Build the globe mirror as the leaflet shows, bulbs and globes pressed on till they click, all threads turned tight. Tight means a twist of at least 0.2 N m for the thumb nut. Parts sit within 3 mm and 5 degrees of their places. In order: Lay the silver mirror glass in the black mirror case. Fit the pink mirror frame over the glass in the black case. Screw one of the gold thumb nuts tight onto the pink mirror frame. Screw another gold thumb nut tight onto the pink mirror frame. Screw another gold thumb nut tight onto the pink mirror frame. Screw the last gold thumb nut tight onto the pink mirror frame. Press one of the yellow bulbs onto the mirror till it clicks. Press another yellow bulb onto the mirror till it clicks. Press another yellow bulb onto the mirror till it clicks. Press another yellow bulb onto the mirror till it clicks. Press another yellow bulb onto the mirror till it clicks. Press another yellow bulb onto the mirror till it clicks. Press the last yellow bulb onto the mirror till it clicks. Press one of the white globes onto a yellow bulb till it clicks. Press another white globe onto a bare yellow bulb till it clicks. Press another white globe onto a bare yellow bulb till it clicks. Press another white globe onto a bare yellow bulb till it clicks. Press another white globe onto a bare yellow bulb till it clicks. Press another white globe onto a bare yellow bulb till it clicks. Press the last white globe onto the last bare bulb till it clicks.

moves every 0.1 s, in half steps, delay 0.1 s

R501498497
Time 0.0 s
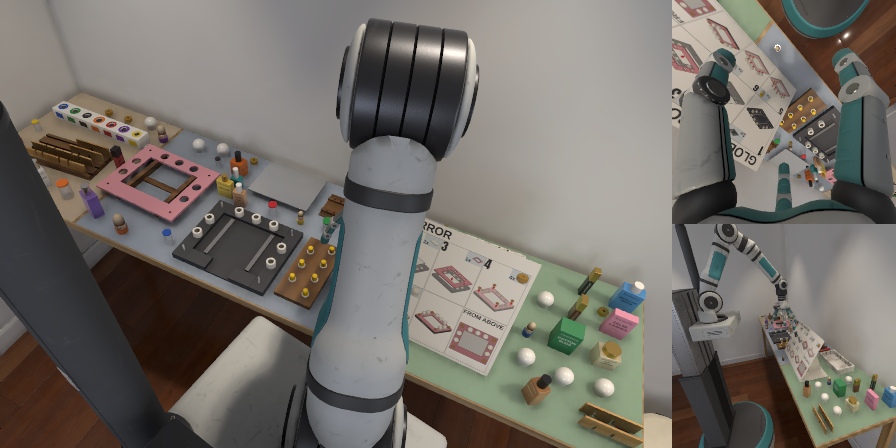C547 R528683408500600500416500555158t500410647i585472647m553573647r447573647l415472647e517551334

hold
R501496497e500504496
Re499508491
Re497514488
Re498518485
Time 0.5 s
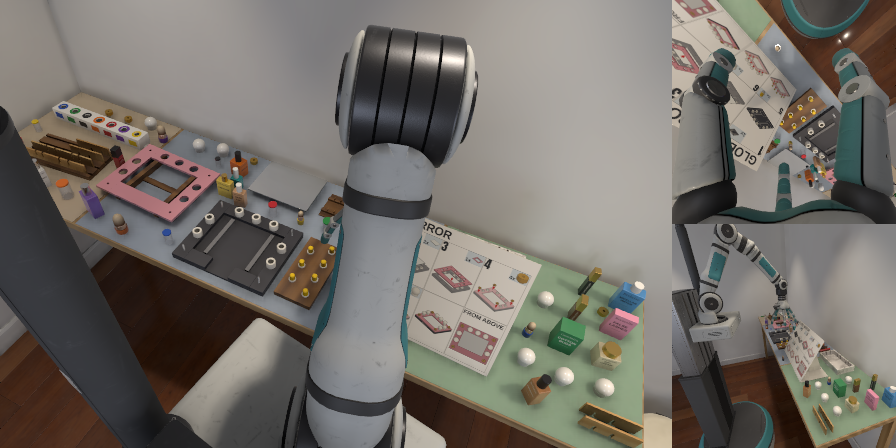C547 R528683408500600500417500555158t500410647i585472647m553573647r447573647l415472647e517553332

Re497522483
Re497524480
Re496528479
Re495530477
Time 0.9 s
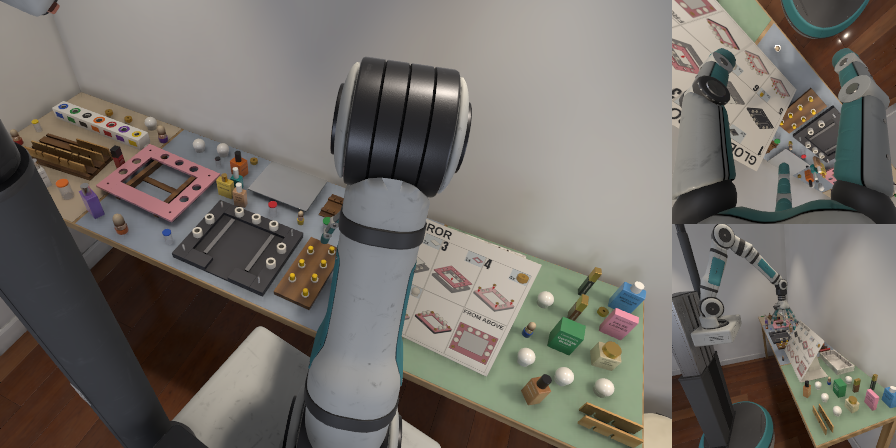C547 R528683408500600500417500555158t500410647i585472647m553573647r447573647l415472647e516557329

Re495532477
Re496532479
Re496532479
Re497534480
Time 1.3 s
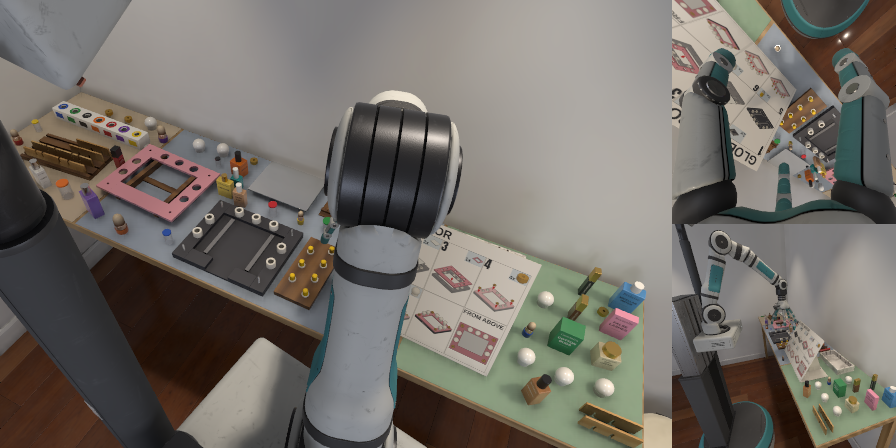C547 R528683408500600500417500555158t500410647i585472647m553573647r447573647l415472647e515564324

Re497534480
Re497532483
Re498528485
Re498524489
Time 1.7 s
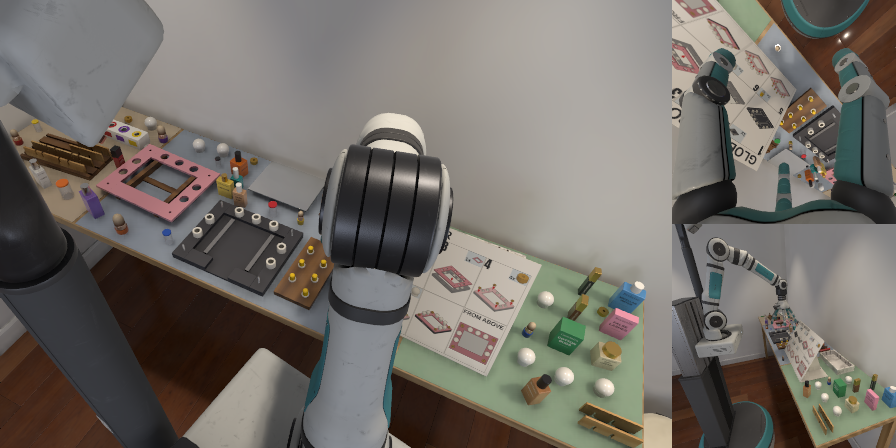C547 R528683408500600500417500555158t500410647i585472647m553573647r447573647l415472647e515571320

R501500497e499520491
Re499514494
hold
hold
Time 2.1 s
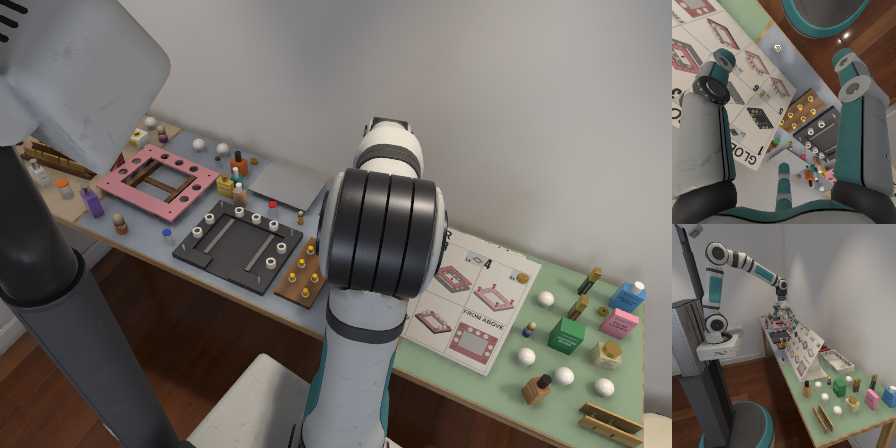C547 R528683408500600500417500555158t500410647i585472647m553573647r447573647l415472647e514576317

hold
hold
Rt500495498i513496493m504505497r496505497l487496493
Rt500495497i519494489l481494489
Ri519494488l481494488
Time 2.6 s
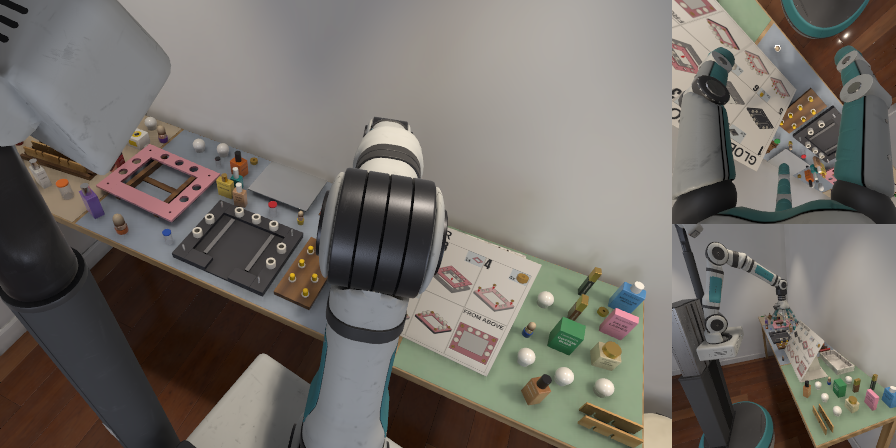C547 R528683408500600500417500555158t500408646i591470644m554575646r446575646l409470644e514576318

Rt500498499i516495488l484495488
Ri510497491l490497491
hold
hold
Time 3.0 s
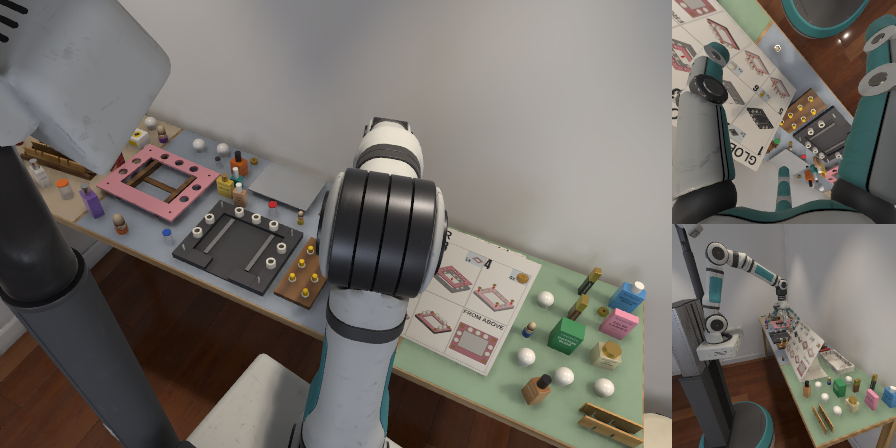C547 R528683408500600500417500555158t500404644i610464631m556577644r444577644l390464631e514576318

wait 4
R501498494
hold
hold
hold
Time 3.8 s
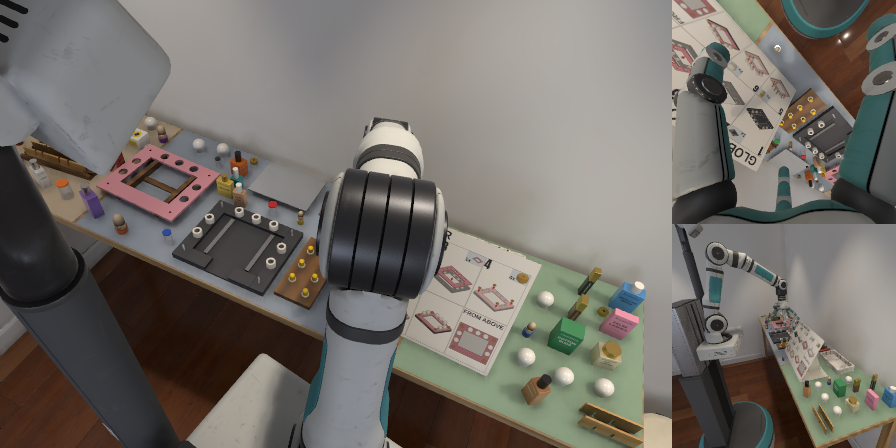C547 R528683408500600500417500555158t500405644i609465631m556578644r444578644l391465631e514576317

R501498497 B500501500
B500504500
B501509500
R499498498 B501514500
B501518501
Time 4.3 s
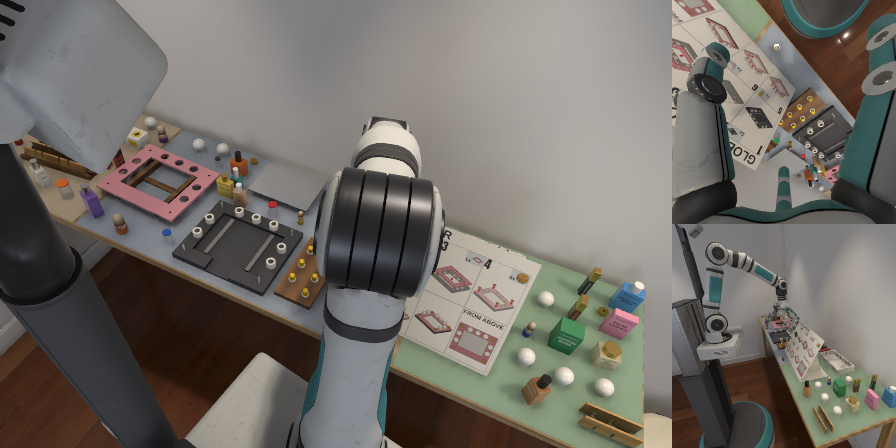C547 R527683409500600500417500555158t500405644i609465631m556578644r444578644l391465631e513576318

B501523501
B501527500
B502531500
B502535501
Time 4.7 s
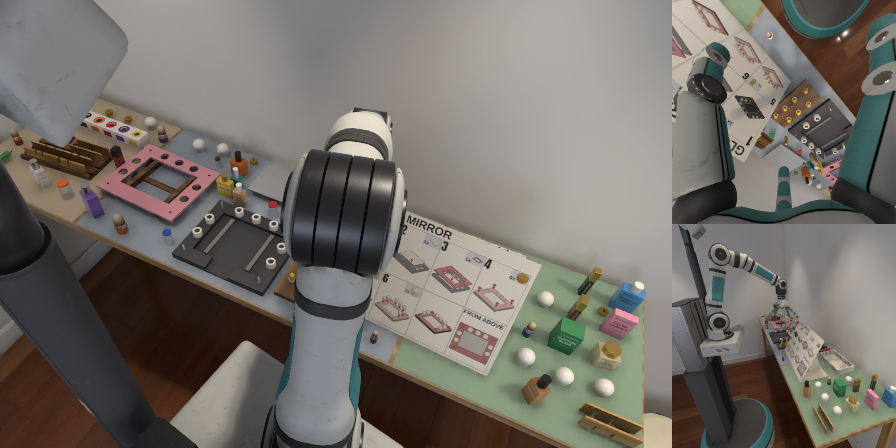C547 R519683415500600500416500555158t500405644i609465631m556578644r444578644l391465631e505576324

B502539501
B502543501
B503546501
B503550501
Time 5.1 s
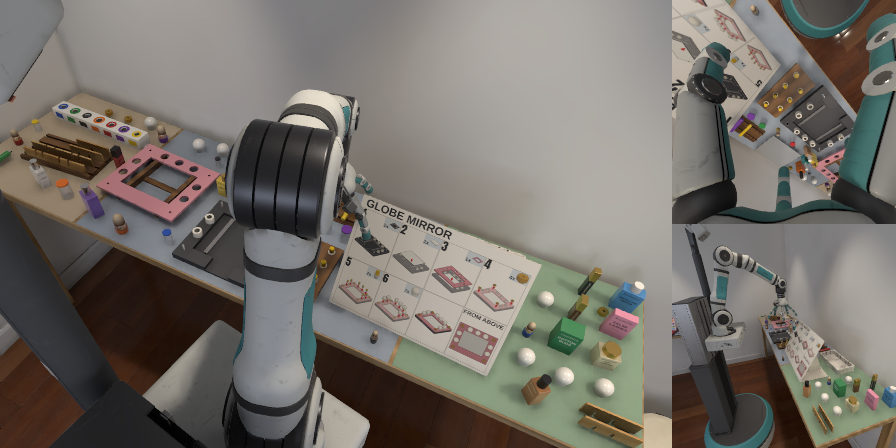C547 R505683425500600500416500555158t500405644i609465631m556578644r443578644l391465631e491576334

B503553501
B503555501
B503558501
B503560502
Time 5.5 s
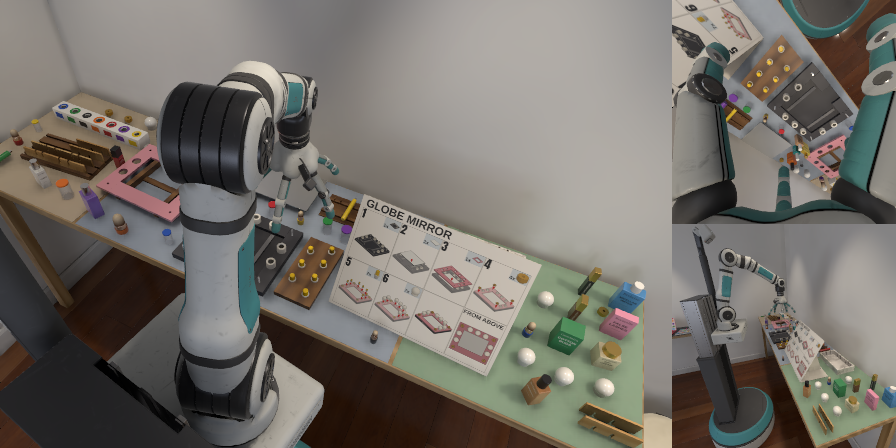C547 R486683439500600500416500554158t500405644i609465631m556578644r444578644l391465631e472576348

B503562502
B503564501
B503565501
B503566501
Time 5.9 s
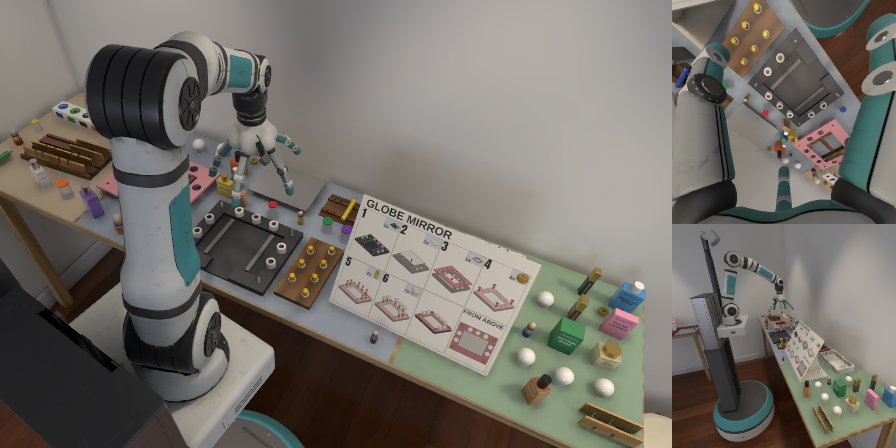C547 R463683455500600500416500554158t500405644i609465631m556578644r444578644l391465631e449576365

B504567502
B504568502
B504568501
B504567501
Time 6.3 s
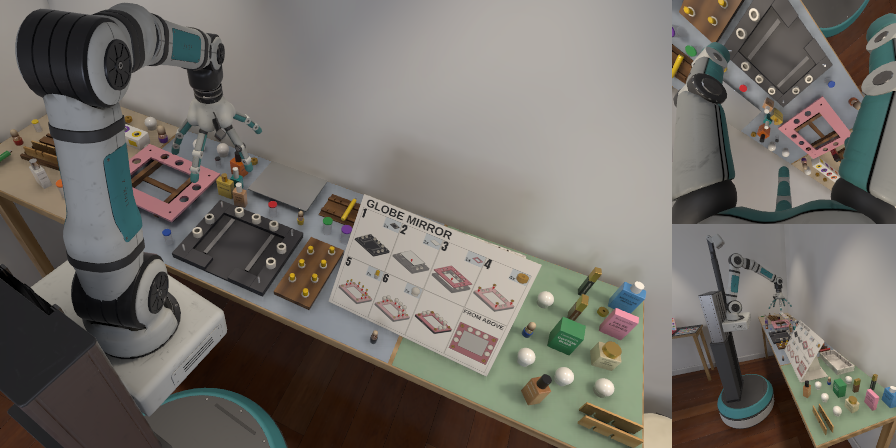C547 R438683473500600500416500554158t500405644i609465631m556578644r443578644l391465631e425576382

B503567502
B503566502
B503565501
B504563501
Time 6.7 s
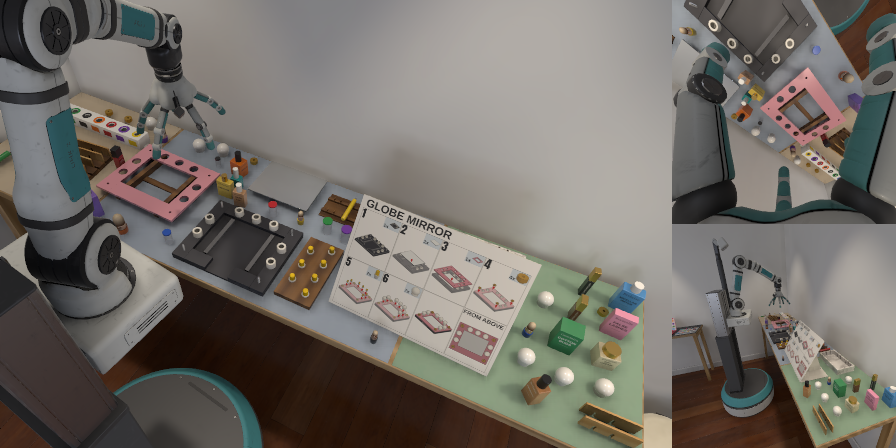C547 R412683490500600500415500553158t500405644i609465631m557578644r444578644l391465631e400576400

B504562501
B503560501
B503557501
B503554501
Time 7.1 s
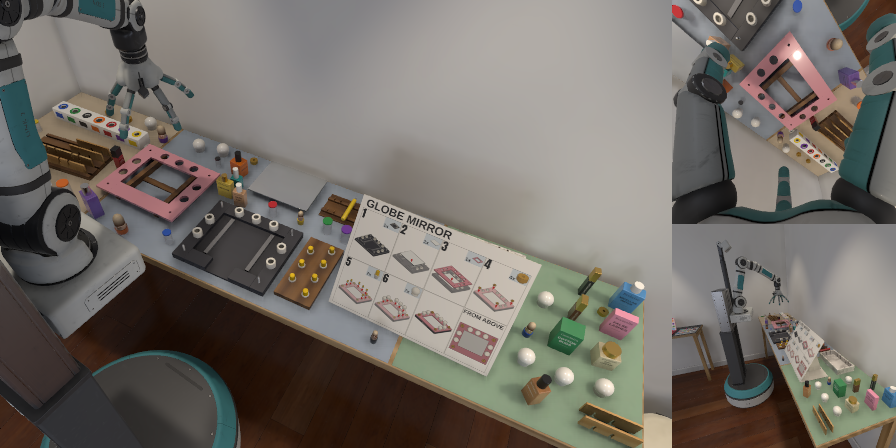C547 R390683507500600500415500553158t500405644i609465631m557578644r443578644l391465631e377576416

B503552501
B502549501
B502545501
B502542501
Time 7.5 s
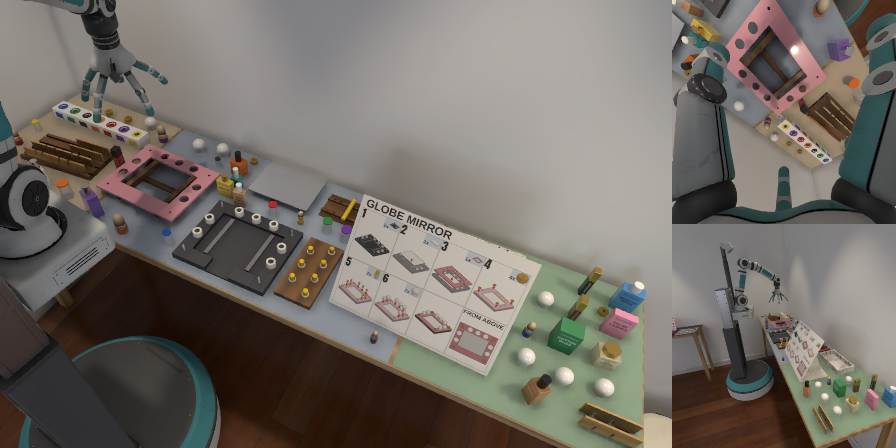C547 R370683520500600500415500553158t500405644i609465631m557578644r443578644l391465631e358576429

B502538501
B502534501
B502530501
B502526501
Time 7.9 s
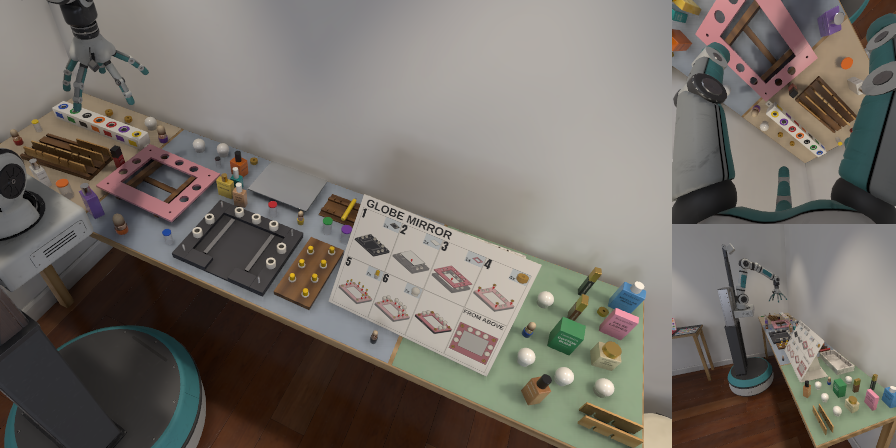C547 R354683531500600500415500552158t500405644i609465631m557578644r443578644l391465631e341576441

B501521500
B501517500
B501512500
B500508500
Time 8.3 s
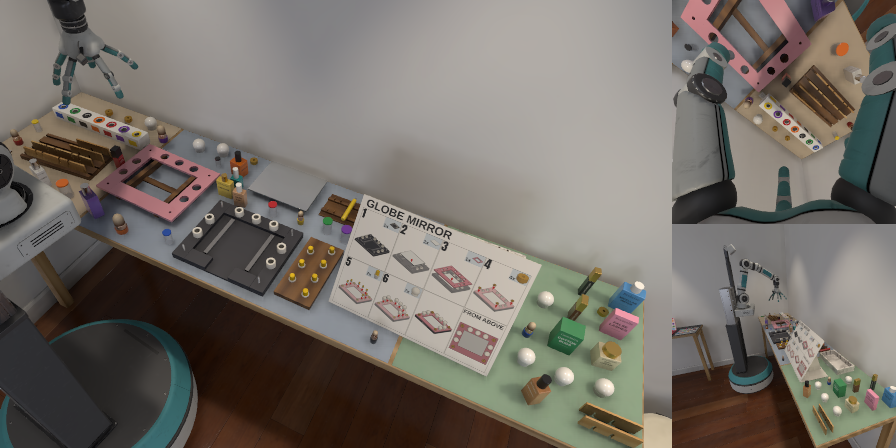C547 R347683536500600500415500552158t500405644i609465631m557578644r443578644l391465631e336576445

hold
hold
hold
hold
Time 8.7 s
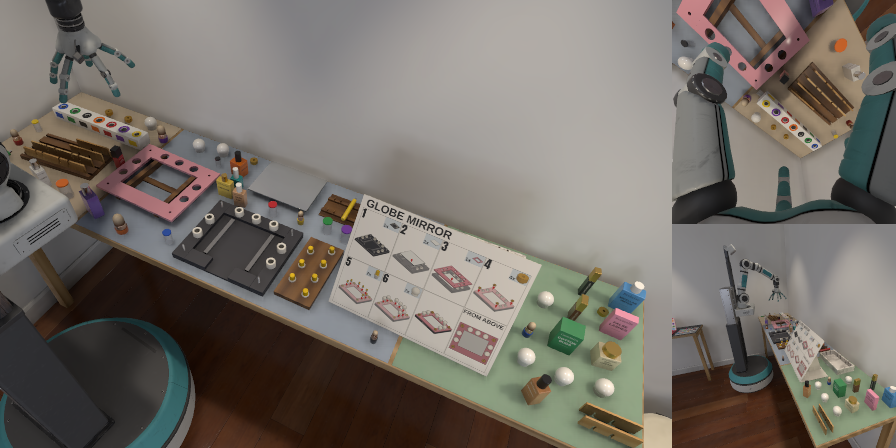C547 R345683537500600500415500552158t500405644i609465631m557578644r443578644l391465631e334576446

hold
R520504495500504500500
R546512492500510500500
R568518491500516500500
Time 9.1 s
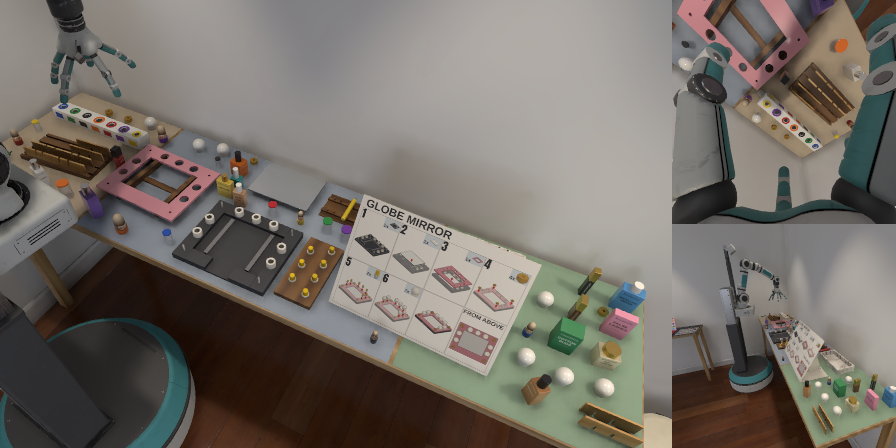C547 R347683537500600500415500553158t500405644i609465631m557578644r443578644l391465631e334576446

R584524489500522500500
R594526488500526500500
R599528487502528499500
R600528489502530499500
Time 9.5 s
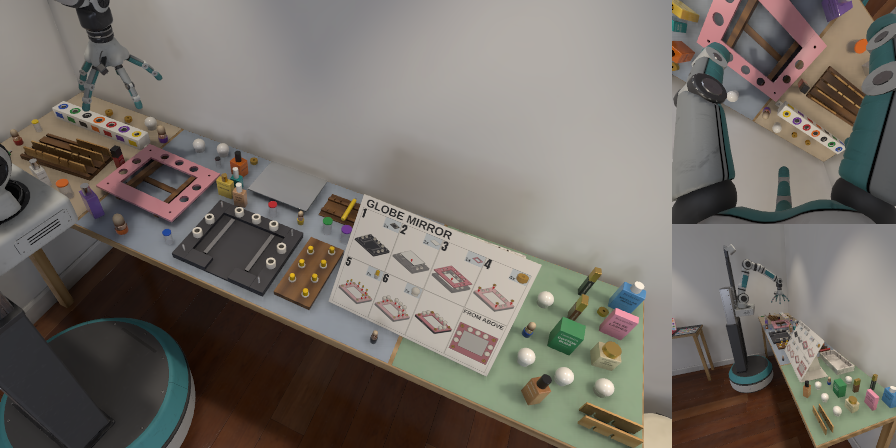C547 R365689535499600499425500566158t500405644i609465631m557578644r443578644l391465631e339577450

R600528489499532498500
R601528488499532498500
R600528486501532497500
R600528486501534497500
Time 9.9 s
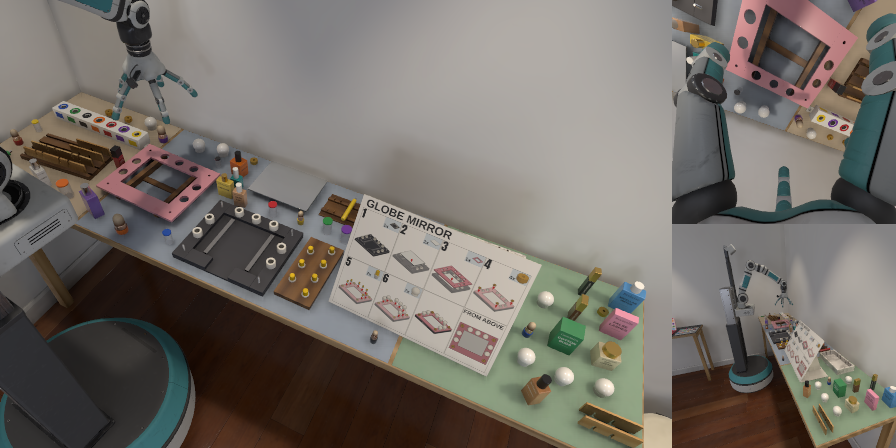C547 R387696533499600499443500582158t500405644i609465631m557578644r443578644l391465631e347580456

R599528487502536499500
R599530487502536499500
R599528487499534498500
R600528489499534498500
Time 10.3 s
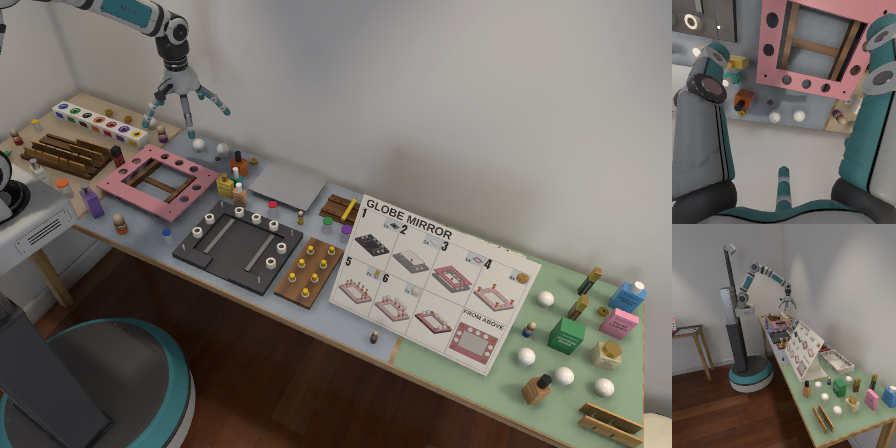C547 R412703530499600500471500596158t500405644i609465631m557578644r443578644l391465631e361587462

R600528489502536499500
R600528486502536499500
R600528486499534498500
R599530487499532498500
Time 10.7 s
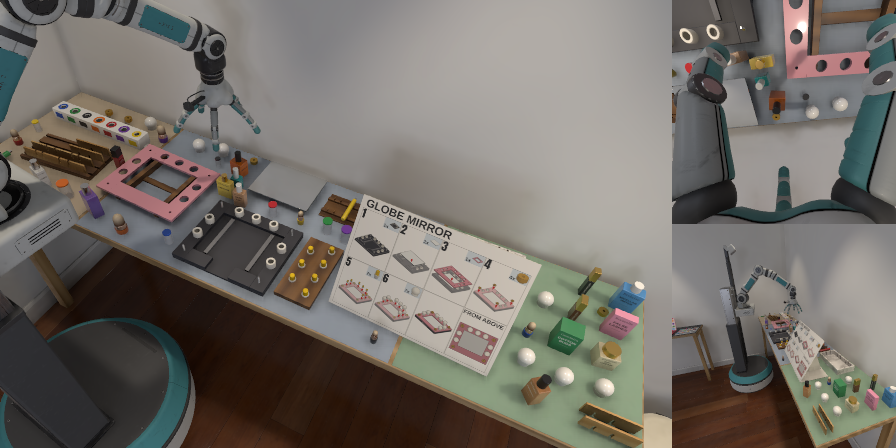C547 R432709528499600500494500600158t500405644i609465631m557578644r443578644l391465631e371594465

R599530487501532497500
R599528487501532497500
R598528490502530499500
R598532490502528499500
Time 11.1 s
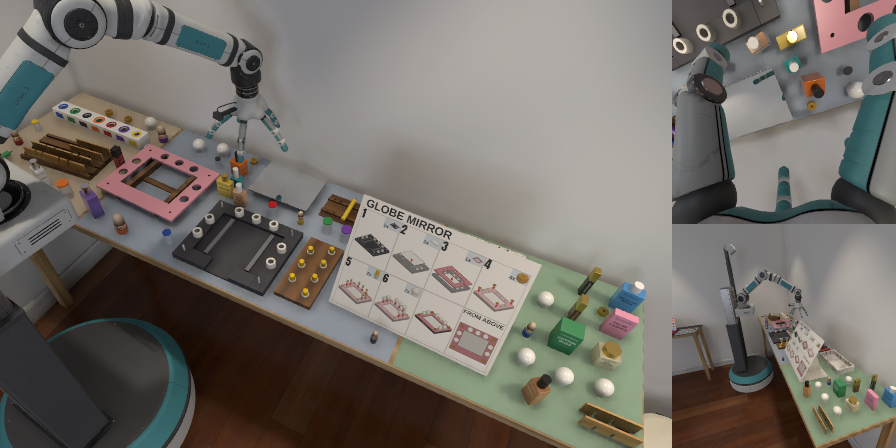C547 R454716526500600499519501598158t500405644i609465631m557578644r443578644l391465631e385606468

R595536489501526497500
R582546490499520498500
R562556492500514500500
R536558495502508499500
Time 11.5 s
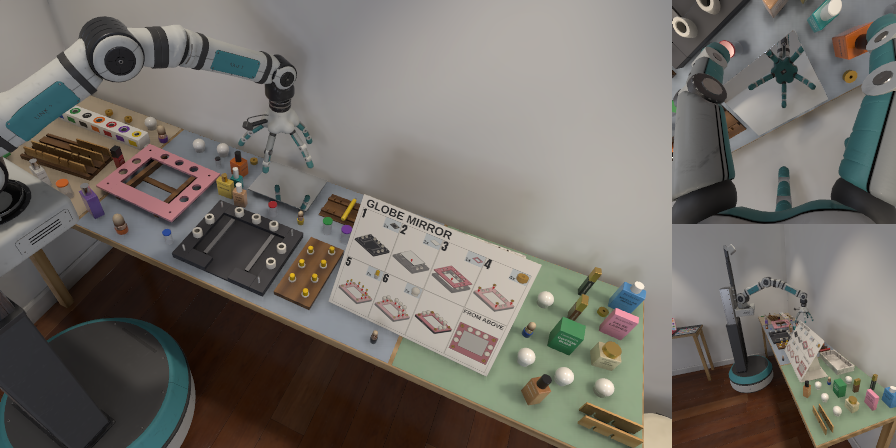C547 R475725524499600499538501593158t500405644i609465631m557578644r443578644l391465631e397625470

R516546496
R503524498501500497500
hold
hold
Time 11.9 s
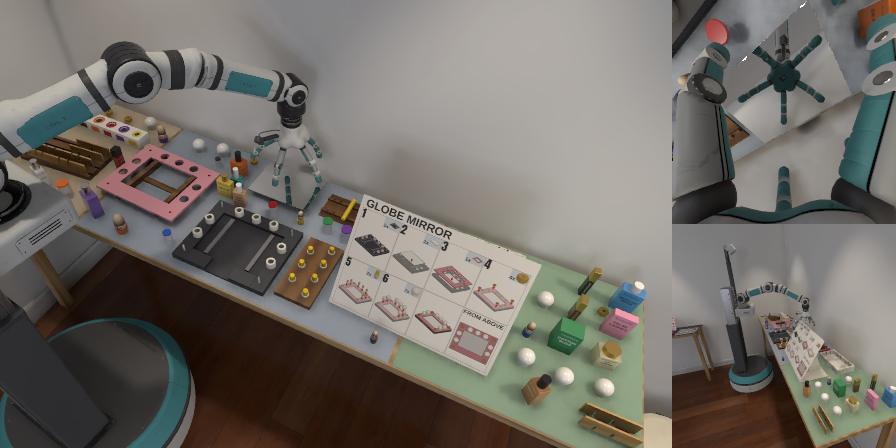C547 R481735523499600500541500591158t500405644i609465631m557578644r443578644l391465631e402635471

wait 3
R497498499
hold
hold
R497496499
hold
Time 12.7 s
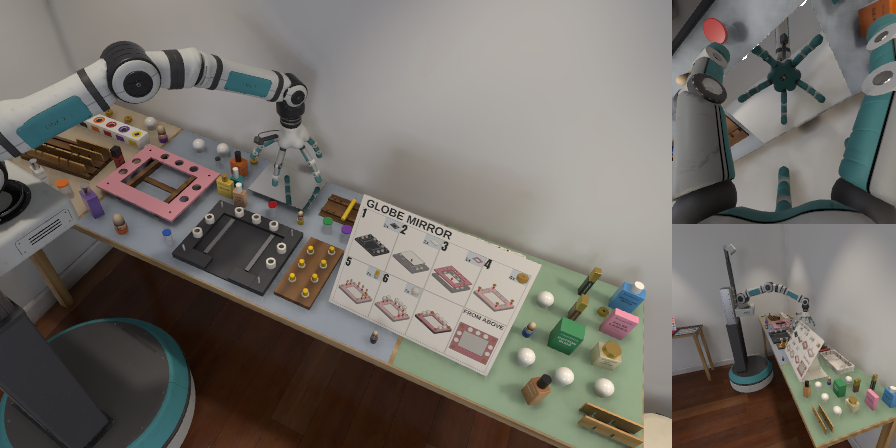C547 R481735524500600500541500591158t500405644i609465631m557578644r443578644l391465631e402634471

hold
R496522498
R495546496
R496554493
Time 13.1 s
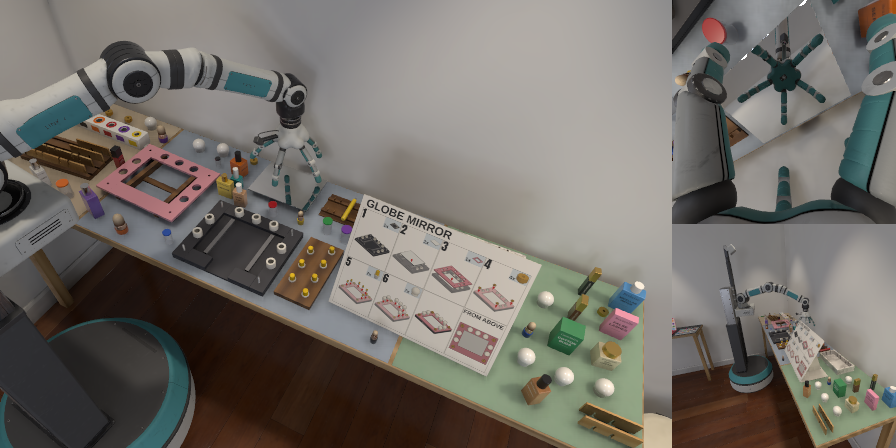C547 R480737524500600500541500591158t500405644i609465631m557578644r443578644l391465631e402635471

R496546493
R497540495
R498532497
R498524497
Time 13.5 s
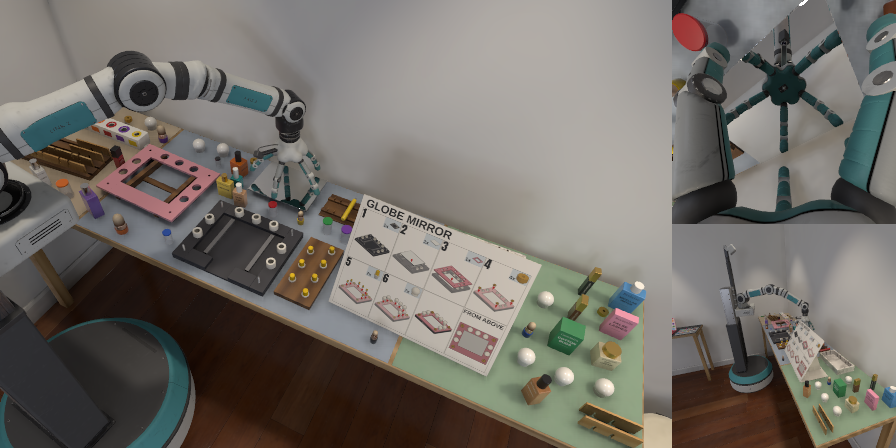C547 R480748523500600500541500591158t500405644i609465631m557578644r443578644l391465631e403641472

R496518498
R497512499
R499504498
R499500498
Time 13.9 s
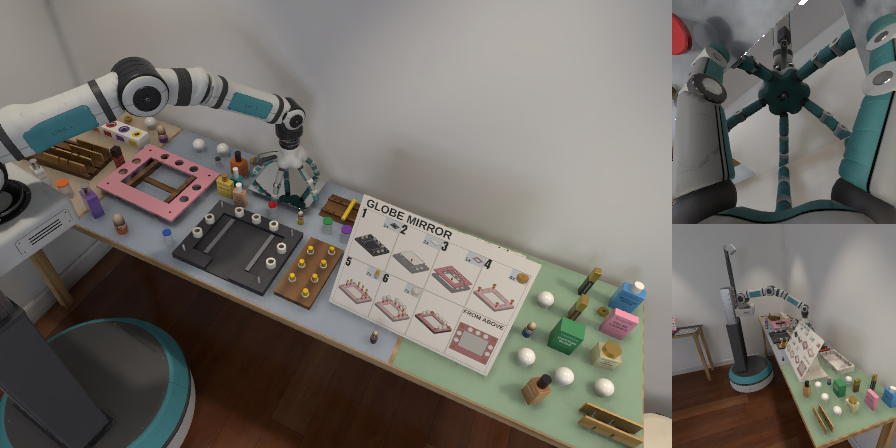C547 R480753522500600500541500591158t500405644i609465631m557578644r443578644l391465631e404644472

hold
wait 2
Rt500502500m497497501r503497501
Rt500508503m493490505r507490505
Rt500509503m493490504r507490504
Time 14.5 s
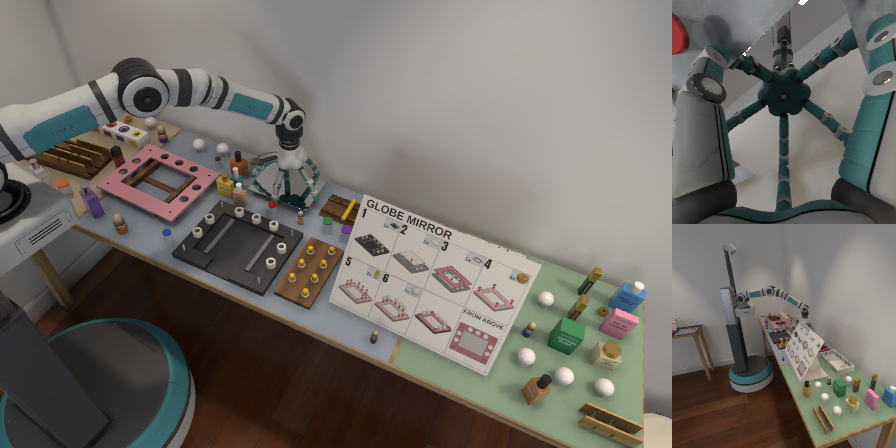C547 R480753522500600500541500591158t500406644i609465631m555576645r445576645l391465631e404644472

Rt500509503m494491503r507491503
Rt500510504m493490504r508489504
Rt500512504m493489504r507489504
Rm493489504r507489504
Rm493490503r506489503
hold
Rm494491503
hold
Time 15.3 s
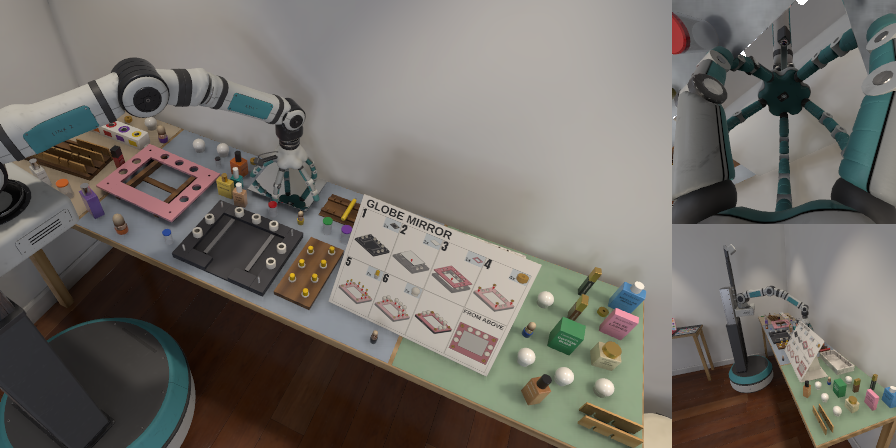C547 R480753522500600500541500591158t500408645i609465631m550570647r450570647l391465631e404644472

hold
R498494501
R499490503
R502480503
R502470503
R500466504
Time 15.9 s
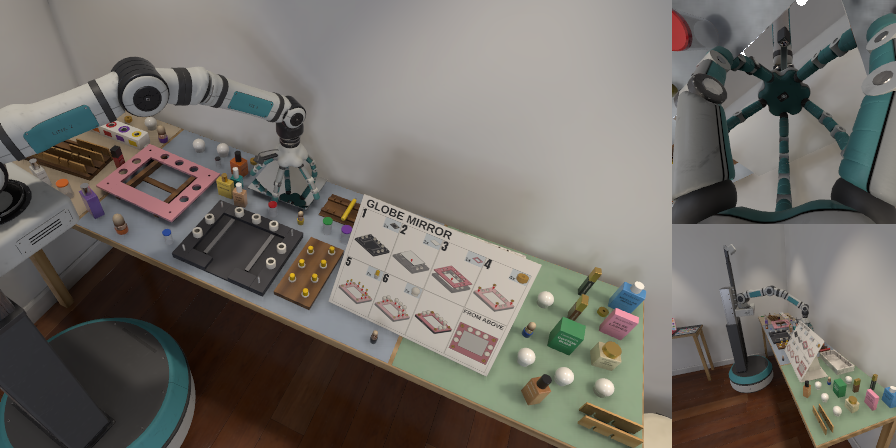C547 R480751523500600500541500591158t500408645i609465631m550570647r450570647l391465631e404644472

R499468503
R499480498
R499490498
hold
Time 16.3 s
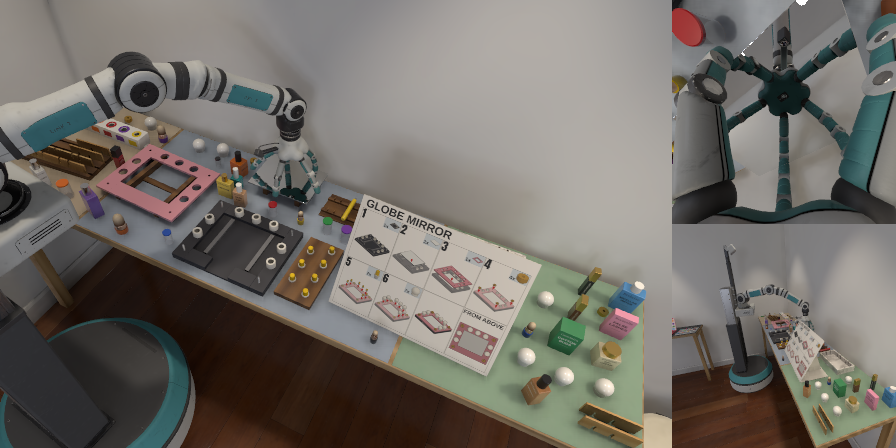C547 R480746523500600500541500591158t500408645i609465631m550570647r450570647l391465631e403641472

hold
R496474498
R496450493
R490430483
R482422469
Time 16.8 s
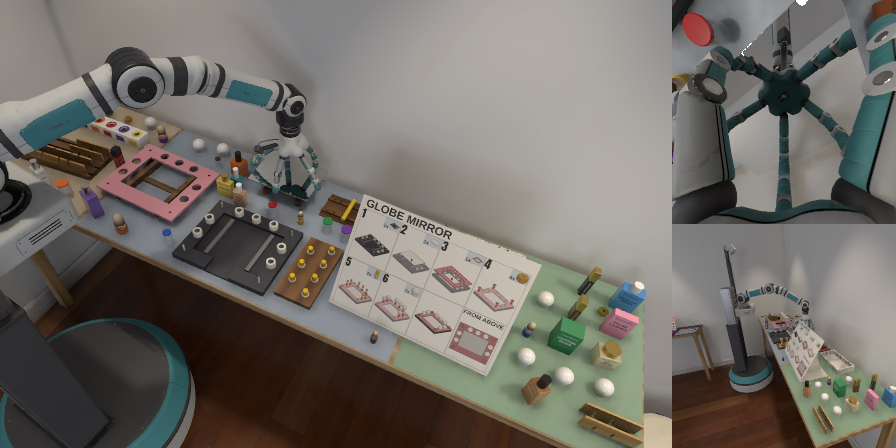C547 R480740523500600500541500591158t500408645i609465631m550570647r450570647l391465631e401633470

R473426449
R465442430
R458462418
R457480412
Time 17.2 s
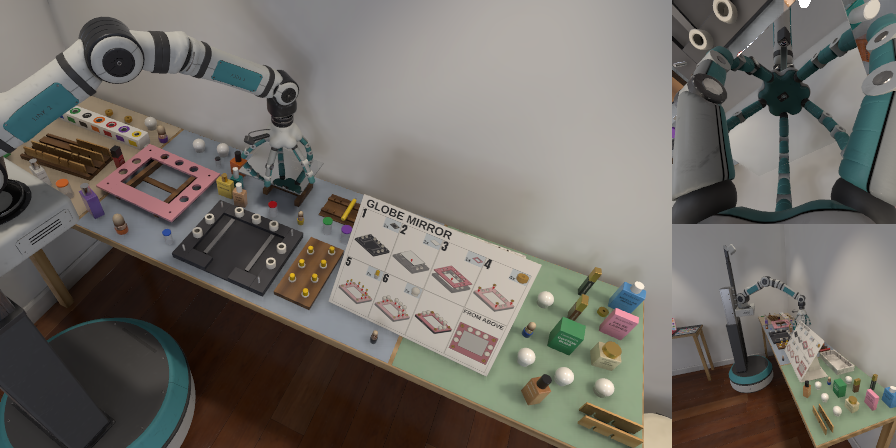C547 R475727513500600500541499591158t500408645i609465631m550570647r450570647l391465631e397618464

R454492411
R454496411
R456496410498500501500
R456496410
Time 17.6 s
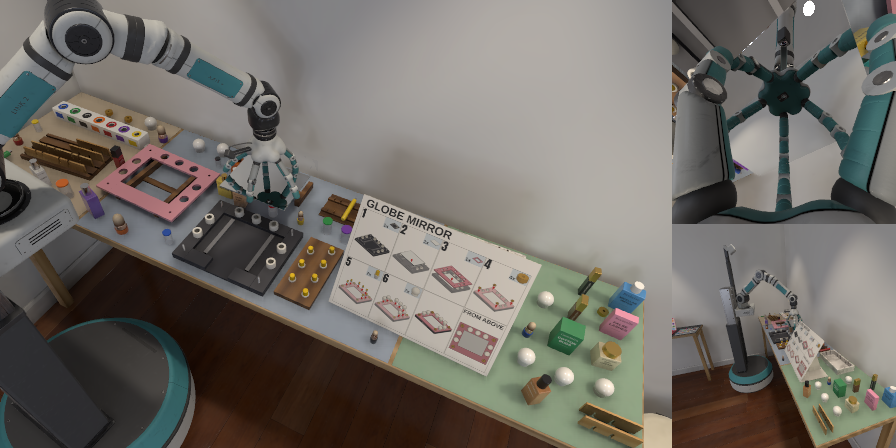C547 R465725493500600500541499591158t500408645i609465631m550570647r450570647l391465631e390603454

R454498411
R454502411498500501500
R458514414
R459530420
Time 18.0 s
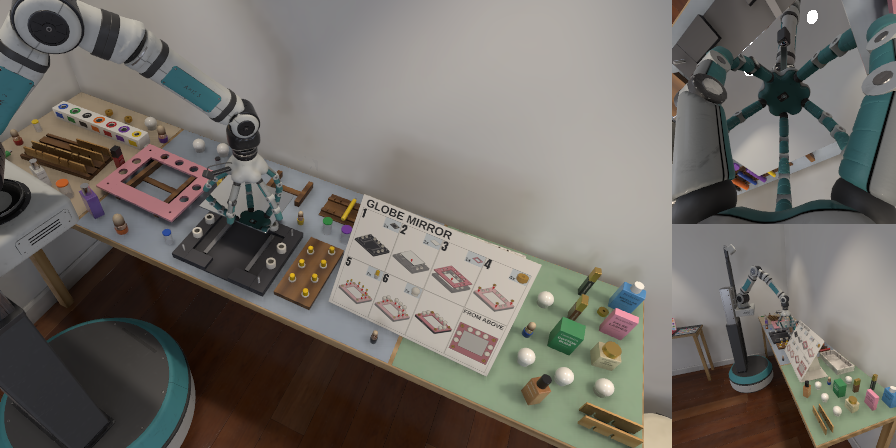C547 R455725473500600500541500591158t500408645i609465631m550570647r450570647l391465631e385594445

R466550437
R476562454
R487558473
R493544488
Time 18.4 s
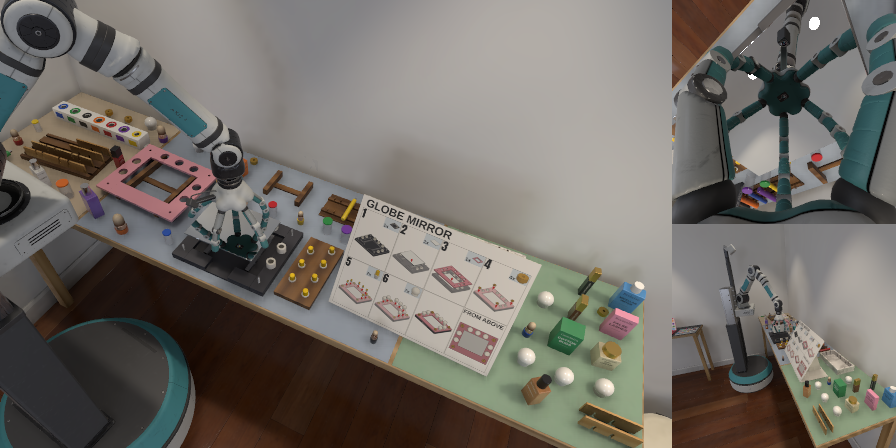C547 R448738458500600500541500591158t500408645i609465631m550570647r450570647l391465631e388596441

R496522498
hold
hold
hold
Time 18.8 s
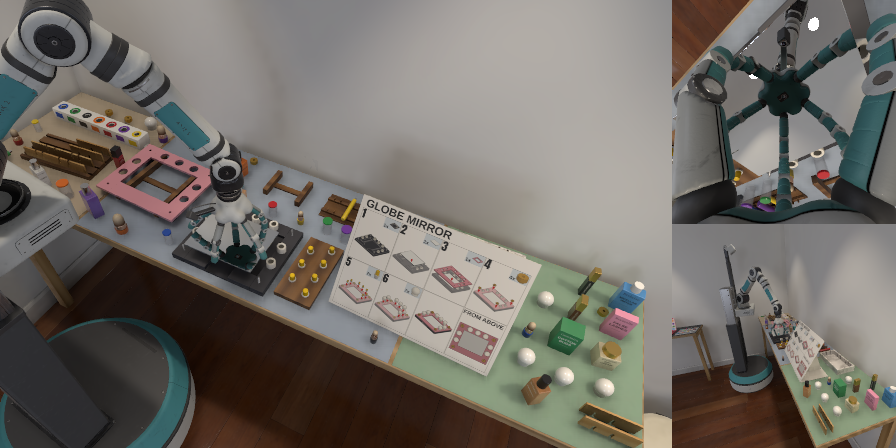C547 R447743458500600500541500591158t500408645i609465631m550570647r450570647l391465631e390597441

R499510498
R499526498
R499532498
R499528498
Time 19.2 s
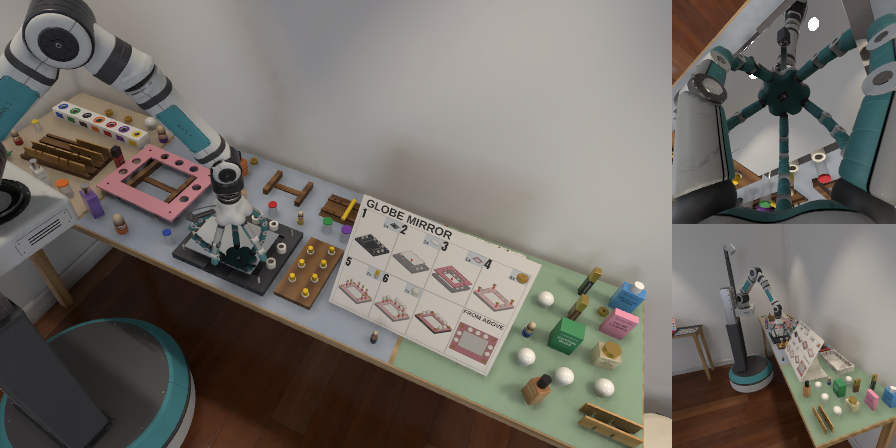C547 R447746457500600500541501591158t500408645i609465631m550570647r450570647l391465631e392599442

R497522499
R497518499
R500512500
R500506500
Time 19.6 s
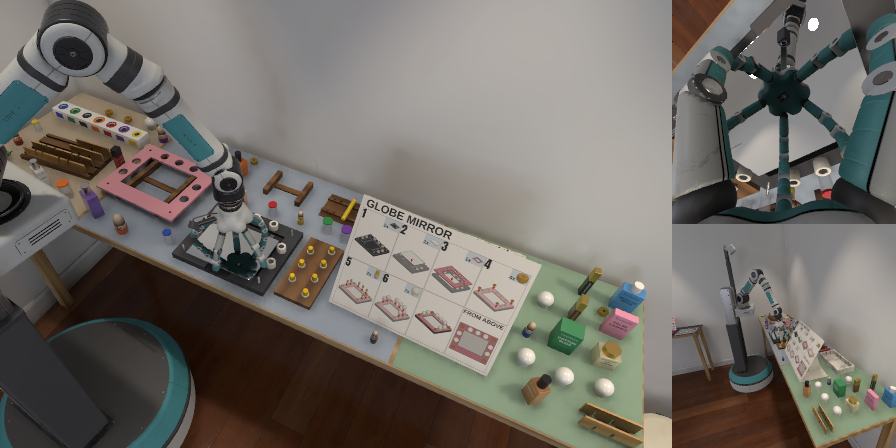C547 R447752457500600500541501591158t500408645i609465631m550570647r450570647l391465631e395603443

R497502499
R497500499
hold
hold
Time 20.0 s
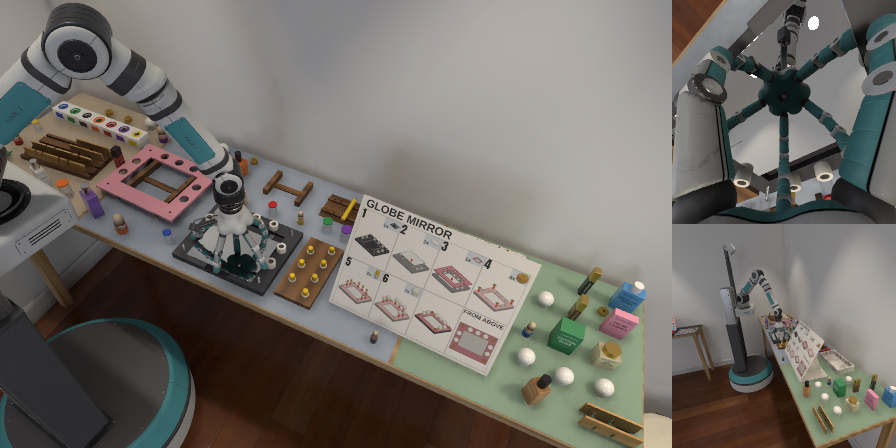C547 R447754457500600500541501591158t500408645i609465631m550570647r450570647l391465631e396604443

Rt500485492m501501500r497503499
Rt500481489m500500501
R497498499t500482488m499499501
R497500499t500493495m501501500r498502499
Rt500503502r499502499
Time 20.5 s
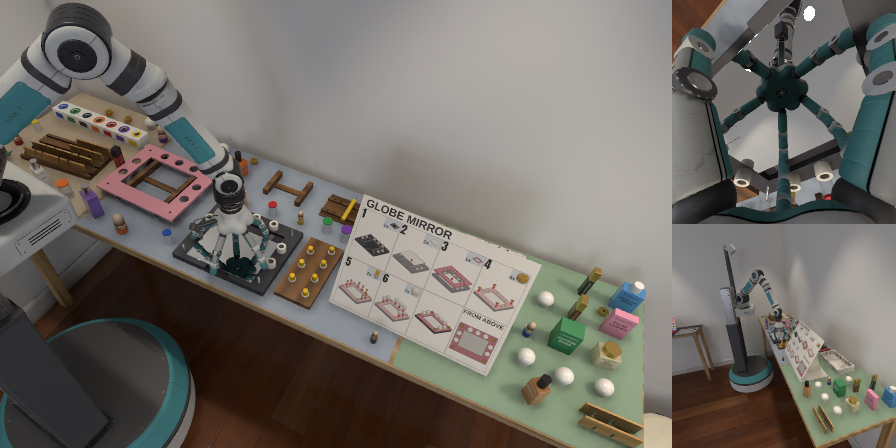C547 R447753458500600499541501591158t500391636i609465631m550570648r448571647l391465631e396604443

Rt500506505m502502499r500501499
Rt500506504m503503498
Rm504504497r500499500
Rm505504497
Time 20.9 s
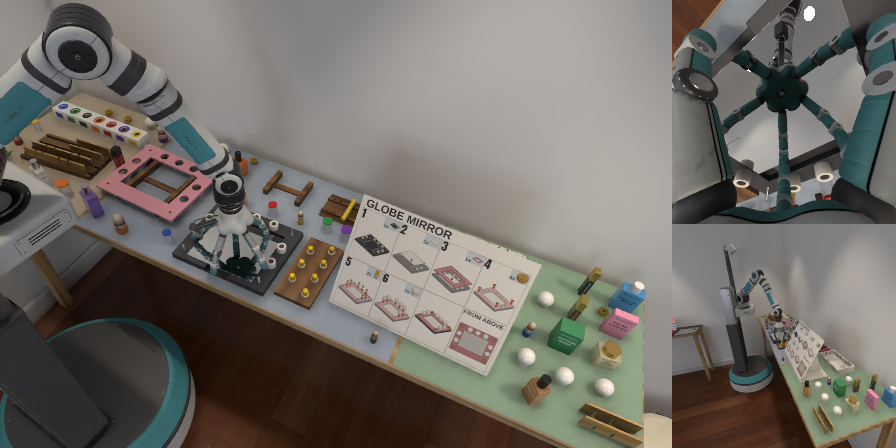C547 R447754458500600499541501591158t500395638i609465631m550571648r448572646l391465631e396604443

Rr500497501
Rr499497502
Rm504501499r499496502
Rm503498501
R497498499508500498500m502496502r497497500
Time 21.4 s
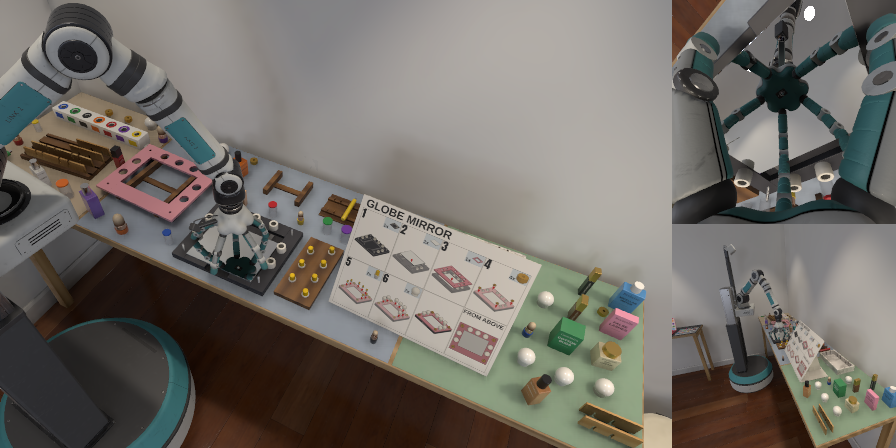C547 R448754458500600499541501591158t500397639i609465631m552572647r449570648l391465631e396604443

R497498499517500493500m501495502r496498499
R499488498522500490500
R499480498524500489500m499502499r500504498
R499480498520500491500t500502501r502504499
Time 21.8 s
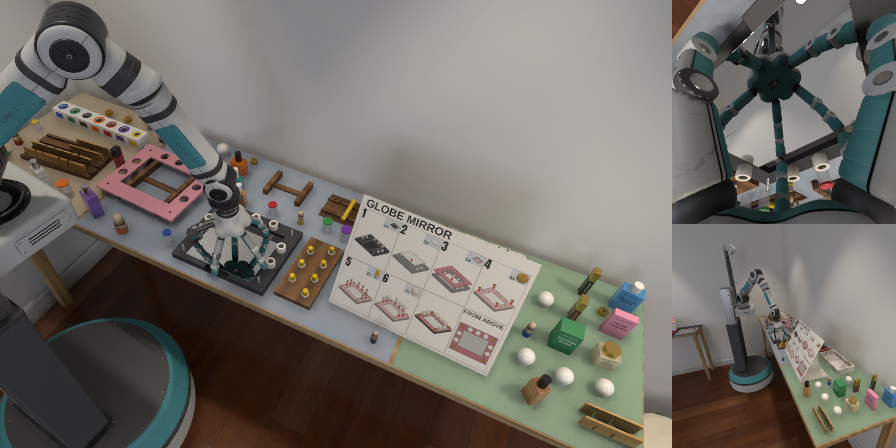C547 R448752458505599512541487590158t500397639i609465631m553568649r446568647l391465631e395602440

R500482500517500493500m499503498
R503490505511500496500t500502502
R504496511503500498500t500502501m501501499
R506498515t500503502
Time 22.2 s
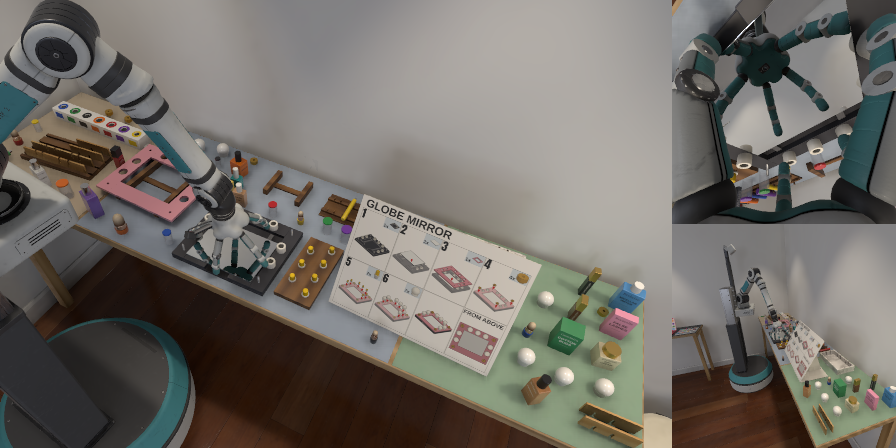C547 R448750459510597522540476588158t500397640i609465631m551571647r448571647l391465631e394600436

R507498517t500505503i503499498
R507498517t500506503l497500498
R505500518i503500498
R504500516t500502501l497500498
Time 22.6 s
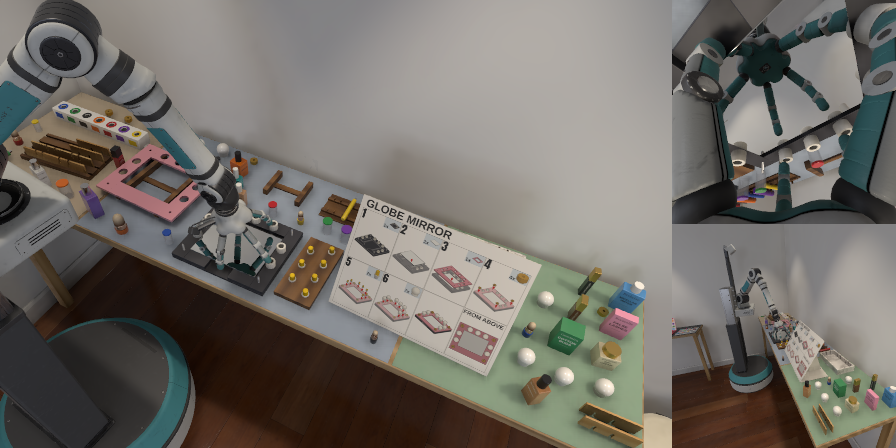C547 R450749463510597522540476588158t500402642i612464629m552571647r448571647l390464630e394600438

R505498513i500501500
R502498508i499500500
Rt500499499l500499500
Rt500499499
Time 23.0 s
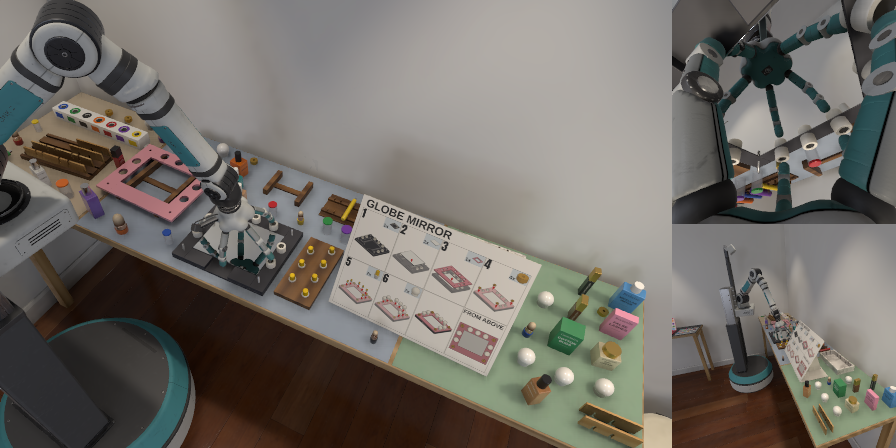C547 R451750465510597522540476588158t500401642i610465630m552571647r448571647l387464629e394601439

Rt500499499i502498498
Rt500501501
Rt500500501i503498498
R497494495t500515506i471510517m498497500r502497500l530510518
R494486490t500511505i467511518m496494500r504494500l533511518
R493474488i467511515m495492500r506492500l533511515
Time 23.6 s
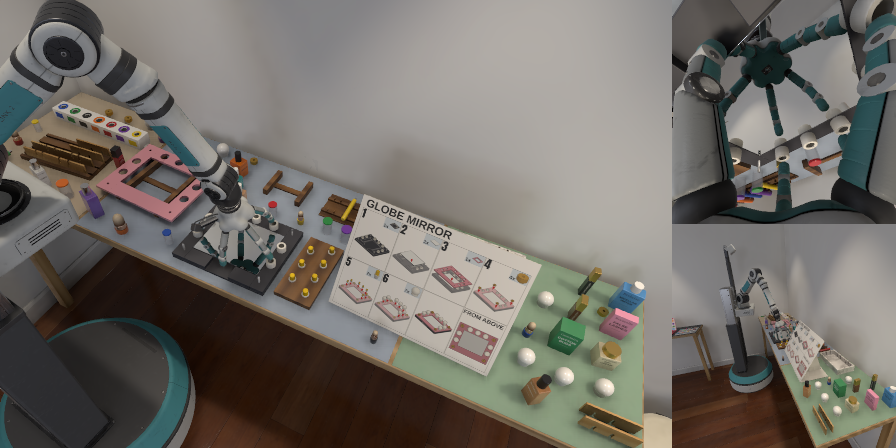C547 R451749464510597522540476588158t500404644i604467636m550570647r450570647l396467636e394601439

R496464493i486503508m494492500r506492500l516504508
R493446495m494492500r506492500l501500502
R484430493m494492500r506491500
R469426502498500501500m494491500r507491500
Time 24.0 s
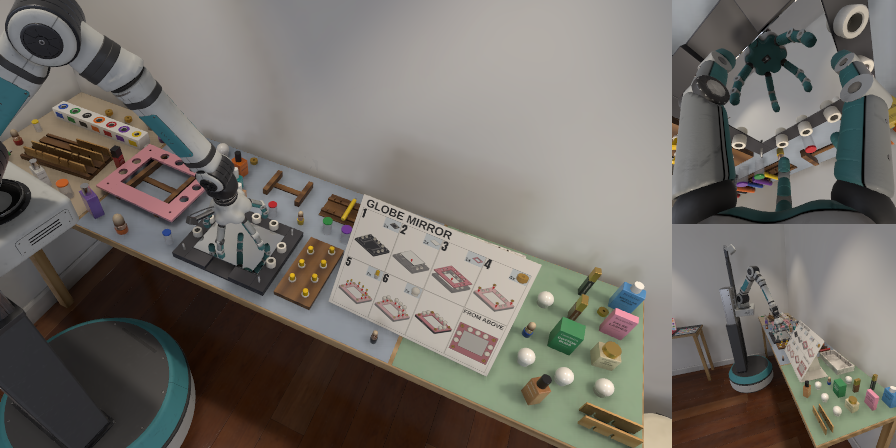C547 R449739463510597522540476588142t500411646i584472647m543559647r457559647l416473646e389595437

R449430520497500502500m494491500r507491500
R433444540495500503500m493491500r507491500
R426466556493502504500t500505501i496502501m499499500r501498500l505501501
R424484564493502504500t500514502i484506504m494491499r506491499l517505504
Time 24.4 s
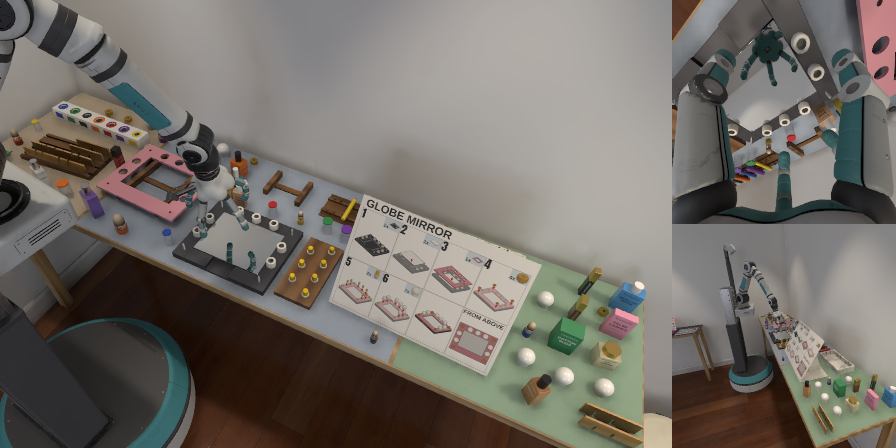C547 R437726469509598519541479589124t500411647i585472647m536549647r465549647l416473647e374585437

R423494567493500504500t500505500i498501500m499499500r501498500l502501500
R423498567493500504500t500504499i499500499m498497500r501498500l501501499
R425498566494502506500t500503498i500500497l500500497
R426498568494502506500t500508499i494502498l506502499
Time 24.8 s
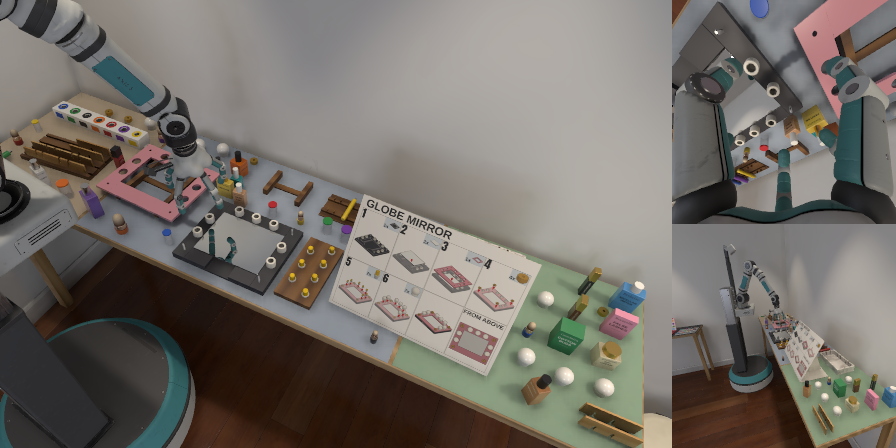C547 R420725484507599513542486590113t500420647i578475648m534546647r467546647l422475648e364582443

R424500569493502504500t500510500i491503499l509503499
R423500567493502504500t500510500i491503500l510503500
R425498566494502506500t500511500i490503500l511503500
R425500566496500505500t500511500i489503500l511503500
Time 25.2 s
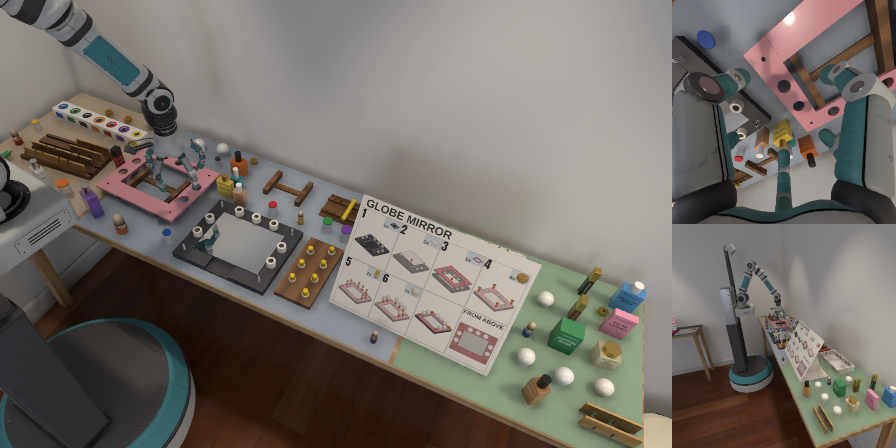C547 R403725499504600506544493589105t500432647i568478647m533546647r467546647l433478647e358581450

R425504566496500505500t500510500i489504500l511503500
R428514564495502503500t500499500i497501500m497497499r502497499l503501500
R436526557495502503500t500506499i486505499m490486497r510487497l514505499
R450536542496500505500t500501500i499500500m500501500r500501500l501501500
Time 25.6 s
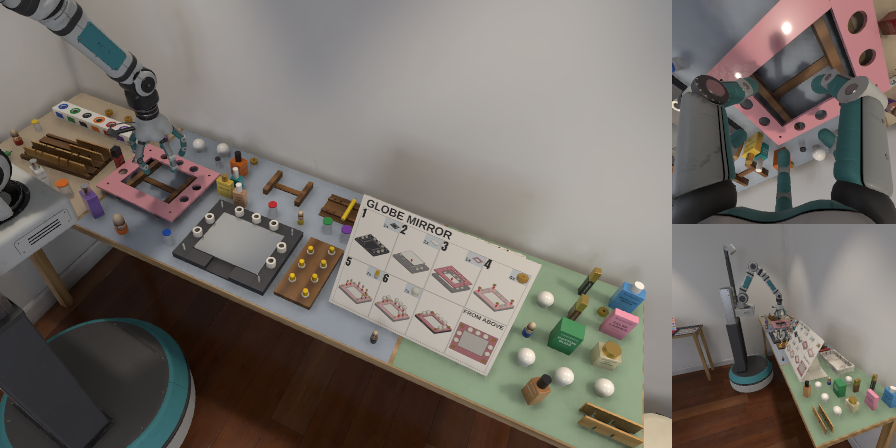C547 R387727514502600502545498589097t500440647i558481647m532544646r468544646l443481647e354583459

R473540522t500503500i497501500m503504501r497504501l502501500
R491530508
R498512501t500501500
R499500498
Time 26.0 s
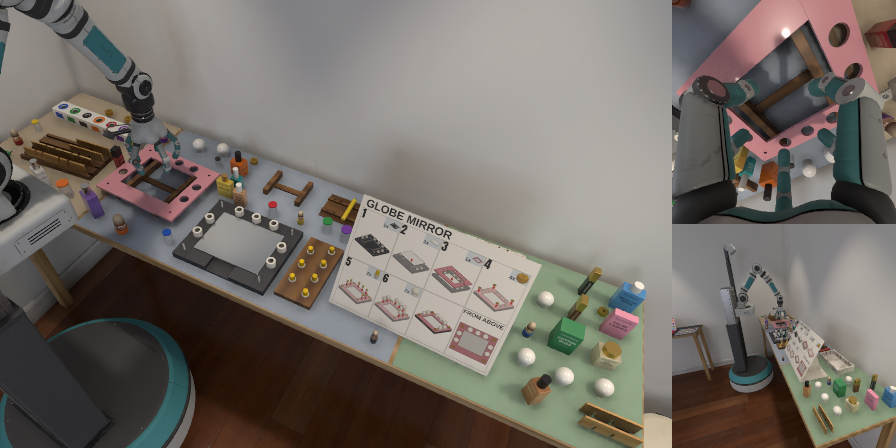C547 R382735519500600500545500589096t500443646i554482647m533545647r467545647l447483646e354588467

hold
hold
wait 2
R503500498
R505500497
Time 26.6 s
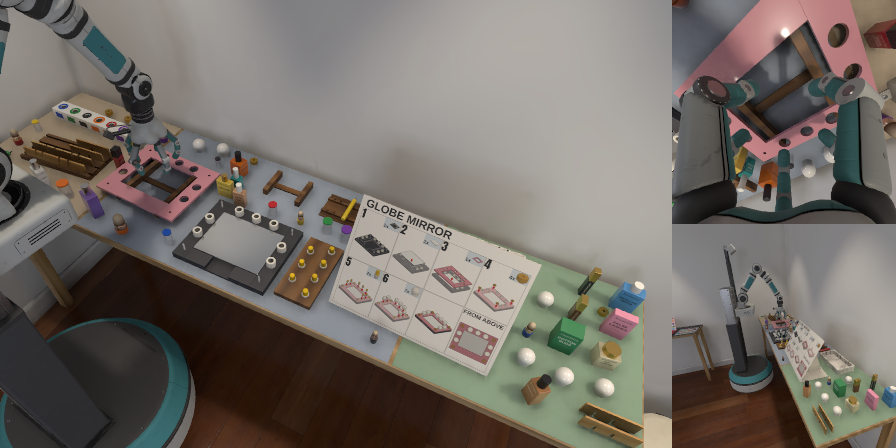C547 R381735519500600500545500589097t500444646i554482647m533546647r467546647l447483646e354588468

R502498496
hold
hold
R501520497
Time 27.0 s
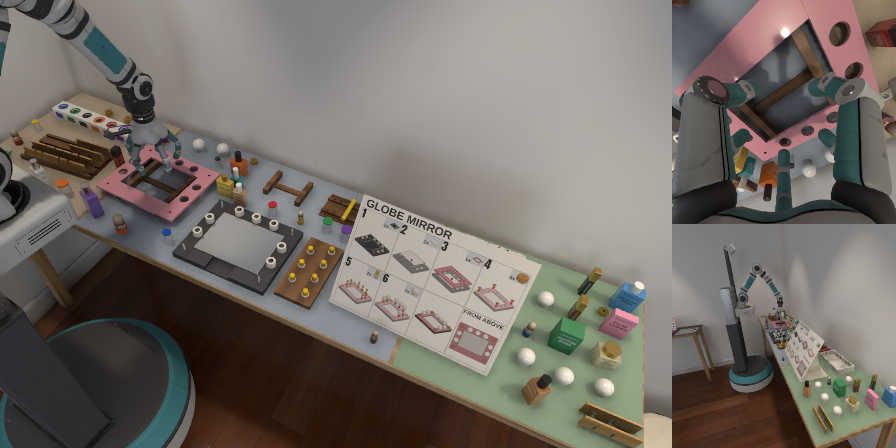C547 R382735519500600500545500589097t500444646i554482647m533546647r467546647l447483646e355588468

R501542497
R501552497
R500550496
R500542496500500500500
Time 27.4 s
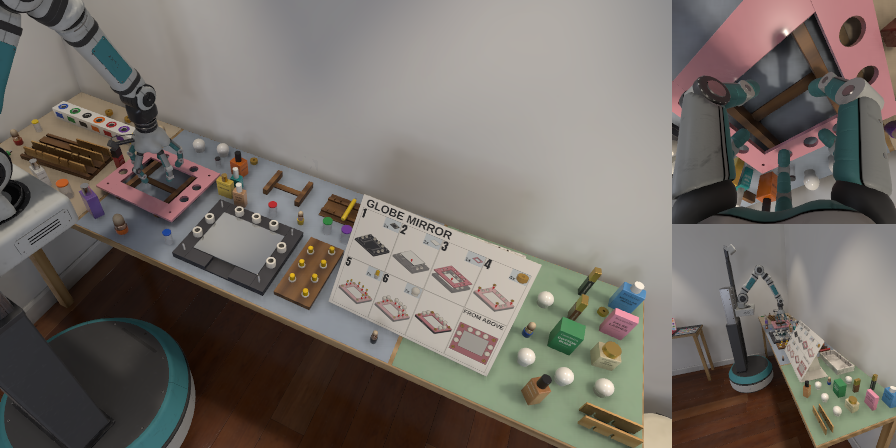C547 R382744519500600500545500589097t500444646i554482647m533546647r467546647l447483646e357592473

R501532497
R499524498
R499516498
R501508497
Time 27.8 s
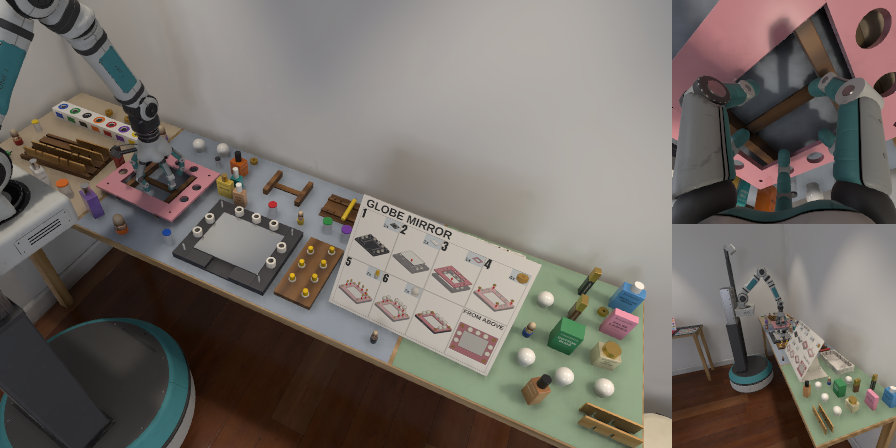C547 R382751519500600500545500589097t500444646i554482647m533546647r467546647l447483646e360597478

R501504497
hold
hold
hold
Rt500487500m508510500r493510500
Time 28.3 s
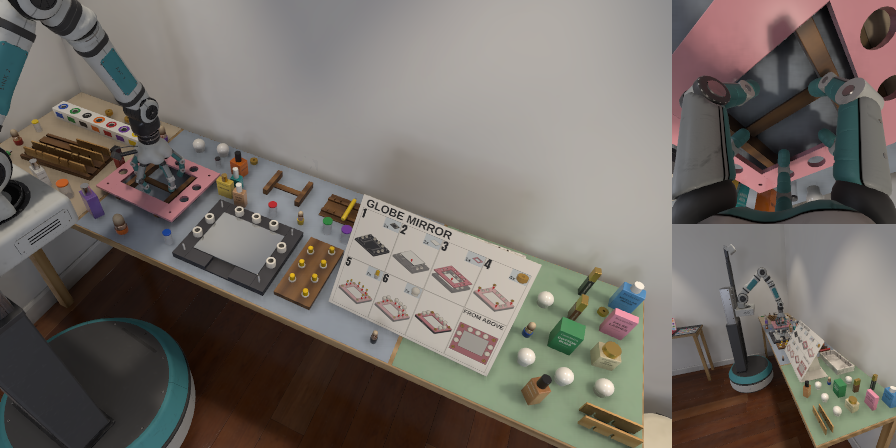C547 R382752518500600500545500589097t500444646i554482647m533546647r467546647l447483646e360598479

hold
R502498499t500488500m507510499r493510499
Rt500489499m506509499r494509499
Rt500486498m506511498r493511498
Rt500482497m505512498r494512498
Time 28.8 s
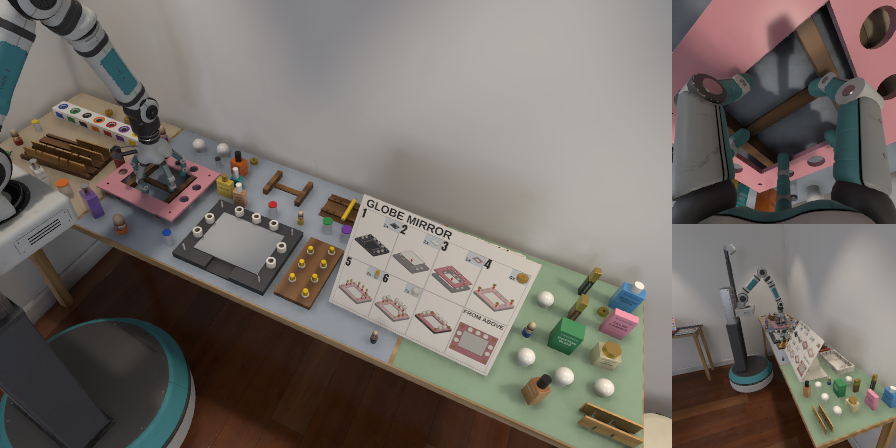C547 R382752519500600500545500589115t500436647i554482647m540552647r460552647l447483646e361598479

Rt500481496m504513498r496513498
Rm502514498r497514498
Rm501515498r499515498
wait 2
R501496497
R501492497
R501484497
R499476498
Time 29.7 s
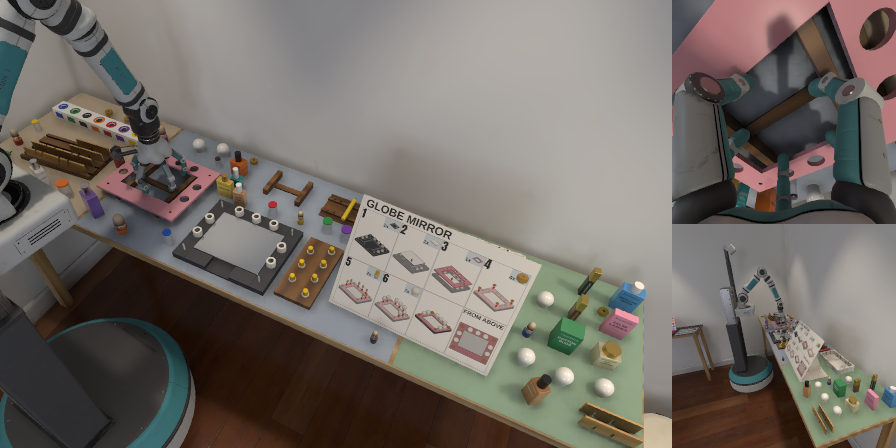C547 R382752518500600500545500589116t500436646i554482647m540554647r460553647l447483646e360598478

R499468498
R501466497
R501476497
hold
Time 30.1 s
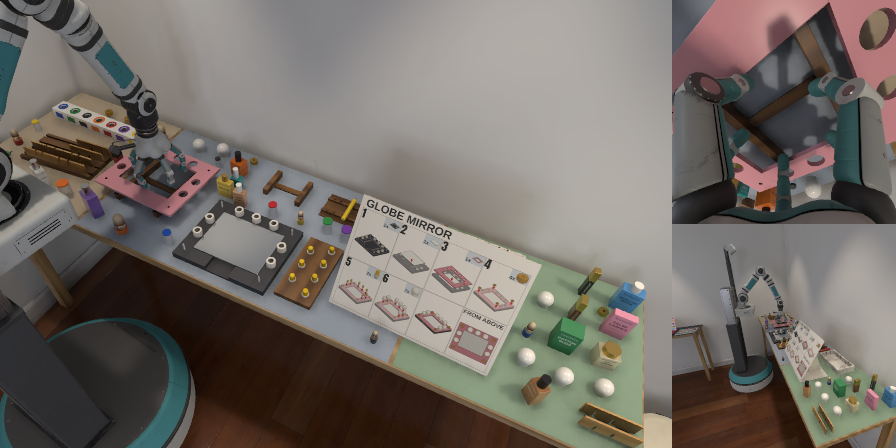C547 R382746519500600500545500589116t500436646i554482647m540554647r460553647l447483646e358594475

hold
hold
R502474496
R506450494
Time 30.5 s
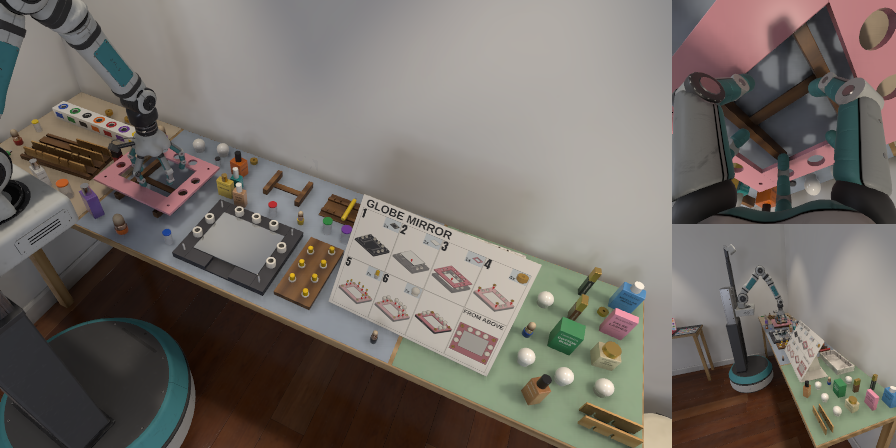C547 R382745519500600500545500589116t500436646i554482647m540554647r460553647l447483646e358593474

R516432484
R529424474
R548432459
R562450446
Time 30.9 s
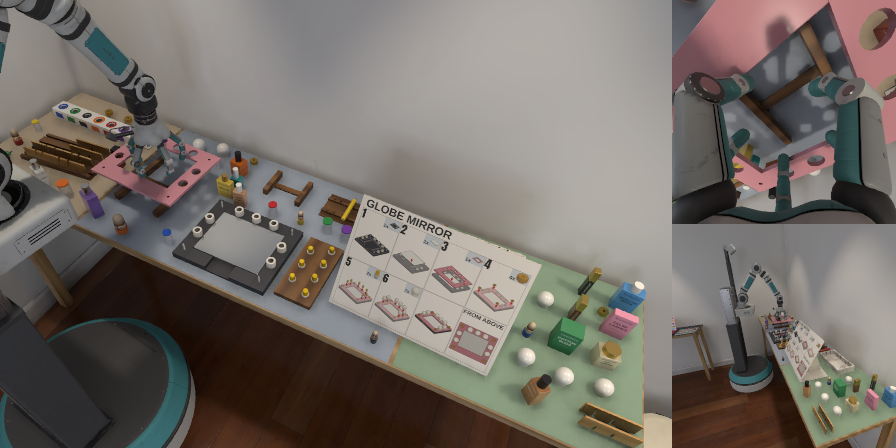C547 R385732516500600500545500589116t500436646i554482647m540554647r460553647l447483646e355586464

R572470440498498501500
R576484436
R578492435
R577496433501498497500
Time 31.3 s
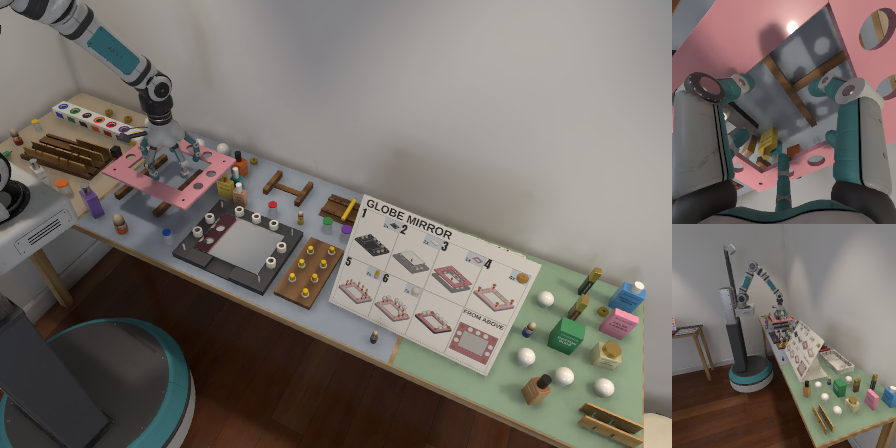C547 R400725503499600500544500590116t500436646i554482647m540554647r460553647l447483646e358583455

R577498433
R578498435
R578498435
R578498435499498498500
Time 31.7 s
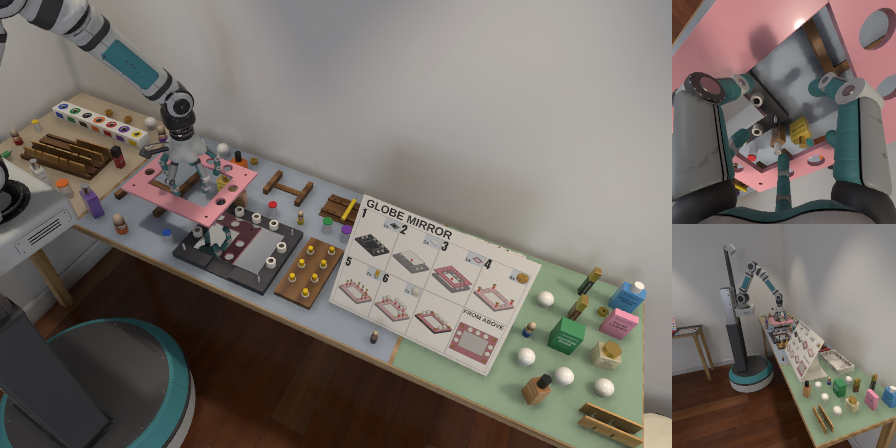C547 R417724489500600501543499590116t500436646i554482647m540554647r460553647l447483646e365583449

R577500433
R578502435
R576510436
R571522439500498500500
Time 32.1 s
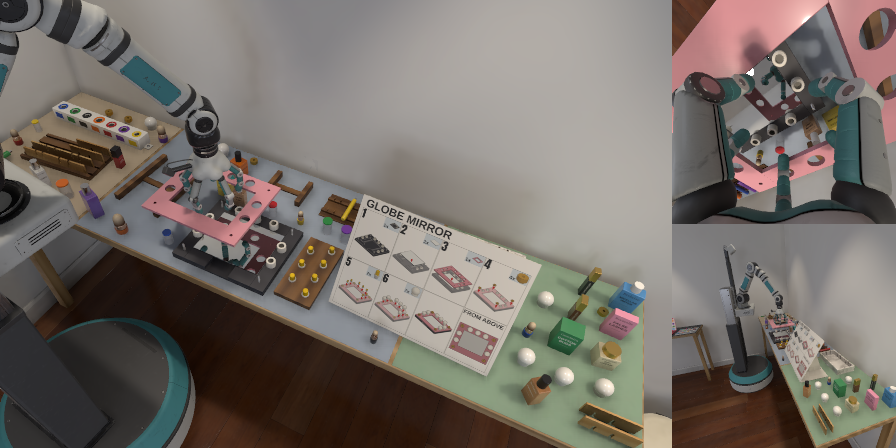C547 R435725474500600501542499591116t500436646i554482647m540554647r460553647l447483646e373586444

R559542450
R545556463
R525554479499500498500
R508544491
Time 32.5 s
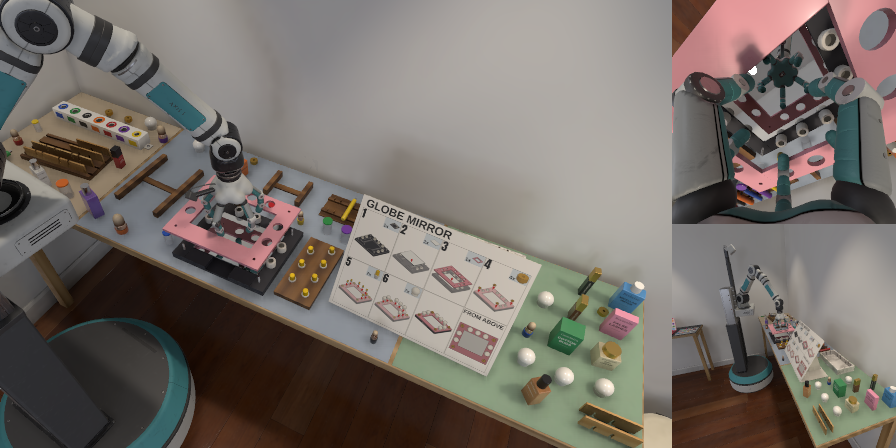C547 R449734463500600501541499591116t500436646i554482647m540554647r460553647l447483646e386594442

R500524496
hold
hold
hold
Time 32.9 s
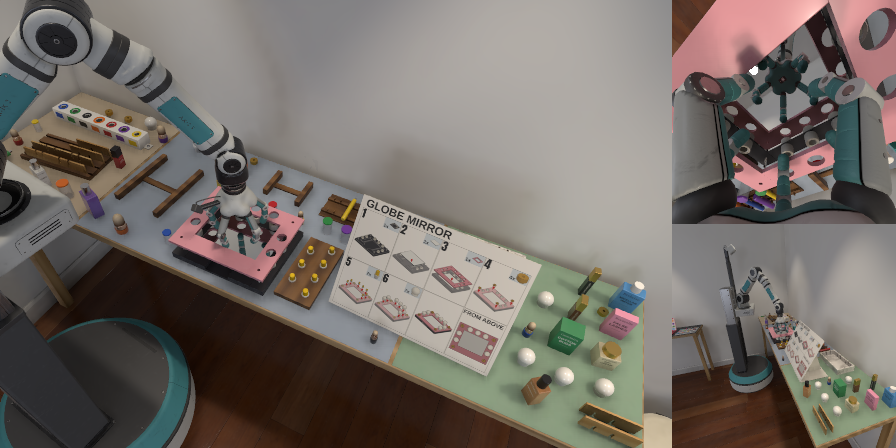C547 R450740462500600501541499591116t500436646i554482647m540554647r460553647l447483646e390597442

hold
hold
R496496500
hold
hold
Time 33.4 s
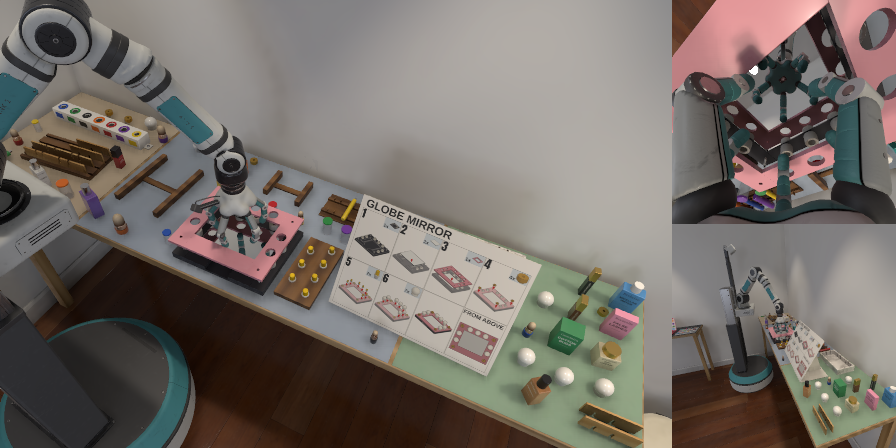C547 R450740462500600501541499591116t500436646i554482647m540554647r460553647l447483646e390597443

hold
R498506501
R498514501
R498516501
R498514501
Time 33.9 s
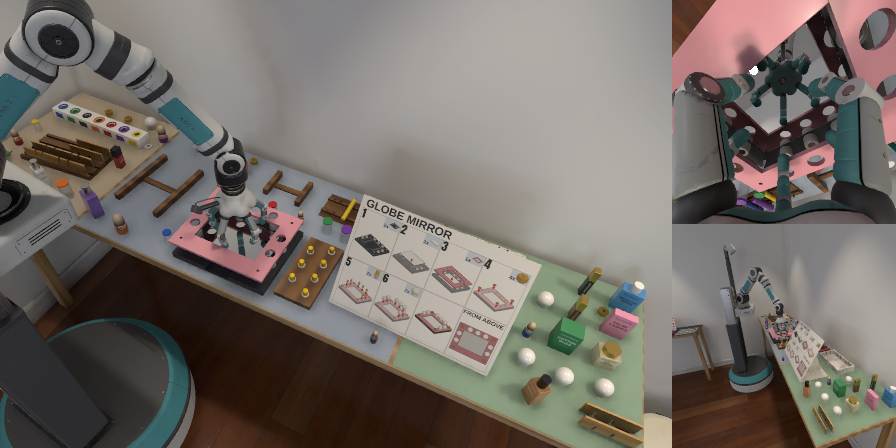C547 R450742463500600501541499591116t500436646i554482647m540554647r460553647l447483646e391599443

R497510499
R499506498
R499504498
R499504498
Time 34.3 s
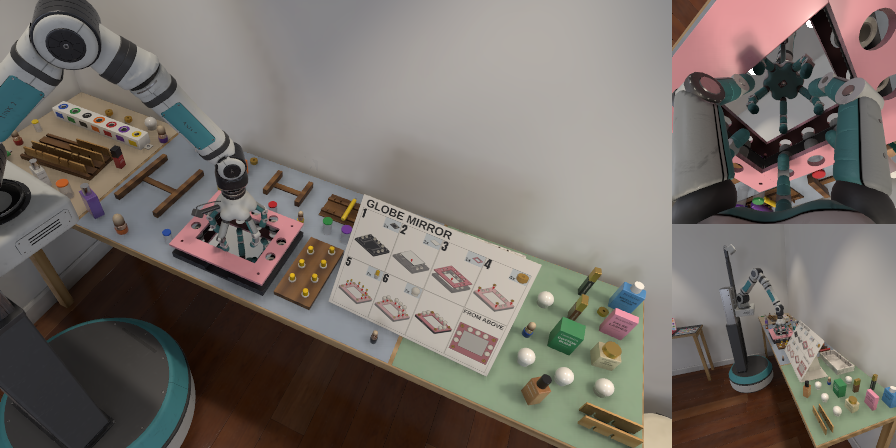C547 R450746463500600501541499591116t500436646i554482647m540554647r460553647l447483646e392600444

R497506499
R497506499
R500504500
R500504500
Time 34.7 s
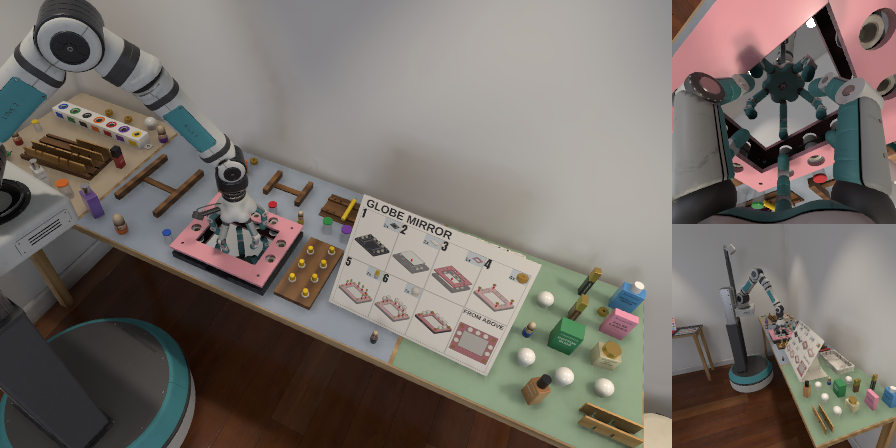C547 R449748463500600501541499591116t500436646i554482647m540554647r460553647l447483646e393602444

hold
hold
hold
R497502499
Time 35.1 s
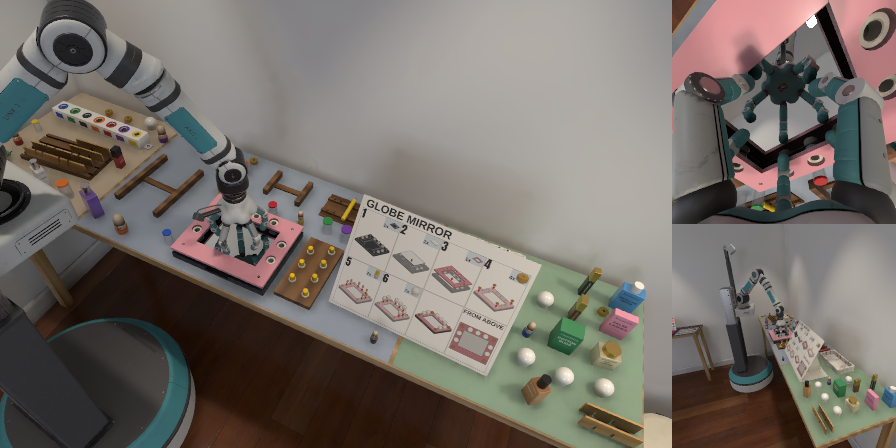C547 R450749463500600501541499591116t500436646i554482647m540554647r460553647l447483646e394602444

R497508499
R499510498
R499508498
R497504499
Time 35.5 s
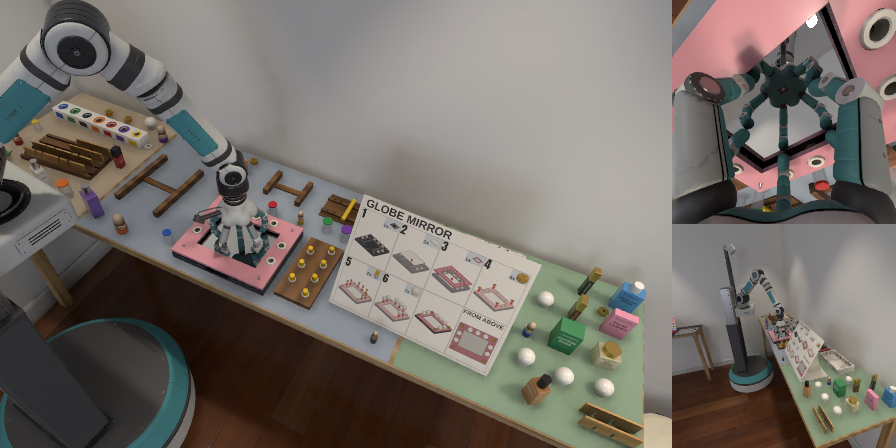C547 R450751463500600501541499591116t500436646i554482647m540554647r460553647l447483646e395603445

R497500499
hold
Rt500492500m505509499r496508499
Rt500491500m506511498r495510499
Rt500489499m506512498r495512498
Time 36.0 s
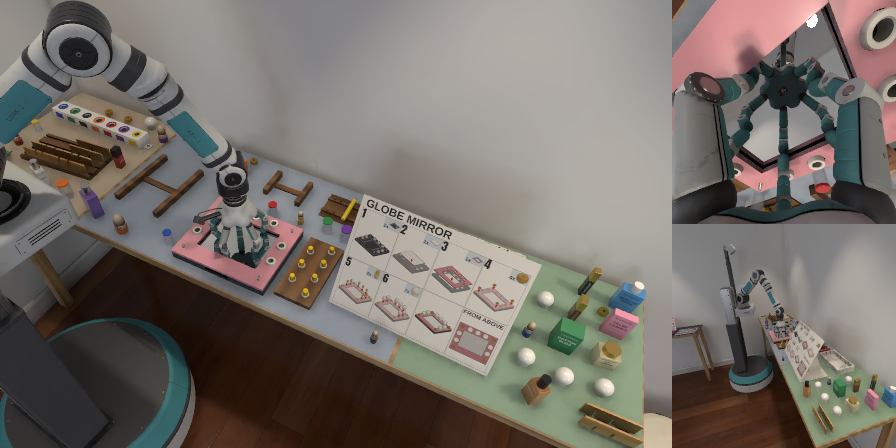C547 R450752463500600501541499591116t500436646i554483646m540554647r460554647l446483646e395604445

Rt500486499m505512498r495512498
R496498498t500483498m504513498r496513498
R495498496t500481497
R493496492
R489496488
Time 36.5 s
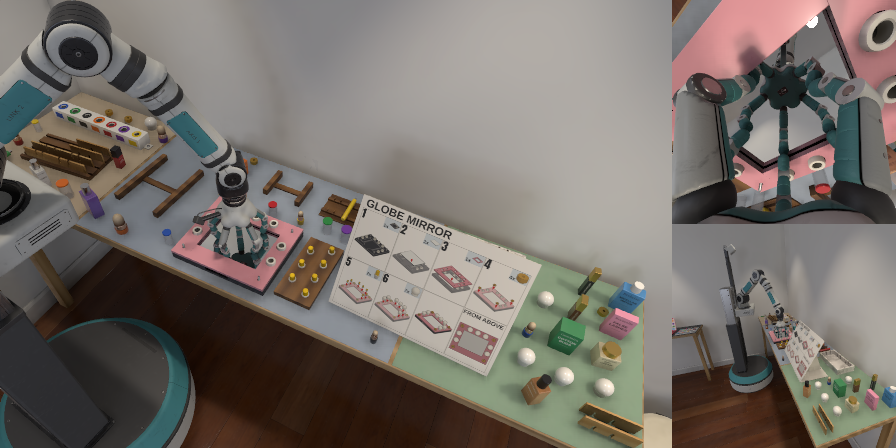C547 R449752462500600501541499591117t500438646i554483646m541555647r459555647l446483646e395604445

R485498486t500491500m503505499r496505499
R481498483498500501500t500488500m506507499r495507499
R479498480t500485499m507508498r494508498
R479498480t500481497m507507498r495508498
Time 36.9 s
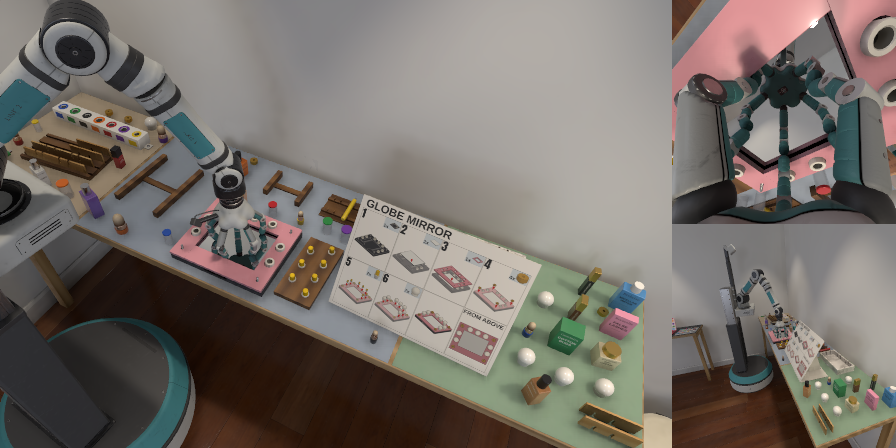C547 R447751460501600500540499592121t500442646i554483646m544560647r456559647l446483646e394602443

R479500480t500481498
R482500485t500481498m501503499r499506499
R486504487
R487504489
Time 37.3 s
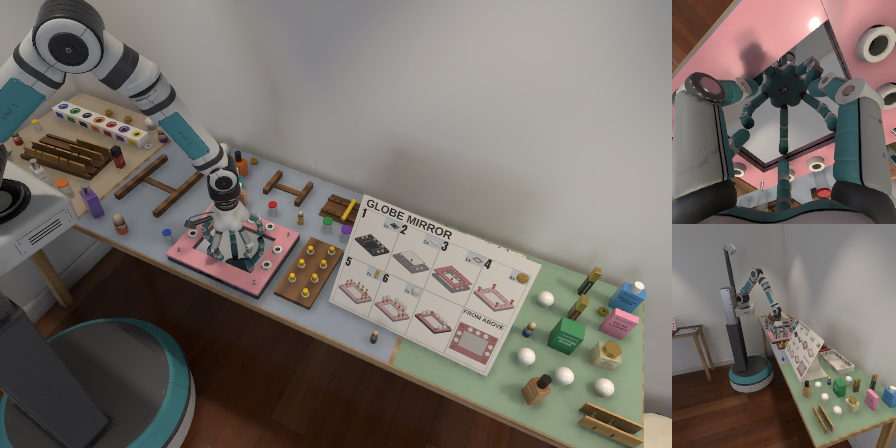C547 R445751458501600500540500591129t500441644i554483646m548564645r453563645l446483646e393601442

R488504491t500492501m495495501r504495501
Rt500493501m492492502r507492502
Rt500492501m493493502r508492502
R493506495t500491501m498498501r502498501
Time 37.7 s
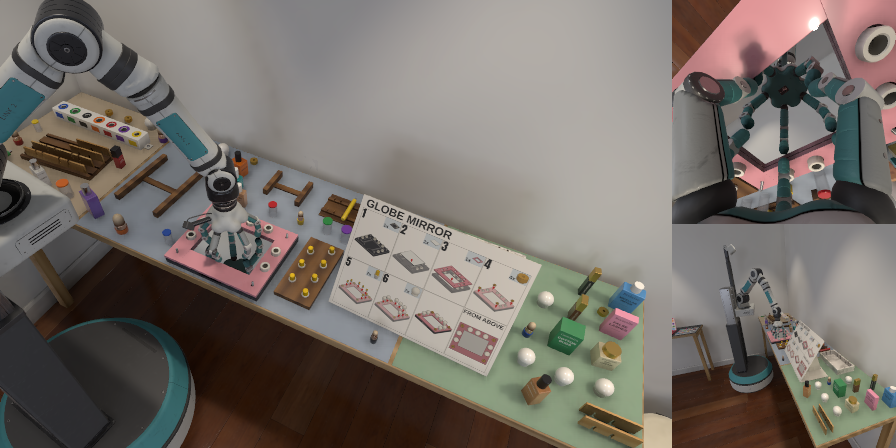C547 R444751457501600500541500591122t500441644i554483646m544560646r457560646l446483646e393601442

Rt500489500m502502500r498502500
Rt500488499r497503499
Rt500492500i499500500m501500499r499501499l501500500
R495504496t500504502i496501500m498497499r502497499l504501500
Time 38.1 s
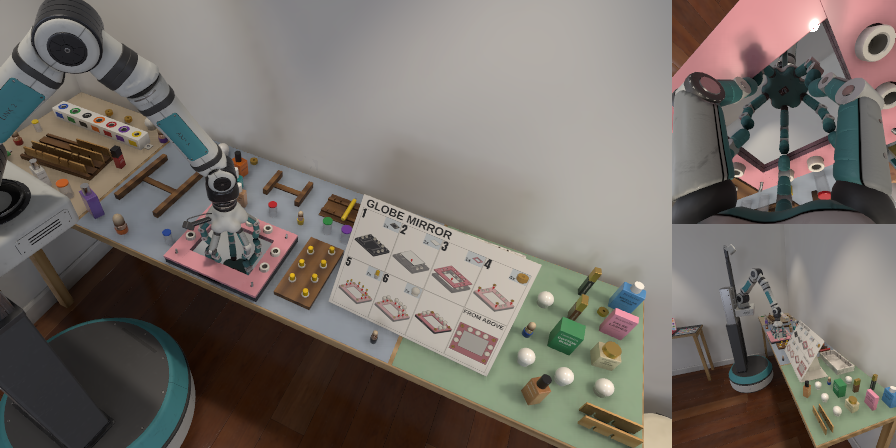C547 R444751457500600499541500591120t500440644i554483646m542559647r458558647l446483646e393601442

R499504498t500508503i493502500m496494500r504494500l507502500
Rt500511502i490503500m494492500r506492500l510503500
R500498500t500511500i489504500m493491500r506491500l511504500
R497494499502500499500t500511500i489504500m493490500r507491500l511504500
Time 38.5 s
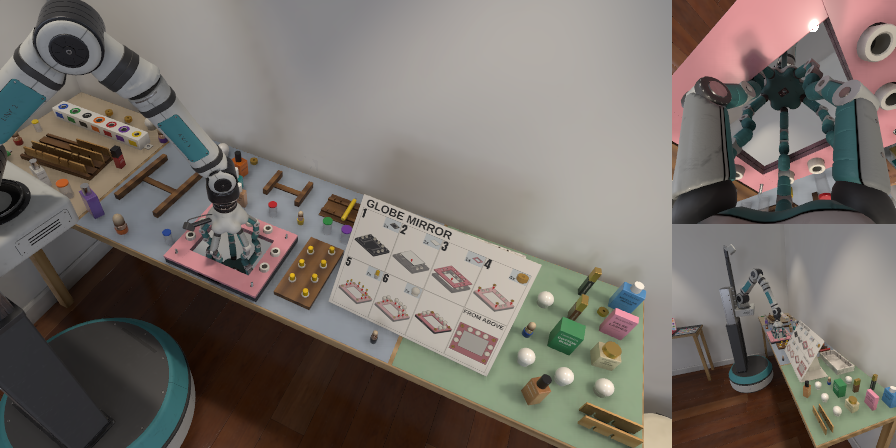C547 R444752457500600500541500591107t500447647i548484646m539554647r461553647l452484646e394602442

R497490499t500511500i489504500m493491500r507491500l511504500
R499480498t500511500i489503500m493490500r507490500l511503500
R499468498t500511500i489503500m493490500r507490500l511503500
R497450499t500511500i493502500m493490500r507490500l505501500
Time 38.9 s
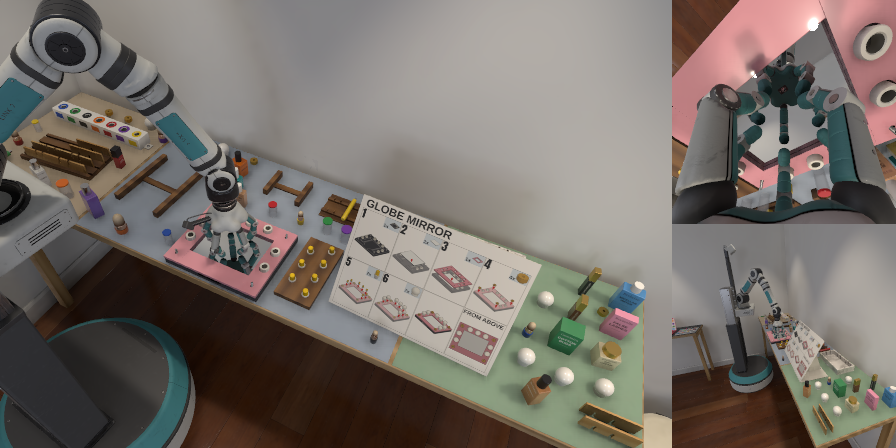C547 R444749457500600500541500591080t500461646i535489647m531542646r469542647l465489647e393600442

R497434499t500505500i495502500m493491500r507490500l505502500
R500420500500504500500t500505500i496501500m493491500r507490500l504501500
R499410498498508501500i497501500m493490500r507490500
R499418498498508501500t500501500i499500500l501500500
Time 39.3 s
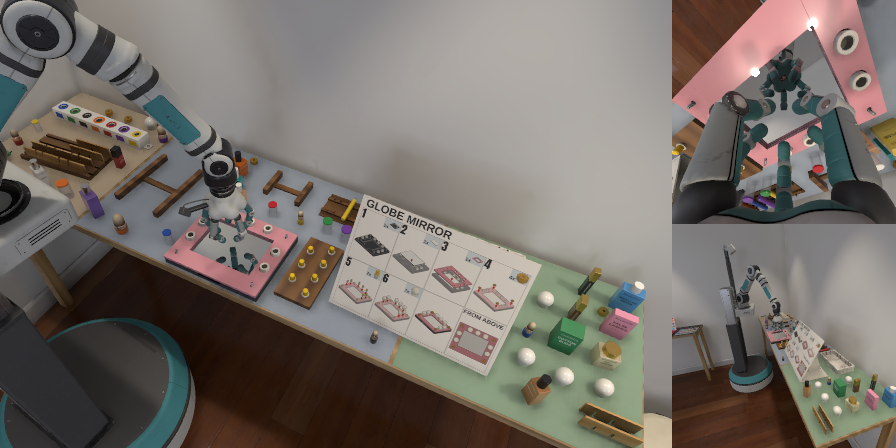C547 R444736457500600500542499591055t500471646i527491647m522531647r478531647l472491647e384592439

R499436498t500507498i490503496m495493497r505494497l510503496
R499462498500502500500t500501500i499500500m499499500r501499500l501500500
R499484498m499498500r502498500
Rt500497501m499499501
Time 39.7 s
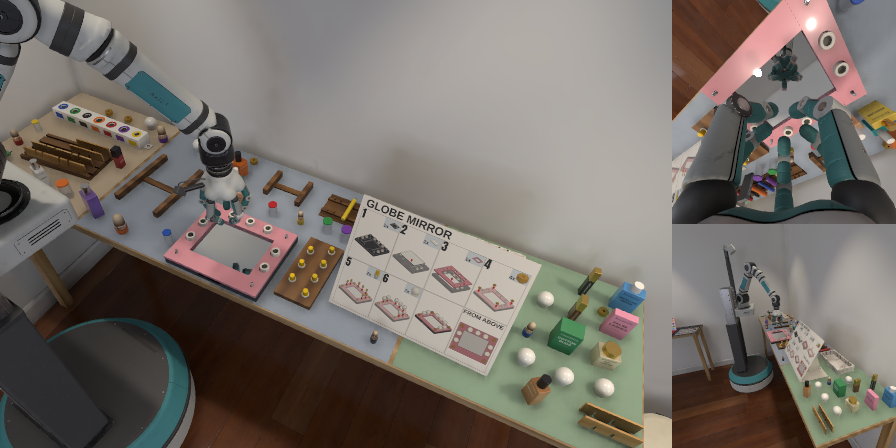C547 R444722457500600500545500589038t500476646i521493645m517523645r483523645l478493645e376586437

hold
Ri501500500l499500500
Ri501500500l499500500
B500502499
B501512496
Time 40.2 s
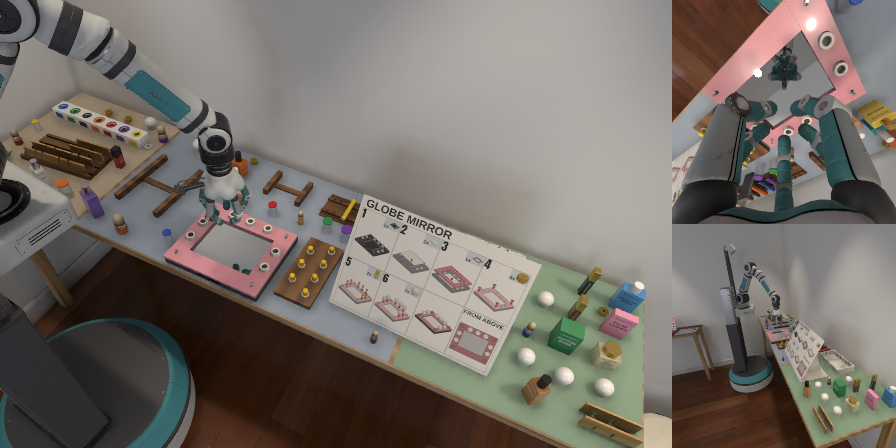C547 R444721456500600500545500589038t500473646i525492646m516522646r484522646l475492646e376586437

B503526492
B504535489
B503532490
B502518495
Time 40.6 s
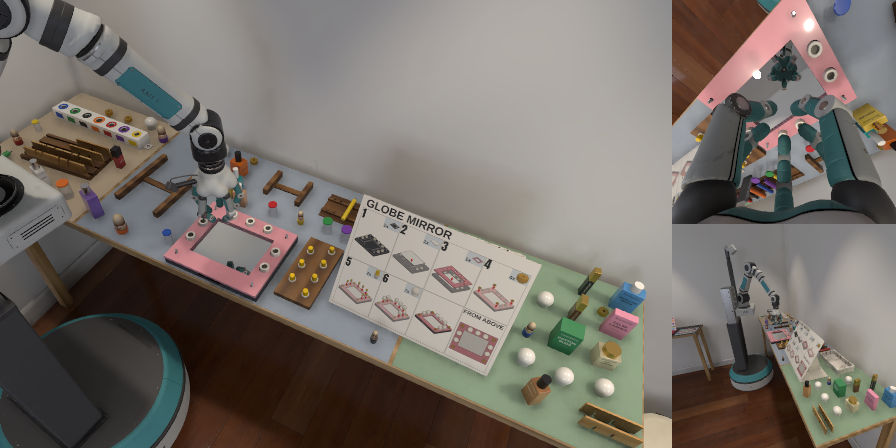C547 R438721460500600500547500588038t500473646i525492647m516522646r484522646l474491647e368586442

hold
hold
hold
hold
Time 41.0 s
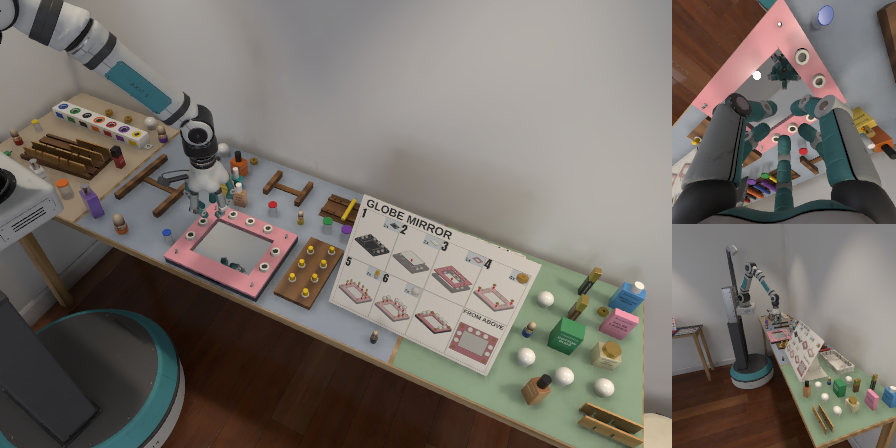C547 R435722461500600500548500588038t500473646i525492647m516522646r484522646l475491647e366586444

hold
hold
hold
hold
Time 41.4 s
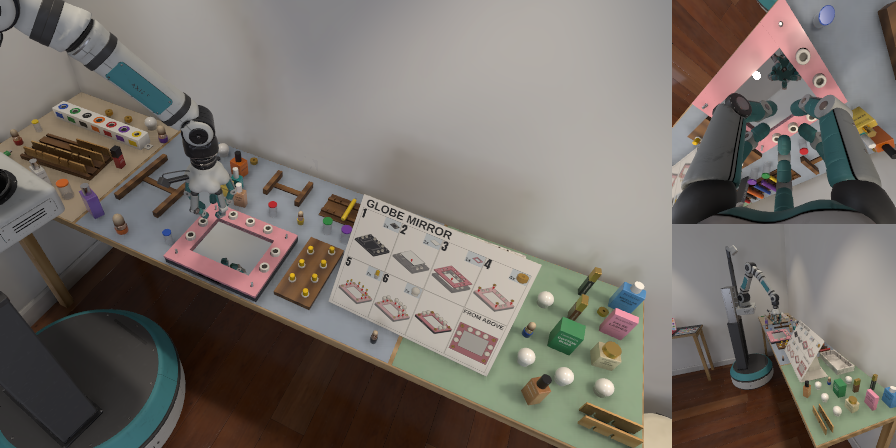C547 R435721462500600500548500588038t500473646i525492647m516522646r484522646l474491647e365586444

R484498517500498500500
R466500537500496500500
R450500556500494500500
R439500568500494500500
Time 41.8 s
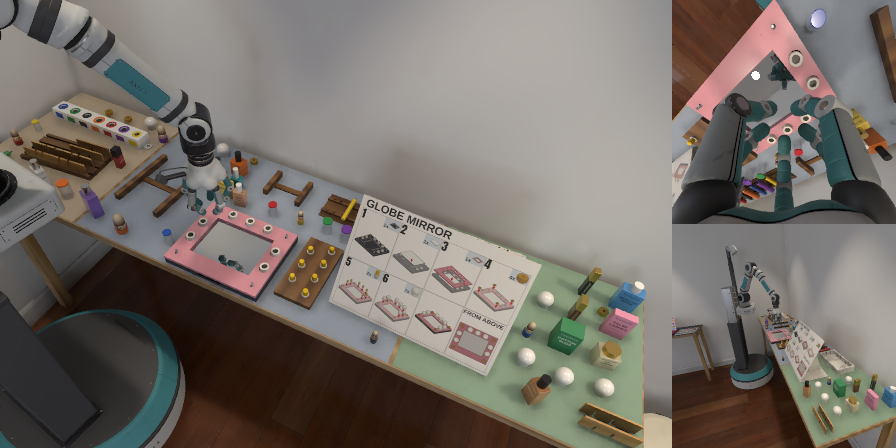C547 R431722466500600500547500588038t500473646i525492647m516522646r484522646l474491647e364585446

R434500576500492500500
R431500580500490500500
R430502581503490501500
R431500580503490501500
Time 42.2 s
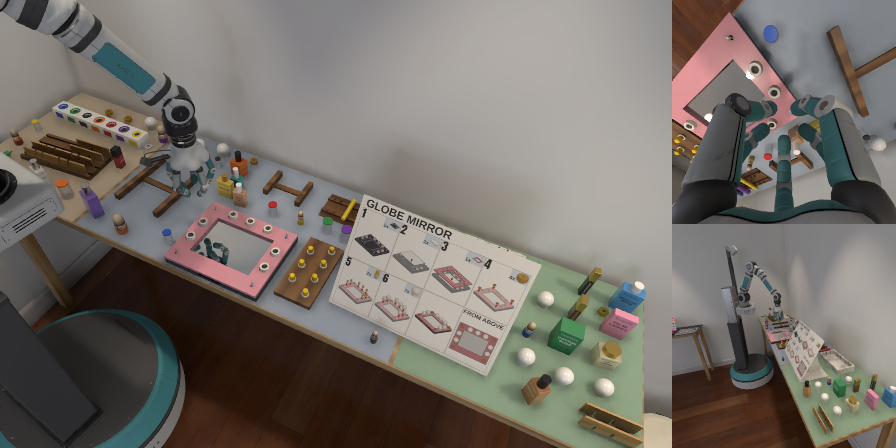C547 R417722482501600499541501591038t500473646i525492647m516522646r484522646l474491647e357583452

R430500578501490502500
R431500580501490502500
R431502580501488502500
R431502580501488502500
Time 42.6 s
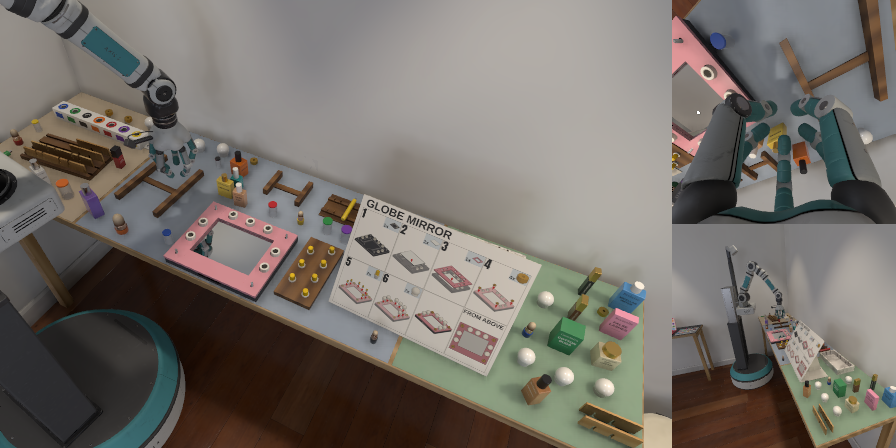C547 R402722501501600499534501594038t500473646i525492647m516522646r484522646l474491647e351582458

R430500578503490501500
R430500578503488501500
R433500579501488502500
R434500580500488500500
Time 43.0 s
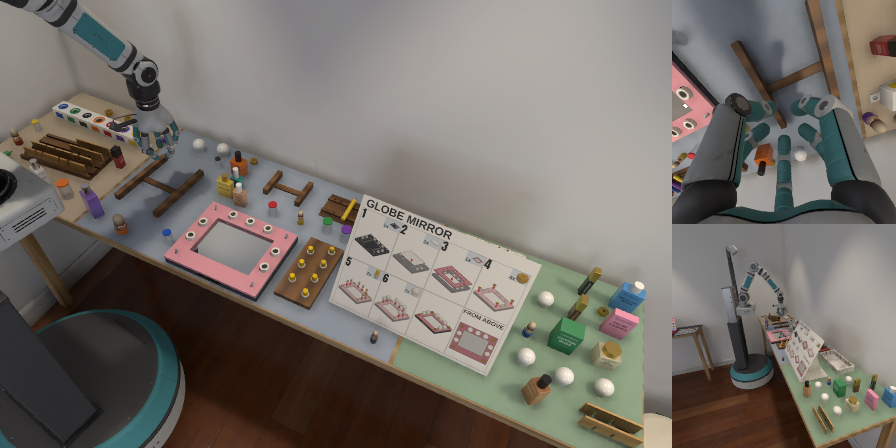C547 R384723521501600499524500597038t500473646i525492647m516522646r484522646l474491647e345584468

R433500579500488500500
R430500578501488502500
R432502577503488501500
R433500579503488501500
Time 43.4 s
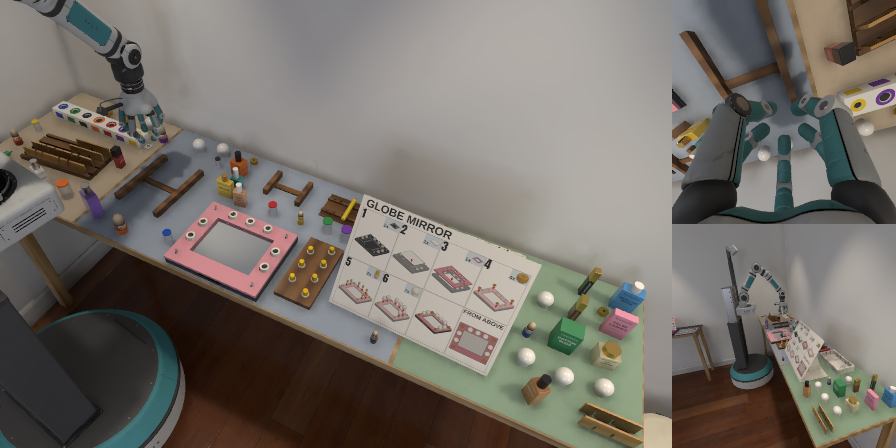C547 R371723537501600499516501599038t500473646i525492647m516522646r484522646l474491647e341586475

R433500579501488502500
R433500579501488502500
R433500579501488502500
R433500579501488502500
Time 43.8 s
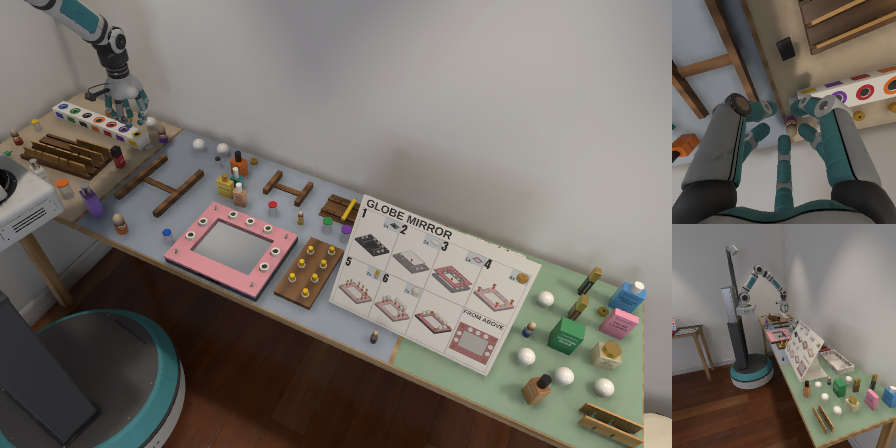C547 R356724555501600499507501600038t500473646i525492647m516522646r484522646l474491647e335591484

R433500579503488501500
R433500579503490501500
R432500577501490502500
R433500579501488502500
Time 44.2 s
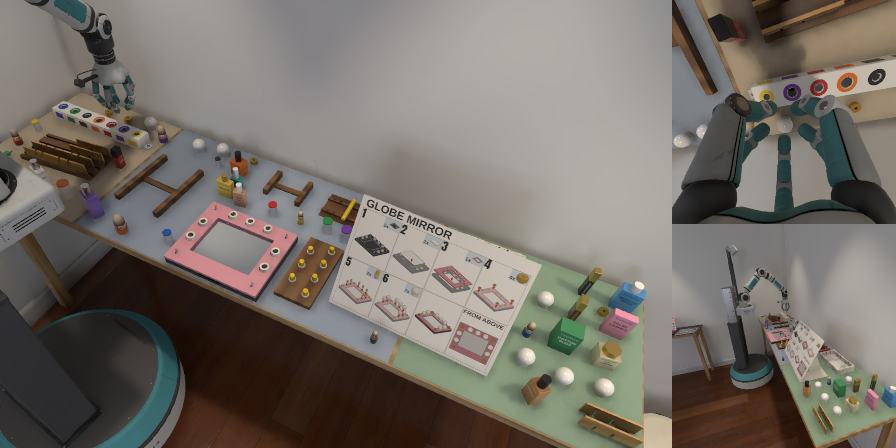C547 R341724573501600499498501600038t500473646i525492647m516522646r484522646l474491647e329598494

R433502579503490501500
R434506576502490499500
R437520574500490500500
R441538569501490502500
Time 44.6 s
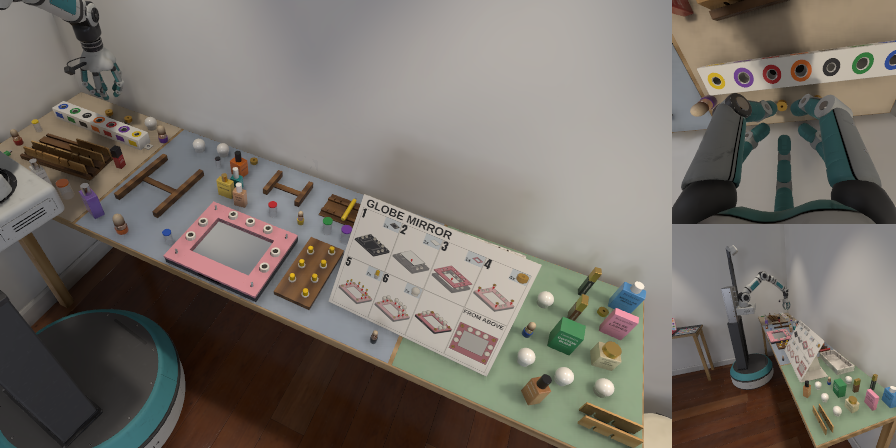C547 R325725591501600499490501600038t500473646i525492647m516522646r484522646l474491647e323609504

R455560553503492501500
R470572535503492501500
R484566517
R496550505503496501500
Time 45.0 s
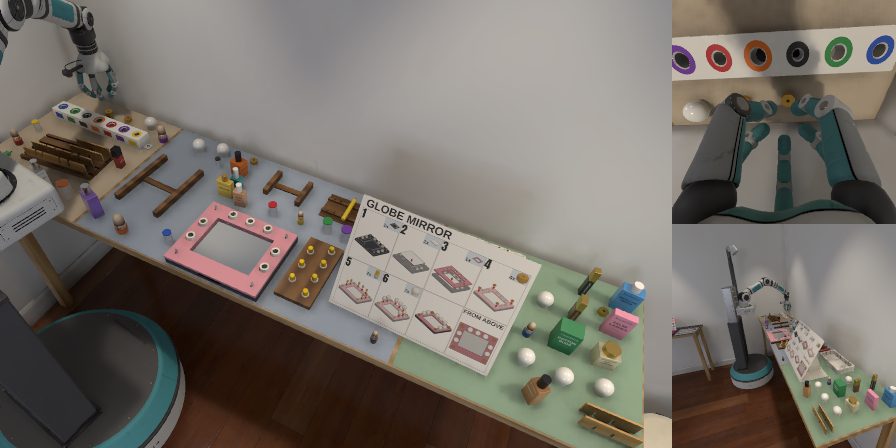C547 R315738604501600499483501599038t500473646i525492647m516522646r484522646l474491647e318627514

R499526498
hold
hold
hold
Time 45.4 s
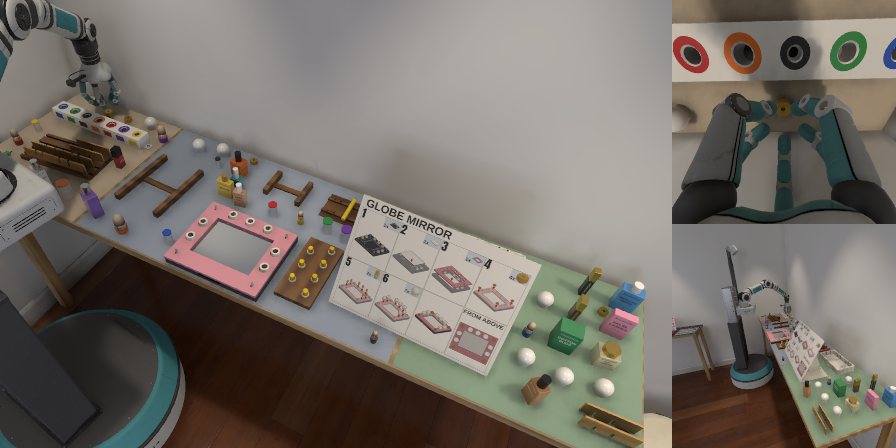C547 R314745605500600500482500598038t500473646i525492647m516522646r484522646l474491647e317632516

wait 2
R502498496
R504498495
R502496496
hold
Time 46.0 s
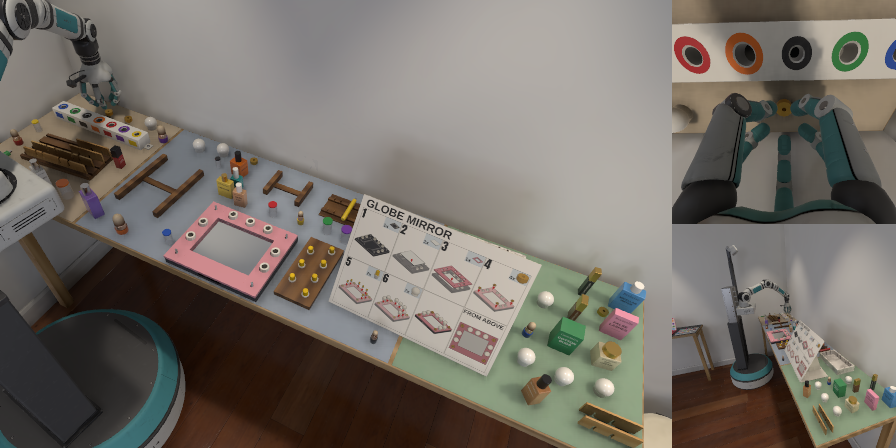C547 R315745605500600500482500598038t500473646i525492647m516522646r484522646l474491647e318631516

hold
R501498497
R501506497
R501518497
R500526496
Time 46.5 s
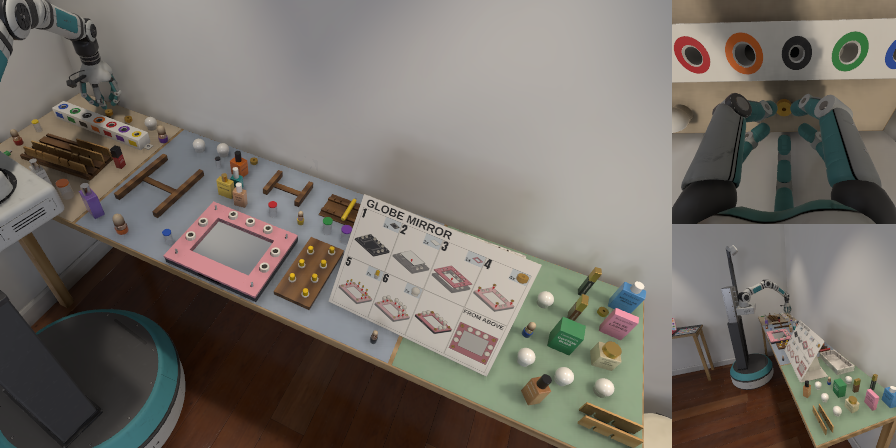C547 R314746605500600500482500598038t500473646i525492647m516522646r484522646l474491647e318632516

R500530496
R501528497
R501524497
R501516497
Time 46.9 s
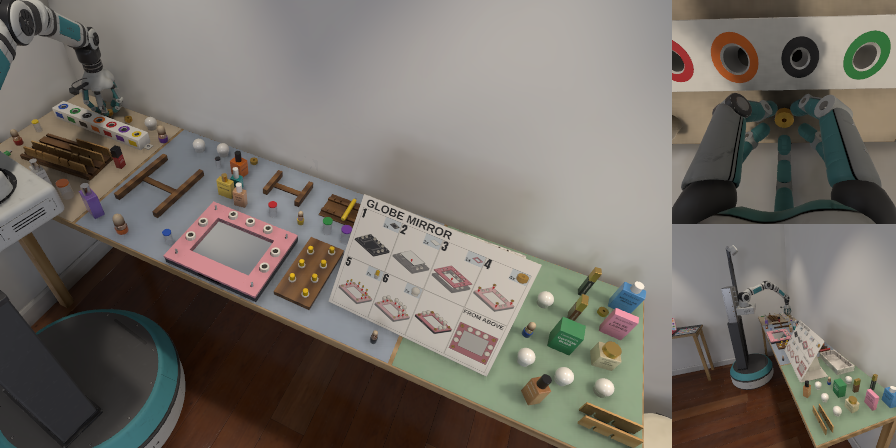C547 R314753604500600500482500598038t500473646i525492647m516522646r484522646l474491647e317636518

R501510497
R501504497
R501500497
hold
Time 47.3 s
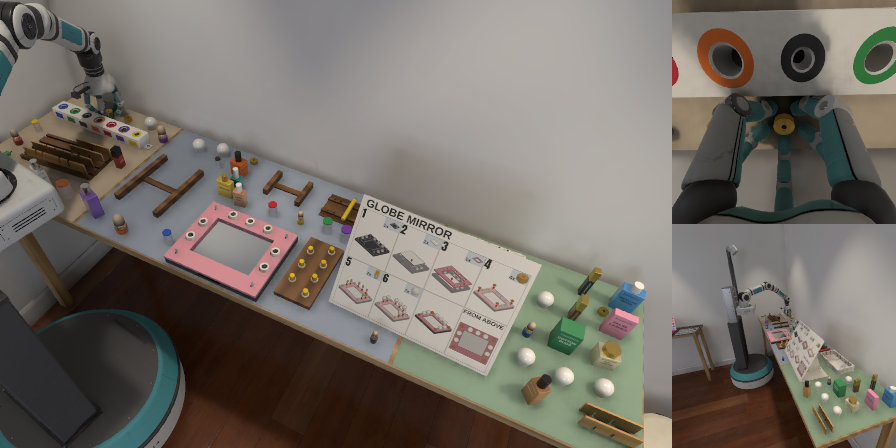C547 R314756605500600500482500598038t500473646i525492647m516522646r484522646l474491647e317638518

hold
Rt500502500i499501500m500499500r500499500l501501500
Rt500505500i495502500m498497500r502497500l505502500
hold
Rt500505500i495501500m498497500r502497500l505501500
Rt500505500i495501500m497497500r502497500l505502500
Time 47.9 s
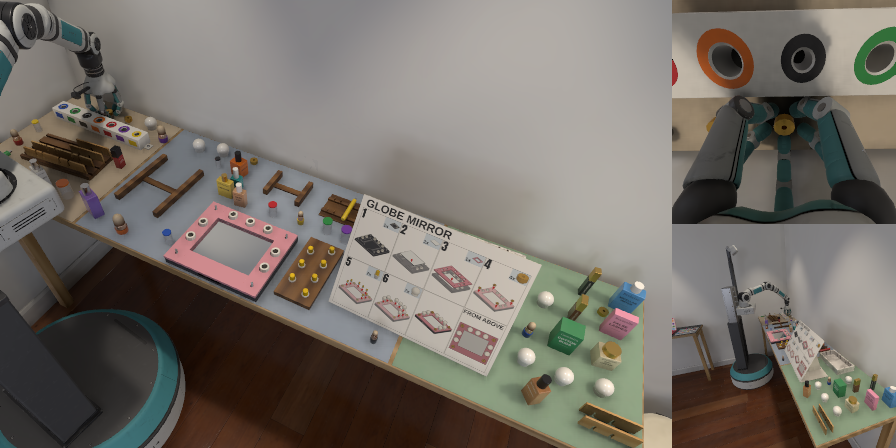C547 R314756605500600500482500598033t500477647i522493647m515520646r486520646l478493647e317638518

Rt500505500i495501500m497497500r502497500l505502500
Rt500505500i495502500m497497500r502497500l505502500
Rt500505500i497501500m498496500r502496500l503501500
Rt500503499i495501498m498497499r502497499l505501498
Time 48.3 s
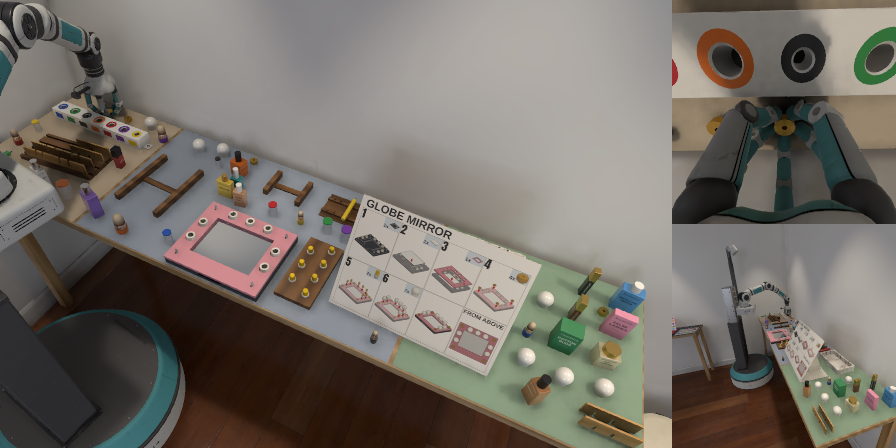C547 R314756605500600500482500598025t500482647i518494647m512517647r487518647l482495647e317638518

Rt500508495i487504492m493490493r507490493l513504492
Rt500514491i479506487m488483488r512484488l521506487
Rt500515490i477507485m487482486r513482486l523507485
Rr513483488l522507486
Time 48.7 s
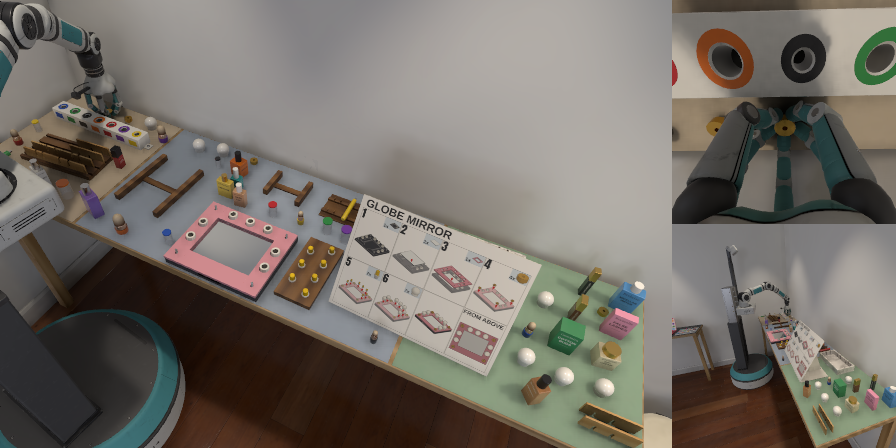C547 R314756604500600500482500598021t500484646i516494647m511516646r488516646l484495646e317638518

Rt500514492l521507486
Ri479508486
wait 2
R501494497
R501490497
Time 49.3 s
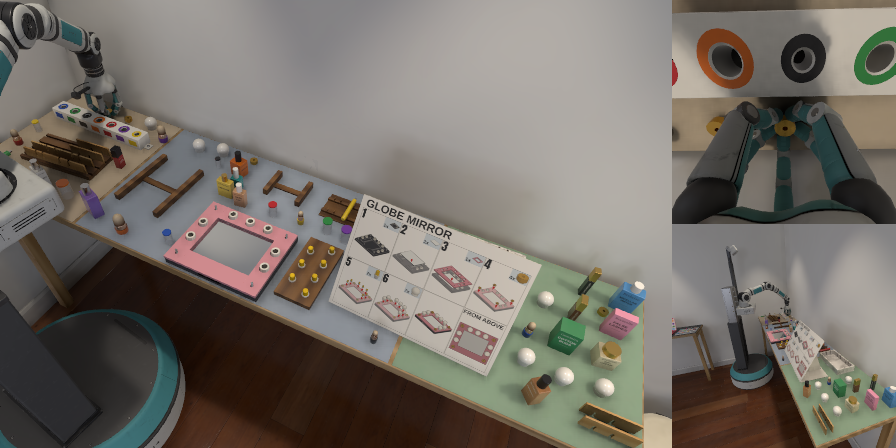C547 R314756604500600500482500598021t500484646i516494646m511516646r488515645l484495646e317638518

R501484497
R501476497
R501460497
R501442497
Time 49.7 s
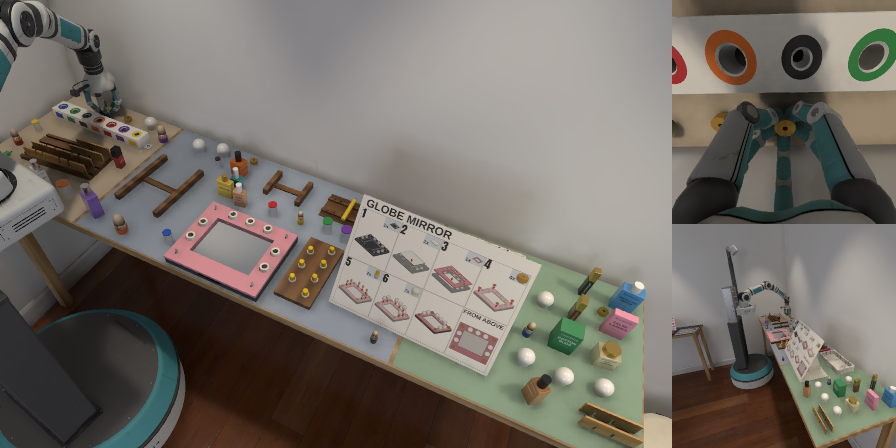C547 R314753604500600500482500598021t500484646i516494646m511516646r488515645l484495646e318636518

R503422493498496501500i479509486r514485488
R509408485498490501500
R520406467500486500500
R531414448500484500500
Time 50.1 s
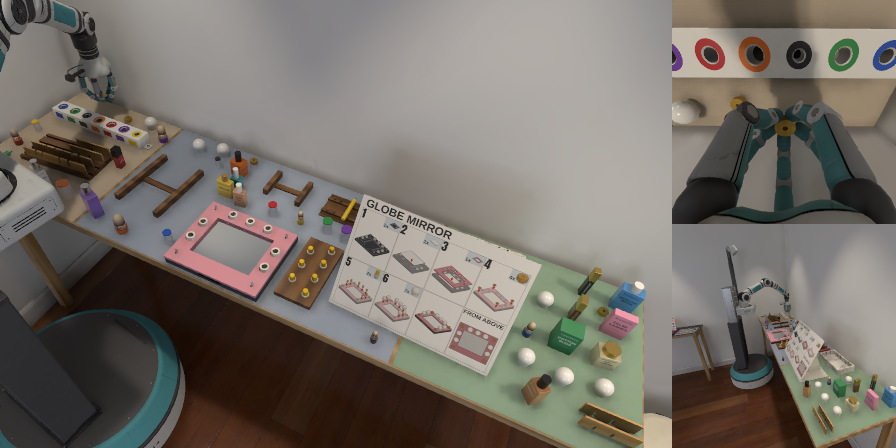C547 R315737603500600500478500598021t500484646i516494646m511516646r488516646l484495646e318625514

R543438429500484500500
R551462415500484500500
R554482408498482501500
R556492407498482501500
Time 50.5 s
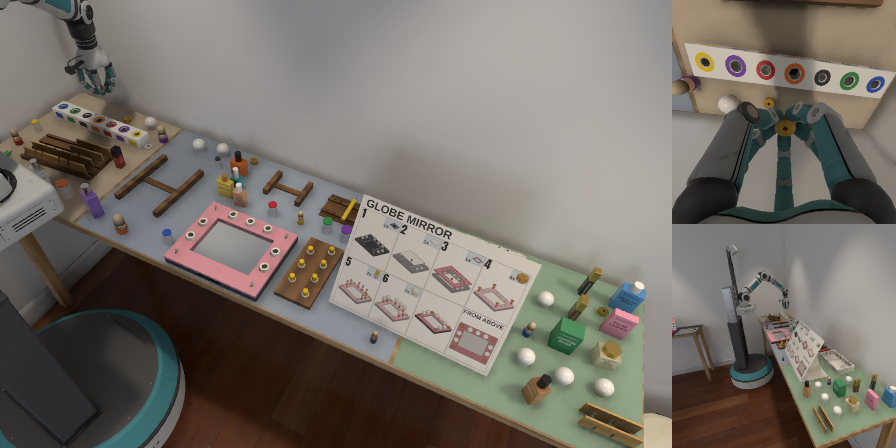C547 R324724589500600501466499594021t500485646i516494646m511516646r489516646l484495646e322606502

R557498406499482498500
R557498406499480498500t500513492i479509486m487482487r514484488l520508487
R556496407500480500500
R556496407500480500500
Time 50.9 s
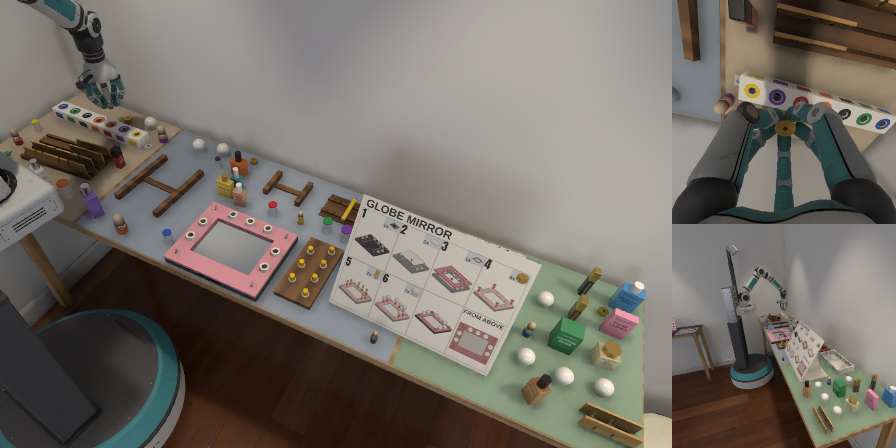C547 R337723568500600500452500588021t500484646i516494646m511516646r489516646l484495646e328595490

R557498406497480499500
R557498406497480499500
R556498407500480500500
R556498407500478500500
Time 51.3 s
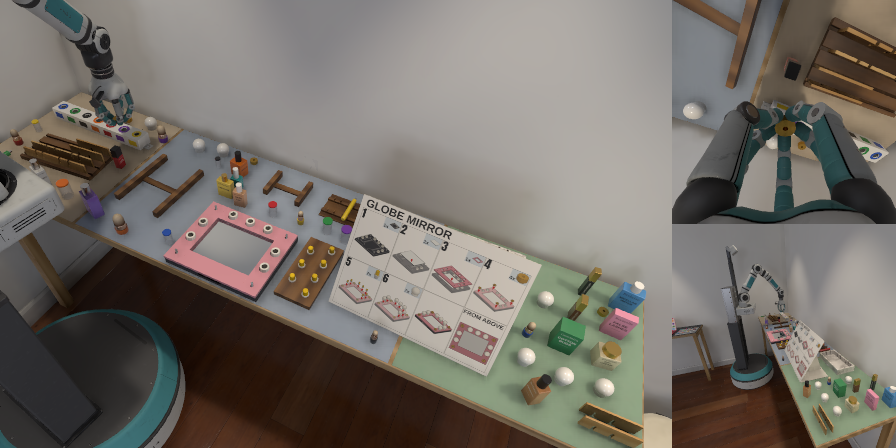C547 R349723548500600500439500579021t500485646i516494646m511516646r489516646l484496646e332587479

R556498407499478498500
R557498406499478498500
R557498406499478498500
R556498407499480498500
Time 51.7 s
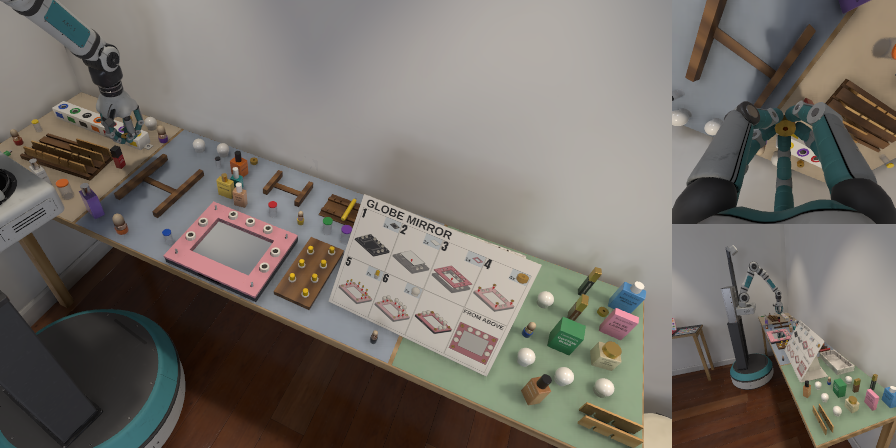C547 R362723528500600500427499568021t500485646i516494646m511516646r489516646l484496646e336582468

R556498407500480500500i479510486l520506488
R556498404498478501500
R557498406499478498500
R557498409499478498500
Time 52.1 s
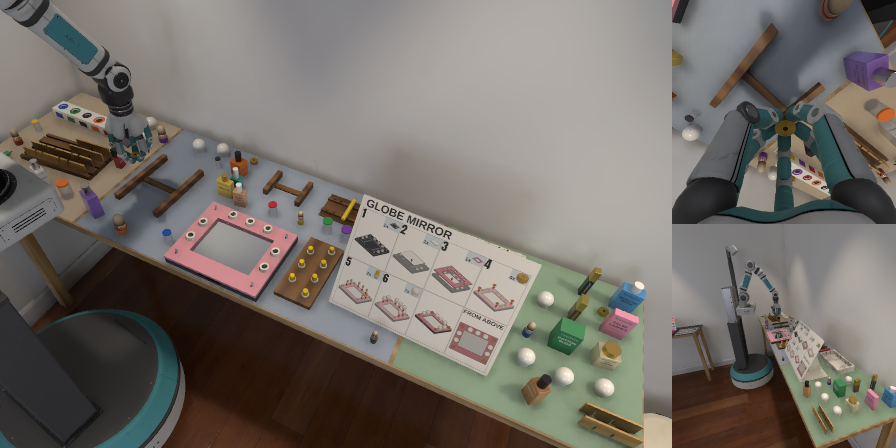C547 R374723507499600500417499555021t500485646i516495646m511516646r489516646l484495646e339578458

R556498407499480498500
R557498406499480498500
R557498406499480498500t500513493m487481486l520508487
R556498407497482499500
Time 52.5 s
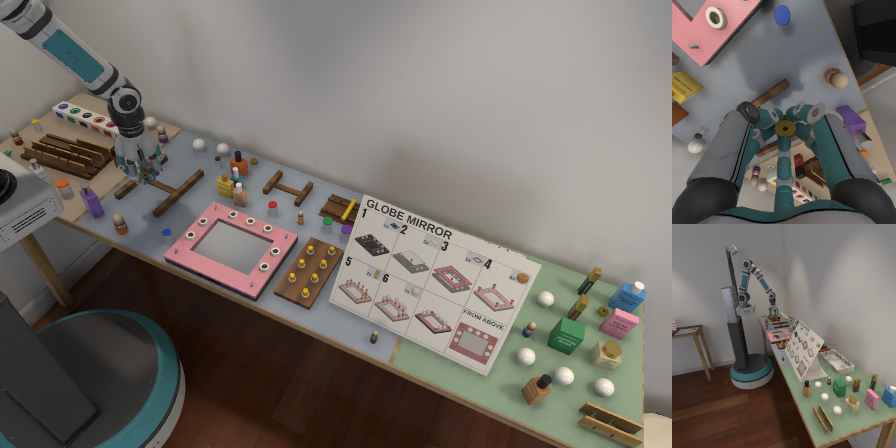C547 R387723487500600501409499541021t500485646i516495646m511516646r489516646l484495646e341577449

R558498408497482499500
R558502408499482498500
R557510409499482498500
R554522413497482499500
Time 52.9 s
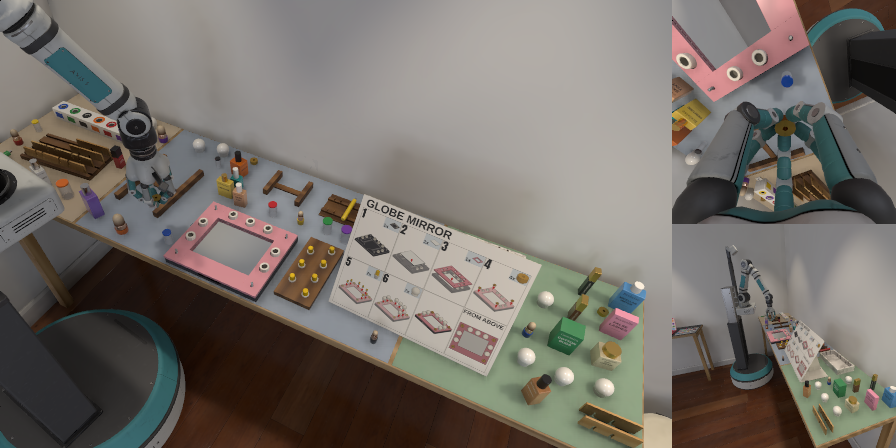C547 R399723466499600501404499528021t500485646i516495646m511516646r489516646l484496646e346577443

R547542427497484499500
R537558445499488498500
R522558468499490498500
R509548485499492498500
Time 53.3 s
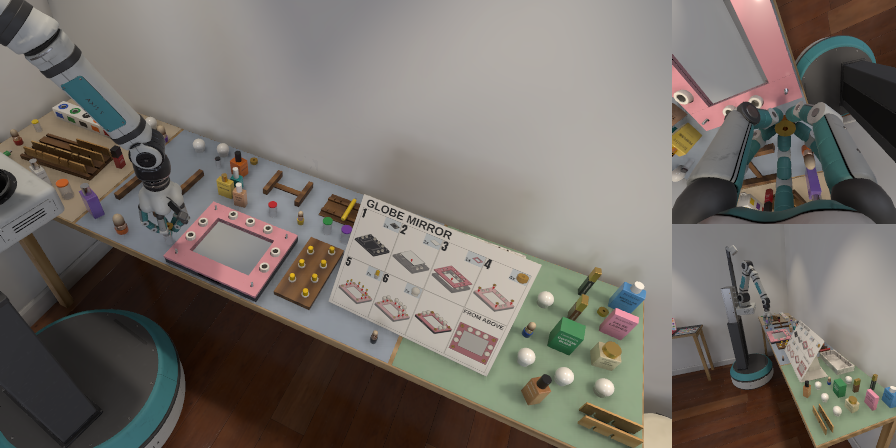C547 R409732450499600500401499516021t500485646i516495646m511516646r489516646l484496646e359582440

R502528496
hold
hold
hold
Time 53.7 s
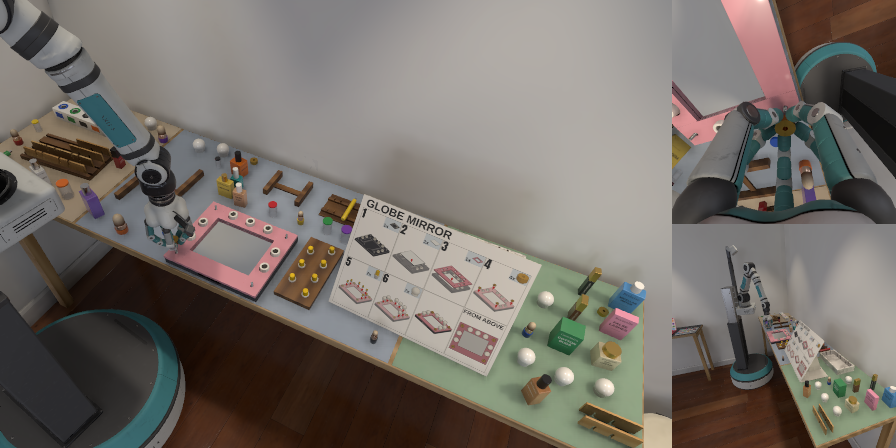C547 R411739448500600500401500513021t500485646i516495646m511516646r489516646l484496646e365585440

hold
hold
hold
R498500501
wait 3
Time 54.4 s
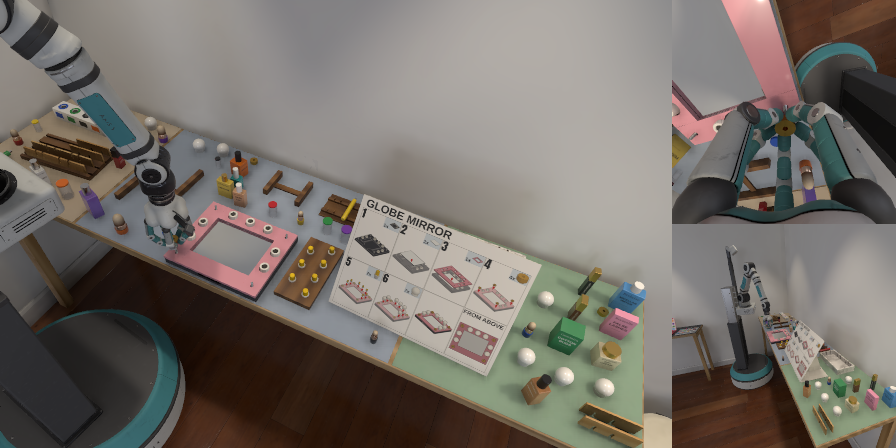C547 R410739448500600500401500513021t500485646i516495646m511516646r489516646l484496646e365585440

R499512498
R499524498
R500524500
R497520499
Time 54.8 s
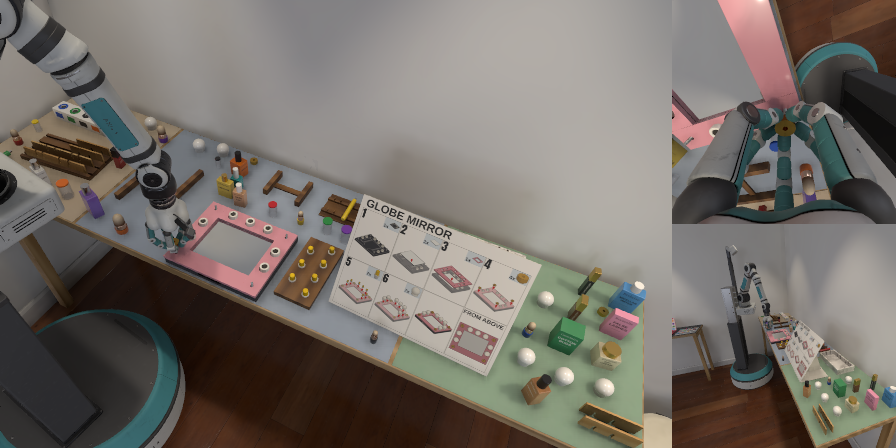C547 R411743448500600500401500513021t500485646i516495646m511516646r489516646l484496646e368587441

R497514499
R499510498
R499506498
R499506498
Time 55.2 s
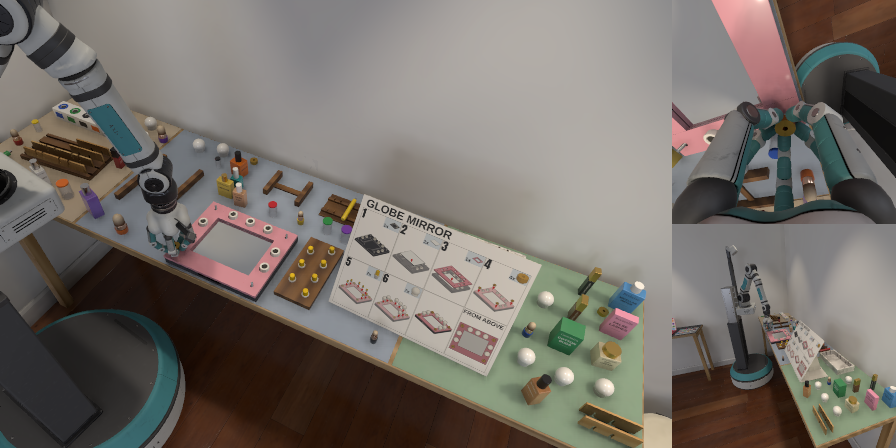C547 R410746448500600500401500513021t500485646i516495646m511516646r489516646l484496646e371589441

hold
hold
hold
R497502499
R496506500t500512493i479510486m486482486r515484487l519507488
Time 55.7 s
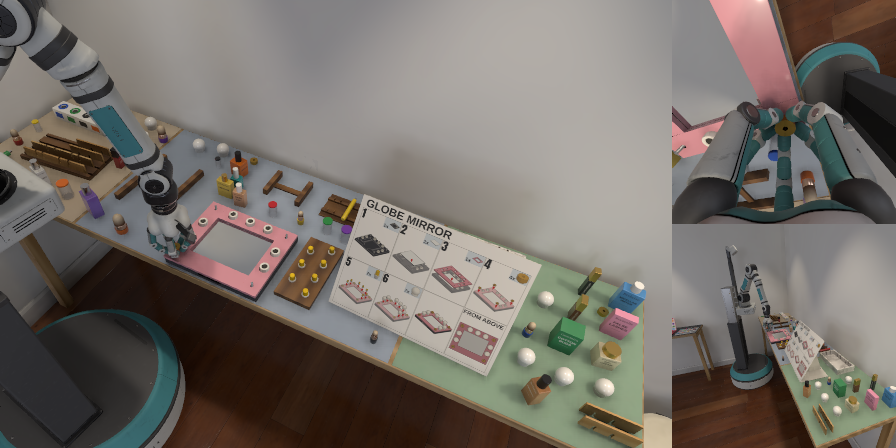C547 R410747448500600500401500513021t500485646i516495646m511516646r489516646l484496646e372590441

R496508500
R496506500m486481485
R496504500500506500500
R494500499500514500500
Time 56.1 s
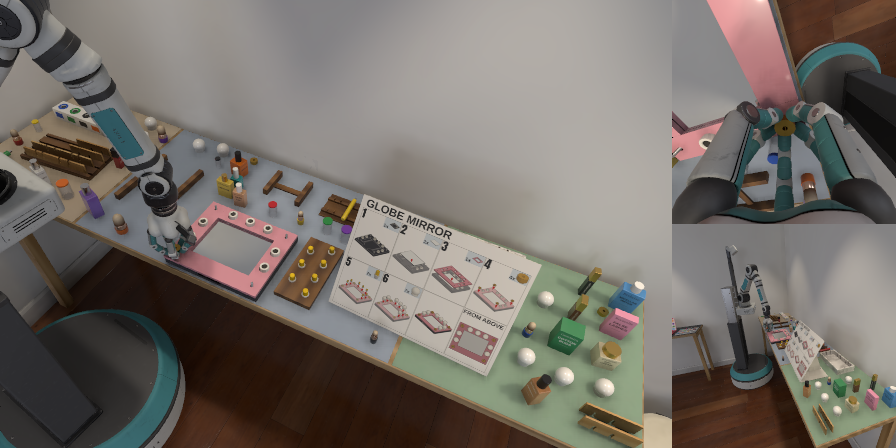C547 R410748448500600500401500513021t500484646i517495646m511516646r489516645l484495646e373591442

R494500499501528502500
R497502499501546502500
R496500500500572500500
R496500500500594500500
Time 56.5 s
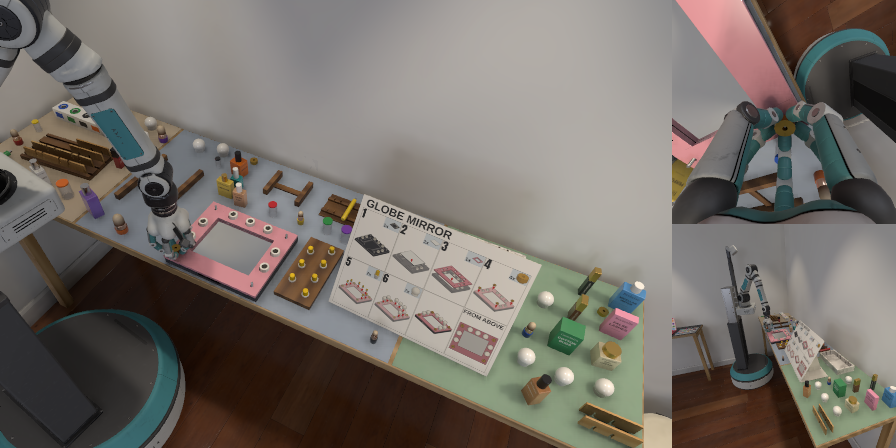C547 R410748448500600500406500534021t500484646i517495646m511515645r489516645l484495646e373591442

R496502500500602500500
R496500500500604500500m485483486r513484488
R497500502501604502500
R498500501501604502500
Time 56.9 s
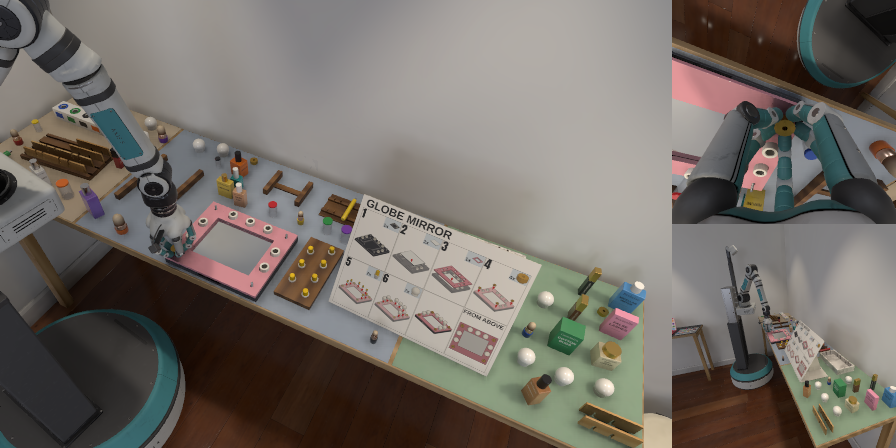C547 R410748448501600500454500589021t500484646i517495646m511515645r490516645l484495646e373591442

R498500501500606500500
R499500503500606500500
R499500503500604500500
R501500502500604500500
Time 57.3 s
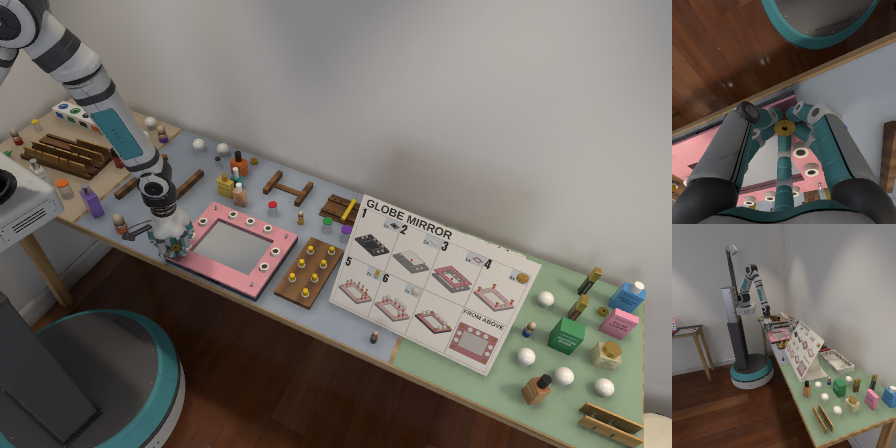C547 R410748448500600500531500595021t500484646i517495646m511516645r489516645l484495646e373591442

R501500502500604500500
R501500502500604500500
R501500502502604499500
R503500501501604497500
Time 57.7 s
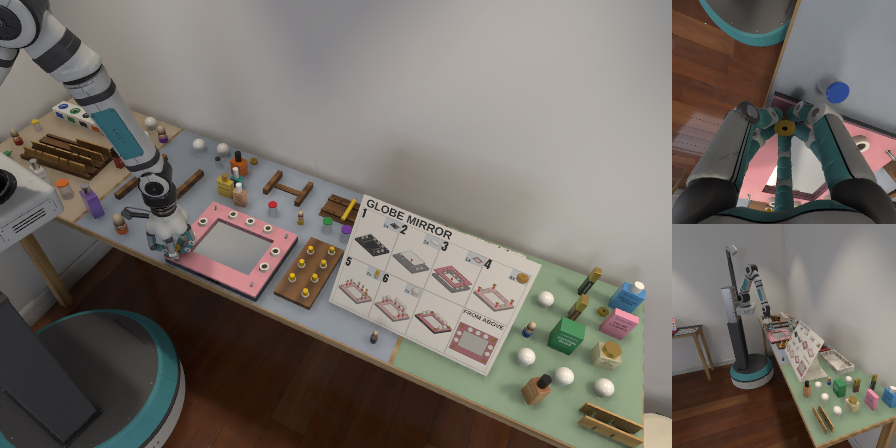C547 R409748448499600500589501545021t500484646i517495646m511516645r489516645l484495646e373591442

R503500501499604498500
R503500501500604500500
R502500499500604500500
R502500499500604500500
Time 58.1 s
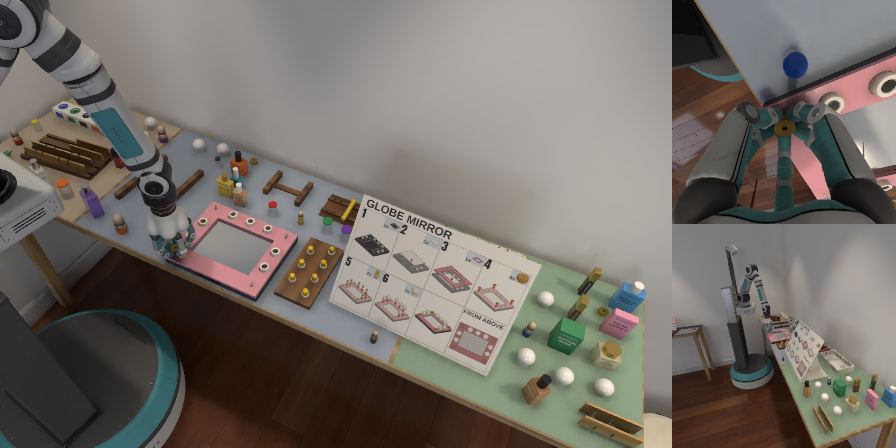C547 R409748448500600500595500468021t500484646i517495646m511516645r489516645l484495646e373591442

R502500499499606498500
R501500497499606498500
R501500497502604499500t501513492i478509485m487482486r512483488l520508487
R501500497502604499500
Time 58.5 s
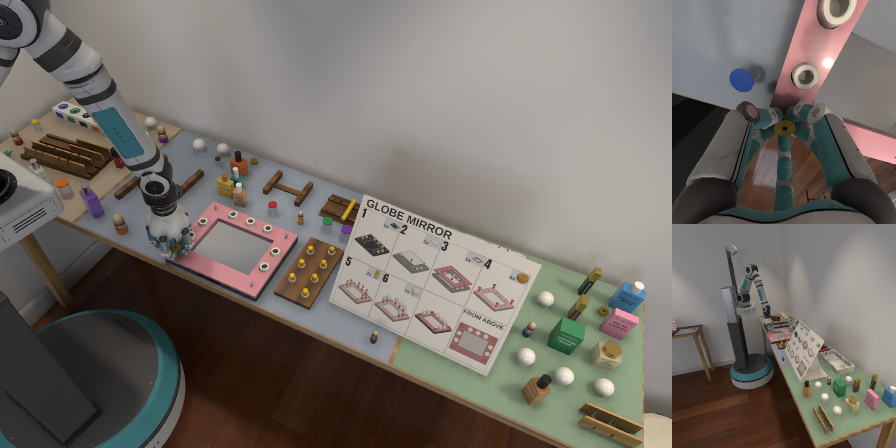C547 R410748449500600499543500410021t500484646i517495646m511516645r489516645l484495646e373591442

R500500496500604500500
R500500496498602501500
R498500497498604501500
R498500497499604498500
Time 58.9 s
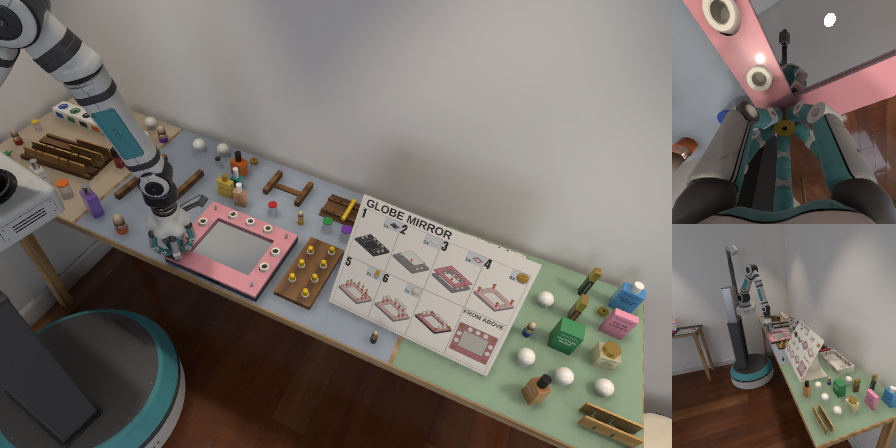C547 R410749449500600500467500406020t500484646i516495646m511515645r488515645l484495646e374591442

R498500497499602498500t501513493m487483487r514485489
R498498497500580500500
R496498498500548500500
R496500498500522500500
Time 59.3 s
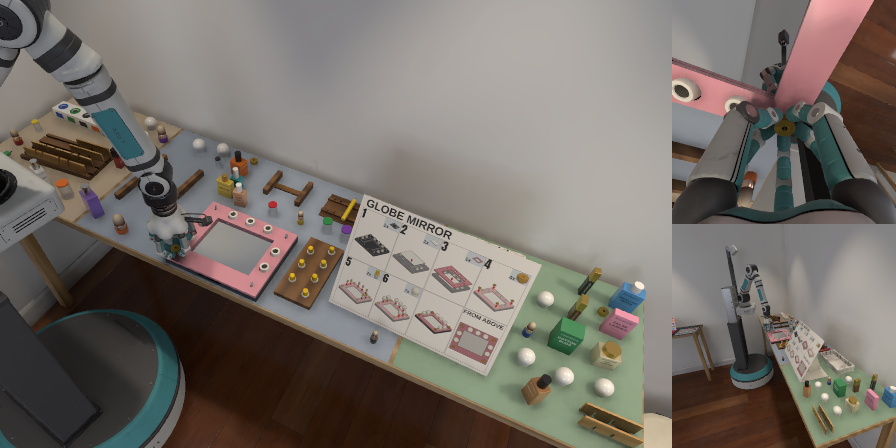C547 R410748448500600500413500451021t500484646i516495646m511515645r488516646l484495646e373591442

hold
hold
Rt500509495i485506491m491488492r509489492l513506492
R496500498498496501500t500502499i496502498m498497498r502497498l503501498
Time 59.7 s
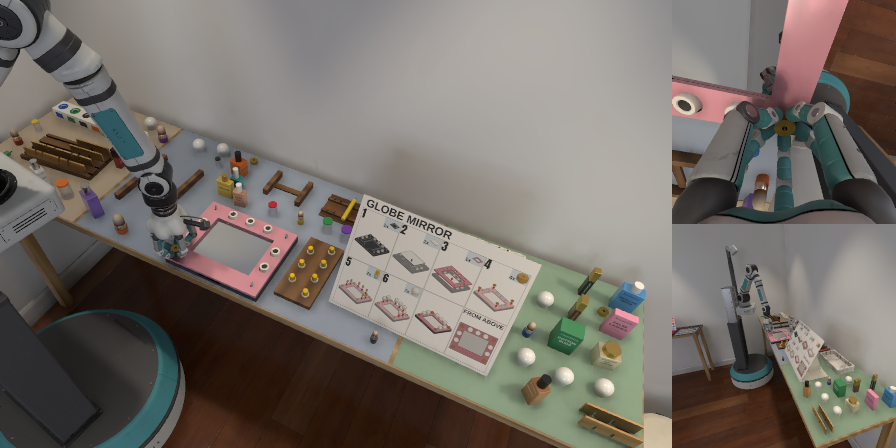C547 R410749448500600500409500459021t500484646i516495646m511515645r489516646l484495646e373591442

R496500498498492501500t500499500i501500500m500501500r500501500l499500500
R496500498501490502500r500501500
R496500498501486502500t500499500m501500500r500501500
R497500499500482500500i500500499m501500500l499500500
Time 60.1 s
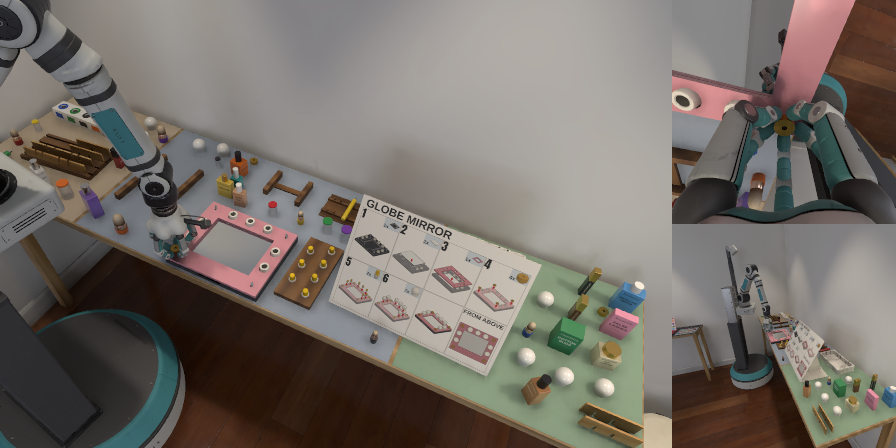C547 R410748448500600500411500454024t500482646i518494647m511517646r487517646l482494647e373591442

R497500499500480500500t500497500i503499500m502503500r498503500l497500500
R497500499500474500500t500497500i504499500
R499498498500444500500t500497499i503499500m501502500r499501500l497500499
R499498498500412500500i502499500l498499500
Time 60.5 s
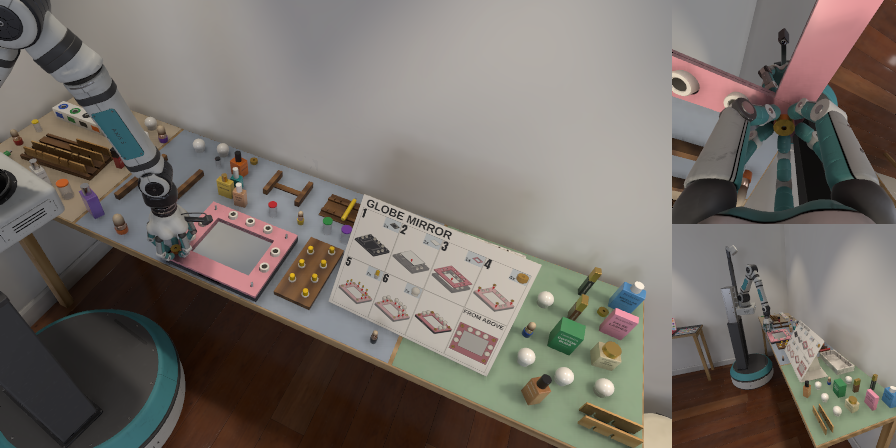C547 R410749448500600500423500436030t500479646i521493647m513519646r486519646l479494647e374591442

R499498498500400500500t500498500
R500498500500398500500i501500500m500500501r500500501
R500498500500398500500
R499500498500396500500m501500501
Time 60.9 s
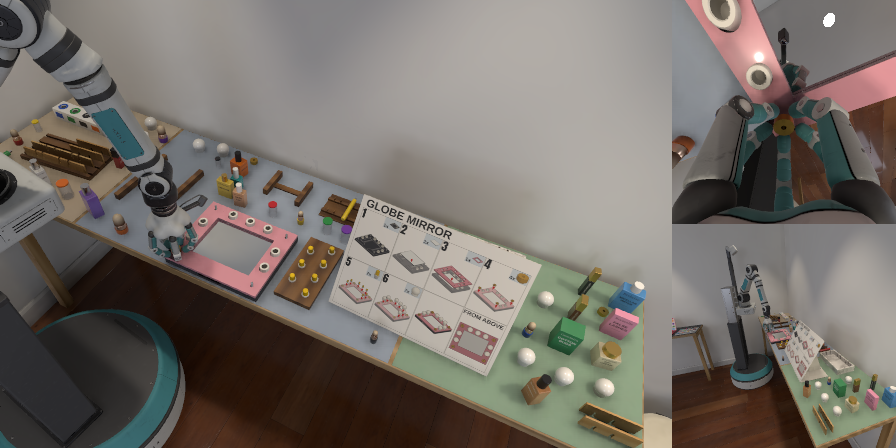C547 R410749448500600499488499401031t500477646i522493647m513520646r486519646l478493647e373591442

R499500498500396500500
R499498498501398502500
R498498501501398502500
R500498500502398499500
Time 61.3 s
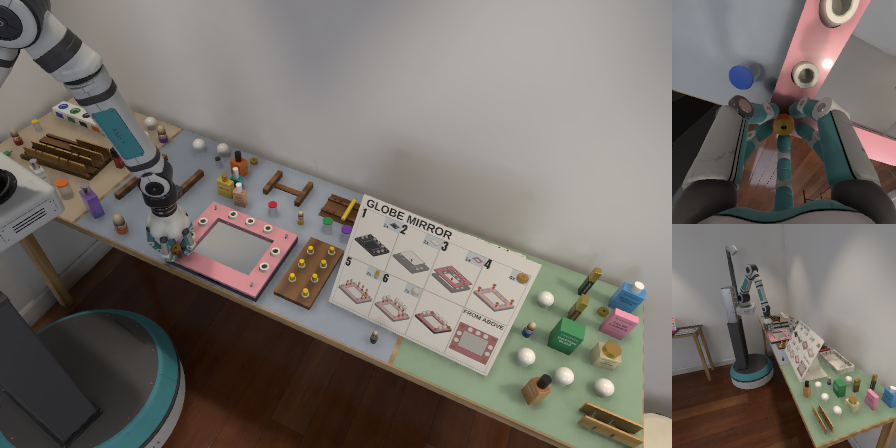C547 R410749448500600500562500422032t500477646i523493647m514519647r486519647l478493647e374591442

R499500498500396500500
R499500498500396500500
R498498501500398500500
R497498499500398500500
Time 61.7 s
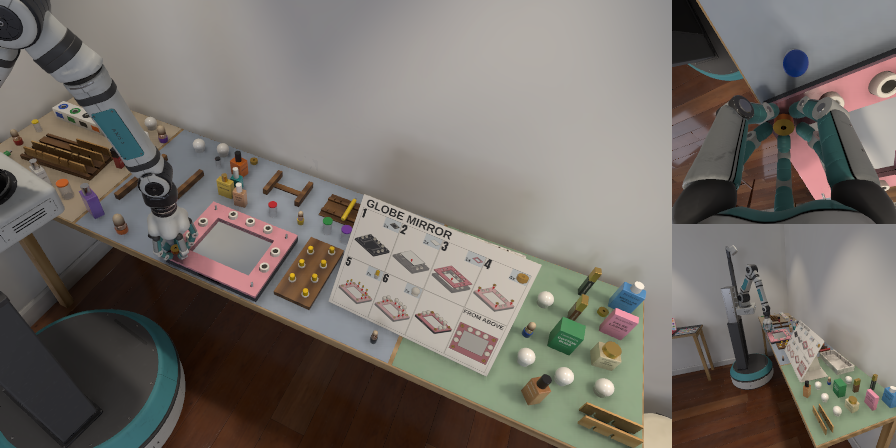C547 R410749448500600500599500489032t500477646i523493647m514519647r486519647l478493647e374591442

R499498498500396500500
R499500498500396500500
R500500500500398500500
R500498500500398500500
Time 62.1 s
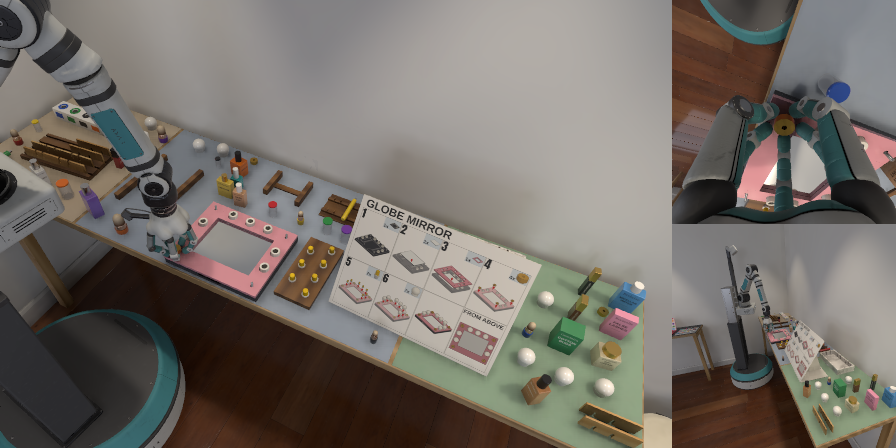C547 R410749448500600500577500563032t500477646i523493647m514519647r486519647l478493647e373591442

R499498498500398500500
R497498499500398500500
R497500499500396500500
R500500500500396500500
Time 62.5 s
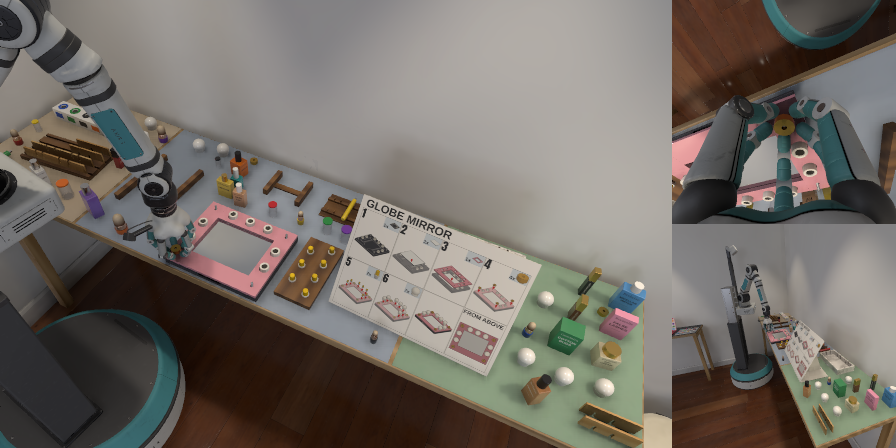C547 R410749448500600500510500600032t500477646i523493647m514519647r486519647l478493647e373591442

R500498500500398500500
R499498498500398500500
R497498499500396500500
R497498499500396500500
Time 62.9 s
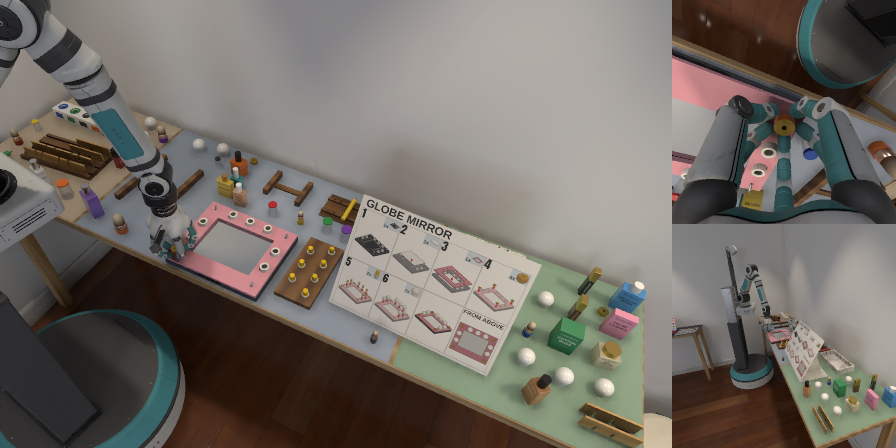C547 R410749448500600500436500577032t500477646i523493647m514519647r486519647l478493647e374591442

R500498500500398500500
R500500500500414500500
R499500498500438500500
R499498498500464500500
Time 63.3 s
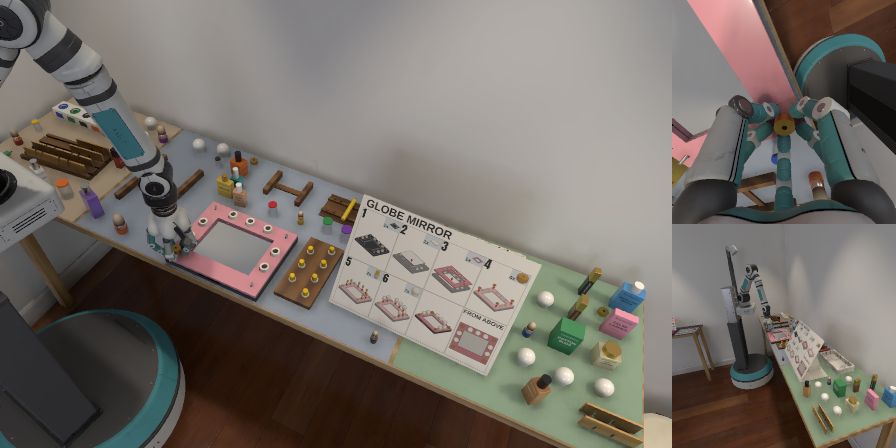C547 R410749448500600500402500518032t500477646i523493647m514519647r486519647l478493647e374591442

hold
hold
Rm499499500r501499500l501500500
R499500498500504500500t500503501i496501500m497496500r503496500l504501500
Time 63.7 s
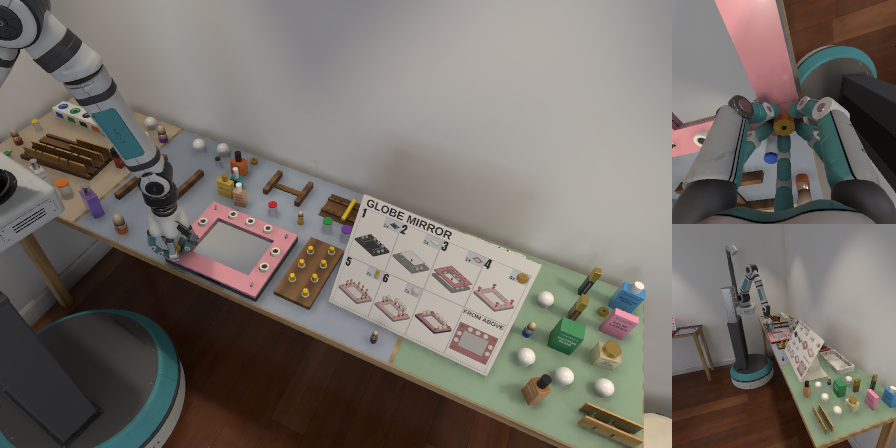C547 R410749448500600500400500507032t500477646i523493647m514519647r486519647l478493647e373591442

R499500498500508500500t500504501l505502500
R497498499500510500500t500505500i495501500m497495500r503495500l505502500
R498498501502514499500t500506500i495502500m496495500r501499500l505502500
R500498500500518500500t500502499i495502500m496495499l500500499
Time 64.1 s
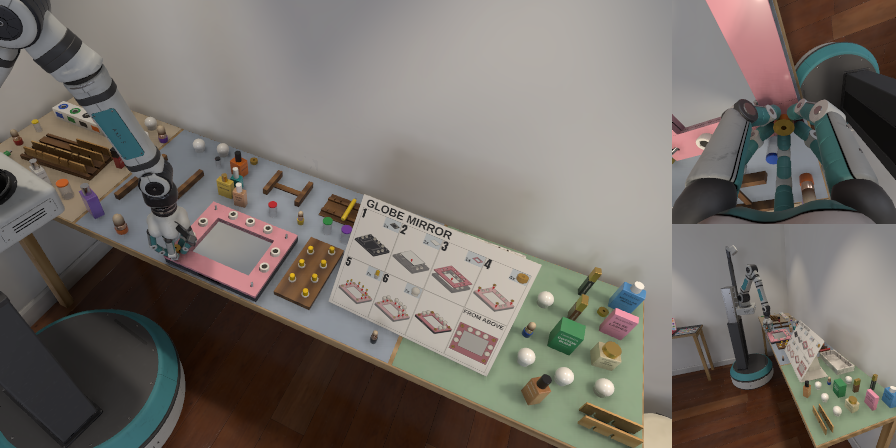C547 R410749448500600500401500513024t500480647i519494647m512516647r488516647l481494647e374591442

R499500498500520500500t500504498i495502497m495495497r504494497l506502497
R497500499500526500500t500510494i487504492m490488491r509486491l515504491
R500500500500556500500t500512493i485505490m489486489r511484489l518505490
R500498500500586500500
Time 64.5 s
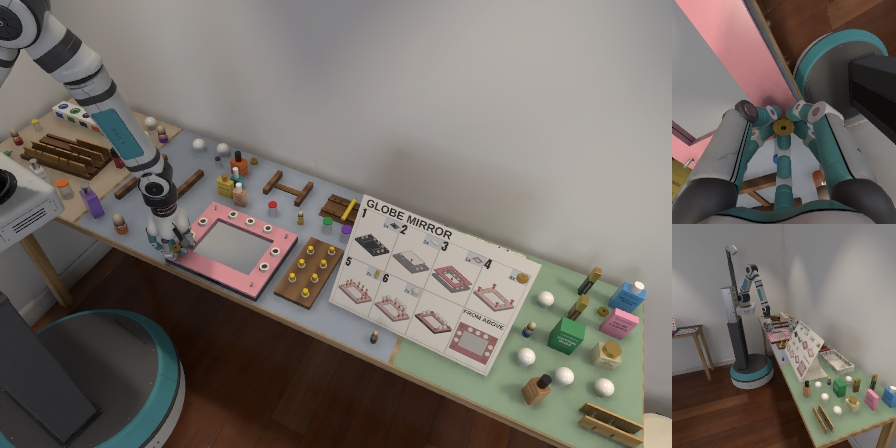C547 R410749448500600500406500534021t500481647i517494646m511514647r489515647l482494647e374591442

R500498500499600498500t500512493i484506490m488486489r511485490l518505490
R499498498499602498500t500515492i481506488m486483487r512482488l520506488
R499496498500604500500t500516491i479507487m485482485r513481486l522507486
R499498498500604500500
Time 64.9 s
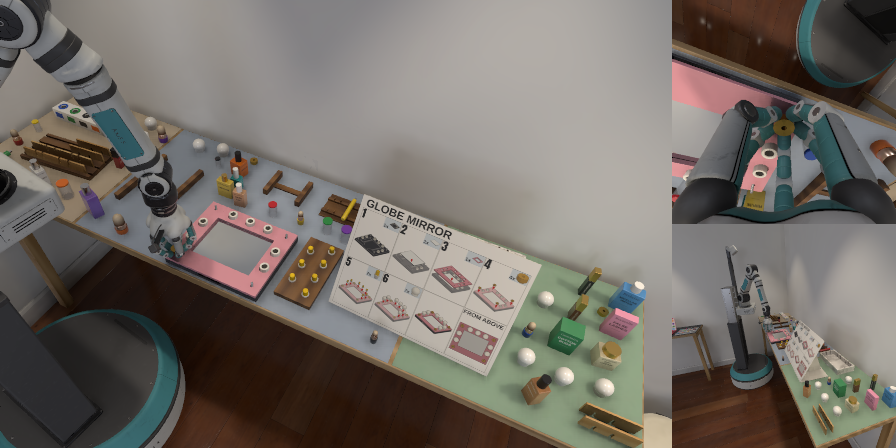C547 R410749448500600500455500589020t500482646i517494646m511514647r489515646l483494646e374591442

R499498498500602500500
R499496498500602500500
R499496498500604500500
R500496500500604500500
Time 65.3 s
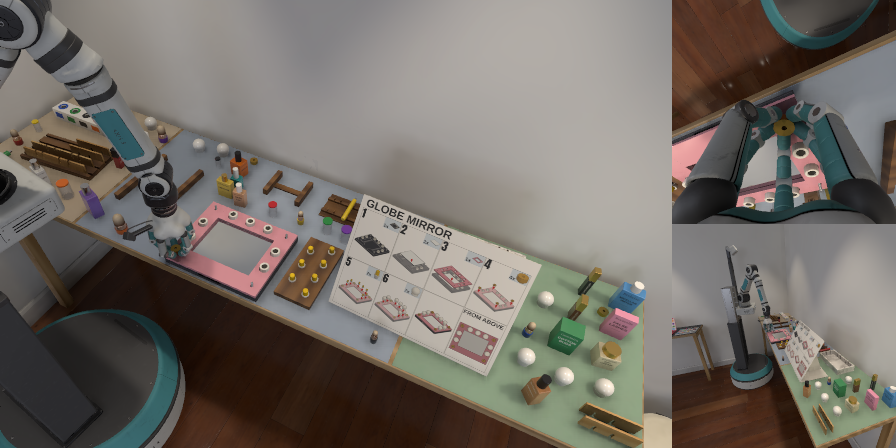C547 R410749448500600500532500595020t500482646i517495646m511514647r489515646l483495646e374591442

R499496498500604500500
R499496498499602498500
R500496500499602498500
R500496500500604500500
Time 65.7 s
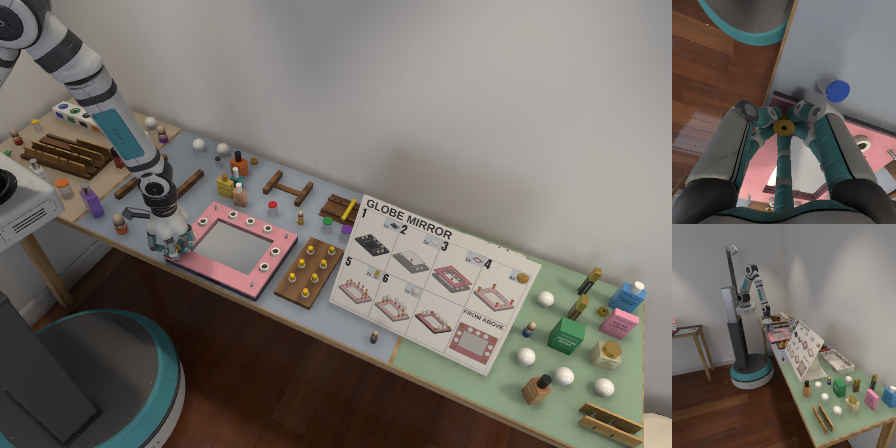C547 R410749448500600499590500544020t500482646i517495646m511514646r489514646l483495646e374591442

R499496498500604500500
R499496498500602500500
R500496500502602499500
R499496498500604500500
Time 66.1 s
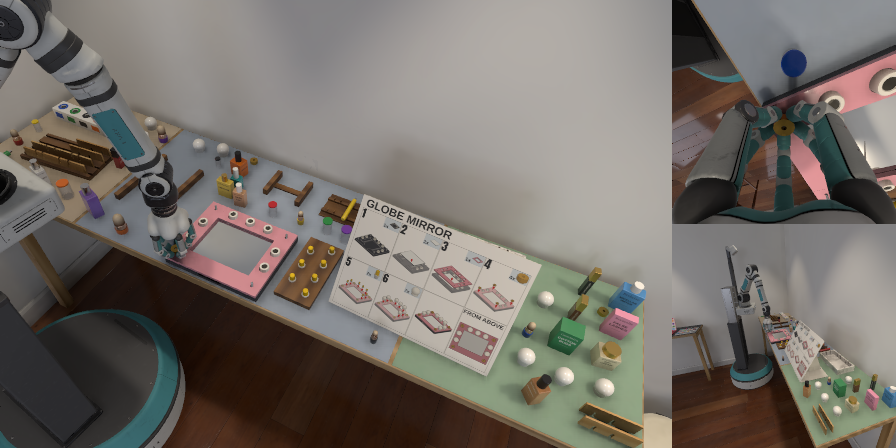C547 R410749448499600500595500467020t500482646i517495646m511514646r489514646l483494646e374591442

R499496498500604500500i479505487m485483486l521507487
R500496500499602498500
R500496500499602498500
R500496500500604500500
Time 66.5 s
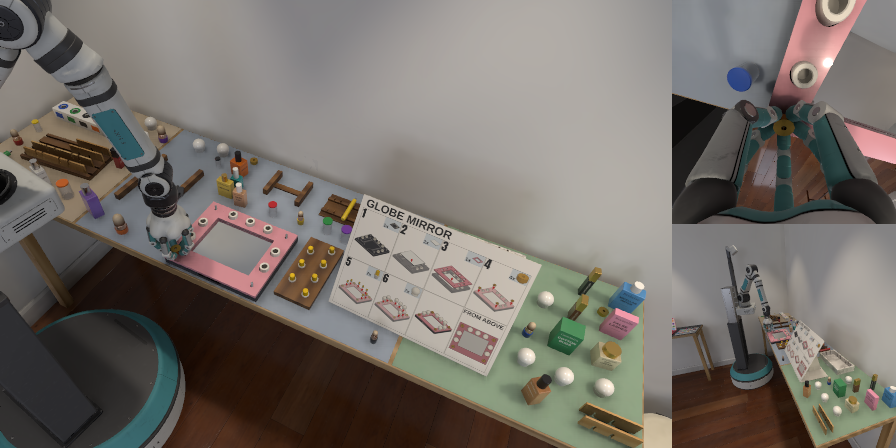C547 R410749448500600500543500410020t500482646i517494646m511514646r489514646l483495646e374591442

R499496498500604500500
R499496498500602500500
R500496500500602500500
R500496500499604498500
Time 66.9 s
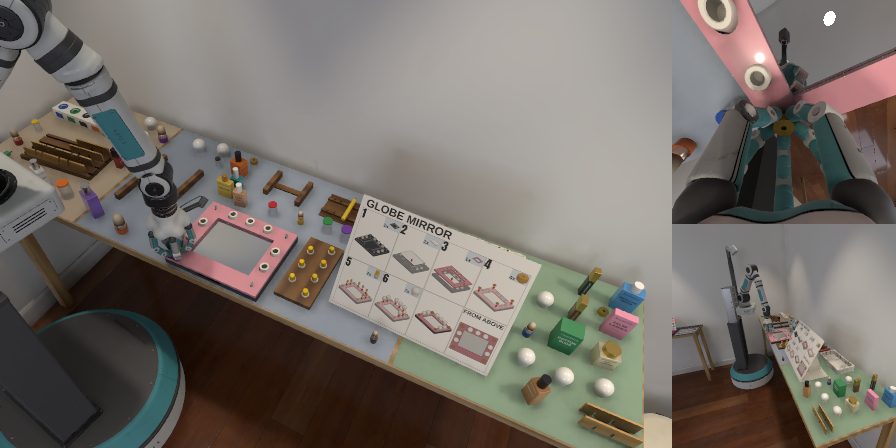C547 R410749448499600500466500406020t500482646i517494646m511514646r489514646l483495646e374591442

R499496498499602498500
R499496498500586500500i479506487m484483486r514482487
R499496498500564500500
R499496498500536500500
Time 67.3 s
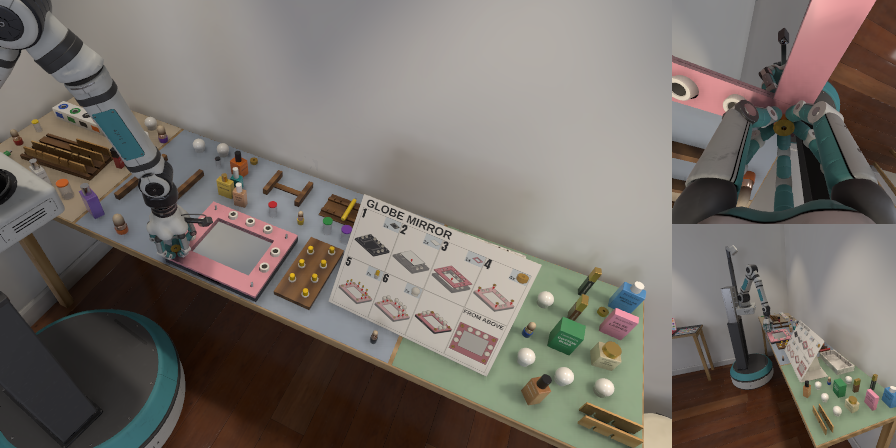C547 R410749448499600500414499450020t500482646i517494646m511514646r489515646l483495646e374591442

R499496498500514500500
hold
hold
R499496498500496500500t500510495i486504492m489488491r510488492l515504492
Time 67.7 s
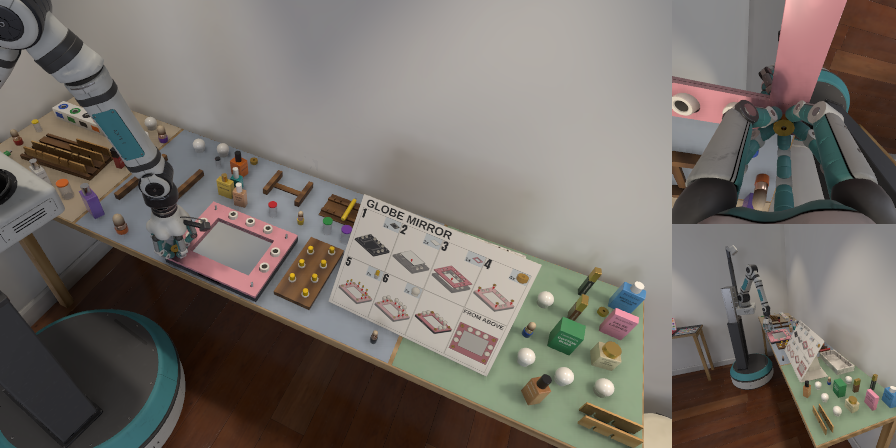C547 R410749448499600500408499460020t500482646i517494646m511514646r489515647l483495646e374591442

R499496498500494500500t500502499i497501498m497497498r502497498l504501498
R499496498499494498500t500499500i500499500m501500500r499500500l499500500
R499496498499492498500i501500500
R499498498500486500500t500499500m501500500r500500499
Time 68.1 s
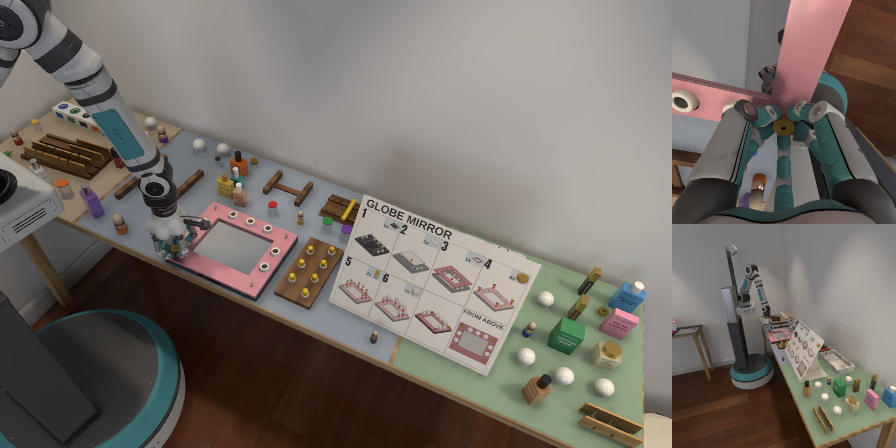C547 R410749448500600499410500456023t500480647i518494646m511515647r488516647l481494647e374591442

R499498498500482500500i501500499m500501499r500501499l500500499
R497498499500480500500t500497499i503498499m502503499r499503499l497500499
R497498499500474500500i503498500r499503500l497500499
R499498498500444500500
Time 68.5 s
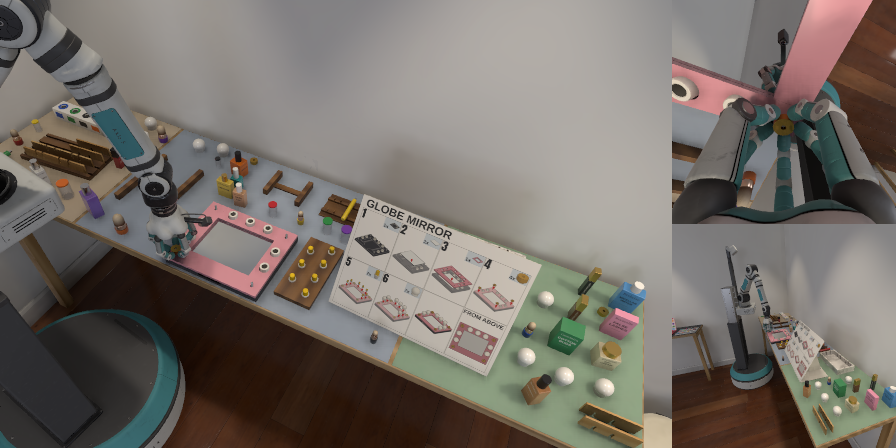C547 R410749448500600499417500443027t500478646i520493646m513517646r487518646l480494646e374591442

R499498498501412502500t500499500m501502500l498499500
R500500500501400502500t500499501
R498500501502398499500i501500501
R497498499502398499500
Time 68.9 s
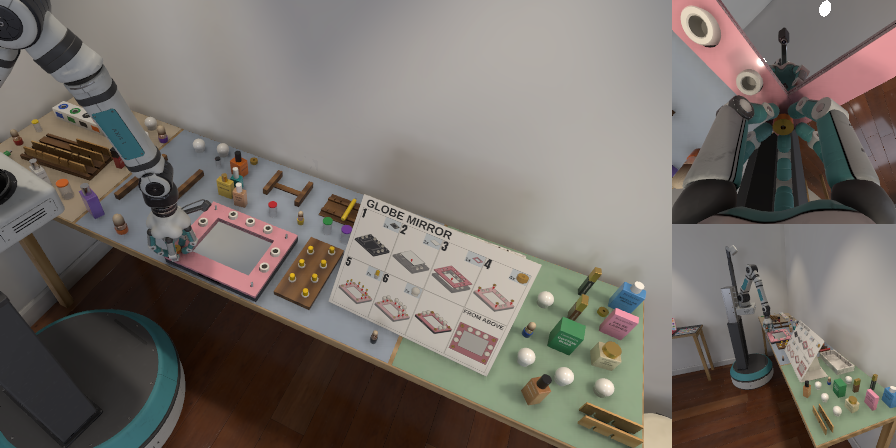C547 R410749448500600500469500405031t500477646i521492646m514519646r486519647l477493646e374591442

R499498498500398500500
R499498498500396500500
R500498500500396500500
R499500498500398500500
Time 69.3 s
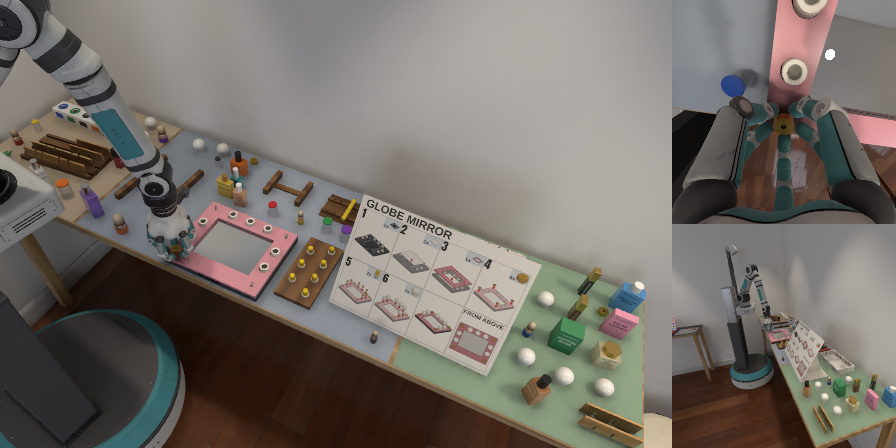C547 R410749448500600500546500411032t500476647i522492647m514519646r486519647l477493646e373591442

R497500499500398500500
R497498499500398500500
R500498500500396500500
R500498500500396500500
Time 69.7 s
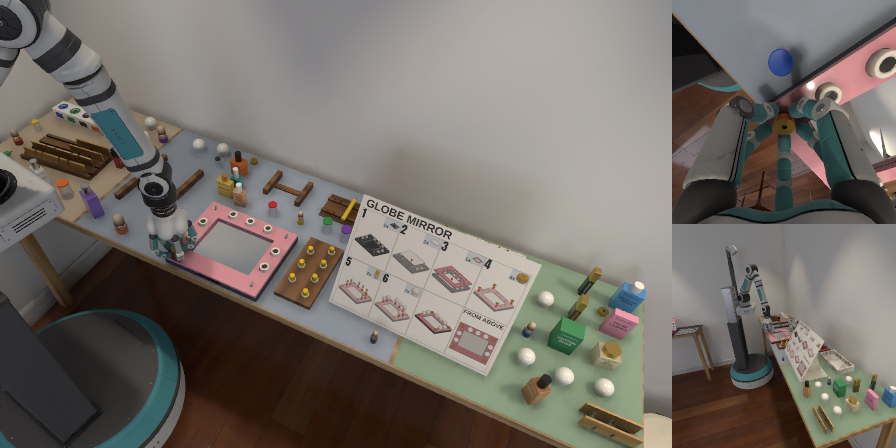C547 R410749448500600500595500470032t500476647i522492647m514519646r486519647l477493646e373591442

R499498498500398500500
R499500498500398500500
R499500498500398500500
R498498501500396500500
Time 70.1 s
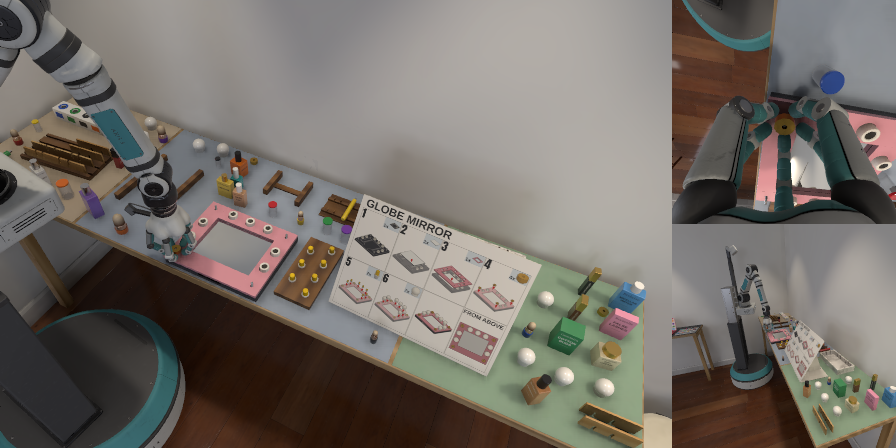C547 R410749448500600500584500555032t500476647i522492647m514519646r486519647l477493646e374591442

R498498501500396500500
R499498498500398500500
R499498498500398500500
R500498500500396500500
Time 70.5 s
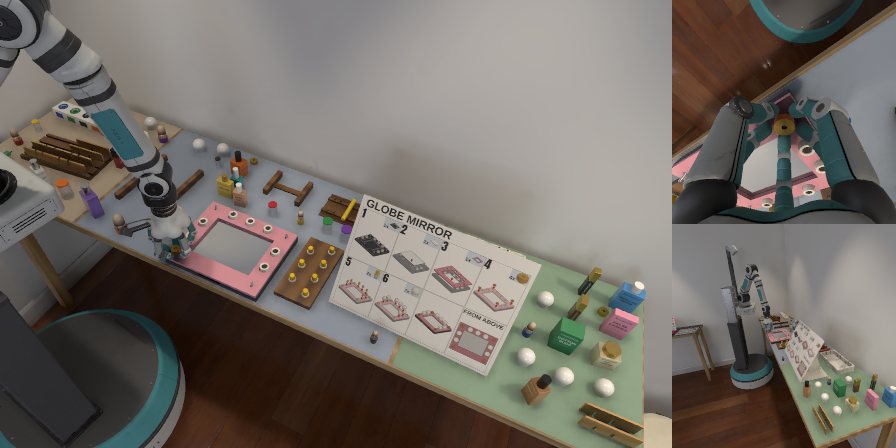C547 R410749448500600500529500596032t500476647i522492647m514519646r486519647l477493646e373591442

R500500500500396500500
R499500498500398500500
R497498499500398500500
R497498499500398500500
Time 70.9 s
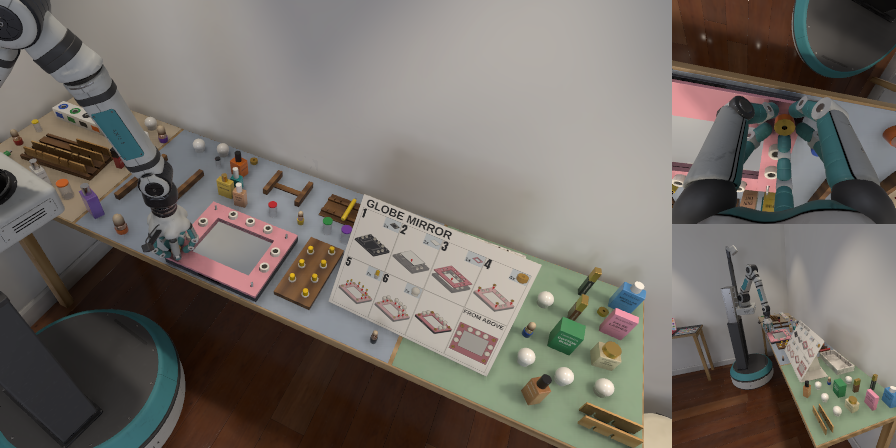C547 R410749448500600500452500588032t500476647i522492647m514519646r486519647l477493646e374591442

R499498498500398500500
R499500498500398500500
R500500500500414500500
R500498500500436500500
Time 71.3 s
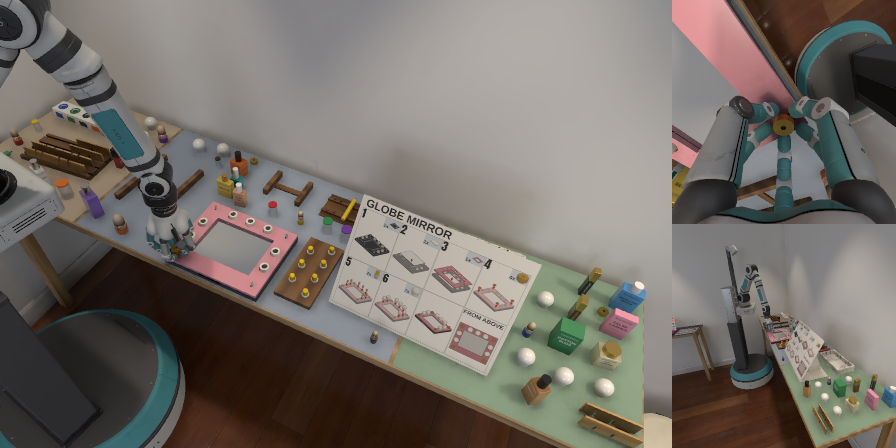C547 R410749448500600500405500530032t500476647i522492647m514519646r486519647l477493646e374591442

R497498499500464500500
R497498499500488500500
R499498498502498499500
hold
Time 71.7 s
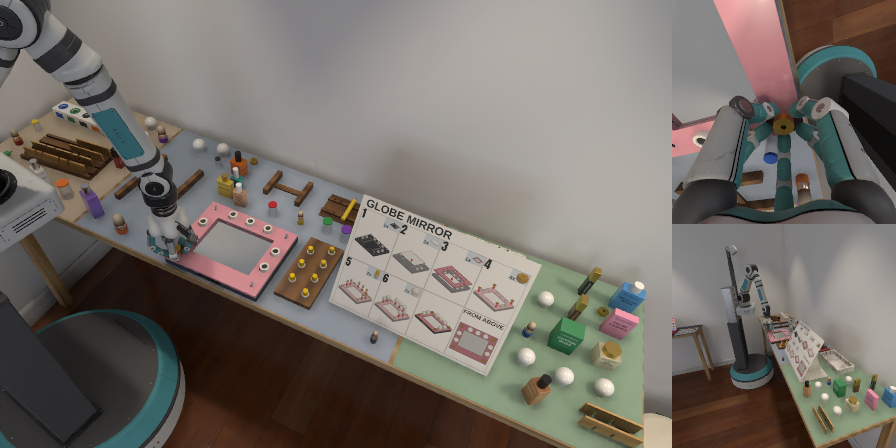C547 R410749448500600500400500507032t500476647i522492647m514519646r486519647l477493646e374591442

hold
R500500500500502500500t500501500i499501500r500499500
R500500500500504500500t500505500i495502500m498497501r502496500l503501501
R497498499500506500500t500505500r503495500l504501501
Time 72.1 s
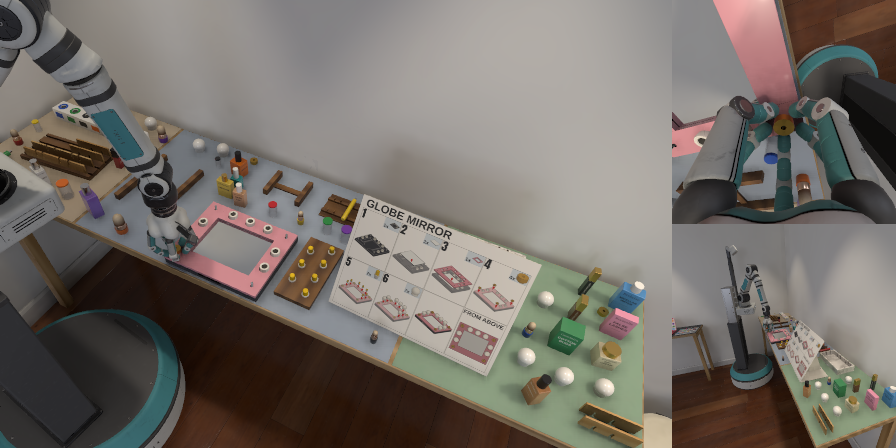C547 R410749448500600500400500508031t500477647i522493647m514519646r486519647l477493646e374591442

R497498499500510500500t500505500i494502500m497496500l505501500
R500498500500514500500t500503500i494502500m496495500r504495500l506502500
R500500500500518500500t500500499i499500499m496495499r501499499l506502499
R499500498500520500500t500504498i494502497m497496498r503495497l505501498
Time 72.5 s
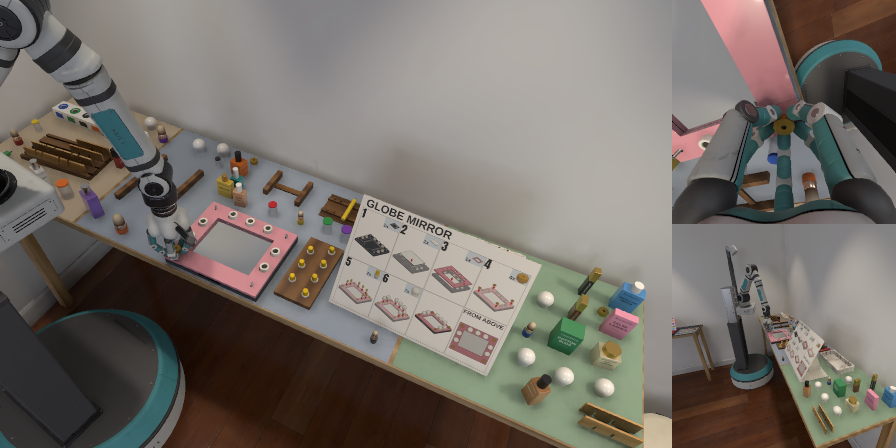C547 R410748448500600500401500517023t500481648i518494648m512516648r489516648l481494648e373591442

R499500498500526500500t500510495i486505492m492490493r508488492l512503493
R499500498500556500500t500516492i478508487m488484487r513481487l520506487
R500498500500588500500
R500498500500600500500t500515492i479508487m487484487r513481487l521505487
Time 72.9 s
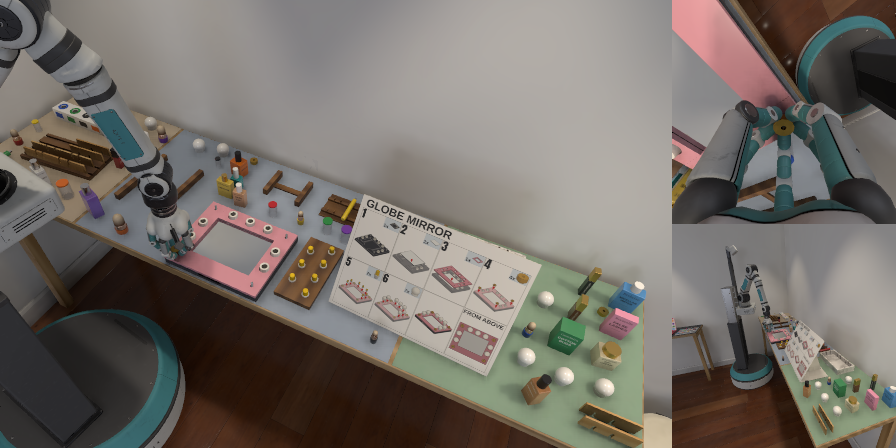C547 R410749448500600500413500549020t500482646i516494647m511514646r489515647l482495647e374591442

R500498500500602500500t500516491i478509485m485483486r514480485l523505486
R500498500500602500500l523504486
R500498500500604500500r513480485
R500498500500604500500m485484486
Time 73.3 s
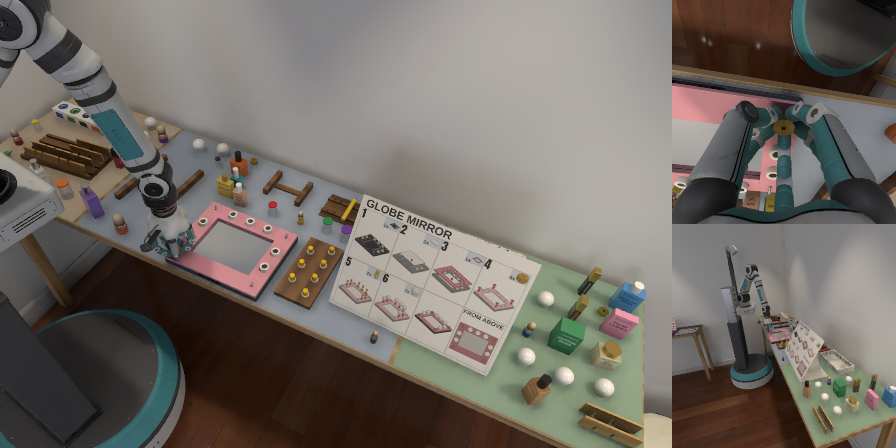C547 R410749448500600500473500596020t500483646i516494647m511514646r490515647l483495647e374591442

R500498500500602500500
R500498500500602500500
R500498500500604500500
R499498498500604500500
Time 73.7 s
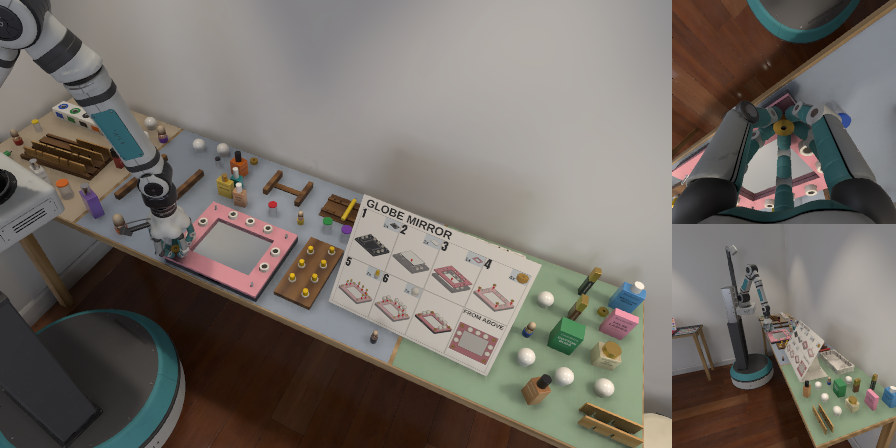C547 R410749448500600500550500587020t500483646i516494647m511514646r489515647l483495647e374591442

R501496497500602500500
R501496497500602500500
R501498497500604500500m484484486l523503485
R499498498500604500500
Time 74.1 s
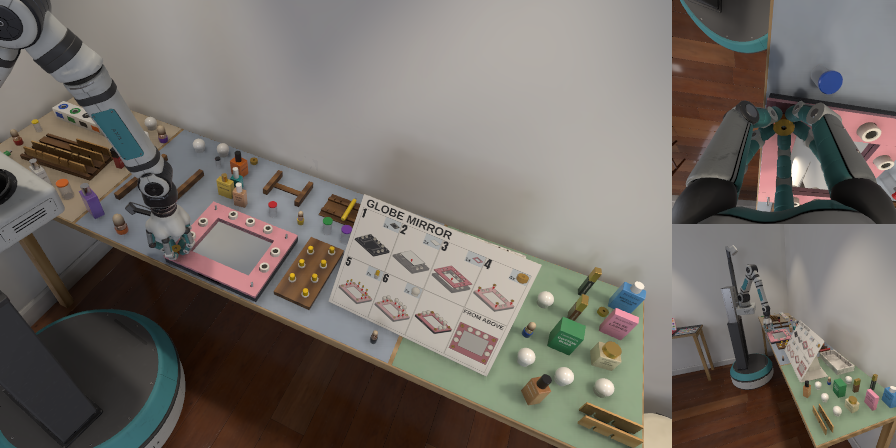C547 R410749448500600500597500526020t500482646i516494647m511514646r489515647l483495647e374591442

R499496498500604500500
R499496498500604500500
R499496498500602500500
R499496498500602500500
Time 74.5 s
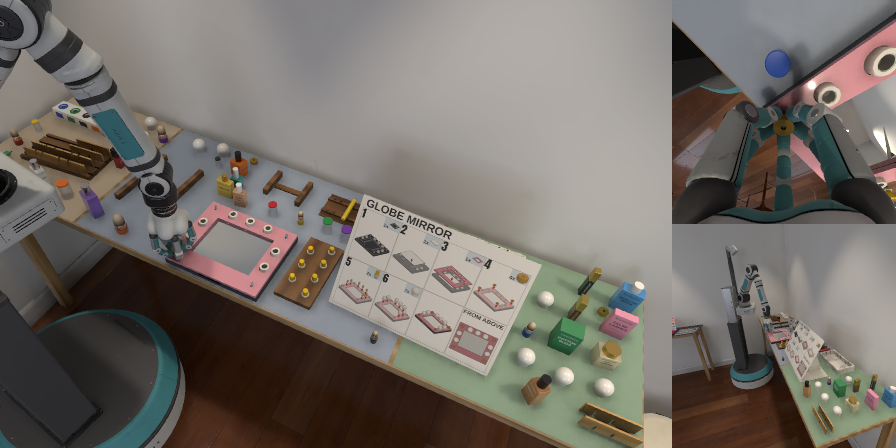C547 R410749448500600500586500449020t500482646i516495647m510514646r489514647l483494646e374591442

R498496497499604498500
R498496497499604498500
R499496498500602500500
R499496498500602500500
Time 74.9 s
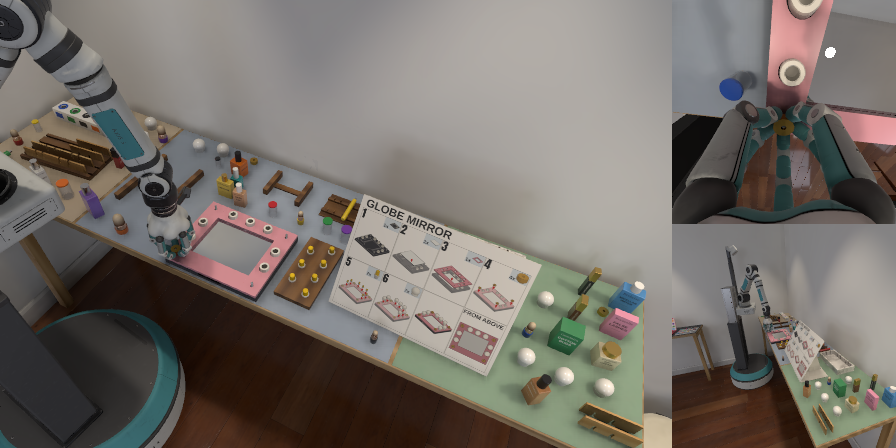C547 R410749448500600500524500403020t500482647i516495647m510514646r488514647l483494646e374591442

R498496497500604500500
R497496499500604500500i478507486m486484487r515482486l523506486
R497496499500602500500
R497496499500602500500
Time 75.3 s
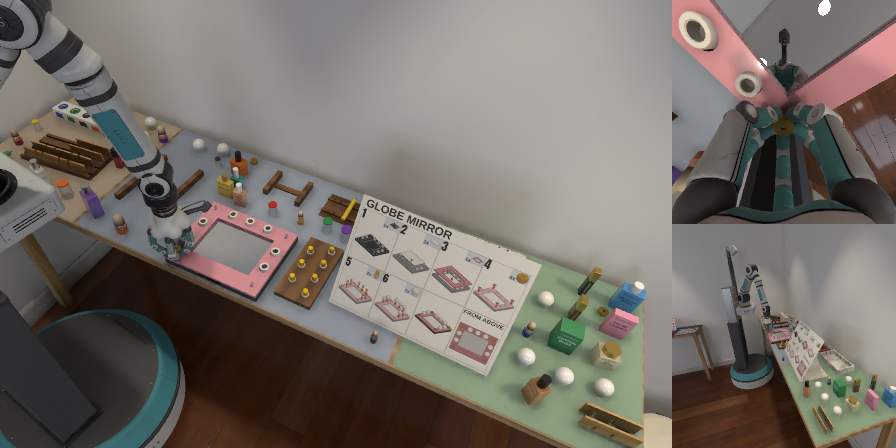C547 R410749448500600500448500415020t500482646i516496647m510515646r488514647l483494646e374591442

R497496499500586500500
R497496499500564500500
R497496499500536500500
R497496499500514500500
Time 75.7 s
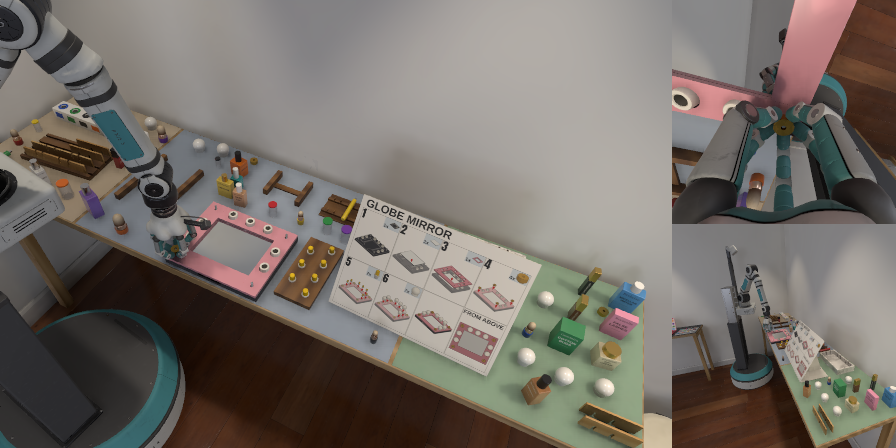C547 R410749448500600500410500457020t500482646i516495647m510515646r488514647l483494646e374591442

hold
Ri477506486m486483487r516482486l522507485
Rt500514492i479506487m488485488r514484487l520506487
R497496499500498500500t500507497i490503495m494493495r507492495l510503495
R497496499500496500500t500499500i500501500m499500500r500499500l500499500
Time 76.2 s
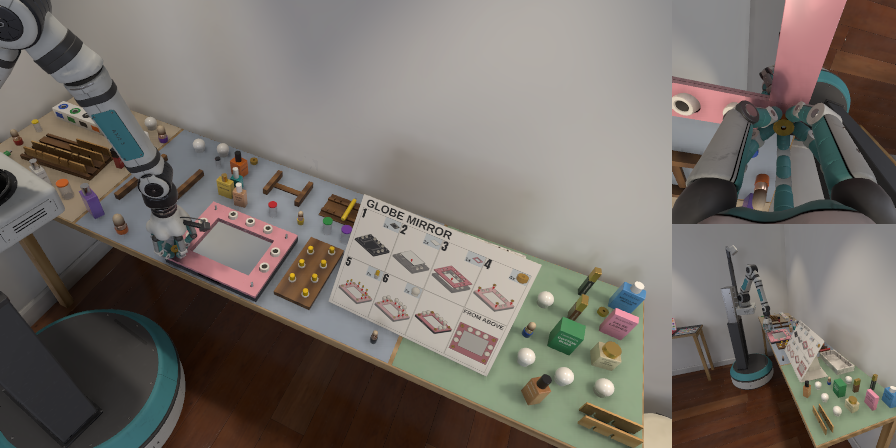C547 R410749448500600500408500460020t500482647i516495647m510515646r489514647l483494646e374591442

R498496501500494500500i501500500m500501500r499500500
R498498501500492500500r500500499l499500500
R499498498500486500500t500500499i500500499m500500499r500501499
R499498498500482500500t500499499i501499499m501501499r499501499l498500499
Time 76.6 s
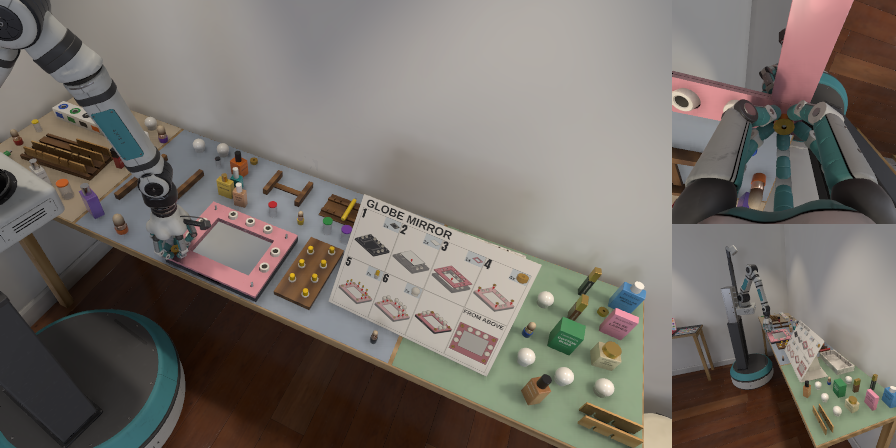C547 R410749448500600500411500455024t500480647i519495648m511516647r487516647l481493647e374591442

R500498500500480500500t500495499i505498499m503504499r498504499l496499499
R498498501500478500500t500495500i505497499m503503500r498504500l496499499
R497498499500456500500t500497500r499503500l497499500
R499498498500422500500i501499501
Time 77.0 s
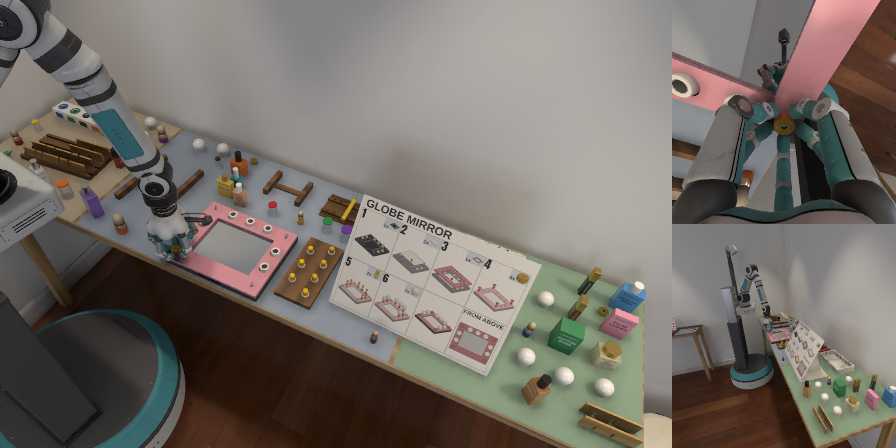C547 R410749448500600500421500439032t500476646i522493646m514519646r485519646l478492646e374591442

R499498498500402500500
R499500498500398500500i499500500
R500500500500398500500
R500498500500396500500
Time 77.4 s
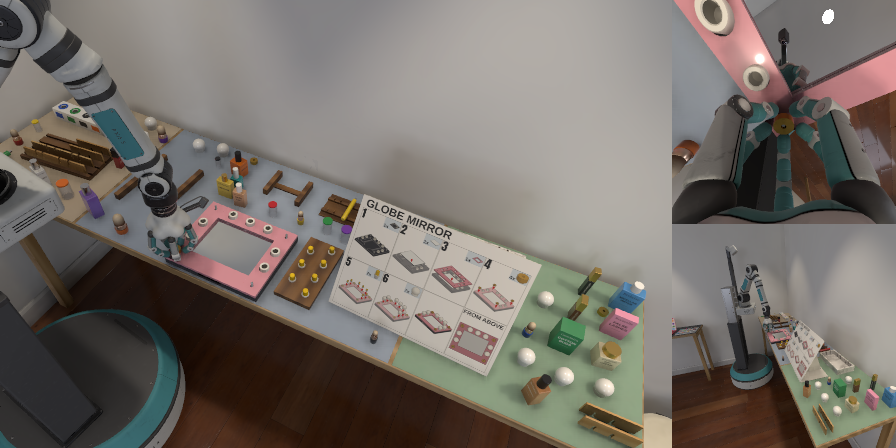C547 R410749448500600500482500402033t500476646i523492647m514519646r485520646l477492646e374591442

R499498498500396500500
R499498498500398500500
R499498498500398500500
R497500499501398502500
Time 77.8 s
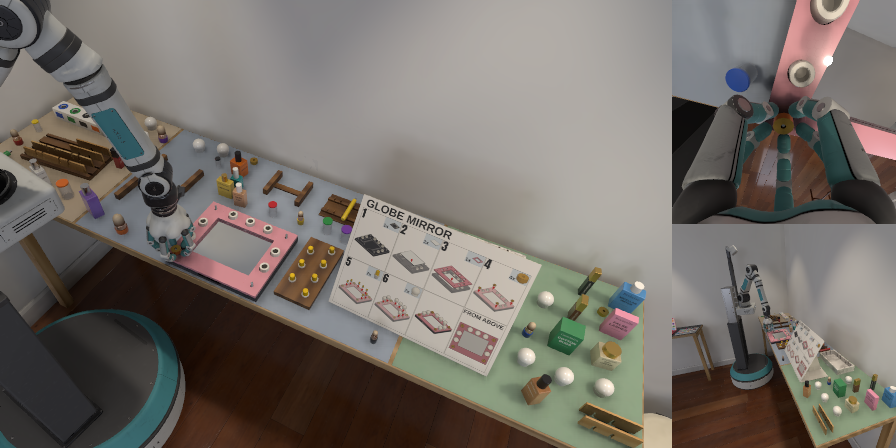C547 R410749448500600499557499418033t500476646i522492646m514519646r485520646l477492646e373591442

R497500499501398502500
R500498500500396500500
R500498500500396500500
R499498498500398500500
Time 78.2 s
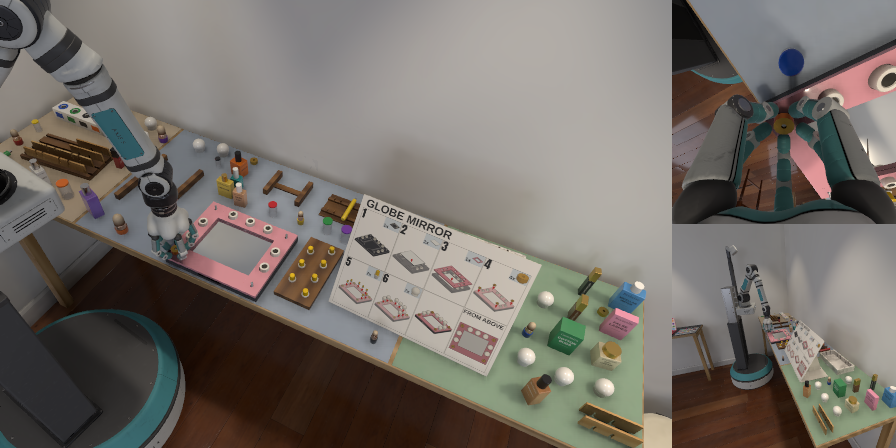C547 R410749448500600500599500483033t500476646i522492646m514519646r485520646l477492646e374591442

R499498498500398500500
R500500500500396500500
R498500501500396500500
R497498499500398500500
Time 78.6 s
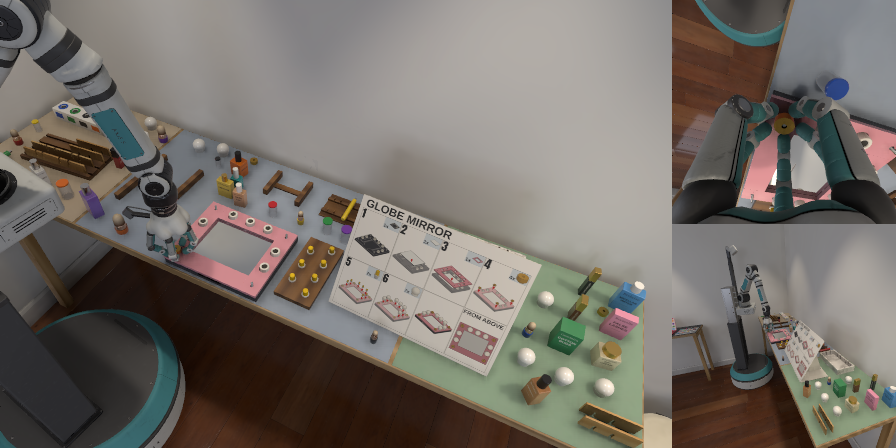C547 R410749448500600500581500559033t500476646i522492646m514519646r485520646l477492646e374591442

R499498498500398500500
R499498498500398500500
R499498498500396500500
R500500500500396500500
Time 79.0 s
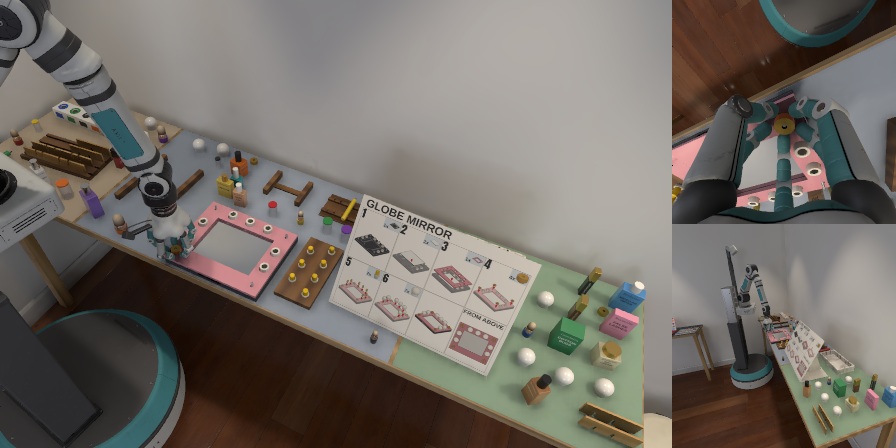C547 R410749448500600500516500599033t500476646i522492646m514519646r485520646l477492646e373591442

R500500500500398500500
R497498499500398500500
R497498499500398500500
R499498498500398500500
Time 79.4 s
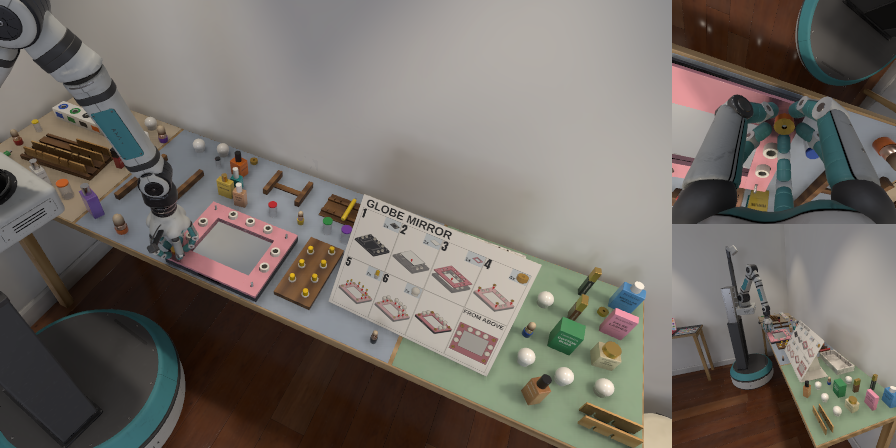C547 R410749448500600500441500581033t500476646i522492646m514519646r485520646l477492646e373591442

R500498500500396500500
R500498500500406500500
R499500498500430500500
R499500498500456500500
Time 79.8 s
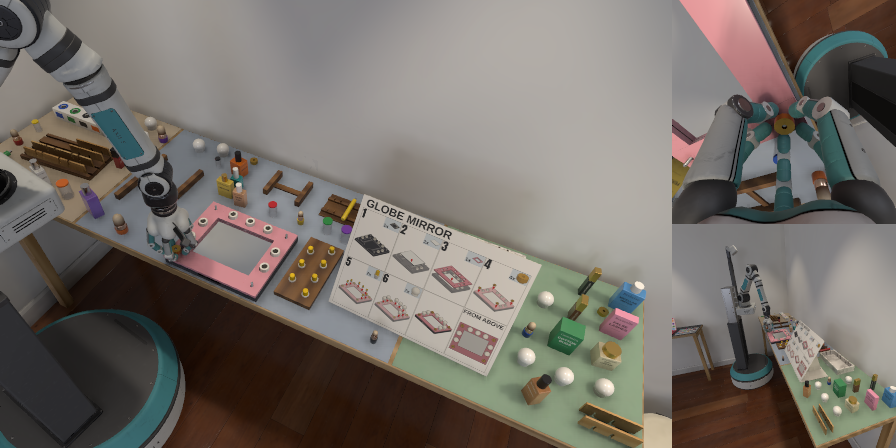C547 R410749448500600500402500521033t500476646i522492646m514519646r485520646l477492646e373591442

R497498499500480500500
hold
hold
hold
R500500500500502500500t500502500i498501500m499498500r502498500l502501500
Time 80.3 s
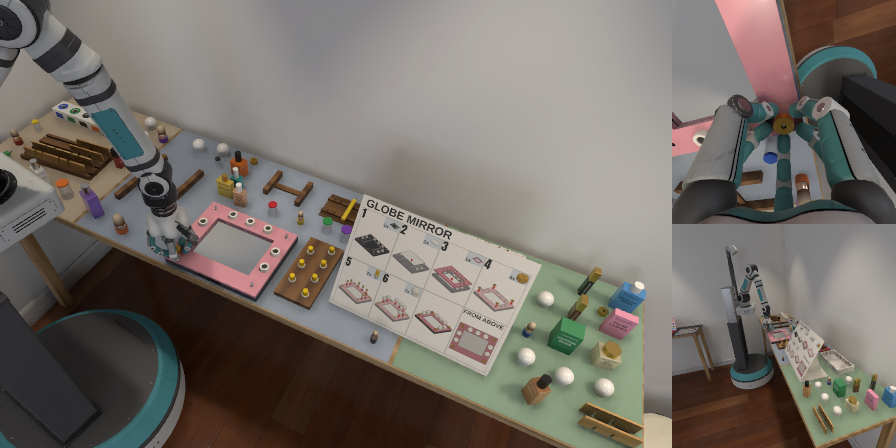C547 R410749448500600500400500507033t500476646i522492646m514519646r485520646l477492646e373591442

R500500500500504500500t500504500i496502500m498497500r503497500l504502500
R499498498500508500500r503497500
R499498498500510500500t500504500i496502500m498497500r503496500l504502500
R499498498500514500500t500504500i496501500m498497500r502496500l504501500
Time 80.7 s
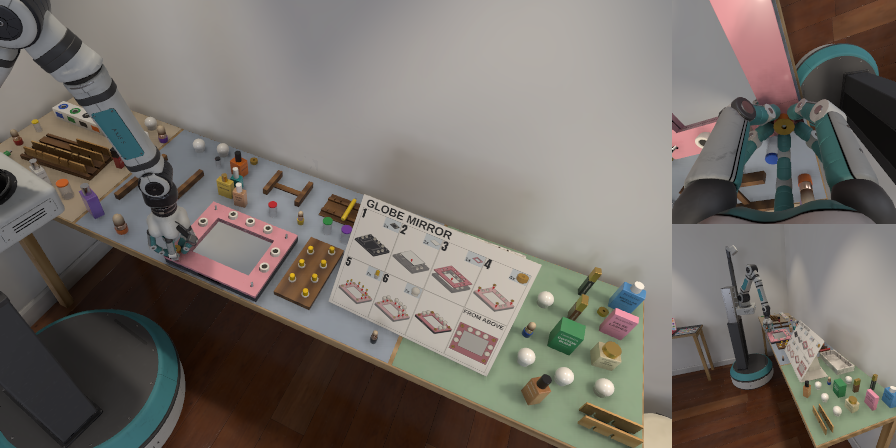C547 R410749448500600500401500511026t500479646i519494646m512517646r488517646l480494646e374591442

R500500500500518500500t500504500i495501500m497497500r500499500l504501500
R499500498500520500500t500502499i496501498m498498498r502496498l503501498
R497500499500526500500t500507496i488504493m492491494r508489493l512503494
R498500501500556500500t500513492i481507487m488484488r513482487l520505488
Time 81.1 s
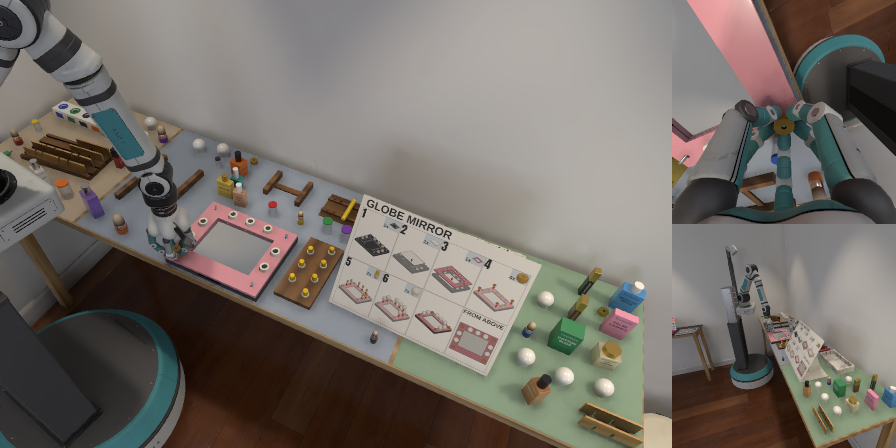C547 R410749448500600500403500525023t500481647i517494647m512515646r488516647l481495647e374591442

R500498500500586500500t500510494i486506491m490488492r510486491l516504491
R500498500500600500500t500511494i484507490m489488491r510485490l517504490
R500498500499604498500t500513493i481508488m487485489r512483488l520505488
R500498500499604498500t500514492i480508487m486485488r513482487l521505487
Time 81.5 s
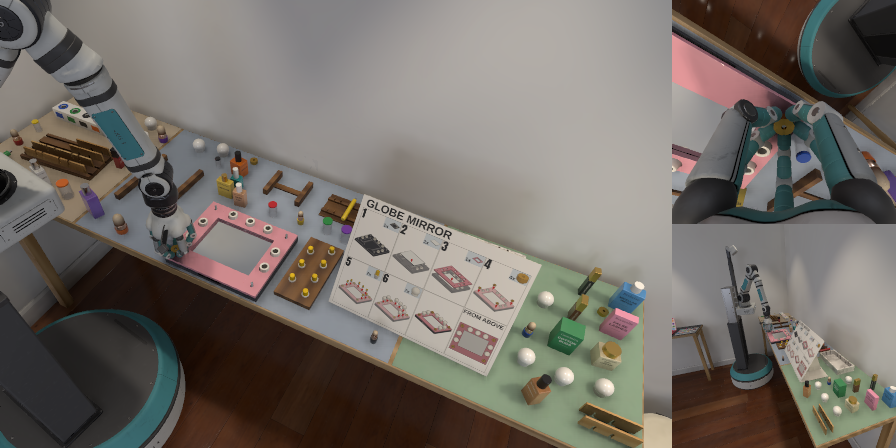C547 R410749448499600500438500579020t500482646i516494646m512514646r489515646l483495646e374591442

R500498500500602500500
R500498500500602500500
R500498500500604500500
R500496500500604500500
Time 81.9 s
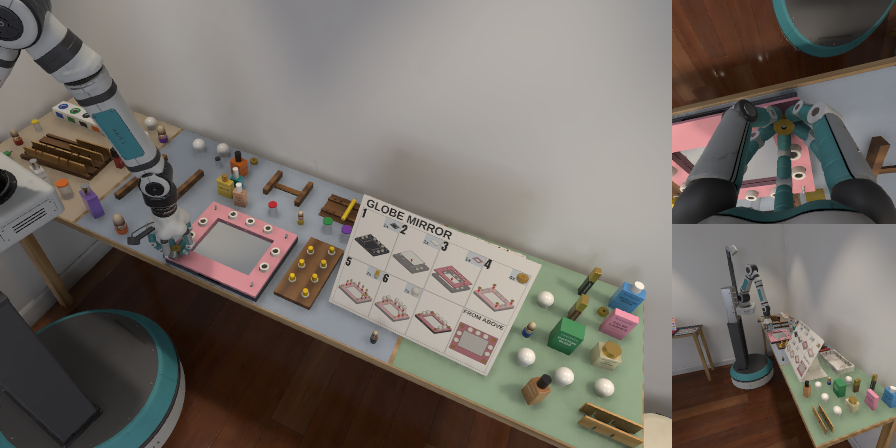C547 R410749448499600500512500599020t500482646i516494646m512514646r490515646l483495646e374591442

R499496498500602500500
R499498498499602498500i480509487m485486488r512482487l521504487
R500498500499604498500
R500496500500604500500
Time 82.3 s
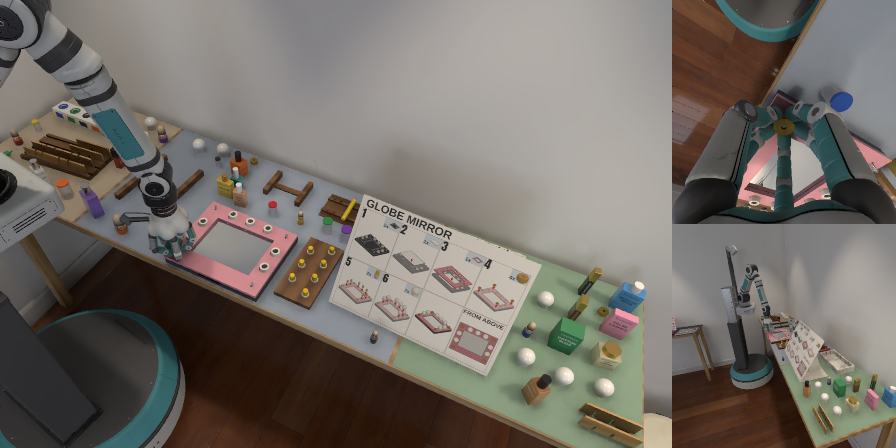C547 R410749448500600499579500561020t500482646i516494646m511514645r489515646l483495646e374591442

R499496498500602500500
R501498497500602500500
R499496498500604500500
R499496498500604500500
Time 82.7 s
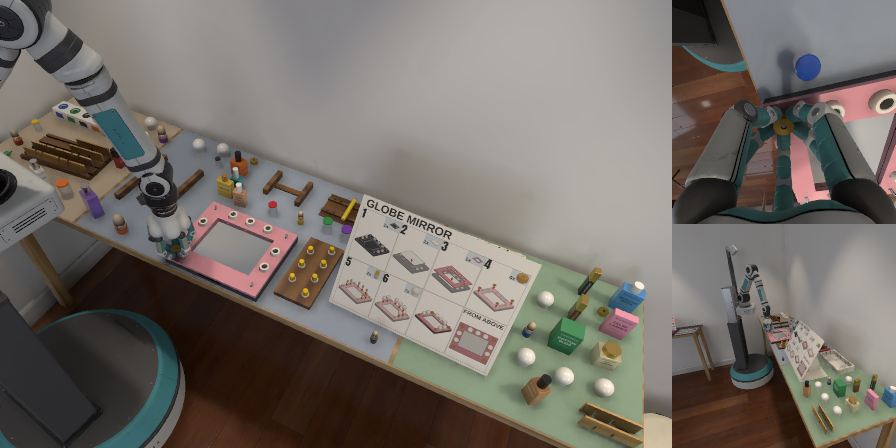C547 R410749448499600500599501486020t500482646i516494646m511514645r489514646l483495646e374591442

R499498498499602498500
R499496498499602498500
R499496498500604500500
R499496498502604499500
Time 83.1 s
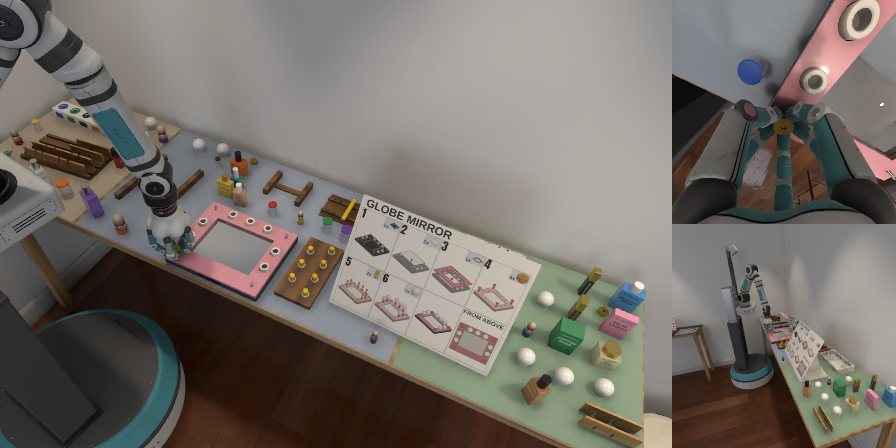C547 R410749448500600499560500420020t500482646i516495646m511514645r489514646l483495646e374591442

R499496498500602500500r514483487l522504487
R499496498500602500500
R499496498500604500500
R499496498500604500500
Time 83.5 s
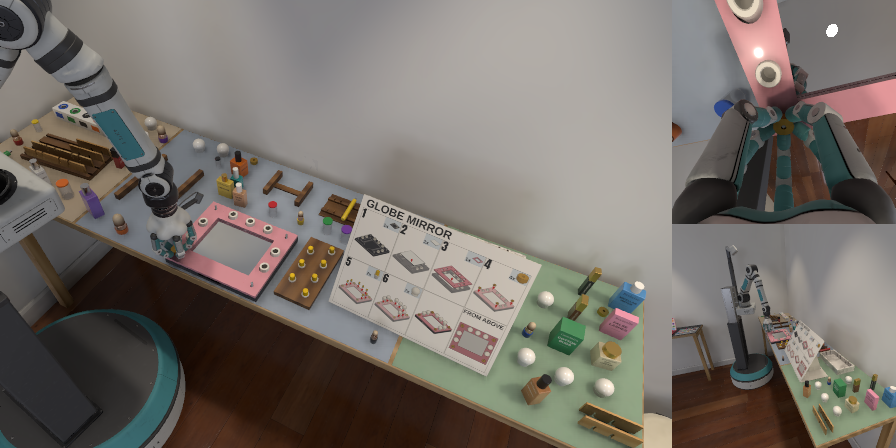C547 R410749448500600500485500401020t500482646i516495646m511514645r489515646l483494646e374591442

R499496498499602498500
R497496499499602498500
R497496499500586500500
R499496498500564500500
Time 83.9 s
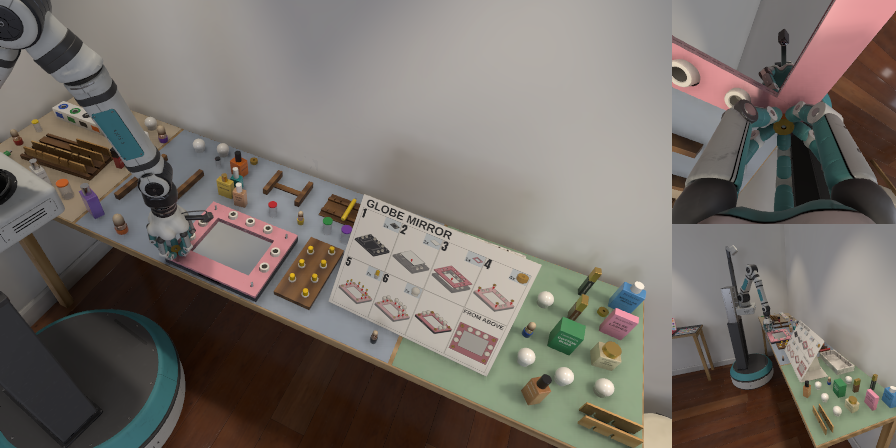C547 R410749448500600500420500439020t500482646i516495646m511514645r489515646l483494646e374591442

R497496499500538500500t500513493i481508488m486487489r513484488l521504487
Rt500509495i487506492m489491493r510489492l516502491
Ri486507491m489491492r510488491
Rm489491493r510489492
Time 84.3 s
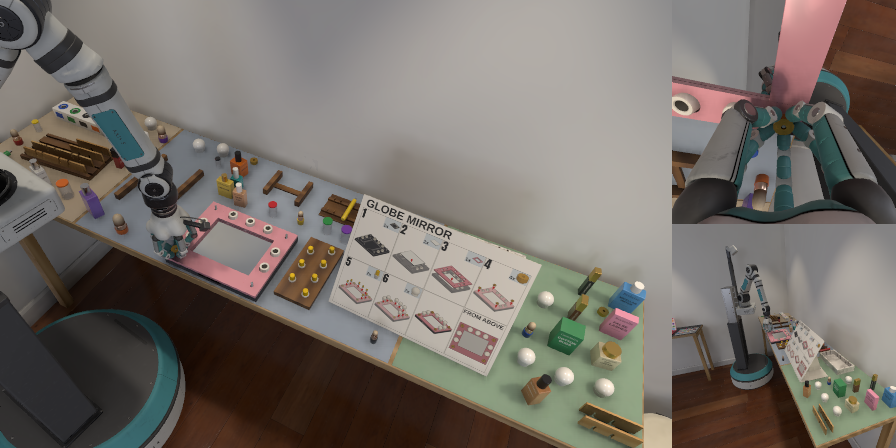C547 R410749448500600500409500460020t500482646i516495646m511514646r489515646l483494646e374591442

Ri486506492l516503491
hold
Rt500506497i491504495m493494495r507492495l511502494
R499496498500498500500t500501499i498501499m498498499r502498499l503500499
R499496498500496500500t500499500i501500500m500501500r500501500l499500500
R499498498500494500500r500501500
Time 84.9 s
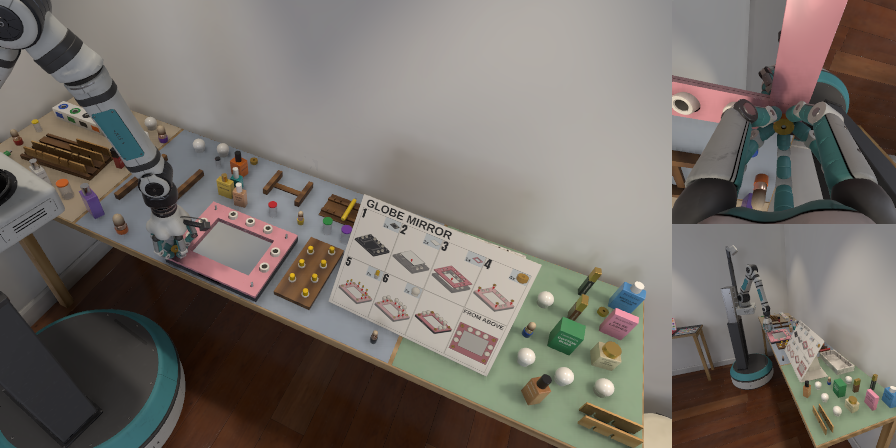C547 R410749448500600500409500459022t500481646i517495646m511515646r488515647l482494646e374591442

R497498499500490500500m500501500
R497498499500484500500t500499499i501500499m501501499r500501499l500500499
R499498498500482500500t500497499i503499499m502502499r499502499l498499499
R499498498500480500500r498503499l497499499
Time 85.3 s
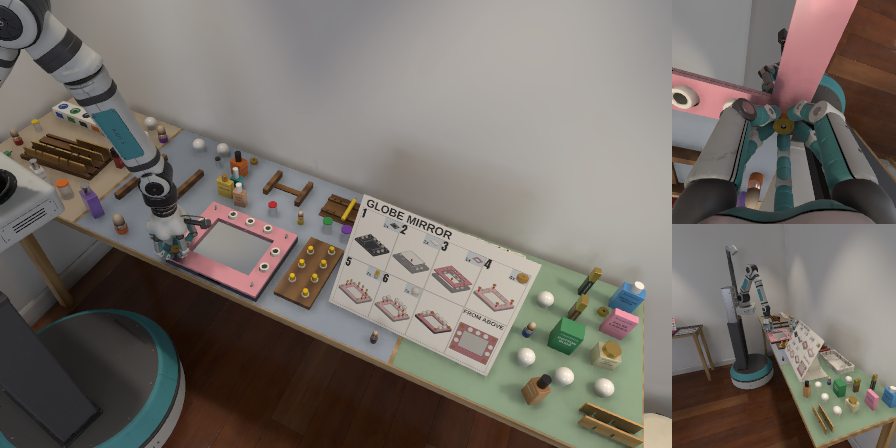C547 R410749448500600500413500451025t500480646i519494647m512516646r488516647l481494646e374591442

R500498500500468500500t500498500r499502500
R498498501500438500500i502499501m501501501l498499501
R497500499500410500500t500500501l499500501
R499500498502400499500t500499501m501501501
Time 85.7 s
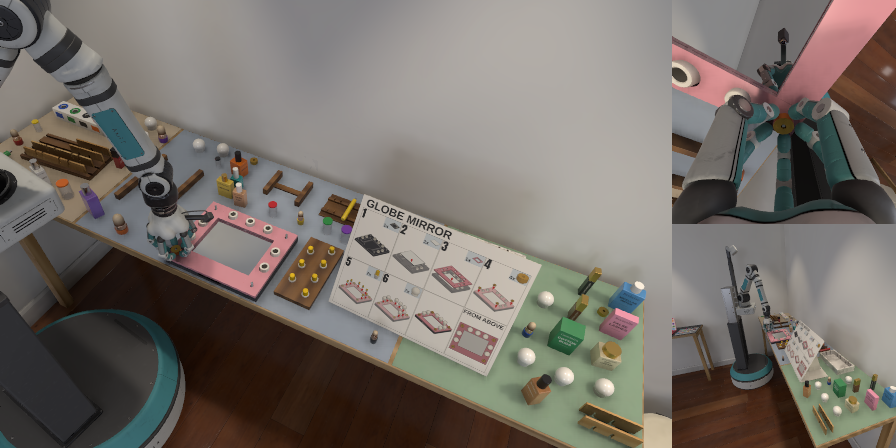C547 R410749448500600500431499428030t500477645i521493646m513518645r486519646l478493646e374591442

R499498498502398499500
R499498498500396500500
R500498500500396500500i501500500
R500498500500398500500
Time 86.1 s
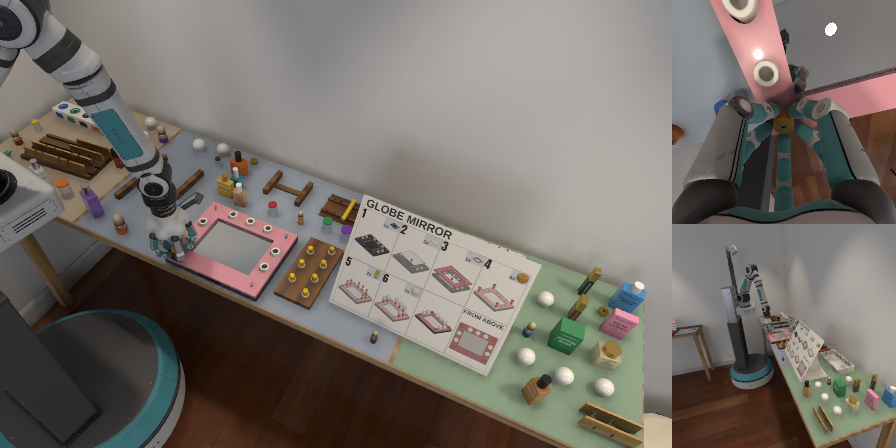C547 R410749448500600500502500400031t500476646i522493647m514519646r486519646l477493646e373591442

R499498498500398500500
R497500499500396500500
R498500501500396500500
R500498500500398500500
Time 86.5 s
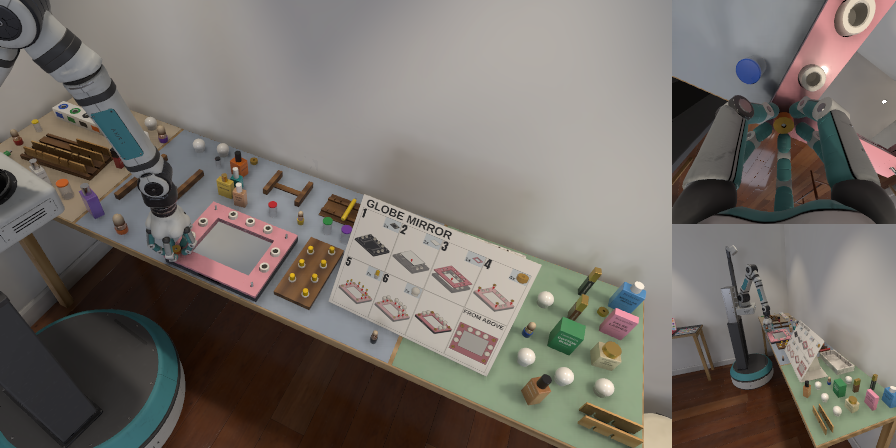C547 R410749448500600500573500431031t500476646i523493647m514519646r486519646l477493646e373591442

R499498498500398500500
R499498498500398500500
R499498498500398500500
R500498500500396500500
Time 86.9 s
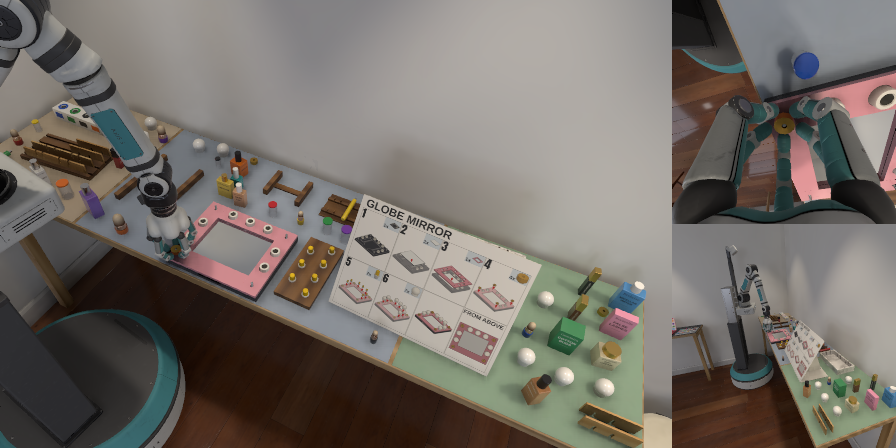C547 R410749448500600500600500503031t500476646i523493647m514519646r486519646l477493646e373591442

R500500500500396500500
R497500499500398500500
R497498499500398500500
R499498498500396500500
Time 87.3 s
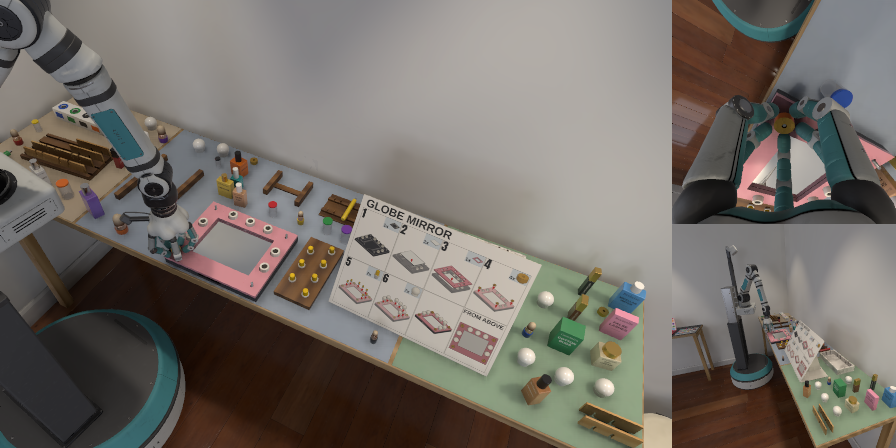C547 R410749448500600500568500573031t500476646i523493647m514519646r486519646l477493646e374591442

R500498500500396500500
R500500500500398500500
R499500498500398500500
R499498498500398500500
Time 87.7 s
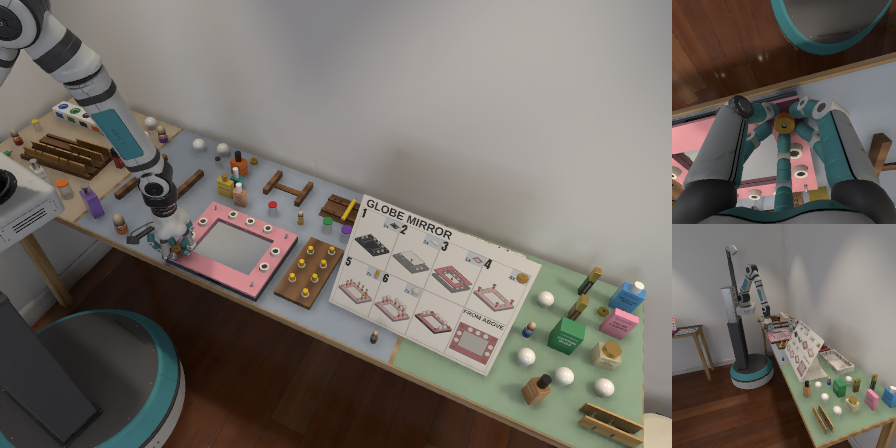C547 R410749448500600500496500600031t500476646i523493647m514519646r486519646l477493646e374591442

R497498499500396500500
R498498501500396500500
R500498500500398500500
R499500498500402500500
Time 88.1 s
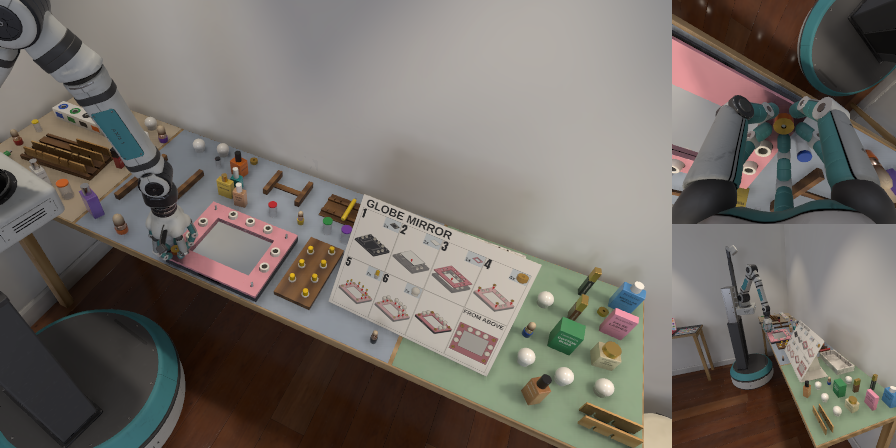C547 R410749448499600500426500567031t500476646i523493647m514519646r486519646l477493646e374591442

R499500498500436500500
hold
hold
hold
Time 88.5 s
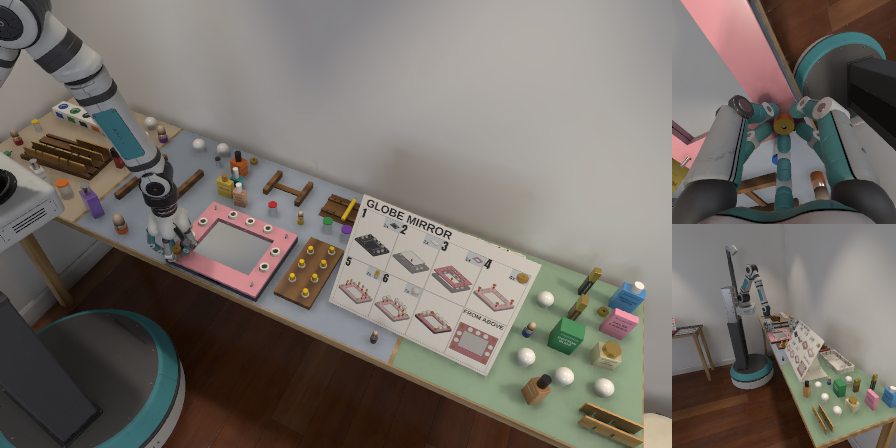C547 R410749448499600500403499525031t500476646i523493647m514519646r486519646l477493646e374591442

R499498498502502499500t500502500i497501500m498498500r501498500l503501500
R499498498502504499500t500504500i495501500m497497500r502497500l504501500
R497498499500506500500t500504500m497496500r502497500l505502500
R498498501500510500500t500504500i495501500m497496500r503497500l505502500
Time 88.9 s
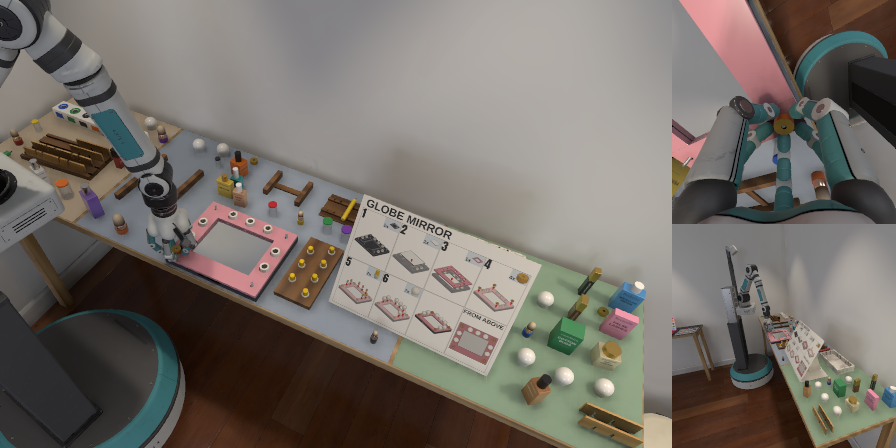C547 R410749448500600500404500527027t500479646i520494647m512517646r487517646l480493647e374591442

R500500500500514500500t500504500i495502500m497496500r503496500l501500500
R499500498500518500500t500502500i499500499m500500499
R499500498500520500500t500506497i490503494m493491494r505492495l511503494
R500500500500526500500t500512493i481507488m488484488r511484488l521507488
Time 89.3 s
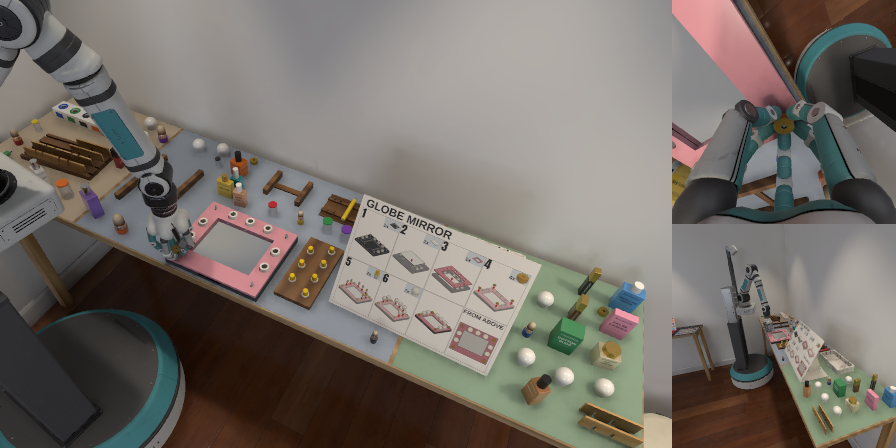C547 R410748448500600500407500536023t500481647i518494648m512516647r489516647l481494647e374591442

R500500500500556500500t500518488i474509482m483478482r515478481l527509481
R499498498500588500500t500517489r514478483l526509483
R499498498499600498500t500516490i476510483m484479483l525509483
R497496499499602498500
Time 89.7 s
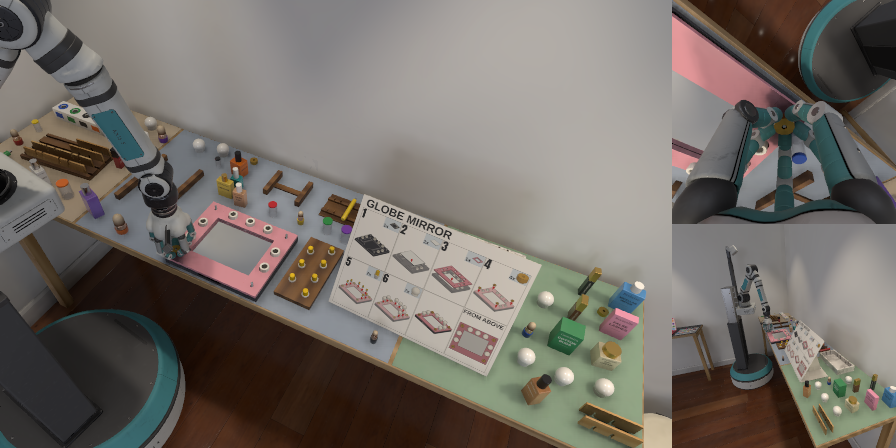C547 R410749448500600500430500572020t500483645i516493646m511515646r490515646l484494646e374591442

R499496498500604500500
R500498500500604500500
R500496500500602500500
R500496500500602500500
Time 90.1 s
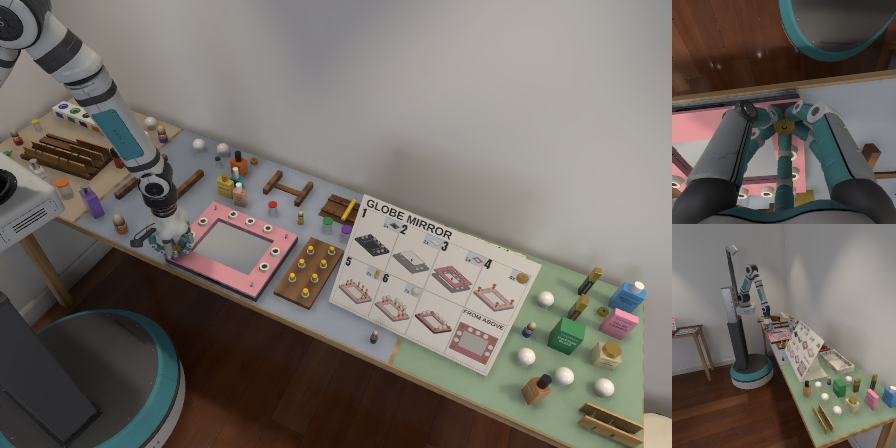C547 R410749448500600500502500600019t500483645i516494646m511514646r491515646l484494646e374591442

R500498500500604500500
R500496500500604500500i476511483r512478483
R500496500500596500500
R500496500500582500500
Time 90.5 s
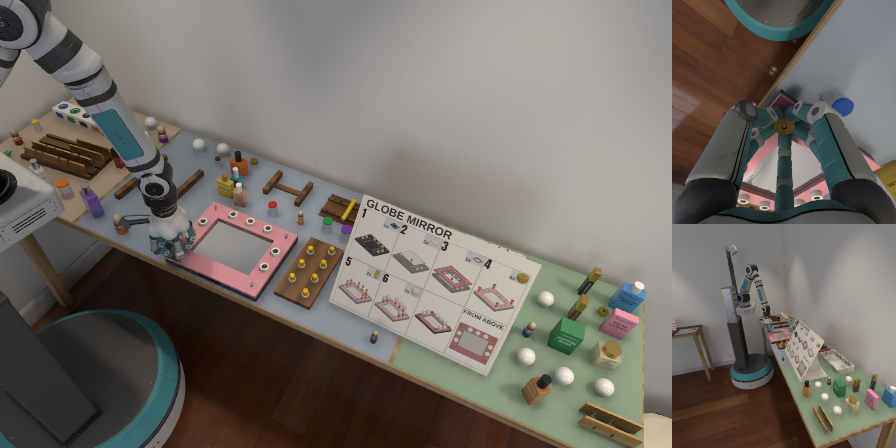C547 R410749448499600500572500569020t500483645i516494646m511514646r490515646l484494646e374591442

R499496498500568500500
R499496498499558498500
R499496498499548498500i477512484r512478484l524510484
R499496498500542500500
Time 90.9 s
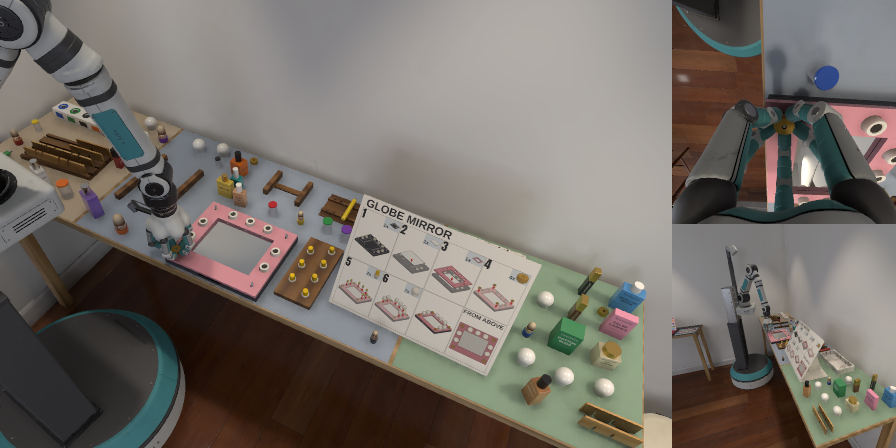C547 R410749448500600500598500521019t500483645i516494646m511514646r490515646l484494646e374591442

R501496497500538500500
R501496497500534500500
R499496498500532500500
R499496498500530500500
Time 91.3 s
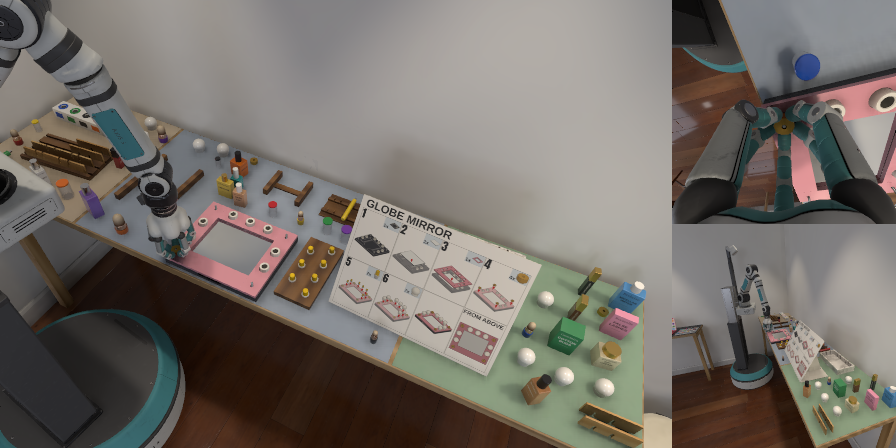C547 R410749448500600500599500488019t500483645i516494646m511514646r490515646l483494646e374591442

R499496498500528500500
R501496497500526500500
R501496497500524500500
R499496498500524500500
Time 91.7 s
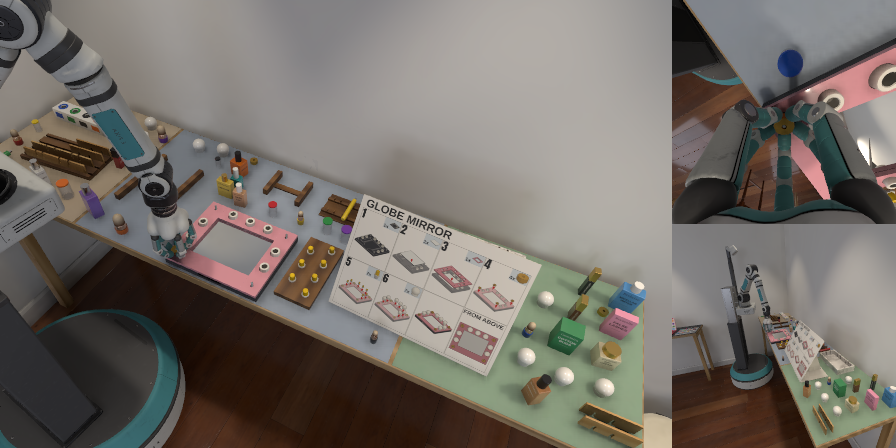C547 R410749448499600500595500470019t500483645i516494646m511514646r490515646l483494646e374591442

R499496498500524500500
R499496498500522500500
R499496498500522500500
R501496497499522498500i477513483r512477483
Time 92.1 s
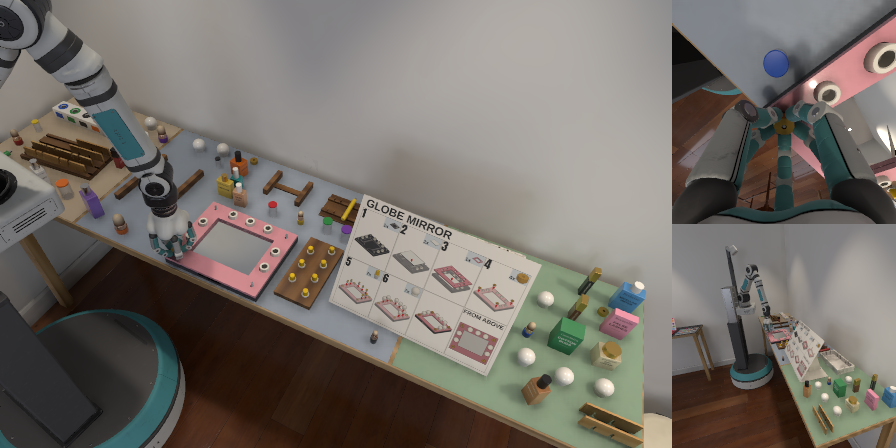C547 R410749448499600500588501453020t500483645i516494646m511514646r490515646l483494646e374591442

R501496497499520498500
R499496498502520499500
R499496498502520499500
R501496497500520500500
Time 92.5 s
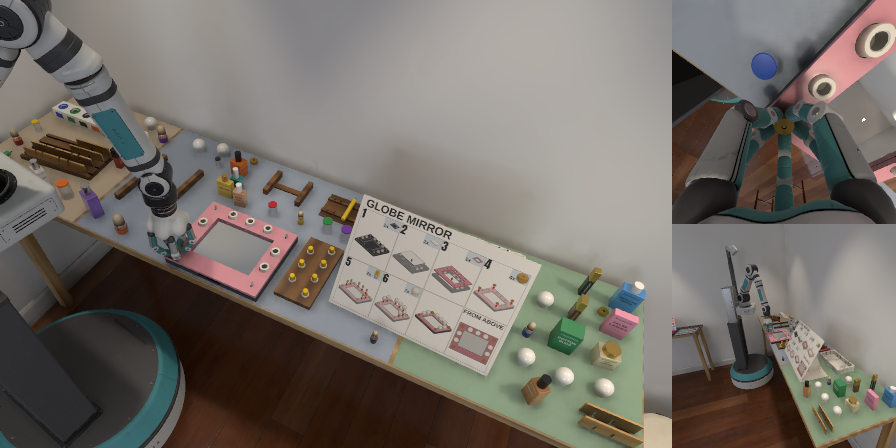C547 R410749448500600500580500440020t500483645i516494646m511514646r490515646l483495646e374591442

R499496498500520500500
R499496498500520500500i477514483r510476483
R499496498500520500500
R499496498500520500500
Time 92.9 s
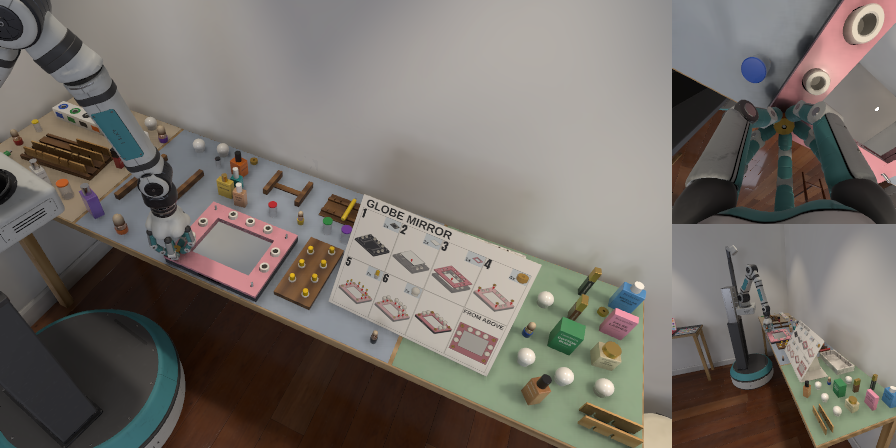C547 R410749448500600500570500428020t500483645i517494646m512514646r491515646l483495646e374591442

R499496498500520500500l525507484
R499496498500520500500i476509484m482481484
R499496498500522500500
R499496498500522500500
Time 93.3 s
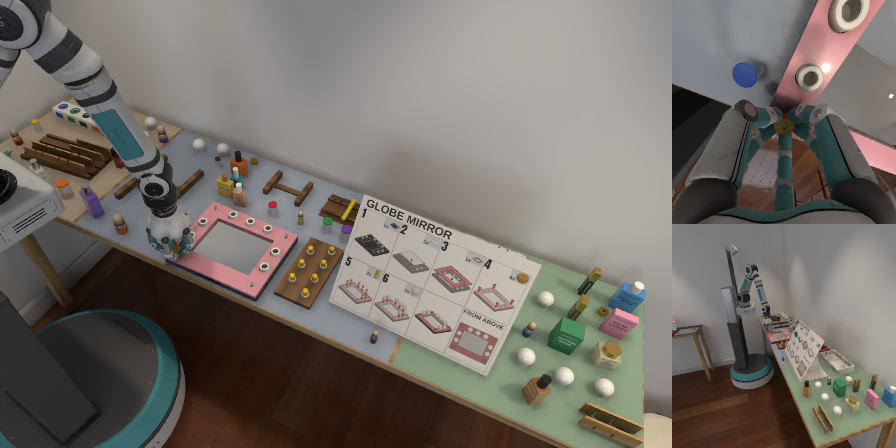C547 R410749448500600500557500418019t500482646i517497646m512513646r491515645l483495646e374591442

R499496498500520500500
R499496498500520500500i476508484m482482484
R499496498500522500500
R499496498500522500500
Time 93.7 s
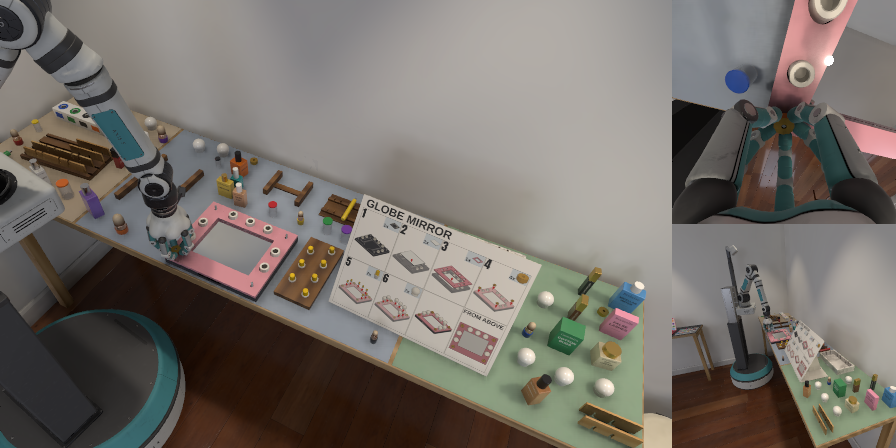C547 R410749448500600500546500411019t500482646i517497646m512513646r491515645l483495646e374591442

R499496498499522498500
R499496498499522498500t501517490i476508484m480483484r508475484l525505484
R499496498500522500500
R499496498500520500500t501517490m479485485r507474484l526503484
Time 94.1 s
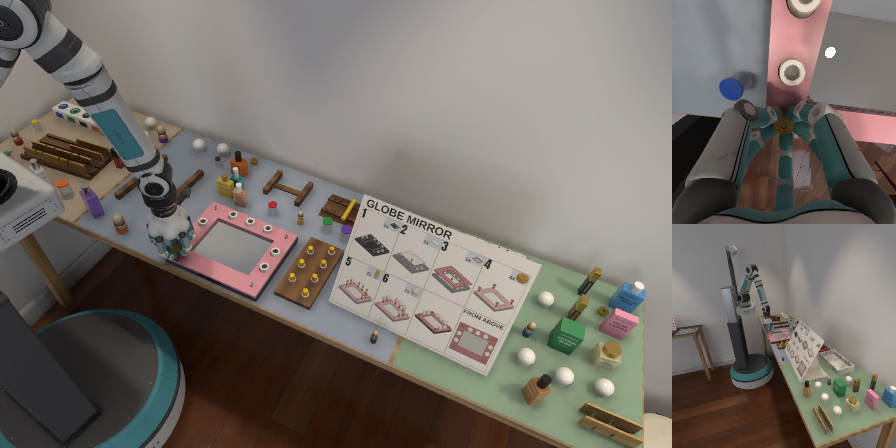C547 R410749448500600500531500405020t500482646i517495646m512512646r492516645l483497646e374591442

R497496499500520500500
R497496499500522500500t501518489i478512484m479487485r507474483l528501483
R497496499500520500500t501517490m478487485l528499483
R497496499500518500500
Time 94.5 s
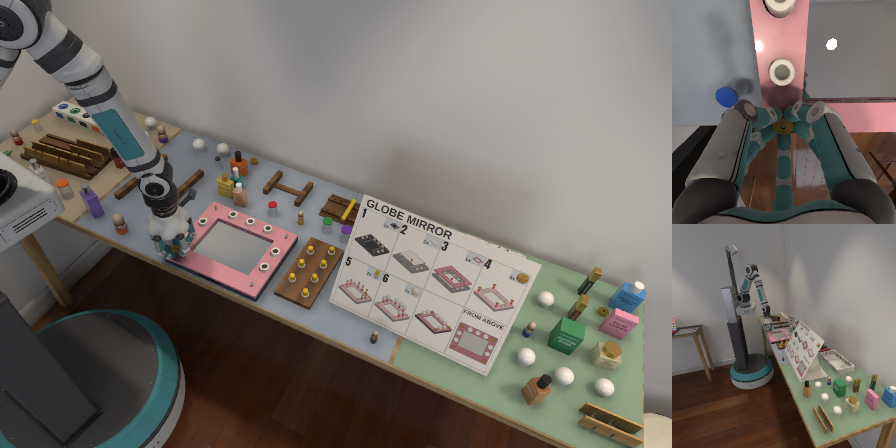C547 R410749448500600500516500401019t500482646i515493646m513511646r489514646l482498646e374591442

R497496499500514500500i479513484m476488484r510476483l529497482
hold
Ri479514484m475489484l529495482
hold
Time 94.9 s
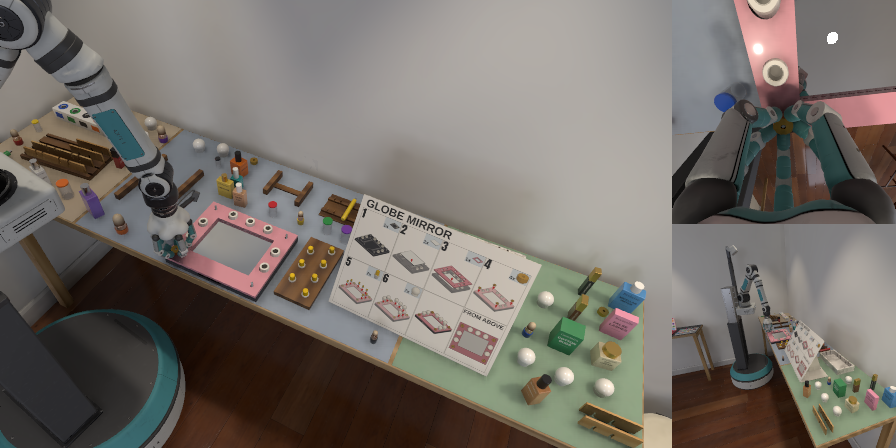C547 R410749448500600500508500400019t500482646i515493646m513511646r489514646l482498646e374591442

Rm475490484l529494482
Rt500509495i489507493m488493493r506487493l515500493
Rt500501500i500499500m500499500r501500500l500501500
Rt500499500m501500500r500501500l500501500
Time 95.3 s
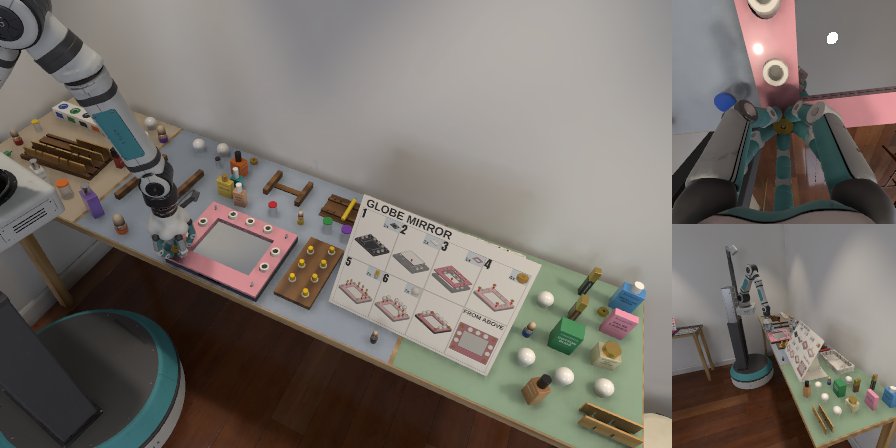C547 R410749448500600500508500400020t500482646i516493646m513512646r489514646l482496647e374591442

Ri501500500l499500500
Rt500499499m499501499r499500499
Ri500500499m499501499r499500499l499500499
Rt500496499i503499499m501504499r497502499l496499499
R499498498t500497500i504499499
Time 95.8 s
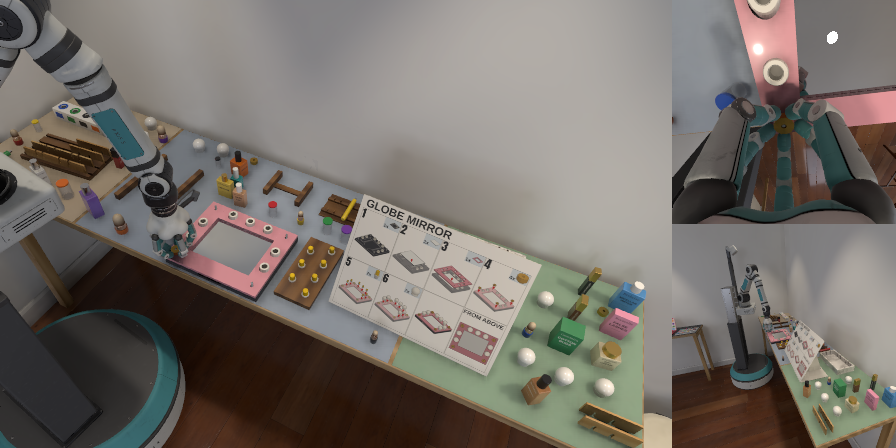C547 R410749448500600500507500400025t500480645i518492646m515513646r488517646l480497647e374591442

Ri503500500r498502500l497499500
Rt500499501i503500501m501503501r499501501l498498501
Rt500499501i502501501m500503501r500501501l499497500
Rt500499501i502501501m499503501r500501501l500497500
hold
Rt500499500m499502500r500501500
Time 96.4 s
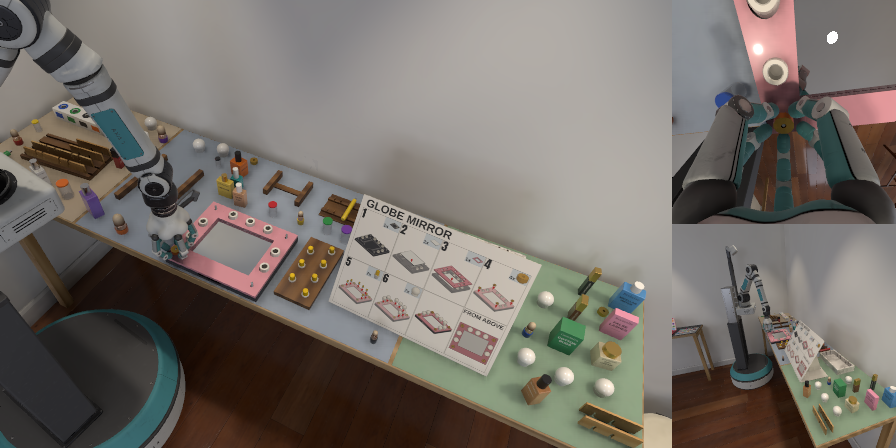C547 R410749448500600500507500400032t500476646i523492646m515519646r486519646l476493646e374591442

Ri501500500l500499500
R499496498t500497500i503499500m501503500r498502500l498499500
R499492498
R497484499
R498476501
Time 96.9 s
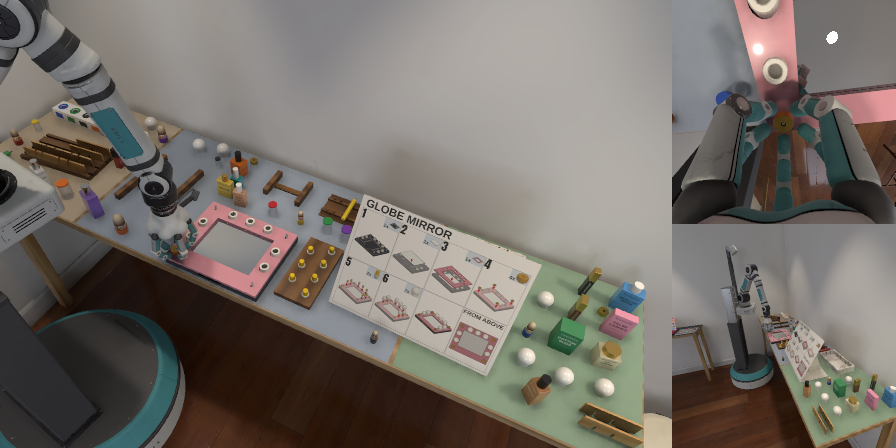C547 R410747448500600500507500400037t500473647i525492647m515522646r484521646l475492646e373591442

R498464501
R498450504
R492438514500496500500
R483428529500488500500
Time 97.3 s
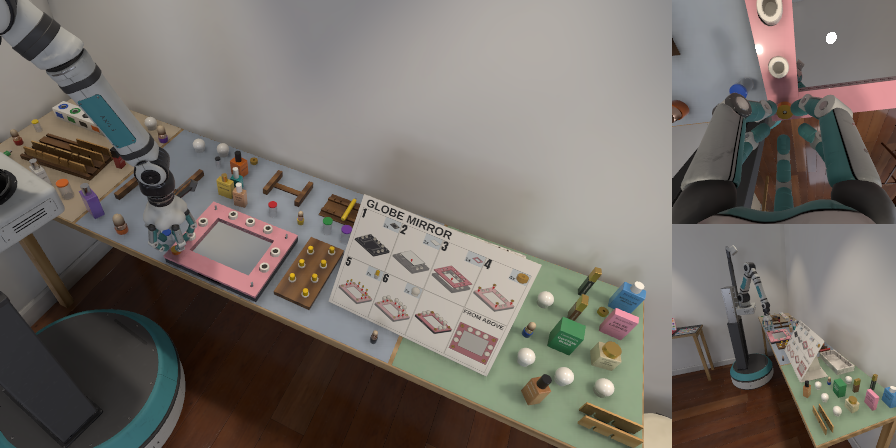C547 R409738449500600500507500400038t500473647i526492647m516522646r484521646l475492646e366586441

R470432551500480500500
R462448572500474500500
R456468585500472500500
R454486589501470502500
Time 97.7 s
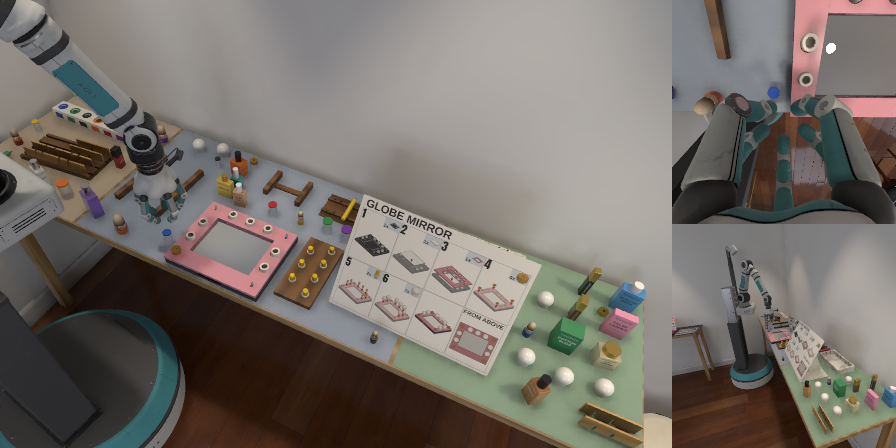C547 R401725465501600499526499404038t500473647i526492647m516522646r484521646l475492646e348578444

R452496590501470502500
R453500592501468502500
R453500592501466502500
R453500592503466501500
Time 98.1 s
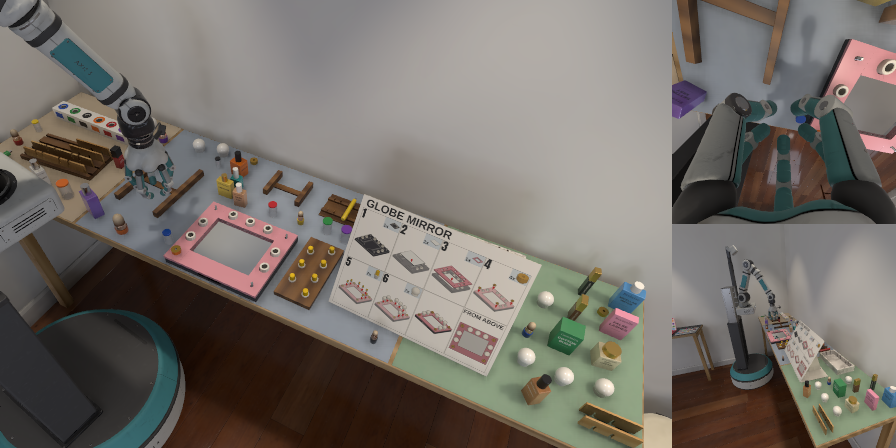C547 R392724482500600499546499411038t500473647i526491647m516522646r484521646l475492646e345578449

R453502592503466501500
R452502590501466502500
R454500589501464502500
R456500588503464501500
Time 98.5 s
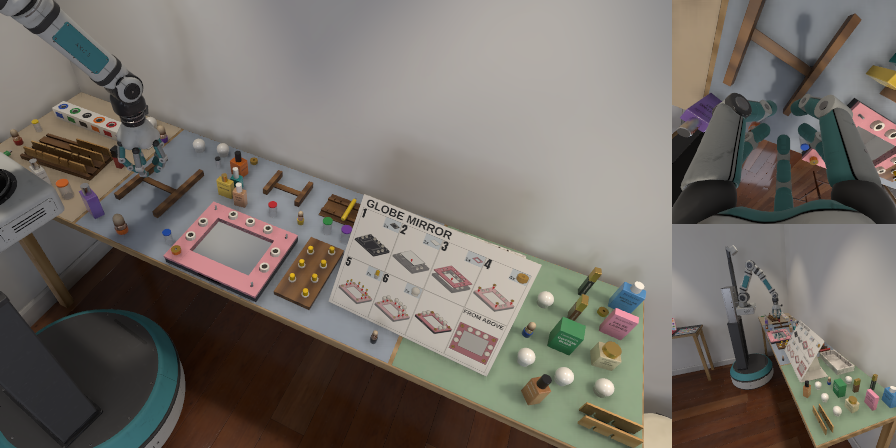C547 R381724503500600499568499426038t500473647i526491647m516522646r484521646l475492646e343579457

R456500585503466501500
R456500585501466502500
R456500585501464502500
R455500584501464502500
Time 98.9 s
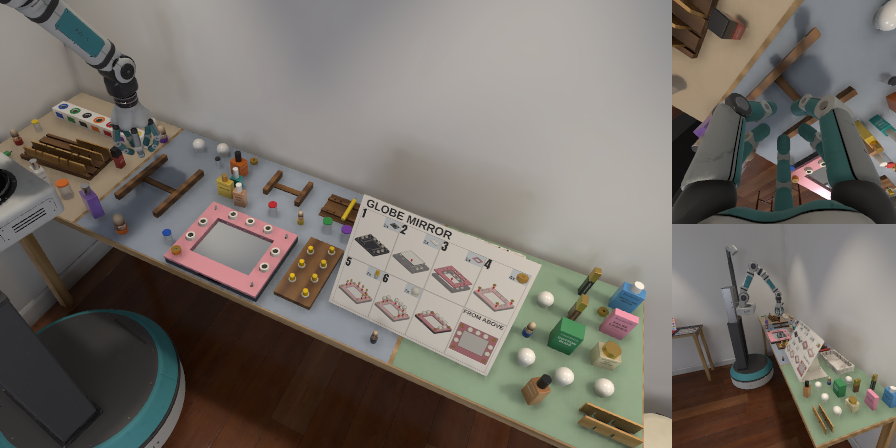C547 R372724523500600499585499447038t500473647i526491647m516522646r484521646l475492646e340582466

R455500584501466502500
R456498585503466501500
R457498583503464501500
R455498584501464502500
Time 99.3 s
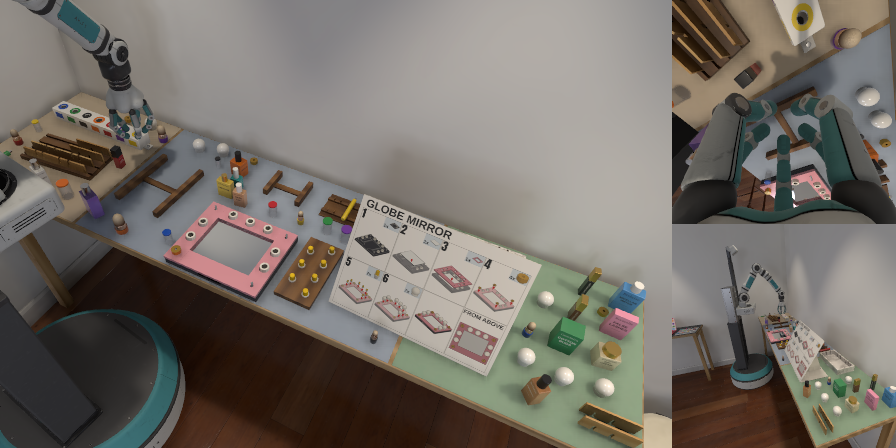C547 R361725542500600499596500472038t500473647i526491647m516522646r484521646l475492646e338586476

R455498587501466502500
R456498588503466501500
R456498588503466501500
R454498589500466500500
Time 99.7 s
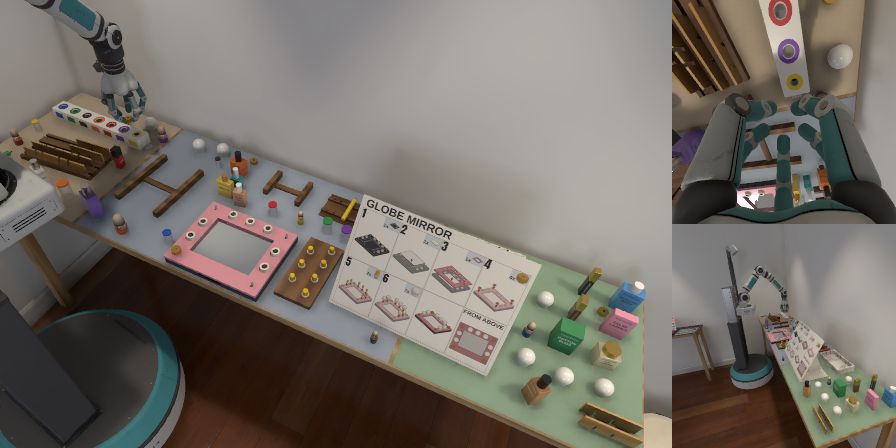C547 R351725562500600500600500499038t500473647i526491647m516522646r484521646l475492646e334593487

R454500589500468500500
R454504589503468501500
R453514585503470501500
R458532580501472502500
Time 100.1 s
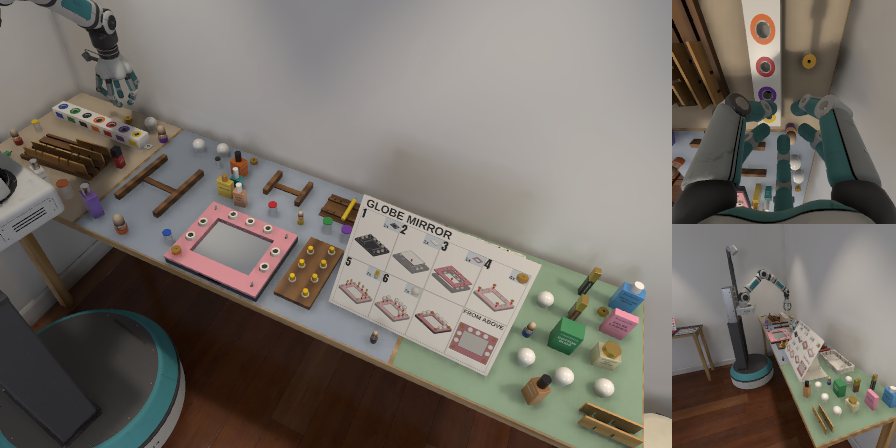C547 R341726583500600499597500524038t500473647i526492647m516522646r484521646l475492646e330603498

R465552566501474502500
R476566545503476501500
R487566524503480501500
R495554508502486499500
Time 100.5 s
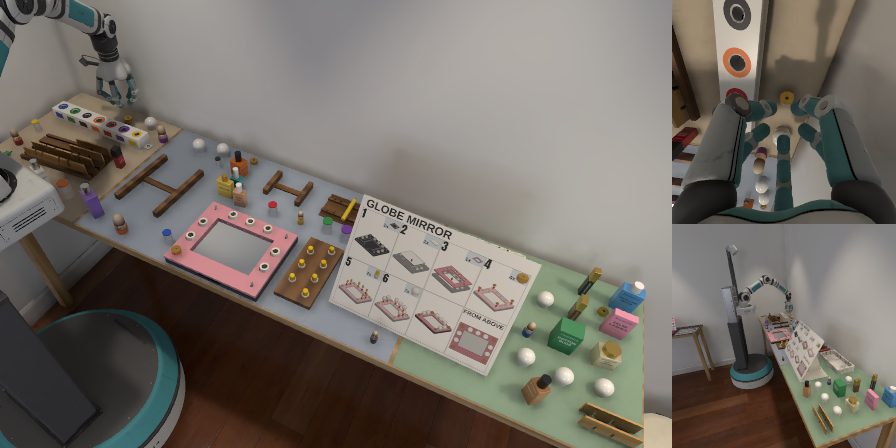C547 R334738596500600499590500543038t500473647i526491647m516522646r484521646l475492646e327618510

R498534501502492499500
R499512498503496501500
hold
R502496496
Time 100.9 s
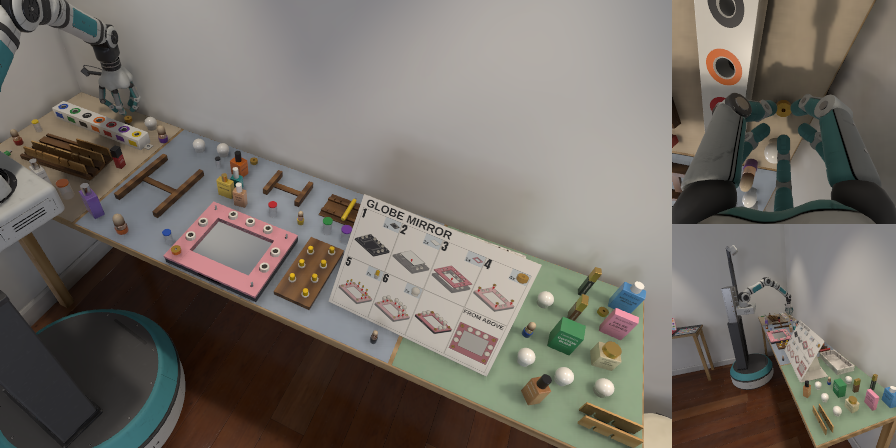C547 R333745597500600500588500548038t500473647i526491647m516522646r484521646l475492646e327624513

hold
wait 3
R502496496
hold
hold
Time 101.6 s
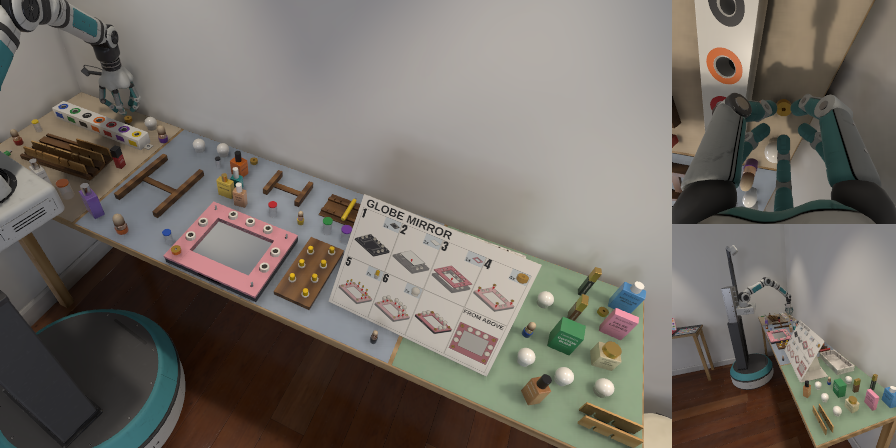C547 R333745597500600500588500548038t500473647i526491647m516522646r484521646l475492646e327624513

hold
R500514496
R500530496
R501534497
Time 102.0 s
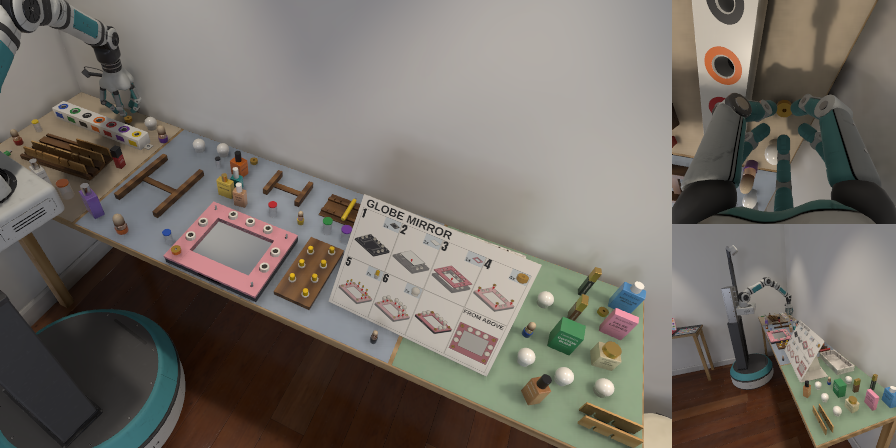C547 R333747596500600500588500548038t500473647i526491647m516522646r484521646l475492646e327624513

R502530499500500500500
R502526496
R501520497
R501514497
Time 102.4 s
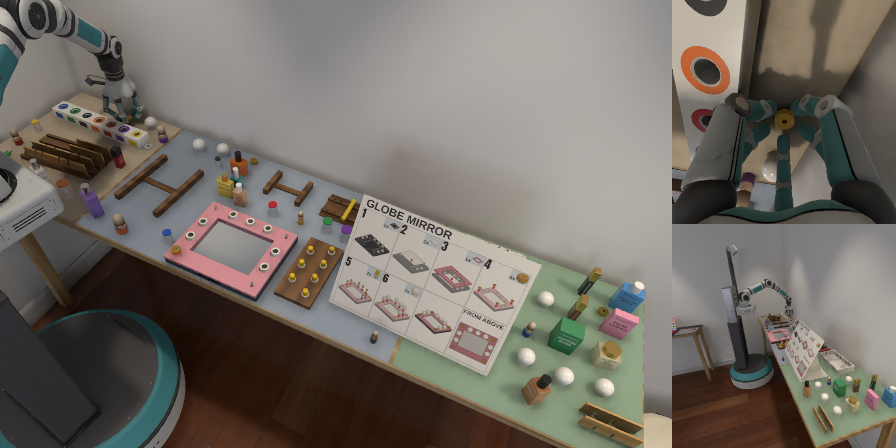C547 R334754596500600500588500548038t500473647i526491647m516522646r484521646l475492646e327629515

R501508497
hold
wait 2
Rt500504500i497501500m499498500r502498500l503501500
Rt500505500i495502500m498496500r503497500l504501500
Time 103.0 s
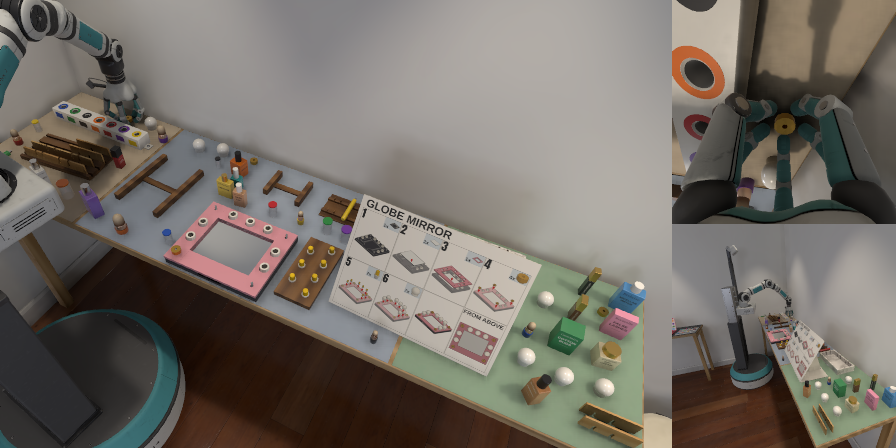C547 R334756596500600500588500548038t500473647i526491647m516522646r484521646l475492646e327631516

Rt500505500r503497500l504501500
Rt500505500i495502500m497496500r503496500l504501500
Rt500505500i495502500m497496500r503496500l504501500
Rt500505500i495502500r503496500l504501500
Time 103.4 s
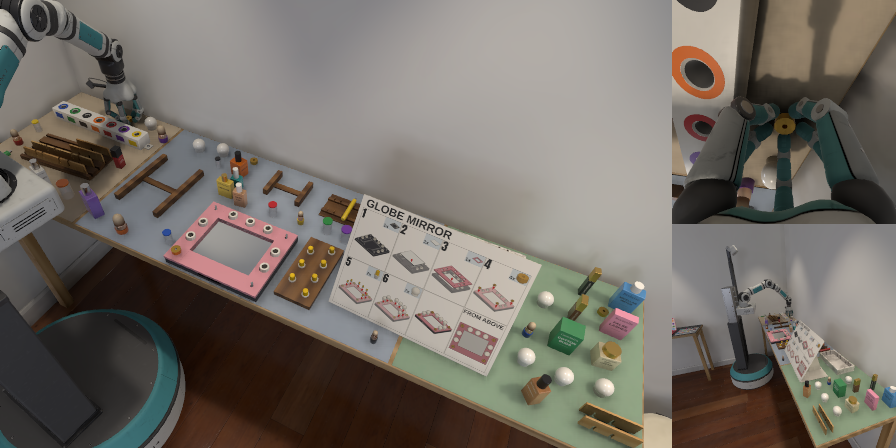C547 R334756596500600500588500548029t500478647i521493647m514518646r487518647l478493646e327631516

Rt500505500i494502500m497496500r503496500l505501500
Rt500500499i499500499m500500499r500499500l505501500
Rt500504498i494502497m497496498r503496498l504501498
Rt500510495i486504492m492489493r509488493l512504493
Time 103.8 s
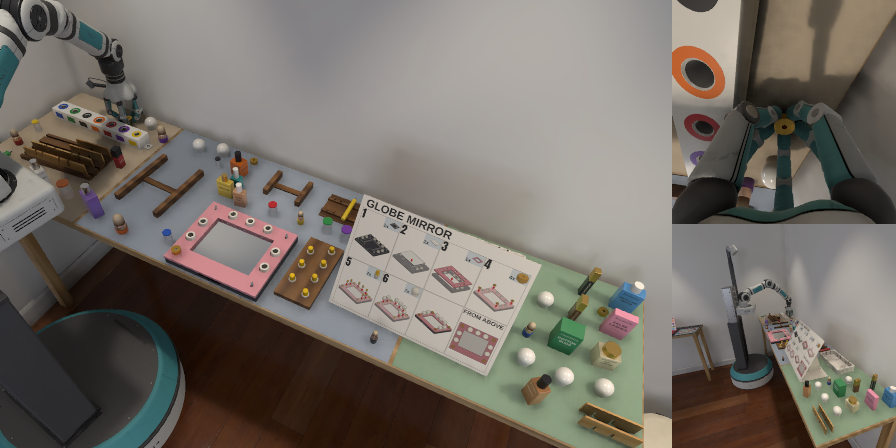C547 R334756596500600500588500548023t500482647i518494648m512517647r488516648l482494647e327631516

Rt500515492i479507487m488483488r513483487l518506488
Rt500512494i483505490m490486491r510486490l515505491
hold
Ri484506491m491487492l514505492
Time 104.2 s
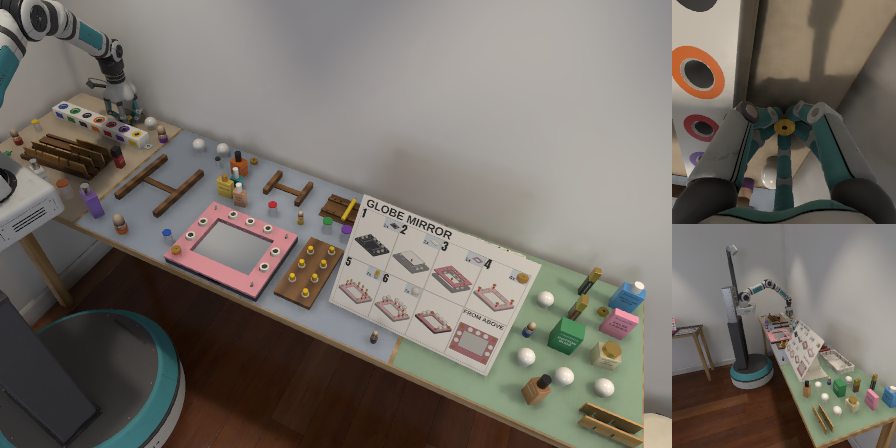C547 R334756596500600500588500548020t500483646i517494647m511516646r490515646l483494646e327631516

hold
hold
R499494498
R499490498
R501484497
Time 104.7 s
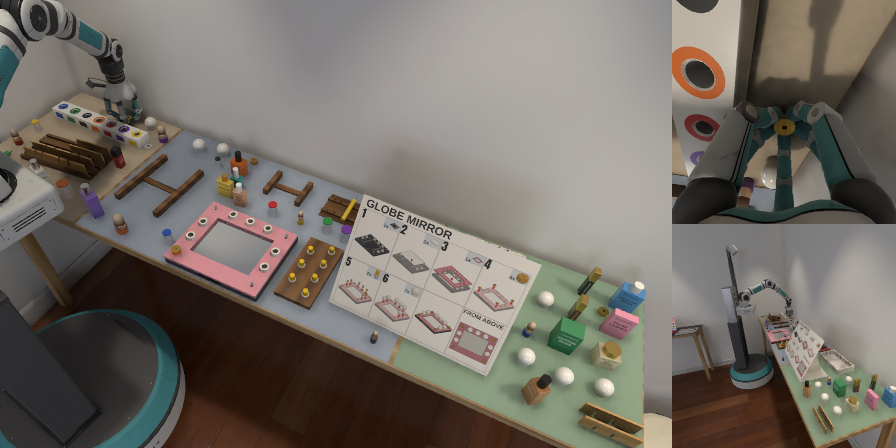C547 R334756597500600500588500548021t500483646i517494647m511516646r490515646l483495646e327631516

R501474497
R501460497
R501444497500498500500
R505424492500490500500
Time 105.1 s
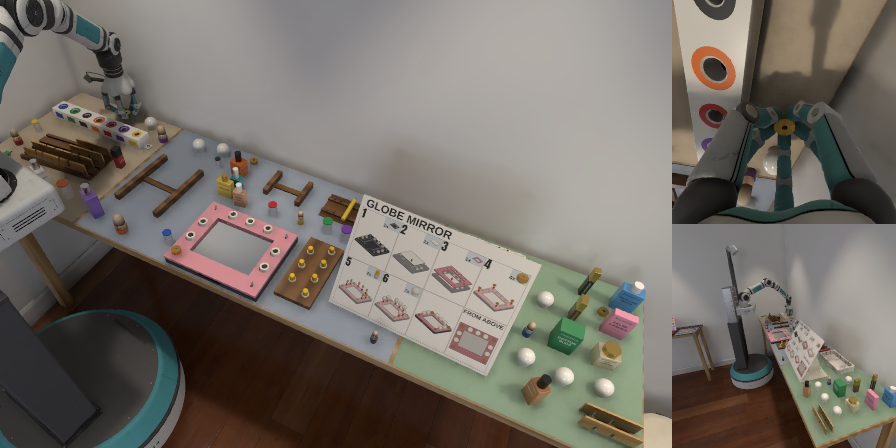C547 R334747596500600500588500548021t500483646i517494647m511516646r490515646l483495646e327625513

R511410487500482500500i484507490r509486491l514504492
R524408471500474500500
R538416455500468500500t500513493i482508489m490485490r510484489l516505490
R554436439498466501500t500514492i480508488m489483489r512483488l518506489
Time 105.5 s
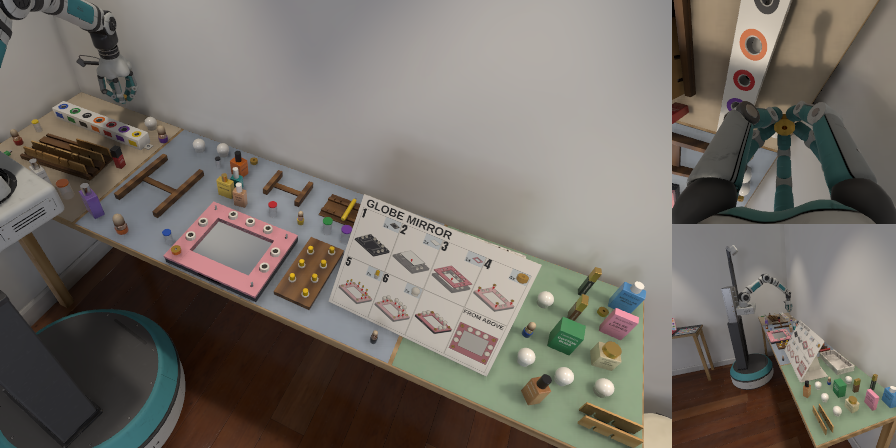C547 R337730592500600500579500562021t500483646i517495647m511516646r489515646l483494646e328614507

R564460428498466501500t500516491i478509486m488481487r513481486l520507487
R568482423500466500500
R568492423499464498500
R564496425499464498500
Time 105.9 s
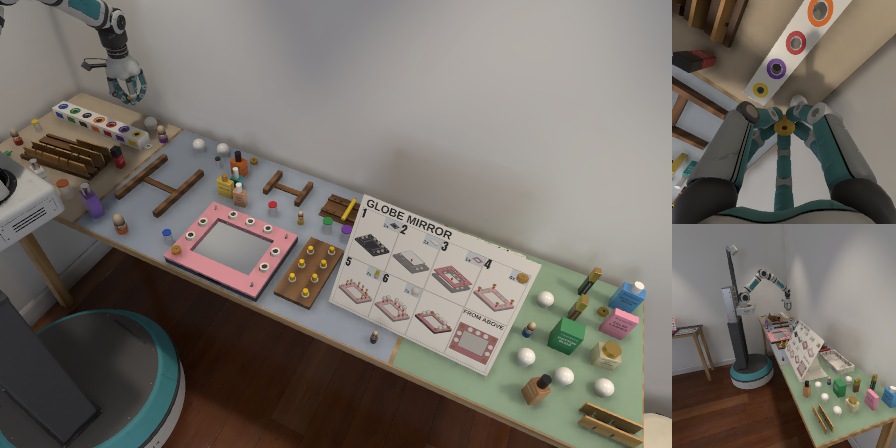C547 R351723577500600500560500580020t500483646i517495647m511515646r489515646l483494646e333601497

R563498426500464500500
R563498426498464501500
R562498429497464499500
R560498430499464498500
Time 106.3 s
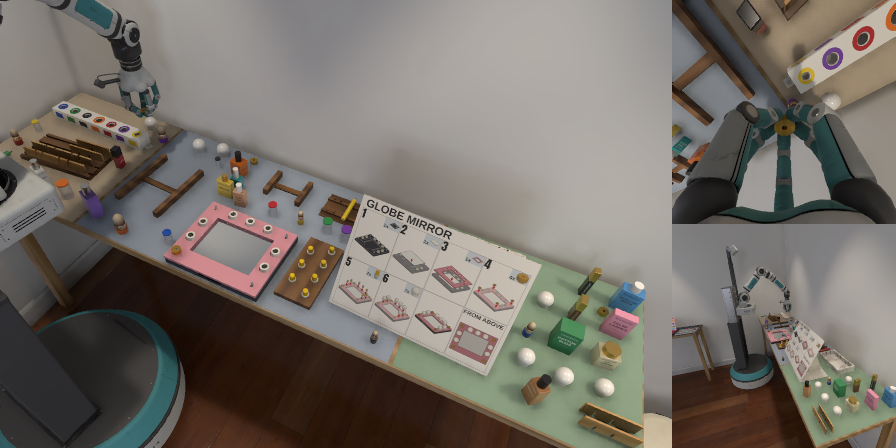C547 R365723561499600500535500594020t500483646i517495647m511515646r489515646l483494646e339595488

R560498430500464500500
R560498430500464500500
R560498433500464500500
R560498433500464500500
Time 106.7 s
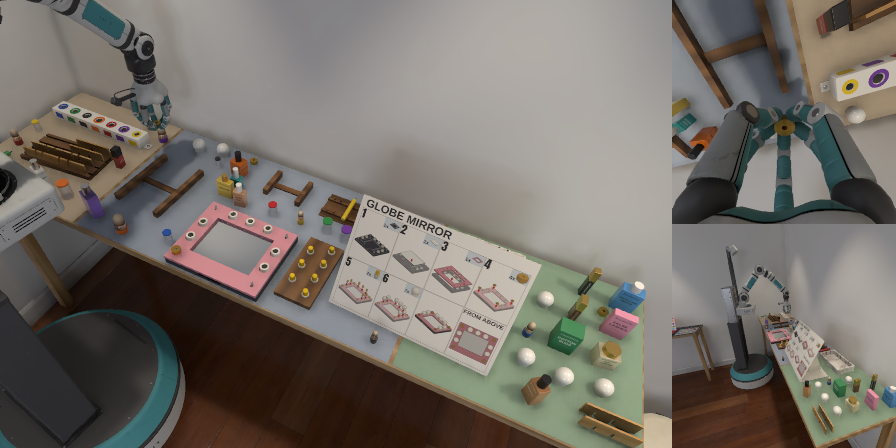C547 R379723546499600500508500600020t500483646i517495647m511515646r489515646l483494646e344591481

R560498430499464498500
R560498430499464498500
R560496430500464500500
R560498430500464500500
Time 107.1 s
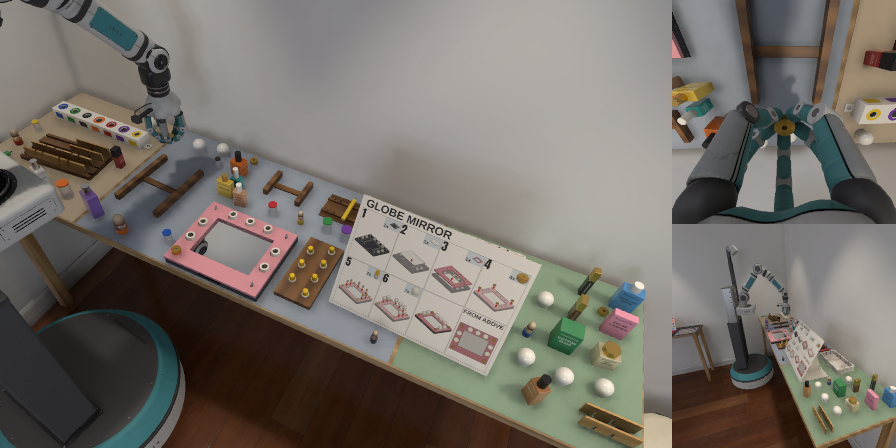C547 R392723531499600500480500598020t500483646i517495647m511515646r489515646l483494646e349588474

R562498429499464498500
R563498426499464498500
R564498425500464500500
R566498424500464500500
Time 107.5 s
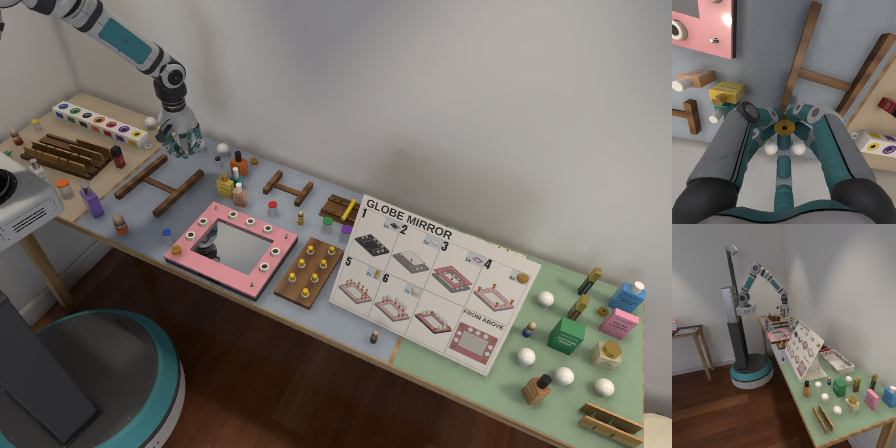C547 R406723515499600500454500589020t500483646i517495647m511515646r489515646l483494646e355587467

R568502423499464498500
R567512421499464498500
R566524424499466498500
R555542436500470500500
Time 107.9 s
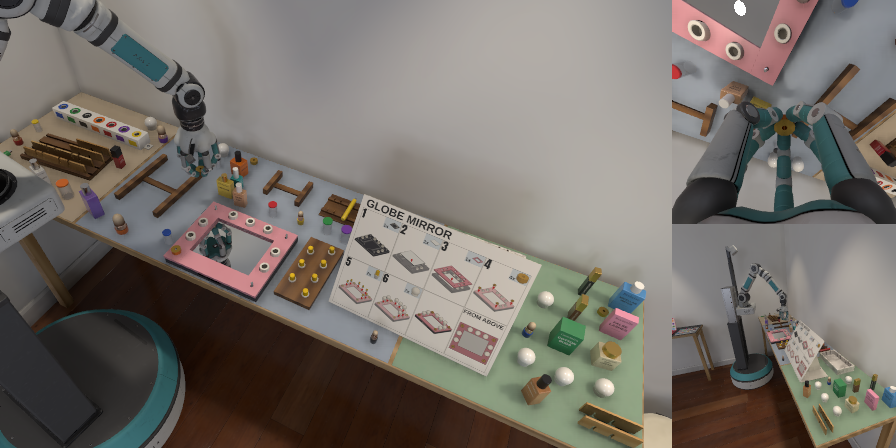C547 R421725498499600500432500573020t500483646i517495647m511515646r489515646l483494646e362588460

R539558453500474500500
R521556473499480498500i478508486r514481486l519508487
R507544489499486498500
R501524497
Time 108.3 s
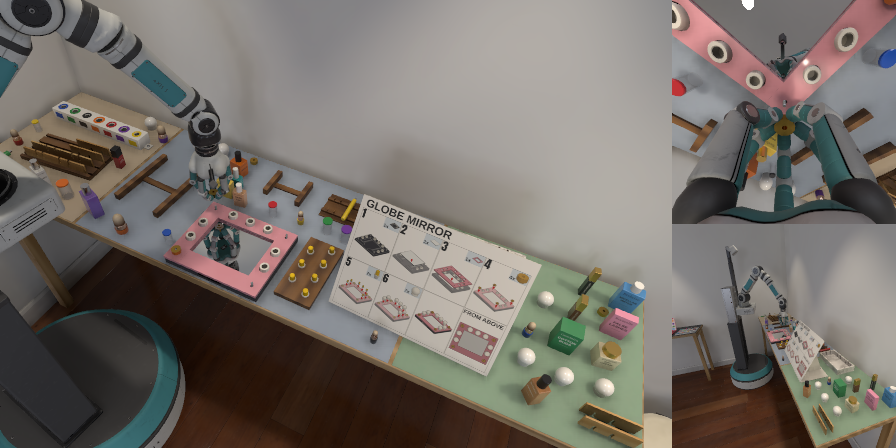C547 R429737489499600500420499559020t500483646i517495647m511515646r489515646l483495646e372594460

hold
hold
hold
Rt500510495i485507491m492486492r509486491l513504493
hold
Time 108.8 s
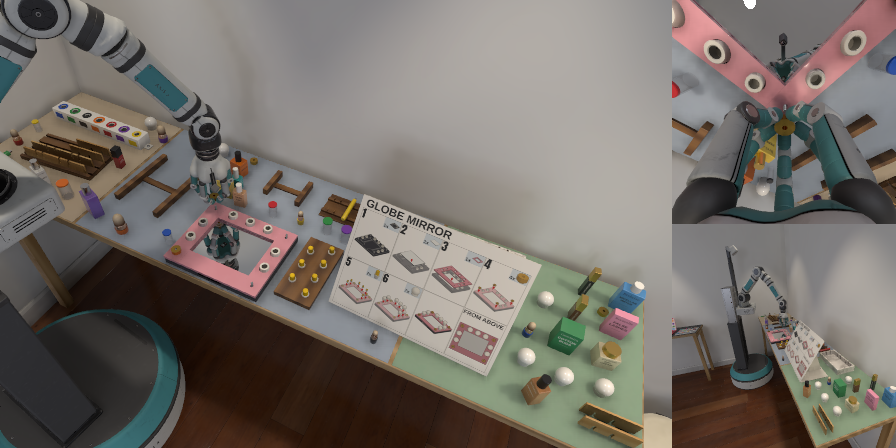C547 R429739489500600500419500558020t500483646i517495647m511515646r490515646l483495646e374596460

R497498499t500511494l514504492
Ri484508491m491487492
R498498501
hold
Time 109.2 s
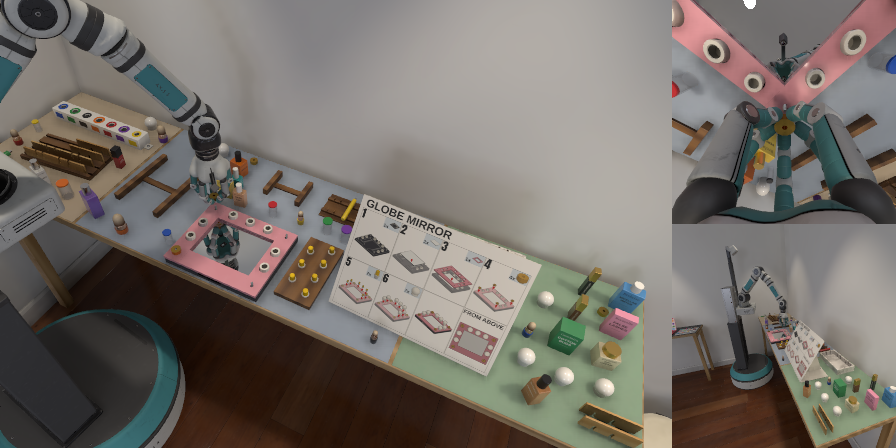C547 R429739489500600500419500558021t500483646i517495647m512515646r489515646l483495646e374596460

hold
hold
R498512497
R498524497
R499524498
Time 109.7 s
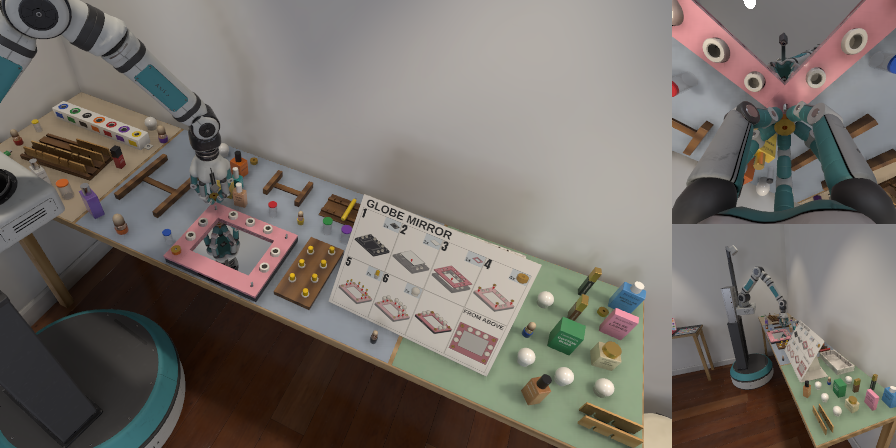C547 R429740490500600500419500558021t500483646i517495647m511516646r489515646l483495646e374597461

R499518498
R499514498
R499510498
R497506499
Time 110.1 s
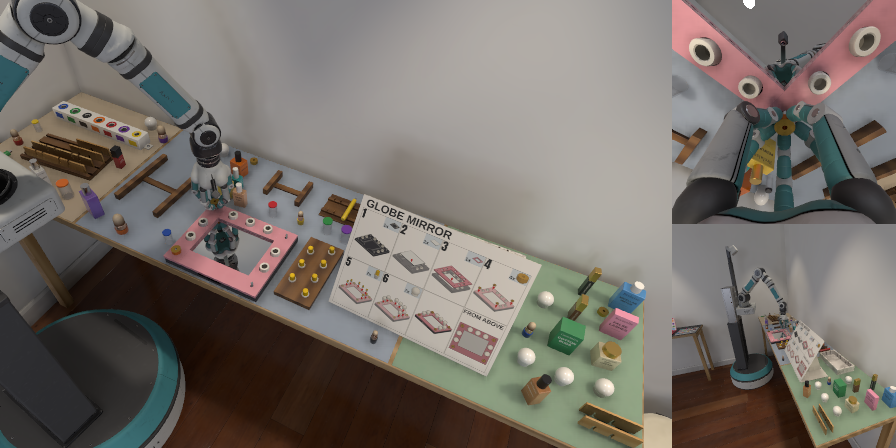C547 R429745489500600500419500558021t500483646i517495647m511516646r489515646l483495646e377600462

R497504499
R499502498
R499500498
hold
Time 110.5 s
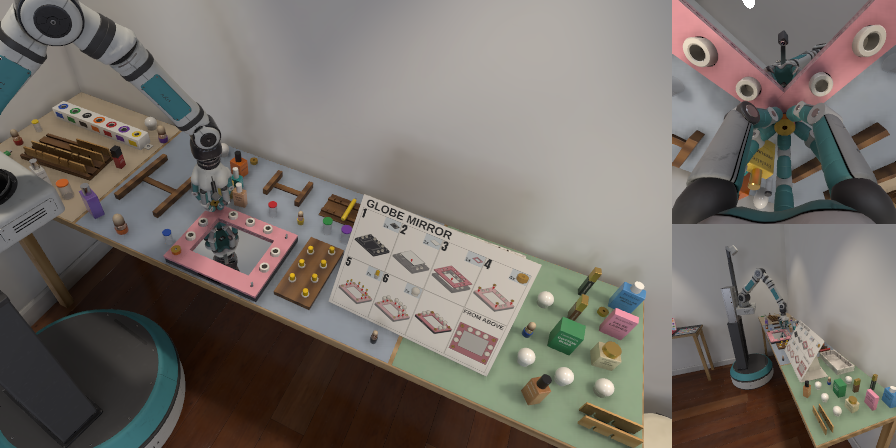C547 R429747490500600500419500558021t500483646i517495647m511516646r489515646l483495646e377600462

hold
R499502498
R499506498
R497508499
R497506499
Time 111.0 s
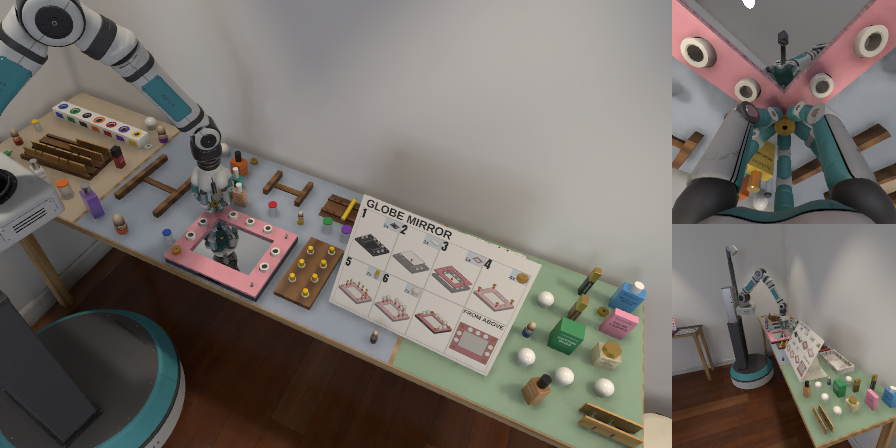C547 R429747489500600500419500558021t500483646i517495647m511516646r489515646l483495646e378601463

R497504499502504499500
R497502499502514499500t501512493i481507488m490485490r512485489l515506491
R497502499500530500500t501514492i479508486m488483488r513483487l517506489
R497502499500546500500t501515492i477509485m487481487r514481486l520507488
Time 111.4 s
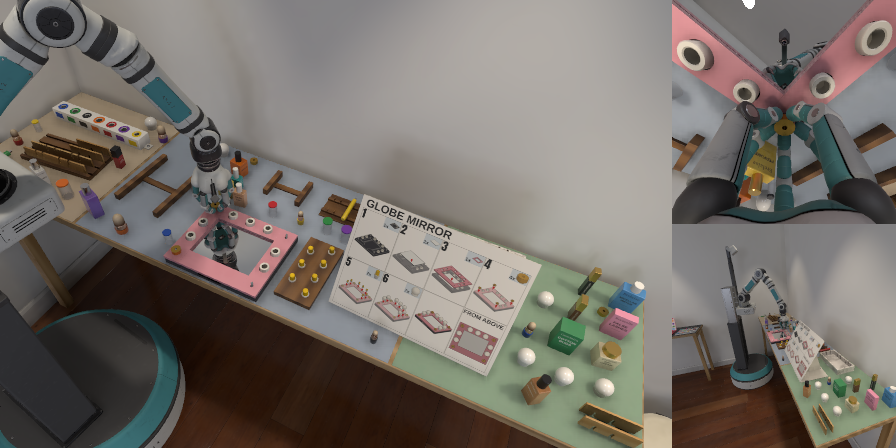C547 R429748489500600500422500562021t500483646i517495647m511515646r490515646l483495646e378601463

R497502499500572500500t501515491i478510485r513480486l519506488
R497502499500594500500t501515491
R497502499500602500500t501515491m487482487r512480486
R497502499500604500500
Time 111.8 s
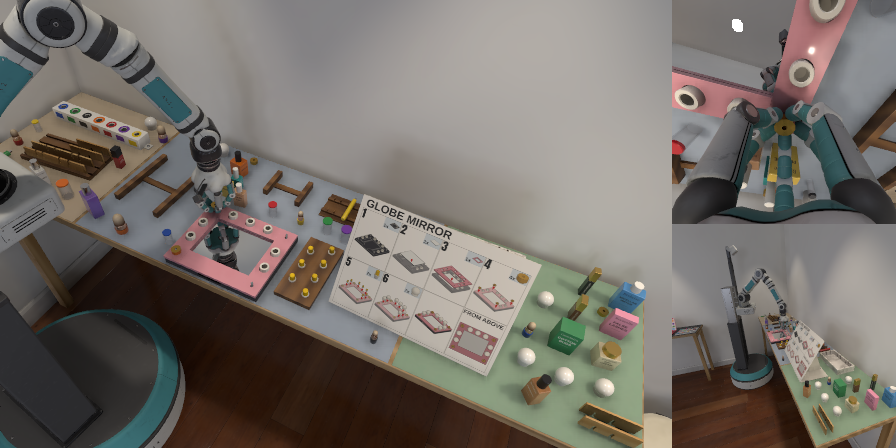C547 R429748489500600500472500596020t500483646i517494647m511515646r490515646l483495646e378601463

R497502499500604500500
R498502501500604500500
R498500501500604500500
R500500500502604499500t501515491i479511485
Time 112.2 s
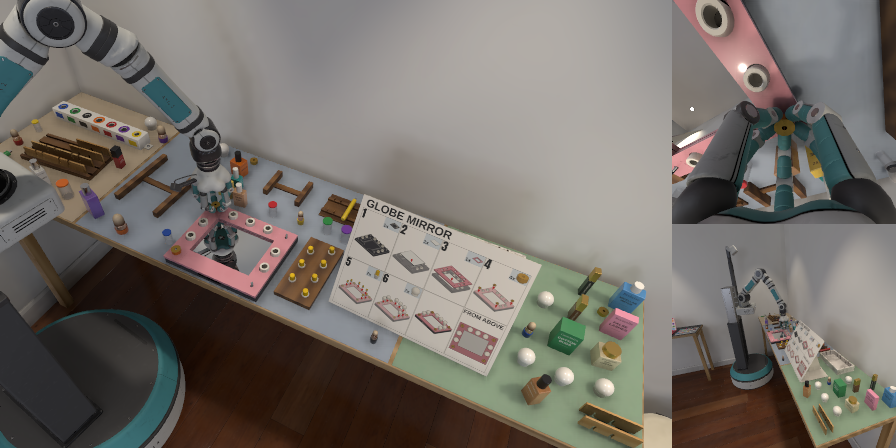C547 R429748489500600499539500592020t500483646i516494647m511515646r490515646l483495646e378601463

R500502500502606499500
R500500500500606500500
R500500500500604500500
R500500500500604500500
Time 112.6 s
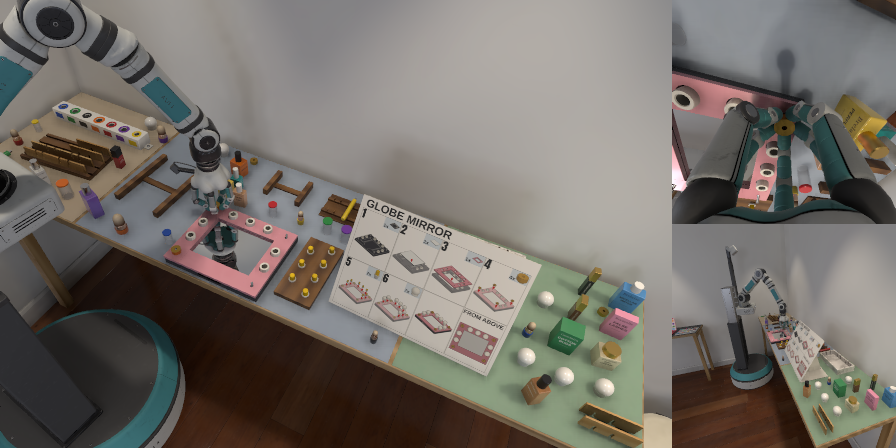C547 R428748489500600500593500536020t500483646i516495646m511515646r490515646l483495646e378601463

R500500500500604500500
R500500500500604500500
R501500497502604499500
R501500497502604499500
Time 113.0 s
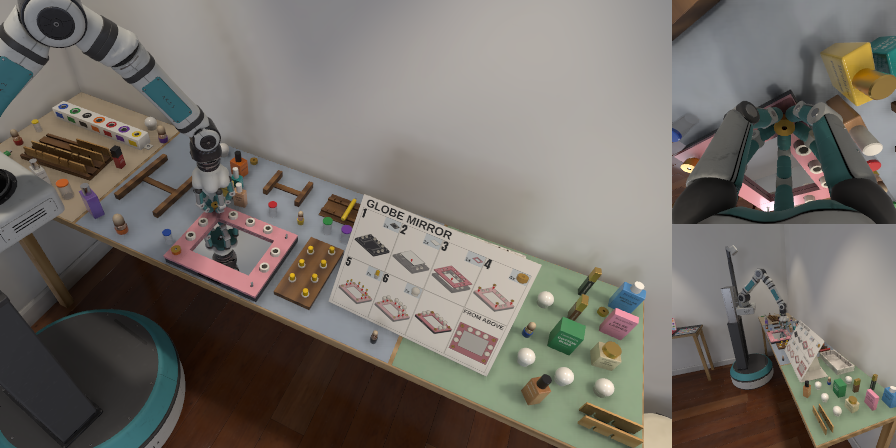C547 R428748490499600500591500459020t500483646i516495646m511515646r489515646l483495646e378601463

R501500497500604500500
R501500497500604500500
R499500498500604500500
R499500498500604500500
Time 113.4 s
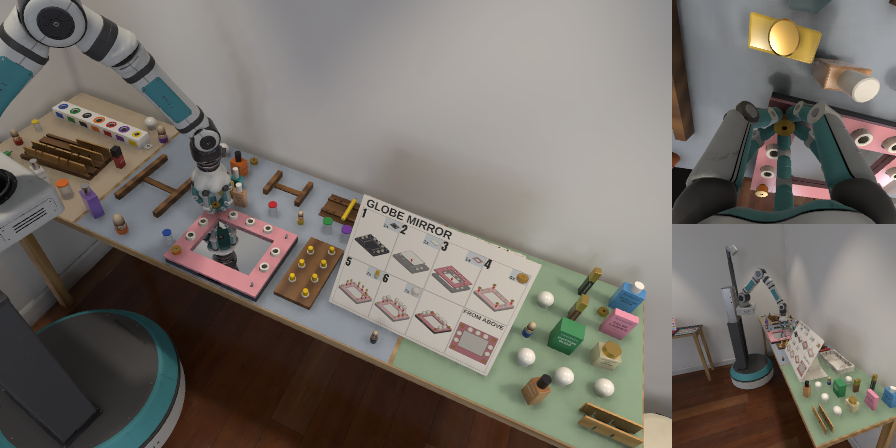C547 R429748490500600500535500406020t500483646i516495646m511515646r489515646l483495646e378601463

R499500498500604500500
R498500497500602500500t501515492i479511486m489481487
R498500497500600500500
R498500497500576500500
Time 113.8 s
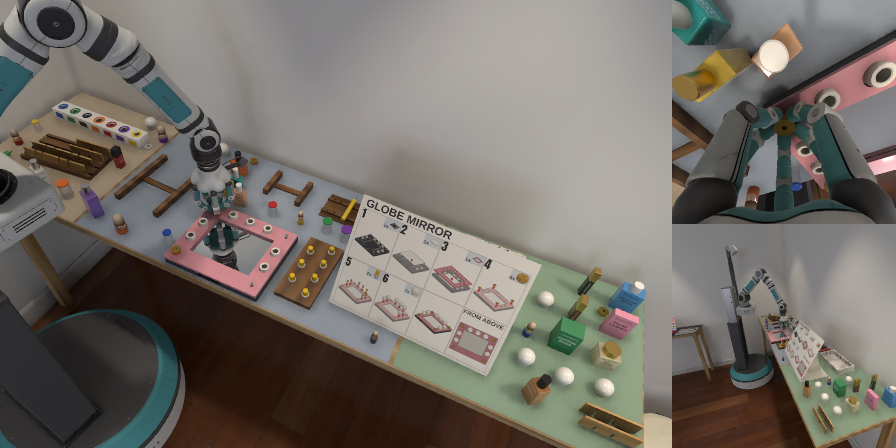C547 R429748490500600500458500409020t500483646i517495646m511515646r489515646l483495646e378601463

R498500497500546500500
R498500497500522500500
hold
hold
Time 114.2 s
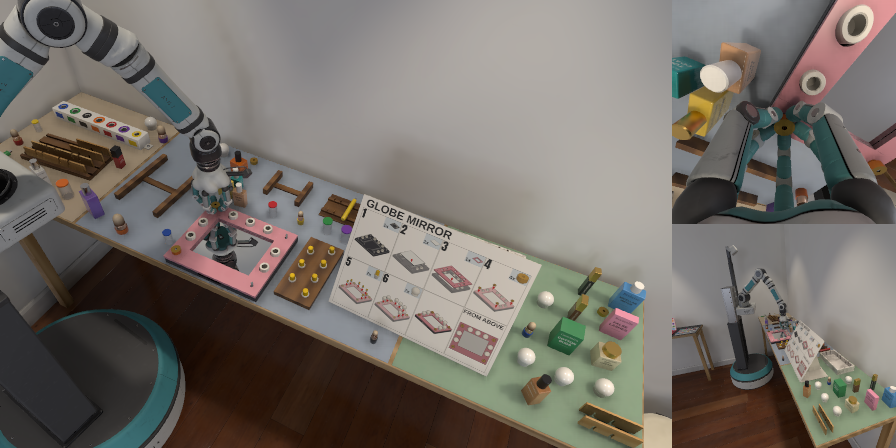C547 R429748490500600500426500433020t500483646i517495647m511515646r489515646l483495646e378601463

Rt501512493i482509489m490485490r510484489l516505491
R498500497498494501500t500505498i493504497m496494497r504494497l506502497
R498500497498492501500t500499500i501500500m501500500r500501500l500501500
R499500498500490500500m501500500l499500500
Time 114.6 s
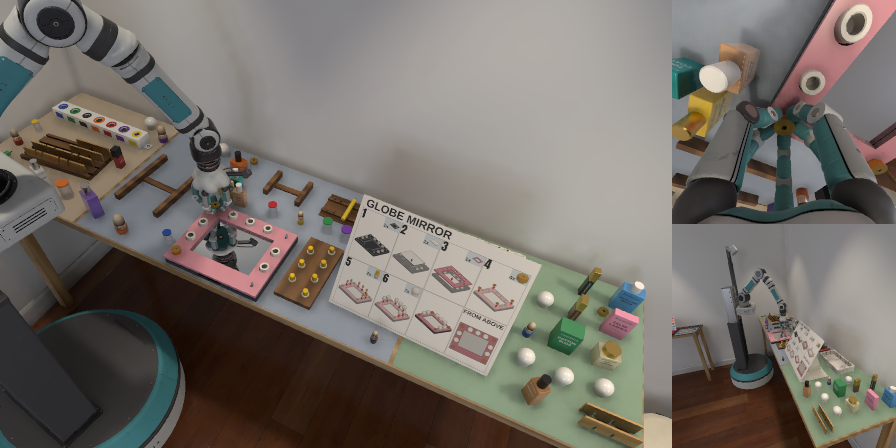C547 R429748490500600500426500433021t500483646i517495647m511515646r489515646l483494646e378601463

R499502498500484500500m501500500r500501500
R498502497500480500500t500500499i500500499m501500499l500500499
R497500499500480500500t500498499i502499499m501502499r499502499l498500499
R497498499500474500500t500496499i504498499m502504499r498504499l496499499
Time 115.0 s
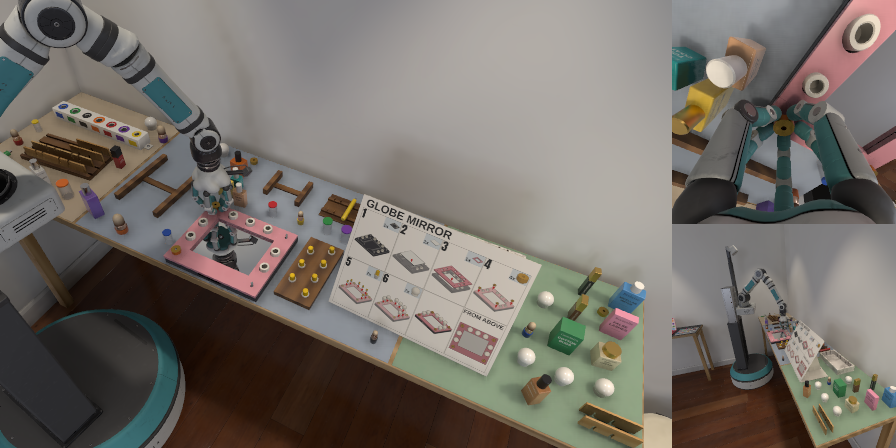C547 R429749489500600500435500424024t500480647i518494647m513516646r488516647l481493646e378601463

R499498498500444500500t500496500i505498500m502503501
R499498498500412500500i503499500m501501500r499502500l499500500
R499498498500400500500m500500501l500500501
R499498498500398500500l500500501
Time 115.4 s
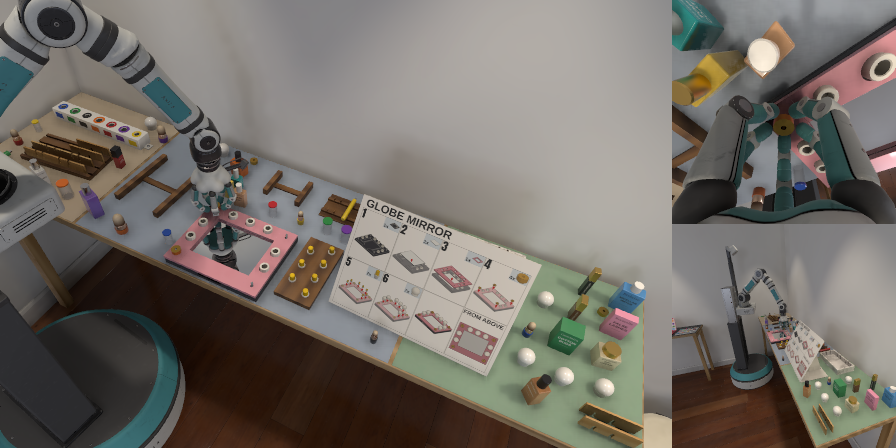C547 R428749489500600500480500402032t500476646i523492646m514519646r486520646l478493645e378601463

R500498500500396500500r500500501
R500498500501396502500
R499498498501398502500
R499498498500398500500
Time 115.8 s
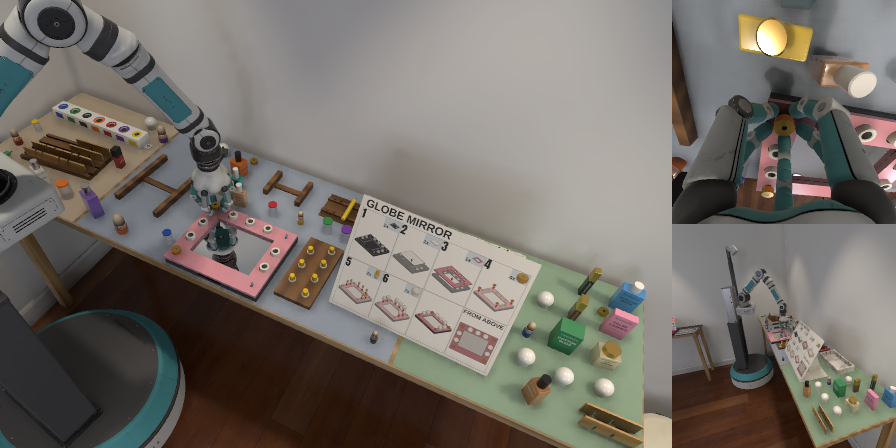C547 R429749490500600500547500412032t500476646i523492646m514519647r486520647l478493646e378601463

R499498498500396500500
R499498498500396500500m500501500
R499500498500398500500
R499500498500398500500
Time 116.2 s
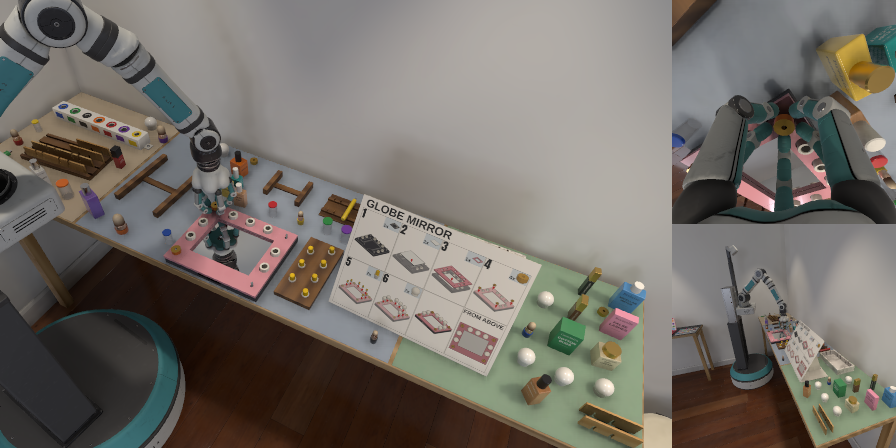C547 R429749489500600500596500472032t500476646i523493646m514519647r486520647l478493646e378601463

R499498498500398500500
R499498498500398500500
R500498500500396500500
R498498501500396500500
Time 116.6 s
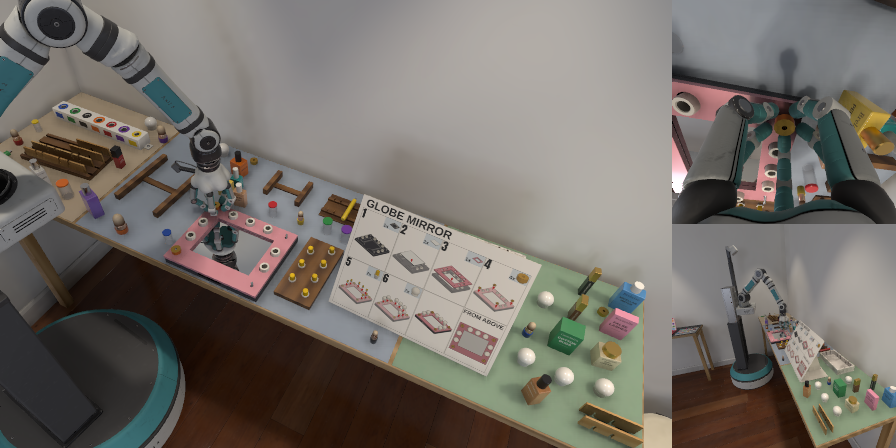C547 R429749489500600500588500548032t500476646i523493646m514520647r486520647l478493646e378601463

R497498499500398500500
R499498498500398500500
R499498498500396500500
R499498498500396500500
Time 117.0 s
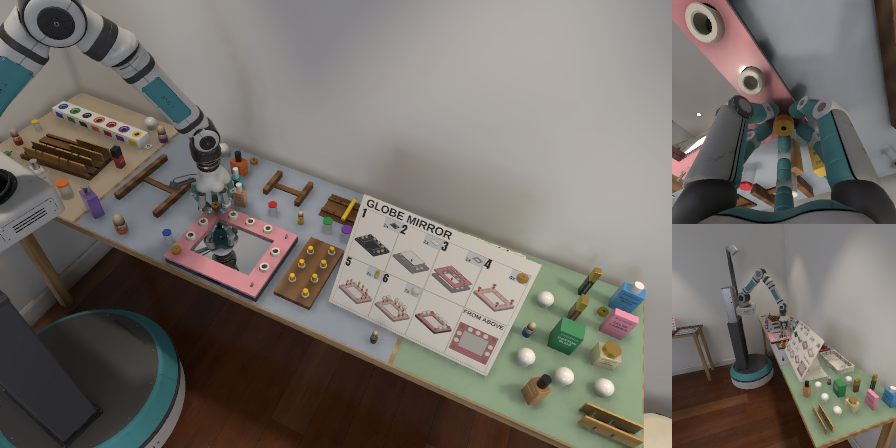C547 R429749490500600500528500596032t500476646i523493646m514520647r486520647l478493646e378601463

R499498498500398500500
R499498498500398500500
R499500498500398500500
R499500498500398500500
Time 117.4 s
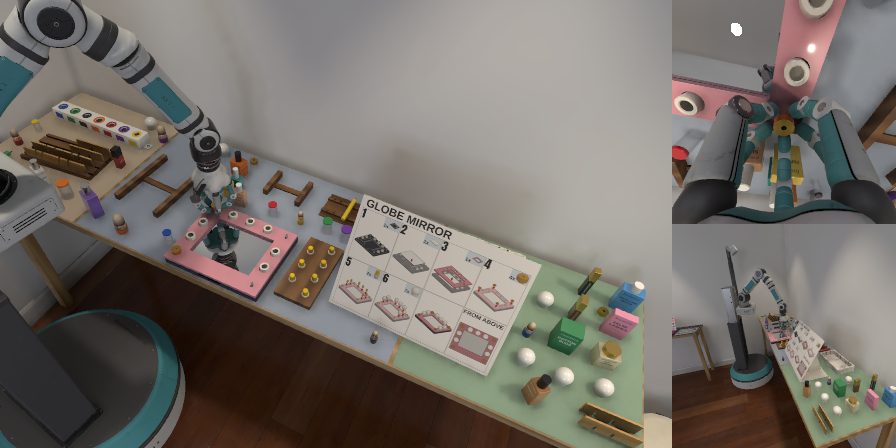C547 R429749489500600500451500587032t500476646i523493646m514520647r486520647l478493646e378601463

R499498498500396500500
R499498498500396500500
R499498498500398500500
R497498499500414500500
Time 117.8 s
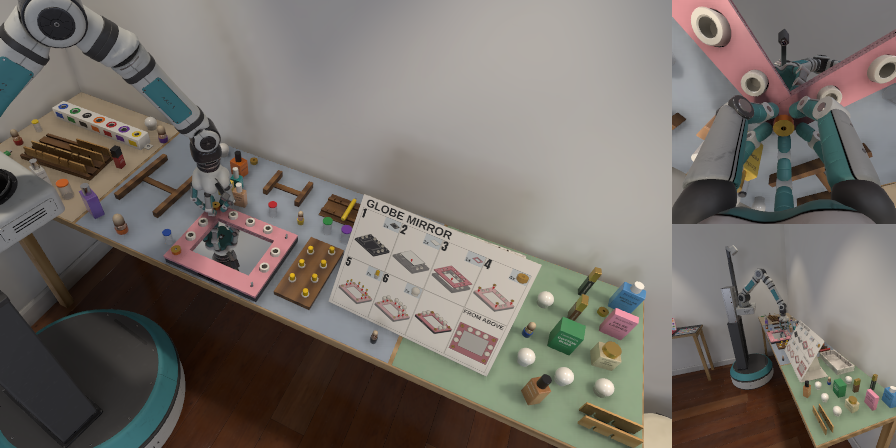C547 R429749489500600500404500526032t500476646i523493646m514520647r486520647l478493646e378601463

R498498501500438500500
R500498500500464500500
hold
hold
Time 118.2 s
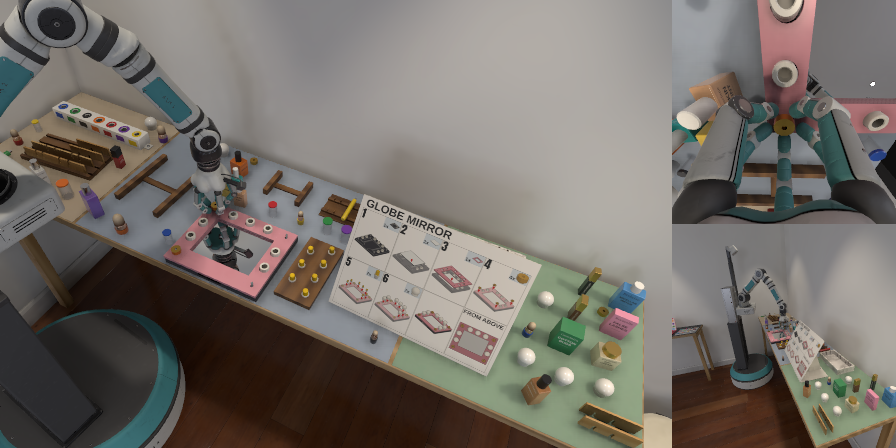C547 R429749490500600500403500477032t500476646i523493646m514520647r486520647l478493646e378602463

Rm500499500r500499500
R499498498500504500500t500504500i497501501m498497500r503496500l503501500
R499498498500508500500m497496500r503495500l504501500
R499498498502510499500t500505500i496501500m497496500r503495500l504501500
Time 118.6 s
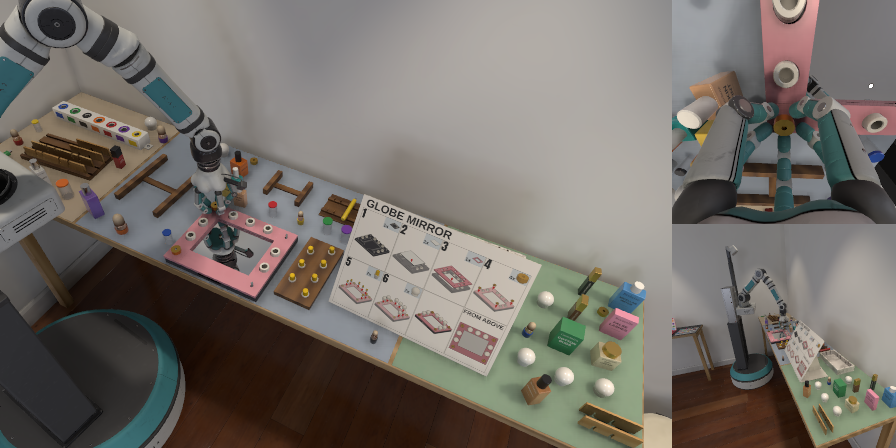C547 R429749490500600500403500478031t500477646i522493646m514519647r487519647l478493646e378602463

R499498498502514499500t500504500i494502500m497496500r503495500l504501500
R499498498500518500500t500505500m497496500r501499499l505502500
R499500498500520500500t500499500i497501500m500500499l500500499
R497500499500526500500t500506497i492503495m494492495r507490494l509503495
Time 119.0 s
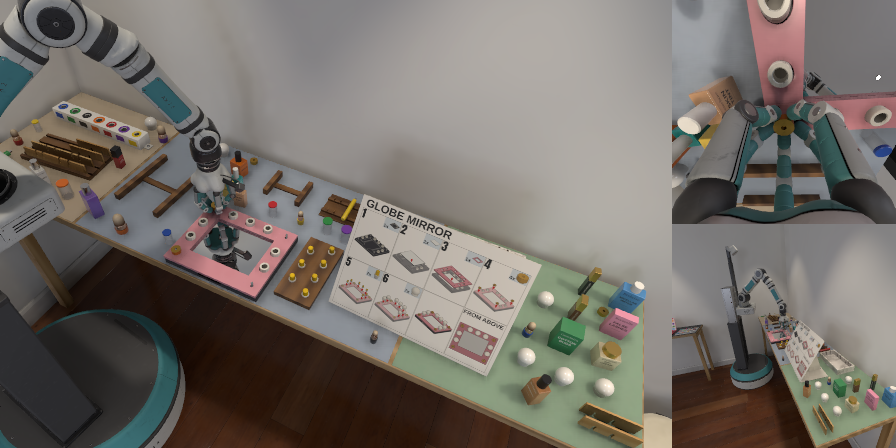C547 R429748489500600500401500488023t500481647i518494648m512516648r489516648l481494647e378601463

R497500499500556500500t500512493i484506489m489485489r511483489l517505490
R499500498500586500500m489486491r510484490
R499498498500600500500i484507490m489487491r510484490
R499498498500602500500t500514492i482508488m488484488r512481487l519506488
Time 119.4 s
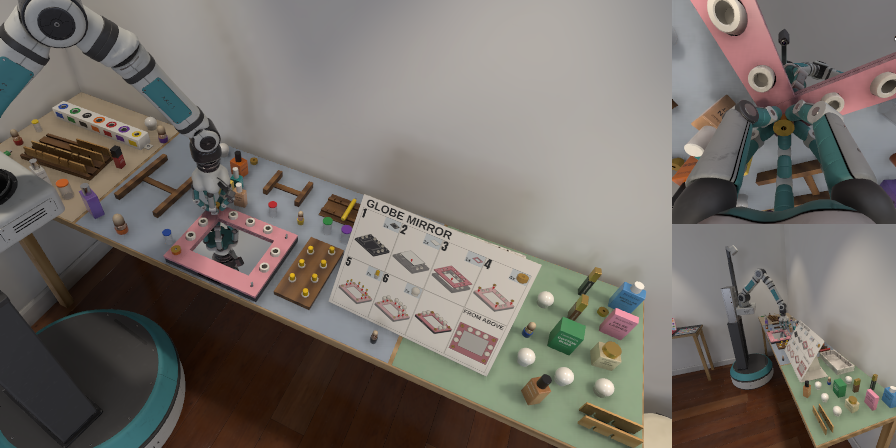C547 R429749489500600500404500530020t500482646i517493646m511514646r490515647l482494646e378601463

R499498498500602500500t500515491i480509487m487482487r513479486l521507487
R499498498500604500500
R499496498500604500500
R499496498500602500500
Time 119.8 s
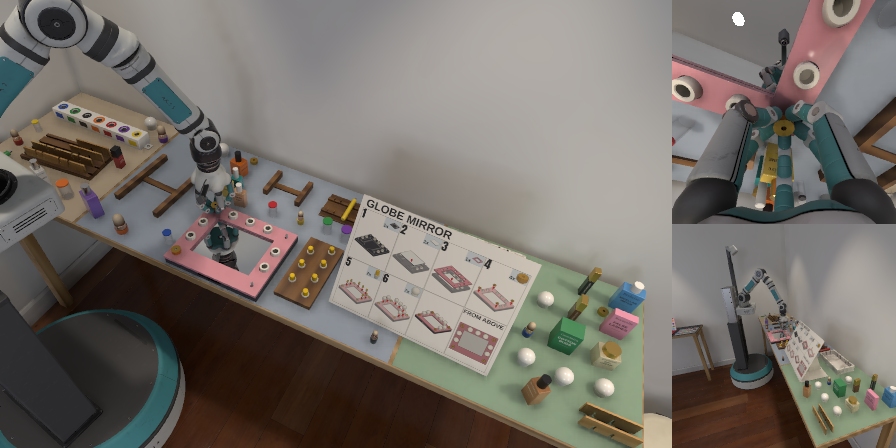C547 R429749490500600500454500589020t500482646i517494646m511514646r490515647l483494646e378601463

R499498498500602500500
R499496498500604500500
R499496498500604500500
R499498498500602500500
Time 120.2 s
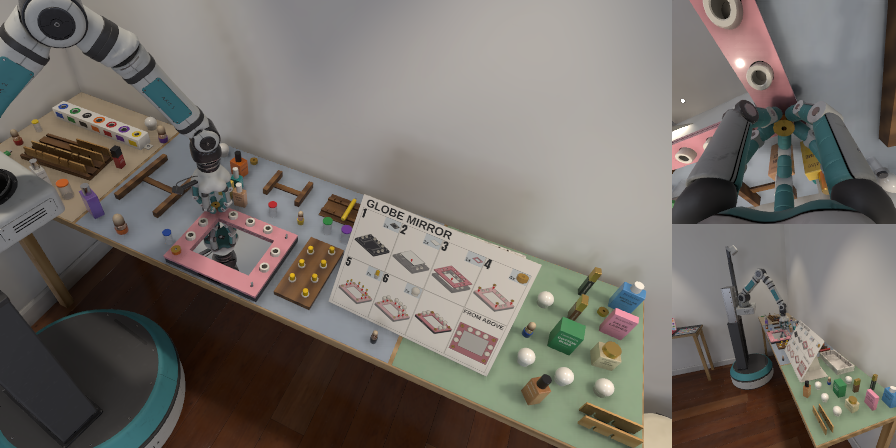C547 R429749490500600500531500595020t500482646i517494646m511514646r490515647l483494646e378601463

R499496498500602500500
R499496498500604500500
R499496498500604500500r511479485
R499496498500602500500
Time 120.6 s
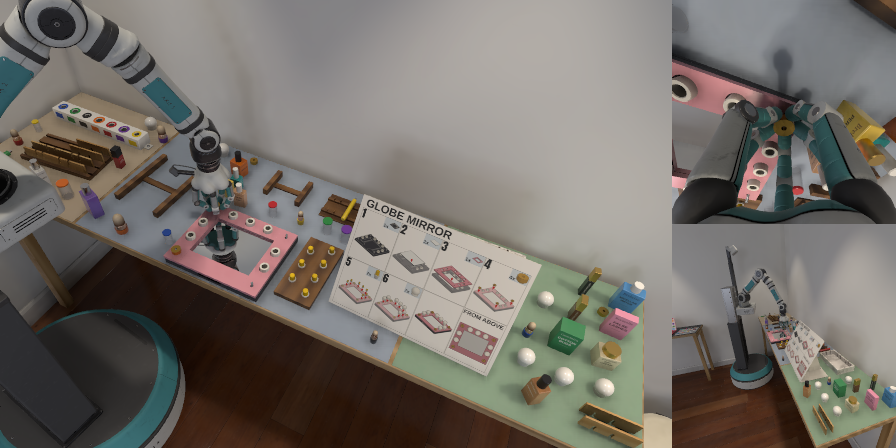C547 R429749490500600500589500545020t500482646i517494646m511514646r490515647l483494646e378601463

R499496498500602500500
R499496498500604500500
R499496498500604500500i480510487r511479486
R499496498500604500500
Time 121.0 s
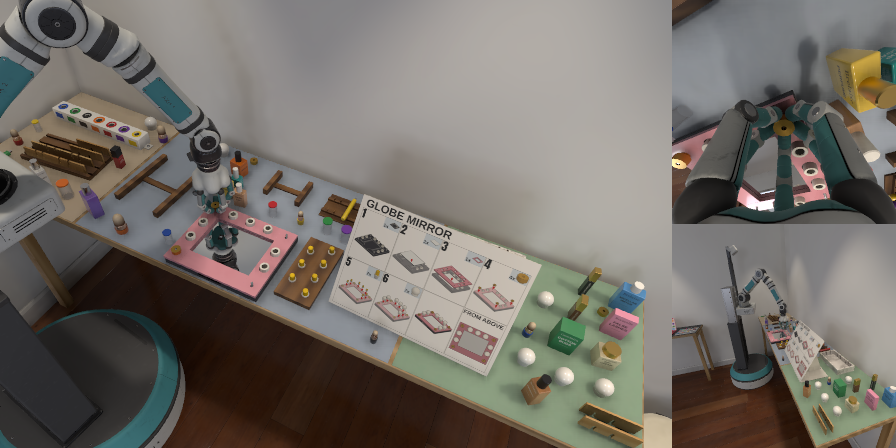C547 R429749490500600500595500468019t500482646i517494646m511514646r490514647l483494646e378602463

R499496498502602499500
R499496498502602499500
R499496498500604500500
R499496498500604500500
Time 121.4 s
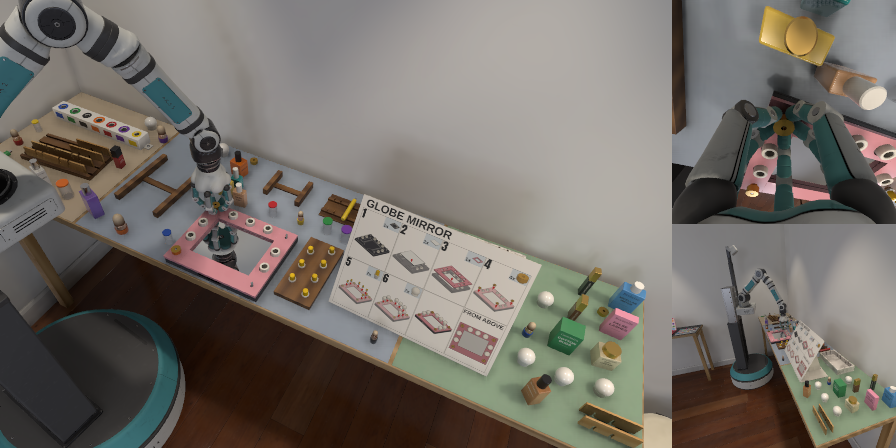C547 R429749490500600500544500410019t500482646i517494646m510514646r490514647l483494646e378602463

R499496498500602500500
R499496498500602500500
R499496498500602500500
R499496498500586500500
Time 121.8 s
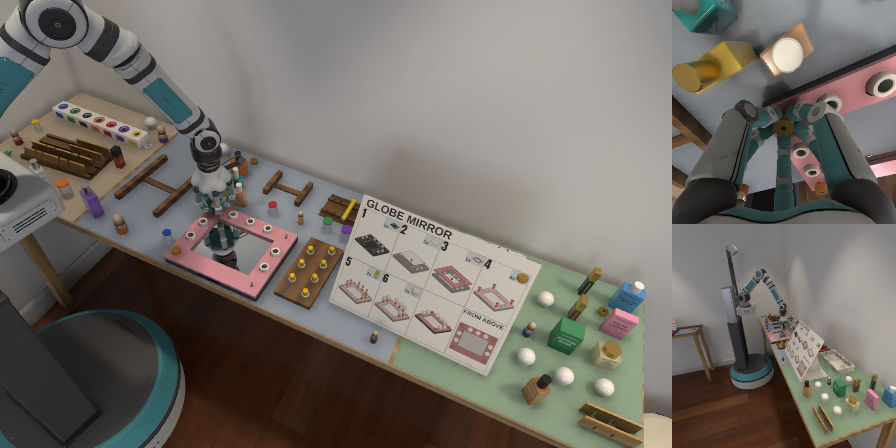C547 R429749489500600500468500405019t500482646i517494646m510514646r490514647l483494646e378602463

R499496498500564500500
R499496498499538498500
hold
hold
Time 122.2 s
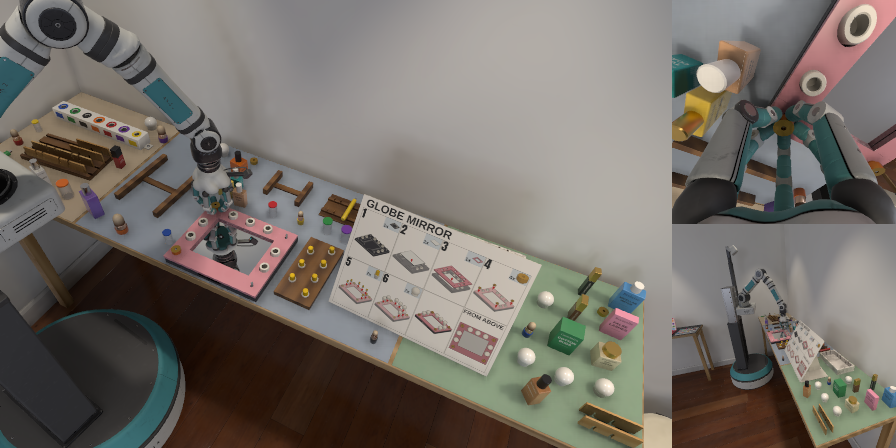C547 R429749489500600500426499433019t500482646i517494646m510514646r490514647l483494646e378602463

hold
Ri480510486l520509487
hold
R499494498
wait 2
Rt500510495i487507492m492488492r508486492l514505492
R499494498502496499500t500502499i497502499m498497499r502496499l503501499
R499494498502494499500t500499500i501500500m500501500r500501500l499500500
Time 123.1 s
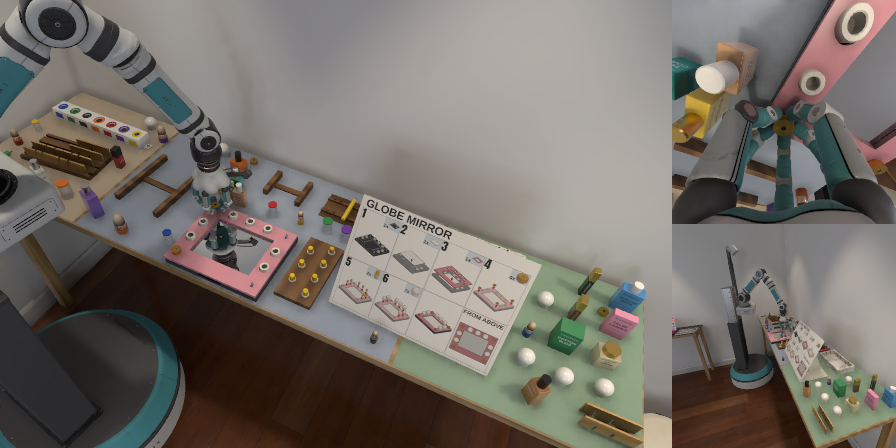C547 R429749489500600499426499433020t500482646i517494646m510514646r490514647l483494646e378602463

R499496498500492500500
R499496498500486500500t500500499i500500499m501500499r500500499l500500499
R499498498500482500500t500499499i501500499m501500499r500500499l500500499
R499498498500480500500t500497499i503499499m503502499r498502499l497499499
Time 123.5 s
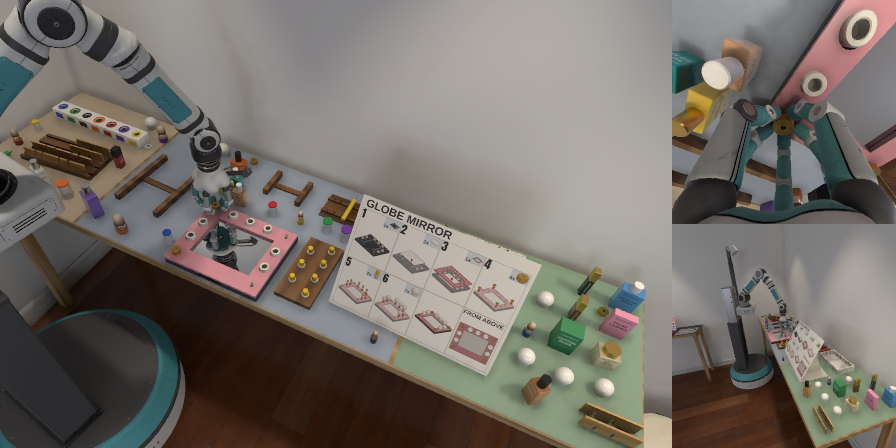C547 R429749489500600500431500428024t500480646i519494647m511516647r488516648l480493647e378601463

R497498499500474500500t500496500i503499500m502503500r498503499
R497498499500444500500t500498500m502502500
R499498498500412500500r499503500
R499498498500400500500i501500500m501501500r499501500
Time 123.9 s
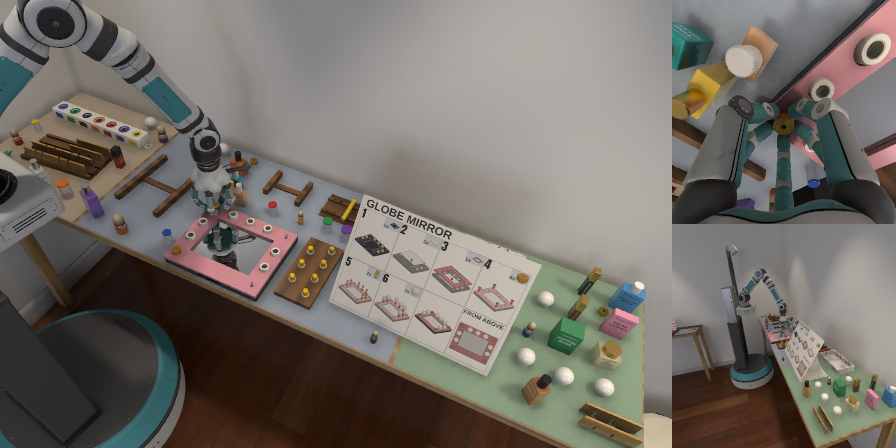C547 R429748489500600500453500412030t500477646i521493646m513518646r486518646l478492646e378601463

R499498498500398500500t500500501l500500501
R499500498500398500500t500499501i501500501
R499500498500398500500
R499498498500396500500
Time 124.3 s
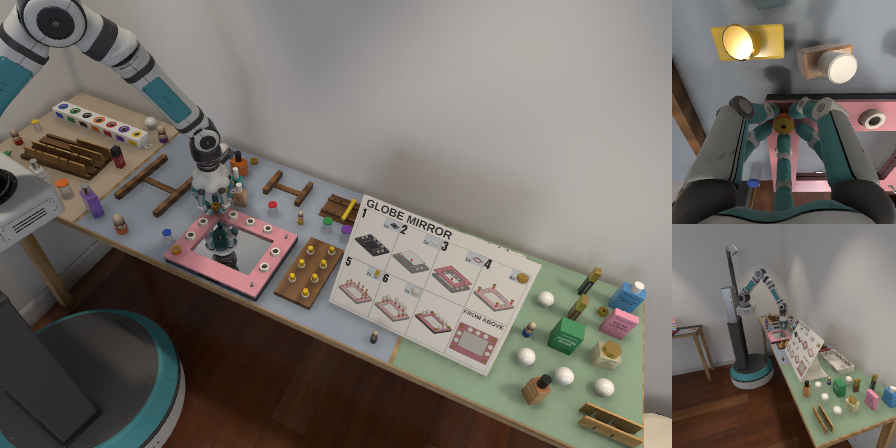C547 R429748489500600500528500404032t500476647i522493646m514519646r486519646l477492647e378601463

R499498498500396500500
R499498498500398500500
R499498498500398500500
R499498498500398500500
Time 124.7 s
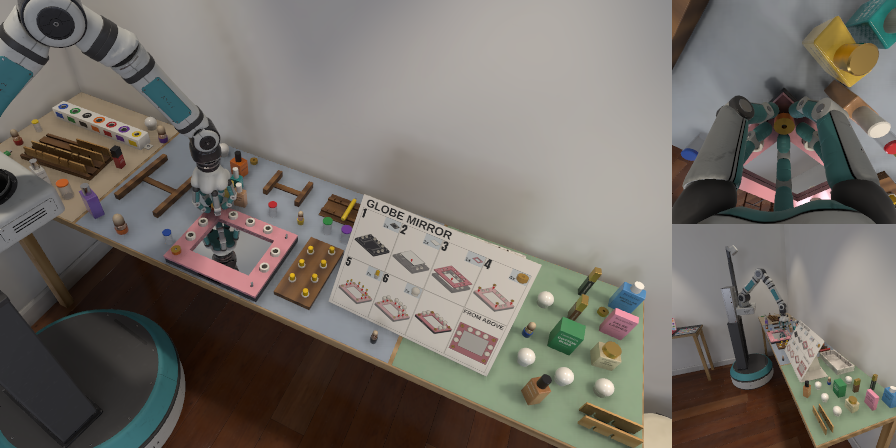C547 R429749489500600500588500453032t500476647i523493647m514519646r486519646l478492647e378601463

R499498498500396500500
R500498500500396500500
R498498501500398500500
R497498499500398500500
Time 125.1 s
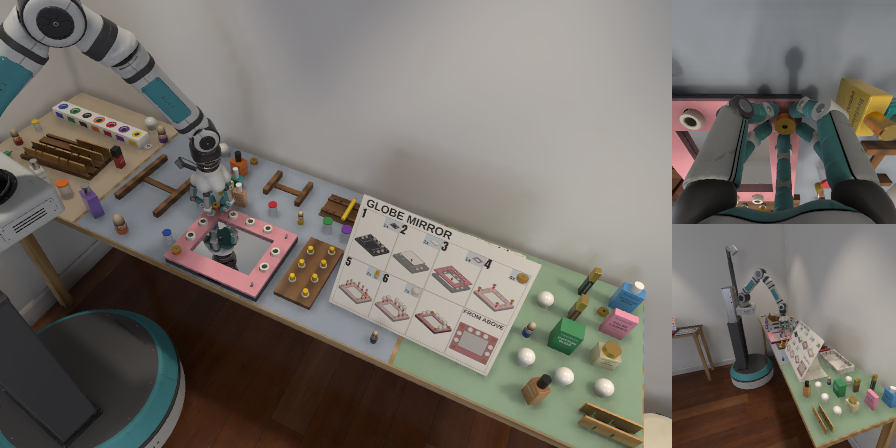C547 R429748489500600500595500530032t500476647i523493647m514519646r486519646l478492647e378601463

R499498498500398500500
R499498498500398500500
R499498498500396500500
R499498498500396500500
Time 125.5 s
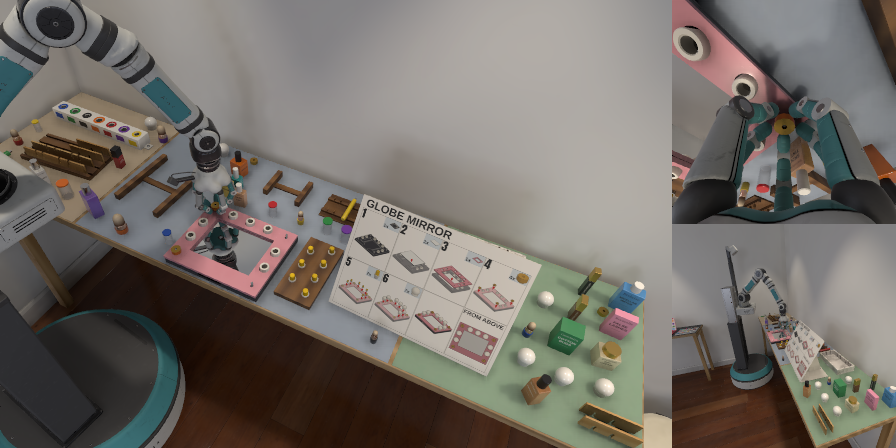C547 R429748489500600500546500589032t500476647i522493647m514519646r486519646l478492647e378601463

R499498498500398500500
R499500498500398500500
R499500498500396500500
R499498498500396500500
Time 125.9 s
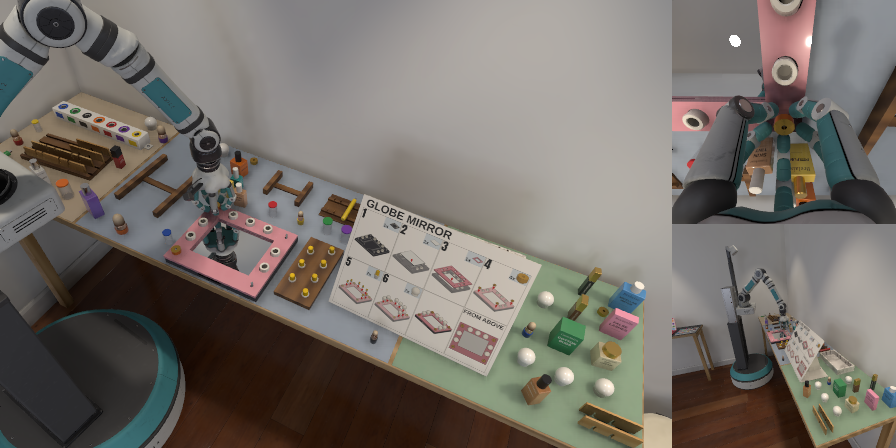C547 R429748489500600500469500595032t500476647i522493647m514519646r486519646l478492647e378601463

R499498498499398498500
R498498501499398498500
R498498501500396500500
R499498498500398500500
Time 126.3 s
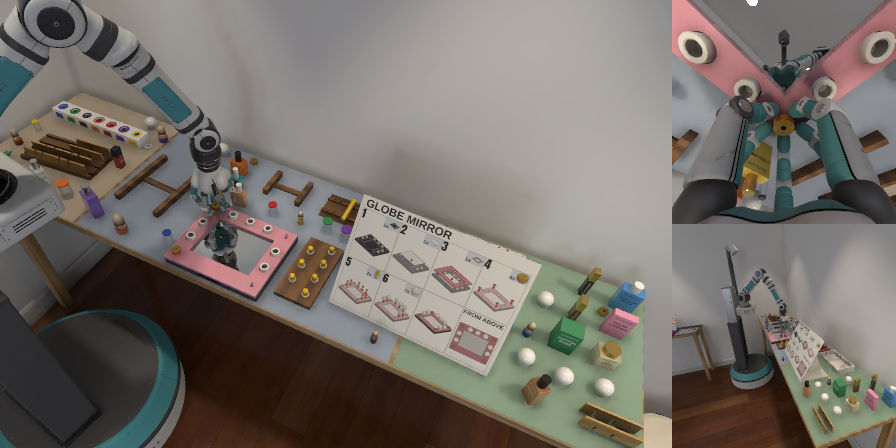C547 R429749489500600500411500545032t500476647i522493647m514519646r486519646l478492647e378601463

R498498497500414500500
R499498498500438500500
R499498498500464500500
hold
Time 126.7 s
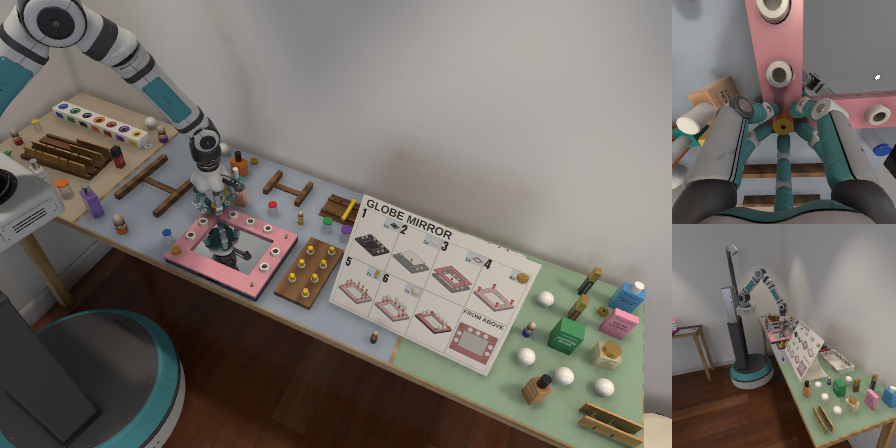C547 R429748489500600500402500482032t500476647i522493647m514519646r486519646l478492647e378601463

hold
hold
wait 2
R500500500
hold
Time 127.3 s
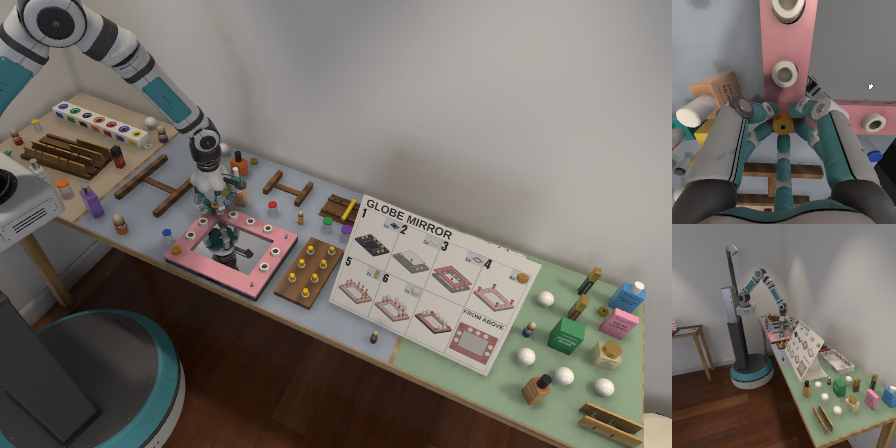C547 R429748489500600499403500477032t500476647i522493647m514519646r486519646l478492647e378601463

hold
Rt500501500i498500499r501500500l501501500
R497498499500504500500t500505500i495502499m498498500r503497500l504502500
R497498499500506500500i494502500m498497501l505502500
R499498498500508500500t500505500m498497500r503496500l505502500
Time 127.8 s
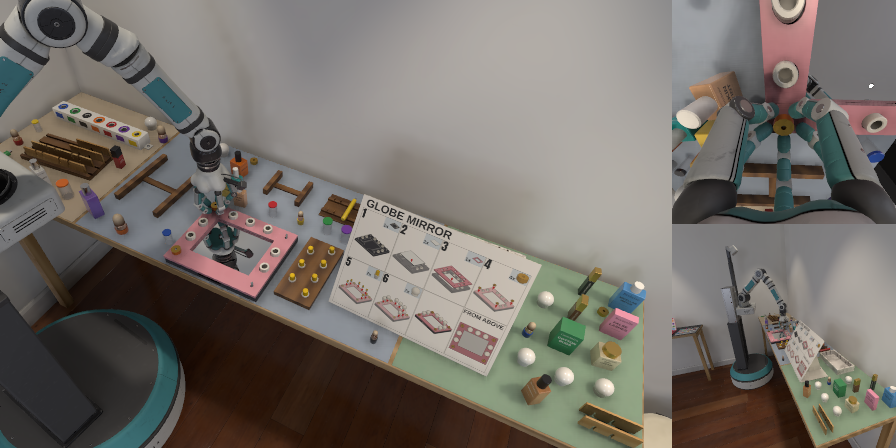C547 R429749490500600499402500478030t500477647i521493647m514519646r486519647l478493647e378601463

R499500498500514500500t500506500i501500500m497496500r503496500l505502500
R499500498500518500500t500500499i501500499m497496500r503496500l501500499
R499500498500520500500t500499499m497496500r500500499
R498500497502528499500t500508496i489503495m495494496r504492495l510503495
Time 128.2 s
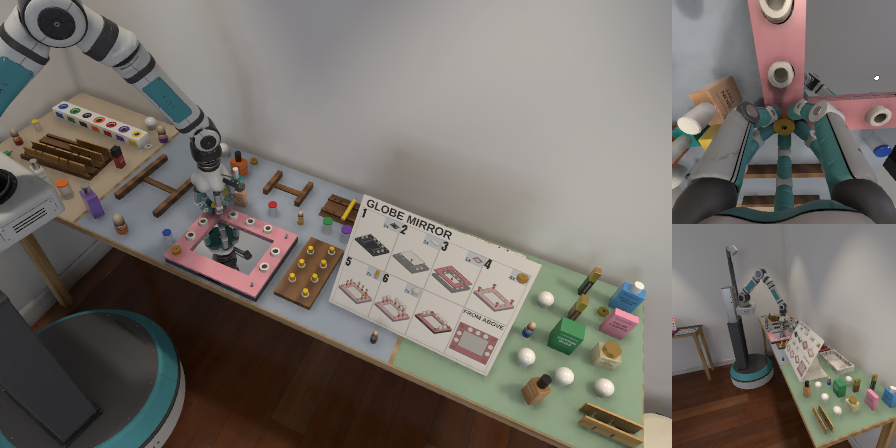C547 R429749490500600499401500487023t500481648i520494647m512516647r489516647l481495648e378601463

R499500498502556499500t500515493i481506490m491488490r509486490l519505490
R499498498500586500500t500519490i476508486m487483485r513481486l525507485
R499498498500600500500i478506487
R499498498500602500500m488483488r512480487
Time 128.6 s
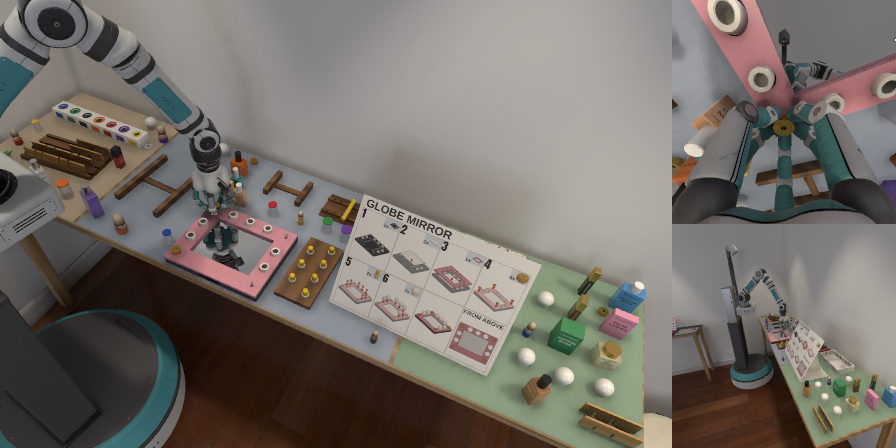C547 R429749489500600500404500529020t500482647i517495646m511514646r490515646l483495647e378601463

R499496498500604500500r511480487
R499496498500604500500l523507486
R499498498500602500500
R499496498500602500500
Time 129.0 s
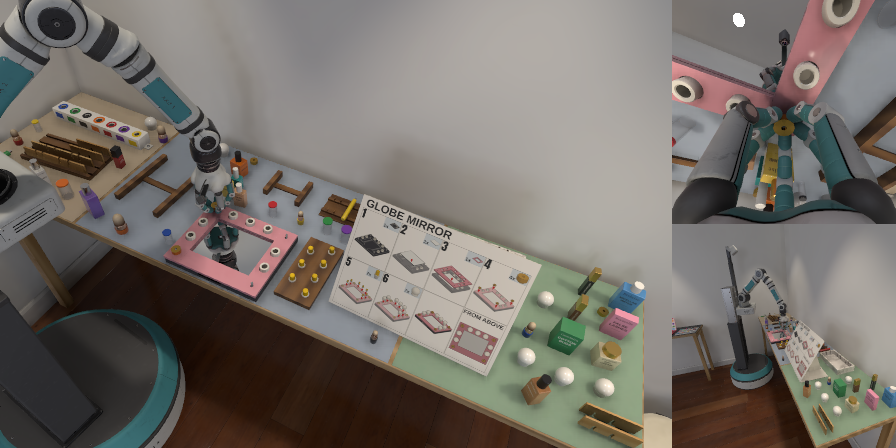C547 R429749489500600500454500589020t500483646i517496646m511514646r490515646l483495646e378601463

R499496498500604500500
R499498498500604500500
R499496498502602499500t500517491i477504487m487483487r510480487l523506486
R499496498502602499500
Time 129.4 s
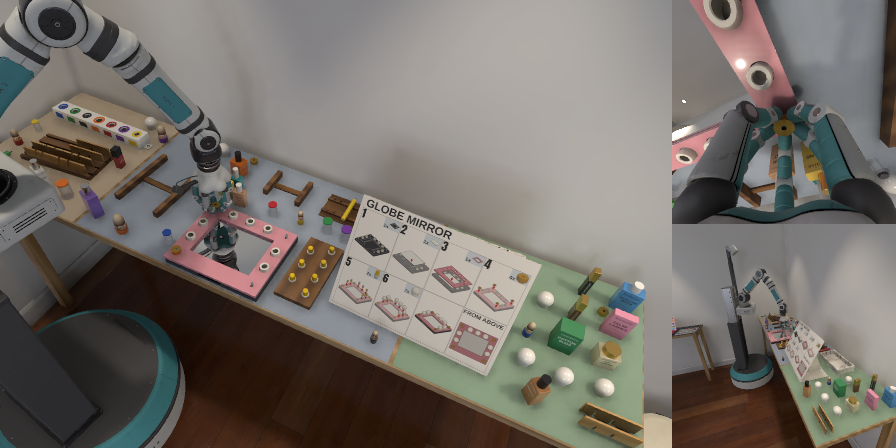C547 R429749489500600499531501595020t500483646i517496646m511514646r491515646l483495646e378602463

R499496498500604500500
R499496498500604500500
R499498498500602500500
R499496498500602500500
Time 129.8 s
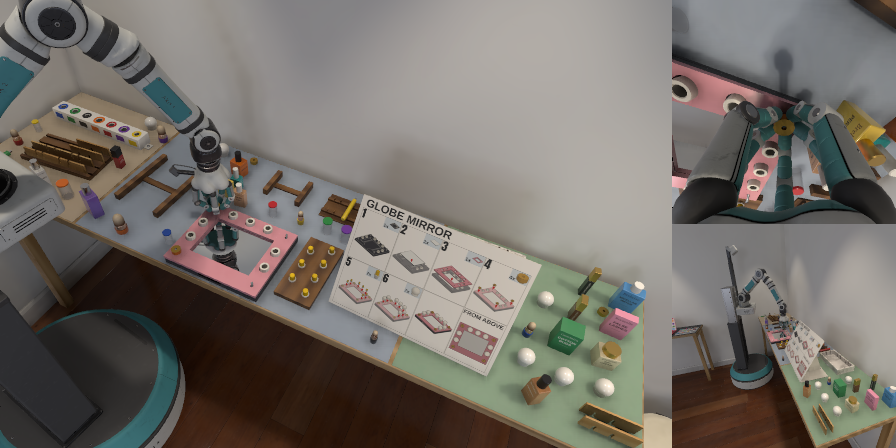C547 R429749490500600499589500545020t500483647i517495646m511514646r490515646l483495647e378602463

R499496498502604499500
R499498498502604499500
R499496498500604500500
R499496498500602500500i477504486r509479487
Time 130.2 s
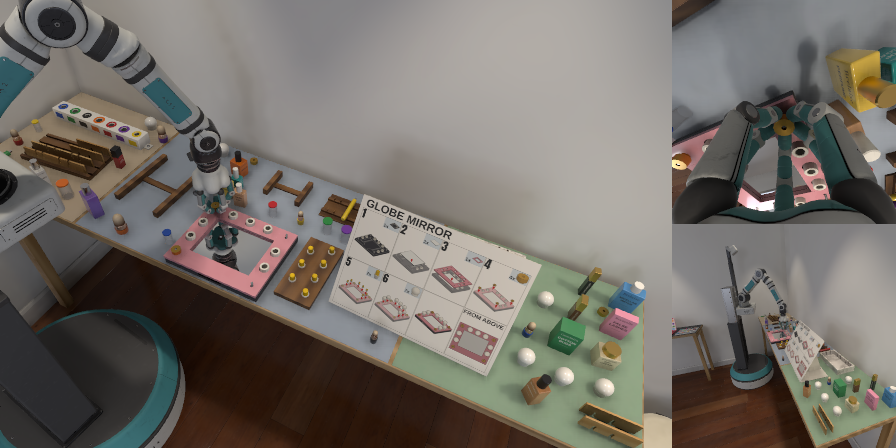C547 R429749490500600500595500468020t500483647i517495646m511514646r490515646l483495647e378602463

R499496498500602500500
R499496498500604500500
R499496498499604498500
R499496498499602498500
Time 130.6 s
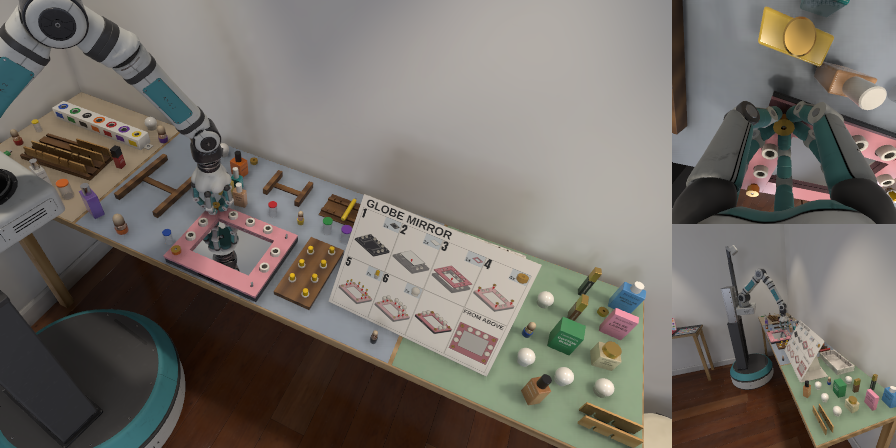C547 R429749490499600500544500410020t500482647i517495646m511514646r490515646l483495647e379602463

R499496498500602500500
R499496498500604500500
R499496498500602500500
R497496499500586500500
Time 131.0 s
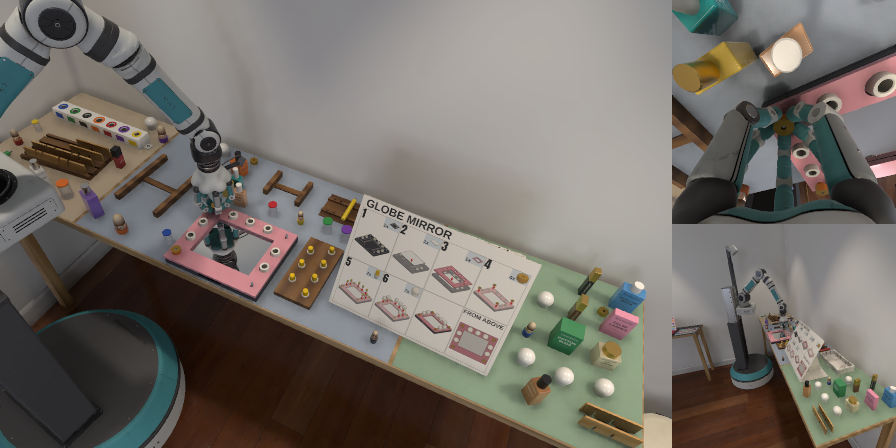C547 R429749489500600500467500406020t500482647i517495646m510514646r490515646l483495647e378602463

R497496499500564500500i476503485m487484487l522508486
R499496498499536498500
Rt500516492i479502488m489486490r508482489l520507488
R497496499500502500500t500513493i483501491m491490492r506485492l517506491
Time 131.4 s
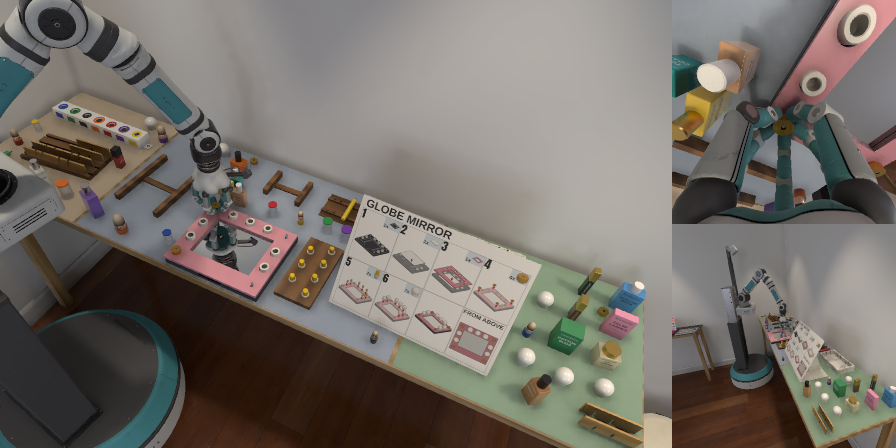C547 R429749489500600500426500433020t500482647i517495646m510514646r490515646l483495647e378601463

Rm492490493
Rt500512494i484502492r506487493l516505492
Rt500506497i493501497m496496497r502493497l507502496
R499496498498496501500t500499500i500501500m500499500r500500499l500500499
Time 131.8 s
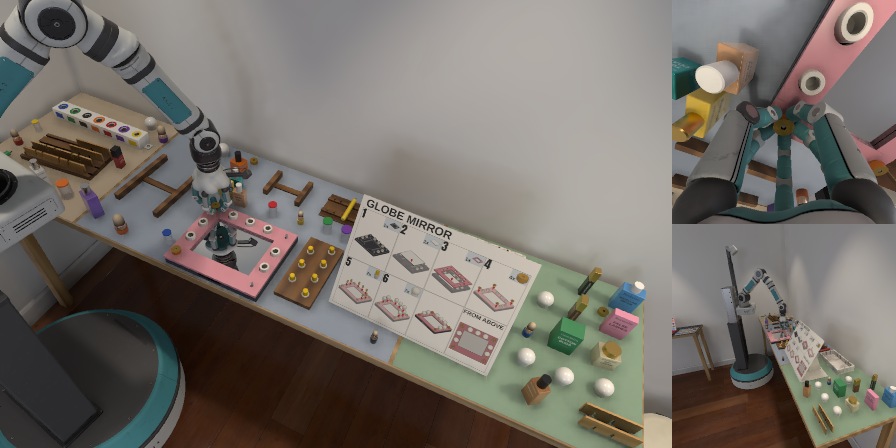C547 R429749489500600500425500433020t500482647i517494647m510515646r490515647l482495647e378601463

R499498498498494501500i500500499m500501500r500500499
R497498499500492500500i500499500r500500499l500500499
R497498499500488500500t500499500i500499500m501501500r499500500l500500499
R499498498500482500500t500498500i501499500r499501500l499500500
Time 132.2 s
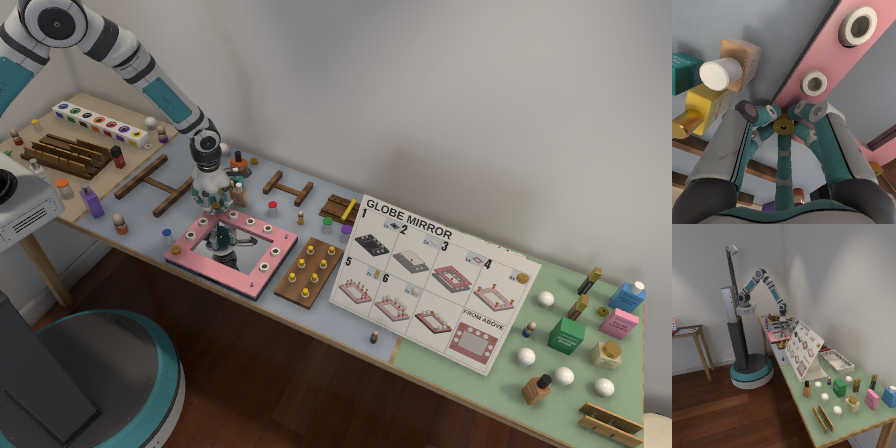C547 R429749489500600500430500428024t500480648i519494647m511516647r489516646l481494647e378601463

R499498498500480500500t500494499i504498499m503504499r497504500l495499500
R499498498500480500500t500496499i505497499m503504500l495498500
R499498498500454500500i503498500m502503500r498502500l497499500
R499498498500420500500m501501501
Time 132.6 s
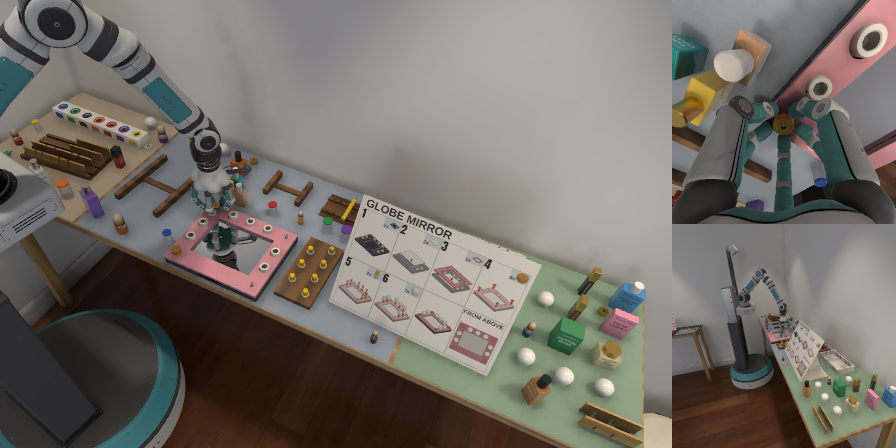C547 R429749489500600500443500418032t500475647i523492646m514519646r486519646l477493647e378601463

R499498498500402500500t500501500l501500500
R499498498500398500500i500501500
R499498498500398500500
R499498498501398502500
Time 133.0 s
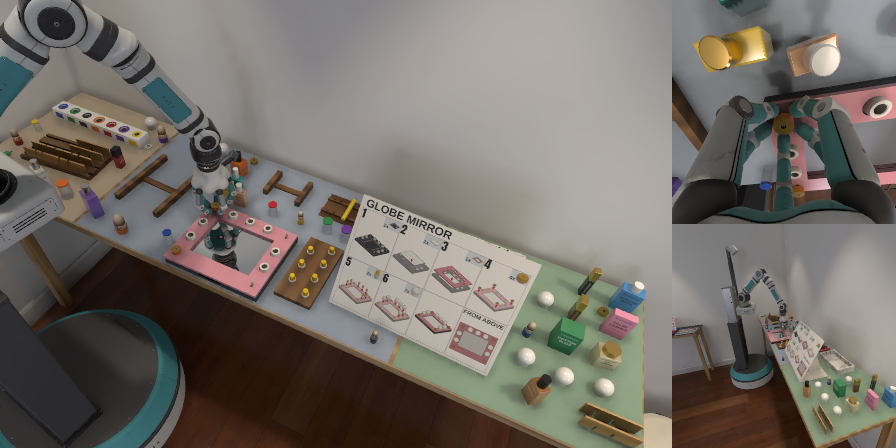C547 R429749489500600499513499401032t500476647i523492647m514520647r486519646l477493647e378601463

R499498498501398502500
R499500498500396500500
R498500501500396500500
R498498501500398500500
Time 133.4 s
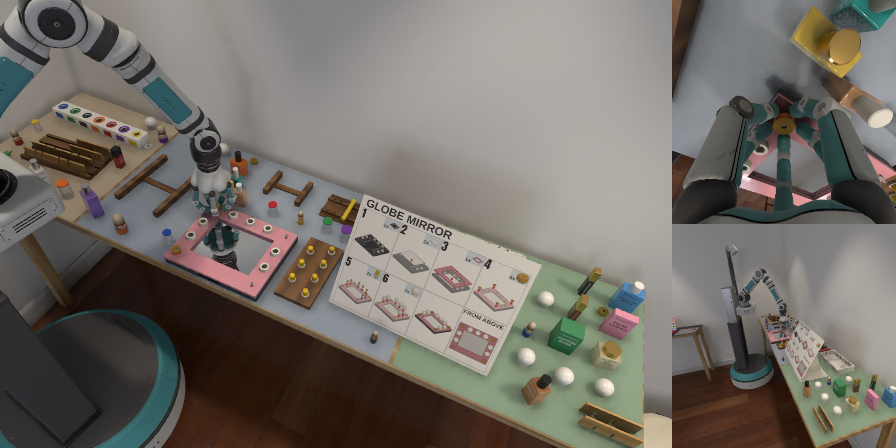C547 R429749489500600499580500440032t500476647i523493647m514520647r486519646l477493647e378601463

R499498498500398500500
R499498498500398500500
R499498498501398502500
R499498498501396502500
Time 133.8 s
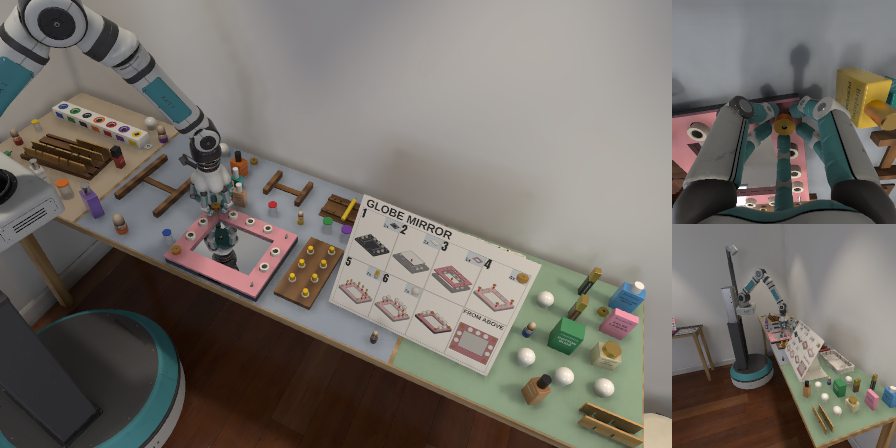C547 R429749490500600500599500514032t500476647i523493647m514520647r486519646l477493647e378601463

R499498498500396500500
R499498498500398500500
R499498498500398500500
R499498498502396499500
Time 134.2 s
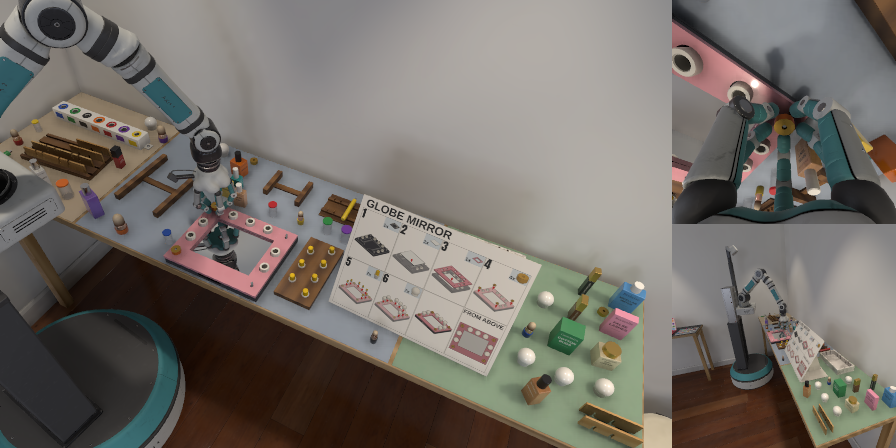C547 R429749489500600500560501580032t500476647i523493647m514520647r486519646l477493647e378602463

R497498499500396500500
R499498498500398500500
R500498500500398500500
R499498498500398500500
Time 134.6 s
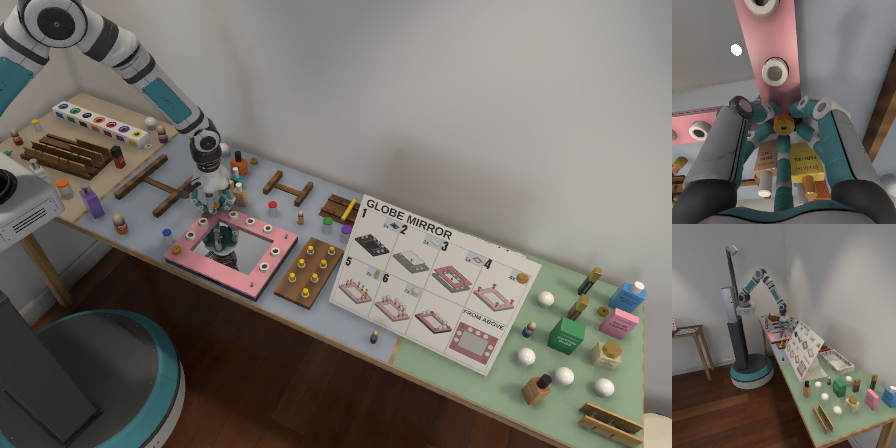C547 R429749489500600500485500599032t500476647i523493647m514520647r486519646l477493647e378601463

R499498498500396500500
R499498498500396500500
R499500498500398500500
R497500499500398500500
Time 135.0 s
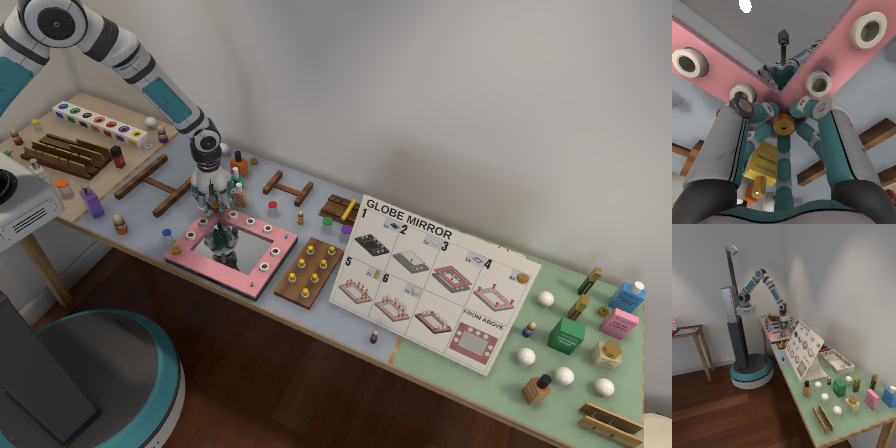C547 R429749489500600500419500558032t500476647i523493647m514520647r486519646l477493647e378601463

R498498501502398499500
R499498498502408499500
R499498498500430500500
R499498498500454500500
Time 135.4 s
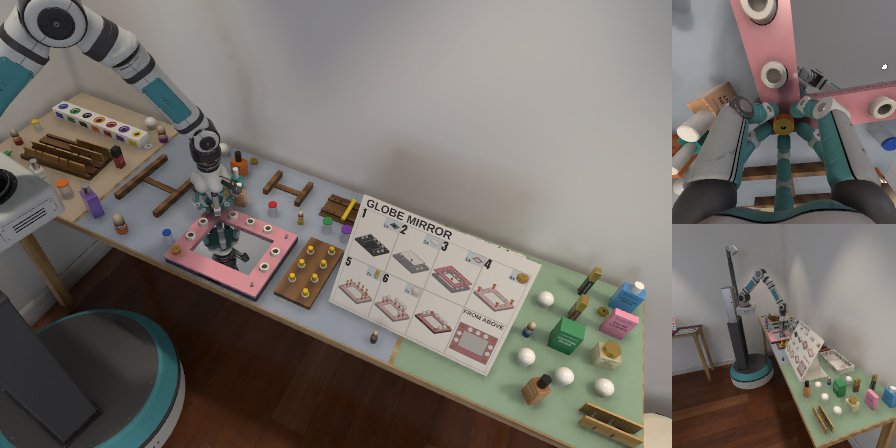C547 R428749489500600500400500490032t500476647i523493647m514520647r486519646l477493647e378601463

R499498498500480500500
R499498498
hold
hold
R499498498500502500500t500503500i497501500m498497500r502498500l503501500
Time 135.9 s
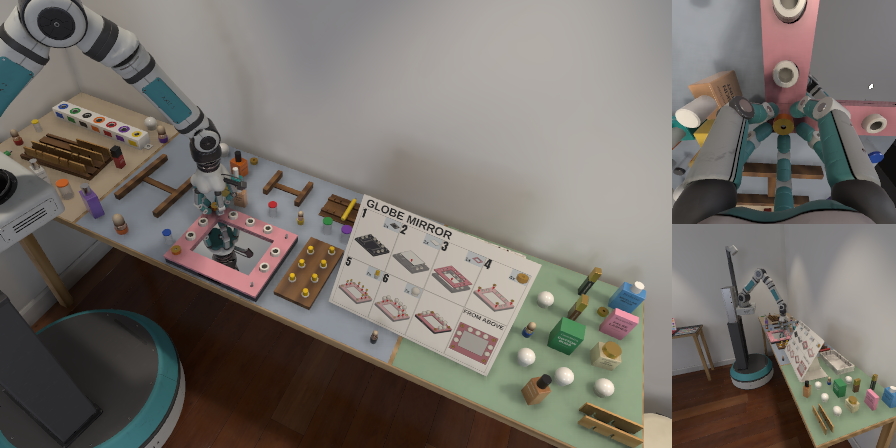C547 R429749489500600500403500476032t500476647i523493647m514520647r486519646l477493647e378601463

R499498498500504500500t500505500i495501500m497495500r503497500l505502500
R499498498500506500500t500505500i495501500m497495500r503497500l505502500
R499498498500508500500t500505500i495501500m496495500r503496500l506502500
R499498498500514500500t500500499i495502499m496495499r503496500l501500499
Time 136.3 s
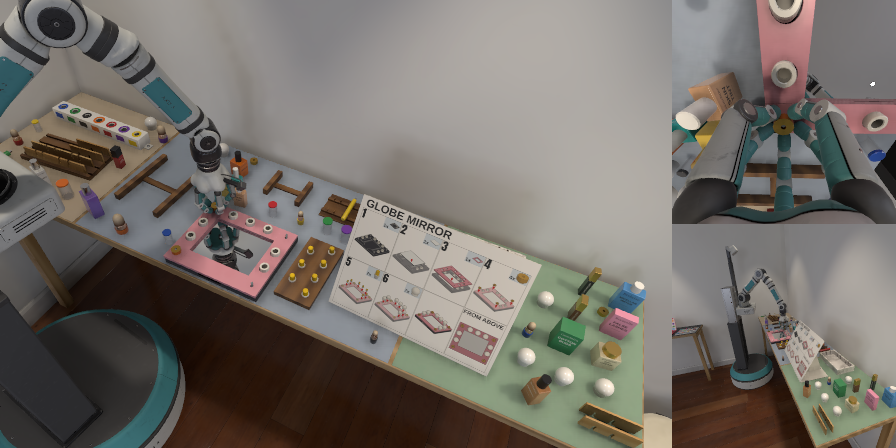C547 R429749489500600500402500480024t500480647i519494647m512516647r488517646l481494647e378601463

R499500498500518500500t500500499i495502500m499499499r500499500
R499500498500520500500t500508497i492503496m494492495r504493496l510503495
R500498500500526500500t500513494i486505492m490488491r508488492l518505491
R500498500500556500500t500514493i485505490m489486490r509486490l519505490
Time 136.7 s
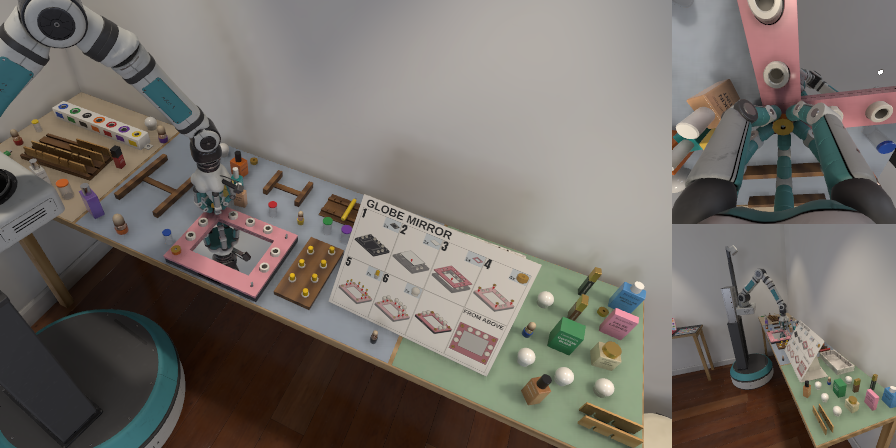C547 R429749489500600500400500494022t500481647i517495647m511514647r489516647l481495647e378601463

R497498499500588500500
R497498499502600499500i484504490m488485489r509485490l518505490
R499498498500602500500t500515492i481505488m487483487r510483489l521506488
R499498498500604500500t500517491i479505487m485481486r511481487l523507486
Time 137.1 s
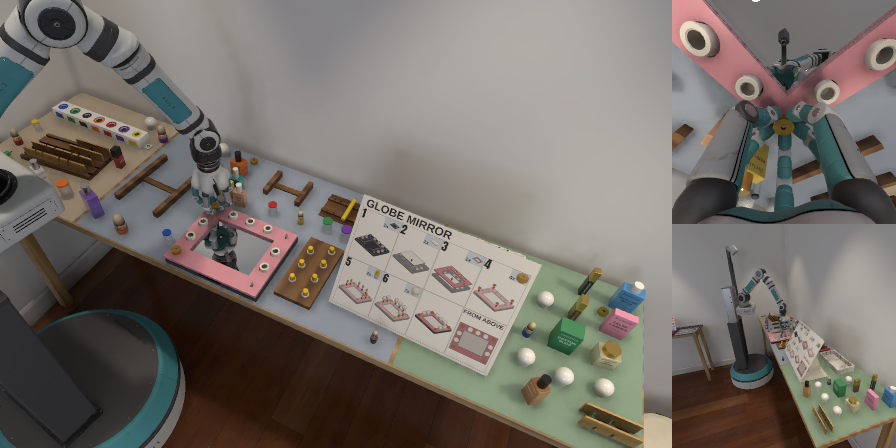C547 R429749489500600500417500556020t500482647i517495646m511514647r490515646l482495647e378601463

R499498498500604500500
R499496498500602500500
R499496498500602500500t500516491
R499498498500604500500
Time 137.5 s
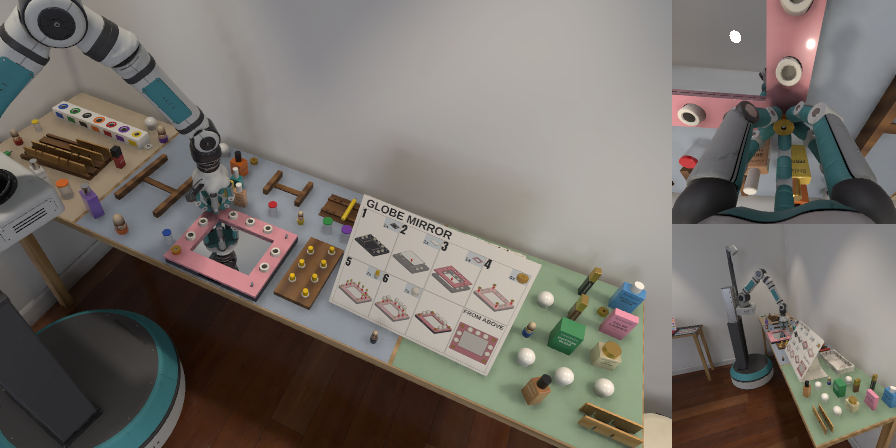C547 R428749489500600500481500598020t500482647i517495646m510514647r490515646l483495647e378601463

R499496498500604500500
R499496498500602500500
R499498498500602500500
R499496498500604500500
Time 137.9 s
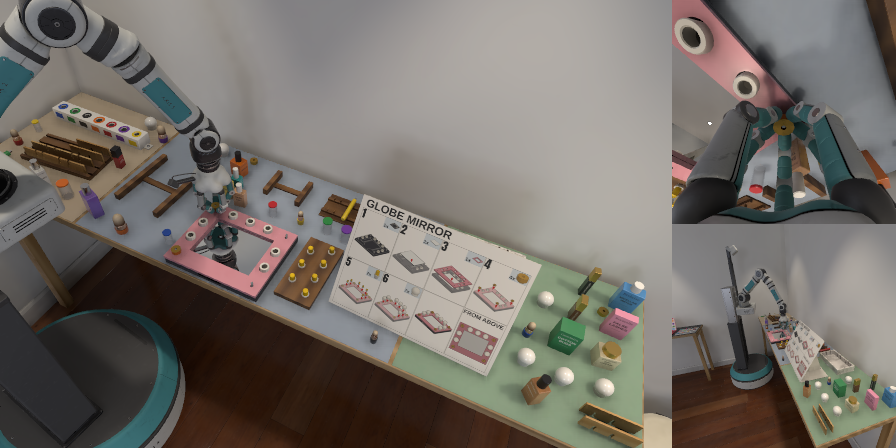C547 R428749490500600500557500582020t500482647i517495646m510514647r490515646l483495647e378601463

R499496498500604500500
R499496498500602500500
R499496498500602500500
R498496497500604500500
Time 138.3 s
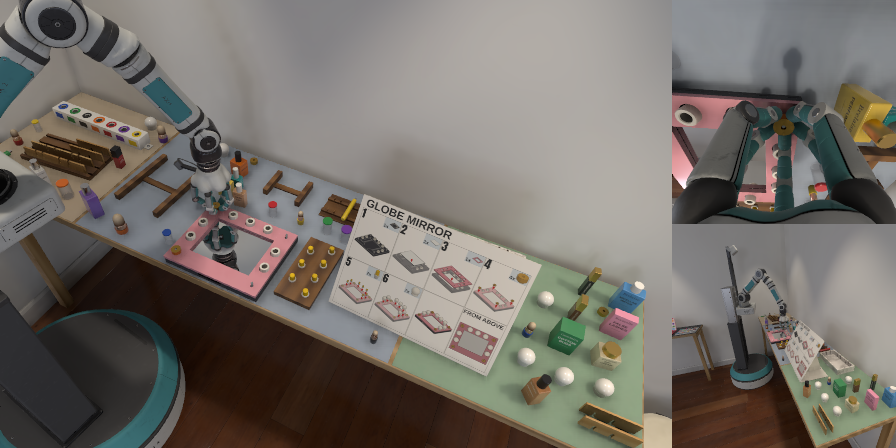C547 R429749490500600500598500518020t500482647i517495646m510514647r490515646l483495647e378602463

R498496497500604500500
R498496497500604500500i478504486m485481485r510481487l522508486
R498496497500602500500
R498496497500602500500
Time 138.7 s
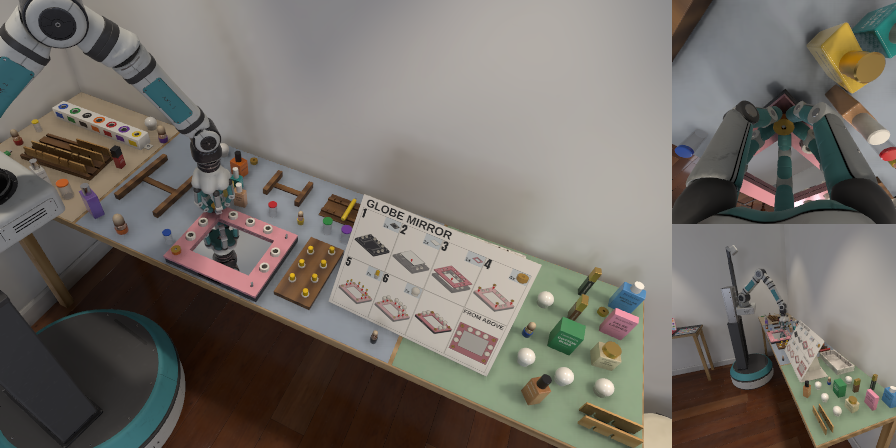C547 R429749490500600500581500442020t500482647i517495646m511514647r490515646l483495647e378602463

R498496497500604500500
R498496497500604500500
R496496498499602498500
R497496499499602498500
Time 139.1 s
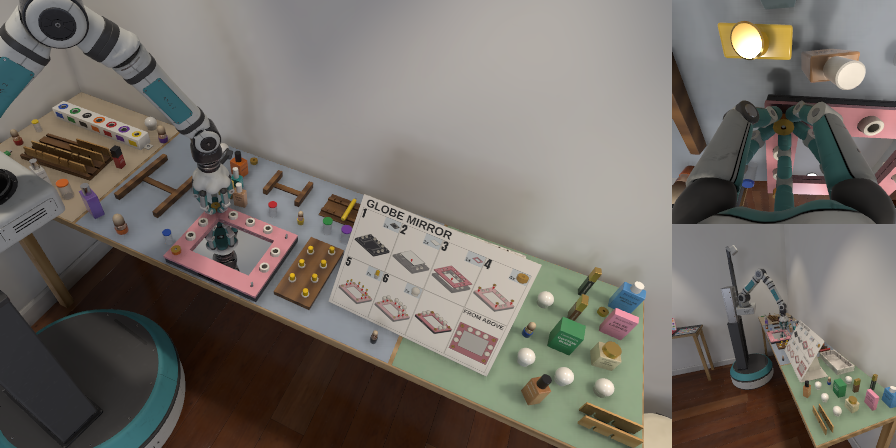C547 R429749490500600500516500401020t500482647i516495646m511513647r490515646l483495647e378602463

R497496499500604500500
R499496498500602500500
R499496498500586500500
R497496499500564500500m484482485r509480487l522506486
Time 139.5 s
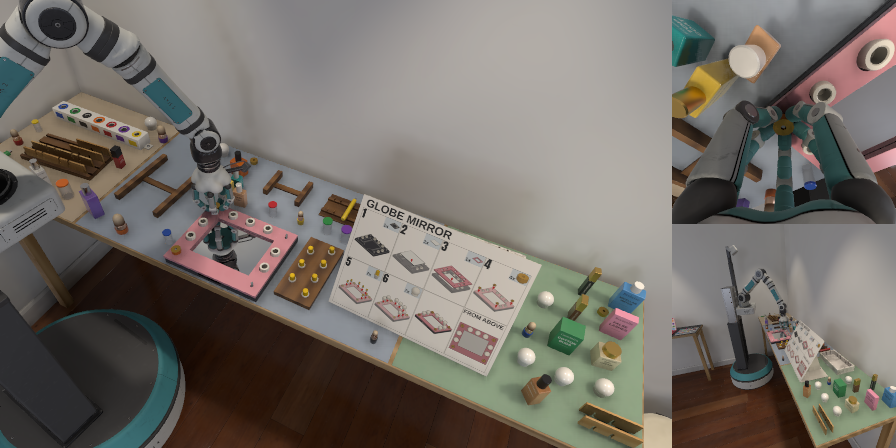C547 R429749489500600500443500418020t500482647i516494646m511513647r490515646l482495647e378602463

R497496499500538500500i480504487m485483486r509480488l522506487
Rt500512493i484503491m488487490r506485491l517505491
Rt500513493r507485491
Ri483503490m488486489r507484491l518506490
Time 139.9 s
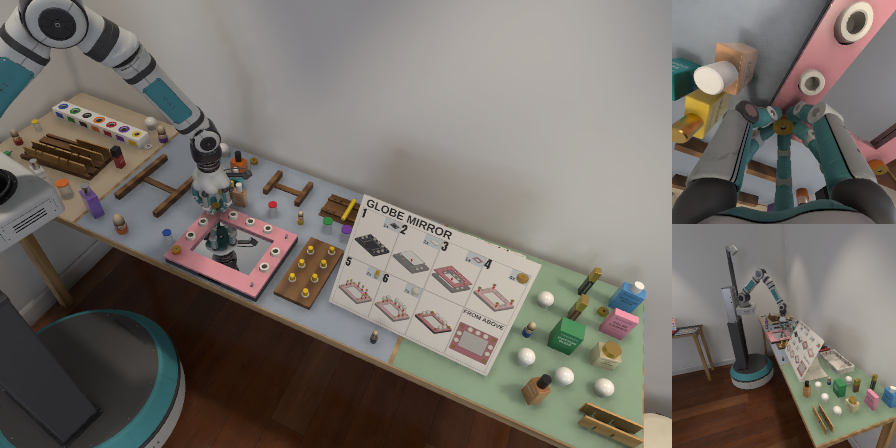C547 R429749489500600500425500434020t500482647i517495646m510514647r489515646l482494647e378602463

Rr508485491l518506490
R497496499500498500500t500506497i492501496m494493496r504493496l508503496
R497496499500496500500t500499500i501500500m500500501r501500500l500500501
R497496499500494500500m500501500r500501500l499500500
R497498499500492500500m500501500r499501500
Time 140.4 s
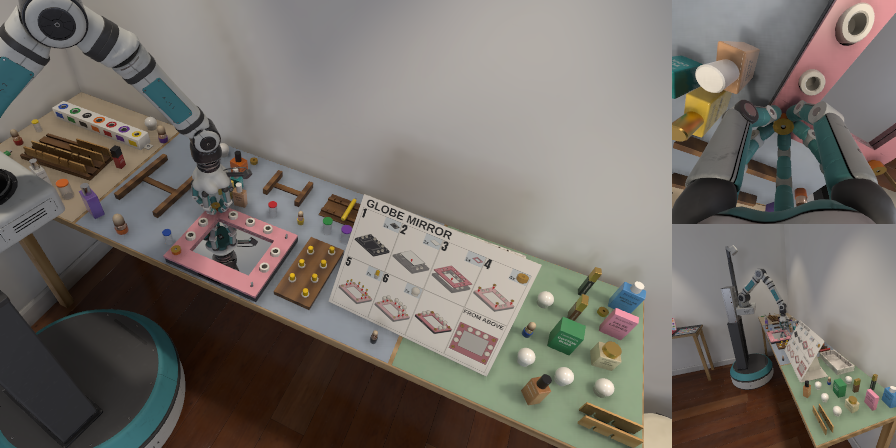C547 R429749489500600500427500432023t500480647i518494647m511515648r489516647l481494648e378602463

R499498498500488500500t500500499i500500499m500501499l499500499
R499498498500482500500t500498499i501499499m501501499r498501499l498500499
R497498499500480500500t500495500i503498500m503503499r497503500l495499500
R497498499500478500500t500496500i504498500m502503500r498503500l496499500
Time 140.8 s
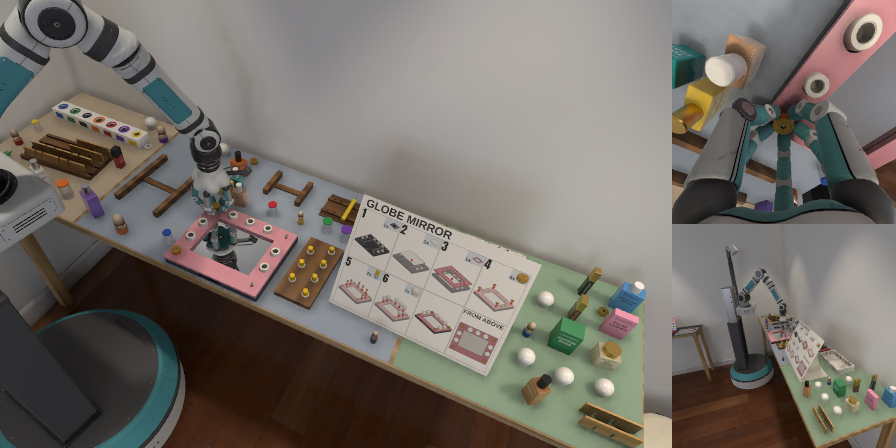C547 R429749489500600500435500424026t500479646i520494646m512516647r488517646l480493647e378601463

R499498498500454500500t500498500i502499500r499501500l498499500
R499498498500422500500m501502500
R499498498500404500500r500501500
R500498500502398499500r500501500
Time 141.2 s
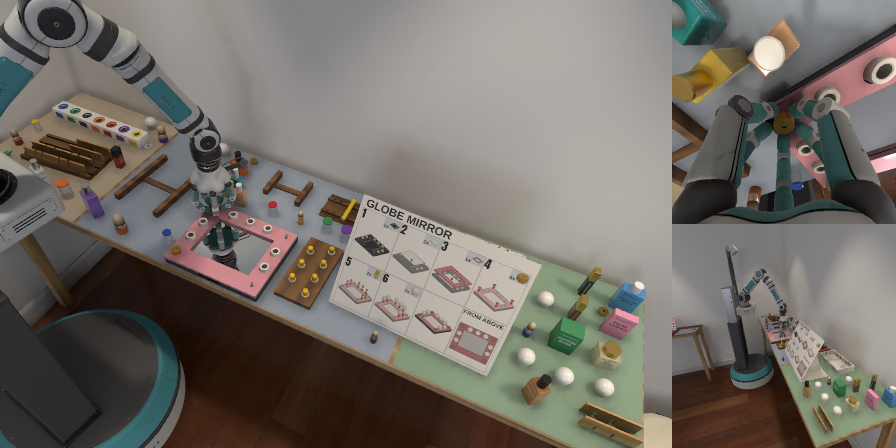C547 R428749489500600499474499403032t500476647i522493646m514519647r486519646l477492647e378601463

R500498500502396499500
R499498498500396500500
R499498498500398500500
R499500498500398500500
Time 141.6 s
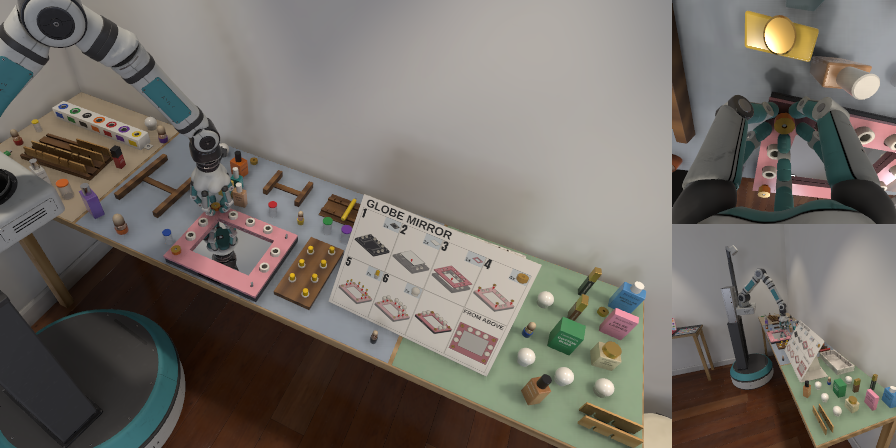C547 R428749490500600500551500414032t500476647i522493646m514520647r486519646l477492647e378601463

R499500498500398500500
R499498498500396500500
R499498498500396500500
R499498498500398500500
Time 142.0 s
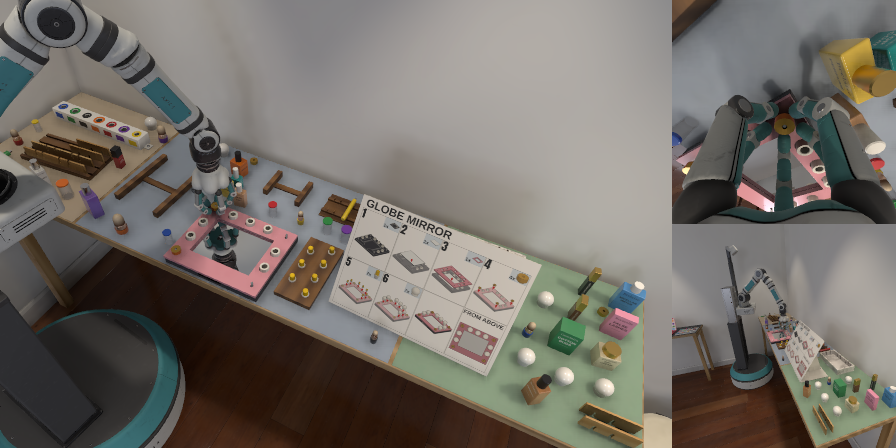C547 R428749489500600500597500475032t500476647i522493646m514520647r486519646l477492647e378601463

R499498498500398500500
R500498500500398500500
R500498500500398500500
R499498498500396500500
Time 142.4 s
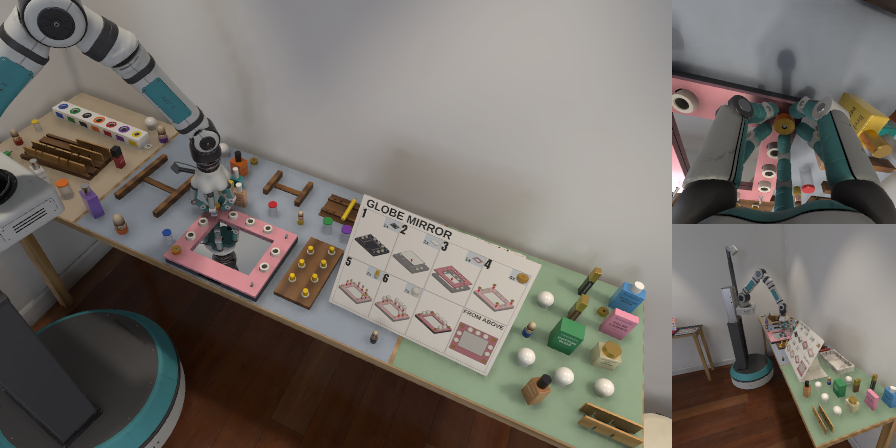C547 R429749490500600500581500559032t500476647i522493646m514520647r486519646l477492647e378601463

R499498498500396500500
R499498498500398500500
R497498499500398500500
R497498499500396500500
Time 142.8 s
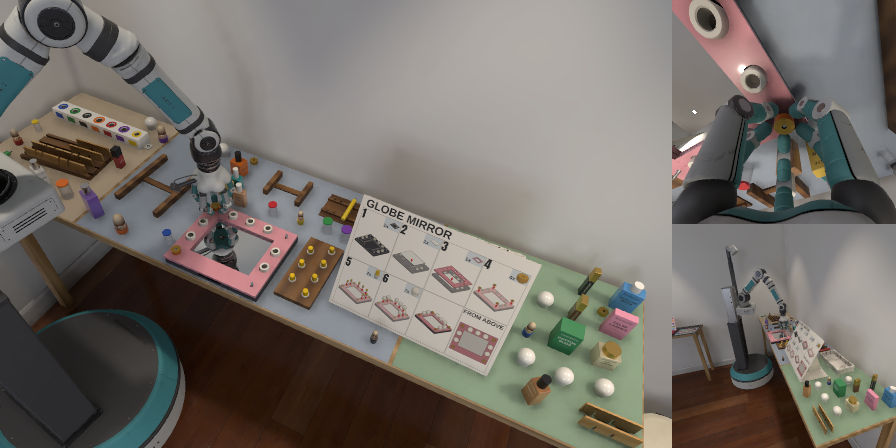C547 R429749489500600500524500597032t500476647i522493646m514520647r486519646l477492647e378601463

R499498498500396500500
R499498498500398500500
R499498498500398500500
R499498498500396500500
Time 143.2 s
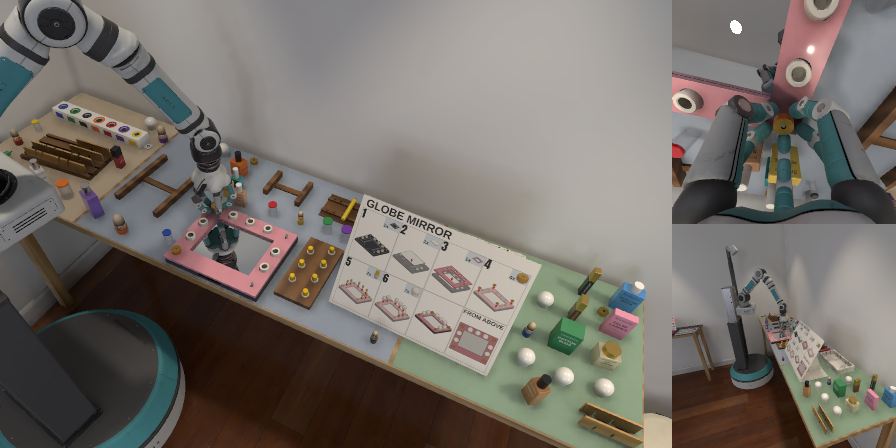C547 R428749489499600500448500585032t500476647i522493646m514520647r486519646l477492647e378601463

R499500498500396500500
R499500498502398499500
R499498498502398499500
R499496498500408500500
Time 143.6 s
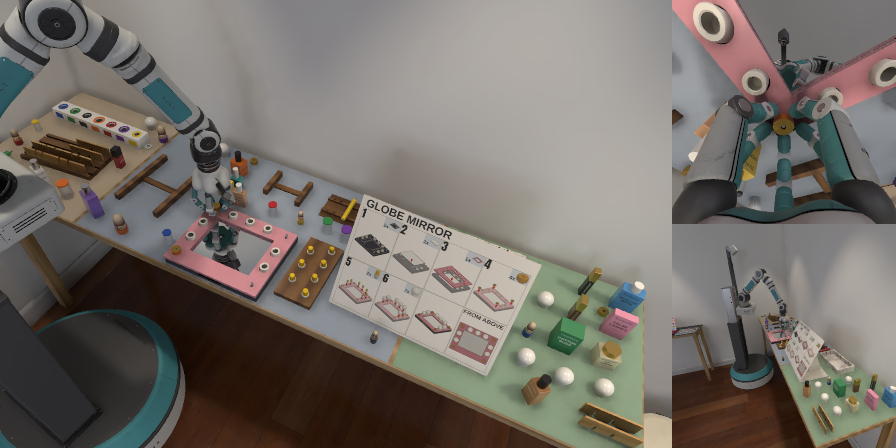C547 R429749489500600500401500513032t500476647i522493646m514520647r486519646l477492647e378601463

R498498501500430500500
R498500501500456500500
R499498498500480500500
hold
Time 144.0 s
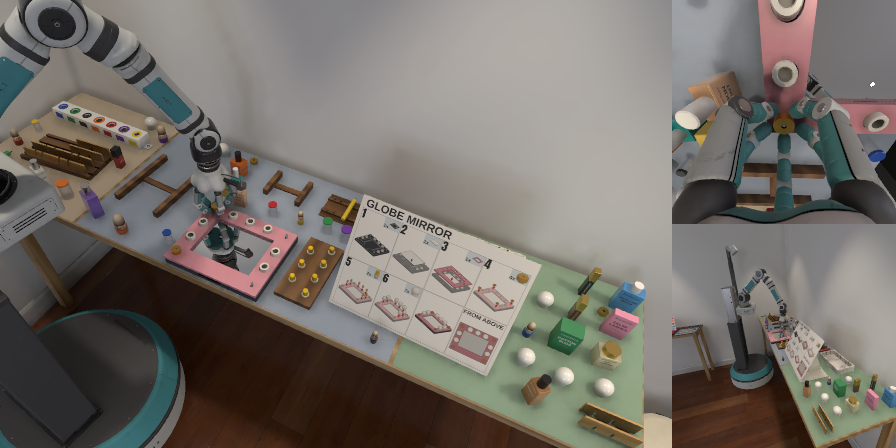C547 R428749490500600500403499477032t500476647i522493646m514520647r486519646l477492647e378602463

hold
hold
R499500498500502500500t500503500i497501500m498497500r501498501l504501500
R499500498500504500500t500505500i496501500m497496500r502497501l505502500
R499498498500506500500t500505500i496501500m497496500r503496500l505502500
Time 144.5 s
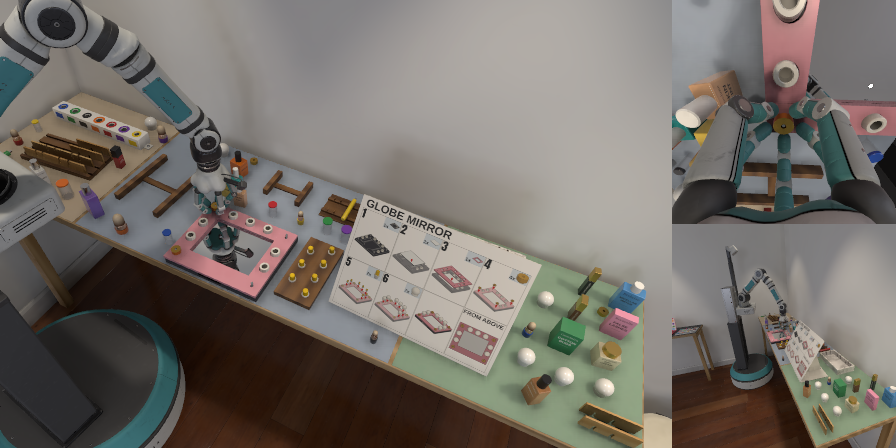C547 R429749489500600500403499476032t500476646i522493646m514519647r486519646l478493647e378602463

R499498498502510499500t500505500i495501500m497496500r503495500l506502500
R499498498502514499500t500501500i495501500m497496500r503495499l501500499
R497498499500518500500t500501499i499500499m499499499r501498499l503501498
R499498498500520500500t500508496i490504494m493491494r507491494l513504493
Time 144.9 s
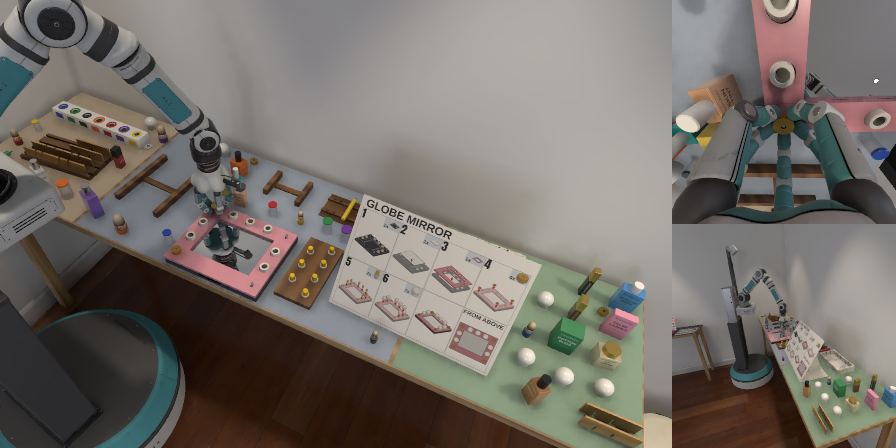C547 R429749489500600500401500484023t500480647i518494647m511515647r489516648l481494648e378601463

R499498498500526500500t500516492i481507488m488484488r512484488l522507488
R499498498500556500500t500515492i482507489m488485489l520506488
R499498498500586500500r510484489
R499496498500600500500i481506488m488484488r510483488l520506488
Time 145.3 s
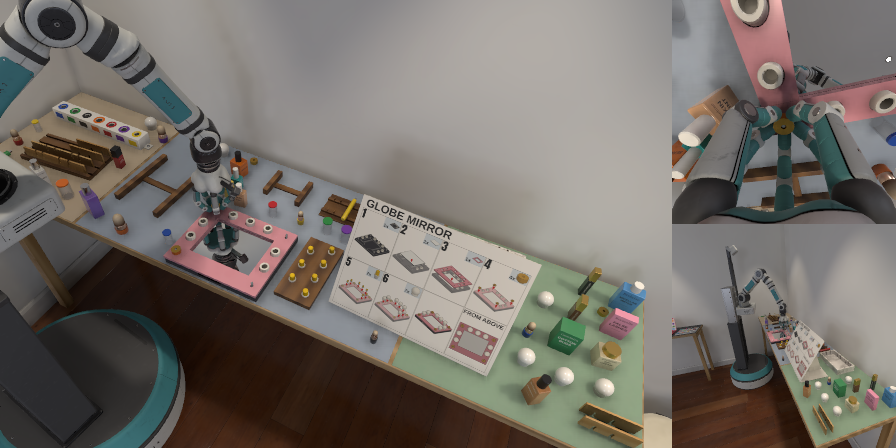C547 R429749490500600500401500511020t500482646i517495646m511514646r490515646l483495647e378601463

R499496498500604500500t500516490i478507485m486481485r513480485l524507485
R499498498500604500500t500518489i475507484m484479483r514478483l526508483
R499496498500602500500
R499496498500602500500
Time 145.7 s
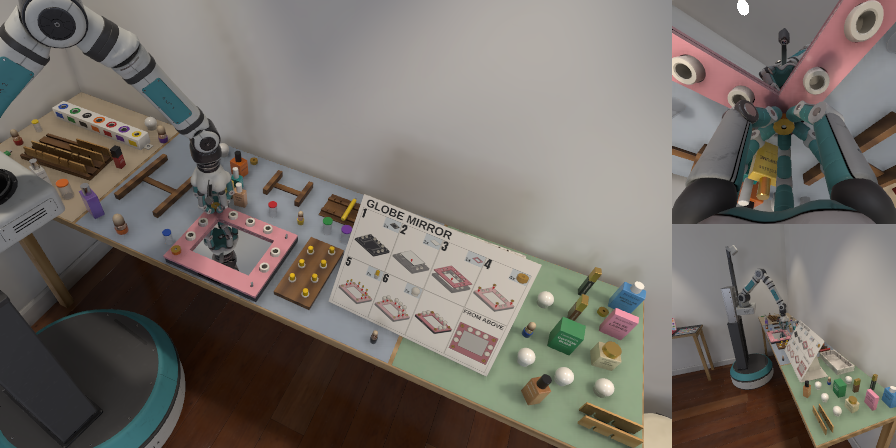C547 R429749490500600500437500578020t500482646i517495646m510514646r490515646l483495646e378601463

R499496498500604500500i476507484
R499496498500604500500
R499496498500602500500
R499496498500602500500
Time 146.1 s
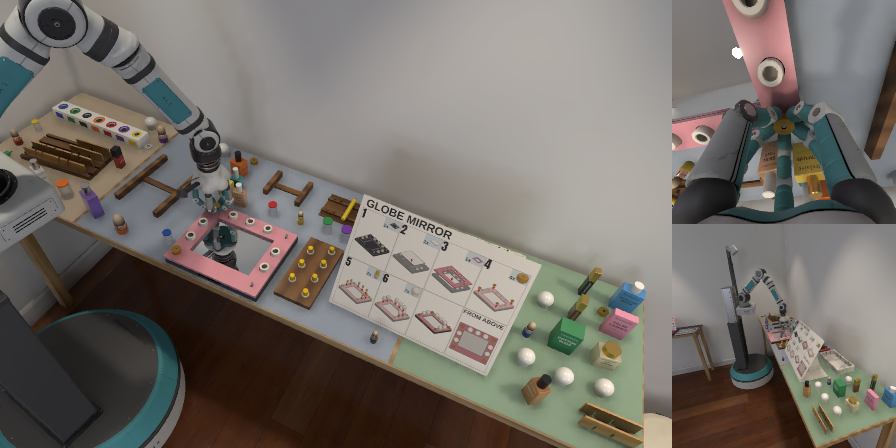C547 R429749490500600500511500599020t500482646i517495646m510514646r490515646l483495646e378601463

R499496498500604500500
R499496498500604500500
R499496498500602500500
R499496498500598500500
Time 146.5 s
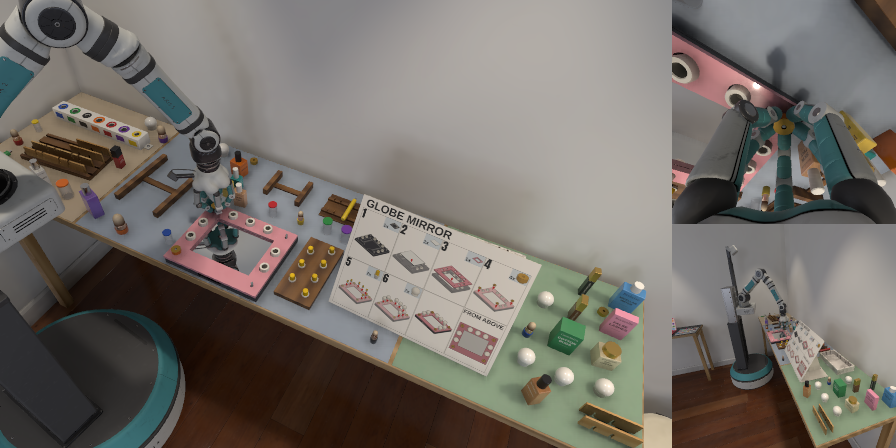C547 R429749490500600500579500562020t500482646i517495646m510514646r490515646l483495646e378602463

R499496498500584500500
R499496498500570500500
R499496498500558500500t500516490i477505485m485481484r513479484l524508484
R499496498502548499500t500512493i482503489m488485489r509484489l518506489
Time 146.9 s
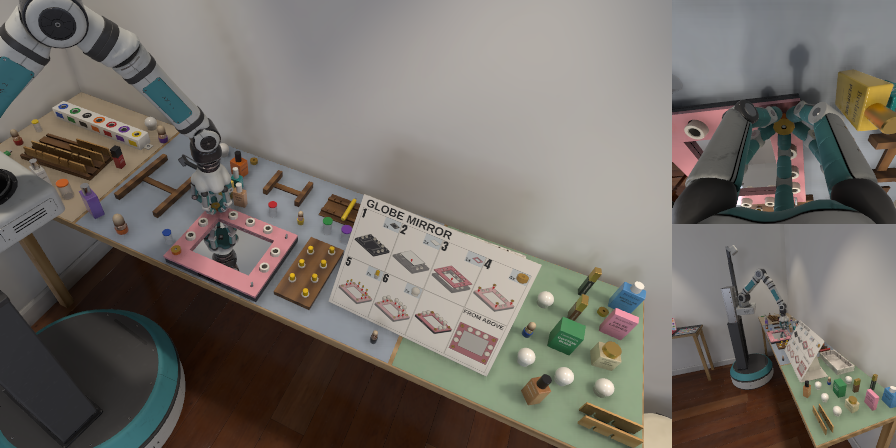C547 R429749490500600499600500502020t500482646i517495646m510514646r490515646l483495646e378602463

R498496497502542499500
R496496498500538500500
R497496499500534500500t500515492i479505487m486484487r511483488l520507487
R497496499500530500500t500517491i477506486m485482485r513481486l523507486
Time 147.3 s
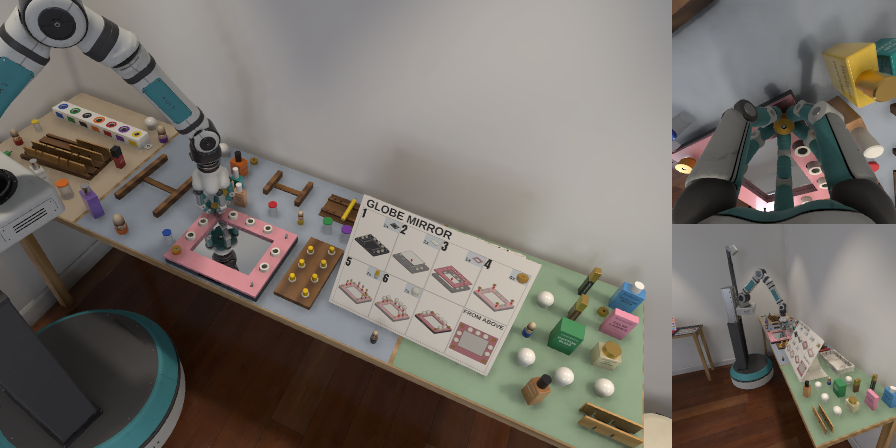C547 R429749489500600500595500468020t500482646i517494646m511514646r490515646l483495646e378601463

R497496499500528500500t500516491i478506486r512481486
R499496498500528500500t500514493i481505489m487485488r510483489l519505489
R499496498500528500500
R497496499500526500500t500513493i482505489m487486489r509485490l518505489
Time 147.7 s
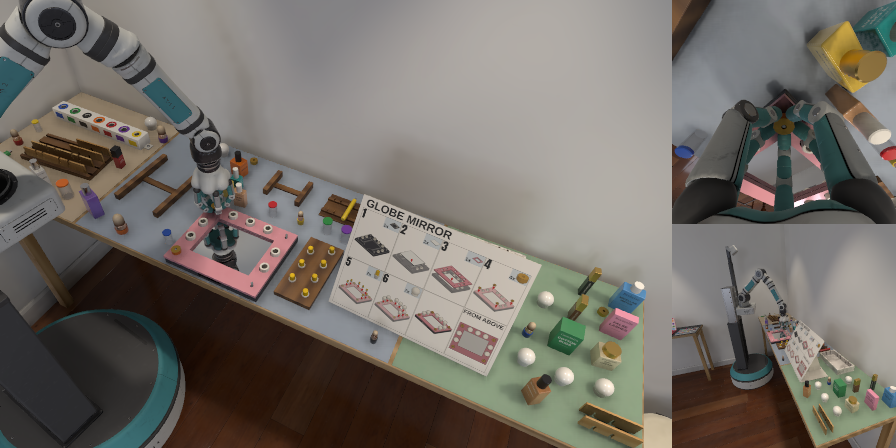C547 R429749489500600500585500447020t500482646i517494646m511514646r490515646l483495647e378602463

R497496499500524500500
R497496499500524500500t500514492i481505488m487485488r510483489l519506488
R497496499500522500500i481505489r510484489l519505489
R499496498500520500500
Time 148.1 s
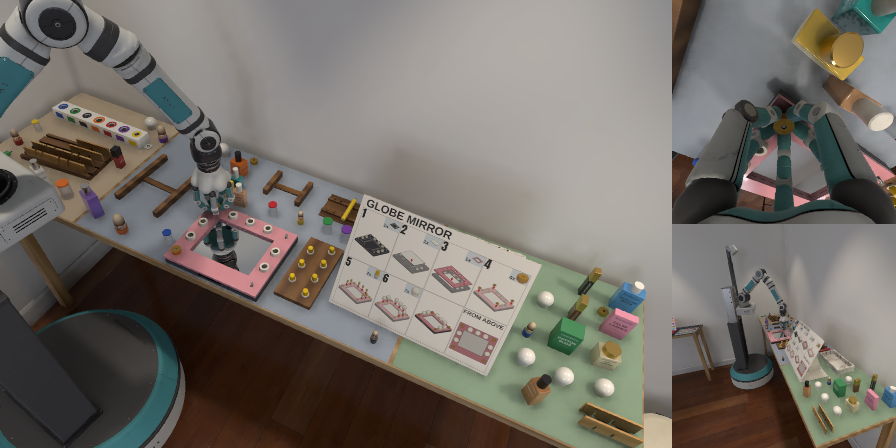C547 R429749489500600500573500432020t500482646i517494646m511514646r490515646l483495647e378602463

R499496498500520500500t500516491i478506487m485483486r512481487l522505487
R499496498502520499500t500518489i476507484m483481483r513479484l524506484
R497496499502520499500i475508483m482480483r514479484l526506483
R497496499500520500500
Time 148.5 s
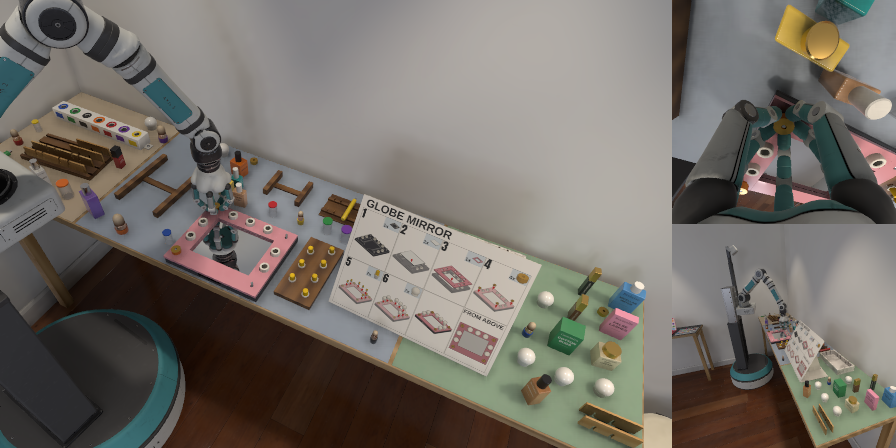C547 R429749489500600500562500421020t500482646i517494646m511514646r490515646l483495647e378602463

R499496498500520500500m482481483
R499496498500520500500
R497496499500520500500m481482483r512478484l526503484
R497496499500520500500i477510484m480482483
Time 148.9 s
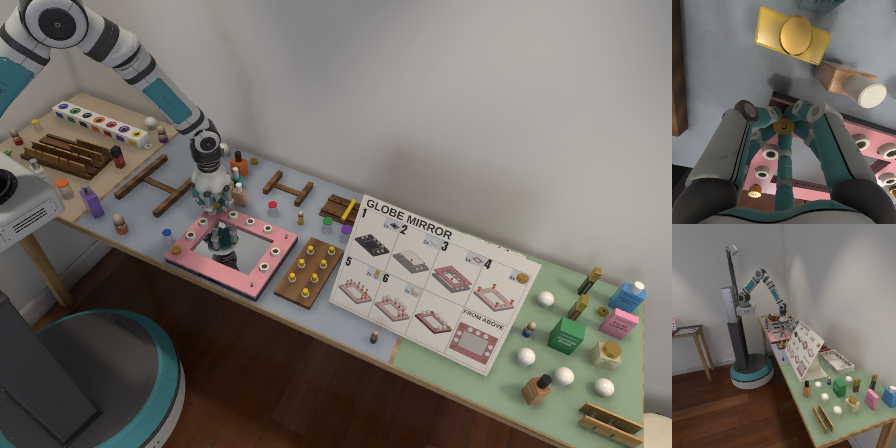C547 R429749489500600500549500413020t500482646i516493646m512513646r491515646l483497646e378602463

R499496498500520500500i477511483l527502483
R499496498500520500500
R497496499500522500500m479483483r511477484l527501483
R497496499499522498500
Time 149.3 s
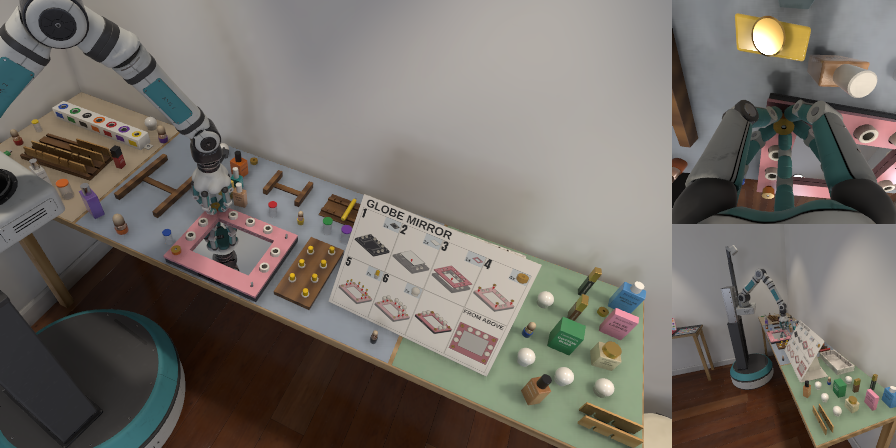C547 R429749490500600500535500406020t500482646i516493646m512513646r491515646l483496646e379602463

R497496499499520498500
R497496499500520500500i478512484l527500483
R499496498500520500500
R499496498500520500500m478484483l528499483
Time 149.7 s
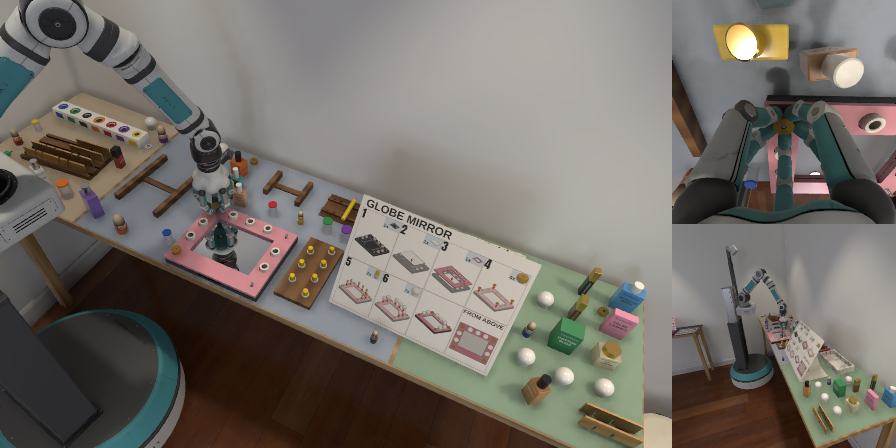C547 R429749490500600500520500402020t500482646i516493646m512513646r491515646l483496646e378602463

R497496499500522500500
R497496499502522499500
R497496499502520499500
R499496498500520500500t501518489i478513484m477484482r510476484l528498483
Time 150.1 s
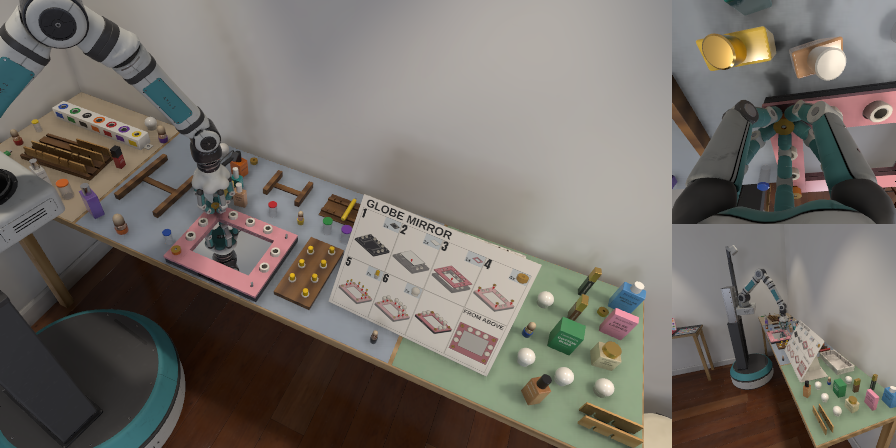C547 R429749490500600500505500400019t500482646i516493646m512513646r491515646l483496646e378602463

R499496498500522500500
R497496499500522500500
R497496499500522500500
R497496499500520500500t501518489i478514484m476485482l528497483
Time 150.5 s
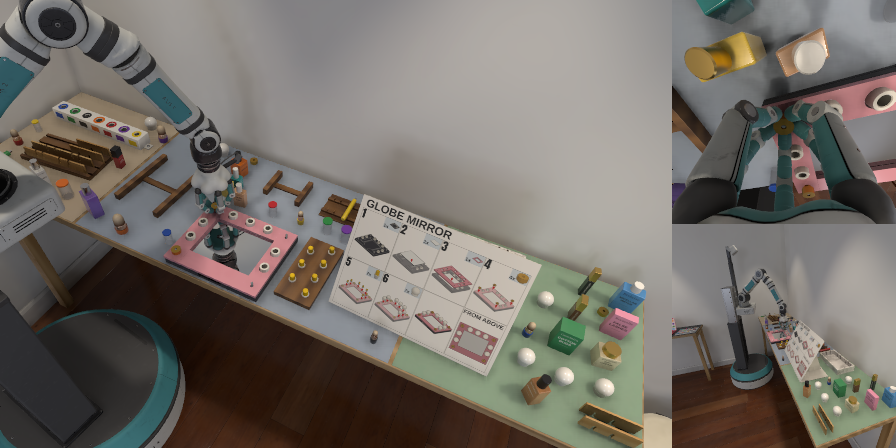C547 R429749489500600500490500400019t500482646i516493646m512513646r491515646l483496646e378602463

R497496499500518500500
R497496499500514500500t501518489i479515484r509476484l529496483
hold
hold
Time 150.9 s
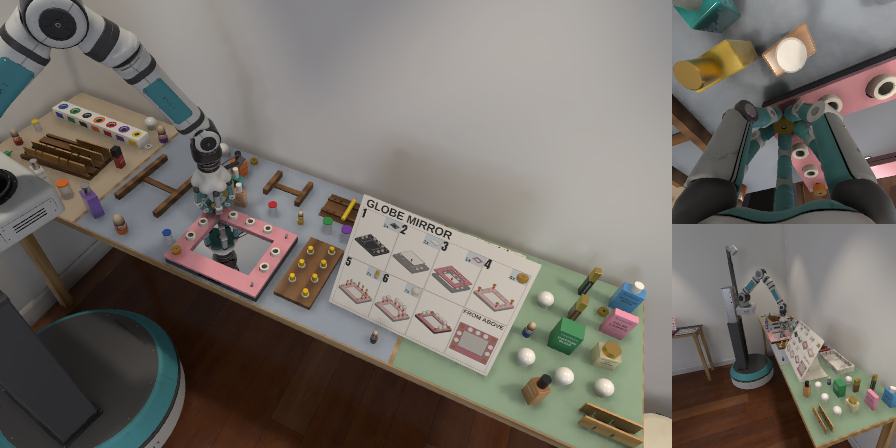C547 R429749489500600500479500402019t500482646i516493646m512513646r491515646l483496647e378602463

Rt501516491i481513486m479486485r509479487l525497485
R499496498t500507496i492506495m495492495r503491495l511499495
Rt500499500i499500500m505497501r500501500l499500500
Ri500501500m505498501
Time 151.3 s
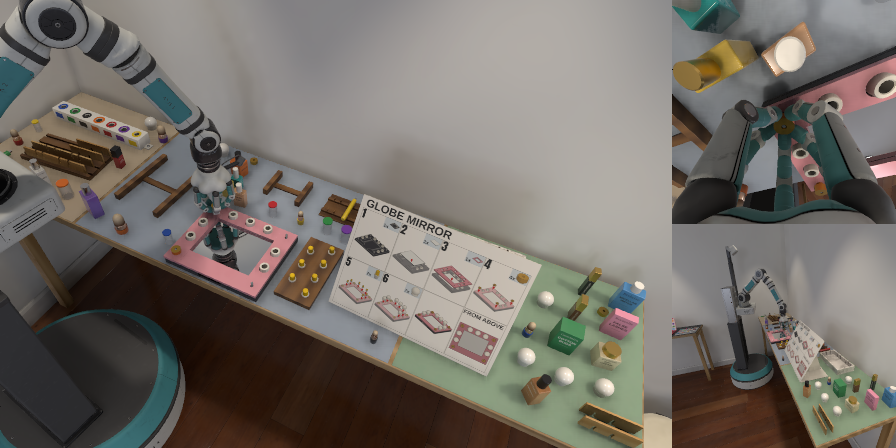C547 R428749489500600500478500402020t500482646i517492646m506517646r491514646l483496647e378602463

Ri500501500m503499500r499501500l499499500
R499498498500502500500t500500499i500501499m503499499
Rt500498499i502501499m504500499r498501499l498499499
Rt500495500i505500499m506503500r496503500l494497500
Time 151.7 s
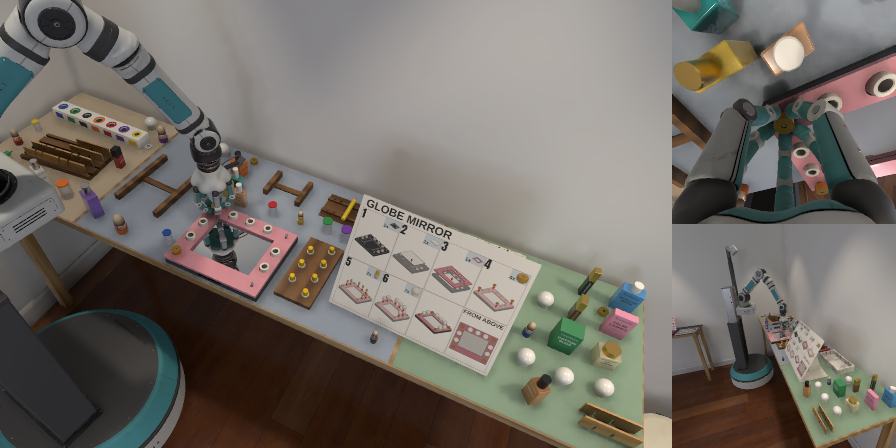C547 R428749489500600500477500403024t500480646i518491647m511517647r490517646l481495647e378602463

Rt500495500i506501499m504504500
Rt500497500i504501500m502503500l497498500
Ri502501501m500502501
Rr499501500
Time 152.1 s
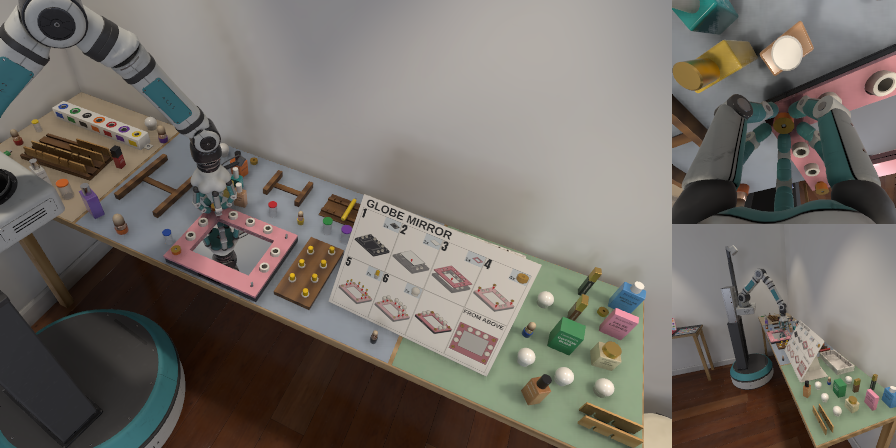C547 R428749489500600500477500403033t500475646i523492645m516519646r486519646l476493647e378602463

Rt500500501
Rm499500500
hold
Rt500499500i501500500m500501499r499501500l499499500
R500494500t500496499i505498500m502504499r497504500l496498500
R500488500t500495500m503504500r497504500l495498500
R499480498
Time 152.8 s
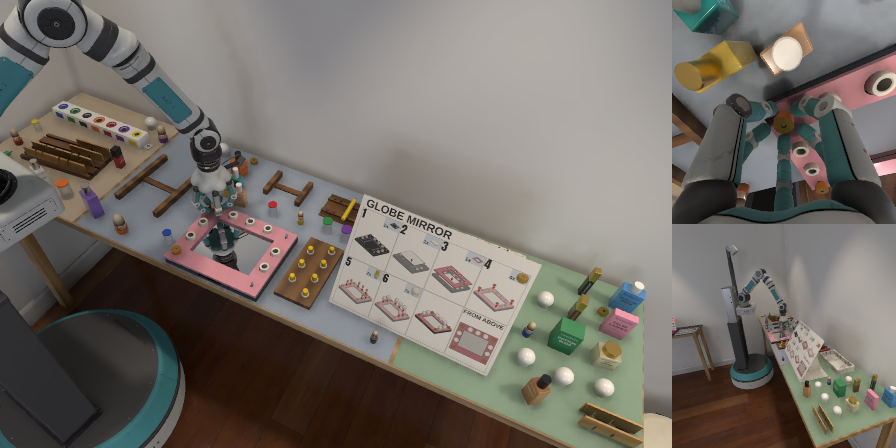C547 R429748489500600500477500403039t500473646i526492646m516522646r484522646l474492646e378601463

R497474499
R498460501
R500448504
R501450506500490500500
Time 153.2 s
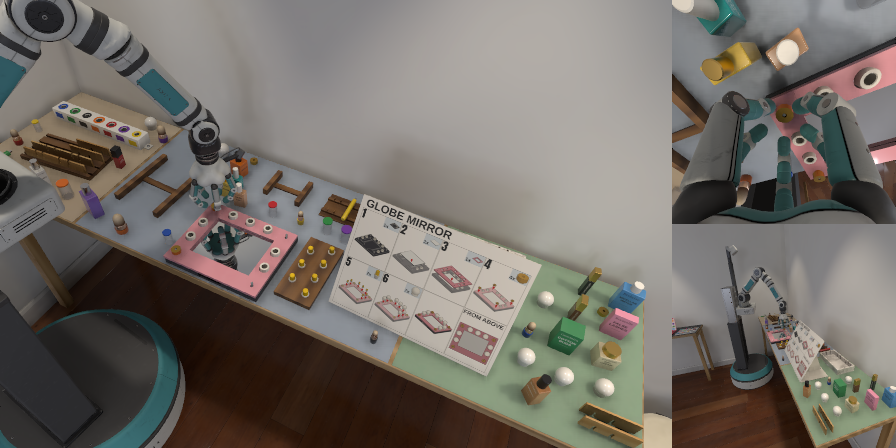C547 R429741490500600500477500403044t500470647i529491647m517524647r483524646l471491646e375598461

R502460508500478500500
R505468511500470500500
R504472514500466500500
R505476516500464500500
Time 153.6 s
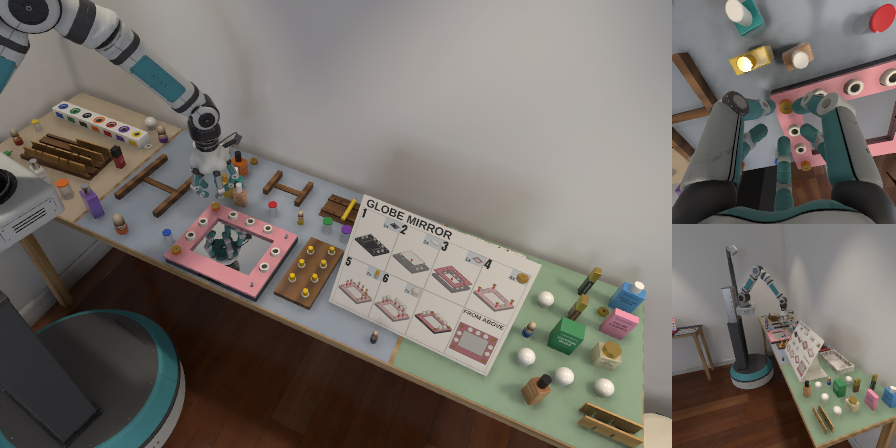C547 R429733492500600500495500400044t500470647i529491647m517524647r482524646l471491647e371594460

R505478516500464500500
R505482516500464500500
R506484517500464500500
R505486520500466500500
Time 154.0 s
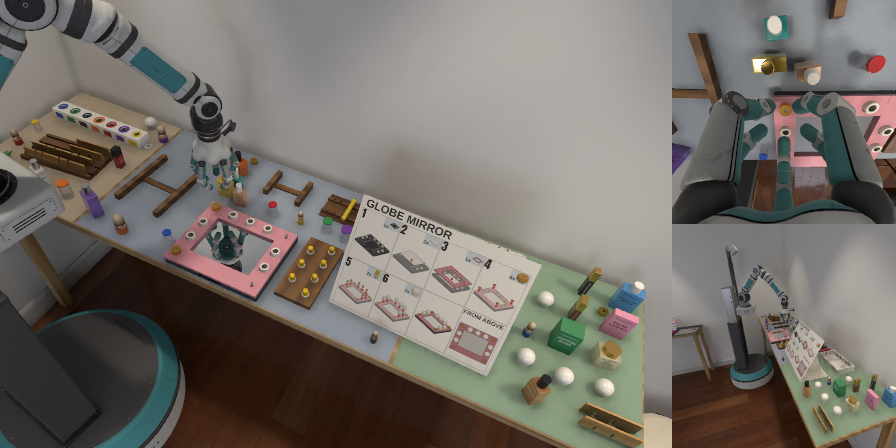C547 R431728496500600500523500403044t500470647i529491647m517524647r482524646l471491647e369593460

R504488518500466500500
R506488517500464500500
R507490519500464500500
R505492520500464500500
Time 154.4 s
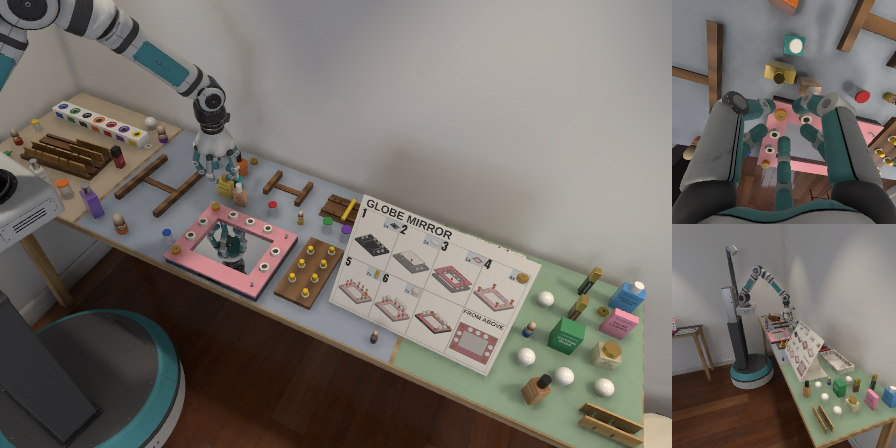C547 R432726501500600499548499412044t500470647i529491647m517524647r482524646l471491647e369593462

R505494520501464502500
R507494519503466501500
R506494517502466499500
R504496518500464500500
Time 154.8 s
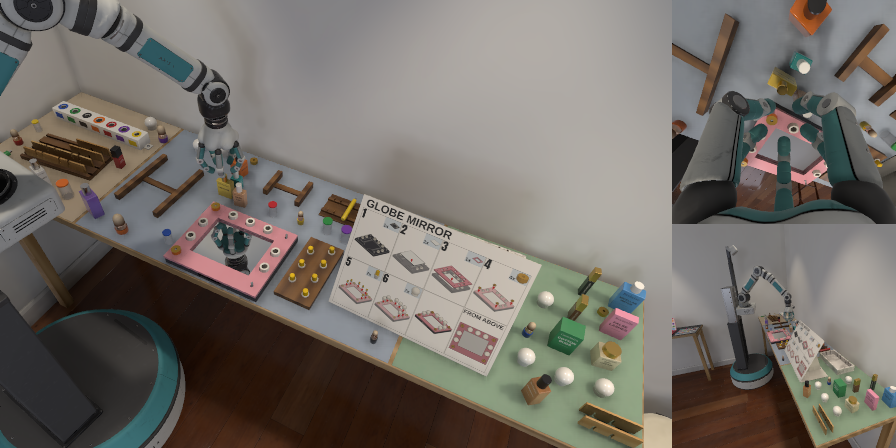C547 R434725506500600500570500429044t500470647i529491647m517524647r482524646l471491647e370595464

R505496520500464500500
R505498520500466500500
R506498517500466500500
R506498517500464500500
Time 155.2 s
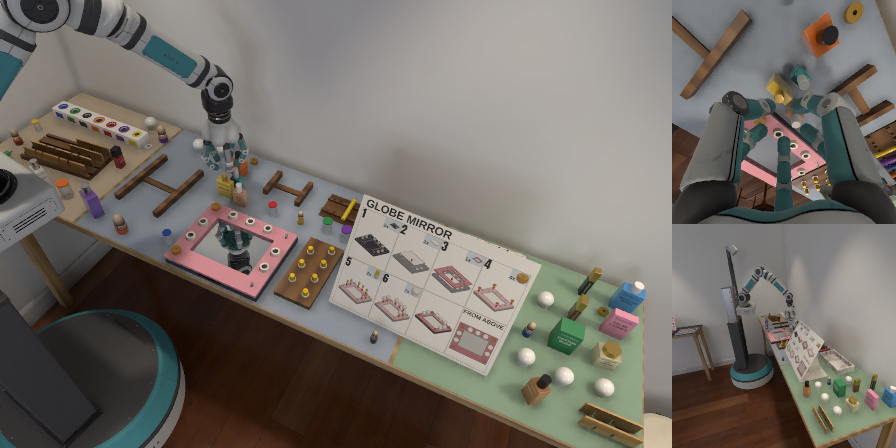C547 R435725510500600500587500451044t500470647i529491647m517524647r482524646l471491647e370596466

R506498517502464499500
R504498518502464499500
R504498518500464500500
R507498519500464500500
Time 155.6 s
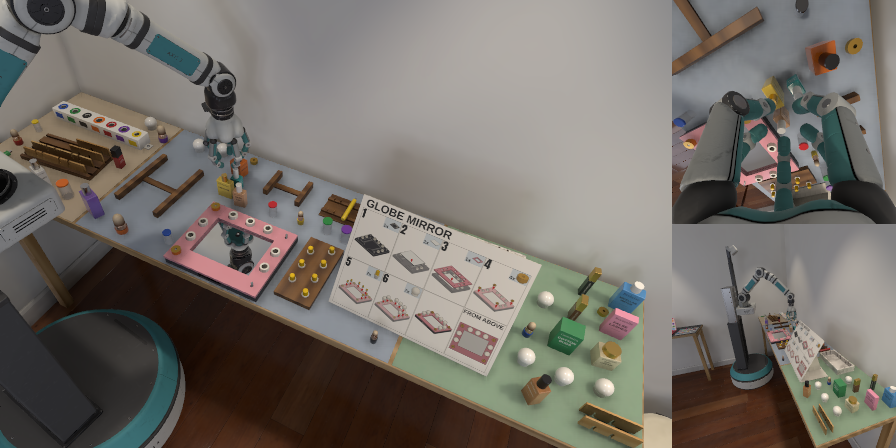C547 R437725515500600500597500477044t500470647i529491647m517524647r482524646l471491647e371598468

R506498517500466500500
R506498517500466500500
R506498517500464500500
R506498517500464500500
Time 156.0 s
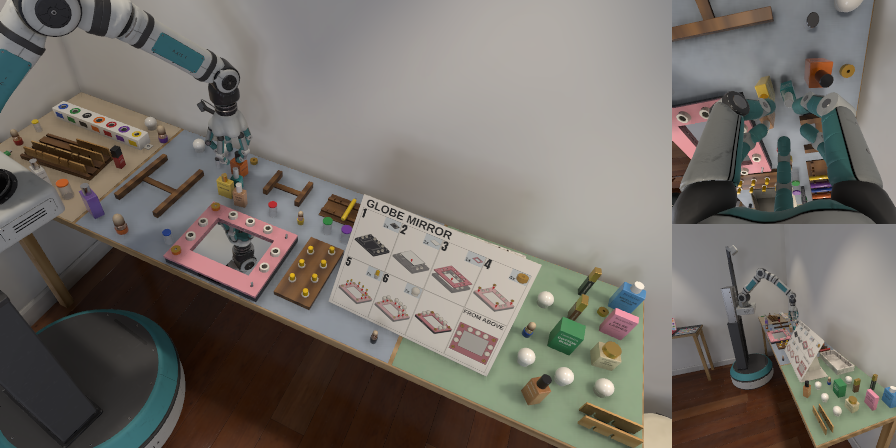C547 R438725519500600500600500504044t500470647i529491647m517524647r482524646l471491647e372600470

R504500518500464500500
R504498518502464499500
R506498517502464499500
R506498517500466500500
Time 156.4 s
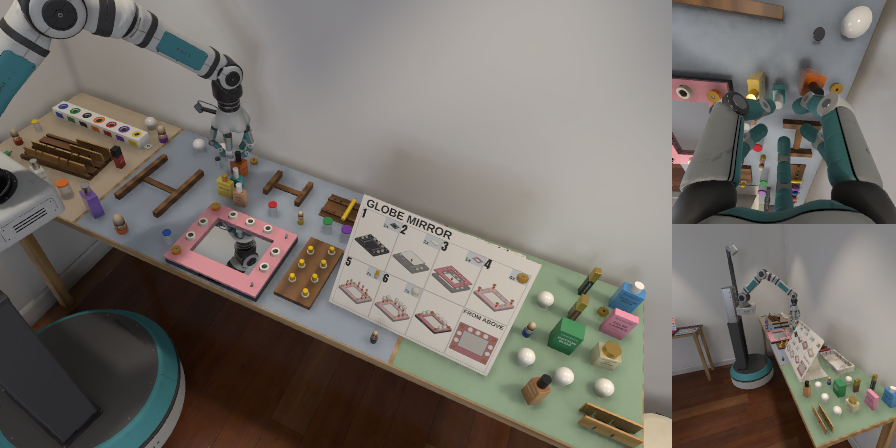C547 R440725524500600500594500535044t500470647i529491647m517524647r482524646l471491647e373603473

R504498518500466500500
R507498519500464500500
R506498517500464500500
R505498520500464500500
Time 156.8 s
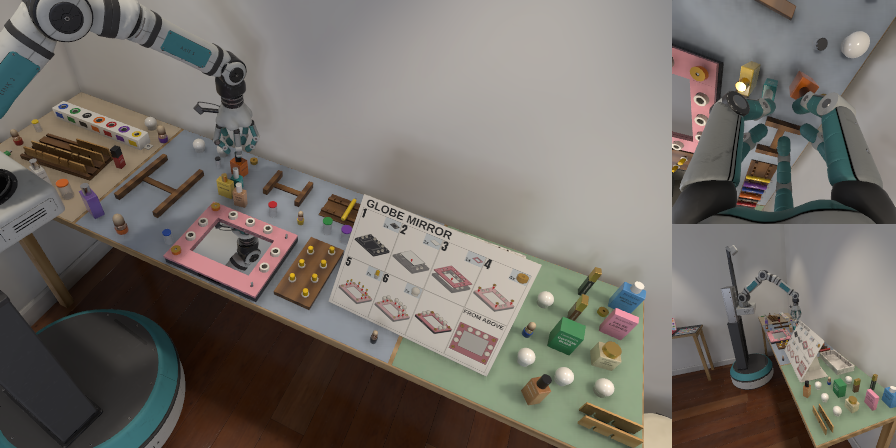C547 R441725528500600500582500557044t500470647i529491647m517524647r482524646l471491647e374605475

R505498520500466500500
R505498520500466500500
R507498519502464499500
R507500519502464499500
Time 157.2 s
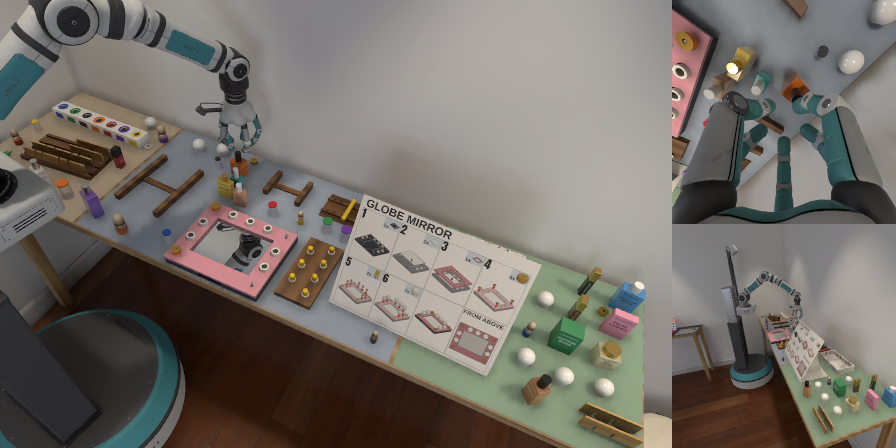C547 R443725533500600499564500577044t500470647i529491647m517524647r482524646l471491647e375608477

R507500519500464500500
R505500520500466500500
R505498520500466500500
R506498522500464500500
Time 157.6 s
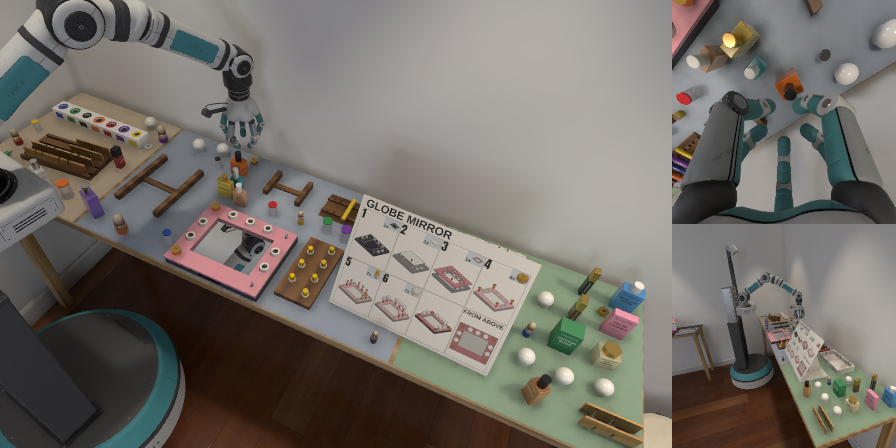C547 R444725538500600500541500591044t500470647i529491647m517524647r482524646l471491647e376611480

R506500522500464500500
R507500524500466500500
R507500524500466500500
R507500524502464499500
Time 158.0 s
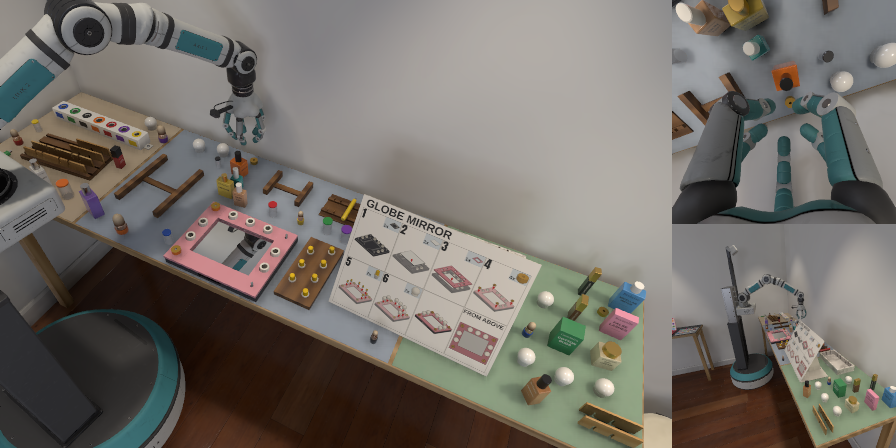C547 R446725544500600499511501599044t500470647i529491647m517524647r482524646l471491647e378617483

R507502524502464499500
R507506524500466500500
R505510520500470500500
R505506516502480499500r499503501
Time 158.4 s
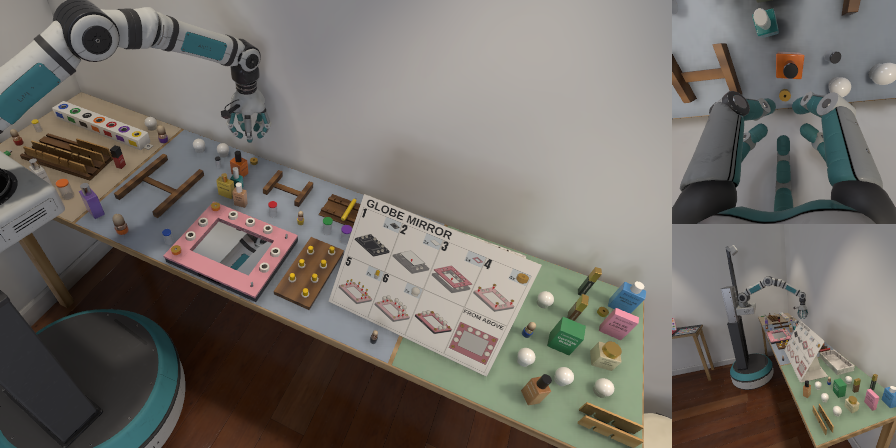C547 R448727548500600500488500599041t500470647i529491647m517524647r484520645l471491647e379621486

Rr498508502
Rr497511502
Rr496513502
Rt500493500i506498500m497496500r501505502l505502500
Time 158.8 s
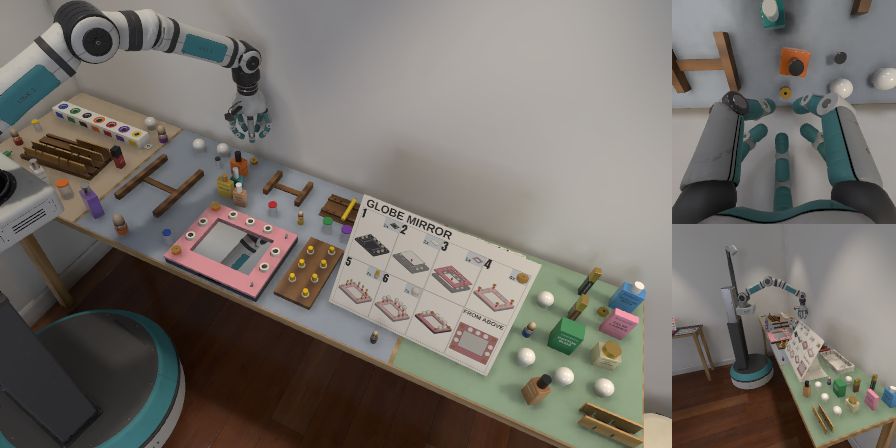C547 R449727548501600502482498598039t500470647i529491647m517524647r485516645l471491647e379622485

Ri508498501r502500501
Rt500495500i511497503m497496500
Ri511497502l503501500
Ri511496502
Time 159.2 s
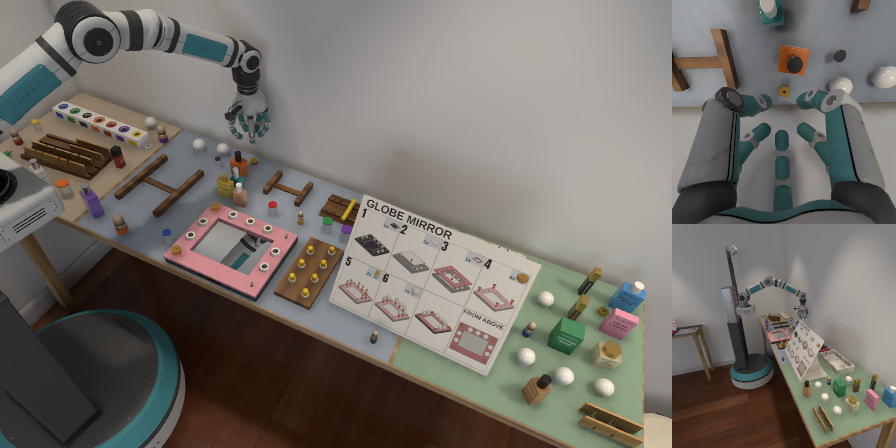C547 R448727549501600502482498598036t500463647i537488648m515520647r488512644l476492647e379622486

Ri511496501l501500500
Ri511496501r499504501
Ri511496501
Ri511496500
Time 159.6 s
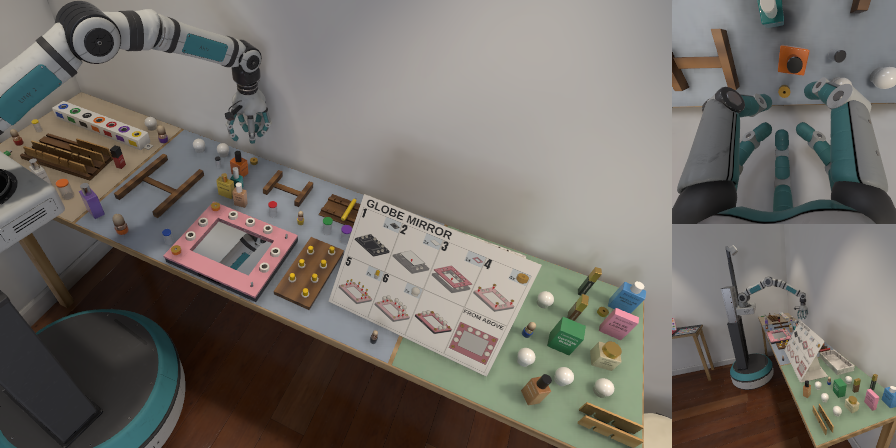C547 R448727549501600501482499598035t500463647i550484650m514520647r488511644l477493647e379622486

Ri511496500
Ri511497499
Ri511497499
Ri511497498
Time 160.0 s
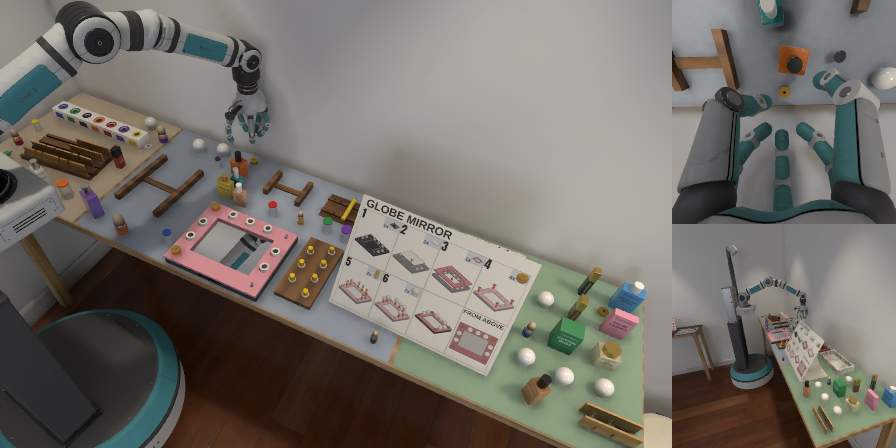C547 R448727549501600501482499598035t500463647i563479650m514520647r489511644l477493647e379622486

Ri511496498
Ri511496497
Ri511496497
Ri511497496
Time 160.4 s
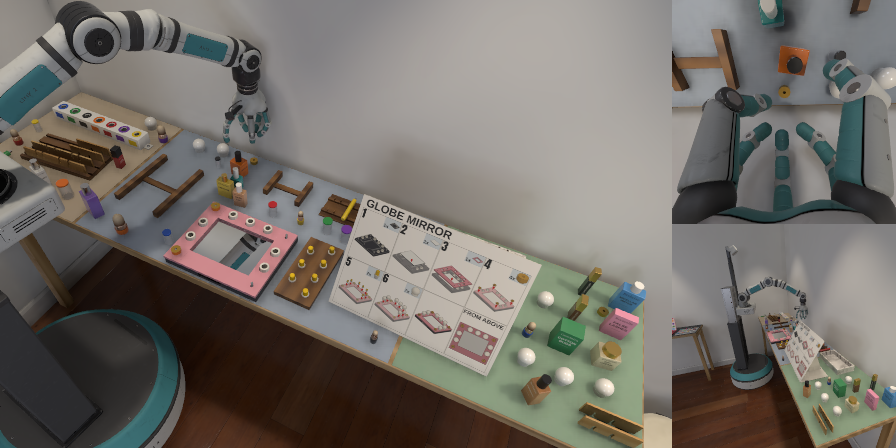C547 R448727549501600501482499598035t500463647i576475647m514520647r489511644l477493647e379622486

Ri511497496
Ri511497496
Ri511496495
Ri511496495
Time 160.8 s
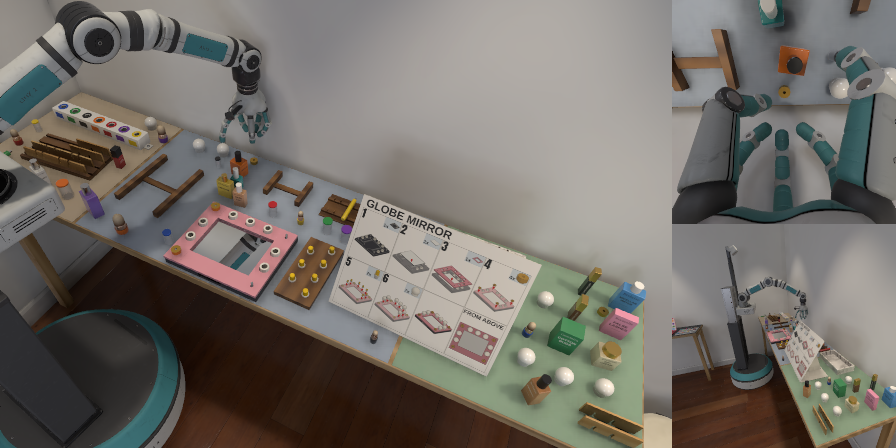C547 R448727549501600501482499598035t500463647i589471643m514520647r489511644l477493647e379622486

Ri510496494
Ri510497494
Ri510497493
Ri508497494
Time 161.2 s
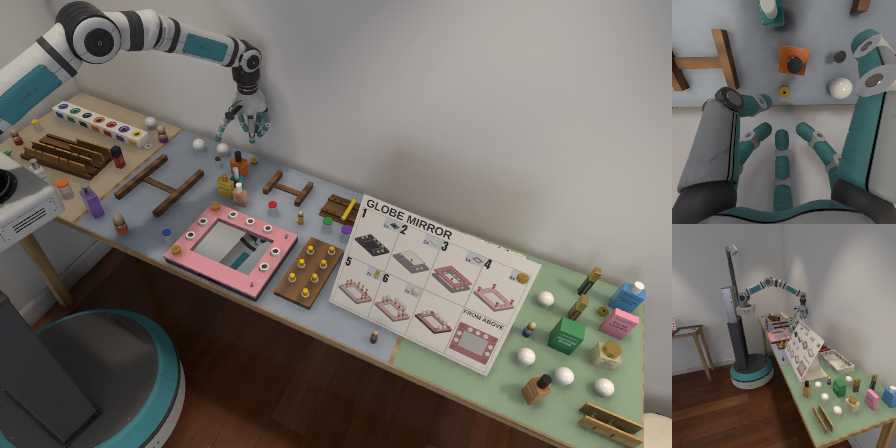C547 R448727549501600501482499598035t500463647i603466635m514520647r489511644l477493647e379622486

Ri506498495
Ri504499497
Ri503499498
Ri503499498
Ri503499498
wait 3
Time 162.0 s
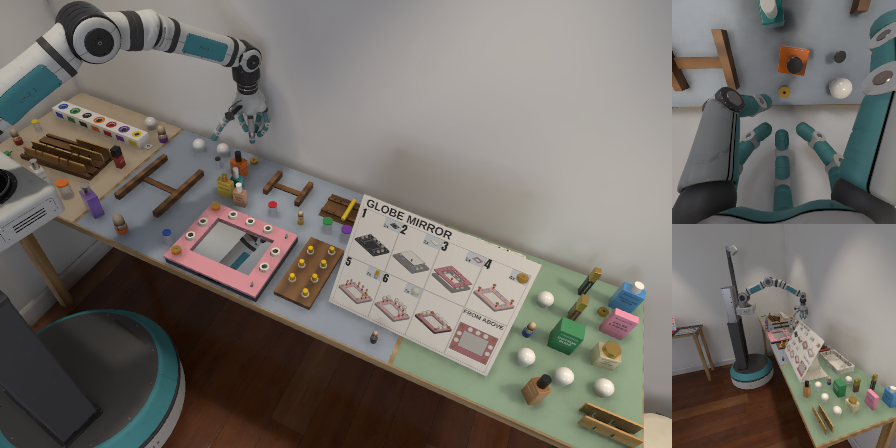C547 R448727549501600501482499598035t500463647i611464629m514520647r489511644l477493647e379622486

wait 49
R492498491500504500500
R488498481502508499500
R491498482502506499500
hold
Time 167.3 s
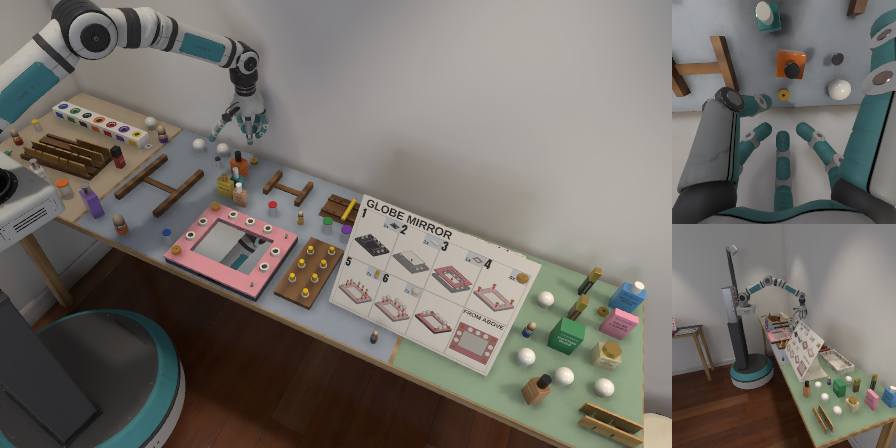C547 R447727547501600502485498599038t500463647i611464629m514520647r488515645l477493647e379620485

hold
hold
hold
Rr504497500
Rr507493495
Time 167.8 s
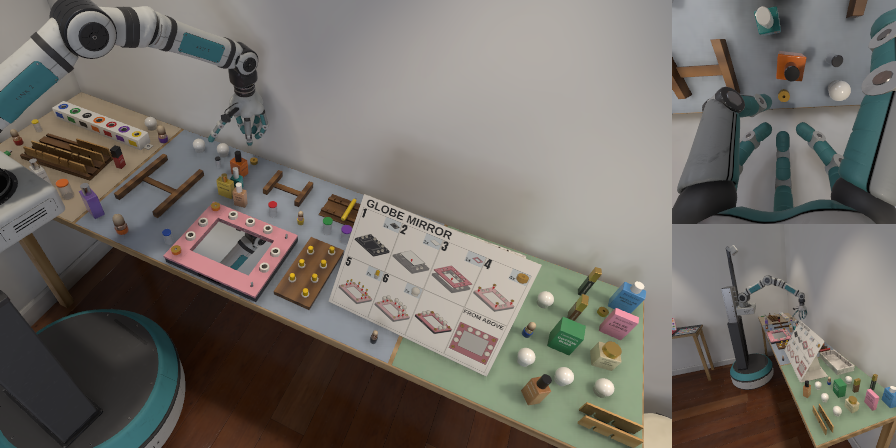C547 R447727547501600502485498599038t500463647i611464629m514520647r487515645l477493647e378619485

Rr507492495
Rr506492494
Rr506492494
Rr506492494
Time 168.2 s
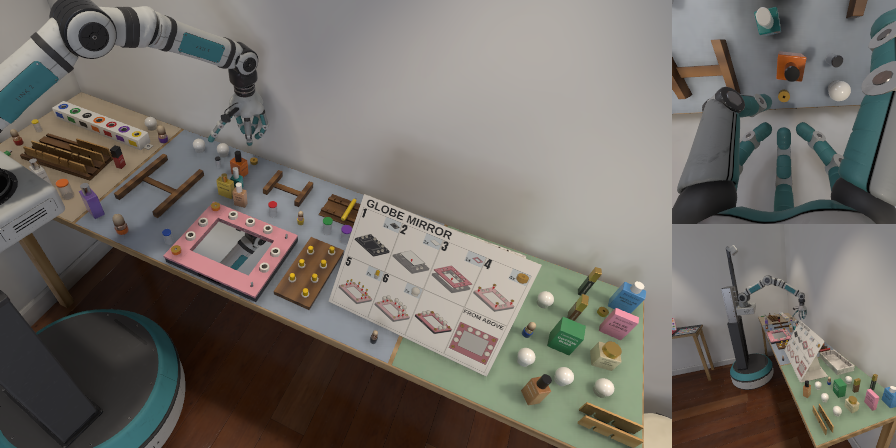C547 R447727547501600502485498599031t500463647i611464629m514520647r494507641l477493647e378619484

Rr505493493
Rr505493493
Rr505493493
Rr505494492
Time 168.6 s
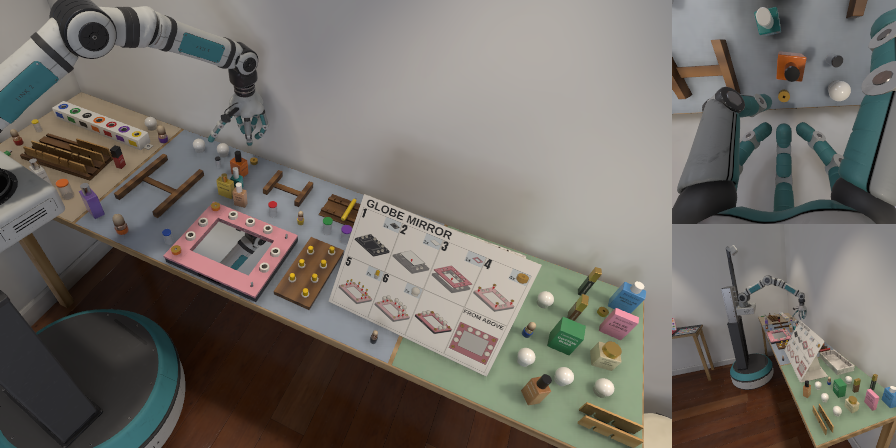C547 R447727547501600502485498599026t500463647i611464629m514520647r501499633l477493647e378619484

Rr505494492
Rr504494492
Rr504494492
Rr504495491
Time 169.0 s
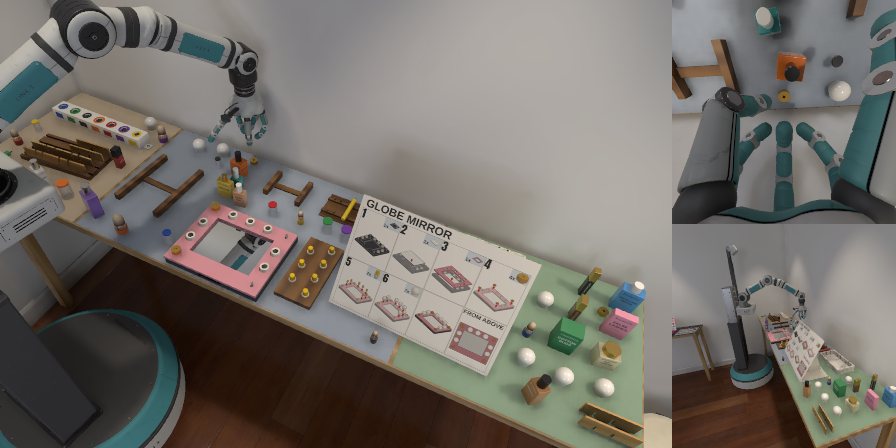C547 R447727547501600502485498599032t500463647i611464629m514520647r507491624l477493647e378619484

Rr504495491
Rr503495491
Rr503495491
Rr502497493
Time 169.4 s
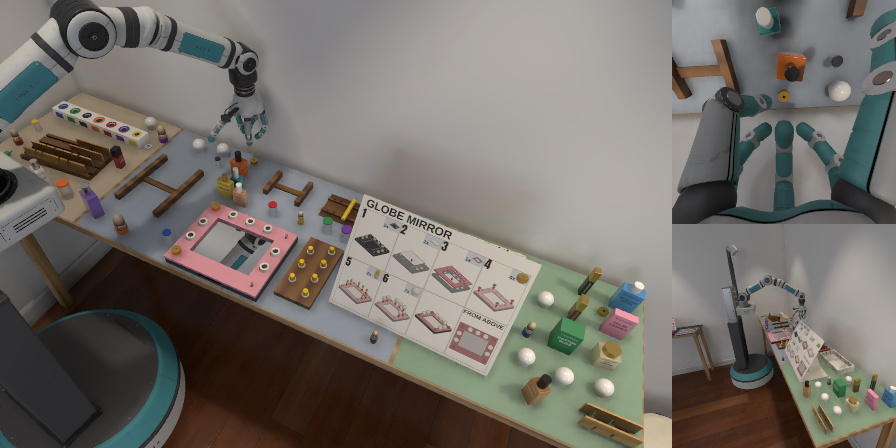C547 R447727547501600502485498599037t500463647i611464629m514520647r511485613l477493647e378619484

Rr501498494
Rr501500496
Rr500500496
Rr500500496
Rr500500496
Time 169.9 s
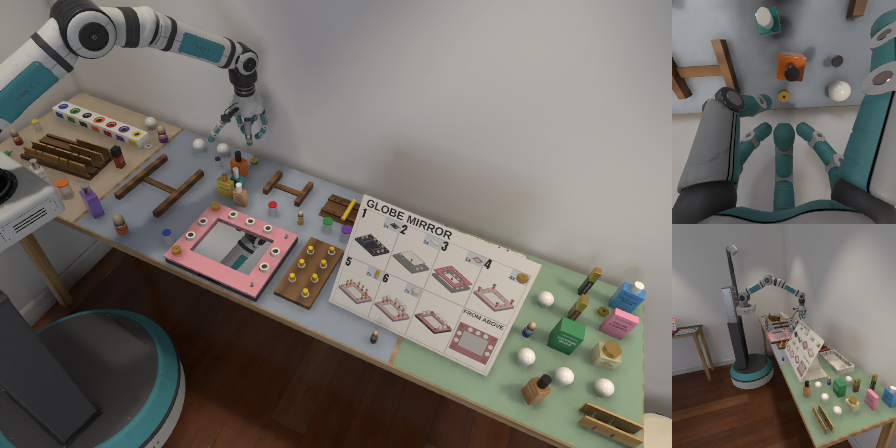C547 R447727547501600502485498599039t500464647i611464629m514520647r513482603l477493647e378619484

Rr500500496
Rr500500496
Rr500500496
Rt500502498r500500496
Rt500503498r500500497
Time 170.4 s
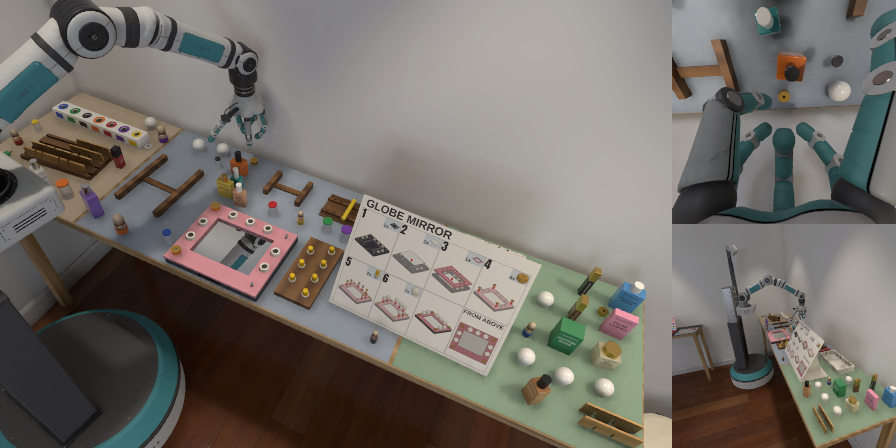C547 R447727547501600502485498599039t500464646i611464629m514520647r513482597l477493647e378619484

Rt500503498r500501497
Rt500503498r500501497
R499500498t500501499
R501514502t500500499
R502530503t500500499
R502548503t500501499
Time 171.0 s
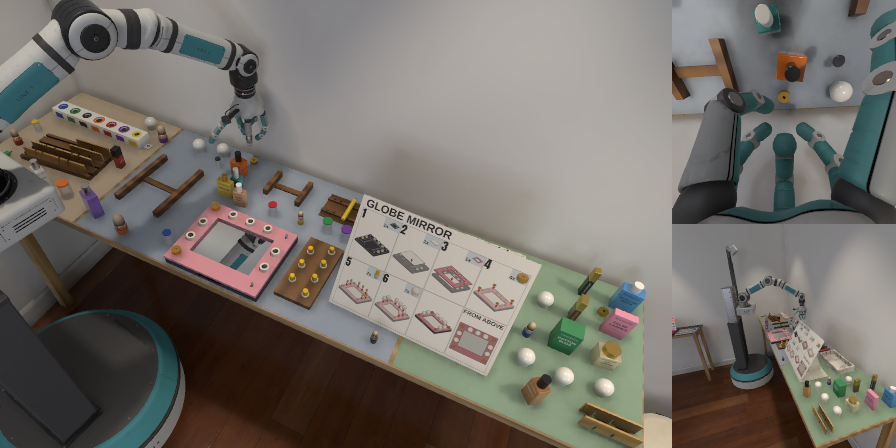C547 R447730547501600502485498599037t500467644i611464629m514520647r513483593l477493647e379620485

R501556502t500502499
R500554500t500502499
R499544498t500501499
R499526498t500501499
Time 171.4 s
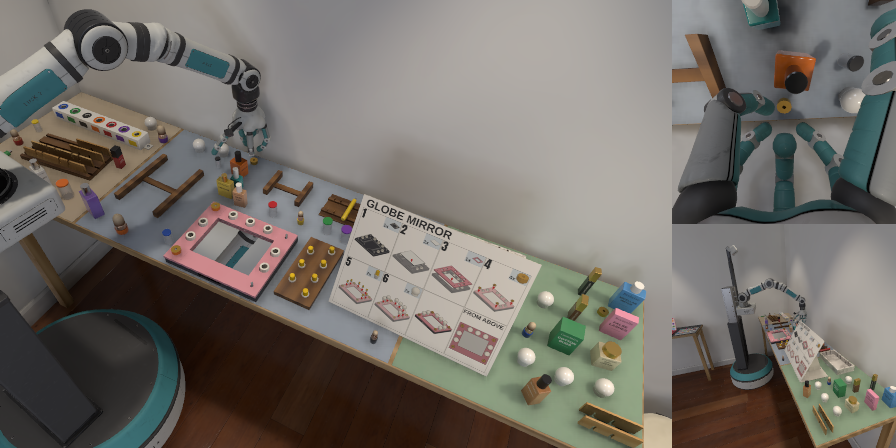C547 R448742548501600502485498599035t500469642i611464629m514520647r513483593l477493647e381627487

R500510500502500499500t500501499
Rt500501499
R498500497t500501499
Rt500501499
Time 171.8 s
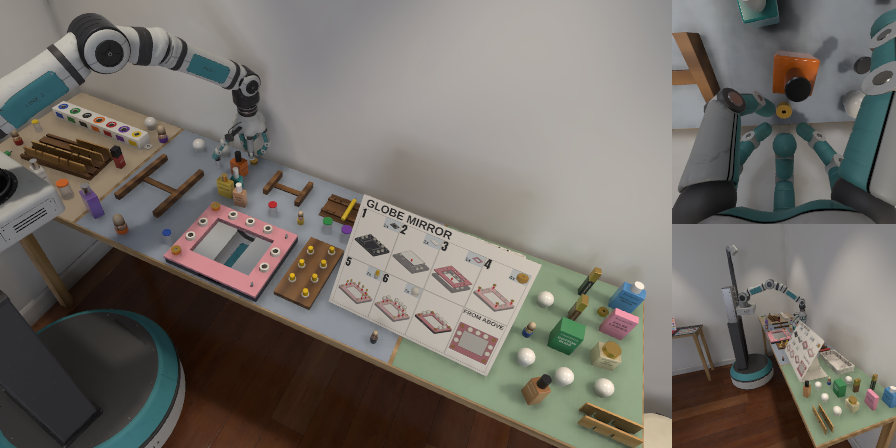C547 R448745548501600502485498599034t500470641i611464629m514520647r513483593l477493647e382629488

Rt500501499
R499500498t500501499
R500514500t500501499
R500528500t500501498
R500534500
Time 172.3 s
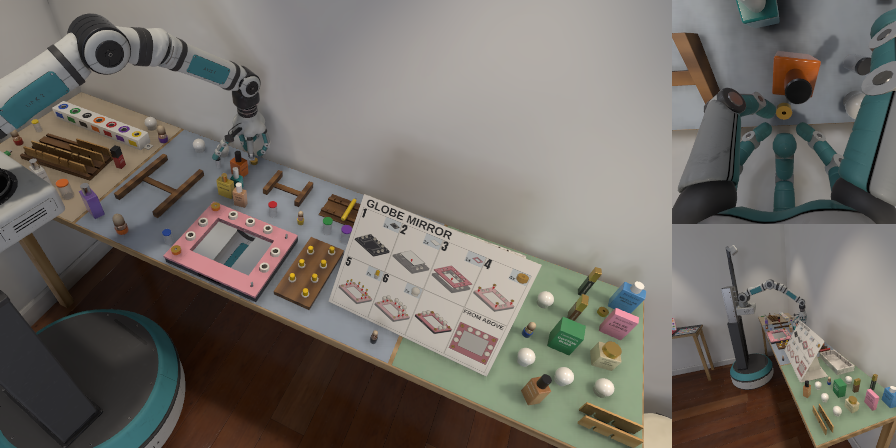C547 R448746548501600502485498599034t500472640i611464629m514520647r513483593l477493647e382630488

R499532498
R499528498
R499520498
R499514498
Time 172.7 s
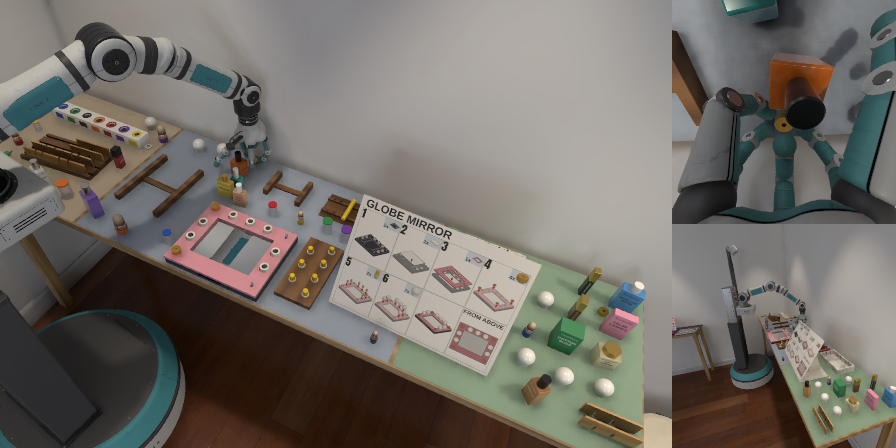C547 R448754548501600502485498599033t500472638i611464629m514520647r513483593l477493647e384636489

R500506500
hold
hold
hold
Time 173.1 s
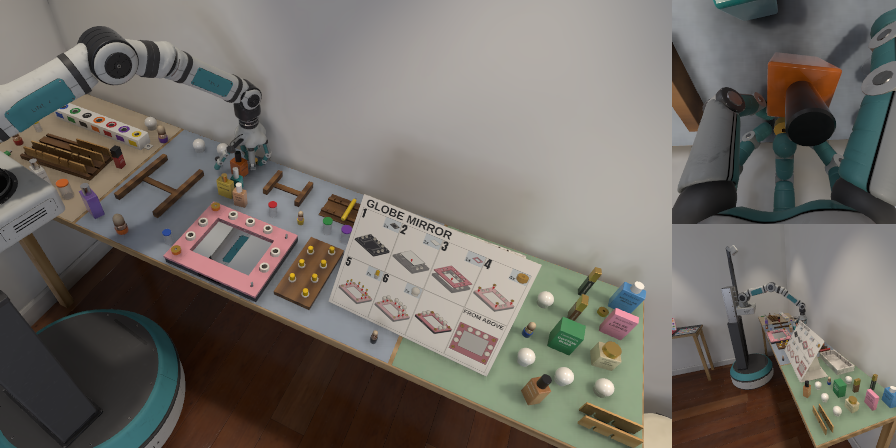C547 R448756549501600502485498599033t500472638i611464629m514520647r513483593l477493647e384637490

Rm498497500l504501500
hold
Rm498497500
Rm498497500l504501500
Rm498497500
Rm498497500
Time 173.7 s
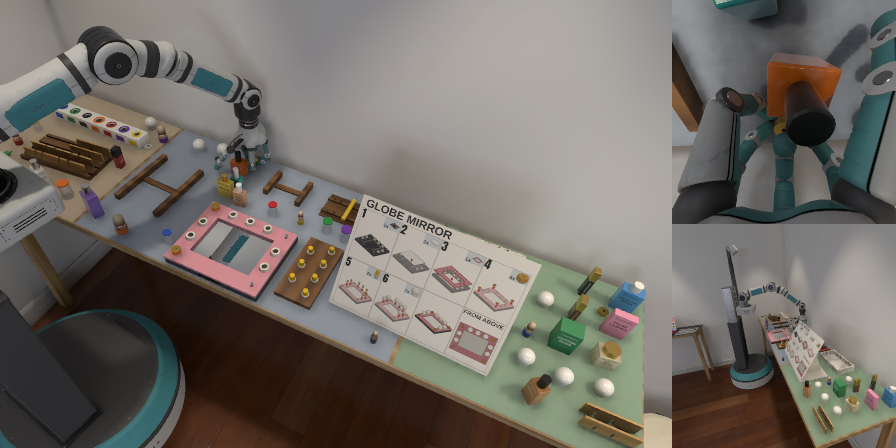C547 R448756549501600503485498599031t500472638i611464629m512517647r513483593l480493647e384637490

Rl504502500
Rm497497500
hold
Rm496496499l506503498
Rm494494497l508504496
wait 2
R498498497m498497498l504502498
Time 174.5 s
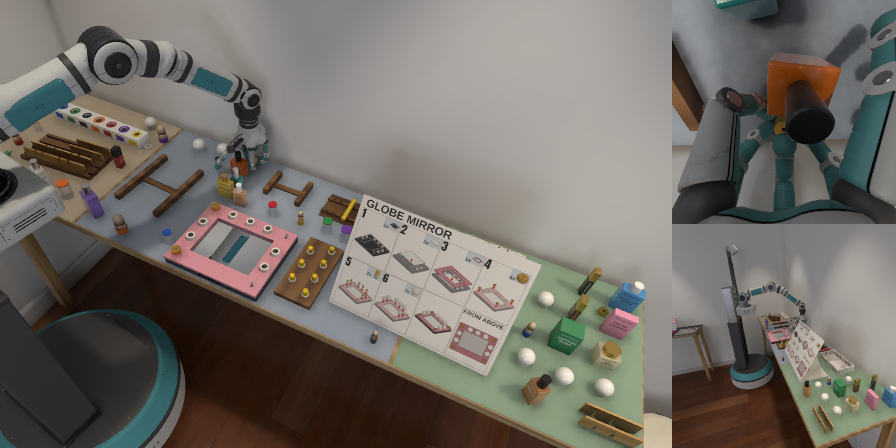C547 R448756549501600503485498599030t500472638i611464629m512516649r513483593l482494648e384637490

R498494497m497497498l505503497
R499486498m496497498l506503497
R500474500m493497497l507504496
R499460498m491496496l508505496
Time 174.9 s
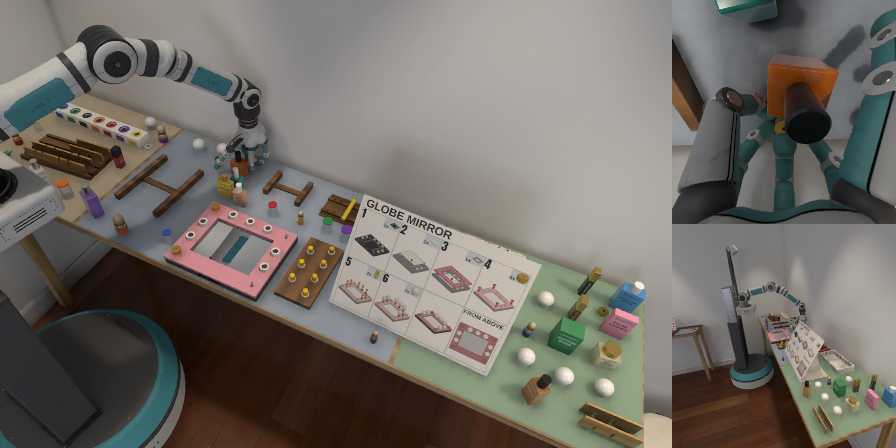C547 R448755548501600502485498599030t500472638i611464629m513516649r513483593l482494648e384636489

R498446497m490496496
R500432496
R500424496
R498424497
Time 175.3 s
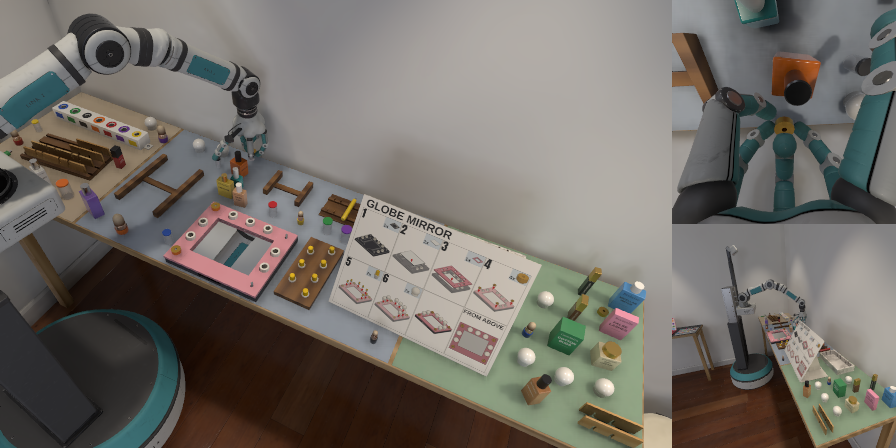C547 R448744548501600503485498599030t500472638i611464629m511518649r513483593l482494648e382628488

R498432497
R499448498
R499464498
R499482498
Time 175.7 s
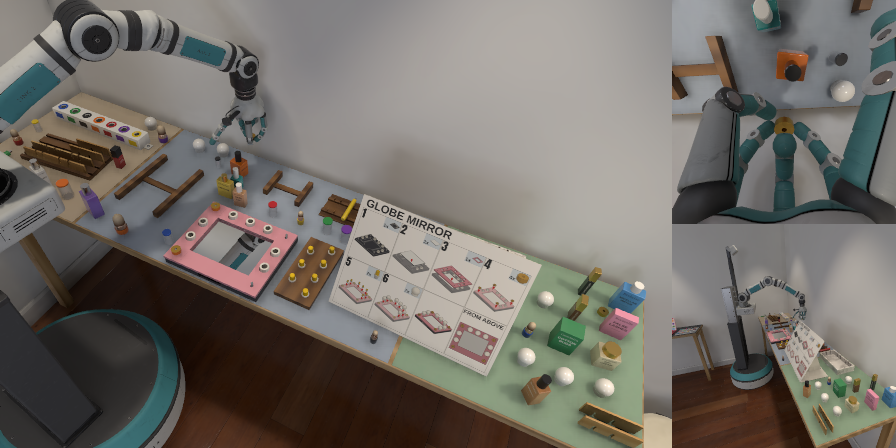C547 R447729548501600503485498599031t500472638i611464629m510518649r513483593l482494648e379620485

hold
hold
hold
R506486482500498500500
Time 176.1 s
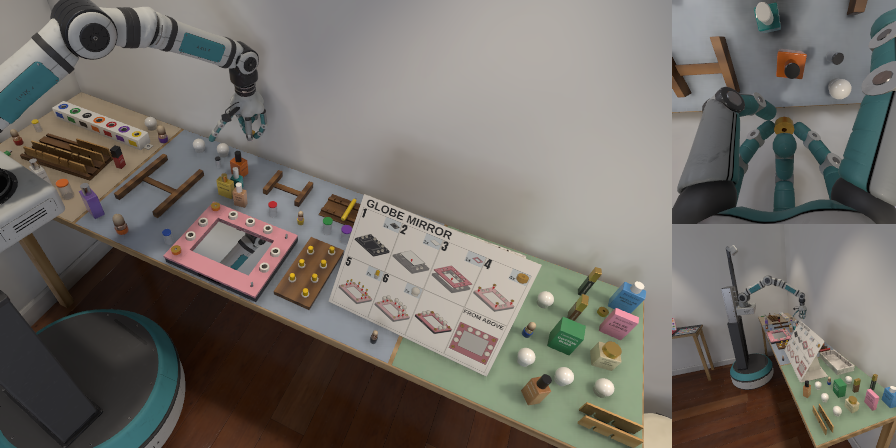C547 R447727548501600502485498599031t500472638i611464629m510518649r513483593l482494648e379619485

R514476461500494500500
R523478439500486500500
R532484426500476500500
R534492421500470500500
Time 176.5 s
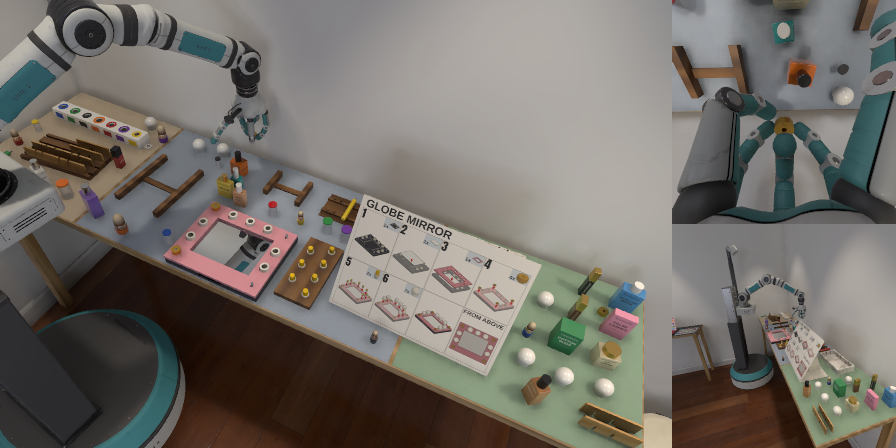C547 R450724540501600502480498598031t500472638i611464629m510518649r513483593l482494648e379615481

R532496419499466498500
R531498420497466499500
R530496423497466499500
R529498426500466500500
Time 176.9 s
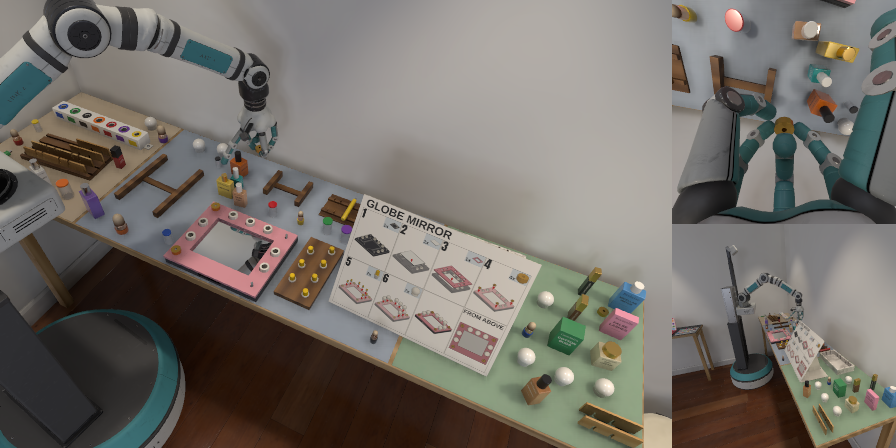C547 R458723523501600502456498590031t500472638i611464629m510518649r513483593l482494648e382612472

R529498428500466500500
R527498429497466499500
R528498431497466499500
R528498431499466498500
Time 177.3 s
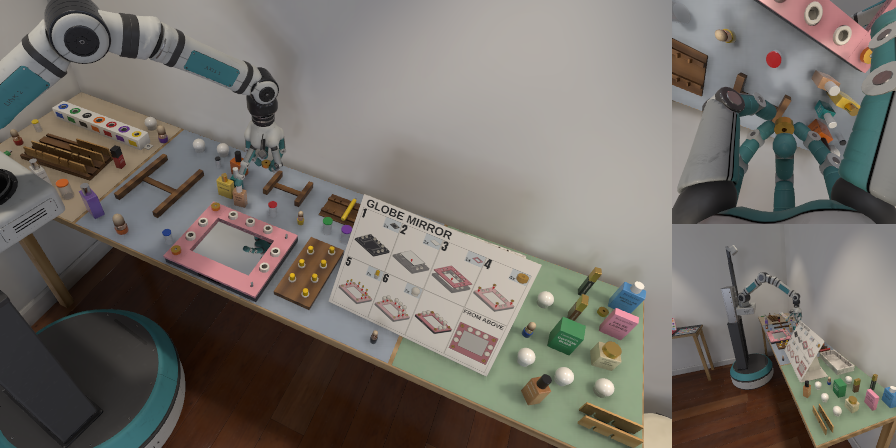C547 R465723507500600502434499575031t500472638i611464629m510518649r513483593l482494648e385610465

R528498431499464498500
R528496431499464498500
R528498431500466500500
R527500429498466501500
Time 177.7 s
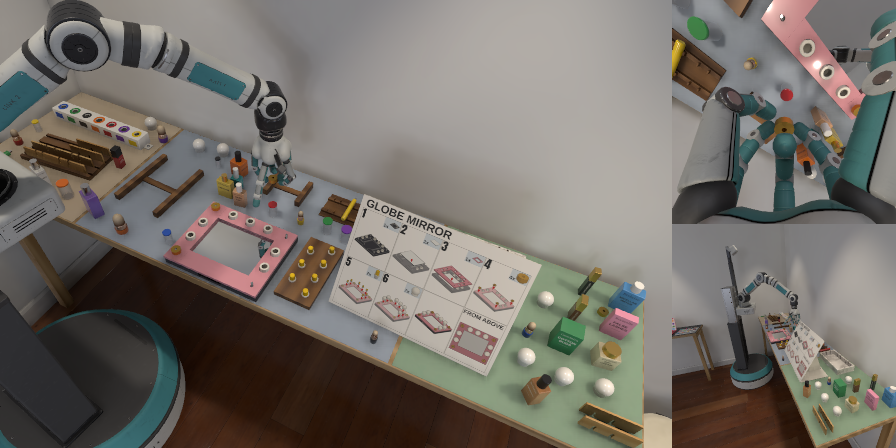C547 R471723491501600501416500554031t500472638i611464629m510518649r513483593l482494648e388610459

R528504427497466499500
R528512427499466498500
R529524428500466500500
R523540439500468500500
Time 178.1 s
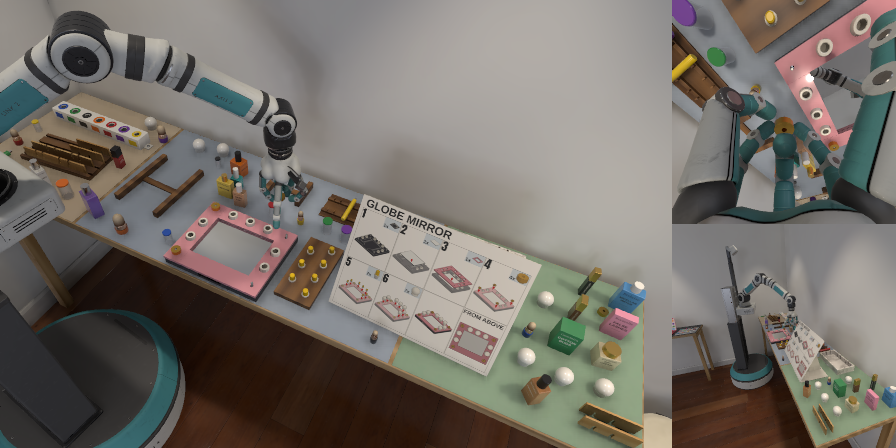C547 R478725475500600501405500530031t500472638i611464629m510518649r513483593l482494648e392613452

R517554452499472498500
R509552473499478498500
R503540489499486498500
R498520497499494498500
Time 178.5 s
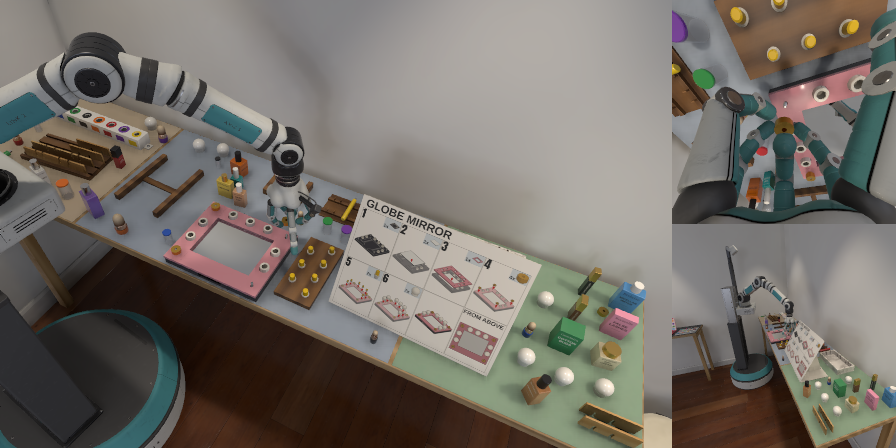C547 R483736465500600500400500509031t500472638i611464629m510518649r513483593l482494648e397620448

R497504499500498500500
hold
hold
hold
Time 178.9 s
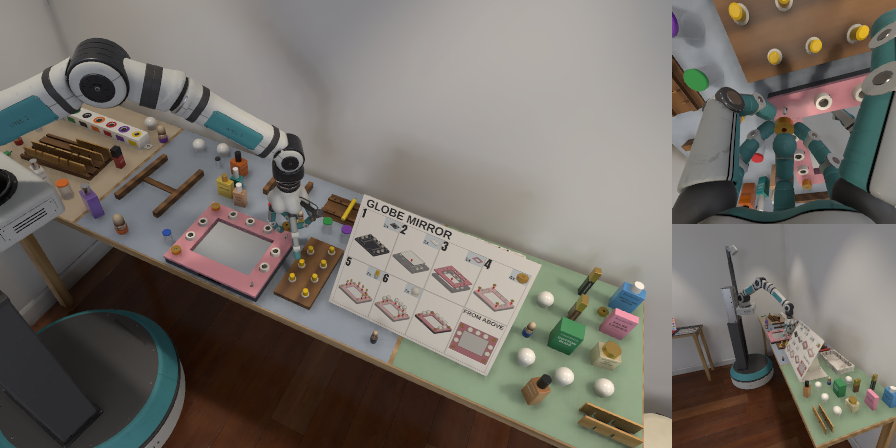C547 R483739465500600500400500506031t500472638i611464629m510518649r513483593l482494648e398622448

hold
R496496500
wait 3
R496510500
R496522500
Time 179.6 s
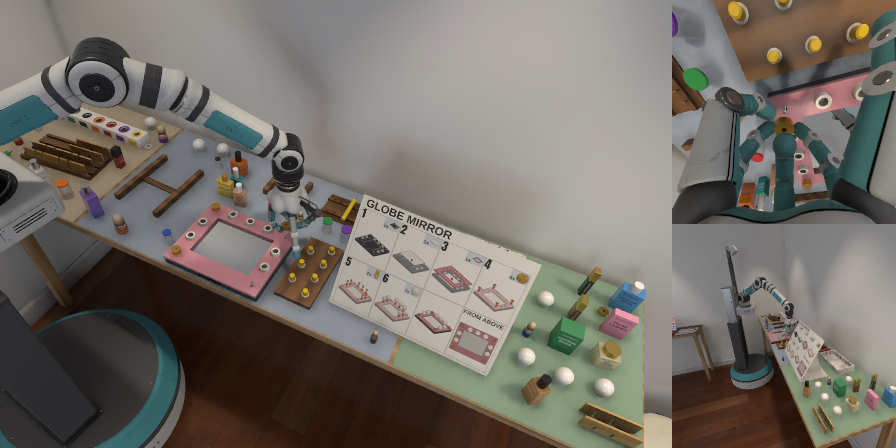C547 R483739465500600500400500506031t500472638i611464629m510518649r513483593l482494648e398621448

R496524500
R498516501
R497512502
R496508500
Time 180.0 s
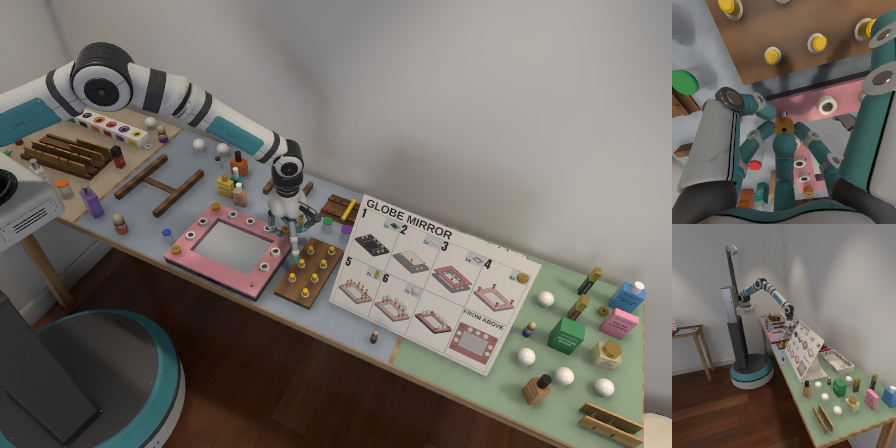C547 R482744465500600500400500506031t500472638i611464629m510518649r513483593l482494648e399624448

R497506499
R497506499
hold
R497498499
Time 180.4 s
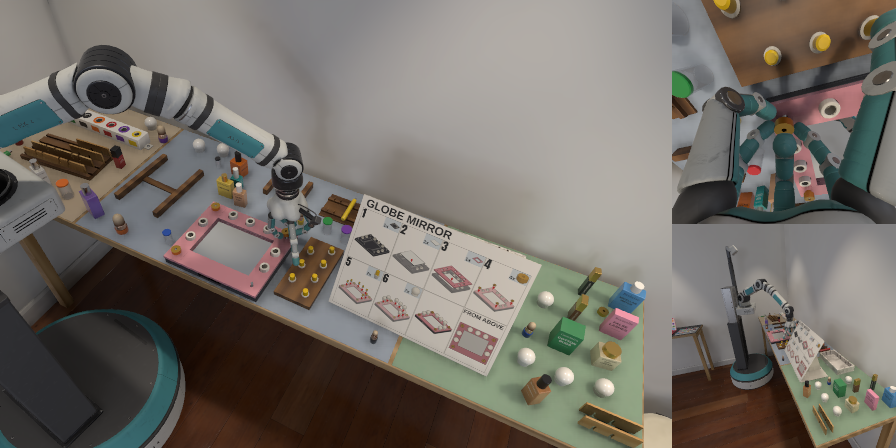C547 R482746465500600500400500506031t500472638i611464629m510518649r513483593l482493648e400625448

hold
hold
R497502499
R497508499
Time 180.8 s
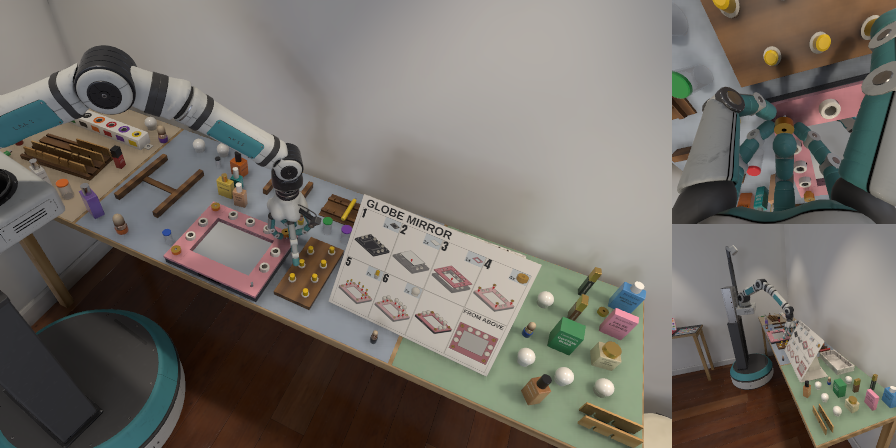C547 R482746465500600500400500506031t500472638i611464629m510518649r513483593l482493648e400625448

hold
hold
hold
hold
Rt500499502m502503500l496499500
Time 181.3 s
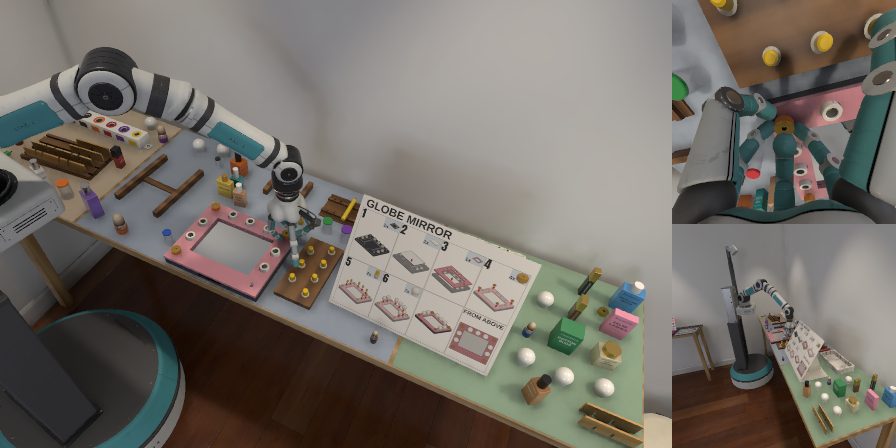C547 R482748465500600500400500506030t500472638i611464629m509518649r513483593l482493648e400626448

hold
Rt500500501m502503500
Rm503503500l496499500
Rm504502500l496499500
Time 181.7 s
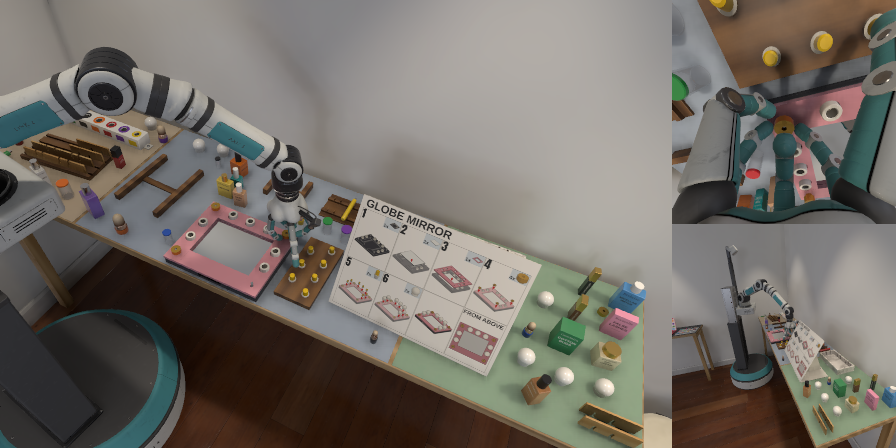C547 R482748465500600500400500506033t500472640i611464629m511521649r513483593l479492648e400626448

Rt500501499m504502500l496499500
Rm503501499l497500499
Rm502500499l499500499
Rt500500499
Rm500499499
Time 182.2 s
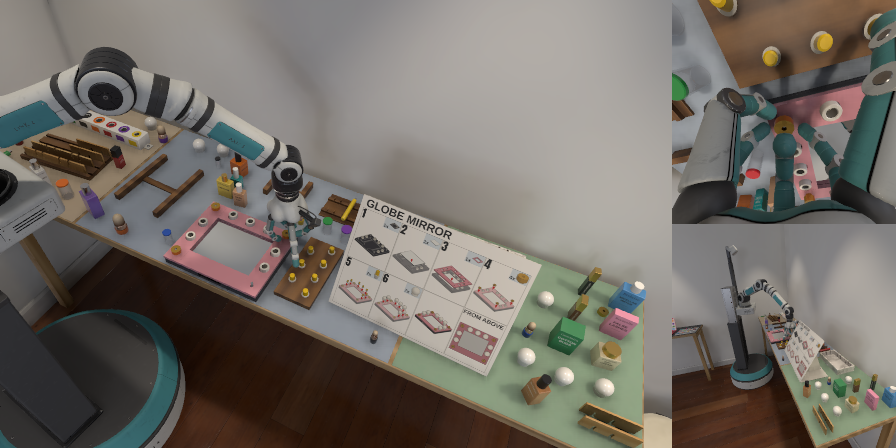C547 R482748465500600500400500506035t500473639i611464629m516522648r513483593l475492647e400626448

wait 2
R497494499
R497490499
R497482499
R497474499
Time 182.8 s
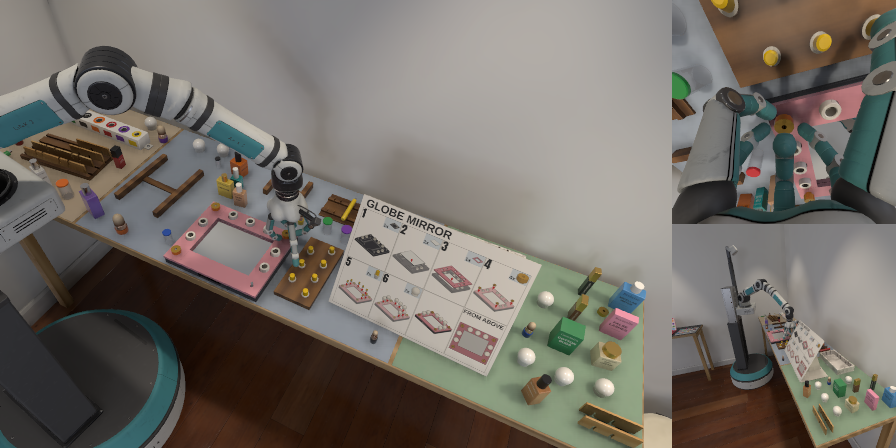C547 R482746465500600500400500506034t500472638i611464629m515521647r513483593l475492647e400626448

R498468501
R498466501
R497470499
R499478498
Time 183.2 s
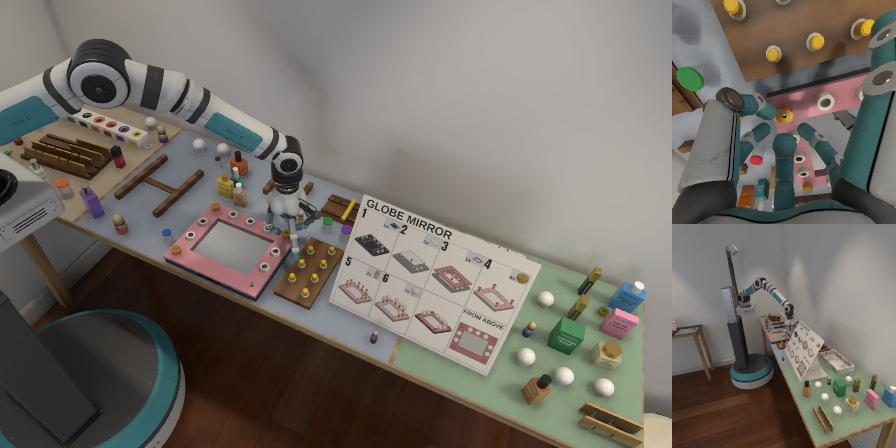C547 R482740465500600500400500506034t500472638i611464629m515521647r513483593l475492647e398622448

R497488499
hold
hold
hold
Rt500452509i471510518r480527547
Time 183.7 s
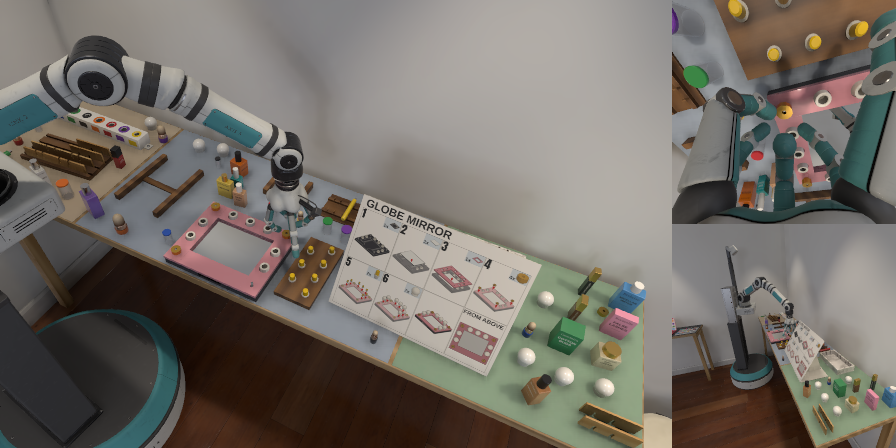C547 R482738465500600500400500506034t500472638i611464629m515521647r513483593l475492647e398621448

Rt500456509i468511518r472538554
Rt500468504i469510513r473536543
Rt500491499i480506504
Rt500499499i487504501
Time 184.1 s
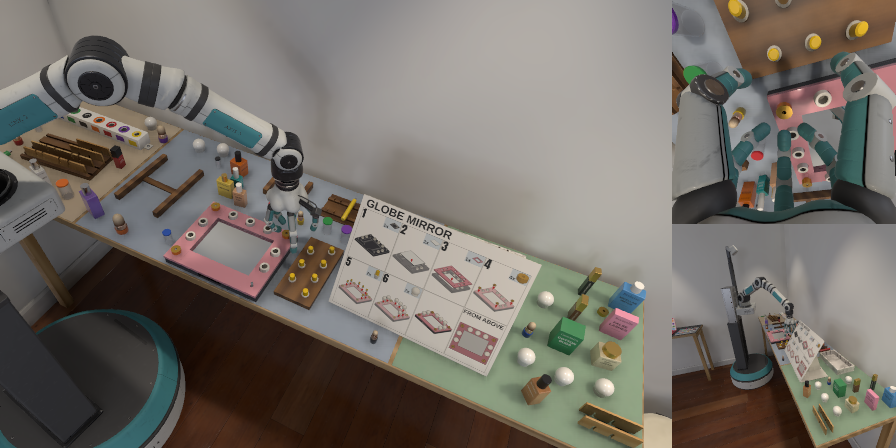C547 R482738465500600500400500506061t500431648i579474646m515521647r488516644l475492647e398621448

Rt500503499i490503500
Rt500507500i490503500
Rt500510500i489503500
Rt500511500i489504500
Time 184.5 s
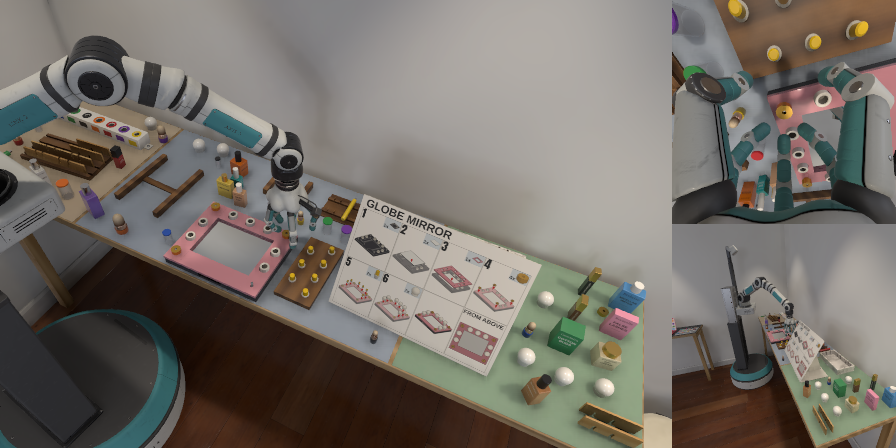C547 R482738465500600500400500506062t500435647i566478647m515521647r485521646l475492647e398621448

Rt500511500i489504500
Rt500511500i489504500
Rt500511500i489504500
Rt500511500i489504500
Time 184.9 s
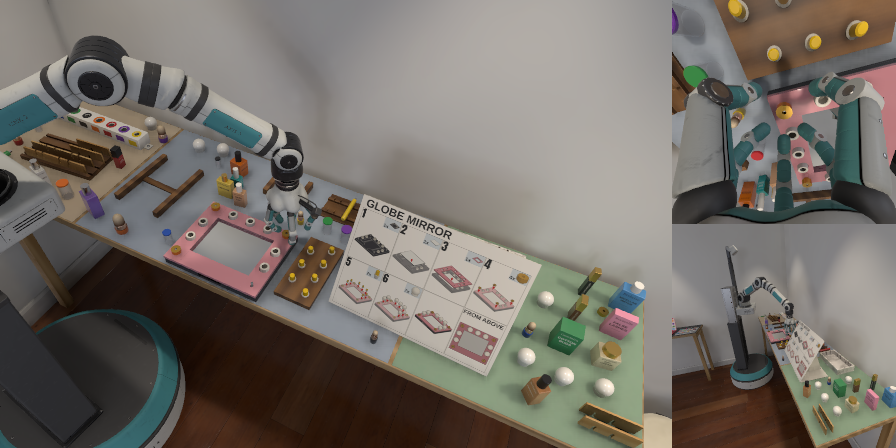C547 R482738465500600500400500506053t500449647i553483647m515521647r485521646l475492647e398621448

Rt500511500i489504500
Rt500511500i488503500
Rt500511500i488503500
Rt500512500i488503500
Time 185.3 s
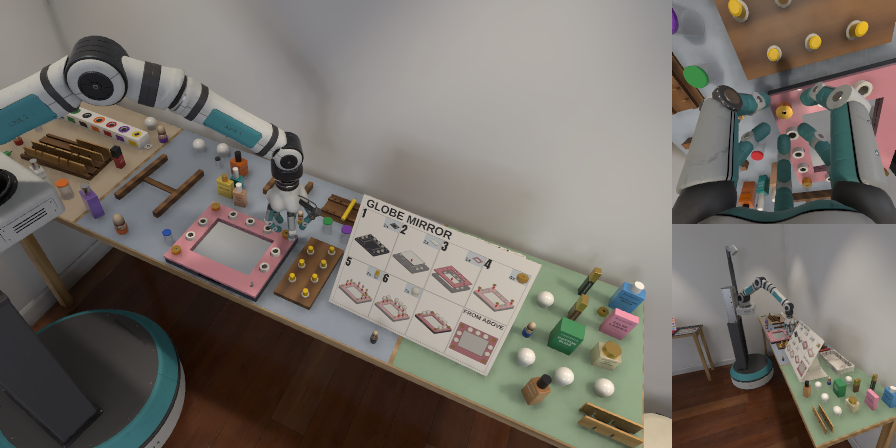C547 R482738465500600500400500506044t500463647i540487647m515521647r485521646l475492647e398621448

Rt500506500i489504500
Rt500505500i493503500
Rt500503500i495502500
Rt500503499i497501499m498497499r501498500l503501499
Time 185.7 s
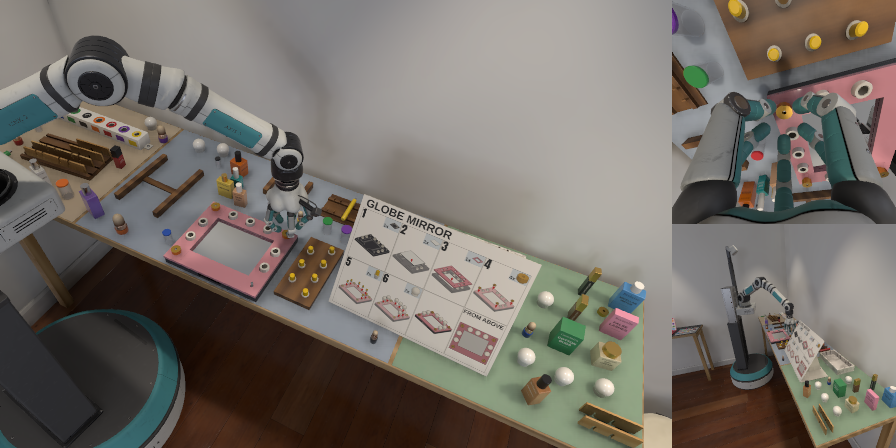C547 R482738465500600500400500506038t500472647i528491647m515521647r485521646l475492647e398621448

Rt500502500i497501500m500500499r500500501l500500499
hold
R496498500m501501500l499500500
R494498501
R495496503
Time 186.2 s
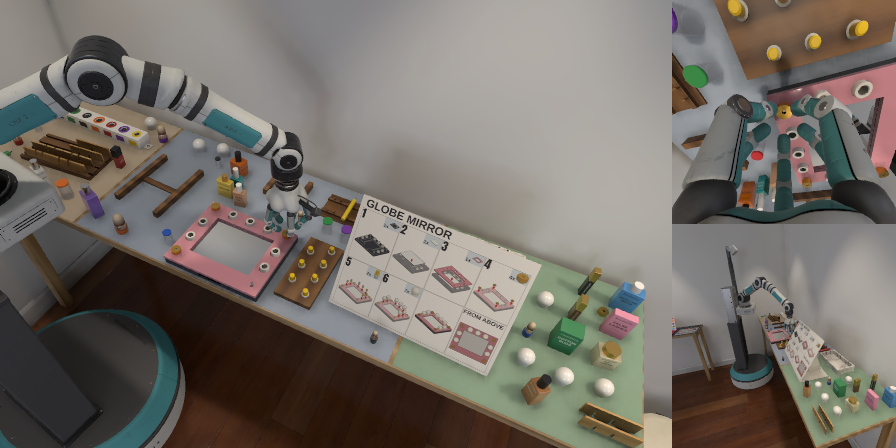C547 R482738465500600500400500506036t500474647i525492647m515521646r485521647l476492646e398621448

R495496503
hold
hold
R497498499
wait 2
R497510499
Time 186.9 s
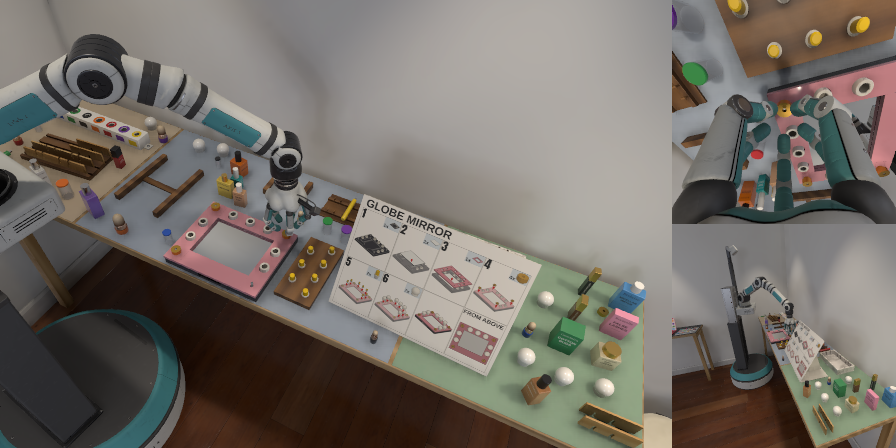C547 R481738466500600500400500506036t500474647i525492647m515521646r485521647l475492646e397620448

R497524499
R497530499
R497528499
R497522499
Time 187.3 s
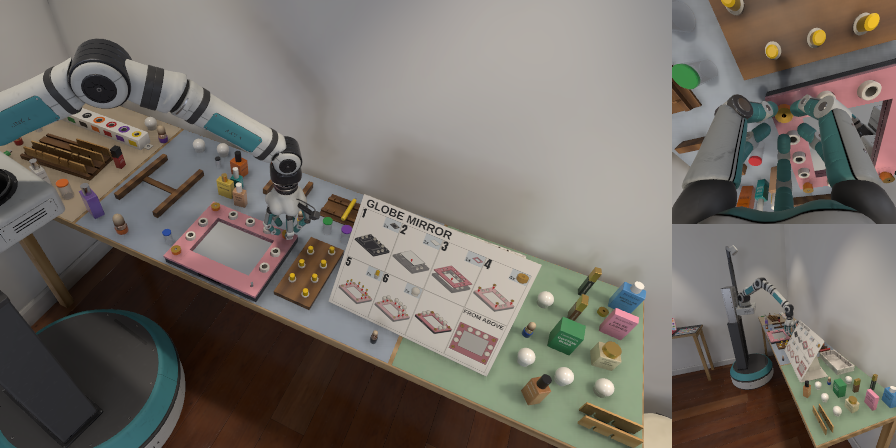C547 R481744466500600500400500506036t500474647i525492647m515521646r485521647l475492646e399624449

R497516499
R497510499
R498504501
hold
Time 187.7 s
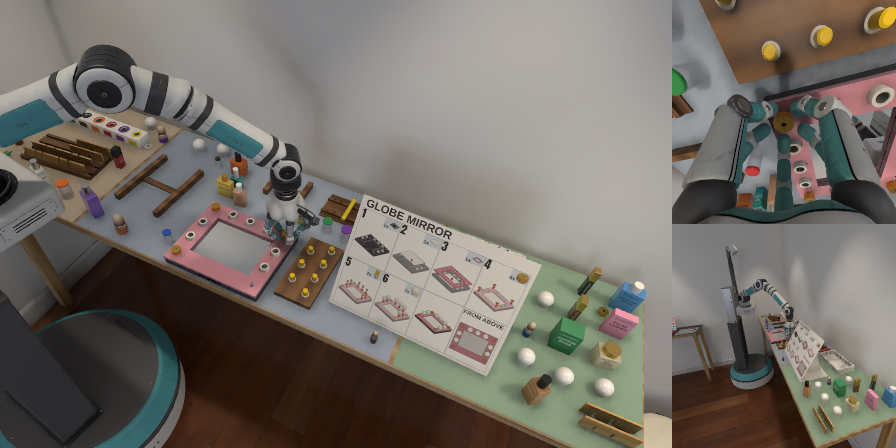C547 R481747466500600500400500506036t500474647i525492647m515521646r485521647l475492646e400625449

hold
R499498498
hold
Rt500502500i498501500m499499501r502498500l501500501
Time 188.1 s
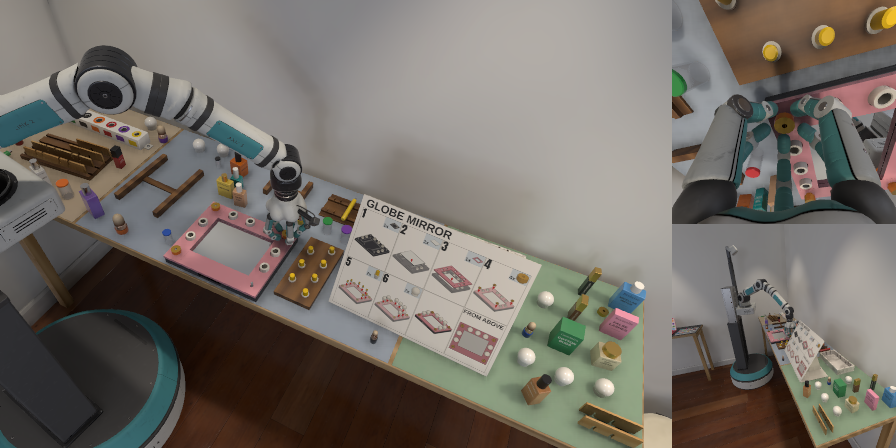C547 R482748466500600500400500506036t500474647i525492647m515521646r485521647l475492646e400626449

Rt500506500i495502500m498497501r504495500l504501501
Ri495502500m497496500l505502500
Rt500506500i494502500m496495500r504495500l506502500
Rt500506499i494502499m496495499r504495499l506502499
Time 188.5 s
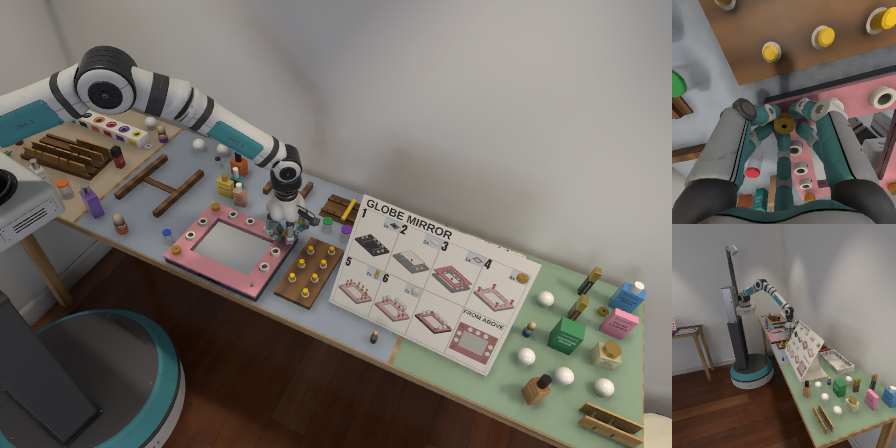C547 R481748466500600500400500506027t500480647i521494647m513518647r488517647l479493647e400626449

Rt500506500i494502500m497495500r504494500l506502500
Rt500500499i499500499m499499499r501499499l506502499
Rt500506496i491503495m495492495r506491494l508503495
Rt500513492i482505489m490485489r511484488l516505489
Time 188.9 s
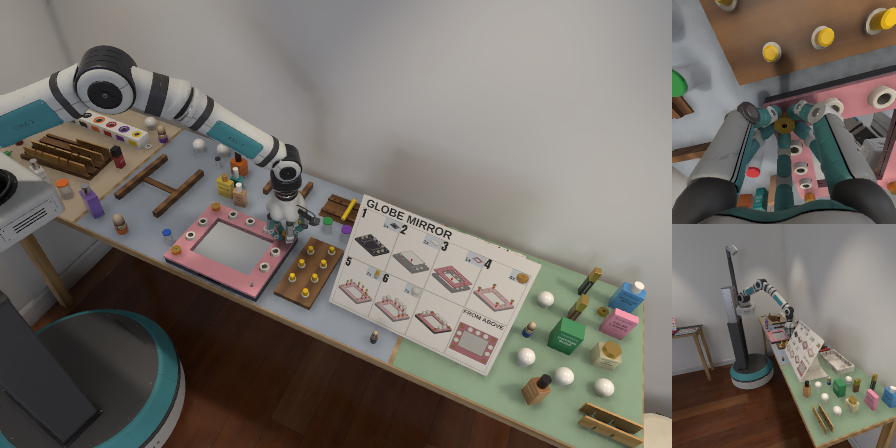C547 R482747466500600500400500506023t500481648i519494648m512516647r489516648l483494648e400626449

Rl515505490
R497496499m490487491r510485490
Rt500512494i484506491
Rm491487492
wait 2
R497498499i483506490l515506491
R497500499t500513493i482506490m490486491r510484490
R497502499r511484489
Ri482506489m490485490l516506490
R497502499500506500500t500514492i481507488m489484489r512482488l517507489
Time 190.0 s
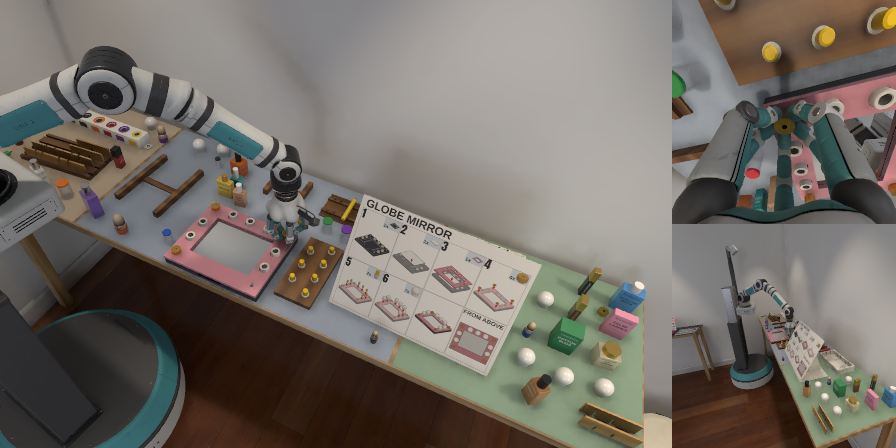C547 R481748466500600500400500506020t500483646i518494647m511515646r490515647l484494646e400626449

R497502499500514500500t500516492i478507487m488482488r513481487l519507488
R497502499500528500500t500516491i478508486m487482487r513480485l520507487
R497502499500546500500
R496502500500572500500r513479485
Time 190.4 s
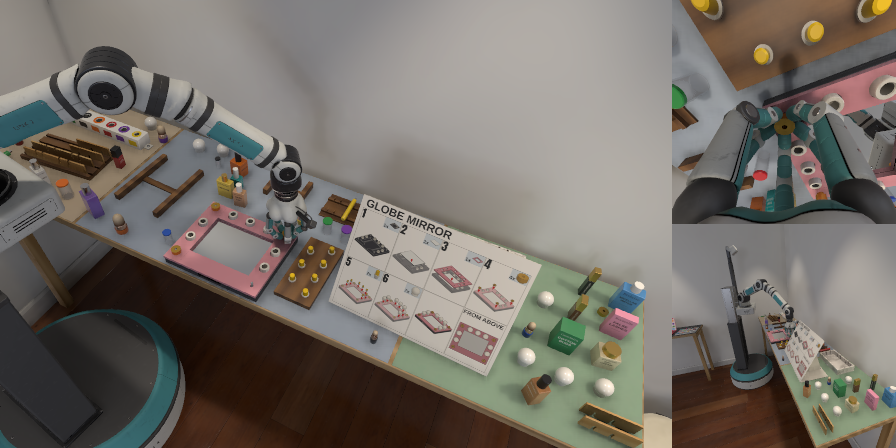C547 R482748466500600500402500522020t500483646i517494646m511515646r490515647l484495646e400626449

R496502500500594500500
R496502500500602500500
R496502500500604500500
R496502500500606500500
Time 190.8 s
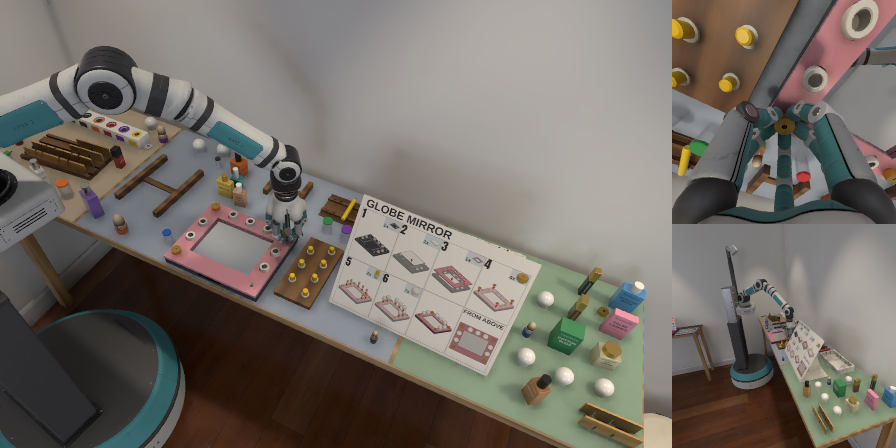C547 R482748466500600500439500579020t500483646i518494646m511515646r490515647l484494646e400626449

R496502500500606500500
R496502500500604500500
R496502500501604502500
R497502502501604502500
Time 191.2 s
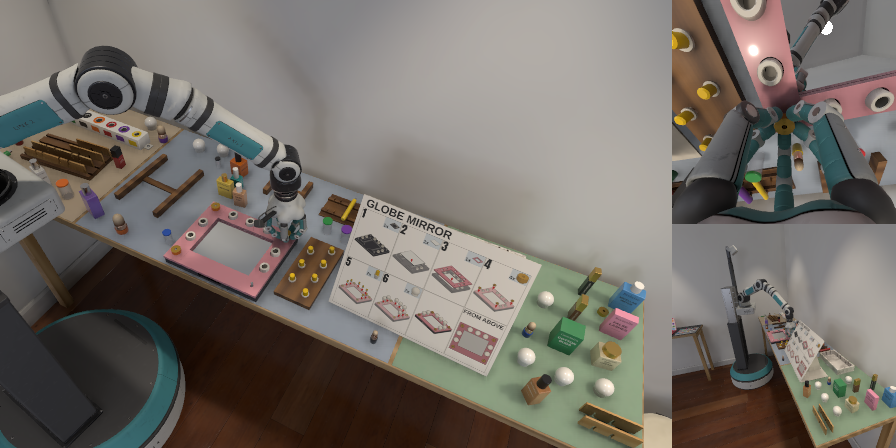C547 R481748465500600500514500599020t500483646i517494646m510515646r490515647l484494646e400626449

R497502502500604500500
R497502502500604500500
R498502501500604500500
R498502501500604500500
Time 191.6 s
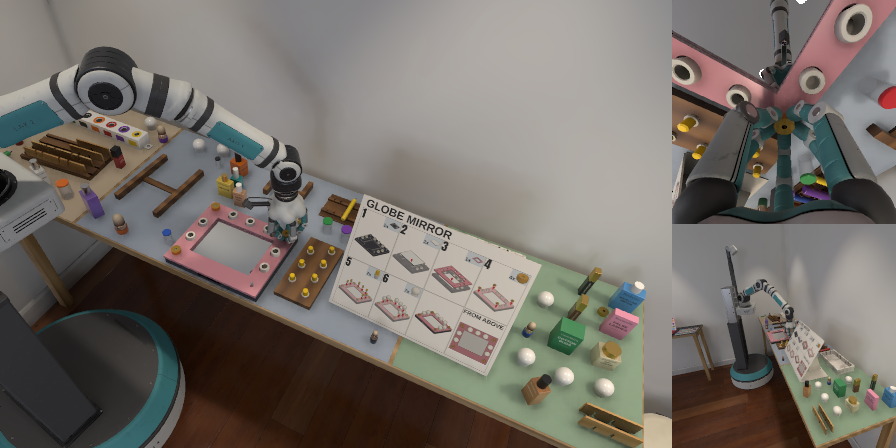C547 R481748465500600500580500560020t500483646i517494646m510515646r490515647l484494646e400626449

R498502501502606499500
R498502501502606499500
R498502501500604500500m489482487l519509487
R498502501500604500500
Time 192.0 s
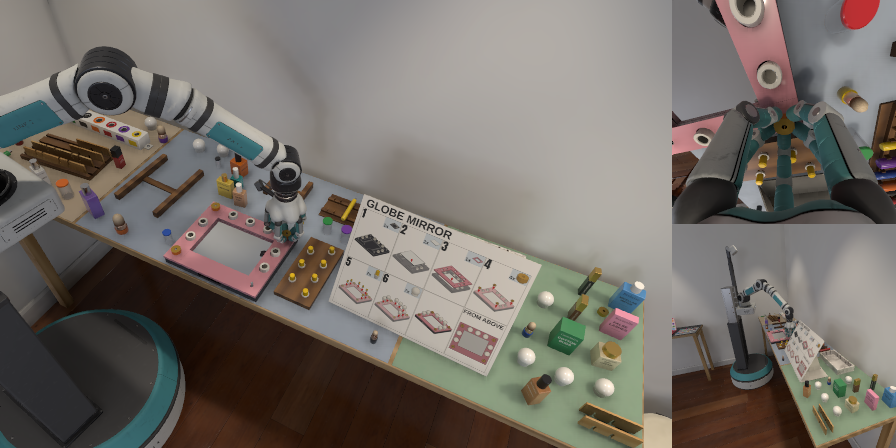C547 R481748465500600500599500484020t500483646i517494646m510515646r490515647l484494646e400626449

R498502501500604500500
R498502501500604500500
R498502501500604500500
R498500501500604500500
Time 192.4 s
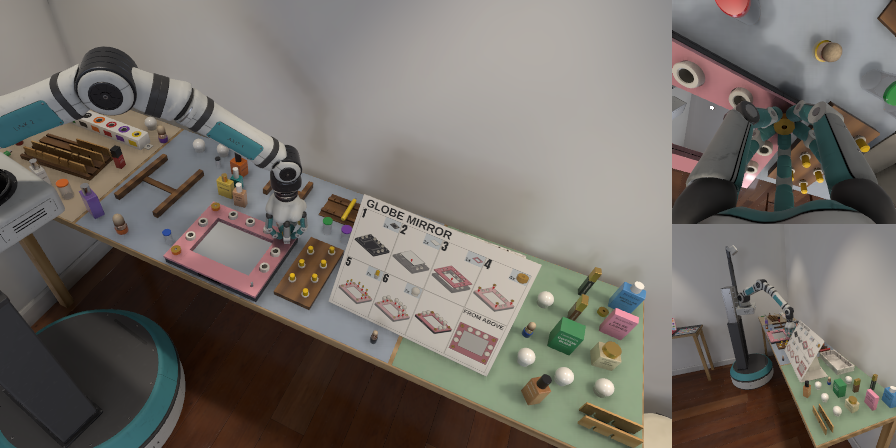C547 R481748466500600500559500419020t500483646i517495646m511515646r490515647l483495646e400626449

R498500501500604500500
R497502499499606498500
R497500499499606498500
R497500499500604500500r512479486l520507488
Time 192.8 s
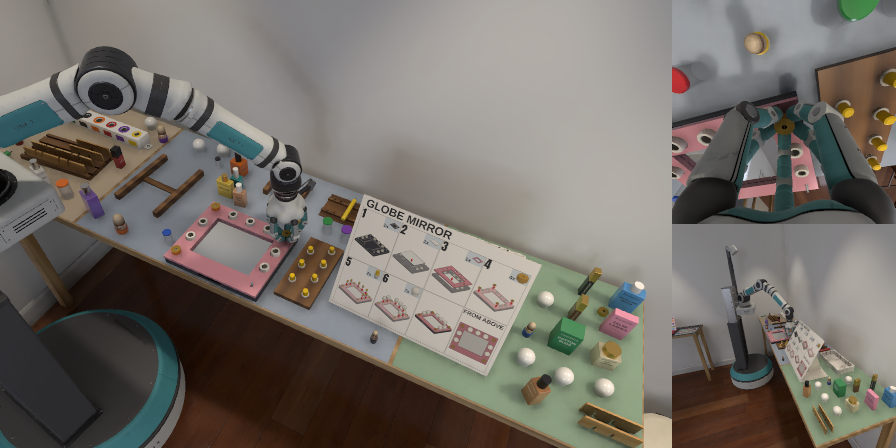C547 R481748466500600500483500401020t500483646i517494646m511515646r490515647l484495646e400626449

R497500499502604499500
R497500499500602500500
R497500499500582500500
R497500499500554500500
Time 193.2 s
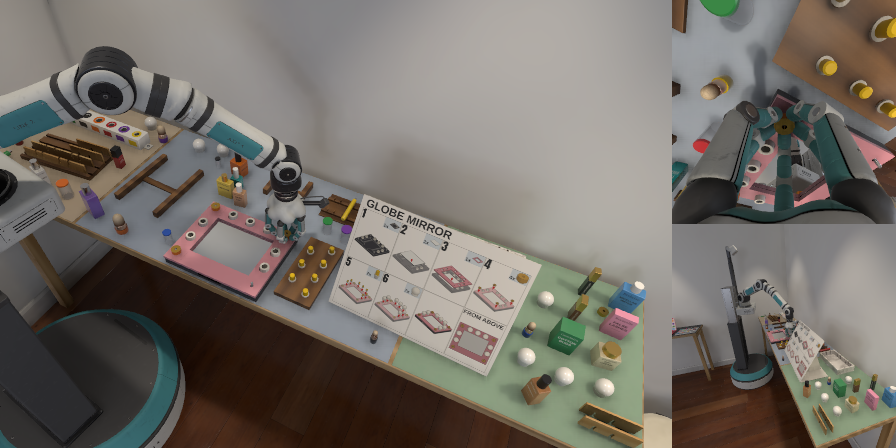C547 R481748466500600500419500441020t500483646i517494646m511515646r490515647l484494646e400626449

R497500499500528500500
hold
hold
Rt500515492i480508488m489484489r511481487l518507489
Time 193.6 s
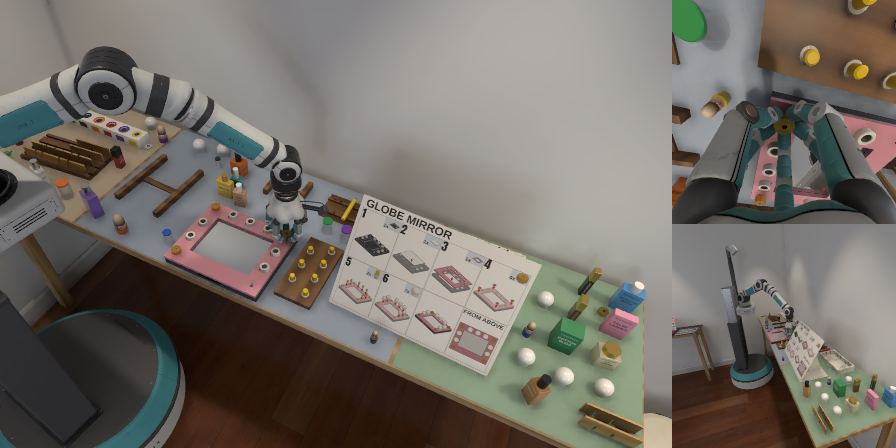C547 R481748466500600500410500457020t500483646i517494646m511515646r490515647l484494646e400626449

R497500499500496500500t500507497i491504495m495492496r505491495l508503496
R497500499500492500500t500499500i500499500m500499500r500500501l500500501
R497500499500488500500i500499500m501500500r500501500l499500500
R497502499500484500500i500499500m501500500
R497502499500480500500t500500499i500500499m501500499r500500499l499500499
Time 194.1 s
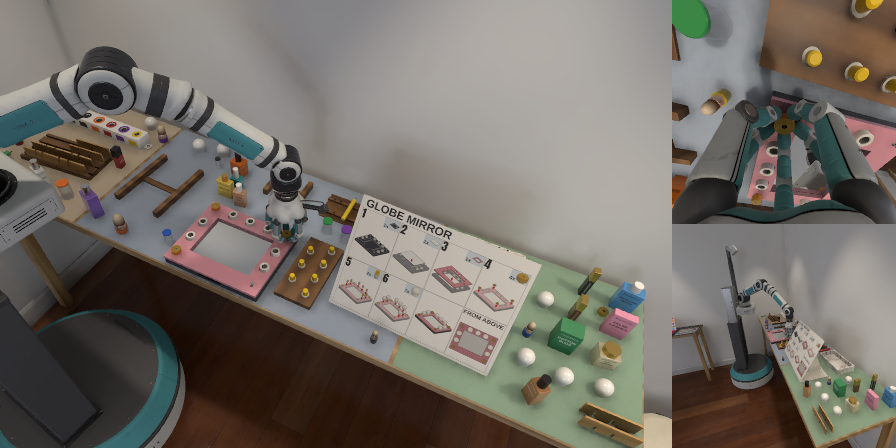C547 R481748466500600500412500453023t500481647i519494647m511516647r489516648l482494647e400626449

R497500499500478500500t500498499i502500499m501501499r499501499l499500499
R496498498500474500500t500495499i504499499m503503499r497504499l496499499
R497498499499444498500t500495500i505499500m503503500l496499500
R497498499501412497500t500497500i502499500m502502500r498503500
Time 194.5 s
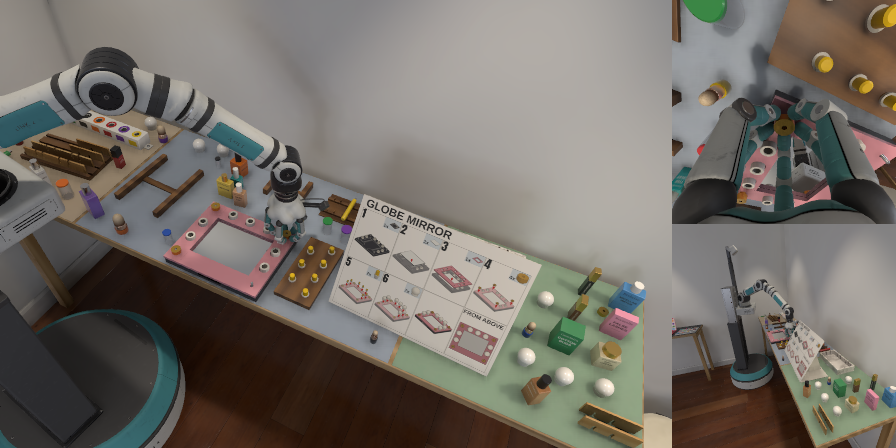C547 R481749466499600500421499439027t500479646i521494646m513517646r488517647l481493646e400626449

R497496499500400500500m500500501
R499496498500398500500
R498498501500396500500
R497498499500398500500t500500501m500501500
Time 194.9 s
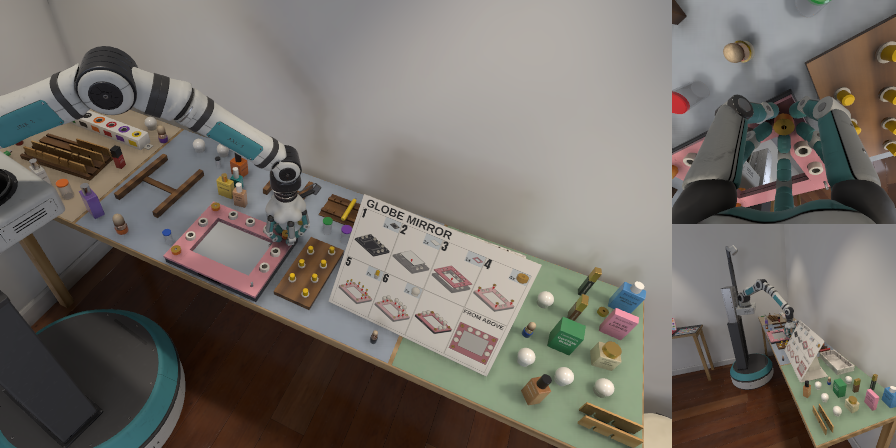C547 R481749466500600500491500400032t500476646i523493646m514519647r486520646l478492646e400626449

R497496499500398500500m500501500
R497496499500396500500
R497498499500396500500
R497498499500398500500
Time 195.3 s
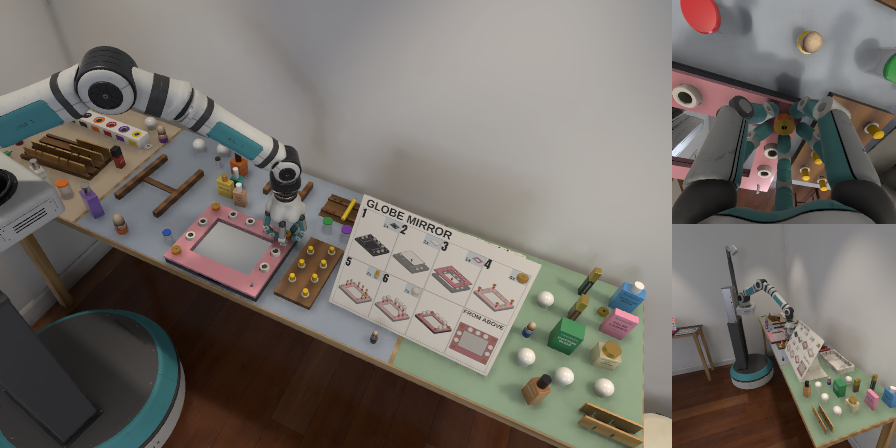C547 R481749466500600500557500418033t500476647i523493646m514520647r486520646l478492646e400626449

R499498498500398500500
R500498500500398500500
R498498501500398500500
R496498500500396500500
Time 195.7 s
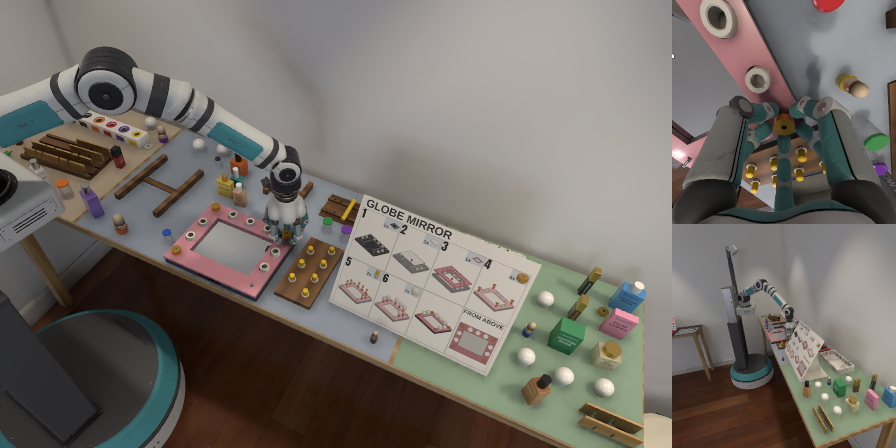C547 R482749465500600500598500482033t500476647i523493646m514520647r486520646l478492646e400626449

R497498499500396500500
R497496499500398500500
R497496499500398500500
R497498499500396500500
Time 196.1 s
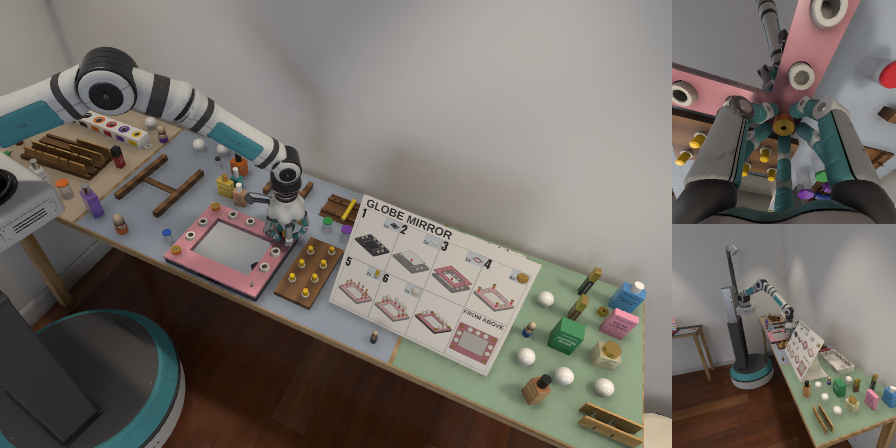C547 R481749466500600500582500558033t500476647i523493646m514520647r486520646l478492646e400626449

R497498499500396500500
R497498499500398500500
R497498499499398498500
R498498501499398498500
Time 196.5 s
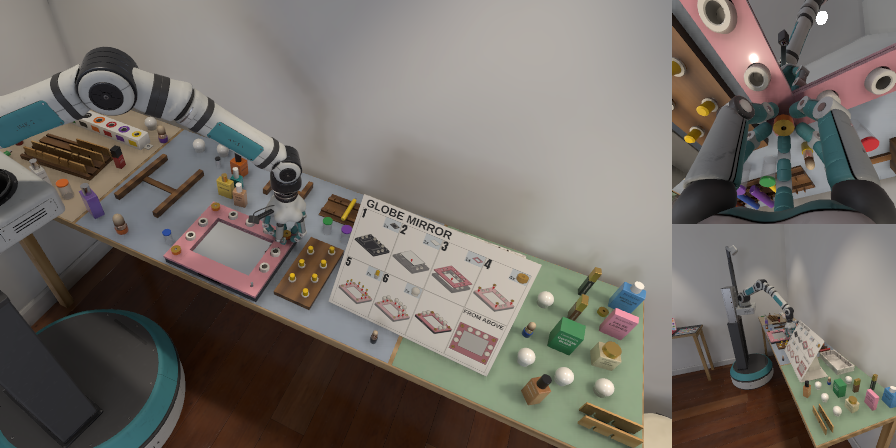C547 R481749466499600500516500599033t500476647i523493646m514520647r486520646l478492646e400626449

R498496501500398500500
R499496498500396500500
R499498498500396500500
R497498499500398500500
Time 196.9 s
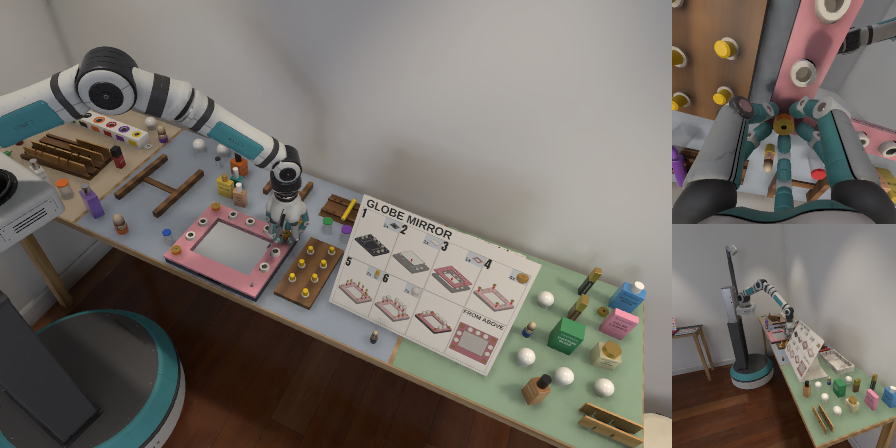C547 R481749466500600500441500581033t500476647i523493646m514520647r486520646l478492646e400626449

R497498499500398500500
R497498499500414500500
R497498499500438500500
R497496499502464499500
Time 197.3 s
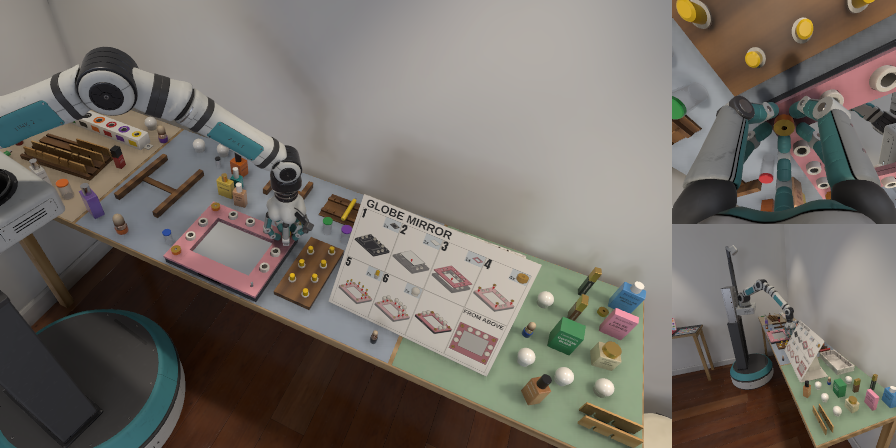C547 R481749466500600500402500520033t500476647i523493646m514520647r486520646l478492646e400626449

R497496499502486499500
hold
hold
R497498499500502500500t500503500i499500501m498498500r501498501l501501501
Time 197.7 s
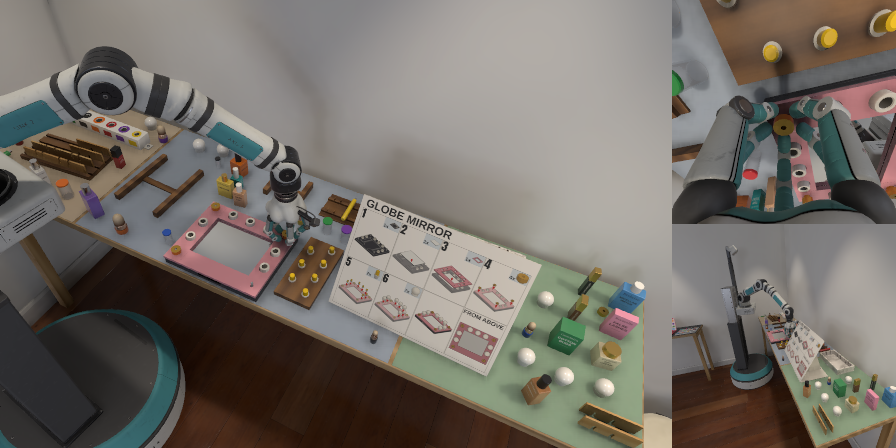C547 R481749465500600500400500504033t500476647i523493646m514520647r486520646l478492646e400626449

R497498499500504500500t500506500i496501501m497496500r502496501l504502501
R497498499500508500500m497495500r503496500l504502500
R498498501500510500500t500506500i495502500m497495500r504495500l506502500
R497498499500514500500t500501499i494502499m497495499r504495499l506502499
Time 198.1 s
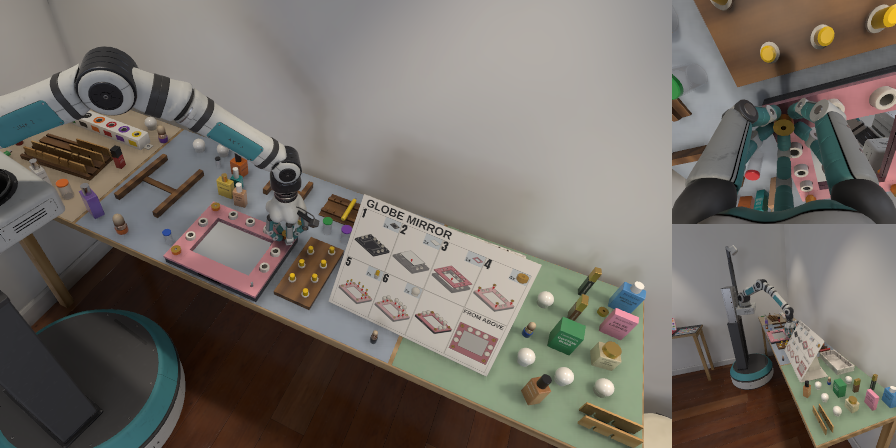C547 R481749465500600500400500508024t500481647i520493647m512516647r488517647l480494647e400626449

R497498499500518500500i496501499m499499499r501499499l506502499
R497498499500520500500t500506497i494502496m495494496r504494496l506502496
R497498499500526500500t500513494i486505491m490488491r509487491l514504491
R497498499500556500500t500518491i479508486m486482486r513480486l522506486
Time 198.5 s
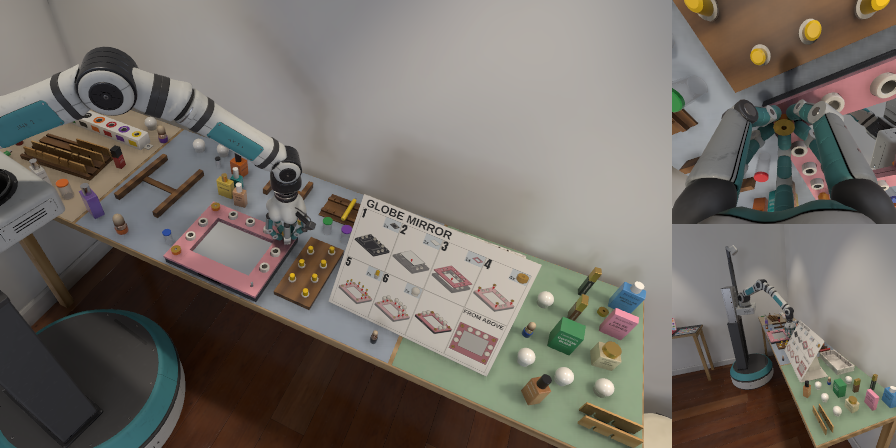C547 R481749466500600500403500522022t500481647i518494647m511515647r489516647l482495647e400626449

R497496499500586500500t500518491i478508487m485481486r513480486l522506486
R497496499500600500500
R497496499500602500500i479506487
R497496499500602500500t500517490l522507486
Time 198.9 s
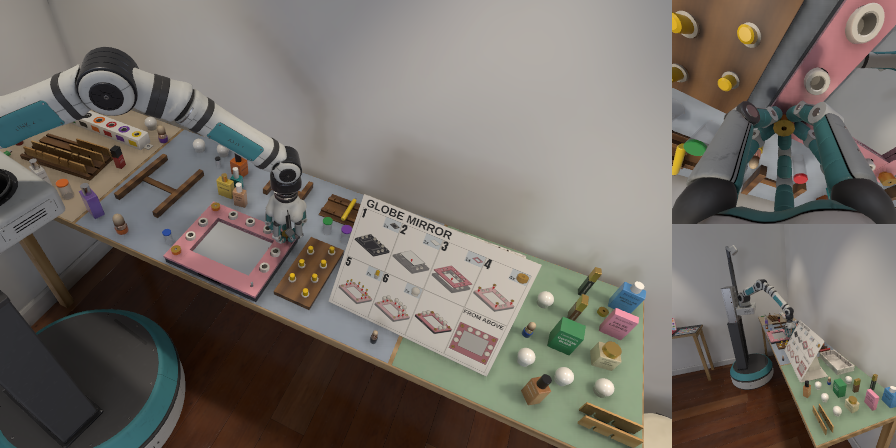C547 R481749465500600500436500577020t500483647i517495646m510514646r490515647l483494646e400626449

R497496499500604500500
R497496499500604500500
R497496499500602500500
R498496501500602500500
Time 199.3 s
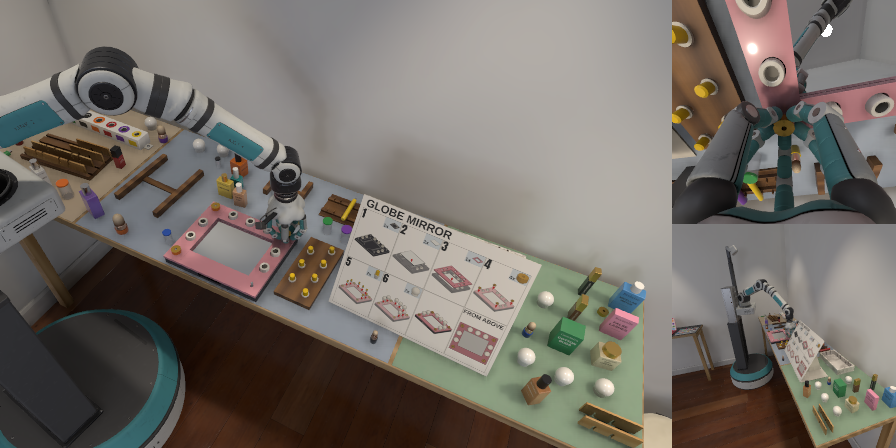C547 R481749465500600500510500600020t500483647i517495646m510514647r490515647l483495646e400626449

R498496501500604500500
R497496499500604500500
R497496499500602500500
R497496499500602500500i479505487r512479486
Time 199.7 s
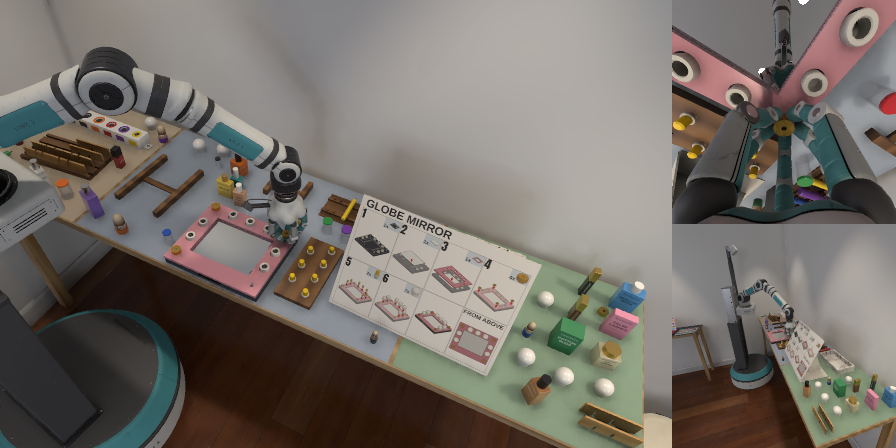C547 R481749466500600500577500563020t500483647i517495646m510514647r490515647l483495646e400626449

R497496499500604500500
R497496499500604500500
R497496499500604500500
R497496499502602499500
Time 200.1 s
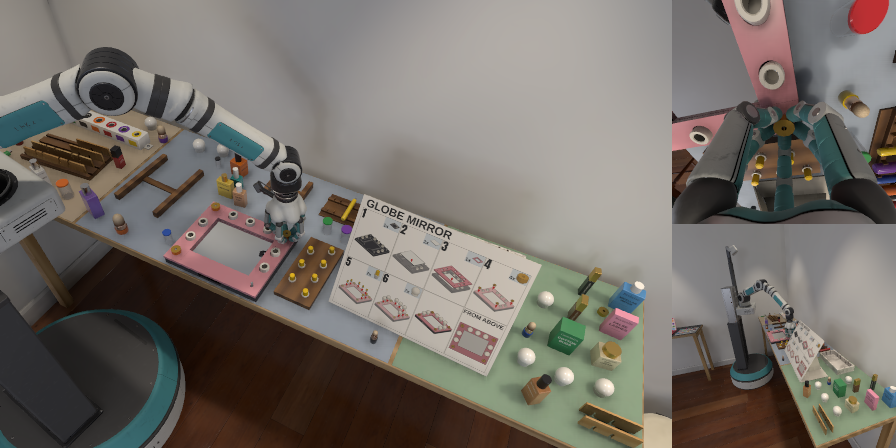C547 R481749466499600500599500489020t500483647i517495646m510514647r490515647l483495646e400626449

R497496499501602497500
R497494499500604500500
R497494499500604500500
R497496499500602500500
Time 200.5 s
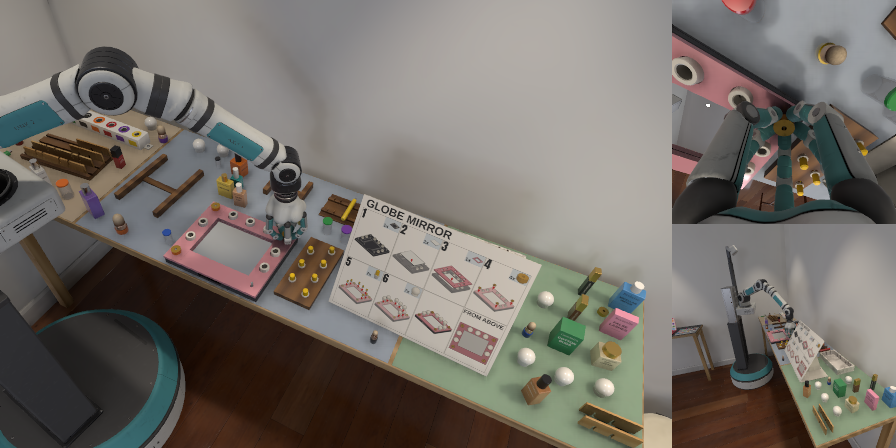C547 R481749466500600500562500422020t500483647i517495646m510514647r490515647l483495646e400626449

R497494499500602500500
R497494499500604500500
R497496499500604500500
R497494499500602500500m486481486r511479486l521508486
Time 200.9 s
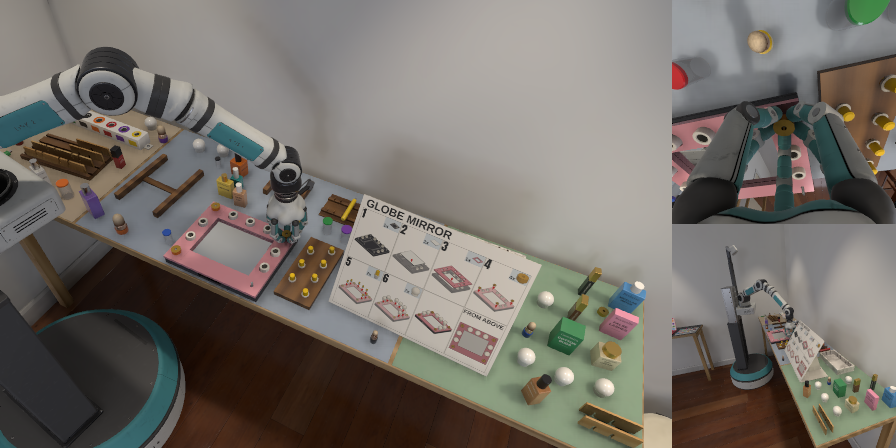C547 R481749466500600500488500401020t500483647i517495646m510514647r490515647l483495646e400626449

R497494499500602500500
R497494499500602500500
R497494499500588500500
R497494499499564498500
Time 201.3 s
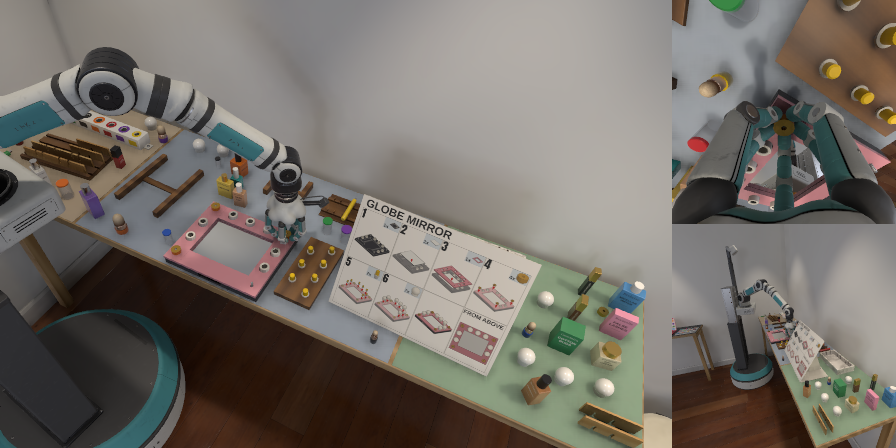C547 R481749466500600500418500443020t500483647i517495646m511514647r490515647l483495646e400626449

R497494499499536498500
R497494499500514500500
hold
hold
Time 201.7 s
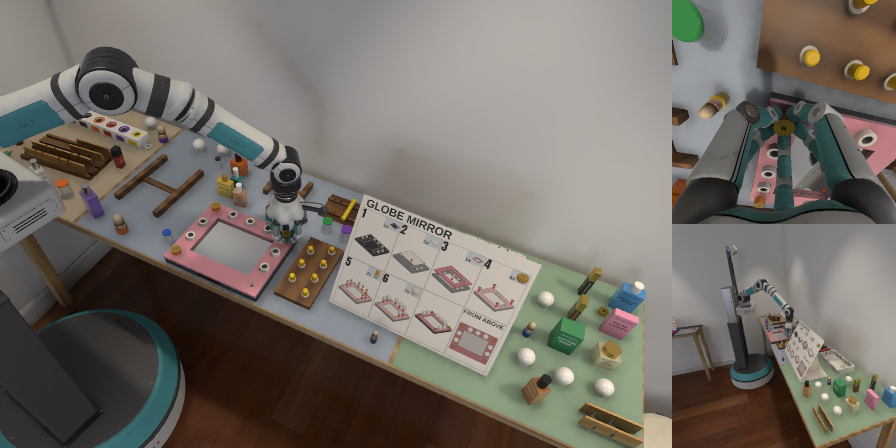C547 R481749466500600500410500457020t500483647i517495646m511514647r490515647l483495646e400626449

hold
hold
R497492499
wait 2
R497492499500498500500t500512494i486503493m491488492r507486492l515505492
R497492499500496500500t500503498i496501498m498497498r502496498l504501498
R497492499500494500500t500499500i501500500m501500500r500501500l499500500
R497492499500490500500
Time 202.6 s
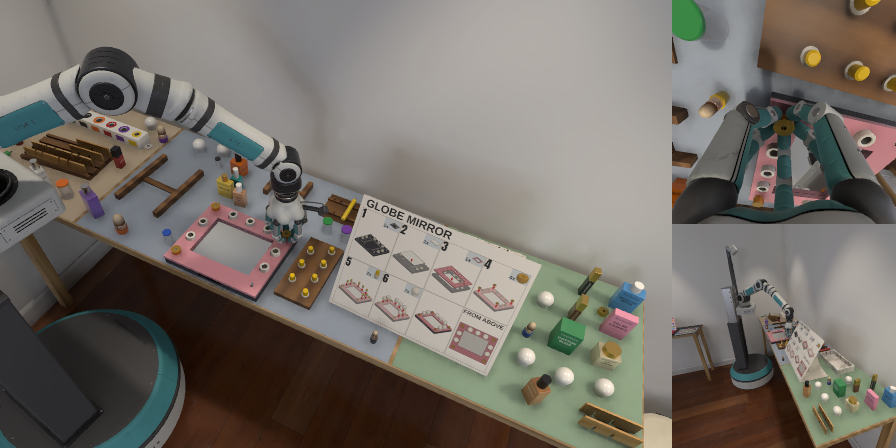C547 R481749466500600500411500455021t500482647i518494647m511515647r489515647l482494647e400626449

R497494499500486500500t500500499i500500499m500500499r500500499l500500499
R497496499500482500500t500500499i500500499m500501499r500500499l500500499
R497498499500480500500t500497499i503499499m502503499r498503499l497500499
R497498499500474500500t500495500i505498500m503504500r497504500l495499500
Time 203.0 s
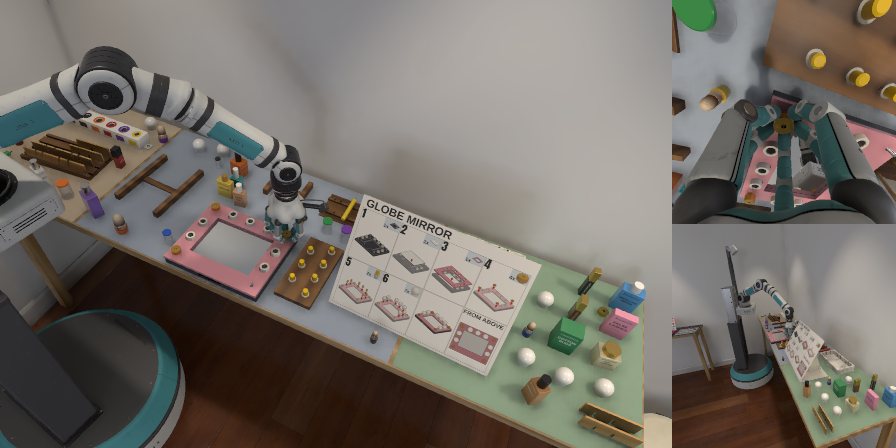C547 R481748465500600500416500446024t500480647i519494647m512516647r489517647l481493647e400626449

R497498499500444500500i504498500
R497498499502414499500t500498500i502499500r498501500l498499500
R497498499502400499500
R497498499500398500500l501500500
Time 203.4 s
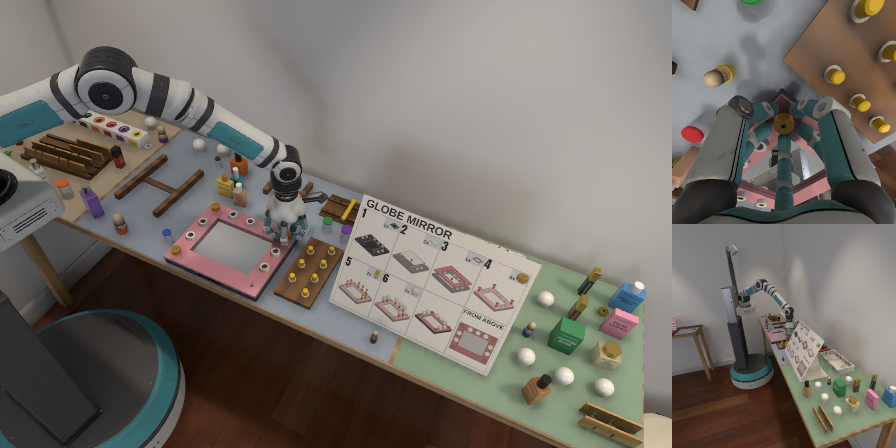C547 R481748466500600500445500416033t500475647i523493646m514520647r486520647l476493647e400626449

R497498499500398500500
R498498501500396500500
R497498499500396500500
R497498499500398500500
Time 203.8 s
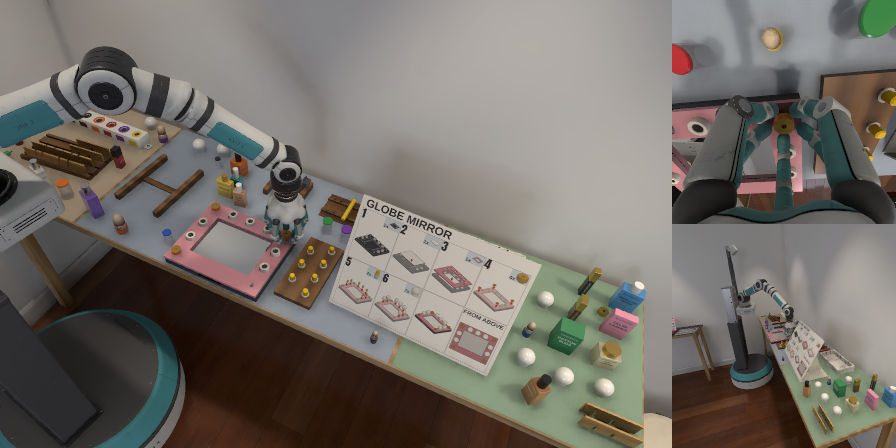C547 R481748466500600500521500402033t500476647i523493646m515520647r486519646l477493647e400626449

R499498498500398500500
R499496498502398499500
R497496499502398499500
R497498499500396500500
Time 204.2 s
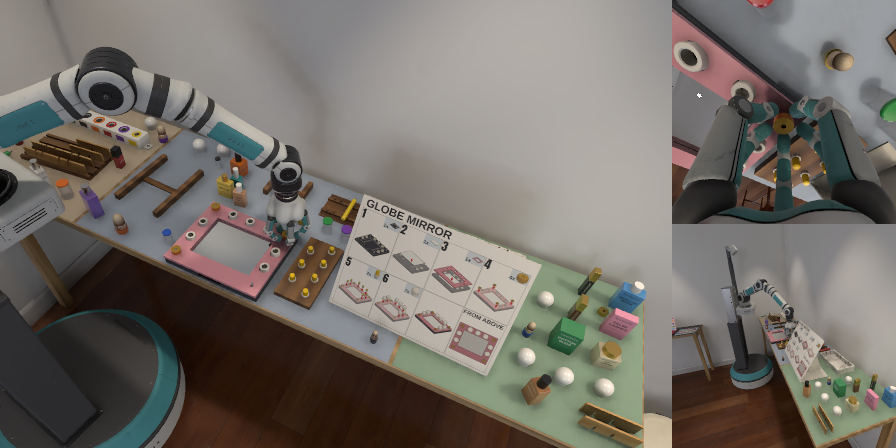C547 R482748465500600500584500446033t500476647i523493646m515520647r486519646l477493647e400626449

R498498501499396498500
R498498501499398498500
R497496499500398500500
R497496499500396500500
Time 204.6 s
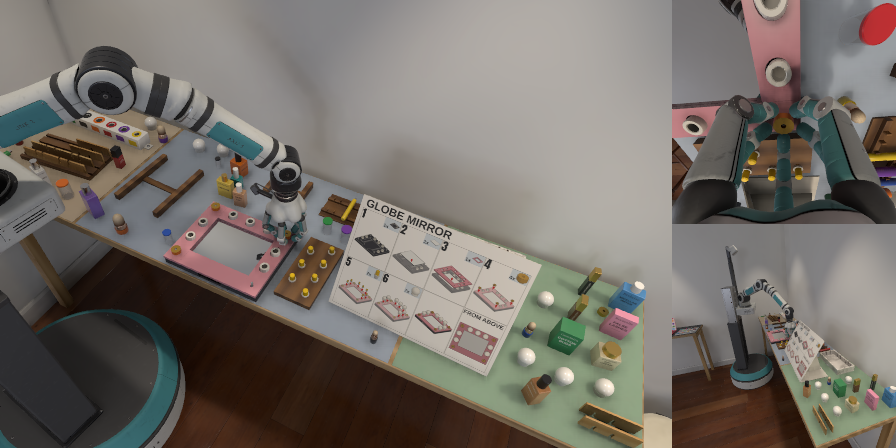C547 R482748466500600500598500522033t500476647i523493646m515520647r486519646l477493647e400626449

R497498499500396500500
R497498499500398500500
R497498499500398500500
R497496499500398500500
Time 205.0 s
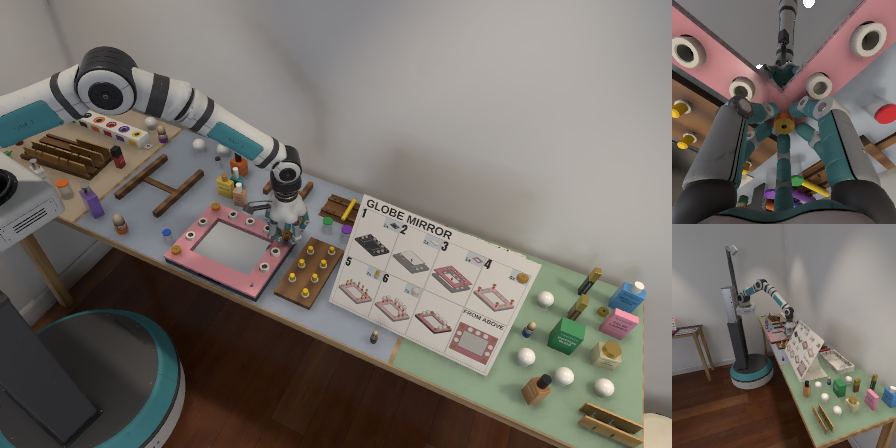C547 R481748466500600500553500585033t500476647i523493646m515520647r486519646l477493647e400626449

R497496499499396498500
R497498499499396498500
R497498499500398500500
R498498501500398500500
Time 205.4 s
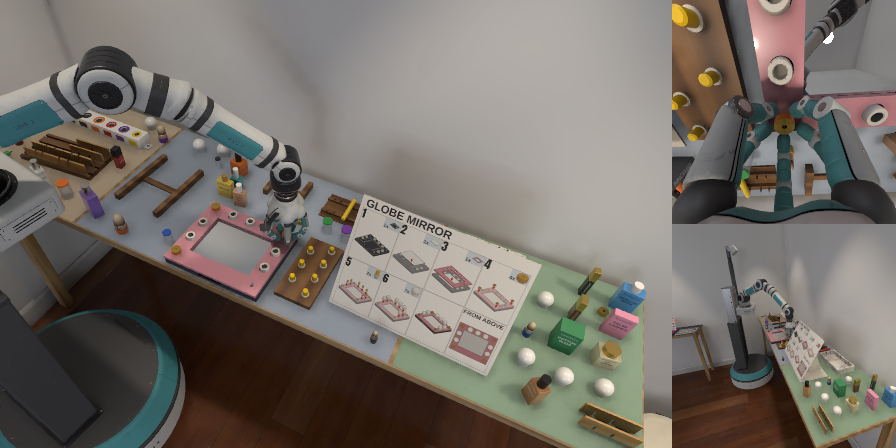C547 R481748465500600500477500597033t500476647i523493646m515520647r486519646l477493647e400626449

R497498499500398500500
R497496499500396500500
R497496499500398500500
R497498499500414500500
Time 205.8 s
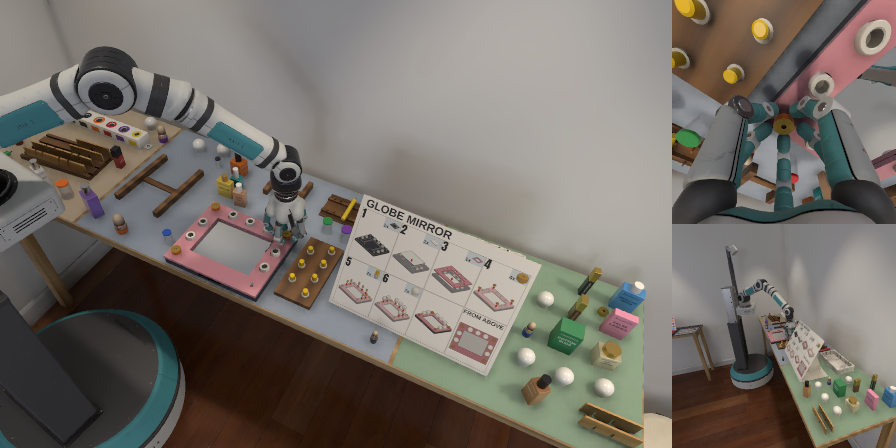C547 R481748465500600500415500552033t500476647i523493646m515520647r486519646l477493647e400626449

R497498499500436500500
R497498499502464499500
R497498499502488499500
hold
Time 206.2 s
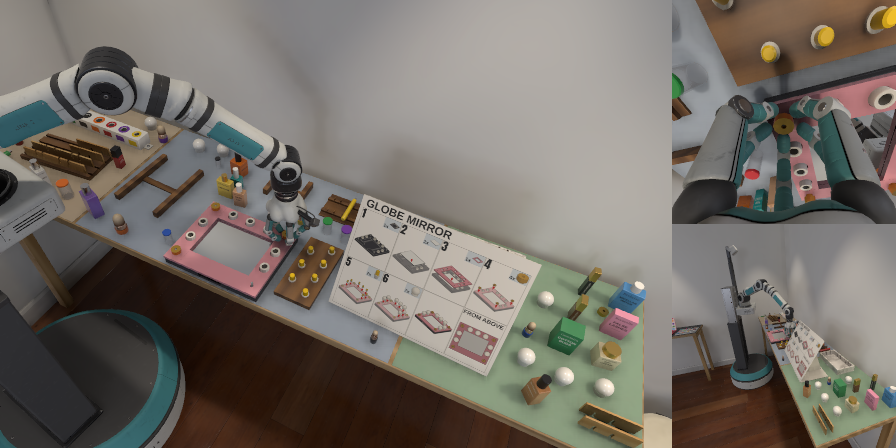C547 R481748466500600500400500505033t500476647i523493646m515520647r486519646l477493647e400626449

R500496500
hold
R497498499t500501500m499499500l501500500
Rt500504500i497501500m497496500r502497500l504501500
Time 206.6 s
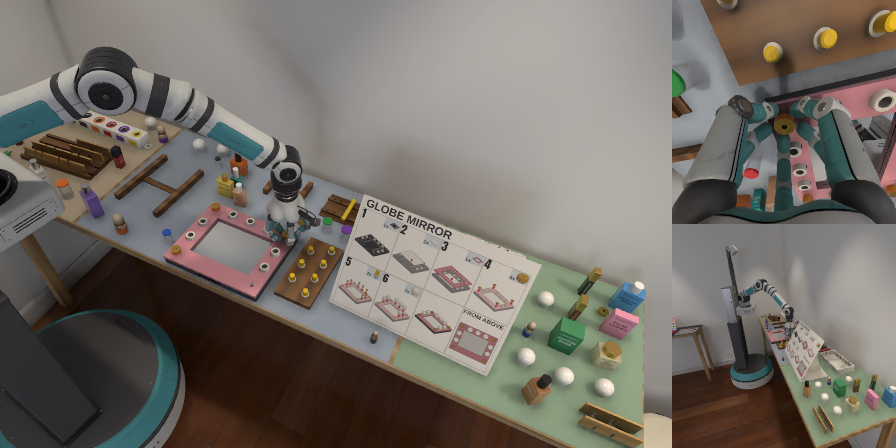C547 R482748466500600500400500504033t500476647i523493646m515520647r486519646l477493647e400626449

R497496499499502498500t500505500i496501500r503497500l505501500
R497496499499506498500t500505500m497496500r503497500l505502500
R497498499500508500500t500505500i496501500m497495500r503496500l505502500
R497498499500512500500t500501500i496501500m497495500r503496500l501500500
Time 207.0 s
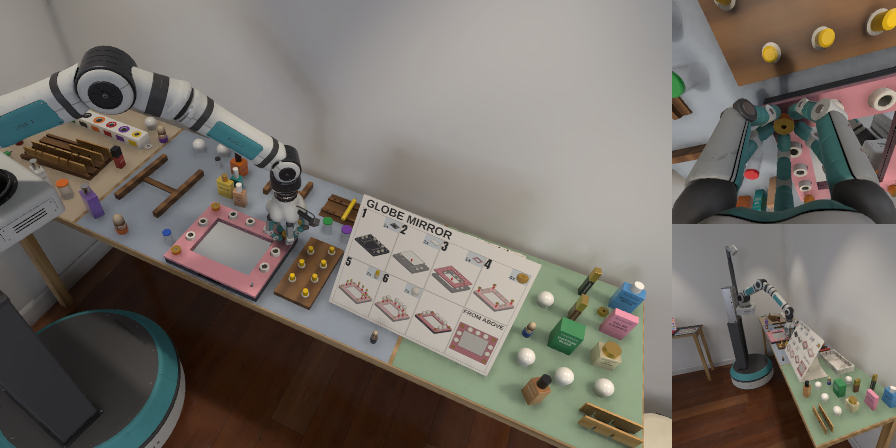C547 R481748465500600500400500506025t500480647i520493646m512516647r488517647l481494647e400626449

R497498499500518500500i496501500m499499499r500500499
R497498499500520500500t500504498i498501499m497496497r502497498l505501498
R497500499500522500500t500511495i490504494m491490493r507490494l514505493
R497498499500546500500t500514493i485505491m488486490r510485491l519506490
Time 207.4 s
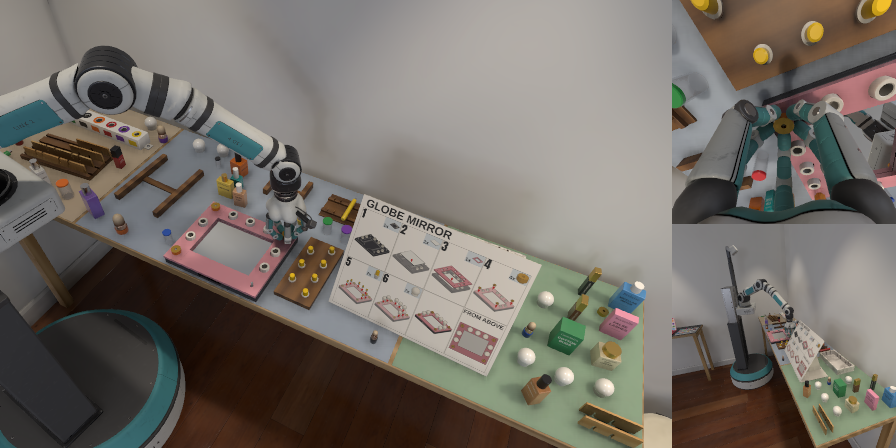C547 R481748465500600500402500518023t500481647i518494647m512515647r488516647l481494647e400626449

R497498499500578500500
R497498499500598500500m488486490
R497496499500602500500t500514492i484505490m487484488r510484489l519506488
R497496499500602500500t500516491i481506488m485482486r512482487l522507486
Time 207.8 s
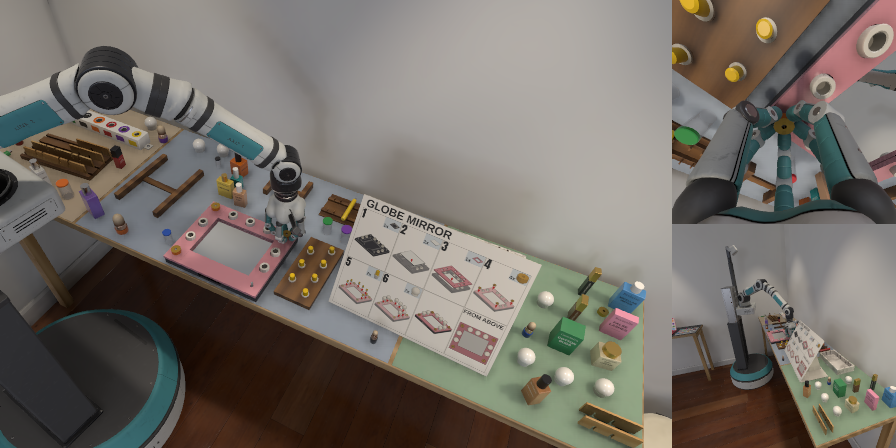C547 R481748466500600500425500566020t500482647i517494646m511514647r489515646l483495647e400626449

R497496499500604500500t500517490i480506487m485481485l523507485
R497496499500604500500r512481487
R497496499500604500500
R497496499500602500500
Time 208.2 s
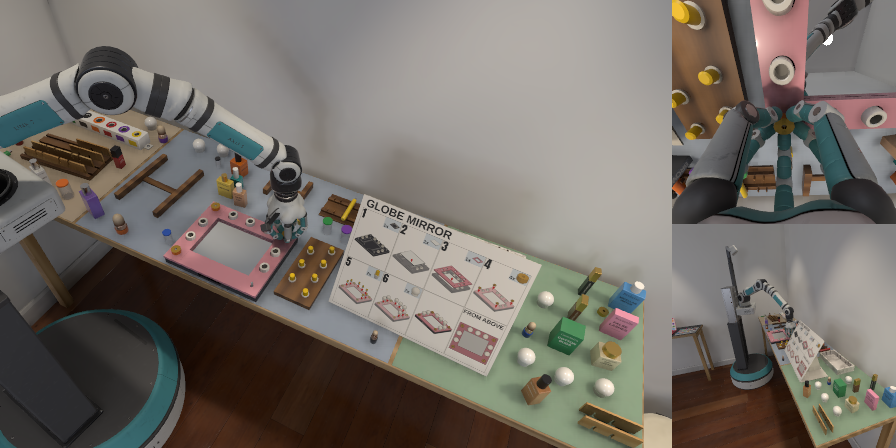C547 R481748465500600500494500600020t500483646i517495646m511514647r489515646l483495647e400626449

R497496499500602500500
R497496499500604500500
R497496499500604500500
R497496499500602500500
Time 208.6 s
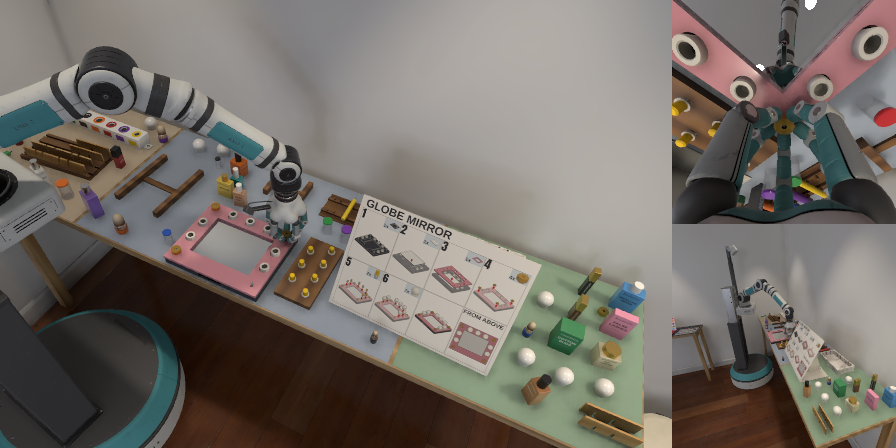C547 R481748465500600500567500575020t500483646i517495646m511514647r489515646l483495647e400626449

R499496498500602500500
R499496498500604500500
R497496499500604500500
R497496499499602498500
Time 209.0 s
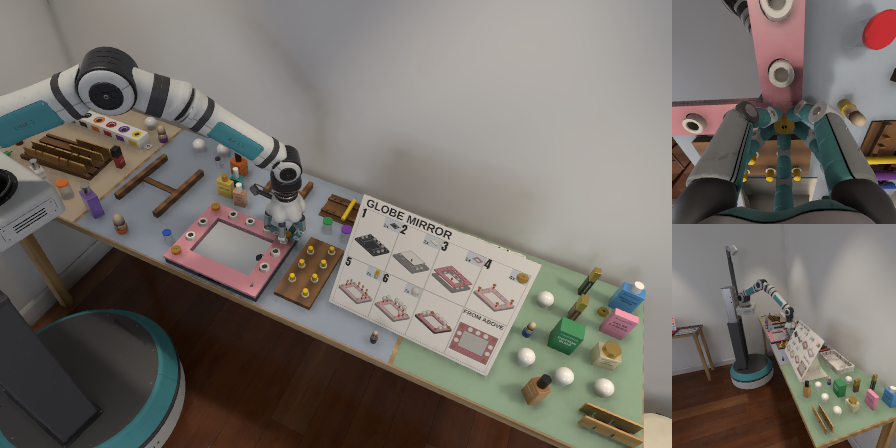C547 R481748465499600500600501505020t500483646i517495646m511514647r489515646l484495647e400626449

R499496498499602498500m484482486l522507486
R499496498502604499500
R499496498502604499500
R499496498500604500500
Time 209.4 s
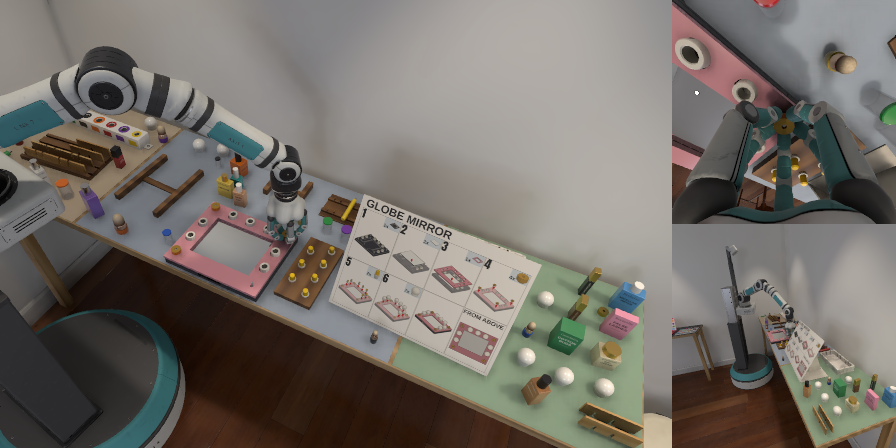C547 R481748466500600500567500426020t500482646i517495646m511514647r489515646l483494647e400626449

R497496499500602500500
R497496499500602500500
R499496498500604500500
R499496498500604500500
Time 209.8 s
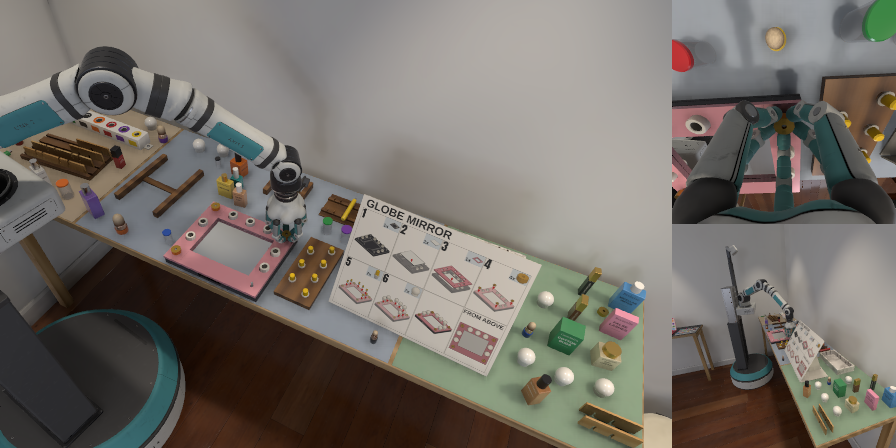C547 R481749466500600500504500400020t500482646i517495646m511514647r489515646l483494647e400626449

R497496499499602498500
R497496499499602498500
R497496499500592500500
R497494499500572500500i480504488r513482487l522508486
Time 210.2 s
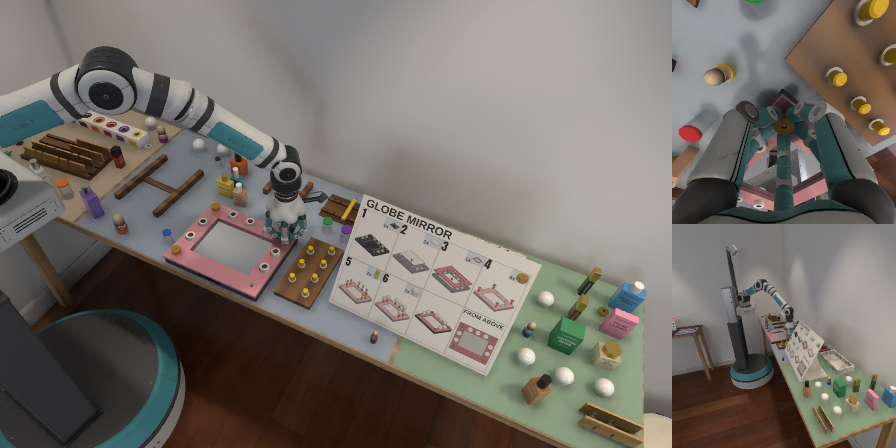C547 R481749466500600500432500427020t500482646i517495646m511514647r489515646l483494647e400626449

R497496499500546500500
R497496499500520500500
hold
hold
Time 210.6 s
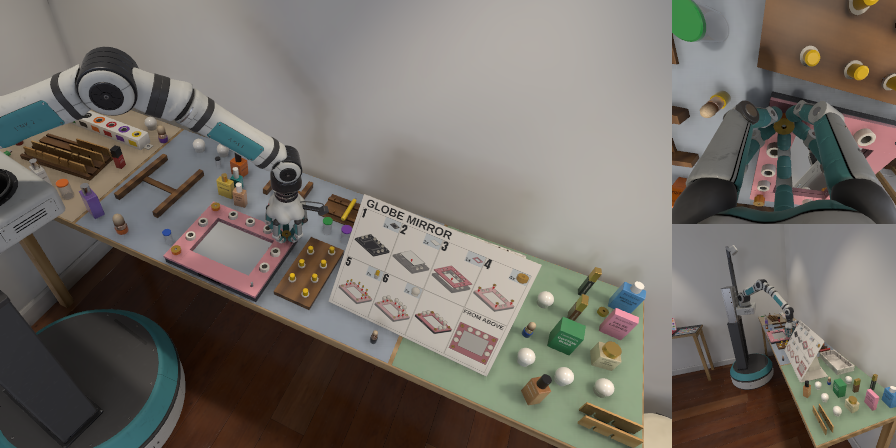C547 R481749466500600500410500457020t500482646i517494646m511514647r490515646l483495647e400626449

hold
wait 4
R497496499499498498500t500509495i488503494m491490493r507490494l513505493
R497496499499496498500t500501500i499500500m499499500r501499500l501500500
R497496499500494500500t500499500i501500500m500501500r500501500l499500500
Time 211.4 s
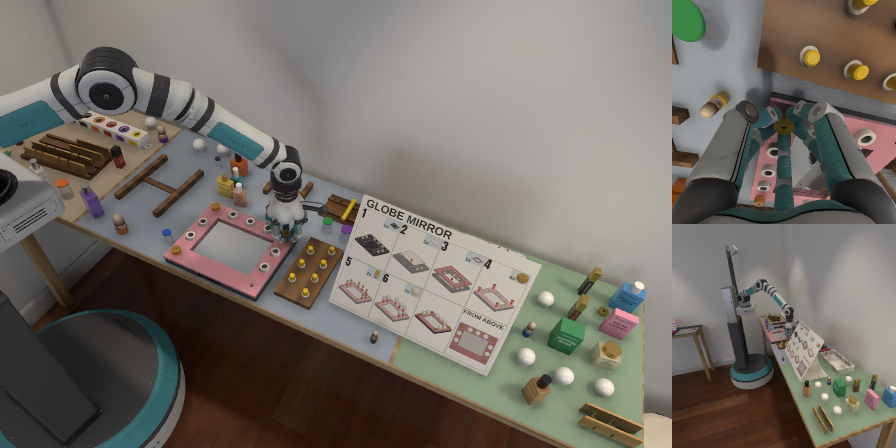C547 R481749466500600500410500456020t500482646i517494646m511514647r489515646l483495647e400626449

R497498499500490500500
R497498499500486500500t500500499i500500499m500500499r500500499l500500499
R497498499500482500500t500499499i500499499m501500499r500500499l500500499
R497498499500480500500t500496499i503498499m503503499r498503499l496499499
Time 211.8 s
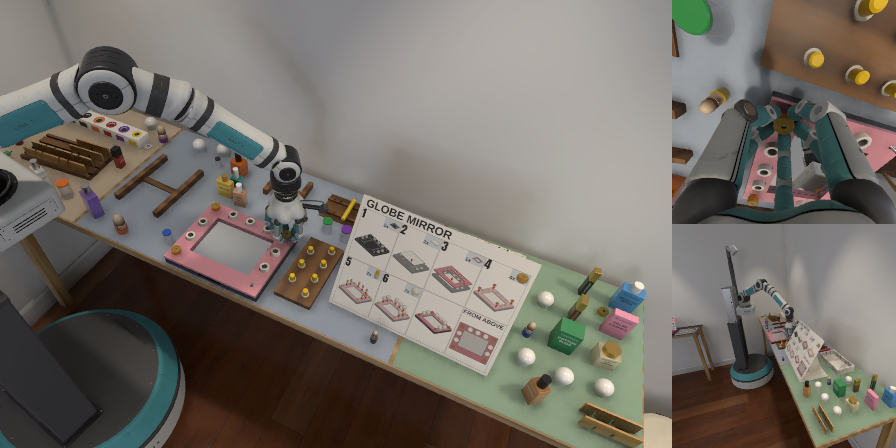C547 R481748466500600500414500450024t500480647i519494646m512516647r488517647l481493647e400626449

R497498499500474500500t500496500i504498500r497504500
R497498499500444500500r498503500
R499498498502414499500i501500500r499501500
R499496498502400499500i500500501
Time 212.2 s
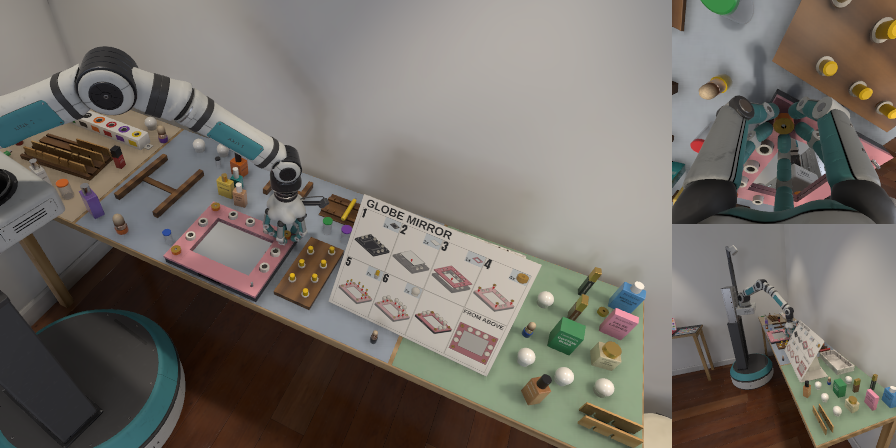C547 R481749465500600500431500428031t500476646i522493646m514518646r486520646l478493646e400626449

R497496499500398500500
R498498501500398500500r500500501
R498498501500396500500
R497498499500396500500
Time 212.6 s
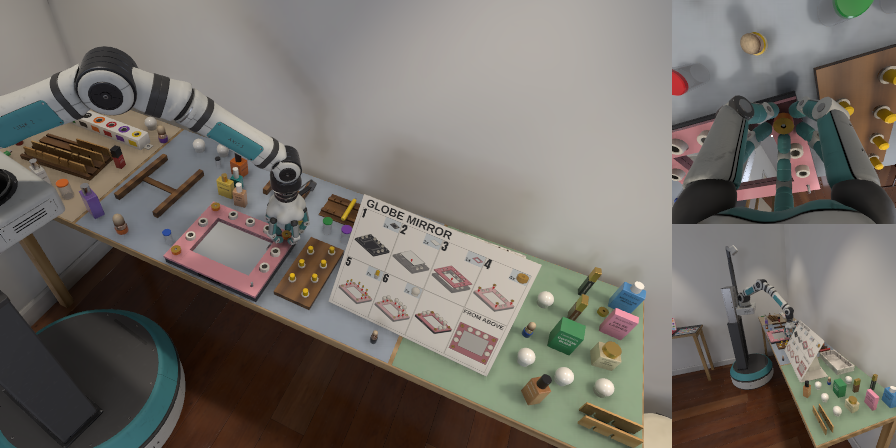C547 R482748466500600500501500400032t500476647i523493647m514519646r486520646l477492646e400626449

R497498499500398500500
R497498499500398500500
R497496499500396500500
R497496499500396500500
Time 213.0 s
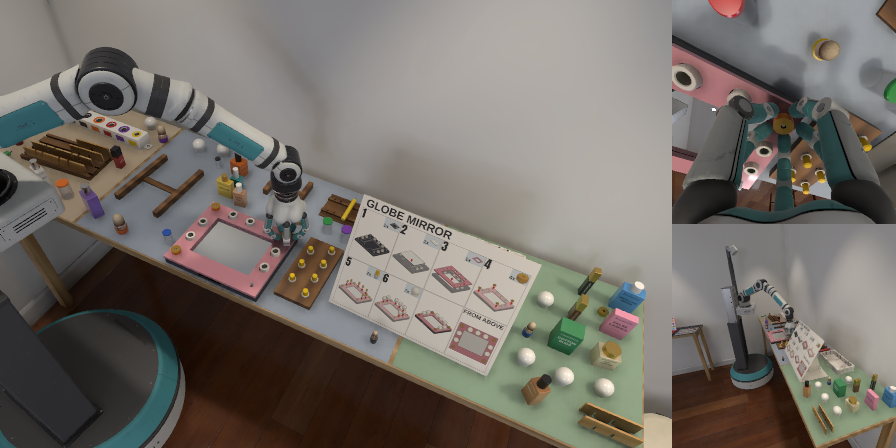C547 R482749465500600500572500430032t500476647i522493647m514519646r486520647l477492646e400626449

R497498499500398500500
R497498499500398500500
R497498499500398500500
R497496499500398500500
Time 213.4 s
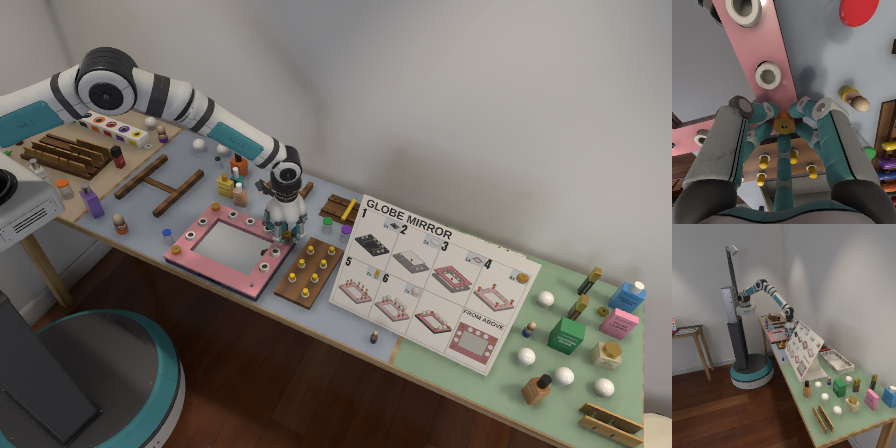C547 R481749465500600500600500502032t500476647i522493647m514519646r486520647l477492646e400626449

R497496499502396499500
R498498501502396499500
R497498499500398500500
R497498499499398498500
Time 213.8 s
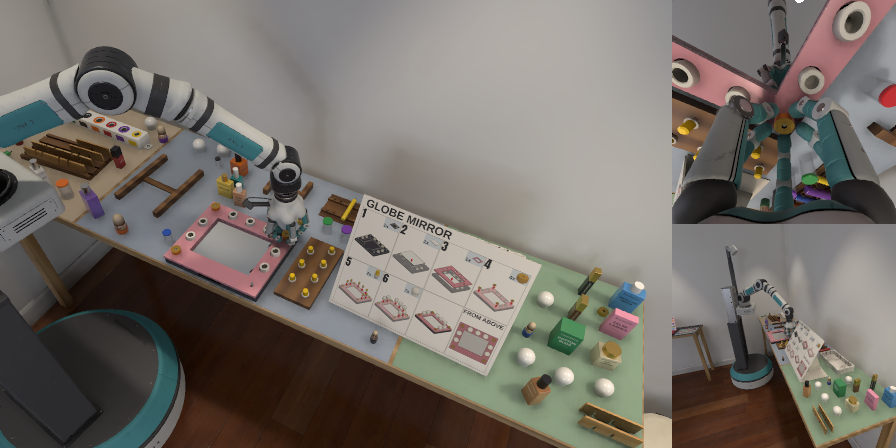C547 R481748465500600501569500573032t500476647i522493647m514519646r486520647l477492646e400626449

R497498499499398498500
R497496499500396500500
R498496501500396500500
R499498498500398500500
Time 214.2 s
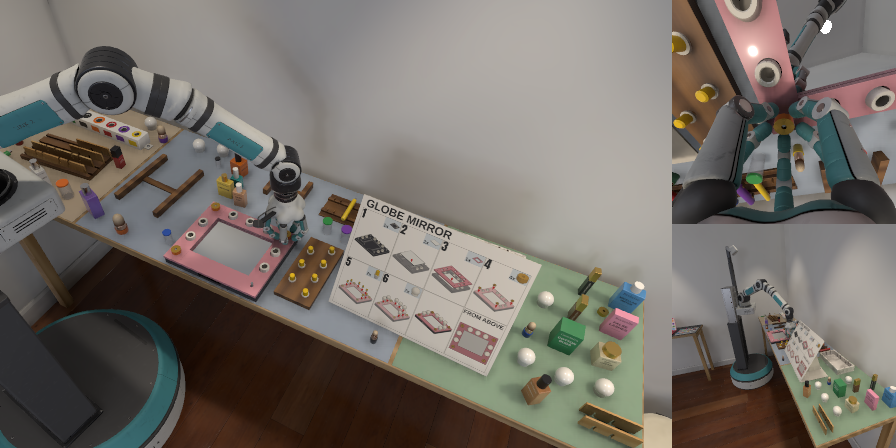C547 R481748465500600500497500600032t500476647i522493647m514519646r486520647l477492646e400626449

R497498499500398500500
R497498499500398500500
R497498499499396498500
R497498499499398498500
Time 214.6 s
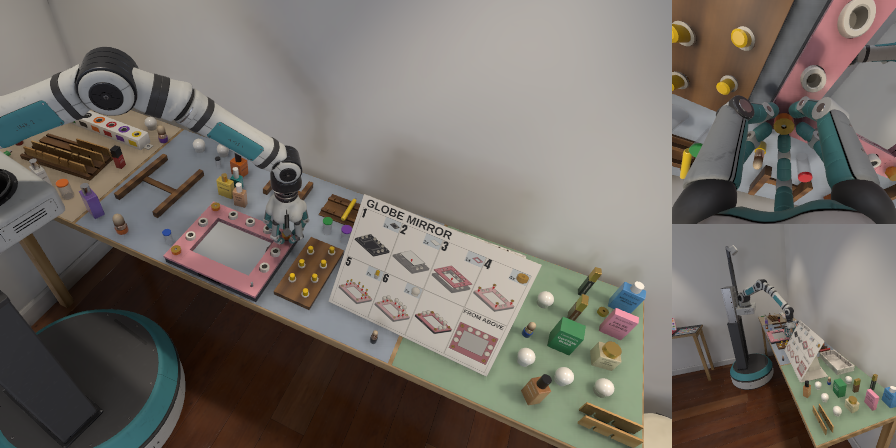C547 R481749465500600500427500568032t500476647i522493647m514519646r486520647l477492646e400626449

R498496501500414500500
R498496501500436500500
R497498499500464500500
hold
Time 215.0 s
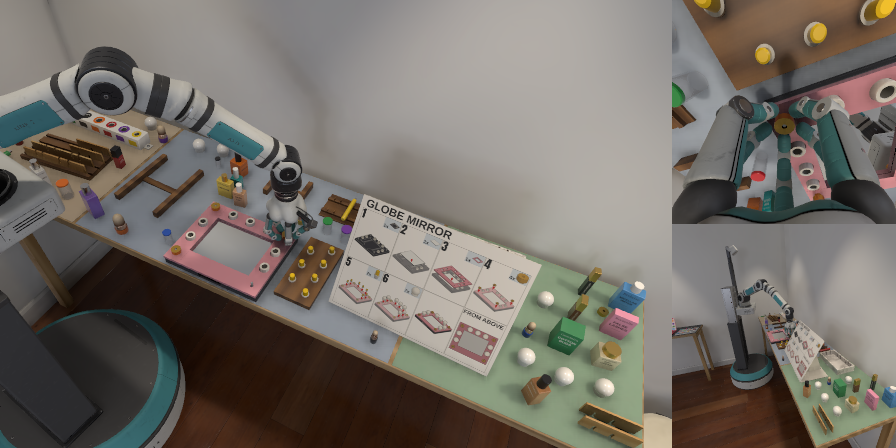C547 R482748466500600500400500510032t500476647i522493647m514519646r486520647l477492646e400626449

R497498499502498499500
hold
R499496498500500500500
hold
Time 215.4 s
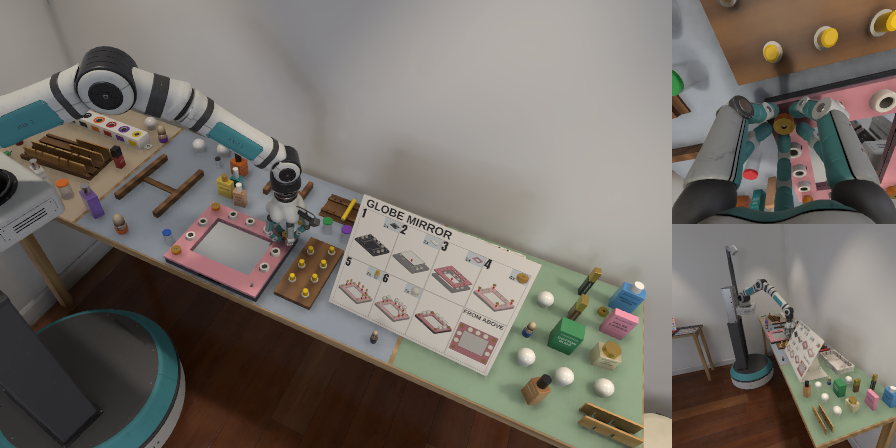C547 R481749466500600500400500504032t500476647i522493647m514519646r486520647l477492646e400626449

R497498499t500501500i499500500r501499500
R497498499500502500500t500504500i496501500m498498500r503496500l503501500
R497498499500504500500t500505500i495502500m497497500r503495500l504502500
R497498499500506500500t500505500i495502500r503495500
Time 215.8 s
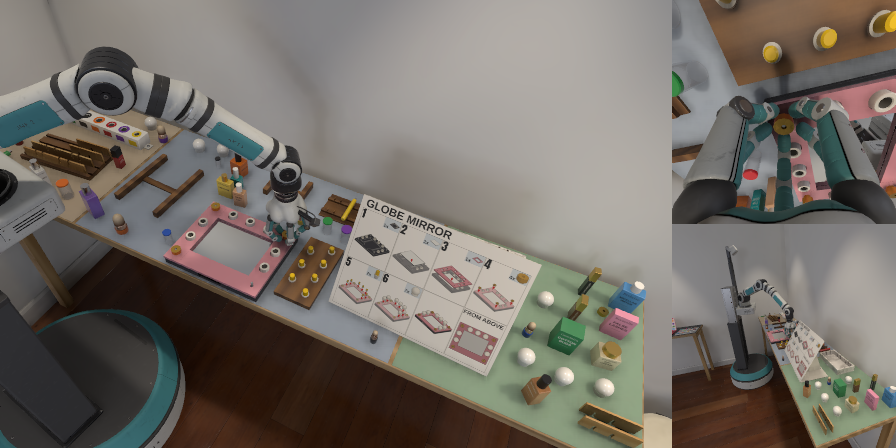C547 R482748465500600500400500504030t500477647i522493647m514519646r487519647l478493646e400626449

R497498499500508500500t500505500i495502500m497497500r501499499l504502500
R497496499500512500500t500500499i499500500m497496500l504501500
R497498499500518500500t500500499m499498500l501500500
R497498499500520500500t500506497i491503495m496495496r506491496l507502496
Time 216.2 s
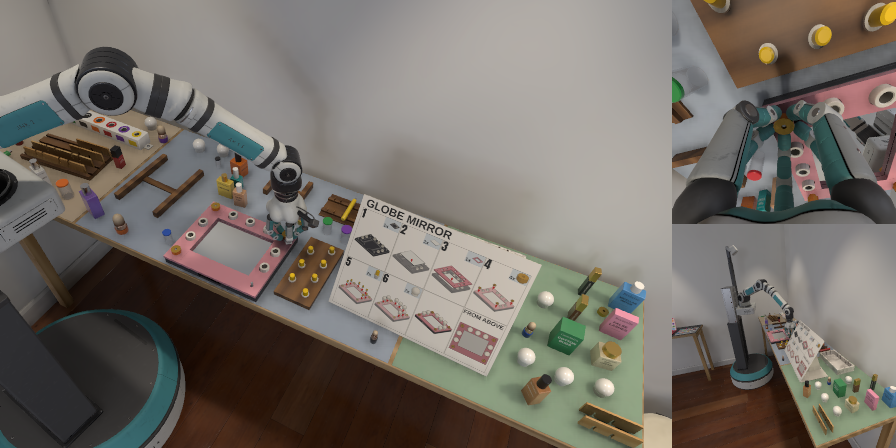C547 R481748465500600500401500513024t500480647i518494648m512516647r488517647l481494647e400626449

R497498499500520500500t500513494i483506490m491489491r510484491l515504491
R498498501499546498500t500518491i477509485m486483486r514479486l522506486
R497496499499580498500
R497496499502598499500l521504487
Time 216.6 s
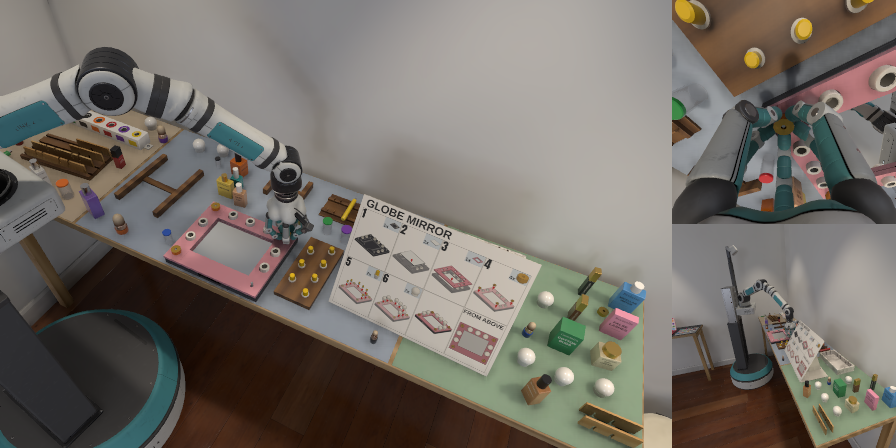C547 R481749465500600500406500534020t500482646i516494646m511514646r489515647l482496646e400626449

R498496501502602499500m486485488
R498496501500602500500
R498496501500602500500
R498496501500604500500
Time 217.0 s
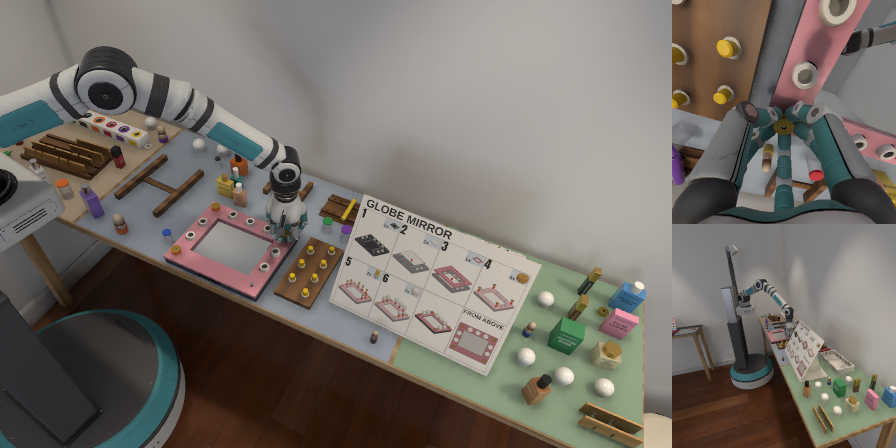C547 R481749465500600500456500590020t500483646i516494646m512514645r490515646l482496646e400626449

R500496500500604500500
R500496500500602500500m485486488l522503487
R500496500500602500500
R500496500500604500500
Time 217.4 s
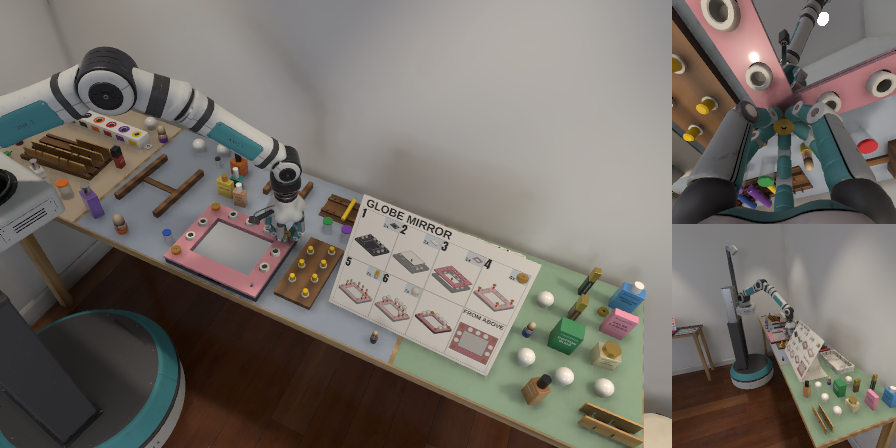C547 R481749465500600500532500595020t500483646i516494646m511514645r490515646l482496646e400626449

R499496498502604499500
R499496498502602499500
R499496498500602500500
R499496498500604500500
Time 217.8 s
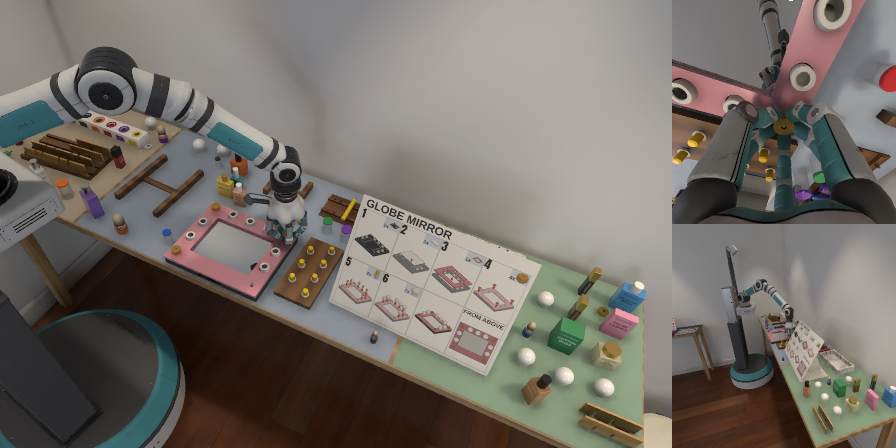C547 R481749466500600500590500543020t500483646i516494646m511514645r489515646l483495646e400626449

R499496498500604500500
R499496498500604500500
R499496498499602498500
R499494498499602498500
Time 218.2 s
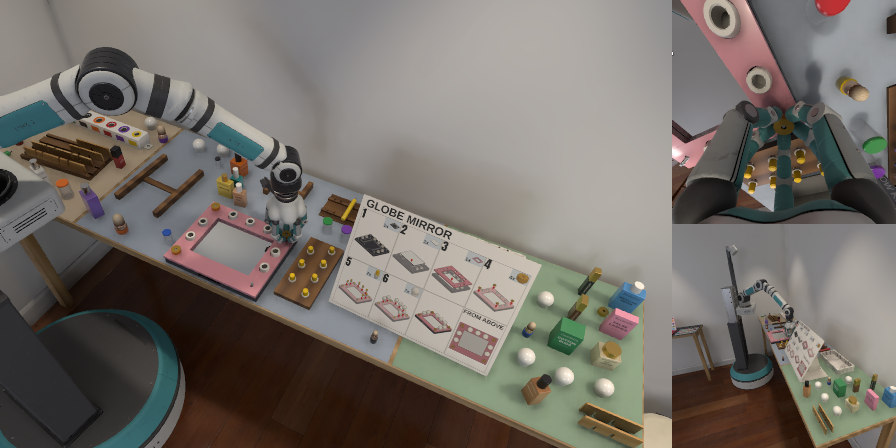C547 R481749466500600500594501466020t500482646i516494646m511514645r489515646l483495646e400626449

R499494498500604500500
R498496497500604500500
R496496498500602500500i479509487m485486488r513480487l522502487
R496494498500602500500
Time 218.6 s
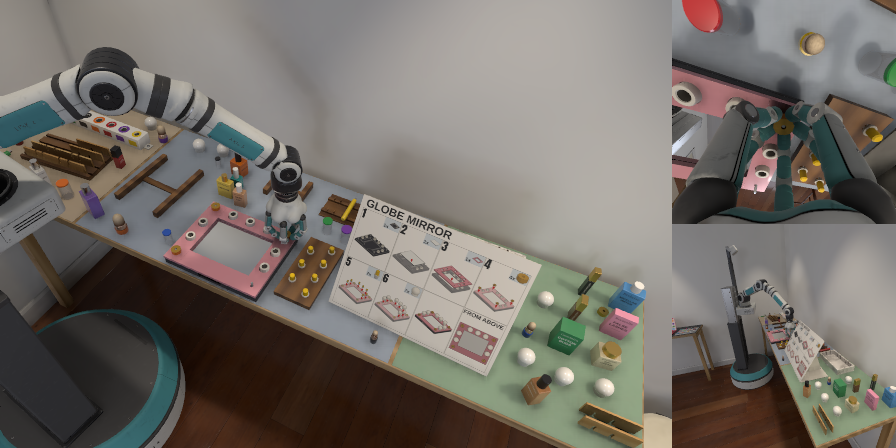C547 R482749466500600500542500409020t500482646i516494646m511514645r489515646l483495646e400626449

R496496498500604500500
R497496499499604498500
R497494499499602498500i478505486r516483486l521507487
R497494499500602500500
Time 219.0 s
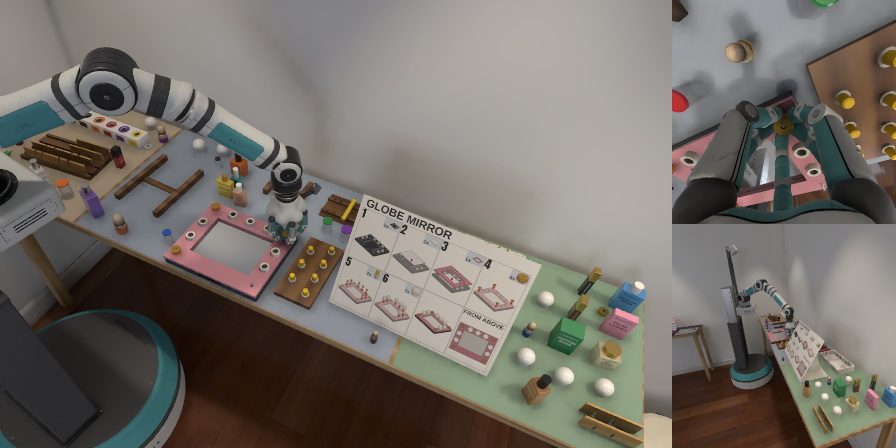C547 R482749465500600500465500406020t500482646i517497646m508515645r487513647l483492646e400626449

R497496499500594500500i478503487m489484489r518484486l520509487
R497496499500572500500
R497494499500544500500
R497496499500520500500
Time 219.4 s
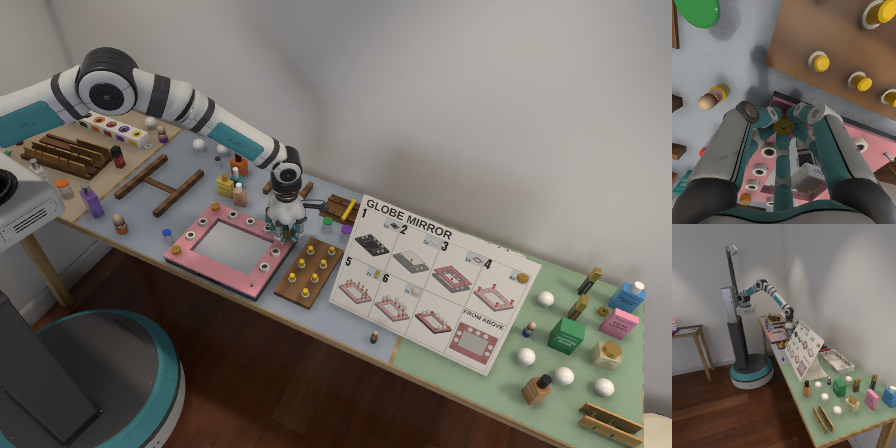C547 R482749465500600500414500449020t500482646i516496647m510515646r488514647l483494646e400626449

hold
hold
R496496500499496498500t500513493i482505490m488488491r512485490l518504490
R496494500499494498500t500505498i493502497m495495497r505494497l507502497
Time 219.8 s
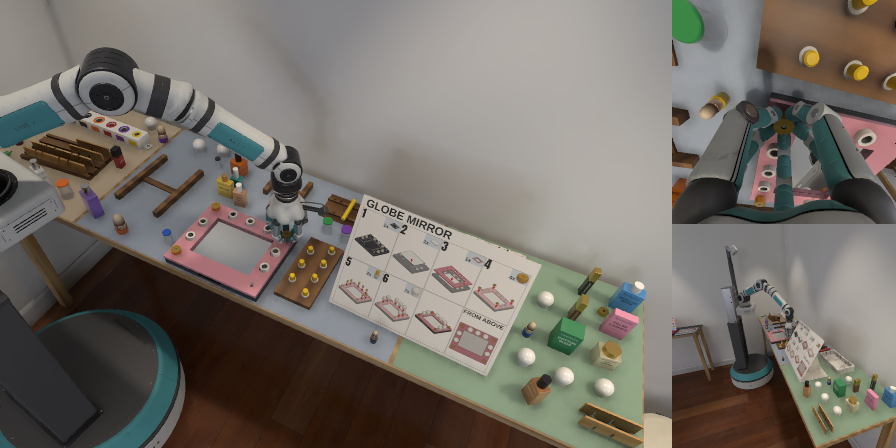C547 R482749465500600500410500457020t500483646i516494647m511514646r489515647l482495646e400627449

R496496500500494500500t500499500i500500499m501500500r500501500l499500500
R497496499500492500500i500500499
R497496499500486500500t500500499i500500499m500501499r500501499
R497496499500480500500t500500499m500501499r500501499l499500499
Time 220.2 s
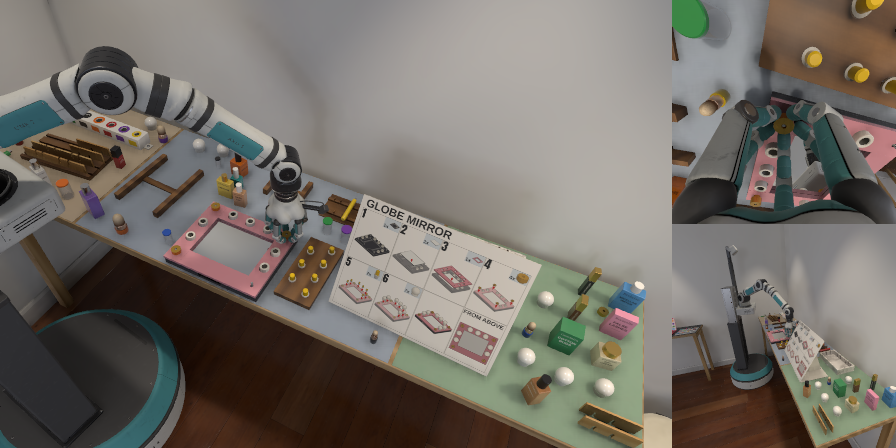C547 R481749465500600500412500453024t500480647i518494647m512515646r488516648l481494647e400626449

R497498499500480500500t500498499i501499499m501502499r499502499l498500499
R497498499500474500500t500496500i503498500m502503500r498503500l495499500
R497498499500444500500i503498499l496499500
R497496499502414499500t500498500i502499500m501501500l498500500
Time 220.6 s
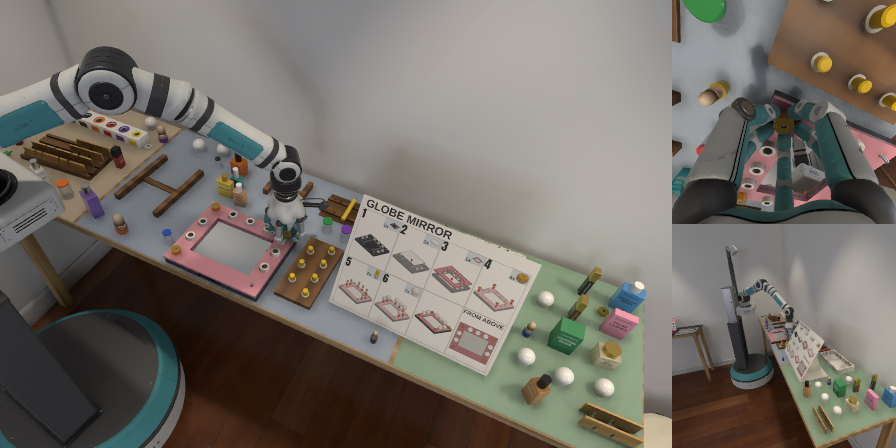C547 R481749465500600500425500434029t500477647i520493647m513518646r487518647l478494646e400626449

R497496499500400500500i502499500m500500501r499501500
R497498499500398500500m500500501l501500501
R498498501500398500500i501500500m500501501l501499501
R499498498500396500500
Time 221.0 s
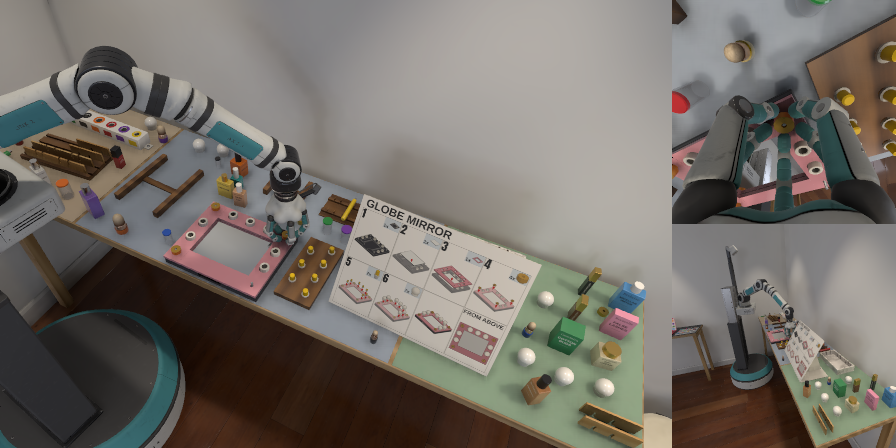C547 R481748466500600500481500402032t500476646i522492647m514518646r486520647l477494646e400626449

R497498499500396500500l500499500
R497498499500398500500
R498496501500398500500
R497496499500398500500
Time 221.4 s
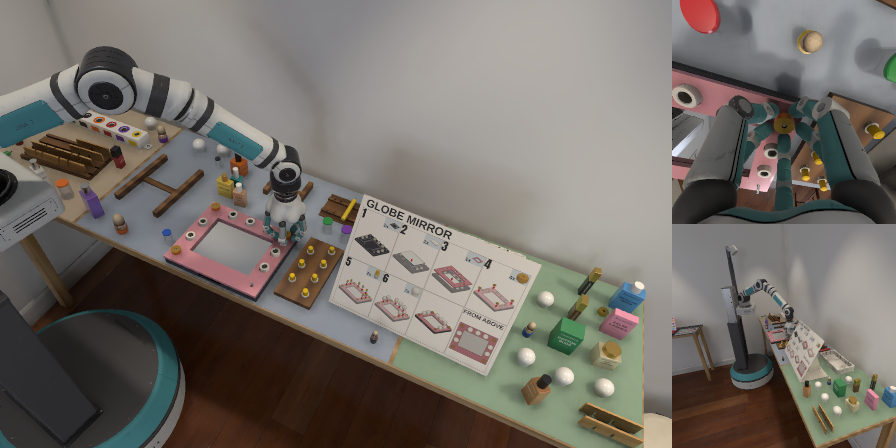C547 R481749465500600500557500418032t500476646i522492646m514519647r486520647l477493647e400626449

R497498499500396500500
R497498499500396500500
R497498499500398500500
R497496499500398500500
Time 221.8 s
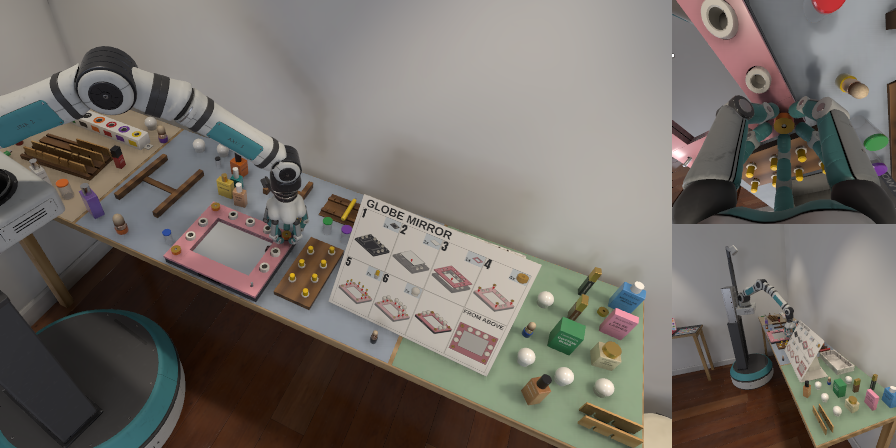C547 R481749466500600500598500483032t500476646i522492646m514519647r486520647l477492647e400626449

R497496499500398500500
R497498499500396500500
R498498501500396500500
R500498500500398500500
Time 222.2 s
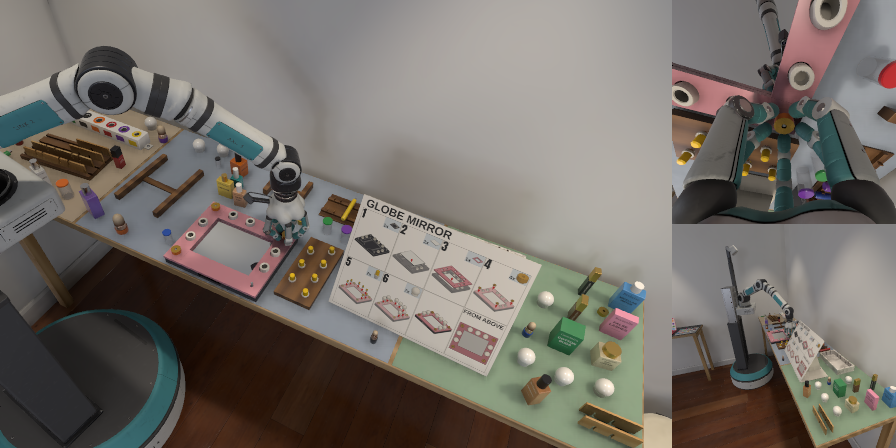C547 R481749465500600500575500566032t500476646i522492646m514519647r486520647l477492647e400626449

R497498499500398500500
R497498499500398500500
R497496499500396500500
R497496499500396500500
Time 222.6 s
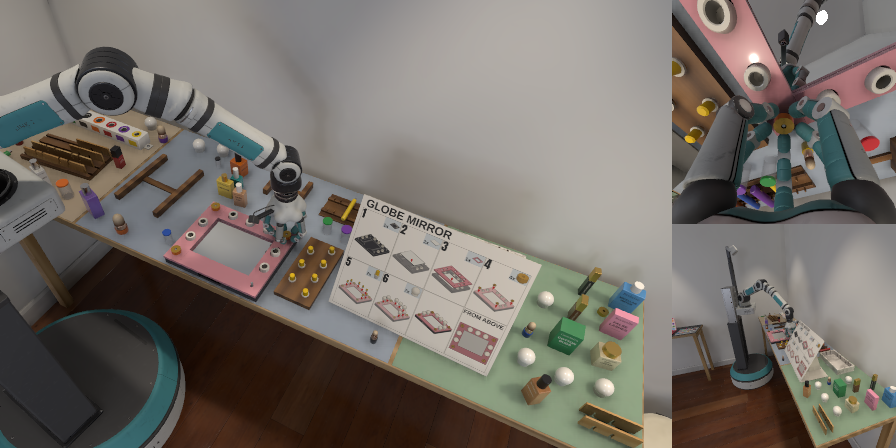C547 R481749466500600500517500599032t500476646i522492646m514519647r486520647l477492647e400626449

R497498499501398497500
R497498499501398497500
R497496499500398500500
R497496499500398500500
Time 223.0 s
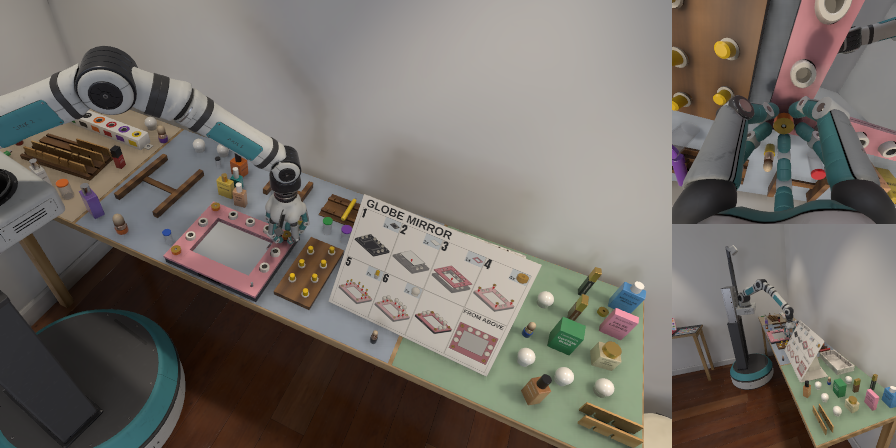C547 R481749466500600500441500581032t500476646i522492646m514519647r486520647l477492647e400626449

R497498499500404500500
R497498499500436500500
R498498501500476500500
hold
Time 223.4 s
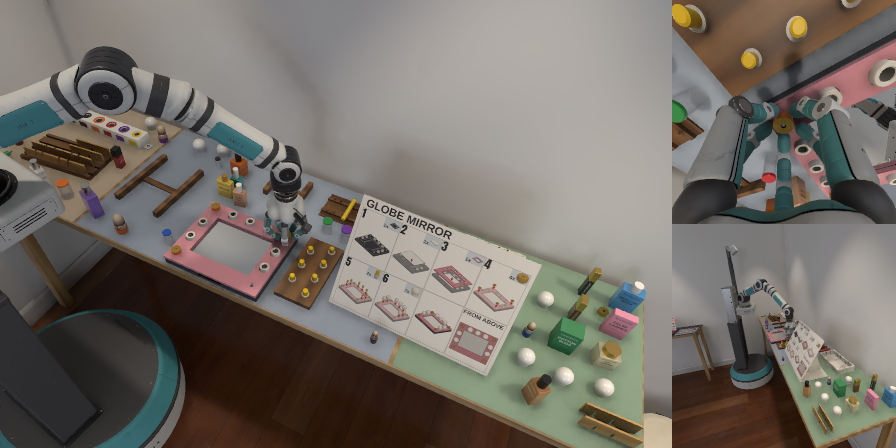C547 R481748465500600500404500528032t500476646i522492646m514519647r486520647l477492647e400626449

hold
hold
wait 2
R499498498
hold
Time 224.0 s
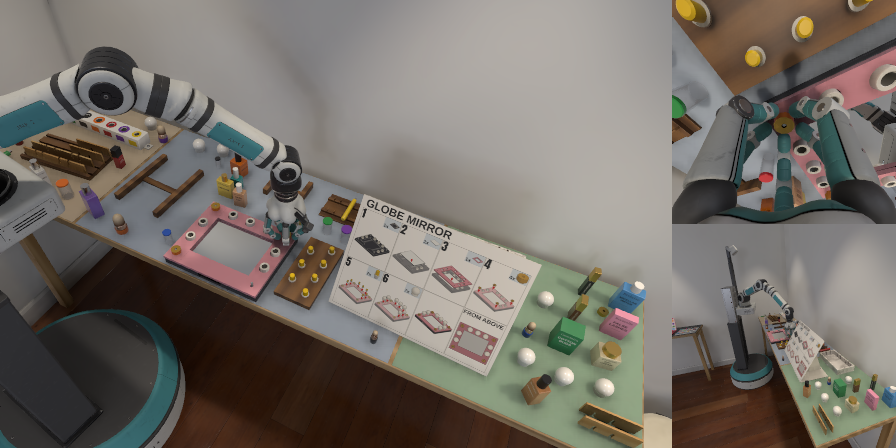C547 R481749466500600500404500527032t500476646i522492646m514519647r486520647l477492647e400626449

hold
Ri499500500m499499500r501499500l501500500
R497498499500504500500t500504500i496502500m497496500r503496500l504502500
R497498499500506500500r503495500l505502500
R497498499499508498500t500504500i495502500m497495500r503495500l505502500
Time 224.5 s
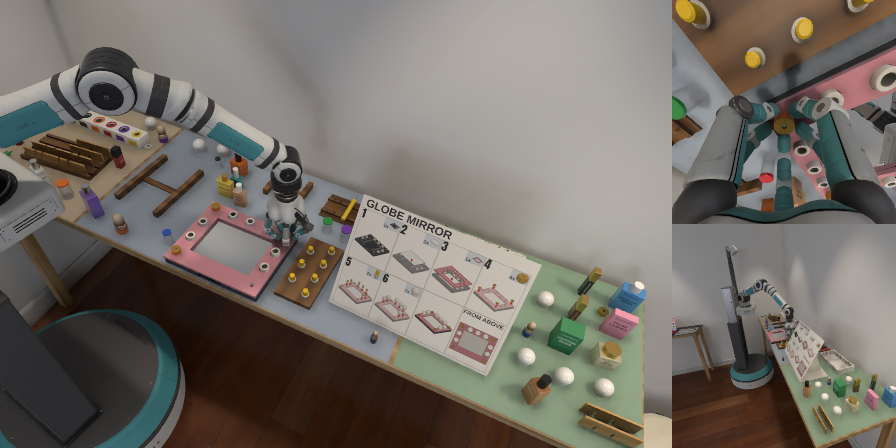C547 R481749465500600500404500529028t500478646i521493647m512517647r487518647l479493647e400626449

R497498499499514498500t500504500i495501500m497495500r503495500l505502500
R497498499500518500500t500504500i497501500m500499499r501499499l501500499
R497498499500520500500t500503499i494502497m496495497r504494497l506502497
R497498499500526500500t500510494i485506490m489486490r510486490l517505490
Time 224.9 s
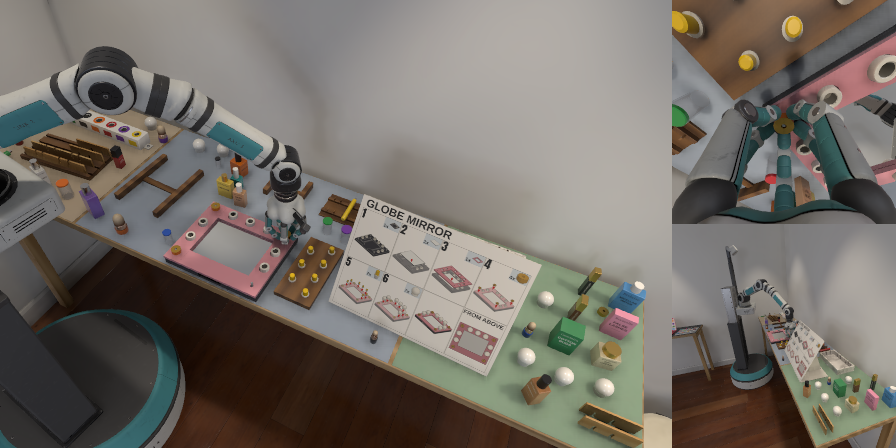C547 R481749465500600500407500537023t500481647i518493648m512515648r489516648l481494648e400626449

R497498499500556500500t500516489i476509483m484479483r515478483l525507484
R498498501500588500500t500518488i475510482m483478481r516477481l527508482
R498496501502600499500t500517489m483478482r515477482
R497496499502602499500t500517490i476510483l525509483
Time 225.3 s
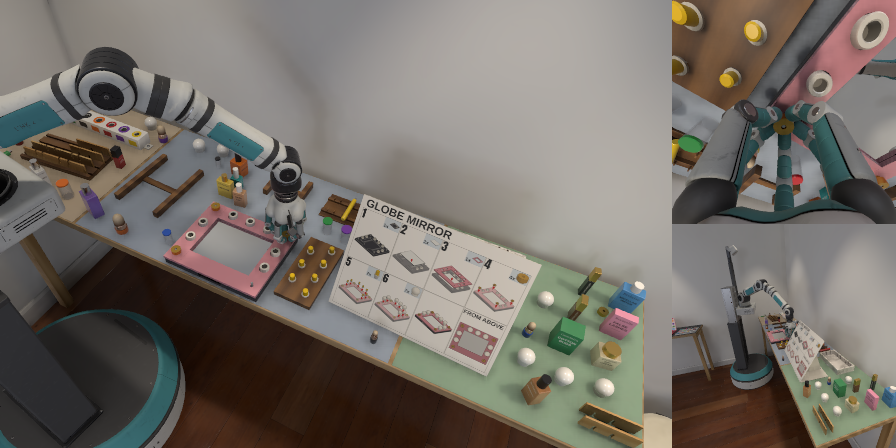C547 R481749466500600500438500579019t500482645i516493646m510514646r490515646l483494646e400626449

R497496499500602500500
R497496499500604500500
R497496499500604500500
R499494498500602500500
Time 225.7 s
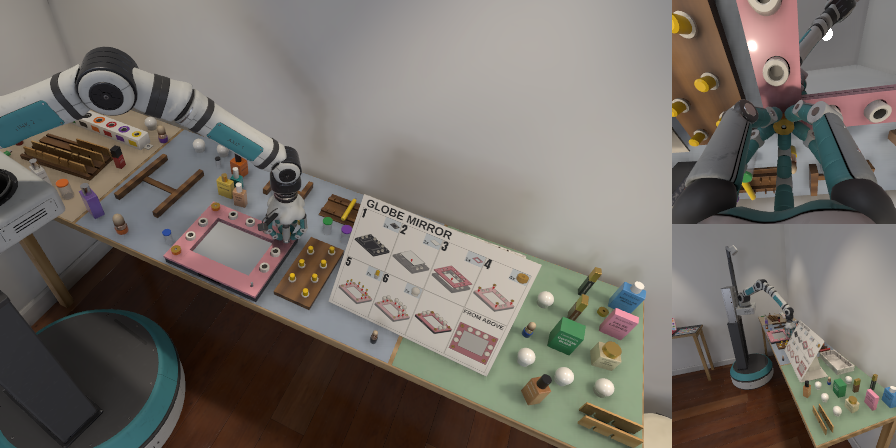C547 R481749466500600500503500600019t500483645i516494646m510514646r490515646l483494646e400626449

R497494499500602500500
R497496499500604500500
R497496499500596500500
R497494499500580500500i477511483m484478483r514477483
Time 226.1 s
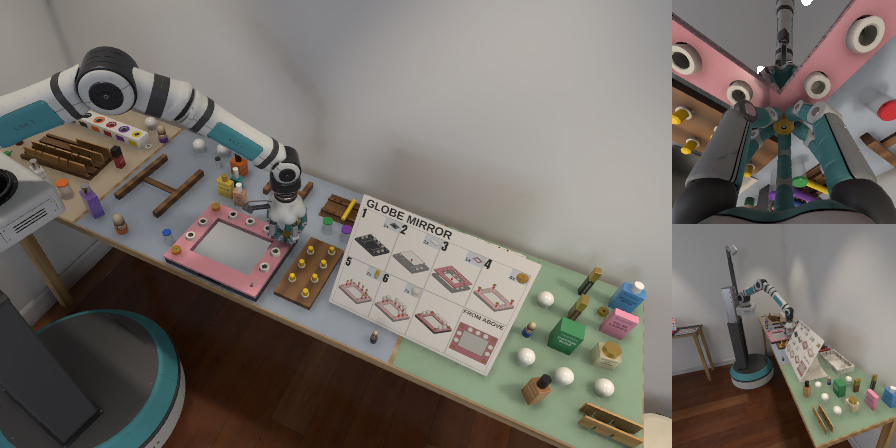C547 R481749466500600500573500569019t500483645i516494646m510514646r490515646l483494646e400626449

R497494499500566500500
R499494498500554500500
R499494498500546500500
R497494499500542500500
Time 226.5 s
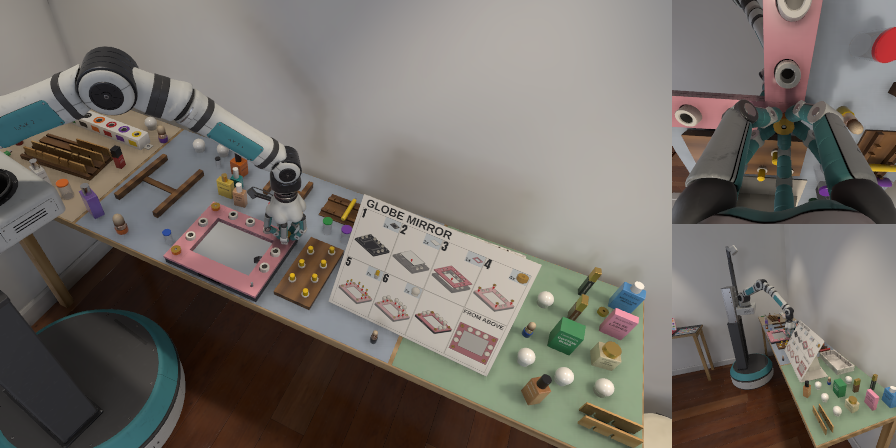C547 R481749466500600500597500522019t500483645i516494646m510514646r490515646l483494646e400626449

R497494499500538500500
R497494499500532500500
R497494499500530500500i477512483r513476483l524510483
R497494499500530500500
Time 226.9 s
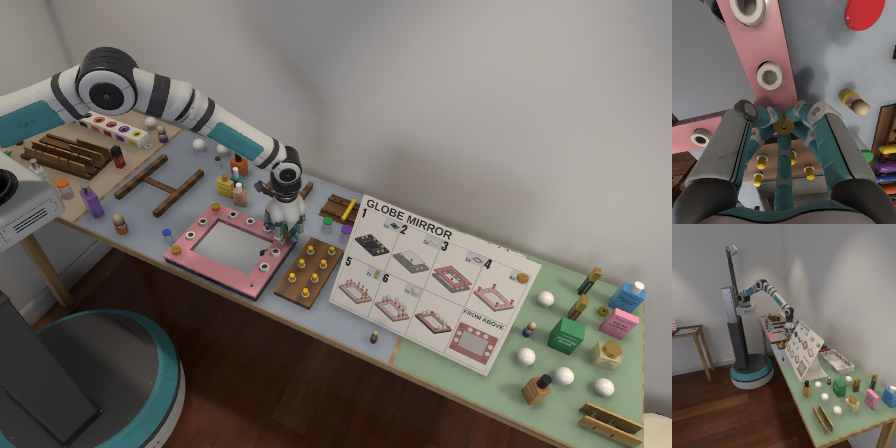C547 R481749466500600500600500493019t500483645i516494646m510514646r490515646l483494646e400626449

R497494499500528500500
R499494498500526500500
R497494499500524500500
R497494499502524499500
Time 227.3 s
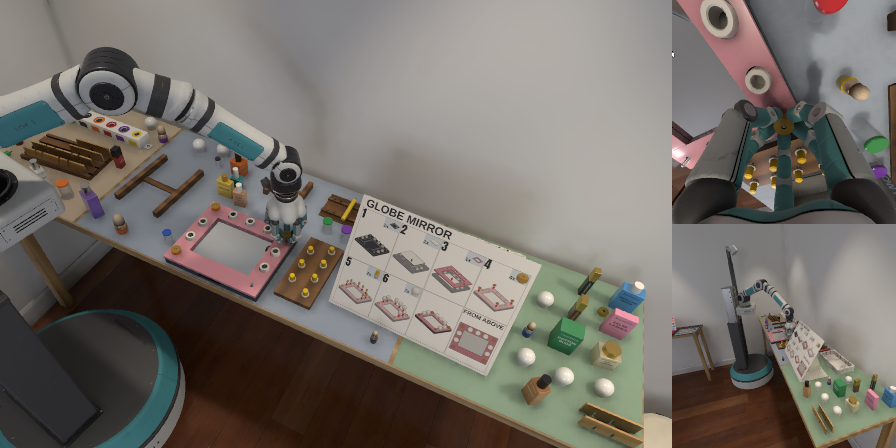C547 R481749466500600500595500469019t500483645i517495646m510514646r490515646l483494646e400626449

R497496499502524499500
R497494499500522500500
R497494499500520500500i476509483
R497496499500520500500
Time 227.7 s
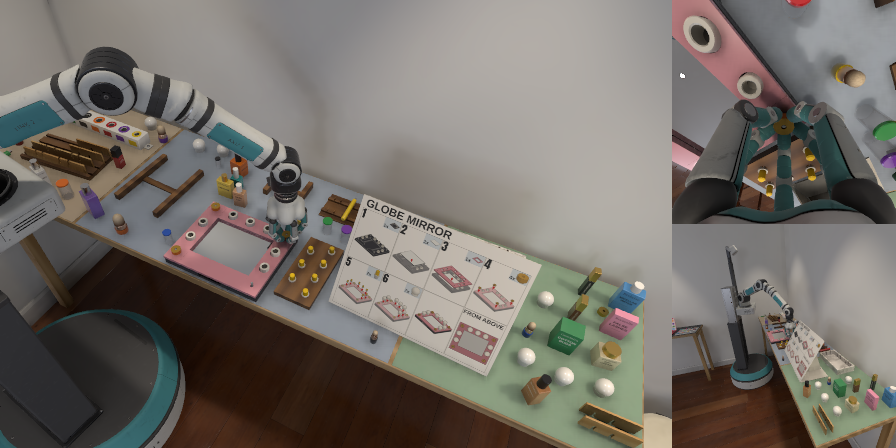C547 R481749466500600500589500455019t500483645i517496646m510514646r490515646l483495646e400626449

R497494499500520500500
R497494499500520500500
R497494499500520500500
R497494499500520500500
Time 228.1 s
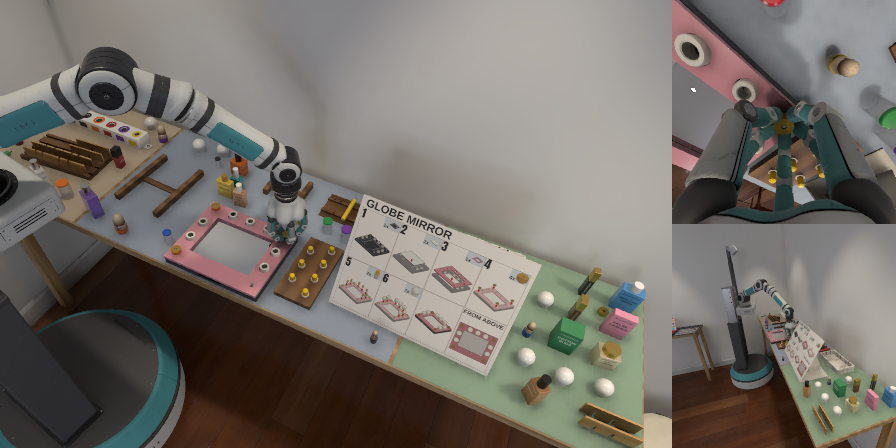C547 R481749466500600500581500442019t500482645i517495646m511514646r490515646l483495646e400626449

R497494499500520500500
R497494499500520500500
R497494499500522500500m482480482l525508483
R497494499500522500500
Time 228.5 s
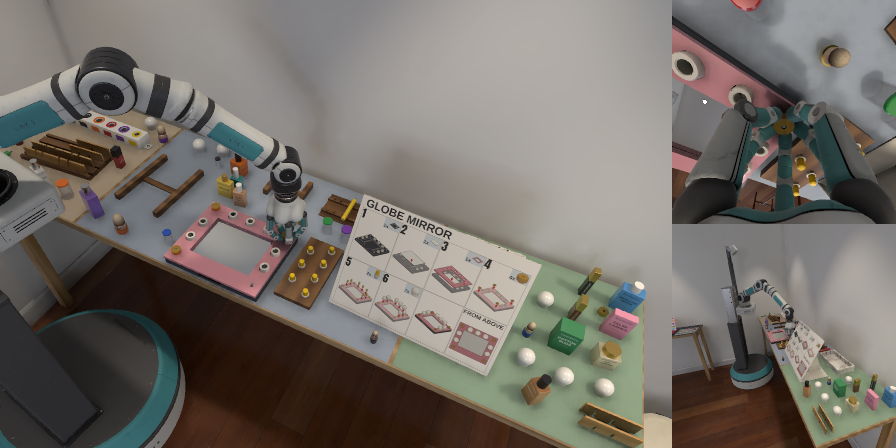C547 R481749466500600500572500430019t500482646i517495646m511513646r491515646l483496646e400626449

R497494499500520500500
R497494499500520500500r511475482l525507483
R497494499500520500500
R497494499500520500500m481481483r510474483l525506484
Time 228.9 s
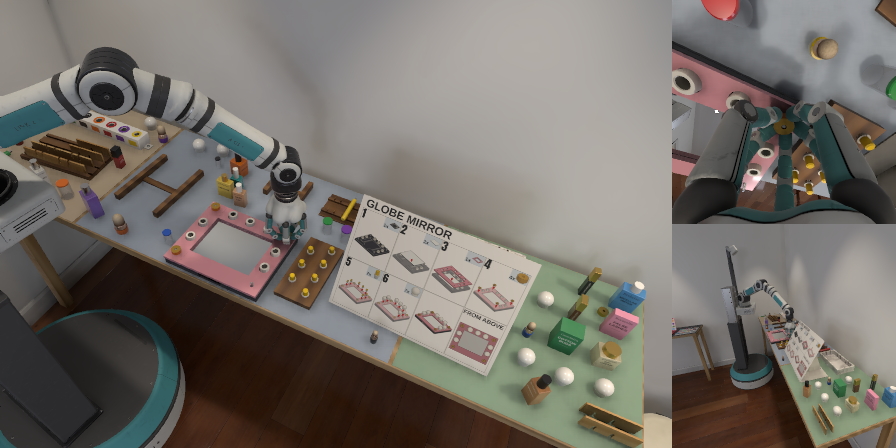C547 R481749466500600500560500420019t500482646i517494646m512513646r491515646l483496646e400626449

R497494499502522499500
R497494499502522499500
R497494499500520500500
R497494499500520500500i477512484m480482483l526505484
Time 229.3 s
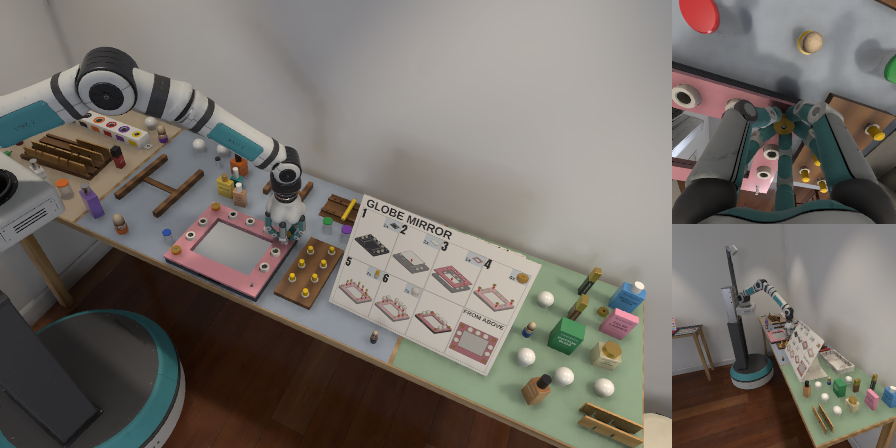C547 R481749466500600500547500412019t500482646i517494646m512513646r491515646l483496646e400626449

R497494499500522500500
R497494499500522500500i477512483r509473482l526504483
R497494499500522500500
R497494499500522500500
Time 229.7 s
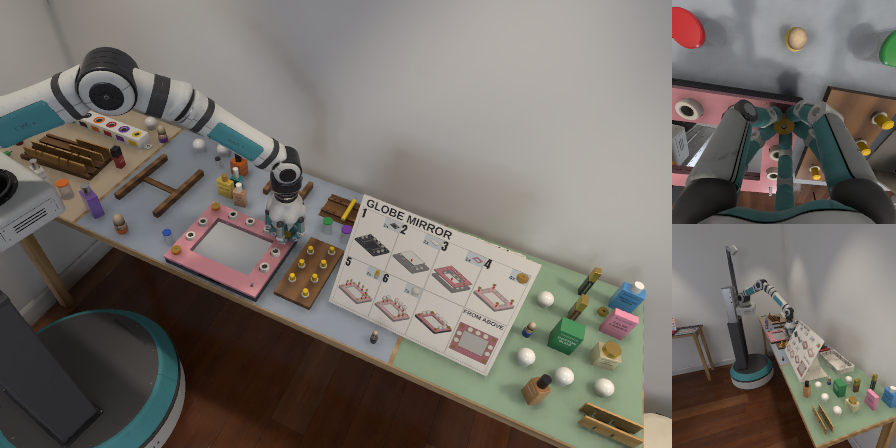C547 R481749466500600500533500406019t500482646i517494646m512513646r491515646l483496646e400626449

R497494499500522500500m479483482r508473482
R497494499500522500500
R497496499500520500500i477513483m477484482l527501483
R497496499499516498500r513477483l527499484
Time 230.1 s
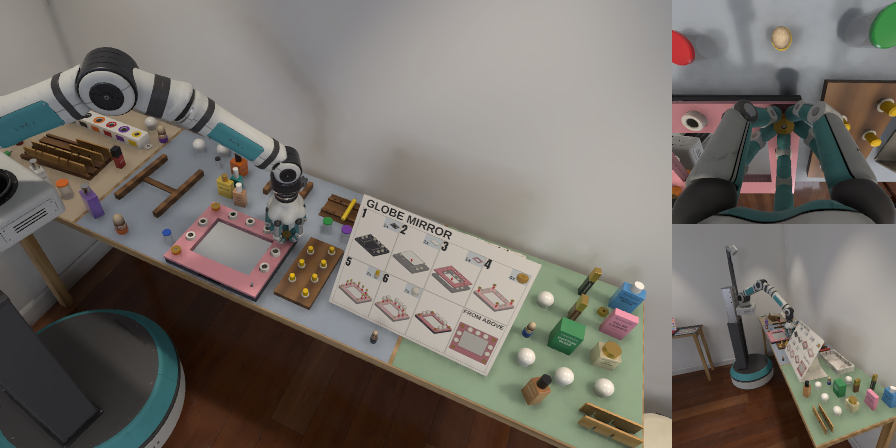C547 R481749466500600500518500402019t500482646i516494646m513512646r488513646l483497646e400626449

R497494499499512498500i478514484m476485483l527498483
hold
Rm475486483l528497483
hold
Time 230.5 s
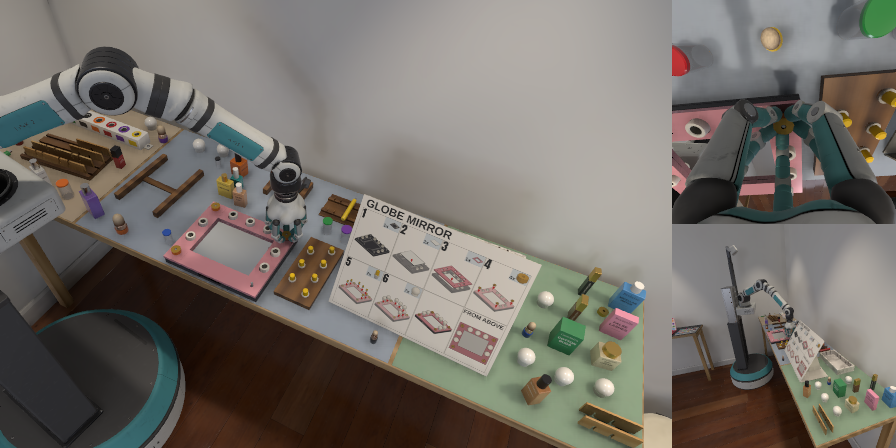C547 R481749466500600500511500401019t500482646i516493646m512512646r488513646l482497646e400626449

hold
Ri479515484m474487483r514478483l528496483
hold
R497492499i479516484m473487483l528495483
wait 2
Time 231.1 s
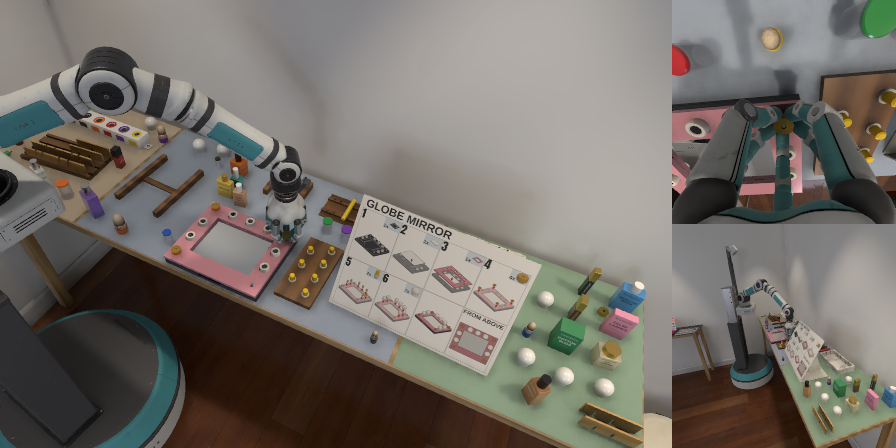C547 R481749466500600500511500401019t500482646i516494646m512513646r488513646l483495646e400626449

Rt500509495i488507493m487491492r508488493l515501493
Rt500501500i500499500m501499500r501500500l500501500
Rt500499500m501500500r500501500l500501500
Ri500499499l500500499
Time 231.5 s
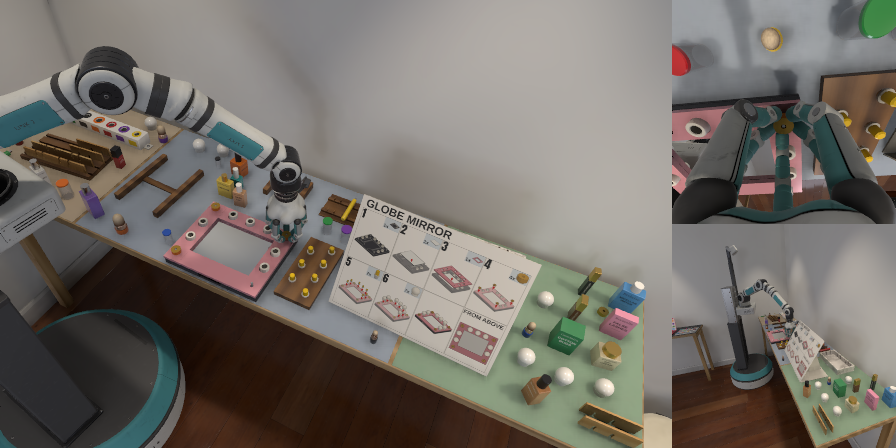C547 R481749466500600500511500401021t500481646i517494646m512513647r487514647l482495647e400626449

Rt500500499i500500499m499501499r500500499l500499499
Rt500499499i500500499m500501499r499500499l500499499
Rt500496499i504499499m502504499r497503499l496498499
Rt500496499
Rt500497500i504499500r498503500
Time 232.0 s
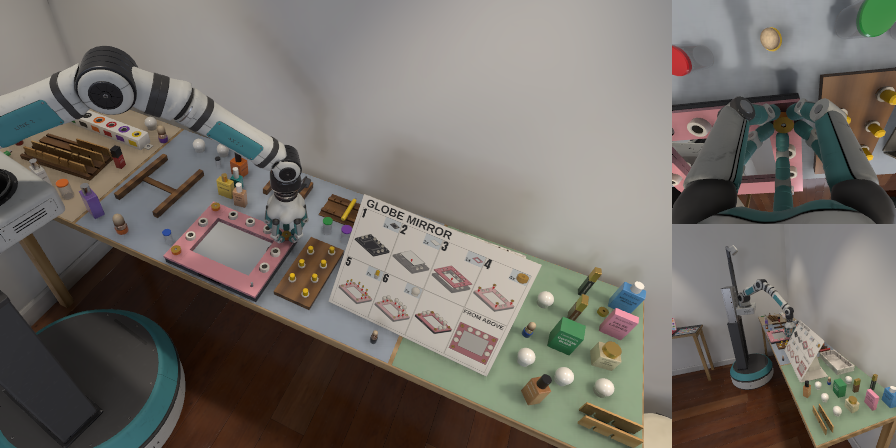C547 R481748465500600500510500400029t500477645i521492645m515517646r485517646l478493646e400626449

Rt500499501i502500501m501503501r500503501l498499501
Ri502500501
Rm500502500
Rt500499501m499501500
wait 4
R497500499r500501500
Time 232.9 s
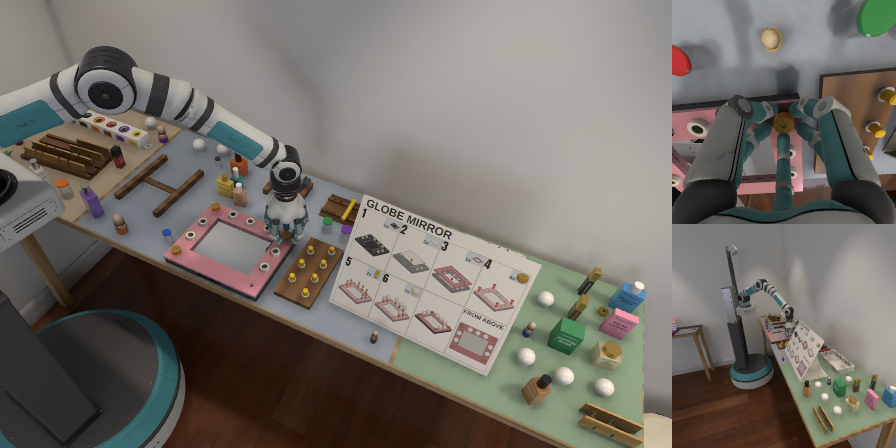C547 R481748465500600500510500400034t500475647i523492646m515520647r485520647l476493647e400626449

hold
hold
hold
R497492499t500497500i503499501m502503500r498502500l497499500
R497486499t500495500i506499501m503505500r497504500l495498500
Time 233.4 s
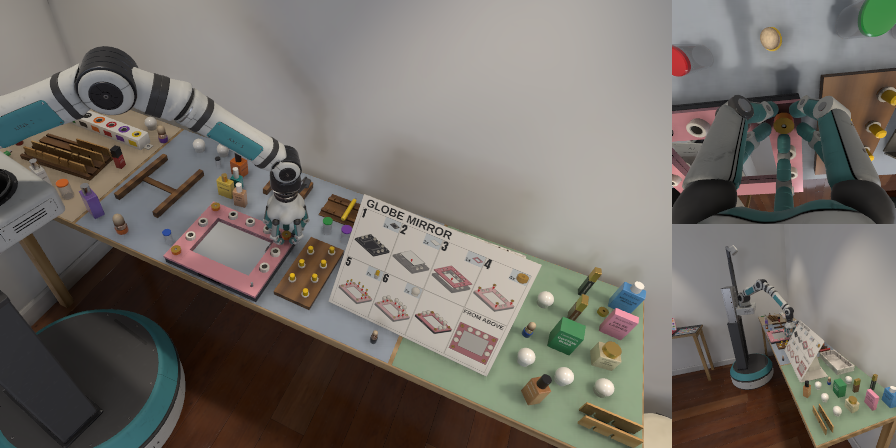C547 R481749465500600500510500400034t500475647i523492646m515520647r485520647l476493647e400626449

R498478501
R498468501
R498454504m501501500
R496440509500498500500
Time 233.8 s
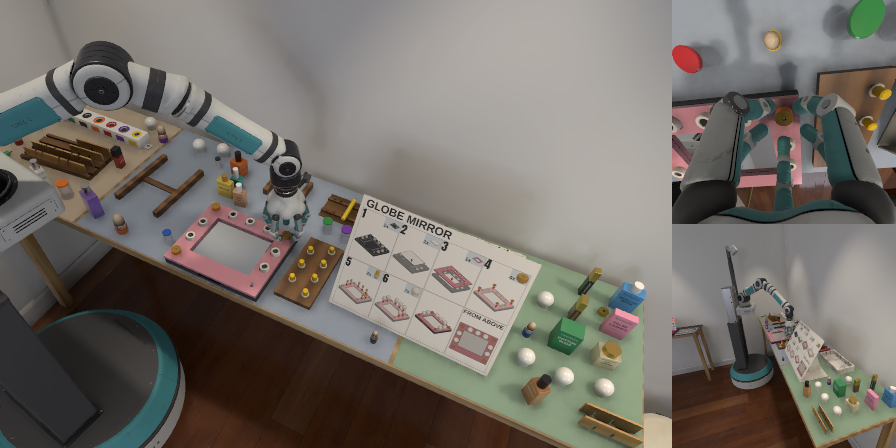C547 R481743466500600500510500400044t500470647i529491647m517525647r482524647l471491647e399623449

R496428524500486500500
R495426541500474500500
R493438558501468502500
R493454570501466502500
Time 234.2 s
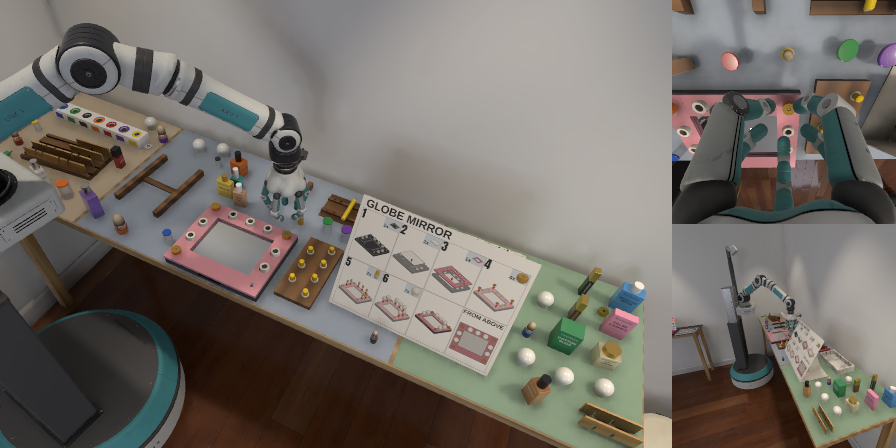C547 R481728473500600500523500403045t500470647i529491647m518525647r482524647l471491647e395616450

R494472574500466500500
R495482576500464500500
R494488579500464500500
R493492580500464500500
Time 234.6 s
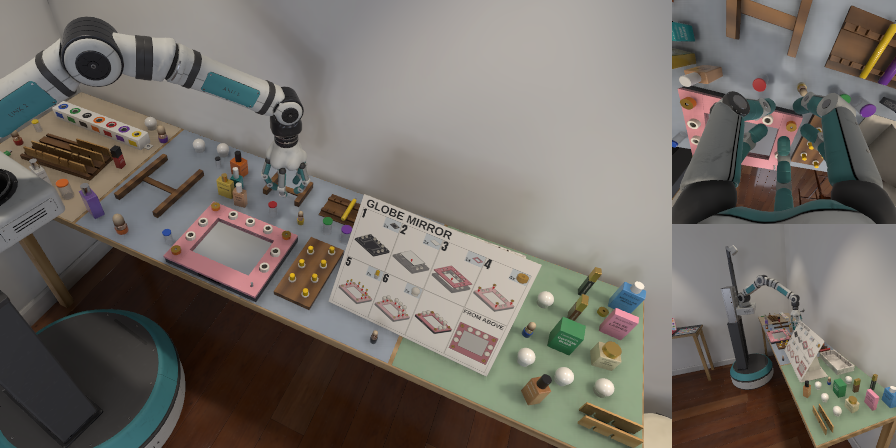C547 R480723490500600500549500413045t500470647i529491647m518525647r482524647l471491647e393617457

R493492580502466499500
R493494577502470499500
R495494564500476500500
R496496547500484500500
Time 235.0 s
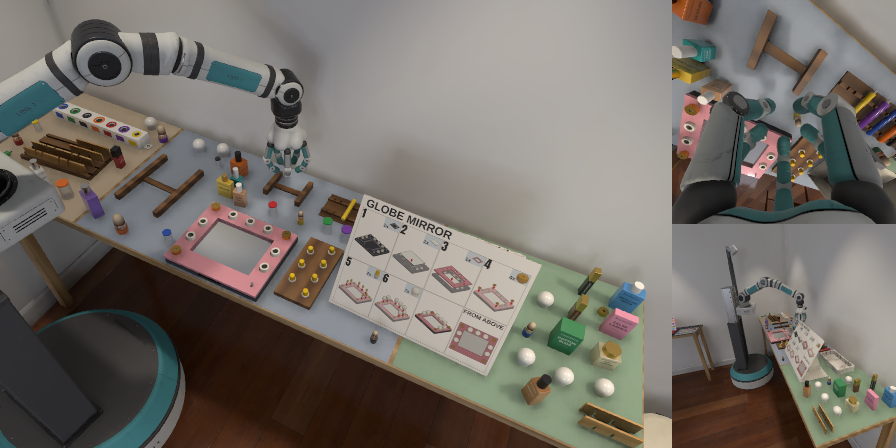C547 R479722507500600500569500427045t500470647i529491647m518525647r482524647l471491647e393622466

R499496524502492499500
R497496507
hold
R498498497500500500500
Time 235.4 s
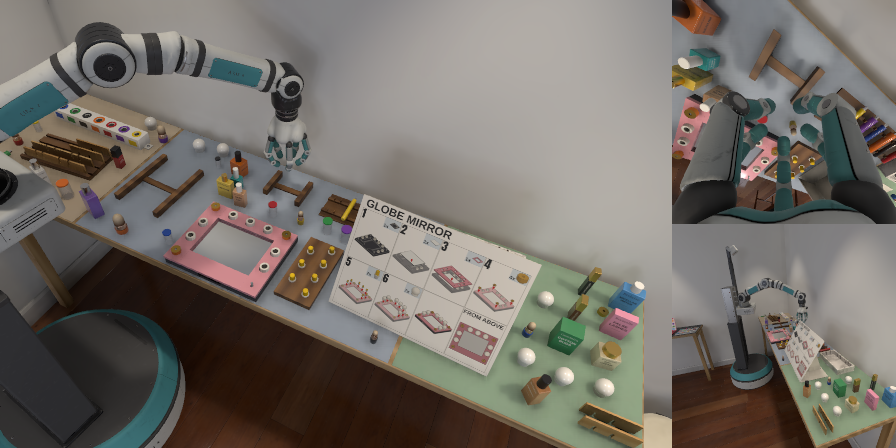C547 R479721512500600500573500431045t500470647i529491647m518525647r482524647l471491647e393625469

hold
R497498499 B500497500
B501493500
B502488500
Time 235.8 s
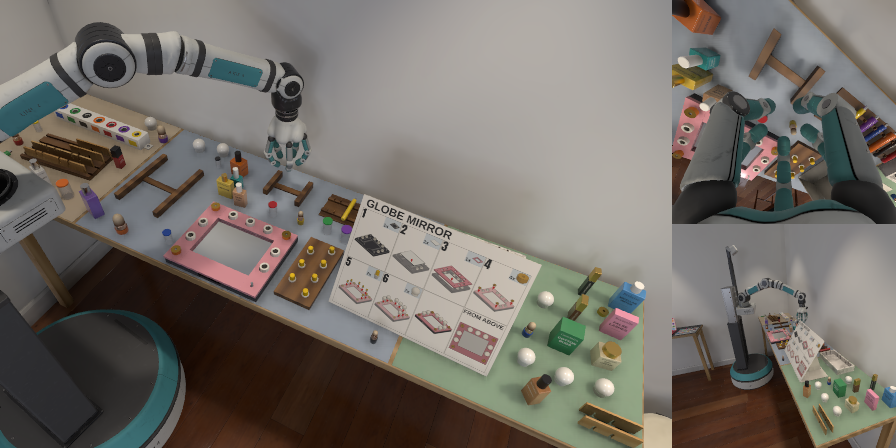C547 R479721512500600500573500432045t500470647i529491647m518525647r482524647l471491647e393625468

B503483500
B504478500
B504473500
B505468500
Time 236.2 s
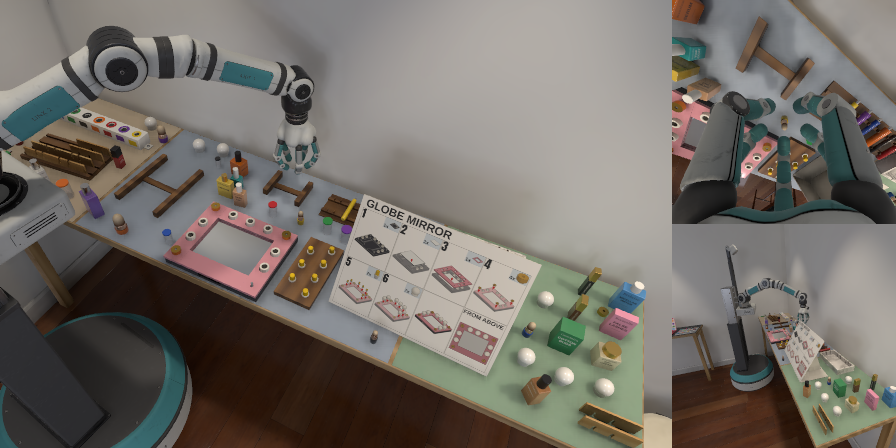C547 R487721508500600500573500431045t500470647i529491647m518525647r482524647l471491647e400625466

B506464500
B506460500
B506456500
B507452500
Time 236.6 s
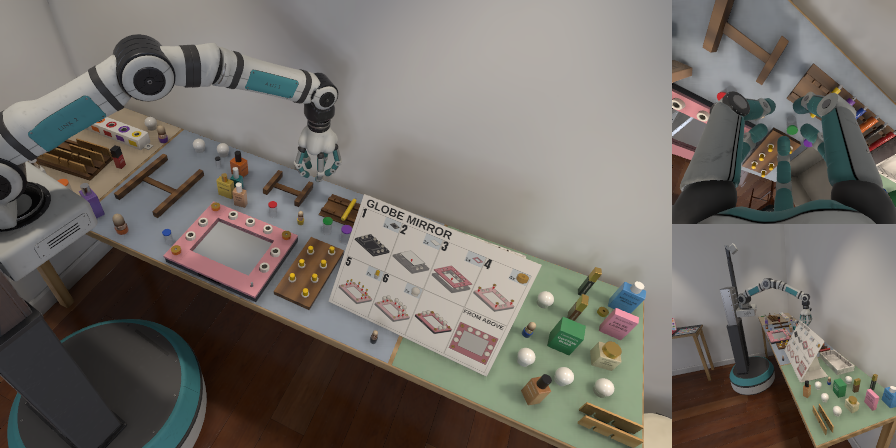C547 R502721501500600500573500431045t500470647i529491647m518525647r482524647l471491647e414625459

R501498497 B508449500
B509445501
B509442501
B510439500
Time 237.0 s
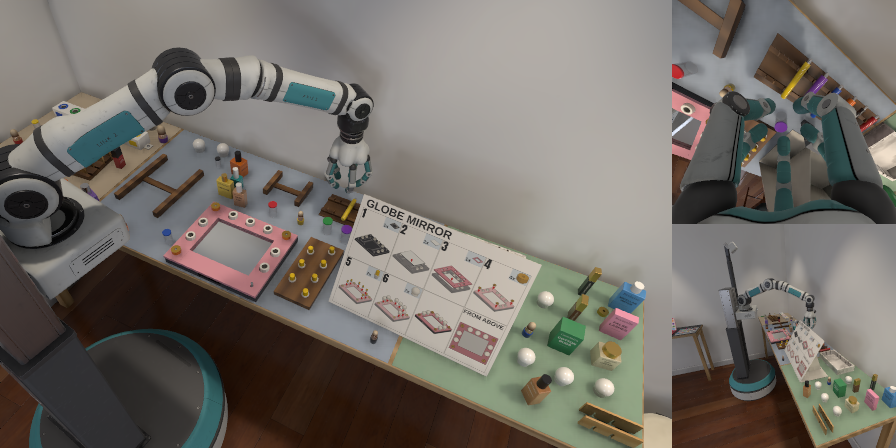C547 R527721490500600500573500432045t500470647i529491647m518525647r482524647l471491647e441625447

B510437500
B510434500
B510432500
B511431500
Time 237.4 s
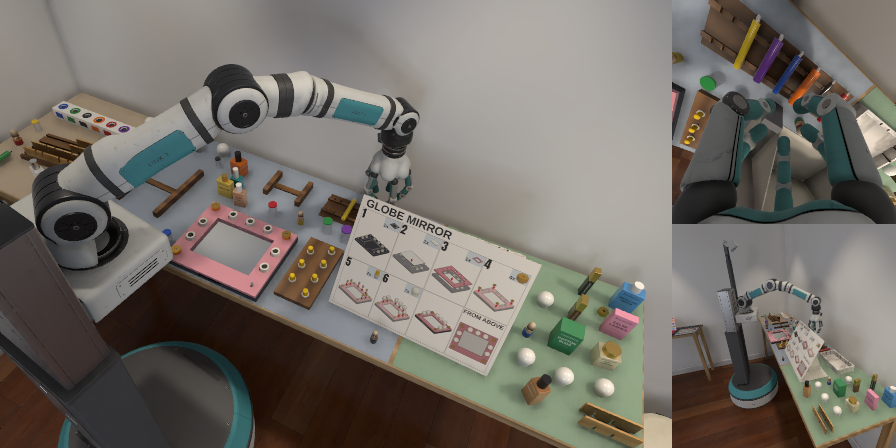C547 R550721480500600500573500432045t500470647i529491647m518525647r482524647l471491647e461625438

B511430500
B511429500
B511428501
B511428501
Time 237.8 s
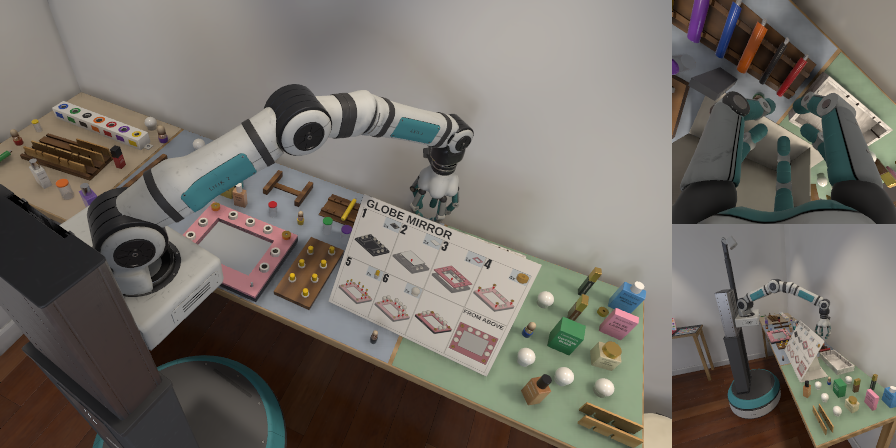C547 R580721466500600500573500432045t500470647i529491647m518525647r482524647l471491647e490625425

B511428500
B511429500
B511430500
B511431500
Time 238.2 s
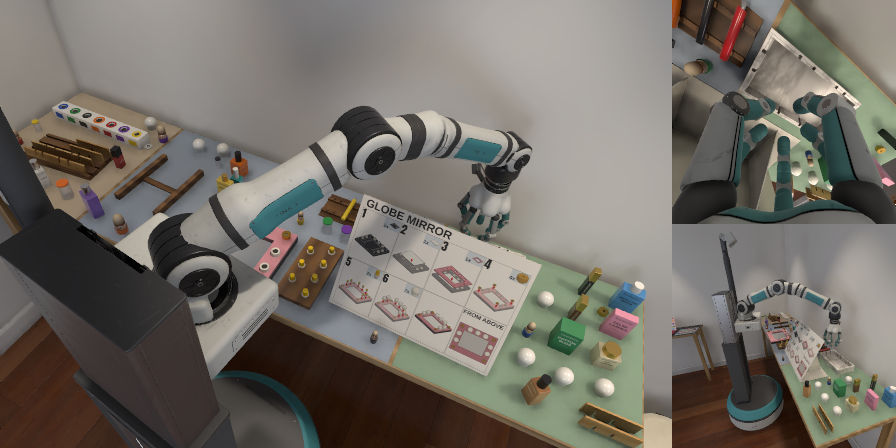C547 R609721453500600500573500432045t500470647i529491647m518525647r482524647l471491647e519625411

B511432500
B510434500
B510436500
B510438501
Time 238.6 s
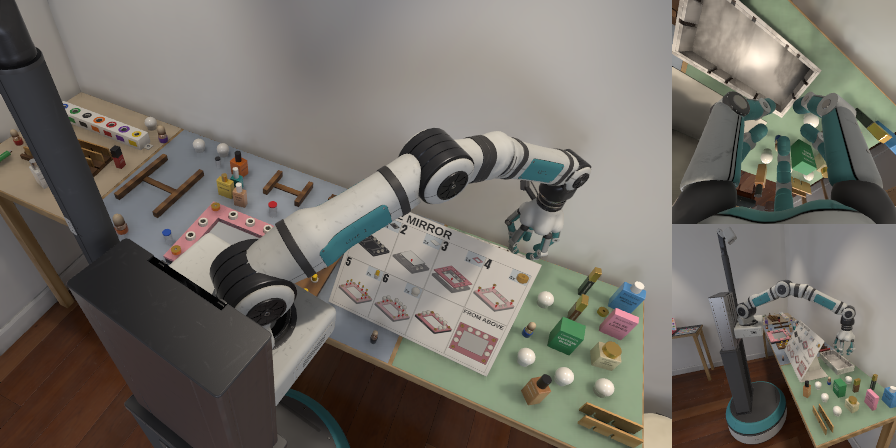C547 R637722441500600500573500432045t500470647i529491647m518525647r482524647l471491647e547625399

B509441501
B509445500
B508448500
B508451500
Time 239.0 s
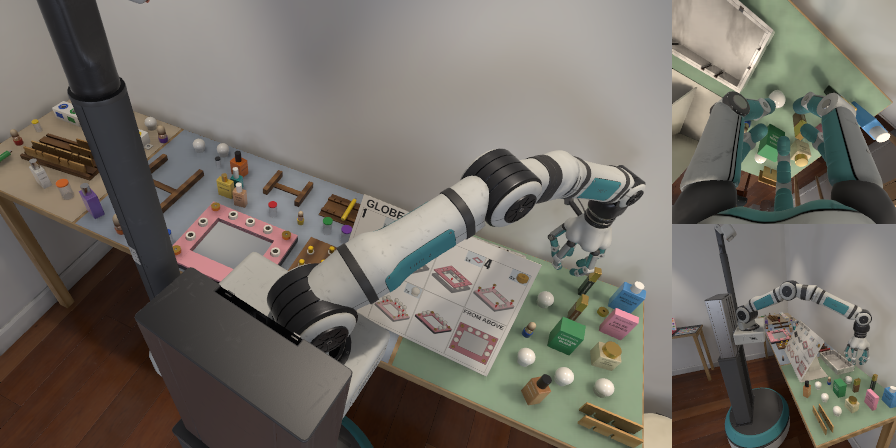C547 R661721430500600500573500432045t500470647i529491647m518525647r482524647l471491647e572625388

B507455500
B506459500
B505463500
B505468500
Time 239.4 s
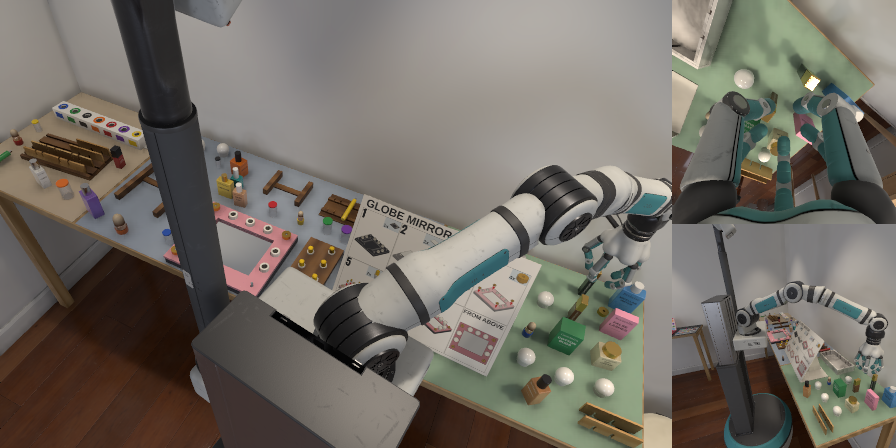C547 R679722422500600500573500432045t500470647i529491647m518525647r482524647l471491647e591625379

B505473500
B504477500
B503482500
B502487500
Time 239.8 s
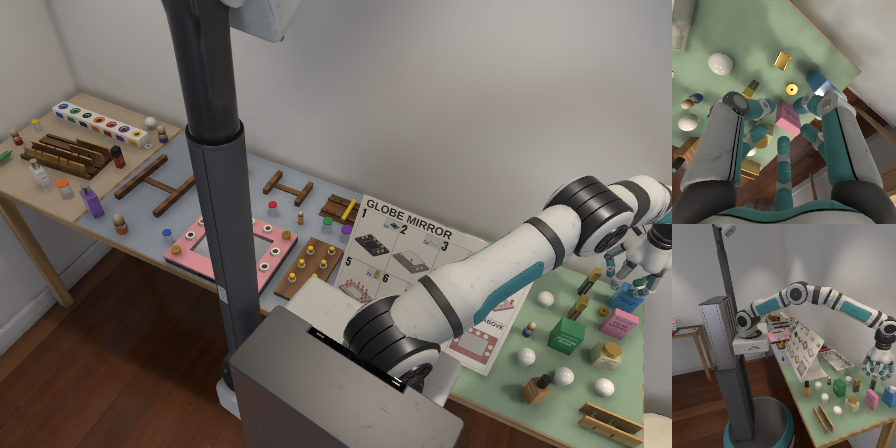C547 R689722418500600500573500432045t500470647i529491647m518525647r482524647l471491647e602625374

B501491500
hold
hold
hold
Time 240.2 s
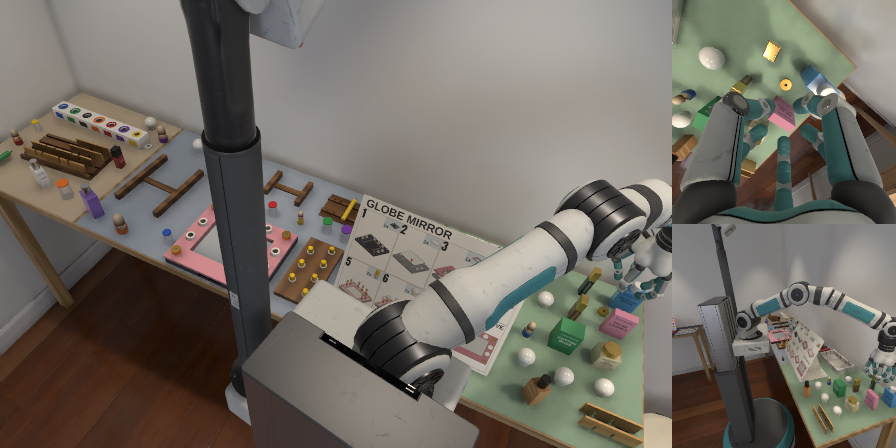C547 R692721416500600500573500432045t500470647i529491647m518525647r482524647l471491647e606624372

hold
hold
hold
hold
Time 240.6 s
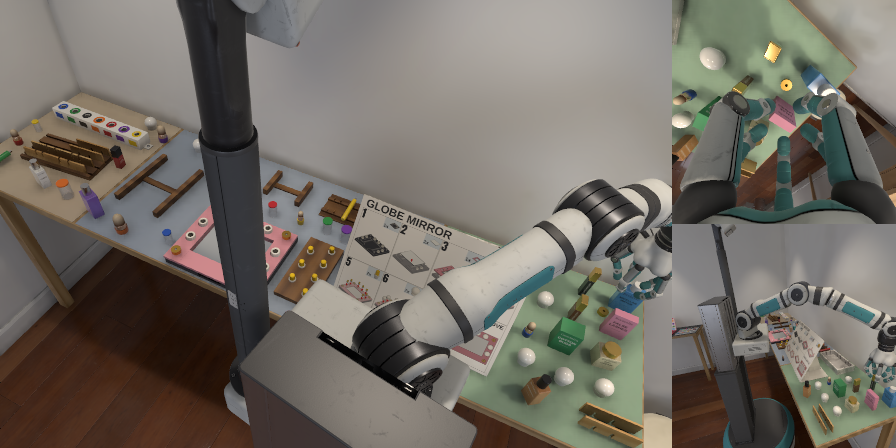C547 R692721416500600500573500432045t500470647i529491647m518525647r482524647l471491647e606625372

hold
R496498500500484500500
R494498501500470500500
R492500502499466498500
R494500501499464498500
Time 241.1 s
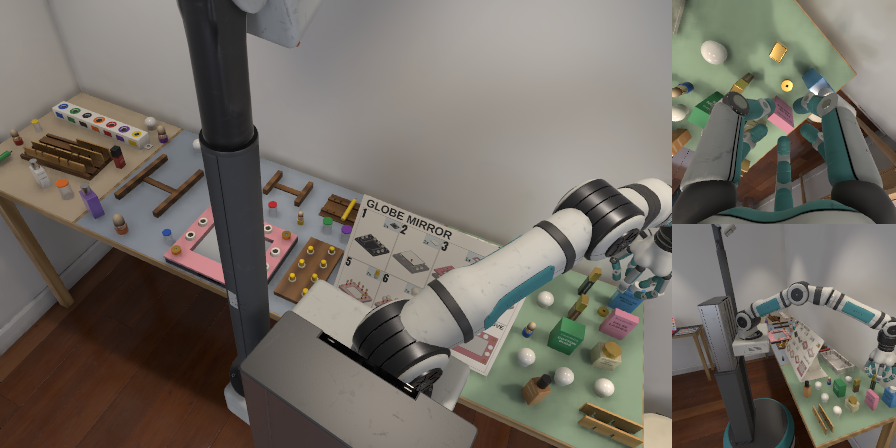C547 R692722416500600500582500443045t500470647i529491647m518525647r482524647l471491647e606624373

R494500501499464498500
R496500500500466500500
R496502500500466500500
R496502500499464498500
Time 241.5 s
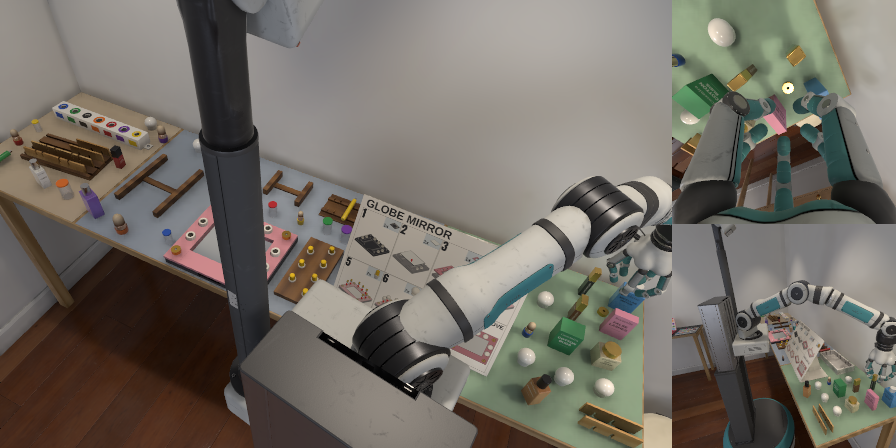C547 R691722417501600500593499465045t500470647i529491647m518525647r482524647l471491647e605624373

R497502502499464498500
R496502500499464498500
R496502500500466500500
R496500500500466500500
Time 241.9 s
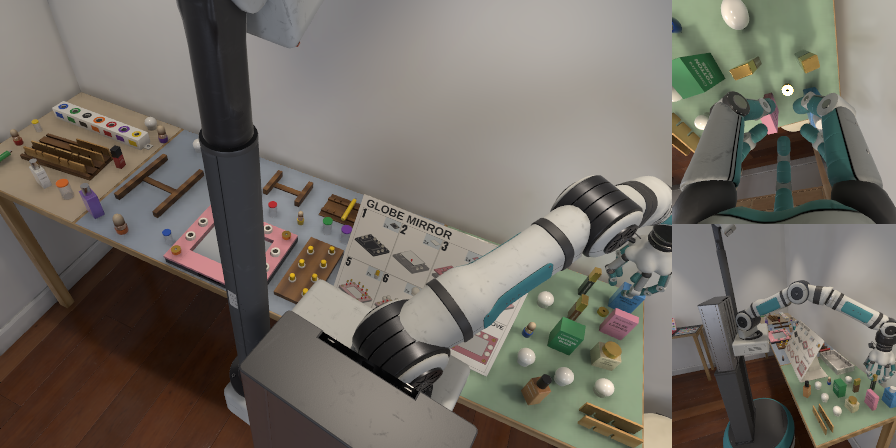C547 R690723417502600499600498492045t500470647i529491647m518525647r482524647l471491647e605623373

R497502499499464498500
R497502499499464498500
R497502499499466498500
R497502499499466498500
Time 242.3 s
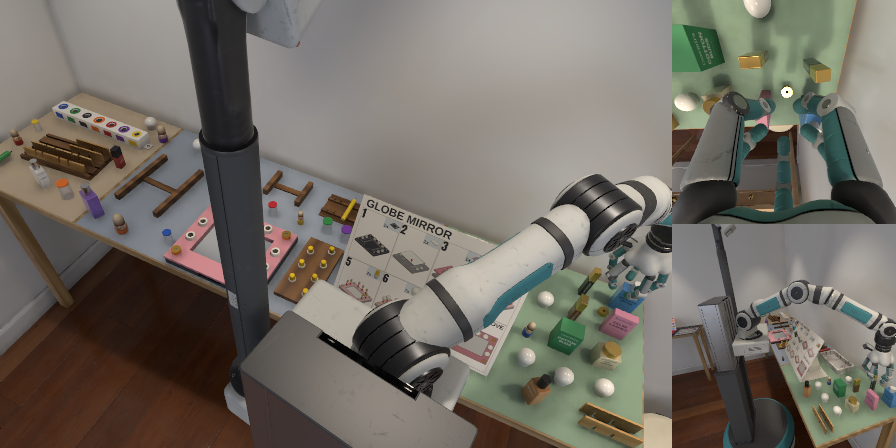C547 R690724417503600499598497519045t500470647i529491647m518525647r482524647l471491647e605623373

R497500499498464501500
R497500499498464501500
R497502499499466498500
R497504499499466498500
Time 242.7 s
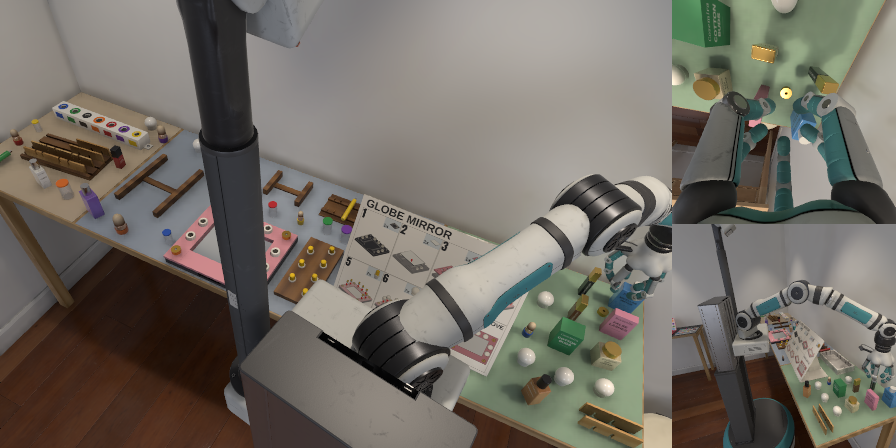C547 R690725418503600499589498545045t500470647i529491647m518525647r482524647l471491647e605623374

R497502499499466498500
R500502500499464498500
R499502498497464499500
R497504499497466499500
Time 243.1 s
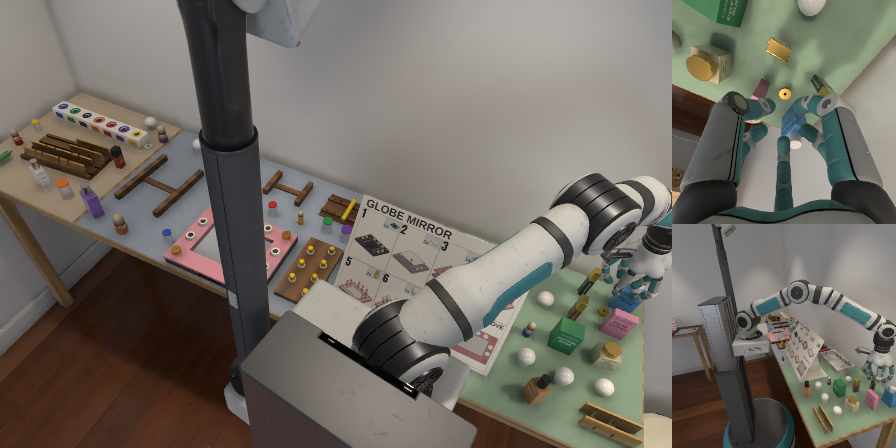C547 R690726418504600499574497568045t500470647i529491647m518525647r482524647l471491647e605623374

R497504499497466499500
R499504498498468501500
R499500498500480500500
hold
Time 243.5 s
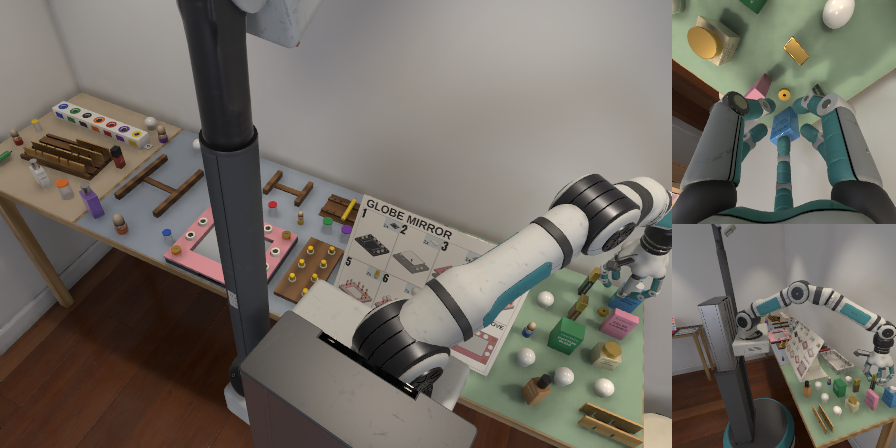C547 R690727418505600498554499584045t500470647i529491647m518525647r482524647l471491647e605624374

hold
hold
Rt500490500i505498500m497495500r503496501l506502500
Rt500482503r507492496
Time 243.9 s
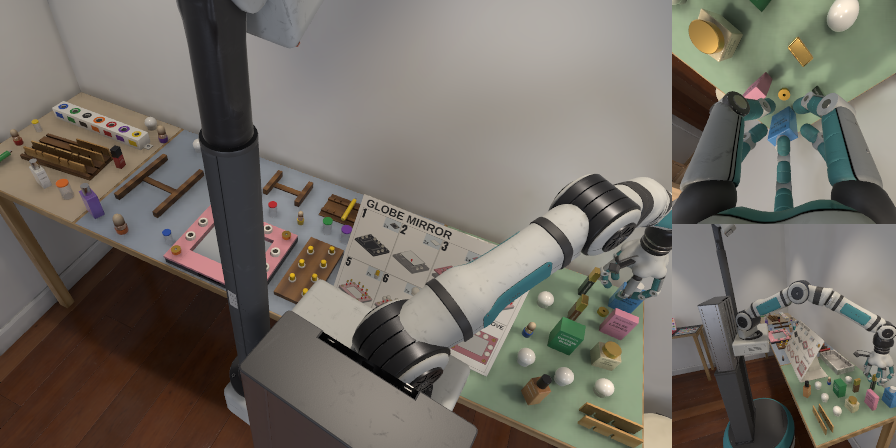C547 R690727418505600499551499586045t500470647i529491647m518525647r482524647l471491647e605623374

Rt500482503i505498500m497496500r507491496
Rt500482502r506491496
Rt500482501r506492495
Rt500482500r506492495
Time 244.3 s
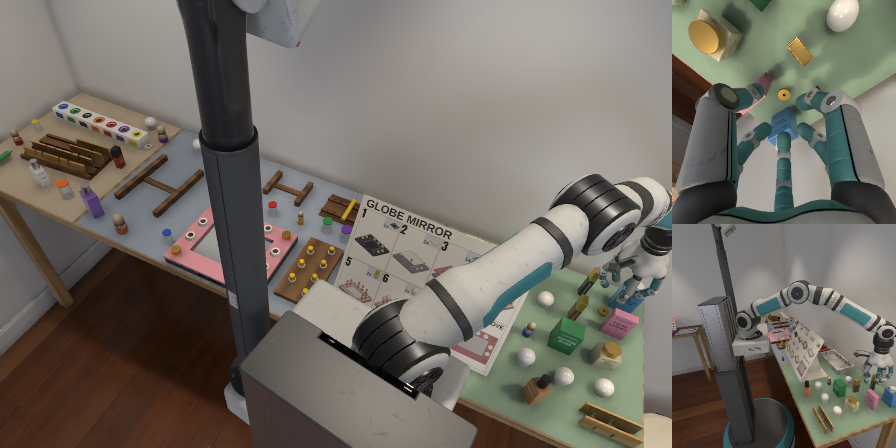C547 R690727418505600499551499586048t500447650i535489647m515520647r489514643l477493647e605623374

Rt500482498r506492494
Rt500482497r505492494
Rt500482496r505493494
Rt500482495r505493493
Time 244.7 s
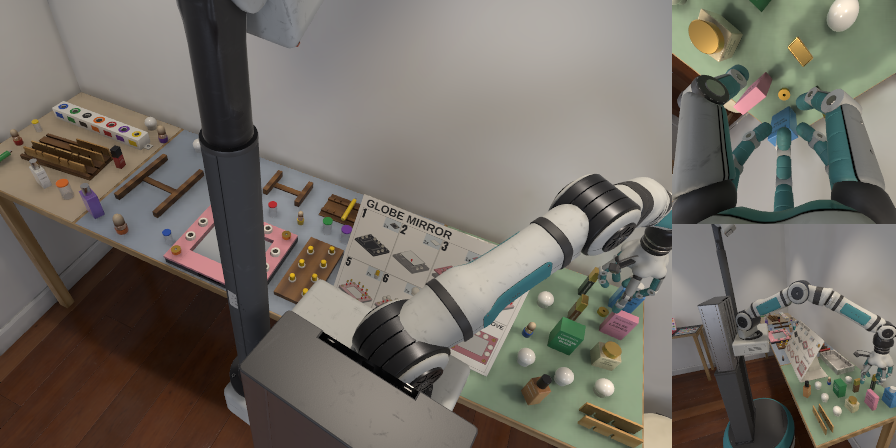C547 R690727418505600499551499586056t500424648i535489647m515520647r496505636l477493647e605623374

Rt500485495r505493493
Rt500489496r505493493
Rt500492498r505494493
Rt500494498r505494492
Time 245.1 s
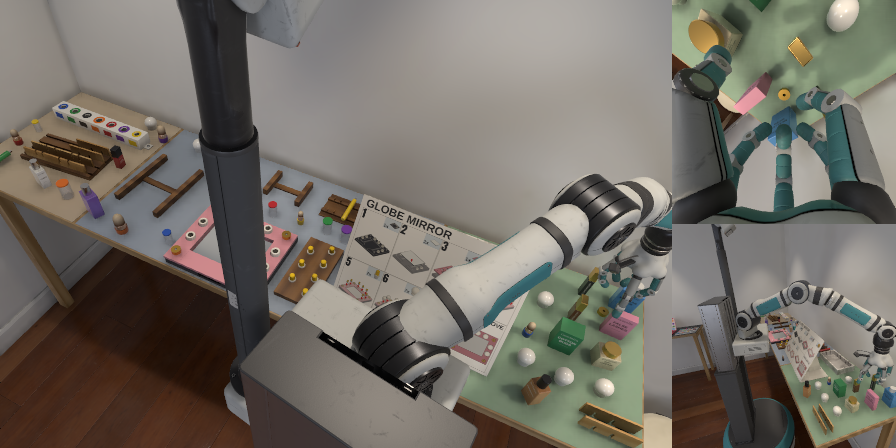C547 R690727418505600499551499586066t500406643i535489647m515520647r502497628l477493647e605623374

Rt500494498r504494492
Rt500493497r504494492
Rt500494497r504495491
Rt500494497r504495491
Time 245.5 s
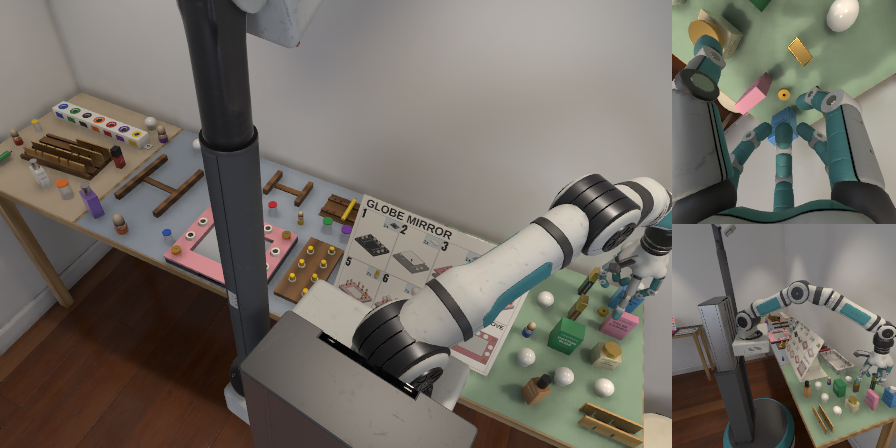C547 R690727418505600499551499586077t500397640i535489647m515520647r507490619l477493647e605623374

Rt500494497r503495491
Rt500495497r503496491
Rt500496497r503496491
Rt500497498r502497492
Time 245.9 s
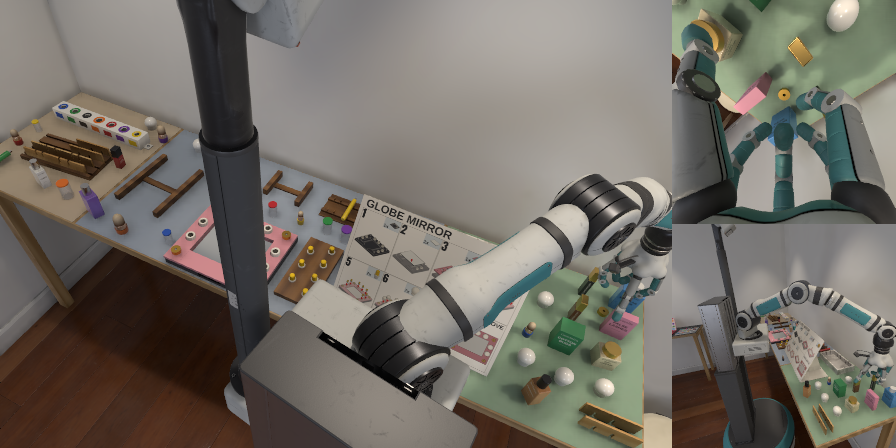C547 R690727418505600499551499586086t500390636i535489647m515520647r511485608l477493647e605623374

Rr501498493
Rr501499495
Rr500500495
Rr500500496
Rr500500496
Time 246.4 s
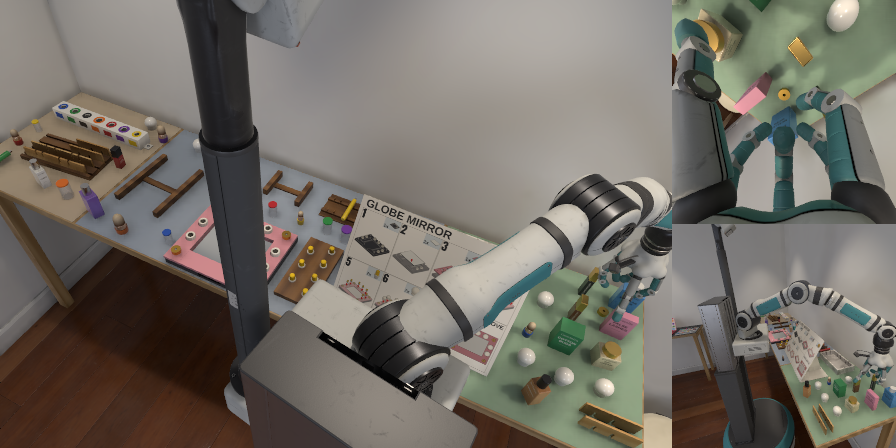C547 R690727418505600499551499586090t500388635i535489647m515520647r513482597l477493647e605623374

Rr500500496
hold
Rr500501497
Rt500508505
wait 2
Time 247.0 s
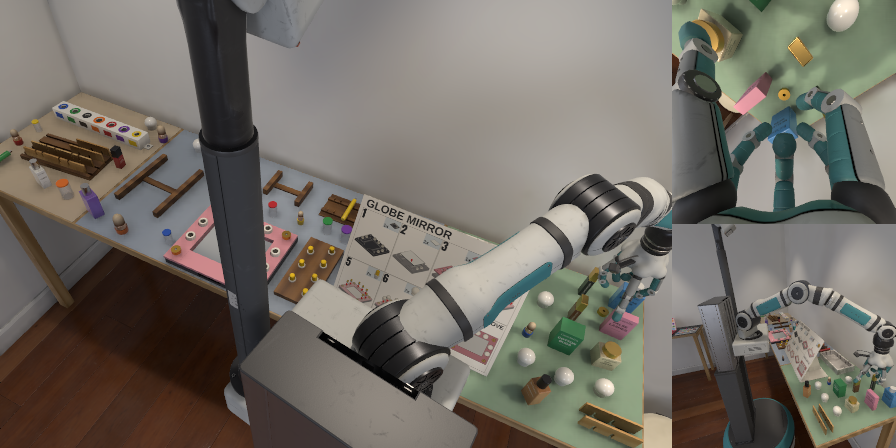C547 R690727418505600499551499586087t500392637i535489647m515520647r513483593l477493647e605623374

hold
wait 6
R499516498t500499500
R499534498
R501550497
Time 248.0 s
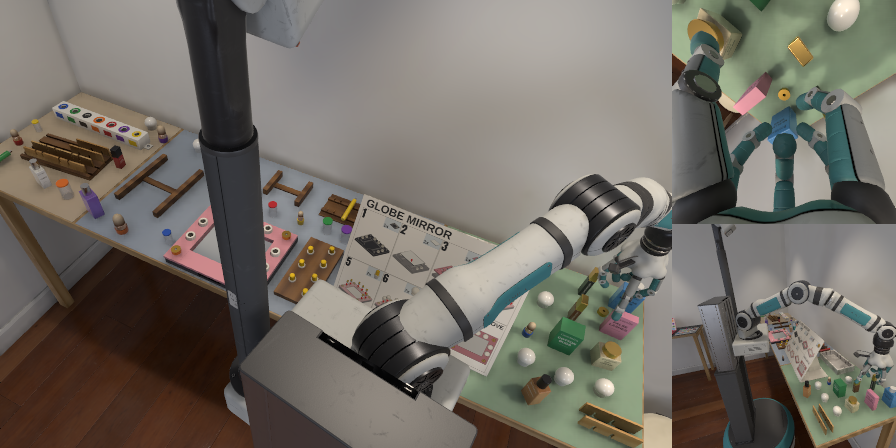C547 R690729418505600499551499586084t500395639i535489647m514520647r513483593l477493647e605624374

R502556496
R501554497
R501542497
R499526498
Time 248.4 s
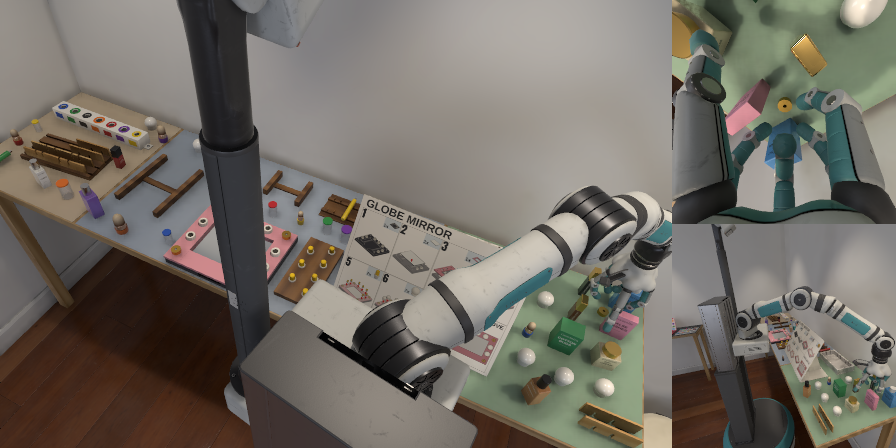C547 R691741417505600499551499586085t500395639i535489647m514520647r513483593l477493647e608631375

R499512498
R498502501
hold
hold
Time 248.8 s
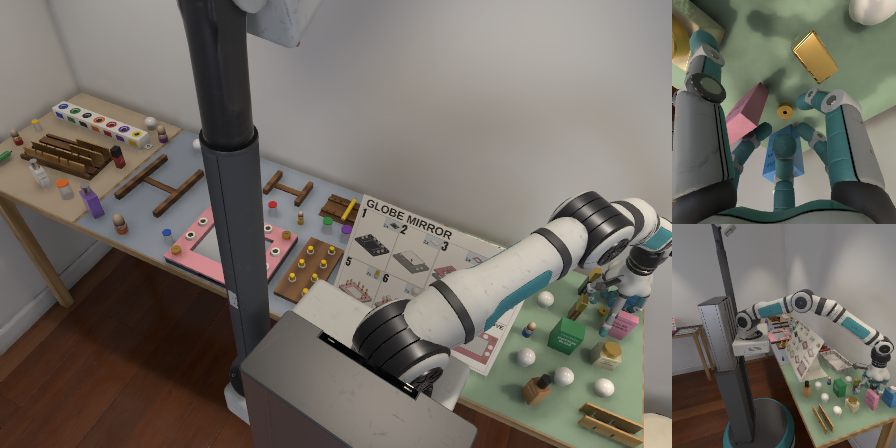C547 R691745417505600499551499586085t500395639i535489647m514520647r513483593l477493647e608634376

hold
R499514498
R501528497
R501534497
R502532499
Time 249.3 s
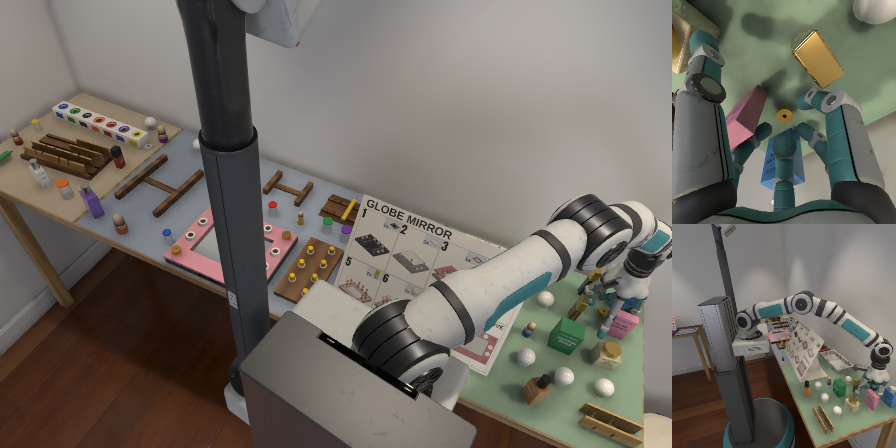C547 R691748417505600499551499586085t500395639i535489647m514520647r513483593l477493647e609636376

R499528498
R499520498
R499512498
R499506498
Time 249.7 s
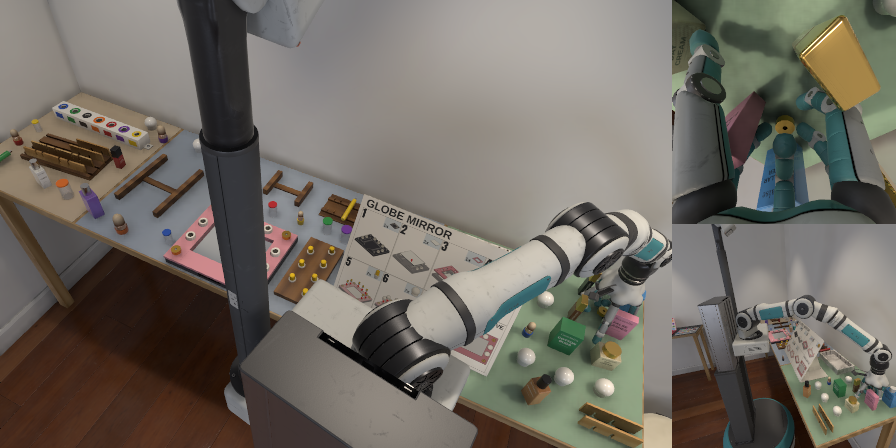C547 R691755417505600499551499586085t500395639i535489647m514520647r513483593l477493647e610641376

hold
R497500499
Ri500500499
hold
Ri501499499
hold
Ri501499500m498497500l504501500
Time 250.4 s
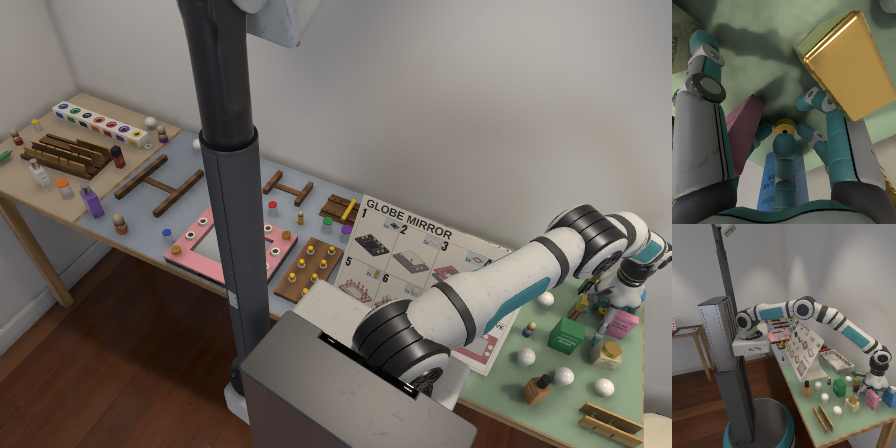C547 R692756417505600499551499586085t500395639i535489646m514520647r513483593l477493647e611642376

Ri500500501
Rm498497500
Rm498497500l504501500
Ri500501501m498497500l504501500
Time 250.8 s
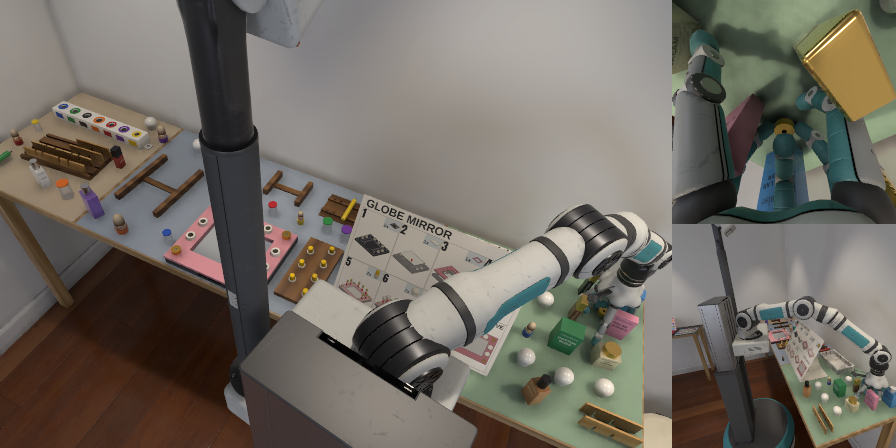C547 R691756417505600499551499586083t500395639i535488647m513517647r513483593l481494647e611642376

Rm498497500l504502500
Ri500502501m497497500l504502499
Rl505503498
Rm496497499l506503497
Ri500502499m495495498l507504497
Ri501501499m494494497l508504496
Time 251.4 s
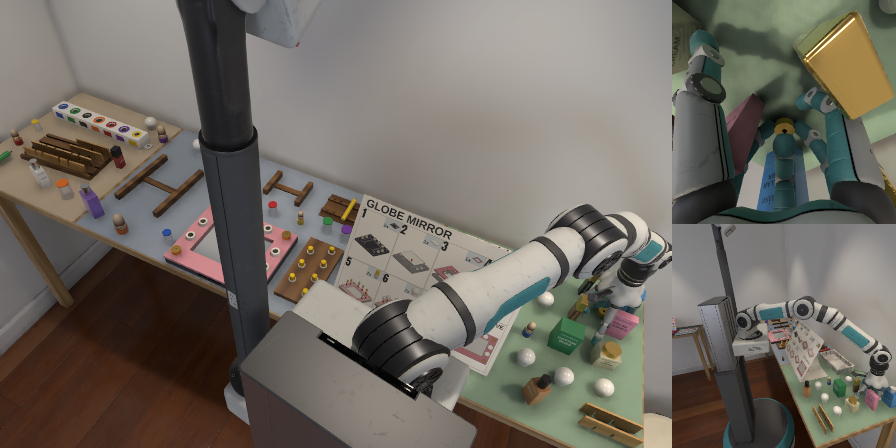C547 R691756417505600499551499586082t500395639i535489647m512517649r513483593l482494648e611642376

Ri502500499m494494496
hold
R499498498
R497494499
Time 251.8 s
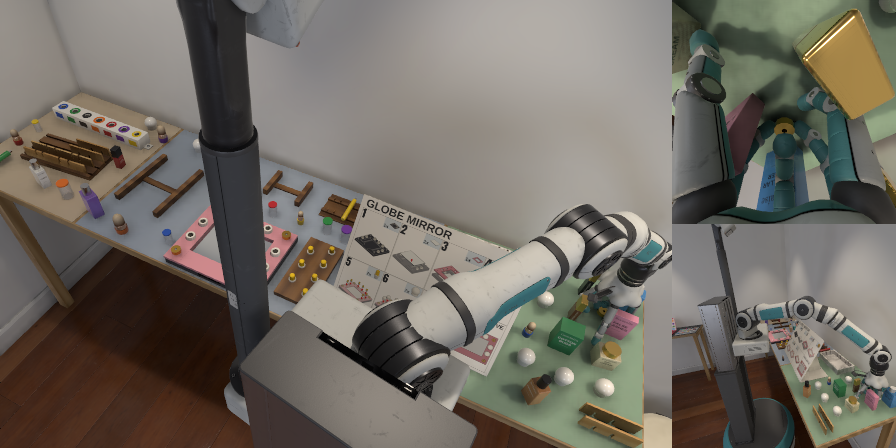C547 R692756417505600499551498586082t500395639i536490646m512516648r513483593l483494648e611642376

R497488499
R497480499
R497468499
R497454499
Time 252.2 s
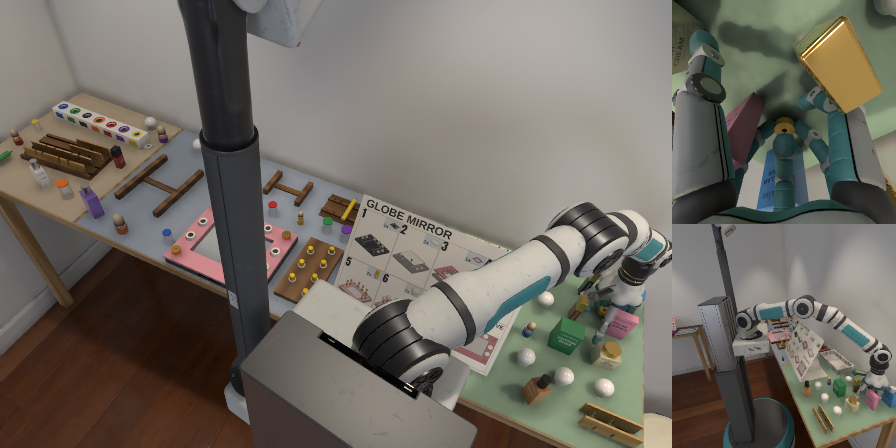C547 R691754417505600499551499586082t500395639i537490646m512516648r513483593l483494648e610640376

R496440500
R494426501
R493422500
R495426499
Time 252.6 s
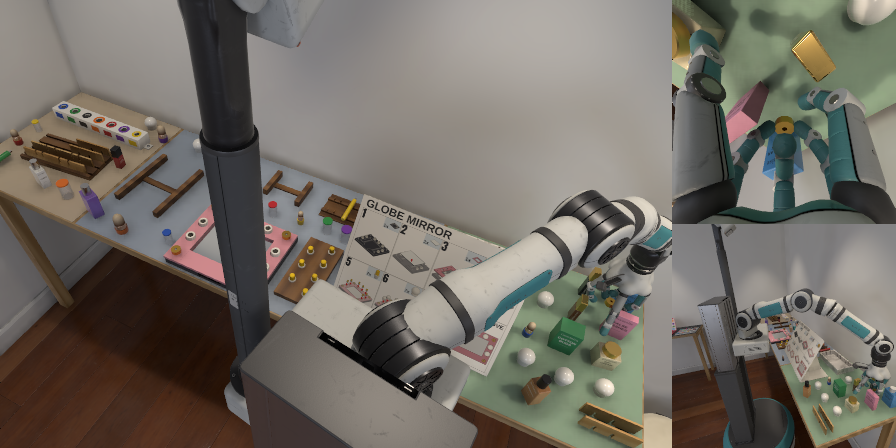C547 R691742417505600499551498586082t500395639i537490646m512516648r513483593l483494648e608631375

R495440499
R497456499
R497472499
hold
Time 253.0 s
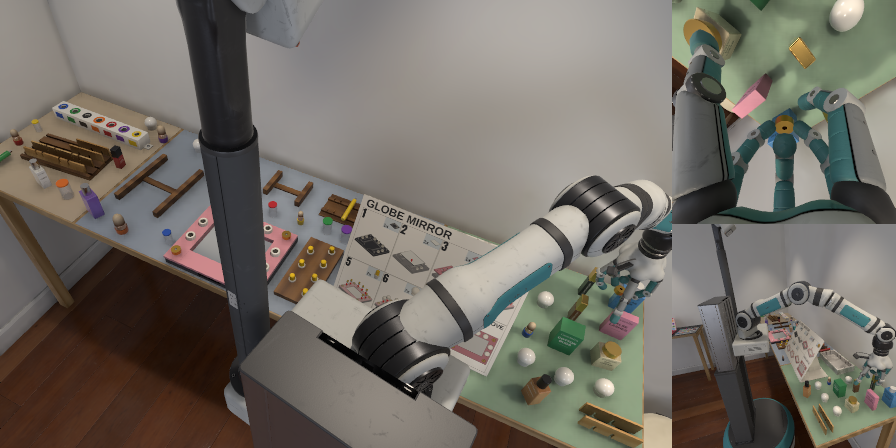C547 R690728417505600499551498586082t500395639i537490646m512516648r513483593l483494648e605623374

hold
hold
hold
R492474502
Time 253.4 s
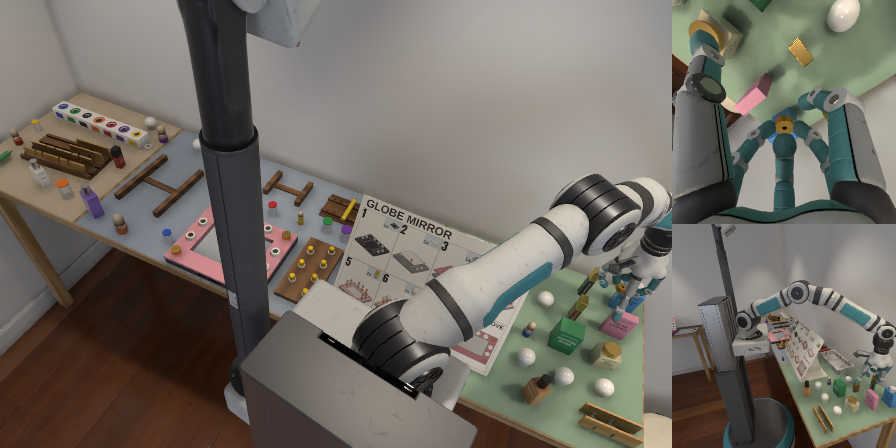C547 R690727417505600499551499586082t500395639i537490646m512516648r513483593l483494648e605623374

R483450506502498499500
R460440515500492500500
R438444526498484501500
R420458537498478501500
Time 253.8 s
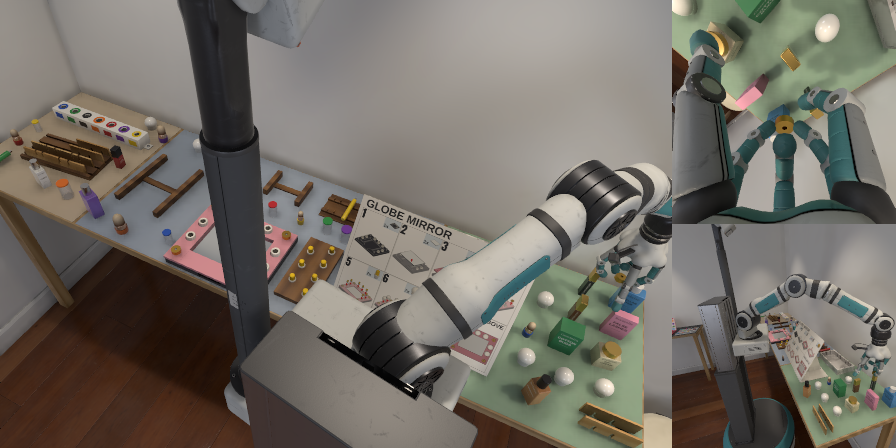C547 R684718420505600499547498588082t500395639i537490646m512516648r513483593l483494648e601616373

R408474542498476501500
R402488543498474501500
R402496543498472501500
R402498543498472501500
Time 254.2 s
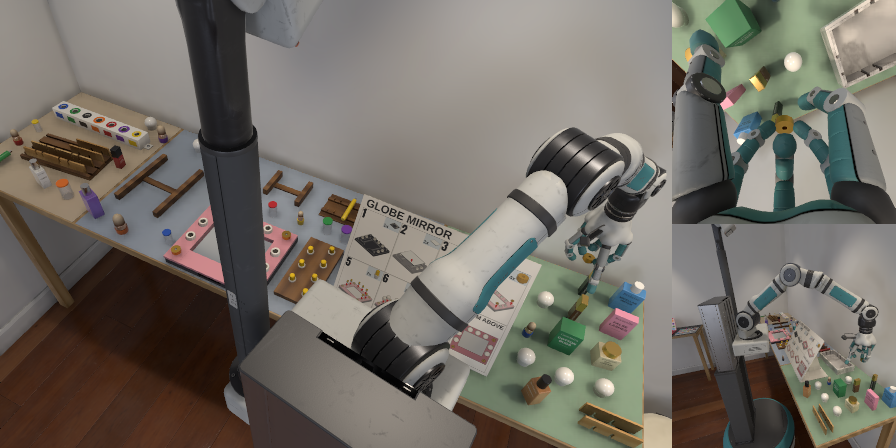C547 R661713431505600499527500596082t500395639i537490646m512516648r513483593l483494648e587603376

R403498545499472503500
R403498545499470503500
R405498544500470500500
R404498542500468500500
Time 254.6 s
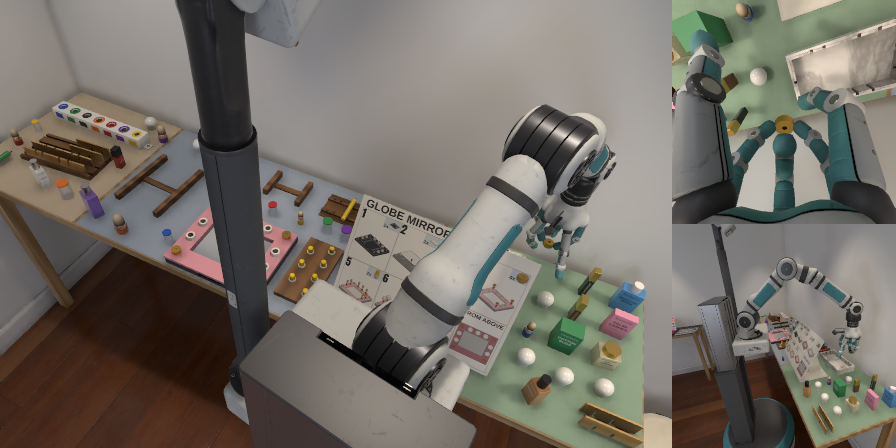C547 R642713440505600499507501600082t500395639i537490646m512516648r513483593l483494648e579598379

R404498542499468503500
R402498543499468503500
R402498543499466503500
R405496544499466503500
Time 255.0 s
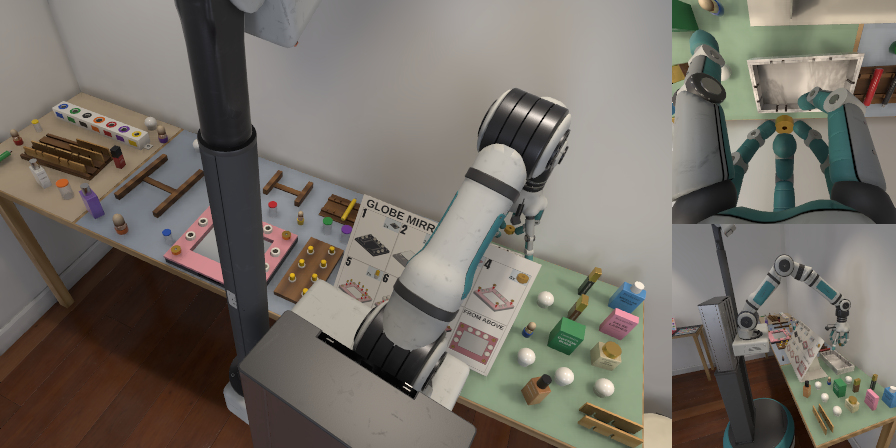C547 R620713450505600499482502598082t500395639i537490646m512516648r513483593l483494648e569594382

R407498543498466501500
R405498544498466501500
R404498542499464503500
R404498539499464503500
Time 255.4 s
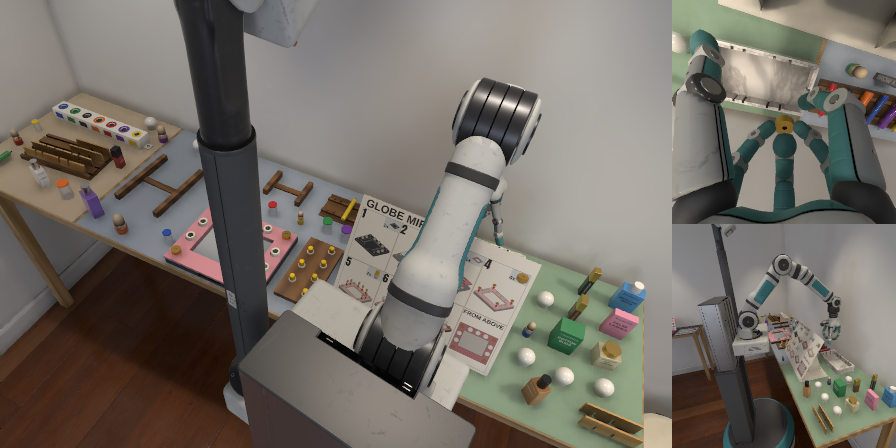C547 R599713460504600499457503590082t500395639i537490646m512516648r513483593l483494648e560592385

R404498539499466503500
R404498539501466502500
R405498536501464502500
R406498534499464503500
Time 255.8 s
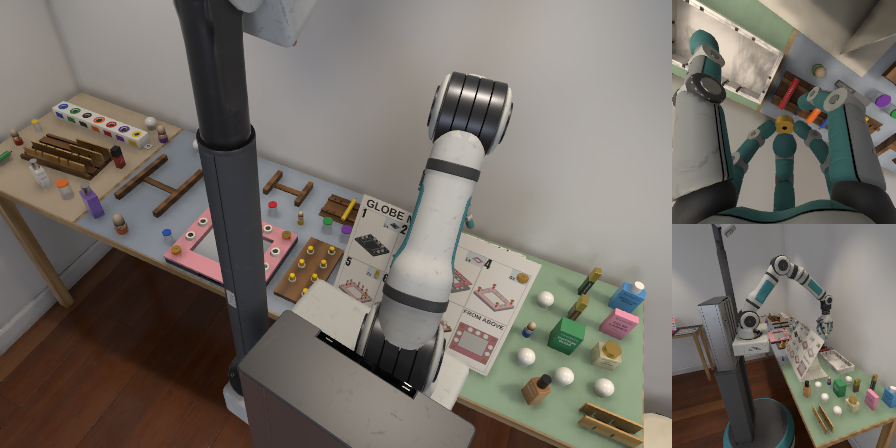C547 R577713469504600499434503575082t500395639i537490646m512516648r513483593l483494648e552593389

R405498532499464503500
R404498530499464503500
R402498527501464502500
R400496523501464502500
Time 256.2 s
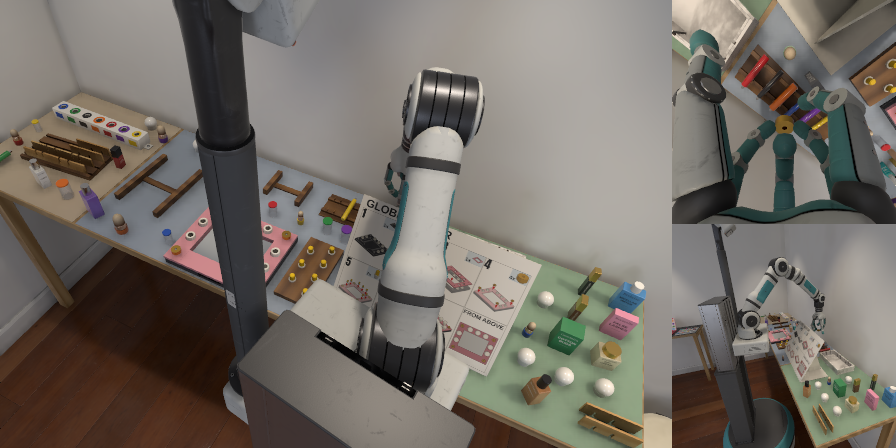C547 R556713477503600499416503553082t500395639i537490646m512516648r513483593l483494648e543594393

R399496519500466500500
R400498512498466501500
R398498506499464503500
R398498494501464502500
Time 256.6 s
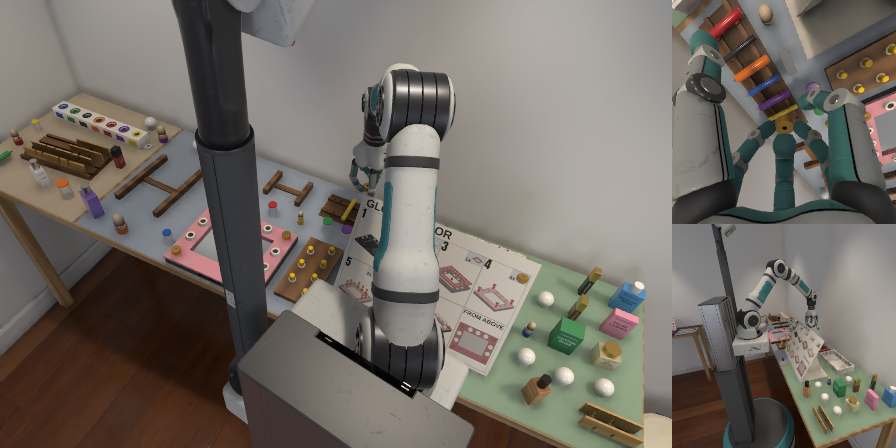C547 R533713481503600499404503528082t500395639i537490646m512516648r513483593l483494648e534596395

R400498478501464502500
R406496457499466503500
R413496441499466503500
R419498432499466503500
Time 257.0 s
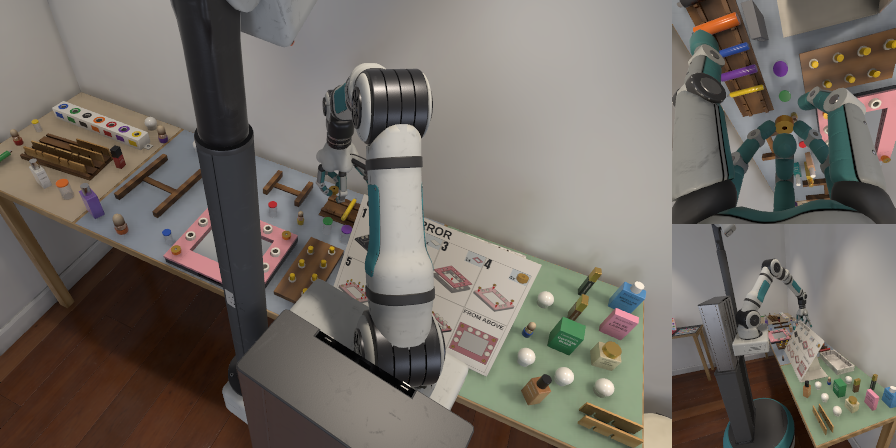C547 R511713475502600499400502501082t500395639i537490646m512516648r513483593l483494648e525594393

R422498426499466503500
R426498424500466500500
R427498422500466500500
R427498422499468503500
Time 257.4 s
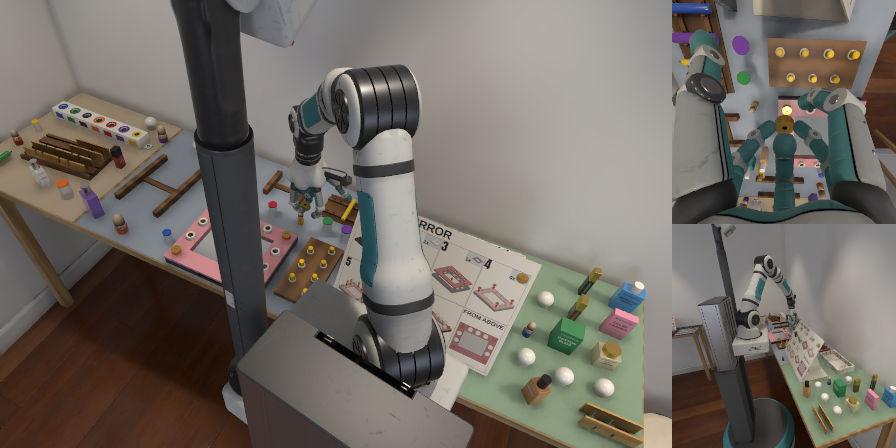C547 R491714457502600500404502472082t500395639i537490646m512516648r513483593l483494648e518587382

R428498420499470503500
R431498418498470501500
R434498418498470501500
R437502423498472501500
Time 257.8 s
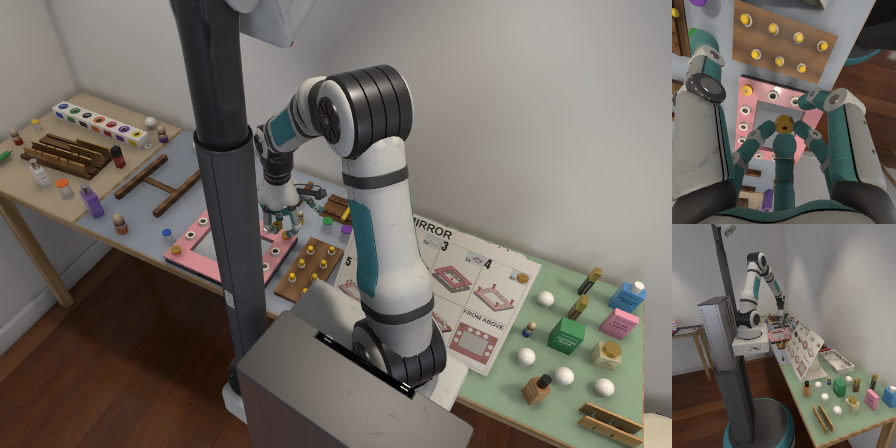C547 R477714441501600500412501453082t500395639i537490646m512516648r513483593l483494648e514584375

R443512429498476501500
R456540443499476503500
R468566459501476502500
R483582475500478500500
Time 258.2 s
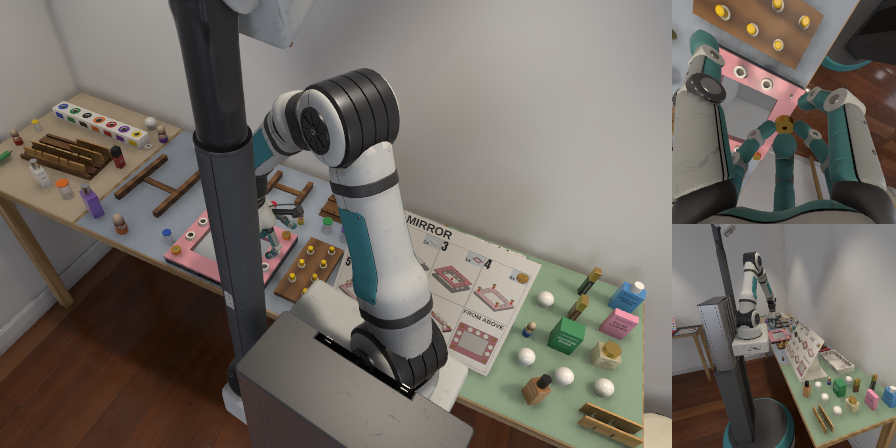C547 R466720427501600500423501436082t500395639i537490646m512516648r513483593l483494648e509584370

R493584488498480501500
R499570494499484503500
R501550497501488502500
R502524499
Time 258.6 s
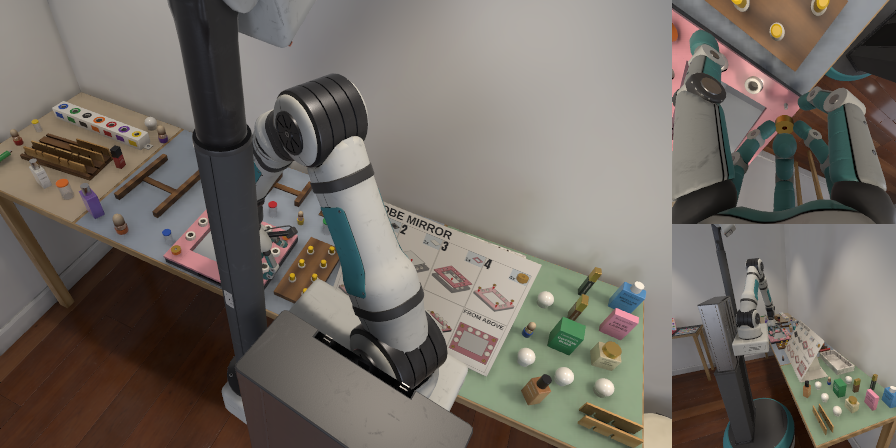C547 R464737425500600500433500426082t500395639i537490646m512516648r513483593l483494648e501591378

R502506499
hold
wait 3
R503498498
hold
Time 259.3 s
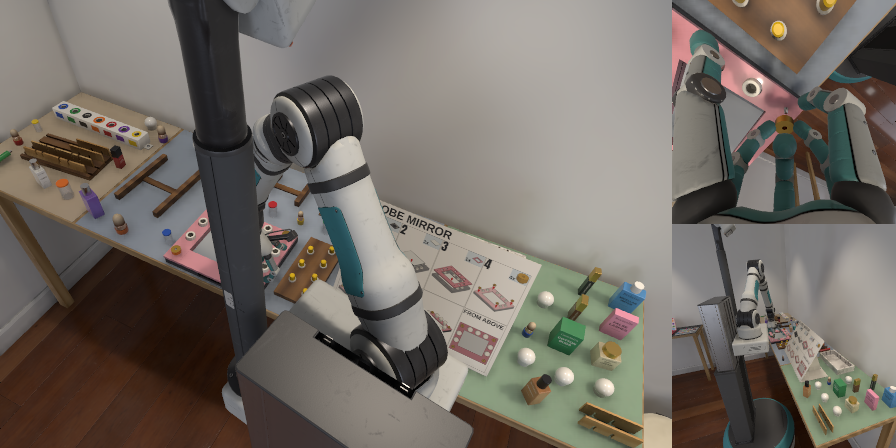C547 R464739425500600500434500425082t500395639i537490646m512516648r513483593l483494648e500592380

hold
hold
R501496497498506508500
R501494495497514518500
R504494495496518524500
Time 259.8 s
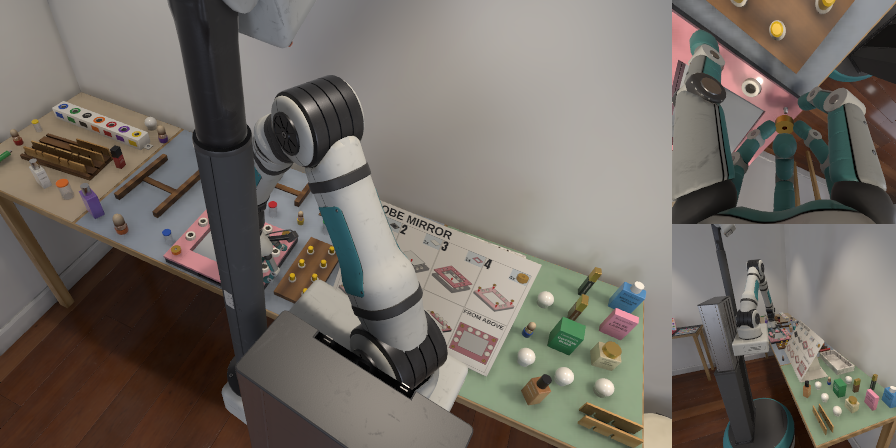C547 R464739425498600499432498426082t500395639i537490646m512516648r513483593l483494648e500592380

R502496496496518524500
R502498499498512515500
R500498500499504505500
hold
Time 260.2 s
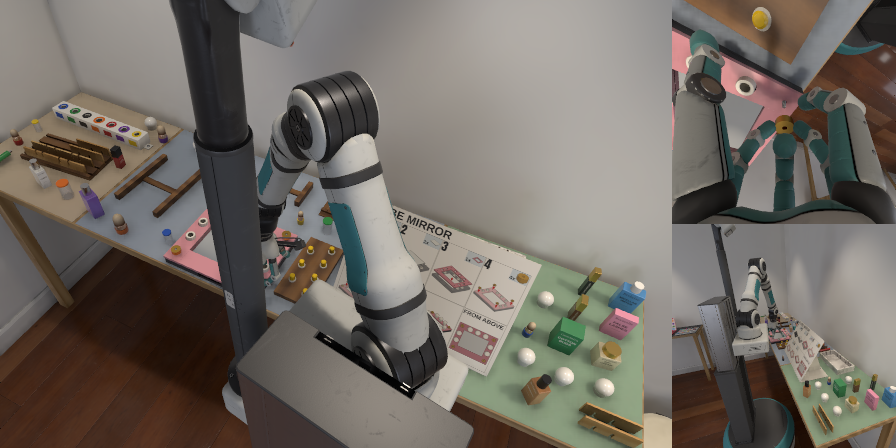C547 R464739424483598498425485435082t500395639i537490646m512516648r513483593l483494648e505590380

hold
R503512498
R503522498
R501524497
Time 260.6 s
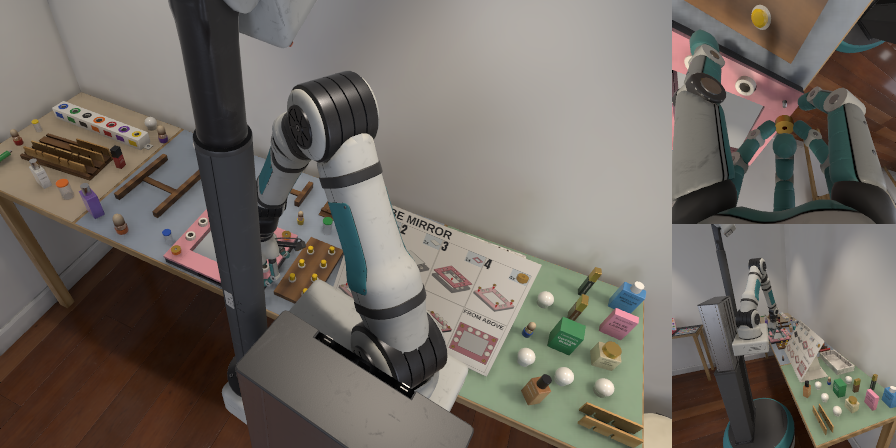C547 R463740424482598498425485435082t500395639i537490646m512516648r513483593l483494648e504591381

R501520497
R502514499
R502508499
R502508499
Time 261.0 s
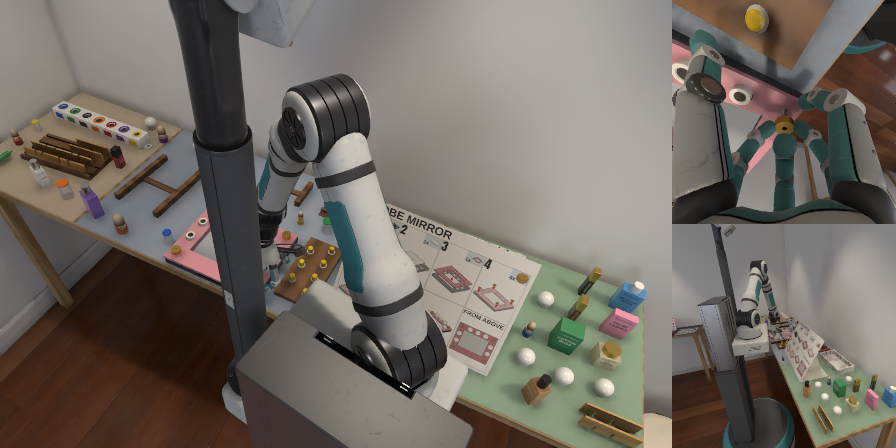C547 R463744424482598497425485435082t500395639i537490646m512516648r513483593l483494648e503594384

R502510499
hold
hold
hold
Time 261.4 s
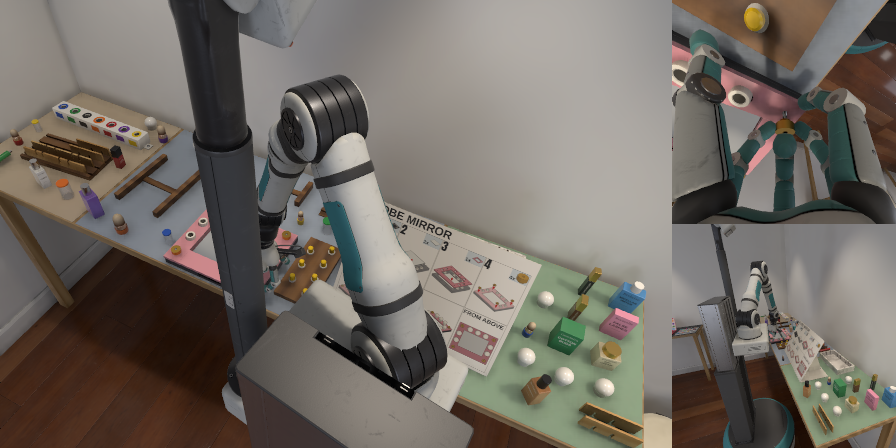C547 R463746424482598498425485435082t500395639i537490646m512517648r513483593l483495647e502595385

R503490498
R503478498
R501472497
R501470497
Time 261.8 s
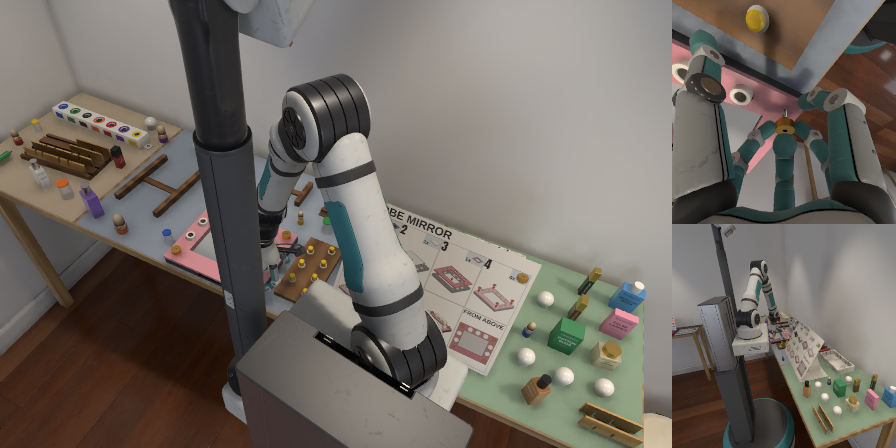C547 R464744424482598498425485435082t500395639i537490646m512516648r513483593l483494647e503593383

R501476497
R502484499
hold
hold
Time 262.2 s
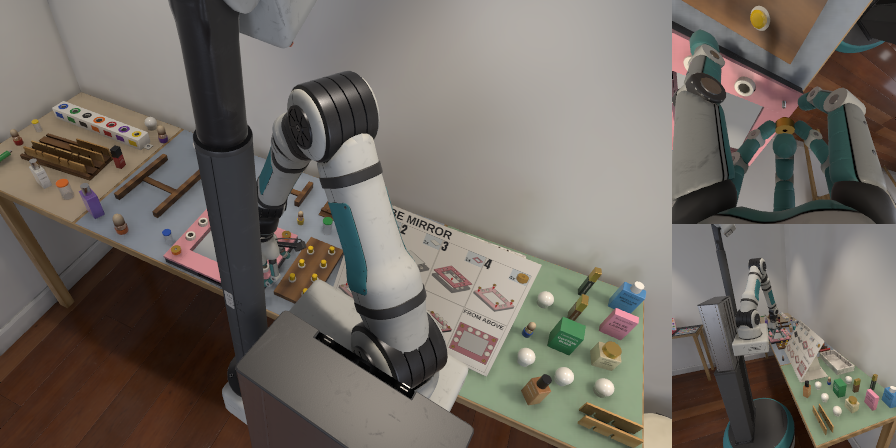C547 R464739424482598498425485435082t500395639i537490646m513516648r513483593l483494647e505591380

hold
R486498504
R468498512501500497500
R454500521501500495500
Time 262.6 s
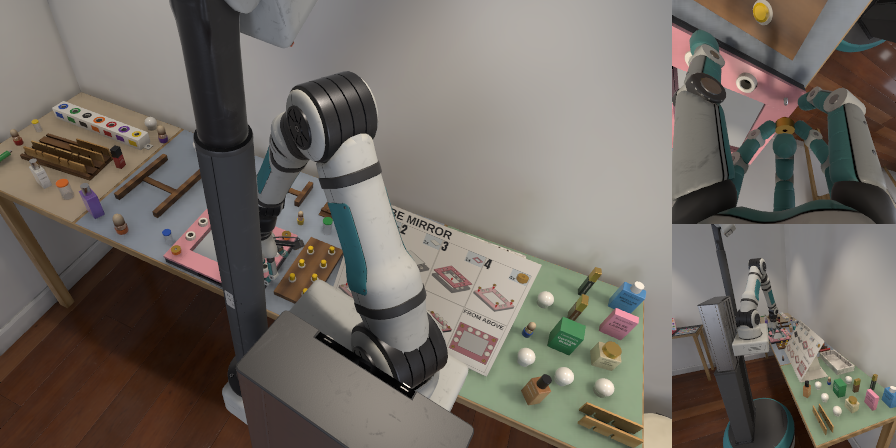C547 R461739425483598498425485435082t500395639i537490646m513516648r513483593l483494647e504591381

R445500524500500493500
R441500526502500492500
R445502524502500492500
R456506520
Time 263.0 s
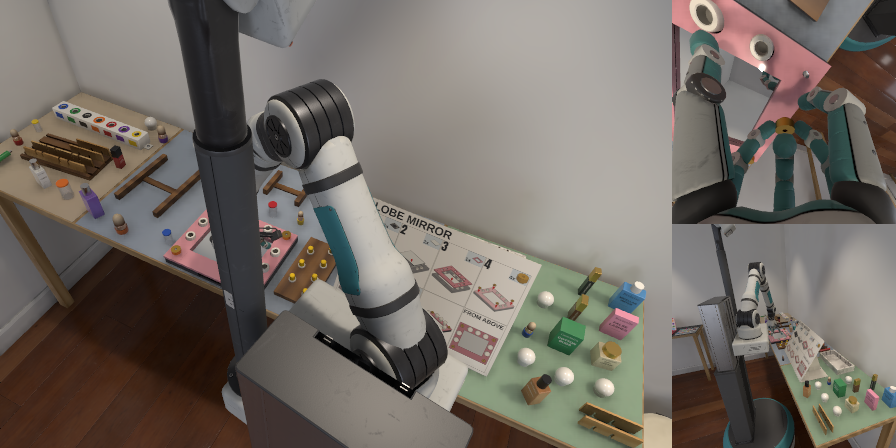C547 R449739431489599498424490435082t500395639i537490646m513516648r513483593l483494647e497596383

R471510513501500497500
R485518507
R496524500
R502526499501500502500
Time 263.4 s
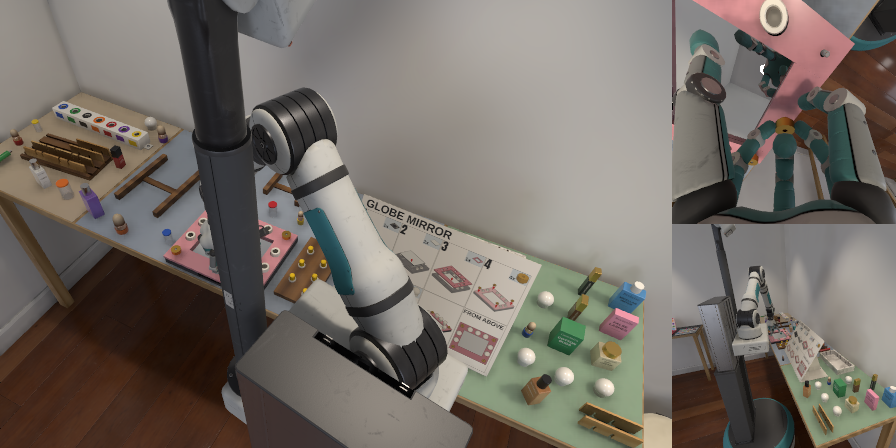C547 R443743434491600499424492435082t500395639i537490646m513516648r513483593l483494647e492601385

R502522499
R502516496
R501510497
R502504499
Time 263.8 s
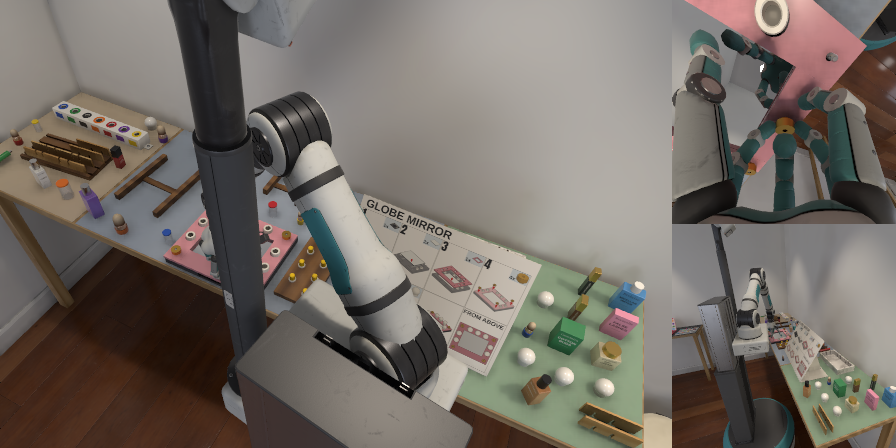C547 R443748434491600499424492435082t500395639i537490646m513516648r513483593l483494647e490604387

R502500499
hold
hold
hold
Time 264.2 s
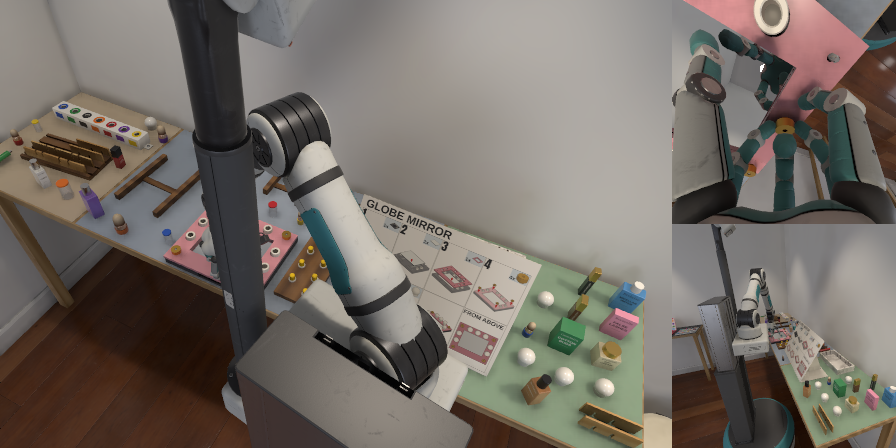C547 R443748434491600499424492435082t500395639i537490646m513516648r513483593l483494647e490604387

Ri498499500m502503500l496499500
hold
Rm502503500
Rm502503500l496499500
Rm502503500l496499500
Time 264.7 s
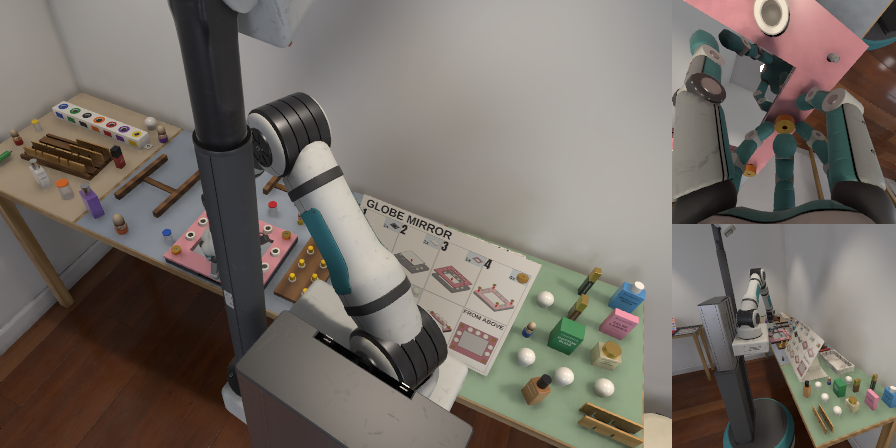C547 R443748434491600499424492435084t500395639i535489646m514519648r513483593l480493647e490604387

Rm502503499
Rm502503499l497499499
Rm502503499
Rm502503499
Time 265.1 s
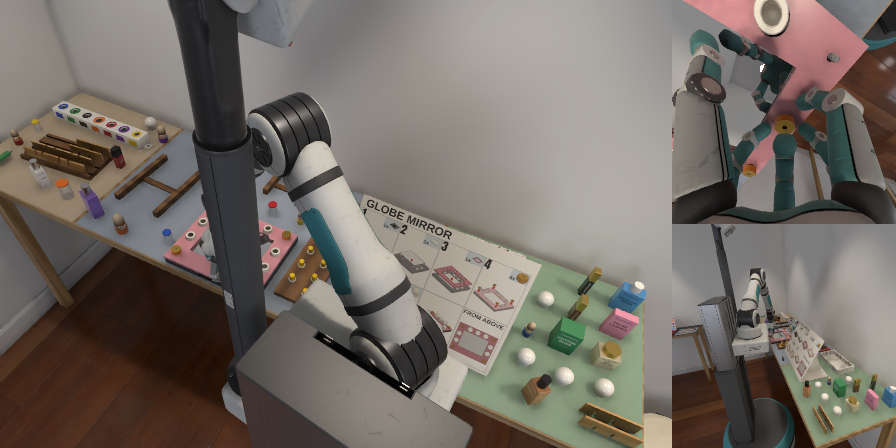C547 R443748434491600499424492435087t500395639i535489646m517522647r513483593l476492647e490604387

Rl499500500
hold
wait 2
R502496499
R502492499
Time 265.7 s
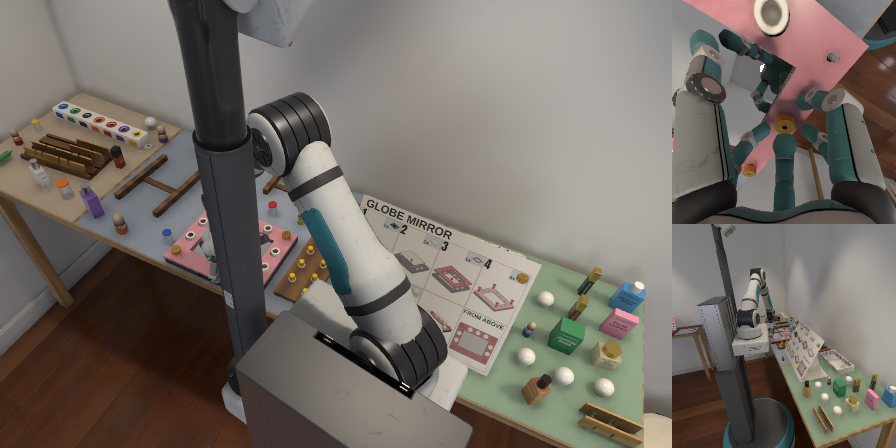C547 R443748434491600499424492435089t500395640i535489646m518525646r513483593l475492646e490604387

R502488499
R501478497
R501470497
R502464499
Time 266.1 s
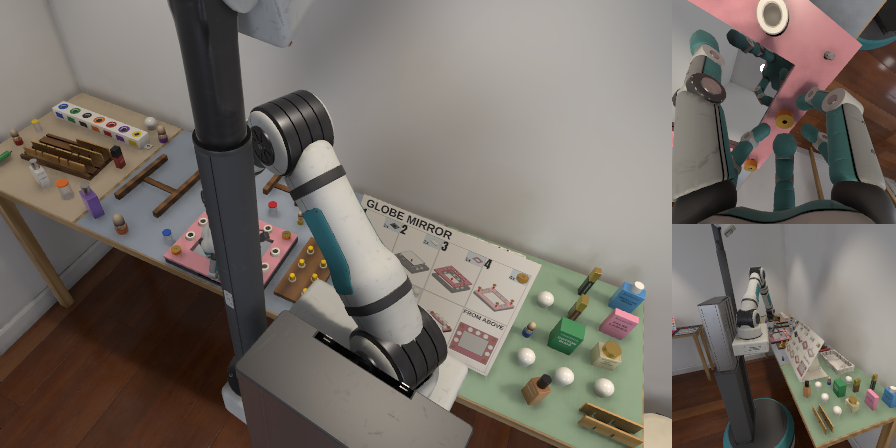C547 R443745434490600499424492435089t500395640i535489646m518525646r513483593l475492646e491603386

R502462499
R500468500
R500478500
R502490499
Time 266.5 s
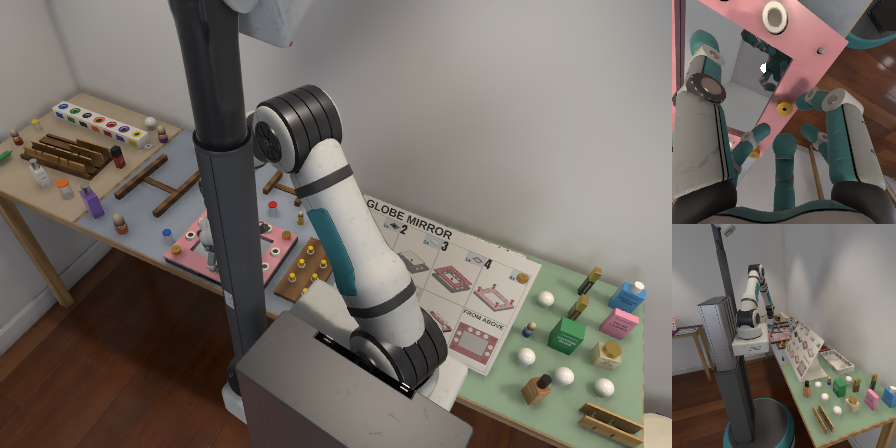C547 R443738434490600499424492435089t500395640i535489646m518525646r513483593l475492646e493599383

hold
hold
R499498498501486497500t500515506m503505500r493508522l491497500
R498498497503472493500t500521507r468544553
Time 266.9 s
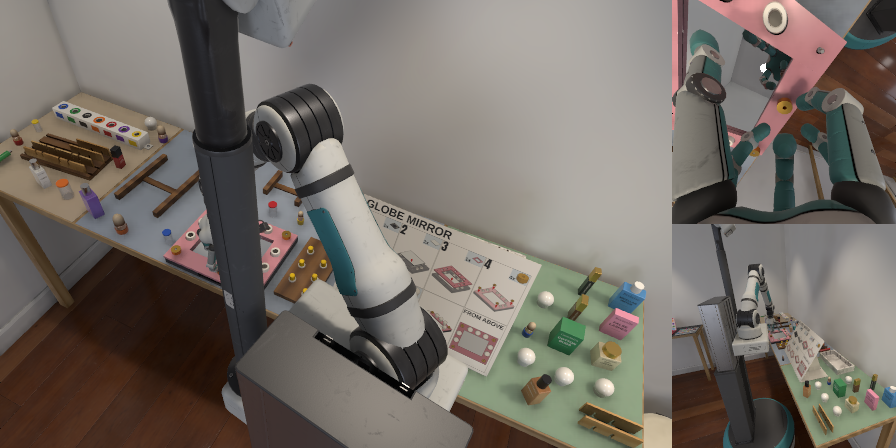C547 R443737434491600499425492434089t500395640i535489646m518525646r513483594l475492646e494598383

R496498498503468493500t500521505r467545549
R498500497502470496500t500515501
R499500498502470496500t500511500r487518508
R499500498503468493500t500510500
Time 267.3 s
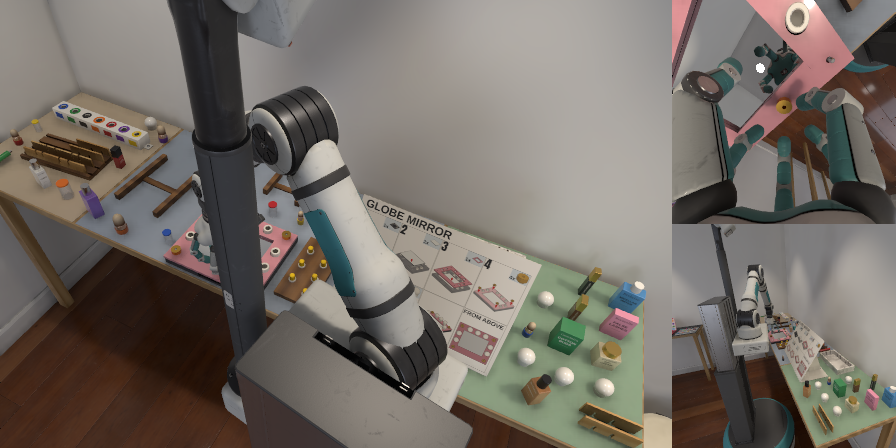C547 R442737434495600499443497418082t500421646i535489646m521529646r482525645l467489646e492599383

R498500497503468493500t500510500
R499500498501470495500t500511500
R502500499501482497500t500511500
Rt500511500
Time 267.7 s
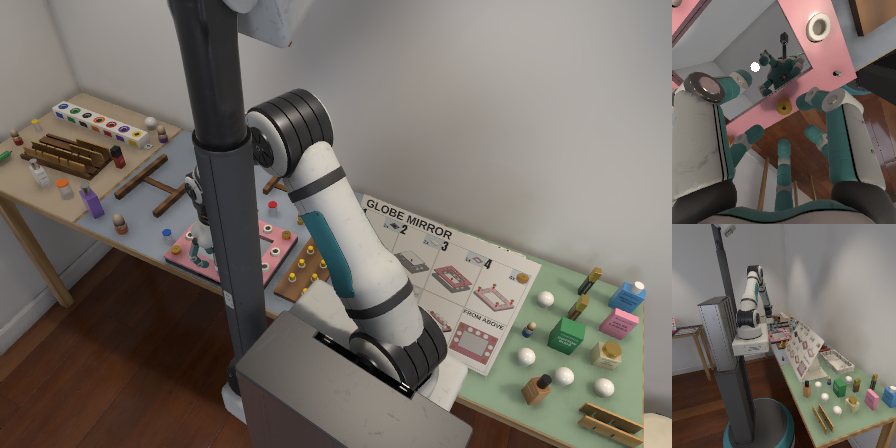C547 R442738434500600500463500407076t500434646i535489646m521529646r479529646l466489646e490600383

Rt500511500
Rt500511500
Rt500511500
Rt500512500
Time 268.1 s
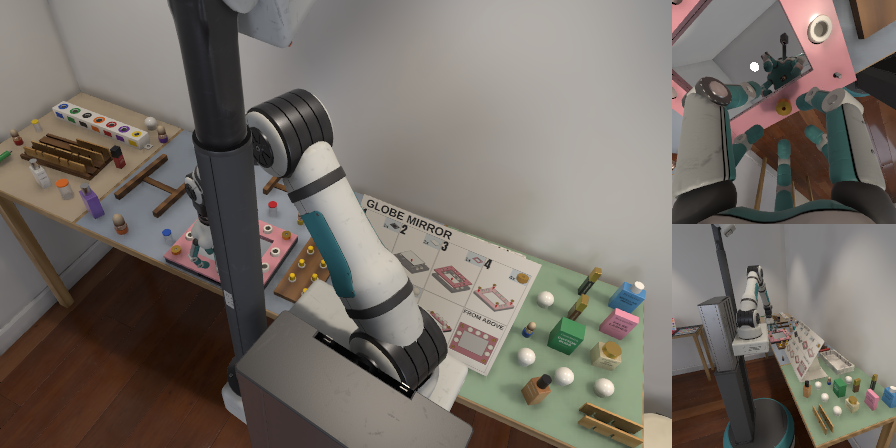C547 R442738433500600500464500407067t500447646i535489646m521529646r479529646l466489646e490600383

Rt500512500
Rt500511500
Rt500502500i494502499m496495499r503496499l505502499
Rt500501500i500500501m500499500r499500500l499500500
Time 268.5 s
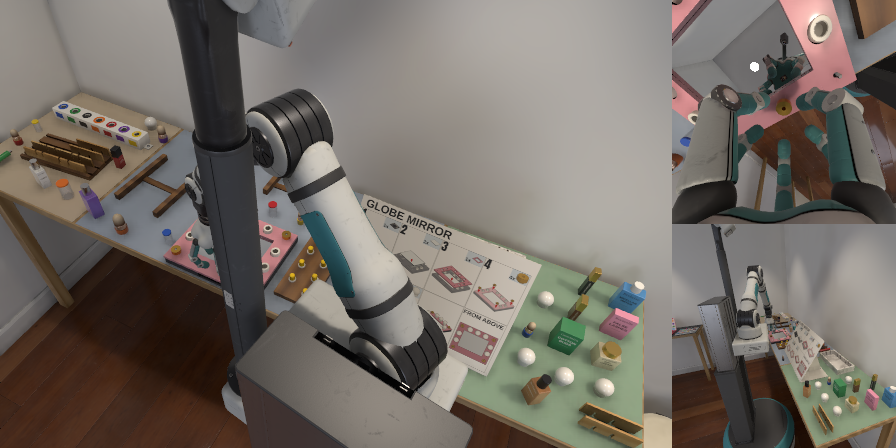C547 R442738433500600500463500407058t500461647i535489646m521529646r479529646l466489646e490600383

Rt500502500r499501500l499500500
Rt500506498i495502498m497496498r503496498l505502498
Rt500501500i501500499m501502500r499501500l499500500
Rt500501501i501500500r499501501
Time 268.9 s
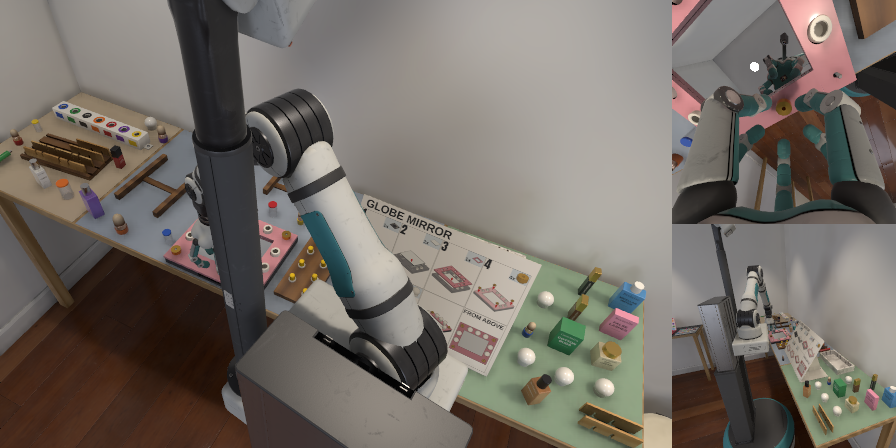C547 R442738433500600500463500407052t500464646i531490646m519526645r481527645l469490645e490600383

R501504497t500500501i499500501m500500501r500501501l500500501
R501518497t500504500m498497501r502498501l503501501
R500530500t500505499i496501500r503497500
R500536500t500505500i495501500m497496500r503496500l504501500
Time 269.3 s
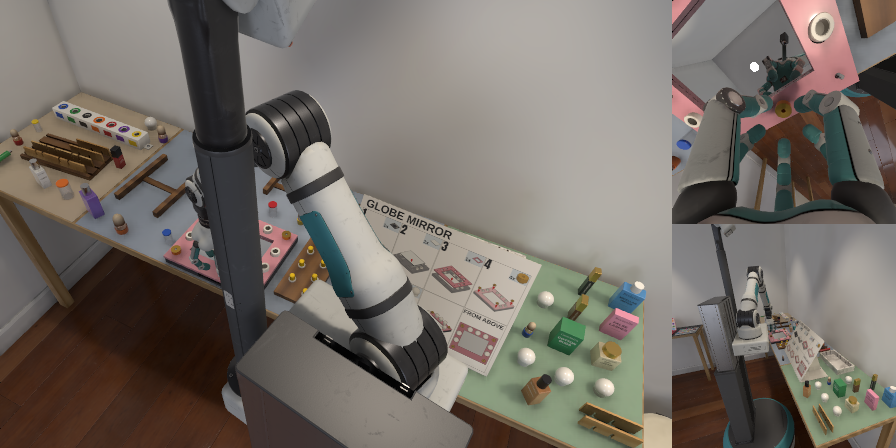C547 R442742433500600500463500407049t500467646i530490646m519526647r481526647l470490647e489602384

R502532499t500504500i496501500m497496500r503496500l505501500
R502526499t500504500i496502500m497496500r502496500l505501500
R502518499t500505500i496502500m497496500r503496500l505501500
R502512499i496502500m497496500r503496500l505502500
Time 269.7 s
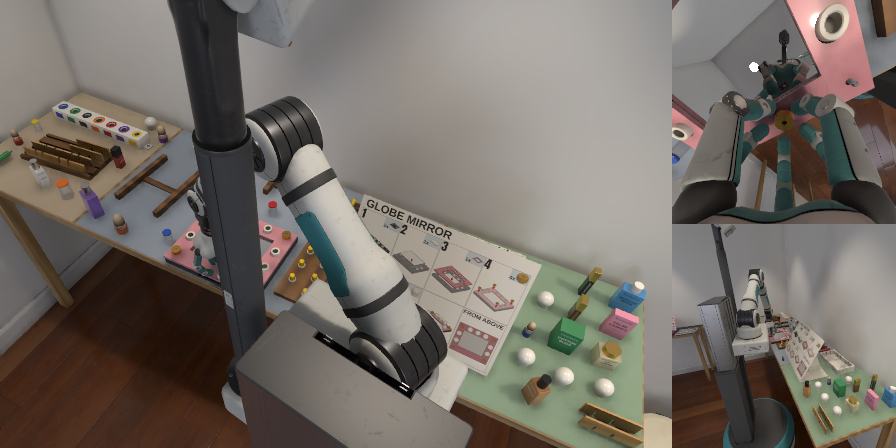C547 R442748434500600500463500407040t500471646i526492647m516522647r484523647l474491647e487605386

R502506499t500504500i495501500m497496500r503496500l505502500
Rt500504500i495501500m497496500r503496500l505502500
Rt500504500i495501500m497496500r503496500l505502500
Rt500504500i495502500m497495500r503496500l505502500
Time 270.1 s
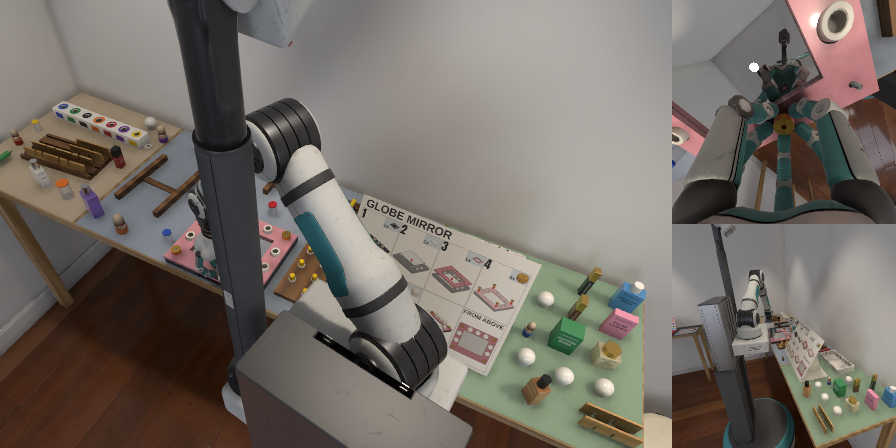C547 R442749434500600500463500407029t500477646i521493647m513517647r487518647l480493647e486607387

Rt500504500i495502500m497495500r503496500l505502500
Rt500505500i495502500m499499499r503496500l501500499
Rt500505500i500500499r500499499
R501498497t500504498i492503496m494492496r505494496l509503496
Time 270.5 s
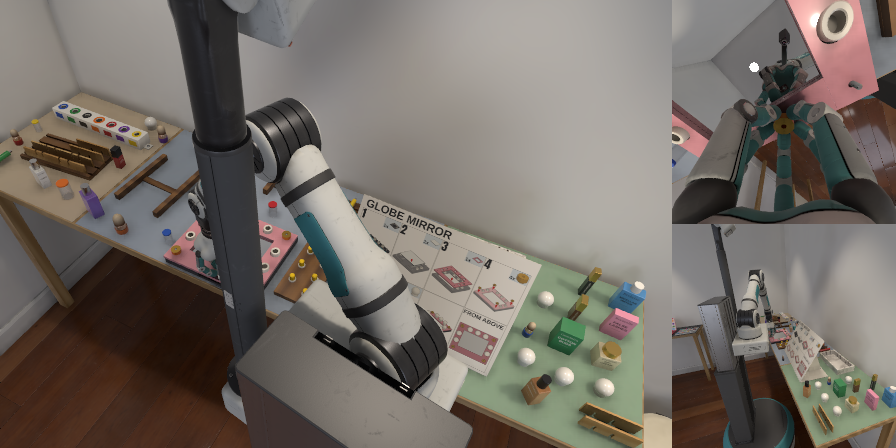C547 R442749434500600500463500407023t500481647i518494648m512516648r489516648l481494648e486606387

R501496497t500509494i484505490m489484490r510486490l518506490
R502490499t500514491i477508485m485478485r515480485l525508485
R502482499t500515491i477508485l524508485
R505474497t500514492r513481486
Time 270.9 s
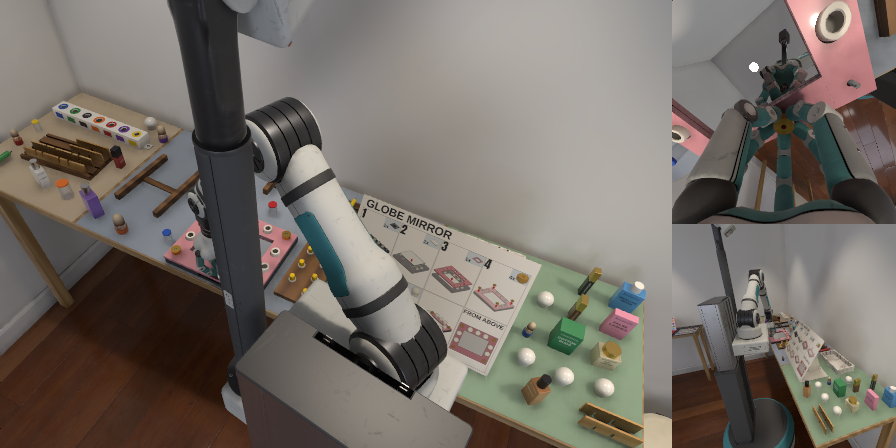C547 R442748433500600500463500407020t500482646i517494646m510514647r490514646l483494647e487606386

R516466492
R529464487500496500500
R536474483499484498500i478509486
R536484483499472498500
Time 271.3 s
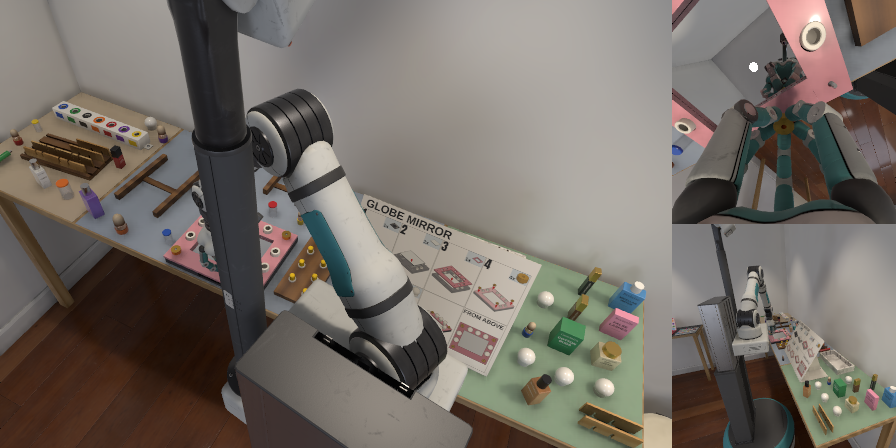C547 R446741432500600500466500406019t500482646i517493646m510514647r490514646l483495647e490601383

R533490485500466500500
R530494484500466500500
R530494484500466500500
R531496486500464500500
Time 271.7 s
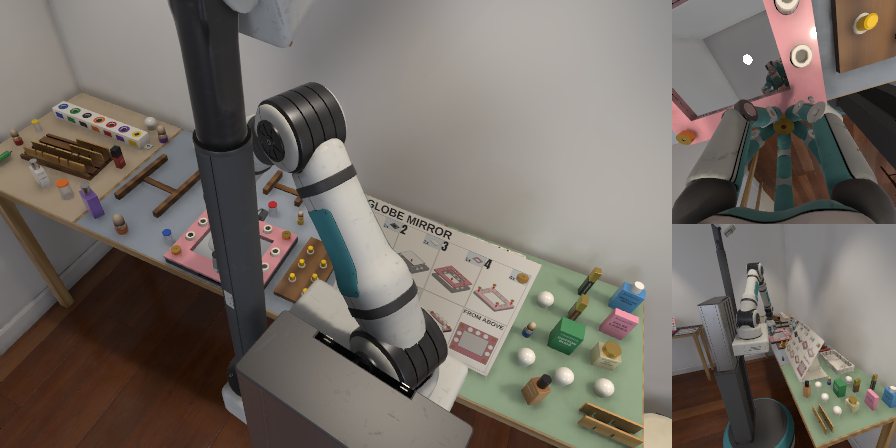C547 R453739428500600500491500400019t500482646i517494646m510514647r490514646l483495647e494596381

R531496486500466500500
R530498484500468500500i478510486
R531496486500470500500
R528498488500476500500
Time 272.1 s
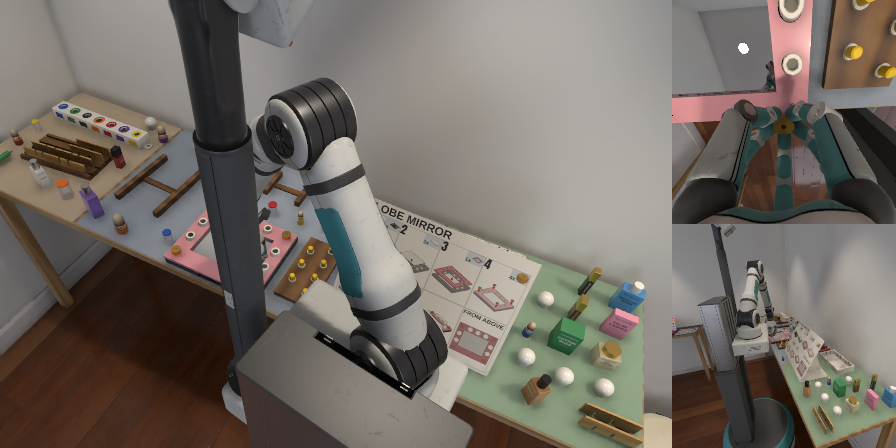C547 R460739425500600500517500401019t500482646i517494646m510514647r490514646l483495647e498593380

R515498493500488500500
hold
hold
R501512497
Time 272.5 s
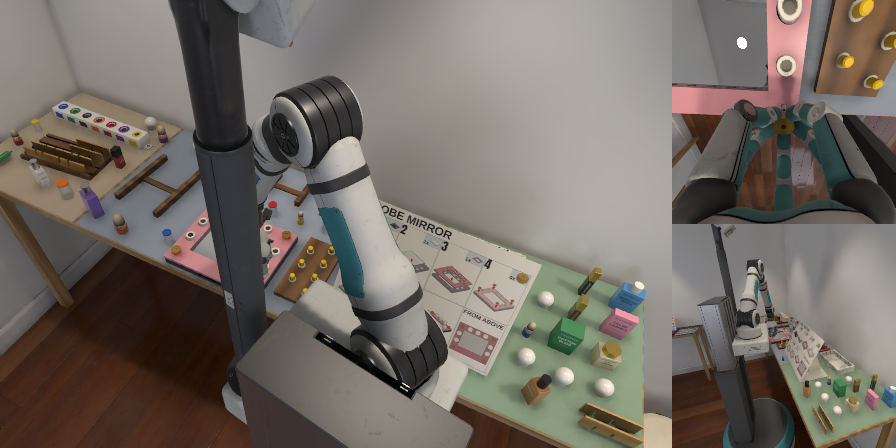C547 R463739424500600500525500403019t500482646i517494647m510514647r490514646l483495647e499592379

R501524497
R502524499
R502518499
R502512499
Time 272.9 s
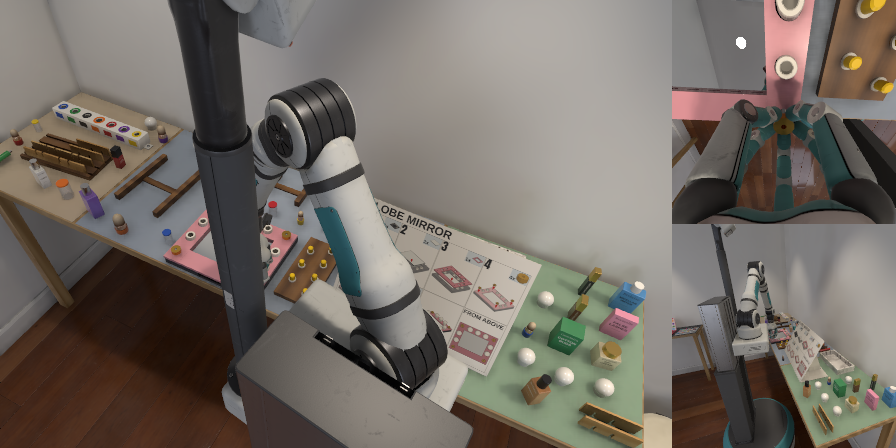C547 R463744424500600500525500403019t500482646i517494647m510514647r490514646l483495647e498594381

R501510497
R500508500
R500506500i478511486l524506486
hold
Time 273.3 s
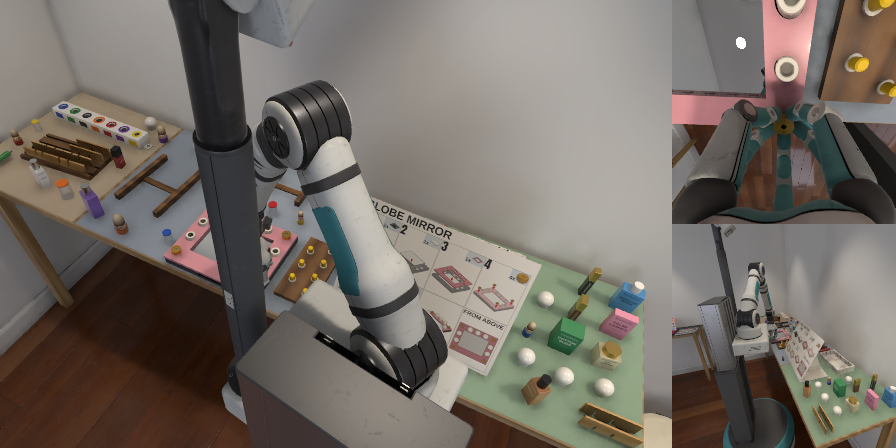C547 R462746424500600500525500403019t500482646i517494647m510514647r490514646l483495647e496596383

hold
hold
R502502499t500515491i478510485m488479485l523508485
R502508499
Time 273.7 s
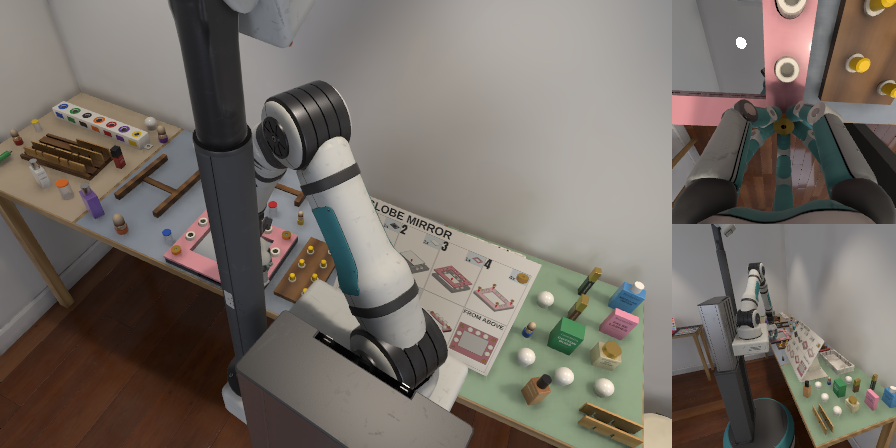C547 R463747424500600500525500403019t500482646i517495647m510514647r490514646l483494647e496597383

R502508499
R501508497
R502502499500506500500
R502502499500514500500
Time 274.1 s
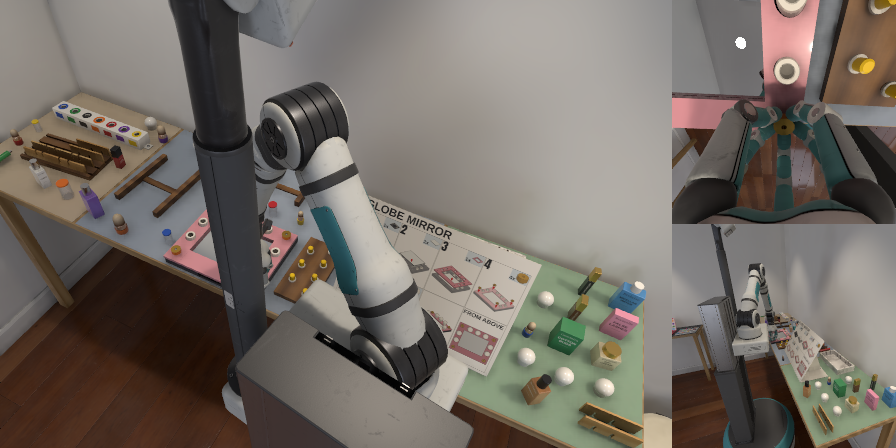C547 R463748424500600500524500403019t500482646i517494647m510514647r490514646l483495647e495598384

R502502499500528500500
R502502499500546500500
R502502499500572500500
R502502499500594500500
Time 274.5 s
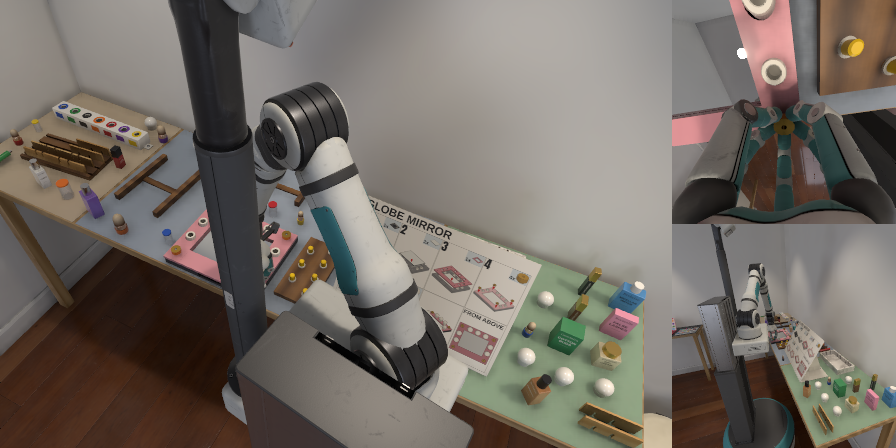C547 R463748424500600500496500400019t500482645i517494647m511514647r490514646l483495647e495598384

R501502497500602500500
R501502497500604500500
R502502499500604500500
R502502499500604500500
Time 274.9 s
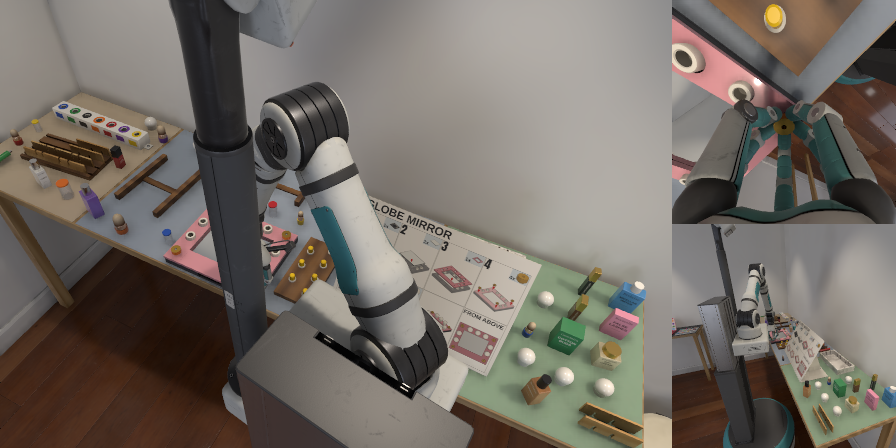C547 R463748424500600500428500431019t500482646i517494647m511514647r490514646l483495647e495598384

R502502499500604500500
R501502497500604500500
R501502497500604500500
R502502499500604500500
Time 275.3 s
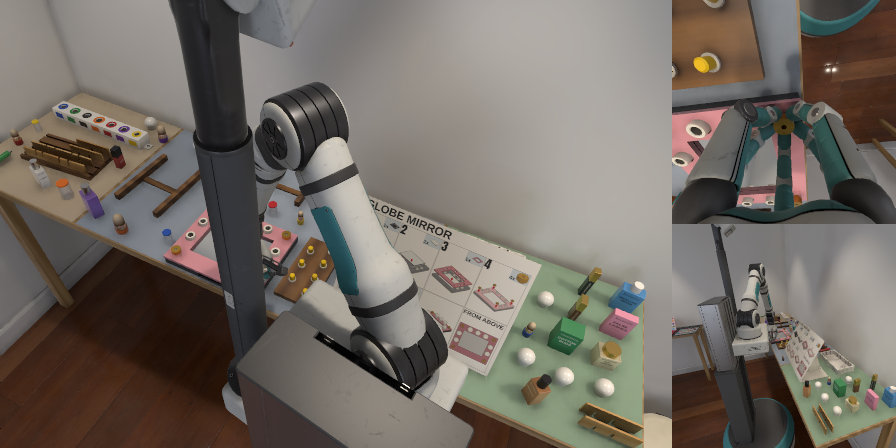C547 R463748424500600500400500503019t500482646i517494647m511514647r490514646l483495647e495598384

R501502497500604500500
R501502497500606500500
R502502499500606500500
R501502497500604500500
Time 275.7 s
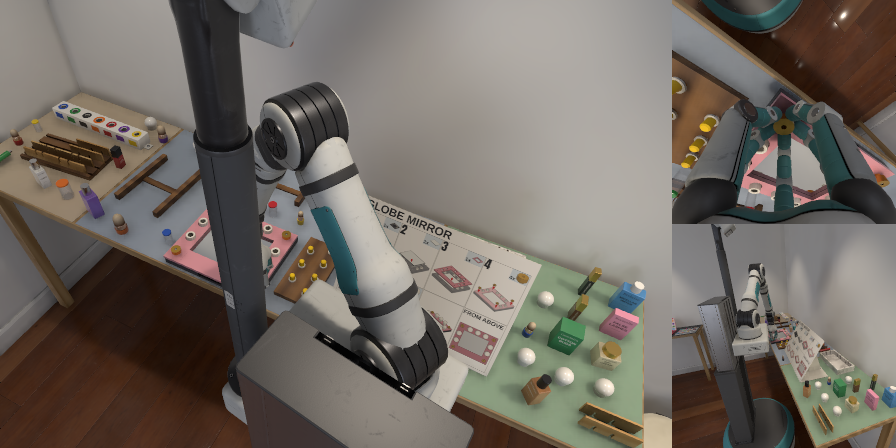C547 R463748424500600500432500573019t500482646i517494647m511514647r490514646l483495647e495598384

R501502497500604500500
R501502497500604500500
R501502497500604500500
R501502497500604500500
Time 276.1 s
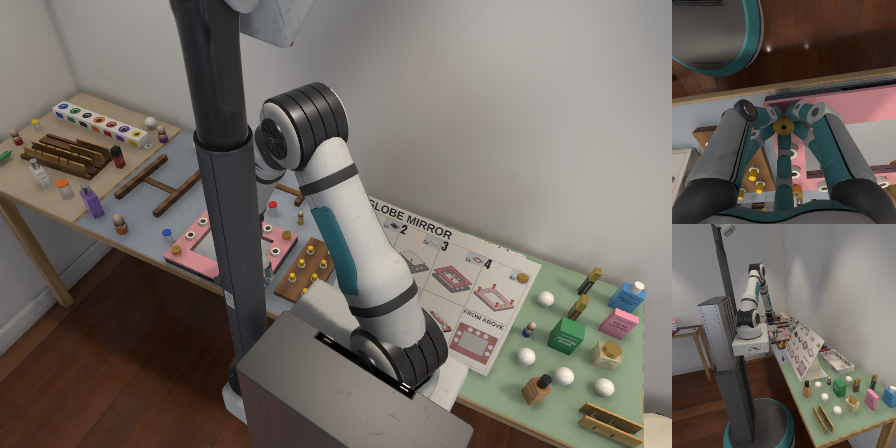C547 R463748424500600500504500600019t500482646i517494647m511514647r490514646l483495647e495598384

R501502497500604500500i479512485r512481486l523507486
R501502497501604502500
R502500499501604502500
R502500499500604500500
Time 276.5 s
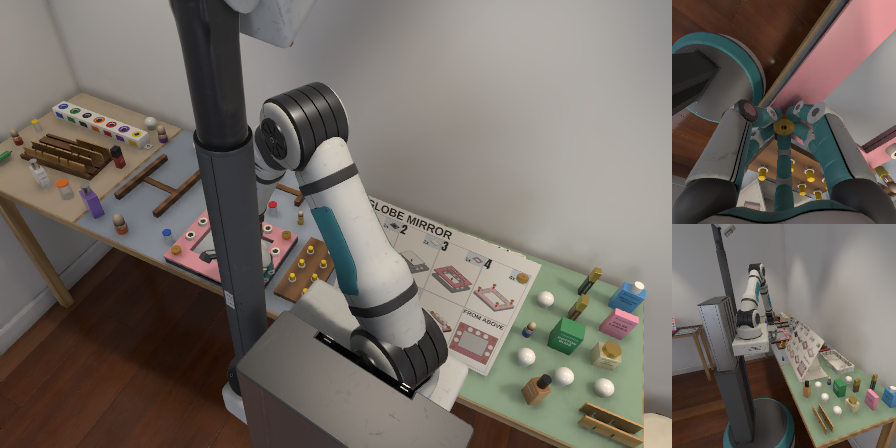C547 R463748424500600500574500568019t500482645i517495646m511514647r490514646l483495647e495598384

R501502497500604500500
R501502497500604500500
R502500499500604500500
R502500499500604500500
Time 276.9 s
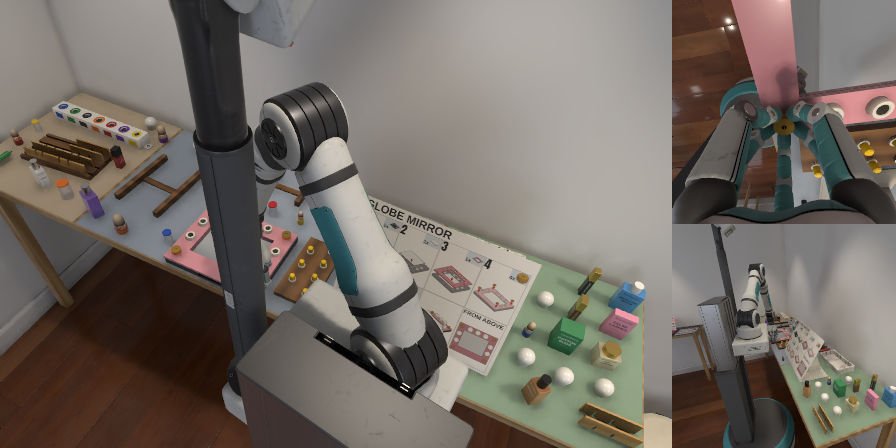C547 R463748424500600500600500495019t500482645i517495646m511514647r490514646l483495647e495598384

R501500497501600502500
R501500497501568502500
R502500499500526500500
hold
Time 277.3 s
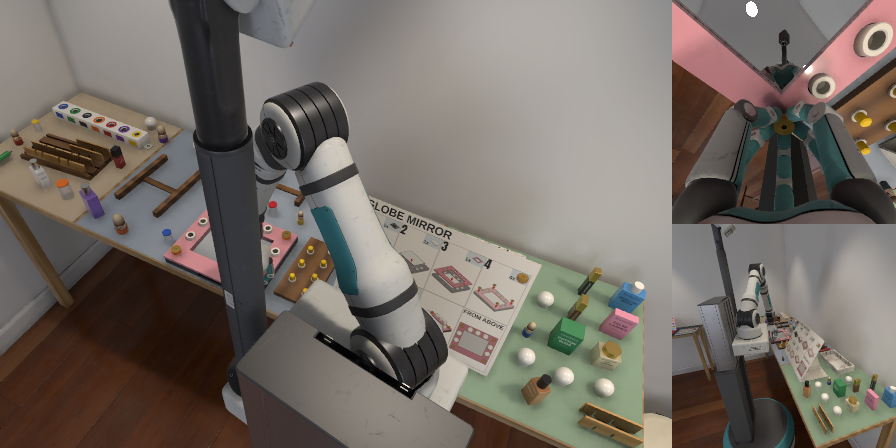C547 R463748424500600500580500440019t500482645i517495647m511514647r490514646l483495647e495598384

R502500499500500500500
Rt500512493i481509488m489482488r511483489l519506489
Rt500505497i492504496m495492496r505493496l508503496
R502502499500496500500t500499500i500501500m500500501r500500501l501500500
R502502499500494500500i501500500m500501500r500501500l499500500
R501502497500492500500m501500500
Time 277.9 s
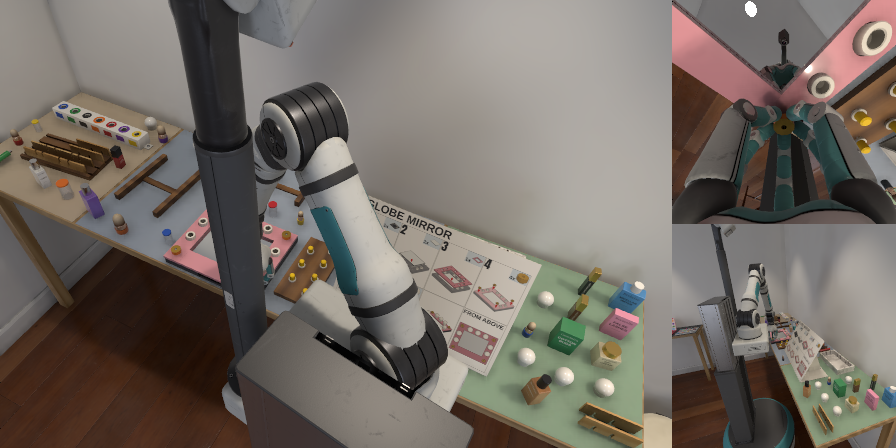C547 R463748424500600500581500441022t500481646i518494647m511516648r489515647l482494647e495598384

R501502497500486500500t500499500i501500500m501500499r500500499
R502500499500480500500t500498500i502500499m501501499r499501499l498499499
R502498499500480500500t500496499i503499499m502502498r498503499l497499499
R502498499500478500500m502502499r498503499
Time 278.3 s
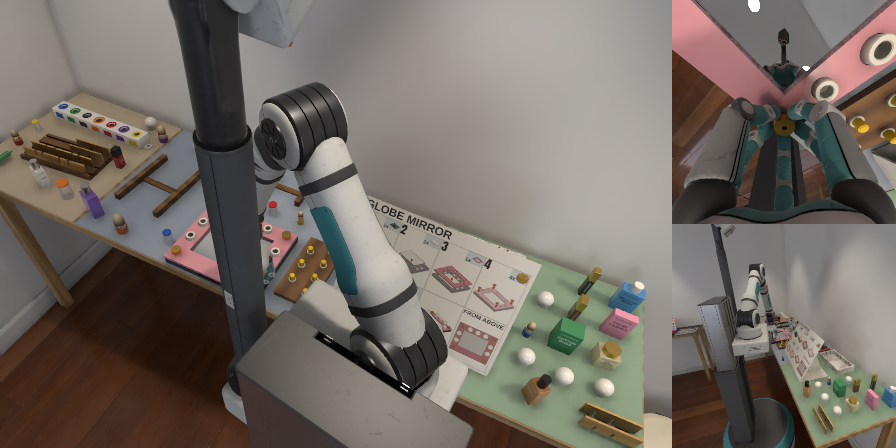C547 R463749424500600500587500450026t500479646i520494647m512517647r488516646l480494647e495598384

R502498499500450500500t500499500i503499500m502502500r498503500l497499500
R502498499500418500500t500500501
R502498499500402500500t500500501
R501498497501398502500
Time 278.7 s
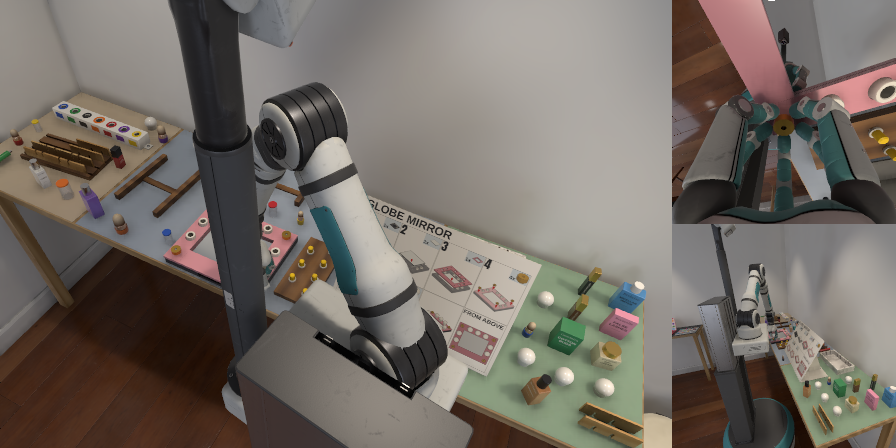C547 R463749424501600500600499495031t500477646i523493646m514519647r486519646l477493646e495598384

R501500497500396500500
R502500499500396500500
R500498500500398500500
R502498499500398500500
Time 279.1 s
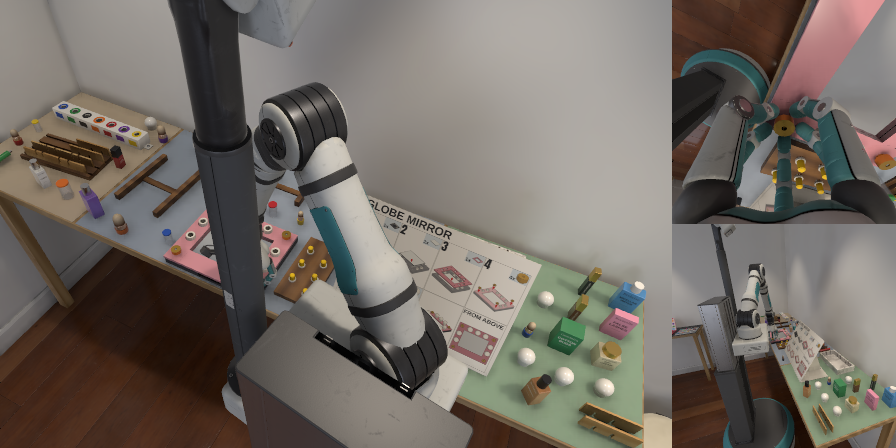C547 R463749424500600500574500568031t500477646i523493646m514519647r486520646l477493647e495598384

R502498499500398500500
R502498499500398500500
R502498499500396500500
R502498499500396500500
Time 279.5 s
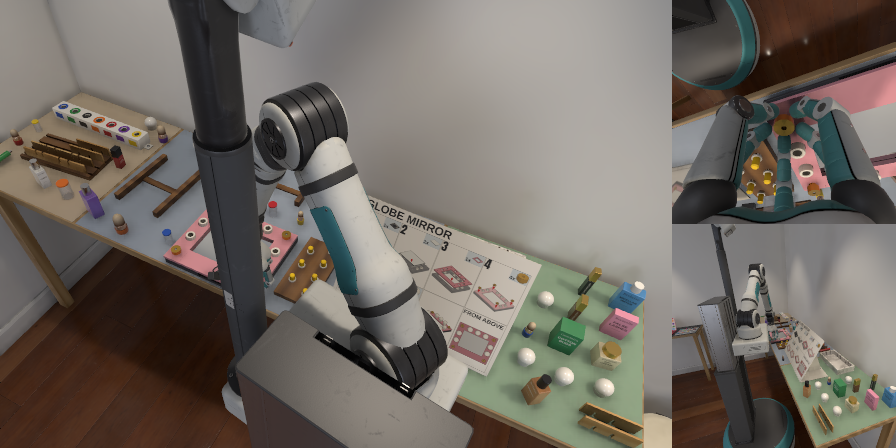C547 R463749424500600500494500600031t500477646i523493646m514519647r486520646l477493647e495598384

R502498499500398500500
R501498497500398500500t500499500
R501500497500398500500
R500500500500396500500
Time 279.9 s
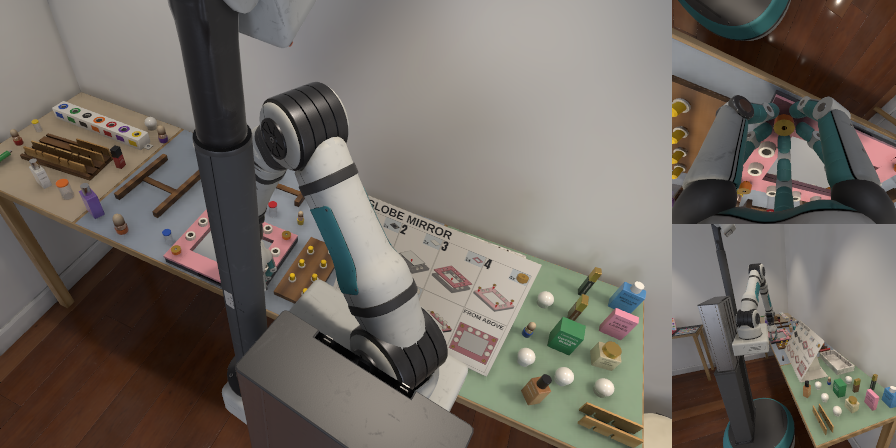C547 R463749424500600500432500573032t500476646i523493646m514519647r486520646l477493647e495598384

R500498500500396500500
R502498499500398500500
R502498499500398500500
R502498499500396500500
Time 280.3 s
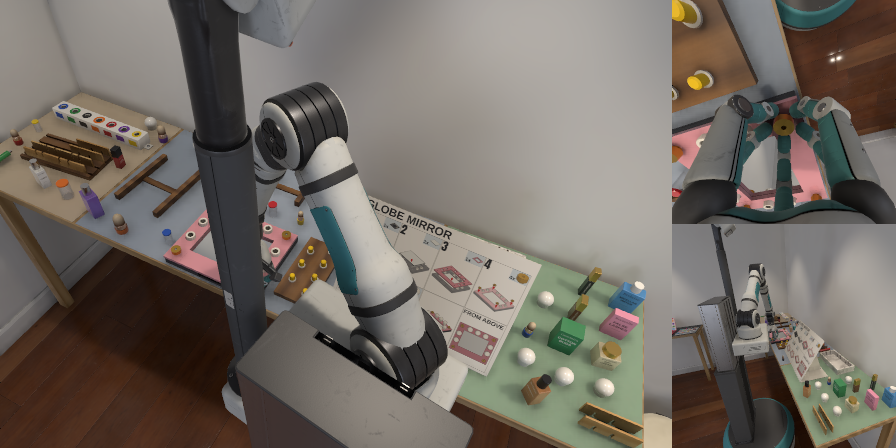C547 R463749424500600500400500503032t500476646i523493646m514519647r486520646l477493647e495598384

R501498497500396500500
R501498497502398499500
R502498499502398499500
R502498499500398500500
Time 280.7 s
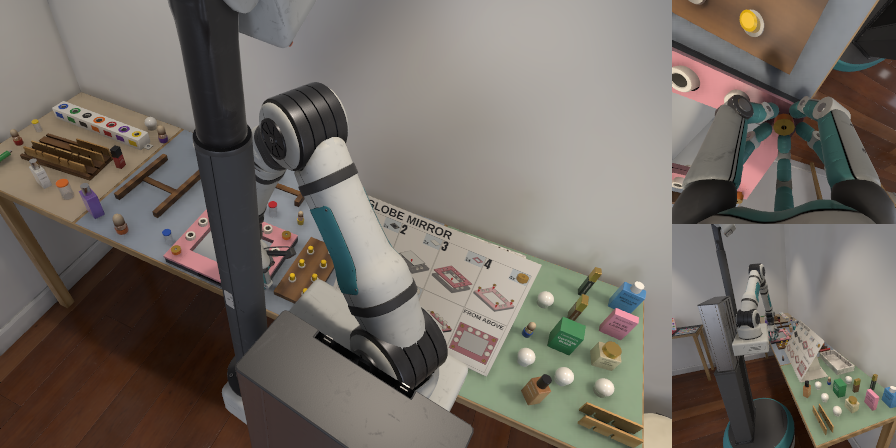C547 R462749424500600500428500431032t500476646i523493646m514519647r486520646l477493647e495598384

R502500499500398500500
R502500499500396500500
R501498497500396500500
R502498499500410500500
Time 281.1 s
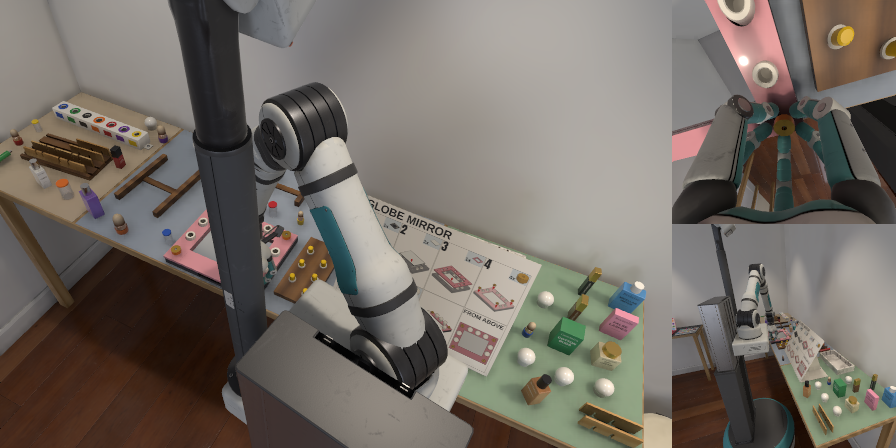C547 R463749424500600500499500400032t500476646i523493646m514519647r486520646l477493647e495598384

R502498499500432500500
R502498499500458500500
hold
hold
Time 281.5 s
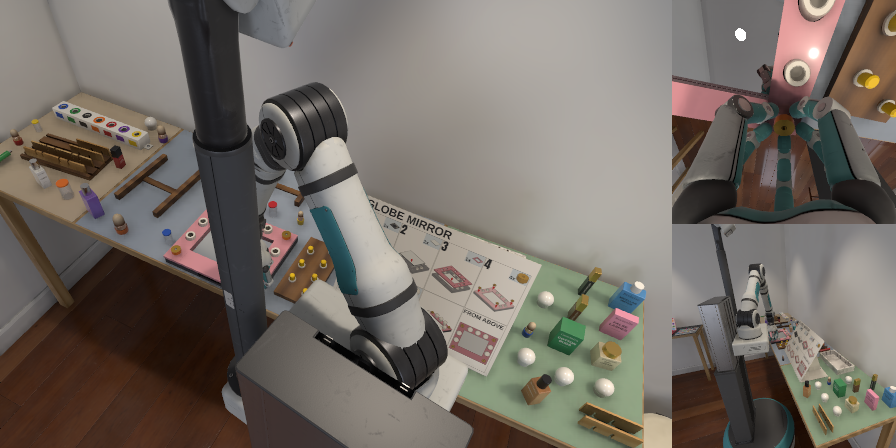C547 R463749424500600500542500409032t500476646i523493646m514519647r486520646l477493647e495598384

hold
Rt500502500i497501500m498497500r501498500l503501500
R502498499500504500500t500504500i496501500m497496500r502497500l505501500
R502498499500506500500t500504501i496501500m497496500
R502498499500510500500t500504501i495501500m497496500r502497501l505501500
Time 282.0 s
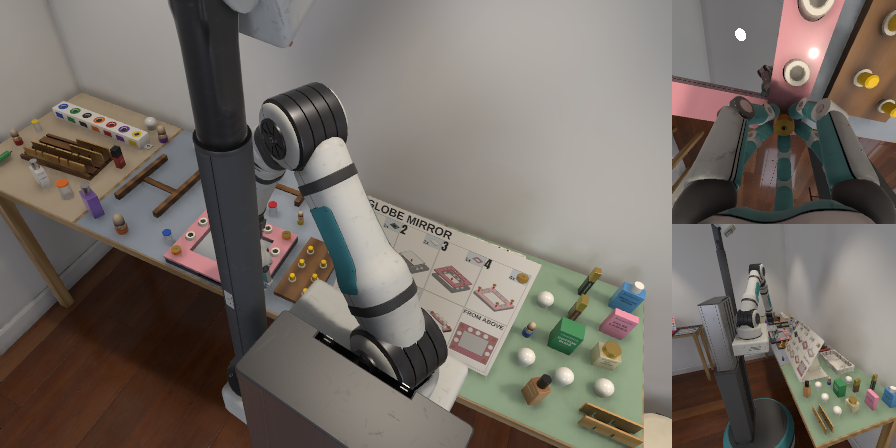C547 R463749424500600500540500408027t500479646i521494646m512517647r487518646l480494647e495598384

R501498497501514502500t500504500i495501500m499499500r502497500l503501500
R501500497501518502500t500506500i495501500r503496500l500500499
R502500499500520500500t500500499i500500499r503495499l500500499
R502500499500526500500t500506496i491504495m493491495r505493496l510503495
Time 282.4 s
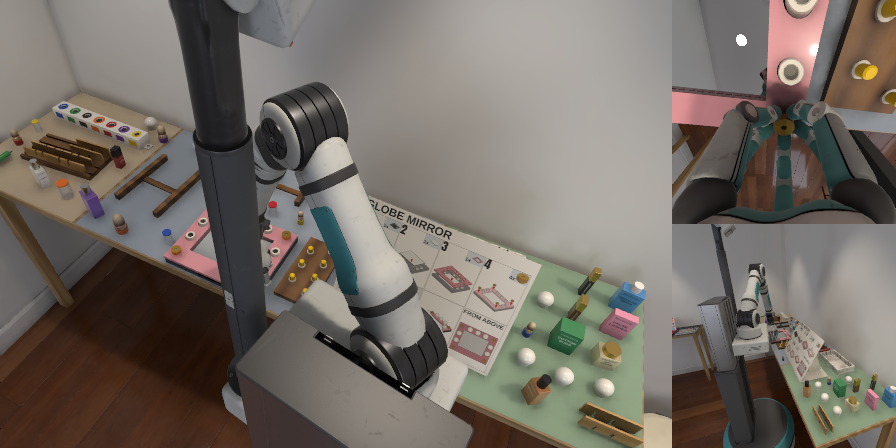C547 R463749424500600500529500404023t500481648i518494648m512516648r489516647l481494647e495598384

R501500497500556500500t500512493i483506490m488484490r509486490l519506491
R502498499500588500500t500513493i482507490m488485489r510486489l518506490
R502498499500600500500
R502498499500602500500t500515492i480508488m487483487r511483488l520507488
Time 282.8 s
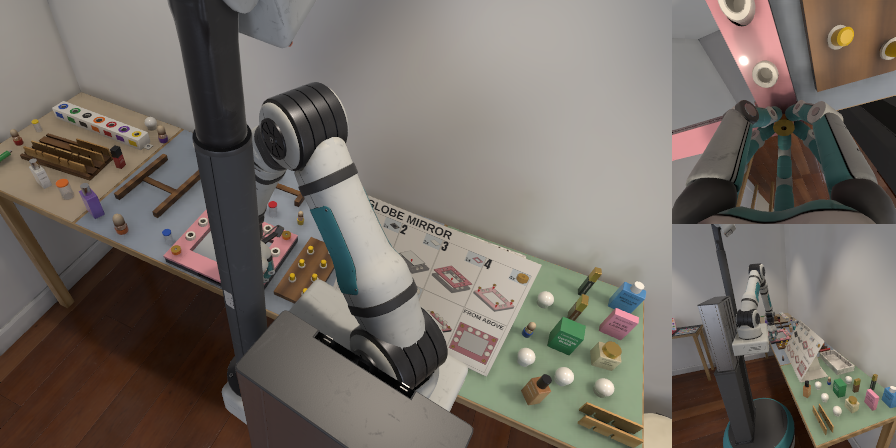C547 R463749424500600500479500402020t500482646i517494646m511514647r490515646l483494646e495598384

R501498497500602500500t500516491i478509486m486481486r512481487l522507486
R501498497500604500500
R502498499500604500500i479509486
R500498500500602500500
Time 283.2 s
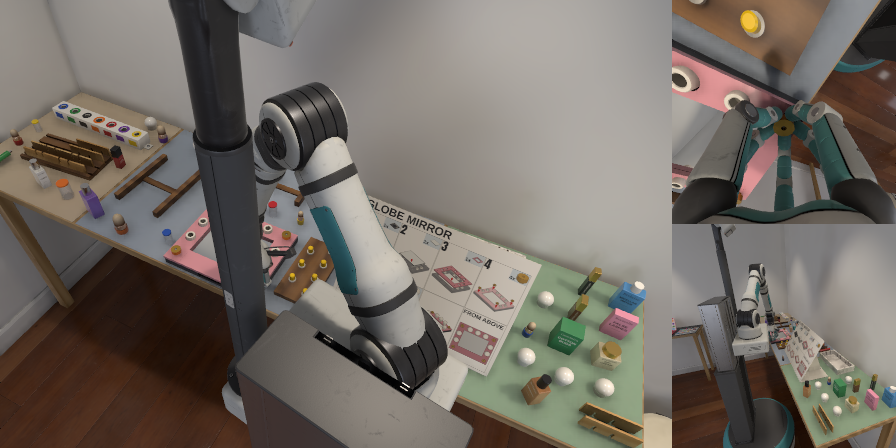C547 R463749424500600500416500446020t500483646i516494646m510514647r490515646l483494646e495598384

R499498498500602500500
R502498499500604500500
R502498499501604502500
R502498499501602502500
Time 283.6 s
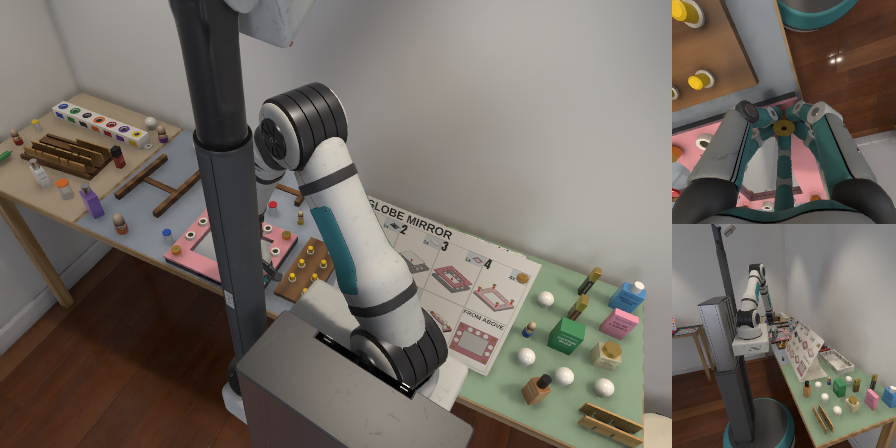C547 R463749424500600500402500522020t500483646i517494646m510514647r490515646l483494646e495598384

R500496500500602500500i479509486m487480485r511481486l521508486
R500496500500604500500
R502498499500604500500
R502496499500604500500
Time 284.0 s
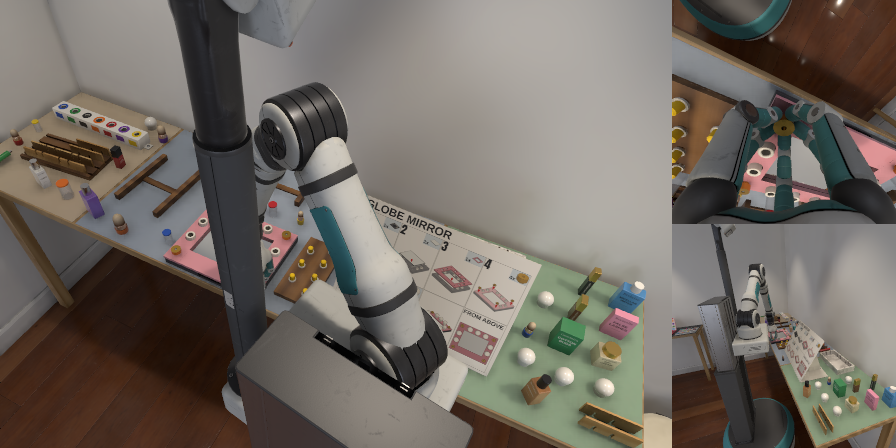C547 R463749424500600500447500585020t500483646i517494646m511514647r490515646l483494646e495598384

R502496499500602500500
R502498499500602500500
R502496499500604500500
R502496499500604500500
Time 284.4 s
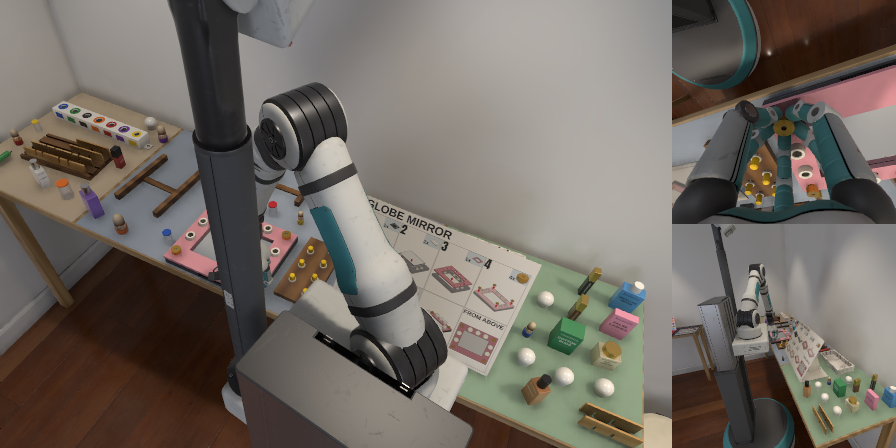C547 R463749424500600500523500597020t500483646i517494646m511514647r490515646l483494646e495598384

R502496499500602500500
R502496499500602500500
R502496499502604499500i479510486r511480487l521508487
R502496499502604499500
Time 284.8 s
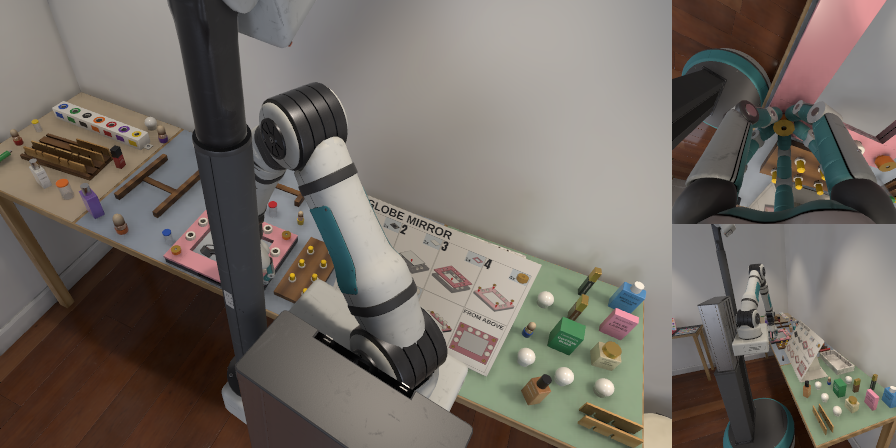C547 R463749424500600499585500552020t500483646i517494646m511514647r490515646l483494646e495598384

R502496499501602502500
R502496499501602502500
R501496497500602500500
R501496497500586500500
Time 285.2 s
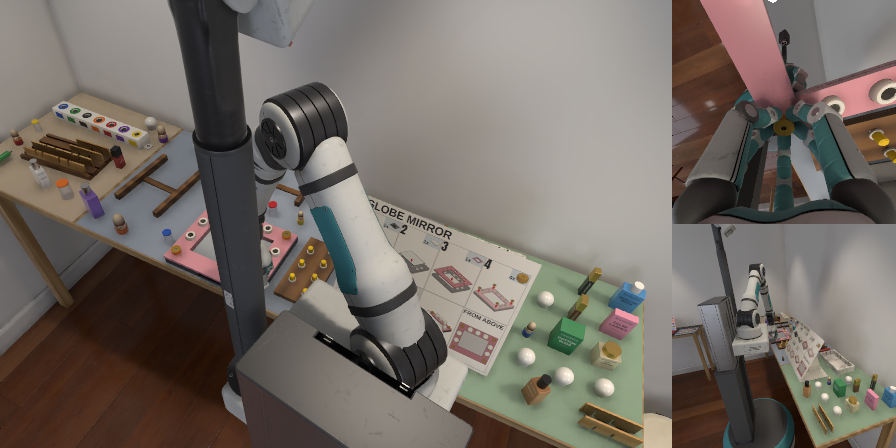C547 R463749424500600500594500467020t500483646i517494646m510514647r490515646l483494646e495598384

R501496497500564500500
R501496497500538500500t500515492i480510487m488480487r511481487l520508488
Rt500511494i485509490m491484490r507485490l515507491
Rt500512493i483509489m490483489r508483489l517507490
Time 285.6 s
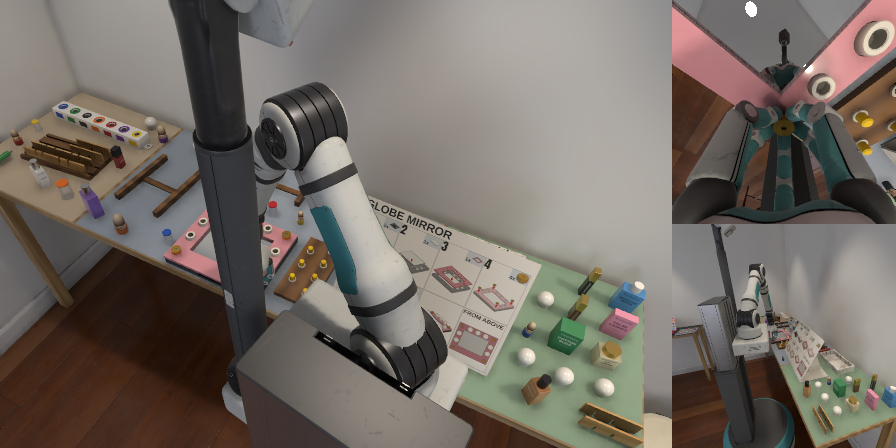C547 R463749424500600500580500439020t500483646i517494646m511514647r490515646l483494646e495598384

hold
Rt500511494i484508490m491484490r508485490l515507491
Rt500505497i493504496m496493496r504493496l507503496
R501496497500496500500t500499500i500500501m500500501r500501500l500500501
R501496497500494500500i501500500m500501500l499500500
R501498497500492500500r499500500
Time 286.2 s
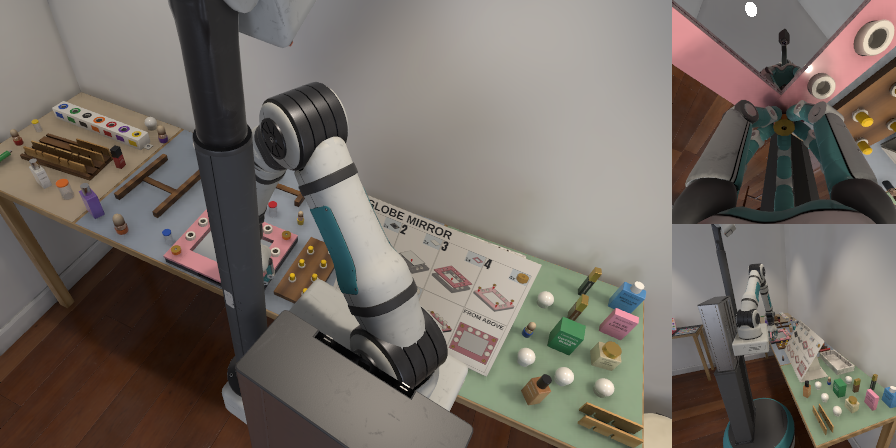C547 R463749424500600500580500441022t500481646i518494647m511515647r489516646l482494647e495598384

R502498499500488500500t500499500i500500499m500500499r499500500l499500499
R502498499500484500500t500498499i501500499m501501499r499501499l498500499
R502498499500480500500t500496499i503499499m503503499r497503499l496499499
R501498497500478500500t500497500r498503500
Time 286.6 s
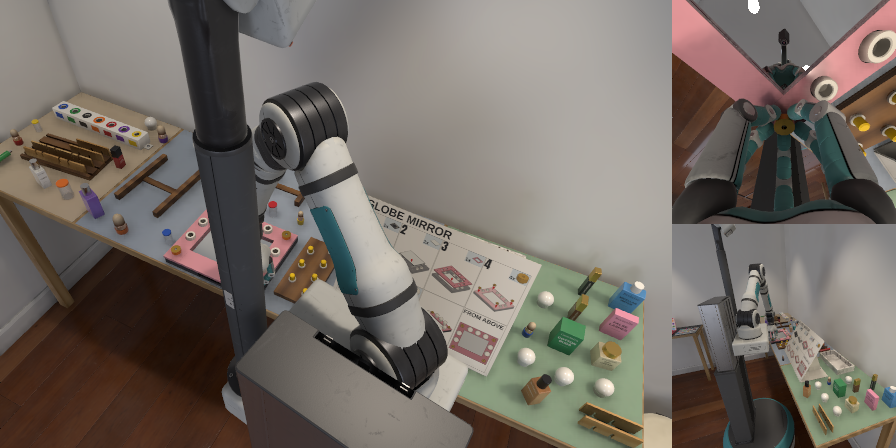C547 R463749424500600500585500448025t500480646i520494647m512517647r488516647l481494646e495598384

R502498499500454500500
R502500499500420500500
R502500499500402500500l500500501
R502498499500398500500l500500501
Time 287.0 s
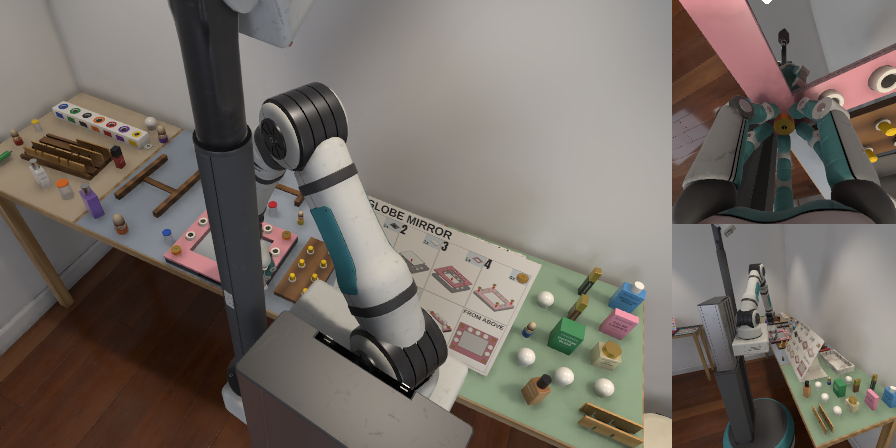C547 R463749424500600500600500493032t500477646i522493646m514519647r486519646l477493646e495598384

R502498499500398500500
R501498497500398500500
R501498497500398500500
R502498499500398500500
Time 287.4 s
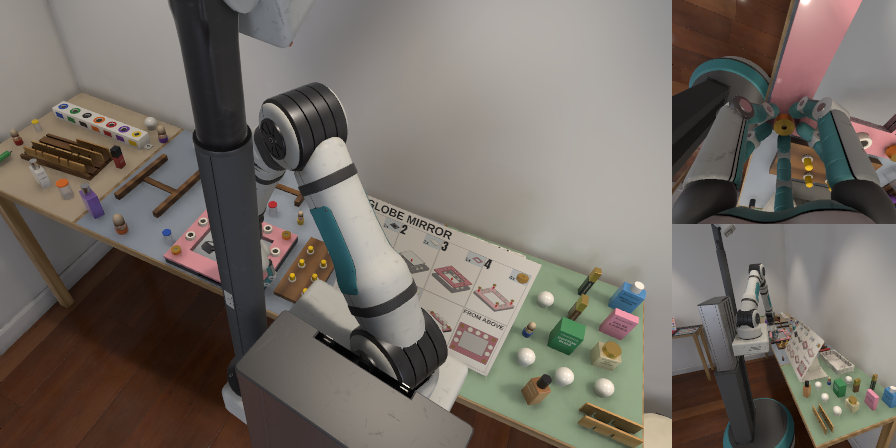C547 R463749424500600500581500558032t500476646i522493646m515519647r486519646l477493647e495598384

R502498499500396500500
R502498499498396501500
R500498500498398501500
R500498500500398500500
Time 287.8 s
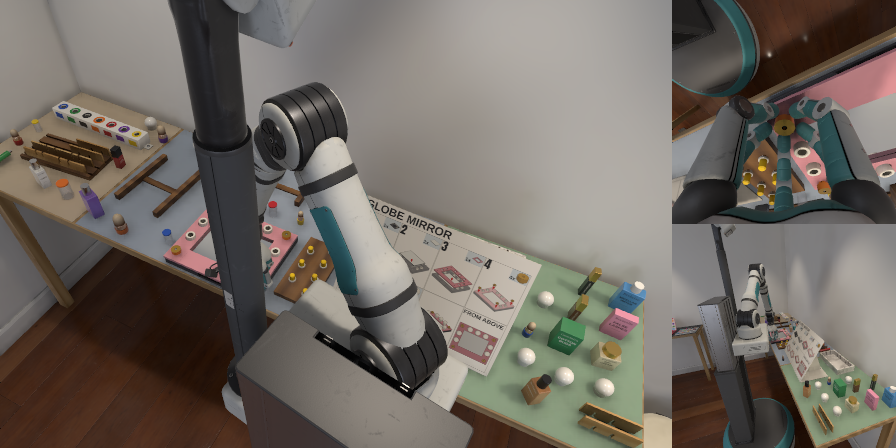C547 R463749424500600500516500599032t500476646i522493646m515519647r486519646l477493647e495598384

R502498499500396500500
R502498499500396500500
R502498499500398500500
R501500497500398500500
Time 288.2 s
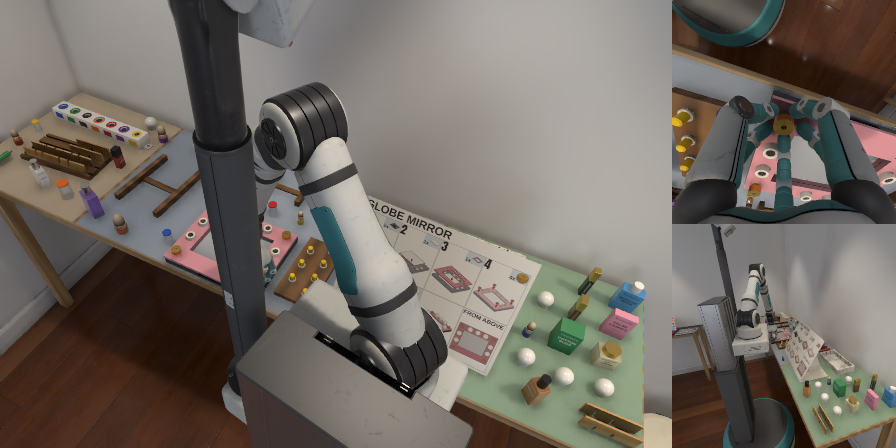C547 R463749424500600500433500574032t500476646i522493646m515519647r486519646l477493647e495598384

R501500497500398500500
R502498499500398500500
R502498499500396500500
R502498499500396500500
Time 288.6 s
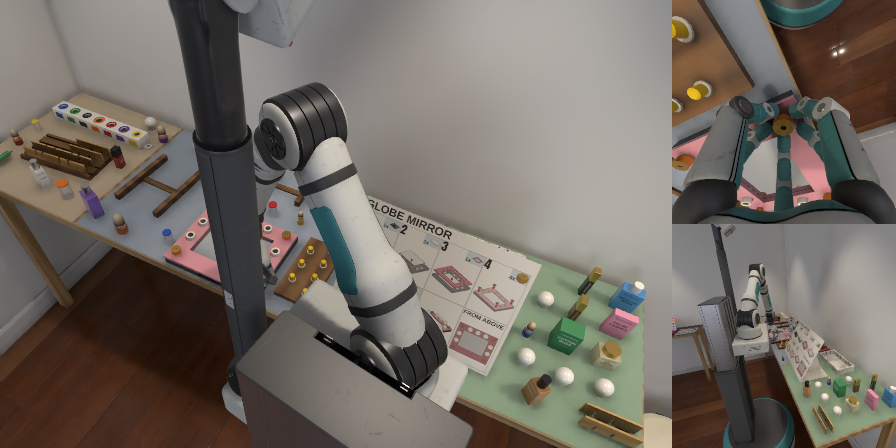C547 R463749424500600500400500505032t500476646i522493646m515519647r486519646l477493647e495598384

R501498497500398500500
R501498497500398500500
R502498499500396500500
R502498499500396500500
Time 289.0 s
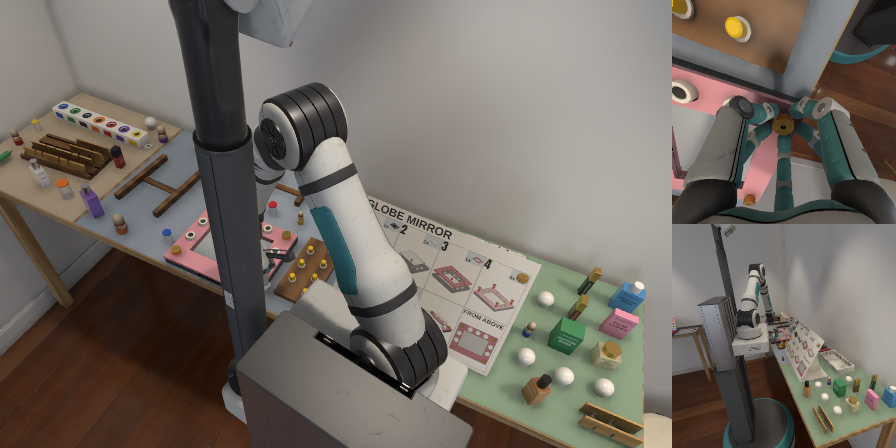C547 R462749424500600500420500440032t500476646i522493646m515519647r486519646l477493647e495598384

R502498499501398502500
R502498499501398502500
R502498499500398500500
R500498500500408500500
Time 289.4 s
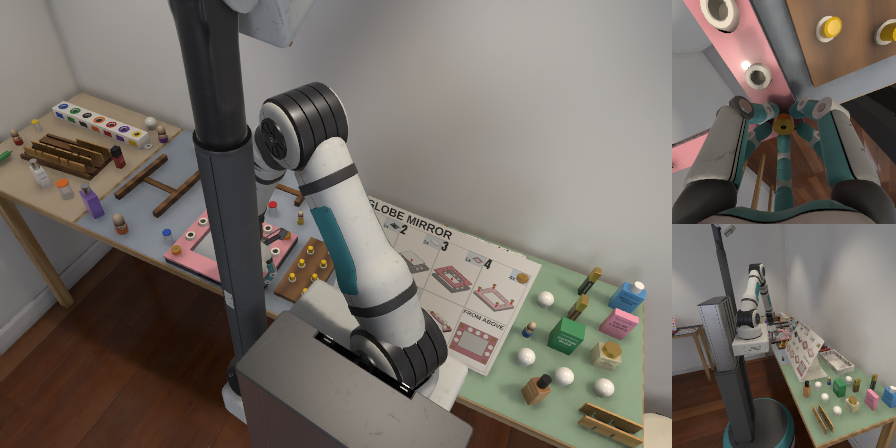C547 R463749424500600500486500401032t500476646i522493646m515519647r486519646l477493647e495598384

R500500500500430500500
R502500499500454500500
hold
R501498497500496500500
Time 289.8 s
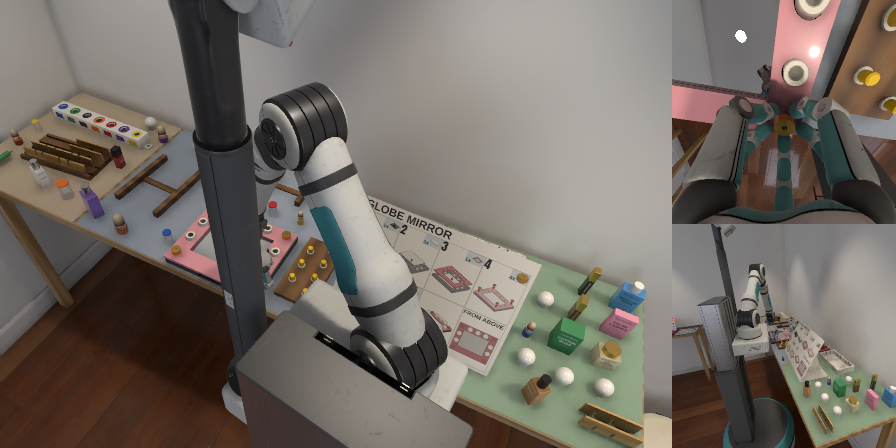C547 R462749424500600500540500409032t500476646i522493646m515520647r486519646l477493647e495598384

hold
hold
R502498499500502500500t500503500i498500500m498498500r502498500l503501500
R502498499500504500500t500505500i496501500m497496500r503496500l505502500
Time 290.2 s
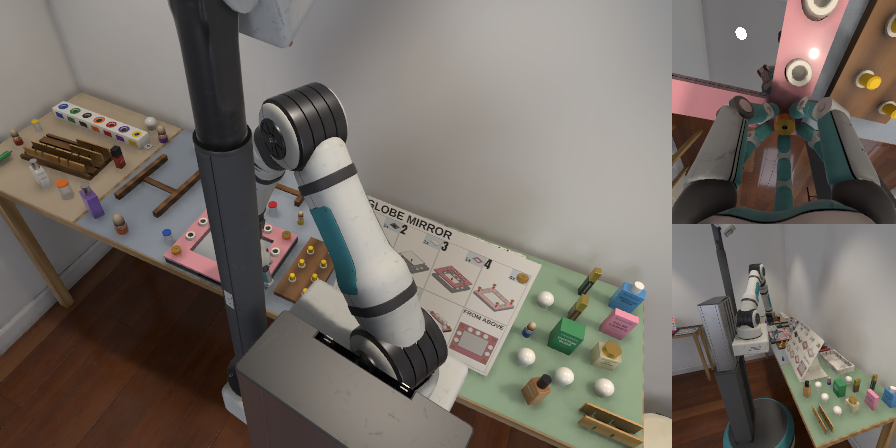C547 R462749424500600500542500409032t500477646i522493646m515519647r486519646l477493647e495598384

R502498499500508500500m497496500l505502500
R502498499500510500500t500505500i496501500m497496500r503496500l505502500
R502498499500514500500t500501500i496501500m497496500r503496500l506502500
R502498499500518500500t500503498i496501498m497496498r502496498l505501497
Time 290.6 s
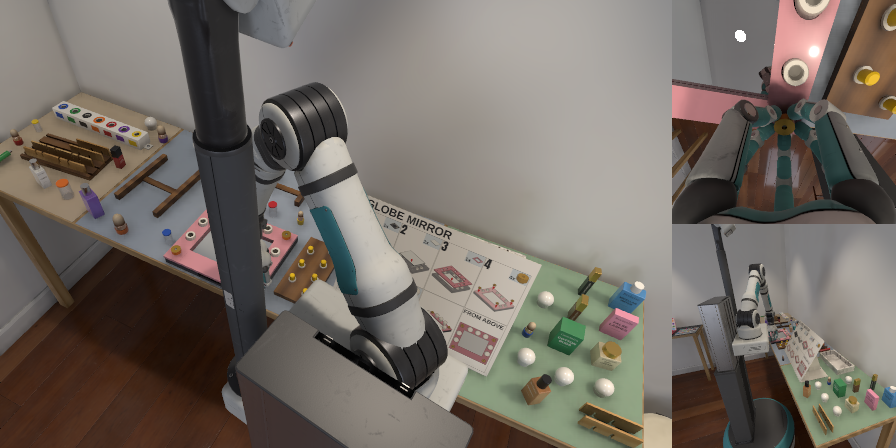C547 R462749424500600500536500407023t500481647i519494647m512516647r489516647l482495648e495598384

R502500499500520500500t500509495i488504493m492489492r507489492l513503492
R502500499501526502500t500515492i481507488m487483487r512483487l520506487
R502498499501556502500t500516491i479508487m486482486r512481486l522507486
R502496499500586500500i480508487m487483487r512482487
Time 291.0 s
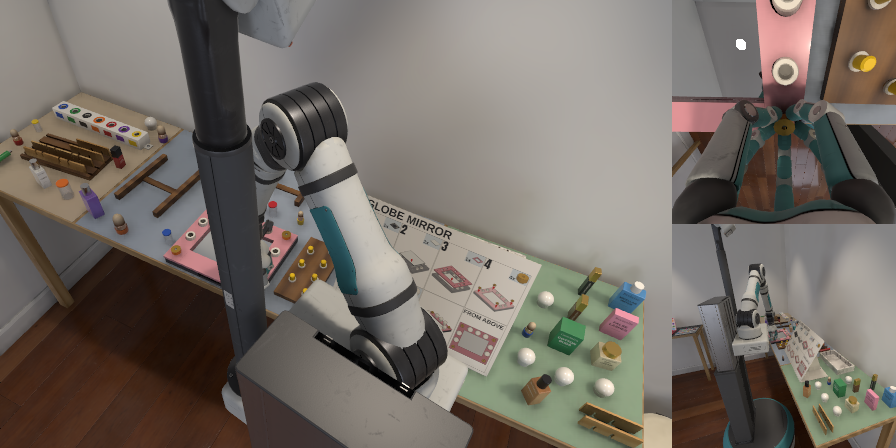C547 R462749424500600500508500400020t500482646i517494646m511515646r490515646l483495646e495598384

R501496497500600500500
R501496497500602500500
R501496497500602500500r511482487
R501496497500604500500
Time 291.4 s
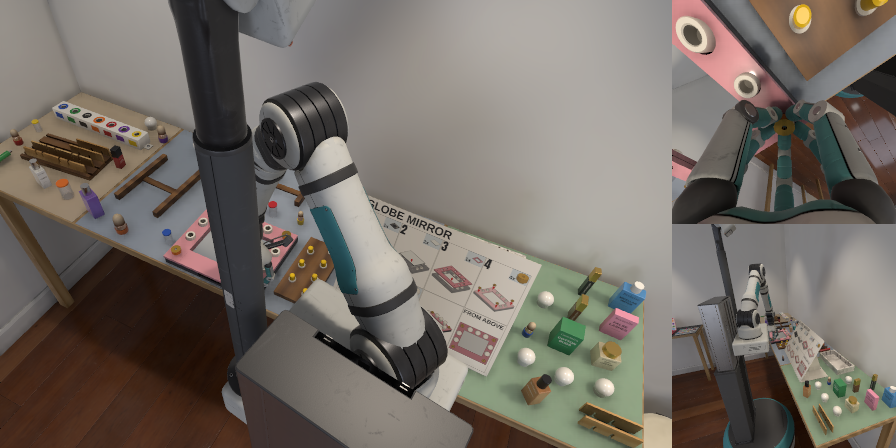C547 R463749424500600500444500417020t500483646i517494646m511515646r490515646l484494646e495598384

R501496497500604500500
R501496497500604500500
R501496497500602500500
R501496497500602500500
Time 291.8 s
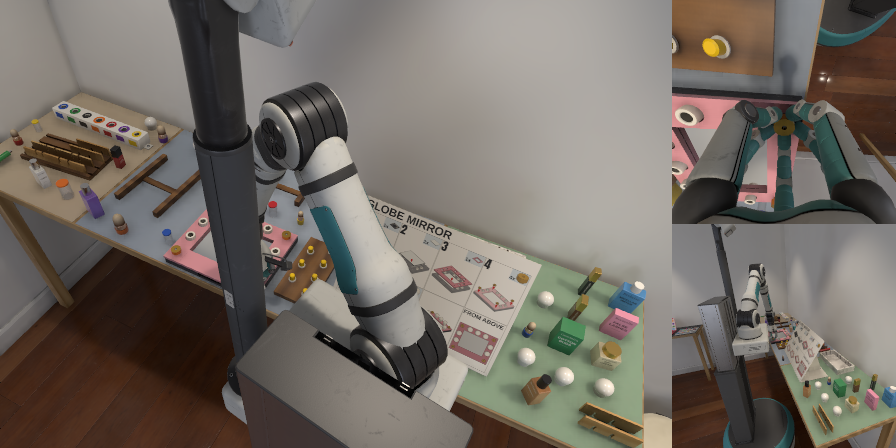C547 R463749424500600500402500482020t500482646i517494646m511515646r490515646l483494646e495598384

R501496497500604500500
R501496497500604500500
R501496497500602500500
R501496497500602500500i481509488m488482487r511481487l521508486
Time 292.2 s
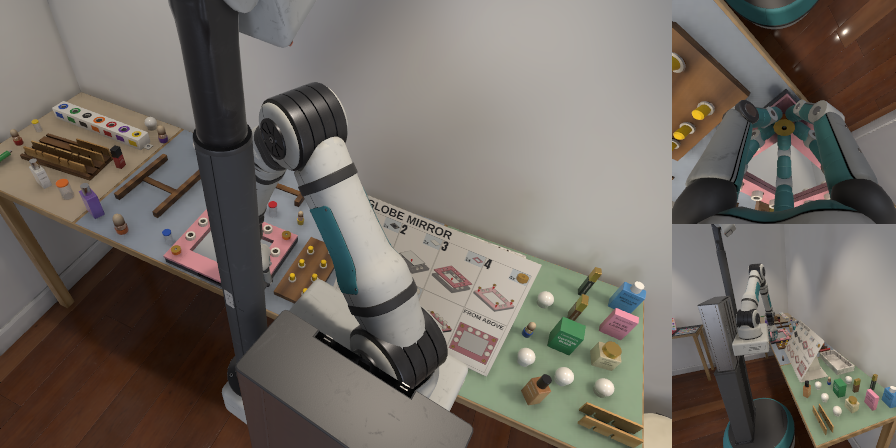C547 R463749424500600500418500557020t500483646i517494646m510515646r490515646l483494646e495598384

R501496497501604502500
R499496498501604502500
R499496498500602500500
R499496498500602500500
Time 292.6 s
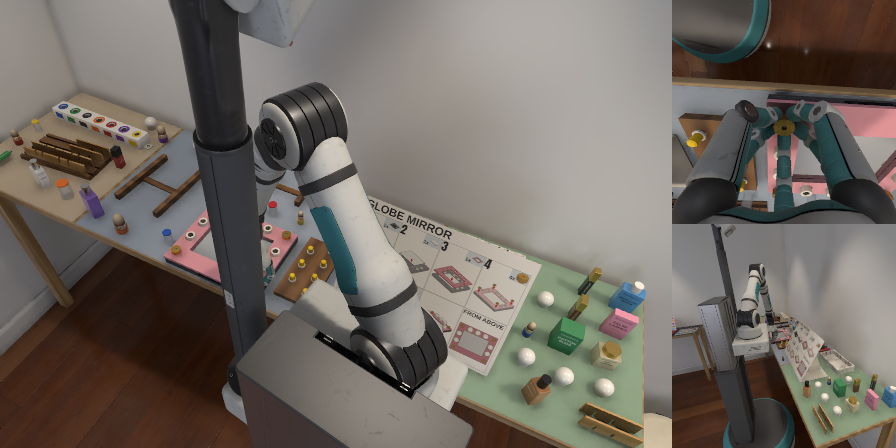C547 R463749424500600500483500599020t500483646i517494646m510515646r490515646l483495646e495598384

R500496500501604502500
R502496499501604502500
R500496500500602500500
R500496500500602500500
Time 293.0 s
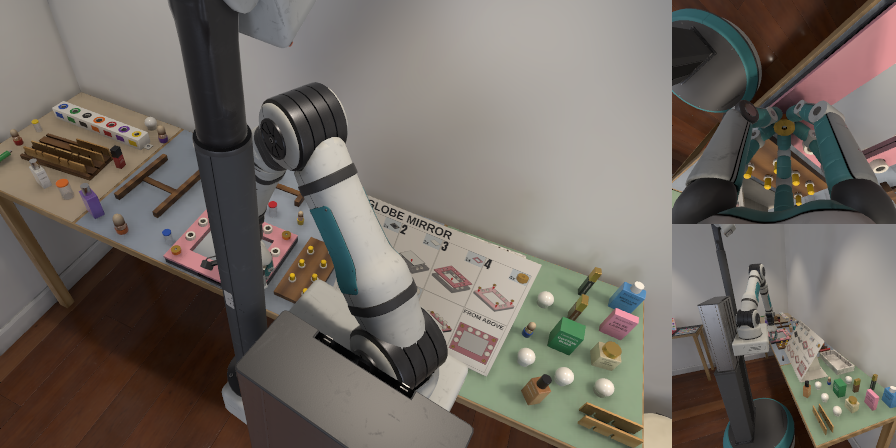C547 R463749424500600500558500581020t500483646i517494646m511515646r490515646l483495646e495598384

R501496497501604502500
R502496499501604502500
R502496499500604500500
R502496499500602500500
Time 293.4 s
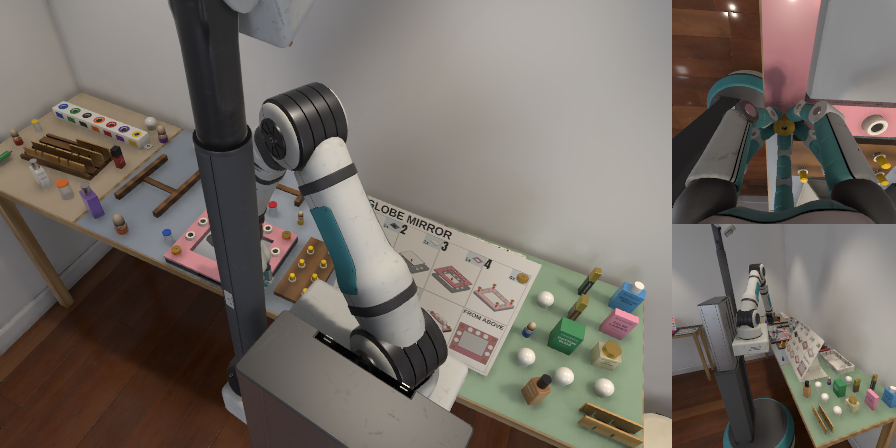C547 R463749424500600500599500516020t500483646i517494646m511515646r490515646l483495646e495598384

R502496499500602500500
R502496499500586500500
R502496499500564500500
R502496499500538500500
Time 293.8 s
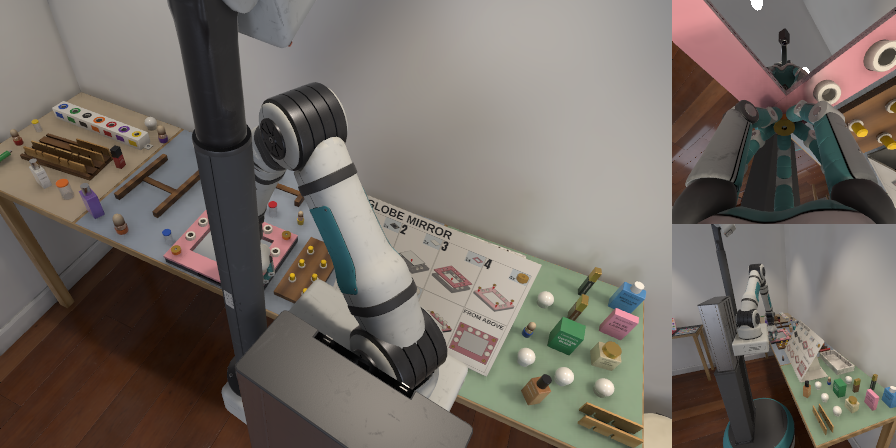C547 R462749424500600500586500449020t500483646i517494646m511515646r490515646l483495646e495598384

hold
hold
R501496497500498500500t500513492i483507489m490483488r510483488l519508487
R501496497500496500500t500506497i492503496m495492495r505492495l509504495
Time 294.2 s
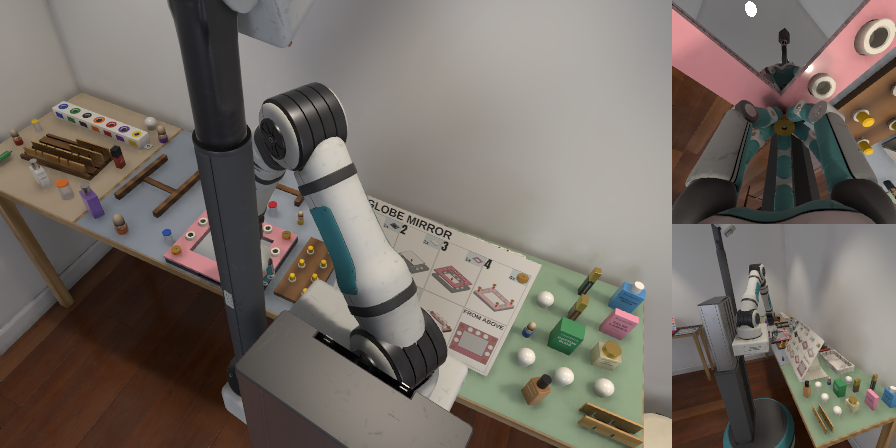C547 R462749424500600500580500440020t500483646i517494646m511515646r490515646l483495646e495598384

R502496499500492500500t500499500i499500500m499500500r500500501l500500501
R502496499500490500500i501500500m500501500r500501500l499500500
R501496497500486500500
R501498497500482500500t500500499i501500499m501500499r500500499l500500499
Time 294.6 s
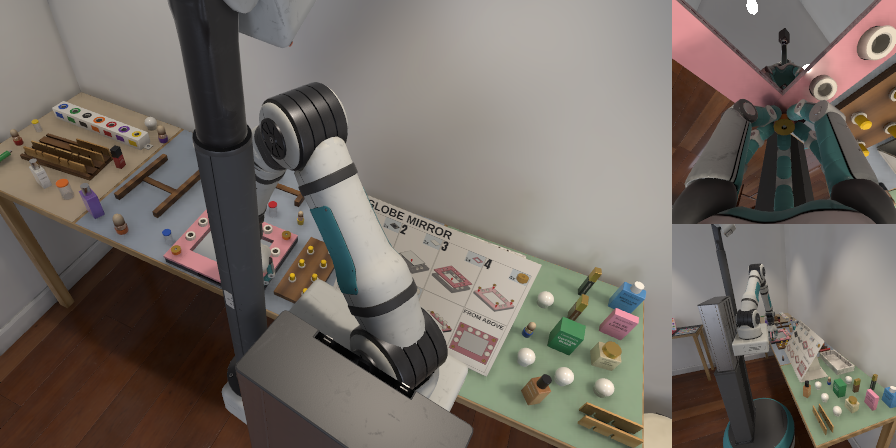C547 R462749424500600500583500445024t500481646i519494647m511517647r488516647l482494647e495598384

R502498499500480500500t500498499i501499499m501500499r499501499l499500499
R502498499500474500500t500496499i503499499m502502499r498503499l497499499
R502498499500444500500t500497500m503502500l496499500
R502498499501414502500i501500500m502501500r499502500l498500500
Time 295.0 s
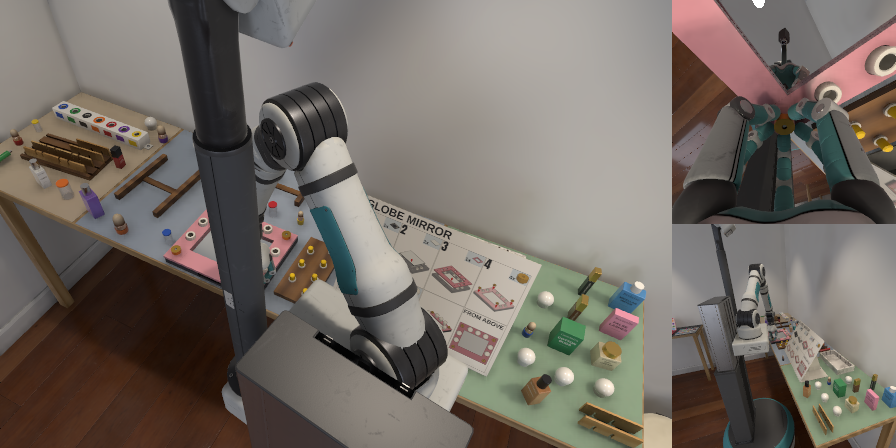C547 R462749424500600500593500463028t500478645i521493645m512518646r487517646l480493646e495598384

R502498499501400502500i500500501r499501501l498500501
R502498499500398500500t500499501i500500501m500501500l499500500
R501498497500398500500
R501498497500396500500i501500500
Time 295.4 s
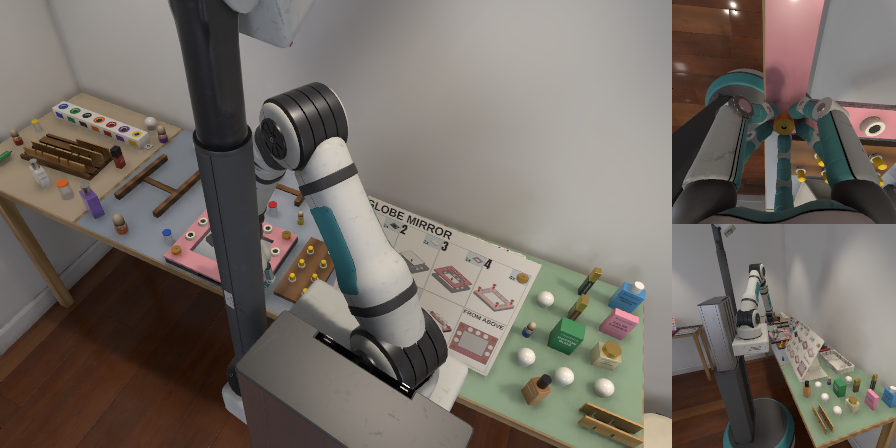C547 R463749424500600500593500537031t500476646i522493646m514519646r486519646l478493647e495598384

R502498499500396500500
R502498499500398500500
R502498499500398500500
R502498499500398500500
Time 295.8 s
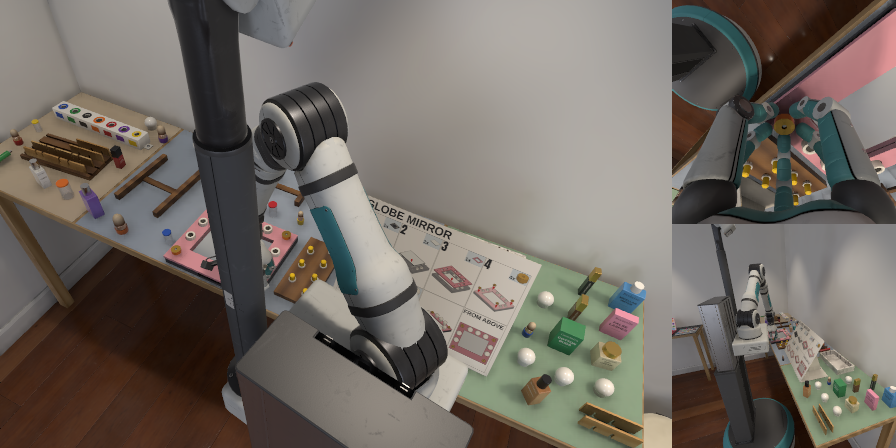C547 R463749424500600500539500592032t500476647i523493646m514519646r486519647l478493646e495598384

R502498499500398500500
R502498499500396500500
R501500497500396500500
R501500497500398500500
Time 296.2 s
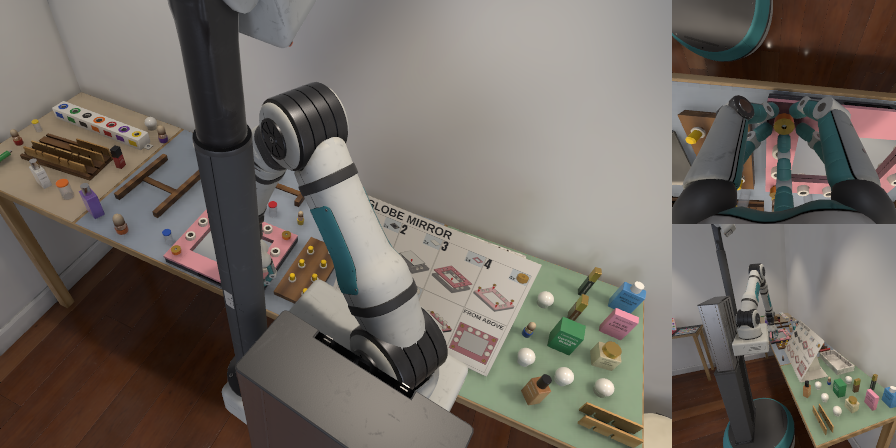C547 R463749424500600500452500588032t500476647i523493646m514519646r486519647l478493646e495598384

R502498499500398500500
R502498499500396500500
R502498499500396500500
R500498500500398500500
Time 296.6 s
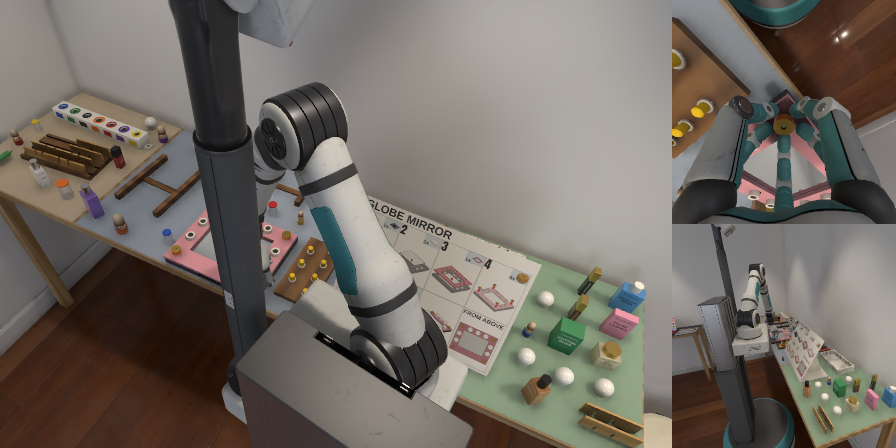C547 R463749424500600500407500537032t500476647i523493646m514519646r486519647l478493646e495598384

R500498500500398500500
R501498497500398500500
R501498497500398500500
R502498499500396500500
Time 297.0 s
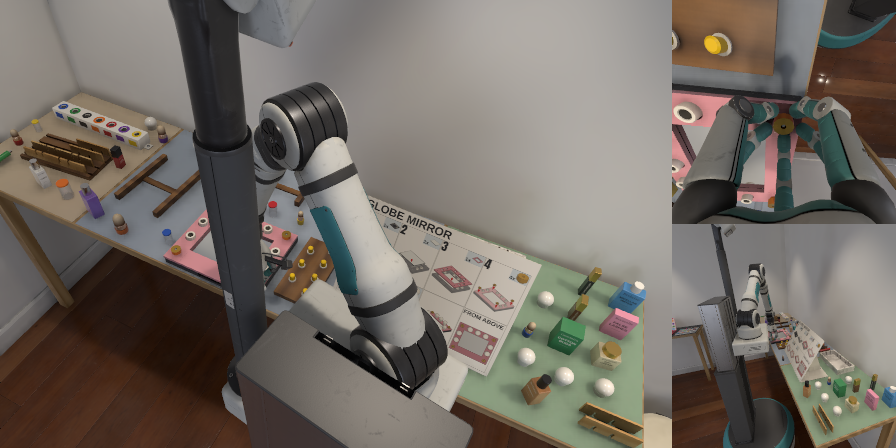C547 R462749424500600500408500461032t500476647i523493646m514519646r486519647l478493646e495598384

R502498499500396500500
R502498499500398500500
R502498499500398500500
R502500499500396500500
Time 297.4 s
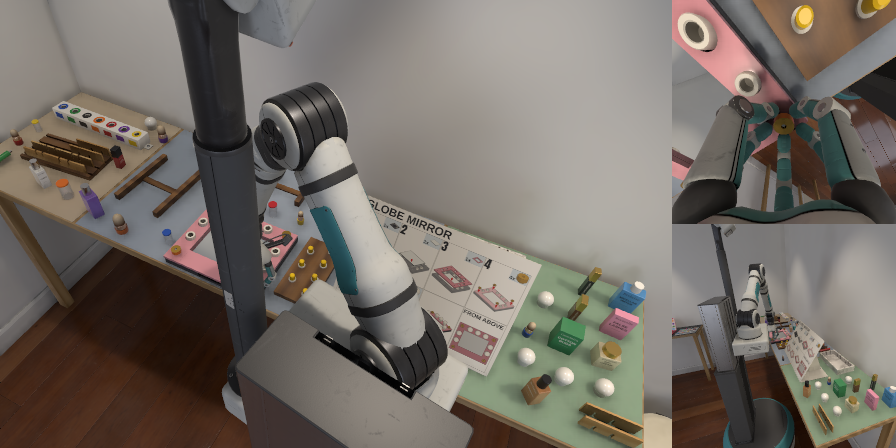C547 R463749424500600500463500407032t500476647i523493646m514519646r486519647l478493646e495598384

R502500499500398500500
R501498497501414502500
R501498497501436502500
R502498499500464500500
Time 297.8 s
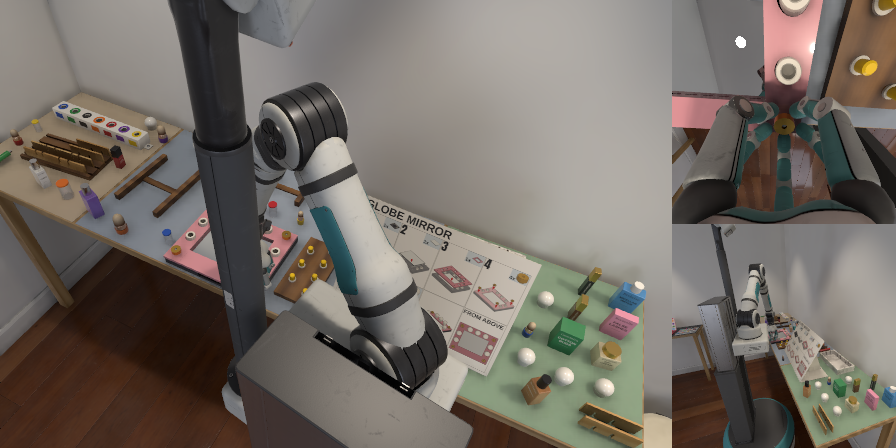C547 R462749424500600500532500405032t500476647i523493646m514519646r486519647l478493646e495598384

hold
R502498499500498500500
hold
Rt500501500
R502498499500502500500t500504500i497501500m498497500r502497500l503501500
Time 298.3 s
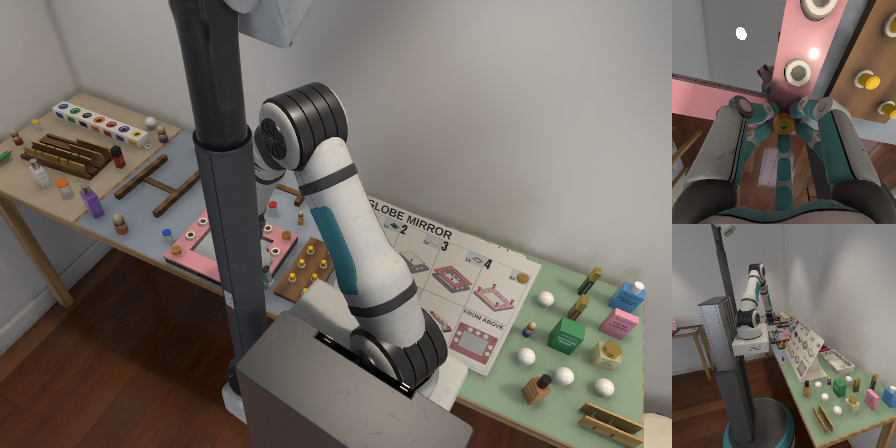C547 R463749424500600500542500409032t500476647i523493646m514519646r486519647l478493646e495598384

R502498499500504500500t500505500i496501500r503496500l504501500
R502498499500506500500t500505500m498497500r503496500l504501500
R501498497500508500500t500505500i496501500m498496500r503496500l505501500
R501498497500512500500t500500499i496501500m498497500l505501500
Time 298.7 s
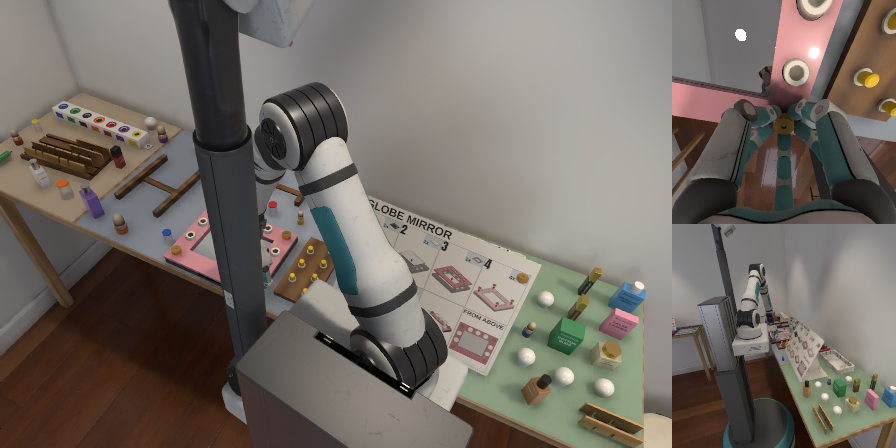C547 R463749424500600500539500408024t500480647i520494646m512517646r489516647l481494647e495598384

R502500499500518500500t500499499i500499500m497496500r500500499l500500499
R502500499500520500500t500506497i494502497m496496497r504493496l506502497
R502500499500520500500t500513494i486505492m492490492r509487491l514504491
R500498500500546500500t500518491i479508487m488484487r513480486l522506486
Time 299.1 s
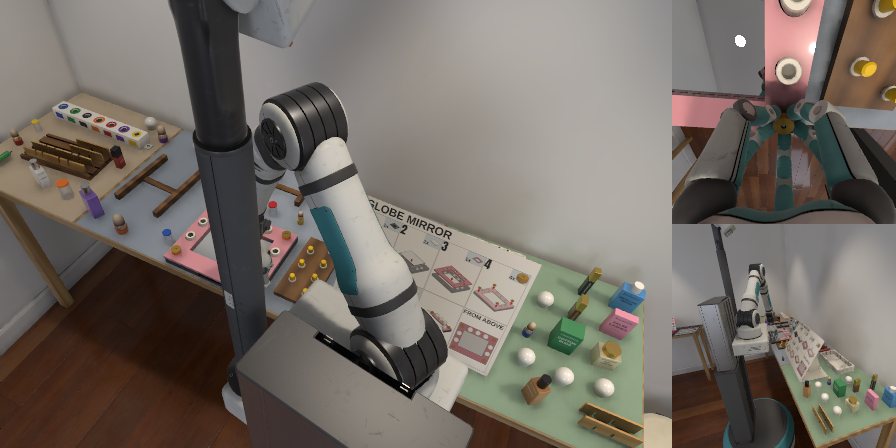C547 R463749424500600500526500404021t500481646i518494646m511515646r490515647l482494647e495598384

R502498499500580500500t500518491m488483487l522506486
R501498497501598502500t500517491l521506487
R501496497500602500500i480506487
R502498499500602500500r511480487
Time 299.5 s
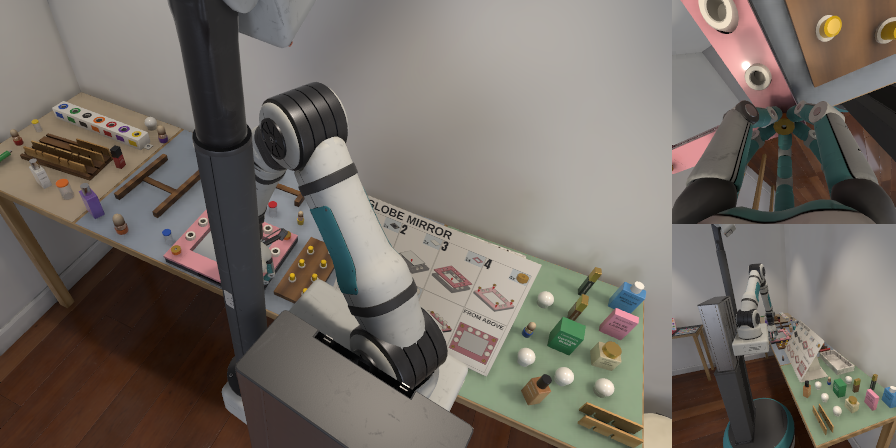C547 R463749424500600500457500410020t500482647i518495646m511514646r491515646l483495646e495598384

R501498497500602500500
R501496497500604500500
R501498497500604500500
R501498497500604500500
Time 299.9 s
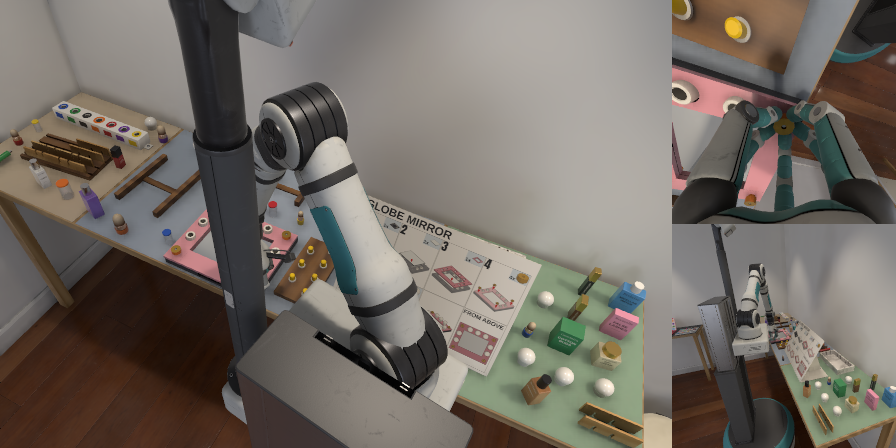C547 R463749424500600500409500458020t500482647i517495646m511514645r491515646l483495646e495598384

R501496497500602500500
R501496497500602500500
R501496497500604500500i480505488m488484488
R501496497500604500500
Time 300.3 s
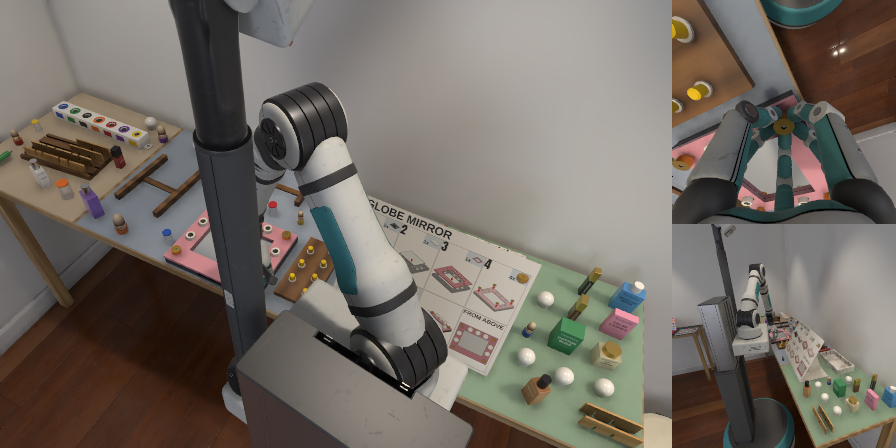C547 R463749424500600500406500535020t500482646i517495646m510514645r490515646l483495646e495598384

R501496497500602500500
R501496497501602502500
R501496497501604502500r511479486
R501496497500604500500
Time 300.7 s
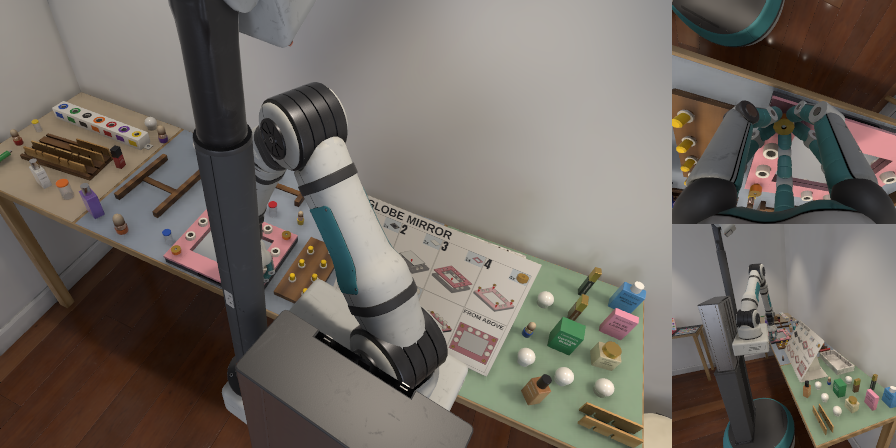C547 R463749424500600500459500591020t500482646i517495646m510514645r490515646l483495646e495598384

R501496497500602500500
R501496497500602500500
R501496497501604502500
R501496497501604502500
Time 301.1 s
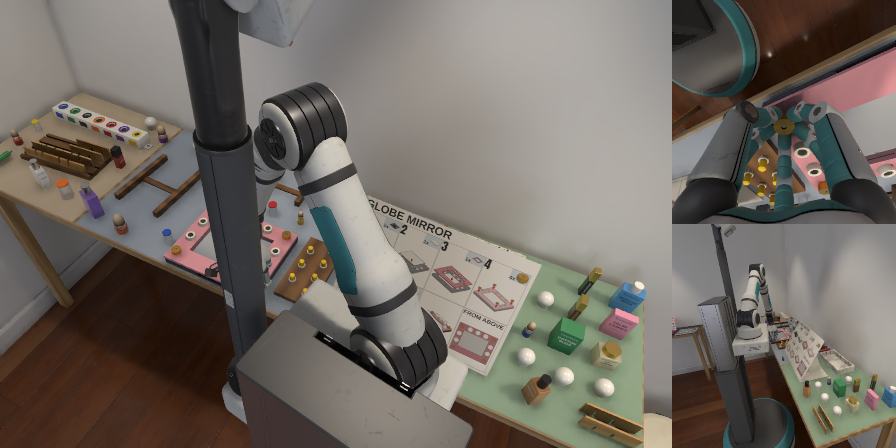C547 R463749424501600500536500593020t500482646i517495646m510514645r490515646l483495646e495598384

R501496497500604500500
R501496497500602500500
R501496497500602500500
R501496497500604500500
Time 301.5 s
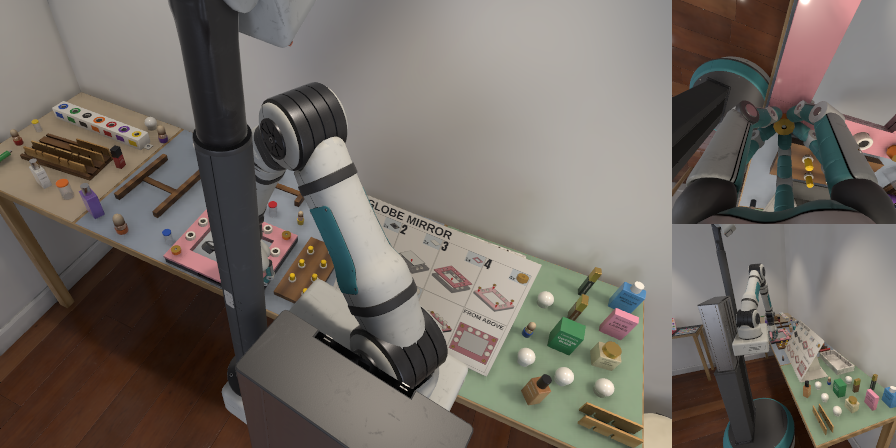C547 R463749424500600500591500541020t500482646i517495646m510514646r490515646l483495646e495598384

R501496497501604502500i480504488r510478486l520506488
R501496497501602502500
R501496497500592500500
R501496497500572500500
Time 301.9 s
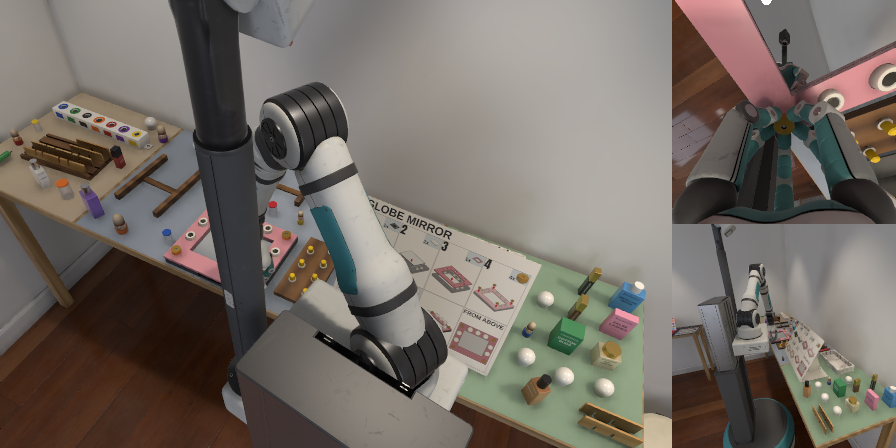C547 R463749424500600500593500464019t500482647i517495646m510514645r490514646l483494646e495598384

R501496497500546500500
hold
hold
R499496498500500500500
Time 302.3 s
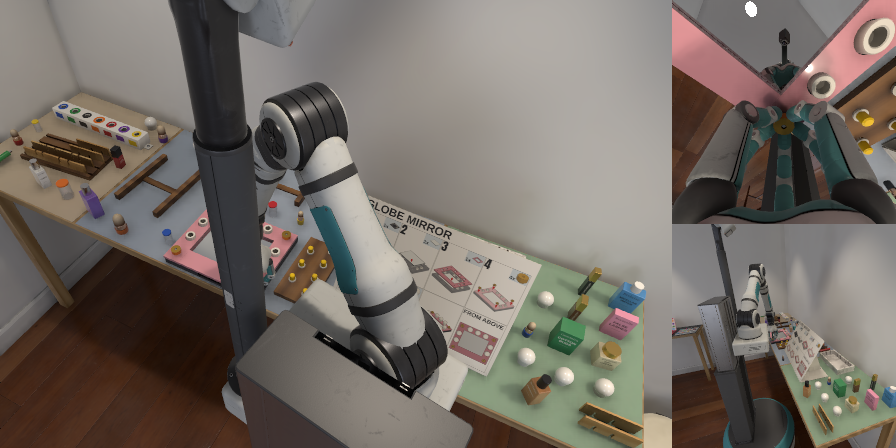C547 R463749424500600500580500439019t500482647i517495646m510514645r490514646l483494646e495598384

hold
hold
R501496497502496499500t500510495i488502494m493491494r506488493l511504494
R501496497502494499500t500501500i499500500m499499500r501499500l501500500
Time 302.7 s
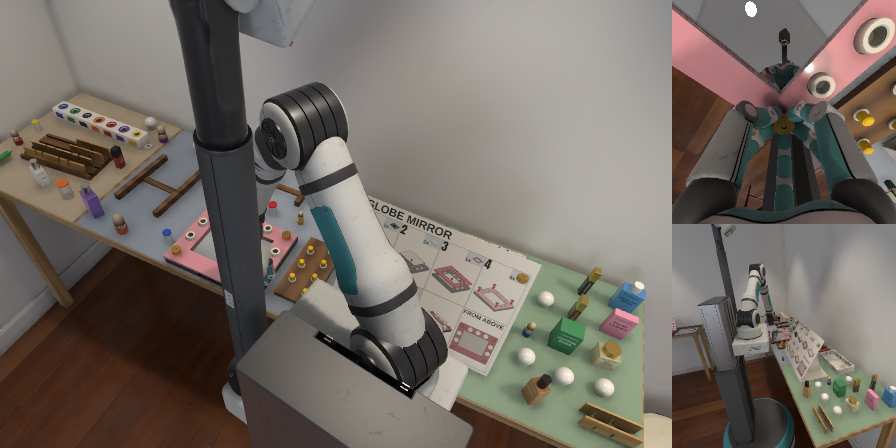C547 R463749424500600500580500440020t500482647i518495646m510514646r490514646l483494646e495598384

R499496498500492500500t500499500i501500500m501500500r500501500l499500500
R500496500500490500500m500500499
R502498499500486500500t500499499i500500499m500500499r499500499l499500499
R501498497500482500500i500499499m500500499r499500499
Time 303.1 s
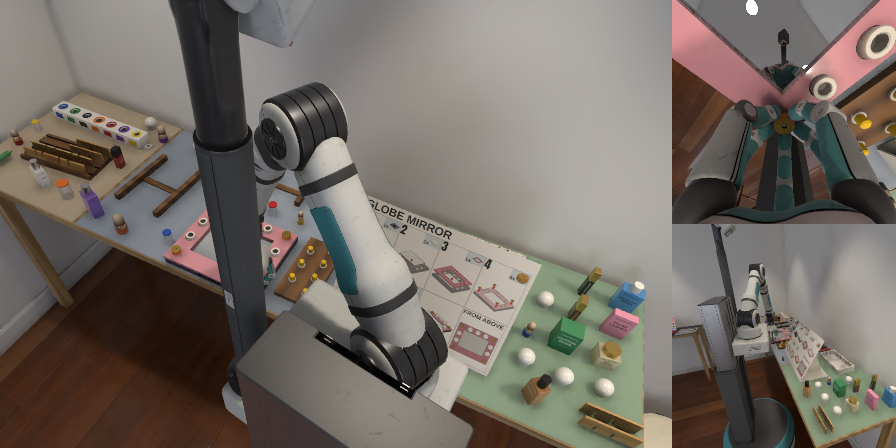C547 R463749424500600500583500445024t500480647i520495647m512516646r489516647l481494647e495598384

R502498499500480500500t500496499i503498499m502503499r498503499l496499499
R502498499500474500500t500497500r498503500l497499500
R502498499500444500500m502502500
R501498497500412500500i501500501m501501501
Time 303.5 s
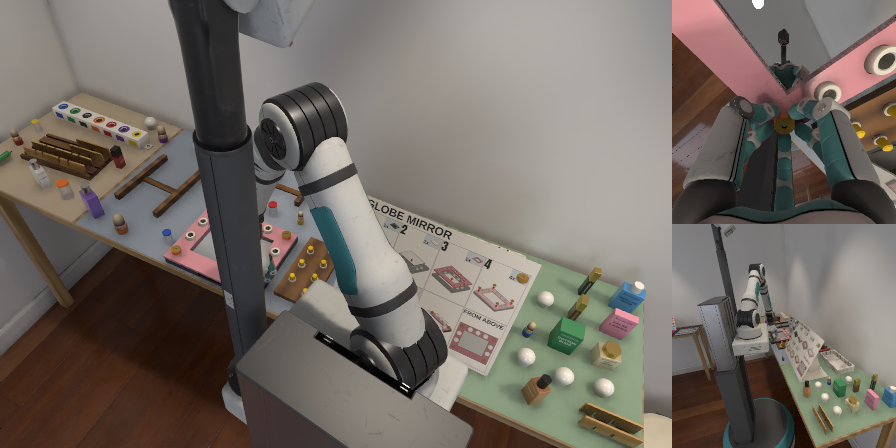C547 R463749424500600500593500463029t500477646i522493645m513518645r487518646l479493646e495598384

R501498497500400500500t500499500i500500501r499501500l499500501
R502498499500398500500
R502498499500398500500
R502498499500398500500
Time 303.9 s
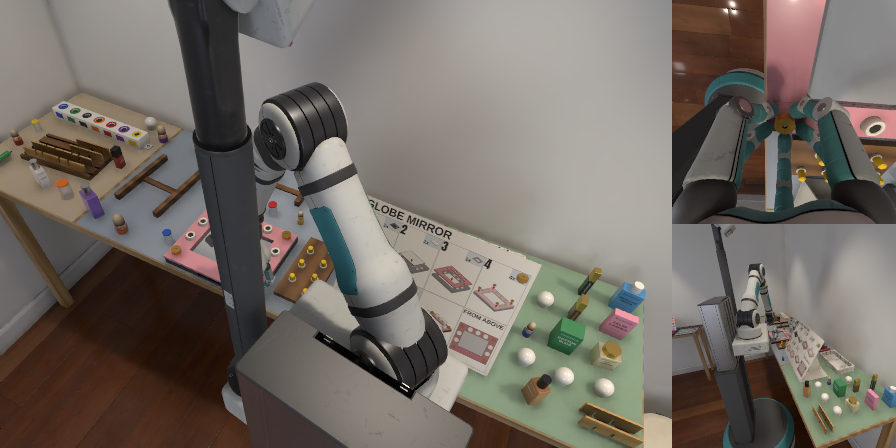C547 R462749424500600500593500537032t500476647i523493646m514519646r487519646l478493647e495598384

R502498499498396501500
R500498500498396501500
R500500500500398500500
R502500499500398500500
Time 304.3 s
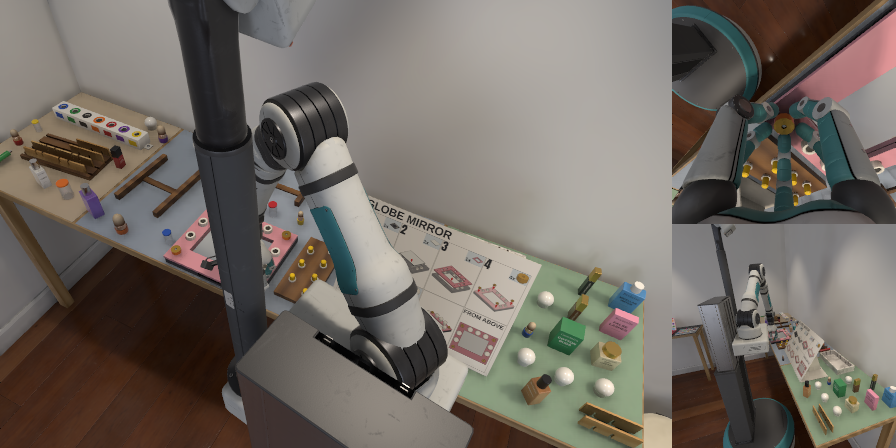C547 R462749424500600500538500592032t500476647i523493646m514519646r486520646l477493647e495598384

R502498499500398500500
R502498499500396500500
R501498497500396500500
R501498497500398500500
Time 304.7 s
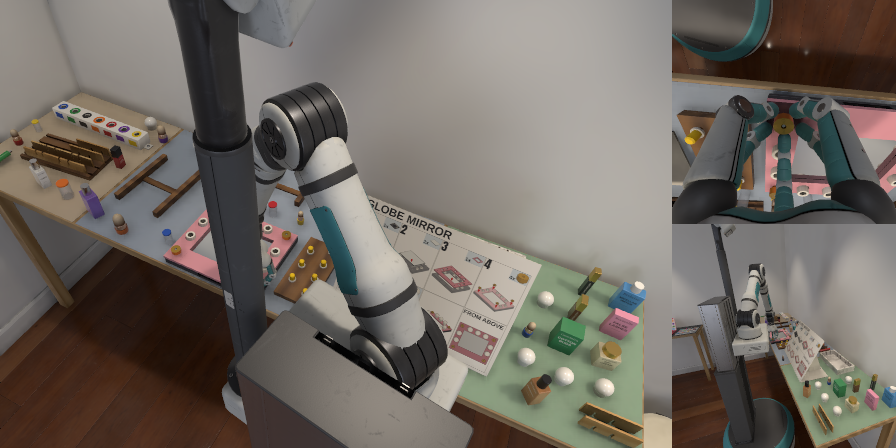C547 R462749424500600500461500592032t500476647i523493646m514519646r486520646l477493647e495598384

R502498499500398500500
R502498499500398500500
R502498499500396500500
R502498499500396500500
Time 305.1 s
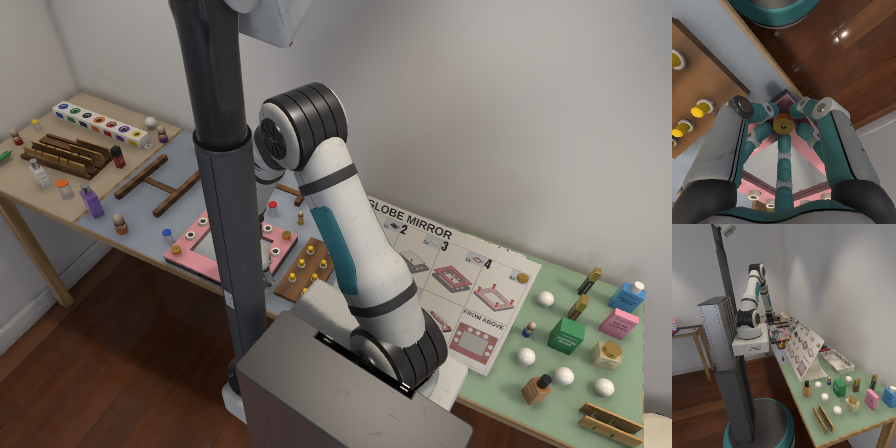C547 R462749424500600500407500538032t500476647i523493646m514519646r486520646l477493647e495598384

R502498499500398500500
R501498497500398500500
R501498497500398500500
R502500499500396500500
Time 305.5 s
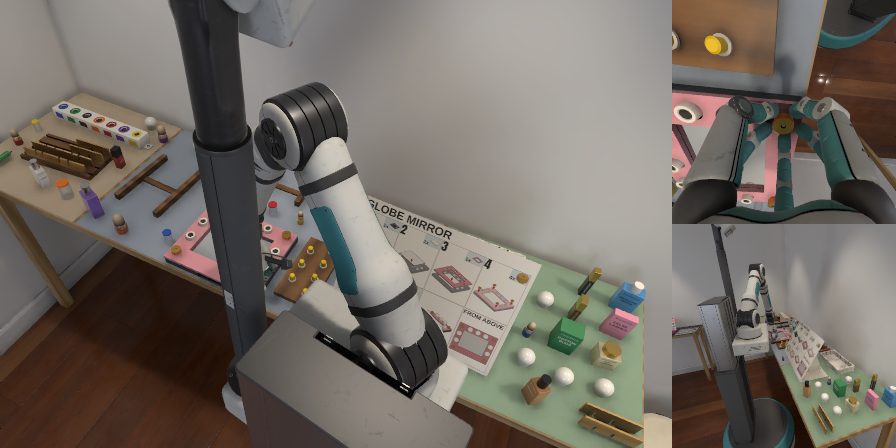C547 R462749424500600500408500461032t500476647i523493646m514519646r486520646l477493647e495598384

R502500499500396500500
R502498499500398500500
R502498499500398500500
R502498499500398500500
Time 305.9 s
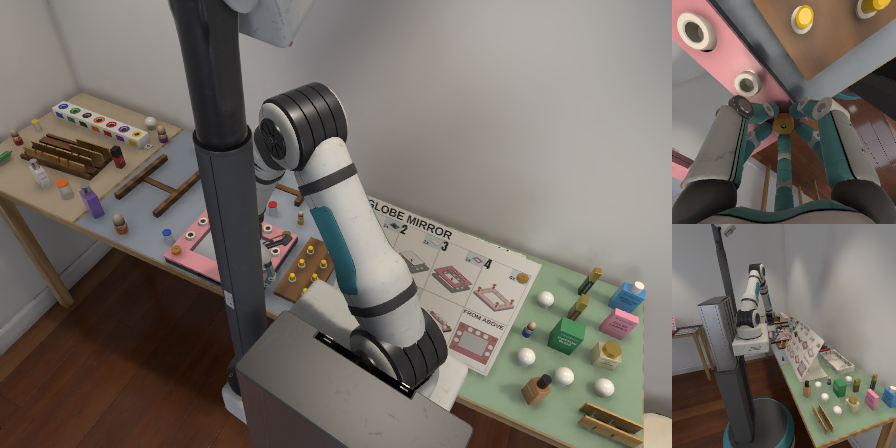C547 R463749424500600500464500407032t500476647i523493646m514519646r486520646l477493647e495598384

R501498497501398502500
R501498497501418502500
R502498499500448500500
R500498500500474500500
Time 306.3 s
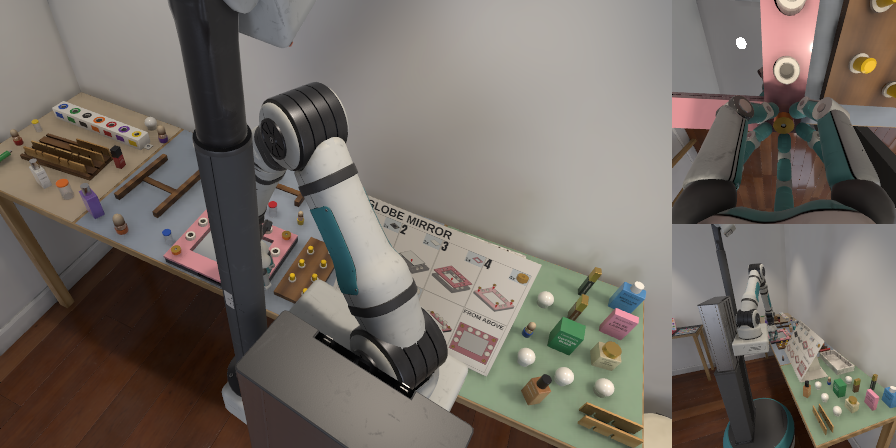C547 R463749424500600500529500404032t500476647i523493646m514519646r486520646l477493647e495598384

hold
hold
R502498499500502500500l501500500
R502498499500504500500t500504500i496501500m498498500r502497500l504501500
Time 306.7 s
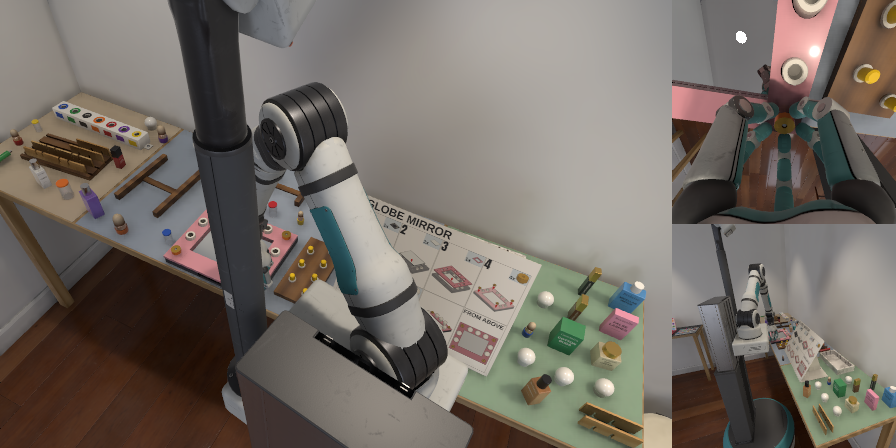C547 R462749424500600500536500407032t500476647i523493646m514519646r486520646l478493647e495598384

R502498499500508500500t500505500m498497500r502496500l505502500
R502498499500510500500t500505500i495501500r502496500l505502500
R502498499500514500500t500505500i495501500m498497500r503496500l505502500
R501500497500518500500t500500499i499500500m498497501r503496500l505502500
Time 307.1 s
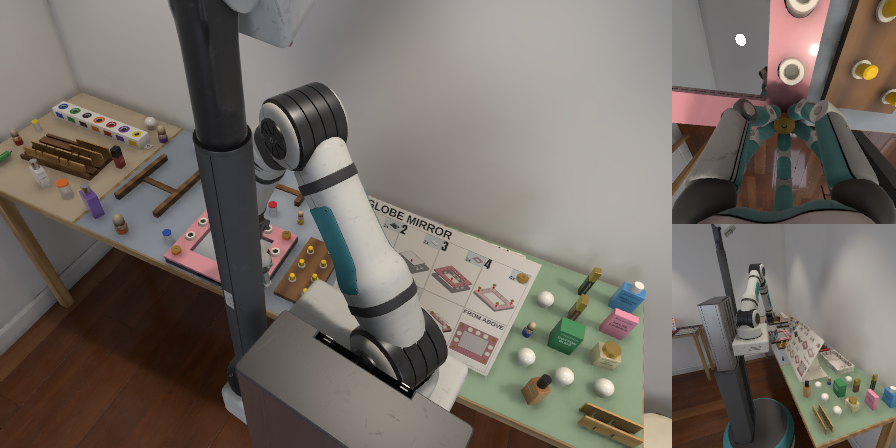C547 R462749424500600500530500405025t500480647i519494647m512517646r488516647l482494647e495598384

R501500497500520500500t500501499i498500499m500500501r500499499l502500499
R502500499500526500500t500508496i489504494m494492495r506491495l511503494
R502500499500556500500t500516492i479508487m488484487r511484488l520506487
R503498498500586500500t500520489i473510482m484479482r515479483l527507482
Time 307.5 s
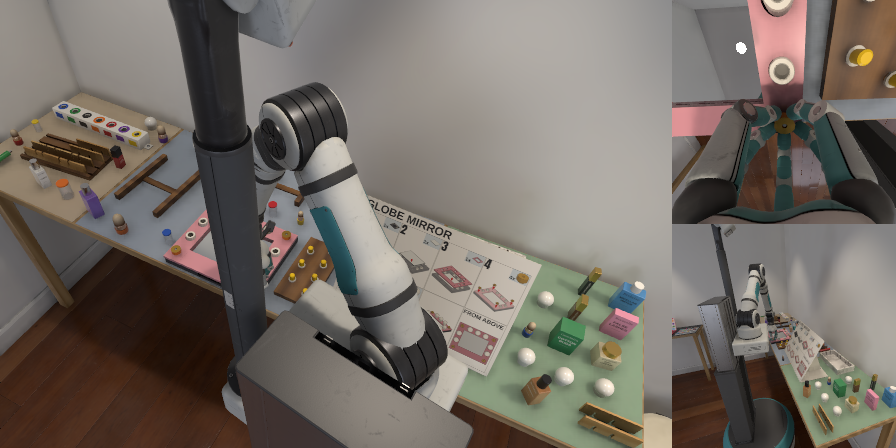C547 R462749424500600500510500400021t500481646i518494647m512515647r490515646l483495647e495598384

R502498496500600500500
R502498496500604500500
R502496496500604500500i474508483m485480484
R502496496500602500500
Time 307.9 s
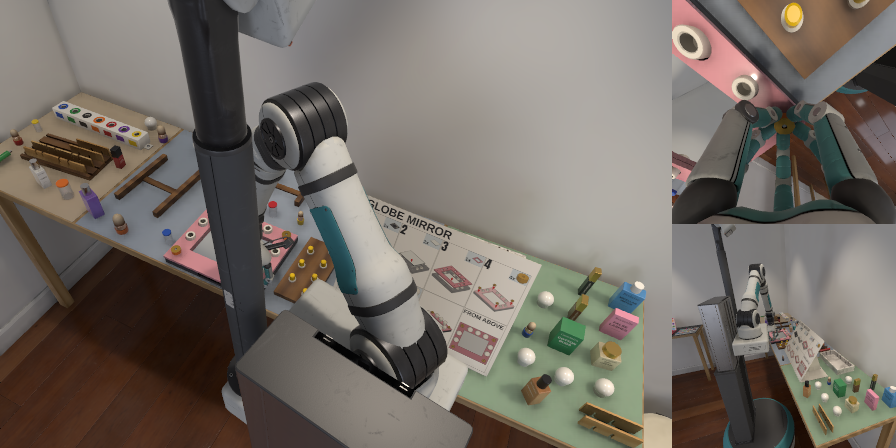C547 R462749424500600500438500421020t500482646i518495646m511515646r489513646l484495646e495598384

R501496497500602500500
R501496497500604500500i474507483r516482484
R501496497500604500500
R501496497500602500500
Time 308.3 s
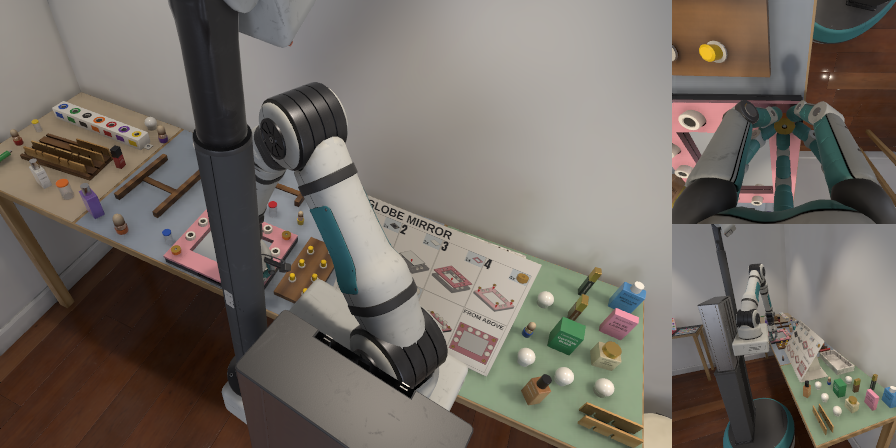C547 R463749424500600500401500489020t500482646i517495646m511515646r489513646l484495646e495598384

R500496496500598500500
R500496496501590502500
R501496497501578502500
R501496497500564500500
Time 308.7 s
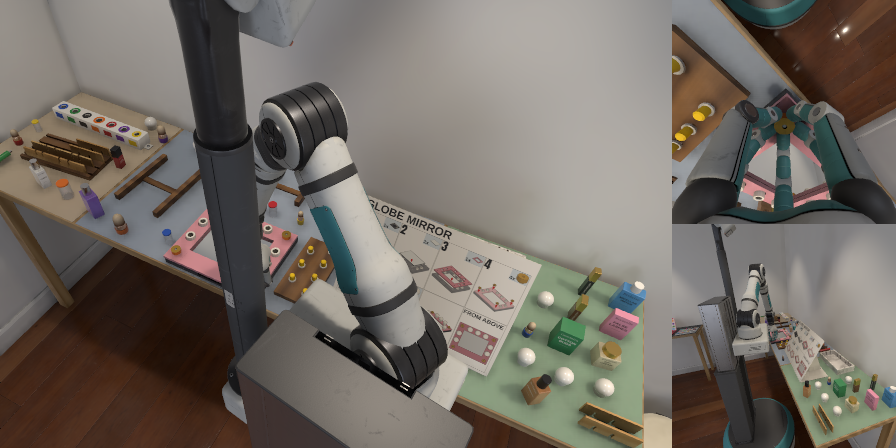C547 R463749424500600500418500557020t500483646i517495646m511515646r489513646l484495646e495598384

R499496498500548500500r517482485
R498496497501532502500
R499496498501522502500
R499496498500520500500
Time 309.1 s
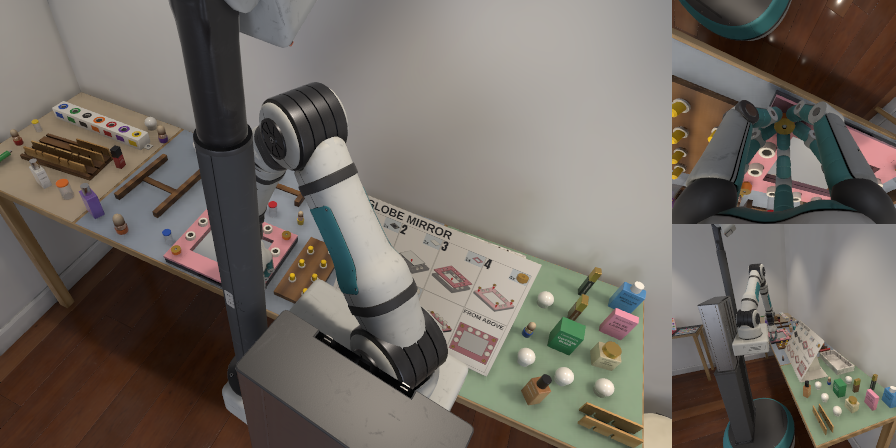C547 R463749424500600500441500581020t500483646i517495646m511515646r489514646l484495646e495598384

R499496498500524500500
R499496498501528502500
R499496498501530502500
R499496498500530500500
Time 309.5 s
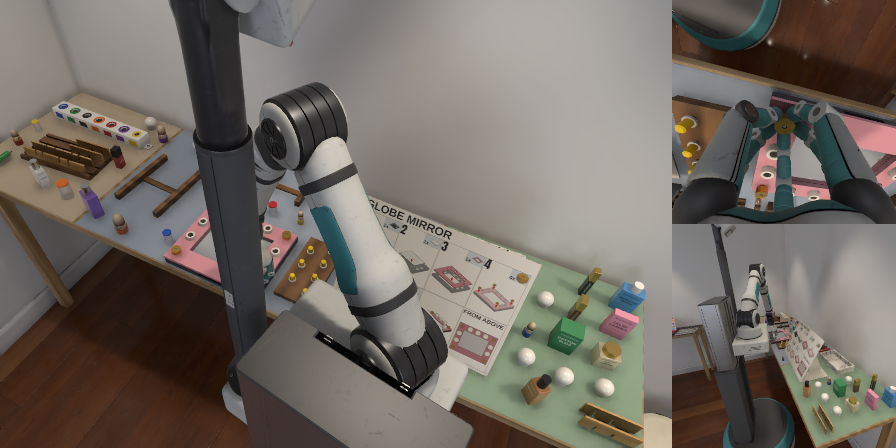C547 R463749424500600500461500592020t500483646i517495646m511515646r489514646l484495646e495598384

R499496498500530500500
R499496498501528502500
R499496498501526502500
R499496498500524500500
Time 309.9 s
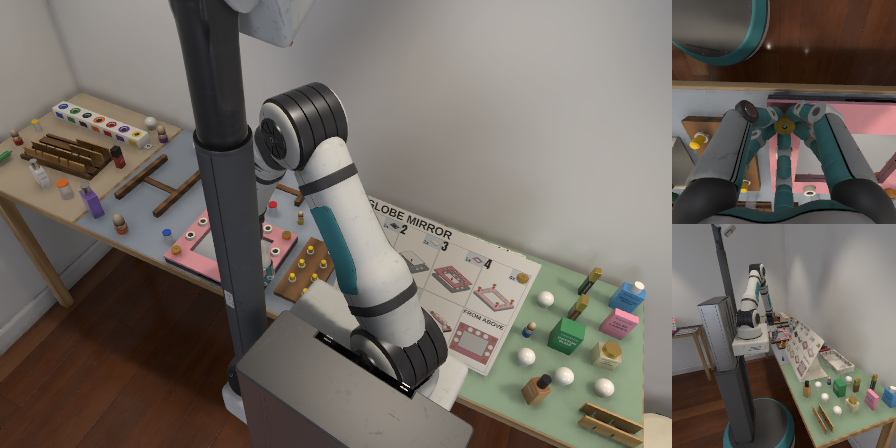C547 R463749424500600500480500598020t500483646i517494646m511515646r490514646l484496646e495598384

R499496498500524500500
R499496498501522502500
R499496498501522502500i475508483m483481483r516481484l526504482
R499496498500522500500t500517490r515480484l527502482
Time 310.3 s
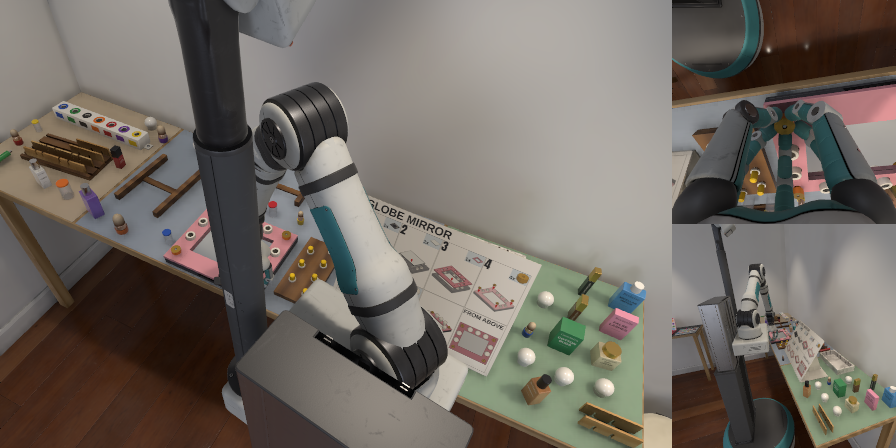C547 R463749424500600500498500600020t500483646i516493646m513514646r491515646l483497646e495598384

R499496498500520500500
R499496498500520500500i476511483m481482483r514479484l527501483
R499496498501520502500
R499496498501518502500
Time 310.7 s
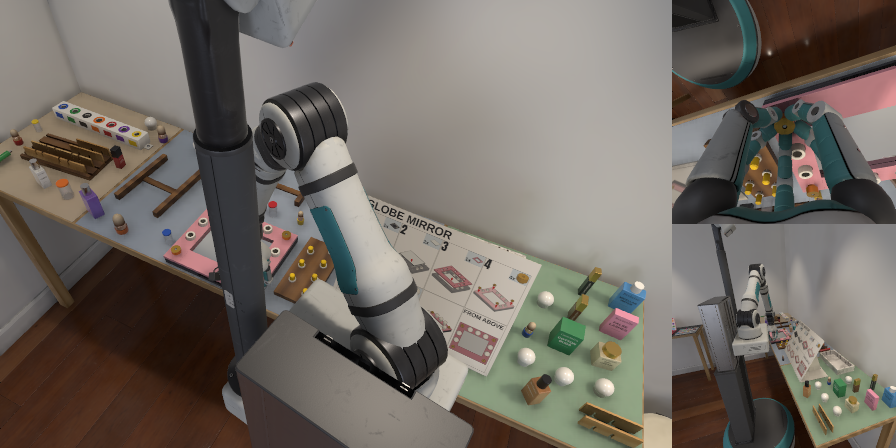C547 R463749424500600500514500599020t500483646i516493646m512514646r491515646l484497646e495598384

R499496498500518500500
R499496498500520500500i476511483m481482483r514479484l527500482
R499496498500520500500
R499496498500520500500
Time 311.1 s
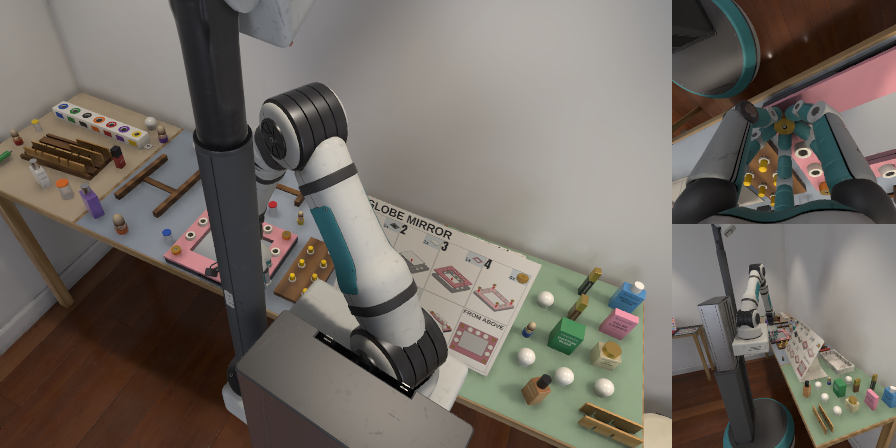C547 R463749424500600499529501596020t500483646i517493646m512514646r491515646l484496646e495598384

R499496498503520501500
R499496498503520501500
R499496498500520500500
R500496500500520500500i477512484m481482483r513479484l528499483
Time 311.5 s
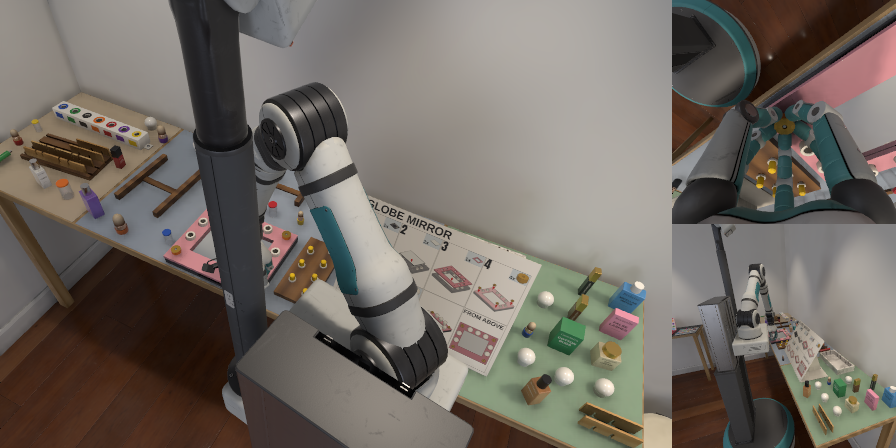C547 R463749424500600500543500590020t500483646i517493646m512514646r491515646l484496646e495598384

R500496500500520500500
R499496498501520502500
R499496498501520502500
R499496498500520500500
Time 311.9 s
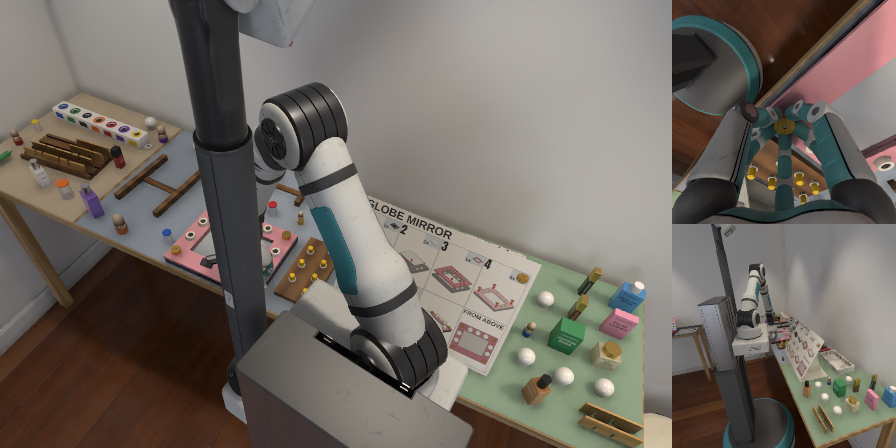C547 R463749424500600500556500583020t500483646i517493646m511515646r491515646l484496646e495598384

R499496498500520500500i477514483r512478484l528498482
R499496498500520500500
R500496500500522500500
R500496500501522502500
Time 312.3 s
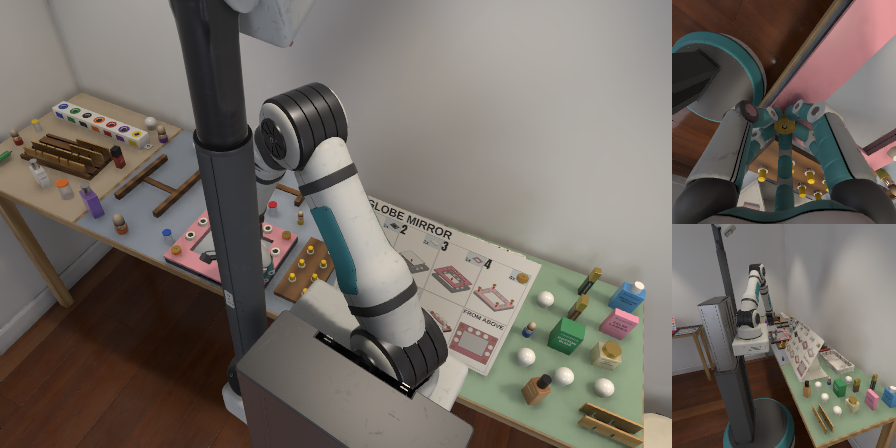C547 R463749424500600499568500574019t500483646i517493646m510515646r491515646l484496646e495598384

R499496498503520501500i477515483r510478485l528497482
R499496498502520499500
R500496500500522500500
R500496500500522500500i478517483m484480483r509477484l529496482
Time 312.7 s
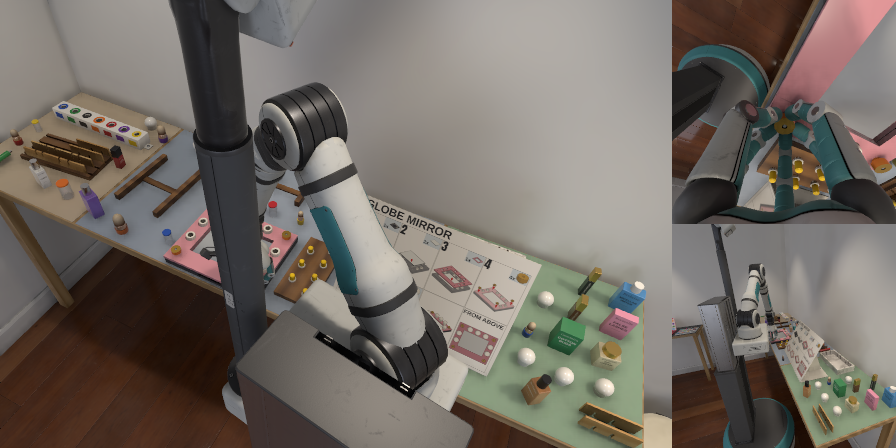C547 R463749424500600500578500563019t500483646i517493646m510515645r491515646l484496646e495598384

R500496500500518500500
hold
hold
R502496499501504502500t501517490i479518483m484480483r508475484l521512485
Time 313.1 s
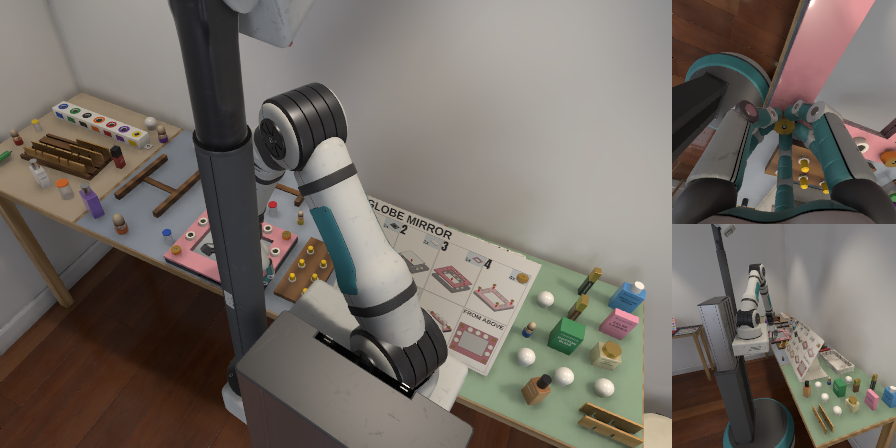C547 R462749424500600500583500555020t500483646i515493646m509515645r491516646l492484643e495598384

Rt501517490i480517484m486479483l514519489
R502496496500502500500t501517490l513521489
Rt501516490i480517484m486478482r509474483l512522489
R503496498t500508496i489507493m492488492r506486493l508508495
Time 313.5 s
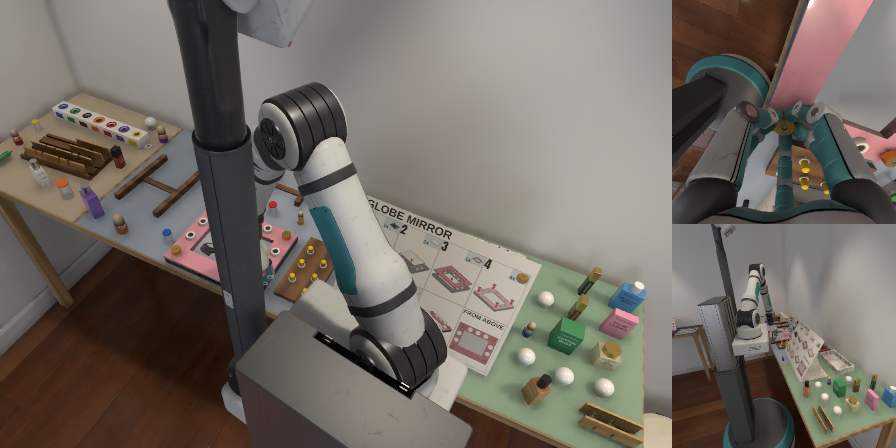C547 R462749424500600500584500555020t500484645i515494646m510516645r490517646l491486644e495598384

Rt500499500i500499500m500499500r500499500l501499500
Rm500499500r500499500l500499500
Rt500499500i501500500m500500499r499500500
Rt500500499m499500499r499500499l499500499
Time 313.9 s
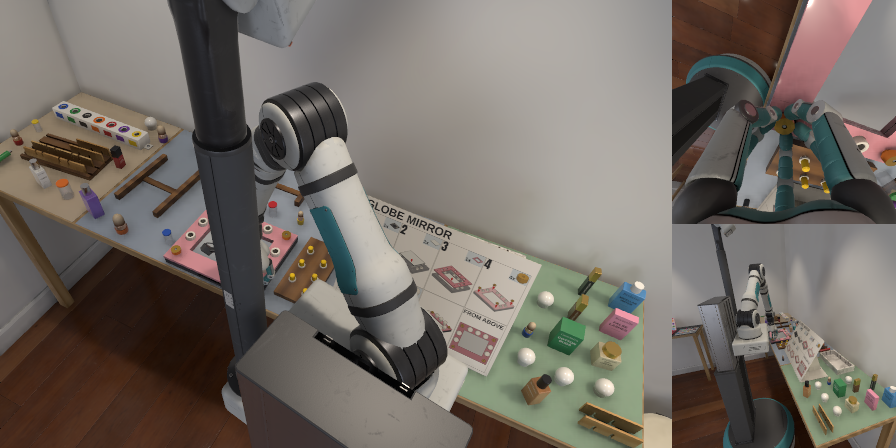C547 R462749424500600500584500554024t500481646i517491647m511517646r490518647l490484645e495598384

Rt500499499i501501499m500501499r498500499l499500499
Rt500496499i505500499m502504499r496503499l496500499
Rt500495500i506501499m504505500r496503500l492501501
Rt500496501i506500500m503504501
Ri503500501m502501501r498500501l492507502
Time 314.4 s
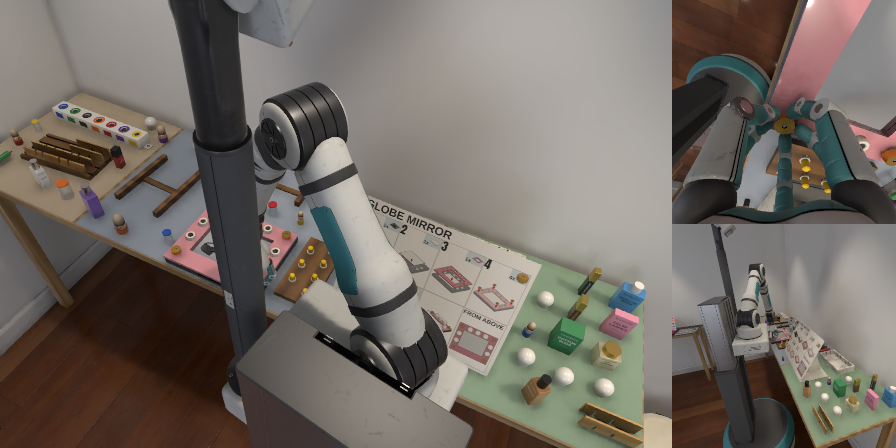C547 R463749424500600500584500554030t500478646i521492646m513520645r487520646l485484644e495598384

Rt500499501
Rl496505501
hold
Rl498501500
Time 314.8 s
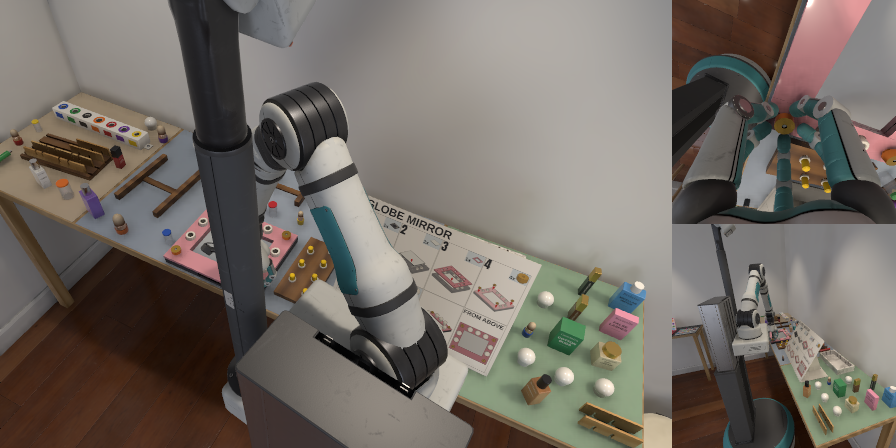C547 R462749424500600500584500554034t500475647i524492646m515521646r485520647l478491646e495598384

Rl499501500
Rt500504500i497501500m499498501r503497500l503502500
Rt500506500i496502500m498497501r503496500l504502500
Ri496502500m498496500r503495500
Rt500506500i495502500m497495500r503495500l505501500
Rt500506500i495502500m497495500r504495500l504501500
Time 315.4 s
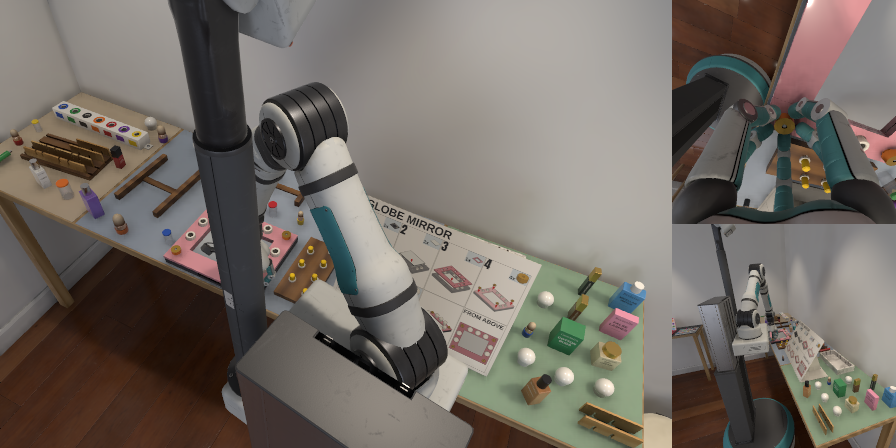C547 R462749424500600500584500554026t500480647i521493647m513519647r488517647l480493646e495598384

Rt500501499i495502500m497496500r501499499l504501500
Rt500503498i498501499m498498499r503497498l501501499
Rt500510494i489504493m493490493r509488492l511504494
Rt500517491i479507487m487482487r514480486l520507488
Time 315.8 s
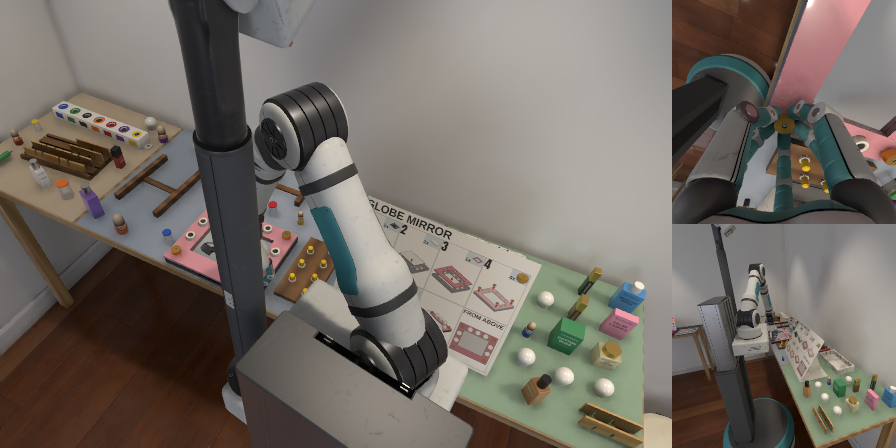C547 R462749424500600500584500554023t500482647i518494647m512516648r488516648l482494647e495598384

Rt500522488i474508482m484477482r518475481l525508483
Rt500521488m484478482r517476481
R502498499500502500500i475509483
R502498499500506500500t500520488
R502498499500512500500r516475481
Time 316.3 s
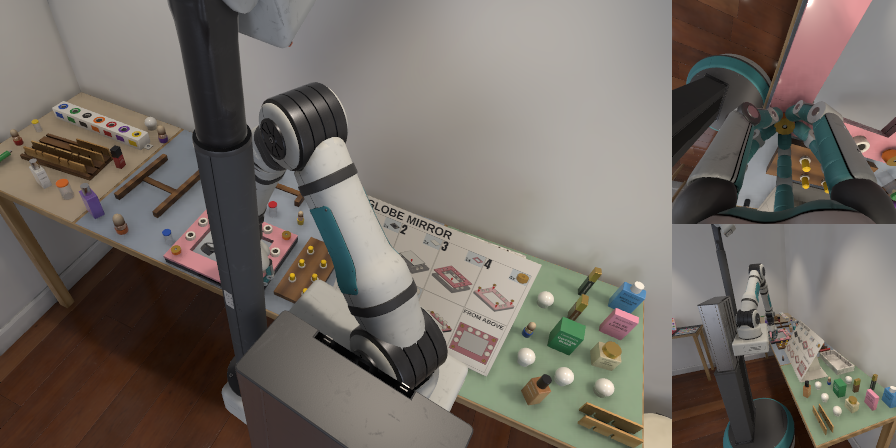C547 R462749424500600500585500553020t500484647i517494646m511515646r490515647l484494646e495598384

R502498499500516500500
R502498499500518500500
R502498499500520500500i476512483r514474481
R502498499500520500500
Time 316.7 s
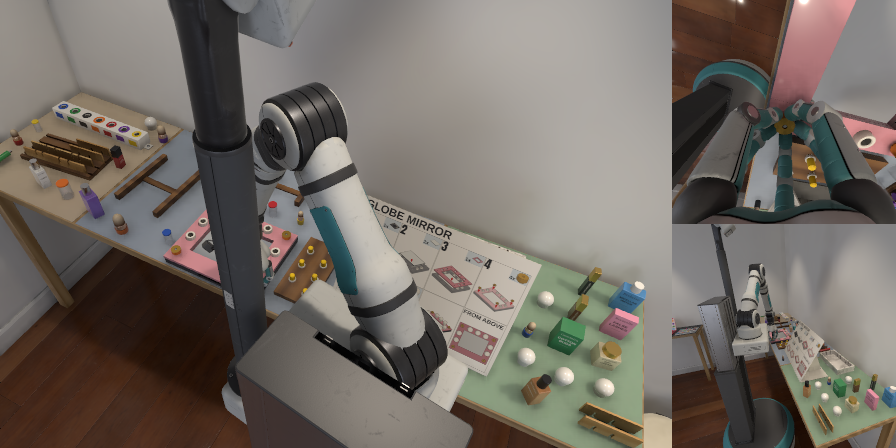C547 R462749424500600500590500544020t500484647i516492646m512514646r491516647l484496645e495598384

R502498499500520500500i476513483m481480482r513474481l523505485
R503498501500520500500
R503498501500516500500i476514482l523502485
Rm479482483
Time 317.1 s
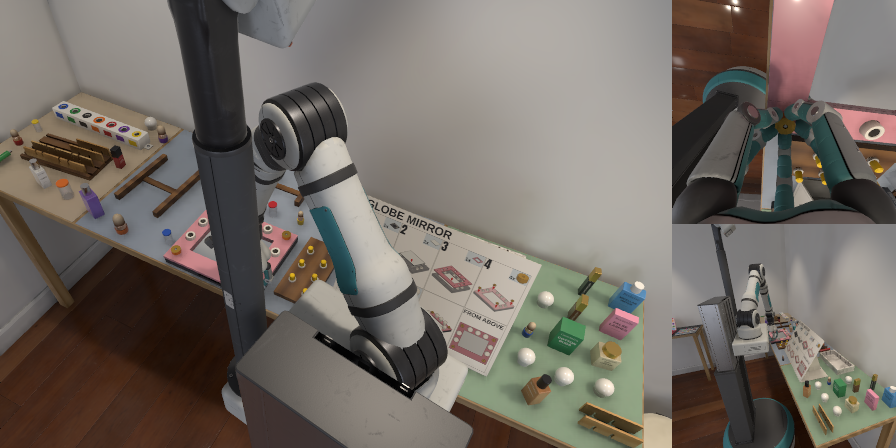C547 R462749424500600499595500531020t500483647i517492646m514513646r490515647l484497645e495598384

Ri476515482m478482482l524500485
hold
Ri477515482m478483482l524499485
hold
Ri477515482m477483482r513474482l525498485
R502498499502506499500
R502498499502514499500
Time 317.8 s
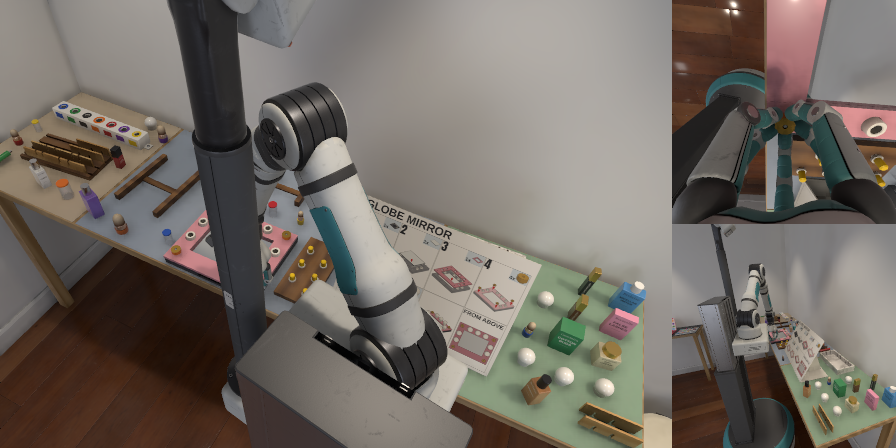C547 R462749424500600499596500528020t500483647i517493646m514513646r490515647l484497645e495598384

R503498501500520500500i477516482m476484482l525498485
R503498501500520500500
R502498499500514500500i478516483r513474481l526497484
Rt501520488m475486483l527496484
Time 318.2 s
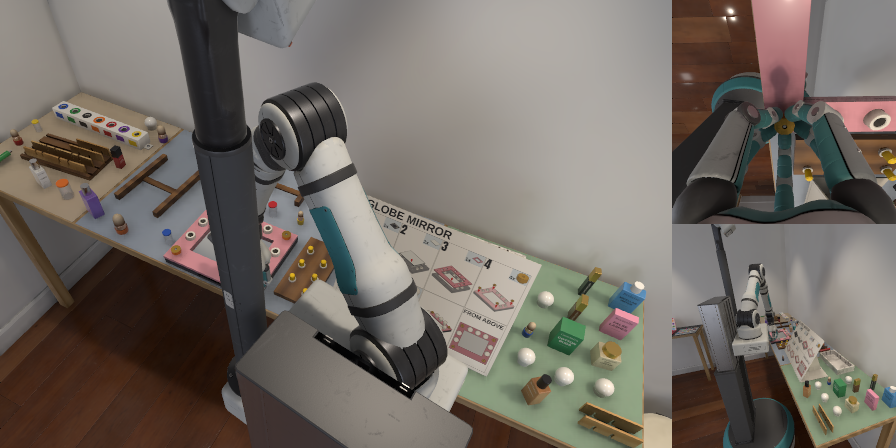C547 R462749424500600500599500517019t500484647i516493646m513512646r490515647l483496646e495598384

hold
Rt501520488i479517483m474486482r512473481l527495484
hold
hold
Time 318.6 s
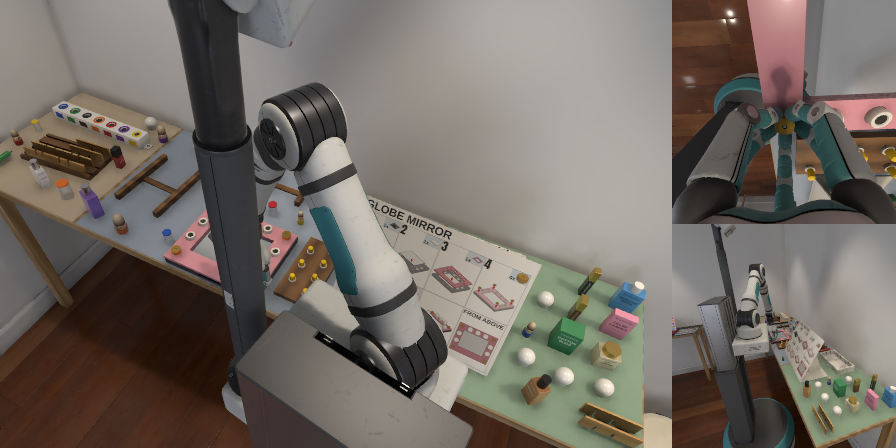C547 R462749424500600500599500515019t500484647i516494646m513513646r491515647l483496646e495598384

Rt500511495i488507493m487491492r507486492l514500493
Rt500501500i500499500m500499500r501500500l501500500
Rt500499500m500501500r500501500l499500500
Ri501500500m500501500r499500500
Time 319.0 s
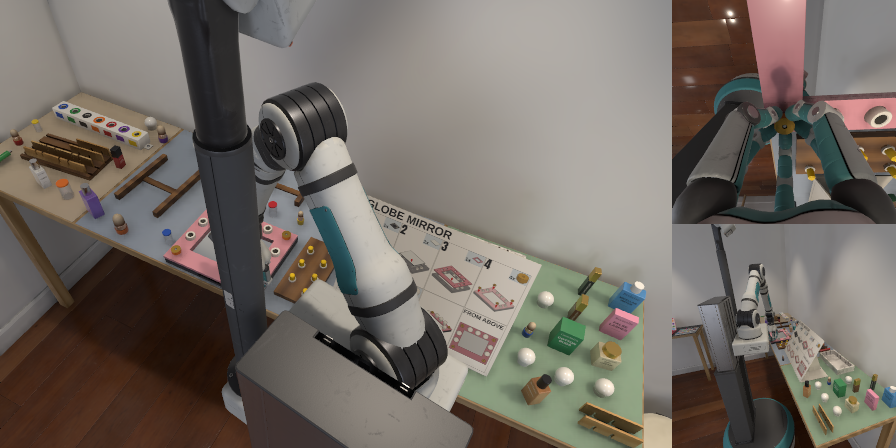C547 R462749424500600500599500515022t500482648i517493646m515512647r491517648l482497646e495598384

Rt500500499m499501499r499500499l500499499
R502498499t500499499i501500499m499501499r499500499l500499499
Rt500495499i504499499m501505499r496503499l496497499
Rt500492499i507499499m502508500r495504499l493495500
Rt500494500i506499501m501508501r496503500l494496501
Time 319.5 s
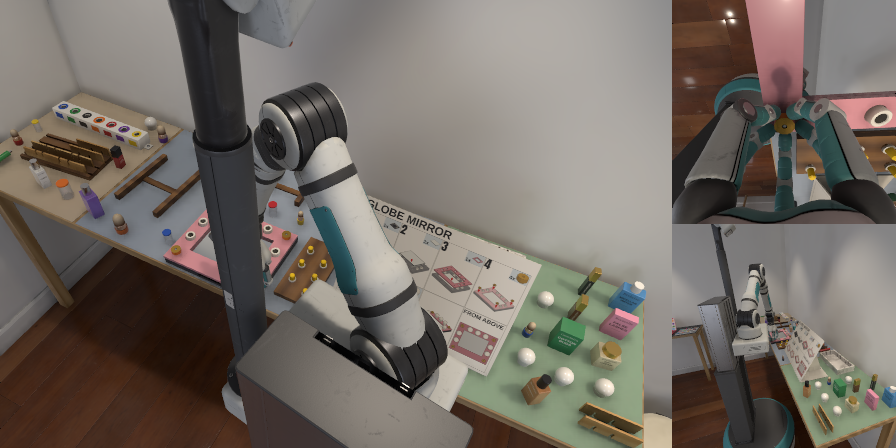C547 R462749424500600500599500514028t500478647i520492646m516516646r488519647l479495645e495598384

Rt500498500i503500501m500504501r498501500l498498501
Rm498500500
Ri499501500
Rm499499500
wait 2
R502494499t500496500i504499500m502503500r498503500l496499500
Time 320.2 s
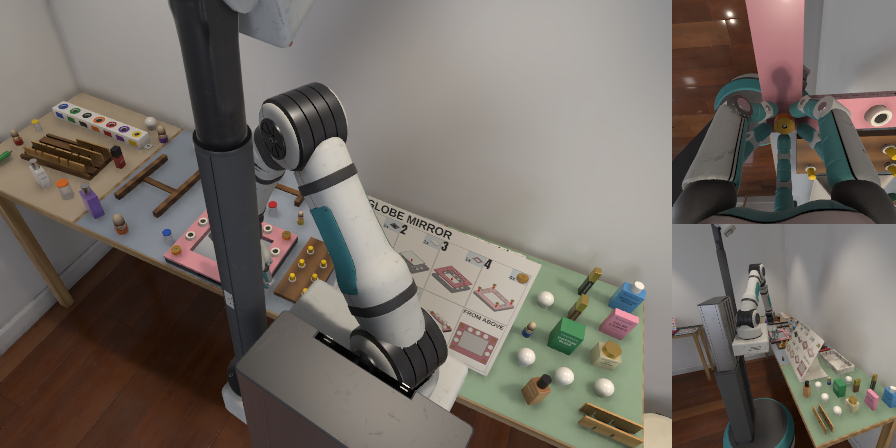C547 R462749424500600500599500514035t500475647i524492646m515520646r485520646l476492646e495598384

R502488499t500495500i505499500m503504500r497504500l495498500
R502480499t500496500
R502470499
R503460498
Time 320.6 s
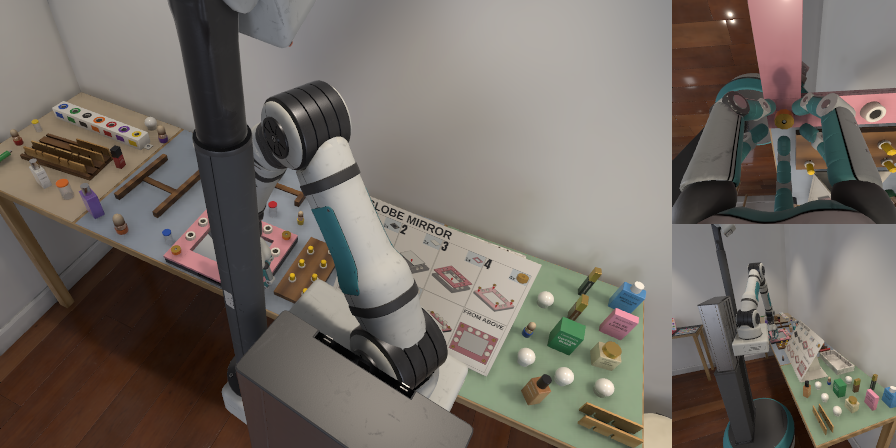C547 R463746424500600500599500514043t500470647i528491646m517524646r483524646l472491646e496596383

R504448500
R514434503
R527424507
R548434513
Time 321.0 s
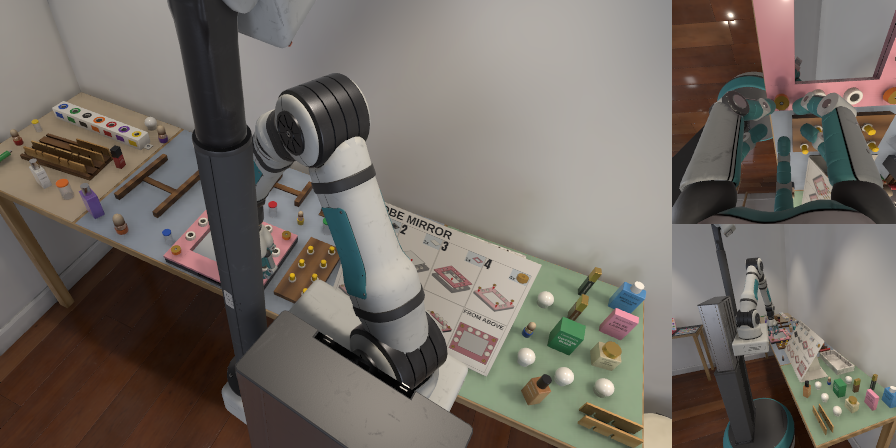C547 R465733425500600500599500514044t500470647i528491646m518524647r482524646l471491646e502590377

R566454521
R578486525
R580514524
R563542518500498500500
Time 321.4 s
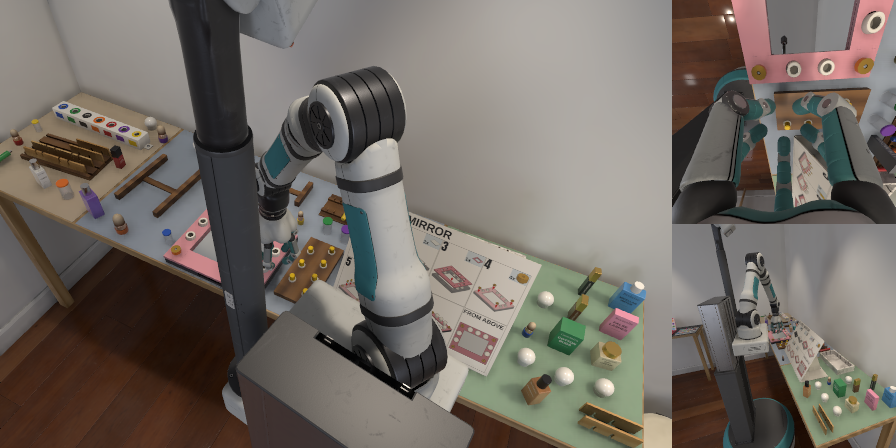C547 R482727430500600500599500514044t500470647i528491646m518524647r482524646l471491646e513585374

R542558512
R524556504
R510542501
R502522499
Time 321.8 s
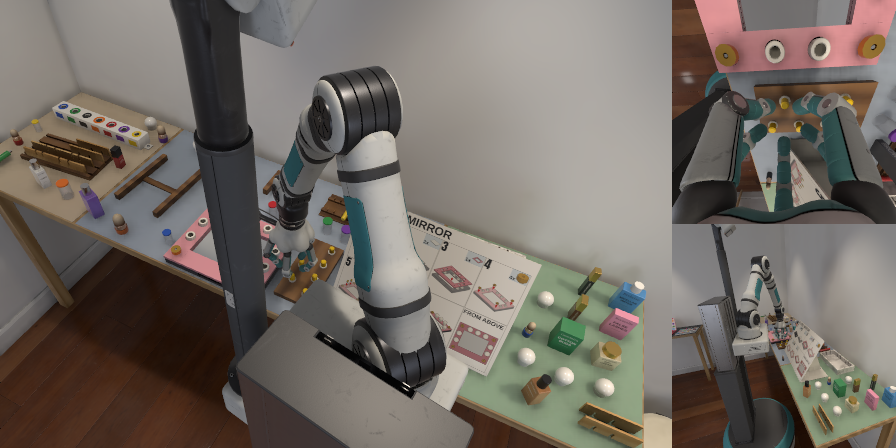C547 R488739432500600499599500515044t500470647i528491646m518524647r482524646l471491646e512590383

hold
hold
hold
R502512499t500502500i499500500m499499500r501499500l501500500
R502528499t500505500i496501500m497496500r503496500l504501500
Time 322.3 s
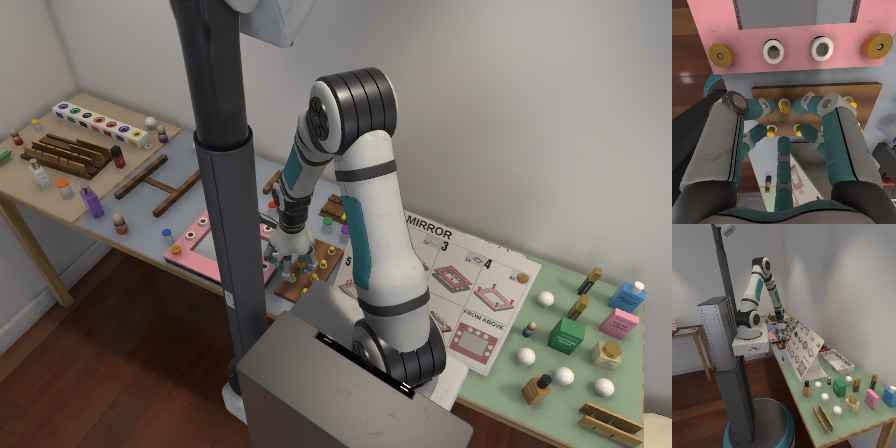C547 R488739432500600500599500515044t500470647i528491646m518524647r482524646l471491646e511590383

R502536499
R501534497t500505500i496501500m497496500r503496500l504502500
R501528497t500505500i496501500m497496500r503496500l504502500
R501520497t500505500i496501500m497496500r503496500l504501500
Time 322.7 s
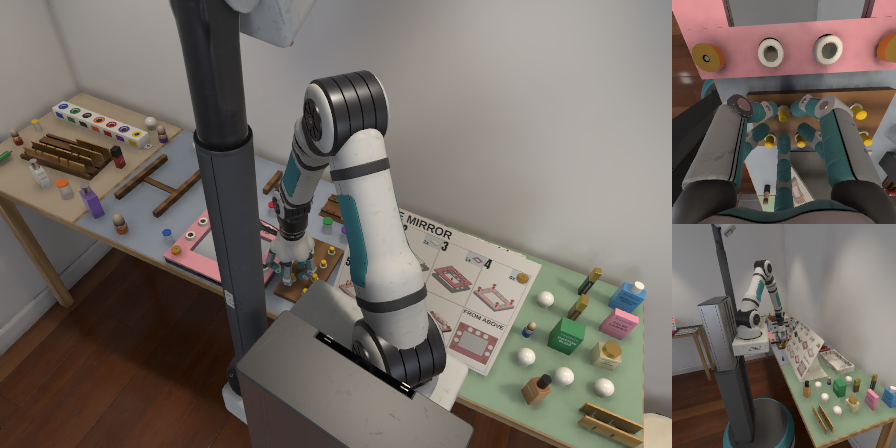C547 R488748432500600500599500515034t500476647i525492646m515520647r485520647l475492646e509595389

R502514499t500505500i496501500m497496500r503496500l504501500
R502506499t500505500i495501500m497496500r503496500l504501500
R501502497t500505500i495501500m497496500r503496500l504501500
Rt500505500i495502500m497496500r503496500l505502500
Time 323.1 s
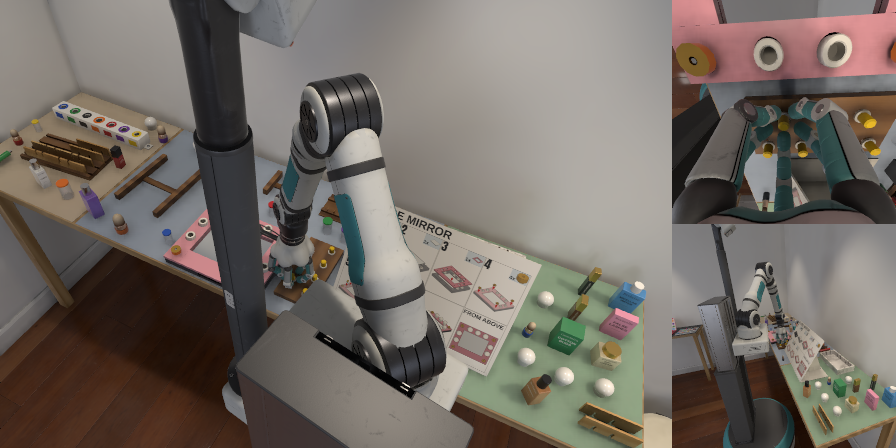C547 R488750432500600500599500515024t500481647i520493647m512516647r488516647l479493647e508597391

Rt500505500i495502500m497496500r503496500l505502500
Rt500505500i495502500m497495500r503495500l505502500
Rt500505500i495502500m496495500r503495500l505502500
Rt500500499i495502500m499499500r501499500l505502500
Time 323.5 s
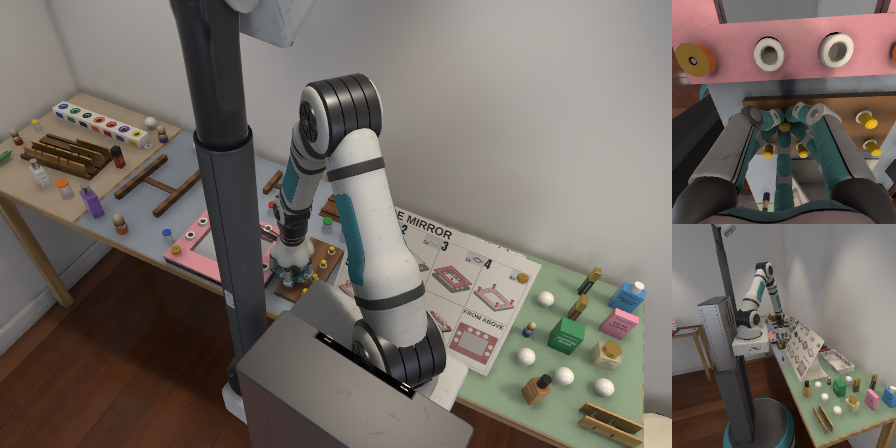C547 R488751432500600500599500515013t500487647i515495647m509512647r491512647l484495647e508597391

Rt500500499i494502500r501500499l505502500
R502496499t500502499i498501499m498498498r502498498l502500499
R502492499t500511495i488504492m491487492r509488492l511503493
R501486497t500518490i478507483m484479483r515479484l522506484
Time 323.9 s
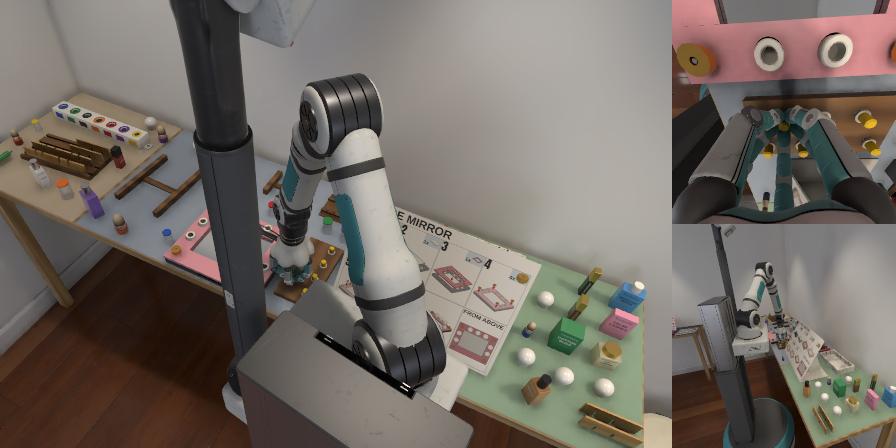C547 R488750432500600500599500515012t500487647i512496648m509512648r491512648l487496648e508597390

R501480497t500522485i471509476m481473476r519473476l528509477
R502472499i472509478m481474477r519475477l527509479
R499464498t500521486
R485456502m481475477
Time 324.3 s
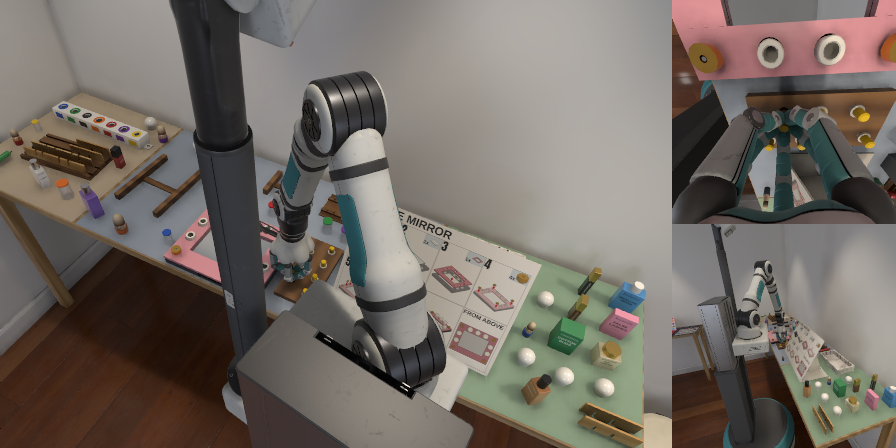C547 R488746432500600500599500515008t500489646i511496646m507510647r492510647l489497646e509594388

R466454509
R443462518
R427476523
R433488520
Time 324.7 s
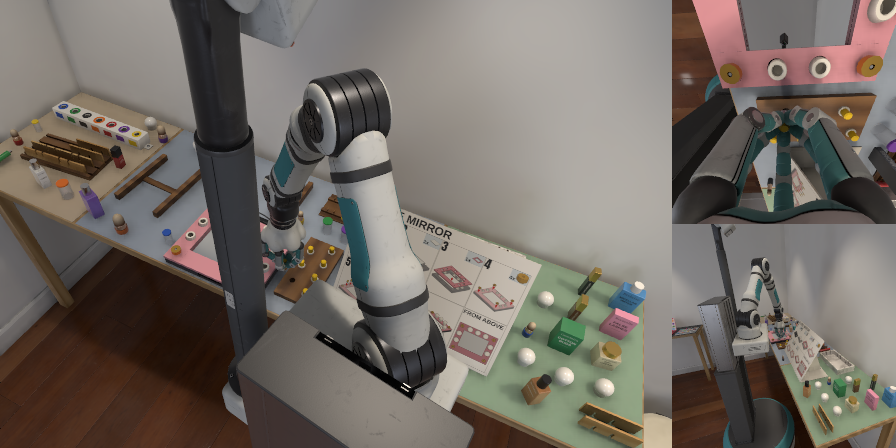C547 R480737435500600500599500515008t500489646i511497646m507510647r492510647l489497646e508591383

R450494514
R475496508
R494498501
hold
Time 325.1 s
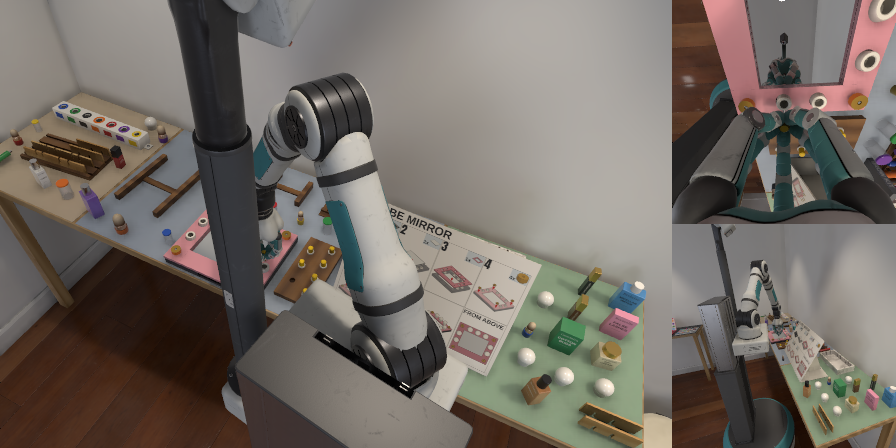C547 R469736438500600500599500515008t500489646i511497646m507510647r492510647l489497646e503594384

hold
R502512499
R502524499
R502526499
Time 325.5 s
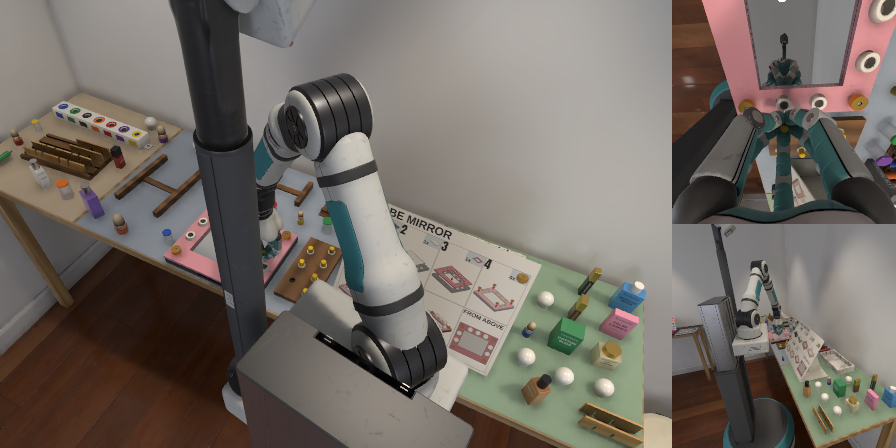C547 R469737438500600500599500515008t500489646i511497646m507510647r492510647l489497646e503594385

R502522499
R502518499
R501516497
R501514497
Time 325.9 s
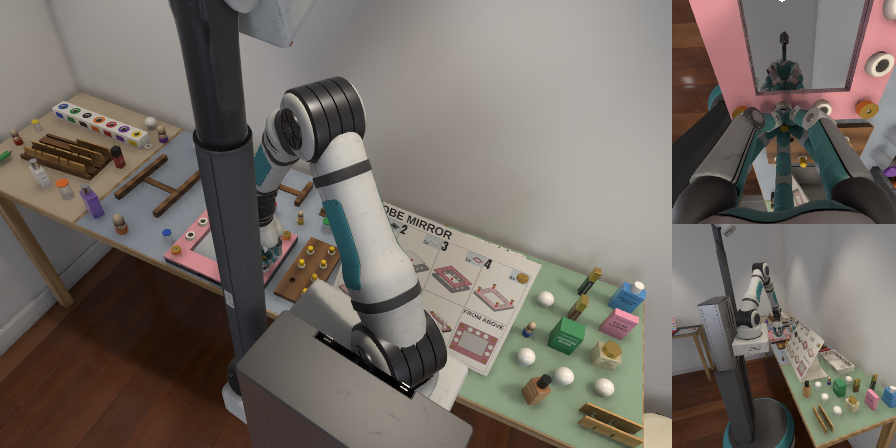C547 R469742438500600500599500515008t500489646i511497646m507510647r492510647l489497646e501597388

R501514497
R502516499
R502518499
R502520499
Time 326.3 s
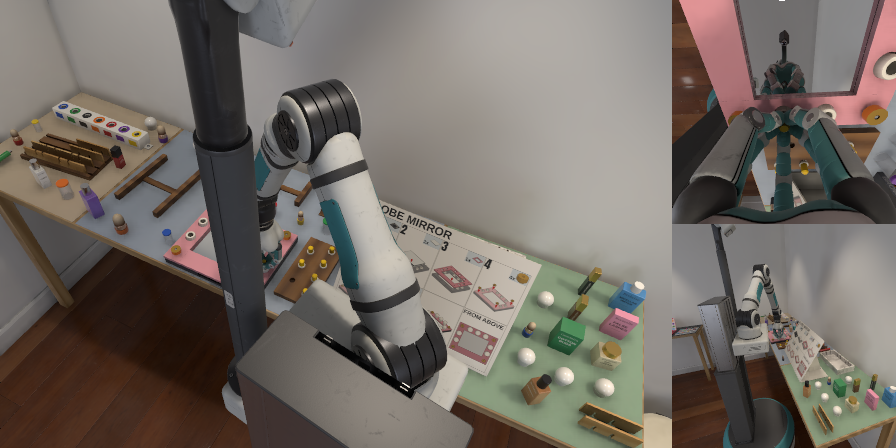C547 R469746438500600500599500515008t500489646i510497646m507510647r492510647l489497646e500599389

R501526497
R502530499
R502532499
R502532499
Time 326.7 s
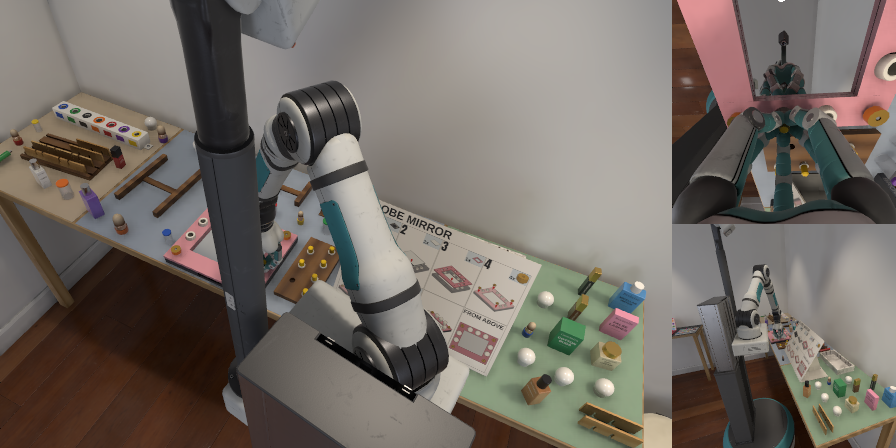C547 R469746438500600500599500515008t500490646i510497646m507510647r492510646l489497646e500600390

hold
hold
R502516499t500511494i485505491m490486490r510486490l515504491
R502500499t500499500i499500500m500499500r500499500l501500500
R502496499i501500500m500501500r500501500l499500500
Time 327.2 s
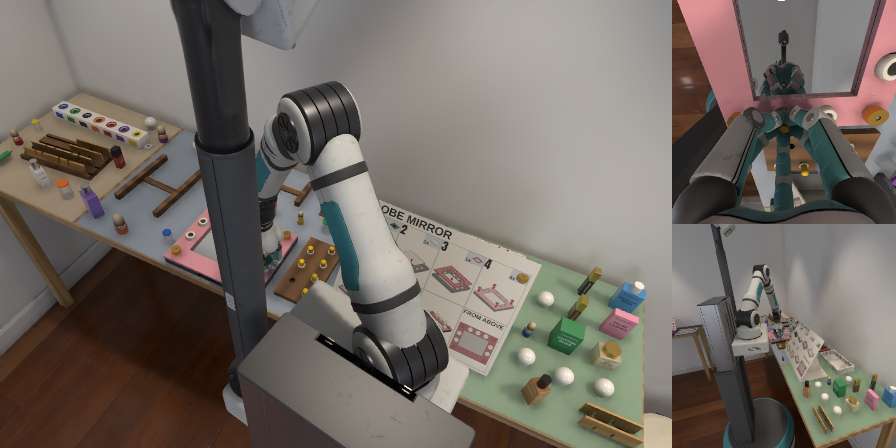C547 R469746438500600500599500515009t500489646i511497646m507510647r492510647l488497646e500600390

R502494499
R502490499t500500499i500500499m500500499r500500499l500500499
R502482499t500499499i500500499m500500499r500500499l500500499
R502472496t500495499i504498499m503503499r498503499l497499499
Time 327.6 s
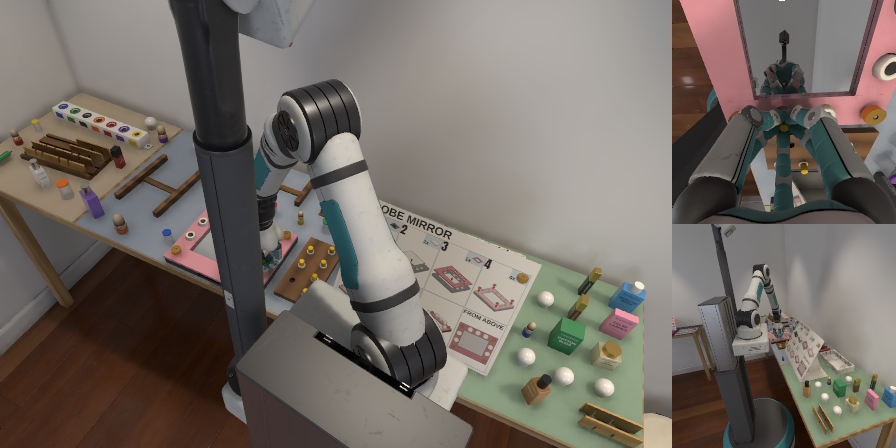C547 R469745438500600500599500515013t500487646i512496646m508512647r490512647l486496647e500599389

R502462496t500491500i508497500m505506499r497506499l493497499
R506452499t500493501m504505500r497505500l494498501
R514442501500502500500r499503500
R534440503500512500500
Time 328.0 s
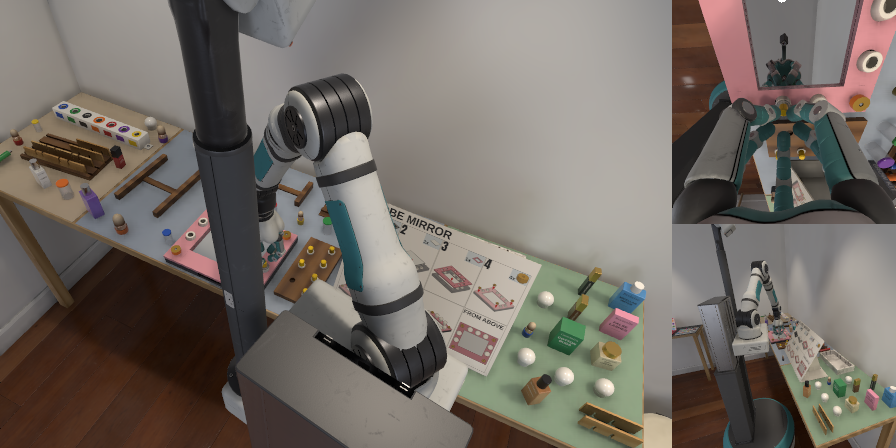C547 R470736438500600500599500515025t500479646i519494646m512516646r487517646l481494646e503594385

R554444507500522500500
R569458510500528500500
R578476509499530498500
R579490511499532498500
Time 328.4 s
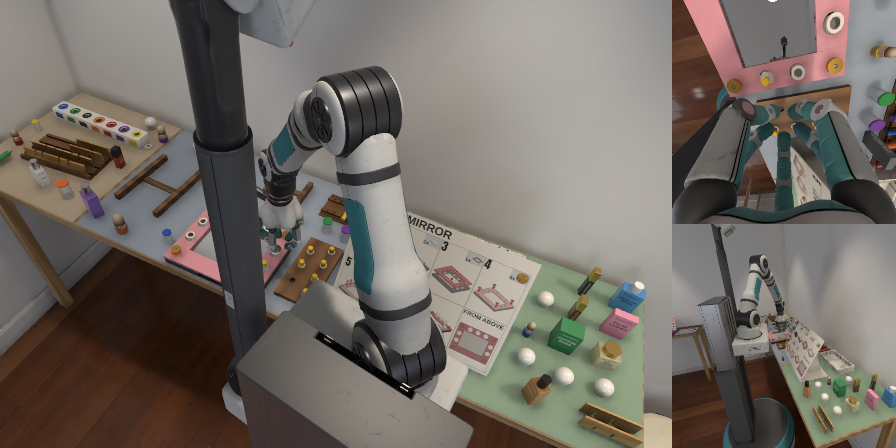C547 R482725440499600500600501497026t500479647i520493646m512517646r488517646l480494647e512587379

R579502511500534500500
R577512512500532500500
R573524509499532498500
R558542507501530497500
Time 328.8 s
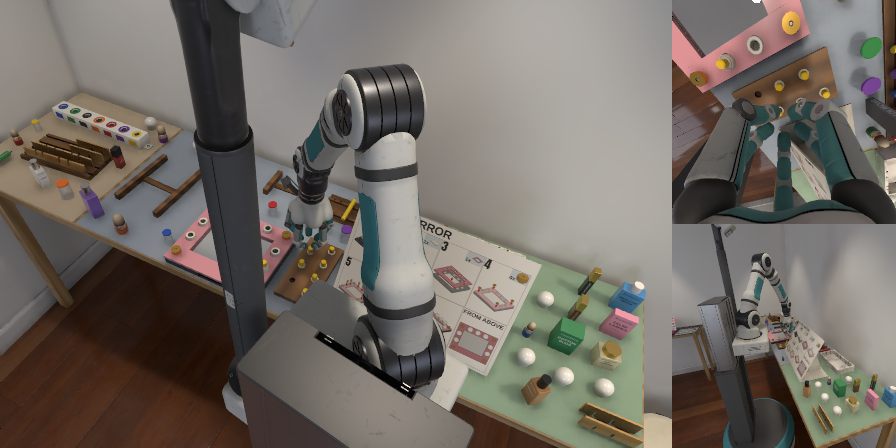C547 R501728443500600499595500469026t500479647i520493646m512517646r488517646l480494647e521586381

R543552505502526499500
R526550501502520499500
R512540500502514499500
R503522498
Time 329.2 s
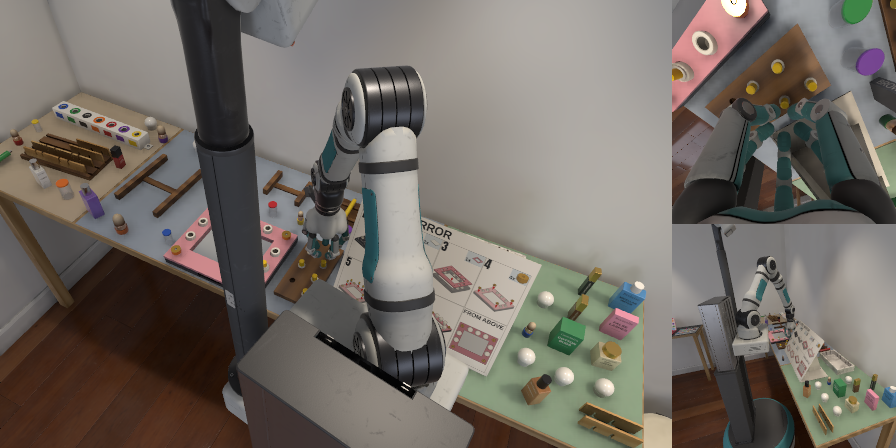C547 R508738444500600500589500455026t500479647i520493646m512517646r488517646l480494647e522590387

hold
hold
hold
hold
hold
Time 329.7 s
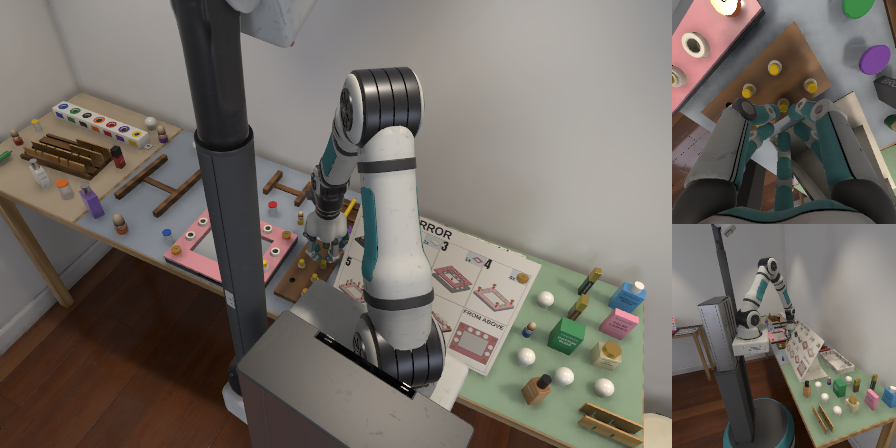C547 R508739444500600500589500454026t500479647i520493646m512517646r488517646l480494647e521592389

R499514498
R499528498
R499534498
R501532497
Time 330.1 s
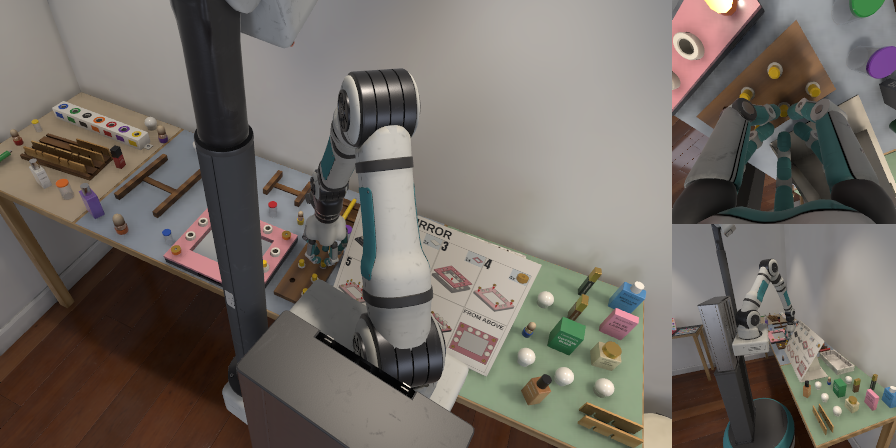C547 R508744444500600500589500454026t500479647i520493646m512517646r488517646l480494647e521594391

R501526497
R502520496
R501514497
R501510497
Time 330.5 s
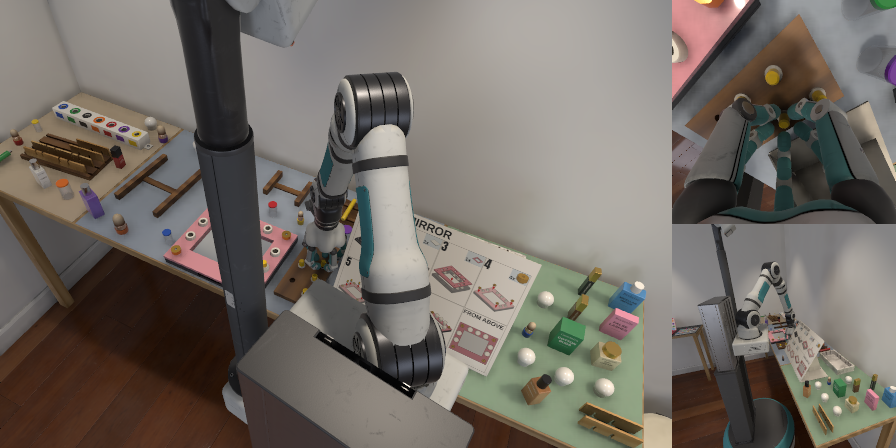C547 R508750444500600500589500454026t500479647i520493646m512517646r488517646l480494647e520597396

hold
hold
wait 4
R500498496
hold
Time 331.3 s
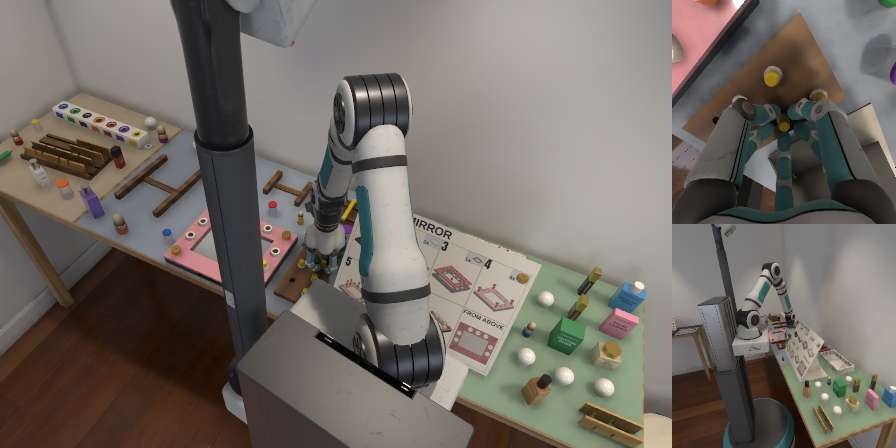C547 R508751444500600500589500454026t500479647i520493646m512517646r488517646l480494647e519598396

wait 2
Rt500504500i498501500m498498500r502498500l504501500
Rt500505500i496501500m497496500r502496500l505501500
Rt500505500r502496500l506501500
Rt500505500i496501500m497496500r503496500l506502500
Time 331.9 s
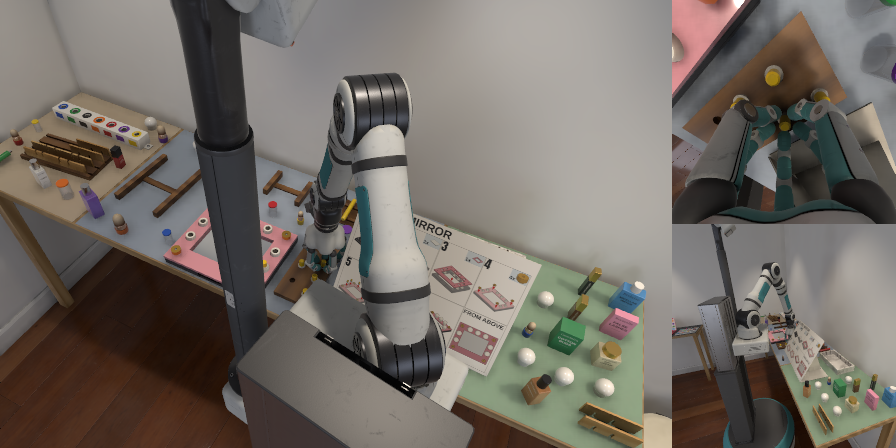C547 R507751444500600500589500454022t500482647i519494646m511515647r489516647l482494647e519598396

Rt500505500i496502500m497496500r503496500l506502500
Rt500505500i496502500m497496500r503496500l506502499
Rt500502500i496502500m500499500r503496500l506502499
Rt500500499i499500500l502500499
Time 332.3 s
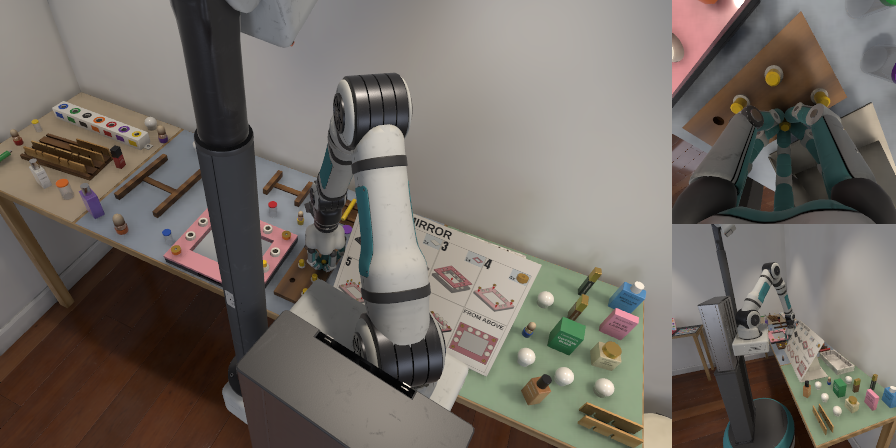C547 R507751444500600500589500454012t500487647i515495647m508512647r492511647l488496648e519598396

Rt500509494i489503493m492489492r507491493l512504492
Rt500517490i479506486m485480485r513482485l522507484
Rt500522486i472509479m481475478r517477478l529510477
Rm483476479
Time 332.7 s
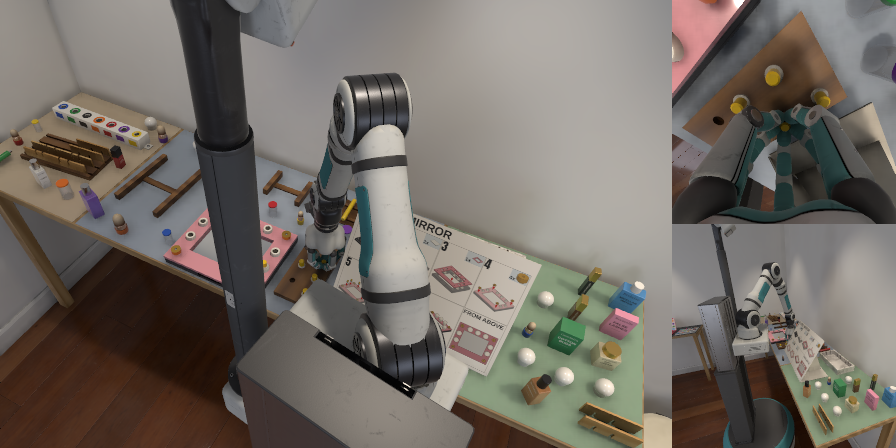C547 R507751444500600500589500454008t500489646i512496646m507511646r493509646l490497646e519598396

Rl528509478
Ri474508480
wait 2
R502496499
R502492499
R501484497
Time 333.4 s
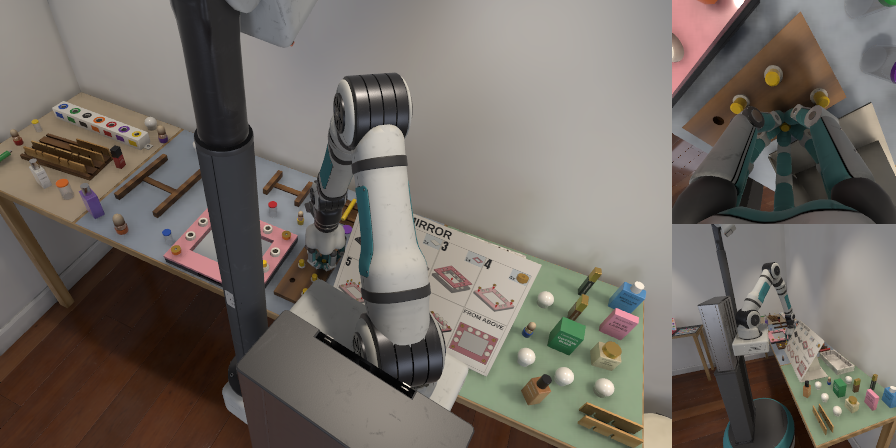C547 R508750444500600500589500454008t500489646i512496646m507511646r493509646l490497646e519598396

R501478497
R501472497
R499464498
R499446498
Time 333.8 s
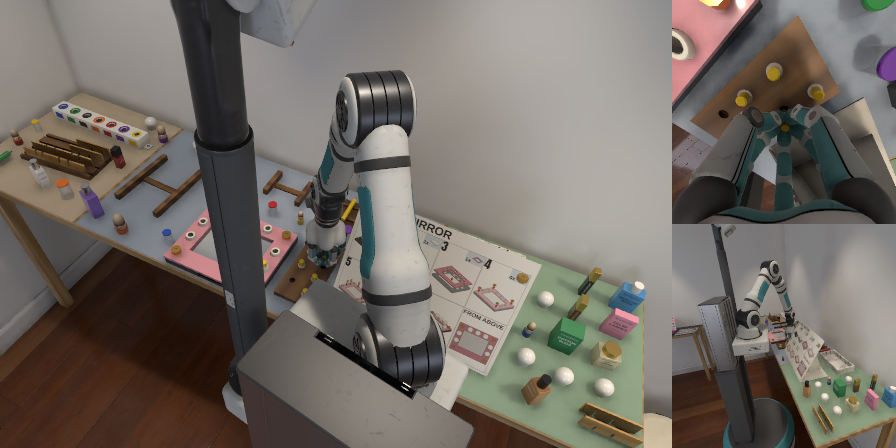C547 R508745444500600500589500454008t500489646i512496646m507511646r493509646l490497646e520596394

R495432499
R482416501
R465410505
R441424510
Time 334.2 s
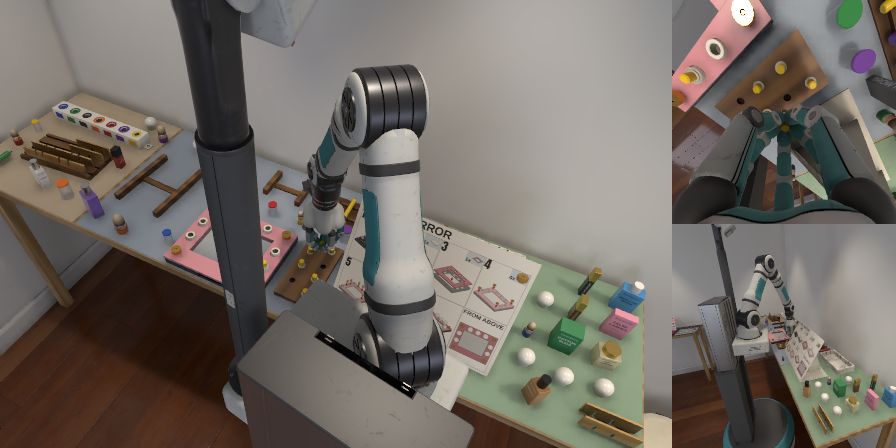C547 R505729445500600501589500454008t500489646i512496646m507511646r493509646l490497646e521588384

R419448516
R406480519
R404510519
R420542515
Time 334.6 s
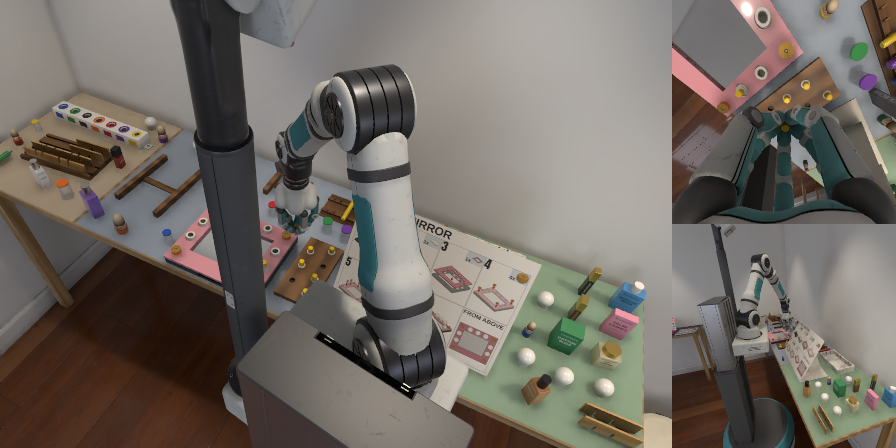C547 R486721449501600500589499454008t500489646i512496646m507511646r493509646l490497646e516587380

R441562510
R468562505
R488550500
R499528498
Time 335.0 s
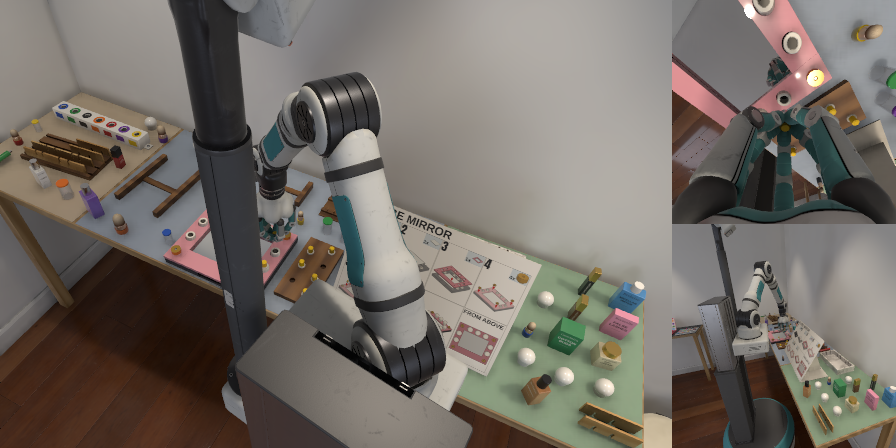C547 R475735451501600500589499454008t500489646i512496646m507511646r493509646l490497646e506597390

Rm484475479r516477479
hold
hold
R502510499
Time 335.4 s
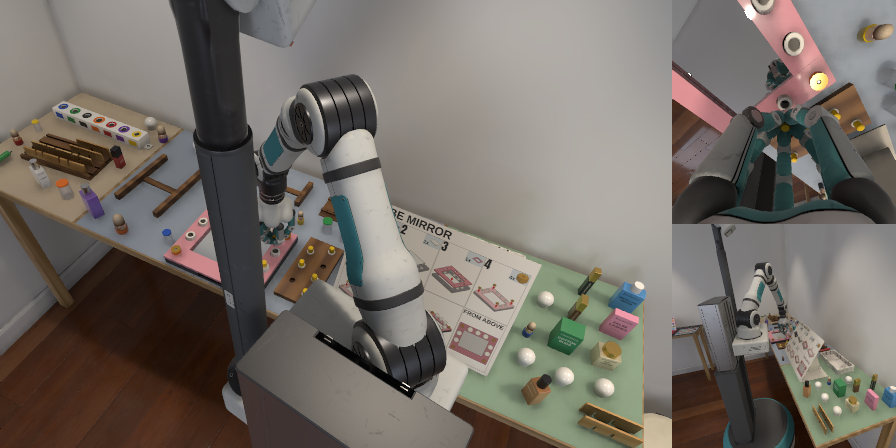C547 R475736451500600500589500454008t500489646i512496646m507511646r493509646l490497646e506597390

R502522499
R501526497
R501522497
R502518499
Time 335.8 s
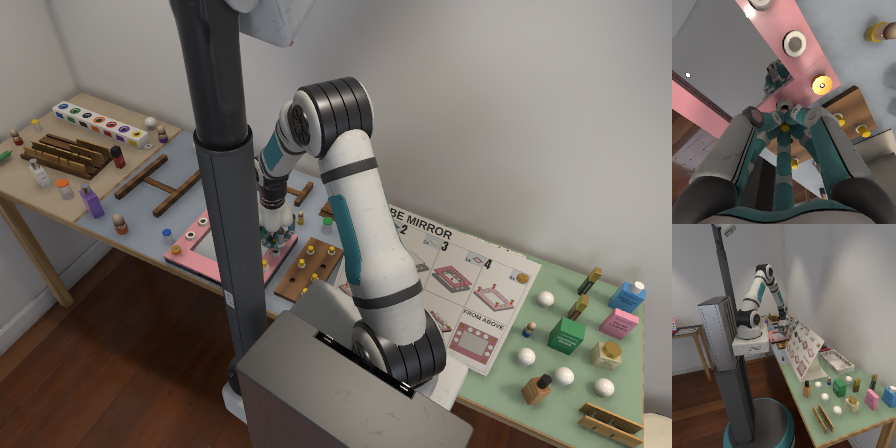C547 R475741451500600500589500454008t500489646i512496646m507511646r493509646l490497646e505599392

R502514499
R501514497
R501514497
R501516497
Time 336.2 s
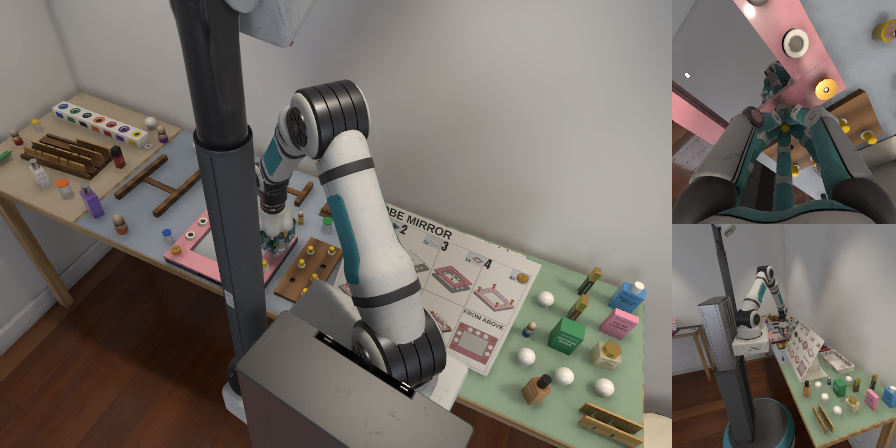C547 R475745451500600500589500454008t500489646i512496646m507511646r493509646l490497646e504602394

R502516499
R501518497
R501524497
R501528497m483476479r516478479
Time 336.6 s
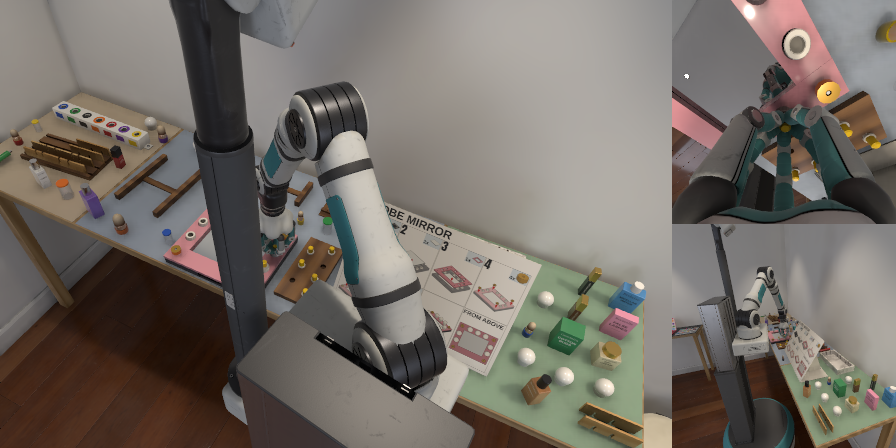C547 R475747451500600501589500454008t500489646i512496645m507511646r493509646l490497646e503603395

R501532497
R502532496498500501500
hold
hold
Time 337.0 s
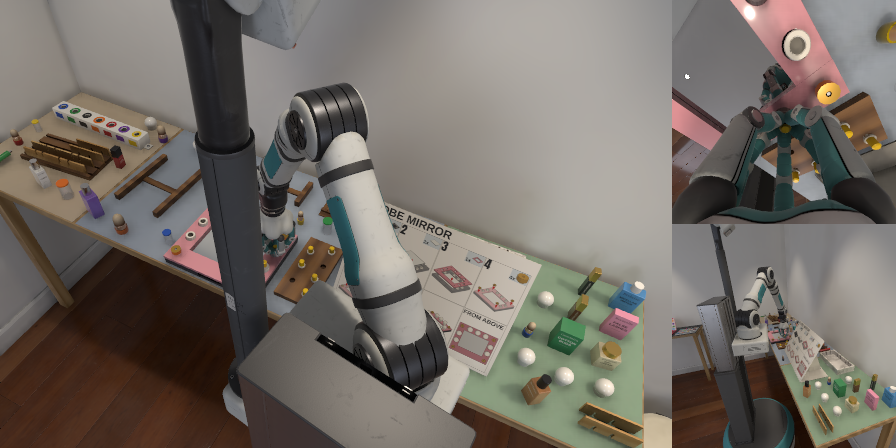C547 R475747451500600501589501454008t500490646i512497645m507511646r493510645l490497646e503604396

R502514496t500515491i480506487m487481486r513482486l522506485
R502500496t500505497i493502496m495493496r505494496l508502496
R502496496t500500499i499500500m499500500r499500500l500501500
R502494496t500499500i500500499m500500499l500500499
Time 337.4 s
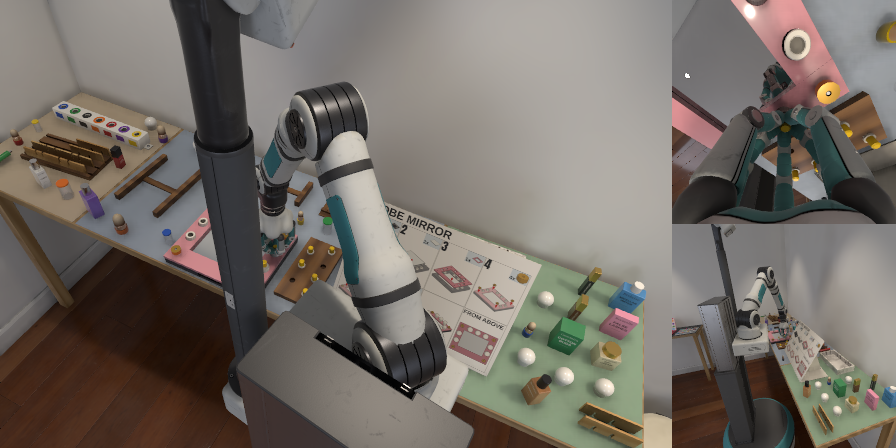C547 R475746451500600500589500454010t500489646i513496646m507512647r493511646l489497647e504603395

R502490496i500500499m500500499r500500499l500500499
R501482497t500500499i500500499m500500499r500500499l500500499
R501470497t500498499i502499499m501502499r499502499l498499499
R501462497t500493500i506498500m504505500r496506500l492497500
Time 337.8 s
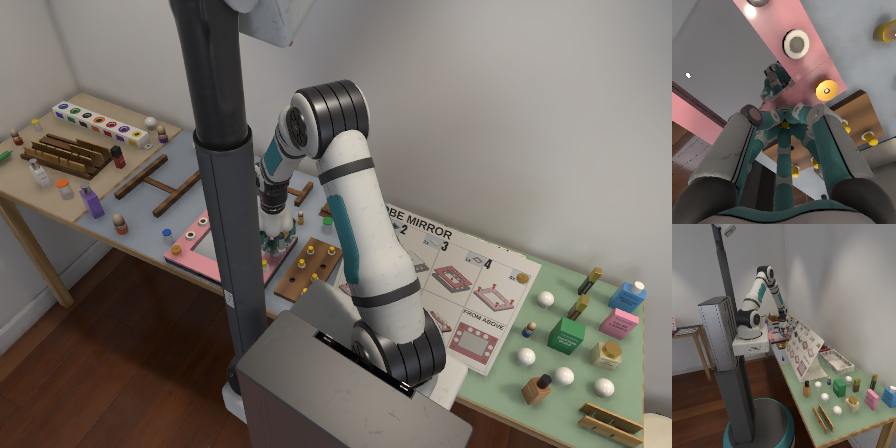C547 R475744451500600500589500454012t500487646i514496646m508513646r492511646l488497646e504602394

R504452495t500489501i510496501m506508501r494509501l489496501
R511442491t500488501i512496501m508509501r492510501l487496501
R528436481500496500500t500490500i511496501m507508500r493509501l489496500
R544438469500492500500i506498501m504505500r496505501
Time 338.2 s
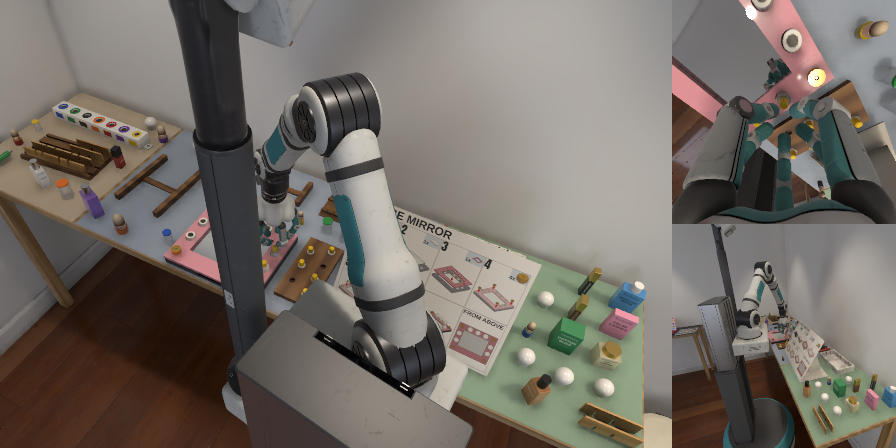C547 R476733450500600500589500455034t500475647i524492646m514521647r485520646l477493647e507596389

R560456457500488500500
R572480449499486498500t500498500
R577502449499486498500
R572522449500486500500
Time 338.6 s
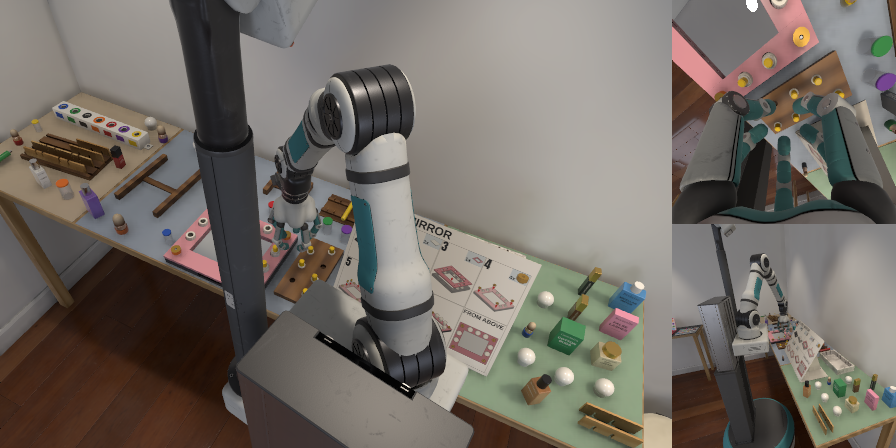C547 R490725440500600500593500463043t500470646i529491647m517524646r483524647l471491646e516586379

R557542459500488500500
R541554471499490498500
R523554484499492498500
R509542492500494500500
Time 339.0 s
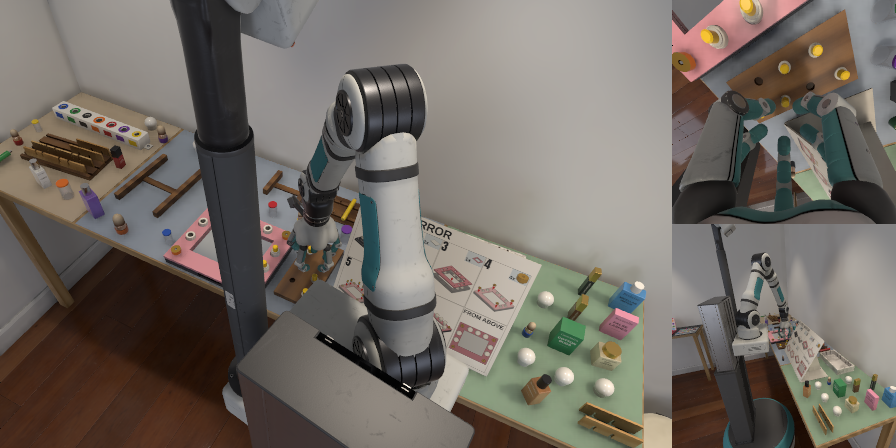C547 R502735433500600500596500471044t500470646i529491647m517524646r483524647l471491646e519586379

R502522496
hold
hold
R502498499
hold
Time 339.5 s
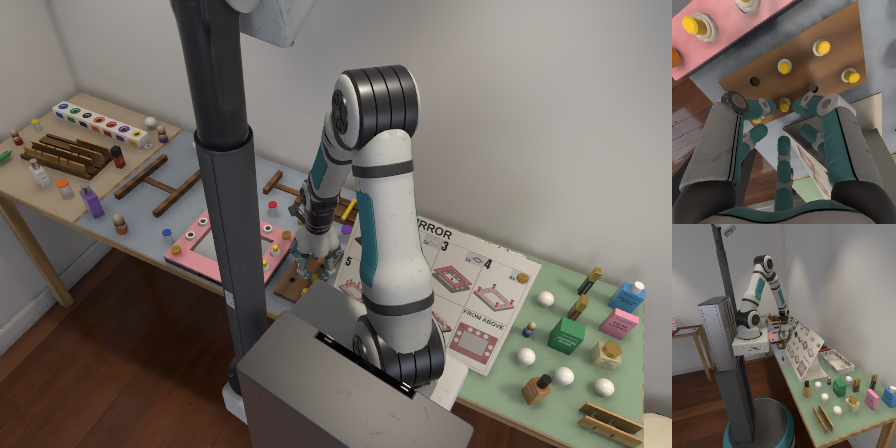C547 R502739432500600500596500473044t500470646i529491647m517524646r483524647l471491646e519588384

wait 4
R500514500t500503500i496501499m498497500r502497499l502501500
R500530500t500504500i495501499m498496500r503495499l504501500
R502536499t500504500i495501500m498496500r503496500
R501534497t500504500i496501500m497496500r503496500l504501500
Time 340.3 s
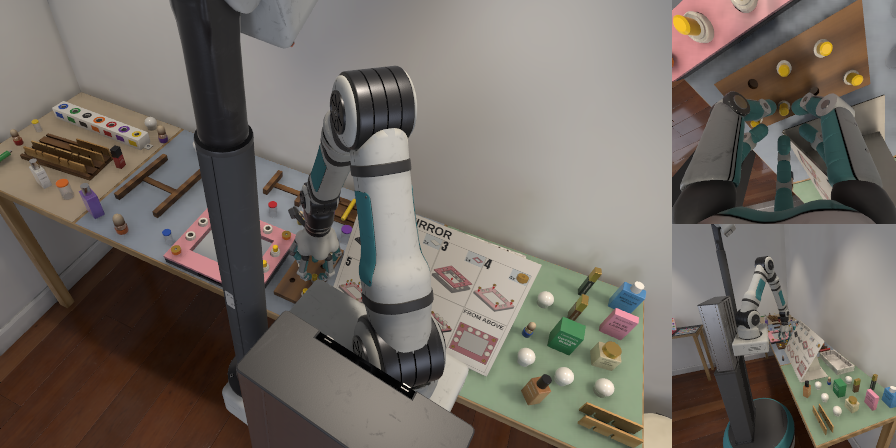C547 R502743433500600500596500473039t500472646i526492646m516522647r484522646l473491646e518590386

R501528497t500504500i496501500m497496500r503497500l504501500
R501522497t500504500i495502500m497496500r503496500l504501500
R501514497t500504500m497496500r503496500l504501500
R501506497t500504500i496502500m497496500r503496500l504502500
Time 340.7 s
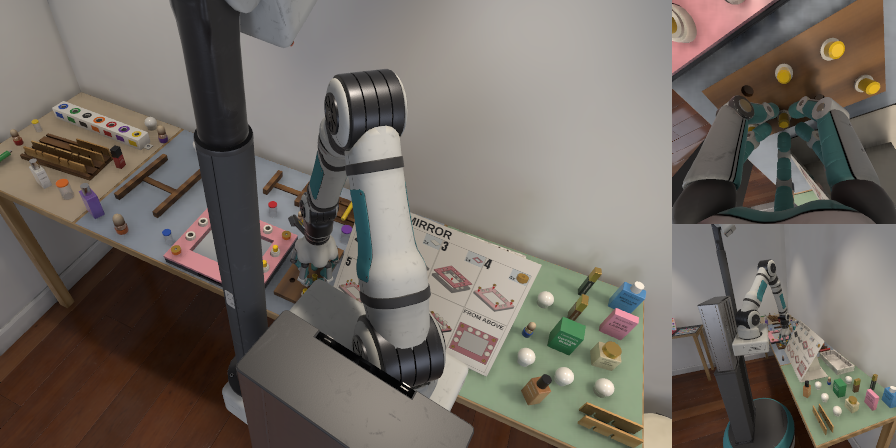C547 R502750433500600500596500473029t500477646i522493646m513518647r487518647l477492646e516595391

Rt500504500i495502500m497496500r503496500l504502500
R502500499t500504500i495501500m497496500r503496500l504502500
Rt500504500i495501500m497495500r503496500l504501500
Rt500504500i495502500m497495500r503495500l505501500
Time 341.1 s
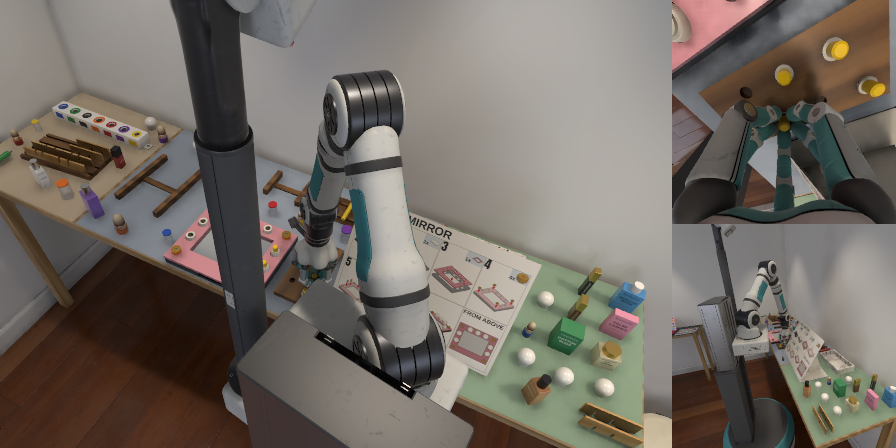C547 R502751433500600500596500473018t500482646i516495647m510514647r491513647l482494646e516595392

Rt500504500i495502500m497495500r503495500l505501500
Rt500504500i495502499m496495499r502497499l505501500
Rt500499500i499500499m499499499r501500499l505502500
R501496497t500504498i492503496m495493496r506493496l506502497
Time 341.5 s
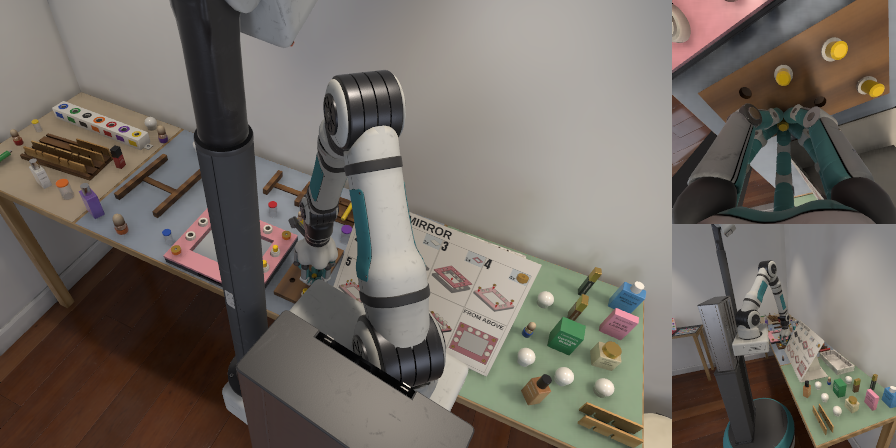C547 R502751433500600500596500473011t500485647i513496648m507510648r492510648l486495647e516595392

R501492497t500512493i482506489m489484488r512483488l516506489
R501486497t500520488i472509480m483476479r517476479l525508480
R501480497t500521486i470510477m482475476r518475476l527509478
R501470497i471510477m482476477r518475477
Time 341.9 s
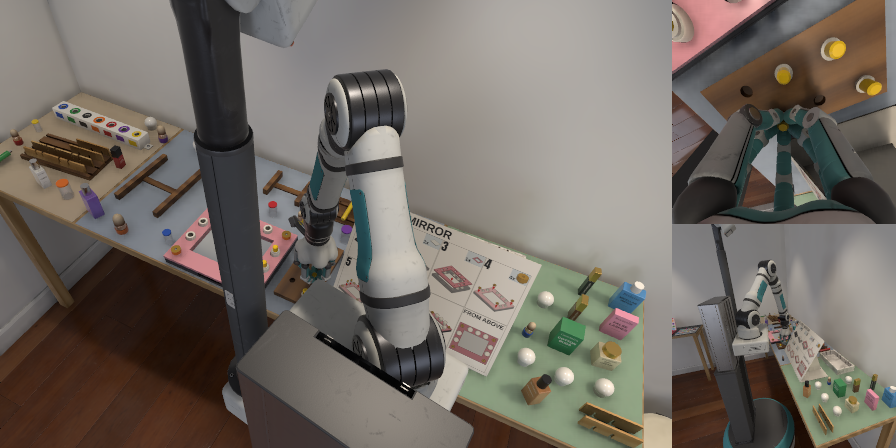C547 R502749433500600500596500473008t500486646i512496647m507508647r494509647l488496646e516594391

R501462497r517476478l526509480
R500452500
R497440502
R488424512
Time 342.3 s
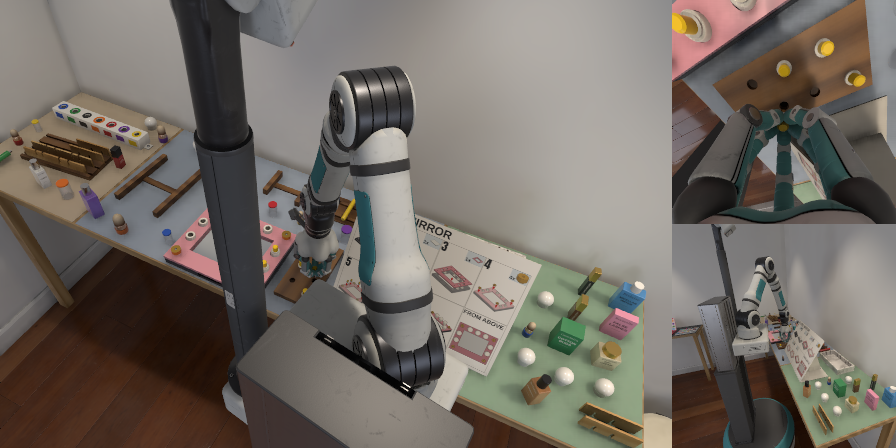C547 R502741433500600500596500473007t500487646i511496647m506508647r494509647l488496646e518589385

R480416524
R466426540
R451444553
R443466565
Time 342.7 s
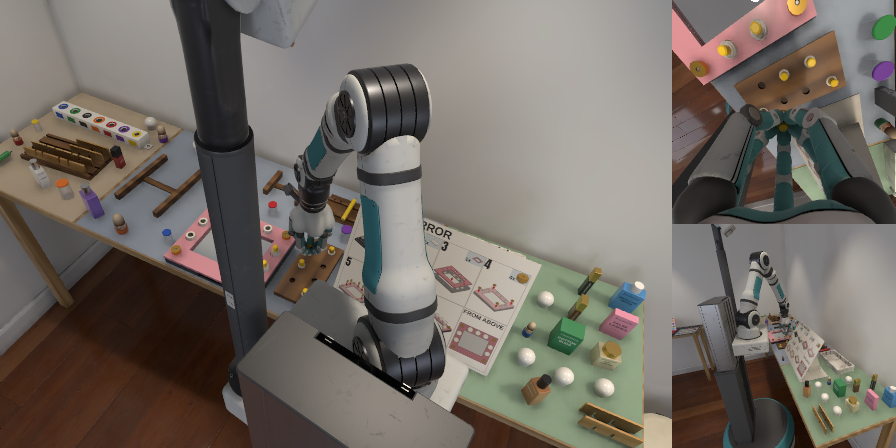C547 R497725438500600500596500473007t500487646i511496647m506508647r494509647l488496646e520584376

R439484570
R438494571
R438500571
R438512571
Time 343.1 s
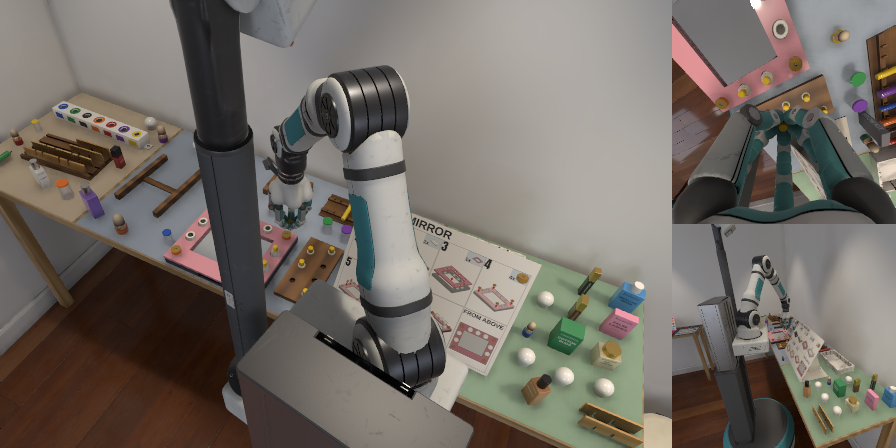C547 R484720454500600500596500473007t500487646i511496647m506508647r494509647l488496646e514589384

R443526567
R453544554
R465558538
R480556521
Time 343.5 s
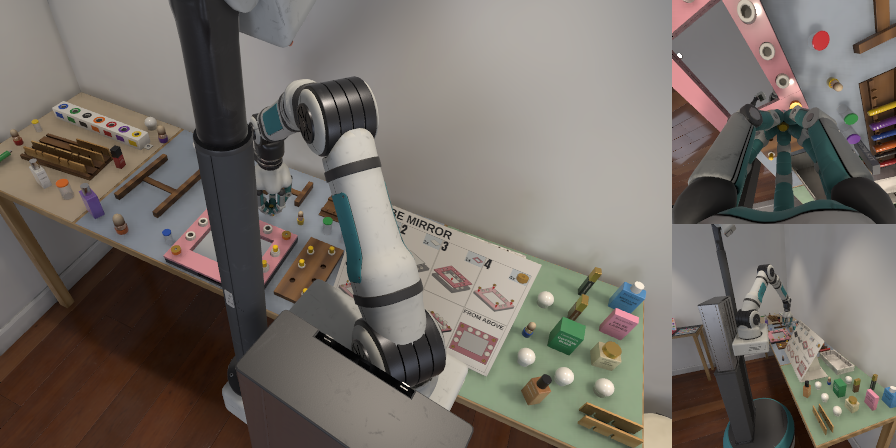C547 R471726469500600499596500473007t500487646i511496647m506508647r494509647l488496646e506602395

R492544507
R500522500
hold
R501498497
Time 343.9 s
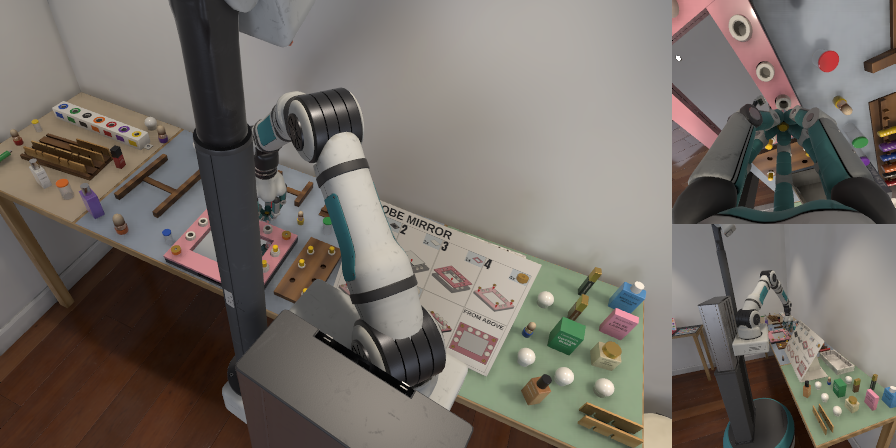C547 R468736472500600500596500473007t500487646i511496647m506508647r494509647l488496646e503609400

hold
Rm483476478l526508480
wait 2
R501496495
hold
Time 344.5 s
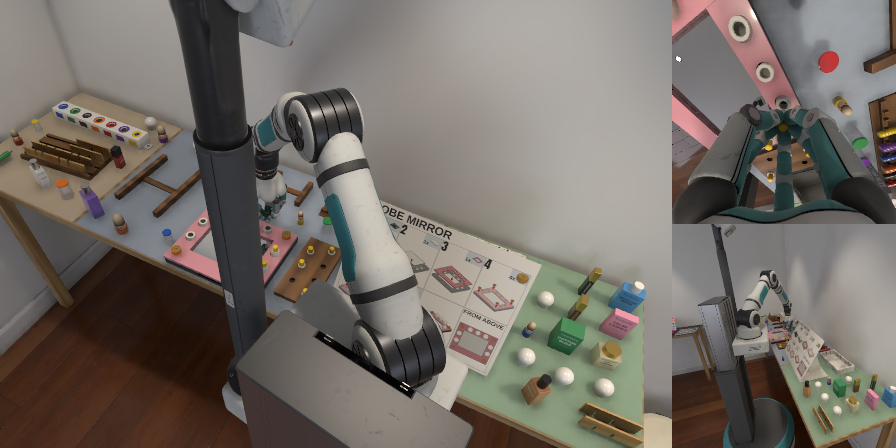C547 R468736472500600500596500473007t500487646i511496647m506508647r494509647l488496646e503609400

hold
hold
R502510499
R502522499
R502524499
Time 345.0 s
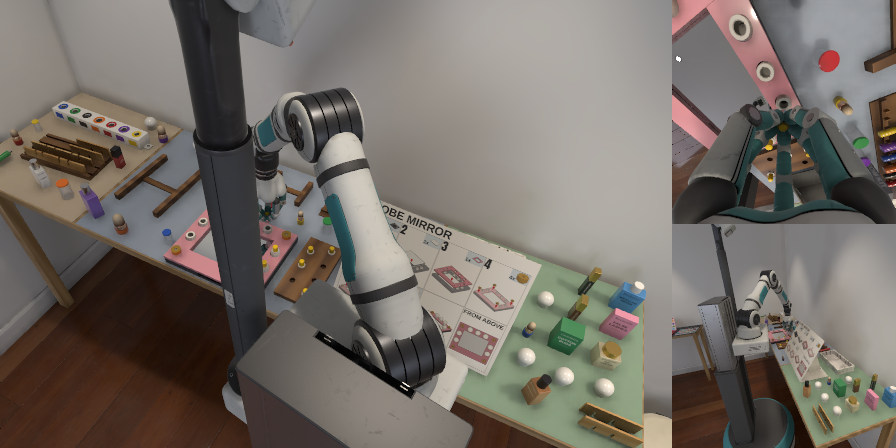C547 R468737472500600500596500473007t500487646i511496647m506508647r494509647l488496646e503609400

R501522497
R501518497r516476479
R501516497
R501514497
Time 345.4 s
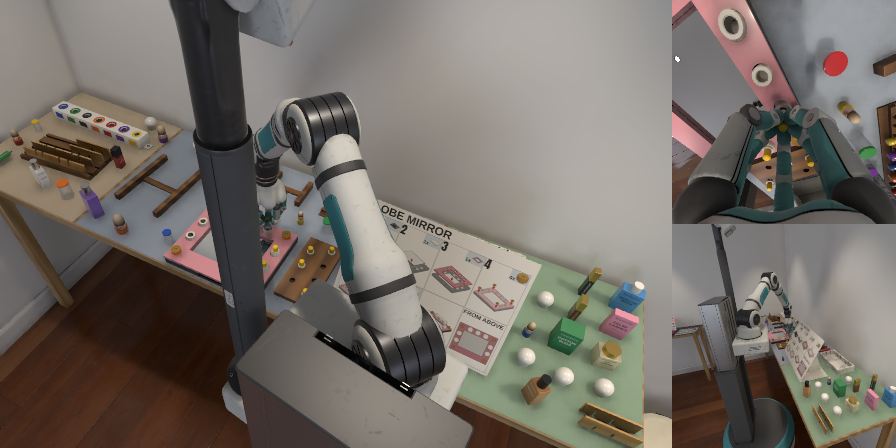C547 R468742472500600500596500473007t500487646i511496647m506508647r494509647l488496646e502612402

R501512497
R501514497
R501516497
R501516497
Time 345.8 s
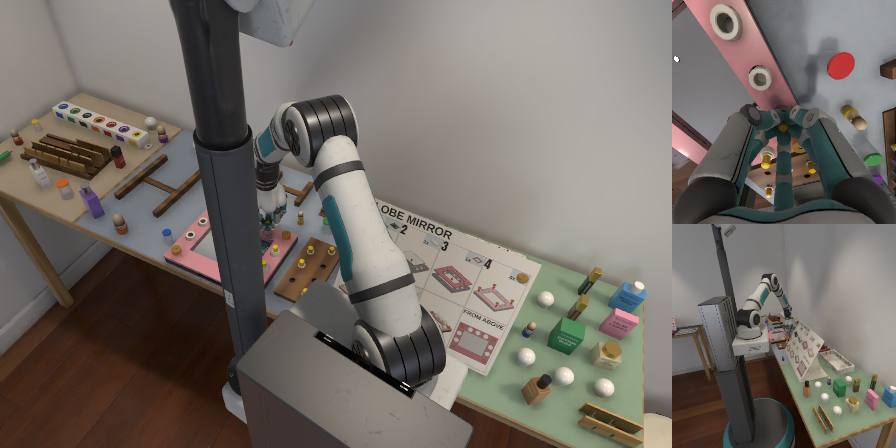C547 R468746472500600500596500473007t500487646i511496647m506508647r494509647l488496646e502614404

R501524497
R501528497m482476477r518475477l526509480
R501532497
hold
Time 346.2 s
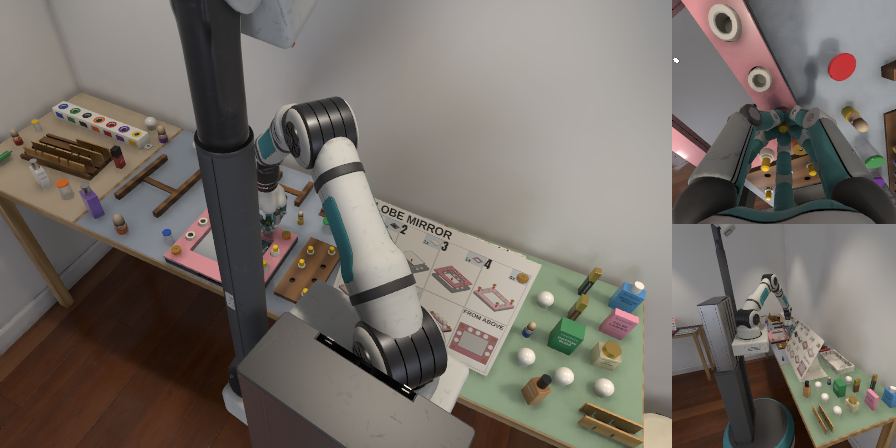C547 R468746472499600501596501473007t500487646i511497646m506509647r494509647l488496646e501615404

hold
R501514497t500515491i478507485m486480484r514480484l521506486
R501500497t500505498i492502496m495493496r505493496l508502496
R501496497t500499500i500501500m499500500r501500500l499500500
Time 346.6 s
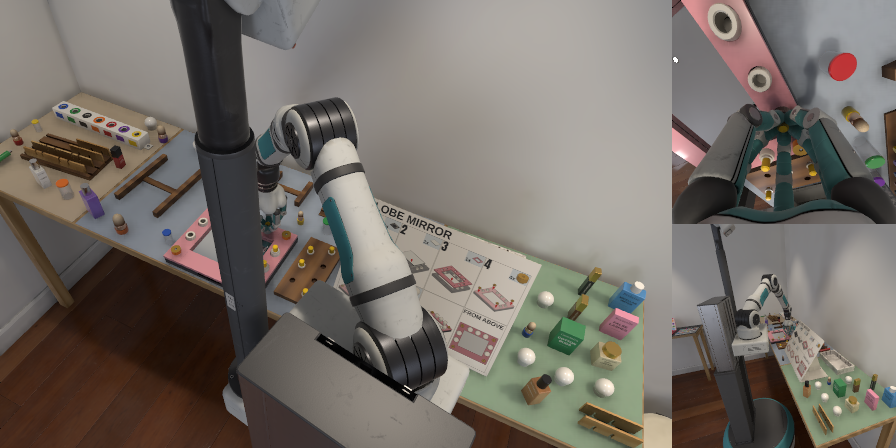C547 R468747472500600500596500473007t500487645i511497646m506509647r493509647l488497646e501615404

R501494497i500500499m500500499r500501500
R501488497i500500499m500500499r500500499
R501482497t500500499i500500499m500500499r500500499l500500499
R501472497t500497499i502499499m501501499r499501499l498499499
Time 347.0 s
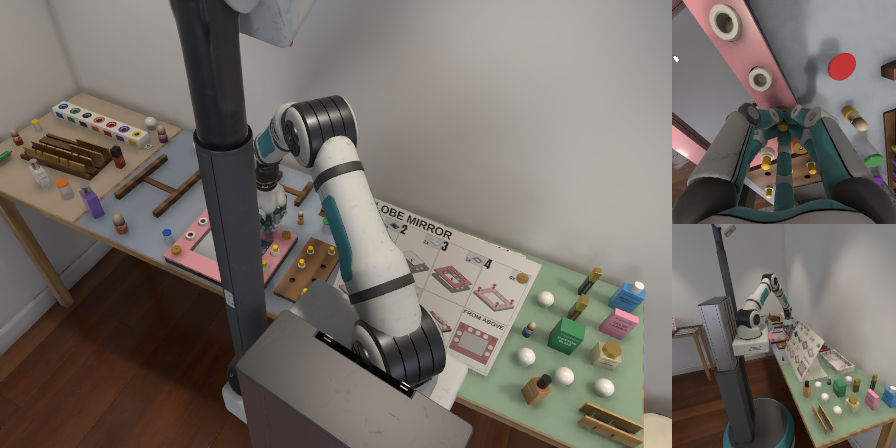C547 R468746472500600500596500473012t500485646i513497647m507511647r492511648l486496646e502614403

R502462496t500492500i508497500m505506499r495506499l494498500
R507450496t500489501i511496500m508510499r493510499l490496501
R515442493t500488501i512496501m508511500r492511500l488496501
R536436485500502500500t500491501i510496501m507509501r494509501
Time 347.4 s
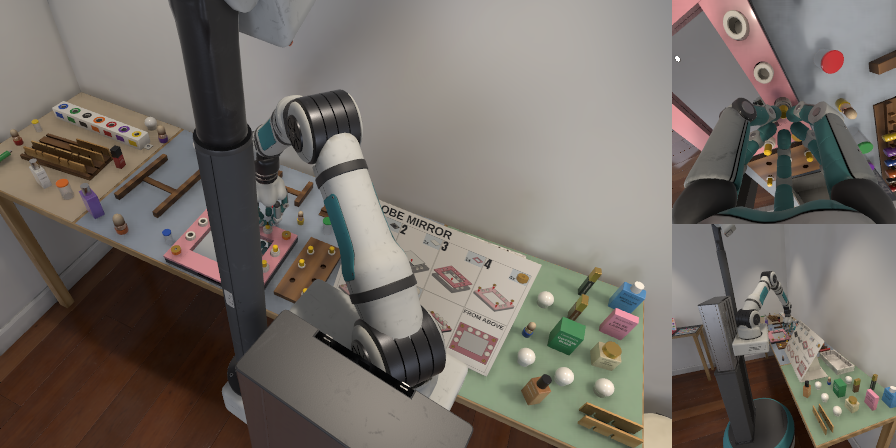C547 R469738471500600500596500473024t500478646i519494646m511515646r489516646l481494646e503609401

R558440476500506500500r496505500l494498500
R577456472500510500500t500498500
R586474469499510498500m501501500r499501500
R590490467499510498500
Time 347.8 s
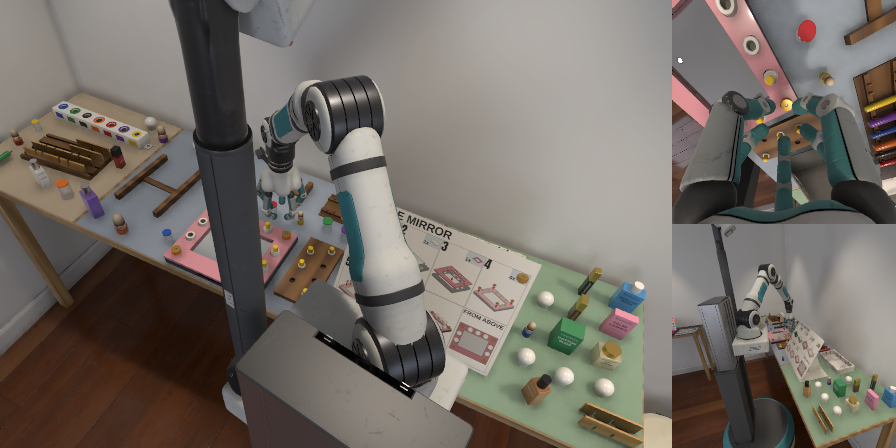C547 R480726467499600500595501469044t500470647i528491647m517524647r483524646l472491646e511598394

R591500466500512500500
R591510466500512500500
R586522469499512498500
R571540474499510498500
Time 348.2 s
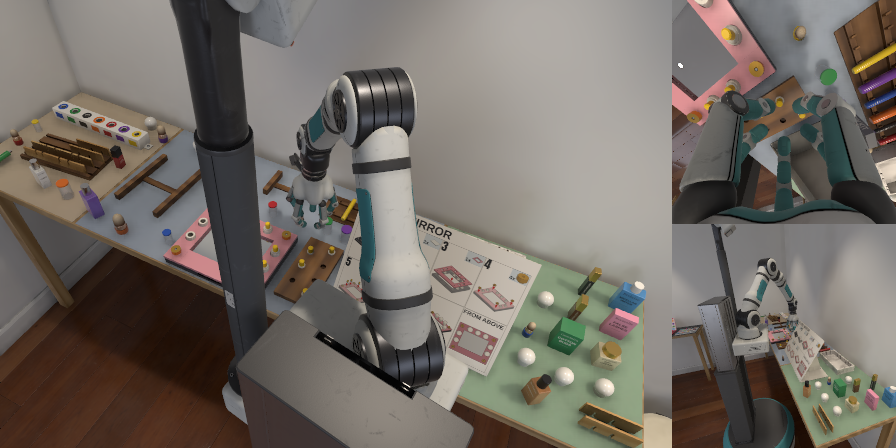C547 R501726460499600500592501461044t500470646i529491647m518524647r482524647l472491646e520592389

R553552480500508500500
R531552486500506500500
R514542492501504497500
R504522495
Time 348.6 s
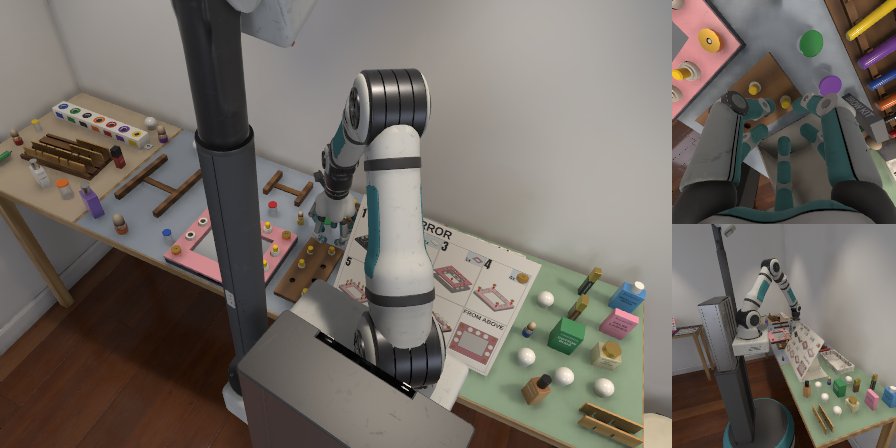C547 R513736456499600500589501455044t500470646i529491647m518524647r482524647l472491646e524594393

hold
R501498497
hold
R499500498t500501500i497501499m499498500r501498500l501500500
R499514498t500504500i494502499m497496500r503496500l504501500
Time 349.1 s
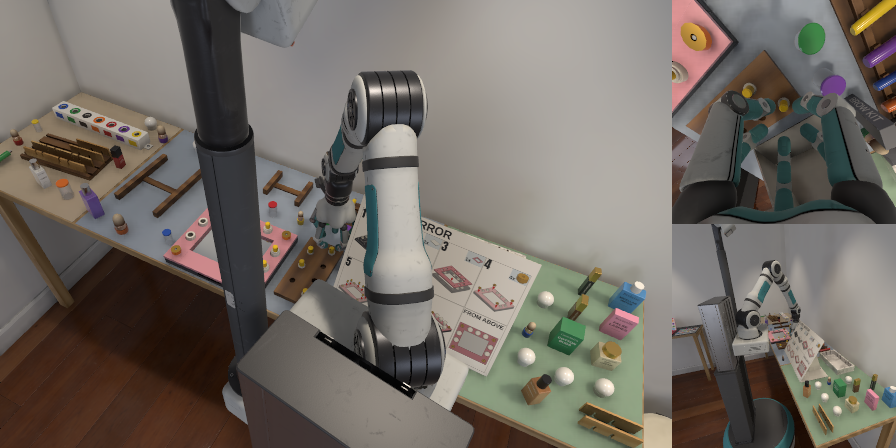C547 R513739456500600500589500454044t500470646i529491647m518524647r482524647l472491646e524596395

R501528497m497496500r503496500
R502534499t500504500i495502500m497496500r503496500l504501500
R501532497501500502500t500504500i496501500m497496500r503495500l504501500
R501528497t500504500i496501500m497496500r503495500l504501500
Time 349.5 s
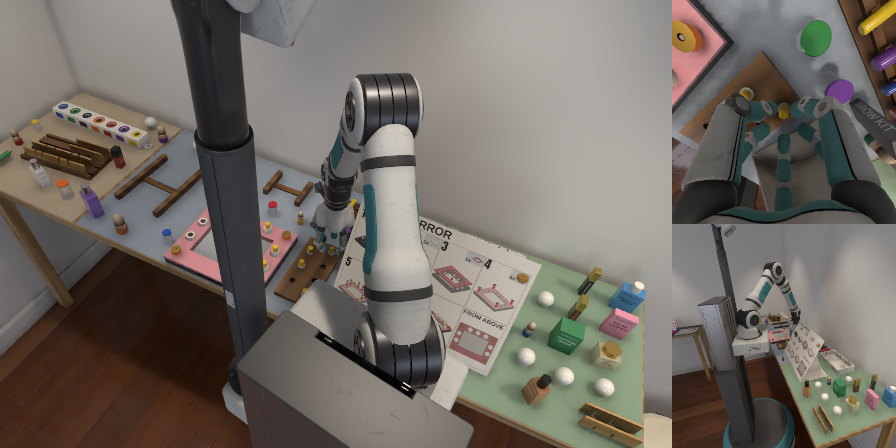C547 R513745456501600500589499454036t500474646i523492646m515520647r485521647l475492646e523599398

R501520497t500504500i496501500m497495500r503495500l504501500
R501512497t500504500i496502500m496495499r504495499l505502500
R499506498t500504500i496502500m496495499r504495499
R499502498t500504500i495502500m496496500r504496500l505502500
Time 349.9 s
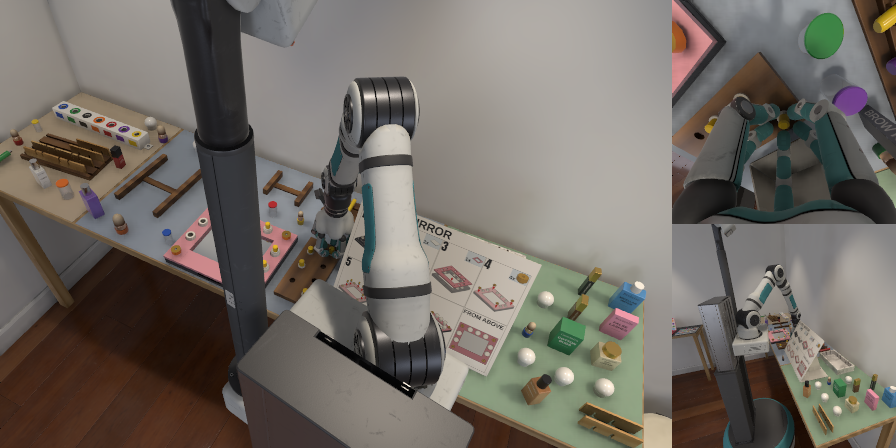C547 R513750456500600500589500454024t500479646i519494647m511515647r489515647l480493647e523602401

Rt500504500i495501500m497496500r503496500l505502500
Rt500505500i495501500m497496500r503496500l505501500
Rt500505500i495501500m497495500r503495500l505502500
Rt500505500i495502500m497496500r502497500l505502500
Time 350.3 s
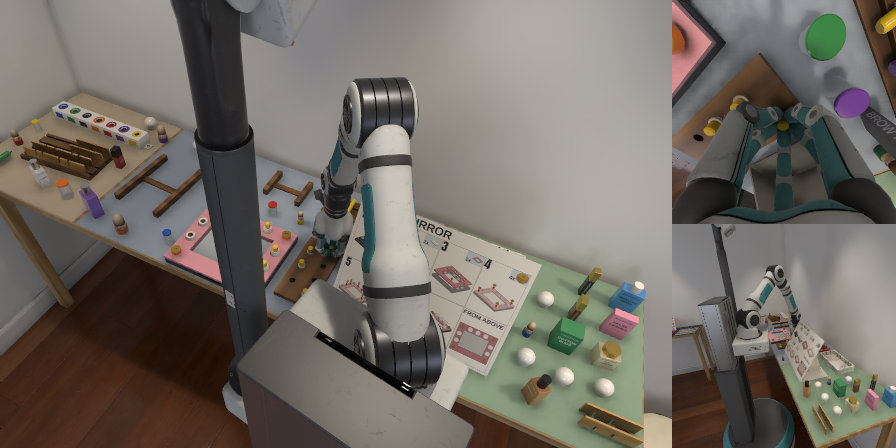C547 R513751456500600500589500454013t500484646i514495647m508511647r492511647l485495647e523602401

Rt500501500i498501499m499498499r502498499l502500499
Rt500508495i487504492m492489491r508489491l512503492
R501498497t500516489i477507483m486480482r515480482l522507484
R502492499t500521485i471509477m482476477r518475476l528509478
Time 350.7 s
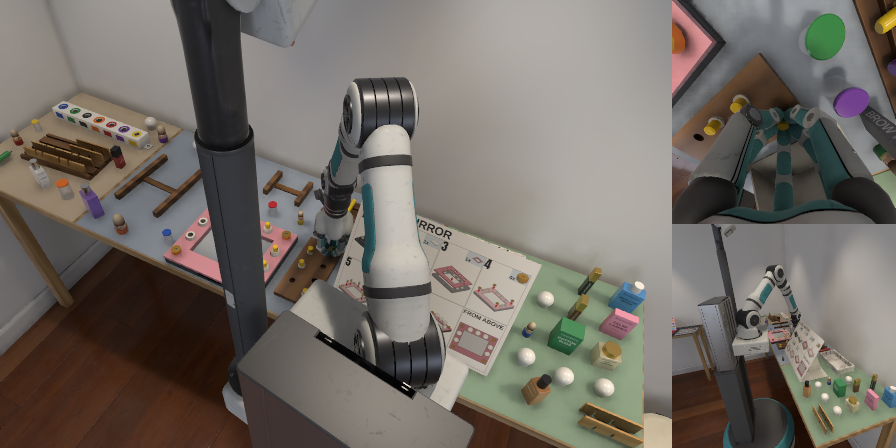C547 R513751456500600500589500454008t500486647i512496647m506509647r493509647l487496646e523602401

R502484499t500520486m483477478r517476478l527509479
R501478497t500520487i473509479m484477479
R501470497
R501462497l527508480
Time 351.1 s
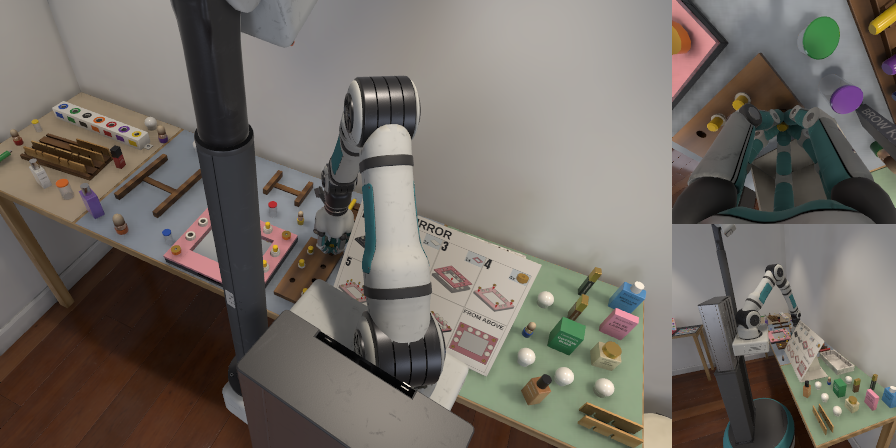C547 R513748456500600500589500454007t500487646i511496646m506508646r494508646l488496646e523601399

R499446498
R493432500
R477418505
R459412513
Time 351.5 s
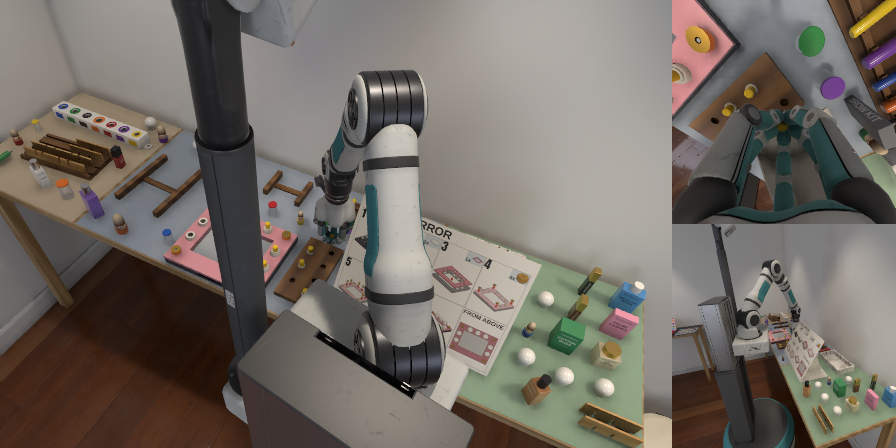C547 R513737456500600501589500454007t500487646i511496646m506508646r494508646l488496646e524594393

R435426523
R415448530
R404472535
R400488535
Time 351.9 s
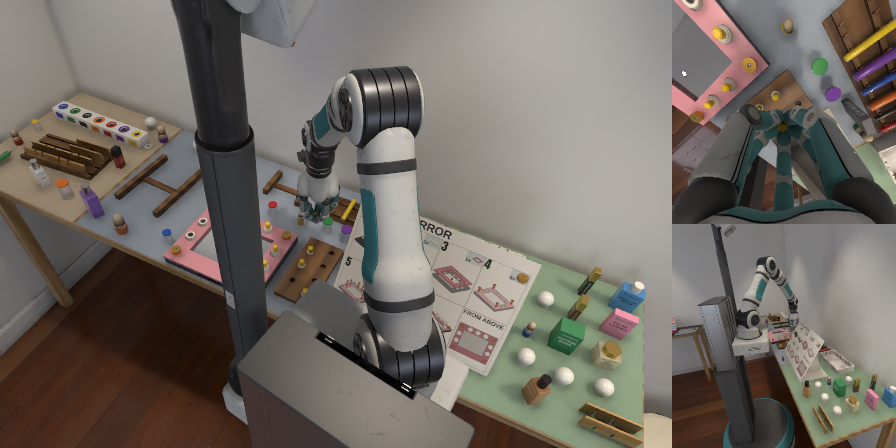C547 R499721461500600500589500454007t500487646i511496646m506508646r494508646l488496646e520591387

R399496533
R400500535
R401508534
R403518533
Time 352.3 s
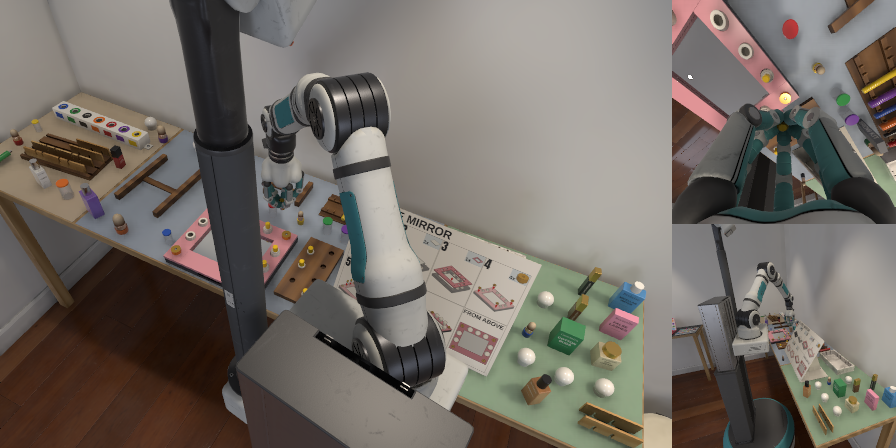C547 R476720470500600500589500454007t500487646i511496646m506508646r494508646l488496646e509598393

R417540529
R435558521
R461560512
R484550505
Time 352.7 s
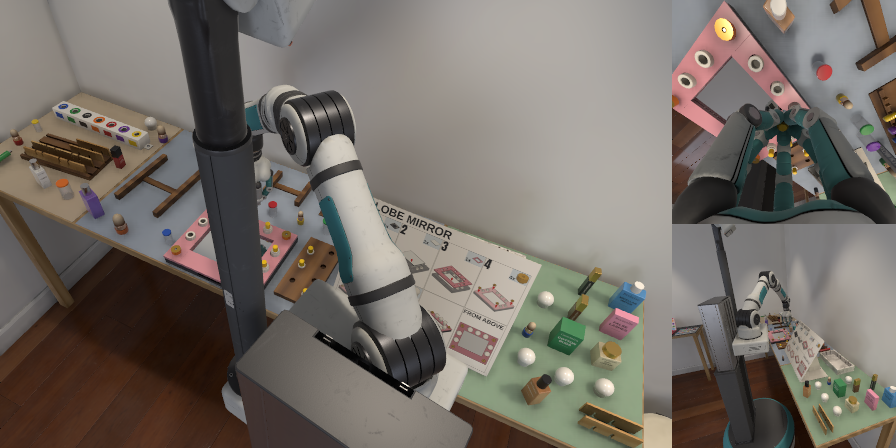C547 R457729477501600500589499454007t500487646i511496646m506508646r494508646l488496646e499612400

R497526499
R501506497
hold
hold
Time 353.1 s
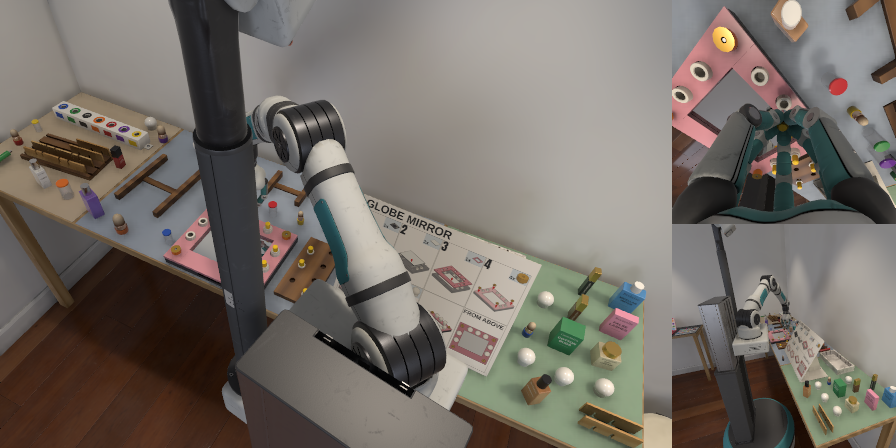C547 R455736478500600500589500454007t500487646i511496646m506508646r494508646l488496646e497616403

R503512498
R503524498
R503526498
R501522497
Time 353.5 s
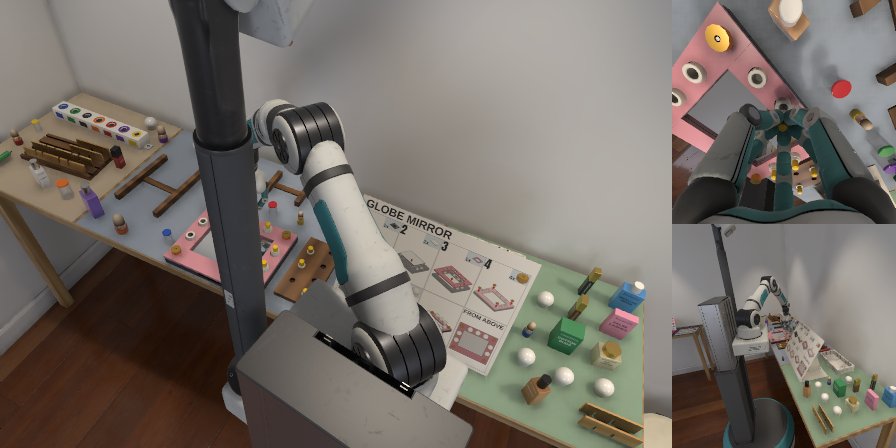C547 R455739478500600500589500454007t500487646i511496646m506508646r494508646l488496646e497618404

R501518497
R501514497
R501512497
R501514497m484478479l527507480
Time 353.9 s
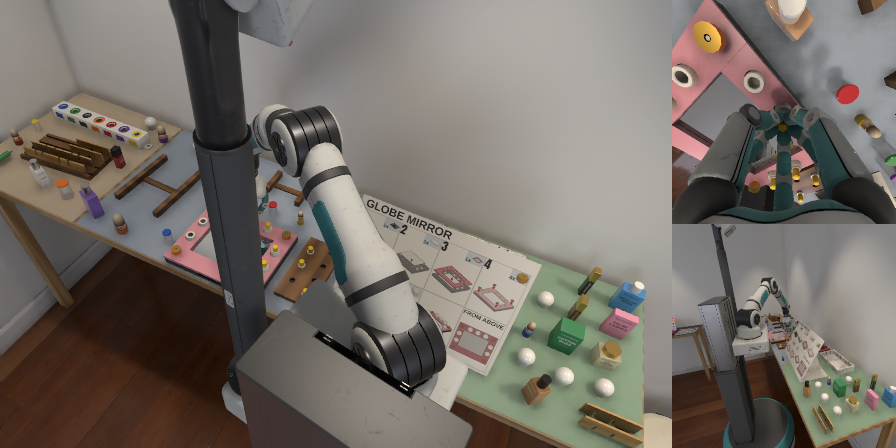C547 R455744478500600500589500454007t500487646i511496646m506508646r494508646l488496646e496621405

R501516497
R501516497
R501516497
R501524497
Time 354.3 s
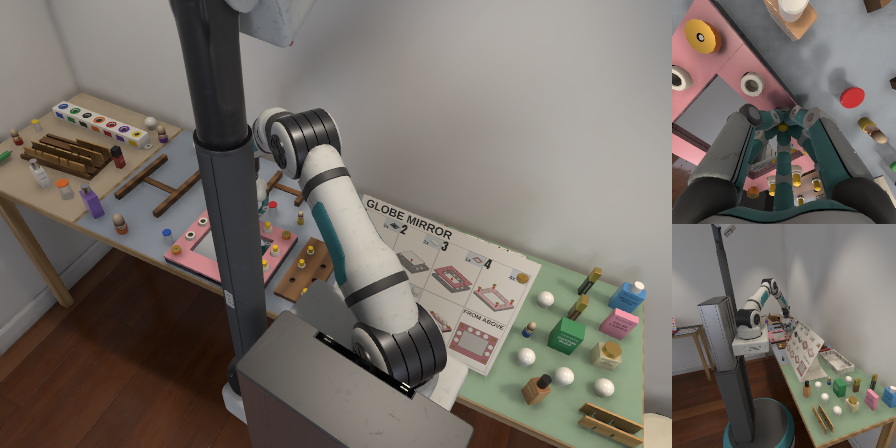C547 R455746478500600501589501454007t500487646i511496646m506508646r494508646l488496646e496622406

R501528497i473509479m484477479l527509480
R501530497
R501532497
hold
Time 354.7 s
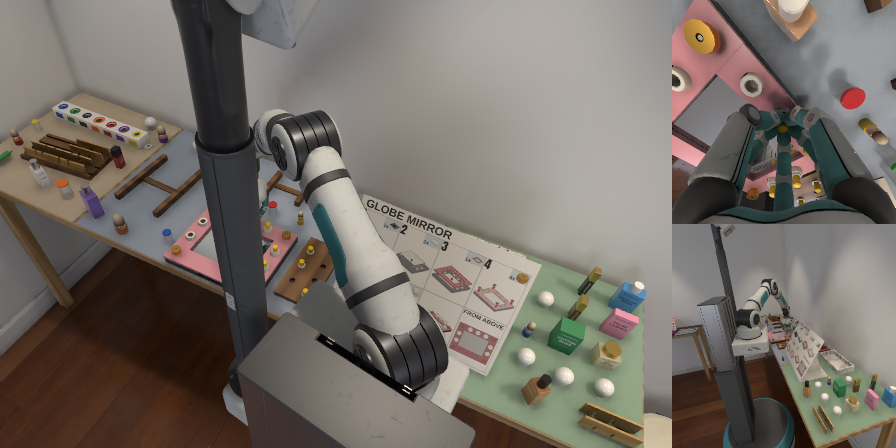C547 R455747478499600501589501454007t500487645i511497646m506509646r494509646l488497646e495623406

hold
R502514496t500510494i485504491m491487490r510487490l515504491
R502500496t500499500i499500500m500499500r500499500l501500500
R502496496i501500500m500501500r499500500l499500500
R502494496r500500499
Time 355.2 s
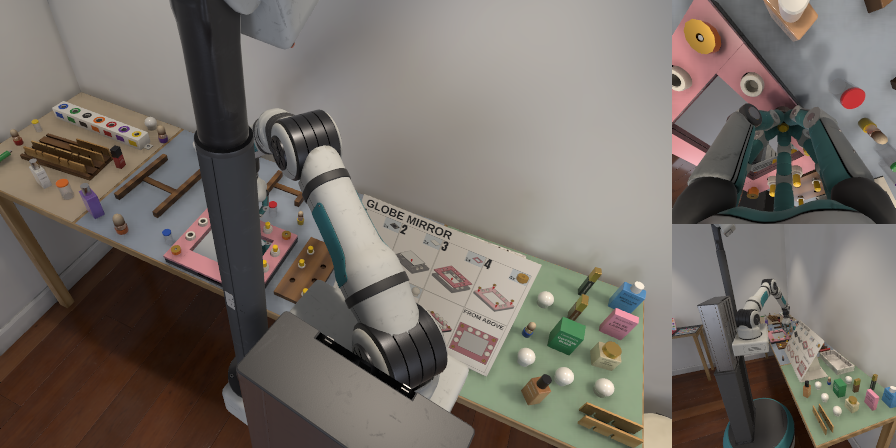C547 R455746478500600500589500454009t500487645i512497646m506510646r493510647l487497646e495623406

R501488497t500500499i500500499m500500499r500500499l500500499
R501480497t500499499i500500499m500500499r500500499l500500499
R501470497t500495499i504499499m503503499r497504499l496499499
R502462496t500490501i510496500m507509499r493509499l491496500
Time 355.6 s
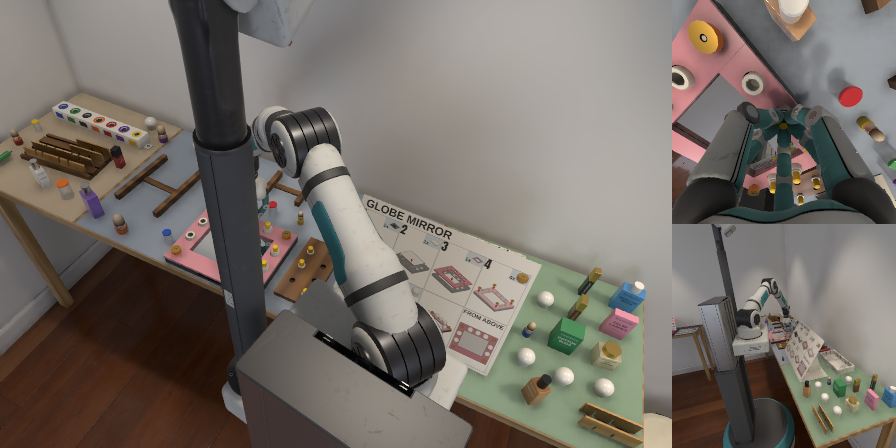C547 R455744478500600500589500454012t500485645i513496646m507511647r492511647l486496646e496621405

R507452496t500488501i512495500m509511500r492511500l489495501
R515442491t500489501i512496501m508511501r492510501l489495501
R535438481i508497501
R556440469t500497501
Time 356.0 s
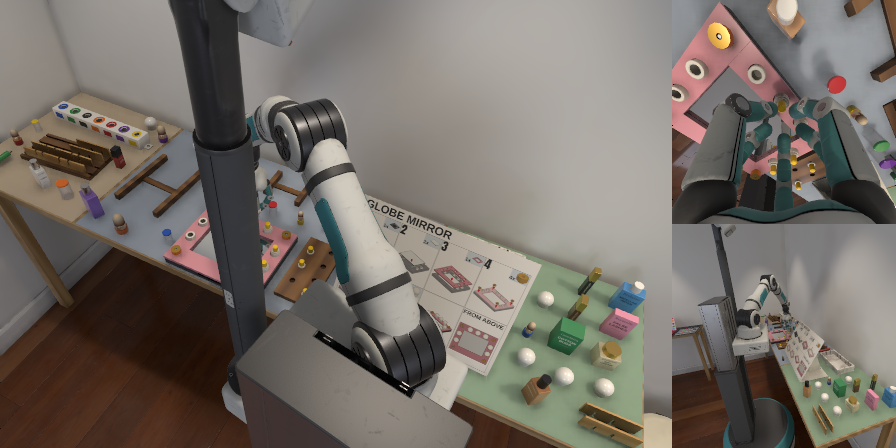C547 R457734477500600500589500454036t500473646i524492646m515521646r485521646l476492646e498614402

R572456461
R582474457r500501500
R587490454
R587498454
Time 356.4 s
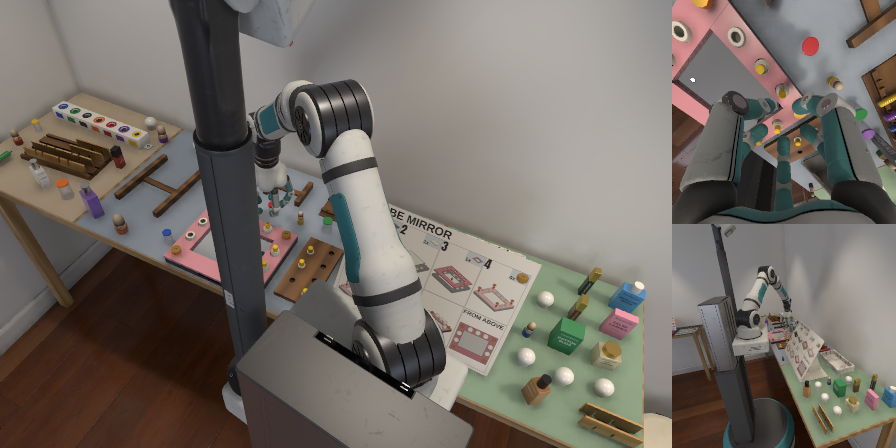C547 R472725469499600501589501454044t500470647i528491647m517524647r482524647l472491646e507601395

R585510455
R583522456
R570538462
R552552471
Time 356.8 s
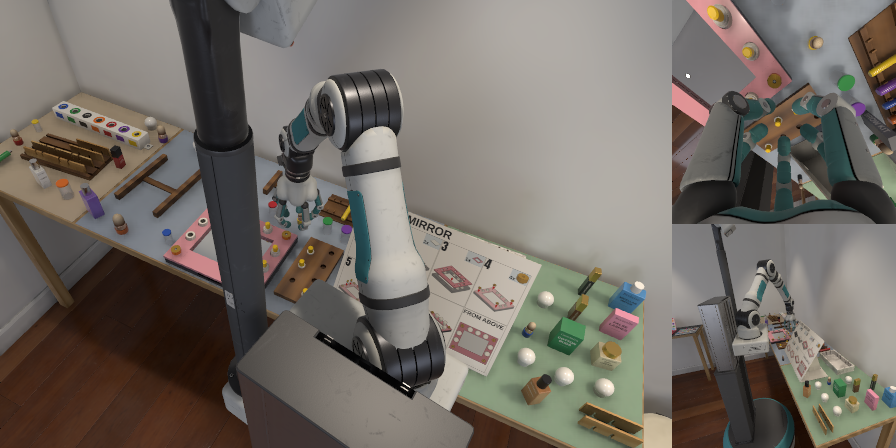C547 R491727460499600500589501454044t500470647i528491647m517524647r482524647l472491646e516594390

R532554483
R514544492
R504524495
hold
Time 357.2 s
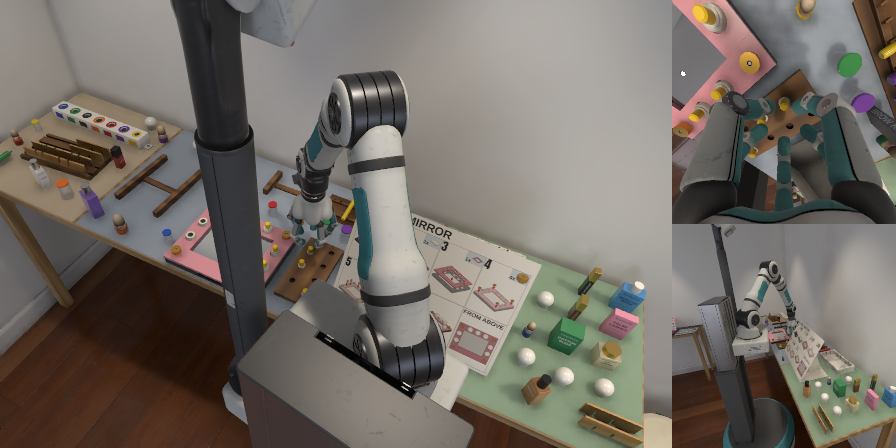C547 R499739456500600500589500454044t500470647i528491647m517524647r482524647l472491646e517596394

hold
R501512497t500502500i498501500m499499500r501499500l501501500
R501528497t500506500i495502500m497496500r503496500l504502500
R501536497
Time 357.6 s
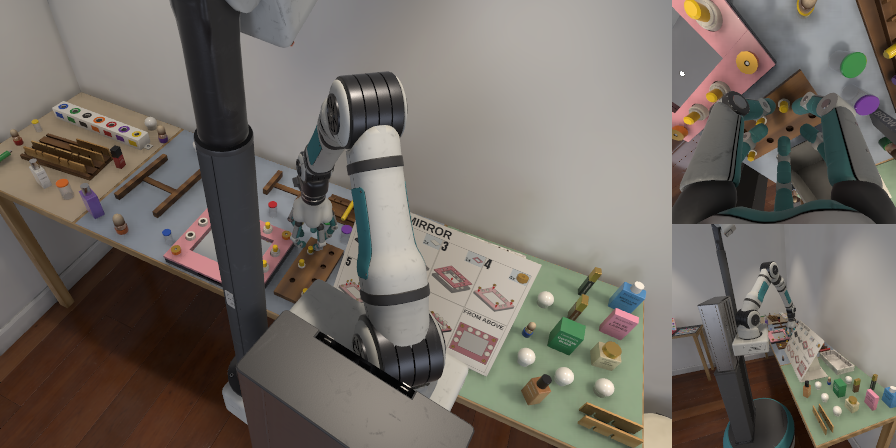C547 R499741456500600500589500454044t500470647i528491647m517524647r483524647l472491646e517598395

R499534498t500506500i495502500m497496500r503496500l504501500
R499526498t500506500i495502500m497496500r503496500l504501500
R501520497t500506500i495502500m497496500r503496500l504501500
R502512499t500506500i495501500m497496500r503496500l504501500
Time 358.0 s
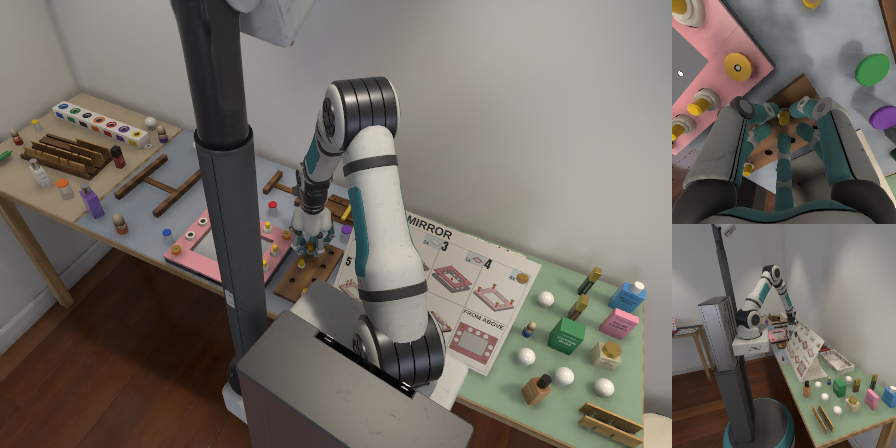C547 R499748456500600500589500454031t500478647i522493647m514520647r486520647l476492646e516602399

R501508497t500506500i495501500m497495500r503495500l504501500
Rt500506500i494502500m497495500r503495500l504501500
Rt500506500i494502500m497495500r503495500l504502500
Rt500506500i494502500m497495500r504495500l505502500
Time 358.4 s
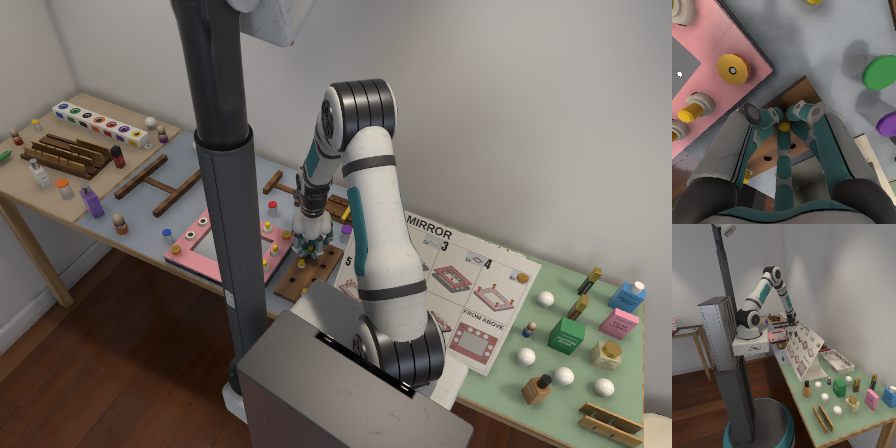C547 R499751456500600500589500454018t500485647i517495647m511515647r489515647l481494647e515604400

Rt500506499i494502499m497495499r504495499l505502500
Rt500501499i494502499m499499499r501499499l505501500
Ri498501499l505501500
Rl505502500
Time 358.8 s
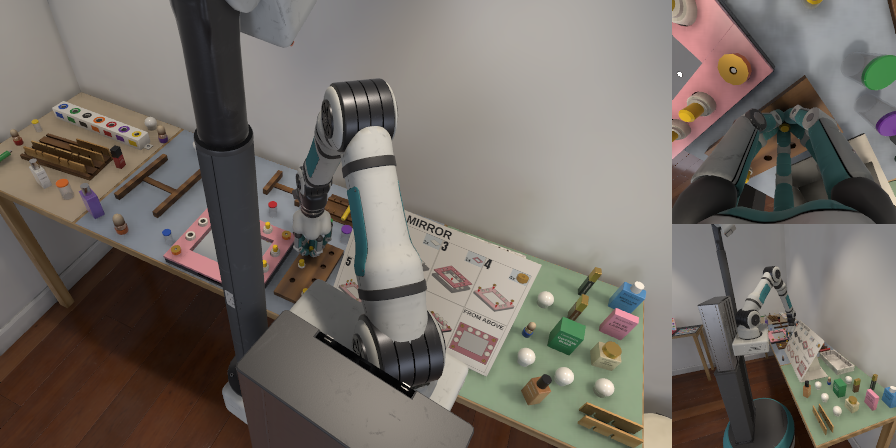C547 R499751456500600500589500454012t500488648i512496648m509512648r491512648l486496647e515603400

R502496499t500502499i496501498m499498499r502498499l502501499
R502492499t500510495i485505492m492489493r509489493l511504493
R501484497t500516490i477507484m487482486r514481486l520506485
R500478496t500516490i477508484m486481485r514481485l521506485
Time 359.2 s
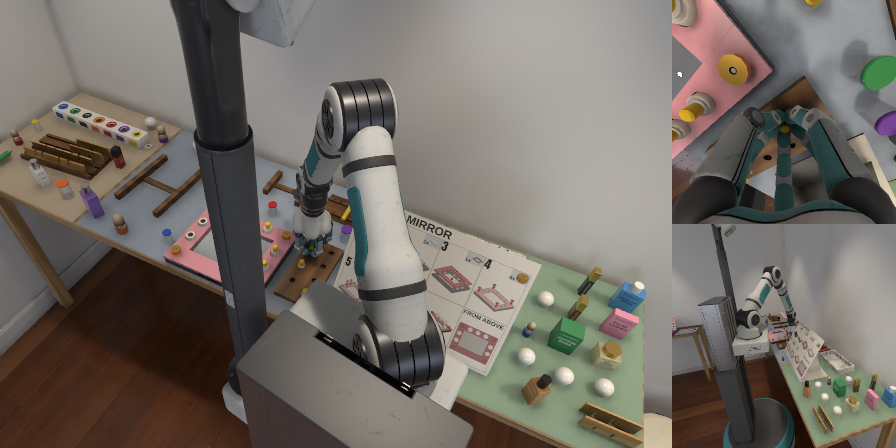C547 R499750456500600500589500454011t500489647i511496648m509512647r491512647l488496647e515603400

R501470497i477507484m487482486l519506486
R500462500t500514491l519506487
R499450498
R496438500
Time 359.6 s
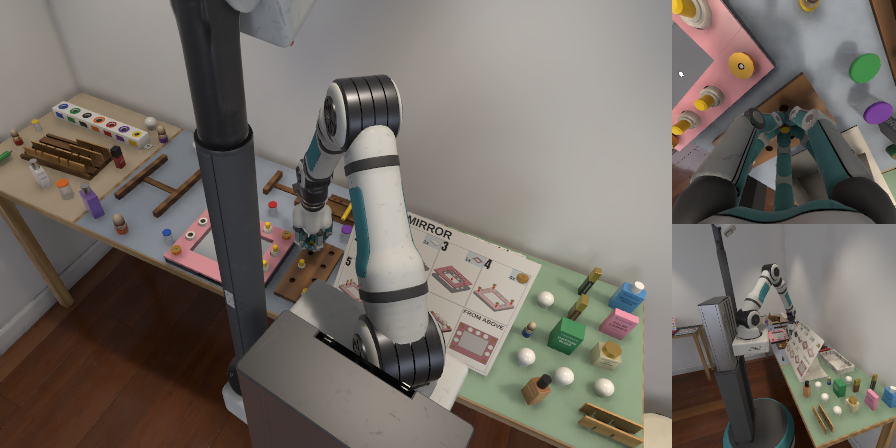C547 R499744456500600500589500454009t500490646i511497647m508511646r492511647l489497646e516599397

R484424505
R471418513
R451426523
R434442530
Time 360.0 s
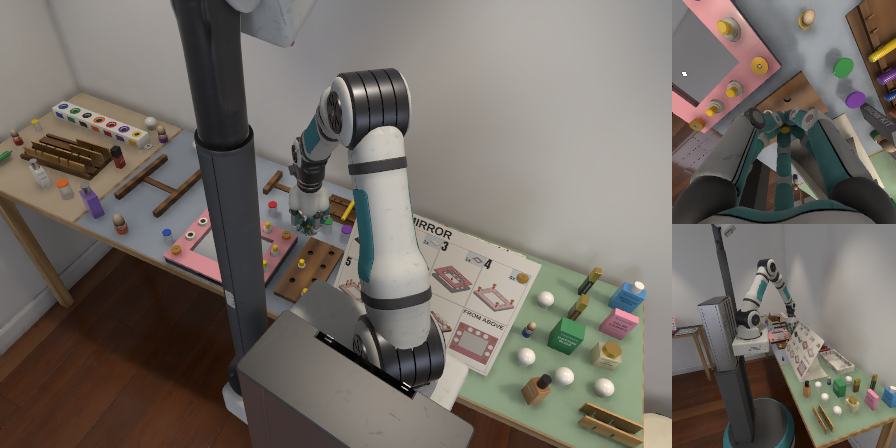C547 R495728457500600501589500454009t500490646i511497647m508511646r492511647l489497646e517593389

R421464536
R414482540
R413494541
R413498541
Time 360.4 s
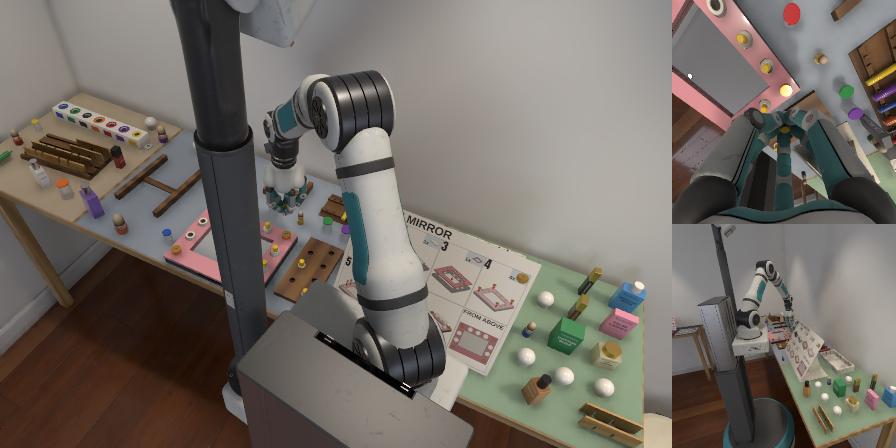C547 R476720467500600500589500454009t500490646i511497647m508511646r492511647l489497646e508598392

R413500541
R414502540
R416512539t500515491i476507483m486482485r515481485l520506486
R420524537t500514492i477507485m486483486r514482486l519506487
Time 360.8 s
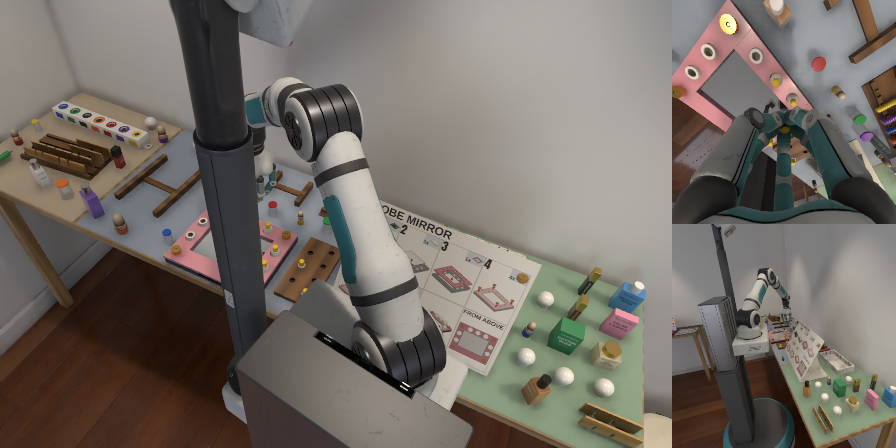C547 R458720476500600500589500454009t500490646i511497647m508511646r492511647l489497646e501607397

R433542532t500515491i476507483m486482485r515481485l520506486
R451556523t500517489i473508480m484479482r516479482l522507483
R474556511t500519487i471509477m483477480r518477479l525508481
R490544503t501518489i473509480m484479482r517479482l523508483
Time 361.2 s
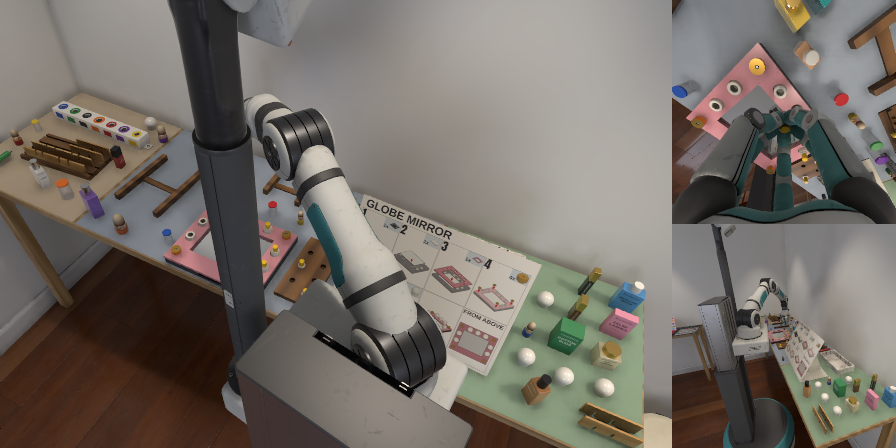C547 R443729483500600500589499454009t500490646i511497647m508511646r492511647l489496646e492623404

R497522499t501515490i475508482m485481484r515481484l520507485
Rt501514492i477507485m487483487r514483486l518506488
R501498497
Ri477507484m486483486
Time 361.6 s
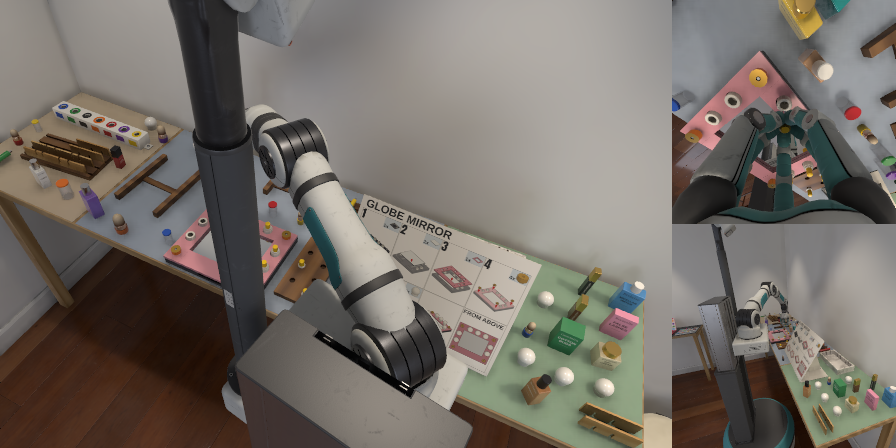C547 R442736484500600500589500454009t500490646i511497647m508511646r492511647l489497646e491628406

R502500499
R501510497
R501522497
R501526497
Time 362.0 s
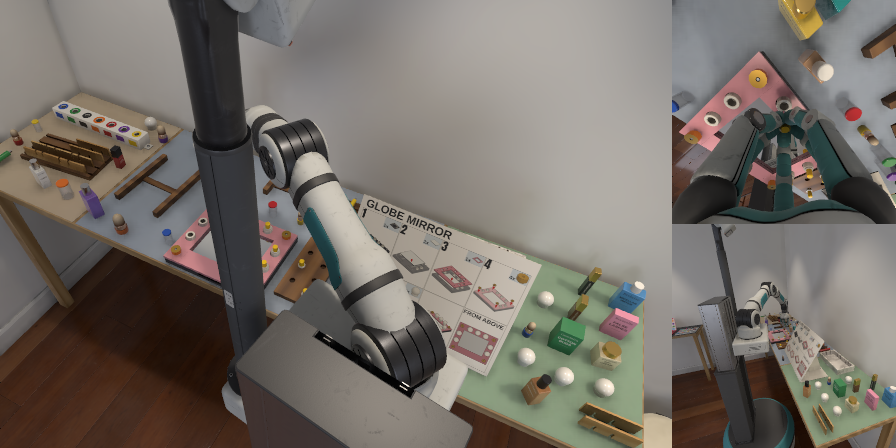C547 R442737484500600500589500454009t500490647i511497647m508511646r492511647l489497646e491629406

R501522497
R501516497
R501514497
R501514497
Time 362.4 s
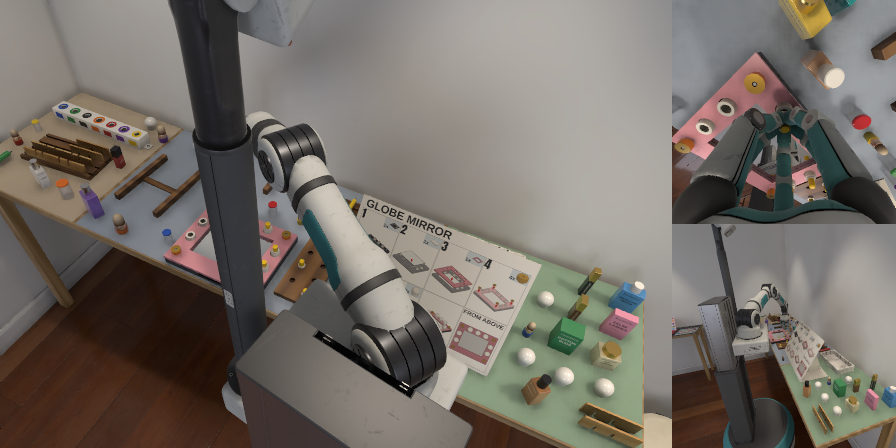C547 R442742484500600500589500454009t500490647i511497647m508511646r492511647l489497646e490632407

R501514497
R501514497
R501516497
R501518497
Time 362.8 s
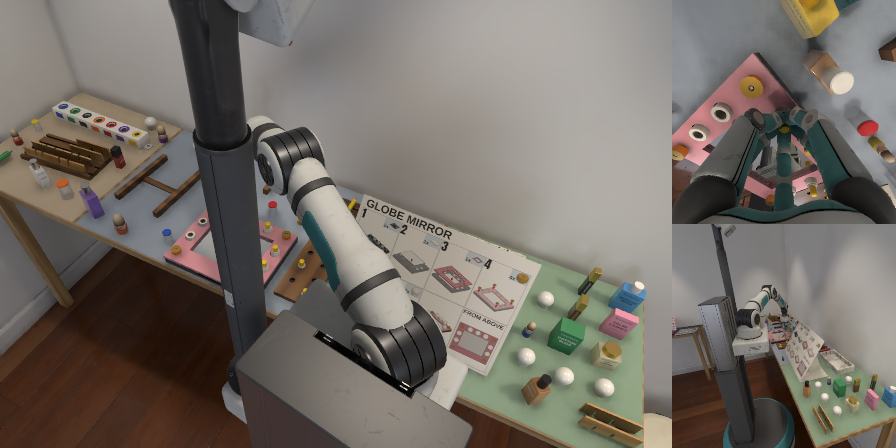C547 R442746484500600500589500454009t500490647i511497647m508511646r492511647l489497646e489634407

R502524496t501516490i475508482m485481484r516480484l521507485
R502528496t500519487i473508479m484478481r516478481l524508481
R502530496t500520485i470509476m483476479r518476478l527508479
R502532496t500520486i470509477
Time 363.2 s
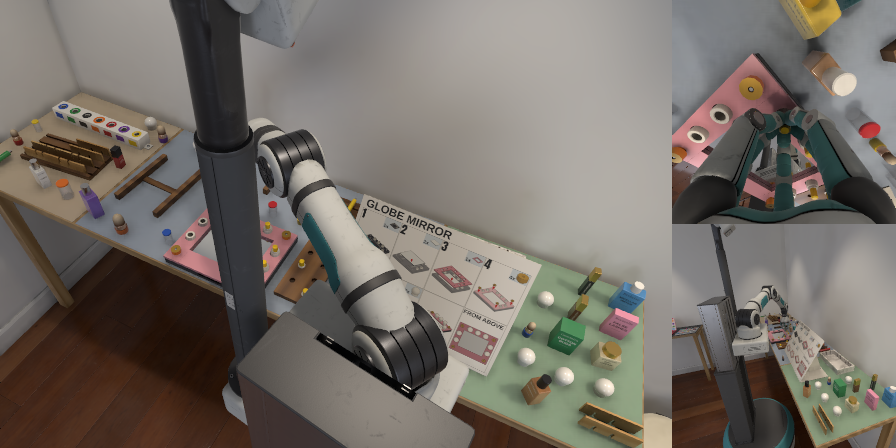C547 R441747484500600501589501454009t500491646i510497647m508511646r492511646l489497646e489635408

hold
Ri471509477
hold
R502528496t500515490i477507484m487481485r514481485l521506485
R502514496t500505497i492502495m495493496r505493496l507502496
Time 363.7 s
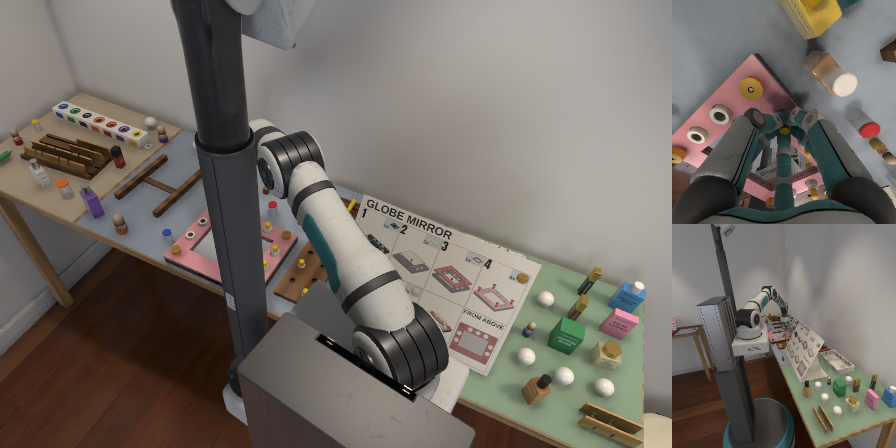C547 R441747484500600501589500454008t500491646i510498647m508511646r492511646l489497645e489636408

R502500496t500499500i500500501m500500501r500500501l499500500
R502496496i500500499m500501500r500501500
R502494496t500500499i500500499r500500499
R502488496t500500499i500500499m500500499r500500499l500500499
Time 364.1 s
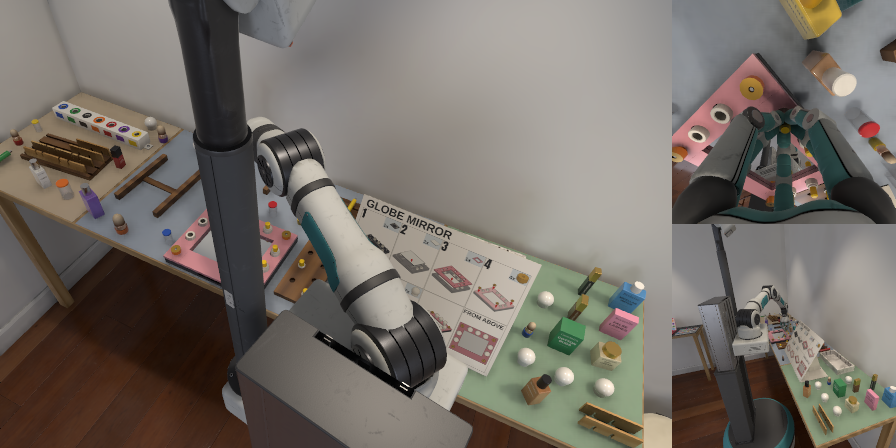C547 R441746484500600500589500454013t500489646i512497647m509513647r490513647l487497646e489635408

R502480496t500498499i502499499m501501499r499502499l498499499
R503470498t500492500i507497499m504505499r496505499l493497500
R502462496t500487500i512495499m506509499r494508500l489496500
R506450494t500487501i512495500m507510500r493510500l488496501
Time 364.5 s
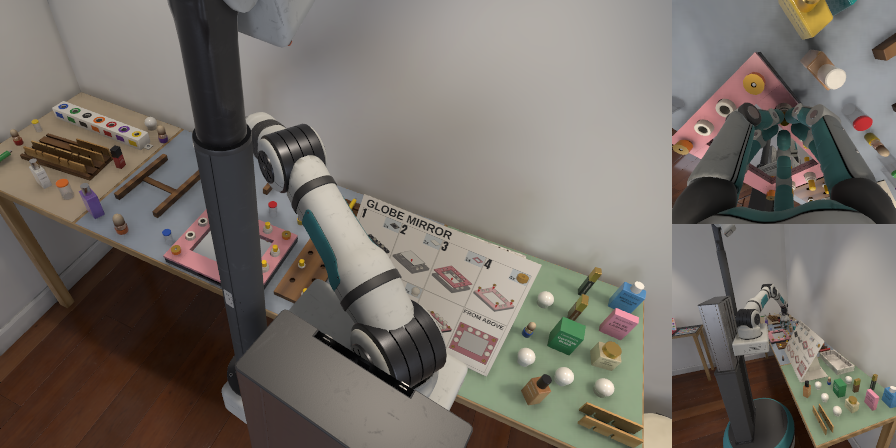C547 R442741484500600500589500454024t500481646i518495646m512517646r488517646l482494646e490630406

R513438487t500489501i511496501m507509501r493509501l489496501
R536434471m504505501r496506501l493498501
R556440454r499502500
R571456443
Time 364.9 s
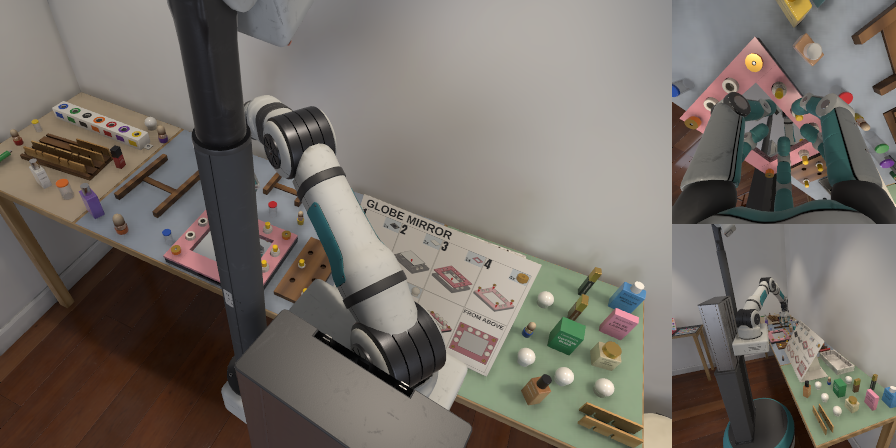C547 R447729480500600501589501454044t500471647i528491647m518524646r482525647l472491647e493620403

R578476436r501499500
R582490434
R582496434
R584500435
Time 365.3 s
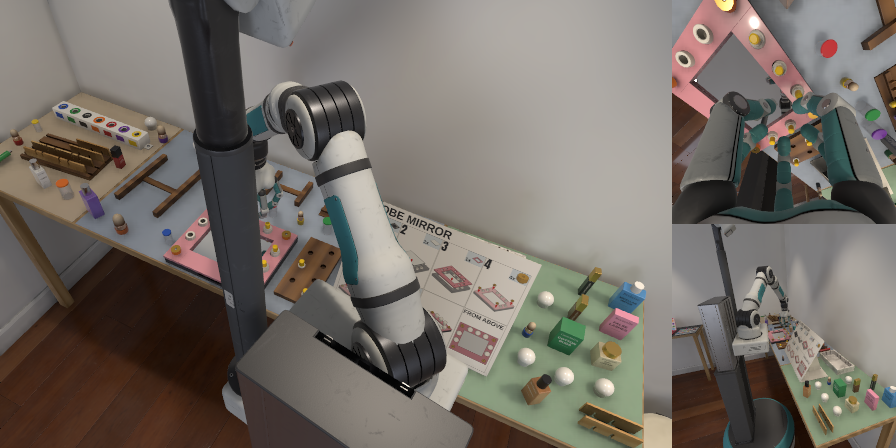C547 R465724466499600501589501454044t500470647i529491647m518525646r482524647l471491647e503602394

R584502435
R583508436
R578518436
R567536445
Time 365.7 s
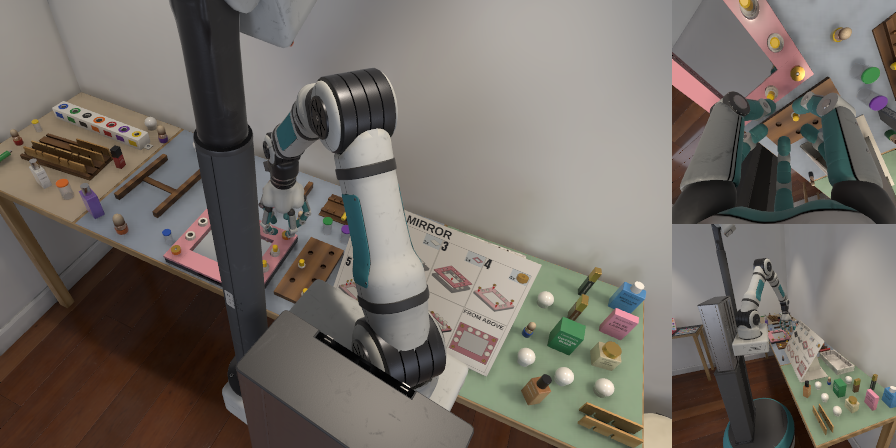C547 R483726452499600501589501454044t500470647i529491647m518525646r483524647l471491647e512592386

R556552457
R533556473
R515548486
R506526494
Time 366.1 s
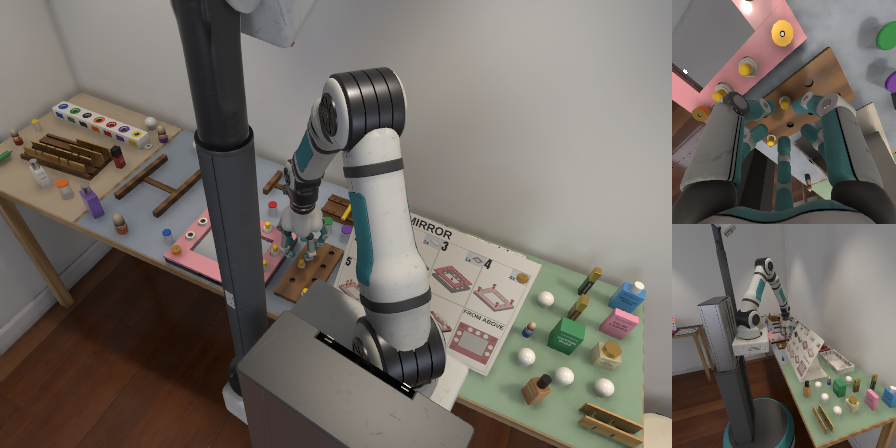C547 R493737444500600500589501454044t500470647i529491647m518525646r483524647l471491647e515591387

hold
hold
R499498498
R499502498t500502500i498501500m499499500r501499500l502500500
R501514497t500505500i495502500m497496500r503496500l505501500
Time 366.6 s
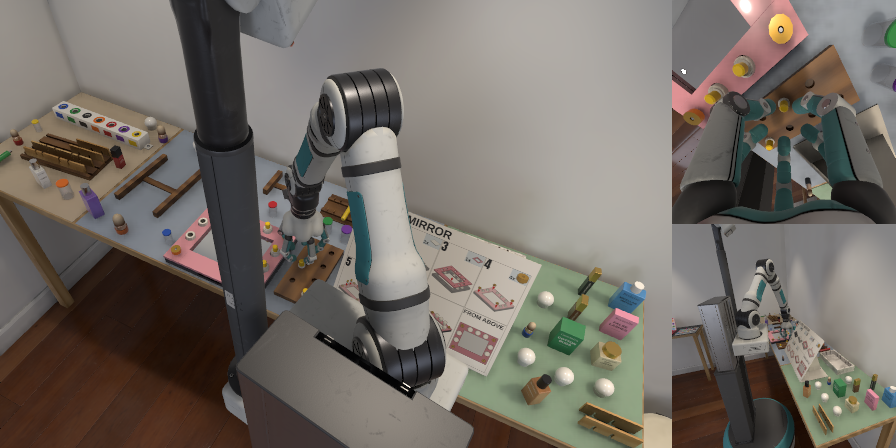C547 R493739444500600500589500454044t500470647i529491647m518525646r483524647l471491647e514593389

R501528497t500505500i495502500
R501534497t500505500i494502500m497496500r503496500l505502500
R499532498500502500500t500505500i494502500m497496500r503496500l505502500
R500528500t500505500i494502500m497496500r503496500l505502500
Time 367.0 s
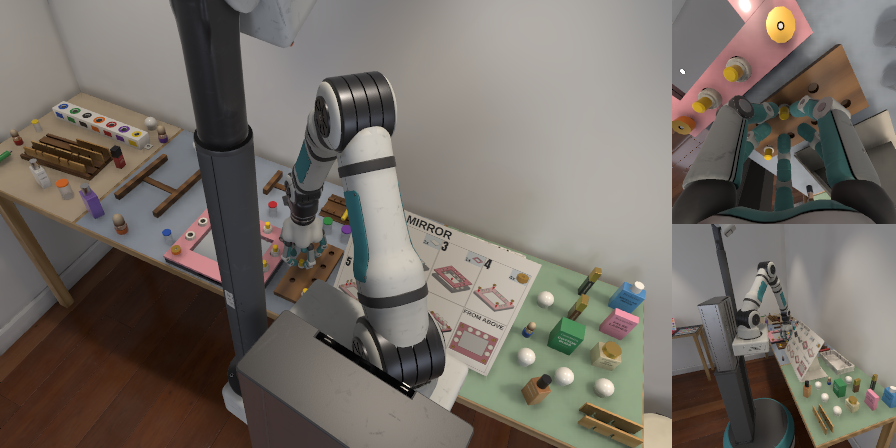C547 R493746444500600500589500454033t500476647i523493647m515521646r486520647l476492647e513596392

R502522499500500500500t500505500i494502500m497496500r503496500l505502500
R501512497t500505500i494502500m497496500r503496500l505502500
R501506497t500505500i494502500m497496500r503495500l505501500
R501502497t500505500i494502499m497496500r503495500l506501500
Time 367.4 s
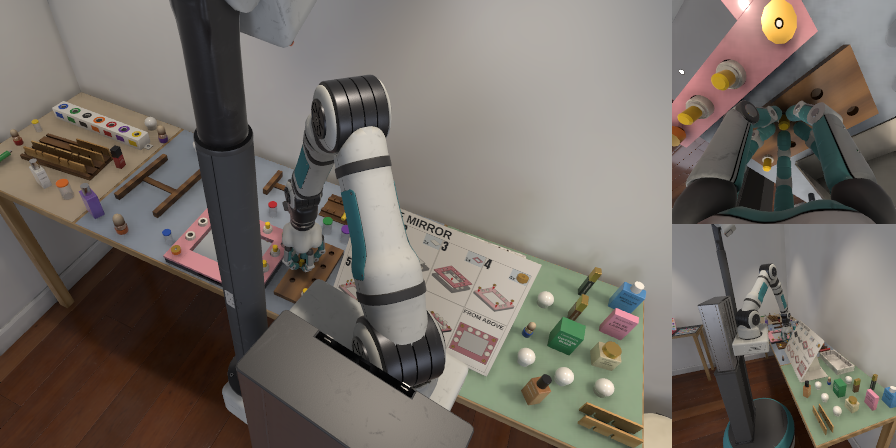C547 R493750444500600500589500454022t500483647i516495647m512516647r489516647l482495647e512599395

Rt500506500i494502499m497496500r503495500l506502500
Rt500506500i494502500m497496500r504495500l506502500
Ri499500500m497495500r501499500
Rt500500499m497495500r501499499l501500499
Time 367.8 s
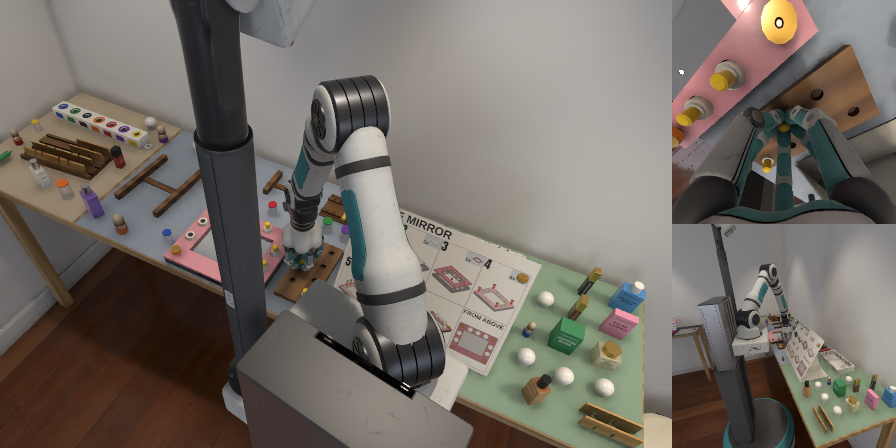C547 R493750444500600500589500454012t500488648i512497648m509512647r492512648l487496648e512600395

Rt500507496i491502495m496495496r505492495l509503495
Rt500515491i480506487m490486488r512482487l520506487
R501496497t500522486i471510479m484479480r517475479l529509479
R501492497t500523485i469510477m483477479r519474477l531510477
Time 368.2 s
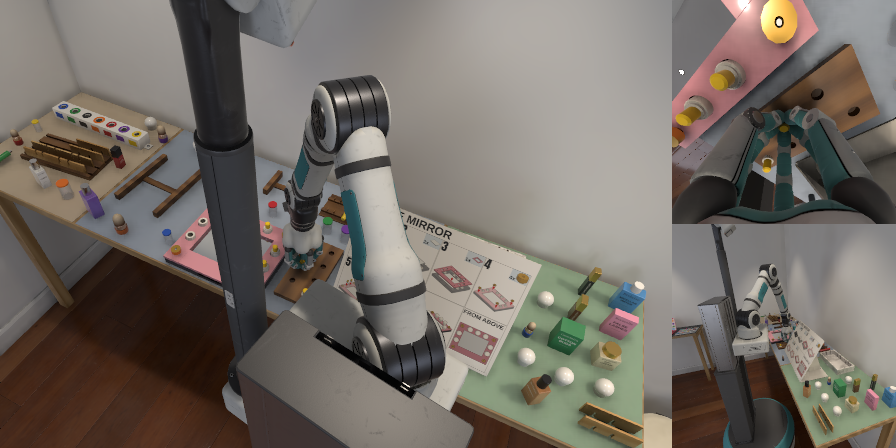C547 R493751444500600500589500454009t500489647i511497647m508510646r492511647l488496647e512600396

R502486499i470509477r518474477
R502478499
R501470497t500521486
R499462498
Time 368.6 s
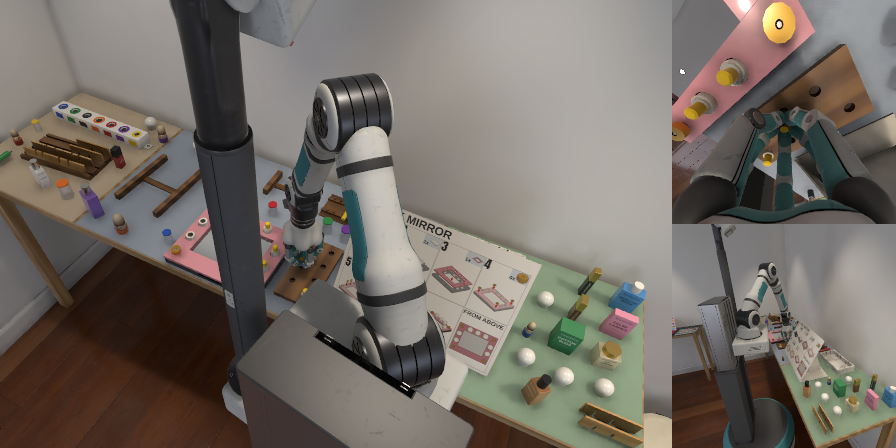C547 R493747444500600500589500454008t500490647i510497647m507510646r493511647l489497647e512598394

R497450499
R496436500
R484422505
R468416512
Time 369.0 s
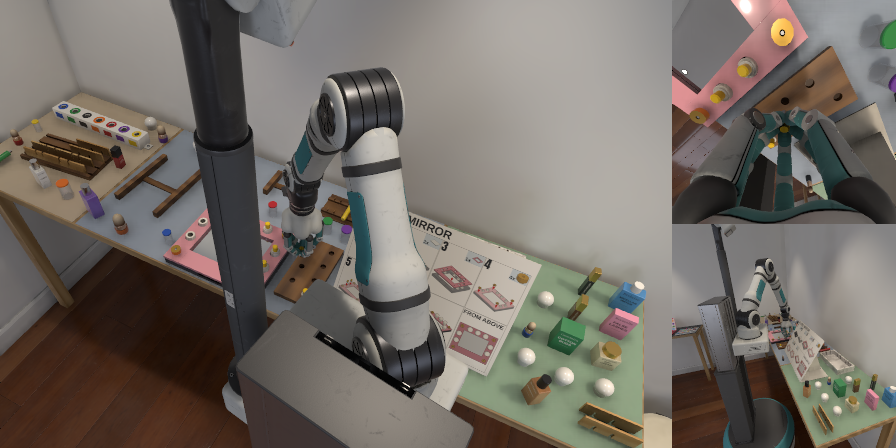C547 R492735444500600500589500454008t500490647i510497647m507510646r493511647l489497647e514592387

R446426523
R428444532
R417468536
R411486538
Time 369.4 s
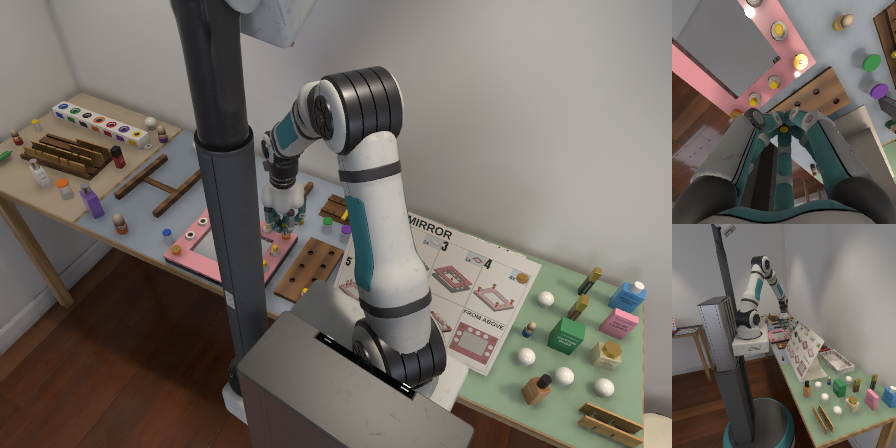C547 R479721450500600500589500454008t500490647i510497647m507510646r493511647l489497647e513589382

R409494539
R409496539
R409498539i471509477m484477479r517473477l530510476
R409500539
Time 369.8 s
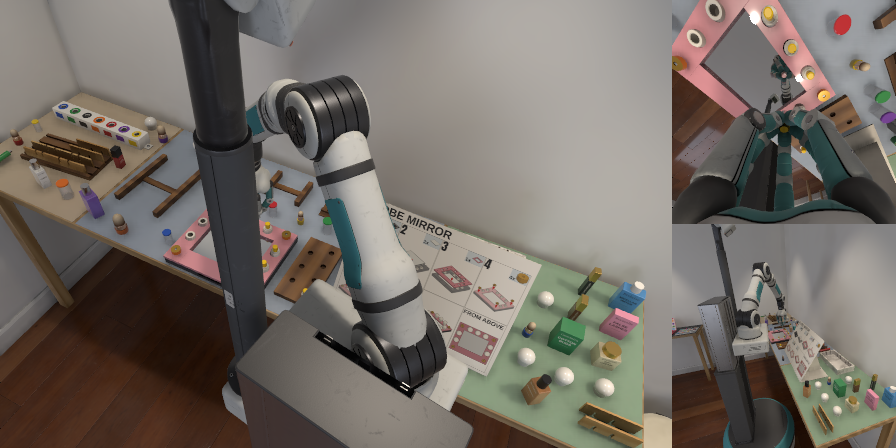C547 R458720459501600499589499454008t500490647i510497647m507510646r493511647l489497647e503597388

R409500539
R409500539
R412510540
R415522537
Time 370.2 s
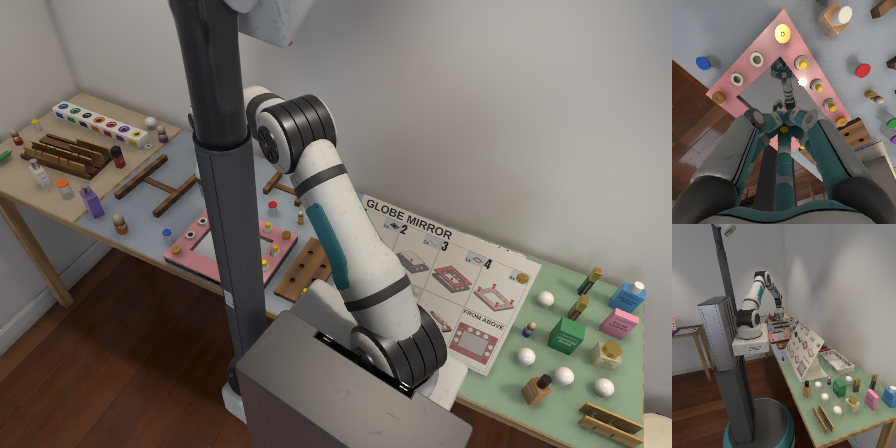C547 R437720469501600499589499454008t500490647i510497647m507510646r493511647l489497647e492609394

R430542531
R445556522
R470556511
R489544505
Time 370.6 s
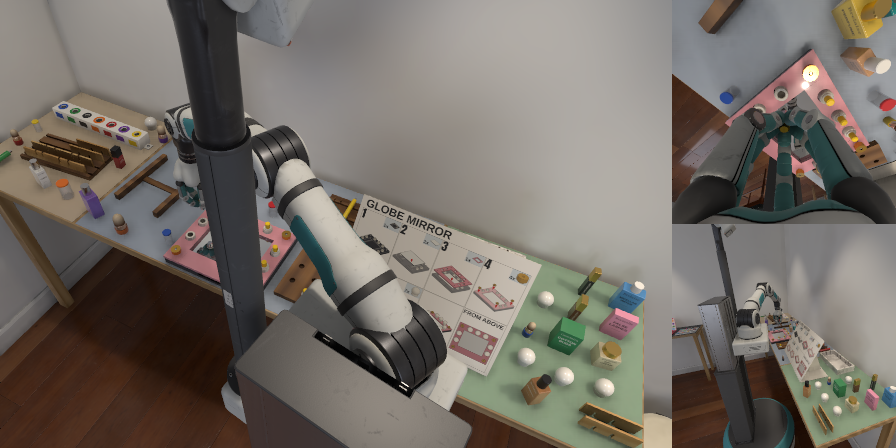C547 R423731475501600499589499454008t500490647i510497647m507510646r493511647l489497647e483629401

R498524501
hold
R501498497
hold
R501500497
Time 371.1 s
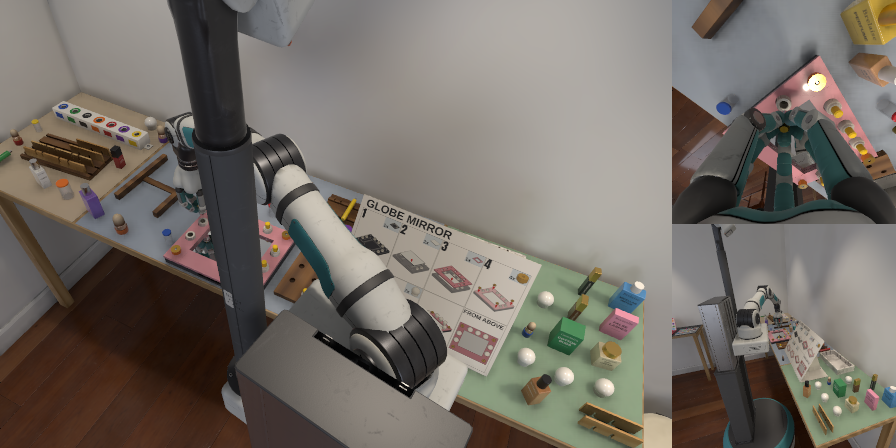C547 R422736476500600500589500454008t500490647i510497647m507510646r493511647l489497647e481634402

R502510499r516472477
R502522499
R502526499
R499522498
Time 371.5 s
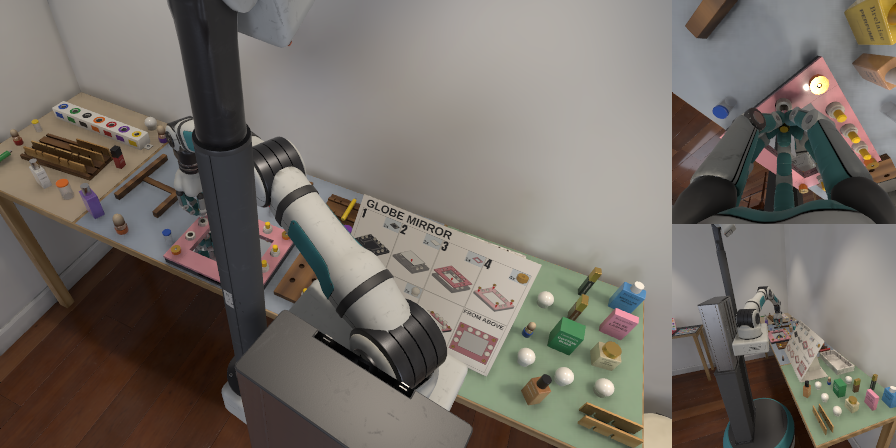C547 R422739476500600500589500454008t500490647i510497647m507510646r492511647l489496647e481636402

R501518497
R501516497
R502514499
R502514499
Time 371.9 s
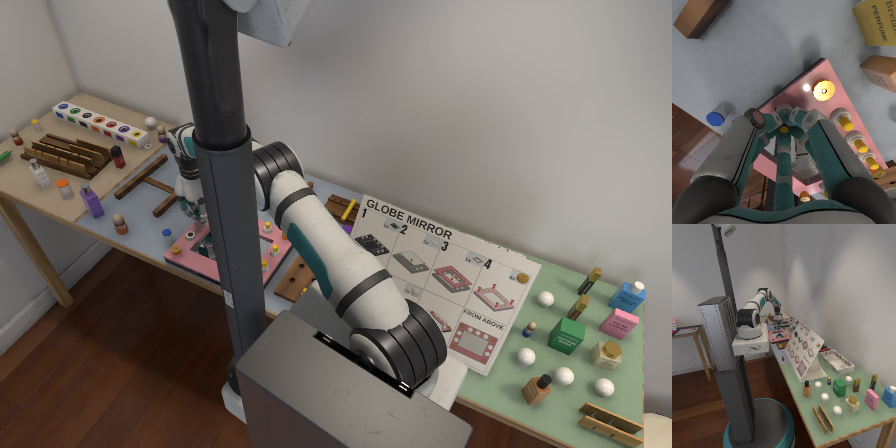C547 R422744476500600500589500454008t500490647i510498647m507510646r492511647l489496647e480639403

R502516499
R502516499
R501518497
R501526497
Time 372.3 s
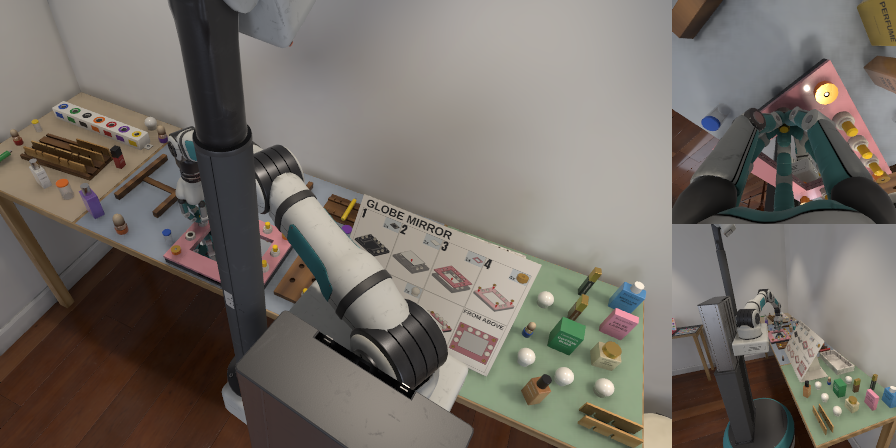C547 R422746476500600500589500454008t500490646i510498647m507510646r492511647l489497647e480641403

R502530499i470509477r519474477l530509477
R503534498
R503534498
hold
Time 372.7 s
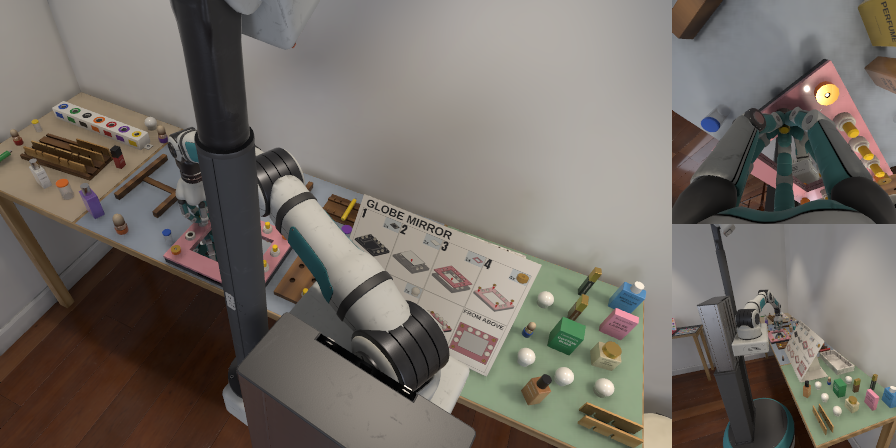C547 R422746476500600500589500454008t500491646i510498647m507511646r493512647l489497647e480643404

hold
R503514498t500511494i484504490m491487491r510485490l516505490
R503500498t500501500i499500500m500499500r500499500l501500500
R503496498t500499500i500500499m500501500r500501500l499500500
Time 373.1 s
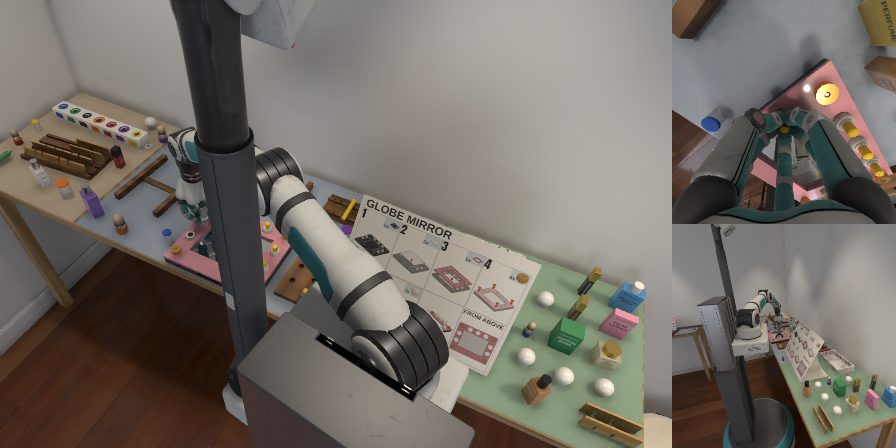C547 R422746476500600500589500454009t500490647i511498647m507511646r493512647l489497647e480642404

R502494496i500500499
R502488496t500499499i500500499m500500499r500500499l500500499
R503480498i500500499m500500499l500500499
R502470499t500495499i504498499m503503499r497503499l496499499
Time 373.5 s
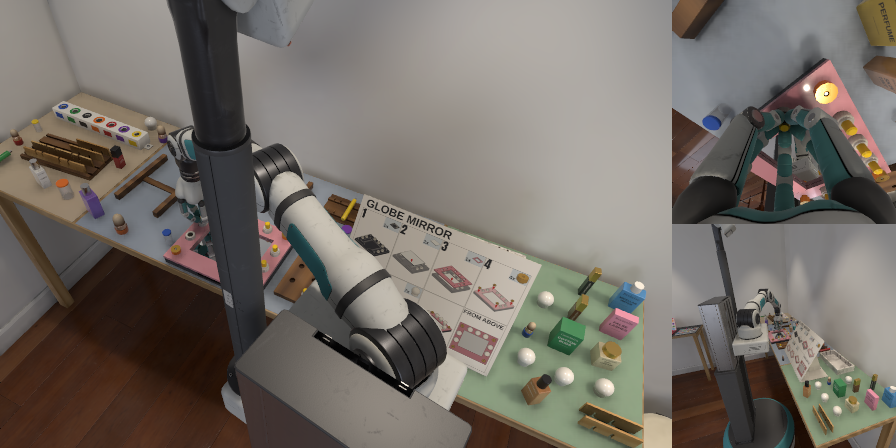C547 R422745476500600500589500454014t500488647i513498647m508513647r491514648l486496647e480640403

R502462496t500491500i508496500m505506500r495505499l492497499
R508448490t500489500i511495500m507509500r494507499l490496499
R517436485t500488501i511495501m508510501r493508500l489496501
R541434471t500490500i510496500m507509500r494507500l491497500
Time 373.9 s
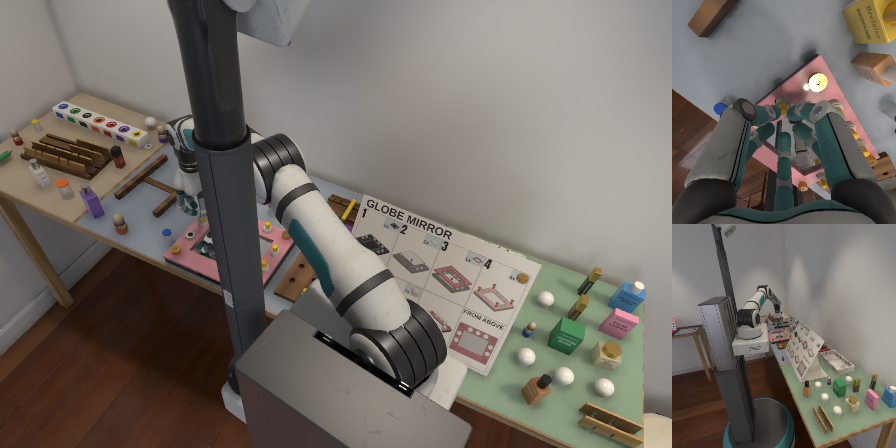C547 R423735475500600500589500454029t500478646i520494646m513519646r487519646l479494646e482634402

R563442453m504505500r496504500
R577458442t500497500i504499500m501501500l497499500
R585478437
R589494434
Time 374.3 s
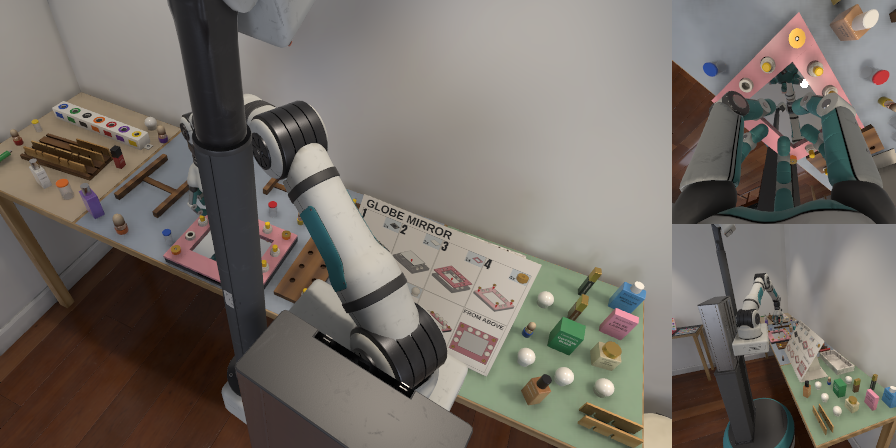C547 R437725465500600500589501454045t500470646i528491646m518525646r482524646l472491646e489613395

R588498433
R588498433
R586498434
R587500435
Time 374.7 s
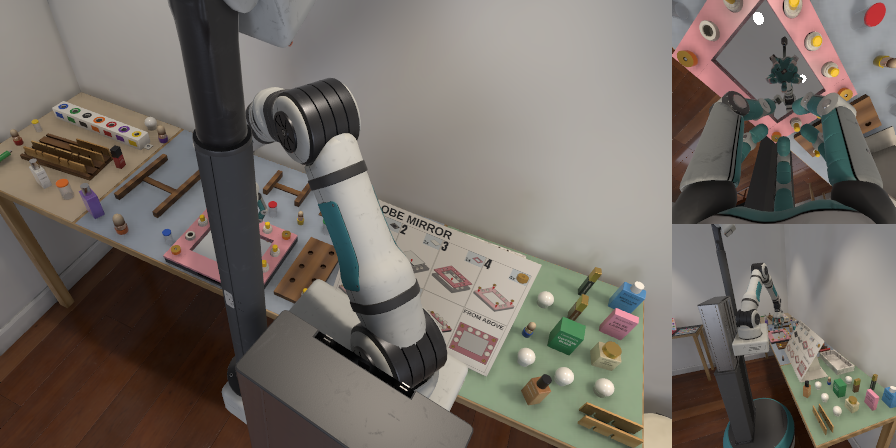C547 R456724450499600500589501454044t500470647i528491646m518525646r482524646l472491646e500597386

R589500434
R588498433
R588500433
R587506435
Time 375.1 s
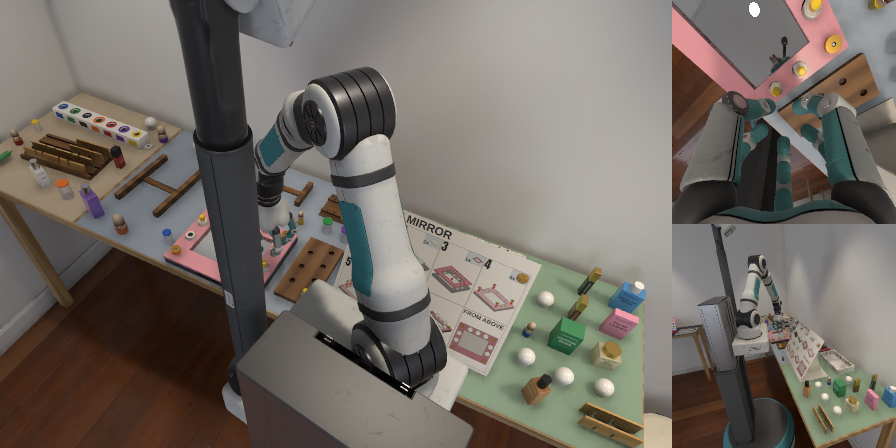C547 R476724436499600500589501454044t500470647i528491646m518525646r482524646l472491646e510587377

R584516438
R573536444
R561554454
R537558473
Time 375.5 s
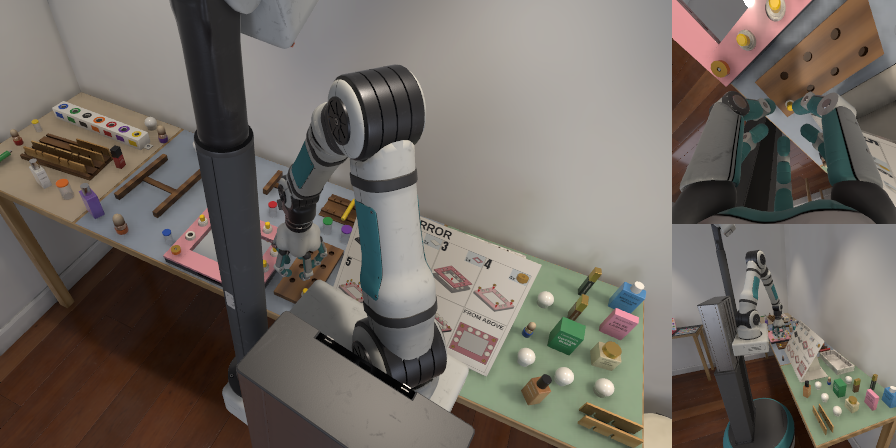C547 R493731423500600500589500454044t500470647i528491646m518525646r482524646l472491646e517582372

R516550488
R506528494
hold
hold
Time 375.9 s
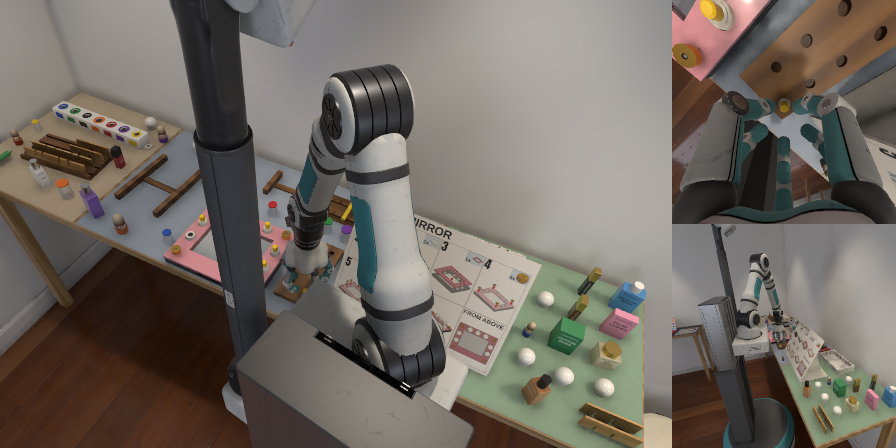C547 R497739421500600500589500454044t500470647i528491646m518525646r482524646l472491646e516586378

hold
R500514500t500502500i499500500r501500500l501500500
R500530500t500505500i496501500m498497500r503497500l505501500
R502536499t500505500
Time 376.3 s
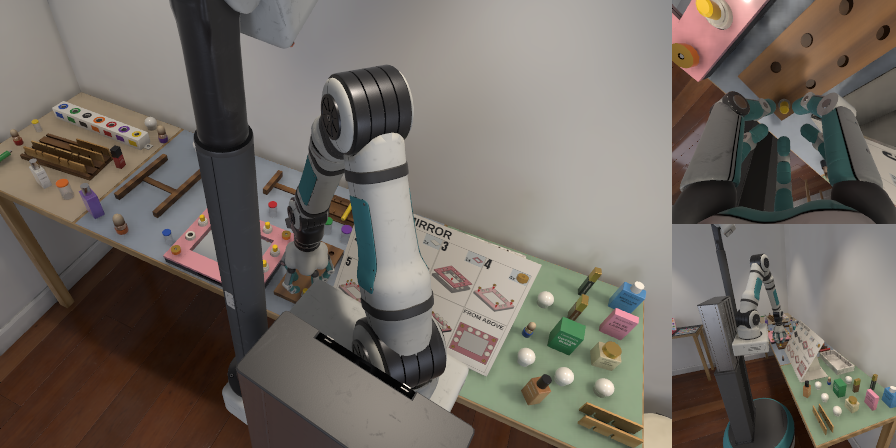C547 R497742421500600500589500454043t500471647i528491646m518524646r483524646l472491646e515587379

R502534499t500505500i496501500m498497500r502497500l505501500
R502528499t500505500i496501500m498497500r502496500l505502500
R501522497t500505500i496501500m498497500r502496500l505502500
R501514497t500505500i496502500m498497500r503496500l505502500
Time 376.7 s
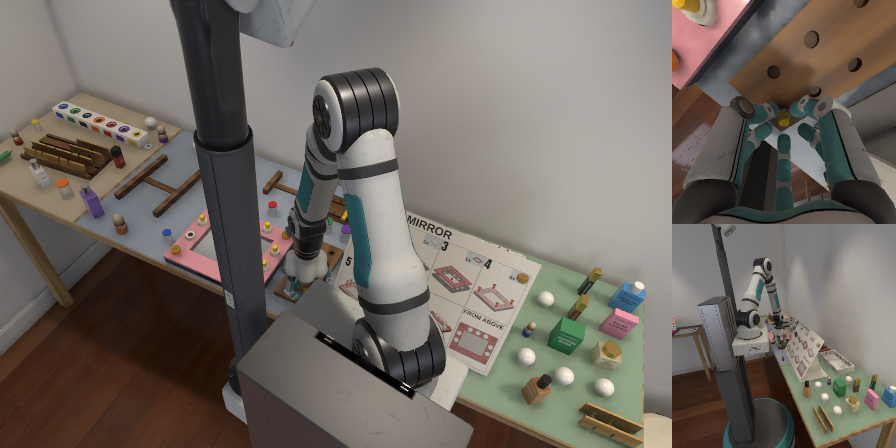C547 R497749421500600500589500454033t500478647i523492647m515521646r485520646l478493647e512591385

R501506497t500505500i495502500m497496500r503497500l505502500
Rt500505500i495502500r503497500l505502500
R502500499t500505500i495501500m497496500r503496500l505502500
Rt500505500i495501500m497496500r503496500l505502500
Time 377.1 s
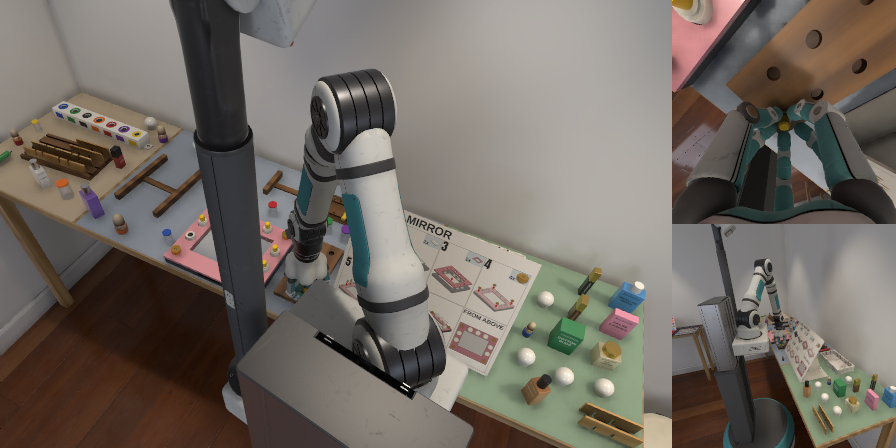C547 R497751421500600500589500454022t500484647i518494647m512517646r488516647l484495647e512593387

Rt500505500i495502500m497496500r503496500l506501500
Rt500505500i495502500m497496500r503496500l506501500
Rt500506500i495502500m497496500r503496500l506502500
R501498497t500501500i494502500m500499500r500499500l502500499
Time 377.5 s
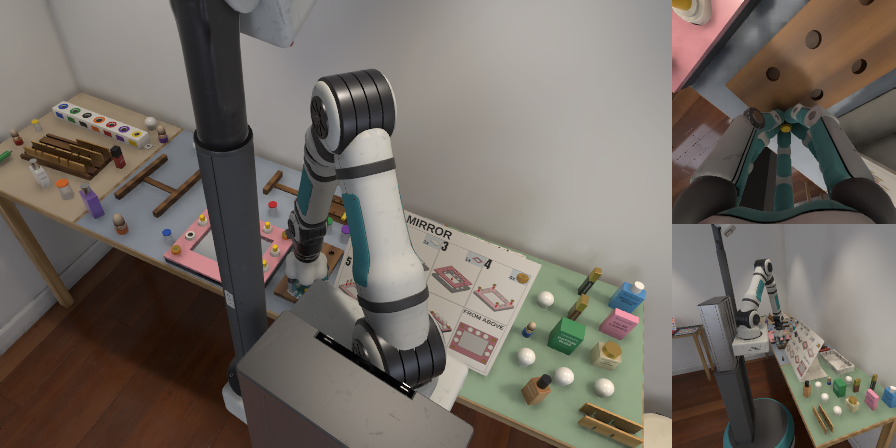C547 R497751421500600500589500454013t500489648i513496647m510513647r491512647l488496648e512593387

R501496497t500509494i489504493m493491494r507490493l513504492
R501494497t500516489i479507484m487482486r513481485l523507483
R502486499t500517489i478507483m486481485r514481484l524507483
R502478499t500515491i480506486m488483487r513482486l522506485
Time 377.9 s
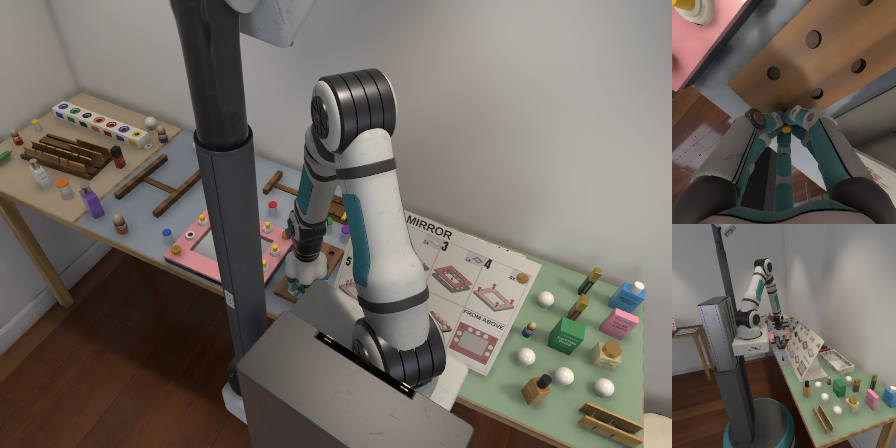C547 R497750421500600500589500454010t500491646i511497647m509512646r492511646l490498647e512592387

R501472497
R499464498
R500448500
R497434502
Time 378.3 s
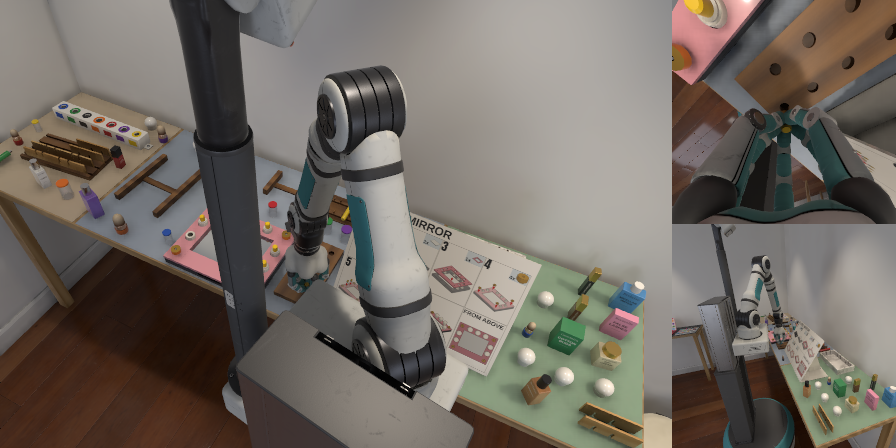C547 R496743421500600500589500454009t500491646i511496646m509512646r492511646l490497647e514588382

R484422508
R467416515m487484487r513483486l522505485
R446426526t500516489i478507483m486481484r514481484l524506482
R427446537t500518487i475508481m484479482r516479481l527507479
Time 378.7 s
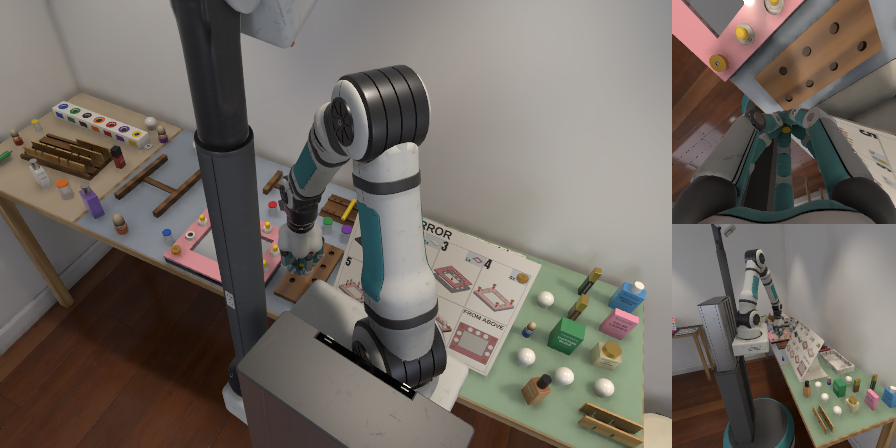C547 R491725424500600500589500454009t500491646i511496646m509512646r492511646l490497647e518581370

R415470542t500517489i477508483m485481484r515480483l525506482
R412486544t500514491i481506486m487484487r512483486l521505485
R410494545r512483487
R409498546
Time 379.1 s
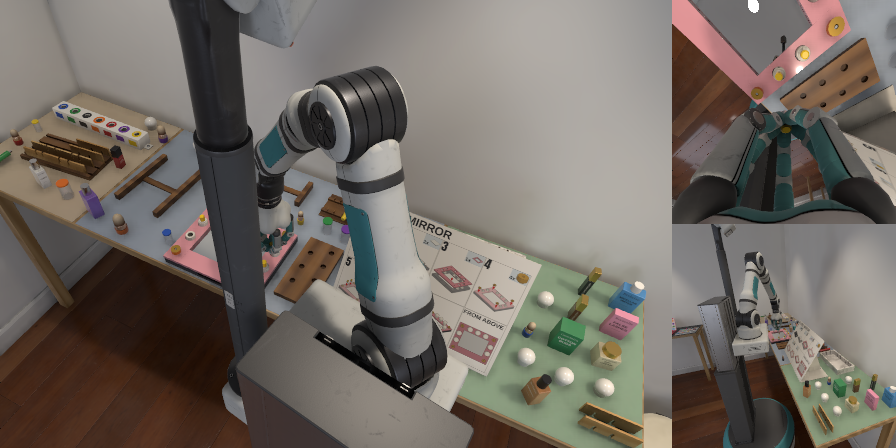C547 R472720433501600500589499454009t500490646i511496646m509512646r492511646l490497647e512584372

R410498545
R410498545
R410498545t500516490i478508485m486482485r514481485l524506483
R410500545
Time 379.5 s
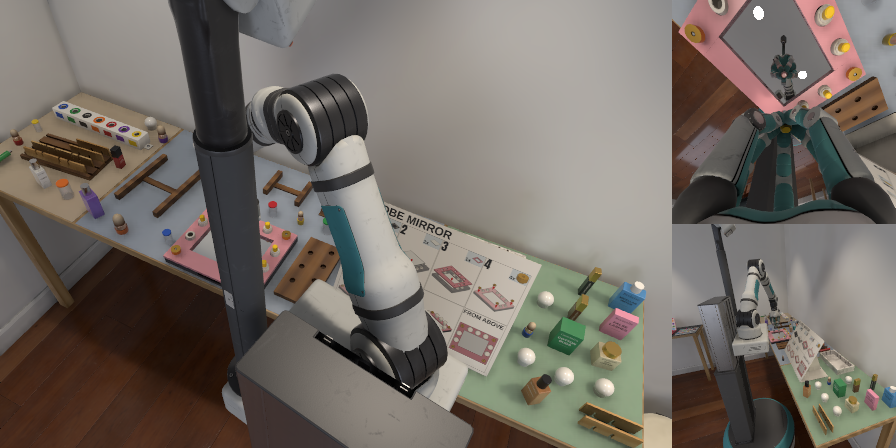C547 R451720444501600499589499454009t500490646i511496646m509512646r492511646l490497647e501592380

R410500545
R410500545t500517489i477508483m485481484r515480483l525507482
R412510544t500518488i475508481m484480482r516479482l526507480
R415522542t500519487i474509480m483479481r517478480l528507479
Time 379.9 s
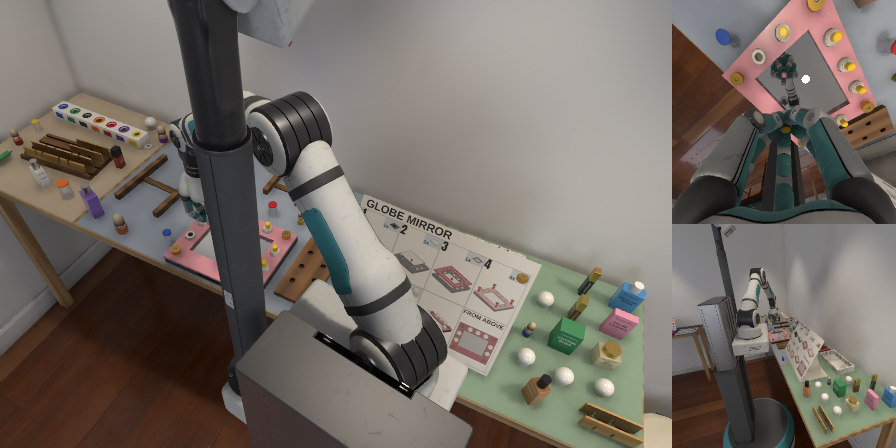C547 R431720454501600499589499454009t500490646i511496646m509512646r492511646l490497647e490604387

R430542535t500520487i473509479m483478480l529508478
R447558528r517477479
R470558516
R489546505
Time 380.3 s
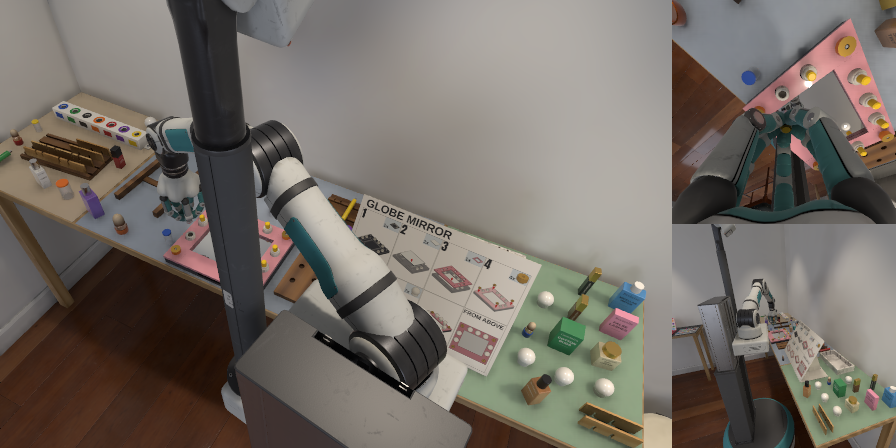C547 R416731462501600499589499454009t500491646i511496646m508512646r492511646l490497647e480622394

R498524501
R502506499
hold
hold
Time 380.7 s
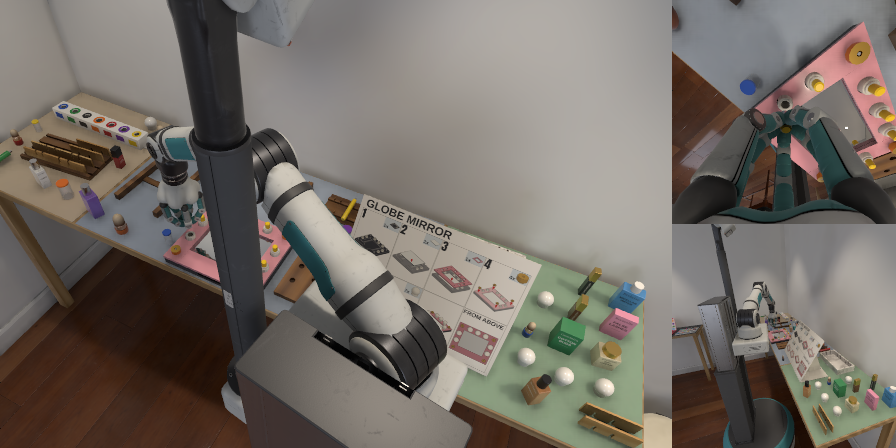C547 R416736462500600500589500454009t500491646i511496646m509512646r492511646l490497647e478627396

R502510499
R500524500
R500526500
R500522500
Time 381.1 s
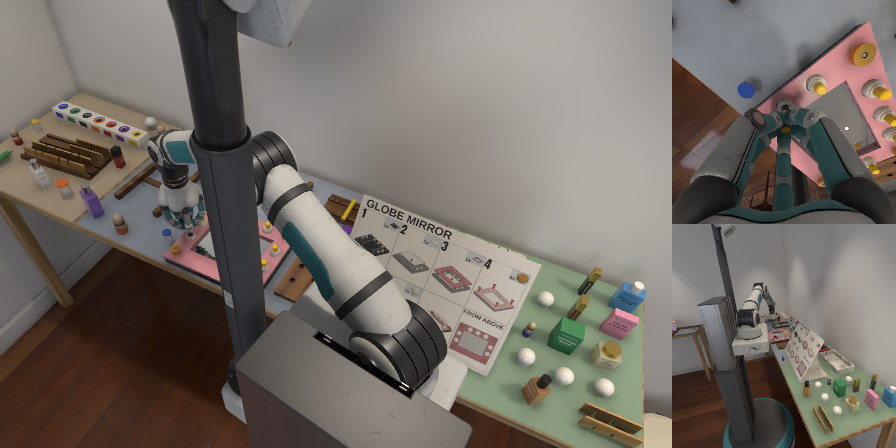C547 R415739462500600500589500454009t500491646i511496646m509512646r492511646l490497647e478629396

R501518497
R501514497
R502514499
R502516499
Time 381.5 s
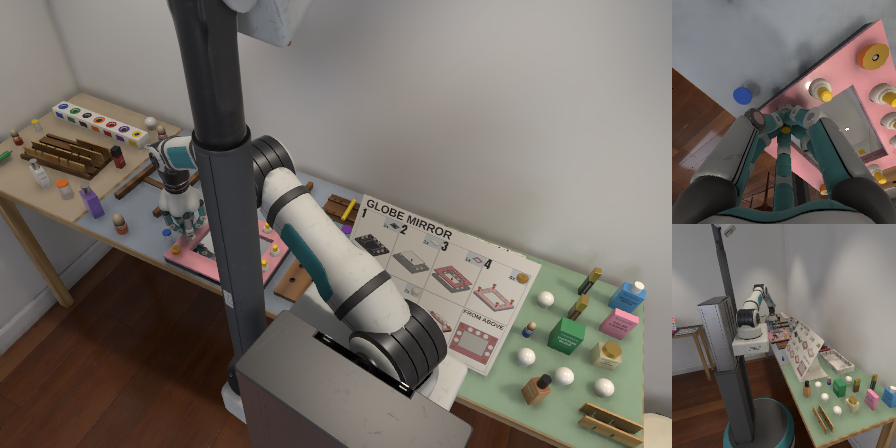C547 R415743463500600500589500454009t500491646i511496646m508512646r492511646l490497647e477632397

R501520497
R501516497
R502516499
R502524499
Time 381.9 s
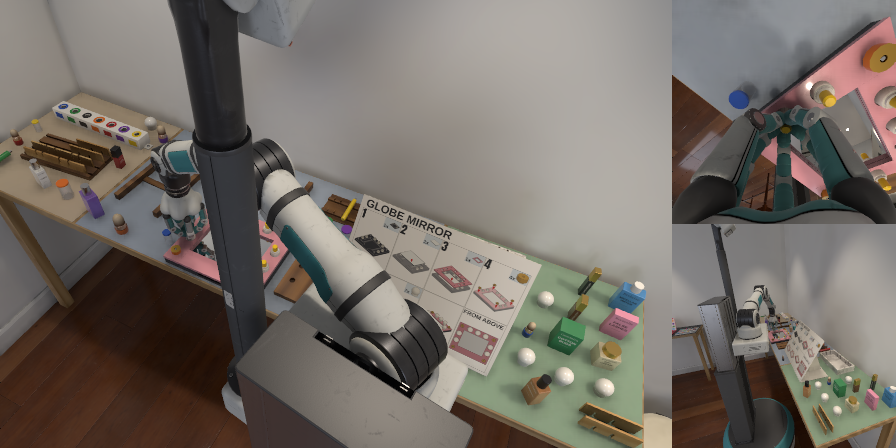C547 R415746463500600500589500454008t500491646i511496646m508511645r492510646l490497647e477634397

R501528497
R501532497
hold
R503532498
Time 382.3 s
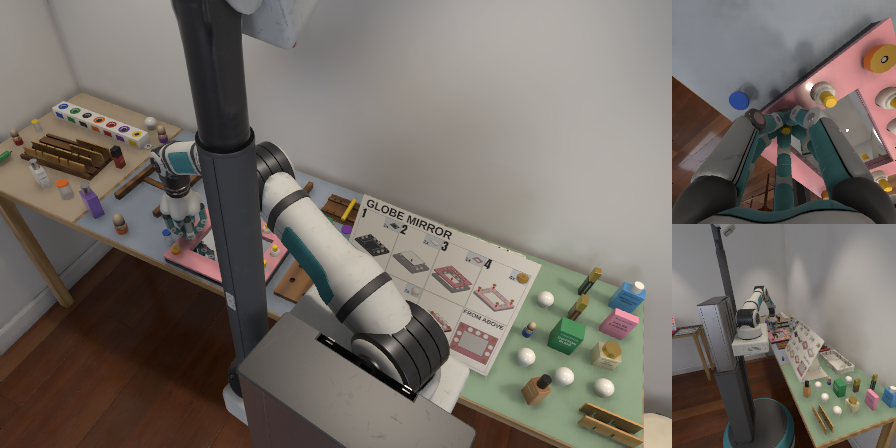C547 R415747463500600500589500454009t500491646i511497646m508512645r492511645l490498646e476635398

hold
hold
R502514496t500515490i479506486m487482487r513482486l522506484
R502500496t500505497i492502496m495493496r505493496l508502495
R501496497t500499500i500501500m499500500r500501500l500501500
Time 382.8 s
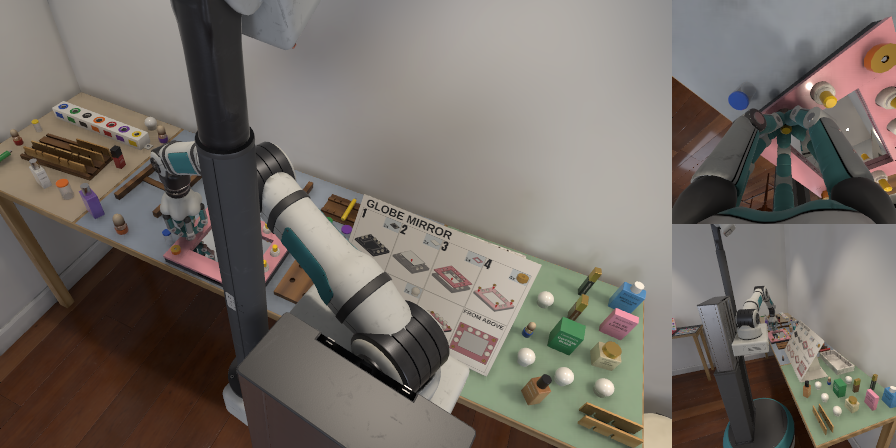C547 R415747463500600500589500454009t500491646i511497646m508512645r492511645l490498646e476635398

R502494499i500500499m500500499l499500500
R503488498i500500499m500500499r500500499
R502482496t500500499i500500499m500500499r500500499
R501470497t500498499i502499499m501501499r499501499l498499499
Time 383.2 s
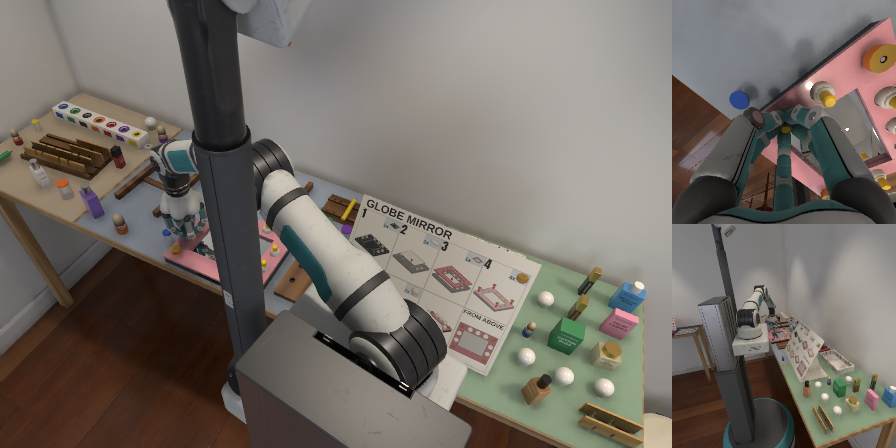C547 R415745463500600500589500454014t500489647i513496646m510514646r491513646l488498647e477632397

R502460499t500492500i506498500m504505500r496505500l493497499
R503446498t500488501i510496501m507509501r494508501l490495500
R503430498t500487501i512496501m508510501r493510501l488495500
R501410497500502500500t500487500i512496501m508511501r492510501l488495501
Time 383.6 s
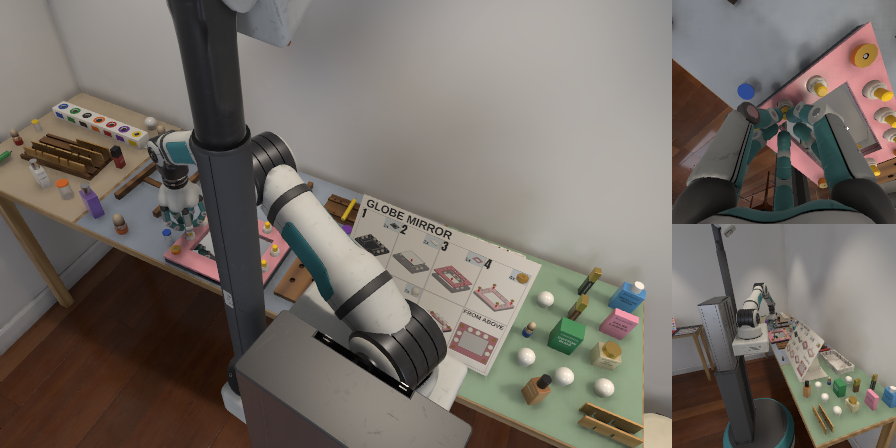C547 R415737463500600500589500454025t500482646i518495646m513518645r488517646l483495646e478628396

R501396497500504500500t500488500i511496500m508510501r492510500l488496500
R501390497500506500500m505507500r495507500
R503390498500506500500m502503500r498503500
R505390497500506500500m500499500
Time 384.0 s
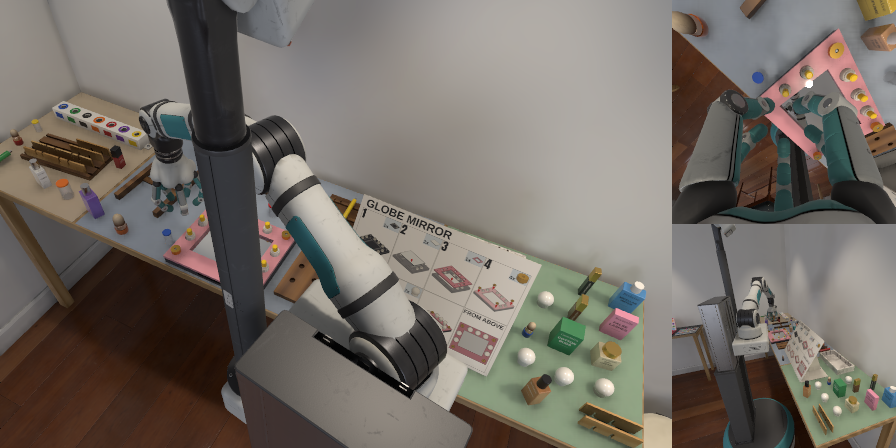C547 R415716462500600500587500451054t500467647i531490646m522530647r479528646l470490646e482617392

R513392494499506498500m499498500r501499500
R532400488499506498500m498498500
R553412480500508500500m498498500
R576434471500508500500
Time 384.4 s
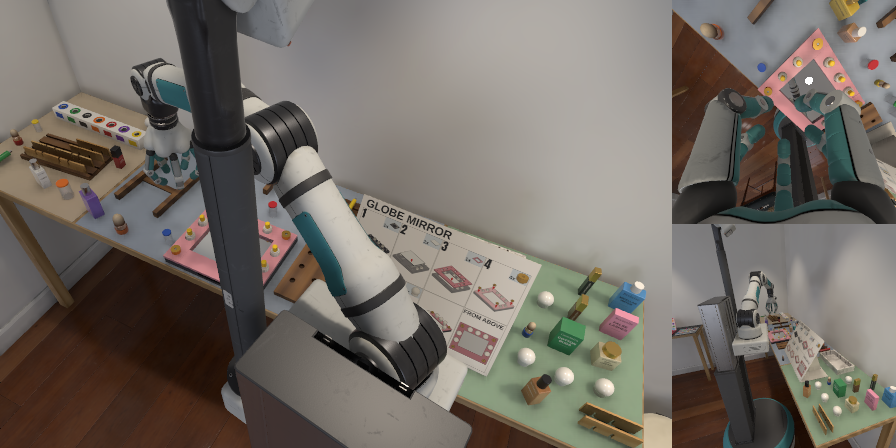C547 R418692461500600500585500447054t500466647i532490646m521529646r479528646l468490646e487607387

R592458463500506500500
R601480462499506498500
R603492461499508498500
R603498461499508498500
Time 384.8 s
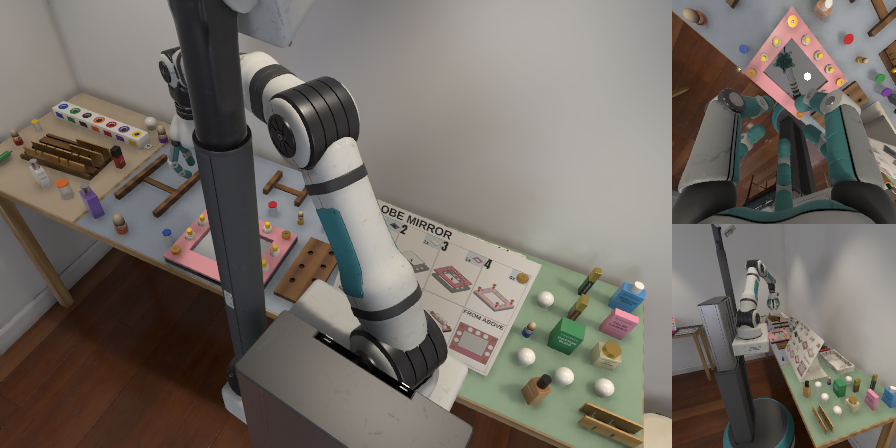C547 R438682454500600501582501443052t500466647i532489646m520528646r480528646l468490646e500591378

R603498461500508500500
R603498461500508500500
R604498460499508498500
R603498461499508498500
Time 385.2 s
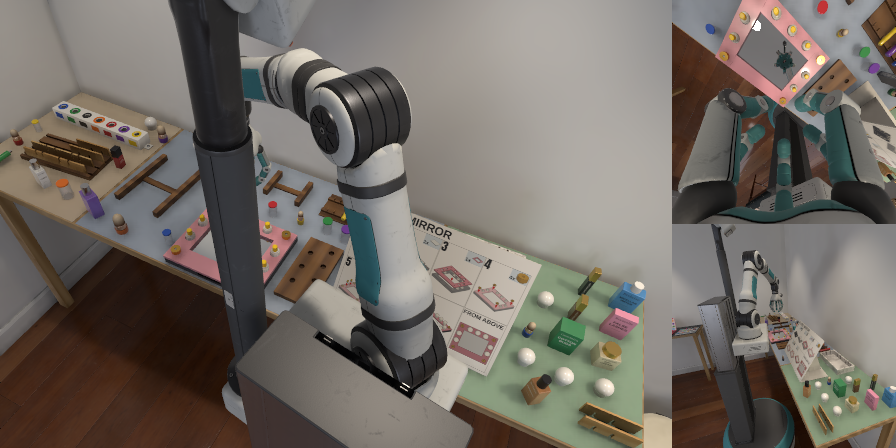C547 R460682446499600501578501437052t500466647i532489646m520527646r480528646l468490646e514581366

R602498459499508498500
R602500459499508498500
R604500460499508498500
R604498460500508500500
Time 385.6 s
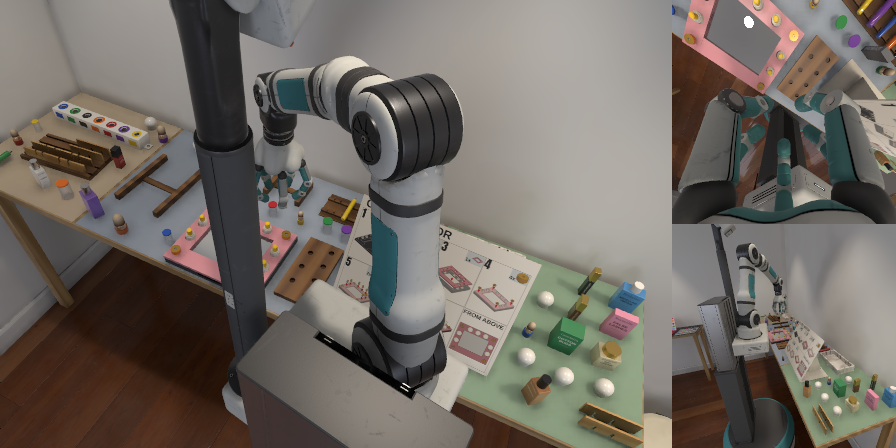C547 R483682437500600500574500433052t500466647i532489646m520527646r480528646l468490646e525575354

R603498461500508500500
R603498461499508498500
R603498461499508498500
R603498461499508498500
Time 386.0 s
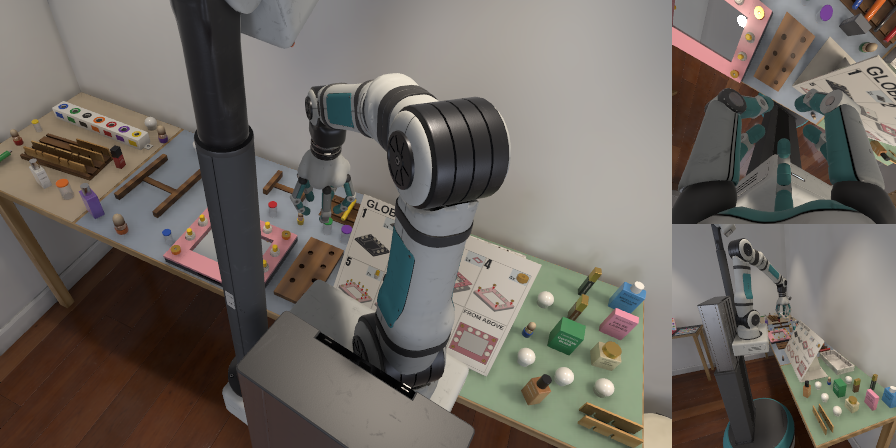C547 R506682429499600500570501428052t500466647i532489646m520527646r480528646l468490646e533573341

R604498460501508497500
R605498462501508497500
R604498463499510498500
R604498463499510498500
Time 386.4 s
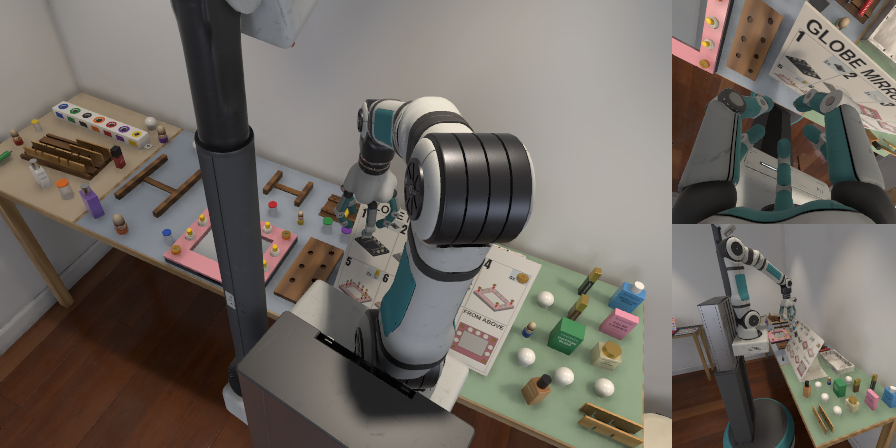C547 R529682420499600501565501424052t500466647i532489646m520527646r480528646l468490646e535573329

R605500462499508498500
R604500460499508498500
R605498462499508498500
R605498462498508497500
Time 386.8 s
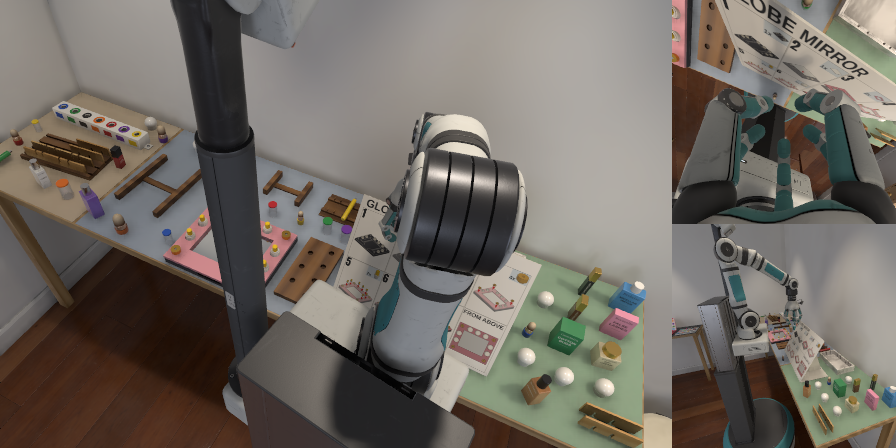C547 R552682412499600501559501419052t500466647i532489646m520527646r480528646l468490646e531574323

R605498462498508497500
R605498462499508498500
R607498461501508497500
R608498462501508497500
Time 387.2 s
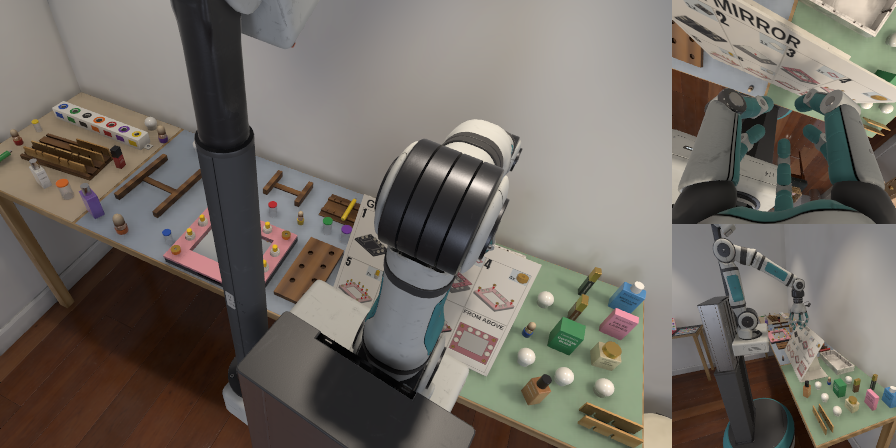C547 R574682403499600500554501416052t500466647i532489646m520527646r480528646l468490646e528574326

R607500464499508498500
R607500464499508498500
R607500461499508498500
R607502461499506498500
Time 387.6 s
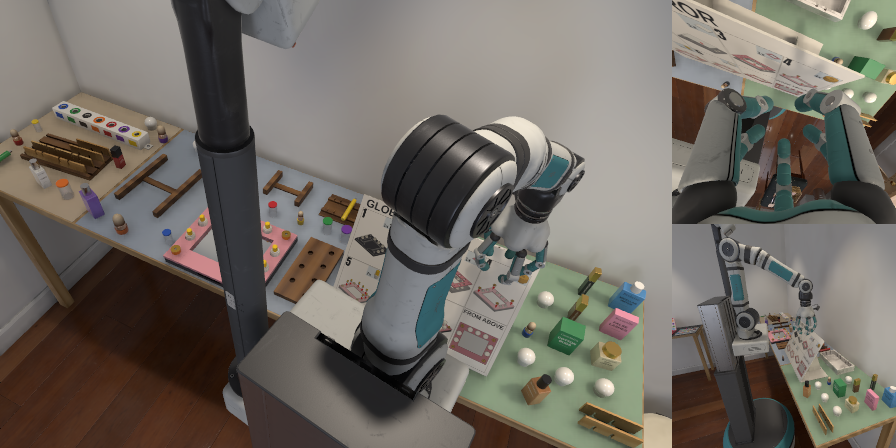C547 R597682395499600501548501412052t500466647i532489646m520527646r480528646l468490646e531573333

R605508462499506498500
R599526466499508498500
R589548469498508497500
R570572476498506497500
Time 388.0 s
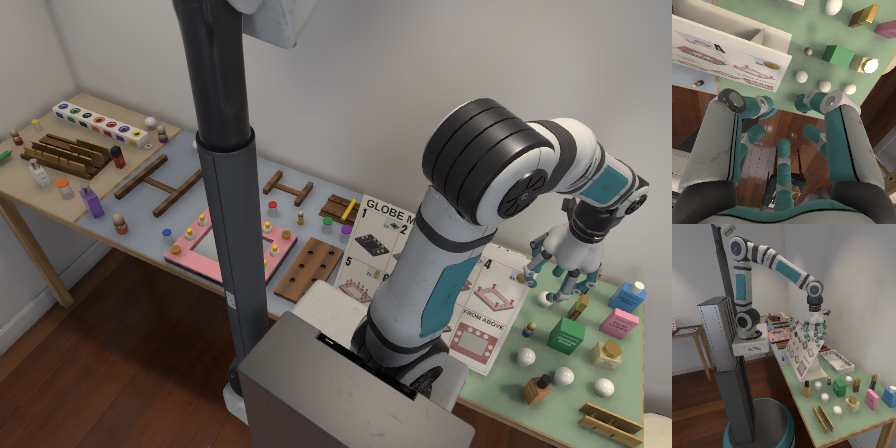C547 R620685386499600501543501410052t500466647i532489646m520527646r480528646l468490646e543573341

R546592484499506498500
R525604492499506498500
R509608499501506497500
R501610502501506497500
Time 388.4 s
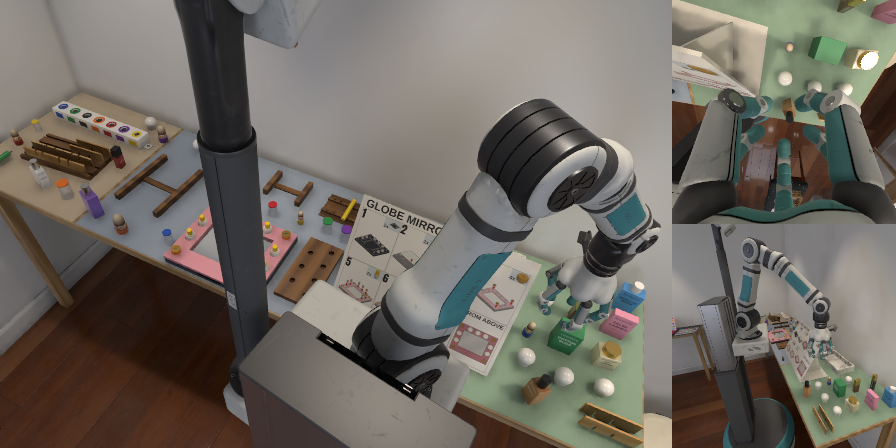C547 R631704382499600500539500408052t500466647i532489646m520527646r480528646l468490646e560577348

R500608500500506500500
R500604500500506500500
R500598500501506497500
R499578498501504497500
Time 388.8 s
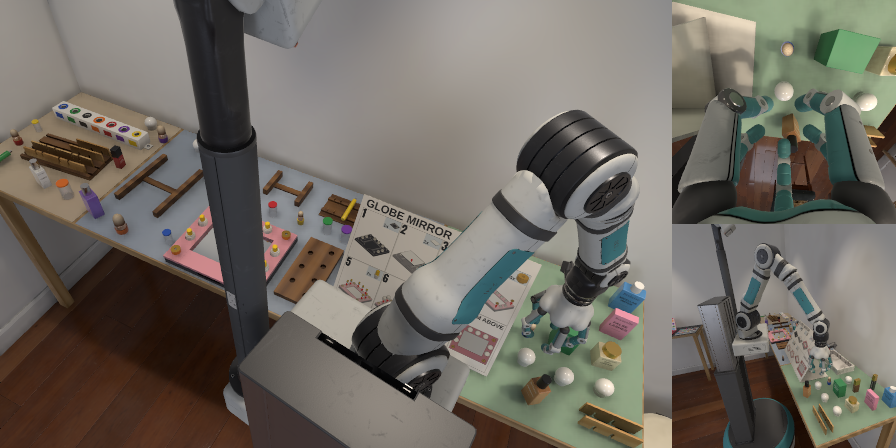C547 R631729383499600500534500406052t500466647i532489646m520527646r480528646l468490646e575585356

R499554498
R497528499502502499500
hold
hold
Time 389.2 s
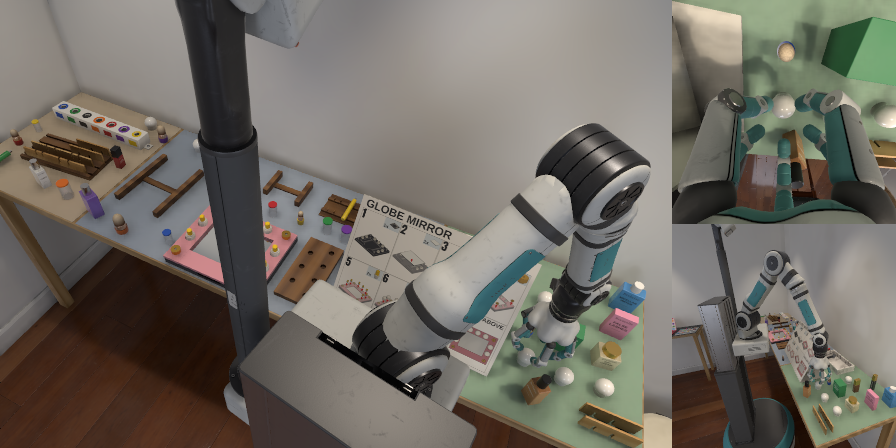C547 R631742383500600500532500405052t500466647i532489646m520527646r480528646l468490646e584592360

hold
R499498498
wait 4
R497514499
R497530499
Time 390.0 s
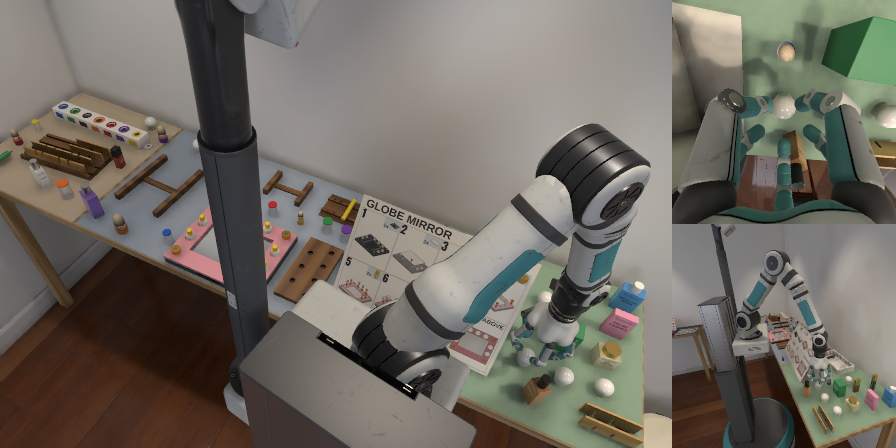C547 R631742383500600500532500405052t500466647i532489646m520527646r480528646l468490646e583592360

R500534500
R500530500
R499526498
R499522498
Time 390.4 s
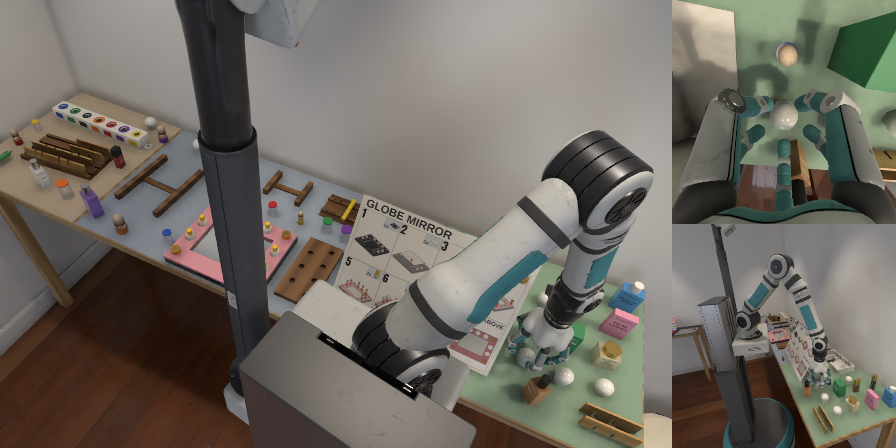C547 R631749383500600500532500405052t500466647i532489646m520527646r480528646l468490646e588596362

R499514498
R499508498
hold
R497500499
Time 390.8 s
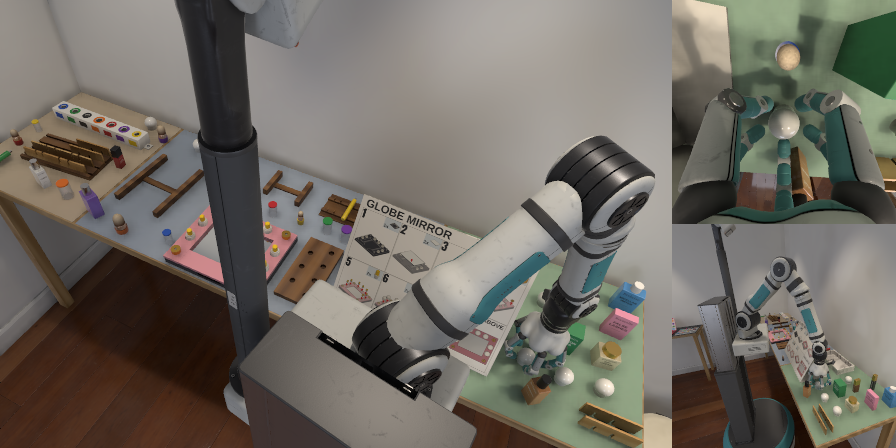C547 R631753383500600500532500405052t500466647i532489646m520527646r480528646l468490646e590598363

hold
hold
Rt500502500i499500500m499499500r501499500l501500500
Rt500505500i496501500m497496500r503497500l504501500
Rt500505500
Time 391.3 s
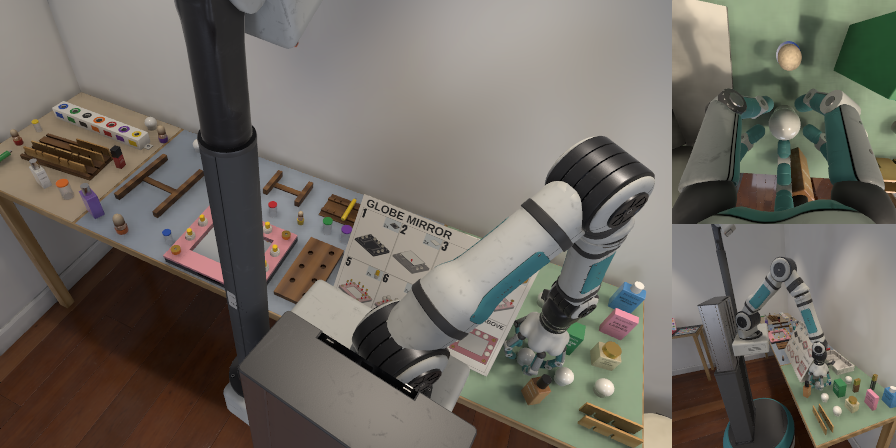C547 R631753383500600500532500405051t500467647i532489646m519527646r480527646l468490646e590599363

Rt500505500i496502500m497496500r502496500l504501500
Rt500505500i496502500m497496500r502496500l504502500
Rt500505500i496502500m497496500r502496500l504502500
Rt500505500i495501500m497496500r503496500l504502500
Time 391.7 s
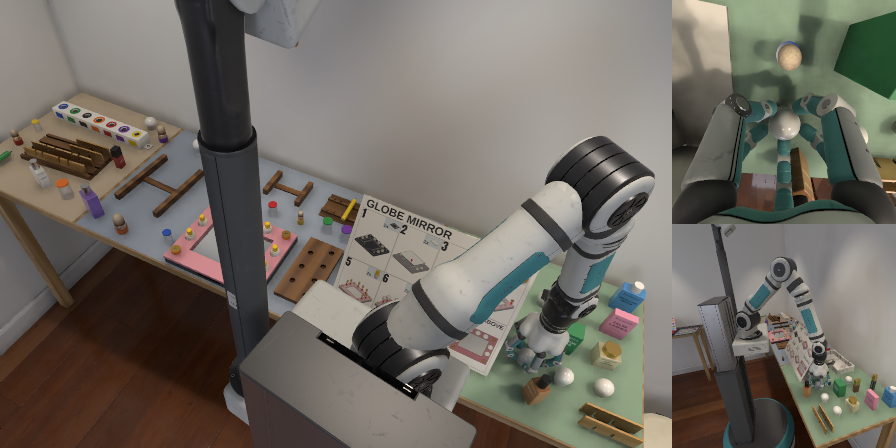C547 R631753383500600500532500405038t500474647i527492647m516522647r483522646l474492646e590599363

Rt500500499i495501500m500499500l505501500
Rt500500499i495501500m500500499r500501500l505501500
Rt500506498i494502498m496493497r504495498l506502498
Rt500517492i481506489m487482489r512483489l518506489
Rt500525486i470510479m480472479r519473479l530509479
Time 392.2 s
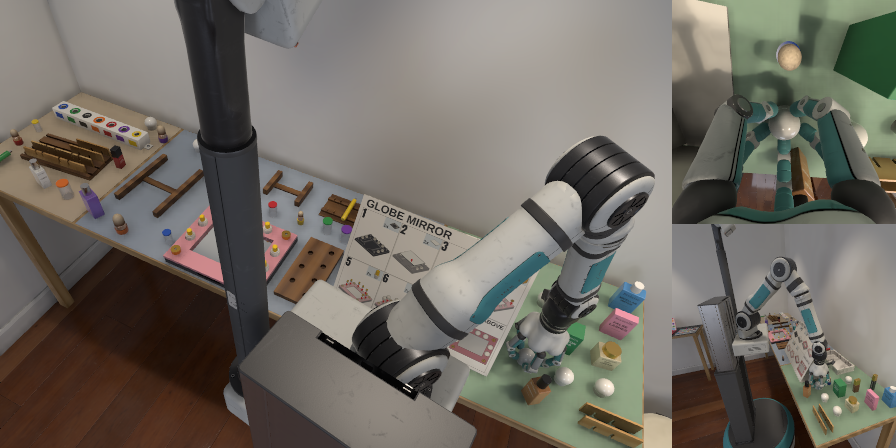C547 R631753383500600500532500405036t500475647i524493647m515521647r484521647l476493647e590598363

Rt500527484i467511476m478470476r521471476l534510476
Rt500526485
Rt500525485l533509477
Rm478472476
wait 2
R499496498
R499492498
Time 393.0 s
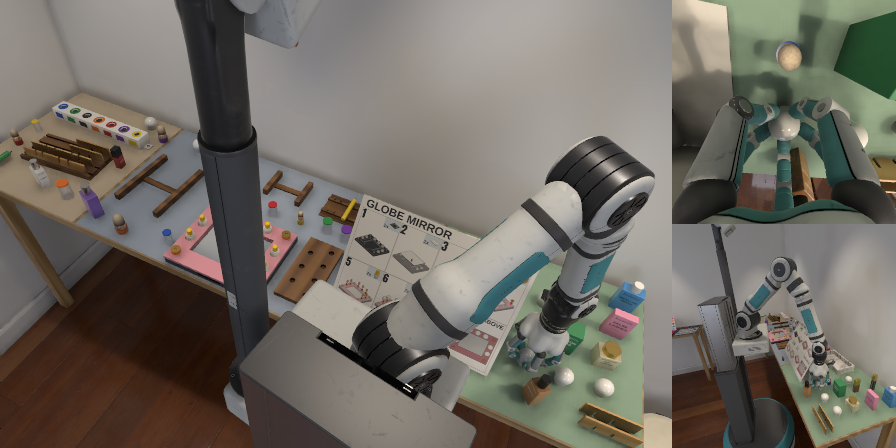C547 R631753383500600500532500405033t500477646i522493646m515520646r485520646l477494646e590599363

R499484498
R499476498
R500462500
R499446498
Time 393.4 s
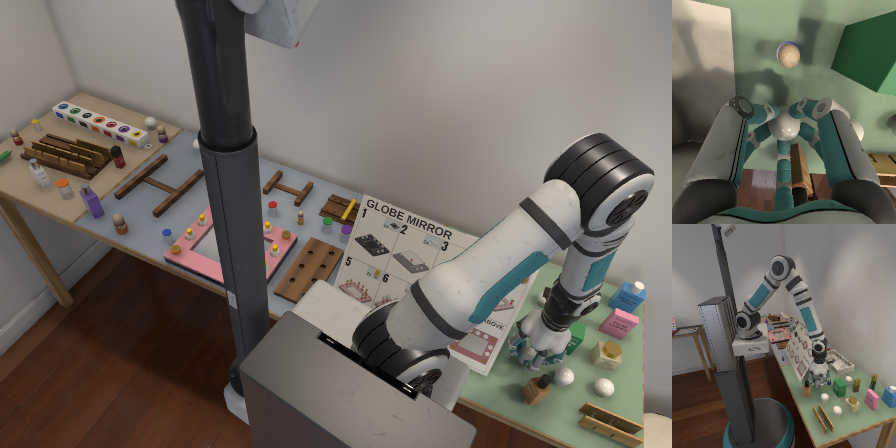C547 R631750383500600500532500405033t500477646i522493646m515520646r485520646l477494646e588596362

R499422498500498500500m477472476l533508476
R499406498500496500500
R499396498500494500500
R500394500498492501500
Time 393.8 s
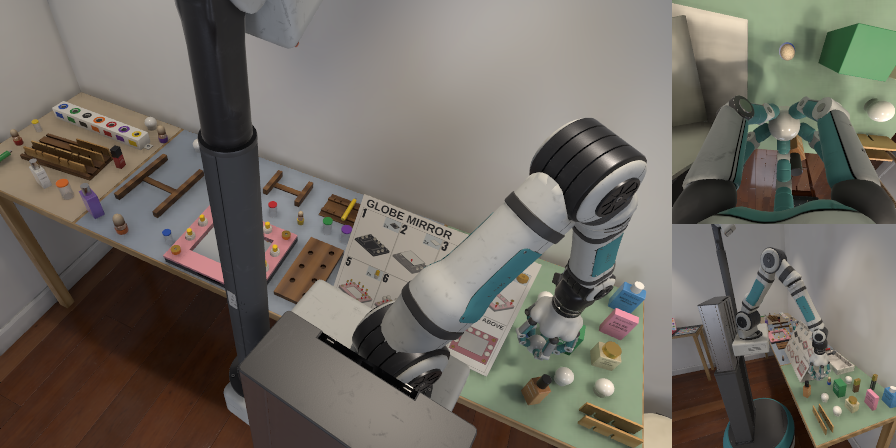C547 R631734383501600500533500406033t500477646i522493646m514520646r485520646l477493646e578587357

R500392500498492501500
R500392500501494502500
R499392498501494502500
R497394499498492501500
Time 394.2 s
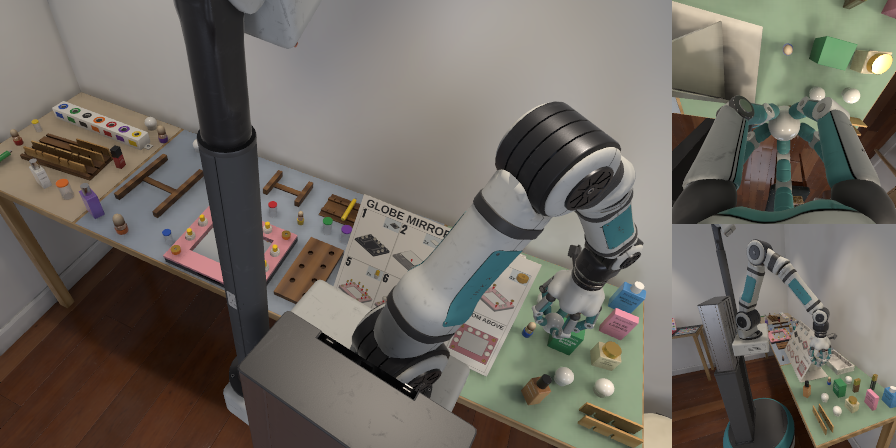C547 R631710383500600500538500408033t500477646i522493646m514520646r485520646l477493646e563579350

R487396506498492501500
R473400514500492500500
R451418527500492500500
R432438539501492502500m477473476r522472477
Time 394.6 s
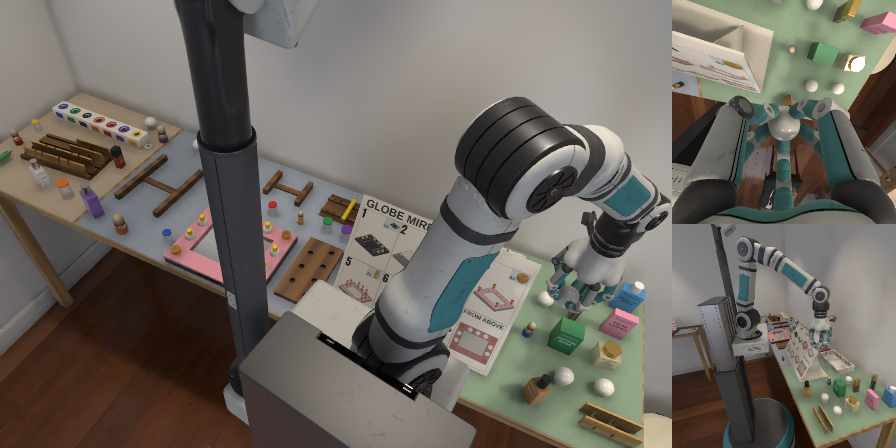C547 R628687385501600500544500410033t500477646i522493646m514520646r485520646l477493646e549574343

R419464547501490502500
R409486550500490500500
R407498552498492501500
R406500550501492502500
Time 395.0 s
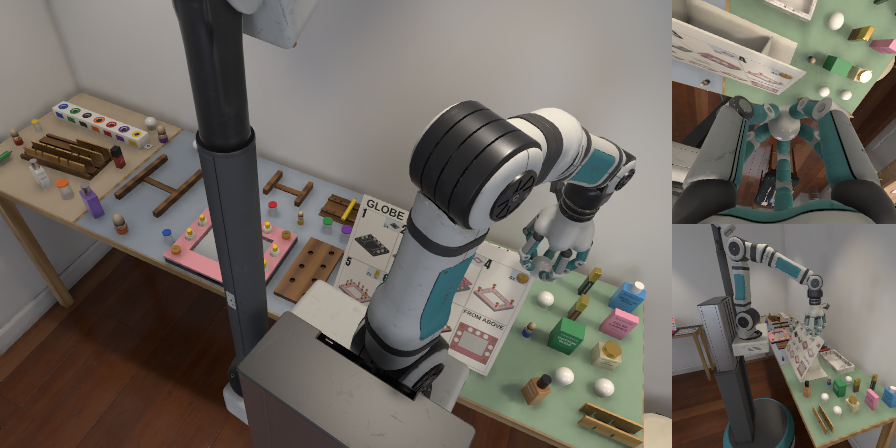C547 R610678395501600500550499414033t500477646i522493646m514520646r485520646l477493646e537573338

R405500548501490502500
R404500546501490502500
R405500544501490502500
R404502542501490502500
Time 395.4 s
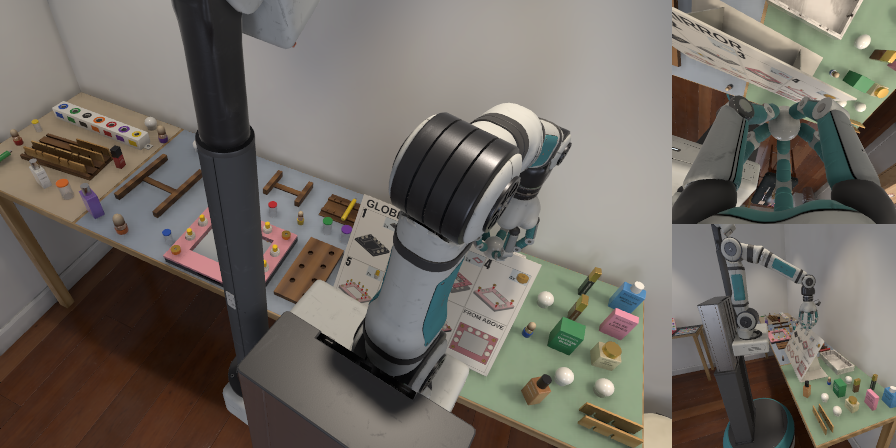C547 R586678407501600499557499418033t500477646i522493646m514520646r485520646l477493646e531573332

R403502540501490502500
R402500539501490502500
R402500539502492503500
R401500537502492503500
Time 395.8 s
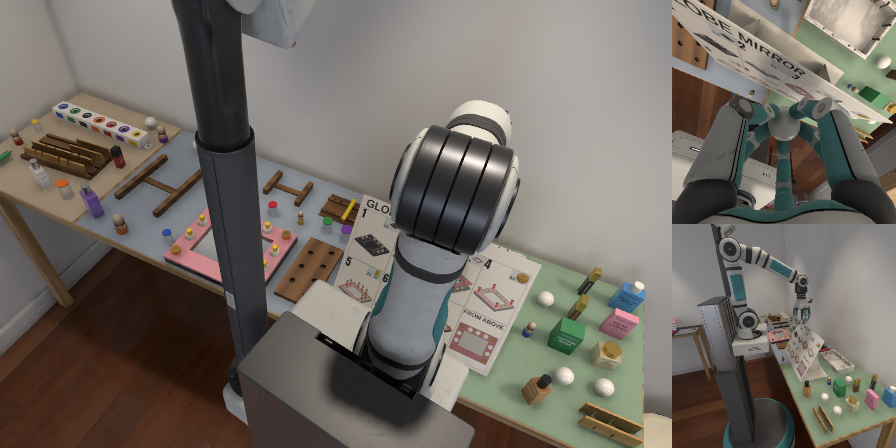C547 R567678415501600499563499422033t500477646i522493646m514520646r485520646l477493646e531573329

R400500535501490502500
R399500533501490502500
R399500531501490502500
R398500529501490502500t500524486i468510477m476473477r523473477l534509476
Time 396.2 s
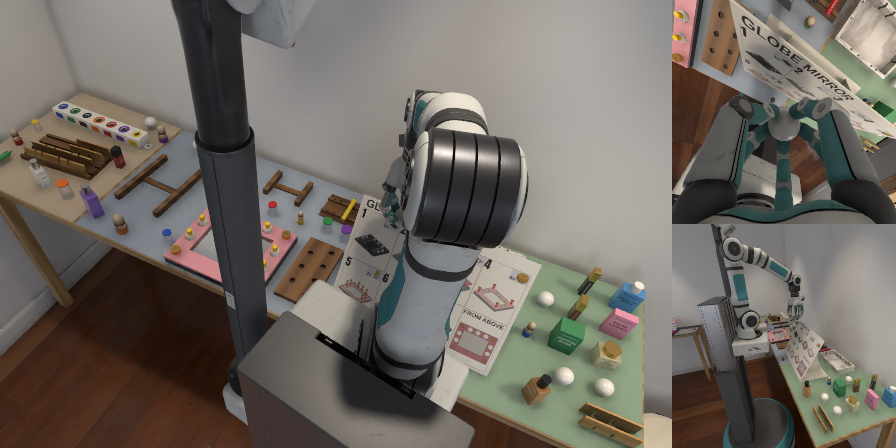C547 R544678423501600500568499427033t500477646i522493646m514520646r485520646l477493646e534573331

R398500529501490502500
R397502527501490502500
R396500526501492502500
R397500523499492503500
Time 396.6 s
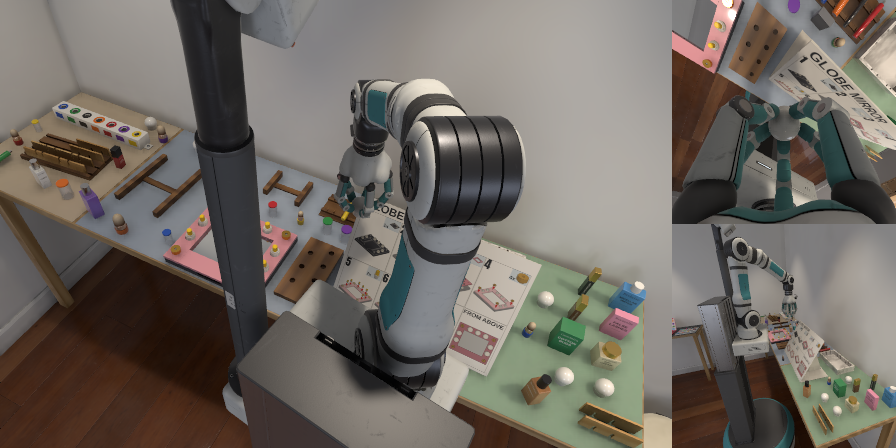C547 R521678429501600500574499432033t500477646i522493646m514520646r485520646l477493646e534573337

R396502521500490504500
R395502519502490503500
R395502517501492502500
R395506517501492502500
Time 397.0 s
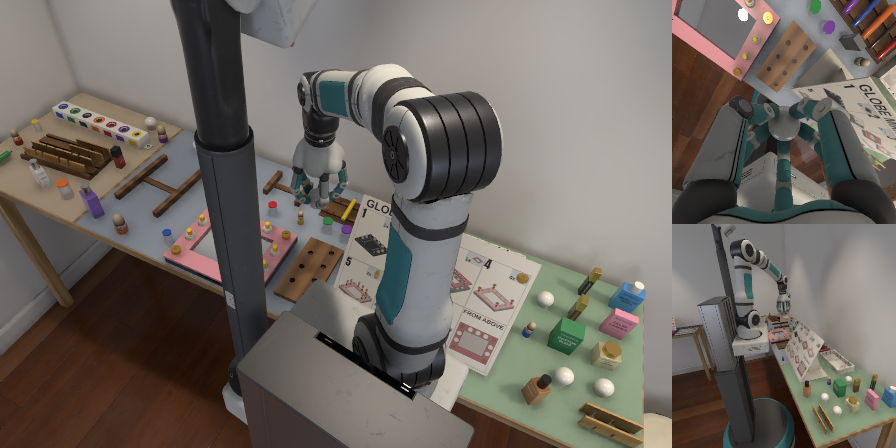C547 R498678434501600500578500438033t500477646i522493646m514520646r485520646l477493646e530574347

R400522516501492502500
R410540513501492502500
R429566510499492503500
R453588507499492503500
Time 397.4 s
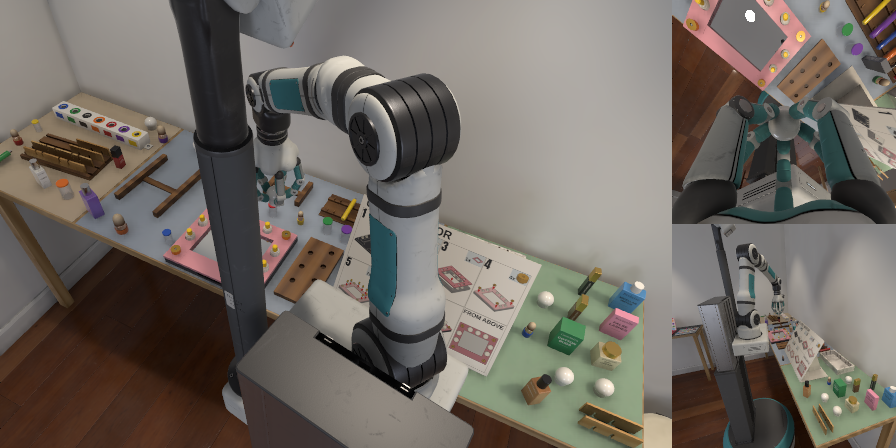C547 R476683437501600500582499443033t500477646i522493646m514520646r485520646l477493646e522576357

R476602503501492502500
R491606501501492502500
R500606500501492502500
R503604498501494502500
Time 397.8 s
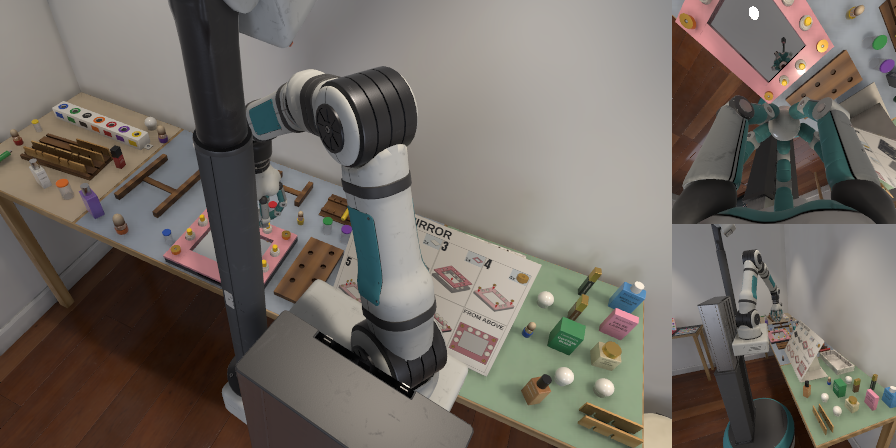C547 R468704439500600499586499448033t500477646i522493646m514520646r485520646l477493646e513582369

R503600498501494502500
R502594499502494499500
R502576499502494499500
R501552497
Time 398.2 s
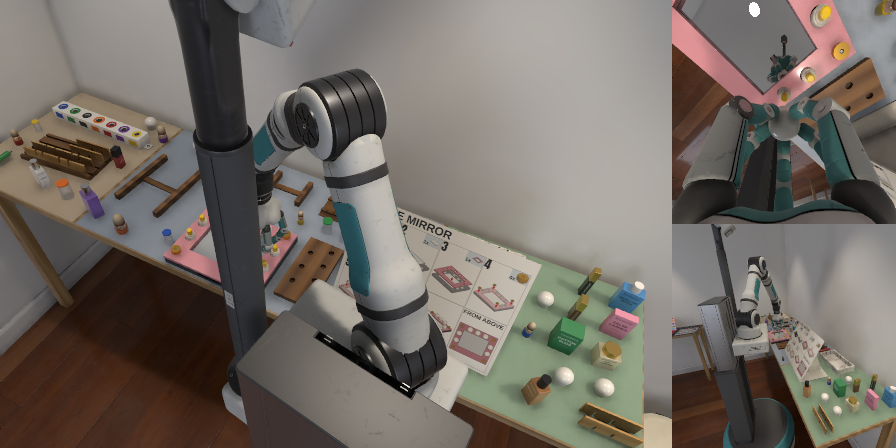C547 R468727439501600500588499452033t500477646i522493646m514520646r485520646l477493646e506590380

R502526496
R501506497501500502500
R502498499
hold
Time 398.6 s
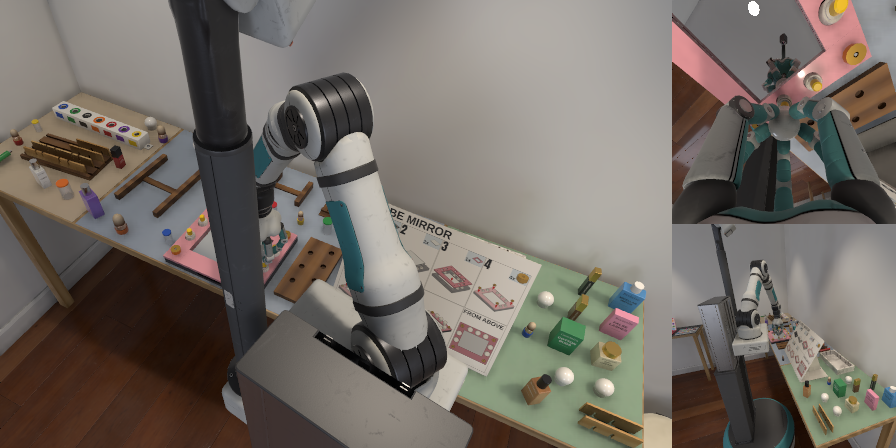C547 R468735439500600500589500454033t500477646i522493646m514520646r485520646l477493646e504593384

hold
hold
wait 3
R503508498
R503520498
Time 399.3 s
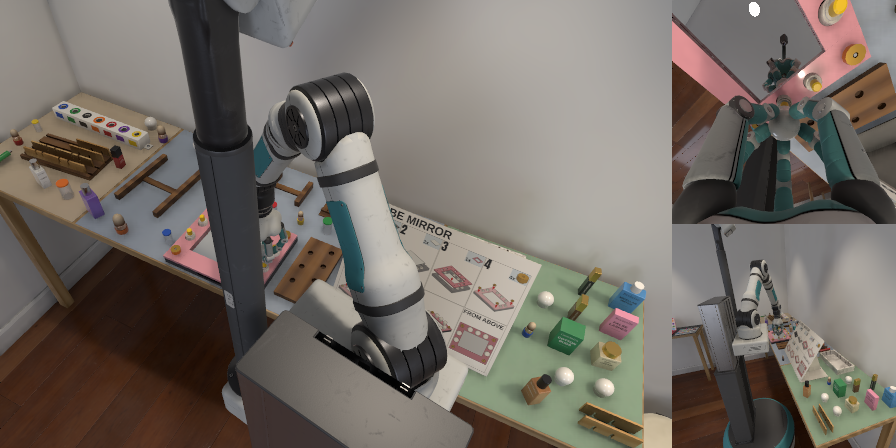C547 R468735439500600500589500454033t500477646i522493646m514520646r485520646l477493646e504593384

R501526497
R499524498
R501524497
R502522499
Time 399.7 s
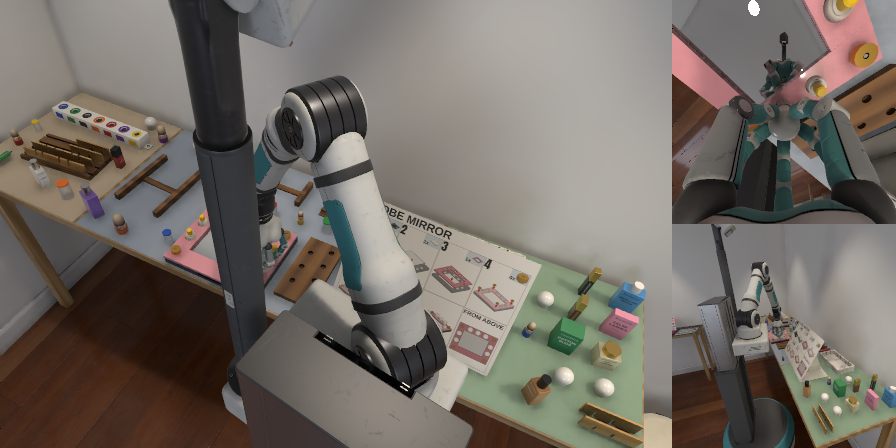C547 R468741439500600500589500454033t500477646i522493646m514520646r485520646l477493646e502596386

R502518499
R502516499
R501514497i468509477m476474477r524473477
R501514497
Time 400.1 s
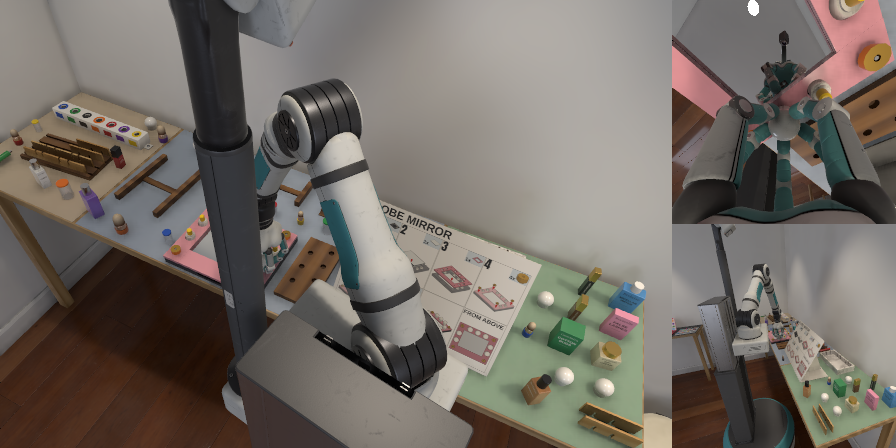C547 R469745439500600500589500454033t500477646i522493646m514520646r485520646l477493646e501599389

R502516499
R502522499
R501526497t500525485i468510477m479470476r521472477l533510477
R501530497
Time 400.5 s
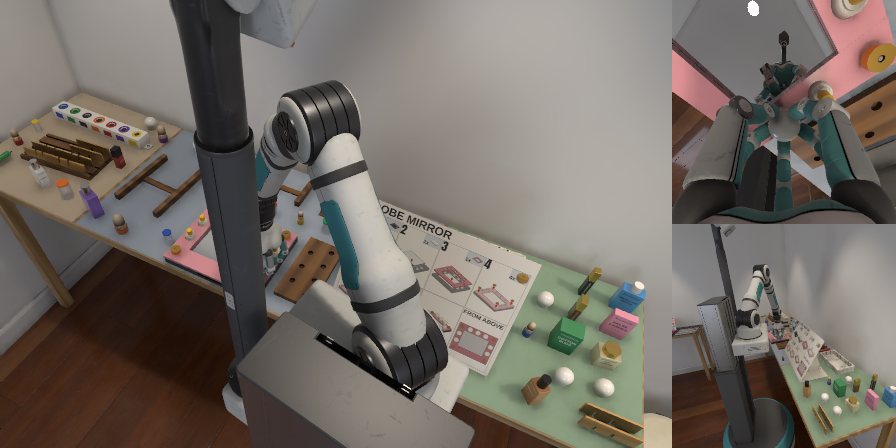C547 R468746439500600500589500454033t500477646i522493645m514520646r485520646l477494646e500600390

R502532499
hold
hold
R502514496t500513494i483505491m488484491r512484491l518505491
R502500496t500499500i499500500m500499500r500499500l501500500
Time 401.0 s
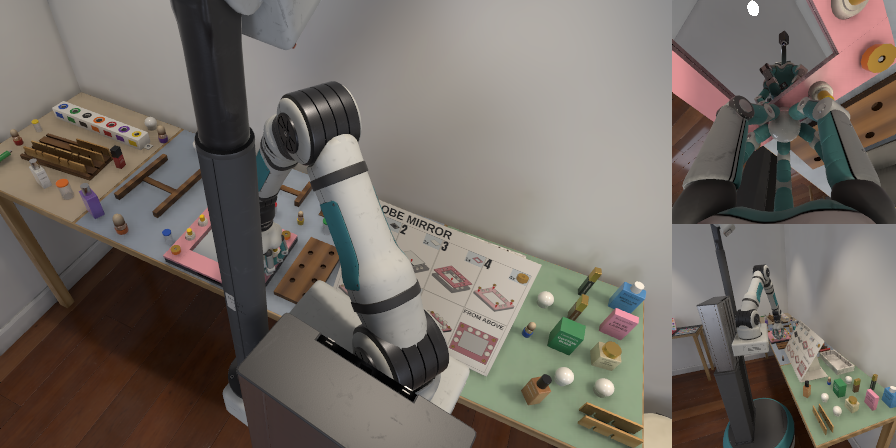C547 R468746439500600500589500454033t500478645i521494645m515520646r485521645l477494645e500600390

R502496496i500501500m500501500r500501500l499500500
R502494499i500500499
R502490499t500500499i500500499m500500499r500500499
R501482497t500500499i500500499l500500499
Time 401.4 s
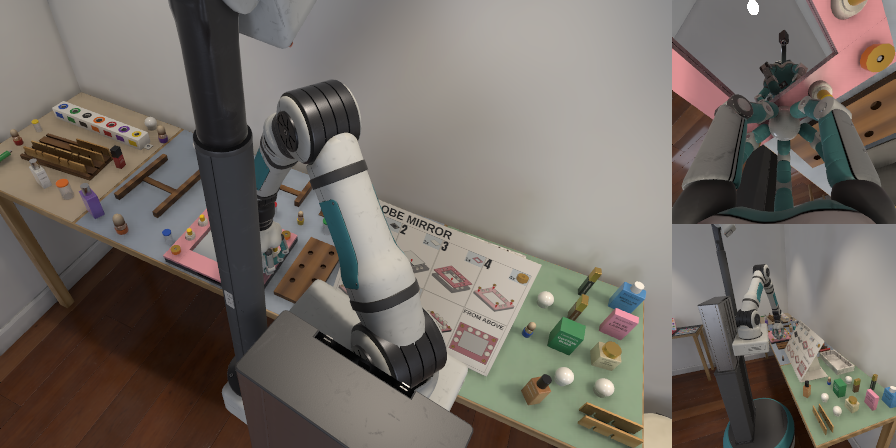C547 R468745439500600500589500454038t500476646i524493646m516522647r483523646l474494646e500599389

R502472496t500495500i504498500m502503500r498503500l496499500
R502462496t500490501i509497501m505507501r495507501l492496501
R502448499t500487501i512495501m507509501r493510501l489495501
R500432500t500487501i513495501m507510500r492511500l488495500
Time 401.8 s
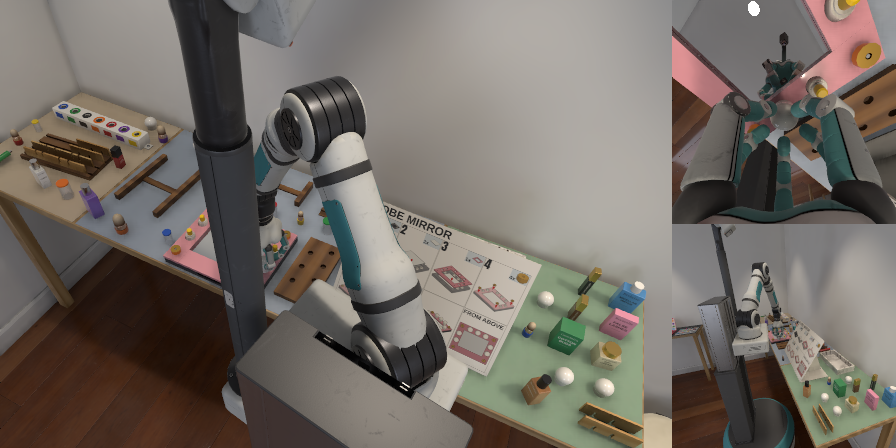C547 R469740439500600500589500454044t500471646i527492645m518525646r482525646l471493646e502596386

R502414499t500491500i510496501m506507500l491496500
R501400497500498500500r497504500
R501394497t500498500i503499500r500501500
R501394497499498498500
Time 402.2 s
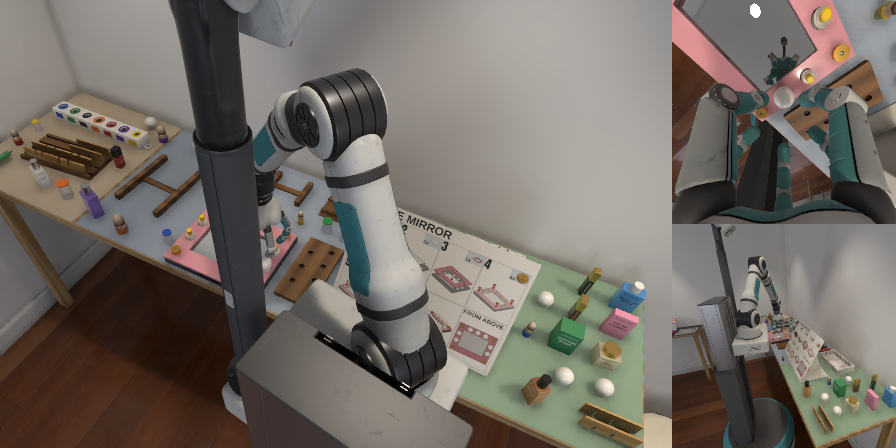C547 R469722439500600501589501454069t500458646i539487647m525534647r474535646l460487646e508587377

R503396498
R511396498498498501500
R529400494498498501500
R549410492500498500500
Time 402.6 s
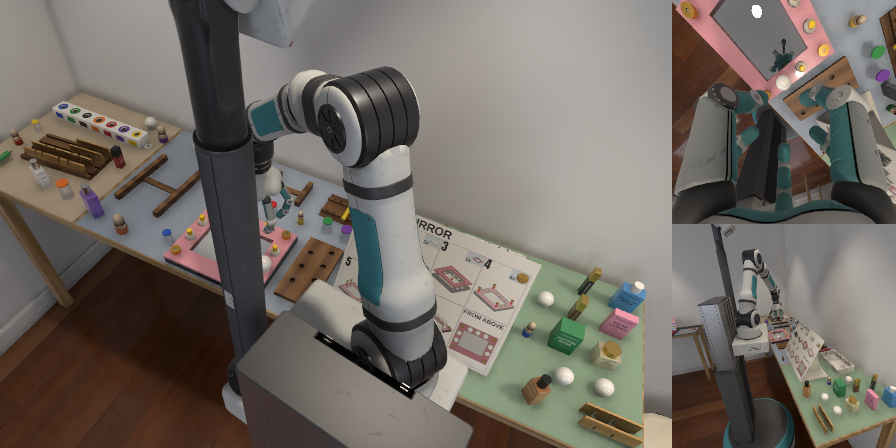C547 R469698438500600500590500456070t500457646i541487646m525534647r475535646l460487647e516580366

R572432487
R590456483499498498500
R599476482499496498500
R604490482
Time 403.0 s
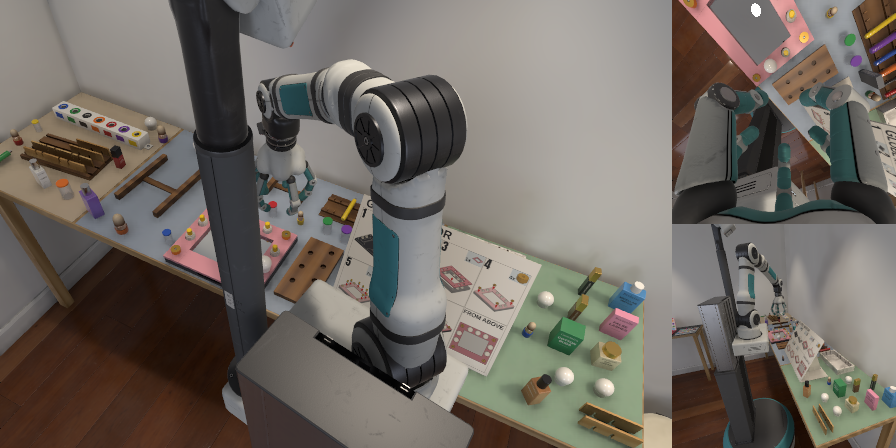C547 R484683436499600500590501457070t500457646i541487646m525534647r475535646l460487647e525575354

R604498479
R604500479499498498500
R605500476
R604500474500498500500
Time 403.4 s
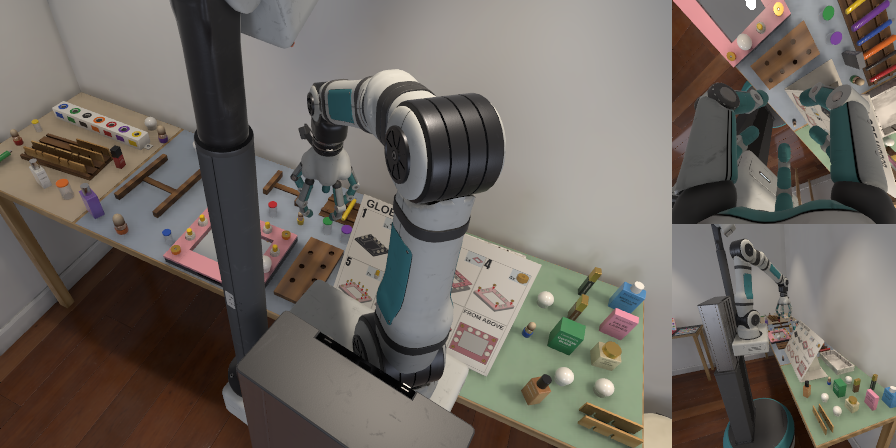C547 R507682432499600500591500459070t500457646i541487646m525534647r475535646l459487647e532573344

R604500474502496499500
R604500472
R603498470499498498500
R603498470499498498500
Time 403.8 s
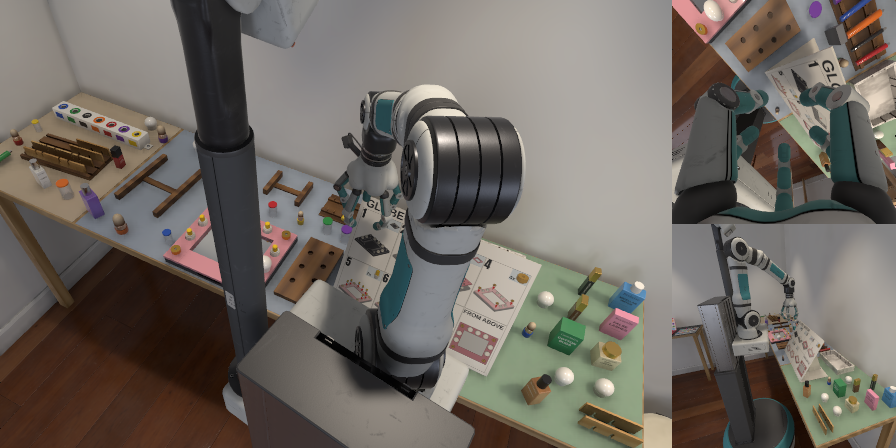C547 R530682426499600501592501460070t500457646i541487646m525534647r475535646l459487647e534573335

R602500468
R601500467501498497500
R602500464499496498500
R602500464499496498500
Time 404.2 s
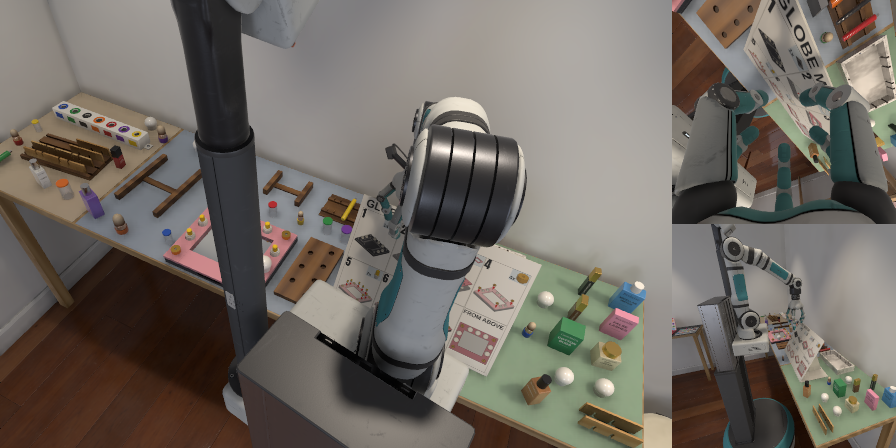C547 R553682419499600501592501462070t500457646i541487646m525534647r475535646l459487647e533573330

R601500462
R600500460501498497500
R602500459499496498500
R601498458
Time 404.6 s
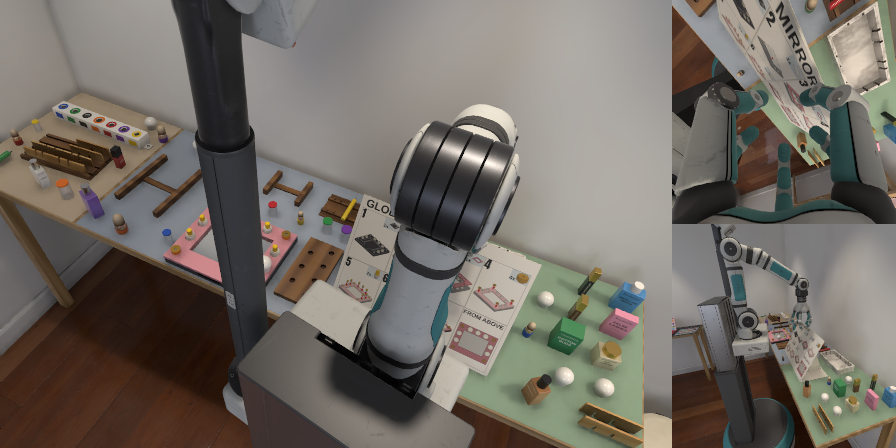C547 R575682411499600501593501464070t500457646i541487646m525534647r475535646l459487647e531573331

R600500456499498498500
R600500456
R599500454500498496500
R598500453498496497500
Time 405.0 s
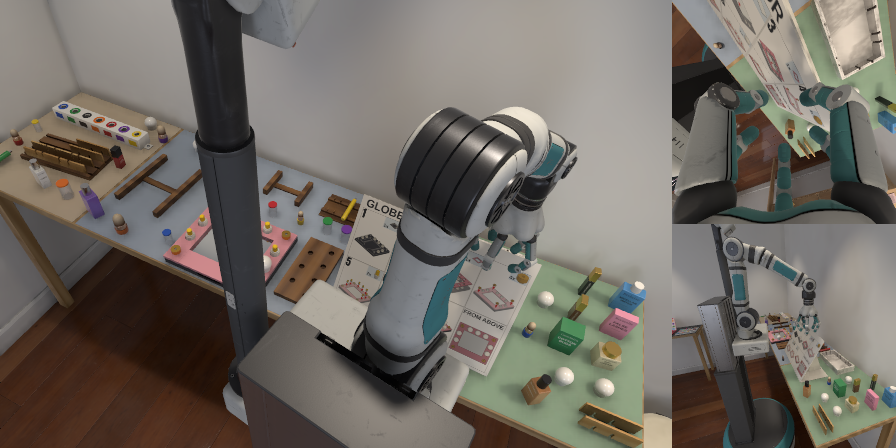C547 R596682401499600500594501466070t500457646i541487646m525534647r475535646l459487647e534573336

R595500449499496498500
R595500449
R595500449499498498500
R594500447
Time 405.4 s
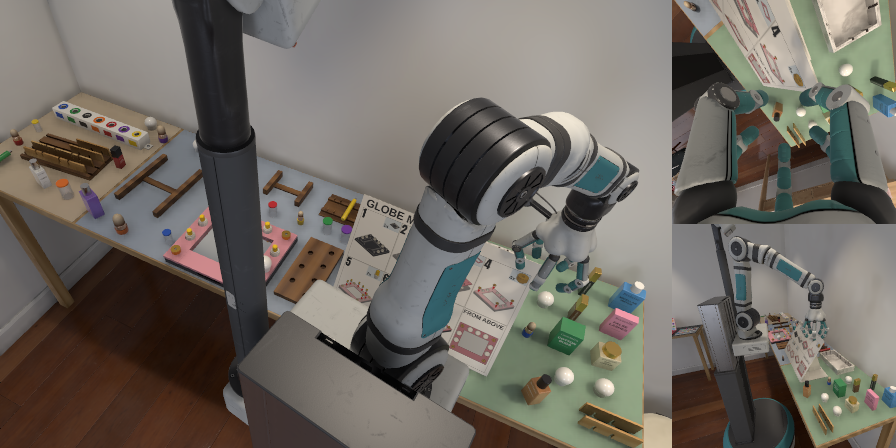C547 R617682391499600500595501468070t500457646i541487646m525534647r475535646l459487647e542573341

R593504446499498498500
R591514445
R582534450499498498500
R572556456
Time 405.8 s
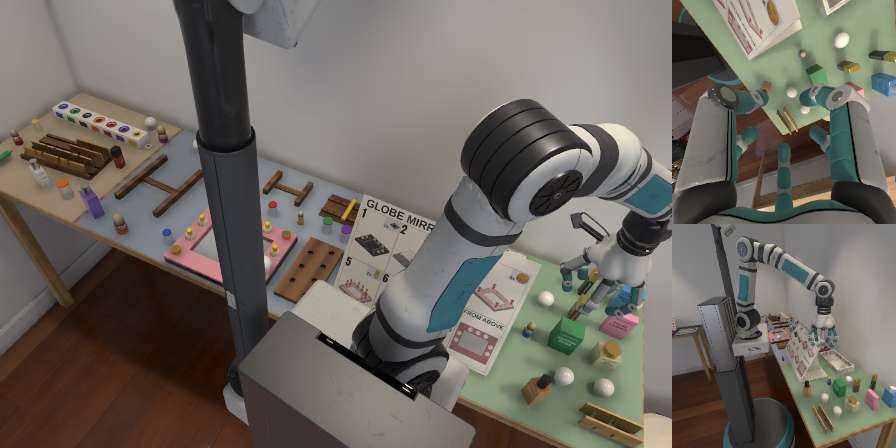C547 R638683379499600500595501469070t500457646i541487646m525534647r475535646l459487647e554575344

R553578468501498497500
R532594480501496497500
R514600492
R503604498499498498500
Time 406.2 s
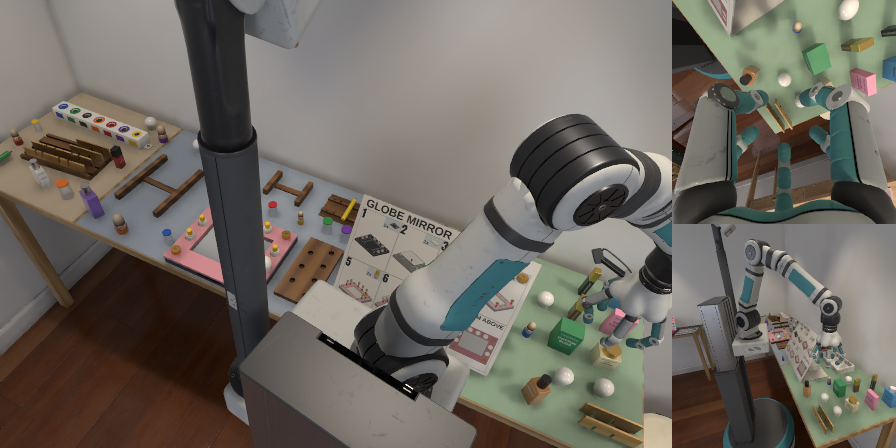C547 R650700371499600500596501471070t500457646i541487646m525534647r475535646l459487647e569581346

R497604499
R497604499500498500500
R497600499
R499592498
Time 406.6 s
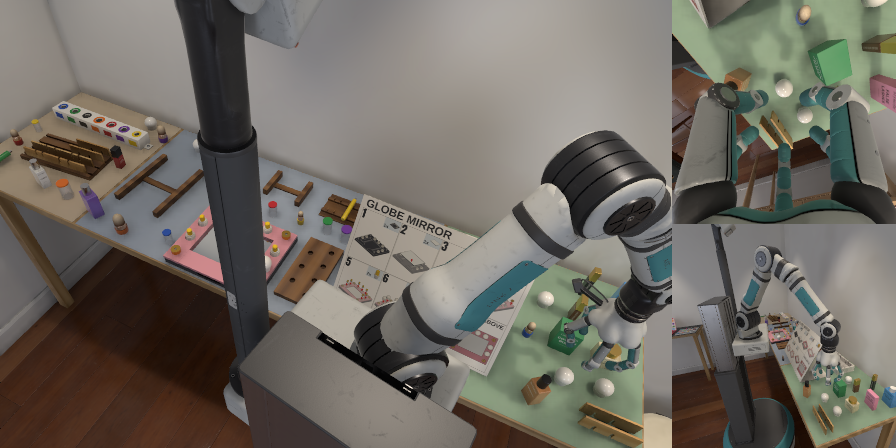C547 R651723371499600500596501472070t500457646i541487646m525534647r475535646l459487647e582588350

R497574499501498497500
R497552499
R497526499
hold
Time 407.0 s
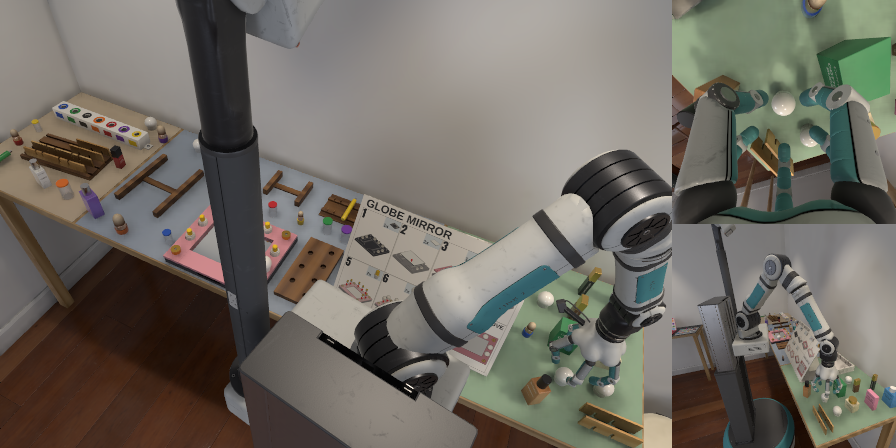C547 R651741371500600500596500474070t500457646i541487646m525534647r475535646l459487647e592596353

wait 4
R497498499
hold
R497498499
hold
hold
R496514498t500501500i499501500m498499500r500499500l501500500
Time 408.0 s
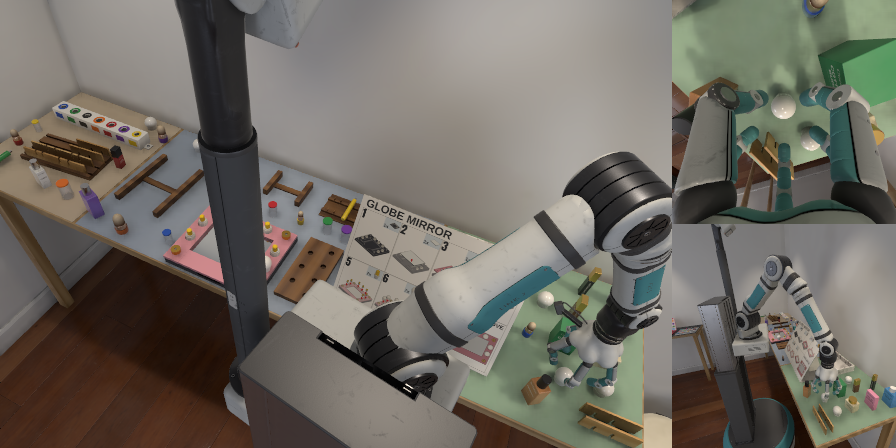C547 R650742371500600500596500473070t500457646i541487646m525534647r475535646l459487647e592597354

R496530498t500505500i496502500m497496500r502496500l505501500
R499536498m497496500
R500532500t500505500i495501500m497496500r502497500l504502500
R499528498t500505500i495501500m497496500r503497500l504502500
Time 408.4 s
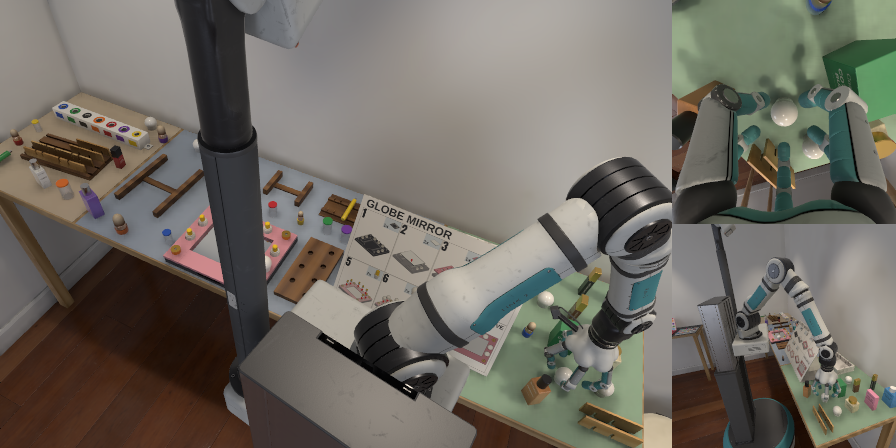C547 R650748371500600500596500473062t500462646i537488646m523531647r477532646l463488647e596601355

R499522498t500505500i495501500m497496500r503497500l504502500
R499512498t500505500i496501500m497496500r502497500l505501500
R497506499t500505500i496502500m497496500r502497500l505501500
R497502499t500505500i496502500m497496500r502497500l505501500
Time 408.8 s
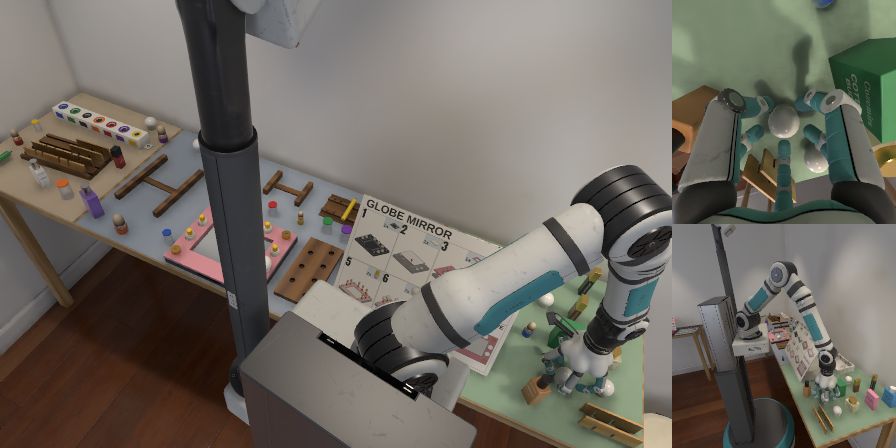C547 R650752371500600500596500474053t500467646i533489646m520527647r479529646l467490647e598603355

Rt500505500i496502500m497496500r502497500l505502500
Rt500505500i495501500m497496500r502497500l505502500
Rt500505500i495501500m497496500r502497500l505502500
Rt500505500i495501500m497495500r502497500l505502500
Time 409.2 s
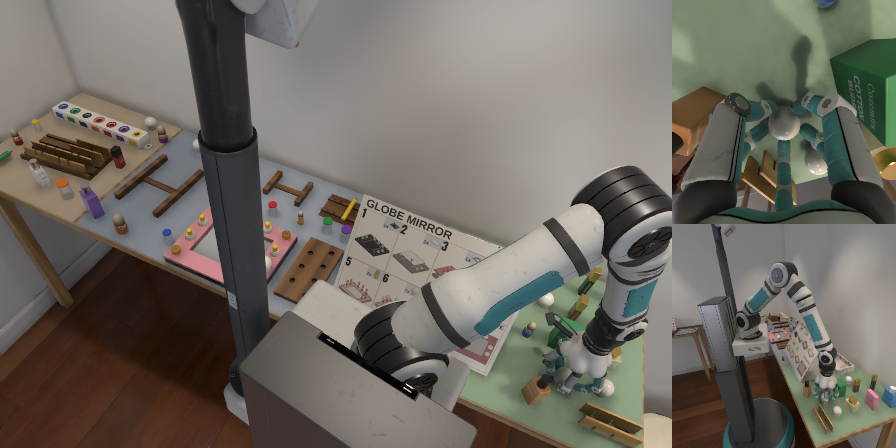C547 R650753371500600500596500473042t500473646i528491647m517523647r481526646l473491647e599604355

Rt500499500i495502500m500499499r502497500l505502500
Rt500499500i495502500r502497500l501500500
R499496498i499500500r502497501
R499492498i500500499r503496500l500500499
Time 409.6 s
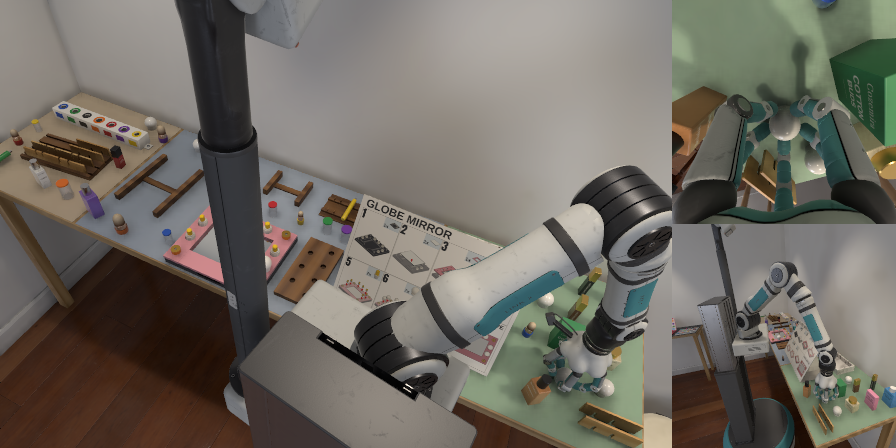C547 R650753371500600500596500473039t500474647i524492647m516522647r483523646l475492647e598604355

R499486498t500510496i486505493m491489494r508490494l516505493
R497476499t500519490i473509484m484479486r515480485l527509484
R497462499t500519490i473509484m484479486r515480485l527509484
R500444500m484479486
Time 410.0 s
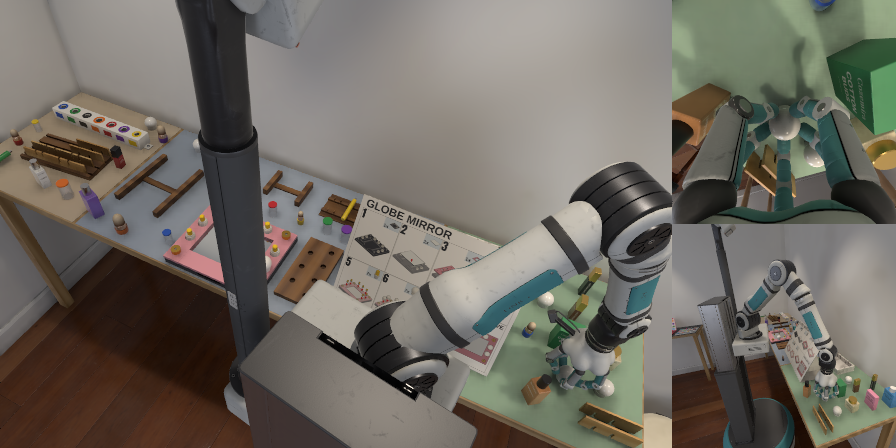C547 R650749371500600500596500473033t500477646i523493646m515520646r485520646l478493646e597602355

R499424503500502500500
R499408510
R498404527501504502500t500518490i472509483m483478484r515480485l527508483
R498412548501506502500t500521488i469510480m481476482r517477483l530509480
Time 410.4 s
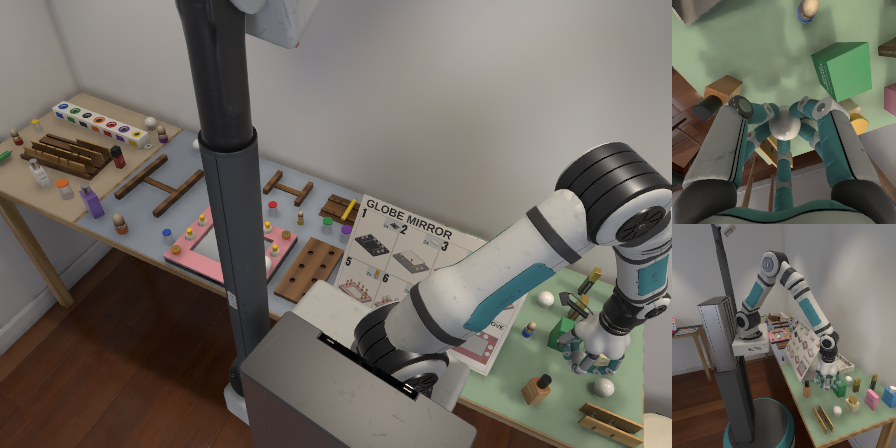C547 R650731373500600500596500472033t500477646i523493646m515520646r485520646l478493646e588593353

R501442572t500523486i466510477m480473479r519475480l533510477
R501472591498504501500t500524485i465511475m479472477r520474478l535511475
R496490601500506500500t500522487i468510478m481474480r519477481l532510478
R486496604500506500500t500516491i474507484m485480486r515482487l526508484
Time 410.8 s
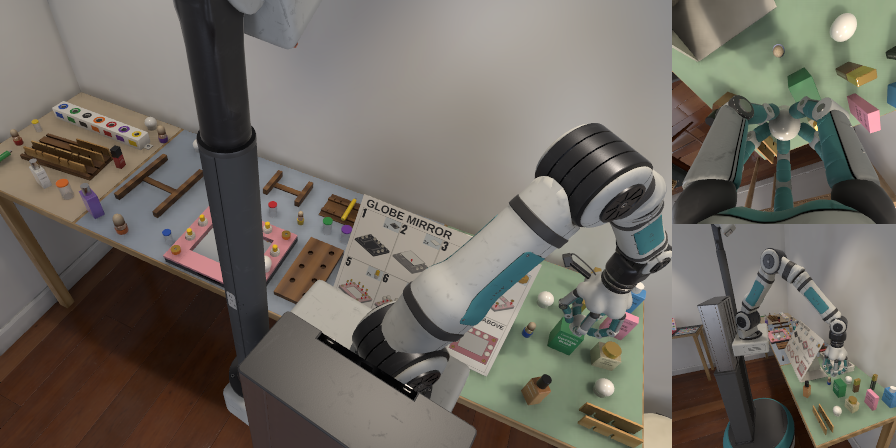C547 R651720390500600500595500468033t500477646i522493646m515520646r485520646l478493646e582590357

R475498602500506500500
R467498600502504499500
R457498594502504499500m484480486
R448498592503506501500t500518490i472508483m483478484r516481486l527509483
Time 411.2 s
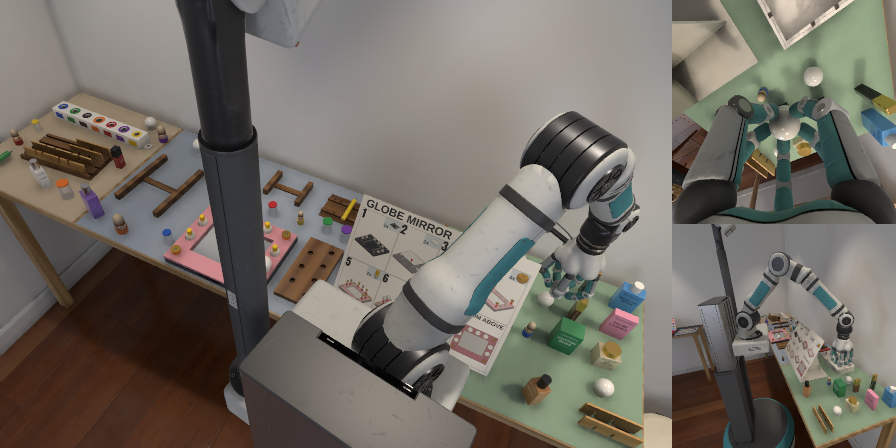C547 R645720413500600499594500465033t500477646i522493646m515520646r485520646l478493646e581593367

R441498587503506501500t500517491i474508484m484480486r515482487l526509484
R433500583500506500500
R427498577500506500500
R424498572503506501500
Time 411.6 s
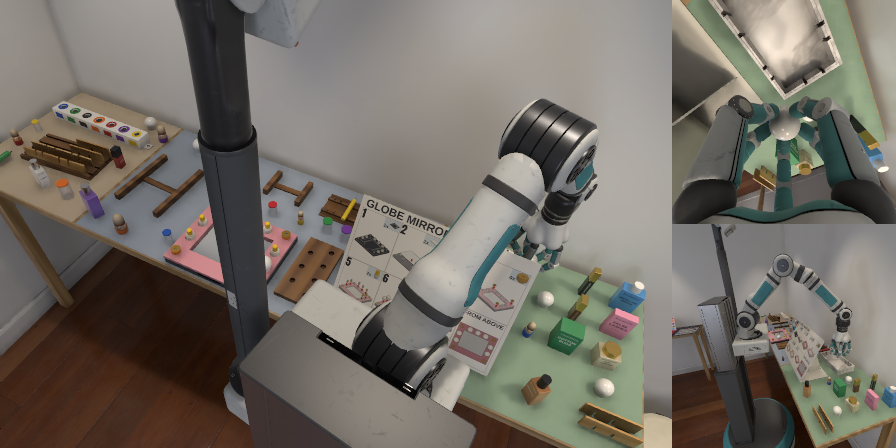C547 R631721433500600499592499460033t500477646i522493646m515520646r485520646l478493646e576594376

R419496568503506501500t500519489i471509481m482477482r517479484l529509481
R417498564500506500500t500516491i474508484m484480485r515482487l526508484
R414498559500506500500
R410498557501506502500
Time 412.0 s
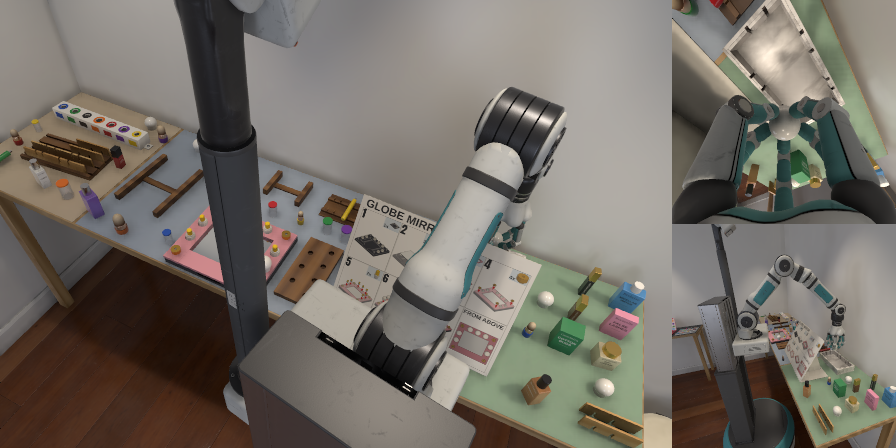C547 R613721448500600499590499456033t500477646i522493646m515520646r485520646l478493646e568594382

R408498553501506502500
R409498550503506501500
R407498547503508501500
R405498544501508502500
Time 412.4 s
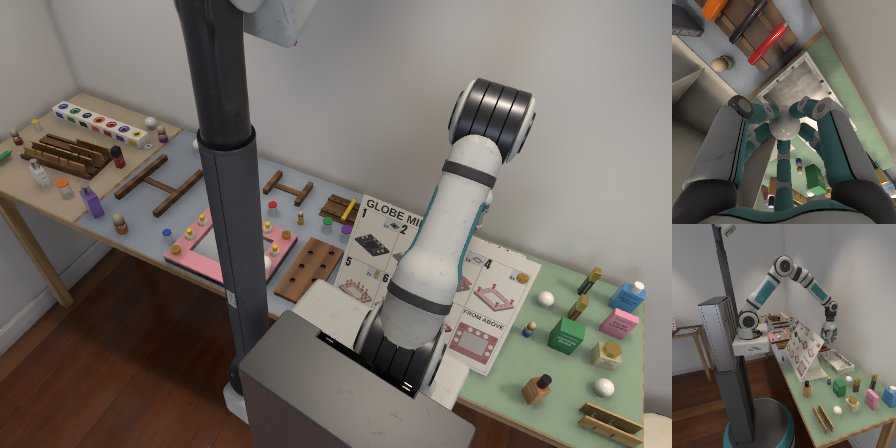C547 R592721461500600500587500451033t500477646i522493646m515520646r485520646l478493646e559594388

R403498540500506500500
R402498536500506500500
R400498532501506502500m483480485
R400498528501506502500
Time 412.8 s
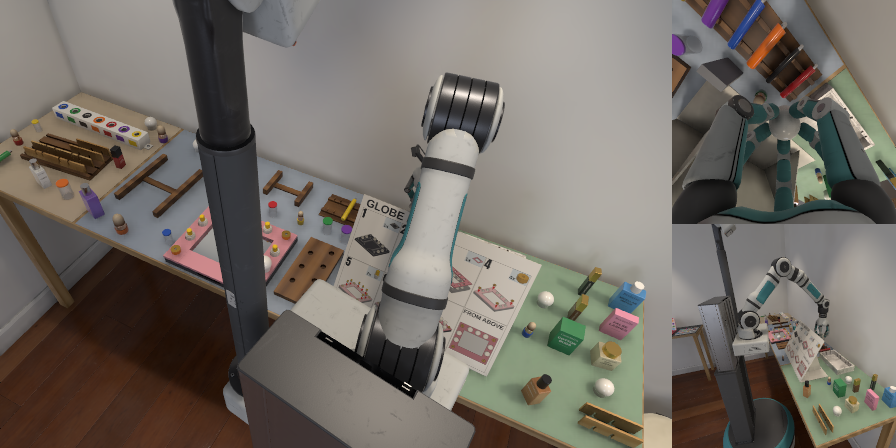C547 R570721470501600500585499447033t500477646i522493646m515520646r485520646l478493646e550595392

R399498522501506502500
R396498518501506502500
R395498512501506502500i473507484r516483488
R394498506500506500500
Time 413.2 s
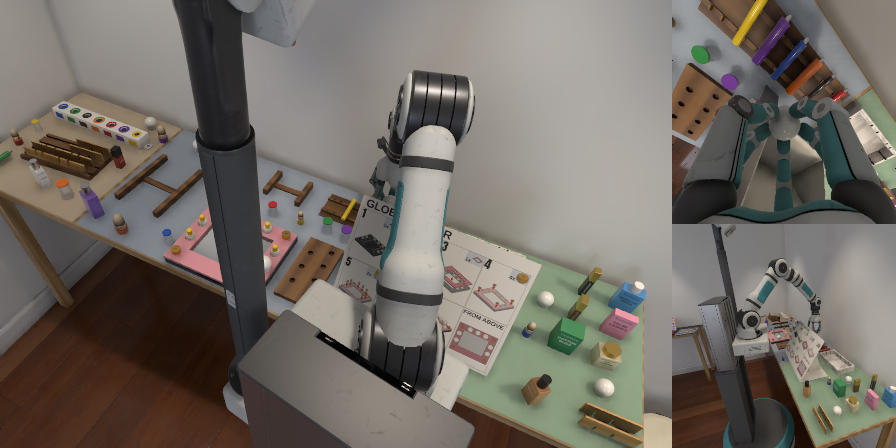C547 R547721475500600500582500443033t500477646i522493646m515520646r485520646l478493646e541595395

R394496499500506500500
R395496493501506502500
R396498483501506502500
R397498476501506502500t500516492
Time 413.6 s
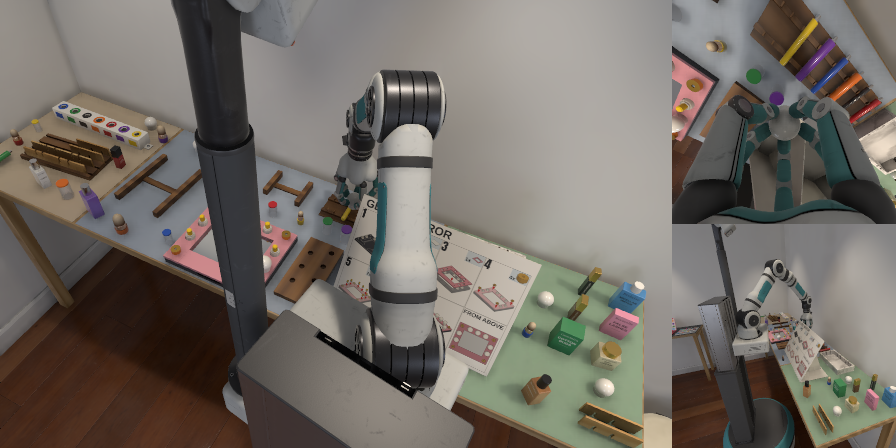C547 R523720475500600500579500439033t500477646i522493646m515520646r485521646l477493646e531595395

R400498470501506502500
R400498462
R403496456498504501500i474508484
R406496449498506501500r515483488
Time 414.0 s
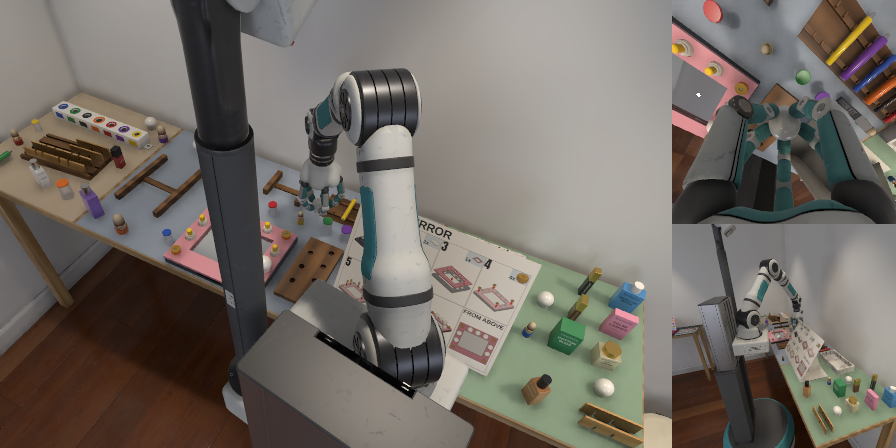C547 R500721468500600500577500436033t500477646i522493646m515520646r485521646l477493646e521594392

R411504442501506502500
R415512441501504502500
R429532449500504500500
R446552460500504500500t500517490i472508482m482478483r516481486l528508482
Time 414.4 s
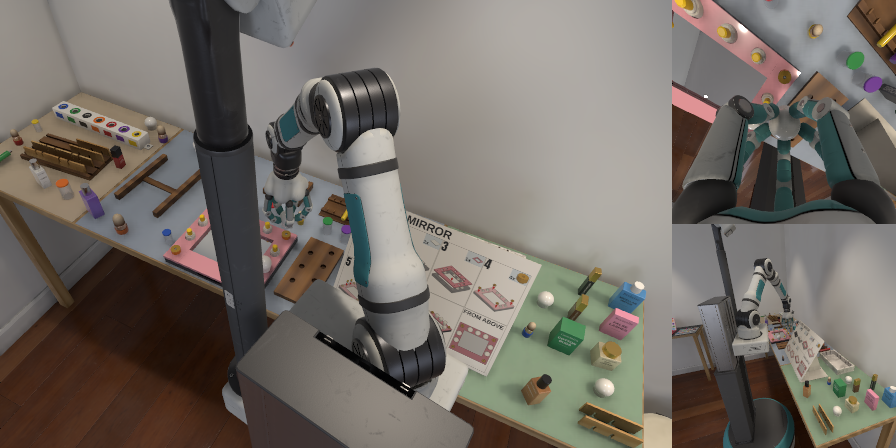C547 R480723456500600500574500433033t500477646i522493646m515520646r485521646l477493646e513592387

R467556476t500516492i473508484m483480485r515483488l526508484
R487548489499502503500t500517490i472509482m482478483r516482486l528508482
R500526496t500516492i473508484m483480485r515483488l527508484
hold
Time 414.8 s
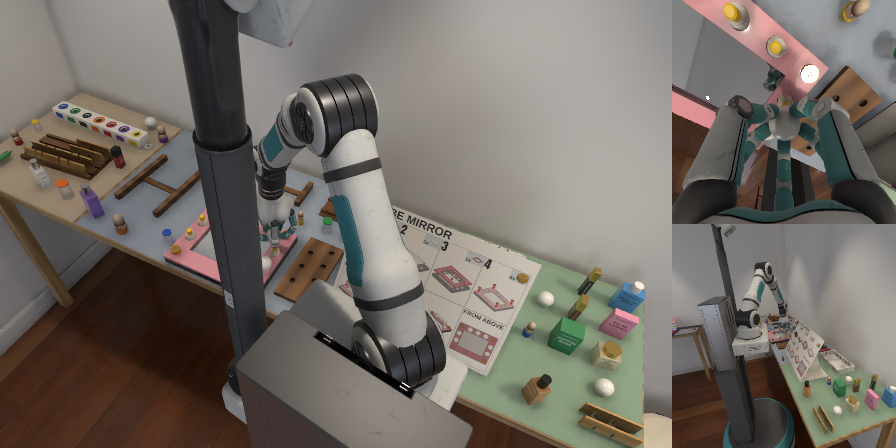C547 R474734452500600500573500431033t500477646i522493646m515520646r485521646l478493646e506597390

hold
R501498497
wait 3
R503498498
hold
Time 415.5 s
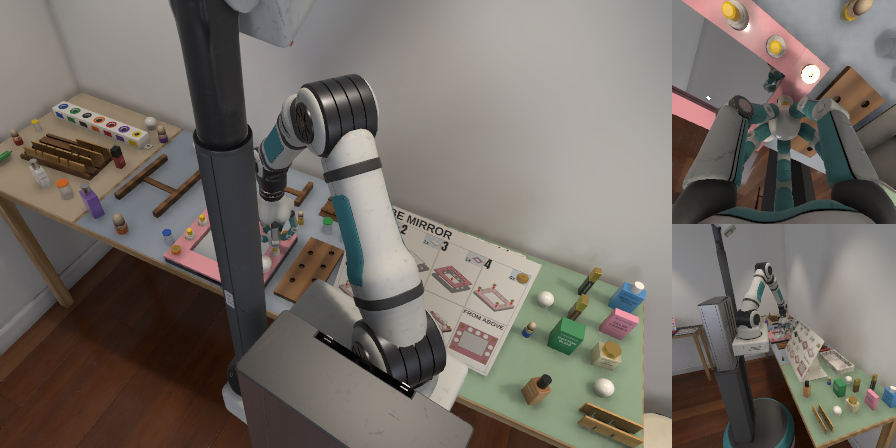C547 R474735452500600500573500431033t500477646i522493646m515520646r485521646l477493646e506597390

hold
hold
R501508497
R501520497
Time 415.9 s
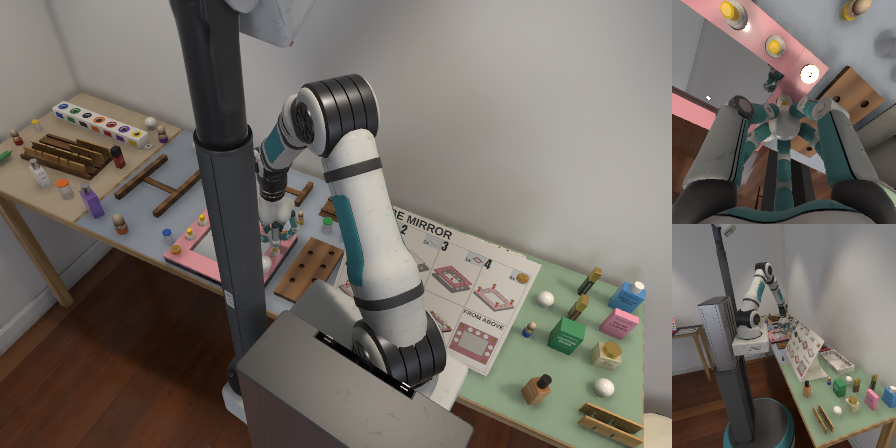C547 R474735452500600500573500431033t500477646i522493646m515520646r485521646l477493646e507597390

R501524497
R501524497
R502524496
R501522497
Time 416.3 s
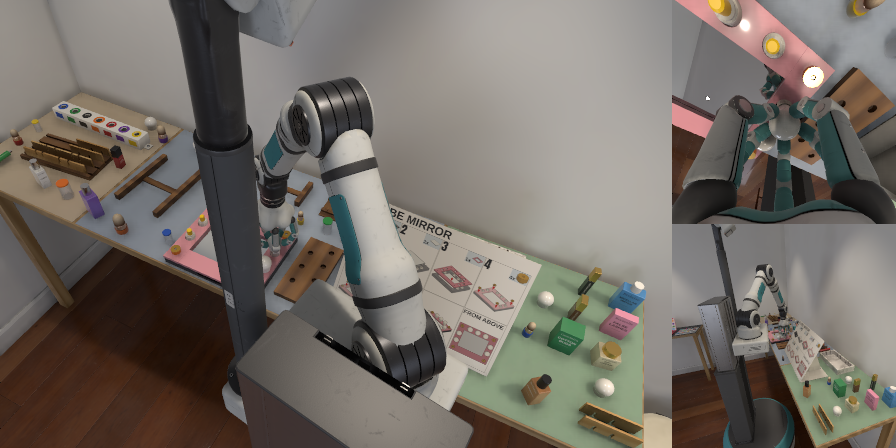C547 R475741452500600500573500431033t500477646i522493646m515520646r485521646l477493646e505600393

R501518497
R501514497
R502514499
R501516497
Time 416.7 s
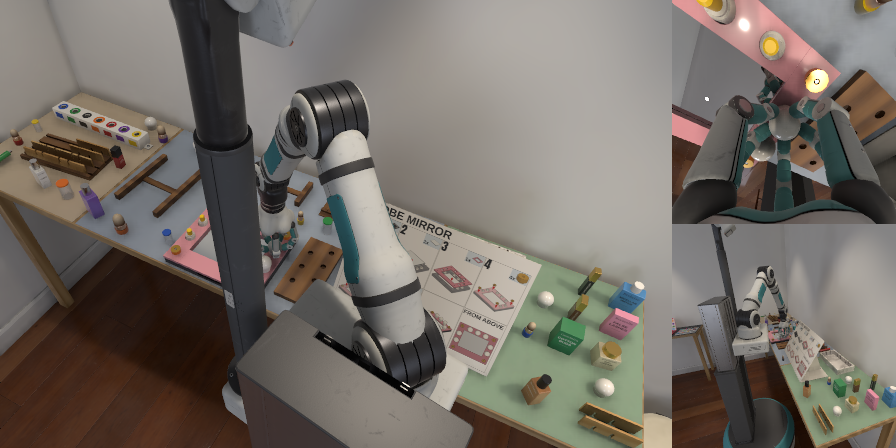C547 R475745452500600500573500431033t500477646i522493646m515520646r485521646l477493646e504602395

R501516497
R501522497t500518490i470509480m480477481r517481486l530509480
R501528497t500522487i468510478m481474480r518475481l532510478
R502530496t500524485i465511475m479472477r520473478l535510475
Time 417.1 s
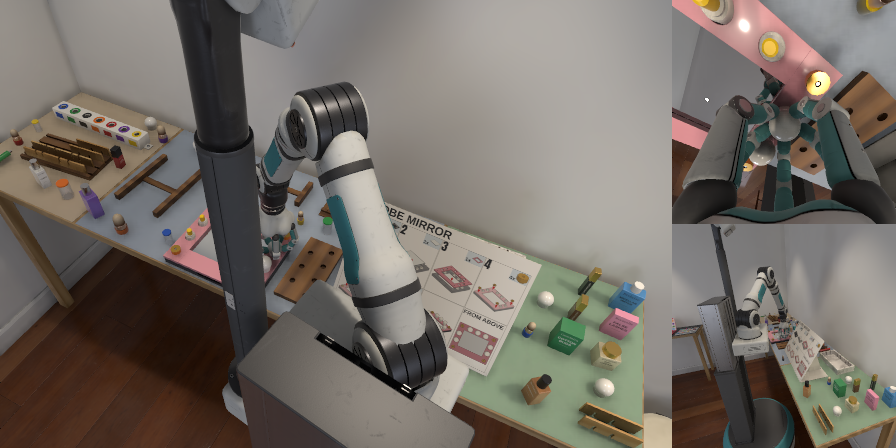C547 R474746452500600500573501431033t500477646i522493646m515520645r485521646l478494646e504603396

R502532496m479472478
Rt500523486i466510476l534510476
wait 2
R502514496t500512494i481506490m488484491r511485491l519505490
R502500496t500499500i499500500m500499500r500499500l501500500
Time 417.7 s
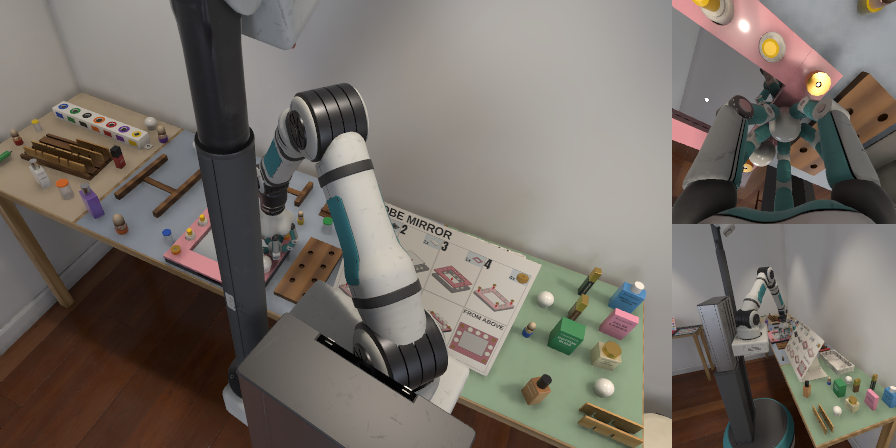C547 R474746452500600501573501431033t500478645i522494646m515520645r485521645l478494645e503604396

R502496496i500501500m500501500r500501500l499500500
R502494496i500500499
R502490496t500500499i500500499m500500499r500500499
R502482496t500499499i500500499l500500499
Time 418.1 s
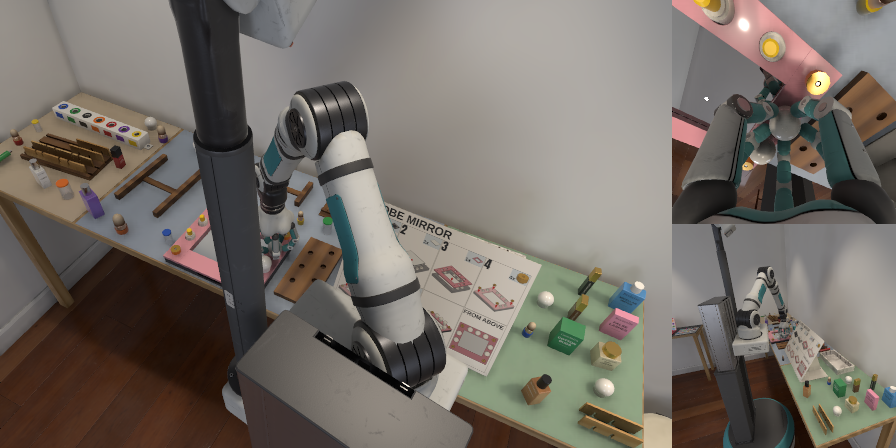C547 R474746452500600500573500431037t500476646i524493647m517522646r484523646l476493646e504603395

R501472497t500495500i504499500m502503500r497503500l496499500
R501462497t500490501i510496500m505507501r495507501l490496500
R502448499t500487501i512495500m507510501r493510501l488495500
R505434501t500487501i513495501m508511501r492511501l487495501
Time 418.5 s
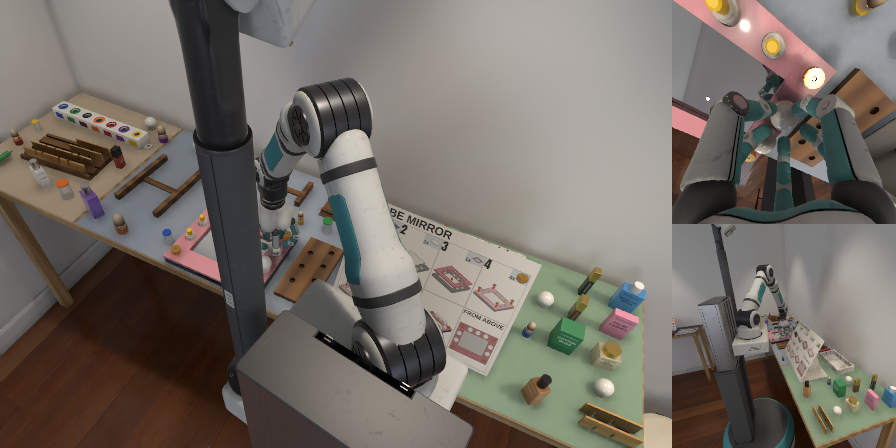C547 R475740452500600500573500431045t500471645i528492646m518524646r482525646l472492646e505600393

R519430507
R535438516m503504500r497504500
R557462529t500498500i502499500
R576488540l499499500
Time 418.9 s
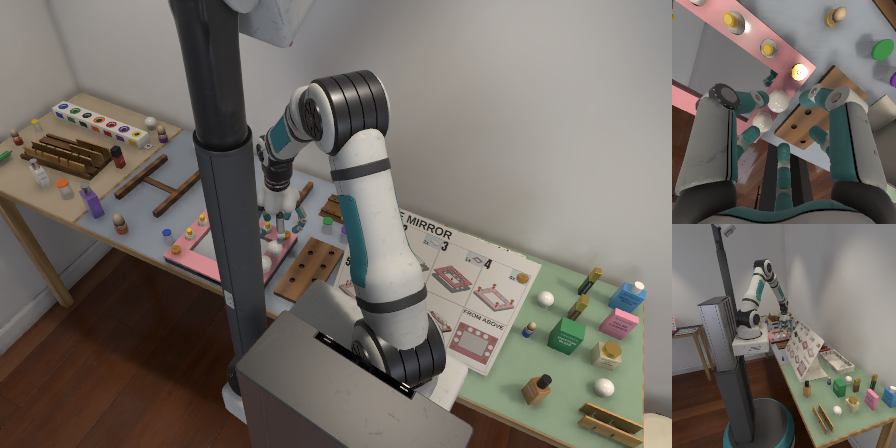C547 R479726454499600500573500431070t500458646i540487647m525535647r474535646l460488647e511593387

R586498549
R590500555
R589500558501498497500
R589498558
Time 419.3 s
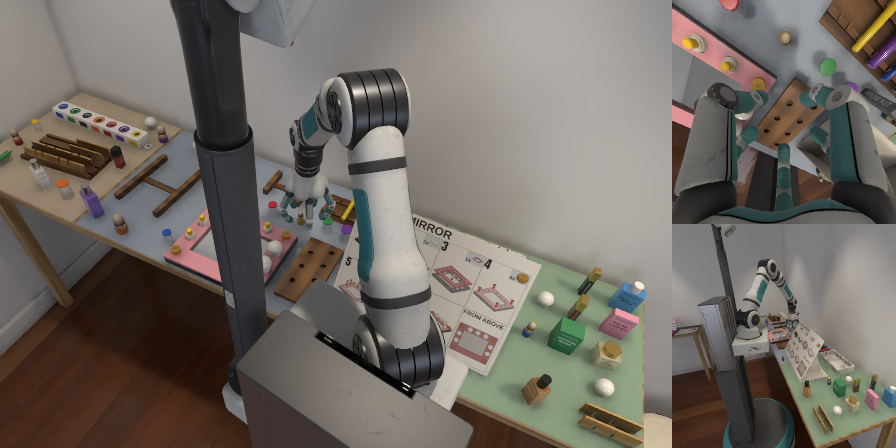C547 R497725465499600500573500431070t500457646i541487647m526535646r474535646l459487647e518594391

R588498557
R589498554
R596498538500498500500
R602498518
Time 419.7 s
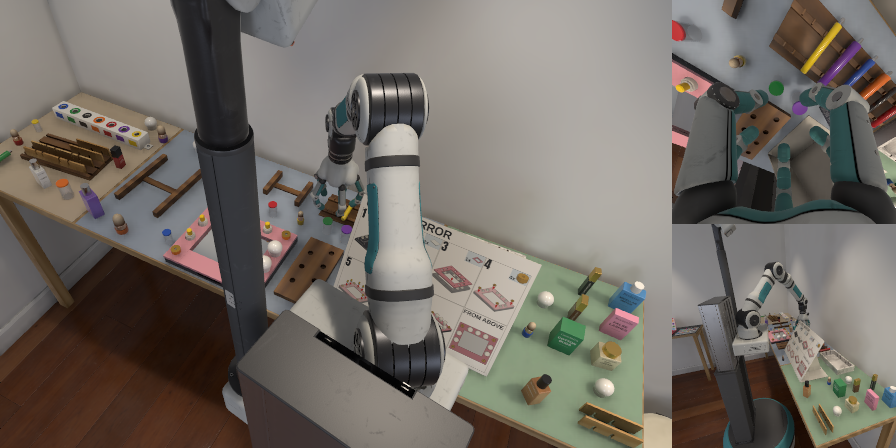C547 R517725478500600500573500432070t500457646i541487647m526535646r474535646l459487647e527599398

R605498500
R605496488
R605496476502498499500
R602498468
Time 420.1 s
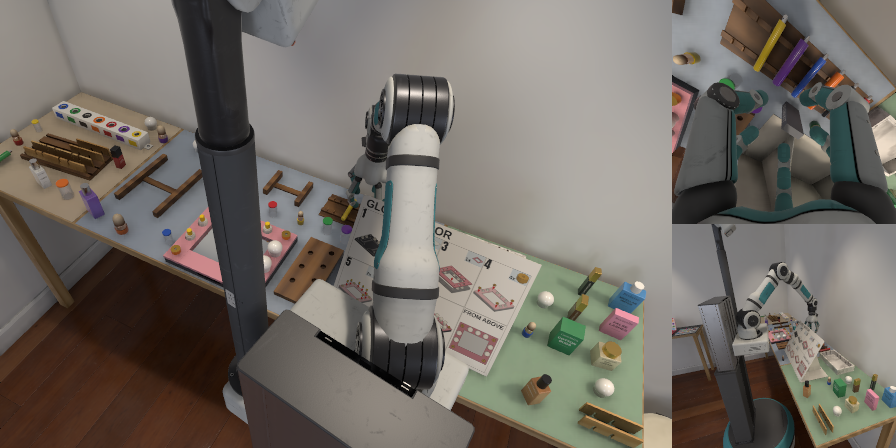C547 R540725480500600499574500433070t500457646i541487647m526535646r474535646l459487647e537599399

R600500465
R600498460
R599498459
R599498454500498500500
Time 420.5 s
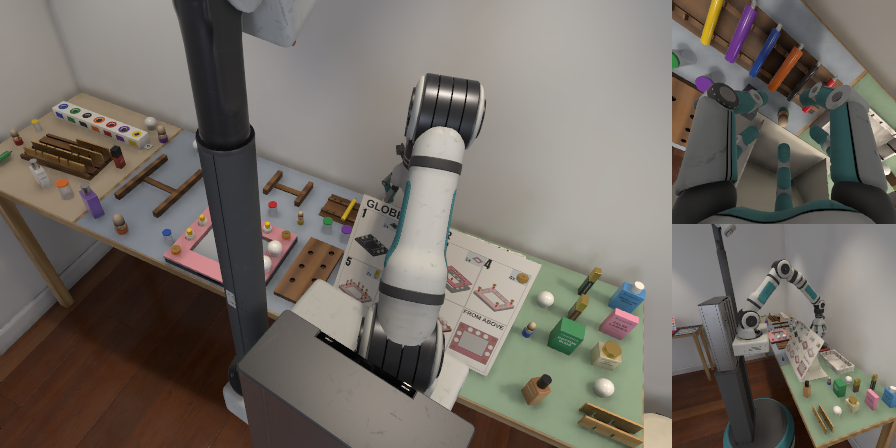C547 R562725473500600500575500433070t500457646i541487647m526535646r474535646l459487647e547597395

R598498453
R597498451
R595498452
R595498449499498498500
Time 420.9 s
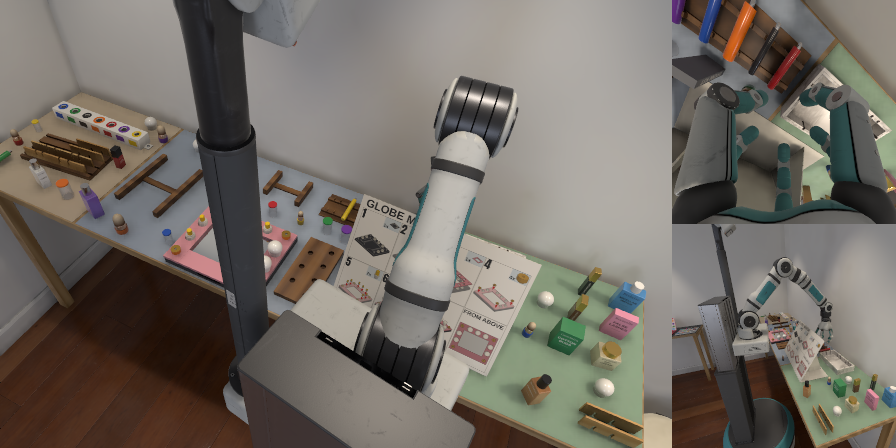C547 R584725463499600500575501434070t500457646i541487647m526535646r474535646l459487647e556595391

R594498447
R593498446
R593498446
R593500446502498499500
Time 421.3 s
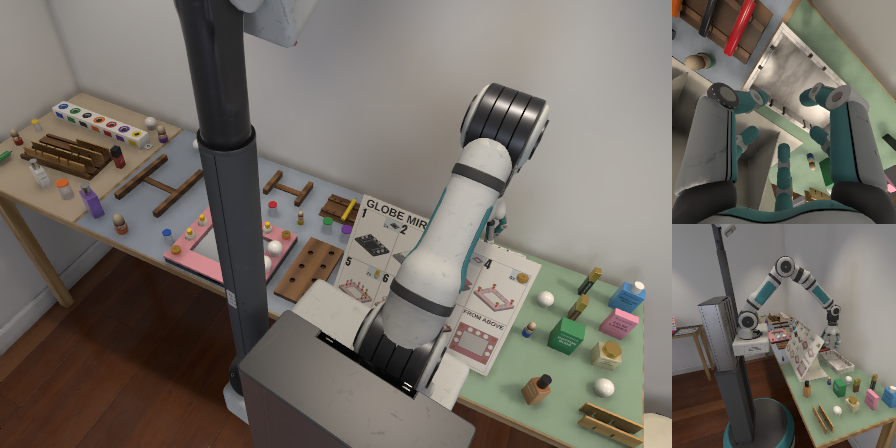C547 R605724452499600500576500435070t500457646i541487647m526535646r474535646l459487647e565595386

R594500447
R594498447
R593498448
R592500447
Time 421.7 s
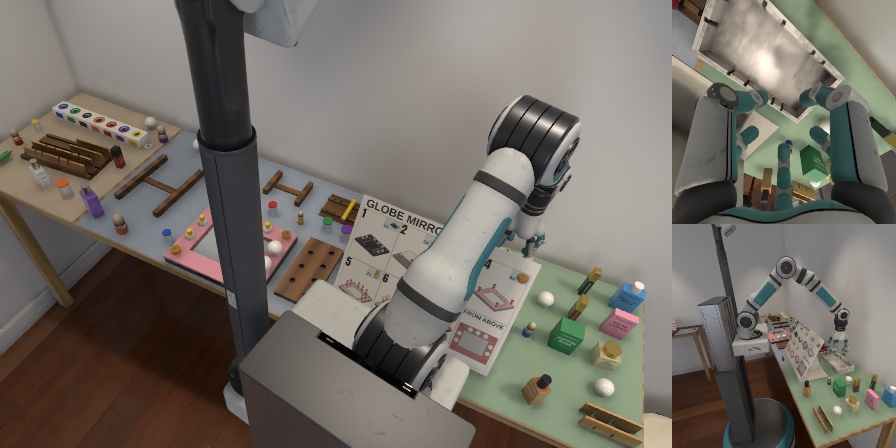C547 R629725439499600501576501435070t500457646i541487647m526535646r474535646l459487647e577597380

R592510447499498498500
R589524451
R573546458
R555562467
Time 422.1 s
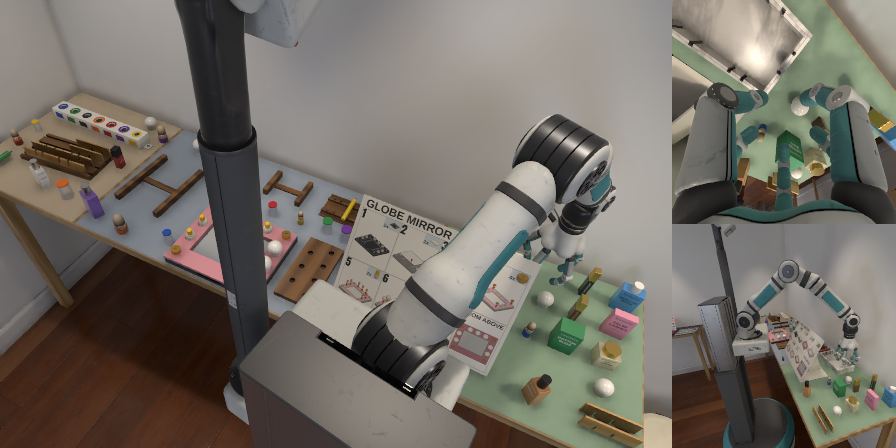C547 R647727429500600500577500436070t500457646i541487647m526535646r474535646l459487647e585602378

R531562481
R512550493
R501526497
hold
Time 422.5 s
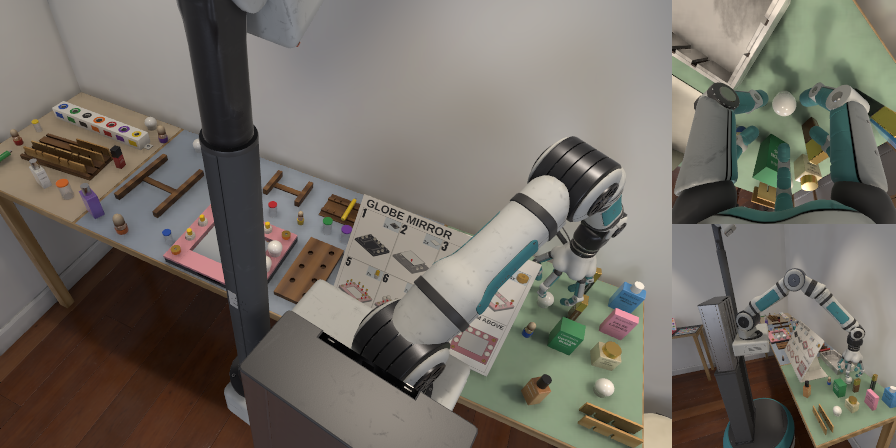C547 R655741424500600500577500436070t500457646i541487647m526535646r474535646l459487647e593611379

R499498498
R499498498
R499502498t500501500i498501500m499499500r501499500l502501500
R499514498t500504500i495502500m497497500r503497500l505502500
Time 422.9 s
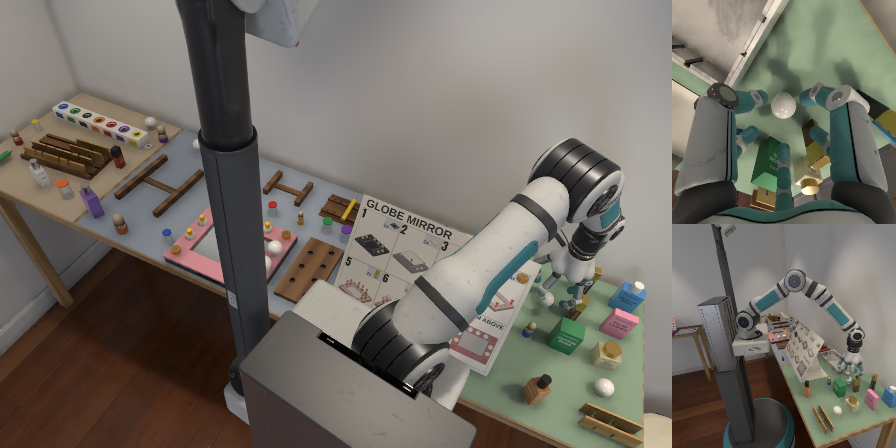C547 R655742424500600500577500436070t500457646i540487647m526535646r474535646l460487647e593612379

R500526500l505502500
R500534500t500504500i495501500m497496500r502497500l505502500
R497534499t500504500i495501500m498496500r502497500l505502500
R496528498t500504500i495501500m498496500r502497500l505502500
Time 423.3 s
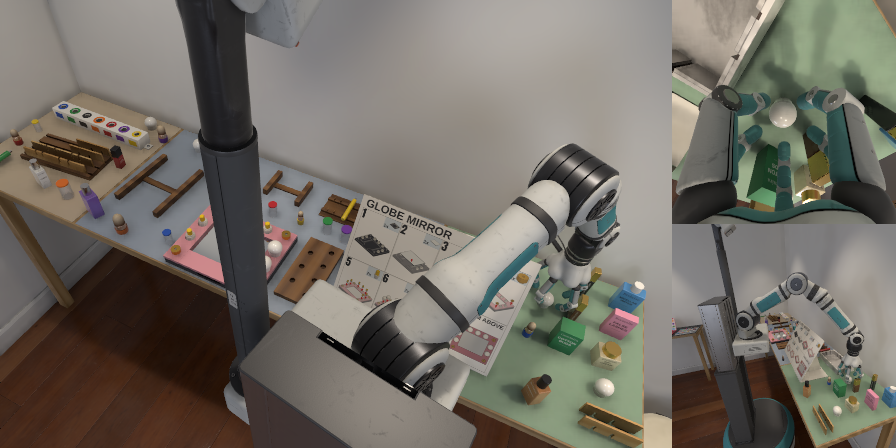C547 R655749424500600500577500436060t500462646i535489647m522531646r477531646l466489647e596616381

R499520498t500504500i495502500m497496500r502497500l505502500
R499514498t500504500i495502500m497497500r502497500l505501500
R500506500t500504500i495502500m497497500r502497500l505501500
R500500500t500504501i495502500m497497501r502497501l506501500
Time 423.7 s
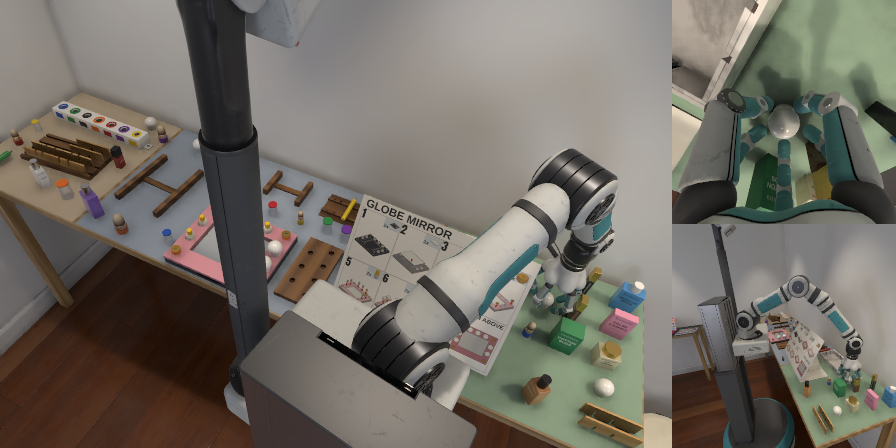C547 R655753424500600500577500436052t500467646i530490647m520527646r479529646l471491647e597618381

Rt500504501i495502500m498496501r502497501l505502500
Rt500505500i495502500m497496500r503496500l506502500
Rt500506500i495501500m496495500r503495500l506502500
Rt500506499i499500499m496495499r503495499l501500499
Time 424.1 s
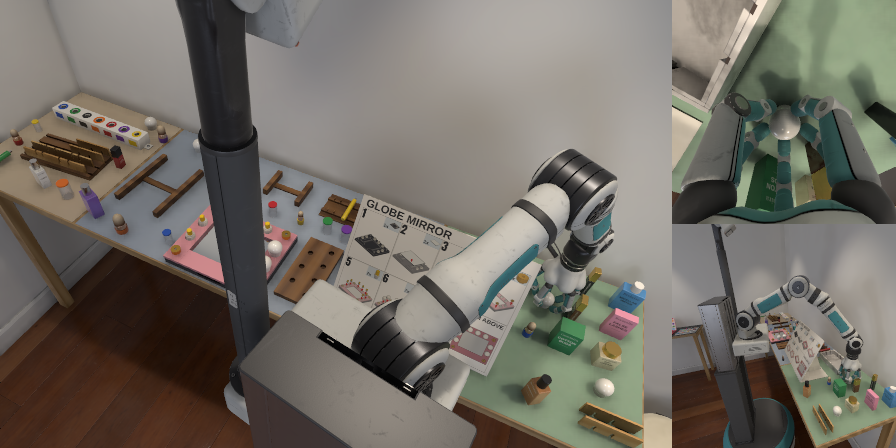C547 R655753425500600500577500436042t500472647i525493647m517523647r482525647l476492648e597618382

Rt500506500m499499499r503496500
R499500498t500501500r503496500
Rt500502499i497500499m498497499r501499500l504501499
Rt500511494i484505493m489484492r509488492l517505492
R497500499t500521489i473509485m482475484r516478484l528509484
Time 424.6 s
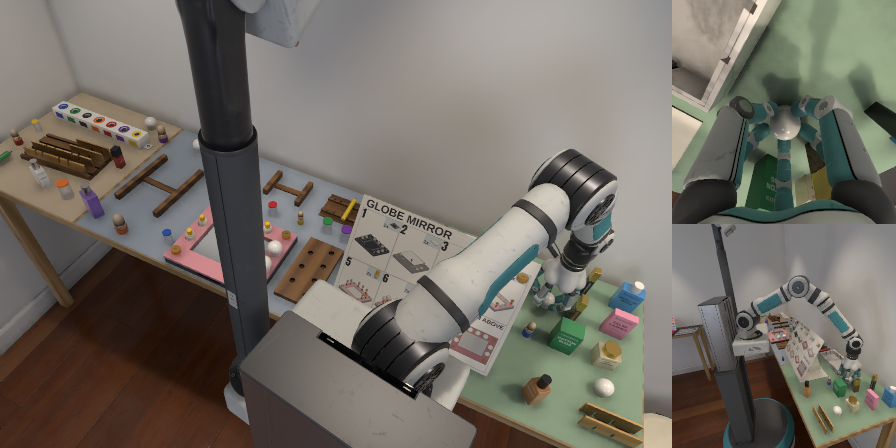C547 R655753425500600500577500436037t500475647i525492647m516523647r485521647l475492647e597618382

Rt500520489r515479485
Rm484477484
Ri476508486l526507485
Rt500518490
R499498498
R499496498
R499488498
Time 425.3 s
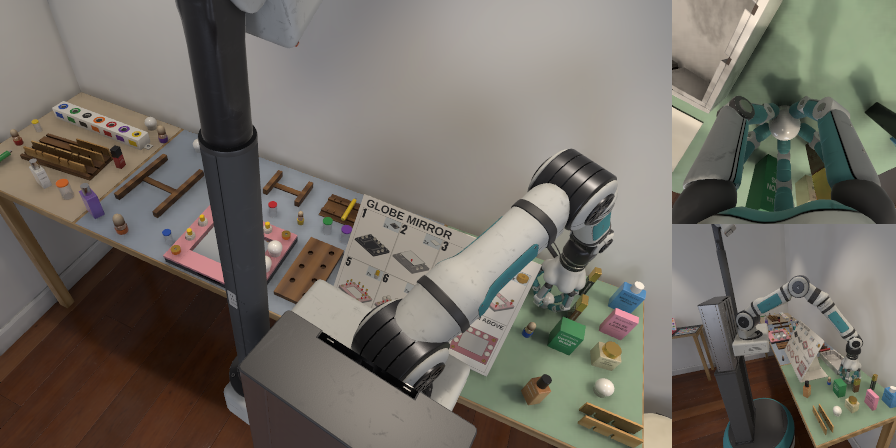C547 R655753425500600500577500436033t500477646i523493646m515521647r485520646l477493646e597618382

R499480498
R499468498
R499454498
R496434500
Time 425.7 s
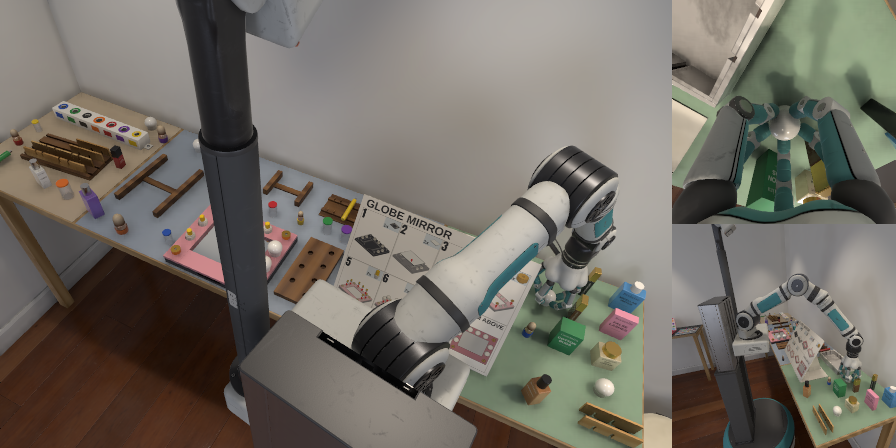C547 R655749425500600500577500436033t500477646i523493646m515521647r485520646l477493646e595616381

R490412503
R476404515
R456412527t500520489i475509485m483475483r516478484l528508483
R439430542t500522487i472510482m482473480r518476481l531508480
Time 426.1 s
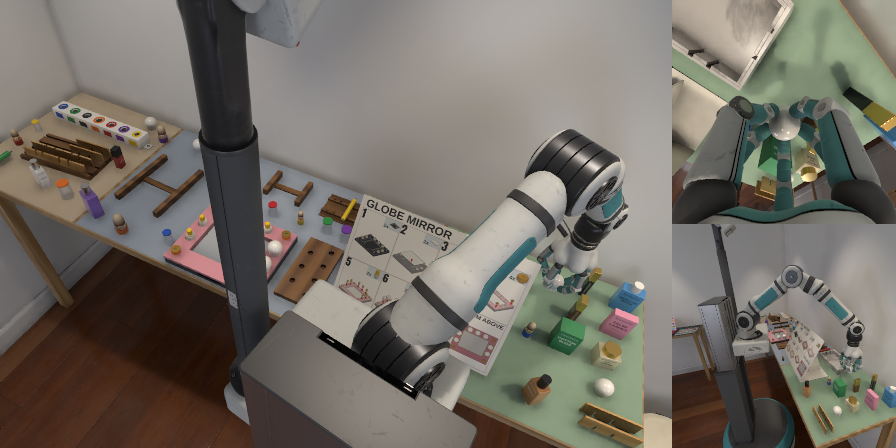C547 R653731426500600500577500436033t500477646i523493646m515521647r485520646l477493646e589605377

R423456551t500523486i471511480m481471478r519474480l532509479
R413478557t500524485i469511479m480470477r519473478l533509477
R410490559498502501500
R410496557
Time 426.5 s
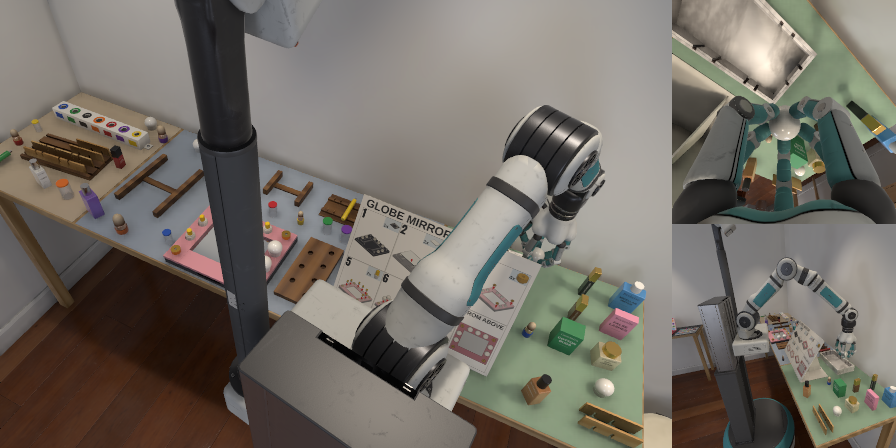C547 R636721437501600500577500436033t500477646i522493646m515521647r485520646l477493646e578598379

R409498555501502502500
R407498552
R406498550
R405498548
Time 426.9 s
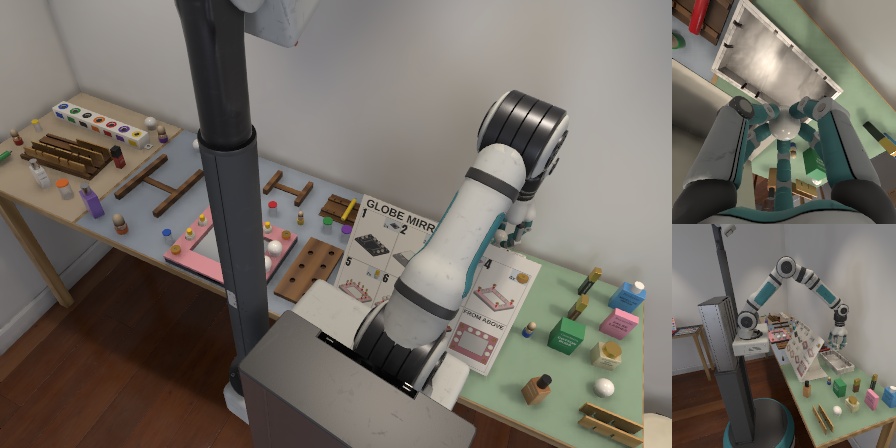C547 R616721450500600499576500435033t500477646i522493646m515521647r485520646l477493646e569596384

R403498545
R401498541501502502500
R400498540
R400498535
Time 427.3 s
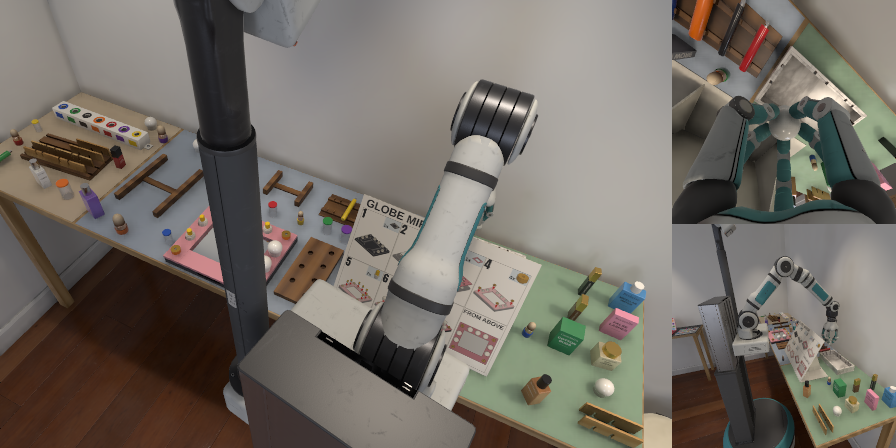C547 R594721461500600500576500434033t500477646i522493646m515521647r485520646l477493646e559595388

R399498531
R398498529500502500500t500525484i468512478m479469475r521472477l535509476
R397498527
R397498523
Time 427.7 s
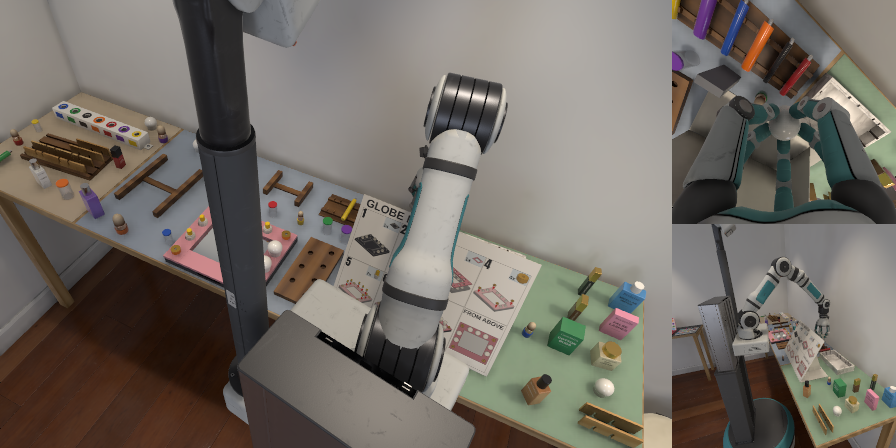C547 R571721469500600499575499434033t500477646i522493646m515521647r485520646l477493646e550594392

R396498518
R394498515501502502500
R393498513
R394498510
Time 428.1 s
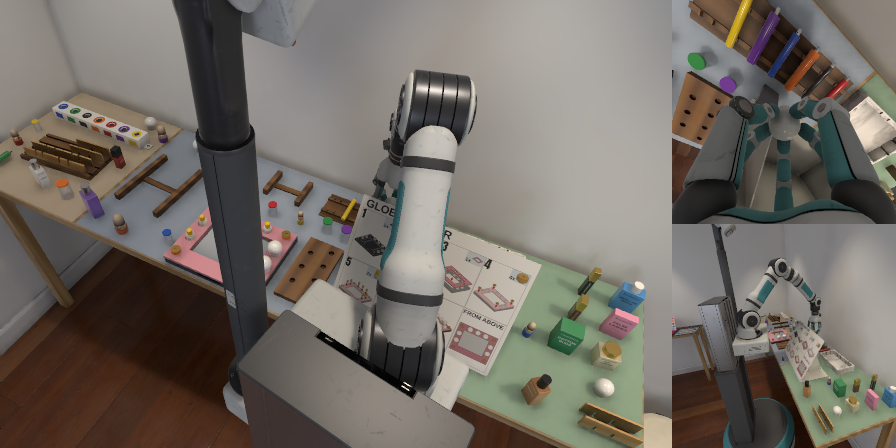C547 R548721474500600499574499433033t500477646i522494646m515521647r485520646l477493646e540595394

R394498506
R394498503
R394498499501502502500
R393496497
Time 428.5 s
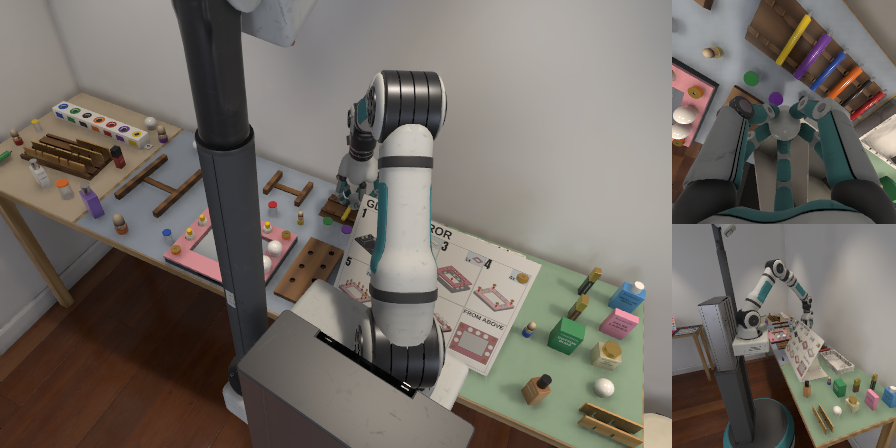C547 R524721476500600500574499433033t500477646i522494646m515521647r485520646l477493646e530596395

R394496494
R394498492
R393498490
R392500488
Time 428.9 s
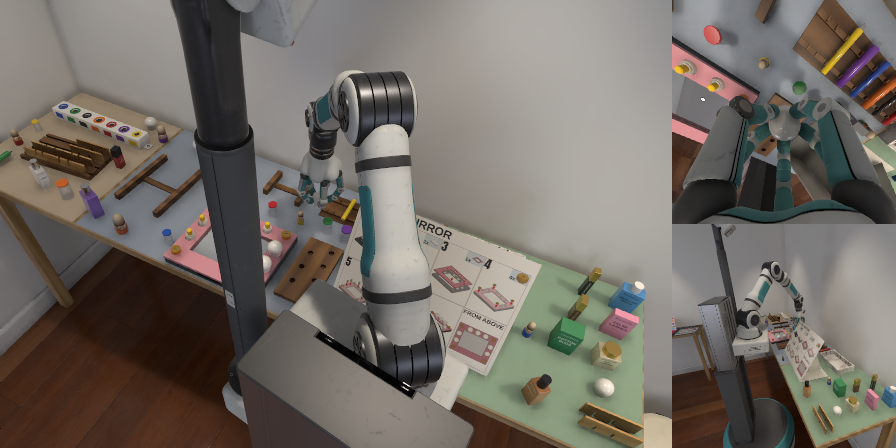C547 R500721475500600500573500432033t500477646i522494646m515521647r485520646l477493646e519597395

R396508486500502500500
R403522486
R416542488
R439554492
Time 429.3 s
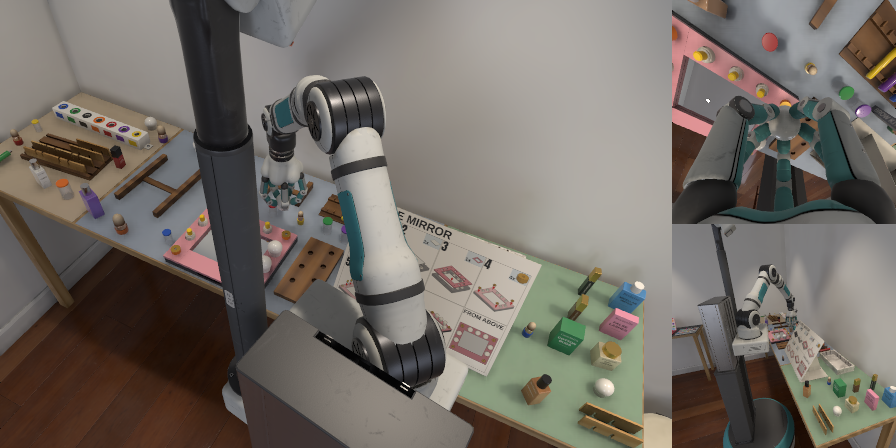C547 R476723473501600500573499432033t500477646i522494646m515521647r485520646l477493646e509602396

R469552495
R491536496
R498516497
hold
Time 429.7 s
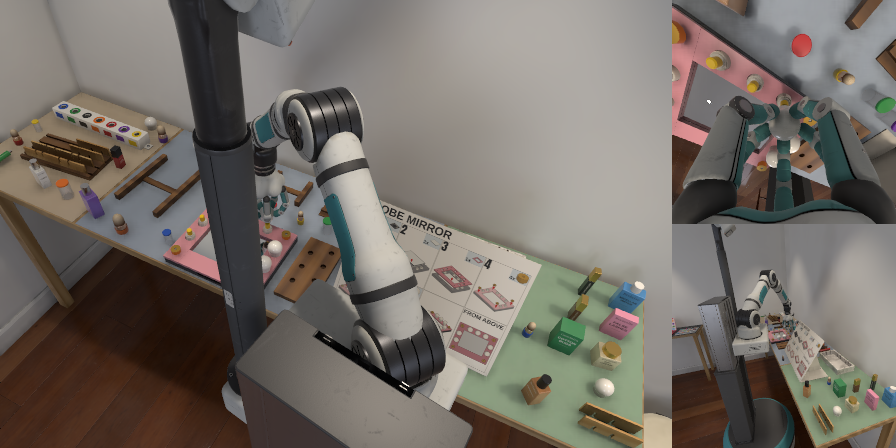C547 R467734472501600500573499432033t500477646i522494646m515521647r485520646l477493646e503608400

Rt500525485i469512478m478469475r522472476
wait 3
R502494496
hold
hold
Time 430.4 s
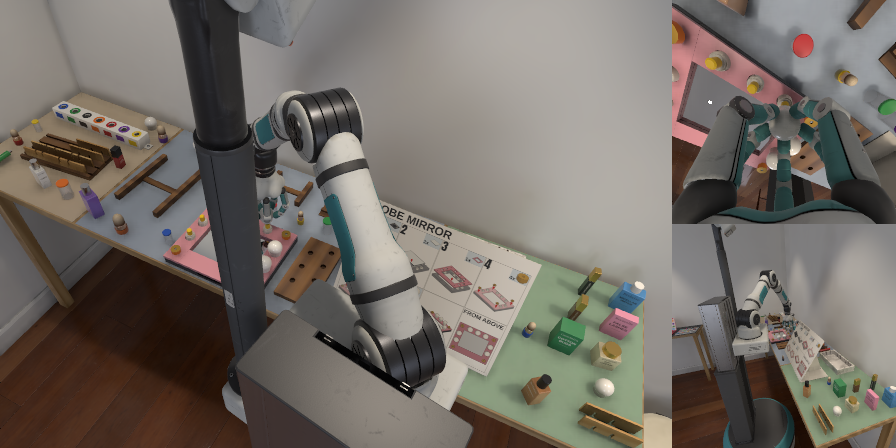C547 R467735472500600500573500432033t500477646i522494646m514521647r485520646l477493646e503609400

hold
R502510499
R502520499
R501524497
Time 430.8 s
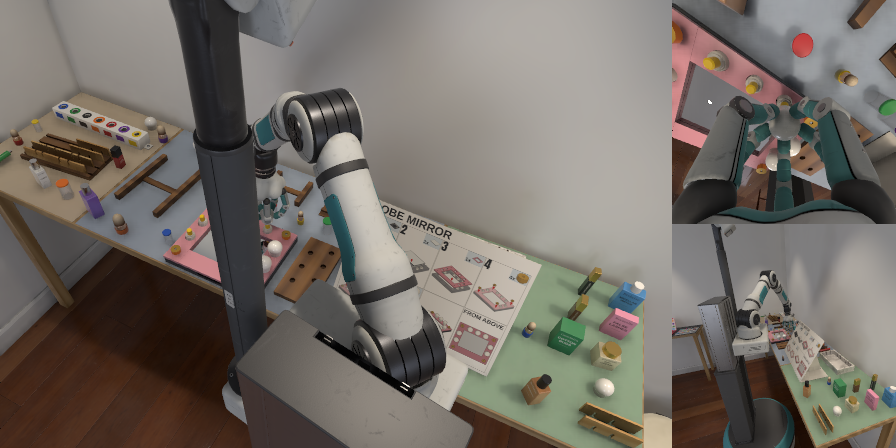C547 R468736472500600500573500432033t500477646i522494646m514521647r485520646l477493646e503609400

R501524497
R501524497
R501522497
R501518497
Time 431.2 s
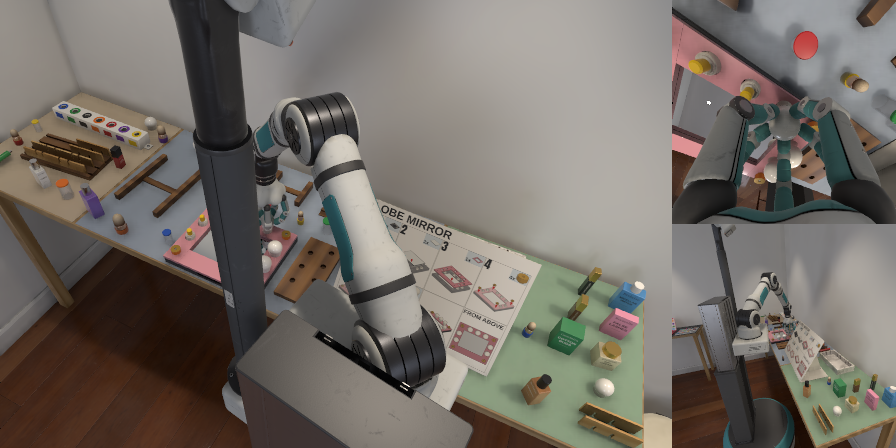C547 R468742472500600500573499432033t500477646i522494646m514521647r485520646l477493646e502612402

R501514497
R501514497
R501516497
R501514497
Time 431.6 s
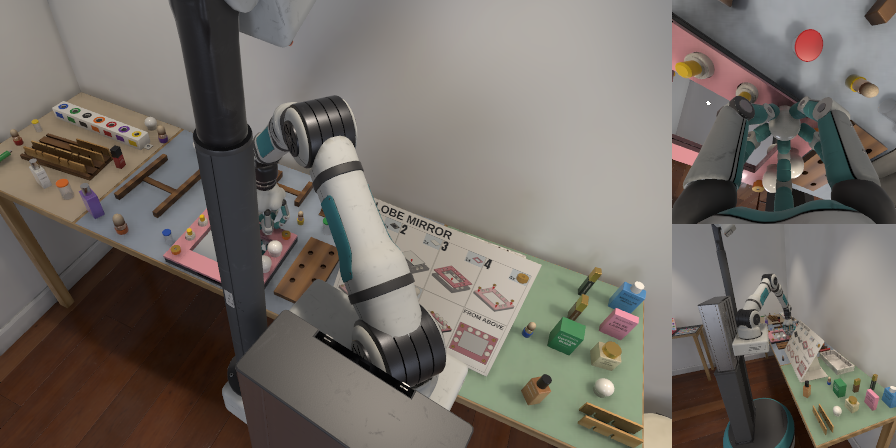C547 R468746472500600500573500432033t500478646i522494646m514521647r485520646l477493646e501614404

R501522497
R501528497i467510476m479469475r520472477l535511475
R501532497
R502532496
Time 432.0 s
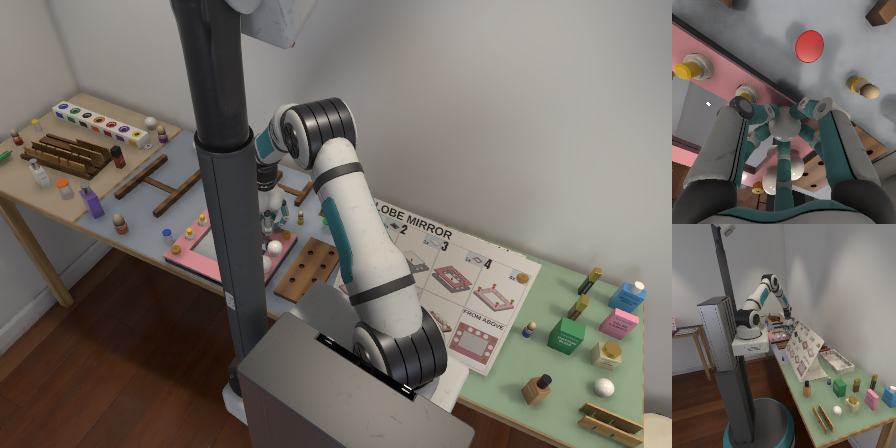C547 R467746472500600500573500432033t500478646i522494645m514521646r485520646l477494646e501615404

hold
hold
R502514496t500513494i482505491m488483490r511485491l519505490
R502498496t500499500i499500500m500499500r500499500l501500500
R502496496i501500500m501500500r500501500l499500500
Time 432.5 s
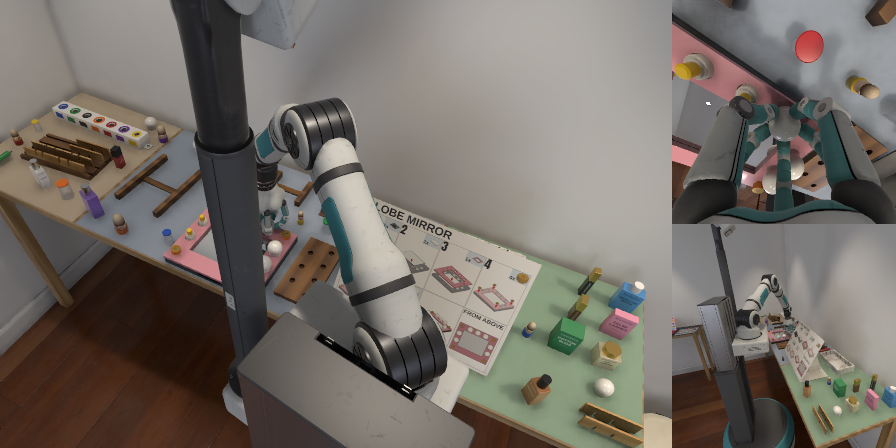C547 R467746472500600500573500432034t500477646i522494646m514522647r485521646l477494646e501616404

R502494496
R502488496t500500499i500500499m500500499r500500499
R501482497t500500499i500500499l500500499
R501470497t500495500i504499500m502503500r497503500l496499500
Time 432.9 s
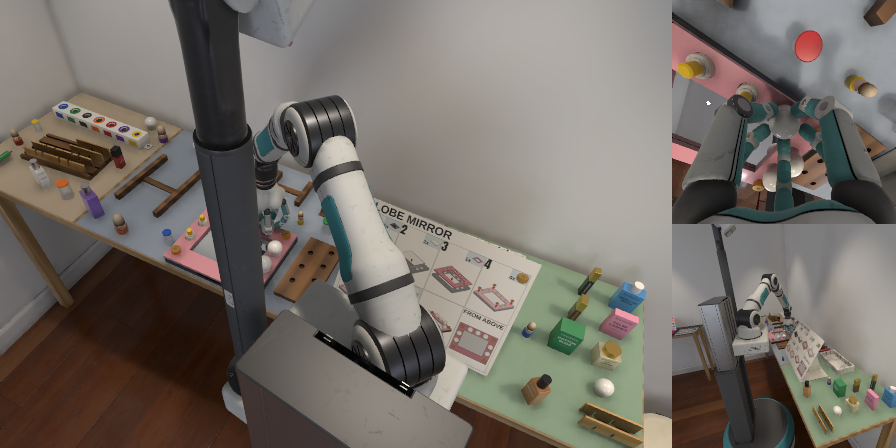C547 R468745472500600500573500432037t500476646i524493646m516523647r484522646l475493647e501614403

R502462496t500490501i508497501m505506500r495507501l492496500
R506446499t500488501i511495501m507508500r493510501l489495500
R515436502t500488500i512495501m507509500r493511501l488495500
R541432510500498500500t500490500i510496500m506507500r494508500l490496500
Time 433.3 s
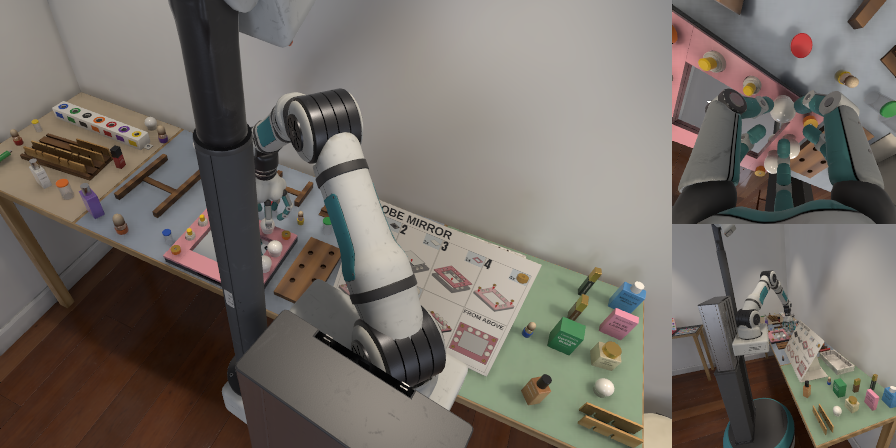C547 R469733472500600500573500432059t500463646i534489646m522530646r477531647l465489646e504607399

R567440518500496500500t500494500r497504500
R589462523500496500500
R602484525500494500500
R605496523500494500500
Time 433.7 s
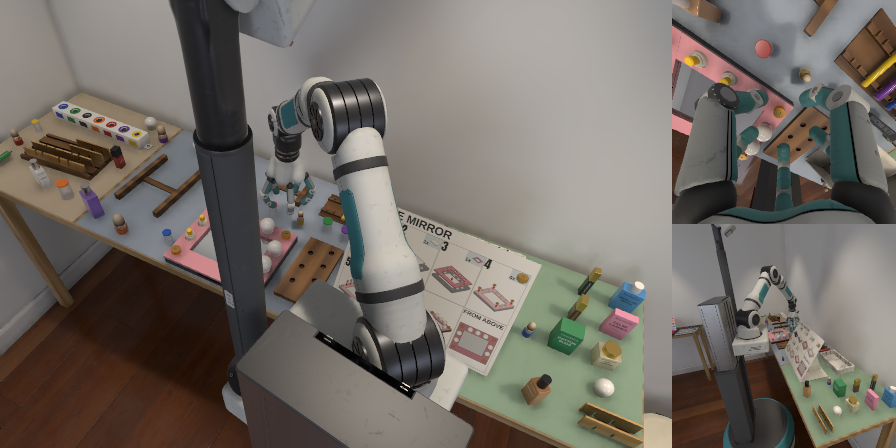C547 R485725477500600500575500434070t500457647i540487646m525535647r475535647l459487646e511603398

R605498518500494500500
R608498512500494500500
R609498506501494497500
R608498500501492497500
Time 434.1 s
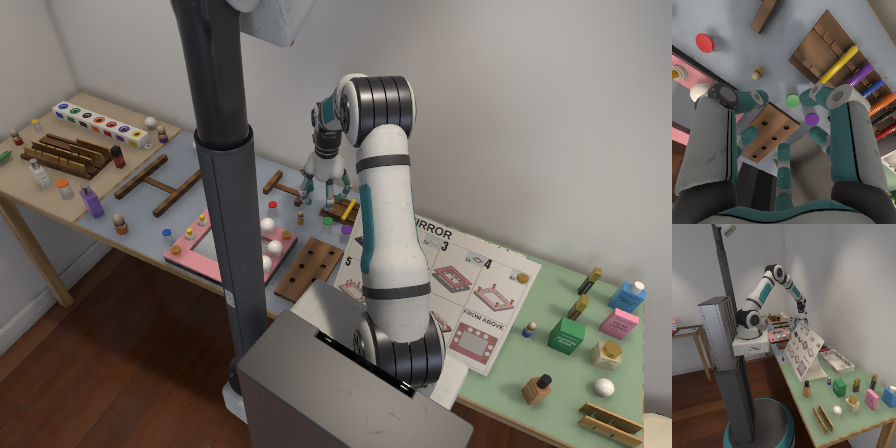C547 R508725481499600500578500437070t500457647i541487646m525535647r475535647l459486646e522601400

R607498496500492500500
R609498490500494500500
R608498486502494499500
R607498480502492499500
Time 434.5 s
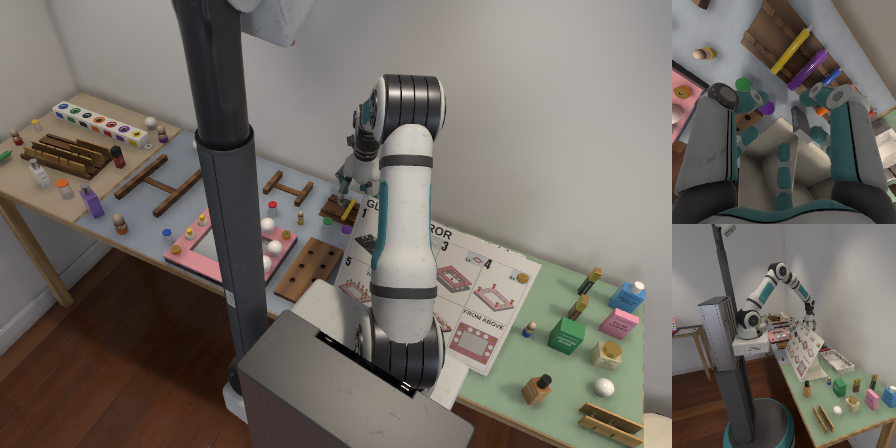C547 R533725480499600500581500442070t500457647i541487646m525535647r475535647l459486646e532600399

R605498476499492498500
R606498473499492498500
R605498469500492500500
R603496466500492500500
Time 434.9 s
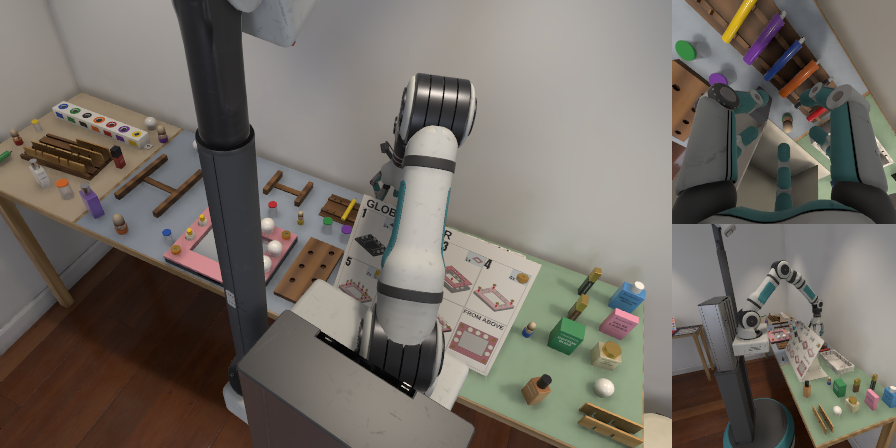C547 R556725475500600500585500447070t500457647i541487646m525535647r475535647l459486646e543598397

R601498462501492497500
R601500458501492497500
R599498454500492500500
R598498453500492500500
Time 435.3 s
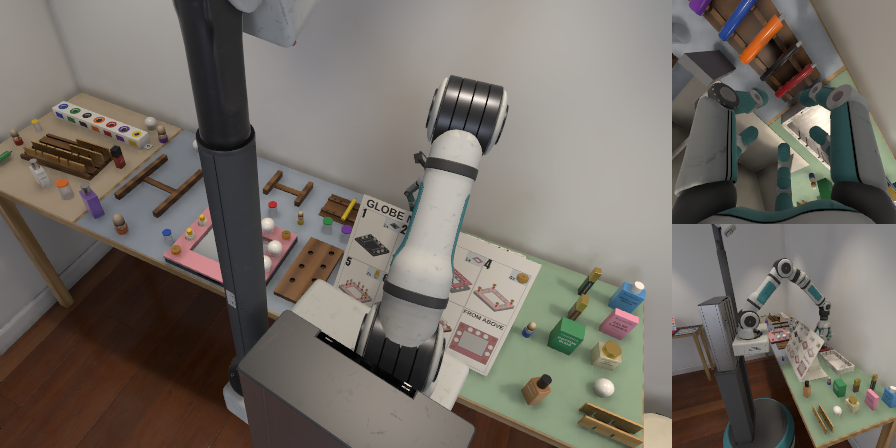C547 R579725467500600500588500453070t500457647i541487646m525535647r475535647l459486646e552596393

R598498450499492498500
R597498448499492498500
R593498446500492500500
R592498444500492500500
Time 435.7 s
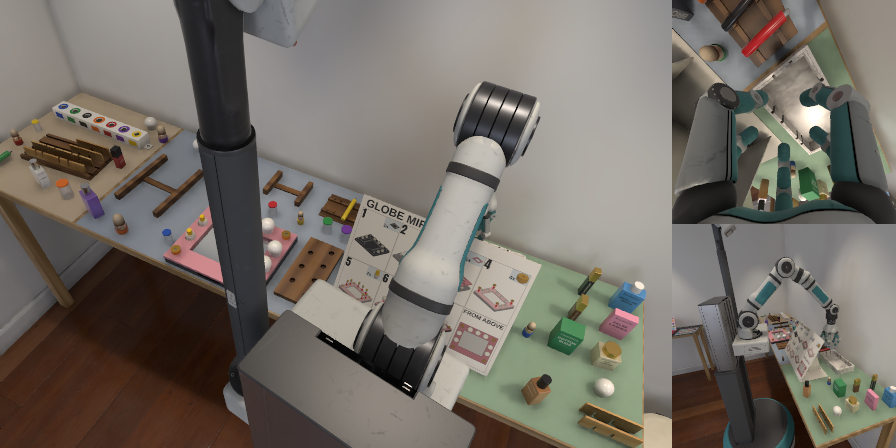C547 R601725456500600500591500458070t500457647i541487646m525535647r475535647l459486646e562596389

R592498440499492498500
R590498436499492498500
R587498435502492499500
R585498432502492499500
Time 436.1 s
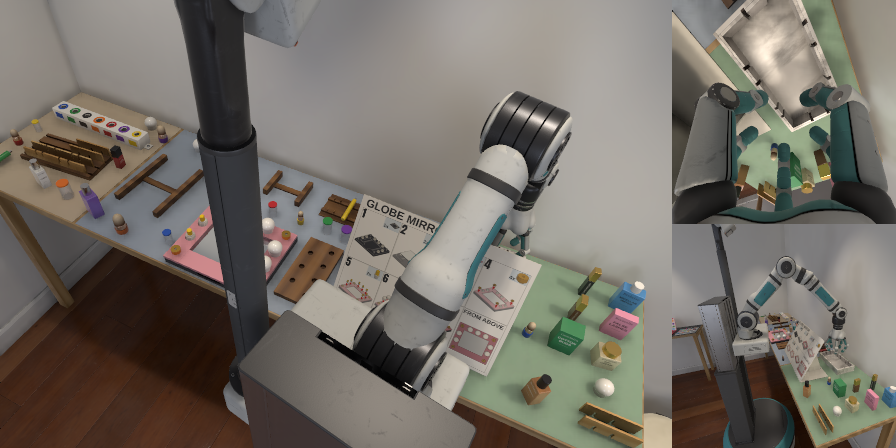C547 R621725443500600500593500464070t500457647i541487646m525535647r475535647l459486646e571596383

R583498429499492498500
R578498425499492498500
R576498421500492500500
R572498419500492500500
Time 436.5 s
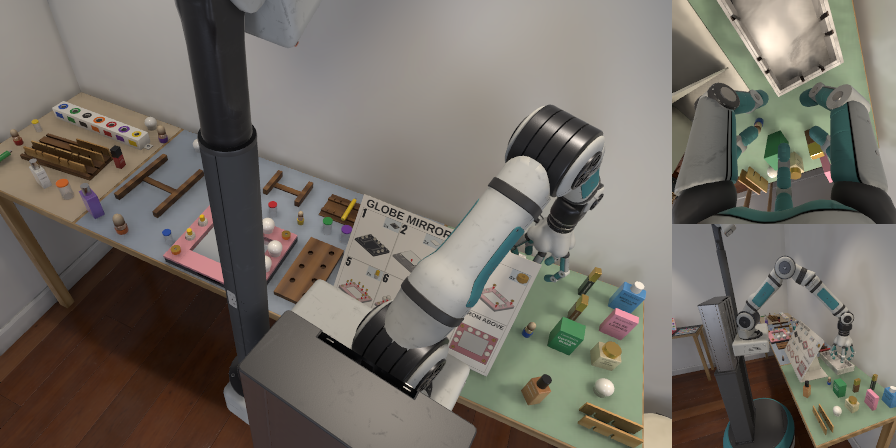C547 R639724427500600501595500470070t500457647i541487646m525535647r475535647l459486646e579596376

R569500416499494498500
R564500412499494498500
R559498408499492498500
R553498407500492500500
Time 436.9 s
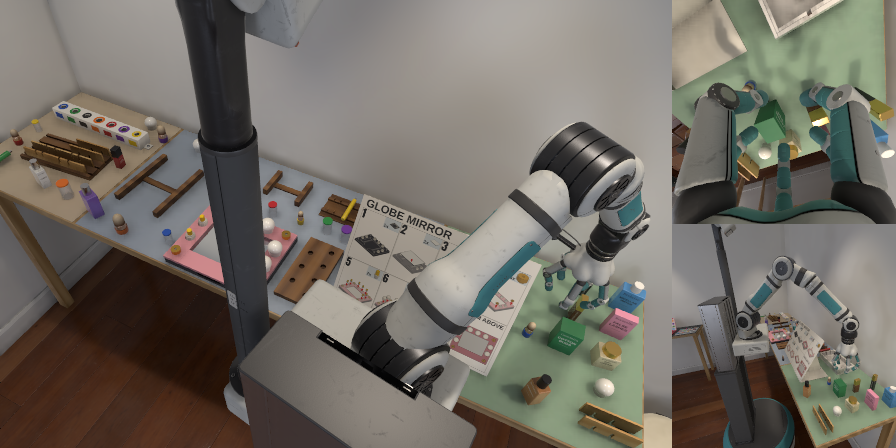C547 R654725408500600501597500476070t500457647i541487646m525535647r475535647l459486646e586597368

R550498404500494500500
R545498400497494499500
R539500399497494499500
R533508400499494498500
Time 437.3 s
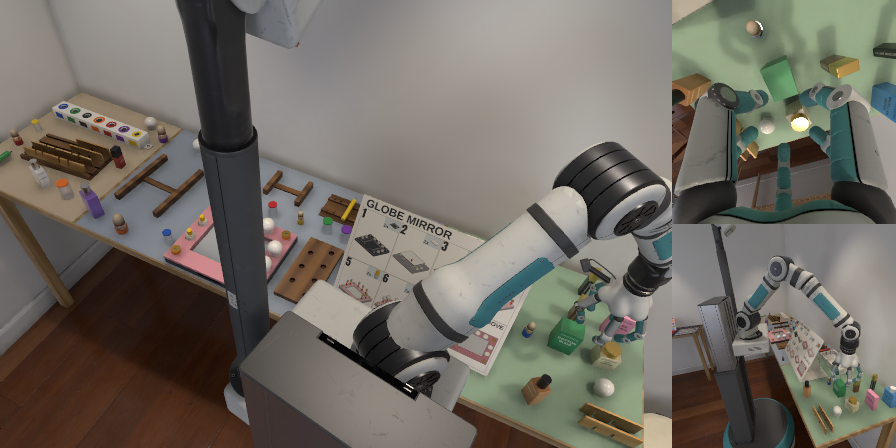C547 R665725386500600500598500481070t500457647i541487646m525535647r475535647l459486646e591598359

R528520403500494500500
R521544422500494500500
R515564447499496498500
R508564471499496498500
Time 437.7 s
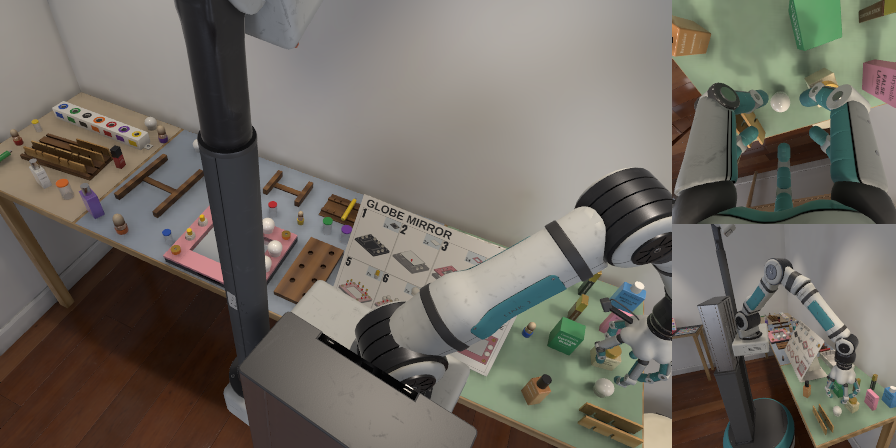C547 R671732367499600501599501485070t500457647i541487646m525535647r475535647l459486646e597600351

R502552487
R498528497
hold
hold
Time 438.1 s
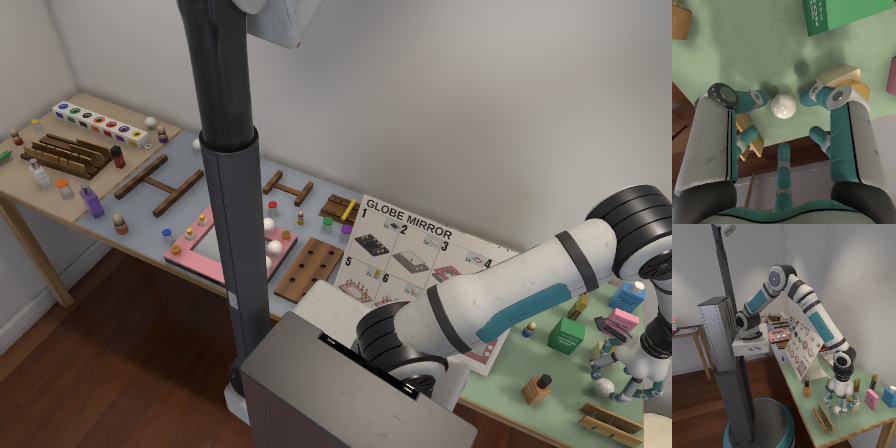C547 R672742365500600500599500487070t500457647i541487646m525535647r475535647l459486646e602606350

hold
R497498499
hold
R496498500
hold
R496498500
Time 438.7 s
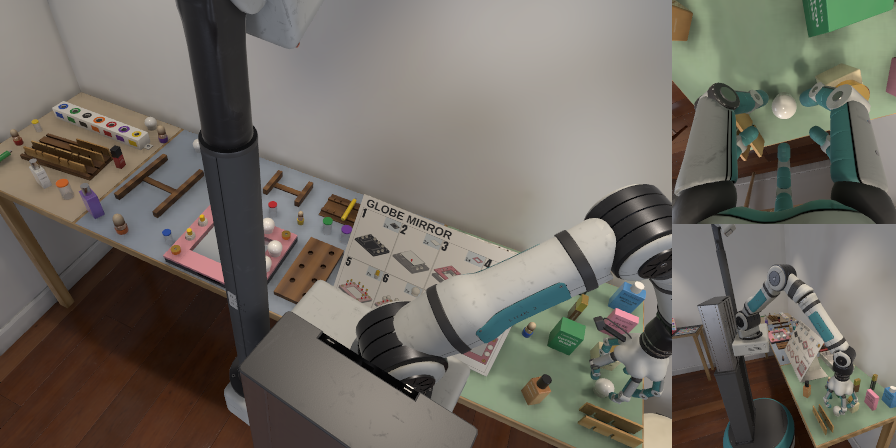C547 R672742365500600500599500487070t500457647i541487646m525535647r475535647l459486646e602606350

hold
hold
hold
R499512498t500503500i498501500m498497500r502497500l503501500
R499528498t500505500i496501500m497496500r503496500l504501500
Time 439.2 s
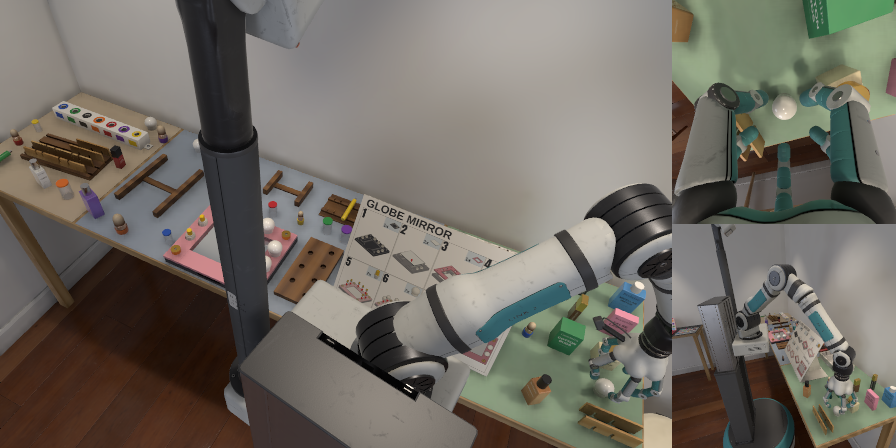C547 R672742365500600500599500487070t500457647i541487646m525535647r475535647l459486646e602606350

R500534500
R498534501t500505500i496501500m497496500r503496500l504501500
R497528499t500505500i496501500m497496500r503496500l504502500
R497520499t500505500m497496500r503496500l504502500
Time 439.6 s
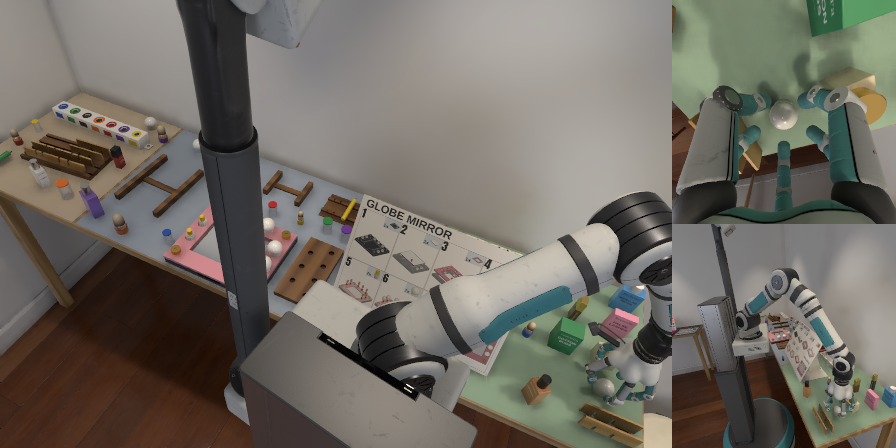C547 R672749365500600500599500487060t500463646i537488646m522531646r477531647l463488646e605611351

R499512498t500505500i496501500m497496500r503496500l504502500
R497508499t500505500i496501500m497496500r503496500l504501500
Rt500505500i496501500m497496500r503496500l504501500
Rt500505500i496501500m497496500r503496500l504501500
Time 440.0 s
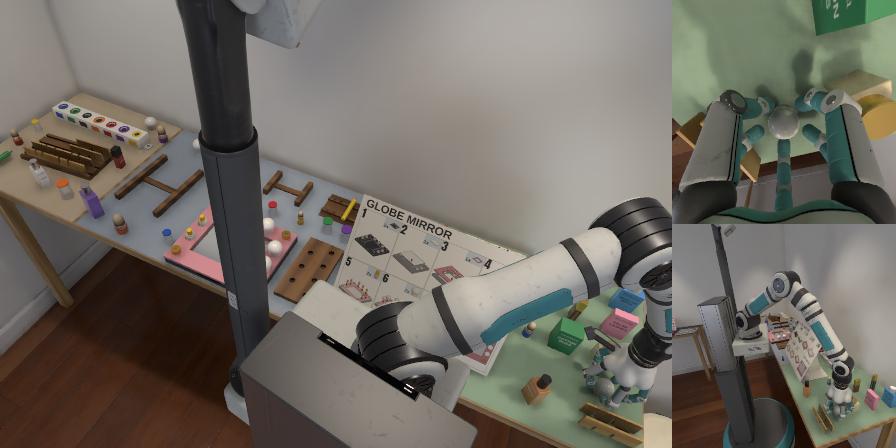C547 R672753365500600500599500487048t500469646i533489646m519526647r481526647l467490646e607613351

Rt500505500i496502500m497496500r503496500l504501500
Rt500505500i496502500m497496500r503496500l504501500
Rt500505500i496502500m497496500r503496500l504501500
Rt500499500i496501500m500499500r500500499l504501500
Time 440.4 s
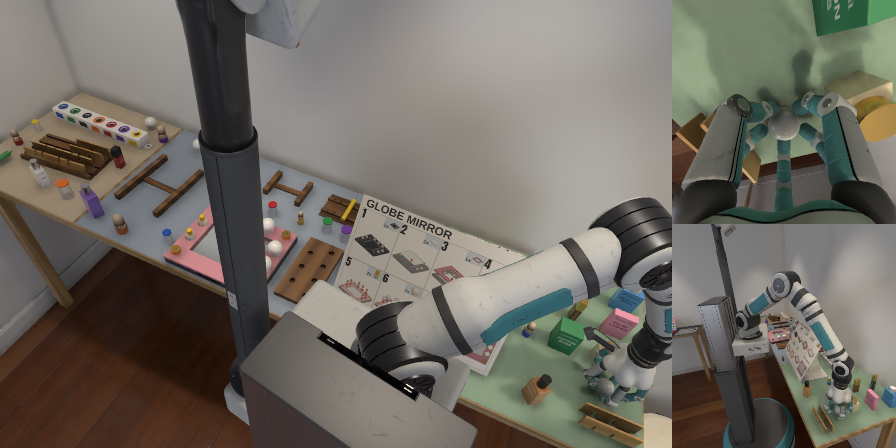C547 R672753365500600500599500487037t500475647i528491646m516522647r484522647l472491646e607613351

Ri496501500r500500499l504501500
R499496498t500499499i496501500m500500499l504502500
R499492498t500502499i499500500m498498499r501499500l501500500
R497484499t500512495i487504493m490487492r509488493l513504493
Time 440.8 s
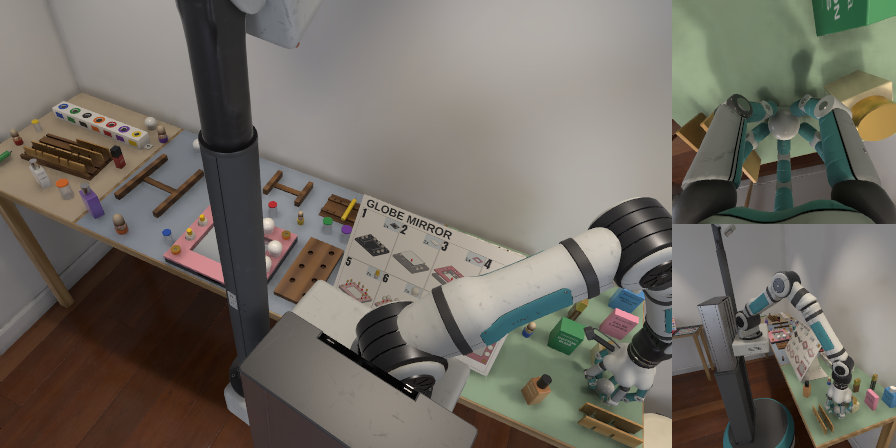C547 R672752365500600500599500487038t500474647i525492647m516522647r484522647l475492647e606612351

R497476499t500521490i474508484m483476484r517477485l526508484
R498460501t500526485i467511477m479470476r521471477l534511476
R497444499
R492422498500506500500l531512478
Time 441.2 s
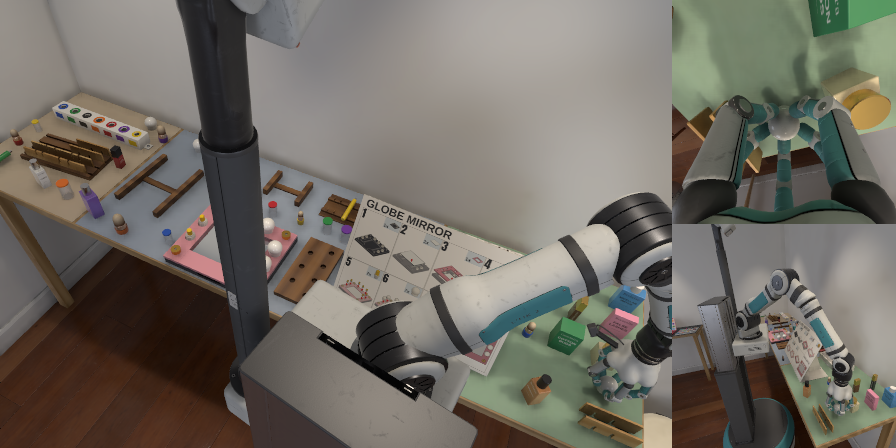C547 R672747365500600500599500487032t500477646i523492645m514520646r486520646l477492646e604609351

R482408497500512500500i469511478
R460406496500518500500t500522487i472510481m482474480r518475481l528511481
R438416493500522500500t500524485i469511478m480471477r519472478l531511478
R418436491500524500500t500522487i472510481m482473480r517474481l528510481
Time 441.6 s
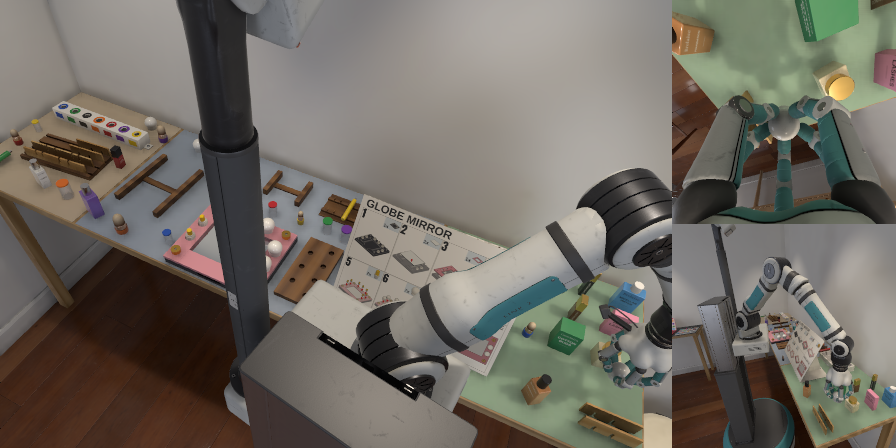C547 R668729365500600500598500478032t500477646i522492645m514520646r486520646l477492646e594597349

R403458491499526503500t500524485i469511479m480471477r519472478l531511478
R395476489499526503500
R394488487500524500500l531512478
R397492488500522500500t500519489i476509485m484476483r515477484l525510484
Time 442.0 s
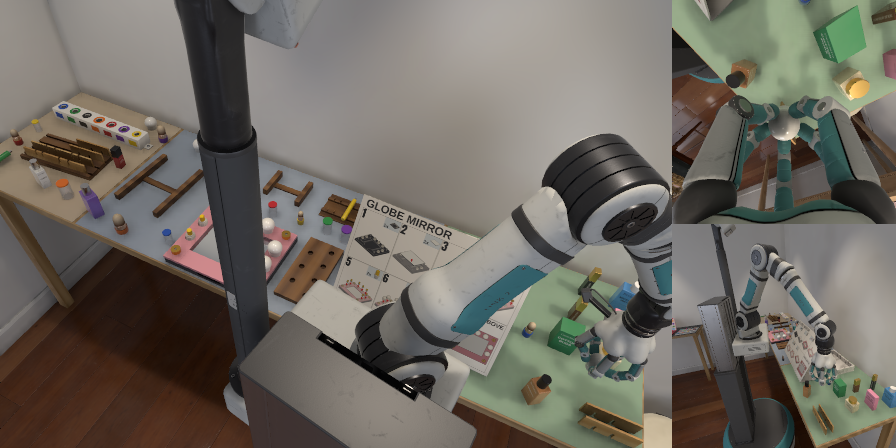C547 R647719363500600500592500460032t500477646i522492645m514520646r486520646l477492646e577584346

R405494490501518502500t500517491i479508487m486478485r514479486l522509487
R425496492501514502500t500518490i477509486m485477484r515478485l524509485
R446496493499510503500i478509487m486478485r514479486l522509486
R472498496t500517490
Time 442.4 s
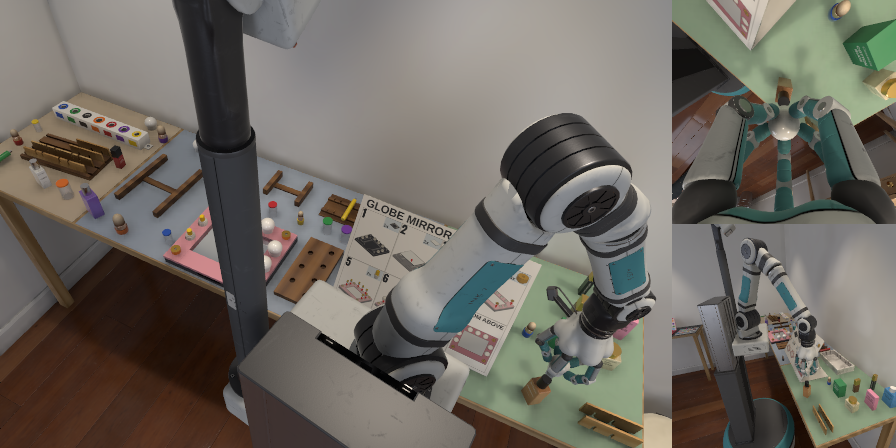C547 R627718361501600500585500447032t500477646i523492645m514520646r486520646l477492646e563578343

Rt500517491l522509487
R500500500500500500500i478508487
hold
hold
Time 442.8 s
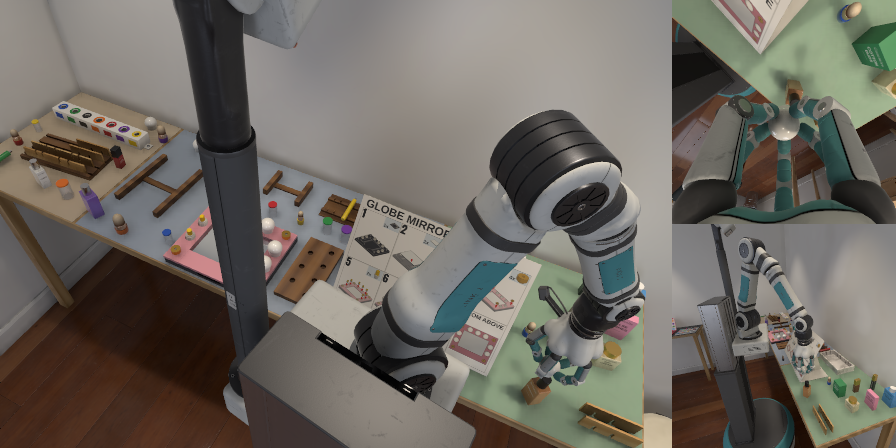C547 R623718360500600500584500445033t500477646i523492646m514520646r486520646l477492646e560577343

B500502500
B499506500
B498511500
B498515500
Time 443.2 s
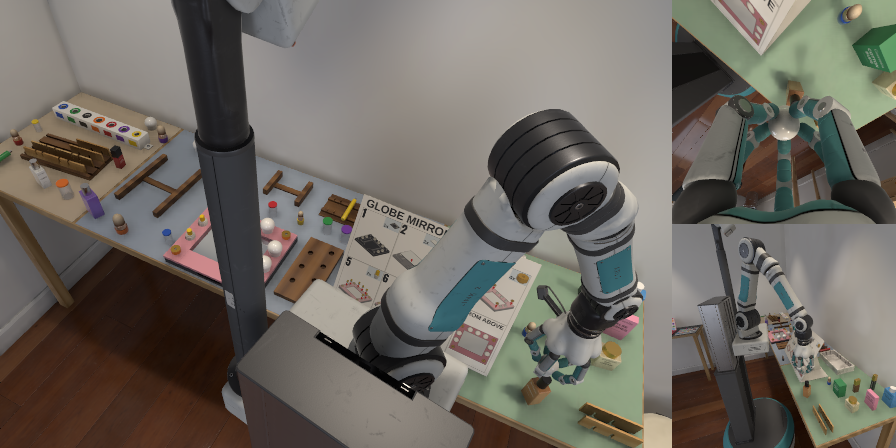C547 R622718361500600500584500445033t500477646i523492646m514520646r486520646l477492646e559577343

B497519500
B496522499
B496526499
B496530500
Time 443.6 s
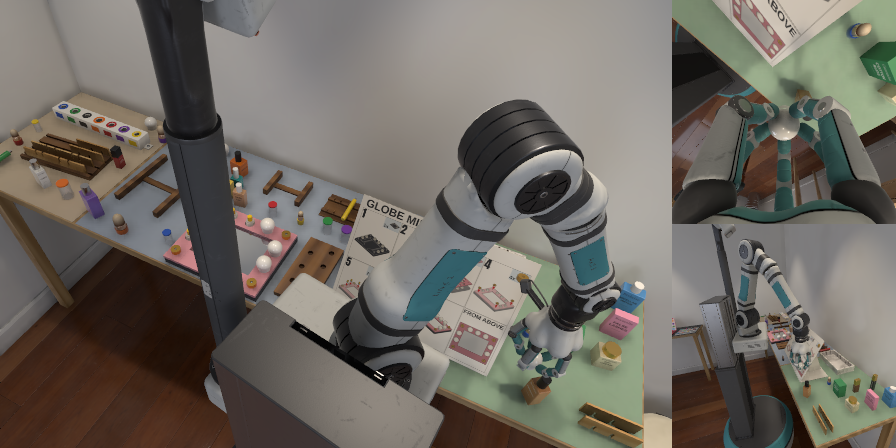C547 R614718364500600500584500445033t500477646i523492646m514520646r486520646l477492646e552577347

B495534500
B494538499
B494541499
B493544500
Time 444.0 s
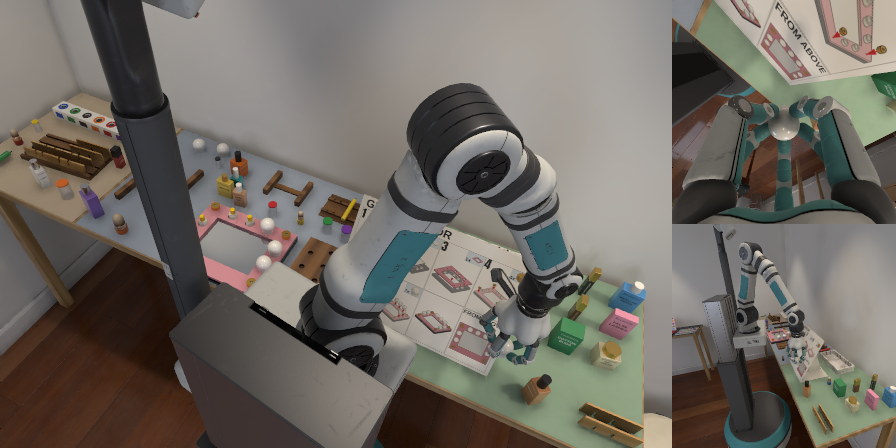C547 R597718372500600500584500445033t500477646i523492646m514520646r486520646l477492646e534577355

B493547500
Rt500518490i479509487m486477485r513478486l521510487 B492550499
B492553499
B492555499
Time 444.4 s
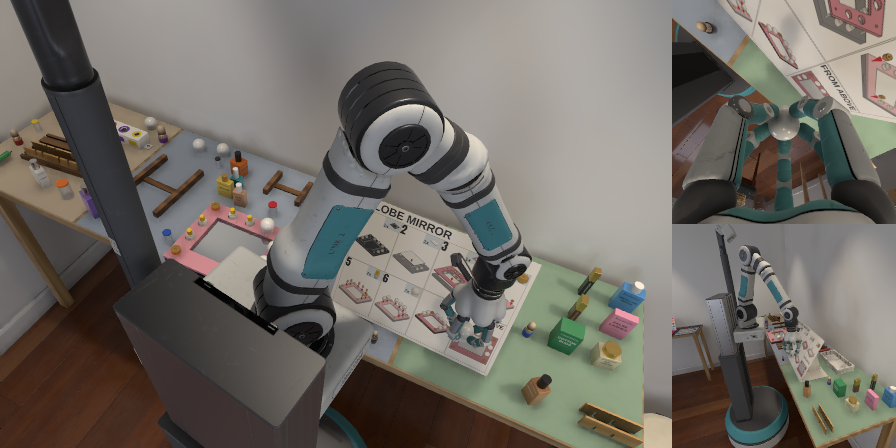C547 R580718380500600500584500445033t500477646i523492646m514520646r485520646l477492646e519577362

B491557499
B491559499
B491561500
B491563500
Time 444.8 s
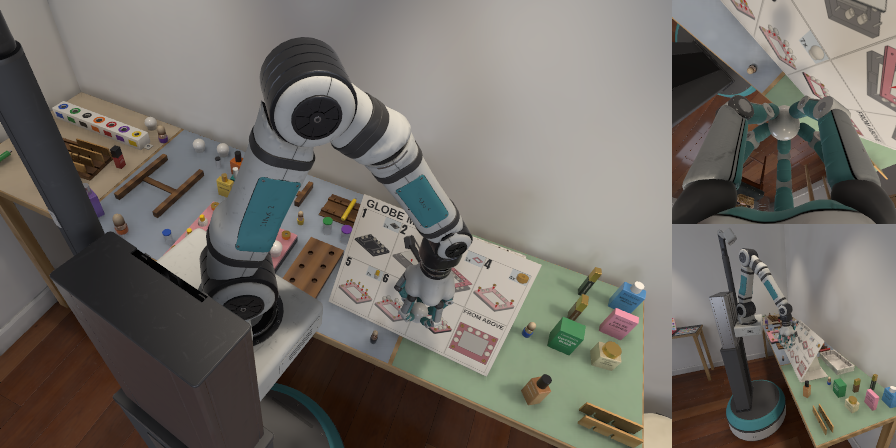C547 R556717390500600500583500445033t500477646i523493646m514520646r485520646l477492646e496577372

B490564499
B490564499
R499498498 B490565499
B490565499
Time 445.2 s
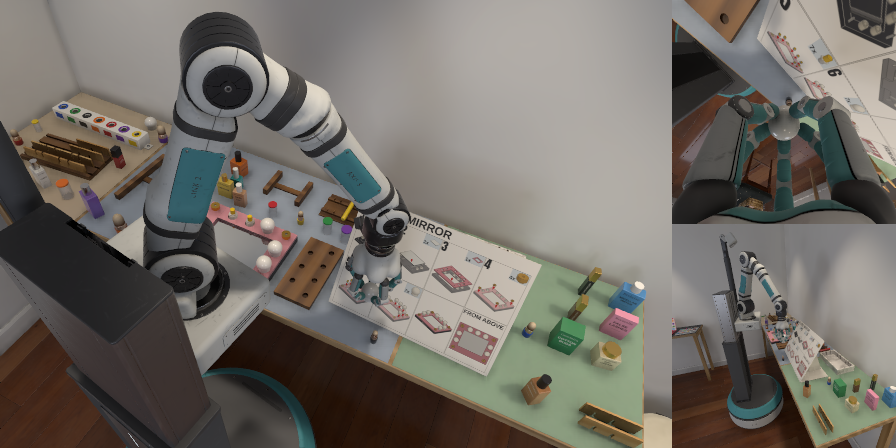C547 R530717402500600500583500445033t500477646i523493646m514520646r485520646l477492646e470577384

B490565499
B490565499
B490565499
B490565499
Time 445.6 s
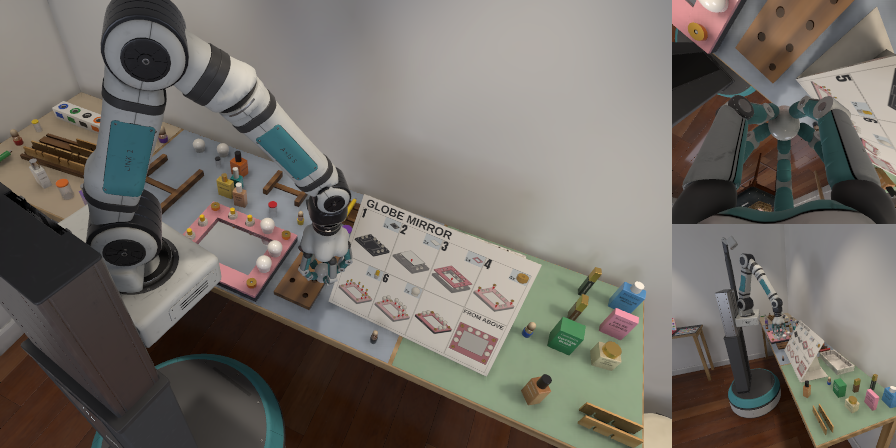C547 R503717414500600500583500444033t500477646i523493646m514520646r485520646l477492646e443577397

B490564499
B491562499
B491560499
B491559500
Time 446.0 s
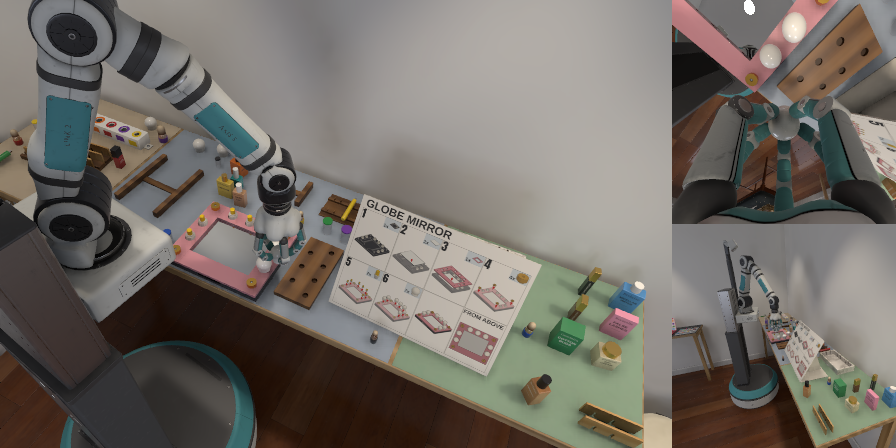C547 R477717426500600500583500444033t500477646i523493646m514520646r485520646l477492646e417577409

B491557500
B492555499
B492552499
B493549499
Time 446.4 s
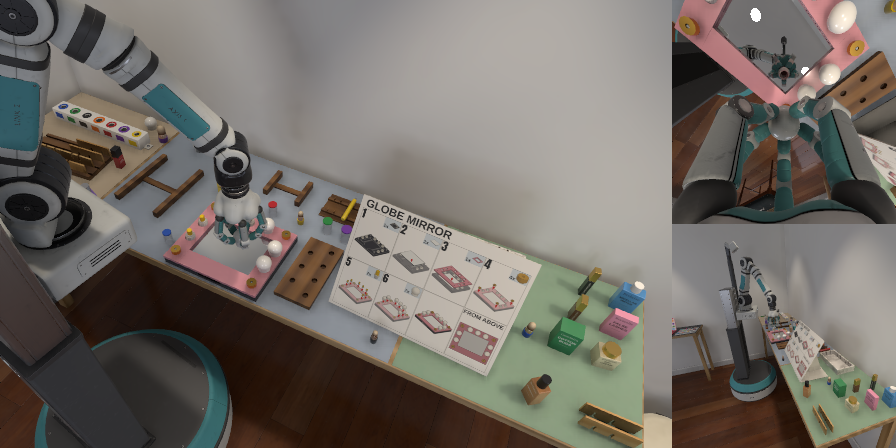C547 R454717437500600500583500444033t500477646i523493646m514520646r485520646l477492646e393577420

B493547499
B493544499
B494540500
B495537500
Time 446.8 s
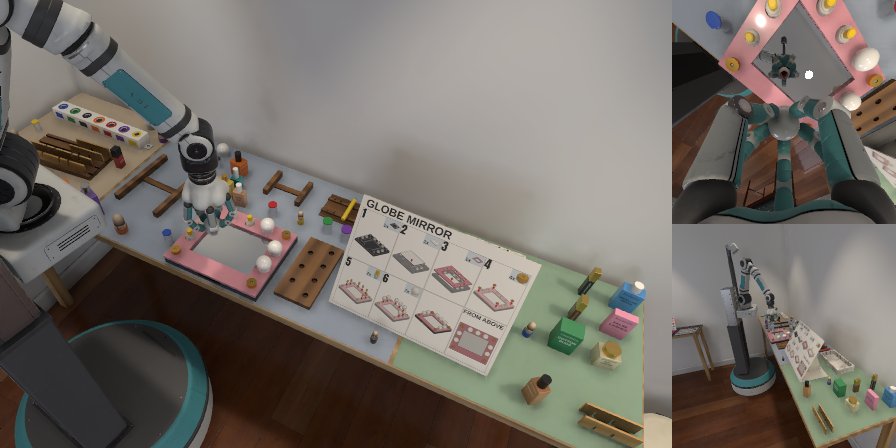C547 R435717446500600500583500444033t500477646i523493646m514520646r485520646l477492646e374577429

B495533500
Ri479508488l520511488 B495529499
B496526499
B497522500
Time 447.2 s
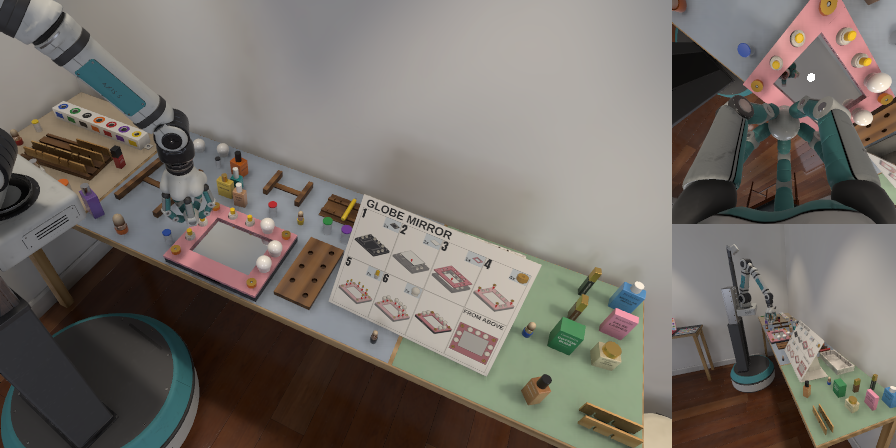C547 R423717452500600500583500444033t500477646i523493646m514520646r485520646l477493646e360577435

B497518500
B498514500
B498510500
B499505500
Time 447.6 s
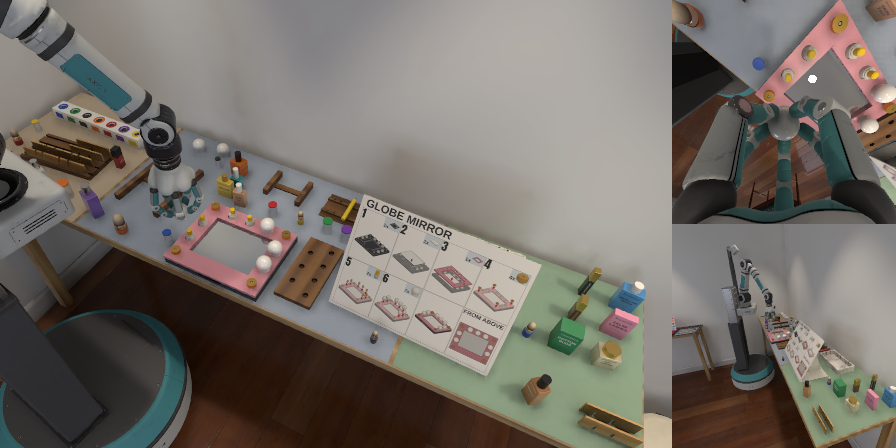C547 R416717455500600500583500444033t500477646i523492646m514520646r485520646l477493646e353577439

hold
hold
hold
hold
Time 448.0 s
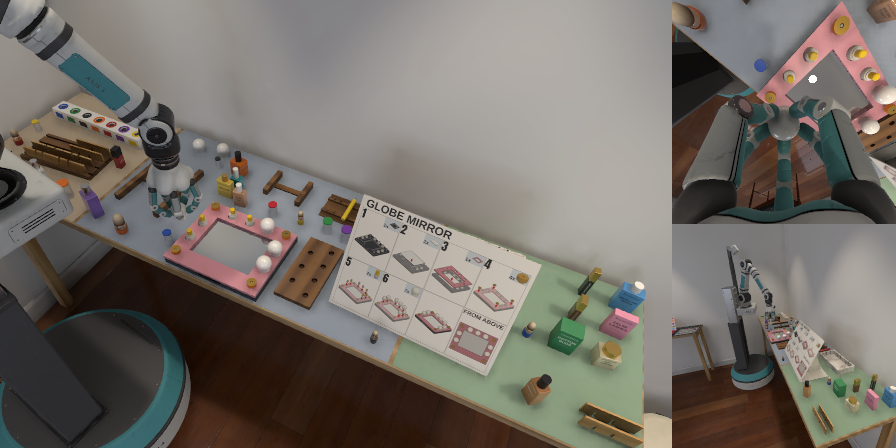C547 R415717455500600500583500444033t500477646i523492646m514520646r485520646l477493646e352577439

hold
R518500510
R540502522500498500500
R559504533500496500500
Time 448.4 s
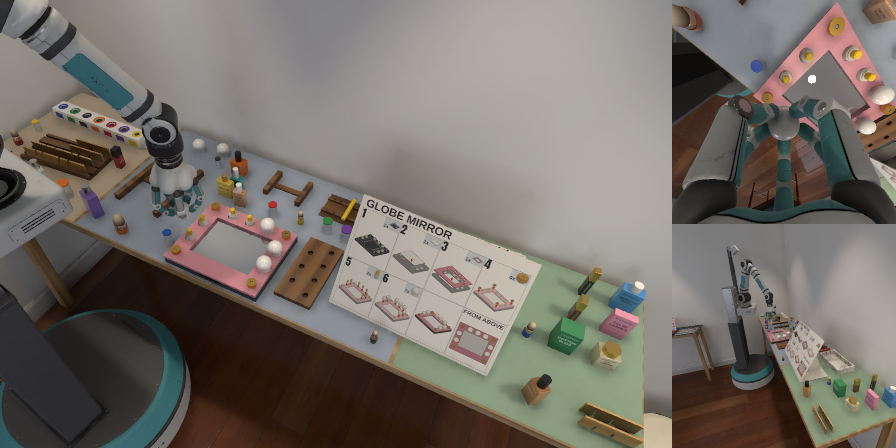C547 R418718457500600500583500444033t500477646i523492646m514520646r485520646l477493646e353577440

R573506541500494500500
R581506546500492500500
R585508548500492500500
R585514548502494499500
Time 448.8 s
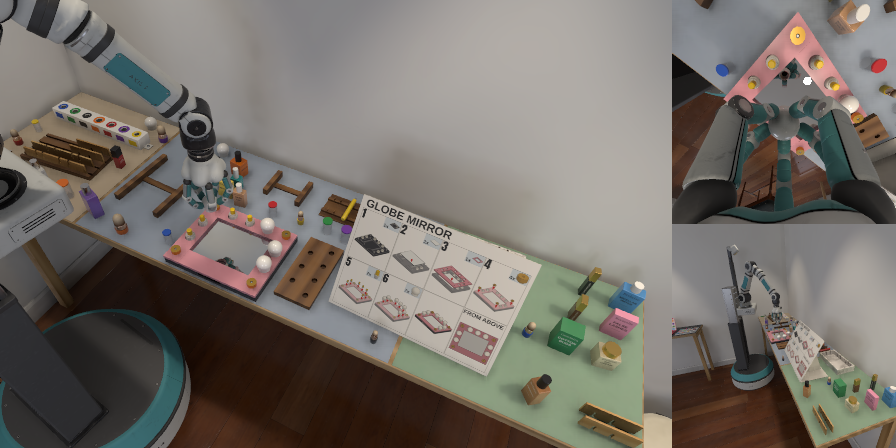C547 R435719467499600499585500448033t500477646i523492646m514520646r485520646l477493646e365583445

R581524546502494499500
R567540538502494499500t500520489i478509487m485475483r514476484l522510487
R552554529501494497500t500522487i475510485m483473480r515473481l525511484
R530554517501496497500t500524485i472511482m481470477r517471478l528512481
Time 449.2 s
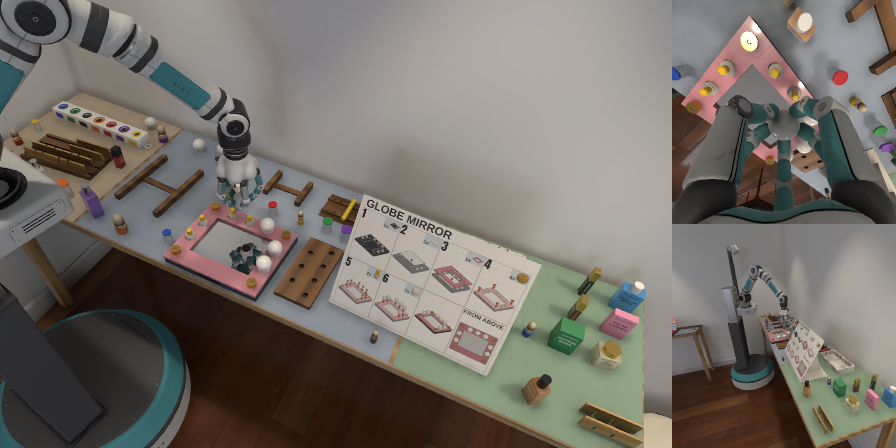C547 R452727476499600500588501452032t500477646i523492646m514520646r485520646l477493646e379593451

R512544507t500525484i471511480m481469475r518470477l530513480
R501522502502498499500
R499504498t500522487i475510485m483473480r516474481l525511484
Rt500518490i480509489m486476484r513477485l520510488
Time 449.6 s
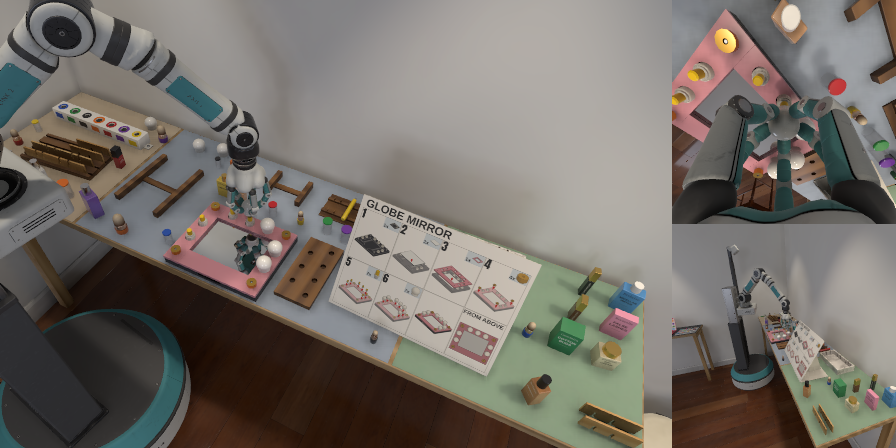C547 R455735478500600500589500454032t500477645i523493645m514520646r485520646l477493646e386600454

hold
hold
hold
R498508501
R498518501499500498500
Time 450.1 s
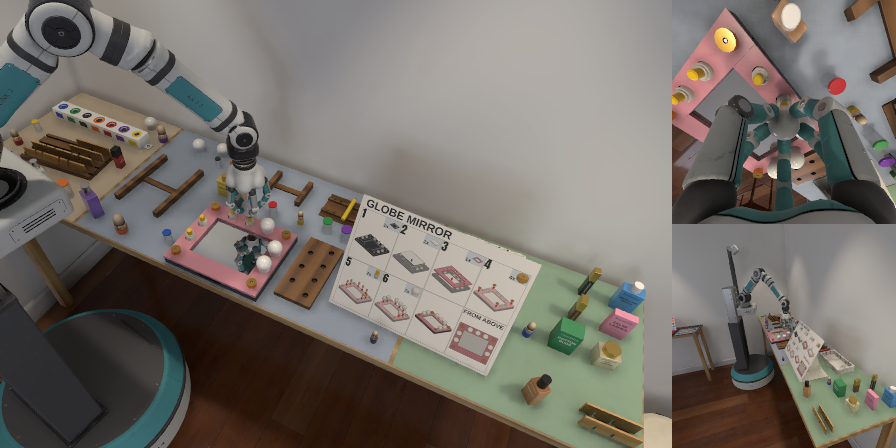C547 R455735478500600500589500454032t500477646i523493646m514520646r485520646l477493646e386600454

R497524499
R497526499
R499524498
R499522498
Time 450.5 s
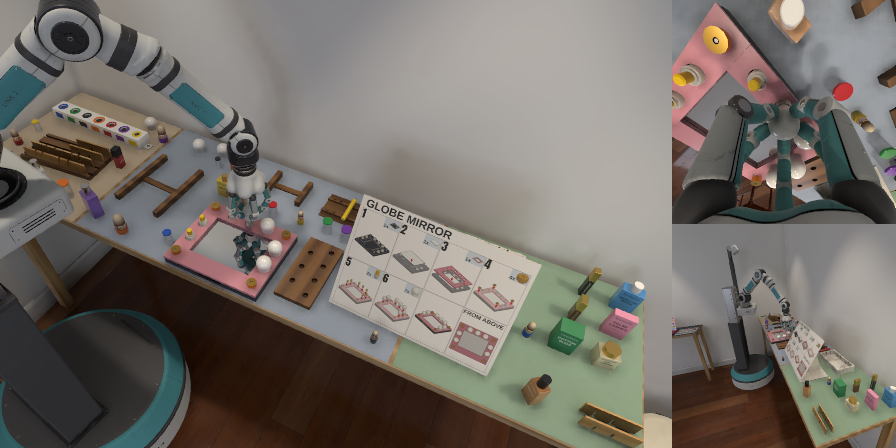C547 R455741478500600500589500454032t500477646i523493646m514520646r485520646l477493646e388603455

R499518498
R497514499
R497514499
R499518498i479508488
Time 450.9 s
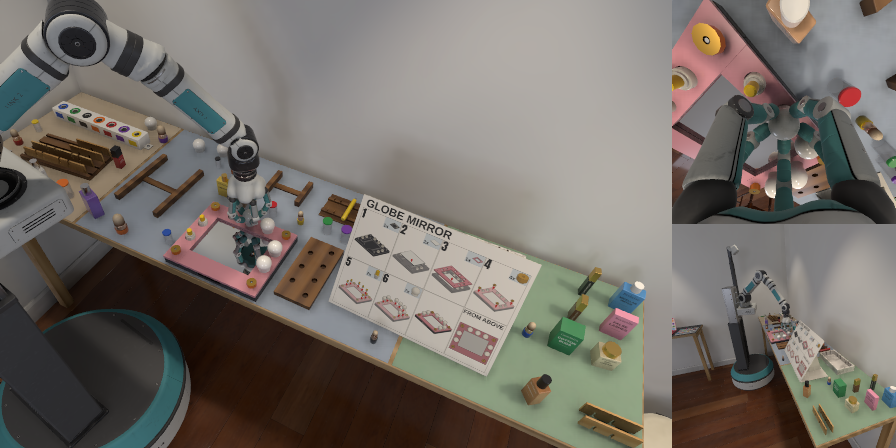C547 R455745478500600500589500454032t500477646i523493646m514520646r485520646l477493646e390605456

R499516498
R497520499t500521488i476509486m484474481r515475483l523511486
R497526499t500522487i471510480m481474479r519474480l529510480
R499532498t500524485i468510477m479471476r520472477l532510477
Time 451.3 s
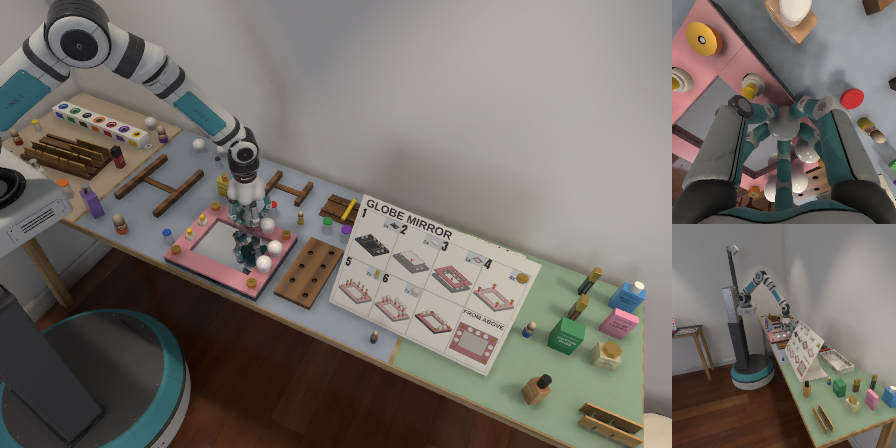C547 R455746478501600500589499454032t500477645i523492645m514520646r485520646l477493646e391607456

R499532498t500524486i469510478
Rm480471477r520472478l531511479
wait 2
R499514498t500513494i483506491m489484490r511485491l517506491
R499500498t500499500i499500500m500499500r500499500l501500500
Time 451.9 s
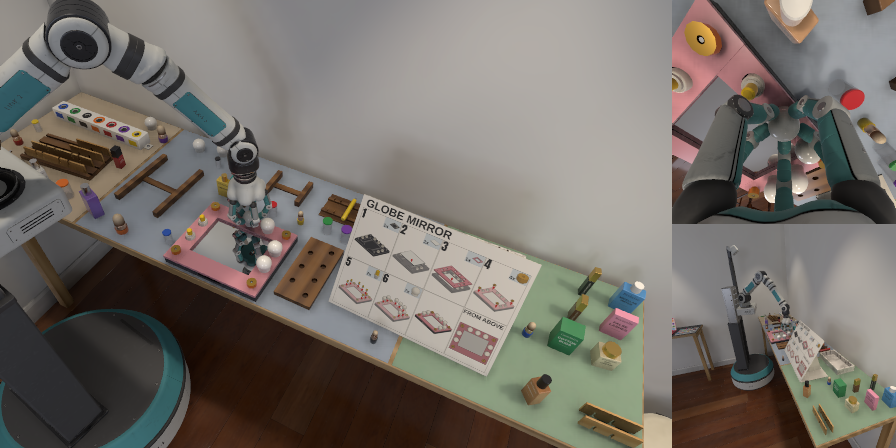C547 R455746478501600500589499454032t500477645i522492645m514520646r486520645l477492645e392607456

R499496498i500499500m500501500r499500500l500499500
R497494499l500500499
R497488499500500500500t500500499i500500499m500500499r500500499l500500499
R499482498i500500499m500500499r500500499
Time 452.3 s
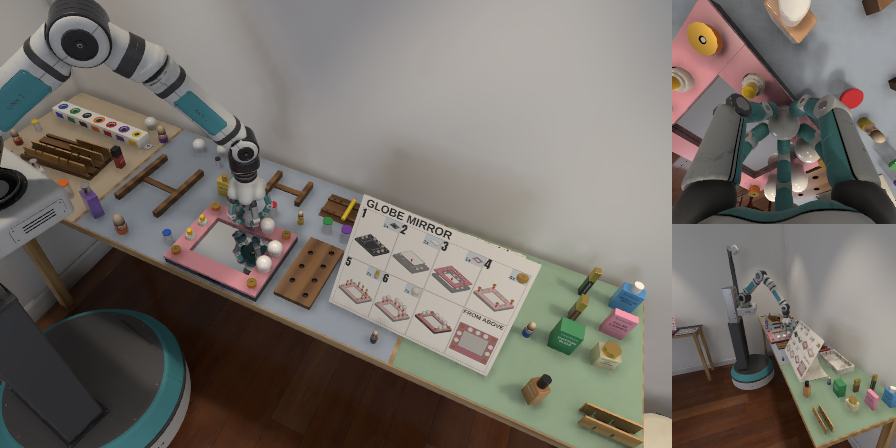C547 R455745478500600500589500454037t500475646i524491646m515522646r484522646l475491645e391606456

R499472498t500495500i505499500m503503500r498503500l496499500
R497464499t500490501i509498501m506508501r495507501l491498501
R494450506t500487502i513497502m508510501r493510501l488497502
R491438515t500487501i513497501m508510500r493510500l487496501
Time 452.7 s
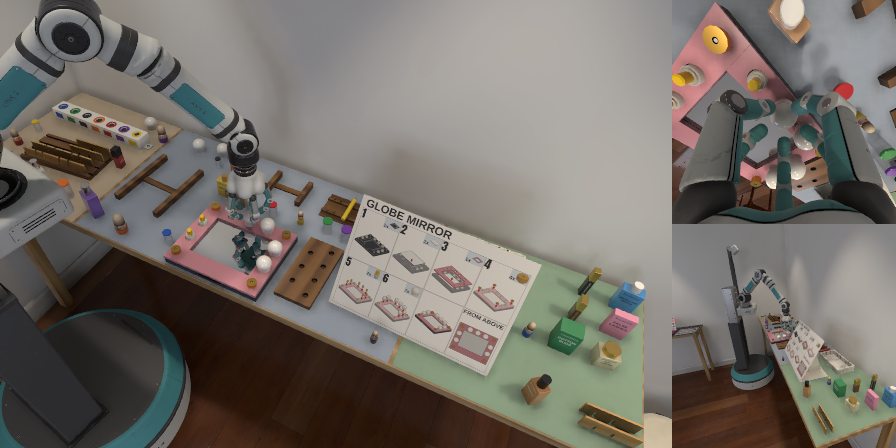C547 R455739478500600500589500454048t500468646i529490646m518526646r481526646l470490646e389603455

R480436539500496500500m506507500r495507500
R470444564502492499500
R462462581503492498500i503499500
R459480588504490500500l499500500
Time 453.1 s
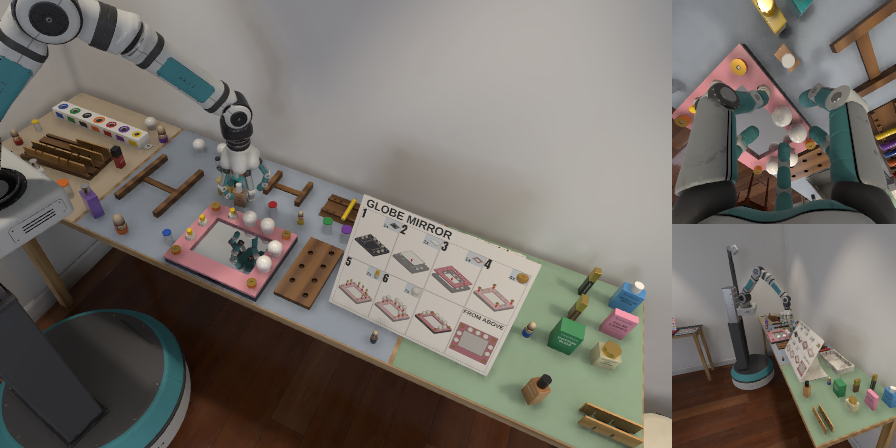C547 R450726489501600501590499457069t500458646i540487646m525534646r475534646l460487646e381596457

R457492593504488500500
R457496593503488498500
R457498593503488498500
R457500593504488500500
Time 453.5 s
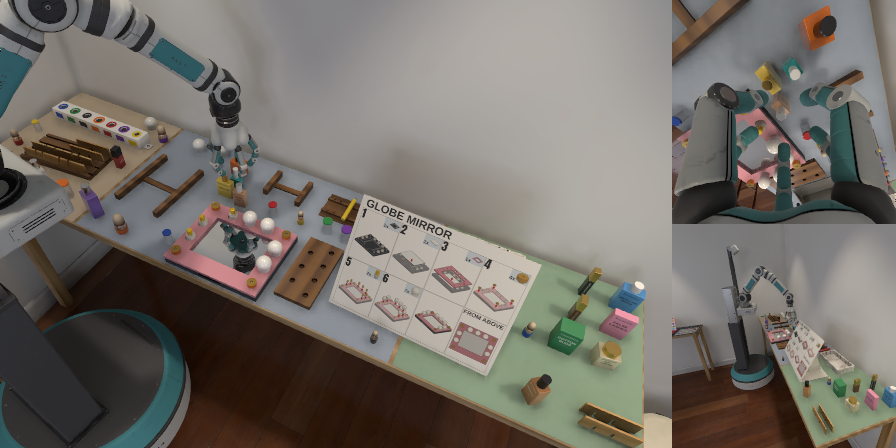C547 R441724510502600503594499465069t500457646i541487646m525534646r475534646l459487646e375595464

R456500592506488498500
R458498591505488497500
R456500592503488498500
R457504593503488498500
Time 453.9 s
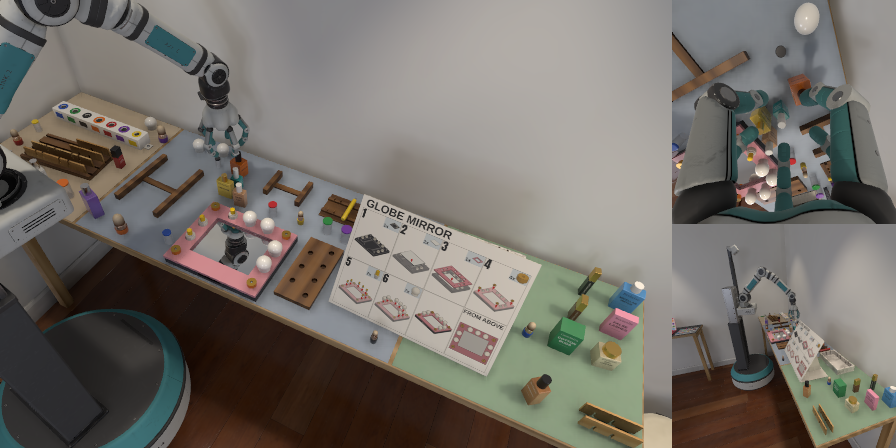C547 R431725531504600506597498474069t500457646i541487646m525535646r475534646l459487646e371597473

R461514591505488497500
R465528586506490498500
R471548570504490500500
R481562552503492498500
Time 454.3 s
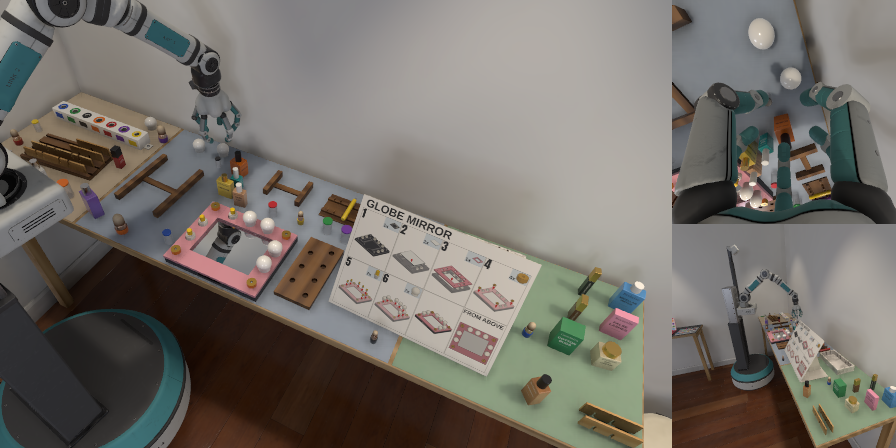C547 R423730552504600509598497483069t500457646i541487646m525534646r475534646l459487646e369603483

R492558531503494498500
R499544513503496498500
R499524503
R500506500
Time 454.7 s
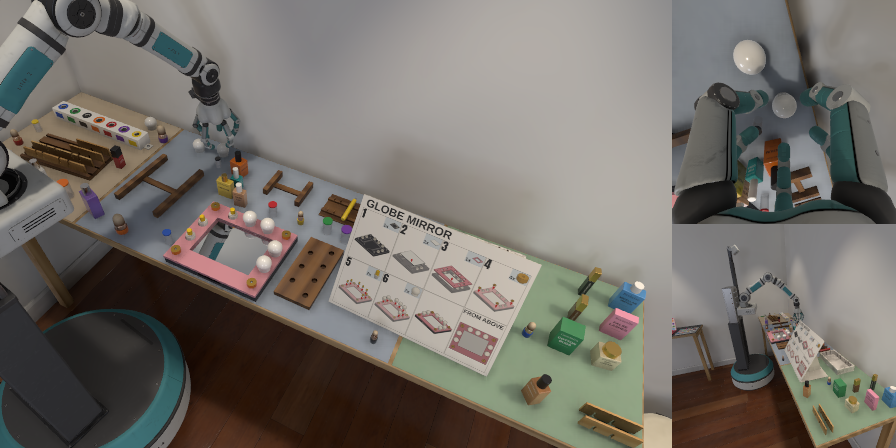C547 R421742558505599510599496487069t500457646i541487646m525535646r475534646l459487646e370611491

hold
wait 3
R502498496
R504498495
hold
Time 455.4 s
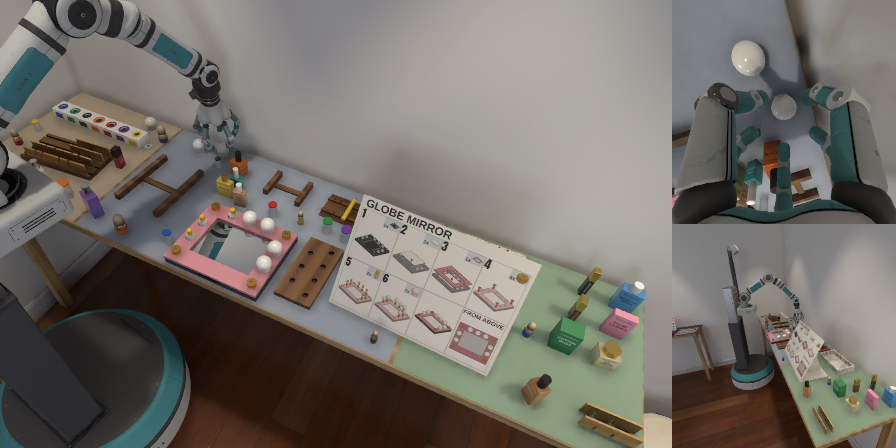C547 R421742558506599511599496487069t500457646i541487646m525535646r475534646l459487646e371612491

hold
hold
R500512500t500503500i497501500m498498500r502498500l503501500
R498526501501498502500t500504500i496501500m497496500r503496500l504501500
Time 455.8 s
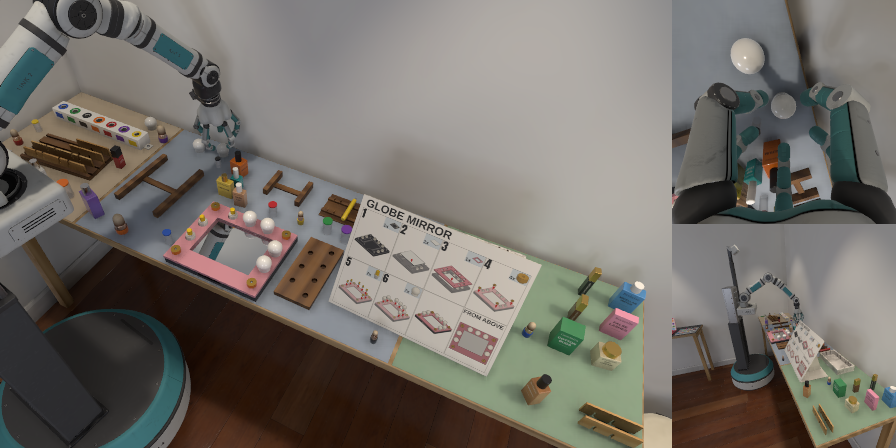C547 R422742558506599511599496487069t500457646i541487646m525534646r475534646l459487646e371612491

R499534503t500504500i496501500l504501500
R501532502t500504500i496501500m497496500r502496500l504501500
R501528502t500504500i496502500m497496500r502496500l504501500
R502522499t500504500i496502500r503497500l504502500
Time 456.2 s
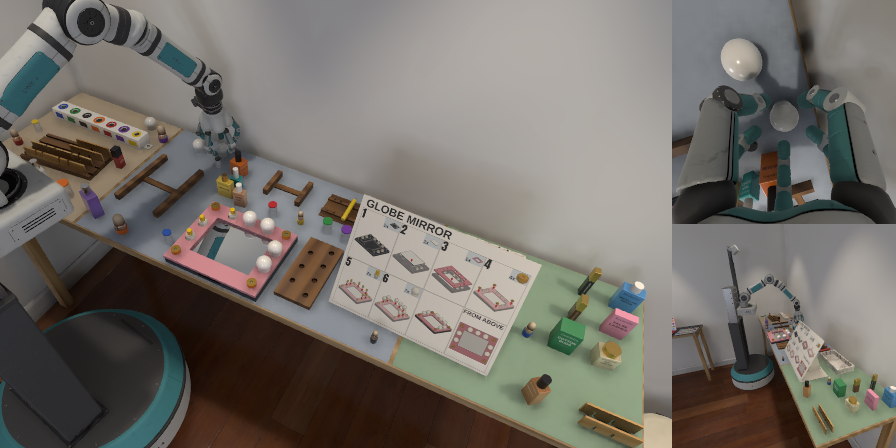C547 R422750559505599511599497487059t500463646i536488646m522530646r478530646l464488646e373617493

R502514499t500504500i496501500m497496500r503497500l504502500
R499506498t500504500i496501500m497496500r503497500l504502500
R499502498t500504500i496501500r502496500l504501500
Rt500504500i496501500m497496500r502496500l504501500
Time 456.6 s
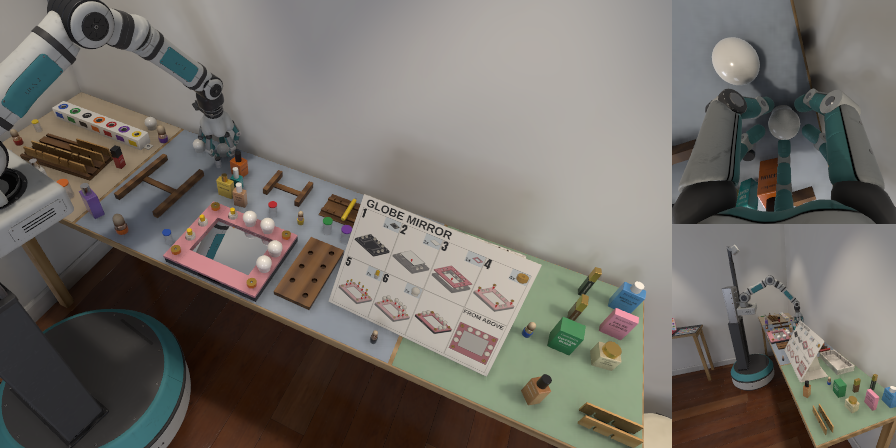C547 R422753559505599511599497487048t500468646i532490646m519526646r481526646l468490646e374619494

Rt500504500i496501500m497496500r502496500l504501500
Rt500504500i496501500m497496500r503497500l504501500
Rt500504500i496502500m497496500r503497500l504501500
Rt500504500i496502500m497496500r503497500l504501500
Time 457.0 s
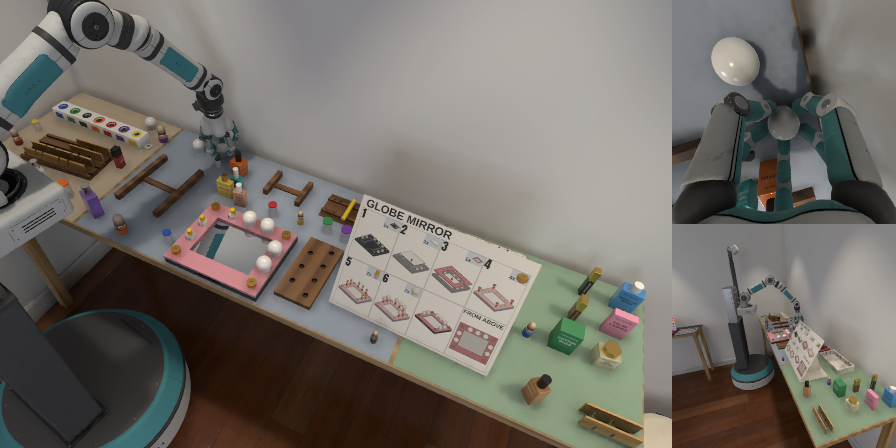C547 R422753559505599511599497487038t500473646i527491646m516522647r484522646l473491646e374619494

Rt500499500i496502500m500500499r503496500l504501500
R501494497t500499500i495501500r499500500l500500501
R501492497t500502499i499500499m498497499r501498499l501501499
R499484498t500513495i486504492m490486493r509487492l515505492
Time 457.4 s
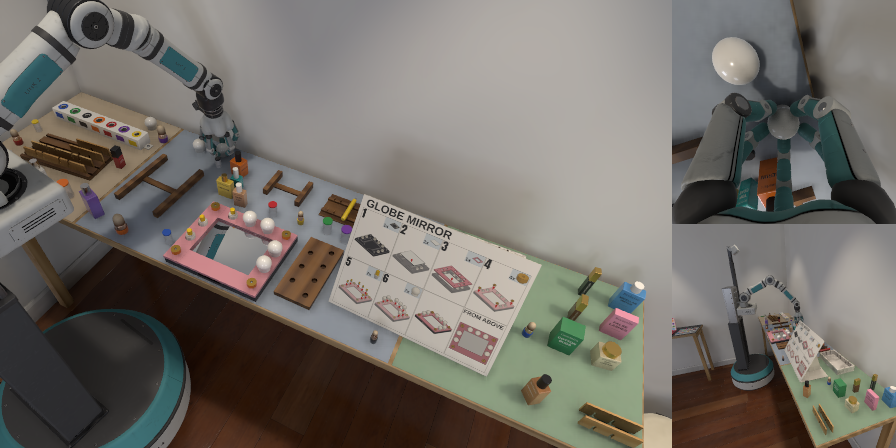C547 R422752559505599511599497487038t500472647i524492647m516521646r484521647l474491647e374619494

R499476498t500522489i474509483m482476484r518476483l528509483
R498462494t500526485i467511477m478470476r522471476l535511476
R499446491m479471476
R498424485500504500500
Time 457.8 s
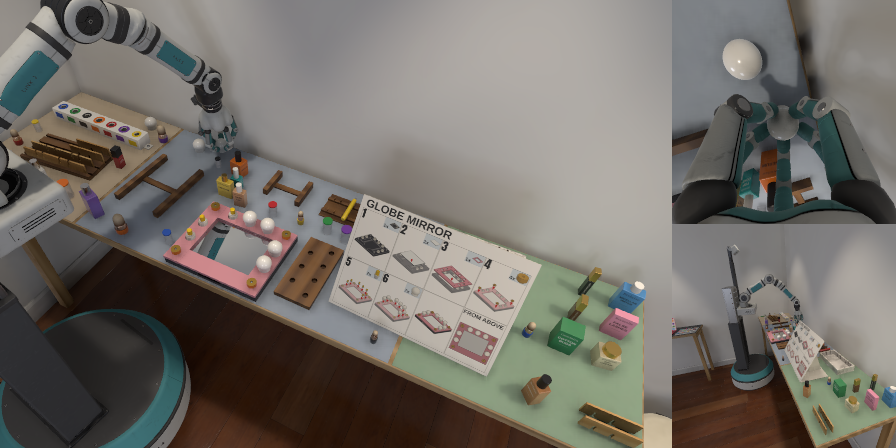C547 R422744558505599511599497487032t500475646i522493645m514518646r485519646l476493646e372613492

R498410475500506500500l534510477
R504408455500506500500
R512420433498508501500
R520442416498508501500
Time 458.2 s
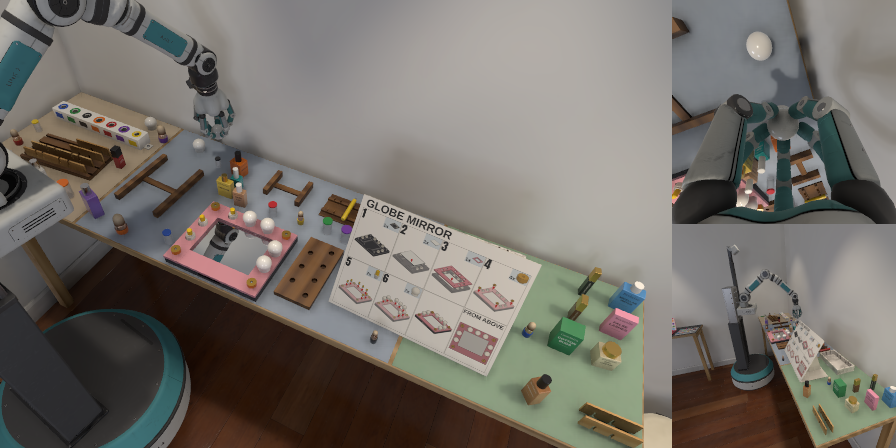C547 R422727551506599511598496483032t500476646i522493645m514518646r485519646l476493646e368603484

R524464404500508500500i469510479m478473476l534509477
R526480398500510500500
R527492397498510501500
R529498396498510501500
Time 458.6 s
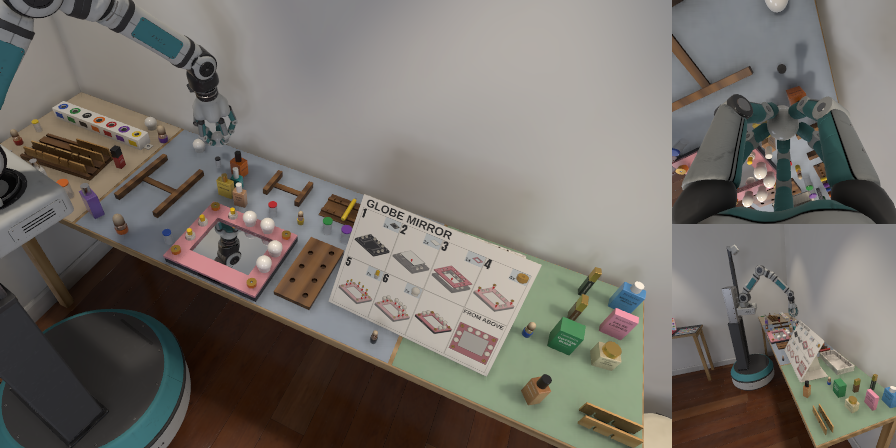C547 R427720530506599511597497476032t500475646i522493645m514518646r485519646l476493646e366593472

R528500395500510500500
R528498395500510500500
R528500395499510498500
R529506396499510498500
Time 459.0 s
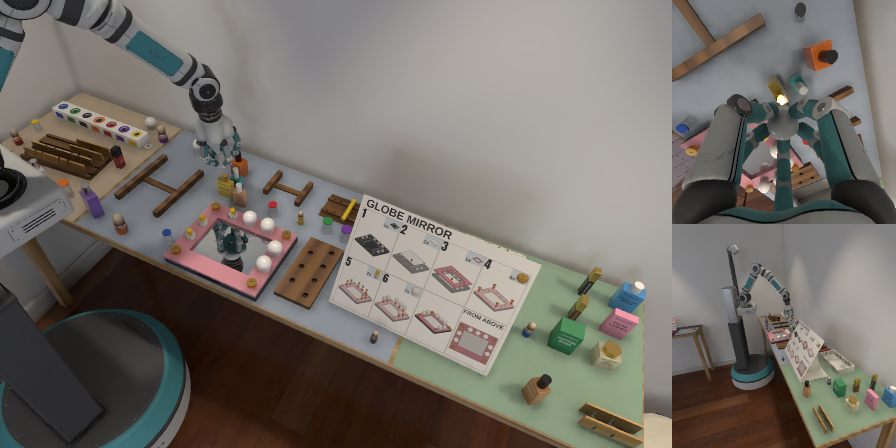C547 R434720507507599511595497469032t500475646i522493645m514518646r485519646l476493646e367589461

R528516402498510501500
R526534415498508501500
R523550431499506498500
R515554460499506498500t500525485i470510479m477473475l534509477
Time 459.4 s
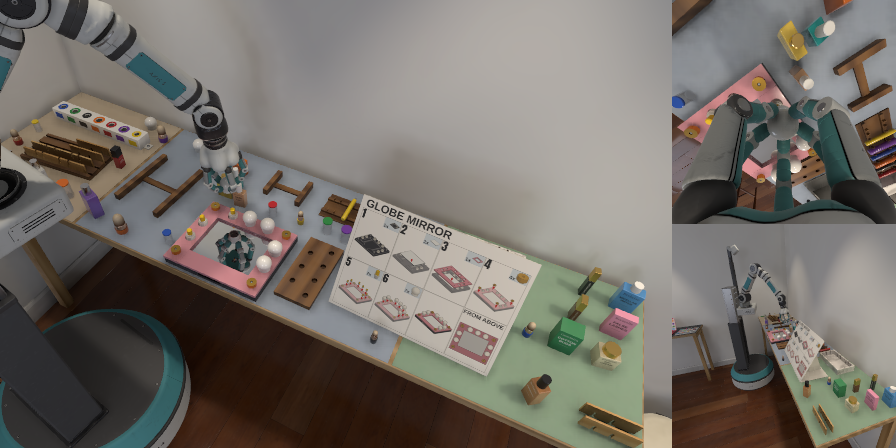C547 R440726487507599510593497463032t500476646i522493645m514518646r485519646l476493646e371588454

R508546486
R502526496500502500500
hold
hold
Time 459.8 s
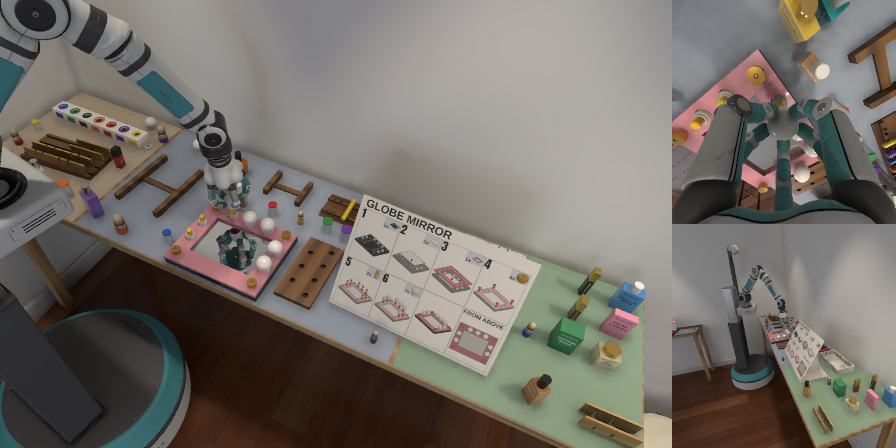C547 R442735483507599509592497460032t500476646i522493645m514519646r485519646l476492646e378593454

hold
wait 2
R498500501
Ri470510480r522472476l534508477
hold
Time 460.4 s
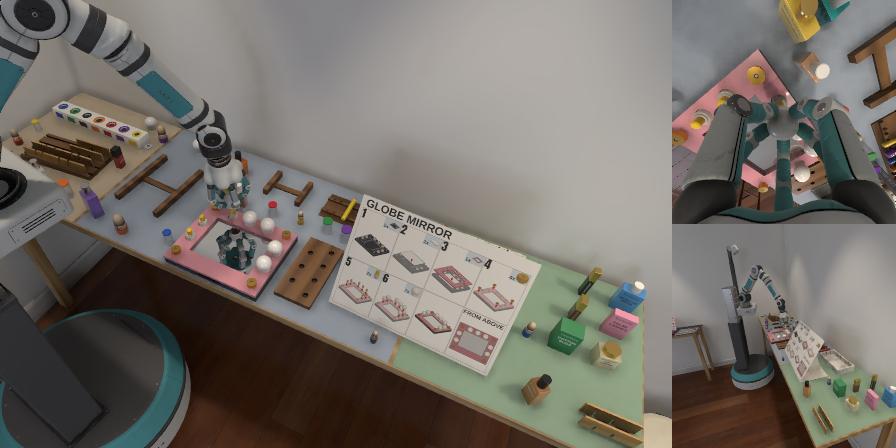C547 R442735483507599509592497460032t500476646i522493645m514519646r485519646l476492646e378593454

hold
R499508498
R500520500
R500524500
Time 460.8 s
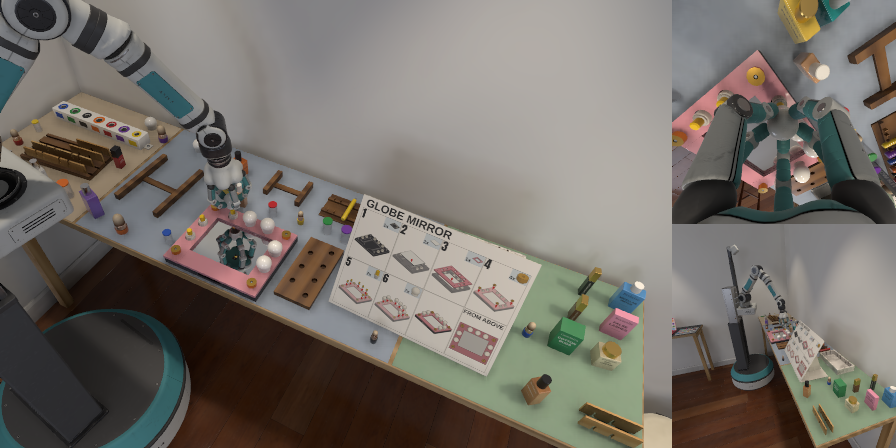C547 R442736484508599509592497460032t500476646i522493645m513519646r485519646l476492646e378593454

R499524498
R499524498
R499522498
R499518498i471509481m477472474l534509477
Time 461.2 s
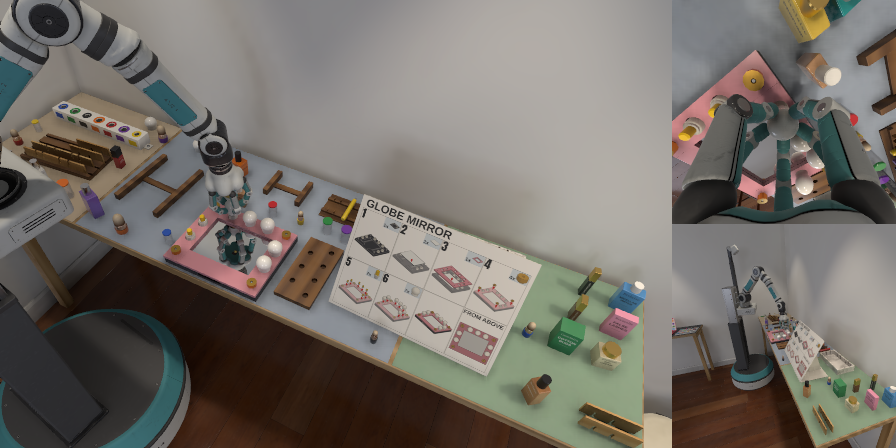C547 R442742484507599509592497460032t500476646i522493645m513519646r485519646l476492646e382597455

R499516498
R500514500
R499514498
R499516498
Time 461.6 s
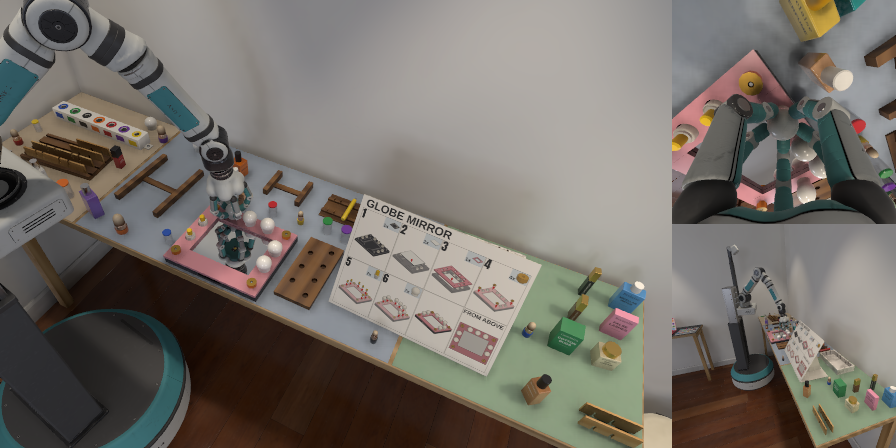C547 R442746484507599509592497460032t500475646i522493645m513519646r485519646l476492646e384599456

R497522499
R497528499i469510478m480472477l534511477
R499530498
R499530498
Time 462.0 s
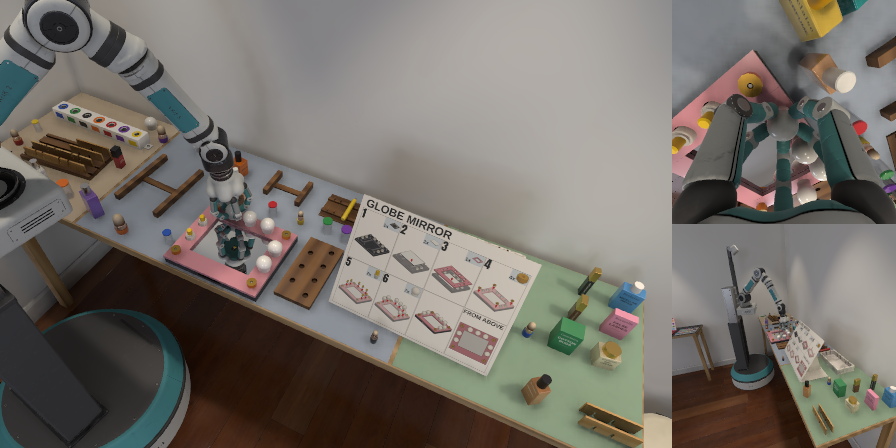C547 R442746484508599510592496460032t500475646i522493645m514518645r485519646l476492645e385600457

hold
R499530498
hold
R499528498t500519490i475508485m483478484r517478484l526508485
R499514498498500501500t500507497i491503496m494492496r506492496l510503496
R499500498t500499500i499500500m500500501r500500501l500500501
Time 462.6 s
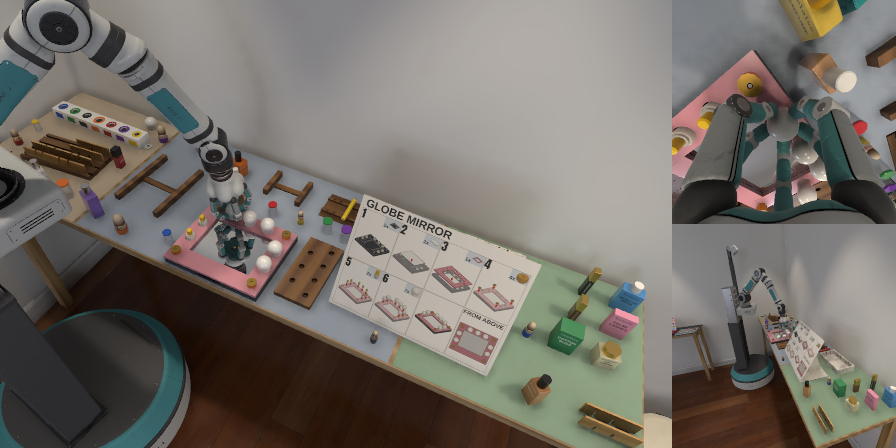C547 R442746484508599510592496460032t500475646i522493645m514518645r485519646l476493645e385600457

R499496498i500501500m500501500r500501500l500501500
R499496498i500500499r500500499l500500499
R499490498t500500499i500500499m500500499r500500499l500500499
R499482498t500498499i502500499m501502499r499502499l499500499
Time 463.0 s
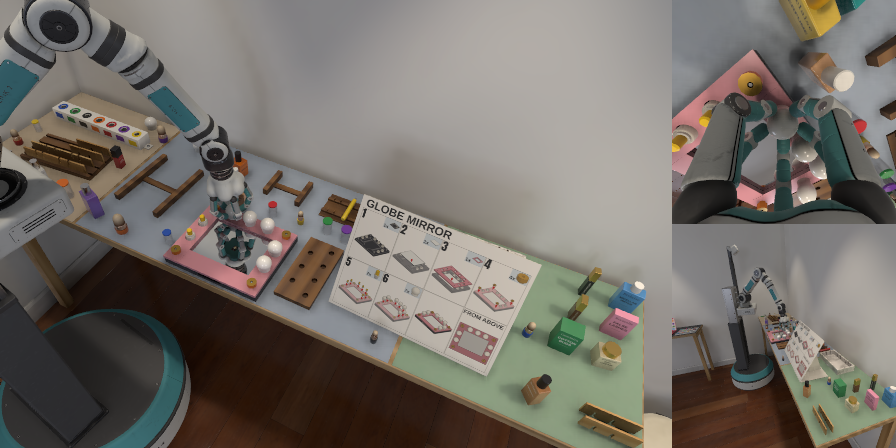C547 R442746484508599509592497460036t500473646i524492646m515520646r484521646l474492647e384599456

R499472498t500493500i507498500m505507500r496507500l494498499
R497464499t500489501i511497501m507510501r494510501l490497500
R493448504t500488501i513496502m508512501r493511501l488496501
R486436511t500491500i511497501m506510500r494509500l490497501
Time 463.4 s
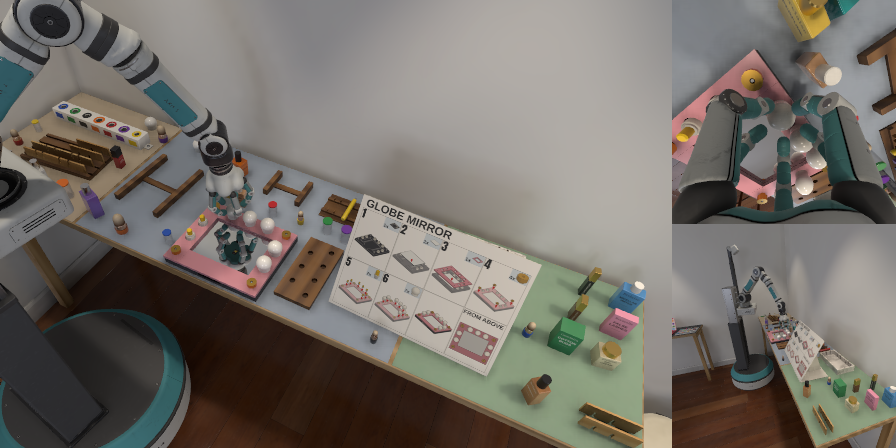C547 R442740484508599509592496460049t500466646i529490645m519525646r481526646l469490645e381596455

R472436534t500495500m504506500r496506500
R460444561498498501500i504499500r498503500l497499500
R454462581497498502500i502499500
R452480592498498504500
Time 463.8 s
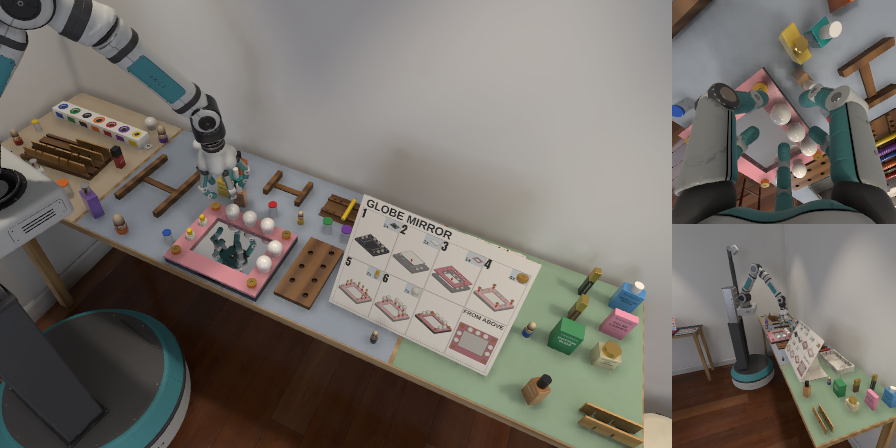C547 R437727492508599509592496461069t500458646i540487646m525534646r475534646l460487646e371589456

R452492597498498504500
R453498594497498502500
R453500594497498502500
R453498594498496504500
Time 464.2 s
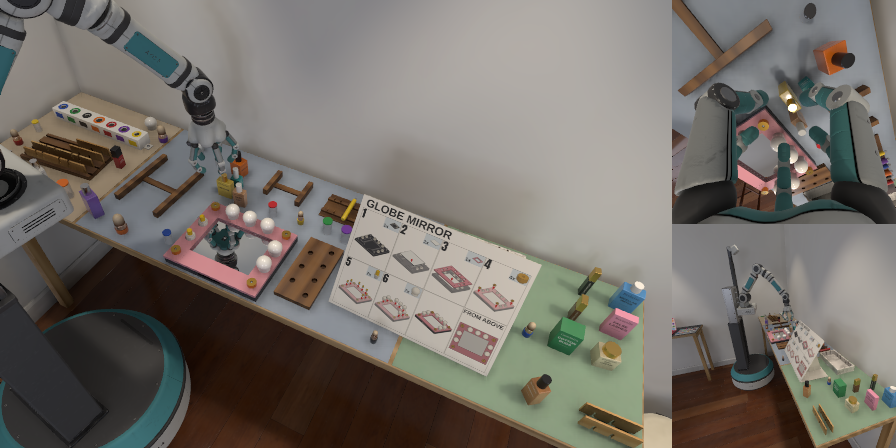C547 R425724515506600505593497462069t500458646i540487646m525534646r475534646l459487646e365590468

R454498596
R454498596499498503500
R453500594498498504500
R453502594498498504500
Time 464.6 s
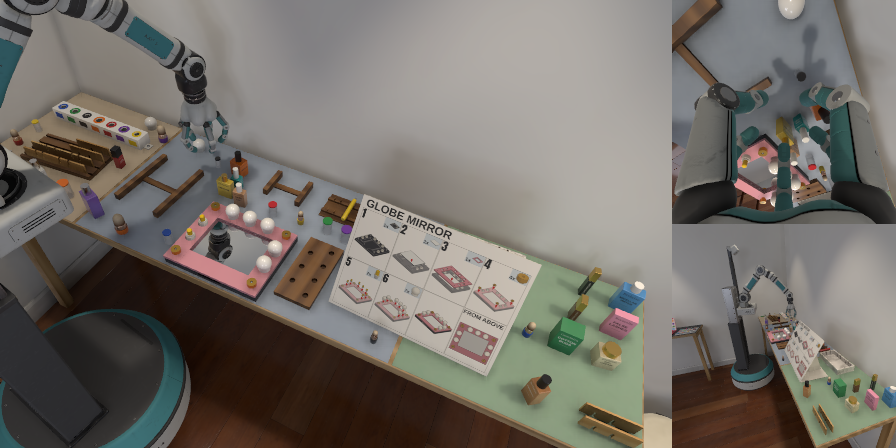C547 R416724534504600503593498464069t500458646i540487646m525534646r475534646l459487646e363593475

R455510593499498503500
R456524587499496503500
R463546573499496503500
R473562555499498503500
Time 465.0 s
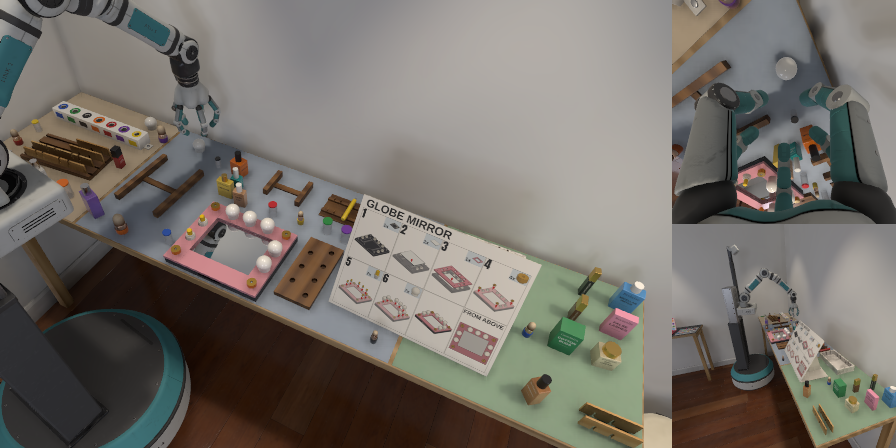C547 R405727555501600501594499466069t500458646i540487646m525534646r475534646l459487646e361601488

R486562530
R495550510500500500500
R498526501
hold
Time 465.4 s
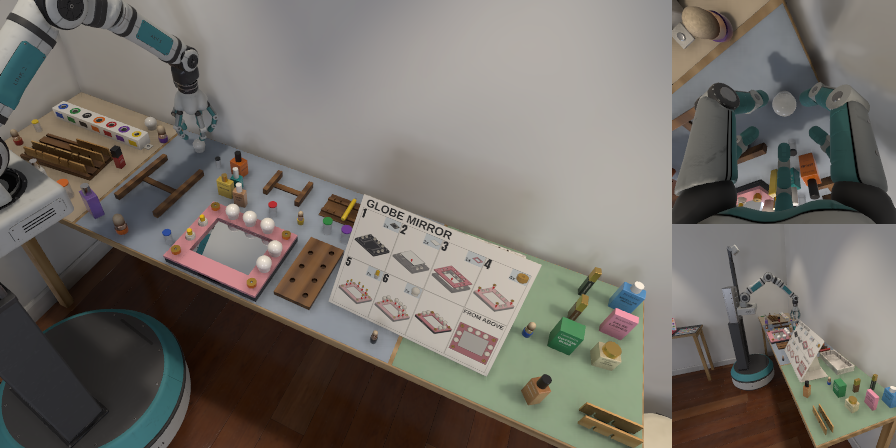C547 R401741564500600499594500467069t500458646i541487646m525534646r475534646l459487646e362612496

hold
R502498496
hold
hold
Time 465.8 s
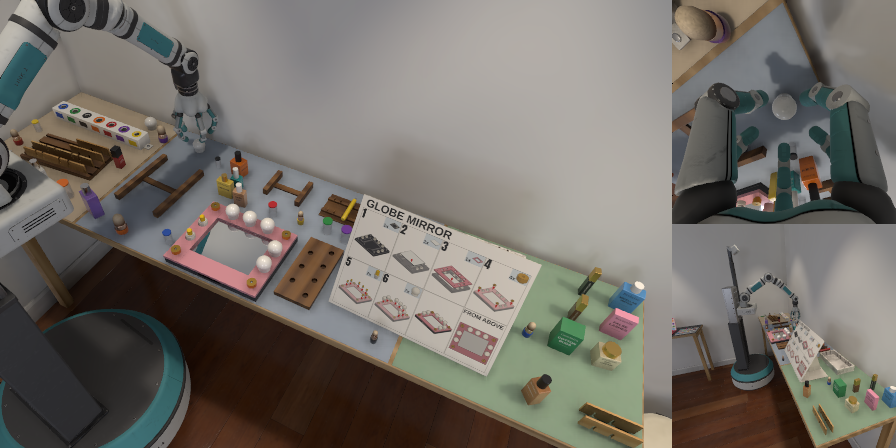C547 R401742564500600500594499467069t500458646i541487646m525534646r475534646l459487646e362612497

hold
R501498494
hold
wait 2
R501514497t500503500i497501500m498498500r502498500l503501500
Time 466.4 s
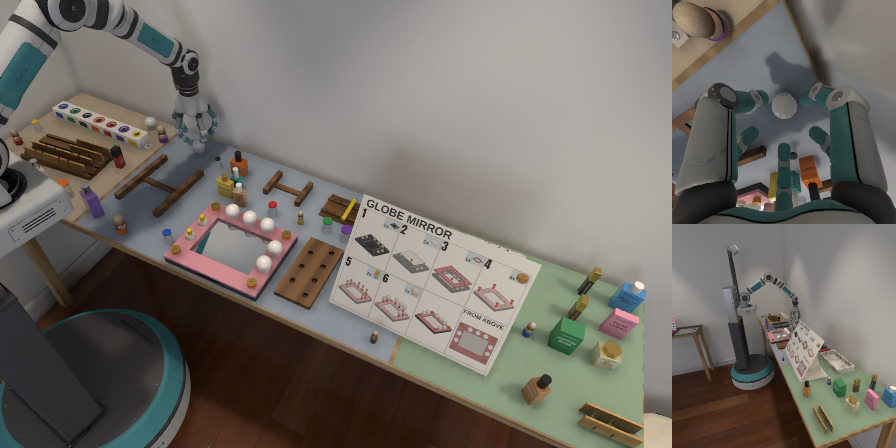C547 R402742564500600500594500467069t500458646i541487646m525534646r475534646l459487646e363612497

R501528497t500505500i496502500m497497500r503496500l504501500
R502534499i496502500m497497500l504501500
R502532499t500505500i496501500m498497500r502496500l504501500
R501528497t500504500i496501500m498496500r502496500l504501500
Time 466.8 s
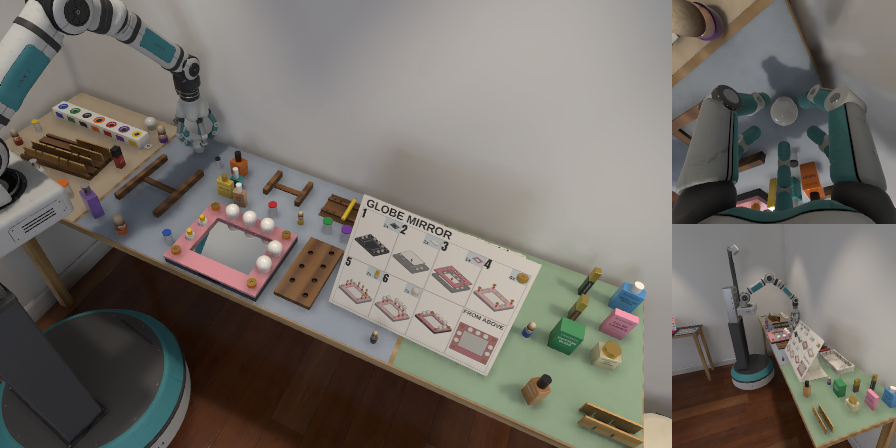C547 R402748564500600500594500467061t500462646i537488646m522532646r478531646l463488646e364616499

R501522497t500504500i496501500m498496500r503496500l504501500
R501514497t500504500i496501500m498497500r503497500l504501500
R501506497t500504500i496501500m497497500r503497500l504501500
Rt500504500i496501500m497497500r503496500l504501500
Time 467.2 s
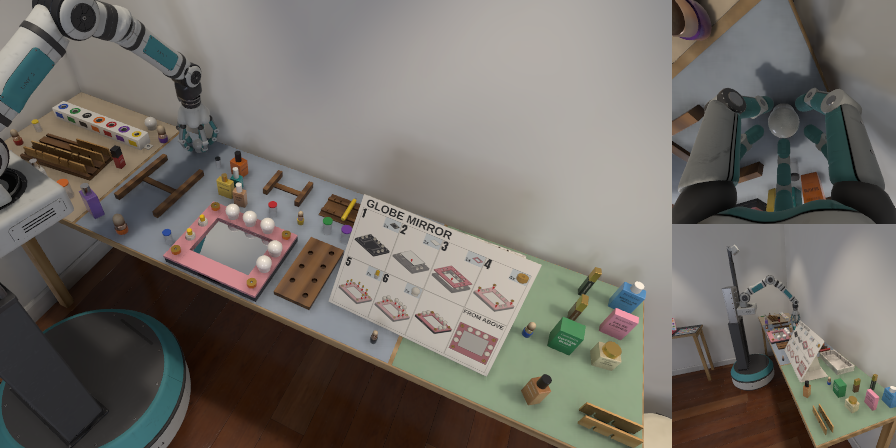C547 R402752564500600500594500467052t500467646i533489646m520528646r480527646l467489646e365619500

Rt500504500i496501500m498497500l504501500
Rt500504500i496502500m498496500r502496500l504501500
Rt500504500i496502500m498496500r503496500l504501500
Rt500504500i496502500m498497500r503496500l504501500
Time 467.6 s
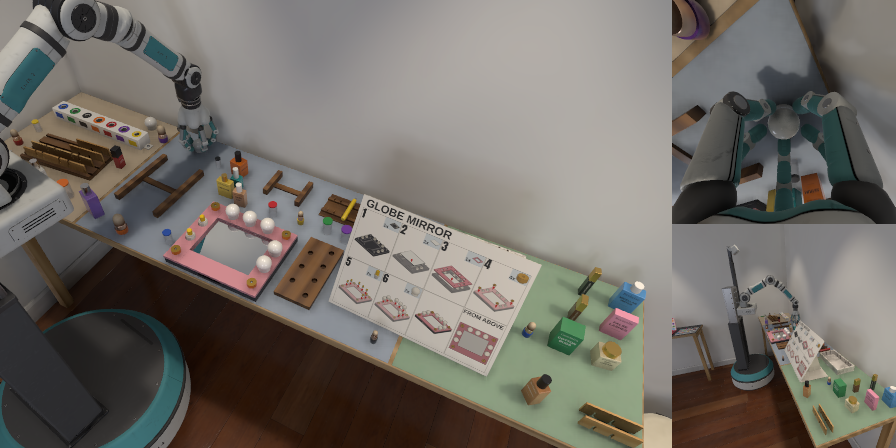C547 R402753564500600500594500467043t500472646i528491646m518525646r483524646l471491646e365619500

Rt500504500i495501500m497497500r503496500l504502500
Rt500499500i495501500m497497500r499500500l504502500
R499496498t500499500i500499500m497496500r500500499l504502500
R499492498t500505498i493502497m497495498r505493497l506502498
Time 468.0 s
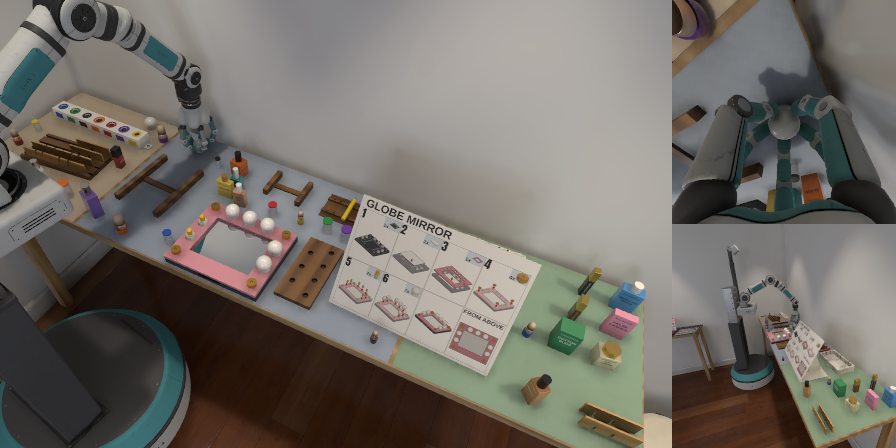C547 R402753564500600500594500467037t500474647i525492647m515521647r484522647l475492647e365619500

R501486497t500516493i480507489m489484490r514482489l520506489
R501476497t500525487i468511479m481474479r520473480l531510479
R501460497t500526485i465511476m479472476r521471476l533511476
R501444497i466511476
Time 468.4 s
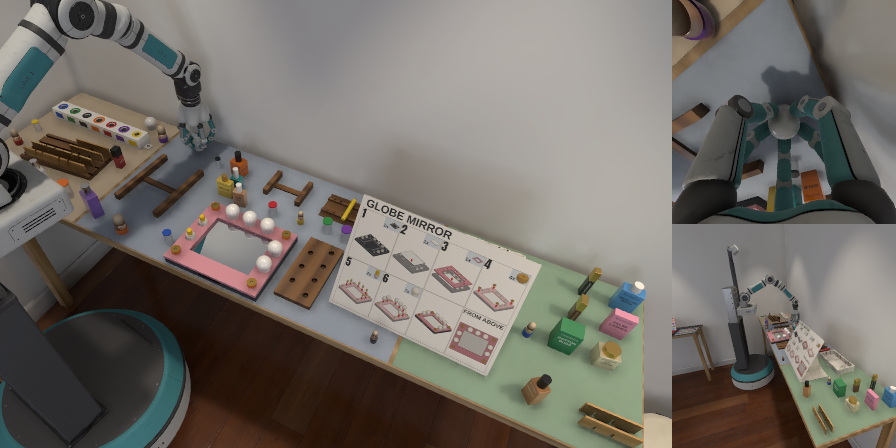C547 R402749564500600500594500467032t500477646i523493646m514519646r486520646l477492646e364615498

R502422492r520470476
R504406481m481472477l532511477
R509408459
R514420437
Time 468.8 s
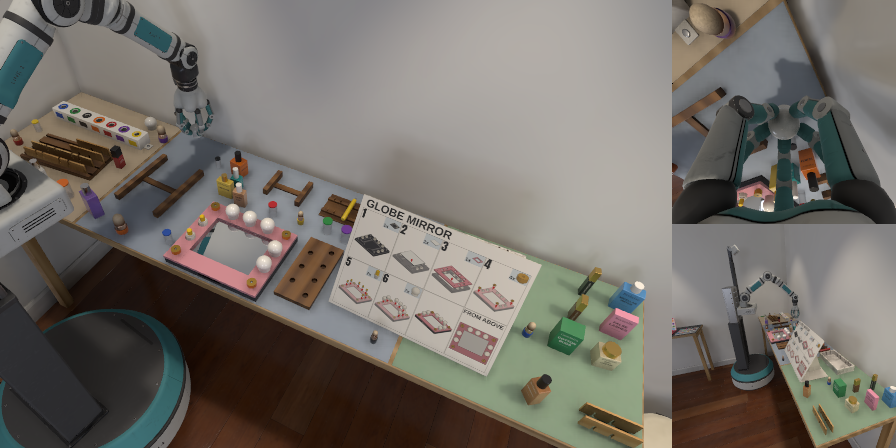C547 R402734562501600500594499467032t500477646i523493646m514520646r486520646l477492646e361607493

R521442418
R523466402
R523484395
R525494394
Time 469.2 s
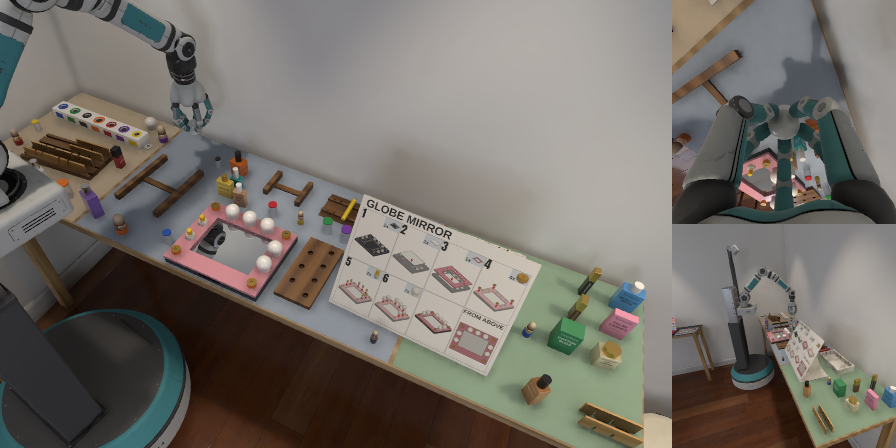C547 R406721545500600500594500467032t500477646i523493646m514519646r486520646l477492646e359594480

R525498394498500501500l531512478
R525498394
R525498394
R522500393
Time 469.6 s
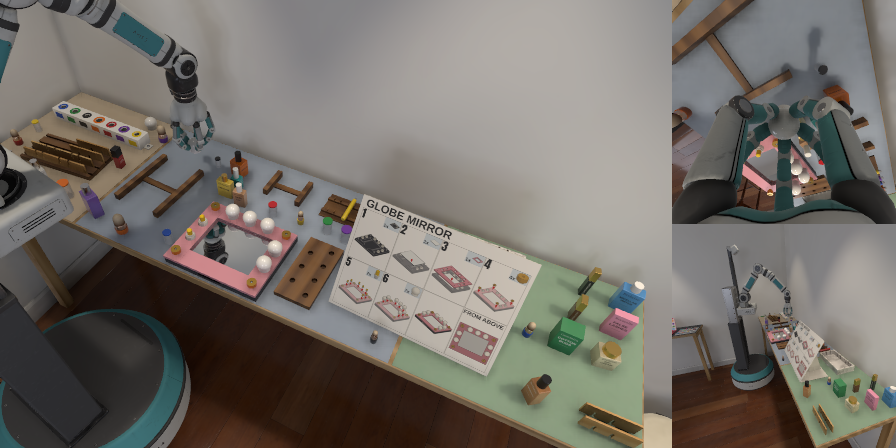C547 R412720521500600500594500467032t500477646i523493646m514519646r486520646l477493646e360588468

R522500393
R525500394
R525504394
R523514398
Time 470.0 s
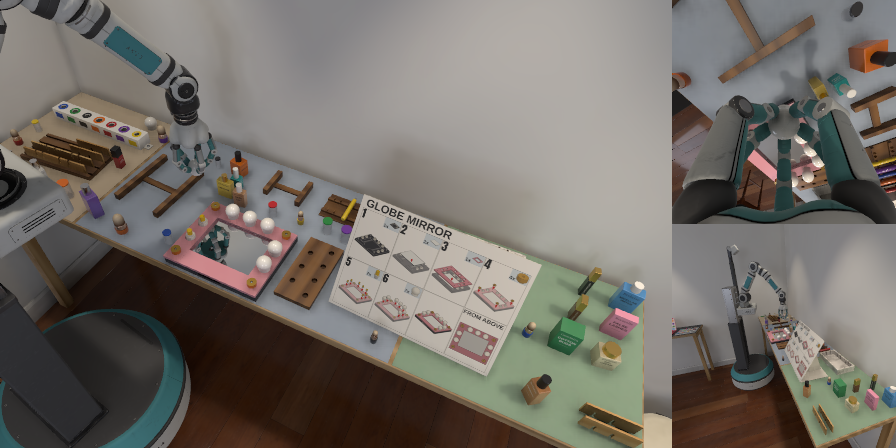C547 R417720498500600500594500467032t500477646i523493646m514519646r486520646l477493646e360584457

R520532409
R517550425
R510554453
R503548479
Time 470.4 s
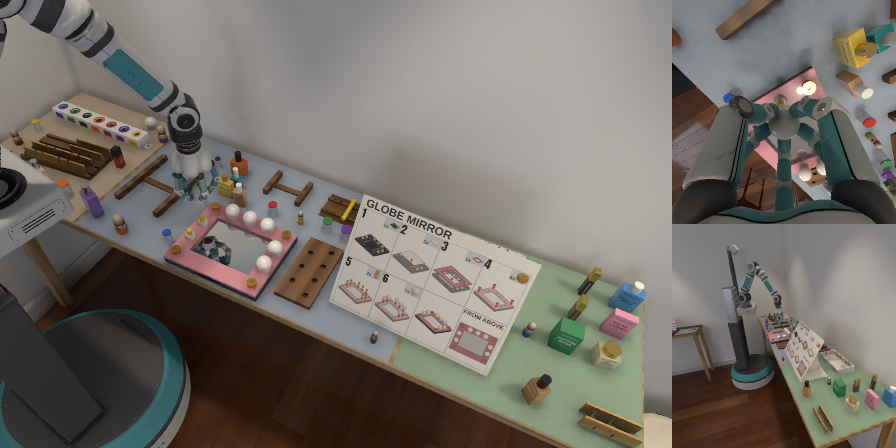C547 R422728478500600500594500467032t500477646i523493646m514519646r486520646l477493646e365584452

R500528493
hold
Rt500525485r520470475l531513478
hold
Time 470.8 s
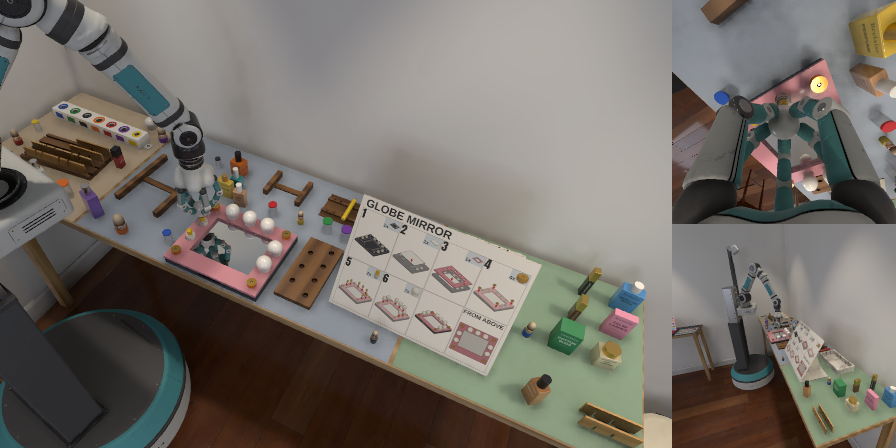C547 R422735475500600500594500467032t500477646i523493646m514519646r486520646l477493646e370587453

hold
hold
R497498499
hold
R497498499
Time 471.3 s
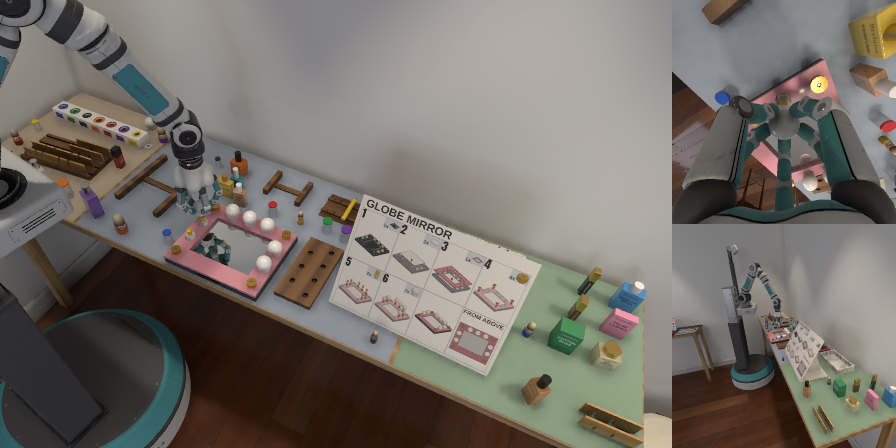C547 R422734475500600500594500467032t500477646i523493646m514519646r486520646l477493646e370587453

hold
hold
R499508498
R499520498
R499526498
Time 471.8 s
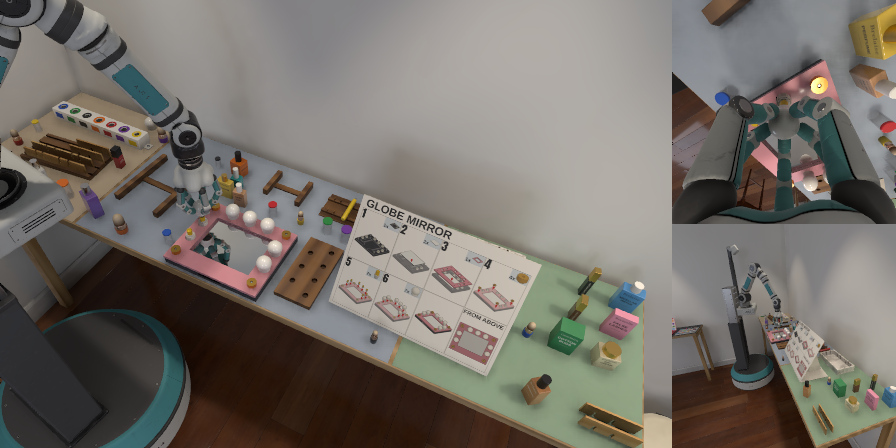C547 R422735476500600500594500467032t500477646i523493646m514519646r486520646l477493646e370588453

R499526498
R499524498
R499522498
R499518498
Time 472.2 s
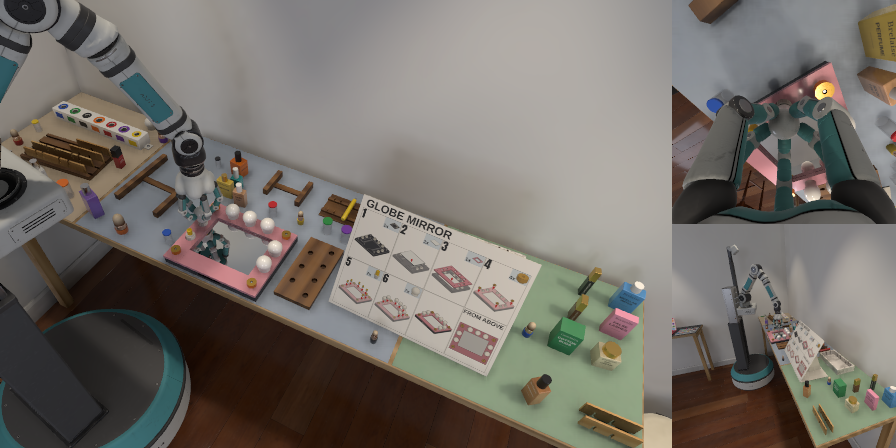C547 R422741476500600500594500467032t500477646i523493646m514519646r486520646l477493646e375591455

R497516499
R500514500t500525484m481473478r520469475l530513479
R499514498
R499516498
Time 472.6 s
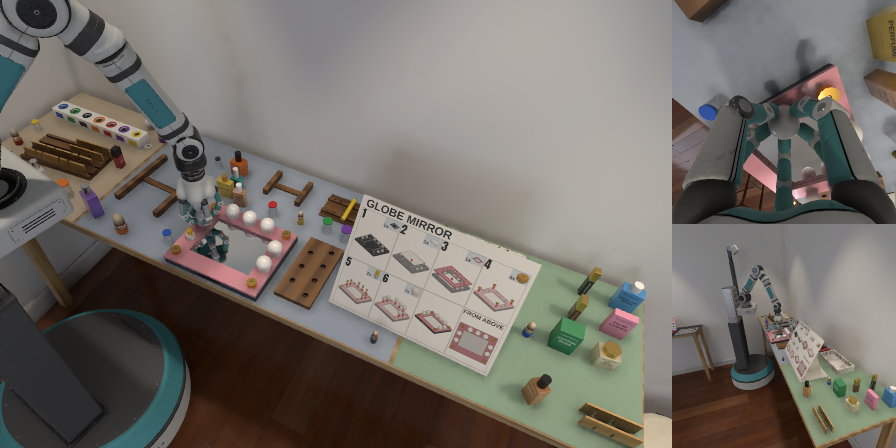C547 R422745476500600500594500467032t500477646i523493646m514519646r486520646l477493646e377593456

R499522498
R499526498t500524485m481473477r521471476l532510477
R499530498
R499532498
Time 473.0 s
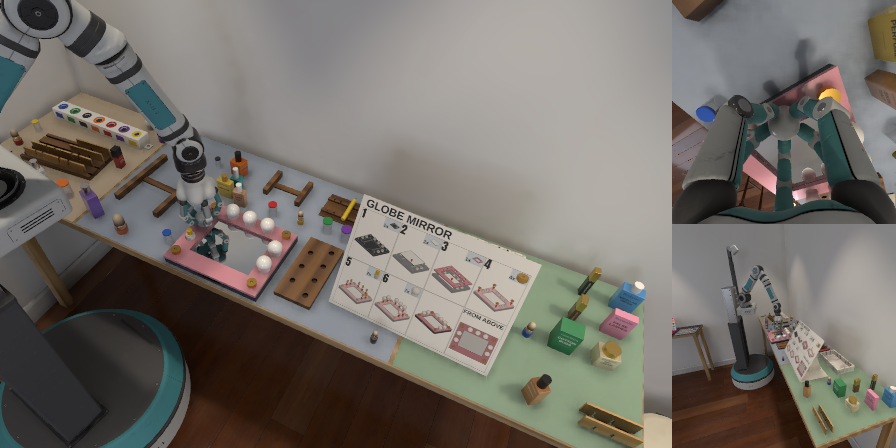C547 R422746476500600500594500467032t500477645i523493646m514519645r486520646l477493645e378594456

hold
hold
R499514498t500513494i482506491m489485491r511484491l518506491
R499500498t500501500i499500500m500499500r500499500l501500500
R499496498t500499500i499500500m500501500r500500501l499500500
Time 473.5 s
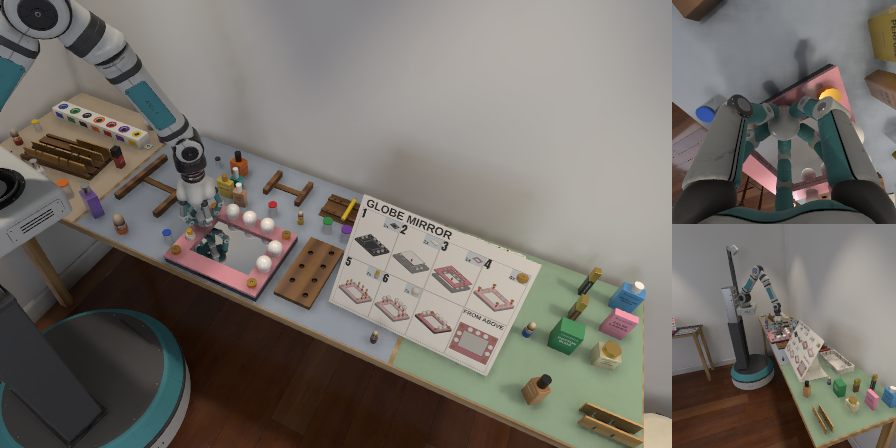C547 R422746476500600500594500467032t500477645i523492646m514519645r486520645l477492645e378594456

R499494498i500500499r500500499
R499490498t500500499i500500499m500500499r500500499l500500499
R499484498t500500499i500500499m500500499r500500499
R499472498t500498499i502500499m502502499r499502499l498499499
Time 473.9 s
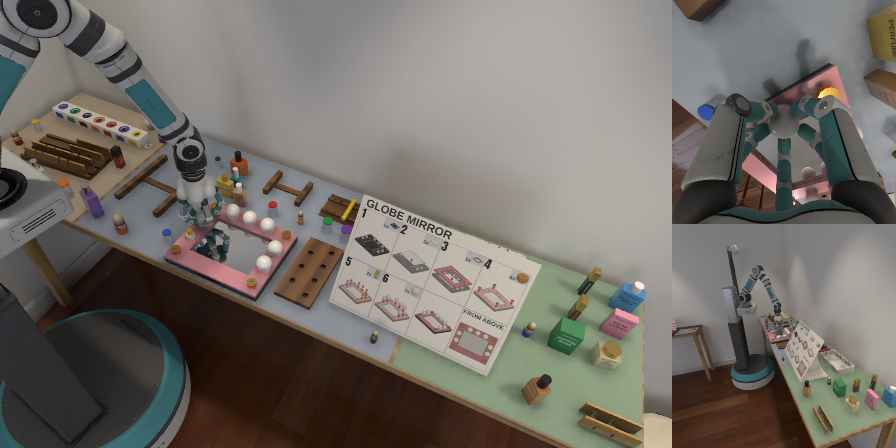C547 R422745476500600500594500467036t500474646i525492646m515521645r485521646l475491646e377593456

R497462499t500497500i503499500m502502500r498503500l498499500
R495450503t500497501i504499501m502503501r498503501l497499501
R490440514t500497501r498502501l497500501
R476438537500498500500m502502501l497500501
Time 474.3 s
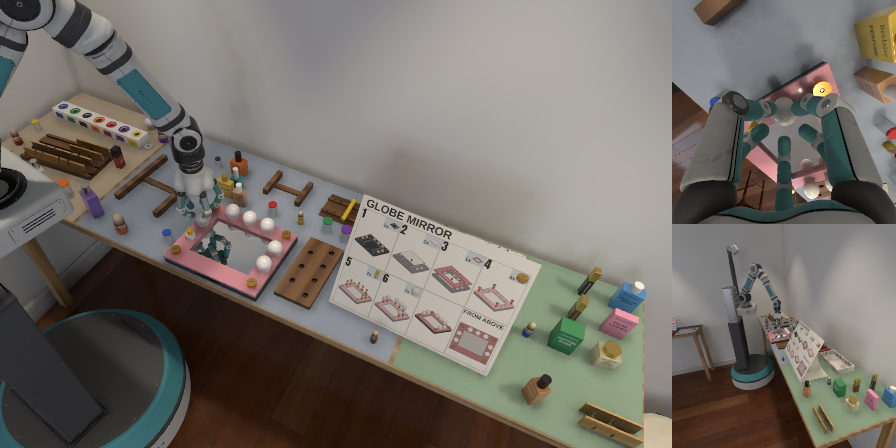C547 R422737476500600500594500467041t500472645i527491646m516523645r484523645l474491645e371588454

R462444560t500498501m501501501
R454462577500496500500i501500500m501501501
R449480584501496502500
R449492587501496502500
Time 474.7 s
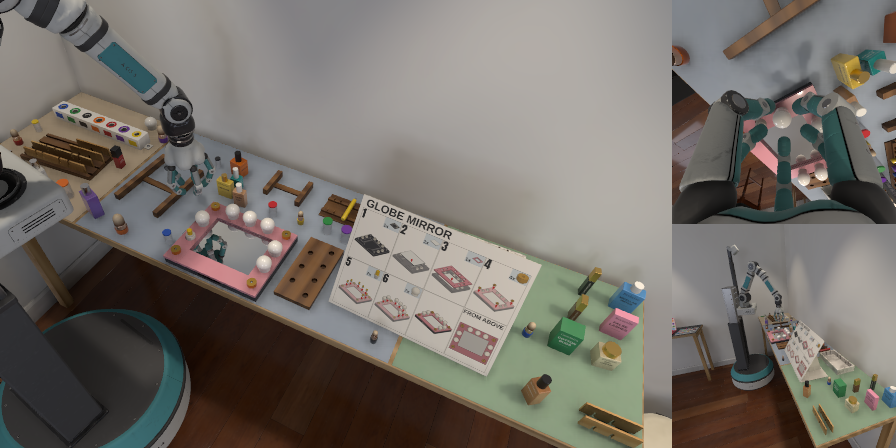C547 R413725491500600499595499469045t500469647i529491646m518525646r483524646l471491646e359583457

R449498587501496502500
R448500585501496502500
R448498585503496501500
R447498588502494499500
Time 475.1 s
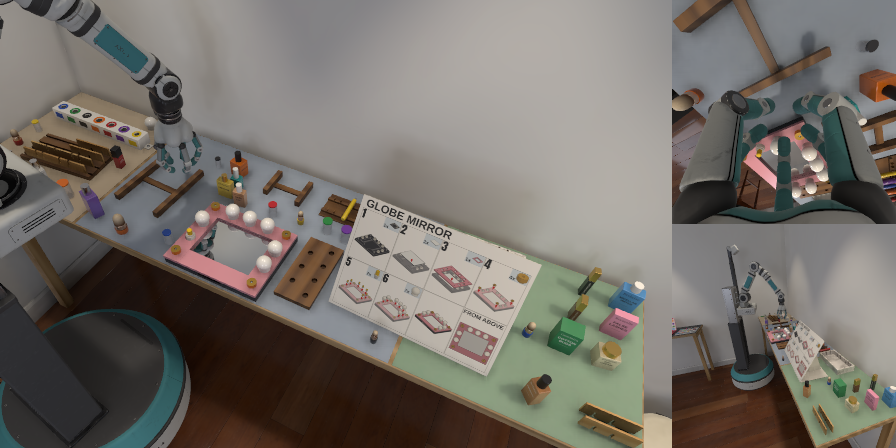C547 R403724508500600499596500472045t500469647i529491646m518525647r482524646l471491646e356584463

R446500586
R448500585501496502500
R449498587501494502500
R449498587503494501500
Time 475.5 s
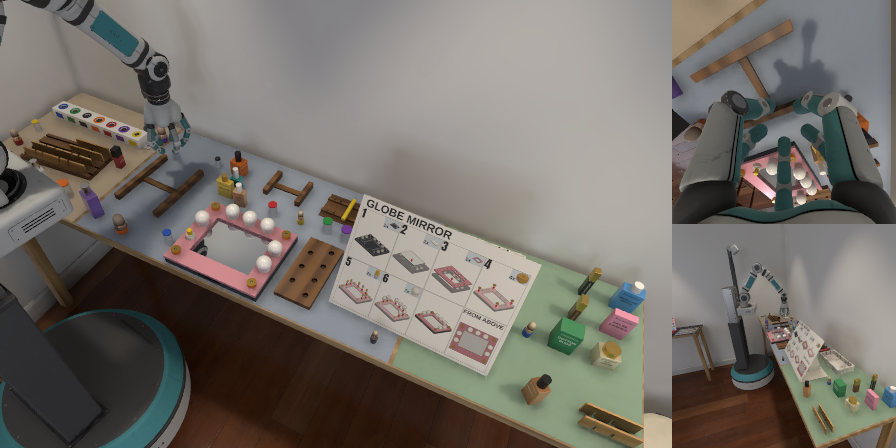C547 R391725528500600499597499475045t500469647i529491646m518525647r482524646l471491646e352586472

R448498585503494501500
R449498584
R449498584501496502500
R449498587501494502500
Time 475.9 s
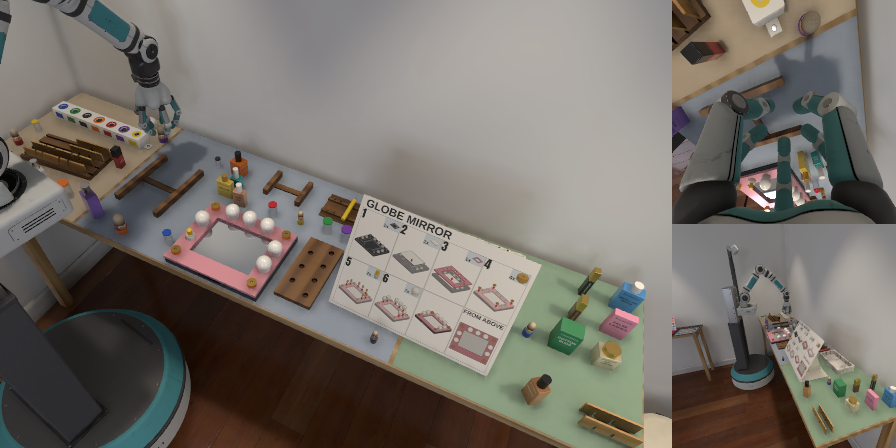C547 R379724548500600500598499479045t500469647i529491646m518525647r482524646l471491646e348591482

R449498587
R448500585502496499500
R449502584502494499500
R451512583501494502500
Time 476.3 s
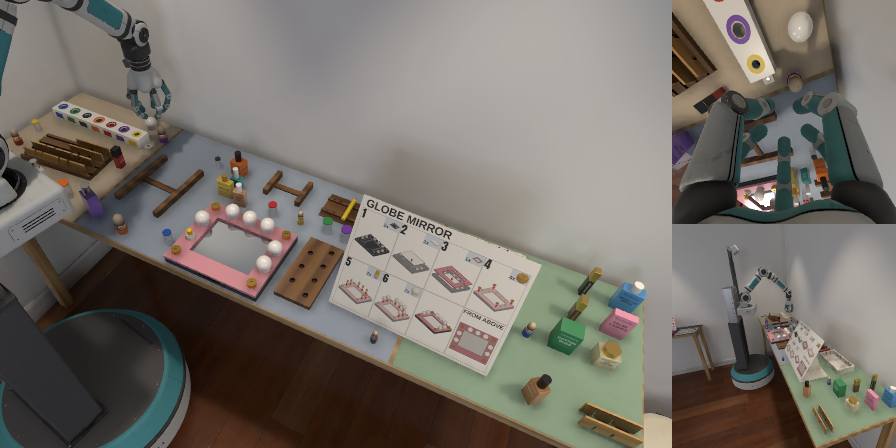C547 R368725568500600499598499482045t500469647i529491646m518525647r482524646l471491646e344598492

R453526579501496502500
R461546565
R471560547503496501500
R484560524
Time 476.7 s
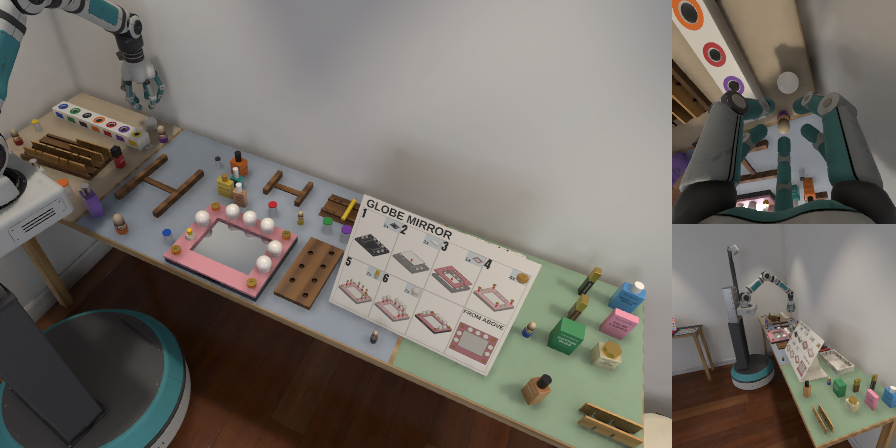C547 R357731586500600499599500485045t500469647i529491646m518525647r482524646l471491646e340610504

R494548509
R498524501
hold
hold
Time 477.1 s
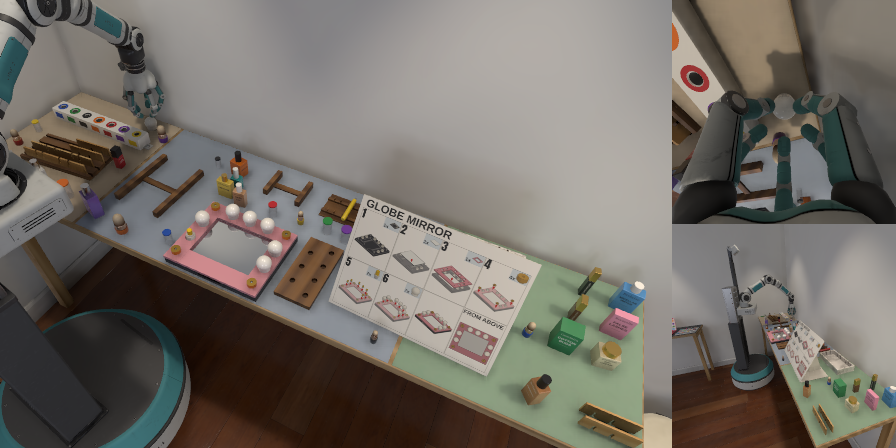C547 R355742590500600500599500487045t500469647i529491646m518525647r482524646l471491646e340618509

hold
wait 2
R502498496
hold
hold
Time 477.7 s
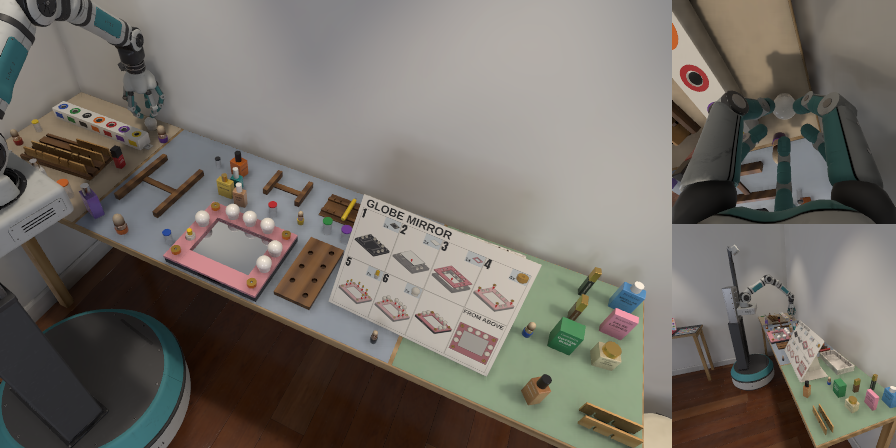C547 R355742590500600500599500487045t500469647i529491646m518525647r482524646l471491646e340618509

R501496497
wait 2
R501514497
R502530499
R502534499
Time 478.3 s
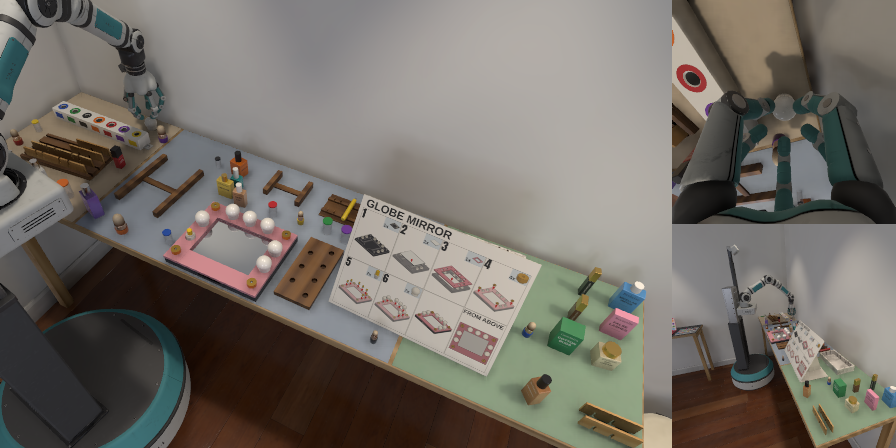C547 R355744589500600500599500487045t500469647i529491646m518525647r482524646l471491646e340618509

R501530497
R501526497
R501522497
R501514497
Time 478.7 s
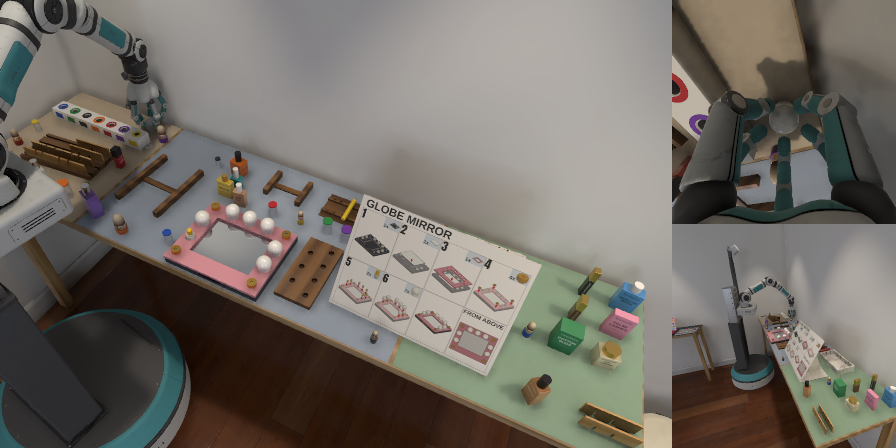C547 R355751590500600500599500487045t500469647i529491646m518525647r482524646l471491646e341623511

R501508497
hold
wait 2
Rt500504500i497501500m498497500r501498500l502500500
Rt500505500i496501500m497496500r502497500l504501500
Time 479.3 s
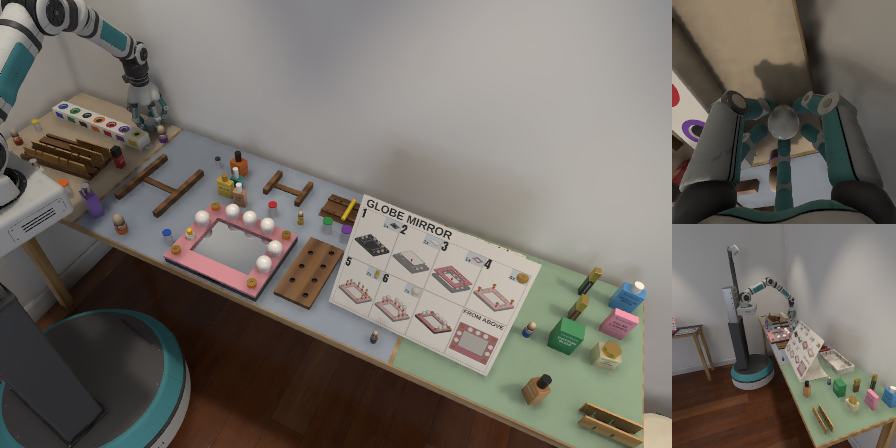C547 R355753590500600500599500487045t500469647i529491646m518525647r482524646l471491646e341624512

Rt500505500i496501500m497496500
Rt500505500i496501500m497496500r502497500l504501500
Rt500505500i496501500m497496500r502497500l504501500
Rt500500499i496501500m500500499r501499500l499500500
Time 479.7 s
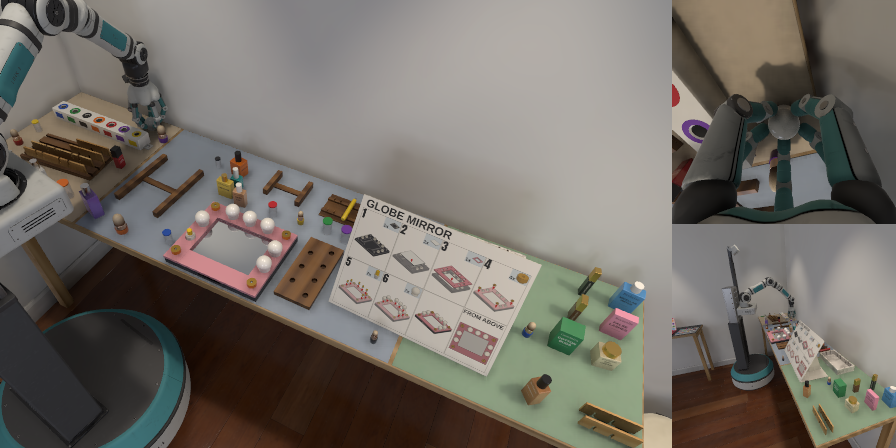C547 R355753590500600500599500487037t500474647i525492646m515521647r484522646l474492646e341624512

Rt500506497i494502497m496493496r504495497l506502497
Rt500516491i481506489m487482488r512484489l520506489
Rt500525486i470510479m481473479r519474480l531510480
R501498497t500526484i468511477m479470476r520472477l533511477
Rt500525485l532511478
Rr519472478
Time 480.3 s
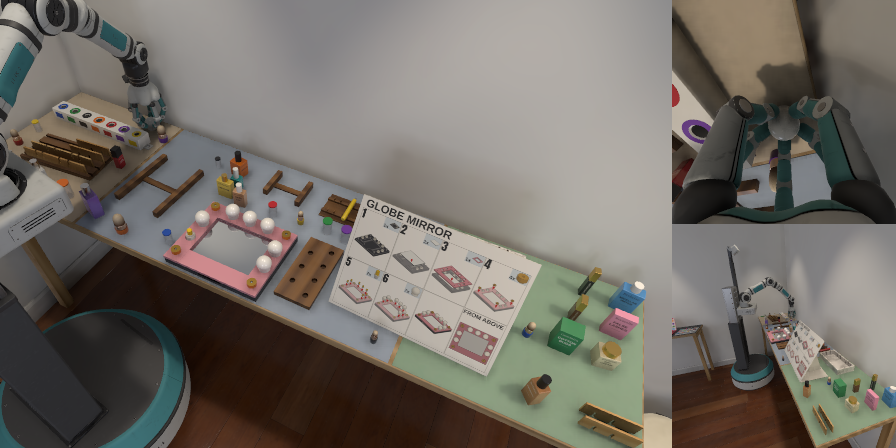C547 R355753590500600500599500487032t500477646i522492645m514520646r486520645l477492645e341624512

Ri469511478
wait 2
R501494497
R501490497
R501484497
R501476497
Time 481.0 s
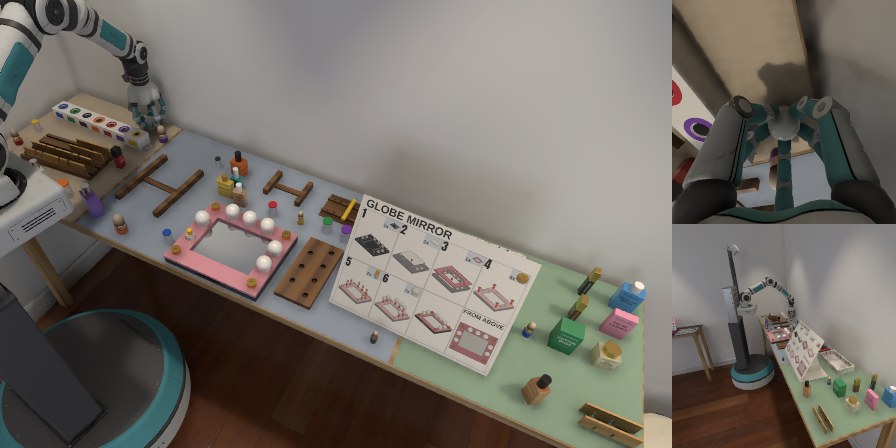C547 R355752590500600500599500487032t500477646i522492645m514520646r486520645l477492645e341624512

R501460497
R501442497
R504420491
R507406481
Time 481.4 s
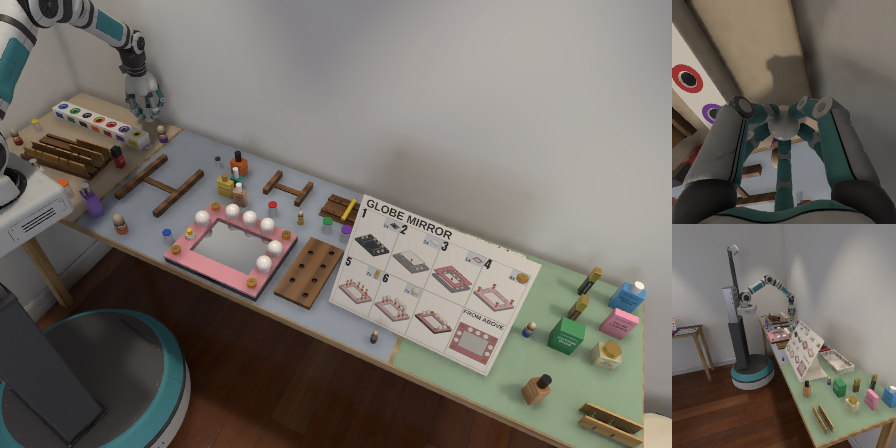C547 R356742589500600500599500487032t500477646i522492645m514520646r486520645l477492645e340619509

R519406462
R528418440
R537444420i469512478r518471477l531512478
R544468408
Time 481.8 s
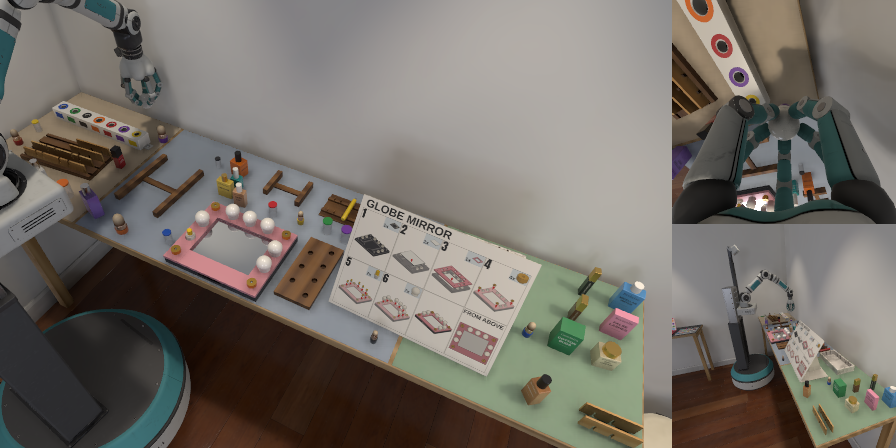C547 R360723579500600501599500487032t500477646i522493645m514520646r486520645l477492645e341604499

R548484403
R548494401
R547498399
R547498399
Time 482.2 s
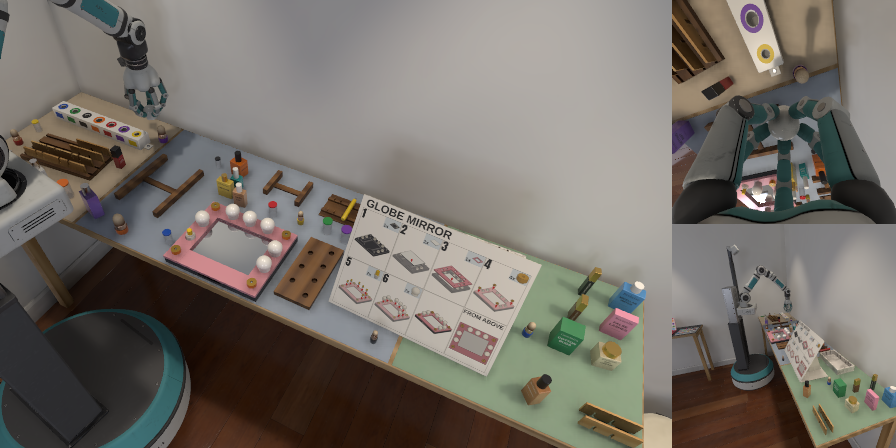C547 R371720558500600501599500487032t500477646i522493645m514520646r486520645l477492645e344593486

R547498399
R547498399
R545498400
R545498400
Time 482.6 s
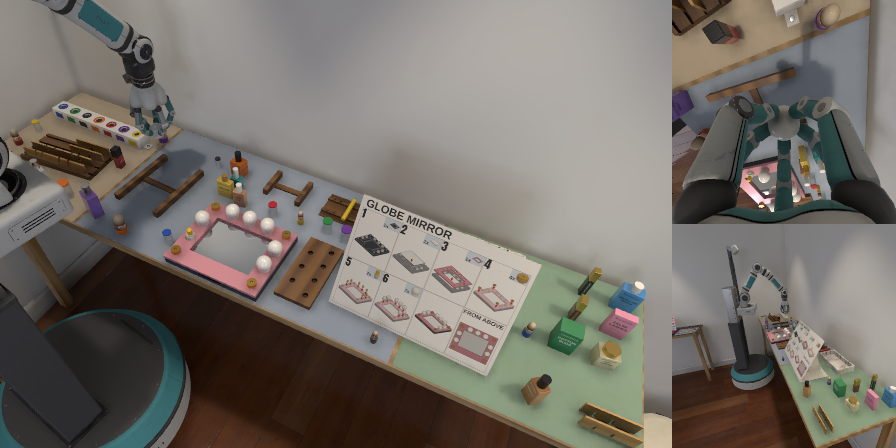C547 R381720536500600501599500487032t500477646i522493645m514520646r486520645l477492645e347586474

R548498401
R548498401
R548500401
R547500399
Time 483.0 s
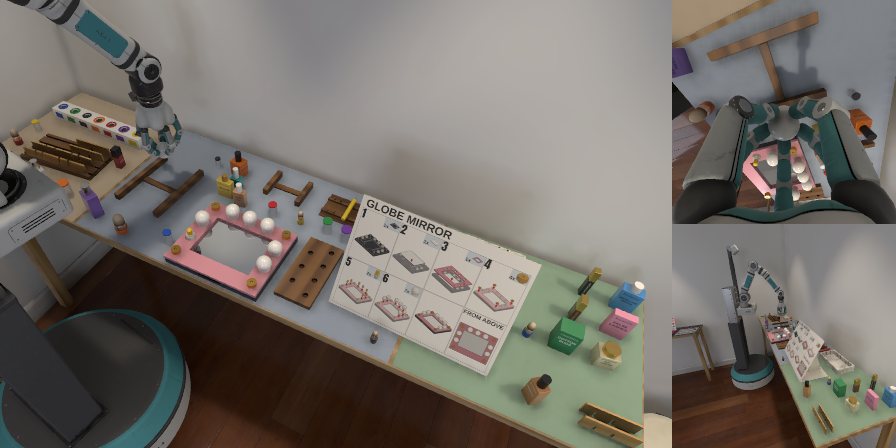C547 R391720514500600501599501487032t500477646i522493645m514520646r486520645l477492645e349581463

R547498399
R545498400
R547498402i470512478m481470477l531513478
R547500402
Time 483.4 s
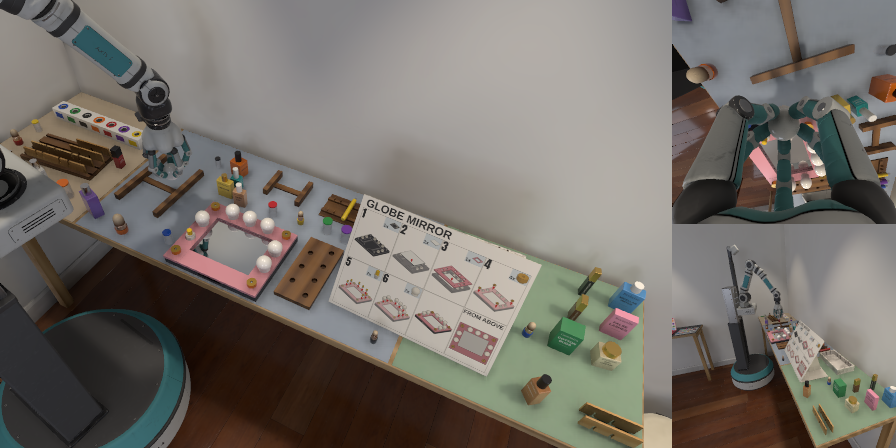C547 R402720492499600501599501487032t500477646i522493645m514520646r486520645l477492645e351579453

R548504401
R548514403
R542532414
R533550429
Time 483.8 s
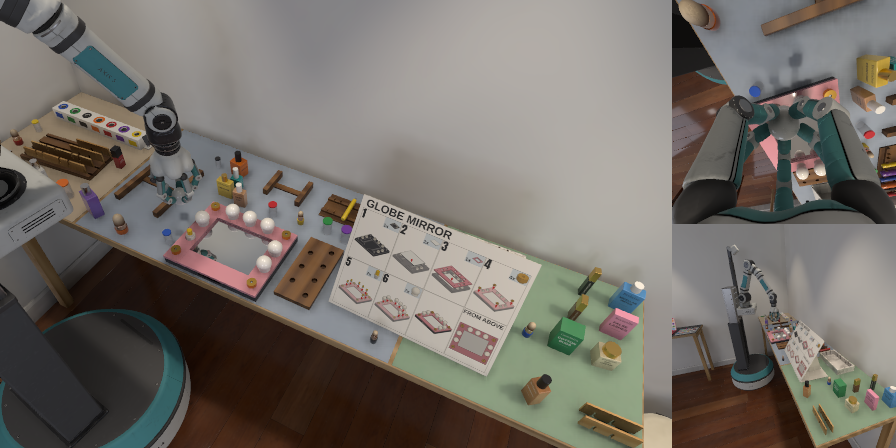C547 R413724469499600501599501487032t500477646i522493645m514520646r486520645l477493645e357580446

R521556456
R510550479
R503528493
hold
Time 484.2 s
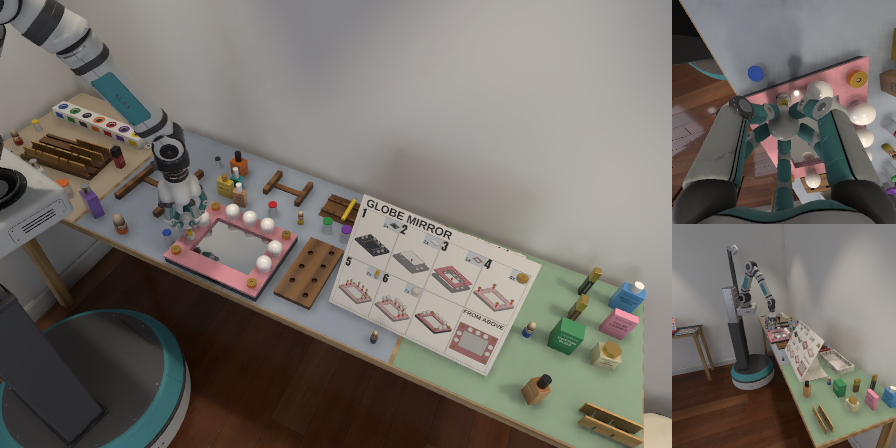C547 R416734462499600501599501487032t500477646i522493645m514520646r486520645l477493645e366584446

hold
hold
hold
R498500501
hold
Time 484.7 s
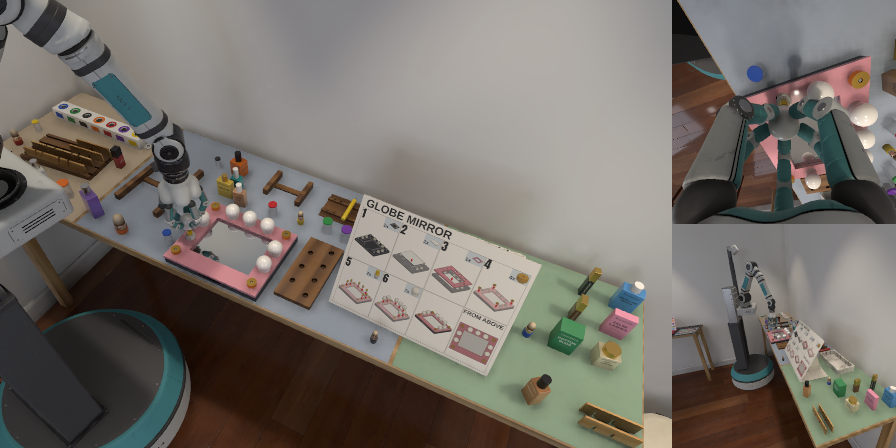C547 R416734462500600500599500487032t500477646i522493645m514520646r486520645l477493645e367584446

hold
hold
R499510498
R497522499
R497526499t500524486i470513478r518470477l531514478
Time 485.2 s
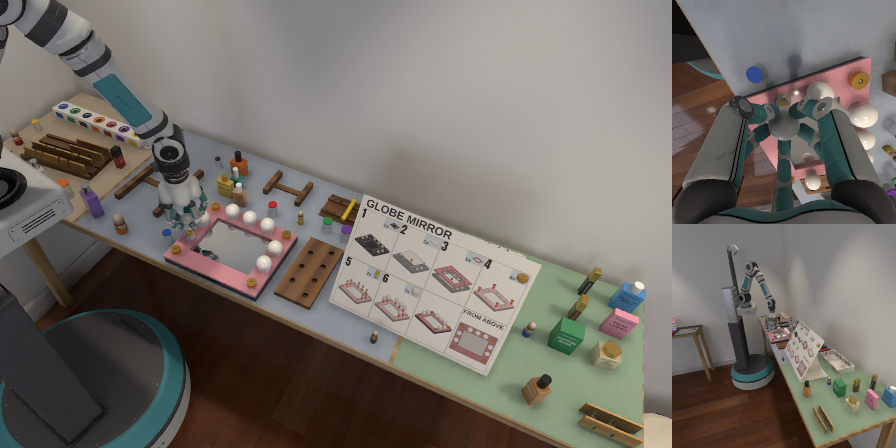C547 R416735463500600500599500487032t500477646i522493645m514520646r486520645l477493645e368585447

R499526498
R499524498
R499522498
R500518500
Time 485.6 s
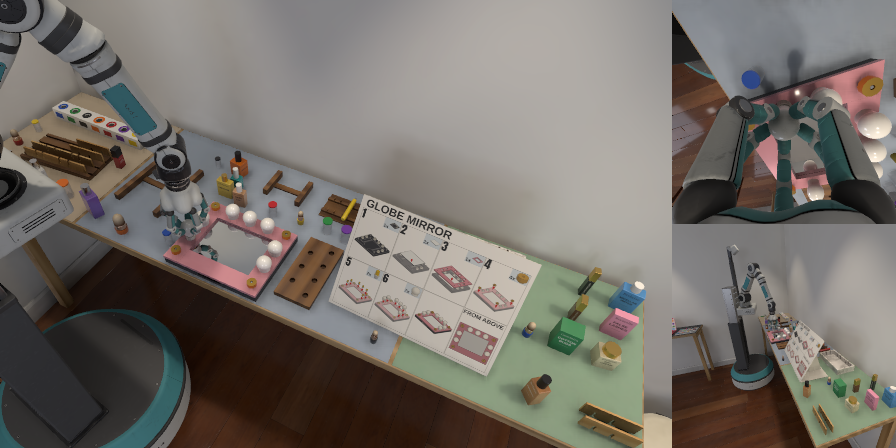C547 R416741463500600500599500487032t500477646i522493645m514520646r486520645l477493645e372588448

R500516500
R500514500
R499516498
R499516498
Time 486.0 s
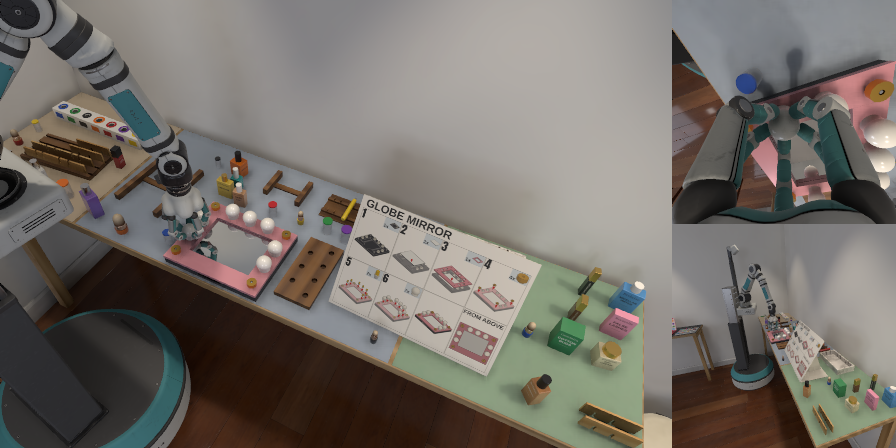C547 R416746463500600500599500487032t500477646i522493645m514520646r486520645l477493645e376590449

R499522498
R499528498t500525485i469510478m480471477r520472478l532510478
R499532498
hold
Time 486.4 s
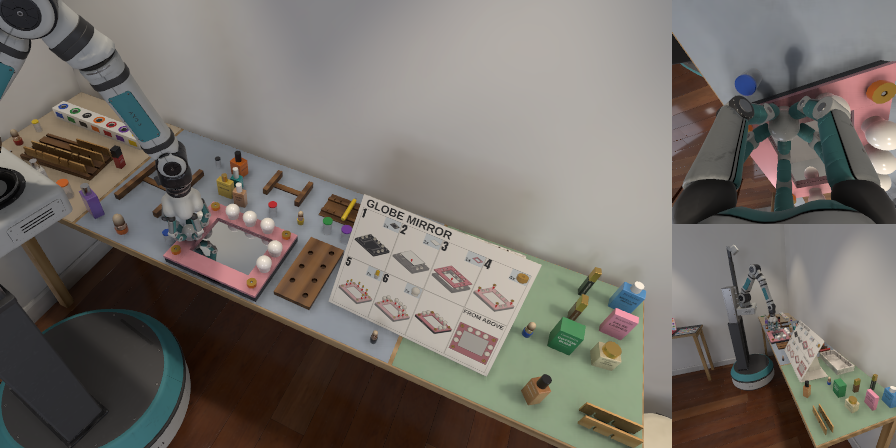C547 R416746463500600500599500487032t500477646i522493645m514520645r486520645l477492645e377591450

R499532498
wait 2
R499514498t500513493i483506491m489484490r511485491l517506491
R499500498t500501500i499500500m500499500r500499500l501500500
R499496498t500499500i500499500m500501500r499500500l499500500
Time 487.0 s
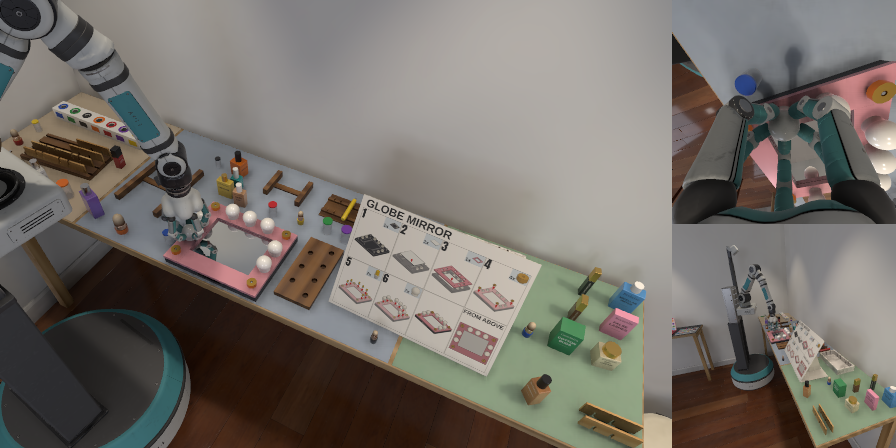C547 R416746463500600500599500487032t500477646i522492645m514520646r486520645l477492645e376591449

R499496498
R499490498t500500499i500500499m500500499r500500499
R499482498t500500499r500500499l500500499
R499472498t500495500i504499500m503503500r498504500l496499500
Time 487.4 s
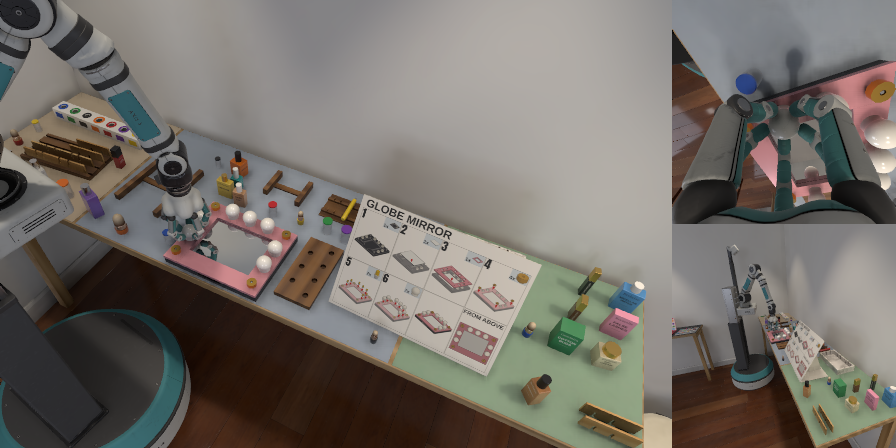C547 R416745463500600500599500487036t500475646i524491646m515522646r484522646l475491645e375590449

R499464498t500490501i509498501m506507501r494508501l491497501
R498452497t500487501i512497501m508510501r492510501l488496501
R495438492t500487500i513496501m508510501r492511501l487496501
R489422479t500488500i513496501m508510501r492511501l487496501
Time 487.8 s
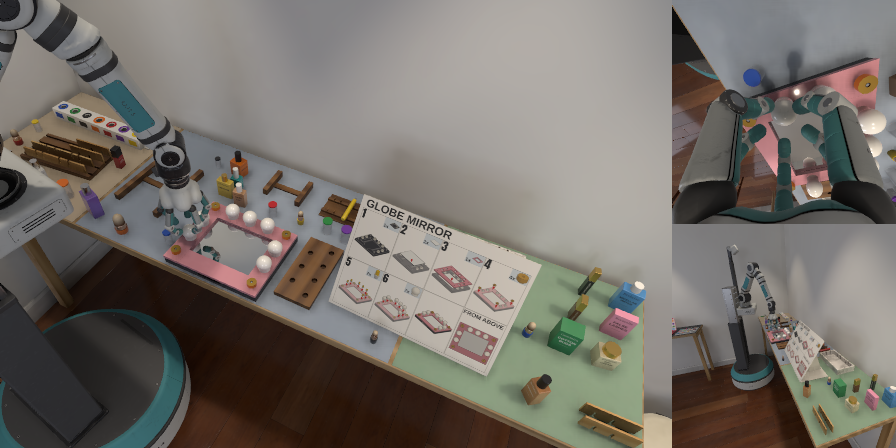C547 R416737462500600500599500487052t500466647i531490646m519527646r480528646l468489646e369585447

R486414466t500489500i513496500m507510500r492510500l487496500
R480418458t500492500m506508500l491497500
R477428453t500495500i506498500r497503500l495499500
R480444458
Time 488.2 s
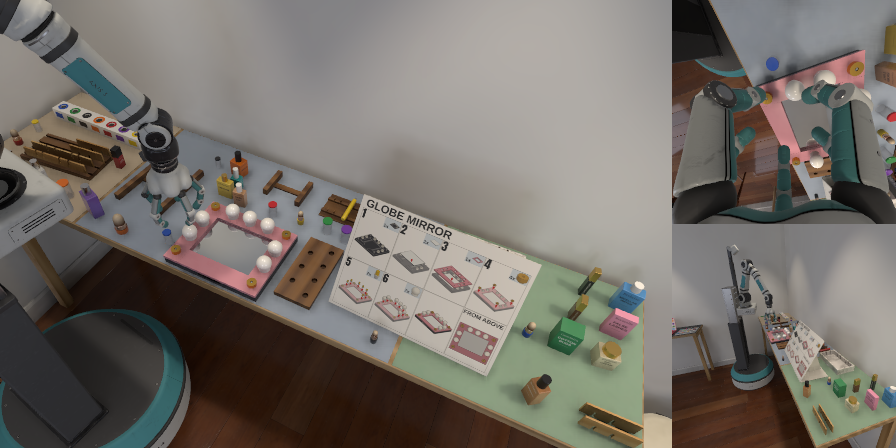C547 R413719456500600501599500487081t500452647i545485646m528539647r471540646l454485646e351577440

R487462468
R493482481
R498494494
hold
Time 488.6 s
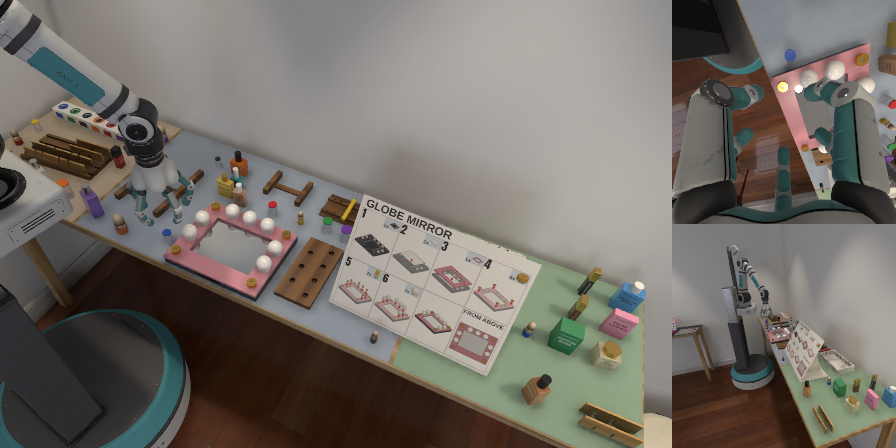C547 R409710449500600501599500487085t500450647i548484647m530541647r470541646l452485647e340574436

hold
hold
hold
hold
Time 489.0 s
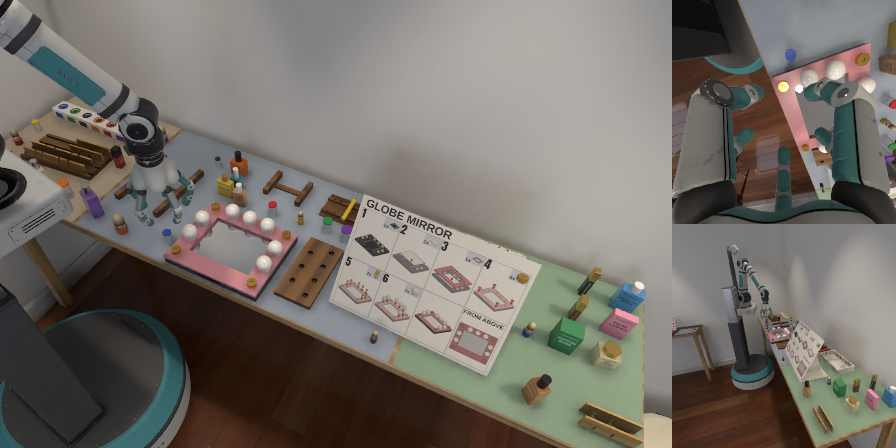C547 R410710449500600500599500487085t500450647i548484647m530541647r470541646l452485647e340574436

hold
hold
hold
hold
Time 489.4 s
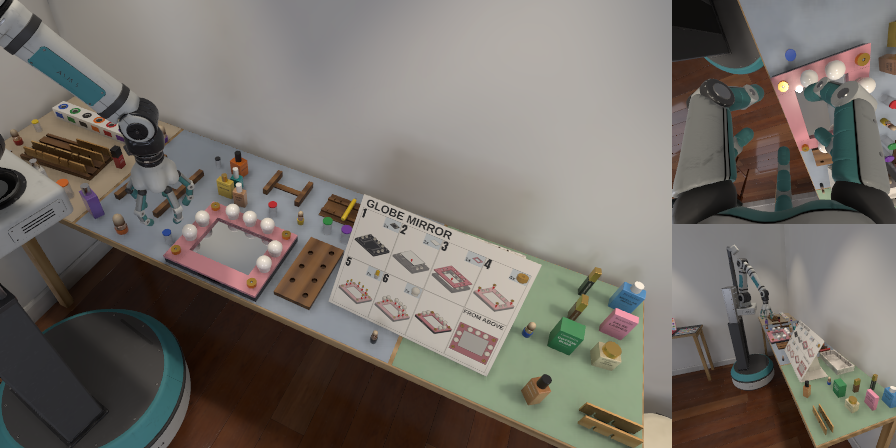C547 R410710449500600500599500487085t500450647i548484647m530541647r470541646l452485647e340574436

hold
hold
hold
hold
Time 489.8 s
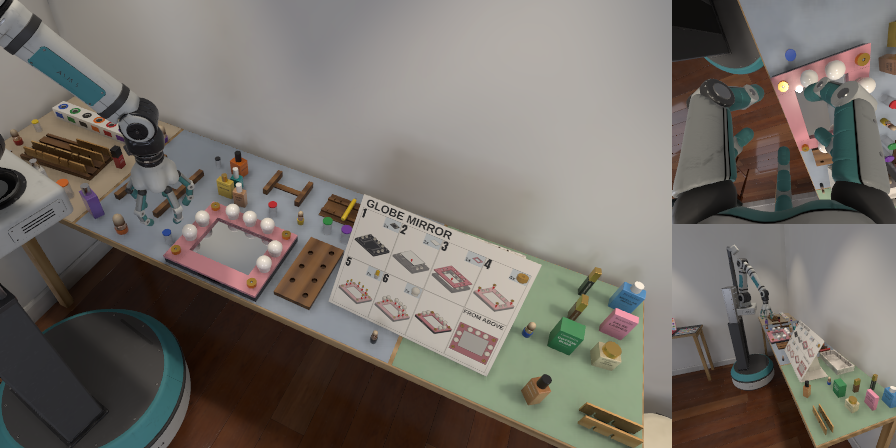C547 R410710449500600500599500487085t500450647i548484647m530541647r470541646l452485647e340574436

done
